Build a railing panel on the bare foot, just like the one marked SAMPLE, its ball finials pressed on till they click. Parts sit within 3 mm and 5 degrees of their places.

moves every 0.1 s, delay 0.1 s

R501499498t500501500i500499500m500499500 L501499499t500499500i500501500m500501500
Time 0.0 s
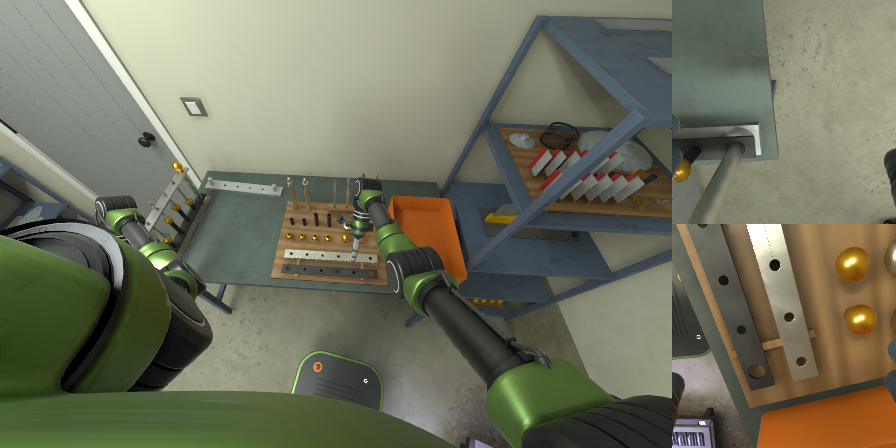C556 R522704367500600500526500597126t500425646i512574647m488574647e542623302 L340694343500600500474500403126t500575645i512426647m488426647e407636300

R502505495501502499500t500509500i500491500m500491500 L504504501502501501500t500491500i500509500m500509500
R505515491501504498500t500512500i500488500m500488500 L510513505505503502500t500488500i500512500m500512500
R509530483502507497500t500511500i500489500m500489500 L522524510510504503500t500489500i500511500m500511500
R513544475503510495500t500510499i500490499m500490499 L535533515515505504500t500489500i500511500m500511500
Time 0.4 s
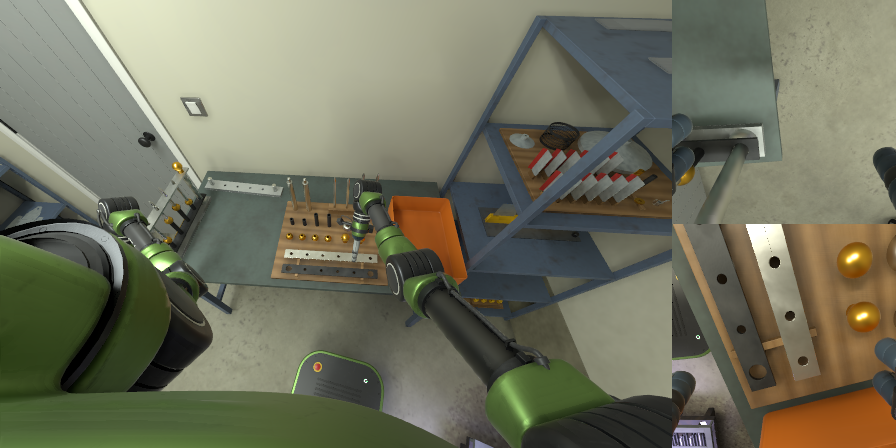C556 R522707365501600500528499596112t500435646i512564647m488564647e542624301 L341697344499600503473502404113t500566646i512436647m488436647e408637299

R517552466505512494500t500511500i500489500m500489500 L548536517519502503500t500489500i500511500m500511500
R519555459506511493500t500511500i500489500m500489500 L558533517522499502500t500489500i500511500m500511500
R521550451507507493500t500512500i500488500m500488500 L565525515523495500500t500489500i500511500m500511500
R522542443508501494500t500511500i500489500m500489500 L569517513523492498500t500489500i500511500m500511500
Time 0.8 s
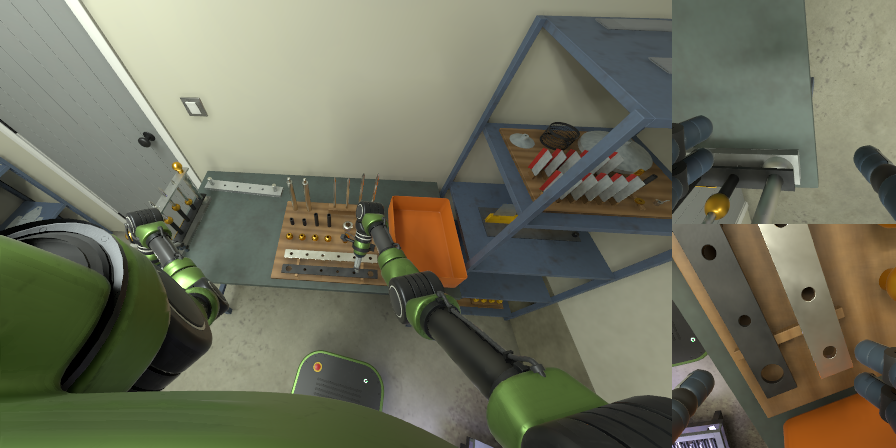C556 R527722356508600504539493592088t500447646i512552647m488552647e544634291 L355707350496598522471520406089t500553646i512448647m488448647e419645292

R522531436508495496500t500511500i500489500m500489500 L571507510522489496500t500489500i500511500m500511500
R521521432507489499500t500511500i500488500m500488500 L572499508521487494500t500491500i500507500m500507500
R520515429506486501500t500512500i500488500m500488500 L573492505519485492500t500498500i500503500m500503500
R519513428504485503500t500512500i500488500m500488500 L573487504517484490500t500492499i500506499m500506499
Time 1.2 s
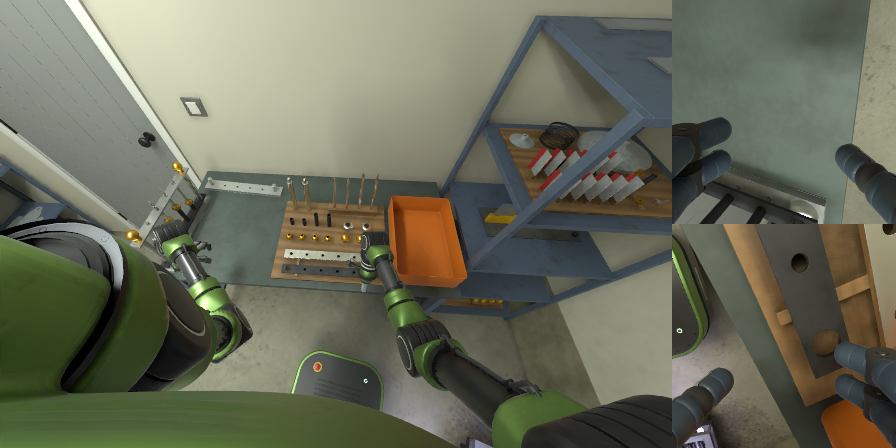C556 R533732337512599513533484593061t500460646i512539647m488539647e548648268 L377710354496590543483542411066t500541646i512459647m488459647e434653279

R518515427503485504500t500512500i500488500m500488500 L572482503515484489500t500500499i500501500m500501500
R517517429502487505500t500502500i500498500m500498500 L571479502514484488500
R516521430500488505500t500512497i500491498m500491498 L570477501512484487500t500503500
R515524431499490505500t500505500i500495500m500495500 L570475500511484486500
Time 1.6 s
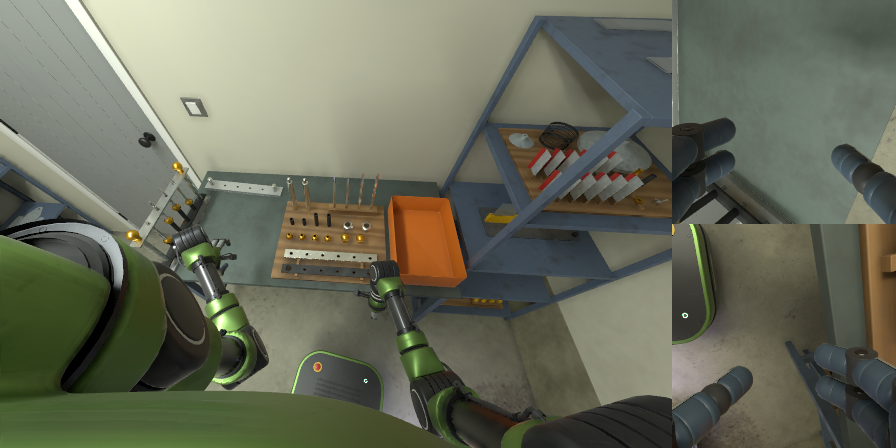C556 R538737315505598517519482596041t500470646i512528647m488528647e553655244 L399705356496582557504557418063t500540645i512461647m488461647e445655267

R515527432498492504500t500511497i500491498m500491498 L570474500509483485500
R514530433497493503500t500521492i500483495m500483495 L570474501507483485500
R514531433496494502500t500504499i500497499m500497499 L570475501506484484500
R514532434495494501500t500494503i500504502m500504502 L570476501504485483500
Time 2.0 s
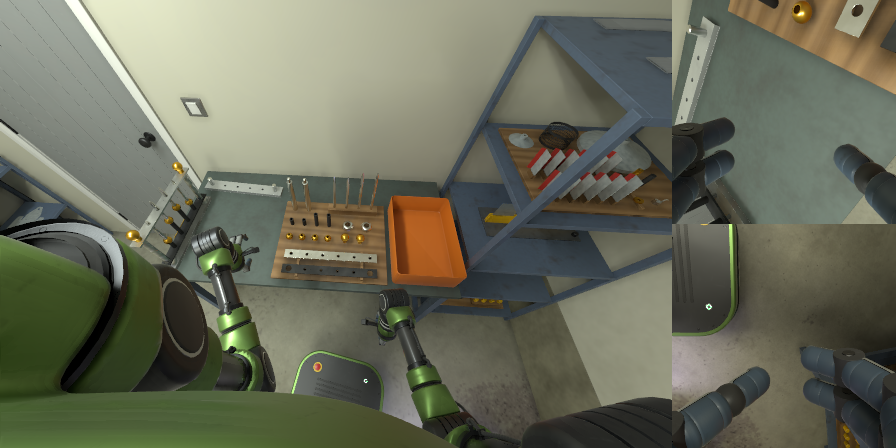C556 R542746295499599516511485598011t500487641i512516644m488516644e556655226 L421697356497577564527562426064t500541645i512460647m488460647e451655256

R514533435494494501500t500487505 L570477501503486482500
R515533435493494500500 L570478501501486481500
R515533435492493499500 L571479500500488481500
R516532435491492498500 L571480499499489480500
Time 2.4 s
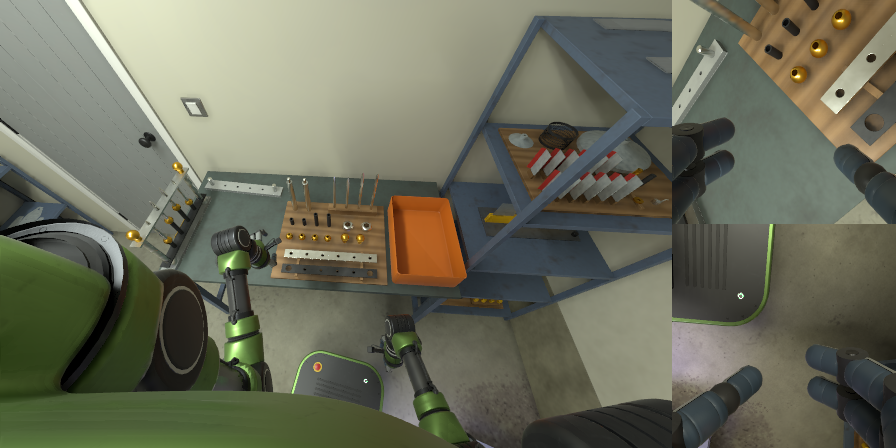C556 R546756274497600509505491599028t500477645i512523647m488523647e557654215 L443690357500576565550557434064t500541645i512460647m488460647e451655250

R515529439490492498500 L570480496497491479500
R515526445490492498500 L570480493495493478500
R513520454491493498500 L568478488494496478500
R511516462492494498500 L567477484493498478500
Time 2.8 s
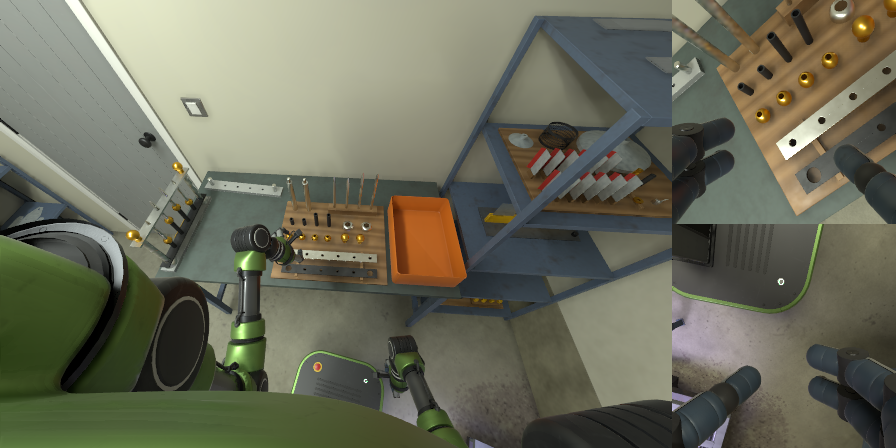C556 R551766255499600499496501600029t500476645i512523647m488523647e558653210 L465683355510577563567542439064t500541645i512460647m488460647e449655247

R508510474494495498500 L564474479492501478500
R505506484 L561472475491503478500
R502502493498499499500 L555471473490505480500
L547472473491506482500
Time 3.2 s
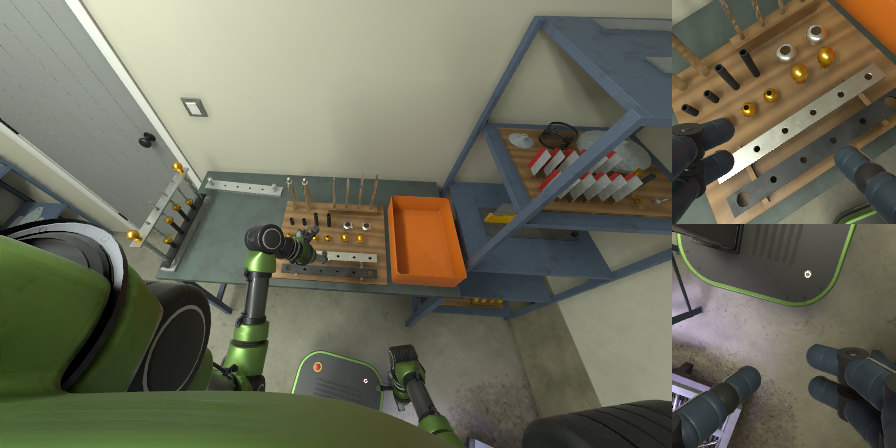C556 R553769247500600492491508599029t500476645i512523647m488523647e558653209 L485675348527578556574520436064t500541645i512460647m488460647e447654247

L537476475492506486500
L528479478494506488500
L518485484496505492500
L510491490
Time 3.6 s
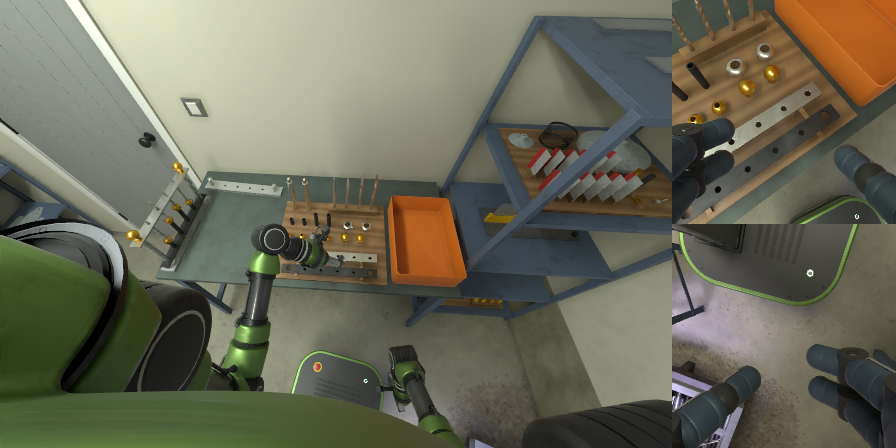C556 R553769247501600492491508599029t500476645i512523647m488523647e558653210 L497668340542577548572503431064t500541645i512460647m488460647e445654247

hold
hold
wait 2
R501501493499500500500
R505505466493500499500
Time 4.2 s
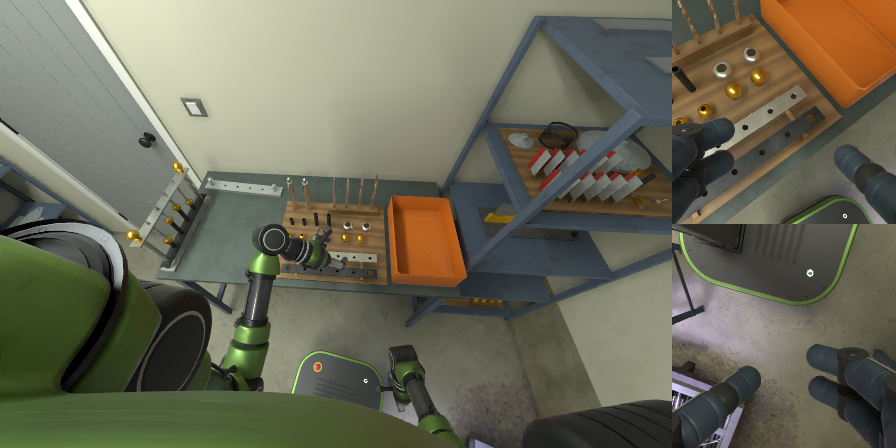C556 R553769247501600492491508599029t500476645i512523647m488523647e558653210 L499666338545577546571500429064t500541645i512460647m488460647e445654246

R511510419484500498500
R517510363473500497500
R522500314463500496500
R524481285458500495500
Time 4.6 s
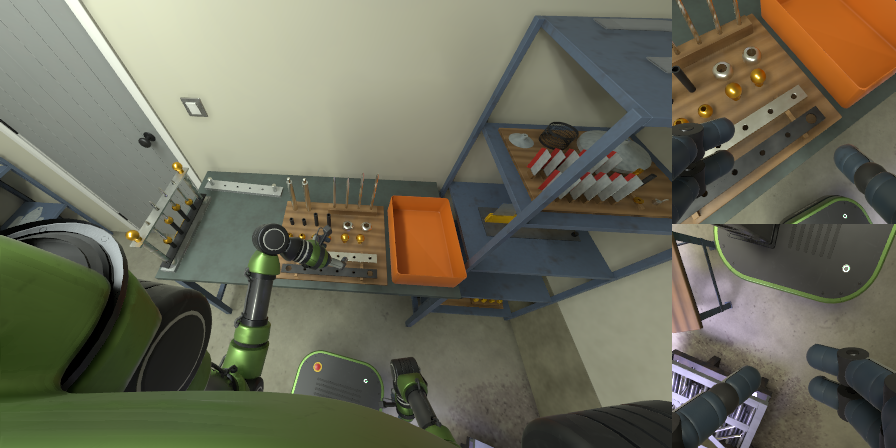C556 R555771227502598479491522597029t500476645i512523647m488523647e558651205 L499667338545577546571500429064t500541645i512460647m488460647e445654246

R523461283457500495500
R519449308461500496500
R513451356469500497500
R507465412480500499500
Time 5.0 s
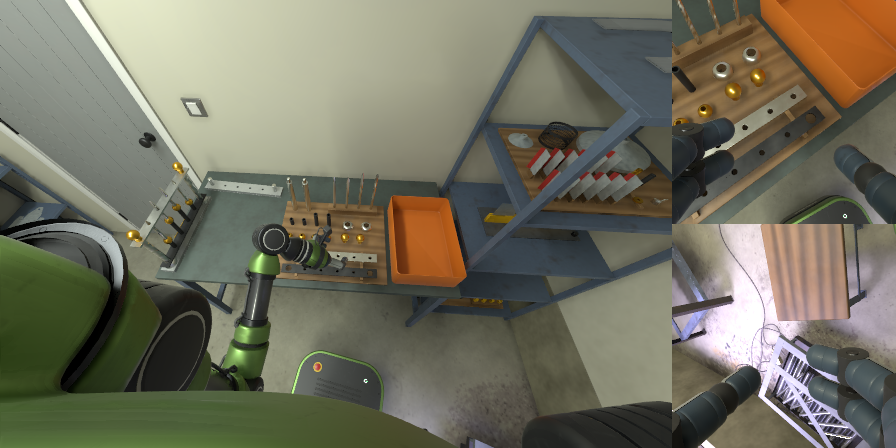C555 R562763162506579439493561579029t500476645i512523647m488523647e559646192 L499666339545577546571501429064t500541645i512460647m488460647e445654247

R503480458
hold
L500500501
hold
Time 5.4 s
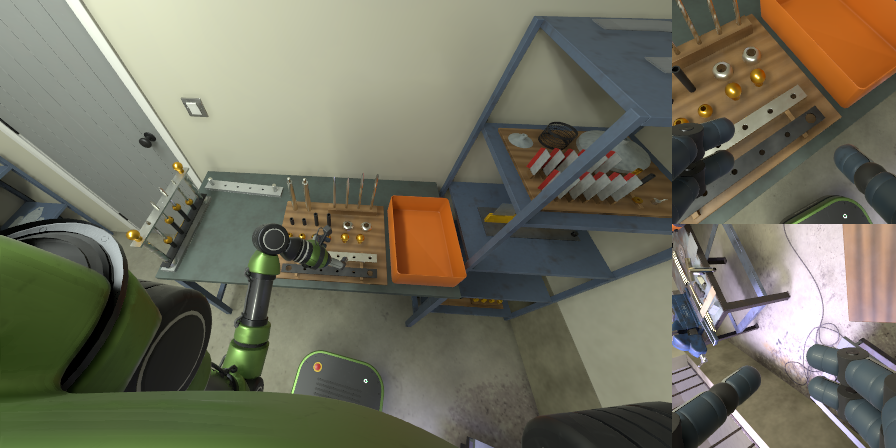C555 R563754139506568427494574567029t500476645i512523647m488523647e559643188 L499666339545577546571501429064t500541645i512460647m488460647e445654247

hold
L500498499
L504492496
R500500501 L509486491
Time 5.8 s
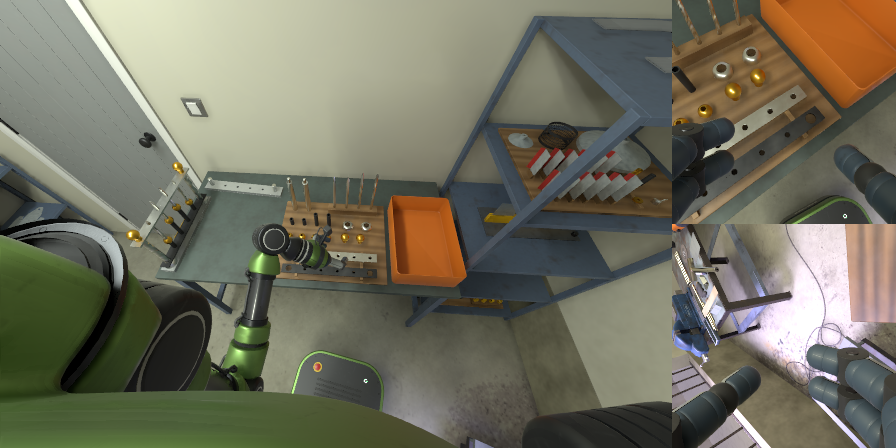C555 R563754139506567426494574567029t500476645i512523647m488523647e559644188 L499666339545577546571501429064t500541645i512460647m488460647e445654247

L520481481
L529480471
L537484462
L541490457
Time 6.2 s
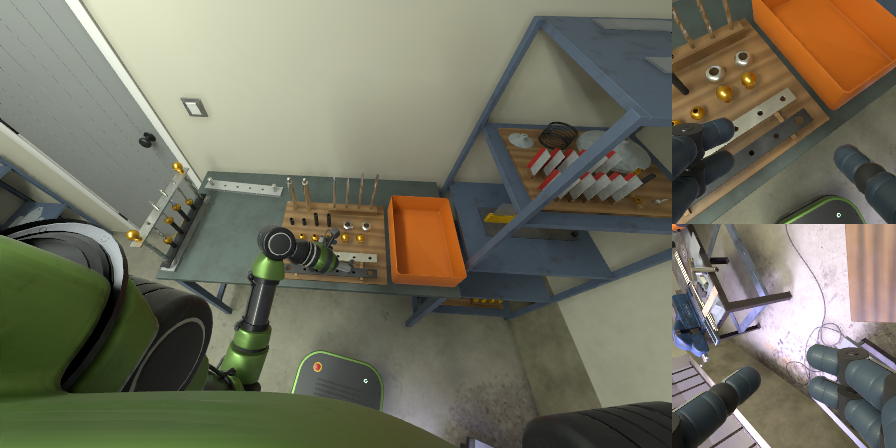C556 R563754139506567426494574567029t500476645i512523647m488523647e559644187 L505661332545577546571501430064t500541645i512460647m488460647e443654246

L543496456
L543501457
L538508461
L532514467
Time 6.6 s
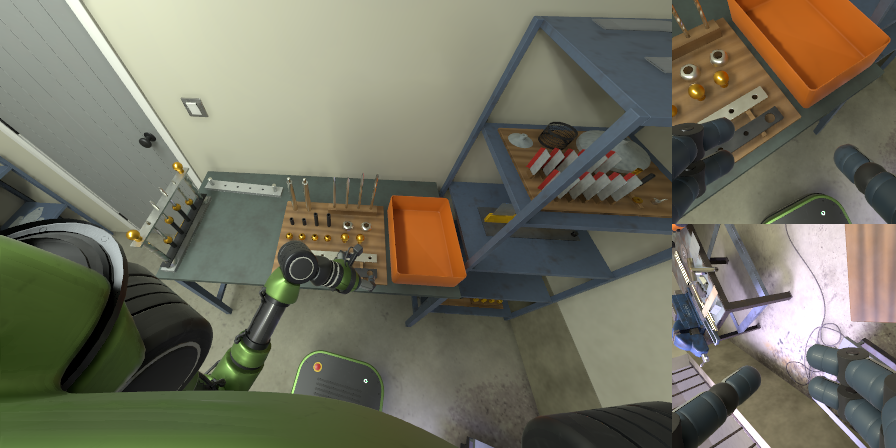C555 R563754139506567426494574567029t500476645i512523647m488523647e559644188 L518659319544577546571501430064t500541645i512460647m488460647e435653243

L523519476
L516520484
L508515491
hold
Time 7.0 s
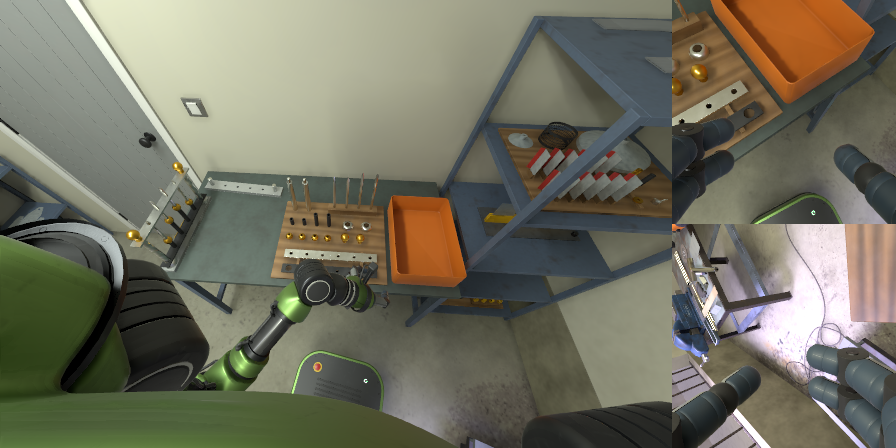C555 R563754139506567426494574567029t500476645i512523647m488523647e559644188 L526665311545577546571501430064t500541645i512460647m488460647e429652244

L501503499
hold
hold
hold
B502501500
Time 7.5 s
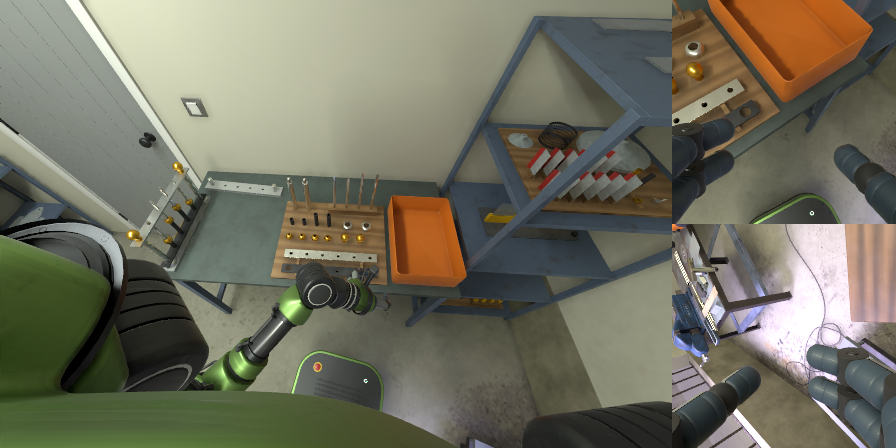C555 R563754139506567426494574567029t500476645i512523647m488523647e559644188 L526666310545577546571501429064t500541645i512460647m488460647e427652244

B507503502
B515506504
B524509505
B532513507
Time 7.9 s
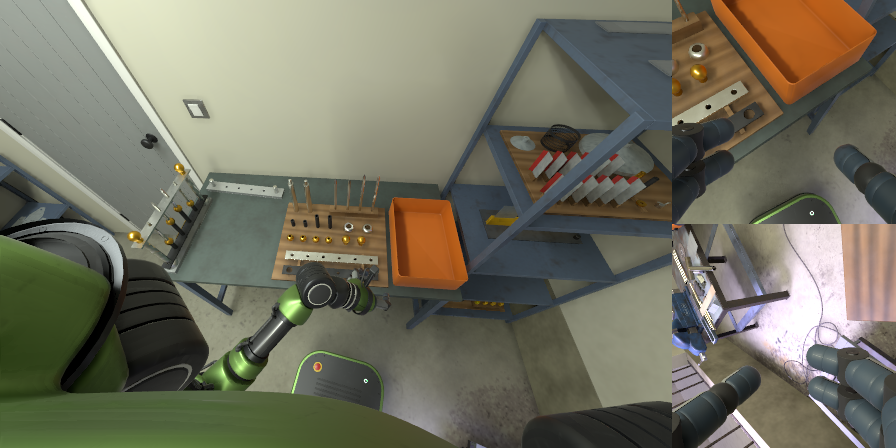C555 R563755142507568427493574567029t500476645i512523647m488523647e559644190 L526666312545576546571501430064t500541645i512460647m488460647e427652246

B539516509
B545519510
B551521511
B557524513
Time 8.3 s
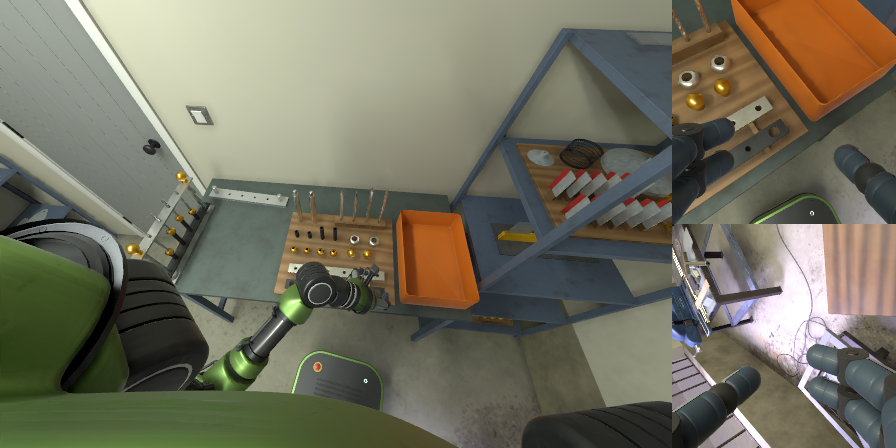C557 R563755137508567426492574567029t500476645i512523647m488523647e558645182 L523667308544577547572501431064t500541645i512460647m488460647e426653237

B561526514
B564527515
B566528515
B568528516
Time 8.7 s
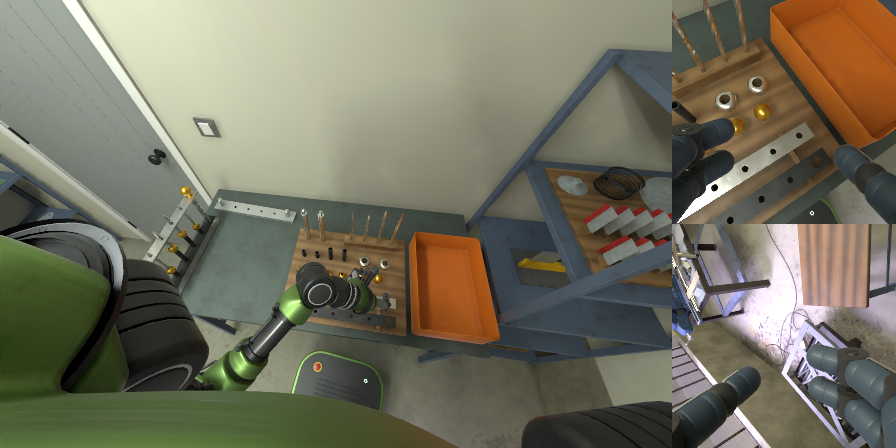C556 R566756141508567426492574567029t500476645i512523647m488523647e560645185 L524668311544577547572501431064t500541645i512460647m488460647e428653239

B569529516
B568528516
B566528515
B563526514
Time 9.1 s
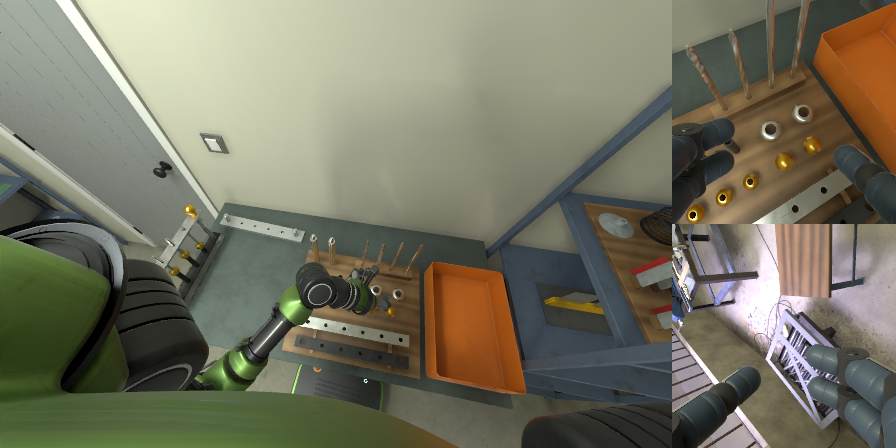C557 R569756141508567426492574567029t500476645i512523647m488523647e564646185 L528669311544577547572501431064t500541645i512460647m488460647e431654239

B559525513
B555522512
B549520511
B543518510
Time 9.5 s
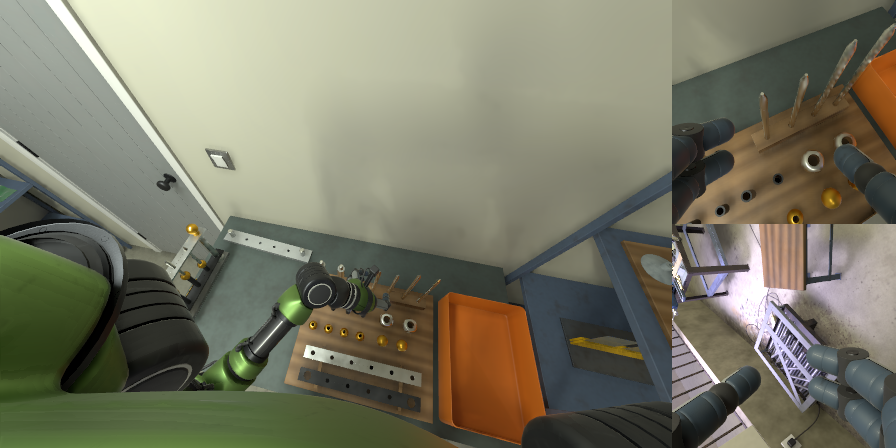C555 R566752144508567426493574567029t500476645i512523647m488523647e561642189 L526665315544577546572500430064t500541645i512460647m488460647e429650244

B536515509
B529512507
B521508505
B512505502
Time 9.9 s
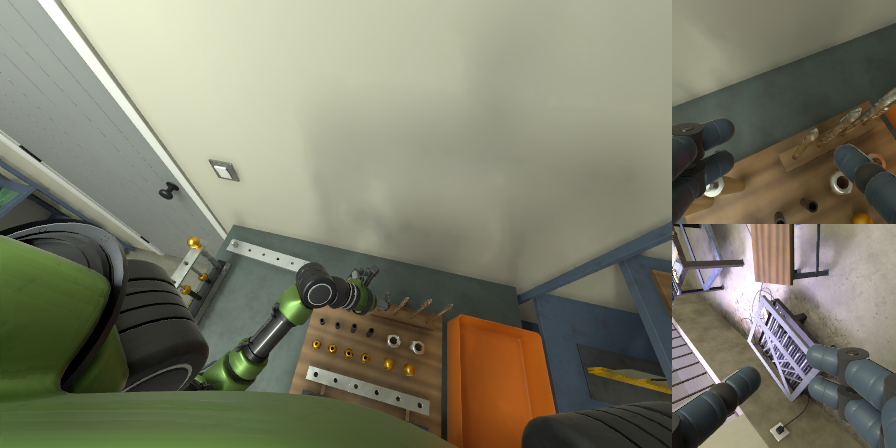C557 R568754138508567426492574567029t500476645i512523647m488523647e563644184 L527667308544577546572500431064t500541645i512460647m488460647e430652238

hold
hold
hold
hold
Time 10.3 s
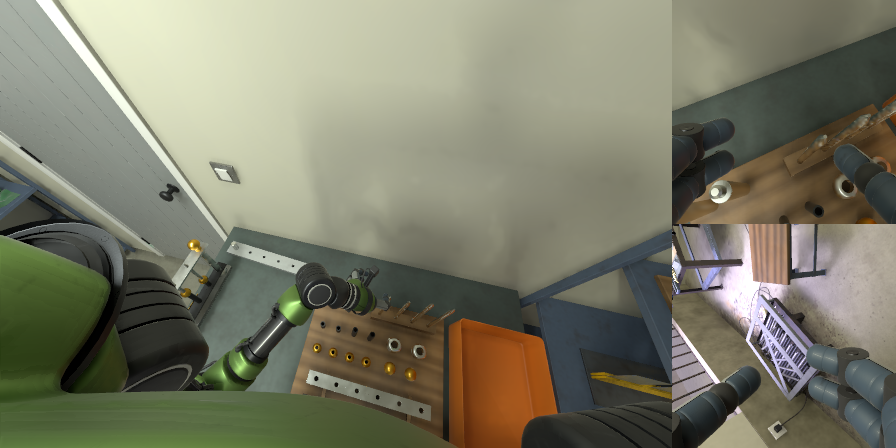C557 R563759137507567426493574567029t500476645i512523647m488523647e558649185 L524671307545577546572501430064t500541645i512460647m488460647e426657240

hold
hold
L506505496
L512512488
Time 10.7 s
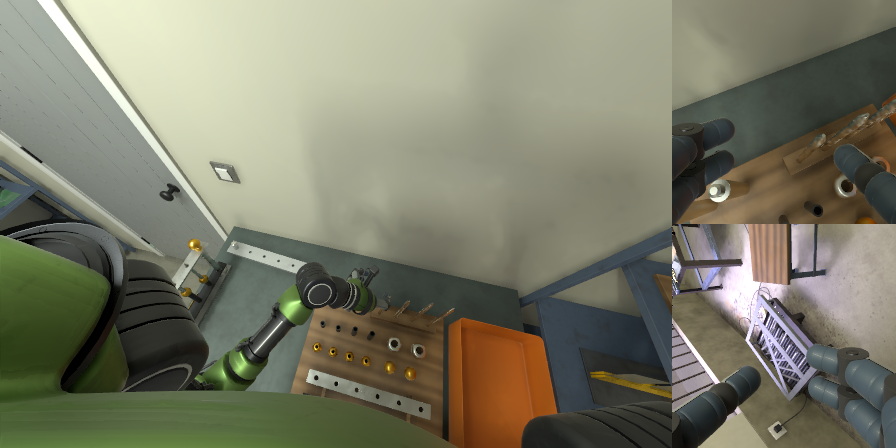C557 R563759138507567426493574567029t500476645i512523647m488523647e558649186 L524671308545577546572501430064t500541645i512460647m488460647e426657240

L520526480
L524538476
L525549474
L525554475
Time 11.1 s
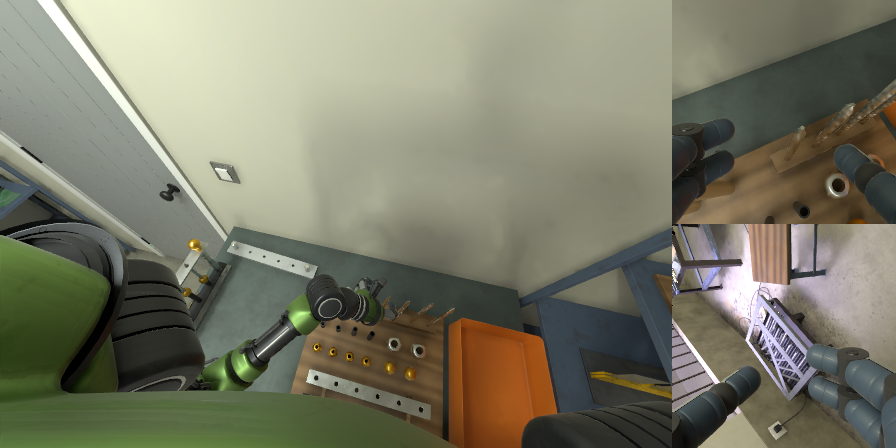C557 R563759137507567426493574567029t500476645i512523647m488523647e558649186 L530679303544577546572501430064t500541645i512460647m488460647e423656243

L523554477497499502500
L522552479494498505500
L522549480490497509500
L521546481486496512500
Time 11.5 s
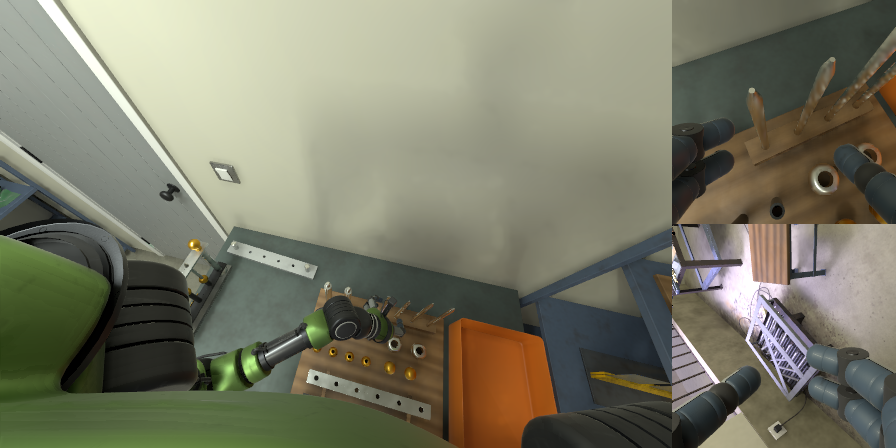C557 R563759137507567426493574567029t500476645i512523647m488523647e558649186 L537696295541580545573501431064t500541645i512460647m488460647e422657248

L521544482484495514500
L520544483482494514500
L519544484482494514500
L518545485482494514500
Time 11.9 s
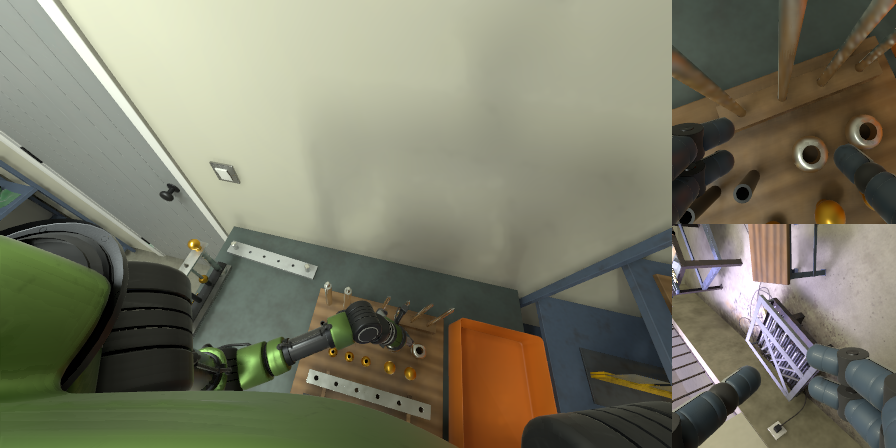C557 R563759137507567426493574567029t500476645i512523647m488523647e558649186 L543711289527591532576501435064t500541645i512460647m488460647e432660254

L517545486482495514500
L517545487482495513500
L514542489483495512500
L511538492484495510500
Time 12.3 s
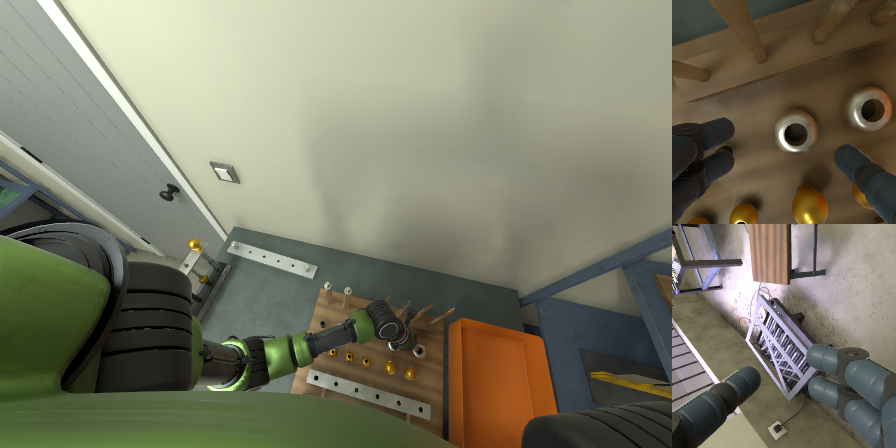C557 R563759137507567426493574567029t500476645i512523647m488523647e558649186 L549725284511598515580500440064t500541645i512460647m488460647e446661259

L507531494487496508500
L505525496490497506500
L502516498494498504500
L501508499
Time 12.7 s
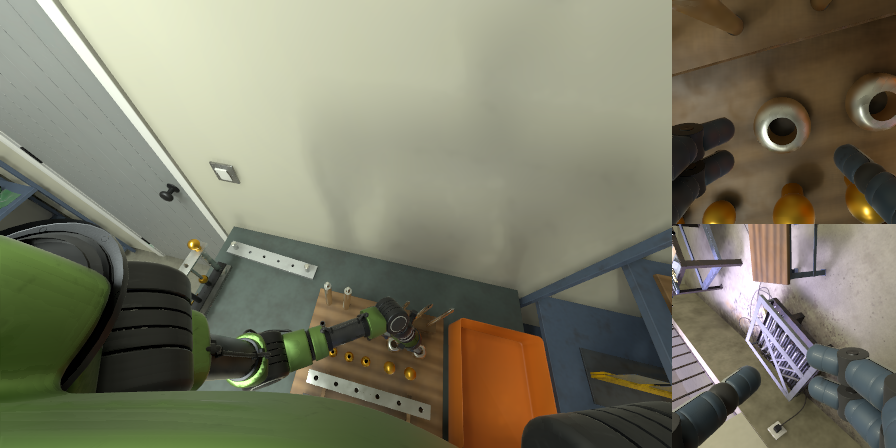C557 R563759137507567426493574567029t500476645i512523647m488523647e557649186 L551735282501600502583500444064t500541645i512460647m488460647e456660262

hold
hold
L499500500
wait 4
L498500500
hold
hold
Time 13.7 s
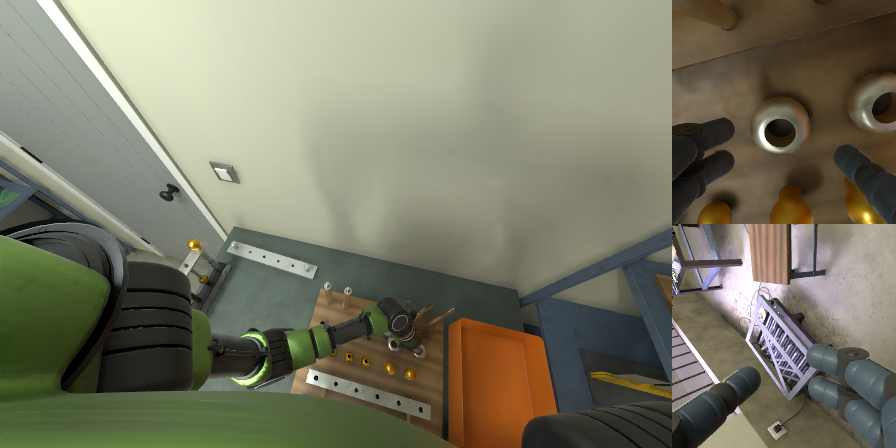C557 R563759137507567426493574567029t500476645i512523647m488523647e558649186 L551737282500600500583500444064t500541645i512460647m488460647e458660263

hold
hold
L498511499
L496522497499501500500
L496527497
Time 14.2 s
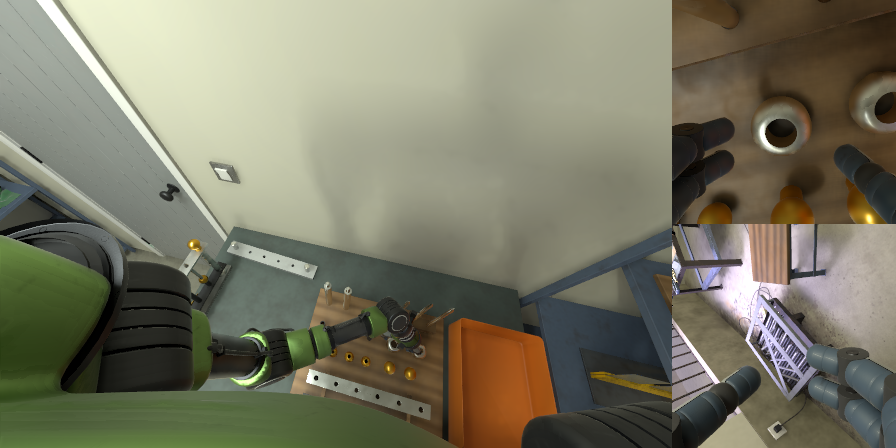C557 R563759137507567426493574567029t500476645i512523647m488523647e558649186 L551738281500600500583500444064t500541645i512460647m488460647e458660263

L497524498
L498520500500500500500
L499518500
L499515500
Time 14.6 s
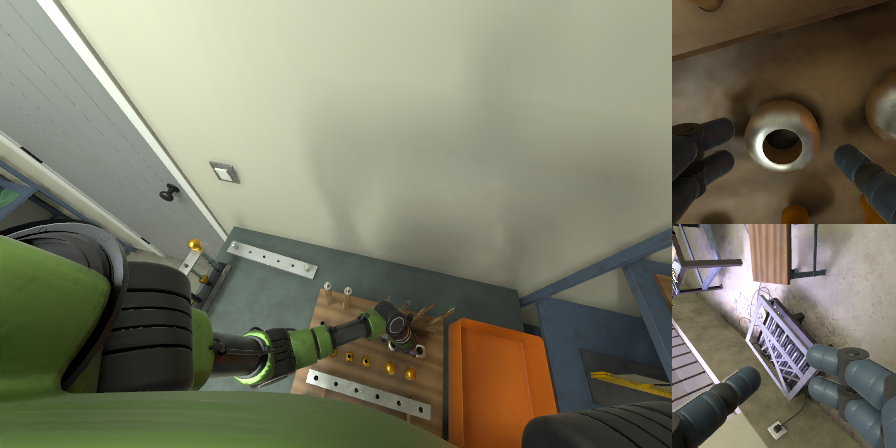C557 R563759137507567426493574567029t500476645i512523647m488523647e558649186 L550746281500600499583500443064t500541645i512460647m488460647e459660264

L500511500
L499507500
hold
hold
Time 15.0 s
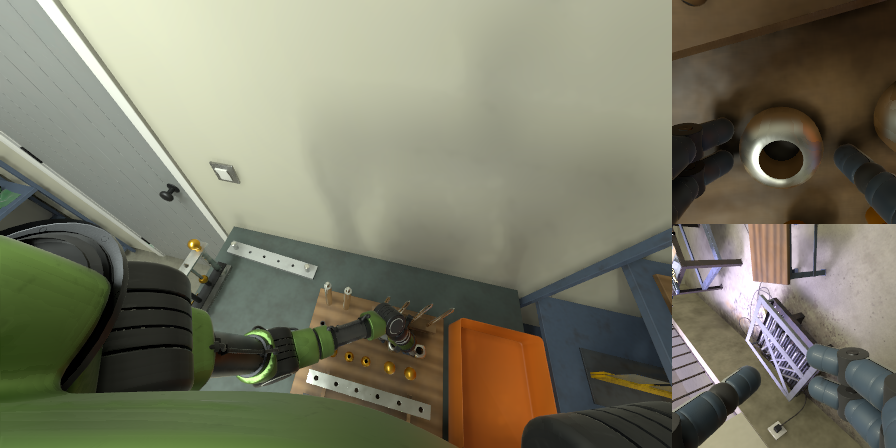C557 R563759137507567426493574567029t500476645i512523647m488523647e558649186 L550749281500600500583500444065t500541645i512460647m488460647e461659264

Lt500496500i500504500m500504500
Lt500495500i500505500m500505500
hold
Lt500495500i500505500m500505500
Lt500495500i500505500m500505500
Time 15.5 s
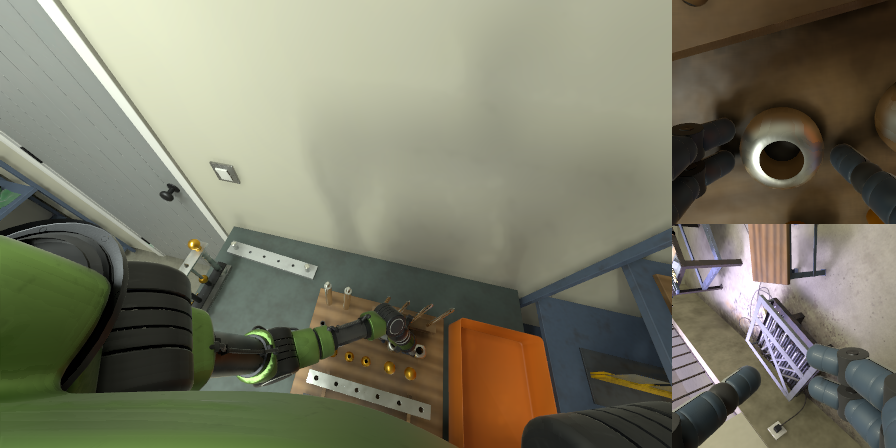C557 R563759137507567426493574567029t500476645i512523647m488523647e558649186 L550749281499600500583501444060t500538645i512461647m488461647e461659264

Lt500495500i500505500m500505500
Lt500495500i500505500m500505500
Lt500495500i500505500m500505500
Lt500495500i500505500m500505500
Lt500495500i500505500m500505500
Lt500501500i500505500m500499500
Lt500501500i500505500m500499500
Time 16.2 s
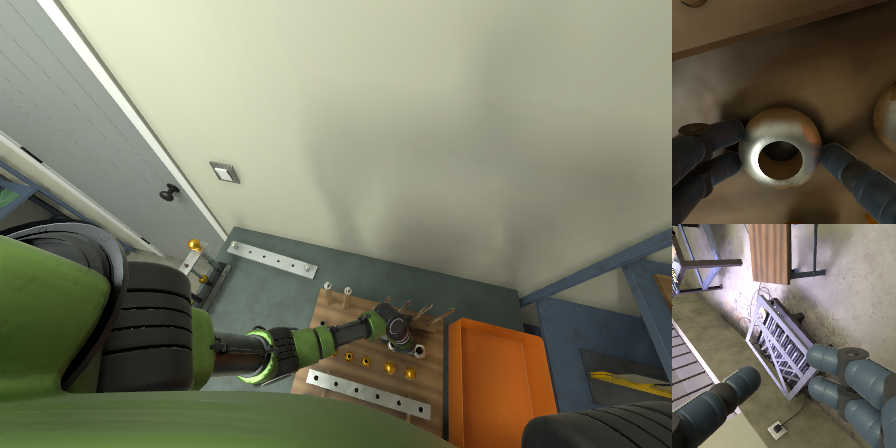C557 R563759137507567426493574567029t500476645i512523647m488523647e558649186 L550749281500600500583500444049t500532645i512467646m488466646e461659264

Lt500495499i500503500m500504500
Lt500486497i500509499m500510499
Lt500477493i500516496m500517496
Lt500477493i500518496m500519496
L499501500i500519496m500520496
L499497500
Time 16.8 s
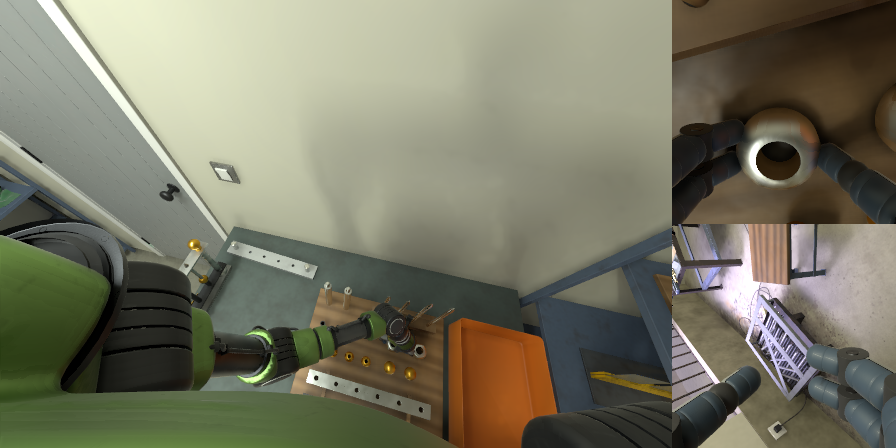C557 R563759137507567426493574567029t500476645i512523647m488523647e558649186 L550749281499600500583501444045t500529645i512467646m488466646e461659264

L499490500
L499482500
L499476500
L499479500
hold
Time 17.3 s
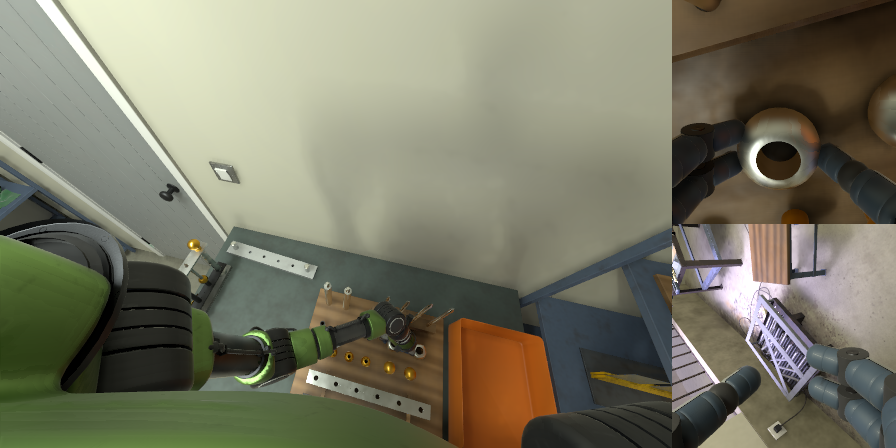C557 R563759137507567426493574567029t500476645i512523647m488523647e557649186 L550745281500600500583500444045t500529645i512468646m488467646e459660263

hold
hold
hold
hold
L499488500
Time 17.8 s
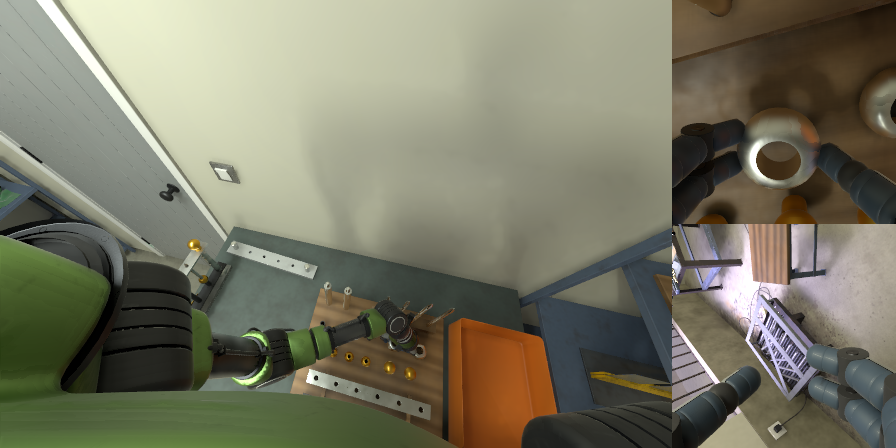C557 R563759137507567426493574567029t500476645i512523647m488523647e558649186 L550742281500600500583500444045t500529645i512468646m488467646e458660263

L499475500
L499456500
L499442500
L500432501
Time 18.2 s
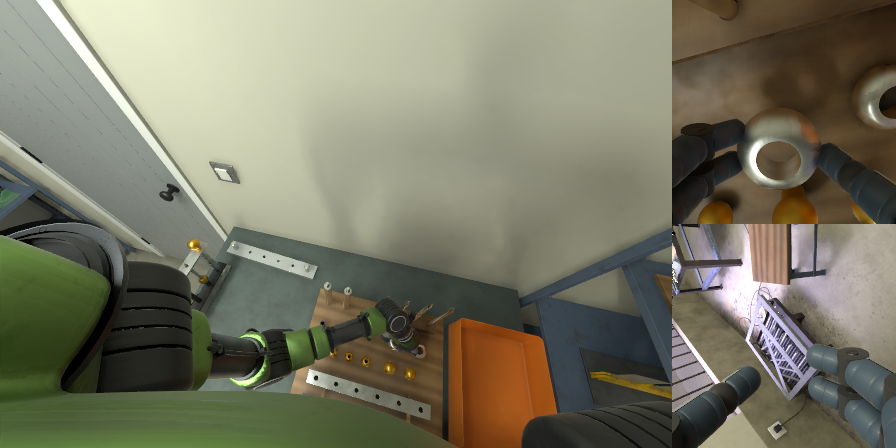C557 R563759137507567426493574567029t500476645i512523647m488523647e558649186 L550736281500600499583500444045t500529645i512468646m488467647e456660263

L499427501
L499426501
L499425501500499500500
L497426502500495501500
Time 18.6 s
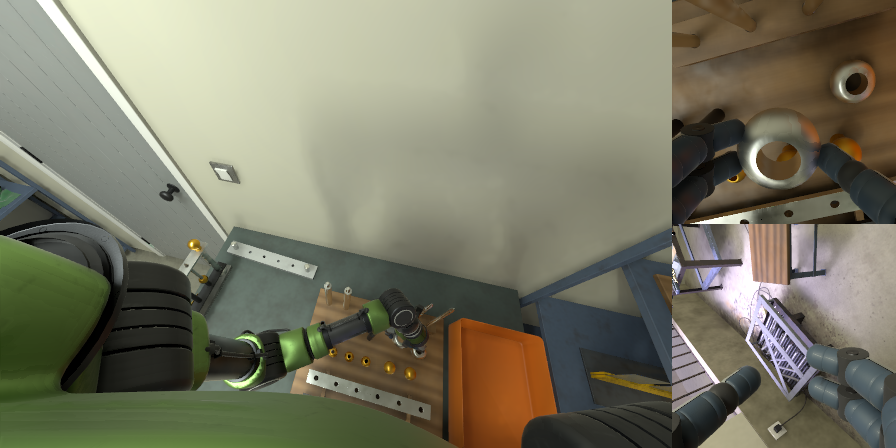C557 R563759137507567426493574567029t500476645i512523647m488523647e558649186 L550715281500600500583500444045t500529645i512468646m488467647e454660262

L493427504500490501500
L482433511500484501500
L469442518500479500500
L455458526500476500500
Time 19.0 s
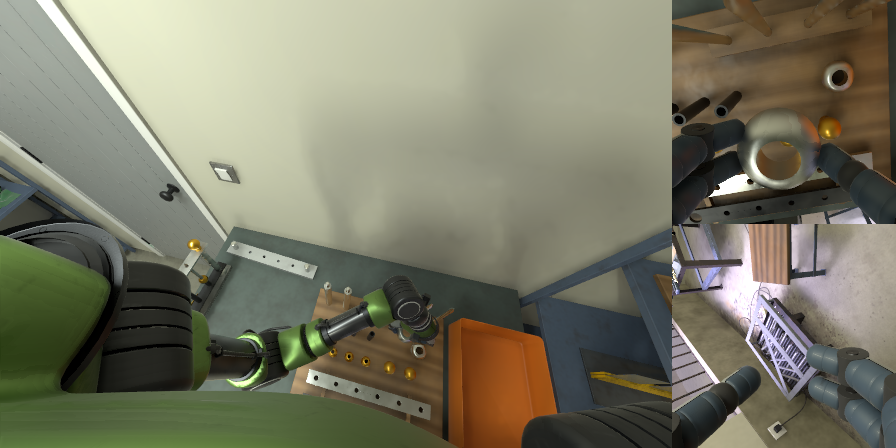C557 R563759137507567426493574567029t500476645i512523647m488523647e558649186 L549692282500600500587500450045t500529645i512468646m488467647e455660262

L445472532500475500500
L439485536500475501500
L437493538500474501500
L436498538500474501500
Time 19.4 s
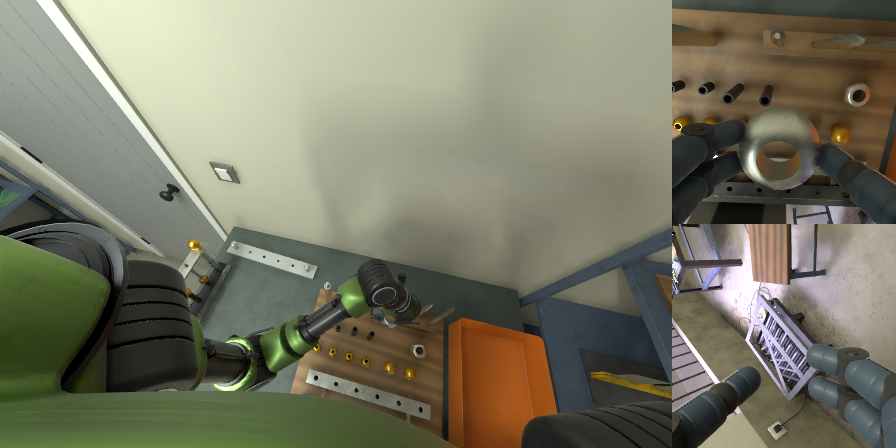C557 R563759137507567426493574567029t500476645i512523647m488523647e558649186 L534681291501600499597499474045t500529645i512468646m488467647e447661259

L436500538500474501500
L436500538501475501500
L436500538501475501500
L436500538501475501500
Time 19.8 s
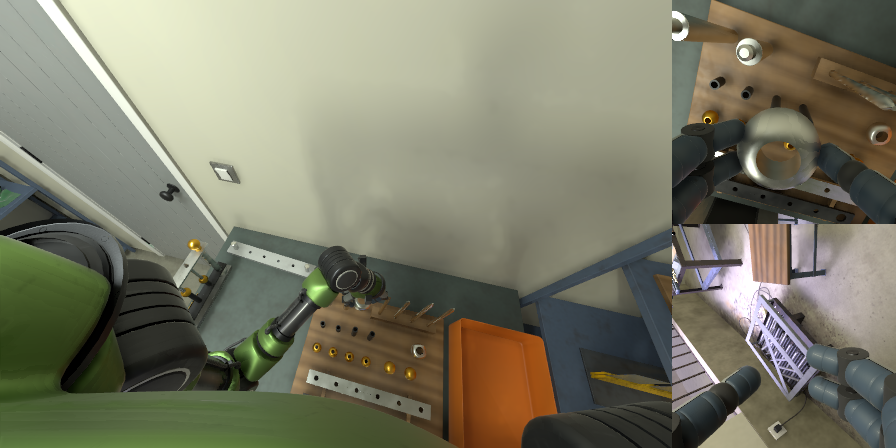C557 R563759137507567426493574567029t500476645i512523647m488523647e558649186 L514681303500600499600500502045t500529645i512468646m488467647e438660251

L436500539501475501500
L436500539501475501500
L436501539500475501500
L436501539500475501500
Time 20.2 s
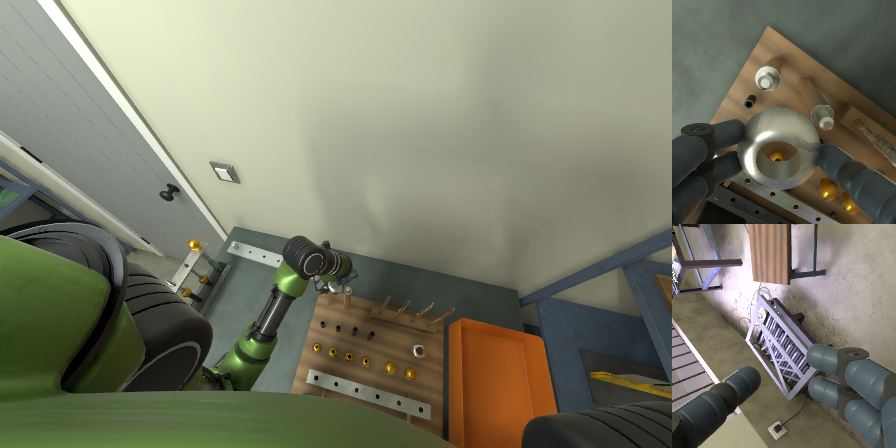C557 R563759137507567426493574567029t500476645i512523647m488523647e558649186 L495680315500600499596500529045t500529645i512468646m488467647e437659243

L436501539500474501500
L436501539501474501500
L435500539501475501500
L435500539501475501500
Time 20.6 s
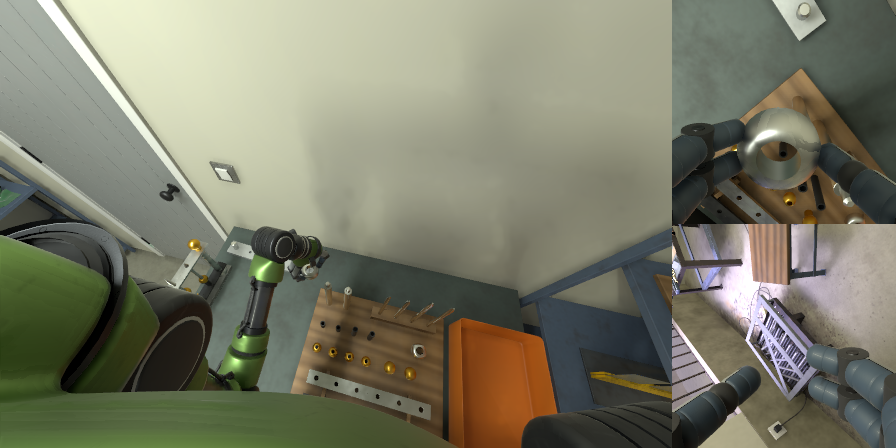C557 R563759137507567426493574567029t500476645i512523647m488523647e558649186 L475681327501600499584500554045t500529645i512468646m488467647e442659241

L435500539500475501500
L435500539500475501500
L435500539500475501500
L435500540501475502500
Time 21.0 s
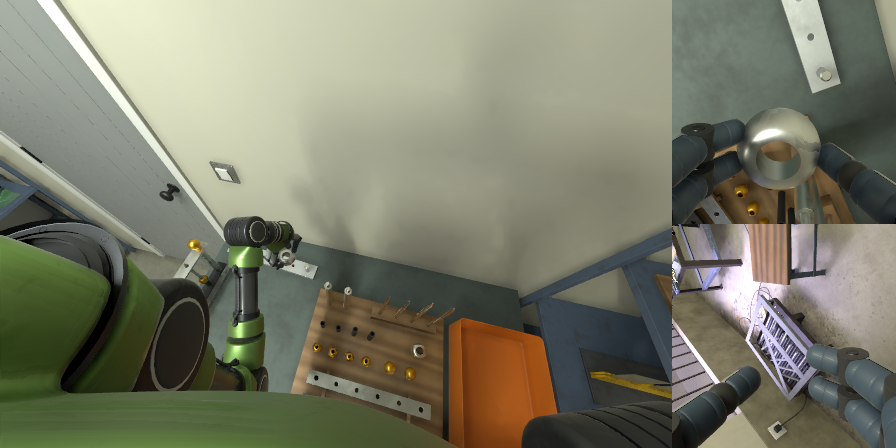C557 R563759137507567426493574567029t500476645i512523647m488523647e558649186 L456681339501600499567500574045t500529645i512468646m488467647e447660248

L435500540501474502500
L435500539501474501500
L435500539500474501500
L436500539500475501500
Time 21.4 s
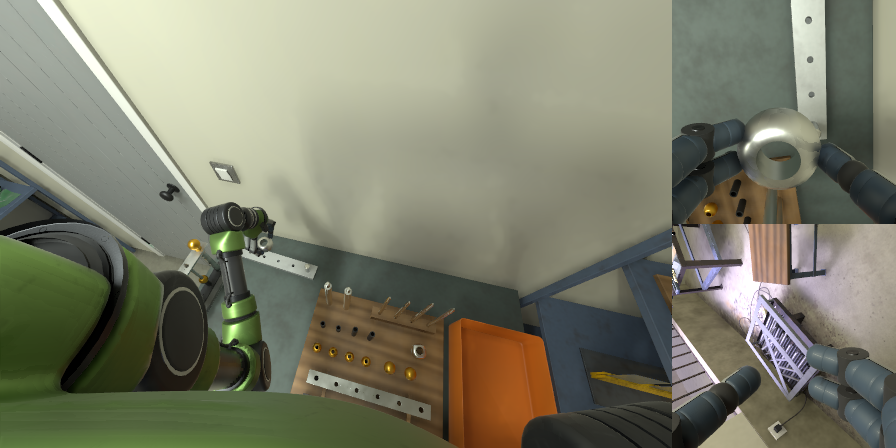C557 R563759137507567426493574567029t500476645i512523647m488523647e558649186 L436681351501600500545500590045t500529645i512468646m488467647e446661259

L436500539500475501500
L436500539500475501500
L435499539501475501500
L435500539501475501500
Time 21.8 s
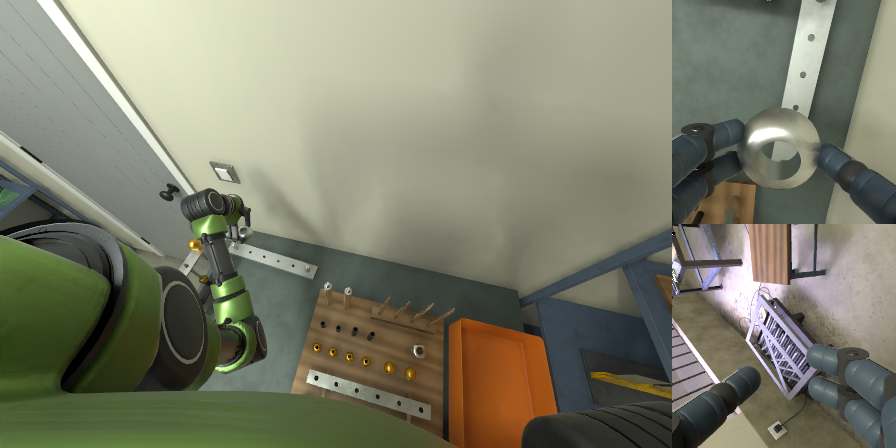C557 R563759137507567426493574567029t500476645i512523647m488523647e558649185 L416681363501600499519501598045t500529645i512468646m488467647e441660272

L436502539501475501500
L439511537500474501500
L444523533500475501500
L455539527500480501500
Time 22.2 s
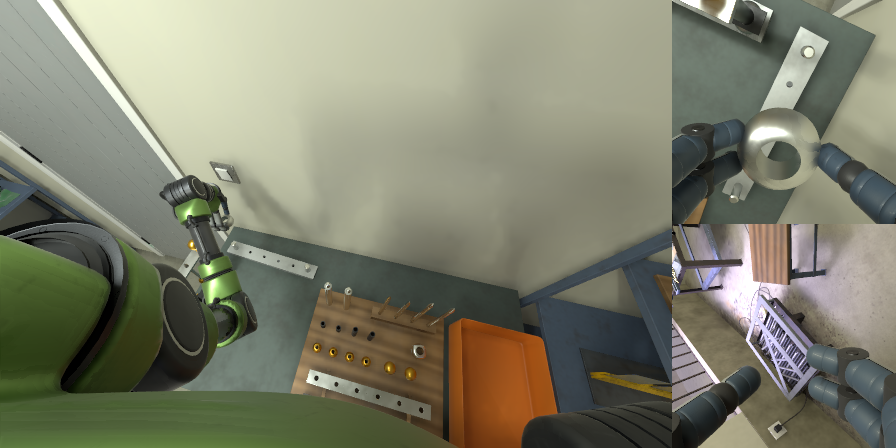C557 R563759137507567426493574567029t500476645i512523647m488523647e558649185 L397682374501600499492501600045t500529645i512468646m488467647e434656285

L467553519501486501500
L480564511
L490570505
L496572501
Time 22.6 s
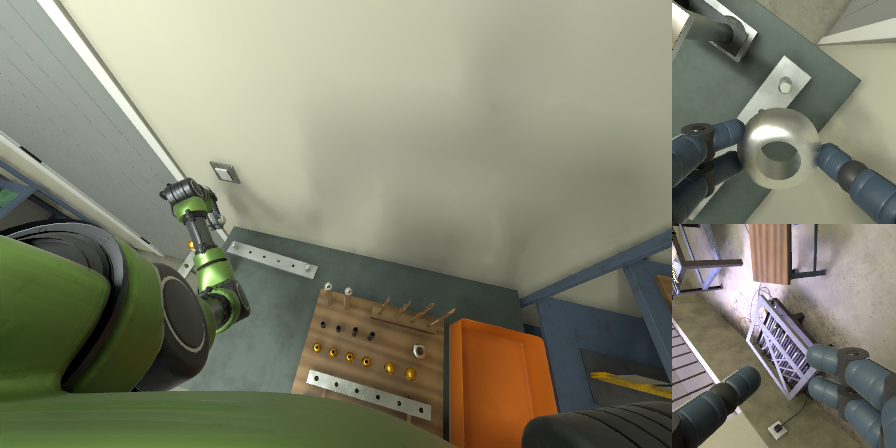C557 R563759137507567426493574567029t500476645i512523647m488523647e558649185 L385696382501600499474501596045t500529645i512468646m488467647e430653290

L499572500
L500567499
L500560499
L501549499
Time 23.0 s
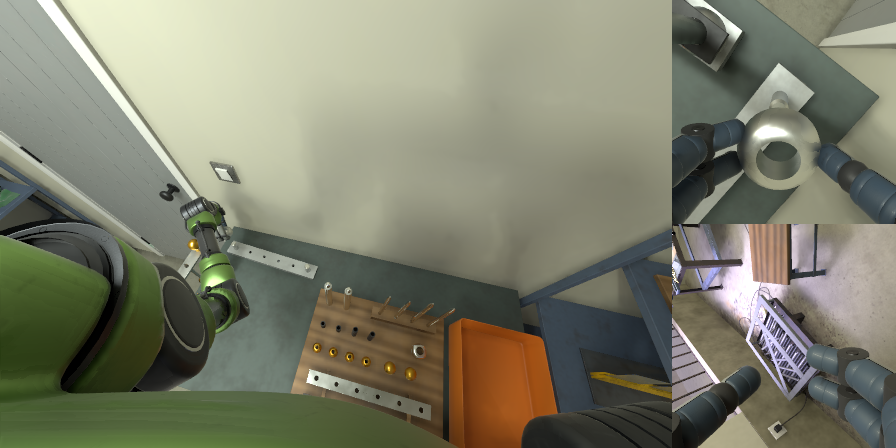C557 R563759137507567426493574567029t500476645i512523647m488523647e558649185 L384719383501600499473501596045t500529645i512468646m488467647e429653291

L501538499
L501524498
hold
hold
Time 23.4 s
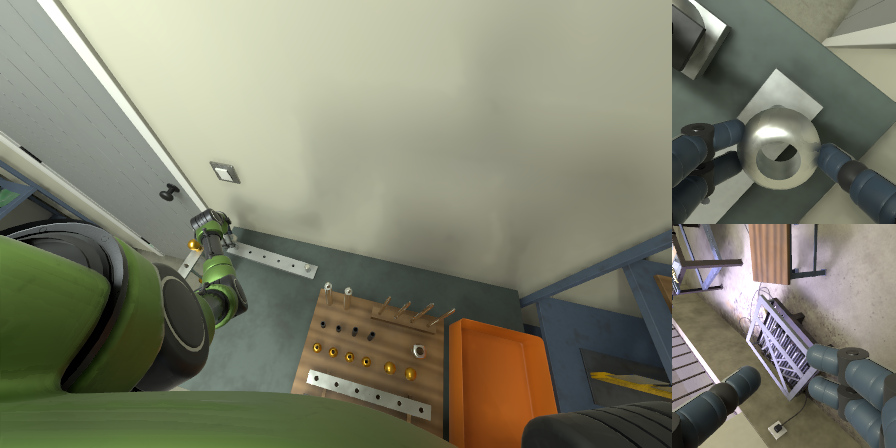C557 R563759137507567426493574567029t500476645i512523647m488523647e558649185 L384733382501600499473501596045t500529645i512468646m488467647e428652293

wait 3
Lt500480494i500519495m500520495
L501498499
L502497499
hold
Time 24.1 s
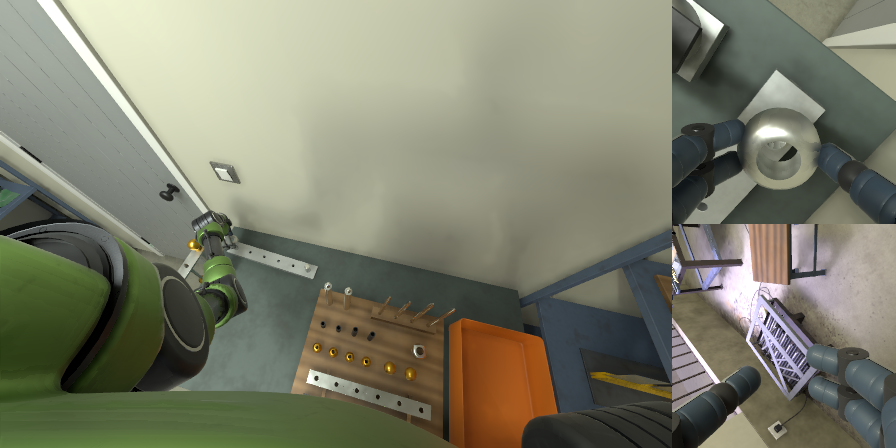C557 R563759137507567426493574567029t500476645i512523647m488523647e558649185 L384734382500600500473500596045t500529645i512468646m488467647e428652293

hold
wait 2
L501501498499500500500
L501505497499500499500
L501513497
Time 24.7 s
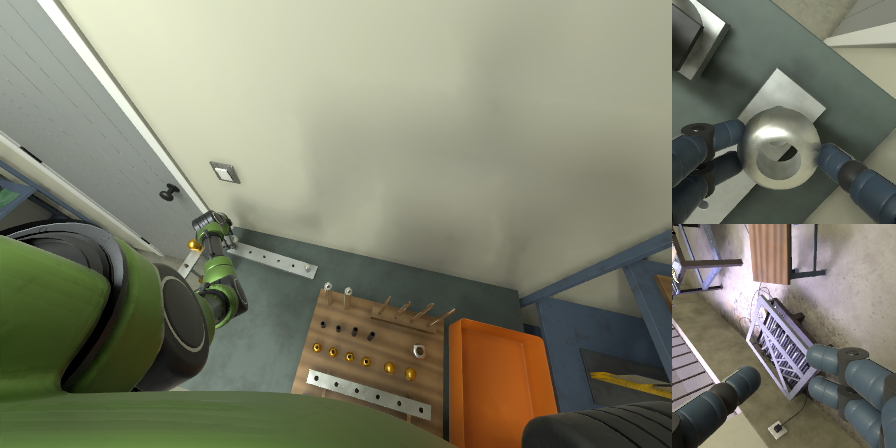C557 R563759137507567426493574567029t500476645i512523647m488523647e558649185 L384733382500600500473500596045t500529645i512468646m488467646e428652293

L500520498
L500525499
L500527499
L501524499
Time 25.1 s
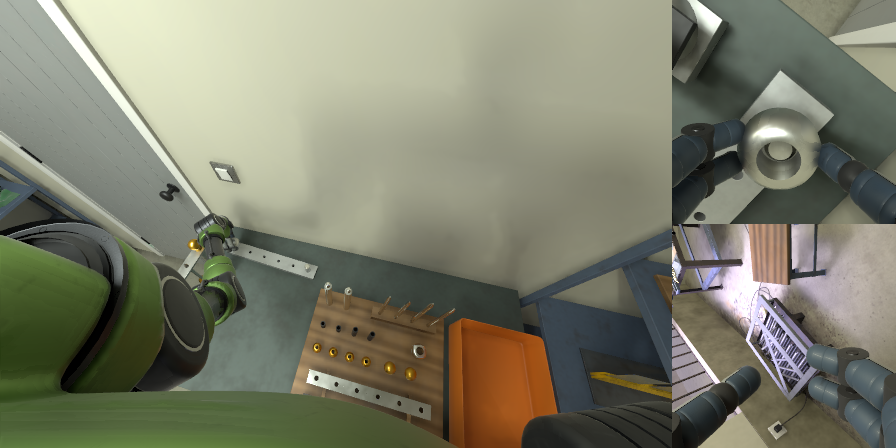C557 R563759137507567426493574567029t500476645i512523647m488523647e558649185 L384739382501600499473501596045t500529645i512468646m488467646e427651295

L501519500
L501511499
hold
L500501499
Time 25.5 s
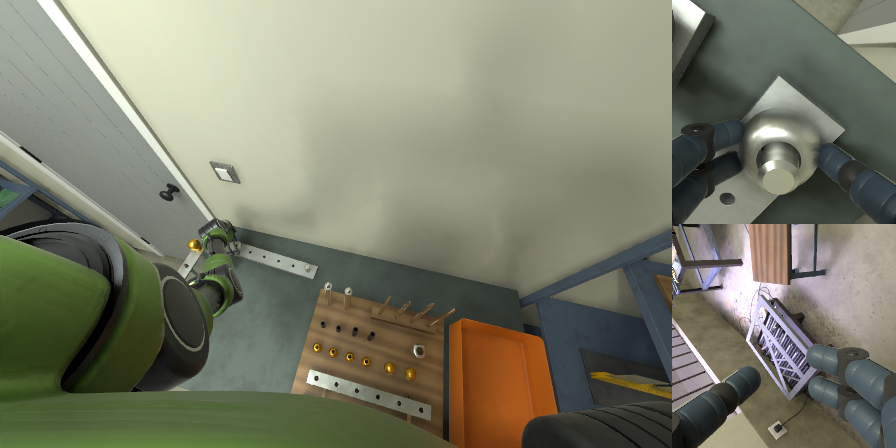C557 R563759137507567426493574567029t500476645i512523647m488523647e558649185 L384746382501600499473502596045t500529645i512468646m488467646e425649299

hold
hold
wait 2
L500500500
hold
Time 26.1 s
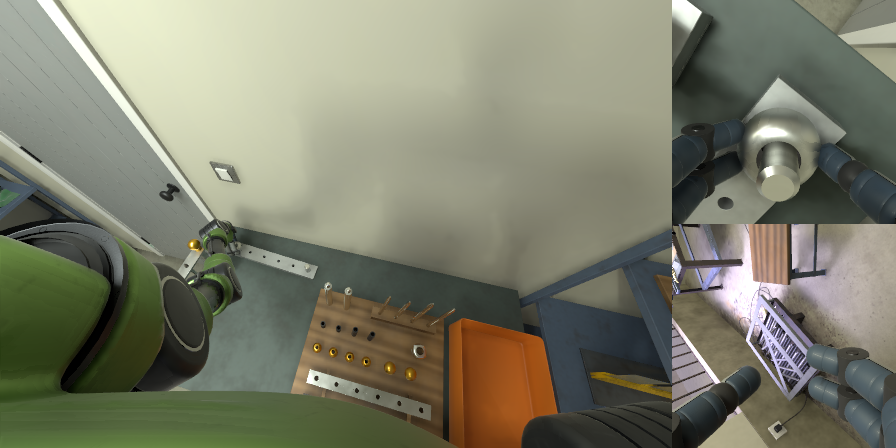C557 R563759137507567426493574567029t500476645i512523647m488523647e558649185 L384747382501600499473501596045t500529645i512468646m488467646e425649299

hold
hold
hold
L501499499t500485497i500515497m500515497
Lt500495499i500505499m500505499
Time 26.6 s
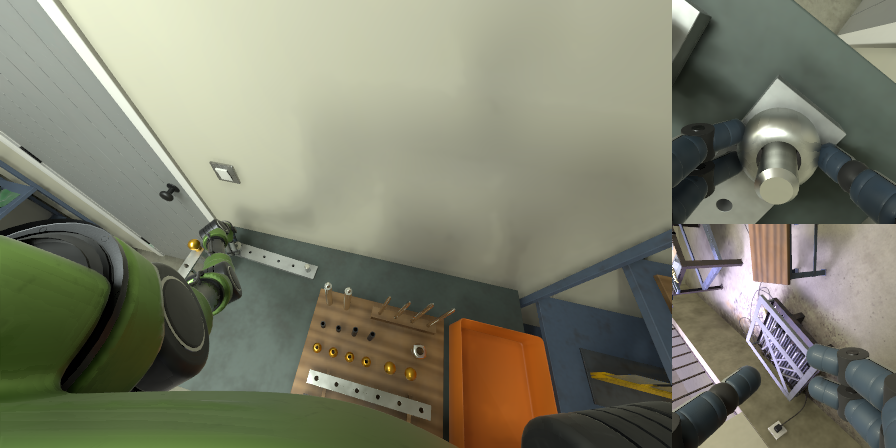C557 R563759137507567426493574567029t500476645i512523647m488523647e558649185 L384747382501600499473501596045t500529645i512468646m488467646e424648300

Lt500501500i500499500m500499500
Lt500501499i500497500m500497500
Lt500502500i500496500m500496500
Lt500503500i500496500m500496500
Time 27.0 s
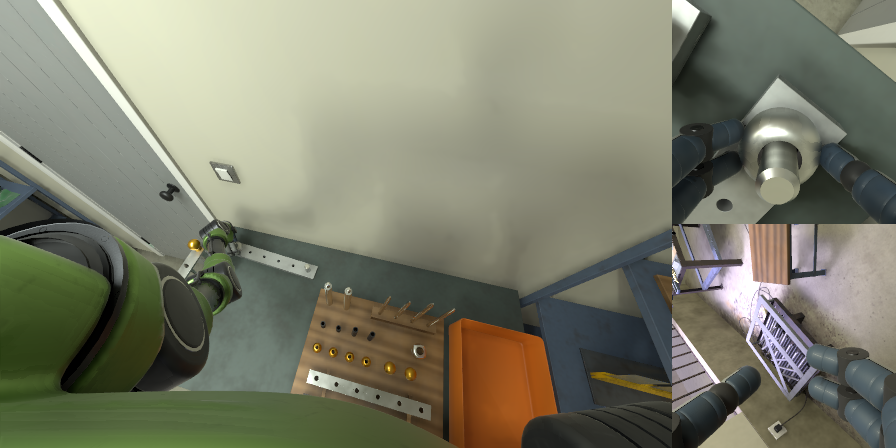C557 R563759137507567426493574567029t500476645i512523647m488523647e558649185 L384747382501600499473501596049t500532645i512466646m488465647e424648299

Lt500510500i500493500m500494500
Lt500509500i500496500m500497500
Lm500498500
hold
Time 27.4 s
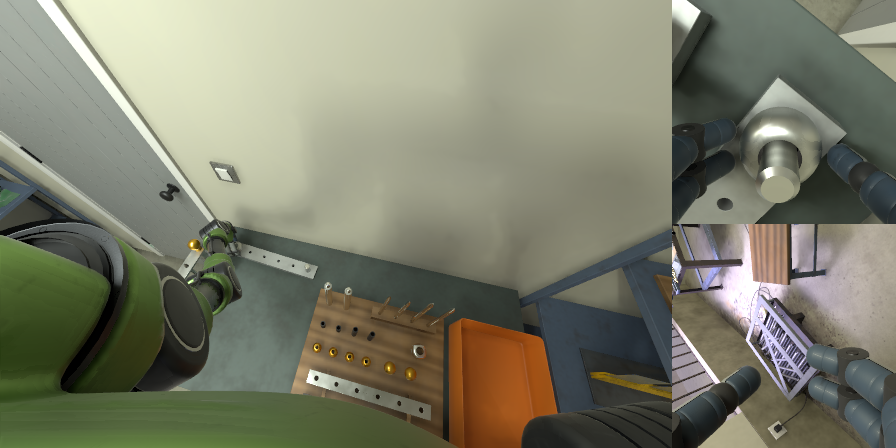C557 R563759137507567426493574567029t500476645i512523647m488523647e558649185 L384747382501600499473501596061t500539645i512461646m488460647e424648300

L500499500
L500494500
L500487500
L500477499
L500470499
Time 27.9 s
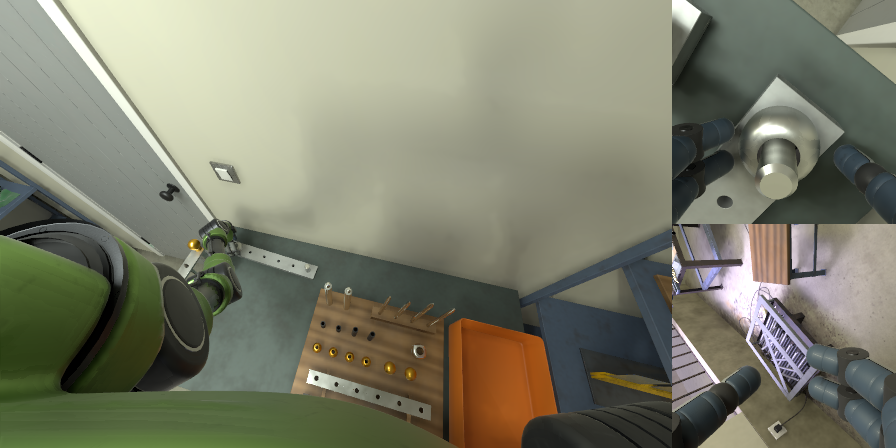C557 R563759137507567426493574567029t500476645i512523647m488523647e558649185 L384746382501600499473501596064t500541645i512460646m488460647e425649299

L501466499
L501468499
L501477499
L500487499
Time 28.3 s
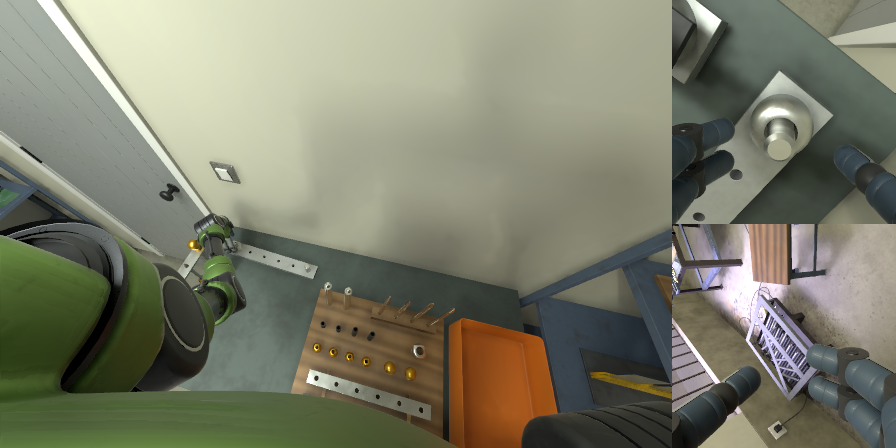C557 R563759137507567426493574567029t500476645i512523647m488523647e558649185 L384737382501600499473501596064t500541645i512460646m488460647e427652294

hold
hold
hold
hold
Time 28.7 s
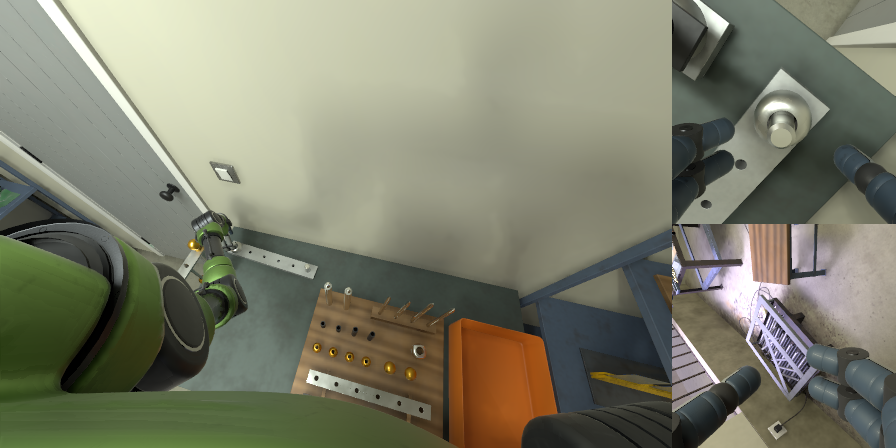C557 R563759137507567426493574567029t500476645i512523647m488523647e558649185 L384733382501600499473501596064t500541645i512460646m488460647e428652293

L509494496500503500500
L519488492500506500500
L535479485500511500500
L547472479500514500500
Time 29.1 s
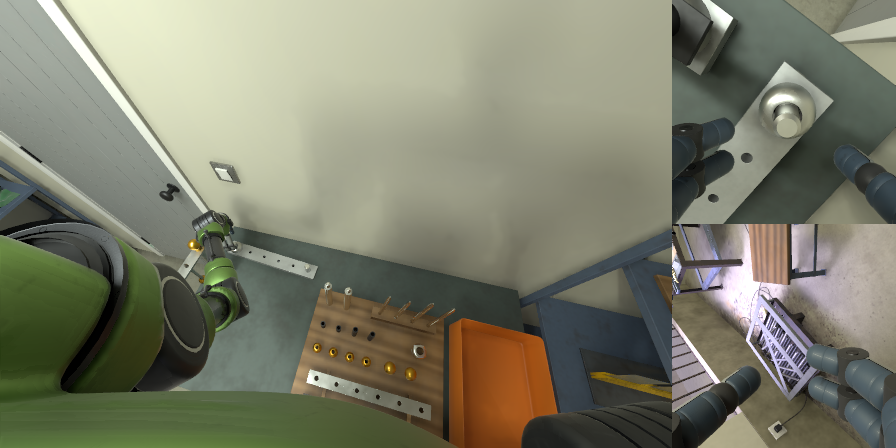C557 R563759137507567426493574567029t500476645i512523647m488523647e558649185 L387732380501600499476501597064t500541645i512460646m488460647e429653291

L555467474500517500500
L559464472500518500500
L560463472500519500500
L560463472500519500500
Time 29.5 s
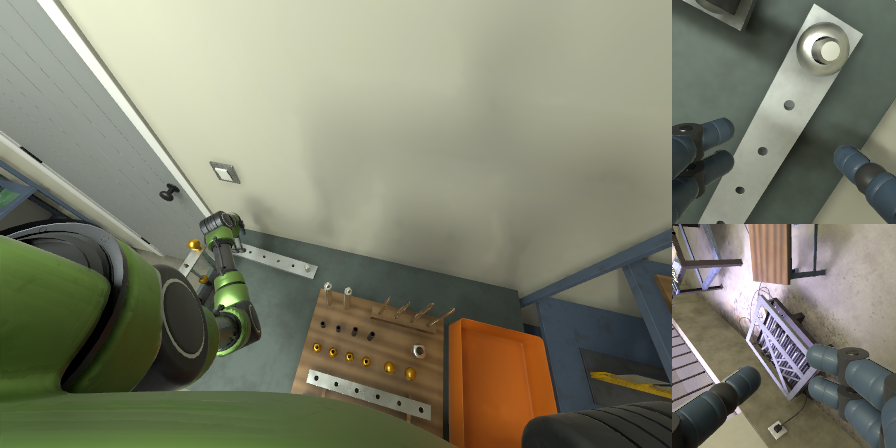C557 R563759137507567426493574567029t500476645i512523647m488523647e558649185 L403722373500600499494501600064t500541645i512460646m488460647e437658279

L559463473500519500500
L560464472500519499500
L560464472500519499500
L559464473500519499500
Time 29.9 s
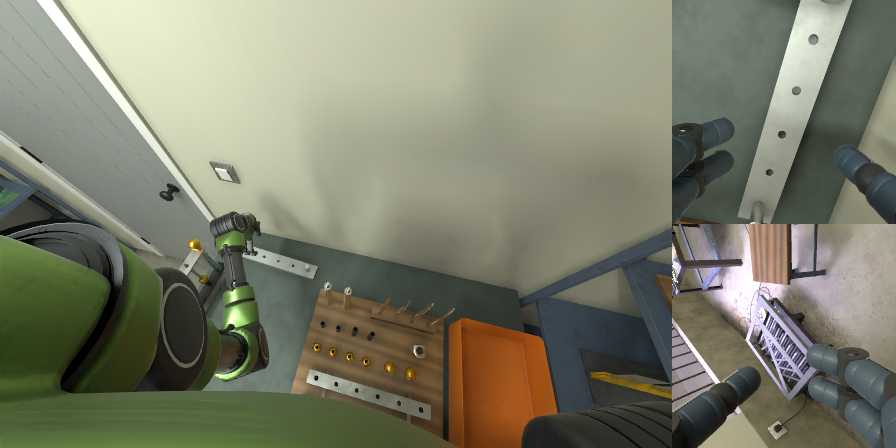C557 R563759137507567426493574567029t500476645i512523647m488523647e558649186 L422710365500600500514500599064t500541645i512460646m488460647e444660267

L554467475500517499500
L548471478500515499500
L539476482499512499500
L531481486499510500500
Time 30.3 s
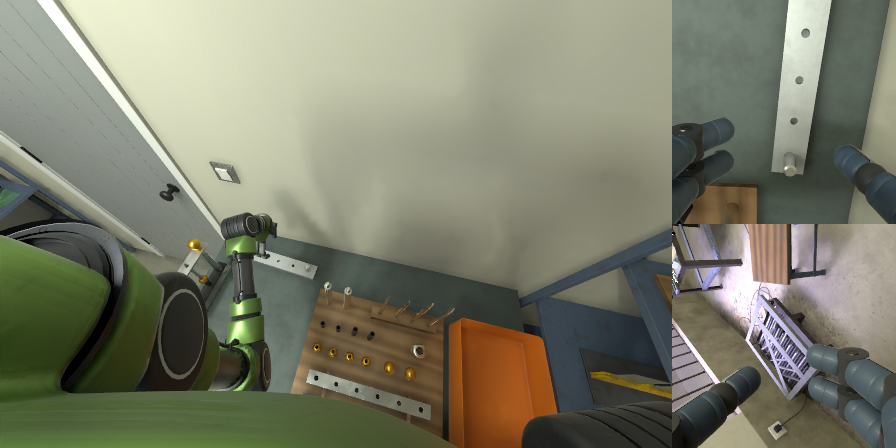C557 R563759137507567426493574567029t500476645i512523647m488523647e558649186 L438700357500600500532500595064t500541645i512460646m488460647e447661258

L520488491
hold
L504497499500501499500
hold
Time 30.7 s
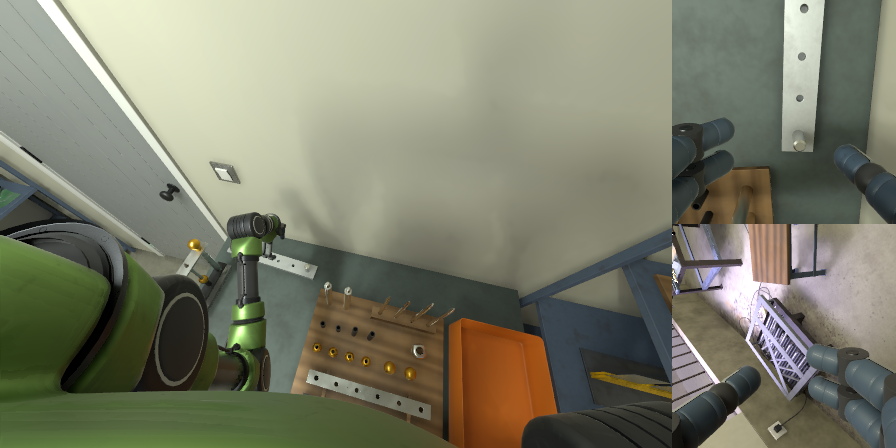C557 R563759137507567426493574567029t500476645i512523647m488523647e558649186 L444696354499600500538501592064t500541645i512460646m488460647e447661255

L500500500
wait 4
L499501500
hold
hold
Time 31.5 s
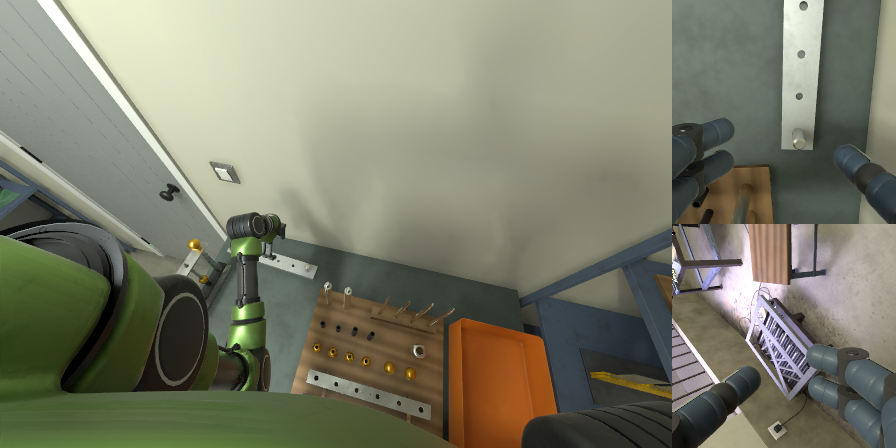C557 R563759137507567426493574567029t500476645i512523647m488523647e558649186 L445696354500600500538500592064t500541645i512460646m488460647e447661255

hold
B499499500
B493494500
B482484500
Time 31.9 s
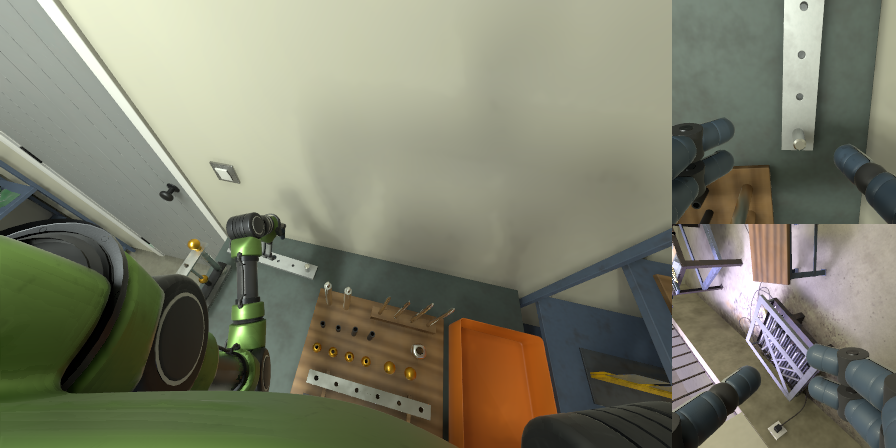C557 R563759137507567426493574567029t500476645i512523647m488523647e558649185 L445696354500600500538500592064t500541645i512460646m488460647e447661255

B470473500
B463466500
B460464500
B464467500
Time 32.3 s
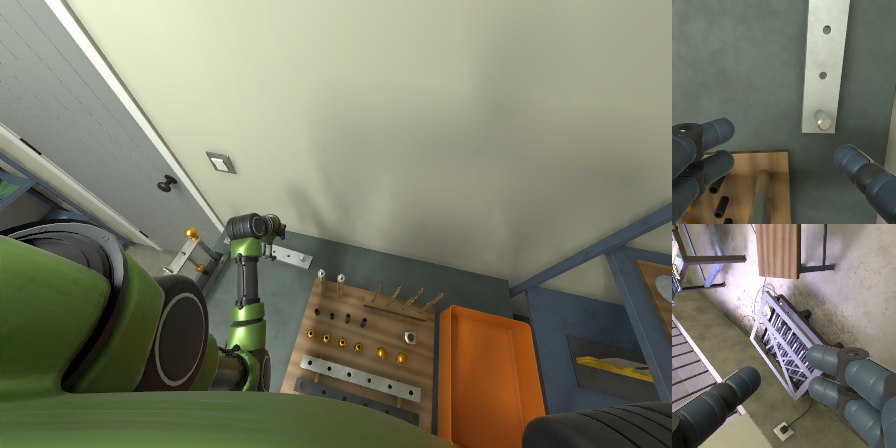C557 R570755130508567426493574567029t500476645i512523647m488523647e564645180 L450693346500600500538500593064t500541645i512460646m488460647e452657248

B472474500
B485486500
hold
hold
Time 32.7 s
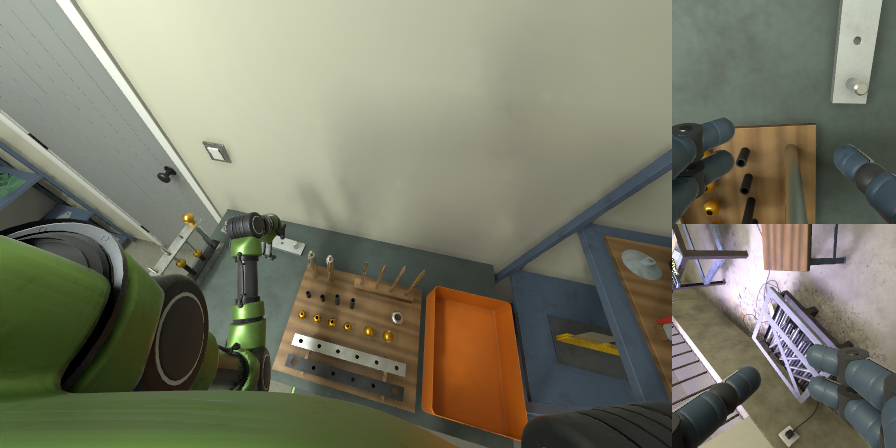C556 R566758138507568427492574567029t500476645i512523647m488523647e560646188 L446693354500600500538500593064t500541645i512460646m488460647e448658257

hold
hold
hold
hold
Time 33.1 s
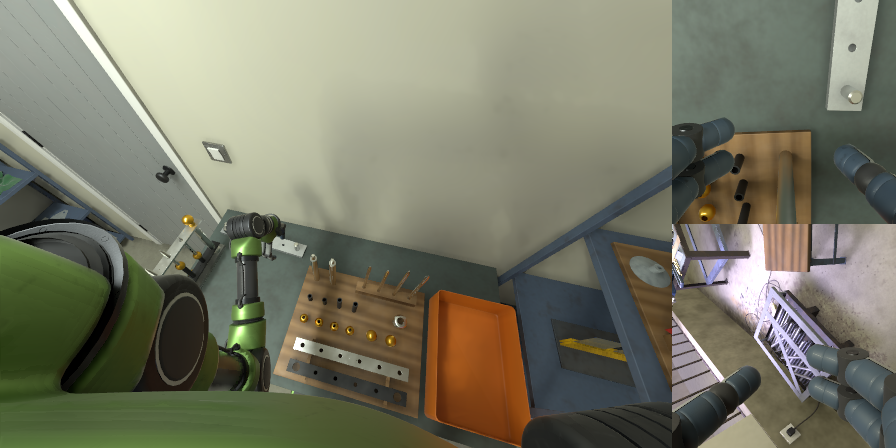C557 R564754134507567426493574567029t500476645i512523647m488523647e560644182 L446693352500600499538500592064t500541645i512460646m488460647e449656251

hold
hold
hold
hold
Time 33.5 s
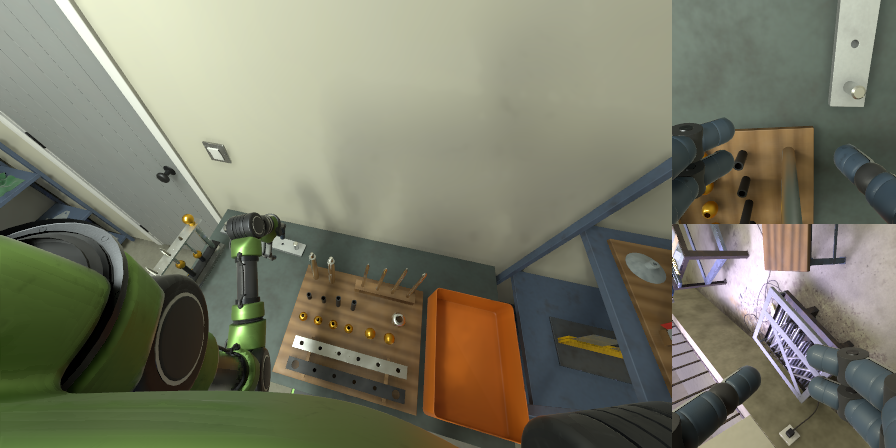C557 R565757136507567426493574567029t500476645i512523647m488523647e560647185 L446694352500600500538500593064t500541645i512460646m488460647e449659253

hold
hold
L502499498
L509496495500501500500
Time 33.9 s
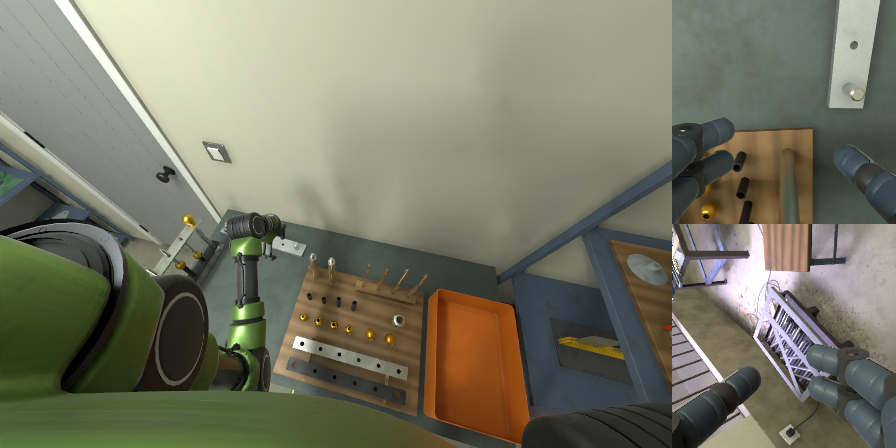C557 R566757135507567426493574567029t500476645i512523647m488523647e561646183 L447694352500600500538500593064t500541645i512460646m488460647e450658252

L519491491500502500500
L533485484500503500500
L545480478500504500500
L553477473500506500500
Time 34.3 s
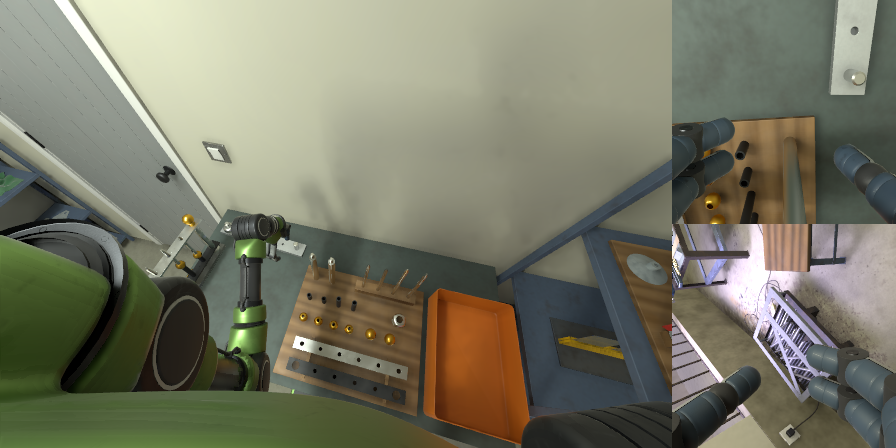C557 R566757135507567426493574567029t500476645i512523647m488523647e561646184 L453691349500600500540500592064t500541645i512460646m488460647e449658251

L556475472500509500500
L554476472500514499500
L551477474500519499500
L549478475499522499500
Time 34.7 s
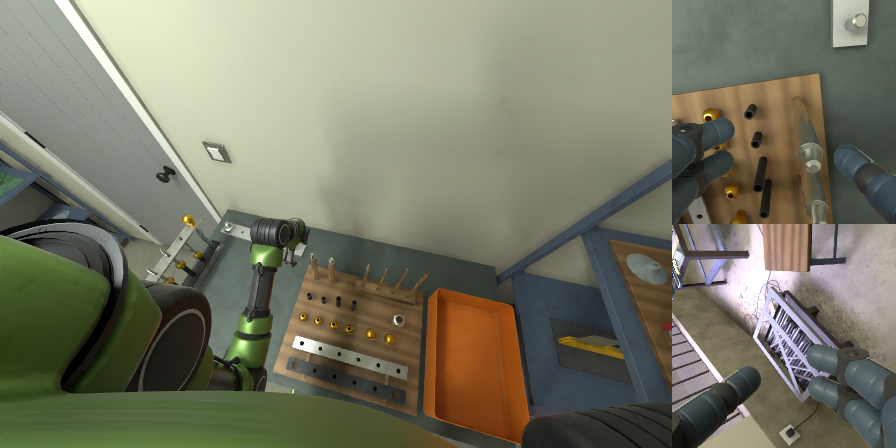C557 R566757135507567426493574567029t500476645i512523647m488523647e560647184 L470684341499600500549500587064t500541645i512460646m488460647e447658246

L549479476499524499500
L551480475499525499500
L552483474499525499500
L553488472500525500500
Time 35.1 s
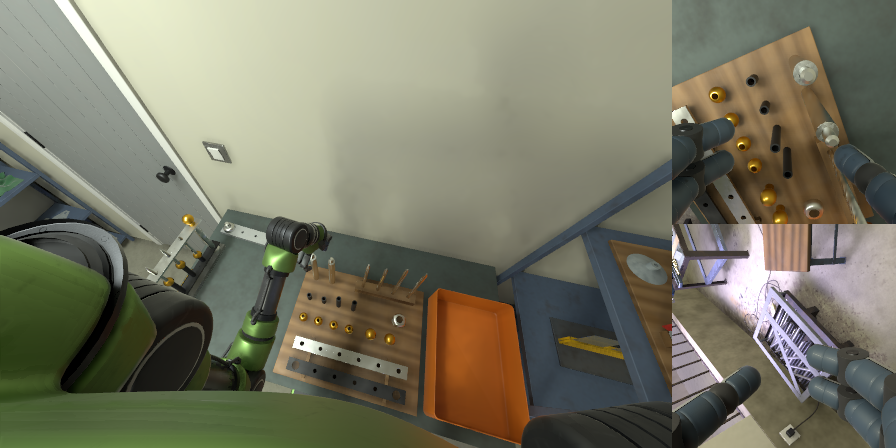C557 R566757135507567426493574567029t500476645i512523647m488523647e561647184 L486677333500600500569500572064t500541645i512460646m488460647e446658247

L554493471500525499500
L554501469500525499500
L554509468499525499500
L554517467499525499500
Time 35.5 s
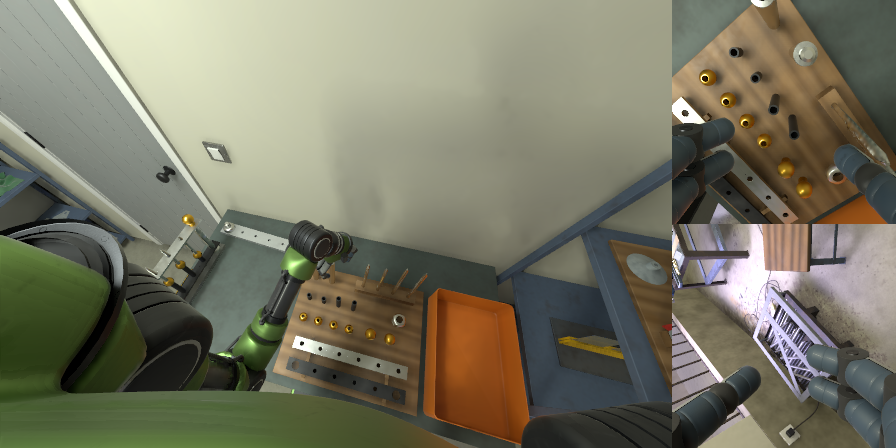C557 R565757135507567426493574567029t500476645i512523647m488523647e560647184 L502675323499600501586500551064t500541645i512460646m488460647e445658250

L553523467499525499500
L553527466499525499500
L553529466500525499500
L553530466500524499500
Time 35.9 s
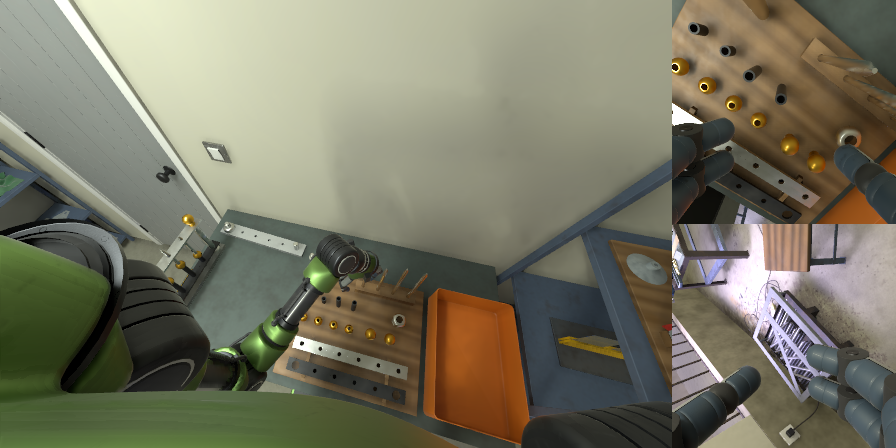C557 R566757135507567426493574567029t500476645i512523647m488523647e560647184 L519682313499600500596501526064t500541645i512460646m488460647e445658252

L553531465500524499500
L553531466499523499500
L553532466499523499500
L552534468499522499500
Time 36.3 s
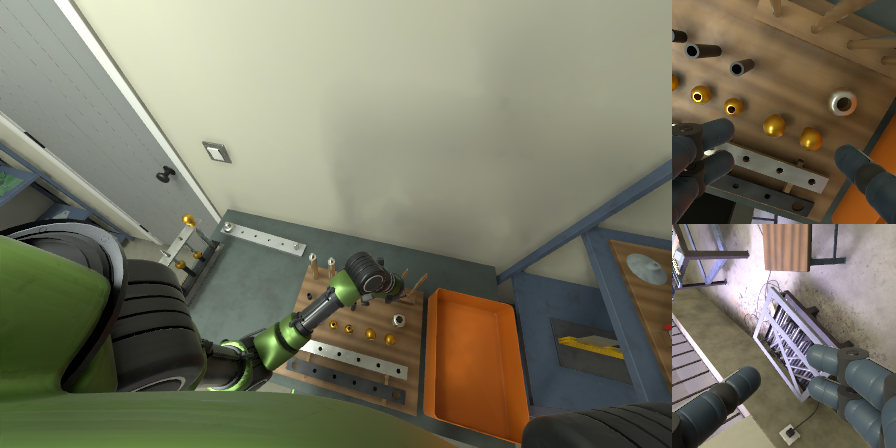C557 R565757135507567426493574567029t500476645i512523647m488523647e560647184 L535692302499600500600501501064t500541645i512460646m488460647e448659256

L551538472500521499500
L546546480500520499500
L540553489500518499500
L531559501499511499500
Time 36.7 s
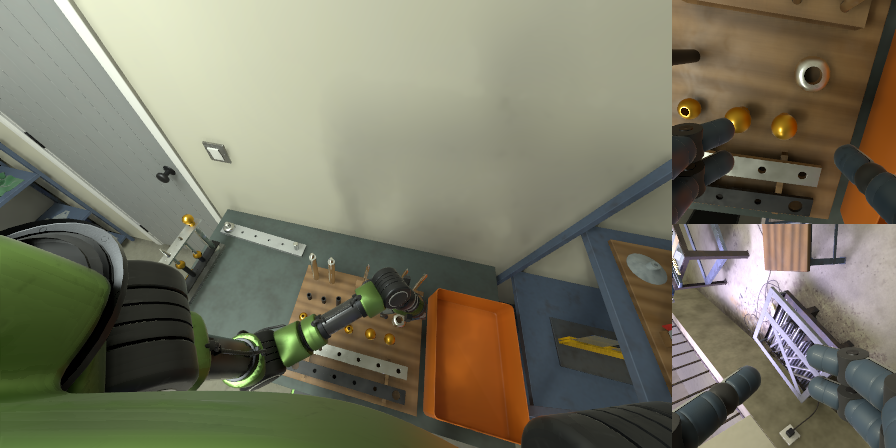C557 R565757135507567426493574567029t500476645i512523647m488523647e560647184 L551704294499600501598501478064t500541645i512460646m488460647e456658260

L523562510499504499500
L516559516500499499500
L511553517500497499500
L506544516500496499500
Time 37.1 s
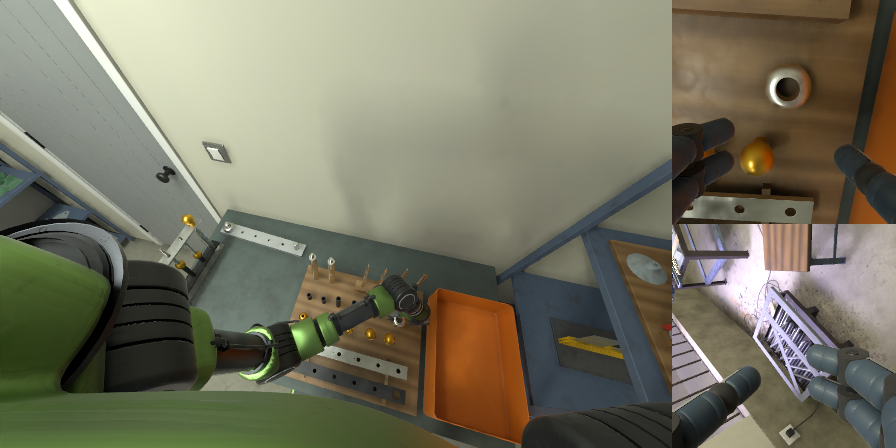C557 R565757135507567426493574567029t500476645i512523647m488523647e560647184 L559722296499600500596501472064t500541645i512460646m488460647e464657264

L504534512
L502522508
hold
hold
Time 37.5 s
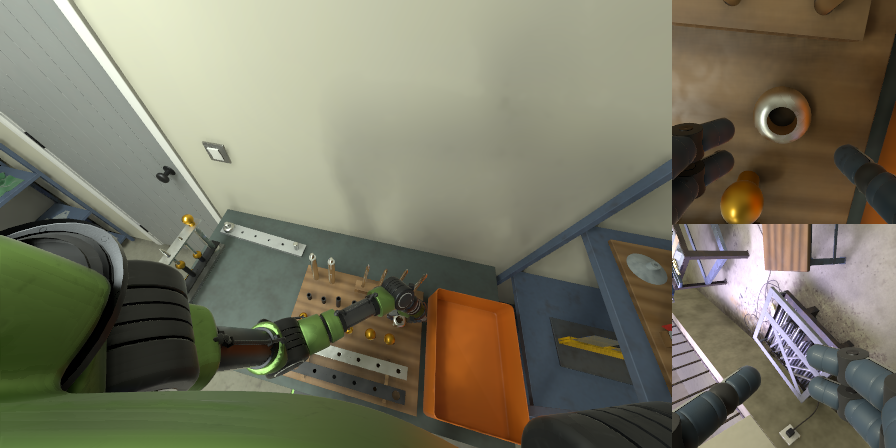C557 R565757135507567426493574567029t500476645i512523647m488523647e560646184 L560733299499600500597501475064t500541645i512460646m488460647e468656266

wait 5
L499499501
hold
hold
L498513501500499500500
L498526501
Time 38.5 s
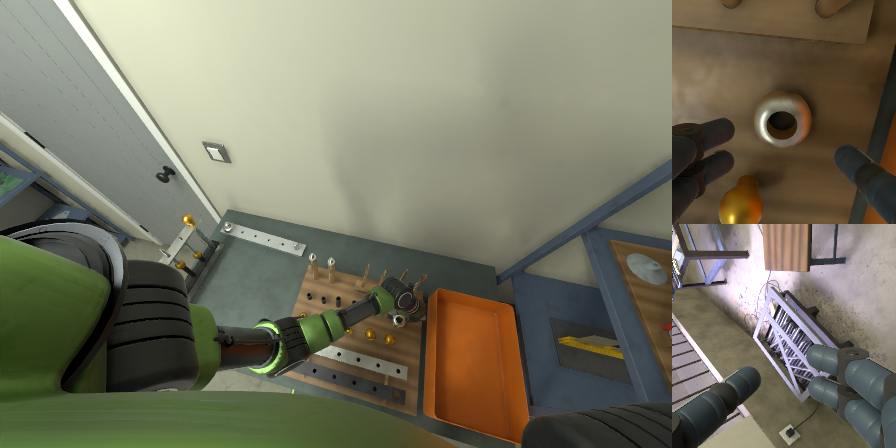C557 R565757135507567426493574567029t500476645i512523647m488523647e560647184 L560733300500600500597500475064t500541645i512460646m488460647e469656267

L498532500
L499527500
L499522500
L499518500
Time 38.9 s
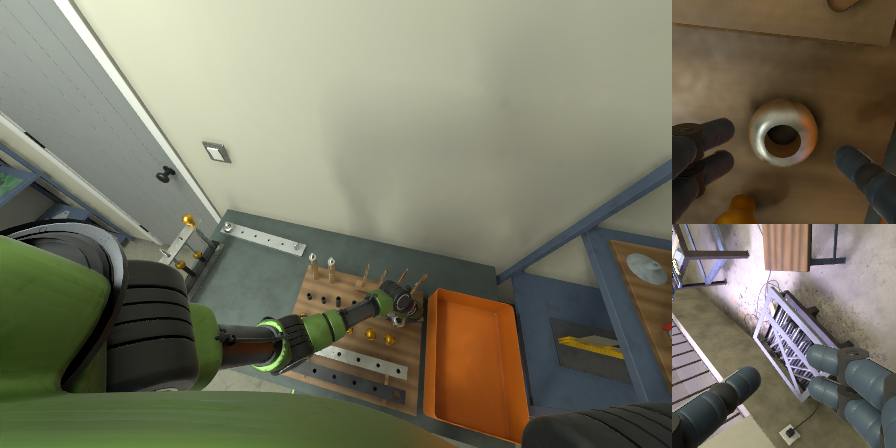C557 R565757135507567426493574567029t500476645i512523647m488523647e560646184 L560741300499600500597500476064t500541645i512460646m488460647e471655268

L499515500
L499511500
hold
L499503500
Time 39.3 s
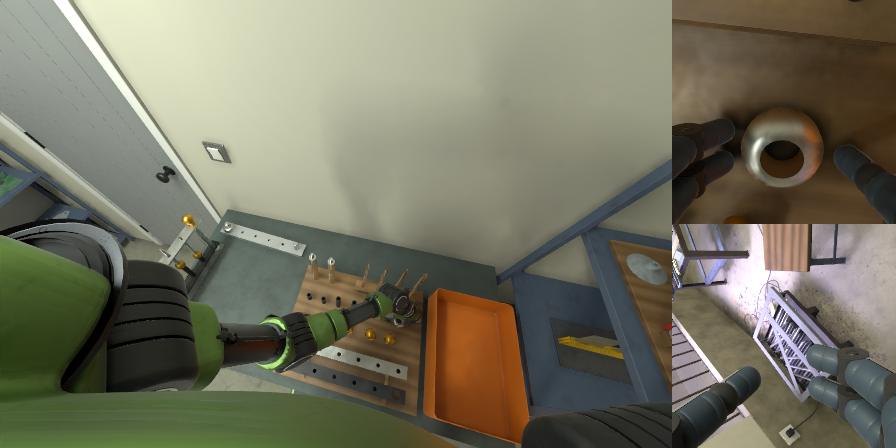C557 R565757135507567426493574567029t500476645i512523647m488523647e560647184 L560747300499600500597500476064t500541645i512460646m488460647e473654269

hold
Lt500496500i500504500m500504500
L499502500500500499500t500495500i500505500m500505500
hold
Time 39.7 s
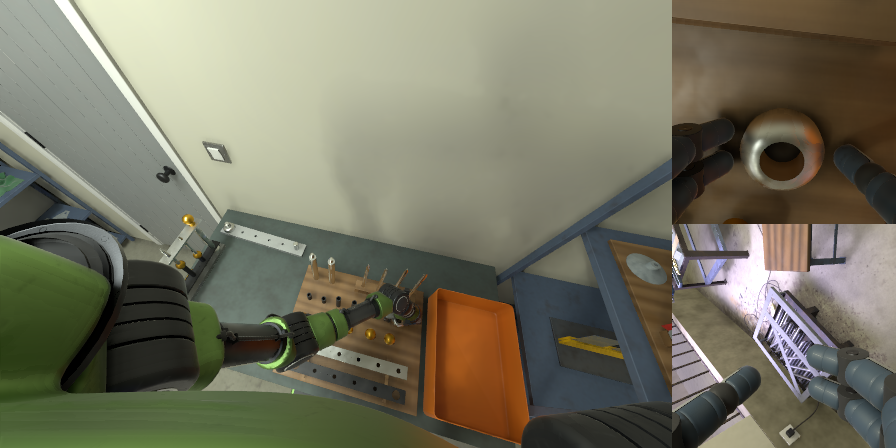C557 R565757135507567426493574567029t500476645i512523647m488523647e560647184 L560747300499600500597501476064t500541645i512460646m488460646e474654269

Lt500495500i500505500m500505500
Lt500495500i500505500
Lm500505500
Lt500496500i500505500
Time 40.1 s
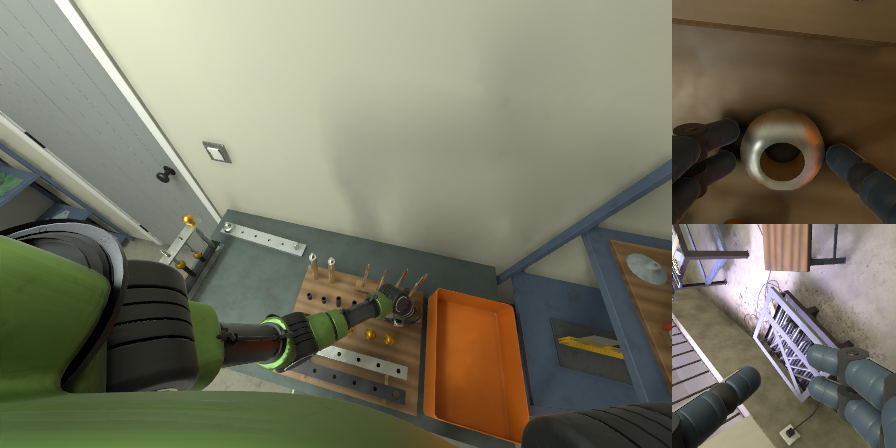C557 R565757135507567426493574567029t500476645i512523647m488523647e560647184 L560747300500600500597500476056t500535645i512464646m488462646e474654269

Lt500496500i500505500m500505500
Lt500496500
Lt500501500i500505500m500500501
Lm500499500
Lt500500501i500500501m500500501
Lt500491498i500506499m500506499
Lt500482496i500513498m500513498
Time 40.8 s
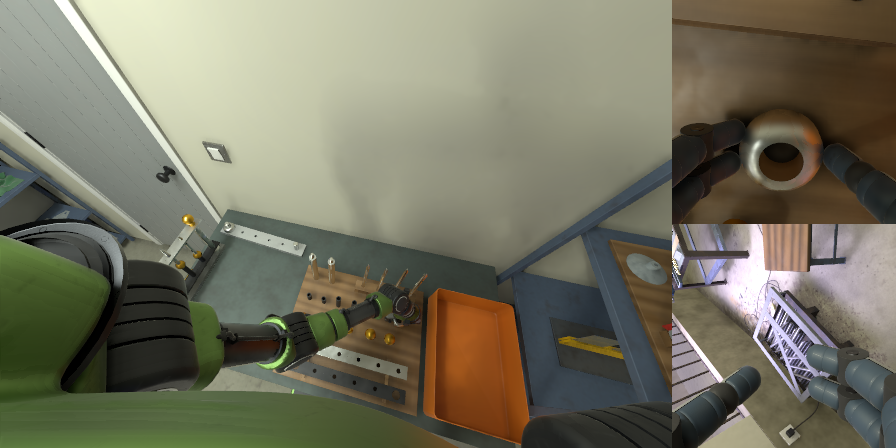C557 R565757135507567426493574567029t500476645i512523647m488523647e560647184 L560747300500600500597500476051t500534645i512467646m488465646e474654269

L498502500t500476493i500518496m500519496
L498497500t500479494i500519496m500516497
L498490500t500479493i500520495m500518496
L499482500
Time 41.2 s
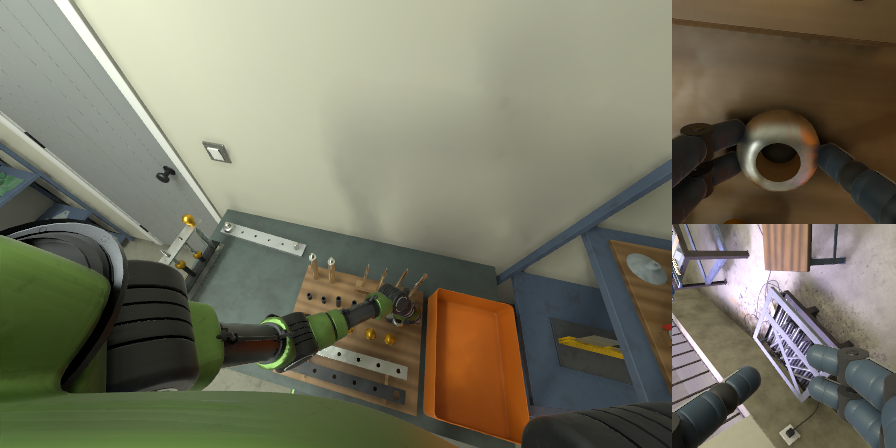C557 R565757135507567426493574567029t500476645i512523647m488523647e560647184 L560747300500600500597501476045t500530644i512468646m488467646e474654269

L500476500
L499479499
hold
hold
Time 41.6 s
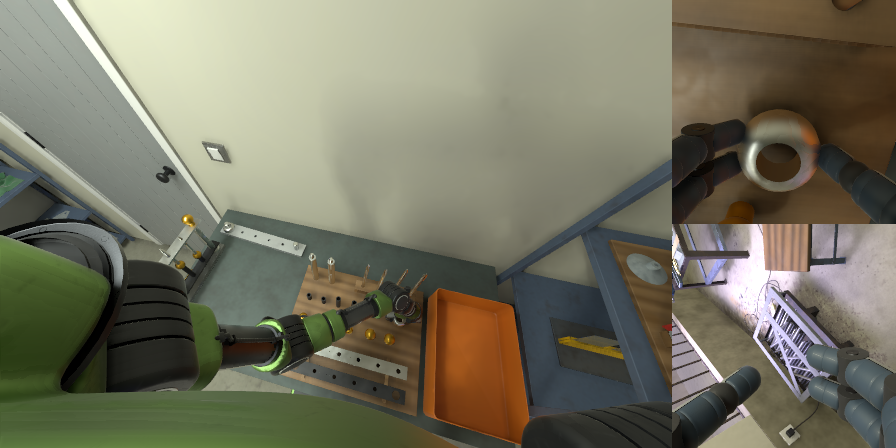C557 R565757135507567426493574567029t500476645i512523647m488523647e560646183 L560741300500600500597500476045t500529644i512468646m488467646e471655267

hold
hold
L498494493500503502500
L497486484499507505500
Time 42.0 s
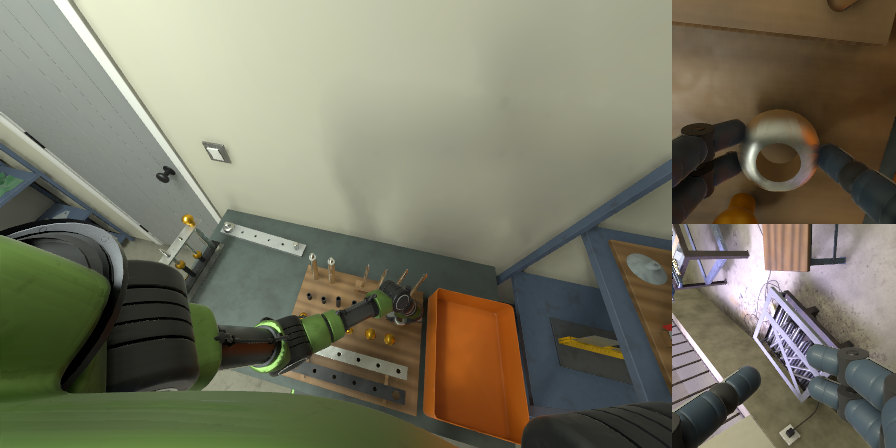C557 R565757135507567426493574567029t500476645i512523647m488523647e560646184 L560740300500600500597500476045t500529644i512468646m488467646e470655267

L493472473498512509500
L490458468498515512500
L487446473498514513500
L485437483499512513500
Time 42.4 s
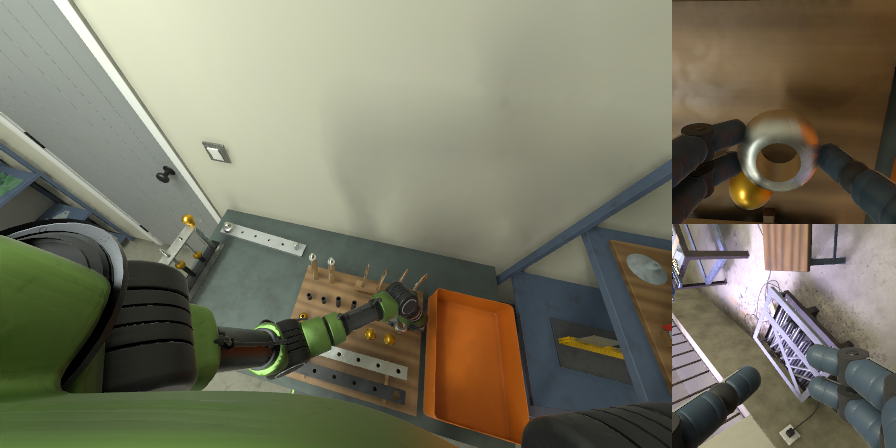C557 R565757135507567426493574567029t500476645i512523647m488523647e560646184 L558732292491600499593508465045t500529644i512468646m488467646e469656266

L484432498500508510500
L483431510500505508500
L482432522501502505500
L482435530501499502500
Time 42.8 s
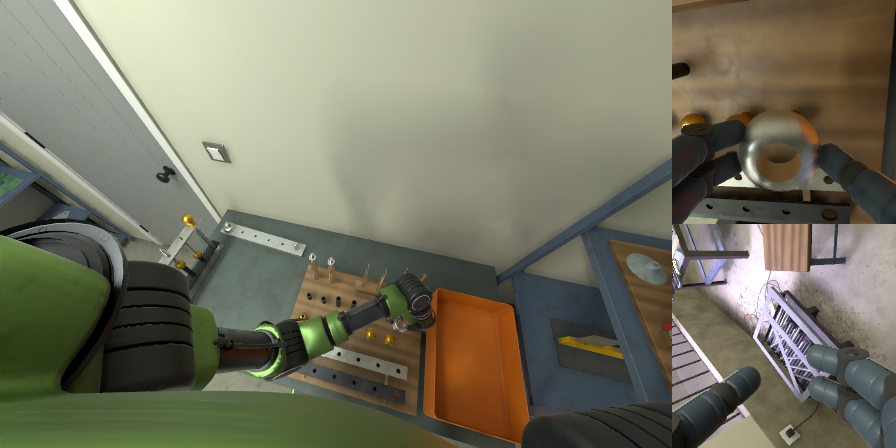C557 R565757135507567426493574567029t500476645i512523647m488523647e560647184 L553711291481598500588517456045t500529644i512468646m488467646e469656265

L480438537502497500500
L478442542502495498500
L476446546503494496500
L474450549503492495500
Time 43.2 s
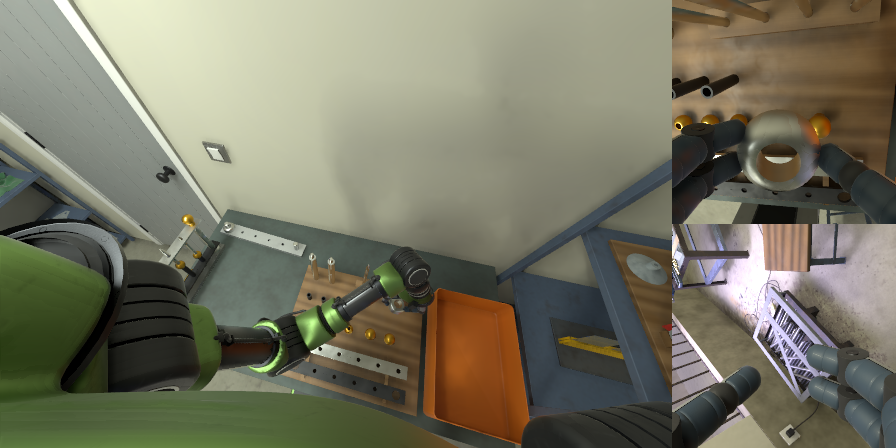C557 R565757135507567426493574567029t500476645i512523647m488523647e560647184 L547692302481598502590518459045t500529644i512468646m488467646e469656267

L470455552504491494500
L467459554504490493500
L464465555505488493500
L461470555505487492500
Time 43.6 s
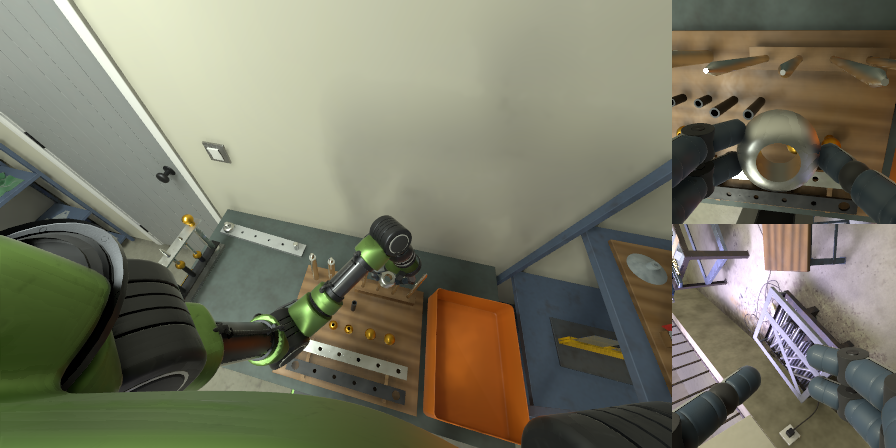C557 R565757135507567426493574567029t500476645i512523647m488523647e560647184 L539679318488599504594512469045t500529644i512468646m488467646e468655271

L458477555506486492500
L455483555506484492500
L453490554506483493500
L451498554506481493500
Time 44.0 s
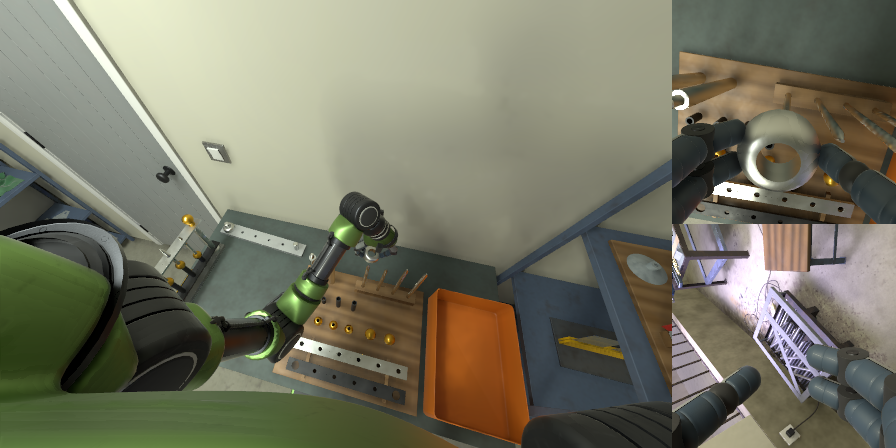C557 R565757135507567426493574567029t500476645i512523647m488523647e560646183 L526672336496600508599505485045t500529644i512468646m488467646e464656274

L449507551505480494500
L449516548504478495500
L449525544503478497500
L449533540502477498500
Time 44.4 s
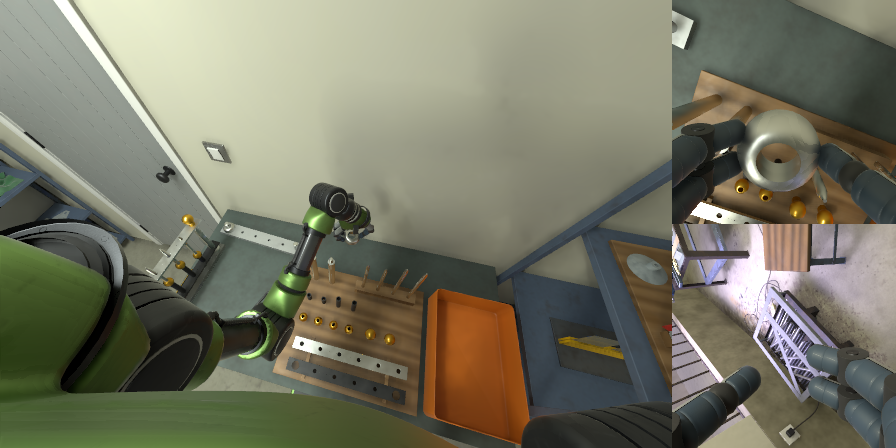C557 R565757135507567426493574567029t500476645i512523647m488523647e560646183 L511674352501599512600498507045t500529644i512468646m488467646e459656275

L451540535501477498500
L452545530500477499500
L454550525499478499500
L455553522498479500500
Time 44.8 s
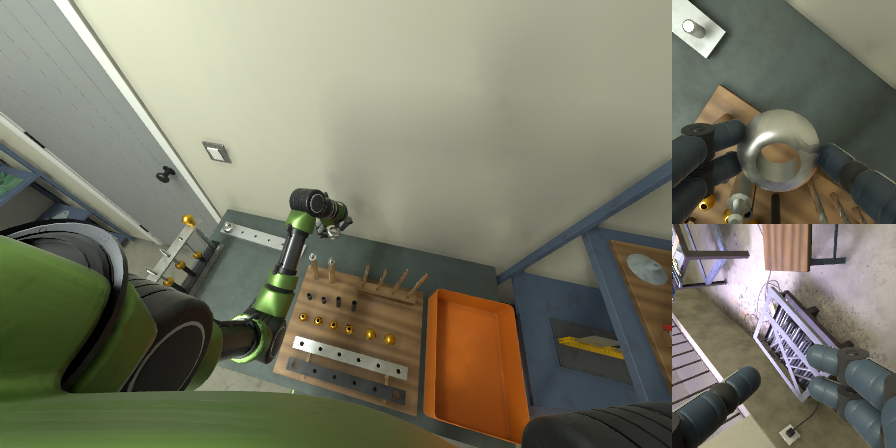C557 R565757135507567426493574567029t500476645i512523647m488523647e560646183 L496686363500599513595496531045t500529644i512468646m488467646e454657273

L456555519497479500500
L456556517497479501500
L456557515496479500500
L455556514496479500500
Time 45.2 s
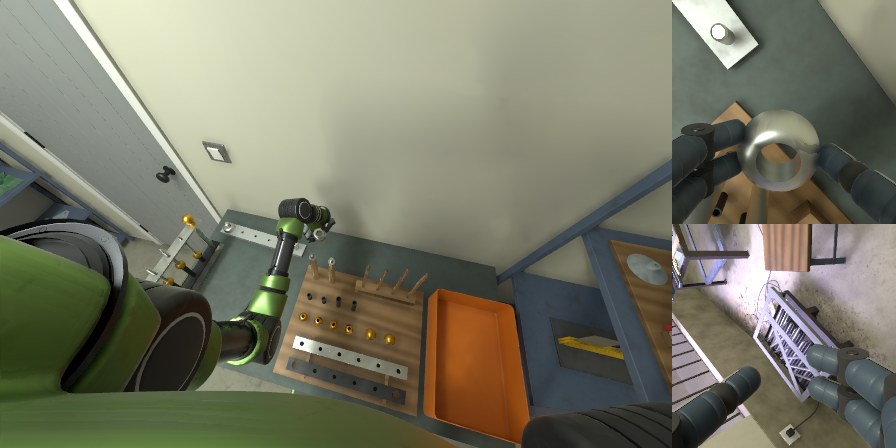C557 R566757135507567426493574567029t500476645i512523647m488523647e561646183 L482703370498600509586497551045t500529644i512468646m488467646e452657271

L453555514496478499500
L452552514496477499500
L454546514496478499500
L457538513497481499500
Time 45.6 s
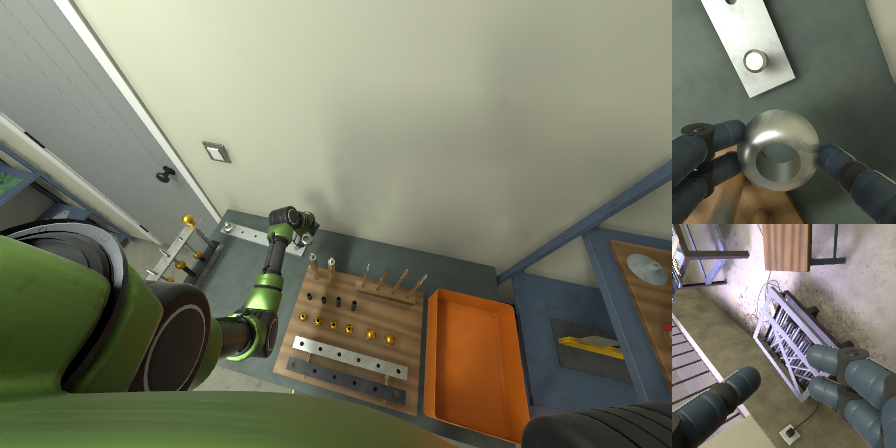C557 R566757135507567426493574567029t500476645i512523647m488523647e561646183 L468720374498600503571499570045t500529644i512468646m488467646e450657274

L464528512498484498500
L471520510499487498500
L481511506
hold
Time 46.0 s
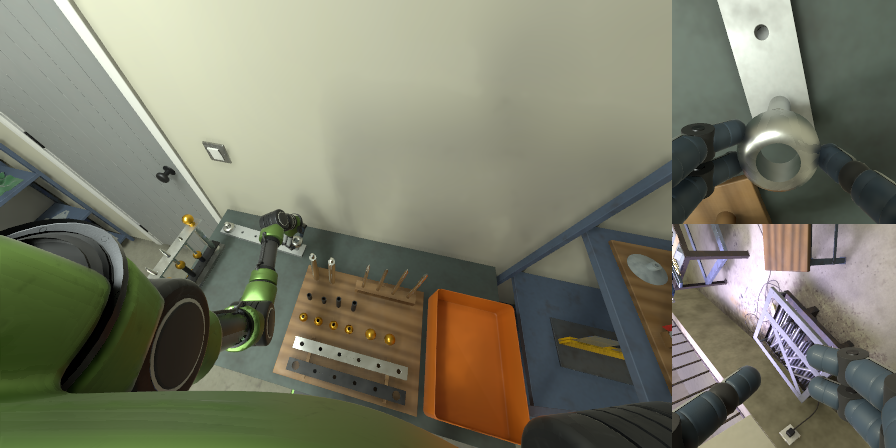C557 R566757135507567426493574567029t500476645i512523647m488523647e561646183 L457730378500600500558500582045t500529644i512468646m488467646e449656279

hold
hold
hold
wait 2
L501499499
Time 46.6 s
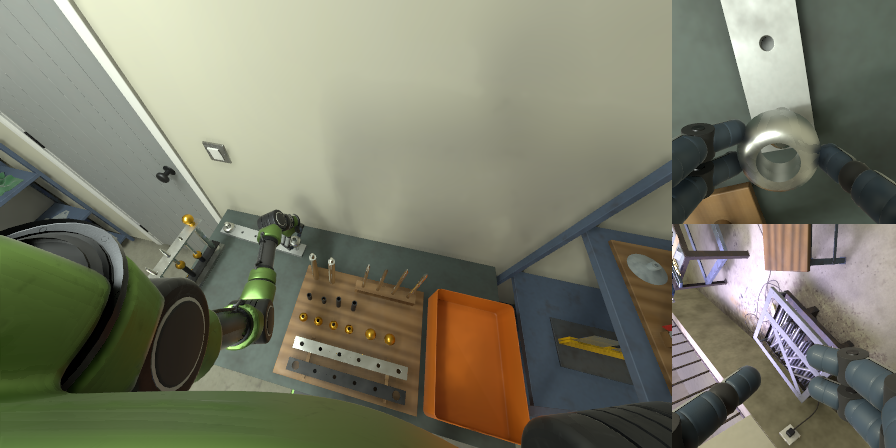C557 R566757135507567426493574567029t500476645i512523647m488523647e561646183 L455731378500600500556500583045t500529644i512468646m488467646e448656280

Lt500480494i500520495
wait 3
L500501500
L500505501499500501500
L500513501
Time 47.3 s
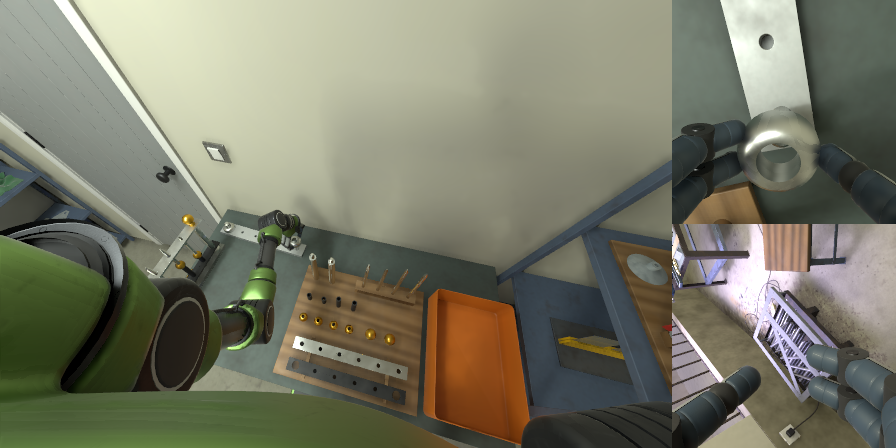C557 R566757135507567426493574567029t500476645i512523647m488523647e561646183 L455731378500600500556500583045t500529644i512468646m488467646e448656280

L500521500
L500528499
L500529499
L500526499
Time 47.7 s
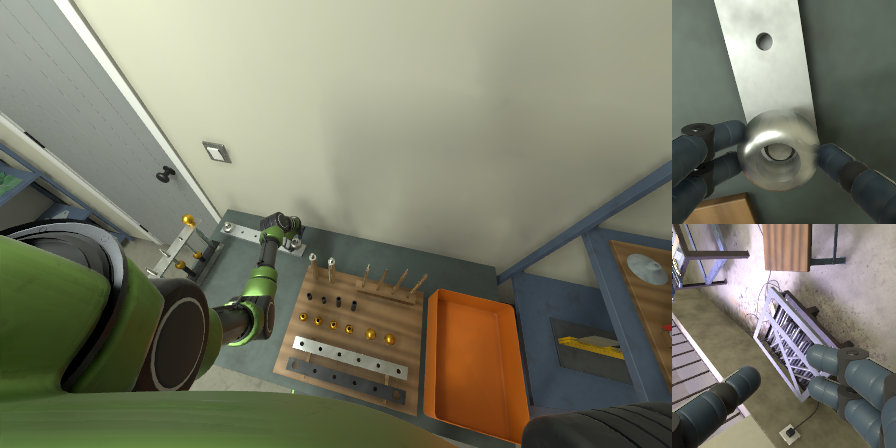C557 R566757135507567426493574567029t500476645i512523647m488523647e561646183 L455737379499600499556501583045t500529644i512468646m488467646e448655282

L500520499
L500512499
hold
hold
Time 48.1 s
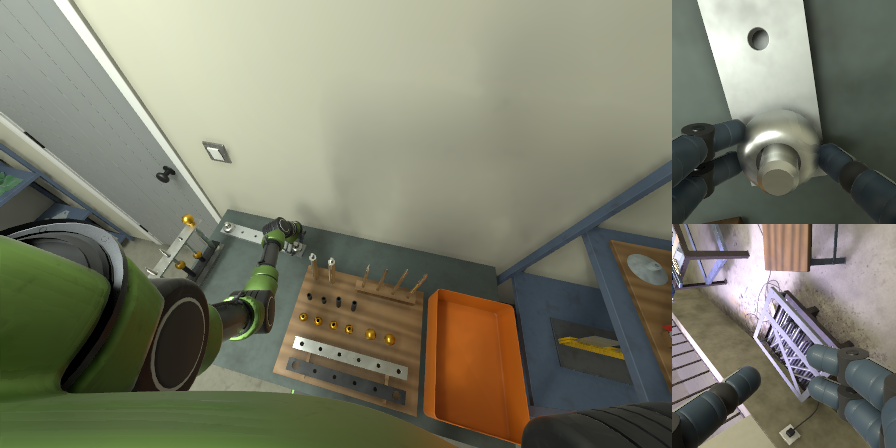C557 R566757135507567426493574567029t500476645i512523647m488523647e561646183 L455744378499600499556501583045t500529644i512468646m488467646e448654285

L500500499
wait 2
L500500500
L499501501
hold
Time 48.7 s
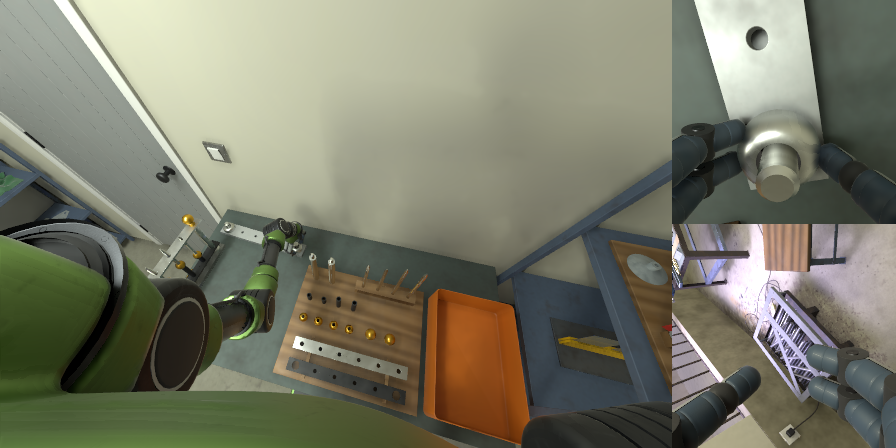C557 R566757135507567426493574567029t500476645i512523647m488523647e561646183 L455745378499600499556501583045t500529644i512468646m488467646e448654285

hold
hold
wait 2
L500499498
hold
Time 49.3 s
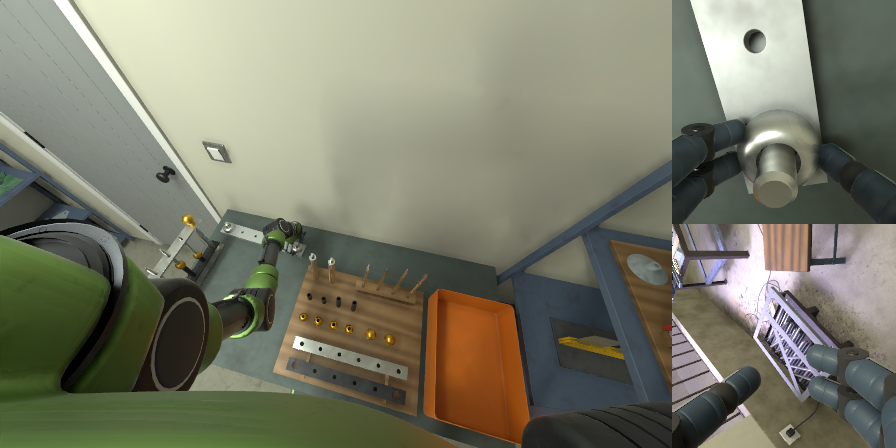C557 R566757135507567426493574567029t500476645i512523647m488523647e561646183 L455745379499600499556501583045t500529644i512468646m488467646e448654286

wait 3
Lt500490498i500511498m500509499
Lt500499500i500501500m500501500
Lt500501500i500499500m500499500
Lt500502500i500497500m500497500
Lt500503500i500496500m500496500
Lt500508500i500493500m500493500
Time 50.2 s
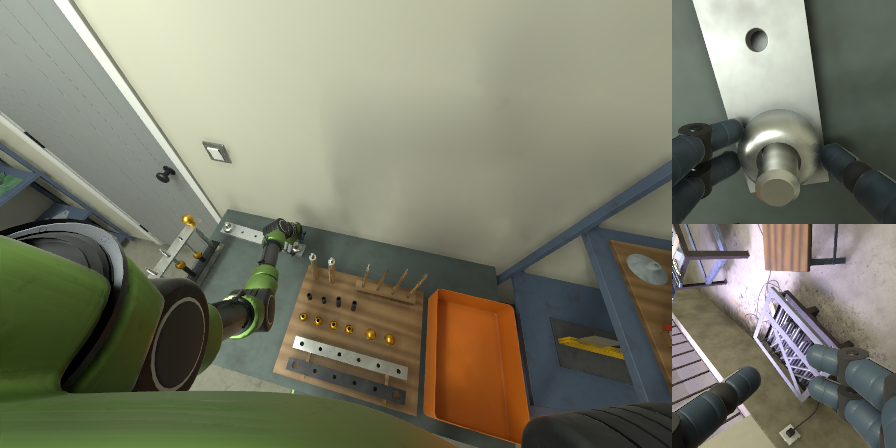C557 R566757135507567426493574567029t500476645i512523647m488523647e561646183 L455745379499600499556501583050t500532645i512466646m488465646e448654286

Lt500509500i500495500m500495500
Lm500498500
hold
hold
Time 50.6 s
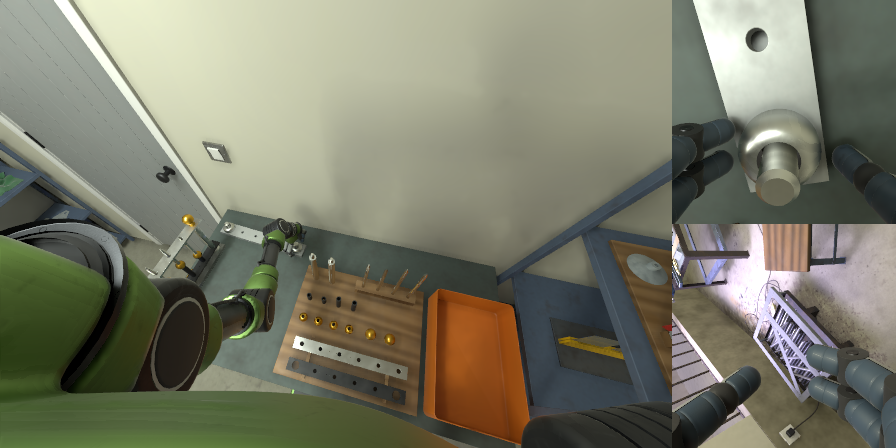C557 R566757135507567426493574567029t500476645i512523647m488523647e561647183 L455745379499600499556501583064t500541645i512460646m488460646e448654286

L500497499
L500491499t500500501
L500482499
L500473500
L499468500
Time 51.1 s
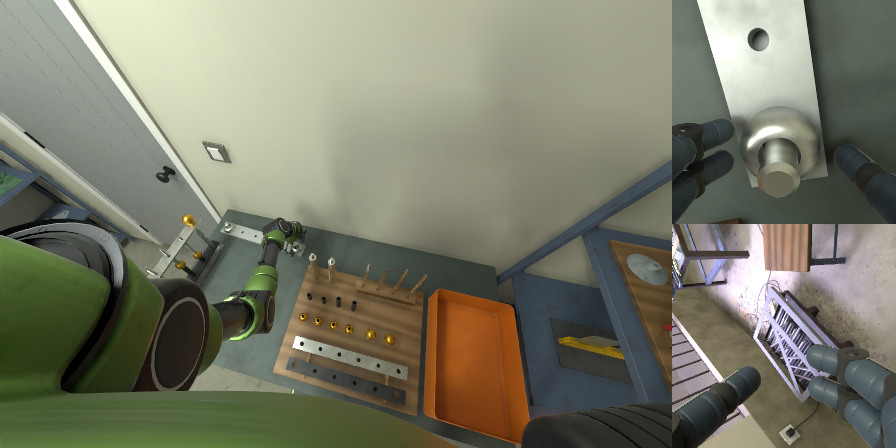C557 R566757135507567426493574567029t500476645i512523647m488523647e561647183 L455743378499600499556501583064t500541645i512460646m488460646e448654285

L500467500
L499473499
L500482500
hold
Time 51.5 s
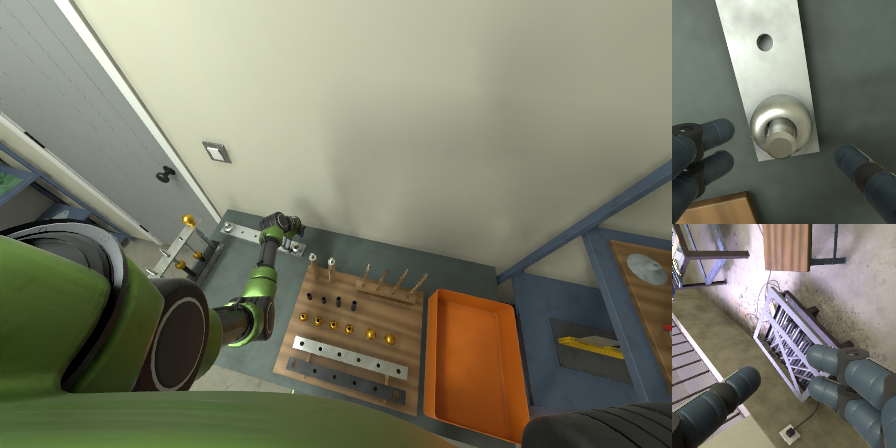C557 R566757135507567426493574567029t500476645i512523647m488523647e561647183 L455733379499600499556501583064t500541646i512460646m488460646e448655281

hold
hold
hold
L502489495t500492500i500508500m500508500
L505478491t500488500i500512500m500512500
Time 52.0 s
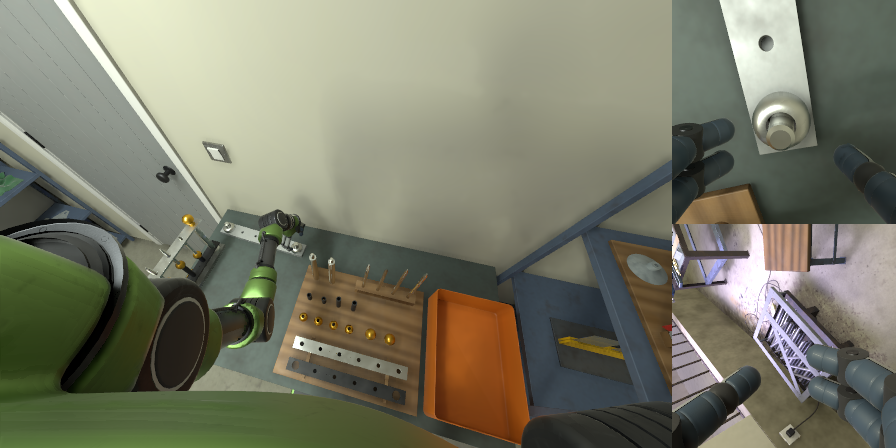C557 R566757135507567426493574567029t500476645i512523647m488523647e561647183 L455731379499600499556501583064t500541646i512460646m488460646e448655281

L511462482500504500500t500498499i500502500m500502500
L517450476500510499500t500491498i500507499m500507499
L521444468500516499500t500499500i500501500m500501500
L525442464500521499500t500489498i500508499m500508499
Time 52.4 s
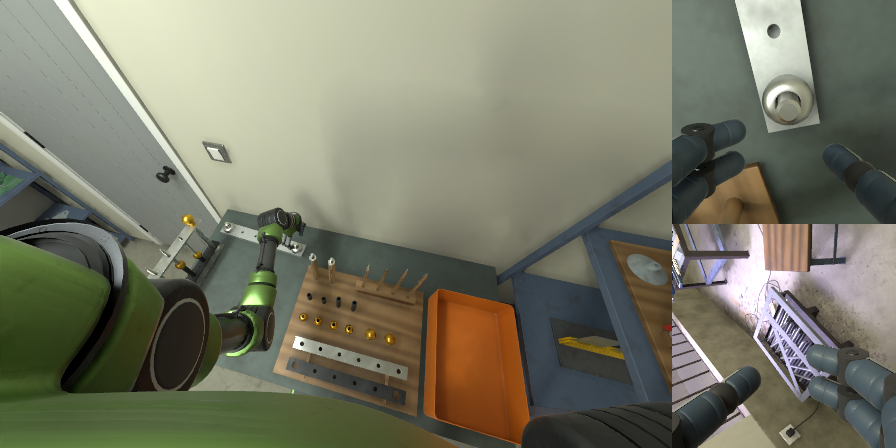C557 R566757135507567426493574567029t500476645i512523647m488523647e561647183 L458722375499600499559501581050t500534645i512467646m488467646e449657275

L526444460500523500500t500499501i500502501m500502501
L528445458500524500500t500494499i500505499m500505499
L529447457499525500500t500502501i500500501m500500501
L529448457499524499500
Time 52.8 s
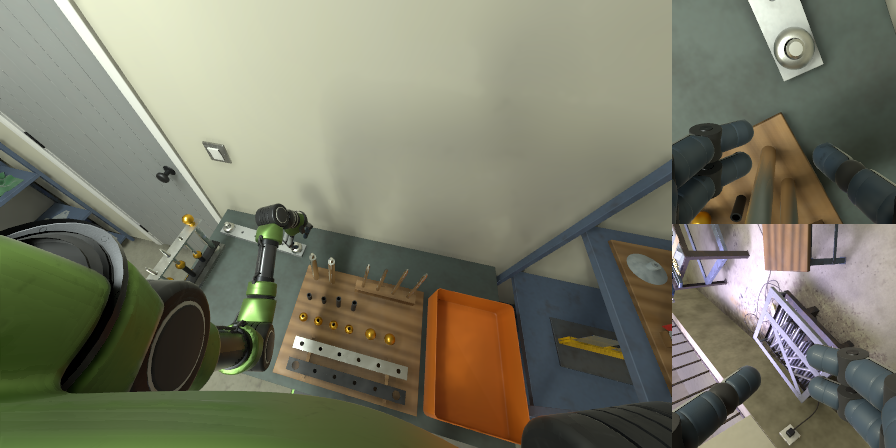C557 R566757135507567426493574567029t500476645i512523647m488523647e561647184 L466705363499600501576500565038t500528645i512472646m488472646e449658266

L527454459499520499500
L525462462499514499500
L521477468499508500500
L518491474499504500500
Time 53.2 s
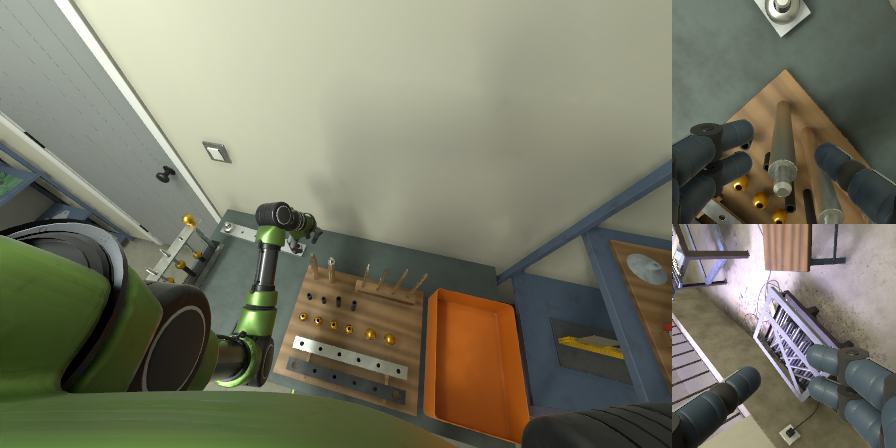C557 R566757135507567426493574567029t500476645i512523647m488523647e560647184 L474690351500600501588500547040t500529645i512472647m488472647e449659260

L511499483
hold
L502501496
hold
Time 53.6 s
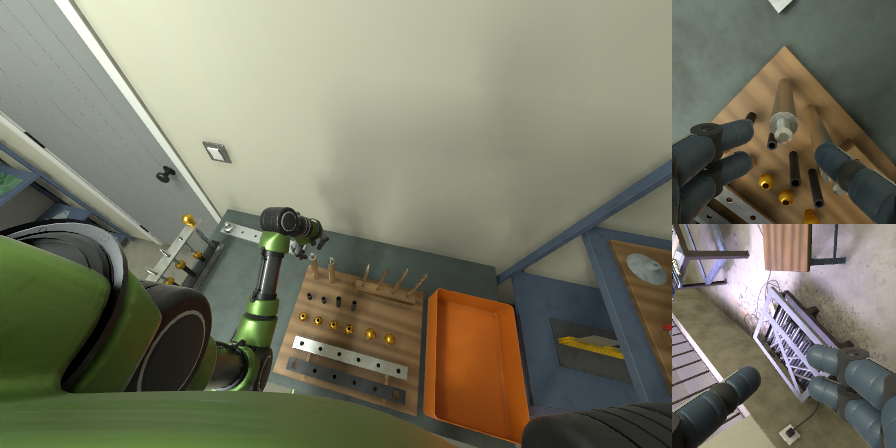C557 R566757135507567426493574567029t500476645i512523647m488523647e560647184 L479687344499600500590500544040t500529645i512472647m488472647e449659256

hold
hold
L500508501
L500516501
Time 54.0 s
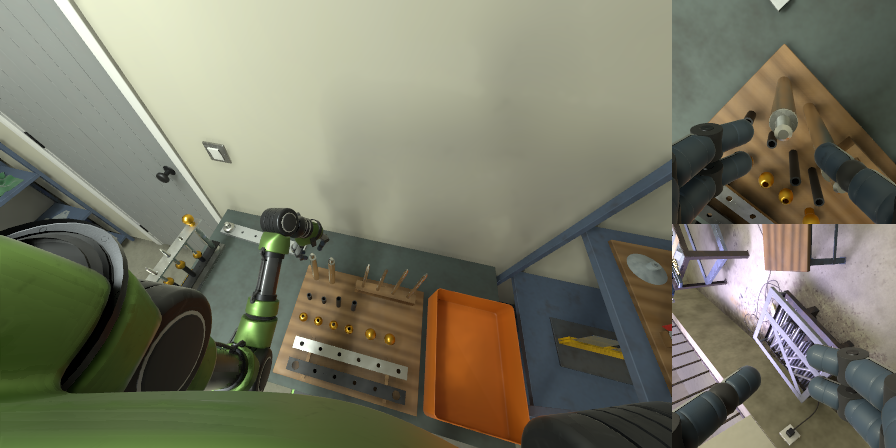C557 R566757135507567426493574567029t500476645i512523647m488523647e561646184 L479688343500600500590500544040t500529645i512472647m488472647e449659255

L500523501
L500526501
L500525501
L500524500
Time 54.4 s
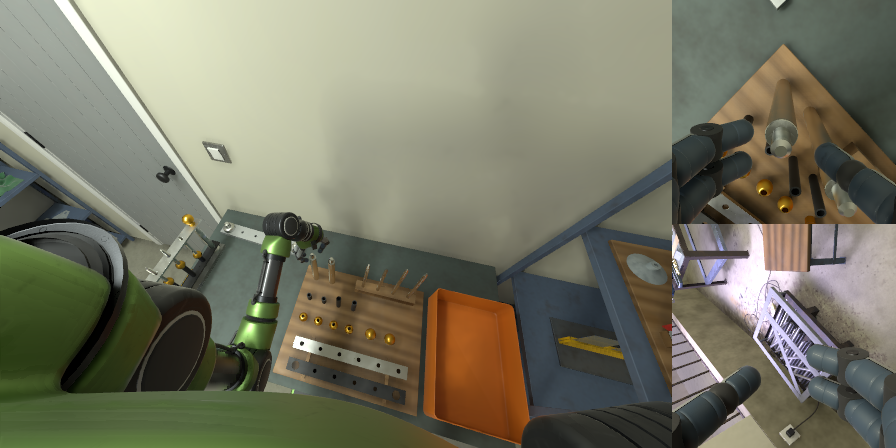C557 R566757135507567426493574567029t500476645i512523647m488523647e561647184 L479694344500600500590500544040t500529645i512472647m488472647e448659254

L500522500
L500521500
L500518500
L500513500
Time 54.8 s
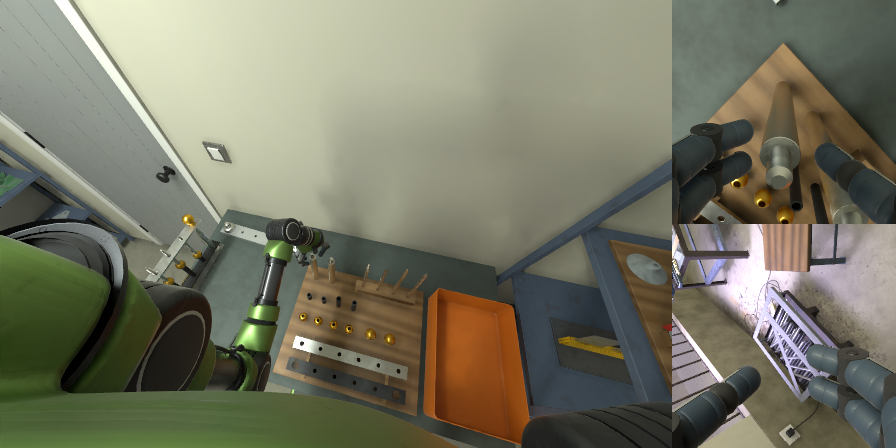C557 R566757135507567426493574567029t500476645i512523647m488523647e561647184 L479701344500600500590500544040t500529645i512472647m488472647e448659253

L500508500
hold
hold
Lt500496500i500505500m500505500
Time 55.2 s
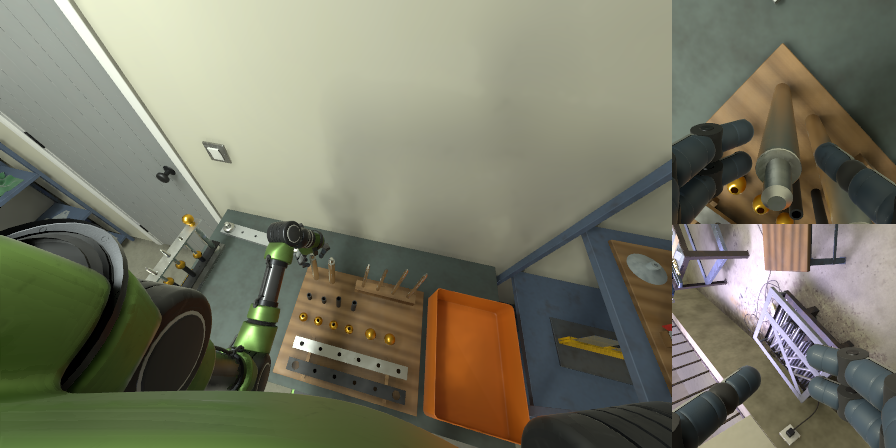C557 R566757135507567426493574567029t500476645i512523647m488523647e561647184 L479704344500600500590500544040t500529645i512472647m488472647e448659252

Li500506500m500506500
Lt500495501
Lt500496501i500506500m500506500
Lt500495500i500506500m500506500
Lt500494500i500506500m500506500
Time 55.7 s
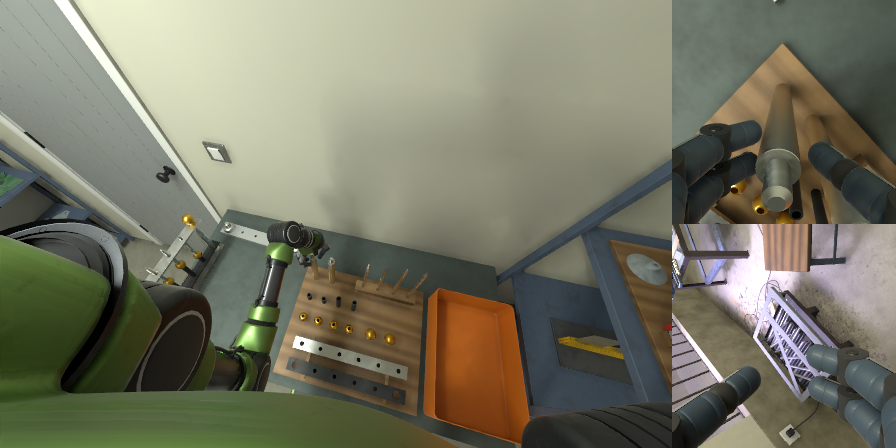C557 R566757135507567426493574567029t500476645i512523647m488523647e561647184 L479704344500600500590500544029t500524646i512478647m488478647e448659252

Lt500493500i500506500m500506500
Lt500494500i500506500m500506500
Lt500499500i500501500m500506500
Lt500491496i500508497m500507497
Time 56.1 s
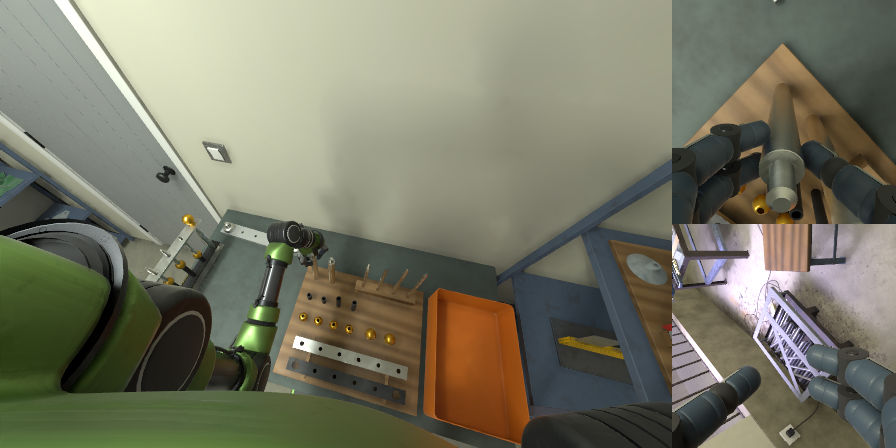C557 R566757135507567426493574567029t500476645i512523647m488523647e561647184 L479704344500600500590500544018t500518646i512483648m488484647e448659252

Lt500482492i500514494m500513494
Lt500478490i500517493m500515493
Lt500483493i500513495m500512495
L500495500
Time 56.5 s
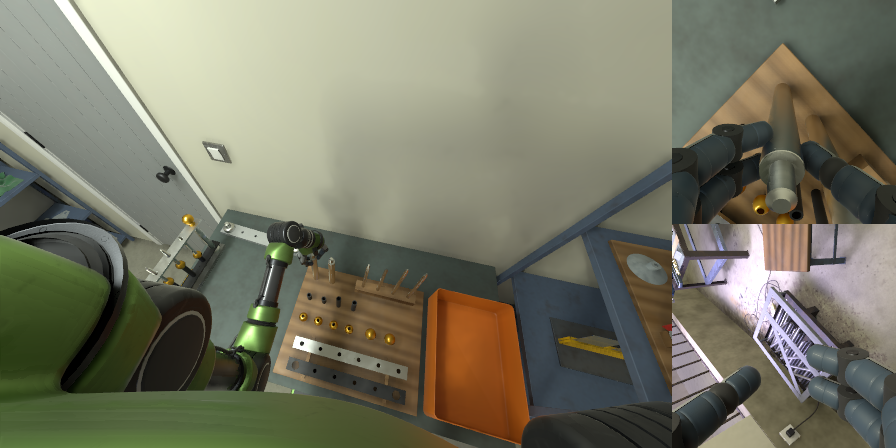C557 R566757135507567426493574567029t500476645i512523647m488523647e561647184 L479704344500600500590500544015t500517645i512484647m488485647e448658252

L500489500
L500481500
L500475500
L499472500
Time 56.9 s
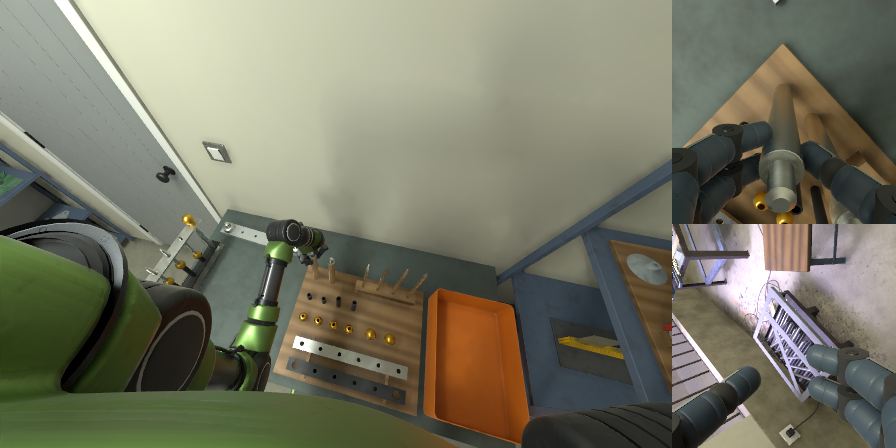C557 R566757135507567426493574567029t500476645i512523647m488523647e561646184 L479701344500600500590500544015t500517645i512484647m488485647e448659253

L499473500t500482492i500515494m500514494
L499480500t500479490i500517493m500516493
Lt500477489i500519492m500518492
hold
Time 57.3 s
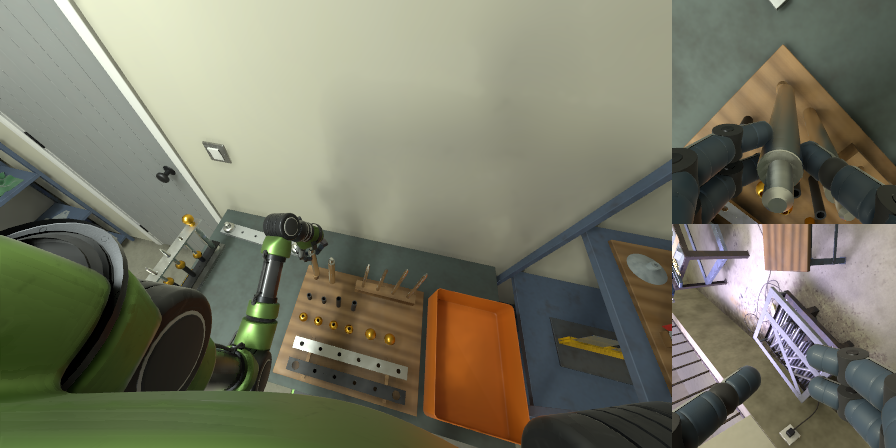C557 R566757135507567426493574567029t500476645i512523647m488523647e561646184 L479693344500600500590500544015t500516645i512484647m488485647e448659254

Lt500478490
L500499499
hold
L499499500
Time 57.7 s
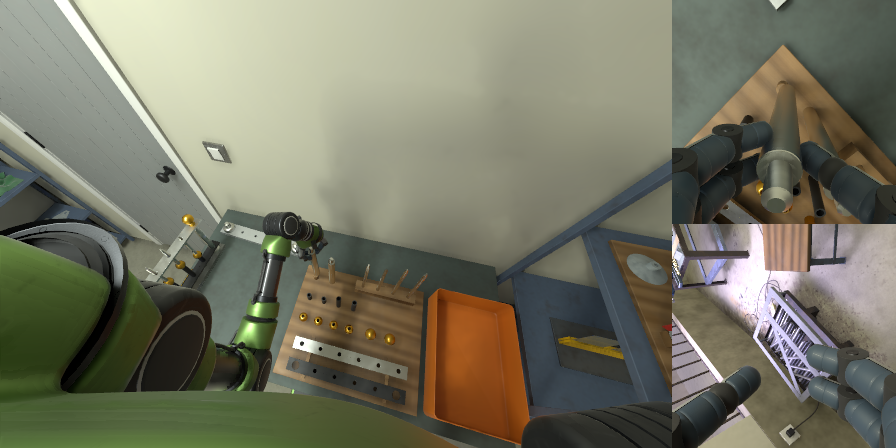C557 R566757135507567426493574567029t500476645i512523647m488523647e561646184 L479693344500600500590500544015t500516645i512484647m488485647e449659254

L492495504500498499500
L482490510500496499500
L468484518500492500500
L456480525500489500500
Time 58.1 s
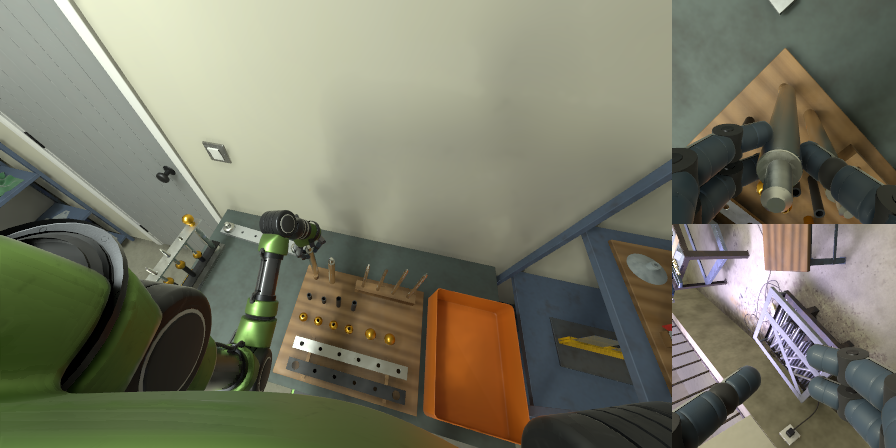C557 R566757135507567426493574567029t500476645i512523647m488523647e560646184 L476691346501600500589500546015t500516645i512484647m488485647e449659255

L447479531500487500500
L443482533500487500500
L441486534500487501500
L440490534500486501500
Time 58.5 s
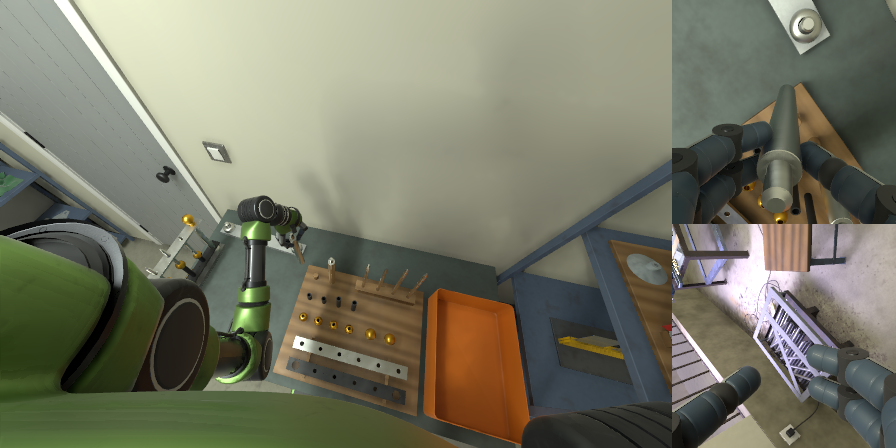C557 R566757135507567426493574567029t500476645i512523647m488523647e561646184 L461686355501600500582499557015t500516645i512484647m488485647e449658262

L439493533500486501500
L439494533500486501500
L439495533500486501500
L440495534501486501500
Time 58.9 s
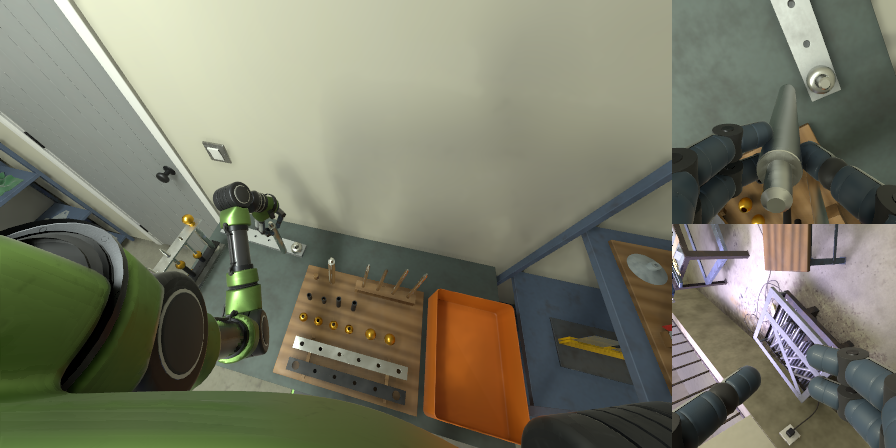C557 R566757135507567426493574567029t500476645i512523647m488523647e561646183 L442684365501600499572500569015t500516645i512484647m488485647e446657273

L440496534501486501500
L440496534501486501500
L440496533500486501500
L440495534500486501500
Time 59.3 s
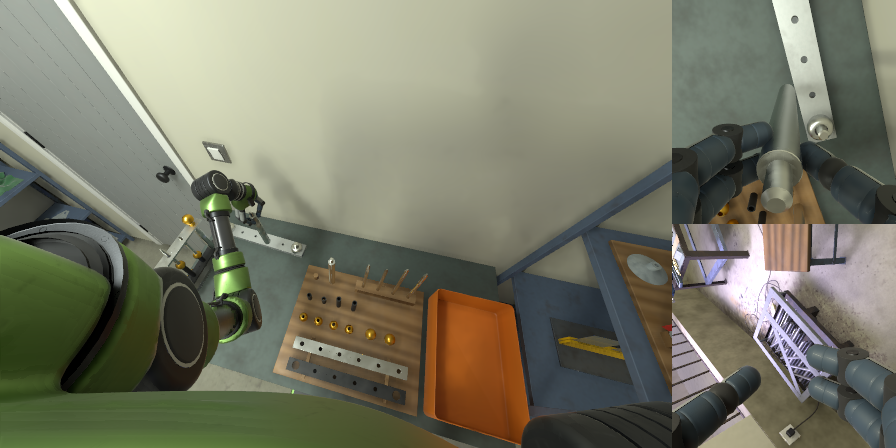C557 R566757135507567426493574567029t500476645i512523647m488523647e561646183 L423683376500600500561500579015t500516645i512484647m488485647e440654284

L440495534500486500500
L440495534501486500500
L440495533501486501500
L440496533501486501500
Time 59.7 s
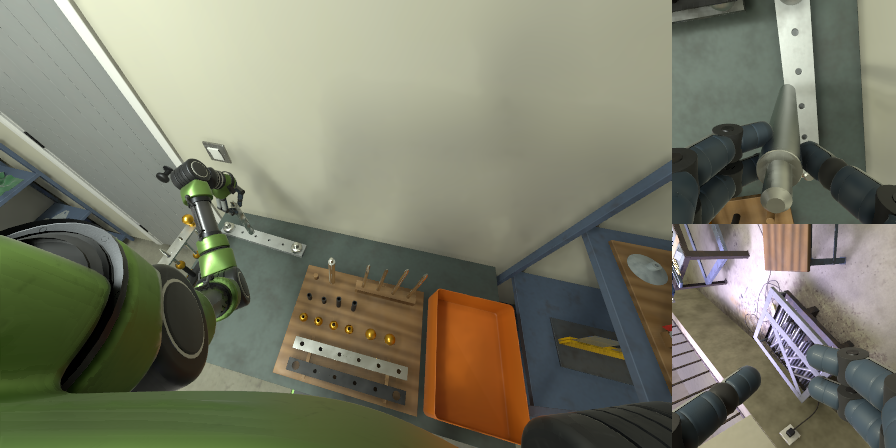C557 R566757135507567426493574567029t500476645i512523647m488523647e561646183 L404682387501600500548500588015t500516645i512484647m488485647e432648295

L440499533501486501500
L442502532501487501500
L447507529500488501500
L454511525500489501500
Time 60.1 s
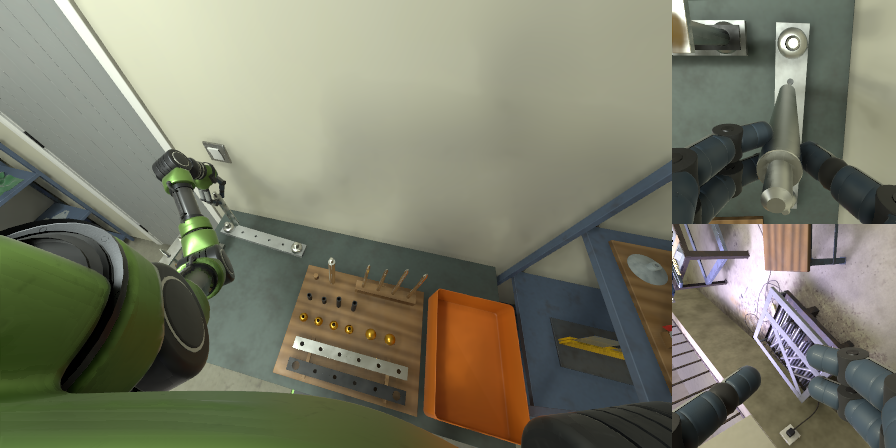C557 R566757135507567426493574567029t500476645i512523647m488523647e561646183 L386682398500600500535500594015t500516645i512484647m488485647e422640305

L464513519501491501500
L473512514501493501500
L484508508501495501500
Lt500479490i500519491
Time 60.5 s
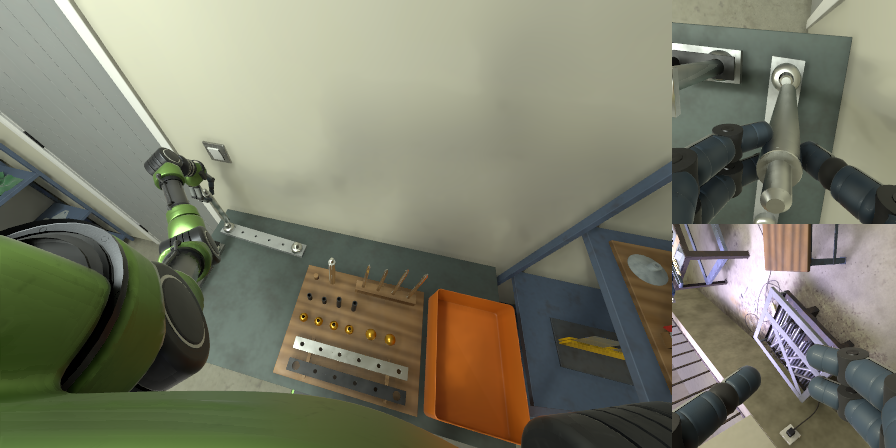C557 R566757135508567426493574567029t500476645i512523647m488523647e561646183 L374687404500600499526500597015t500516645i512484647m488485647e415631313

hold
hold
hold
L501498499
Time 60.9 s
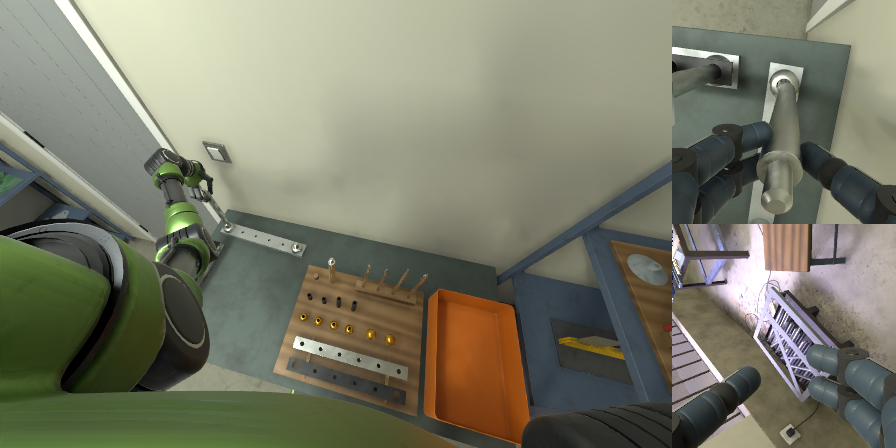C557 R566757135508567426493574567029t500476645i512523647m488523647e561646183 L373688405500600500524500597015t500516645i512485647m488485647e414629314

hold
L501499500
L501501500498500500500
L501504500497500500500
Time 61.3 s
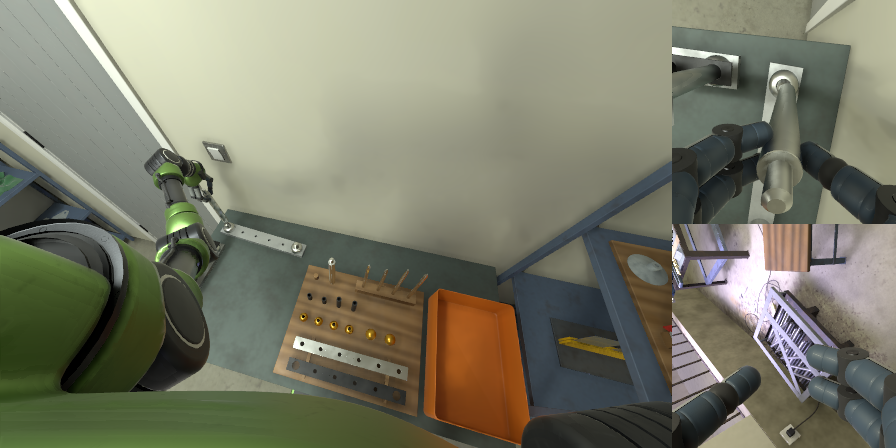C557 R566757135508567426493574567029t500476645i512523647m488523647e561646183 L373688405500600500524500597015t500516645i512485647m488485647e414629314

L501507500
L501508500
L501509499
L501508499
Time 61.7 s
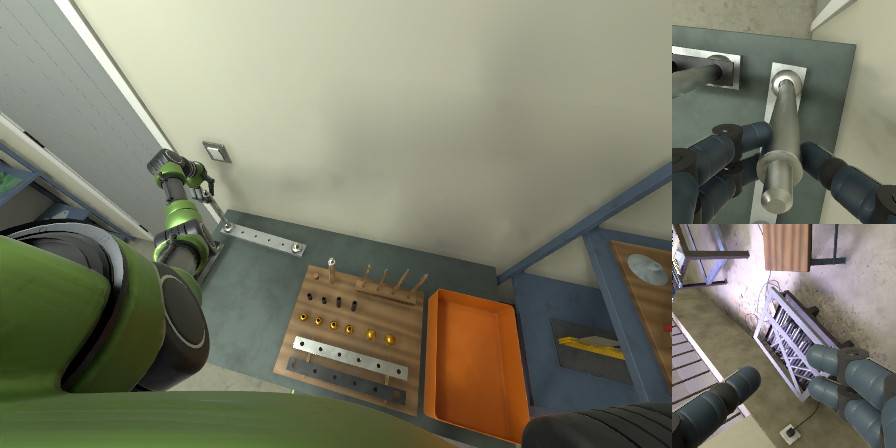C557 R566757135508567426493574567029t500476645i512523647m488523647e561646183 L373690405500600497524503597015t500516645i512485647m488485647e413627316

L501506498
L501503499
L501501499t500480491m500519491
hold
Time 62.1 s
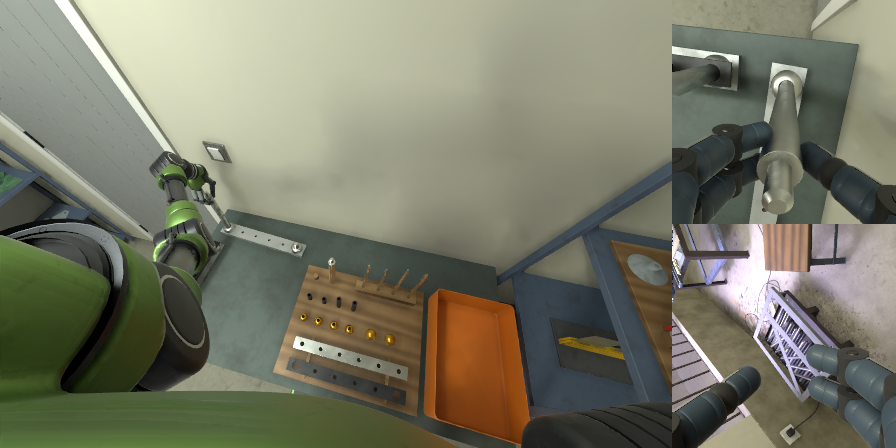C557 R566757135508567426493574567029t500476645i512523647m488523647e561646183 L373693405500600497524503597015t500516645i512485647m488485647e413627316

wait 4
L501497498
L501497497
hold
hold
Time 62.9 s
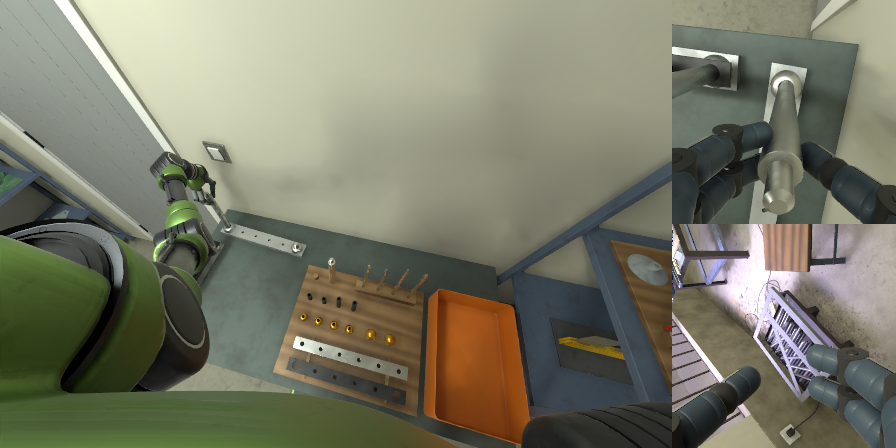C557 R566757135508567426493574567029t500476645i512523647m488523647e561646183 L373693405500600497524503597015t500517645i512485646m488486646e413627316

hold
hold
L500502498
L499506497
L498509497
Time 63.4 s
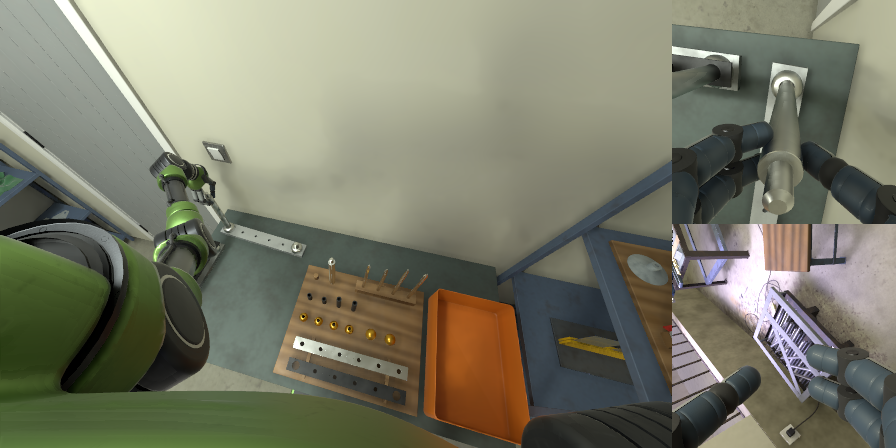C557 R566757135508567426493574567029t500476645i512523647m488523647e561646183 L373693405500600497524503597015t500517645i512485646m488486646e413627316

L497510497
L498509497
L499508498
L501506498
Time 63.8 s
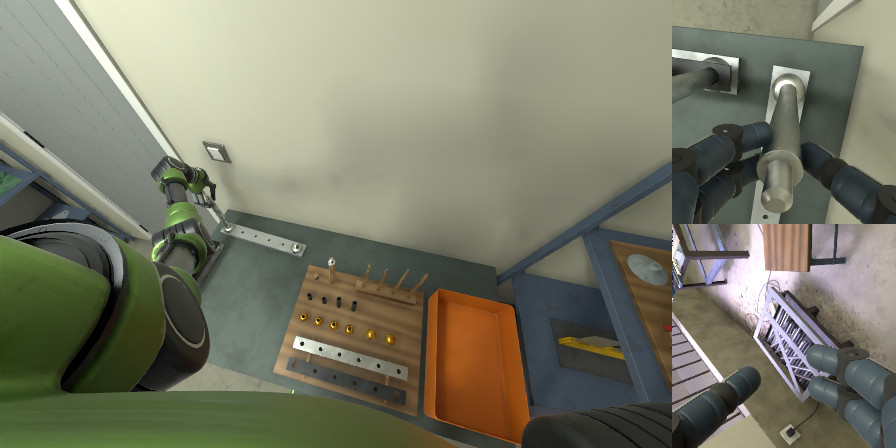C557 R566757135508567426493574567029t500476645i512523647m488523647e561646183 L372697404500600497524503597015t500517645i512485646m488486646e412626316

L502504499
hold
L502500499
hold
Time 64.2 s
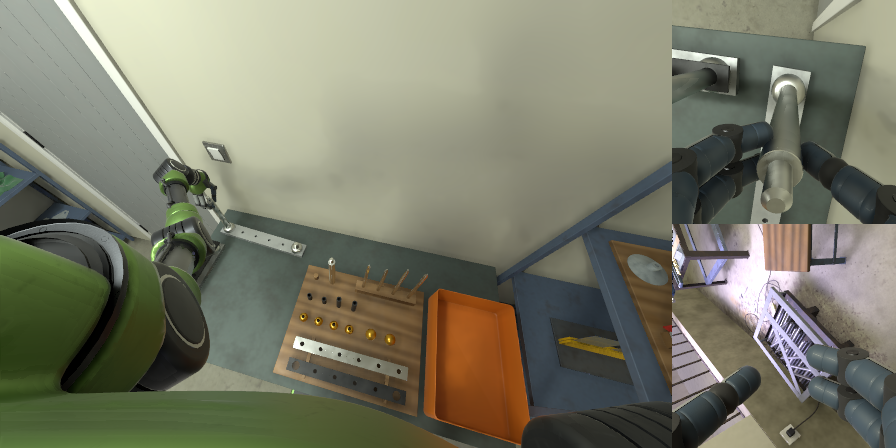C557 R566757135508567426493574567029t500476645i512523647m488523647e561646183 L372699404500600497524503597015t500517645i512485646m488486646e412626316

hold
L501500499
L502503499
L503506500
L503508500
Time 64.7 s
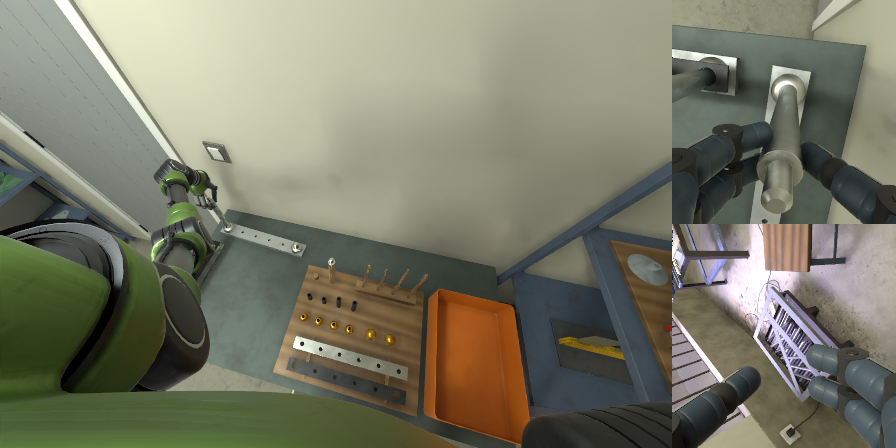C557 R566757135508567426493574567029t500476645i512523647m488523647e561646183 L372700405500600497524503597015t500517645i512485646m488486646e412626317

L503507500
L502505500t500484494i500515494m500514494
L502503500t500495498i500505498m500505498
Lt500501500i500499500m500499500
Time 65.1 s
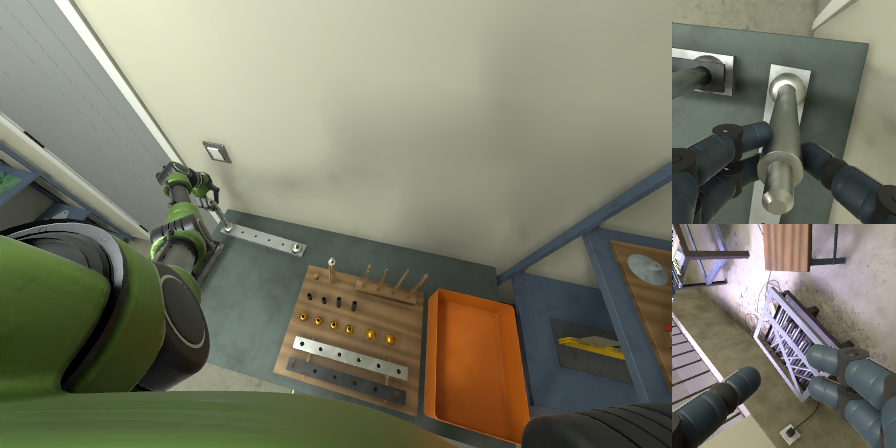C557 R566757135508567426493574567029t500476645i512523647m488523647e561646183 L373703405500600497524503597015t500517645i512485646m488485646e412625318

Lt500502500i500498500m500498500
L501499498t500503500i500497500m500497500
Lt500504500i500496500m500496500
Lt500511500i500489500m500488500
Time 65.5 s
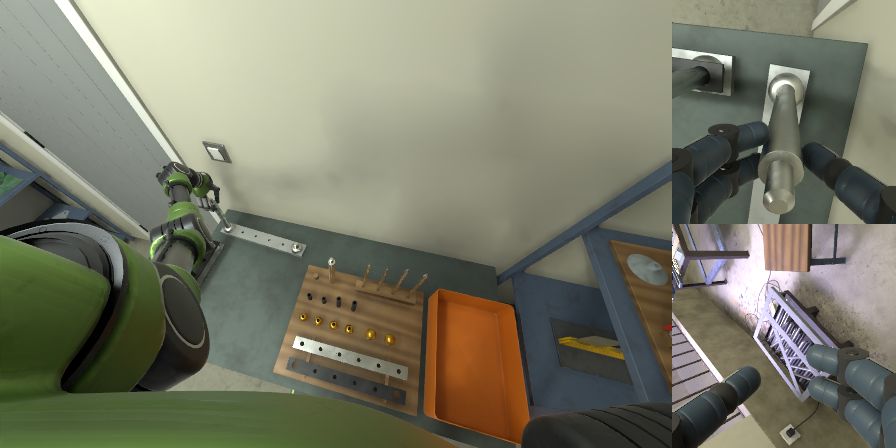C557 R566757135508567426493574567029t500476645i512523647m488523647e561646183 L373703405500600497524503597021t500520645i512482647m488483647e412624318

Lt500508500m500490500
Lt500506500i500493500
hold
L501498499
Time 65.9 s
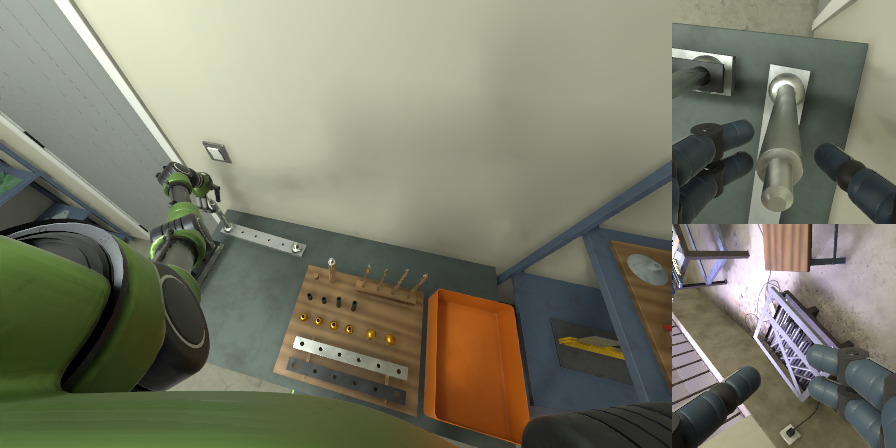C557 R566757135508567426493574567029t500476645i512523647m488523647e561646183 L373703405500600497524503597040t500529645i512472647m488472647e412625318

L501493499
L501485499
L501475499
L501466499
L501463499
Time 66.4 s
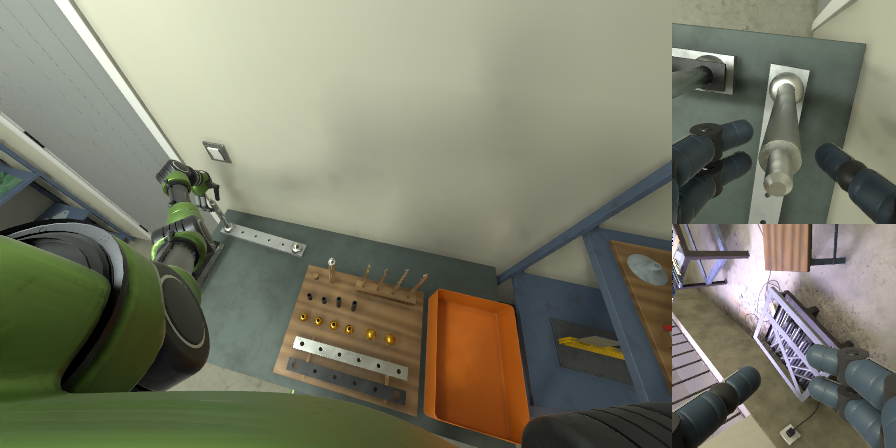C557 R566757135508567426493574567029t500476645i512523647m488523647e561646183 L373700405500600497524503597040t500529645i512472647m488472647e413626317

L501465498
L500474499
hold
hold
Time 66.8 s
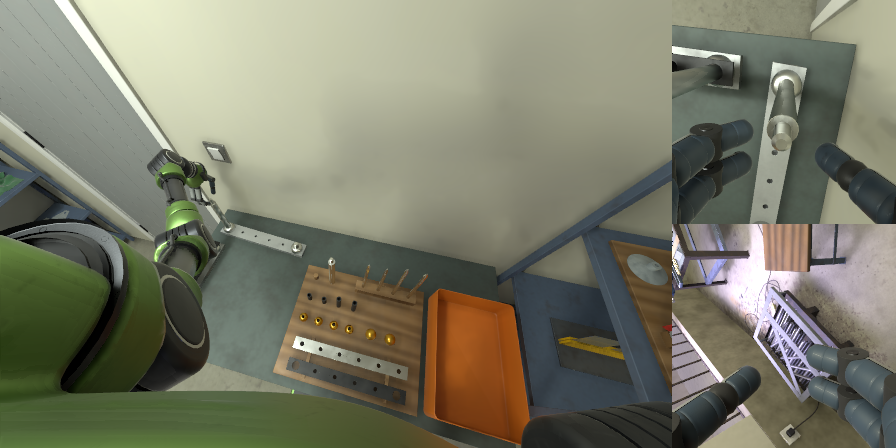C557 R566757135508567426493574567029t500476645i512523647m488523647e561646183 L373689405500600497524503597040t500529645i512472647m488472647e413628316

hold
hold
hold
L510495494500503500500
L521491488500505500500
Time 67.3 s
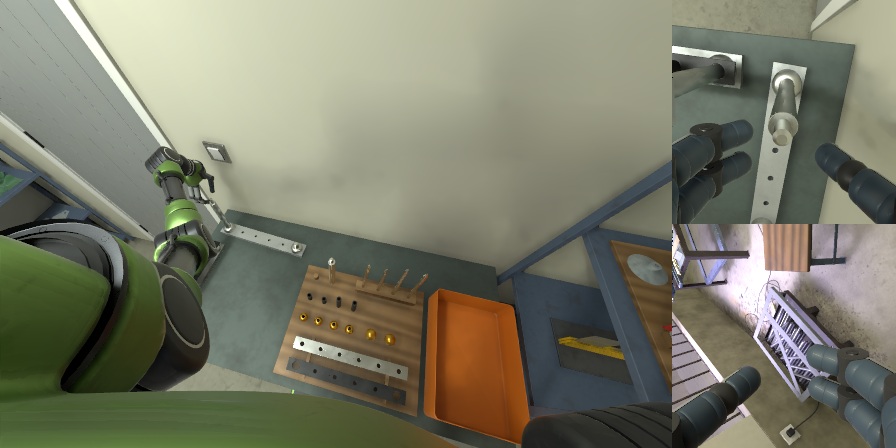C557 R566757135508567426493574567029t500476645i512523647m488523647e561646183 L373688405500600497524503597040t500529645i512472647m488472647e413627316

L537485479500509500500
L549482473500512500500
L558482468500514499500
L563484466500515499500
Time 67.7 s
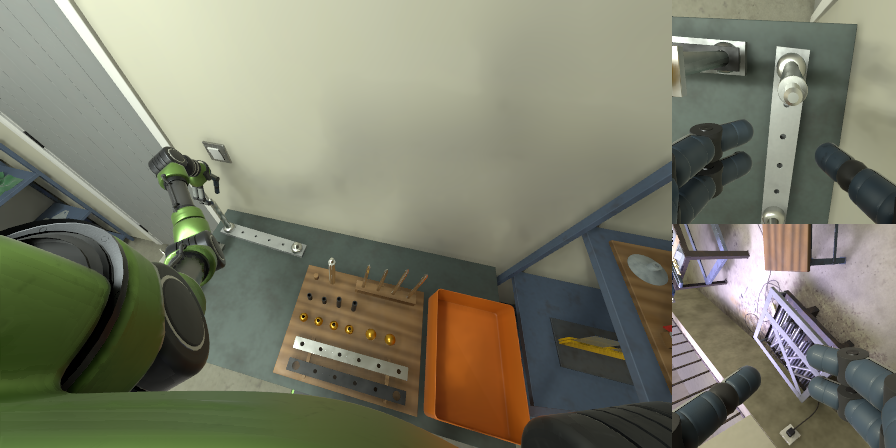C557 R566757135508567426493574567029t500476645i512523647m488523647e561646183 L381685401499600497531503595040t500529645i512472647m488472647e419635310

L564489464500515499500
L565492464500515499500
L565496464500515499500
L565498464500516499500
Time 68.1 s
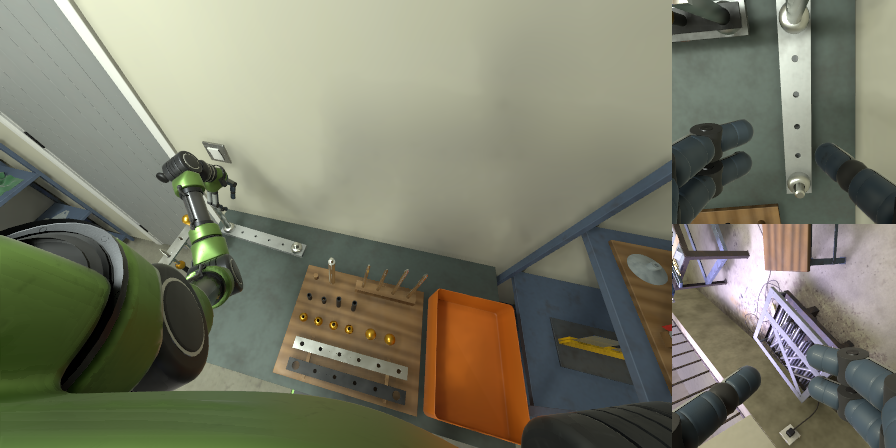C557 R566757135508567426493574567029t500476645i512523647m488523647e561646183 L400681390499600498546502589040t500529645i512472647m488472647e428645300

L565499464500516499500
L565499464499516499500
L565499465499515499500
L565500465499515499500
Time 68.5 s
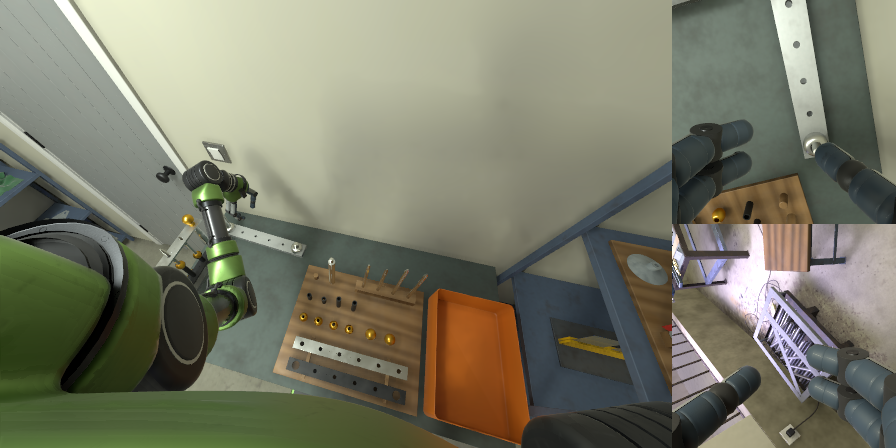C557 R566757135508567426493574567029t500476645i512523647m488523647e561646183 L420680380499600499560501580040t500529645i512472647m488472647e437652289

L564500465500515499500
L564500465500516499500
L564499465500516499500
L564499465500515499500
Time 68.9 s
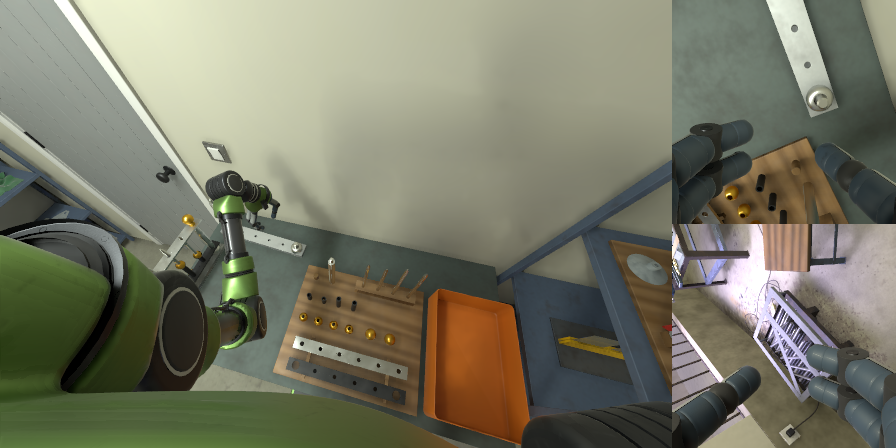C557 R566757135507567426493574567029t500476645i512523647m488523647e561646183 L441680369499600499573501569040t500529645i512472647m488472647e444656279

L564500464500515499500
L564500464500515499500
L563500465500515499500
L563501465500515499500
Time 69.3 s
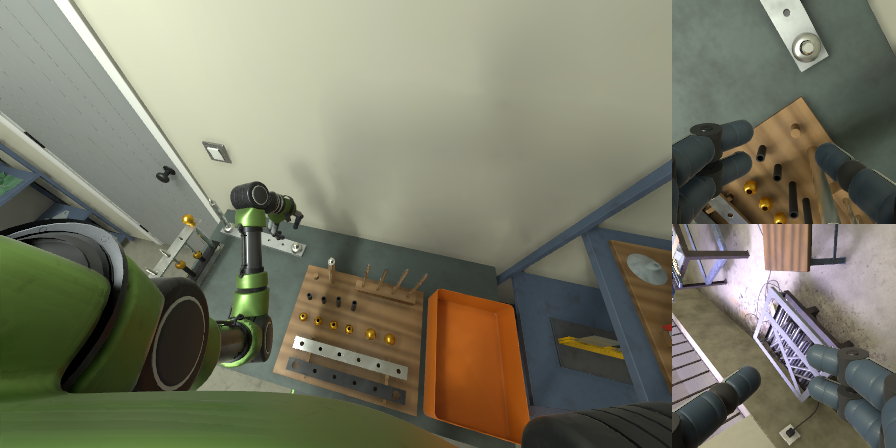C557 R566757135507567426493574567029t500476645i512523647m488523647e561646183 L461680358499600499583501556040t500529645i512472647m488472647e449658269

L563505466500515499500
L562508466500515499500
L556513469500514499500
L548516473500513499500
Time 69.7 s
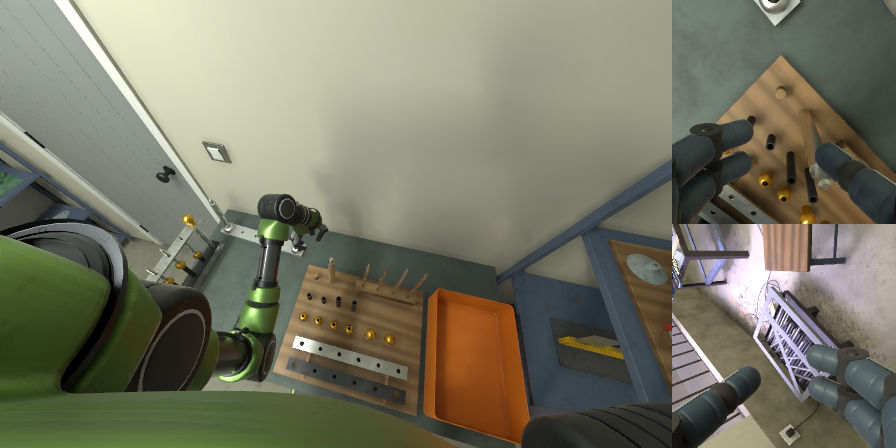C557 R566757135507567426493574567029t500476645i512523647m488523647e560646184 L480681348499600500591501541040t500529645i512472647m488472647e450658262

L538517479500510499500
L529515484500508499500
L518510490
hold
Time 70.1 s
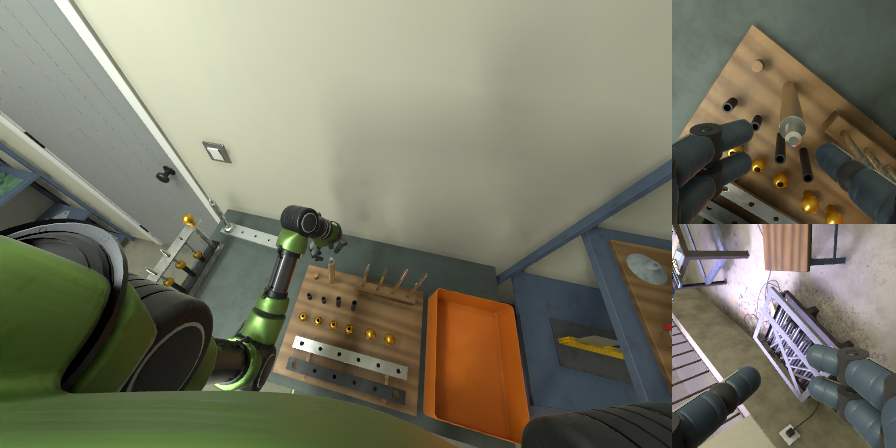C557 R565757135507567426493574567029t500476645i512523647m488523647e560647184 L494686340499600500595501530040t500529645i512472647m488472647e450659259

L504502498
hold
hold
L499500500
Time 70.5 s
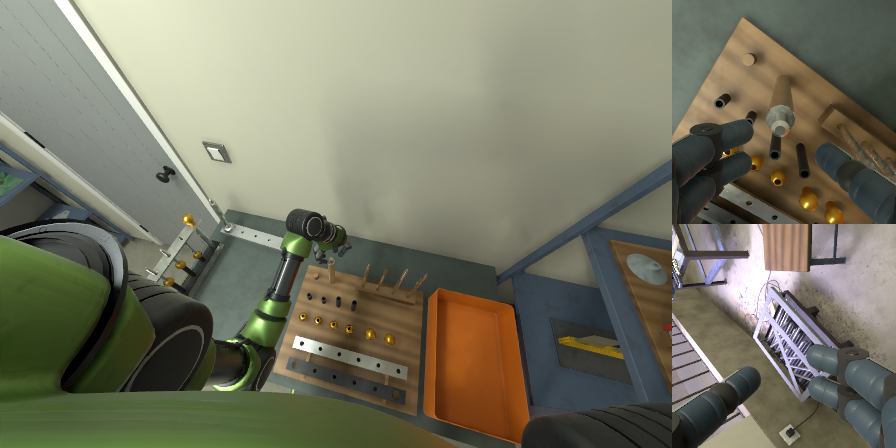C557 R565757135507567426493574567029t500476645i512523647m488523647e560647184 L497687339500600500596500528040t500529645i512472647m488472647e449659258

L499500500
hold
L499500501
L498501502
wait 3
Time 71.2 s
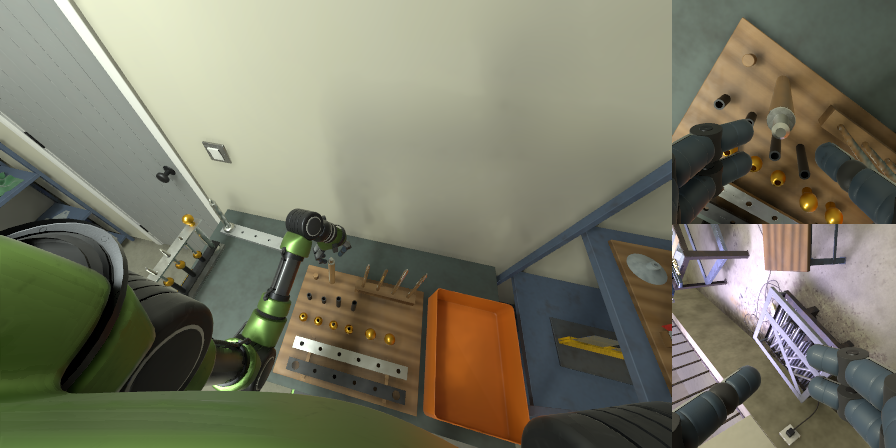C557 R566757135507567426493574567029t500476645i512523647m488523647e560647184 L496688339500600500596500528040t500529645i512472647m488472647e449659258

L499501500
L499508500
L499517501500501500500
L499524501
L499526501
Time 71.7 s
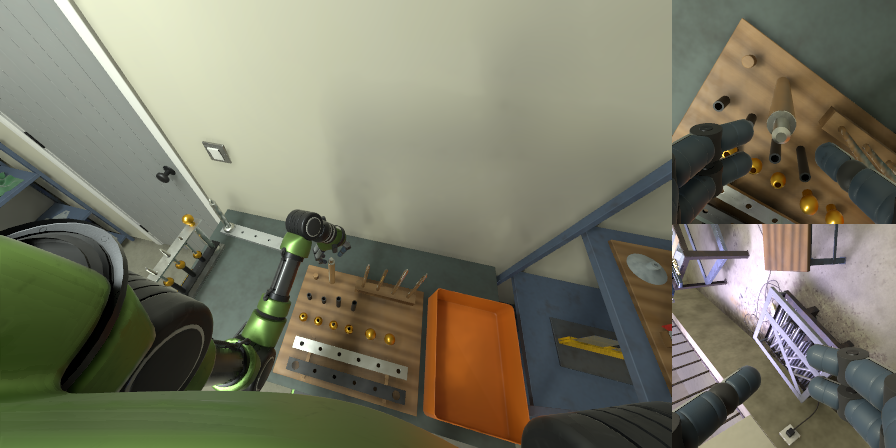C557 R566757135507567426493574567029t500476645i512523647m488523647e560647184 L496689339500600500596500528040t500529645i512472647m488472647e449659258

L499525501
L499523500
L499522500
L499521500
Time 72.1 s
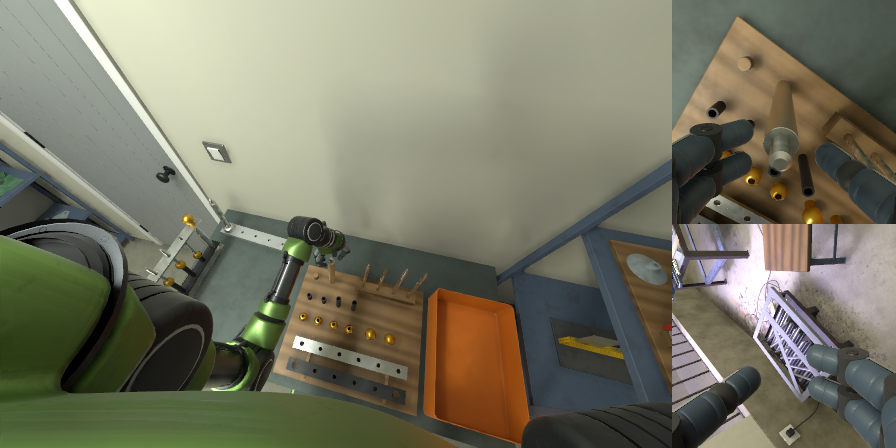C557 R566757135507567426493574567029t500476645i512523647m488523647e560646184 L496697340500600500596500527040t500529645i512472647m488472647e449659256

L499518500
L499513500
L500508500
L500504500
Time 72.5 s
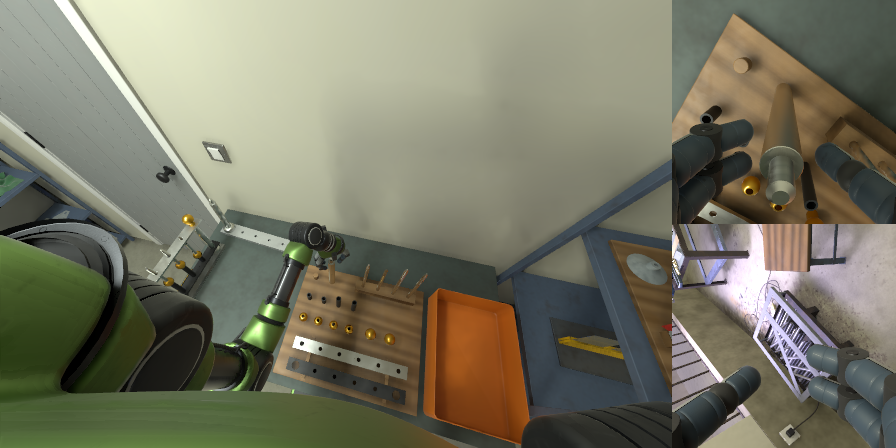C557 R566757135507567426493574567029t500476645i512523647m488523647e560647184 L496703340500600500596500527040t500529645i512472647m488472647e448659255

hold
Lt500496500i500505500m500504500
Lt500495500m500505500
Li500505500m500505500
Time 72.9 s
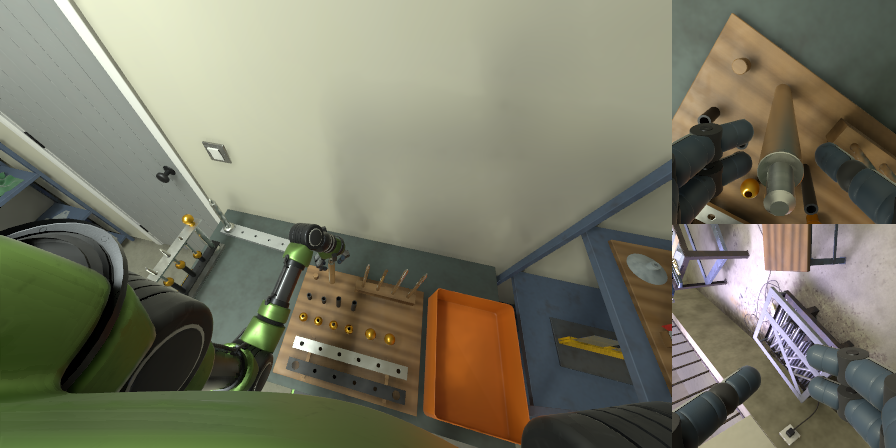C557 R566757135507567426493574567029t500476645i512523647m488523647e560647184 L496704340500600500596500527039t500528645i512473647m488473647e448659255

Lt500495500i500505500m500505500
Lt500495500i500505500m500505500
Li500505500m500505500
Lt500495500i500505500m500505500
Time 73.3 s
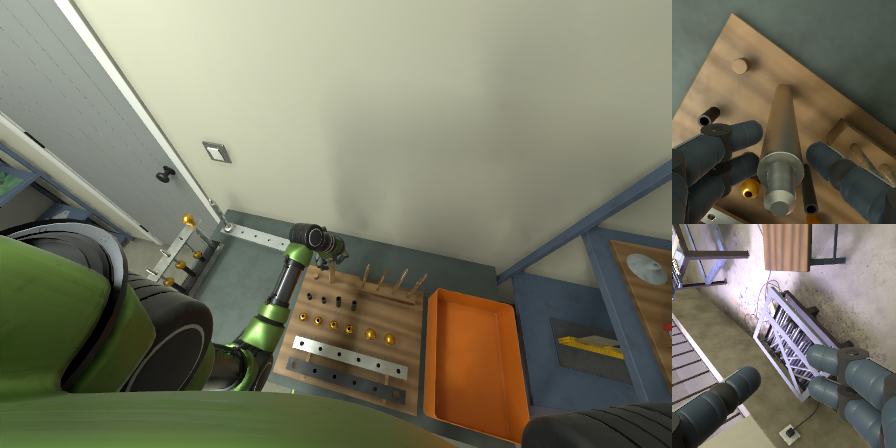C557 R566757135507567426493574567029t500476645i512523647m488523647e560647184 L496704340500600500596500527027t500522645i512479647m488479647e448659255

Lt500496500i500505500m500505500
Lt500496500i500505500m500505500
Lt500497499i500503499m500503499
Lt500488495i500509496m500509496
Lt500480490i500515493m500515493
L500499500t500478489i500517492m500517492
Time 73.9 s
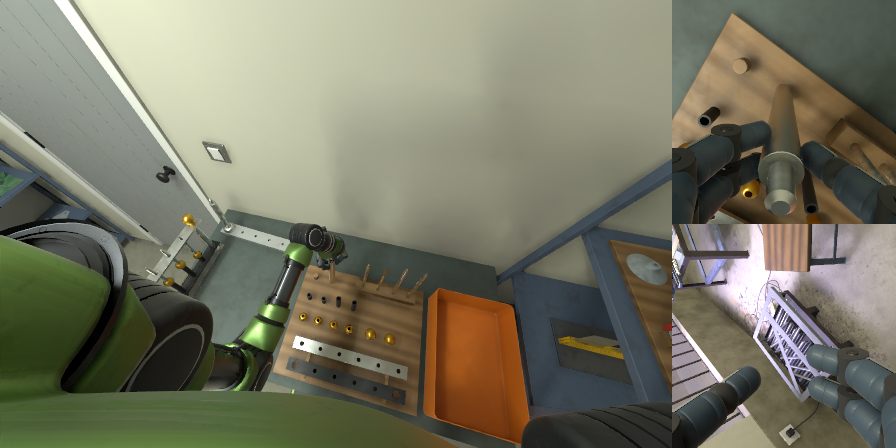C557 R566757135507567426493574567029t500476645i512523647m488523647e560647184 L496704340500600500596500527018t500518645i512484647m488484647e448659255

L500494500i500517493m500517493
L499489500
L499481500t500480491
L499475500
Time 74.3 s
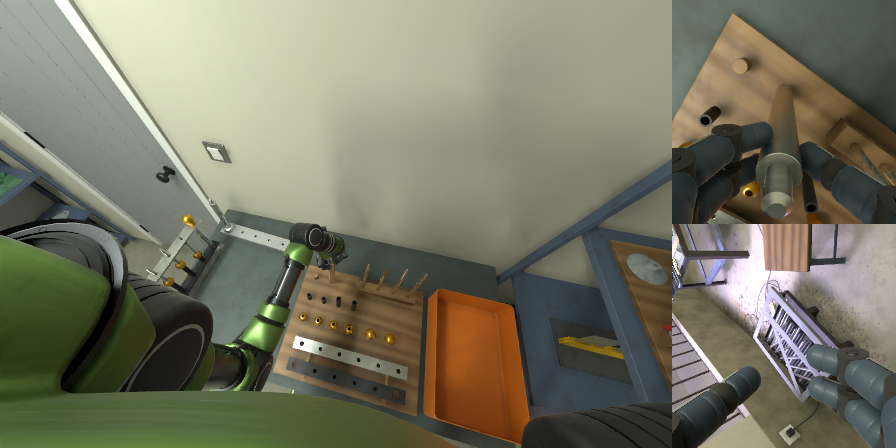C557 R566757135507567426493574567029t500476645i512523647m488523647e560646183 L496703340500600500596500527015t500516644i512485646m488484646e448659255

L500471500
L500473500
L500480500
hold
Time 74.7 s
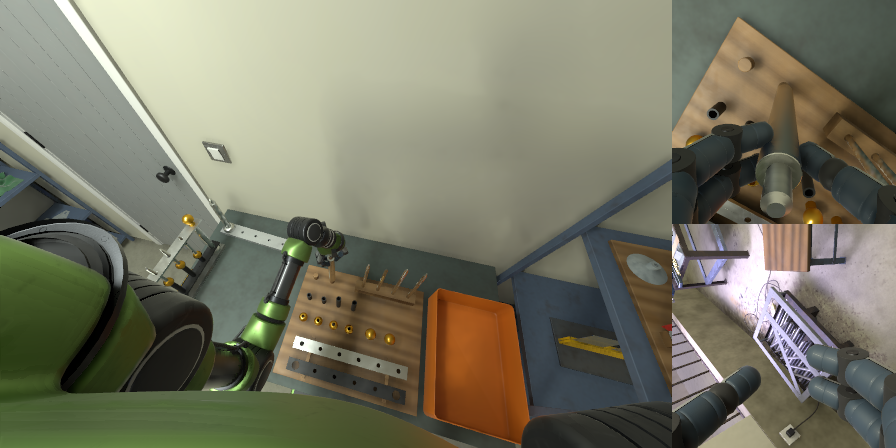C557 R566757135507567426493574567029t500476645i512523647m488523647e561646184 L496696340500600500596500527015t500516644i512485646m488484646e449659256

hold
hold
hold
L494492505
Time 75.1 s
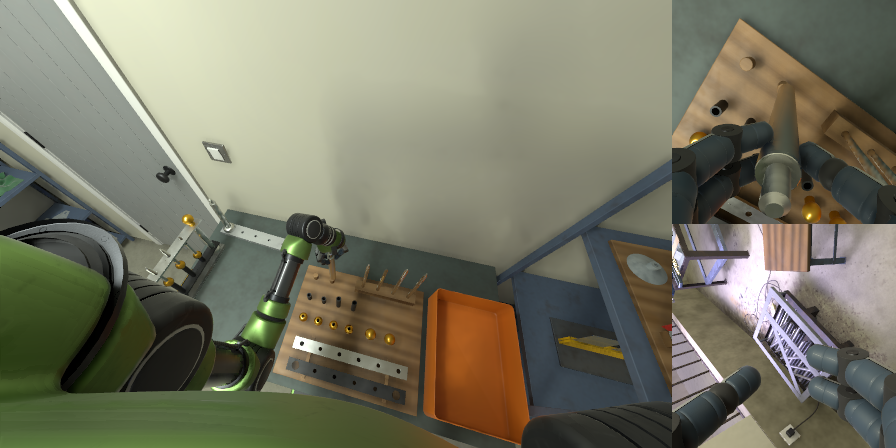C557 R565757135507567426493574567029t500476645i512523647m488523647e560646184 L496693340500600500596500527015t500516644i512485646m488484646e449659257

L488484511
L476477522500497500500
L466475532500493500500
L458477540500489500500
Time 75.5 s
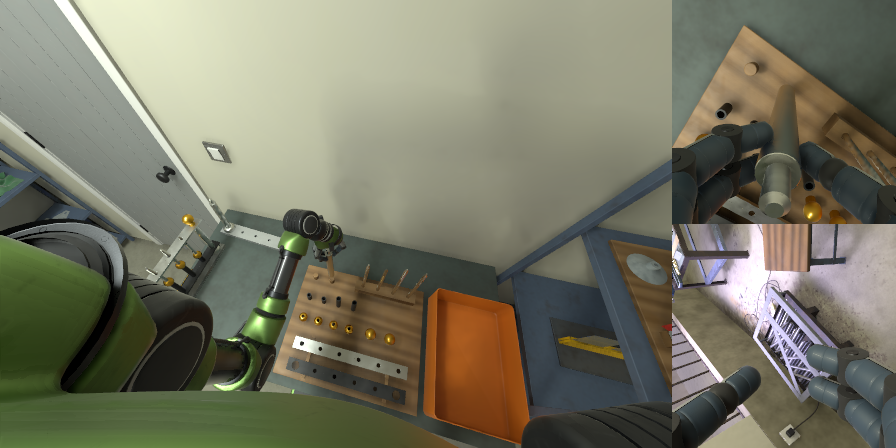C557 R565757135507567426493574567029t500476645i512523647m488523647e560647184 L493690342500600500596500528015t500516644i512485646m488484646e450659259

L453482545500486500500
L451487546500484501500
L450490547500484501500
L449493547500483501500
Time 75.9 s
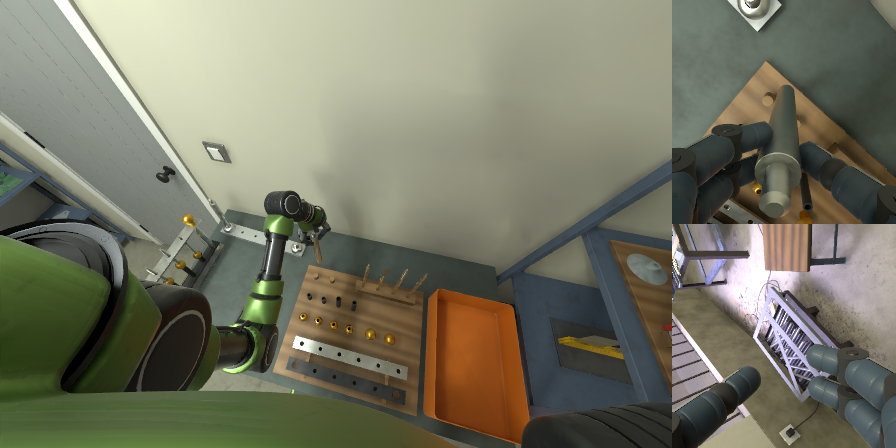C557 R565757135507567426493574567029t500476645i512523647m488523647e560647183 L479684355501600500592500540015t500516644i512485646m488484646e451658269

L450495546501484500500
L455501542501487500500
L461507536501491501500
L470513527
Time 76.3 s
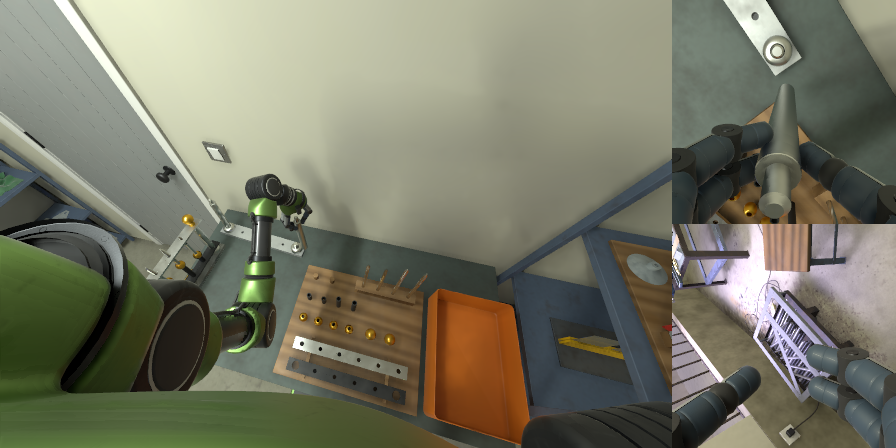C557 R566757135507567426493574567029t500476645i512523647m488523647e561646183 L464682370501600500583500555015t500516644i512485646m488484646e449656279

L479516519
L488512510
hold
L498501501
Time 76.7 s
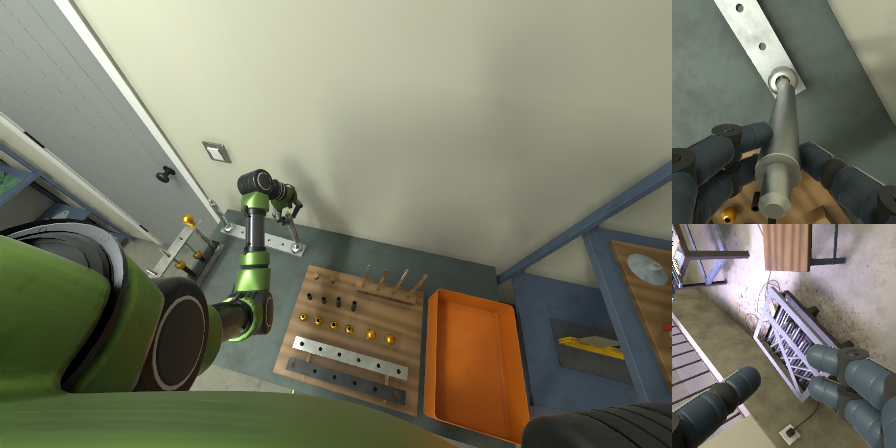C557 R566757135507567426493574567029t500476645i512523647m488523647e561646183 L456687377500600500581501559015t500516644i512485646m488484646e447654284

hold
hold
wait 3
L501498499
hold
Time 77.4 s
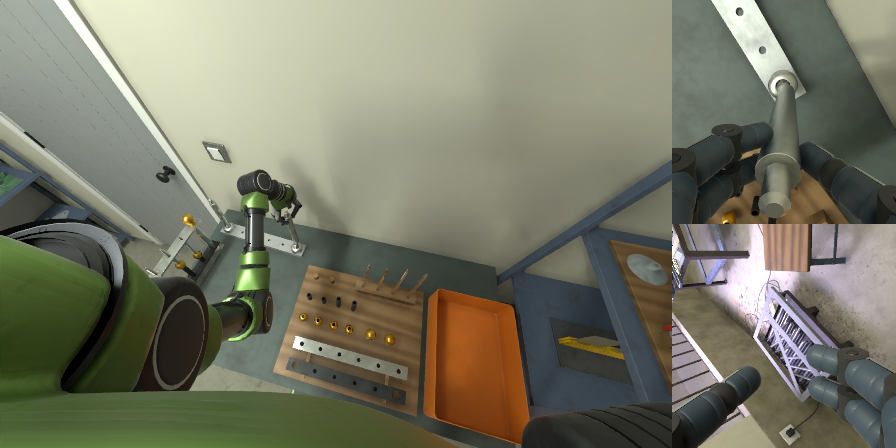C557 R566757135507567426493574567029t500476645i512523647m488523647e561646183 L456688378499600500581500559015t500516644i512485646m488484646e447654284

hold
hold
L500499499
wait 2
L499501499499500501500i500517493m500518493
L499504499498500502500
L499507500
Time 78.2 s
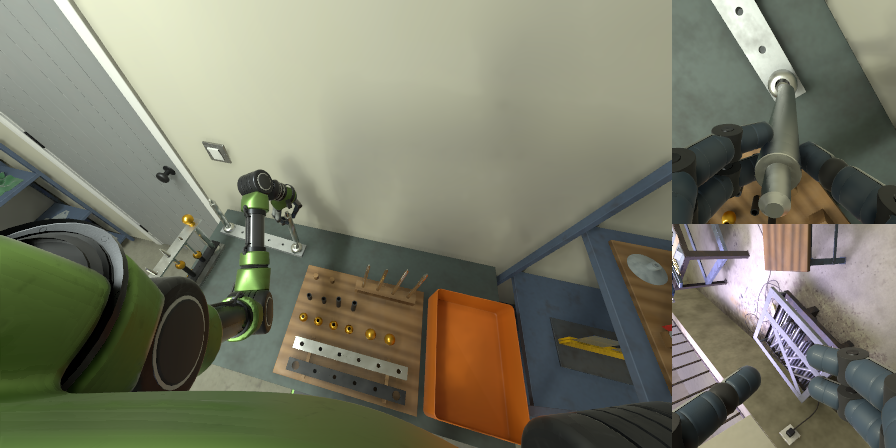C557 R566757135507567426493574567029t500476645i512523647m488523647e561646183 L456688378499600500581501559015t500516644i512485646m488484646e447654284

L499509500
L499511500
L500511499
L500509499
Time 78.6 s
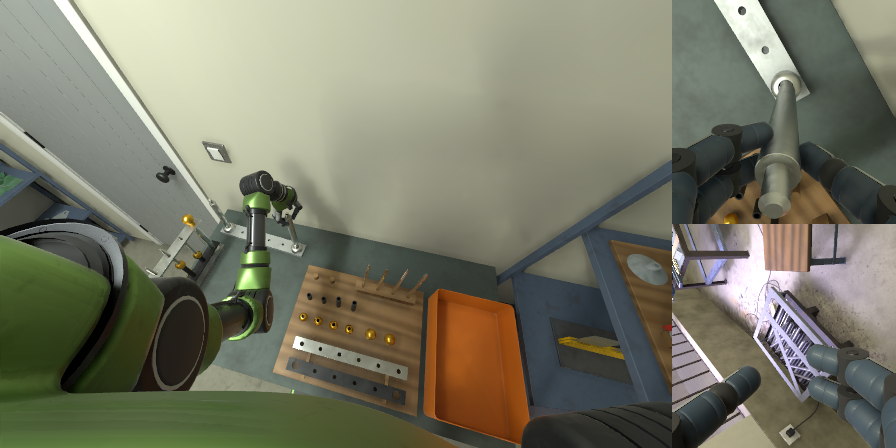C557 R566757135507567426493574567029t500476645i512523647m488523647e561646183 L456690378498600498581503559015t500516644i512485646m488484646e447654285

L500507499
hold
hold
hold
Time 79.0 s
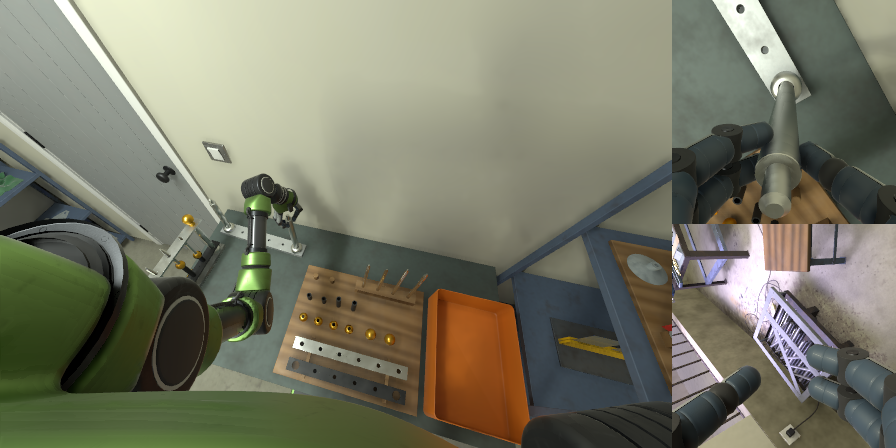C557 R566757135507567426493574567029t500476645i512523647m488523647e561646183 L456693378498600498581503559015t500516644i512485646m488484646e447654284

hold
L499503500
L499506501
L498509501
L498510502
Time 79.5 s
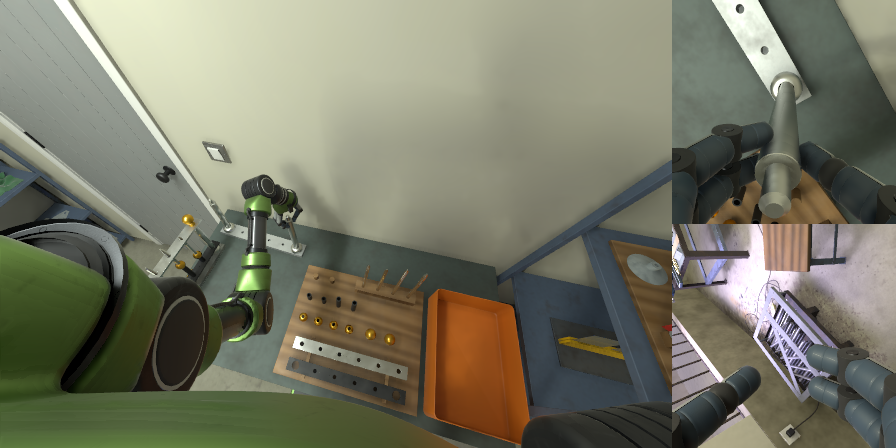C557 R566757135507567426493574567029t500476645i512523647m488523647e561646183 L456694378498600498581503559015t500516644i512485646m488484646e447654284

L499510501
L499509500
L500507499
L500505499
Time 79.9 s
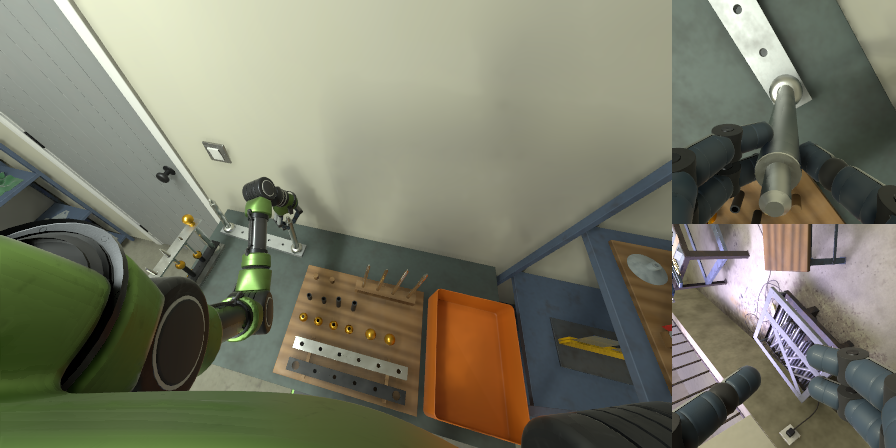C557 R566757135507567426493574567029t500476645i512523647m488523647e561646183 L455698379498600498581503559015t500516644i512485646m488484646e447654284

hold
hold
Lt500481492i500518493m500519492
L500499499
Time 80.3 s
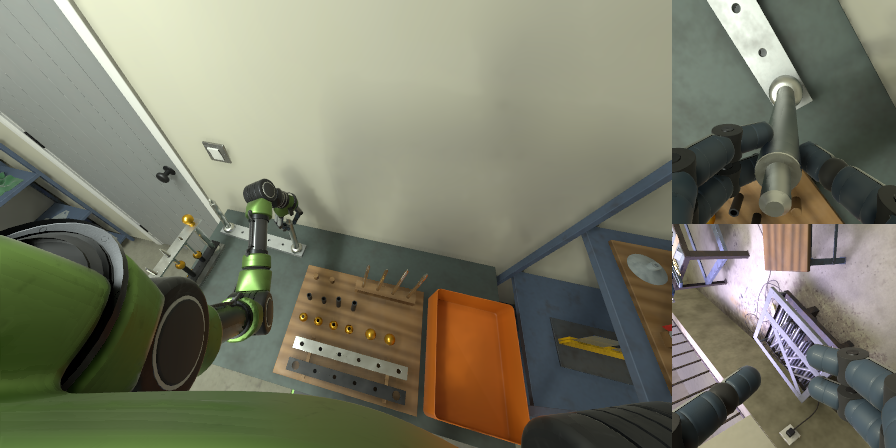C557 R566757135507567426493574567029t500476645i512523647m488523647e561646183 L455699379498600498581503559015t500516644i512485646m488484646e447654284

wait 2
L500501499
L501504498
L501507498
L501509498
L501508498
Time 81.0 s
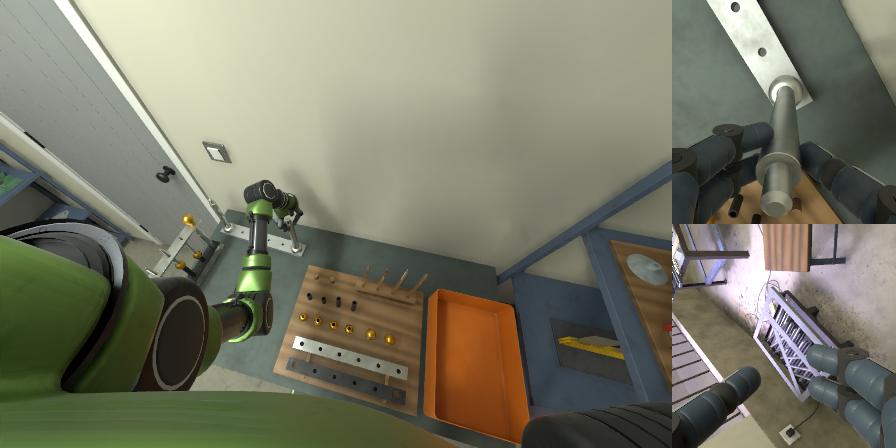C557 R566757135507567426493574567029t500476645i512523647m488523647e561646183 L455701378498600498581503559015t500516644i512485646m488484646e447654284

L501507498t500485494i500513494m500514494
Lt500495498i500505498m500505498
Lt500501500i500499500m500499500
Lt500502500i500498500m500498500
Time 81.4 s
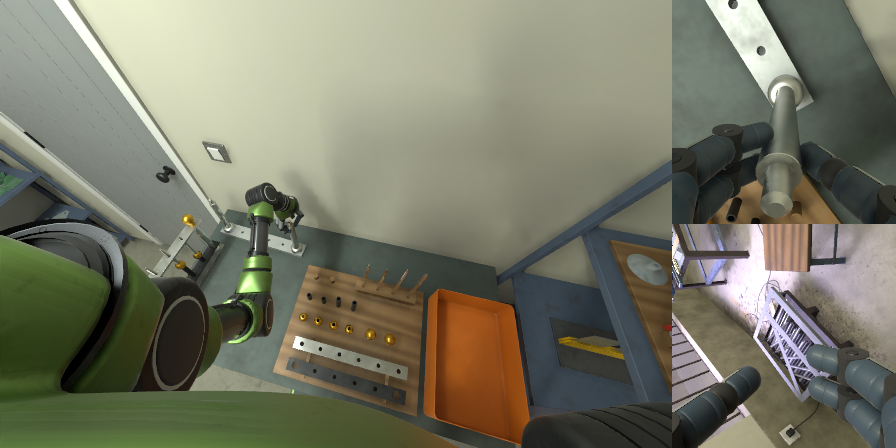C557 R566757135507567426493574567029t500476645i512523647m488523647e561646183 L456703378498600498581503559016t500517644i512485646m488484646e447655283

Lt500503500i500497500m500497500
Lt500504500i500496500m500496500
Lt500511500i500488500m500489500
Lt500509501m500491500
Lt500506501i500493500
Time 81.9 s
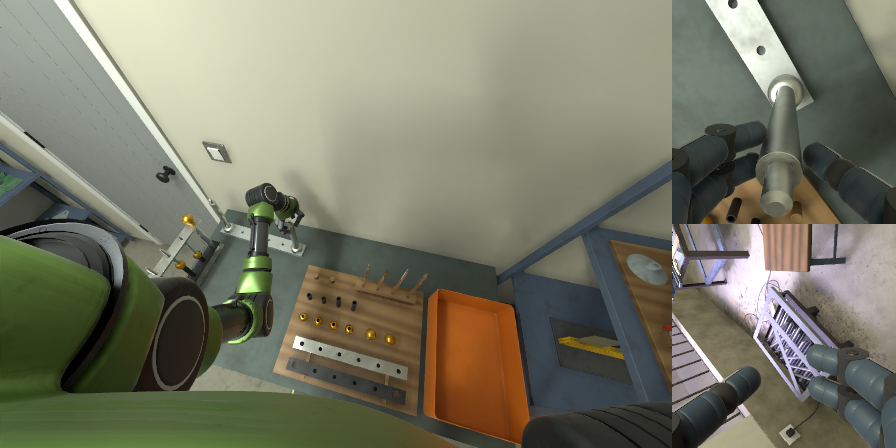C557 R566757135507567426493574567029t500476645i512523647m488523647e561647183 L456703378498600498581503559027t500523645i512479646m488479646e447655283

hold
hold
L499494499
L499486499
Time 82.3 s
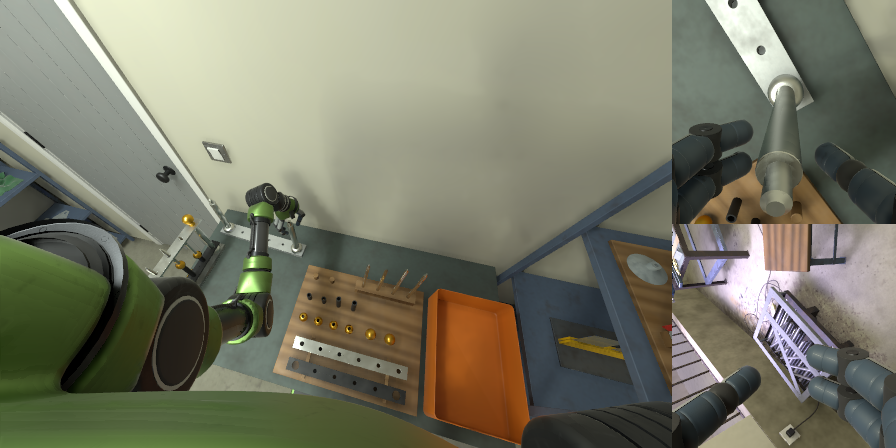C557 R566757135507567426493574567029t500476645i512523647m488523647e561647183 L456703378498600498581503559040t500529646i512472647m488472646e447655283

L500475499
L500467500
L500464500
L500466500
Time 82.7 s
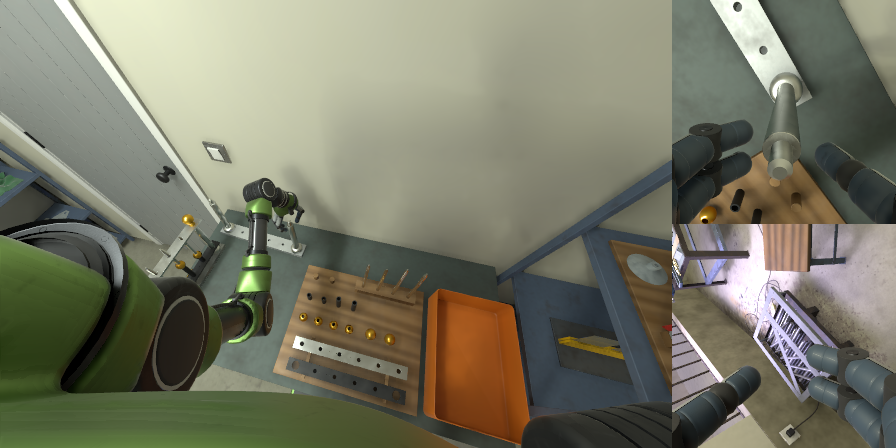C557 R566757135507567426493574567029t500476645i512523647m488523647e561646183 L456696378498600499581503559040t500529646i512472647m488472646e447654283

L500475499
hold
hold
hold
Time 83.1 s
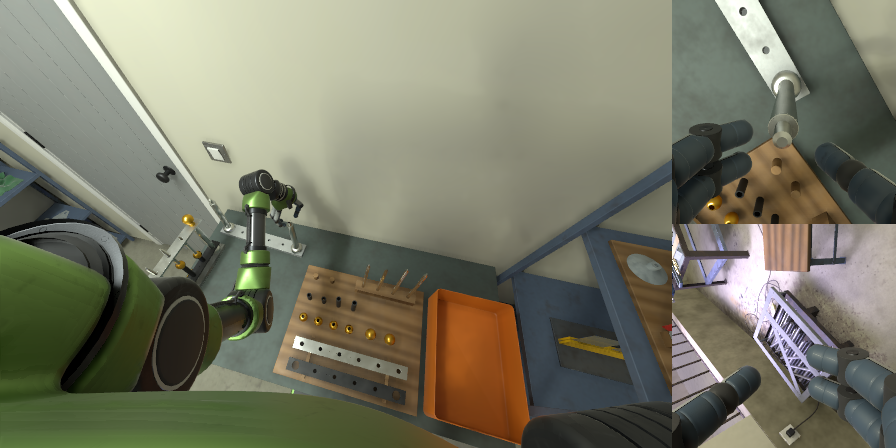C557 R566757135507567426493574567029t500476645i512523647m488523647e561647183 L456689378498600498581503559040t500529646i512472647m488472646e447654285

hold
hold
L503502493500504500500t500507500i500494500m500493500
L506505485500508500500
L511509472500515500500i500494500
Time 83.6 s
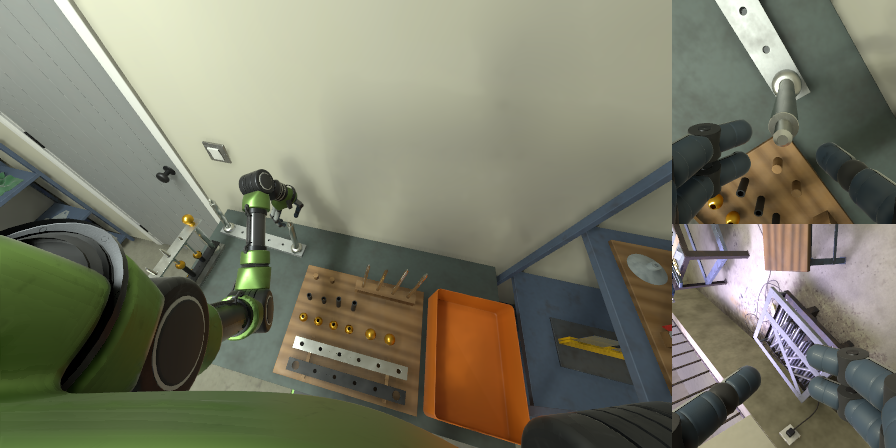C557 R566757135507567426493574567029t500476645i512523647m488523647e561646183 L456689377498600498582503557045t500531646i512470647m488470646e447654285

L514512463500520499500
L517514456499523499500m500499500
L518515454499525499500
L519515453499525499500
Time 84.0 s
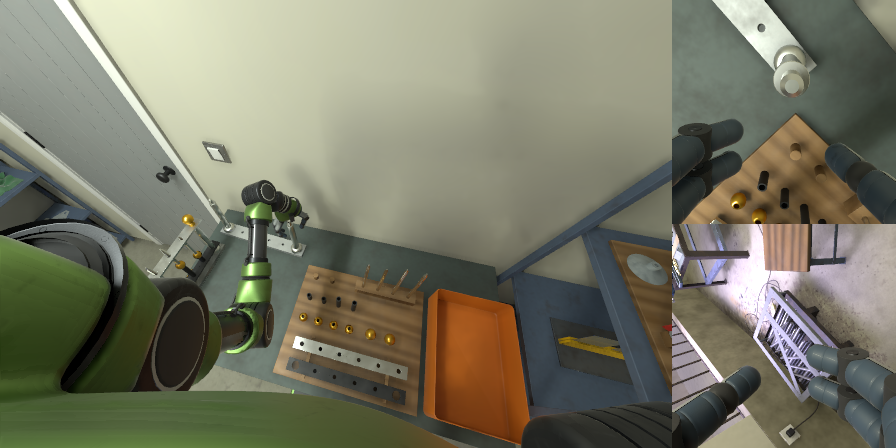C557 R566757135507567426493574567029t500476645i512523647m488523647e561646183 L460692366498600499592503539053t500535646i512466646m488466646e448656278

L518515453499526499500
L518515454499526499500
L518516454499526499500
L519516454499525499500
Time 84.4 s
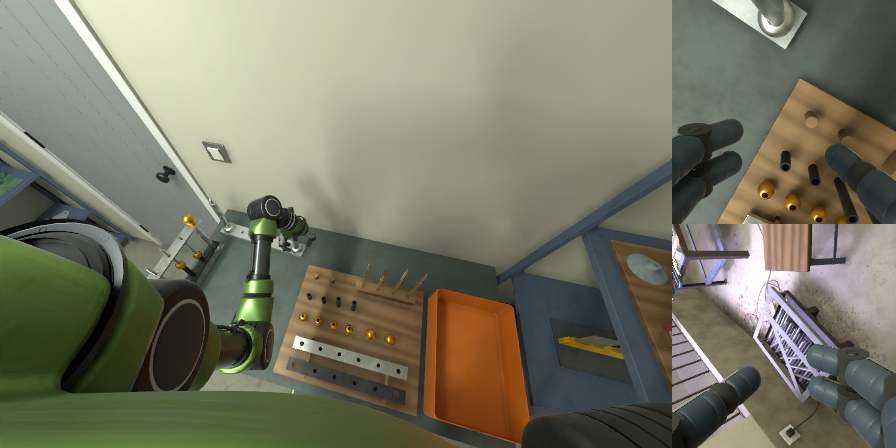C557 R566757135507567426493574567029t500476645i512523647m488523647e561646183 L466697352498600499599502512053t500535646i512466646m488466646e449658267

L519516453499525499500
L519515453499525499500
L518515453500526499500
L518515453500526499500
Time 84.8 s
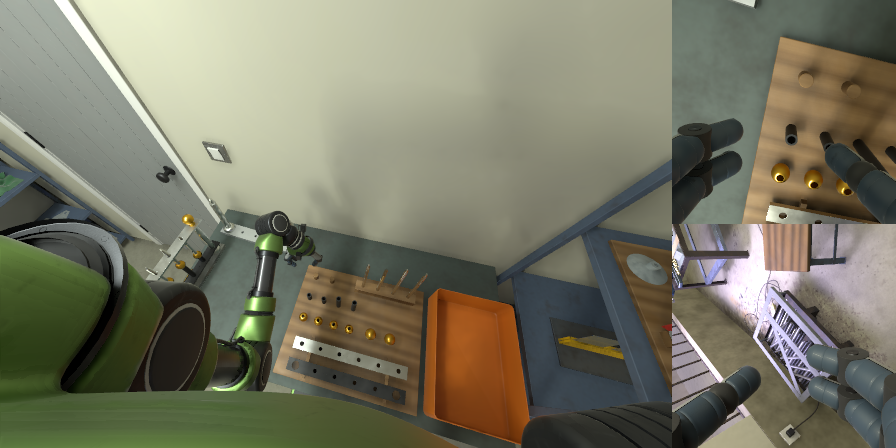C557 R566757135507567426493574567029t500476645i512523647m488523647e561646184 L472702338498600499599502485053t500535646i512466646m488466646e449659257

L518516454500526499500
L518516454499525500500
L518516454499525500500
L518516454499525500500
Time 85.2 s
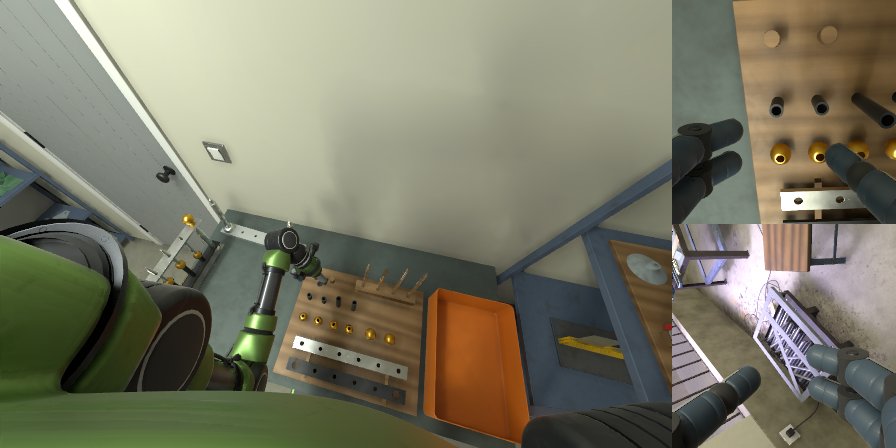C557 R566757135507567426493574567029t500476645i512523647m488523647e561647184 L478707323498600500591502458053t500535646i512466646m488466646e447658248

L518515454499526499500
L518515454499526499500
L518515454499526499500
L518516453499525499500
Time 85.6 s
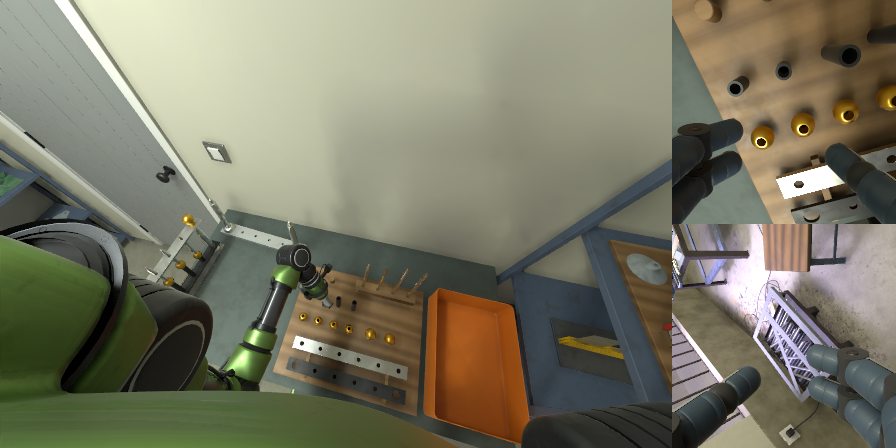C557 R566757135507567426493574567029t500476645i512523647m488523647e561647184 L484712309498600500576501435053t500536646i512466646m488466646e444657240

L518516454499525499500
L518516454499525499500
L518516454500526499500
L518515454500526499500
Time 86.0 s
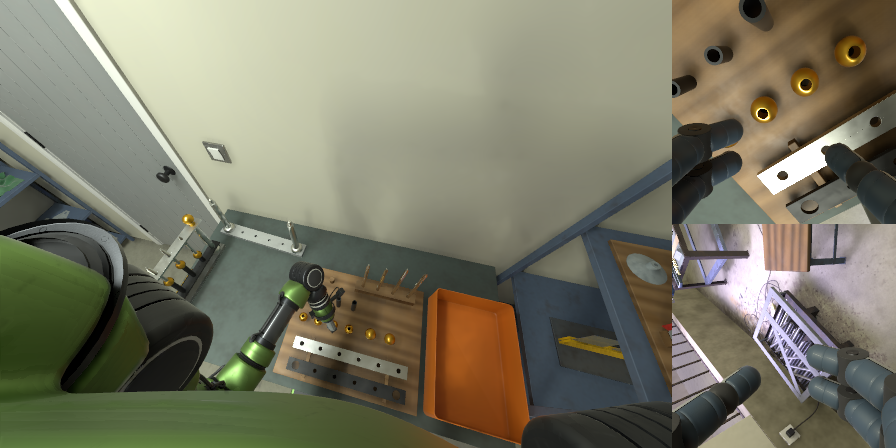C557 R566757135507567426493574567029t500476645i512523647m488523647e561647184 L490717294498600500555501417053t500536646i512466646m488466646e437656236

L518516454499526499500
L518516454499525499500
L518516454499525499500
L518515454499525499500
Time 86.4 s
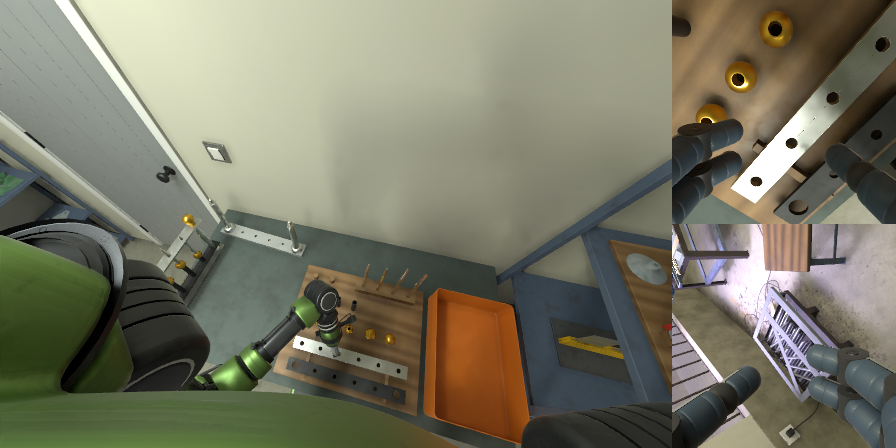C557 R566757135507567426493574567029t500476645i512523647m488523647e561647184 L495722280499600500530501405053t500536646i512466646m488466646e430655237

L518515454499526499500
L519515454499526499500
L518515455499525499500
L517514458499523499500
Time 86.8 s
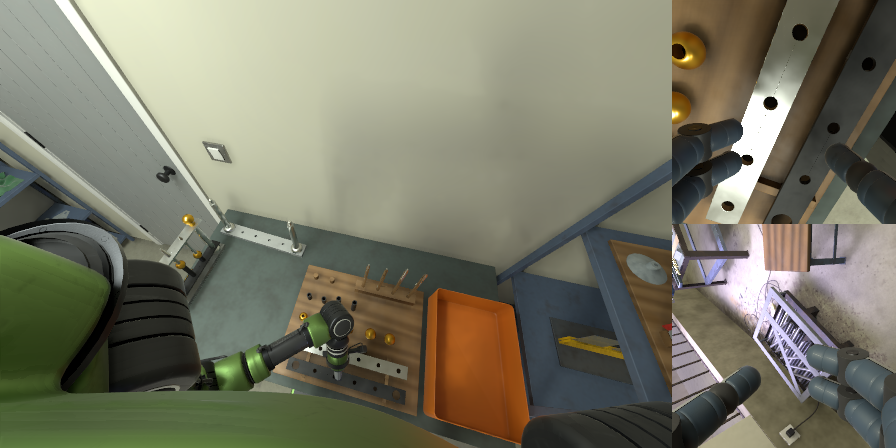C557 R566757135507567426493574567029t500476645i512523647m488523647e561647184 L501727265499600501502501400053t500536646i512466646m488466646e426655244

L515513463499520499500
L513510470499517500500
L510508477499513500500
L506505485499508500500
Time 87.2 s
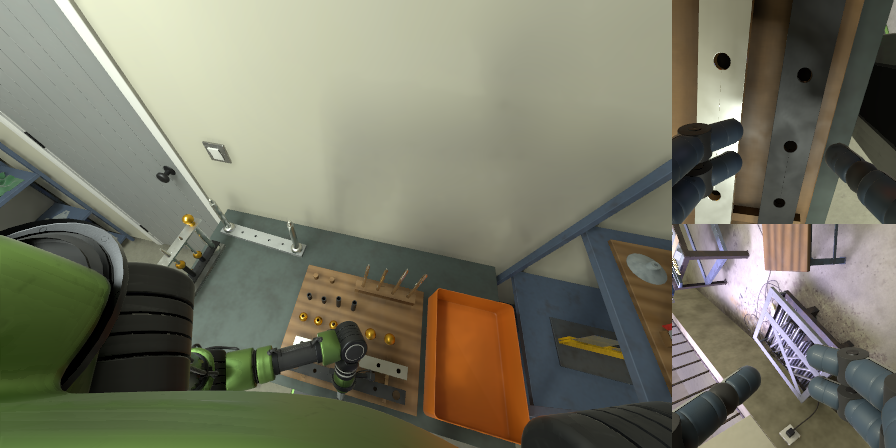C557 R566757135507567426493574567029t500476645i512523647m488523647e561647184 L506731254499600501480501402053t500536646i512466646m488466646e427656251

hold
hold
hold
hold
hold
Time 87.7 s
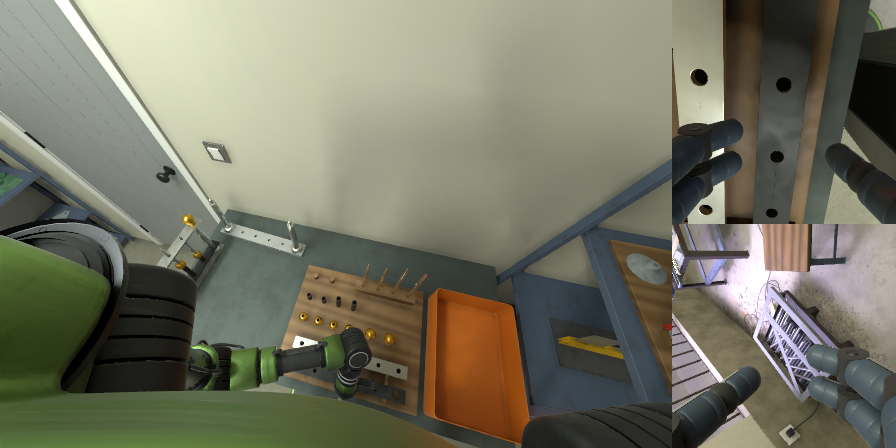C557 R565757135507567426493574567029t500476645i512523647m488523647e560647184 L507732251500600500475500403053t500536646i512466646m488466646e429656253

hold
L500500501
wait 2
L499514503
L498526505500501499500
L498531505
L499527503
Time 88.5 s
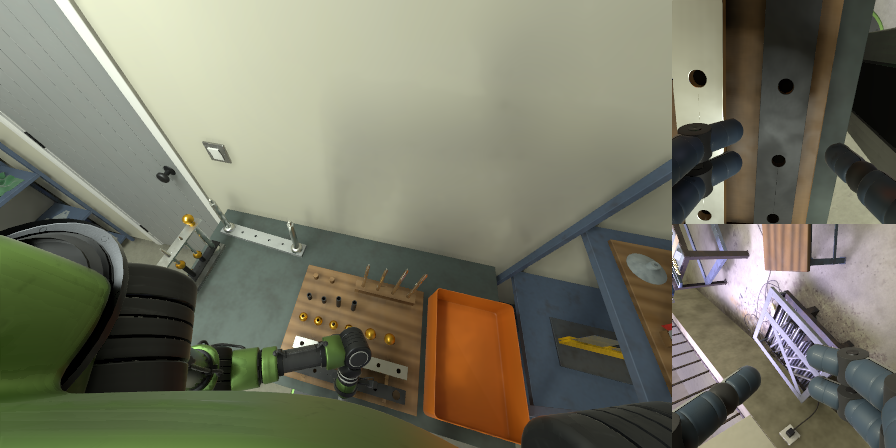C557 R566757135507567426493574567029t500476645i512523647m488523647e561647184 L507735252500600500475500403053t500536646i512466646m488466646e430657253

L500521502
L500518501
L500515501
L499512500
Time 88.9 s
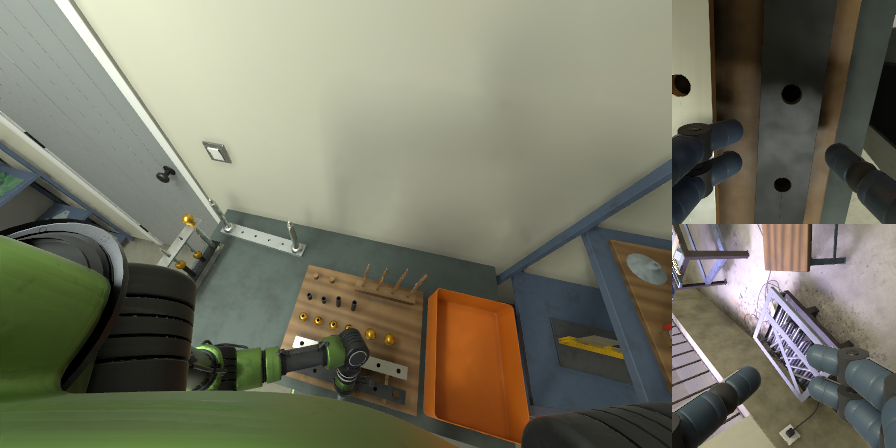C557 R566757135507567426493574567029t500476645i512523647m488523647e560647184 L507743252500600500475500403053t500536646i512466646m488466646e432657253

hold
hold
hold
Lt500496500i500504500m500504500
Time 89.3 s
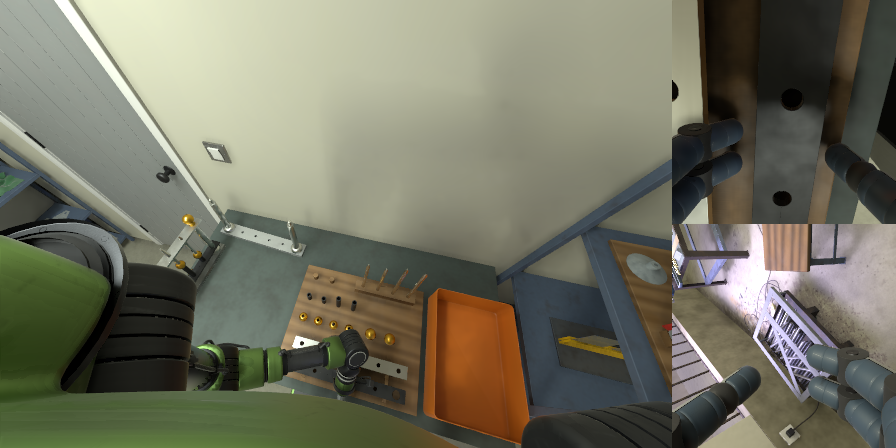C557 R565757135507567426493574567029t500476645i512523647m488523647e560647184 L506745252500600500475500403053t500536646i512466646m488466646e433657253

Lt500495500i500505500m500505500
Lt500495500
Lt500495500i500505500m500505500
Lt500495500i500505500m500505500
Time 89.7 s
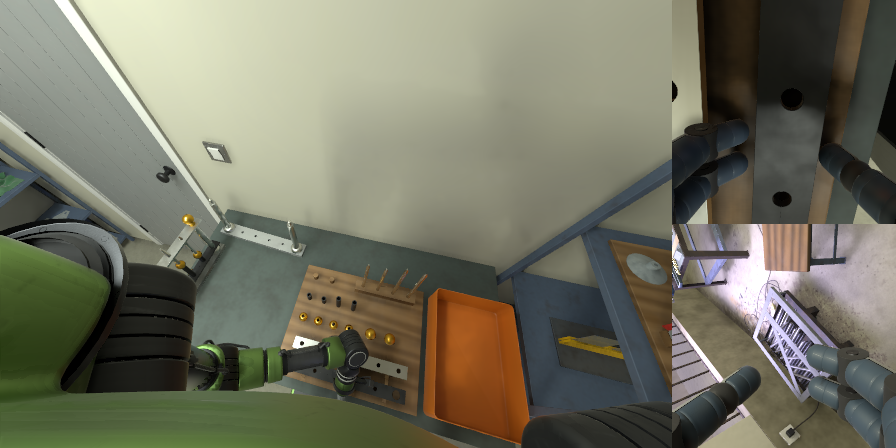C557 R566757135507567426493574567029t500476645i512523647m488523647e560647184 L506746252500600500475500403044t500531646i512470647m488470646e433657253

Lt500495500i500505500m500505500
Lt500500499i500505500m500505500
L500500501t500501500i500505500m500505500
Lt500493498i500504499m500504499
Lt500480494i500512496m500511496
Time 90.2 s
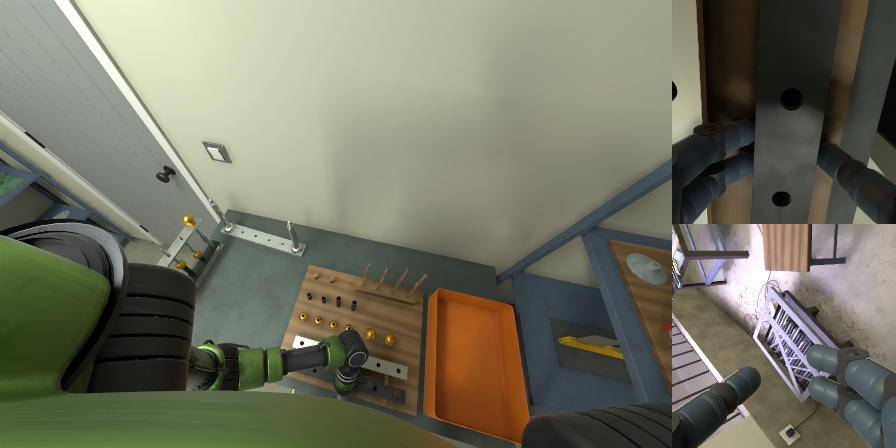C557 R566757136507567426493574567029t500476645i512523647m488523647e561647184 L506746252500600500475500403038t500530645i512475647m488475647e433657253

Lt500469488i500519493m500519493
Lt500468486i500522492m500522492
L500499501i500523492
L500494501t500470487
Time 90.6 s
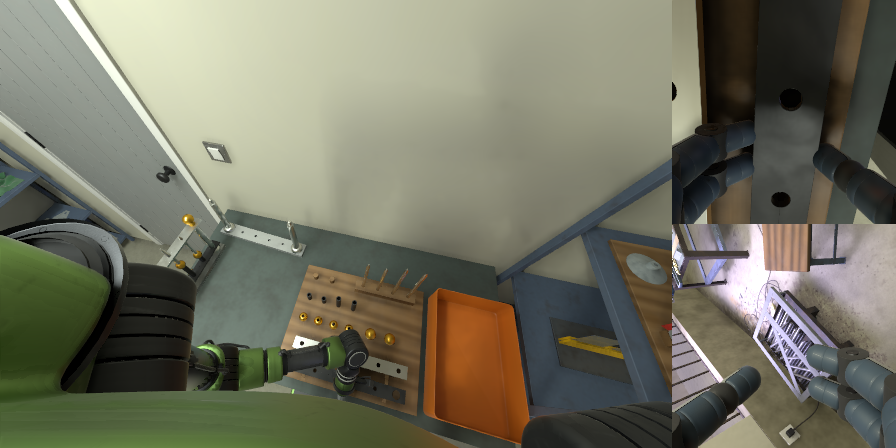C557 R566757135507567426493574567029t500476645i512523647m488523647e560647184 L506746252500600500475500403034t500526645i512476646m488476646e433657253

L500488501m500523492
L500480500
L500475500
L500477500
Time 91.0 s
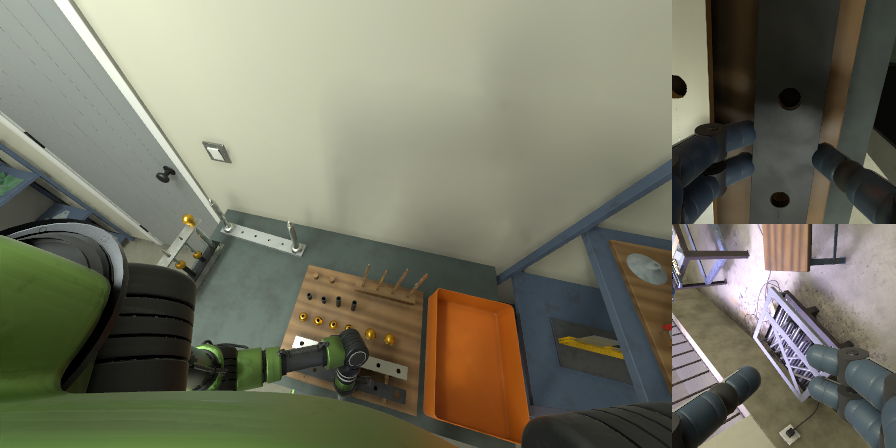C557 R565757135507567426493574567029t500476645i512523647m488523647e560646184 L506742252500600500475500403034t500526644i512475647m488475646e432657253

L500484500
hold
hold
hold
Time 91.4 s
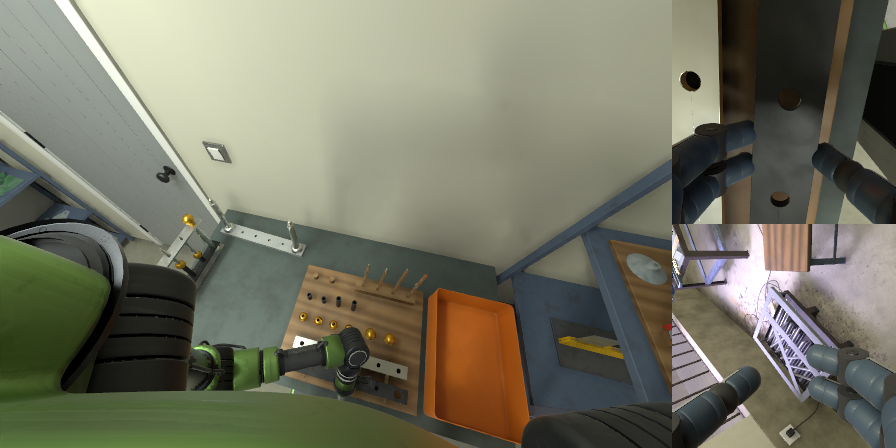C557 R566757135507567426493574567029t500476645i512523647m488523647e561647184 L507738252500600500475500403034t500526644i512475647m488475646e430657253

hold
L498489503500496500500
L496479505500491500500
L494464509500484500500
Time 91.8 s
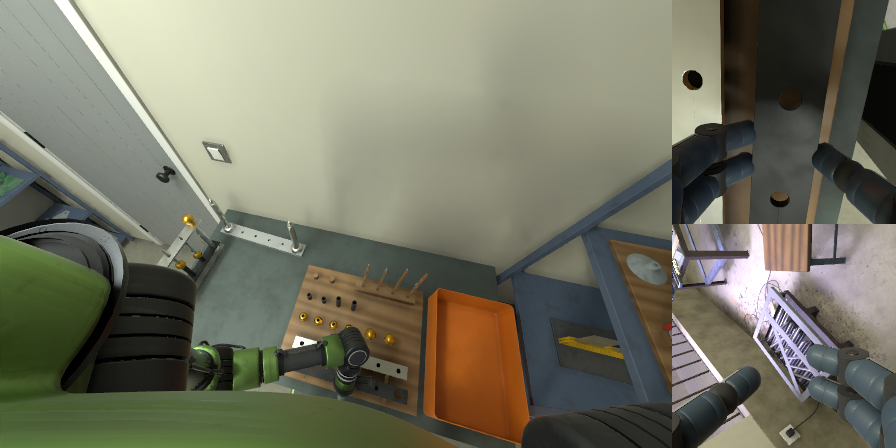C557 R565757135507567426493574567029t500476645i512523647m488523647e560646184 L506737253500600500476500403034t500526644i512475647m488475646e430657253

L492453512500479500500
L491444514500476500500
L489441515500475500500
L489440515500474500500
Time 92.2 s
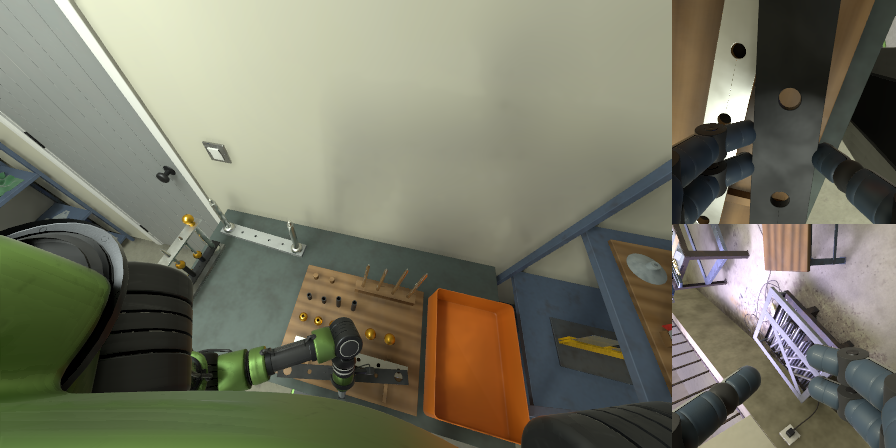C557 R566757135507567426493574567029t500476645i512523647m488523647e560647184 L504723256500600500498500400034t500526644i512475647m488475646e424655249

L489440516500474500500t500471488i500524490m500524491
L490440517500474500500
L489441518500474500500
L488444523500474500500
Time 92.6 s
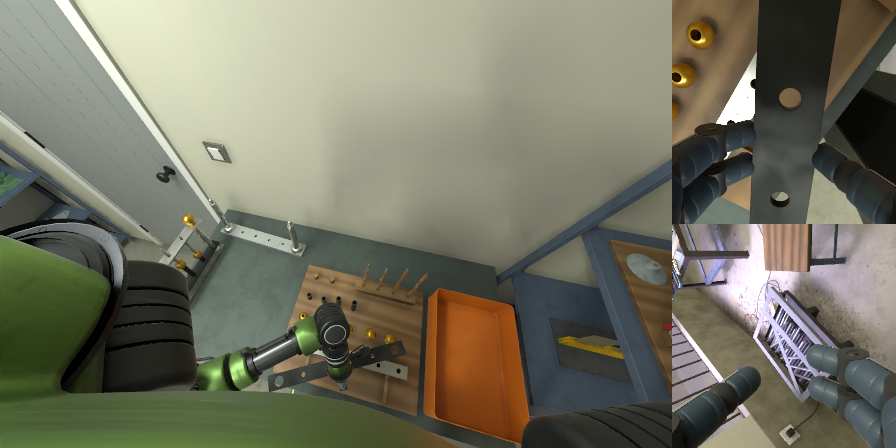C557 R566757135507567426493574567029t500476645i512523647m488523647e561647184 L501705261501600500526500403034t500526644i512475646m488475646e418652243

L486448529500474501500
L484455537500474501500
L482464544500474501500
L480476550501474500500
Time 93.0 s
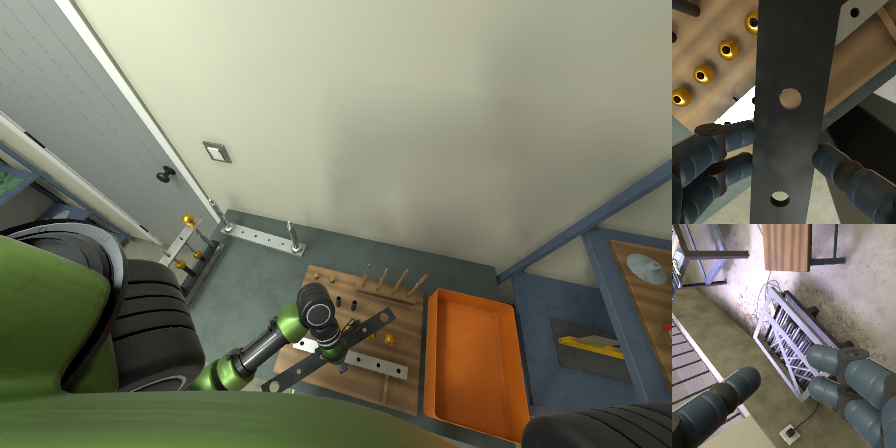C557 R566757135507567426493574567029t500476645i512523647m488523647e561647184 L497689270500600499552499414034t500526644i512475646m488475646e419651236

L480485555501474500500
L480493557501474500500
L480496558501474501500
L479498559500473501500
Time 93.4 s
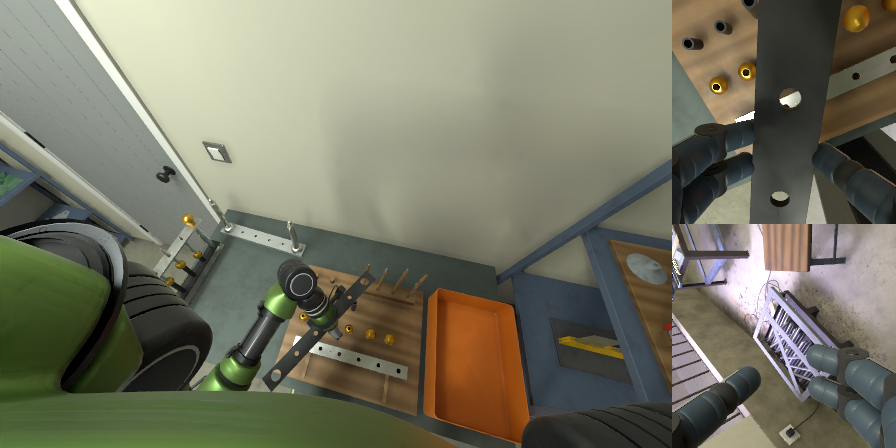C557 R566757135507567426493574567029t500476645i512523647m488523647e561647184 L490685287501600500574499432034t500526644i512475646m488475646e430653230

L479499559500473501500
L479499560501474501500
L479499559501474501500
L479499559501474501500
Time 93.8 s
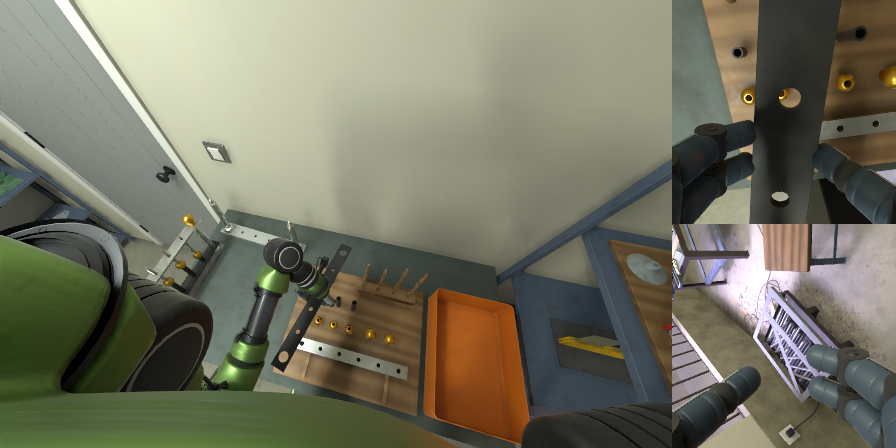C557 R566757135507567426493574567029t500476645i512523647m488523647e561646184 L484685305500600499590499456034t500526644i512475646m488475646e441656234

L478498559501474500500
L475498558501474500500
L473498556501474500500
L469498554501474501500
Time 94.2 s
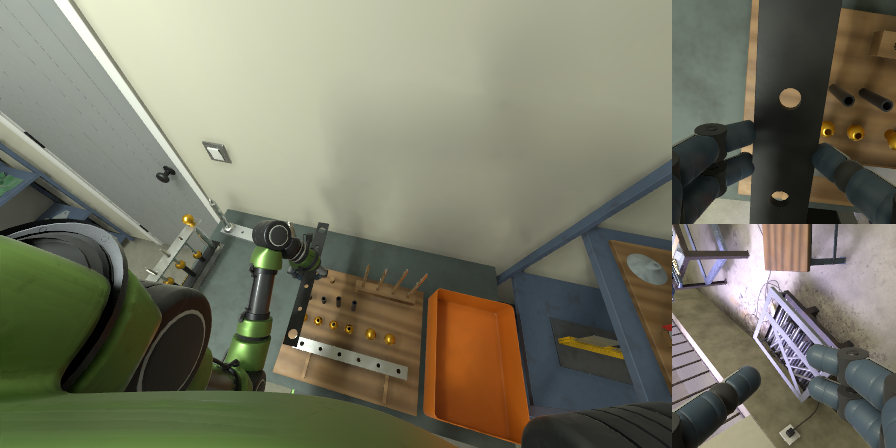C557 R566757135507567426493574567029t500476645i512523647m488523647e561646184 L477685323501600500599499483034t500526644i512475646m488475646e447658244

L467498552501474501500t500472489
L463498549501474501500
L461498547501473500500
L458498545500473500500
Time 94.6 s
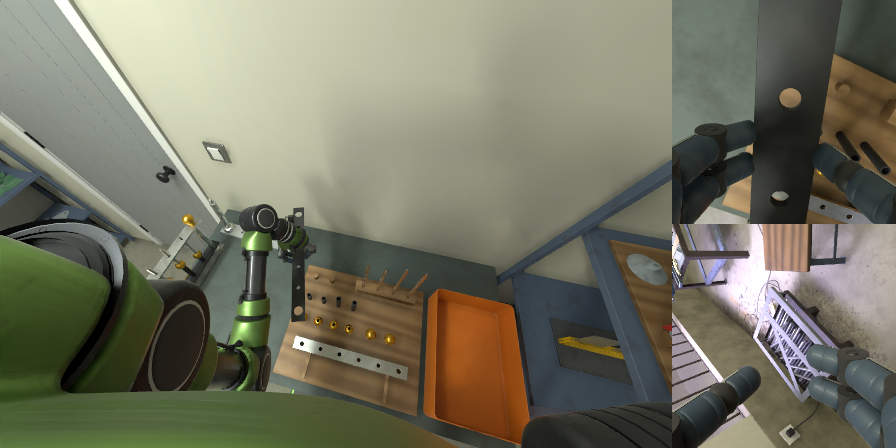C557 R566757135507567426493574567029t500476645i512523647m488523647e561646183 L467685338500600500599500511034t500526644i512475646m488475646e449659255

L457498544500474500500
L456497543501474501500
L456497542501474501500
L456497542501474501500
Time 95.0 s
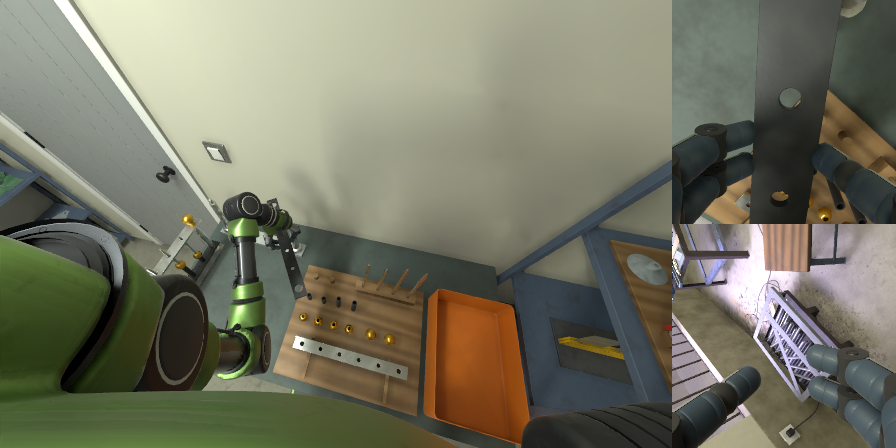C557 R566757135507567426493574567029t500476645i512523647m488523647e561646183 L453685352501600499592500539034t500526644i512475646m488475646e448658264

L456497542501474501500
L457497543501474501500
L457497543501474501500
L457497542501474501500
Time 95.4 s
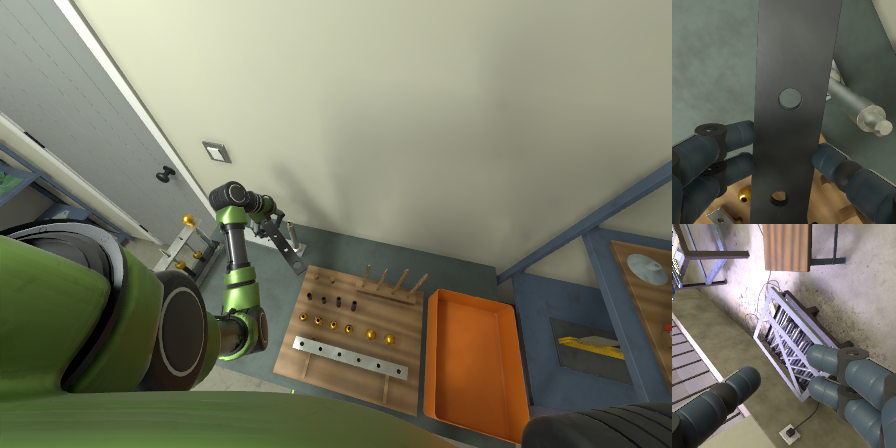C557 R566757135507567426493574567029t500476645i512523647m488523647e561646183 L440685366500600500577500563034t500526644i512475646m488475646e445657274

L456497542501474501500
L456497542501474500500
L457497541501474500500
L461498537501476500500
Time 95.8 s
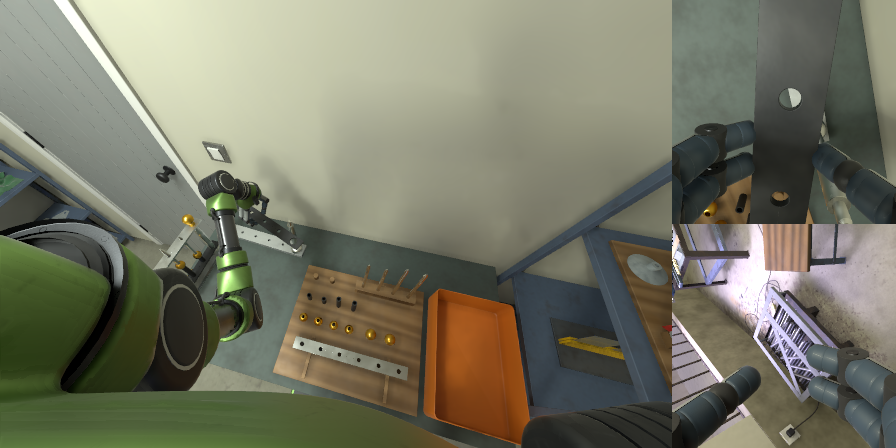C557 R566757135507567426493574567029t500476645i512523647m488523647e561646183 L426685379500600500557500582034t500526644i512475646m488475646e441654284

L467501532501479501500
L475503524501483501500
L483505517501487501500
L491504509500491501500
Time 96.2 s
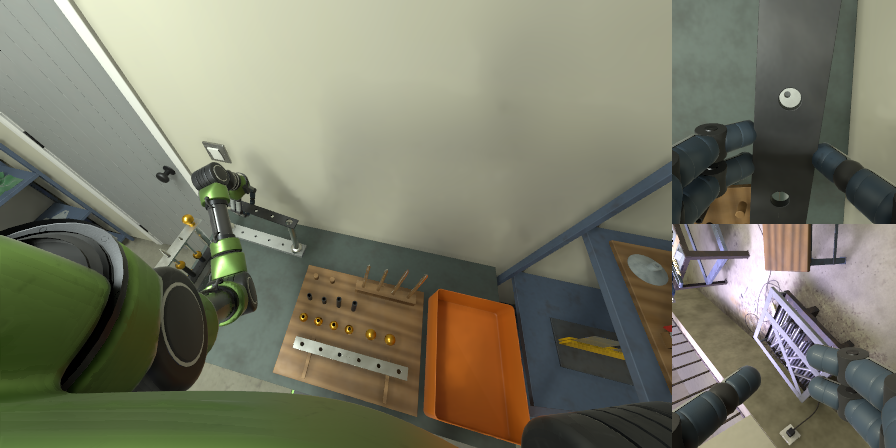C557 R566757135508567426493574567029t500476645i512523647m488523647e561646183 L416687389500600500537500593034t500526644i512475646m488475646e437650293

L496501504
hold
hold
L501496499501500500500
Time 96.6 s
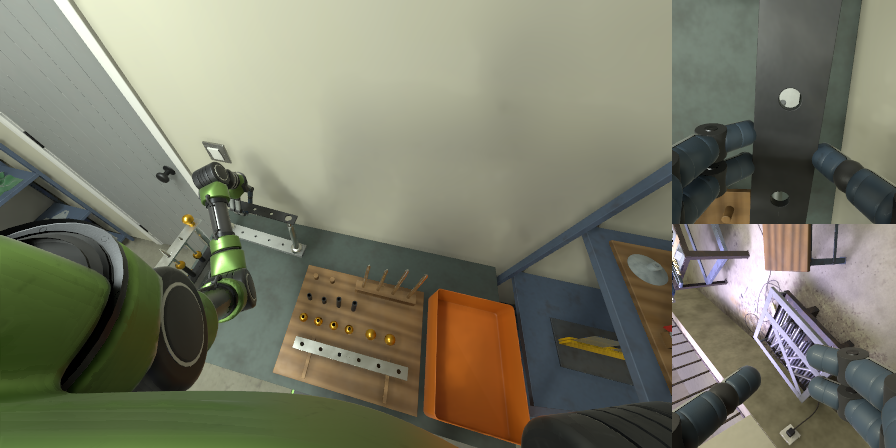C557 R566757135507567426493574567029t500476645i512523647m488523647e561646183 L414688391500600499531501595034t500526644i512475646m488475646e436649294

hold
hold
L501499498500500501500
L501502498499500502500
L501507498
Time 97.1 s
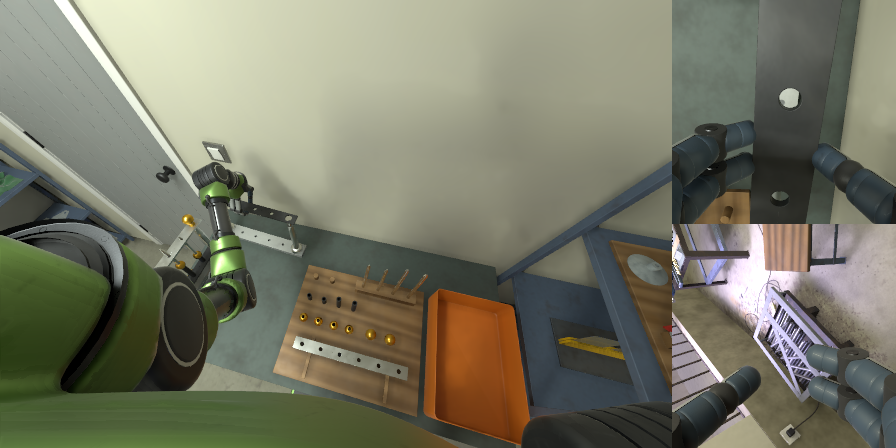C557 R566757135508567426493574567029t500476645i512523647m488523647e561646183 L414688391500600500531500595034t500526644i512475646m488475646e436649294

L501510498
L501512498
L501512498
L500510499t500472490i500525490m500525490
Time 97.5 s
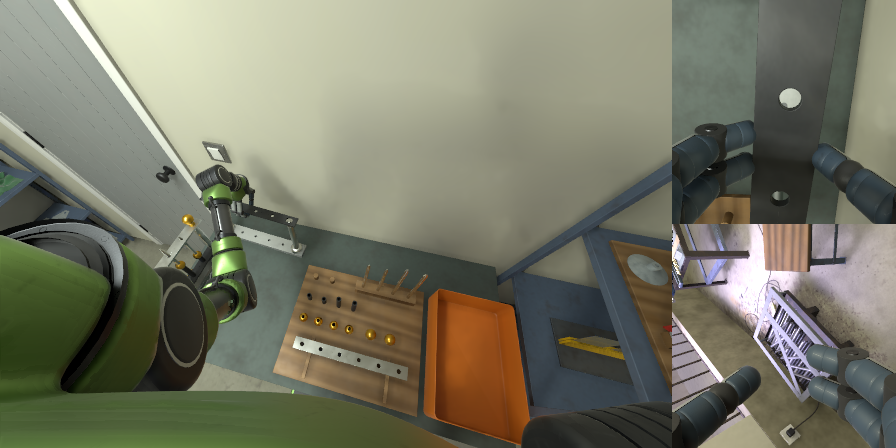C557 R566757135507567426493574567029t500476645i512523647m488523647e561646183 L414692391498600499531502595034t500526644i512475646m488475646e436650294

L500508499
L500504499
hold
hold
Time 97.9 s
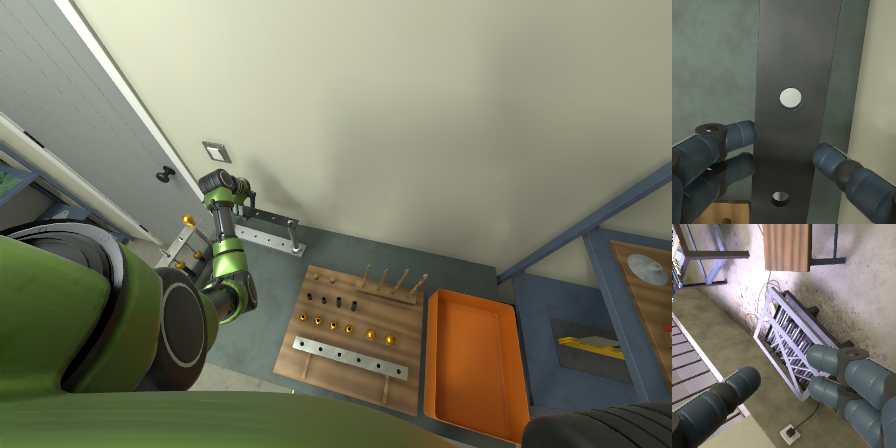C557 R566757135508567426493574567029t500476645i512523647m488523647e561646183 L414695391498600499531502595034t500526645i512476646m488476646e437650294

hold
hold
hold
hold
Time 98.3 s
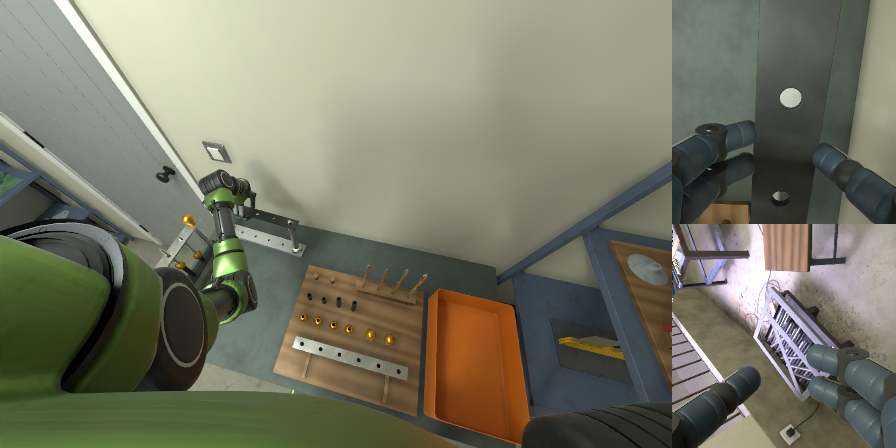C557 R566757135508567426493574567029t500476645i512523647m488523647e561646183 L414696391498600499531501595034t500526645i512476646m488476646e437650293

L501495497
hold
hold
L501496498
hold
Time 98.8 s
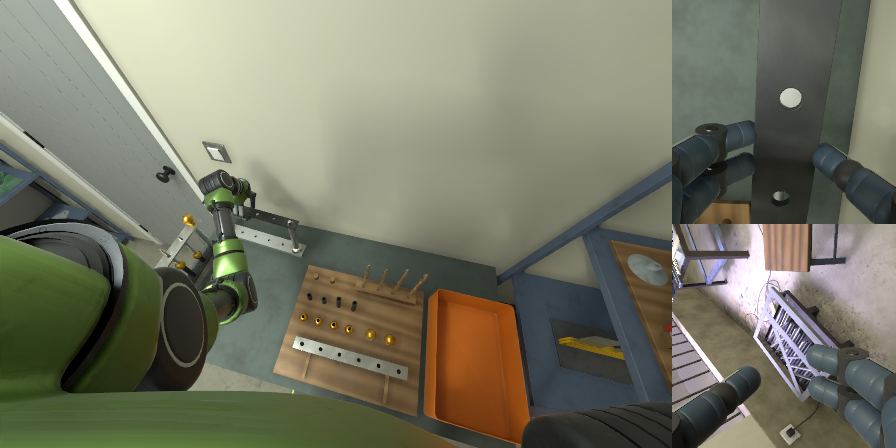C557 R566757135508567426493574567029t500476645i512523647m488523647e561646183 L414696391498600499531501595034t500526645i512476646m488476646e437650293

hold
L501498499501501500500
L500499499
hold
hold
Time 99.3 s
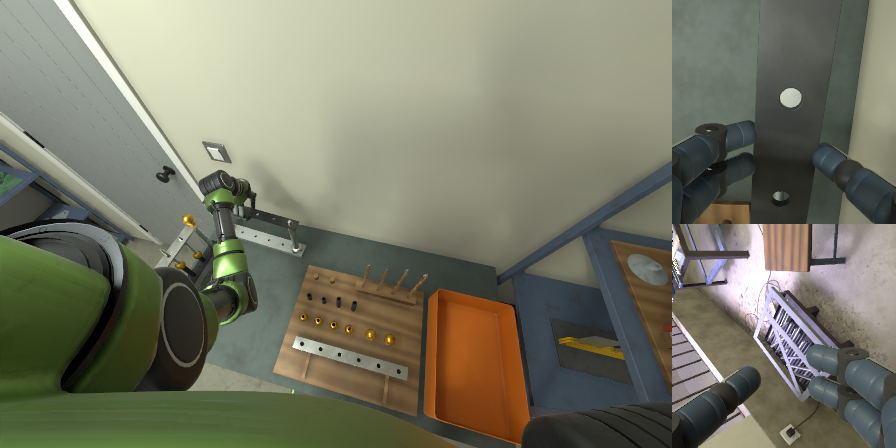C557 R566757135508567426493574567029t500476645i512523647m488523647e561646183 L414696391498600500532501595034t500526645i512476646m488476646e437650293

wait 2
L501498499501500499500
L501500499
L501502499
L500503498
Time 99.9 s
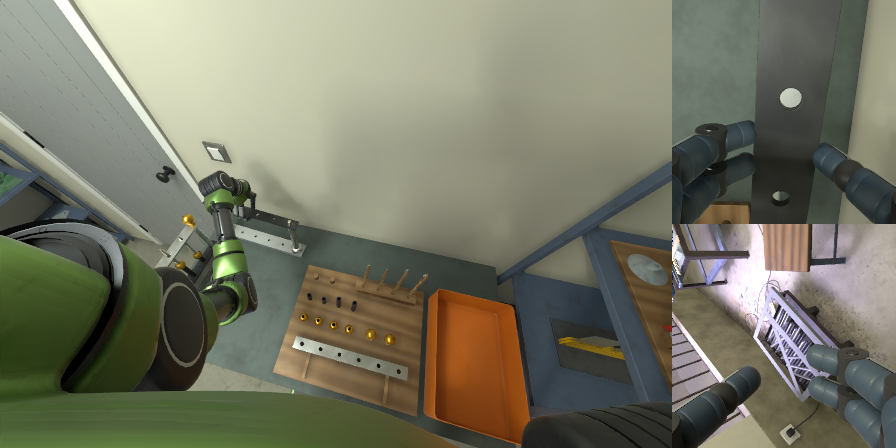C557 R566757135508567426493574567029t500476645i512523647m488523647e561646183 L414696391499600500532500595034t500526645i512476646m488476646e437650293

L500502498
L500501498
hold
L501498499
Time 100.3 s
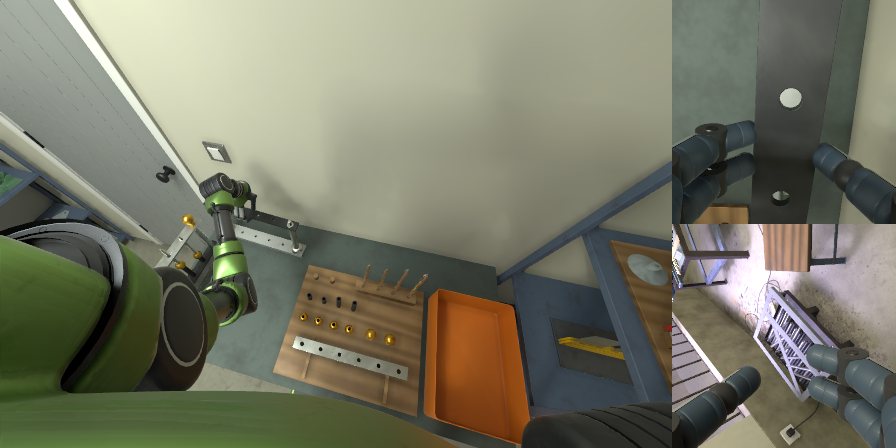C557 R566757135508567426493574567029t500476645i512523647m488523647e561646183 L414698391499600500532500595034t500526645i512476646m488476646e437650292

hold
hold
hold
L500503499
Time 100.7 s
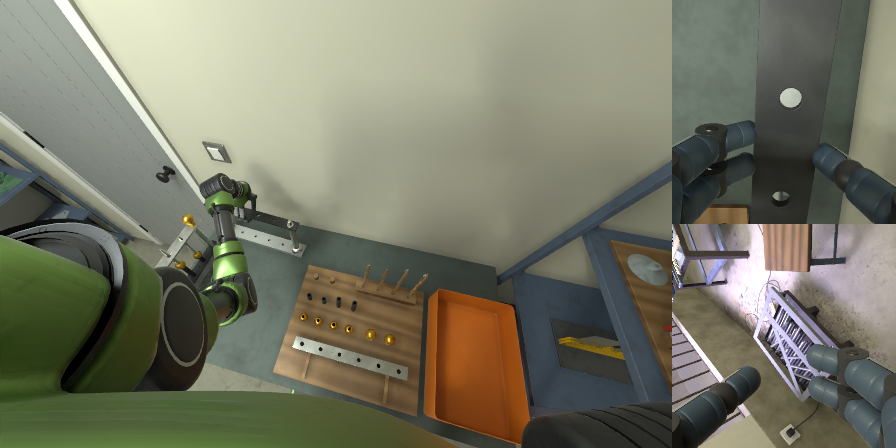C557 R566757135508567426493574567029t500476645i512523647m488523647e561646183 L414699391499600500532500595034t500526645i512476646m488476646e437650292

L500511498
L501524498
L501536498
L501544499
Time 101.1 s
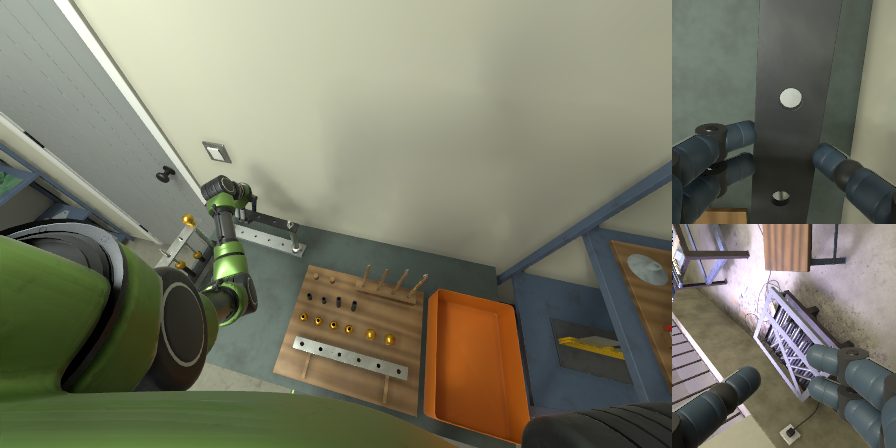C557 R566757135507567426493574567029t500476645i512523647m488523647e561646183 L414702391499600500532500595034t500526645i512476646m488476646e437650292

L501547499
L501548499500500501500
L501548499
L501548498
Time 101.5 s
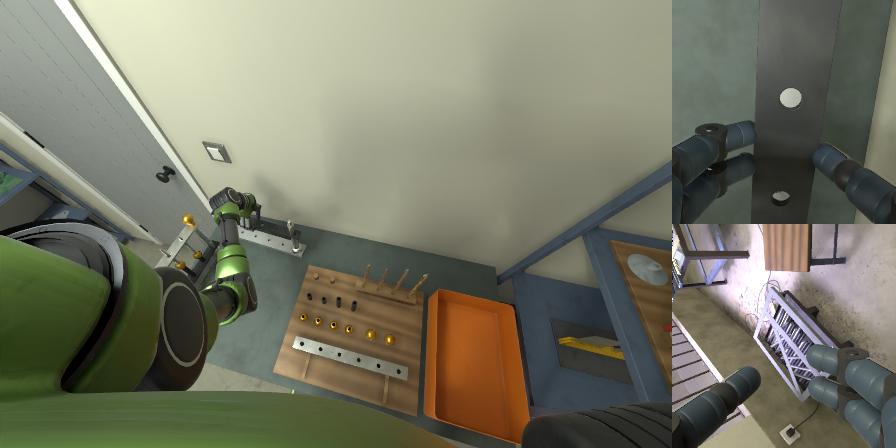C557 R566757135507567426493574567029t500476645i512523647m488523647e561646183 L414717391499600500532500595034t500526645i512476646m488476646e437650293

L501547498
L500542498
L500535499
L500526499
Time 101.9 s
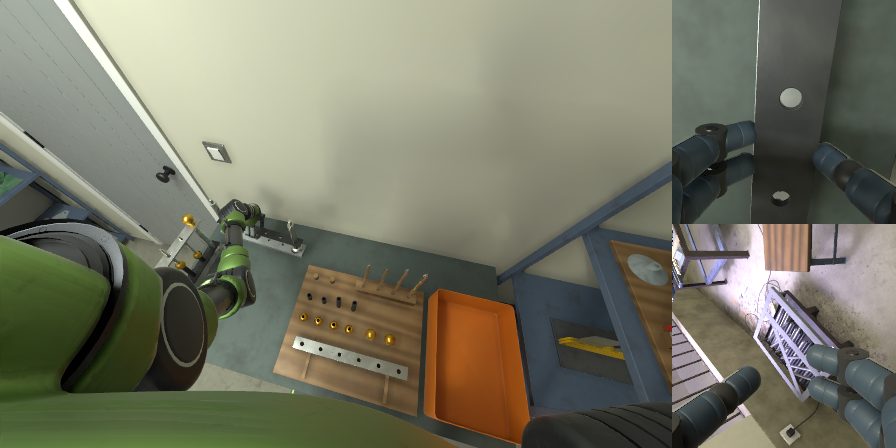C557 R566757135507567426493574567029t500476645i512523647m488523647e561646183 L414733391499600500532501595034t500526645i512476646m488476646e435648297

L501517498
L501509498
hold
hold
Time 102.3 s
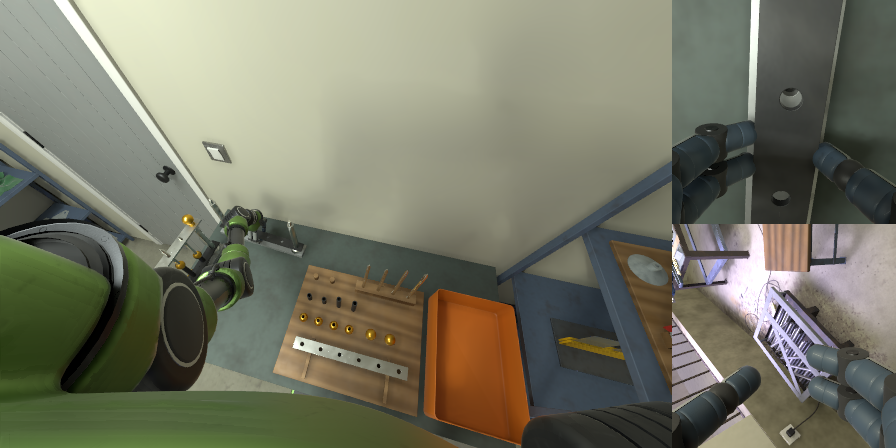C557 R566757135508567426493574567029t500476645i512523647m488523647e561646183 L414741390499600500532501595034t500527645i512476646m488476646e434646301

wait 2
L500497499501499500500
L500497499502499500500
L500498499
L500498500
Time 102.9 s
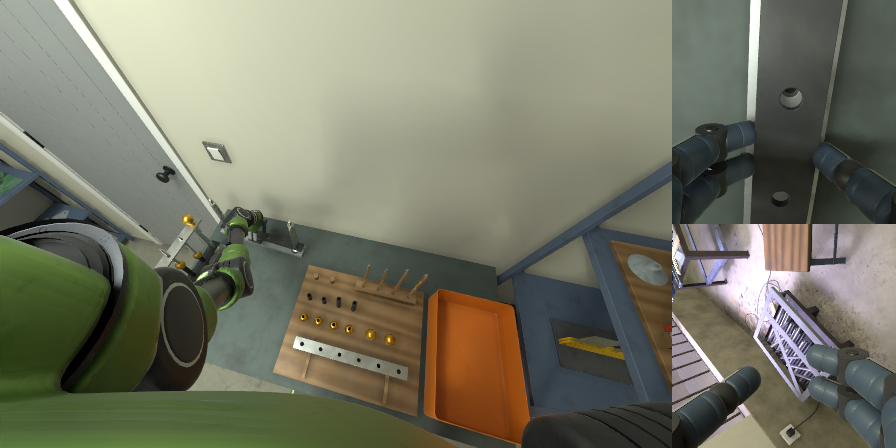C557 R566757135508567426493574567029t500476645i512523647m488523647e561646183 L414742391499600500531500595034t500527645i512476646m488476646e434646301

L500498500
hold
hold
hold
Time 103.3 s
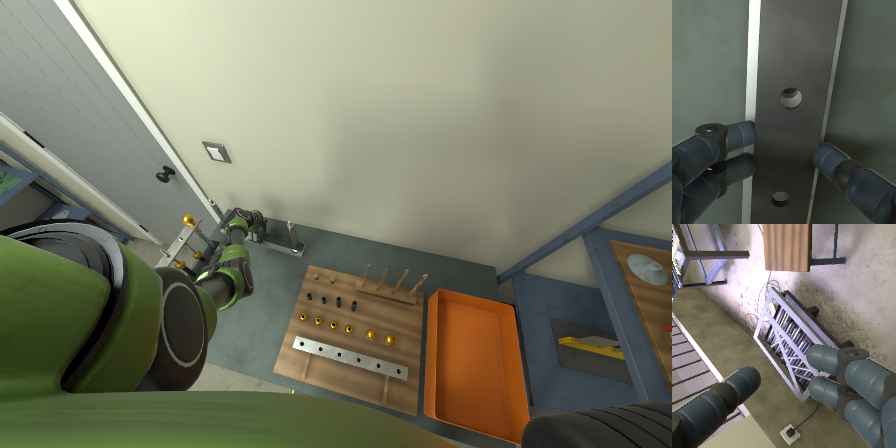C557 R566757135508567426493574567029t500476645i512523647m488523647e561646183 L414742391499600501531499595034t500527645i512476646m488476646e434646301

hold
L500499499t500478493i500519493m500519493
Lt500492498i500507498m500507498
Lt500501500i500499500m500499500
Lt500502500i500498500m500498500
Lt500503500i500497500m500497500
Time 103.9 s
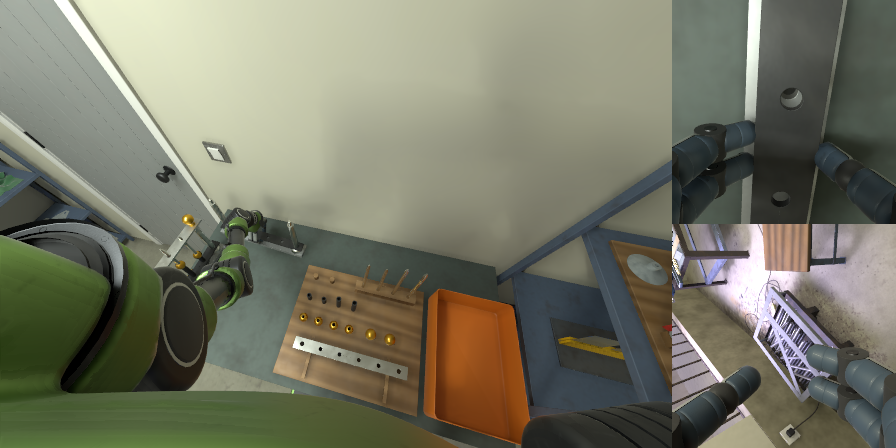C557 R566757135507567426493574567029t500476645i512523647m488523647e561647183 L414742391499600502531499595037t500528645i512474646m488474646e434645301

Lt500504500i500496500m500496500
Lt500507500i500492500m500492500
Lt500505500
Li500495500
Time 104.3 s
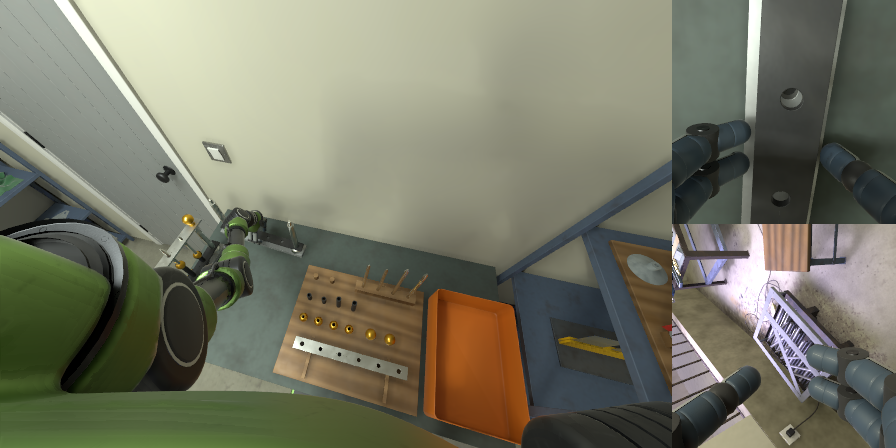C557 R566757135507567426493574567029t500476645i512523647m488523647e561647183 L414742391499600502531499595048t500534645i512469646m488469646e434645301

L501499499
L501498499
L501495499
L500490499
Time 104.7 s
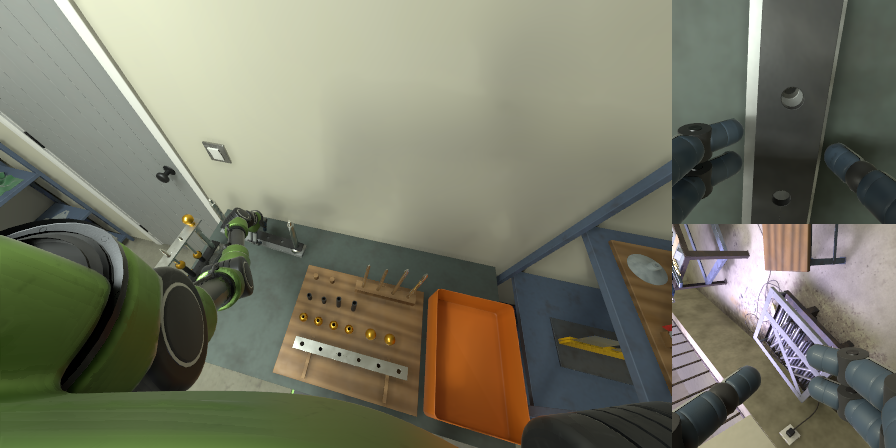C557 R566757135507567426493574567029t500476645i512523647m488523647e561647183 L414742391499600502531499595053t500535645i512466646m488466646e434646301

L500483499
L500478499
L500476499
L501477499
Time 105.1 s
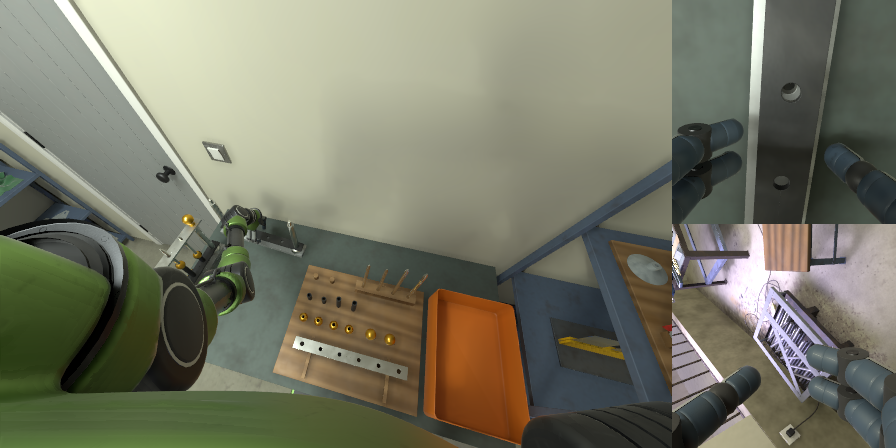C557 R566757135507567426493574567029t500476645i512523647m488523647e561647183 L414737391499600502531499595053t500535645i512466646m488466646e435647299

L500483499
hold
hold
hold
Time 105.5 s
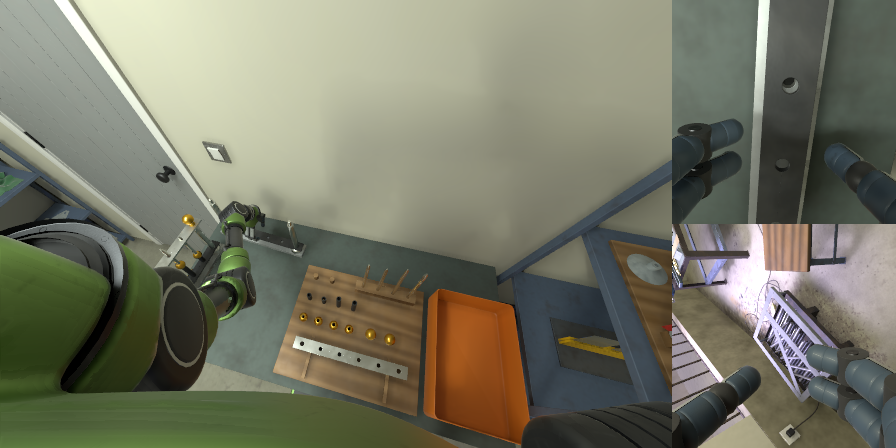C557 R566757135507567426493574567029t500476645i512523647m488523647e561647183 L414732391499600502531499595053t500535645i512466646m488466646e436649296

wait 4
L500500500
hold
hold
hold
L501488499501503502500t500496500i500504500m500504500
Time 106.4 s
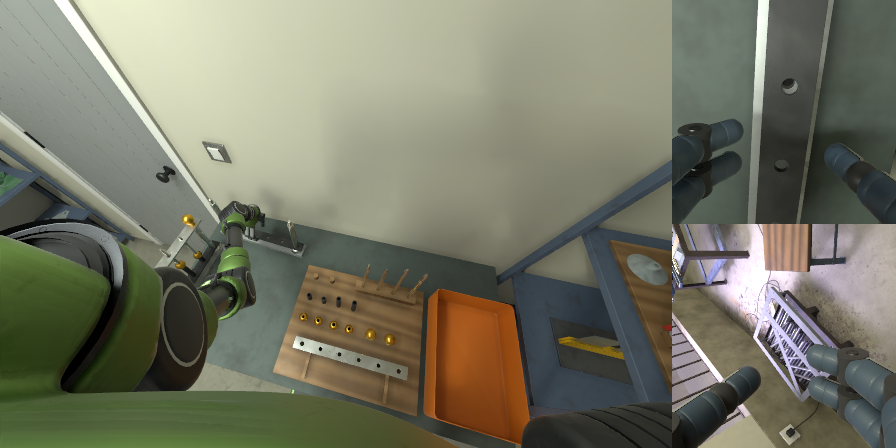C557 R566757135507567426493574567029t500476645i512523647m488523647e561647183 L414732391499600502531499595053t500535645i512466646m488466646e435649296

L501475498502507504500t500488500i500512500m500511500
L502457498503513508500m500511500
L502444498504517510500t500497499i500502500m500502500
L502434498505520512500t500487496i500509498m500510498
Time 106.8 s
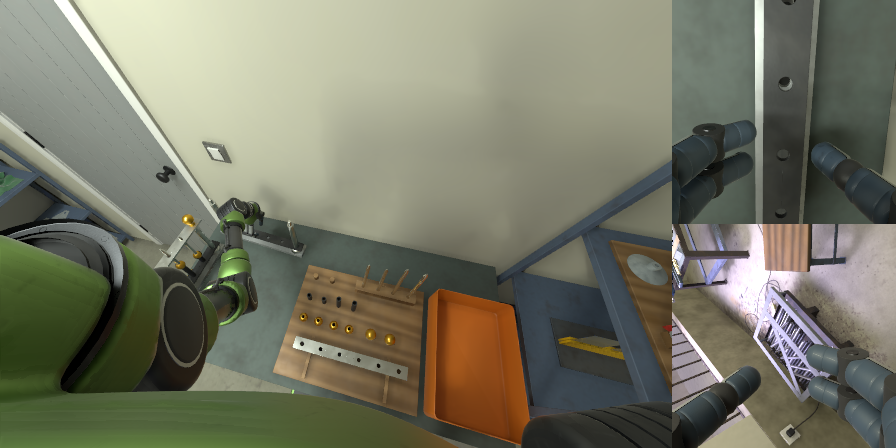C557 R566757135508567426493574567029t500476645i512523647m488523647e561646183 L414724391494600504539499592033t500525645i512475646m488474646e437650293

L501431498505521512500t500498500i500501500m500501500
L501430498506522512500t500487497i500510498m500510498
L501430498507522511500t500503502i500500501m500500501
L501430497508522510500t500495499i500505500m500504500
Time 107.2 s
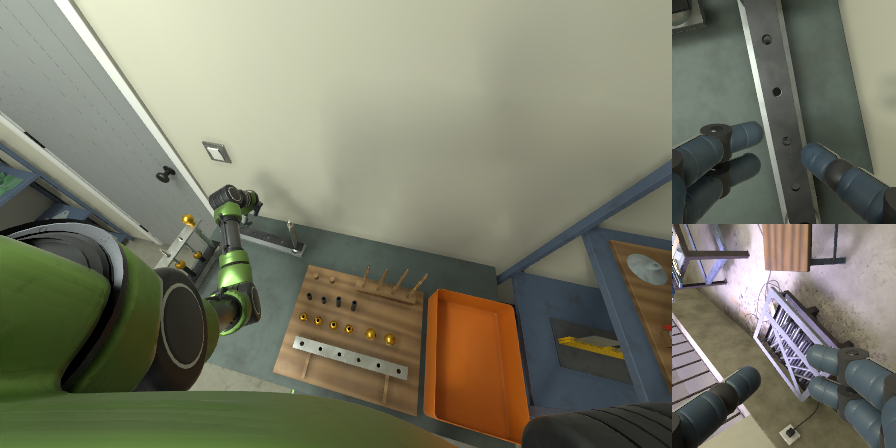C557 R566757135507567426493574567029t500476645i512523647m488523647e561647183 L414703391483598513559499581021t500518644i512480645m488480645e439653288

L503431497508522510500t500506502i500497501m500498501
L508432495509522509500m500498501
L517436493509522509500
L531446489510522508500
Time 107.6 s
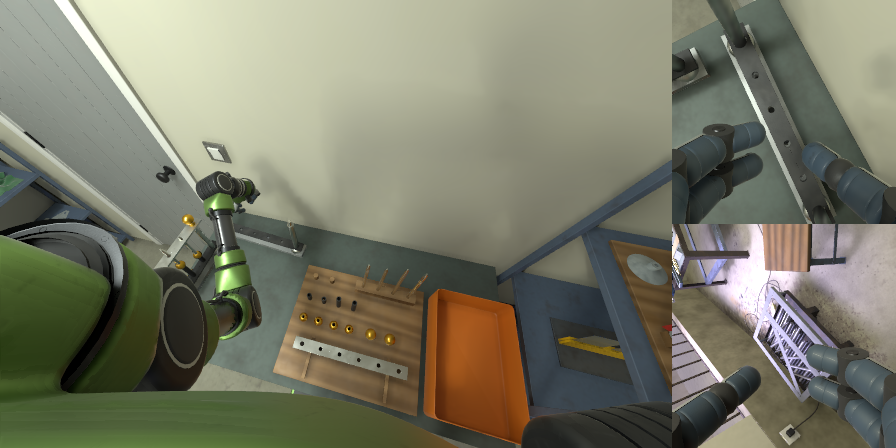C557 R566757135507567426493574567029t500476645i512523647m488523647e561647183 L415681391477594527576500565025t500521645i512479646m488479646e440653285

L544458486510522508500
L555473483511522507500
L561484481511522506500
L565493480512522505500
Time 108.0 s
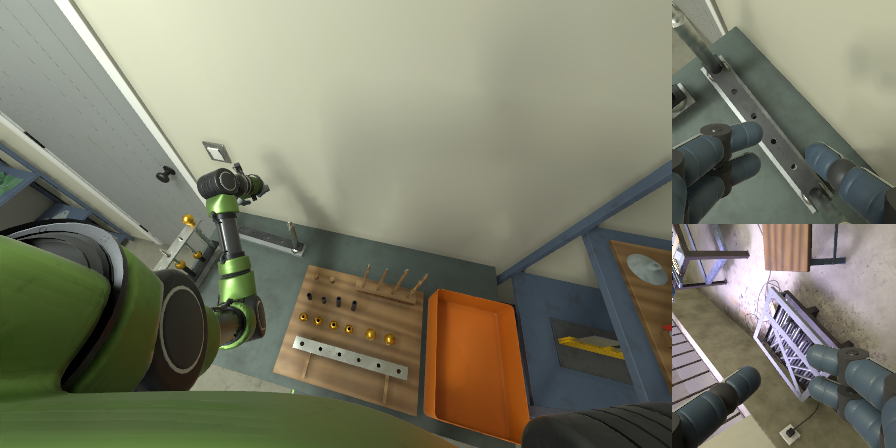C557 R566757135507567426493574567029t500476645i512523647m488523647e561647183 L429668387478587543589501545027t500523645i512478646m488478647e443655280

L566498479512522504500
L566500479513522503500
L566501479513522502500
L566501480513522502500
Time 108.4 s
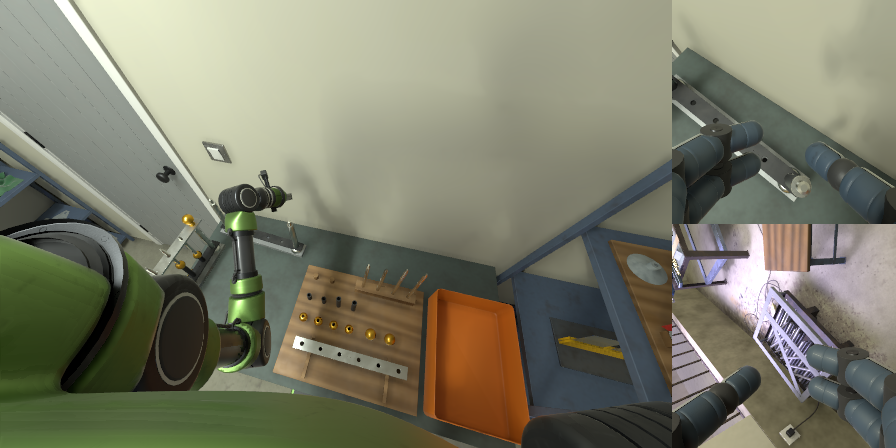C557 R566757135507567426493574567029t500476645i512523647m488523647e561646183 L449667381486580559597501523028t500523645i512478646m488478647e447658268

L566501480513522501500
L566501480513522500500
L566501480513523499500
L565501480513523498500
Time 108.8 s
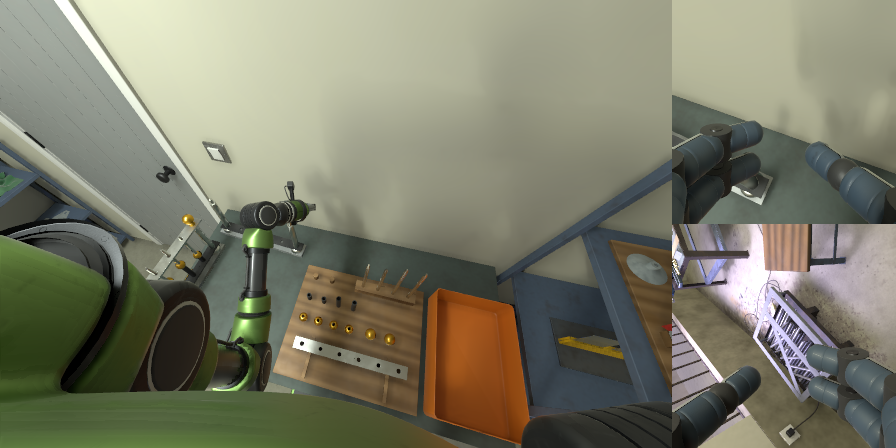C557 R566757135507567426493574567029t500476645i512523647m488523647e561647184 L471667375500570571600501499028t500523645i512478646m488478647e449659257

L565501480513523498500
L565501481513522497500
L565502481513522496500
L565502481513522495500
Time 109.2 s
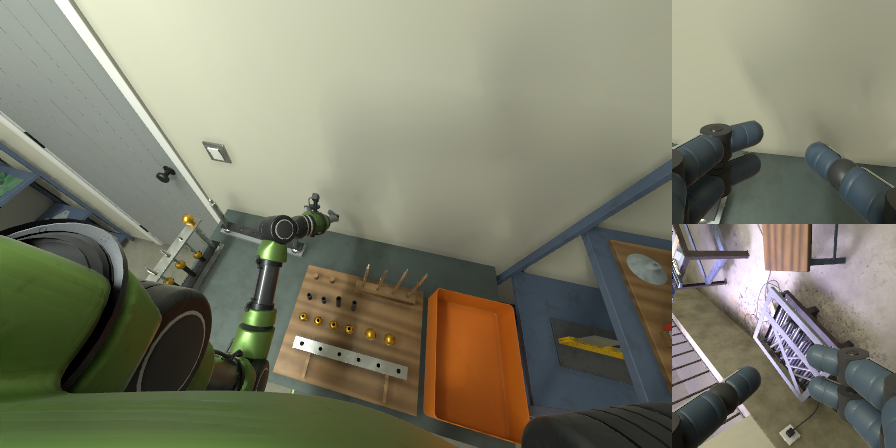C557 R566757135507567426493574567029t500476645i512523647m488523647e561647184 L491667369519560578597501476028t500523645i512478646m488478647e448658250

L564501481513523494500
L564502481512523494500
L564501482512523493500
L565501483511523492500
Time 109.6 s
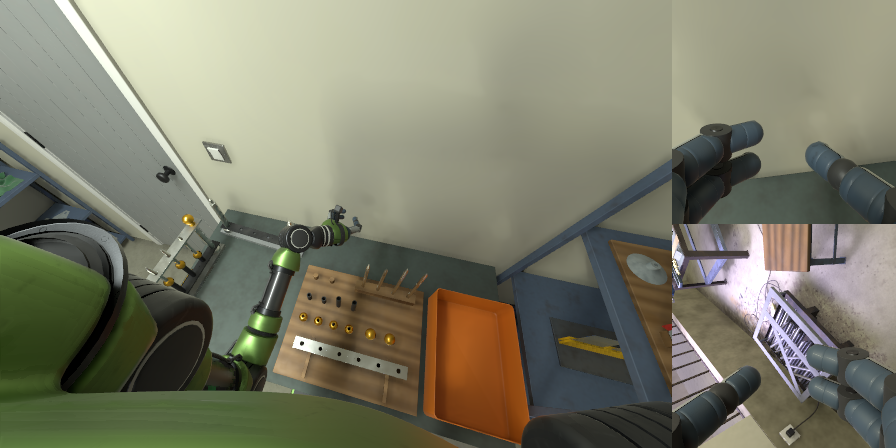C557 R566757135507567426493574567029t500476645i512523647m488523647e560647184 L512668363541547578588501453028t500523645i512478646m488478647e446658248

L565501483511523492500
L565501483510523491500
L565501483510522491500
L565502483509522490500
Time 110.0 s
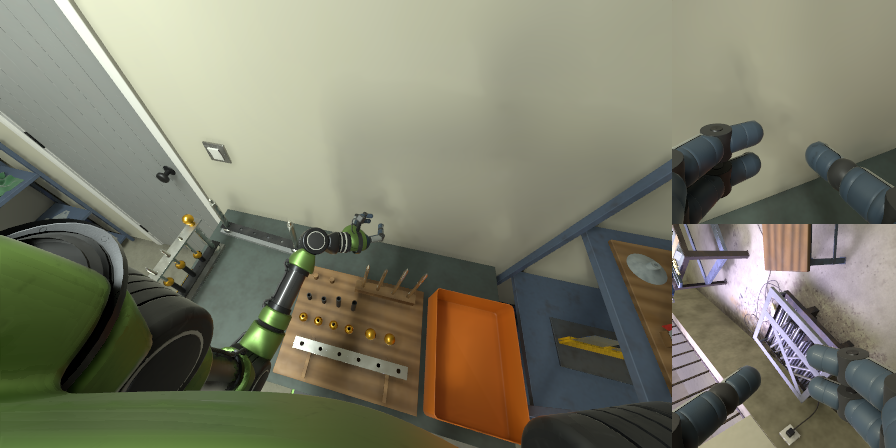C557 R566757135507567426493574567029t500476645i512523647m488523647e561647184 L533668358562534570575501434028t500523645i512478646m488478647e447659253

L565501483509522489500
L565501483508523489500
L564502484507523489500
L559503485506521489500
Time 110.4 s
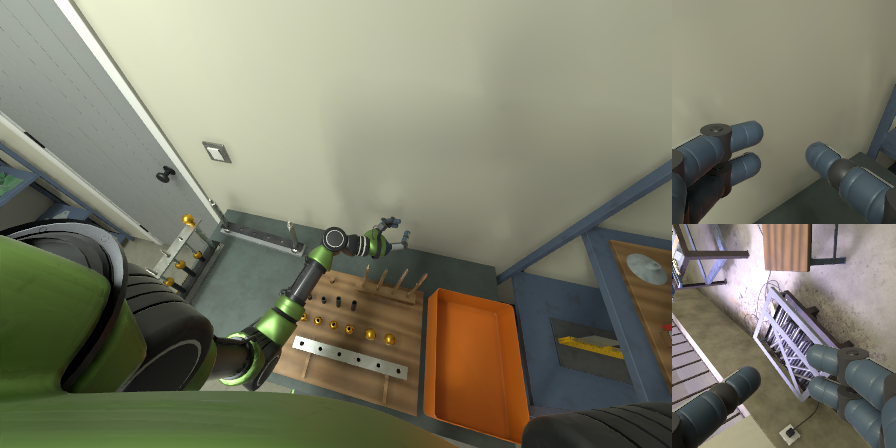C557 R565757135507567426493574567029t500476645i512523647m488523647e560647184 L554668352580520556557501418028t500523645i512478646m488478647e452658261

L551505487505518490500
L538507490503515492500
L527509493502512493500
L515507496
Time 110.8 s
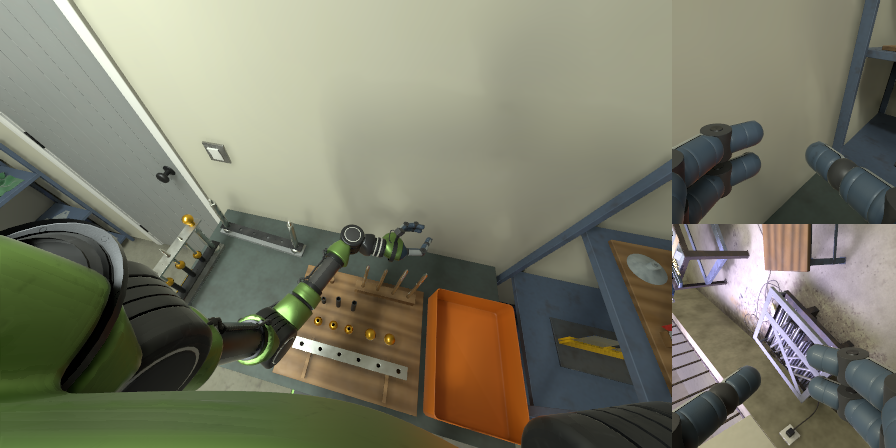C557 R565757135507567426493574567029t500476645i512523647m488523647e560646183 L570669348591508540540500409028t500523645i512478646m488478647e460657272

hold
hold
hold
hold
hold
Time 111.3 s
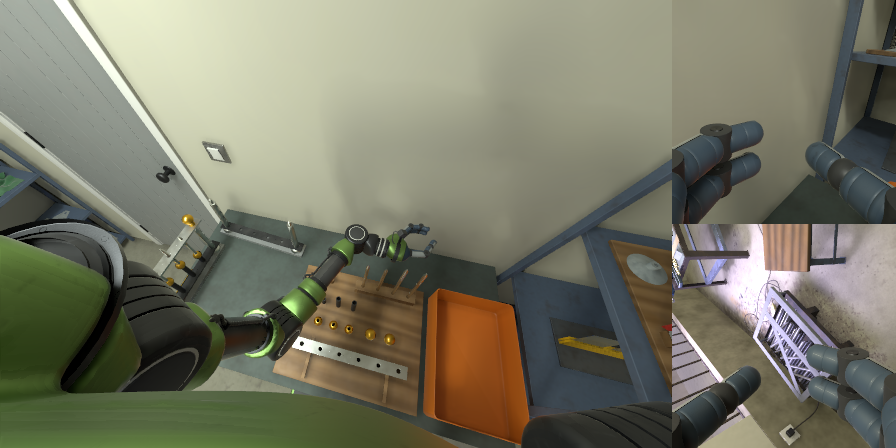C557 R565757135507567426493574567029t500476645i512523647m488523647e560646183 L573671347593505536536500407028t500523645i512478646m488478647e463655275

hold
hold
L499500500
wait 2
L498500500501500500500 B498503500
B494510500
B487521500
B479533500
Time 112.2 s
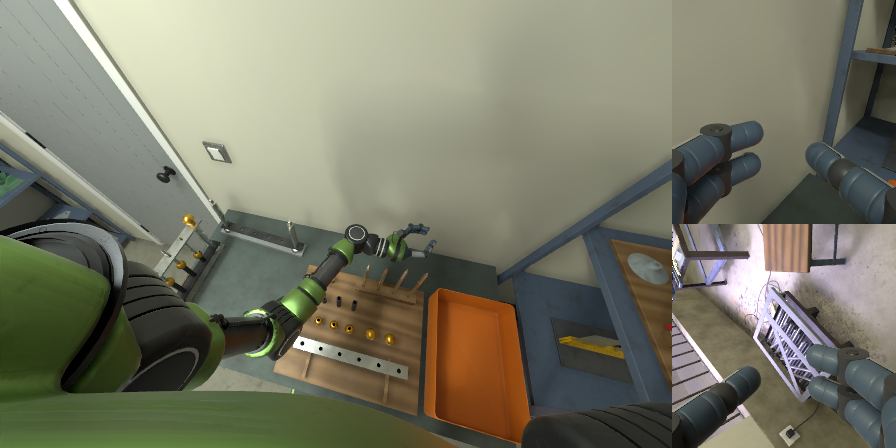C557 R564757135507567426492574567029t500476645i512523647m488523647e559646183 L572671347593506536536500407028t500523645i512478646m488478647e461655275

B472543500
B468549500
B466554501
B465556501
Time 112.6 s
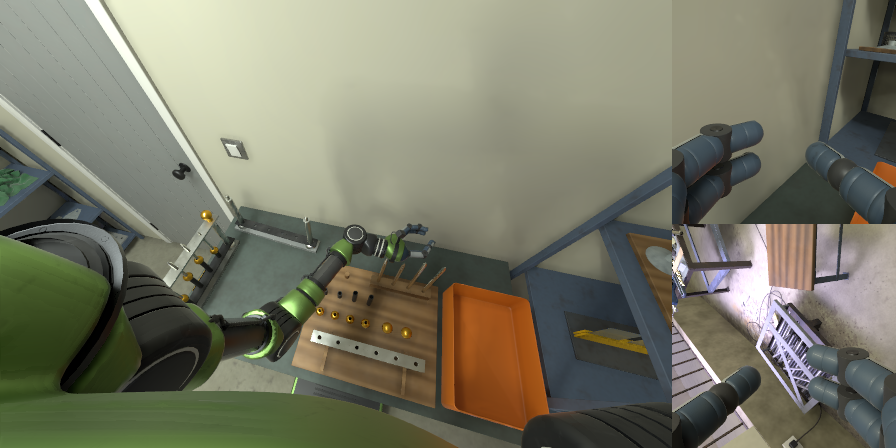C557 R563749135508567426492574567029t500476645i512523647m488523647e556638182 L567663346593505537537500407028t500523645i512478646m488478647e458648273

B465555500
B467550500
B471545500
B477537500
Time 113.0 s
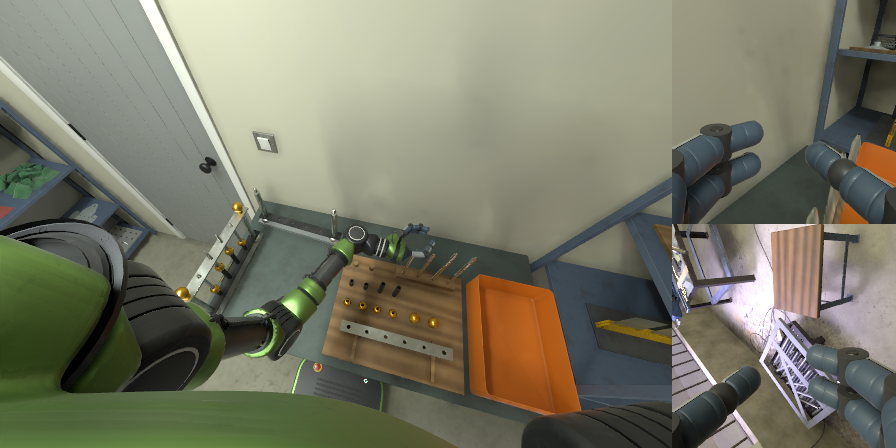C556 R562755136507567426494574567029t500476645i512523647m488523647e558645184 L572670348594505535535500406028t500523645i512478646m488478647e462654277

B483527500
B490515500
L505502502
hold
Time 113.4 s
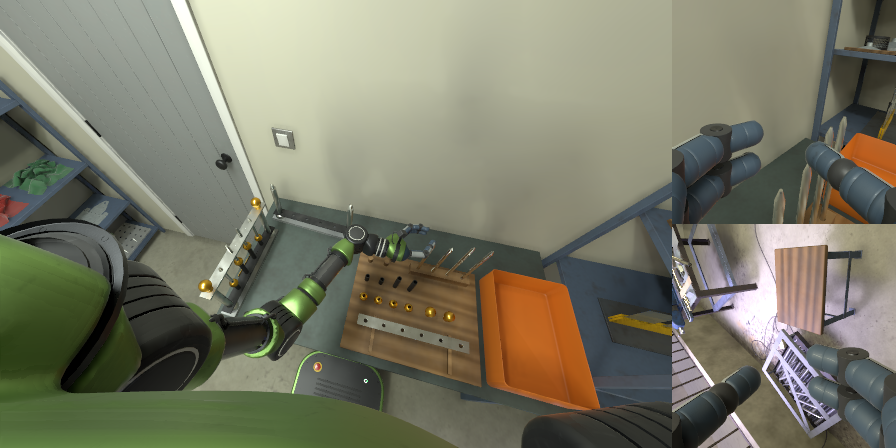C557 R567756136508567426493574567029t500476645i512523647m488523647e562646184 L573669347593505536536500407028t500523645i512478646m488478647e465654276

hold
hold
hold
hold
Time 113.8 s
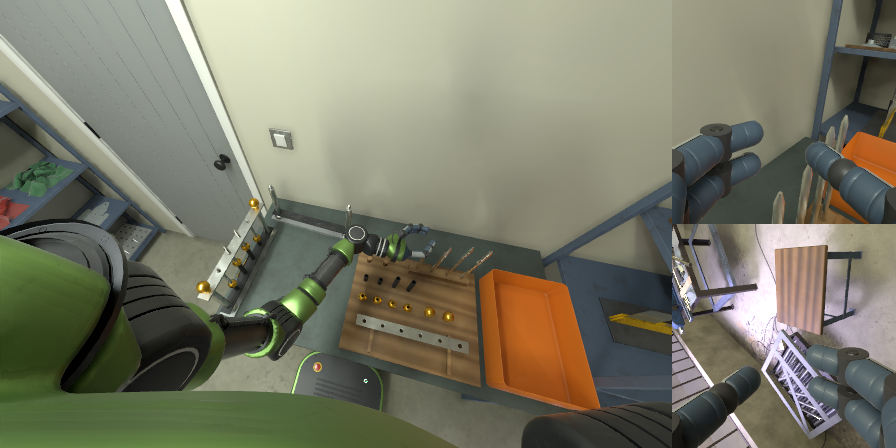C557 R569755138508567426492574567029t500476645i512523647m488523647e563645186 L575669350593506537537500407028t500523645i512478646m488478647e465654277

hold
hold
hold
hold
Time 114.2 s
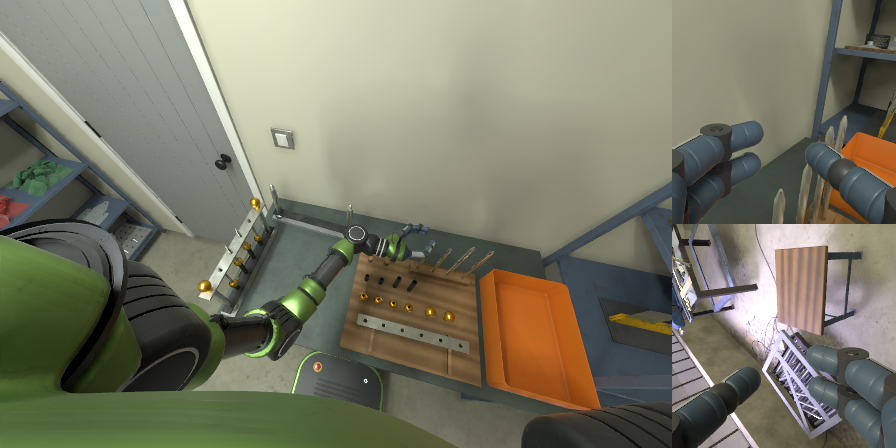C557 R573754139508567426492574567029t500476645i512523647m488523647e567644187 L578668351593505537537500407028t500523645i512478646m488478647e469653278

hold
hold
hold
R499501500 L498500499
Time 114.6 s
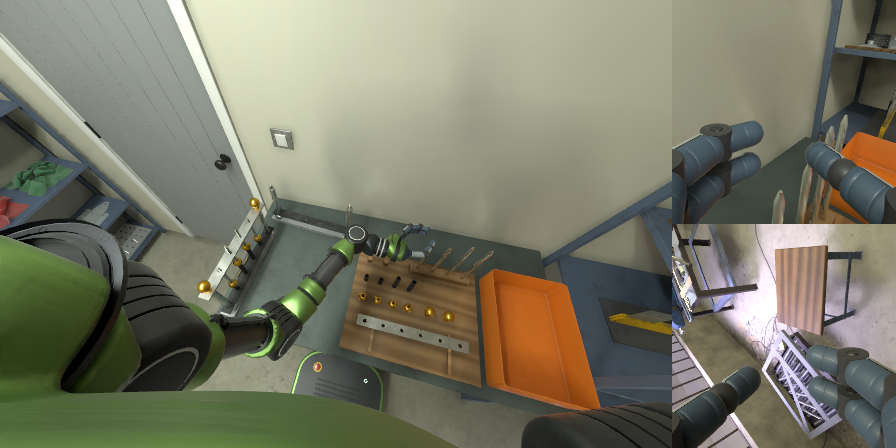C557 R572754139508567426492574567029t500476645i512523647m488523647e566644187 L577668351593505537537500407028t500523645i512478646m488478647e468653278

R499505500e500505500 L499505500e500505500
R500512500e500512500 L499512500e500512500
R500520500e500520499 L500520500e500520500
R500527499e500527503 L499527500e500526500
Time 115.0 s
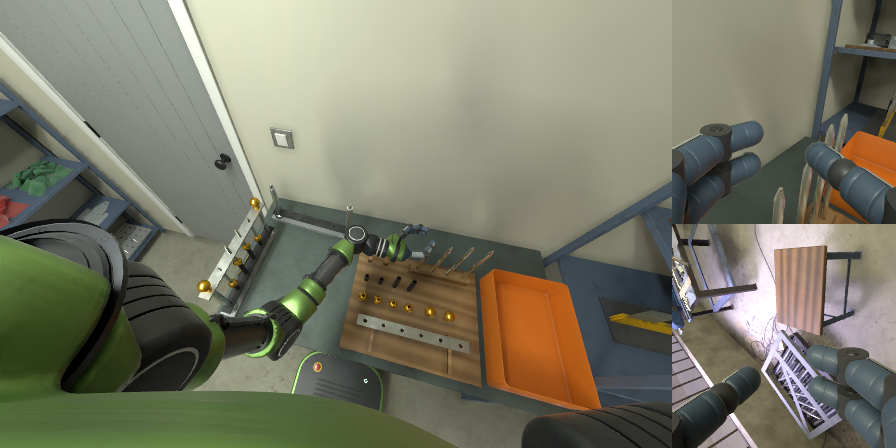C557 R572755139508567426492574567029t500476645i512523647m488523647e567645188 L577669351593505537537500407028t500523645i512478646m488478647e468653278

R499534499e499534510 L499533500e501528501
R499533499e499533508 L499533500e500529501
R499531500e499532505 L499531500e500529500
R499529500e500529501 L499529500e500529500
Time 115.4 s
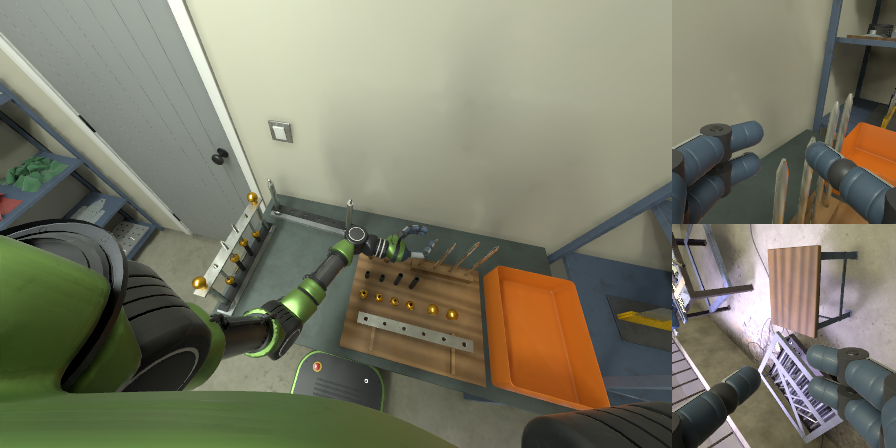C557 R572761135508567426492574567029t500476645i512523647m488523647e567650186 L579675347593505536536500407028t500523645i512478646m488478647e469658275

R499529500e500529500 L499528499e500529500
R499529500e500529500 L499528499e500529500
R500529500e500529500 L499528499e500529500
R500528500e500528499 L499528499e500529500
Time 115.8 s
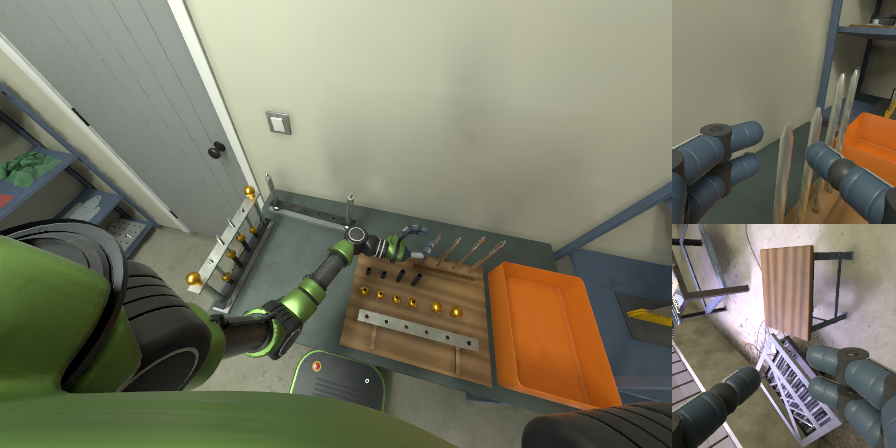C557 R566758130507567426493574567029t500476645i512523647m488523647e561647182 L574672342593505536536500407028t500523645i512478646m488478647e464655271

R500529500e500529500 L499529500e500529500
R499528500e500529499 L500529500e500529500
R499529500e500529500 L500529500e500529500
R499528500e500528499 L500528500e500529500
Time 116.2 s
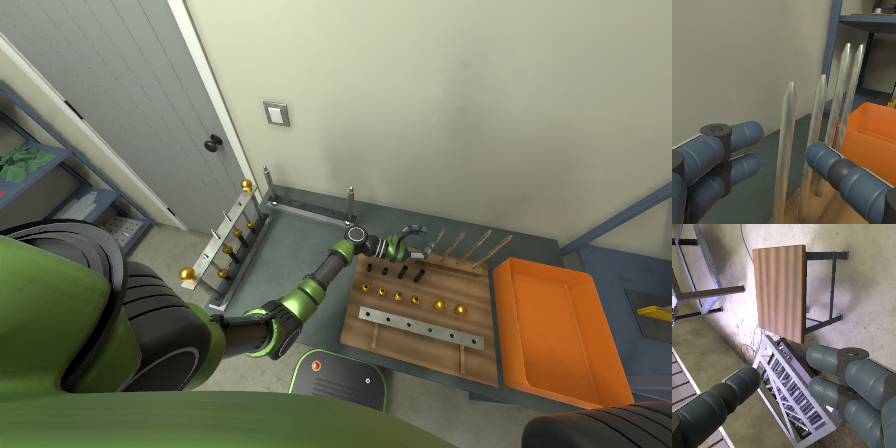C556 R567759138507567426493574567029t500476645i512523647m488523647e562648189 L576673349593505535535500406028t500523645i512478646m488478647e466656279

R500527499e500527497 L499526499e500529500
R500522499e501523489 L499522499e499529499
R500515499e501516489 L499515499e499523499
R499508500
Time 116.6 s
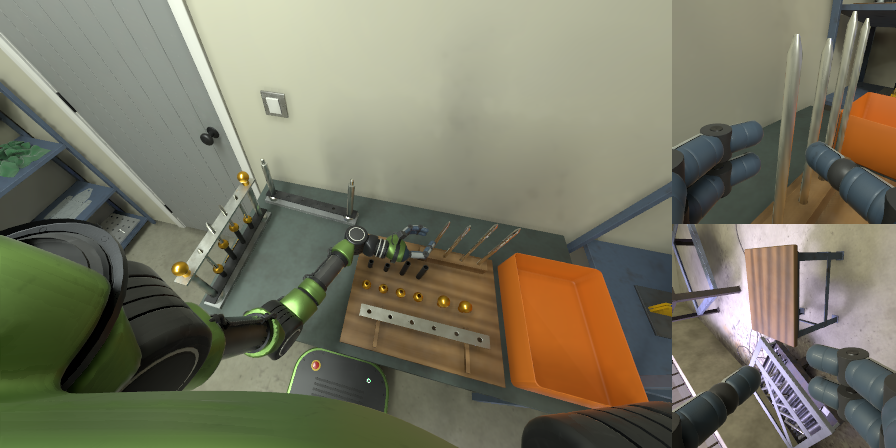C557 R566760134508567426492574567029t500476645i512523647m488523647e560649185 L572674346593505536536500407028t500523645i512478646m488478647e463657274

hold
L499501500
hold
hold
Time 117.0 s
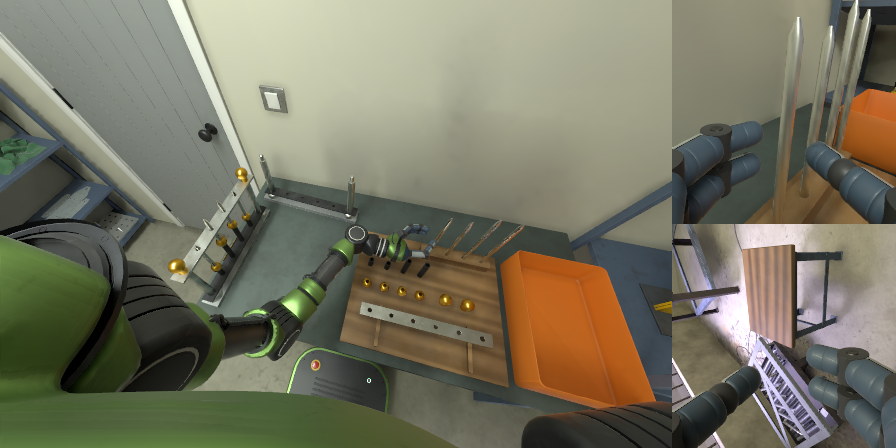C557 R563754135507567426493574567029t500476645i512523647m488523647e558644184 L573669347593505535535500406028t500523645i512478646m488478647e462653276

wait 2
L510504503
L520508505
L527510508
L526509508
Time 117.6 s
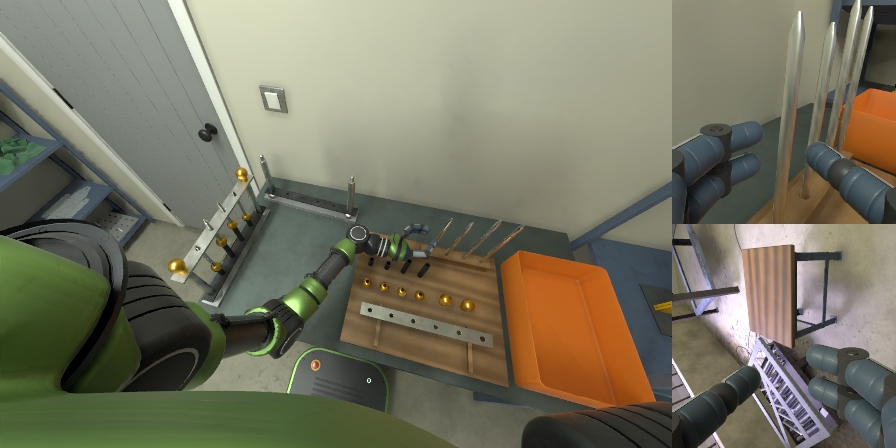C557 R563754135507567426493574567029t500476645i512523647m488523647e559644184 L575670348593505535535500406028t500523645i512478646m488478647e464652278

L521508507
L515505505
L508503503
hold
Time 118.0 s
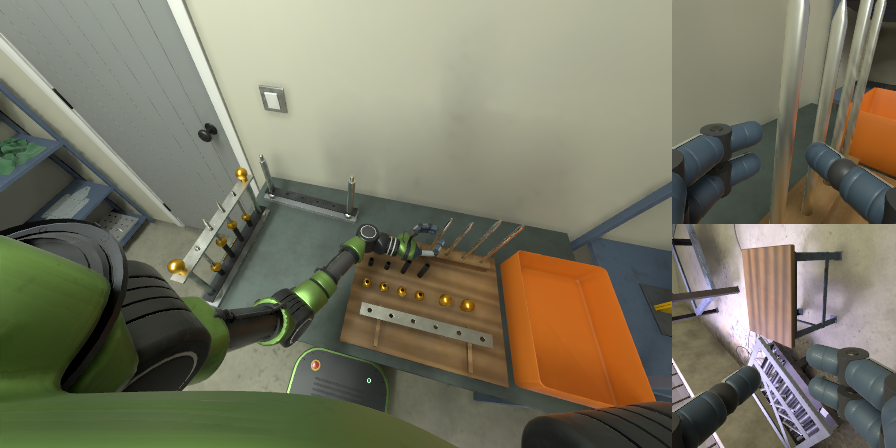C557 R563754135507567426493574567029t500476645i512523647m488523647e558644183 L582672350593505535535500406028t500523645i512478646m488478647e469650283

hold
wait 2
Lt500495500i500504500m500505500
hold
Lm500505500
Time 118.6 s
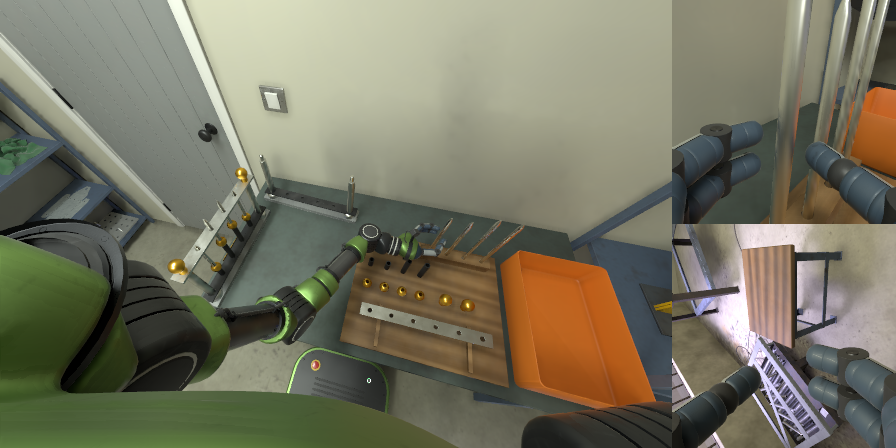C557 R563754135507567426493574567029t500476645i512523647m488523647e558644184 L583673350593505535535500406027t500522645i512479646m488478647e470649284

Lt500495500i500504500m500505500
Lt500495500i500504500m500505500
Li500504500m500505500
Lt500495500i500504500m500505500
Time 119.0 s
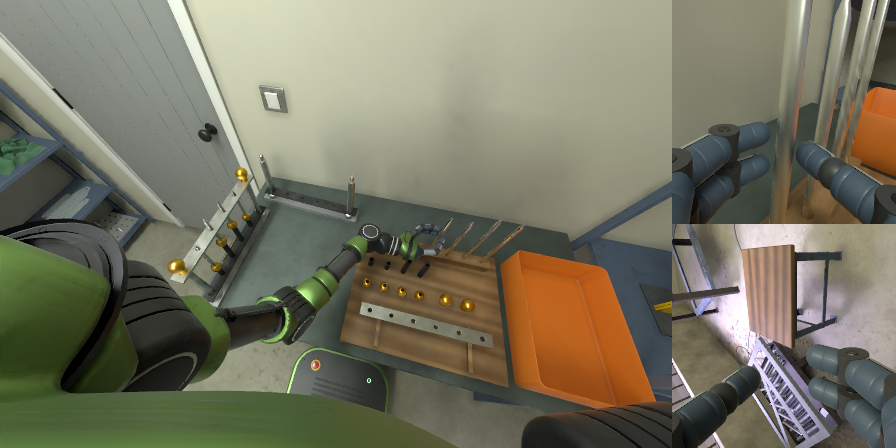C557 R563754135507567426493574567029t500476645i512523647m488523647e558644184 L583673350593505535535500406015t500516645i512483646m488485647e470649284

Lt500495500i500504500m500505500
Lt500501500i500504501m500501500
Lt500498499i500501500m500502499
Lt500493497i500504498m500507497
Lt500486494i500507496m500510496
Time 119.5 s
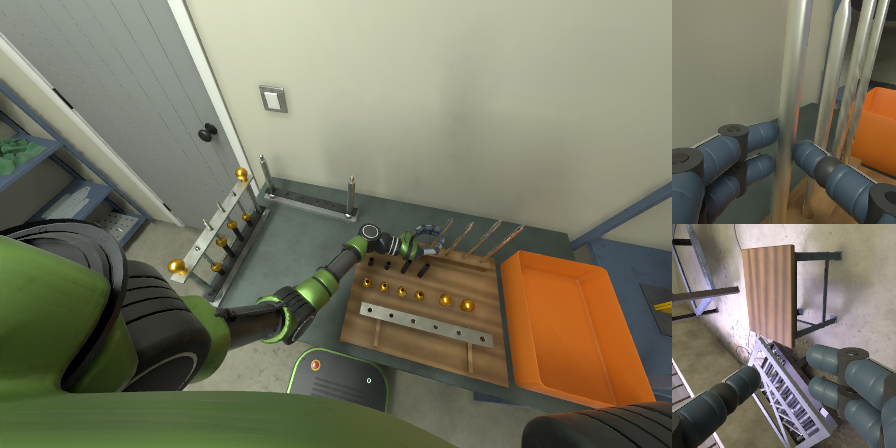C557 R563754135507567426493574567029t500476645i512523647m488523647e558644184 L583673350593505535535500406010t500514646i512487647m488487647e470649284

Lt500484493i500510496m500513495
Li500510496
L499498500
L499495500
L499491500
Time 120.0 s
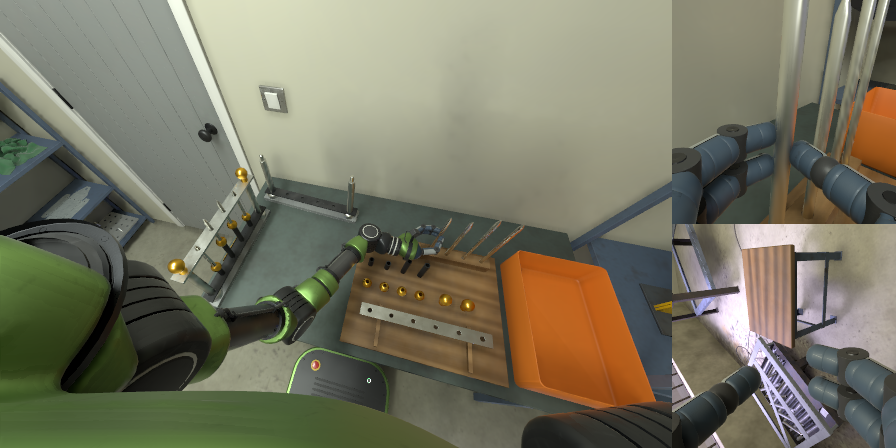C557 R563754135507567426493574567029t500476645i512523647m488523647e558644184 L583673350593505535535500406007t500511645i512487646m488488647e470649284

L499487500
L499487500
L499490499
hold
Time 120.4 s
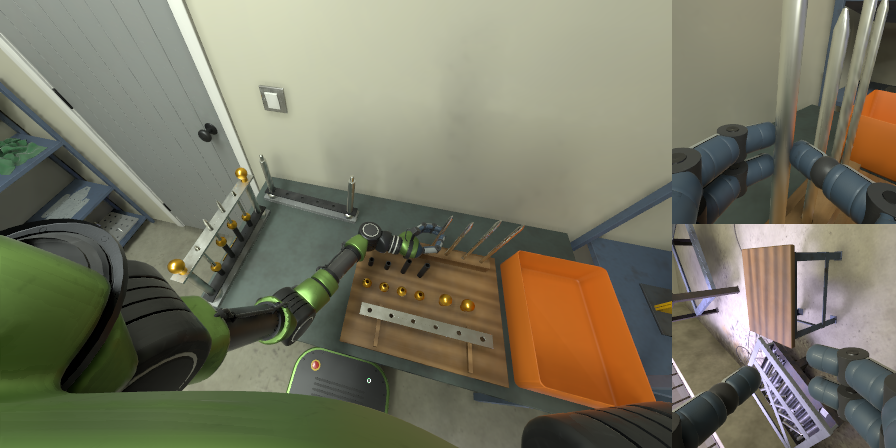C557 R563754135507567426493574567029t500476645i512523647m488523647e558644183 L583670350593506535535500406007t500511645i512487646m488488647e470650283

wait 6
L499498500
hold
hold
L499492499
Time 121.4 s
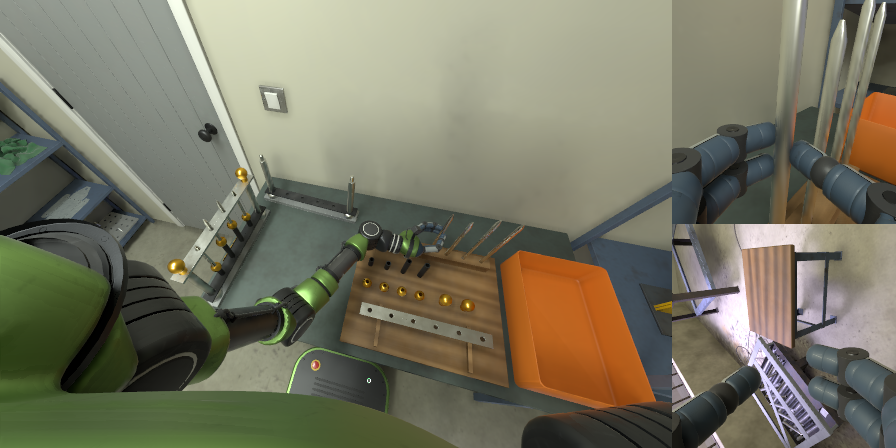C557 R563754135507567426493574567029t500476645i512523647m488523647e558644184 L583669350593505535535500406007t500511645i512487646m488488647e470650283

L497484500
L489472503500497500500
L476465508500493500500
L459470514500489499500
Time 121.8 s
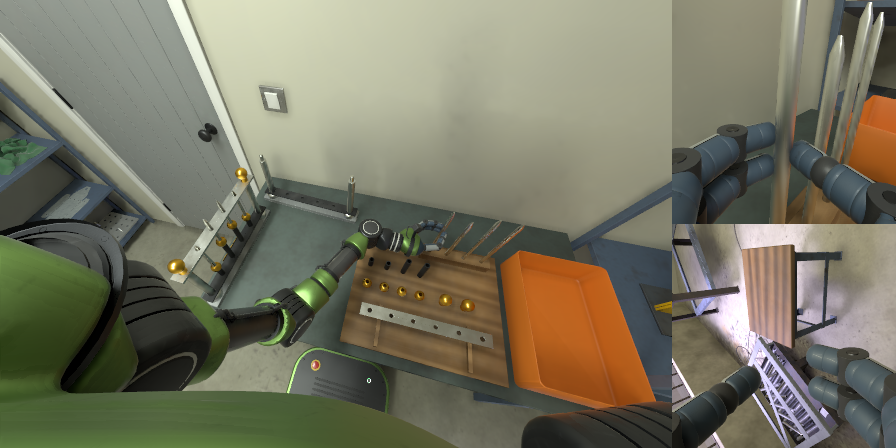C557 R563754135507567426493574567029t500476645i512523647m488523647e558644184 L583665351593506536536500407007t500511645i512487646m488488647e469650282

L445481519500486499500
L436491522500484499500
L432496524500482499500
L431498524500482500500
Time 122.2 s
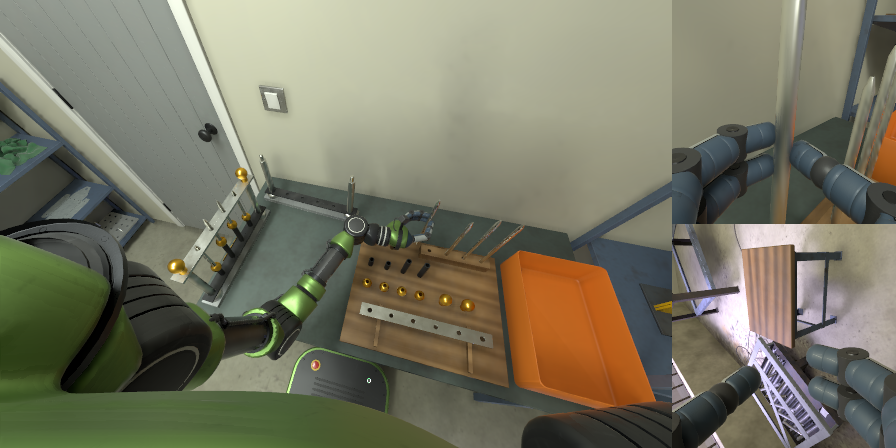C557 R563754135507567426493574567029t500476645i512523647m488523647e558644184 L568658356588505548548500412007t500511645i512487646m488488647e460653276

L431499524500482500500
L431499525500482500500
L431499525500482500500
L431499525501482499500
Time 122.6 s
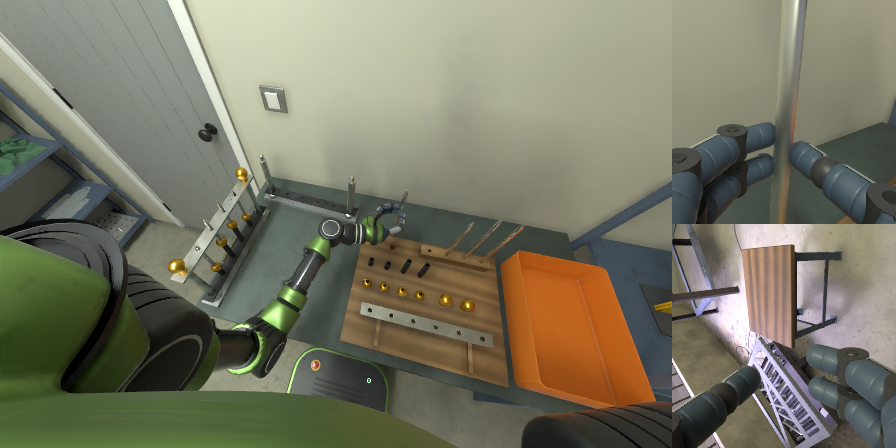C557 R563754135507567426493574567029t500476645i512523647m488523647e558644184 L547658365577506563563500423007t500511645i512487646m488488647e452656267

L431500525501482499500t500487494i500511495
L432500525500482500500
L432499525500482500500
L432499525500482500500
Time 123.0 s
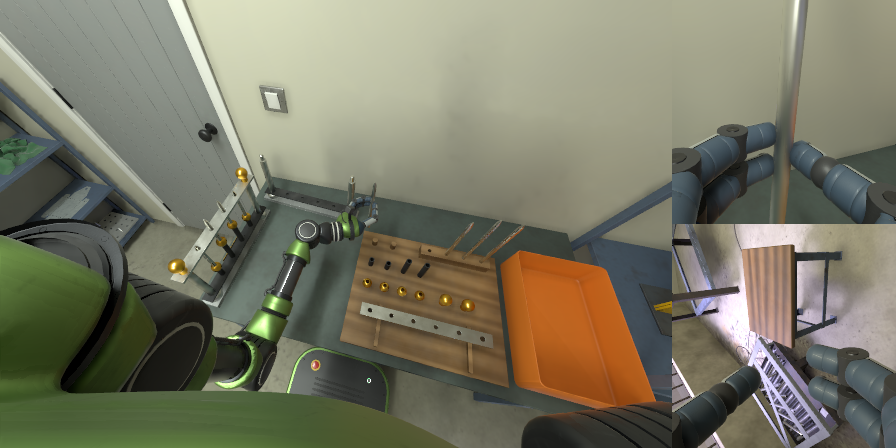C557 R563754135507567426493574567029t500476645i512523647m488523647e559644184 L525658373564505577577500436007t500511645i512488646m488488647e449656260

L432499526500482500500
L432500526500482500500
L432499526500482500500
L432500526500482500500
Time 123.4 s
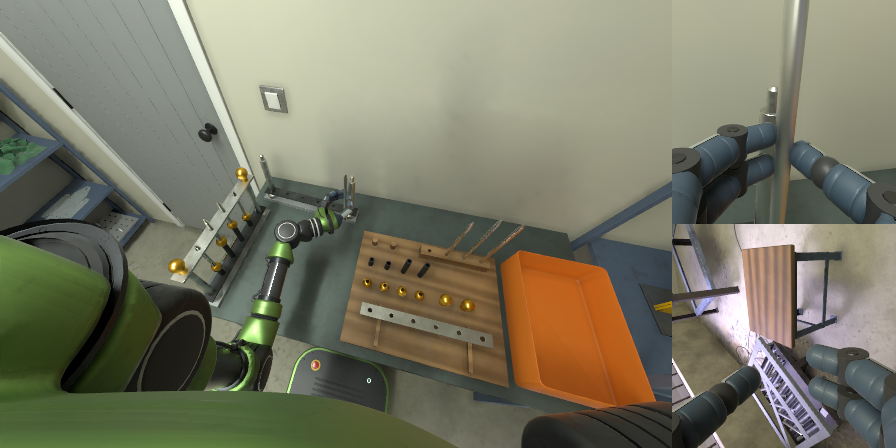C557 R563754135507567426493574567029t500476645i512523647m488523647e559644184 L504658382548506587587500452007t500511645i512488646m488488647e447656257

L432499526500482500500
L432500526500482500500
L432499526500481500500
L432500527500481500500
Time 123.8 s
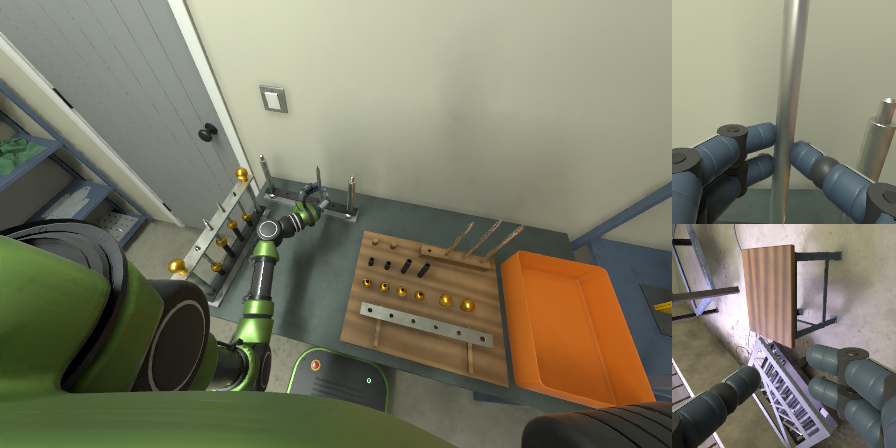C557 R563754135507567426493574567029t500476645i512523647m488523647e559644184 L482658390531506595595500469007t500511645i512488646m488488647e448656257

L433500528501481500500
L435501532500482500500
L440502537500482500500
L453504542500484500500
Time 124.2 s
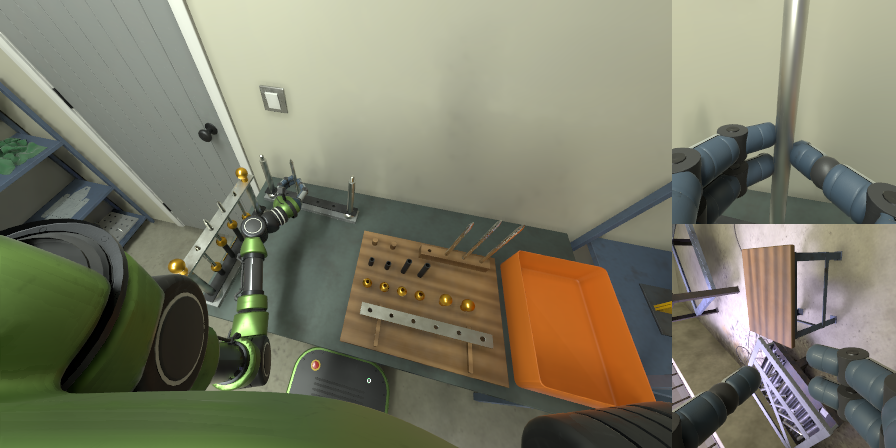C557 R563754135507567426493574567029t500476645i512523647m488523647e559644184 L461658400512505599599500488007t500511645i512488646m488488647e447656261

L468506544500485500500
L482507540500488500500
L492506534500490500500
L497504522
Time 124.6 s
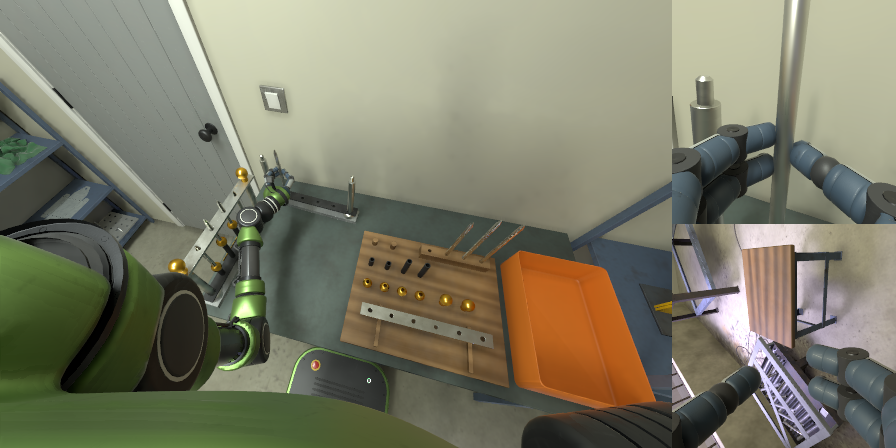C557 R563754135507567426493574567029t500476645i512523647m488523647e559644184 L448660413496505600600500504007t500511645i512488646m488488647e446655271

hold
hold
L501499500
hold
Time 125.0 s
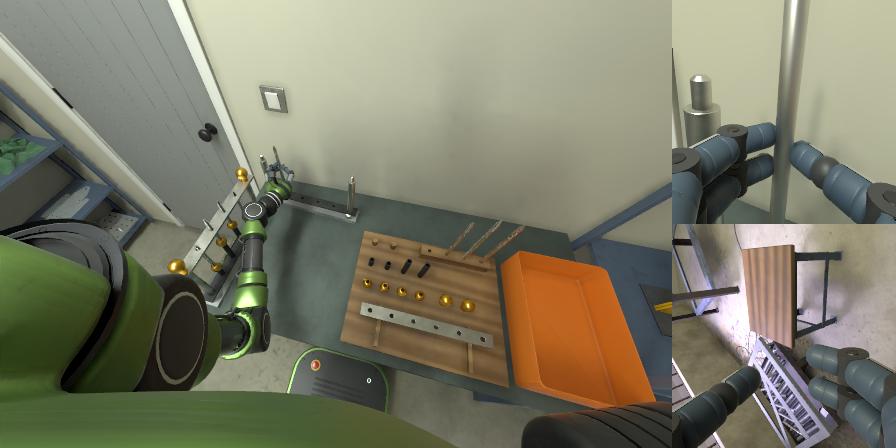C557 R563754135507567426493574567029t500476645i512523647m488523647e559644183 L447661418490505599600500510007t500511645i512488646m488488647e445654276

hold
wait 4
L501501500499500501500t500487495i500510496m500513494
L501504500497500502500
L502507500
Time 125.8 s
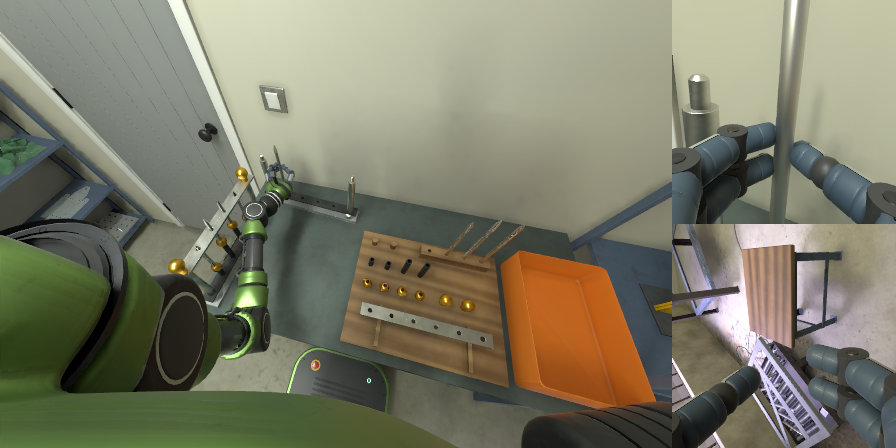C557 R563754135507567426493574567029t500476645i512523647m488523647e559644183 L448661419490506599600500510007t500512645i512488646m488488647e445654276

L501509500
hold
L500504500
hold
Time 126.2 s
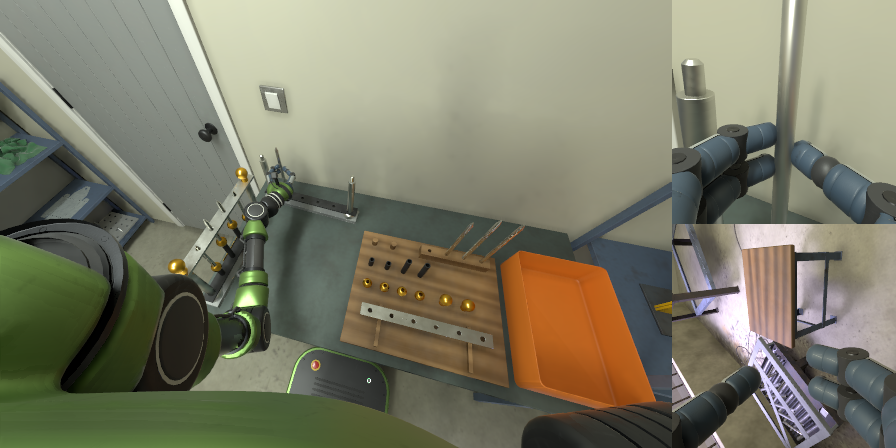C557 R563754135507567426493574567029t500476645i512523647m488523647e559644183 L448664419490508599600502510007t500512645i512488646m488489646e446654276

hold
L500499499
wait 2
L499499499501500501500
L499499499502500501500
L499500499502500501500
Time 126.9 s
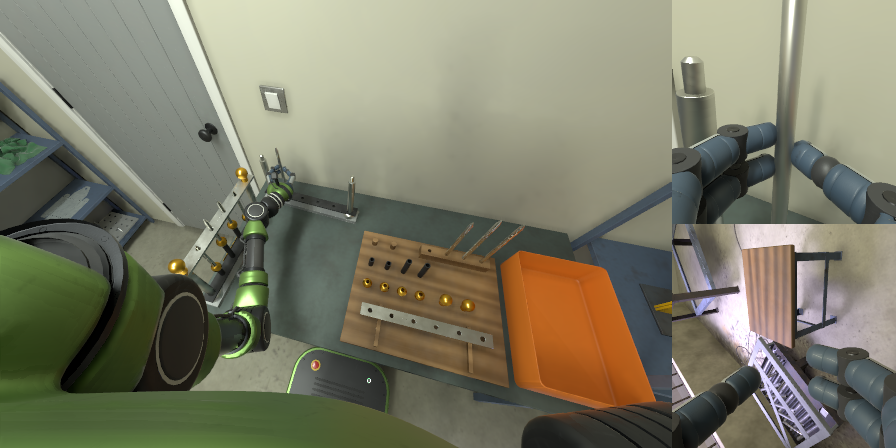C557 R563754135507567426493574567029t500476645i512523647m488523647e559644183 L448664419490507599600502510007t500512645i512488646m488489646e446654276

hold
hold
hold
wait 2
L499499500
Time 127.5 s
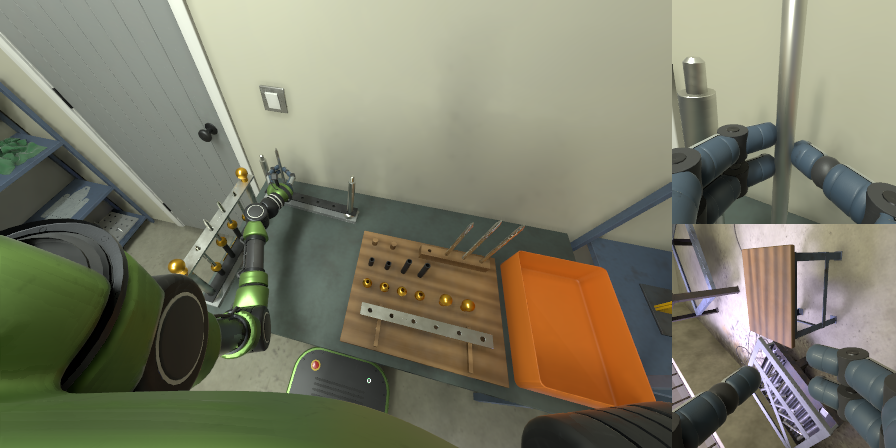C557 R563754135507567426493574567029t500476645i512523647m488523647e559644183 L448664419490506599600503510007t500512645i512488646m488489646e445654276

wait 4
L500500499
L500501499
L500502499
L500503499t500486494m500511496
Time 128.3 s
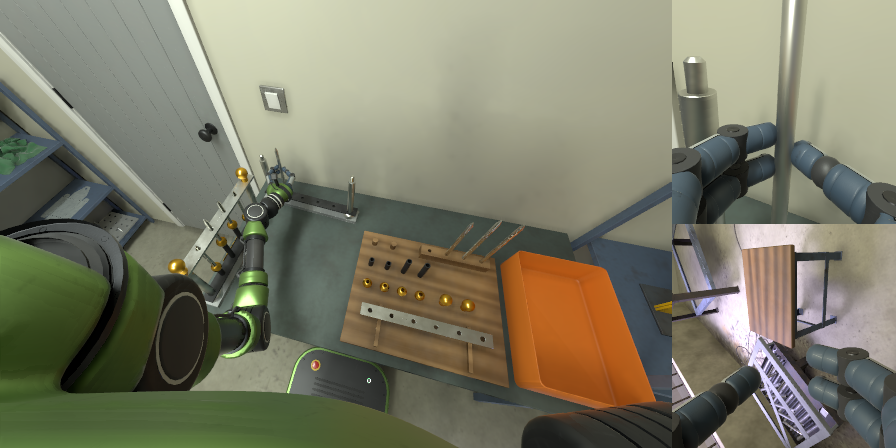C557 R563754135507567426493574567029t500476645i512523647m488523647e559644183 L448664419490506599600503510007t500512645i512488646m488489646e445654276

L500503499
hold
L500501500
hold
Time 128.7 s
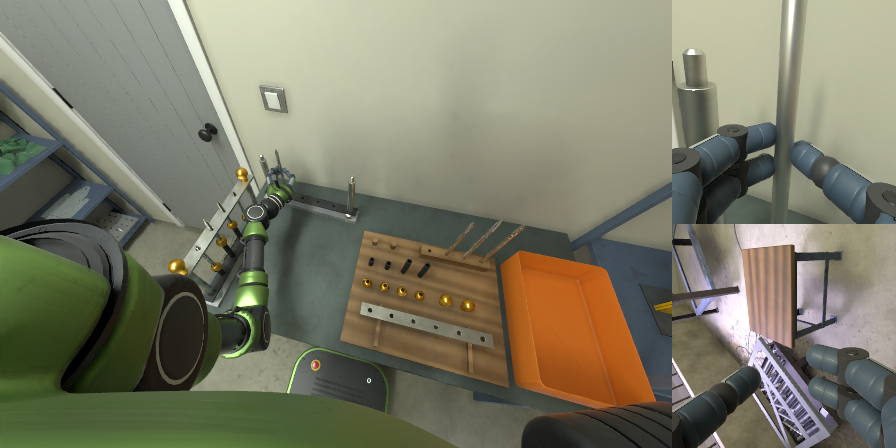C557 R563754135507567426493574567029t500476645i512523647m488523647e559644183 L448666419490506599600503510007t500512645i512488646m488489646e445654276

hold
hold
L500501499
L500504499
L500508499
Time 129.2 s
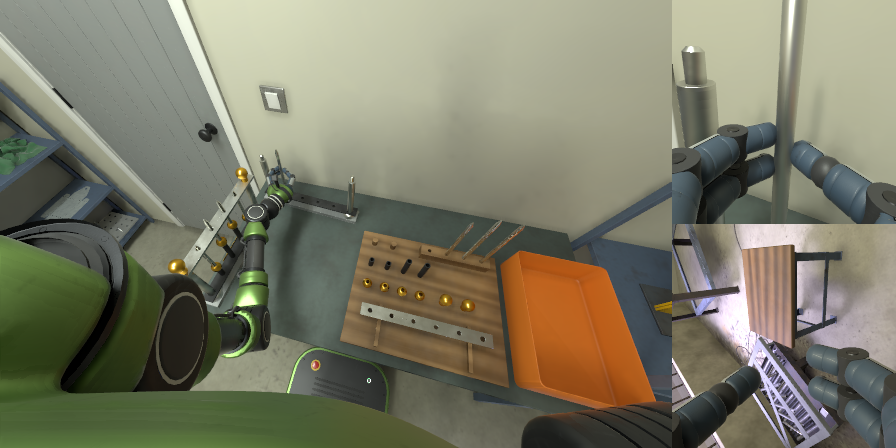C557 R563754135507567426493574567029t500476645i512523647m488523647e559644183 L448666419490506599600503510007t500512645i512488646m488489646e445654277

L500511499
L500513499
L500513499
L500511499
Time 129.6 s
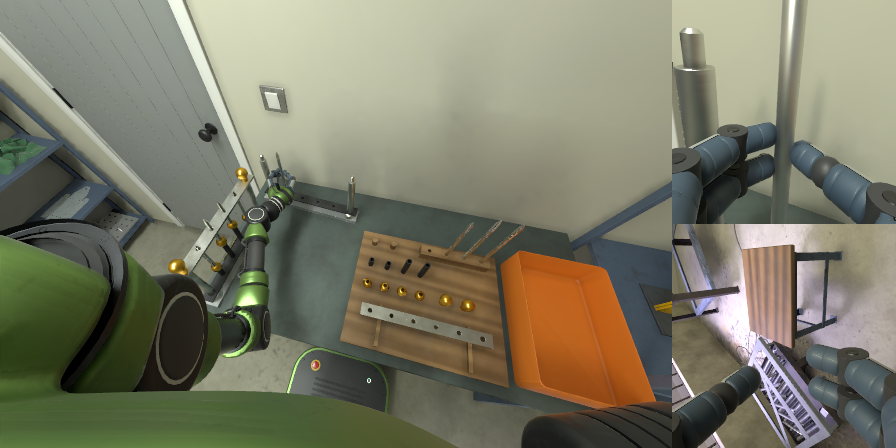C557 R563754135507567426493574567029t500476645i512523647m488523647e559644183 L448669419490506599600503510007t500512645i512488646m488489646e445654277

L500508500
hold
hold
hold
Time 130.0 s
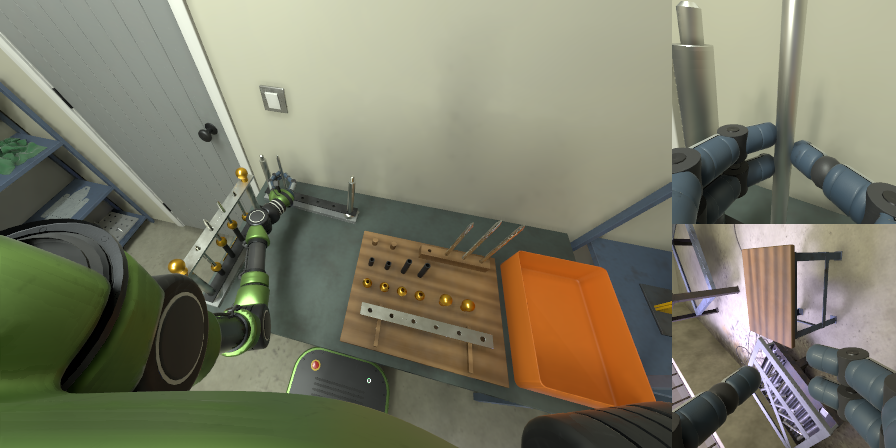C557 R563754135507567426493574567029t500476645i512523647m488523647e559644183 L448672419490506599600503510007t500512645i512488646m488489646e445654277

L500499499
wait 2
L500504499
L500509499t500489495i500508497m500509496
L500509499t500496499i500503499m500503499
Lt500501500i500499500m500499500
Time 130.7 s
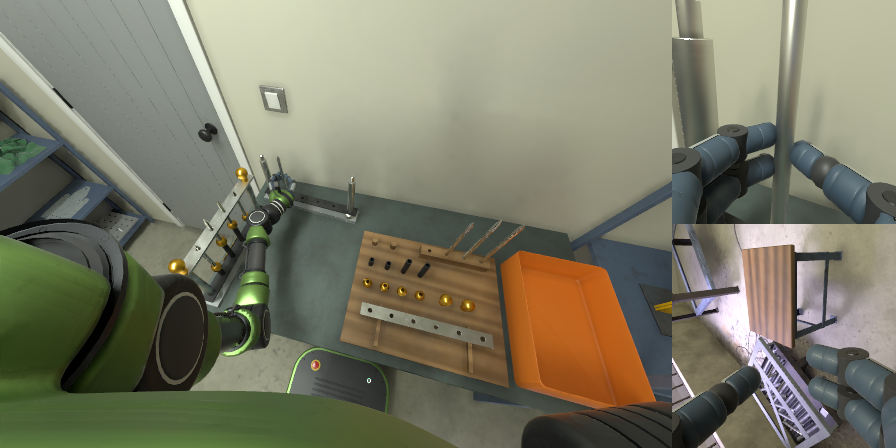C557 R563754135507567426493574567029t500476645i512523647m488523647e559644183 L448674419490506599600503510007t500512645i512488646m488489646e445654278

Lt500502500i500498500m500498500
Lt500503500i500497500m500497500
Lt500504500i500496500m500496500
Lt500509500i500491500m500492500
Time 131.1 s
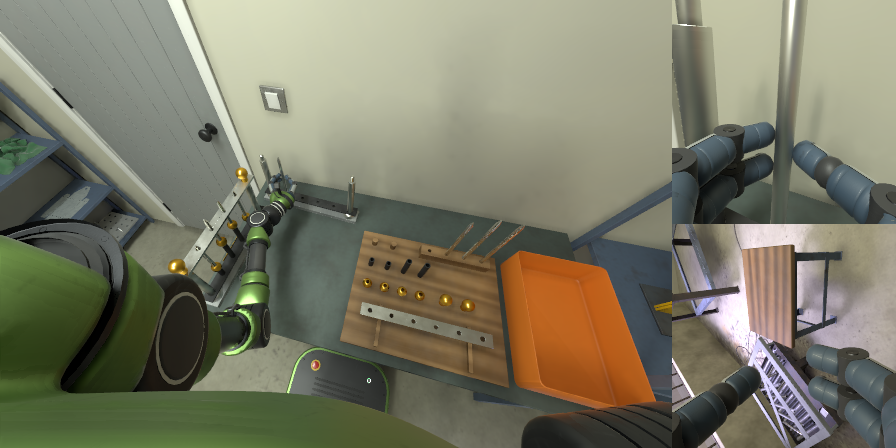C557 R563754135507567426493574567029t500476645i512523647m488523647e559644184 L448675419490506599600503510012t500515646i512485646m488486647e445654278

Li500494501
hold
hold
L500500499i500499500
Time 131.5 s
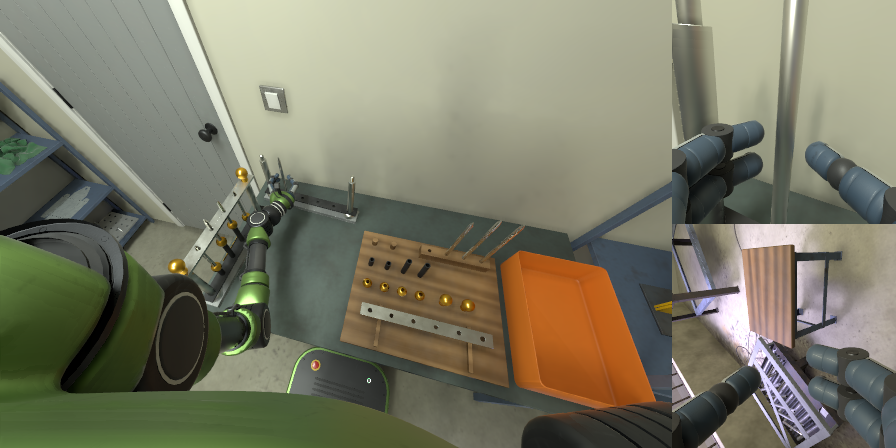C557 R563754135507567426493574567029t500476645i512523647m488523647e559644184 L448675419490506599600503510027t500523646i512479647m488479647e445654278

L500498496
L501496491
L501493484
L502491478
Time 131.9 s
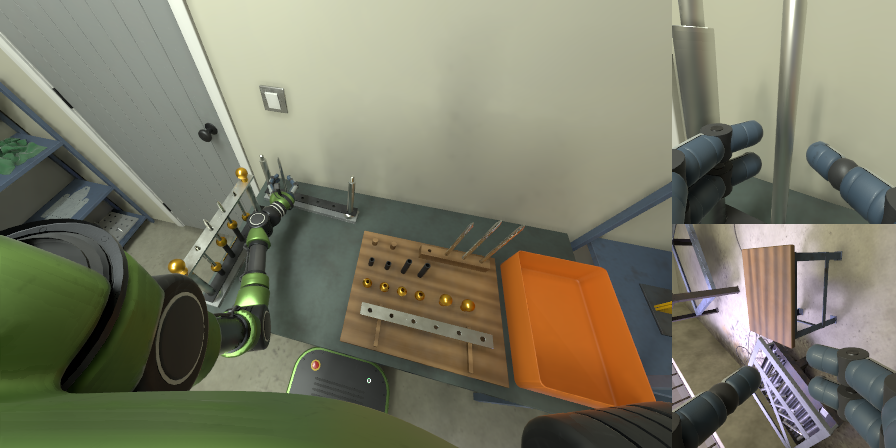C557 R563754135507567426493574567029t500476645i512523647m488523647e559644184 L448675418490506599600503510028t500523646i512478647m488478647e445654277

L502491475
L502491477
L502494483
hold
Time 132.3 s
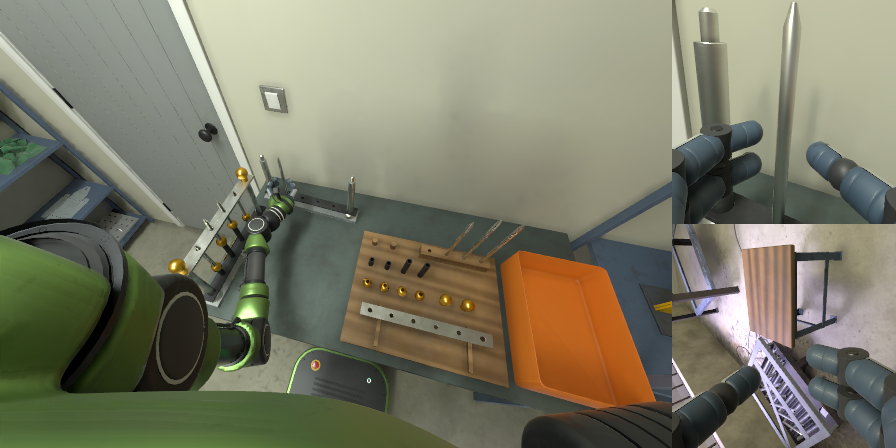C557 R563754135507567426493574567029t500476645i512523647m488523647e559644184 L448672411490506599600503510028t500523646i512478647m488478647e446655270

hold
hold
hold
L508501493t500502500i500498500m500498500
L517503484
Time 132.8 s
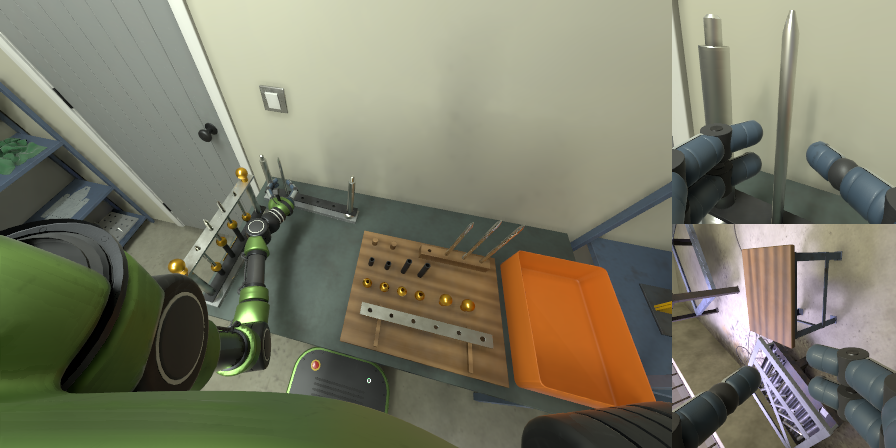C557 R563754135507567426493574567029t500476645i512523647m488523647e559644184 L449672409490506599600503510028t500523646i512478647m488478647e446656267

L531506472m500498500
L542508462
L550511456
L553511453
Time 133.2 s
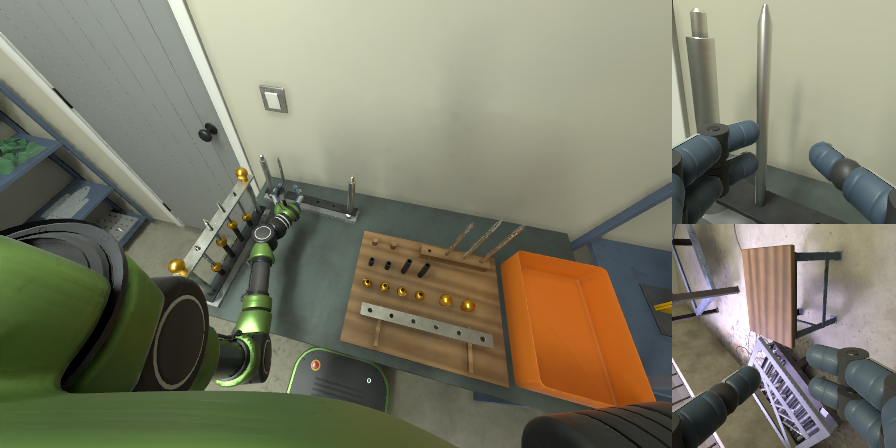C557 R563754135507567426493574567029t500476645i512523647m488523647e559644184 L456673402490506599599503510032t500525646i512476647m488477647e448656260

L553512453
R500500500 L553512452500501500500
L552512452499505500500
L552511452497510500500
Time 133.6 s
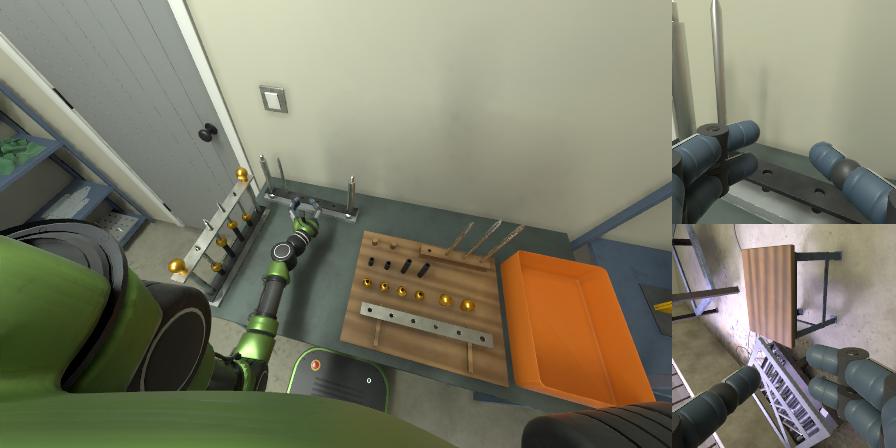C557 R563754135507567426493574567029t500476645i512523647m488523647e559644184 L473677388490506599599503510032t500525646i512476647m488476647e446656248

L551511453494515499500
L551511453493519499500
L551511453492521499500
L551511453492522500500
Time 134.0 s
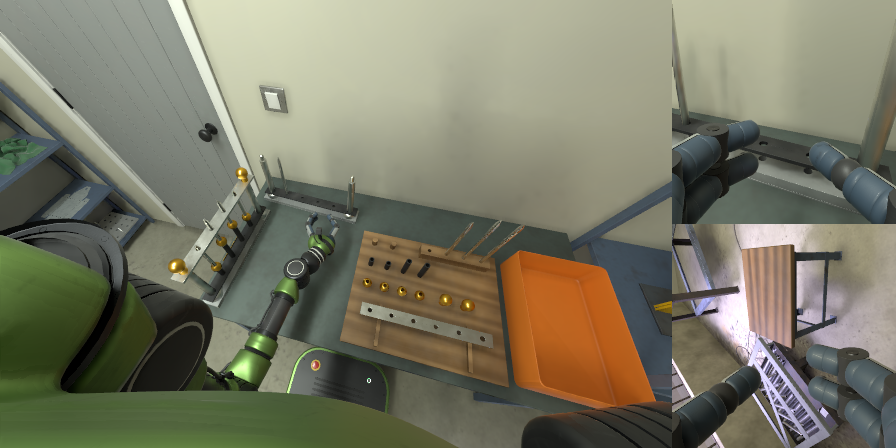C557 R563755136507567426493574567029t500476645i512523647m488523647e559644184 L489680373502511599600502497032t500525646i512476647m488476647e441654239

L551511454492523501500
L551512454491523501500
L551511454492523502500
L551512455492523502500
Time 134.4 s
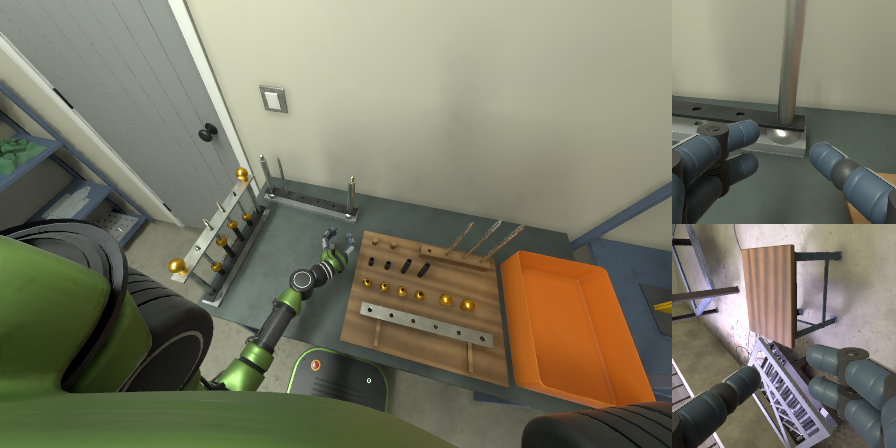C557 R563755136507567426493574567029t500476645i512523647m488523647e559644184 L505684358525519595597501474032t500525646i512476647m488476647e436653235

L547511458493521502500
L542509463493519502500
L534507470495516502500
L526505477496512502500
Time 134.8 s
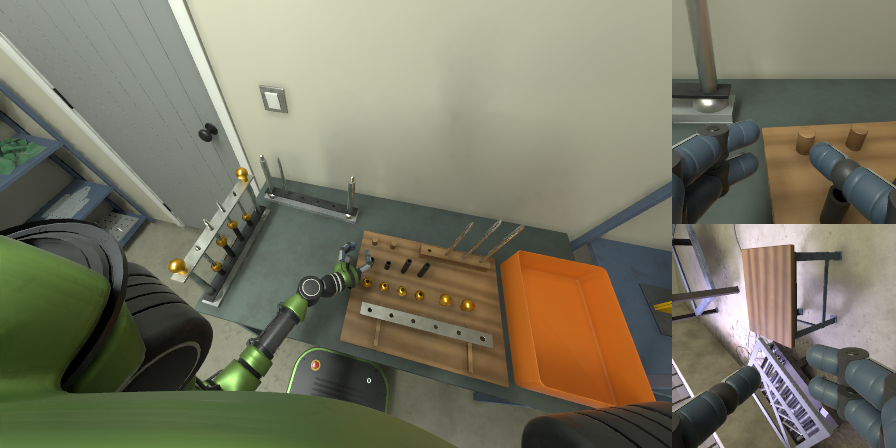C557 R563755136507567426493574567029t500476645i512523647m488523647e559644184 L521688344545527585588501453032t500525646i512476647m488476647e433652236

L517504485497508501500
hold
hold
hold
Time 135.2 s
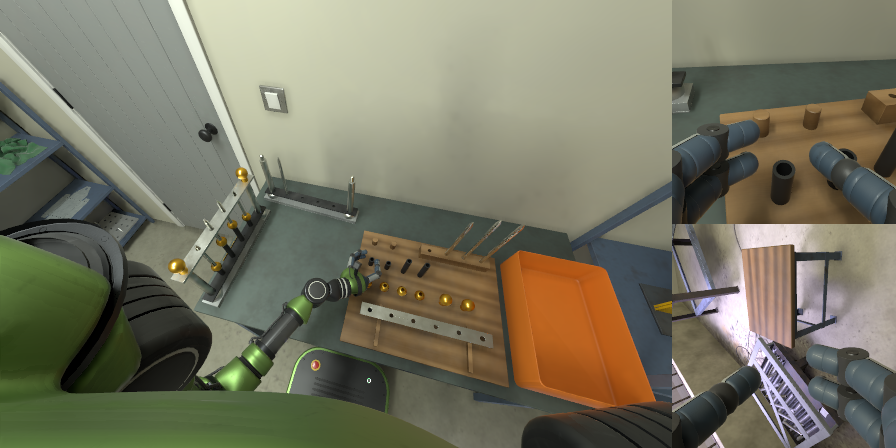C557 R563755136507567426493574567029t500476645i512523647m488523647e559644184 L528689338553531579583500444032t500525646i512476647m488476647e432653237

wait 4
L499500501
hold
hold
L500500501
hold
hold
L502513503
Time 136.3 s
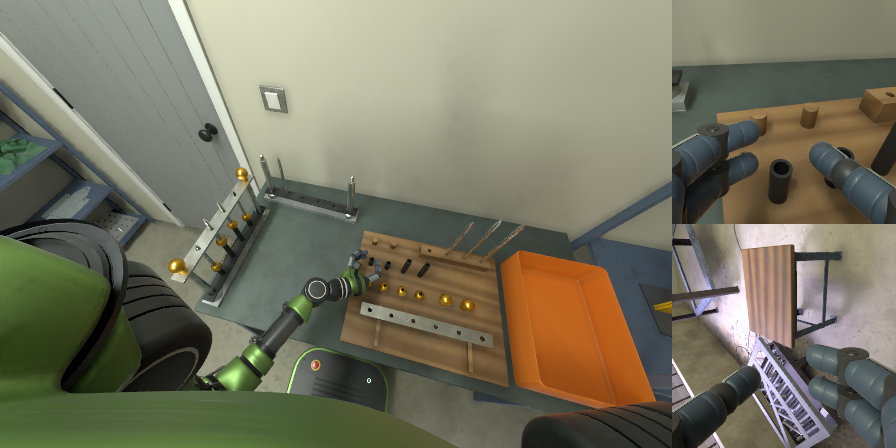C557 R563755136507567426493574567029t500476645i512523647m488523647e559644184 L528689338554531578583500444032t500525646i512476647m488476647e432653238

L505524506
L505529507
L505525507
L503521505
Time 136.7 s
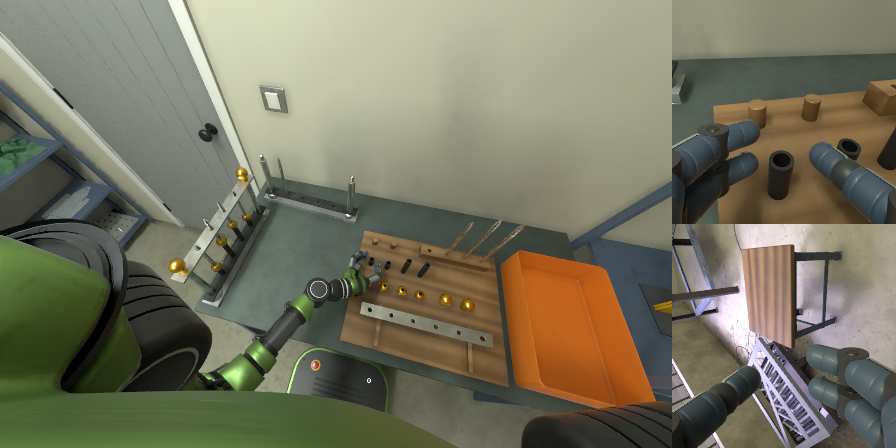C557 R563755136507567426493574567029t500476645i512523647m488523647e559644184 L529694339554531579583500444032t500525646i512476647m488476647e434654240

L503517505
L502514504
L501511503
hold
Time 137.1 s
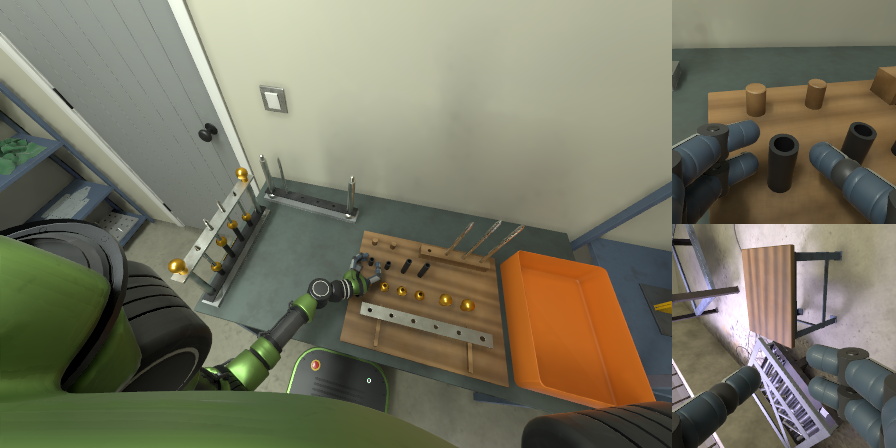C557 R563755136507567426493574567029t500476645i512523647m488523647e559644184 L530700341554531579583500444032t500525646i512476647m488476647e436654243

hold
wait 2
L500500500
Lt500495500i500504500m500505500
Lt500494500i500505500
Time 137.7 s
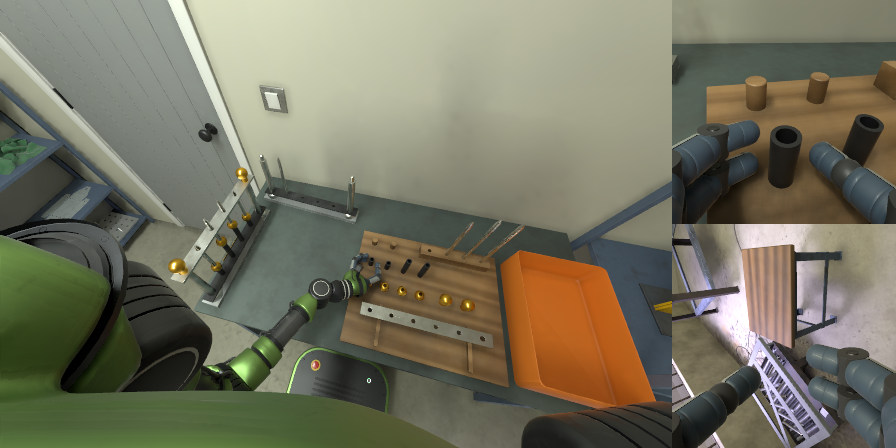C557 R563755136507567426493574567029t500476645i512523647m488523647e559644184 L530702341554531578583500444032t500525646i512476647m488476647e437655243

Li500505500m500505500
Lt500494500i500505500m500506500
Lt500494500i500505500m500505500
Lt500494500i500505500m500506500
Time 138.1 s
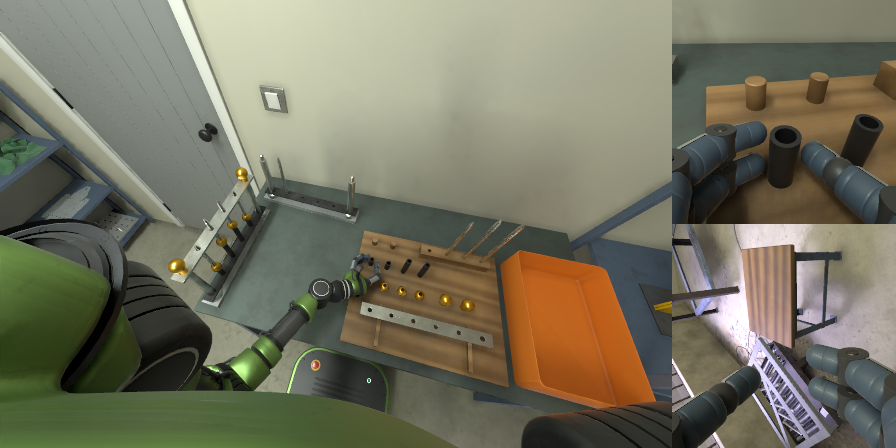C557 R563755136507567426493574567029t500476645i512523647m488523647e559644184 L530702341554531578583500444021t500519646i512481647m488482647e437654243

Lt500494500i500505500m500506500
Lt500498499i500501499m500502499
Lt500495498i500503499m500504498
Lt500492496i500505498m500506497
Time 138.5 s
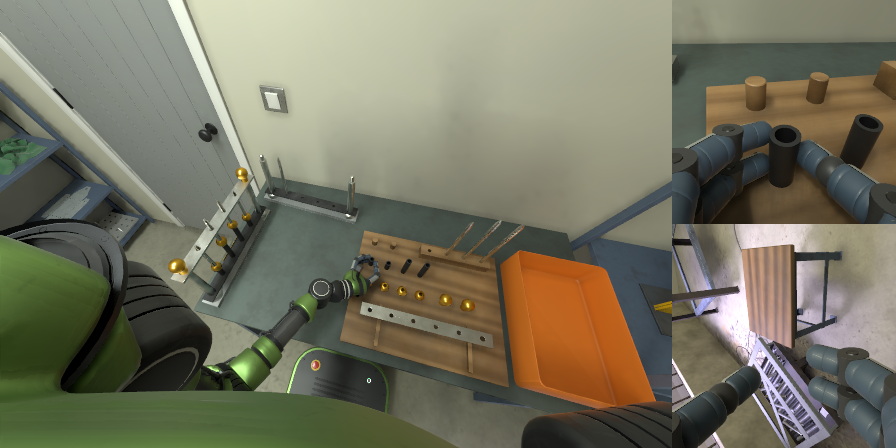C557 R563755136507567426493574567029t500476645i512523647m488523647e559644184 L530702341554531578583500444015t500516647i512484647m488485648e437655243

L500499500t500490496i500507498m500508497
L500497500
L500493500
L499488500
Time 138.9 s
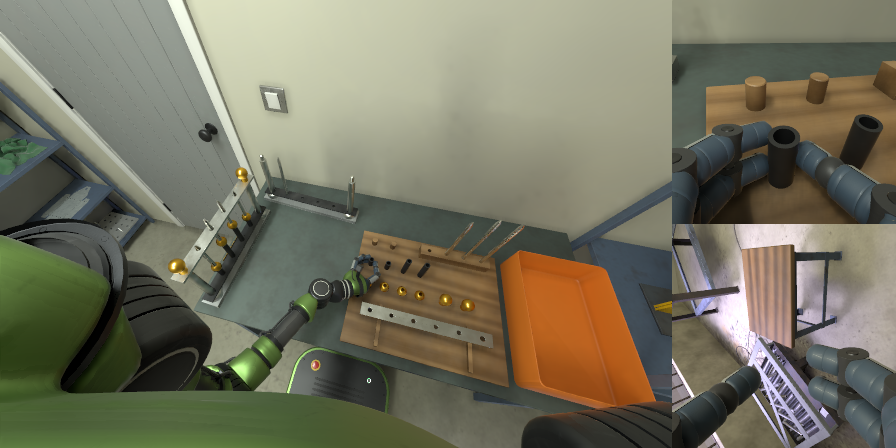C557 R563755136507567426493574567029t500476645i512523647m488523647e559644184 L530702341554531578583500444013t500515645i512484647m488485647e437654243

L499484500
L499482500
L500483500
L500487500
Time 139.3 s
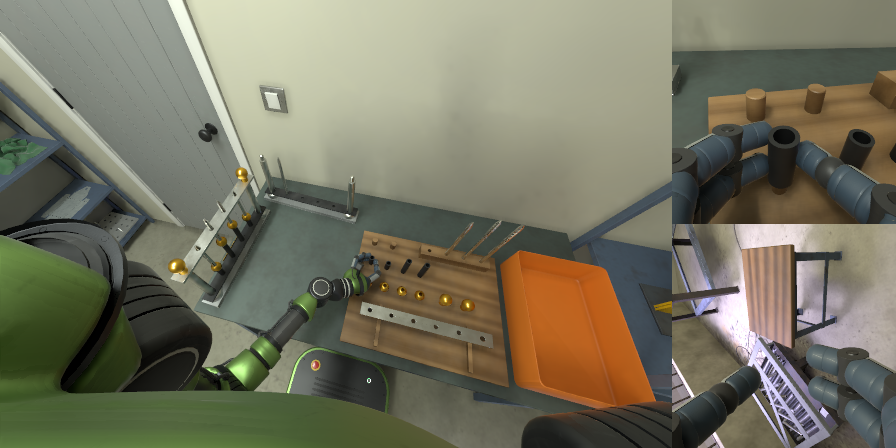C557 R563755136507567426493574567029t500476645i512523647m488523647e559644184 L530698341554531578583500444013t500515645i512484647m488485647e436654242

hold
hold
hold
hold
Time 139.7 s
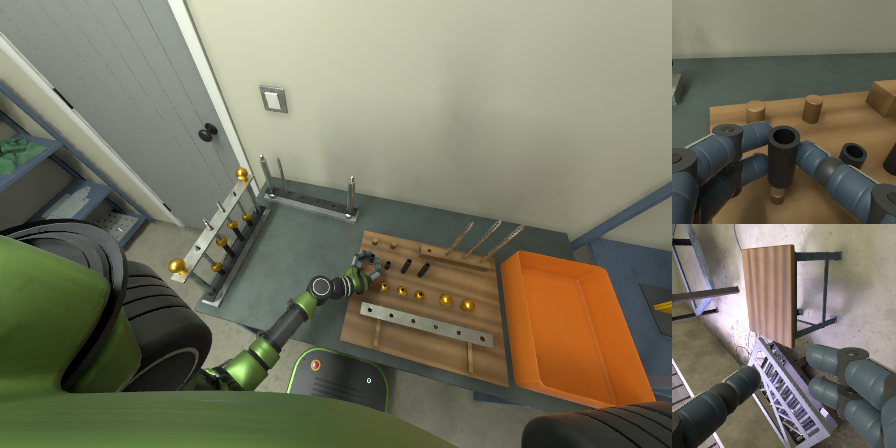C557 R563755136507567426493574567029t500476645i512523647m488523647e559644184 L530695341554531578583500444013t500515645i512484647m488485647e435654242

L494493505501499500500
L487484512501497500500
L477472521500494500500
L470462528500491500500
L464458534500490500500
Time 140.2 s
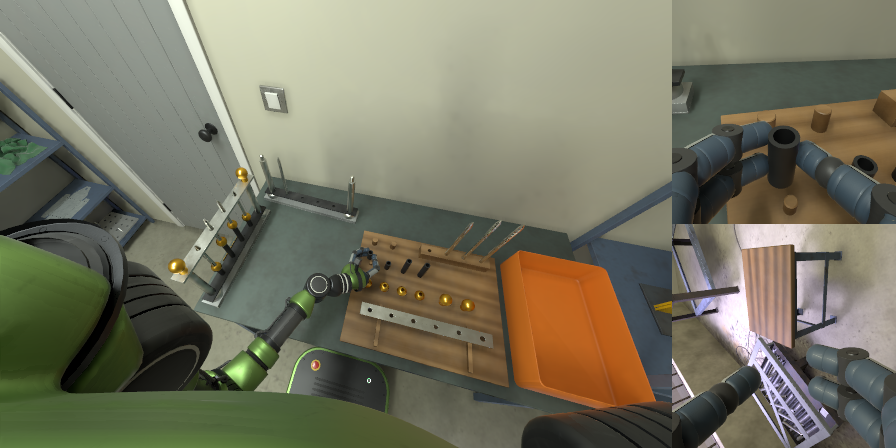C557 R563755136507567426493574567029t500476645i512523647m488523647e559644184 L527691344552531580584500446013t500515645i512484647m488485647e435654240

L460457537500489500500
L457460540500488500500
L456462541500488500500
L455464542500488500500
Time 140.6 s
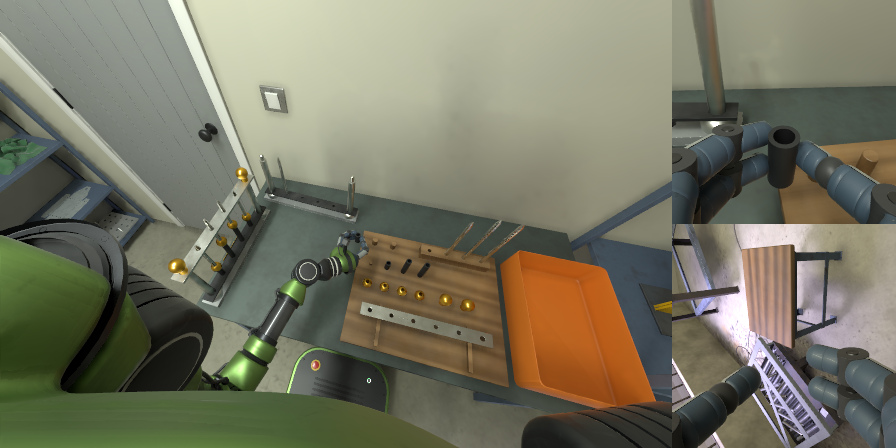C557 R563755136507567426493574567029t500476645i512523647m488523647e559644184 L516678355543531585589500455013t500515645i512484647m488485647e438654238

L454466543500488500500
L453467543500488500500
L453468543501488500500
L454468543500489500500
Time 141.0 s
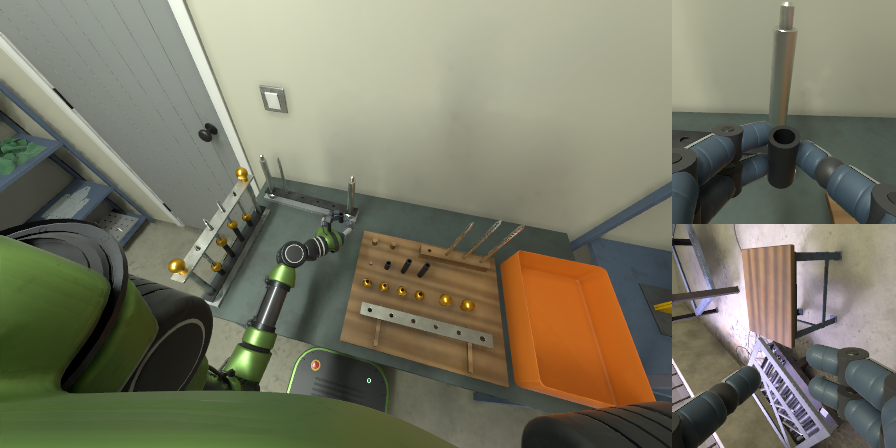C557 R563755136507567426493574567029t500476645i512523647m488523647e559644184 L502667368532531589594500466013t500515645i512484647m488485647e443655242

L454468543500489500500
L454467543500489500500
L453468543500488500500
L453467543500488500500i500508497
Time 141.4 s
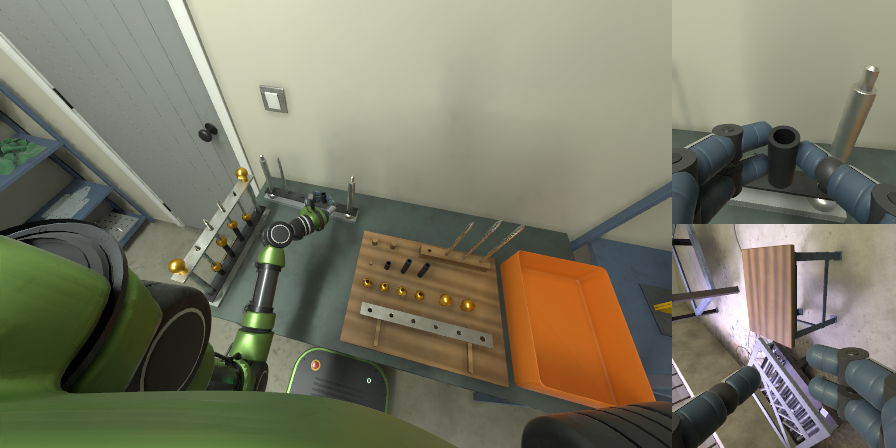C557 R563755135507567426493574567029t500476645i512523647m488523647e559644184 L487657382522531593597500477013t500515645i512484647m488485647e447656250

L453467543500488500500
L454467543500488500500
L454468543500488501500
L453470544500488501500
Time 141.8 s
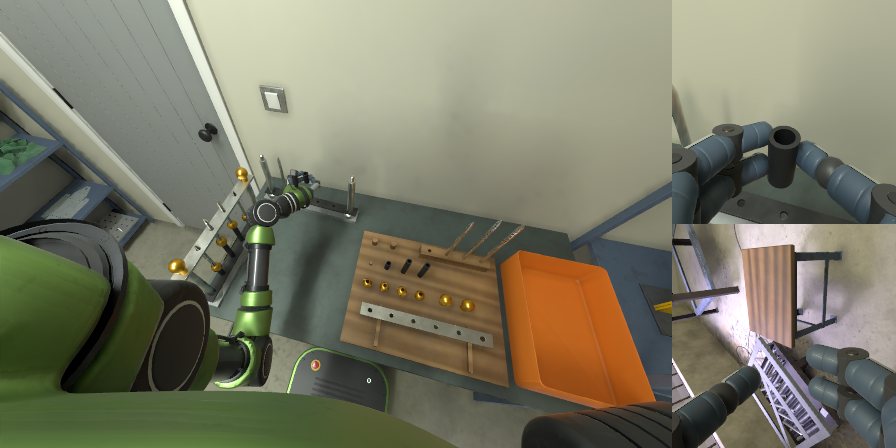C557 R563755135507567426493574567029t500476645i512523647m488523647e559644184 L472647396510531595599499490013t500515645i512485646m488485647e448656263

L453473544500489500500
L455479541500490500500
L460487537500491500500
L467494530500492500500
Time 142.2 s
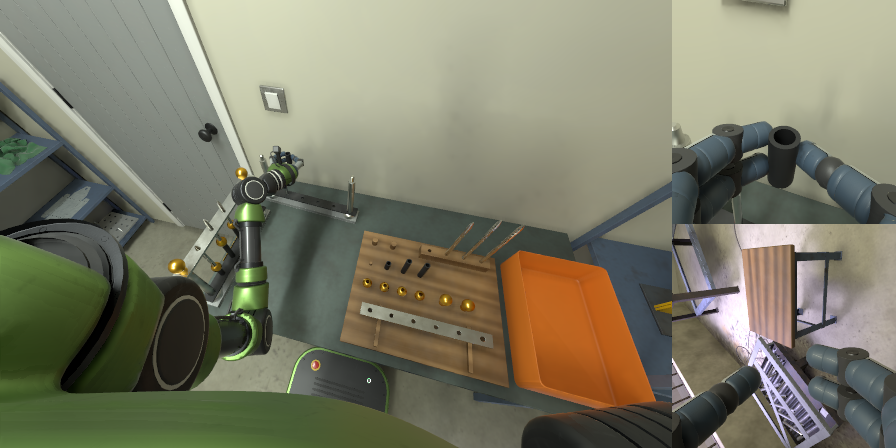C557 R563754135507567426493574567029t500476645i512523647m488523647e559644184 L458638410499531595600500501013t500515645i512485646m488485647e446654277

L474499523500493500500
L483500514
L491500507
hold
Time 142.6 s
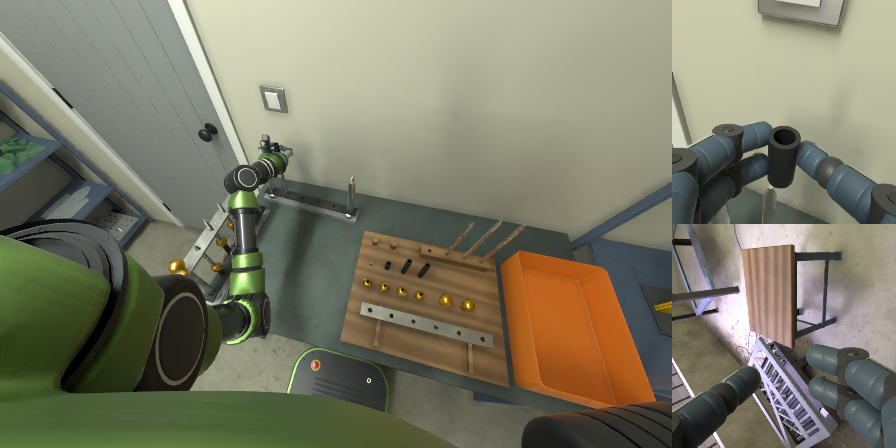C557 R563754135507567426493574567029t500476645i512523647m488523647e559644184 L449637418492531595600500509013t500515645i512485646m488485647e445652284

hold
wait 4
L500499498
hold
hold
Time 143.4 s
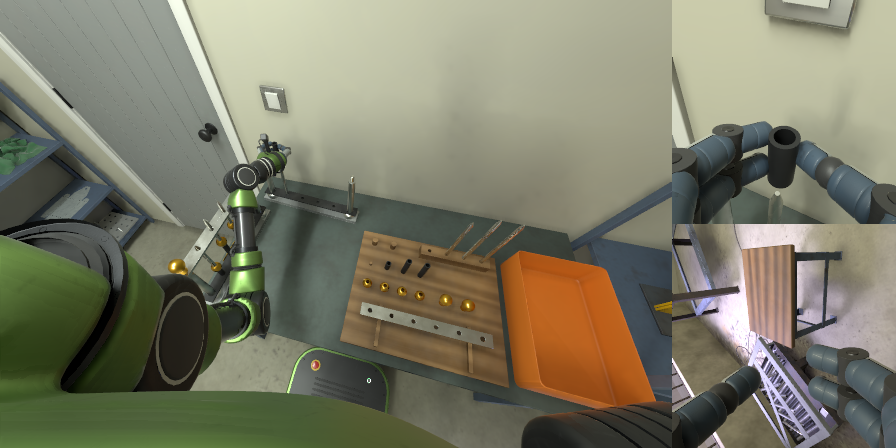C557 R563754135507567426493574567029t500476645i512523647m488523647e559644184 L448637419491531595600500510013t500515645i512485646m488485647e445652285

L500499499
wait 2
L500504500
L500508501499500501500
L500511502498500501500
L500512502497500501500
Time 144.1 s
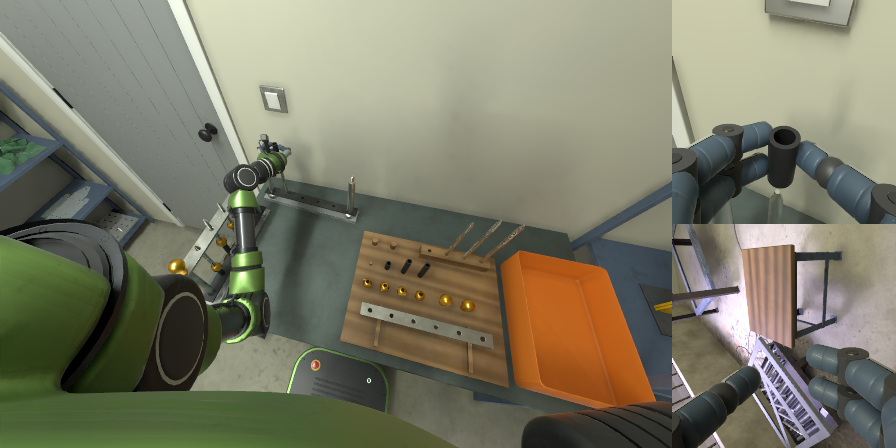C557 R563754135507567426493574567029t500476645i512523647m488523647e559644184 L448638419491531594600500510013t500515645i512485646m488485647e445652284

L500513501
L500514500
L500515499
L500515499
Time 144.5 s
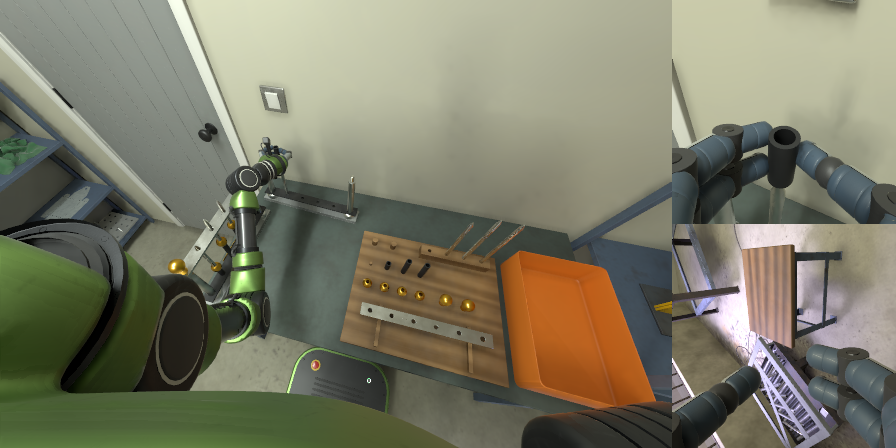C557 R563754135507567426493574567029t500476645i512523647m488523647e559644184 L448642419490534594600501510013t500515645i512485646m488485647e445652285

L500515499
L500516499
L500520499
L500526500
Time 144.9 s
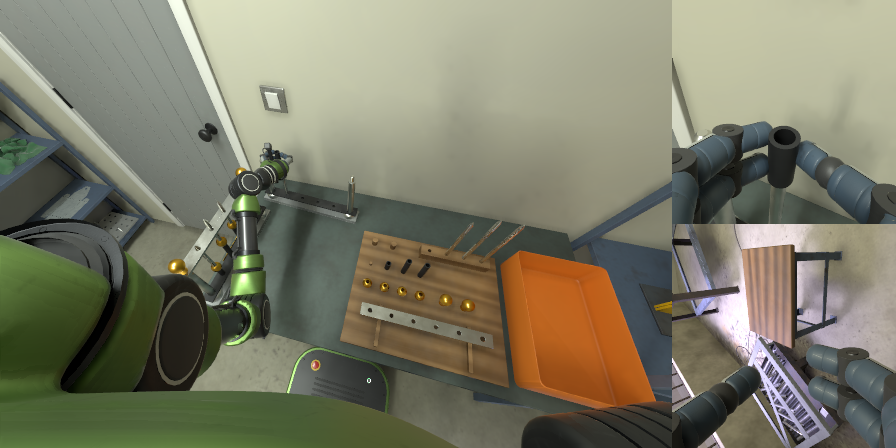C557 R563754135507567426493574567029t500476645i512523647m488523647e559644184 L448647419490534594600501510013t500515645i512485646m488485647e445653283

L500535500
L500543499
L500549499
L500552499
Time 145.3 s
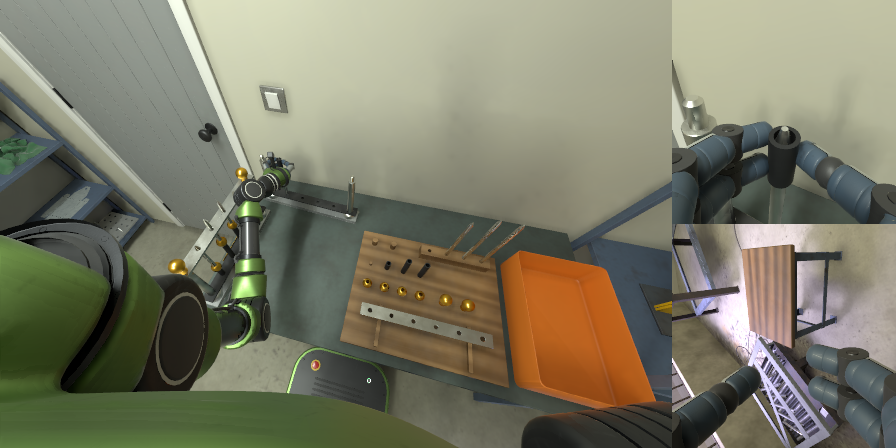C557 R563754135507567426493574567029t500476645i512523647m488523647e559644184 L448657419490534594600501510013t500515645i512485646m488485647e445653281

L499552499
L499553499
L499553499
L500552499
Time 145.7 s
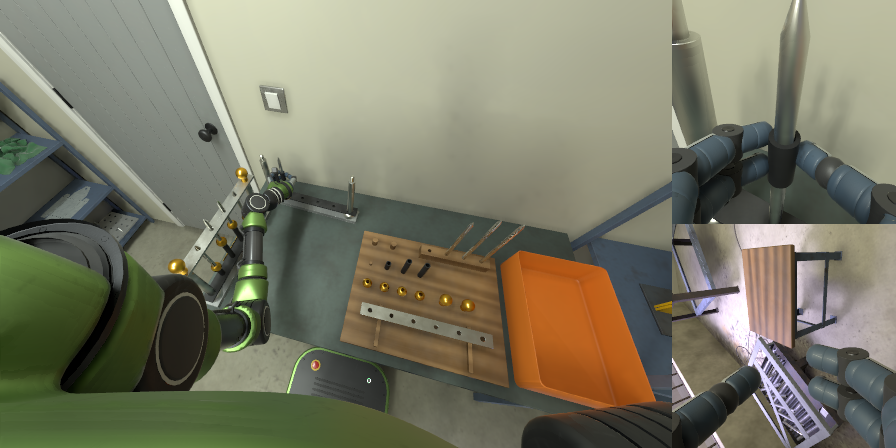C557 R563754135507567426493574567029t500476645i512523647m488523647e559644184 L448674419491534594600501510013t500515645i512485646m488485647e445653280

L500546499
L500539499
L500529499
L500520499
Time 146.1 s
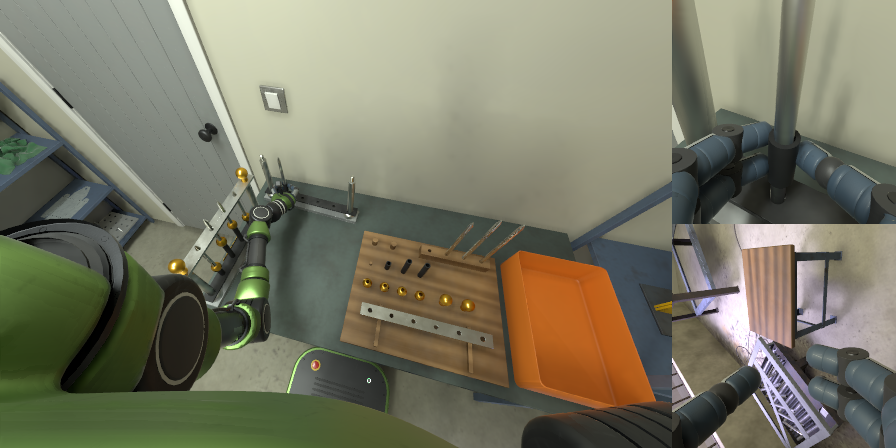C557 R563754135507567426493574567029t500476645i512523647m488523647e559644184 L448689419490534594600501510013t500515645i512485646m488485647e445653281

L500511499
hold
hold
hold
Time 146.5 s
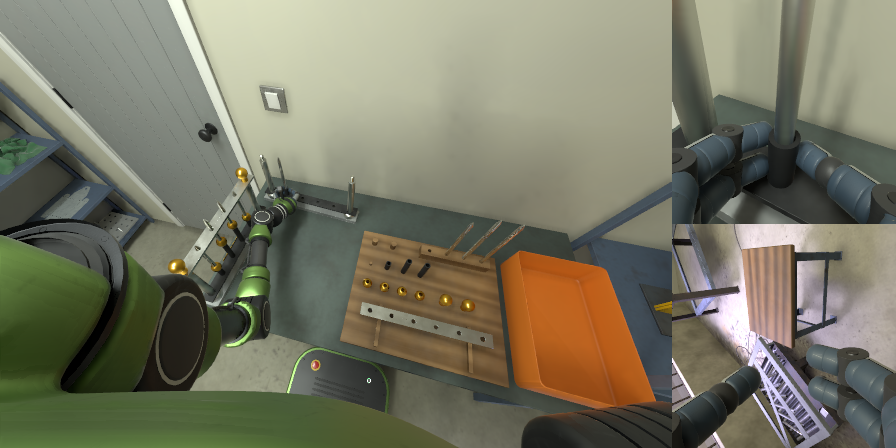C557 R563754135507567426493574567029t500476645i512523647m488523647e559644184 L448694419490534594600501510013t500515645i512485646m488485647e445653282

hold
Lt500496499i500504499m500504499
Lt500499500i500501500m500501500
Lt500502500i500498500m500498500
Lt500503500i500497500m500497500
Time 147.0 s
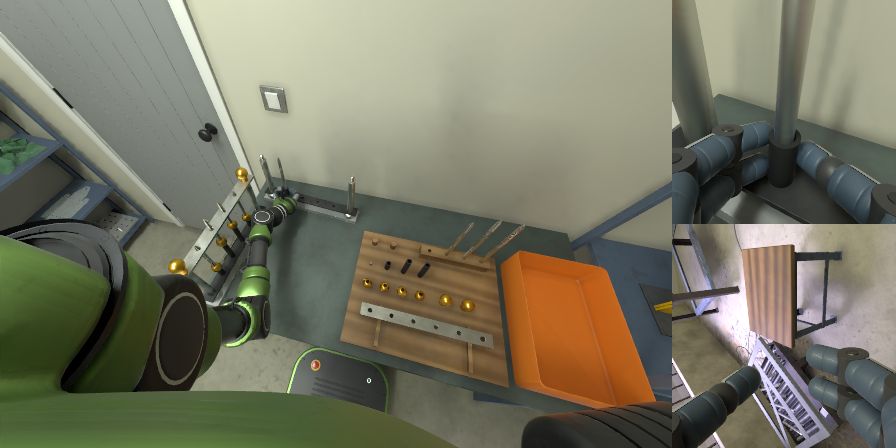C557 R563754135507567426493574567029t500476645i512523647m488523647e559644184 L448694419490534594600501510015t500516646i512484647m488484647e445653283

Lt500504500i500496500m500496500
Lt500508500i500492500m500492500
Li500494500m500494500
hold
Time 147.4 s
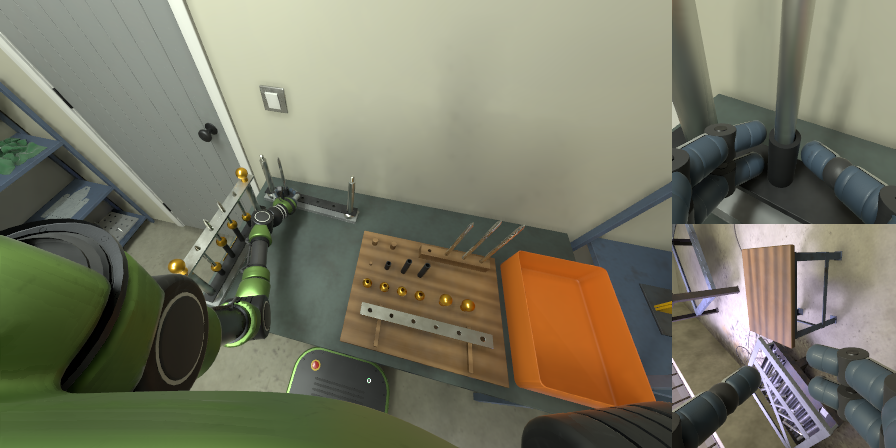C557 R563754135507567426493574567029t500476645i512523647m488523647e559644184 L448694419490534594600501510026t500521646i512479647m488479647e445653283

hold
hold
L500498497
L500497493
L501495487
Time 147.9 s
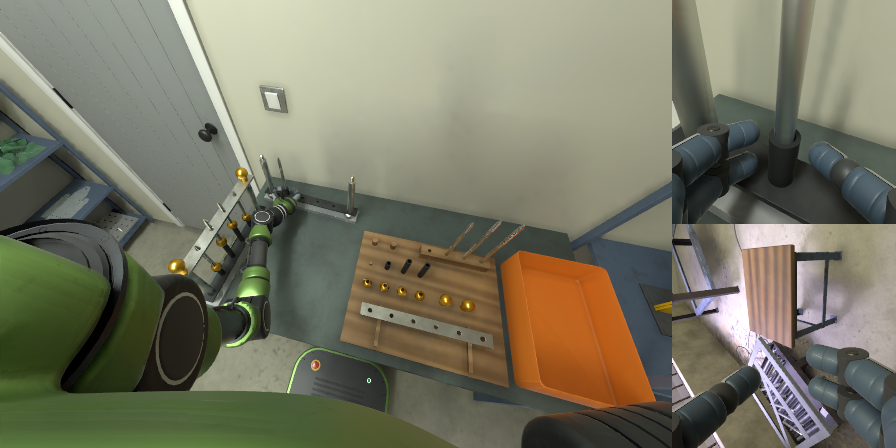C557 R563754135507567426493574567029t500476645i512523647m488523647e559644184 L448694419490534594600501510032t500525646i512476647m488476647e445653282

L502493481
L503491476
L503490476
L502492480
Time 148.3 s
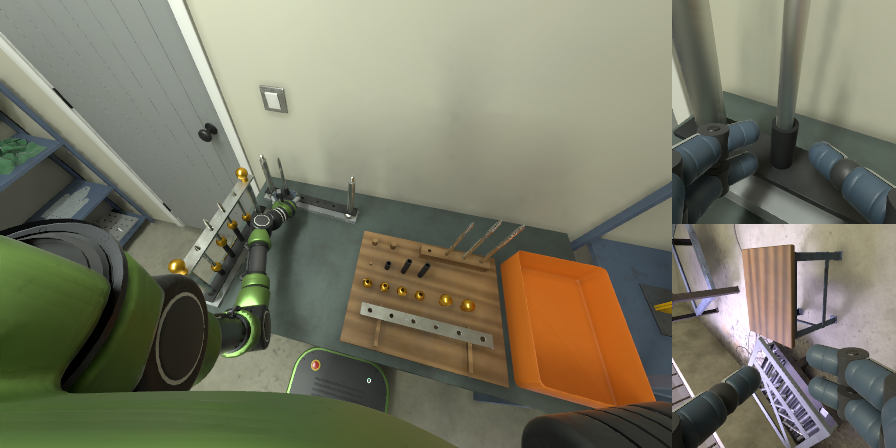C557 R563754135507567426493574567029t500476645i512523647m488523647e559644184 L448692413490534594600501510032t500525646i512476647m488476647e445654277

L501495487
hold
hold
hold
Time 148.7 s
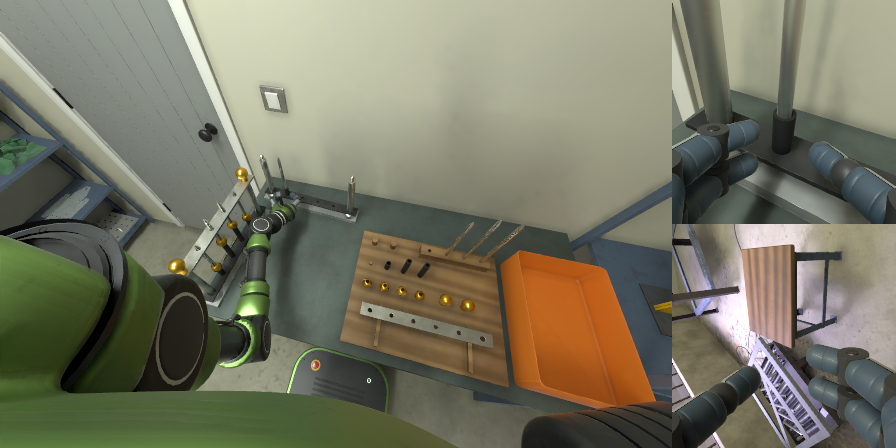C557 R563754135507567426493574567029t500476645i512523647m488523647e559644184 L449690409490534594600501510032t500525646i512476647m488476647e446655272

hold
L507496493500504501500t500506500i500494500m500494500
L516492484499509501500
L529486472498515502500
L539483462498520502500
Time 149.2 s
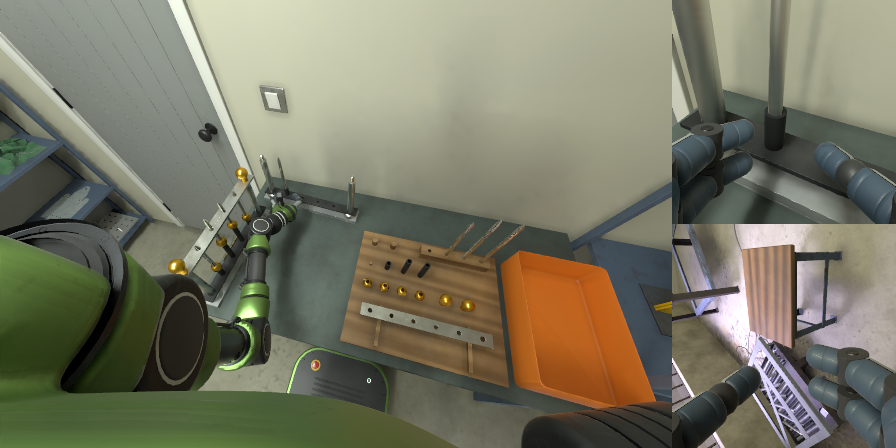C557 R563754135507567426493574567029t500476645i512523647m488523647e559644184 L451689407495534594600502505041t500530646i512472647m488472647e446655270

L546483456497523502500
L549486453497525502500
L551490452497526503500
L552494452498527503500
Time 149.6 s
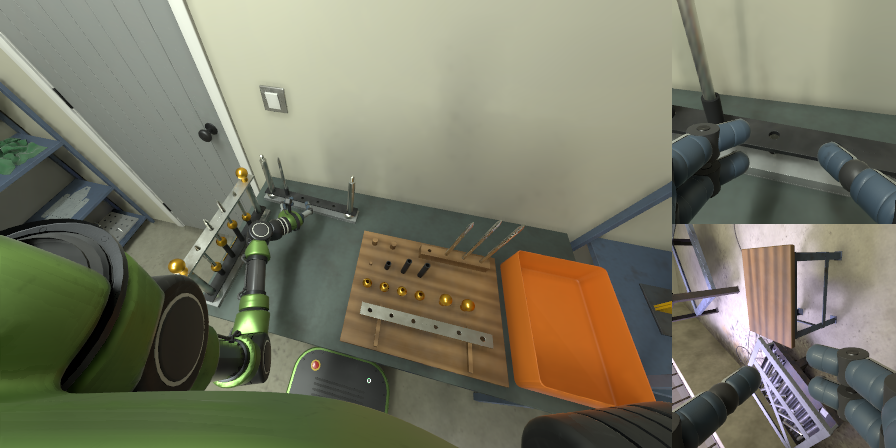C557 R563755135507567426493574567029t500476645i512523647m488523647e559644184 L466684394516537591598504481044t500531646i512470647m488470647e447656261

L552497452498527503500
L552499452498527503500
L553499452498526503500
L553500451498526504500
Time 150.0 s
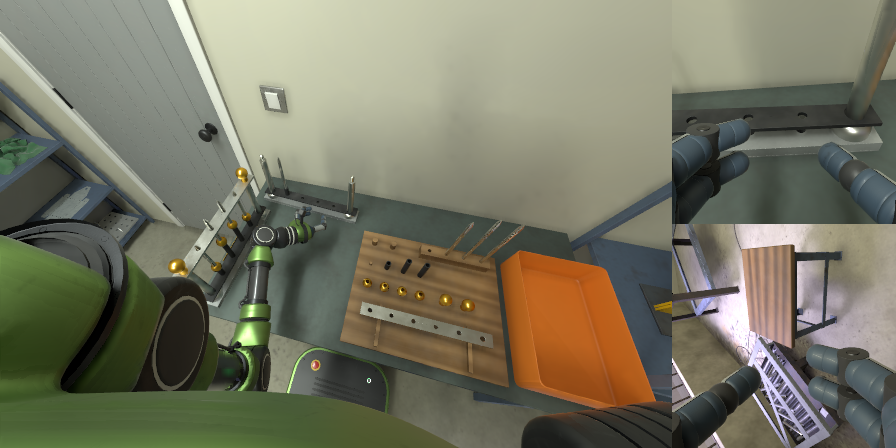C557 R563755135507567426493574567029t500476645i512523647m488523647e559644184 L482683378539540583589507455044t500531646i512470647m488470647e448656255

L553500452499527504500
L552501452499527504500
L552501453499527504500
L552501453500527504500
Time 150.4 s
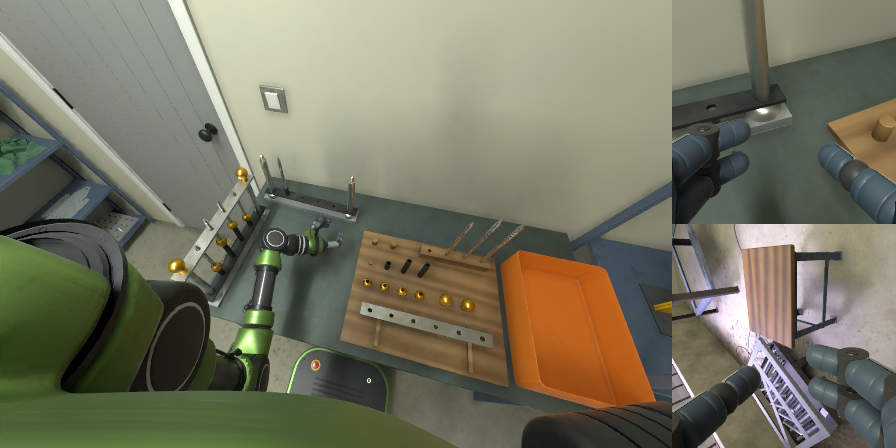C557 R563755136507567426493574567029t500476645i512523647m488523647e559644184 L499683363558543569572510432044t500531646i512470647m488470647e447656251

L553500453500527504500
L553500453500526504500
L553500453500526504500
L552500453501526504500
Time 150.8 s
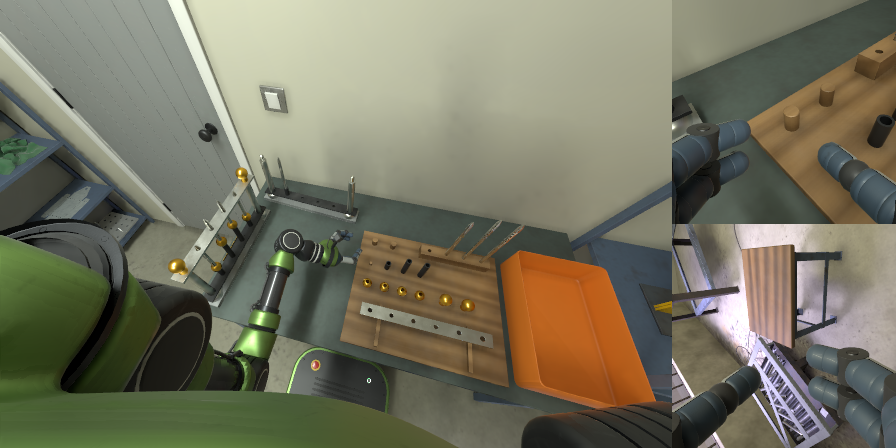C557 R563755135507567426493574567029t500476645i512523647m488523647e559644184 L516684348573547550550513415044t500531646i512470647m488470647e446656251

L552501453501527503500
L552502454501527503500
L552506454501527503500
L551509455502526504500
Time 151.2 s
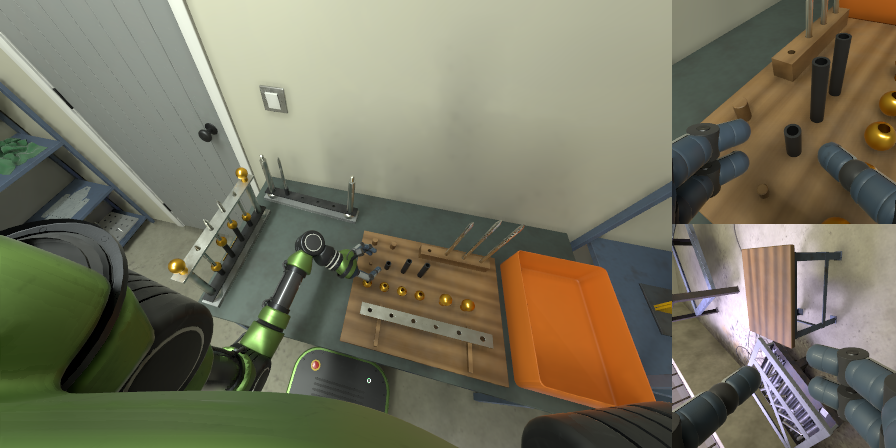C557 R563755136507567426493574567029t500476645i512523647m488523647e559644184 L532684332582549529524516404044t500531646i512470647m488470647e446656254

L547513459502524503500
L540516465502521503500
L532517472501517502500
L524514479501514502500
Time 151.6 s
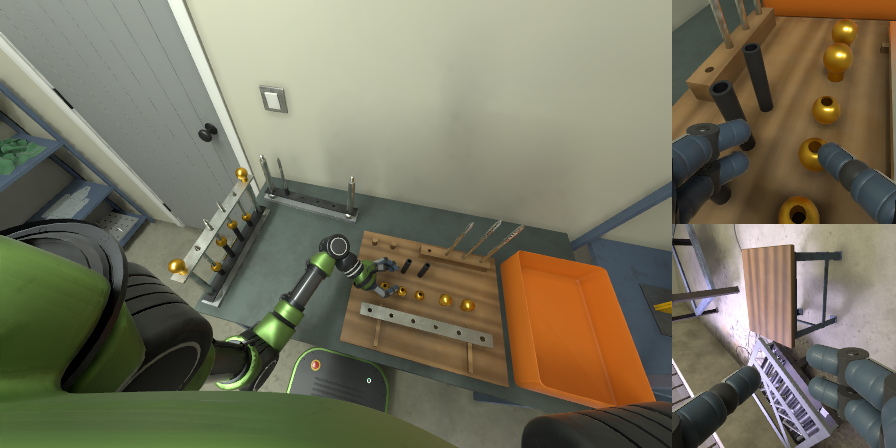C557 R563755135507567426493574567029t500476645i512523647m488523647e559644184 L546688319585552509499519402044t500531646i512470647m488470647e449656260

L515510486
hold
hold
hold
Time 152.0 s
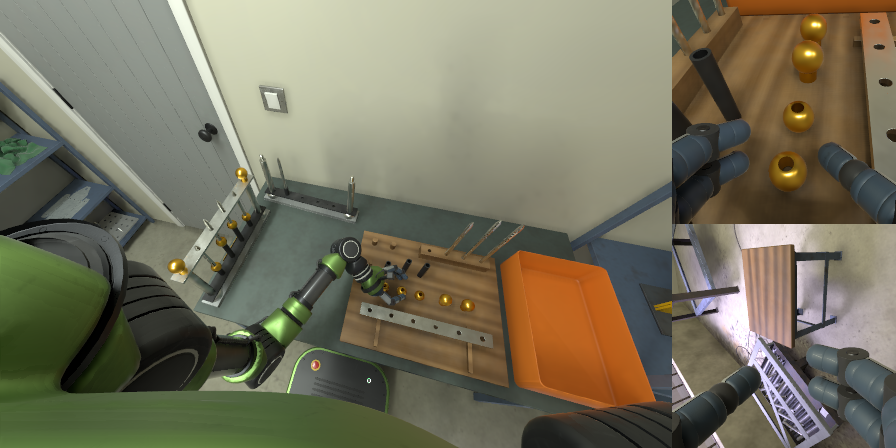C557 R563755135507567426493574567029t500476645i512523647m488523647e558644184 L551692314585553501489519402044t500531646i512470647m488470647e452656264

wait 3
L499500501
hold
L499500501
hold
hold
L501512501
L503524501500501500500
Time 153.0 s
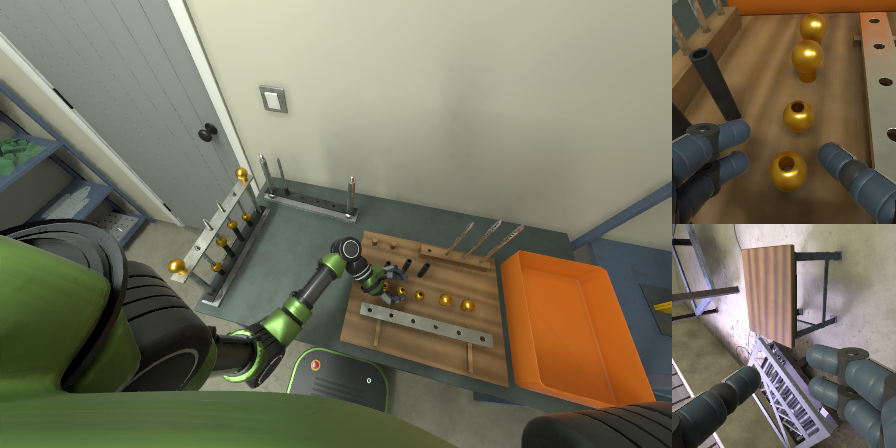C557 R563755135507567426493574567029t500476645i512523647m488523647e559644184 L551692315585553501489519402044t500531646i512470647m488470647e453656264

L505532501
L505530500
L504525500
L503518499
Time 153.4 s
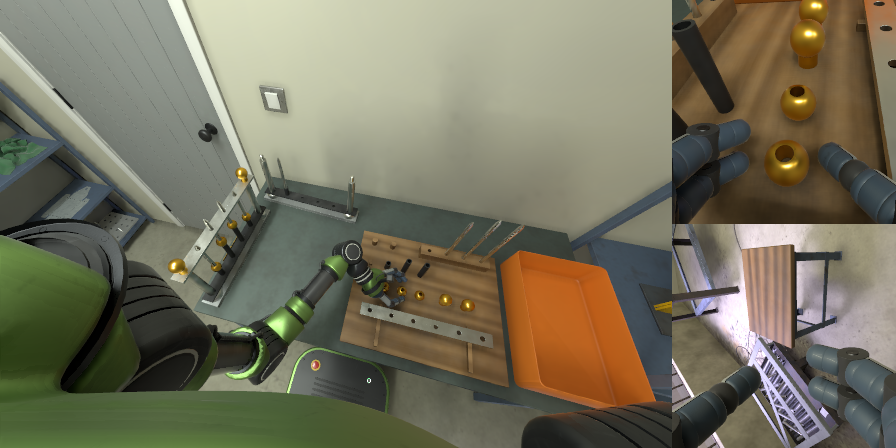C557 R563755136507567426493574567029t500476645i512523647m488523647e559644184 L553700315585553500488519403044t500531646i512470647m488470647e454656266

L502511500
hold
hold
Lt500495500i500505500m500505500
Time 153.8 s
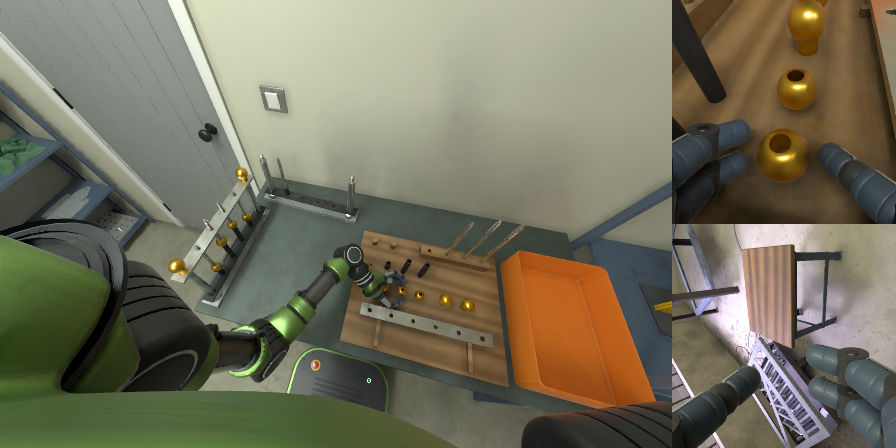C557 R563755135507567426493574567029t500476645i512523647m488523647e559644184 L554704315585553500488519403044t500531646i512470647m488470647e455655267

Lm500506500
Lt500495500i500505500
Lt500494500i500505500m500506500
L499501500t500494500i500505500m500506500
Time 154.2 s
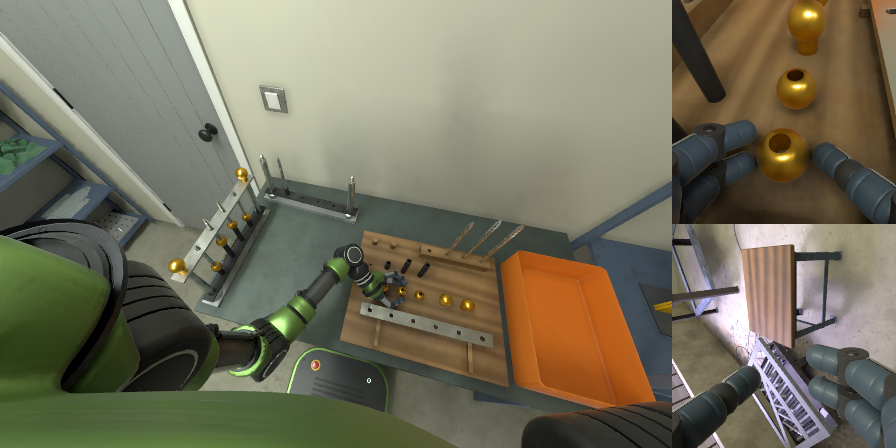C557 R563755136507567426493574567029t500476645i512523647m488523647e559644184 L554704315585553500488519402035t500527646i512475647m488475647e455655267

Li500505500m500506500
Lt500499500i500505500m500507500
Li500506500m500503499
Lt500495498i500503499m500505498
Lt500490497i500505498m500507497
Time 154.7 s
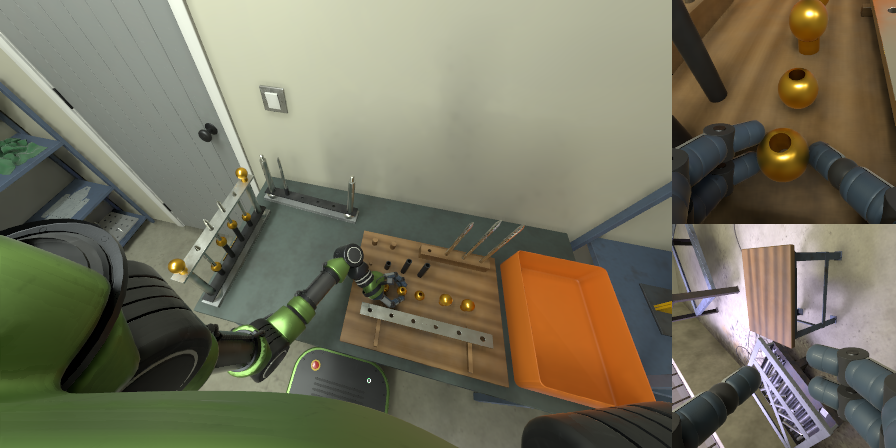C557 R563755135507567426493574567029t500476645i512523647m488523647e559644184 L554704315585553501489519403028t500524646i512480647m488479648e455655267

L499500499t500486496i500507497m500510497
L499495499m500510497
L499489499i500508497
L499481500t500491497i500507498m500509497
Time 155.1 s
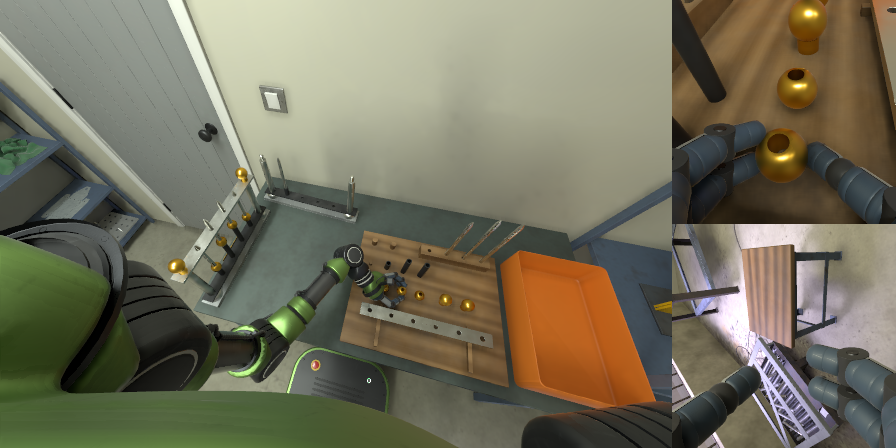C557 R563755135507567426493574567029t500476645i512523647m488523647e558644184 L554704315585553500488519403025t500521645i512480647m488479647e455655266

L500476500t500493498i500505498m500508498
L500481500
L500488500t500492497i500506498
Lt500491497i500507498m500509497
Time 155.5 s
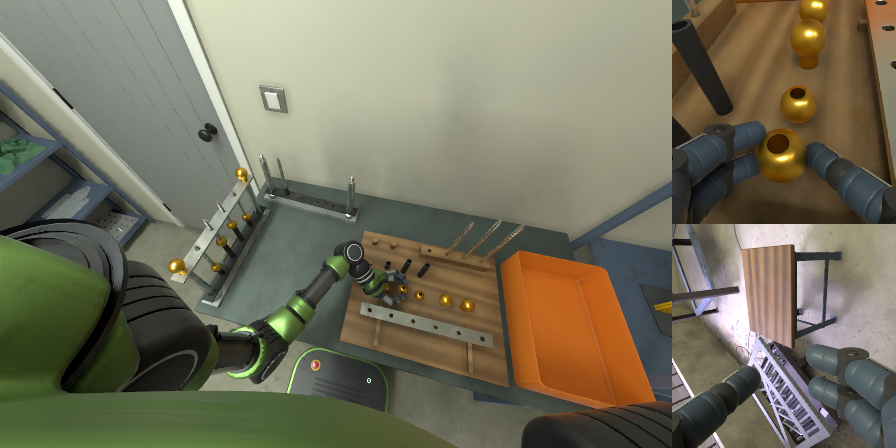C557 R563754135507567426493574567029t500476645i512523647m488523647e559644184 L554698315585553500488519403025t500521645i512480646m488479647e454656266

Lt500490497m500510497
L499498500t500489497i500508498
hold
hold
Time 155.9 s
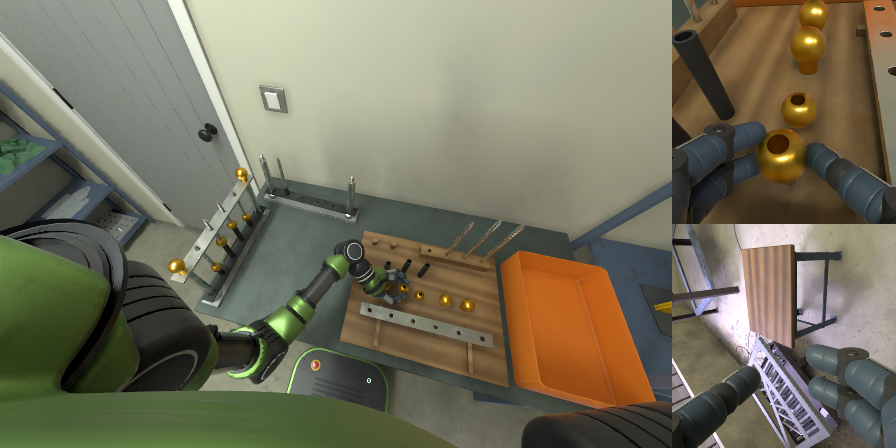C557 R563755135507567426493574567029t500476645i512523647m488523647e558644184 L554697315585553500488519403025t500521645i512480646m488479647e454656266

L493493506500496500500
L486486513500493500500
L475476522500487500500
L467468530500483500500
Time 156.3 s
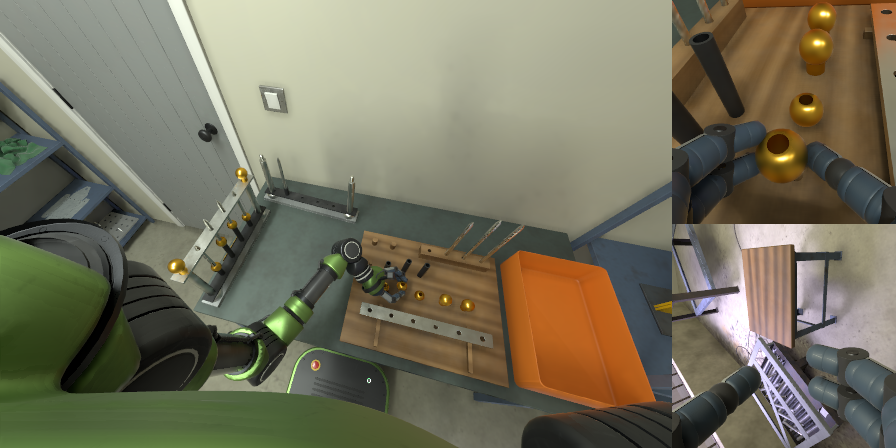C557 R563755135507567426493574567029t500476645i512523647m488523647e558644184 L551695317585553504492519402025t500521645i512480646m488479647e453656265

L461464535500480499500
L458463538500478499500
L456465540500478500500
L455467542500478500500
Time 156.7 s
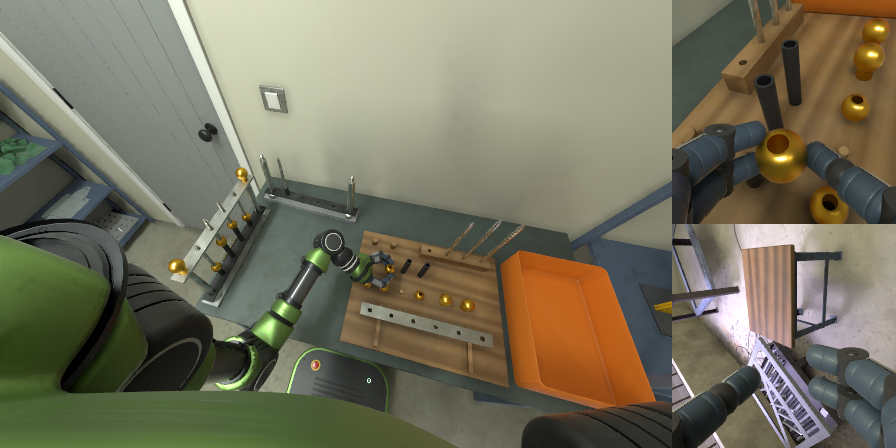C557 R563755135507567426493574567029t500476645i512523647m488523647e559644184 L540684328582553521513519403025t500521645i512480646m488479647e449656260

L454469543500478500500
L454472543500477500500
L453473544500477500500
L453474544501477500500
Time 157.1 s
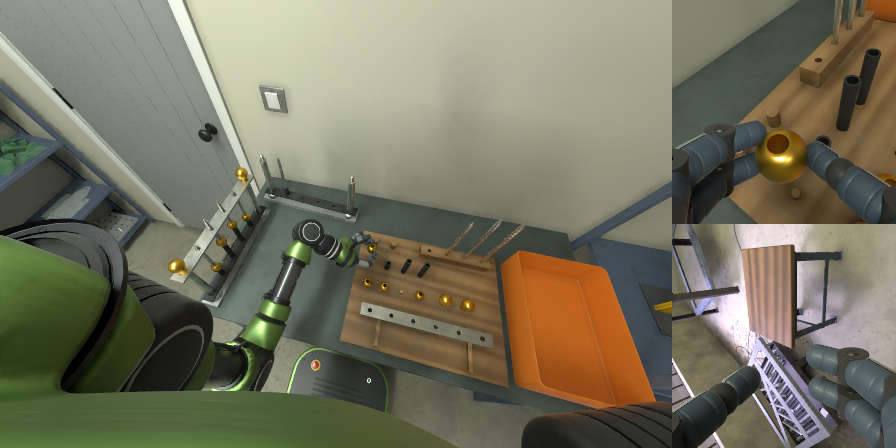C557 R563755135507567426493574567029t500476645i512523647m488523647e559644184 L526674342575553540536519408024t500521645i512480646m488479647e447656257

L453474545501478500500
L454474545501478500500
L454474545500478500500
L454474544500477500500
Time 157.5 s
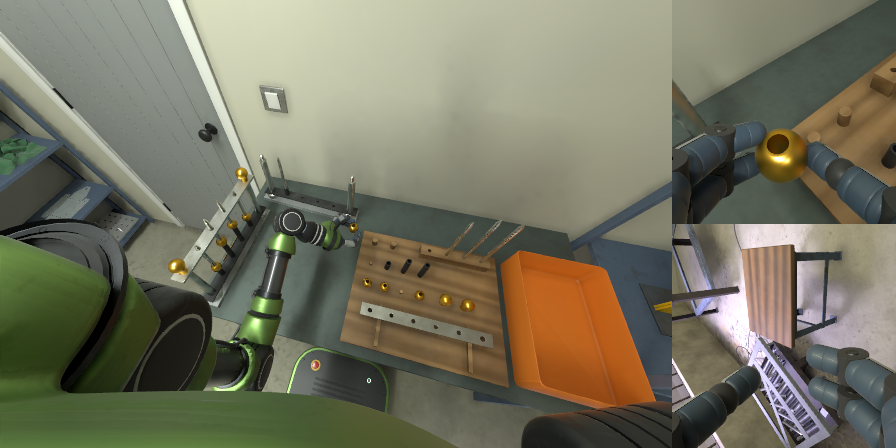C557 R563755135507567426493574567029t500476645i512523647m488523647e559644184 L511666357563553557556519420024t500521645i512480646m488479647e448656258

L453474544500477500500
L453474544501477500500
L454475544500478500500
L454474545500478500500
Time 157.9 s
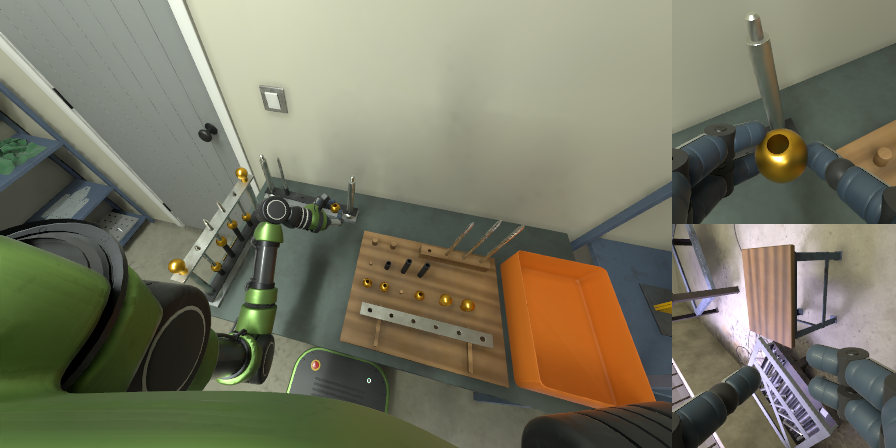C557 R563755135507567426493574567029t500476645i512523647m488523647e559644184 L496659371548553570574519435024t500521645i512480646m488479647e448656263

L454474545500478500500
L454474545501477500500
L454474545501477500500
L454474545501477500500
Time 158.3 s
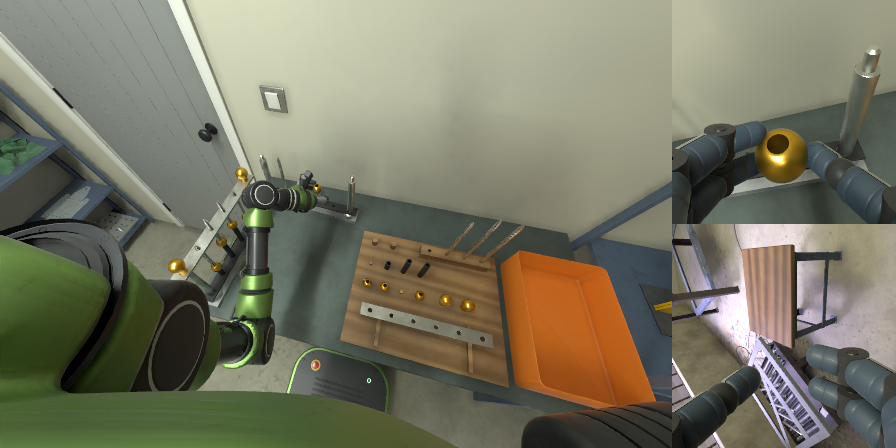C557 R563754135507567426493574567029t500476645i512523647m488523647e559644184 L482651386530553579587519455024t500521645i512480646m488479647e448655271

L454474545500478500500
L454475545500478500500
L453477546500478501500
L453481546500478501500
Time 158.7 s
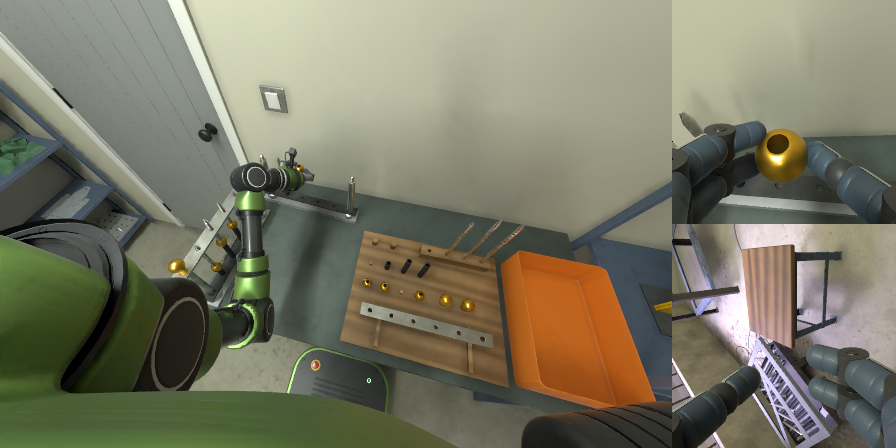C557 R563754135507567426493574567029t500476645i512523647m488523647e559644184 L467643401510553584595518477024t500521645i512480646m488479647e447653282

L457487543500479501500
L461493538501482500500
L468498531501485500500
L475501524501488500500
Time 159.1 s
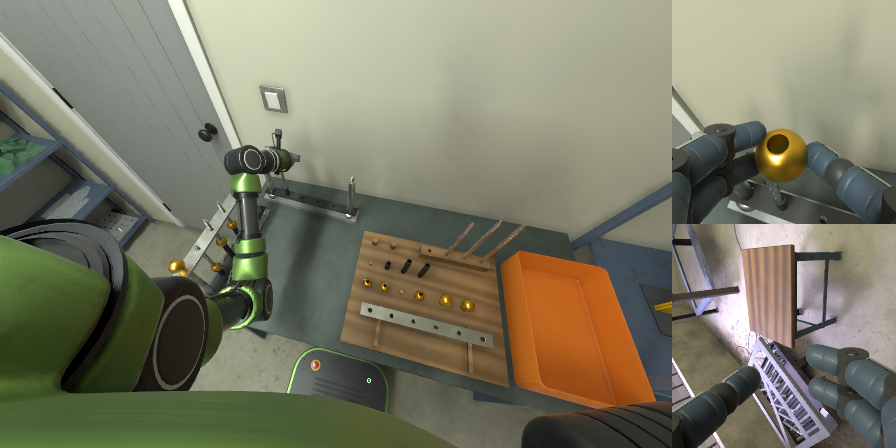C557 R563754135507567426493574567029t500476645i512523647m488523647e559644183 L454639414492553584598519498024t500521645i512480646m488479647e446649292

L484501514
hold
hold
hold
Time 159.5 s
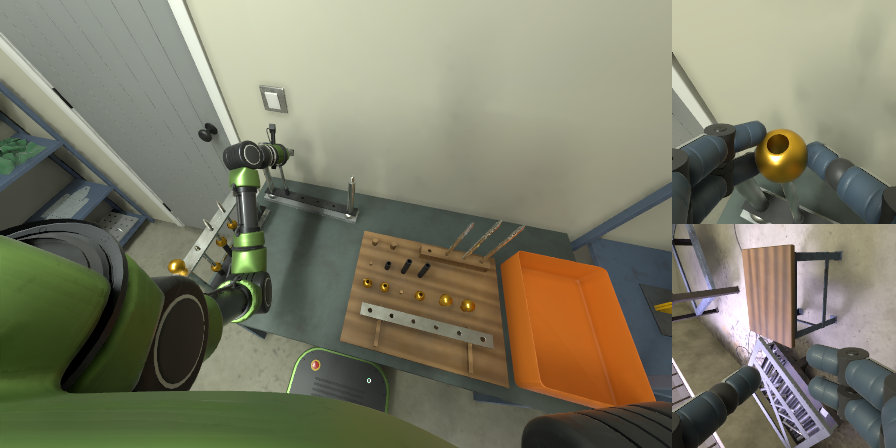C557 R563754135507567426493574567029t500476645i512523647m488523647e559644183 L448640419485553583598519506024t500521645i512480646m488479647e445648296

L500499499
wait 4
L501499498
hold
hold
hold
L500503499499500501500
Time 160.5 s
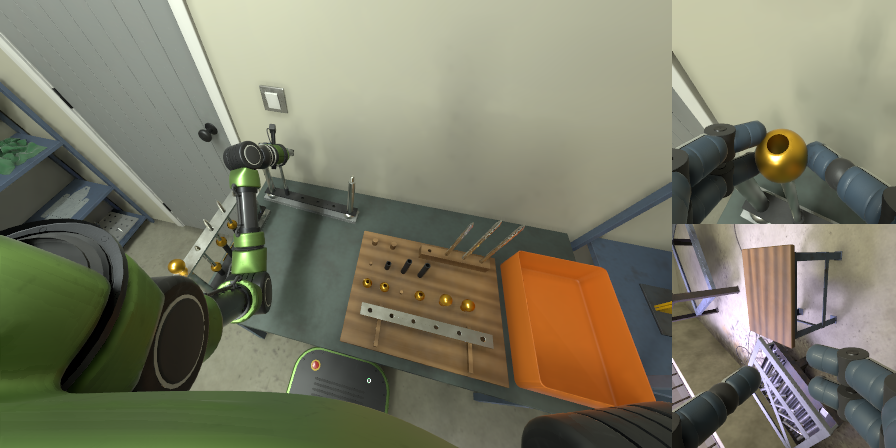C557 R563754135507567426493574567029t500476645i512523647m488523647e559644184 L448640419485553584598519506024t500521645i512480646m488479647e445648296

L499507500498500502500
L499510500
L499511500498500502500
L500512499
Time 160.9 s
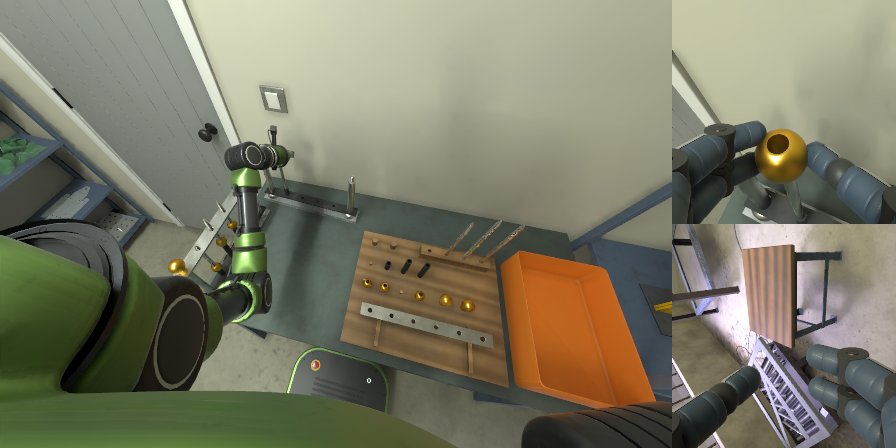C557 R563754135507567426493574567029t500476645i512523647m488523647e559644184 L448642419484554583598521506024t500521645i512480646m488479647e445648296

L500513499
L500514499
L500515499
L500515499
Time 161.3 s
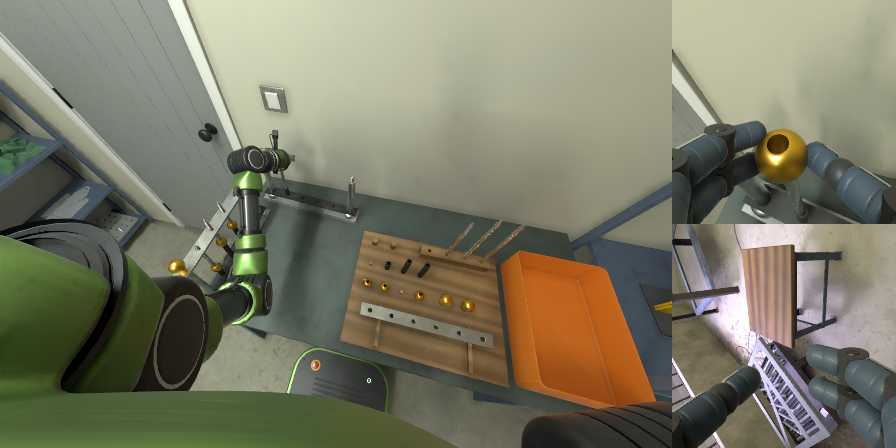C557 R563754135507567426493574567029t500476645i512523647m488523647e559644183 L448646419483555582597522505024t500521645i512480646m488479647e445648295

L500515499
L500519499
L500524499
L500534499
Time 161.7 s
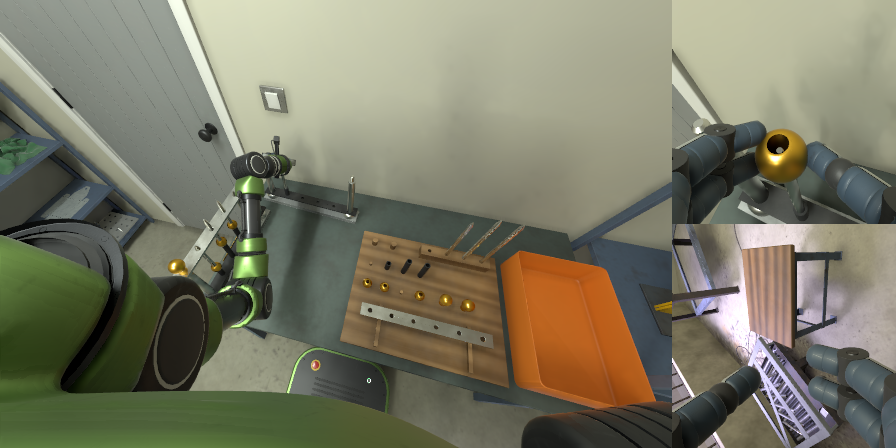C557 R563754135507567426493574567029t500476645i512523647m488523647e559644184 L448652419483555582597522505024t500521645i512480646m488479647e445649293

L500541498
L499547498
L499549498
L499550498
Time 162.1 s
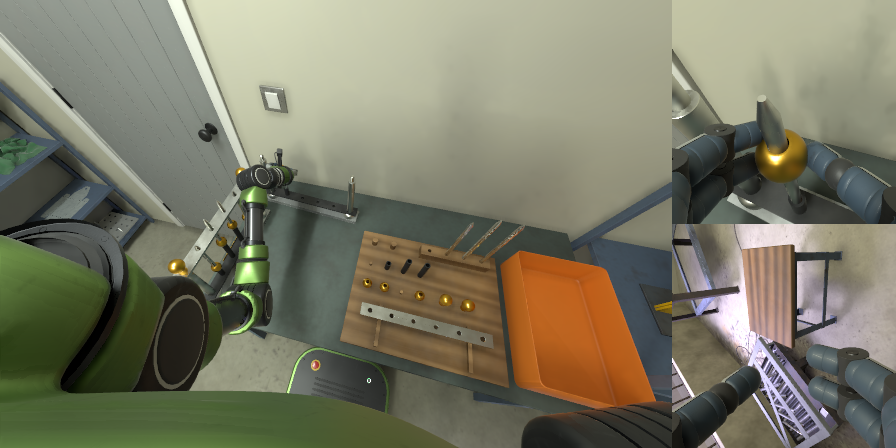C557 R563754135507567426493574567029t500476645i512523647m488523647e559644184 L448665419483555582597522505024t500521645i512480646m488479647e446650289

L500548499
L500543499
L500537499
L500528498
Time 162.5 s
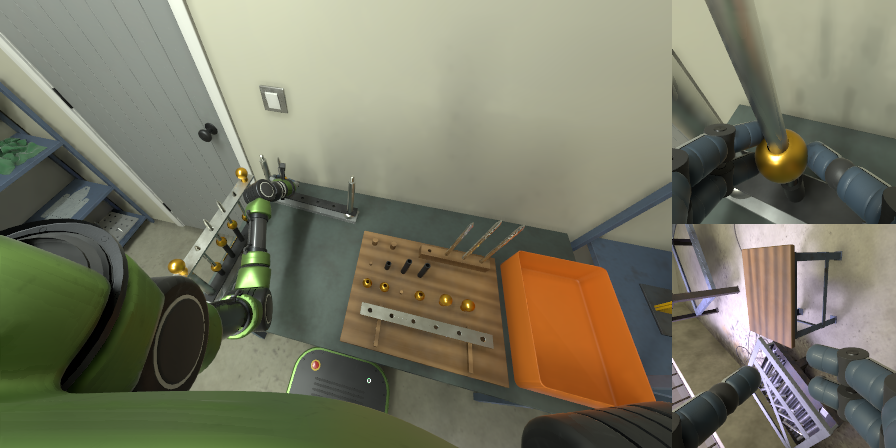C557 R563754135507567426493574567029t500476645i512523647m488523647e559644184 L448680419483555582598522506024t500521645i512480646m488479647e446651287

L500519498
hold
L500504499
hold
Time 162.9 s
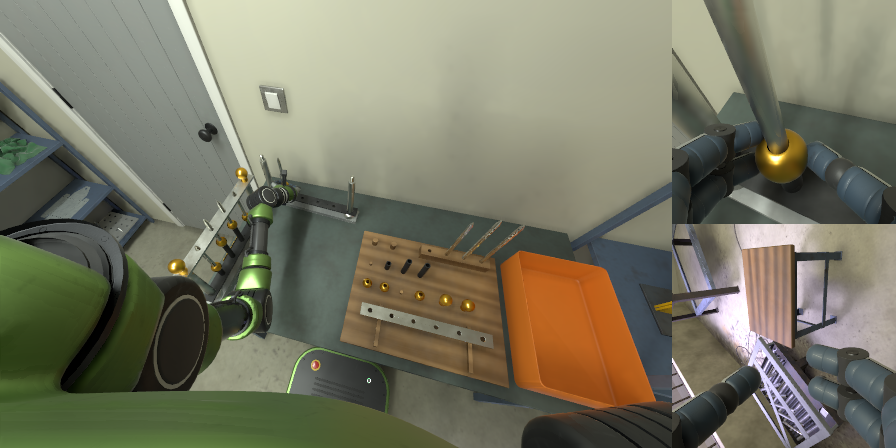C557 R563754135507567426493574567029t500476645i512523647m488523647e559644183 L448686419483555582598522505024t500521645i512480646m488479647e446651286

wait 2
Lt500495499i500504499m500505499
Lt500501500i500501500m500501500
Lt500502500i500498500m500498500
Lt500503500i500497500m500497500
Lt500503500i500496500m500496500
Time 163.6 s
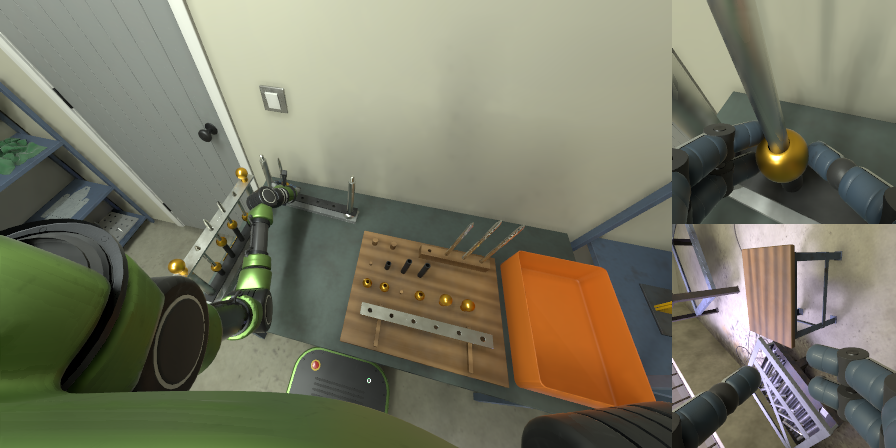C557 R563754135507567426493574567029t500476645i512523647m488523647e559644184 L448686419483555582597522505028t500523646i512479647m488478647e446652286

Lt500507500i500492500m500492500
Lt500507500
Li500494500
hold
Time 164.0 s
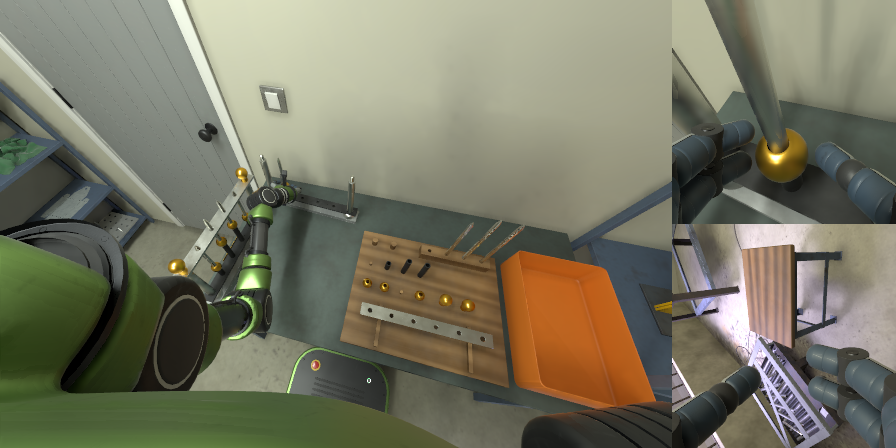C557 R563754135507567426493574567029t500476645i512523647m488523647e559644184 L448686419483555582598522505042t500530646i512472647m488471647e446652286

hold
L500499497
L501497493
L502495487
L504492481
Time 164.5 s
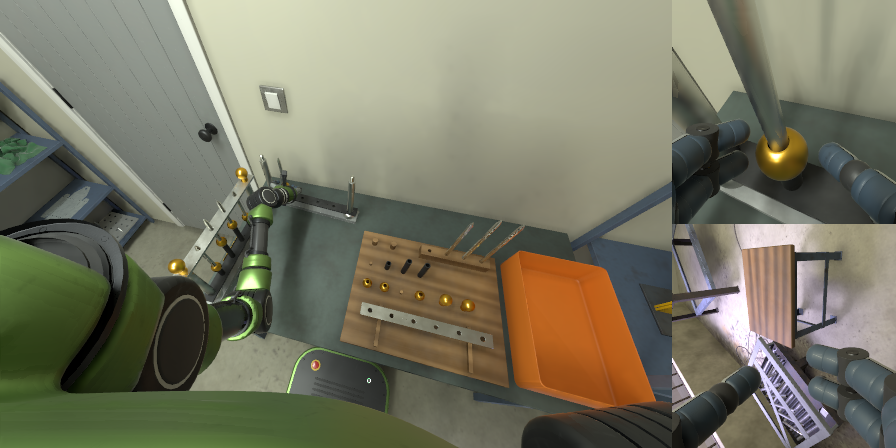C557 R563754135507567426493574567029t500476645i512523647m488523647e559644184 L448686419483555582598522505045t500531646i512470647m488470647e446652286

L505490477
L505490476
L504492480
hold
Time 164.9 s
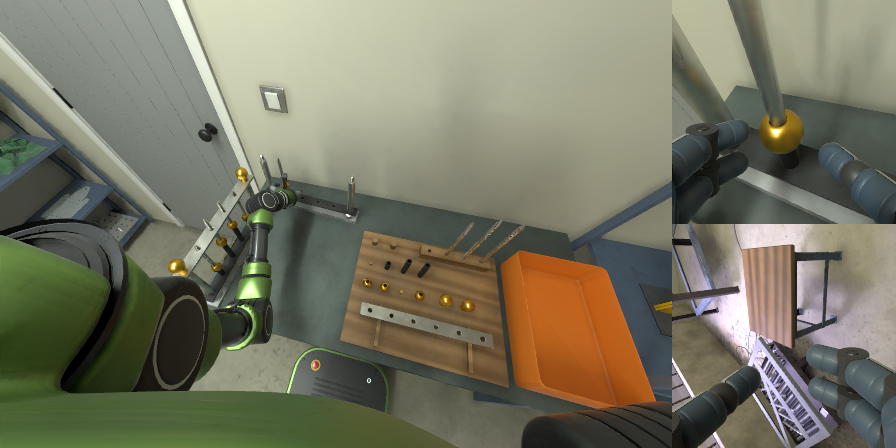C557 R563754135507567426493574567029t500476645i512523647m488523647e559644184 L449684412483555582597522505045t500531646i512470647m488470647e446653280

hold
hold
hold
hold
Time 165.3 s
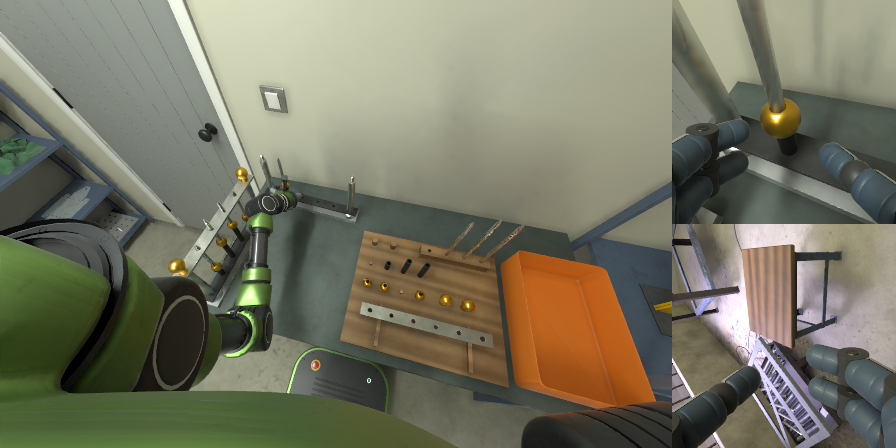C557 R563754135507567426493574567029t500476645i512523647m488523647e559644184 L450683410483555582598522505045t500531646i512470647m488470647e447654277

hold
B499497500
B495489500
B489476500
B484463500
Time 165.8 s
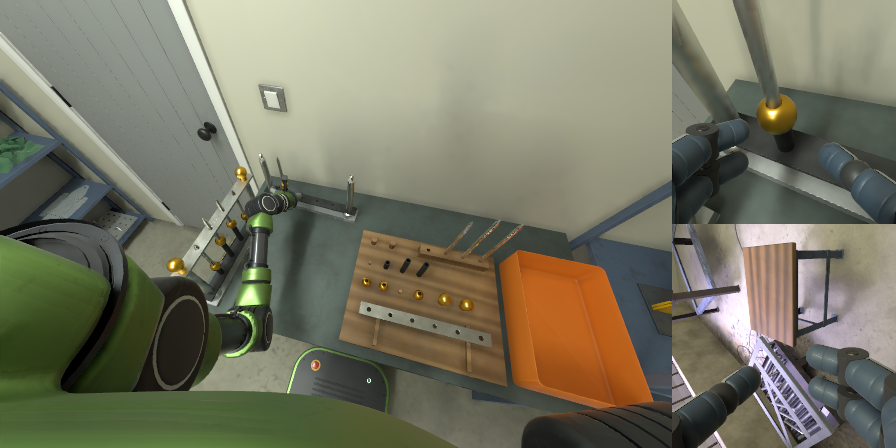C557 R565754134507567426494574567029t500476645i512523647m488523647e560644183 L451683409484555582598521505045t500531646i512470647m488470647e448654276

B480453500
L504496496 B476446500
B474441500
B474440500
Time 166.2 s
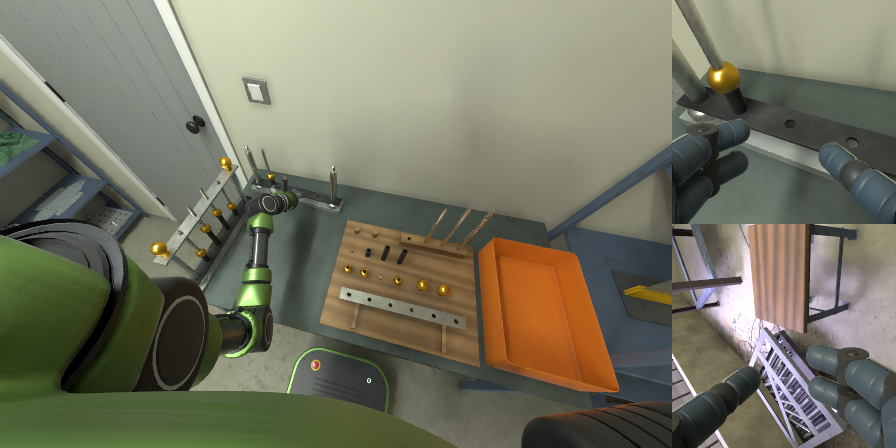C557 R566757133507567426493574567029t500476645i512523647m488523647e558646184 L452684407483555582597522506045t500531646i512470647m488470647e446656276

B475443500
B478449500
B481458500
B486468500
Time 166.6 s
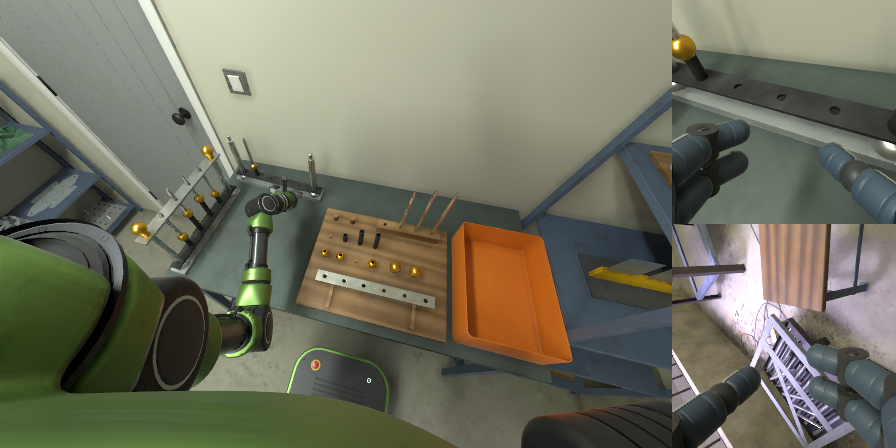C557 R564755134507567426492574567029t500476645i512523647m488523647e557645184 L448682407482554582597522507045t500531646i512470647m488470647e444655276

B491480500
hold
hold
hold
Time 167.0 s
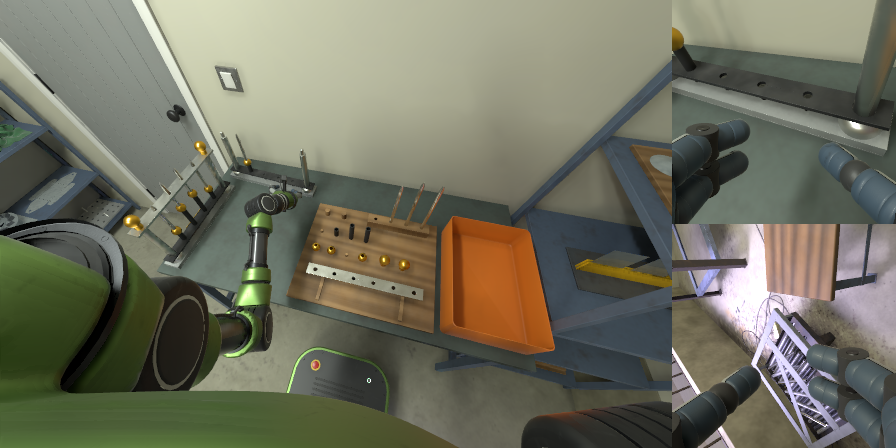C556 R565757139508567426492574567029t500476645i512523647m488523647e560646187 L448684411482554582597522507045t500531646i512470647m488470647e446656279

hold
hold
hold
hold
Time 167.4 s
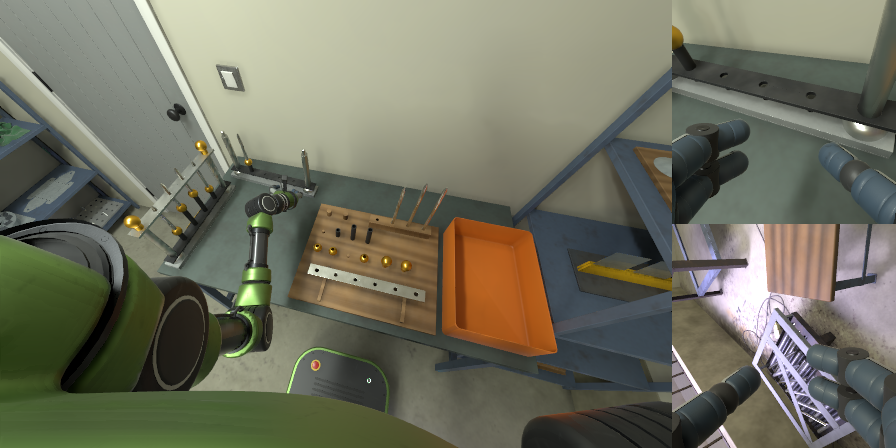C557 R564756139508567426493574567029t500476645i512523647m488523647e559646187 L448684412483555582597521506045t500531646i512470647m488470647e446656279

hold
hold
L499489500501501500500t500498500i500502500m500503500
L501476499503503499500t500494500i500505500m500507500
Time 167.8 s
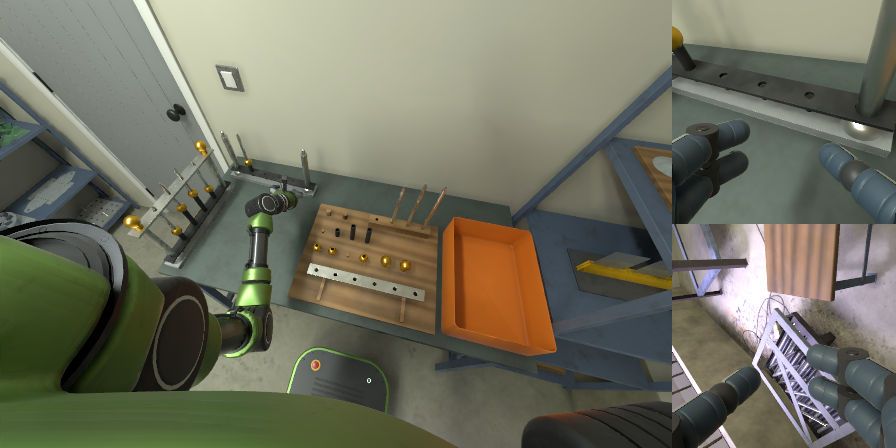C557 R564756139508567426493574567029t500476645i512523647m488523647e559646187 L448684412483555582597522506045t500531646i512470647m488470647e446656279

L506459495505505499500
L514450491506507498500t500494500i500505500m500506500
L530455483507508498500t500498499i500502499m500503499
L545466476508509497500t500494498i500505499m500505498
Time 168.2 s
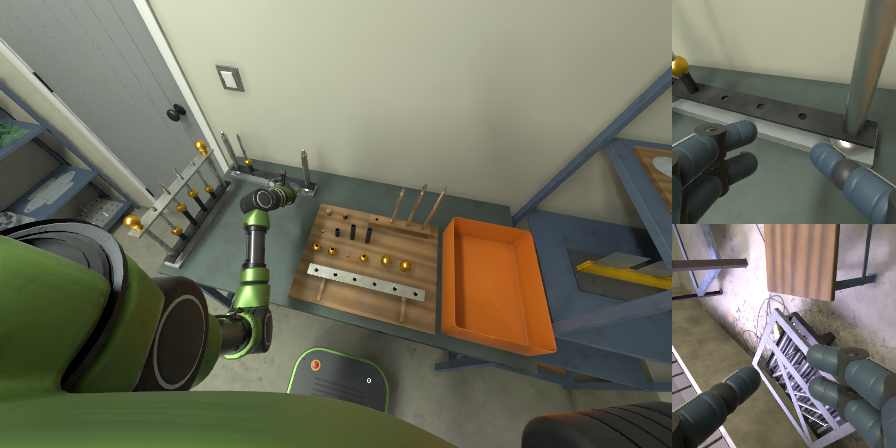C557 R564756139508567426493574567029t500476645i512523647m488523647e559646187 L450672411488551585598520502033t500525646i512475647m488476647e446656279

L556481470508509497500t500498499i500501499m500502499
L561490467508509497500t500495499i500504500m500504499
L563496466508509496500t500493498i500506499m500506499
L564499466508509496500t500491497i500507498m500507498
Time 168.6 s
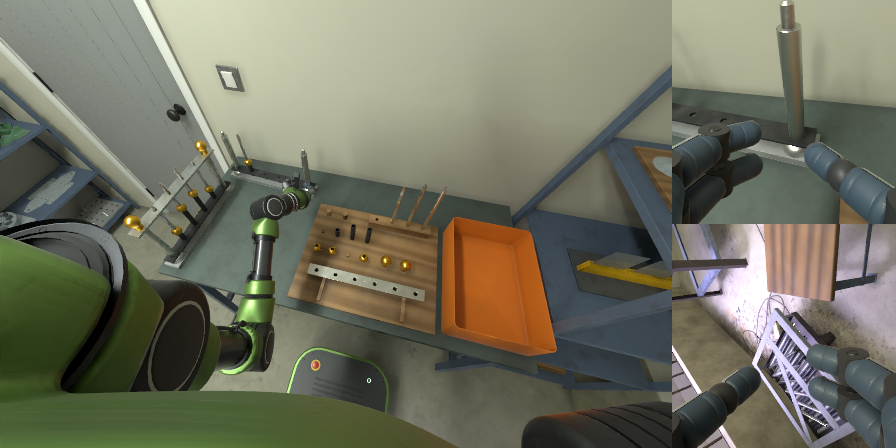C557 R564756139508567426493574567029t500476645i512523647m488523647e559646187 L467665402497544590598517495025t500521644i512478646m488480646e447657270

L564500466508509496500t500503502i500499501m500497501
L564500466508509496500
L564501466507510495500
L563501466507510495500
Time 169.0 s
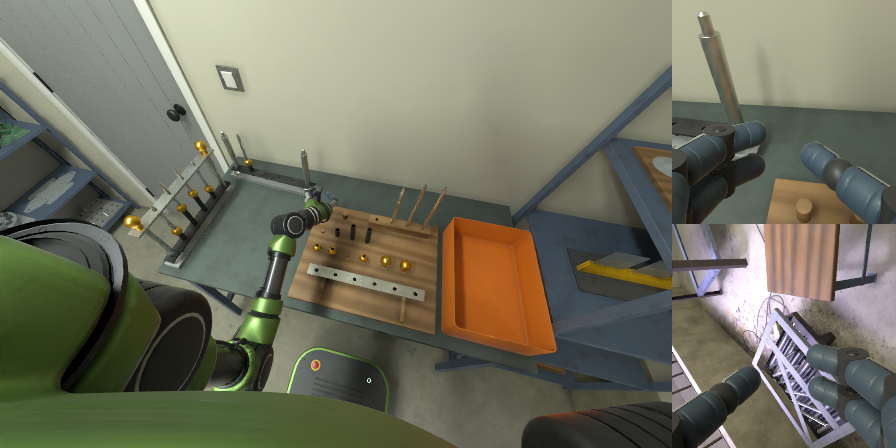C557 R564756139508567426493574567029t500476645i512523647m488523647e559646188 L488665392507536593598514487025t500521645i512479646m488480646e447658261

L563501467507510495500
L564501466507510495500
L564500467507510495500
L564501466507510494500
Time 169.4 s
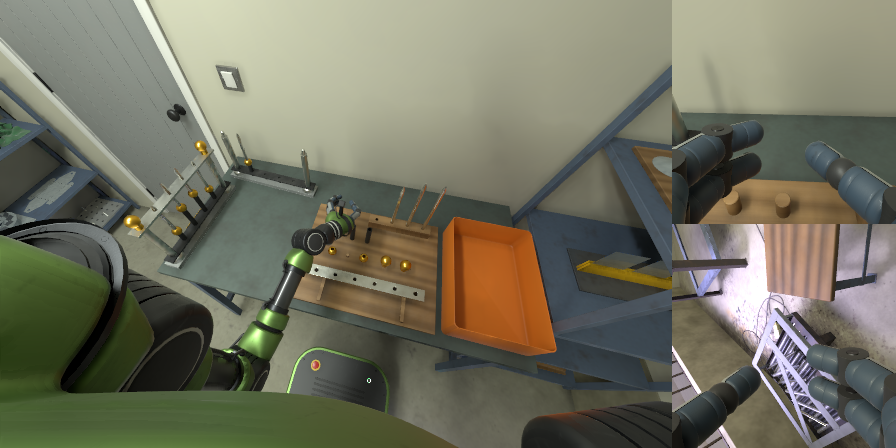C557 R564756139508567426493574567029t500476645i512523647m488523647e559646188 L508665382518528594597510478027t500522646i512478647m488478647e445658256

L563501467507510494500
L563501467506510494500
L564500467506510494500
L565501468506510494500
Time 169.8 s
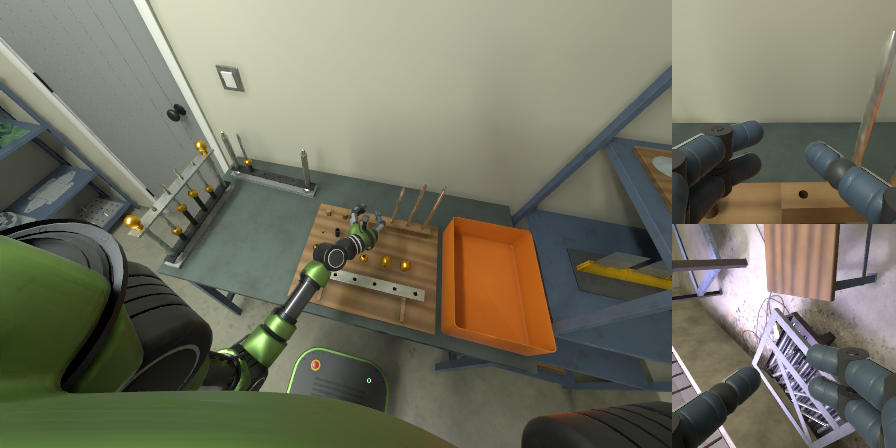C557 R564756139508567426493574567029t500476645i512523647m488523647e559646188 L528665371529520593595507469027t500523646i512478647m488478647e443658255

L566502473506510494500
L565503481506510494500
L558504498505510494500
L547506513505509495500
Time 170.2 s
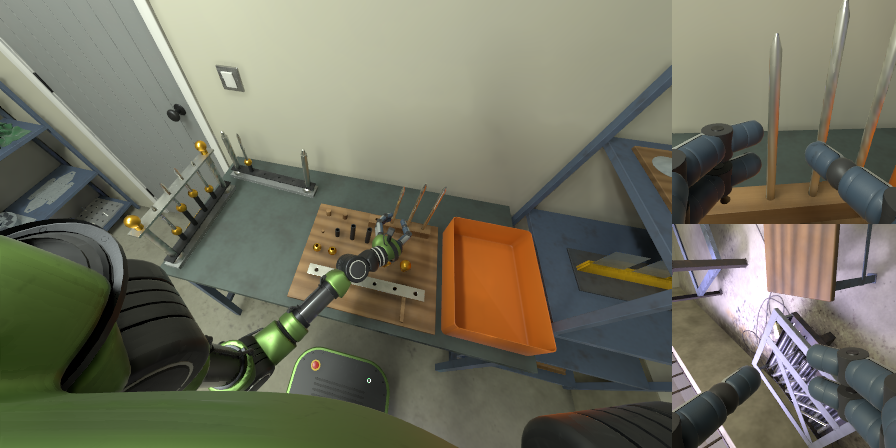C557 R564756139508567426493574567029t500476645i512523647m488523647e559646188 L549666363540512591591503460027t500523646i512478647m488478647e447658260

L533506524504507495500
L522505526503506496500
L512503519
hold
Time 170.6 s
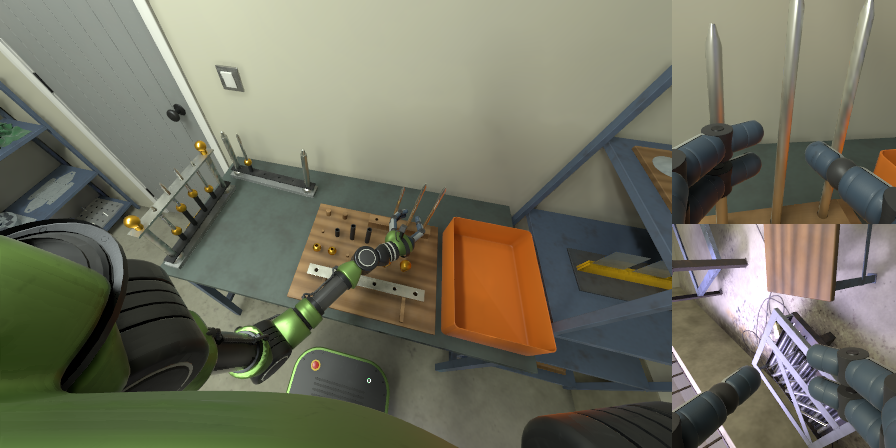C557 R564756139508567426493574567029t500476645i512523647m488523647e558646187 L560668369547506588588500453027t500523646i512478647m488478647e455657268

hold
hold
L499499500
hold
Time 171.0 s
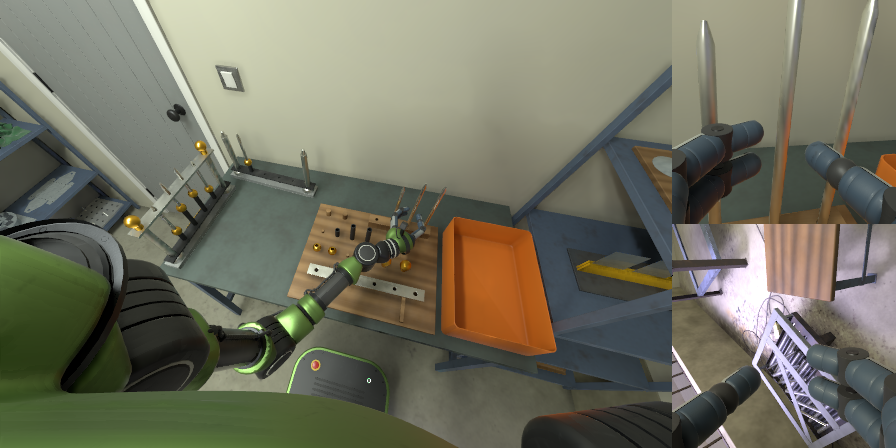C557 R564756139508567426493574567029t500476645i512523647m488523647e558646188 L561668371548505587588500452027t500523646i512478647m488478647e457657271

L500500502
L505503510
L510507519
L513509524
L513509524
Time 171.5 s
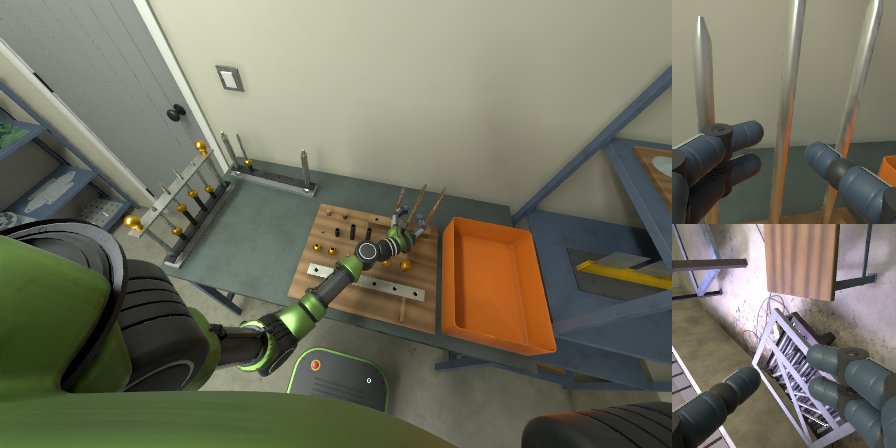C557 R564756139508567426493574567029t500476645i512523647m488523647e559646188 L562669373548505587588500452027t500523646i512478647m488478647e459656273

L510508519
L507506514
hold
L501501504
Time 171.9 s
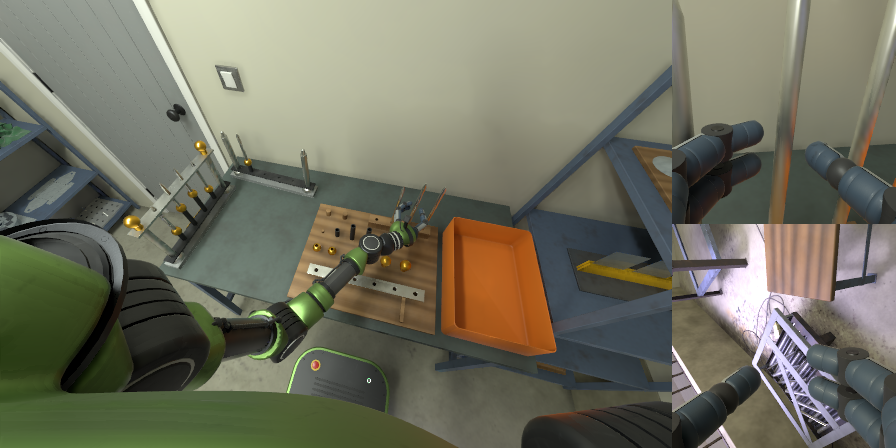C557 R564756139508567426493574567029t500476645i512523647m488523647e558646187 L566672380548505587588500452027t500523646i512478647m488478647e464654278

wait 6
L499500500
hold
hold
hold
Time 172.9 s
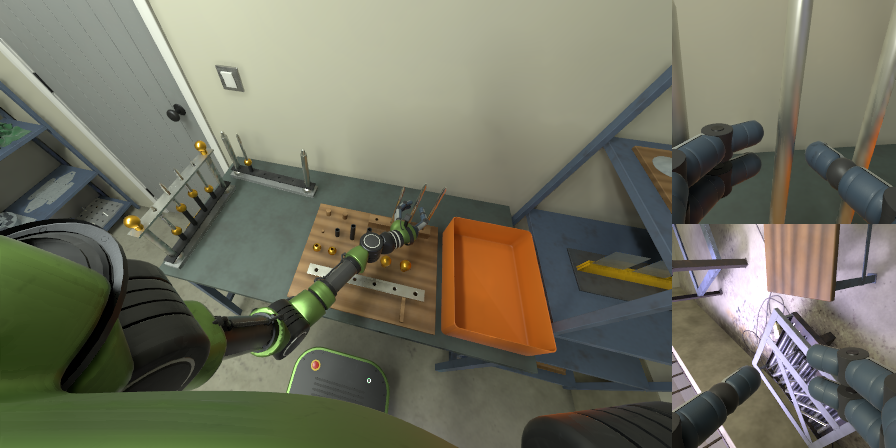C557 R564756139508567426493574567029t500476645i512523647m488523647e558646187 L566672381548505587588500452027t500523646i512478647m488478647e465654280

hold
L499499499t500495500i500505500m500504500
Lt500494500m500505500
Lt500494500i500506500m500505500
Lt500494500i500506500m500505500
Lt500494500i500506500m500505500
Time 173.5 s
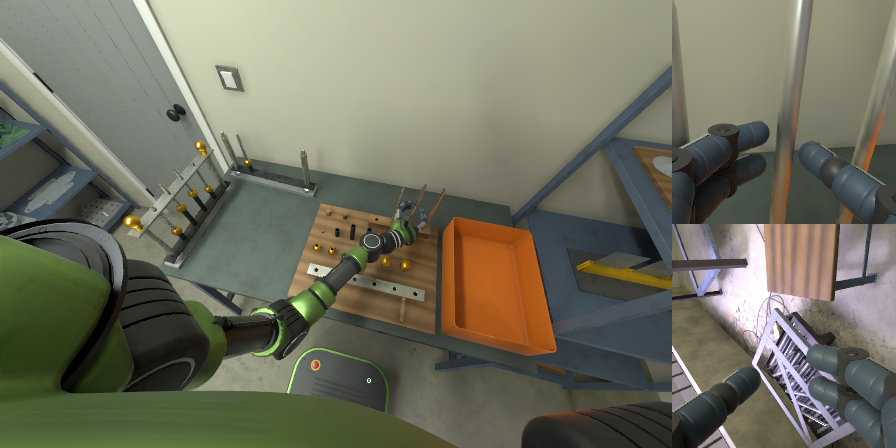C557 R564756139508567426493574567029t500476645i512523647m488523647e558646187 L566672381548505587588500452018t500517646i512483647m488482647e465654279

Lt500494500i500506500m500505500
Lt500493500i500506500m500505500
Lt500499499i500501499m500505500
Lt500494497i500505498m500503499
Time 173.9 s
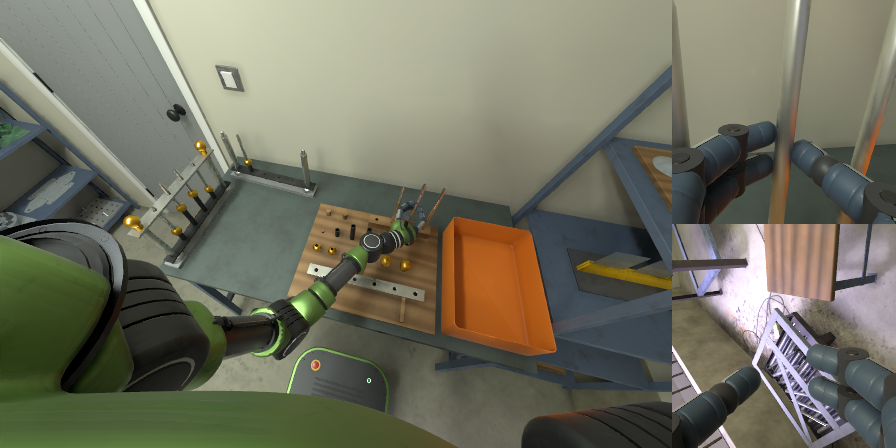C557 R564756139508567426493574567029t500476645i512523647m488523647e558646187 L566672381548505587588500452009t500512647i512487648m488487647e465654279

Lt500489494i500509495m500507496
Lt500482492i500513495m500511495
Lt500482491i500514494m500512494
L499499500t500483492m500512495
L499496500
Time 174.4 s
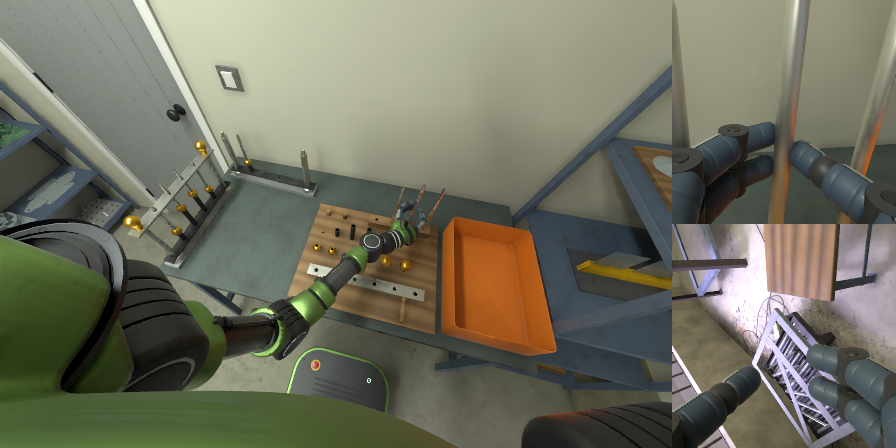C557 R564756139508567426493574567029t500476645i512523647m488523647e558646187 L566672381548505587588500452006t500511645i512488647m488488646e465654279

L499493500t500484493
L499489499
L499486499
L499488499
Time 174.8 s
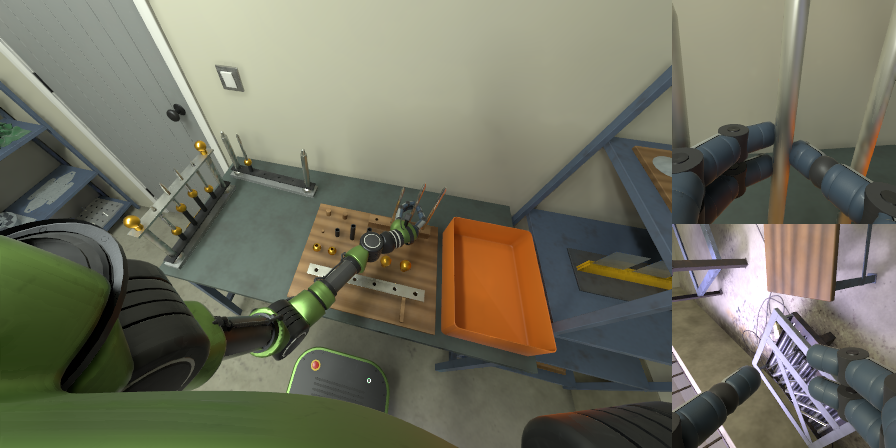C557 R564756139508567426493574567029t500476645i512523647m488523647e558646187 L566671381548505587588500452006t500511645i512488647m488488646e465654279

hold
hold
hold
hold
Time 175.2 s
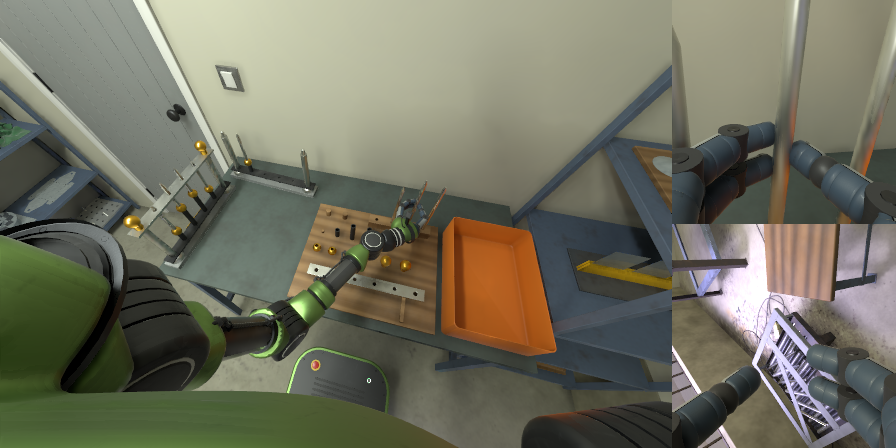C557 R564756139508567426493574567029t500476645i512523647m488523647e558646187 L566668381548505587588500452006t500511645i512488647m488488646e465654279

L499492500
L498485498
L493474489
L485469479
L469472474
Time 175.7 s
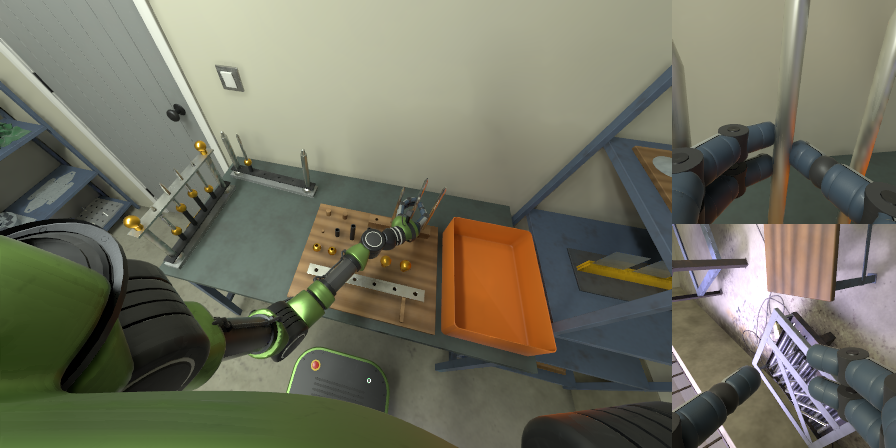C557 R564756139508567426493574567029t500476645i512523647m488523647e558646187 L566665380548505587588500452006t500511645i512488647m488488646e464654278

L454479477
L442488492500499500500
L437493510500497500500
L436497524501494500500
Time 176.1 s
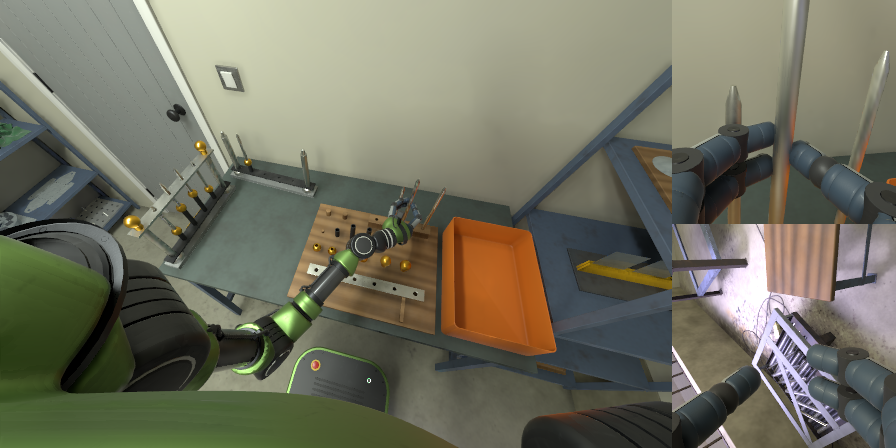C557 R564756139508567426493574567029t500476645i512523647m488523647e558646188 L555658374548506587588500452006t500511645i512488647m488488646e455657269

L437498532501490500500
L438499534501487500500
L438499535500486500500
L438500535500485499500
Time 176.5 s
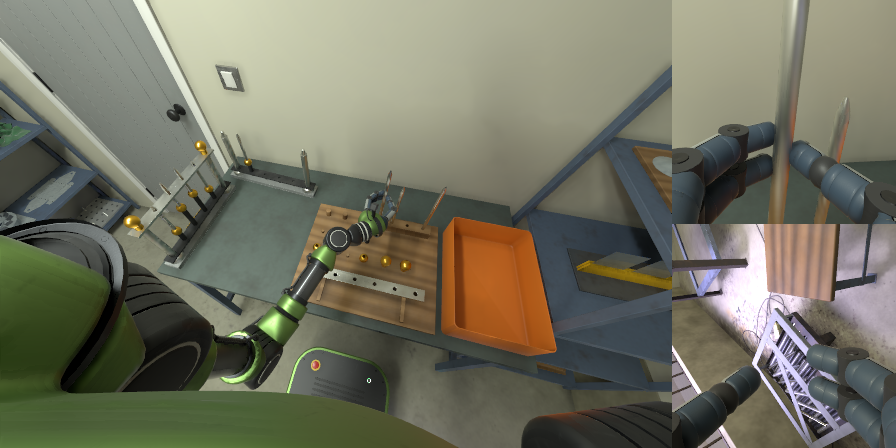C557 R564756139508567426493574567029t500476645i512523647m488523647e559646187 L535657382541505591591500459006t500511645i512488647m488488646e450658266

L438499536500485499500
L438499536500484500500
L438499536500485500500
L438499535500485500500
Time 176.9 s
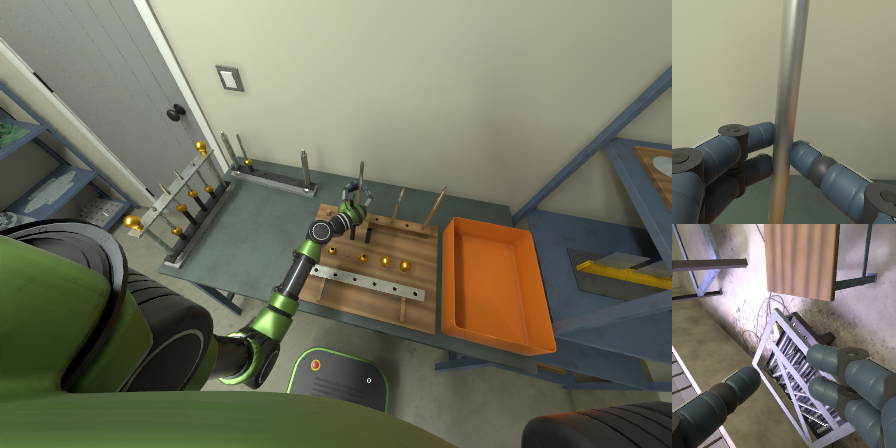C557 R564756139508567426493574567029t500476645i512523647m488523647e559646188 L516657394526505596596500474006t500511645i512488647m488488646e449658266

L438500535500485500500
L438500535500485500500
L438499536500484500500
L438499536500484500500
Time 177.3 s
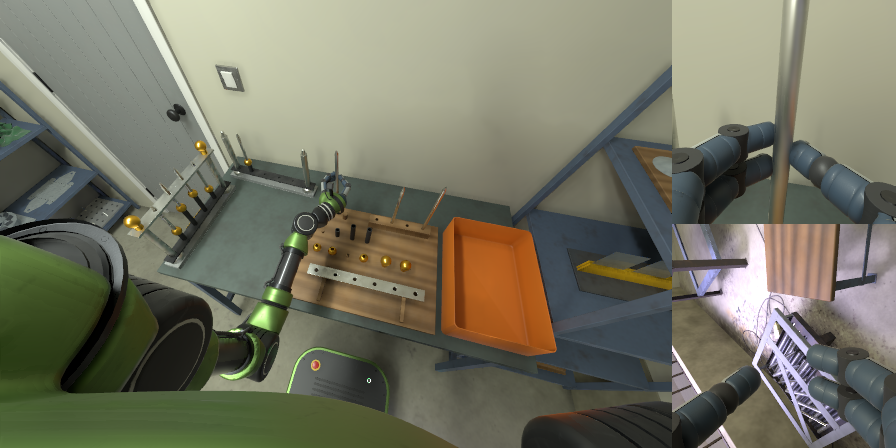C557 R564756139508567426493574567029t500476645i512523647m488523647e559646187 L496657405511506599599500489006t500511645i512488647m488488646e449657268

L439499536500485500500
L439499536500485500500
L438499536500485500500
L438499536500485500500
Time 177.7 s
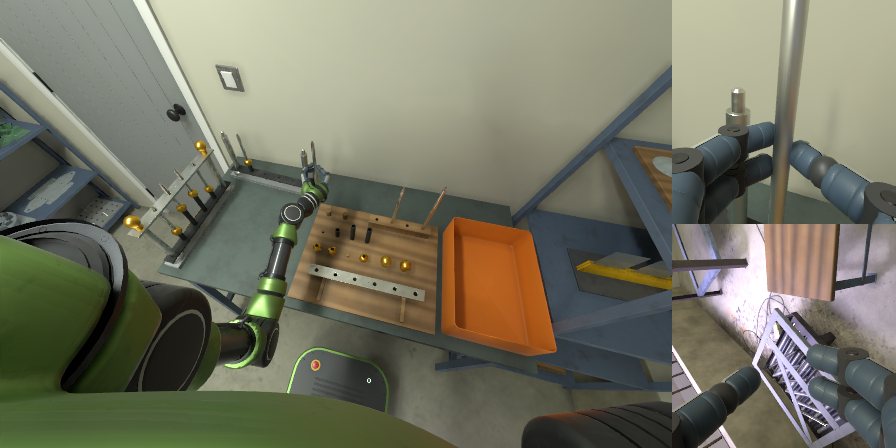C557 R564756139508567426493574567029t500476645i512523647m488523647e559646187 L477657416495505600600500505006t500511645i512488647m488488646e449657274

L438499536500485500500
L438499536500485500500
L439499536500485500500t500485493i500514494m500513494
L439499535500486500500
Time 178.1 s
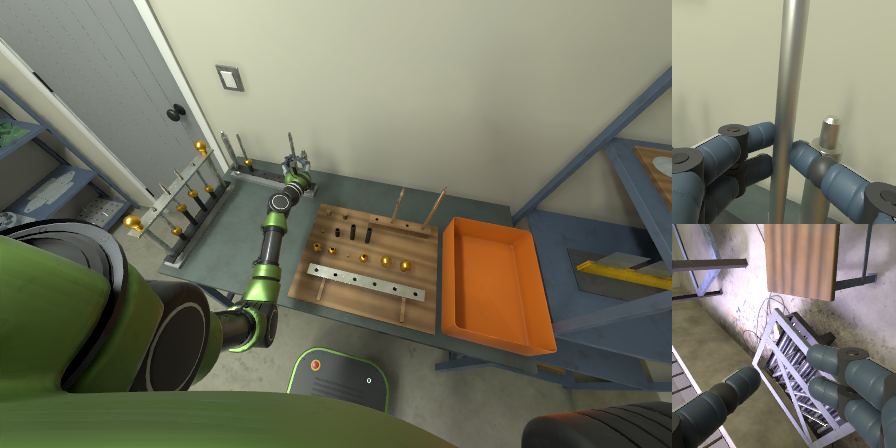C557 R564756139508567426493574567029t500476645i512523647m488523647e559646187 L457657428479505598598500521006t500511645i512488647m488488646e448655283

L439499535500487500500
L438499535
L438499535500495500500
L443500532
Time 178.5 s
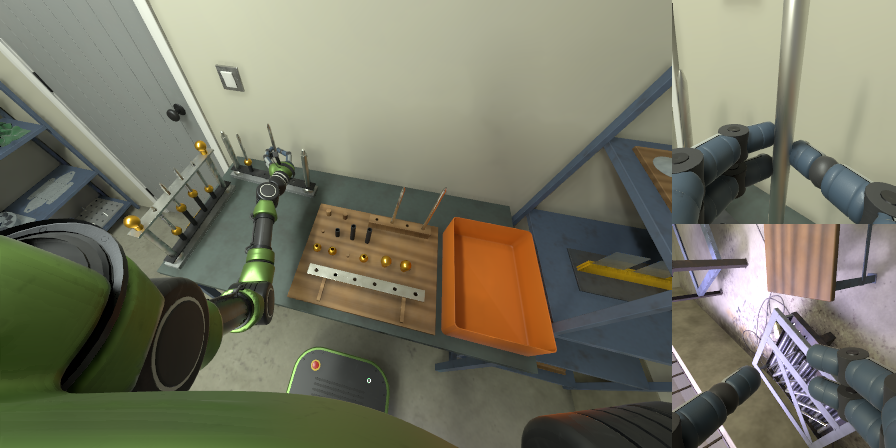C557 R564756139508567426493574567029t500476645i512523647m488523647e559646187 L438657439466505594594500534006t500511645i512488647m488488646e445651295

L449501528
L461506521
L472509515
L483508508
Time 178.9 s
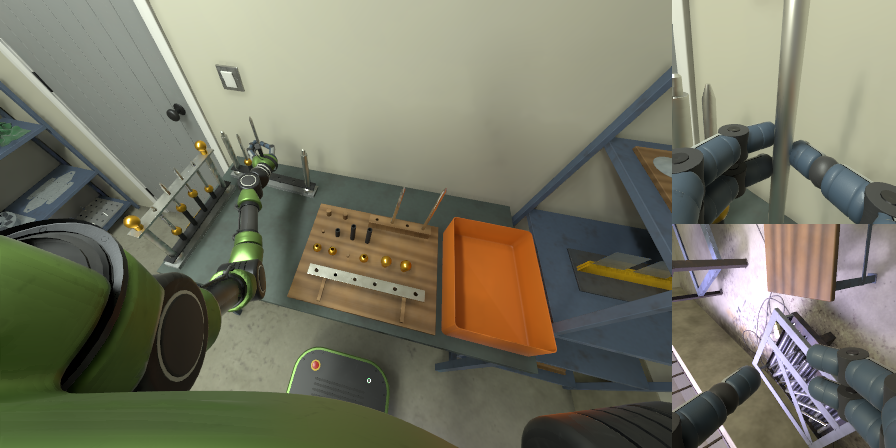C557 R564756139508567426493574567029t500476645i512523647m488523647e559646187 L421658449464505593593500536006t500511645i512488647m488488646e439645306

hold
hold
hold
hold
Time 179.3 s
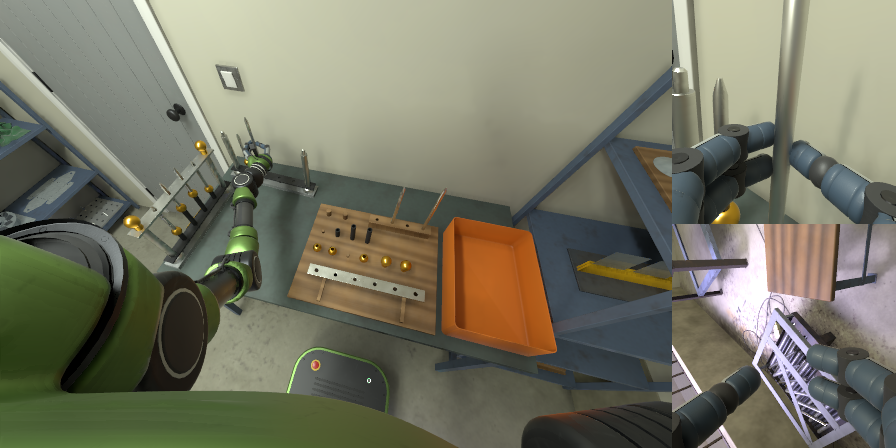C557 R564756139508567426493574567029t500476645i512523647m488523647e559646187 L417661451464505593593500536006t500511645i512488647m488488646e437643309

hold
hold
L501498499
L502498498
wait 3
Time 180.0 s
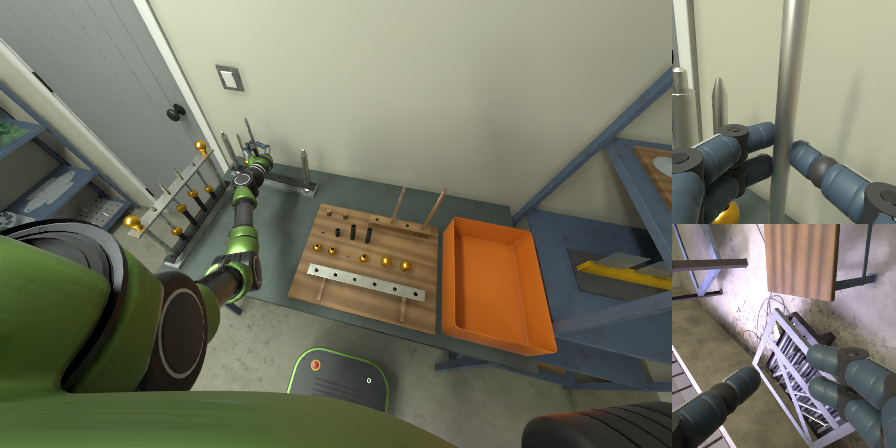C557 R564756139508567426493574567029t500476645i512523647m488523647e559646187 L417660451464505593593500536006t500511645i512488647m488488646e437643309

hold
L501500499498500500500
L502501499496500500500
L502504499
L502505499
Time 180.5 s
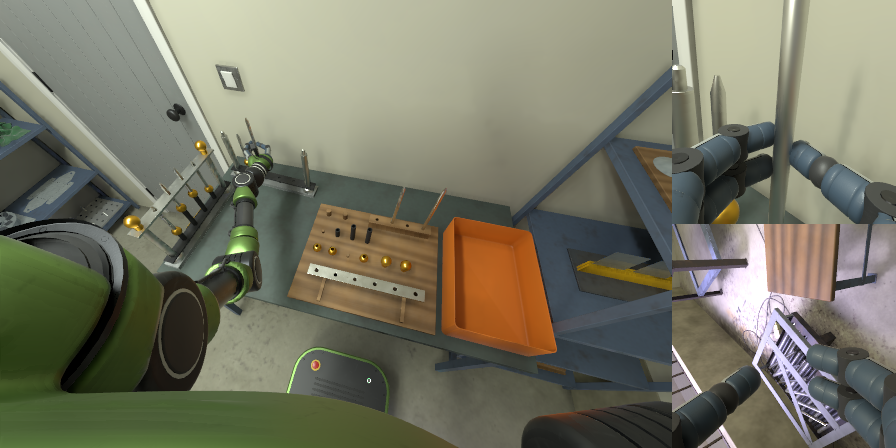C557 R564756139508567426493574567029t500476645i512523647m488523647e559646187 L417661451464508593593501536006t500511645i512488647m488488646e437643309

L501504499
hold
Lt500486494i500515494
hold
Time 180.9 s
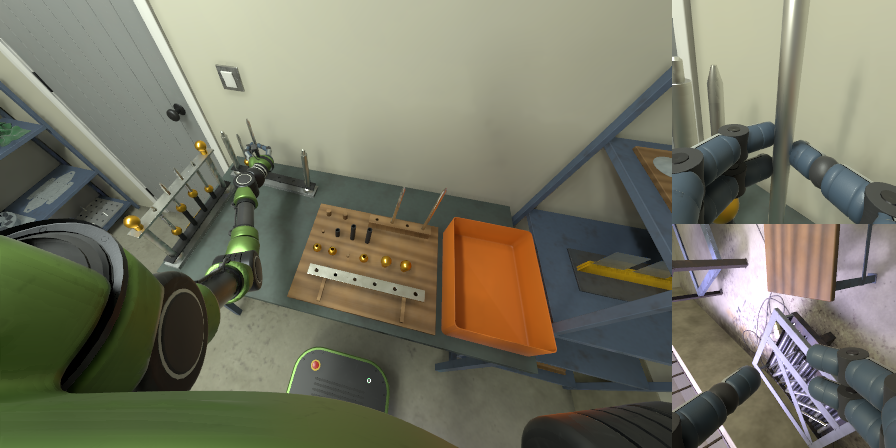C557 R564756139508567426493574567029t500476645i512523647m488523647e559646187 L418663451464509593593501536006t500511645i512488647m488488646e437643309

hold
L500500499
L500501499
L500502499
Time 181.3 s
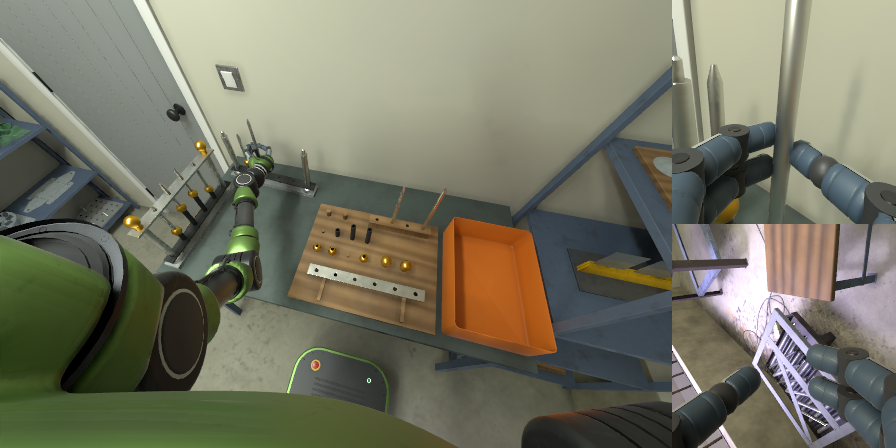C557 R564756139508567426493574567029t500476645i512523647m488523647e559646187 L418663451464509593593501536006t500511645i512488647m488488646e437643309

L500503499
L500503498
L500502498
hold
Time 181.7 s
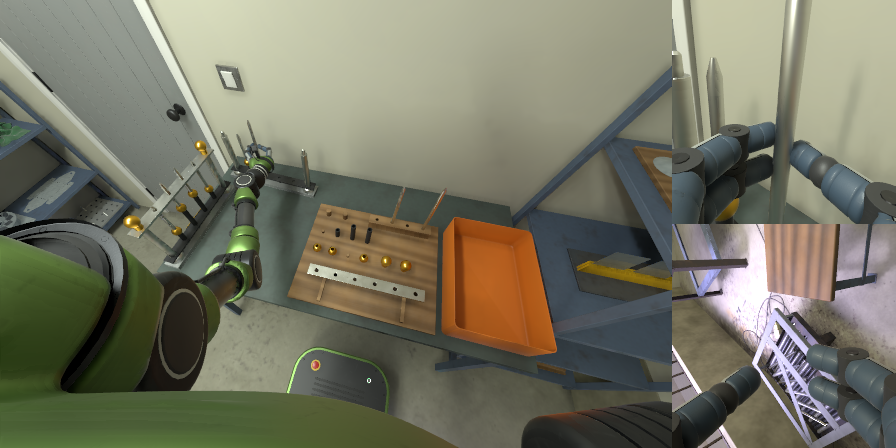C557 R564756139508567426493574567029t500476645i512523647m488523647e559646187 L418664451464509593593501536006t500511645i512488647m488488646e437643309

hold
L500499499
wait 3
L500501499
L500504499
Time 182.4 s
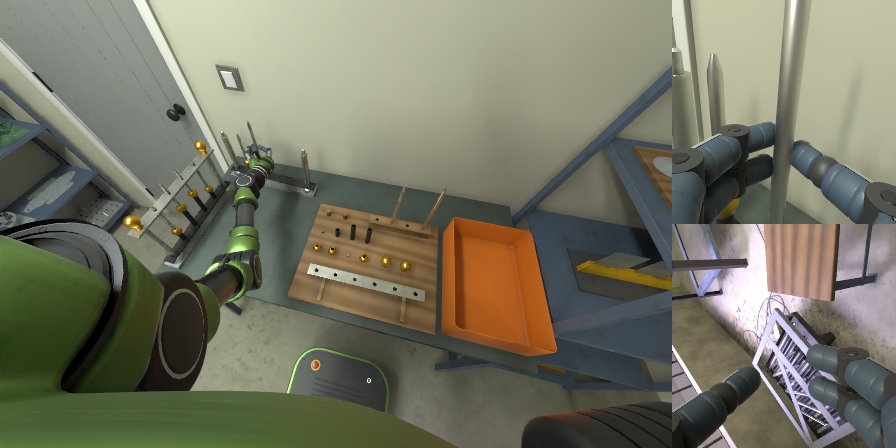C557 R564756139508567426493574567029t500476645i512523647m488523647e559646187 L417665451464509593593501536006t500511645i512488647m488488646e437643310

L500507499
L500510498
L500512498
L500512498
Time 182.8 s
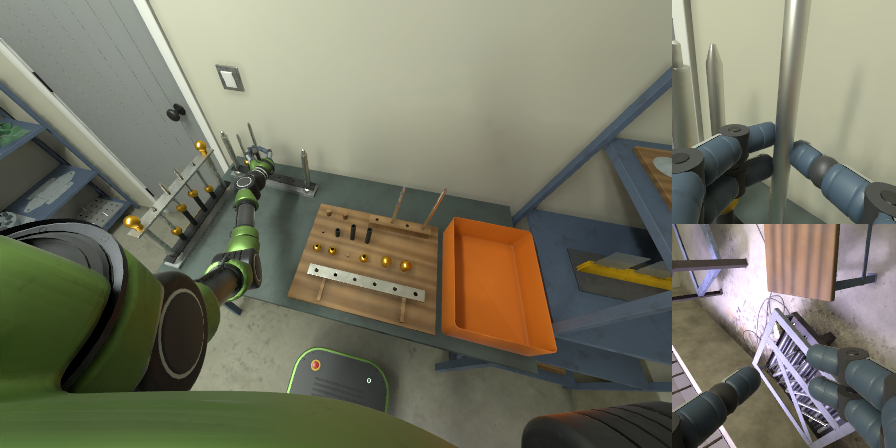C557 R564756139508567426493574567029t500476645i512523647m488523647e559646187 L417667451464509593593501536006t500511645i512488647m488488646e437642310

L500510499
L500507499
hold
hold
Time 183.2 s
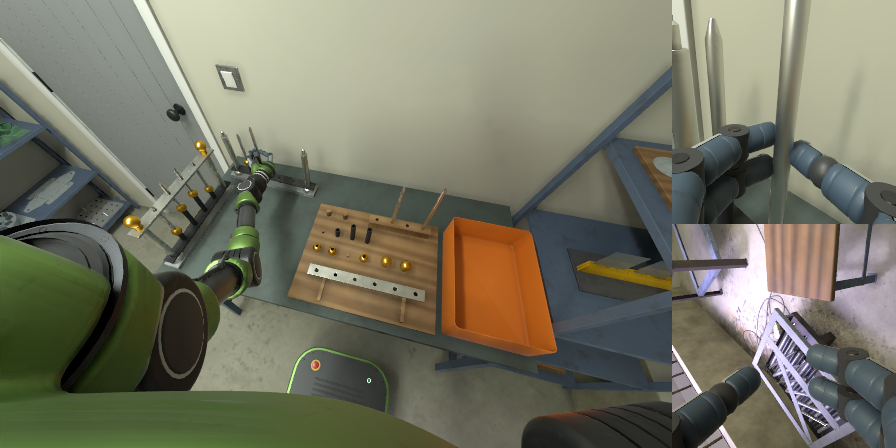C557 R564756139508567426493574567029t500476645i512523647m488523647e559646187 L417671451464509593593501536006t500511645i512488647m488488646e437642311

hold
hold
L501504499
L501508499t500489495i500511495m500510496
L501509499t500496499i500504499m500503499
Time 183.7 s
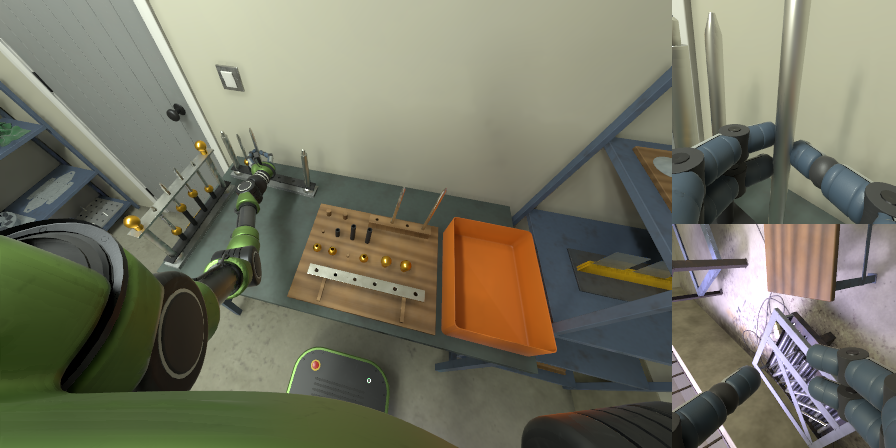C557 R564756139508567426493574567029t500476645i512523647m488523647e559646187 L417672451464509593593501536006t500511645i512488647m488488646e437641312

L500505499t500501500i500499500m500499500
Lt500502500i500498500m500498500
Lt500503500i500497500m500497500
Lt500504500i500496500m500496500
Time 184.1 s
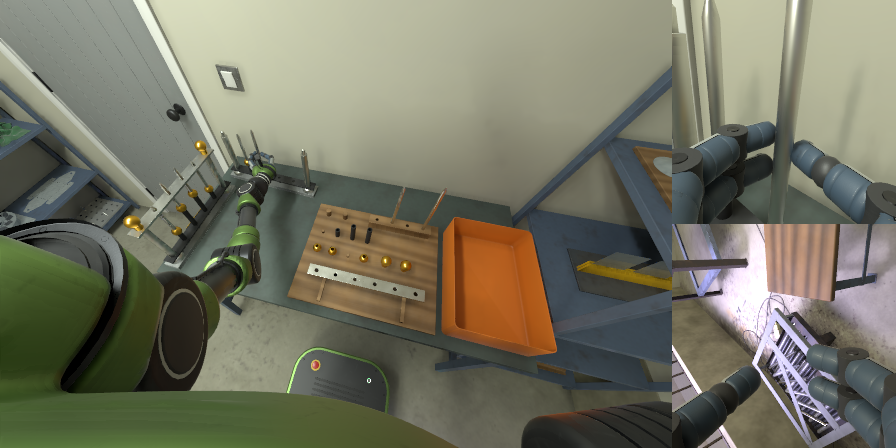C557 R564756139508567426493574567029t500476645i512523647m488523647e559646187 L418674451464509593593501536010t500513646i512487647m488486646e437641313

Lt500510500i500491500m500491500
Li500493500m500494501
Lt500506500
Lm500499500
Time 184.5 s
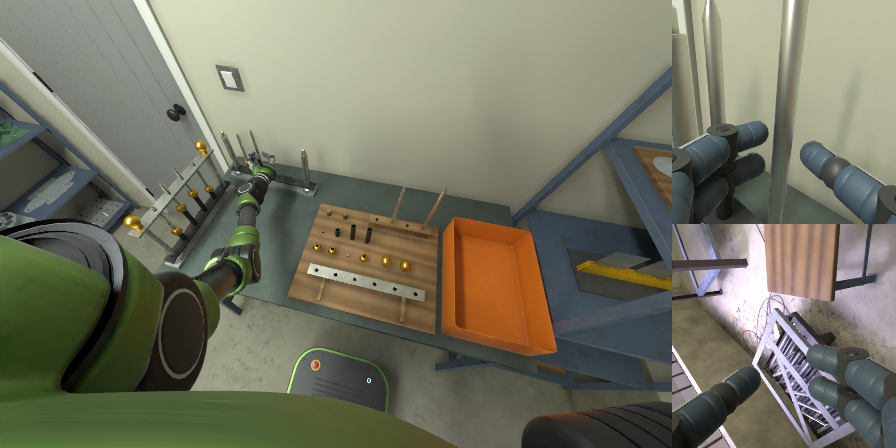C557 R564756139508567426493574567029t500476645i512523647m488523647e559646187 L417674451464509593593501536024t500521646i512480647m488480646e437641313

L500499498
L502498495
L503496491m500499500
L506493484
L508490479
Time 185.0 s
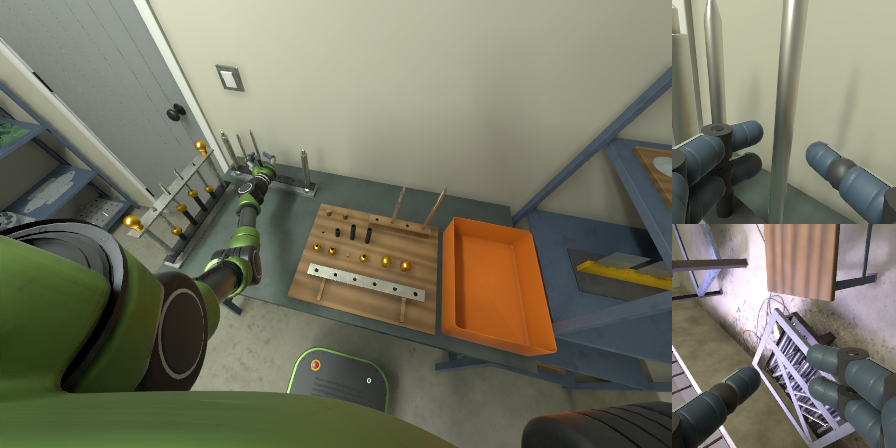C557 R564756139508567426493574567029t500476645i512523647m488523647e559646187 L418674450464509593593501536028t500523646i512478647m488479646e437642311

L509489476
L508490477
L506492484
hold
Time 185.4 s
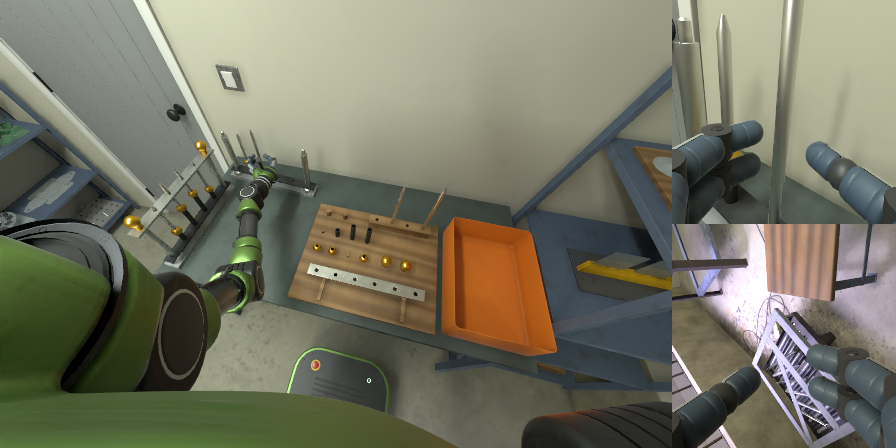C557 R564756139508567426493574567029t500476645i512523647m488523647e559646187 L420671444464509593593501536028t500523646i512478647m488478647e439647303

hold
hold
hold
L508496492500502500500t500502500i500498500m500498500
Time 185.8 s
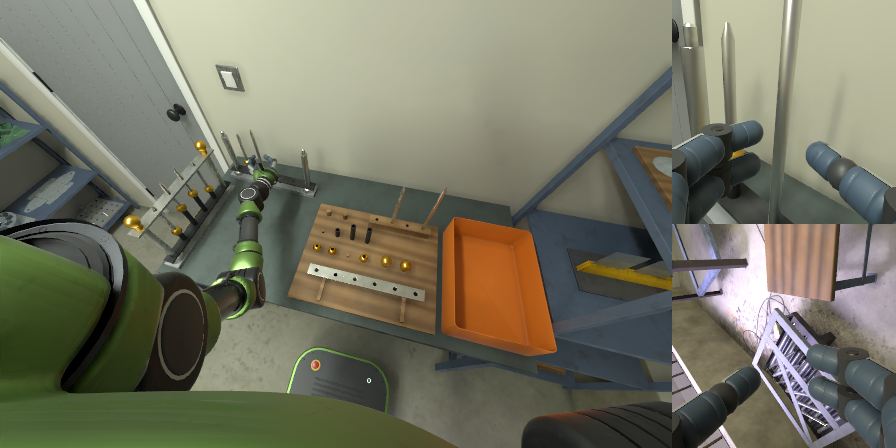C557 R564756139508567426493574567029t500476645i512523647m488523647e559646187 L421670442464509593593501536028t500523646i512478647m488478647e440648300

L517492483499504500500
L531488471499507499500
L542485462498509499500
L549488456498511499500
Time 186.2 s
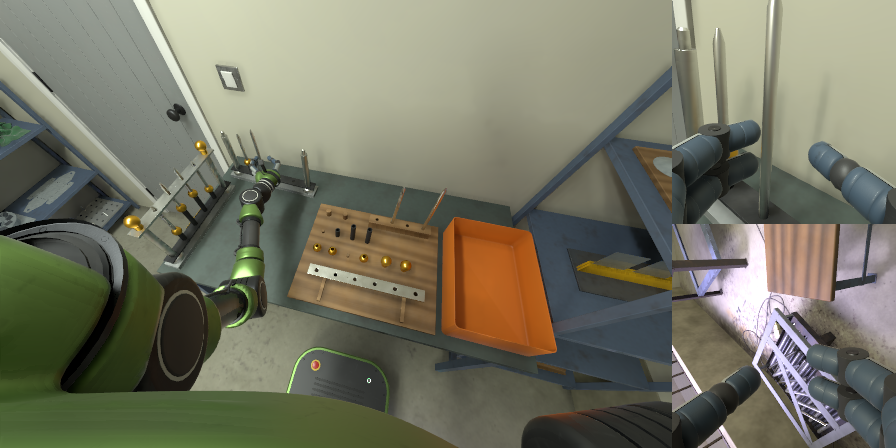C557 R564756139508567426493574567029t500476645i512523647m488523647e559646187 L427668437469510594595501532031t500525646i512476647m488476647e441650296

L553492453498512499500
L554498452498512499500
L554502452498512499500
L554504452498512499500
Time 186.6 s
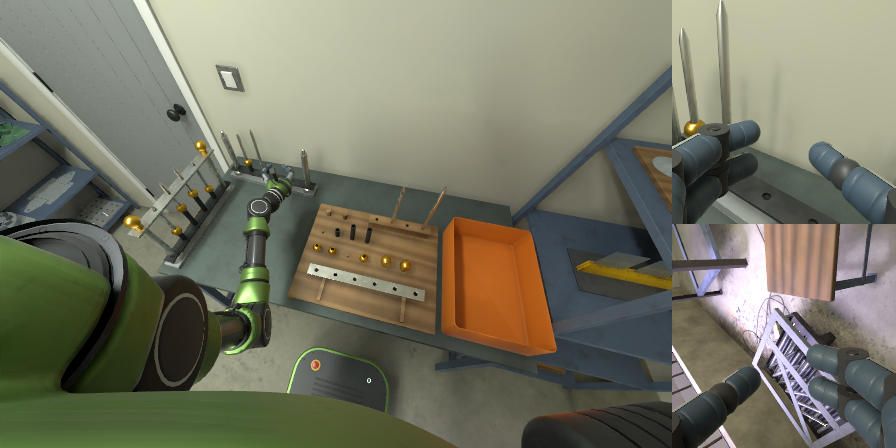C557 R564756139508567426493574567029t500476645i512523647m488523647e559646187 L444666423480513597598500520032t500525646i512476647m488476647e445655281

L554505452498512499500
L554506452498512500500
L554507453498513500500
L554507453498513500500
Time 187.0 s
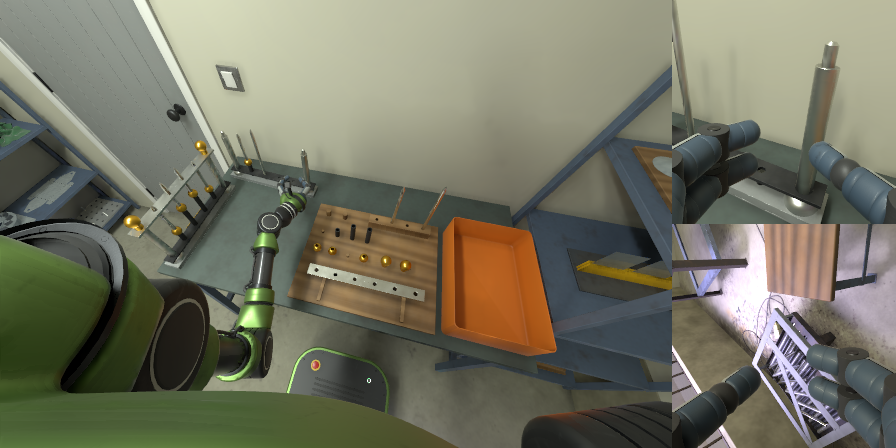C557 R564756139508567426493574567029t500476645i512523647m488523647e559646187 L461668408493515599600500507032t500525646i512476647m488476647e447658267

L554507453498513500500
L554507453498513500500
L554507453498512500500
L554507453498512500500
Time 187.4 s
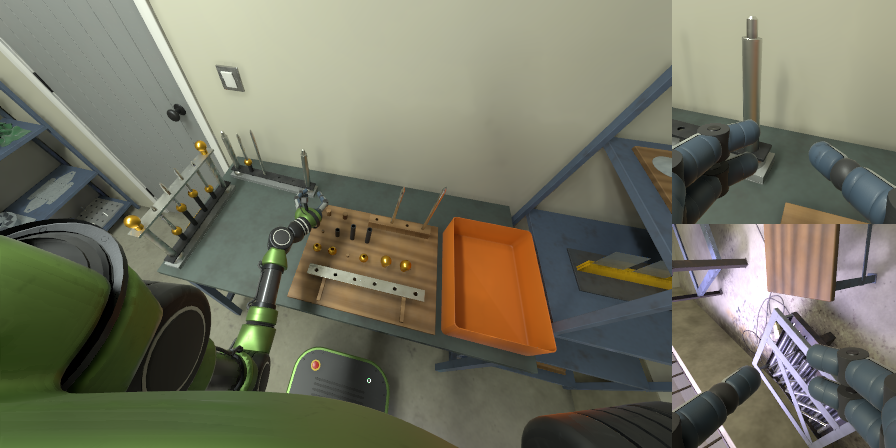C557 R564756139508567426493574567029t500476645i512523647m488523647e559646188 L478670393506518598600500494032t500525646i512476647m488476647e446658256

L554508453498513500500
L553511453498513500500
L552514455498513500500
L547518460498512500500
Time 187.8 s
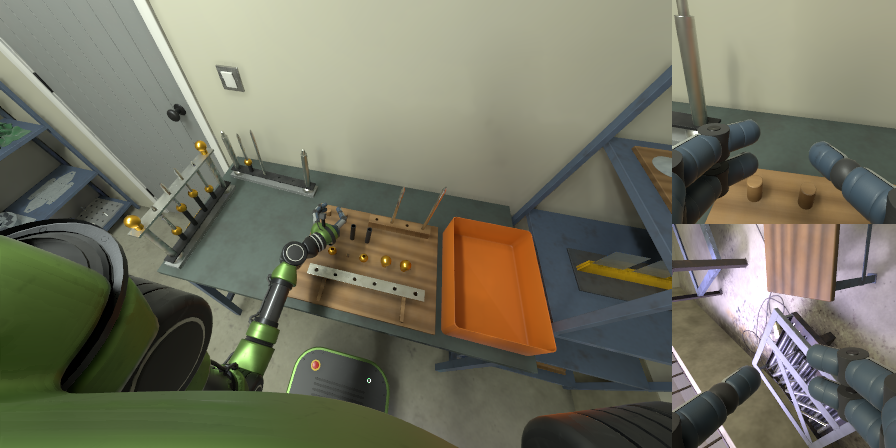C557 R564756139508567426493574567029t500476645i512523647m488523647e559646188 L495673379519520596598500481032t500525646i512476647m488476647e443657247

L540521466498510500500
L531522473498509500500
L523520479499507500500
L514513487
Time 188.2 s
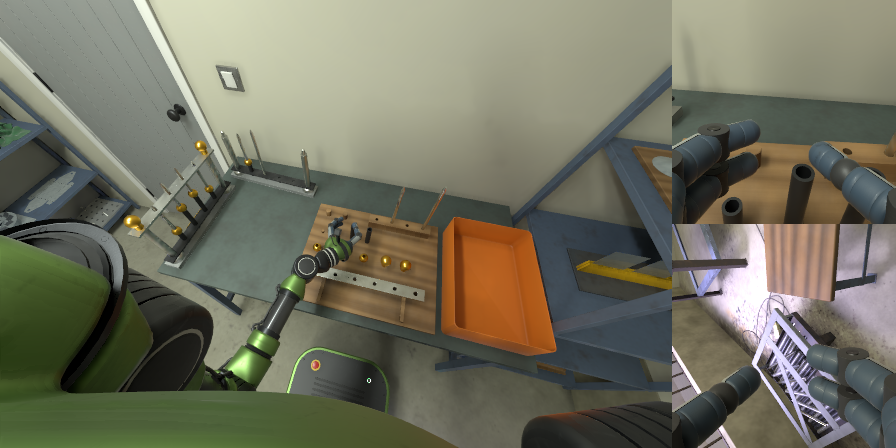C557 R564756139508567426493574567029t500476645i512523647m488523647e559646188 L508679368529522593596500471032t500525646i512476647m488476647e439656244

hold
hold
hold
hold
hold
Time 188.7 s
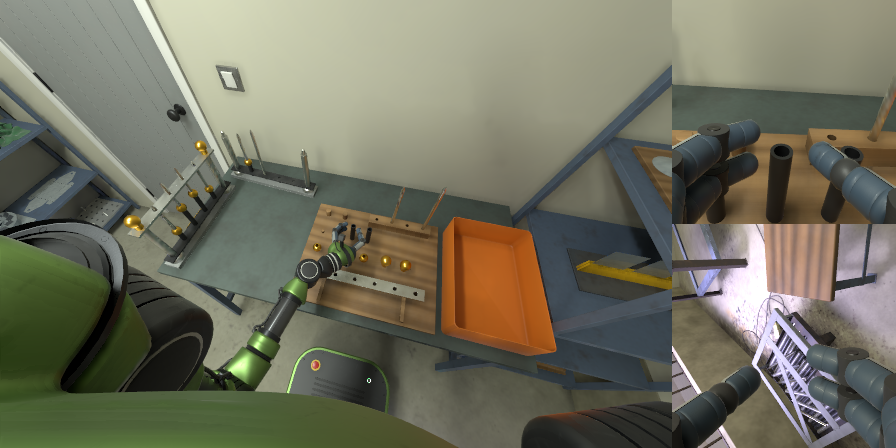C557 R564756139508567426493574567029t500476645i512523647m488523647e559646188 L511682365531522592595500468032t500525646i512476647m488476647e439656244

hold
hold
L499501501
L499501502
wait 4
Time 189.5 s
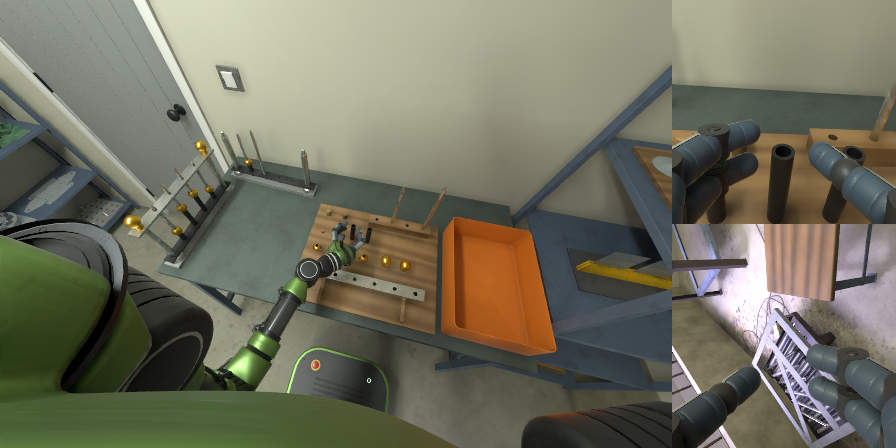C557 R564756139508567426493574567029t500476645i512523647m488523647e559646188 L511682366531522592595500468032t500525646i512476647m488476647e439656244

L502512505499500500500
L505522511
L506529515
L506528515
L504522512
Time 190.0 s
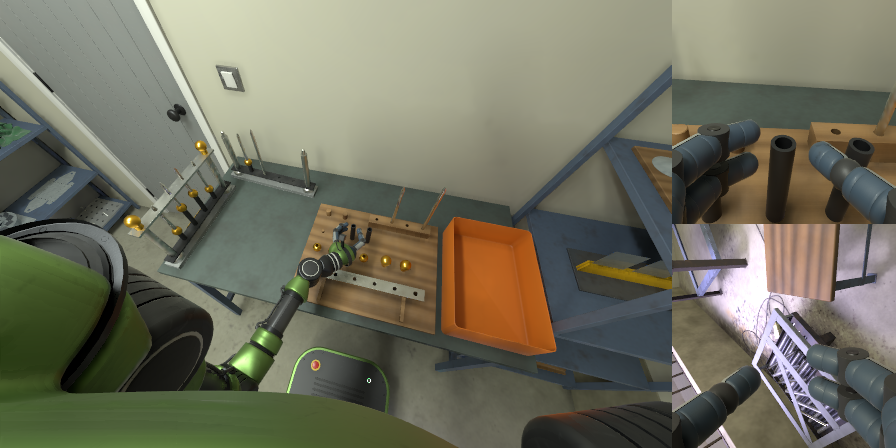C558 R561755133507567426493574567029t500476645i512523647m488523647e556645181 L511686362532523592594500467032t500525646i512476647m488476647e438656242

L503517508
L501510505
hold
hold
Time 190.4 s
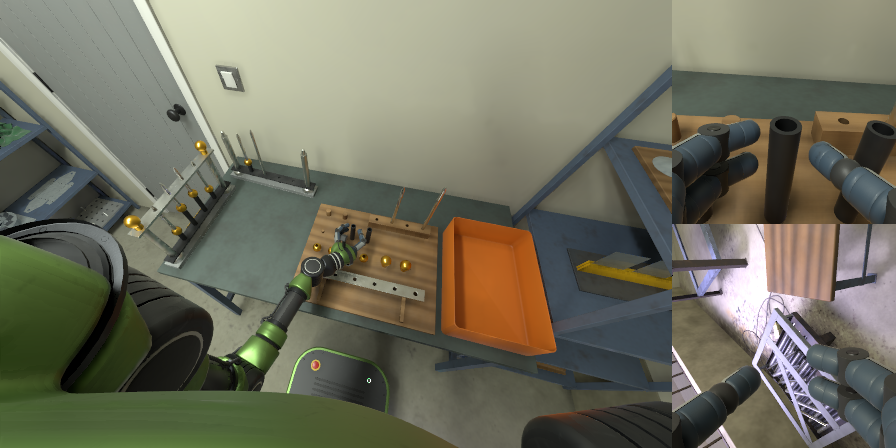C557 R564756139508567426493574567029t500476645i512523647m488523647e559646187 L513693371531523592595500468032t500525646i512476647m488476647e443657251

hold
hold
Lt500494500i500506500m500505500
hold
Lt500494500i500506500m500505500
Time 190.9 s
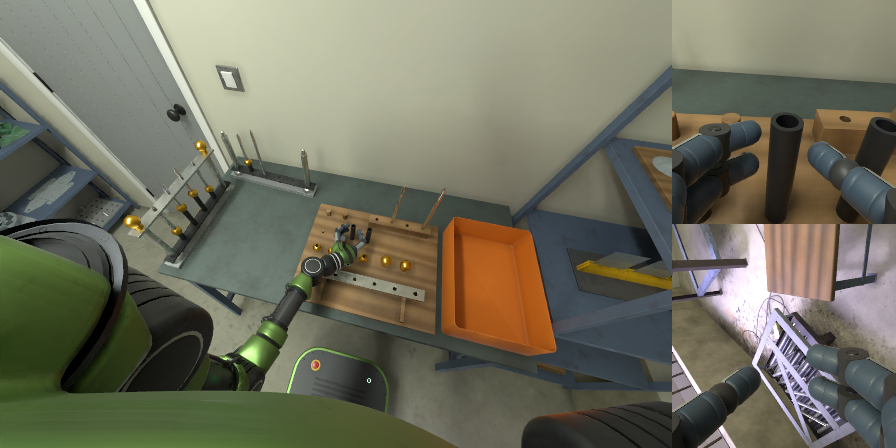C557 R564756139508567426493574567029t500476645i512523647m488523647e559646188 L513694372531523592595500468028t500523646i512478647m488478647e443657252

Lt500494500i500506500m500505500
Lt500494500i500506500m500505500
Lt500494500i500506500m500505500
Lt500498499i500502499m500501500
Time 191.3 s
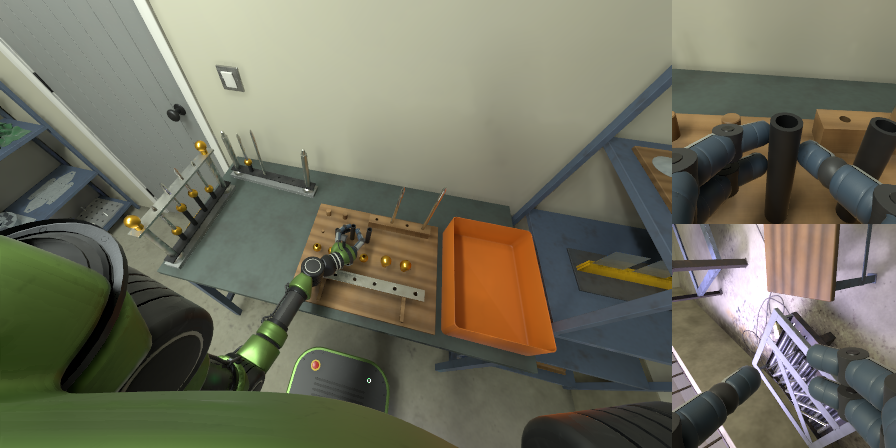C557 R564756139508567426493574567029t500476645i512523647m488523647e559646188 L513694372531523592595500468016t500517646i512484647m488483647e443657252

Lt500495498i500504498m500503499
Lt500492496i500506497m500505498
Lt500490496i500508497m500507497
L500498500
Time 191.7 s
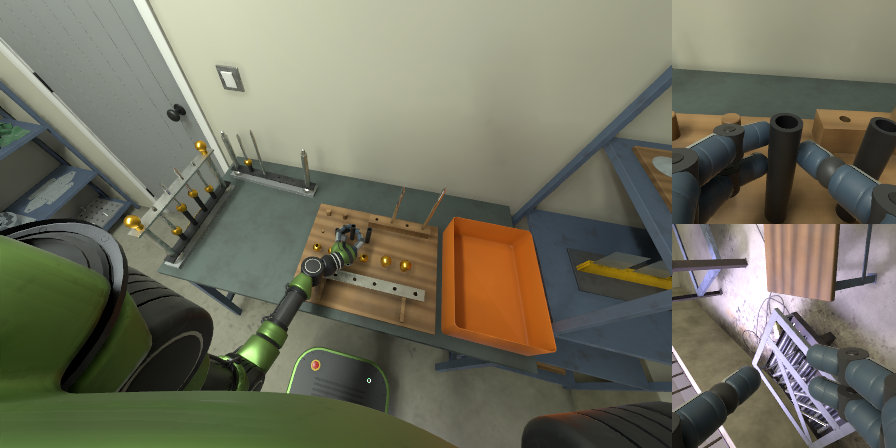C557 R564756139508567426493574567029t500476645i512523647m488523647e559646188 L513694372531523592595500468014t500515646i512485647m488483647e443657252

L500495500
L500490500m500507498
L500485500
L500483500
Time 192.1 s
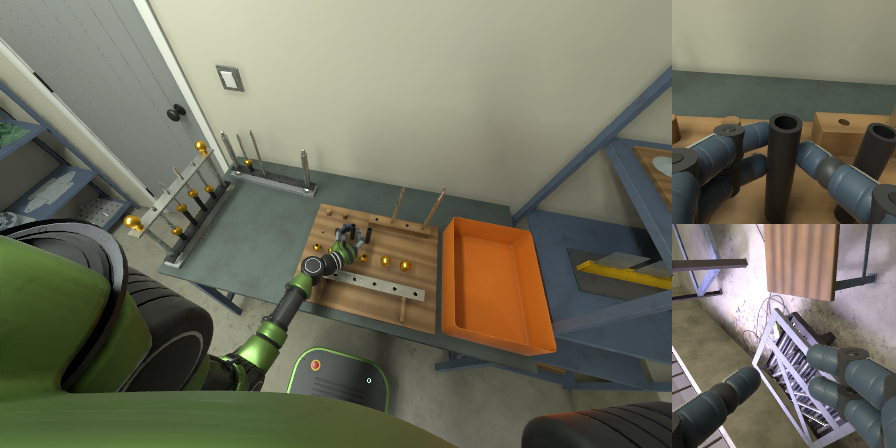C557 R564756139508567426493574567029t500476645i512523647m488523647e559646188 L513692372531523592595500468014t500515645i512485647m488484646e443657251

L499482500
L499485500
L499490500
hold
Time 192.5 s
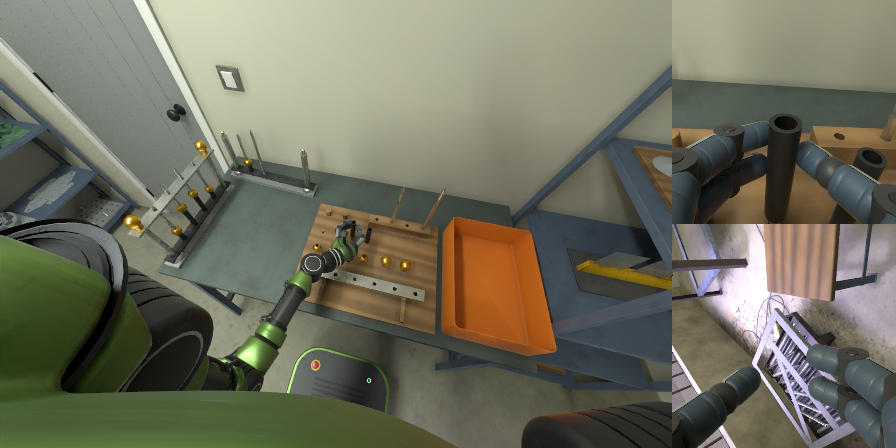C557 R564756139508567426493574567029t500476645i512523647m488523647e559646188 L513687372532523592595500468014t500515645i512485647m488483647e442657250

hold
hold
hold
L494492505500499500500
L487484511500497500500
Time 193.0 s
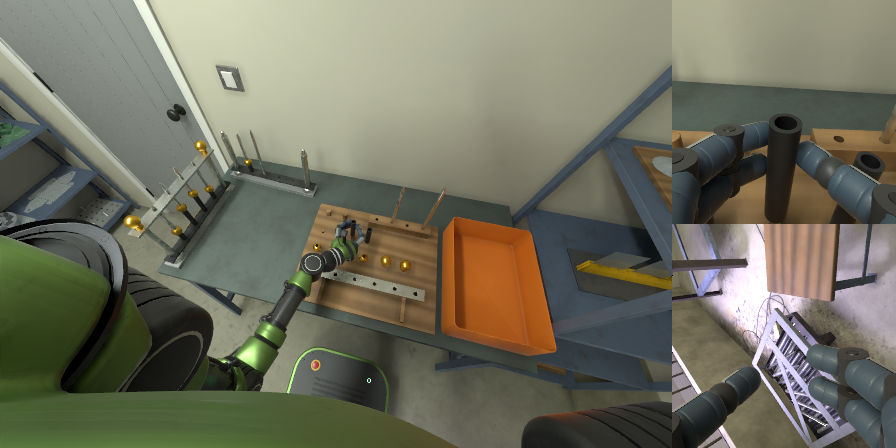C557 R564756139508567426493574567029t500476645i512523647m488523647e559646188 L513686372531523592595500468014t500515645i512485647m488483647e442657250

L476471520500494500500
L467462527500492500500
L461457532500490500500
L457456535500490501500
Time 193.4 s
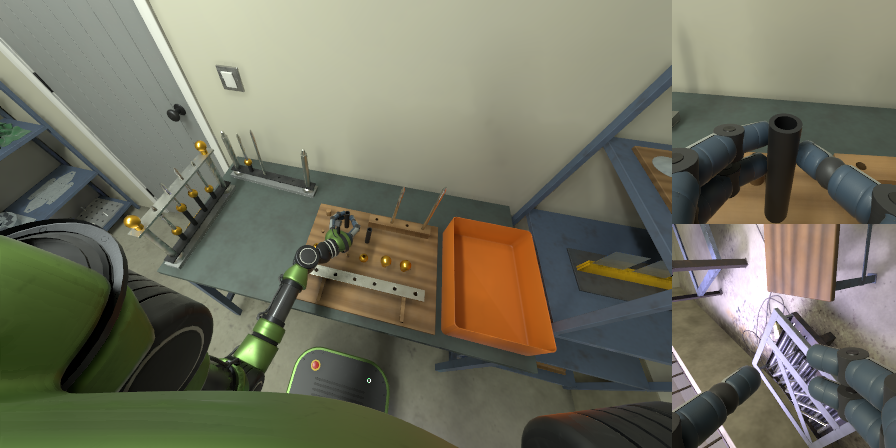C557 R564756139508567426493574567029t500476645i512523647m488523647e559646188 L506678378526523594596500473014t500515645i512485647m488483647e443657250

L455458537500489500500
L454460539501489500500
L452463540500489500500
L452464540500489500500
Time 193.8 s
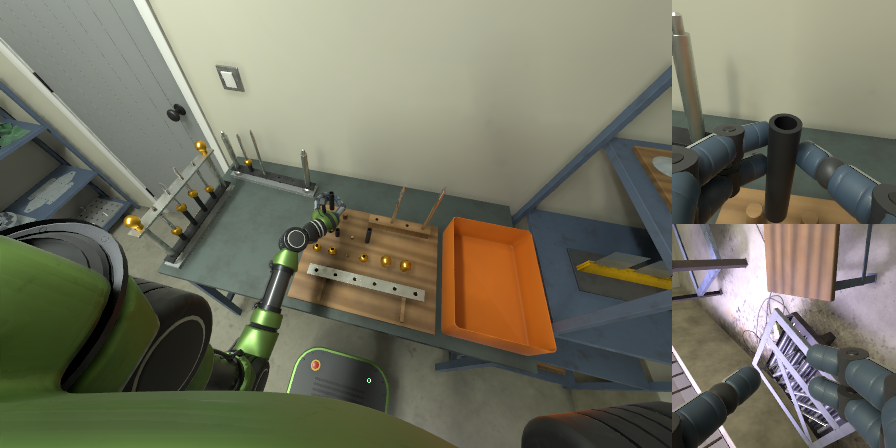C557 R564756139508567426493574567029t500476645i512523647m488523647e559646188 L492665389516523596599500484014t500515645i512485647m488483647e445658254

L451465541500489500500
L451465541500489500500
L451465541501489500500
L451465541500490500500
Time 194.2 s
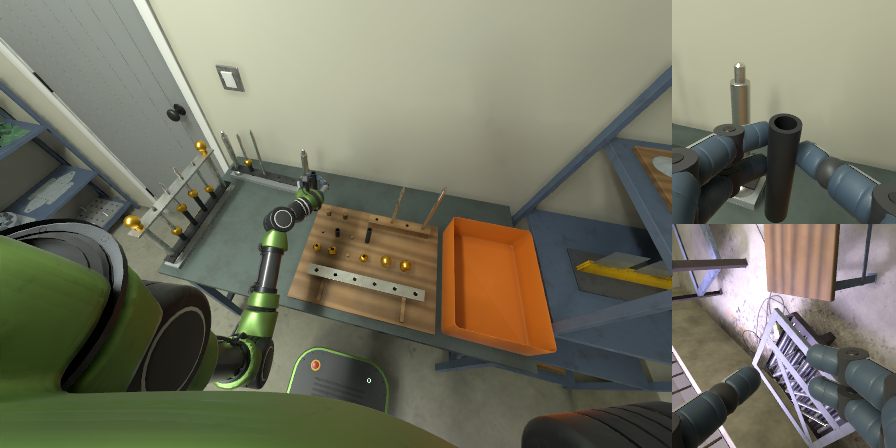C557 R564756139508567426493574567029t500476645i512523647m488523647e559646188 L476654402505523597600500495014t500515645i512485647m488483647e447658263

L451466540500490500500
L450466540500490500500
L451466540500489500500
L451466540500489500500
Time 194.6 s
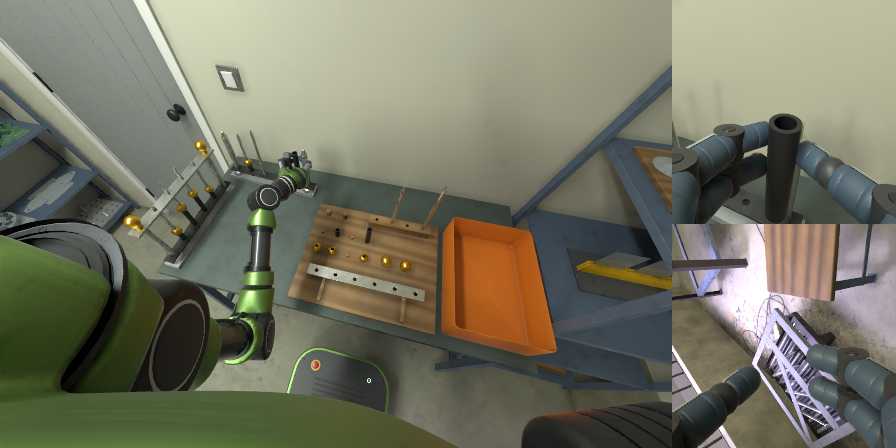C557 R564756139508567426493574567029t500476645i512523647m488523647e559646187 L461644415494523597600500506014t500515645i512485647m488483647e447656276

L451465541500489501500
L451466541500489500500
L451465541500489500500
L451466540500489500500
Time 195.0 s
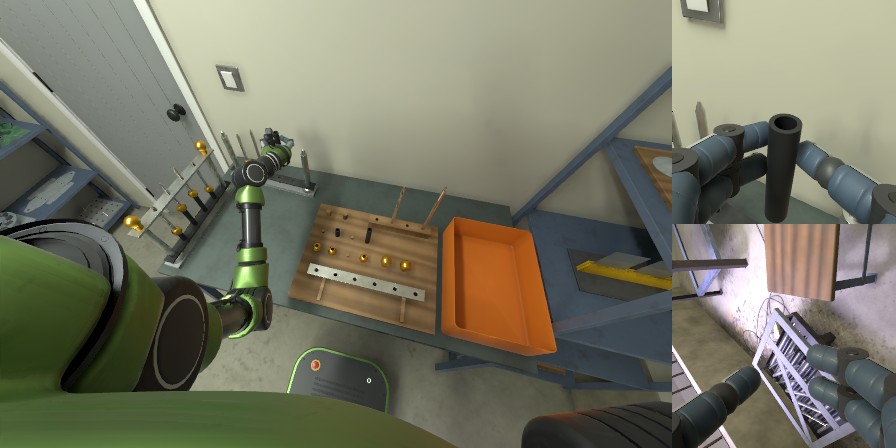C557 R564756139508567426493574567029t500476645i512523647m488523647e559646187 L445633428483523596598500517014t500515645i512485647m488483647e445653290

L450468540501490500500t500492497m500508497
L450471540501490500500
L453478538500491500500
L458485534500491500500
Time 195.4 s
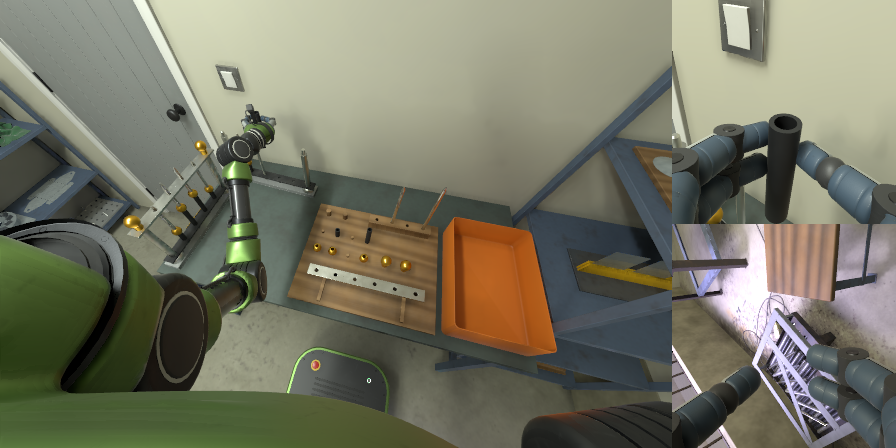C557 R564756139508567426493574567029t500476645i512523647m488523647e559646187 L430624441473522594596500528014t500515645i512485647m488484646e441646304

L465492528500493500500
L473496522500494500500
L482498513
hold
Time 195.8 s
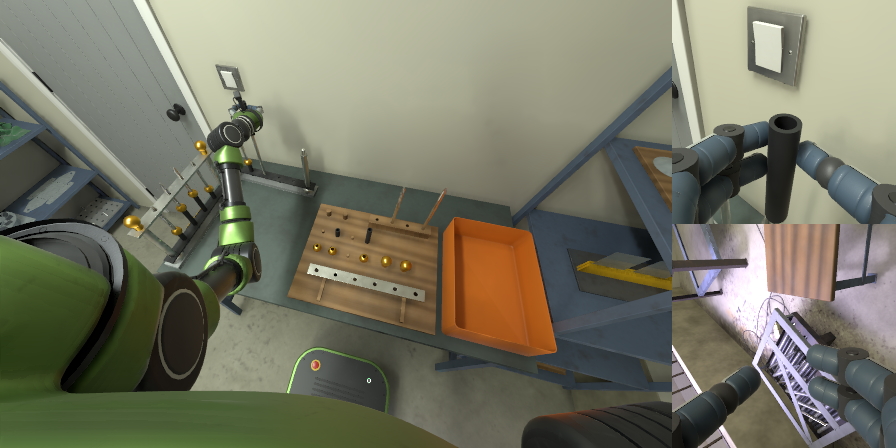C557 R564756139508567426493574567029t500476645i512523647m488523647e559646187 L419621450466523591594500535014t500515645i512485647m488484646e437640313

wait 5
L501498498
hold
hold
L501498498
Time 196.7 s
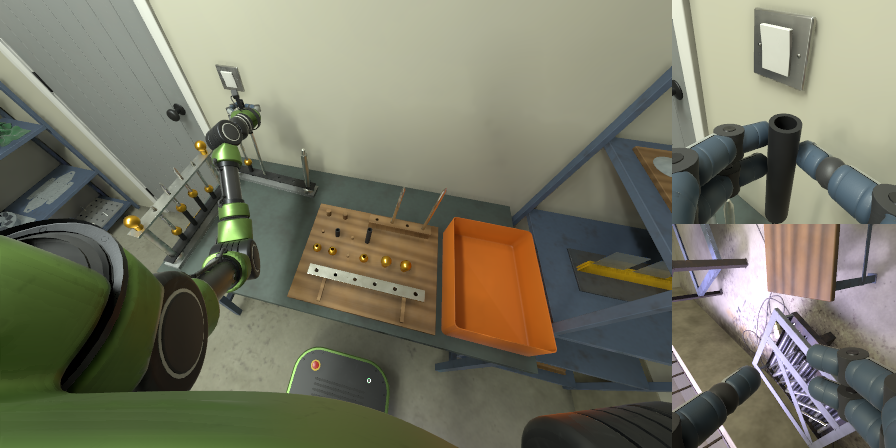C557 R564756139508567426493574567029t500476645i512523647m488523647e559646187 L417621451465523591593500536014t500515645i512485647m488484646e436639315

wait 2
L500503499
L500507499499500501500
L500509499
L500510499
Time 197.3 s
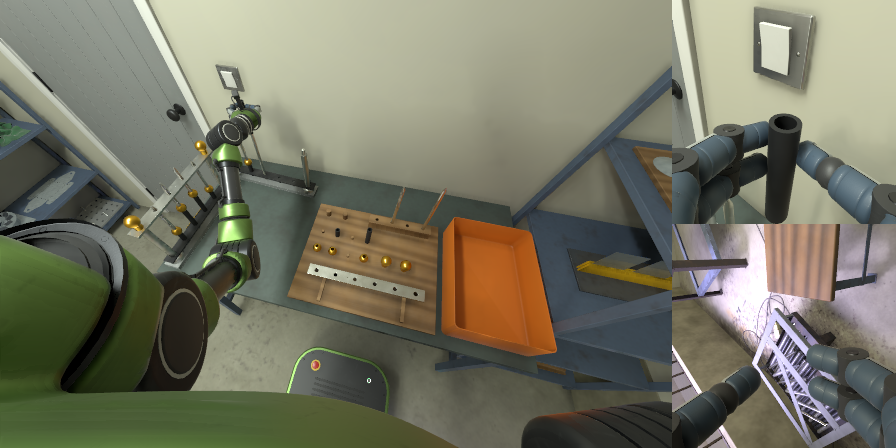C557 R564756139508567426493574567029t500476645i512523647m488523647e559646187 L417622451465523591593500536014t500515645i512485647m488484646e436639315

L501511498499500500500
L501513498
L500513498
L500514499
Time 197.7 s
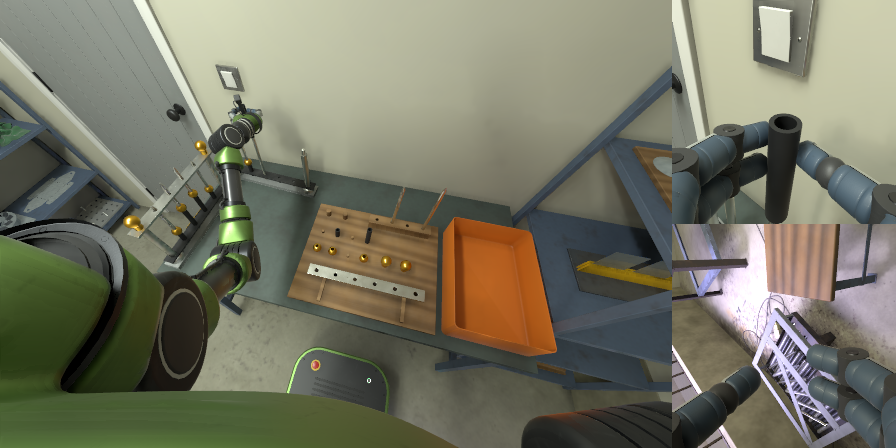C557 R564756139508567426493574567029t500476645i512523647m488523647e559646187 L417626451465524590593501536014t500515645i512485647m488484646e436640314

L500514499
L500516499
L500519499
L500525499
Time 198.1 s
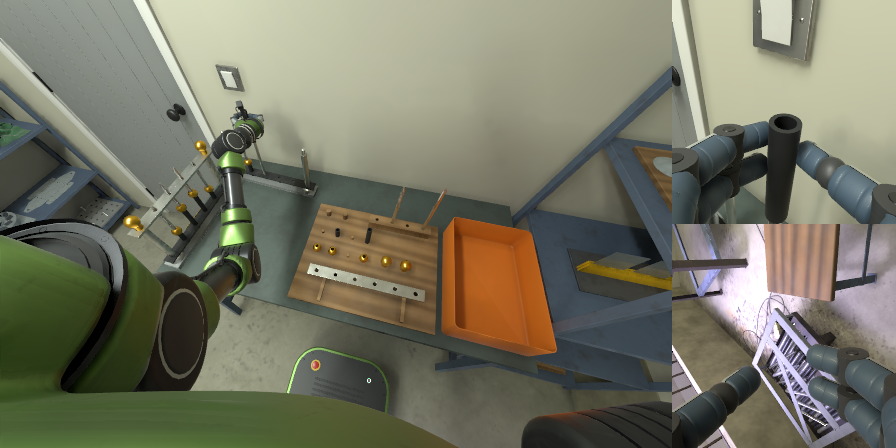C557 R564756139508567426493574567029t500476645i512523647m488523647e559646187 L417631451465524590593501536014t500515645i512485647m488484646e437641313

L500535498
L500543498
L500548498
L500550499
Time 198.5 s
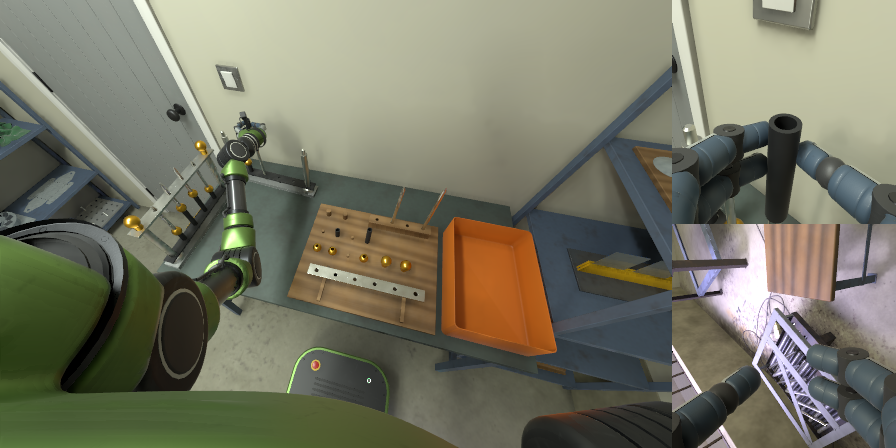C557 R564756139508567426493574567029t500476645i512523647m488523647e559646187 L417641451465524590593501536014t500515645i512485647m488484646e437642311

L500551499
L500552499
L500552498
L500552498
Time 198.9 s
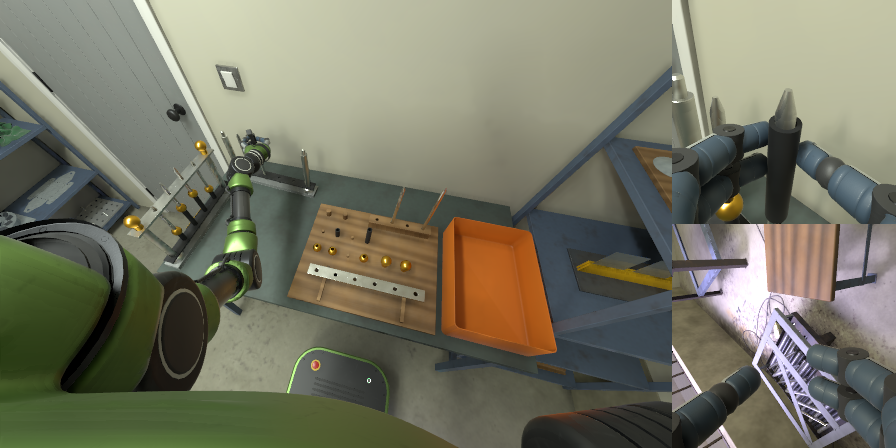C557 R564756139508567426493574567029t500476645i512523647m488523647e559646187 L417657451465524590593501536014t500515645i512485647m488484646e437643310

L500552498
L500551499
L500545499
L500538499500500501500
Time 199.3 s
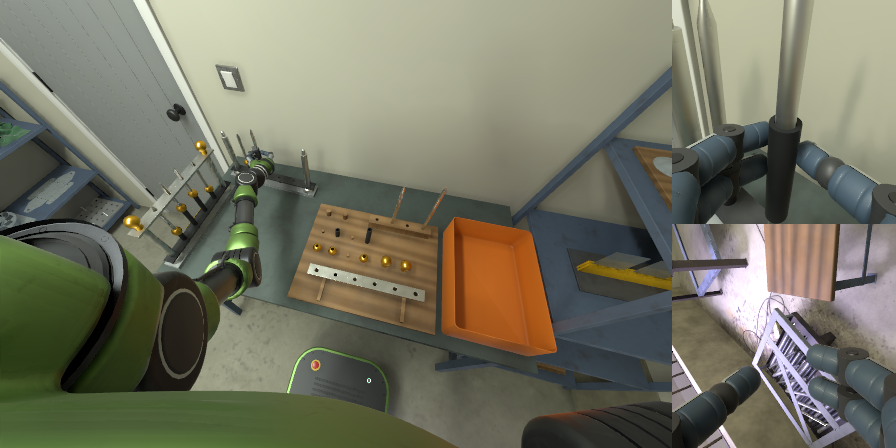C557 R564756139508567426493574567029t500476645i512523647m488523647e559646187 L417674451465524590593501536014t500515645i512485647m488484646e437642312

L500528499
L500519499
hold
hold
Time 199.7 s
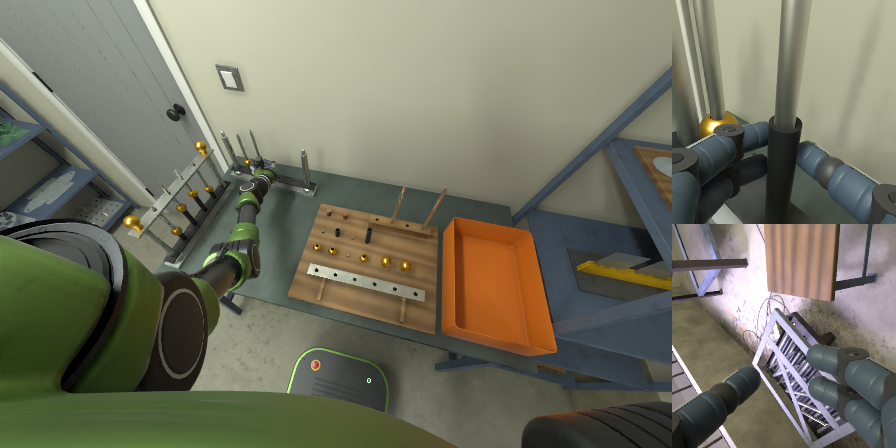C557 R564756139508567426493574567029t500476645i512523647m488523647e559646187 L417684451465524590593501536014t500515645i512485647m488484646e436638316

hold
hold
hold
Lt500496499i500504499m500504499
Lt500499500i500501500m500501500
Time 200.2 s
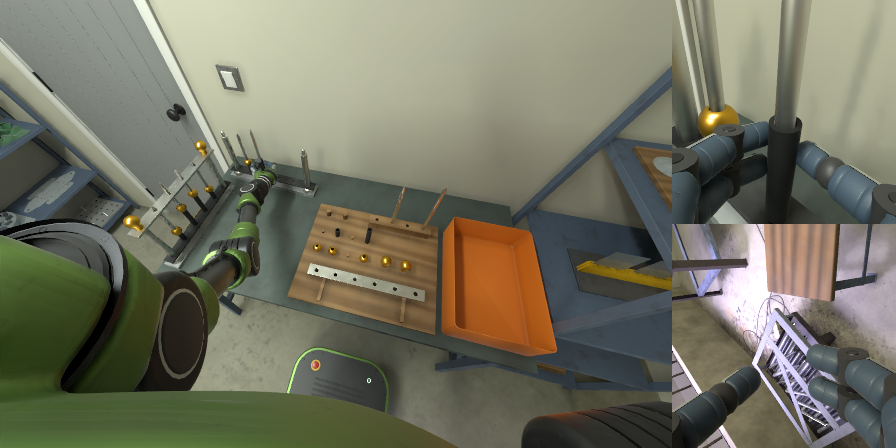C557 R564756139508567426493574567029t500476645i512523647m488523647e559646187 L417685451465524590593502536014t500515645i512485647m488484646e436638316

Lt500502500i500498500m500498500
Lt500503500i500497500m500497500
Lt500504500i500496500m500496500
Lt500508500i500492500m500493500
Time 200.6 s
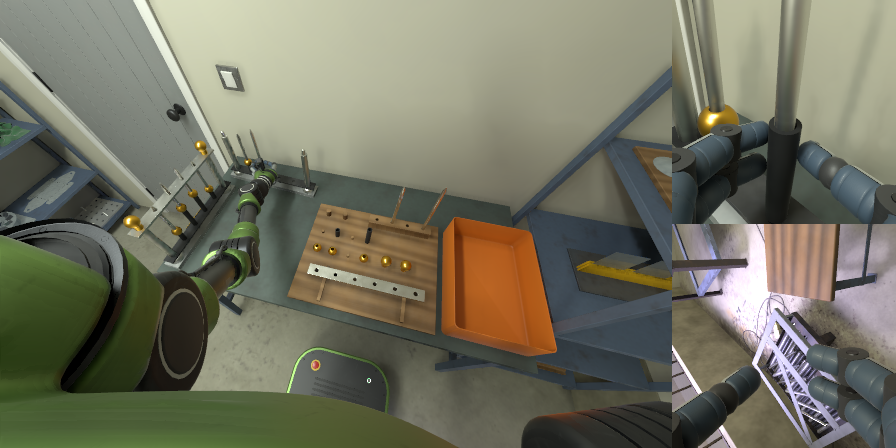C557 R564756139508567426493574567029t500476645i512523647m488523647e559646187 L417685451465524590593502536019t500518646i512483647m488481647e436638316

Lm500495500
hold
hold
hold
L501499497
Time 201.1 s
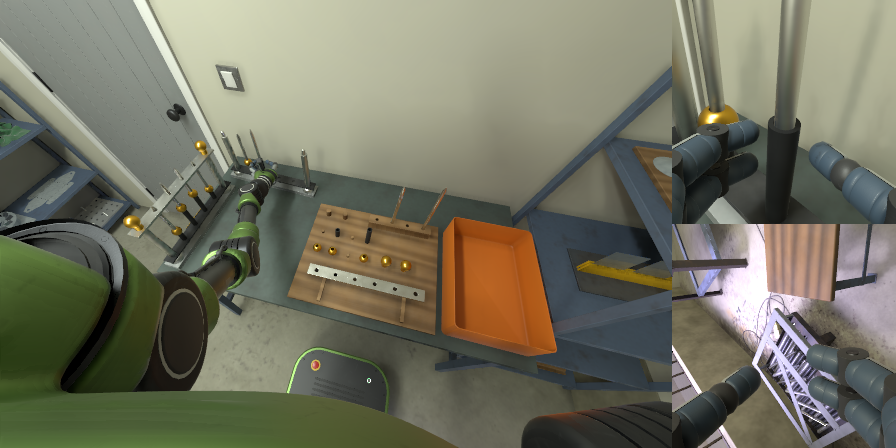C557 R564756139508567426493574567029t500476645i512523647m488523647e559646187 L417685451465524590593502536032t500525646i512476647m488476647e436638316

L502497493
L505495487
L507491481
L509490477
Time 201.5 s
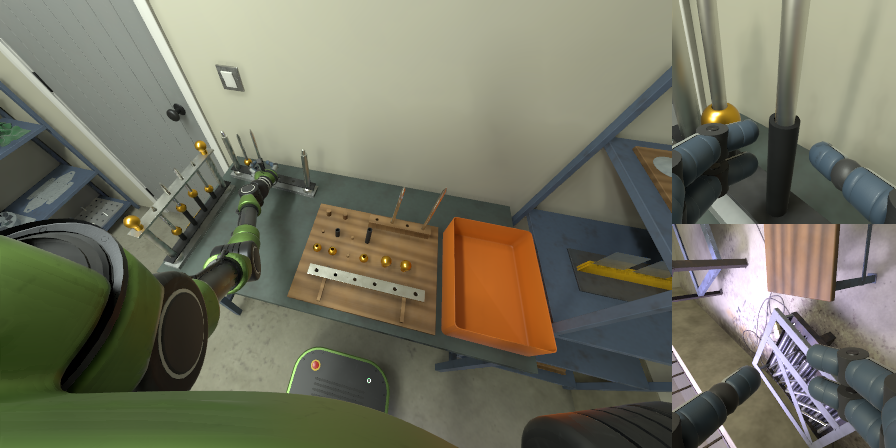C557 R564756139508567426493574567029t500476645i512523647m488523647e559646187 L418685449465524590593502536033t500525646i512475647m488476647e436640314

L509489476
L507491480
hold
hold
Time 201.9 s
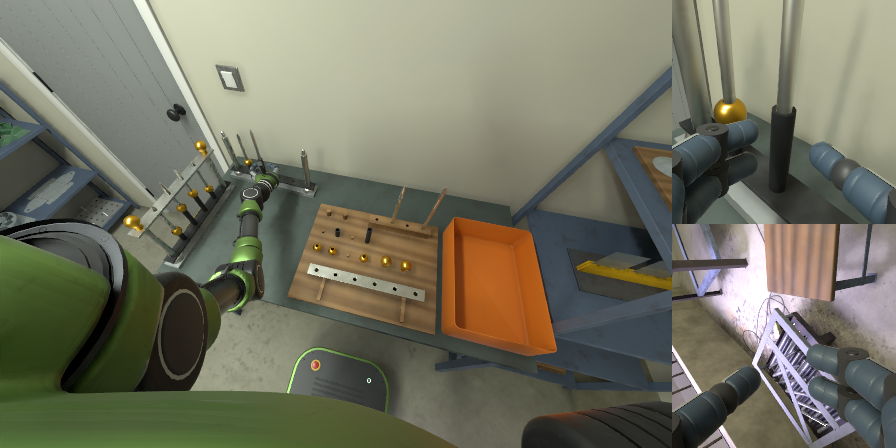C557 R564756139508567426493574567029t500476645i512523647m488523647e559646187 L421682443465524590593502536033t500525646i512475647m488476647e439646305

hold
hold
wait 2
L508496491499502500500t500504500i500497500m500496500
L516493483498504500500t500506500i500495500m500494500
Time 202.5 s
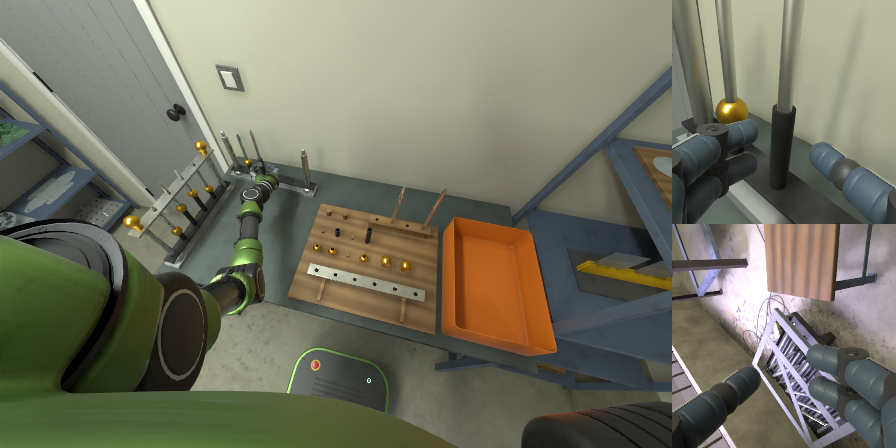C557 R564756139508567426493574567029t500476645i512523647m488523647e559646187 L421682442465524590593502536033t500525646i512475647m488476647e439647303

L529489471497508500500
L539486461496511501500
L546487454496513501500
L549490451495513502500
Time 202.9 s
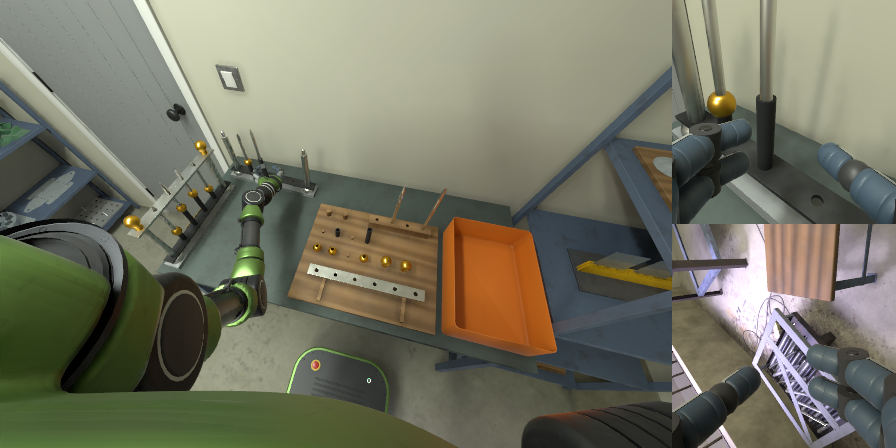C557 R564756139508567426493574567029t500476645i512523647m488523647e559646187 L428679435471527592595502530043t500531646i512471647m488471647e441651294

L550495450495513502500
L551499450495514502500
L551502450495514502500
L551504450496514502500
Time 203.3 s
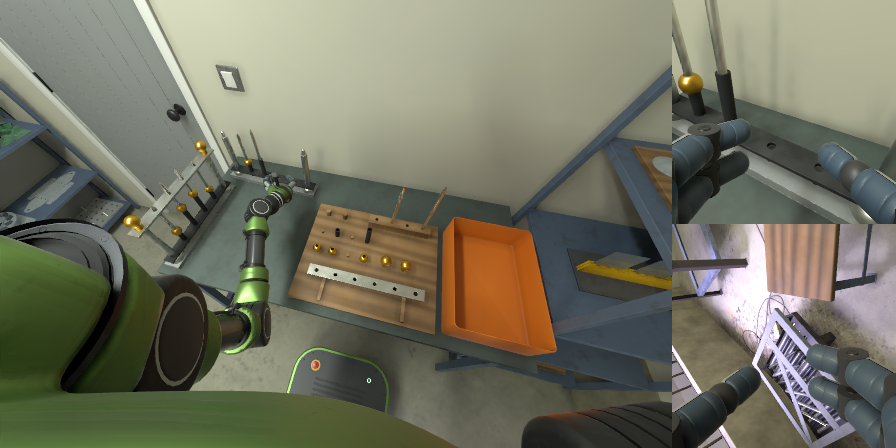C557 R564756139508567426493574567029t500476645i512523647m488523647e559646187 L444677420483531593599506516044t500531646i512471647m488470647e445656280

L551504450496514502500
L551505450496514503500
L551505451495514503500
L551506451495515503500
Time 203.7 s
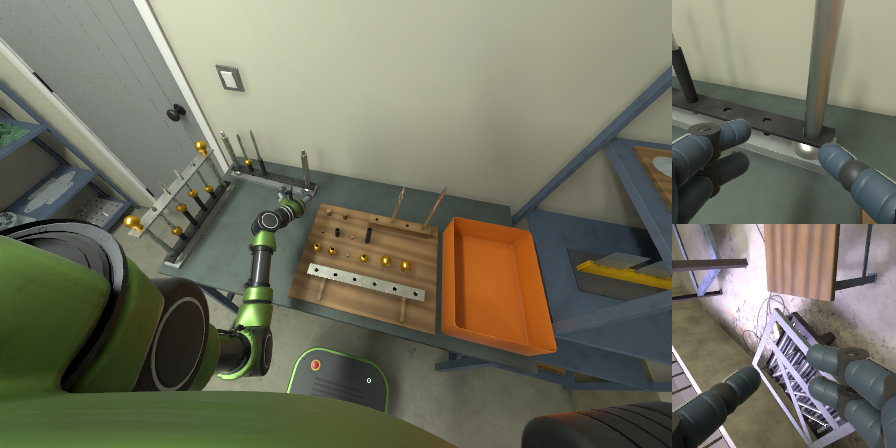C557 R564756139508567426493574567029t500476645i512523647m488523647e559646187 L460679405496536593600509501044t500531646i512471647m488470647e447658266

L551506451495515503500
L550506451496515503500
L550505451496514503500
L550505451496514503500
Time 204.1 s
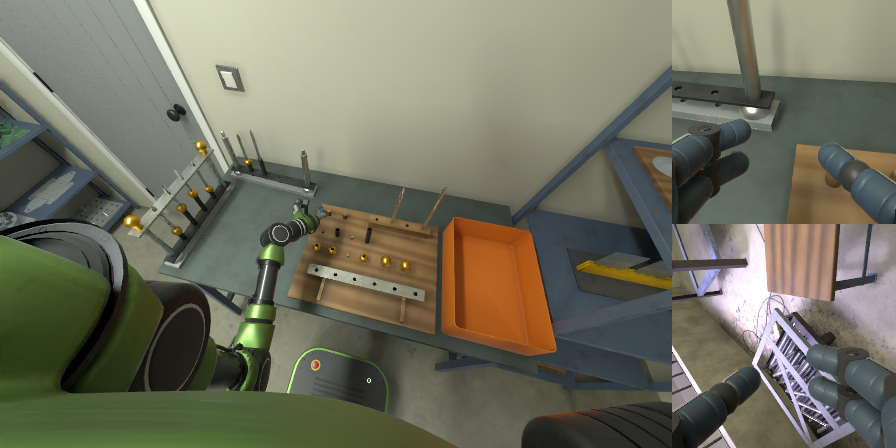C557 R564756139508567426493574567029t500476645i512523647m488523647e559646188 L477681389509541591598512485044t500531646i512471647m488470647e447658255

L551505451496515503500
L551506451496515503500
L551507451496515504500
L551508452496515504500
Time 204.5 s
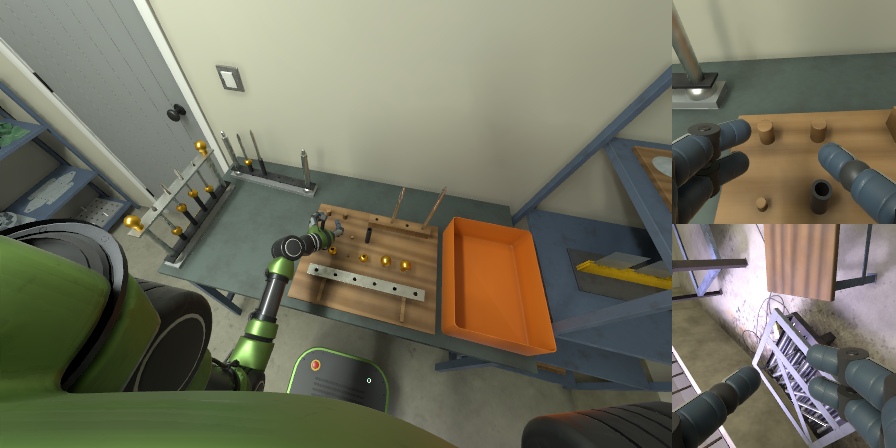C557 R564756139508567426493574567029t500476645i512523647m488523647e559646188 L493682374521545587594514470044t500531646i512471647m488470647e444657247

L550510452497515504500
L548514453497515504500
L543518458497514503500
L538520464497512503500
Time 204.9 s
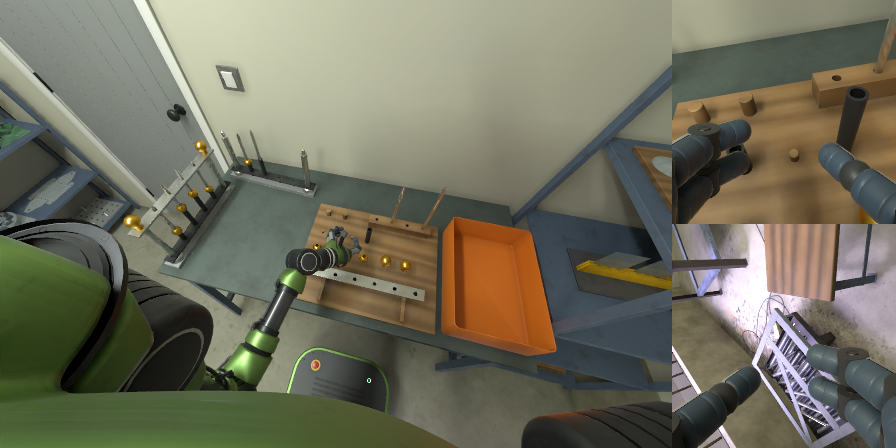C557 R564756139508567426493574567029t500476645i512523647m488523647e559646188 L509686359532549581588517455044t500531646i512471647m488470647e439656244

L530520472498510503500
L523518478498508502500
L514512486
hold
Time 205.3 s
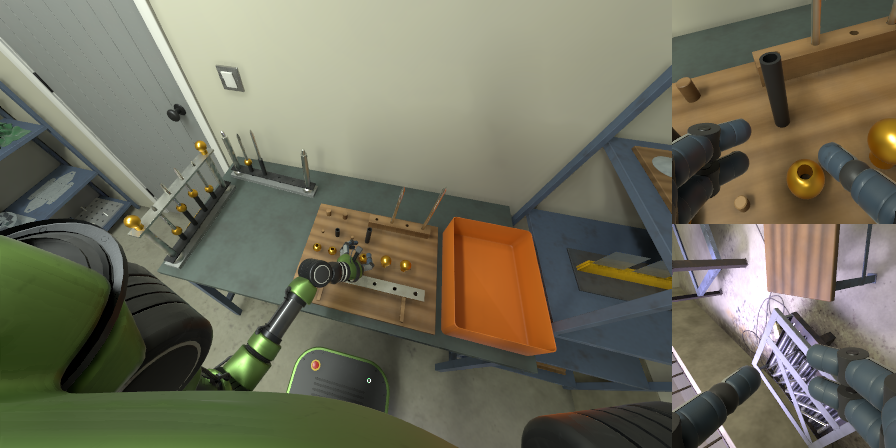C557 R564756139508567426493574567029t500476645i512523647m488523647e559646188 L520692349539552576581519445044t500531646i512471647m488470647e436656244

hold
hold
L500500500
hold
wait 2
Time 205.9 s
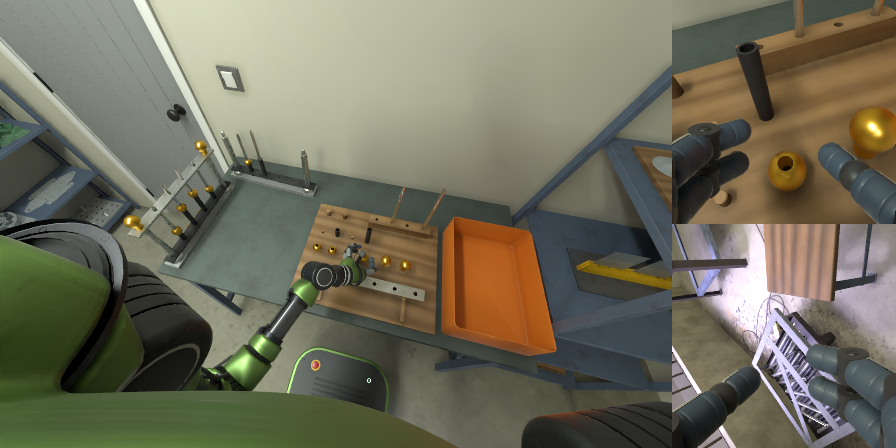C557 R564756139508567426493574567029t500476645i512523647m488523647e559646188 L522693347541553574580519443044t500531646i512471647m488470647e436656244

L499500501
L499501502
hold
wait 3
L501512502
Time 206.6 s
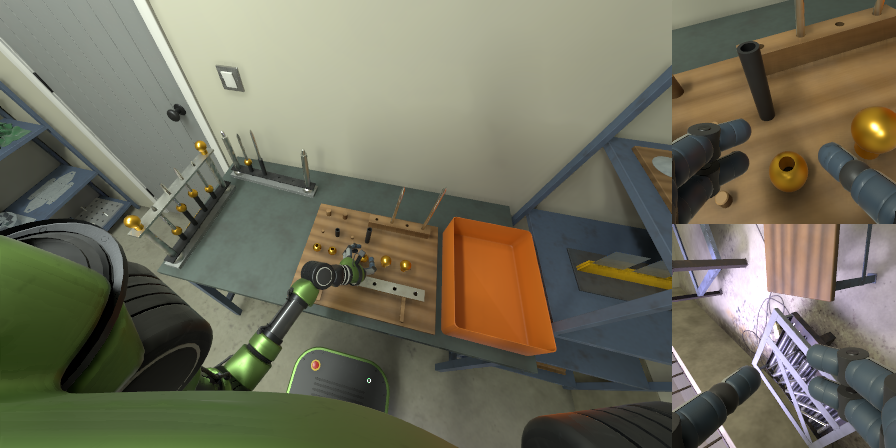C557 R564756139508567426493574567029t500476645i512523647m488523647e559646188 L522694347541553574580519443044t500531646i512471647m488470647e436656245

L502523503500500501500
L503531504
L503530505
L502525504
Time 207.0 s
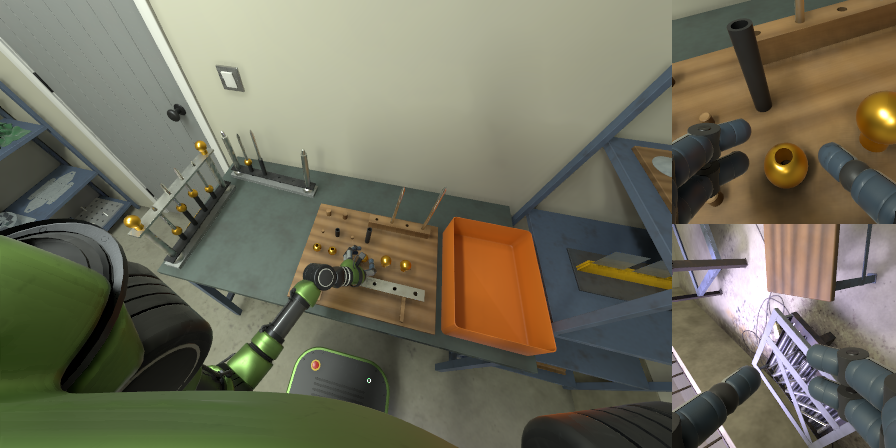C557 R564756139508567426493574567029t500476645i512523647m488523647e559646188 L522700348541553574580519443044t500531646i512471647m488470647e437656246

L501518503
L501511502
hold
hold
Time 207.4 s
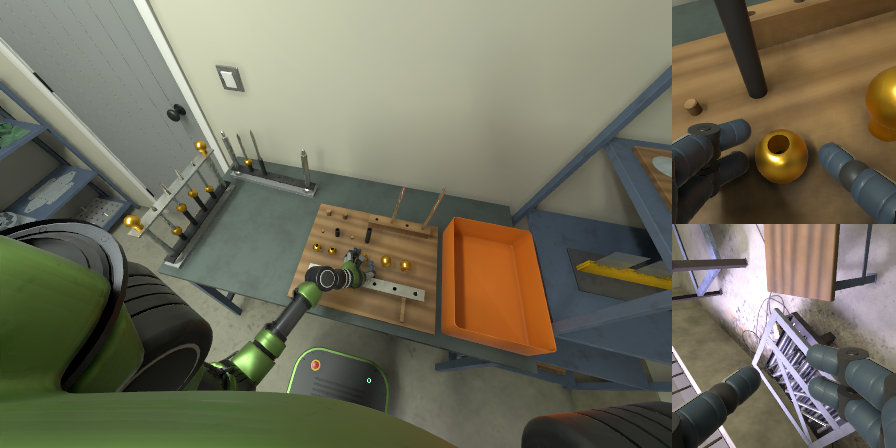C557 R564756139508567426493574567029t500476645i512523647m488523647e559646188 L523705349541553574580519443043t500531646i512471647m488470647e438657248

Lt500496500i500505500m500505500
Lt500495500i500506499
Li500506499m500506500
Lt500495500i500506500m500506500
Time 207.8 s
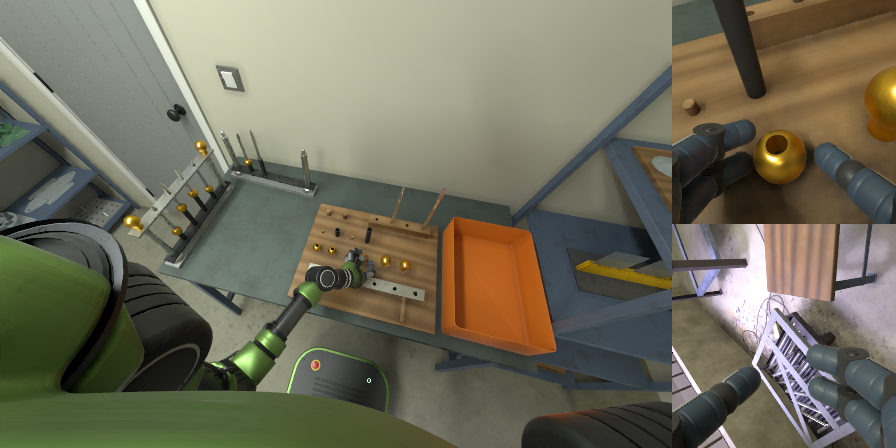C558 R561755133507567426493574567029t500476645i512523647m488523647e556645181 L522705343541553574579519442036t500527645i512475647m488474647e436656242

Lt500495500i500505500m500506500
Lt500495500i500505500m500506500
L499501500t500495500i500506500m500501500
Lt500499500i500501500m500502500
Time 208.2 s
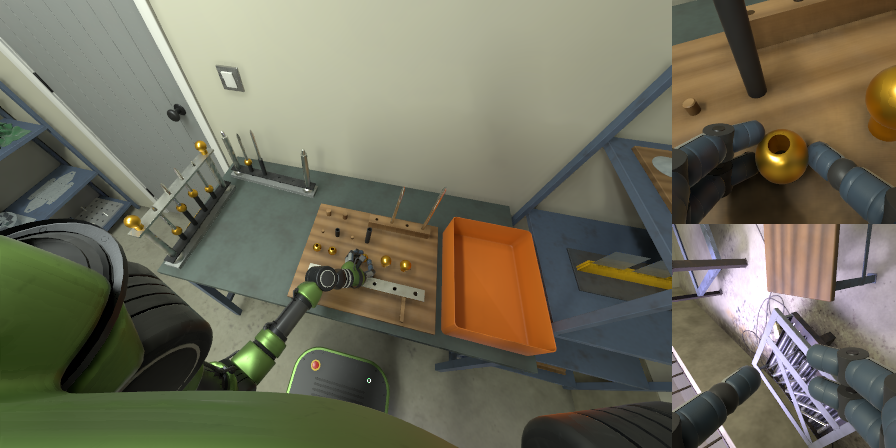C557 R564756139508567426493574567029t500476645i512523647m488523647e559646188 L523706349540553575580519443027t500523646i512480647m488478647e438657248

Lt500496499i500503499m500505499
Lt500492497i500506498m500508498
L499500500t500489496i500508497m500510497
L499495500i500508497
L500489500t500490497i500509497m500511497
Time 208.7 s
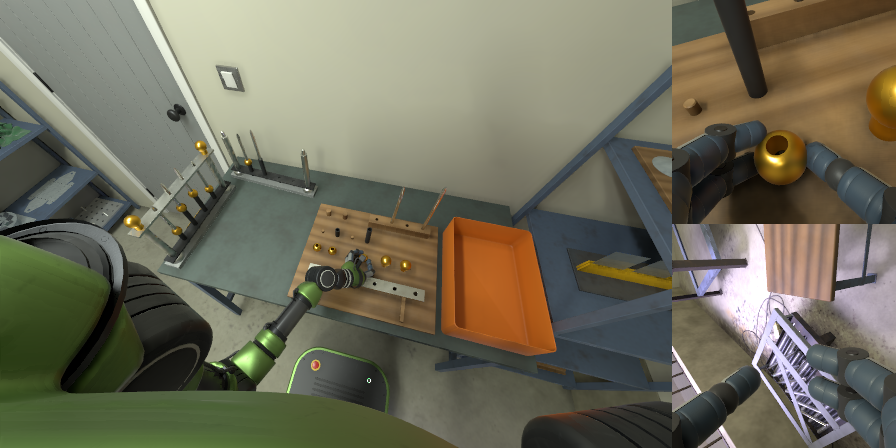C557 R564756139508567426493574567029t500476645i512523647m488523647e559646188 L523706349540553575580520443024t500521645i512481647m488479647e438657248

L500481500t500492498i500508498m500509497
L500476500t500493498i500506498m500508497
L499480500
Lm500507498
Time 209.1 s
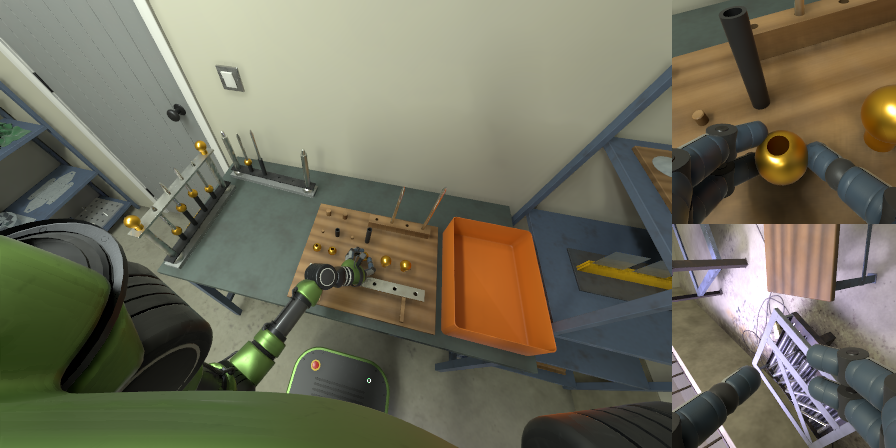C557 R564756139508567426493574567029t500476645i512523647m488523647e559646188 L523701349540553574580520443024t500521645i512481646m488480647e438657247

Lt500491497i500507498m500508498
Lt500490497m500509498
Lt500489497i500508498m500509497
hold
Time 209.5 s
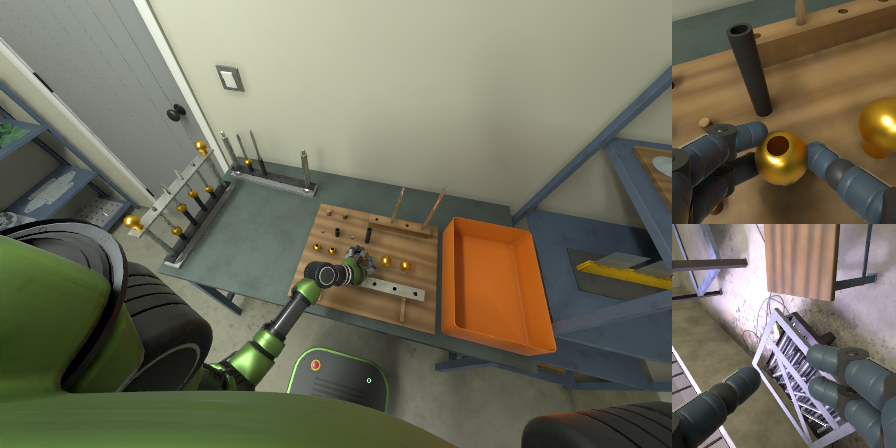C557 R564756139508567426493574567029t500476645i512523647m488523647e559646188 L523699349540553574580519443024t500521645i512481646m488480647e438656247

L499499501
L494493505500499500500
L487485512500497500500
L477474522500495500500
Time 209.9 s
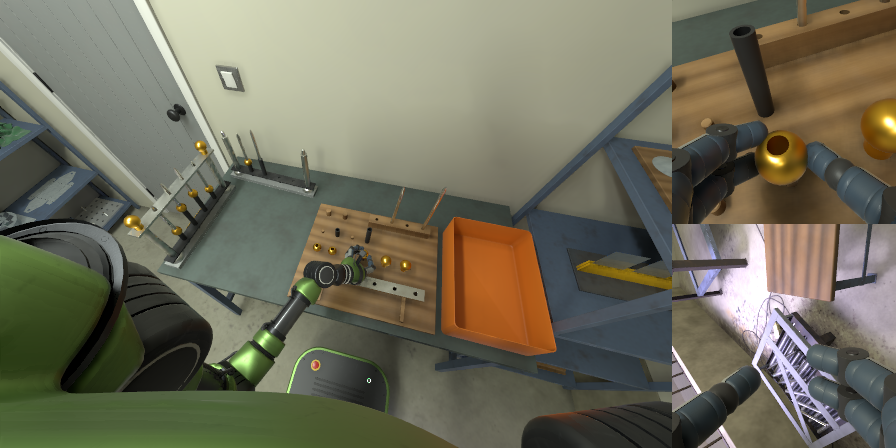C557 R564756139508567426493574567029t500476645i512523647m488523647e559646188 L522698350540553574580519443023t500521645i512481647m488480647e438656247

L469466531500492500500
L462461537500491500500
L459460540500490500500
L457462542501490500500
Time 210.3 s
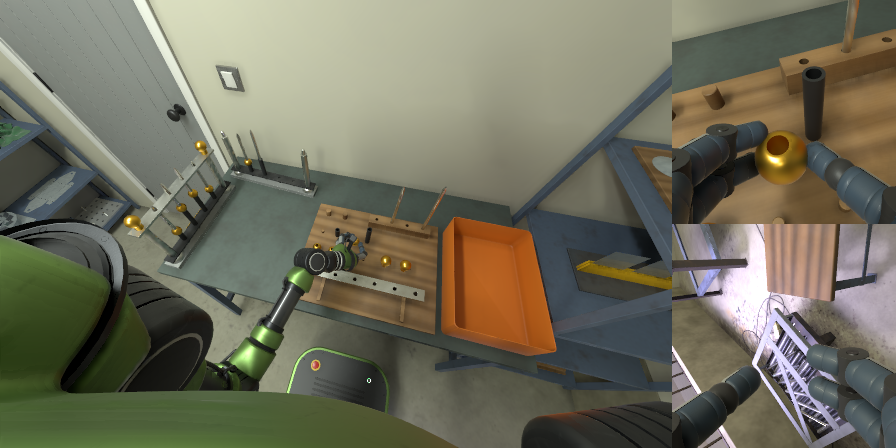C557 R564756139508567426493574567029t500476645i512523647m488523647e559646188 L513688359535553577584519449023t500521645i512481647m488480647e440657247

L456464543501490500500
L455466544501490500500
L454468545500489500500
L454469545500489500500
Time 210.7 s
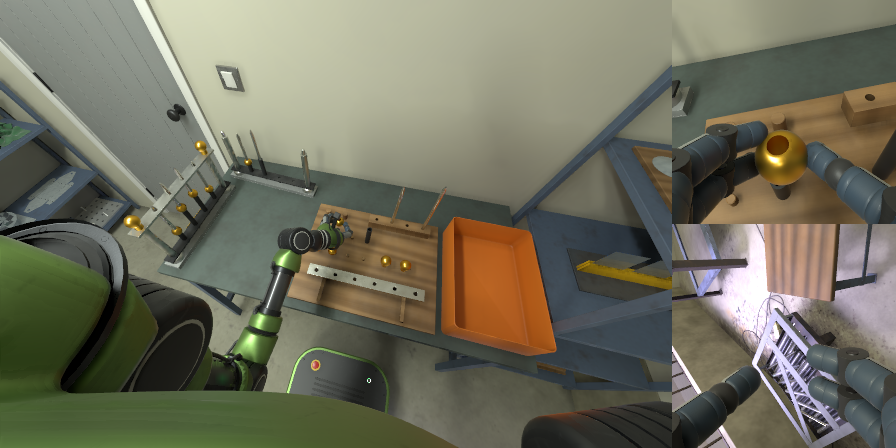C557 R564756139508567426493574567029t500476645i512523647m488523647e559646188 L499677372527553581589519458023t500521645i512481647m488480647e444657252

L454470546500489500500
L453471545500490500500
L453471545500490500500
L453471545500490500500
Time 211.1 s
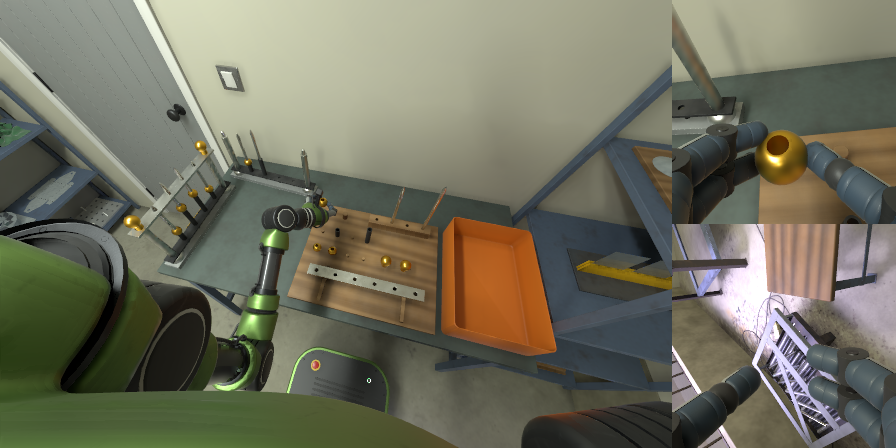C557 R564756139508567426493574567029t500476645i512523647m488523647e559646188 L484667387518553583593519468023t500521645i512481647m488480647e447658262

L453471545500489501500
L453471545500489501500
L453470545500489501500
L453470545500490500500
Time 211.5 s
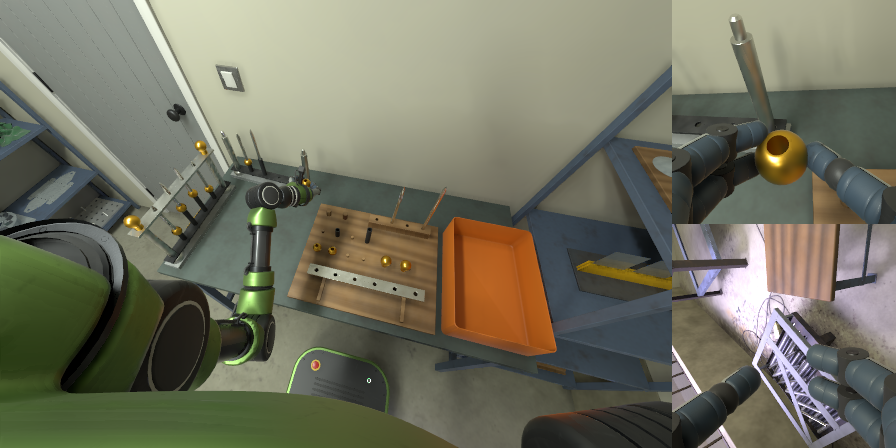C557 R564756139508567426493574567029t500476645i512523647m488523647e559646187 L470659401508553584596519479023t500521645i512481647m488480647e447657275

L454470545500490500500
L454470545500490500500
L454470545500490500500
L453470545501490500500
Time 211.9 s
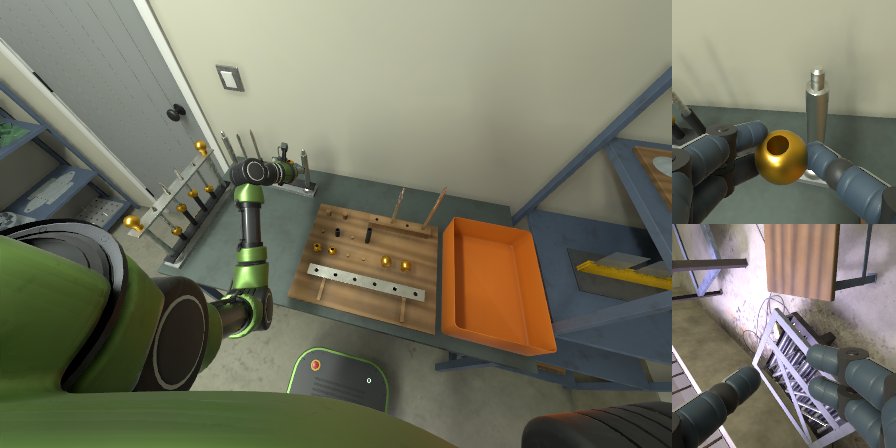C557 R564756139508567426493574567029t500476645i512523647m488523647e559646187 L455650415499553585598519489023t500521645i512481647m488480647e445653290

L454470545501490500500
L454470545501490500500
L453471545500489500500
L453473545500489500500
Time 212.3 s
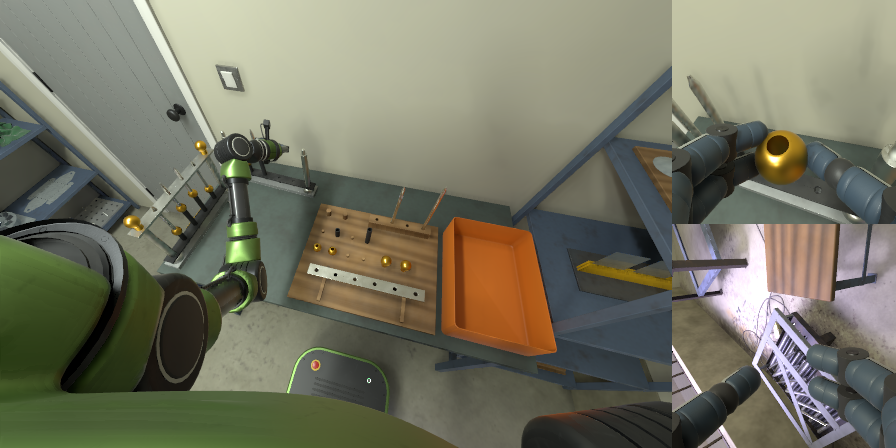C557 R564756139508567426493574567029t500476645i512523647m488523647e559646187 L440641430490553584598519499023t500521645i512481647m488480647e441646304

L452476545500490500500
L456483542500491500500
L460489538500492500500
L468495530500493500500
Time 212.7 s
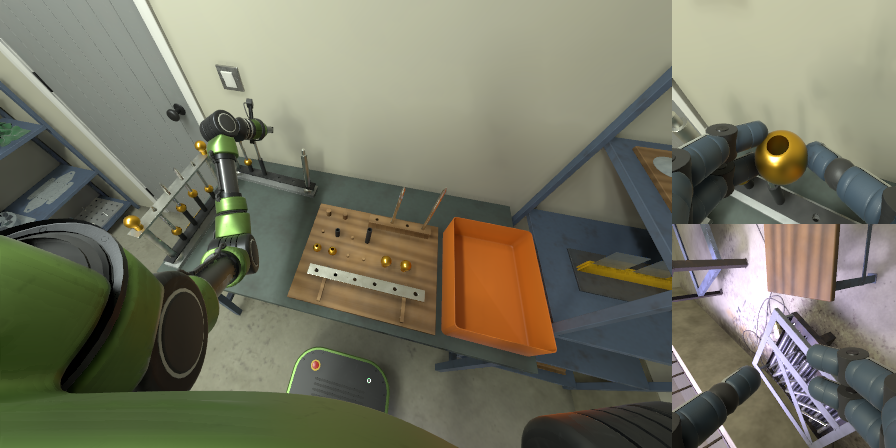C557 R564756139508567426493574567029t500476645i512523647m488523647e559646187 L426634444482553582598519510023t500521645i512481647m488480647e435637317

L475498523501495501500
L484500514
hold
L497499502500499500500
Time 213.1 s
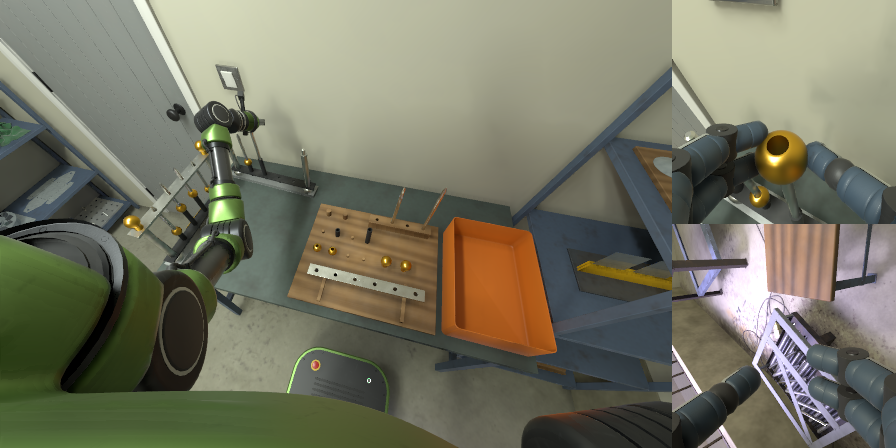C557 R564756139508567426493574567029t500476645i512523647m488523647e559646187 L418634451477553582597519515023t500521645i512481647m488480647e432631324

L500498499
hold
hold
L501502498500500501500
L502506497501500502500
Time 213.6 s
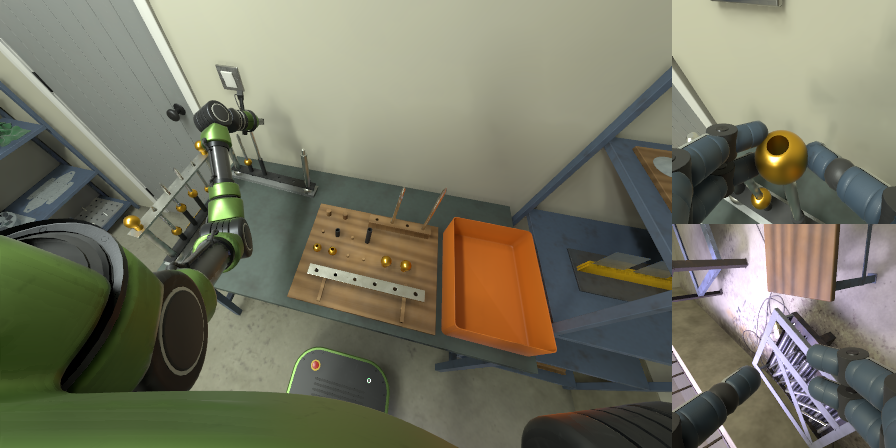C557 R564756139508567426493574567029t500476645i512523647m488523647e559646187 L417634452476553581597519516023t500521645i512481647m488480647e432630325

L502509497
L502509497501500502500
L501510497500500502500
L501512497
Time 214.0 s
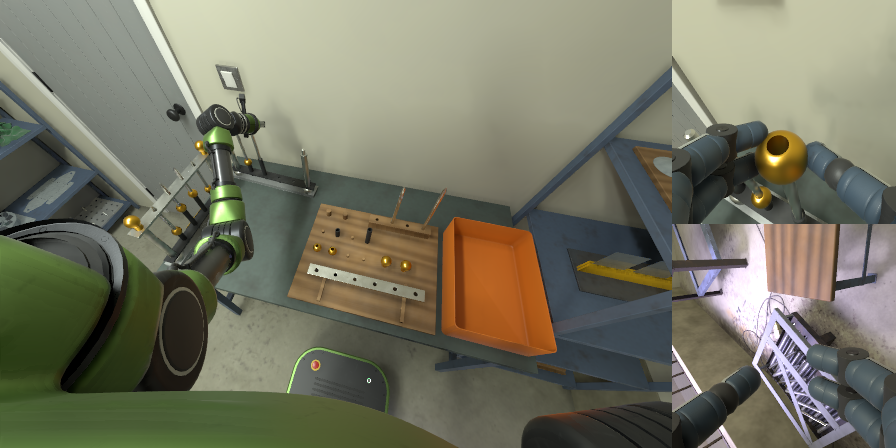C557 R564756139508567426493574567029t500476645i512523647m488523647e559646187 L418636451475552582597520516023t500521645i512481647m488480647e432631323

L500514498
L500514499
L500514499
L500515498
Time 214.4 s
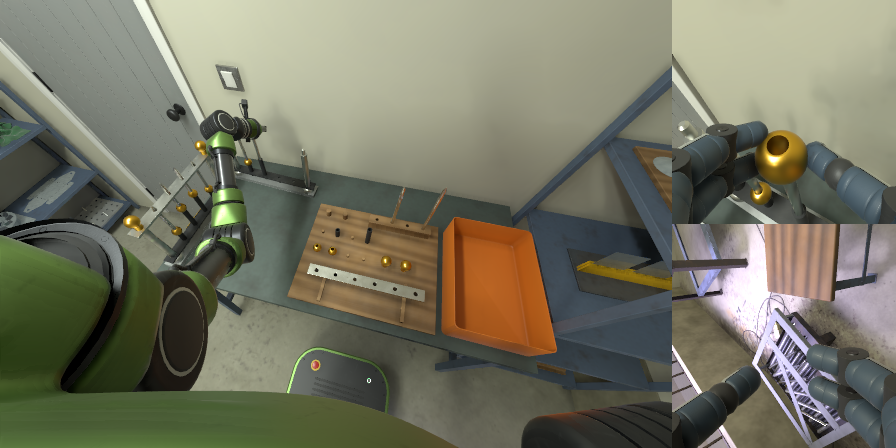C557 R564756139508567426493574567029t500476645i512523647m488523647e559646187 L418641451475552581596522516023t500521645i512481647m488480647e433632322

L500520498
L500526499
L500537499
L500546499
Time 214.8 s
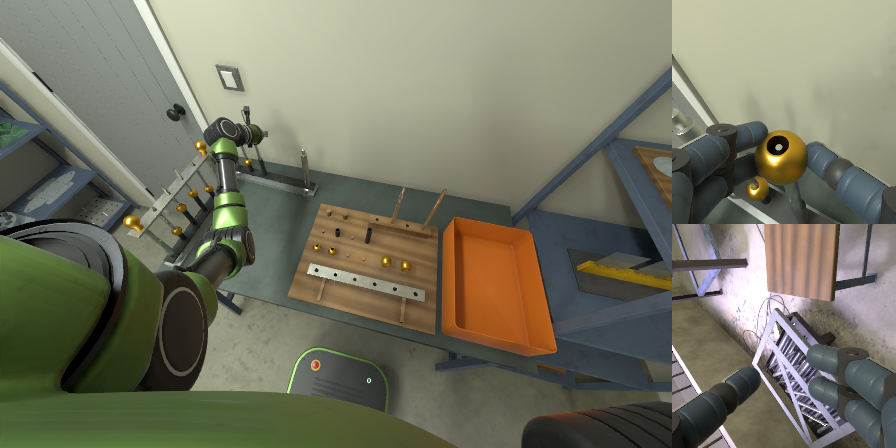C557 R564756139508567426493574567029t500476645i512523647m488523647e559646187 L418647451475552581596522516023t500521645i512481647m488480647e433634321

L501552499
L501553499
L500548499
L500541498
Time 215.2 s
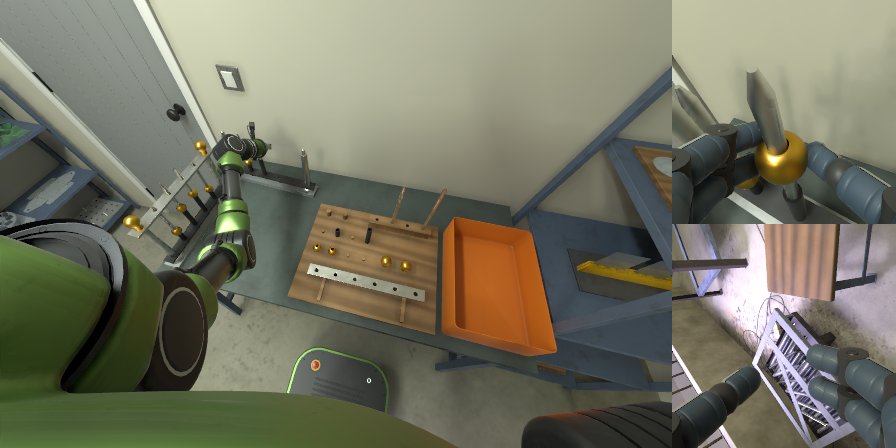C557 R564756139508567426493574567029t500476645i512523647m488523647e559646187 L418662452475552581596522516023t500521645i512481647m488480647e434635319

L500530498
L500521498
hold
hold
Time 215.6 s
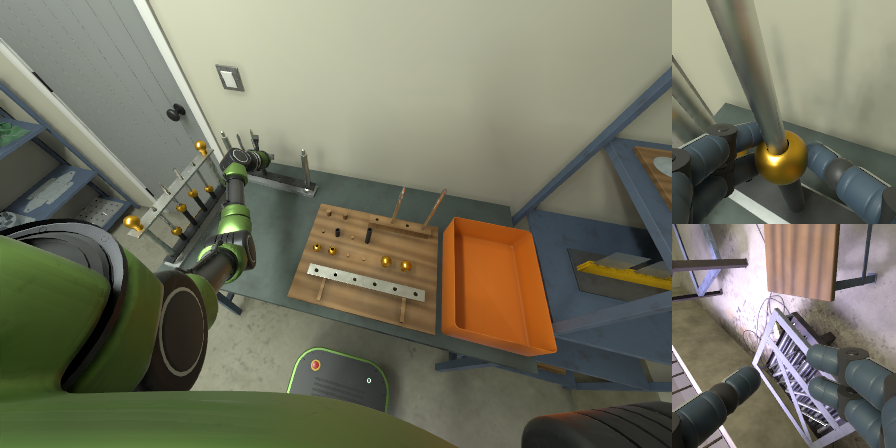C557 R564756139508567426493574567029t500476645i512523647m488523647e559646187 L418674452475552581596522516023t500521645i512481647m488480647e434635319

hold
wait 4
L501498498
hold
hold
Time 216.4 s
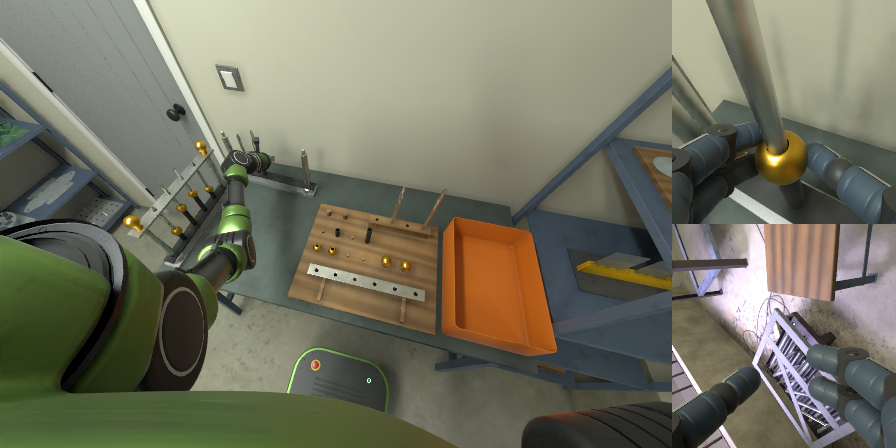C557 R564756139508567426493574567029t500476645i512523647m488523647e559646187 L418675451475552581596522516023t500521645i512481647m488480647e434635319

L501498498
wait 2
Lt500492497i500506498m500507498
Lt500497499i500502499m500502499
Lt500501500i500499500m500499500
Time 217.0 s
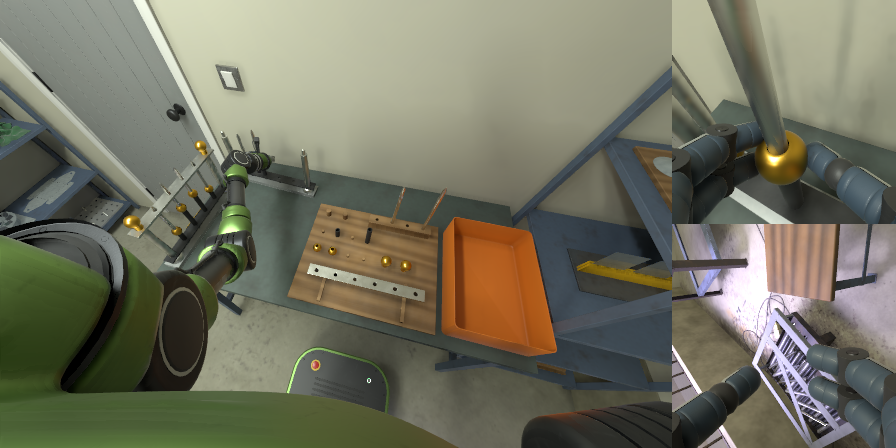C557 R564756139508567426493574567029t500476645i512523647m488523647e559646187 L418675451475552581596522516024t500521645i512481647m488480647e434635319

Lt500502500i500498500m500498500
Lt500503500i500497500m500497500
Lt500504500i500496500m500496500
Lt500509500i500491500m500492500
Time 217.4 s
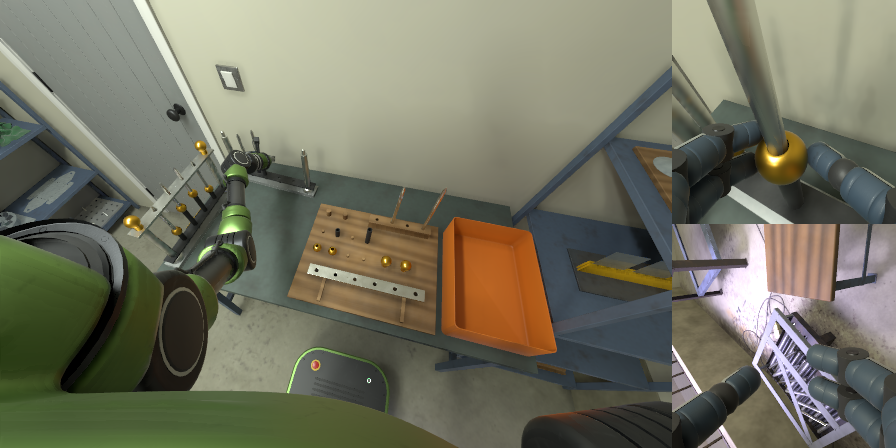C557 R564756139508567426493574567029t500476645i512523647m488523647e559646187 L418675451475552581596522516029t500524645i512479647m488477647e434635319

Lt500507500
hold
Lm500498500
L500499498
L501497495
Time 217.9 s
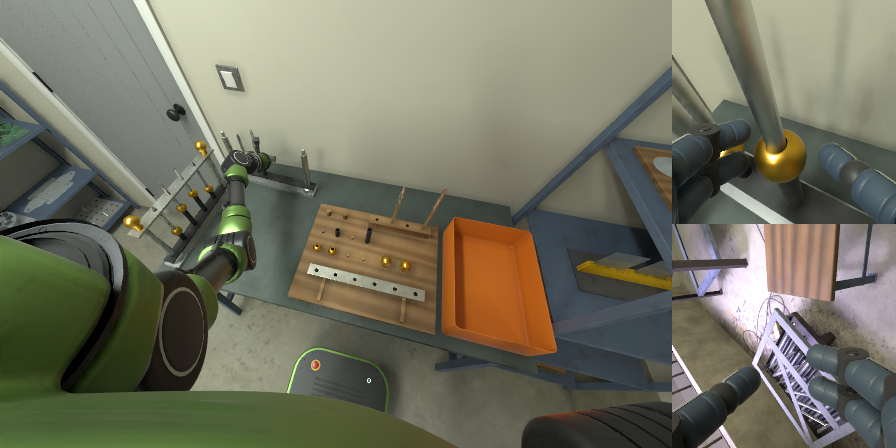C557 R564756139508567426493574567029t500476645i512523647m488523647e559646187 L418675451475552581596522516044t500531645i512471647m488470647e434635319

L502496490
L504493483
L506491478
L507490476
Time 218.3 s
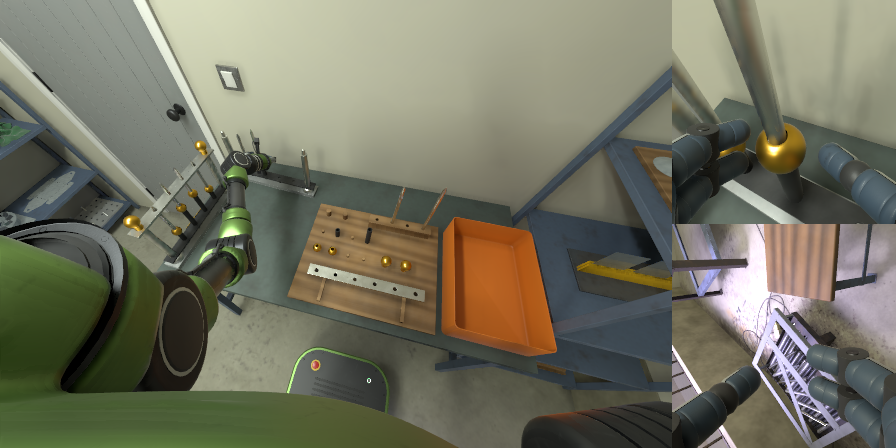C557 R564756139508567426493574567029t500476645i512523647m488523647e559646187 L418674449475552581596522516044t500531645i512470647m488470647e434637317

L507490477500500500500
L505493484
hold
L501498496
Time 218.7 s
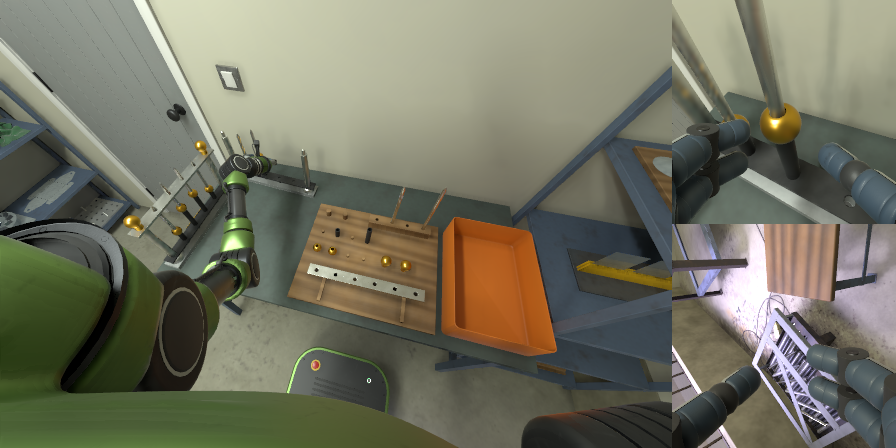C557 R564756139508567426493574567029t500476645i512523647m488523647e559646187 L420672442475552581596522516044t500531645i512470647m488470647e436642310

L500499498
hold
hold
L504490497501502500500t500495500i500505500m500506500
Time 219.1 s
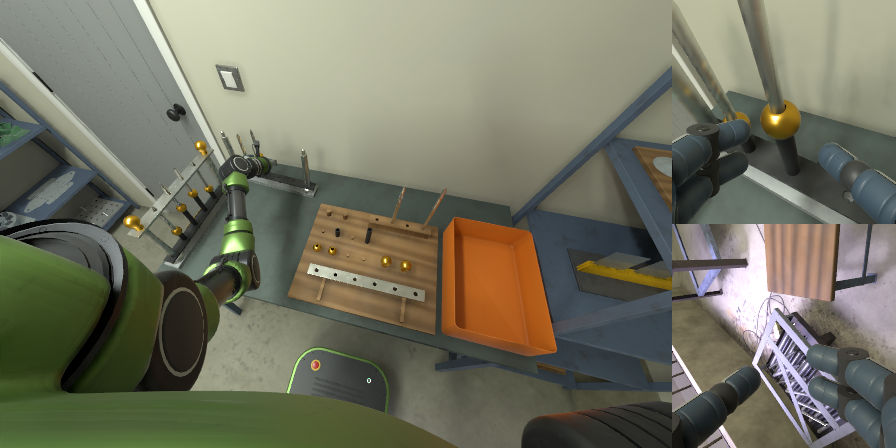C557 R564756139508567426493574567029t500476645i512523647m488523647e559646187 L421671442475552581596522516044t500531645i512470647m488470647e436643309

L510482493502505499500
L525480484504508499500t500495500i500505500
L541484475505510499500t500495500i500505500m500505500
L554490467506512499500t500497499i500503499m500503499
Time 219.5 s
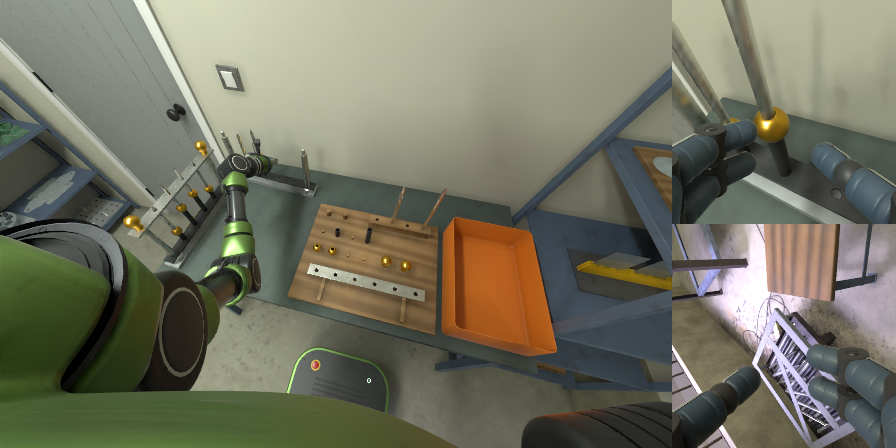C557 R564756139508567426493574567029t500476645i512523647m488523647e559646187 L425667439480551584597521511034t500526645i512475647m488475647e437644308

L560495464506513498500t500498500i500503500
L561497463506513498500t500497499i500503499m500504499
L562499463506514497500t500499500i500501500m500501500
L561500463506514498500t500497500i500502500m500503500
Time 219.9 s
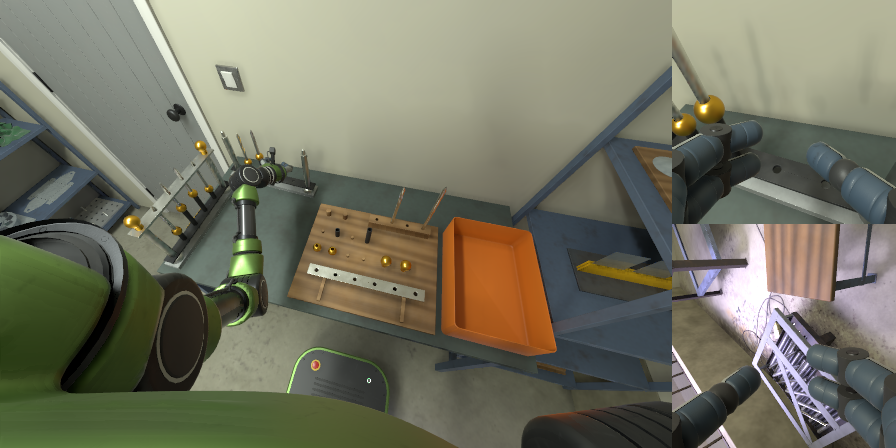C557 R564756139508567426493574567029t500476645i512523647m488523647e559646187 L443665429492546589598519499027t500523645i512478646m488479646e441650297

L561500463506514497500t500501501i500499501m500499501
L561500463506514497500
L561500463506514496500i500499500m500498500
L562500463505514496500
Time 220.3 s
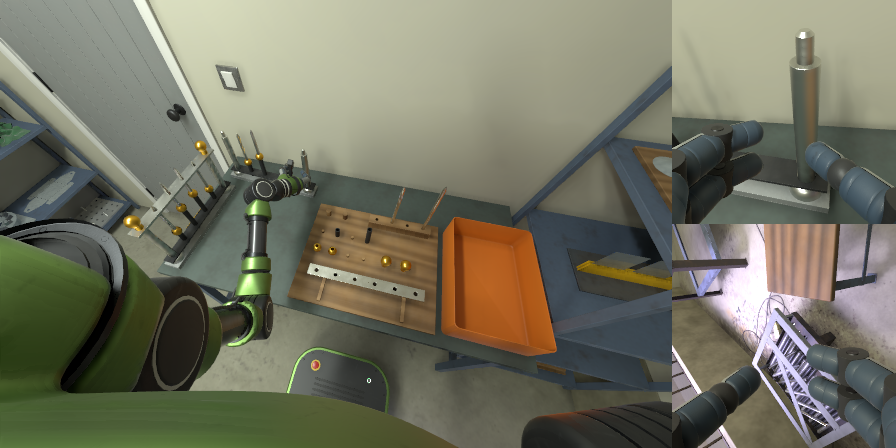C557 R564756139508567426493574567029t500476645i512523647m488523647e559646187 L463665417506540591598517486027t500523646i512478647m488479647e445654285

L562500463505514496500
L561500464505514496500
L561500464505514496500
L561500464505514495500
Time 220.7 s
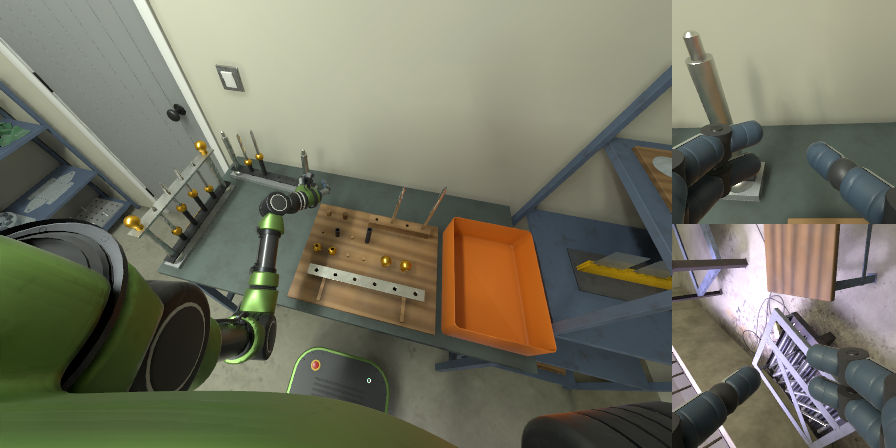C557 R564756139508567426493574567029t500476645i512523647m488523647e559646187 L482665406521534591595514473028t500523646i512478646m488478646e448656276

L561501464505514495500
L561501464505514495500
L561500464505514495500
L561500464504514494500
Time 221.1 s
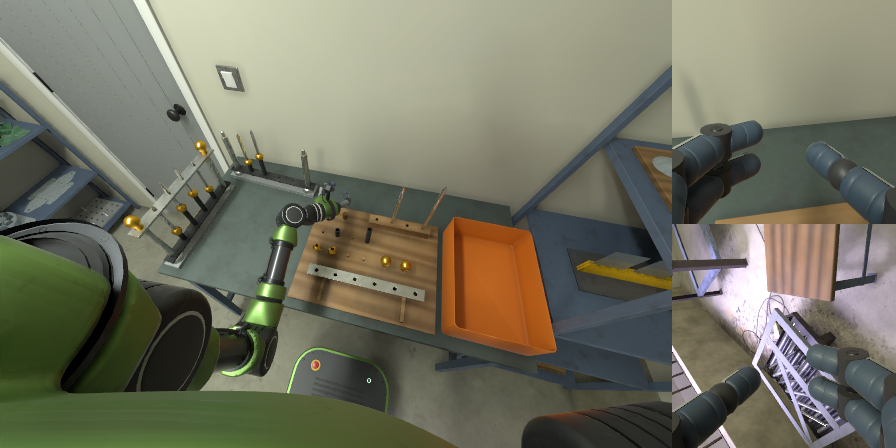C557 R564756139508567426493574567029t500476645i512523647m488523647e559646188 L502665395536528589591511460028t500523646i512478646m488478646e449657270

L561500464504514494500
L561500464504515494500
L561501464504515494500
L561501464504515494500
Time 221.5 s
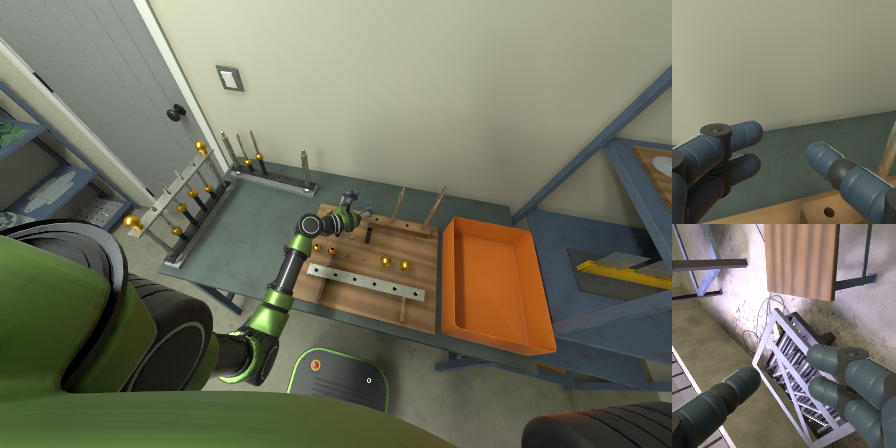C557 R564756139508567426493574567029t500476645i512523647m488523647e559646188 L522665384550522584584508447028t500523646i512478646m488478646e449658266

L561501464503514494500
L561500465503514494500
L562501467503515494500
L564501472503515493500
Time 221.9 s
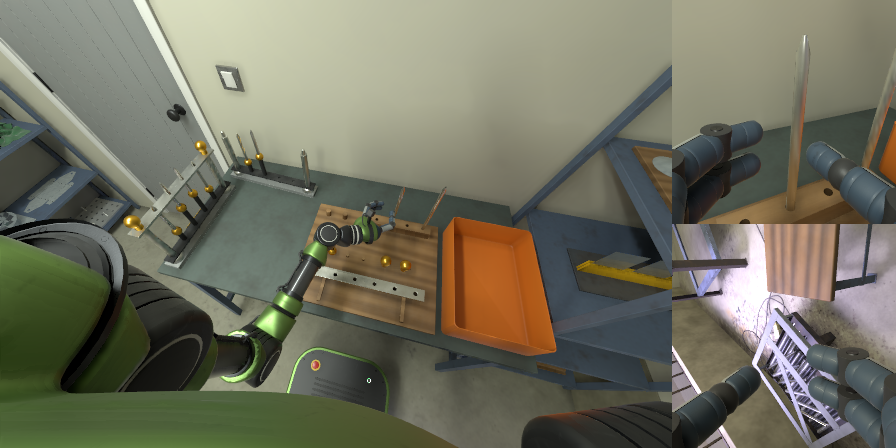C557 R564756139508567426493574567029t500476645i512523647m488523647e559646188 L541665373563515576576505435028t500523646i512478646m488478646e450658266

L564502479502515493500
L560504492502513494500
L552505504501512495500
L541506513501510496500
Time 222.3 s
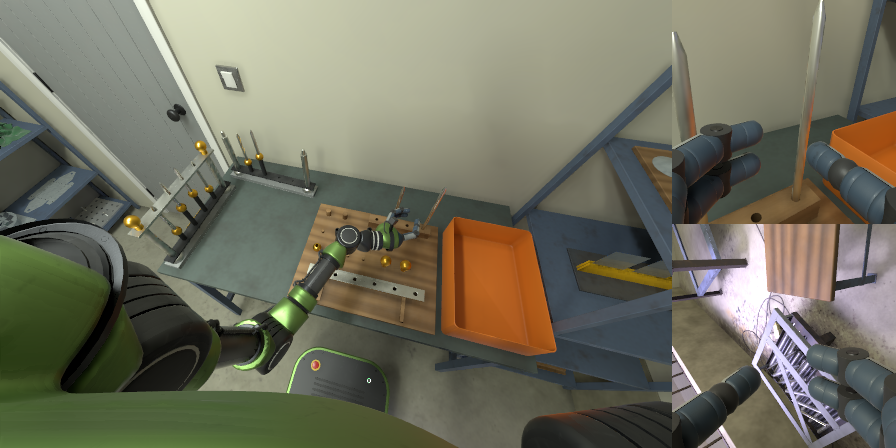C557 R564756139508567426493574567029t500476645i512523647m488523647e559646188 L561666367575509566566502425028t500523646i512478646m488478646e456657273

L530505515500508496500
L518503512
L509501506
hold
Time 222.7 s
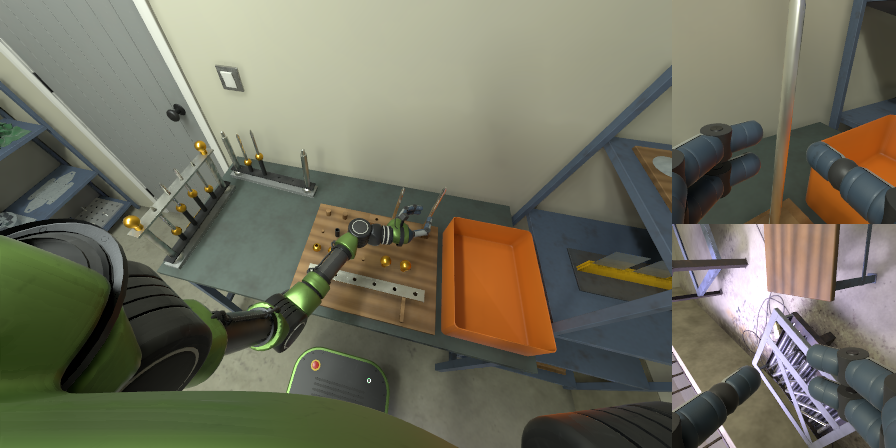C557 R564756139508567426493574567029t500476645i512523647m488523647e558646187 L571668371580505559560500420028t500523646i512478646m488478646e464653283

hold
hold
hold
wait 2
L499500500
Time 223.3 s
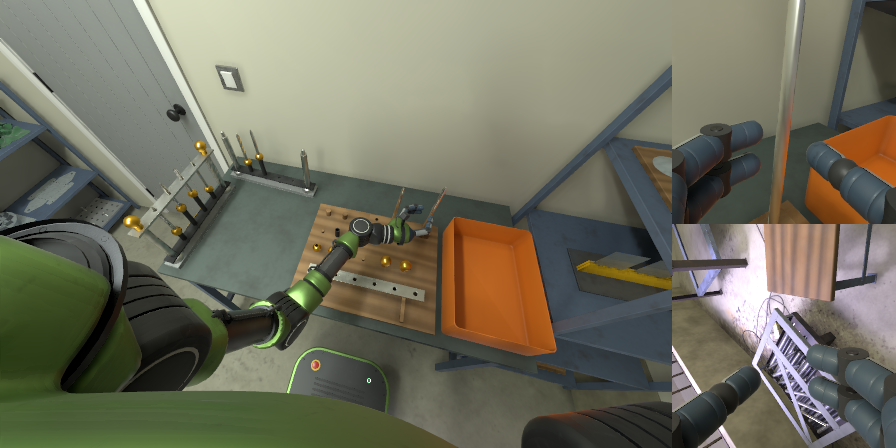C557 R564756139508567426493574567029t500476645i512523647m488523647e558646187 L571668371580505559559499419028t500523646i512478646m488478646e465653284

L498501501
hold
hold
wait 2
L508503505501500500500
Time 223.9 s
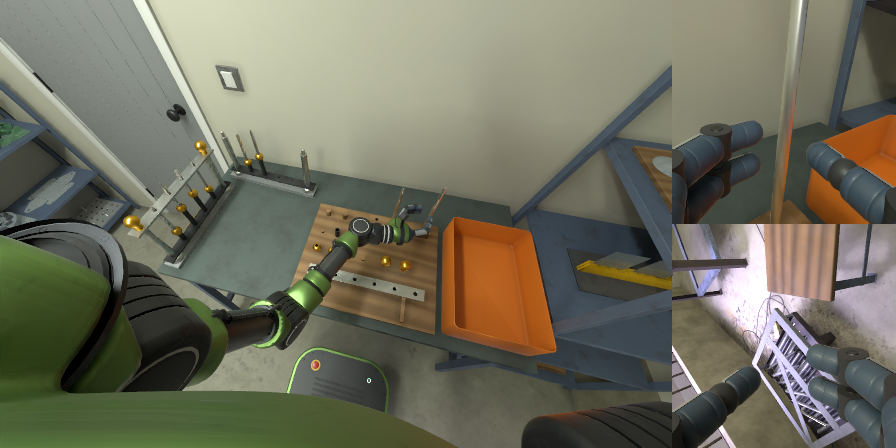C557 R564756139508567426493574567029t500476645i512523647m488523647e558646187 L571668371580505559559499419028t500523646i512478646m488478646e465653284

L517506511
L523508515501501501500
L522508516
L517507513
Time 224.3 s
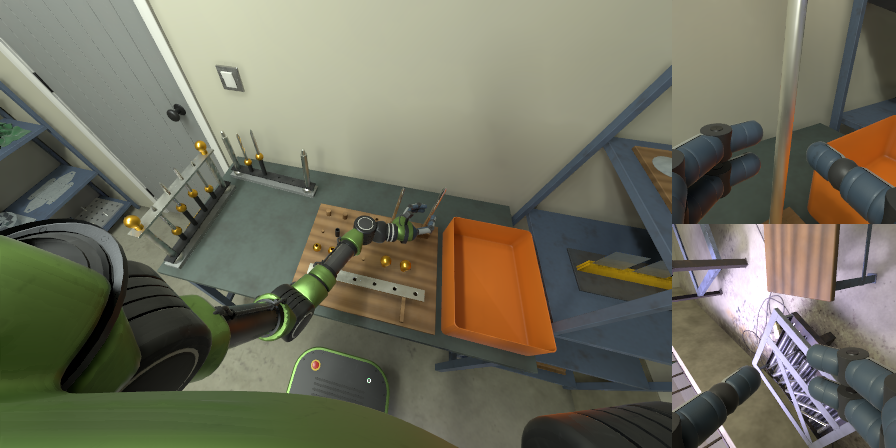C557 R564756139508567426493574567029t500476645i512523647m488523647e559646188 L576670375581505559559500419028t500523646i512478646m488478646e468651288

L512505510500500500500
L507502505
hold
hold
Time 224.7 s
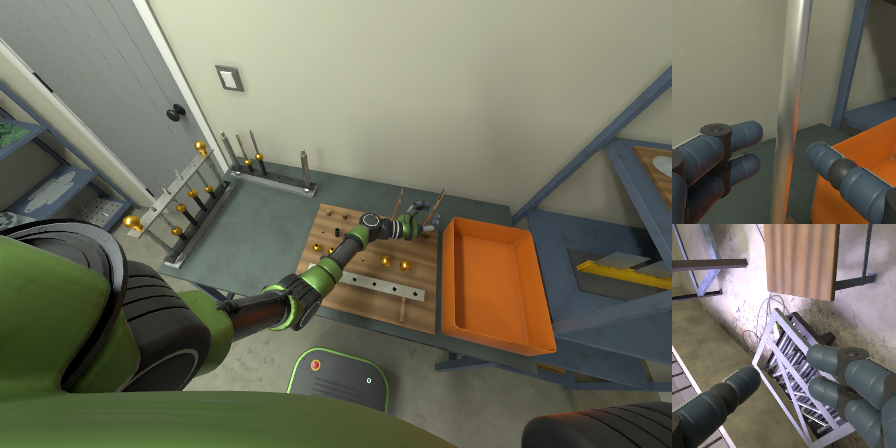C557 R564756139508567426493574567029t500476645i512523647m488523647e558646187 L580672378581505559559500419028t500523646i512478646m488478646e473648293

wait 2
L499500500
Lt500495500i500504500m500504500
Li500505500
Lt500495500m500504500
Lt500495500i500505500m500505500
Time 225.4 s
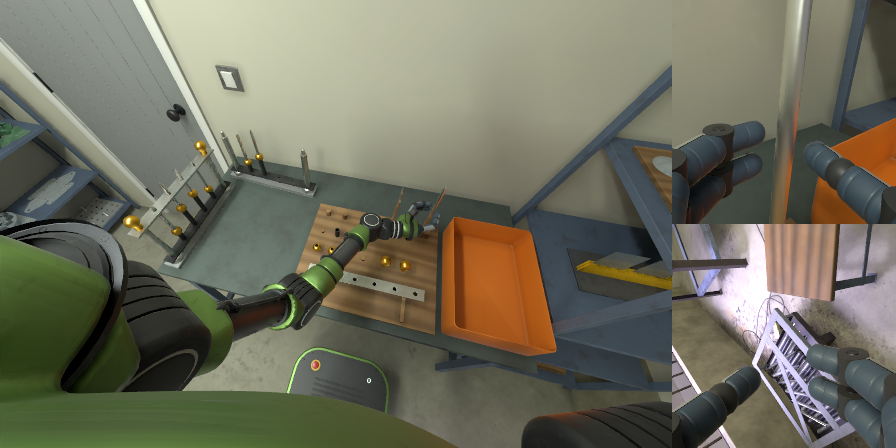C557 R564756139508567426493574567029t500476645i512523647m488523647e558646187 L581672378581505559559500419023t500520646i512480647m488480646e473647294

Lt500495500i500505500
Lt500495500i500505500m500505500
Lt500495500i500505500m500505500
Lt500494500i500505500m500505500
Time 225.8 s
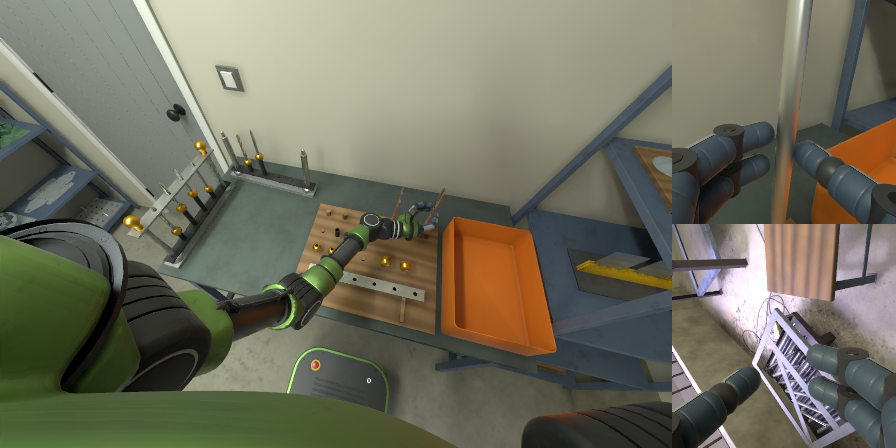C557 R564756139508567426493574567029t500476645i512523647m488523647e558646187 L581672378581505559559501419013t500515646i512486647m488485646e473647294

Lt500499500i500501500m500505500
Lt500496498i500503499m500502499
Lt500490495i500508497m500506497
Lt500484492i500512495m500510495
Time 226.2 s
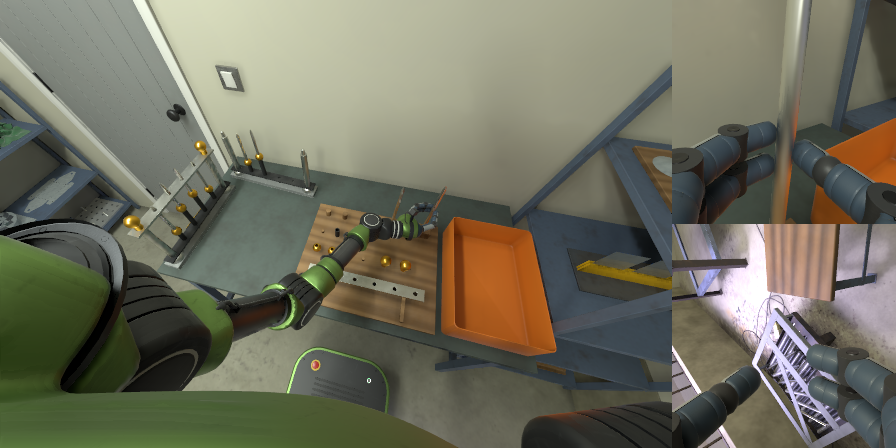C557 R564756139508567426493574567029t500476645i512523647m488523647e558646187 L580672378581505559559501419009t500513646i512487647m488488647e473647294

Lt500483492i500513494m500512495
L499497500
L499493500t500485493
L498489499
L498486499
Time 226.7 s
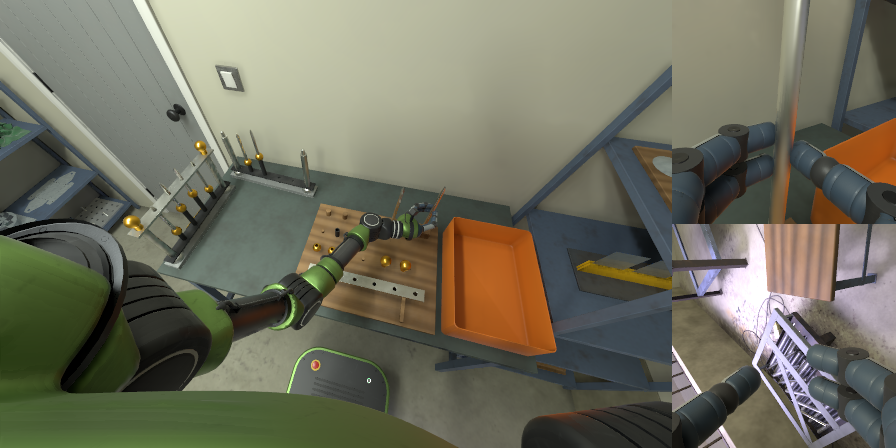C557 R564756139508567426493574567029t500476645i512523647m488523647e558646187 L580672378581505559559501419006t500511645i512488646m488488646e473647294

L498488499
hold
hold
hold
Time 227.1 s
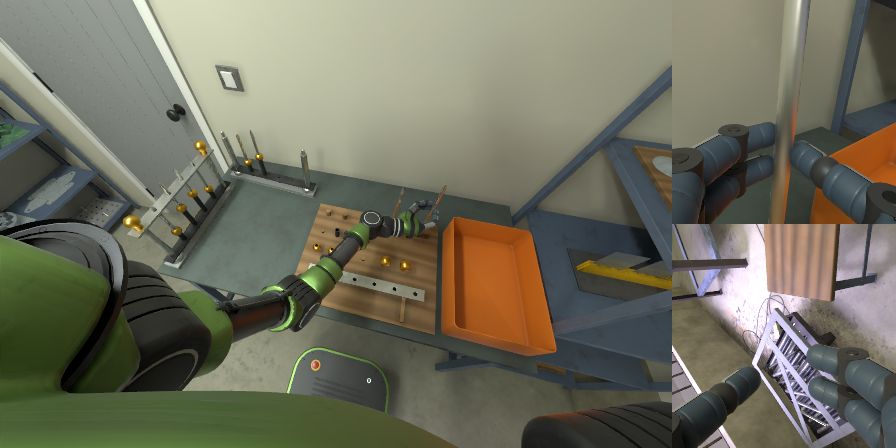C557 R564756139508567426493574567029t500476645i512523647m488523647e558646187 L580669378581505559559500419006t500511645i512488646m488488646e472648293

hold
hold
hold
L499498499
hold
hold
L499498499
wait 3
L499492499
L500483499
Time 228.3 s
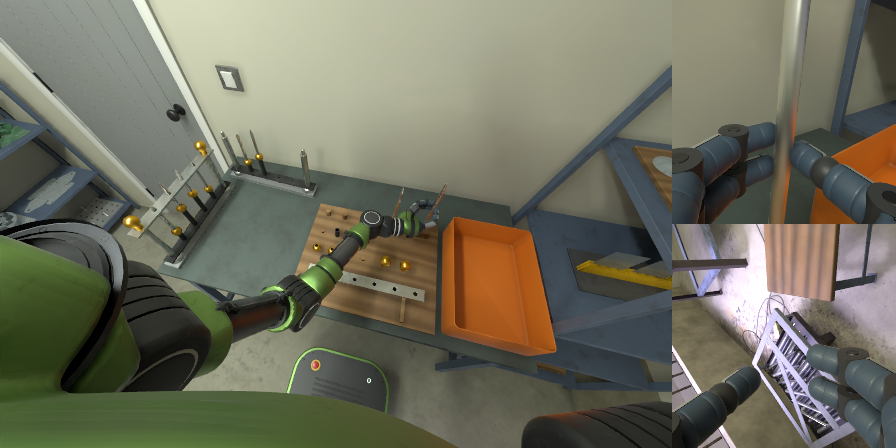C557 R564756139508567426493574567029t500476645i512523647m488523647e558646187 L580668378581505559559501419006t500511645i512488646m488488646e472648293

L505466498501502500500
L510450497503505500500
L514438497505509500500
L513434500506511501500
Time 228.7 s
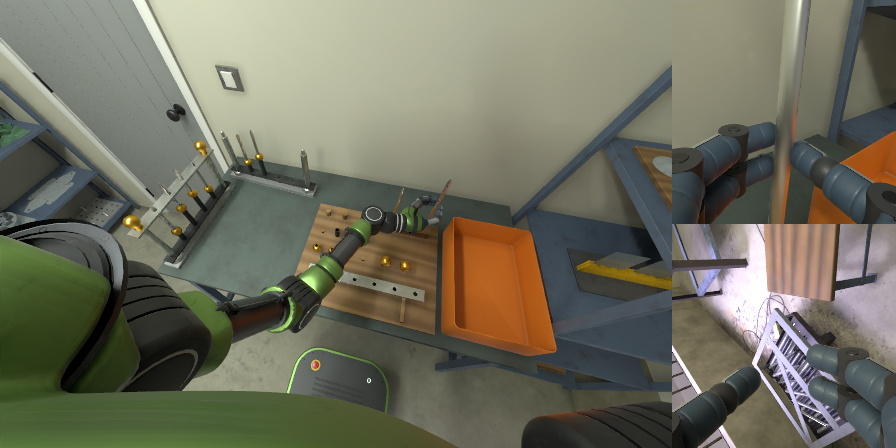C557 R564756139508567426493574567029t500476645i512523647m488523647e558646187 L582660377582505557557501418006t500511645i512488646m488488646e472648292

L501438511506510502500
L484445523505506503500
L467458535504501502500
L455469541502496502500
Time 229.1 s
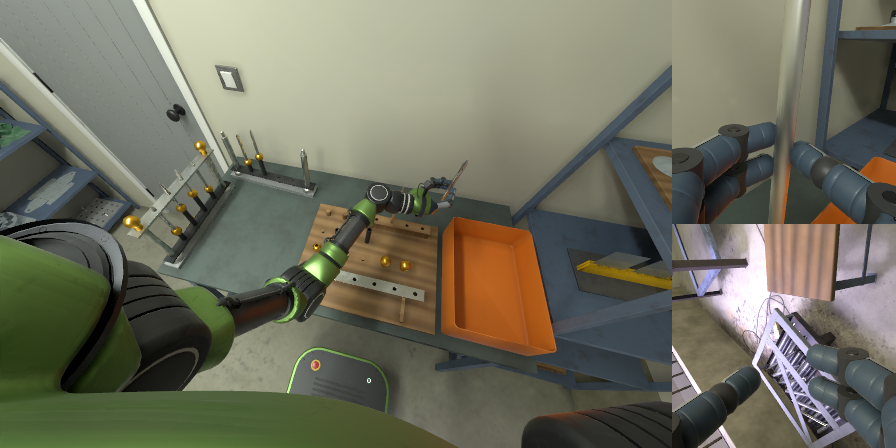C557 R563756139507567426492574567029t500476645i512523647m488523647e558646187 L584641380587503549549507413006t500511645i512488646m488488646e475645298

L448480543501493501500
L445485543500491500500t500486494i500513495m500512495
L443490542499490499500
L442493541499489498500
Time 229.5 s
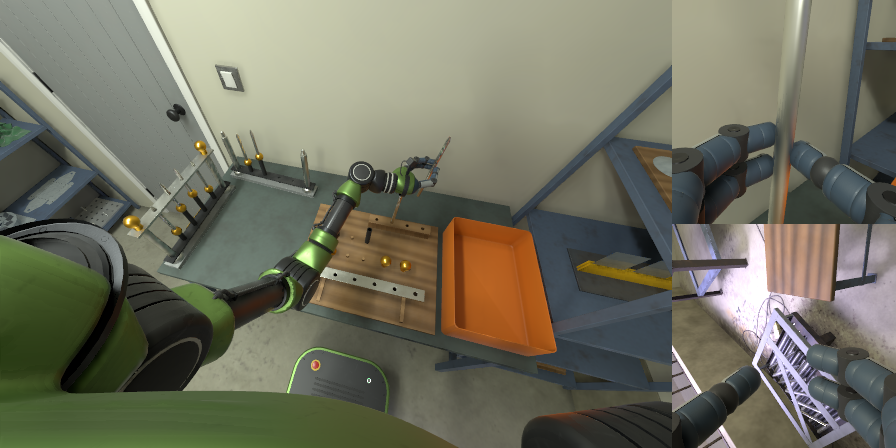C557 R564756139508567426493574567029t500476645i512523647m488523647e558646187 L569633393584504553553509416006t500511645i512488646m488488646e471643303

L441494540499489498500
L441495540499488498500
L440495538499488497500
L439496537499488497500
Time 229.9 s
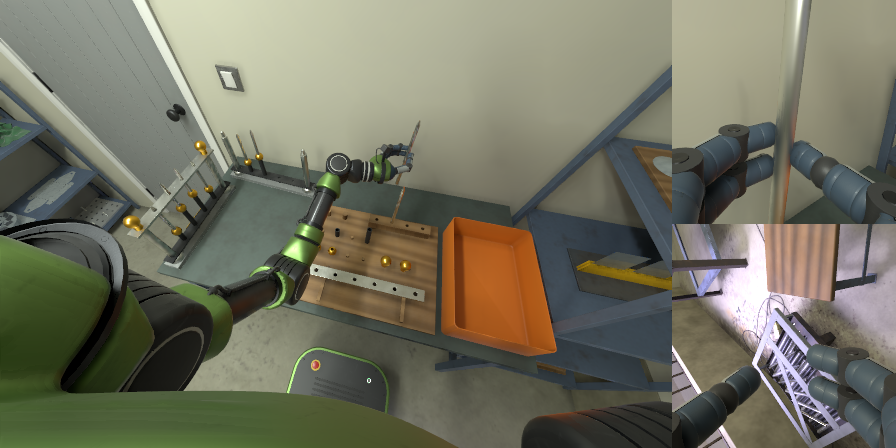C557 R564756139508567426493574567029t500476645i512523647m488523647e558646187 L551631406578503563562507422006t500511645i512488646m488488646e465644306

L438496536500488497500
L438496535500488497500
L437496533500488496500
L437496532500487496500
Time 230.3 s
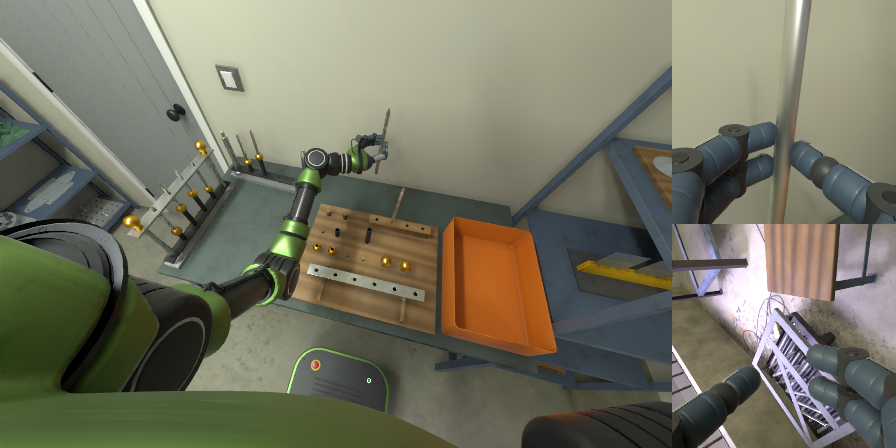C557 R564756139508567426493574567029t500476645i512523647m488523647e559646187 L532631418569502572572505431006t500511645i512488646m488488646e459644308

L436496530500487496500
L435496529500487496500
L435497527500487497500
L434498527500487497500
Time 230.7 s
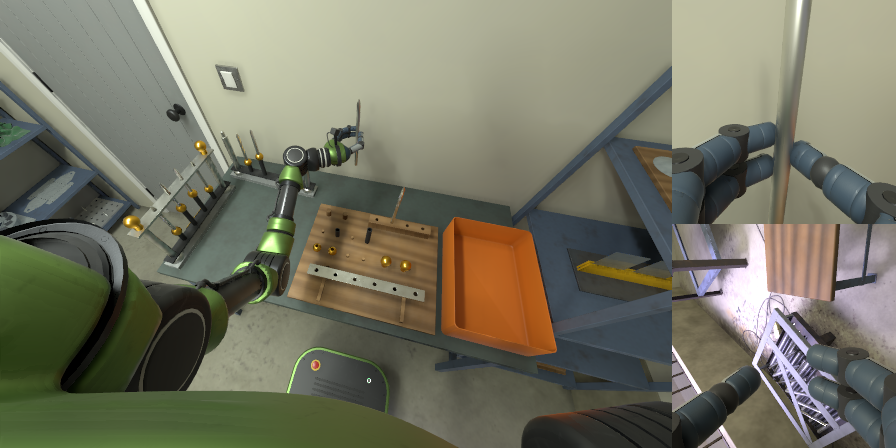C557 R564756139508567426493574567029t500476645i512523647m488523647e559646187 L512630428559499581581501441006t500511645i512488646m488488646e454643309

L434498525500486497500
L433499524501486496500
L433500522501486497500
L432502520501486497500
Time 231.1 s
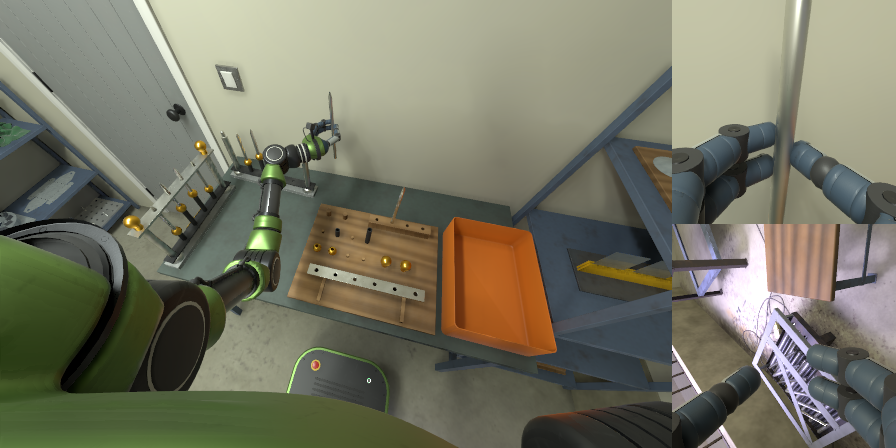C557 R564756139508567426493574567029t500476645i512523647m488523647e559646187 L491629437547497588588498453006t500511645i512488646m488488646e448643311

L432503519500486497500
L432506517500486497500
L432510515500485498500
L433513513500485499500
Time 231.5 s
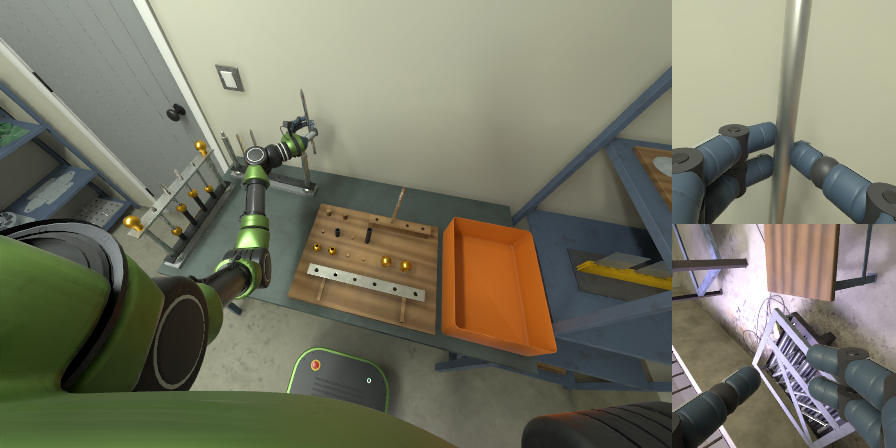C557 R564756139508567426493574567029t500476645i512523647m488523647e559646187 L470631444533496594594495467006t500511645i512488646m488488646e442642312

L435520510499484500500
L437527507498484500500
L444537503497484501500
L452545498496485503500i500513494m500513494
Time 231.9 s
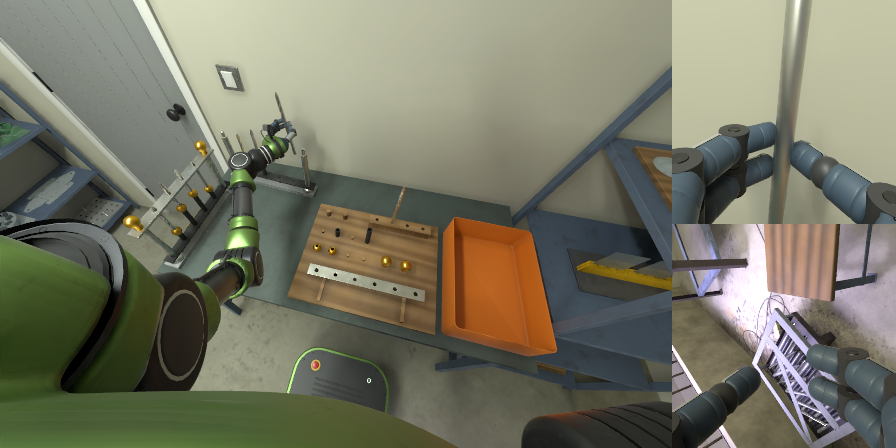C557 R564756139508567426493574567029t500476645i512523647m488523647e559646187 L449637448517496598598494483006t500511645i512488646m488488646e438642311

L464548494495487504500
L475547491494490504500
L484541490495492503500
L491532491496495503500
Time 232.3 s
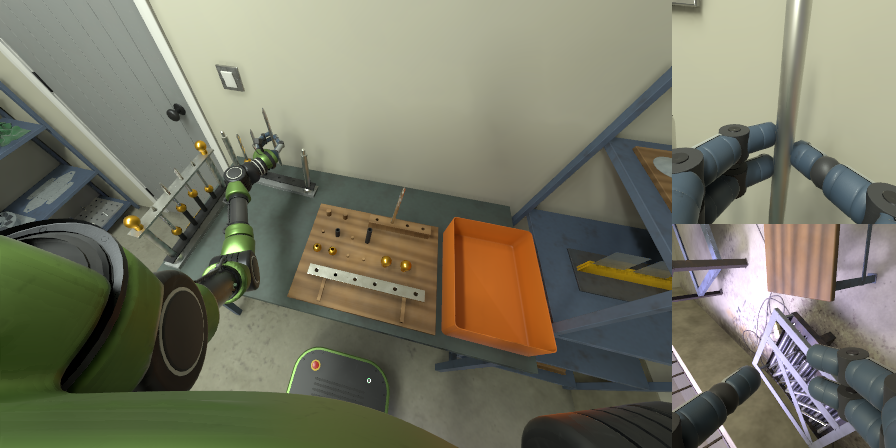C557 R564756139508567426493574567029t500476645i512523647m488523647e559646187 L436651448503501600600497497006t500511645i512488646m488488646e436643308

L496521493
hold
L500503497499499501500
hold
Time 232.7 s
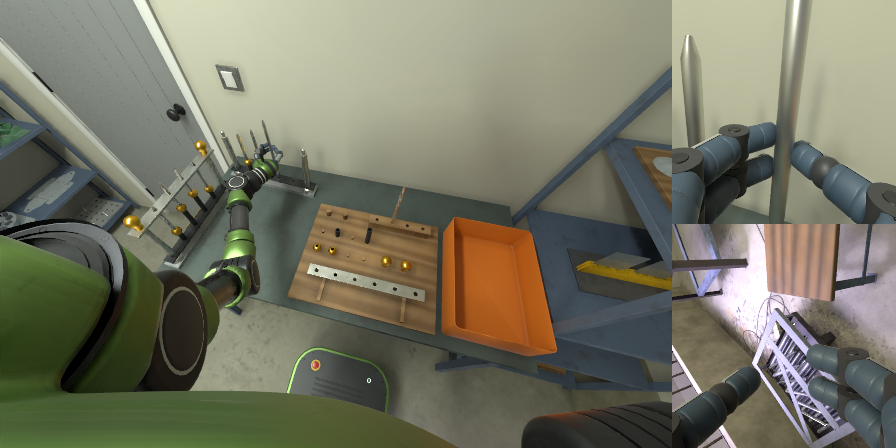C557 R564756139508567426493574567029t500476645i512523647m488523647e559646187 L433660445499505600600500501006t500511645i512489646m488488646e436645306

hold
hold
L501500500499500500500
L501502501498500500500
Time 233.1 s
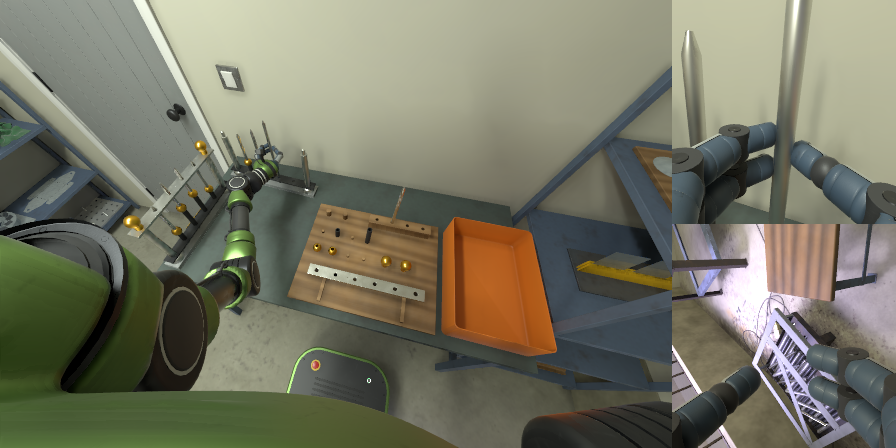C557 R564756139508567426493574567029t500476645i512523647m488523647e559646187 L433661445498506600600500502006t500511645i512489646m488488646e436645306

L501505501
L501506500498500500500
L501505499
hold
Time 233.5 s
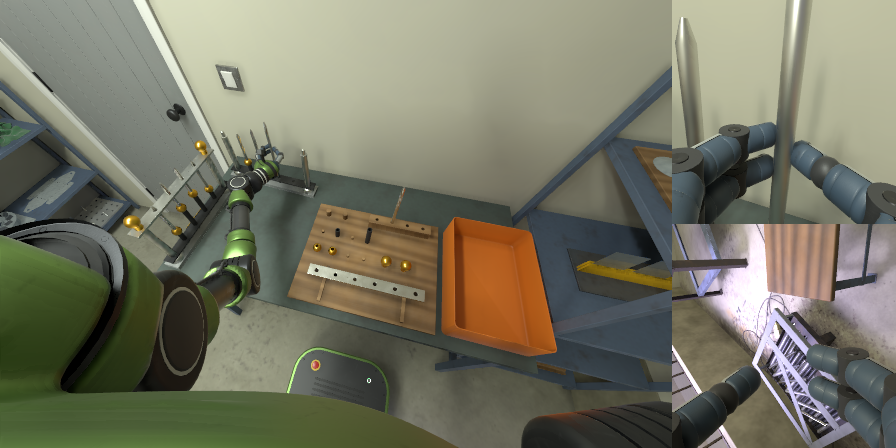C557 R564756139508567426493574567029t500476645i512523647m488523647e559646187 L433662446498508600600500502006t500511645i512489646m488488646e436644307

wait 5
L501498498
hold
hold
hold
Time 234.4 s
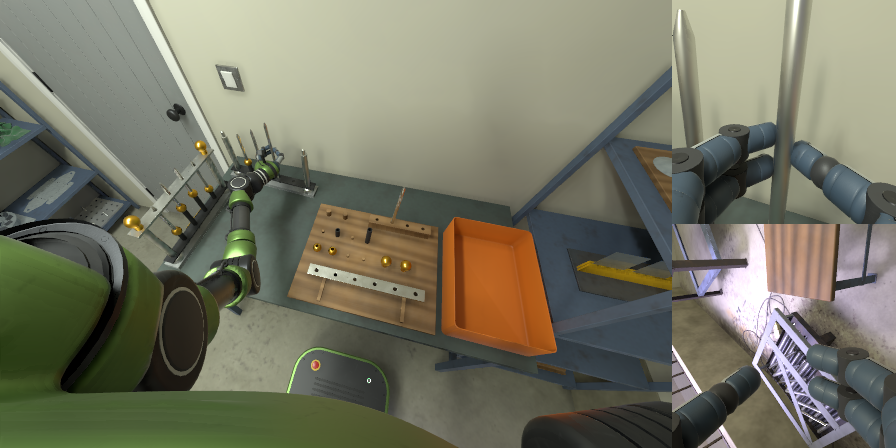C557 R564756139508567426493574567029t500476645i512523647m488523647e559646187 L434663446498508600600500502006t500511645i512489646m488488646e436644307

hold
L500499499
L499499499
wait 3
L500498499
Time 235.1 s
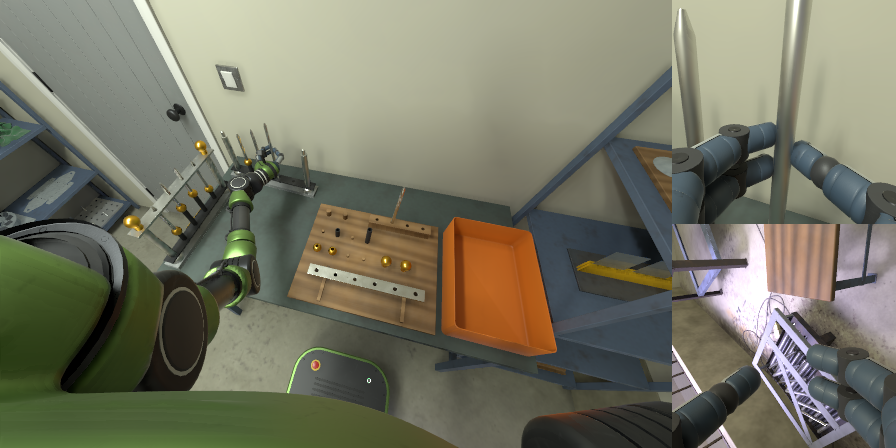C557 R564756139508567426493574567029t500476645i512523647m488523647e559646187 L433663446498508600600500502006t500511645i512489646m488488646e436644307

L500498500
Lt500487495
hold
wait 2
L500499498
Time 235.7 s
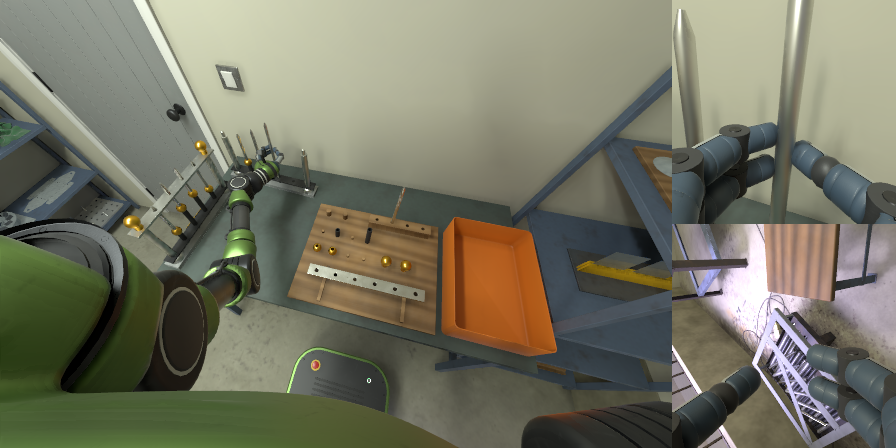C557 R564756139508567426493574567029t500476645i512523647m488523647e559646187 L433663446498508600600500502006t500512645i512489646m488489646e436644307

L500501498
L500503498
L500504499
L500503499
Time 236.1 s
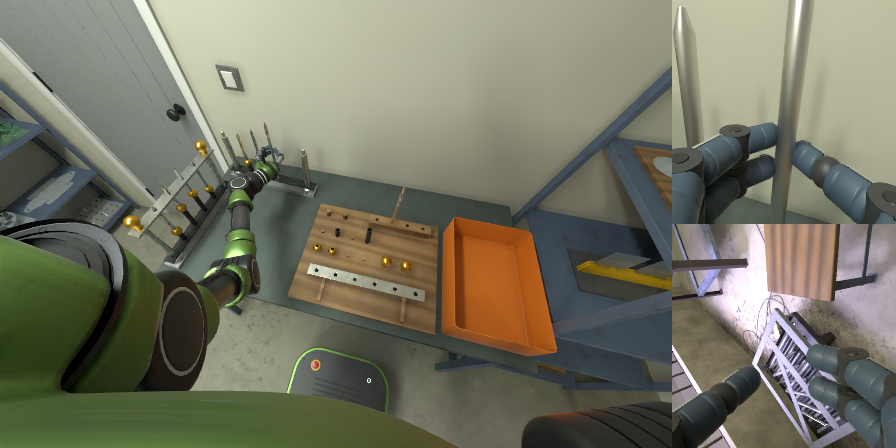C557 R564756139508567426493574567029t500476645i512523647m488523647e559646187 L433664446498508600600500502006t500512646i512489646m488489645e436644307

L500502499
hold
hold
Lt500485493i500512495
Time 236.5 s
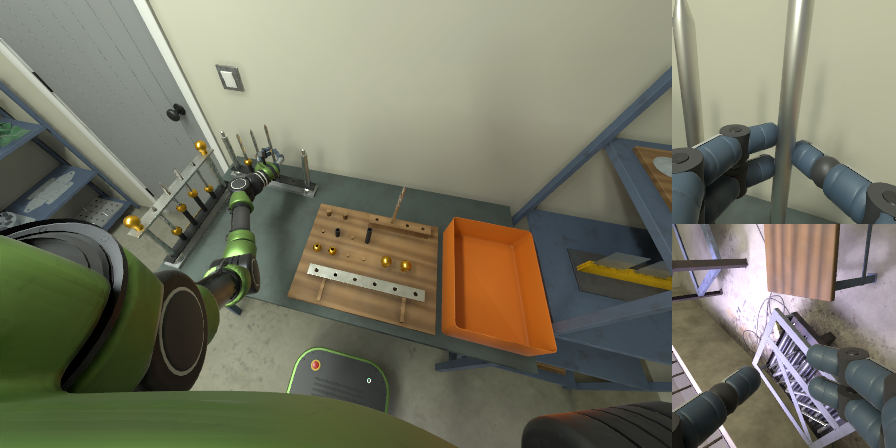C557 R564756139508567426493574567029t500476645i512523647m488523647e559646187 L433665446498508600600500502006t500512646i512489646m488489645e436644307

hold
hold
L500501499
L500504499
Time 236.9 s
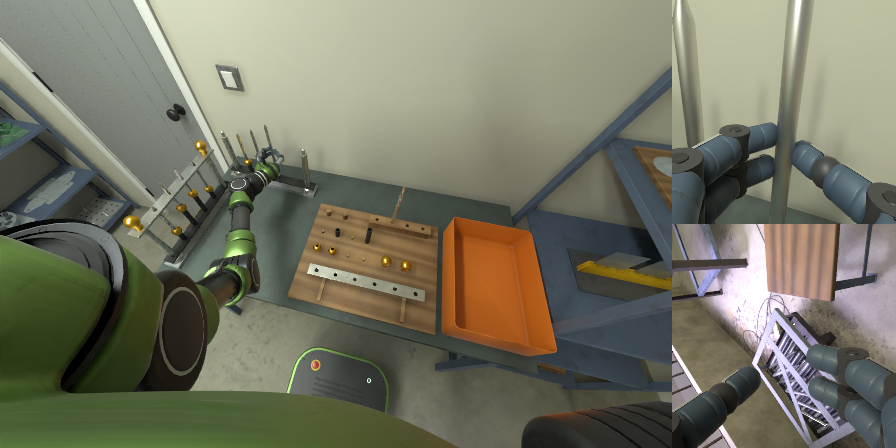C557 R564756139508567426493574567029t500476645i512523647m488523647e559646187 L433665446498508600600500502006t500512645i512489646m488489645e436644307

L500508499
L500510499
L501512499
L501511499
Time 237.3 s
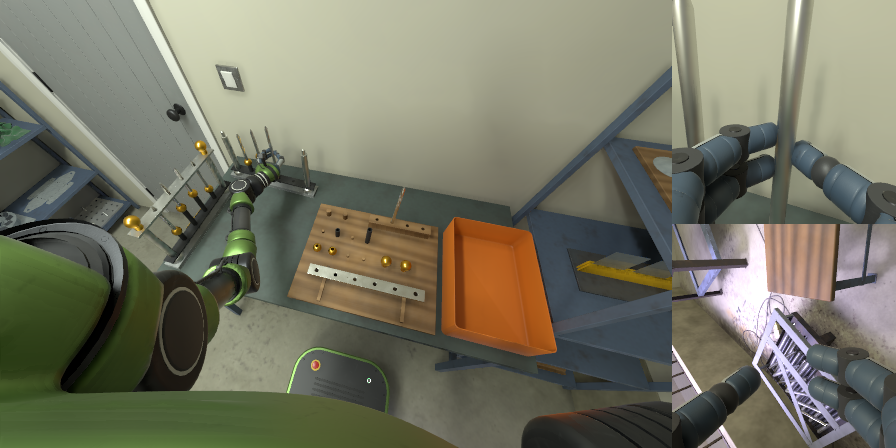C557 R564756139508567426493574567029t500476645i512523647m488523647e559646187 L433667446498508600600500502006t500512645i512489646m488489645e436644308

L501510499
L500507499
hold
hold
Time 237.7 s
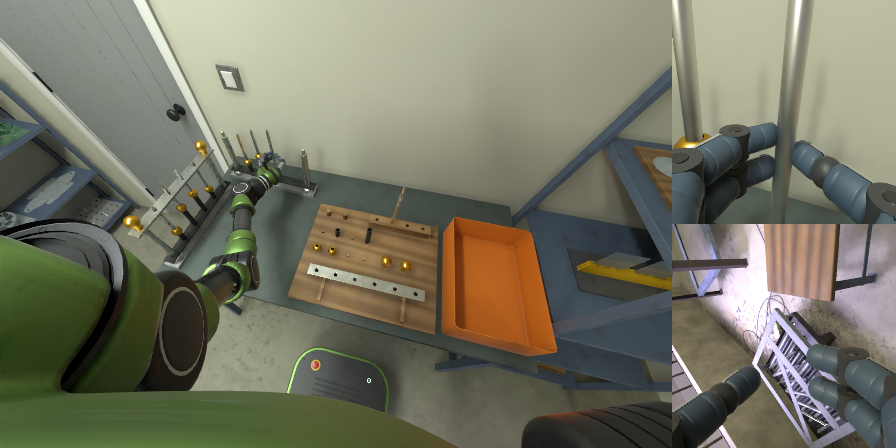C557 R564756139508567426493574567029t500476645i512523647m488523647e559646187 L433671446498508600600500502006t500512645i512489646m488489645e436643309

hold
hold
L500504498
L500509498t500489496i500509497m500509497
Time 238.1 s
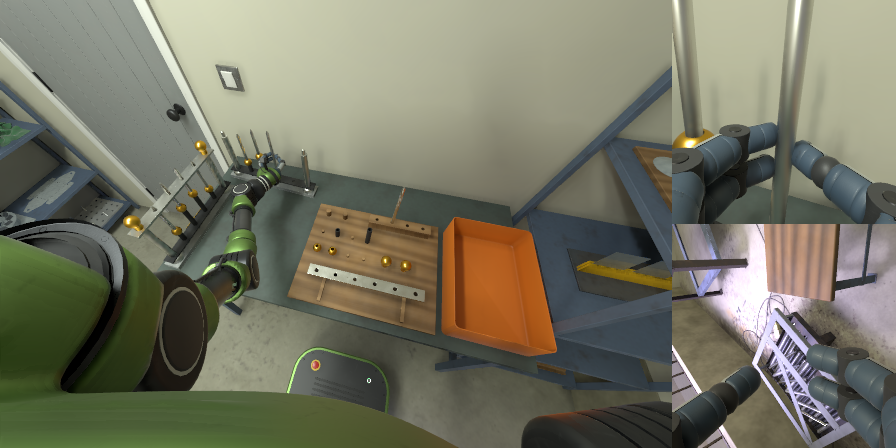C557 R564756139508567426493574567029t500476645i512523647m488523647e559646187 L433672446498508600600500502006t500512645i512489646m488489645e436643309

L500509498t500496499i500503499m500503499
L500505499t500501500i500499500m500499500
Lt500502500i500498500m500498500
Lt500503500i500497500m500497500
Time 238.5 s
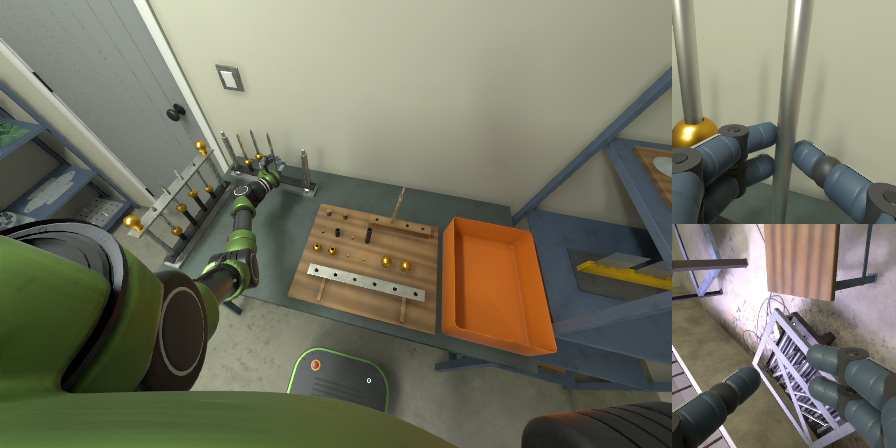C557 R564756139508567426493574567029t500476645i512523647m488523647e559646187 L433674446498508600600500502009t500514646i512488646m488487646e435642310

Lt500504500i500496500m500496500
Lt500509499i500492500m500491500
Lm500493500
hold
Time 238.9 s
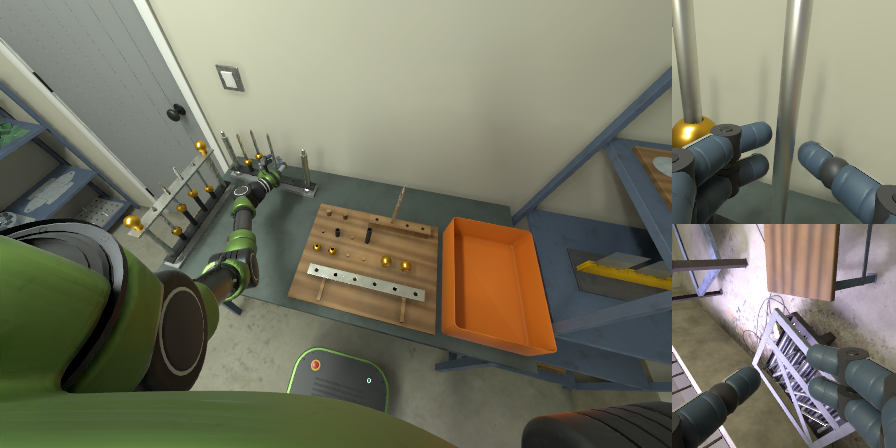C557 R564756139508567426493574567029t500476645i512523647m488523647e559646187 L433674446498508600600500502021t500520645i512482646m488482646e435642310

Lt500502500
L500499498
L500497495i500499500
L500496490
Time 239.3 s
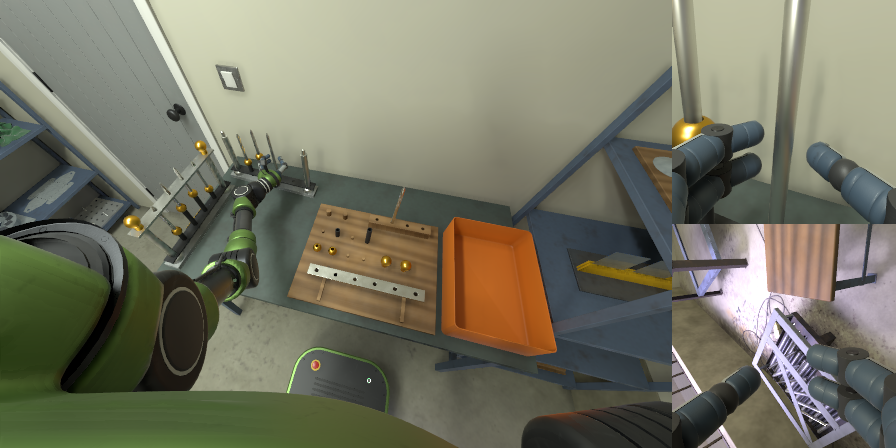C557 R564756139508567426493574567029t500476645i512523647m488523647e559646187 L433674446498508600600500502028t500523645i512479646m488479646e435642310

L501493483
L501491477
L501490475
L501490476
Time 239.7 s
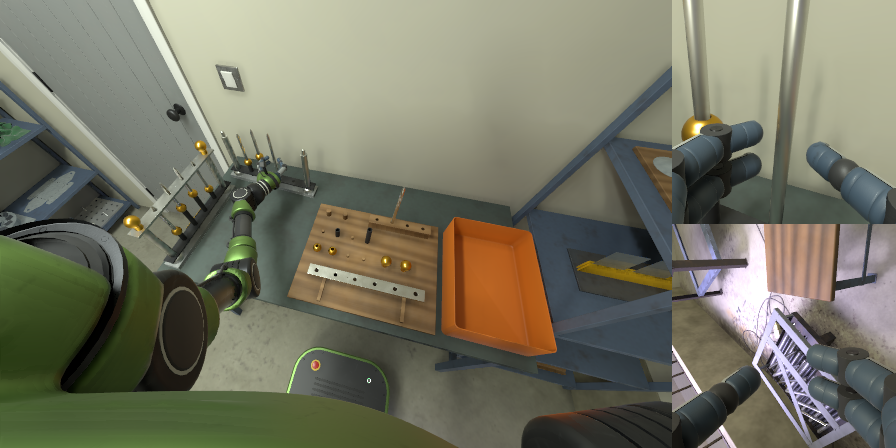C557 R564756139508567426493574567029t500476645i512523647m488523647e559646187 L433673441498508600600500502028t500523645i512478646m488479646e436645305

L500493483
hold
L500498496
hold
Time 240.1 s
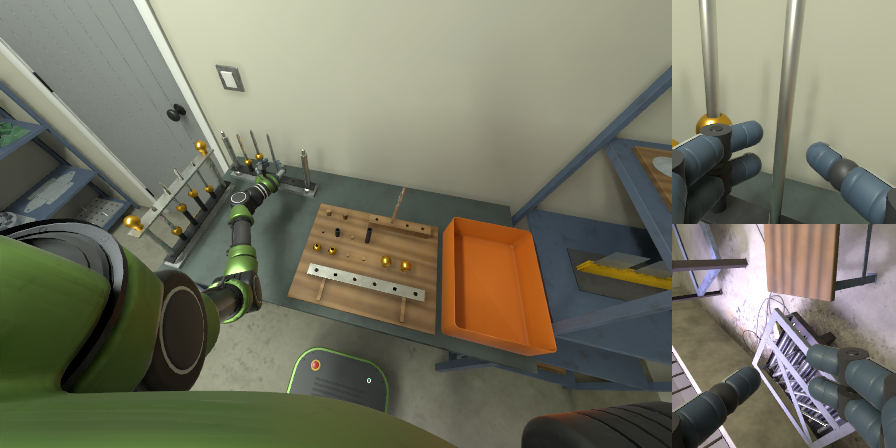C557 R564756139508567426493574567029t500476645i512523647m488523647e559646187 L433671436498508600600500502028t500523645i512478646m488478646e437649298

hold
hold
L508496493t500502500i500498500m500498500
L518492485
L532488473
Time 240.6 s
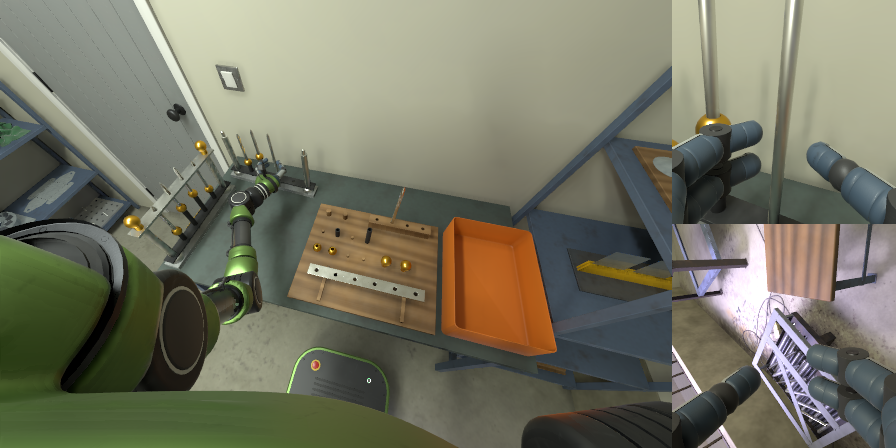C557 R564756139508567426493574567029t500476645i512523647m488523647e559646187 L434670435498508600600500502029t500524645i512477646m488478646e438649298

L543486464
L551488457
L555492455
L556497454
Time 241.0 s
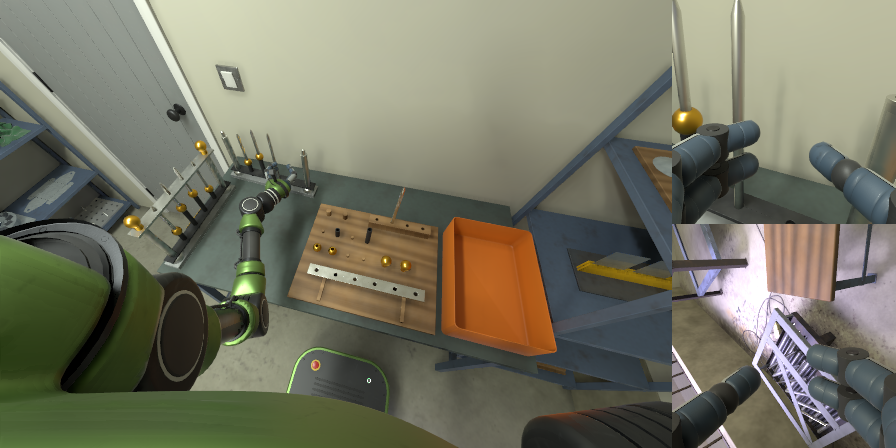C557 R564756139508567426493574567029t500476645i512523647m488523647e559646187 L447667425498509600600500502032t500525645i512476646m488477646e443654286

L556501454
L555504454501502500500
L555506453500503500500
L555506453499507500500
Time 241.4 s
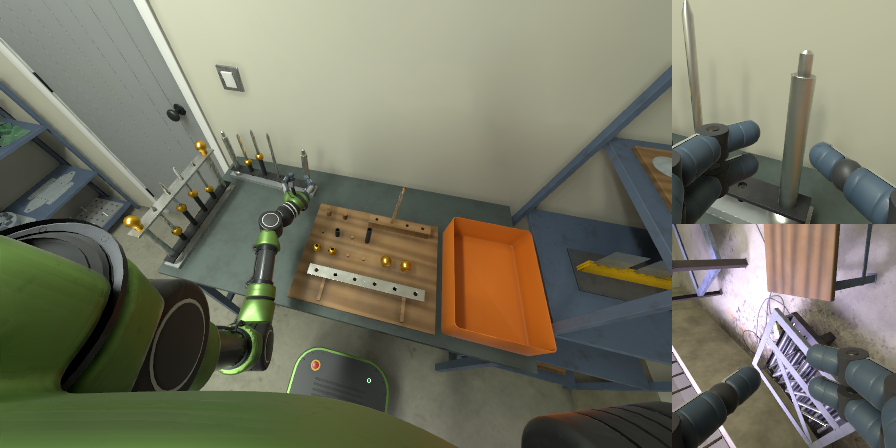C557 R564756139508567426493574567029t500476645i512523647m488523647e559646187 L465667411498508600600500502032t500525645i512476646m488477646e447657271

L554506454497511500500
L554506454497514500500
L554507455496515500500
L554507455496516500500
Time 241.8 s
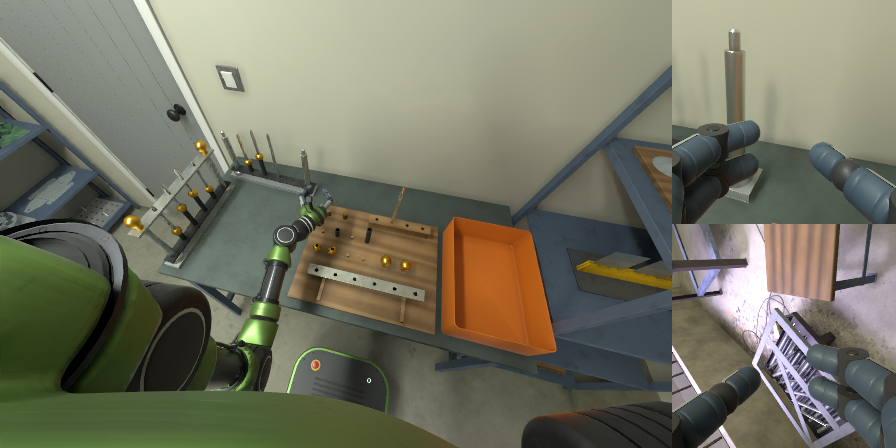C557 R564756139508567426493574567029t500476645i512523647m488523647e559646188 L482669396509511599600500491032t500525645i512476646m488477646e447658259

L554507455496516500500
L554507455496516500500
L554508455496516501500
L553511455496516501500
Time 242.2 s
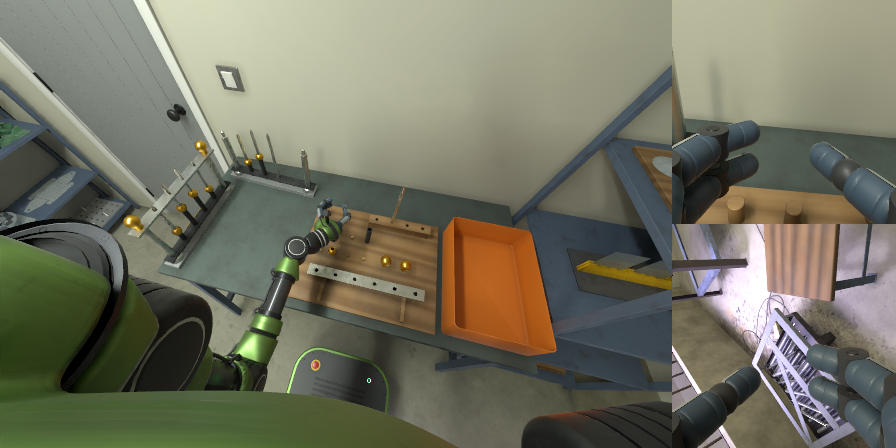C557 R564756139508567426493574567029t500476645i512523647m488523647e559646188 L500672382525516596597500475032t500525645i512476646m488477646e445657252

L552513457496515501500
L546518461496514501500
L540521467497513501500
L531521474497511501500
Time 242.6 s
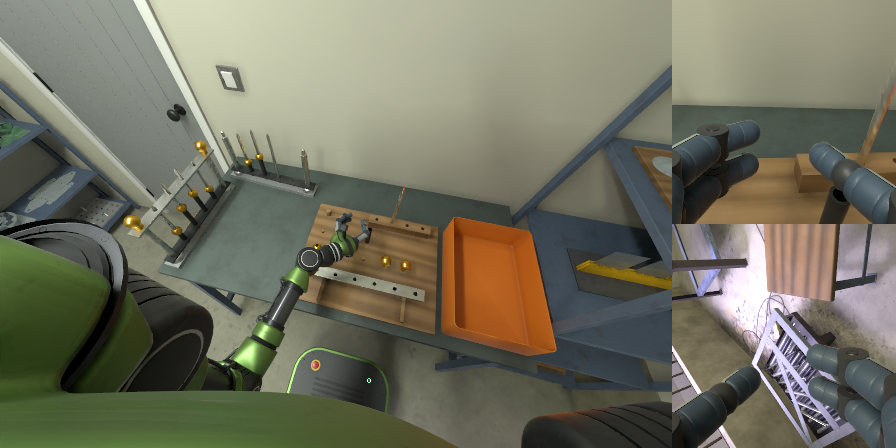C557 R564756139508567426493574567029t500476645i512523647m488523647e559646188 L516676369539520590592500460032t500525645i512476646m488477646e442657249

L523519480498509501500
L514513488
hold
L503503498
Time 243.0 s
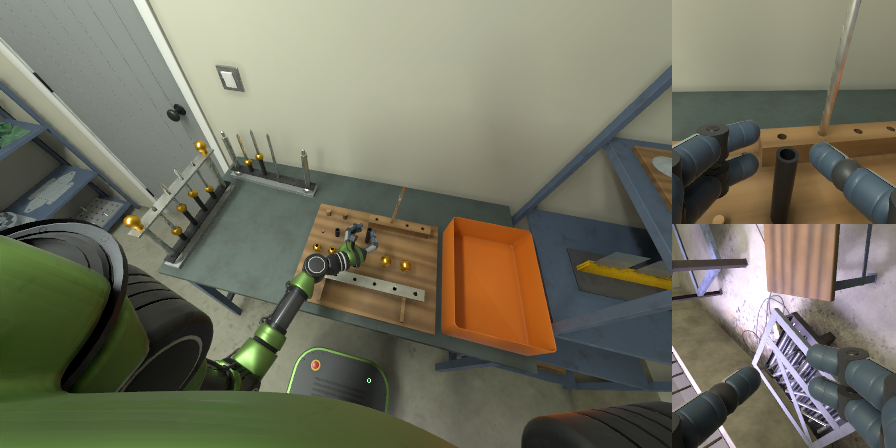C557 R564756139508567426493574567029t500476645i512523647m488523647e559646188 L523682363546522586588500452032t500525645i512476646m488477646e441657249

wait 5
L499500501
hold
L499501501
hold
hold
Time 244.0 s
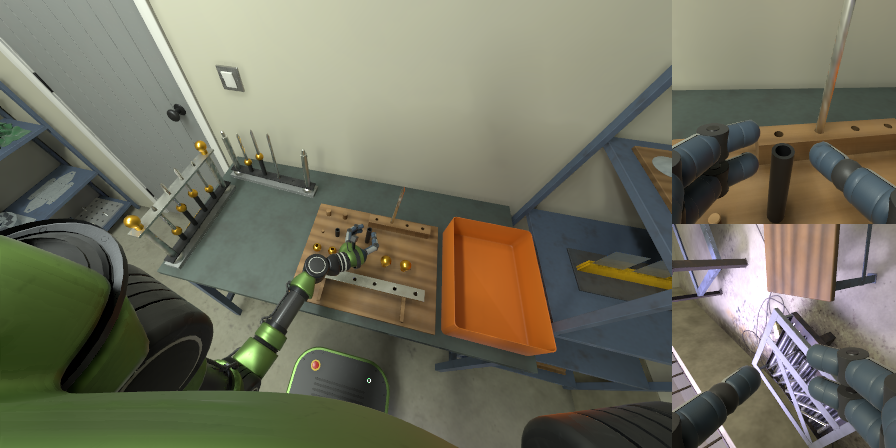C557 R564756139508567426493574567029t500476645i512523647m488523647e559646188 L524682363547522585588500452032t500525645i512476646m488477646e441657249

hold
L503511506
L506521511
L508528514
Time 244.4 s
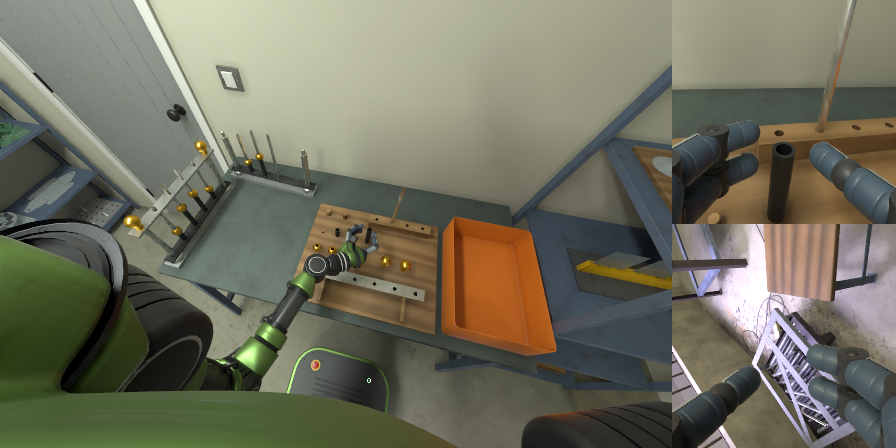C557 R564756139508567426493574567029t500476645i512523647m488523647e559646188 L524684363547522585588500452032t500525645i512476646m488477646e441657250

L508527513499500501500
L506522510
L504516507
L502510504500500500500
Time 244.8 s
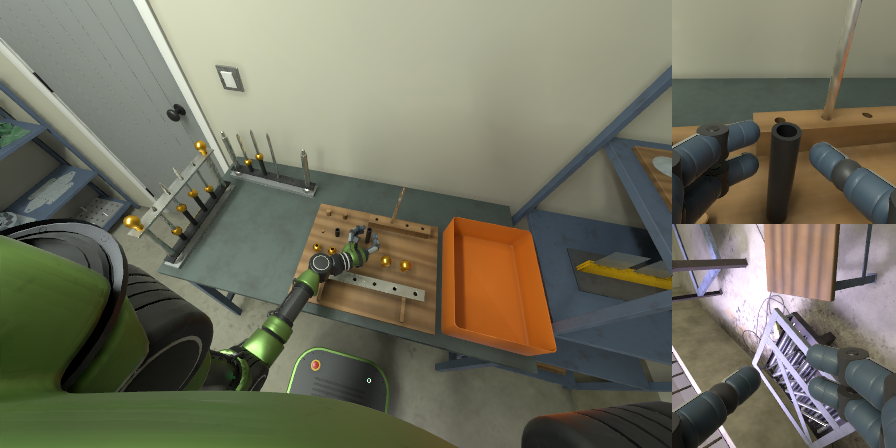C557 R564756139508567426493574567029t500476645i512523647m488523647e559646187 L527692367547523585588500452032t500525645i512476646m488477646e444658255

hold
L500502501
hold
hold
Lt500496500i500505500m500504500
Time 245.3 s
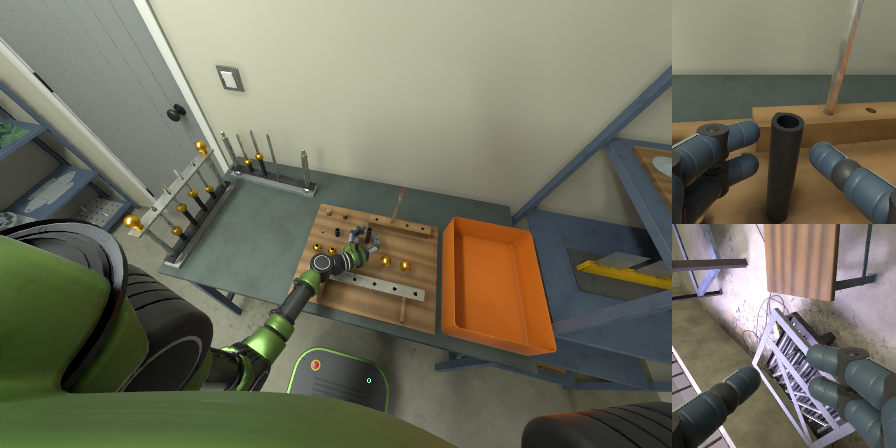C557 R564756139508567426493574567029t500476645i512523647m488523647e559646188 L527694368547523585588500452032t500525645i512476646m488477646e445658257

hold
Lt500496500
Lt500496500i500505500m500504500
Lt500496500i500505500
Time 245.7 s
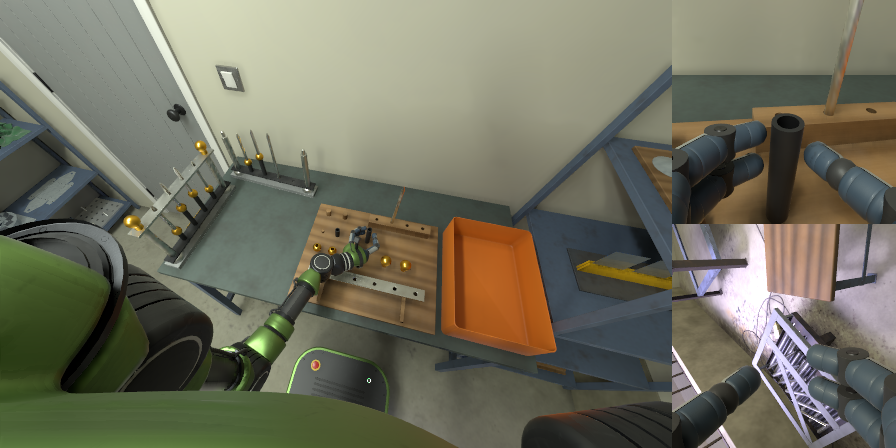C557 R564756139508567426493574567029t500476645i512523647m488523647e559646188 L527694368547523585588500452024t500521645i512481646m488480646e445658257

Lt500496500m500504500
Lt500496500i500505500m500504500
Lt500496500i500505500
Lt500501500i500500501m500504500
Lt500498499i500501499m500501500
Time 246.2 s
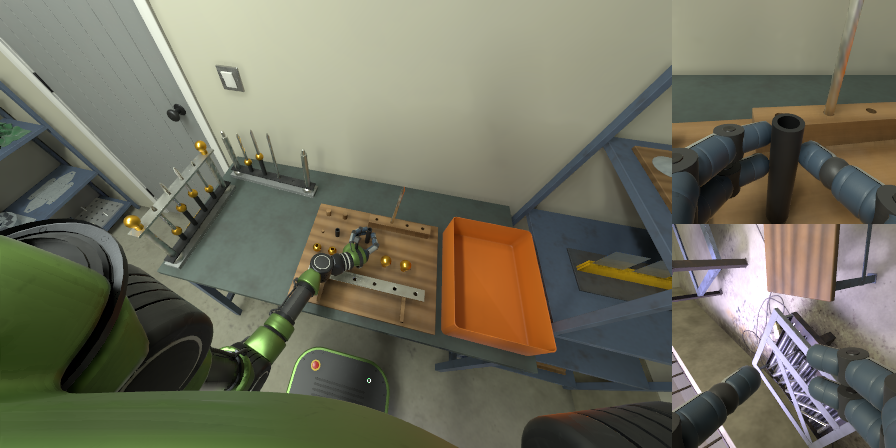C557 R564756139508567426493574567029t500476645i512523647m488523647e559646188 L527694368547523585588500452016t500517646i512485647m488484646e445658257

Lt500495498i500504498m500502499
Lt500491497i500506497m500504498
L500498500t500491497i500506498m500505498
L500495500i500507498
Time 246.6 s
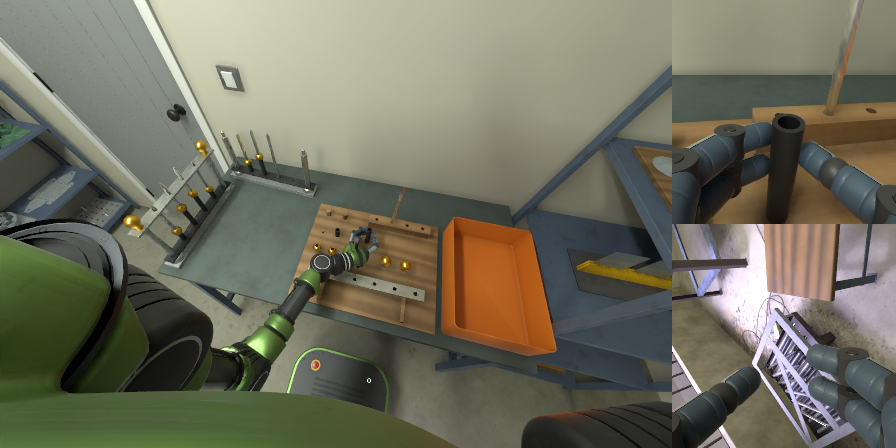C557 R564756139508567426493574567029t500476645i512523647m488523647e559646188 L527694368547523585588500452014t500517645i512486646m488485646e445658257

L500490500m500505498
L499486500
L499483500
L499482500
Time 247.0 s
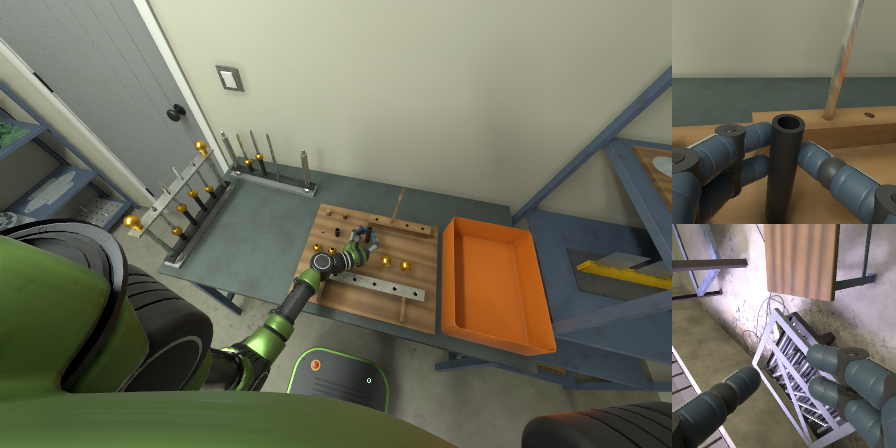C557 R564756139508567426493574567029t500476645i512523647m488523647e559646188 L527691368547523585588500452014t500516645i512486647m488485646e445658256

L499485500
L500490500
hold
hold
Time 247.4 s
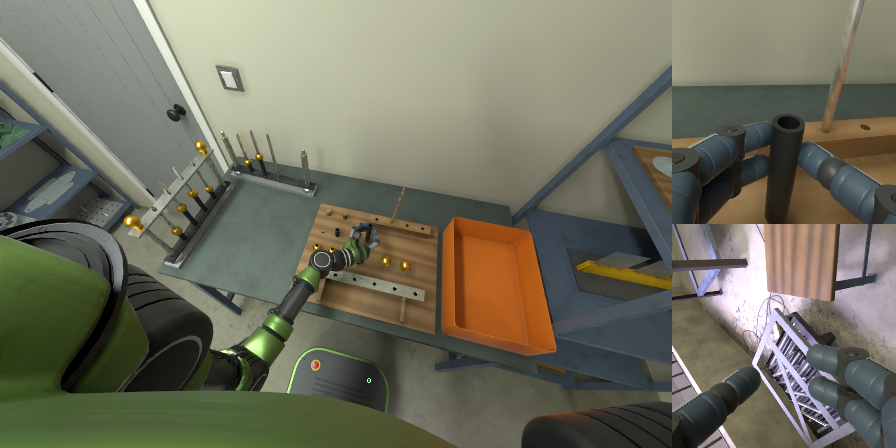C557 R564756139508567426493574567029t500476645i512523647m488523647e559646188 L527687368547523585588500452014t500516645i512486647m488485646e444658255

hold
hold
L493492505500499500500
L486483511500498500500
L476471519500496500500
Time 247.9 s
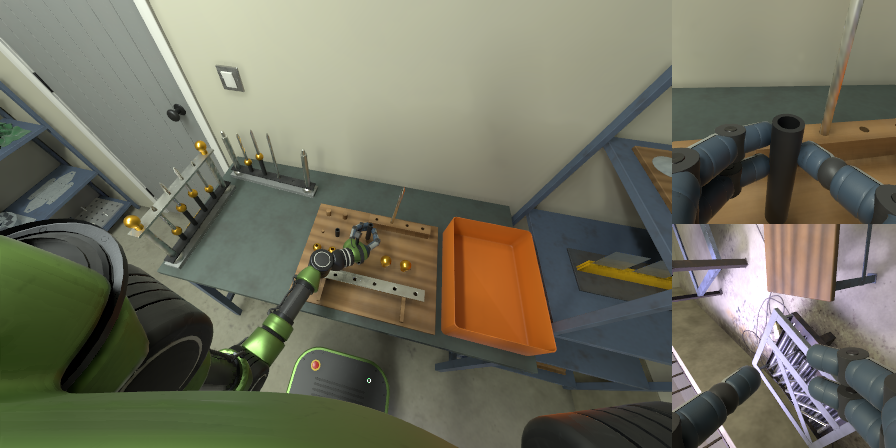C557 R564756139508567426493574567029t500476645i512523647m488523647e559646188 L527686368547523585588500452014t500516645i512486647m488485646e444658255

L468462526500494500500
L462457531500493500500
L458456534500492500500
L456458536500492500500
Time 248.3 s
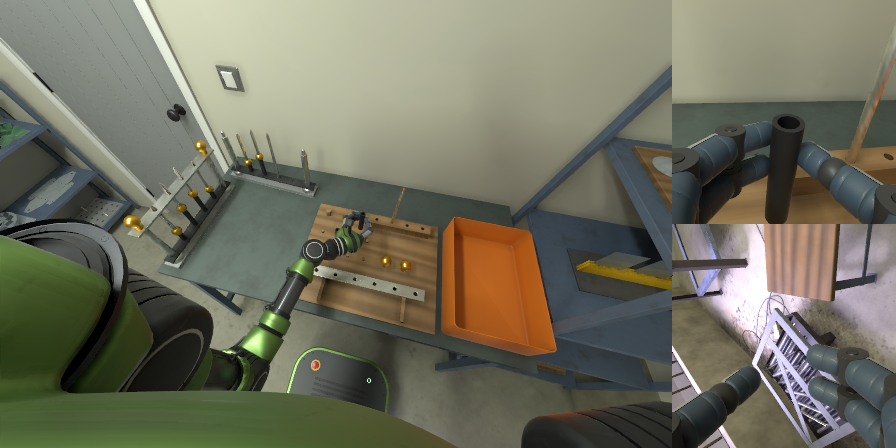C557 R564756139508567426493574567029t500476645i512523647m488523647e559646188 L519676375543523587590500456014t500516645i512486647m488485646e445658255

L454460538500491500500
L453462539501491500500
L452465539501492500500
L452466539500492500500
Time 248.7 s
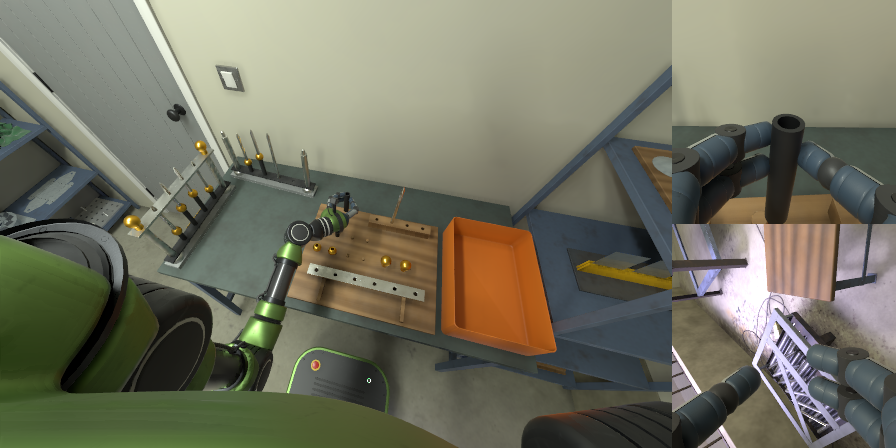C557 R564756139508567426493574567029t500476645i512523647m488523647e559646188 L504663387535523591593500464014t500516645i512486647m488485646e447658260

L452466540500492500500
L452465540500492500500
L452465540500492500500
L451466539500492500500
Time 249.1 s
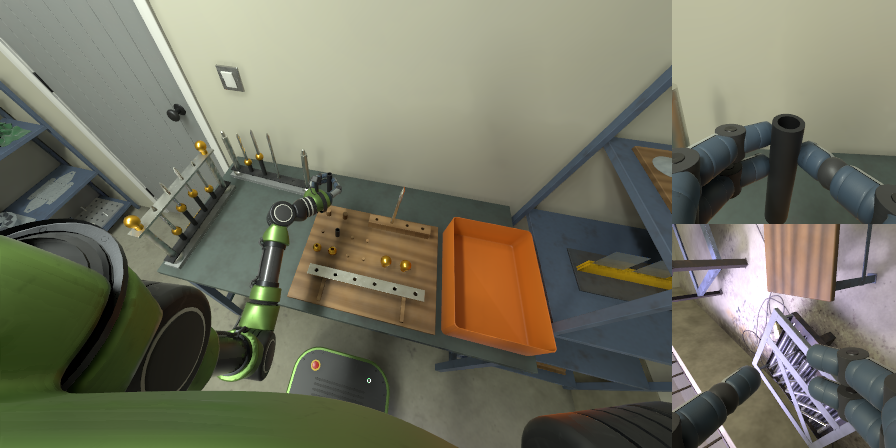C557 R564756139508567426493574567029t500476645i512523647m488523647e559646187 L490653399527523593596500472014t500516645i512486647m488485646e448657269

L451466539500492500500
L451466539500492500500
L452466540500492500500
L452466540500492500500
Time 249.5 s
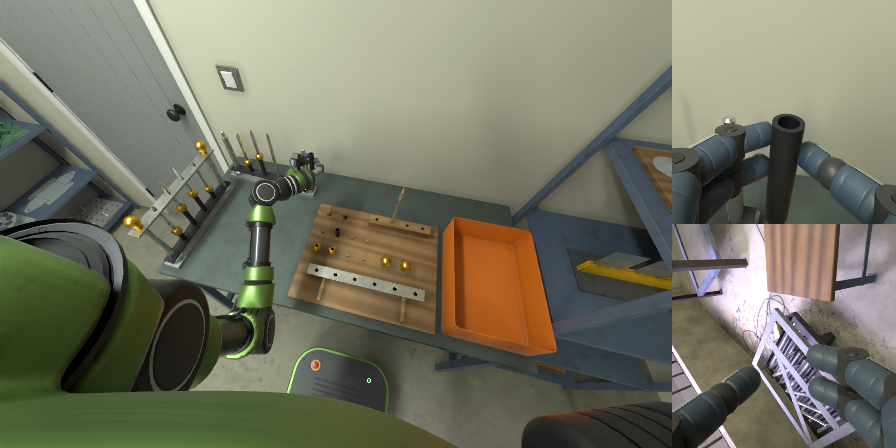C557 R564756139508567426493574567029t500476645i512523647m488523647e559646187 L474642412520523595598500480014t500516645i512486647m488485646e447656280

L452466540501491500500
L452466539500491500500
L452466539500492500500
L451468539500492500500
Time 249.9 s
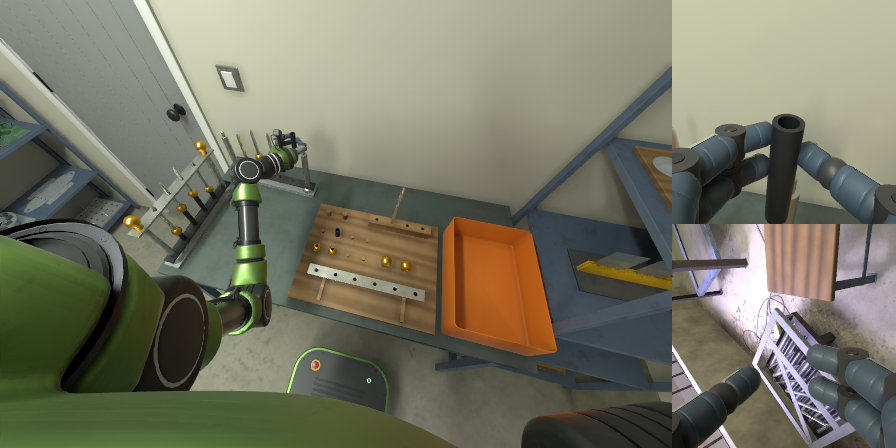C557 R564756139508567426493574567029t500476645i512523647m488523647e559646187 L459632425511522597599500488014t500516645i512486647m488485646e443652293

L451471539500492500500
L453478537500493500500
L457485534500493500500
L465492528
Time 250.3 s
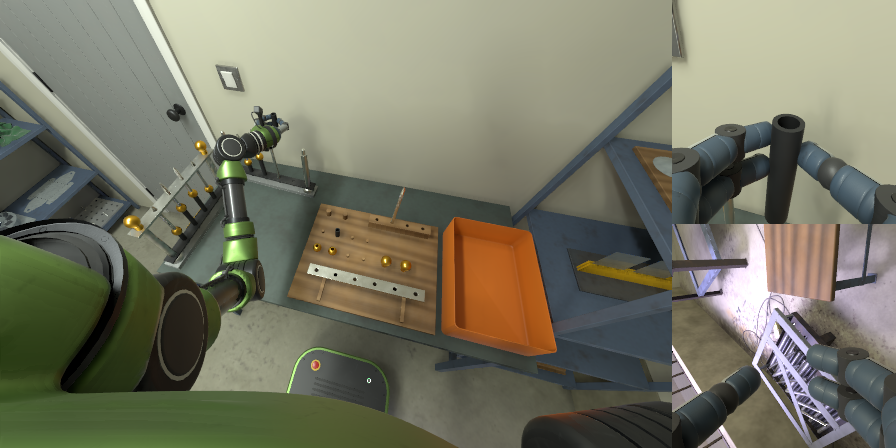C557 R564756139508567426493574567029t500476645i512523647m488523647e559646187 L444623437504523597600500496014t500516645i512486647m488485646e438645306

L473496521501495500500
L483498513
hold
hold
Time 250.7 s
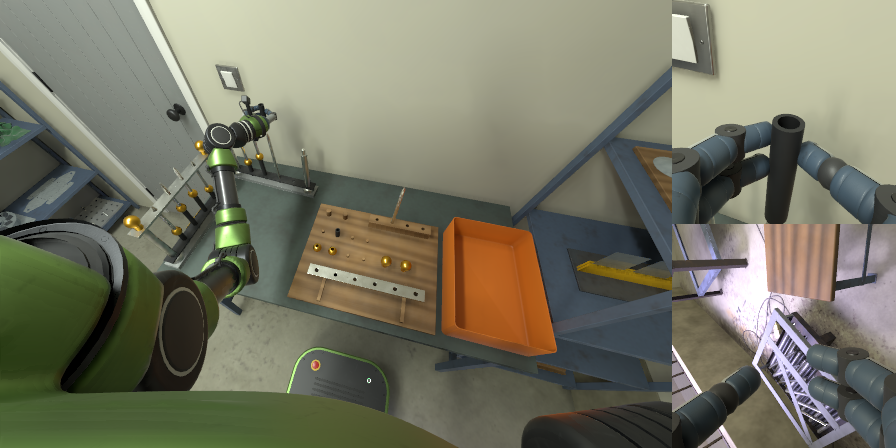C557 R564756139508567426493574567029t500476645i512523647m488523647e559646187 L434621445499522597600499501014t500516645i512486647m488485646e435641312

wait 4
L501498498
L501498497
hold
hold
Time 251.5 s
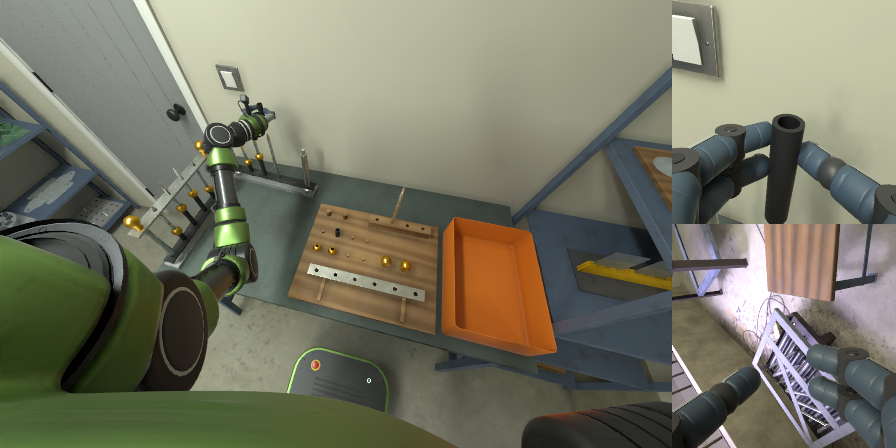C557 R564756139508567426493574567029t500476645i512523647m488523647e559646187 L433621446498522597600500502014t500516645i512486647m488485646e435640313

hold
hold
L500503498
L499507498
L499510498
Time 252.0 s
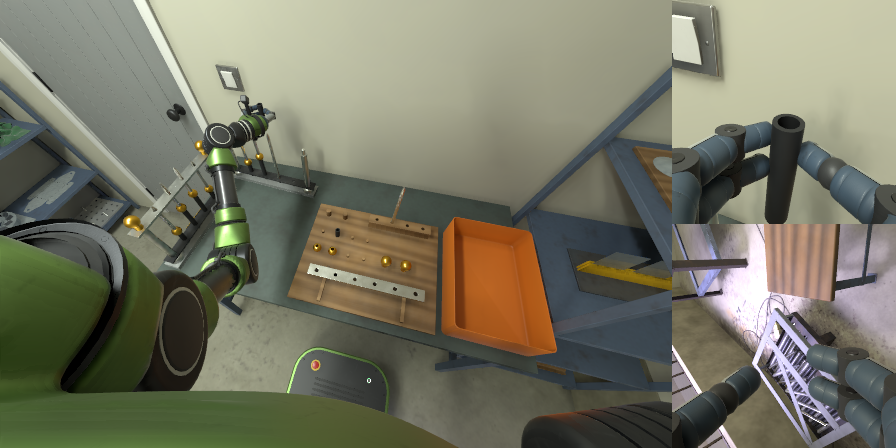C557 R564756139508567426493574567029t500476645i512523647m488523647e559646187 L433622445498522597600500502014t500516645i512486647m488485646e435641312

L499510499501500499500
L499512499
L500513499
L500514498
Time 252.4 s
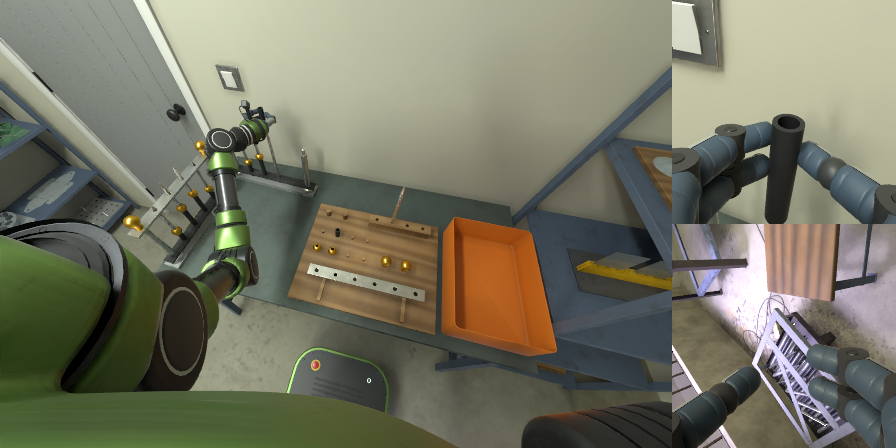C557 R564756139508567426493574567029t500476645i512523647m488523647e559646187 L433625446498522598600499502014t500516645i512486647m488485646e435641311

L500514498
L500514498
L500516499i500505498m500506498
L500520499
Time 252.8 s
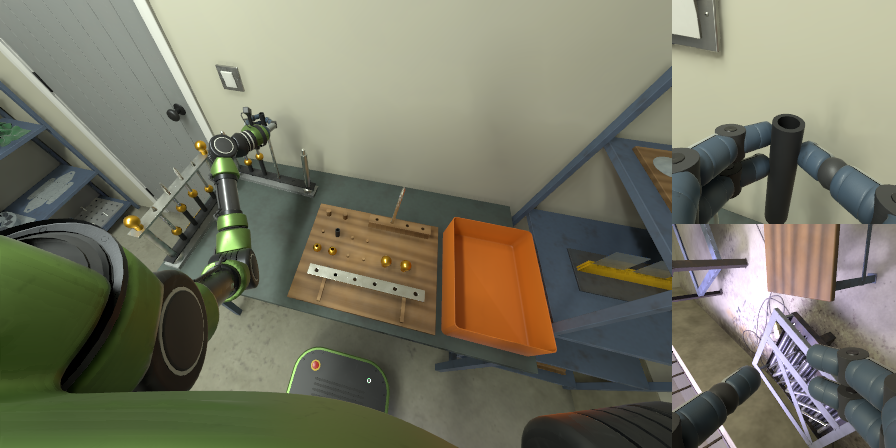C557 R564756139508567426493574567029t500476645i512523647m488523647e559646187 L433630445498521598600499502014t500516645i512486647m488485646e435642310

L501526499
L501535498
L500542498
L500548498
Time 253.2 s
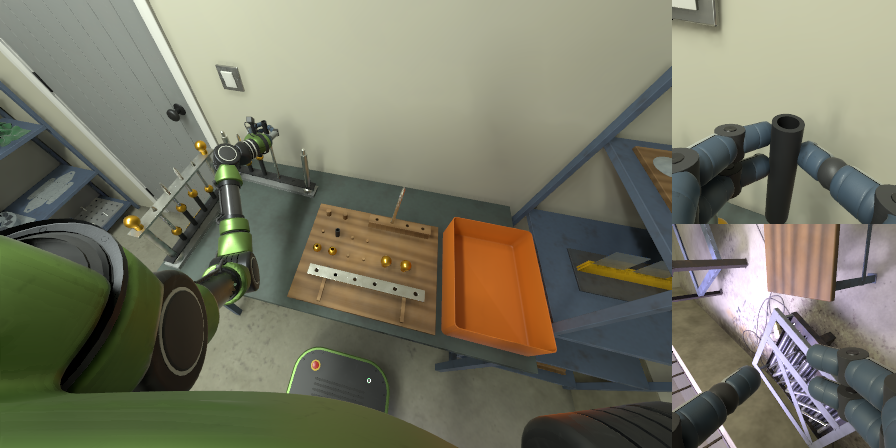C557 R564756139508567426493574567029t500476645i512523647m488523647e559646187 L433639445498521598600499502014t500516645i512486647m488485646e436643308

L500550498
L500552498
L501552498
L501552499
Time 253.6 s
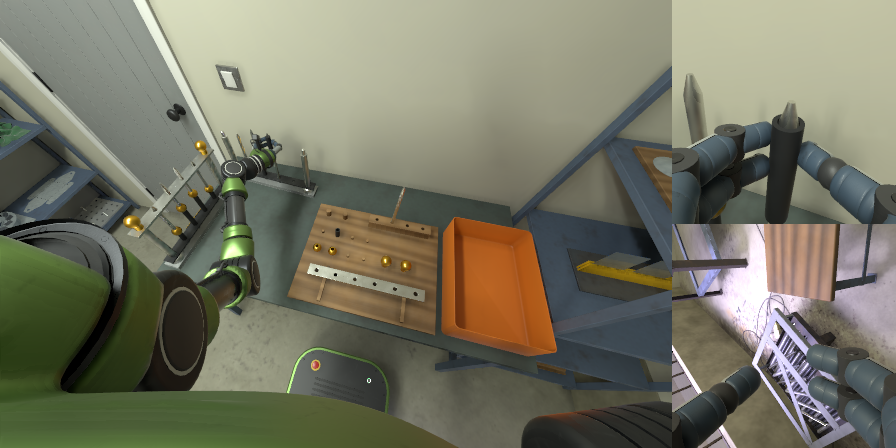C557 R564756139508567426493574567029t500476645i512523647m488523647e559646187 L433655445498521598600499502014t500516645i512486647m488485646e436645306

L501552499
L500551498
L500551498
L500545498
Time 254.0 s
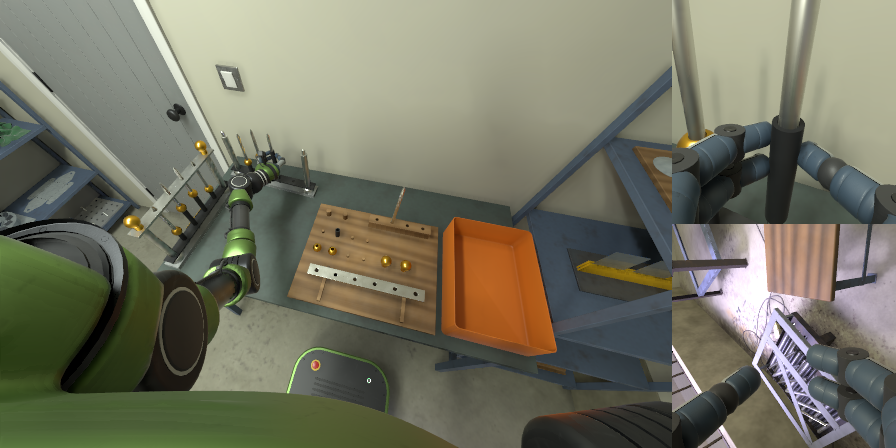C557 R564756139508567426493574567029t500476645i512523647m488523647e559646187 L433671445498521598600499502014t500516645i512486647m488485646e436644307

L500538498500500501500
L500528498
L500519498
L500510499
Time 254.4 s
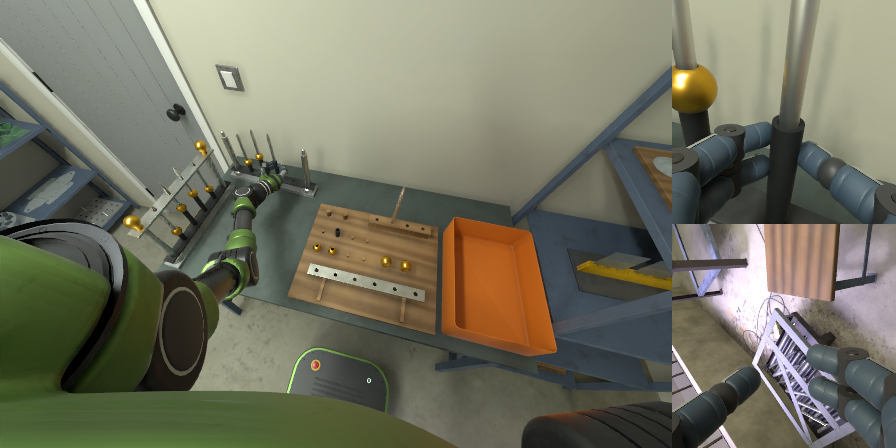C557 R564756139508567426493574567029t500476645i512523647m488523647e559646187 L433684445498521598600499502014t500516645i512486647m488485646e435642311

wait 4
Lt500496499i500503499m500503499
Lt500501500i500501500m500501500
Lt500502500i500498500m500498500
Lt500503500i500497500m500497500
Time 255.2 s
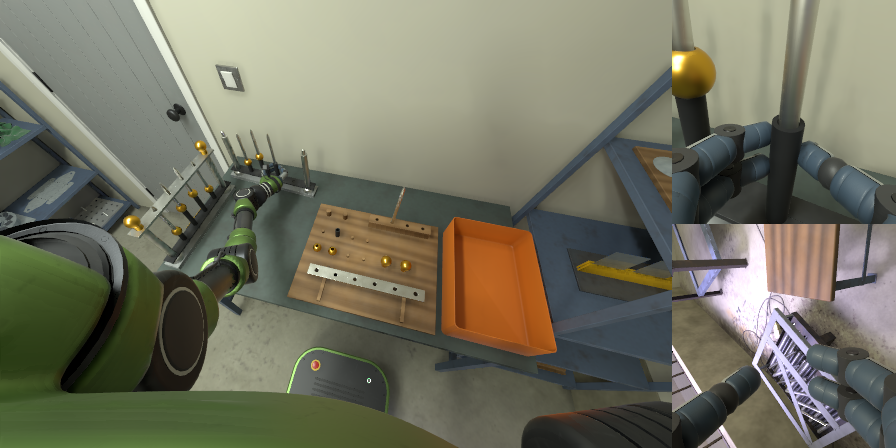C557 R564756139508567426493574567029t500476645i512523647m488523647e559646187 L433686445498521598600500502015t500517645i512486647m488485646e435640313

Lt500503500i500496500m500496500
Lt500506500i500492500m500493500
hold
Lt500504500
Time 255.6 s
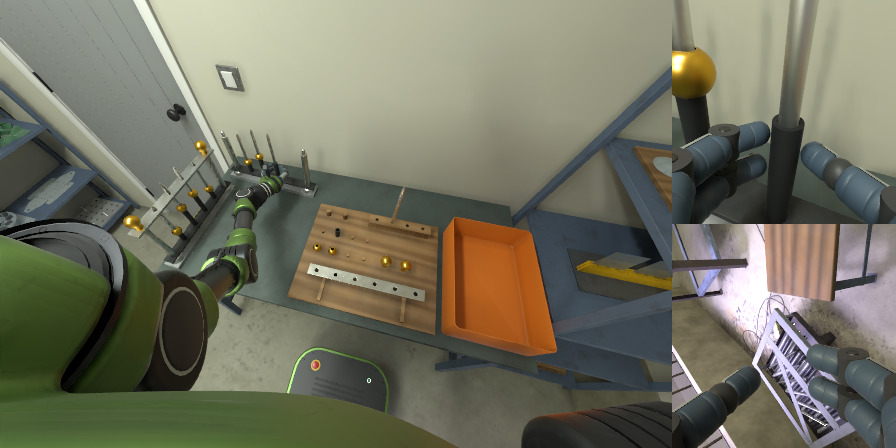C557 R564756139508567426493574567029t500476645i512523647m488523647e559646187 L433686445498521598600500502023t500521645i512482647m488481646e435641313

Lt500502500
hold
L500498497
L500497493
L500495486
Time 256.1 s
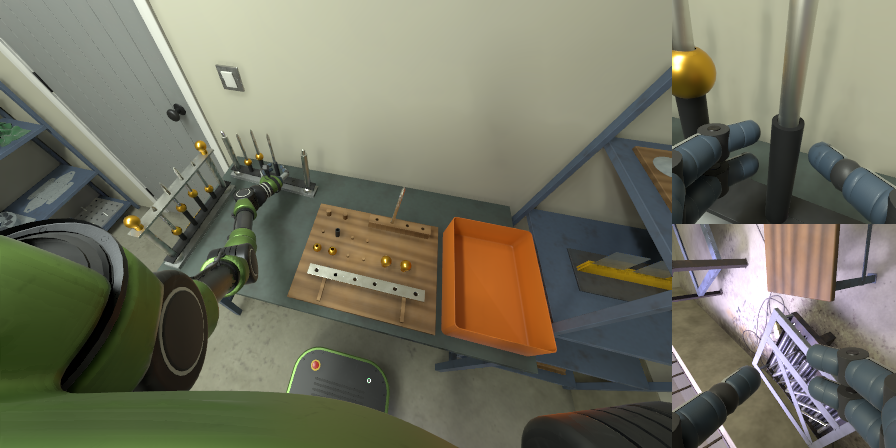C557 R564756139508567426493574567029t500476645i512523647m488523647e559646187 L433685445498521598600500502031t500525645i512476647m488477646e435641312

L501492480
L501490476
L501490475
L500491479
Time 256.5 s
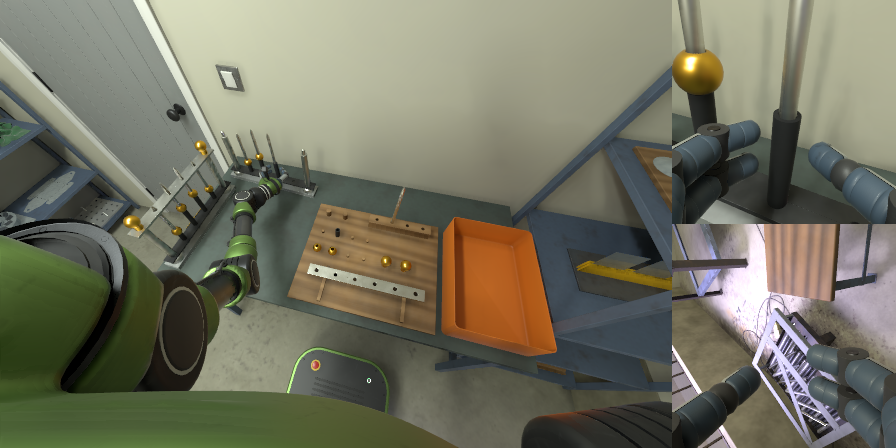C557 R564756139508567426493574567029t500476645i512523647m488523647e559646187 L433684440498521598600500502031t500525645i512476647m488477646e436645305

L500494486
hold
hold
hold
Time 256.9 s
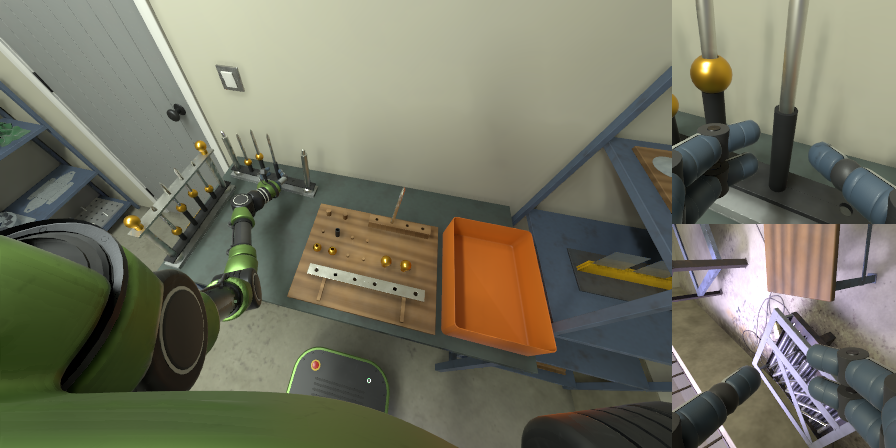C557 R564756139508567426493574567029t500476645i512523647m488523647e559646187 L433682435498521598600500502031t500525645i512476647m488477646e437649299

hold
hold
L506496492498500501500t500505500i500495500m500495500
L513491482496501502500t500506500i500494500m500493500
L524487468493501504500t500506500
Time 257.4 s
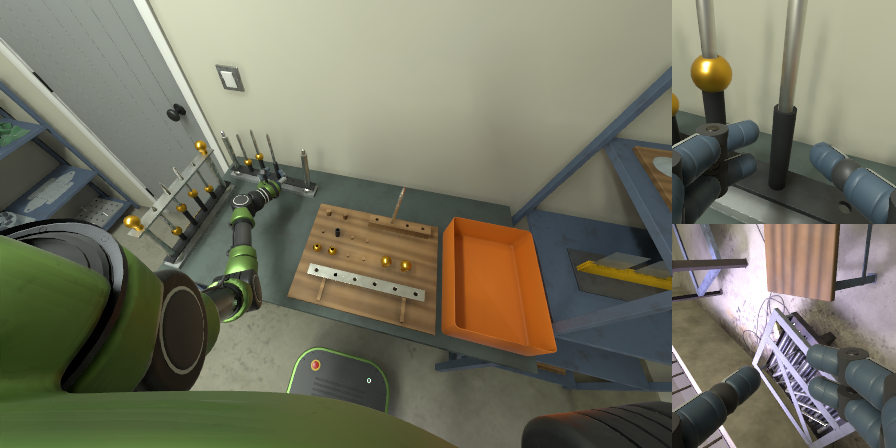C557 R564756139508567426493574567029t500476645i512523647m488523647e559646187 L434682434498522597600500502035t500527645i512475647m488475646e437649299

L532484457492502505500
L538488449490502506500
L540492445490502507500i500499500
L541498444490502507500
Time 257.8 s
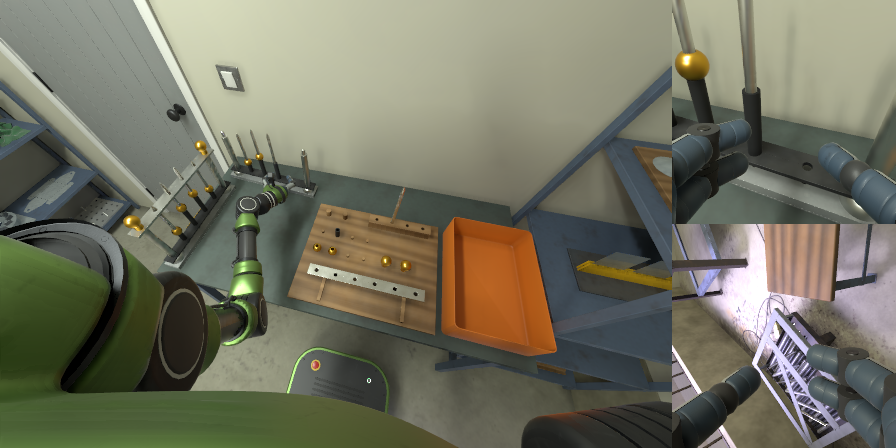C557 R564756139508567426493574567029t500476645i512523647m488523647e559646187 L444678421499531595600505500044t500531645i512471647m488470646e442654286

L542502444490503507500
L542505444489503506500
L542506444489503506500
L541506444489503506500
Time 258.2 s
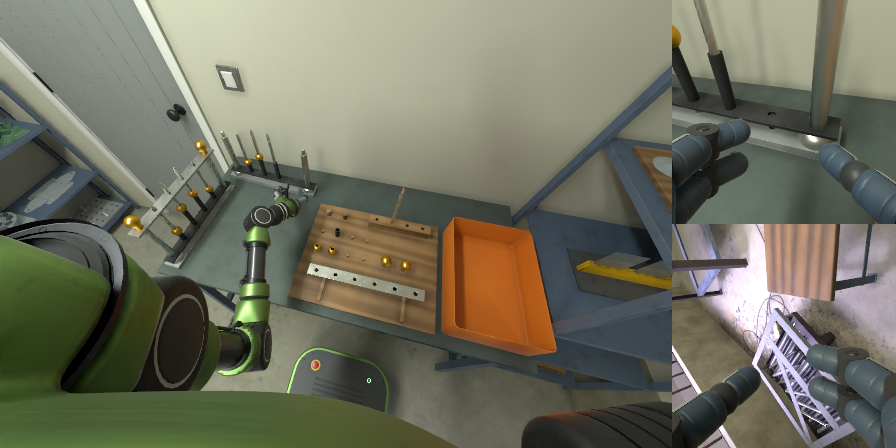C557 R564756139508567426493574567029t500476645i512523647m488523647e559646187 L457679404498542591599513496044t500531645i512470647m488470646e446657270

L541507444489503506500
L541507444491503505500
L541508444
L541508444497502502500
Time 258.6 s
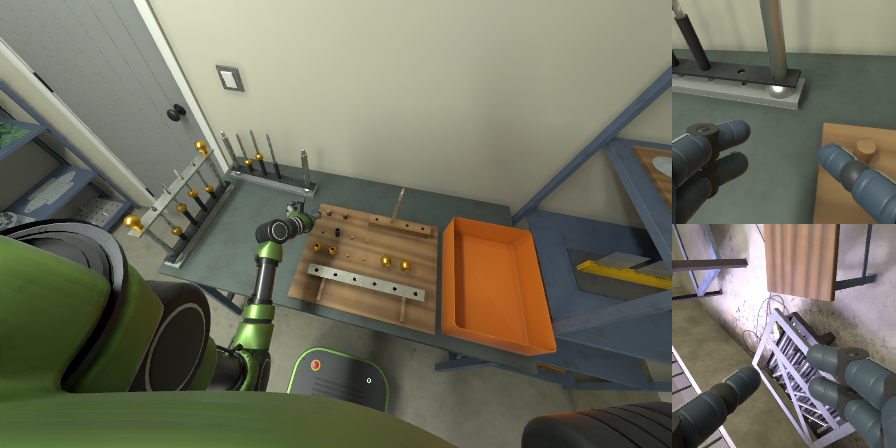C557 R564756139508567426493574567029t500476645i512523647m488523647e559646188 L470681386498551586598518492044t500531645i512470647m488470646e447658256

L541509444
L541511445
L540515446
L535519452
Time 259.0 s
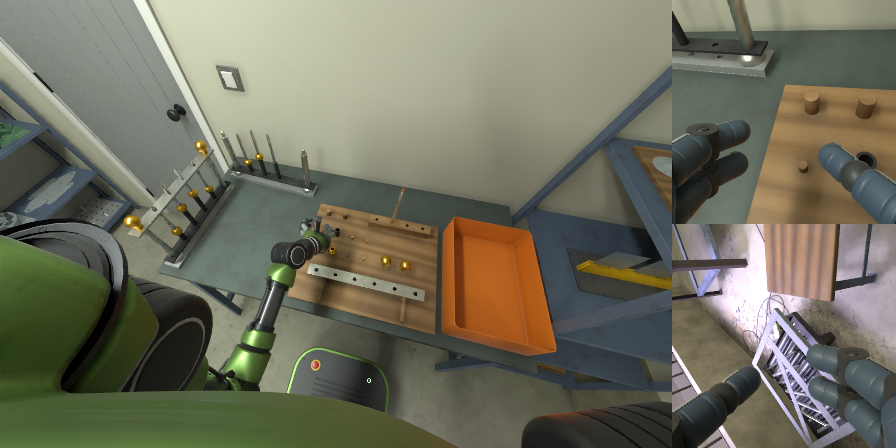C557 R564756139508567426493574567029t500476645i512523647m488523647e559646188 L483684369498553585598520490044t500531645i512470647m488470646e442656243

L530522459
L523522468
L518520476
L511514485
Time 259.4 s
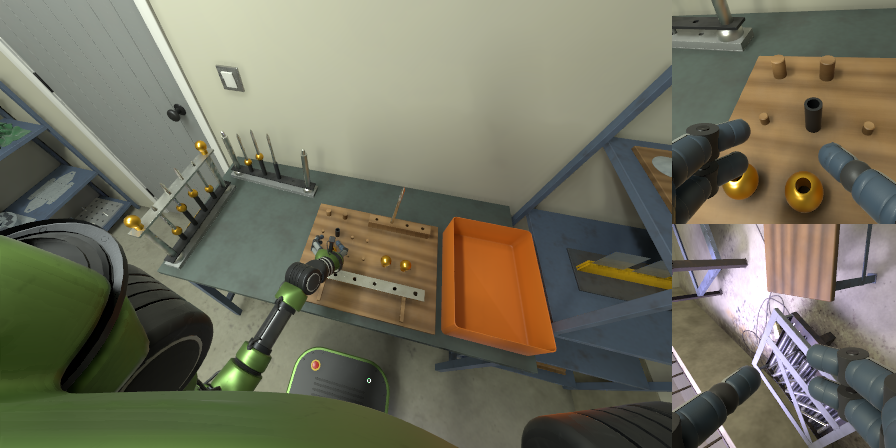C558 R561755133507567426493574567029t500476645i512523647m488523647e556645181 L491690350499553585598519489044t500531645i512470647m488470646e431653231

hold
hold
hold
hold
hold
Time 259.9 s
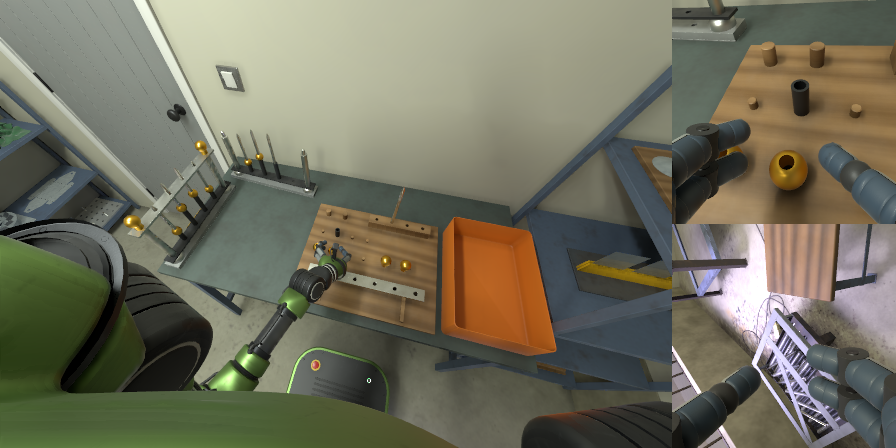C557 R564756139508567426493574567029t500476645i512523647m488523647e559646188 L494693354498553585598519490044t500531645i512470647m488470646e431653236

hold
L500501501
L499501502
hold
L499501502
L500501501
hold
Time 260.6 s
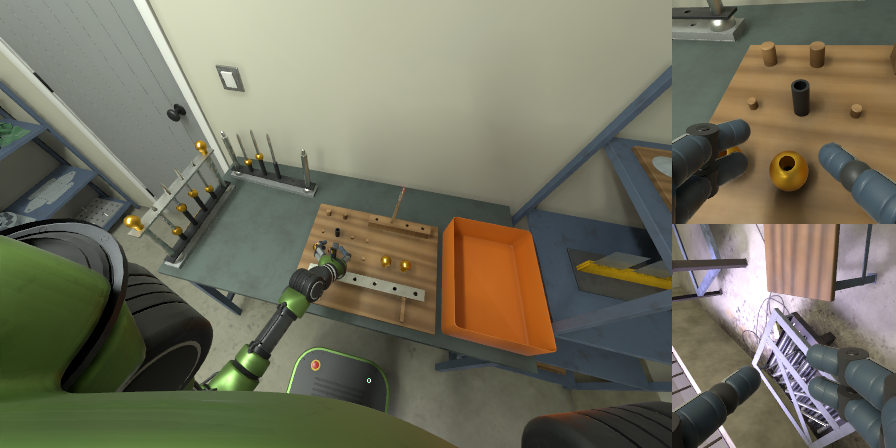C557 R564756139508567426493574567029t500476645i512523647m488523647e559646188 L494694354499553585598519490044t500531645i512470647m488470646e432653236

hold
L500512502
L501523504
L501531506499499500500
L501530506
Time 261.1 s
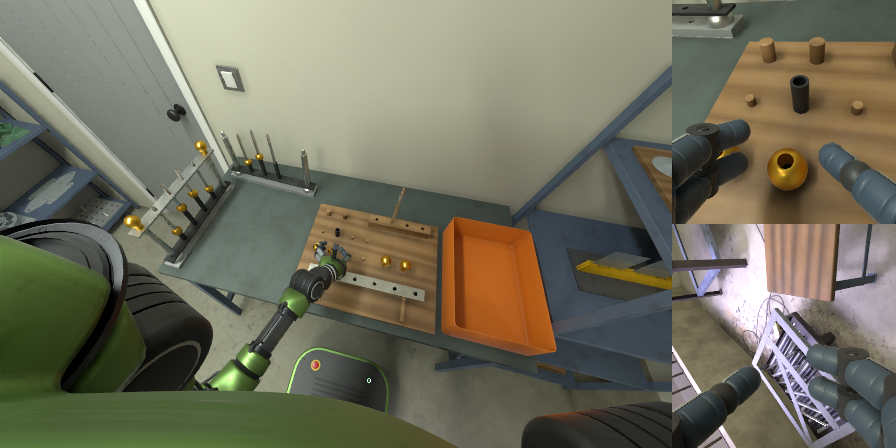C558 R561755133507567426493574567029t500476645i512523647m488523647e556645181 L493695348499553585598519489044t500531645i512470647m488470646e430653231

L500525505
L499518504
L499511502
hold
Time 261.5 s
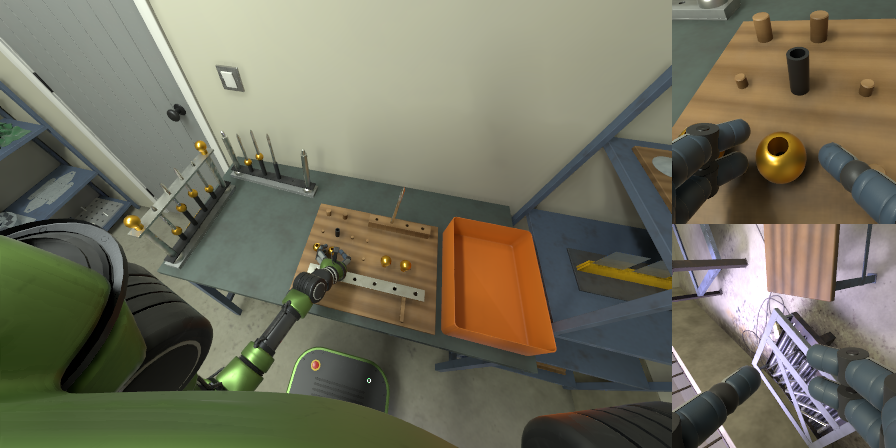C557 R564756139508567426493574567029t500476645i512523647m488523647e559646188 L495705356498553585598519491044t500531645i512470647m488470646e434655239

hold
Lt500496501i500505500m500503501
Lm500504501
Lt500496500i500505500m500504500
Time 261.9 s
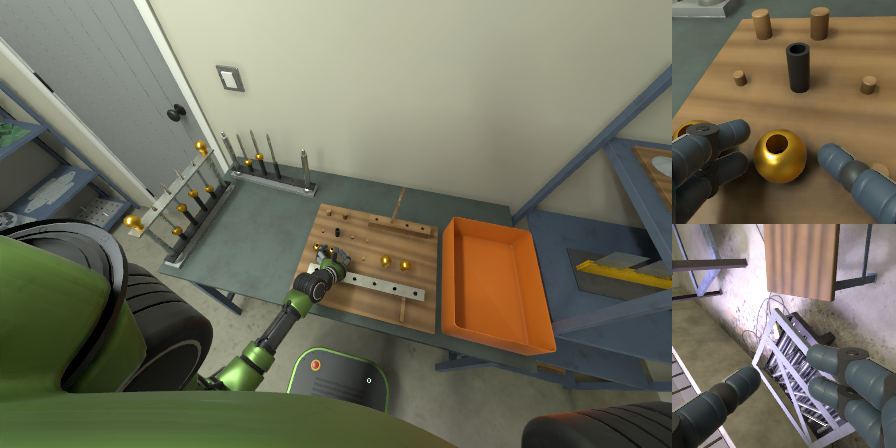C558 R561755133507567426493574567029t500476645i512523647m488523647e556645181 L493705351499553585598519490043t500530645i512471647m488470646e432654234

Lt500494500i500505500m500505500
Lt500494500i500505500m500506500
L499502500500500500500i500505500m500505500
Lt500494500i500505500m500505500
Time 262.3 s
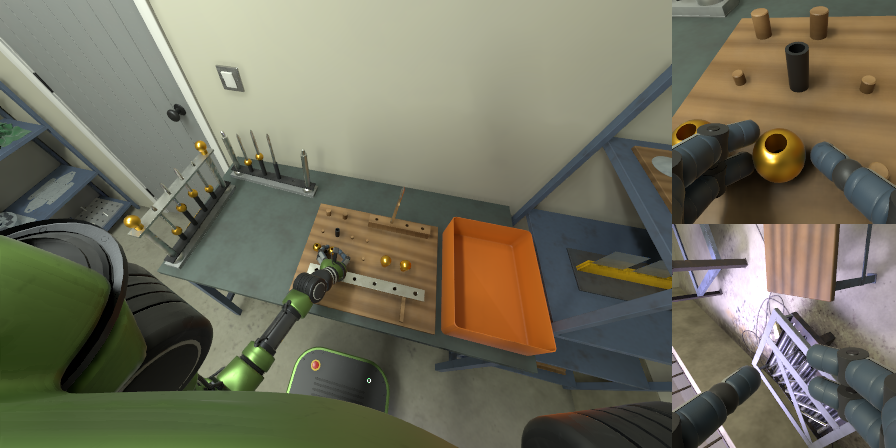C558 R560755133507567426493574567029t500476645i512523647m488523647e556645181 L493705350499553585598519490032t500525646i512477647m488475647e432654234

Lt500494500i500501500m500506500
Lt500499500
Li500499499m500506499
Lt500495498i500506498m500504498
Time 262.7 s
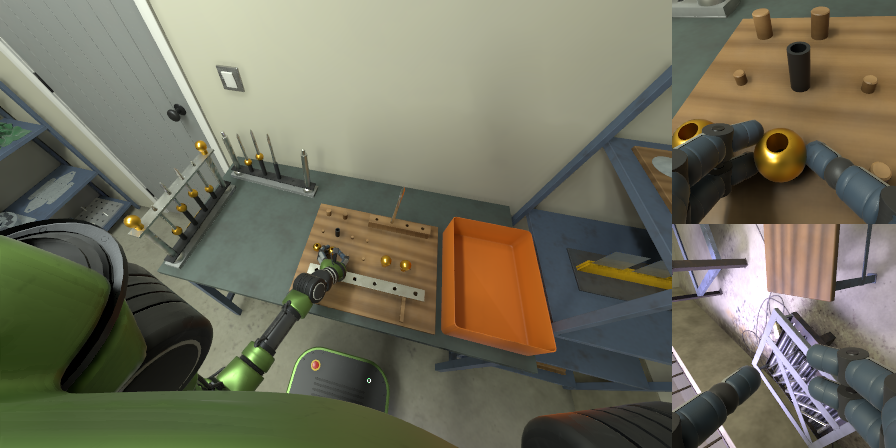C558 R561755133507567426493574567029t500476645i512523647m488523647e556645181 L493705350499553585598519490026t500521646i512478647m488478647e432654234

Lt500490497i500509498m500507498
L500501501t500486495i500511497m500509497
L500496500m500510497
L500490500t500489496
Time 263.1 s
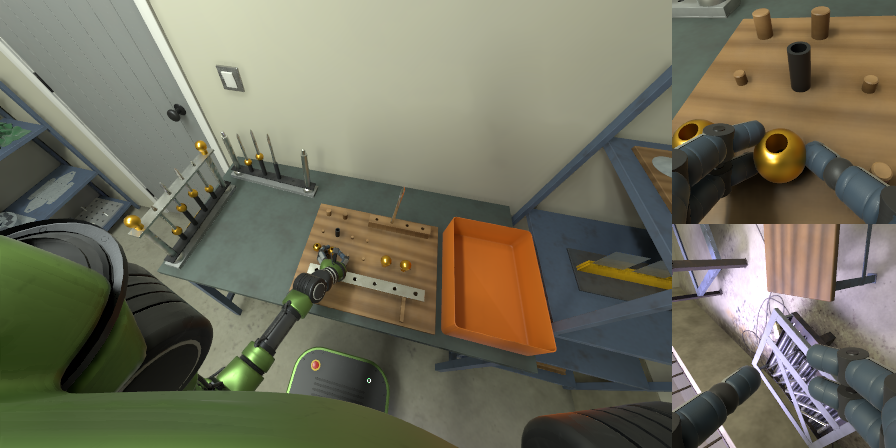C558 R561755133507567426493574567029t500476645i512523647m488523647e556645181 L493705350499553585598519490024t500520646i512480647m488478647e432654234

L500481500
L500476500t500491497i500508498m500509497
L500480500t500493498i500507498m500507498
Lt500491498i500508498m500508498
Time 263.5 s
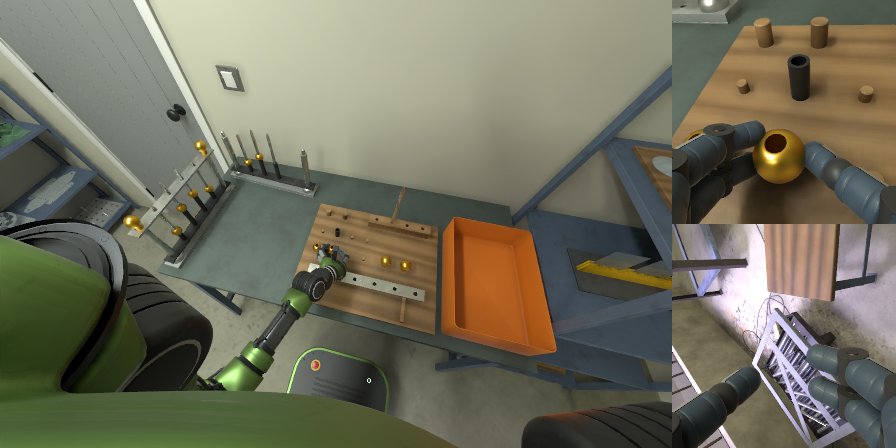C557 R564756139508567426493574567029t500476645i512523647m488523647e559646188 L495702356498553585598519491023t500519645i512480647m488479647e434654239

Lt500490497i500509498m500509498
Lt500489496i500510497m500510497
hold
hold
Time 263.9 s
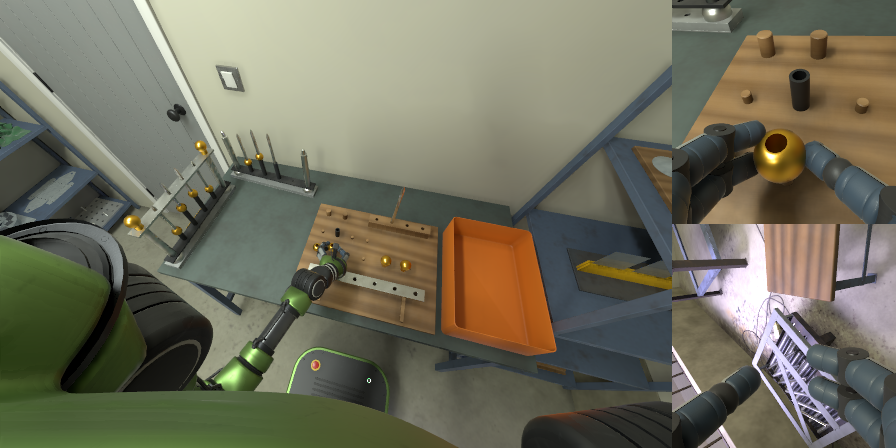C557 R564756139508567426493574567029t500476645i512523647m488523647e559646188 L495699356498553585598519491024t500520646i512480647m488479647e433654238

L496492506500498500500
L491483513500496500500
L484469525500494500500
L479460533500491500500
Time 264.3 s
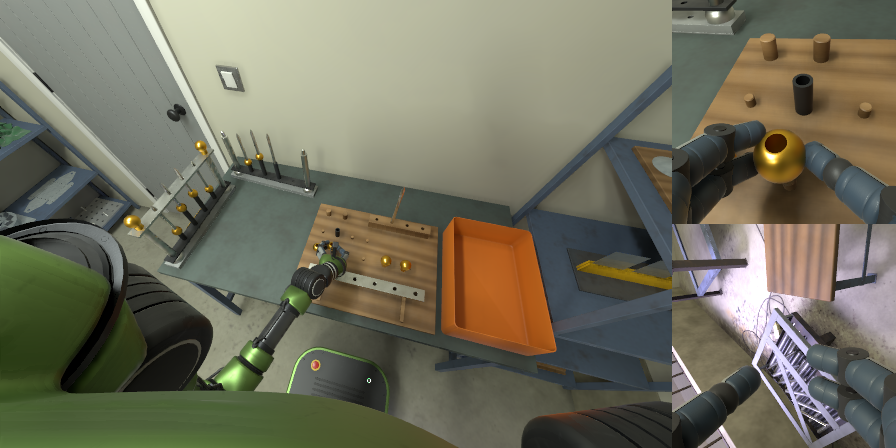C557 R564756139508567426493574567029t500476645i512523647m488523647e559646188 L494697358497553585598519492023t500520645i512480647m488479647e434654239

L474454540500490500500
L471454544500488500500
L469456546500488500500
L468458548500488501500
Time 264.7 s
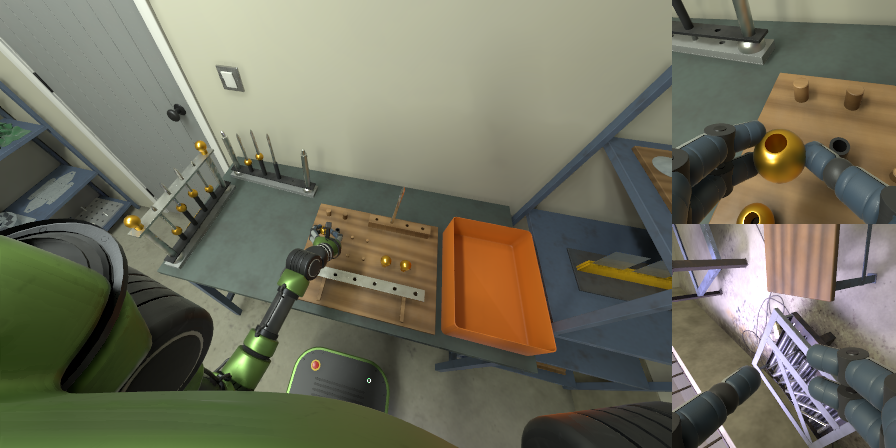C557 R564756139508567426493574567029t500476645i512523647m488523647e559646188 L487684369489553584598518501023t500520645i512480647m488479647e439656244

L467460549500488501500
L467461550500488501500
L467462551500488500500
L466463551500488500500
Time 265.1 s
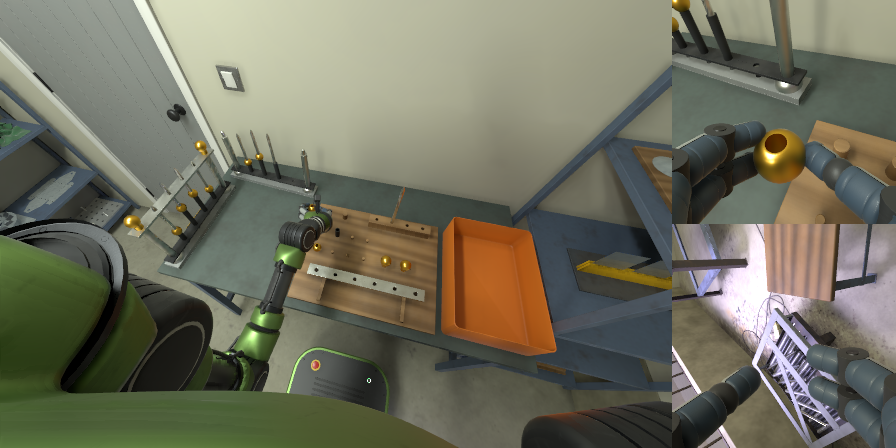C557 R564756139508567426493574567029t500476645i512523647m488523647e559646188 L476672384478553582597519514023t500520645i512480647m488479647e446658256

L466463551500488500500
L466463550500489500500
L466462550501490500500
L466463550501492500500
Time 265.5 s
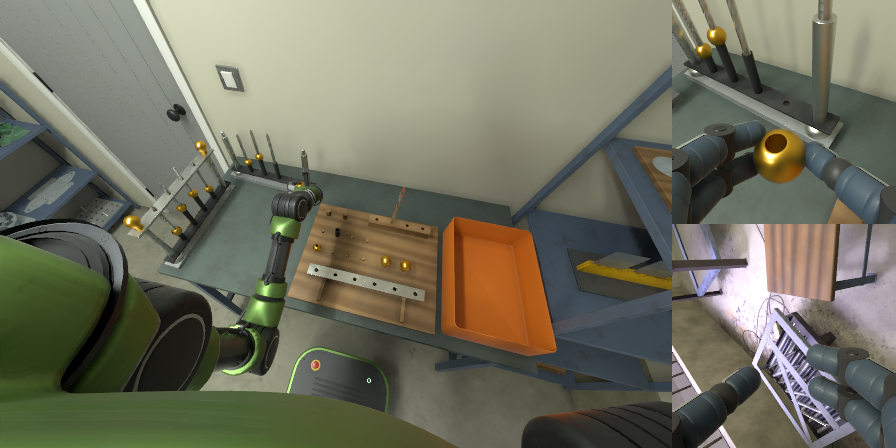C557 R564756139508567426493574567029t500476645i512523647m488523647e559646187 L466660400468553578595519526023t500520645i512480647m488479647e450657272

L466462550
L466463550
L466462550
L465463550
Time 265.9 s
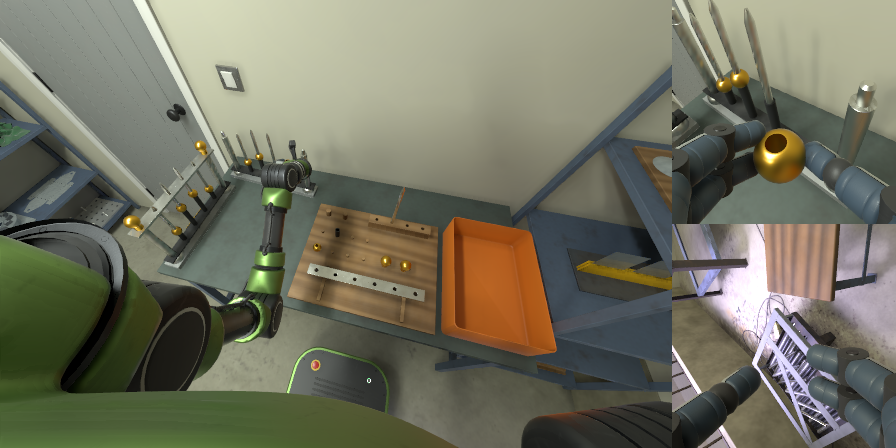C557 R564756139508567426493574567029t500476645i512523647m488523647e559646187 L455649415463553576593519532023t500520645i512480647m488479647e450653290

L465464551
L465467550
L467473547
L470481543
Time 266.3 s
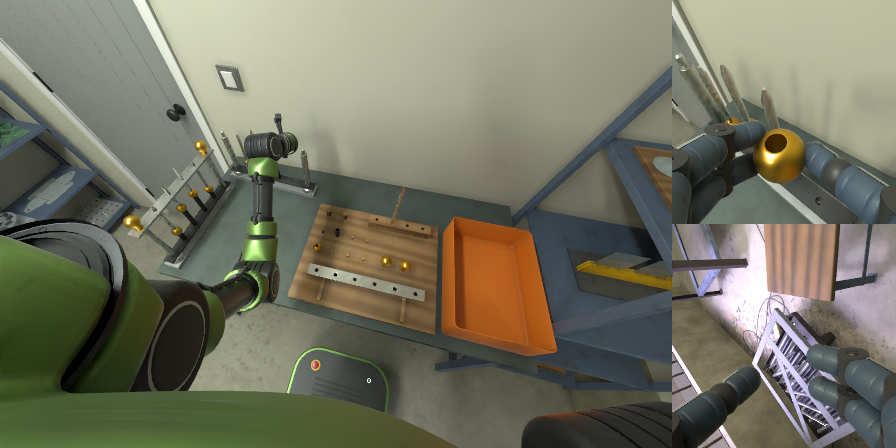C557 R564756139508567426493574567029t500476645i512523647m488523647e559646187 L444638432463553576593519532023t500520645i512480647m488479647e448645307

L474489536
L480495528
L487498517
hold
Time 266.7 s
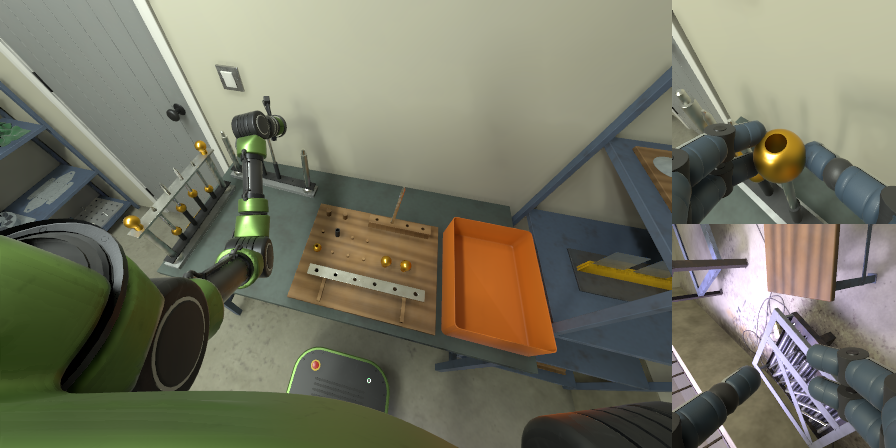C557 R564756139508567426493574567029t500476645i512523647m488523647e559646187 L436634444463553576593519533023t500520645i512480647m488479647e444637318

hold
hold
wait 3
L500498498
hold
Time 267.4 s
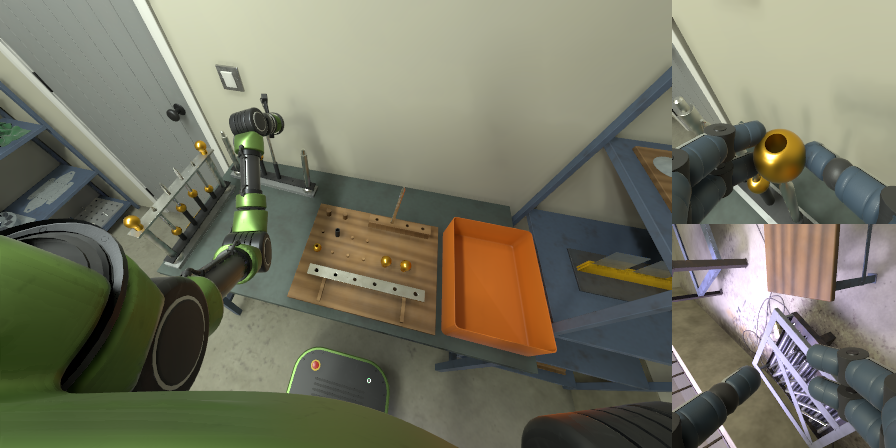C557 R564756139508567426493574567029t500476645i512523647m488523647e559646187 L434634447463553576593519532023t500520645i512480647m488479647e443636320

hold
L500498498
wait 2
L500503498500500501500
L500506497501500502500
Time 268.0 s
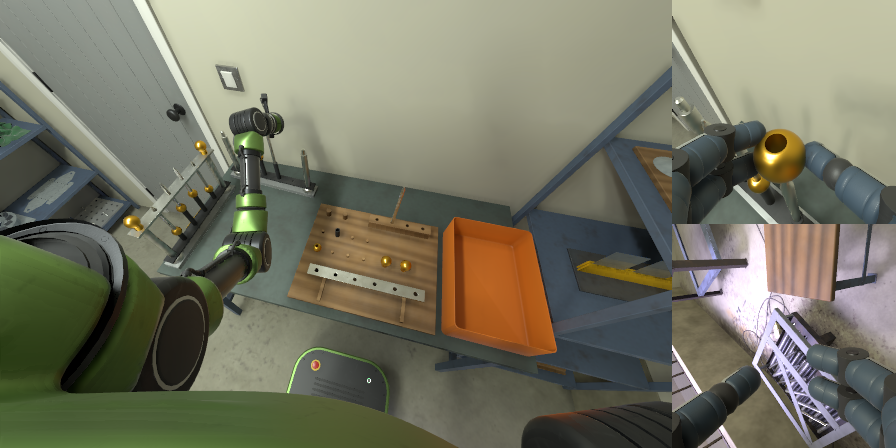C557 R564756139508567426493574567029t500476645i512523647m488523647e559646187 L434634446463553576593519532023t500520645i512480647m488479647e443636319

L500510496502500503500
L500510496502500503500
L501511497
L501513498
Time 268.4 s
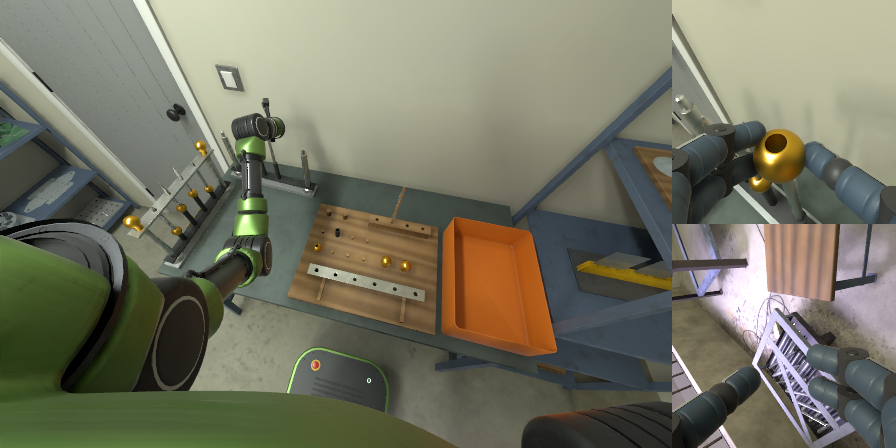C557 R564756139508567426493574567029t500476645i512523647m488523647e559646187 L434637446461551577592521533023t500520645i512480647m488479647e444638318

L501514498
L500515498
L500515499
L500516499
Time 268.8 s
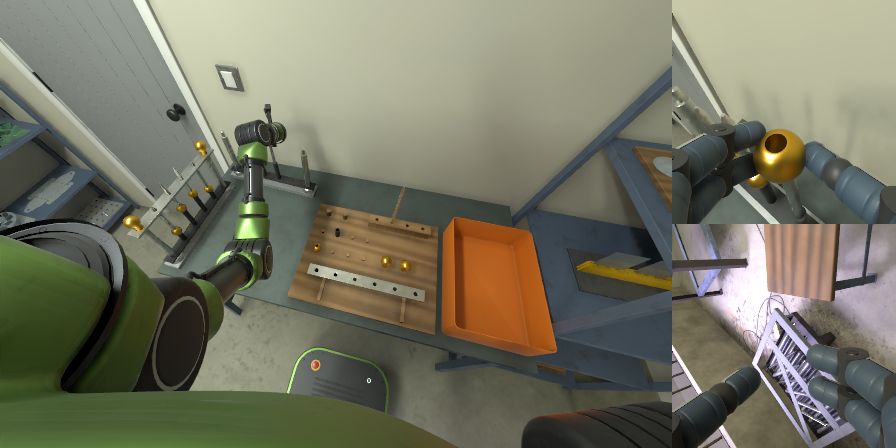C557 R564756139508567426493574567029t500476645i512523647m488523647e559646187 L434641446461550577592521533023t500520645i512480647m488479647e444639316

L500520499
L500526499
L500537499
L500545499
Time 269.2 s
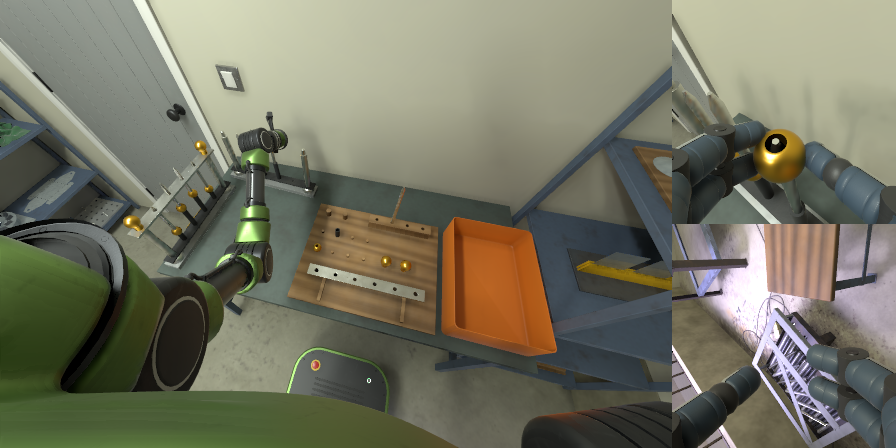C557 R564756139508567426493574567029t500476645i512523647m488523647e559646187 L434649446461550577592521533023t500520645i512480647m488479647e444640314

L500552499
L500554498
L500549498500500501500
L500542498t500490497m500511496
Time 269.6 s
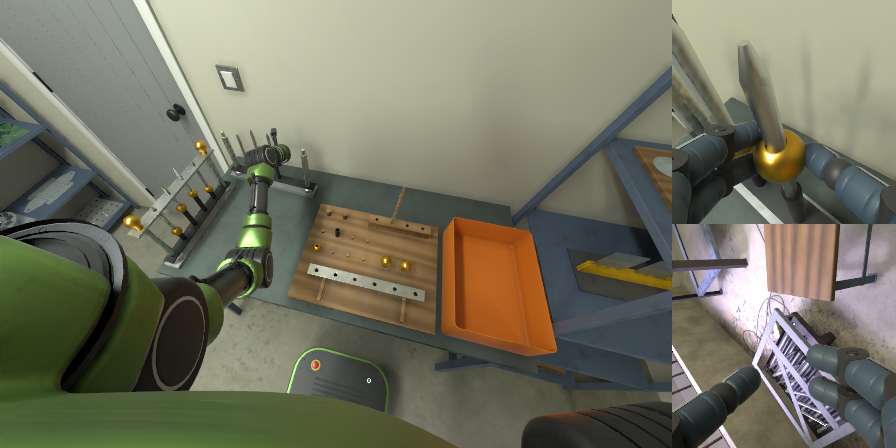C557 R564756139508567426493574567029t500476645i512523647m488523647e559646187 L434665446461550577592521533023t500520645i512480647m488479647e444642312

L500530499
L500521499
L500511499
hold
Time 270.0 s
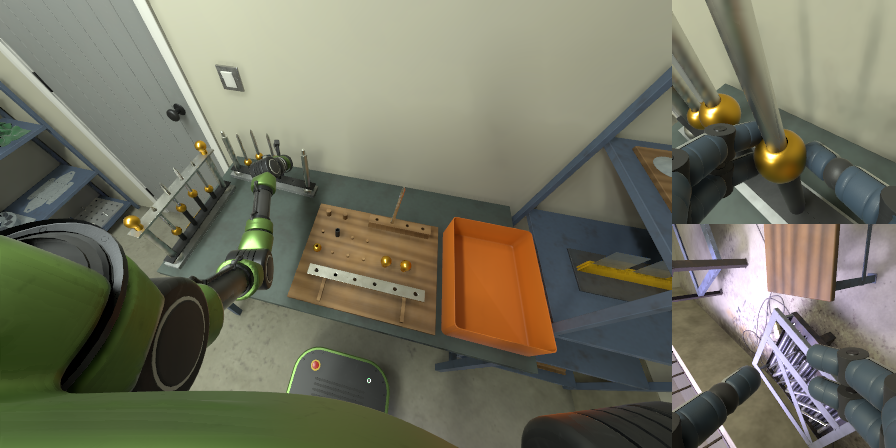C557 R564756139508567426493574567029t500476645i512523647m488523647e559646187 L434675446460550577592522533023t500520646i512480647m488479646e444642311

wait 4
Lt500495499i500505499m500505499
Lt500501500i500501500m500501500
Lt500502500i500498500m500498500
L500500499t500503500i500497500m500497500
Lt500503500i500496500m500496500
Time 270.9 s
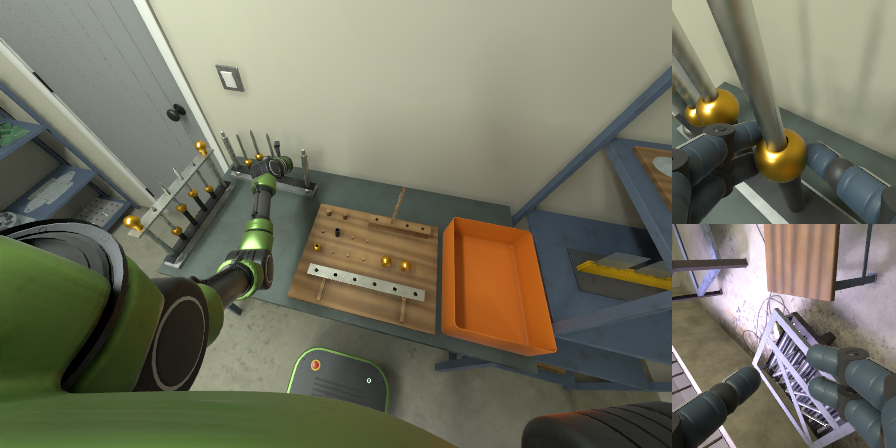C557 R564756139508567426493574567029t500476645i512523647m488523647e559646187 L434675446461550577592522533026t500522646i512479647m488479647e444642311

Lt500508500i500492500m500492500
Lt500508500i500492500
Li500494500m500495500
hold
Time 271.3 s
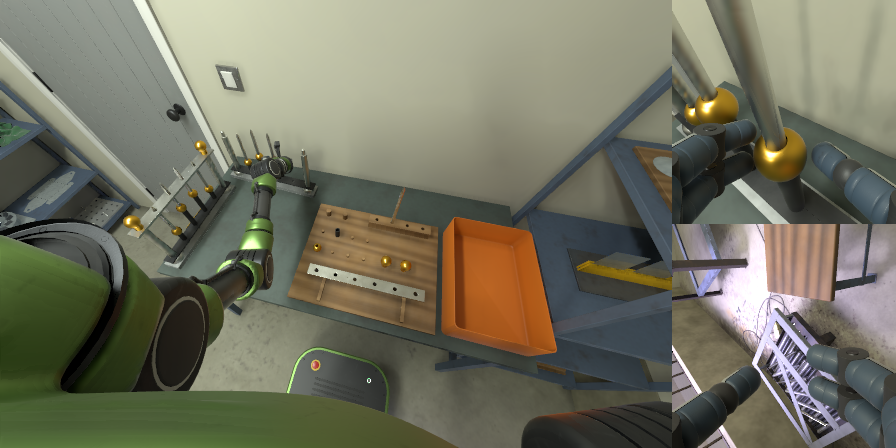C557 R564756139508567426493574567029t500476645i512523647m488523647e559646187 L434676446461550577592522533039t500528646i512472647m488472647e444642311

hold
L501498497
L503496493
L506494488
L508492482
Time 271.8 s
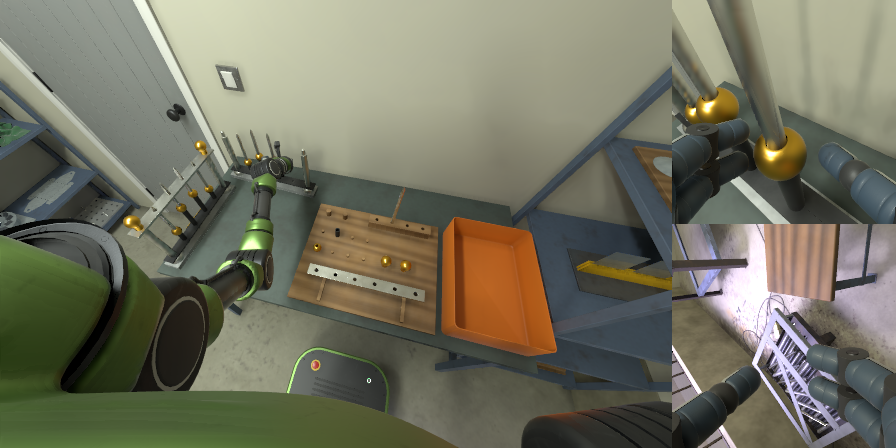C557 R564756139508567426493574567029t500476645i512523647m488523647e559646187 L434675445461550577592522533045t500531646i512470647m488470647e444643310

L510490479
L511490477
L509491481500500500500
hold
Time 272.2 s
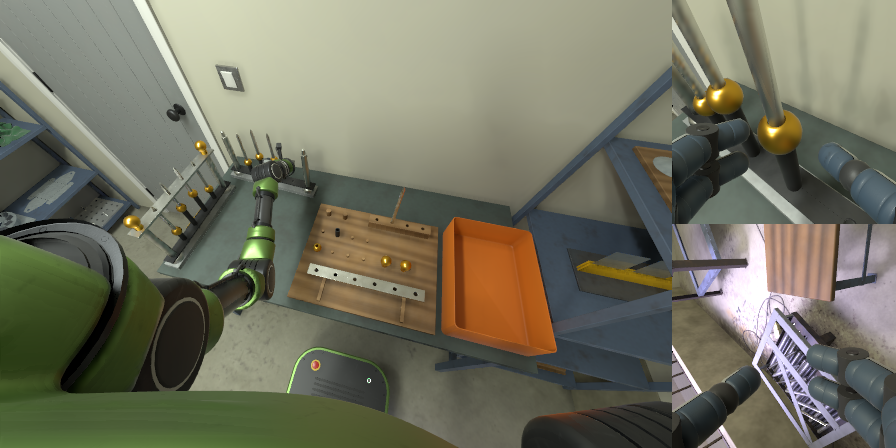C557 R564756139508567426493574567029t500476645i512523647m488523647e559646187 L437673440461550577592522533045t500531646i512470647m488470647e446646305

hold
hold
hold
L504497490501502500500t500495500i500505500m500505500
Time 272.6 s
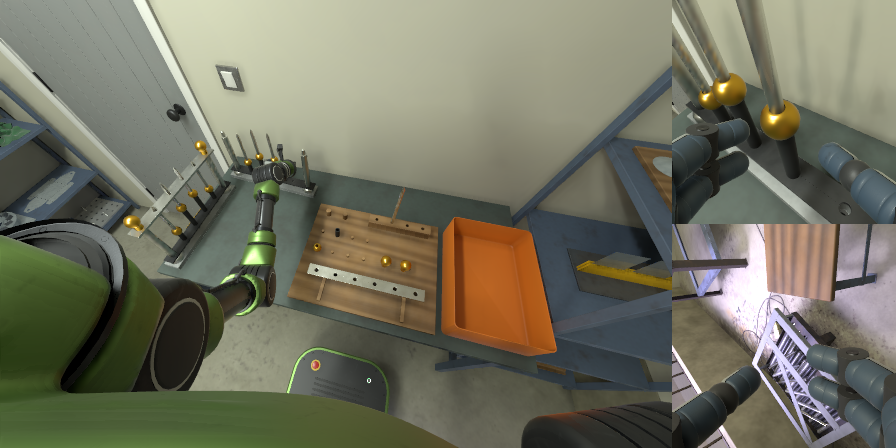C557 R564756139508567426493574567029t500476645i512523647m488523647e559646187 L439672437461550577592522533045t500531646i512470647m488470647e446648303

L510494479503505500500t500494500i500506500
L521491465505508500500m500506500
L531489455506511500500t500498500i500501500m500501500
L542490453507512499500t500495499i500504499m500504499
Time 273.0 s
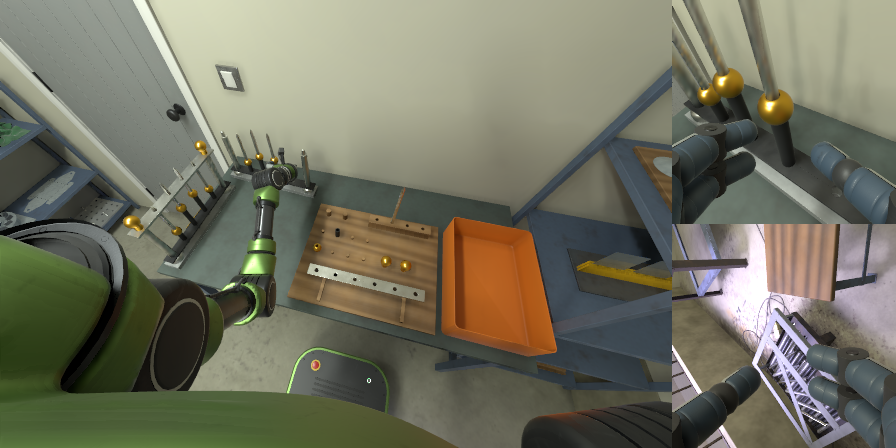C557 R564756139508567426493574567029t500476645i512523647m488523647e559646187 L443670431465548580594521528034t500526646i512475647m488475647e446650297

L550493456508513499500t500497500i500503500m500503500
L556496461508514499500t500495499i500504499m500504499
L560499465508514498500t500499500i500501500m500501500
L561500467508514498500t500501500
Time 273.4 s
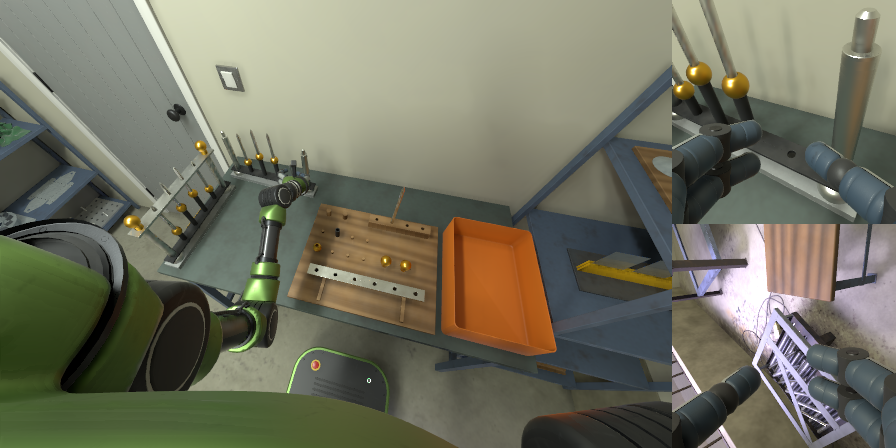C557 R564756139508567426493574567029t500476645i512523647m488523647e559646188 L458668418477542588597519516027t500522645i512478646m488478646e448655282

L562500468508514497500
L562500468508514497500t500501500
L562500468508515497500
L562501468508515496500
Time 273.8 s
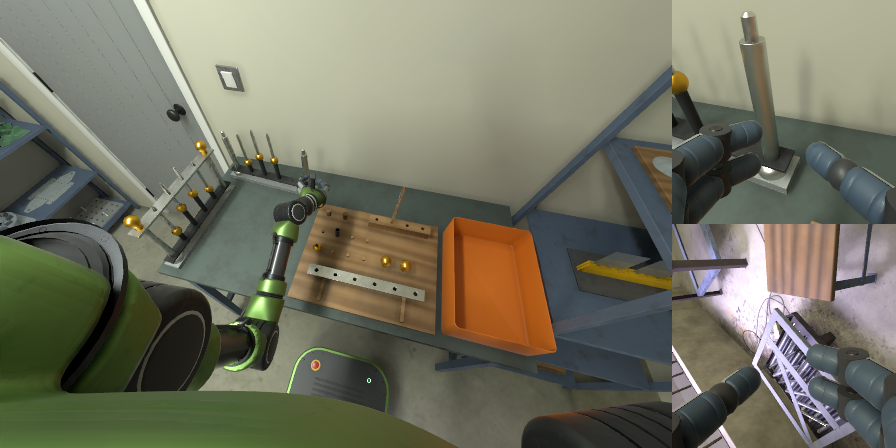C557 R564756139508567426493574567029t500476645i512523647m488523647e559646187 L478668408492534594599515503028t500523645i512478646m488478646e449657272

L561501469508515496500
L561501469508515495500
L561500469507515495500
L562501469507515495500
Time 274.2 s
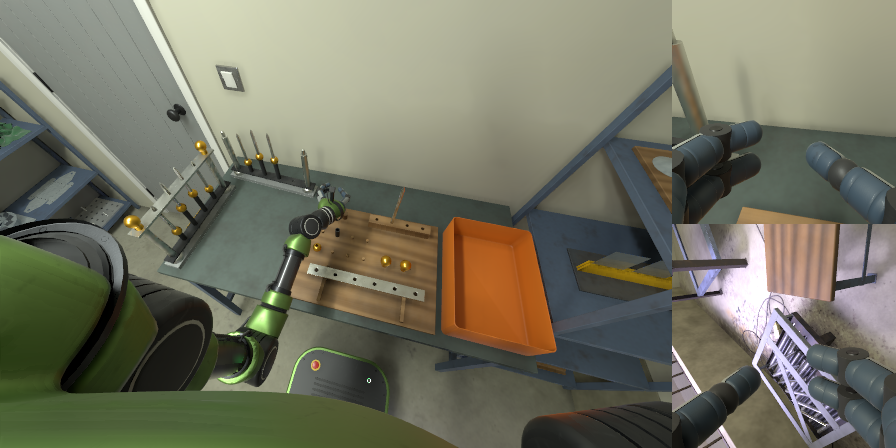C557 R564756139508567426493574567029t500476645i512523647m488523647e559646188 L498668398508526596599511489028t500523645i512478646m488478646e449658266

L562500469507515494500
L562501469507515494500
L561501469507515494500
L561501470506515494500
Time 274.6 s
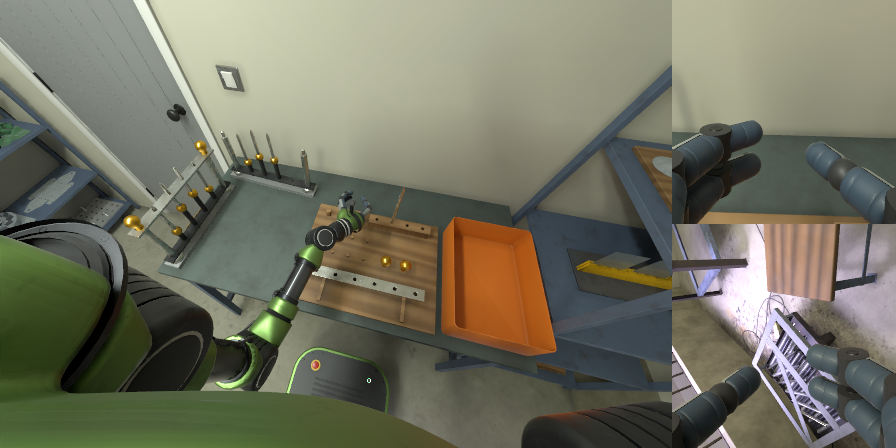C557 R564756139508567426493574567029t500476645i512523647m488523647e559646188 L518668389524518595596507474028t500523645i512478646m488478646e448658263

L560501470506515494500
L556501473505514494500
L549502476505512494500
L539505481504510495500
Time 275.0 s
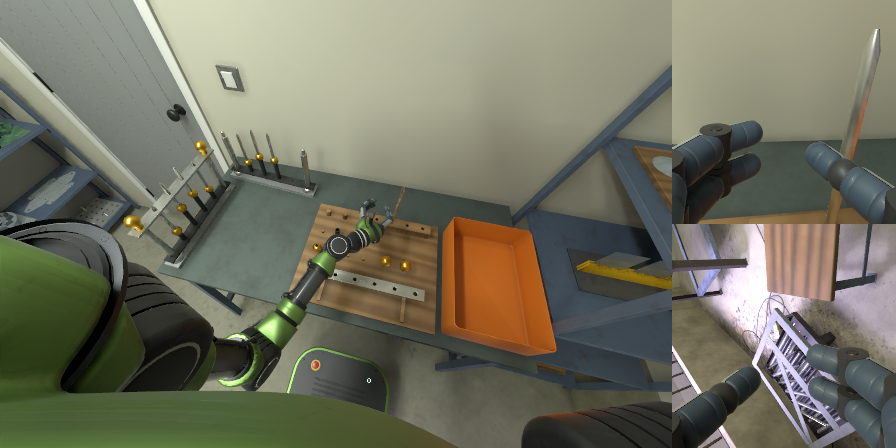C557 R564756139508567426493574567029t500476645i512523647m488523647e559646188 L537668380539510591592503460028t500523645i512478646m488478646e450658264

L529508486503509495500
L517507491
hold
hold
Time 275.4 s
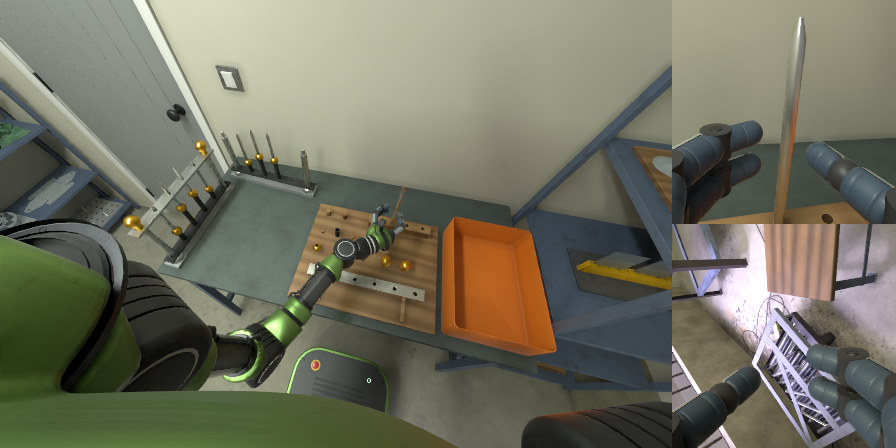C557 R564756139508567426493574567029t500476645i512523647m488523647e558646188 L546670375547505588588500453028t500523645i512478646m488478646e452657267

hold
L500500500
hold
L500501501
L505504509
L509507518
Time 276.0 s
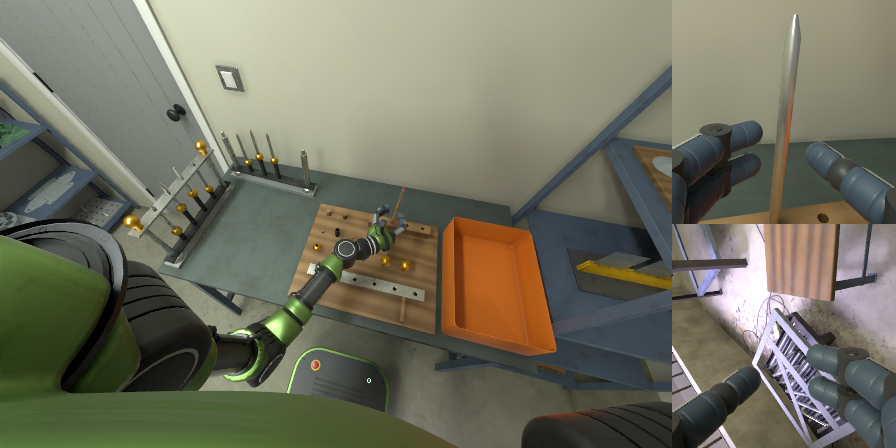C557 R564756139508567426493574567029t500476645i512523647m488523647e559646188 L547671375548505588588500452028t500523645i512478646m488478646e452657267

L512509523
L512509524
L510508519
L508505514
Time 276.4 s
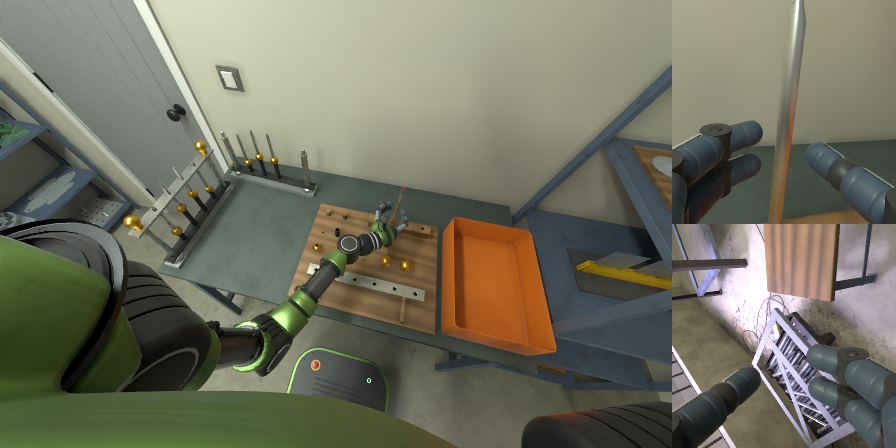C557 R564756139508567426493574567029t500476645i512523647m488523647e559646188 L550673381548505588588500452028t500523645i512478646m488478646e456656273

hold
L502501504
hold
hold
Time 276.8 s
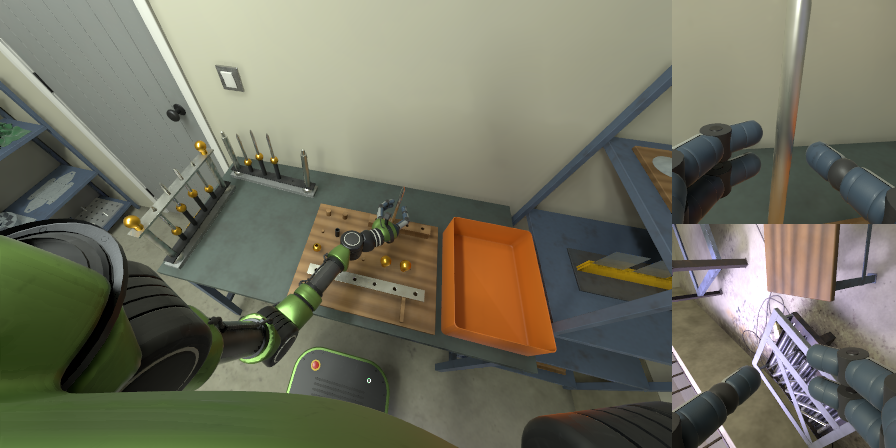C557 R564756139508567426493574567029t500476645i512523647m488523647e558646187 L552674384548505588588500452028t500523645i512478646m488478646e459656276

L499500500
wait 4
L498500500
hold
hold
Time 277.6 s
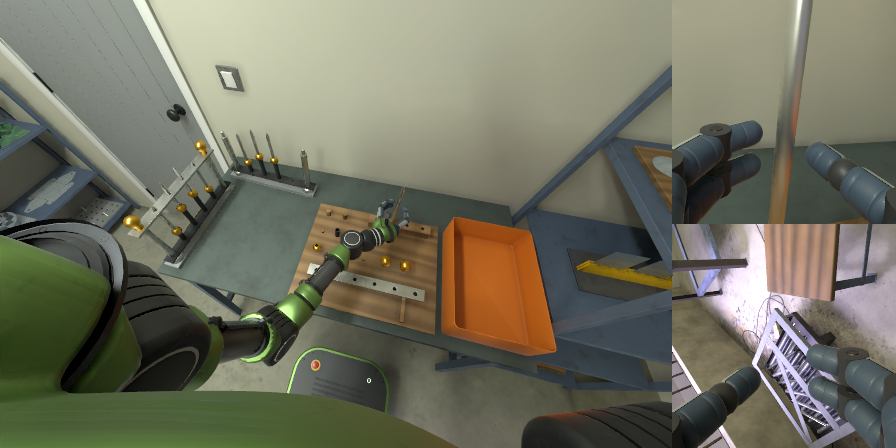C557 R564756139508567426493574567029t500476645i512523647m488523647e558646187 L552674385548505588588500452028t500523645i512478646m488478646e459655277

L499500500
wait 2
L500499499
L500498499t500496500i500504500m500504500
Lt500495500i500505500
Lm500504500
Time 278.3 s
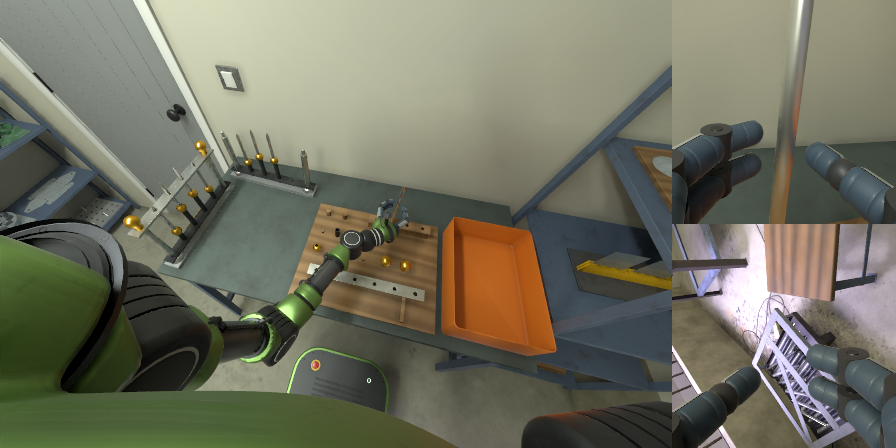C557 R564756139508567426493574567029t500476645i512523647m488523647e558646187 L552674385548505588588500452025t500521645i512479647m488479646e459656276

Lt500495500i500505500m500504500
Lt500495500i500505500m500504500
Lt500495500i500505500m500504500
Lt500495500i500505500m500504500
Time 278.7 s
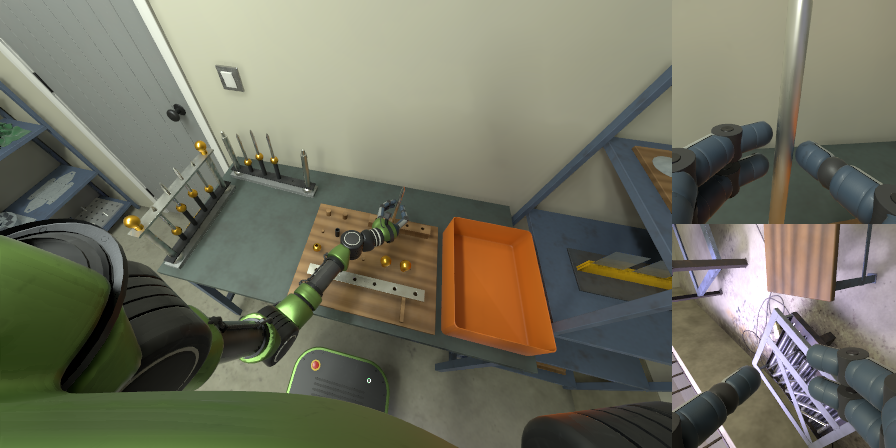C557 R564756139508567426493574567029t500476645i512523647m488523647e558646187 L552674385548505588588500452014t500515645i512485647m488484646e459656276

Lt500495500i500505500m500504500
Lt500501500i500501500m500504500
Lt500501500m500502500
Lt500493498i500505498m500503499
Lt500486494i500509496m500507497
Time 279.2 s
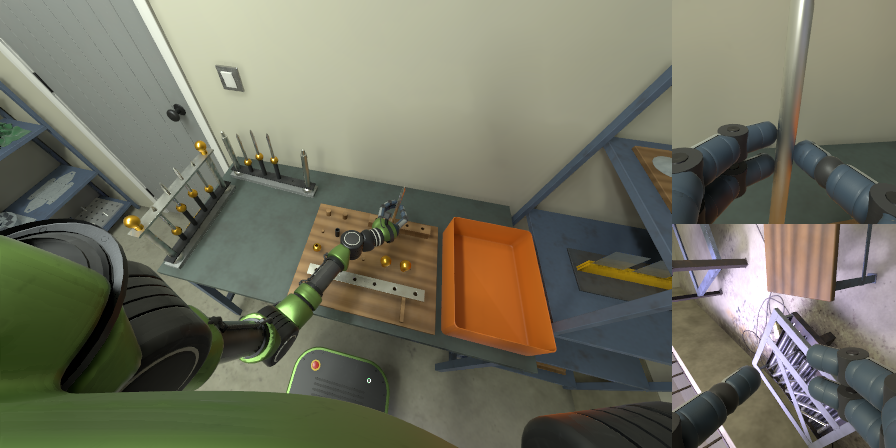C557 R564756139508567426493574567029t500476645i512523647m488523647e558646187 L552674385548505588588500452010t500515646i512487647m488487647e459656276

Lt500483492i500512495m500510495
L499497500t500485493i500513495m500511495
L499494500
L499489500
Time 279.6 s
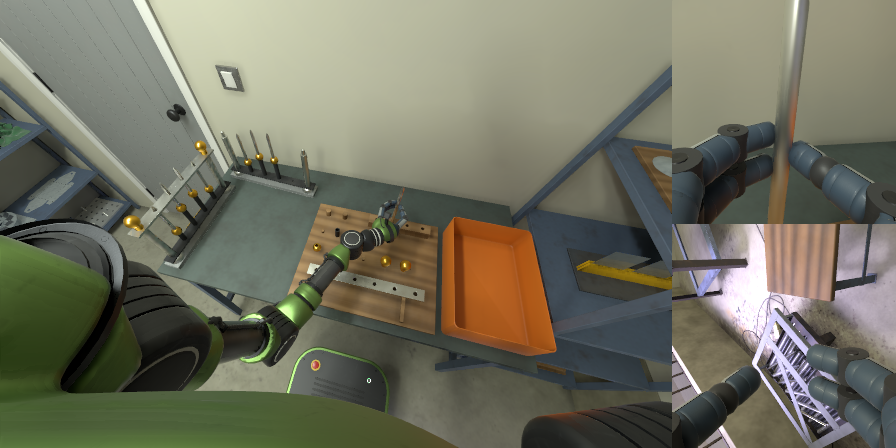C557 R564756139508567426493574567029t500476645i512523647m488523647e558646187 L552674385548505588588500452007t500511645i512487647m488487646e459656276

L499486499t500487494
L499488499
hold
hold
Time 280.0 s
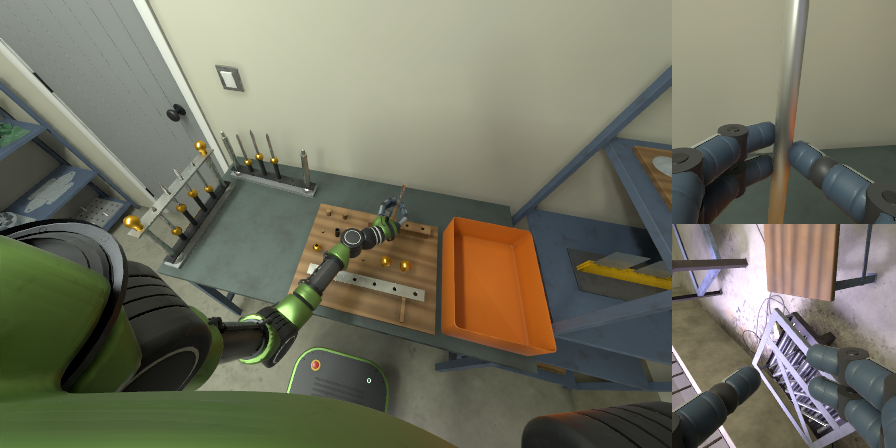C557 R564756139508567426493574567029t500476645i512523647m488523647e558646187 L552671385548505588588500452007t500511645i512487647m488487646e458656276

hold
hold
L500492500
L498485500
L491472503
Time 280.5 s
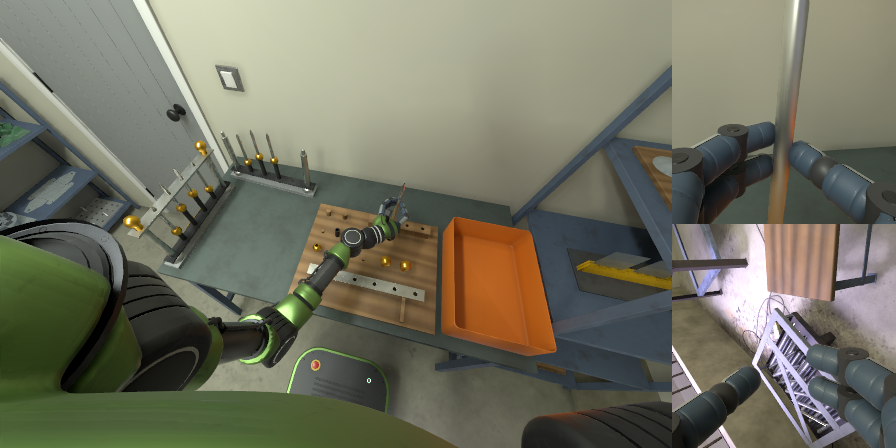C557 R564756139508567426493574567029t500476645i512523647m488523647e558646187 L552670385548505588588500452007t500511645i512487647m488487646e458656276

L480465507
L464470513
L450481518
L440491522500498500500
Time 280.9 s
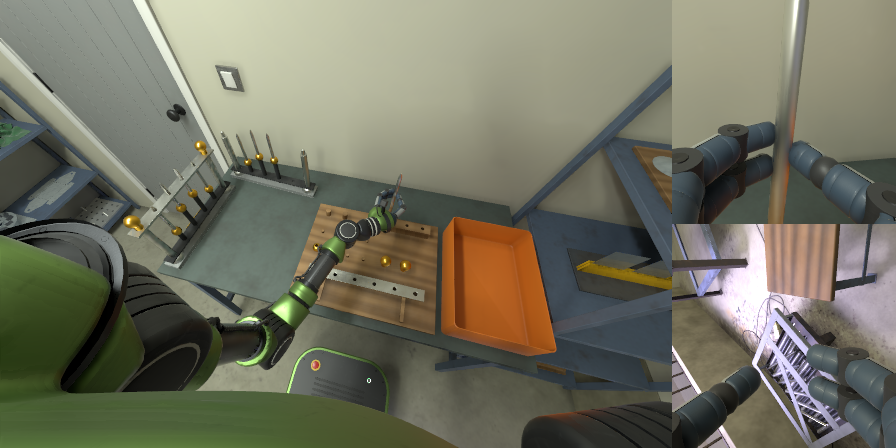C557 R564756139508567426493574567029t500476645i512523647m488523647e558646187 L545661387548505587588500452007t500511645i512488647m488487646e457656275

L436496524500496500500
L436498524500494500500
L436499524500493500500i500514494m500512495
L436499524501492500500
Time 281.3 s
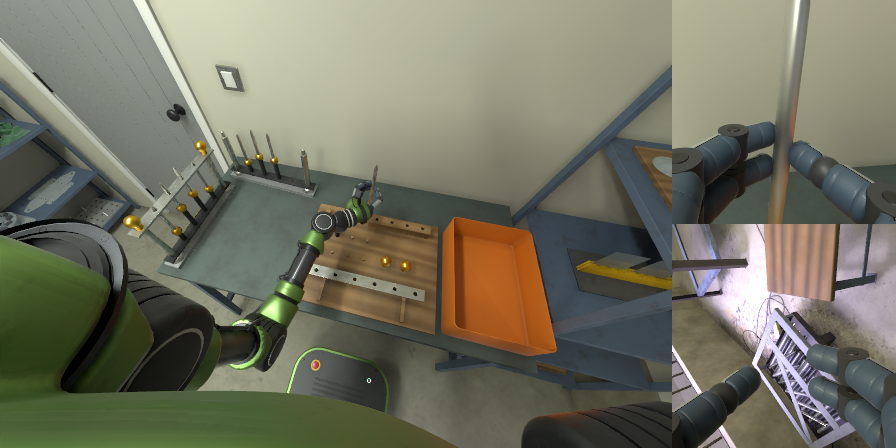C557 R564756139508567426493574567029t500476645i512523647m488523647e559646187 L526659394545506589589500455007t500511645i512488647m488487646e453657273

L436499524501492500500
L435499524501492500500
L436499524500492500500
L435499525500491500500
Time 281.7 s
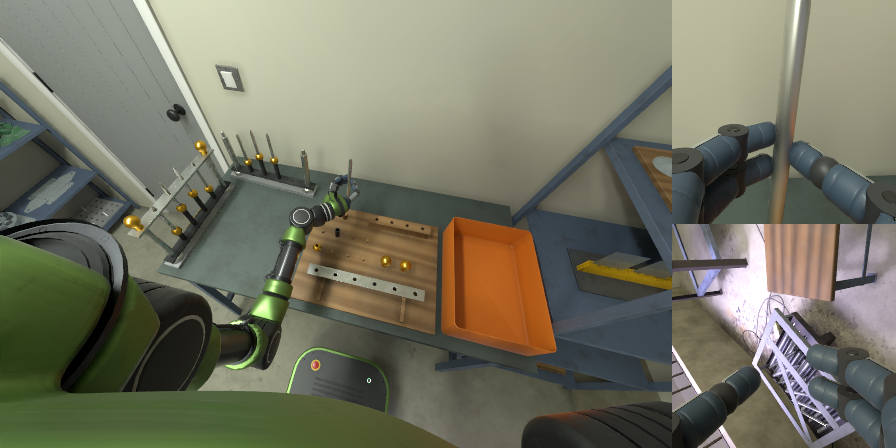C557 R564756139508567426493574567029t500476645i512523647m488523647e559646187 L506659402538505592593500462006t500511645i512488647m488487646e450657273

L436499525500491500500
L436499524500491500500
L436499524500492500500
L436500524500492500500
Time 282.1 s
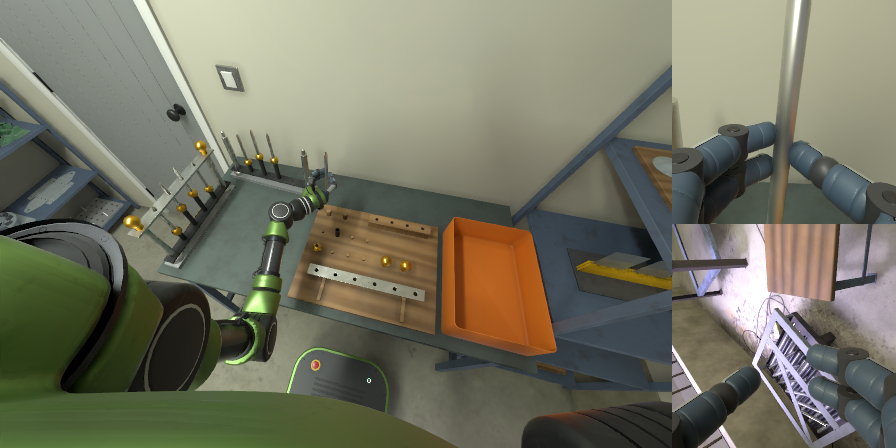C557 R564756139508567426493574567029t500476645i512523647m488523647e559646187 L486659410529505595596500471006t500511645i512488647m488487646e448656276

L436499524500492500500
L436500525500491500500
L437500526500492500500
L440501531500493500500
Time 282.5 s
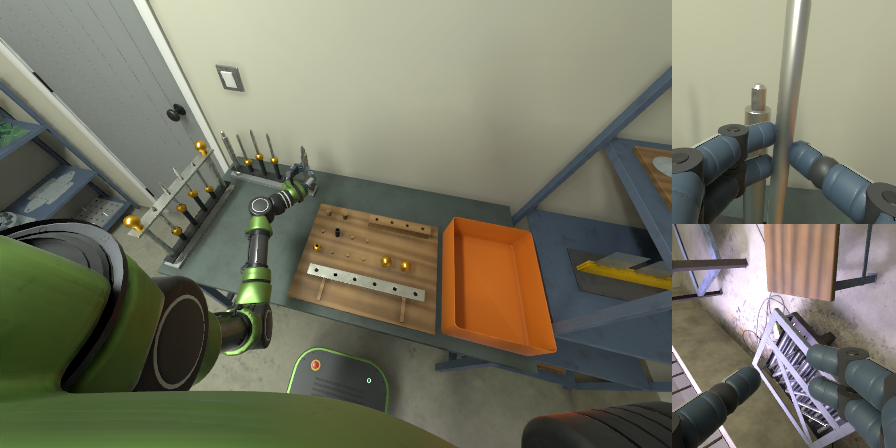C557 R564756139508567426493574567029t500476645i512523647m488523647e559646187 L466660418521505598598500479006t500511645i512488647m488487646e445655281

L446503537500495500500t500488495
L461505541
L477507543
L492507539
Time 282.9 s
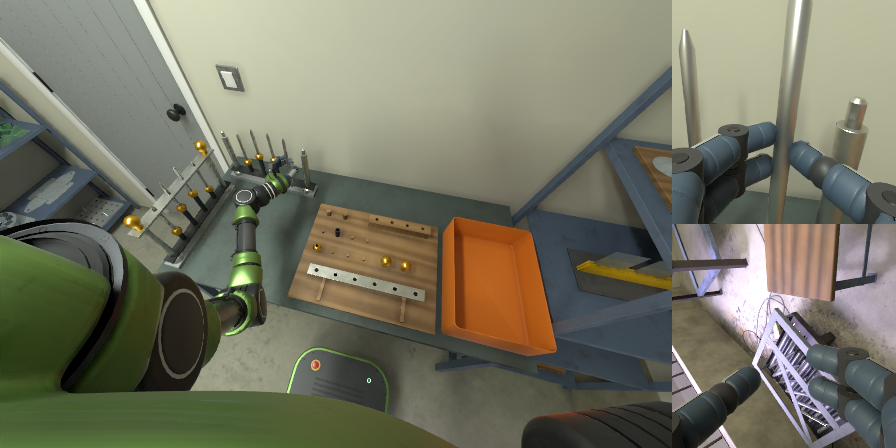C557 R564756139508567426493574567029t500476645i512523647m488523647e559646187 L450661430516505599599500484007t500511645i512488647m488487646e441652291

L500506532
L502503520
hold
hold
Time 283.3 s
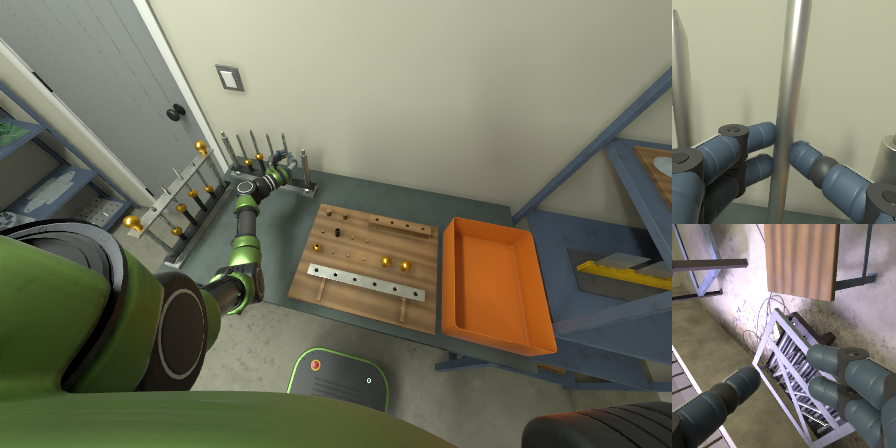C557 R564756139508567426493574567029t500476645i512523647m488523647e559646187 L449663439516505599599500484007t500511645i512488647m488487646e439647303

hold
L500499499
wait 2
L502501500
L502502500500500499500
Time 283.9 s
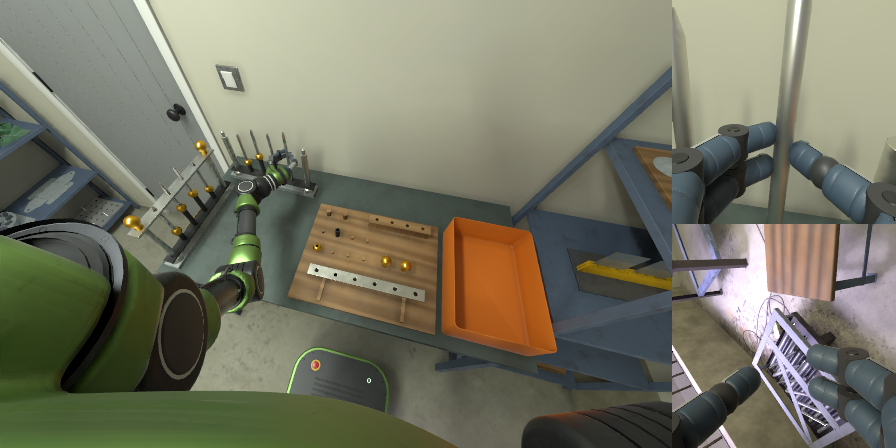C557 R564756139508567426493574567029t500476645i512523647m488523647e559646187 L449663440516505599599500484007t500511645i512488647m488487646e439646304

L502505500
L501506499
hold
hold
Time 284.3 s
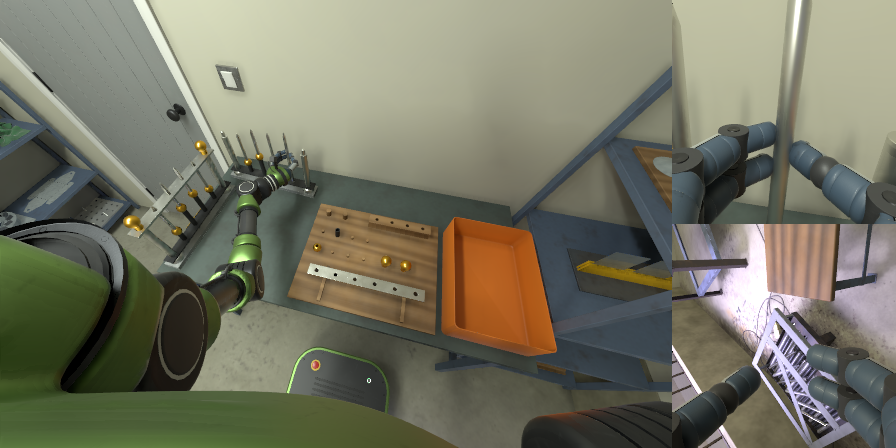C557 R564756139508567426493574567029t500476645i512523647m488523647e559646187 L450665440516505599599499484007t500511645i512488647m488487646e439646304

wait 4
L501498499
hold
L501498498
hold
hold
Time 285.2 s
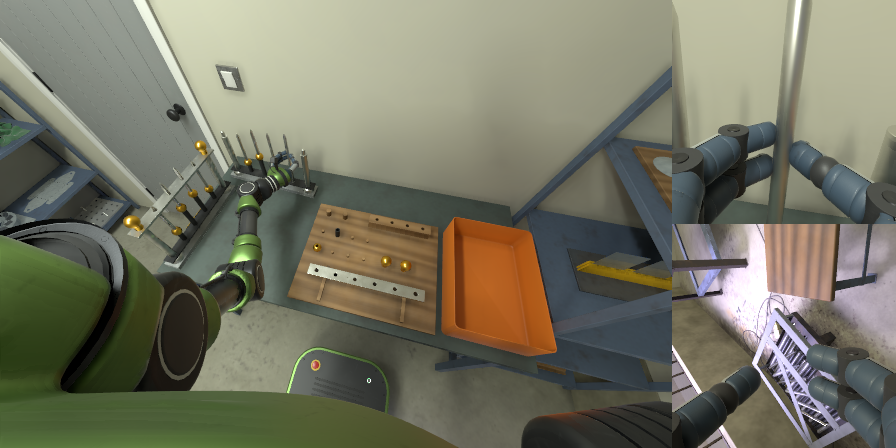C557 R564756139508567426493574567029t500476645i512523647m488523647e559646187 L450665440516505599599499484007t500511645i512488647m488487646e439646304

hold
L500498500
hold
hold
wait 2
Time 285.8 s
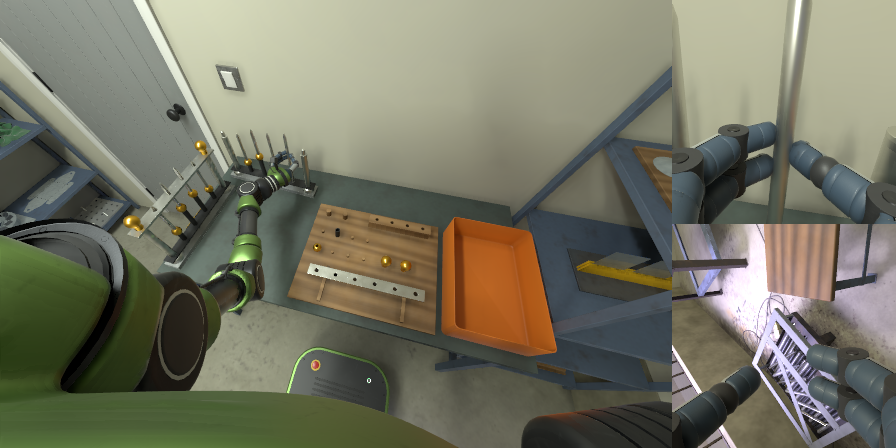C557 R564756139508567426493574567029t500476645i512523647m488523647e559646187 L450665440516505599599499484007t500511645i512488647m488487646e439646304

L499499499
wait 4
L500500499
L500501499
L500503499
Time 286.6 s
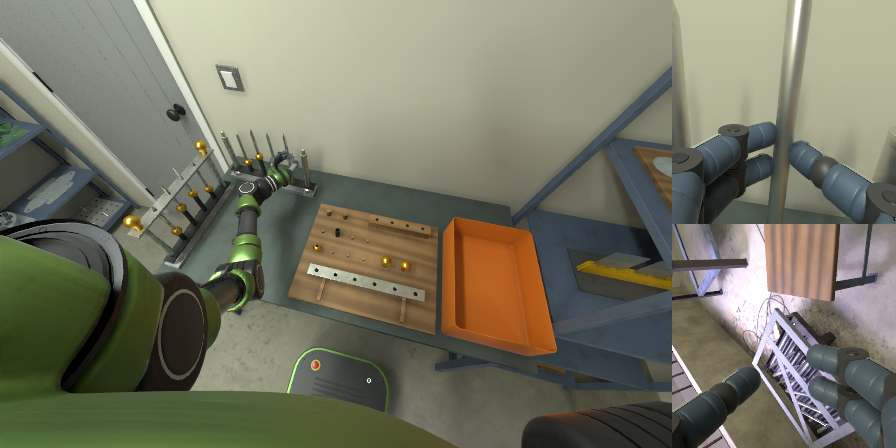C557 R564756139508567426493574567029t500476645i512523647m488523647e559646187 L450665440516505599599499484007t500511645i512488647m488487646e439646305

hold
L500502499t500489496i500515494m500513495
hold
hold
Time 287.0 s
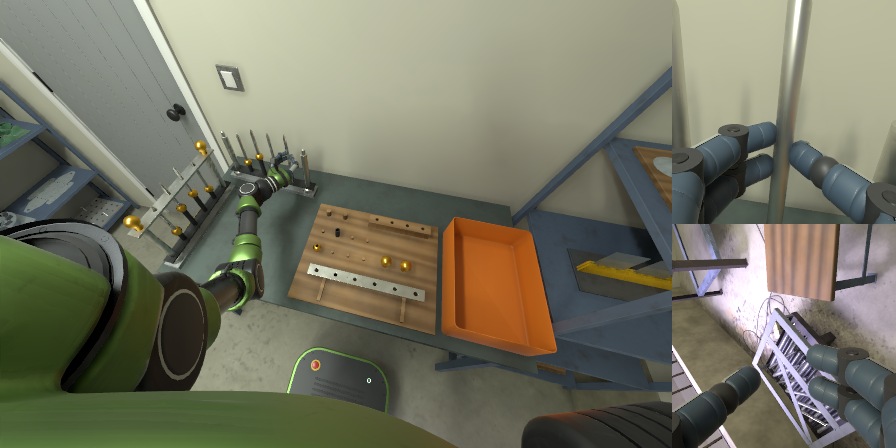C557 R564756139508567426493574567029t500476645i512523647m488523647e559646187 L450667440516505599599499484007t500511645i512488647m488487646e439646305

hold
hold
L500501499t500487494i500513494m500511495
L500504499
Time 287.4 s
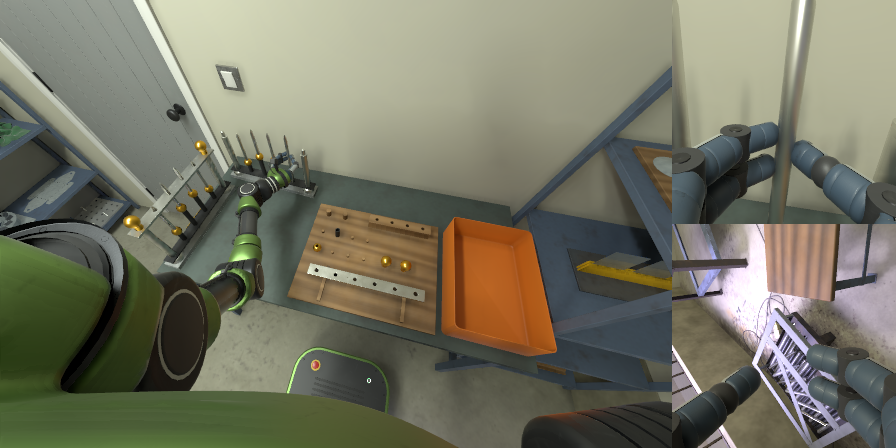C557 R564756139508567426493574567029t500476645i512523647m488523647e559646187 L450667440516505599599499484007t500512646i512489646m488489646e439646305

L500508499
L500510499
L500512499
L500512499
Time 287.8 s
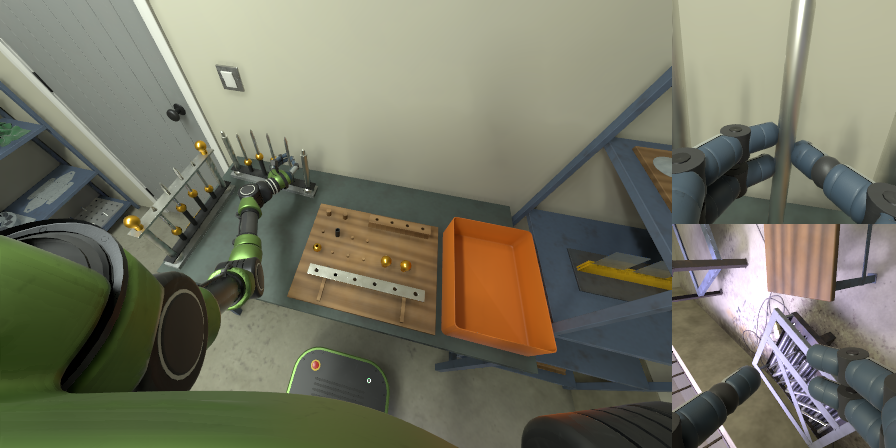C557 R564756139508567426493574567029t500476645i512523647m488523647e559646187 L450669440516505599599499484007t500512645i512489646m488489646e439645306

L500510499
L500507499
hold
hold
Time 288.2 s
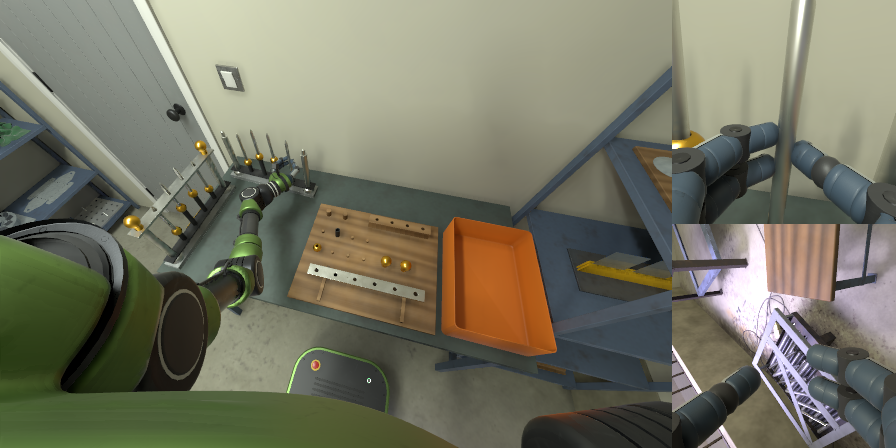C557 R564756139508567426493574567029t500476645i512523647m488523647e559646187 L450673440516505599599499484007t500512645i512489646m488489646e438645307

hold
hold
L500504498
L500509498t500490496i500509496m500508496
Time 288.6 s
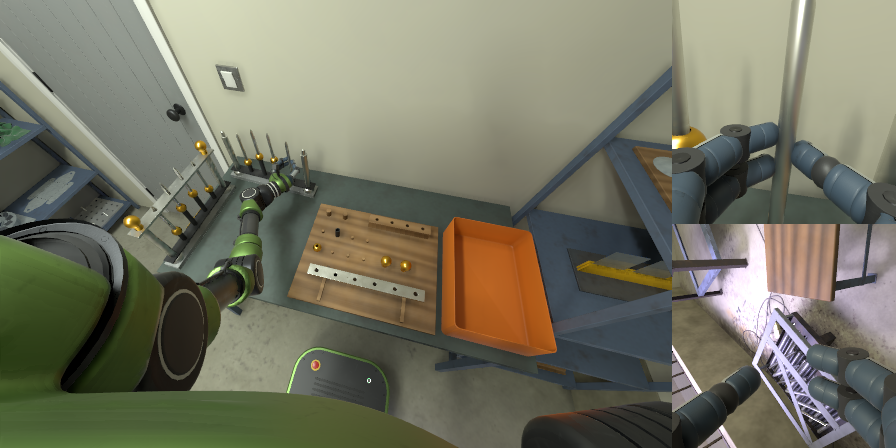C557 R564756139508567426493574567029t500476645i512523647m488523647e559646187 L450673440516505599599499484007t500512645i512489646m488489646e438644307

L500509499t500497499i500503499m500503499
L500505499t500501500i500499500m500499500
Lt500502500i500498500m500498500
Lt500503500i500497500m500497500
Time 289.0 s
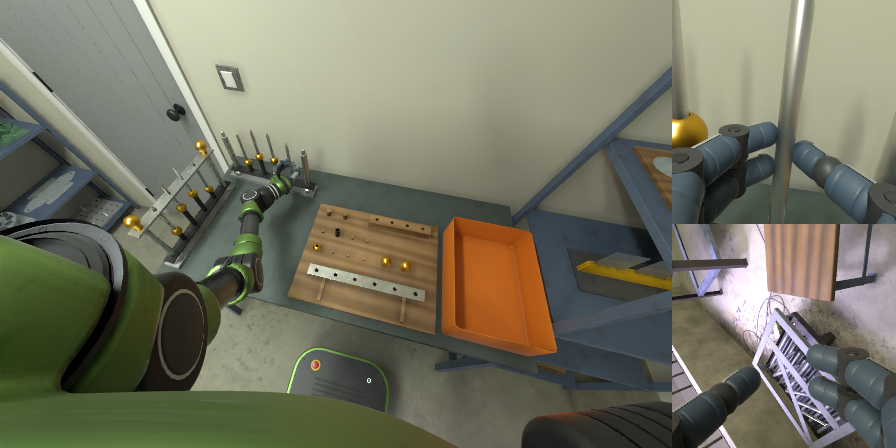C557 R564756139508567426493574567029t500476645i512523647m488523647e559646187 L450676440516505599599499484009t500514646i512488647m488487646e438644308

Lt500504500i500496500m500496500
Lt500509500i500492500m500491500
Lm500493500
Lt500505500i500494500
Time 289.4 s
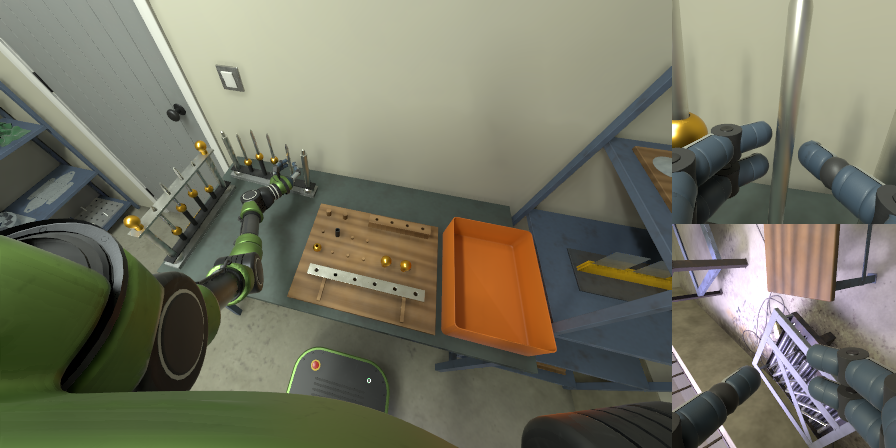C557 R564756139508567426493574567029t500476645i512523647m488523647e559646187 L450676440516505599599499484021t500520646i512482647m488482646e438644308

hold
hold
L499498495
L499496490
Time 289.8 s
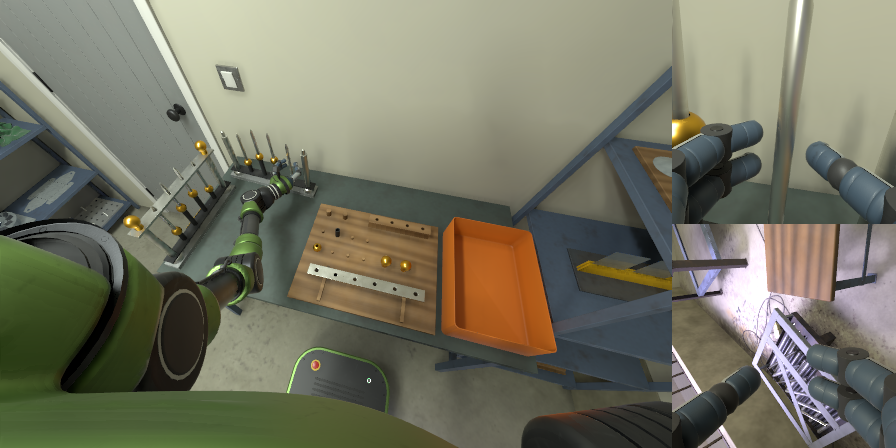C557 R564756139508567426493574567029t500476645i512523647m488523647e559646187 L450676440516505599599499484028t500523646i512478647m488478646e438644308

L497493483
L497491478
L496490476
L497491476501500500500
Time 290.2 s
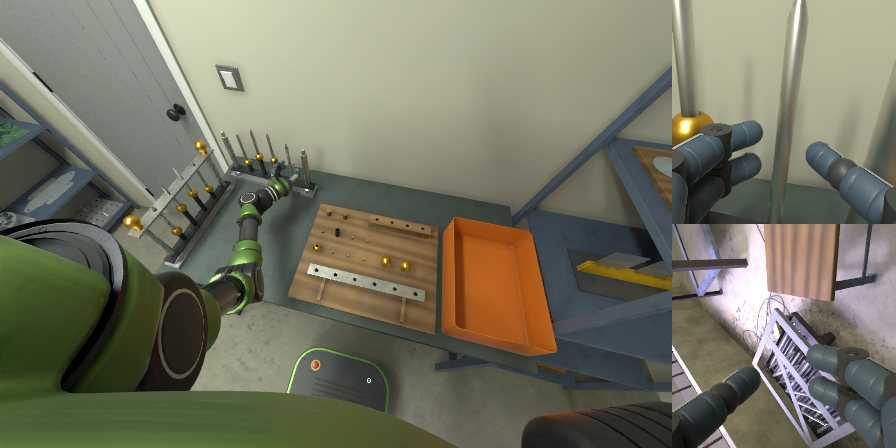C557 R564756139508567426493574567029t500476645i512523647m488523647e559646187 L449674435516505599599499484028t500523646i512478647m488478646e439647303

L498493483
L499496490
hold
hold
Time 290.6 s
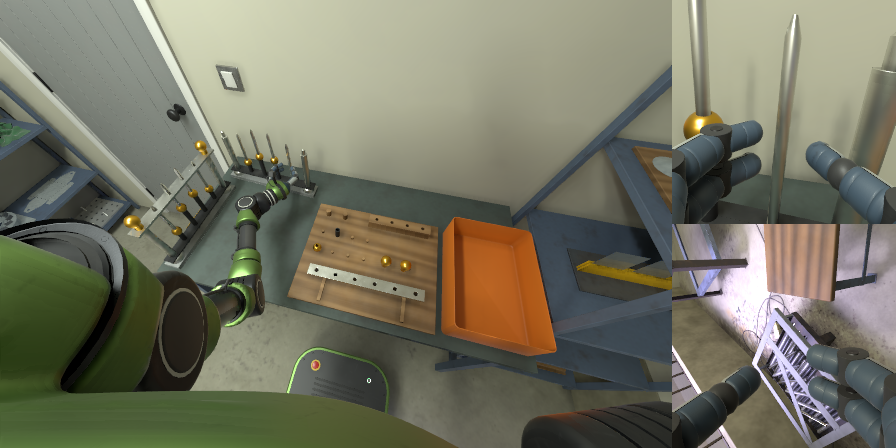C557 R564756139508567426493574567029t500476645i512523647m488523647e559646187 L448673431516505599599499484028t500523646i512478647m488478646e439650296

hold
L506502491499502500500t500502500i500498500m500498501
L514505481498505500500
L526509466496510501500m500498500
L535513455495513502500
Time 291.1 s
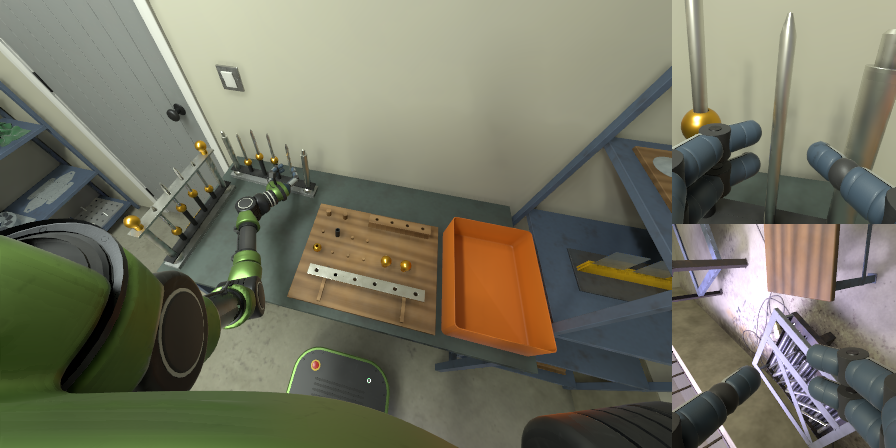C557 R564756139508567426493574567029t500476645i512523647m488523647e559646187 L450673428517505598598499483030t500524646i512477647m488477647e440651294

L540515448494516502500
L543517445493517503500
L543517445493517503500
L544517445493517503500
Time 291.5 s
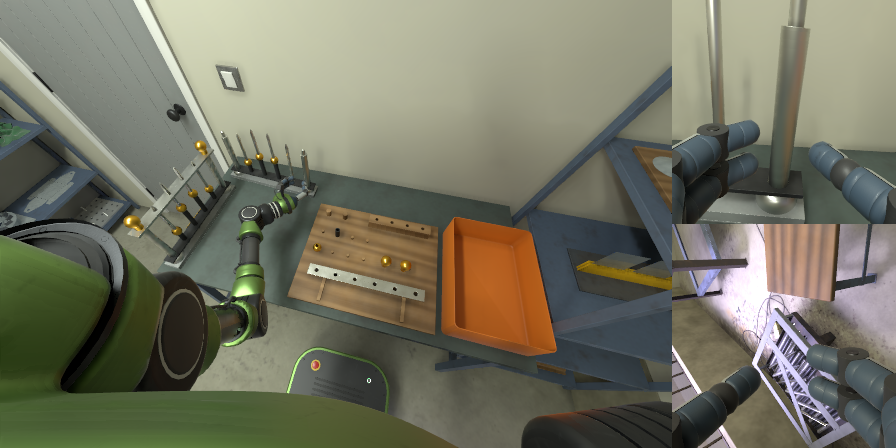C557 R564756139508567426493574567029t500476645i512523647m488523647e559646187 L461678414532512594595500468032t500525646i512476647m488476646e442655284

L544517445494517503500
L544517444494518503500
L544517444494518504500
L543517445494518504500
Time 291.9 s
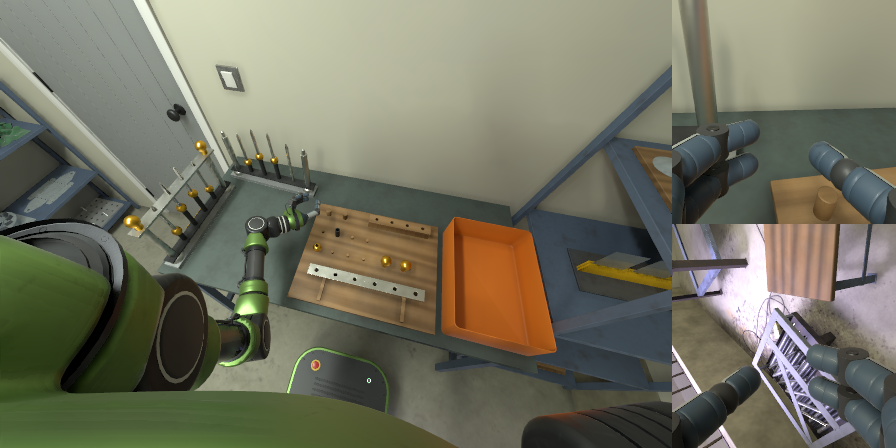C557 R564756139508567426493574567029t500476645i512523647m488523647e559646187 L476683397547520586588500452032t500525646i512476647m488476646e445657273

L540515450494516504500
L535514455495514504500
L529511464496512503500
L522509472497509503500
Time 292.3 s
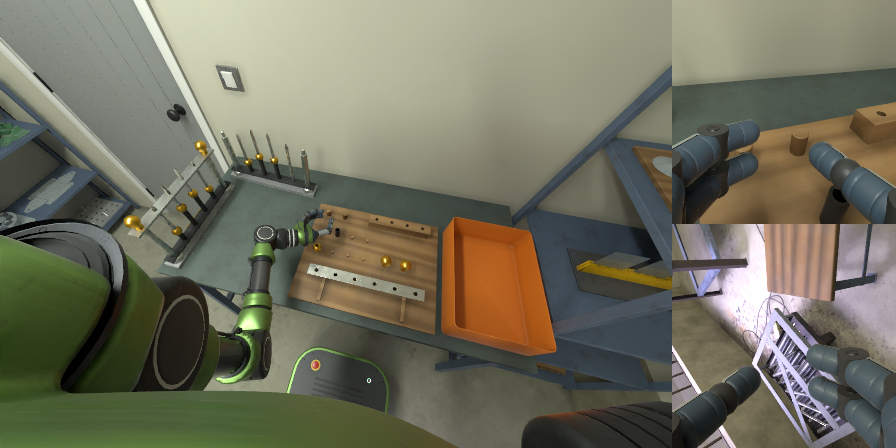C557 R564756139508567426493574567029t500476645i512523647m488523647e559646188 L489689380560527575578500437032t500525646i512476647m488476646e447658265

L514505482498506501500
L507503490
hold
L501500499500501500500
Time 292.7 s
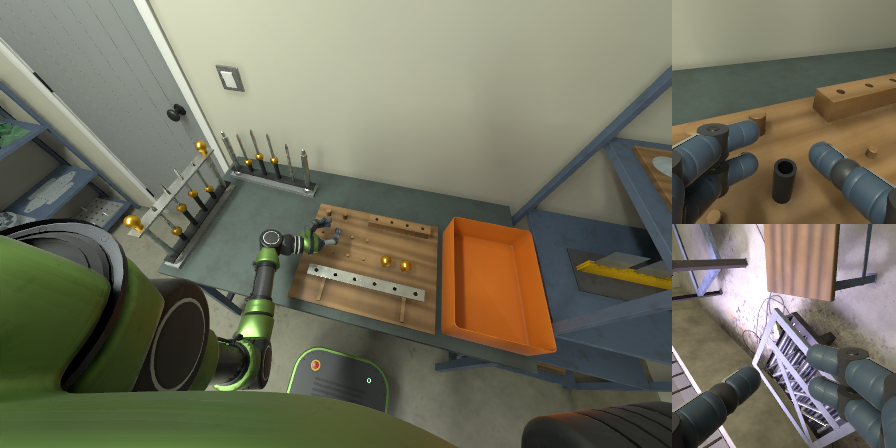C557 R564756139508567426493574567029t500476645i512523647m488523647e559646188 L495691373565531569573500431032t500525646i512476647m488476646e447658262

hold
hold
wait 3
L499501501
hold
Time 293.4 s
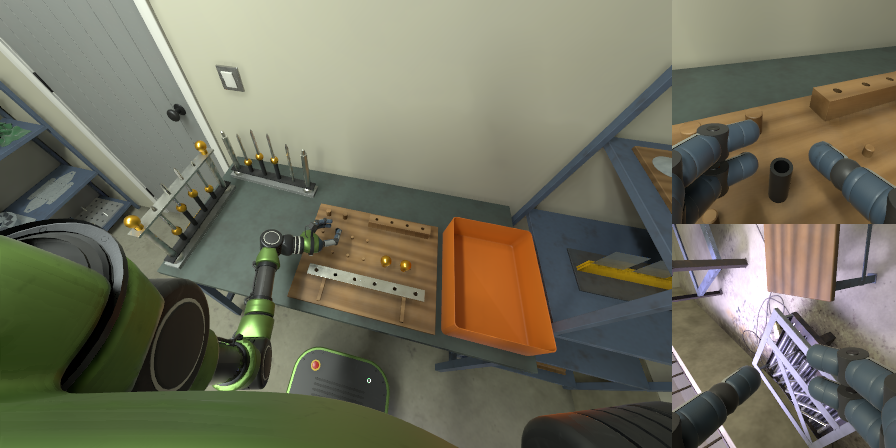C557 R564756139508567426493574567029t500476645i512523647m488523647e559646188 L495691373566531569572500431032t500525646i512476647m488476646e447658262

hold
hold
L500500500
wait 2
L504511502
L507522504
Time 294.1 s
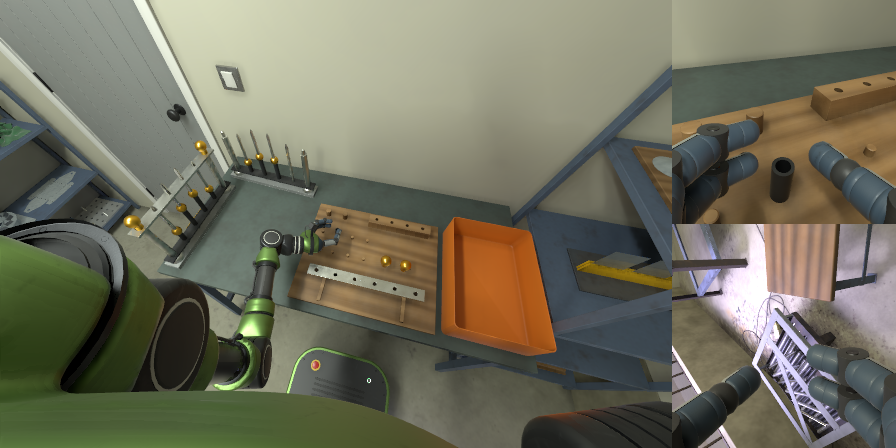C557 R564756139508567426493574567029t500476645i512523647m488523647e559646188 L495691373566531569572500431032t500525646i512476647m488476646e447658263

L508527505
L506524505
L504520504
L503516503
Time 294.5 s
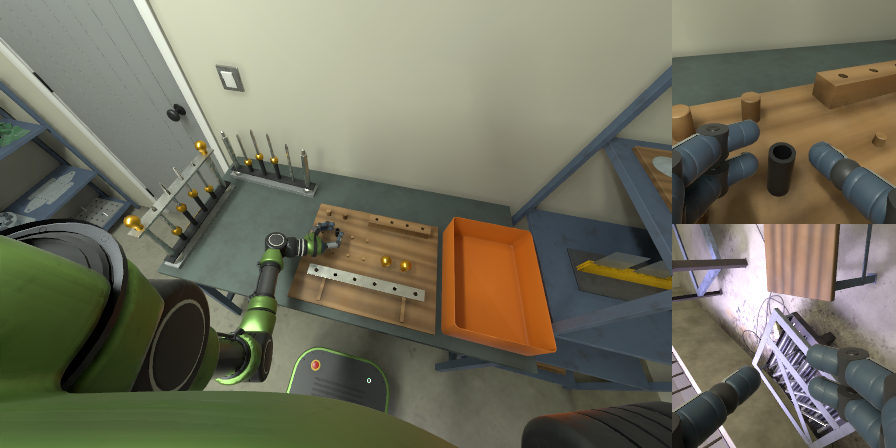C557 R564756139508567426493574567029t500476645i512523647m488523647e559646187 L497699375566530569572500431032t500525646i512476647m488476646e447658265

L502513502
L502510502
L501506501
hold
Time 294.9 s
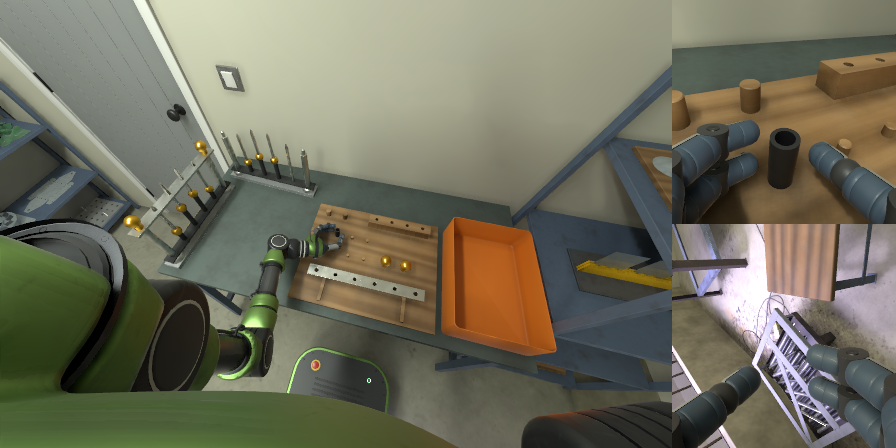C557 R564756139508567426493574567029t500476645i512523647m488523647e559646188 L498703375566531569572500431032t500525646i512476647m488476646e447657268

L500501500
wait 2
Lt500494500i500505500m500504500
hold
Lt500494500i500505500m500504500
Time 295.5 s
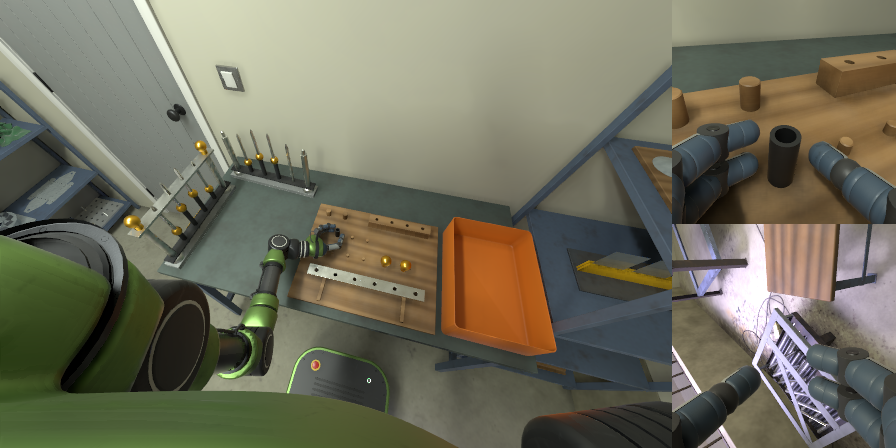C557 R564756139508567426493574567029t500476645i512523647m488523647e559646188 L498704375566531569572500431031t500524646i512477647m488477646e447657268

Lt500494500i500506500m500504501
Lt500494500i500505500m500504500
Lt500494500i500506500m500505500
Lt500499500i500503500m500506500
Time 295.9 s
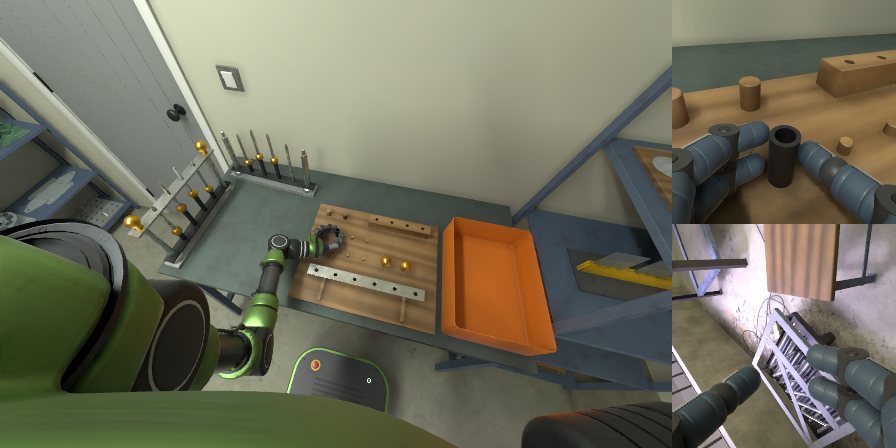C557 R564756139508567426493574567029t500476645i512523647m488523647e559646188 L498704375566531569572500431017t500516646i512483647m488482647e447657268

Li500501499m500505500
Lt500495498i500504498m500502499
Lt500491497i500506498m500503498
Lt500488495i500508497m500505497
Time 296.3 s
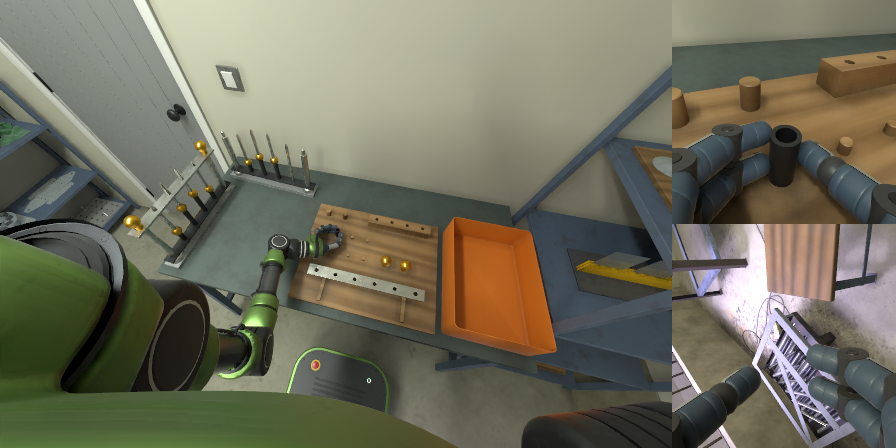C557 R564756139508567426493574567029t500476645i512523647m488523647e559646188 L498704376566531569572500431015t500516646i512484647m488485647e447657268

Lt500489496
L500498500
L500495500t500491497m500506498
L500490500
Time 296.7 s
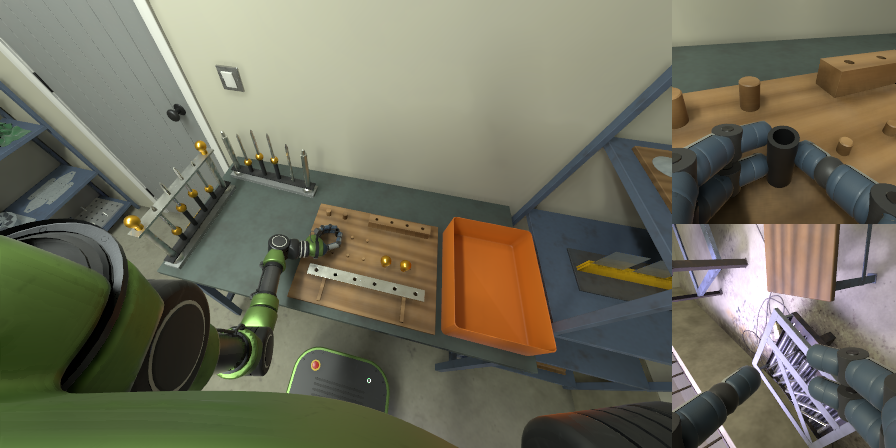C557 R564756139508567426493574567029t500476645i512523647m488523647e559646188 L498704375566531569572500431013t500514645i512484647m488484646e447657268

L500485500
L500482500
L500482500
L500485500
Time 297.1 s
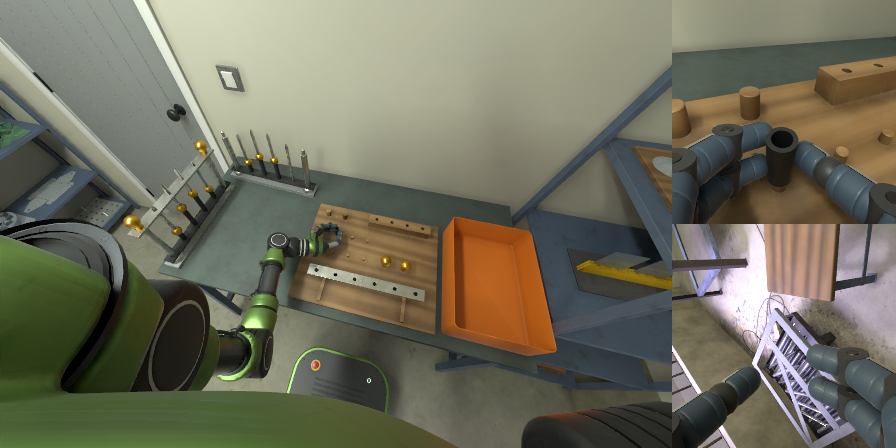C557 R564756139508567426493574567029t500476645i512523647m488523647e559646188 L498700376566531569572500431012t500513645i512485646m488484646e447658267

hold
hold
Li500507498m500508497
hold
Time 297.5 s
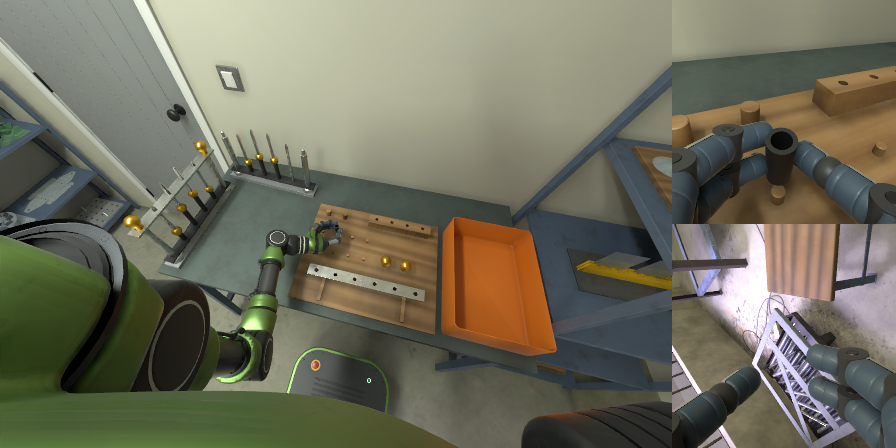C557 R564756139508567426493574567029t500476645i512523647m488523647e559646188 L498696376566531569572500431012t500513645i512485646m488484646e447658266

hold
L499489499500498500500
L499477500500496500500
L496460505500493500500
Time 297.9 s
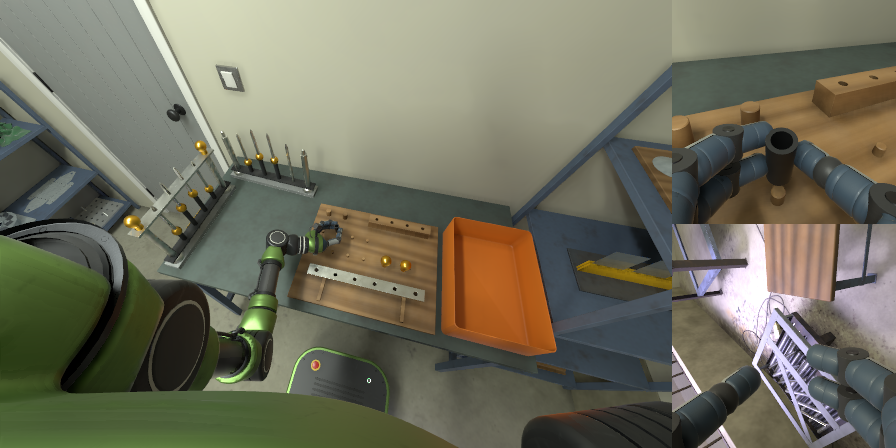C557 R564756139508567426493574567029t500476645i512523647m488523647e559646187 L498696376566531569572500431012t500513645i512485647m488484646e447658266

L491449512500491500500
L483445522500489500500
L476447531500488500500
L471452539501488500500
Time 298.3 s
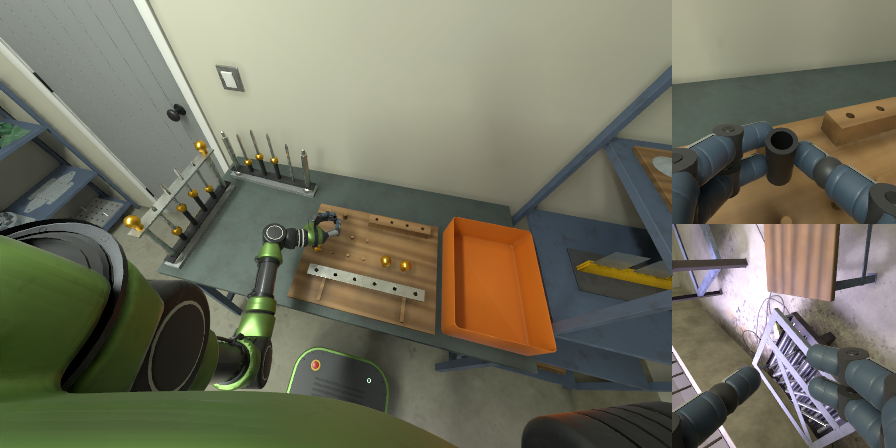C557 R564756139508567426493574567029t500476645i512523647m488523647e559646188 L496682379560531574578500437012t500513645i512485647m488484646e447658263

L468456543501488500500
L466459545501488500500
L466460546500488500500
L466460546500487500500
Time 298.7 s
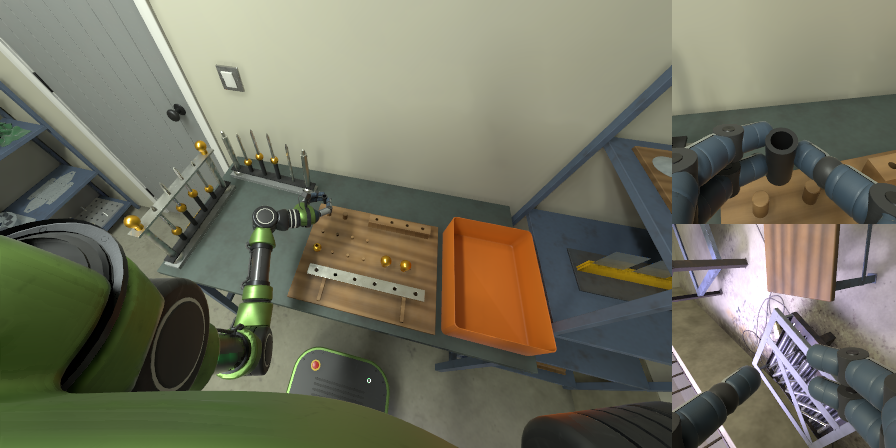C557 R564756139508567426493574567029t500476645i512523647m488523647e559646188 L486668391550531581585500448012t500513645i512485647m488484646e447657270

L466460546500487500500
L465460546500487499500
L465460546500488500500
L466460546500488500500
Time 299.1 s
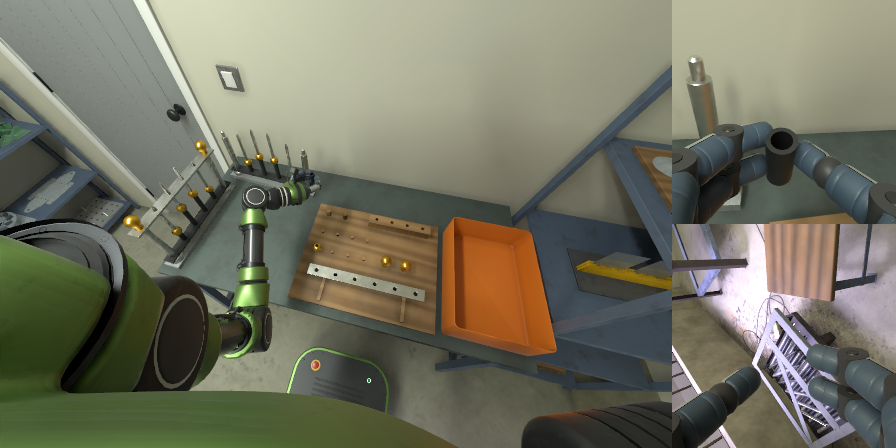C557 R564756139508567426493574567029t500476645i512523647m488523647e559646187 L475656406538531587592500460012t500513645i512485647m488484646e445655281

L466460546501488500500
L466460545501487500500
L466460545501487500500
L465461546500487500500
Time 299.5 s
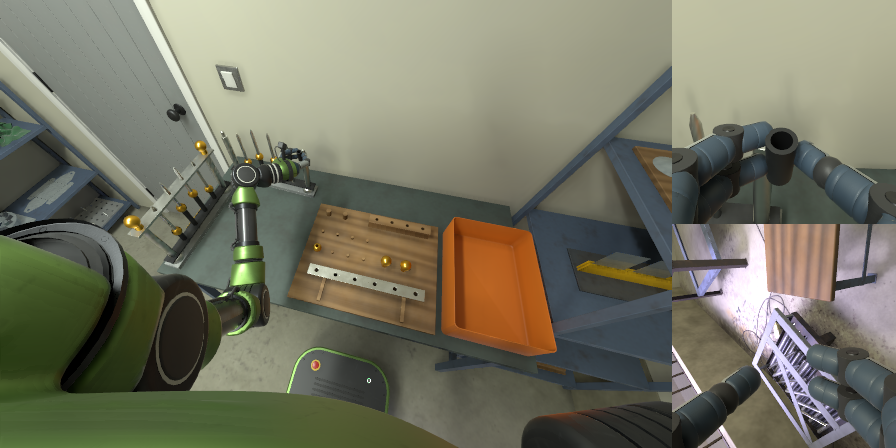C557 R564756139508567426493574567029t500476645i512523647m488523647e559646187 L464644421527531591596500472012t500513645i512485647m488484646e443652293

L466466546500488500500
L470482540500489500500
L476500531500490500500
L485515519500491500500
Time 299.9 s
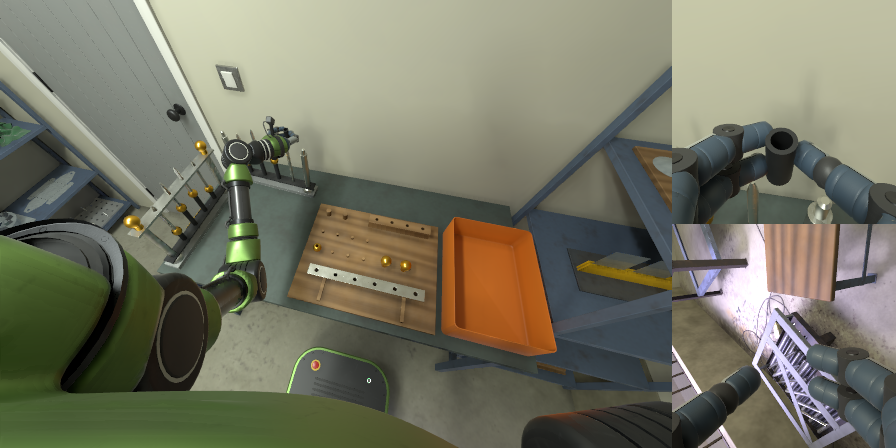C557 R564756139508567426493574567029t500476645i512523647m488523647e559646187 L454633435515531594599500484012t500513645i512485647m488484646e440646306

L492521509500493500500
L498517502
hold
L500503499
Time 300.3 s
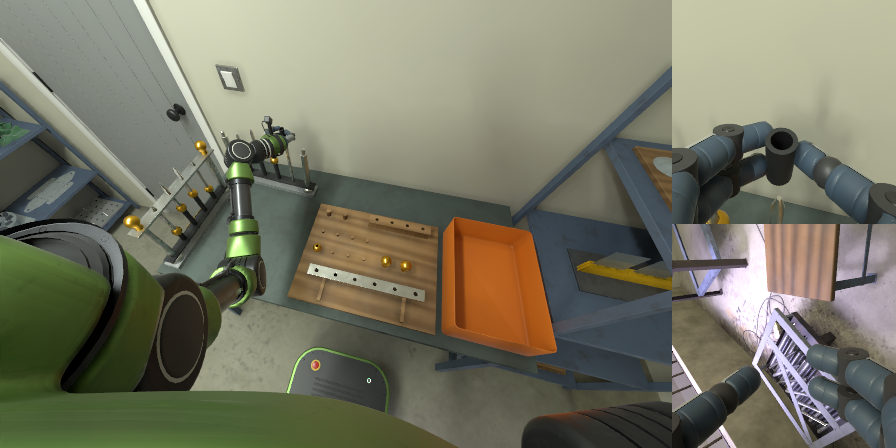C557 R564756139508567426493574567029t500476645i512523647m488523647e559646187 L450639440507531595600500492012t500513645i512485647m488484646e440645307

hold
hold
hold
hold
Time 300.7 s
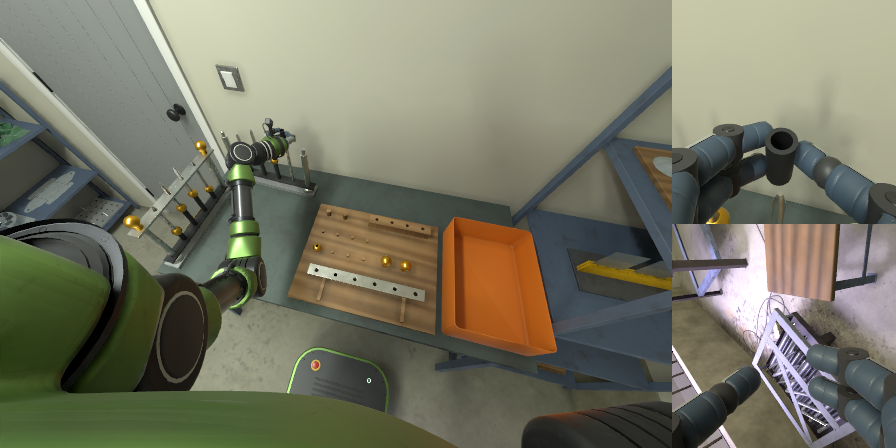C557 R564756139508567426493574567029t500476645i512523647m488523647e559646187 L449640440507531595600500493012t500513645i512485647m488484646e440645306

hold
L500498498
hold
L500498498
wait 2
L501499499498500501500
L502499500495500501500
L502499500491500502500
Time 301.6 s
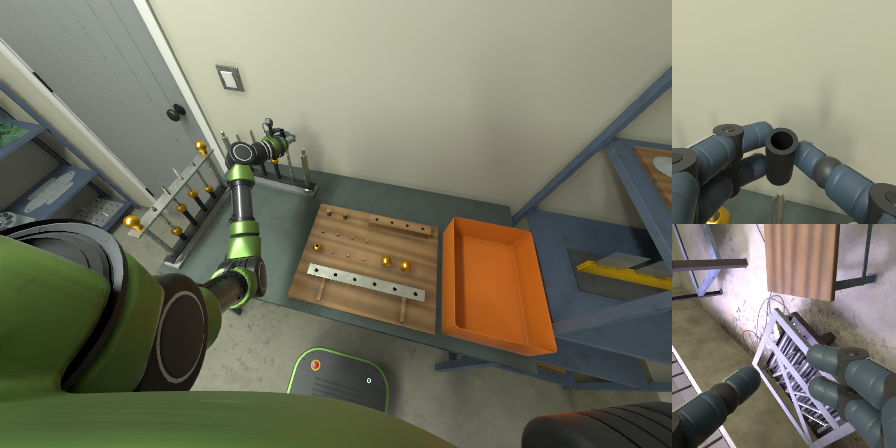C557 R564756139508567426493574567029t500476645i512523647m488523647e559646187 L449639440507532595600500493012t500513645i512485647m488484646e440645306

L502499501489500503500
L502499500489500503500
L502499500491499502500
hold
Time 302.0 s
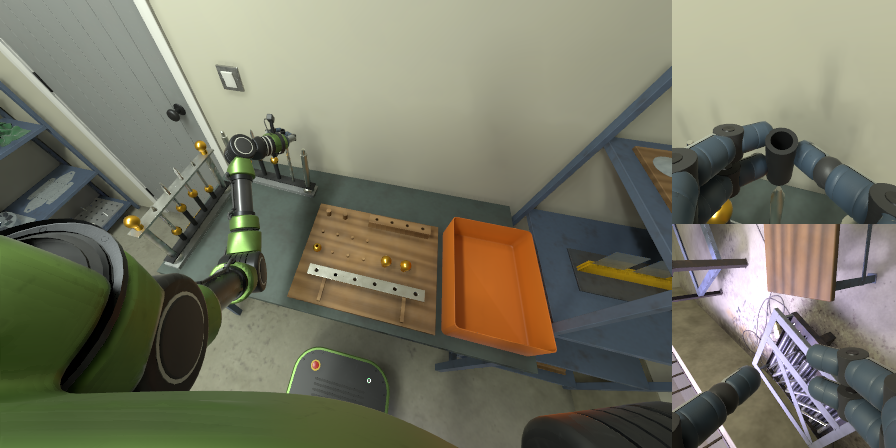C557 R564756139508567426493574567029t500476645i512523647m488523647e559646187 L450640440506541591600502493012t500513645i512485647m488484646e440643310

hold
L500499499499500500500
hold
hold
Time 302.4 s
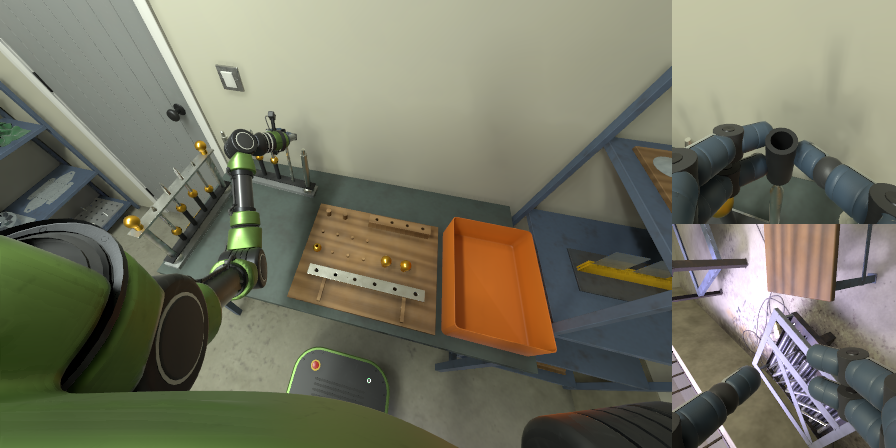C557 R564756139508567426493574567029t500476645i512523647m488523647e559646187 L451640440505545589600502493012t500513645i512485647m488484646e440642311

L500502499
L500505500499500500500
L500508500
L500509500
L499510500
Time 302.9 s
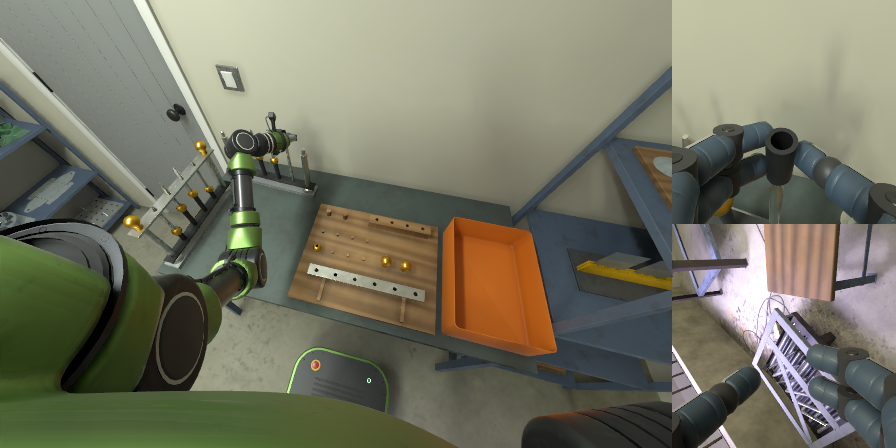C557 R564756139508567426493574567029t500476645i512523647m488523647e559646187 L451641441505546589600502493012t500513645i512485647m488484646e440642311

L499512499
L500514499
L500515498
L500515498
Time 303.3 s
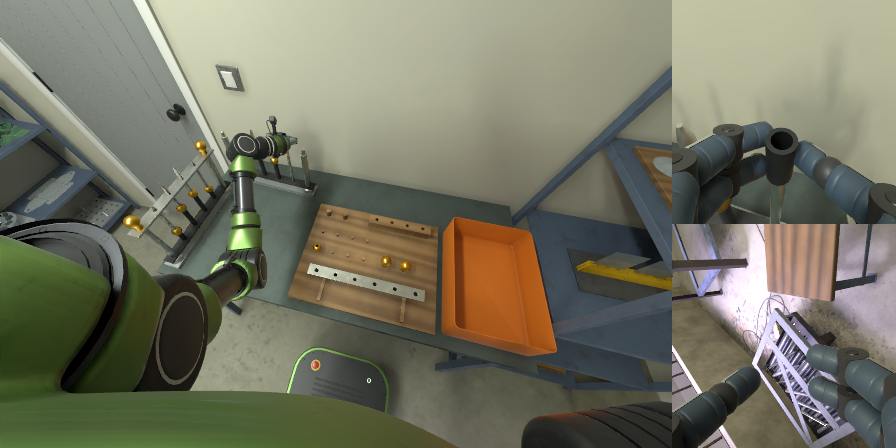C557 R564756139508567426493574567029t500476645i512523647m488523647e559646187 L450645441505546588600502493012t500513645i512485647m488484646e440643311

L500516498
L500520499
L500525499
L500534499
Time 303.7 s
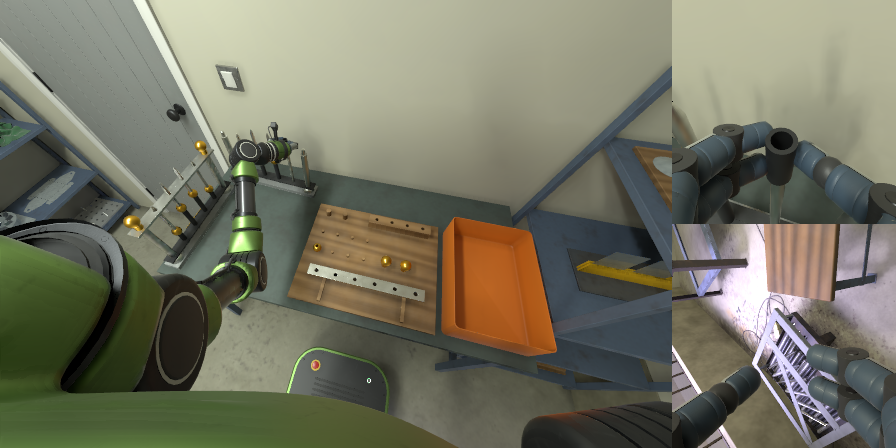C557 R564756139508567426493574567029t500476645i512523647m488523647e559646187 L450651441505546588600502493012t500513645i512485647m488484646e441643309

L500543498
L500549498
L499552498
L499552498
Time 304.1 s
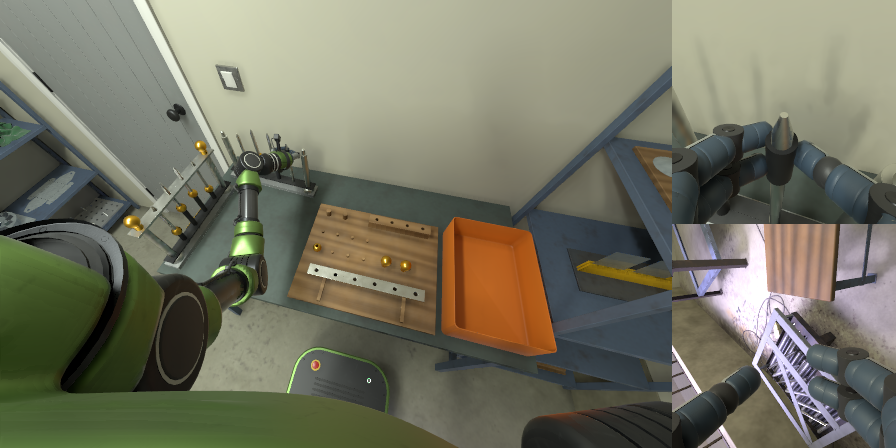C557 R564756139508567426493574567029t500476645i512523647m488523647e559646187 L450663441505546588600502493012t500513645i512485647m488484646e441645307

L499552498
L500552498
L500551498
L500546498
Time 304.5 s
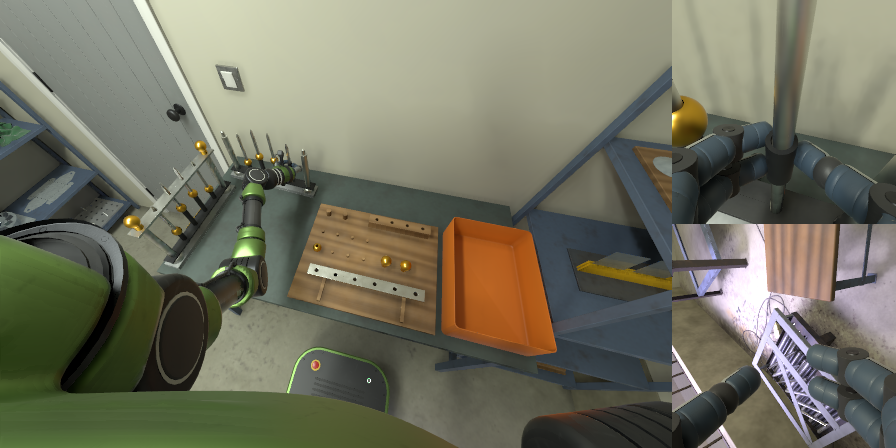C557 R564756139508567426493574567029t500476645i512523647m488523647e559646187 L450679441505546588600502493012t500513645i512485647m488484646e441645307

L500539498
L500528498
L500519499
L500510499
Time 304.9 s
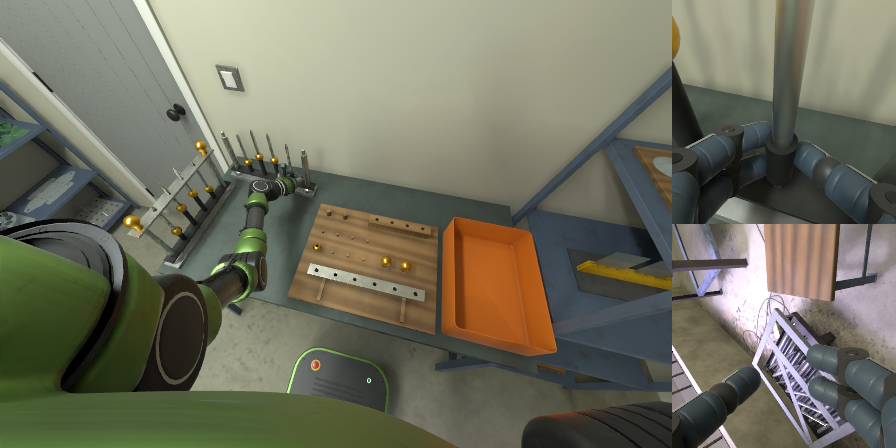C557 R564756139508567426493574567029t500476645i512523647m488523647e559646187 L450693440505546588600502493012t500513645i512485647m488484646e440643310

hold
hold
Lt500493498m500509497
hold
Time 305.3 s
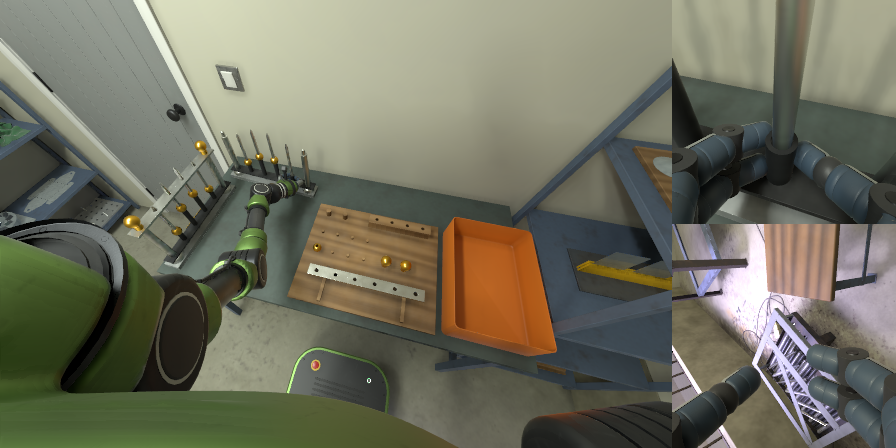C557 R564756139508567426493574567029t500476645i512523647m488523647e559646187 L450696440505546588600502493012t500513645i512485647m488484646e440642311

hold
Lt500496498i500503499m500504498
Lt500499500i500499500m500499500
Lt500501500i500498500m500498500
Lt500503500i500497500m500497500
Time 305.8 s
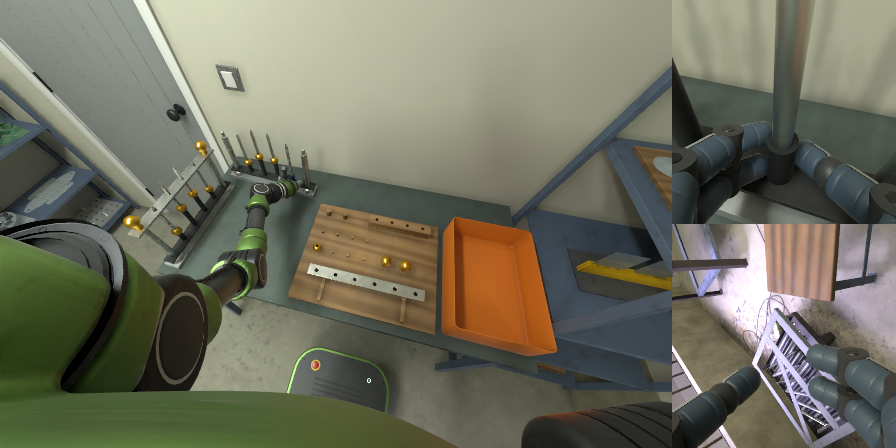C557 R564756139508567426493574567029t500476645i512523647m488523647e559646187 L450696440505546588600502493014t500514646i512484647m488483646e440642311

Lt500504499i500496500m500496500
Lt500510499i500492500m500492500
Li500494500m500494500
Lm500497500
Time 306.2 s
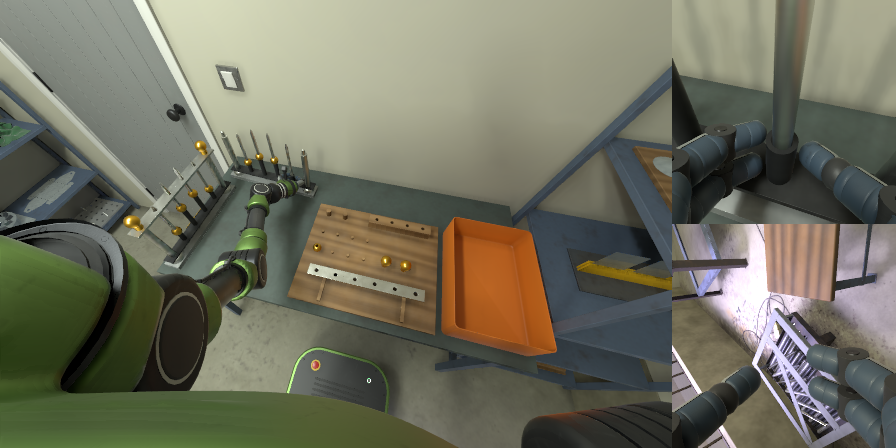C557 R564756139508567426493574567029t500476645i512523647m488523647e559646187 L450696440505546588600502493026t500521645i512479647m488478646e440642311

hold
hold
L500498497
L499497493
L499495486
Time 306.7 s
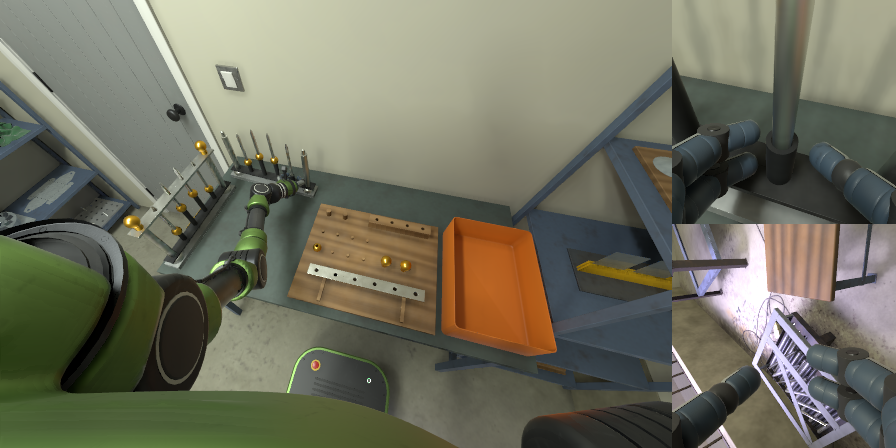C557 R564756139508567426493574567029t500476645i512523647m488523647e559646187 L450695440505546588600502493032t500525645i512476647m488476646e440642311

L498492480
L498490476
L498490475
L499492479
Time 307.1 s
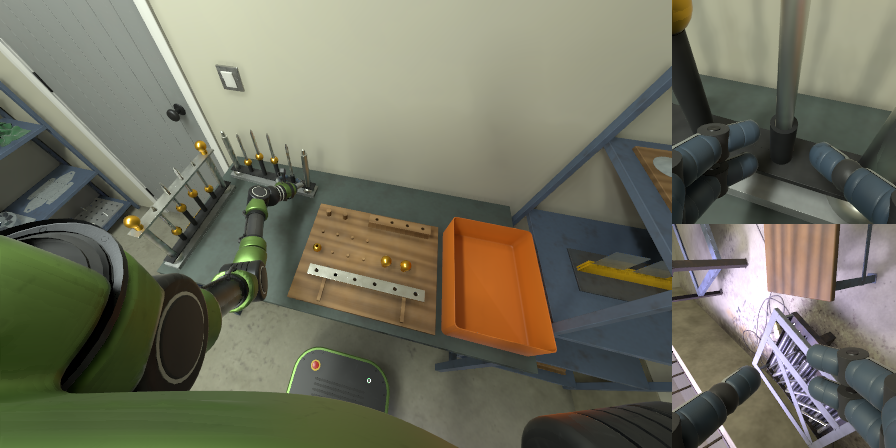C557 R564756139508567426493574567029t500476645i512523647m488523647e559646187 L450693434505547588600502493032t500525645i512476647m488476646e441646304

hold
L500497494
hold
L500499499
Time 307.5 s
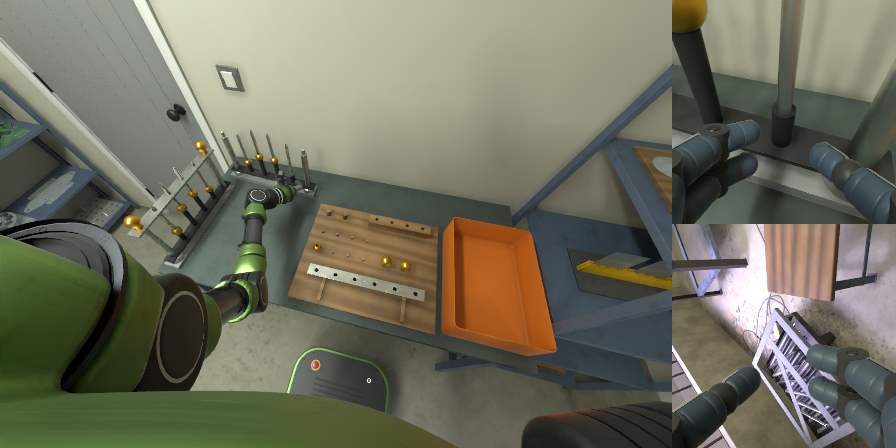C557 R564756139508567426493574567029t500476645i512523647m488523647e559646187 L450692431505546588600502493032t500525645i512476647m488476646e441649299

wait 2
L504499490t500506501i500494500m500494501
L509500479
L516500463500499501500t500505500m500495500
L521501451500498502500
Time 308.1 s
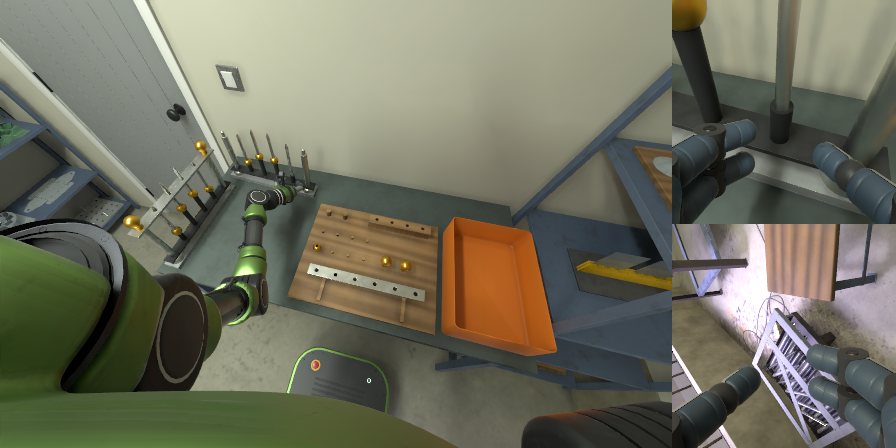C557 R564756139508567426493574567029t500476645i512523647m488523647e559646187 L450692428505546588600502493039t500529646i512473647m488473647e442650296

L525500443500496504500
L526500439499494506500m500499500
L527500438498493506500
L527501438498492506500
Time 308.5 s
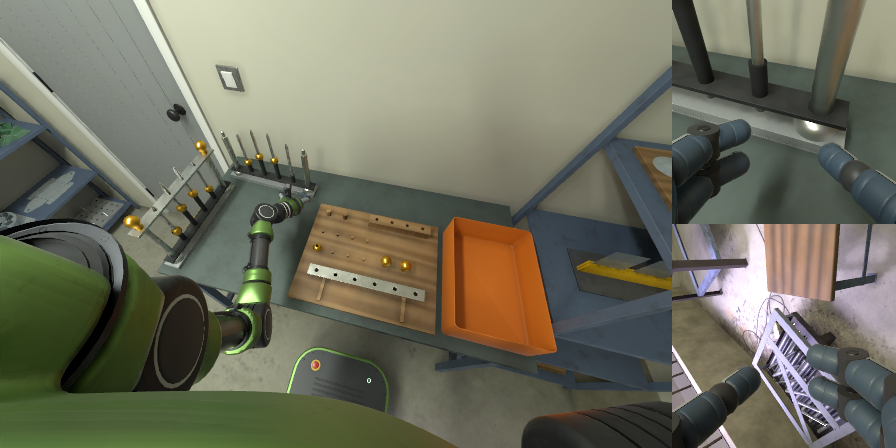C557 R564756139508567426493574567029t500476645i512523647m488523647e559646187 L457692412500547588600506497044t500531645i512470647m488471647e446656278

L527501439497492506500
L527501439497492506500
L527500439497492505500
L527500439497492505500
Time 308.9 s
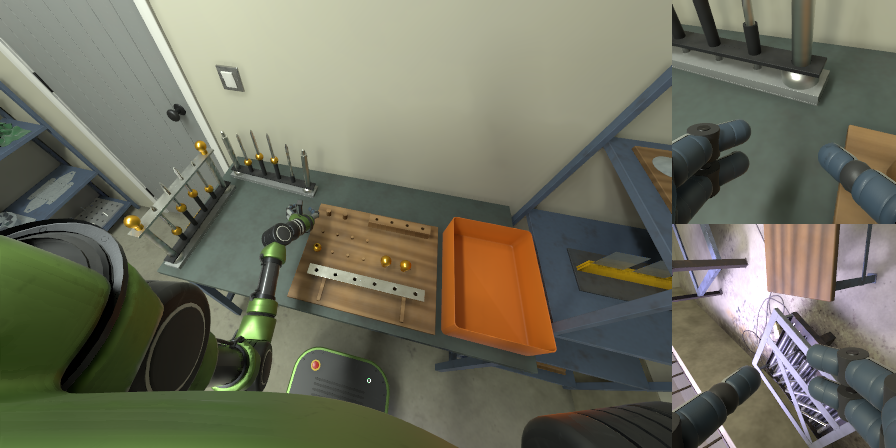C557 R564756139508567426493574567029t500476645i512523647m488523647e559646188 L466693393489550586599513505044t500531645i512470647m488470647e447658259

L526500439497492504500
L526501440497492503500
L524501445
L521501451499497501500
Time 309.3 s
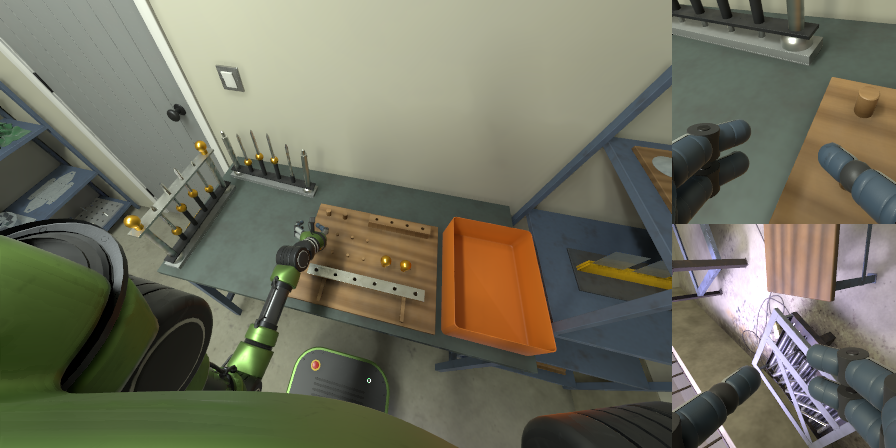C557 R564756139508567426493574567029t500476645i512523647m488523647e559646188 L474693374479552583597518513044t500531645i512470647m488470647e442656244

L517500460
L513500469
L508500480
hold
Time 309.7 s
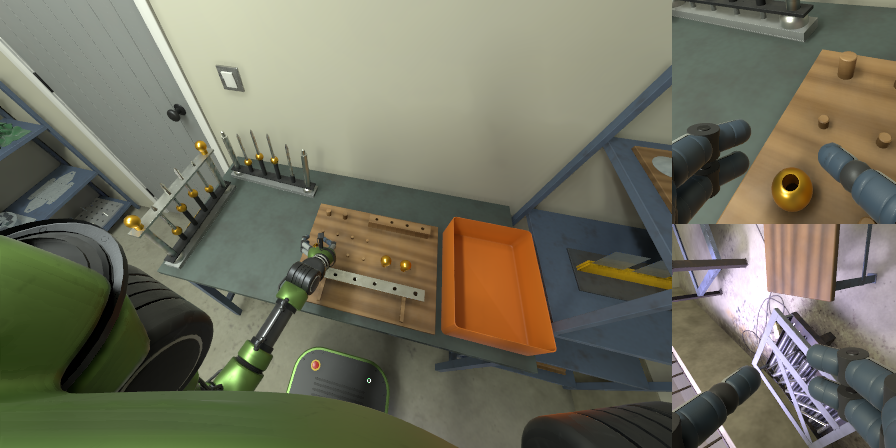C558 R561755133507567426493574567029t500476645i512523647m488523647e556645181 L479692354477553582597519515044t500531645i512470647m488470647e432653232

hold
hold
hold
hold
hold
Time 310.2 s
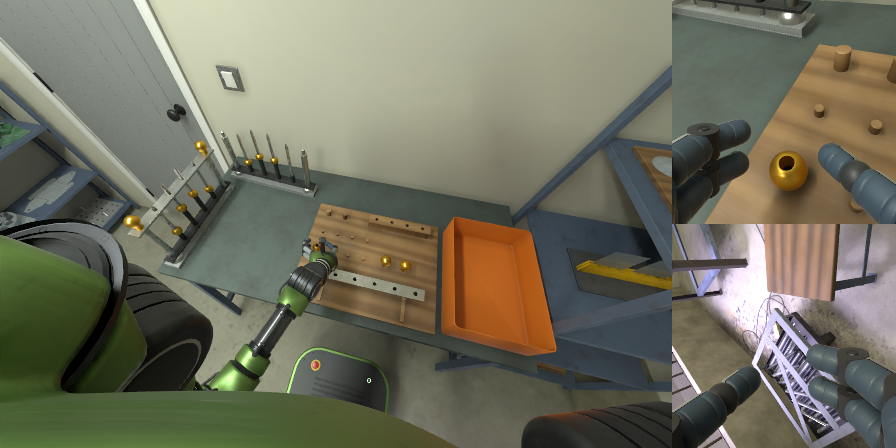C557 R564756139508567426493574567029t500476645i512523647m488523647e559646188 L481693358477553582597519516044t500531645i512470647m488470647e432653236

L500502501
hold
hold
L500501501
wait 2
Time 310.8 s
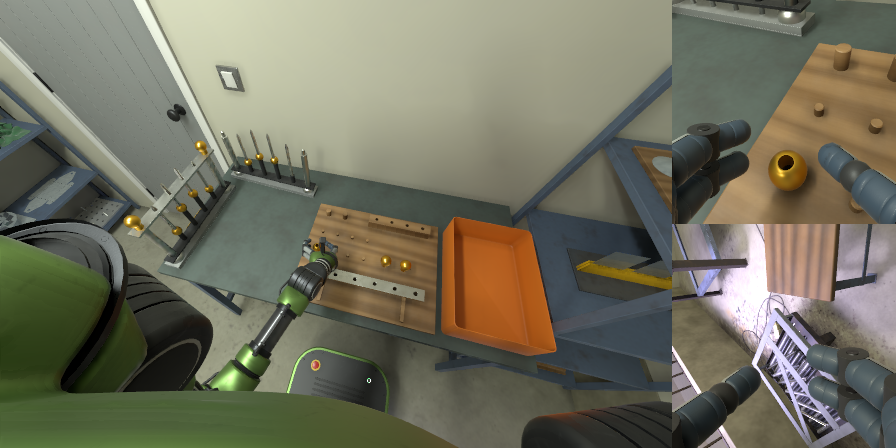C557 R564756139508567426493574567029t500476645i512523647m488523647e559646188 L481694358477553582597519516044t500531645i512470647m488470647e432654236

L499512503
L499523505499500500500
L498530506
L498530506
L499524505
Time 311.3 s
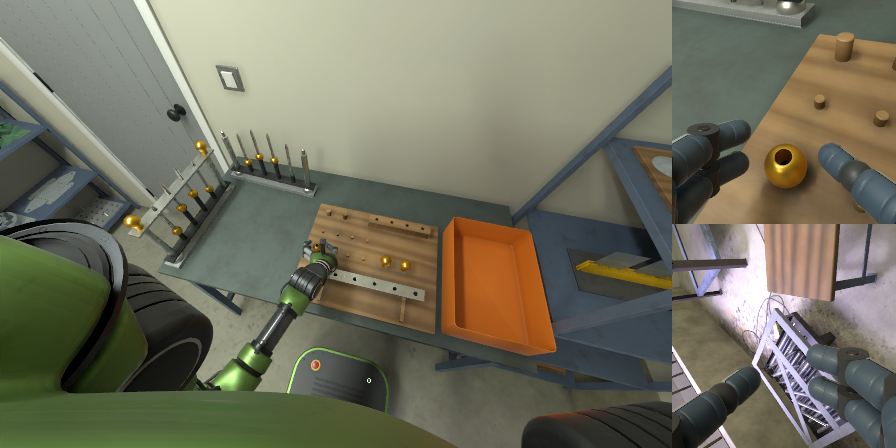C558 R561755133507567426493574567029t500476645i512523647m488523647e556645181 L479698353477553582597519515044t500531645i512470647m488470647e431653232

L499519503
L499511502
hold
hold
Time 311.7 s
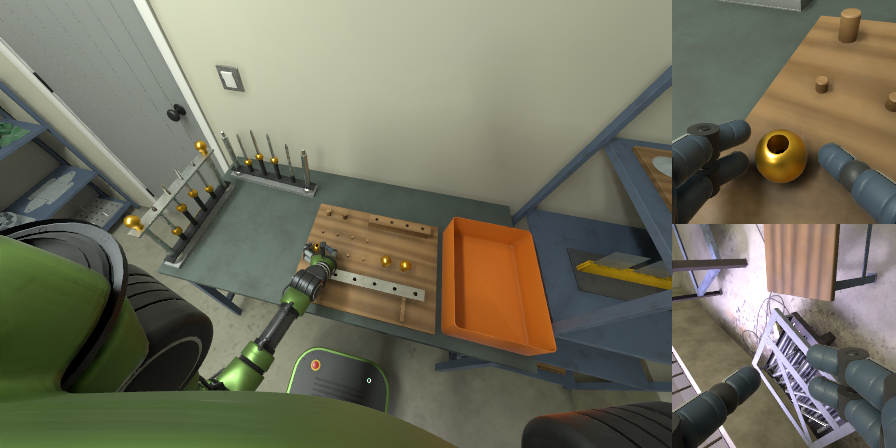C557 R564756139508567426493574567029t500476645i512523647m488523647e559646188 L480706360476553581597519516044t500531645i512470647m488470647e435655239

Lt500497501i500505500m500504500
Lt500496501m500505500
Li500505500m500505500
Lt500495500i500505500m500505500
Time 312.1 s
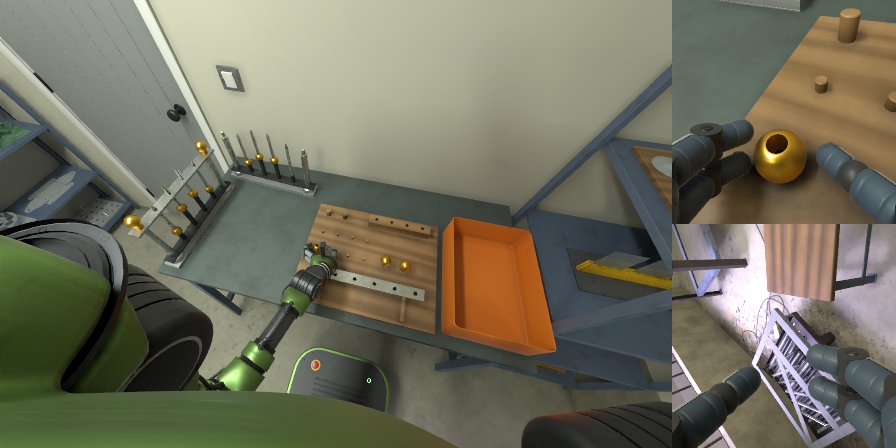C558 R560755133507567426493574567029t500476645i512523647m488523647e556645181 L479705355478553582597519515039t500529646i512473647m488473647e433654234

L499502500t500494500i500505500m500505500
Lt500494500i500505500m500505500
Lt500494500i500506500m500505500
Lt500494500i500501500m500501500
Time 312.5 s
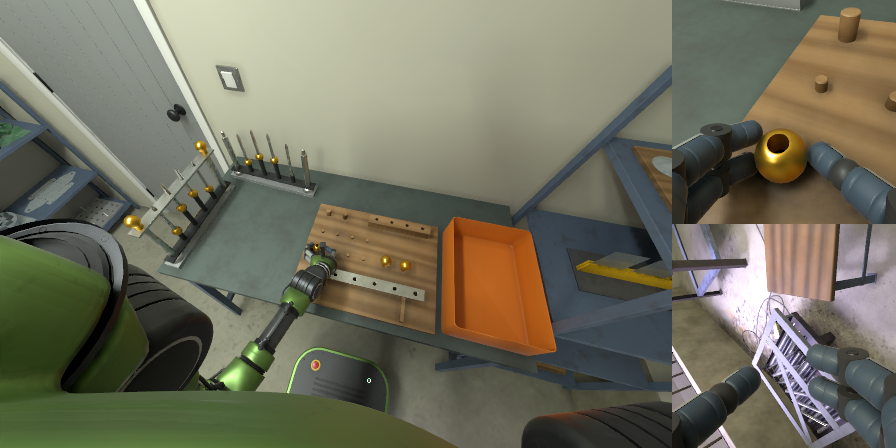C558 R560755133507567426493574567029t500476645i512523647m488523647e556645181 L479705354477553582597519515029t500523646i512478647m488477647e432654233

Lt500496499i500503499m500503499
Lt500493497i500506498m500506498
Lt500490495i500510496m500509497
Lt500490496m500510497
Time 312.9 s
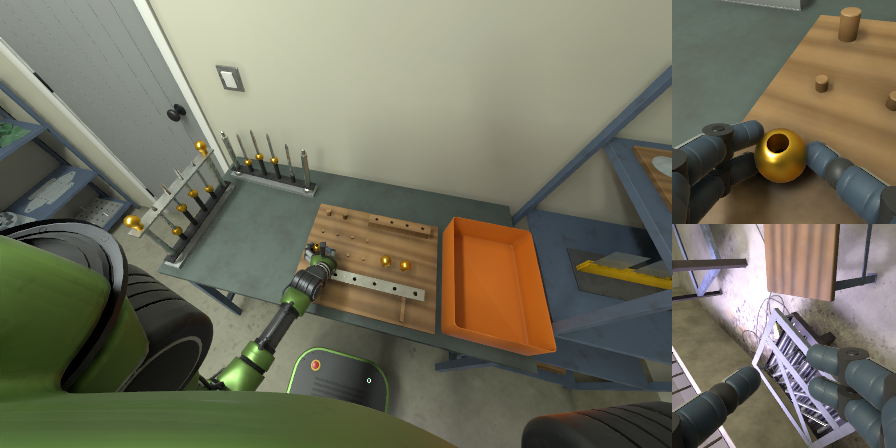C558 R560755133507567426493574567029t500476645i512523647m488523647e556645181 L479705354477553582597519515026t500521646i512479647m488478647e433654234

L500500500t500490496i500510497m500510497
L500496500t500490497
L500490500i500509498
L500481500t500492498i500508498m500509498
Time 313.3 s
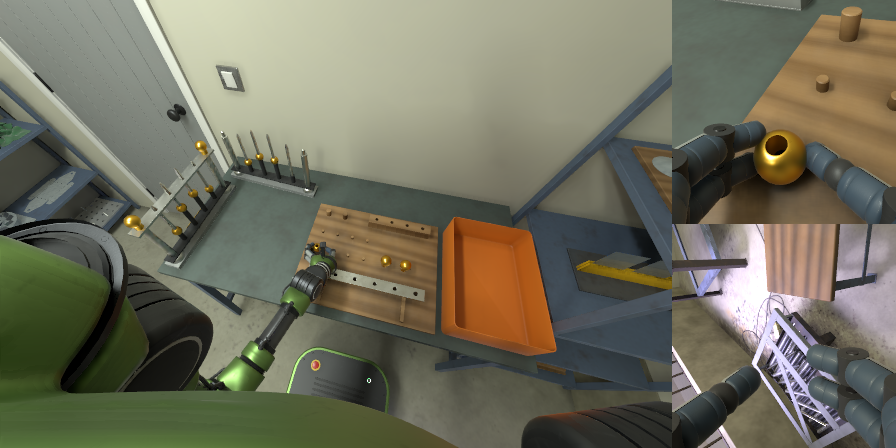C558 R561755133507567426493574567029t500476645i512523647m488523647e556645181 L479705354477553581597519515024t500520645i512480646m488479646e433654234

L500476500t500493498i500506498m500507498
L500480500
L500488500t500491497i500506498m500507498
Lt500490497i500507498m500508498
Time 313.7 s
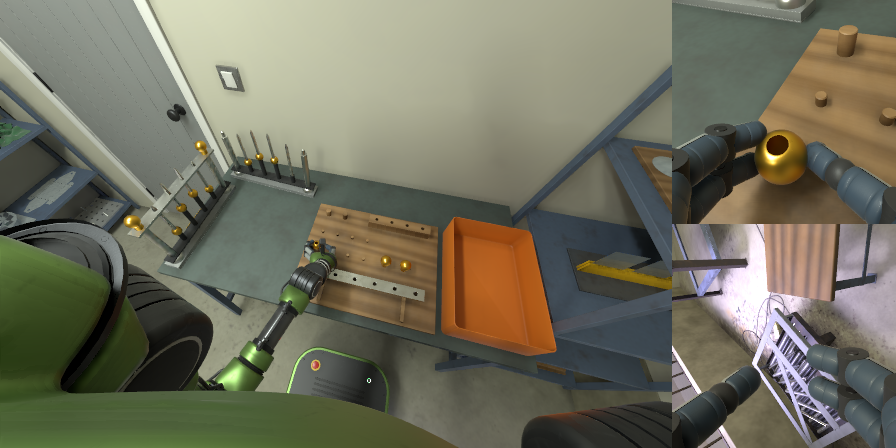C557 R564756139508567426493574567029t500476645i512523647m488523647e559646188 L480700360477553581597519515024t500521645i512481646m488479646e434654238

Lt500489497i500508498m500509498
hold
Lm500509497
L499498501
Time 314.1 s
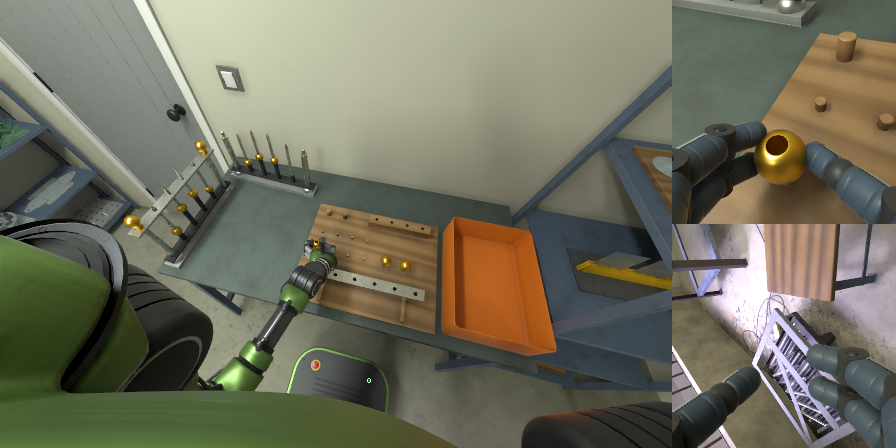C557 R564756139508567426493574567029t500476645i512523647m488523647e559646188 L480699360477553581597519515024t500520645i512480647m488479647e434654238

L497491506
L495482514
L491469525
L487459534
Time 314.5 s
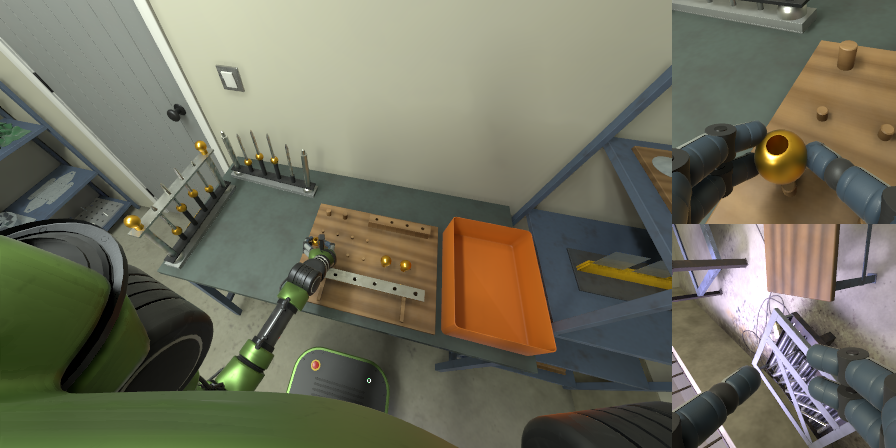C557 R564756139508567426493574567029t500476645i512523647m488523647e559646188 L479696363477553581597519515024t500521645i512481647m488479646e435654238

L484453542
L482453547
L481454550
L480456552
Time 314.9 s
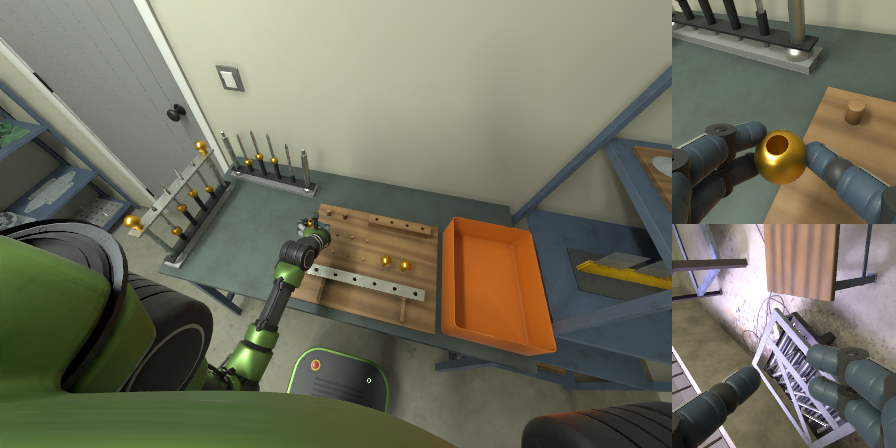C557 R564756139508567426493574567029t500476645i512523647m488523647e559646188 L475682375477554581597519515024t500521645i512481647m488479646e441656245

L479458553500503500500
L478460554500506500500
L478460555501511500500
L477460555501514500500
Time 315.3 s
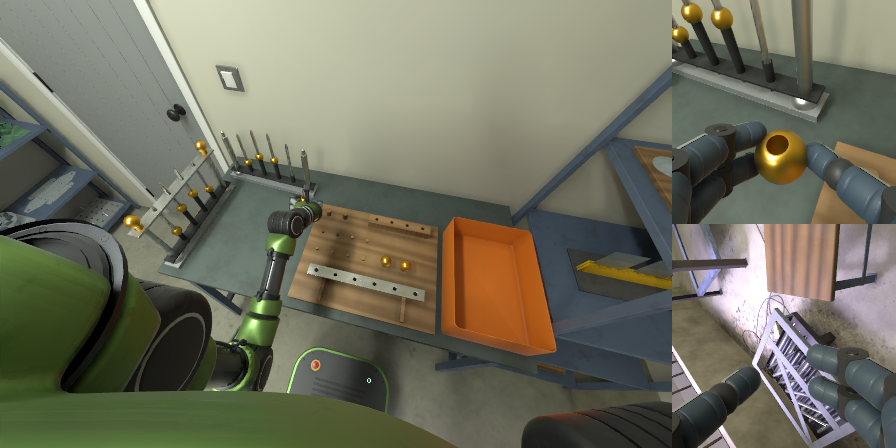C557 R564756139508567426493574567029t500476645i512523647m488523647e559646188 L468669392480554582597519512024t500521645i512481647m488479646e447658260

L477460555501516500500
L477460554500516500500
L477460554500516500500
L477460554500517500500
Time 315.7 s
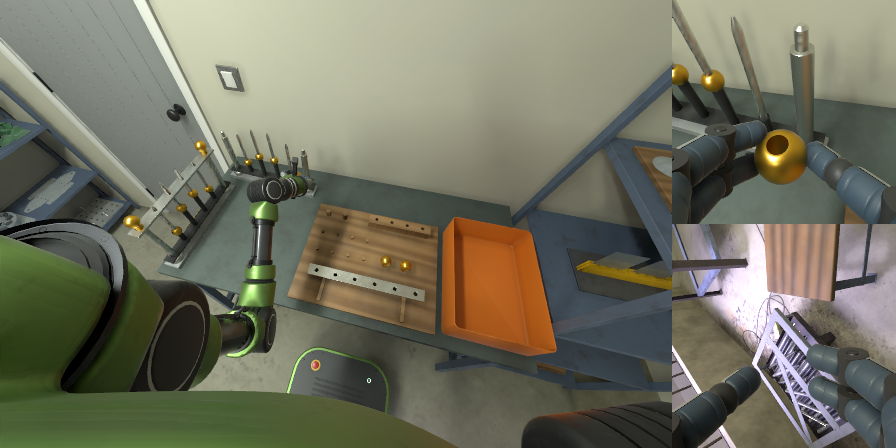C557 R564756139508567426493574567029t500476645i512523647m488523647e559646187 L462657409494553584598519496024t500521645i512481647m488479646e448656280

L477461555500517500500
L477463555500517500500
L478469552500515500500
L480477547500513500500
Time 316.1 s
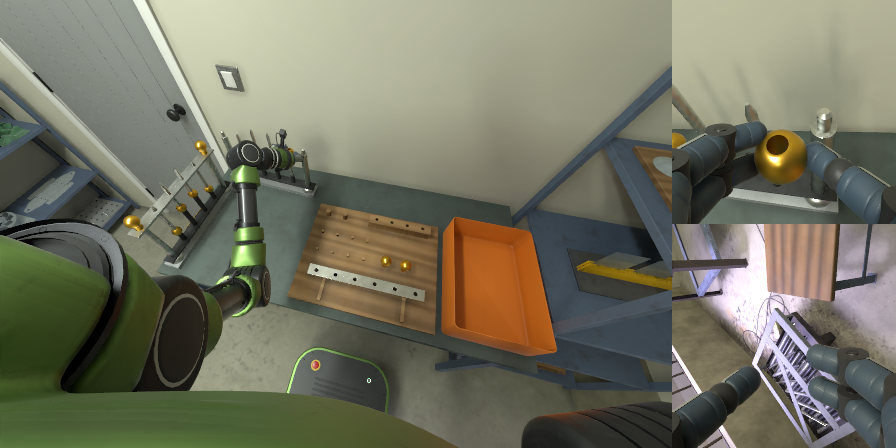C557 R564756139508567426493574567029t500476645i512523647m488523647e559646187 L455646426509553584596519478024t500521645i512481647m488479646e443648302

L483487539500511500500
L487495530501509500500
L491499519
hold
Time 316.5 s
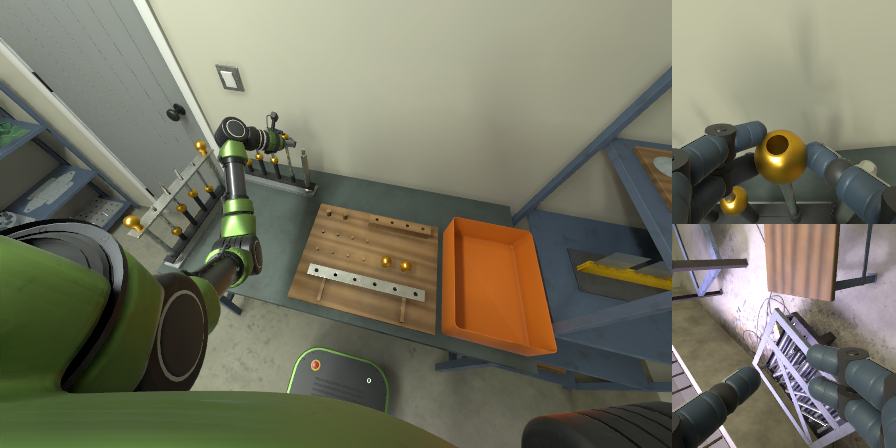C557 R564756139508567426493574567029t500476645i512523647m488523647e559646187 L451642439519553583592519466024t500521645i512481647m488479646e438637317

hold
hold
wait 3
L501498498
hold
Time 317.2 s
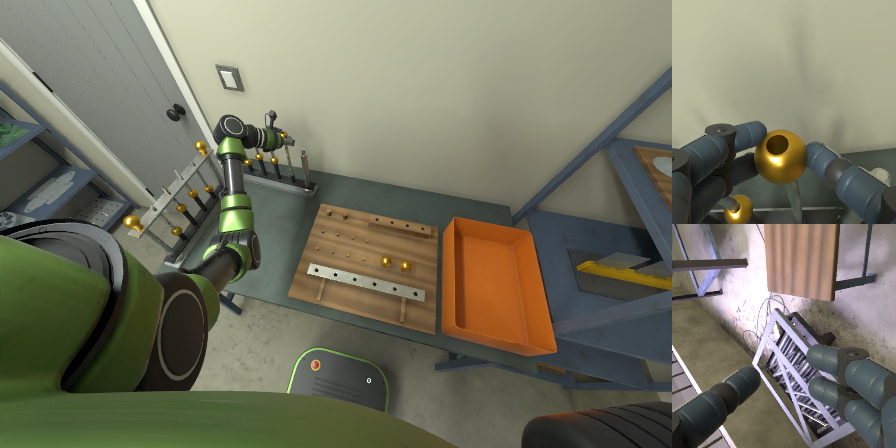C557 R564756139508567426493574567029t500476645i512523647m488523647e559646187 L450642441520553583592519465024t500521645i512481647m488479646e436635320

hold
L501498498
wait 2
L500502499500500501500
L500505499
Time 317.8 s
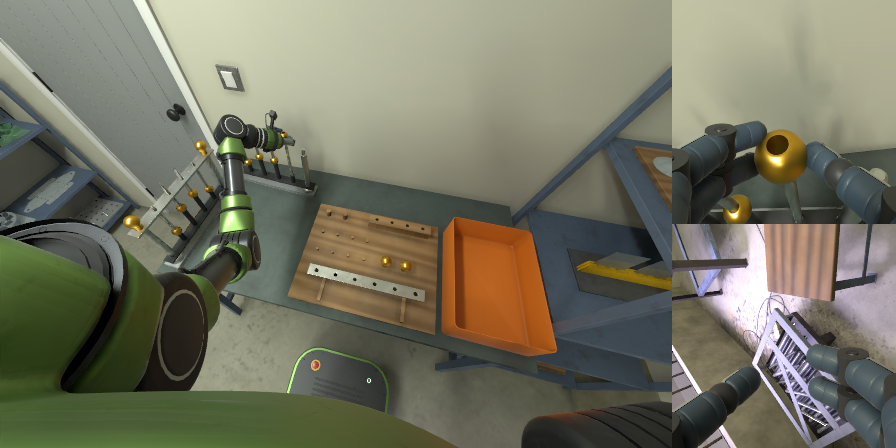C557 R564756139508567426493574567029t500476645i512523647m488523647e559646187 L450642440520553583592519465024t500521645i512481647m488479646e437635320

L501508499
L501509499500500501500
L501510498
L501512498500500501500
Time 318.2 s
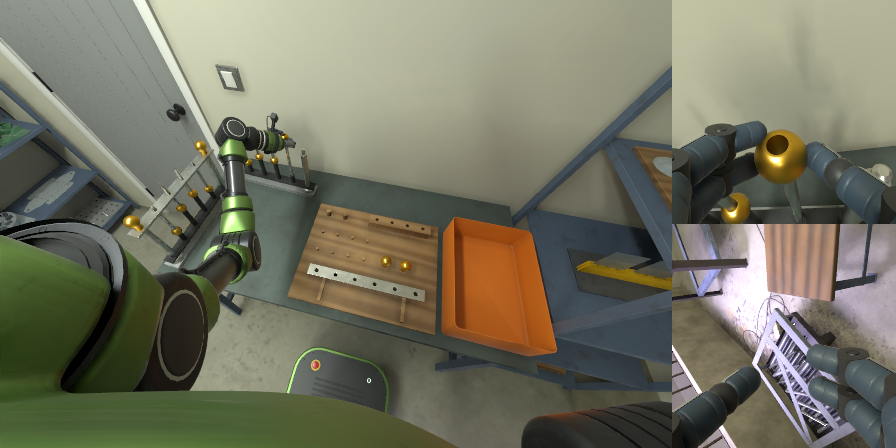C557 R564756139508567426493574567029t500476645i512523647m488523647e559646187 L450645441520553582592520465024t500521645i512481647m488479646e437636319

L500513498
L500514499
L500514499
L500515499
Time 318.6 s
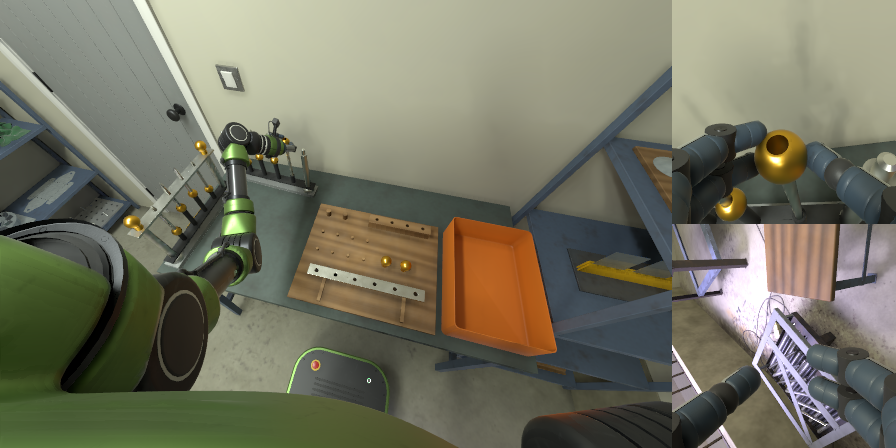C557 R564756139508567426493574567029t500476645i512523647m488523647e559646187 L450649441519553582591521465024t500521645i512481647m488479646e437637318

L500519498
L500524498
L500533498
L500541498
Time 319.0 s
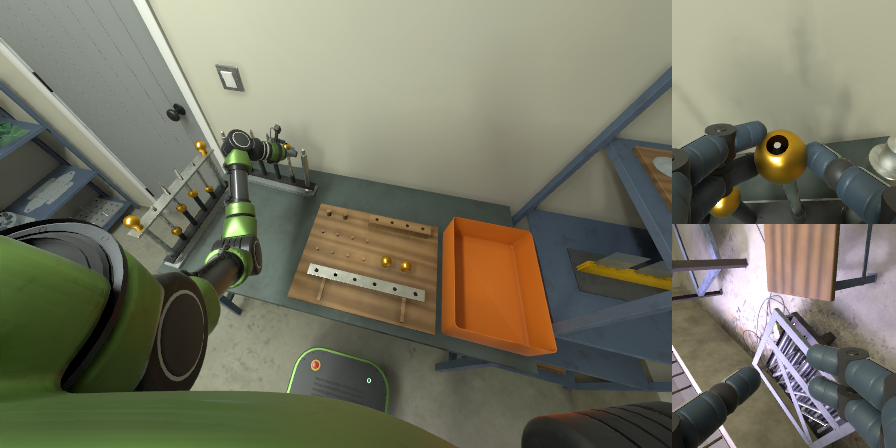C557 R564756139508567426493574567029t500476645i512523647m488523647e559646187 L450656441519553582591521465024t500521645i512481647m488479646e437638317

L500546498
L500549498
L499549498
L499548498
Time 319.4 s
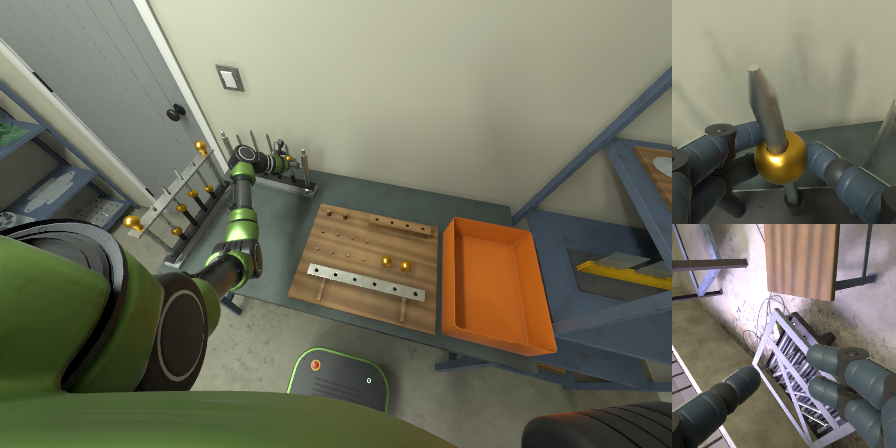C557 R564756139508567426493574567029t500476645i512523647m488523647e559646187 L450670441519553582591521465024t500521645i512481647m488479646e438639316

L499543498
L500537498
L500527498
L500518498
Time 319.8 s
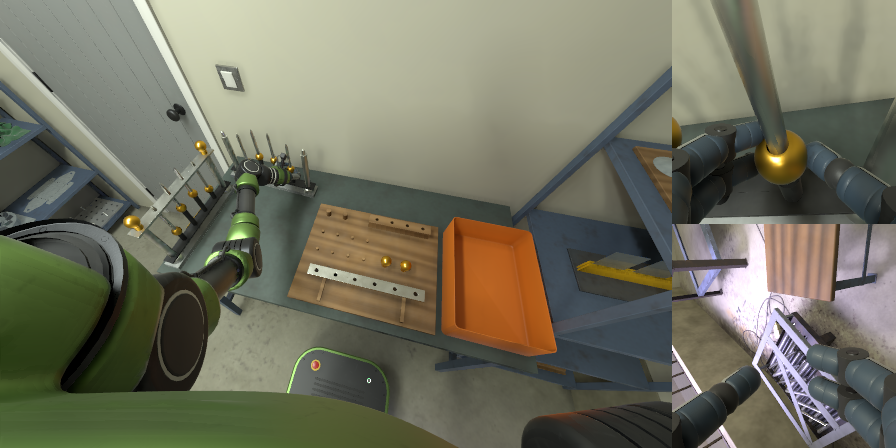C557 R564756139508567426493574567029t500476645i512523647m488523647e559646187 L450684440519553582592520465024t500521645i512481647m488479646e437638316

hold
hold
hold
hold
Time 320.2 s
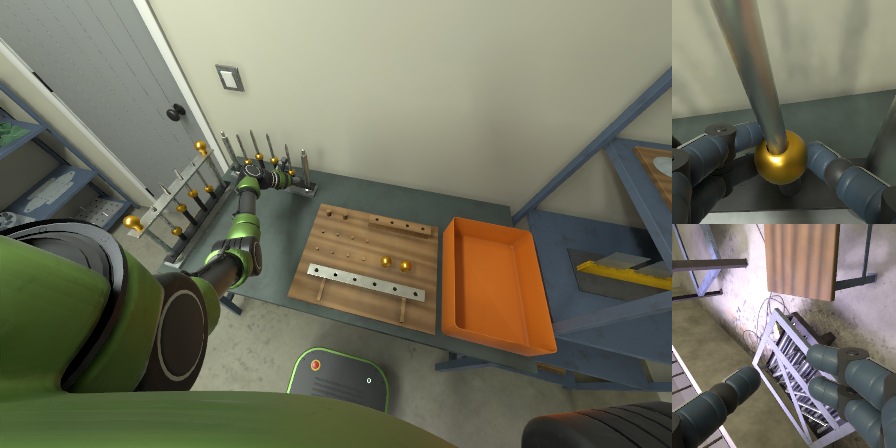C557 R564756139508567426493574567029t500476645i512523647m488523647e559646187 L450688440519553583592521465024t500521645i512481647m488479646e437638317

L500500499t500492497i500506498m500507498
Lt500497499i500502499m500502499
Lt500501500i500499500m500499500
Lt500502500i500498500m500498500
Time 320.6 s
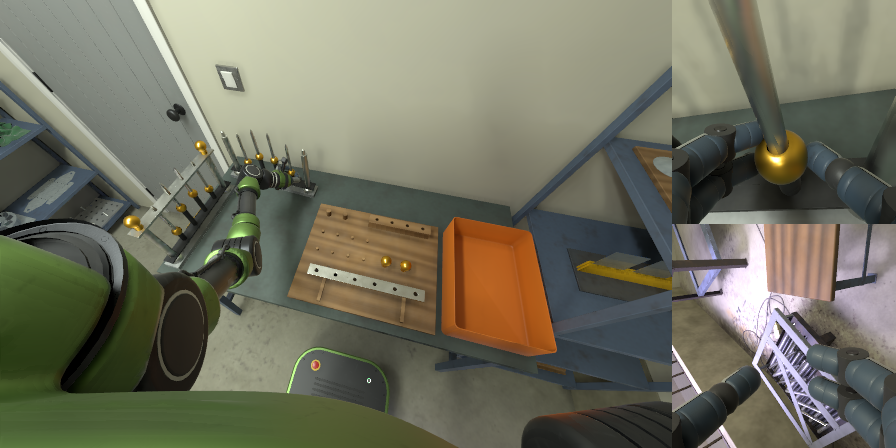C557 R564756139508567426493574567029t500476645i512523647m488523647e559646187 L450688440519553582591521465025t500521645i512480647m488479646e437638317

Lt500503500i500497500m500497500
Lt500504500i500496500m500496500
Lt500508500i500490500m500492500
Li500492500m500494500
Li500495500
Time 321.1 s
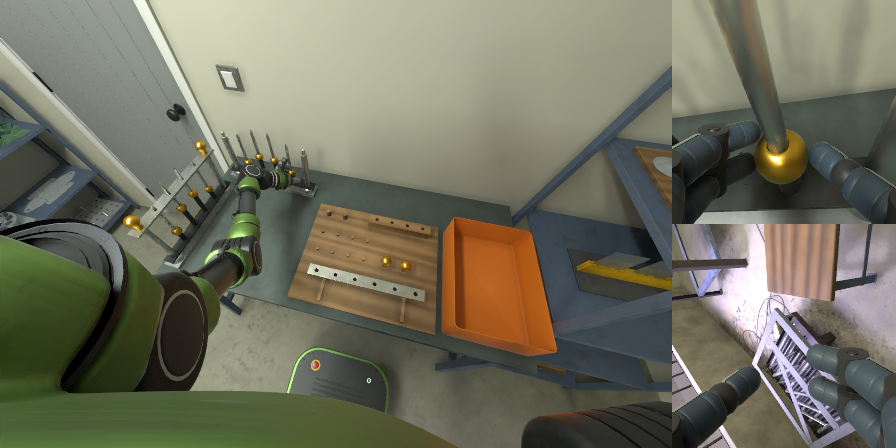C557 R564756139508567426493574567029t500476645i512523647m488523647e559646187 L450688440519553582591521465035t500526646i512475647m488474647e437638317

hold
L500498498
L499497495
L498495490
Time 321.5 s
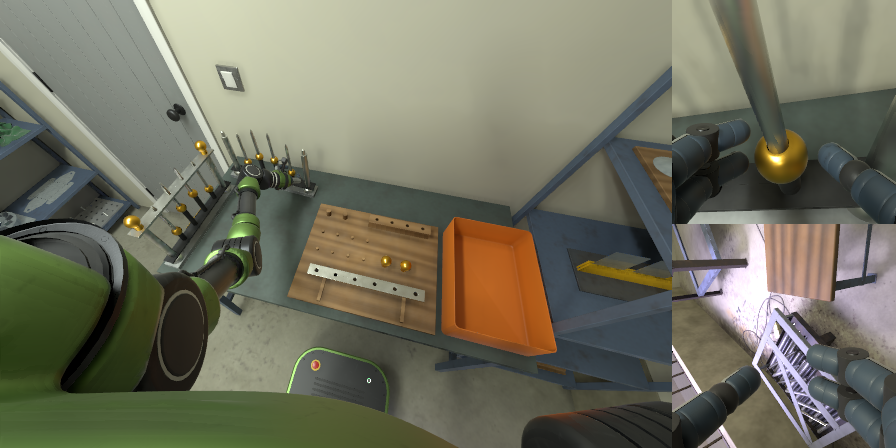C557 R564756139508567426493574567029t500476645i512523647m488523647e559646187 L450688440519553582591521465044t500531646i512470647m488470647e437638317

L496493483
L495490478
L495490476
L495490477
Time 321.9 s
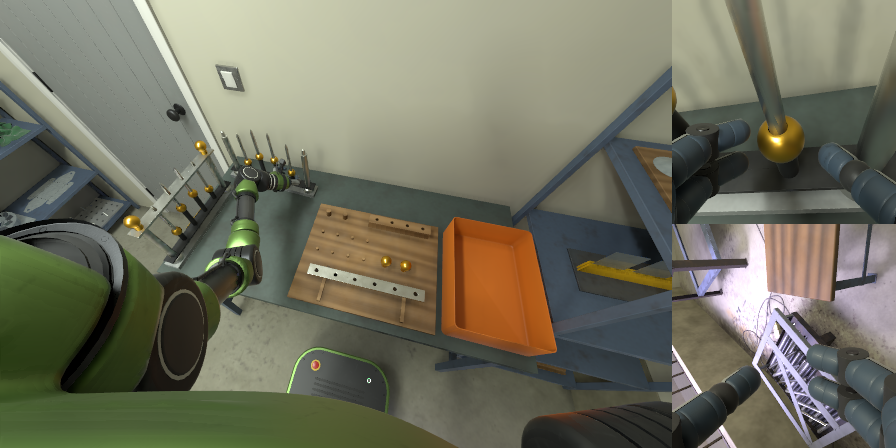C557 R564756139508567426493574567029t500476645i512523647m488523647e559646187 L449686435519553582591521465044t500531646i512470647m488470647e437641312

L496493484
hold
hold
hold
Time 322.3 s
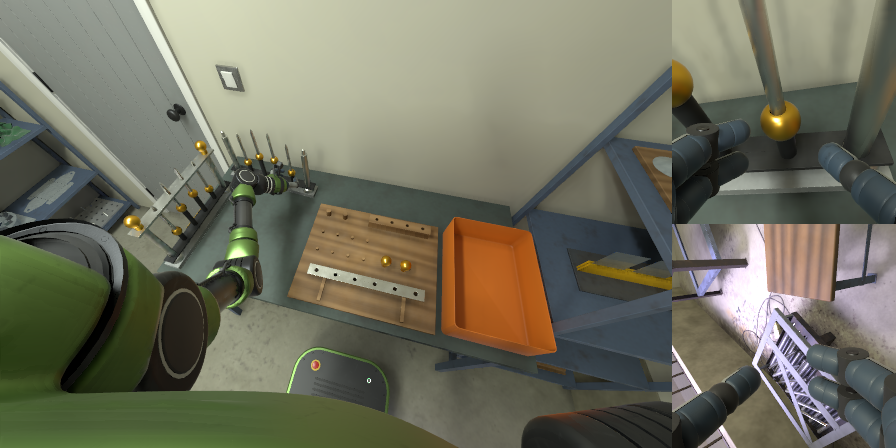C557 R564756139508567426493574567029t500476645i512523647m488523647e559646187 L448684431519553582592521465044t500531646i512470647m488470647e438645307

hold
L504498491499502500500t500504500i500496500m500496500
L509496481499503500500t500505500i500495500
L517493466497505500500t500504500m500496500
L523491454497507500500
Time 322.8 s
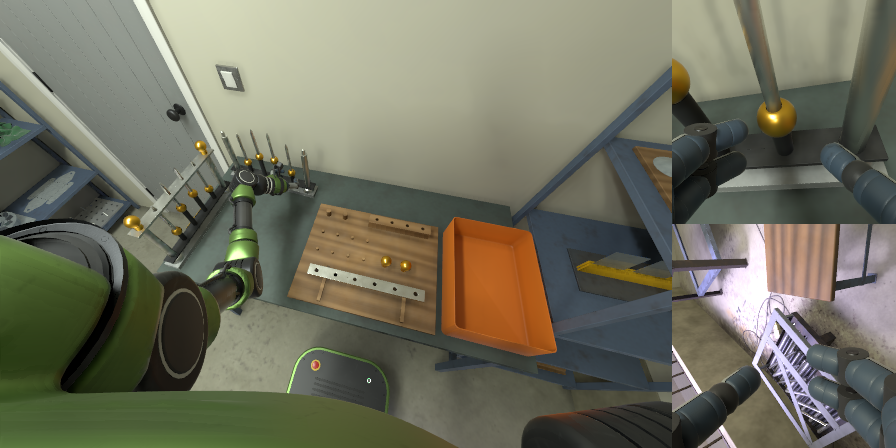C557 R564756139508567426493574567029t500476645i512523647m488523647e559646187 L449684429520554582591520464049t500534646i512468647m488468647e438646305

L527489446496508500500i500499500
L528488443496509500500
L529487442495509500500
L529487442495510500500
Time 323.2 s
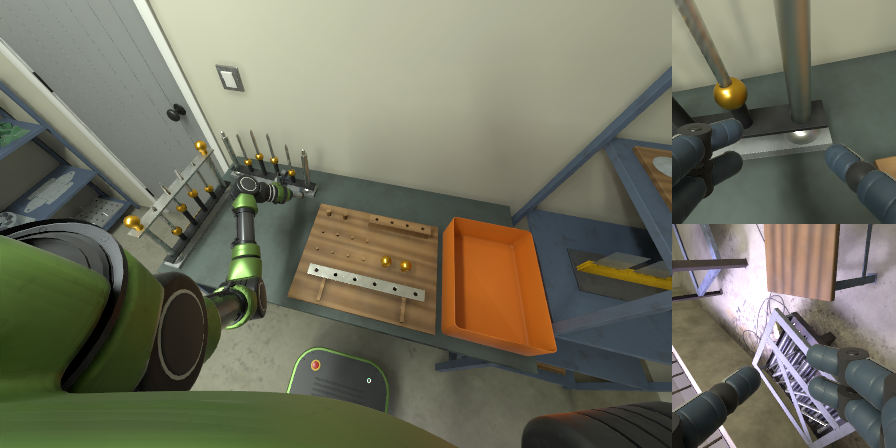C557 R564756139508567426493574567029t500476645i512523647m488523647e559646187 L456681414526557578588519456053t500535645i512466647m488466646e441651293

L530488441495510501500
L529488442495510501500
L529488442495509501500
L530488442495509501500
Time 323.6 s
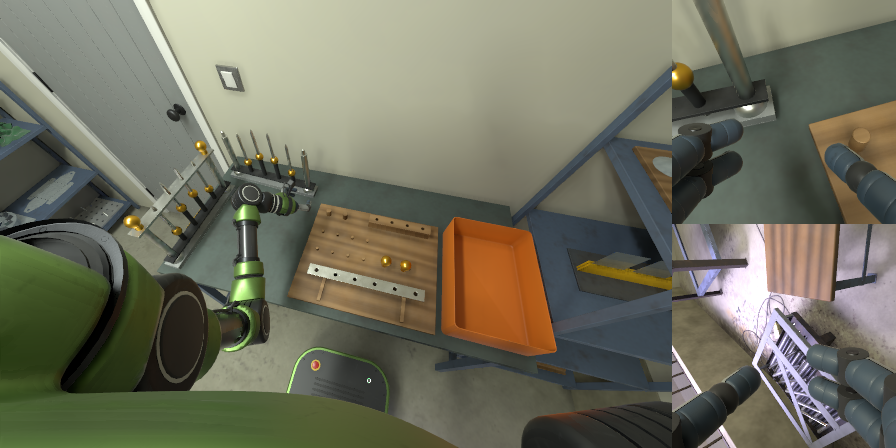C557 R564756139508567426493574567029t500476645i512523647m488523647e559646187 L465677396533561572583517447053t500535645i512466647m488466646e444655281

L530488442495509501500
L530488442496510501500
L529488442496510501500
L529488443496510501500
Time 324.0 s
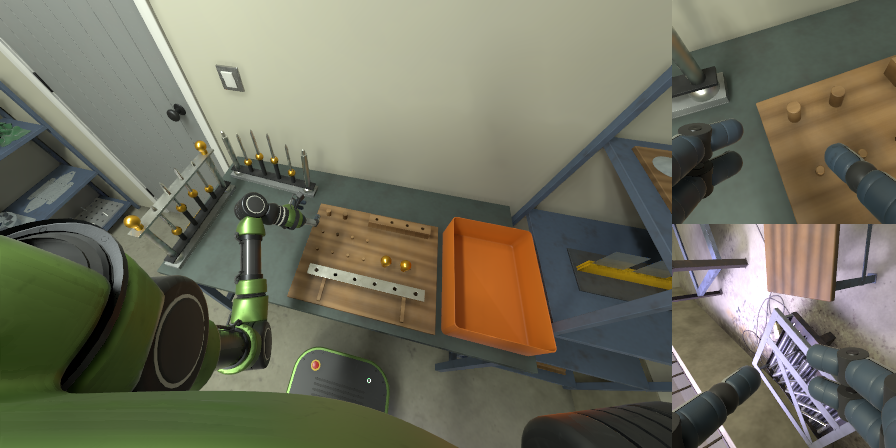C557 R564756139508567426493574567029t500476645i512523647m488523647e559646187 L475674378539565565577516439053t500535645i512466647m488466646e446657269

L526489447496509501500
L523491454496508501500
L519492462497506501500
L515494471497505501500
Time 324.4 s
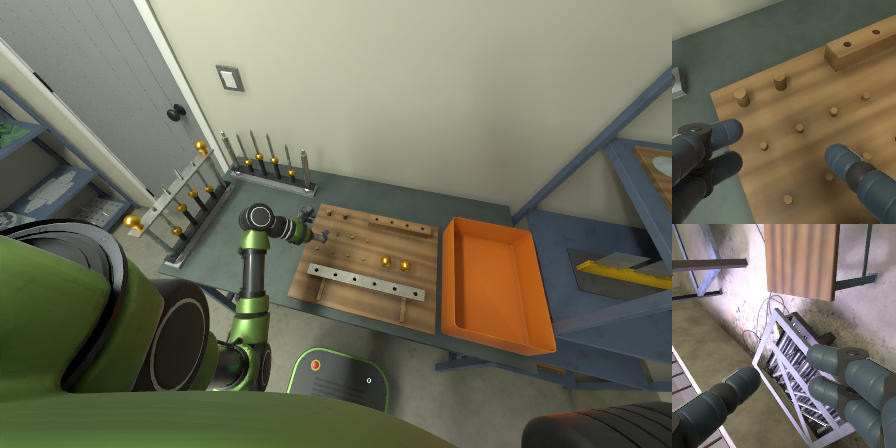C557 R564756139508567426493574567029t500476645i512523647m488523647e559646188 L484670361544568559571514431053t500535645i512466647m488466646e447658259

L509496481498503500500
hold
hold
hold
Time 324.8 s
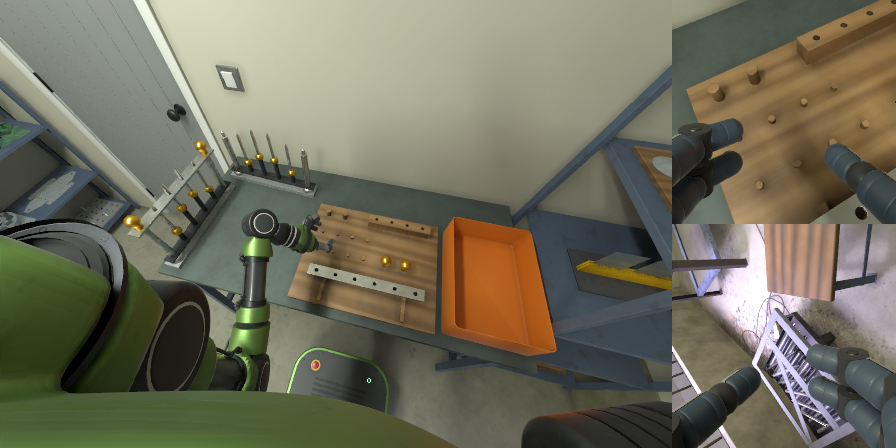C557 R564756139508567426493574567029t500476645i512523647m488523647e559646188 L487669353545570555568513428053t500535645i512466647m488466646e447658255

L500500500
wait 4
L500501501
hold
hold
hold
L499499500
R500497500e500497500 L499496500e500497500
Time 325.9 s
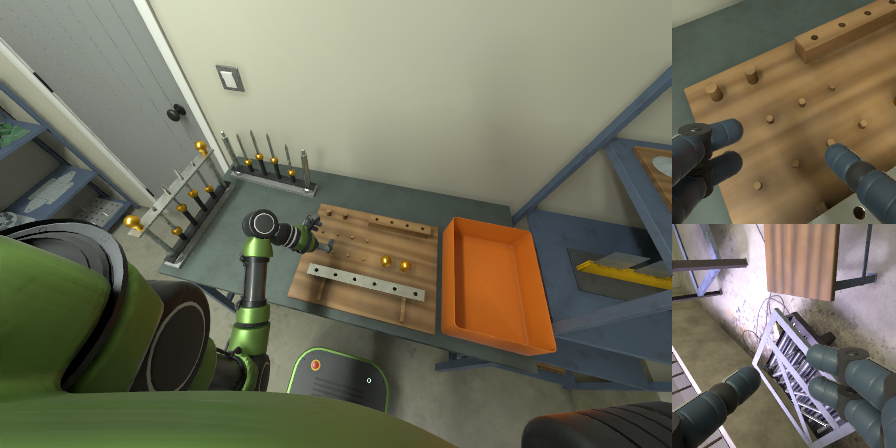C557 R564756139508567426493574567029t500476645i512523647m488523647e559646188 L488669353546570555568512427053t500535645i512466647m488466646e447658255

R500491500e500492500 L499491500e500492500
R500484500e500484500 L500484500e500484500
R500477500e500477499 L500477500e500477500
R500470500e500470495 L500470500e500473501
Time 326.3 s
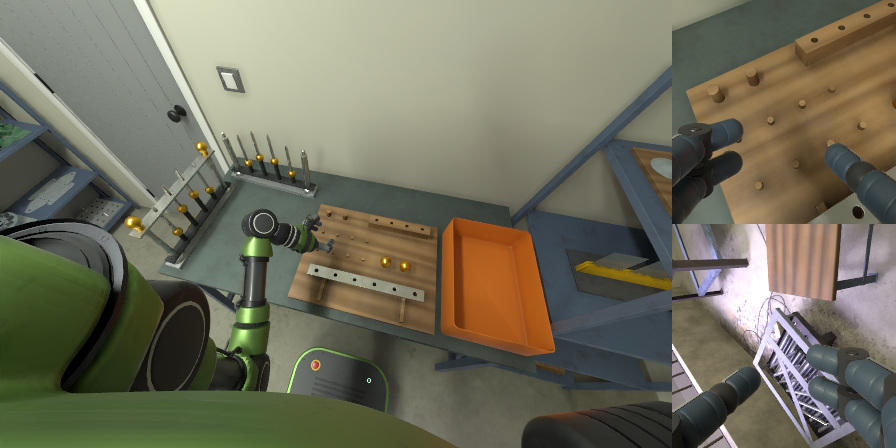C557 R564755139508567426493574567029t500476645i512523647m488523647e559645187 L487668353546570555568512428053t500535645i512466647m488466646e447657255

R500465500e501466491 L500466500e500471502
R500466500e501467493 L500466500e500471502
R500468499e500469496 L500469500e500471501
R500471500e500471499 L500470500e500471500
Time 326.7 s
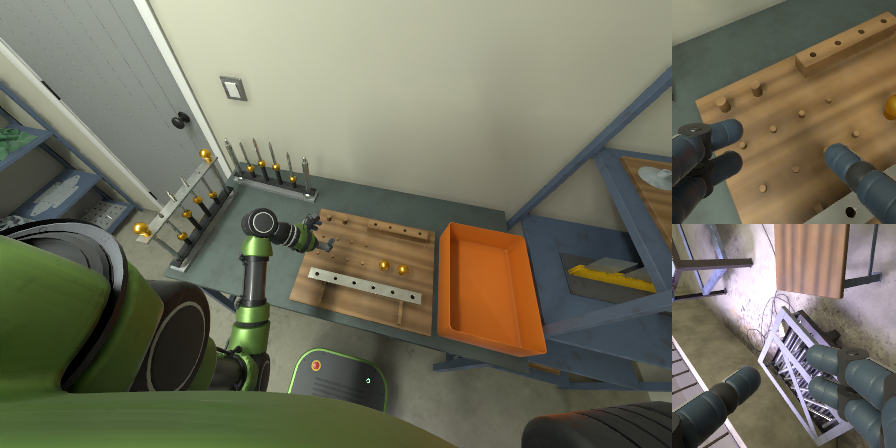C557 R567750137507567426493574567029t500476645i512523647m488523647e562639183 L491662351546570555567512427053t500535645i512466647m488466646e450653253

R500471500e500471499 L500471500e500471500
R499472500e500472501 L500472500e500471500
R499471500e500472501 L500472500e500471500
R499471500e500472501 L499472500e500471500
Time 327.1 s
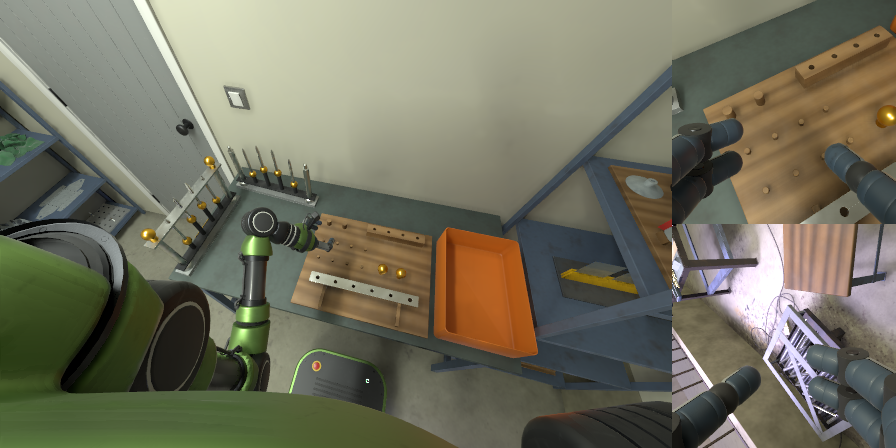C557 R568752135507567426493574567029t500476645i512523647m488523647e564642181 L493665349546570555567512427053t500535645i512466647m488466646e452655251

R500471500e500471501 L499471500e500471500
R500470500e500471499 L499470500e500471500
R500471500e500471501 L500471500e500471500
R500471500e500471500 L500470500e500471500
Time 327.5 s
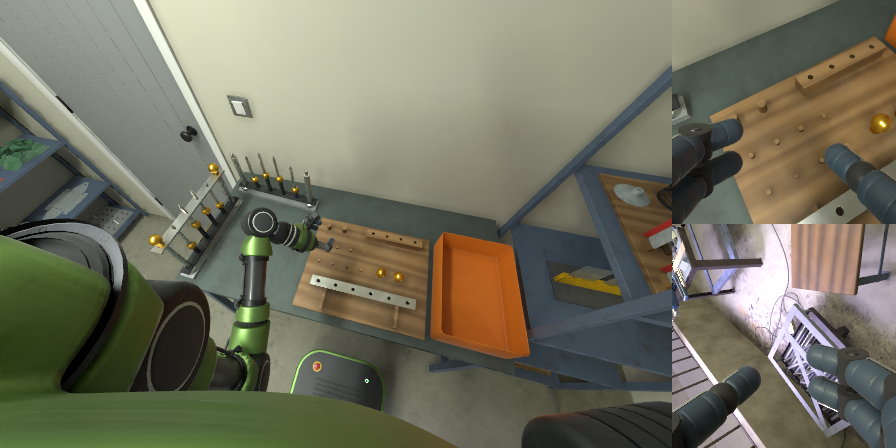C556 R569753135508567426492574567029t500476645i512523647m488523647e564643180 L492666348546570555568512428053t500535645i512466647m488466646e452657250

R500471500e500471501 L500471500e500471500
R500471500e500471501 L500471500e500471500
R500473500e500473504 L500474500e500471499
R500479500e499478511 L500479500e500472497
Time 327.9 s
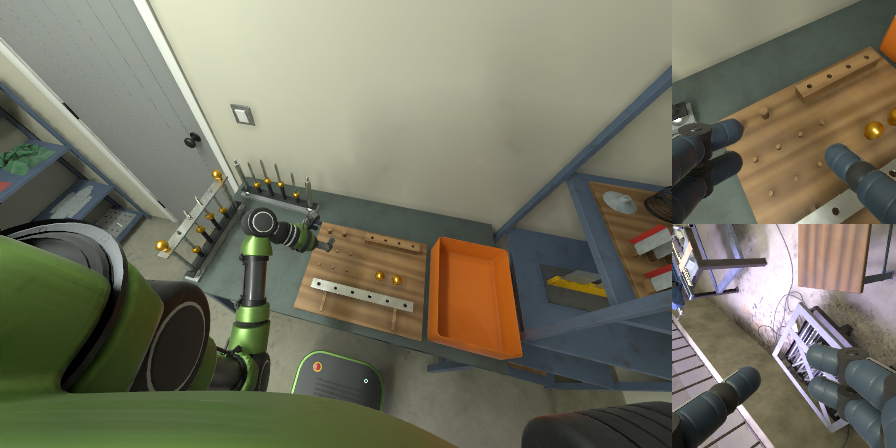C557 R567753137508567426492574567029t500476645i512523647m488523647e562642183 L489665350545570555568512428053t500535645i512466647m488466646e449656252

R500486501e499486510 L500486500e500479497
hold
hold
hold
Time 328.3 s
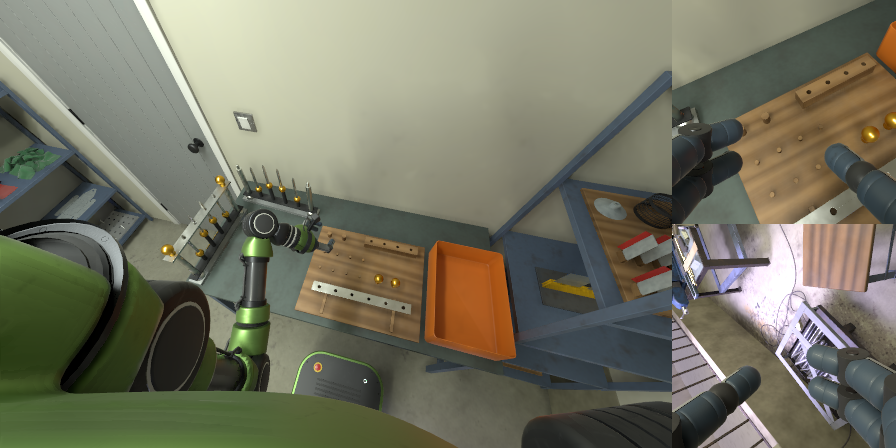C557 R566754137508567426492574567029t500476645i512523647m488523647e561644186 L489667350545570555568512428053t500535645i512466647m488466646e449655252

hold
hold
hold
B506498500
B516495500
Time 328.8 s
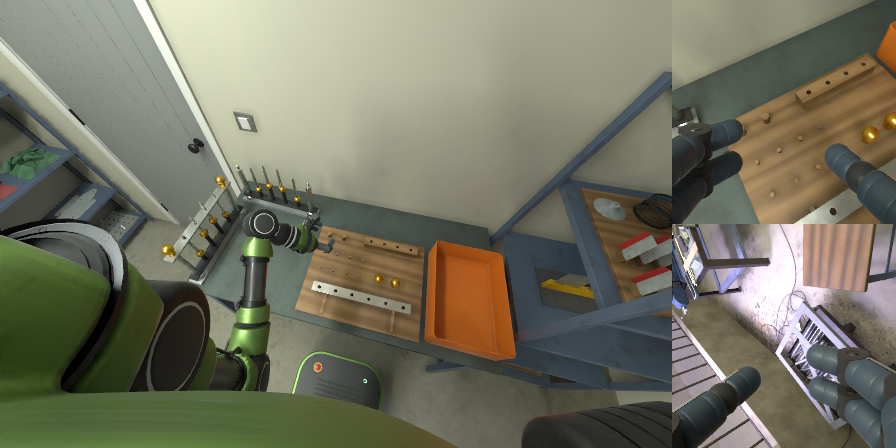C557 R566754137508567426492574567029t500476645i512523647m488523647e561644185 L489667350545570555568512428053t500535645i512466647m488466646e448656251

B529491500
B540488500
B549485501
R502499503 L503502505 B556483501
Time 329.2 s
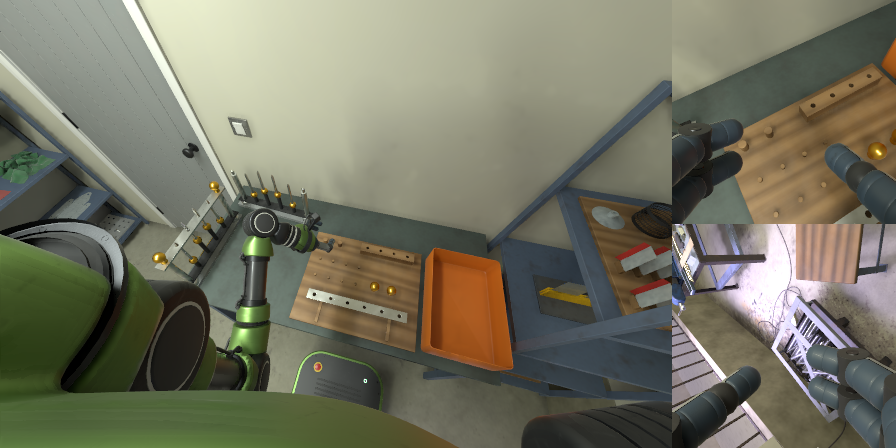C556 R568753139508567427493574567029t500476645i512523647m488523647e562642186 L492665353546570555568513427053t500535645i512466647m488466646e450654254

B561482501
B564481500
B564481500
B562482501
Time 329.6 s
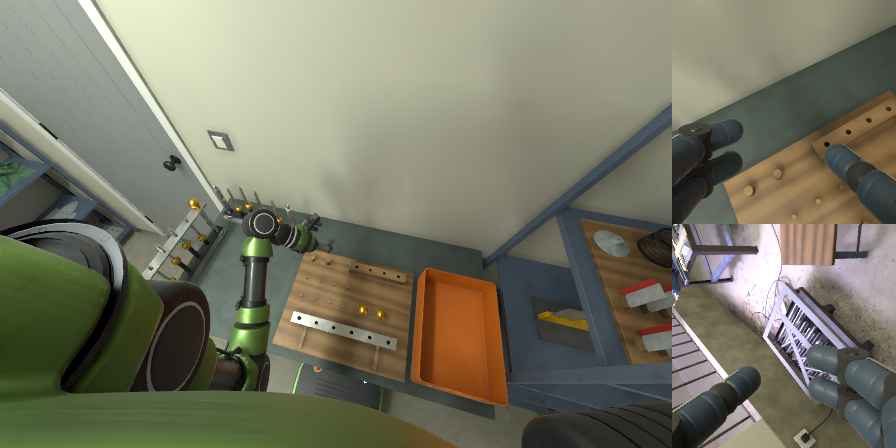C556 R567757142508567426493574567029t500476645i512523647m488523647e560646187 L491670356546570555568512427053t500535645i512466647m488466646e448658254

B557483501
B551485501
B542487500
B531491500
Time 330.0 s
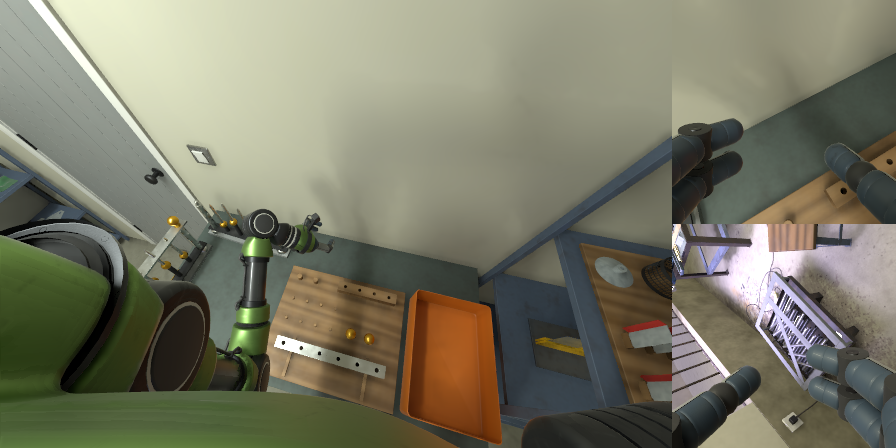C557 R564757141507567426493574567029t500476645i512523647m488523647e558647187 L489670355546570554567512427053t500535645i512466647m488466646e446659254

B519494500
hold
hold
hold
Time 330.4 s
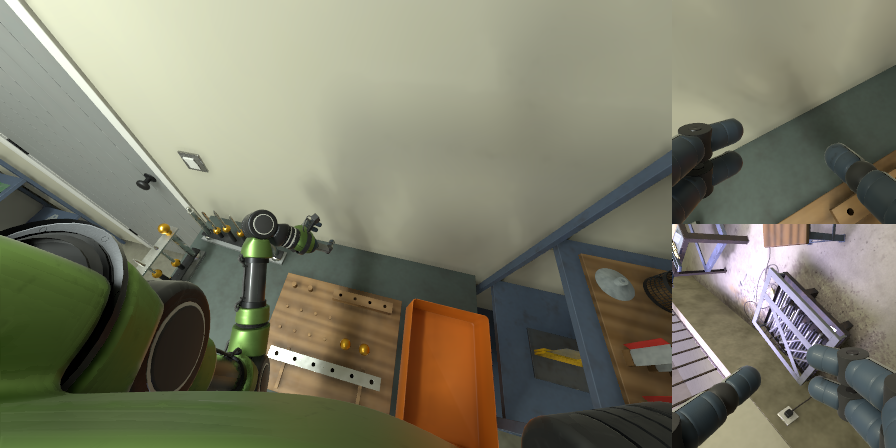C556 R566755135507567426493574567029t500476645i512523647m488523647e561645183 L491668349546570554567512427053t500535645i512466647m488466646e449657250

hold
hold
hold
hold
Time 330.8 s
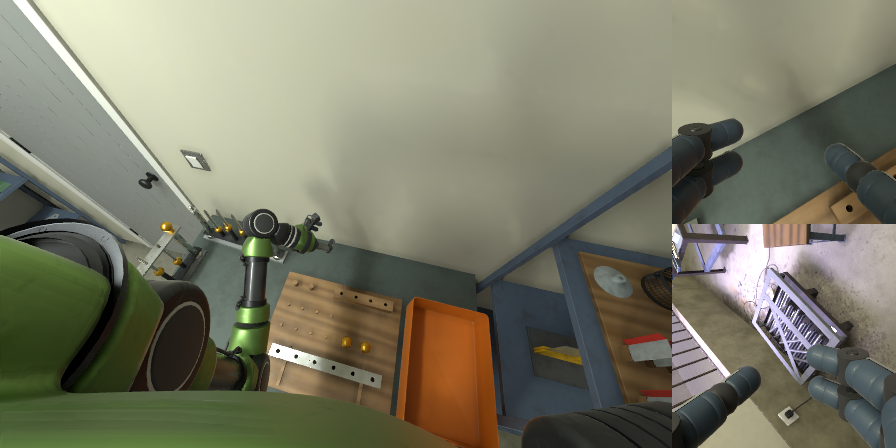C557 R565753135507567426493574567029t500476645i512523647m488523647e560642184 L489665349546570555568513427053t500535645i512466647m488466646e448654251

hold
hold
L500498498
L506493493499500501500
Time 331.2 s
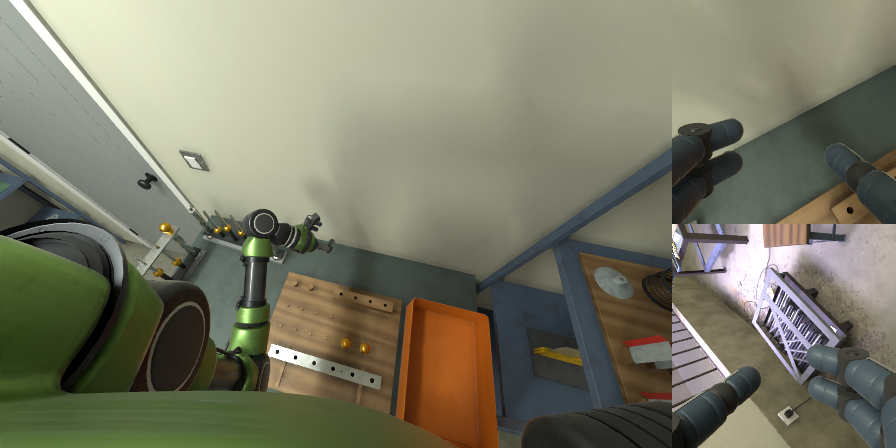C556 R569751140508567426492574567029t500476645i512523647m488523647e564641189 L492664354546570555568512428053t500535645i512466647m488466646e452653255

L514487487497499502500
L525477477494499503500
L534468469492499505500
L539462462491499505500
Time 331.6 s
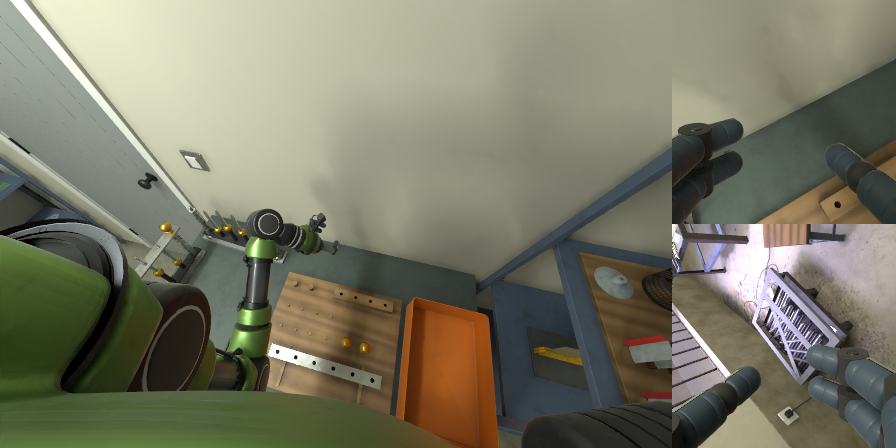C556 R569751140508567426492574567029t500476645i512523647m488523647e564641189 L497660350543573553568511428053t500535645i512466647m488466646e452653255

L541463457491499506500
L537474451490500506500
L531489446490501506500
L518511445490503506500
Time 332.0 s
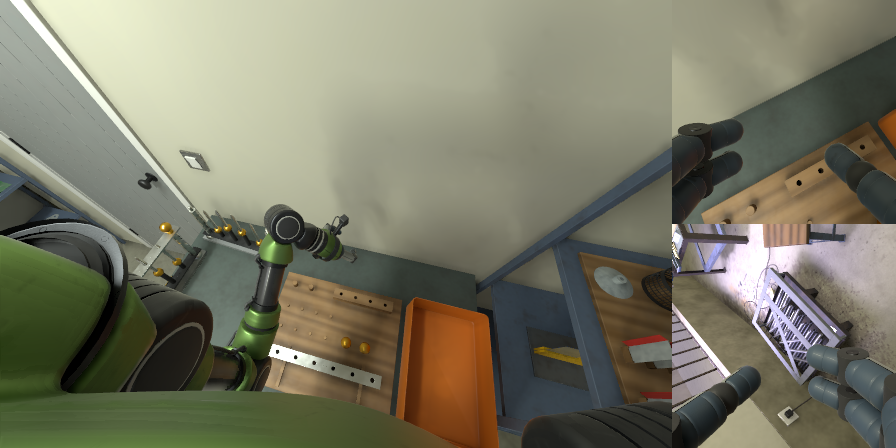C556 R569751141508567426492574567029t500476645i512523647m488523647e564641189 L509650336538581546568509428053t500535645i512466647m488466646e451653258

L505530447490504506500
L494544452490506506500
L487551456491507506500
L485555459491509507500
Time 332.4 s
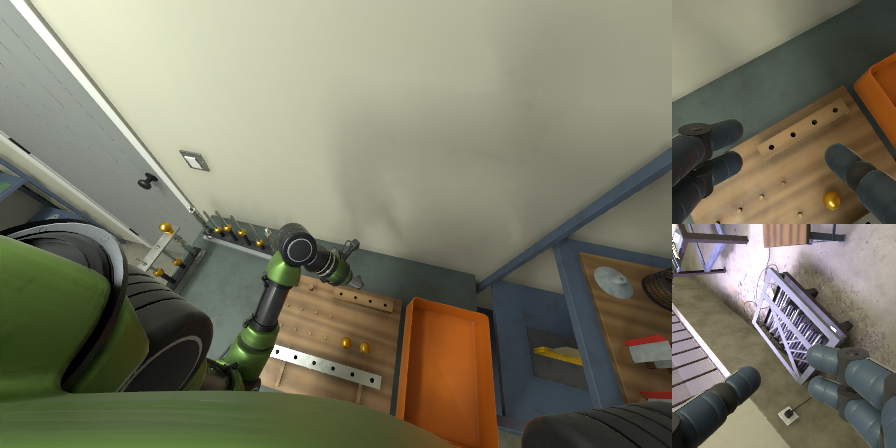C556 R569751140508567426492574567029t500476645i512523647m488523647e564641189 L511659320533587535565506424053t500535645i512466647m488466646e446652250

L484556460491511507500
L484557460491513508500
L484556461492515508500
L484556461493517509500
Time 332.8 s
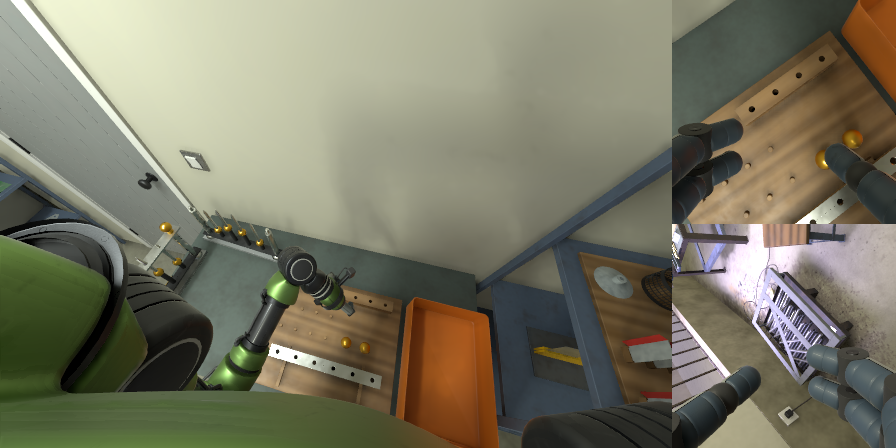C556 R569751141508567426492574567029t500476645i512523647m488523647e564641189 L507676307530593523555503417053t500535645i512466647m488466646e439649239

L484556460493519510500
L484556460494520510500
L484555461494521510500
L485553463495522510500
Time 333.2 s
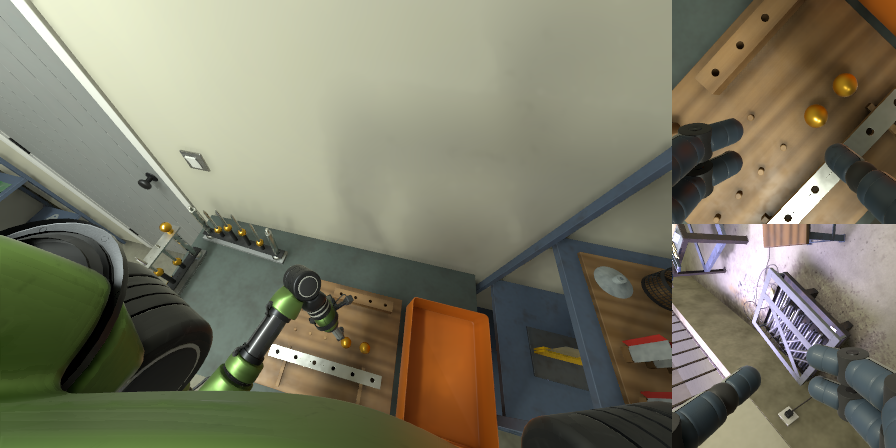C556 R569751141508567426492574567029t500476645i512523647m488523647e564641189 L502694294523597512537502407053t500535645i512466647m488466646e434647234

L485551464496523510500
L486549465497524510500
L486548466498524510500
L487546467499523509500
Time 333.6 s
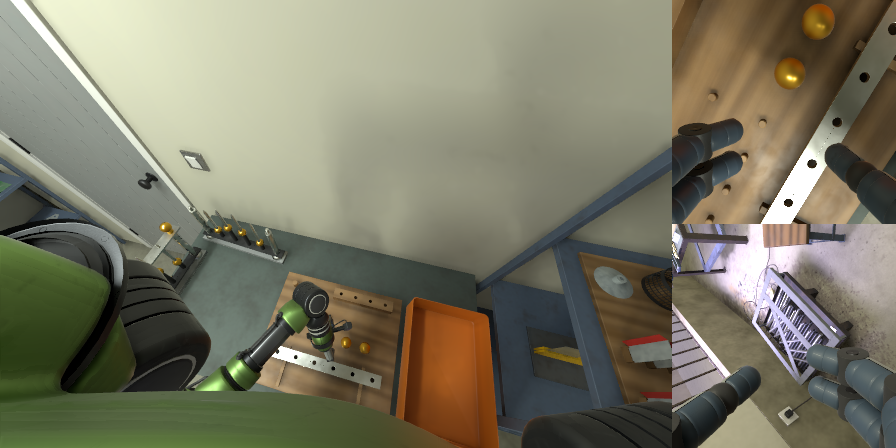C556 R569751141508567426492574567029t500476645i512523647m488523647e564641189 L497710282515599503513501401053t500535645i512466647m488466646e429646235

L487545468499523509500
L489540471500521508500
L490535475500519507500
L492528479500515506500
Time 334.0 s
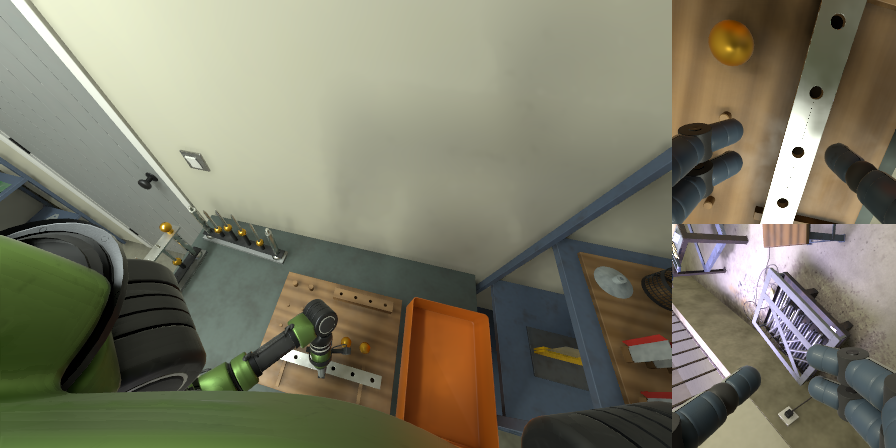C556 R569751141508567426492574567029t500476645i512523647m488523647e564641189 L493724272505600500488501401053t500535645i512466647m488466646e425647241

L494523484500512505500
L496515490500508503500
hold
hold
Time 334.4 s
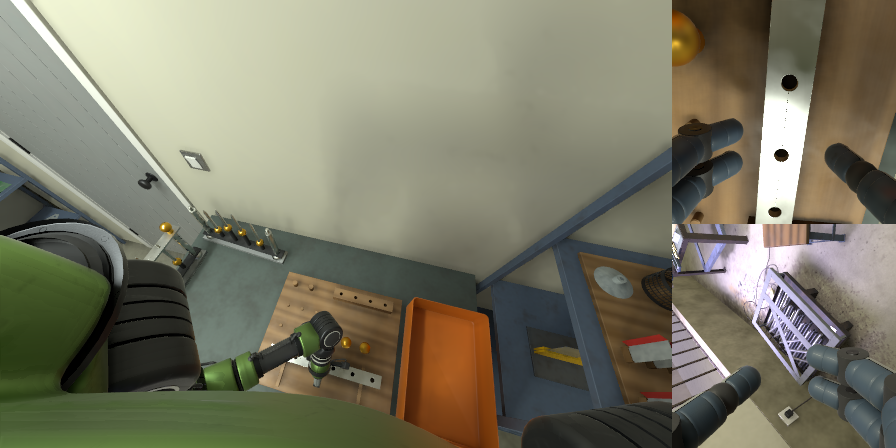C556 R569751141508567426492574567029t500476645i512523647m488523647e564641189 L491731267500600500476500403053t500535645i512466647m488466646e424647246

hold
hold
L501513500
L501525501
L501530501
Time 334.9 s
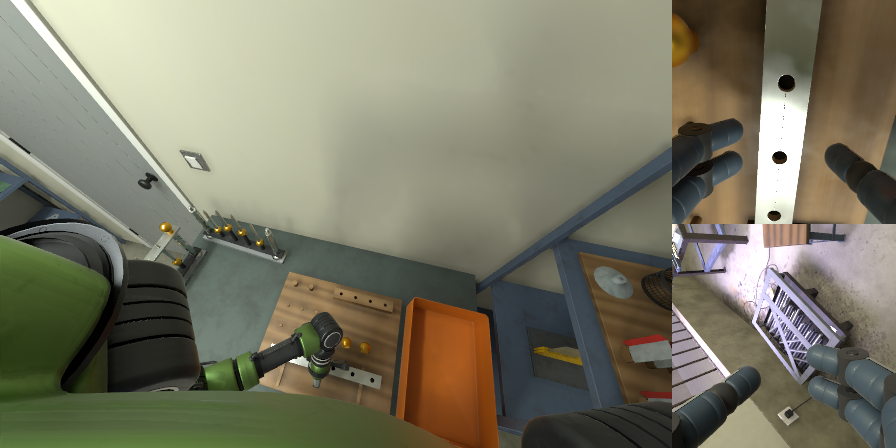C556 R569751141508567426492574567029t500476645i512523647m488523647e564641189 L491733267500600500475500403053t500535645i512466647m488466646e424647246

L500526501
L500521500
L500518500
L499515500
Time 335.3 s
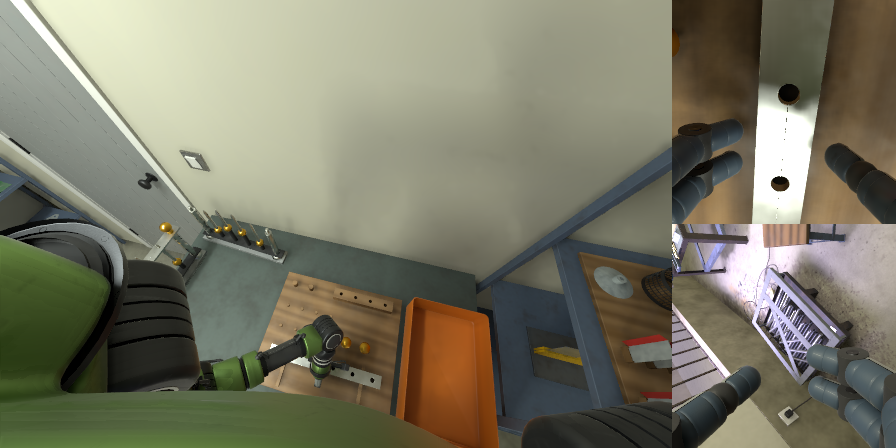C556 R569751141508567426492574567029t500476645i512523647m488523647e564641189 L491741267500600500475500403053t500535645i512466647m488466646e427649248

L500511500
L500507501
hold
hold
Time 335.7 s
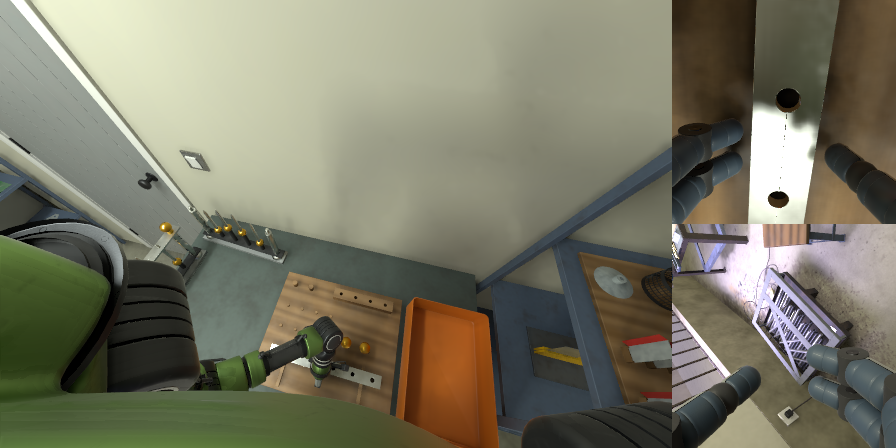C556 R569751141508567426492574567029t500476645i512523647m488523647e564641189 L491745267500600500475500403053t500535645i512466647m488466646e428649249

Lt500496500i500504500m500504500
Lt500495500i500505500m500505500
Lt500495500i500505500
Lt500495500i500505500m500505500
Lt500495500i500505500m500505500
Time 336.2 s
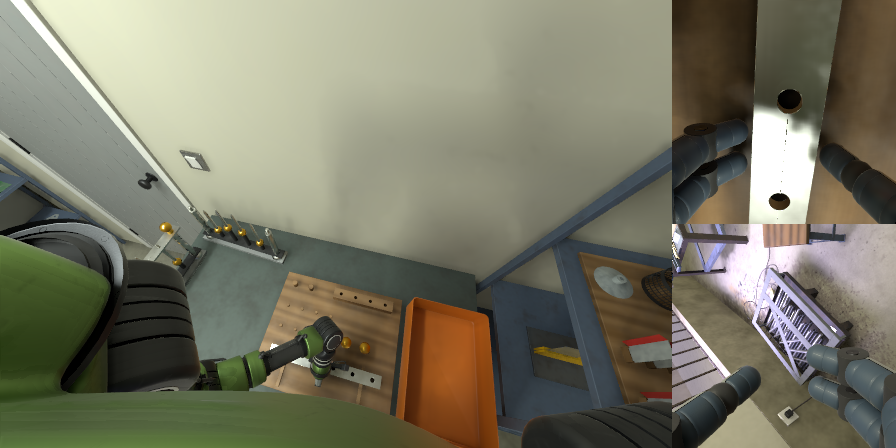C556 R569751141508567426492574567029t500476645i512523647m488523647e564641189 L491745267500600500475500403045t500531646i512469647m488470647e429649249

Lt500495500i500505500m500505500
Lt500495500i500505500m500505500
Lt500495499i500504499m500504499
Lt500483494i500513496m500512496
Lt500473488i500521493m500521493
L500499500t500470486i500524491m500524491
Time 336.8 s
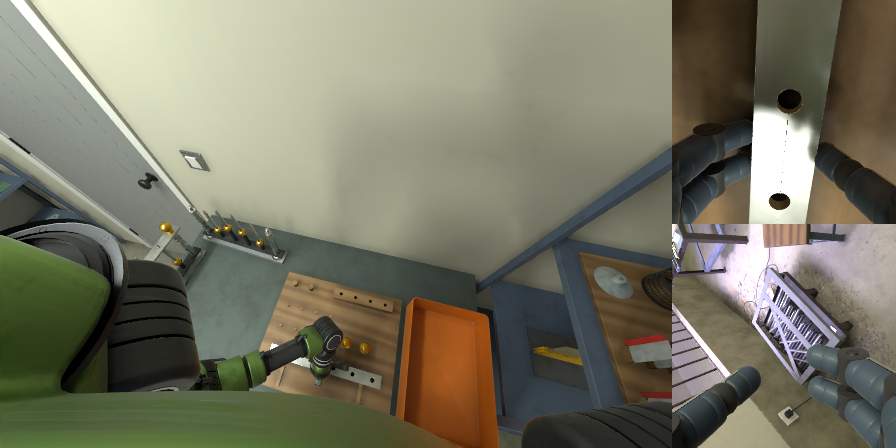C556 R569751141508567426492574567029t500476645i512523647m488523647e564641189 L491745267500600500475500403035t500526645i512474647m488474646e429649249

L500494500t500470486i500525491
L500487500t500471487m500524491
L500479501
L500474501m500525491
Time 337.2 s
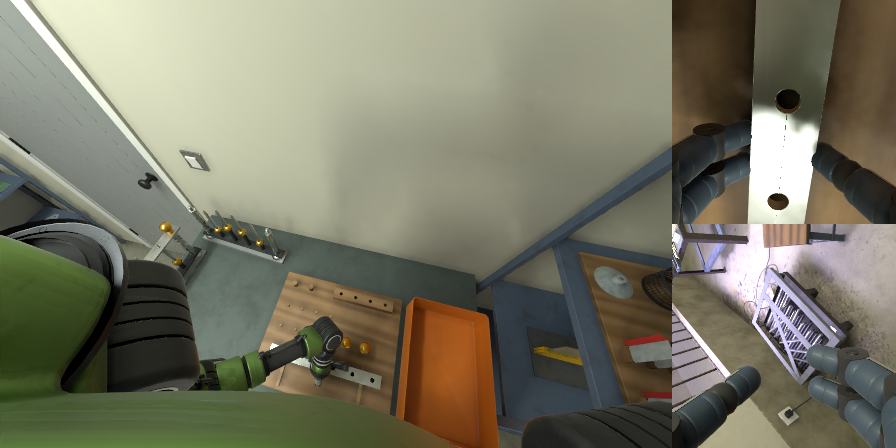C556 R569751141508567426492574567029t500476645i512523647m488523647e564641189 L491744267500600500475500403034t500525645i512474647m488474646e428649249

L500475500
hold
hold
hold
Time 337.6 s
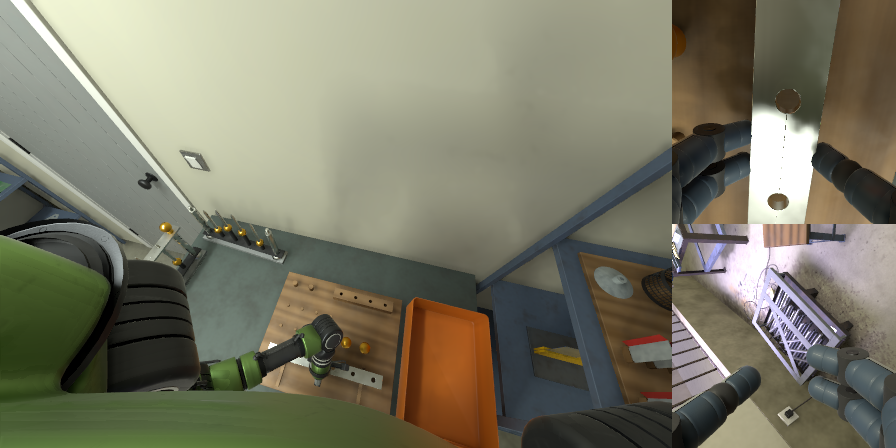C556 R569751141508567426492574567029t500476645i512523647m488523647e564641189 L491738267500600500475500403034t500525645i512474647m488474646e426648247

hold
hold
L501492504502496499500
L501486508504492499500
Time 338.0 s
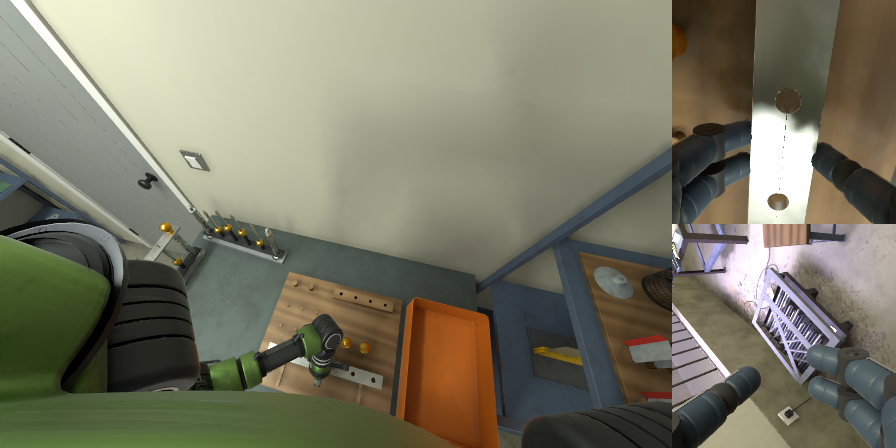C556 R569751141508567426492574567029t500476645i512523647m488523647e564641189 L491737267500600500475500403034t500525645i512474647m488474646e426648247

L502477514506486498500
L503471519507482498500
L504467523507478498500
L505465526506476498500
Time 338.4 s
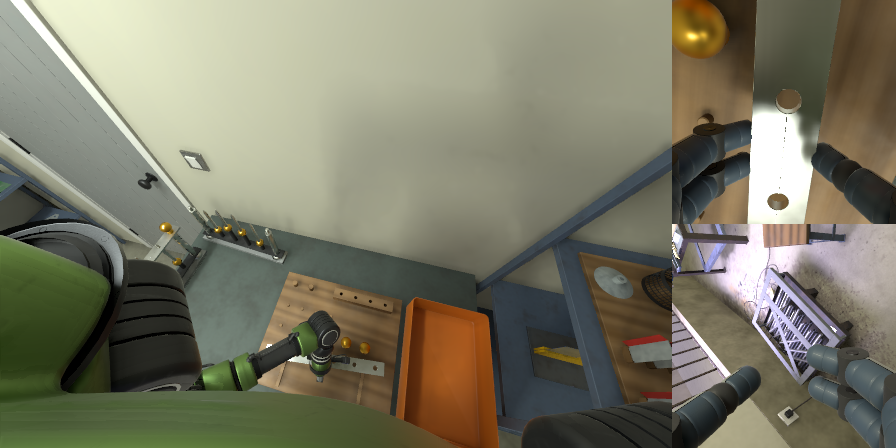C556 R569751141508567426492574567029t500476645i512523647m488523647e564641189 L492731271501600506489506401034t500525645i512474647m488474646e424647245

L505466527505475499500
L505466528504475499500
L505467530504475499500
L503467531503475499500
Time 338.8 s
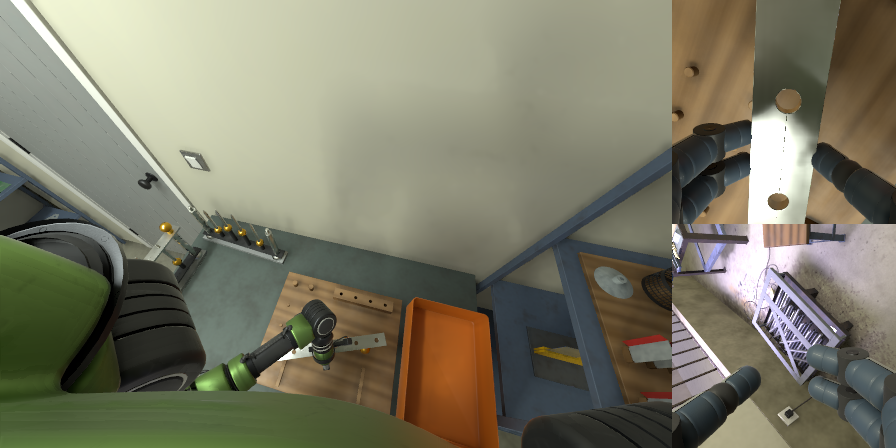C556 R569751141508567426492574567029t500476645i512523647m488523647e564641189 L494721280500599511516511402034t500525645i512474647m488474646e424646240

L502468532503475499500
L501468533502475499500
L499469535501475500500
L498469536501475500500
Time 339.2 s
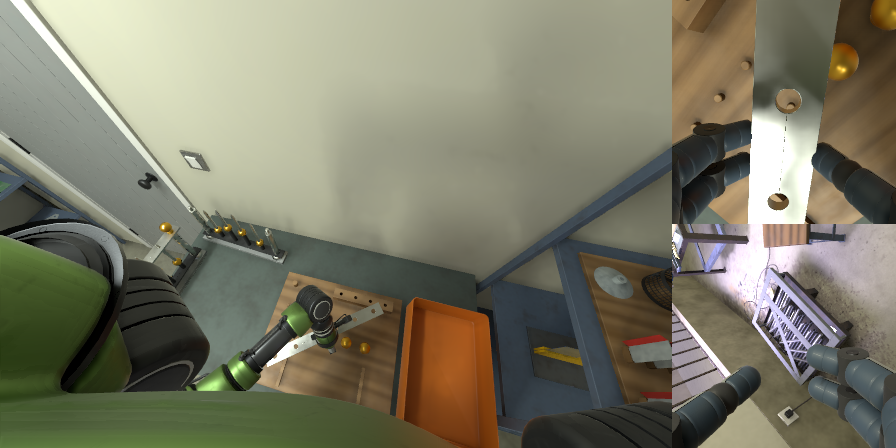C556 R569751141508567426492574567029t500476645i512523647m488523647e564641189 L494712290498599514542513410034t500525645i512474647m488474646e428646237

L495470537500475500500
L493469538501475499500
L490469539500475499500
L488468540501474499500
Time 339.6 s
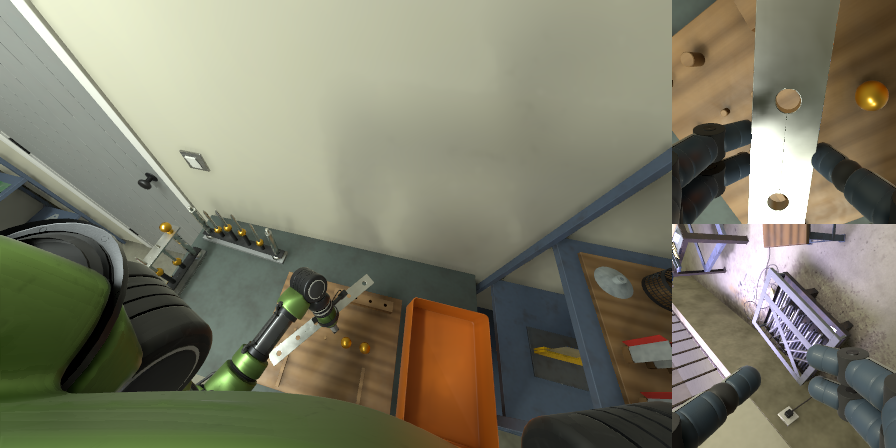C556 R569751141508567426492574567029t500476645i512523647m488523647e564641189 L493703301495599513565513425034t500525645i512474647m488474646e434648237

L485468541500474500500
L482468540500475500500
L479468540501475500500
L476468540501475500500
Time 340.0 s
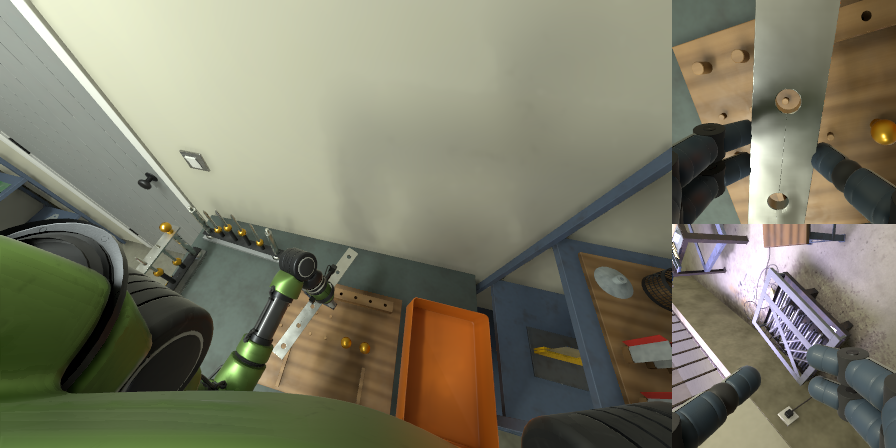C556 R569751140508567426492574567029t500476645i512523647m488523647e564641189 L488694314492599510583512446034t500525645i512474647m488474646e442650240

L472468539501475500500
L469468539501475500500
L466468537502475500500
L465469536502475500500
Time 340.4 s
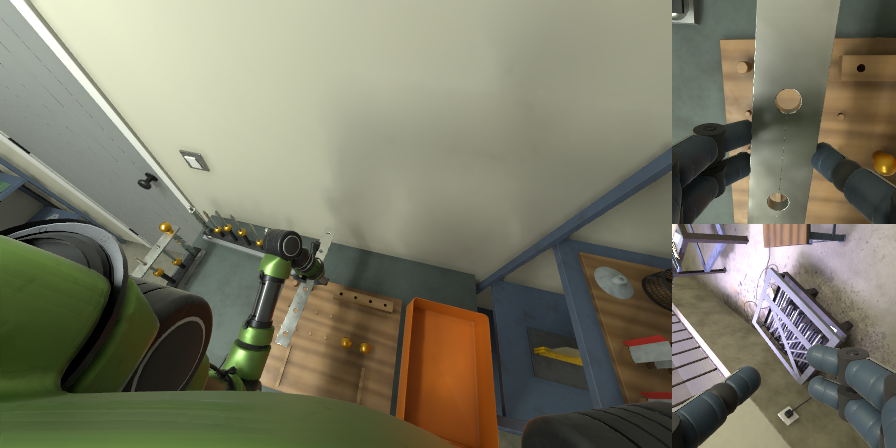C556 R569751140508567426492574567029t500476645i512523647m488523647e564641189 L479685326490599509595512470034t500525645i512474647m488474646e448652245

L463470534503475500500
L461471534503475500500
L460473532503475500500t500472488
L459474532503474500500
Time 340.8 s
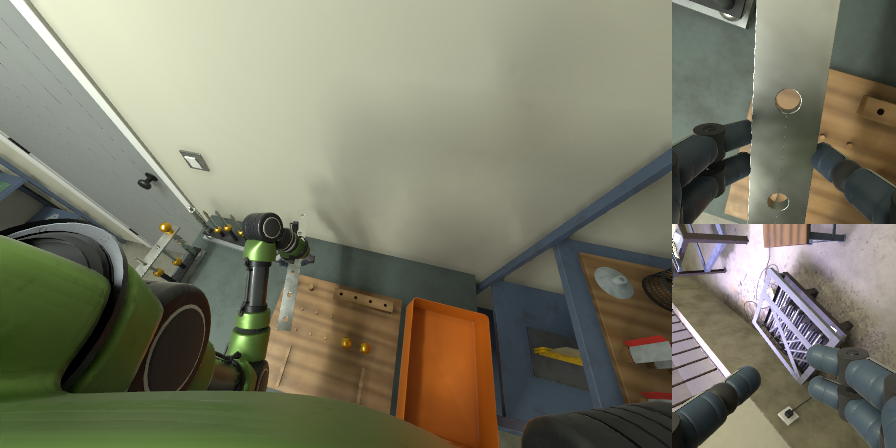C556 R569751140508567426492574567029t500476645i512523647m488523647e564641189 L468677337489599508599511497034t500525645i512474647m488474646e451653253

L458477531503475500500
L457479531503475500500
L456482531503475499500
L456484531503475499500
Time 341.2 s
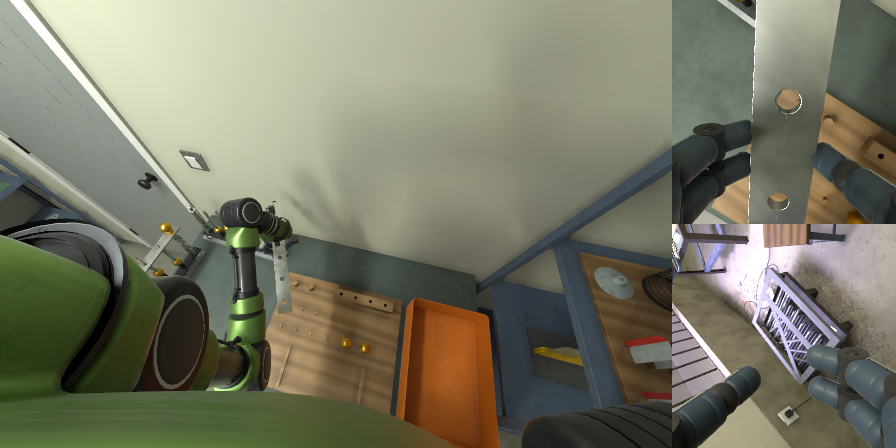C556 R569751140508567426492574567029t500476645i512523647m488523647e564641189 L454671347487599507596510524034t500525645i512474647m488474646e452653261

L455487532503475499500
L455490533502475498500
L454494535502475498500
L453497537502475497500
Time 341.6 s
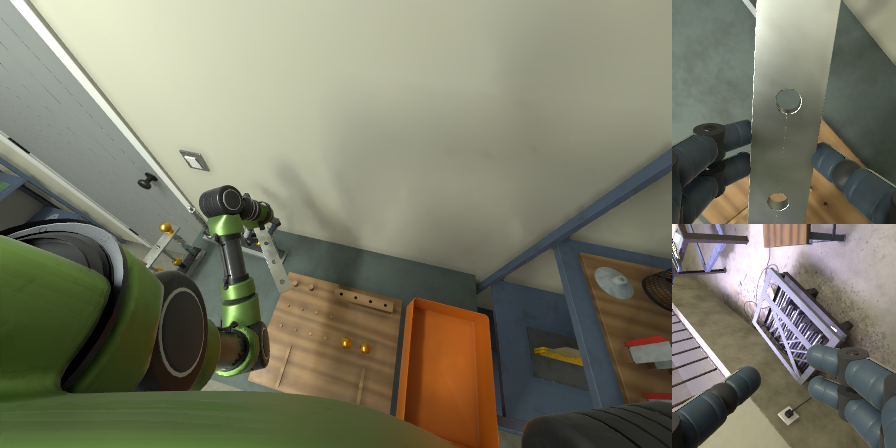C556 R569751140508567426492574567029t500476645i512523647m488523647e564641189 L440668357488599506587508550034t500525645i512474647m488474646e450652270

L451500538502475497500
L449503539502475497500
L448506539501475496500
L446509540501475496500
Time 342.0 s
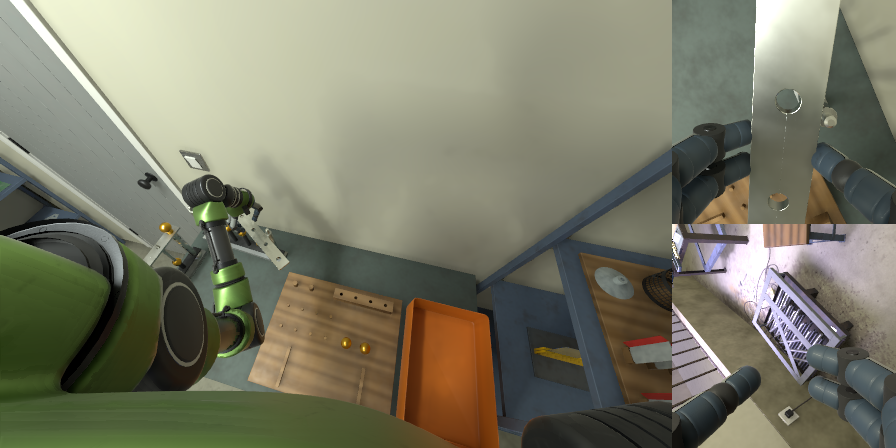C556 R569751140508567426492574567029t500476645i512523647m488523647e564641188 L425669369490599504570504571034t500525645i512474647m488474646e445651280

L445511540500475495500
L444513538500476495500
L448513534500478495500
L453512529500481496500
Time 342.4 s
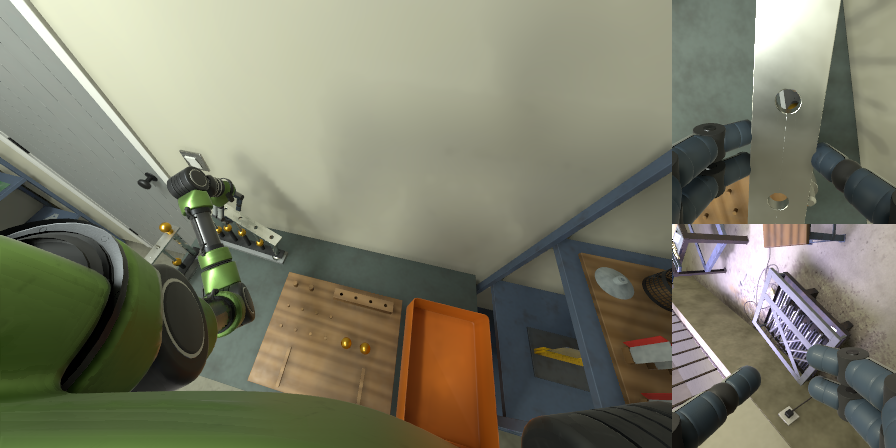C556 R569751140508567426492574567029t500476645i512523647m488523647e564641188 L408674382495600501549501587034t500525645i512474647m488474646e438647291

L462510522500484496500
L470507516500488497500
L482503509500492498500
hold
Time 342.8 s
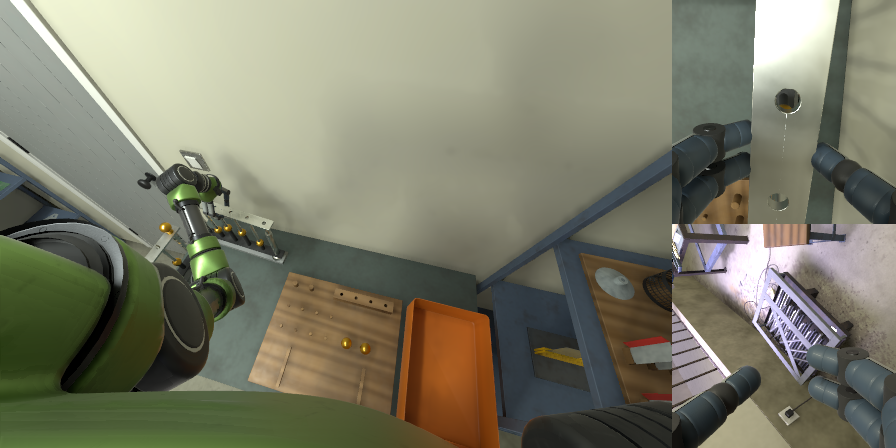C556 R570751140508567426493574567029t500476645i512523647m488523647e565641188 L396678389500600500533500594034t500525645i512474647m488474646e432642298

hold
hold
hold
hold
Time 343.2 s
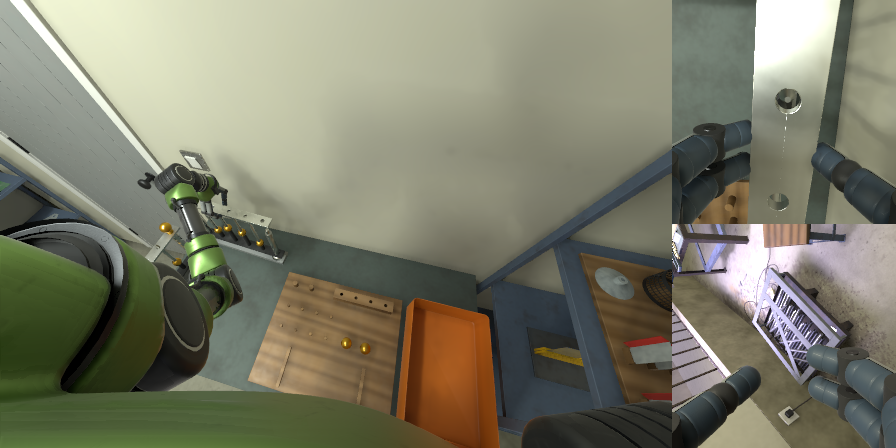C556 R570751140508567426492574567029t500476645i512523647m488523647e565641188 L394679390500600500531500595034t500525645i512474647m488474646e430641299

hold
L502494498
L502493497
hold
hold
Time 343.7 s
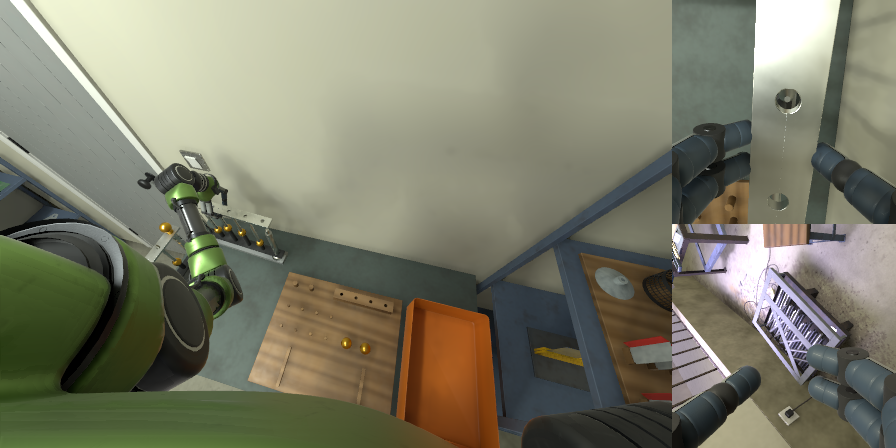C556 R570751140508567426493574567029t500476645i512523647m488523647e565641188 L394679390500600500531500595034t500525645i512474647m488474646e430641299

hold
hold
L503498498499500501500
L504501497498501502500
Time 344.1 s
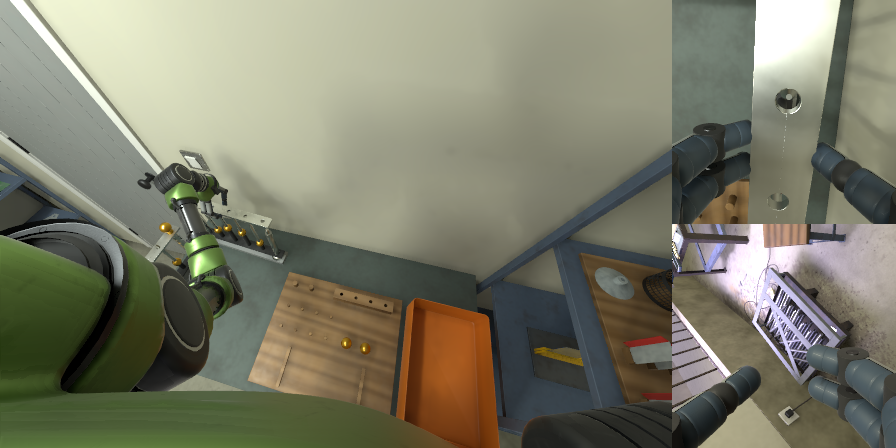C556 R570751140508567426492574567029t500476645i512523647m488523647e565641188 L394678390500600500531500595034t500525645i512474647m488474646e430642299

L505504497t500473489i500526490
L503507498
L502506498
L501505498
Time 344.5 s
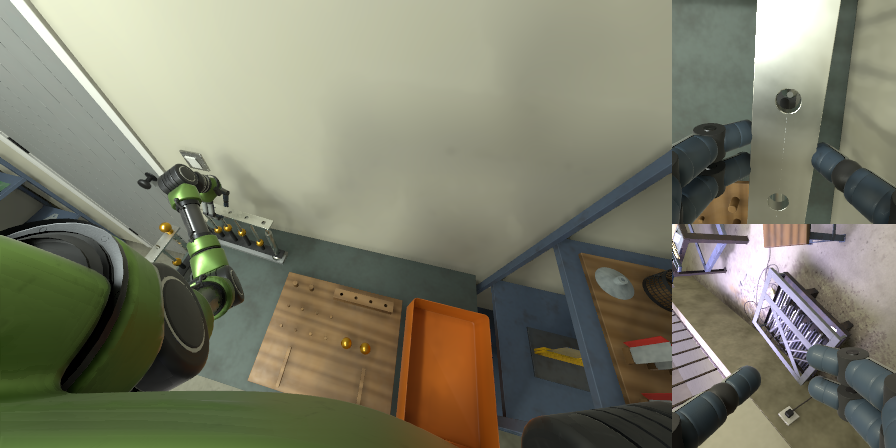C556 R570751140508567426492574567029t500476645i512523647m488523647e565641188 L395680389499600498532502595034t500525645i512474647m488474646e431642299

hold
hold
hold
hold
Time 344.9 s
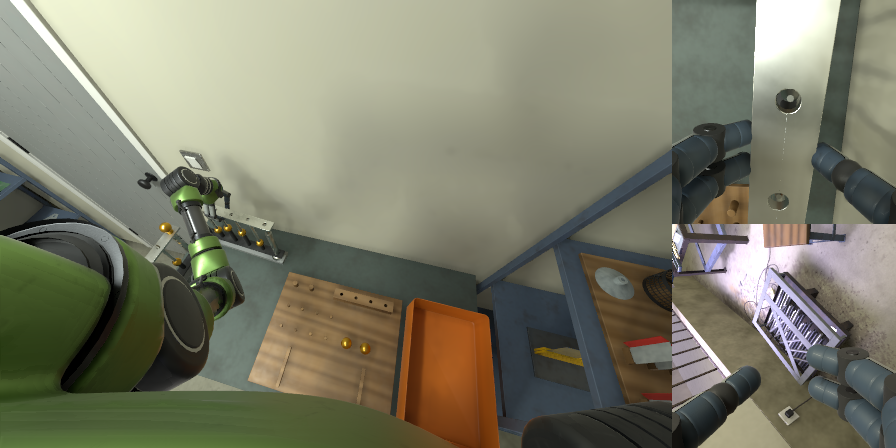C556 R570751140508567426492574567029t500476645i512523647m488523647e565641188 L395683389499600498532502595034t500525645i512474647m488474646e431642299

L501498499
L501500499
L501503499
L501505499
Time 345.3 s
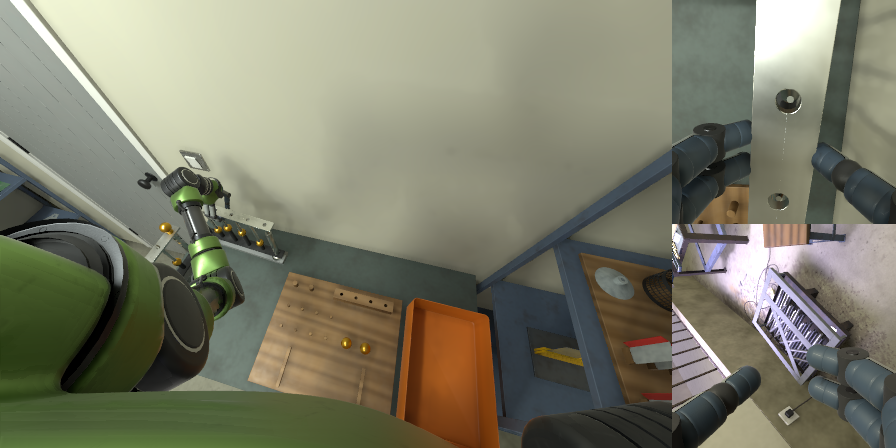C556 R570751140508567426492574567029t500476645i512523647m488523647e565641188 L395683389499600498532502595034t500525645i512474646m488474646e431642299

L501507499
L500507500
L500505500
L500503499
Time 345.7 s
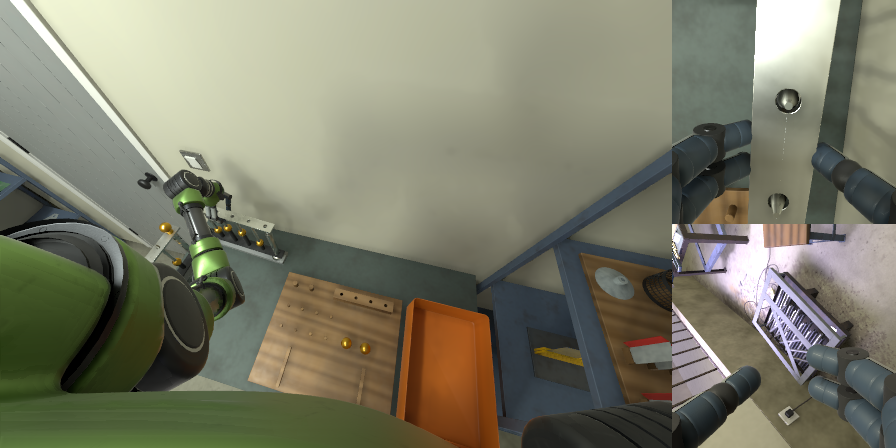C556 R570751140508567426492574567029t500476645i512523647m488523647e565641188 L395687390499600498532502595034t500525645i512474647m488474646e431642299

hold
hold
hold
hold
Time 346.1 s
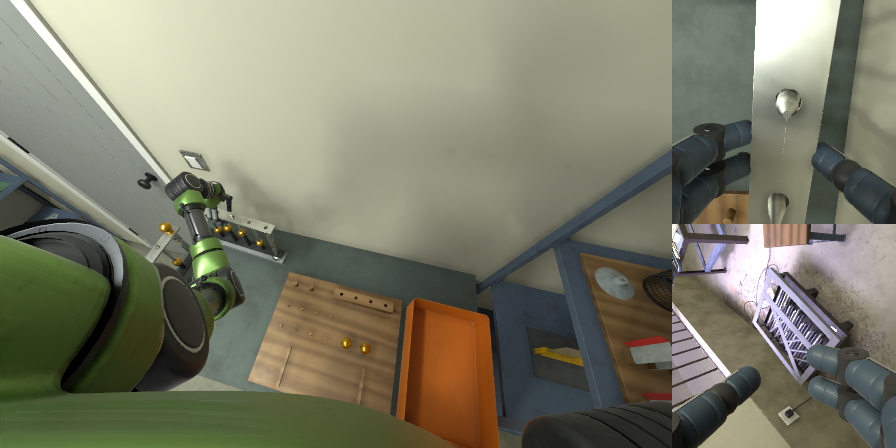C556 R570751140508567426492574567029t500476645i512523647m488523647e565641188 L395689390499600498532502595034t500525645i512474647m488474646e431642299

L502497498
L502500497
L502502497
L501504497
hold
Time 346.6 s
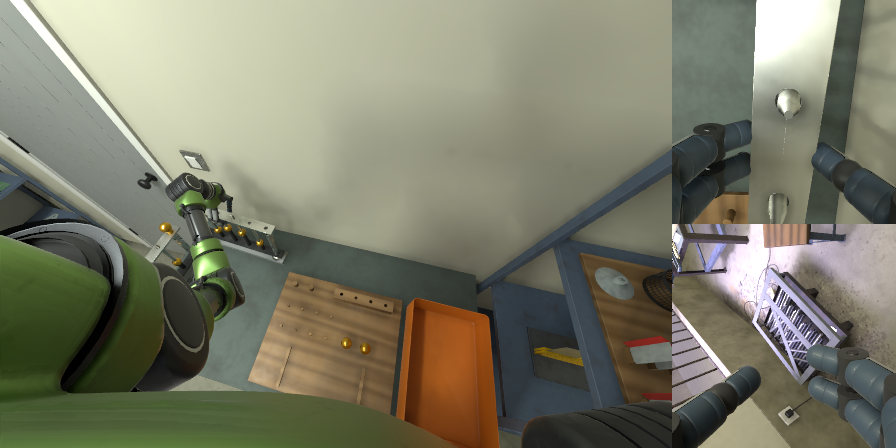C556 R570751140508567426492574567029t500476645i512523647m488523647e565641188 L395690389499600498532502595034t500525645i512474647m488474646e432642298

hold
L501497498
hold
hold
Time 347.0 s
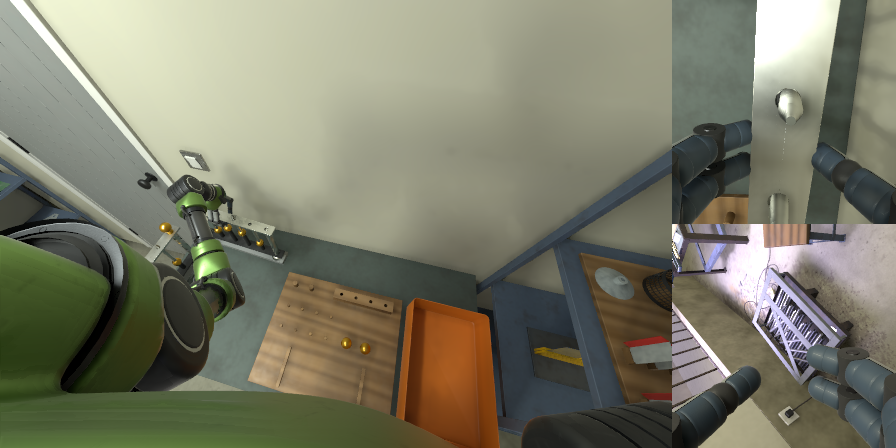C556 R570751140508567426492574567029t500476645i512523647m488523647e565641188 L395691389499600498532502595034t500525645i512474647m488474646e432642298

L501498499
L501500499
L501503499
L501505499
L501507500
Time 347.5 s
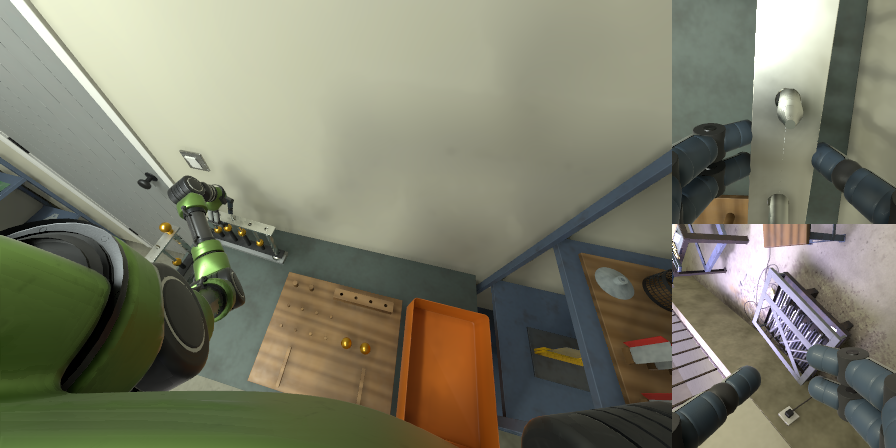C556 R570751140508567426492574567029t500476645i512523647m488523647e565641188 L395692389499600498532502595034t500525645i512474647m488474646e432642298

L501508500
L501506500
L501503499501500500500
hold
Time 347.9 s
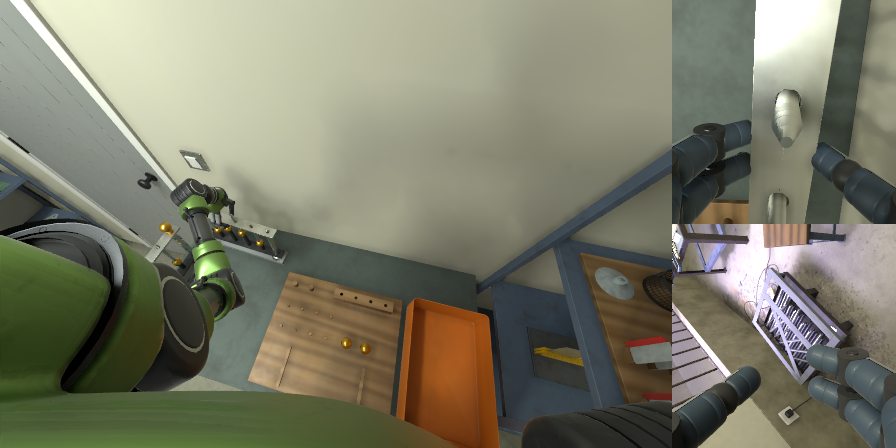C556 R570751140508567426492574567029t500476645i512523647m488523647e565641188 L395696390499600498532502595034t500525645i512474646m488474646e432642298

hold
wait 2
L501500499t500486496i500514496m500513496
Lt500500501i500501500m500501500
Lt500501500i500499500m500499500
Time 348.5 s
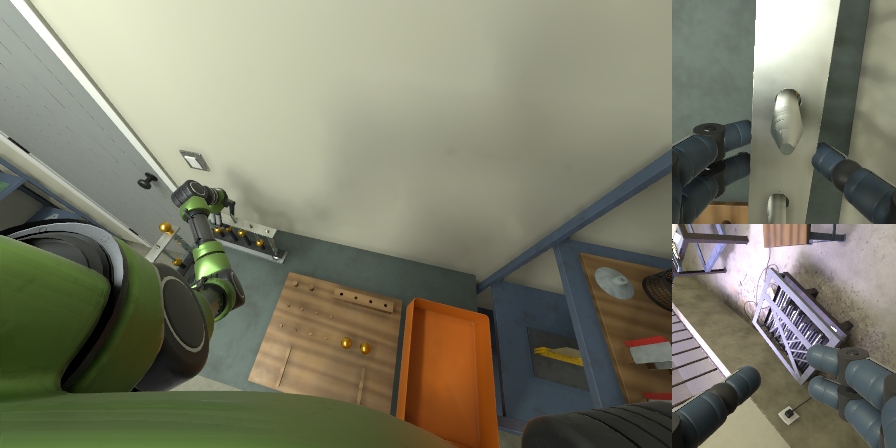C556 R570751140508567426492574567029t500476645i512523647m488523647e564641188 L395697390499600499532501595034t500525645i512474647m488474646e432642298

Lt500502500i500497500m500497500
Lt500503499i500496500m500496500
Lt500507500i500493500m500493500
Lt500508500
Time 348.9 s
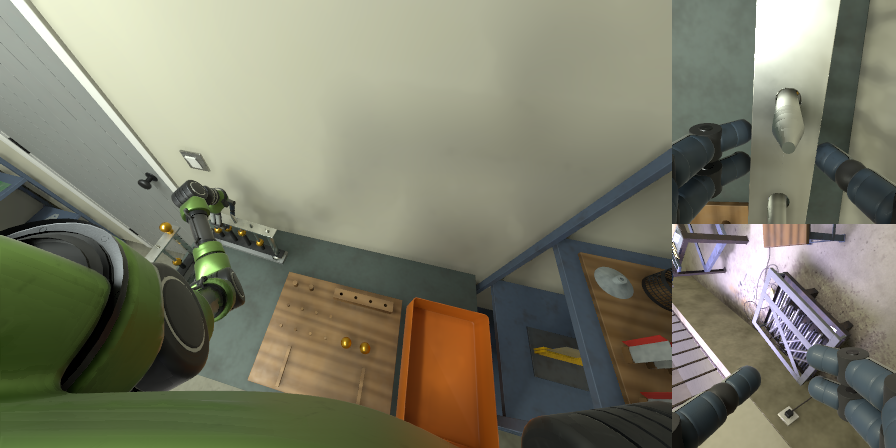C556 R569751140508567426492574567029t500476645i512523647m488523647e564641189 L395697390499600499532501595040t500528645i512471647m488471646e431642299

Lt500506500
Lt500503500
hold
L500496499
L500491499
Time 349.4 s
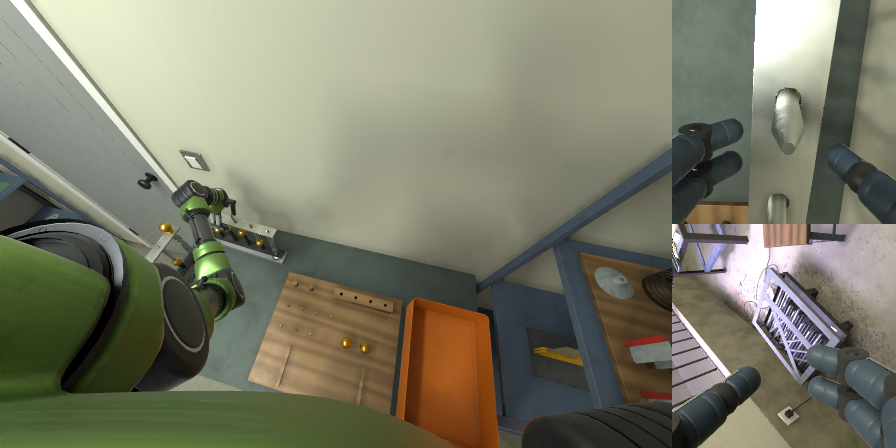C556 R569751140508567426492574567029t500476645i512523647m488523647e564641189 L395697390499600499532501595053t500535645i512466647m488466647e431642298

L500484499
L501476499
L501470499
L501467499
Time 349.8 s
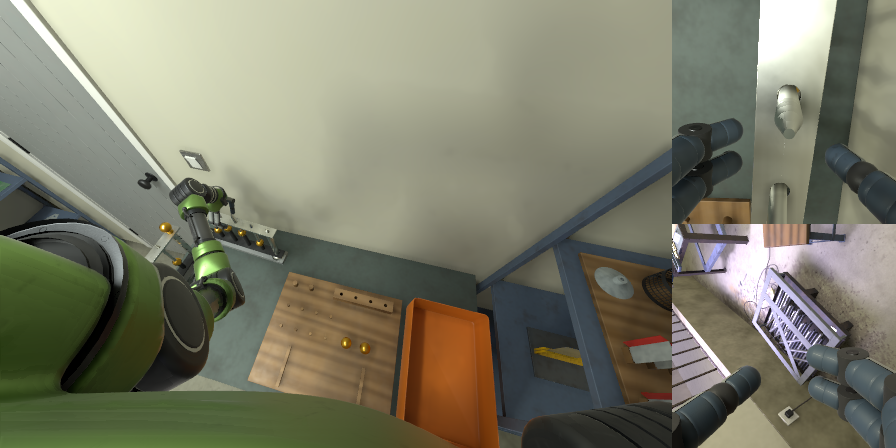C556 R569751140508567426492574567029t500476645i512523647m488523647e564641189 L395693390499600499532501595053t500536645i512466647m488466647e431642298

L501467499
L500469499
L500475499
L500484499
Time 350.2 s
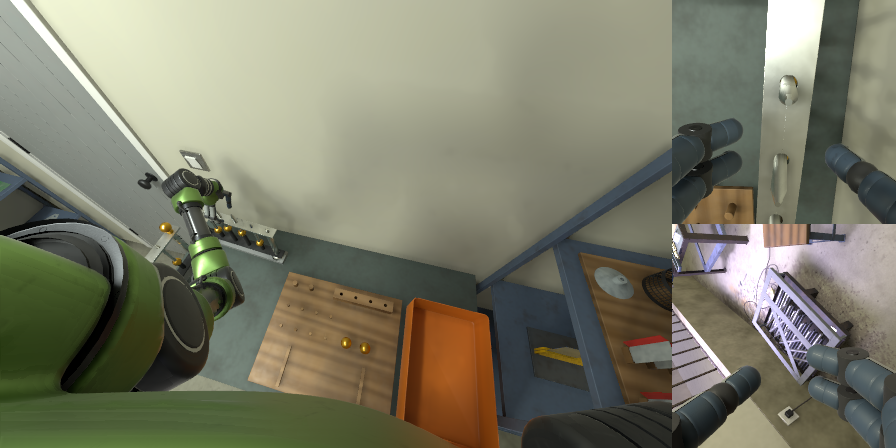C556 R569751140508567426492574567029t500476645i512523647m488523647e564641189 L395683390499600499532501595053t500536645i512466647m488466647e431642299

hold
hold
hold
hold
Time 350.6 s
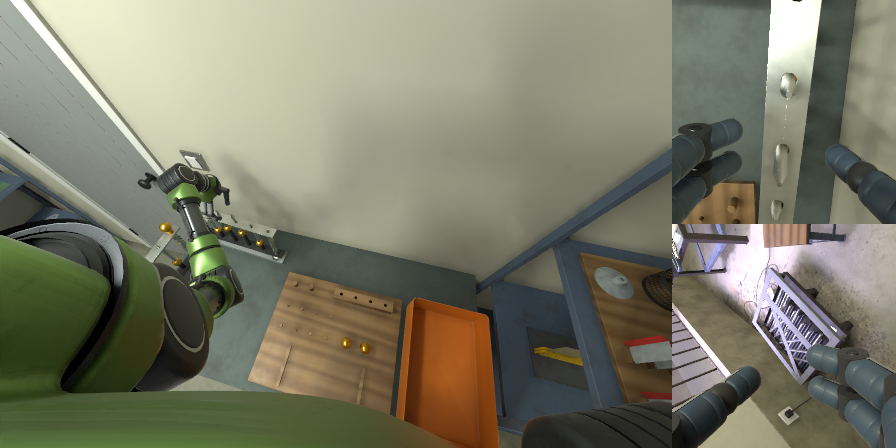C556 R569751140508567426492574567029t500476645i512523647m488523647e564641189 L395679390499600499532501595053t500536645i512466647m488466647e431642300

hold
hold
L500500500
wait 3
L507492494500502500500i500501500m500501500
L514485487500506500500t500496500i500504500m500503500
L526475477500511500500t500500501i500501500m500501500
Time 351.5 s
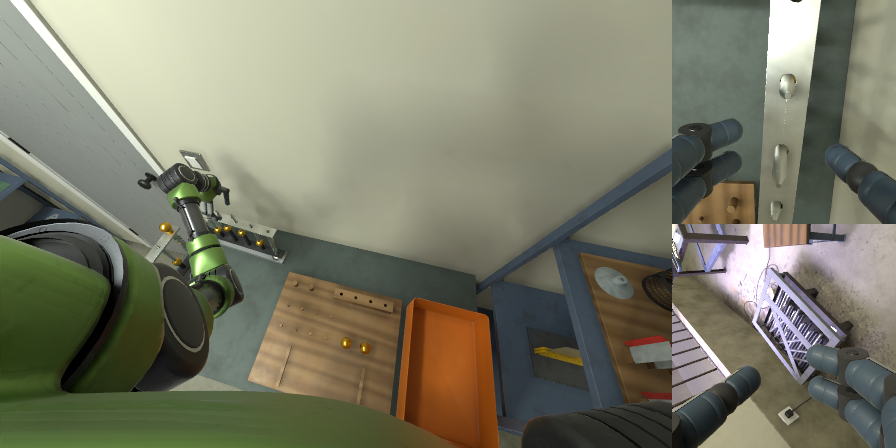C556 R569751140508567426492574567029t500476645i512523647m488523647e564641189 L395679390499600499532501595053t500536645i512466647m488466647e431642300

L537469469500515500500t500495499i500504499m500504499
L547471464500517499500t500501500i500499500m500499500
L554476463499518499500i500499500m500499500
L559484463499519499500
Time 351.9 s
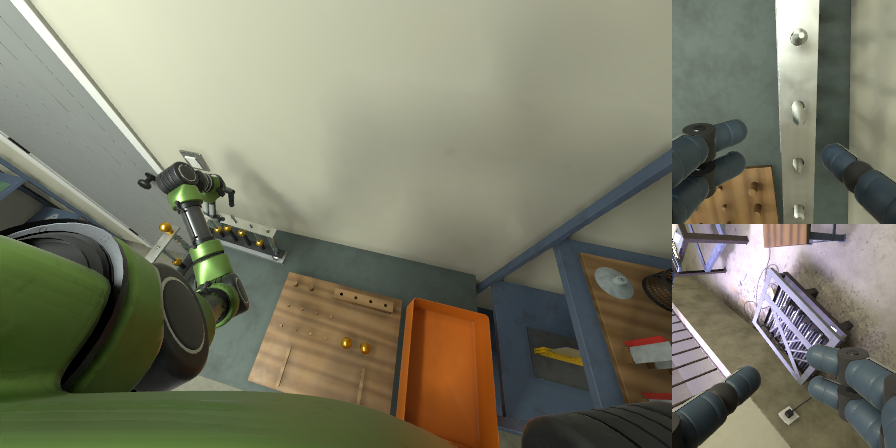C556 R570751140508567426492574567029t500476645i512523647m488523647e564641188 L405671382499600500544501590047t500532645i512468646m488468646e435645295

L562490465499519499500
L564495466499520499500
L565498466499520499500
L565499466499520499500
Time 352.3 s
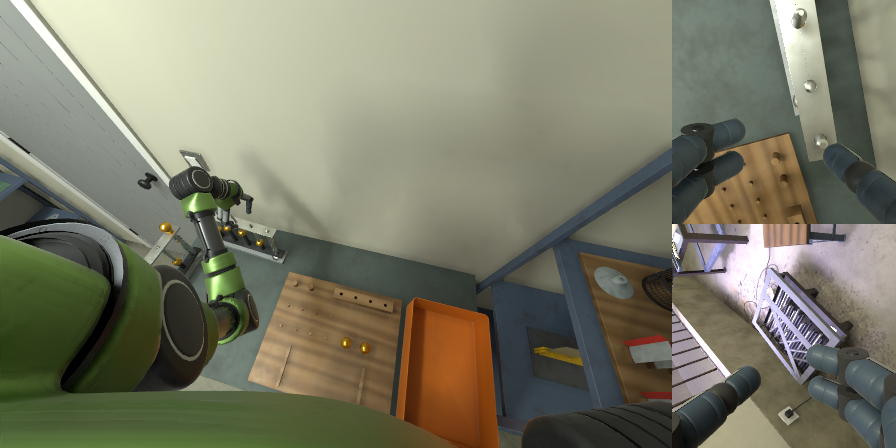C556 R569751140508567426492574567029t500476645i512523647m488523647e564641189 L423667372499600499561501579051t500534645i512467647m488467646e442649286

L564500466500519499500
L564500466500519499500
L563500465500519499500
L562500463499519499500
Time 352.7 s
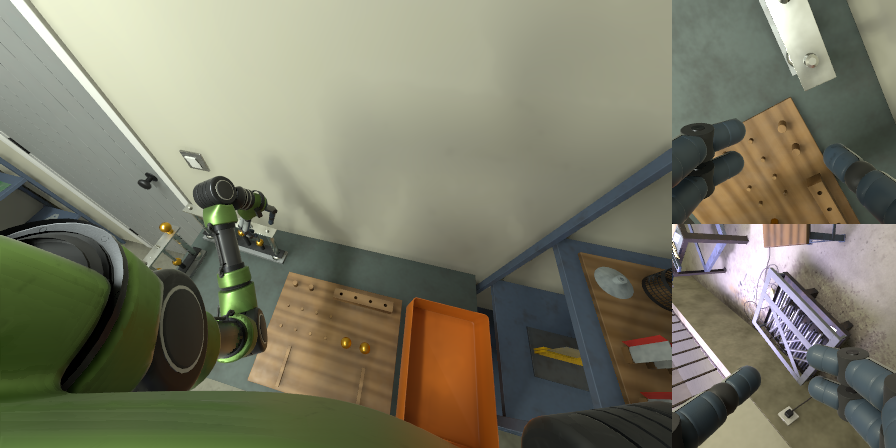C556 R569751140508567426492574567029t500476645i512523647m488523647e564641189 L443667361499600500576501564051t500534645i512467647m488467646e448652276

L560500461499519499500
L556500457499519499500
L553500452500519499500
L549500448500519499500
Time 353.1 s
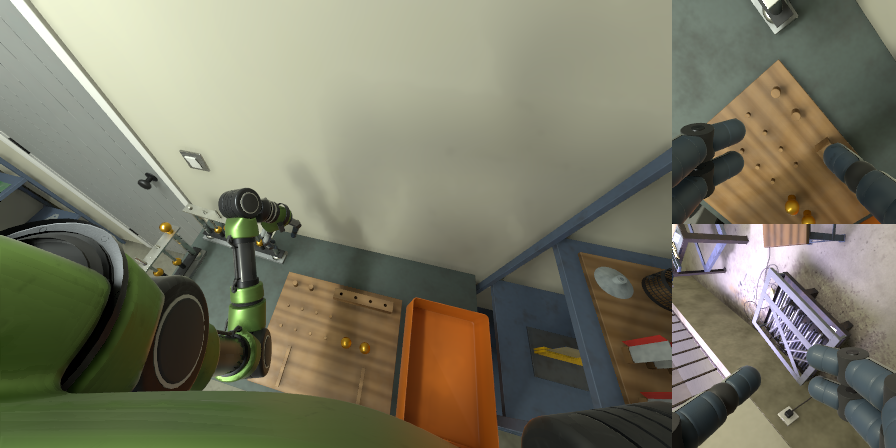C556 R569751140508567426492574567029t500476645i512523647m488523647e564641189 L462667350499600499588501548051t500534645i512467647m488467646e452653267

L546500445500519499500
L543500443499519499500
L541500442499519499500
L541500442499519499500
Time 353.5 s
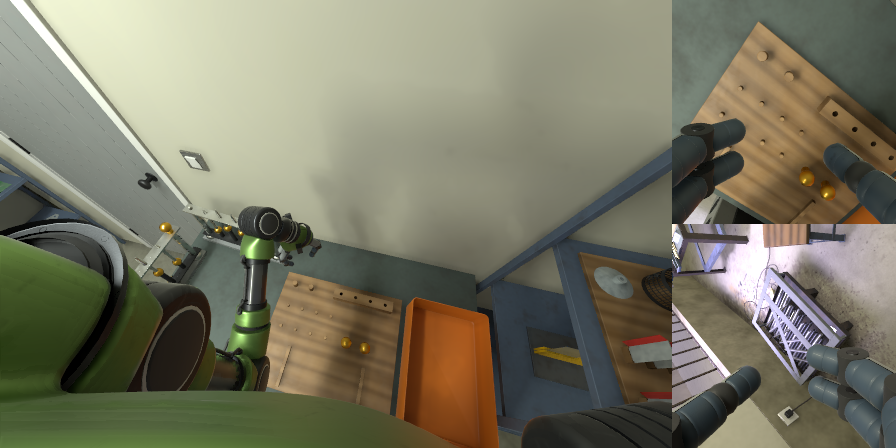C556 R569751140508567426492574567029t500476645i512523647m488523647e564641189 L477667333499600500596501529051t500534645i512467647m488467646e451653254

L541500441499519499500
L541500441499519499500
L540500441499519499500
L540501442500519499500
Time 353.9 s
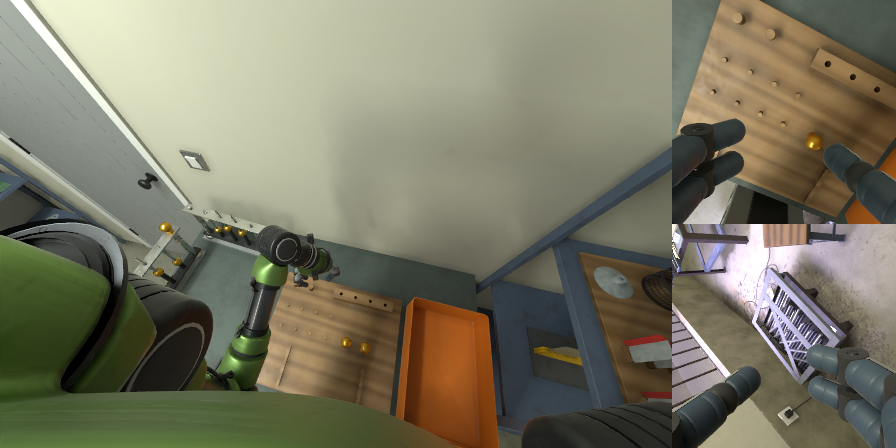C556 R569751141508567426492574567029t500476645i512523647m488523647e564641189 L490667315499600500600501508051t500534645i512467647m488467646e445651243

L540503443500519499500
L539511444499519499500
L537521448499519499500
L530537457499519499500
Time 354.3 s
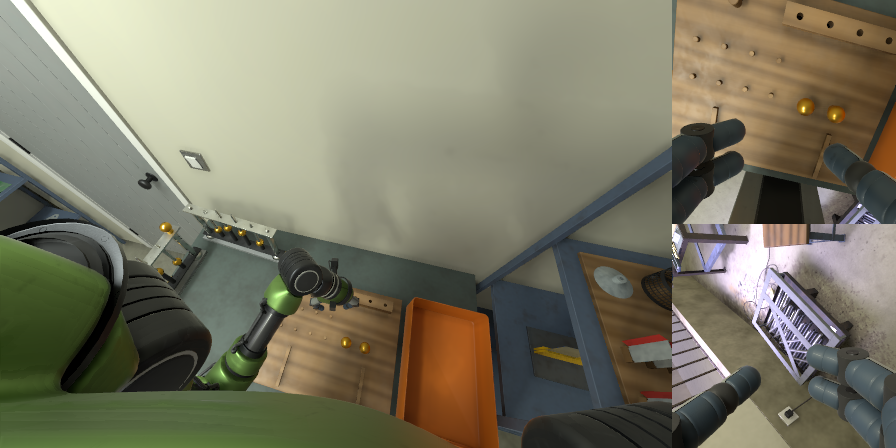C556 R569751141508567426492574567029t500476645i512523647m488523647e564641189 L503668297499600501599502488051t500534645i512467647m488467646e434649241

L523551468499519499500
L514562480499519499500
L507568490499519499500
L503571496499519499500
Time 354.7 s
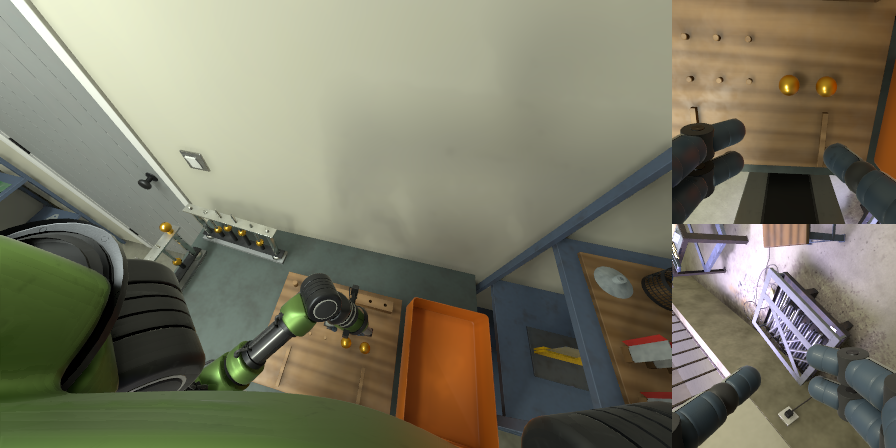C556 R569751141508567426492574567029t500476645i512523647m488523647e564641189 L511681286499600500595501468051t500534645i512467647m488467646e427648244

L500572499500519499500
L500572500500519499500
L500570500500518499500
L500564500500517499500
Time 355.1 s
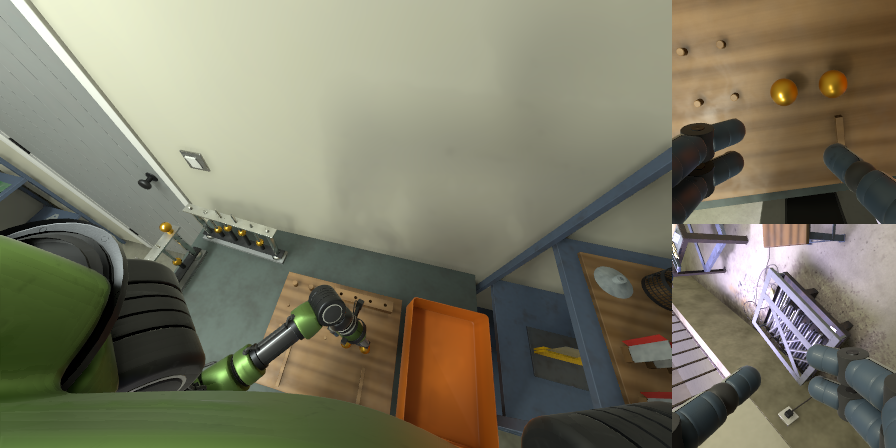C556 R569751141508567426492574567029t500476645i512523647m488523647e564641189 L512703284499600500586501449051t500534645i512467647m488467646e427648243

L499557501500515499500
L499546501500512499500
L499536501500510499500
L500523500
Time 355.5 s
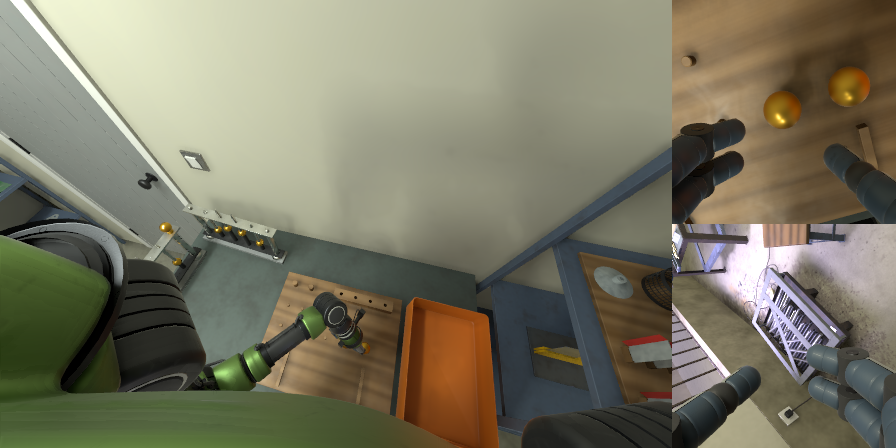C556 R569751141508567426492574567029t500476645i512523647m488523647e564641189 L512722285500600500576500435051t500534645i512467647m488467646e431649245

hold
L500505500500501500500
hold
hold
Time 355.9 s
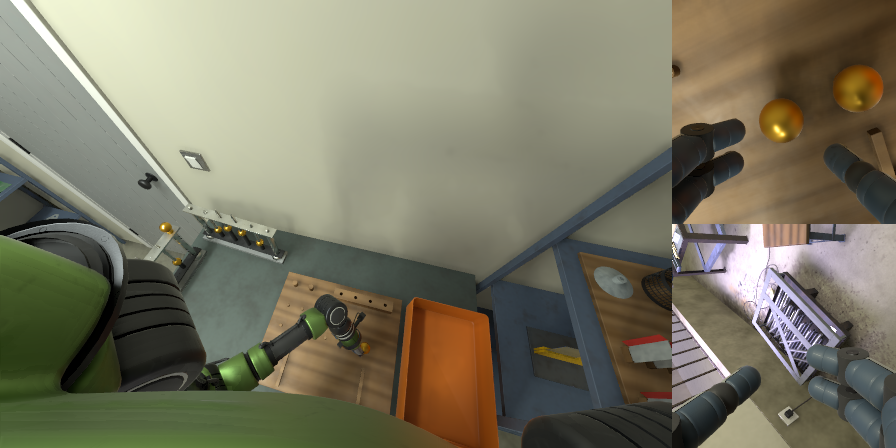C556 R569751141508567426492574567029t500476645i512523647m488523647e564641189 L512728284500600500572500431051t500534645i512467647m488467646e433650246

hold
hold
hold
L499500501
L499500502
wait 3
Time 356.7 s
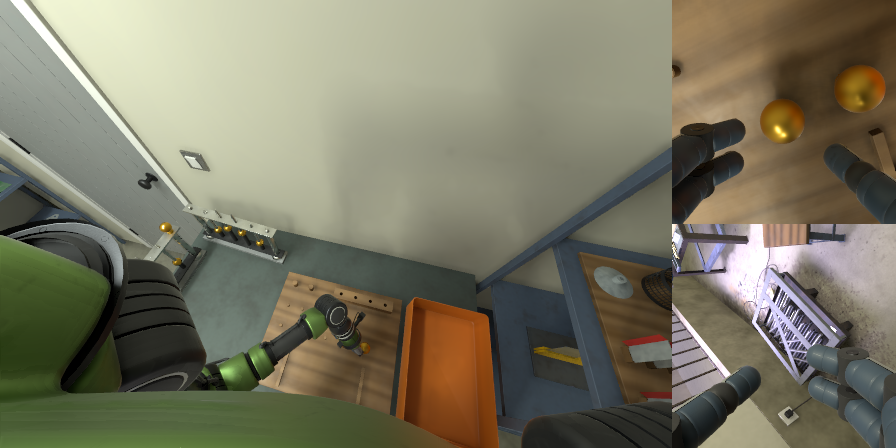C556 R569751141508567426492574567029t500476645i512523647m488523647e564641189 L512728285500600500572500431051t500534645i512467647m488467646e433650246

L500512501
L501524501
L501531501
L500531500
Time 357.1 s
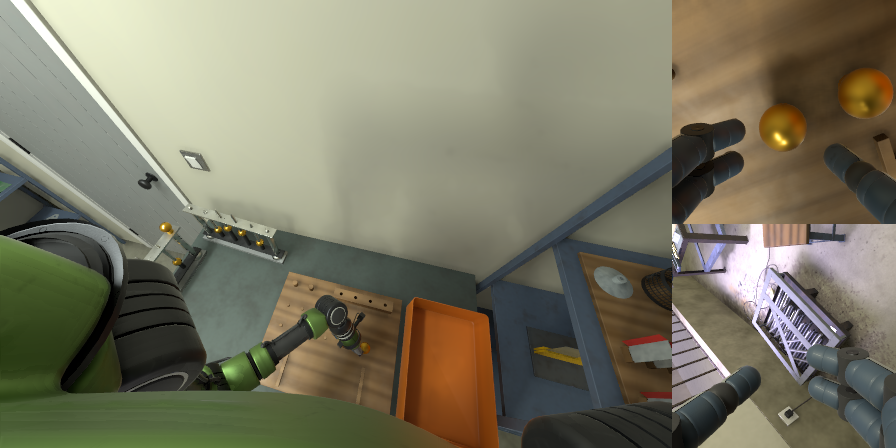C556 R569751141508567426492574567029t500476645i512523647m488523647e564641189 L512732285500600500572500431051t500534645i512467647m488467646e434650247

L500525500
L500518500
L500511500
hold
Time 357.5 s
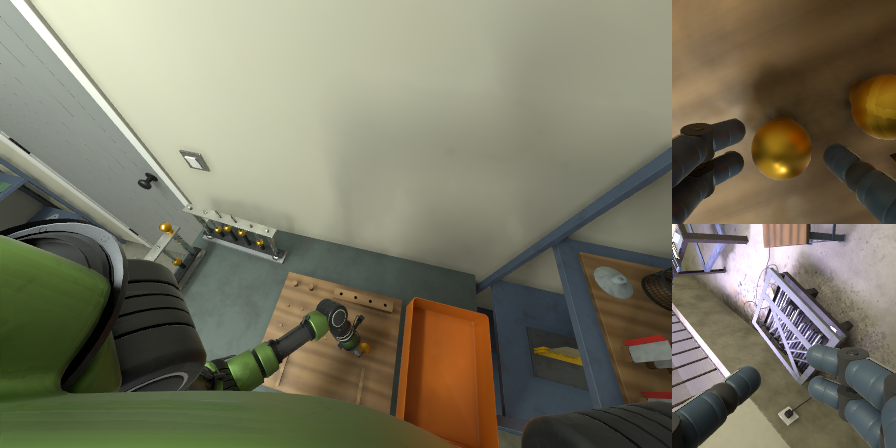C556 R569751141508567426492574567029t500476645i512523647m488523647e564641189 L512740285500600500572500431051t500534645i512467647m488467646e436651249

hold
Lt500496500i500504500m500504500
Lt500495500i500505500m500505500
Li500505500
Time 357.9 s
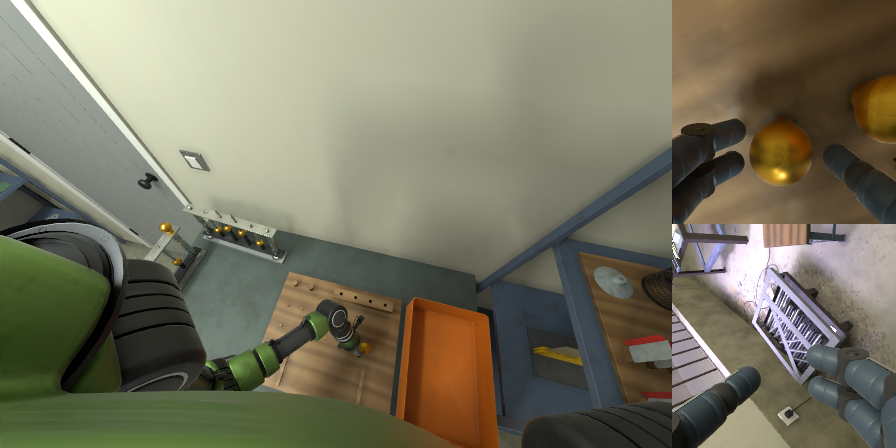C556 R569751141508567426492574567029t500476645i512523647m488523647e564641189 L512741285500600500572500431048t500533645i512468647m488468646e436651249

Lt500495500i500505500m500505500
Lt500495500i500505500m500505500
Li500505500
Lt500496500i500505500m500505500
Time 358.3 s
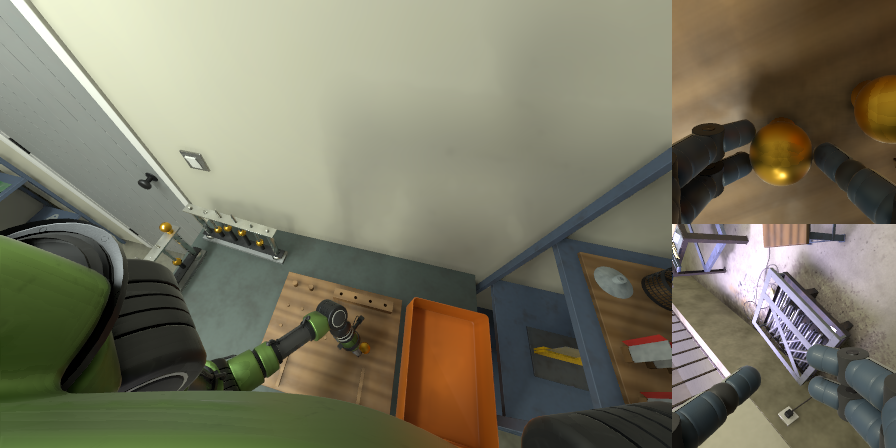C556 R569751141508567426492574567029t500476645i512523647m488523647e564641189 L512741285500600500572500431036t500527645i512474647m488474646e436651249

Lt500501500i500501500m500505500
Lt500499500i500501500m500501500
Lt500492498i500506498m500504499
Lt500484495i500512496m500509497
Lt500482494i500513496m500512496
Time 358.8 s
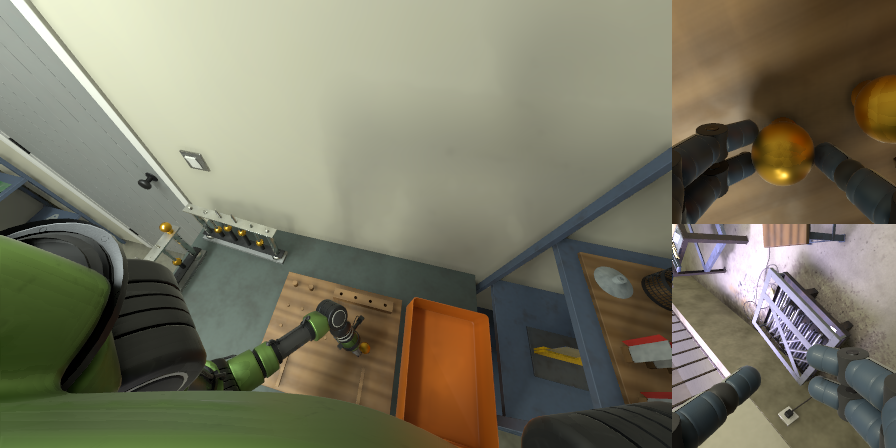C556 R569751141508567426492574567029t500476645i512523647m488523647e564641189 L512741285500600500572500431034t500527645i512476647m488476647e436651249

L500499501i500514496m500513496
L500494501
L500488501i500515496
L499481500
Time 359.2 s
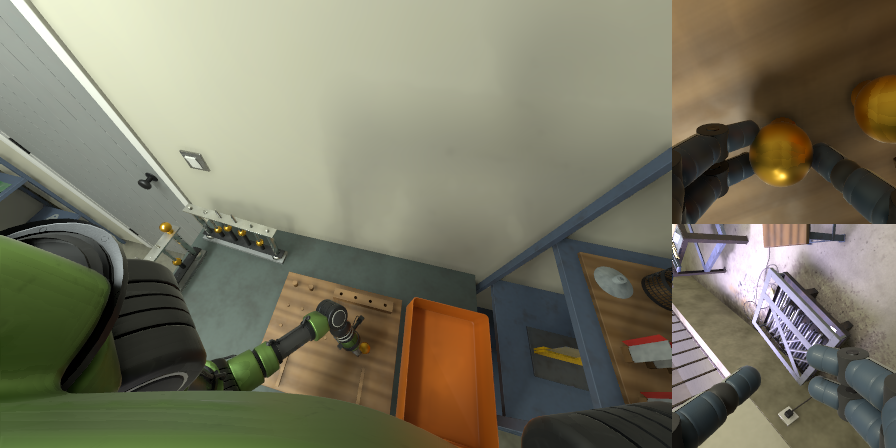C556 R569751141508567426492574567029t500476645i512523647m488523647e564641189 L512741285500600500572500431031t500524645i512476646m488476646e436651249

L499477500
L500481500t500483495m500514496
L500488500t500482494i500516495
L500495500
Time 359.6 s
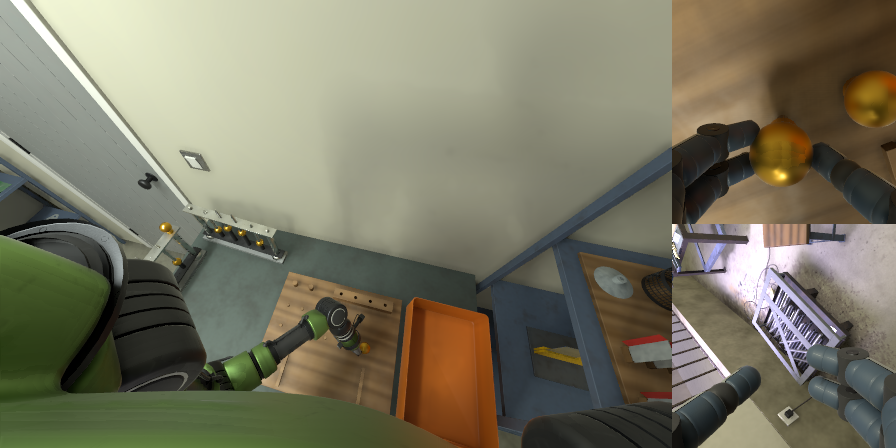C556 R569751141508567426492574567029t500476645i512523647m488523647e564641189 L512735285500600500572500431031t500524645i512476647m488476646e434650248

hold
hold
hold
L494492507500497500500
L488484515500493500500
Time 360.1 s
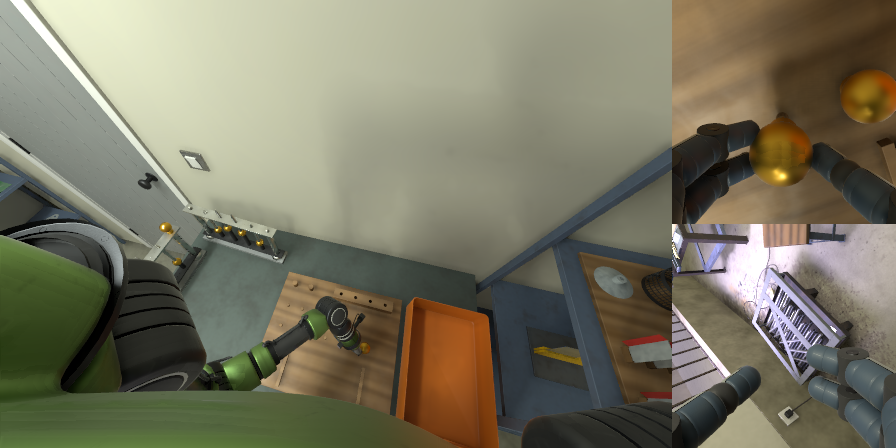C556 R569751141508567426492574567029t500476645i512523647m488523647e564641189 L512733285500600500572500431031t500524645i512476647m488477646e434650248

L479472526500487500500
L472463534500483500500
L466458542500480500500
L462458545500478501500
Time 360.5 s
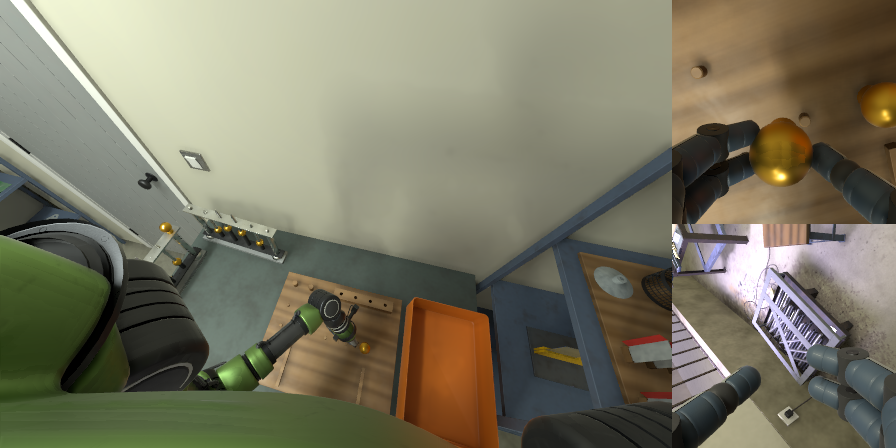C556 R569751141508567426492574567029t500476645i512523647m488523647e564641189 L507727291501600500579499439031t500524645i512476647m488477646e434649243

L460461549500478501500
L459464550500478501500
L458466551500478501500
L458467552501477501500
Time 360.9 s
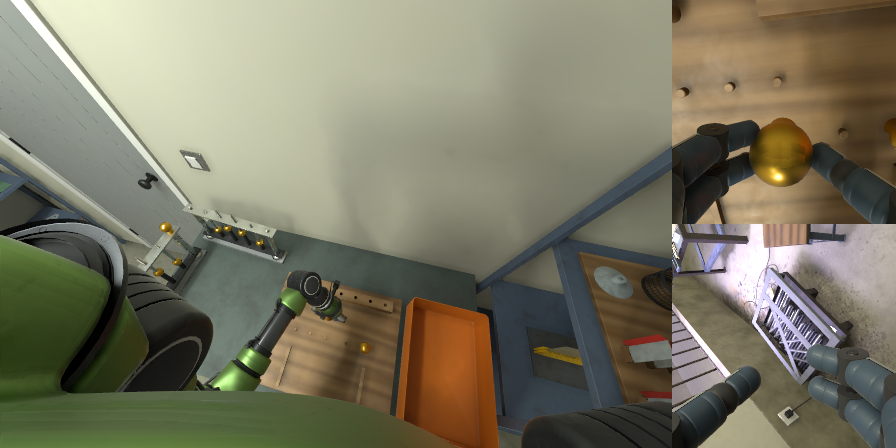C556 R569751141508567426492574567029t500476645i512523647m488523647e564641189 L495714305501600499591499459031t500524645i512476647m488477646e440649237

L457468553501477501500
L457469553500477501500
L457469553500478501500
L457469553500478501500
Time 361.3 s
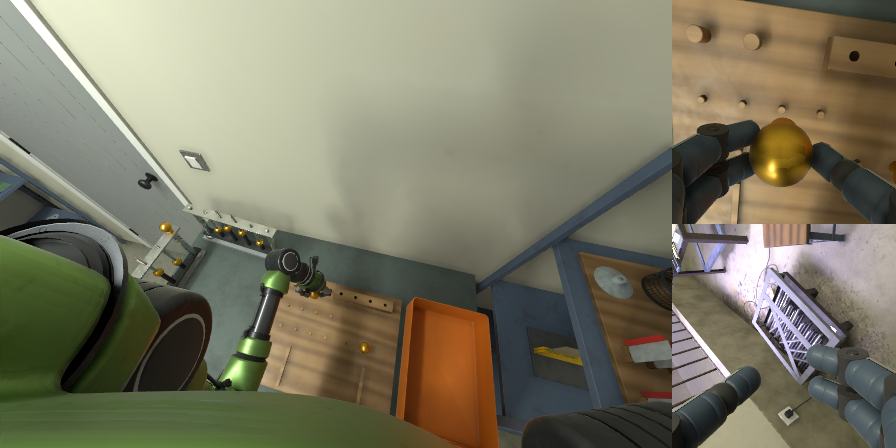C556 R569751141508567426492574567029t500476645i512523647m488523647e564641189 L482704321501600500598499482031t500524645i512476647m488477646e448651240

L456469553500478501500
L456468553500478501500
L457468553500478501500
L457469552500478501500
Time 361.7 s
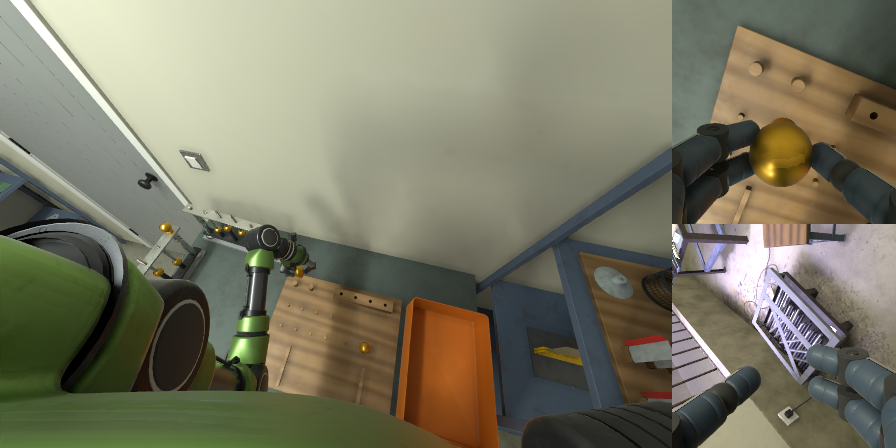C556 R569751141508567426492574567029t500476645i512523647m488523647e564641189 L469694338501600500600499506031t500524645i512476647m488477646e452652252

L457469552500478501500m500515495
L457469552500478501500
L457470553501478501500
L457474552501478501500
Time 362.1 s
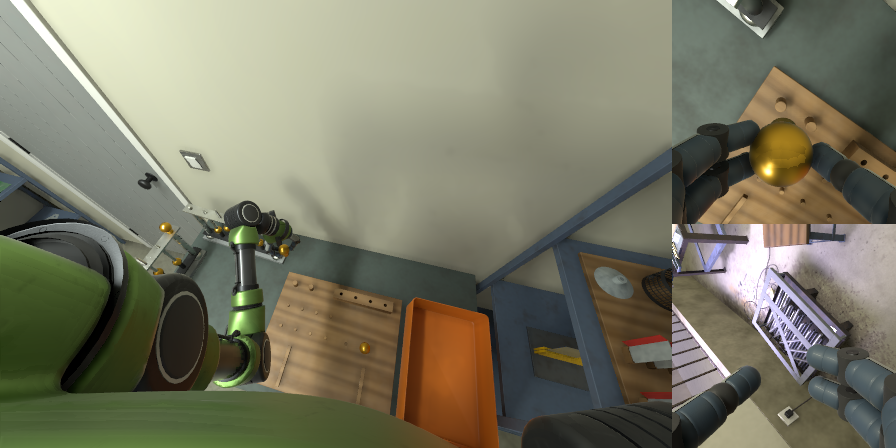C556 R569751140508567426492574567029t500476645i512523647m488523647e564641189 L455685354501600499596500529031t500524645i512476647m488477646e451653267

L459481549501479501500
L463488544500482500500
L470495536500485500500
L477499528500489500500
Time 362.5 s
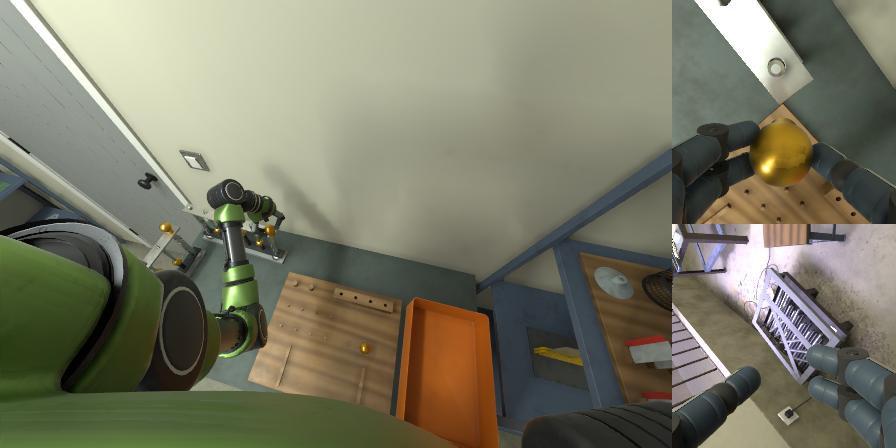C556 R569751140508567426492574567029t500476645i512523647m488523647e564641189 L442678369500600500586500550031t500524645i512476647m488477646e447650282

L485501518501493501500
hold
hold
hold
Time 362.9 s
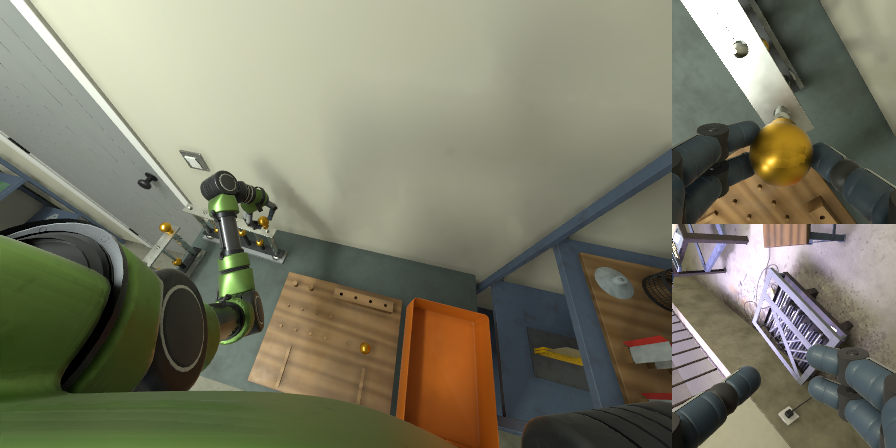C556 R569751140508567426492574567029t500476645i512523647m488523647e564641188 L436678377500600500581500558031t500524645i512476647m488477646e445649287

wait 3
L500499499
L500499498
hold
hold
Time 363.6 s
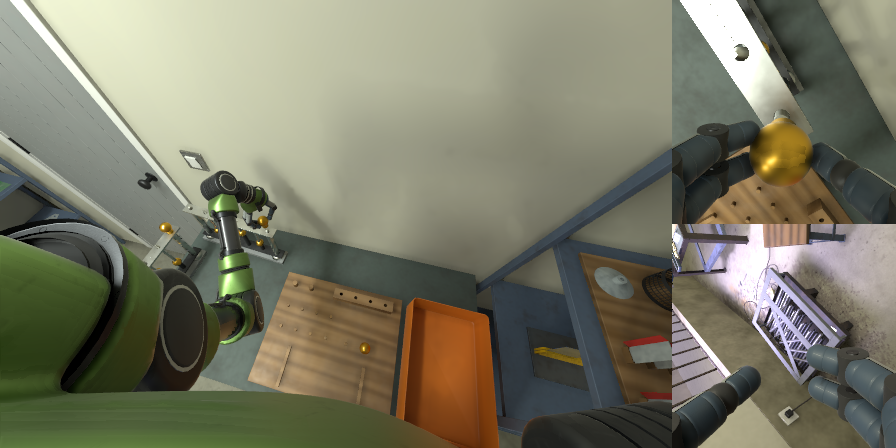C556 R569751140508567426492574567029t500476645i512523647m488523647e564641189 L436678377500600500581500559031t500524645i512476647m488477646e444649287

hold
hold
L501502499
L501504498499500500500
L501507498
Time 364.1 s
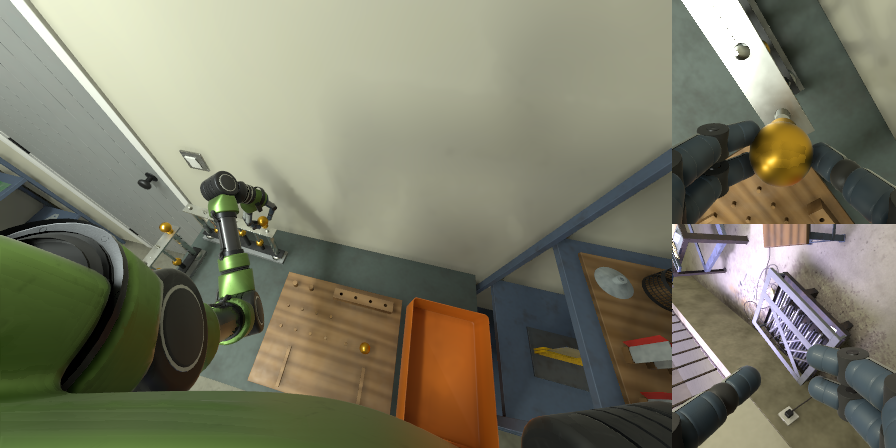C556 R569751140508567426492574567029t500476645i512523647m488523647e564641189 L436678377500600500581500559031t500524645i512476647m488477646e445649287

L501509498
L500511499
L500511499
L500511500
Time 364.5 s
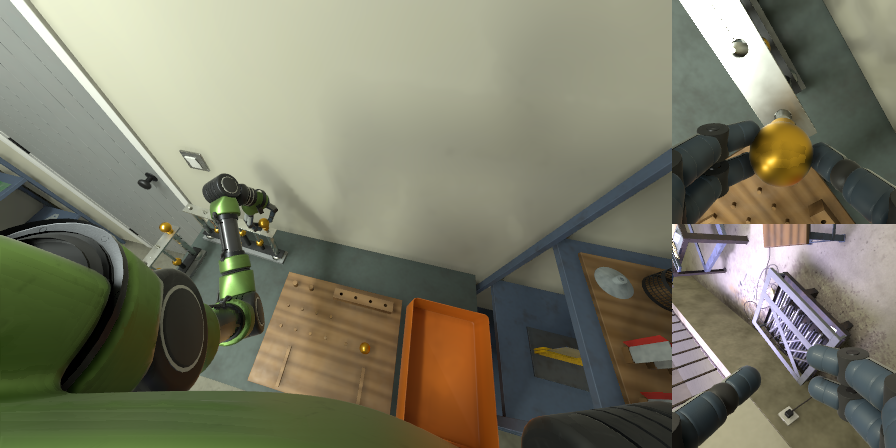C556 R569751140508567426492574567029t500476645i512523647m488523647e564641189 L436681376500600499581501559031t500524645i512476647m488477646e445649287

L500511500
L500509499
L500507499
L500504499
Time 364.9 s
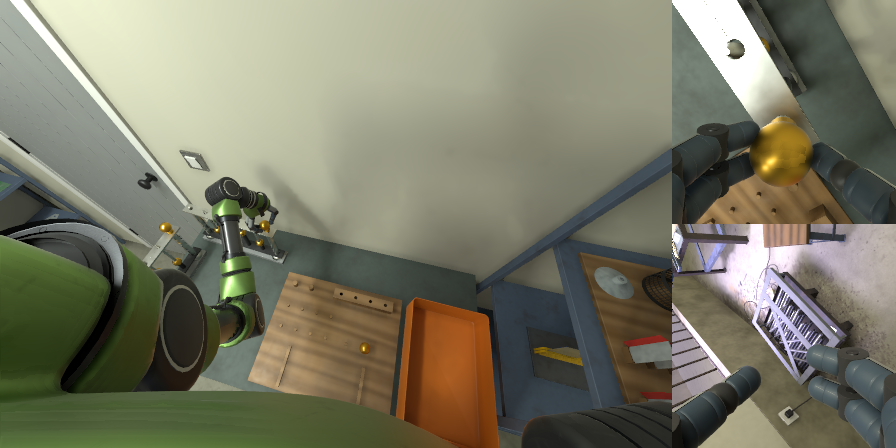C556 R569751140508567426492574567029t500476645i512523647m488523647e564641189 L436685376500600499581501559031t500524645i512476646m488477646e445649286

hold
hold
hold
L501502499t500479493i500519494m500518494
L501504499t500473488i500525490m500523491
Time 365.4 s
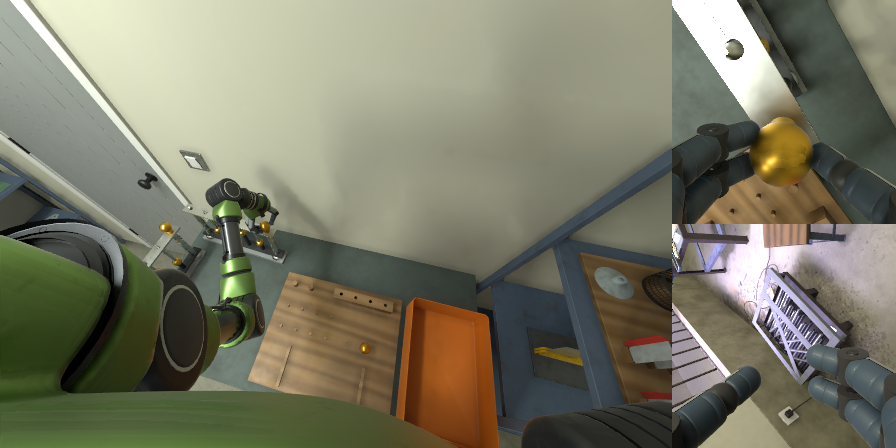C556 R569751140508567426492574567029t500476645i512523647m488523647e564641189 L436686376500600499581501559031t500524645i512476646m488477646e445649285

L501506499t500472488i500526490m500524491
L500506499t500478491i500520493m500519493
Lt500493498i500507498m500506498
Lt500501500i500499500m500499500
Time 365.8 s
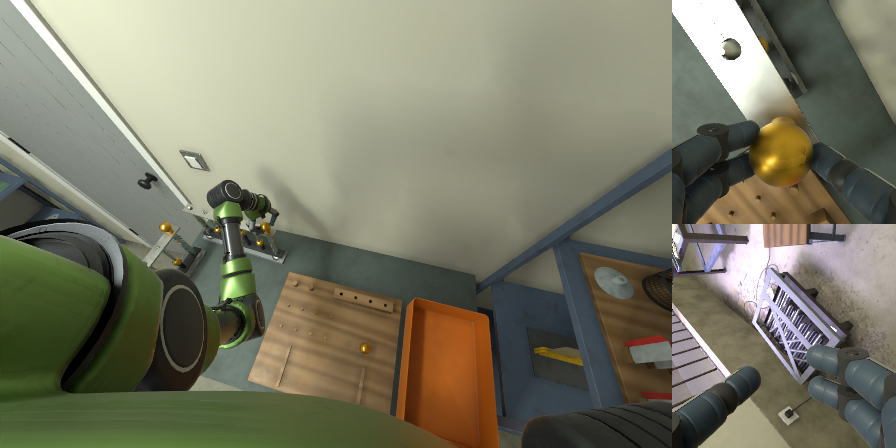C556 R569751140508567426492574567029t500476645i512523647m488523647e564641189 L436687376500600499581501559030t500523644i512477646m488477646e445649285

L500502499t500502500i500498500m500497500
Lt500503500i500497500m500496500
L500501500t500503500i500497500
hold
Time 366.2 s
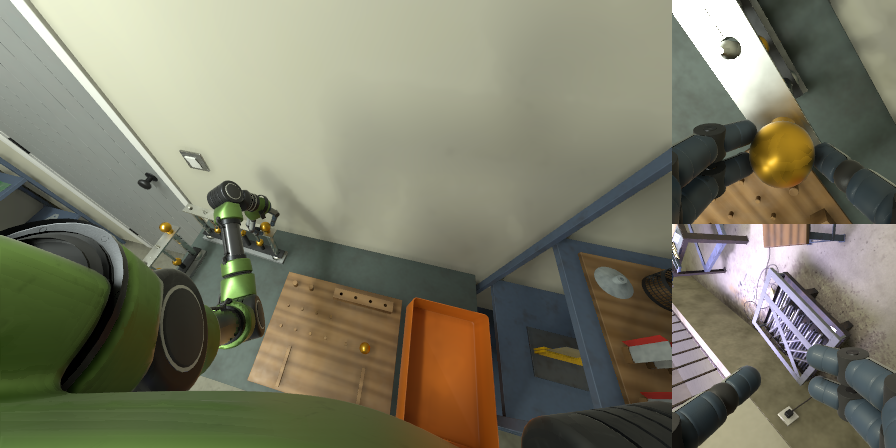C556 R569751140508567426492574567029t500476645i512523647m488523647e564641189 L436688376500600499581501559036t500527645i512474646m488474646e445650285

Li500498500m500498500
L500498500i500499500m500499500
L500493499t500500501
L500488499t500498501i500504500m500503500
L500489499t500497501i500505500m500504501
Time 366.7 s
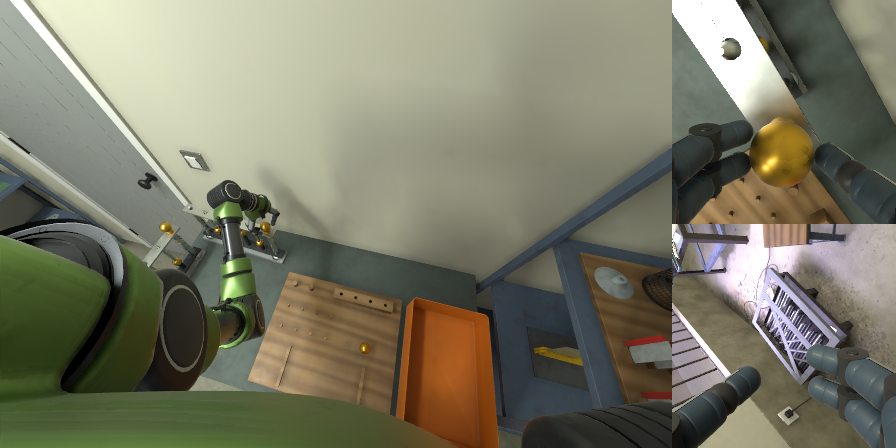C556 R569751140508567426492574567029t500476645i512523647m488523647e564641189 L436687376500600499581501559040t500529645i512472647m488472646e445649285

Lt500496500
Lt500495500i500505500m500504500
Lt500495500i500505500m500506500
L500499500t500501500i500501500m500506500
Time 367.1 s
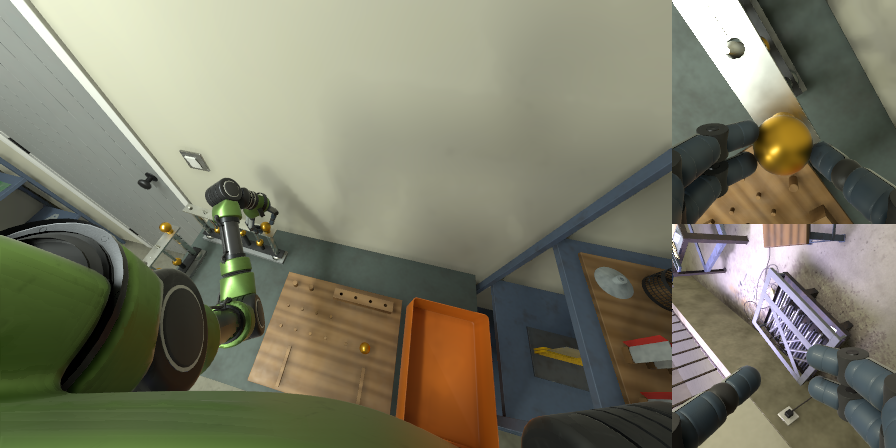C556 R569751140508567426492574567029t500476645i512523647m488523647e564641189 L436685376500600499581501559032t500525646i512476647m488476647e445649286

Lt500501500m500505500
Lt500493498i500506499m500504499
Lt500480493i500514496m500511496
Lt500474490i500518494m500515494
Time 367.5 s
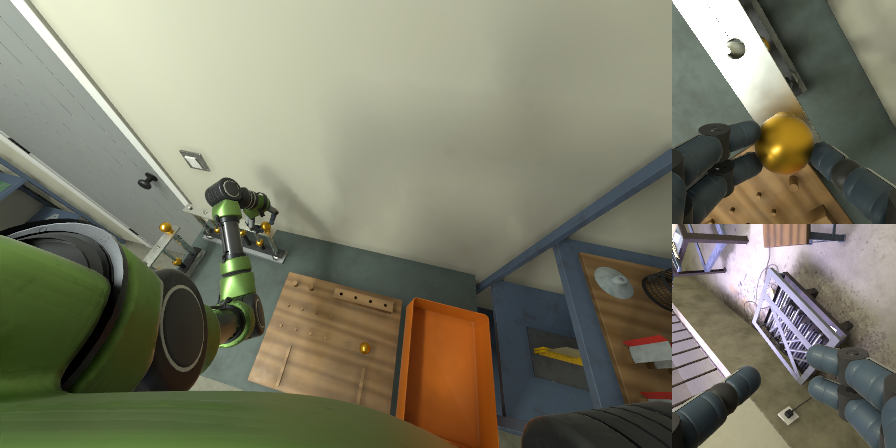C556 R569751140508567426492574567029t500476645i512523647m488523647e564641189 L436685376500600499581501559029t500524646i512477647m488480647e445649286

Lt500477491i500518494m500515494
L500502500i500520493m500516494
L500504500
L500506500
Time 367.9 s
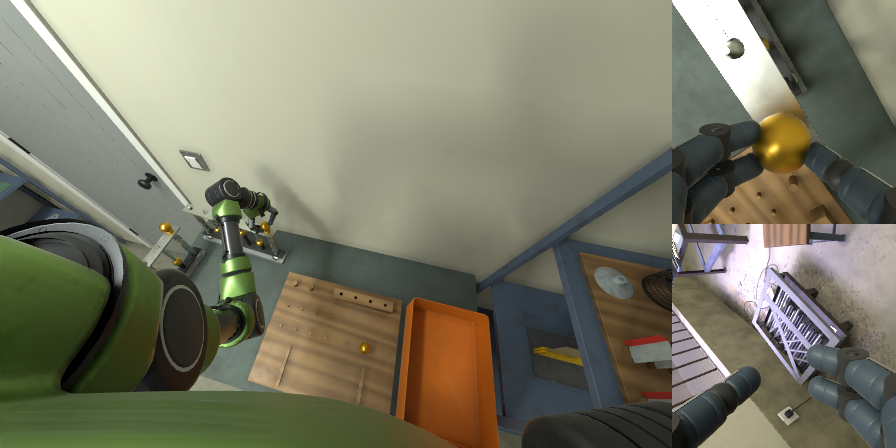C556 R569751140508567426492574567029t500476645i512523647m488523647e564641189 L436685376500600499581501559025t500521645i512477647m488480646e445649286

L500509499t500477490i500522492m500518493
L500511500t500474488i500525490m500520492
L500513500t500471486i500527489m500522491
L500514500m500523490
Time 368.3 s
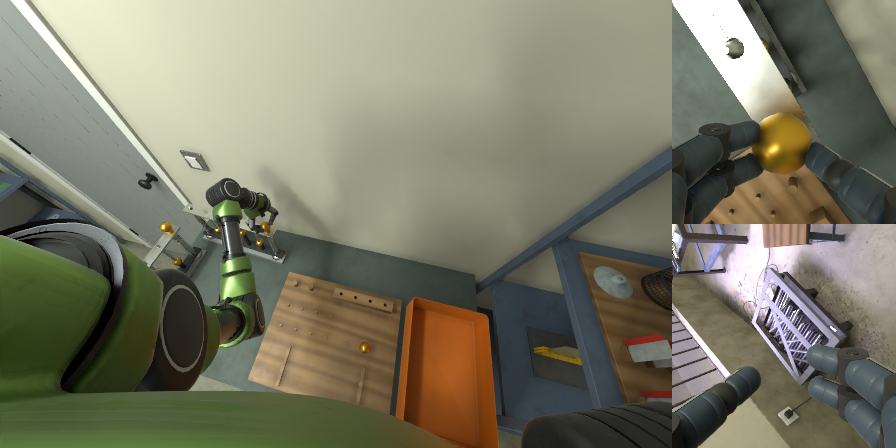C556 R569752141508567426492574567029t500476645i512523647m488523647e564641190 L436686377500600500581501559025t500521644i512477647m488481646e445649286

L500515500t500471486i500526490
hold
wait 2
L499511500
L499507500
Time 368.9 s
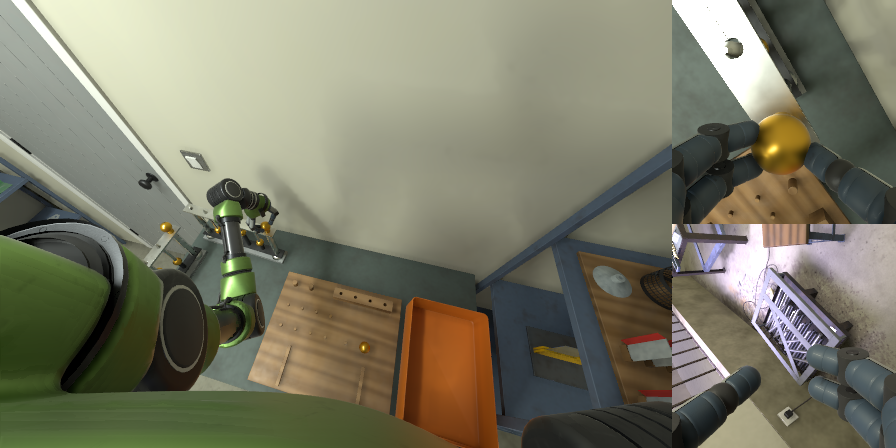C557 R564753135507567427493574567029t500476645i512523647m488523647e559643184 L433687372499600500581501558025t500520644i512477646m488480646e441651282

L499503500
L499500500
L499498500
L500497499
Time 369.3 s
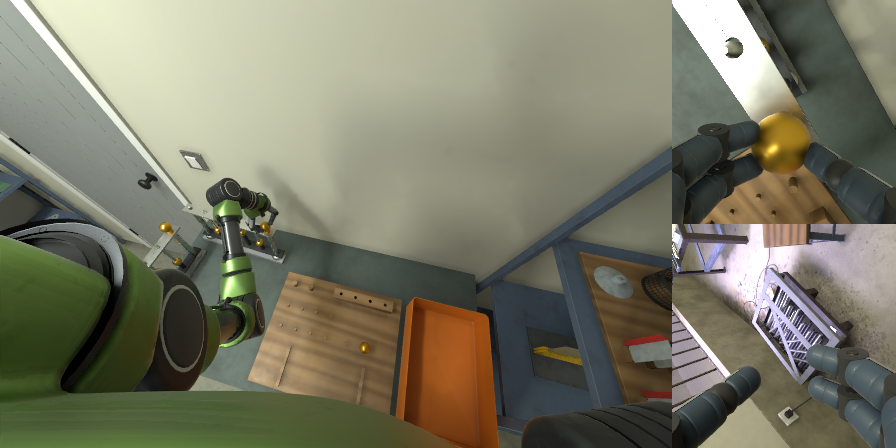C556 R569751141508567426492574567029t500476645i512523647m488523647e564641189 L436685377499600499581501559024t500520644i512477646m488480646e445649286

L500496499
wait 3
L500499500
Lt500479491i500520493m500518493
L500500499t500493497i500507498m500506498
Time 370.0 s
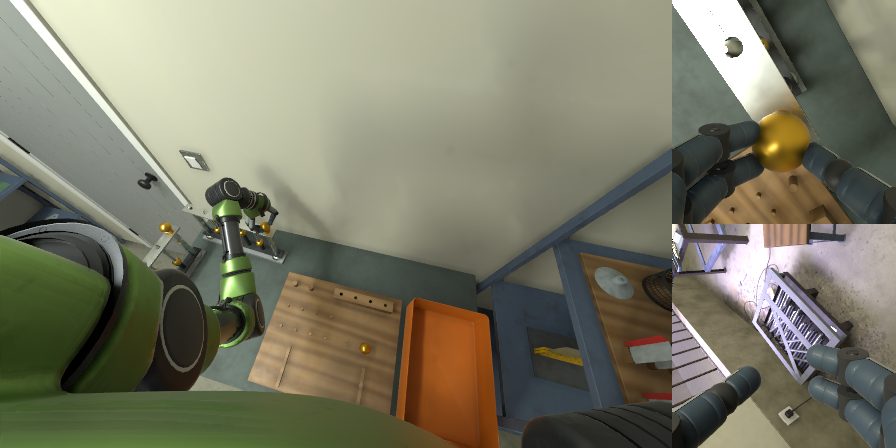C556 R569751140508567426492574567029t500476645i512523647m488523647e564641188 L437685376500600499581501559024t500519644i512477647m488481646e445649285

Lt500501500i500499500m500499500
Lt500502500i500498500m500498500
Lt500503500i500497500m500496500
Lt500504500i500496500m500495500
Lt500511501i500491500m500487500
Lt500512501i500493500m500490500
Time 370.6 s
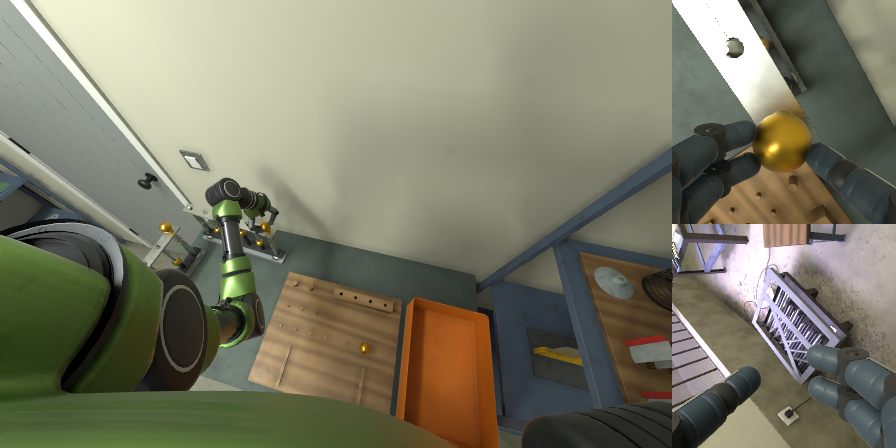C556 R569751140508567426492574567029t500476645i512523647m488523647e564641189 L436685376500600499581501559031t500523644i512474647m488477646e445649286

Lt500509501
Lt500504501
L500499500
L500495500
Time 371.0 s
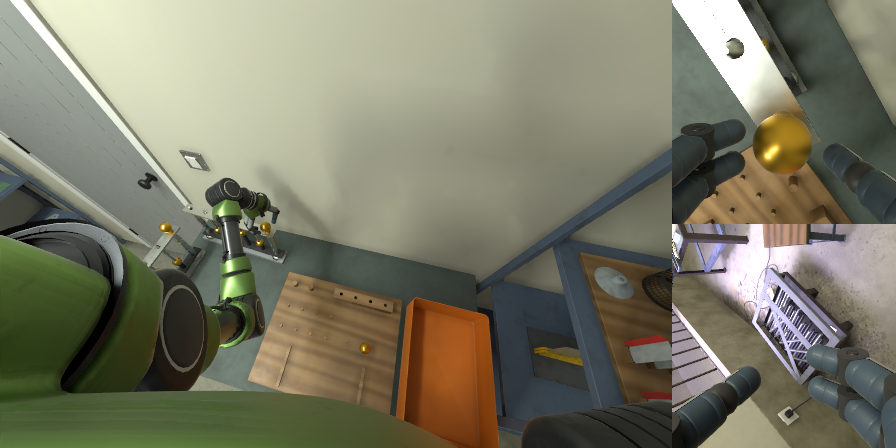C556 R569751140508567426492574567029t500476645i512523647m488523647e564641189 L437685376500600499581501559050t500534645i512467647m488467646e445649286

L500490500
L500484500
L500479499
L500476499
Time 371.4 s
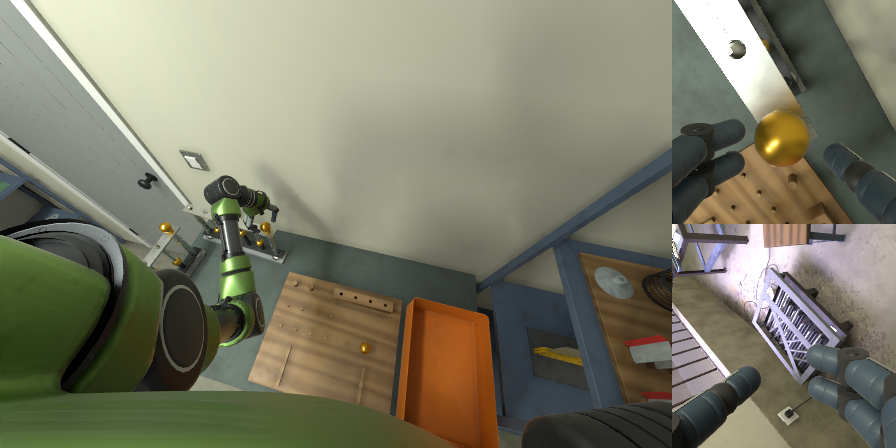C556 R569751140508567426492574567029t500476645i512523647m488523647e564641189 L436682376500600499581501559051t500535646i512467647m488467646e445649286

L500477499
L500483499
hold
hold
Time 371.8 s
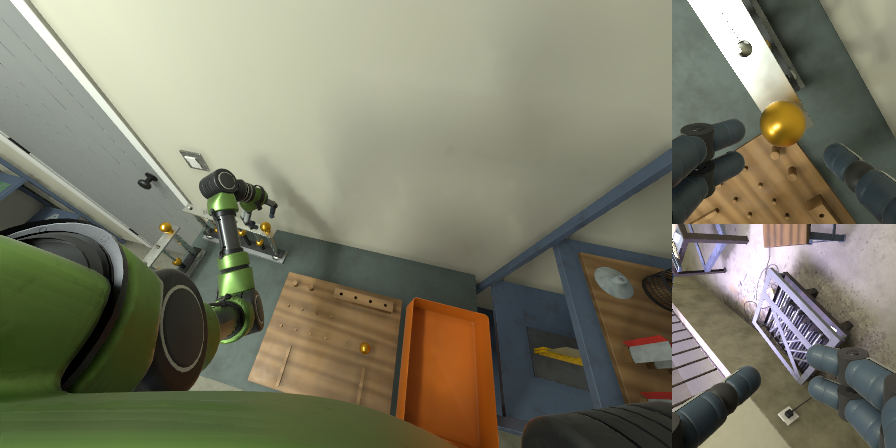C556 R569751140508567426492574567029t500476645i512523647m488523647e564641189 L436676376500600499581501559051t500535646i512467647m488467646e444649288

hold
hold
L508500491500503500500
L517501482500506500500
L530502468500511500500
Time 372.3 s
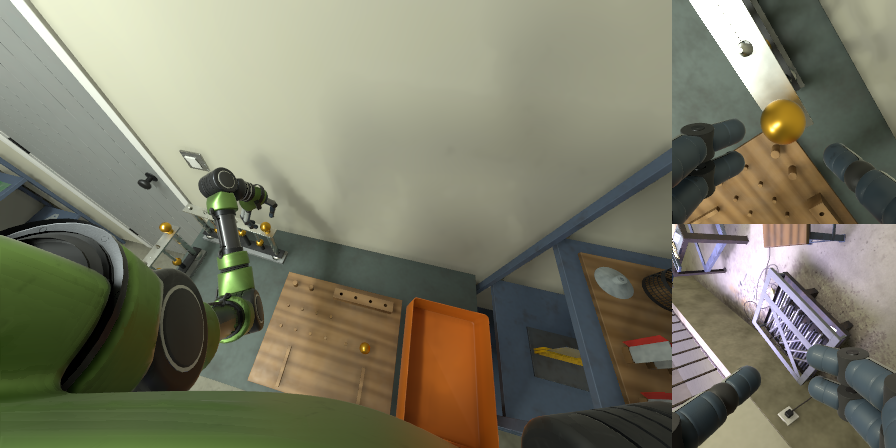C556 R569751140508567426492574567029t500476645i512523647m488523647e564641189 L437675376500600499581501558051t500535646i512467647m488467646e444649288

L540504457500516500500
L546508450500519499500
L549513448500520499500
L549519448500520499500
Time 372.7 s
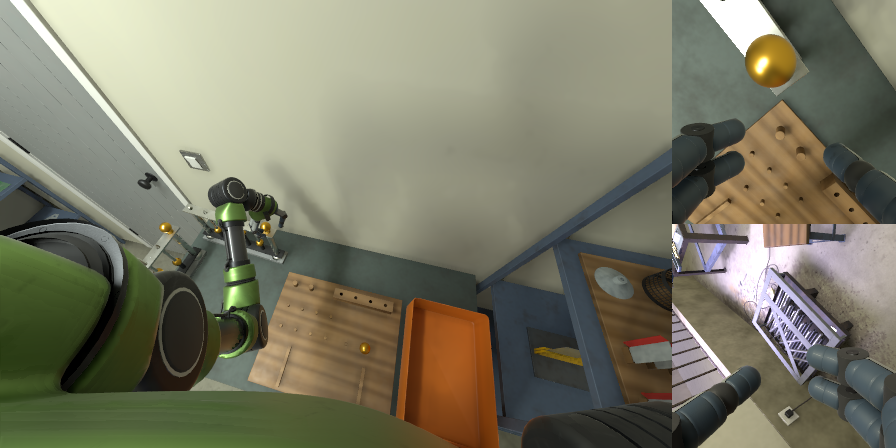C556 R569751140508567426492574567029t500476645i512523647m488523647e564641189 L448676365500600500589501546051t500534646i512467647m488467646e449651278

L548523449500520500500
L547525449500520500500
L547526449500521499500
L547527449499521499500
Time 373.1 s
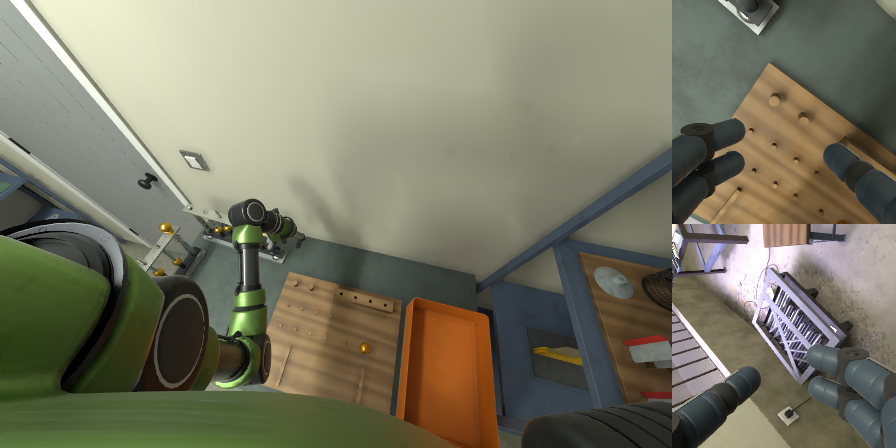C556 R569751140508567426492574567029t500476645i512523647m488523647e564641189 L463683349499600500597501526051t500534646i512467647m488467646e452653263

L547527450499521499500
L547527450499520499500
L546527450500520499500
L546527450500520499500
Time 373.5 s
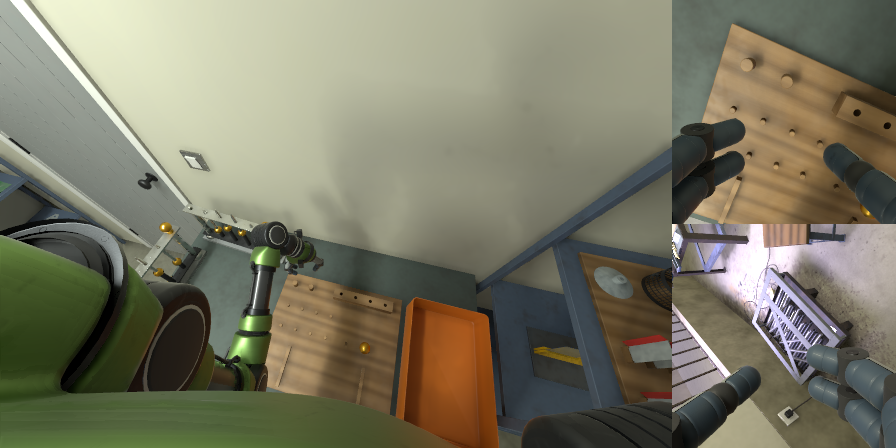C556 R569751141508567426492574567029t500476645i512523647m488523647e564641189 L478691334499600500600501503051t500534646i512467647m488467646e451652249

L546527450500520499500
L546528450500520499500
L547528450500520499500
L547528451500520499500
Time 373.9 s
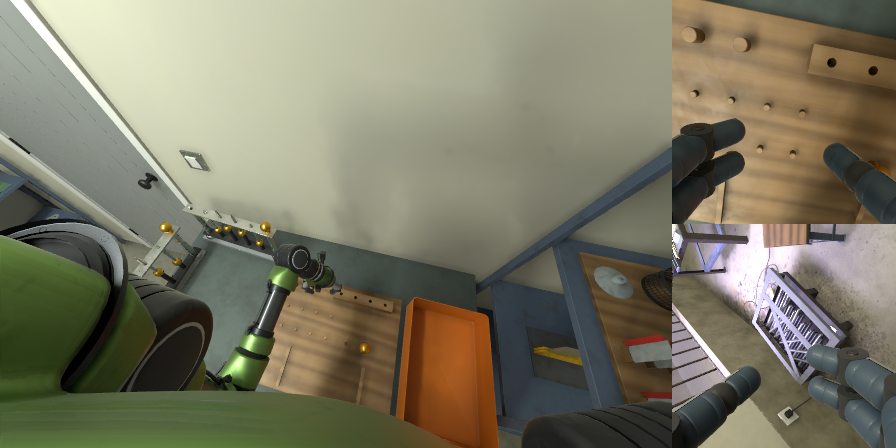C556 R569751141508567426492574567029t500476645i512523647m488523647e564641189 L492700318499600500598501482051t500534646i512467647m488467646e444651241

L547527451500521499500
L547528451499521499500
L546529451499521499500
L546532452499520499500
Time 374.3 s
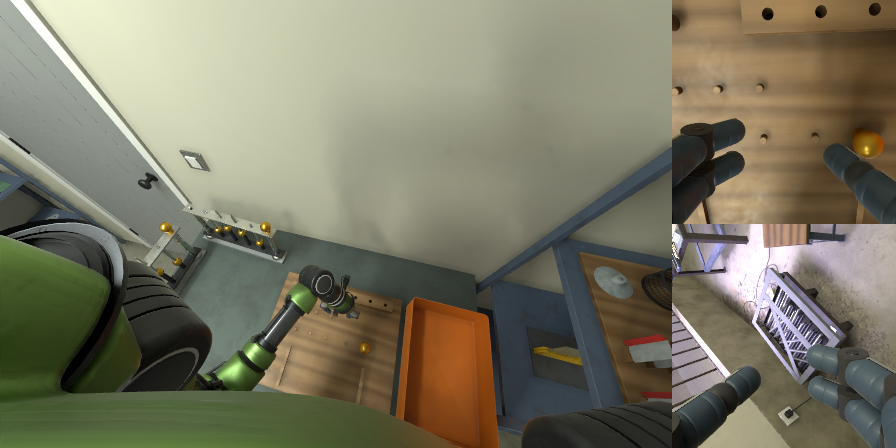C556 R569751141508567426492574567029t500476645i512523647m488523647e564641189 L507708303499600501592501460051t500534646i512467647m488467646e437650243

L544535454499520499500
L539536459499518499500
L533535466500516499500
L526531473500513499500
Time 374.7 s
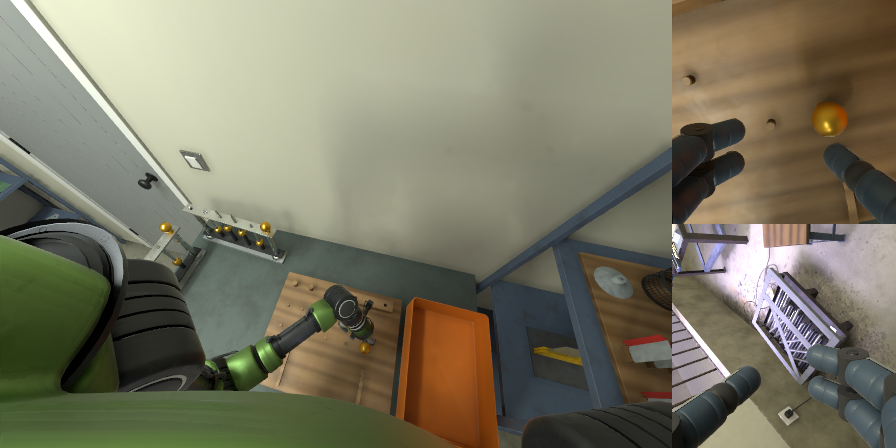C556 R569751141508567426492574567029t500476645i512523647m488523647e564641189 L521719288499600500581501441051t500534646i512467647m488467646e436651251

L520525480500510499500
L513516488499507499500
L507508494
hold
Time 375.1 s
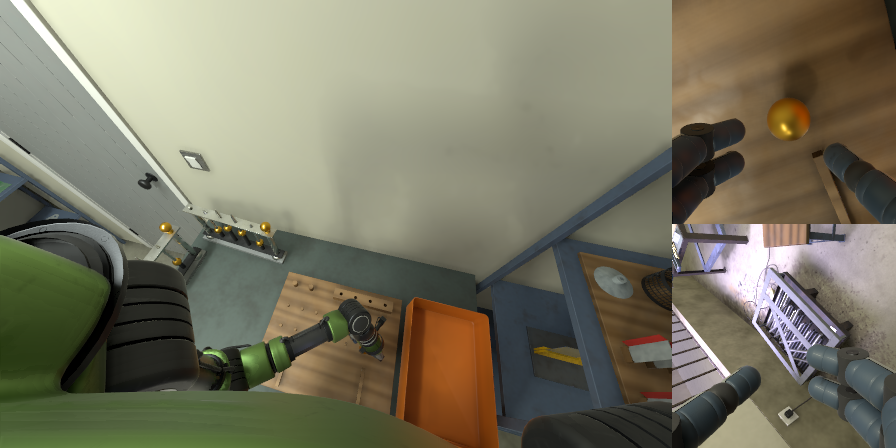C556 R569751141508567426492574567029t500476645i512523647m488523647e564641189 L528727281499600501573501432051t500534646i512467647m488467646e440652255

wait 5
L499500501
hold
hold
hold
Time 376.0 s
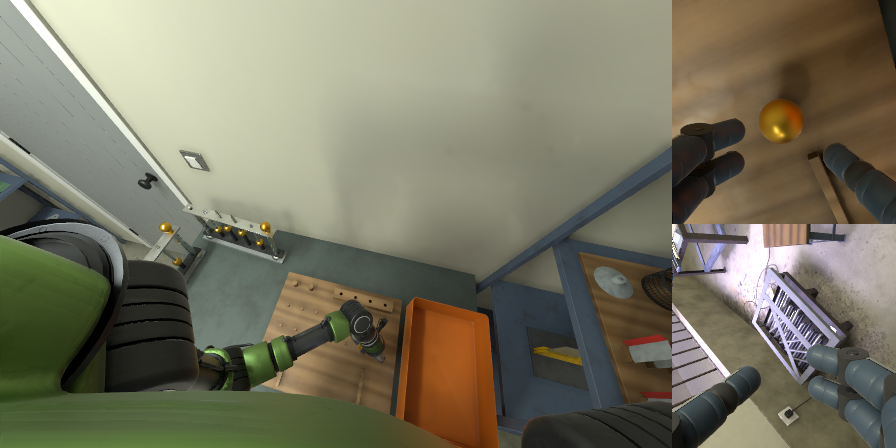C556 R569751141508567426492574567029t500476645i512523647m488523647e564641189 L529728280500600500572500431051t500534646i512467647m488467646e441652256

L500512502
L500524502
L500531502
L500531501
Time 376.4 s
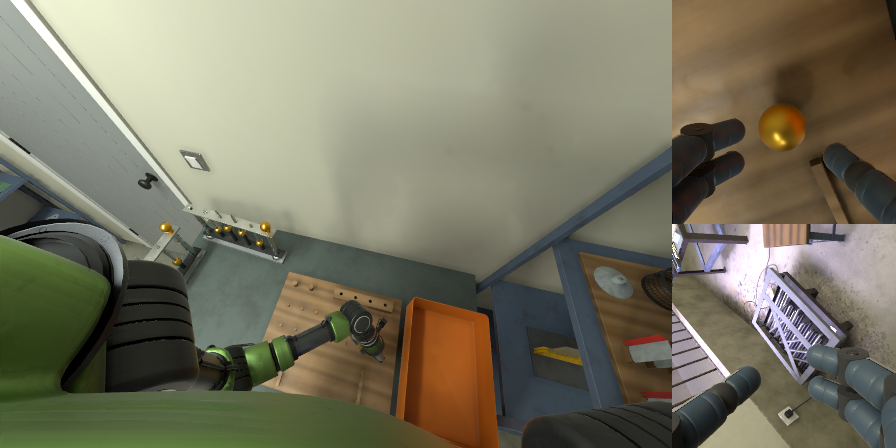C556 R569751141508567426492574567029t500476645i512523647m488523647e564641189 L529732281500600500572500430051t500534646i512467647m488467646e442652256

L499525501
L500518501
L499511500
hold
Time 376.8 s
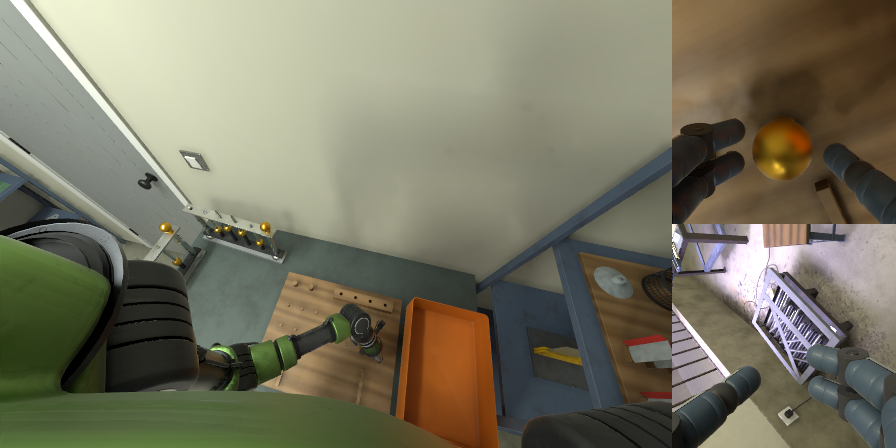C556 R569751141508567426492574567029t500476645i512523647m488523647e564641189 L529740281500600500572500430051t500534646i512467647m488467646e444653257

hold
Lt500495500i500505500m500504500
Lm500505500
Lt500495500i500505500
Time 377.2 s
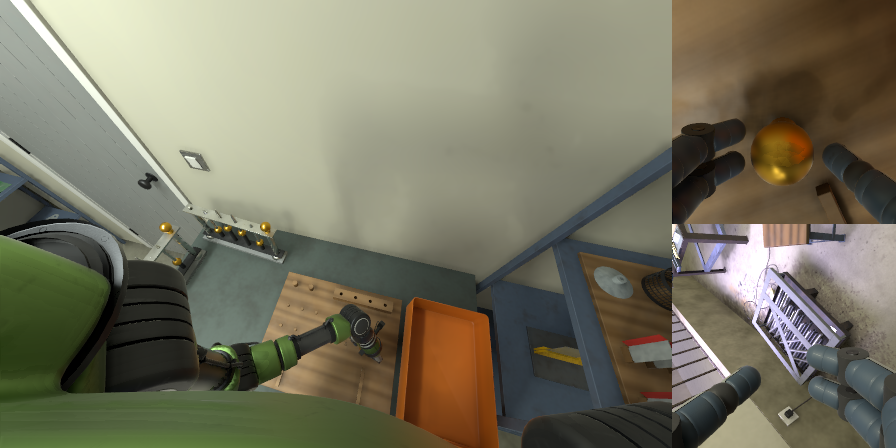C556 R569751141508567426492574567029t500476645i512523647m488523647e564641189 L529741281500600500572500431047t500533646i512469647m488468646e444653258

Lt500494500i500506500m500505500
Lt500494500i500506500m500505500
Lt500494500i500506500m500505500
Lt500497500i500506500m500505500
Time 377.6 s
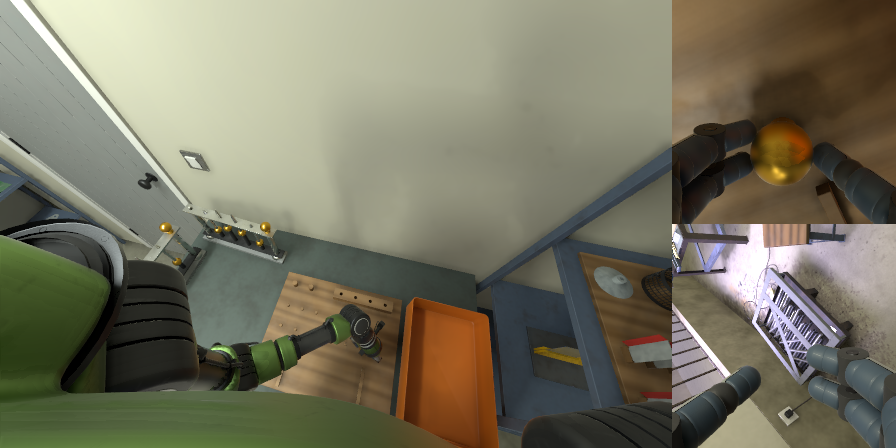C556 R569751141508567426492574567029t500476645i512523647m488523647e564641189 L529741281500600500572500431035t500526646i512475647m488474646e444653257

Li500501499m500500501
Lt500491497i500506498m500505499
Lt500483494i500511496m500510497
L500499501t500479492i500517495m500515495
L500494501m500515495
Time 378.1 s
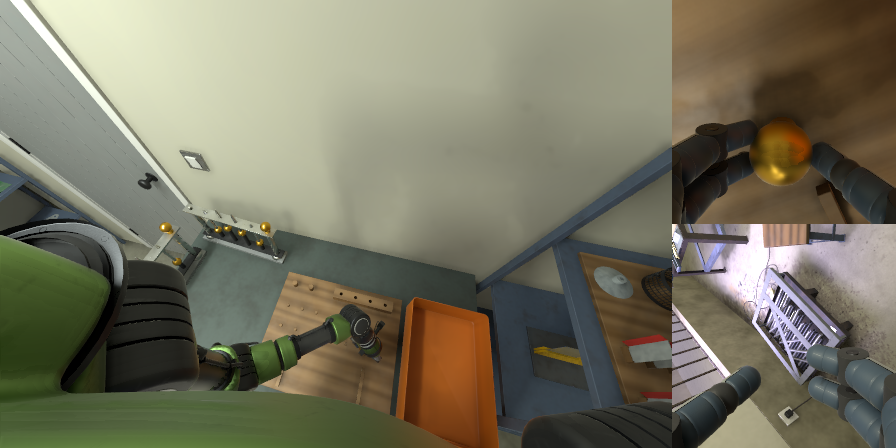C556 R569751141508567426492574567029t500476645i512523647m488523647e564641189 L529741281500600500572500431032t500524645i512475647m488475647e444653257

L500488501m500515495
L500481500
L499477500500499500500m500515495
L500481500
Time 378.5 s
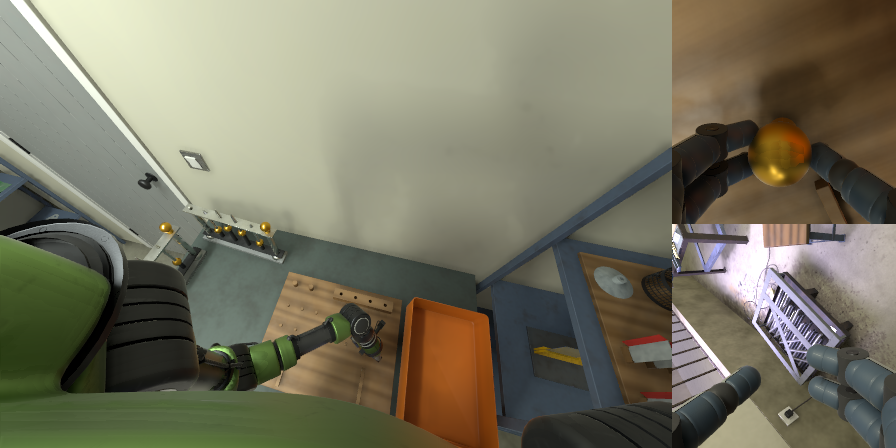C556 R569751141508567426492574567029t500476645i512523647m488523647e564641189 L529738281500600500572500431030t500523645i512476647m488476646e444653257

L499488500
hold
hold
hold
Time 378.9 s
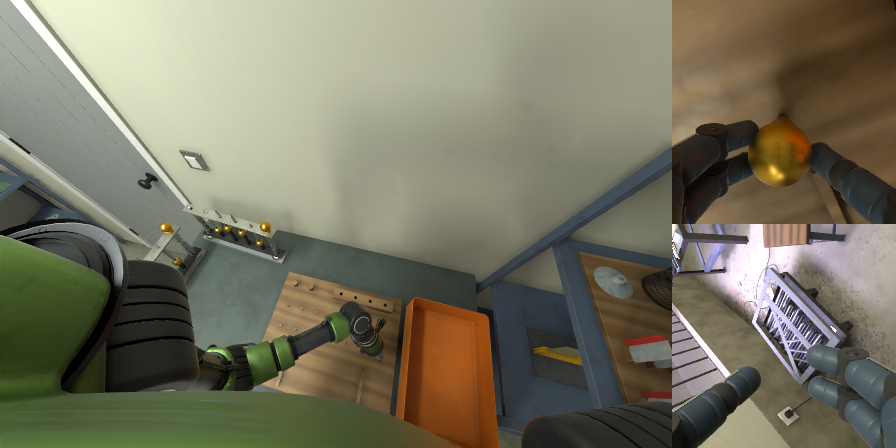C556 R569751141508567426492574567029t500476645i512523647m488523647e564641189 L529733281500600500572500431030t500523645i512476647m488476646e442652256

L497489502
L494477505
L489459508
L485445511
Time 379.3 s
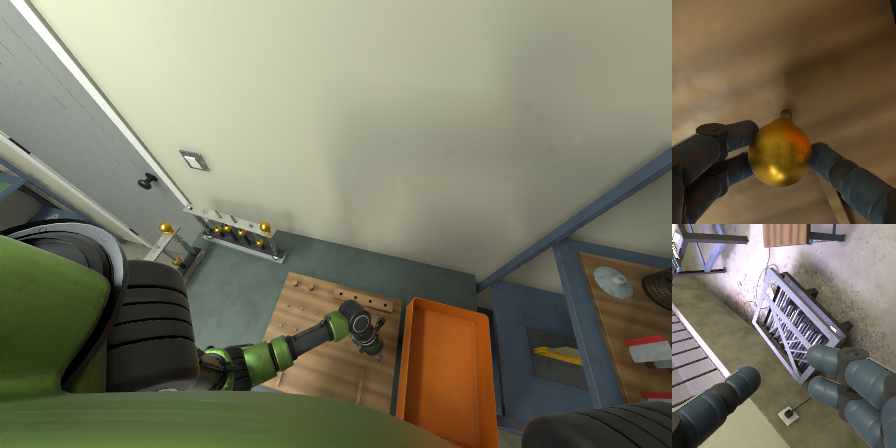C556 R569751141508567426492574567029t500476645i512523647m488523647e564641189 L528730281500600500572500431030t500523645i512476647m488476646e441652256

L483436512
L481432512
L481430513
L481430513500499501500
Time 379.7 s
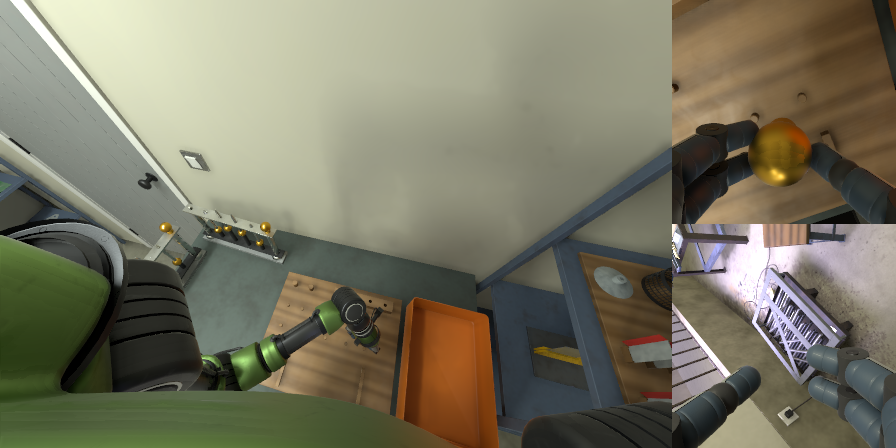C556 R569751141508567426492574567029t500476645i512523647m488523647e564641189 L523710285501600500573500431030t500523645i512476647m488476646e437651252

L482430514500493501500
L481430514500486501500
L479432516500480501500
L475434519500476500500
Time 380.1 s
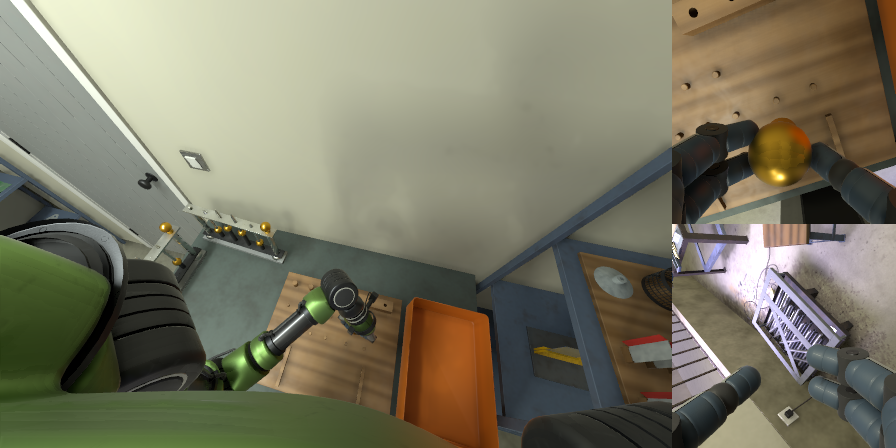C556 R569751141508567426492574567029t500476645i512523647m488523647e564641189 L517688289500600500578500437030t500523645i512476647m488476646e436651249

L470441526500475500500
L464450533500475500500
L458464541500475501500
L454477547500475501500
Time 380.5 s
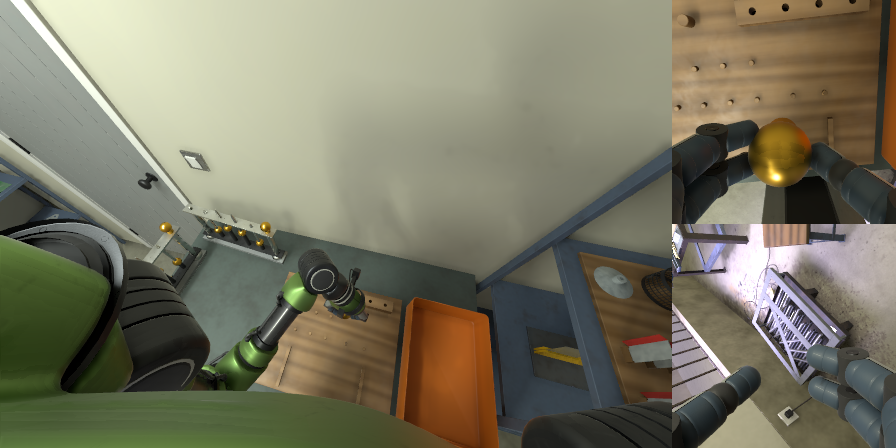C556 R569751141508567426492574567029t500476645i512523647m488523647e564641189 L508670297501600500592499460030t500523645i512476647m488476646e438651247

L451488551500474501500
L450494554500474501500
L449498555500474501500t500483494i500517494m500516495
L448500555500475501500
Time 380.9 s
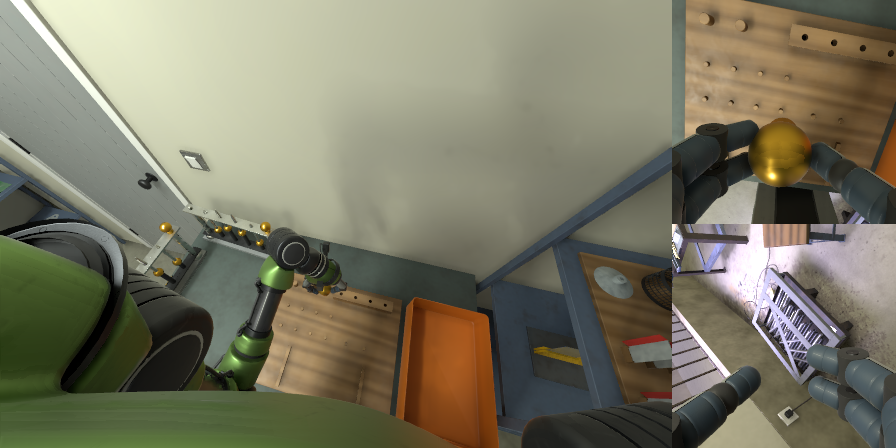C556 R569751141508567426492574567029t500476645i512523647m488523647e564641189 L493666312501600500599499487030t500523645i512476647m488476646e444651245

L448500555501475501500
L448501555501475501500
L449500555501475501500
L449501555500475501500
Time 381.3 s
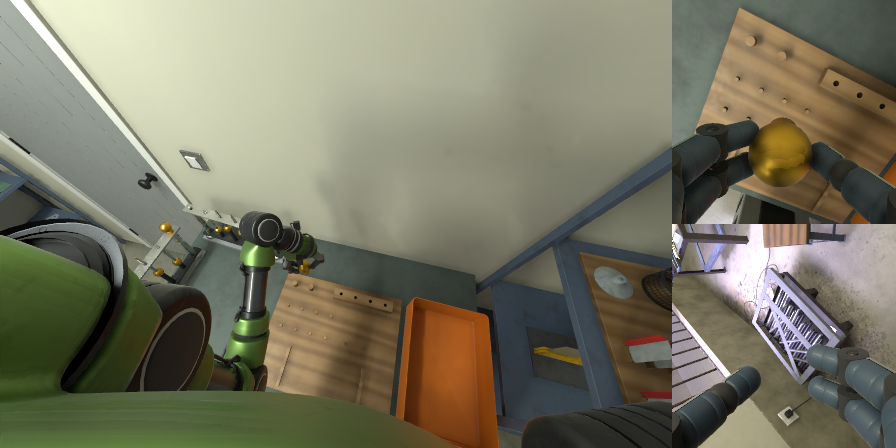C556 R569751141508567426492574567029t500476645i512523647m488523647e564641189 L477666329501600500599499514030t500523645i512476646m488476646e451652251

L448500554500475501500
L447500554501475501500
L446500552501474501500
L444500550501474501500
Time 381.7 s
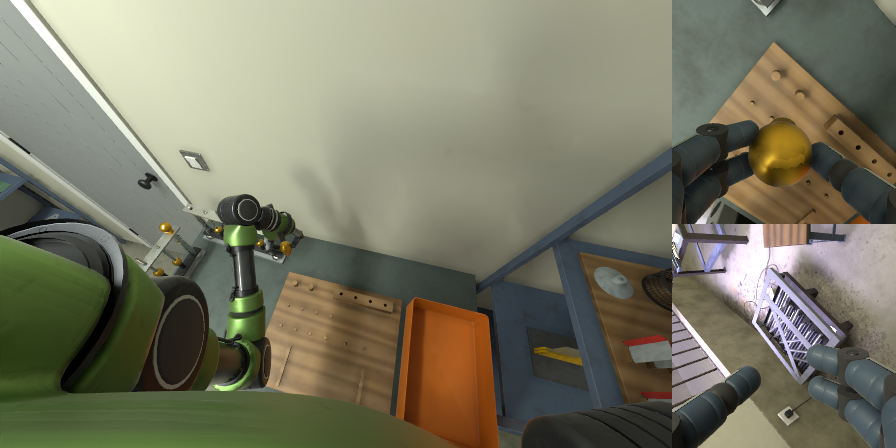C556 R569751140508567426492574567029t500476645i512523647m488523647e564641189 L461666345501600499592499539030t500523645i512476646m488476646e452653263

L441500546500474501500
L439500543501475501500
L436500539501475501500
L435500537501475501500
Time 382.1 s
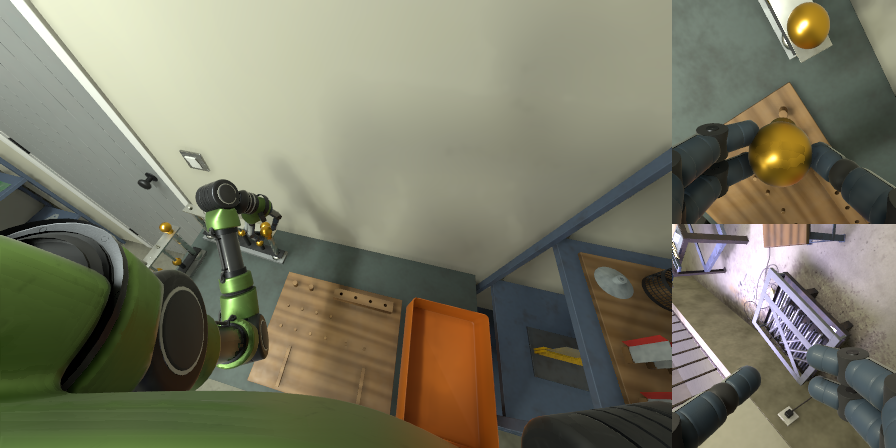C556 R569751140508567426492574567029t500476645i512523647m488523647e564641189 L443666359501600500578500563030t500523645i512476646m488476646e449652274

L434500535500474501500
L434500534500475501500
L433500533501474501500
L433500533501475501500
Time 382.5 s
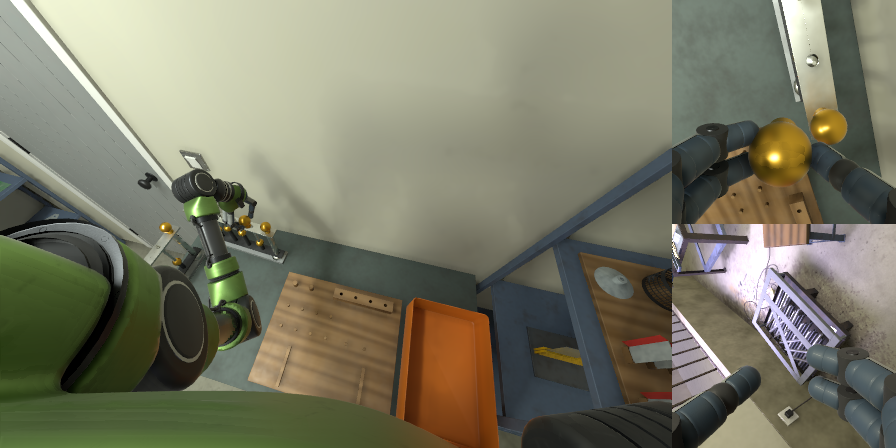C556 R569751140508567426492574567029t500476645i512523647m488523647e564641189 L423666370501600499558500582030t500523645i512476646m488476646e443650284

L433500533501475501500
L433499533500475501500
L433499533500475501500
L433499533501475501500
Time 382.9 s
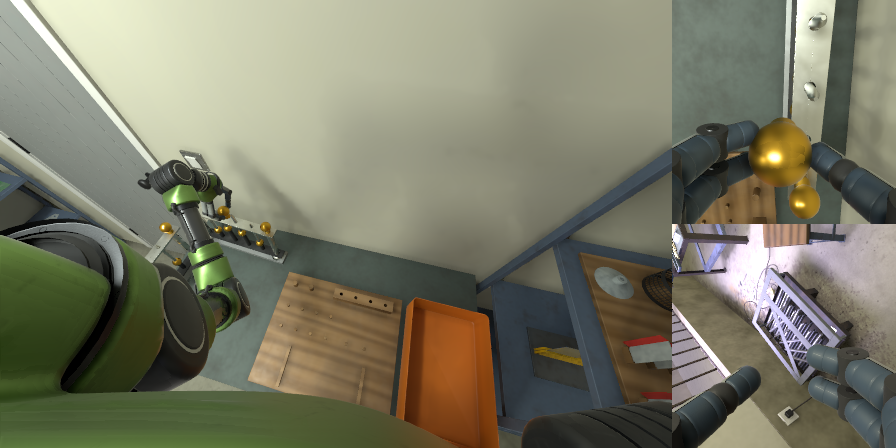C556 R569751140508567426492574567029t500476645i512523647m488523647e564641189 L402666380501600499534500594030t500523645i512476646m488476646e435645293

L433500533501477501500
L434500532501481501500
L434499532
L434500532
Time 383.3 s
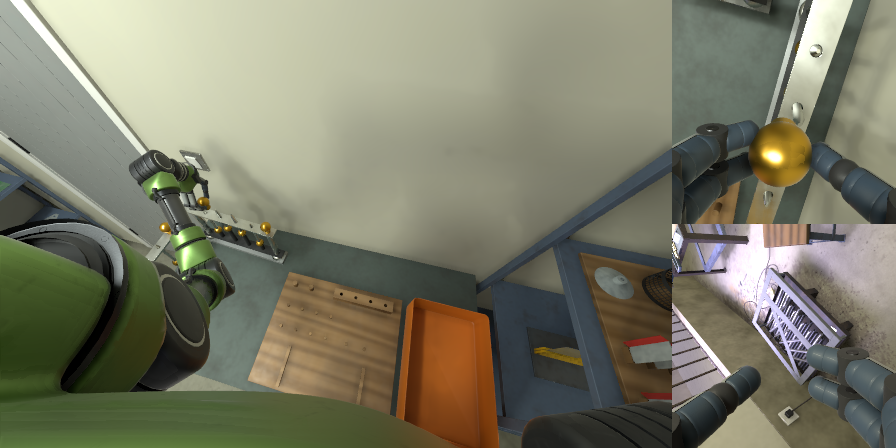C556 R569751140508567426492574567029t500476645i512523647m488523647e564641189 L382666390501600500510500599030t500523645i512476646m488476646e425638303

L434502532501497501500
L436507531
L447516526
L460525519
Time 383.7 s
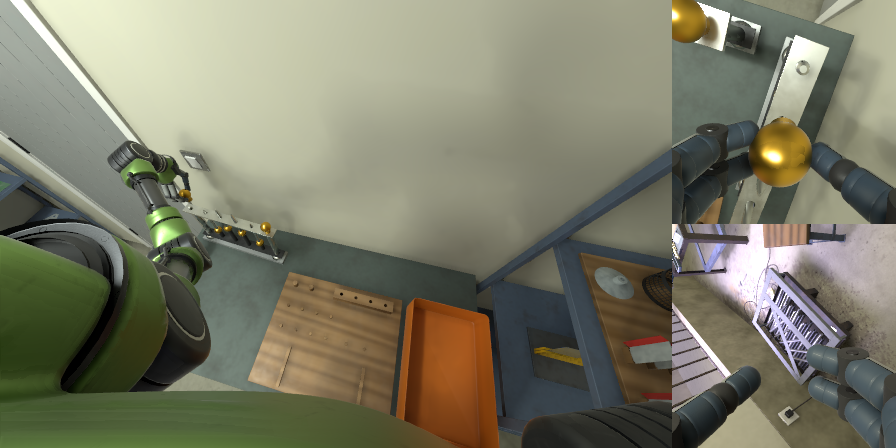C556 R570751140508567426492574567029t500476645i512523647m488523647e564641189 L361667400501600499506500600030t500523645i512476646m488476646e413626313

L476530511
L489529505
L497521502
hold
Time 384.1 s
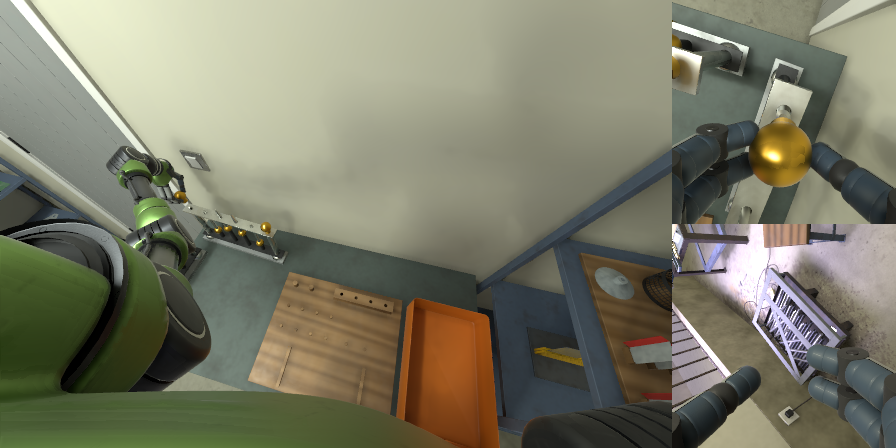C556 R570751140508567426492574567029t500476645i512523647m488523647e565641188 L353676404501600500506500600030t500523645i512476646m488476646e406616319

hold
L501500499
hold
hold
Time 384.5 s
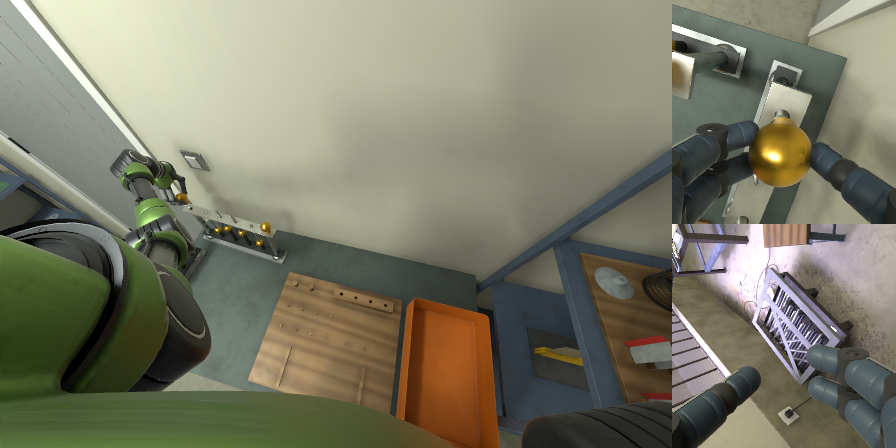C556 R570751140508567426492574567029t500476645i512523647m488523647e565641188 L353678404500600500506500600030t500523645i512476646m488476646e406616319

hold
hold
L502498498t500483495i500517495m500516494
L502497498
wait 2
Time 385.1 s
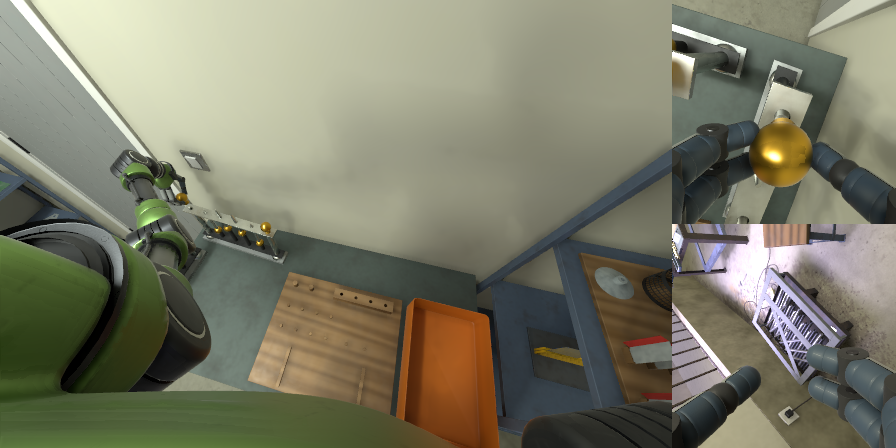C556 R570751140508567426492574567029t500476645i512523647m488523647e565641188 L353678404500600500506500600030t500524645i512476646m488477646e406616319

L501498498
hold
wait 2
L501501499
L502504499500500499500
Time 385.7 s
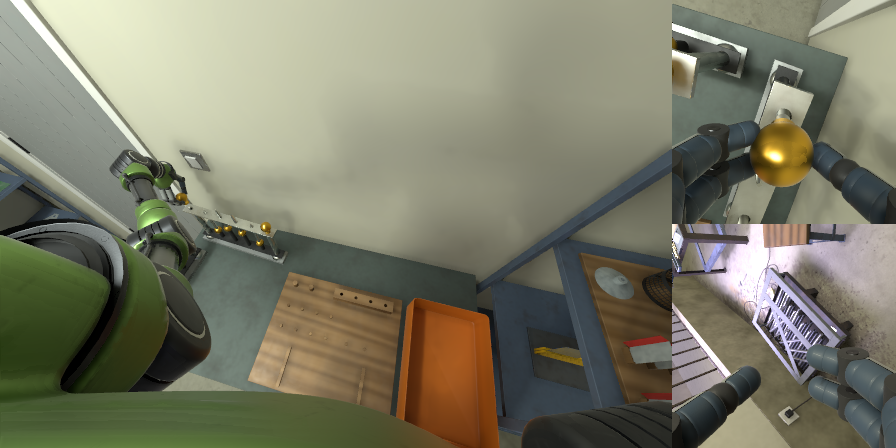C556 R570751140508567426492574567029t500476645i512523647m488523647e565641188 L353678404500600500506500600030t500524645i512477646m488477646e406617318

L502506499
L501508499
L500509499
L501510499
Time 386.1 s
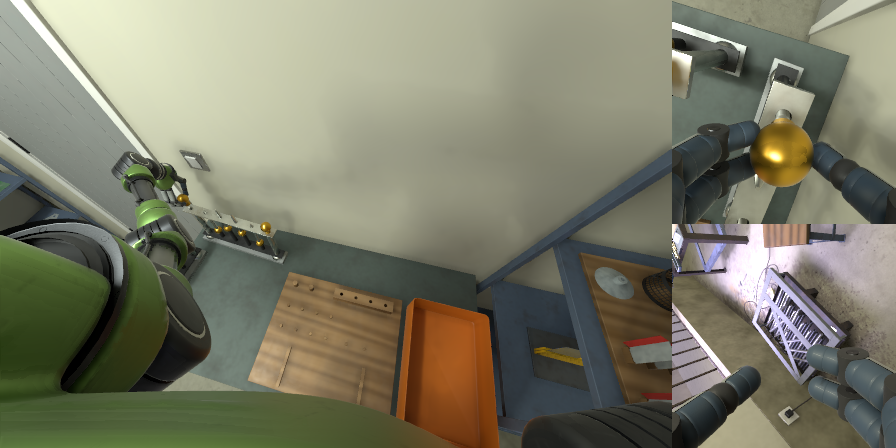C556 R570751140508567426492574567029t500476645i512523647m488523647e565641188 L353680404501600500506500600030t500524645i512477646m488477646e406616319

L501510499
L501509499
L501507499
L501506499
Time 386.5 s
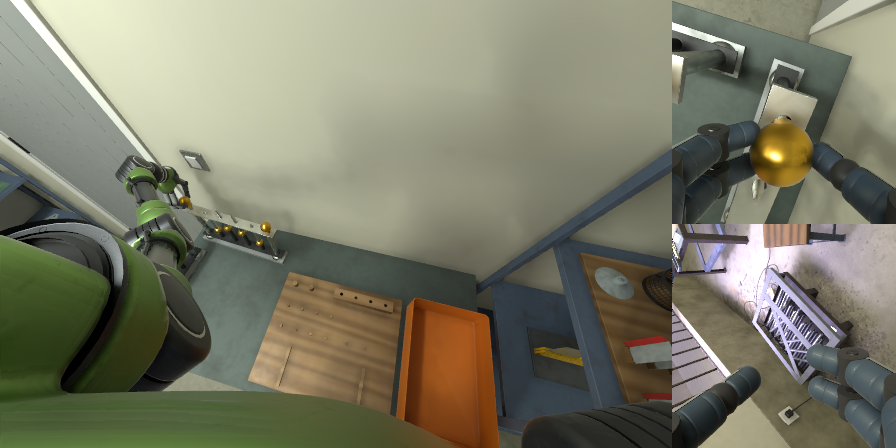C556 R570751140508567426492574567029t500476645i512523647m488523647e565641188 L353684404501600500506500600030t500524645i512477646m488477646e405615319

hold
hold
hold
hold
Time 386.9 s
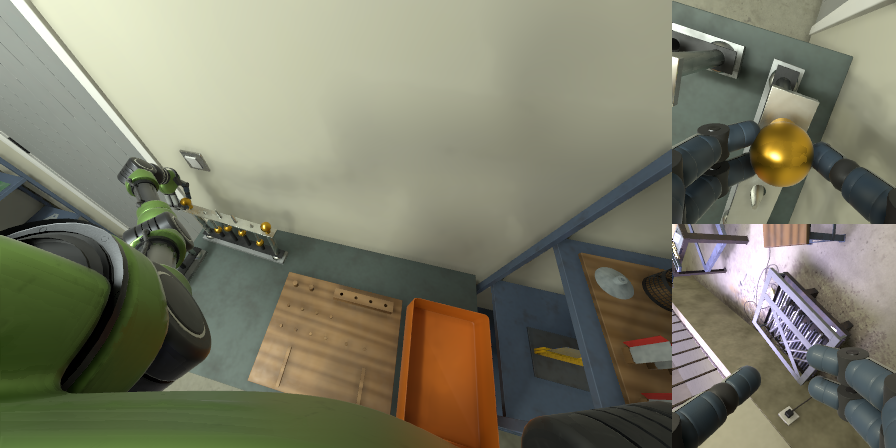C556 R570751140508567426492574567029t500476645i512523647m488523647e565641188 L353685404501600500506500600030t500524645i512477646m488477646e405615320

L501501499t500478492i500519494m500518494
L501503499t500471488i500524491m500523491
L501505499t500470486i500525490m500524490
L501505499t500477491i500519493m500518493
Lt500492498i500507498m500506498
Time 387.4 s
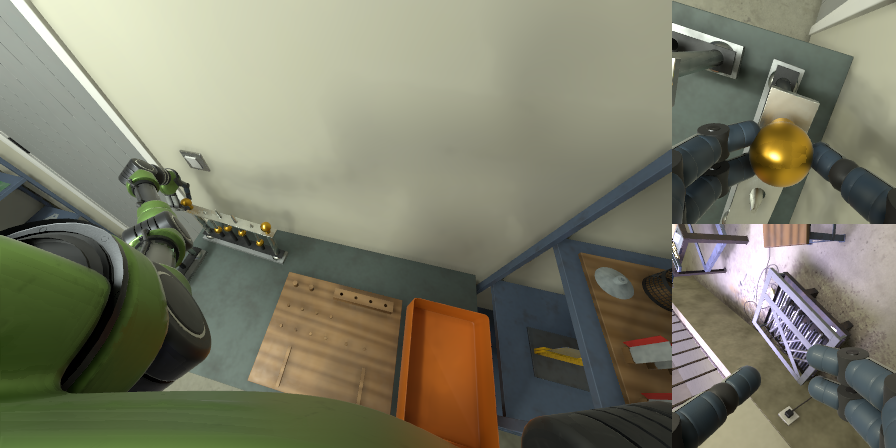C556 R570751140508567426492574567029t500476645i512523647m488523647e565641188 L353687404501600500506500600029t500523645i512477646m488477646e405614320

Lt500502500i500499500m500499500
Lt500503500i500498500m500498500
Lt500504500i500497500m500497500
Lt500503500i500497500m500497500
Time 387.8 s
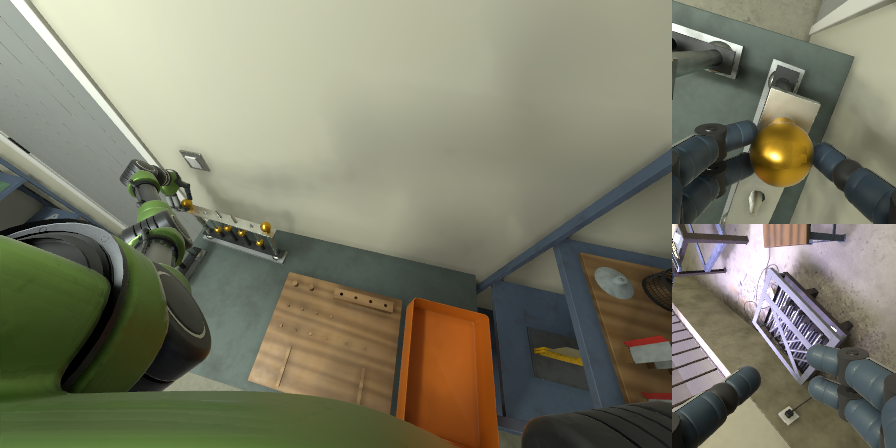C556 R570751140508567426492574567029t500476645i512523647m488523647e564641189 L353688404501600500506500600035t500526645i512475647m488475646e405614320

Lt500503500m500497500
Li500498500
L501498499t500501500i500499500m500500501
L501493499
L501488499t500496500i500504500m500503500
L501488499t500495500i500505500m500505500
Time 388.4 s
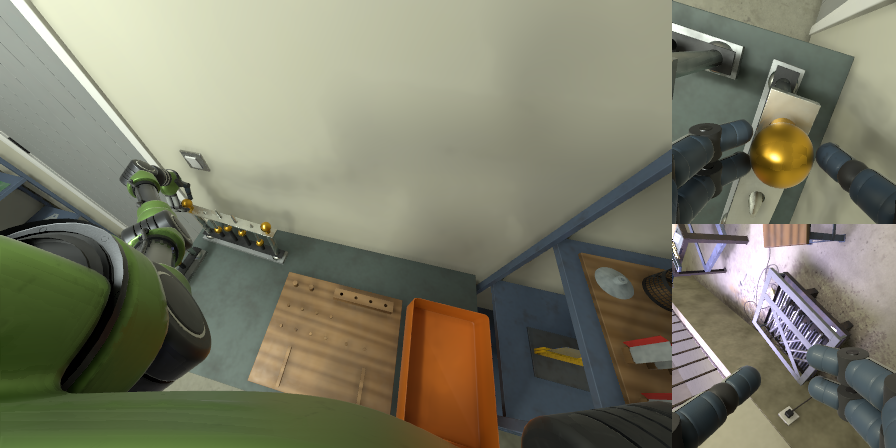C556 R570751140508567426492574567029t500476645i512523647m488523647e565641188 L353687404501600500506500600041t500530645i512472647m488472647e405614320

Lm500505500
Lt500495500i500505500m500505500
L501497499t500495500i500505500m500505500
Lt500498500i500505500m500505500
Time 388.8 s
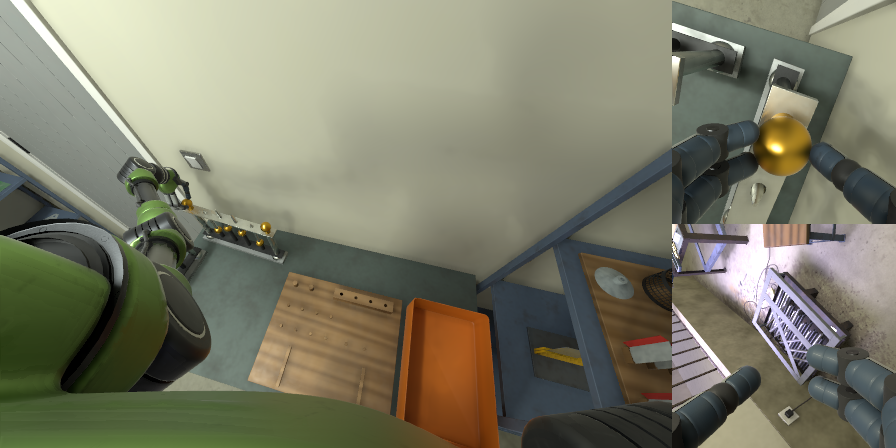C556 R570751140508567426492574567029t500476645i512523647m488523647e564641189 L353685404501600500506500600031t500525645i512476647m488477647e405615320

Lt500495499i500504499m500505499
Lt500483493i500513495m500513495
Lt500472486i500521491m500521491
Lt500470485i500523490m500523490
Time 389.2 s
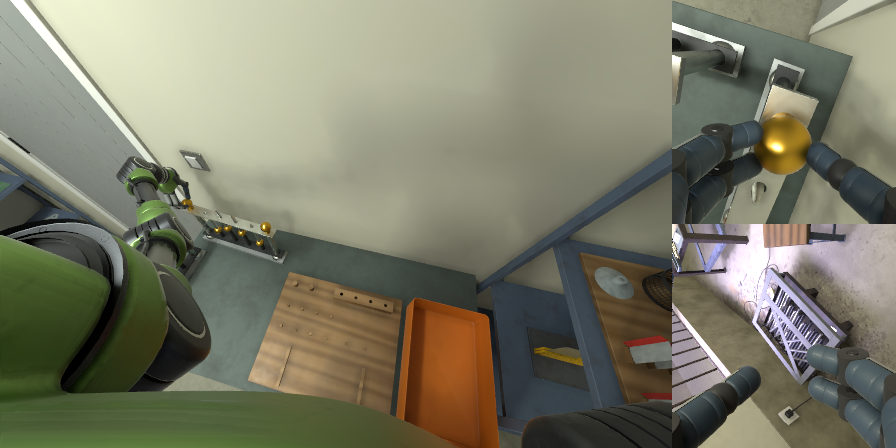C556 R570751140508567426492574567029t500476645i512523647m488523647e565641189 L353684404501600500506500600025t500522645i512479646m488480646e405615320

L501499499i500524490m500524490
L501501499i500525490m500525490
L501503499
L501505499t500473488
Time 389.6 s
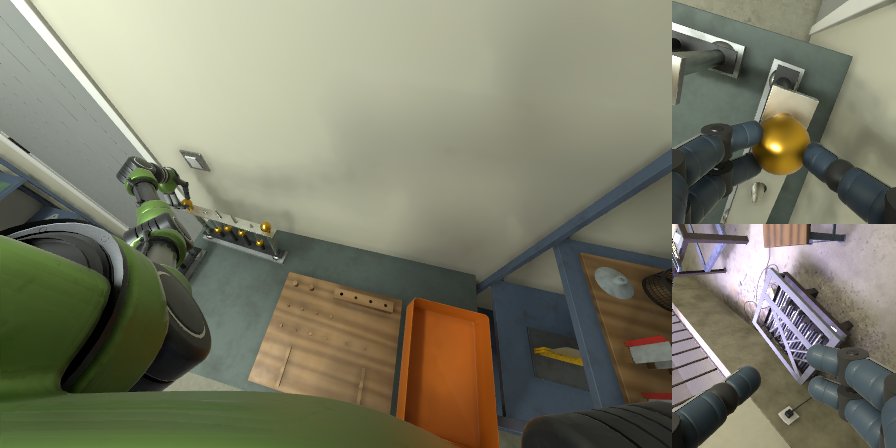C556 R570751140508567426492574567029t500476645i512523647m488523647e565641189 L353685404501600500506500600024t500520644i512479646m488479646e405615320

L501508499
L501510499
L501512499
L501514499
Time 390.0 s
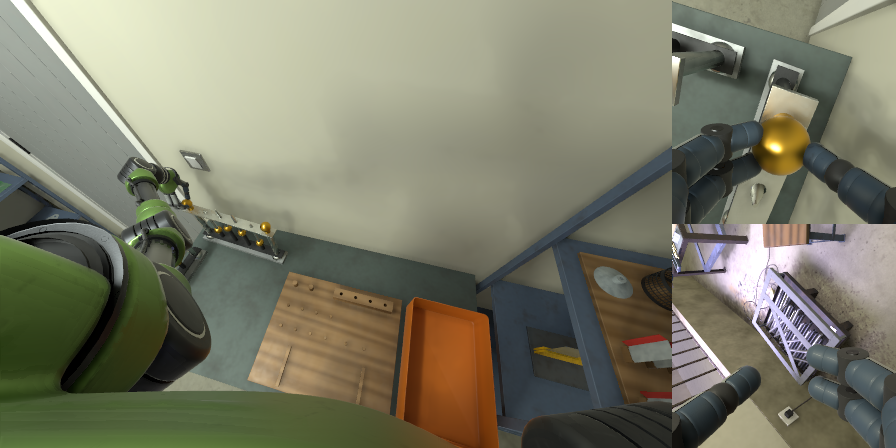C556 R569751141508567426492574567029t500476645i512523647m488523647e564641189 L353685404501600500506500600024t500520644i512479646m488479646e404614321

L501515499
hold
L501514498499501499500
hold
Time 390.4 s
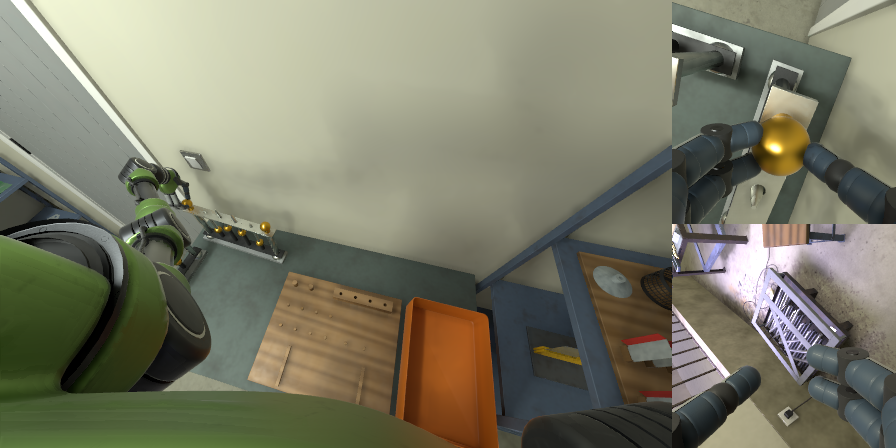C557 R564753135507567426493574567029t500476645i512523647m488523647e559642184 L349687400500600501507499600024t500520644i512479646m488479646e399614317

hold
hold
hold
L502510498
L502507498
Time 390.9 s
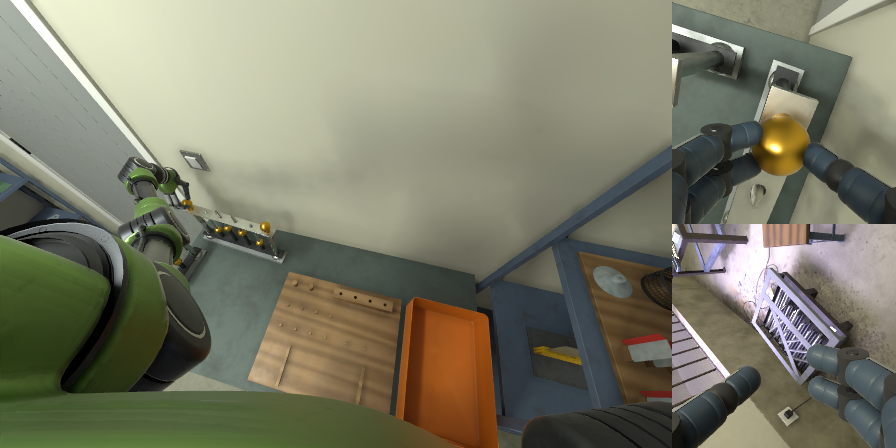C556 R569752141508567426492574567029t500476645i512523647m488523647e563641190 L352685405501600500507500600024t500520644i512479646m488479646e403612322

L501503498
L501499499
L501497499
L501496499t500472486i500524490m500524490
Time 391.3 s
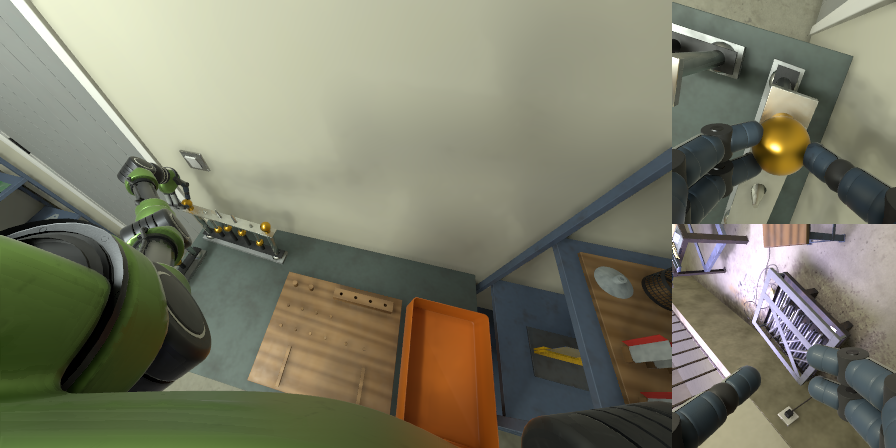C556 R569751141508567426492574567029t500476645i512523647m488523647e564641189 L353685404501600500507500600024t500520644i512479646m488479646e404613321

hold
L501496498
hold
hold
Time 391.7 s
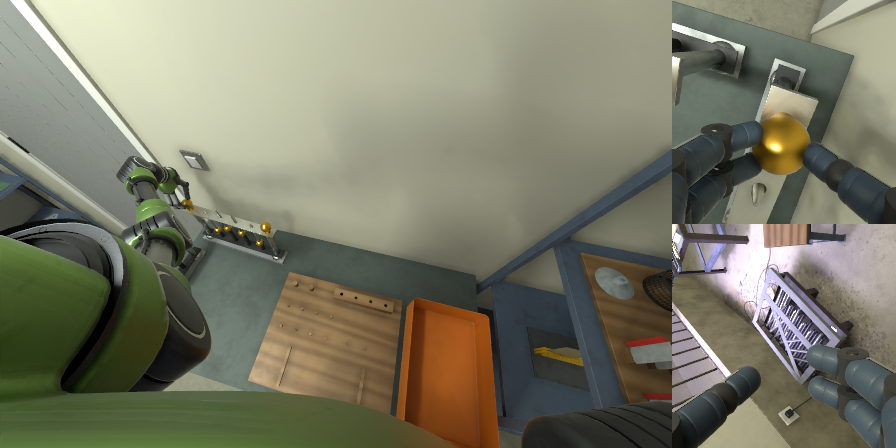C556 R570751140508567426493574567029t500476645i512523647m488523647e565641188 L353685404501600499507501600024t500520644i512479646m488479647e405614320

L501496499
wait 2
L501497499
L501498499t500479491i500518493m500519493
Lt500493497i500506498m500506498
Lt500501500i500499500m500499500
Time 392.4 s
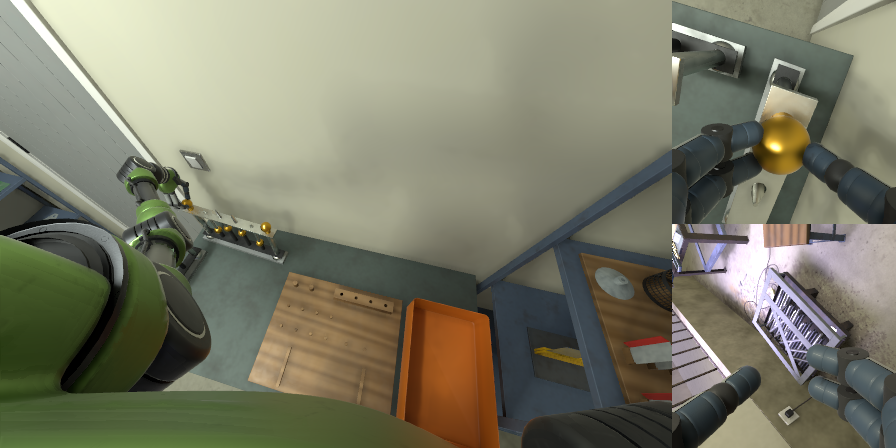C556 R570751140508567426492574567029t500476645i512523647m488523647e565641188 L353685404501600499507500600024t500520644i512479646m488479647e405614320

L501499498t500502500i500498500m500498500
Lt500503500i500497500m500496500
Lt500504500i500496500m500495500
Lt500512501i500491500m500489500
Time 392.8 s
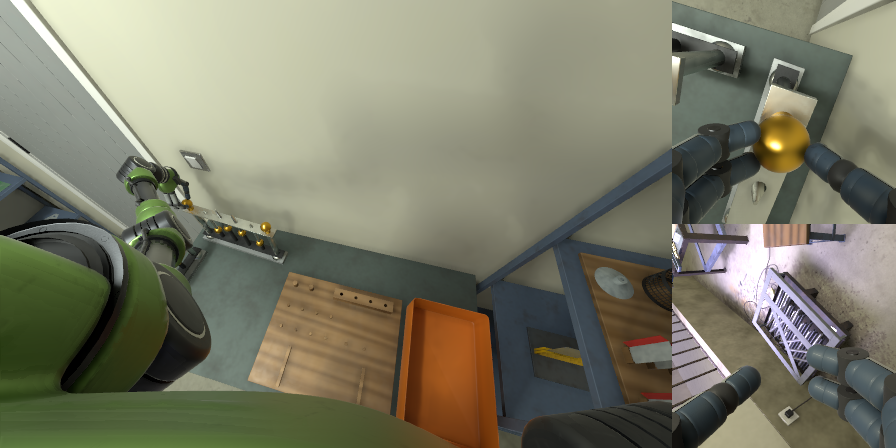C556 R570751140508567426492574567029t500476645i512523647m488523647e565641189 L353684404501600500507500600028t500522644i512477646m488477647e405614320

Lt500513501m500491500
Lt500509501
Lt500503501i500497500
L501498499
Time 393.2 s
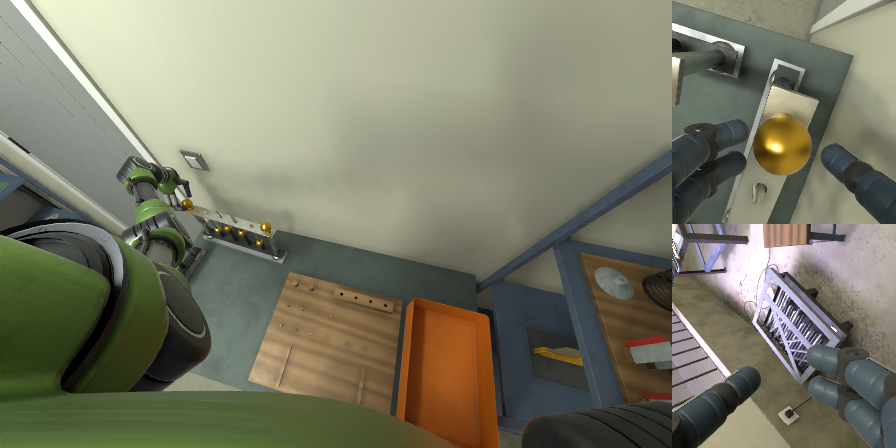C556 R570751140508567426493574567029t500476645i512523647m488523647e565641188 L353685404502600500507500600049t500534645i512469646m488468647e405614320

L501494499
L501490499
L501483499
L501478499
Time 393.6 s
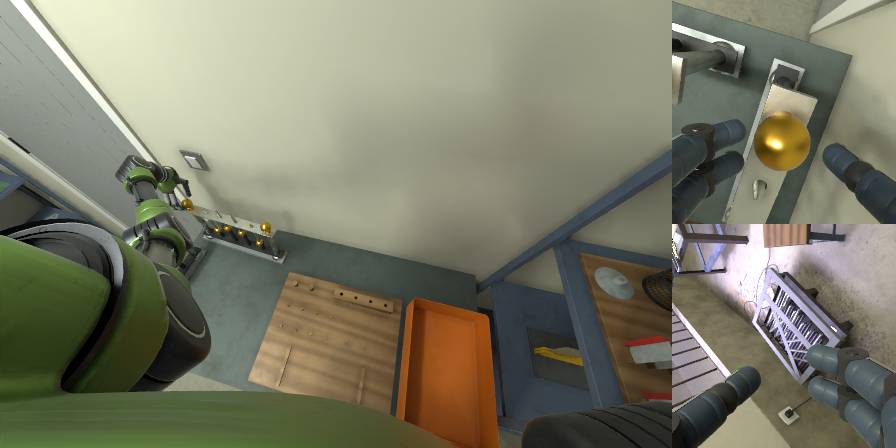C556 R570751140508567426492574567029t500476645i512523647m488523647e565641188 L353683404501600500507500600050t500534645i512468646m488467647e405614320

L501474499
L501476499
L501483499
L501490499
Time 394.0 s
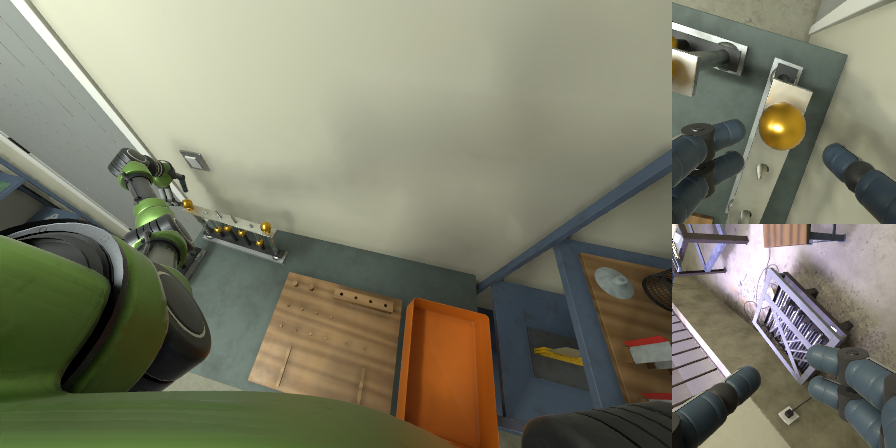C556 R570751140508567426492574567029t500476645i512523647m488523647e565641188 L353676404501600500507500600050t500534645i512468646m488467647e405616319

hold
hold
hold
L507494491t500504500i500495500m500496500
L515489481t500513500i500487500m500488500
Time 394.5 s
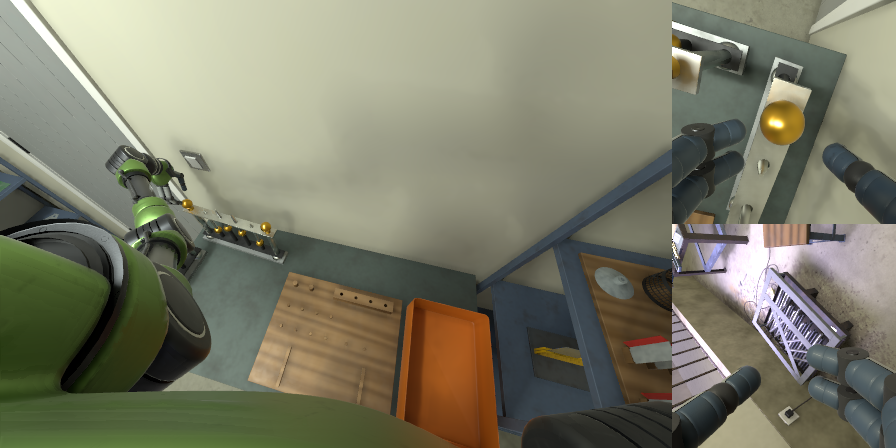C556 R570751140508567426492574567029t500476645i512523647m488523647e565641188 L353675404501600500507500600050t500534645i512468646m488467647e405615319

L527484466m500488500
L536481455t500509500
L543482447
L545485445
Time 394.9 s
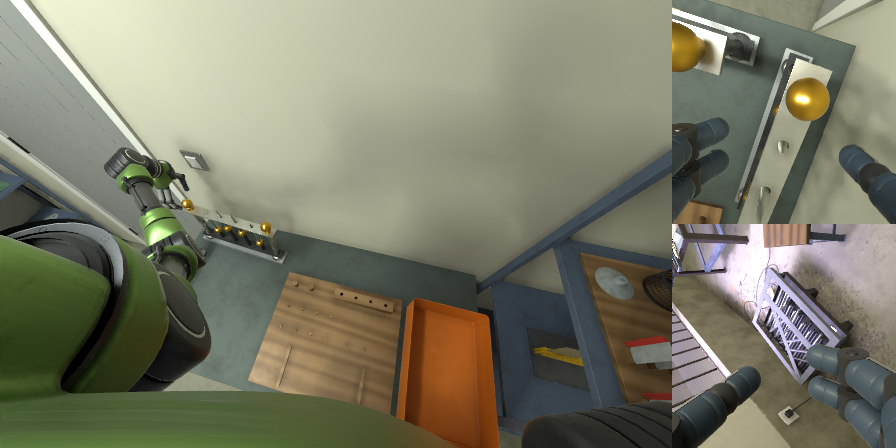C556 R570751140508567426492574567029t500476645i512523647m488523647e565641188 L359671396501600500507500600073t500546646i512456647m488456647e411626312

L540490452
L531494463
L519497478
hold
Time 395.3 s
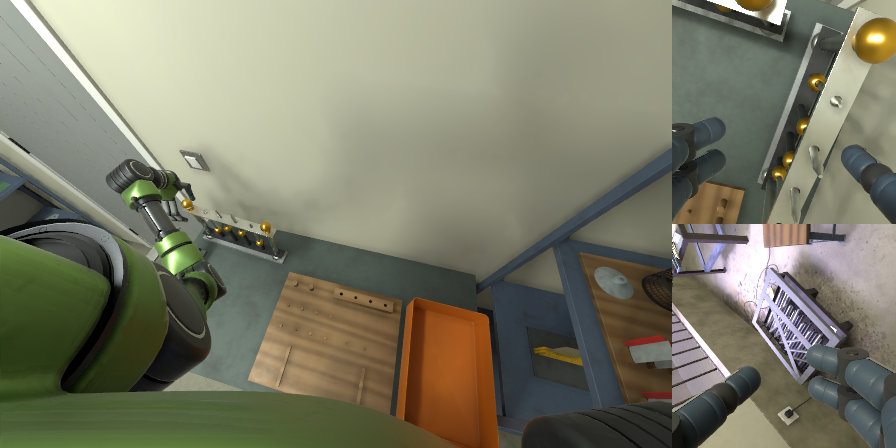C556 R569751140508567426492574567029t500476645i512523647m488523647e564641189 L371667382501600501507499600075t500546646i512455646m488455647e421639300

L503499496
hold
hold
L501499499
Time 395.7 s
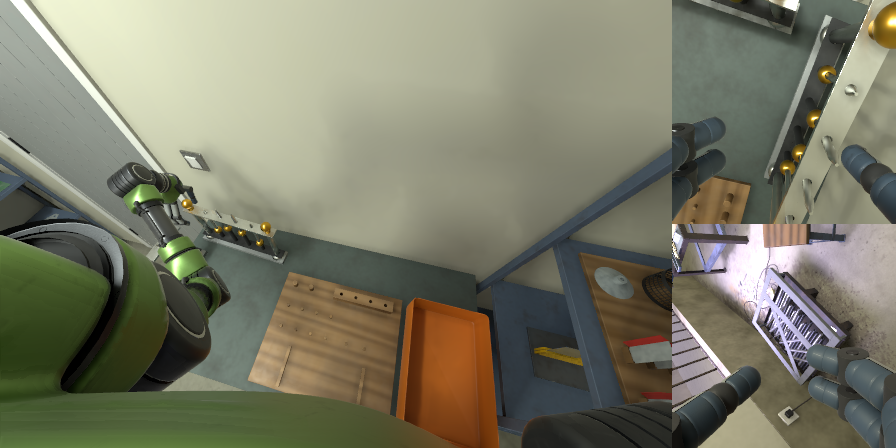C556 R569751140508567426492574567029t500476645i512523647m488523647e564641189 L374667379501600500507500600075t500546646i512455646m488455647e423640298

hold
hold
hold
hold
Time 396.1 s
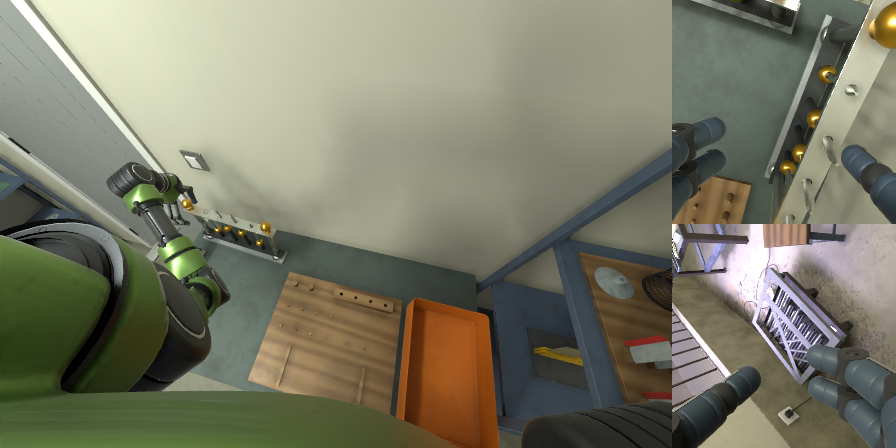C556 R569751140508567426492574567029t500476645i512523647m488523647e564641189 L374667379501600500507500600075t500546646i512455646m488455647e423640298

hold
hold
hold
hold
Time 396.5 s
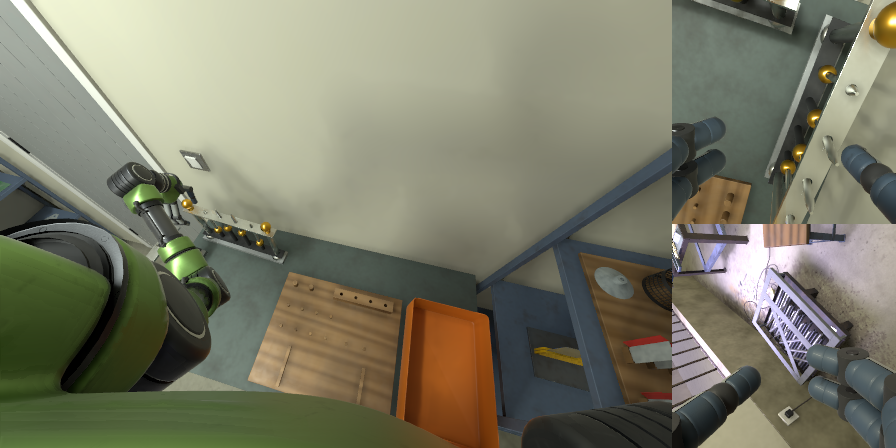C556 R569751140508567426492574567029t500476645i512523647m488523647e564641189 L374667379501600500507500600075t500546646i512455646m488455647e423640298

done
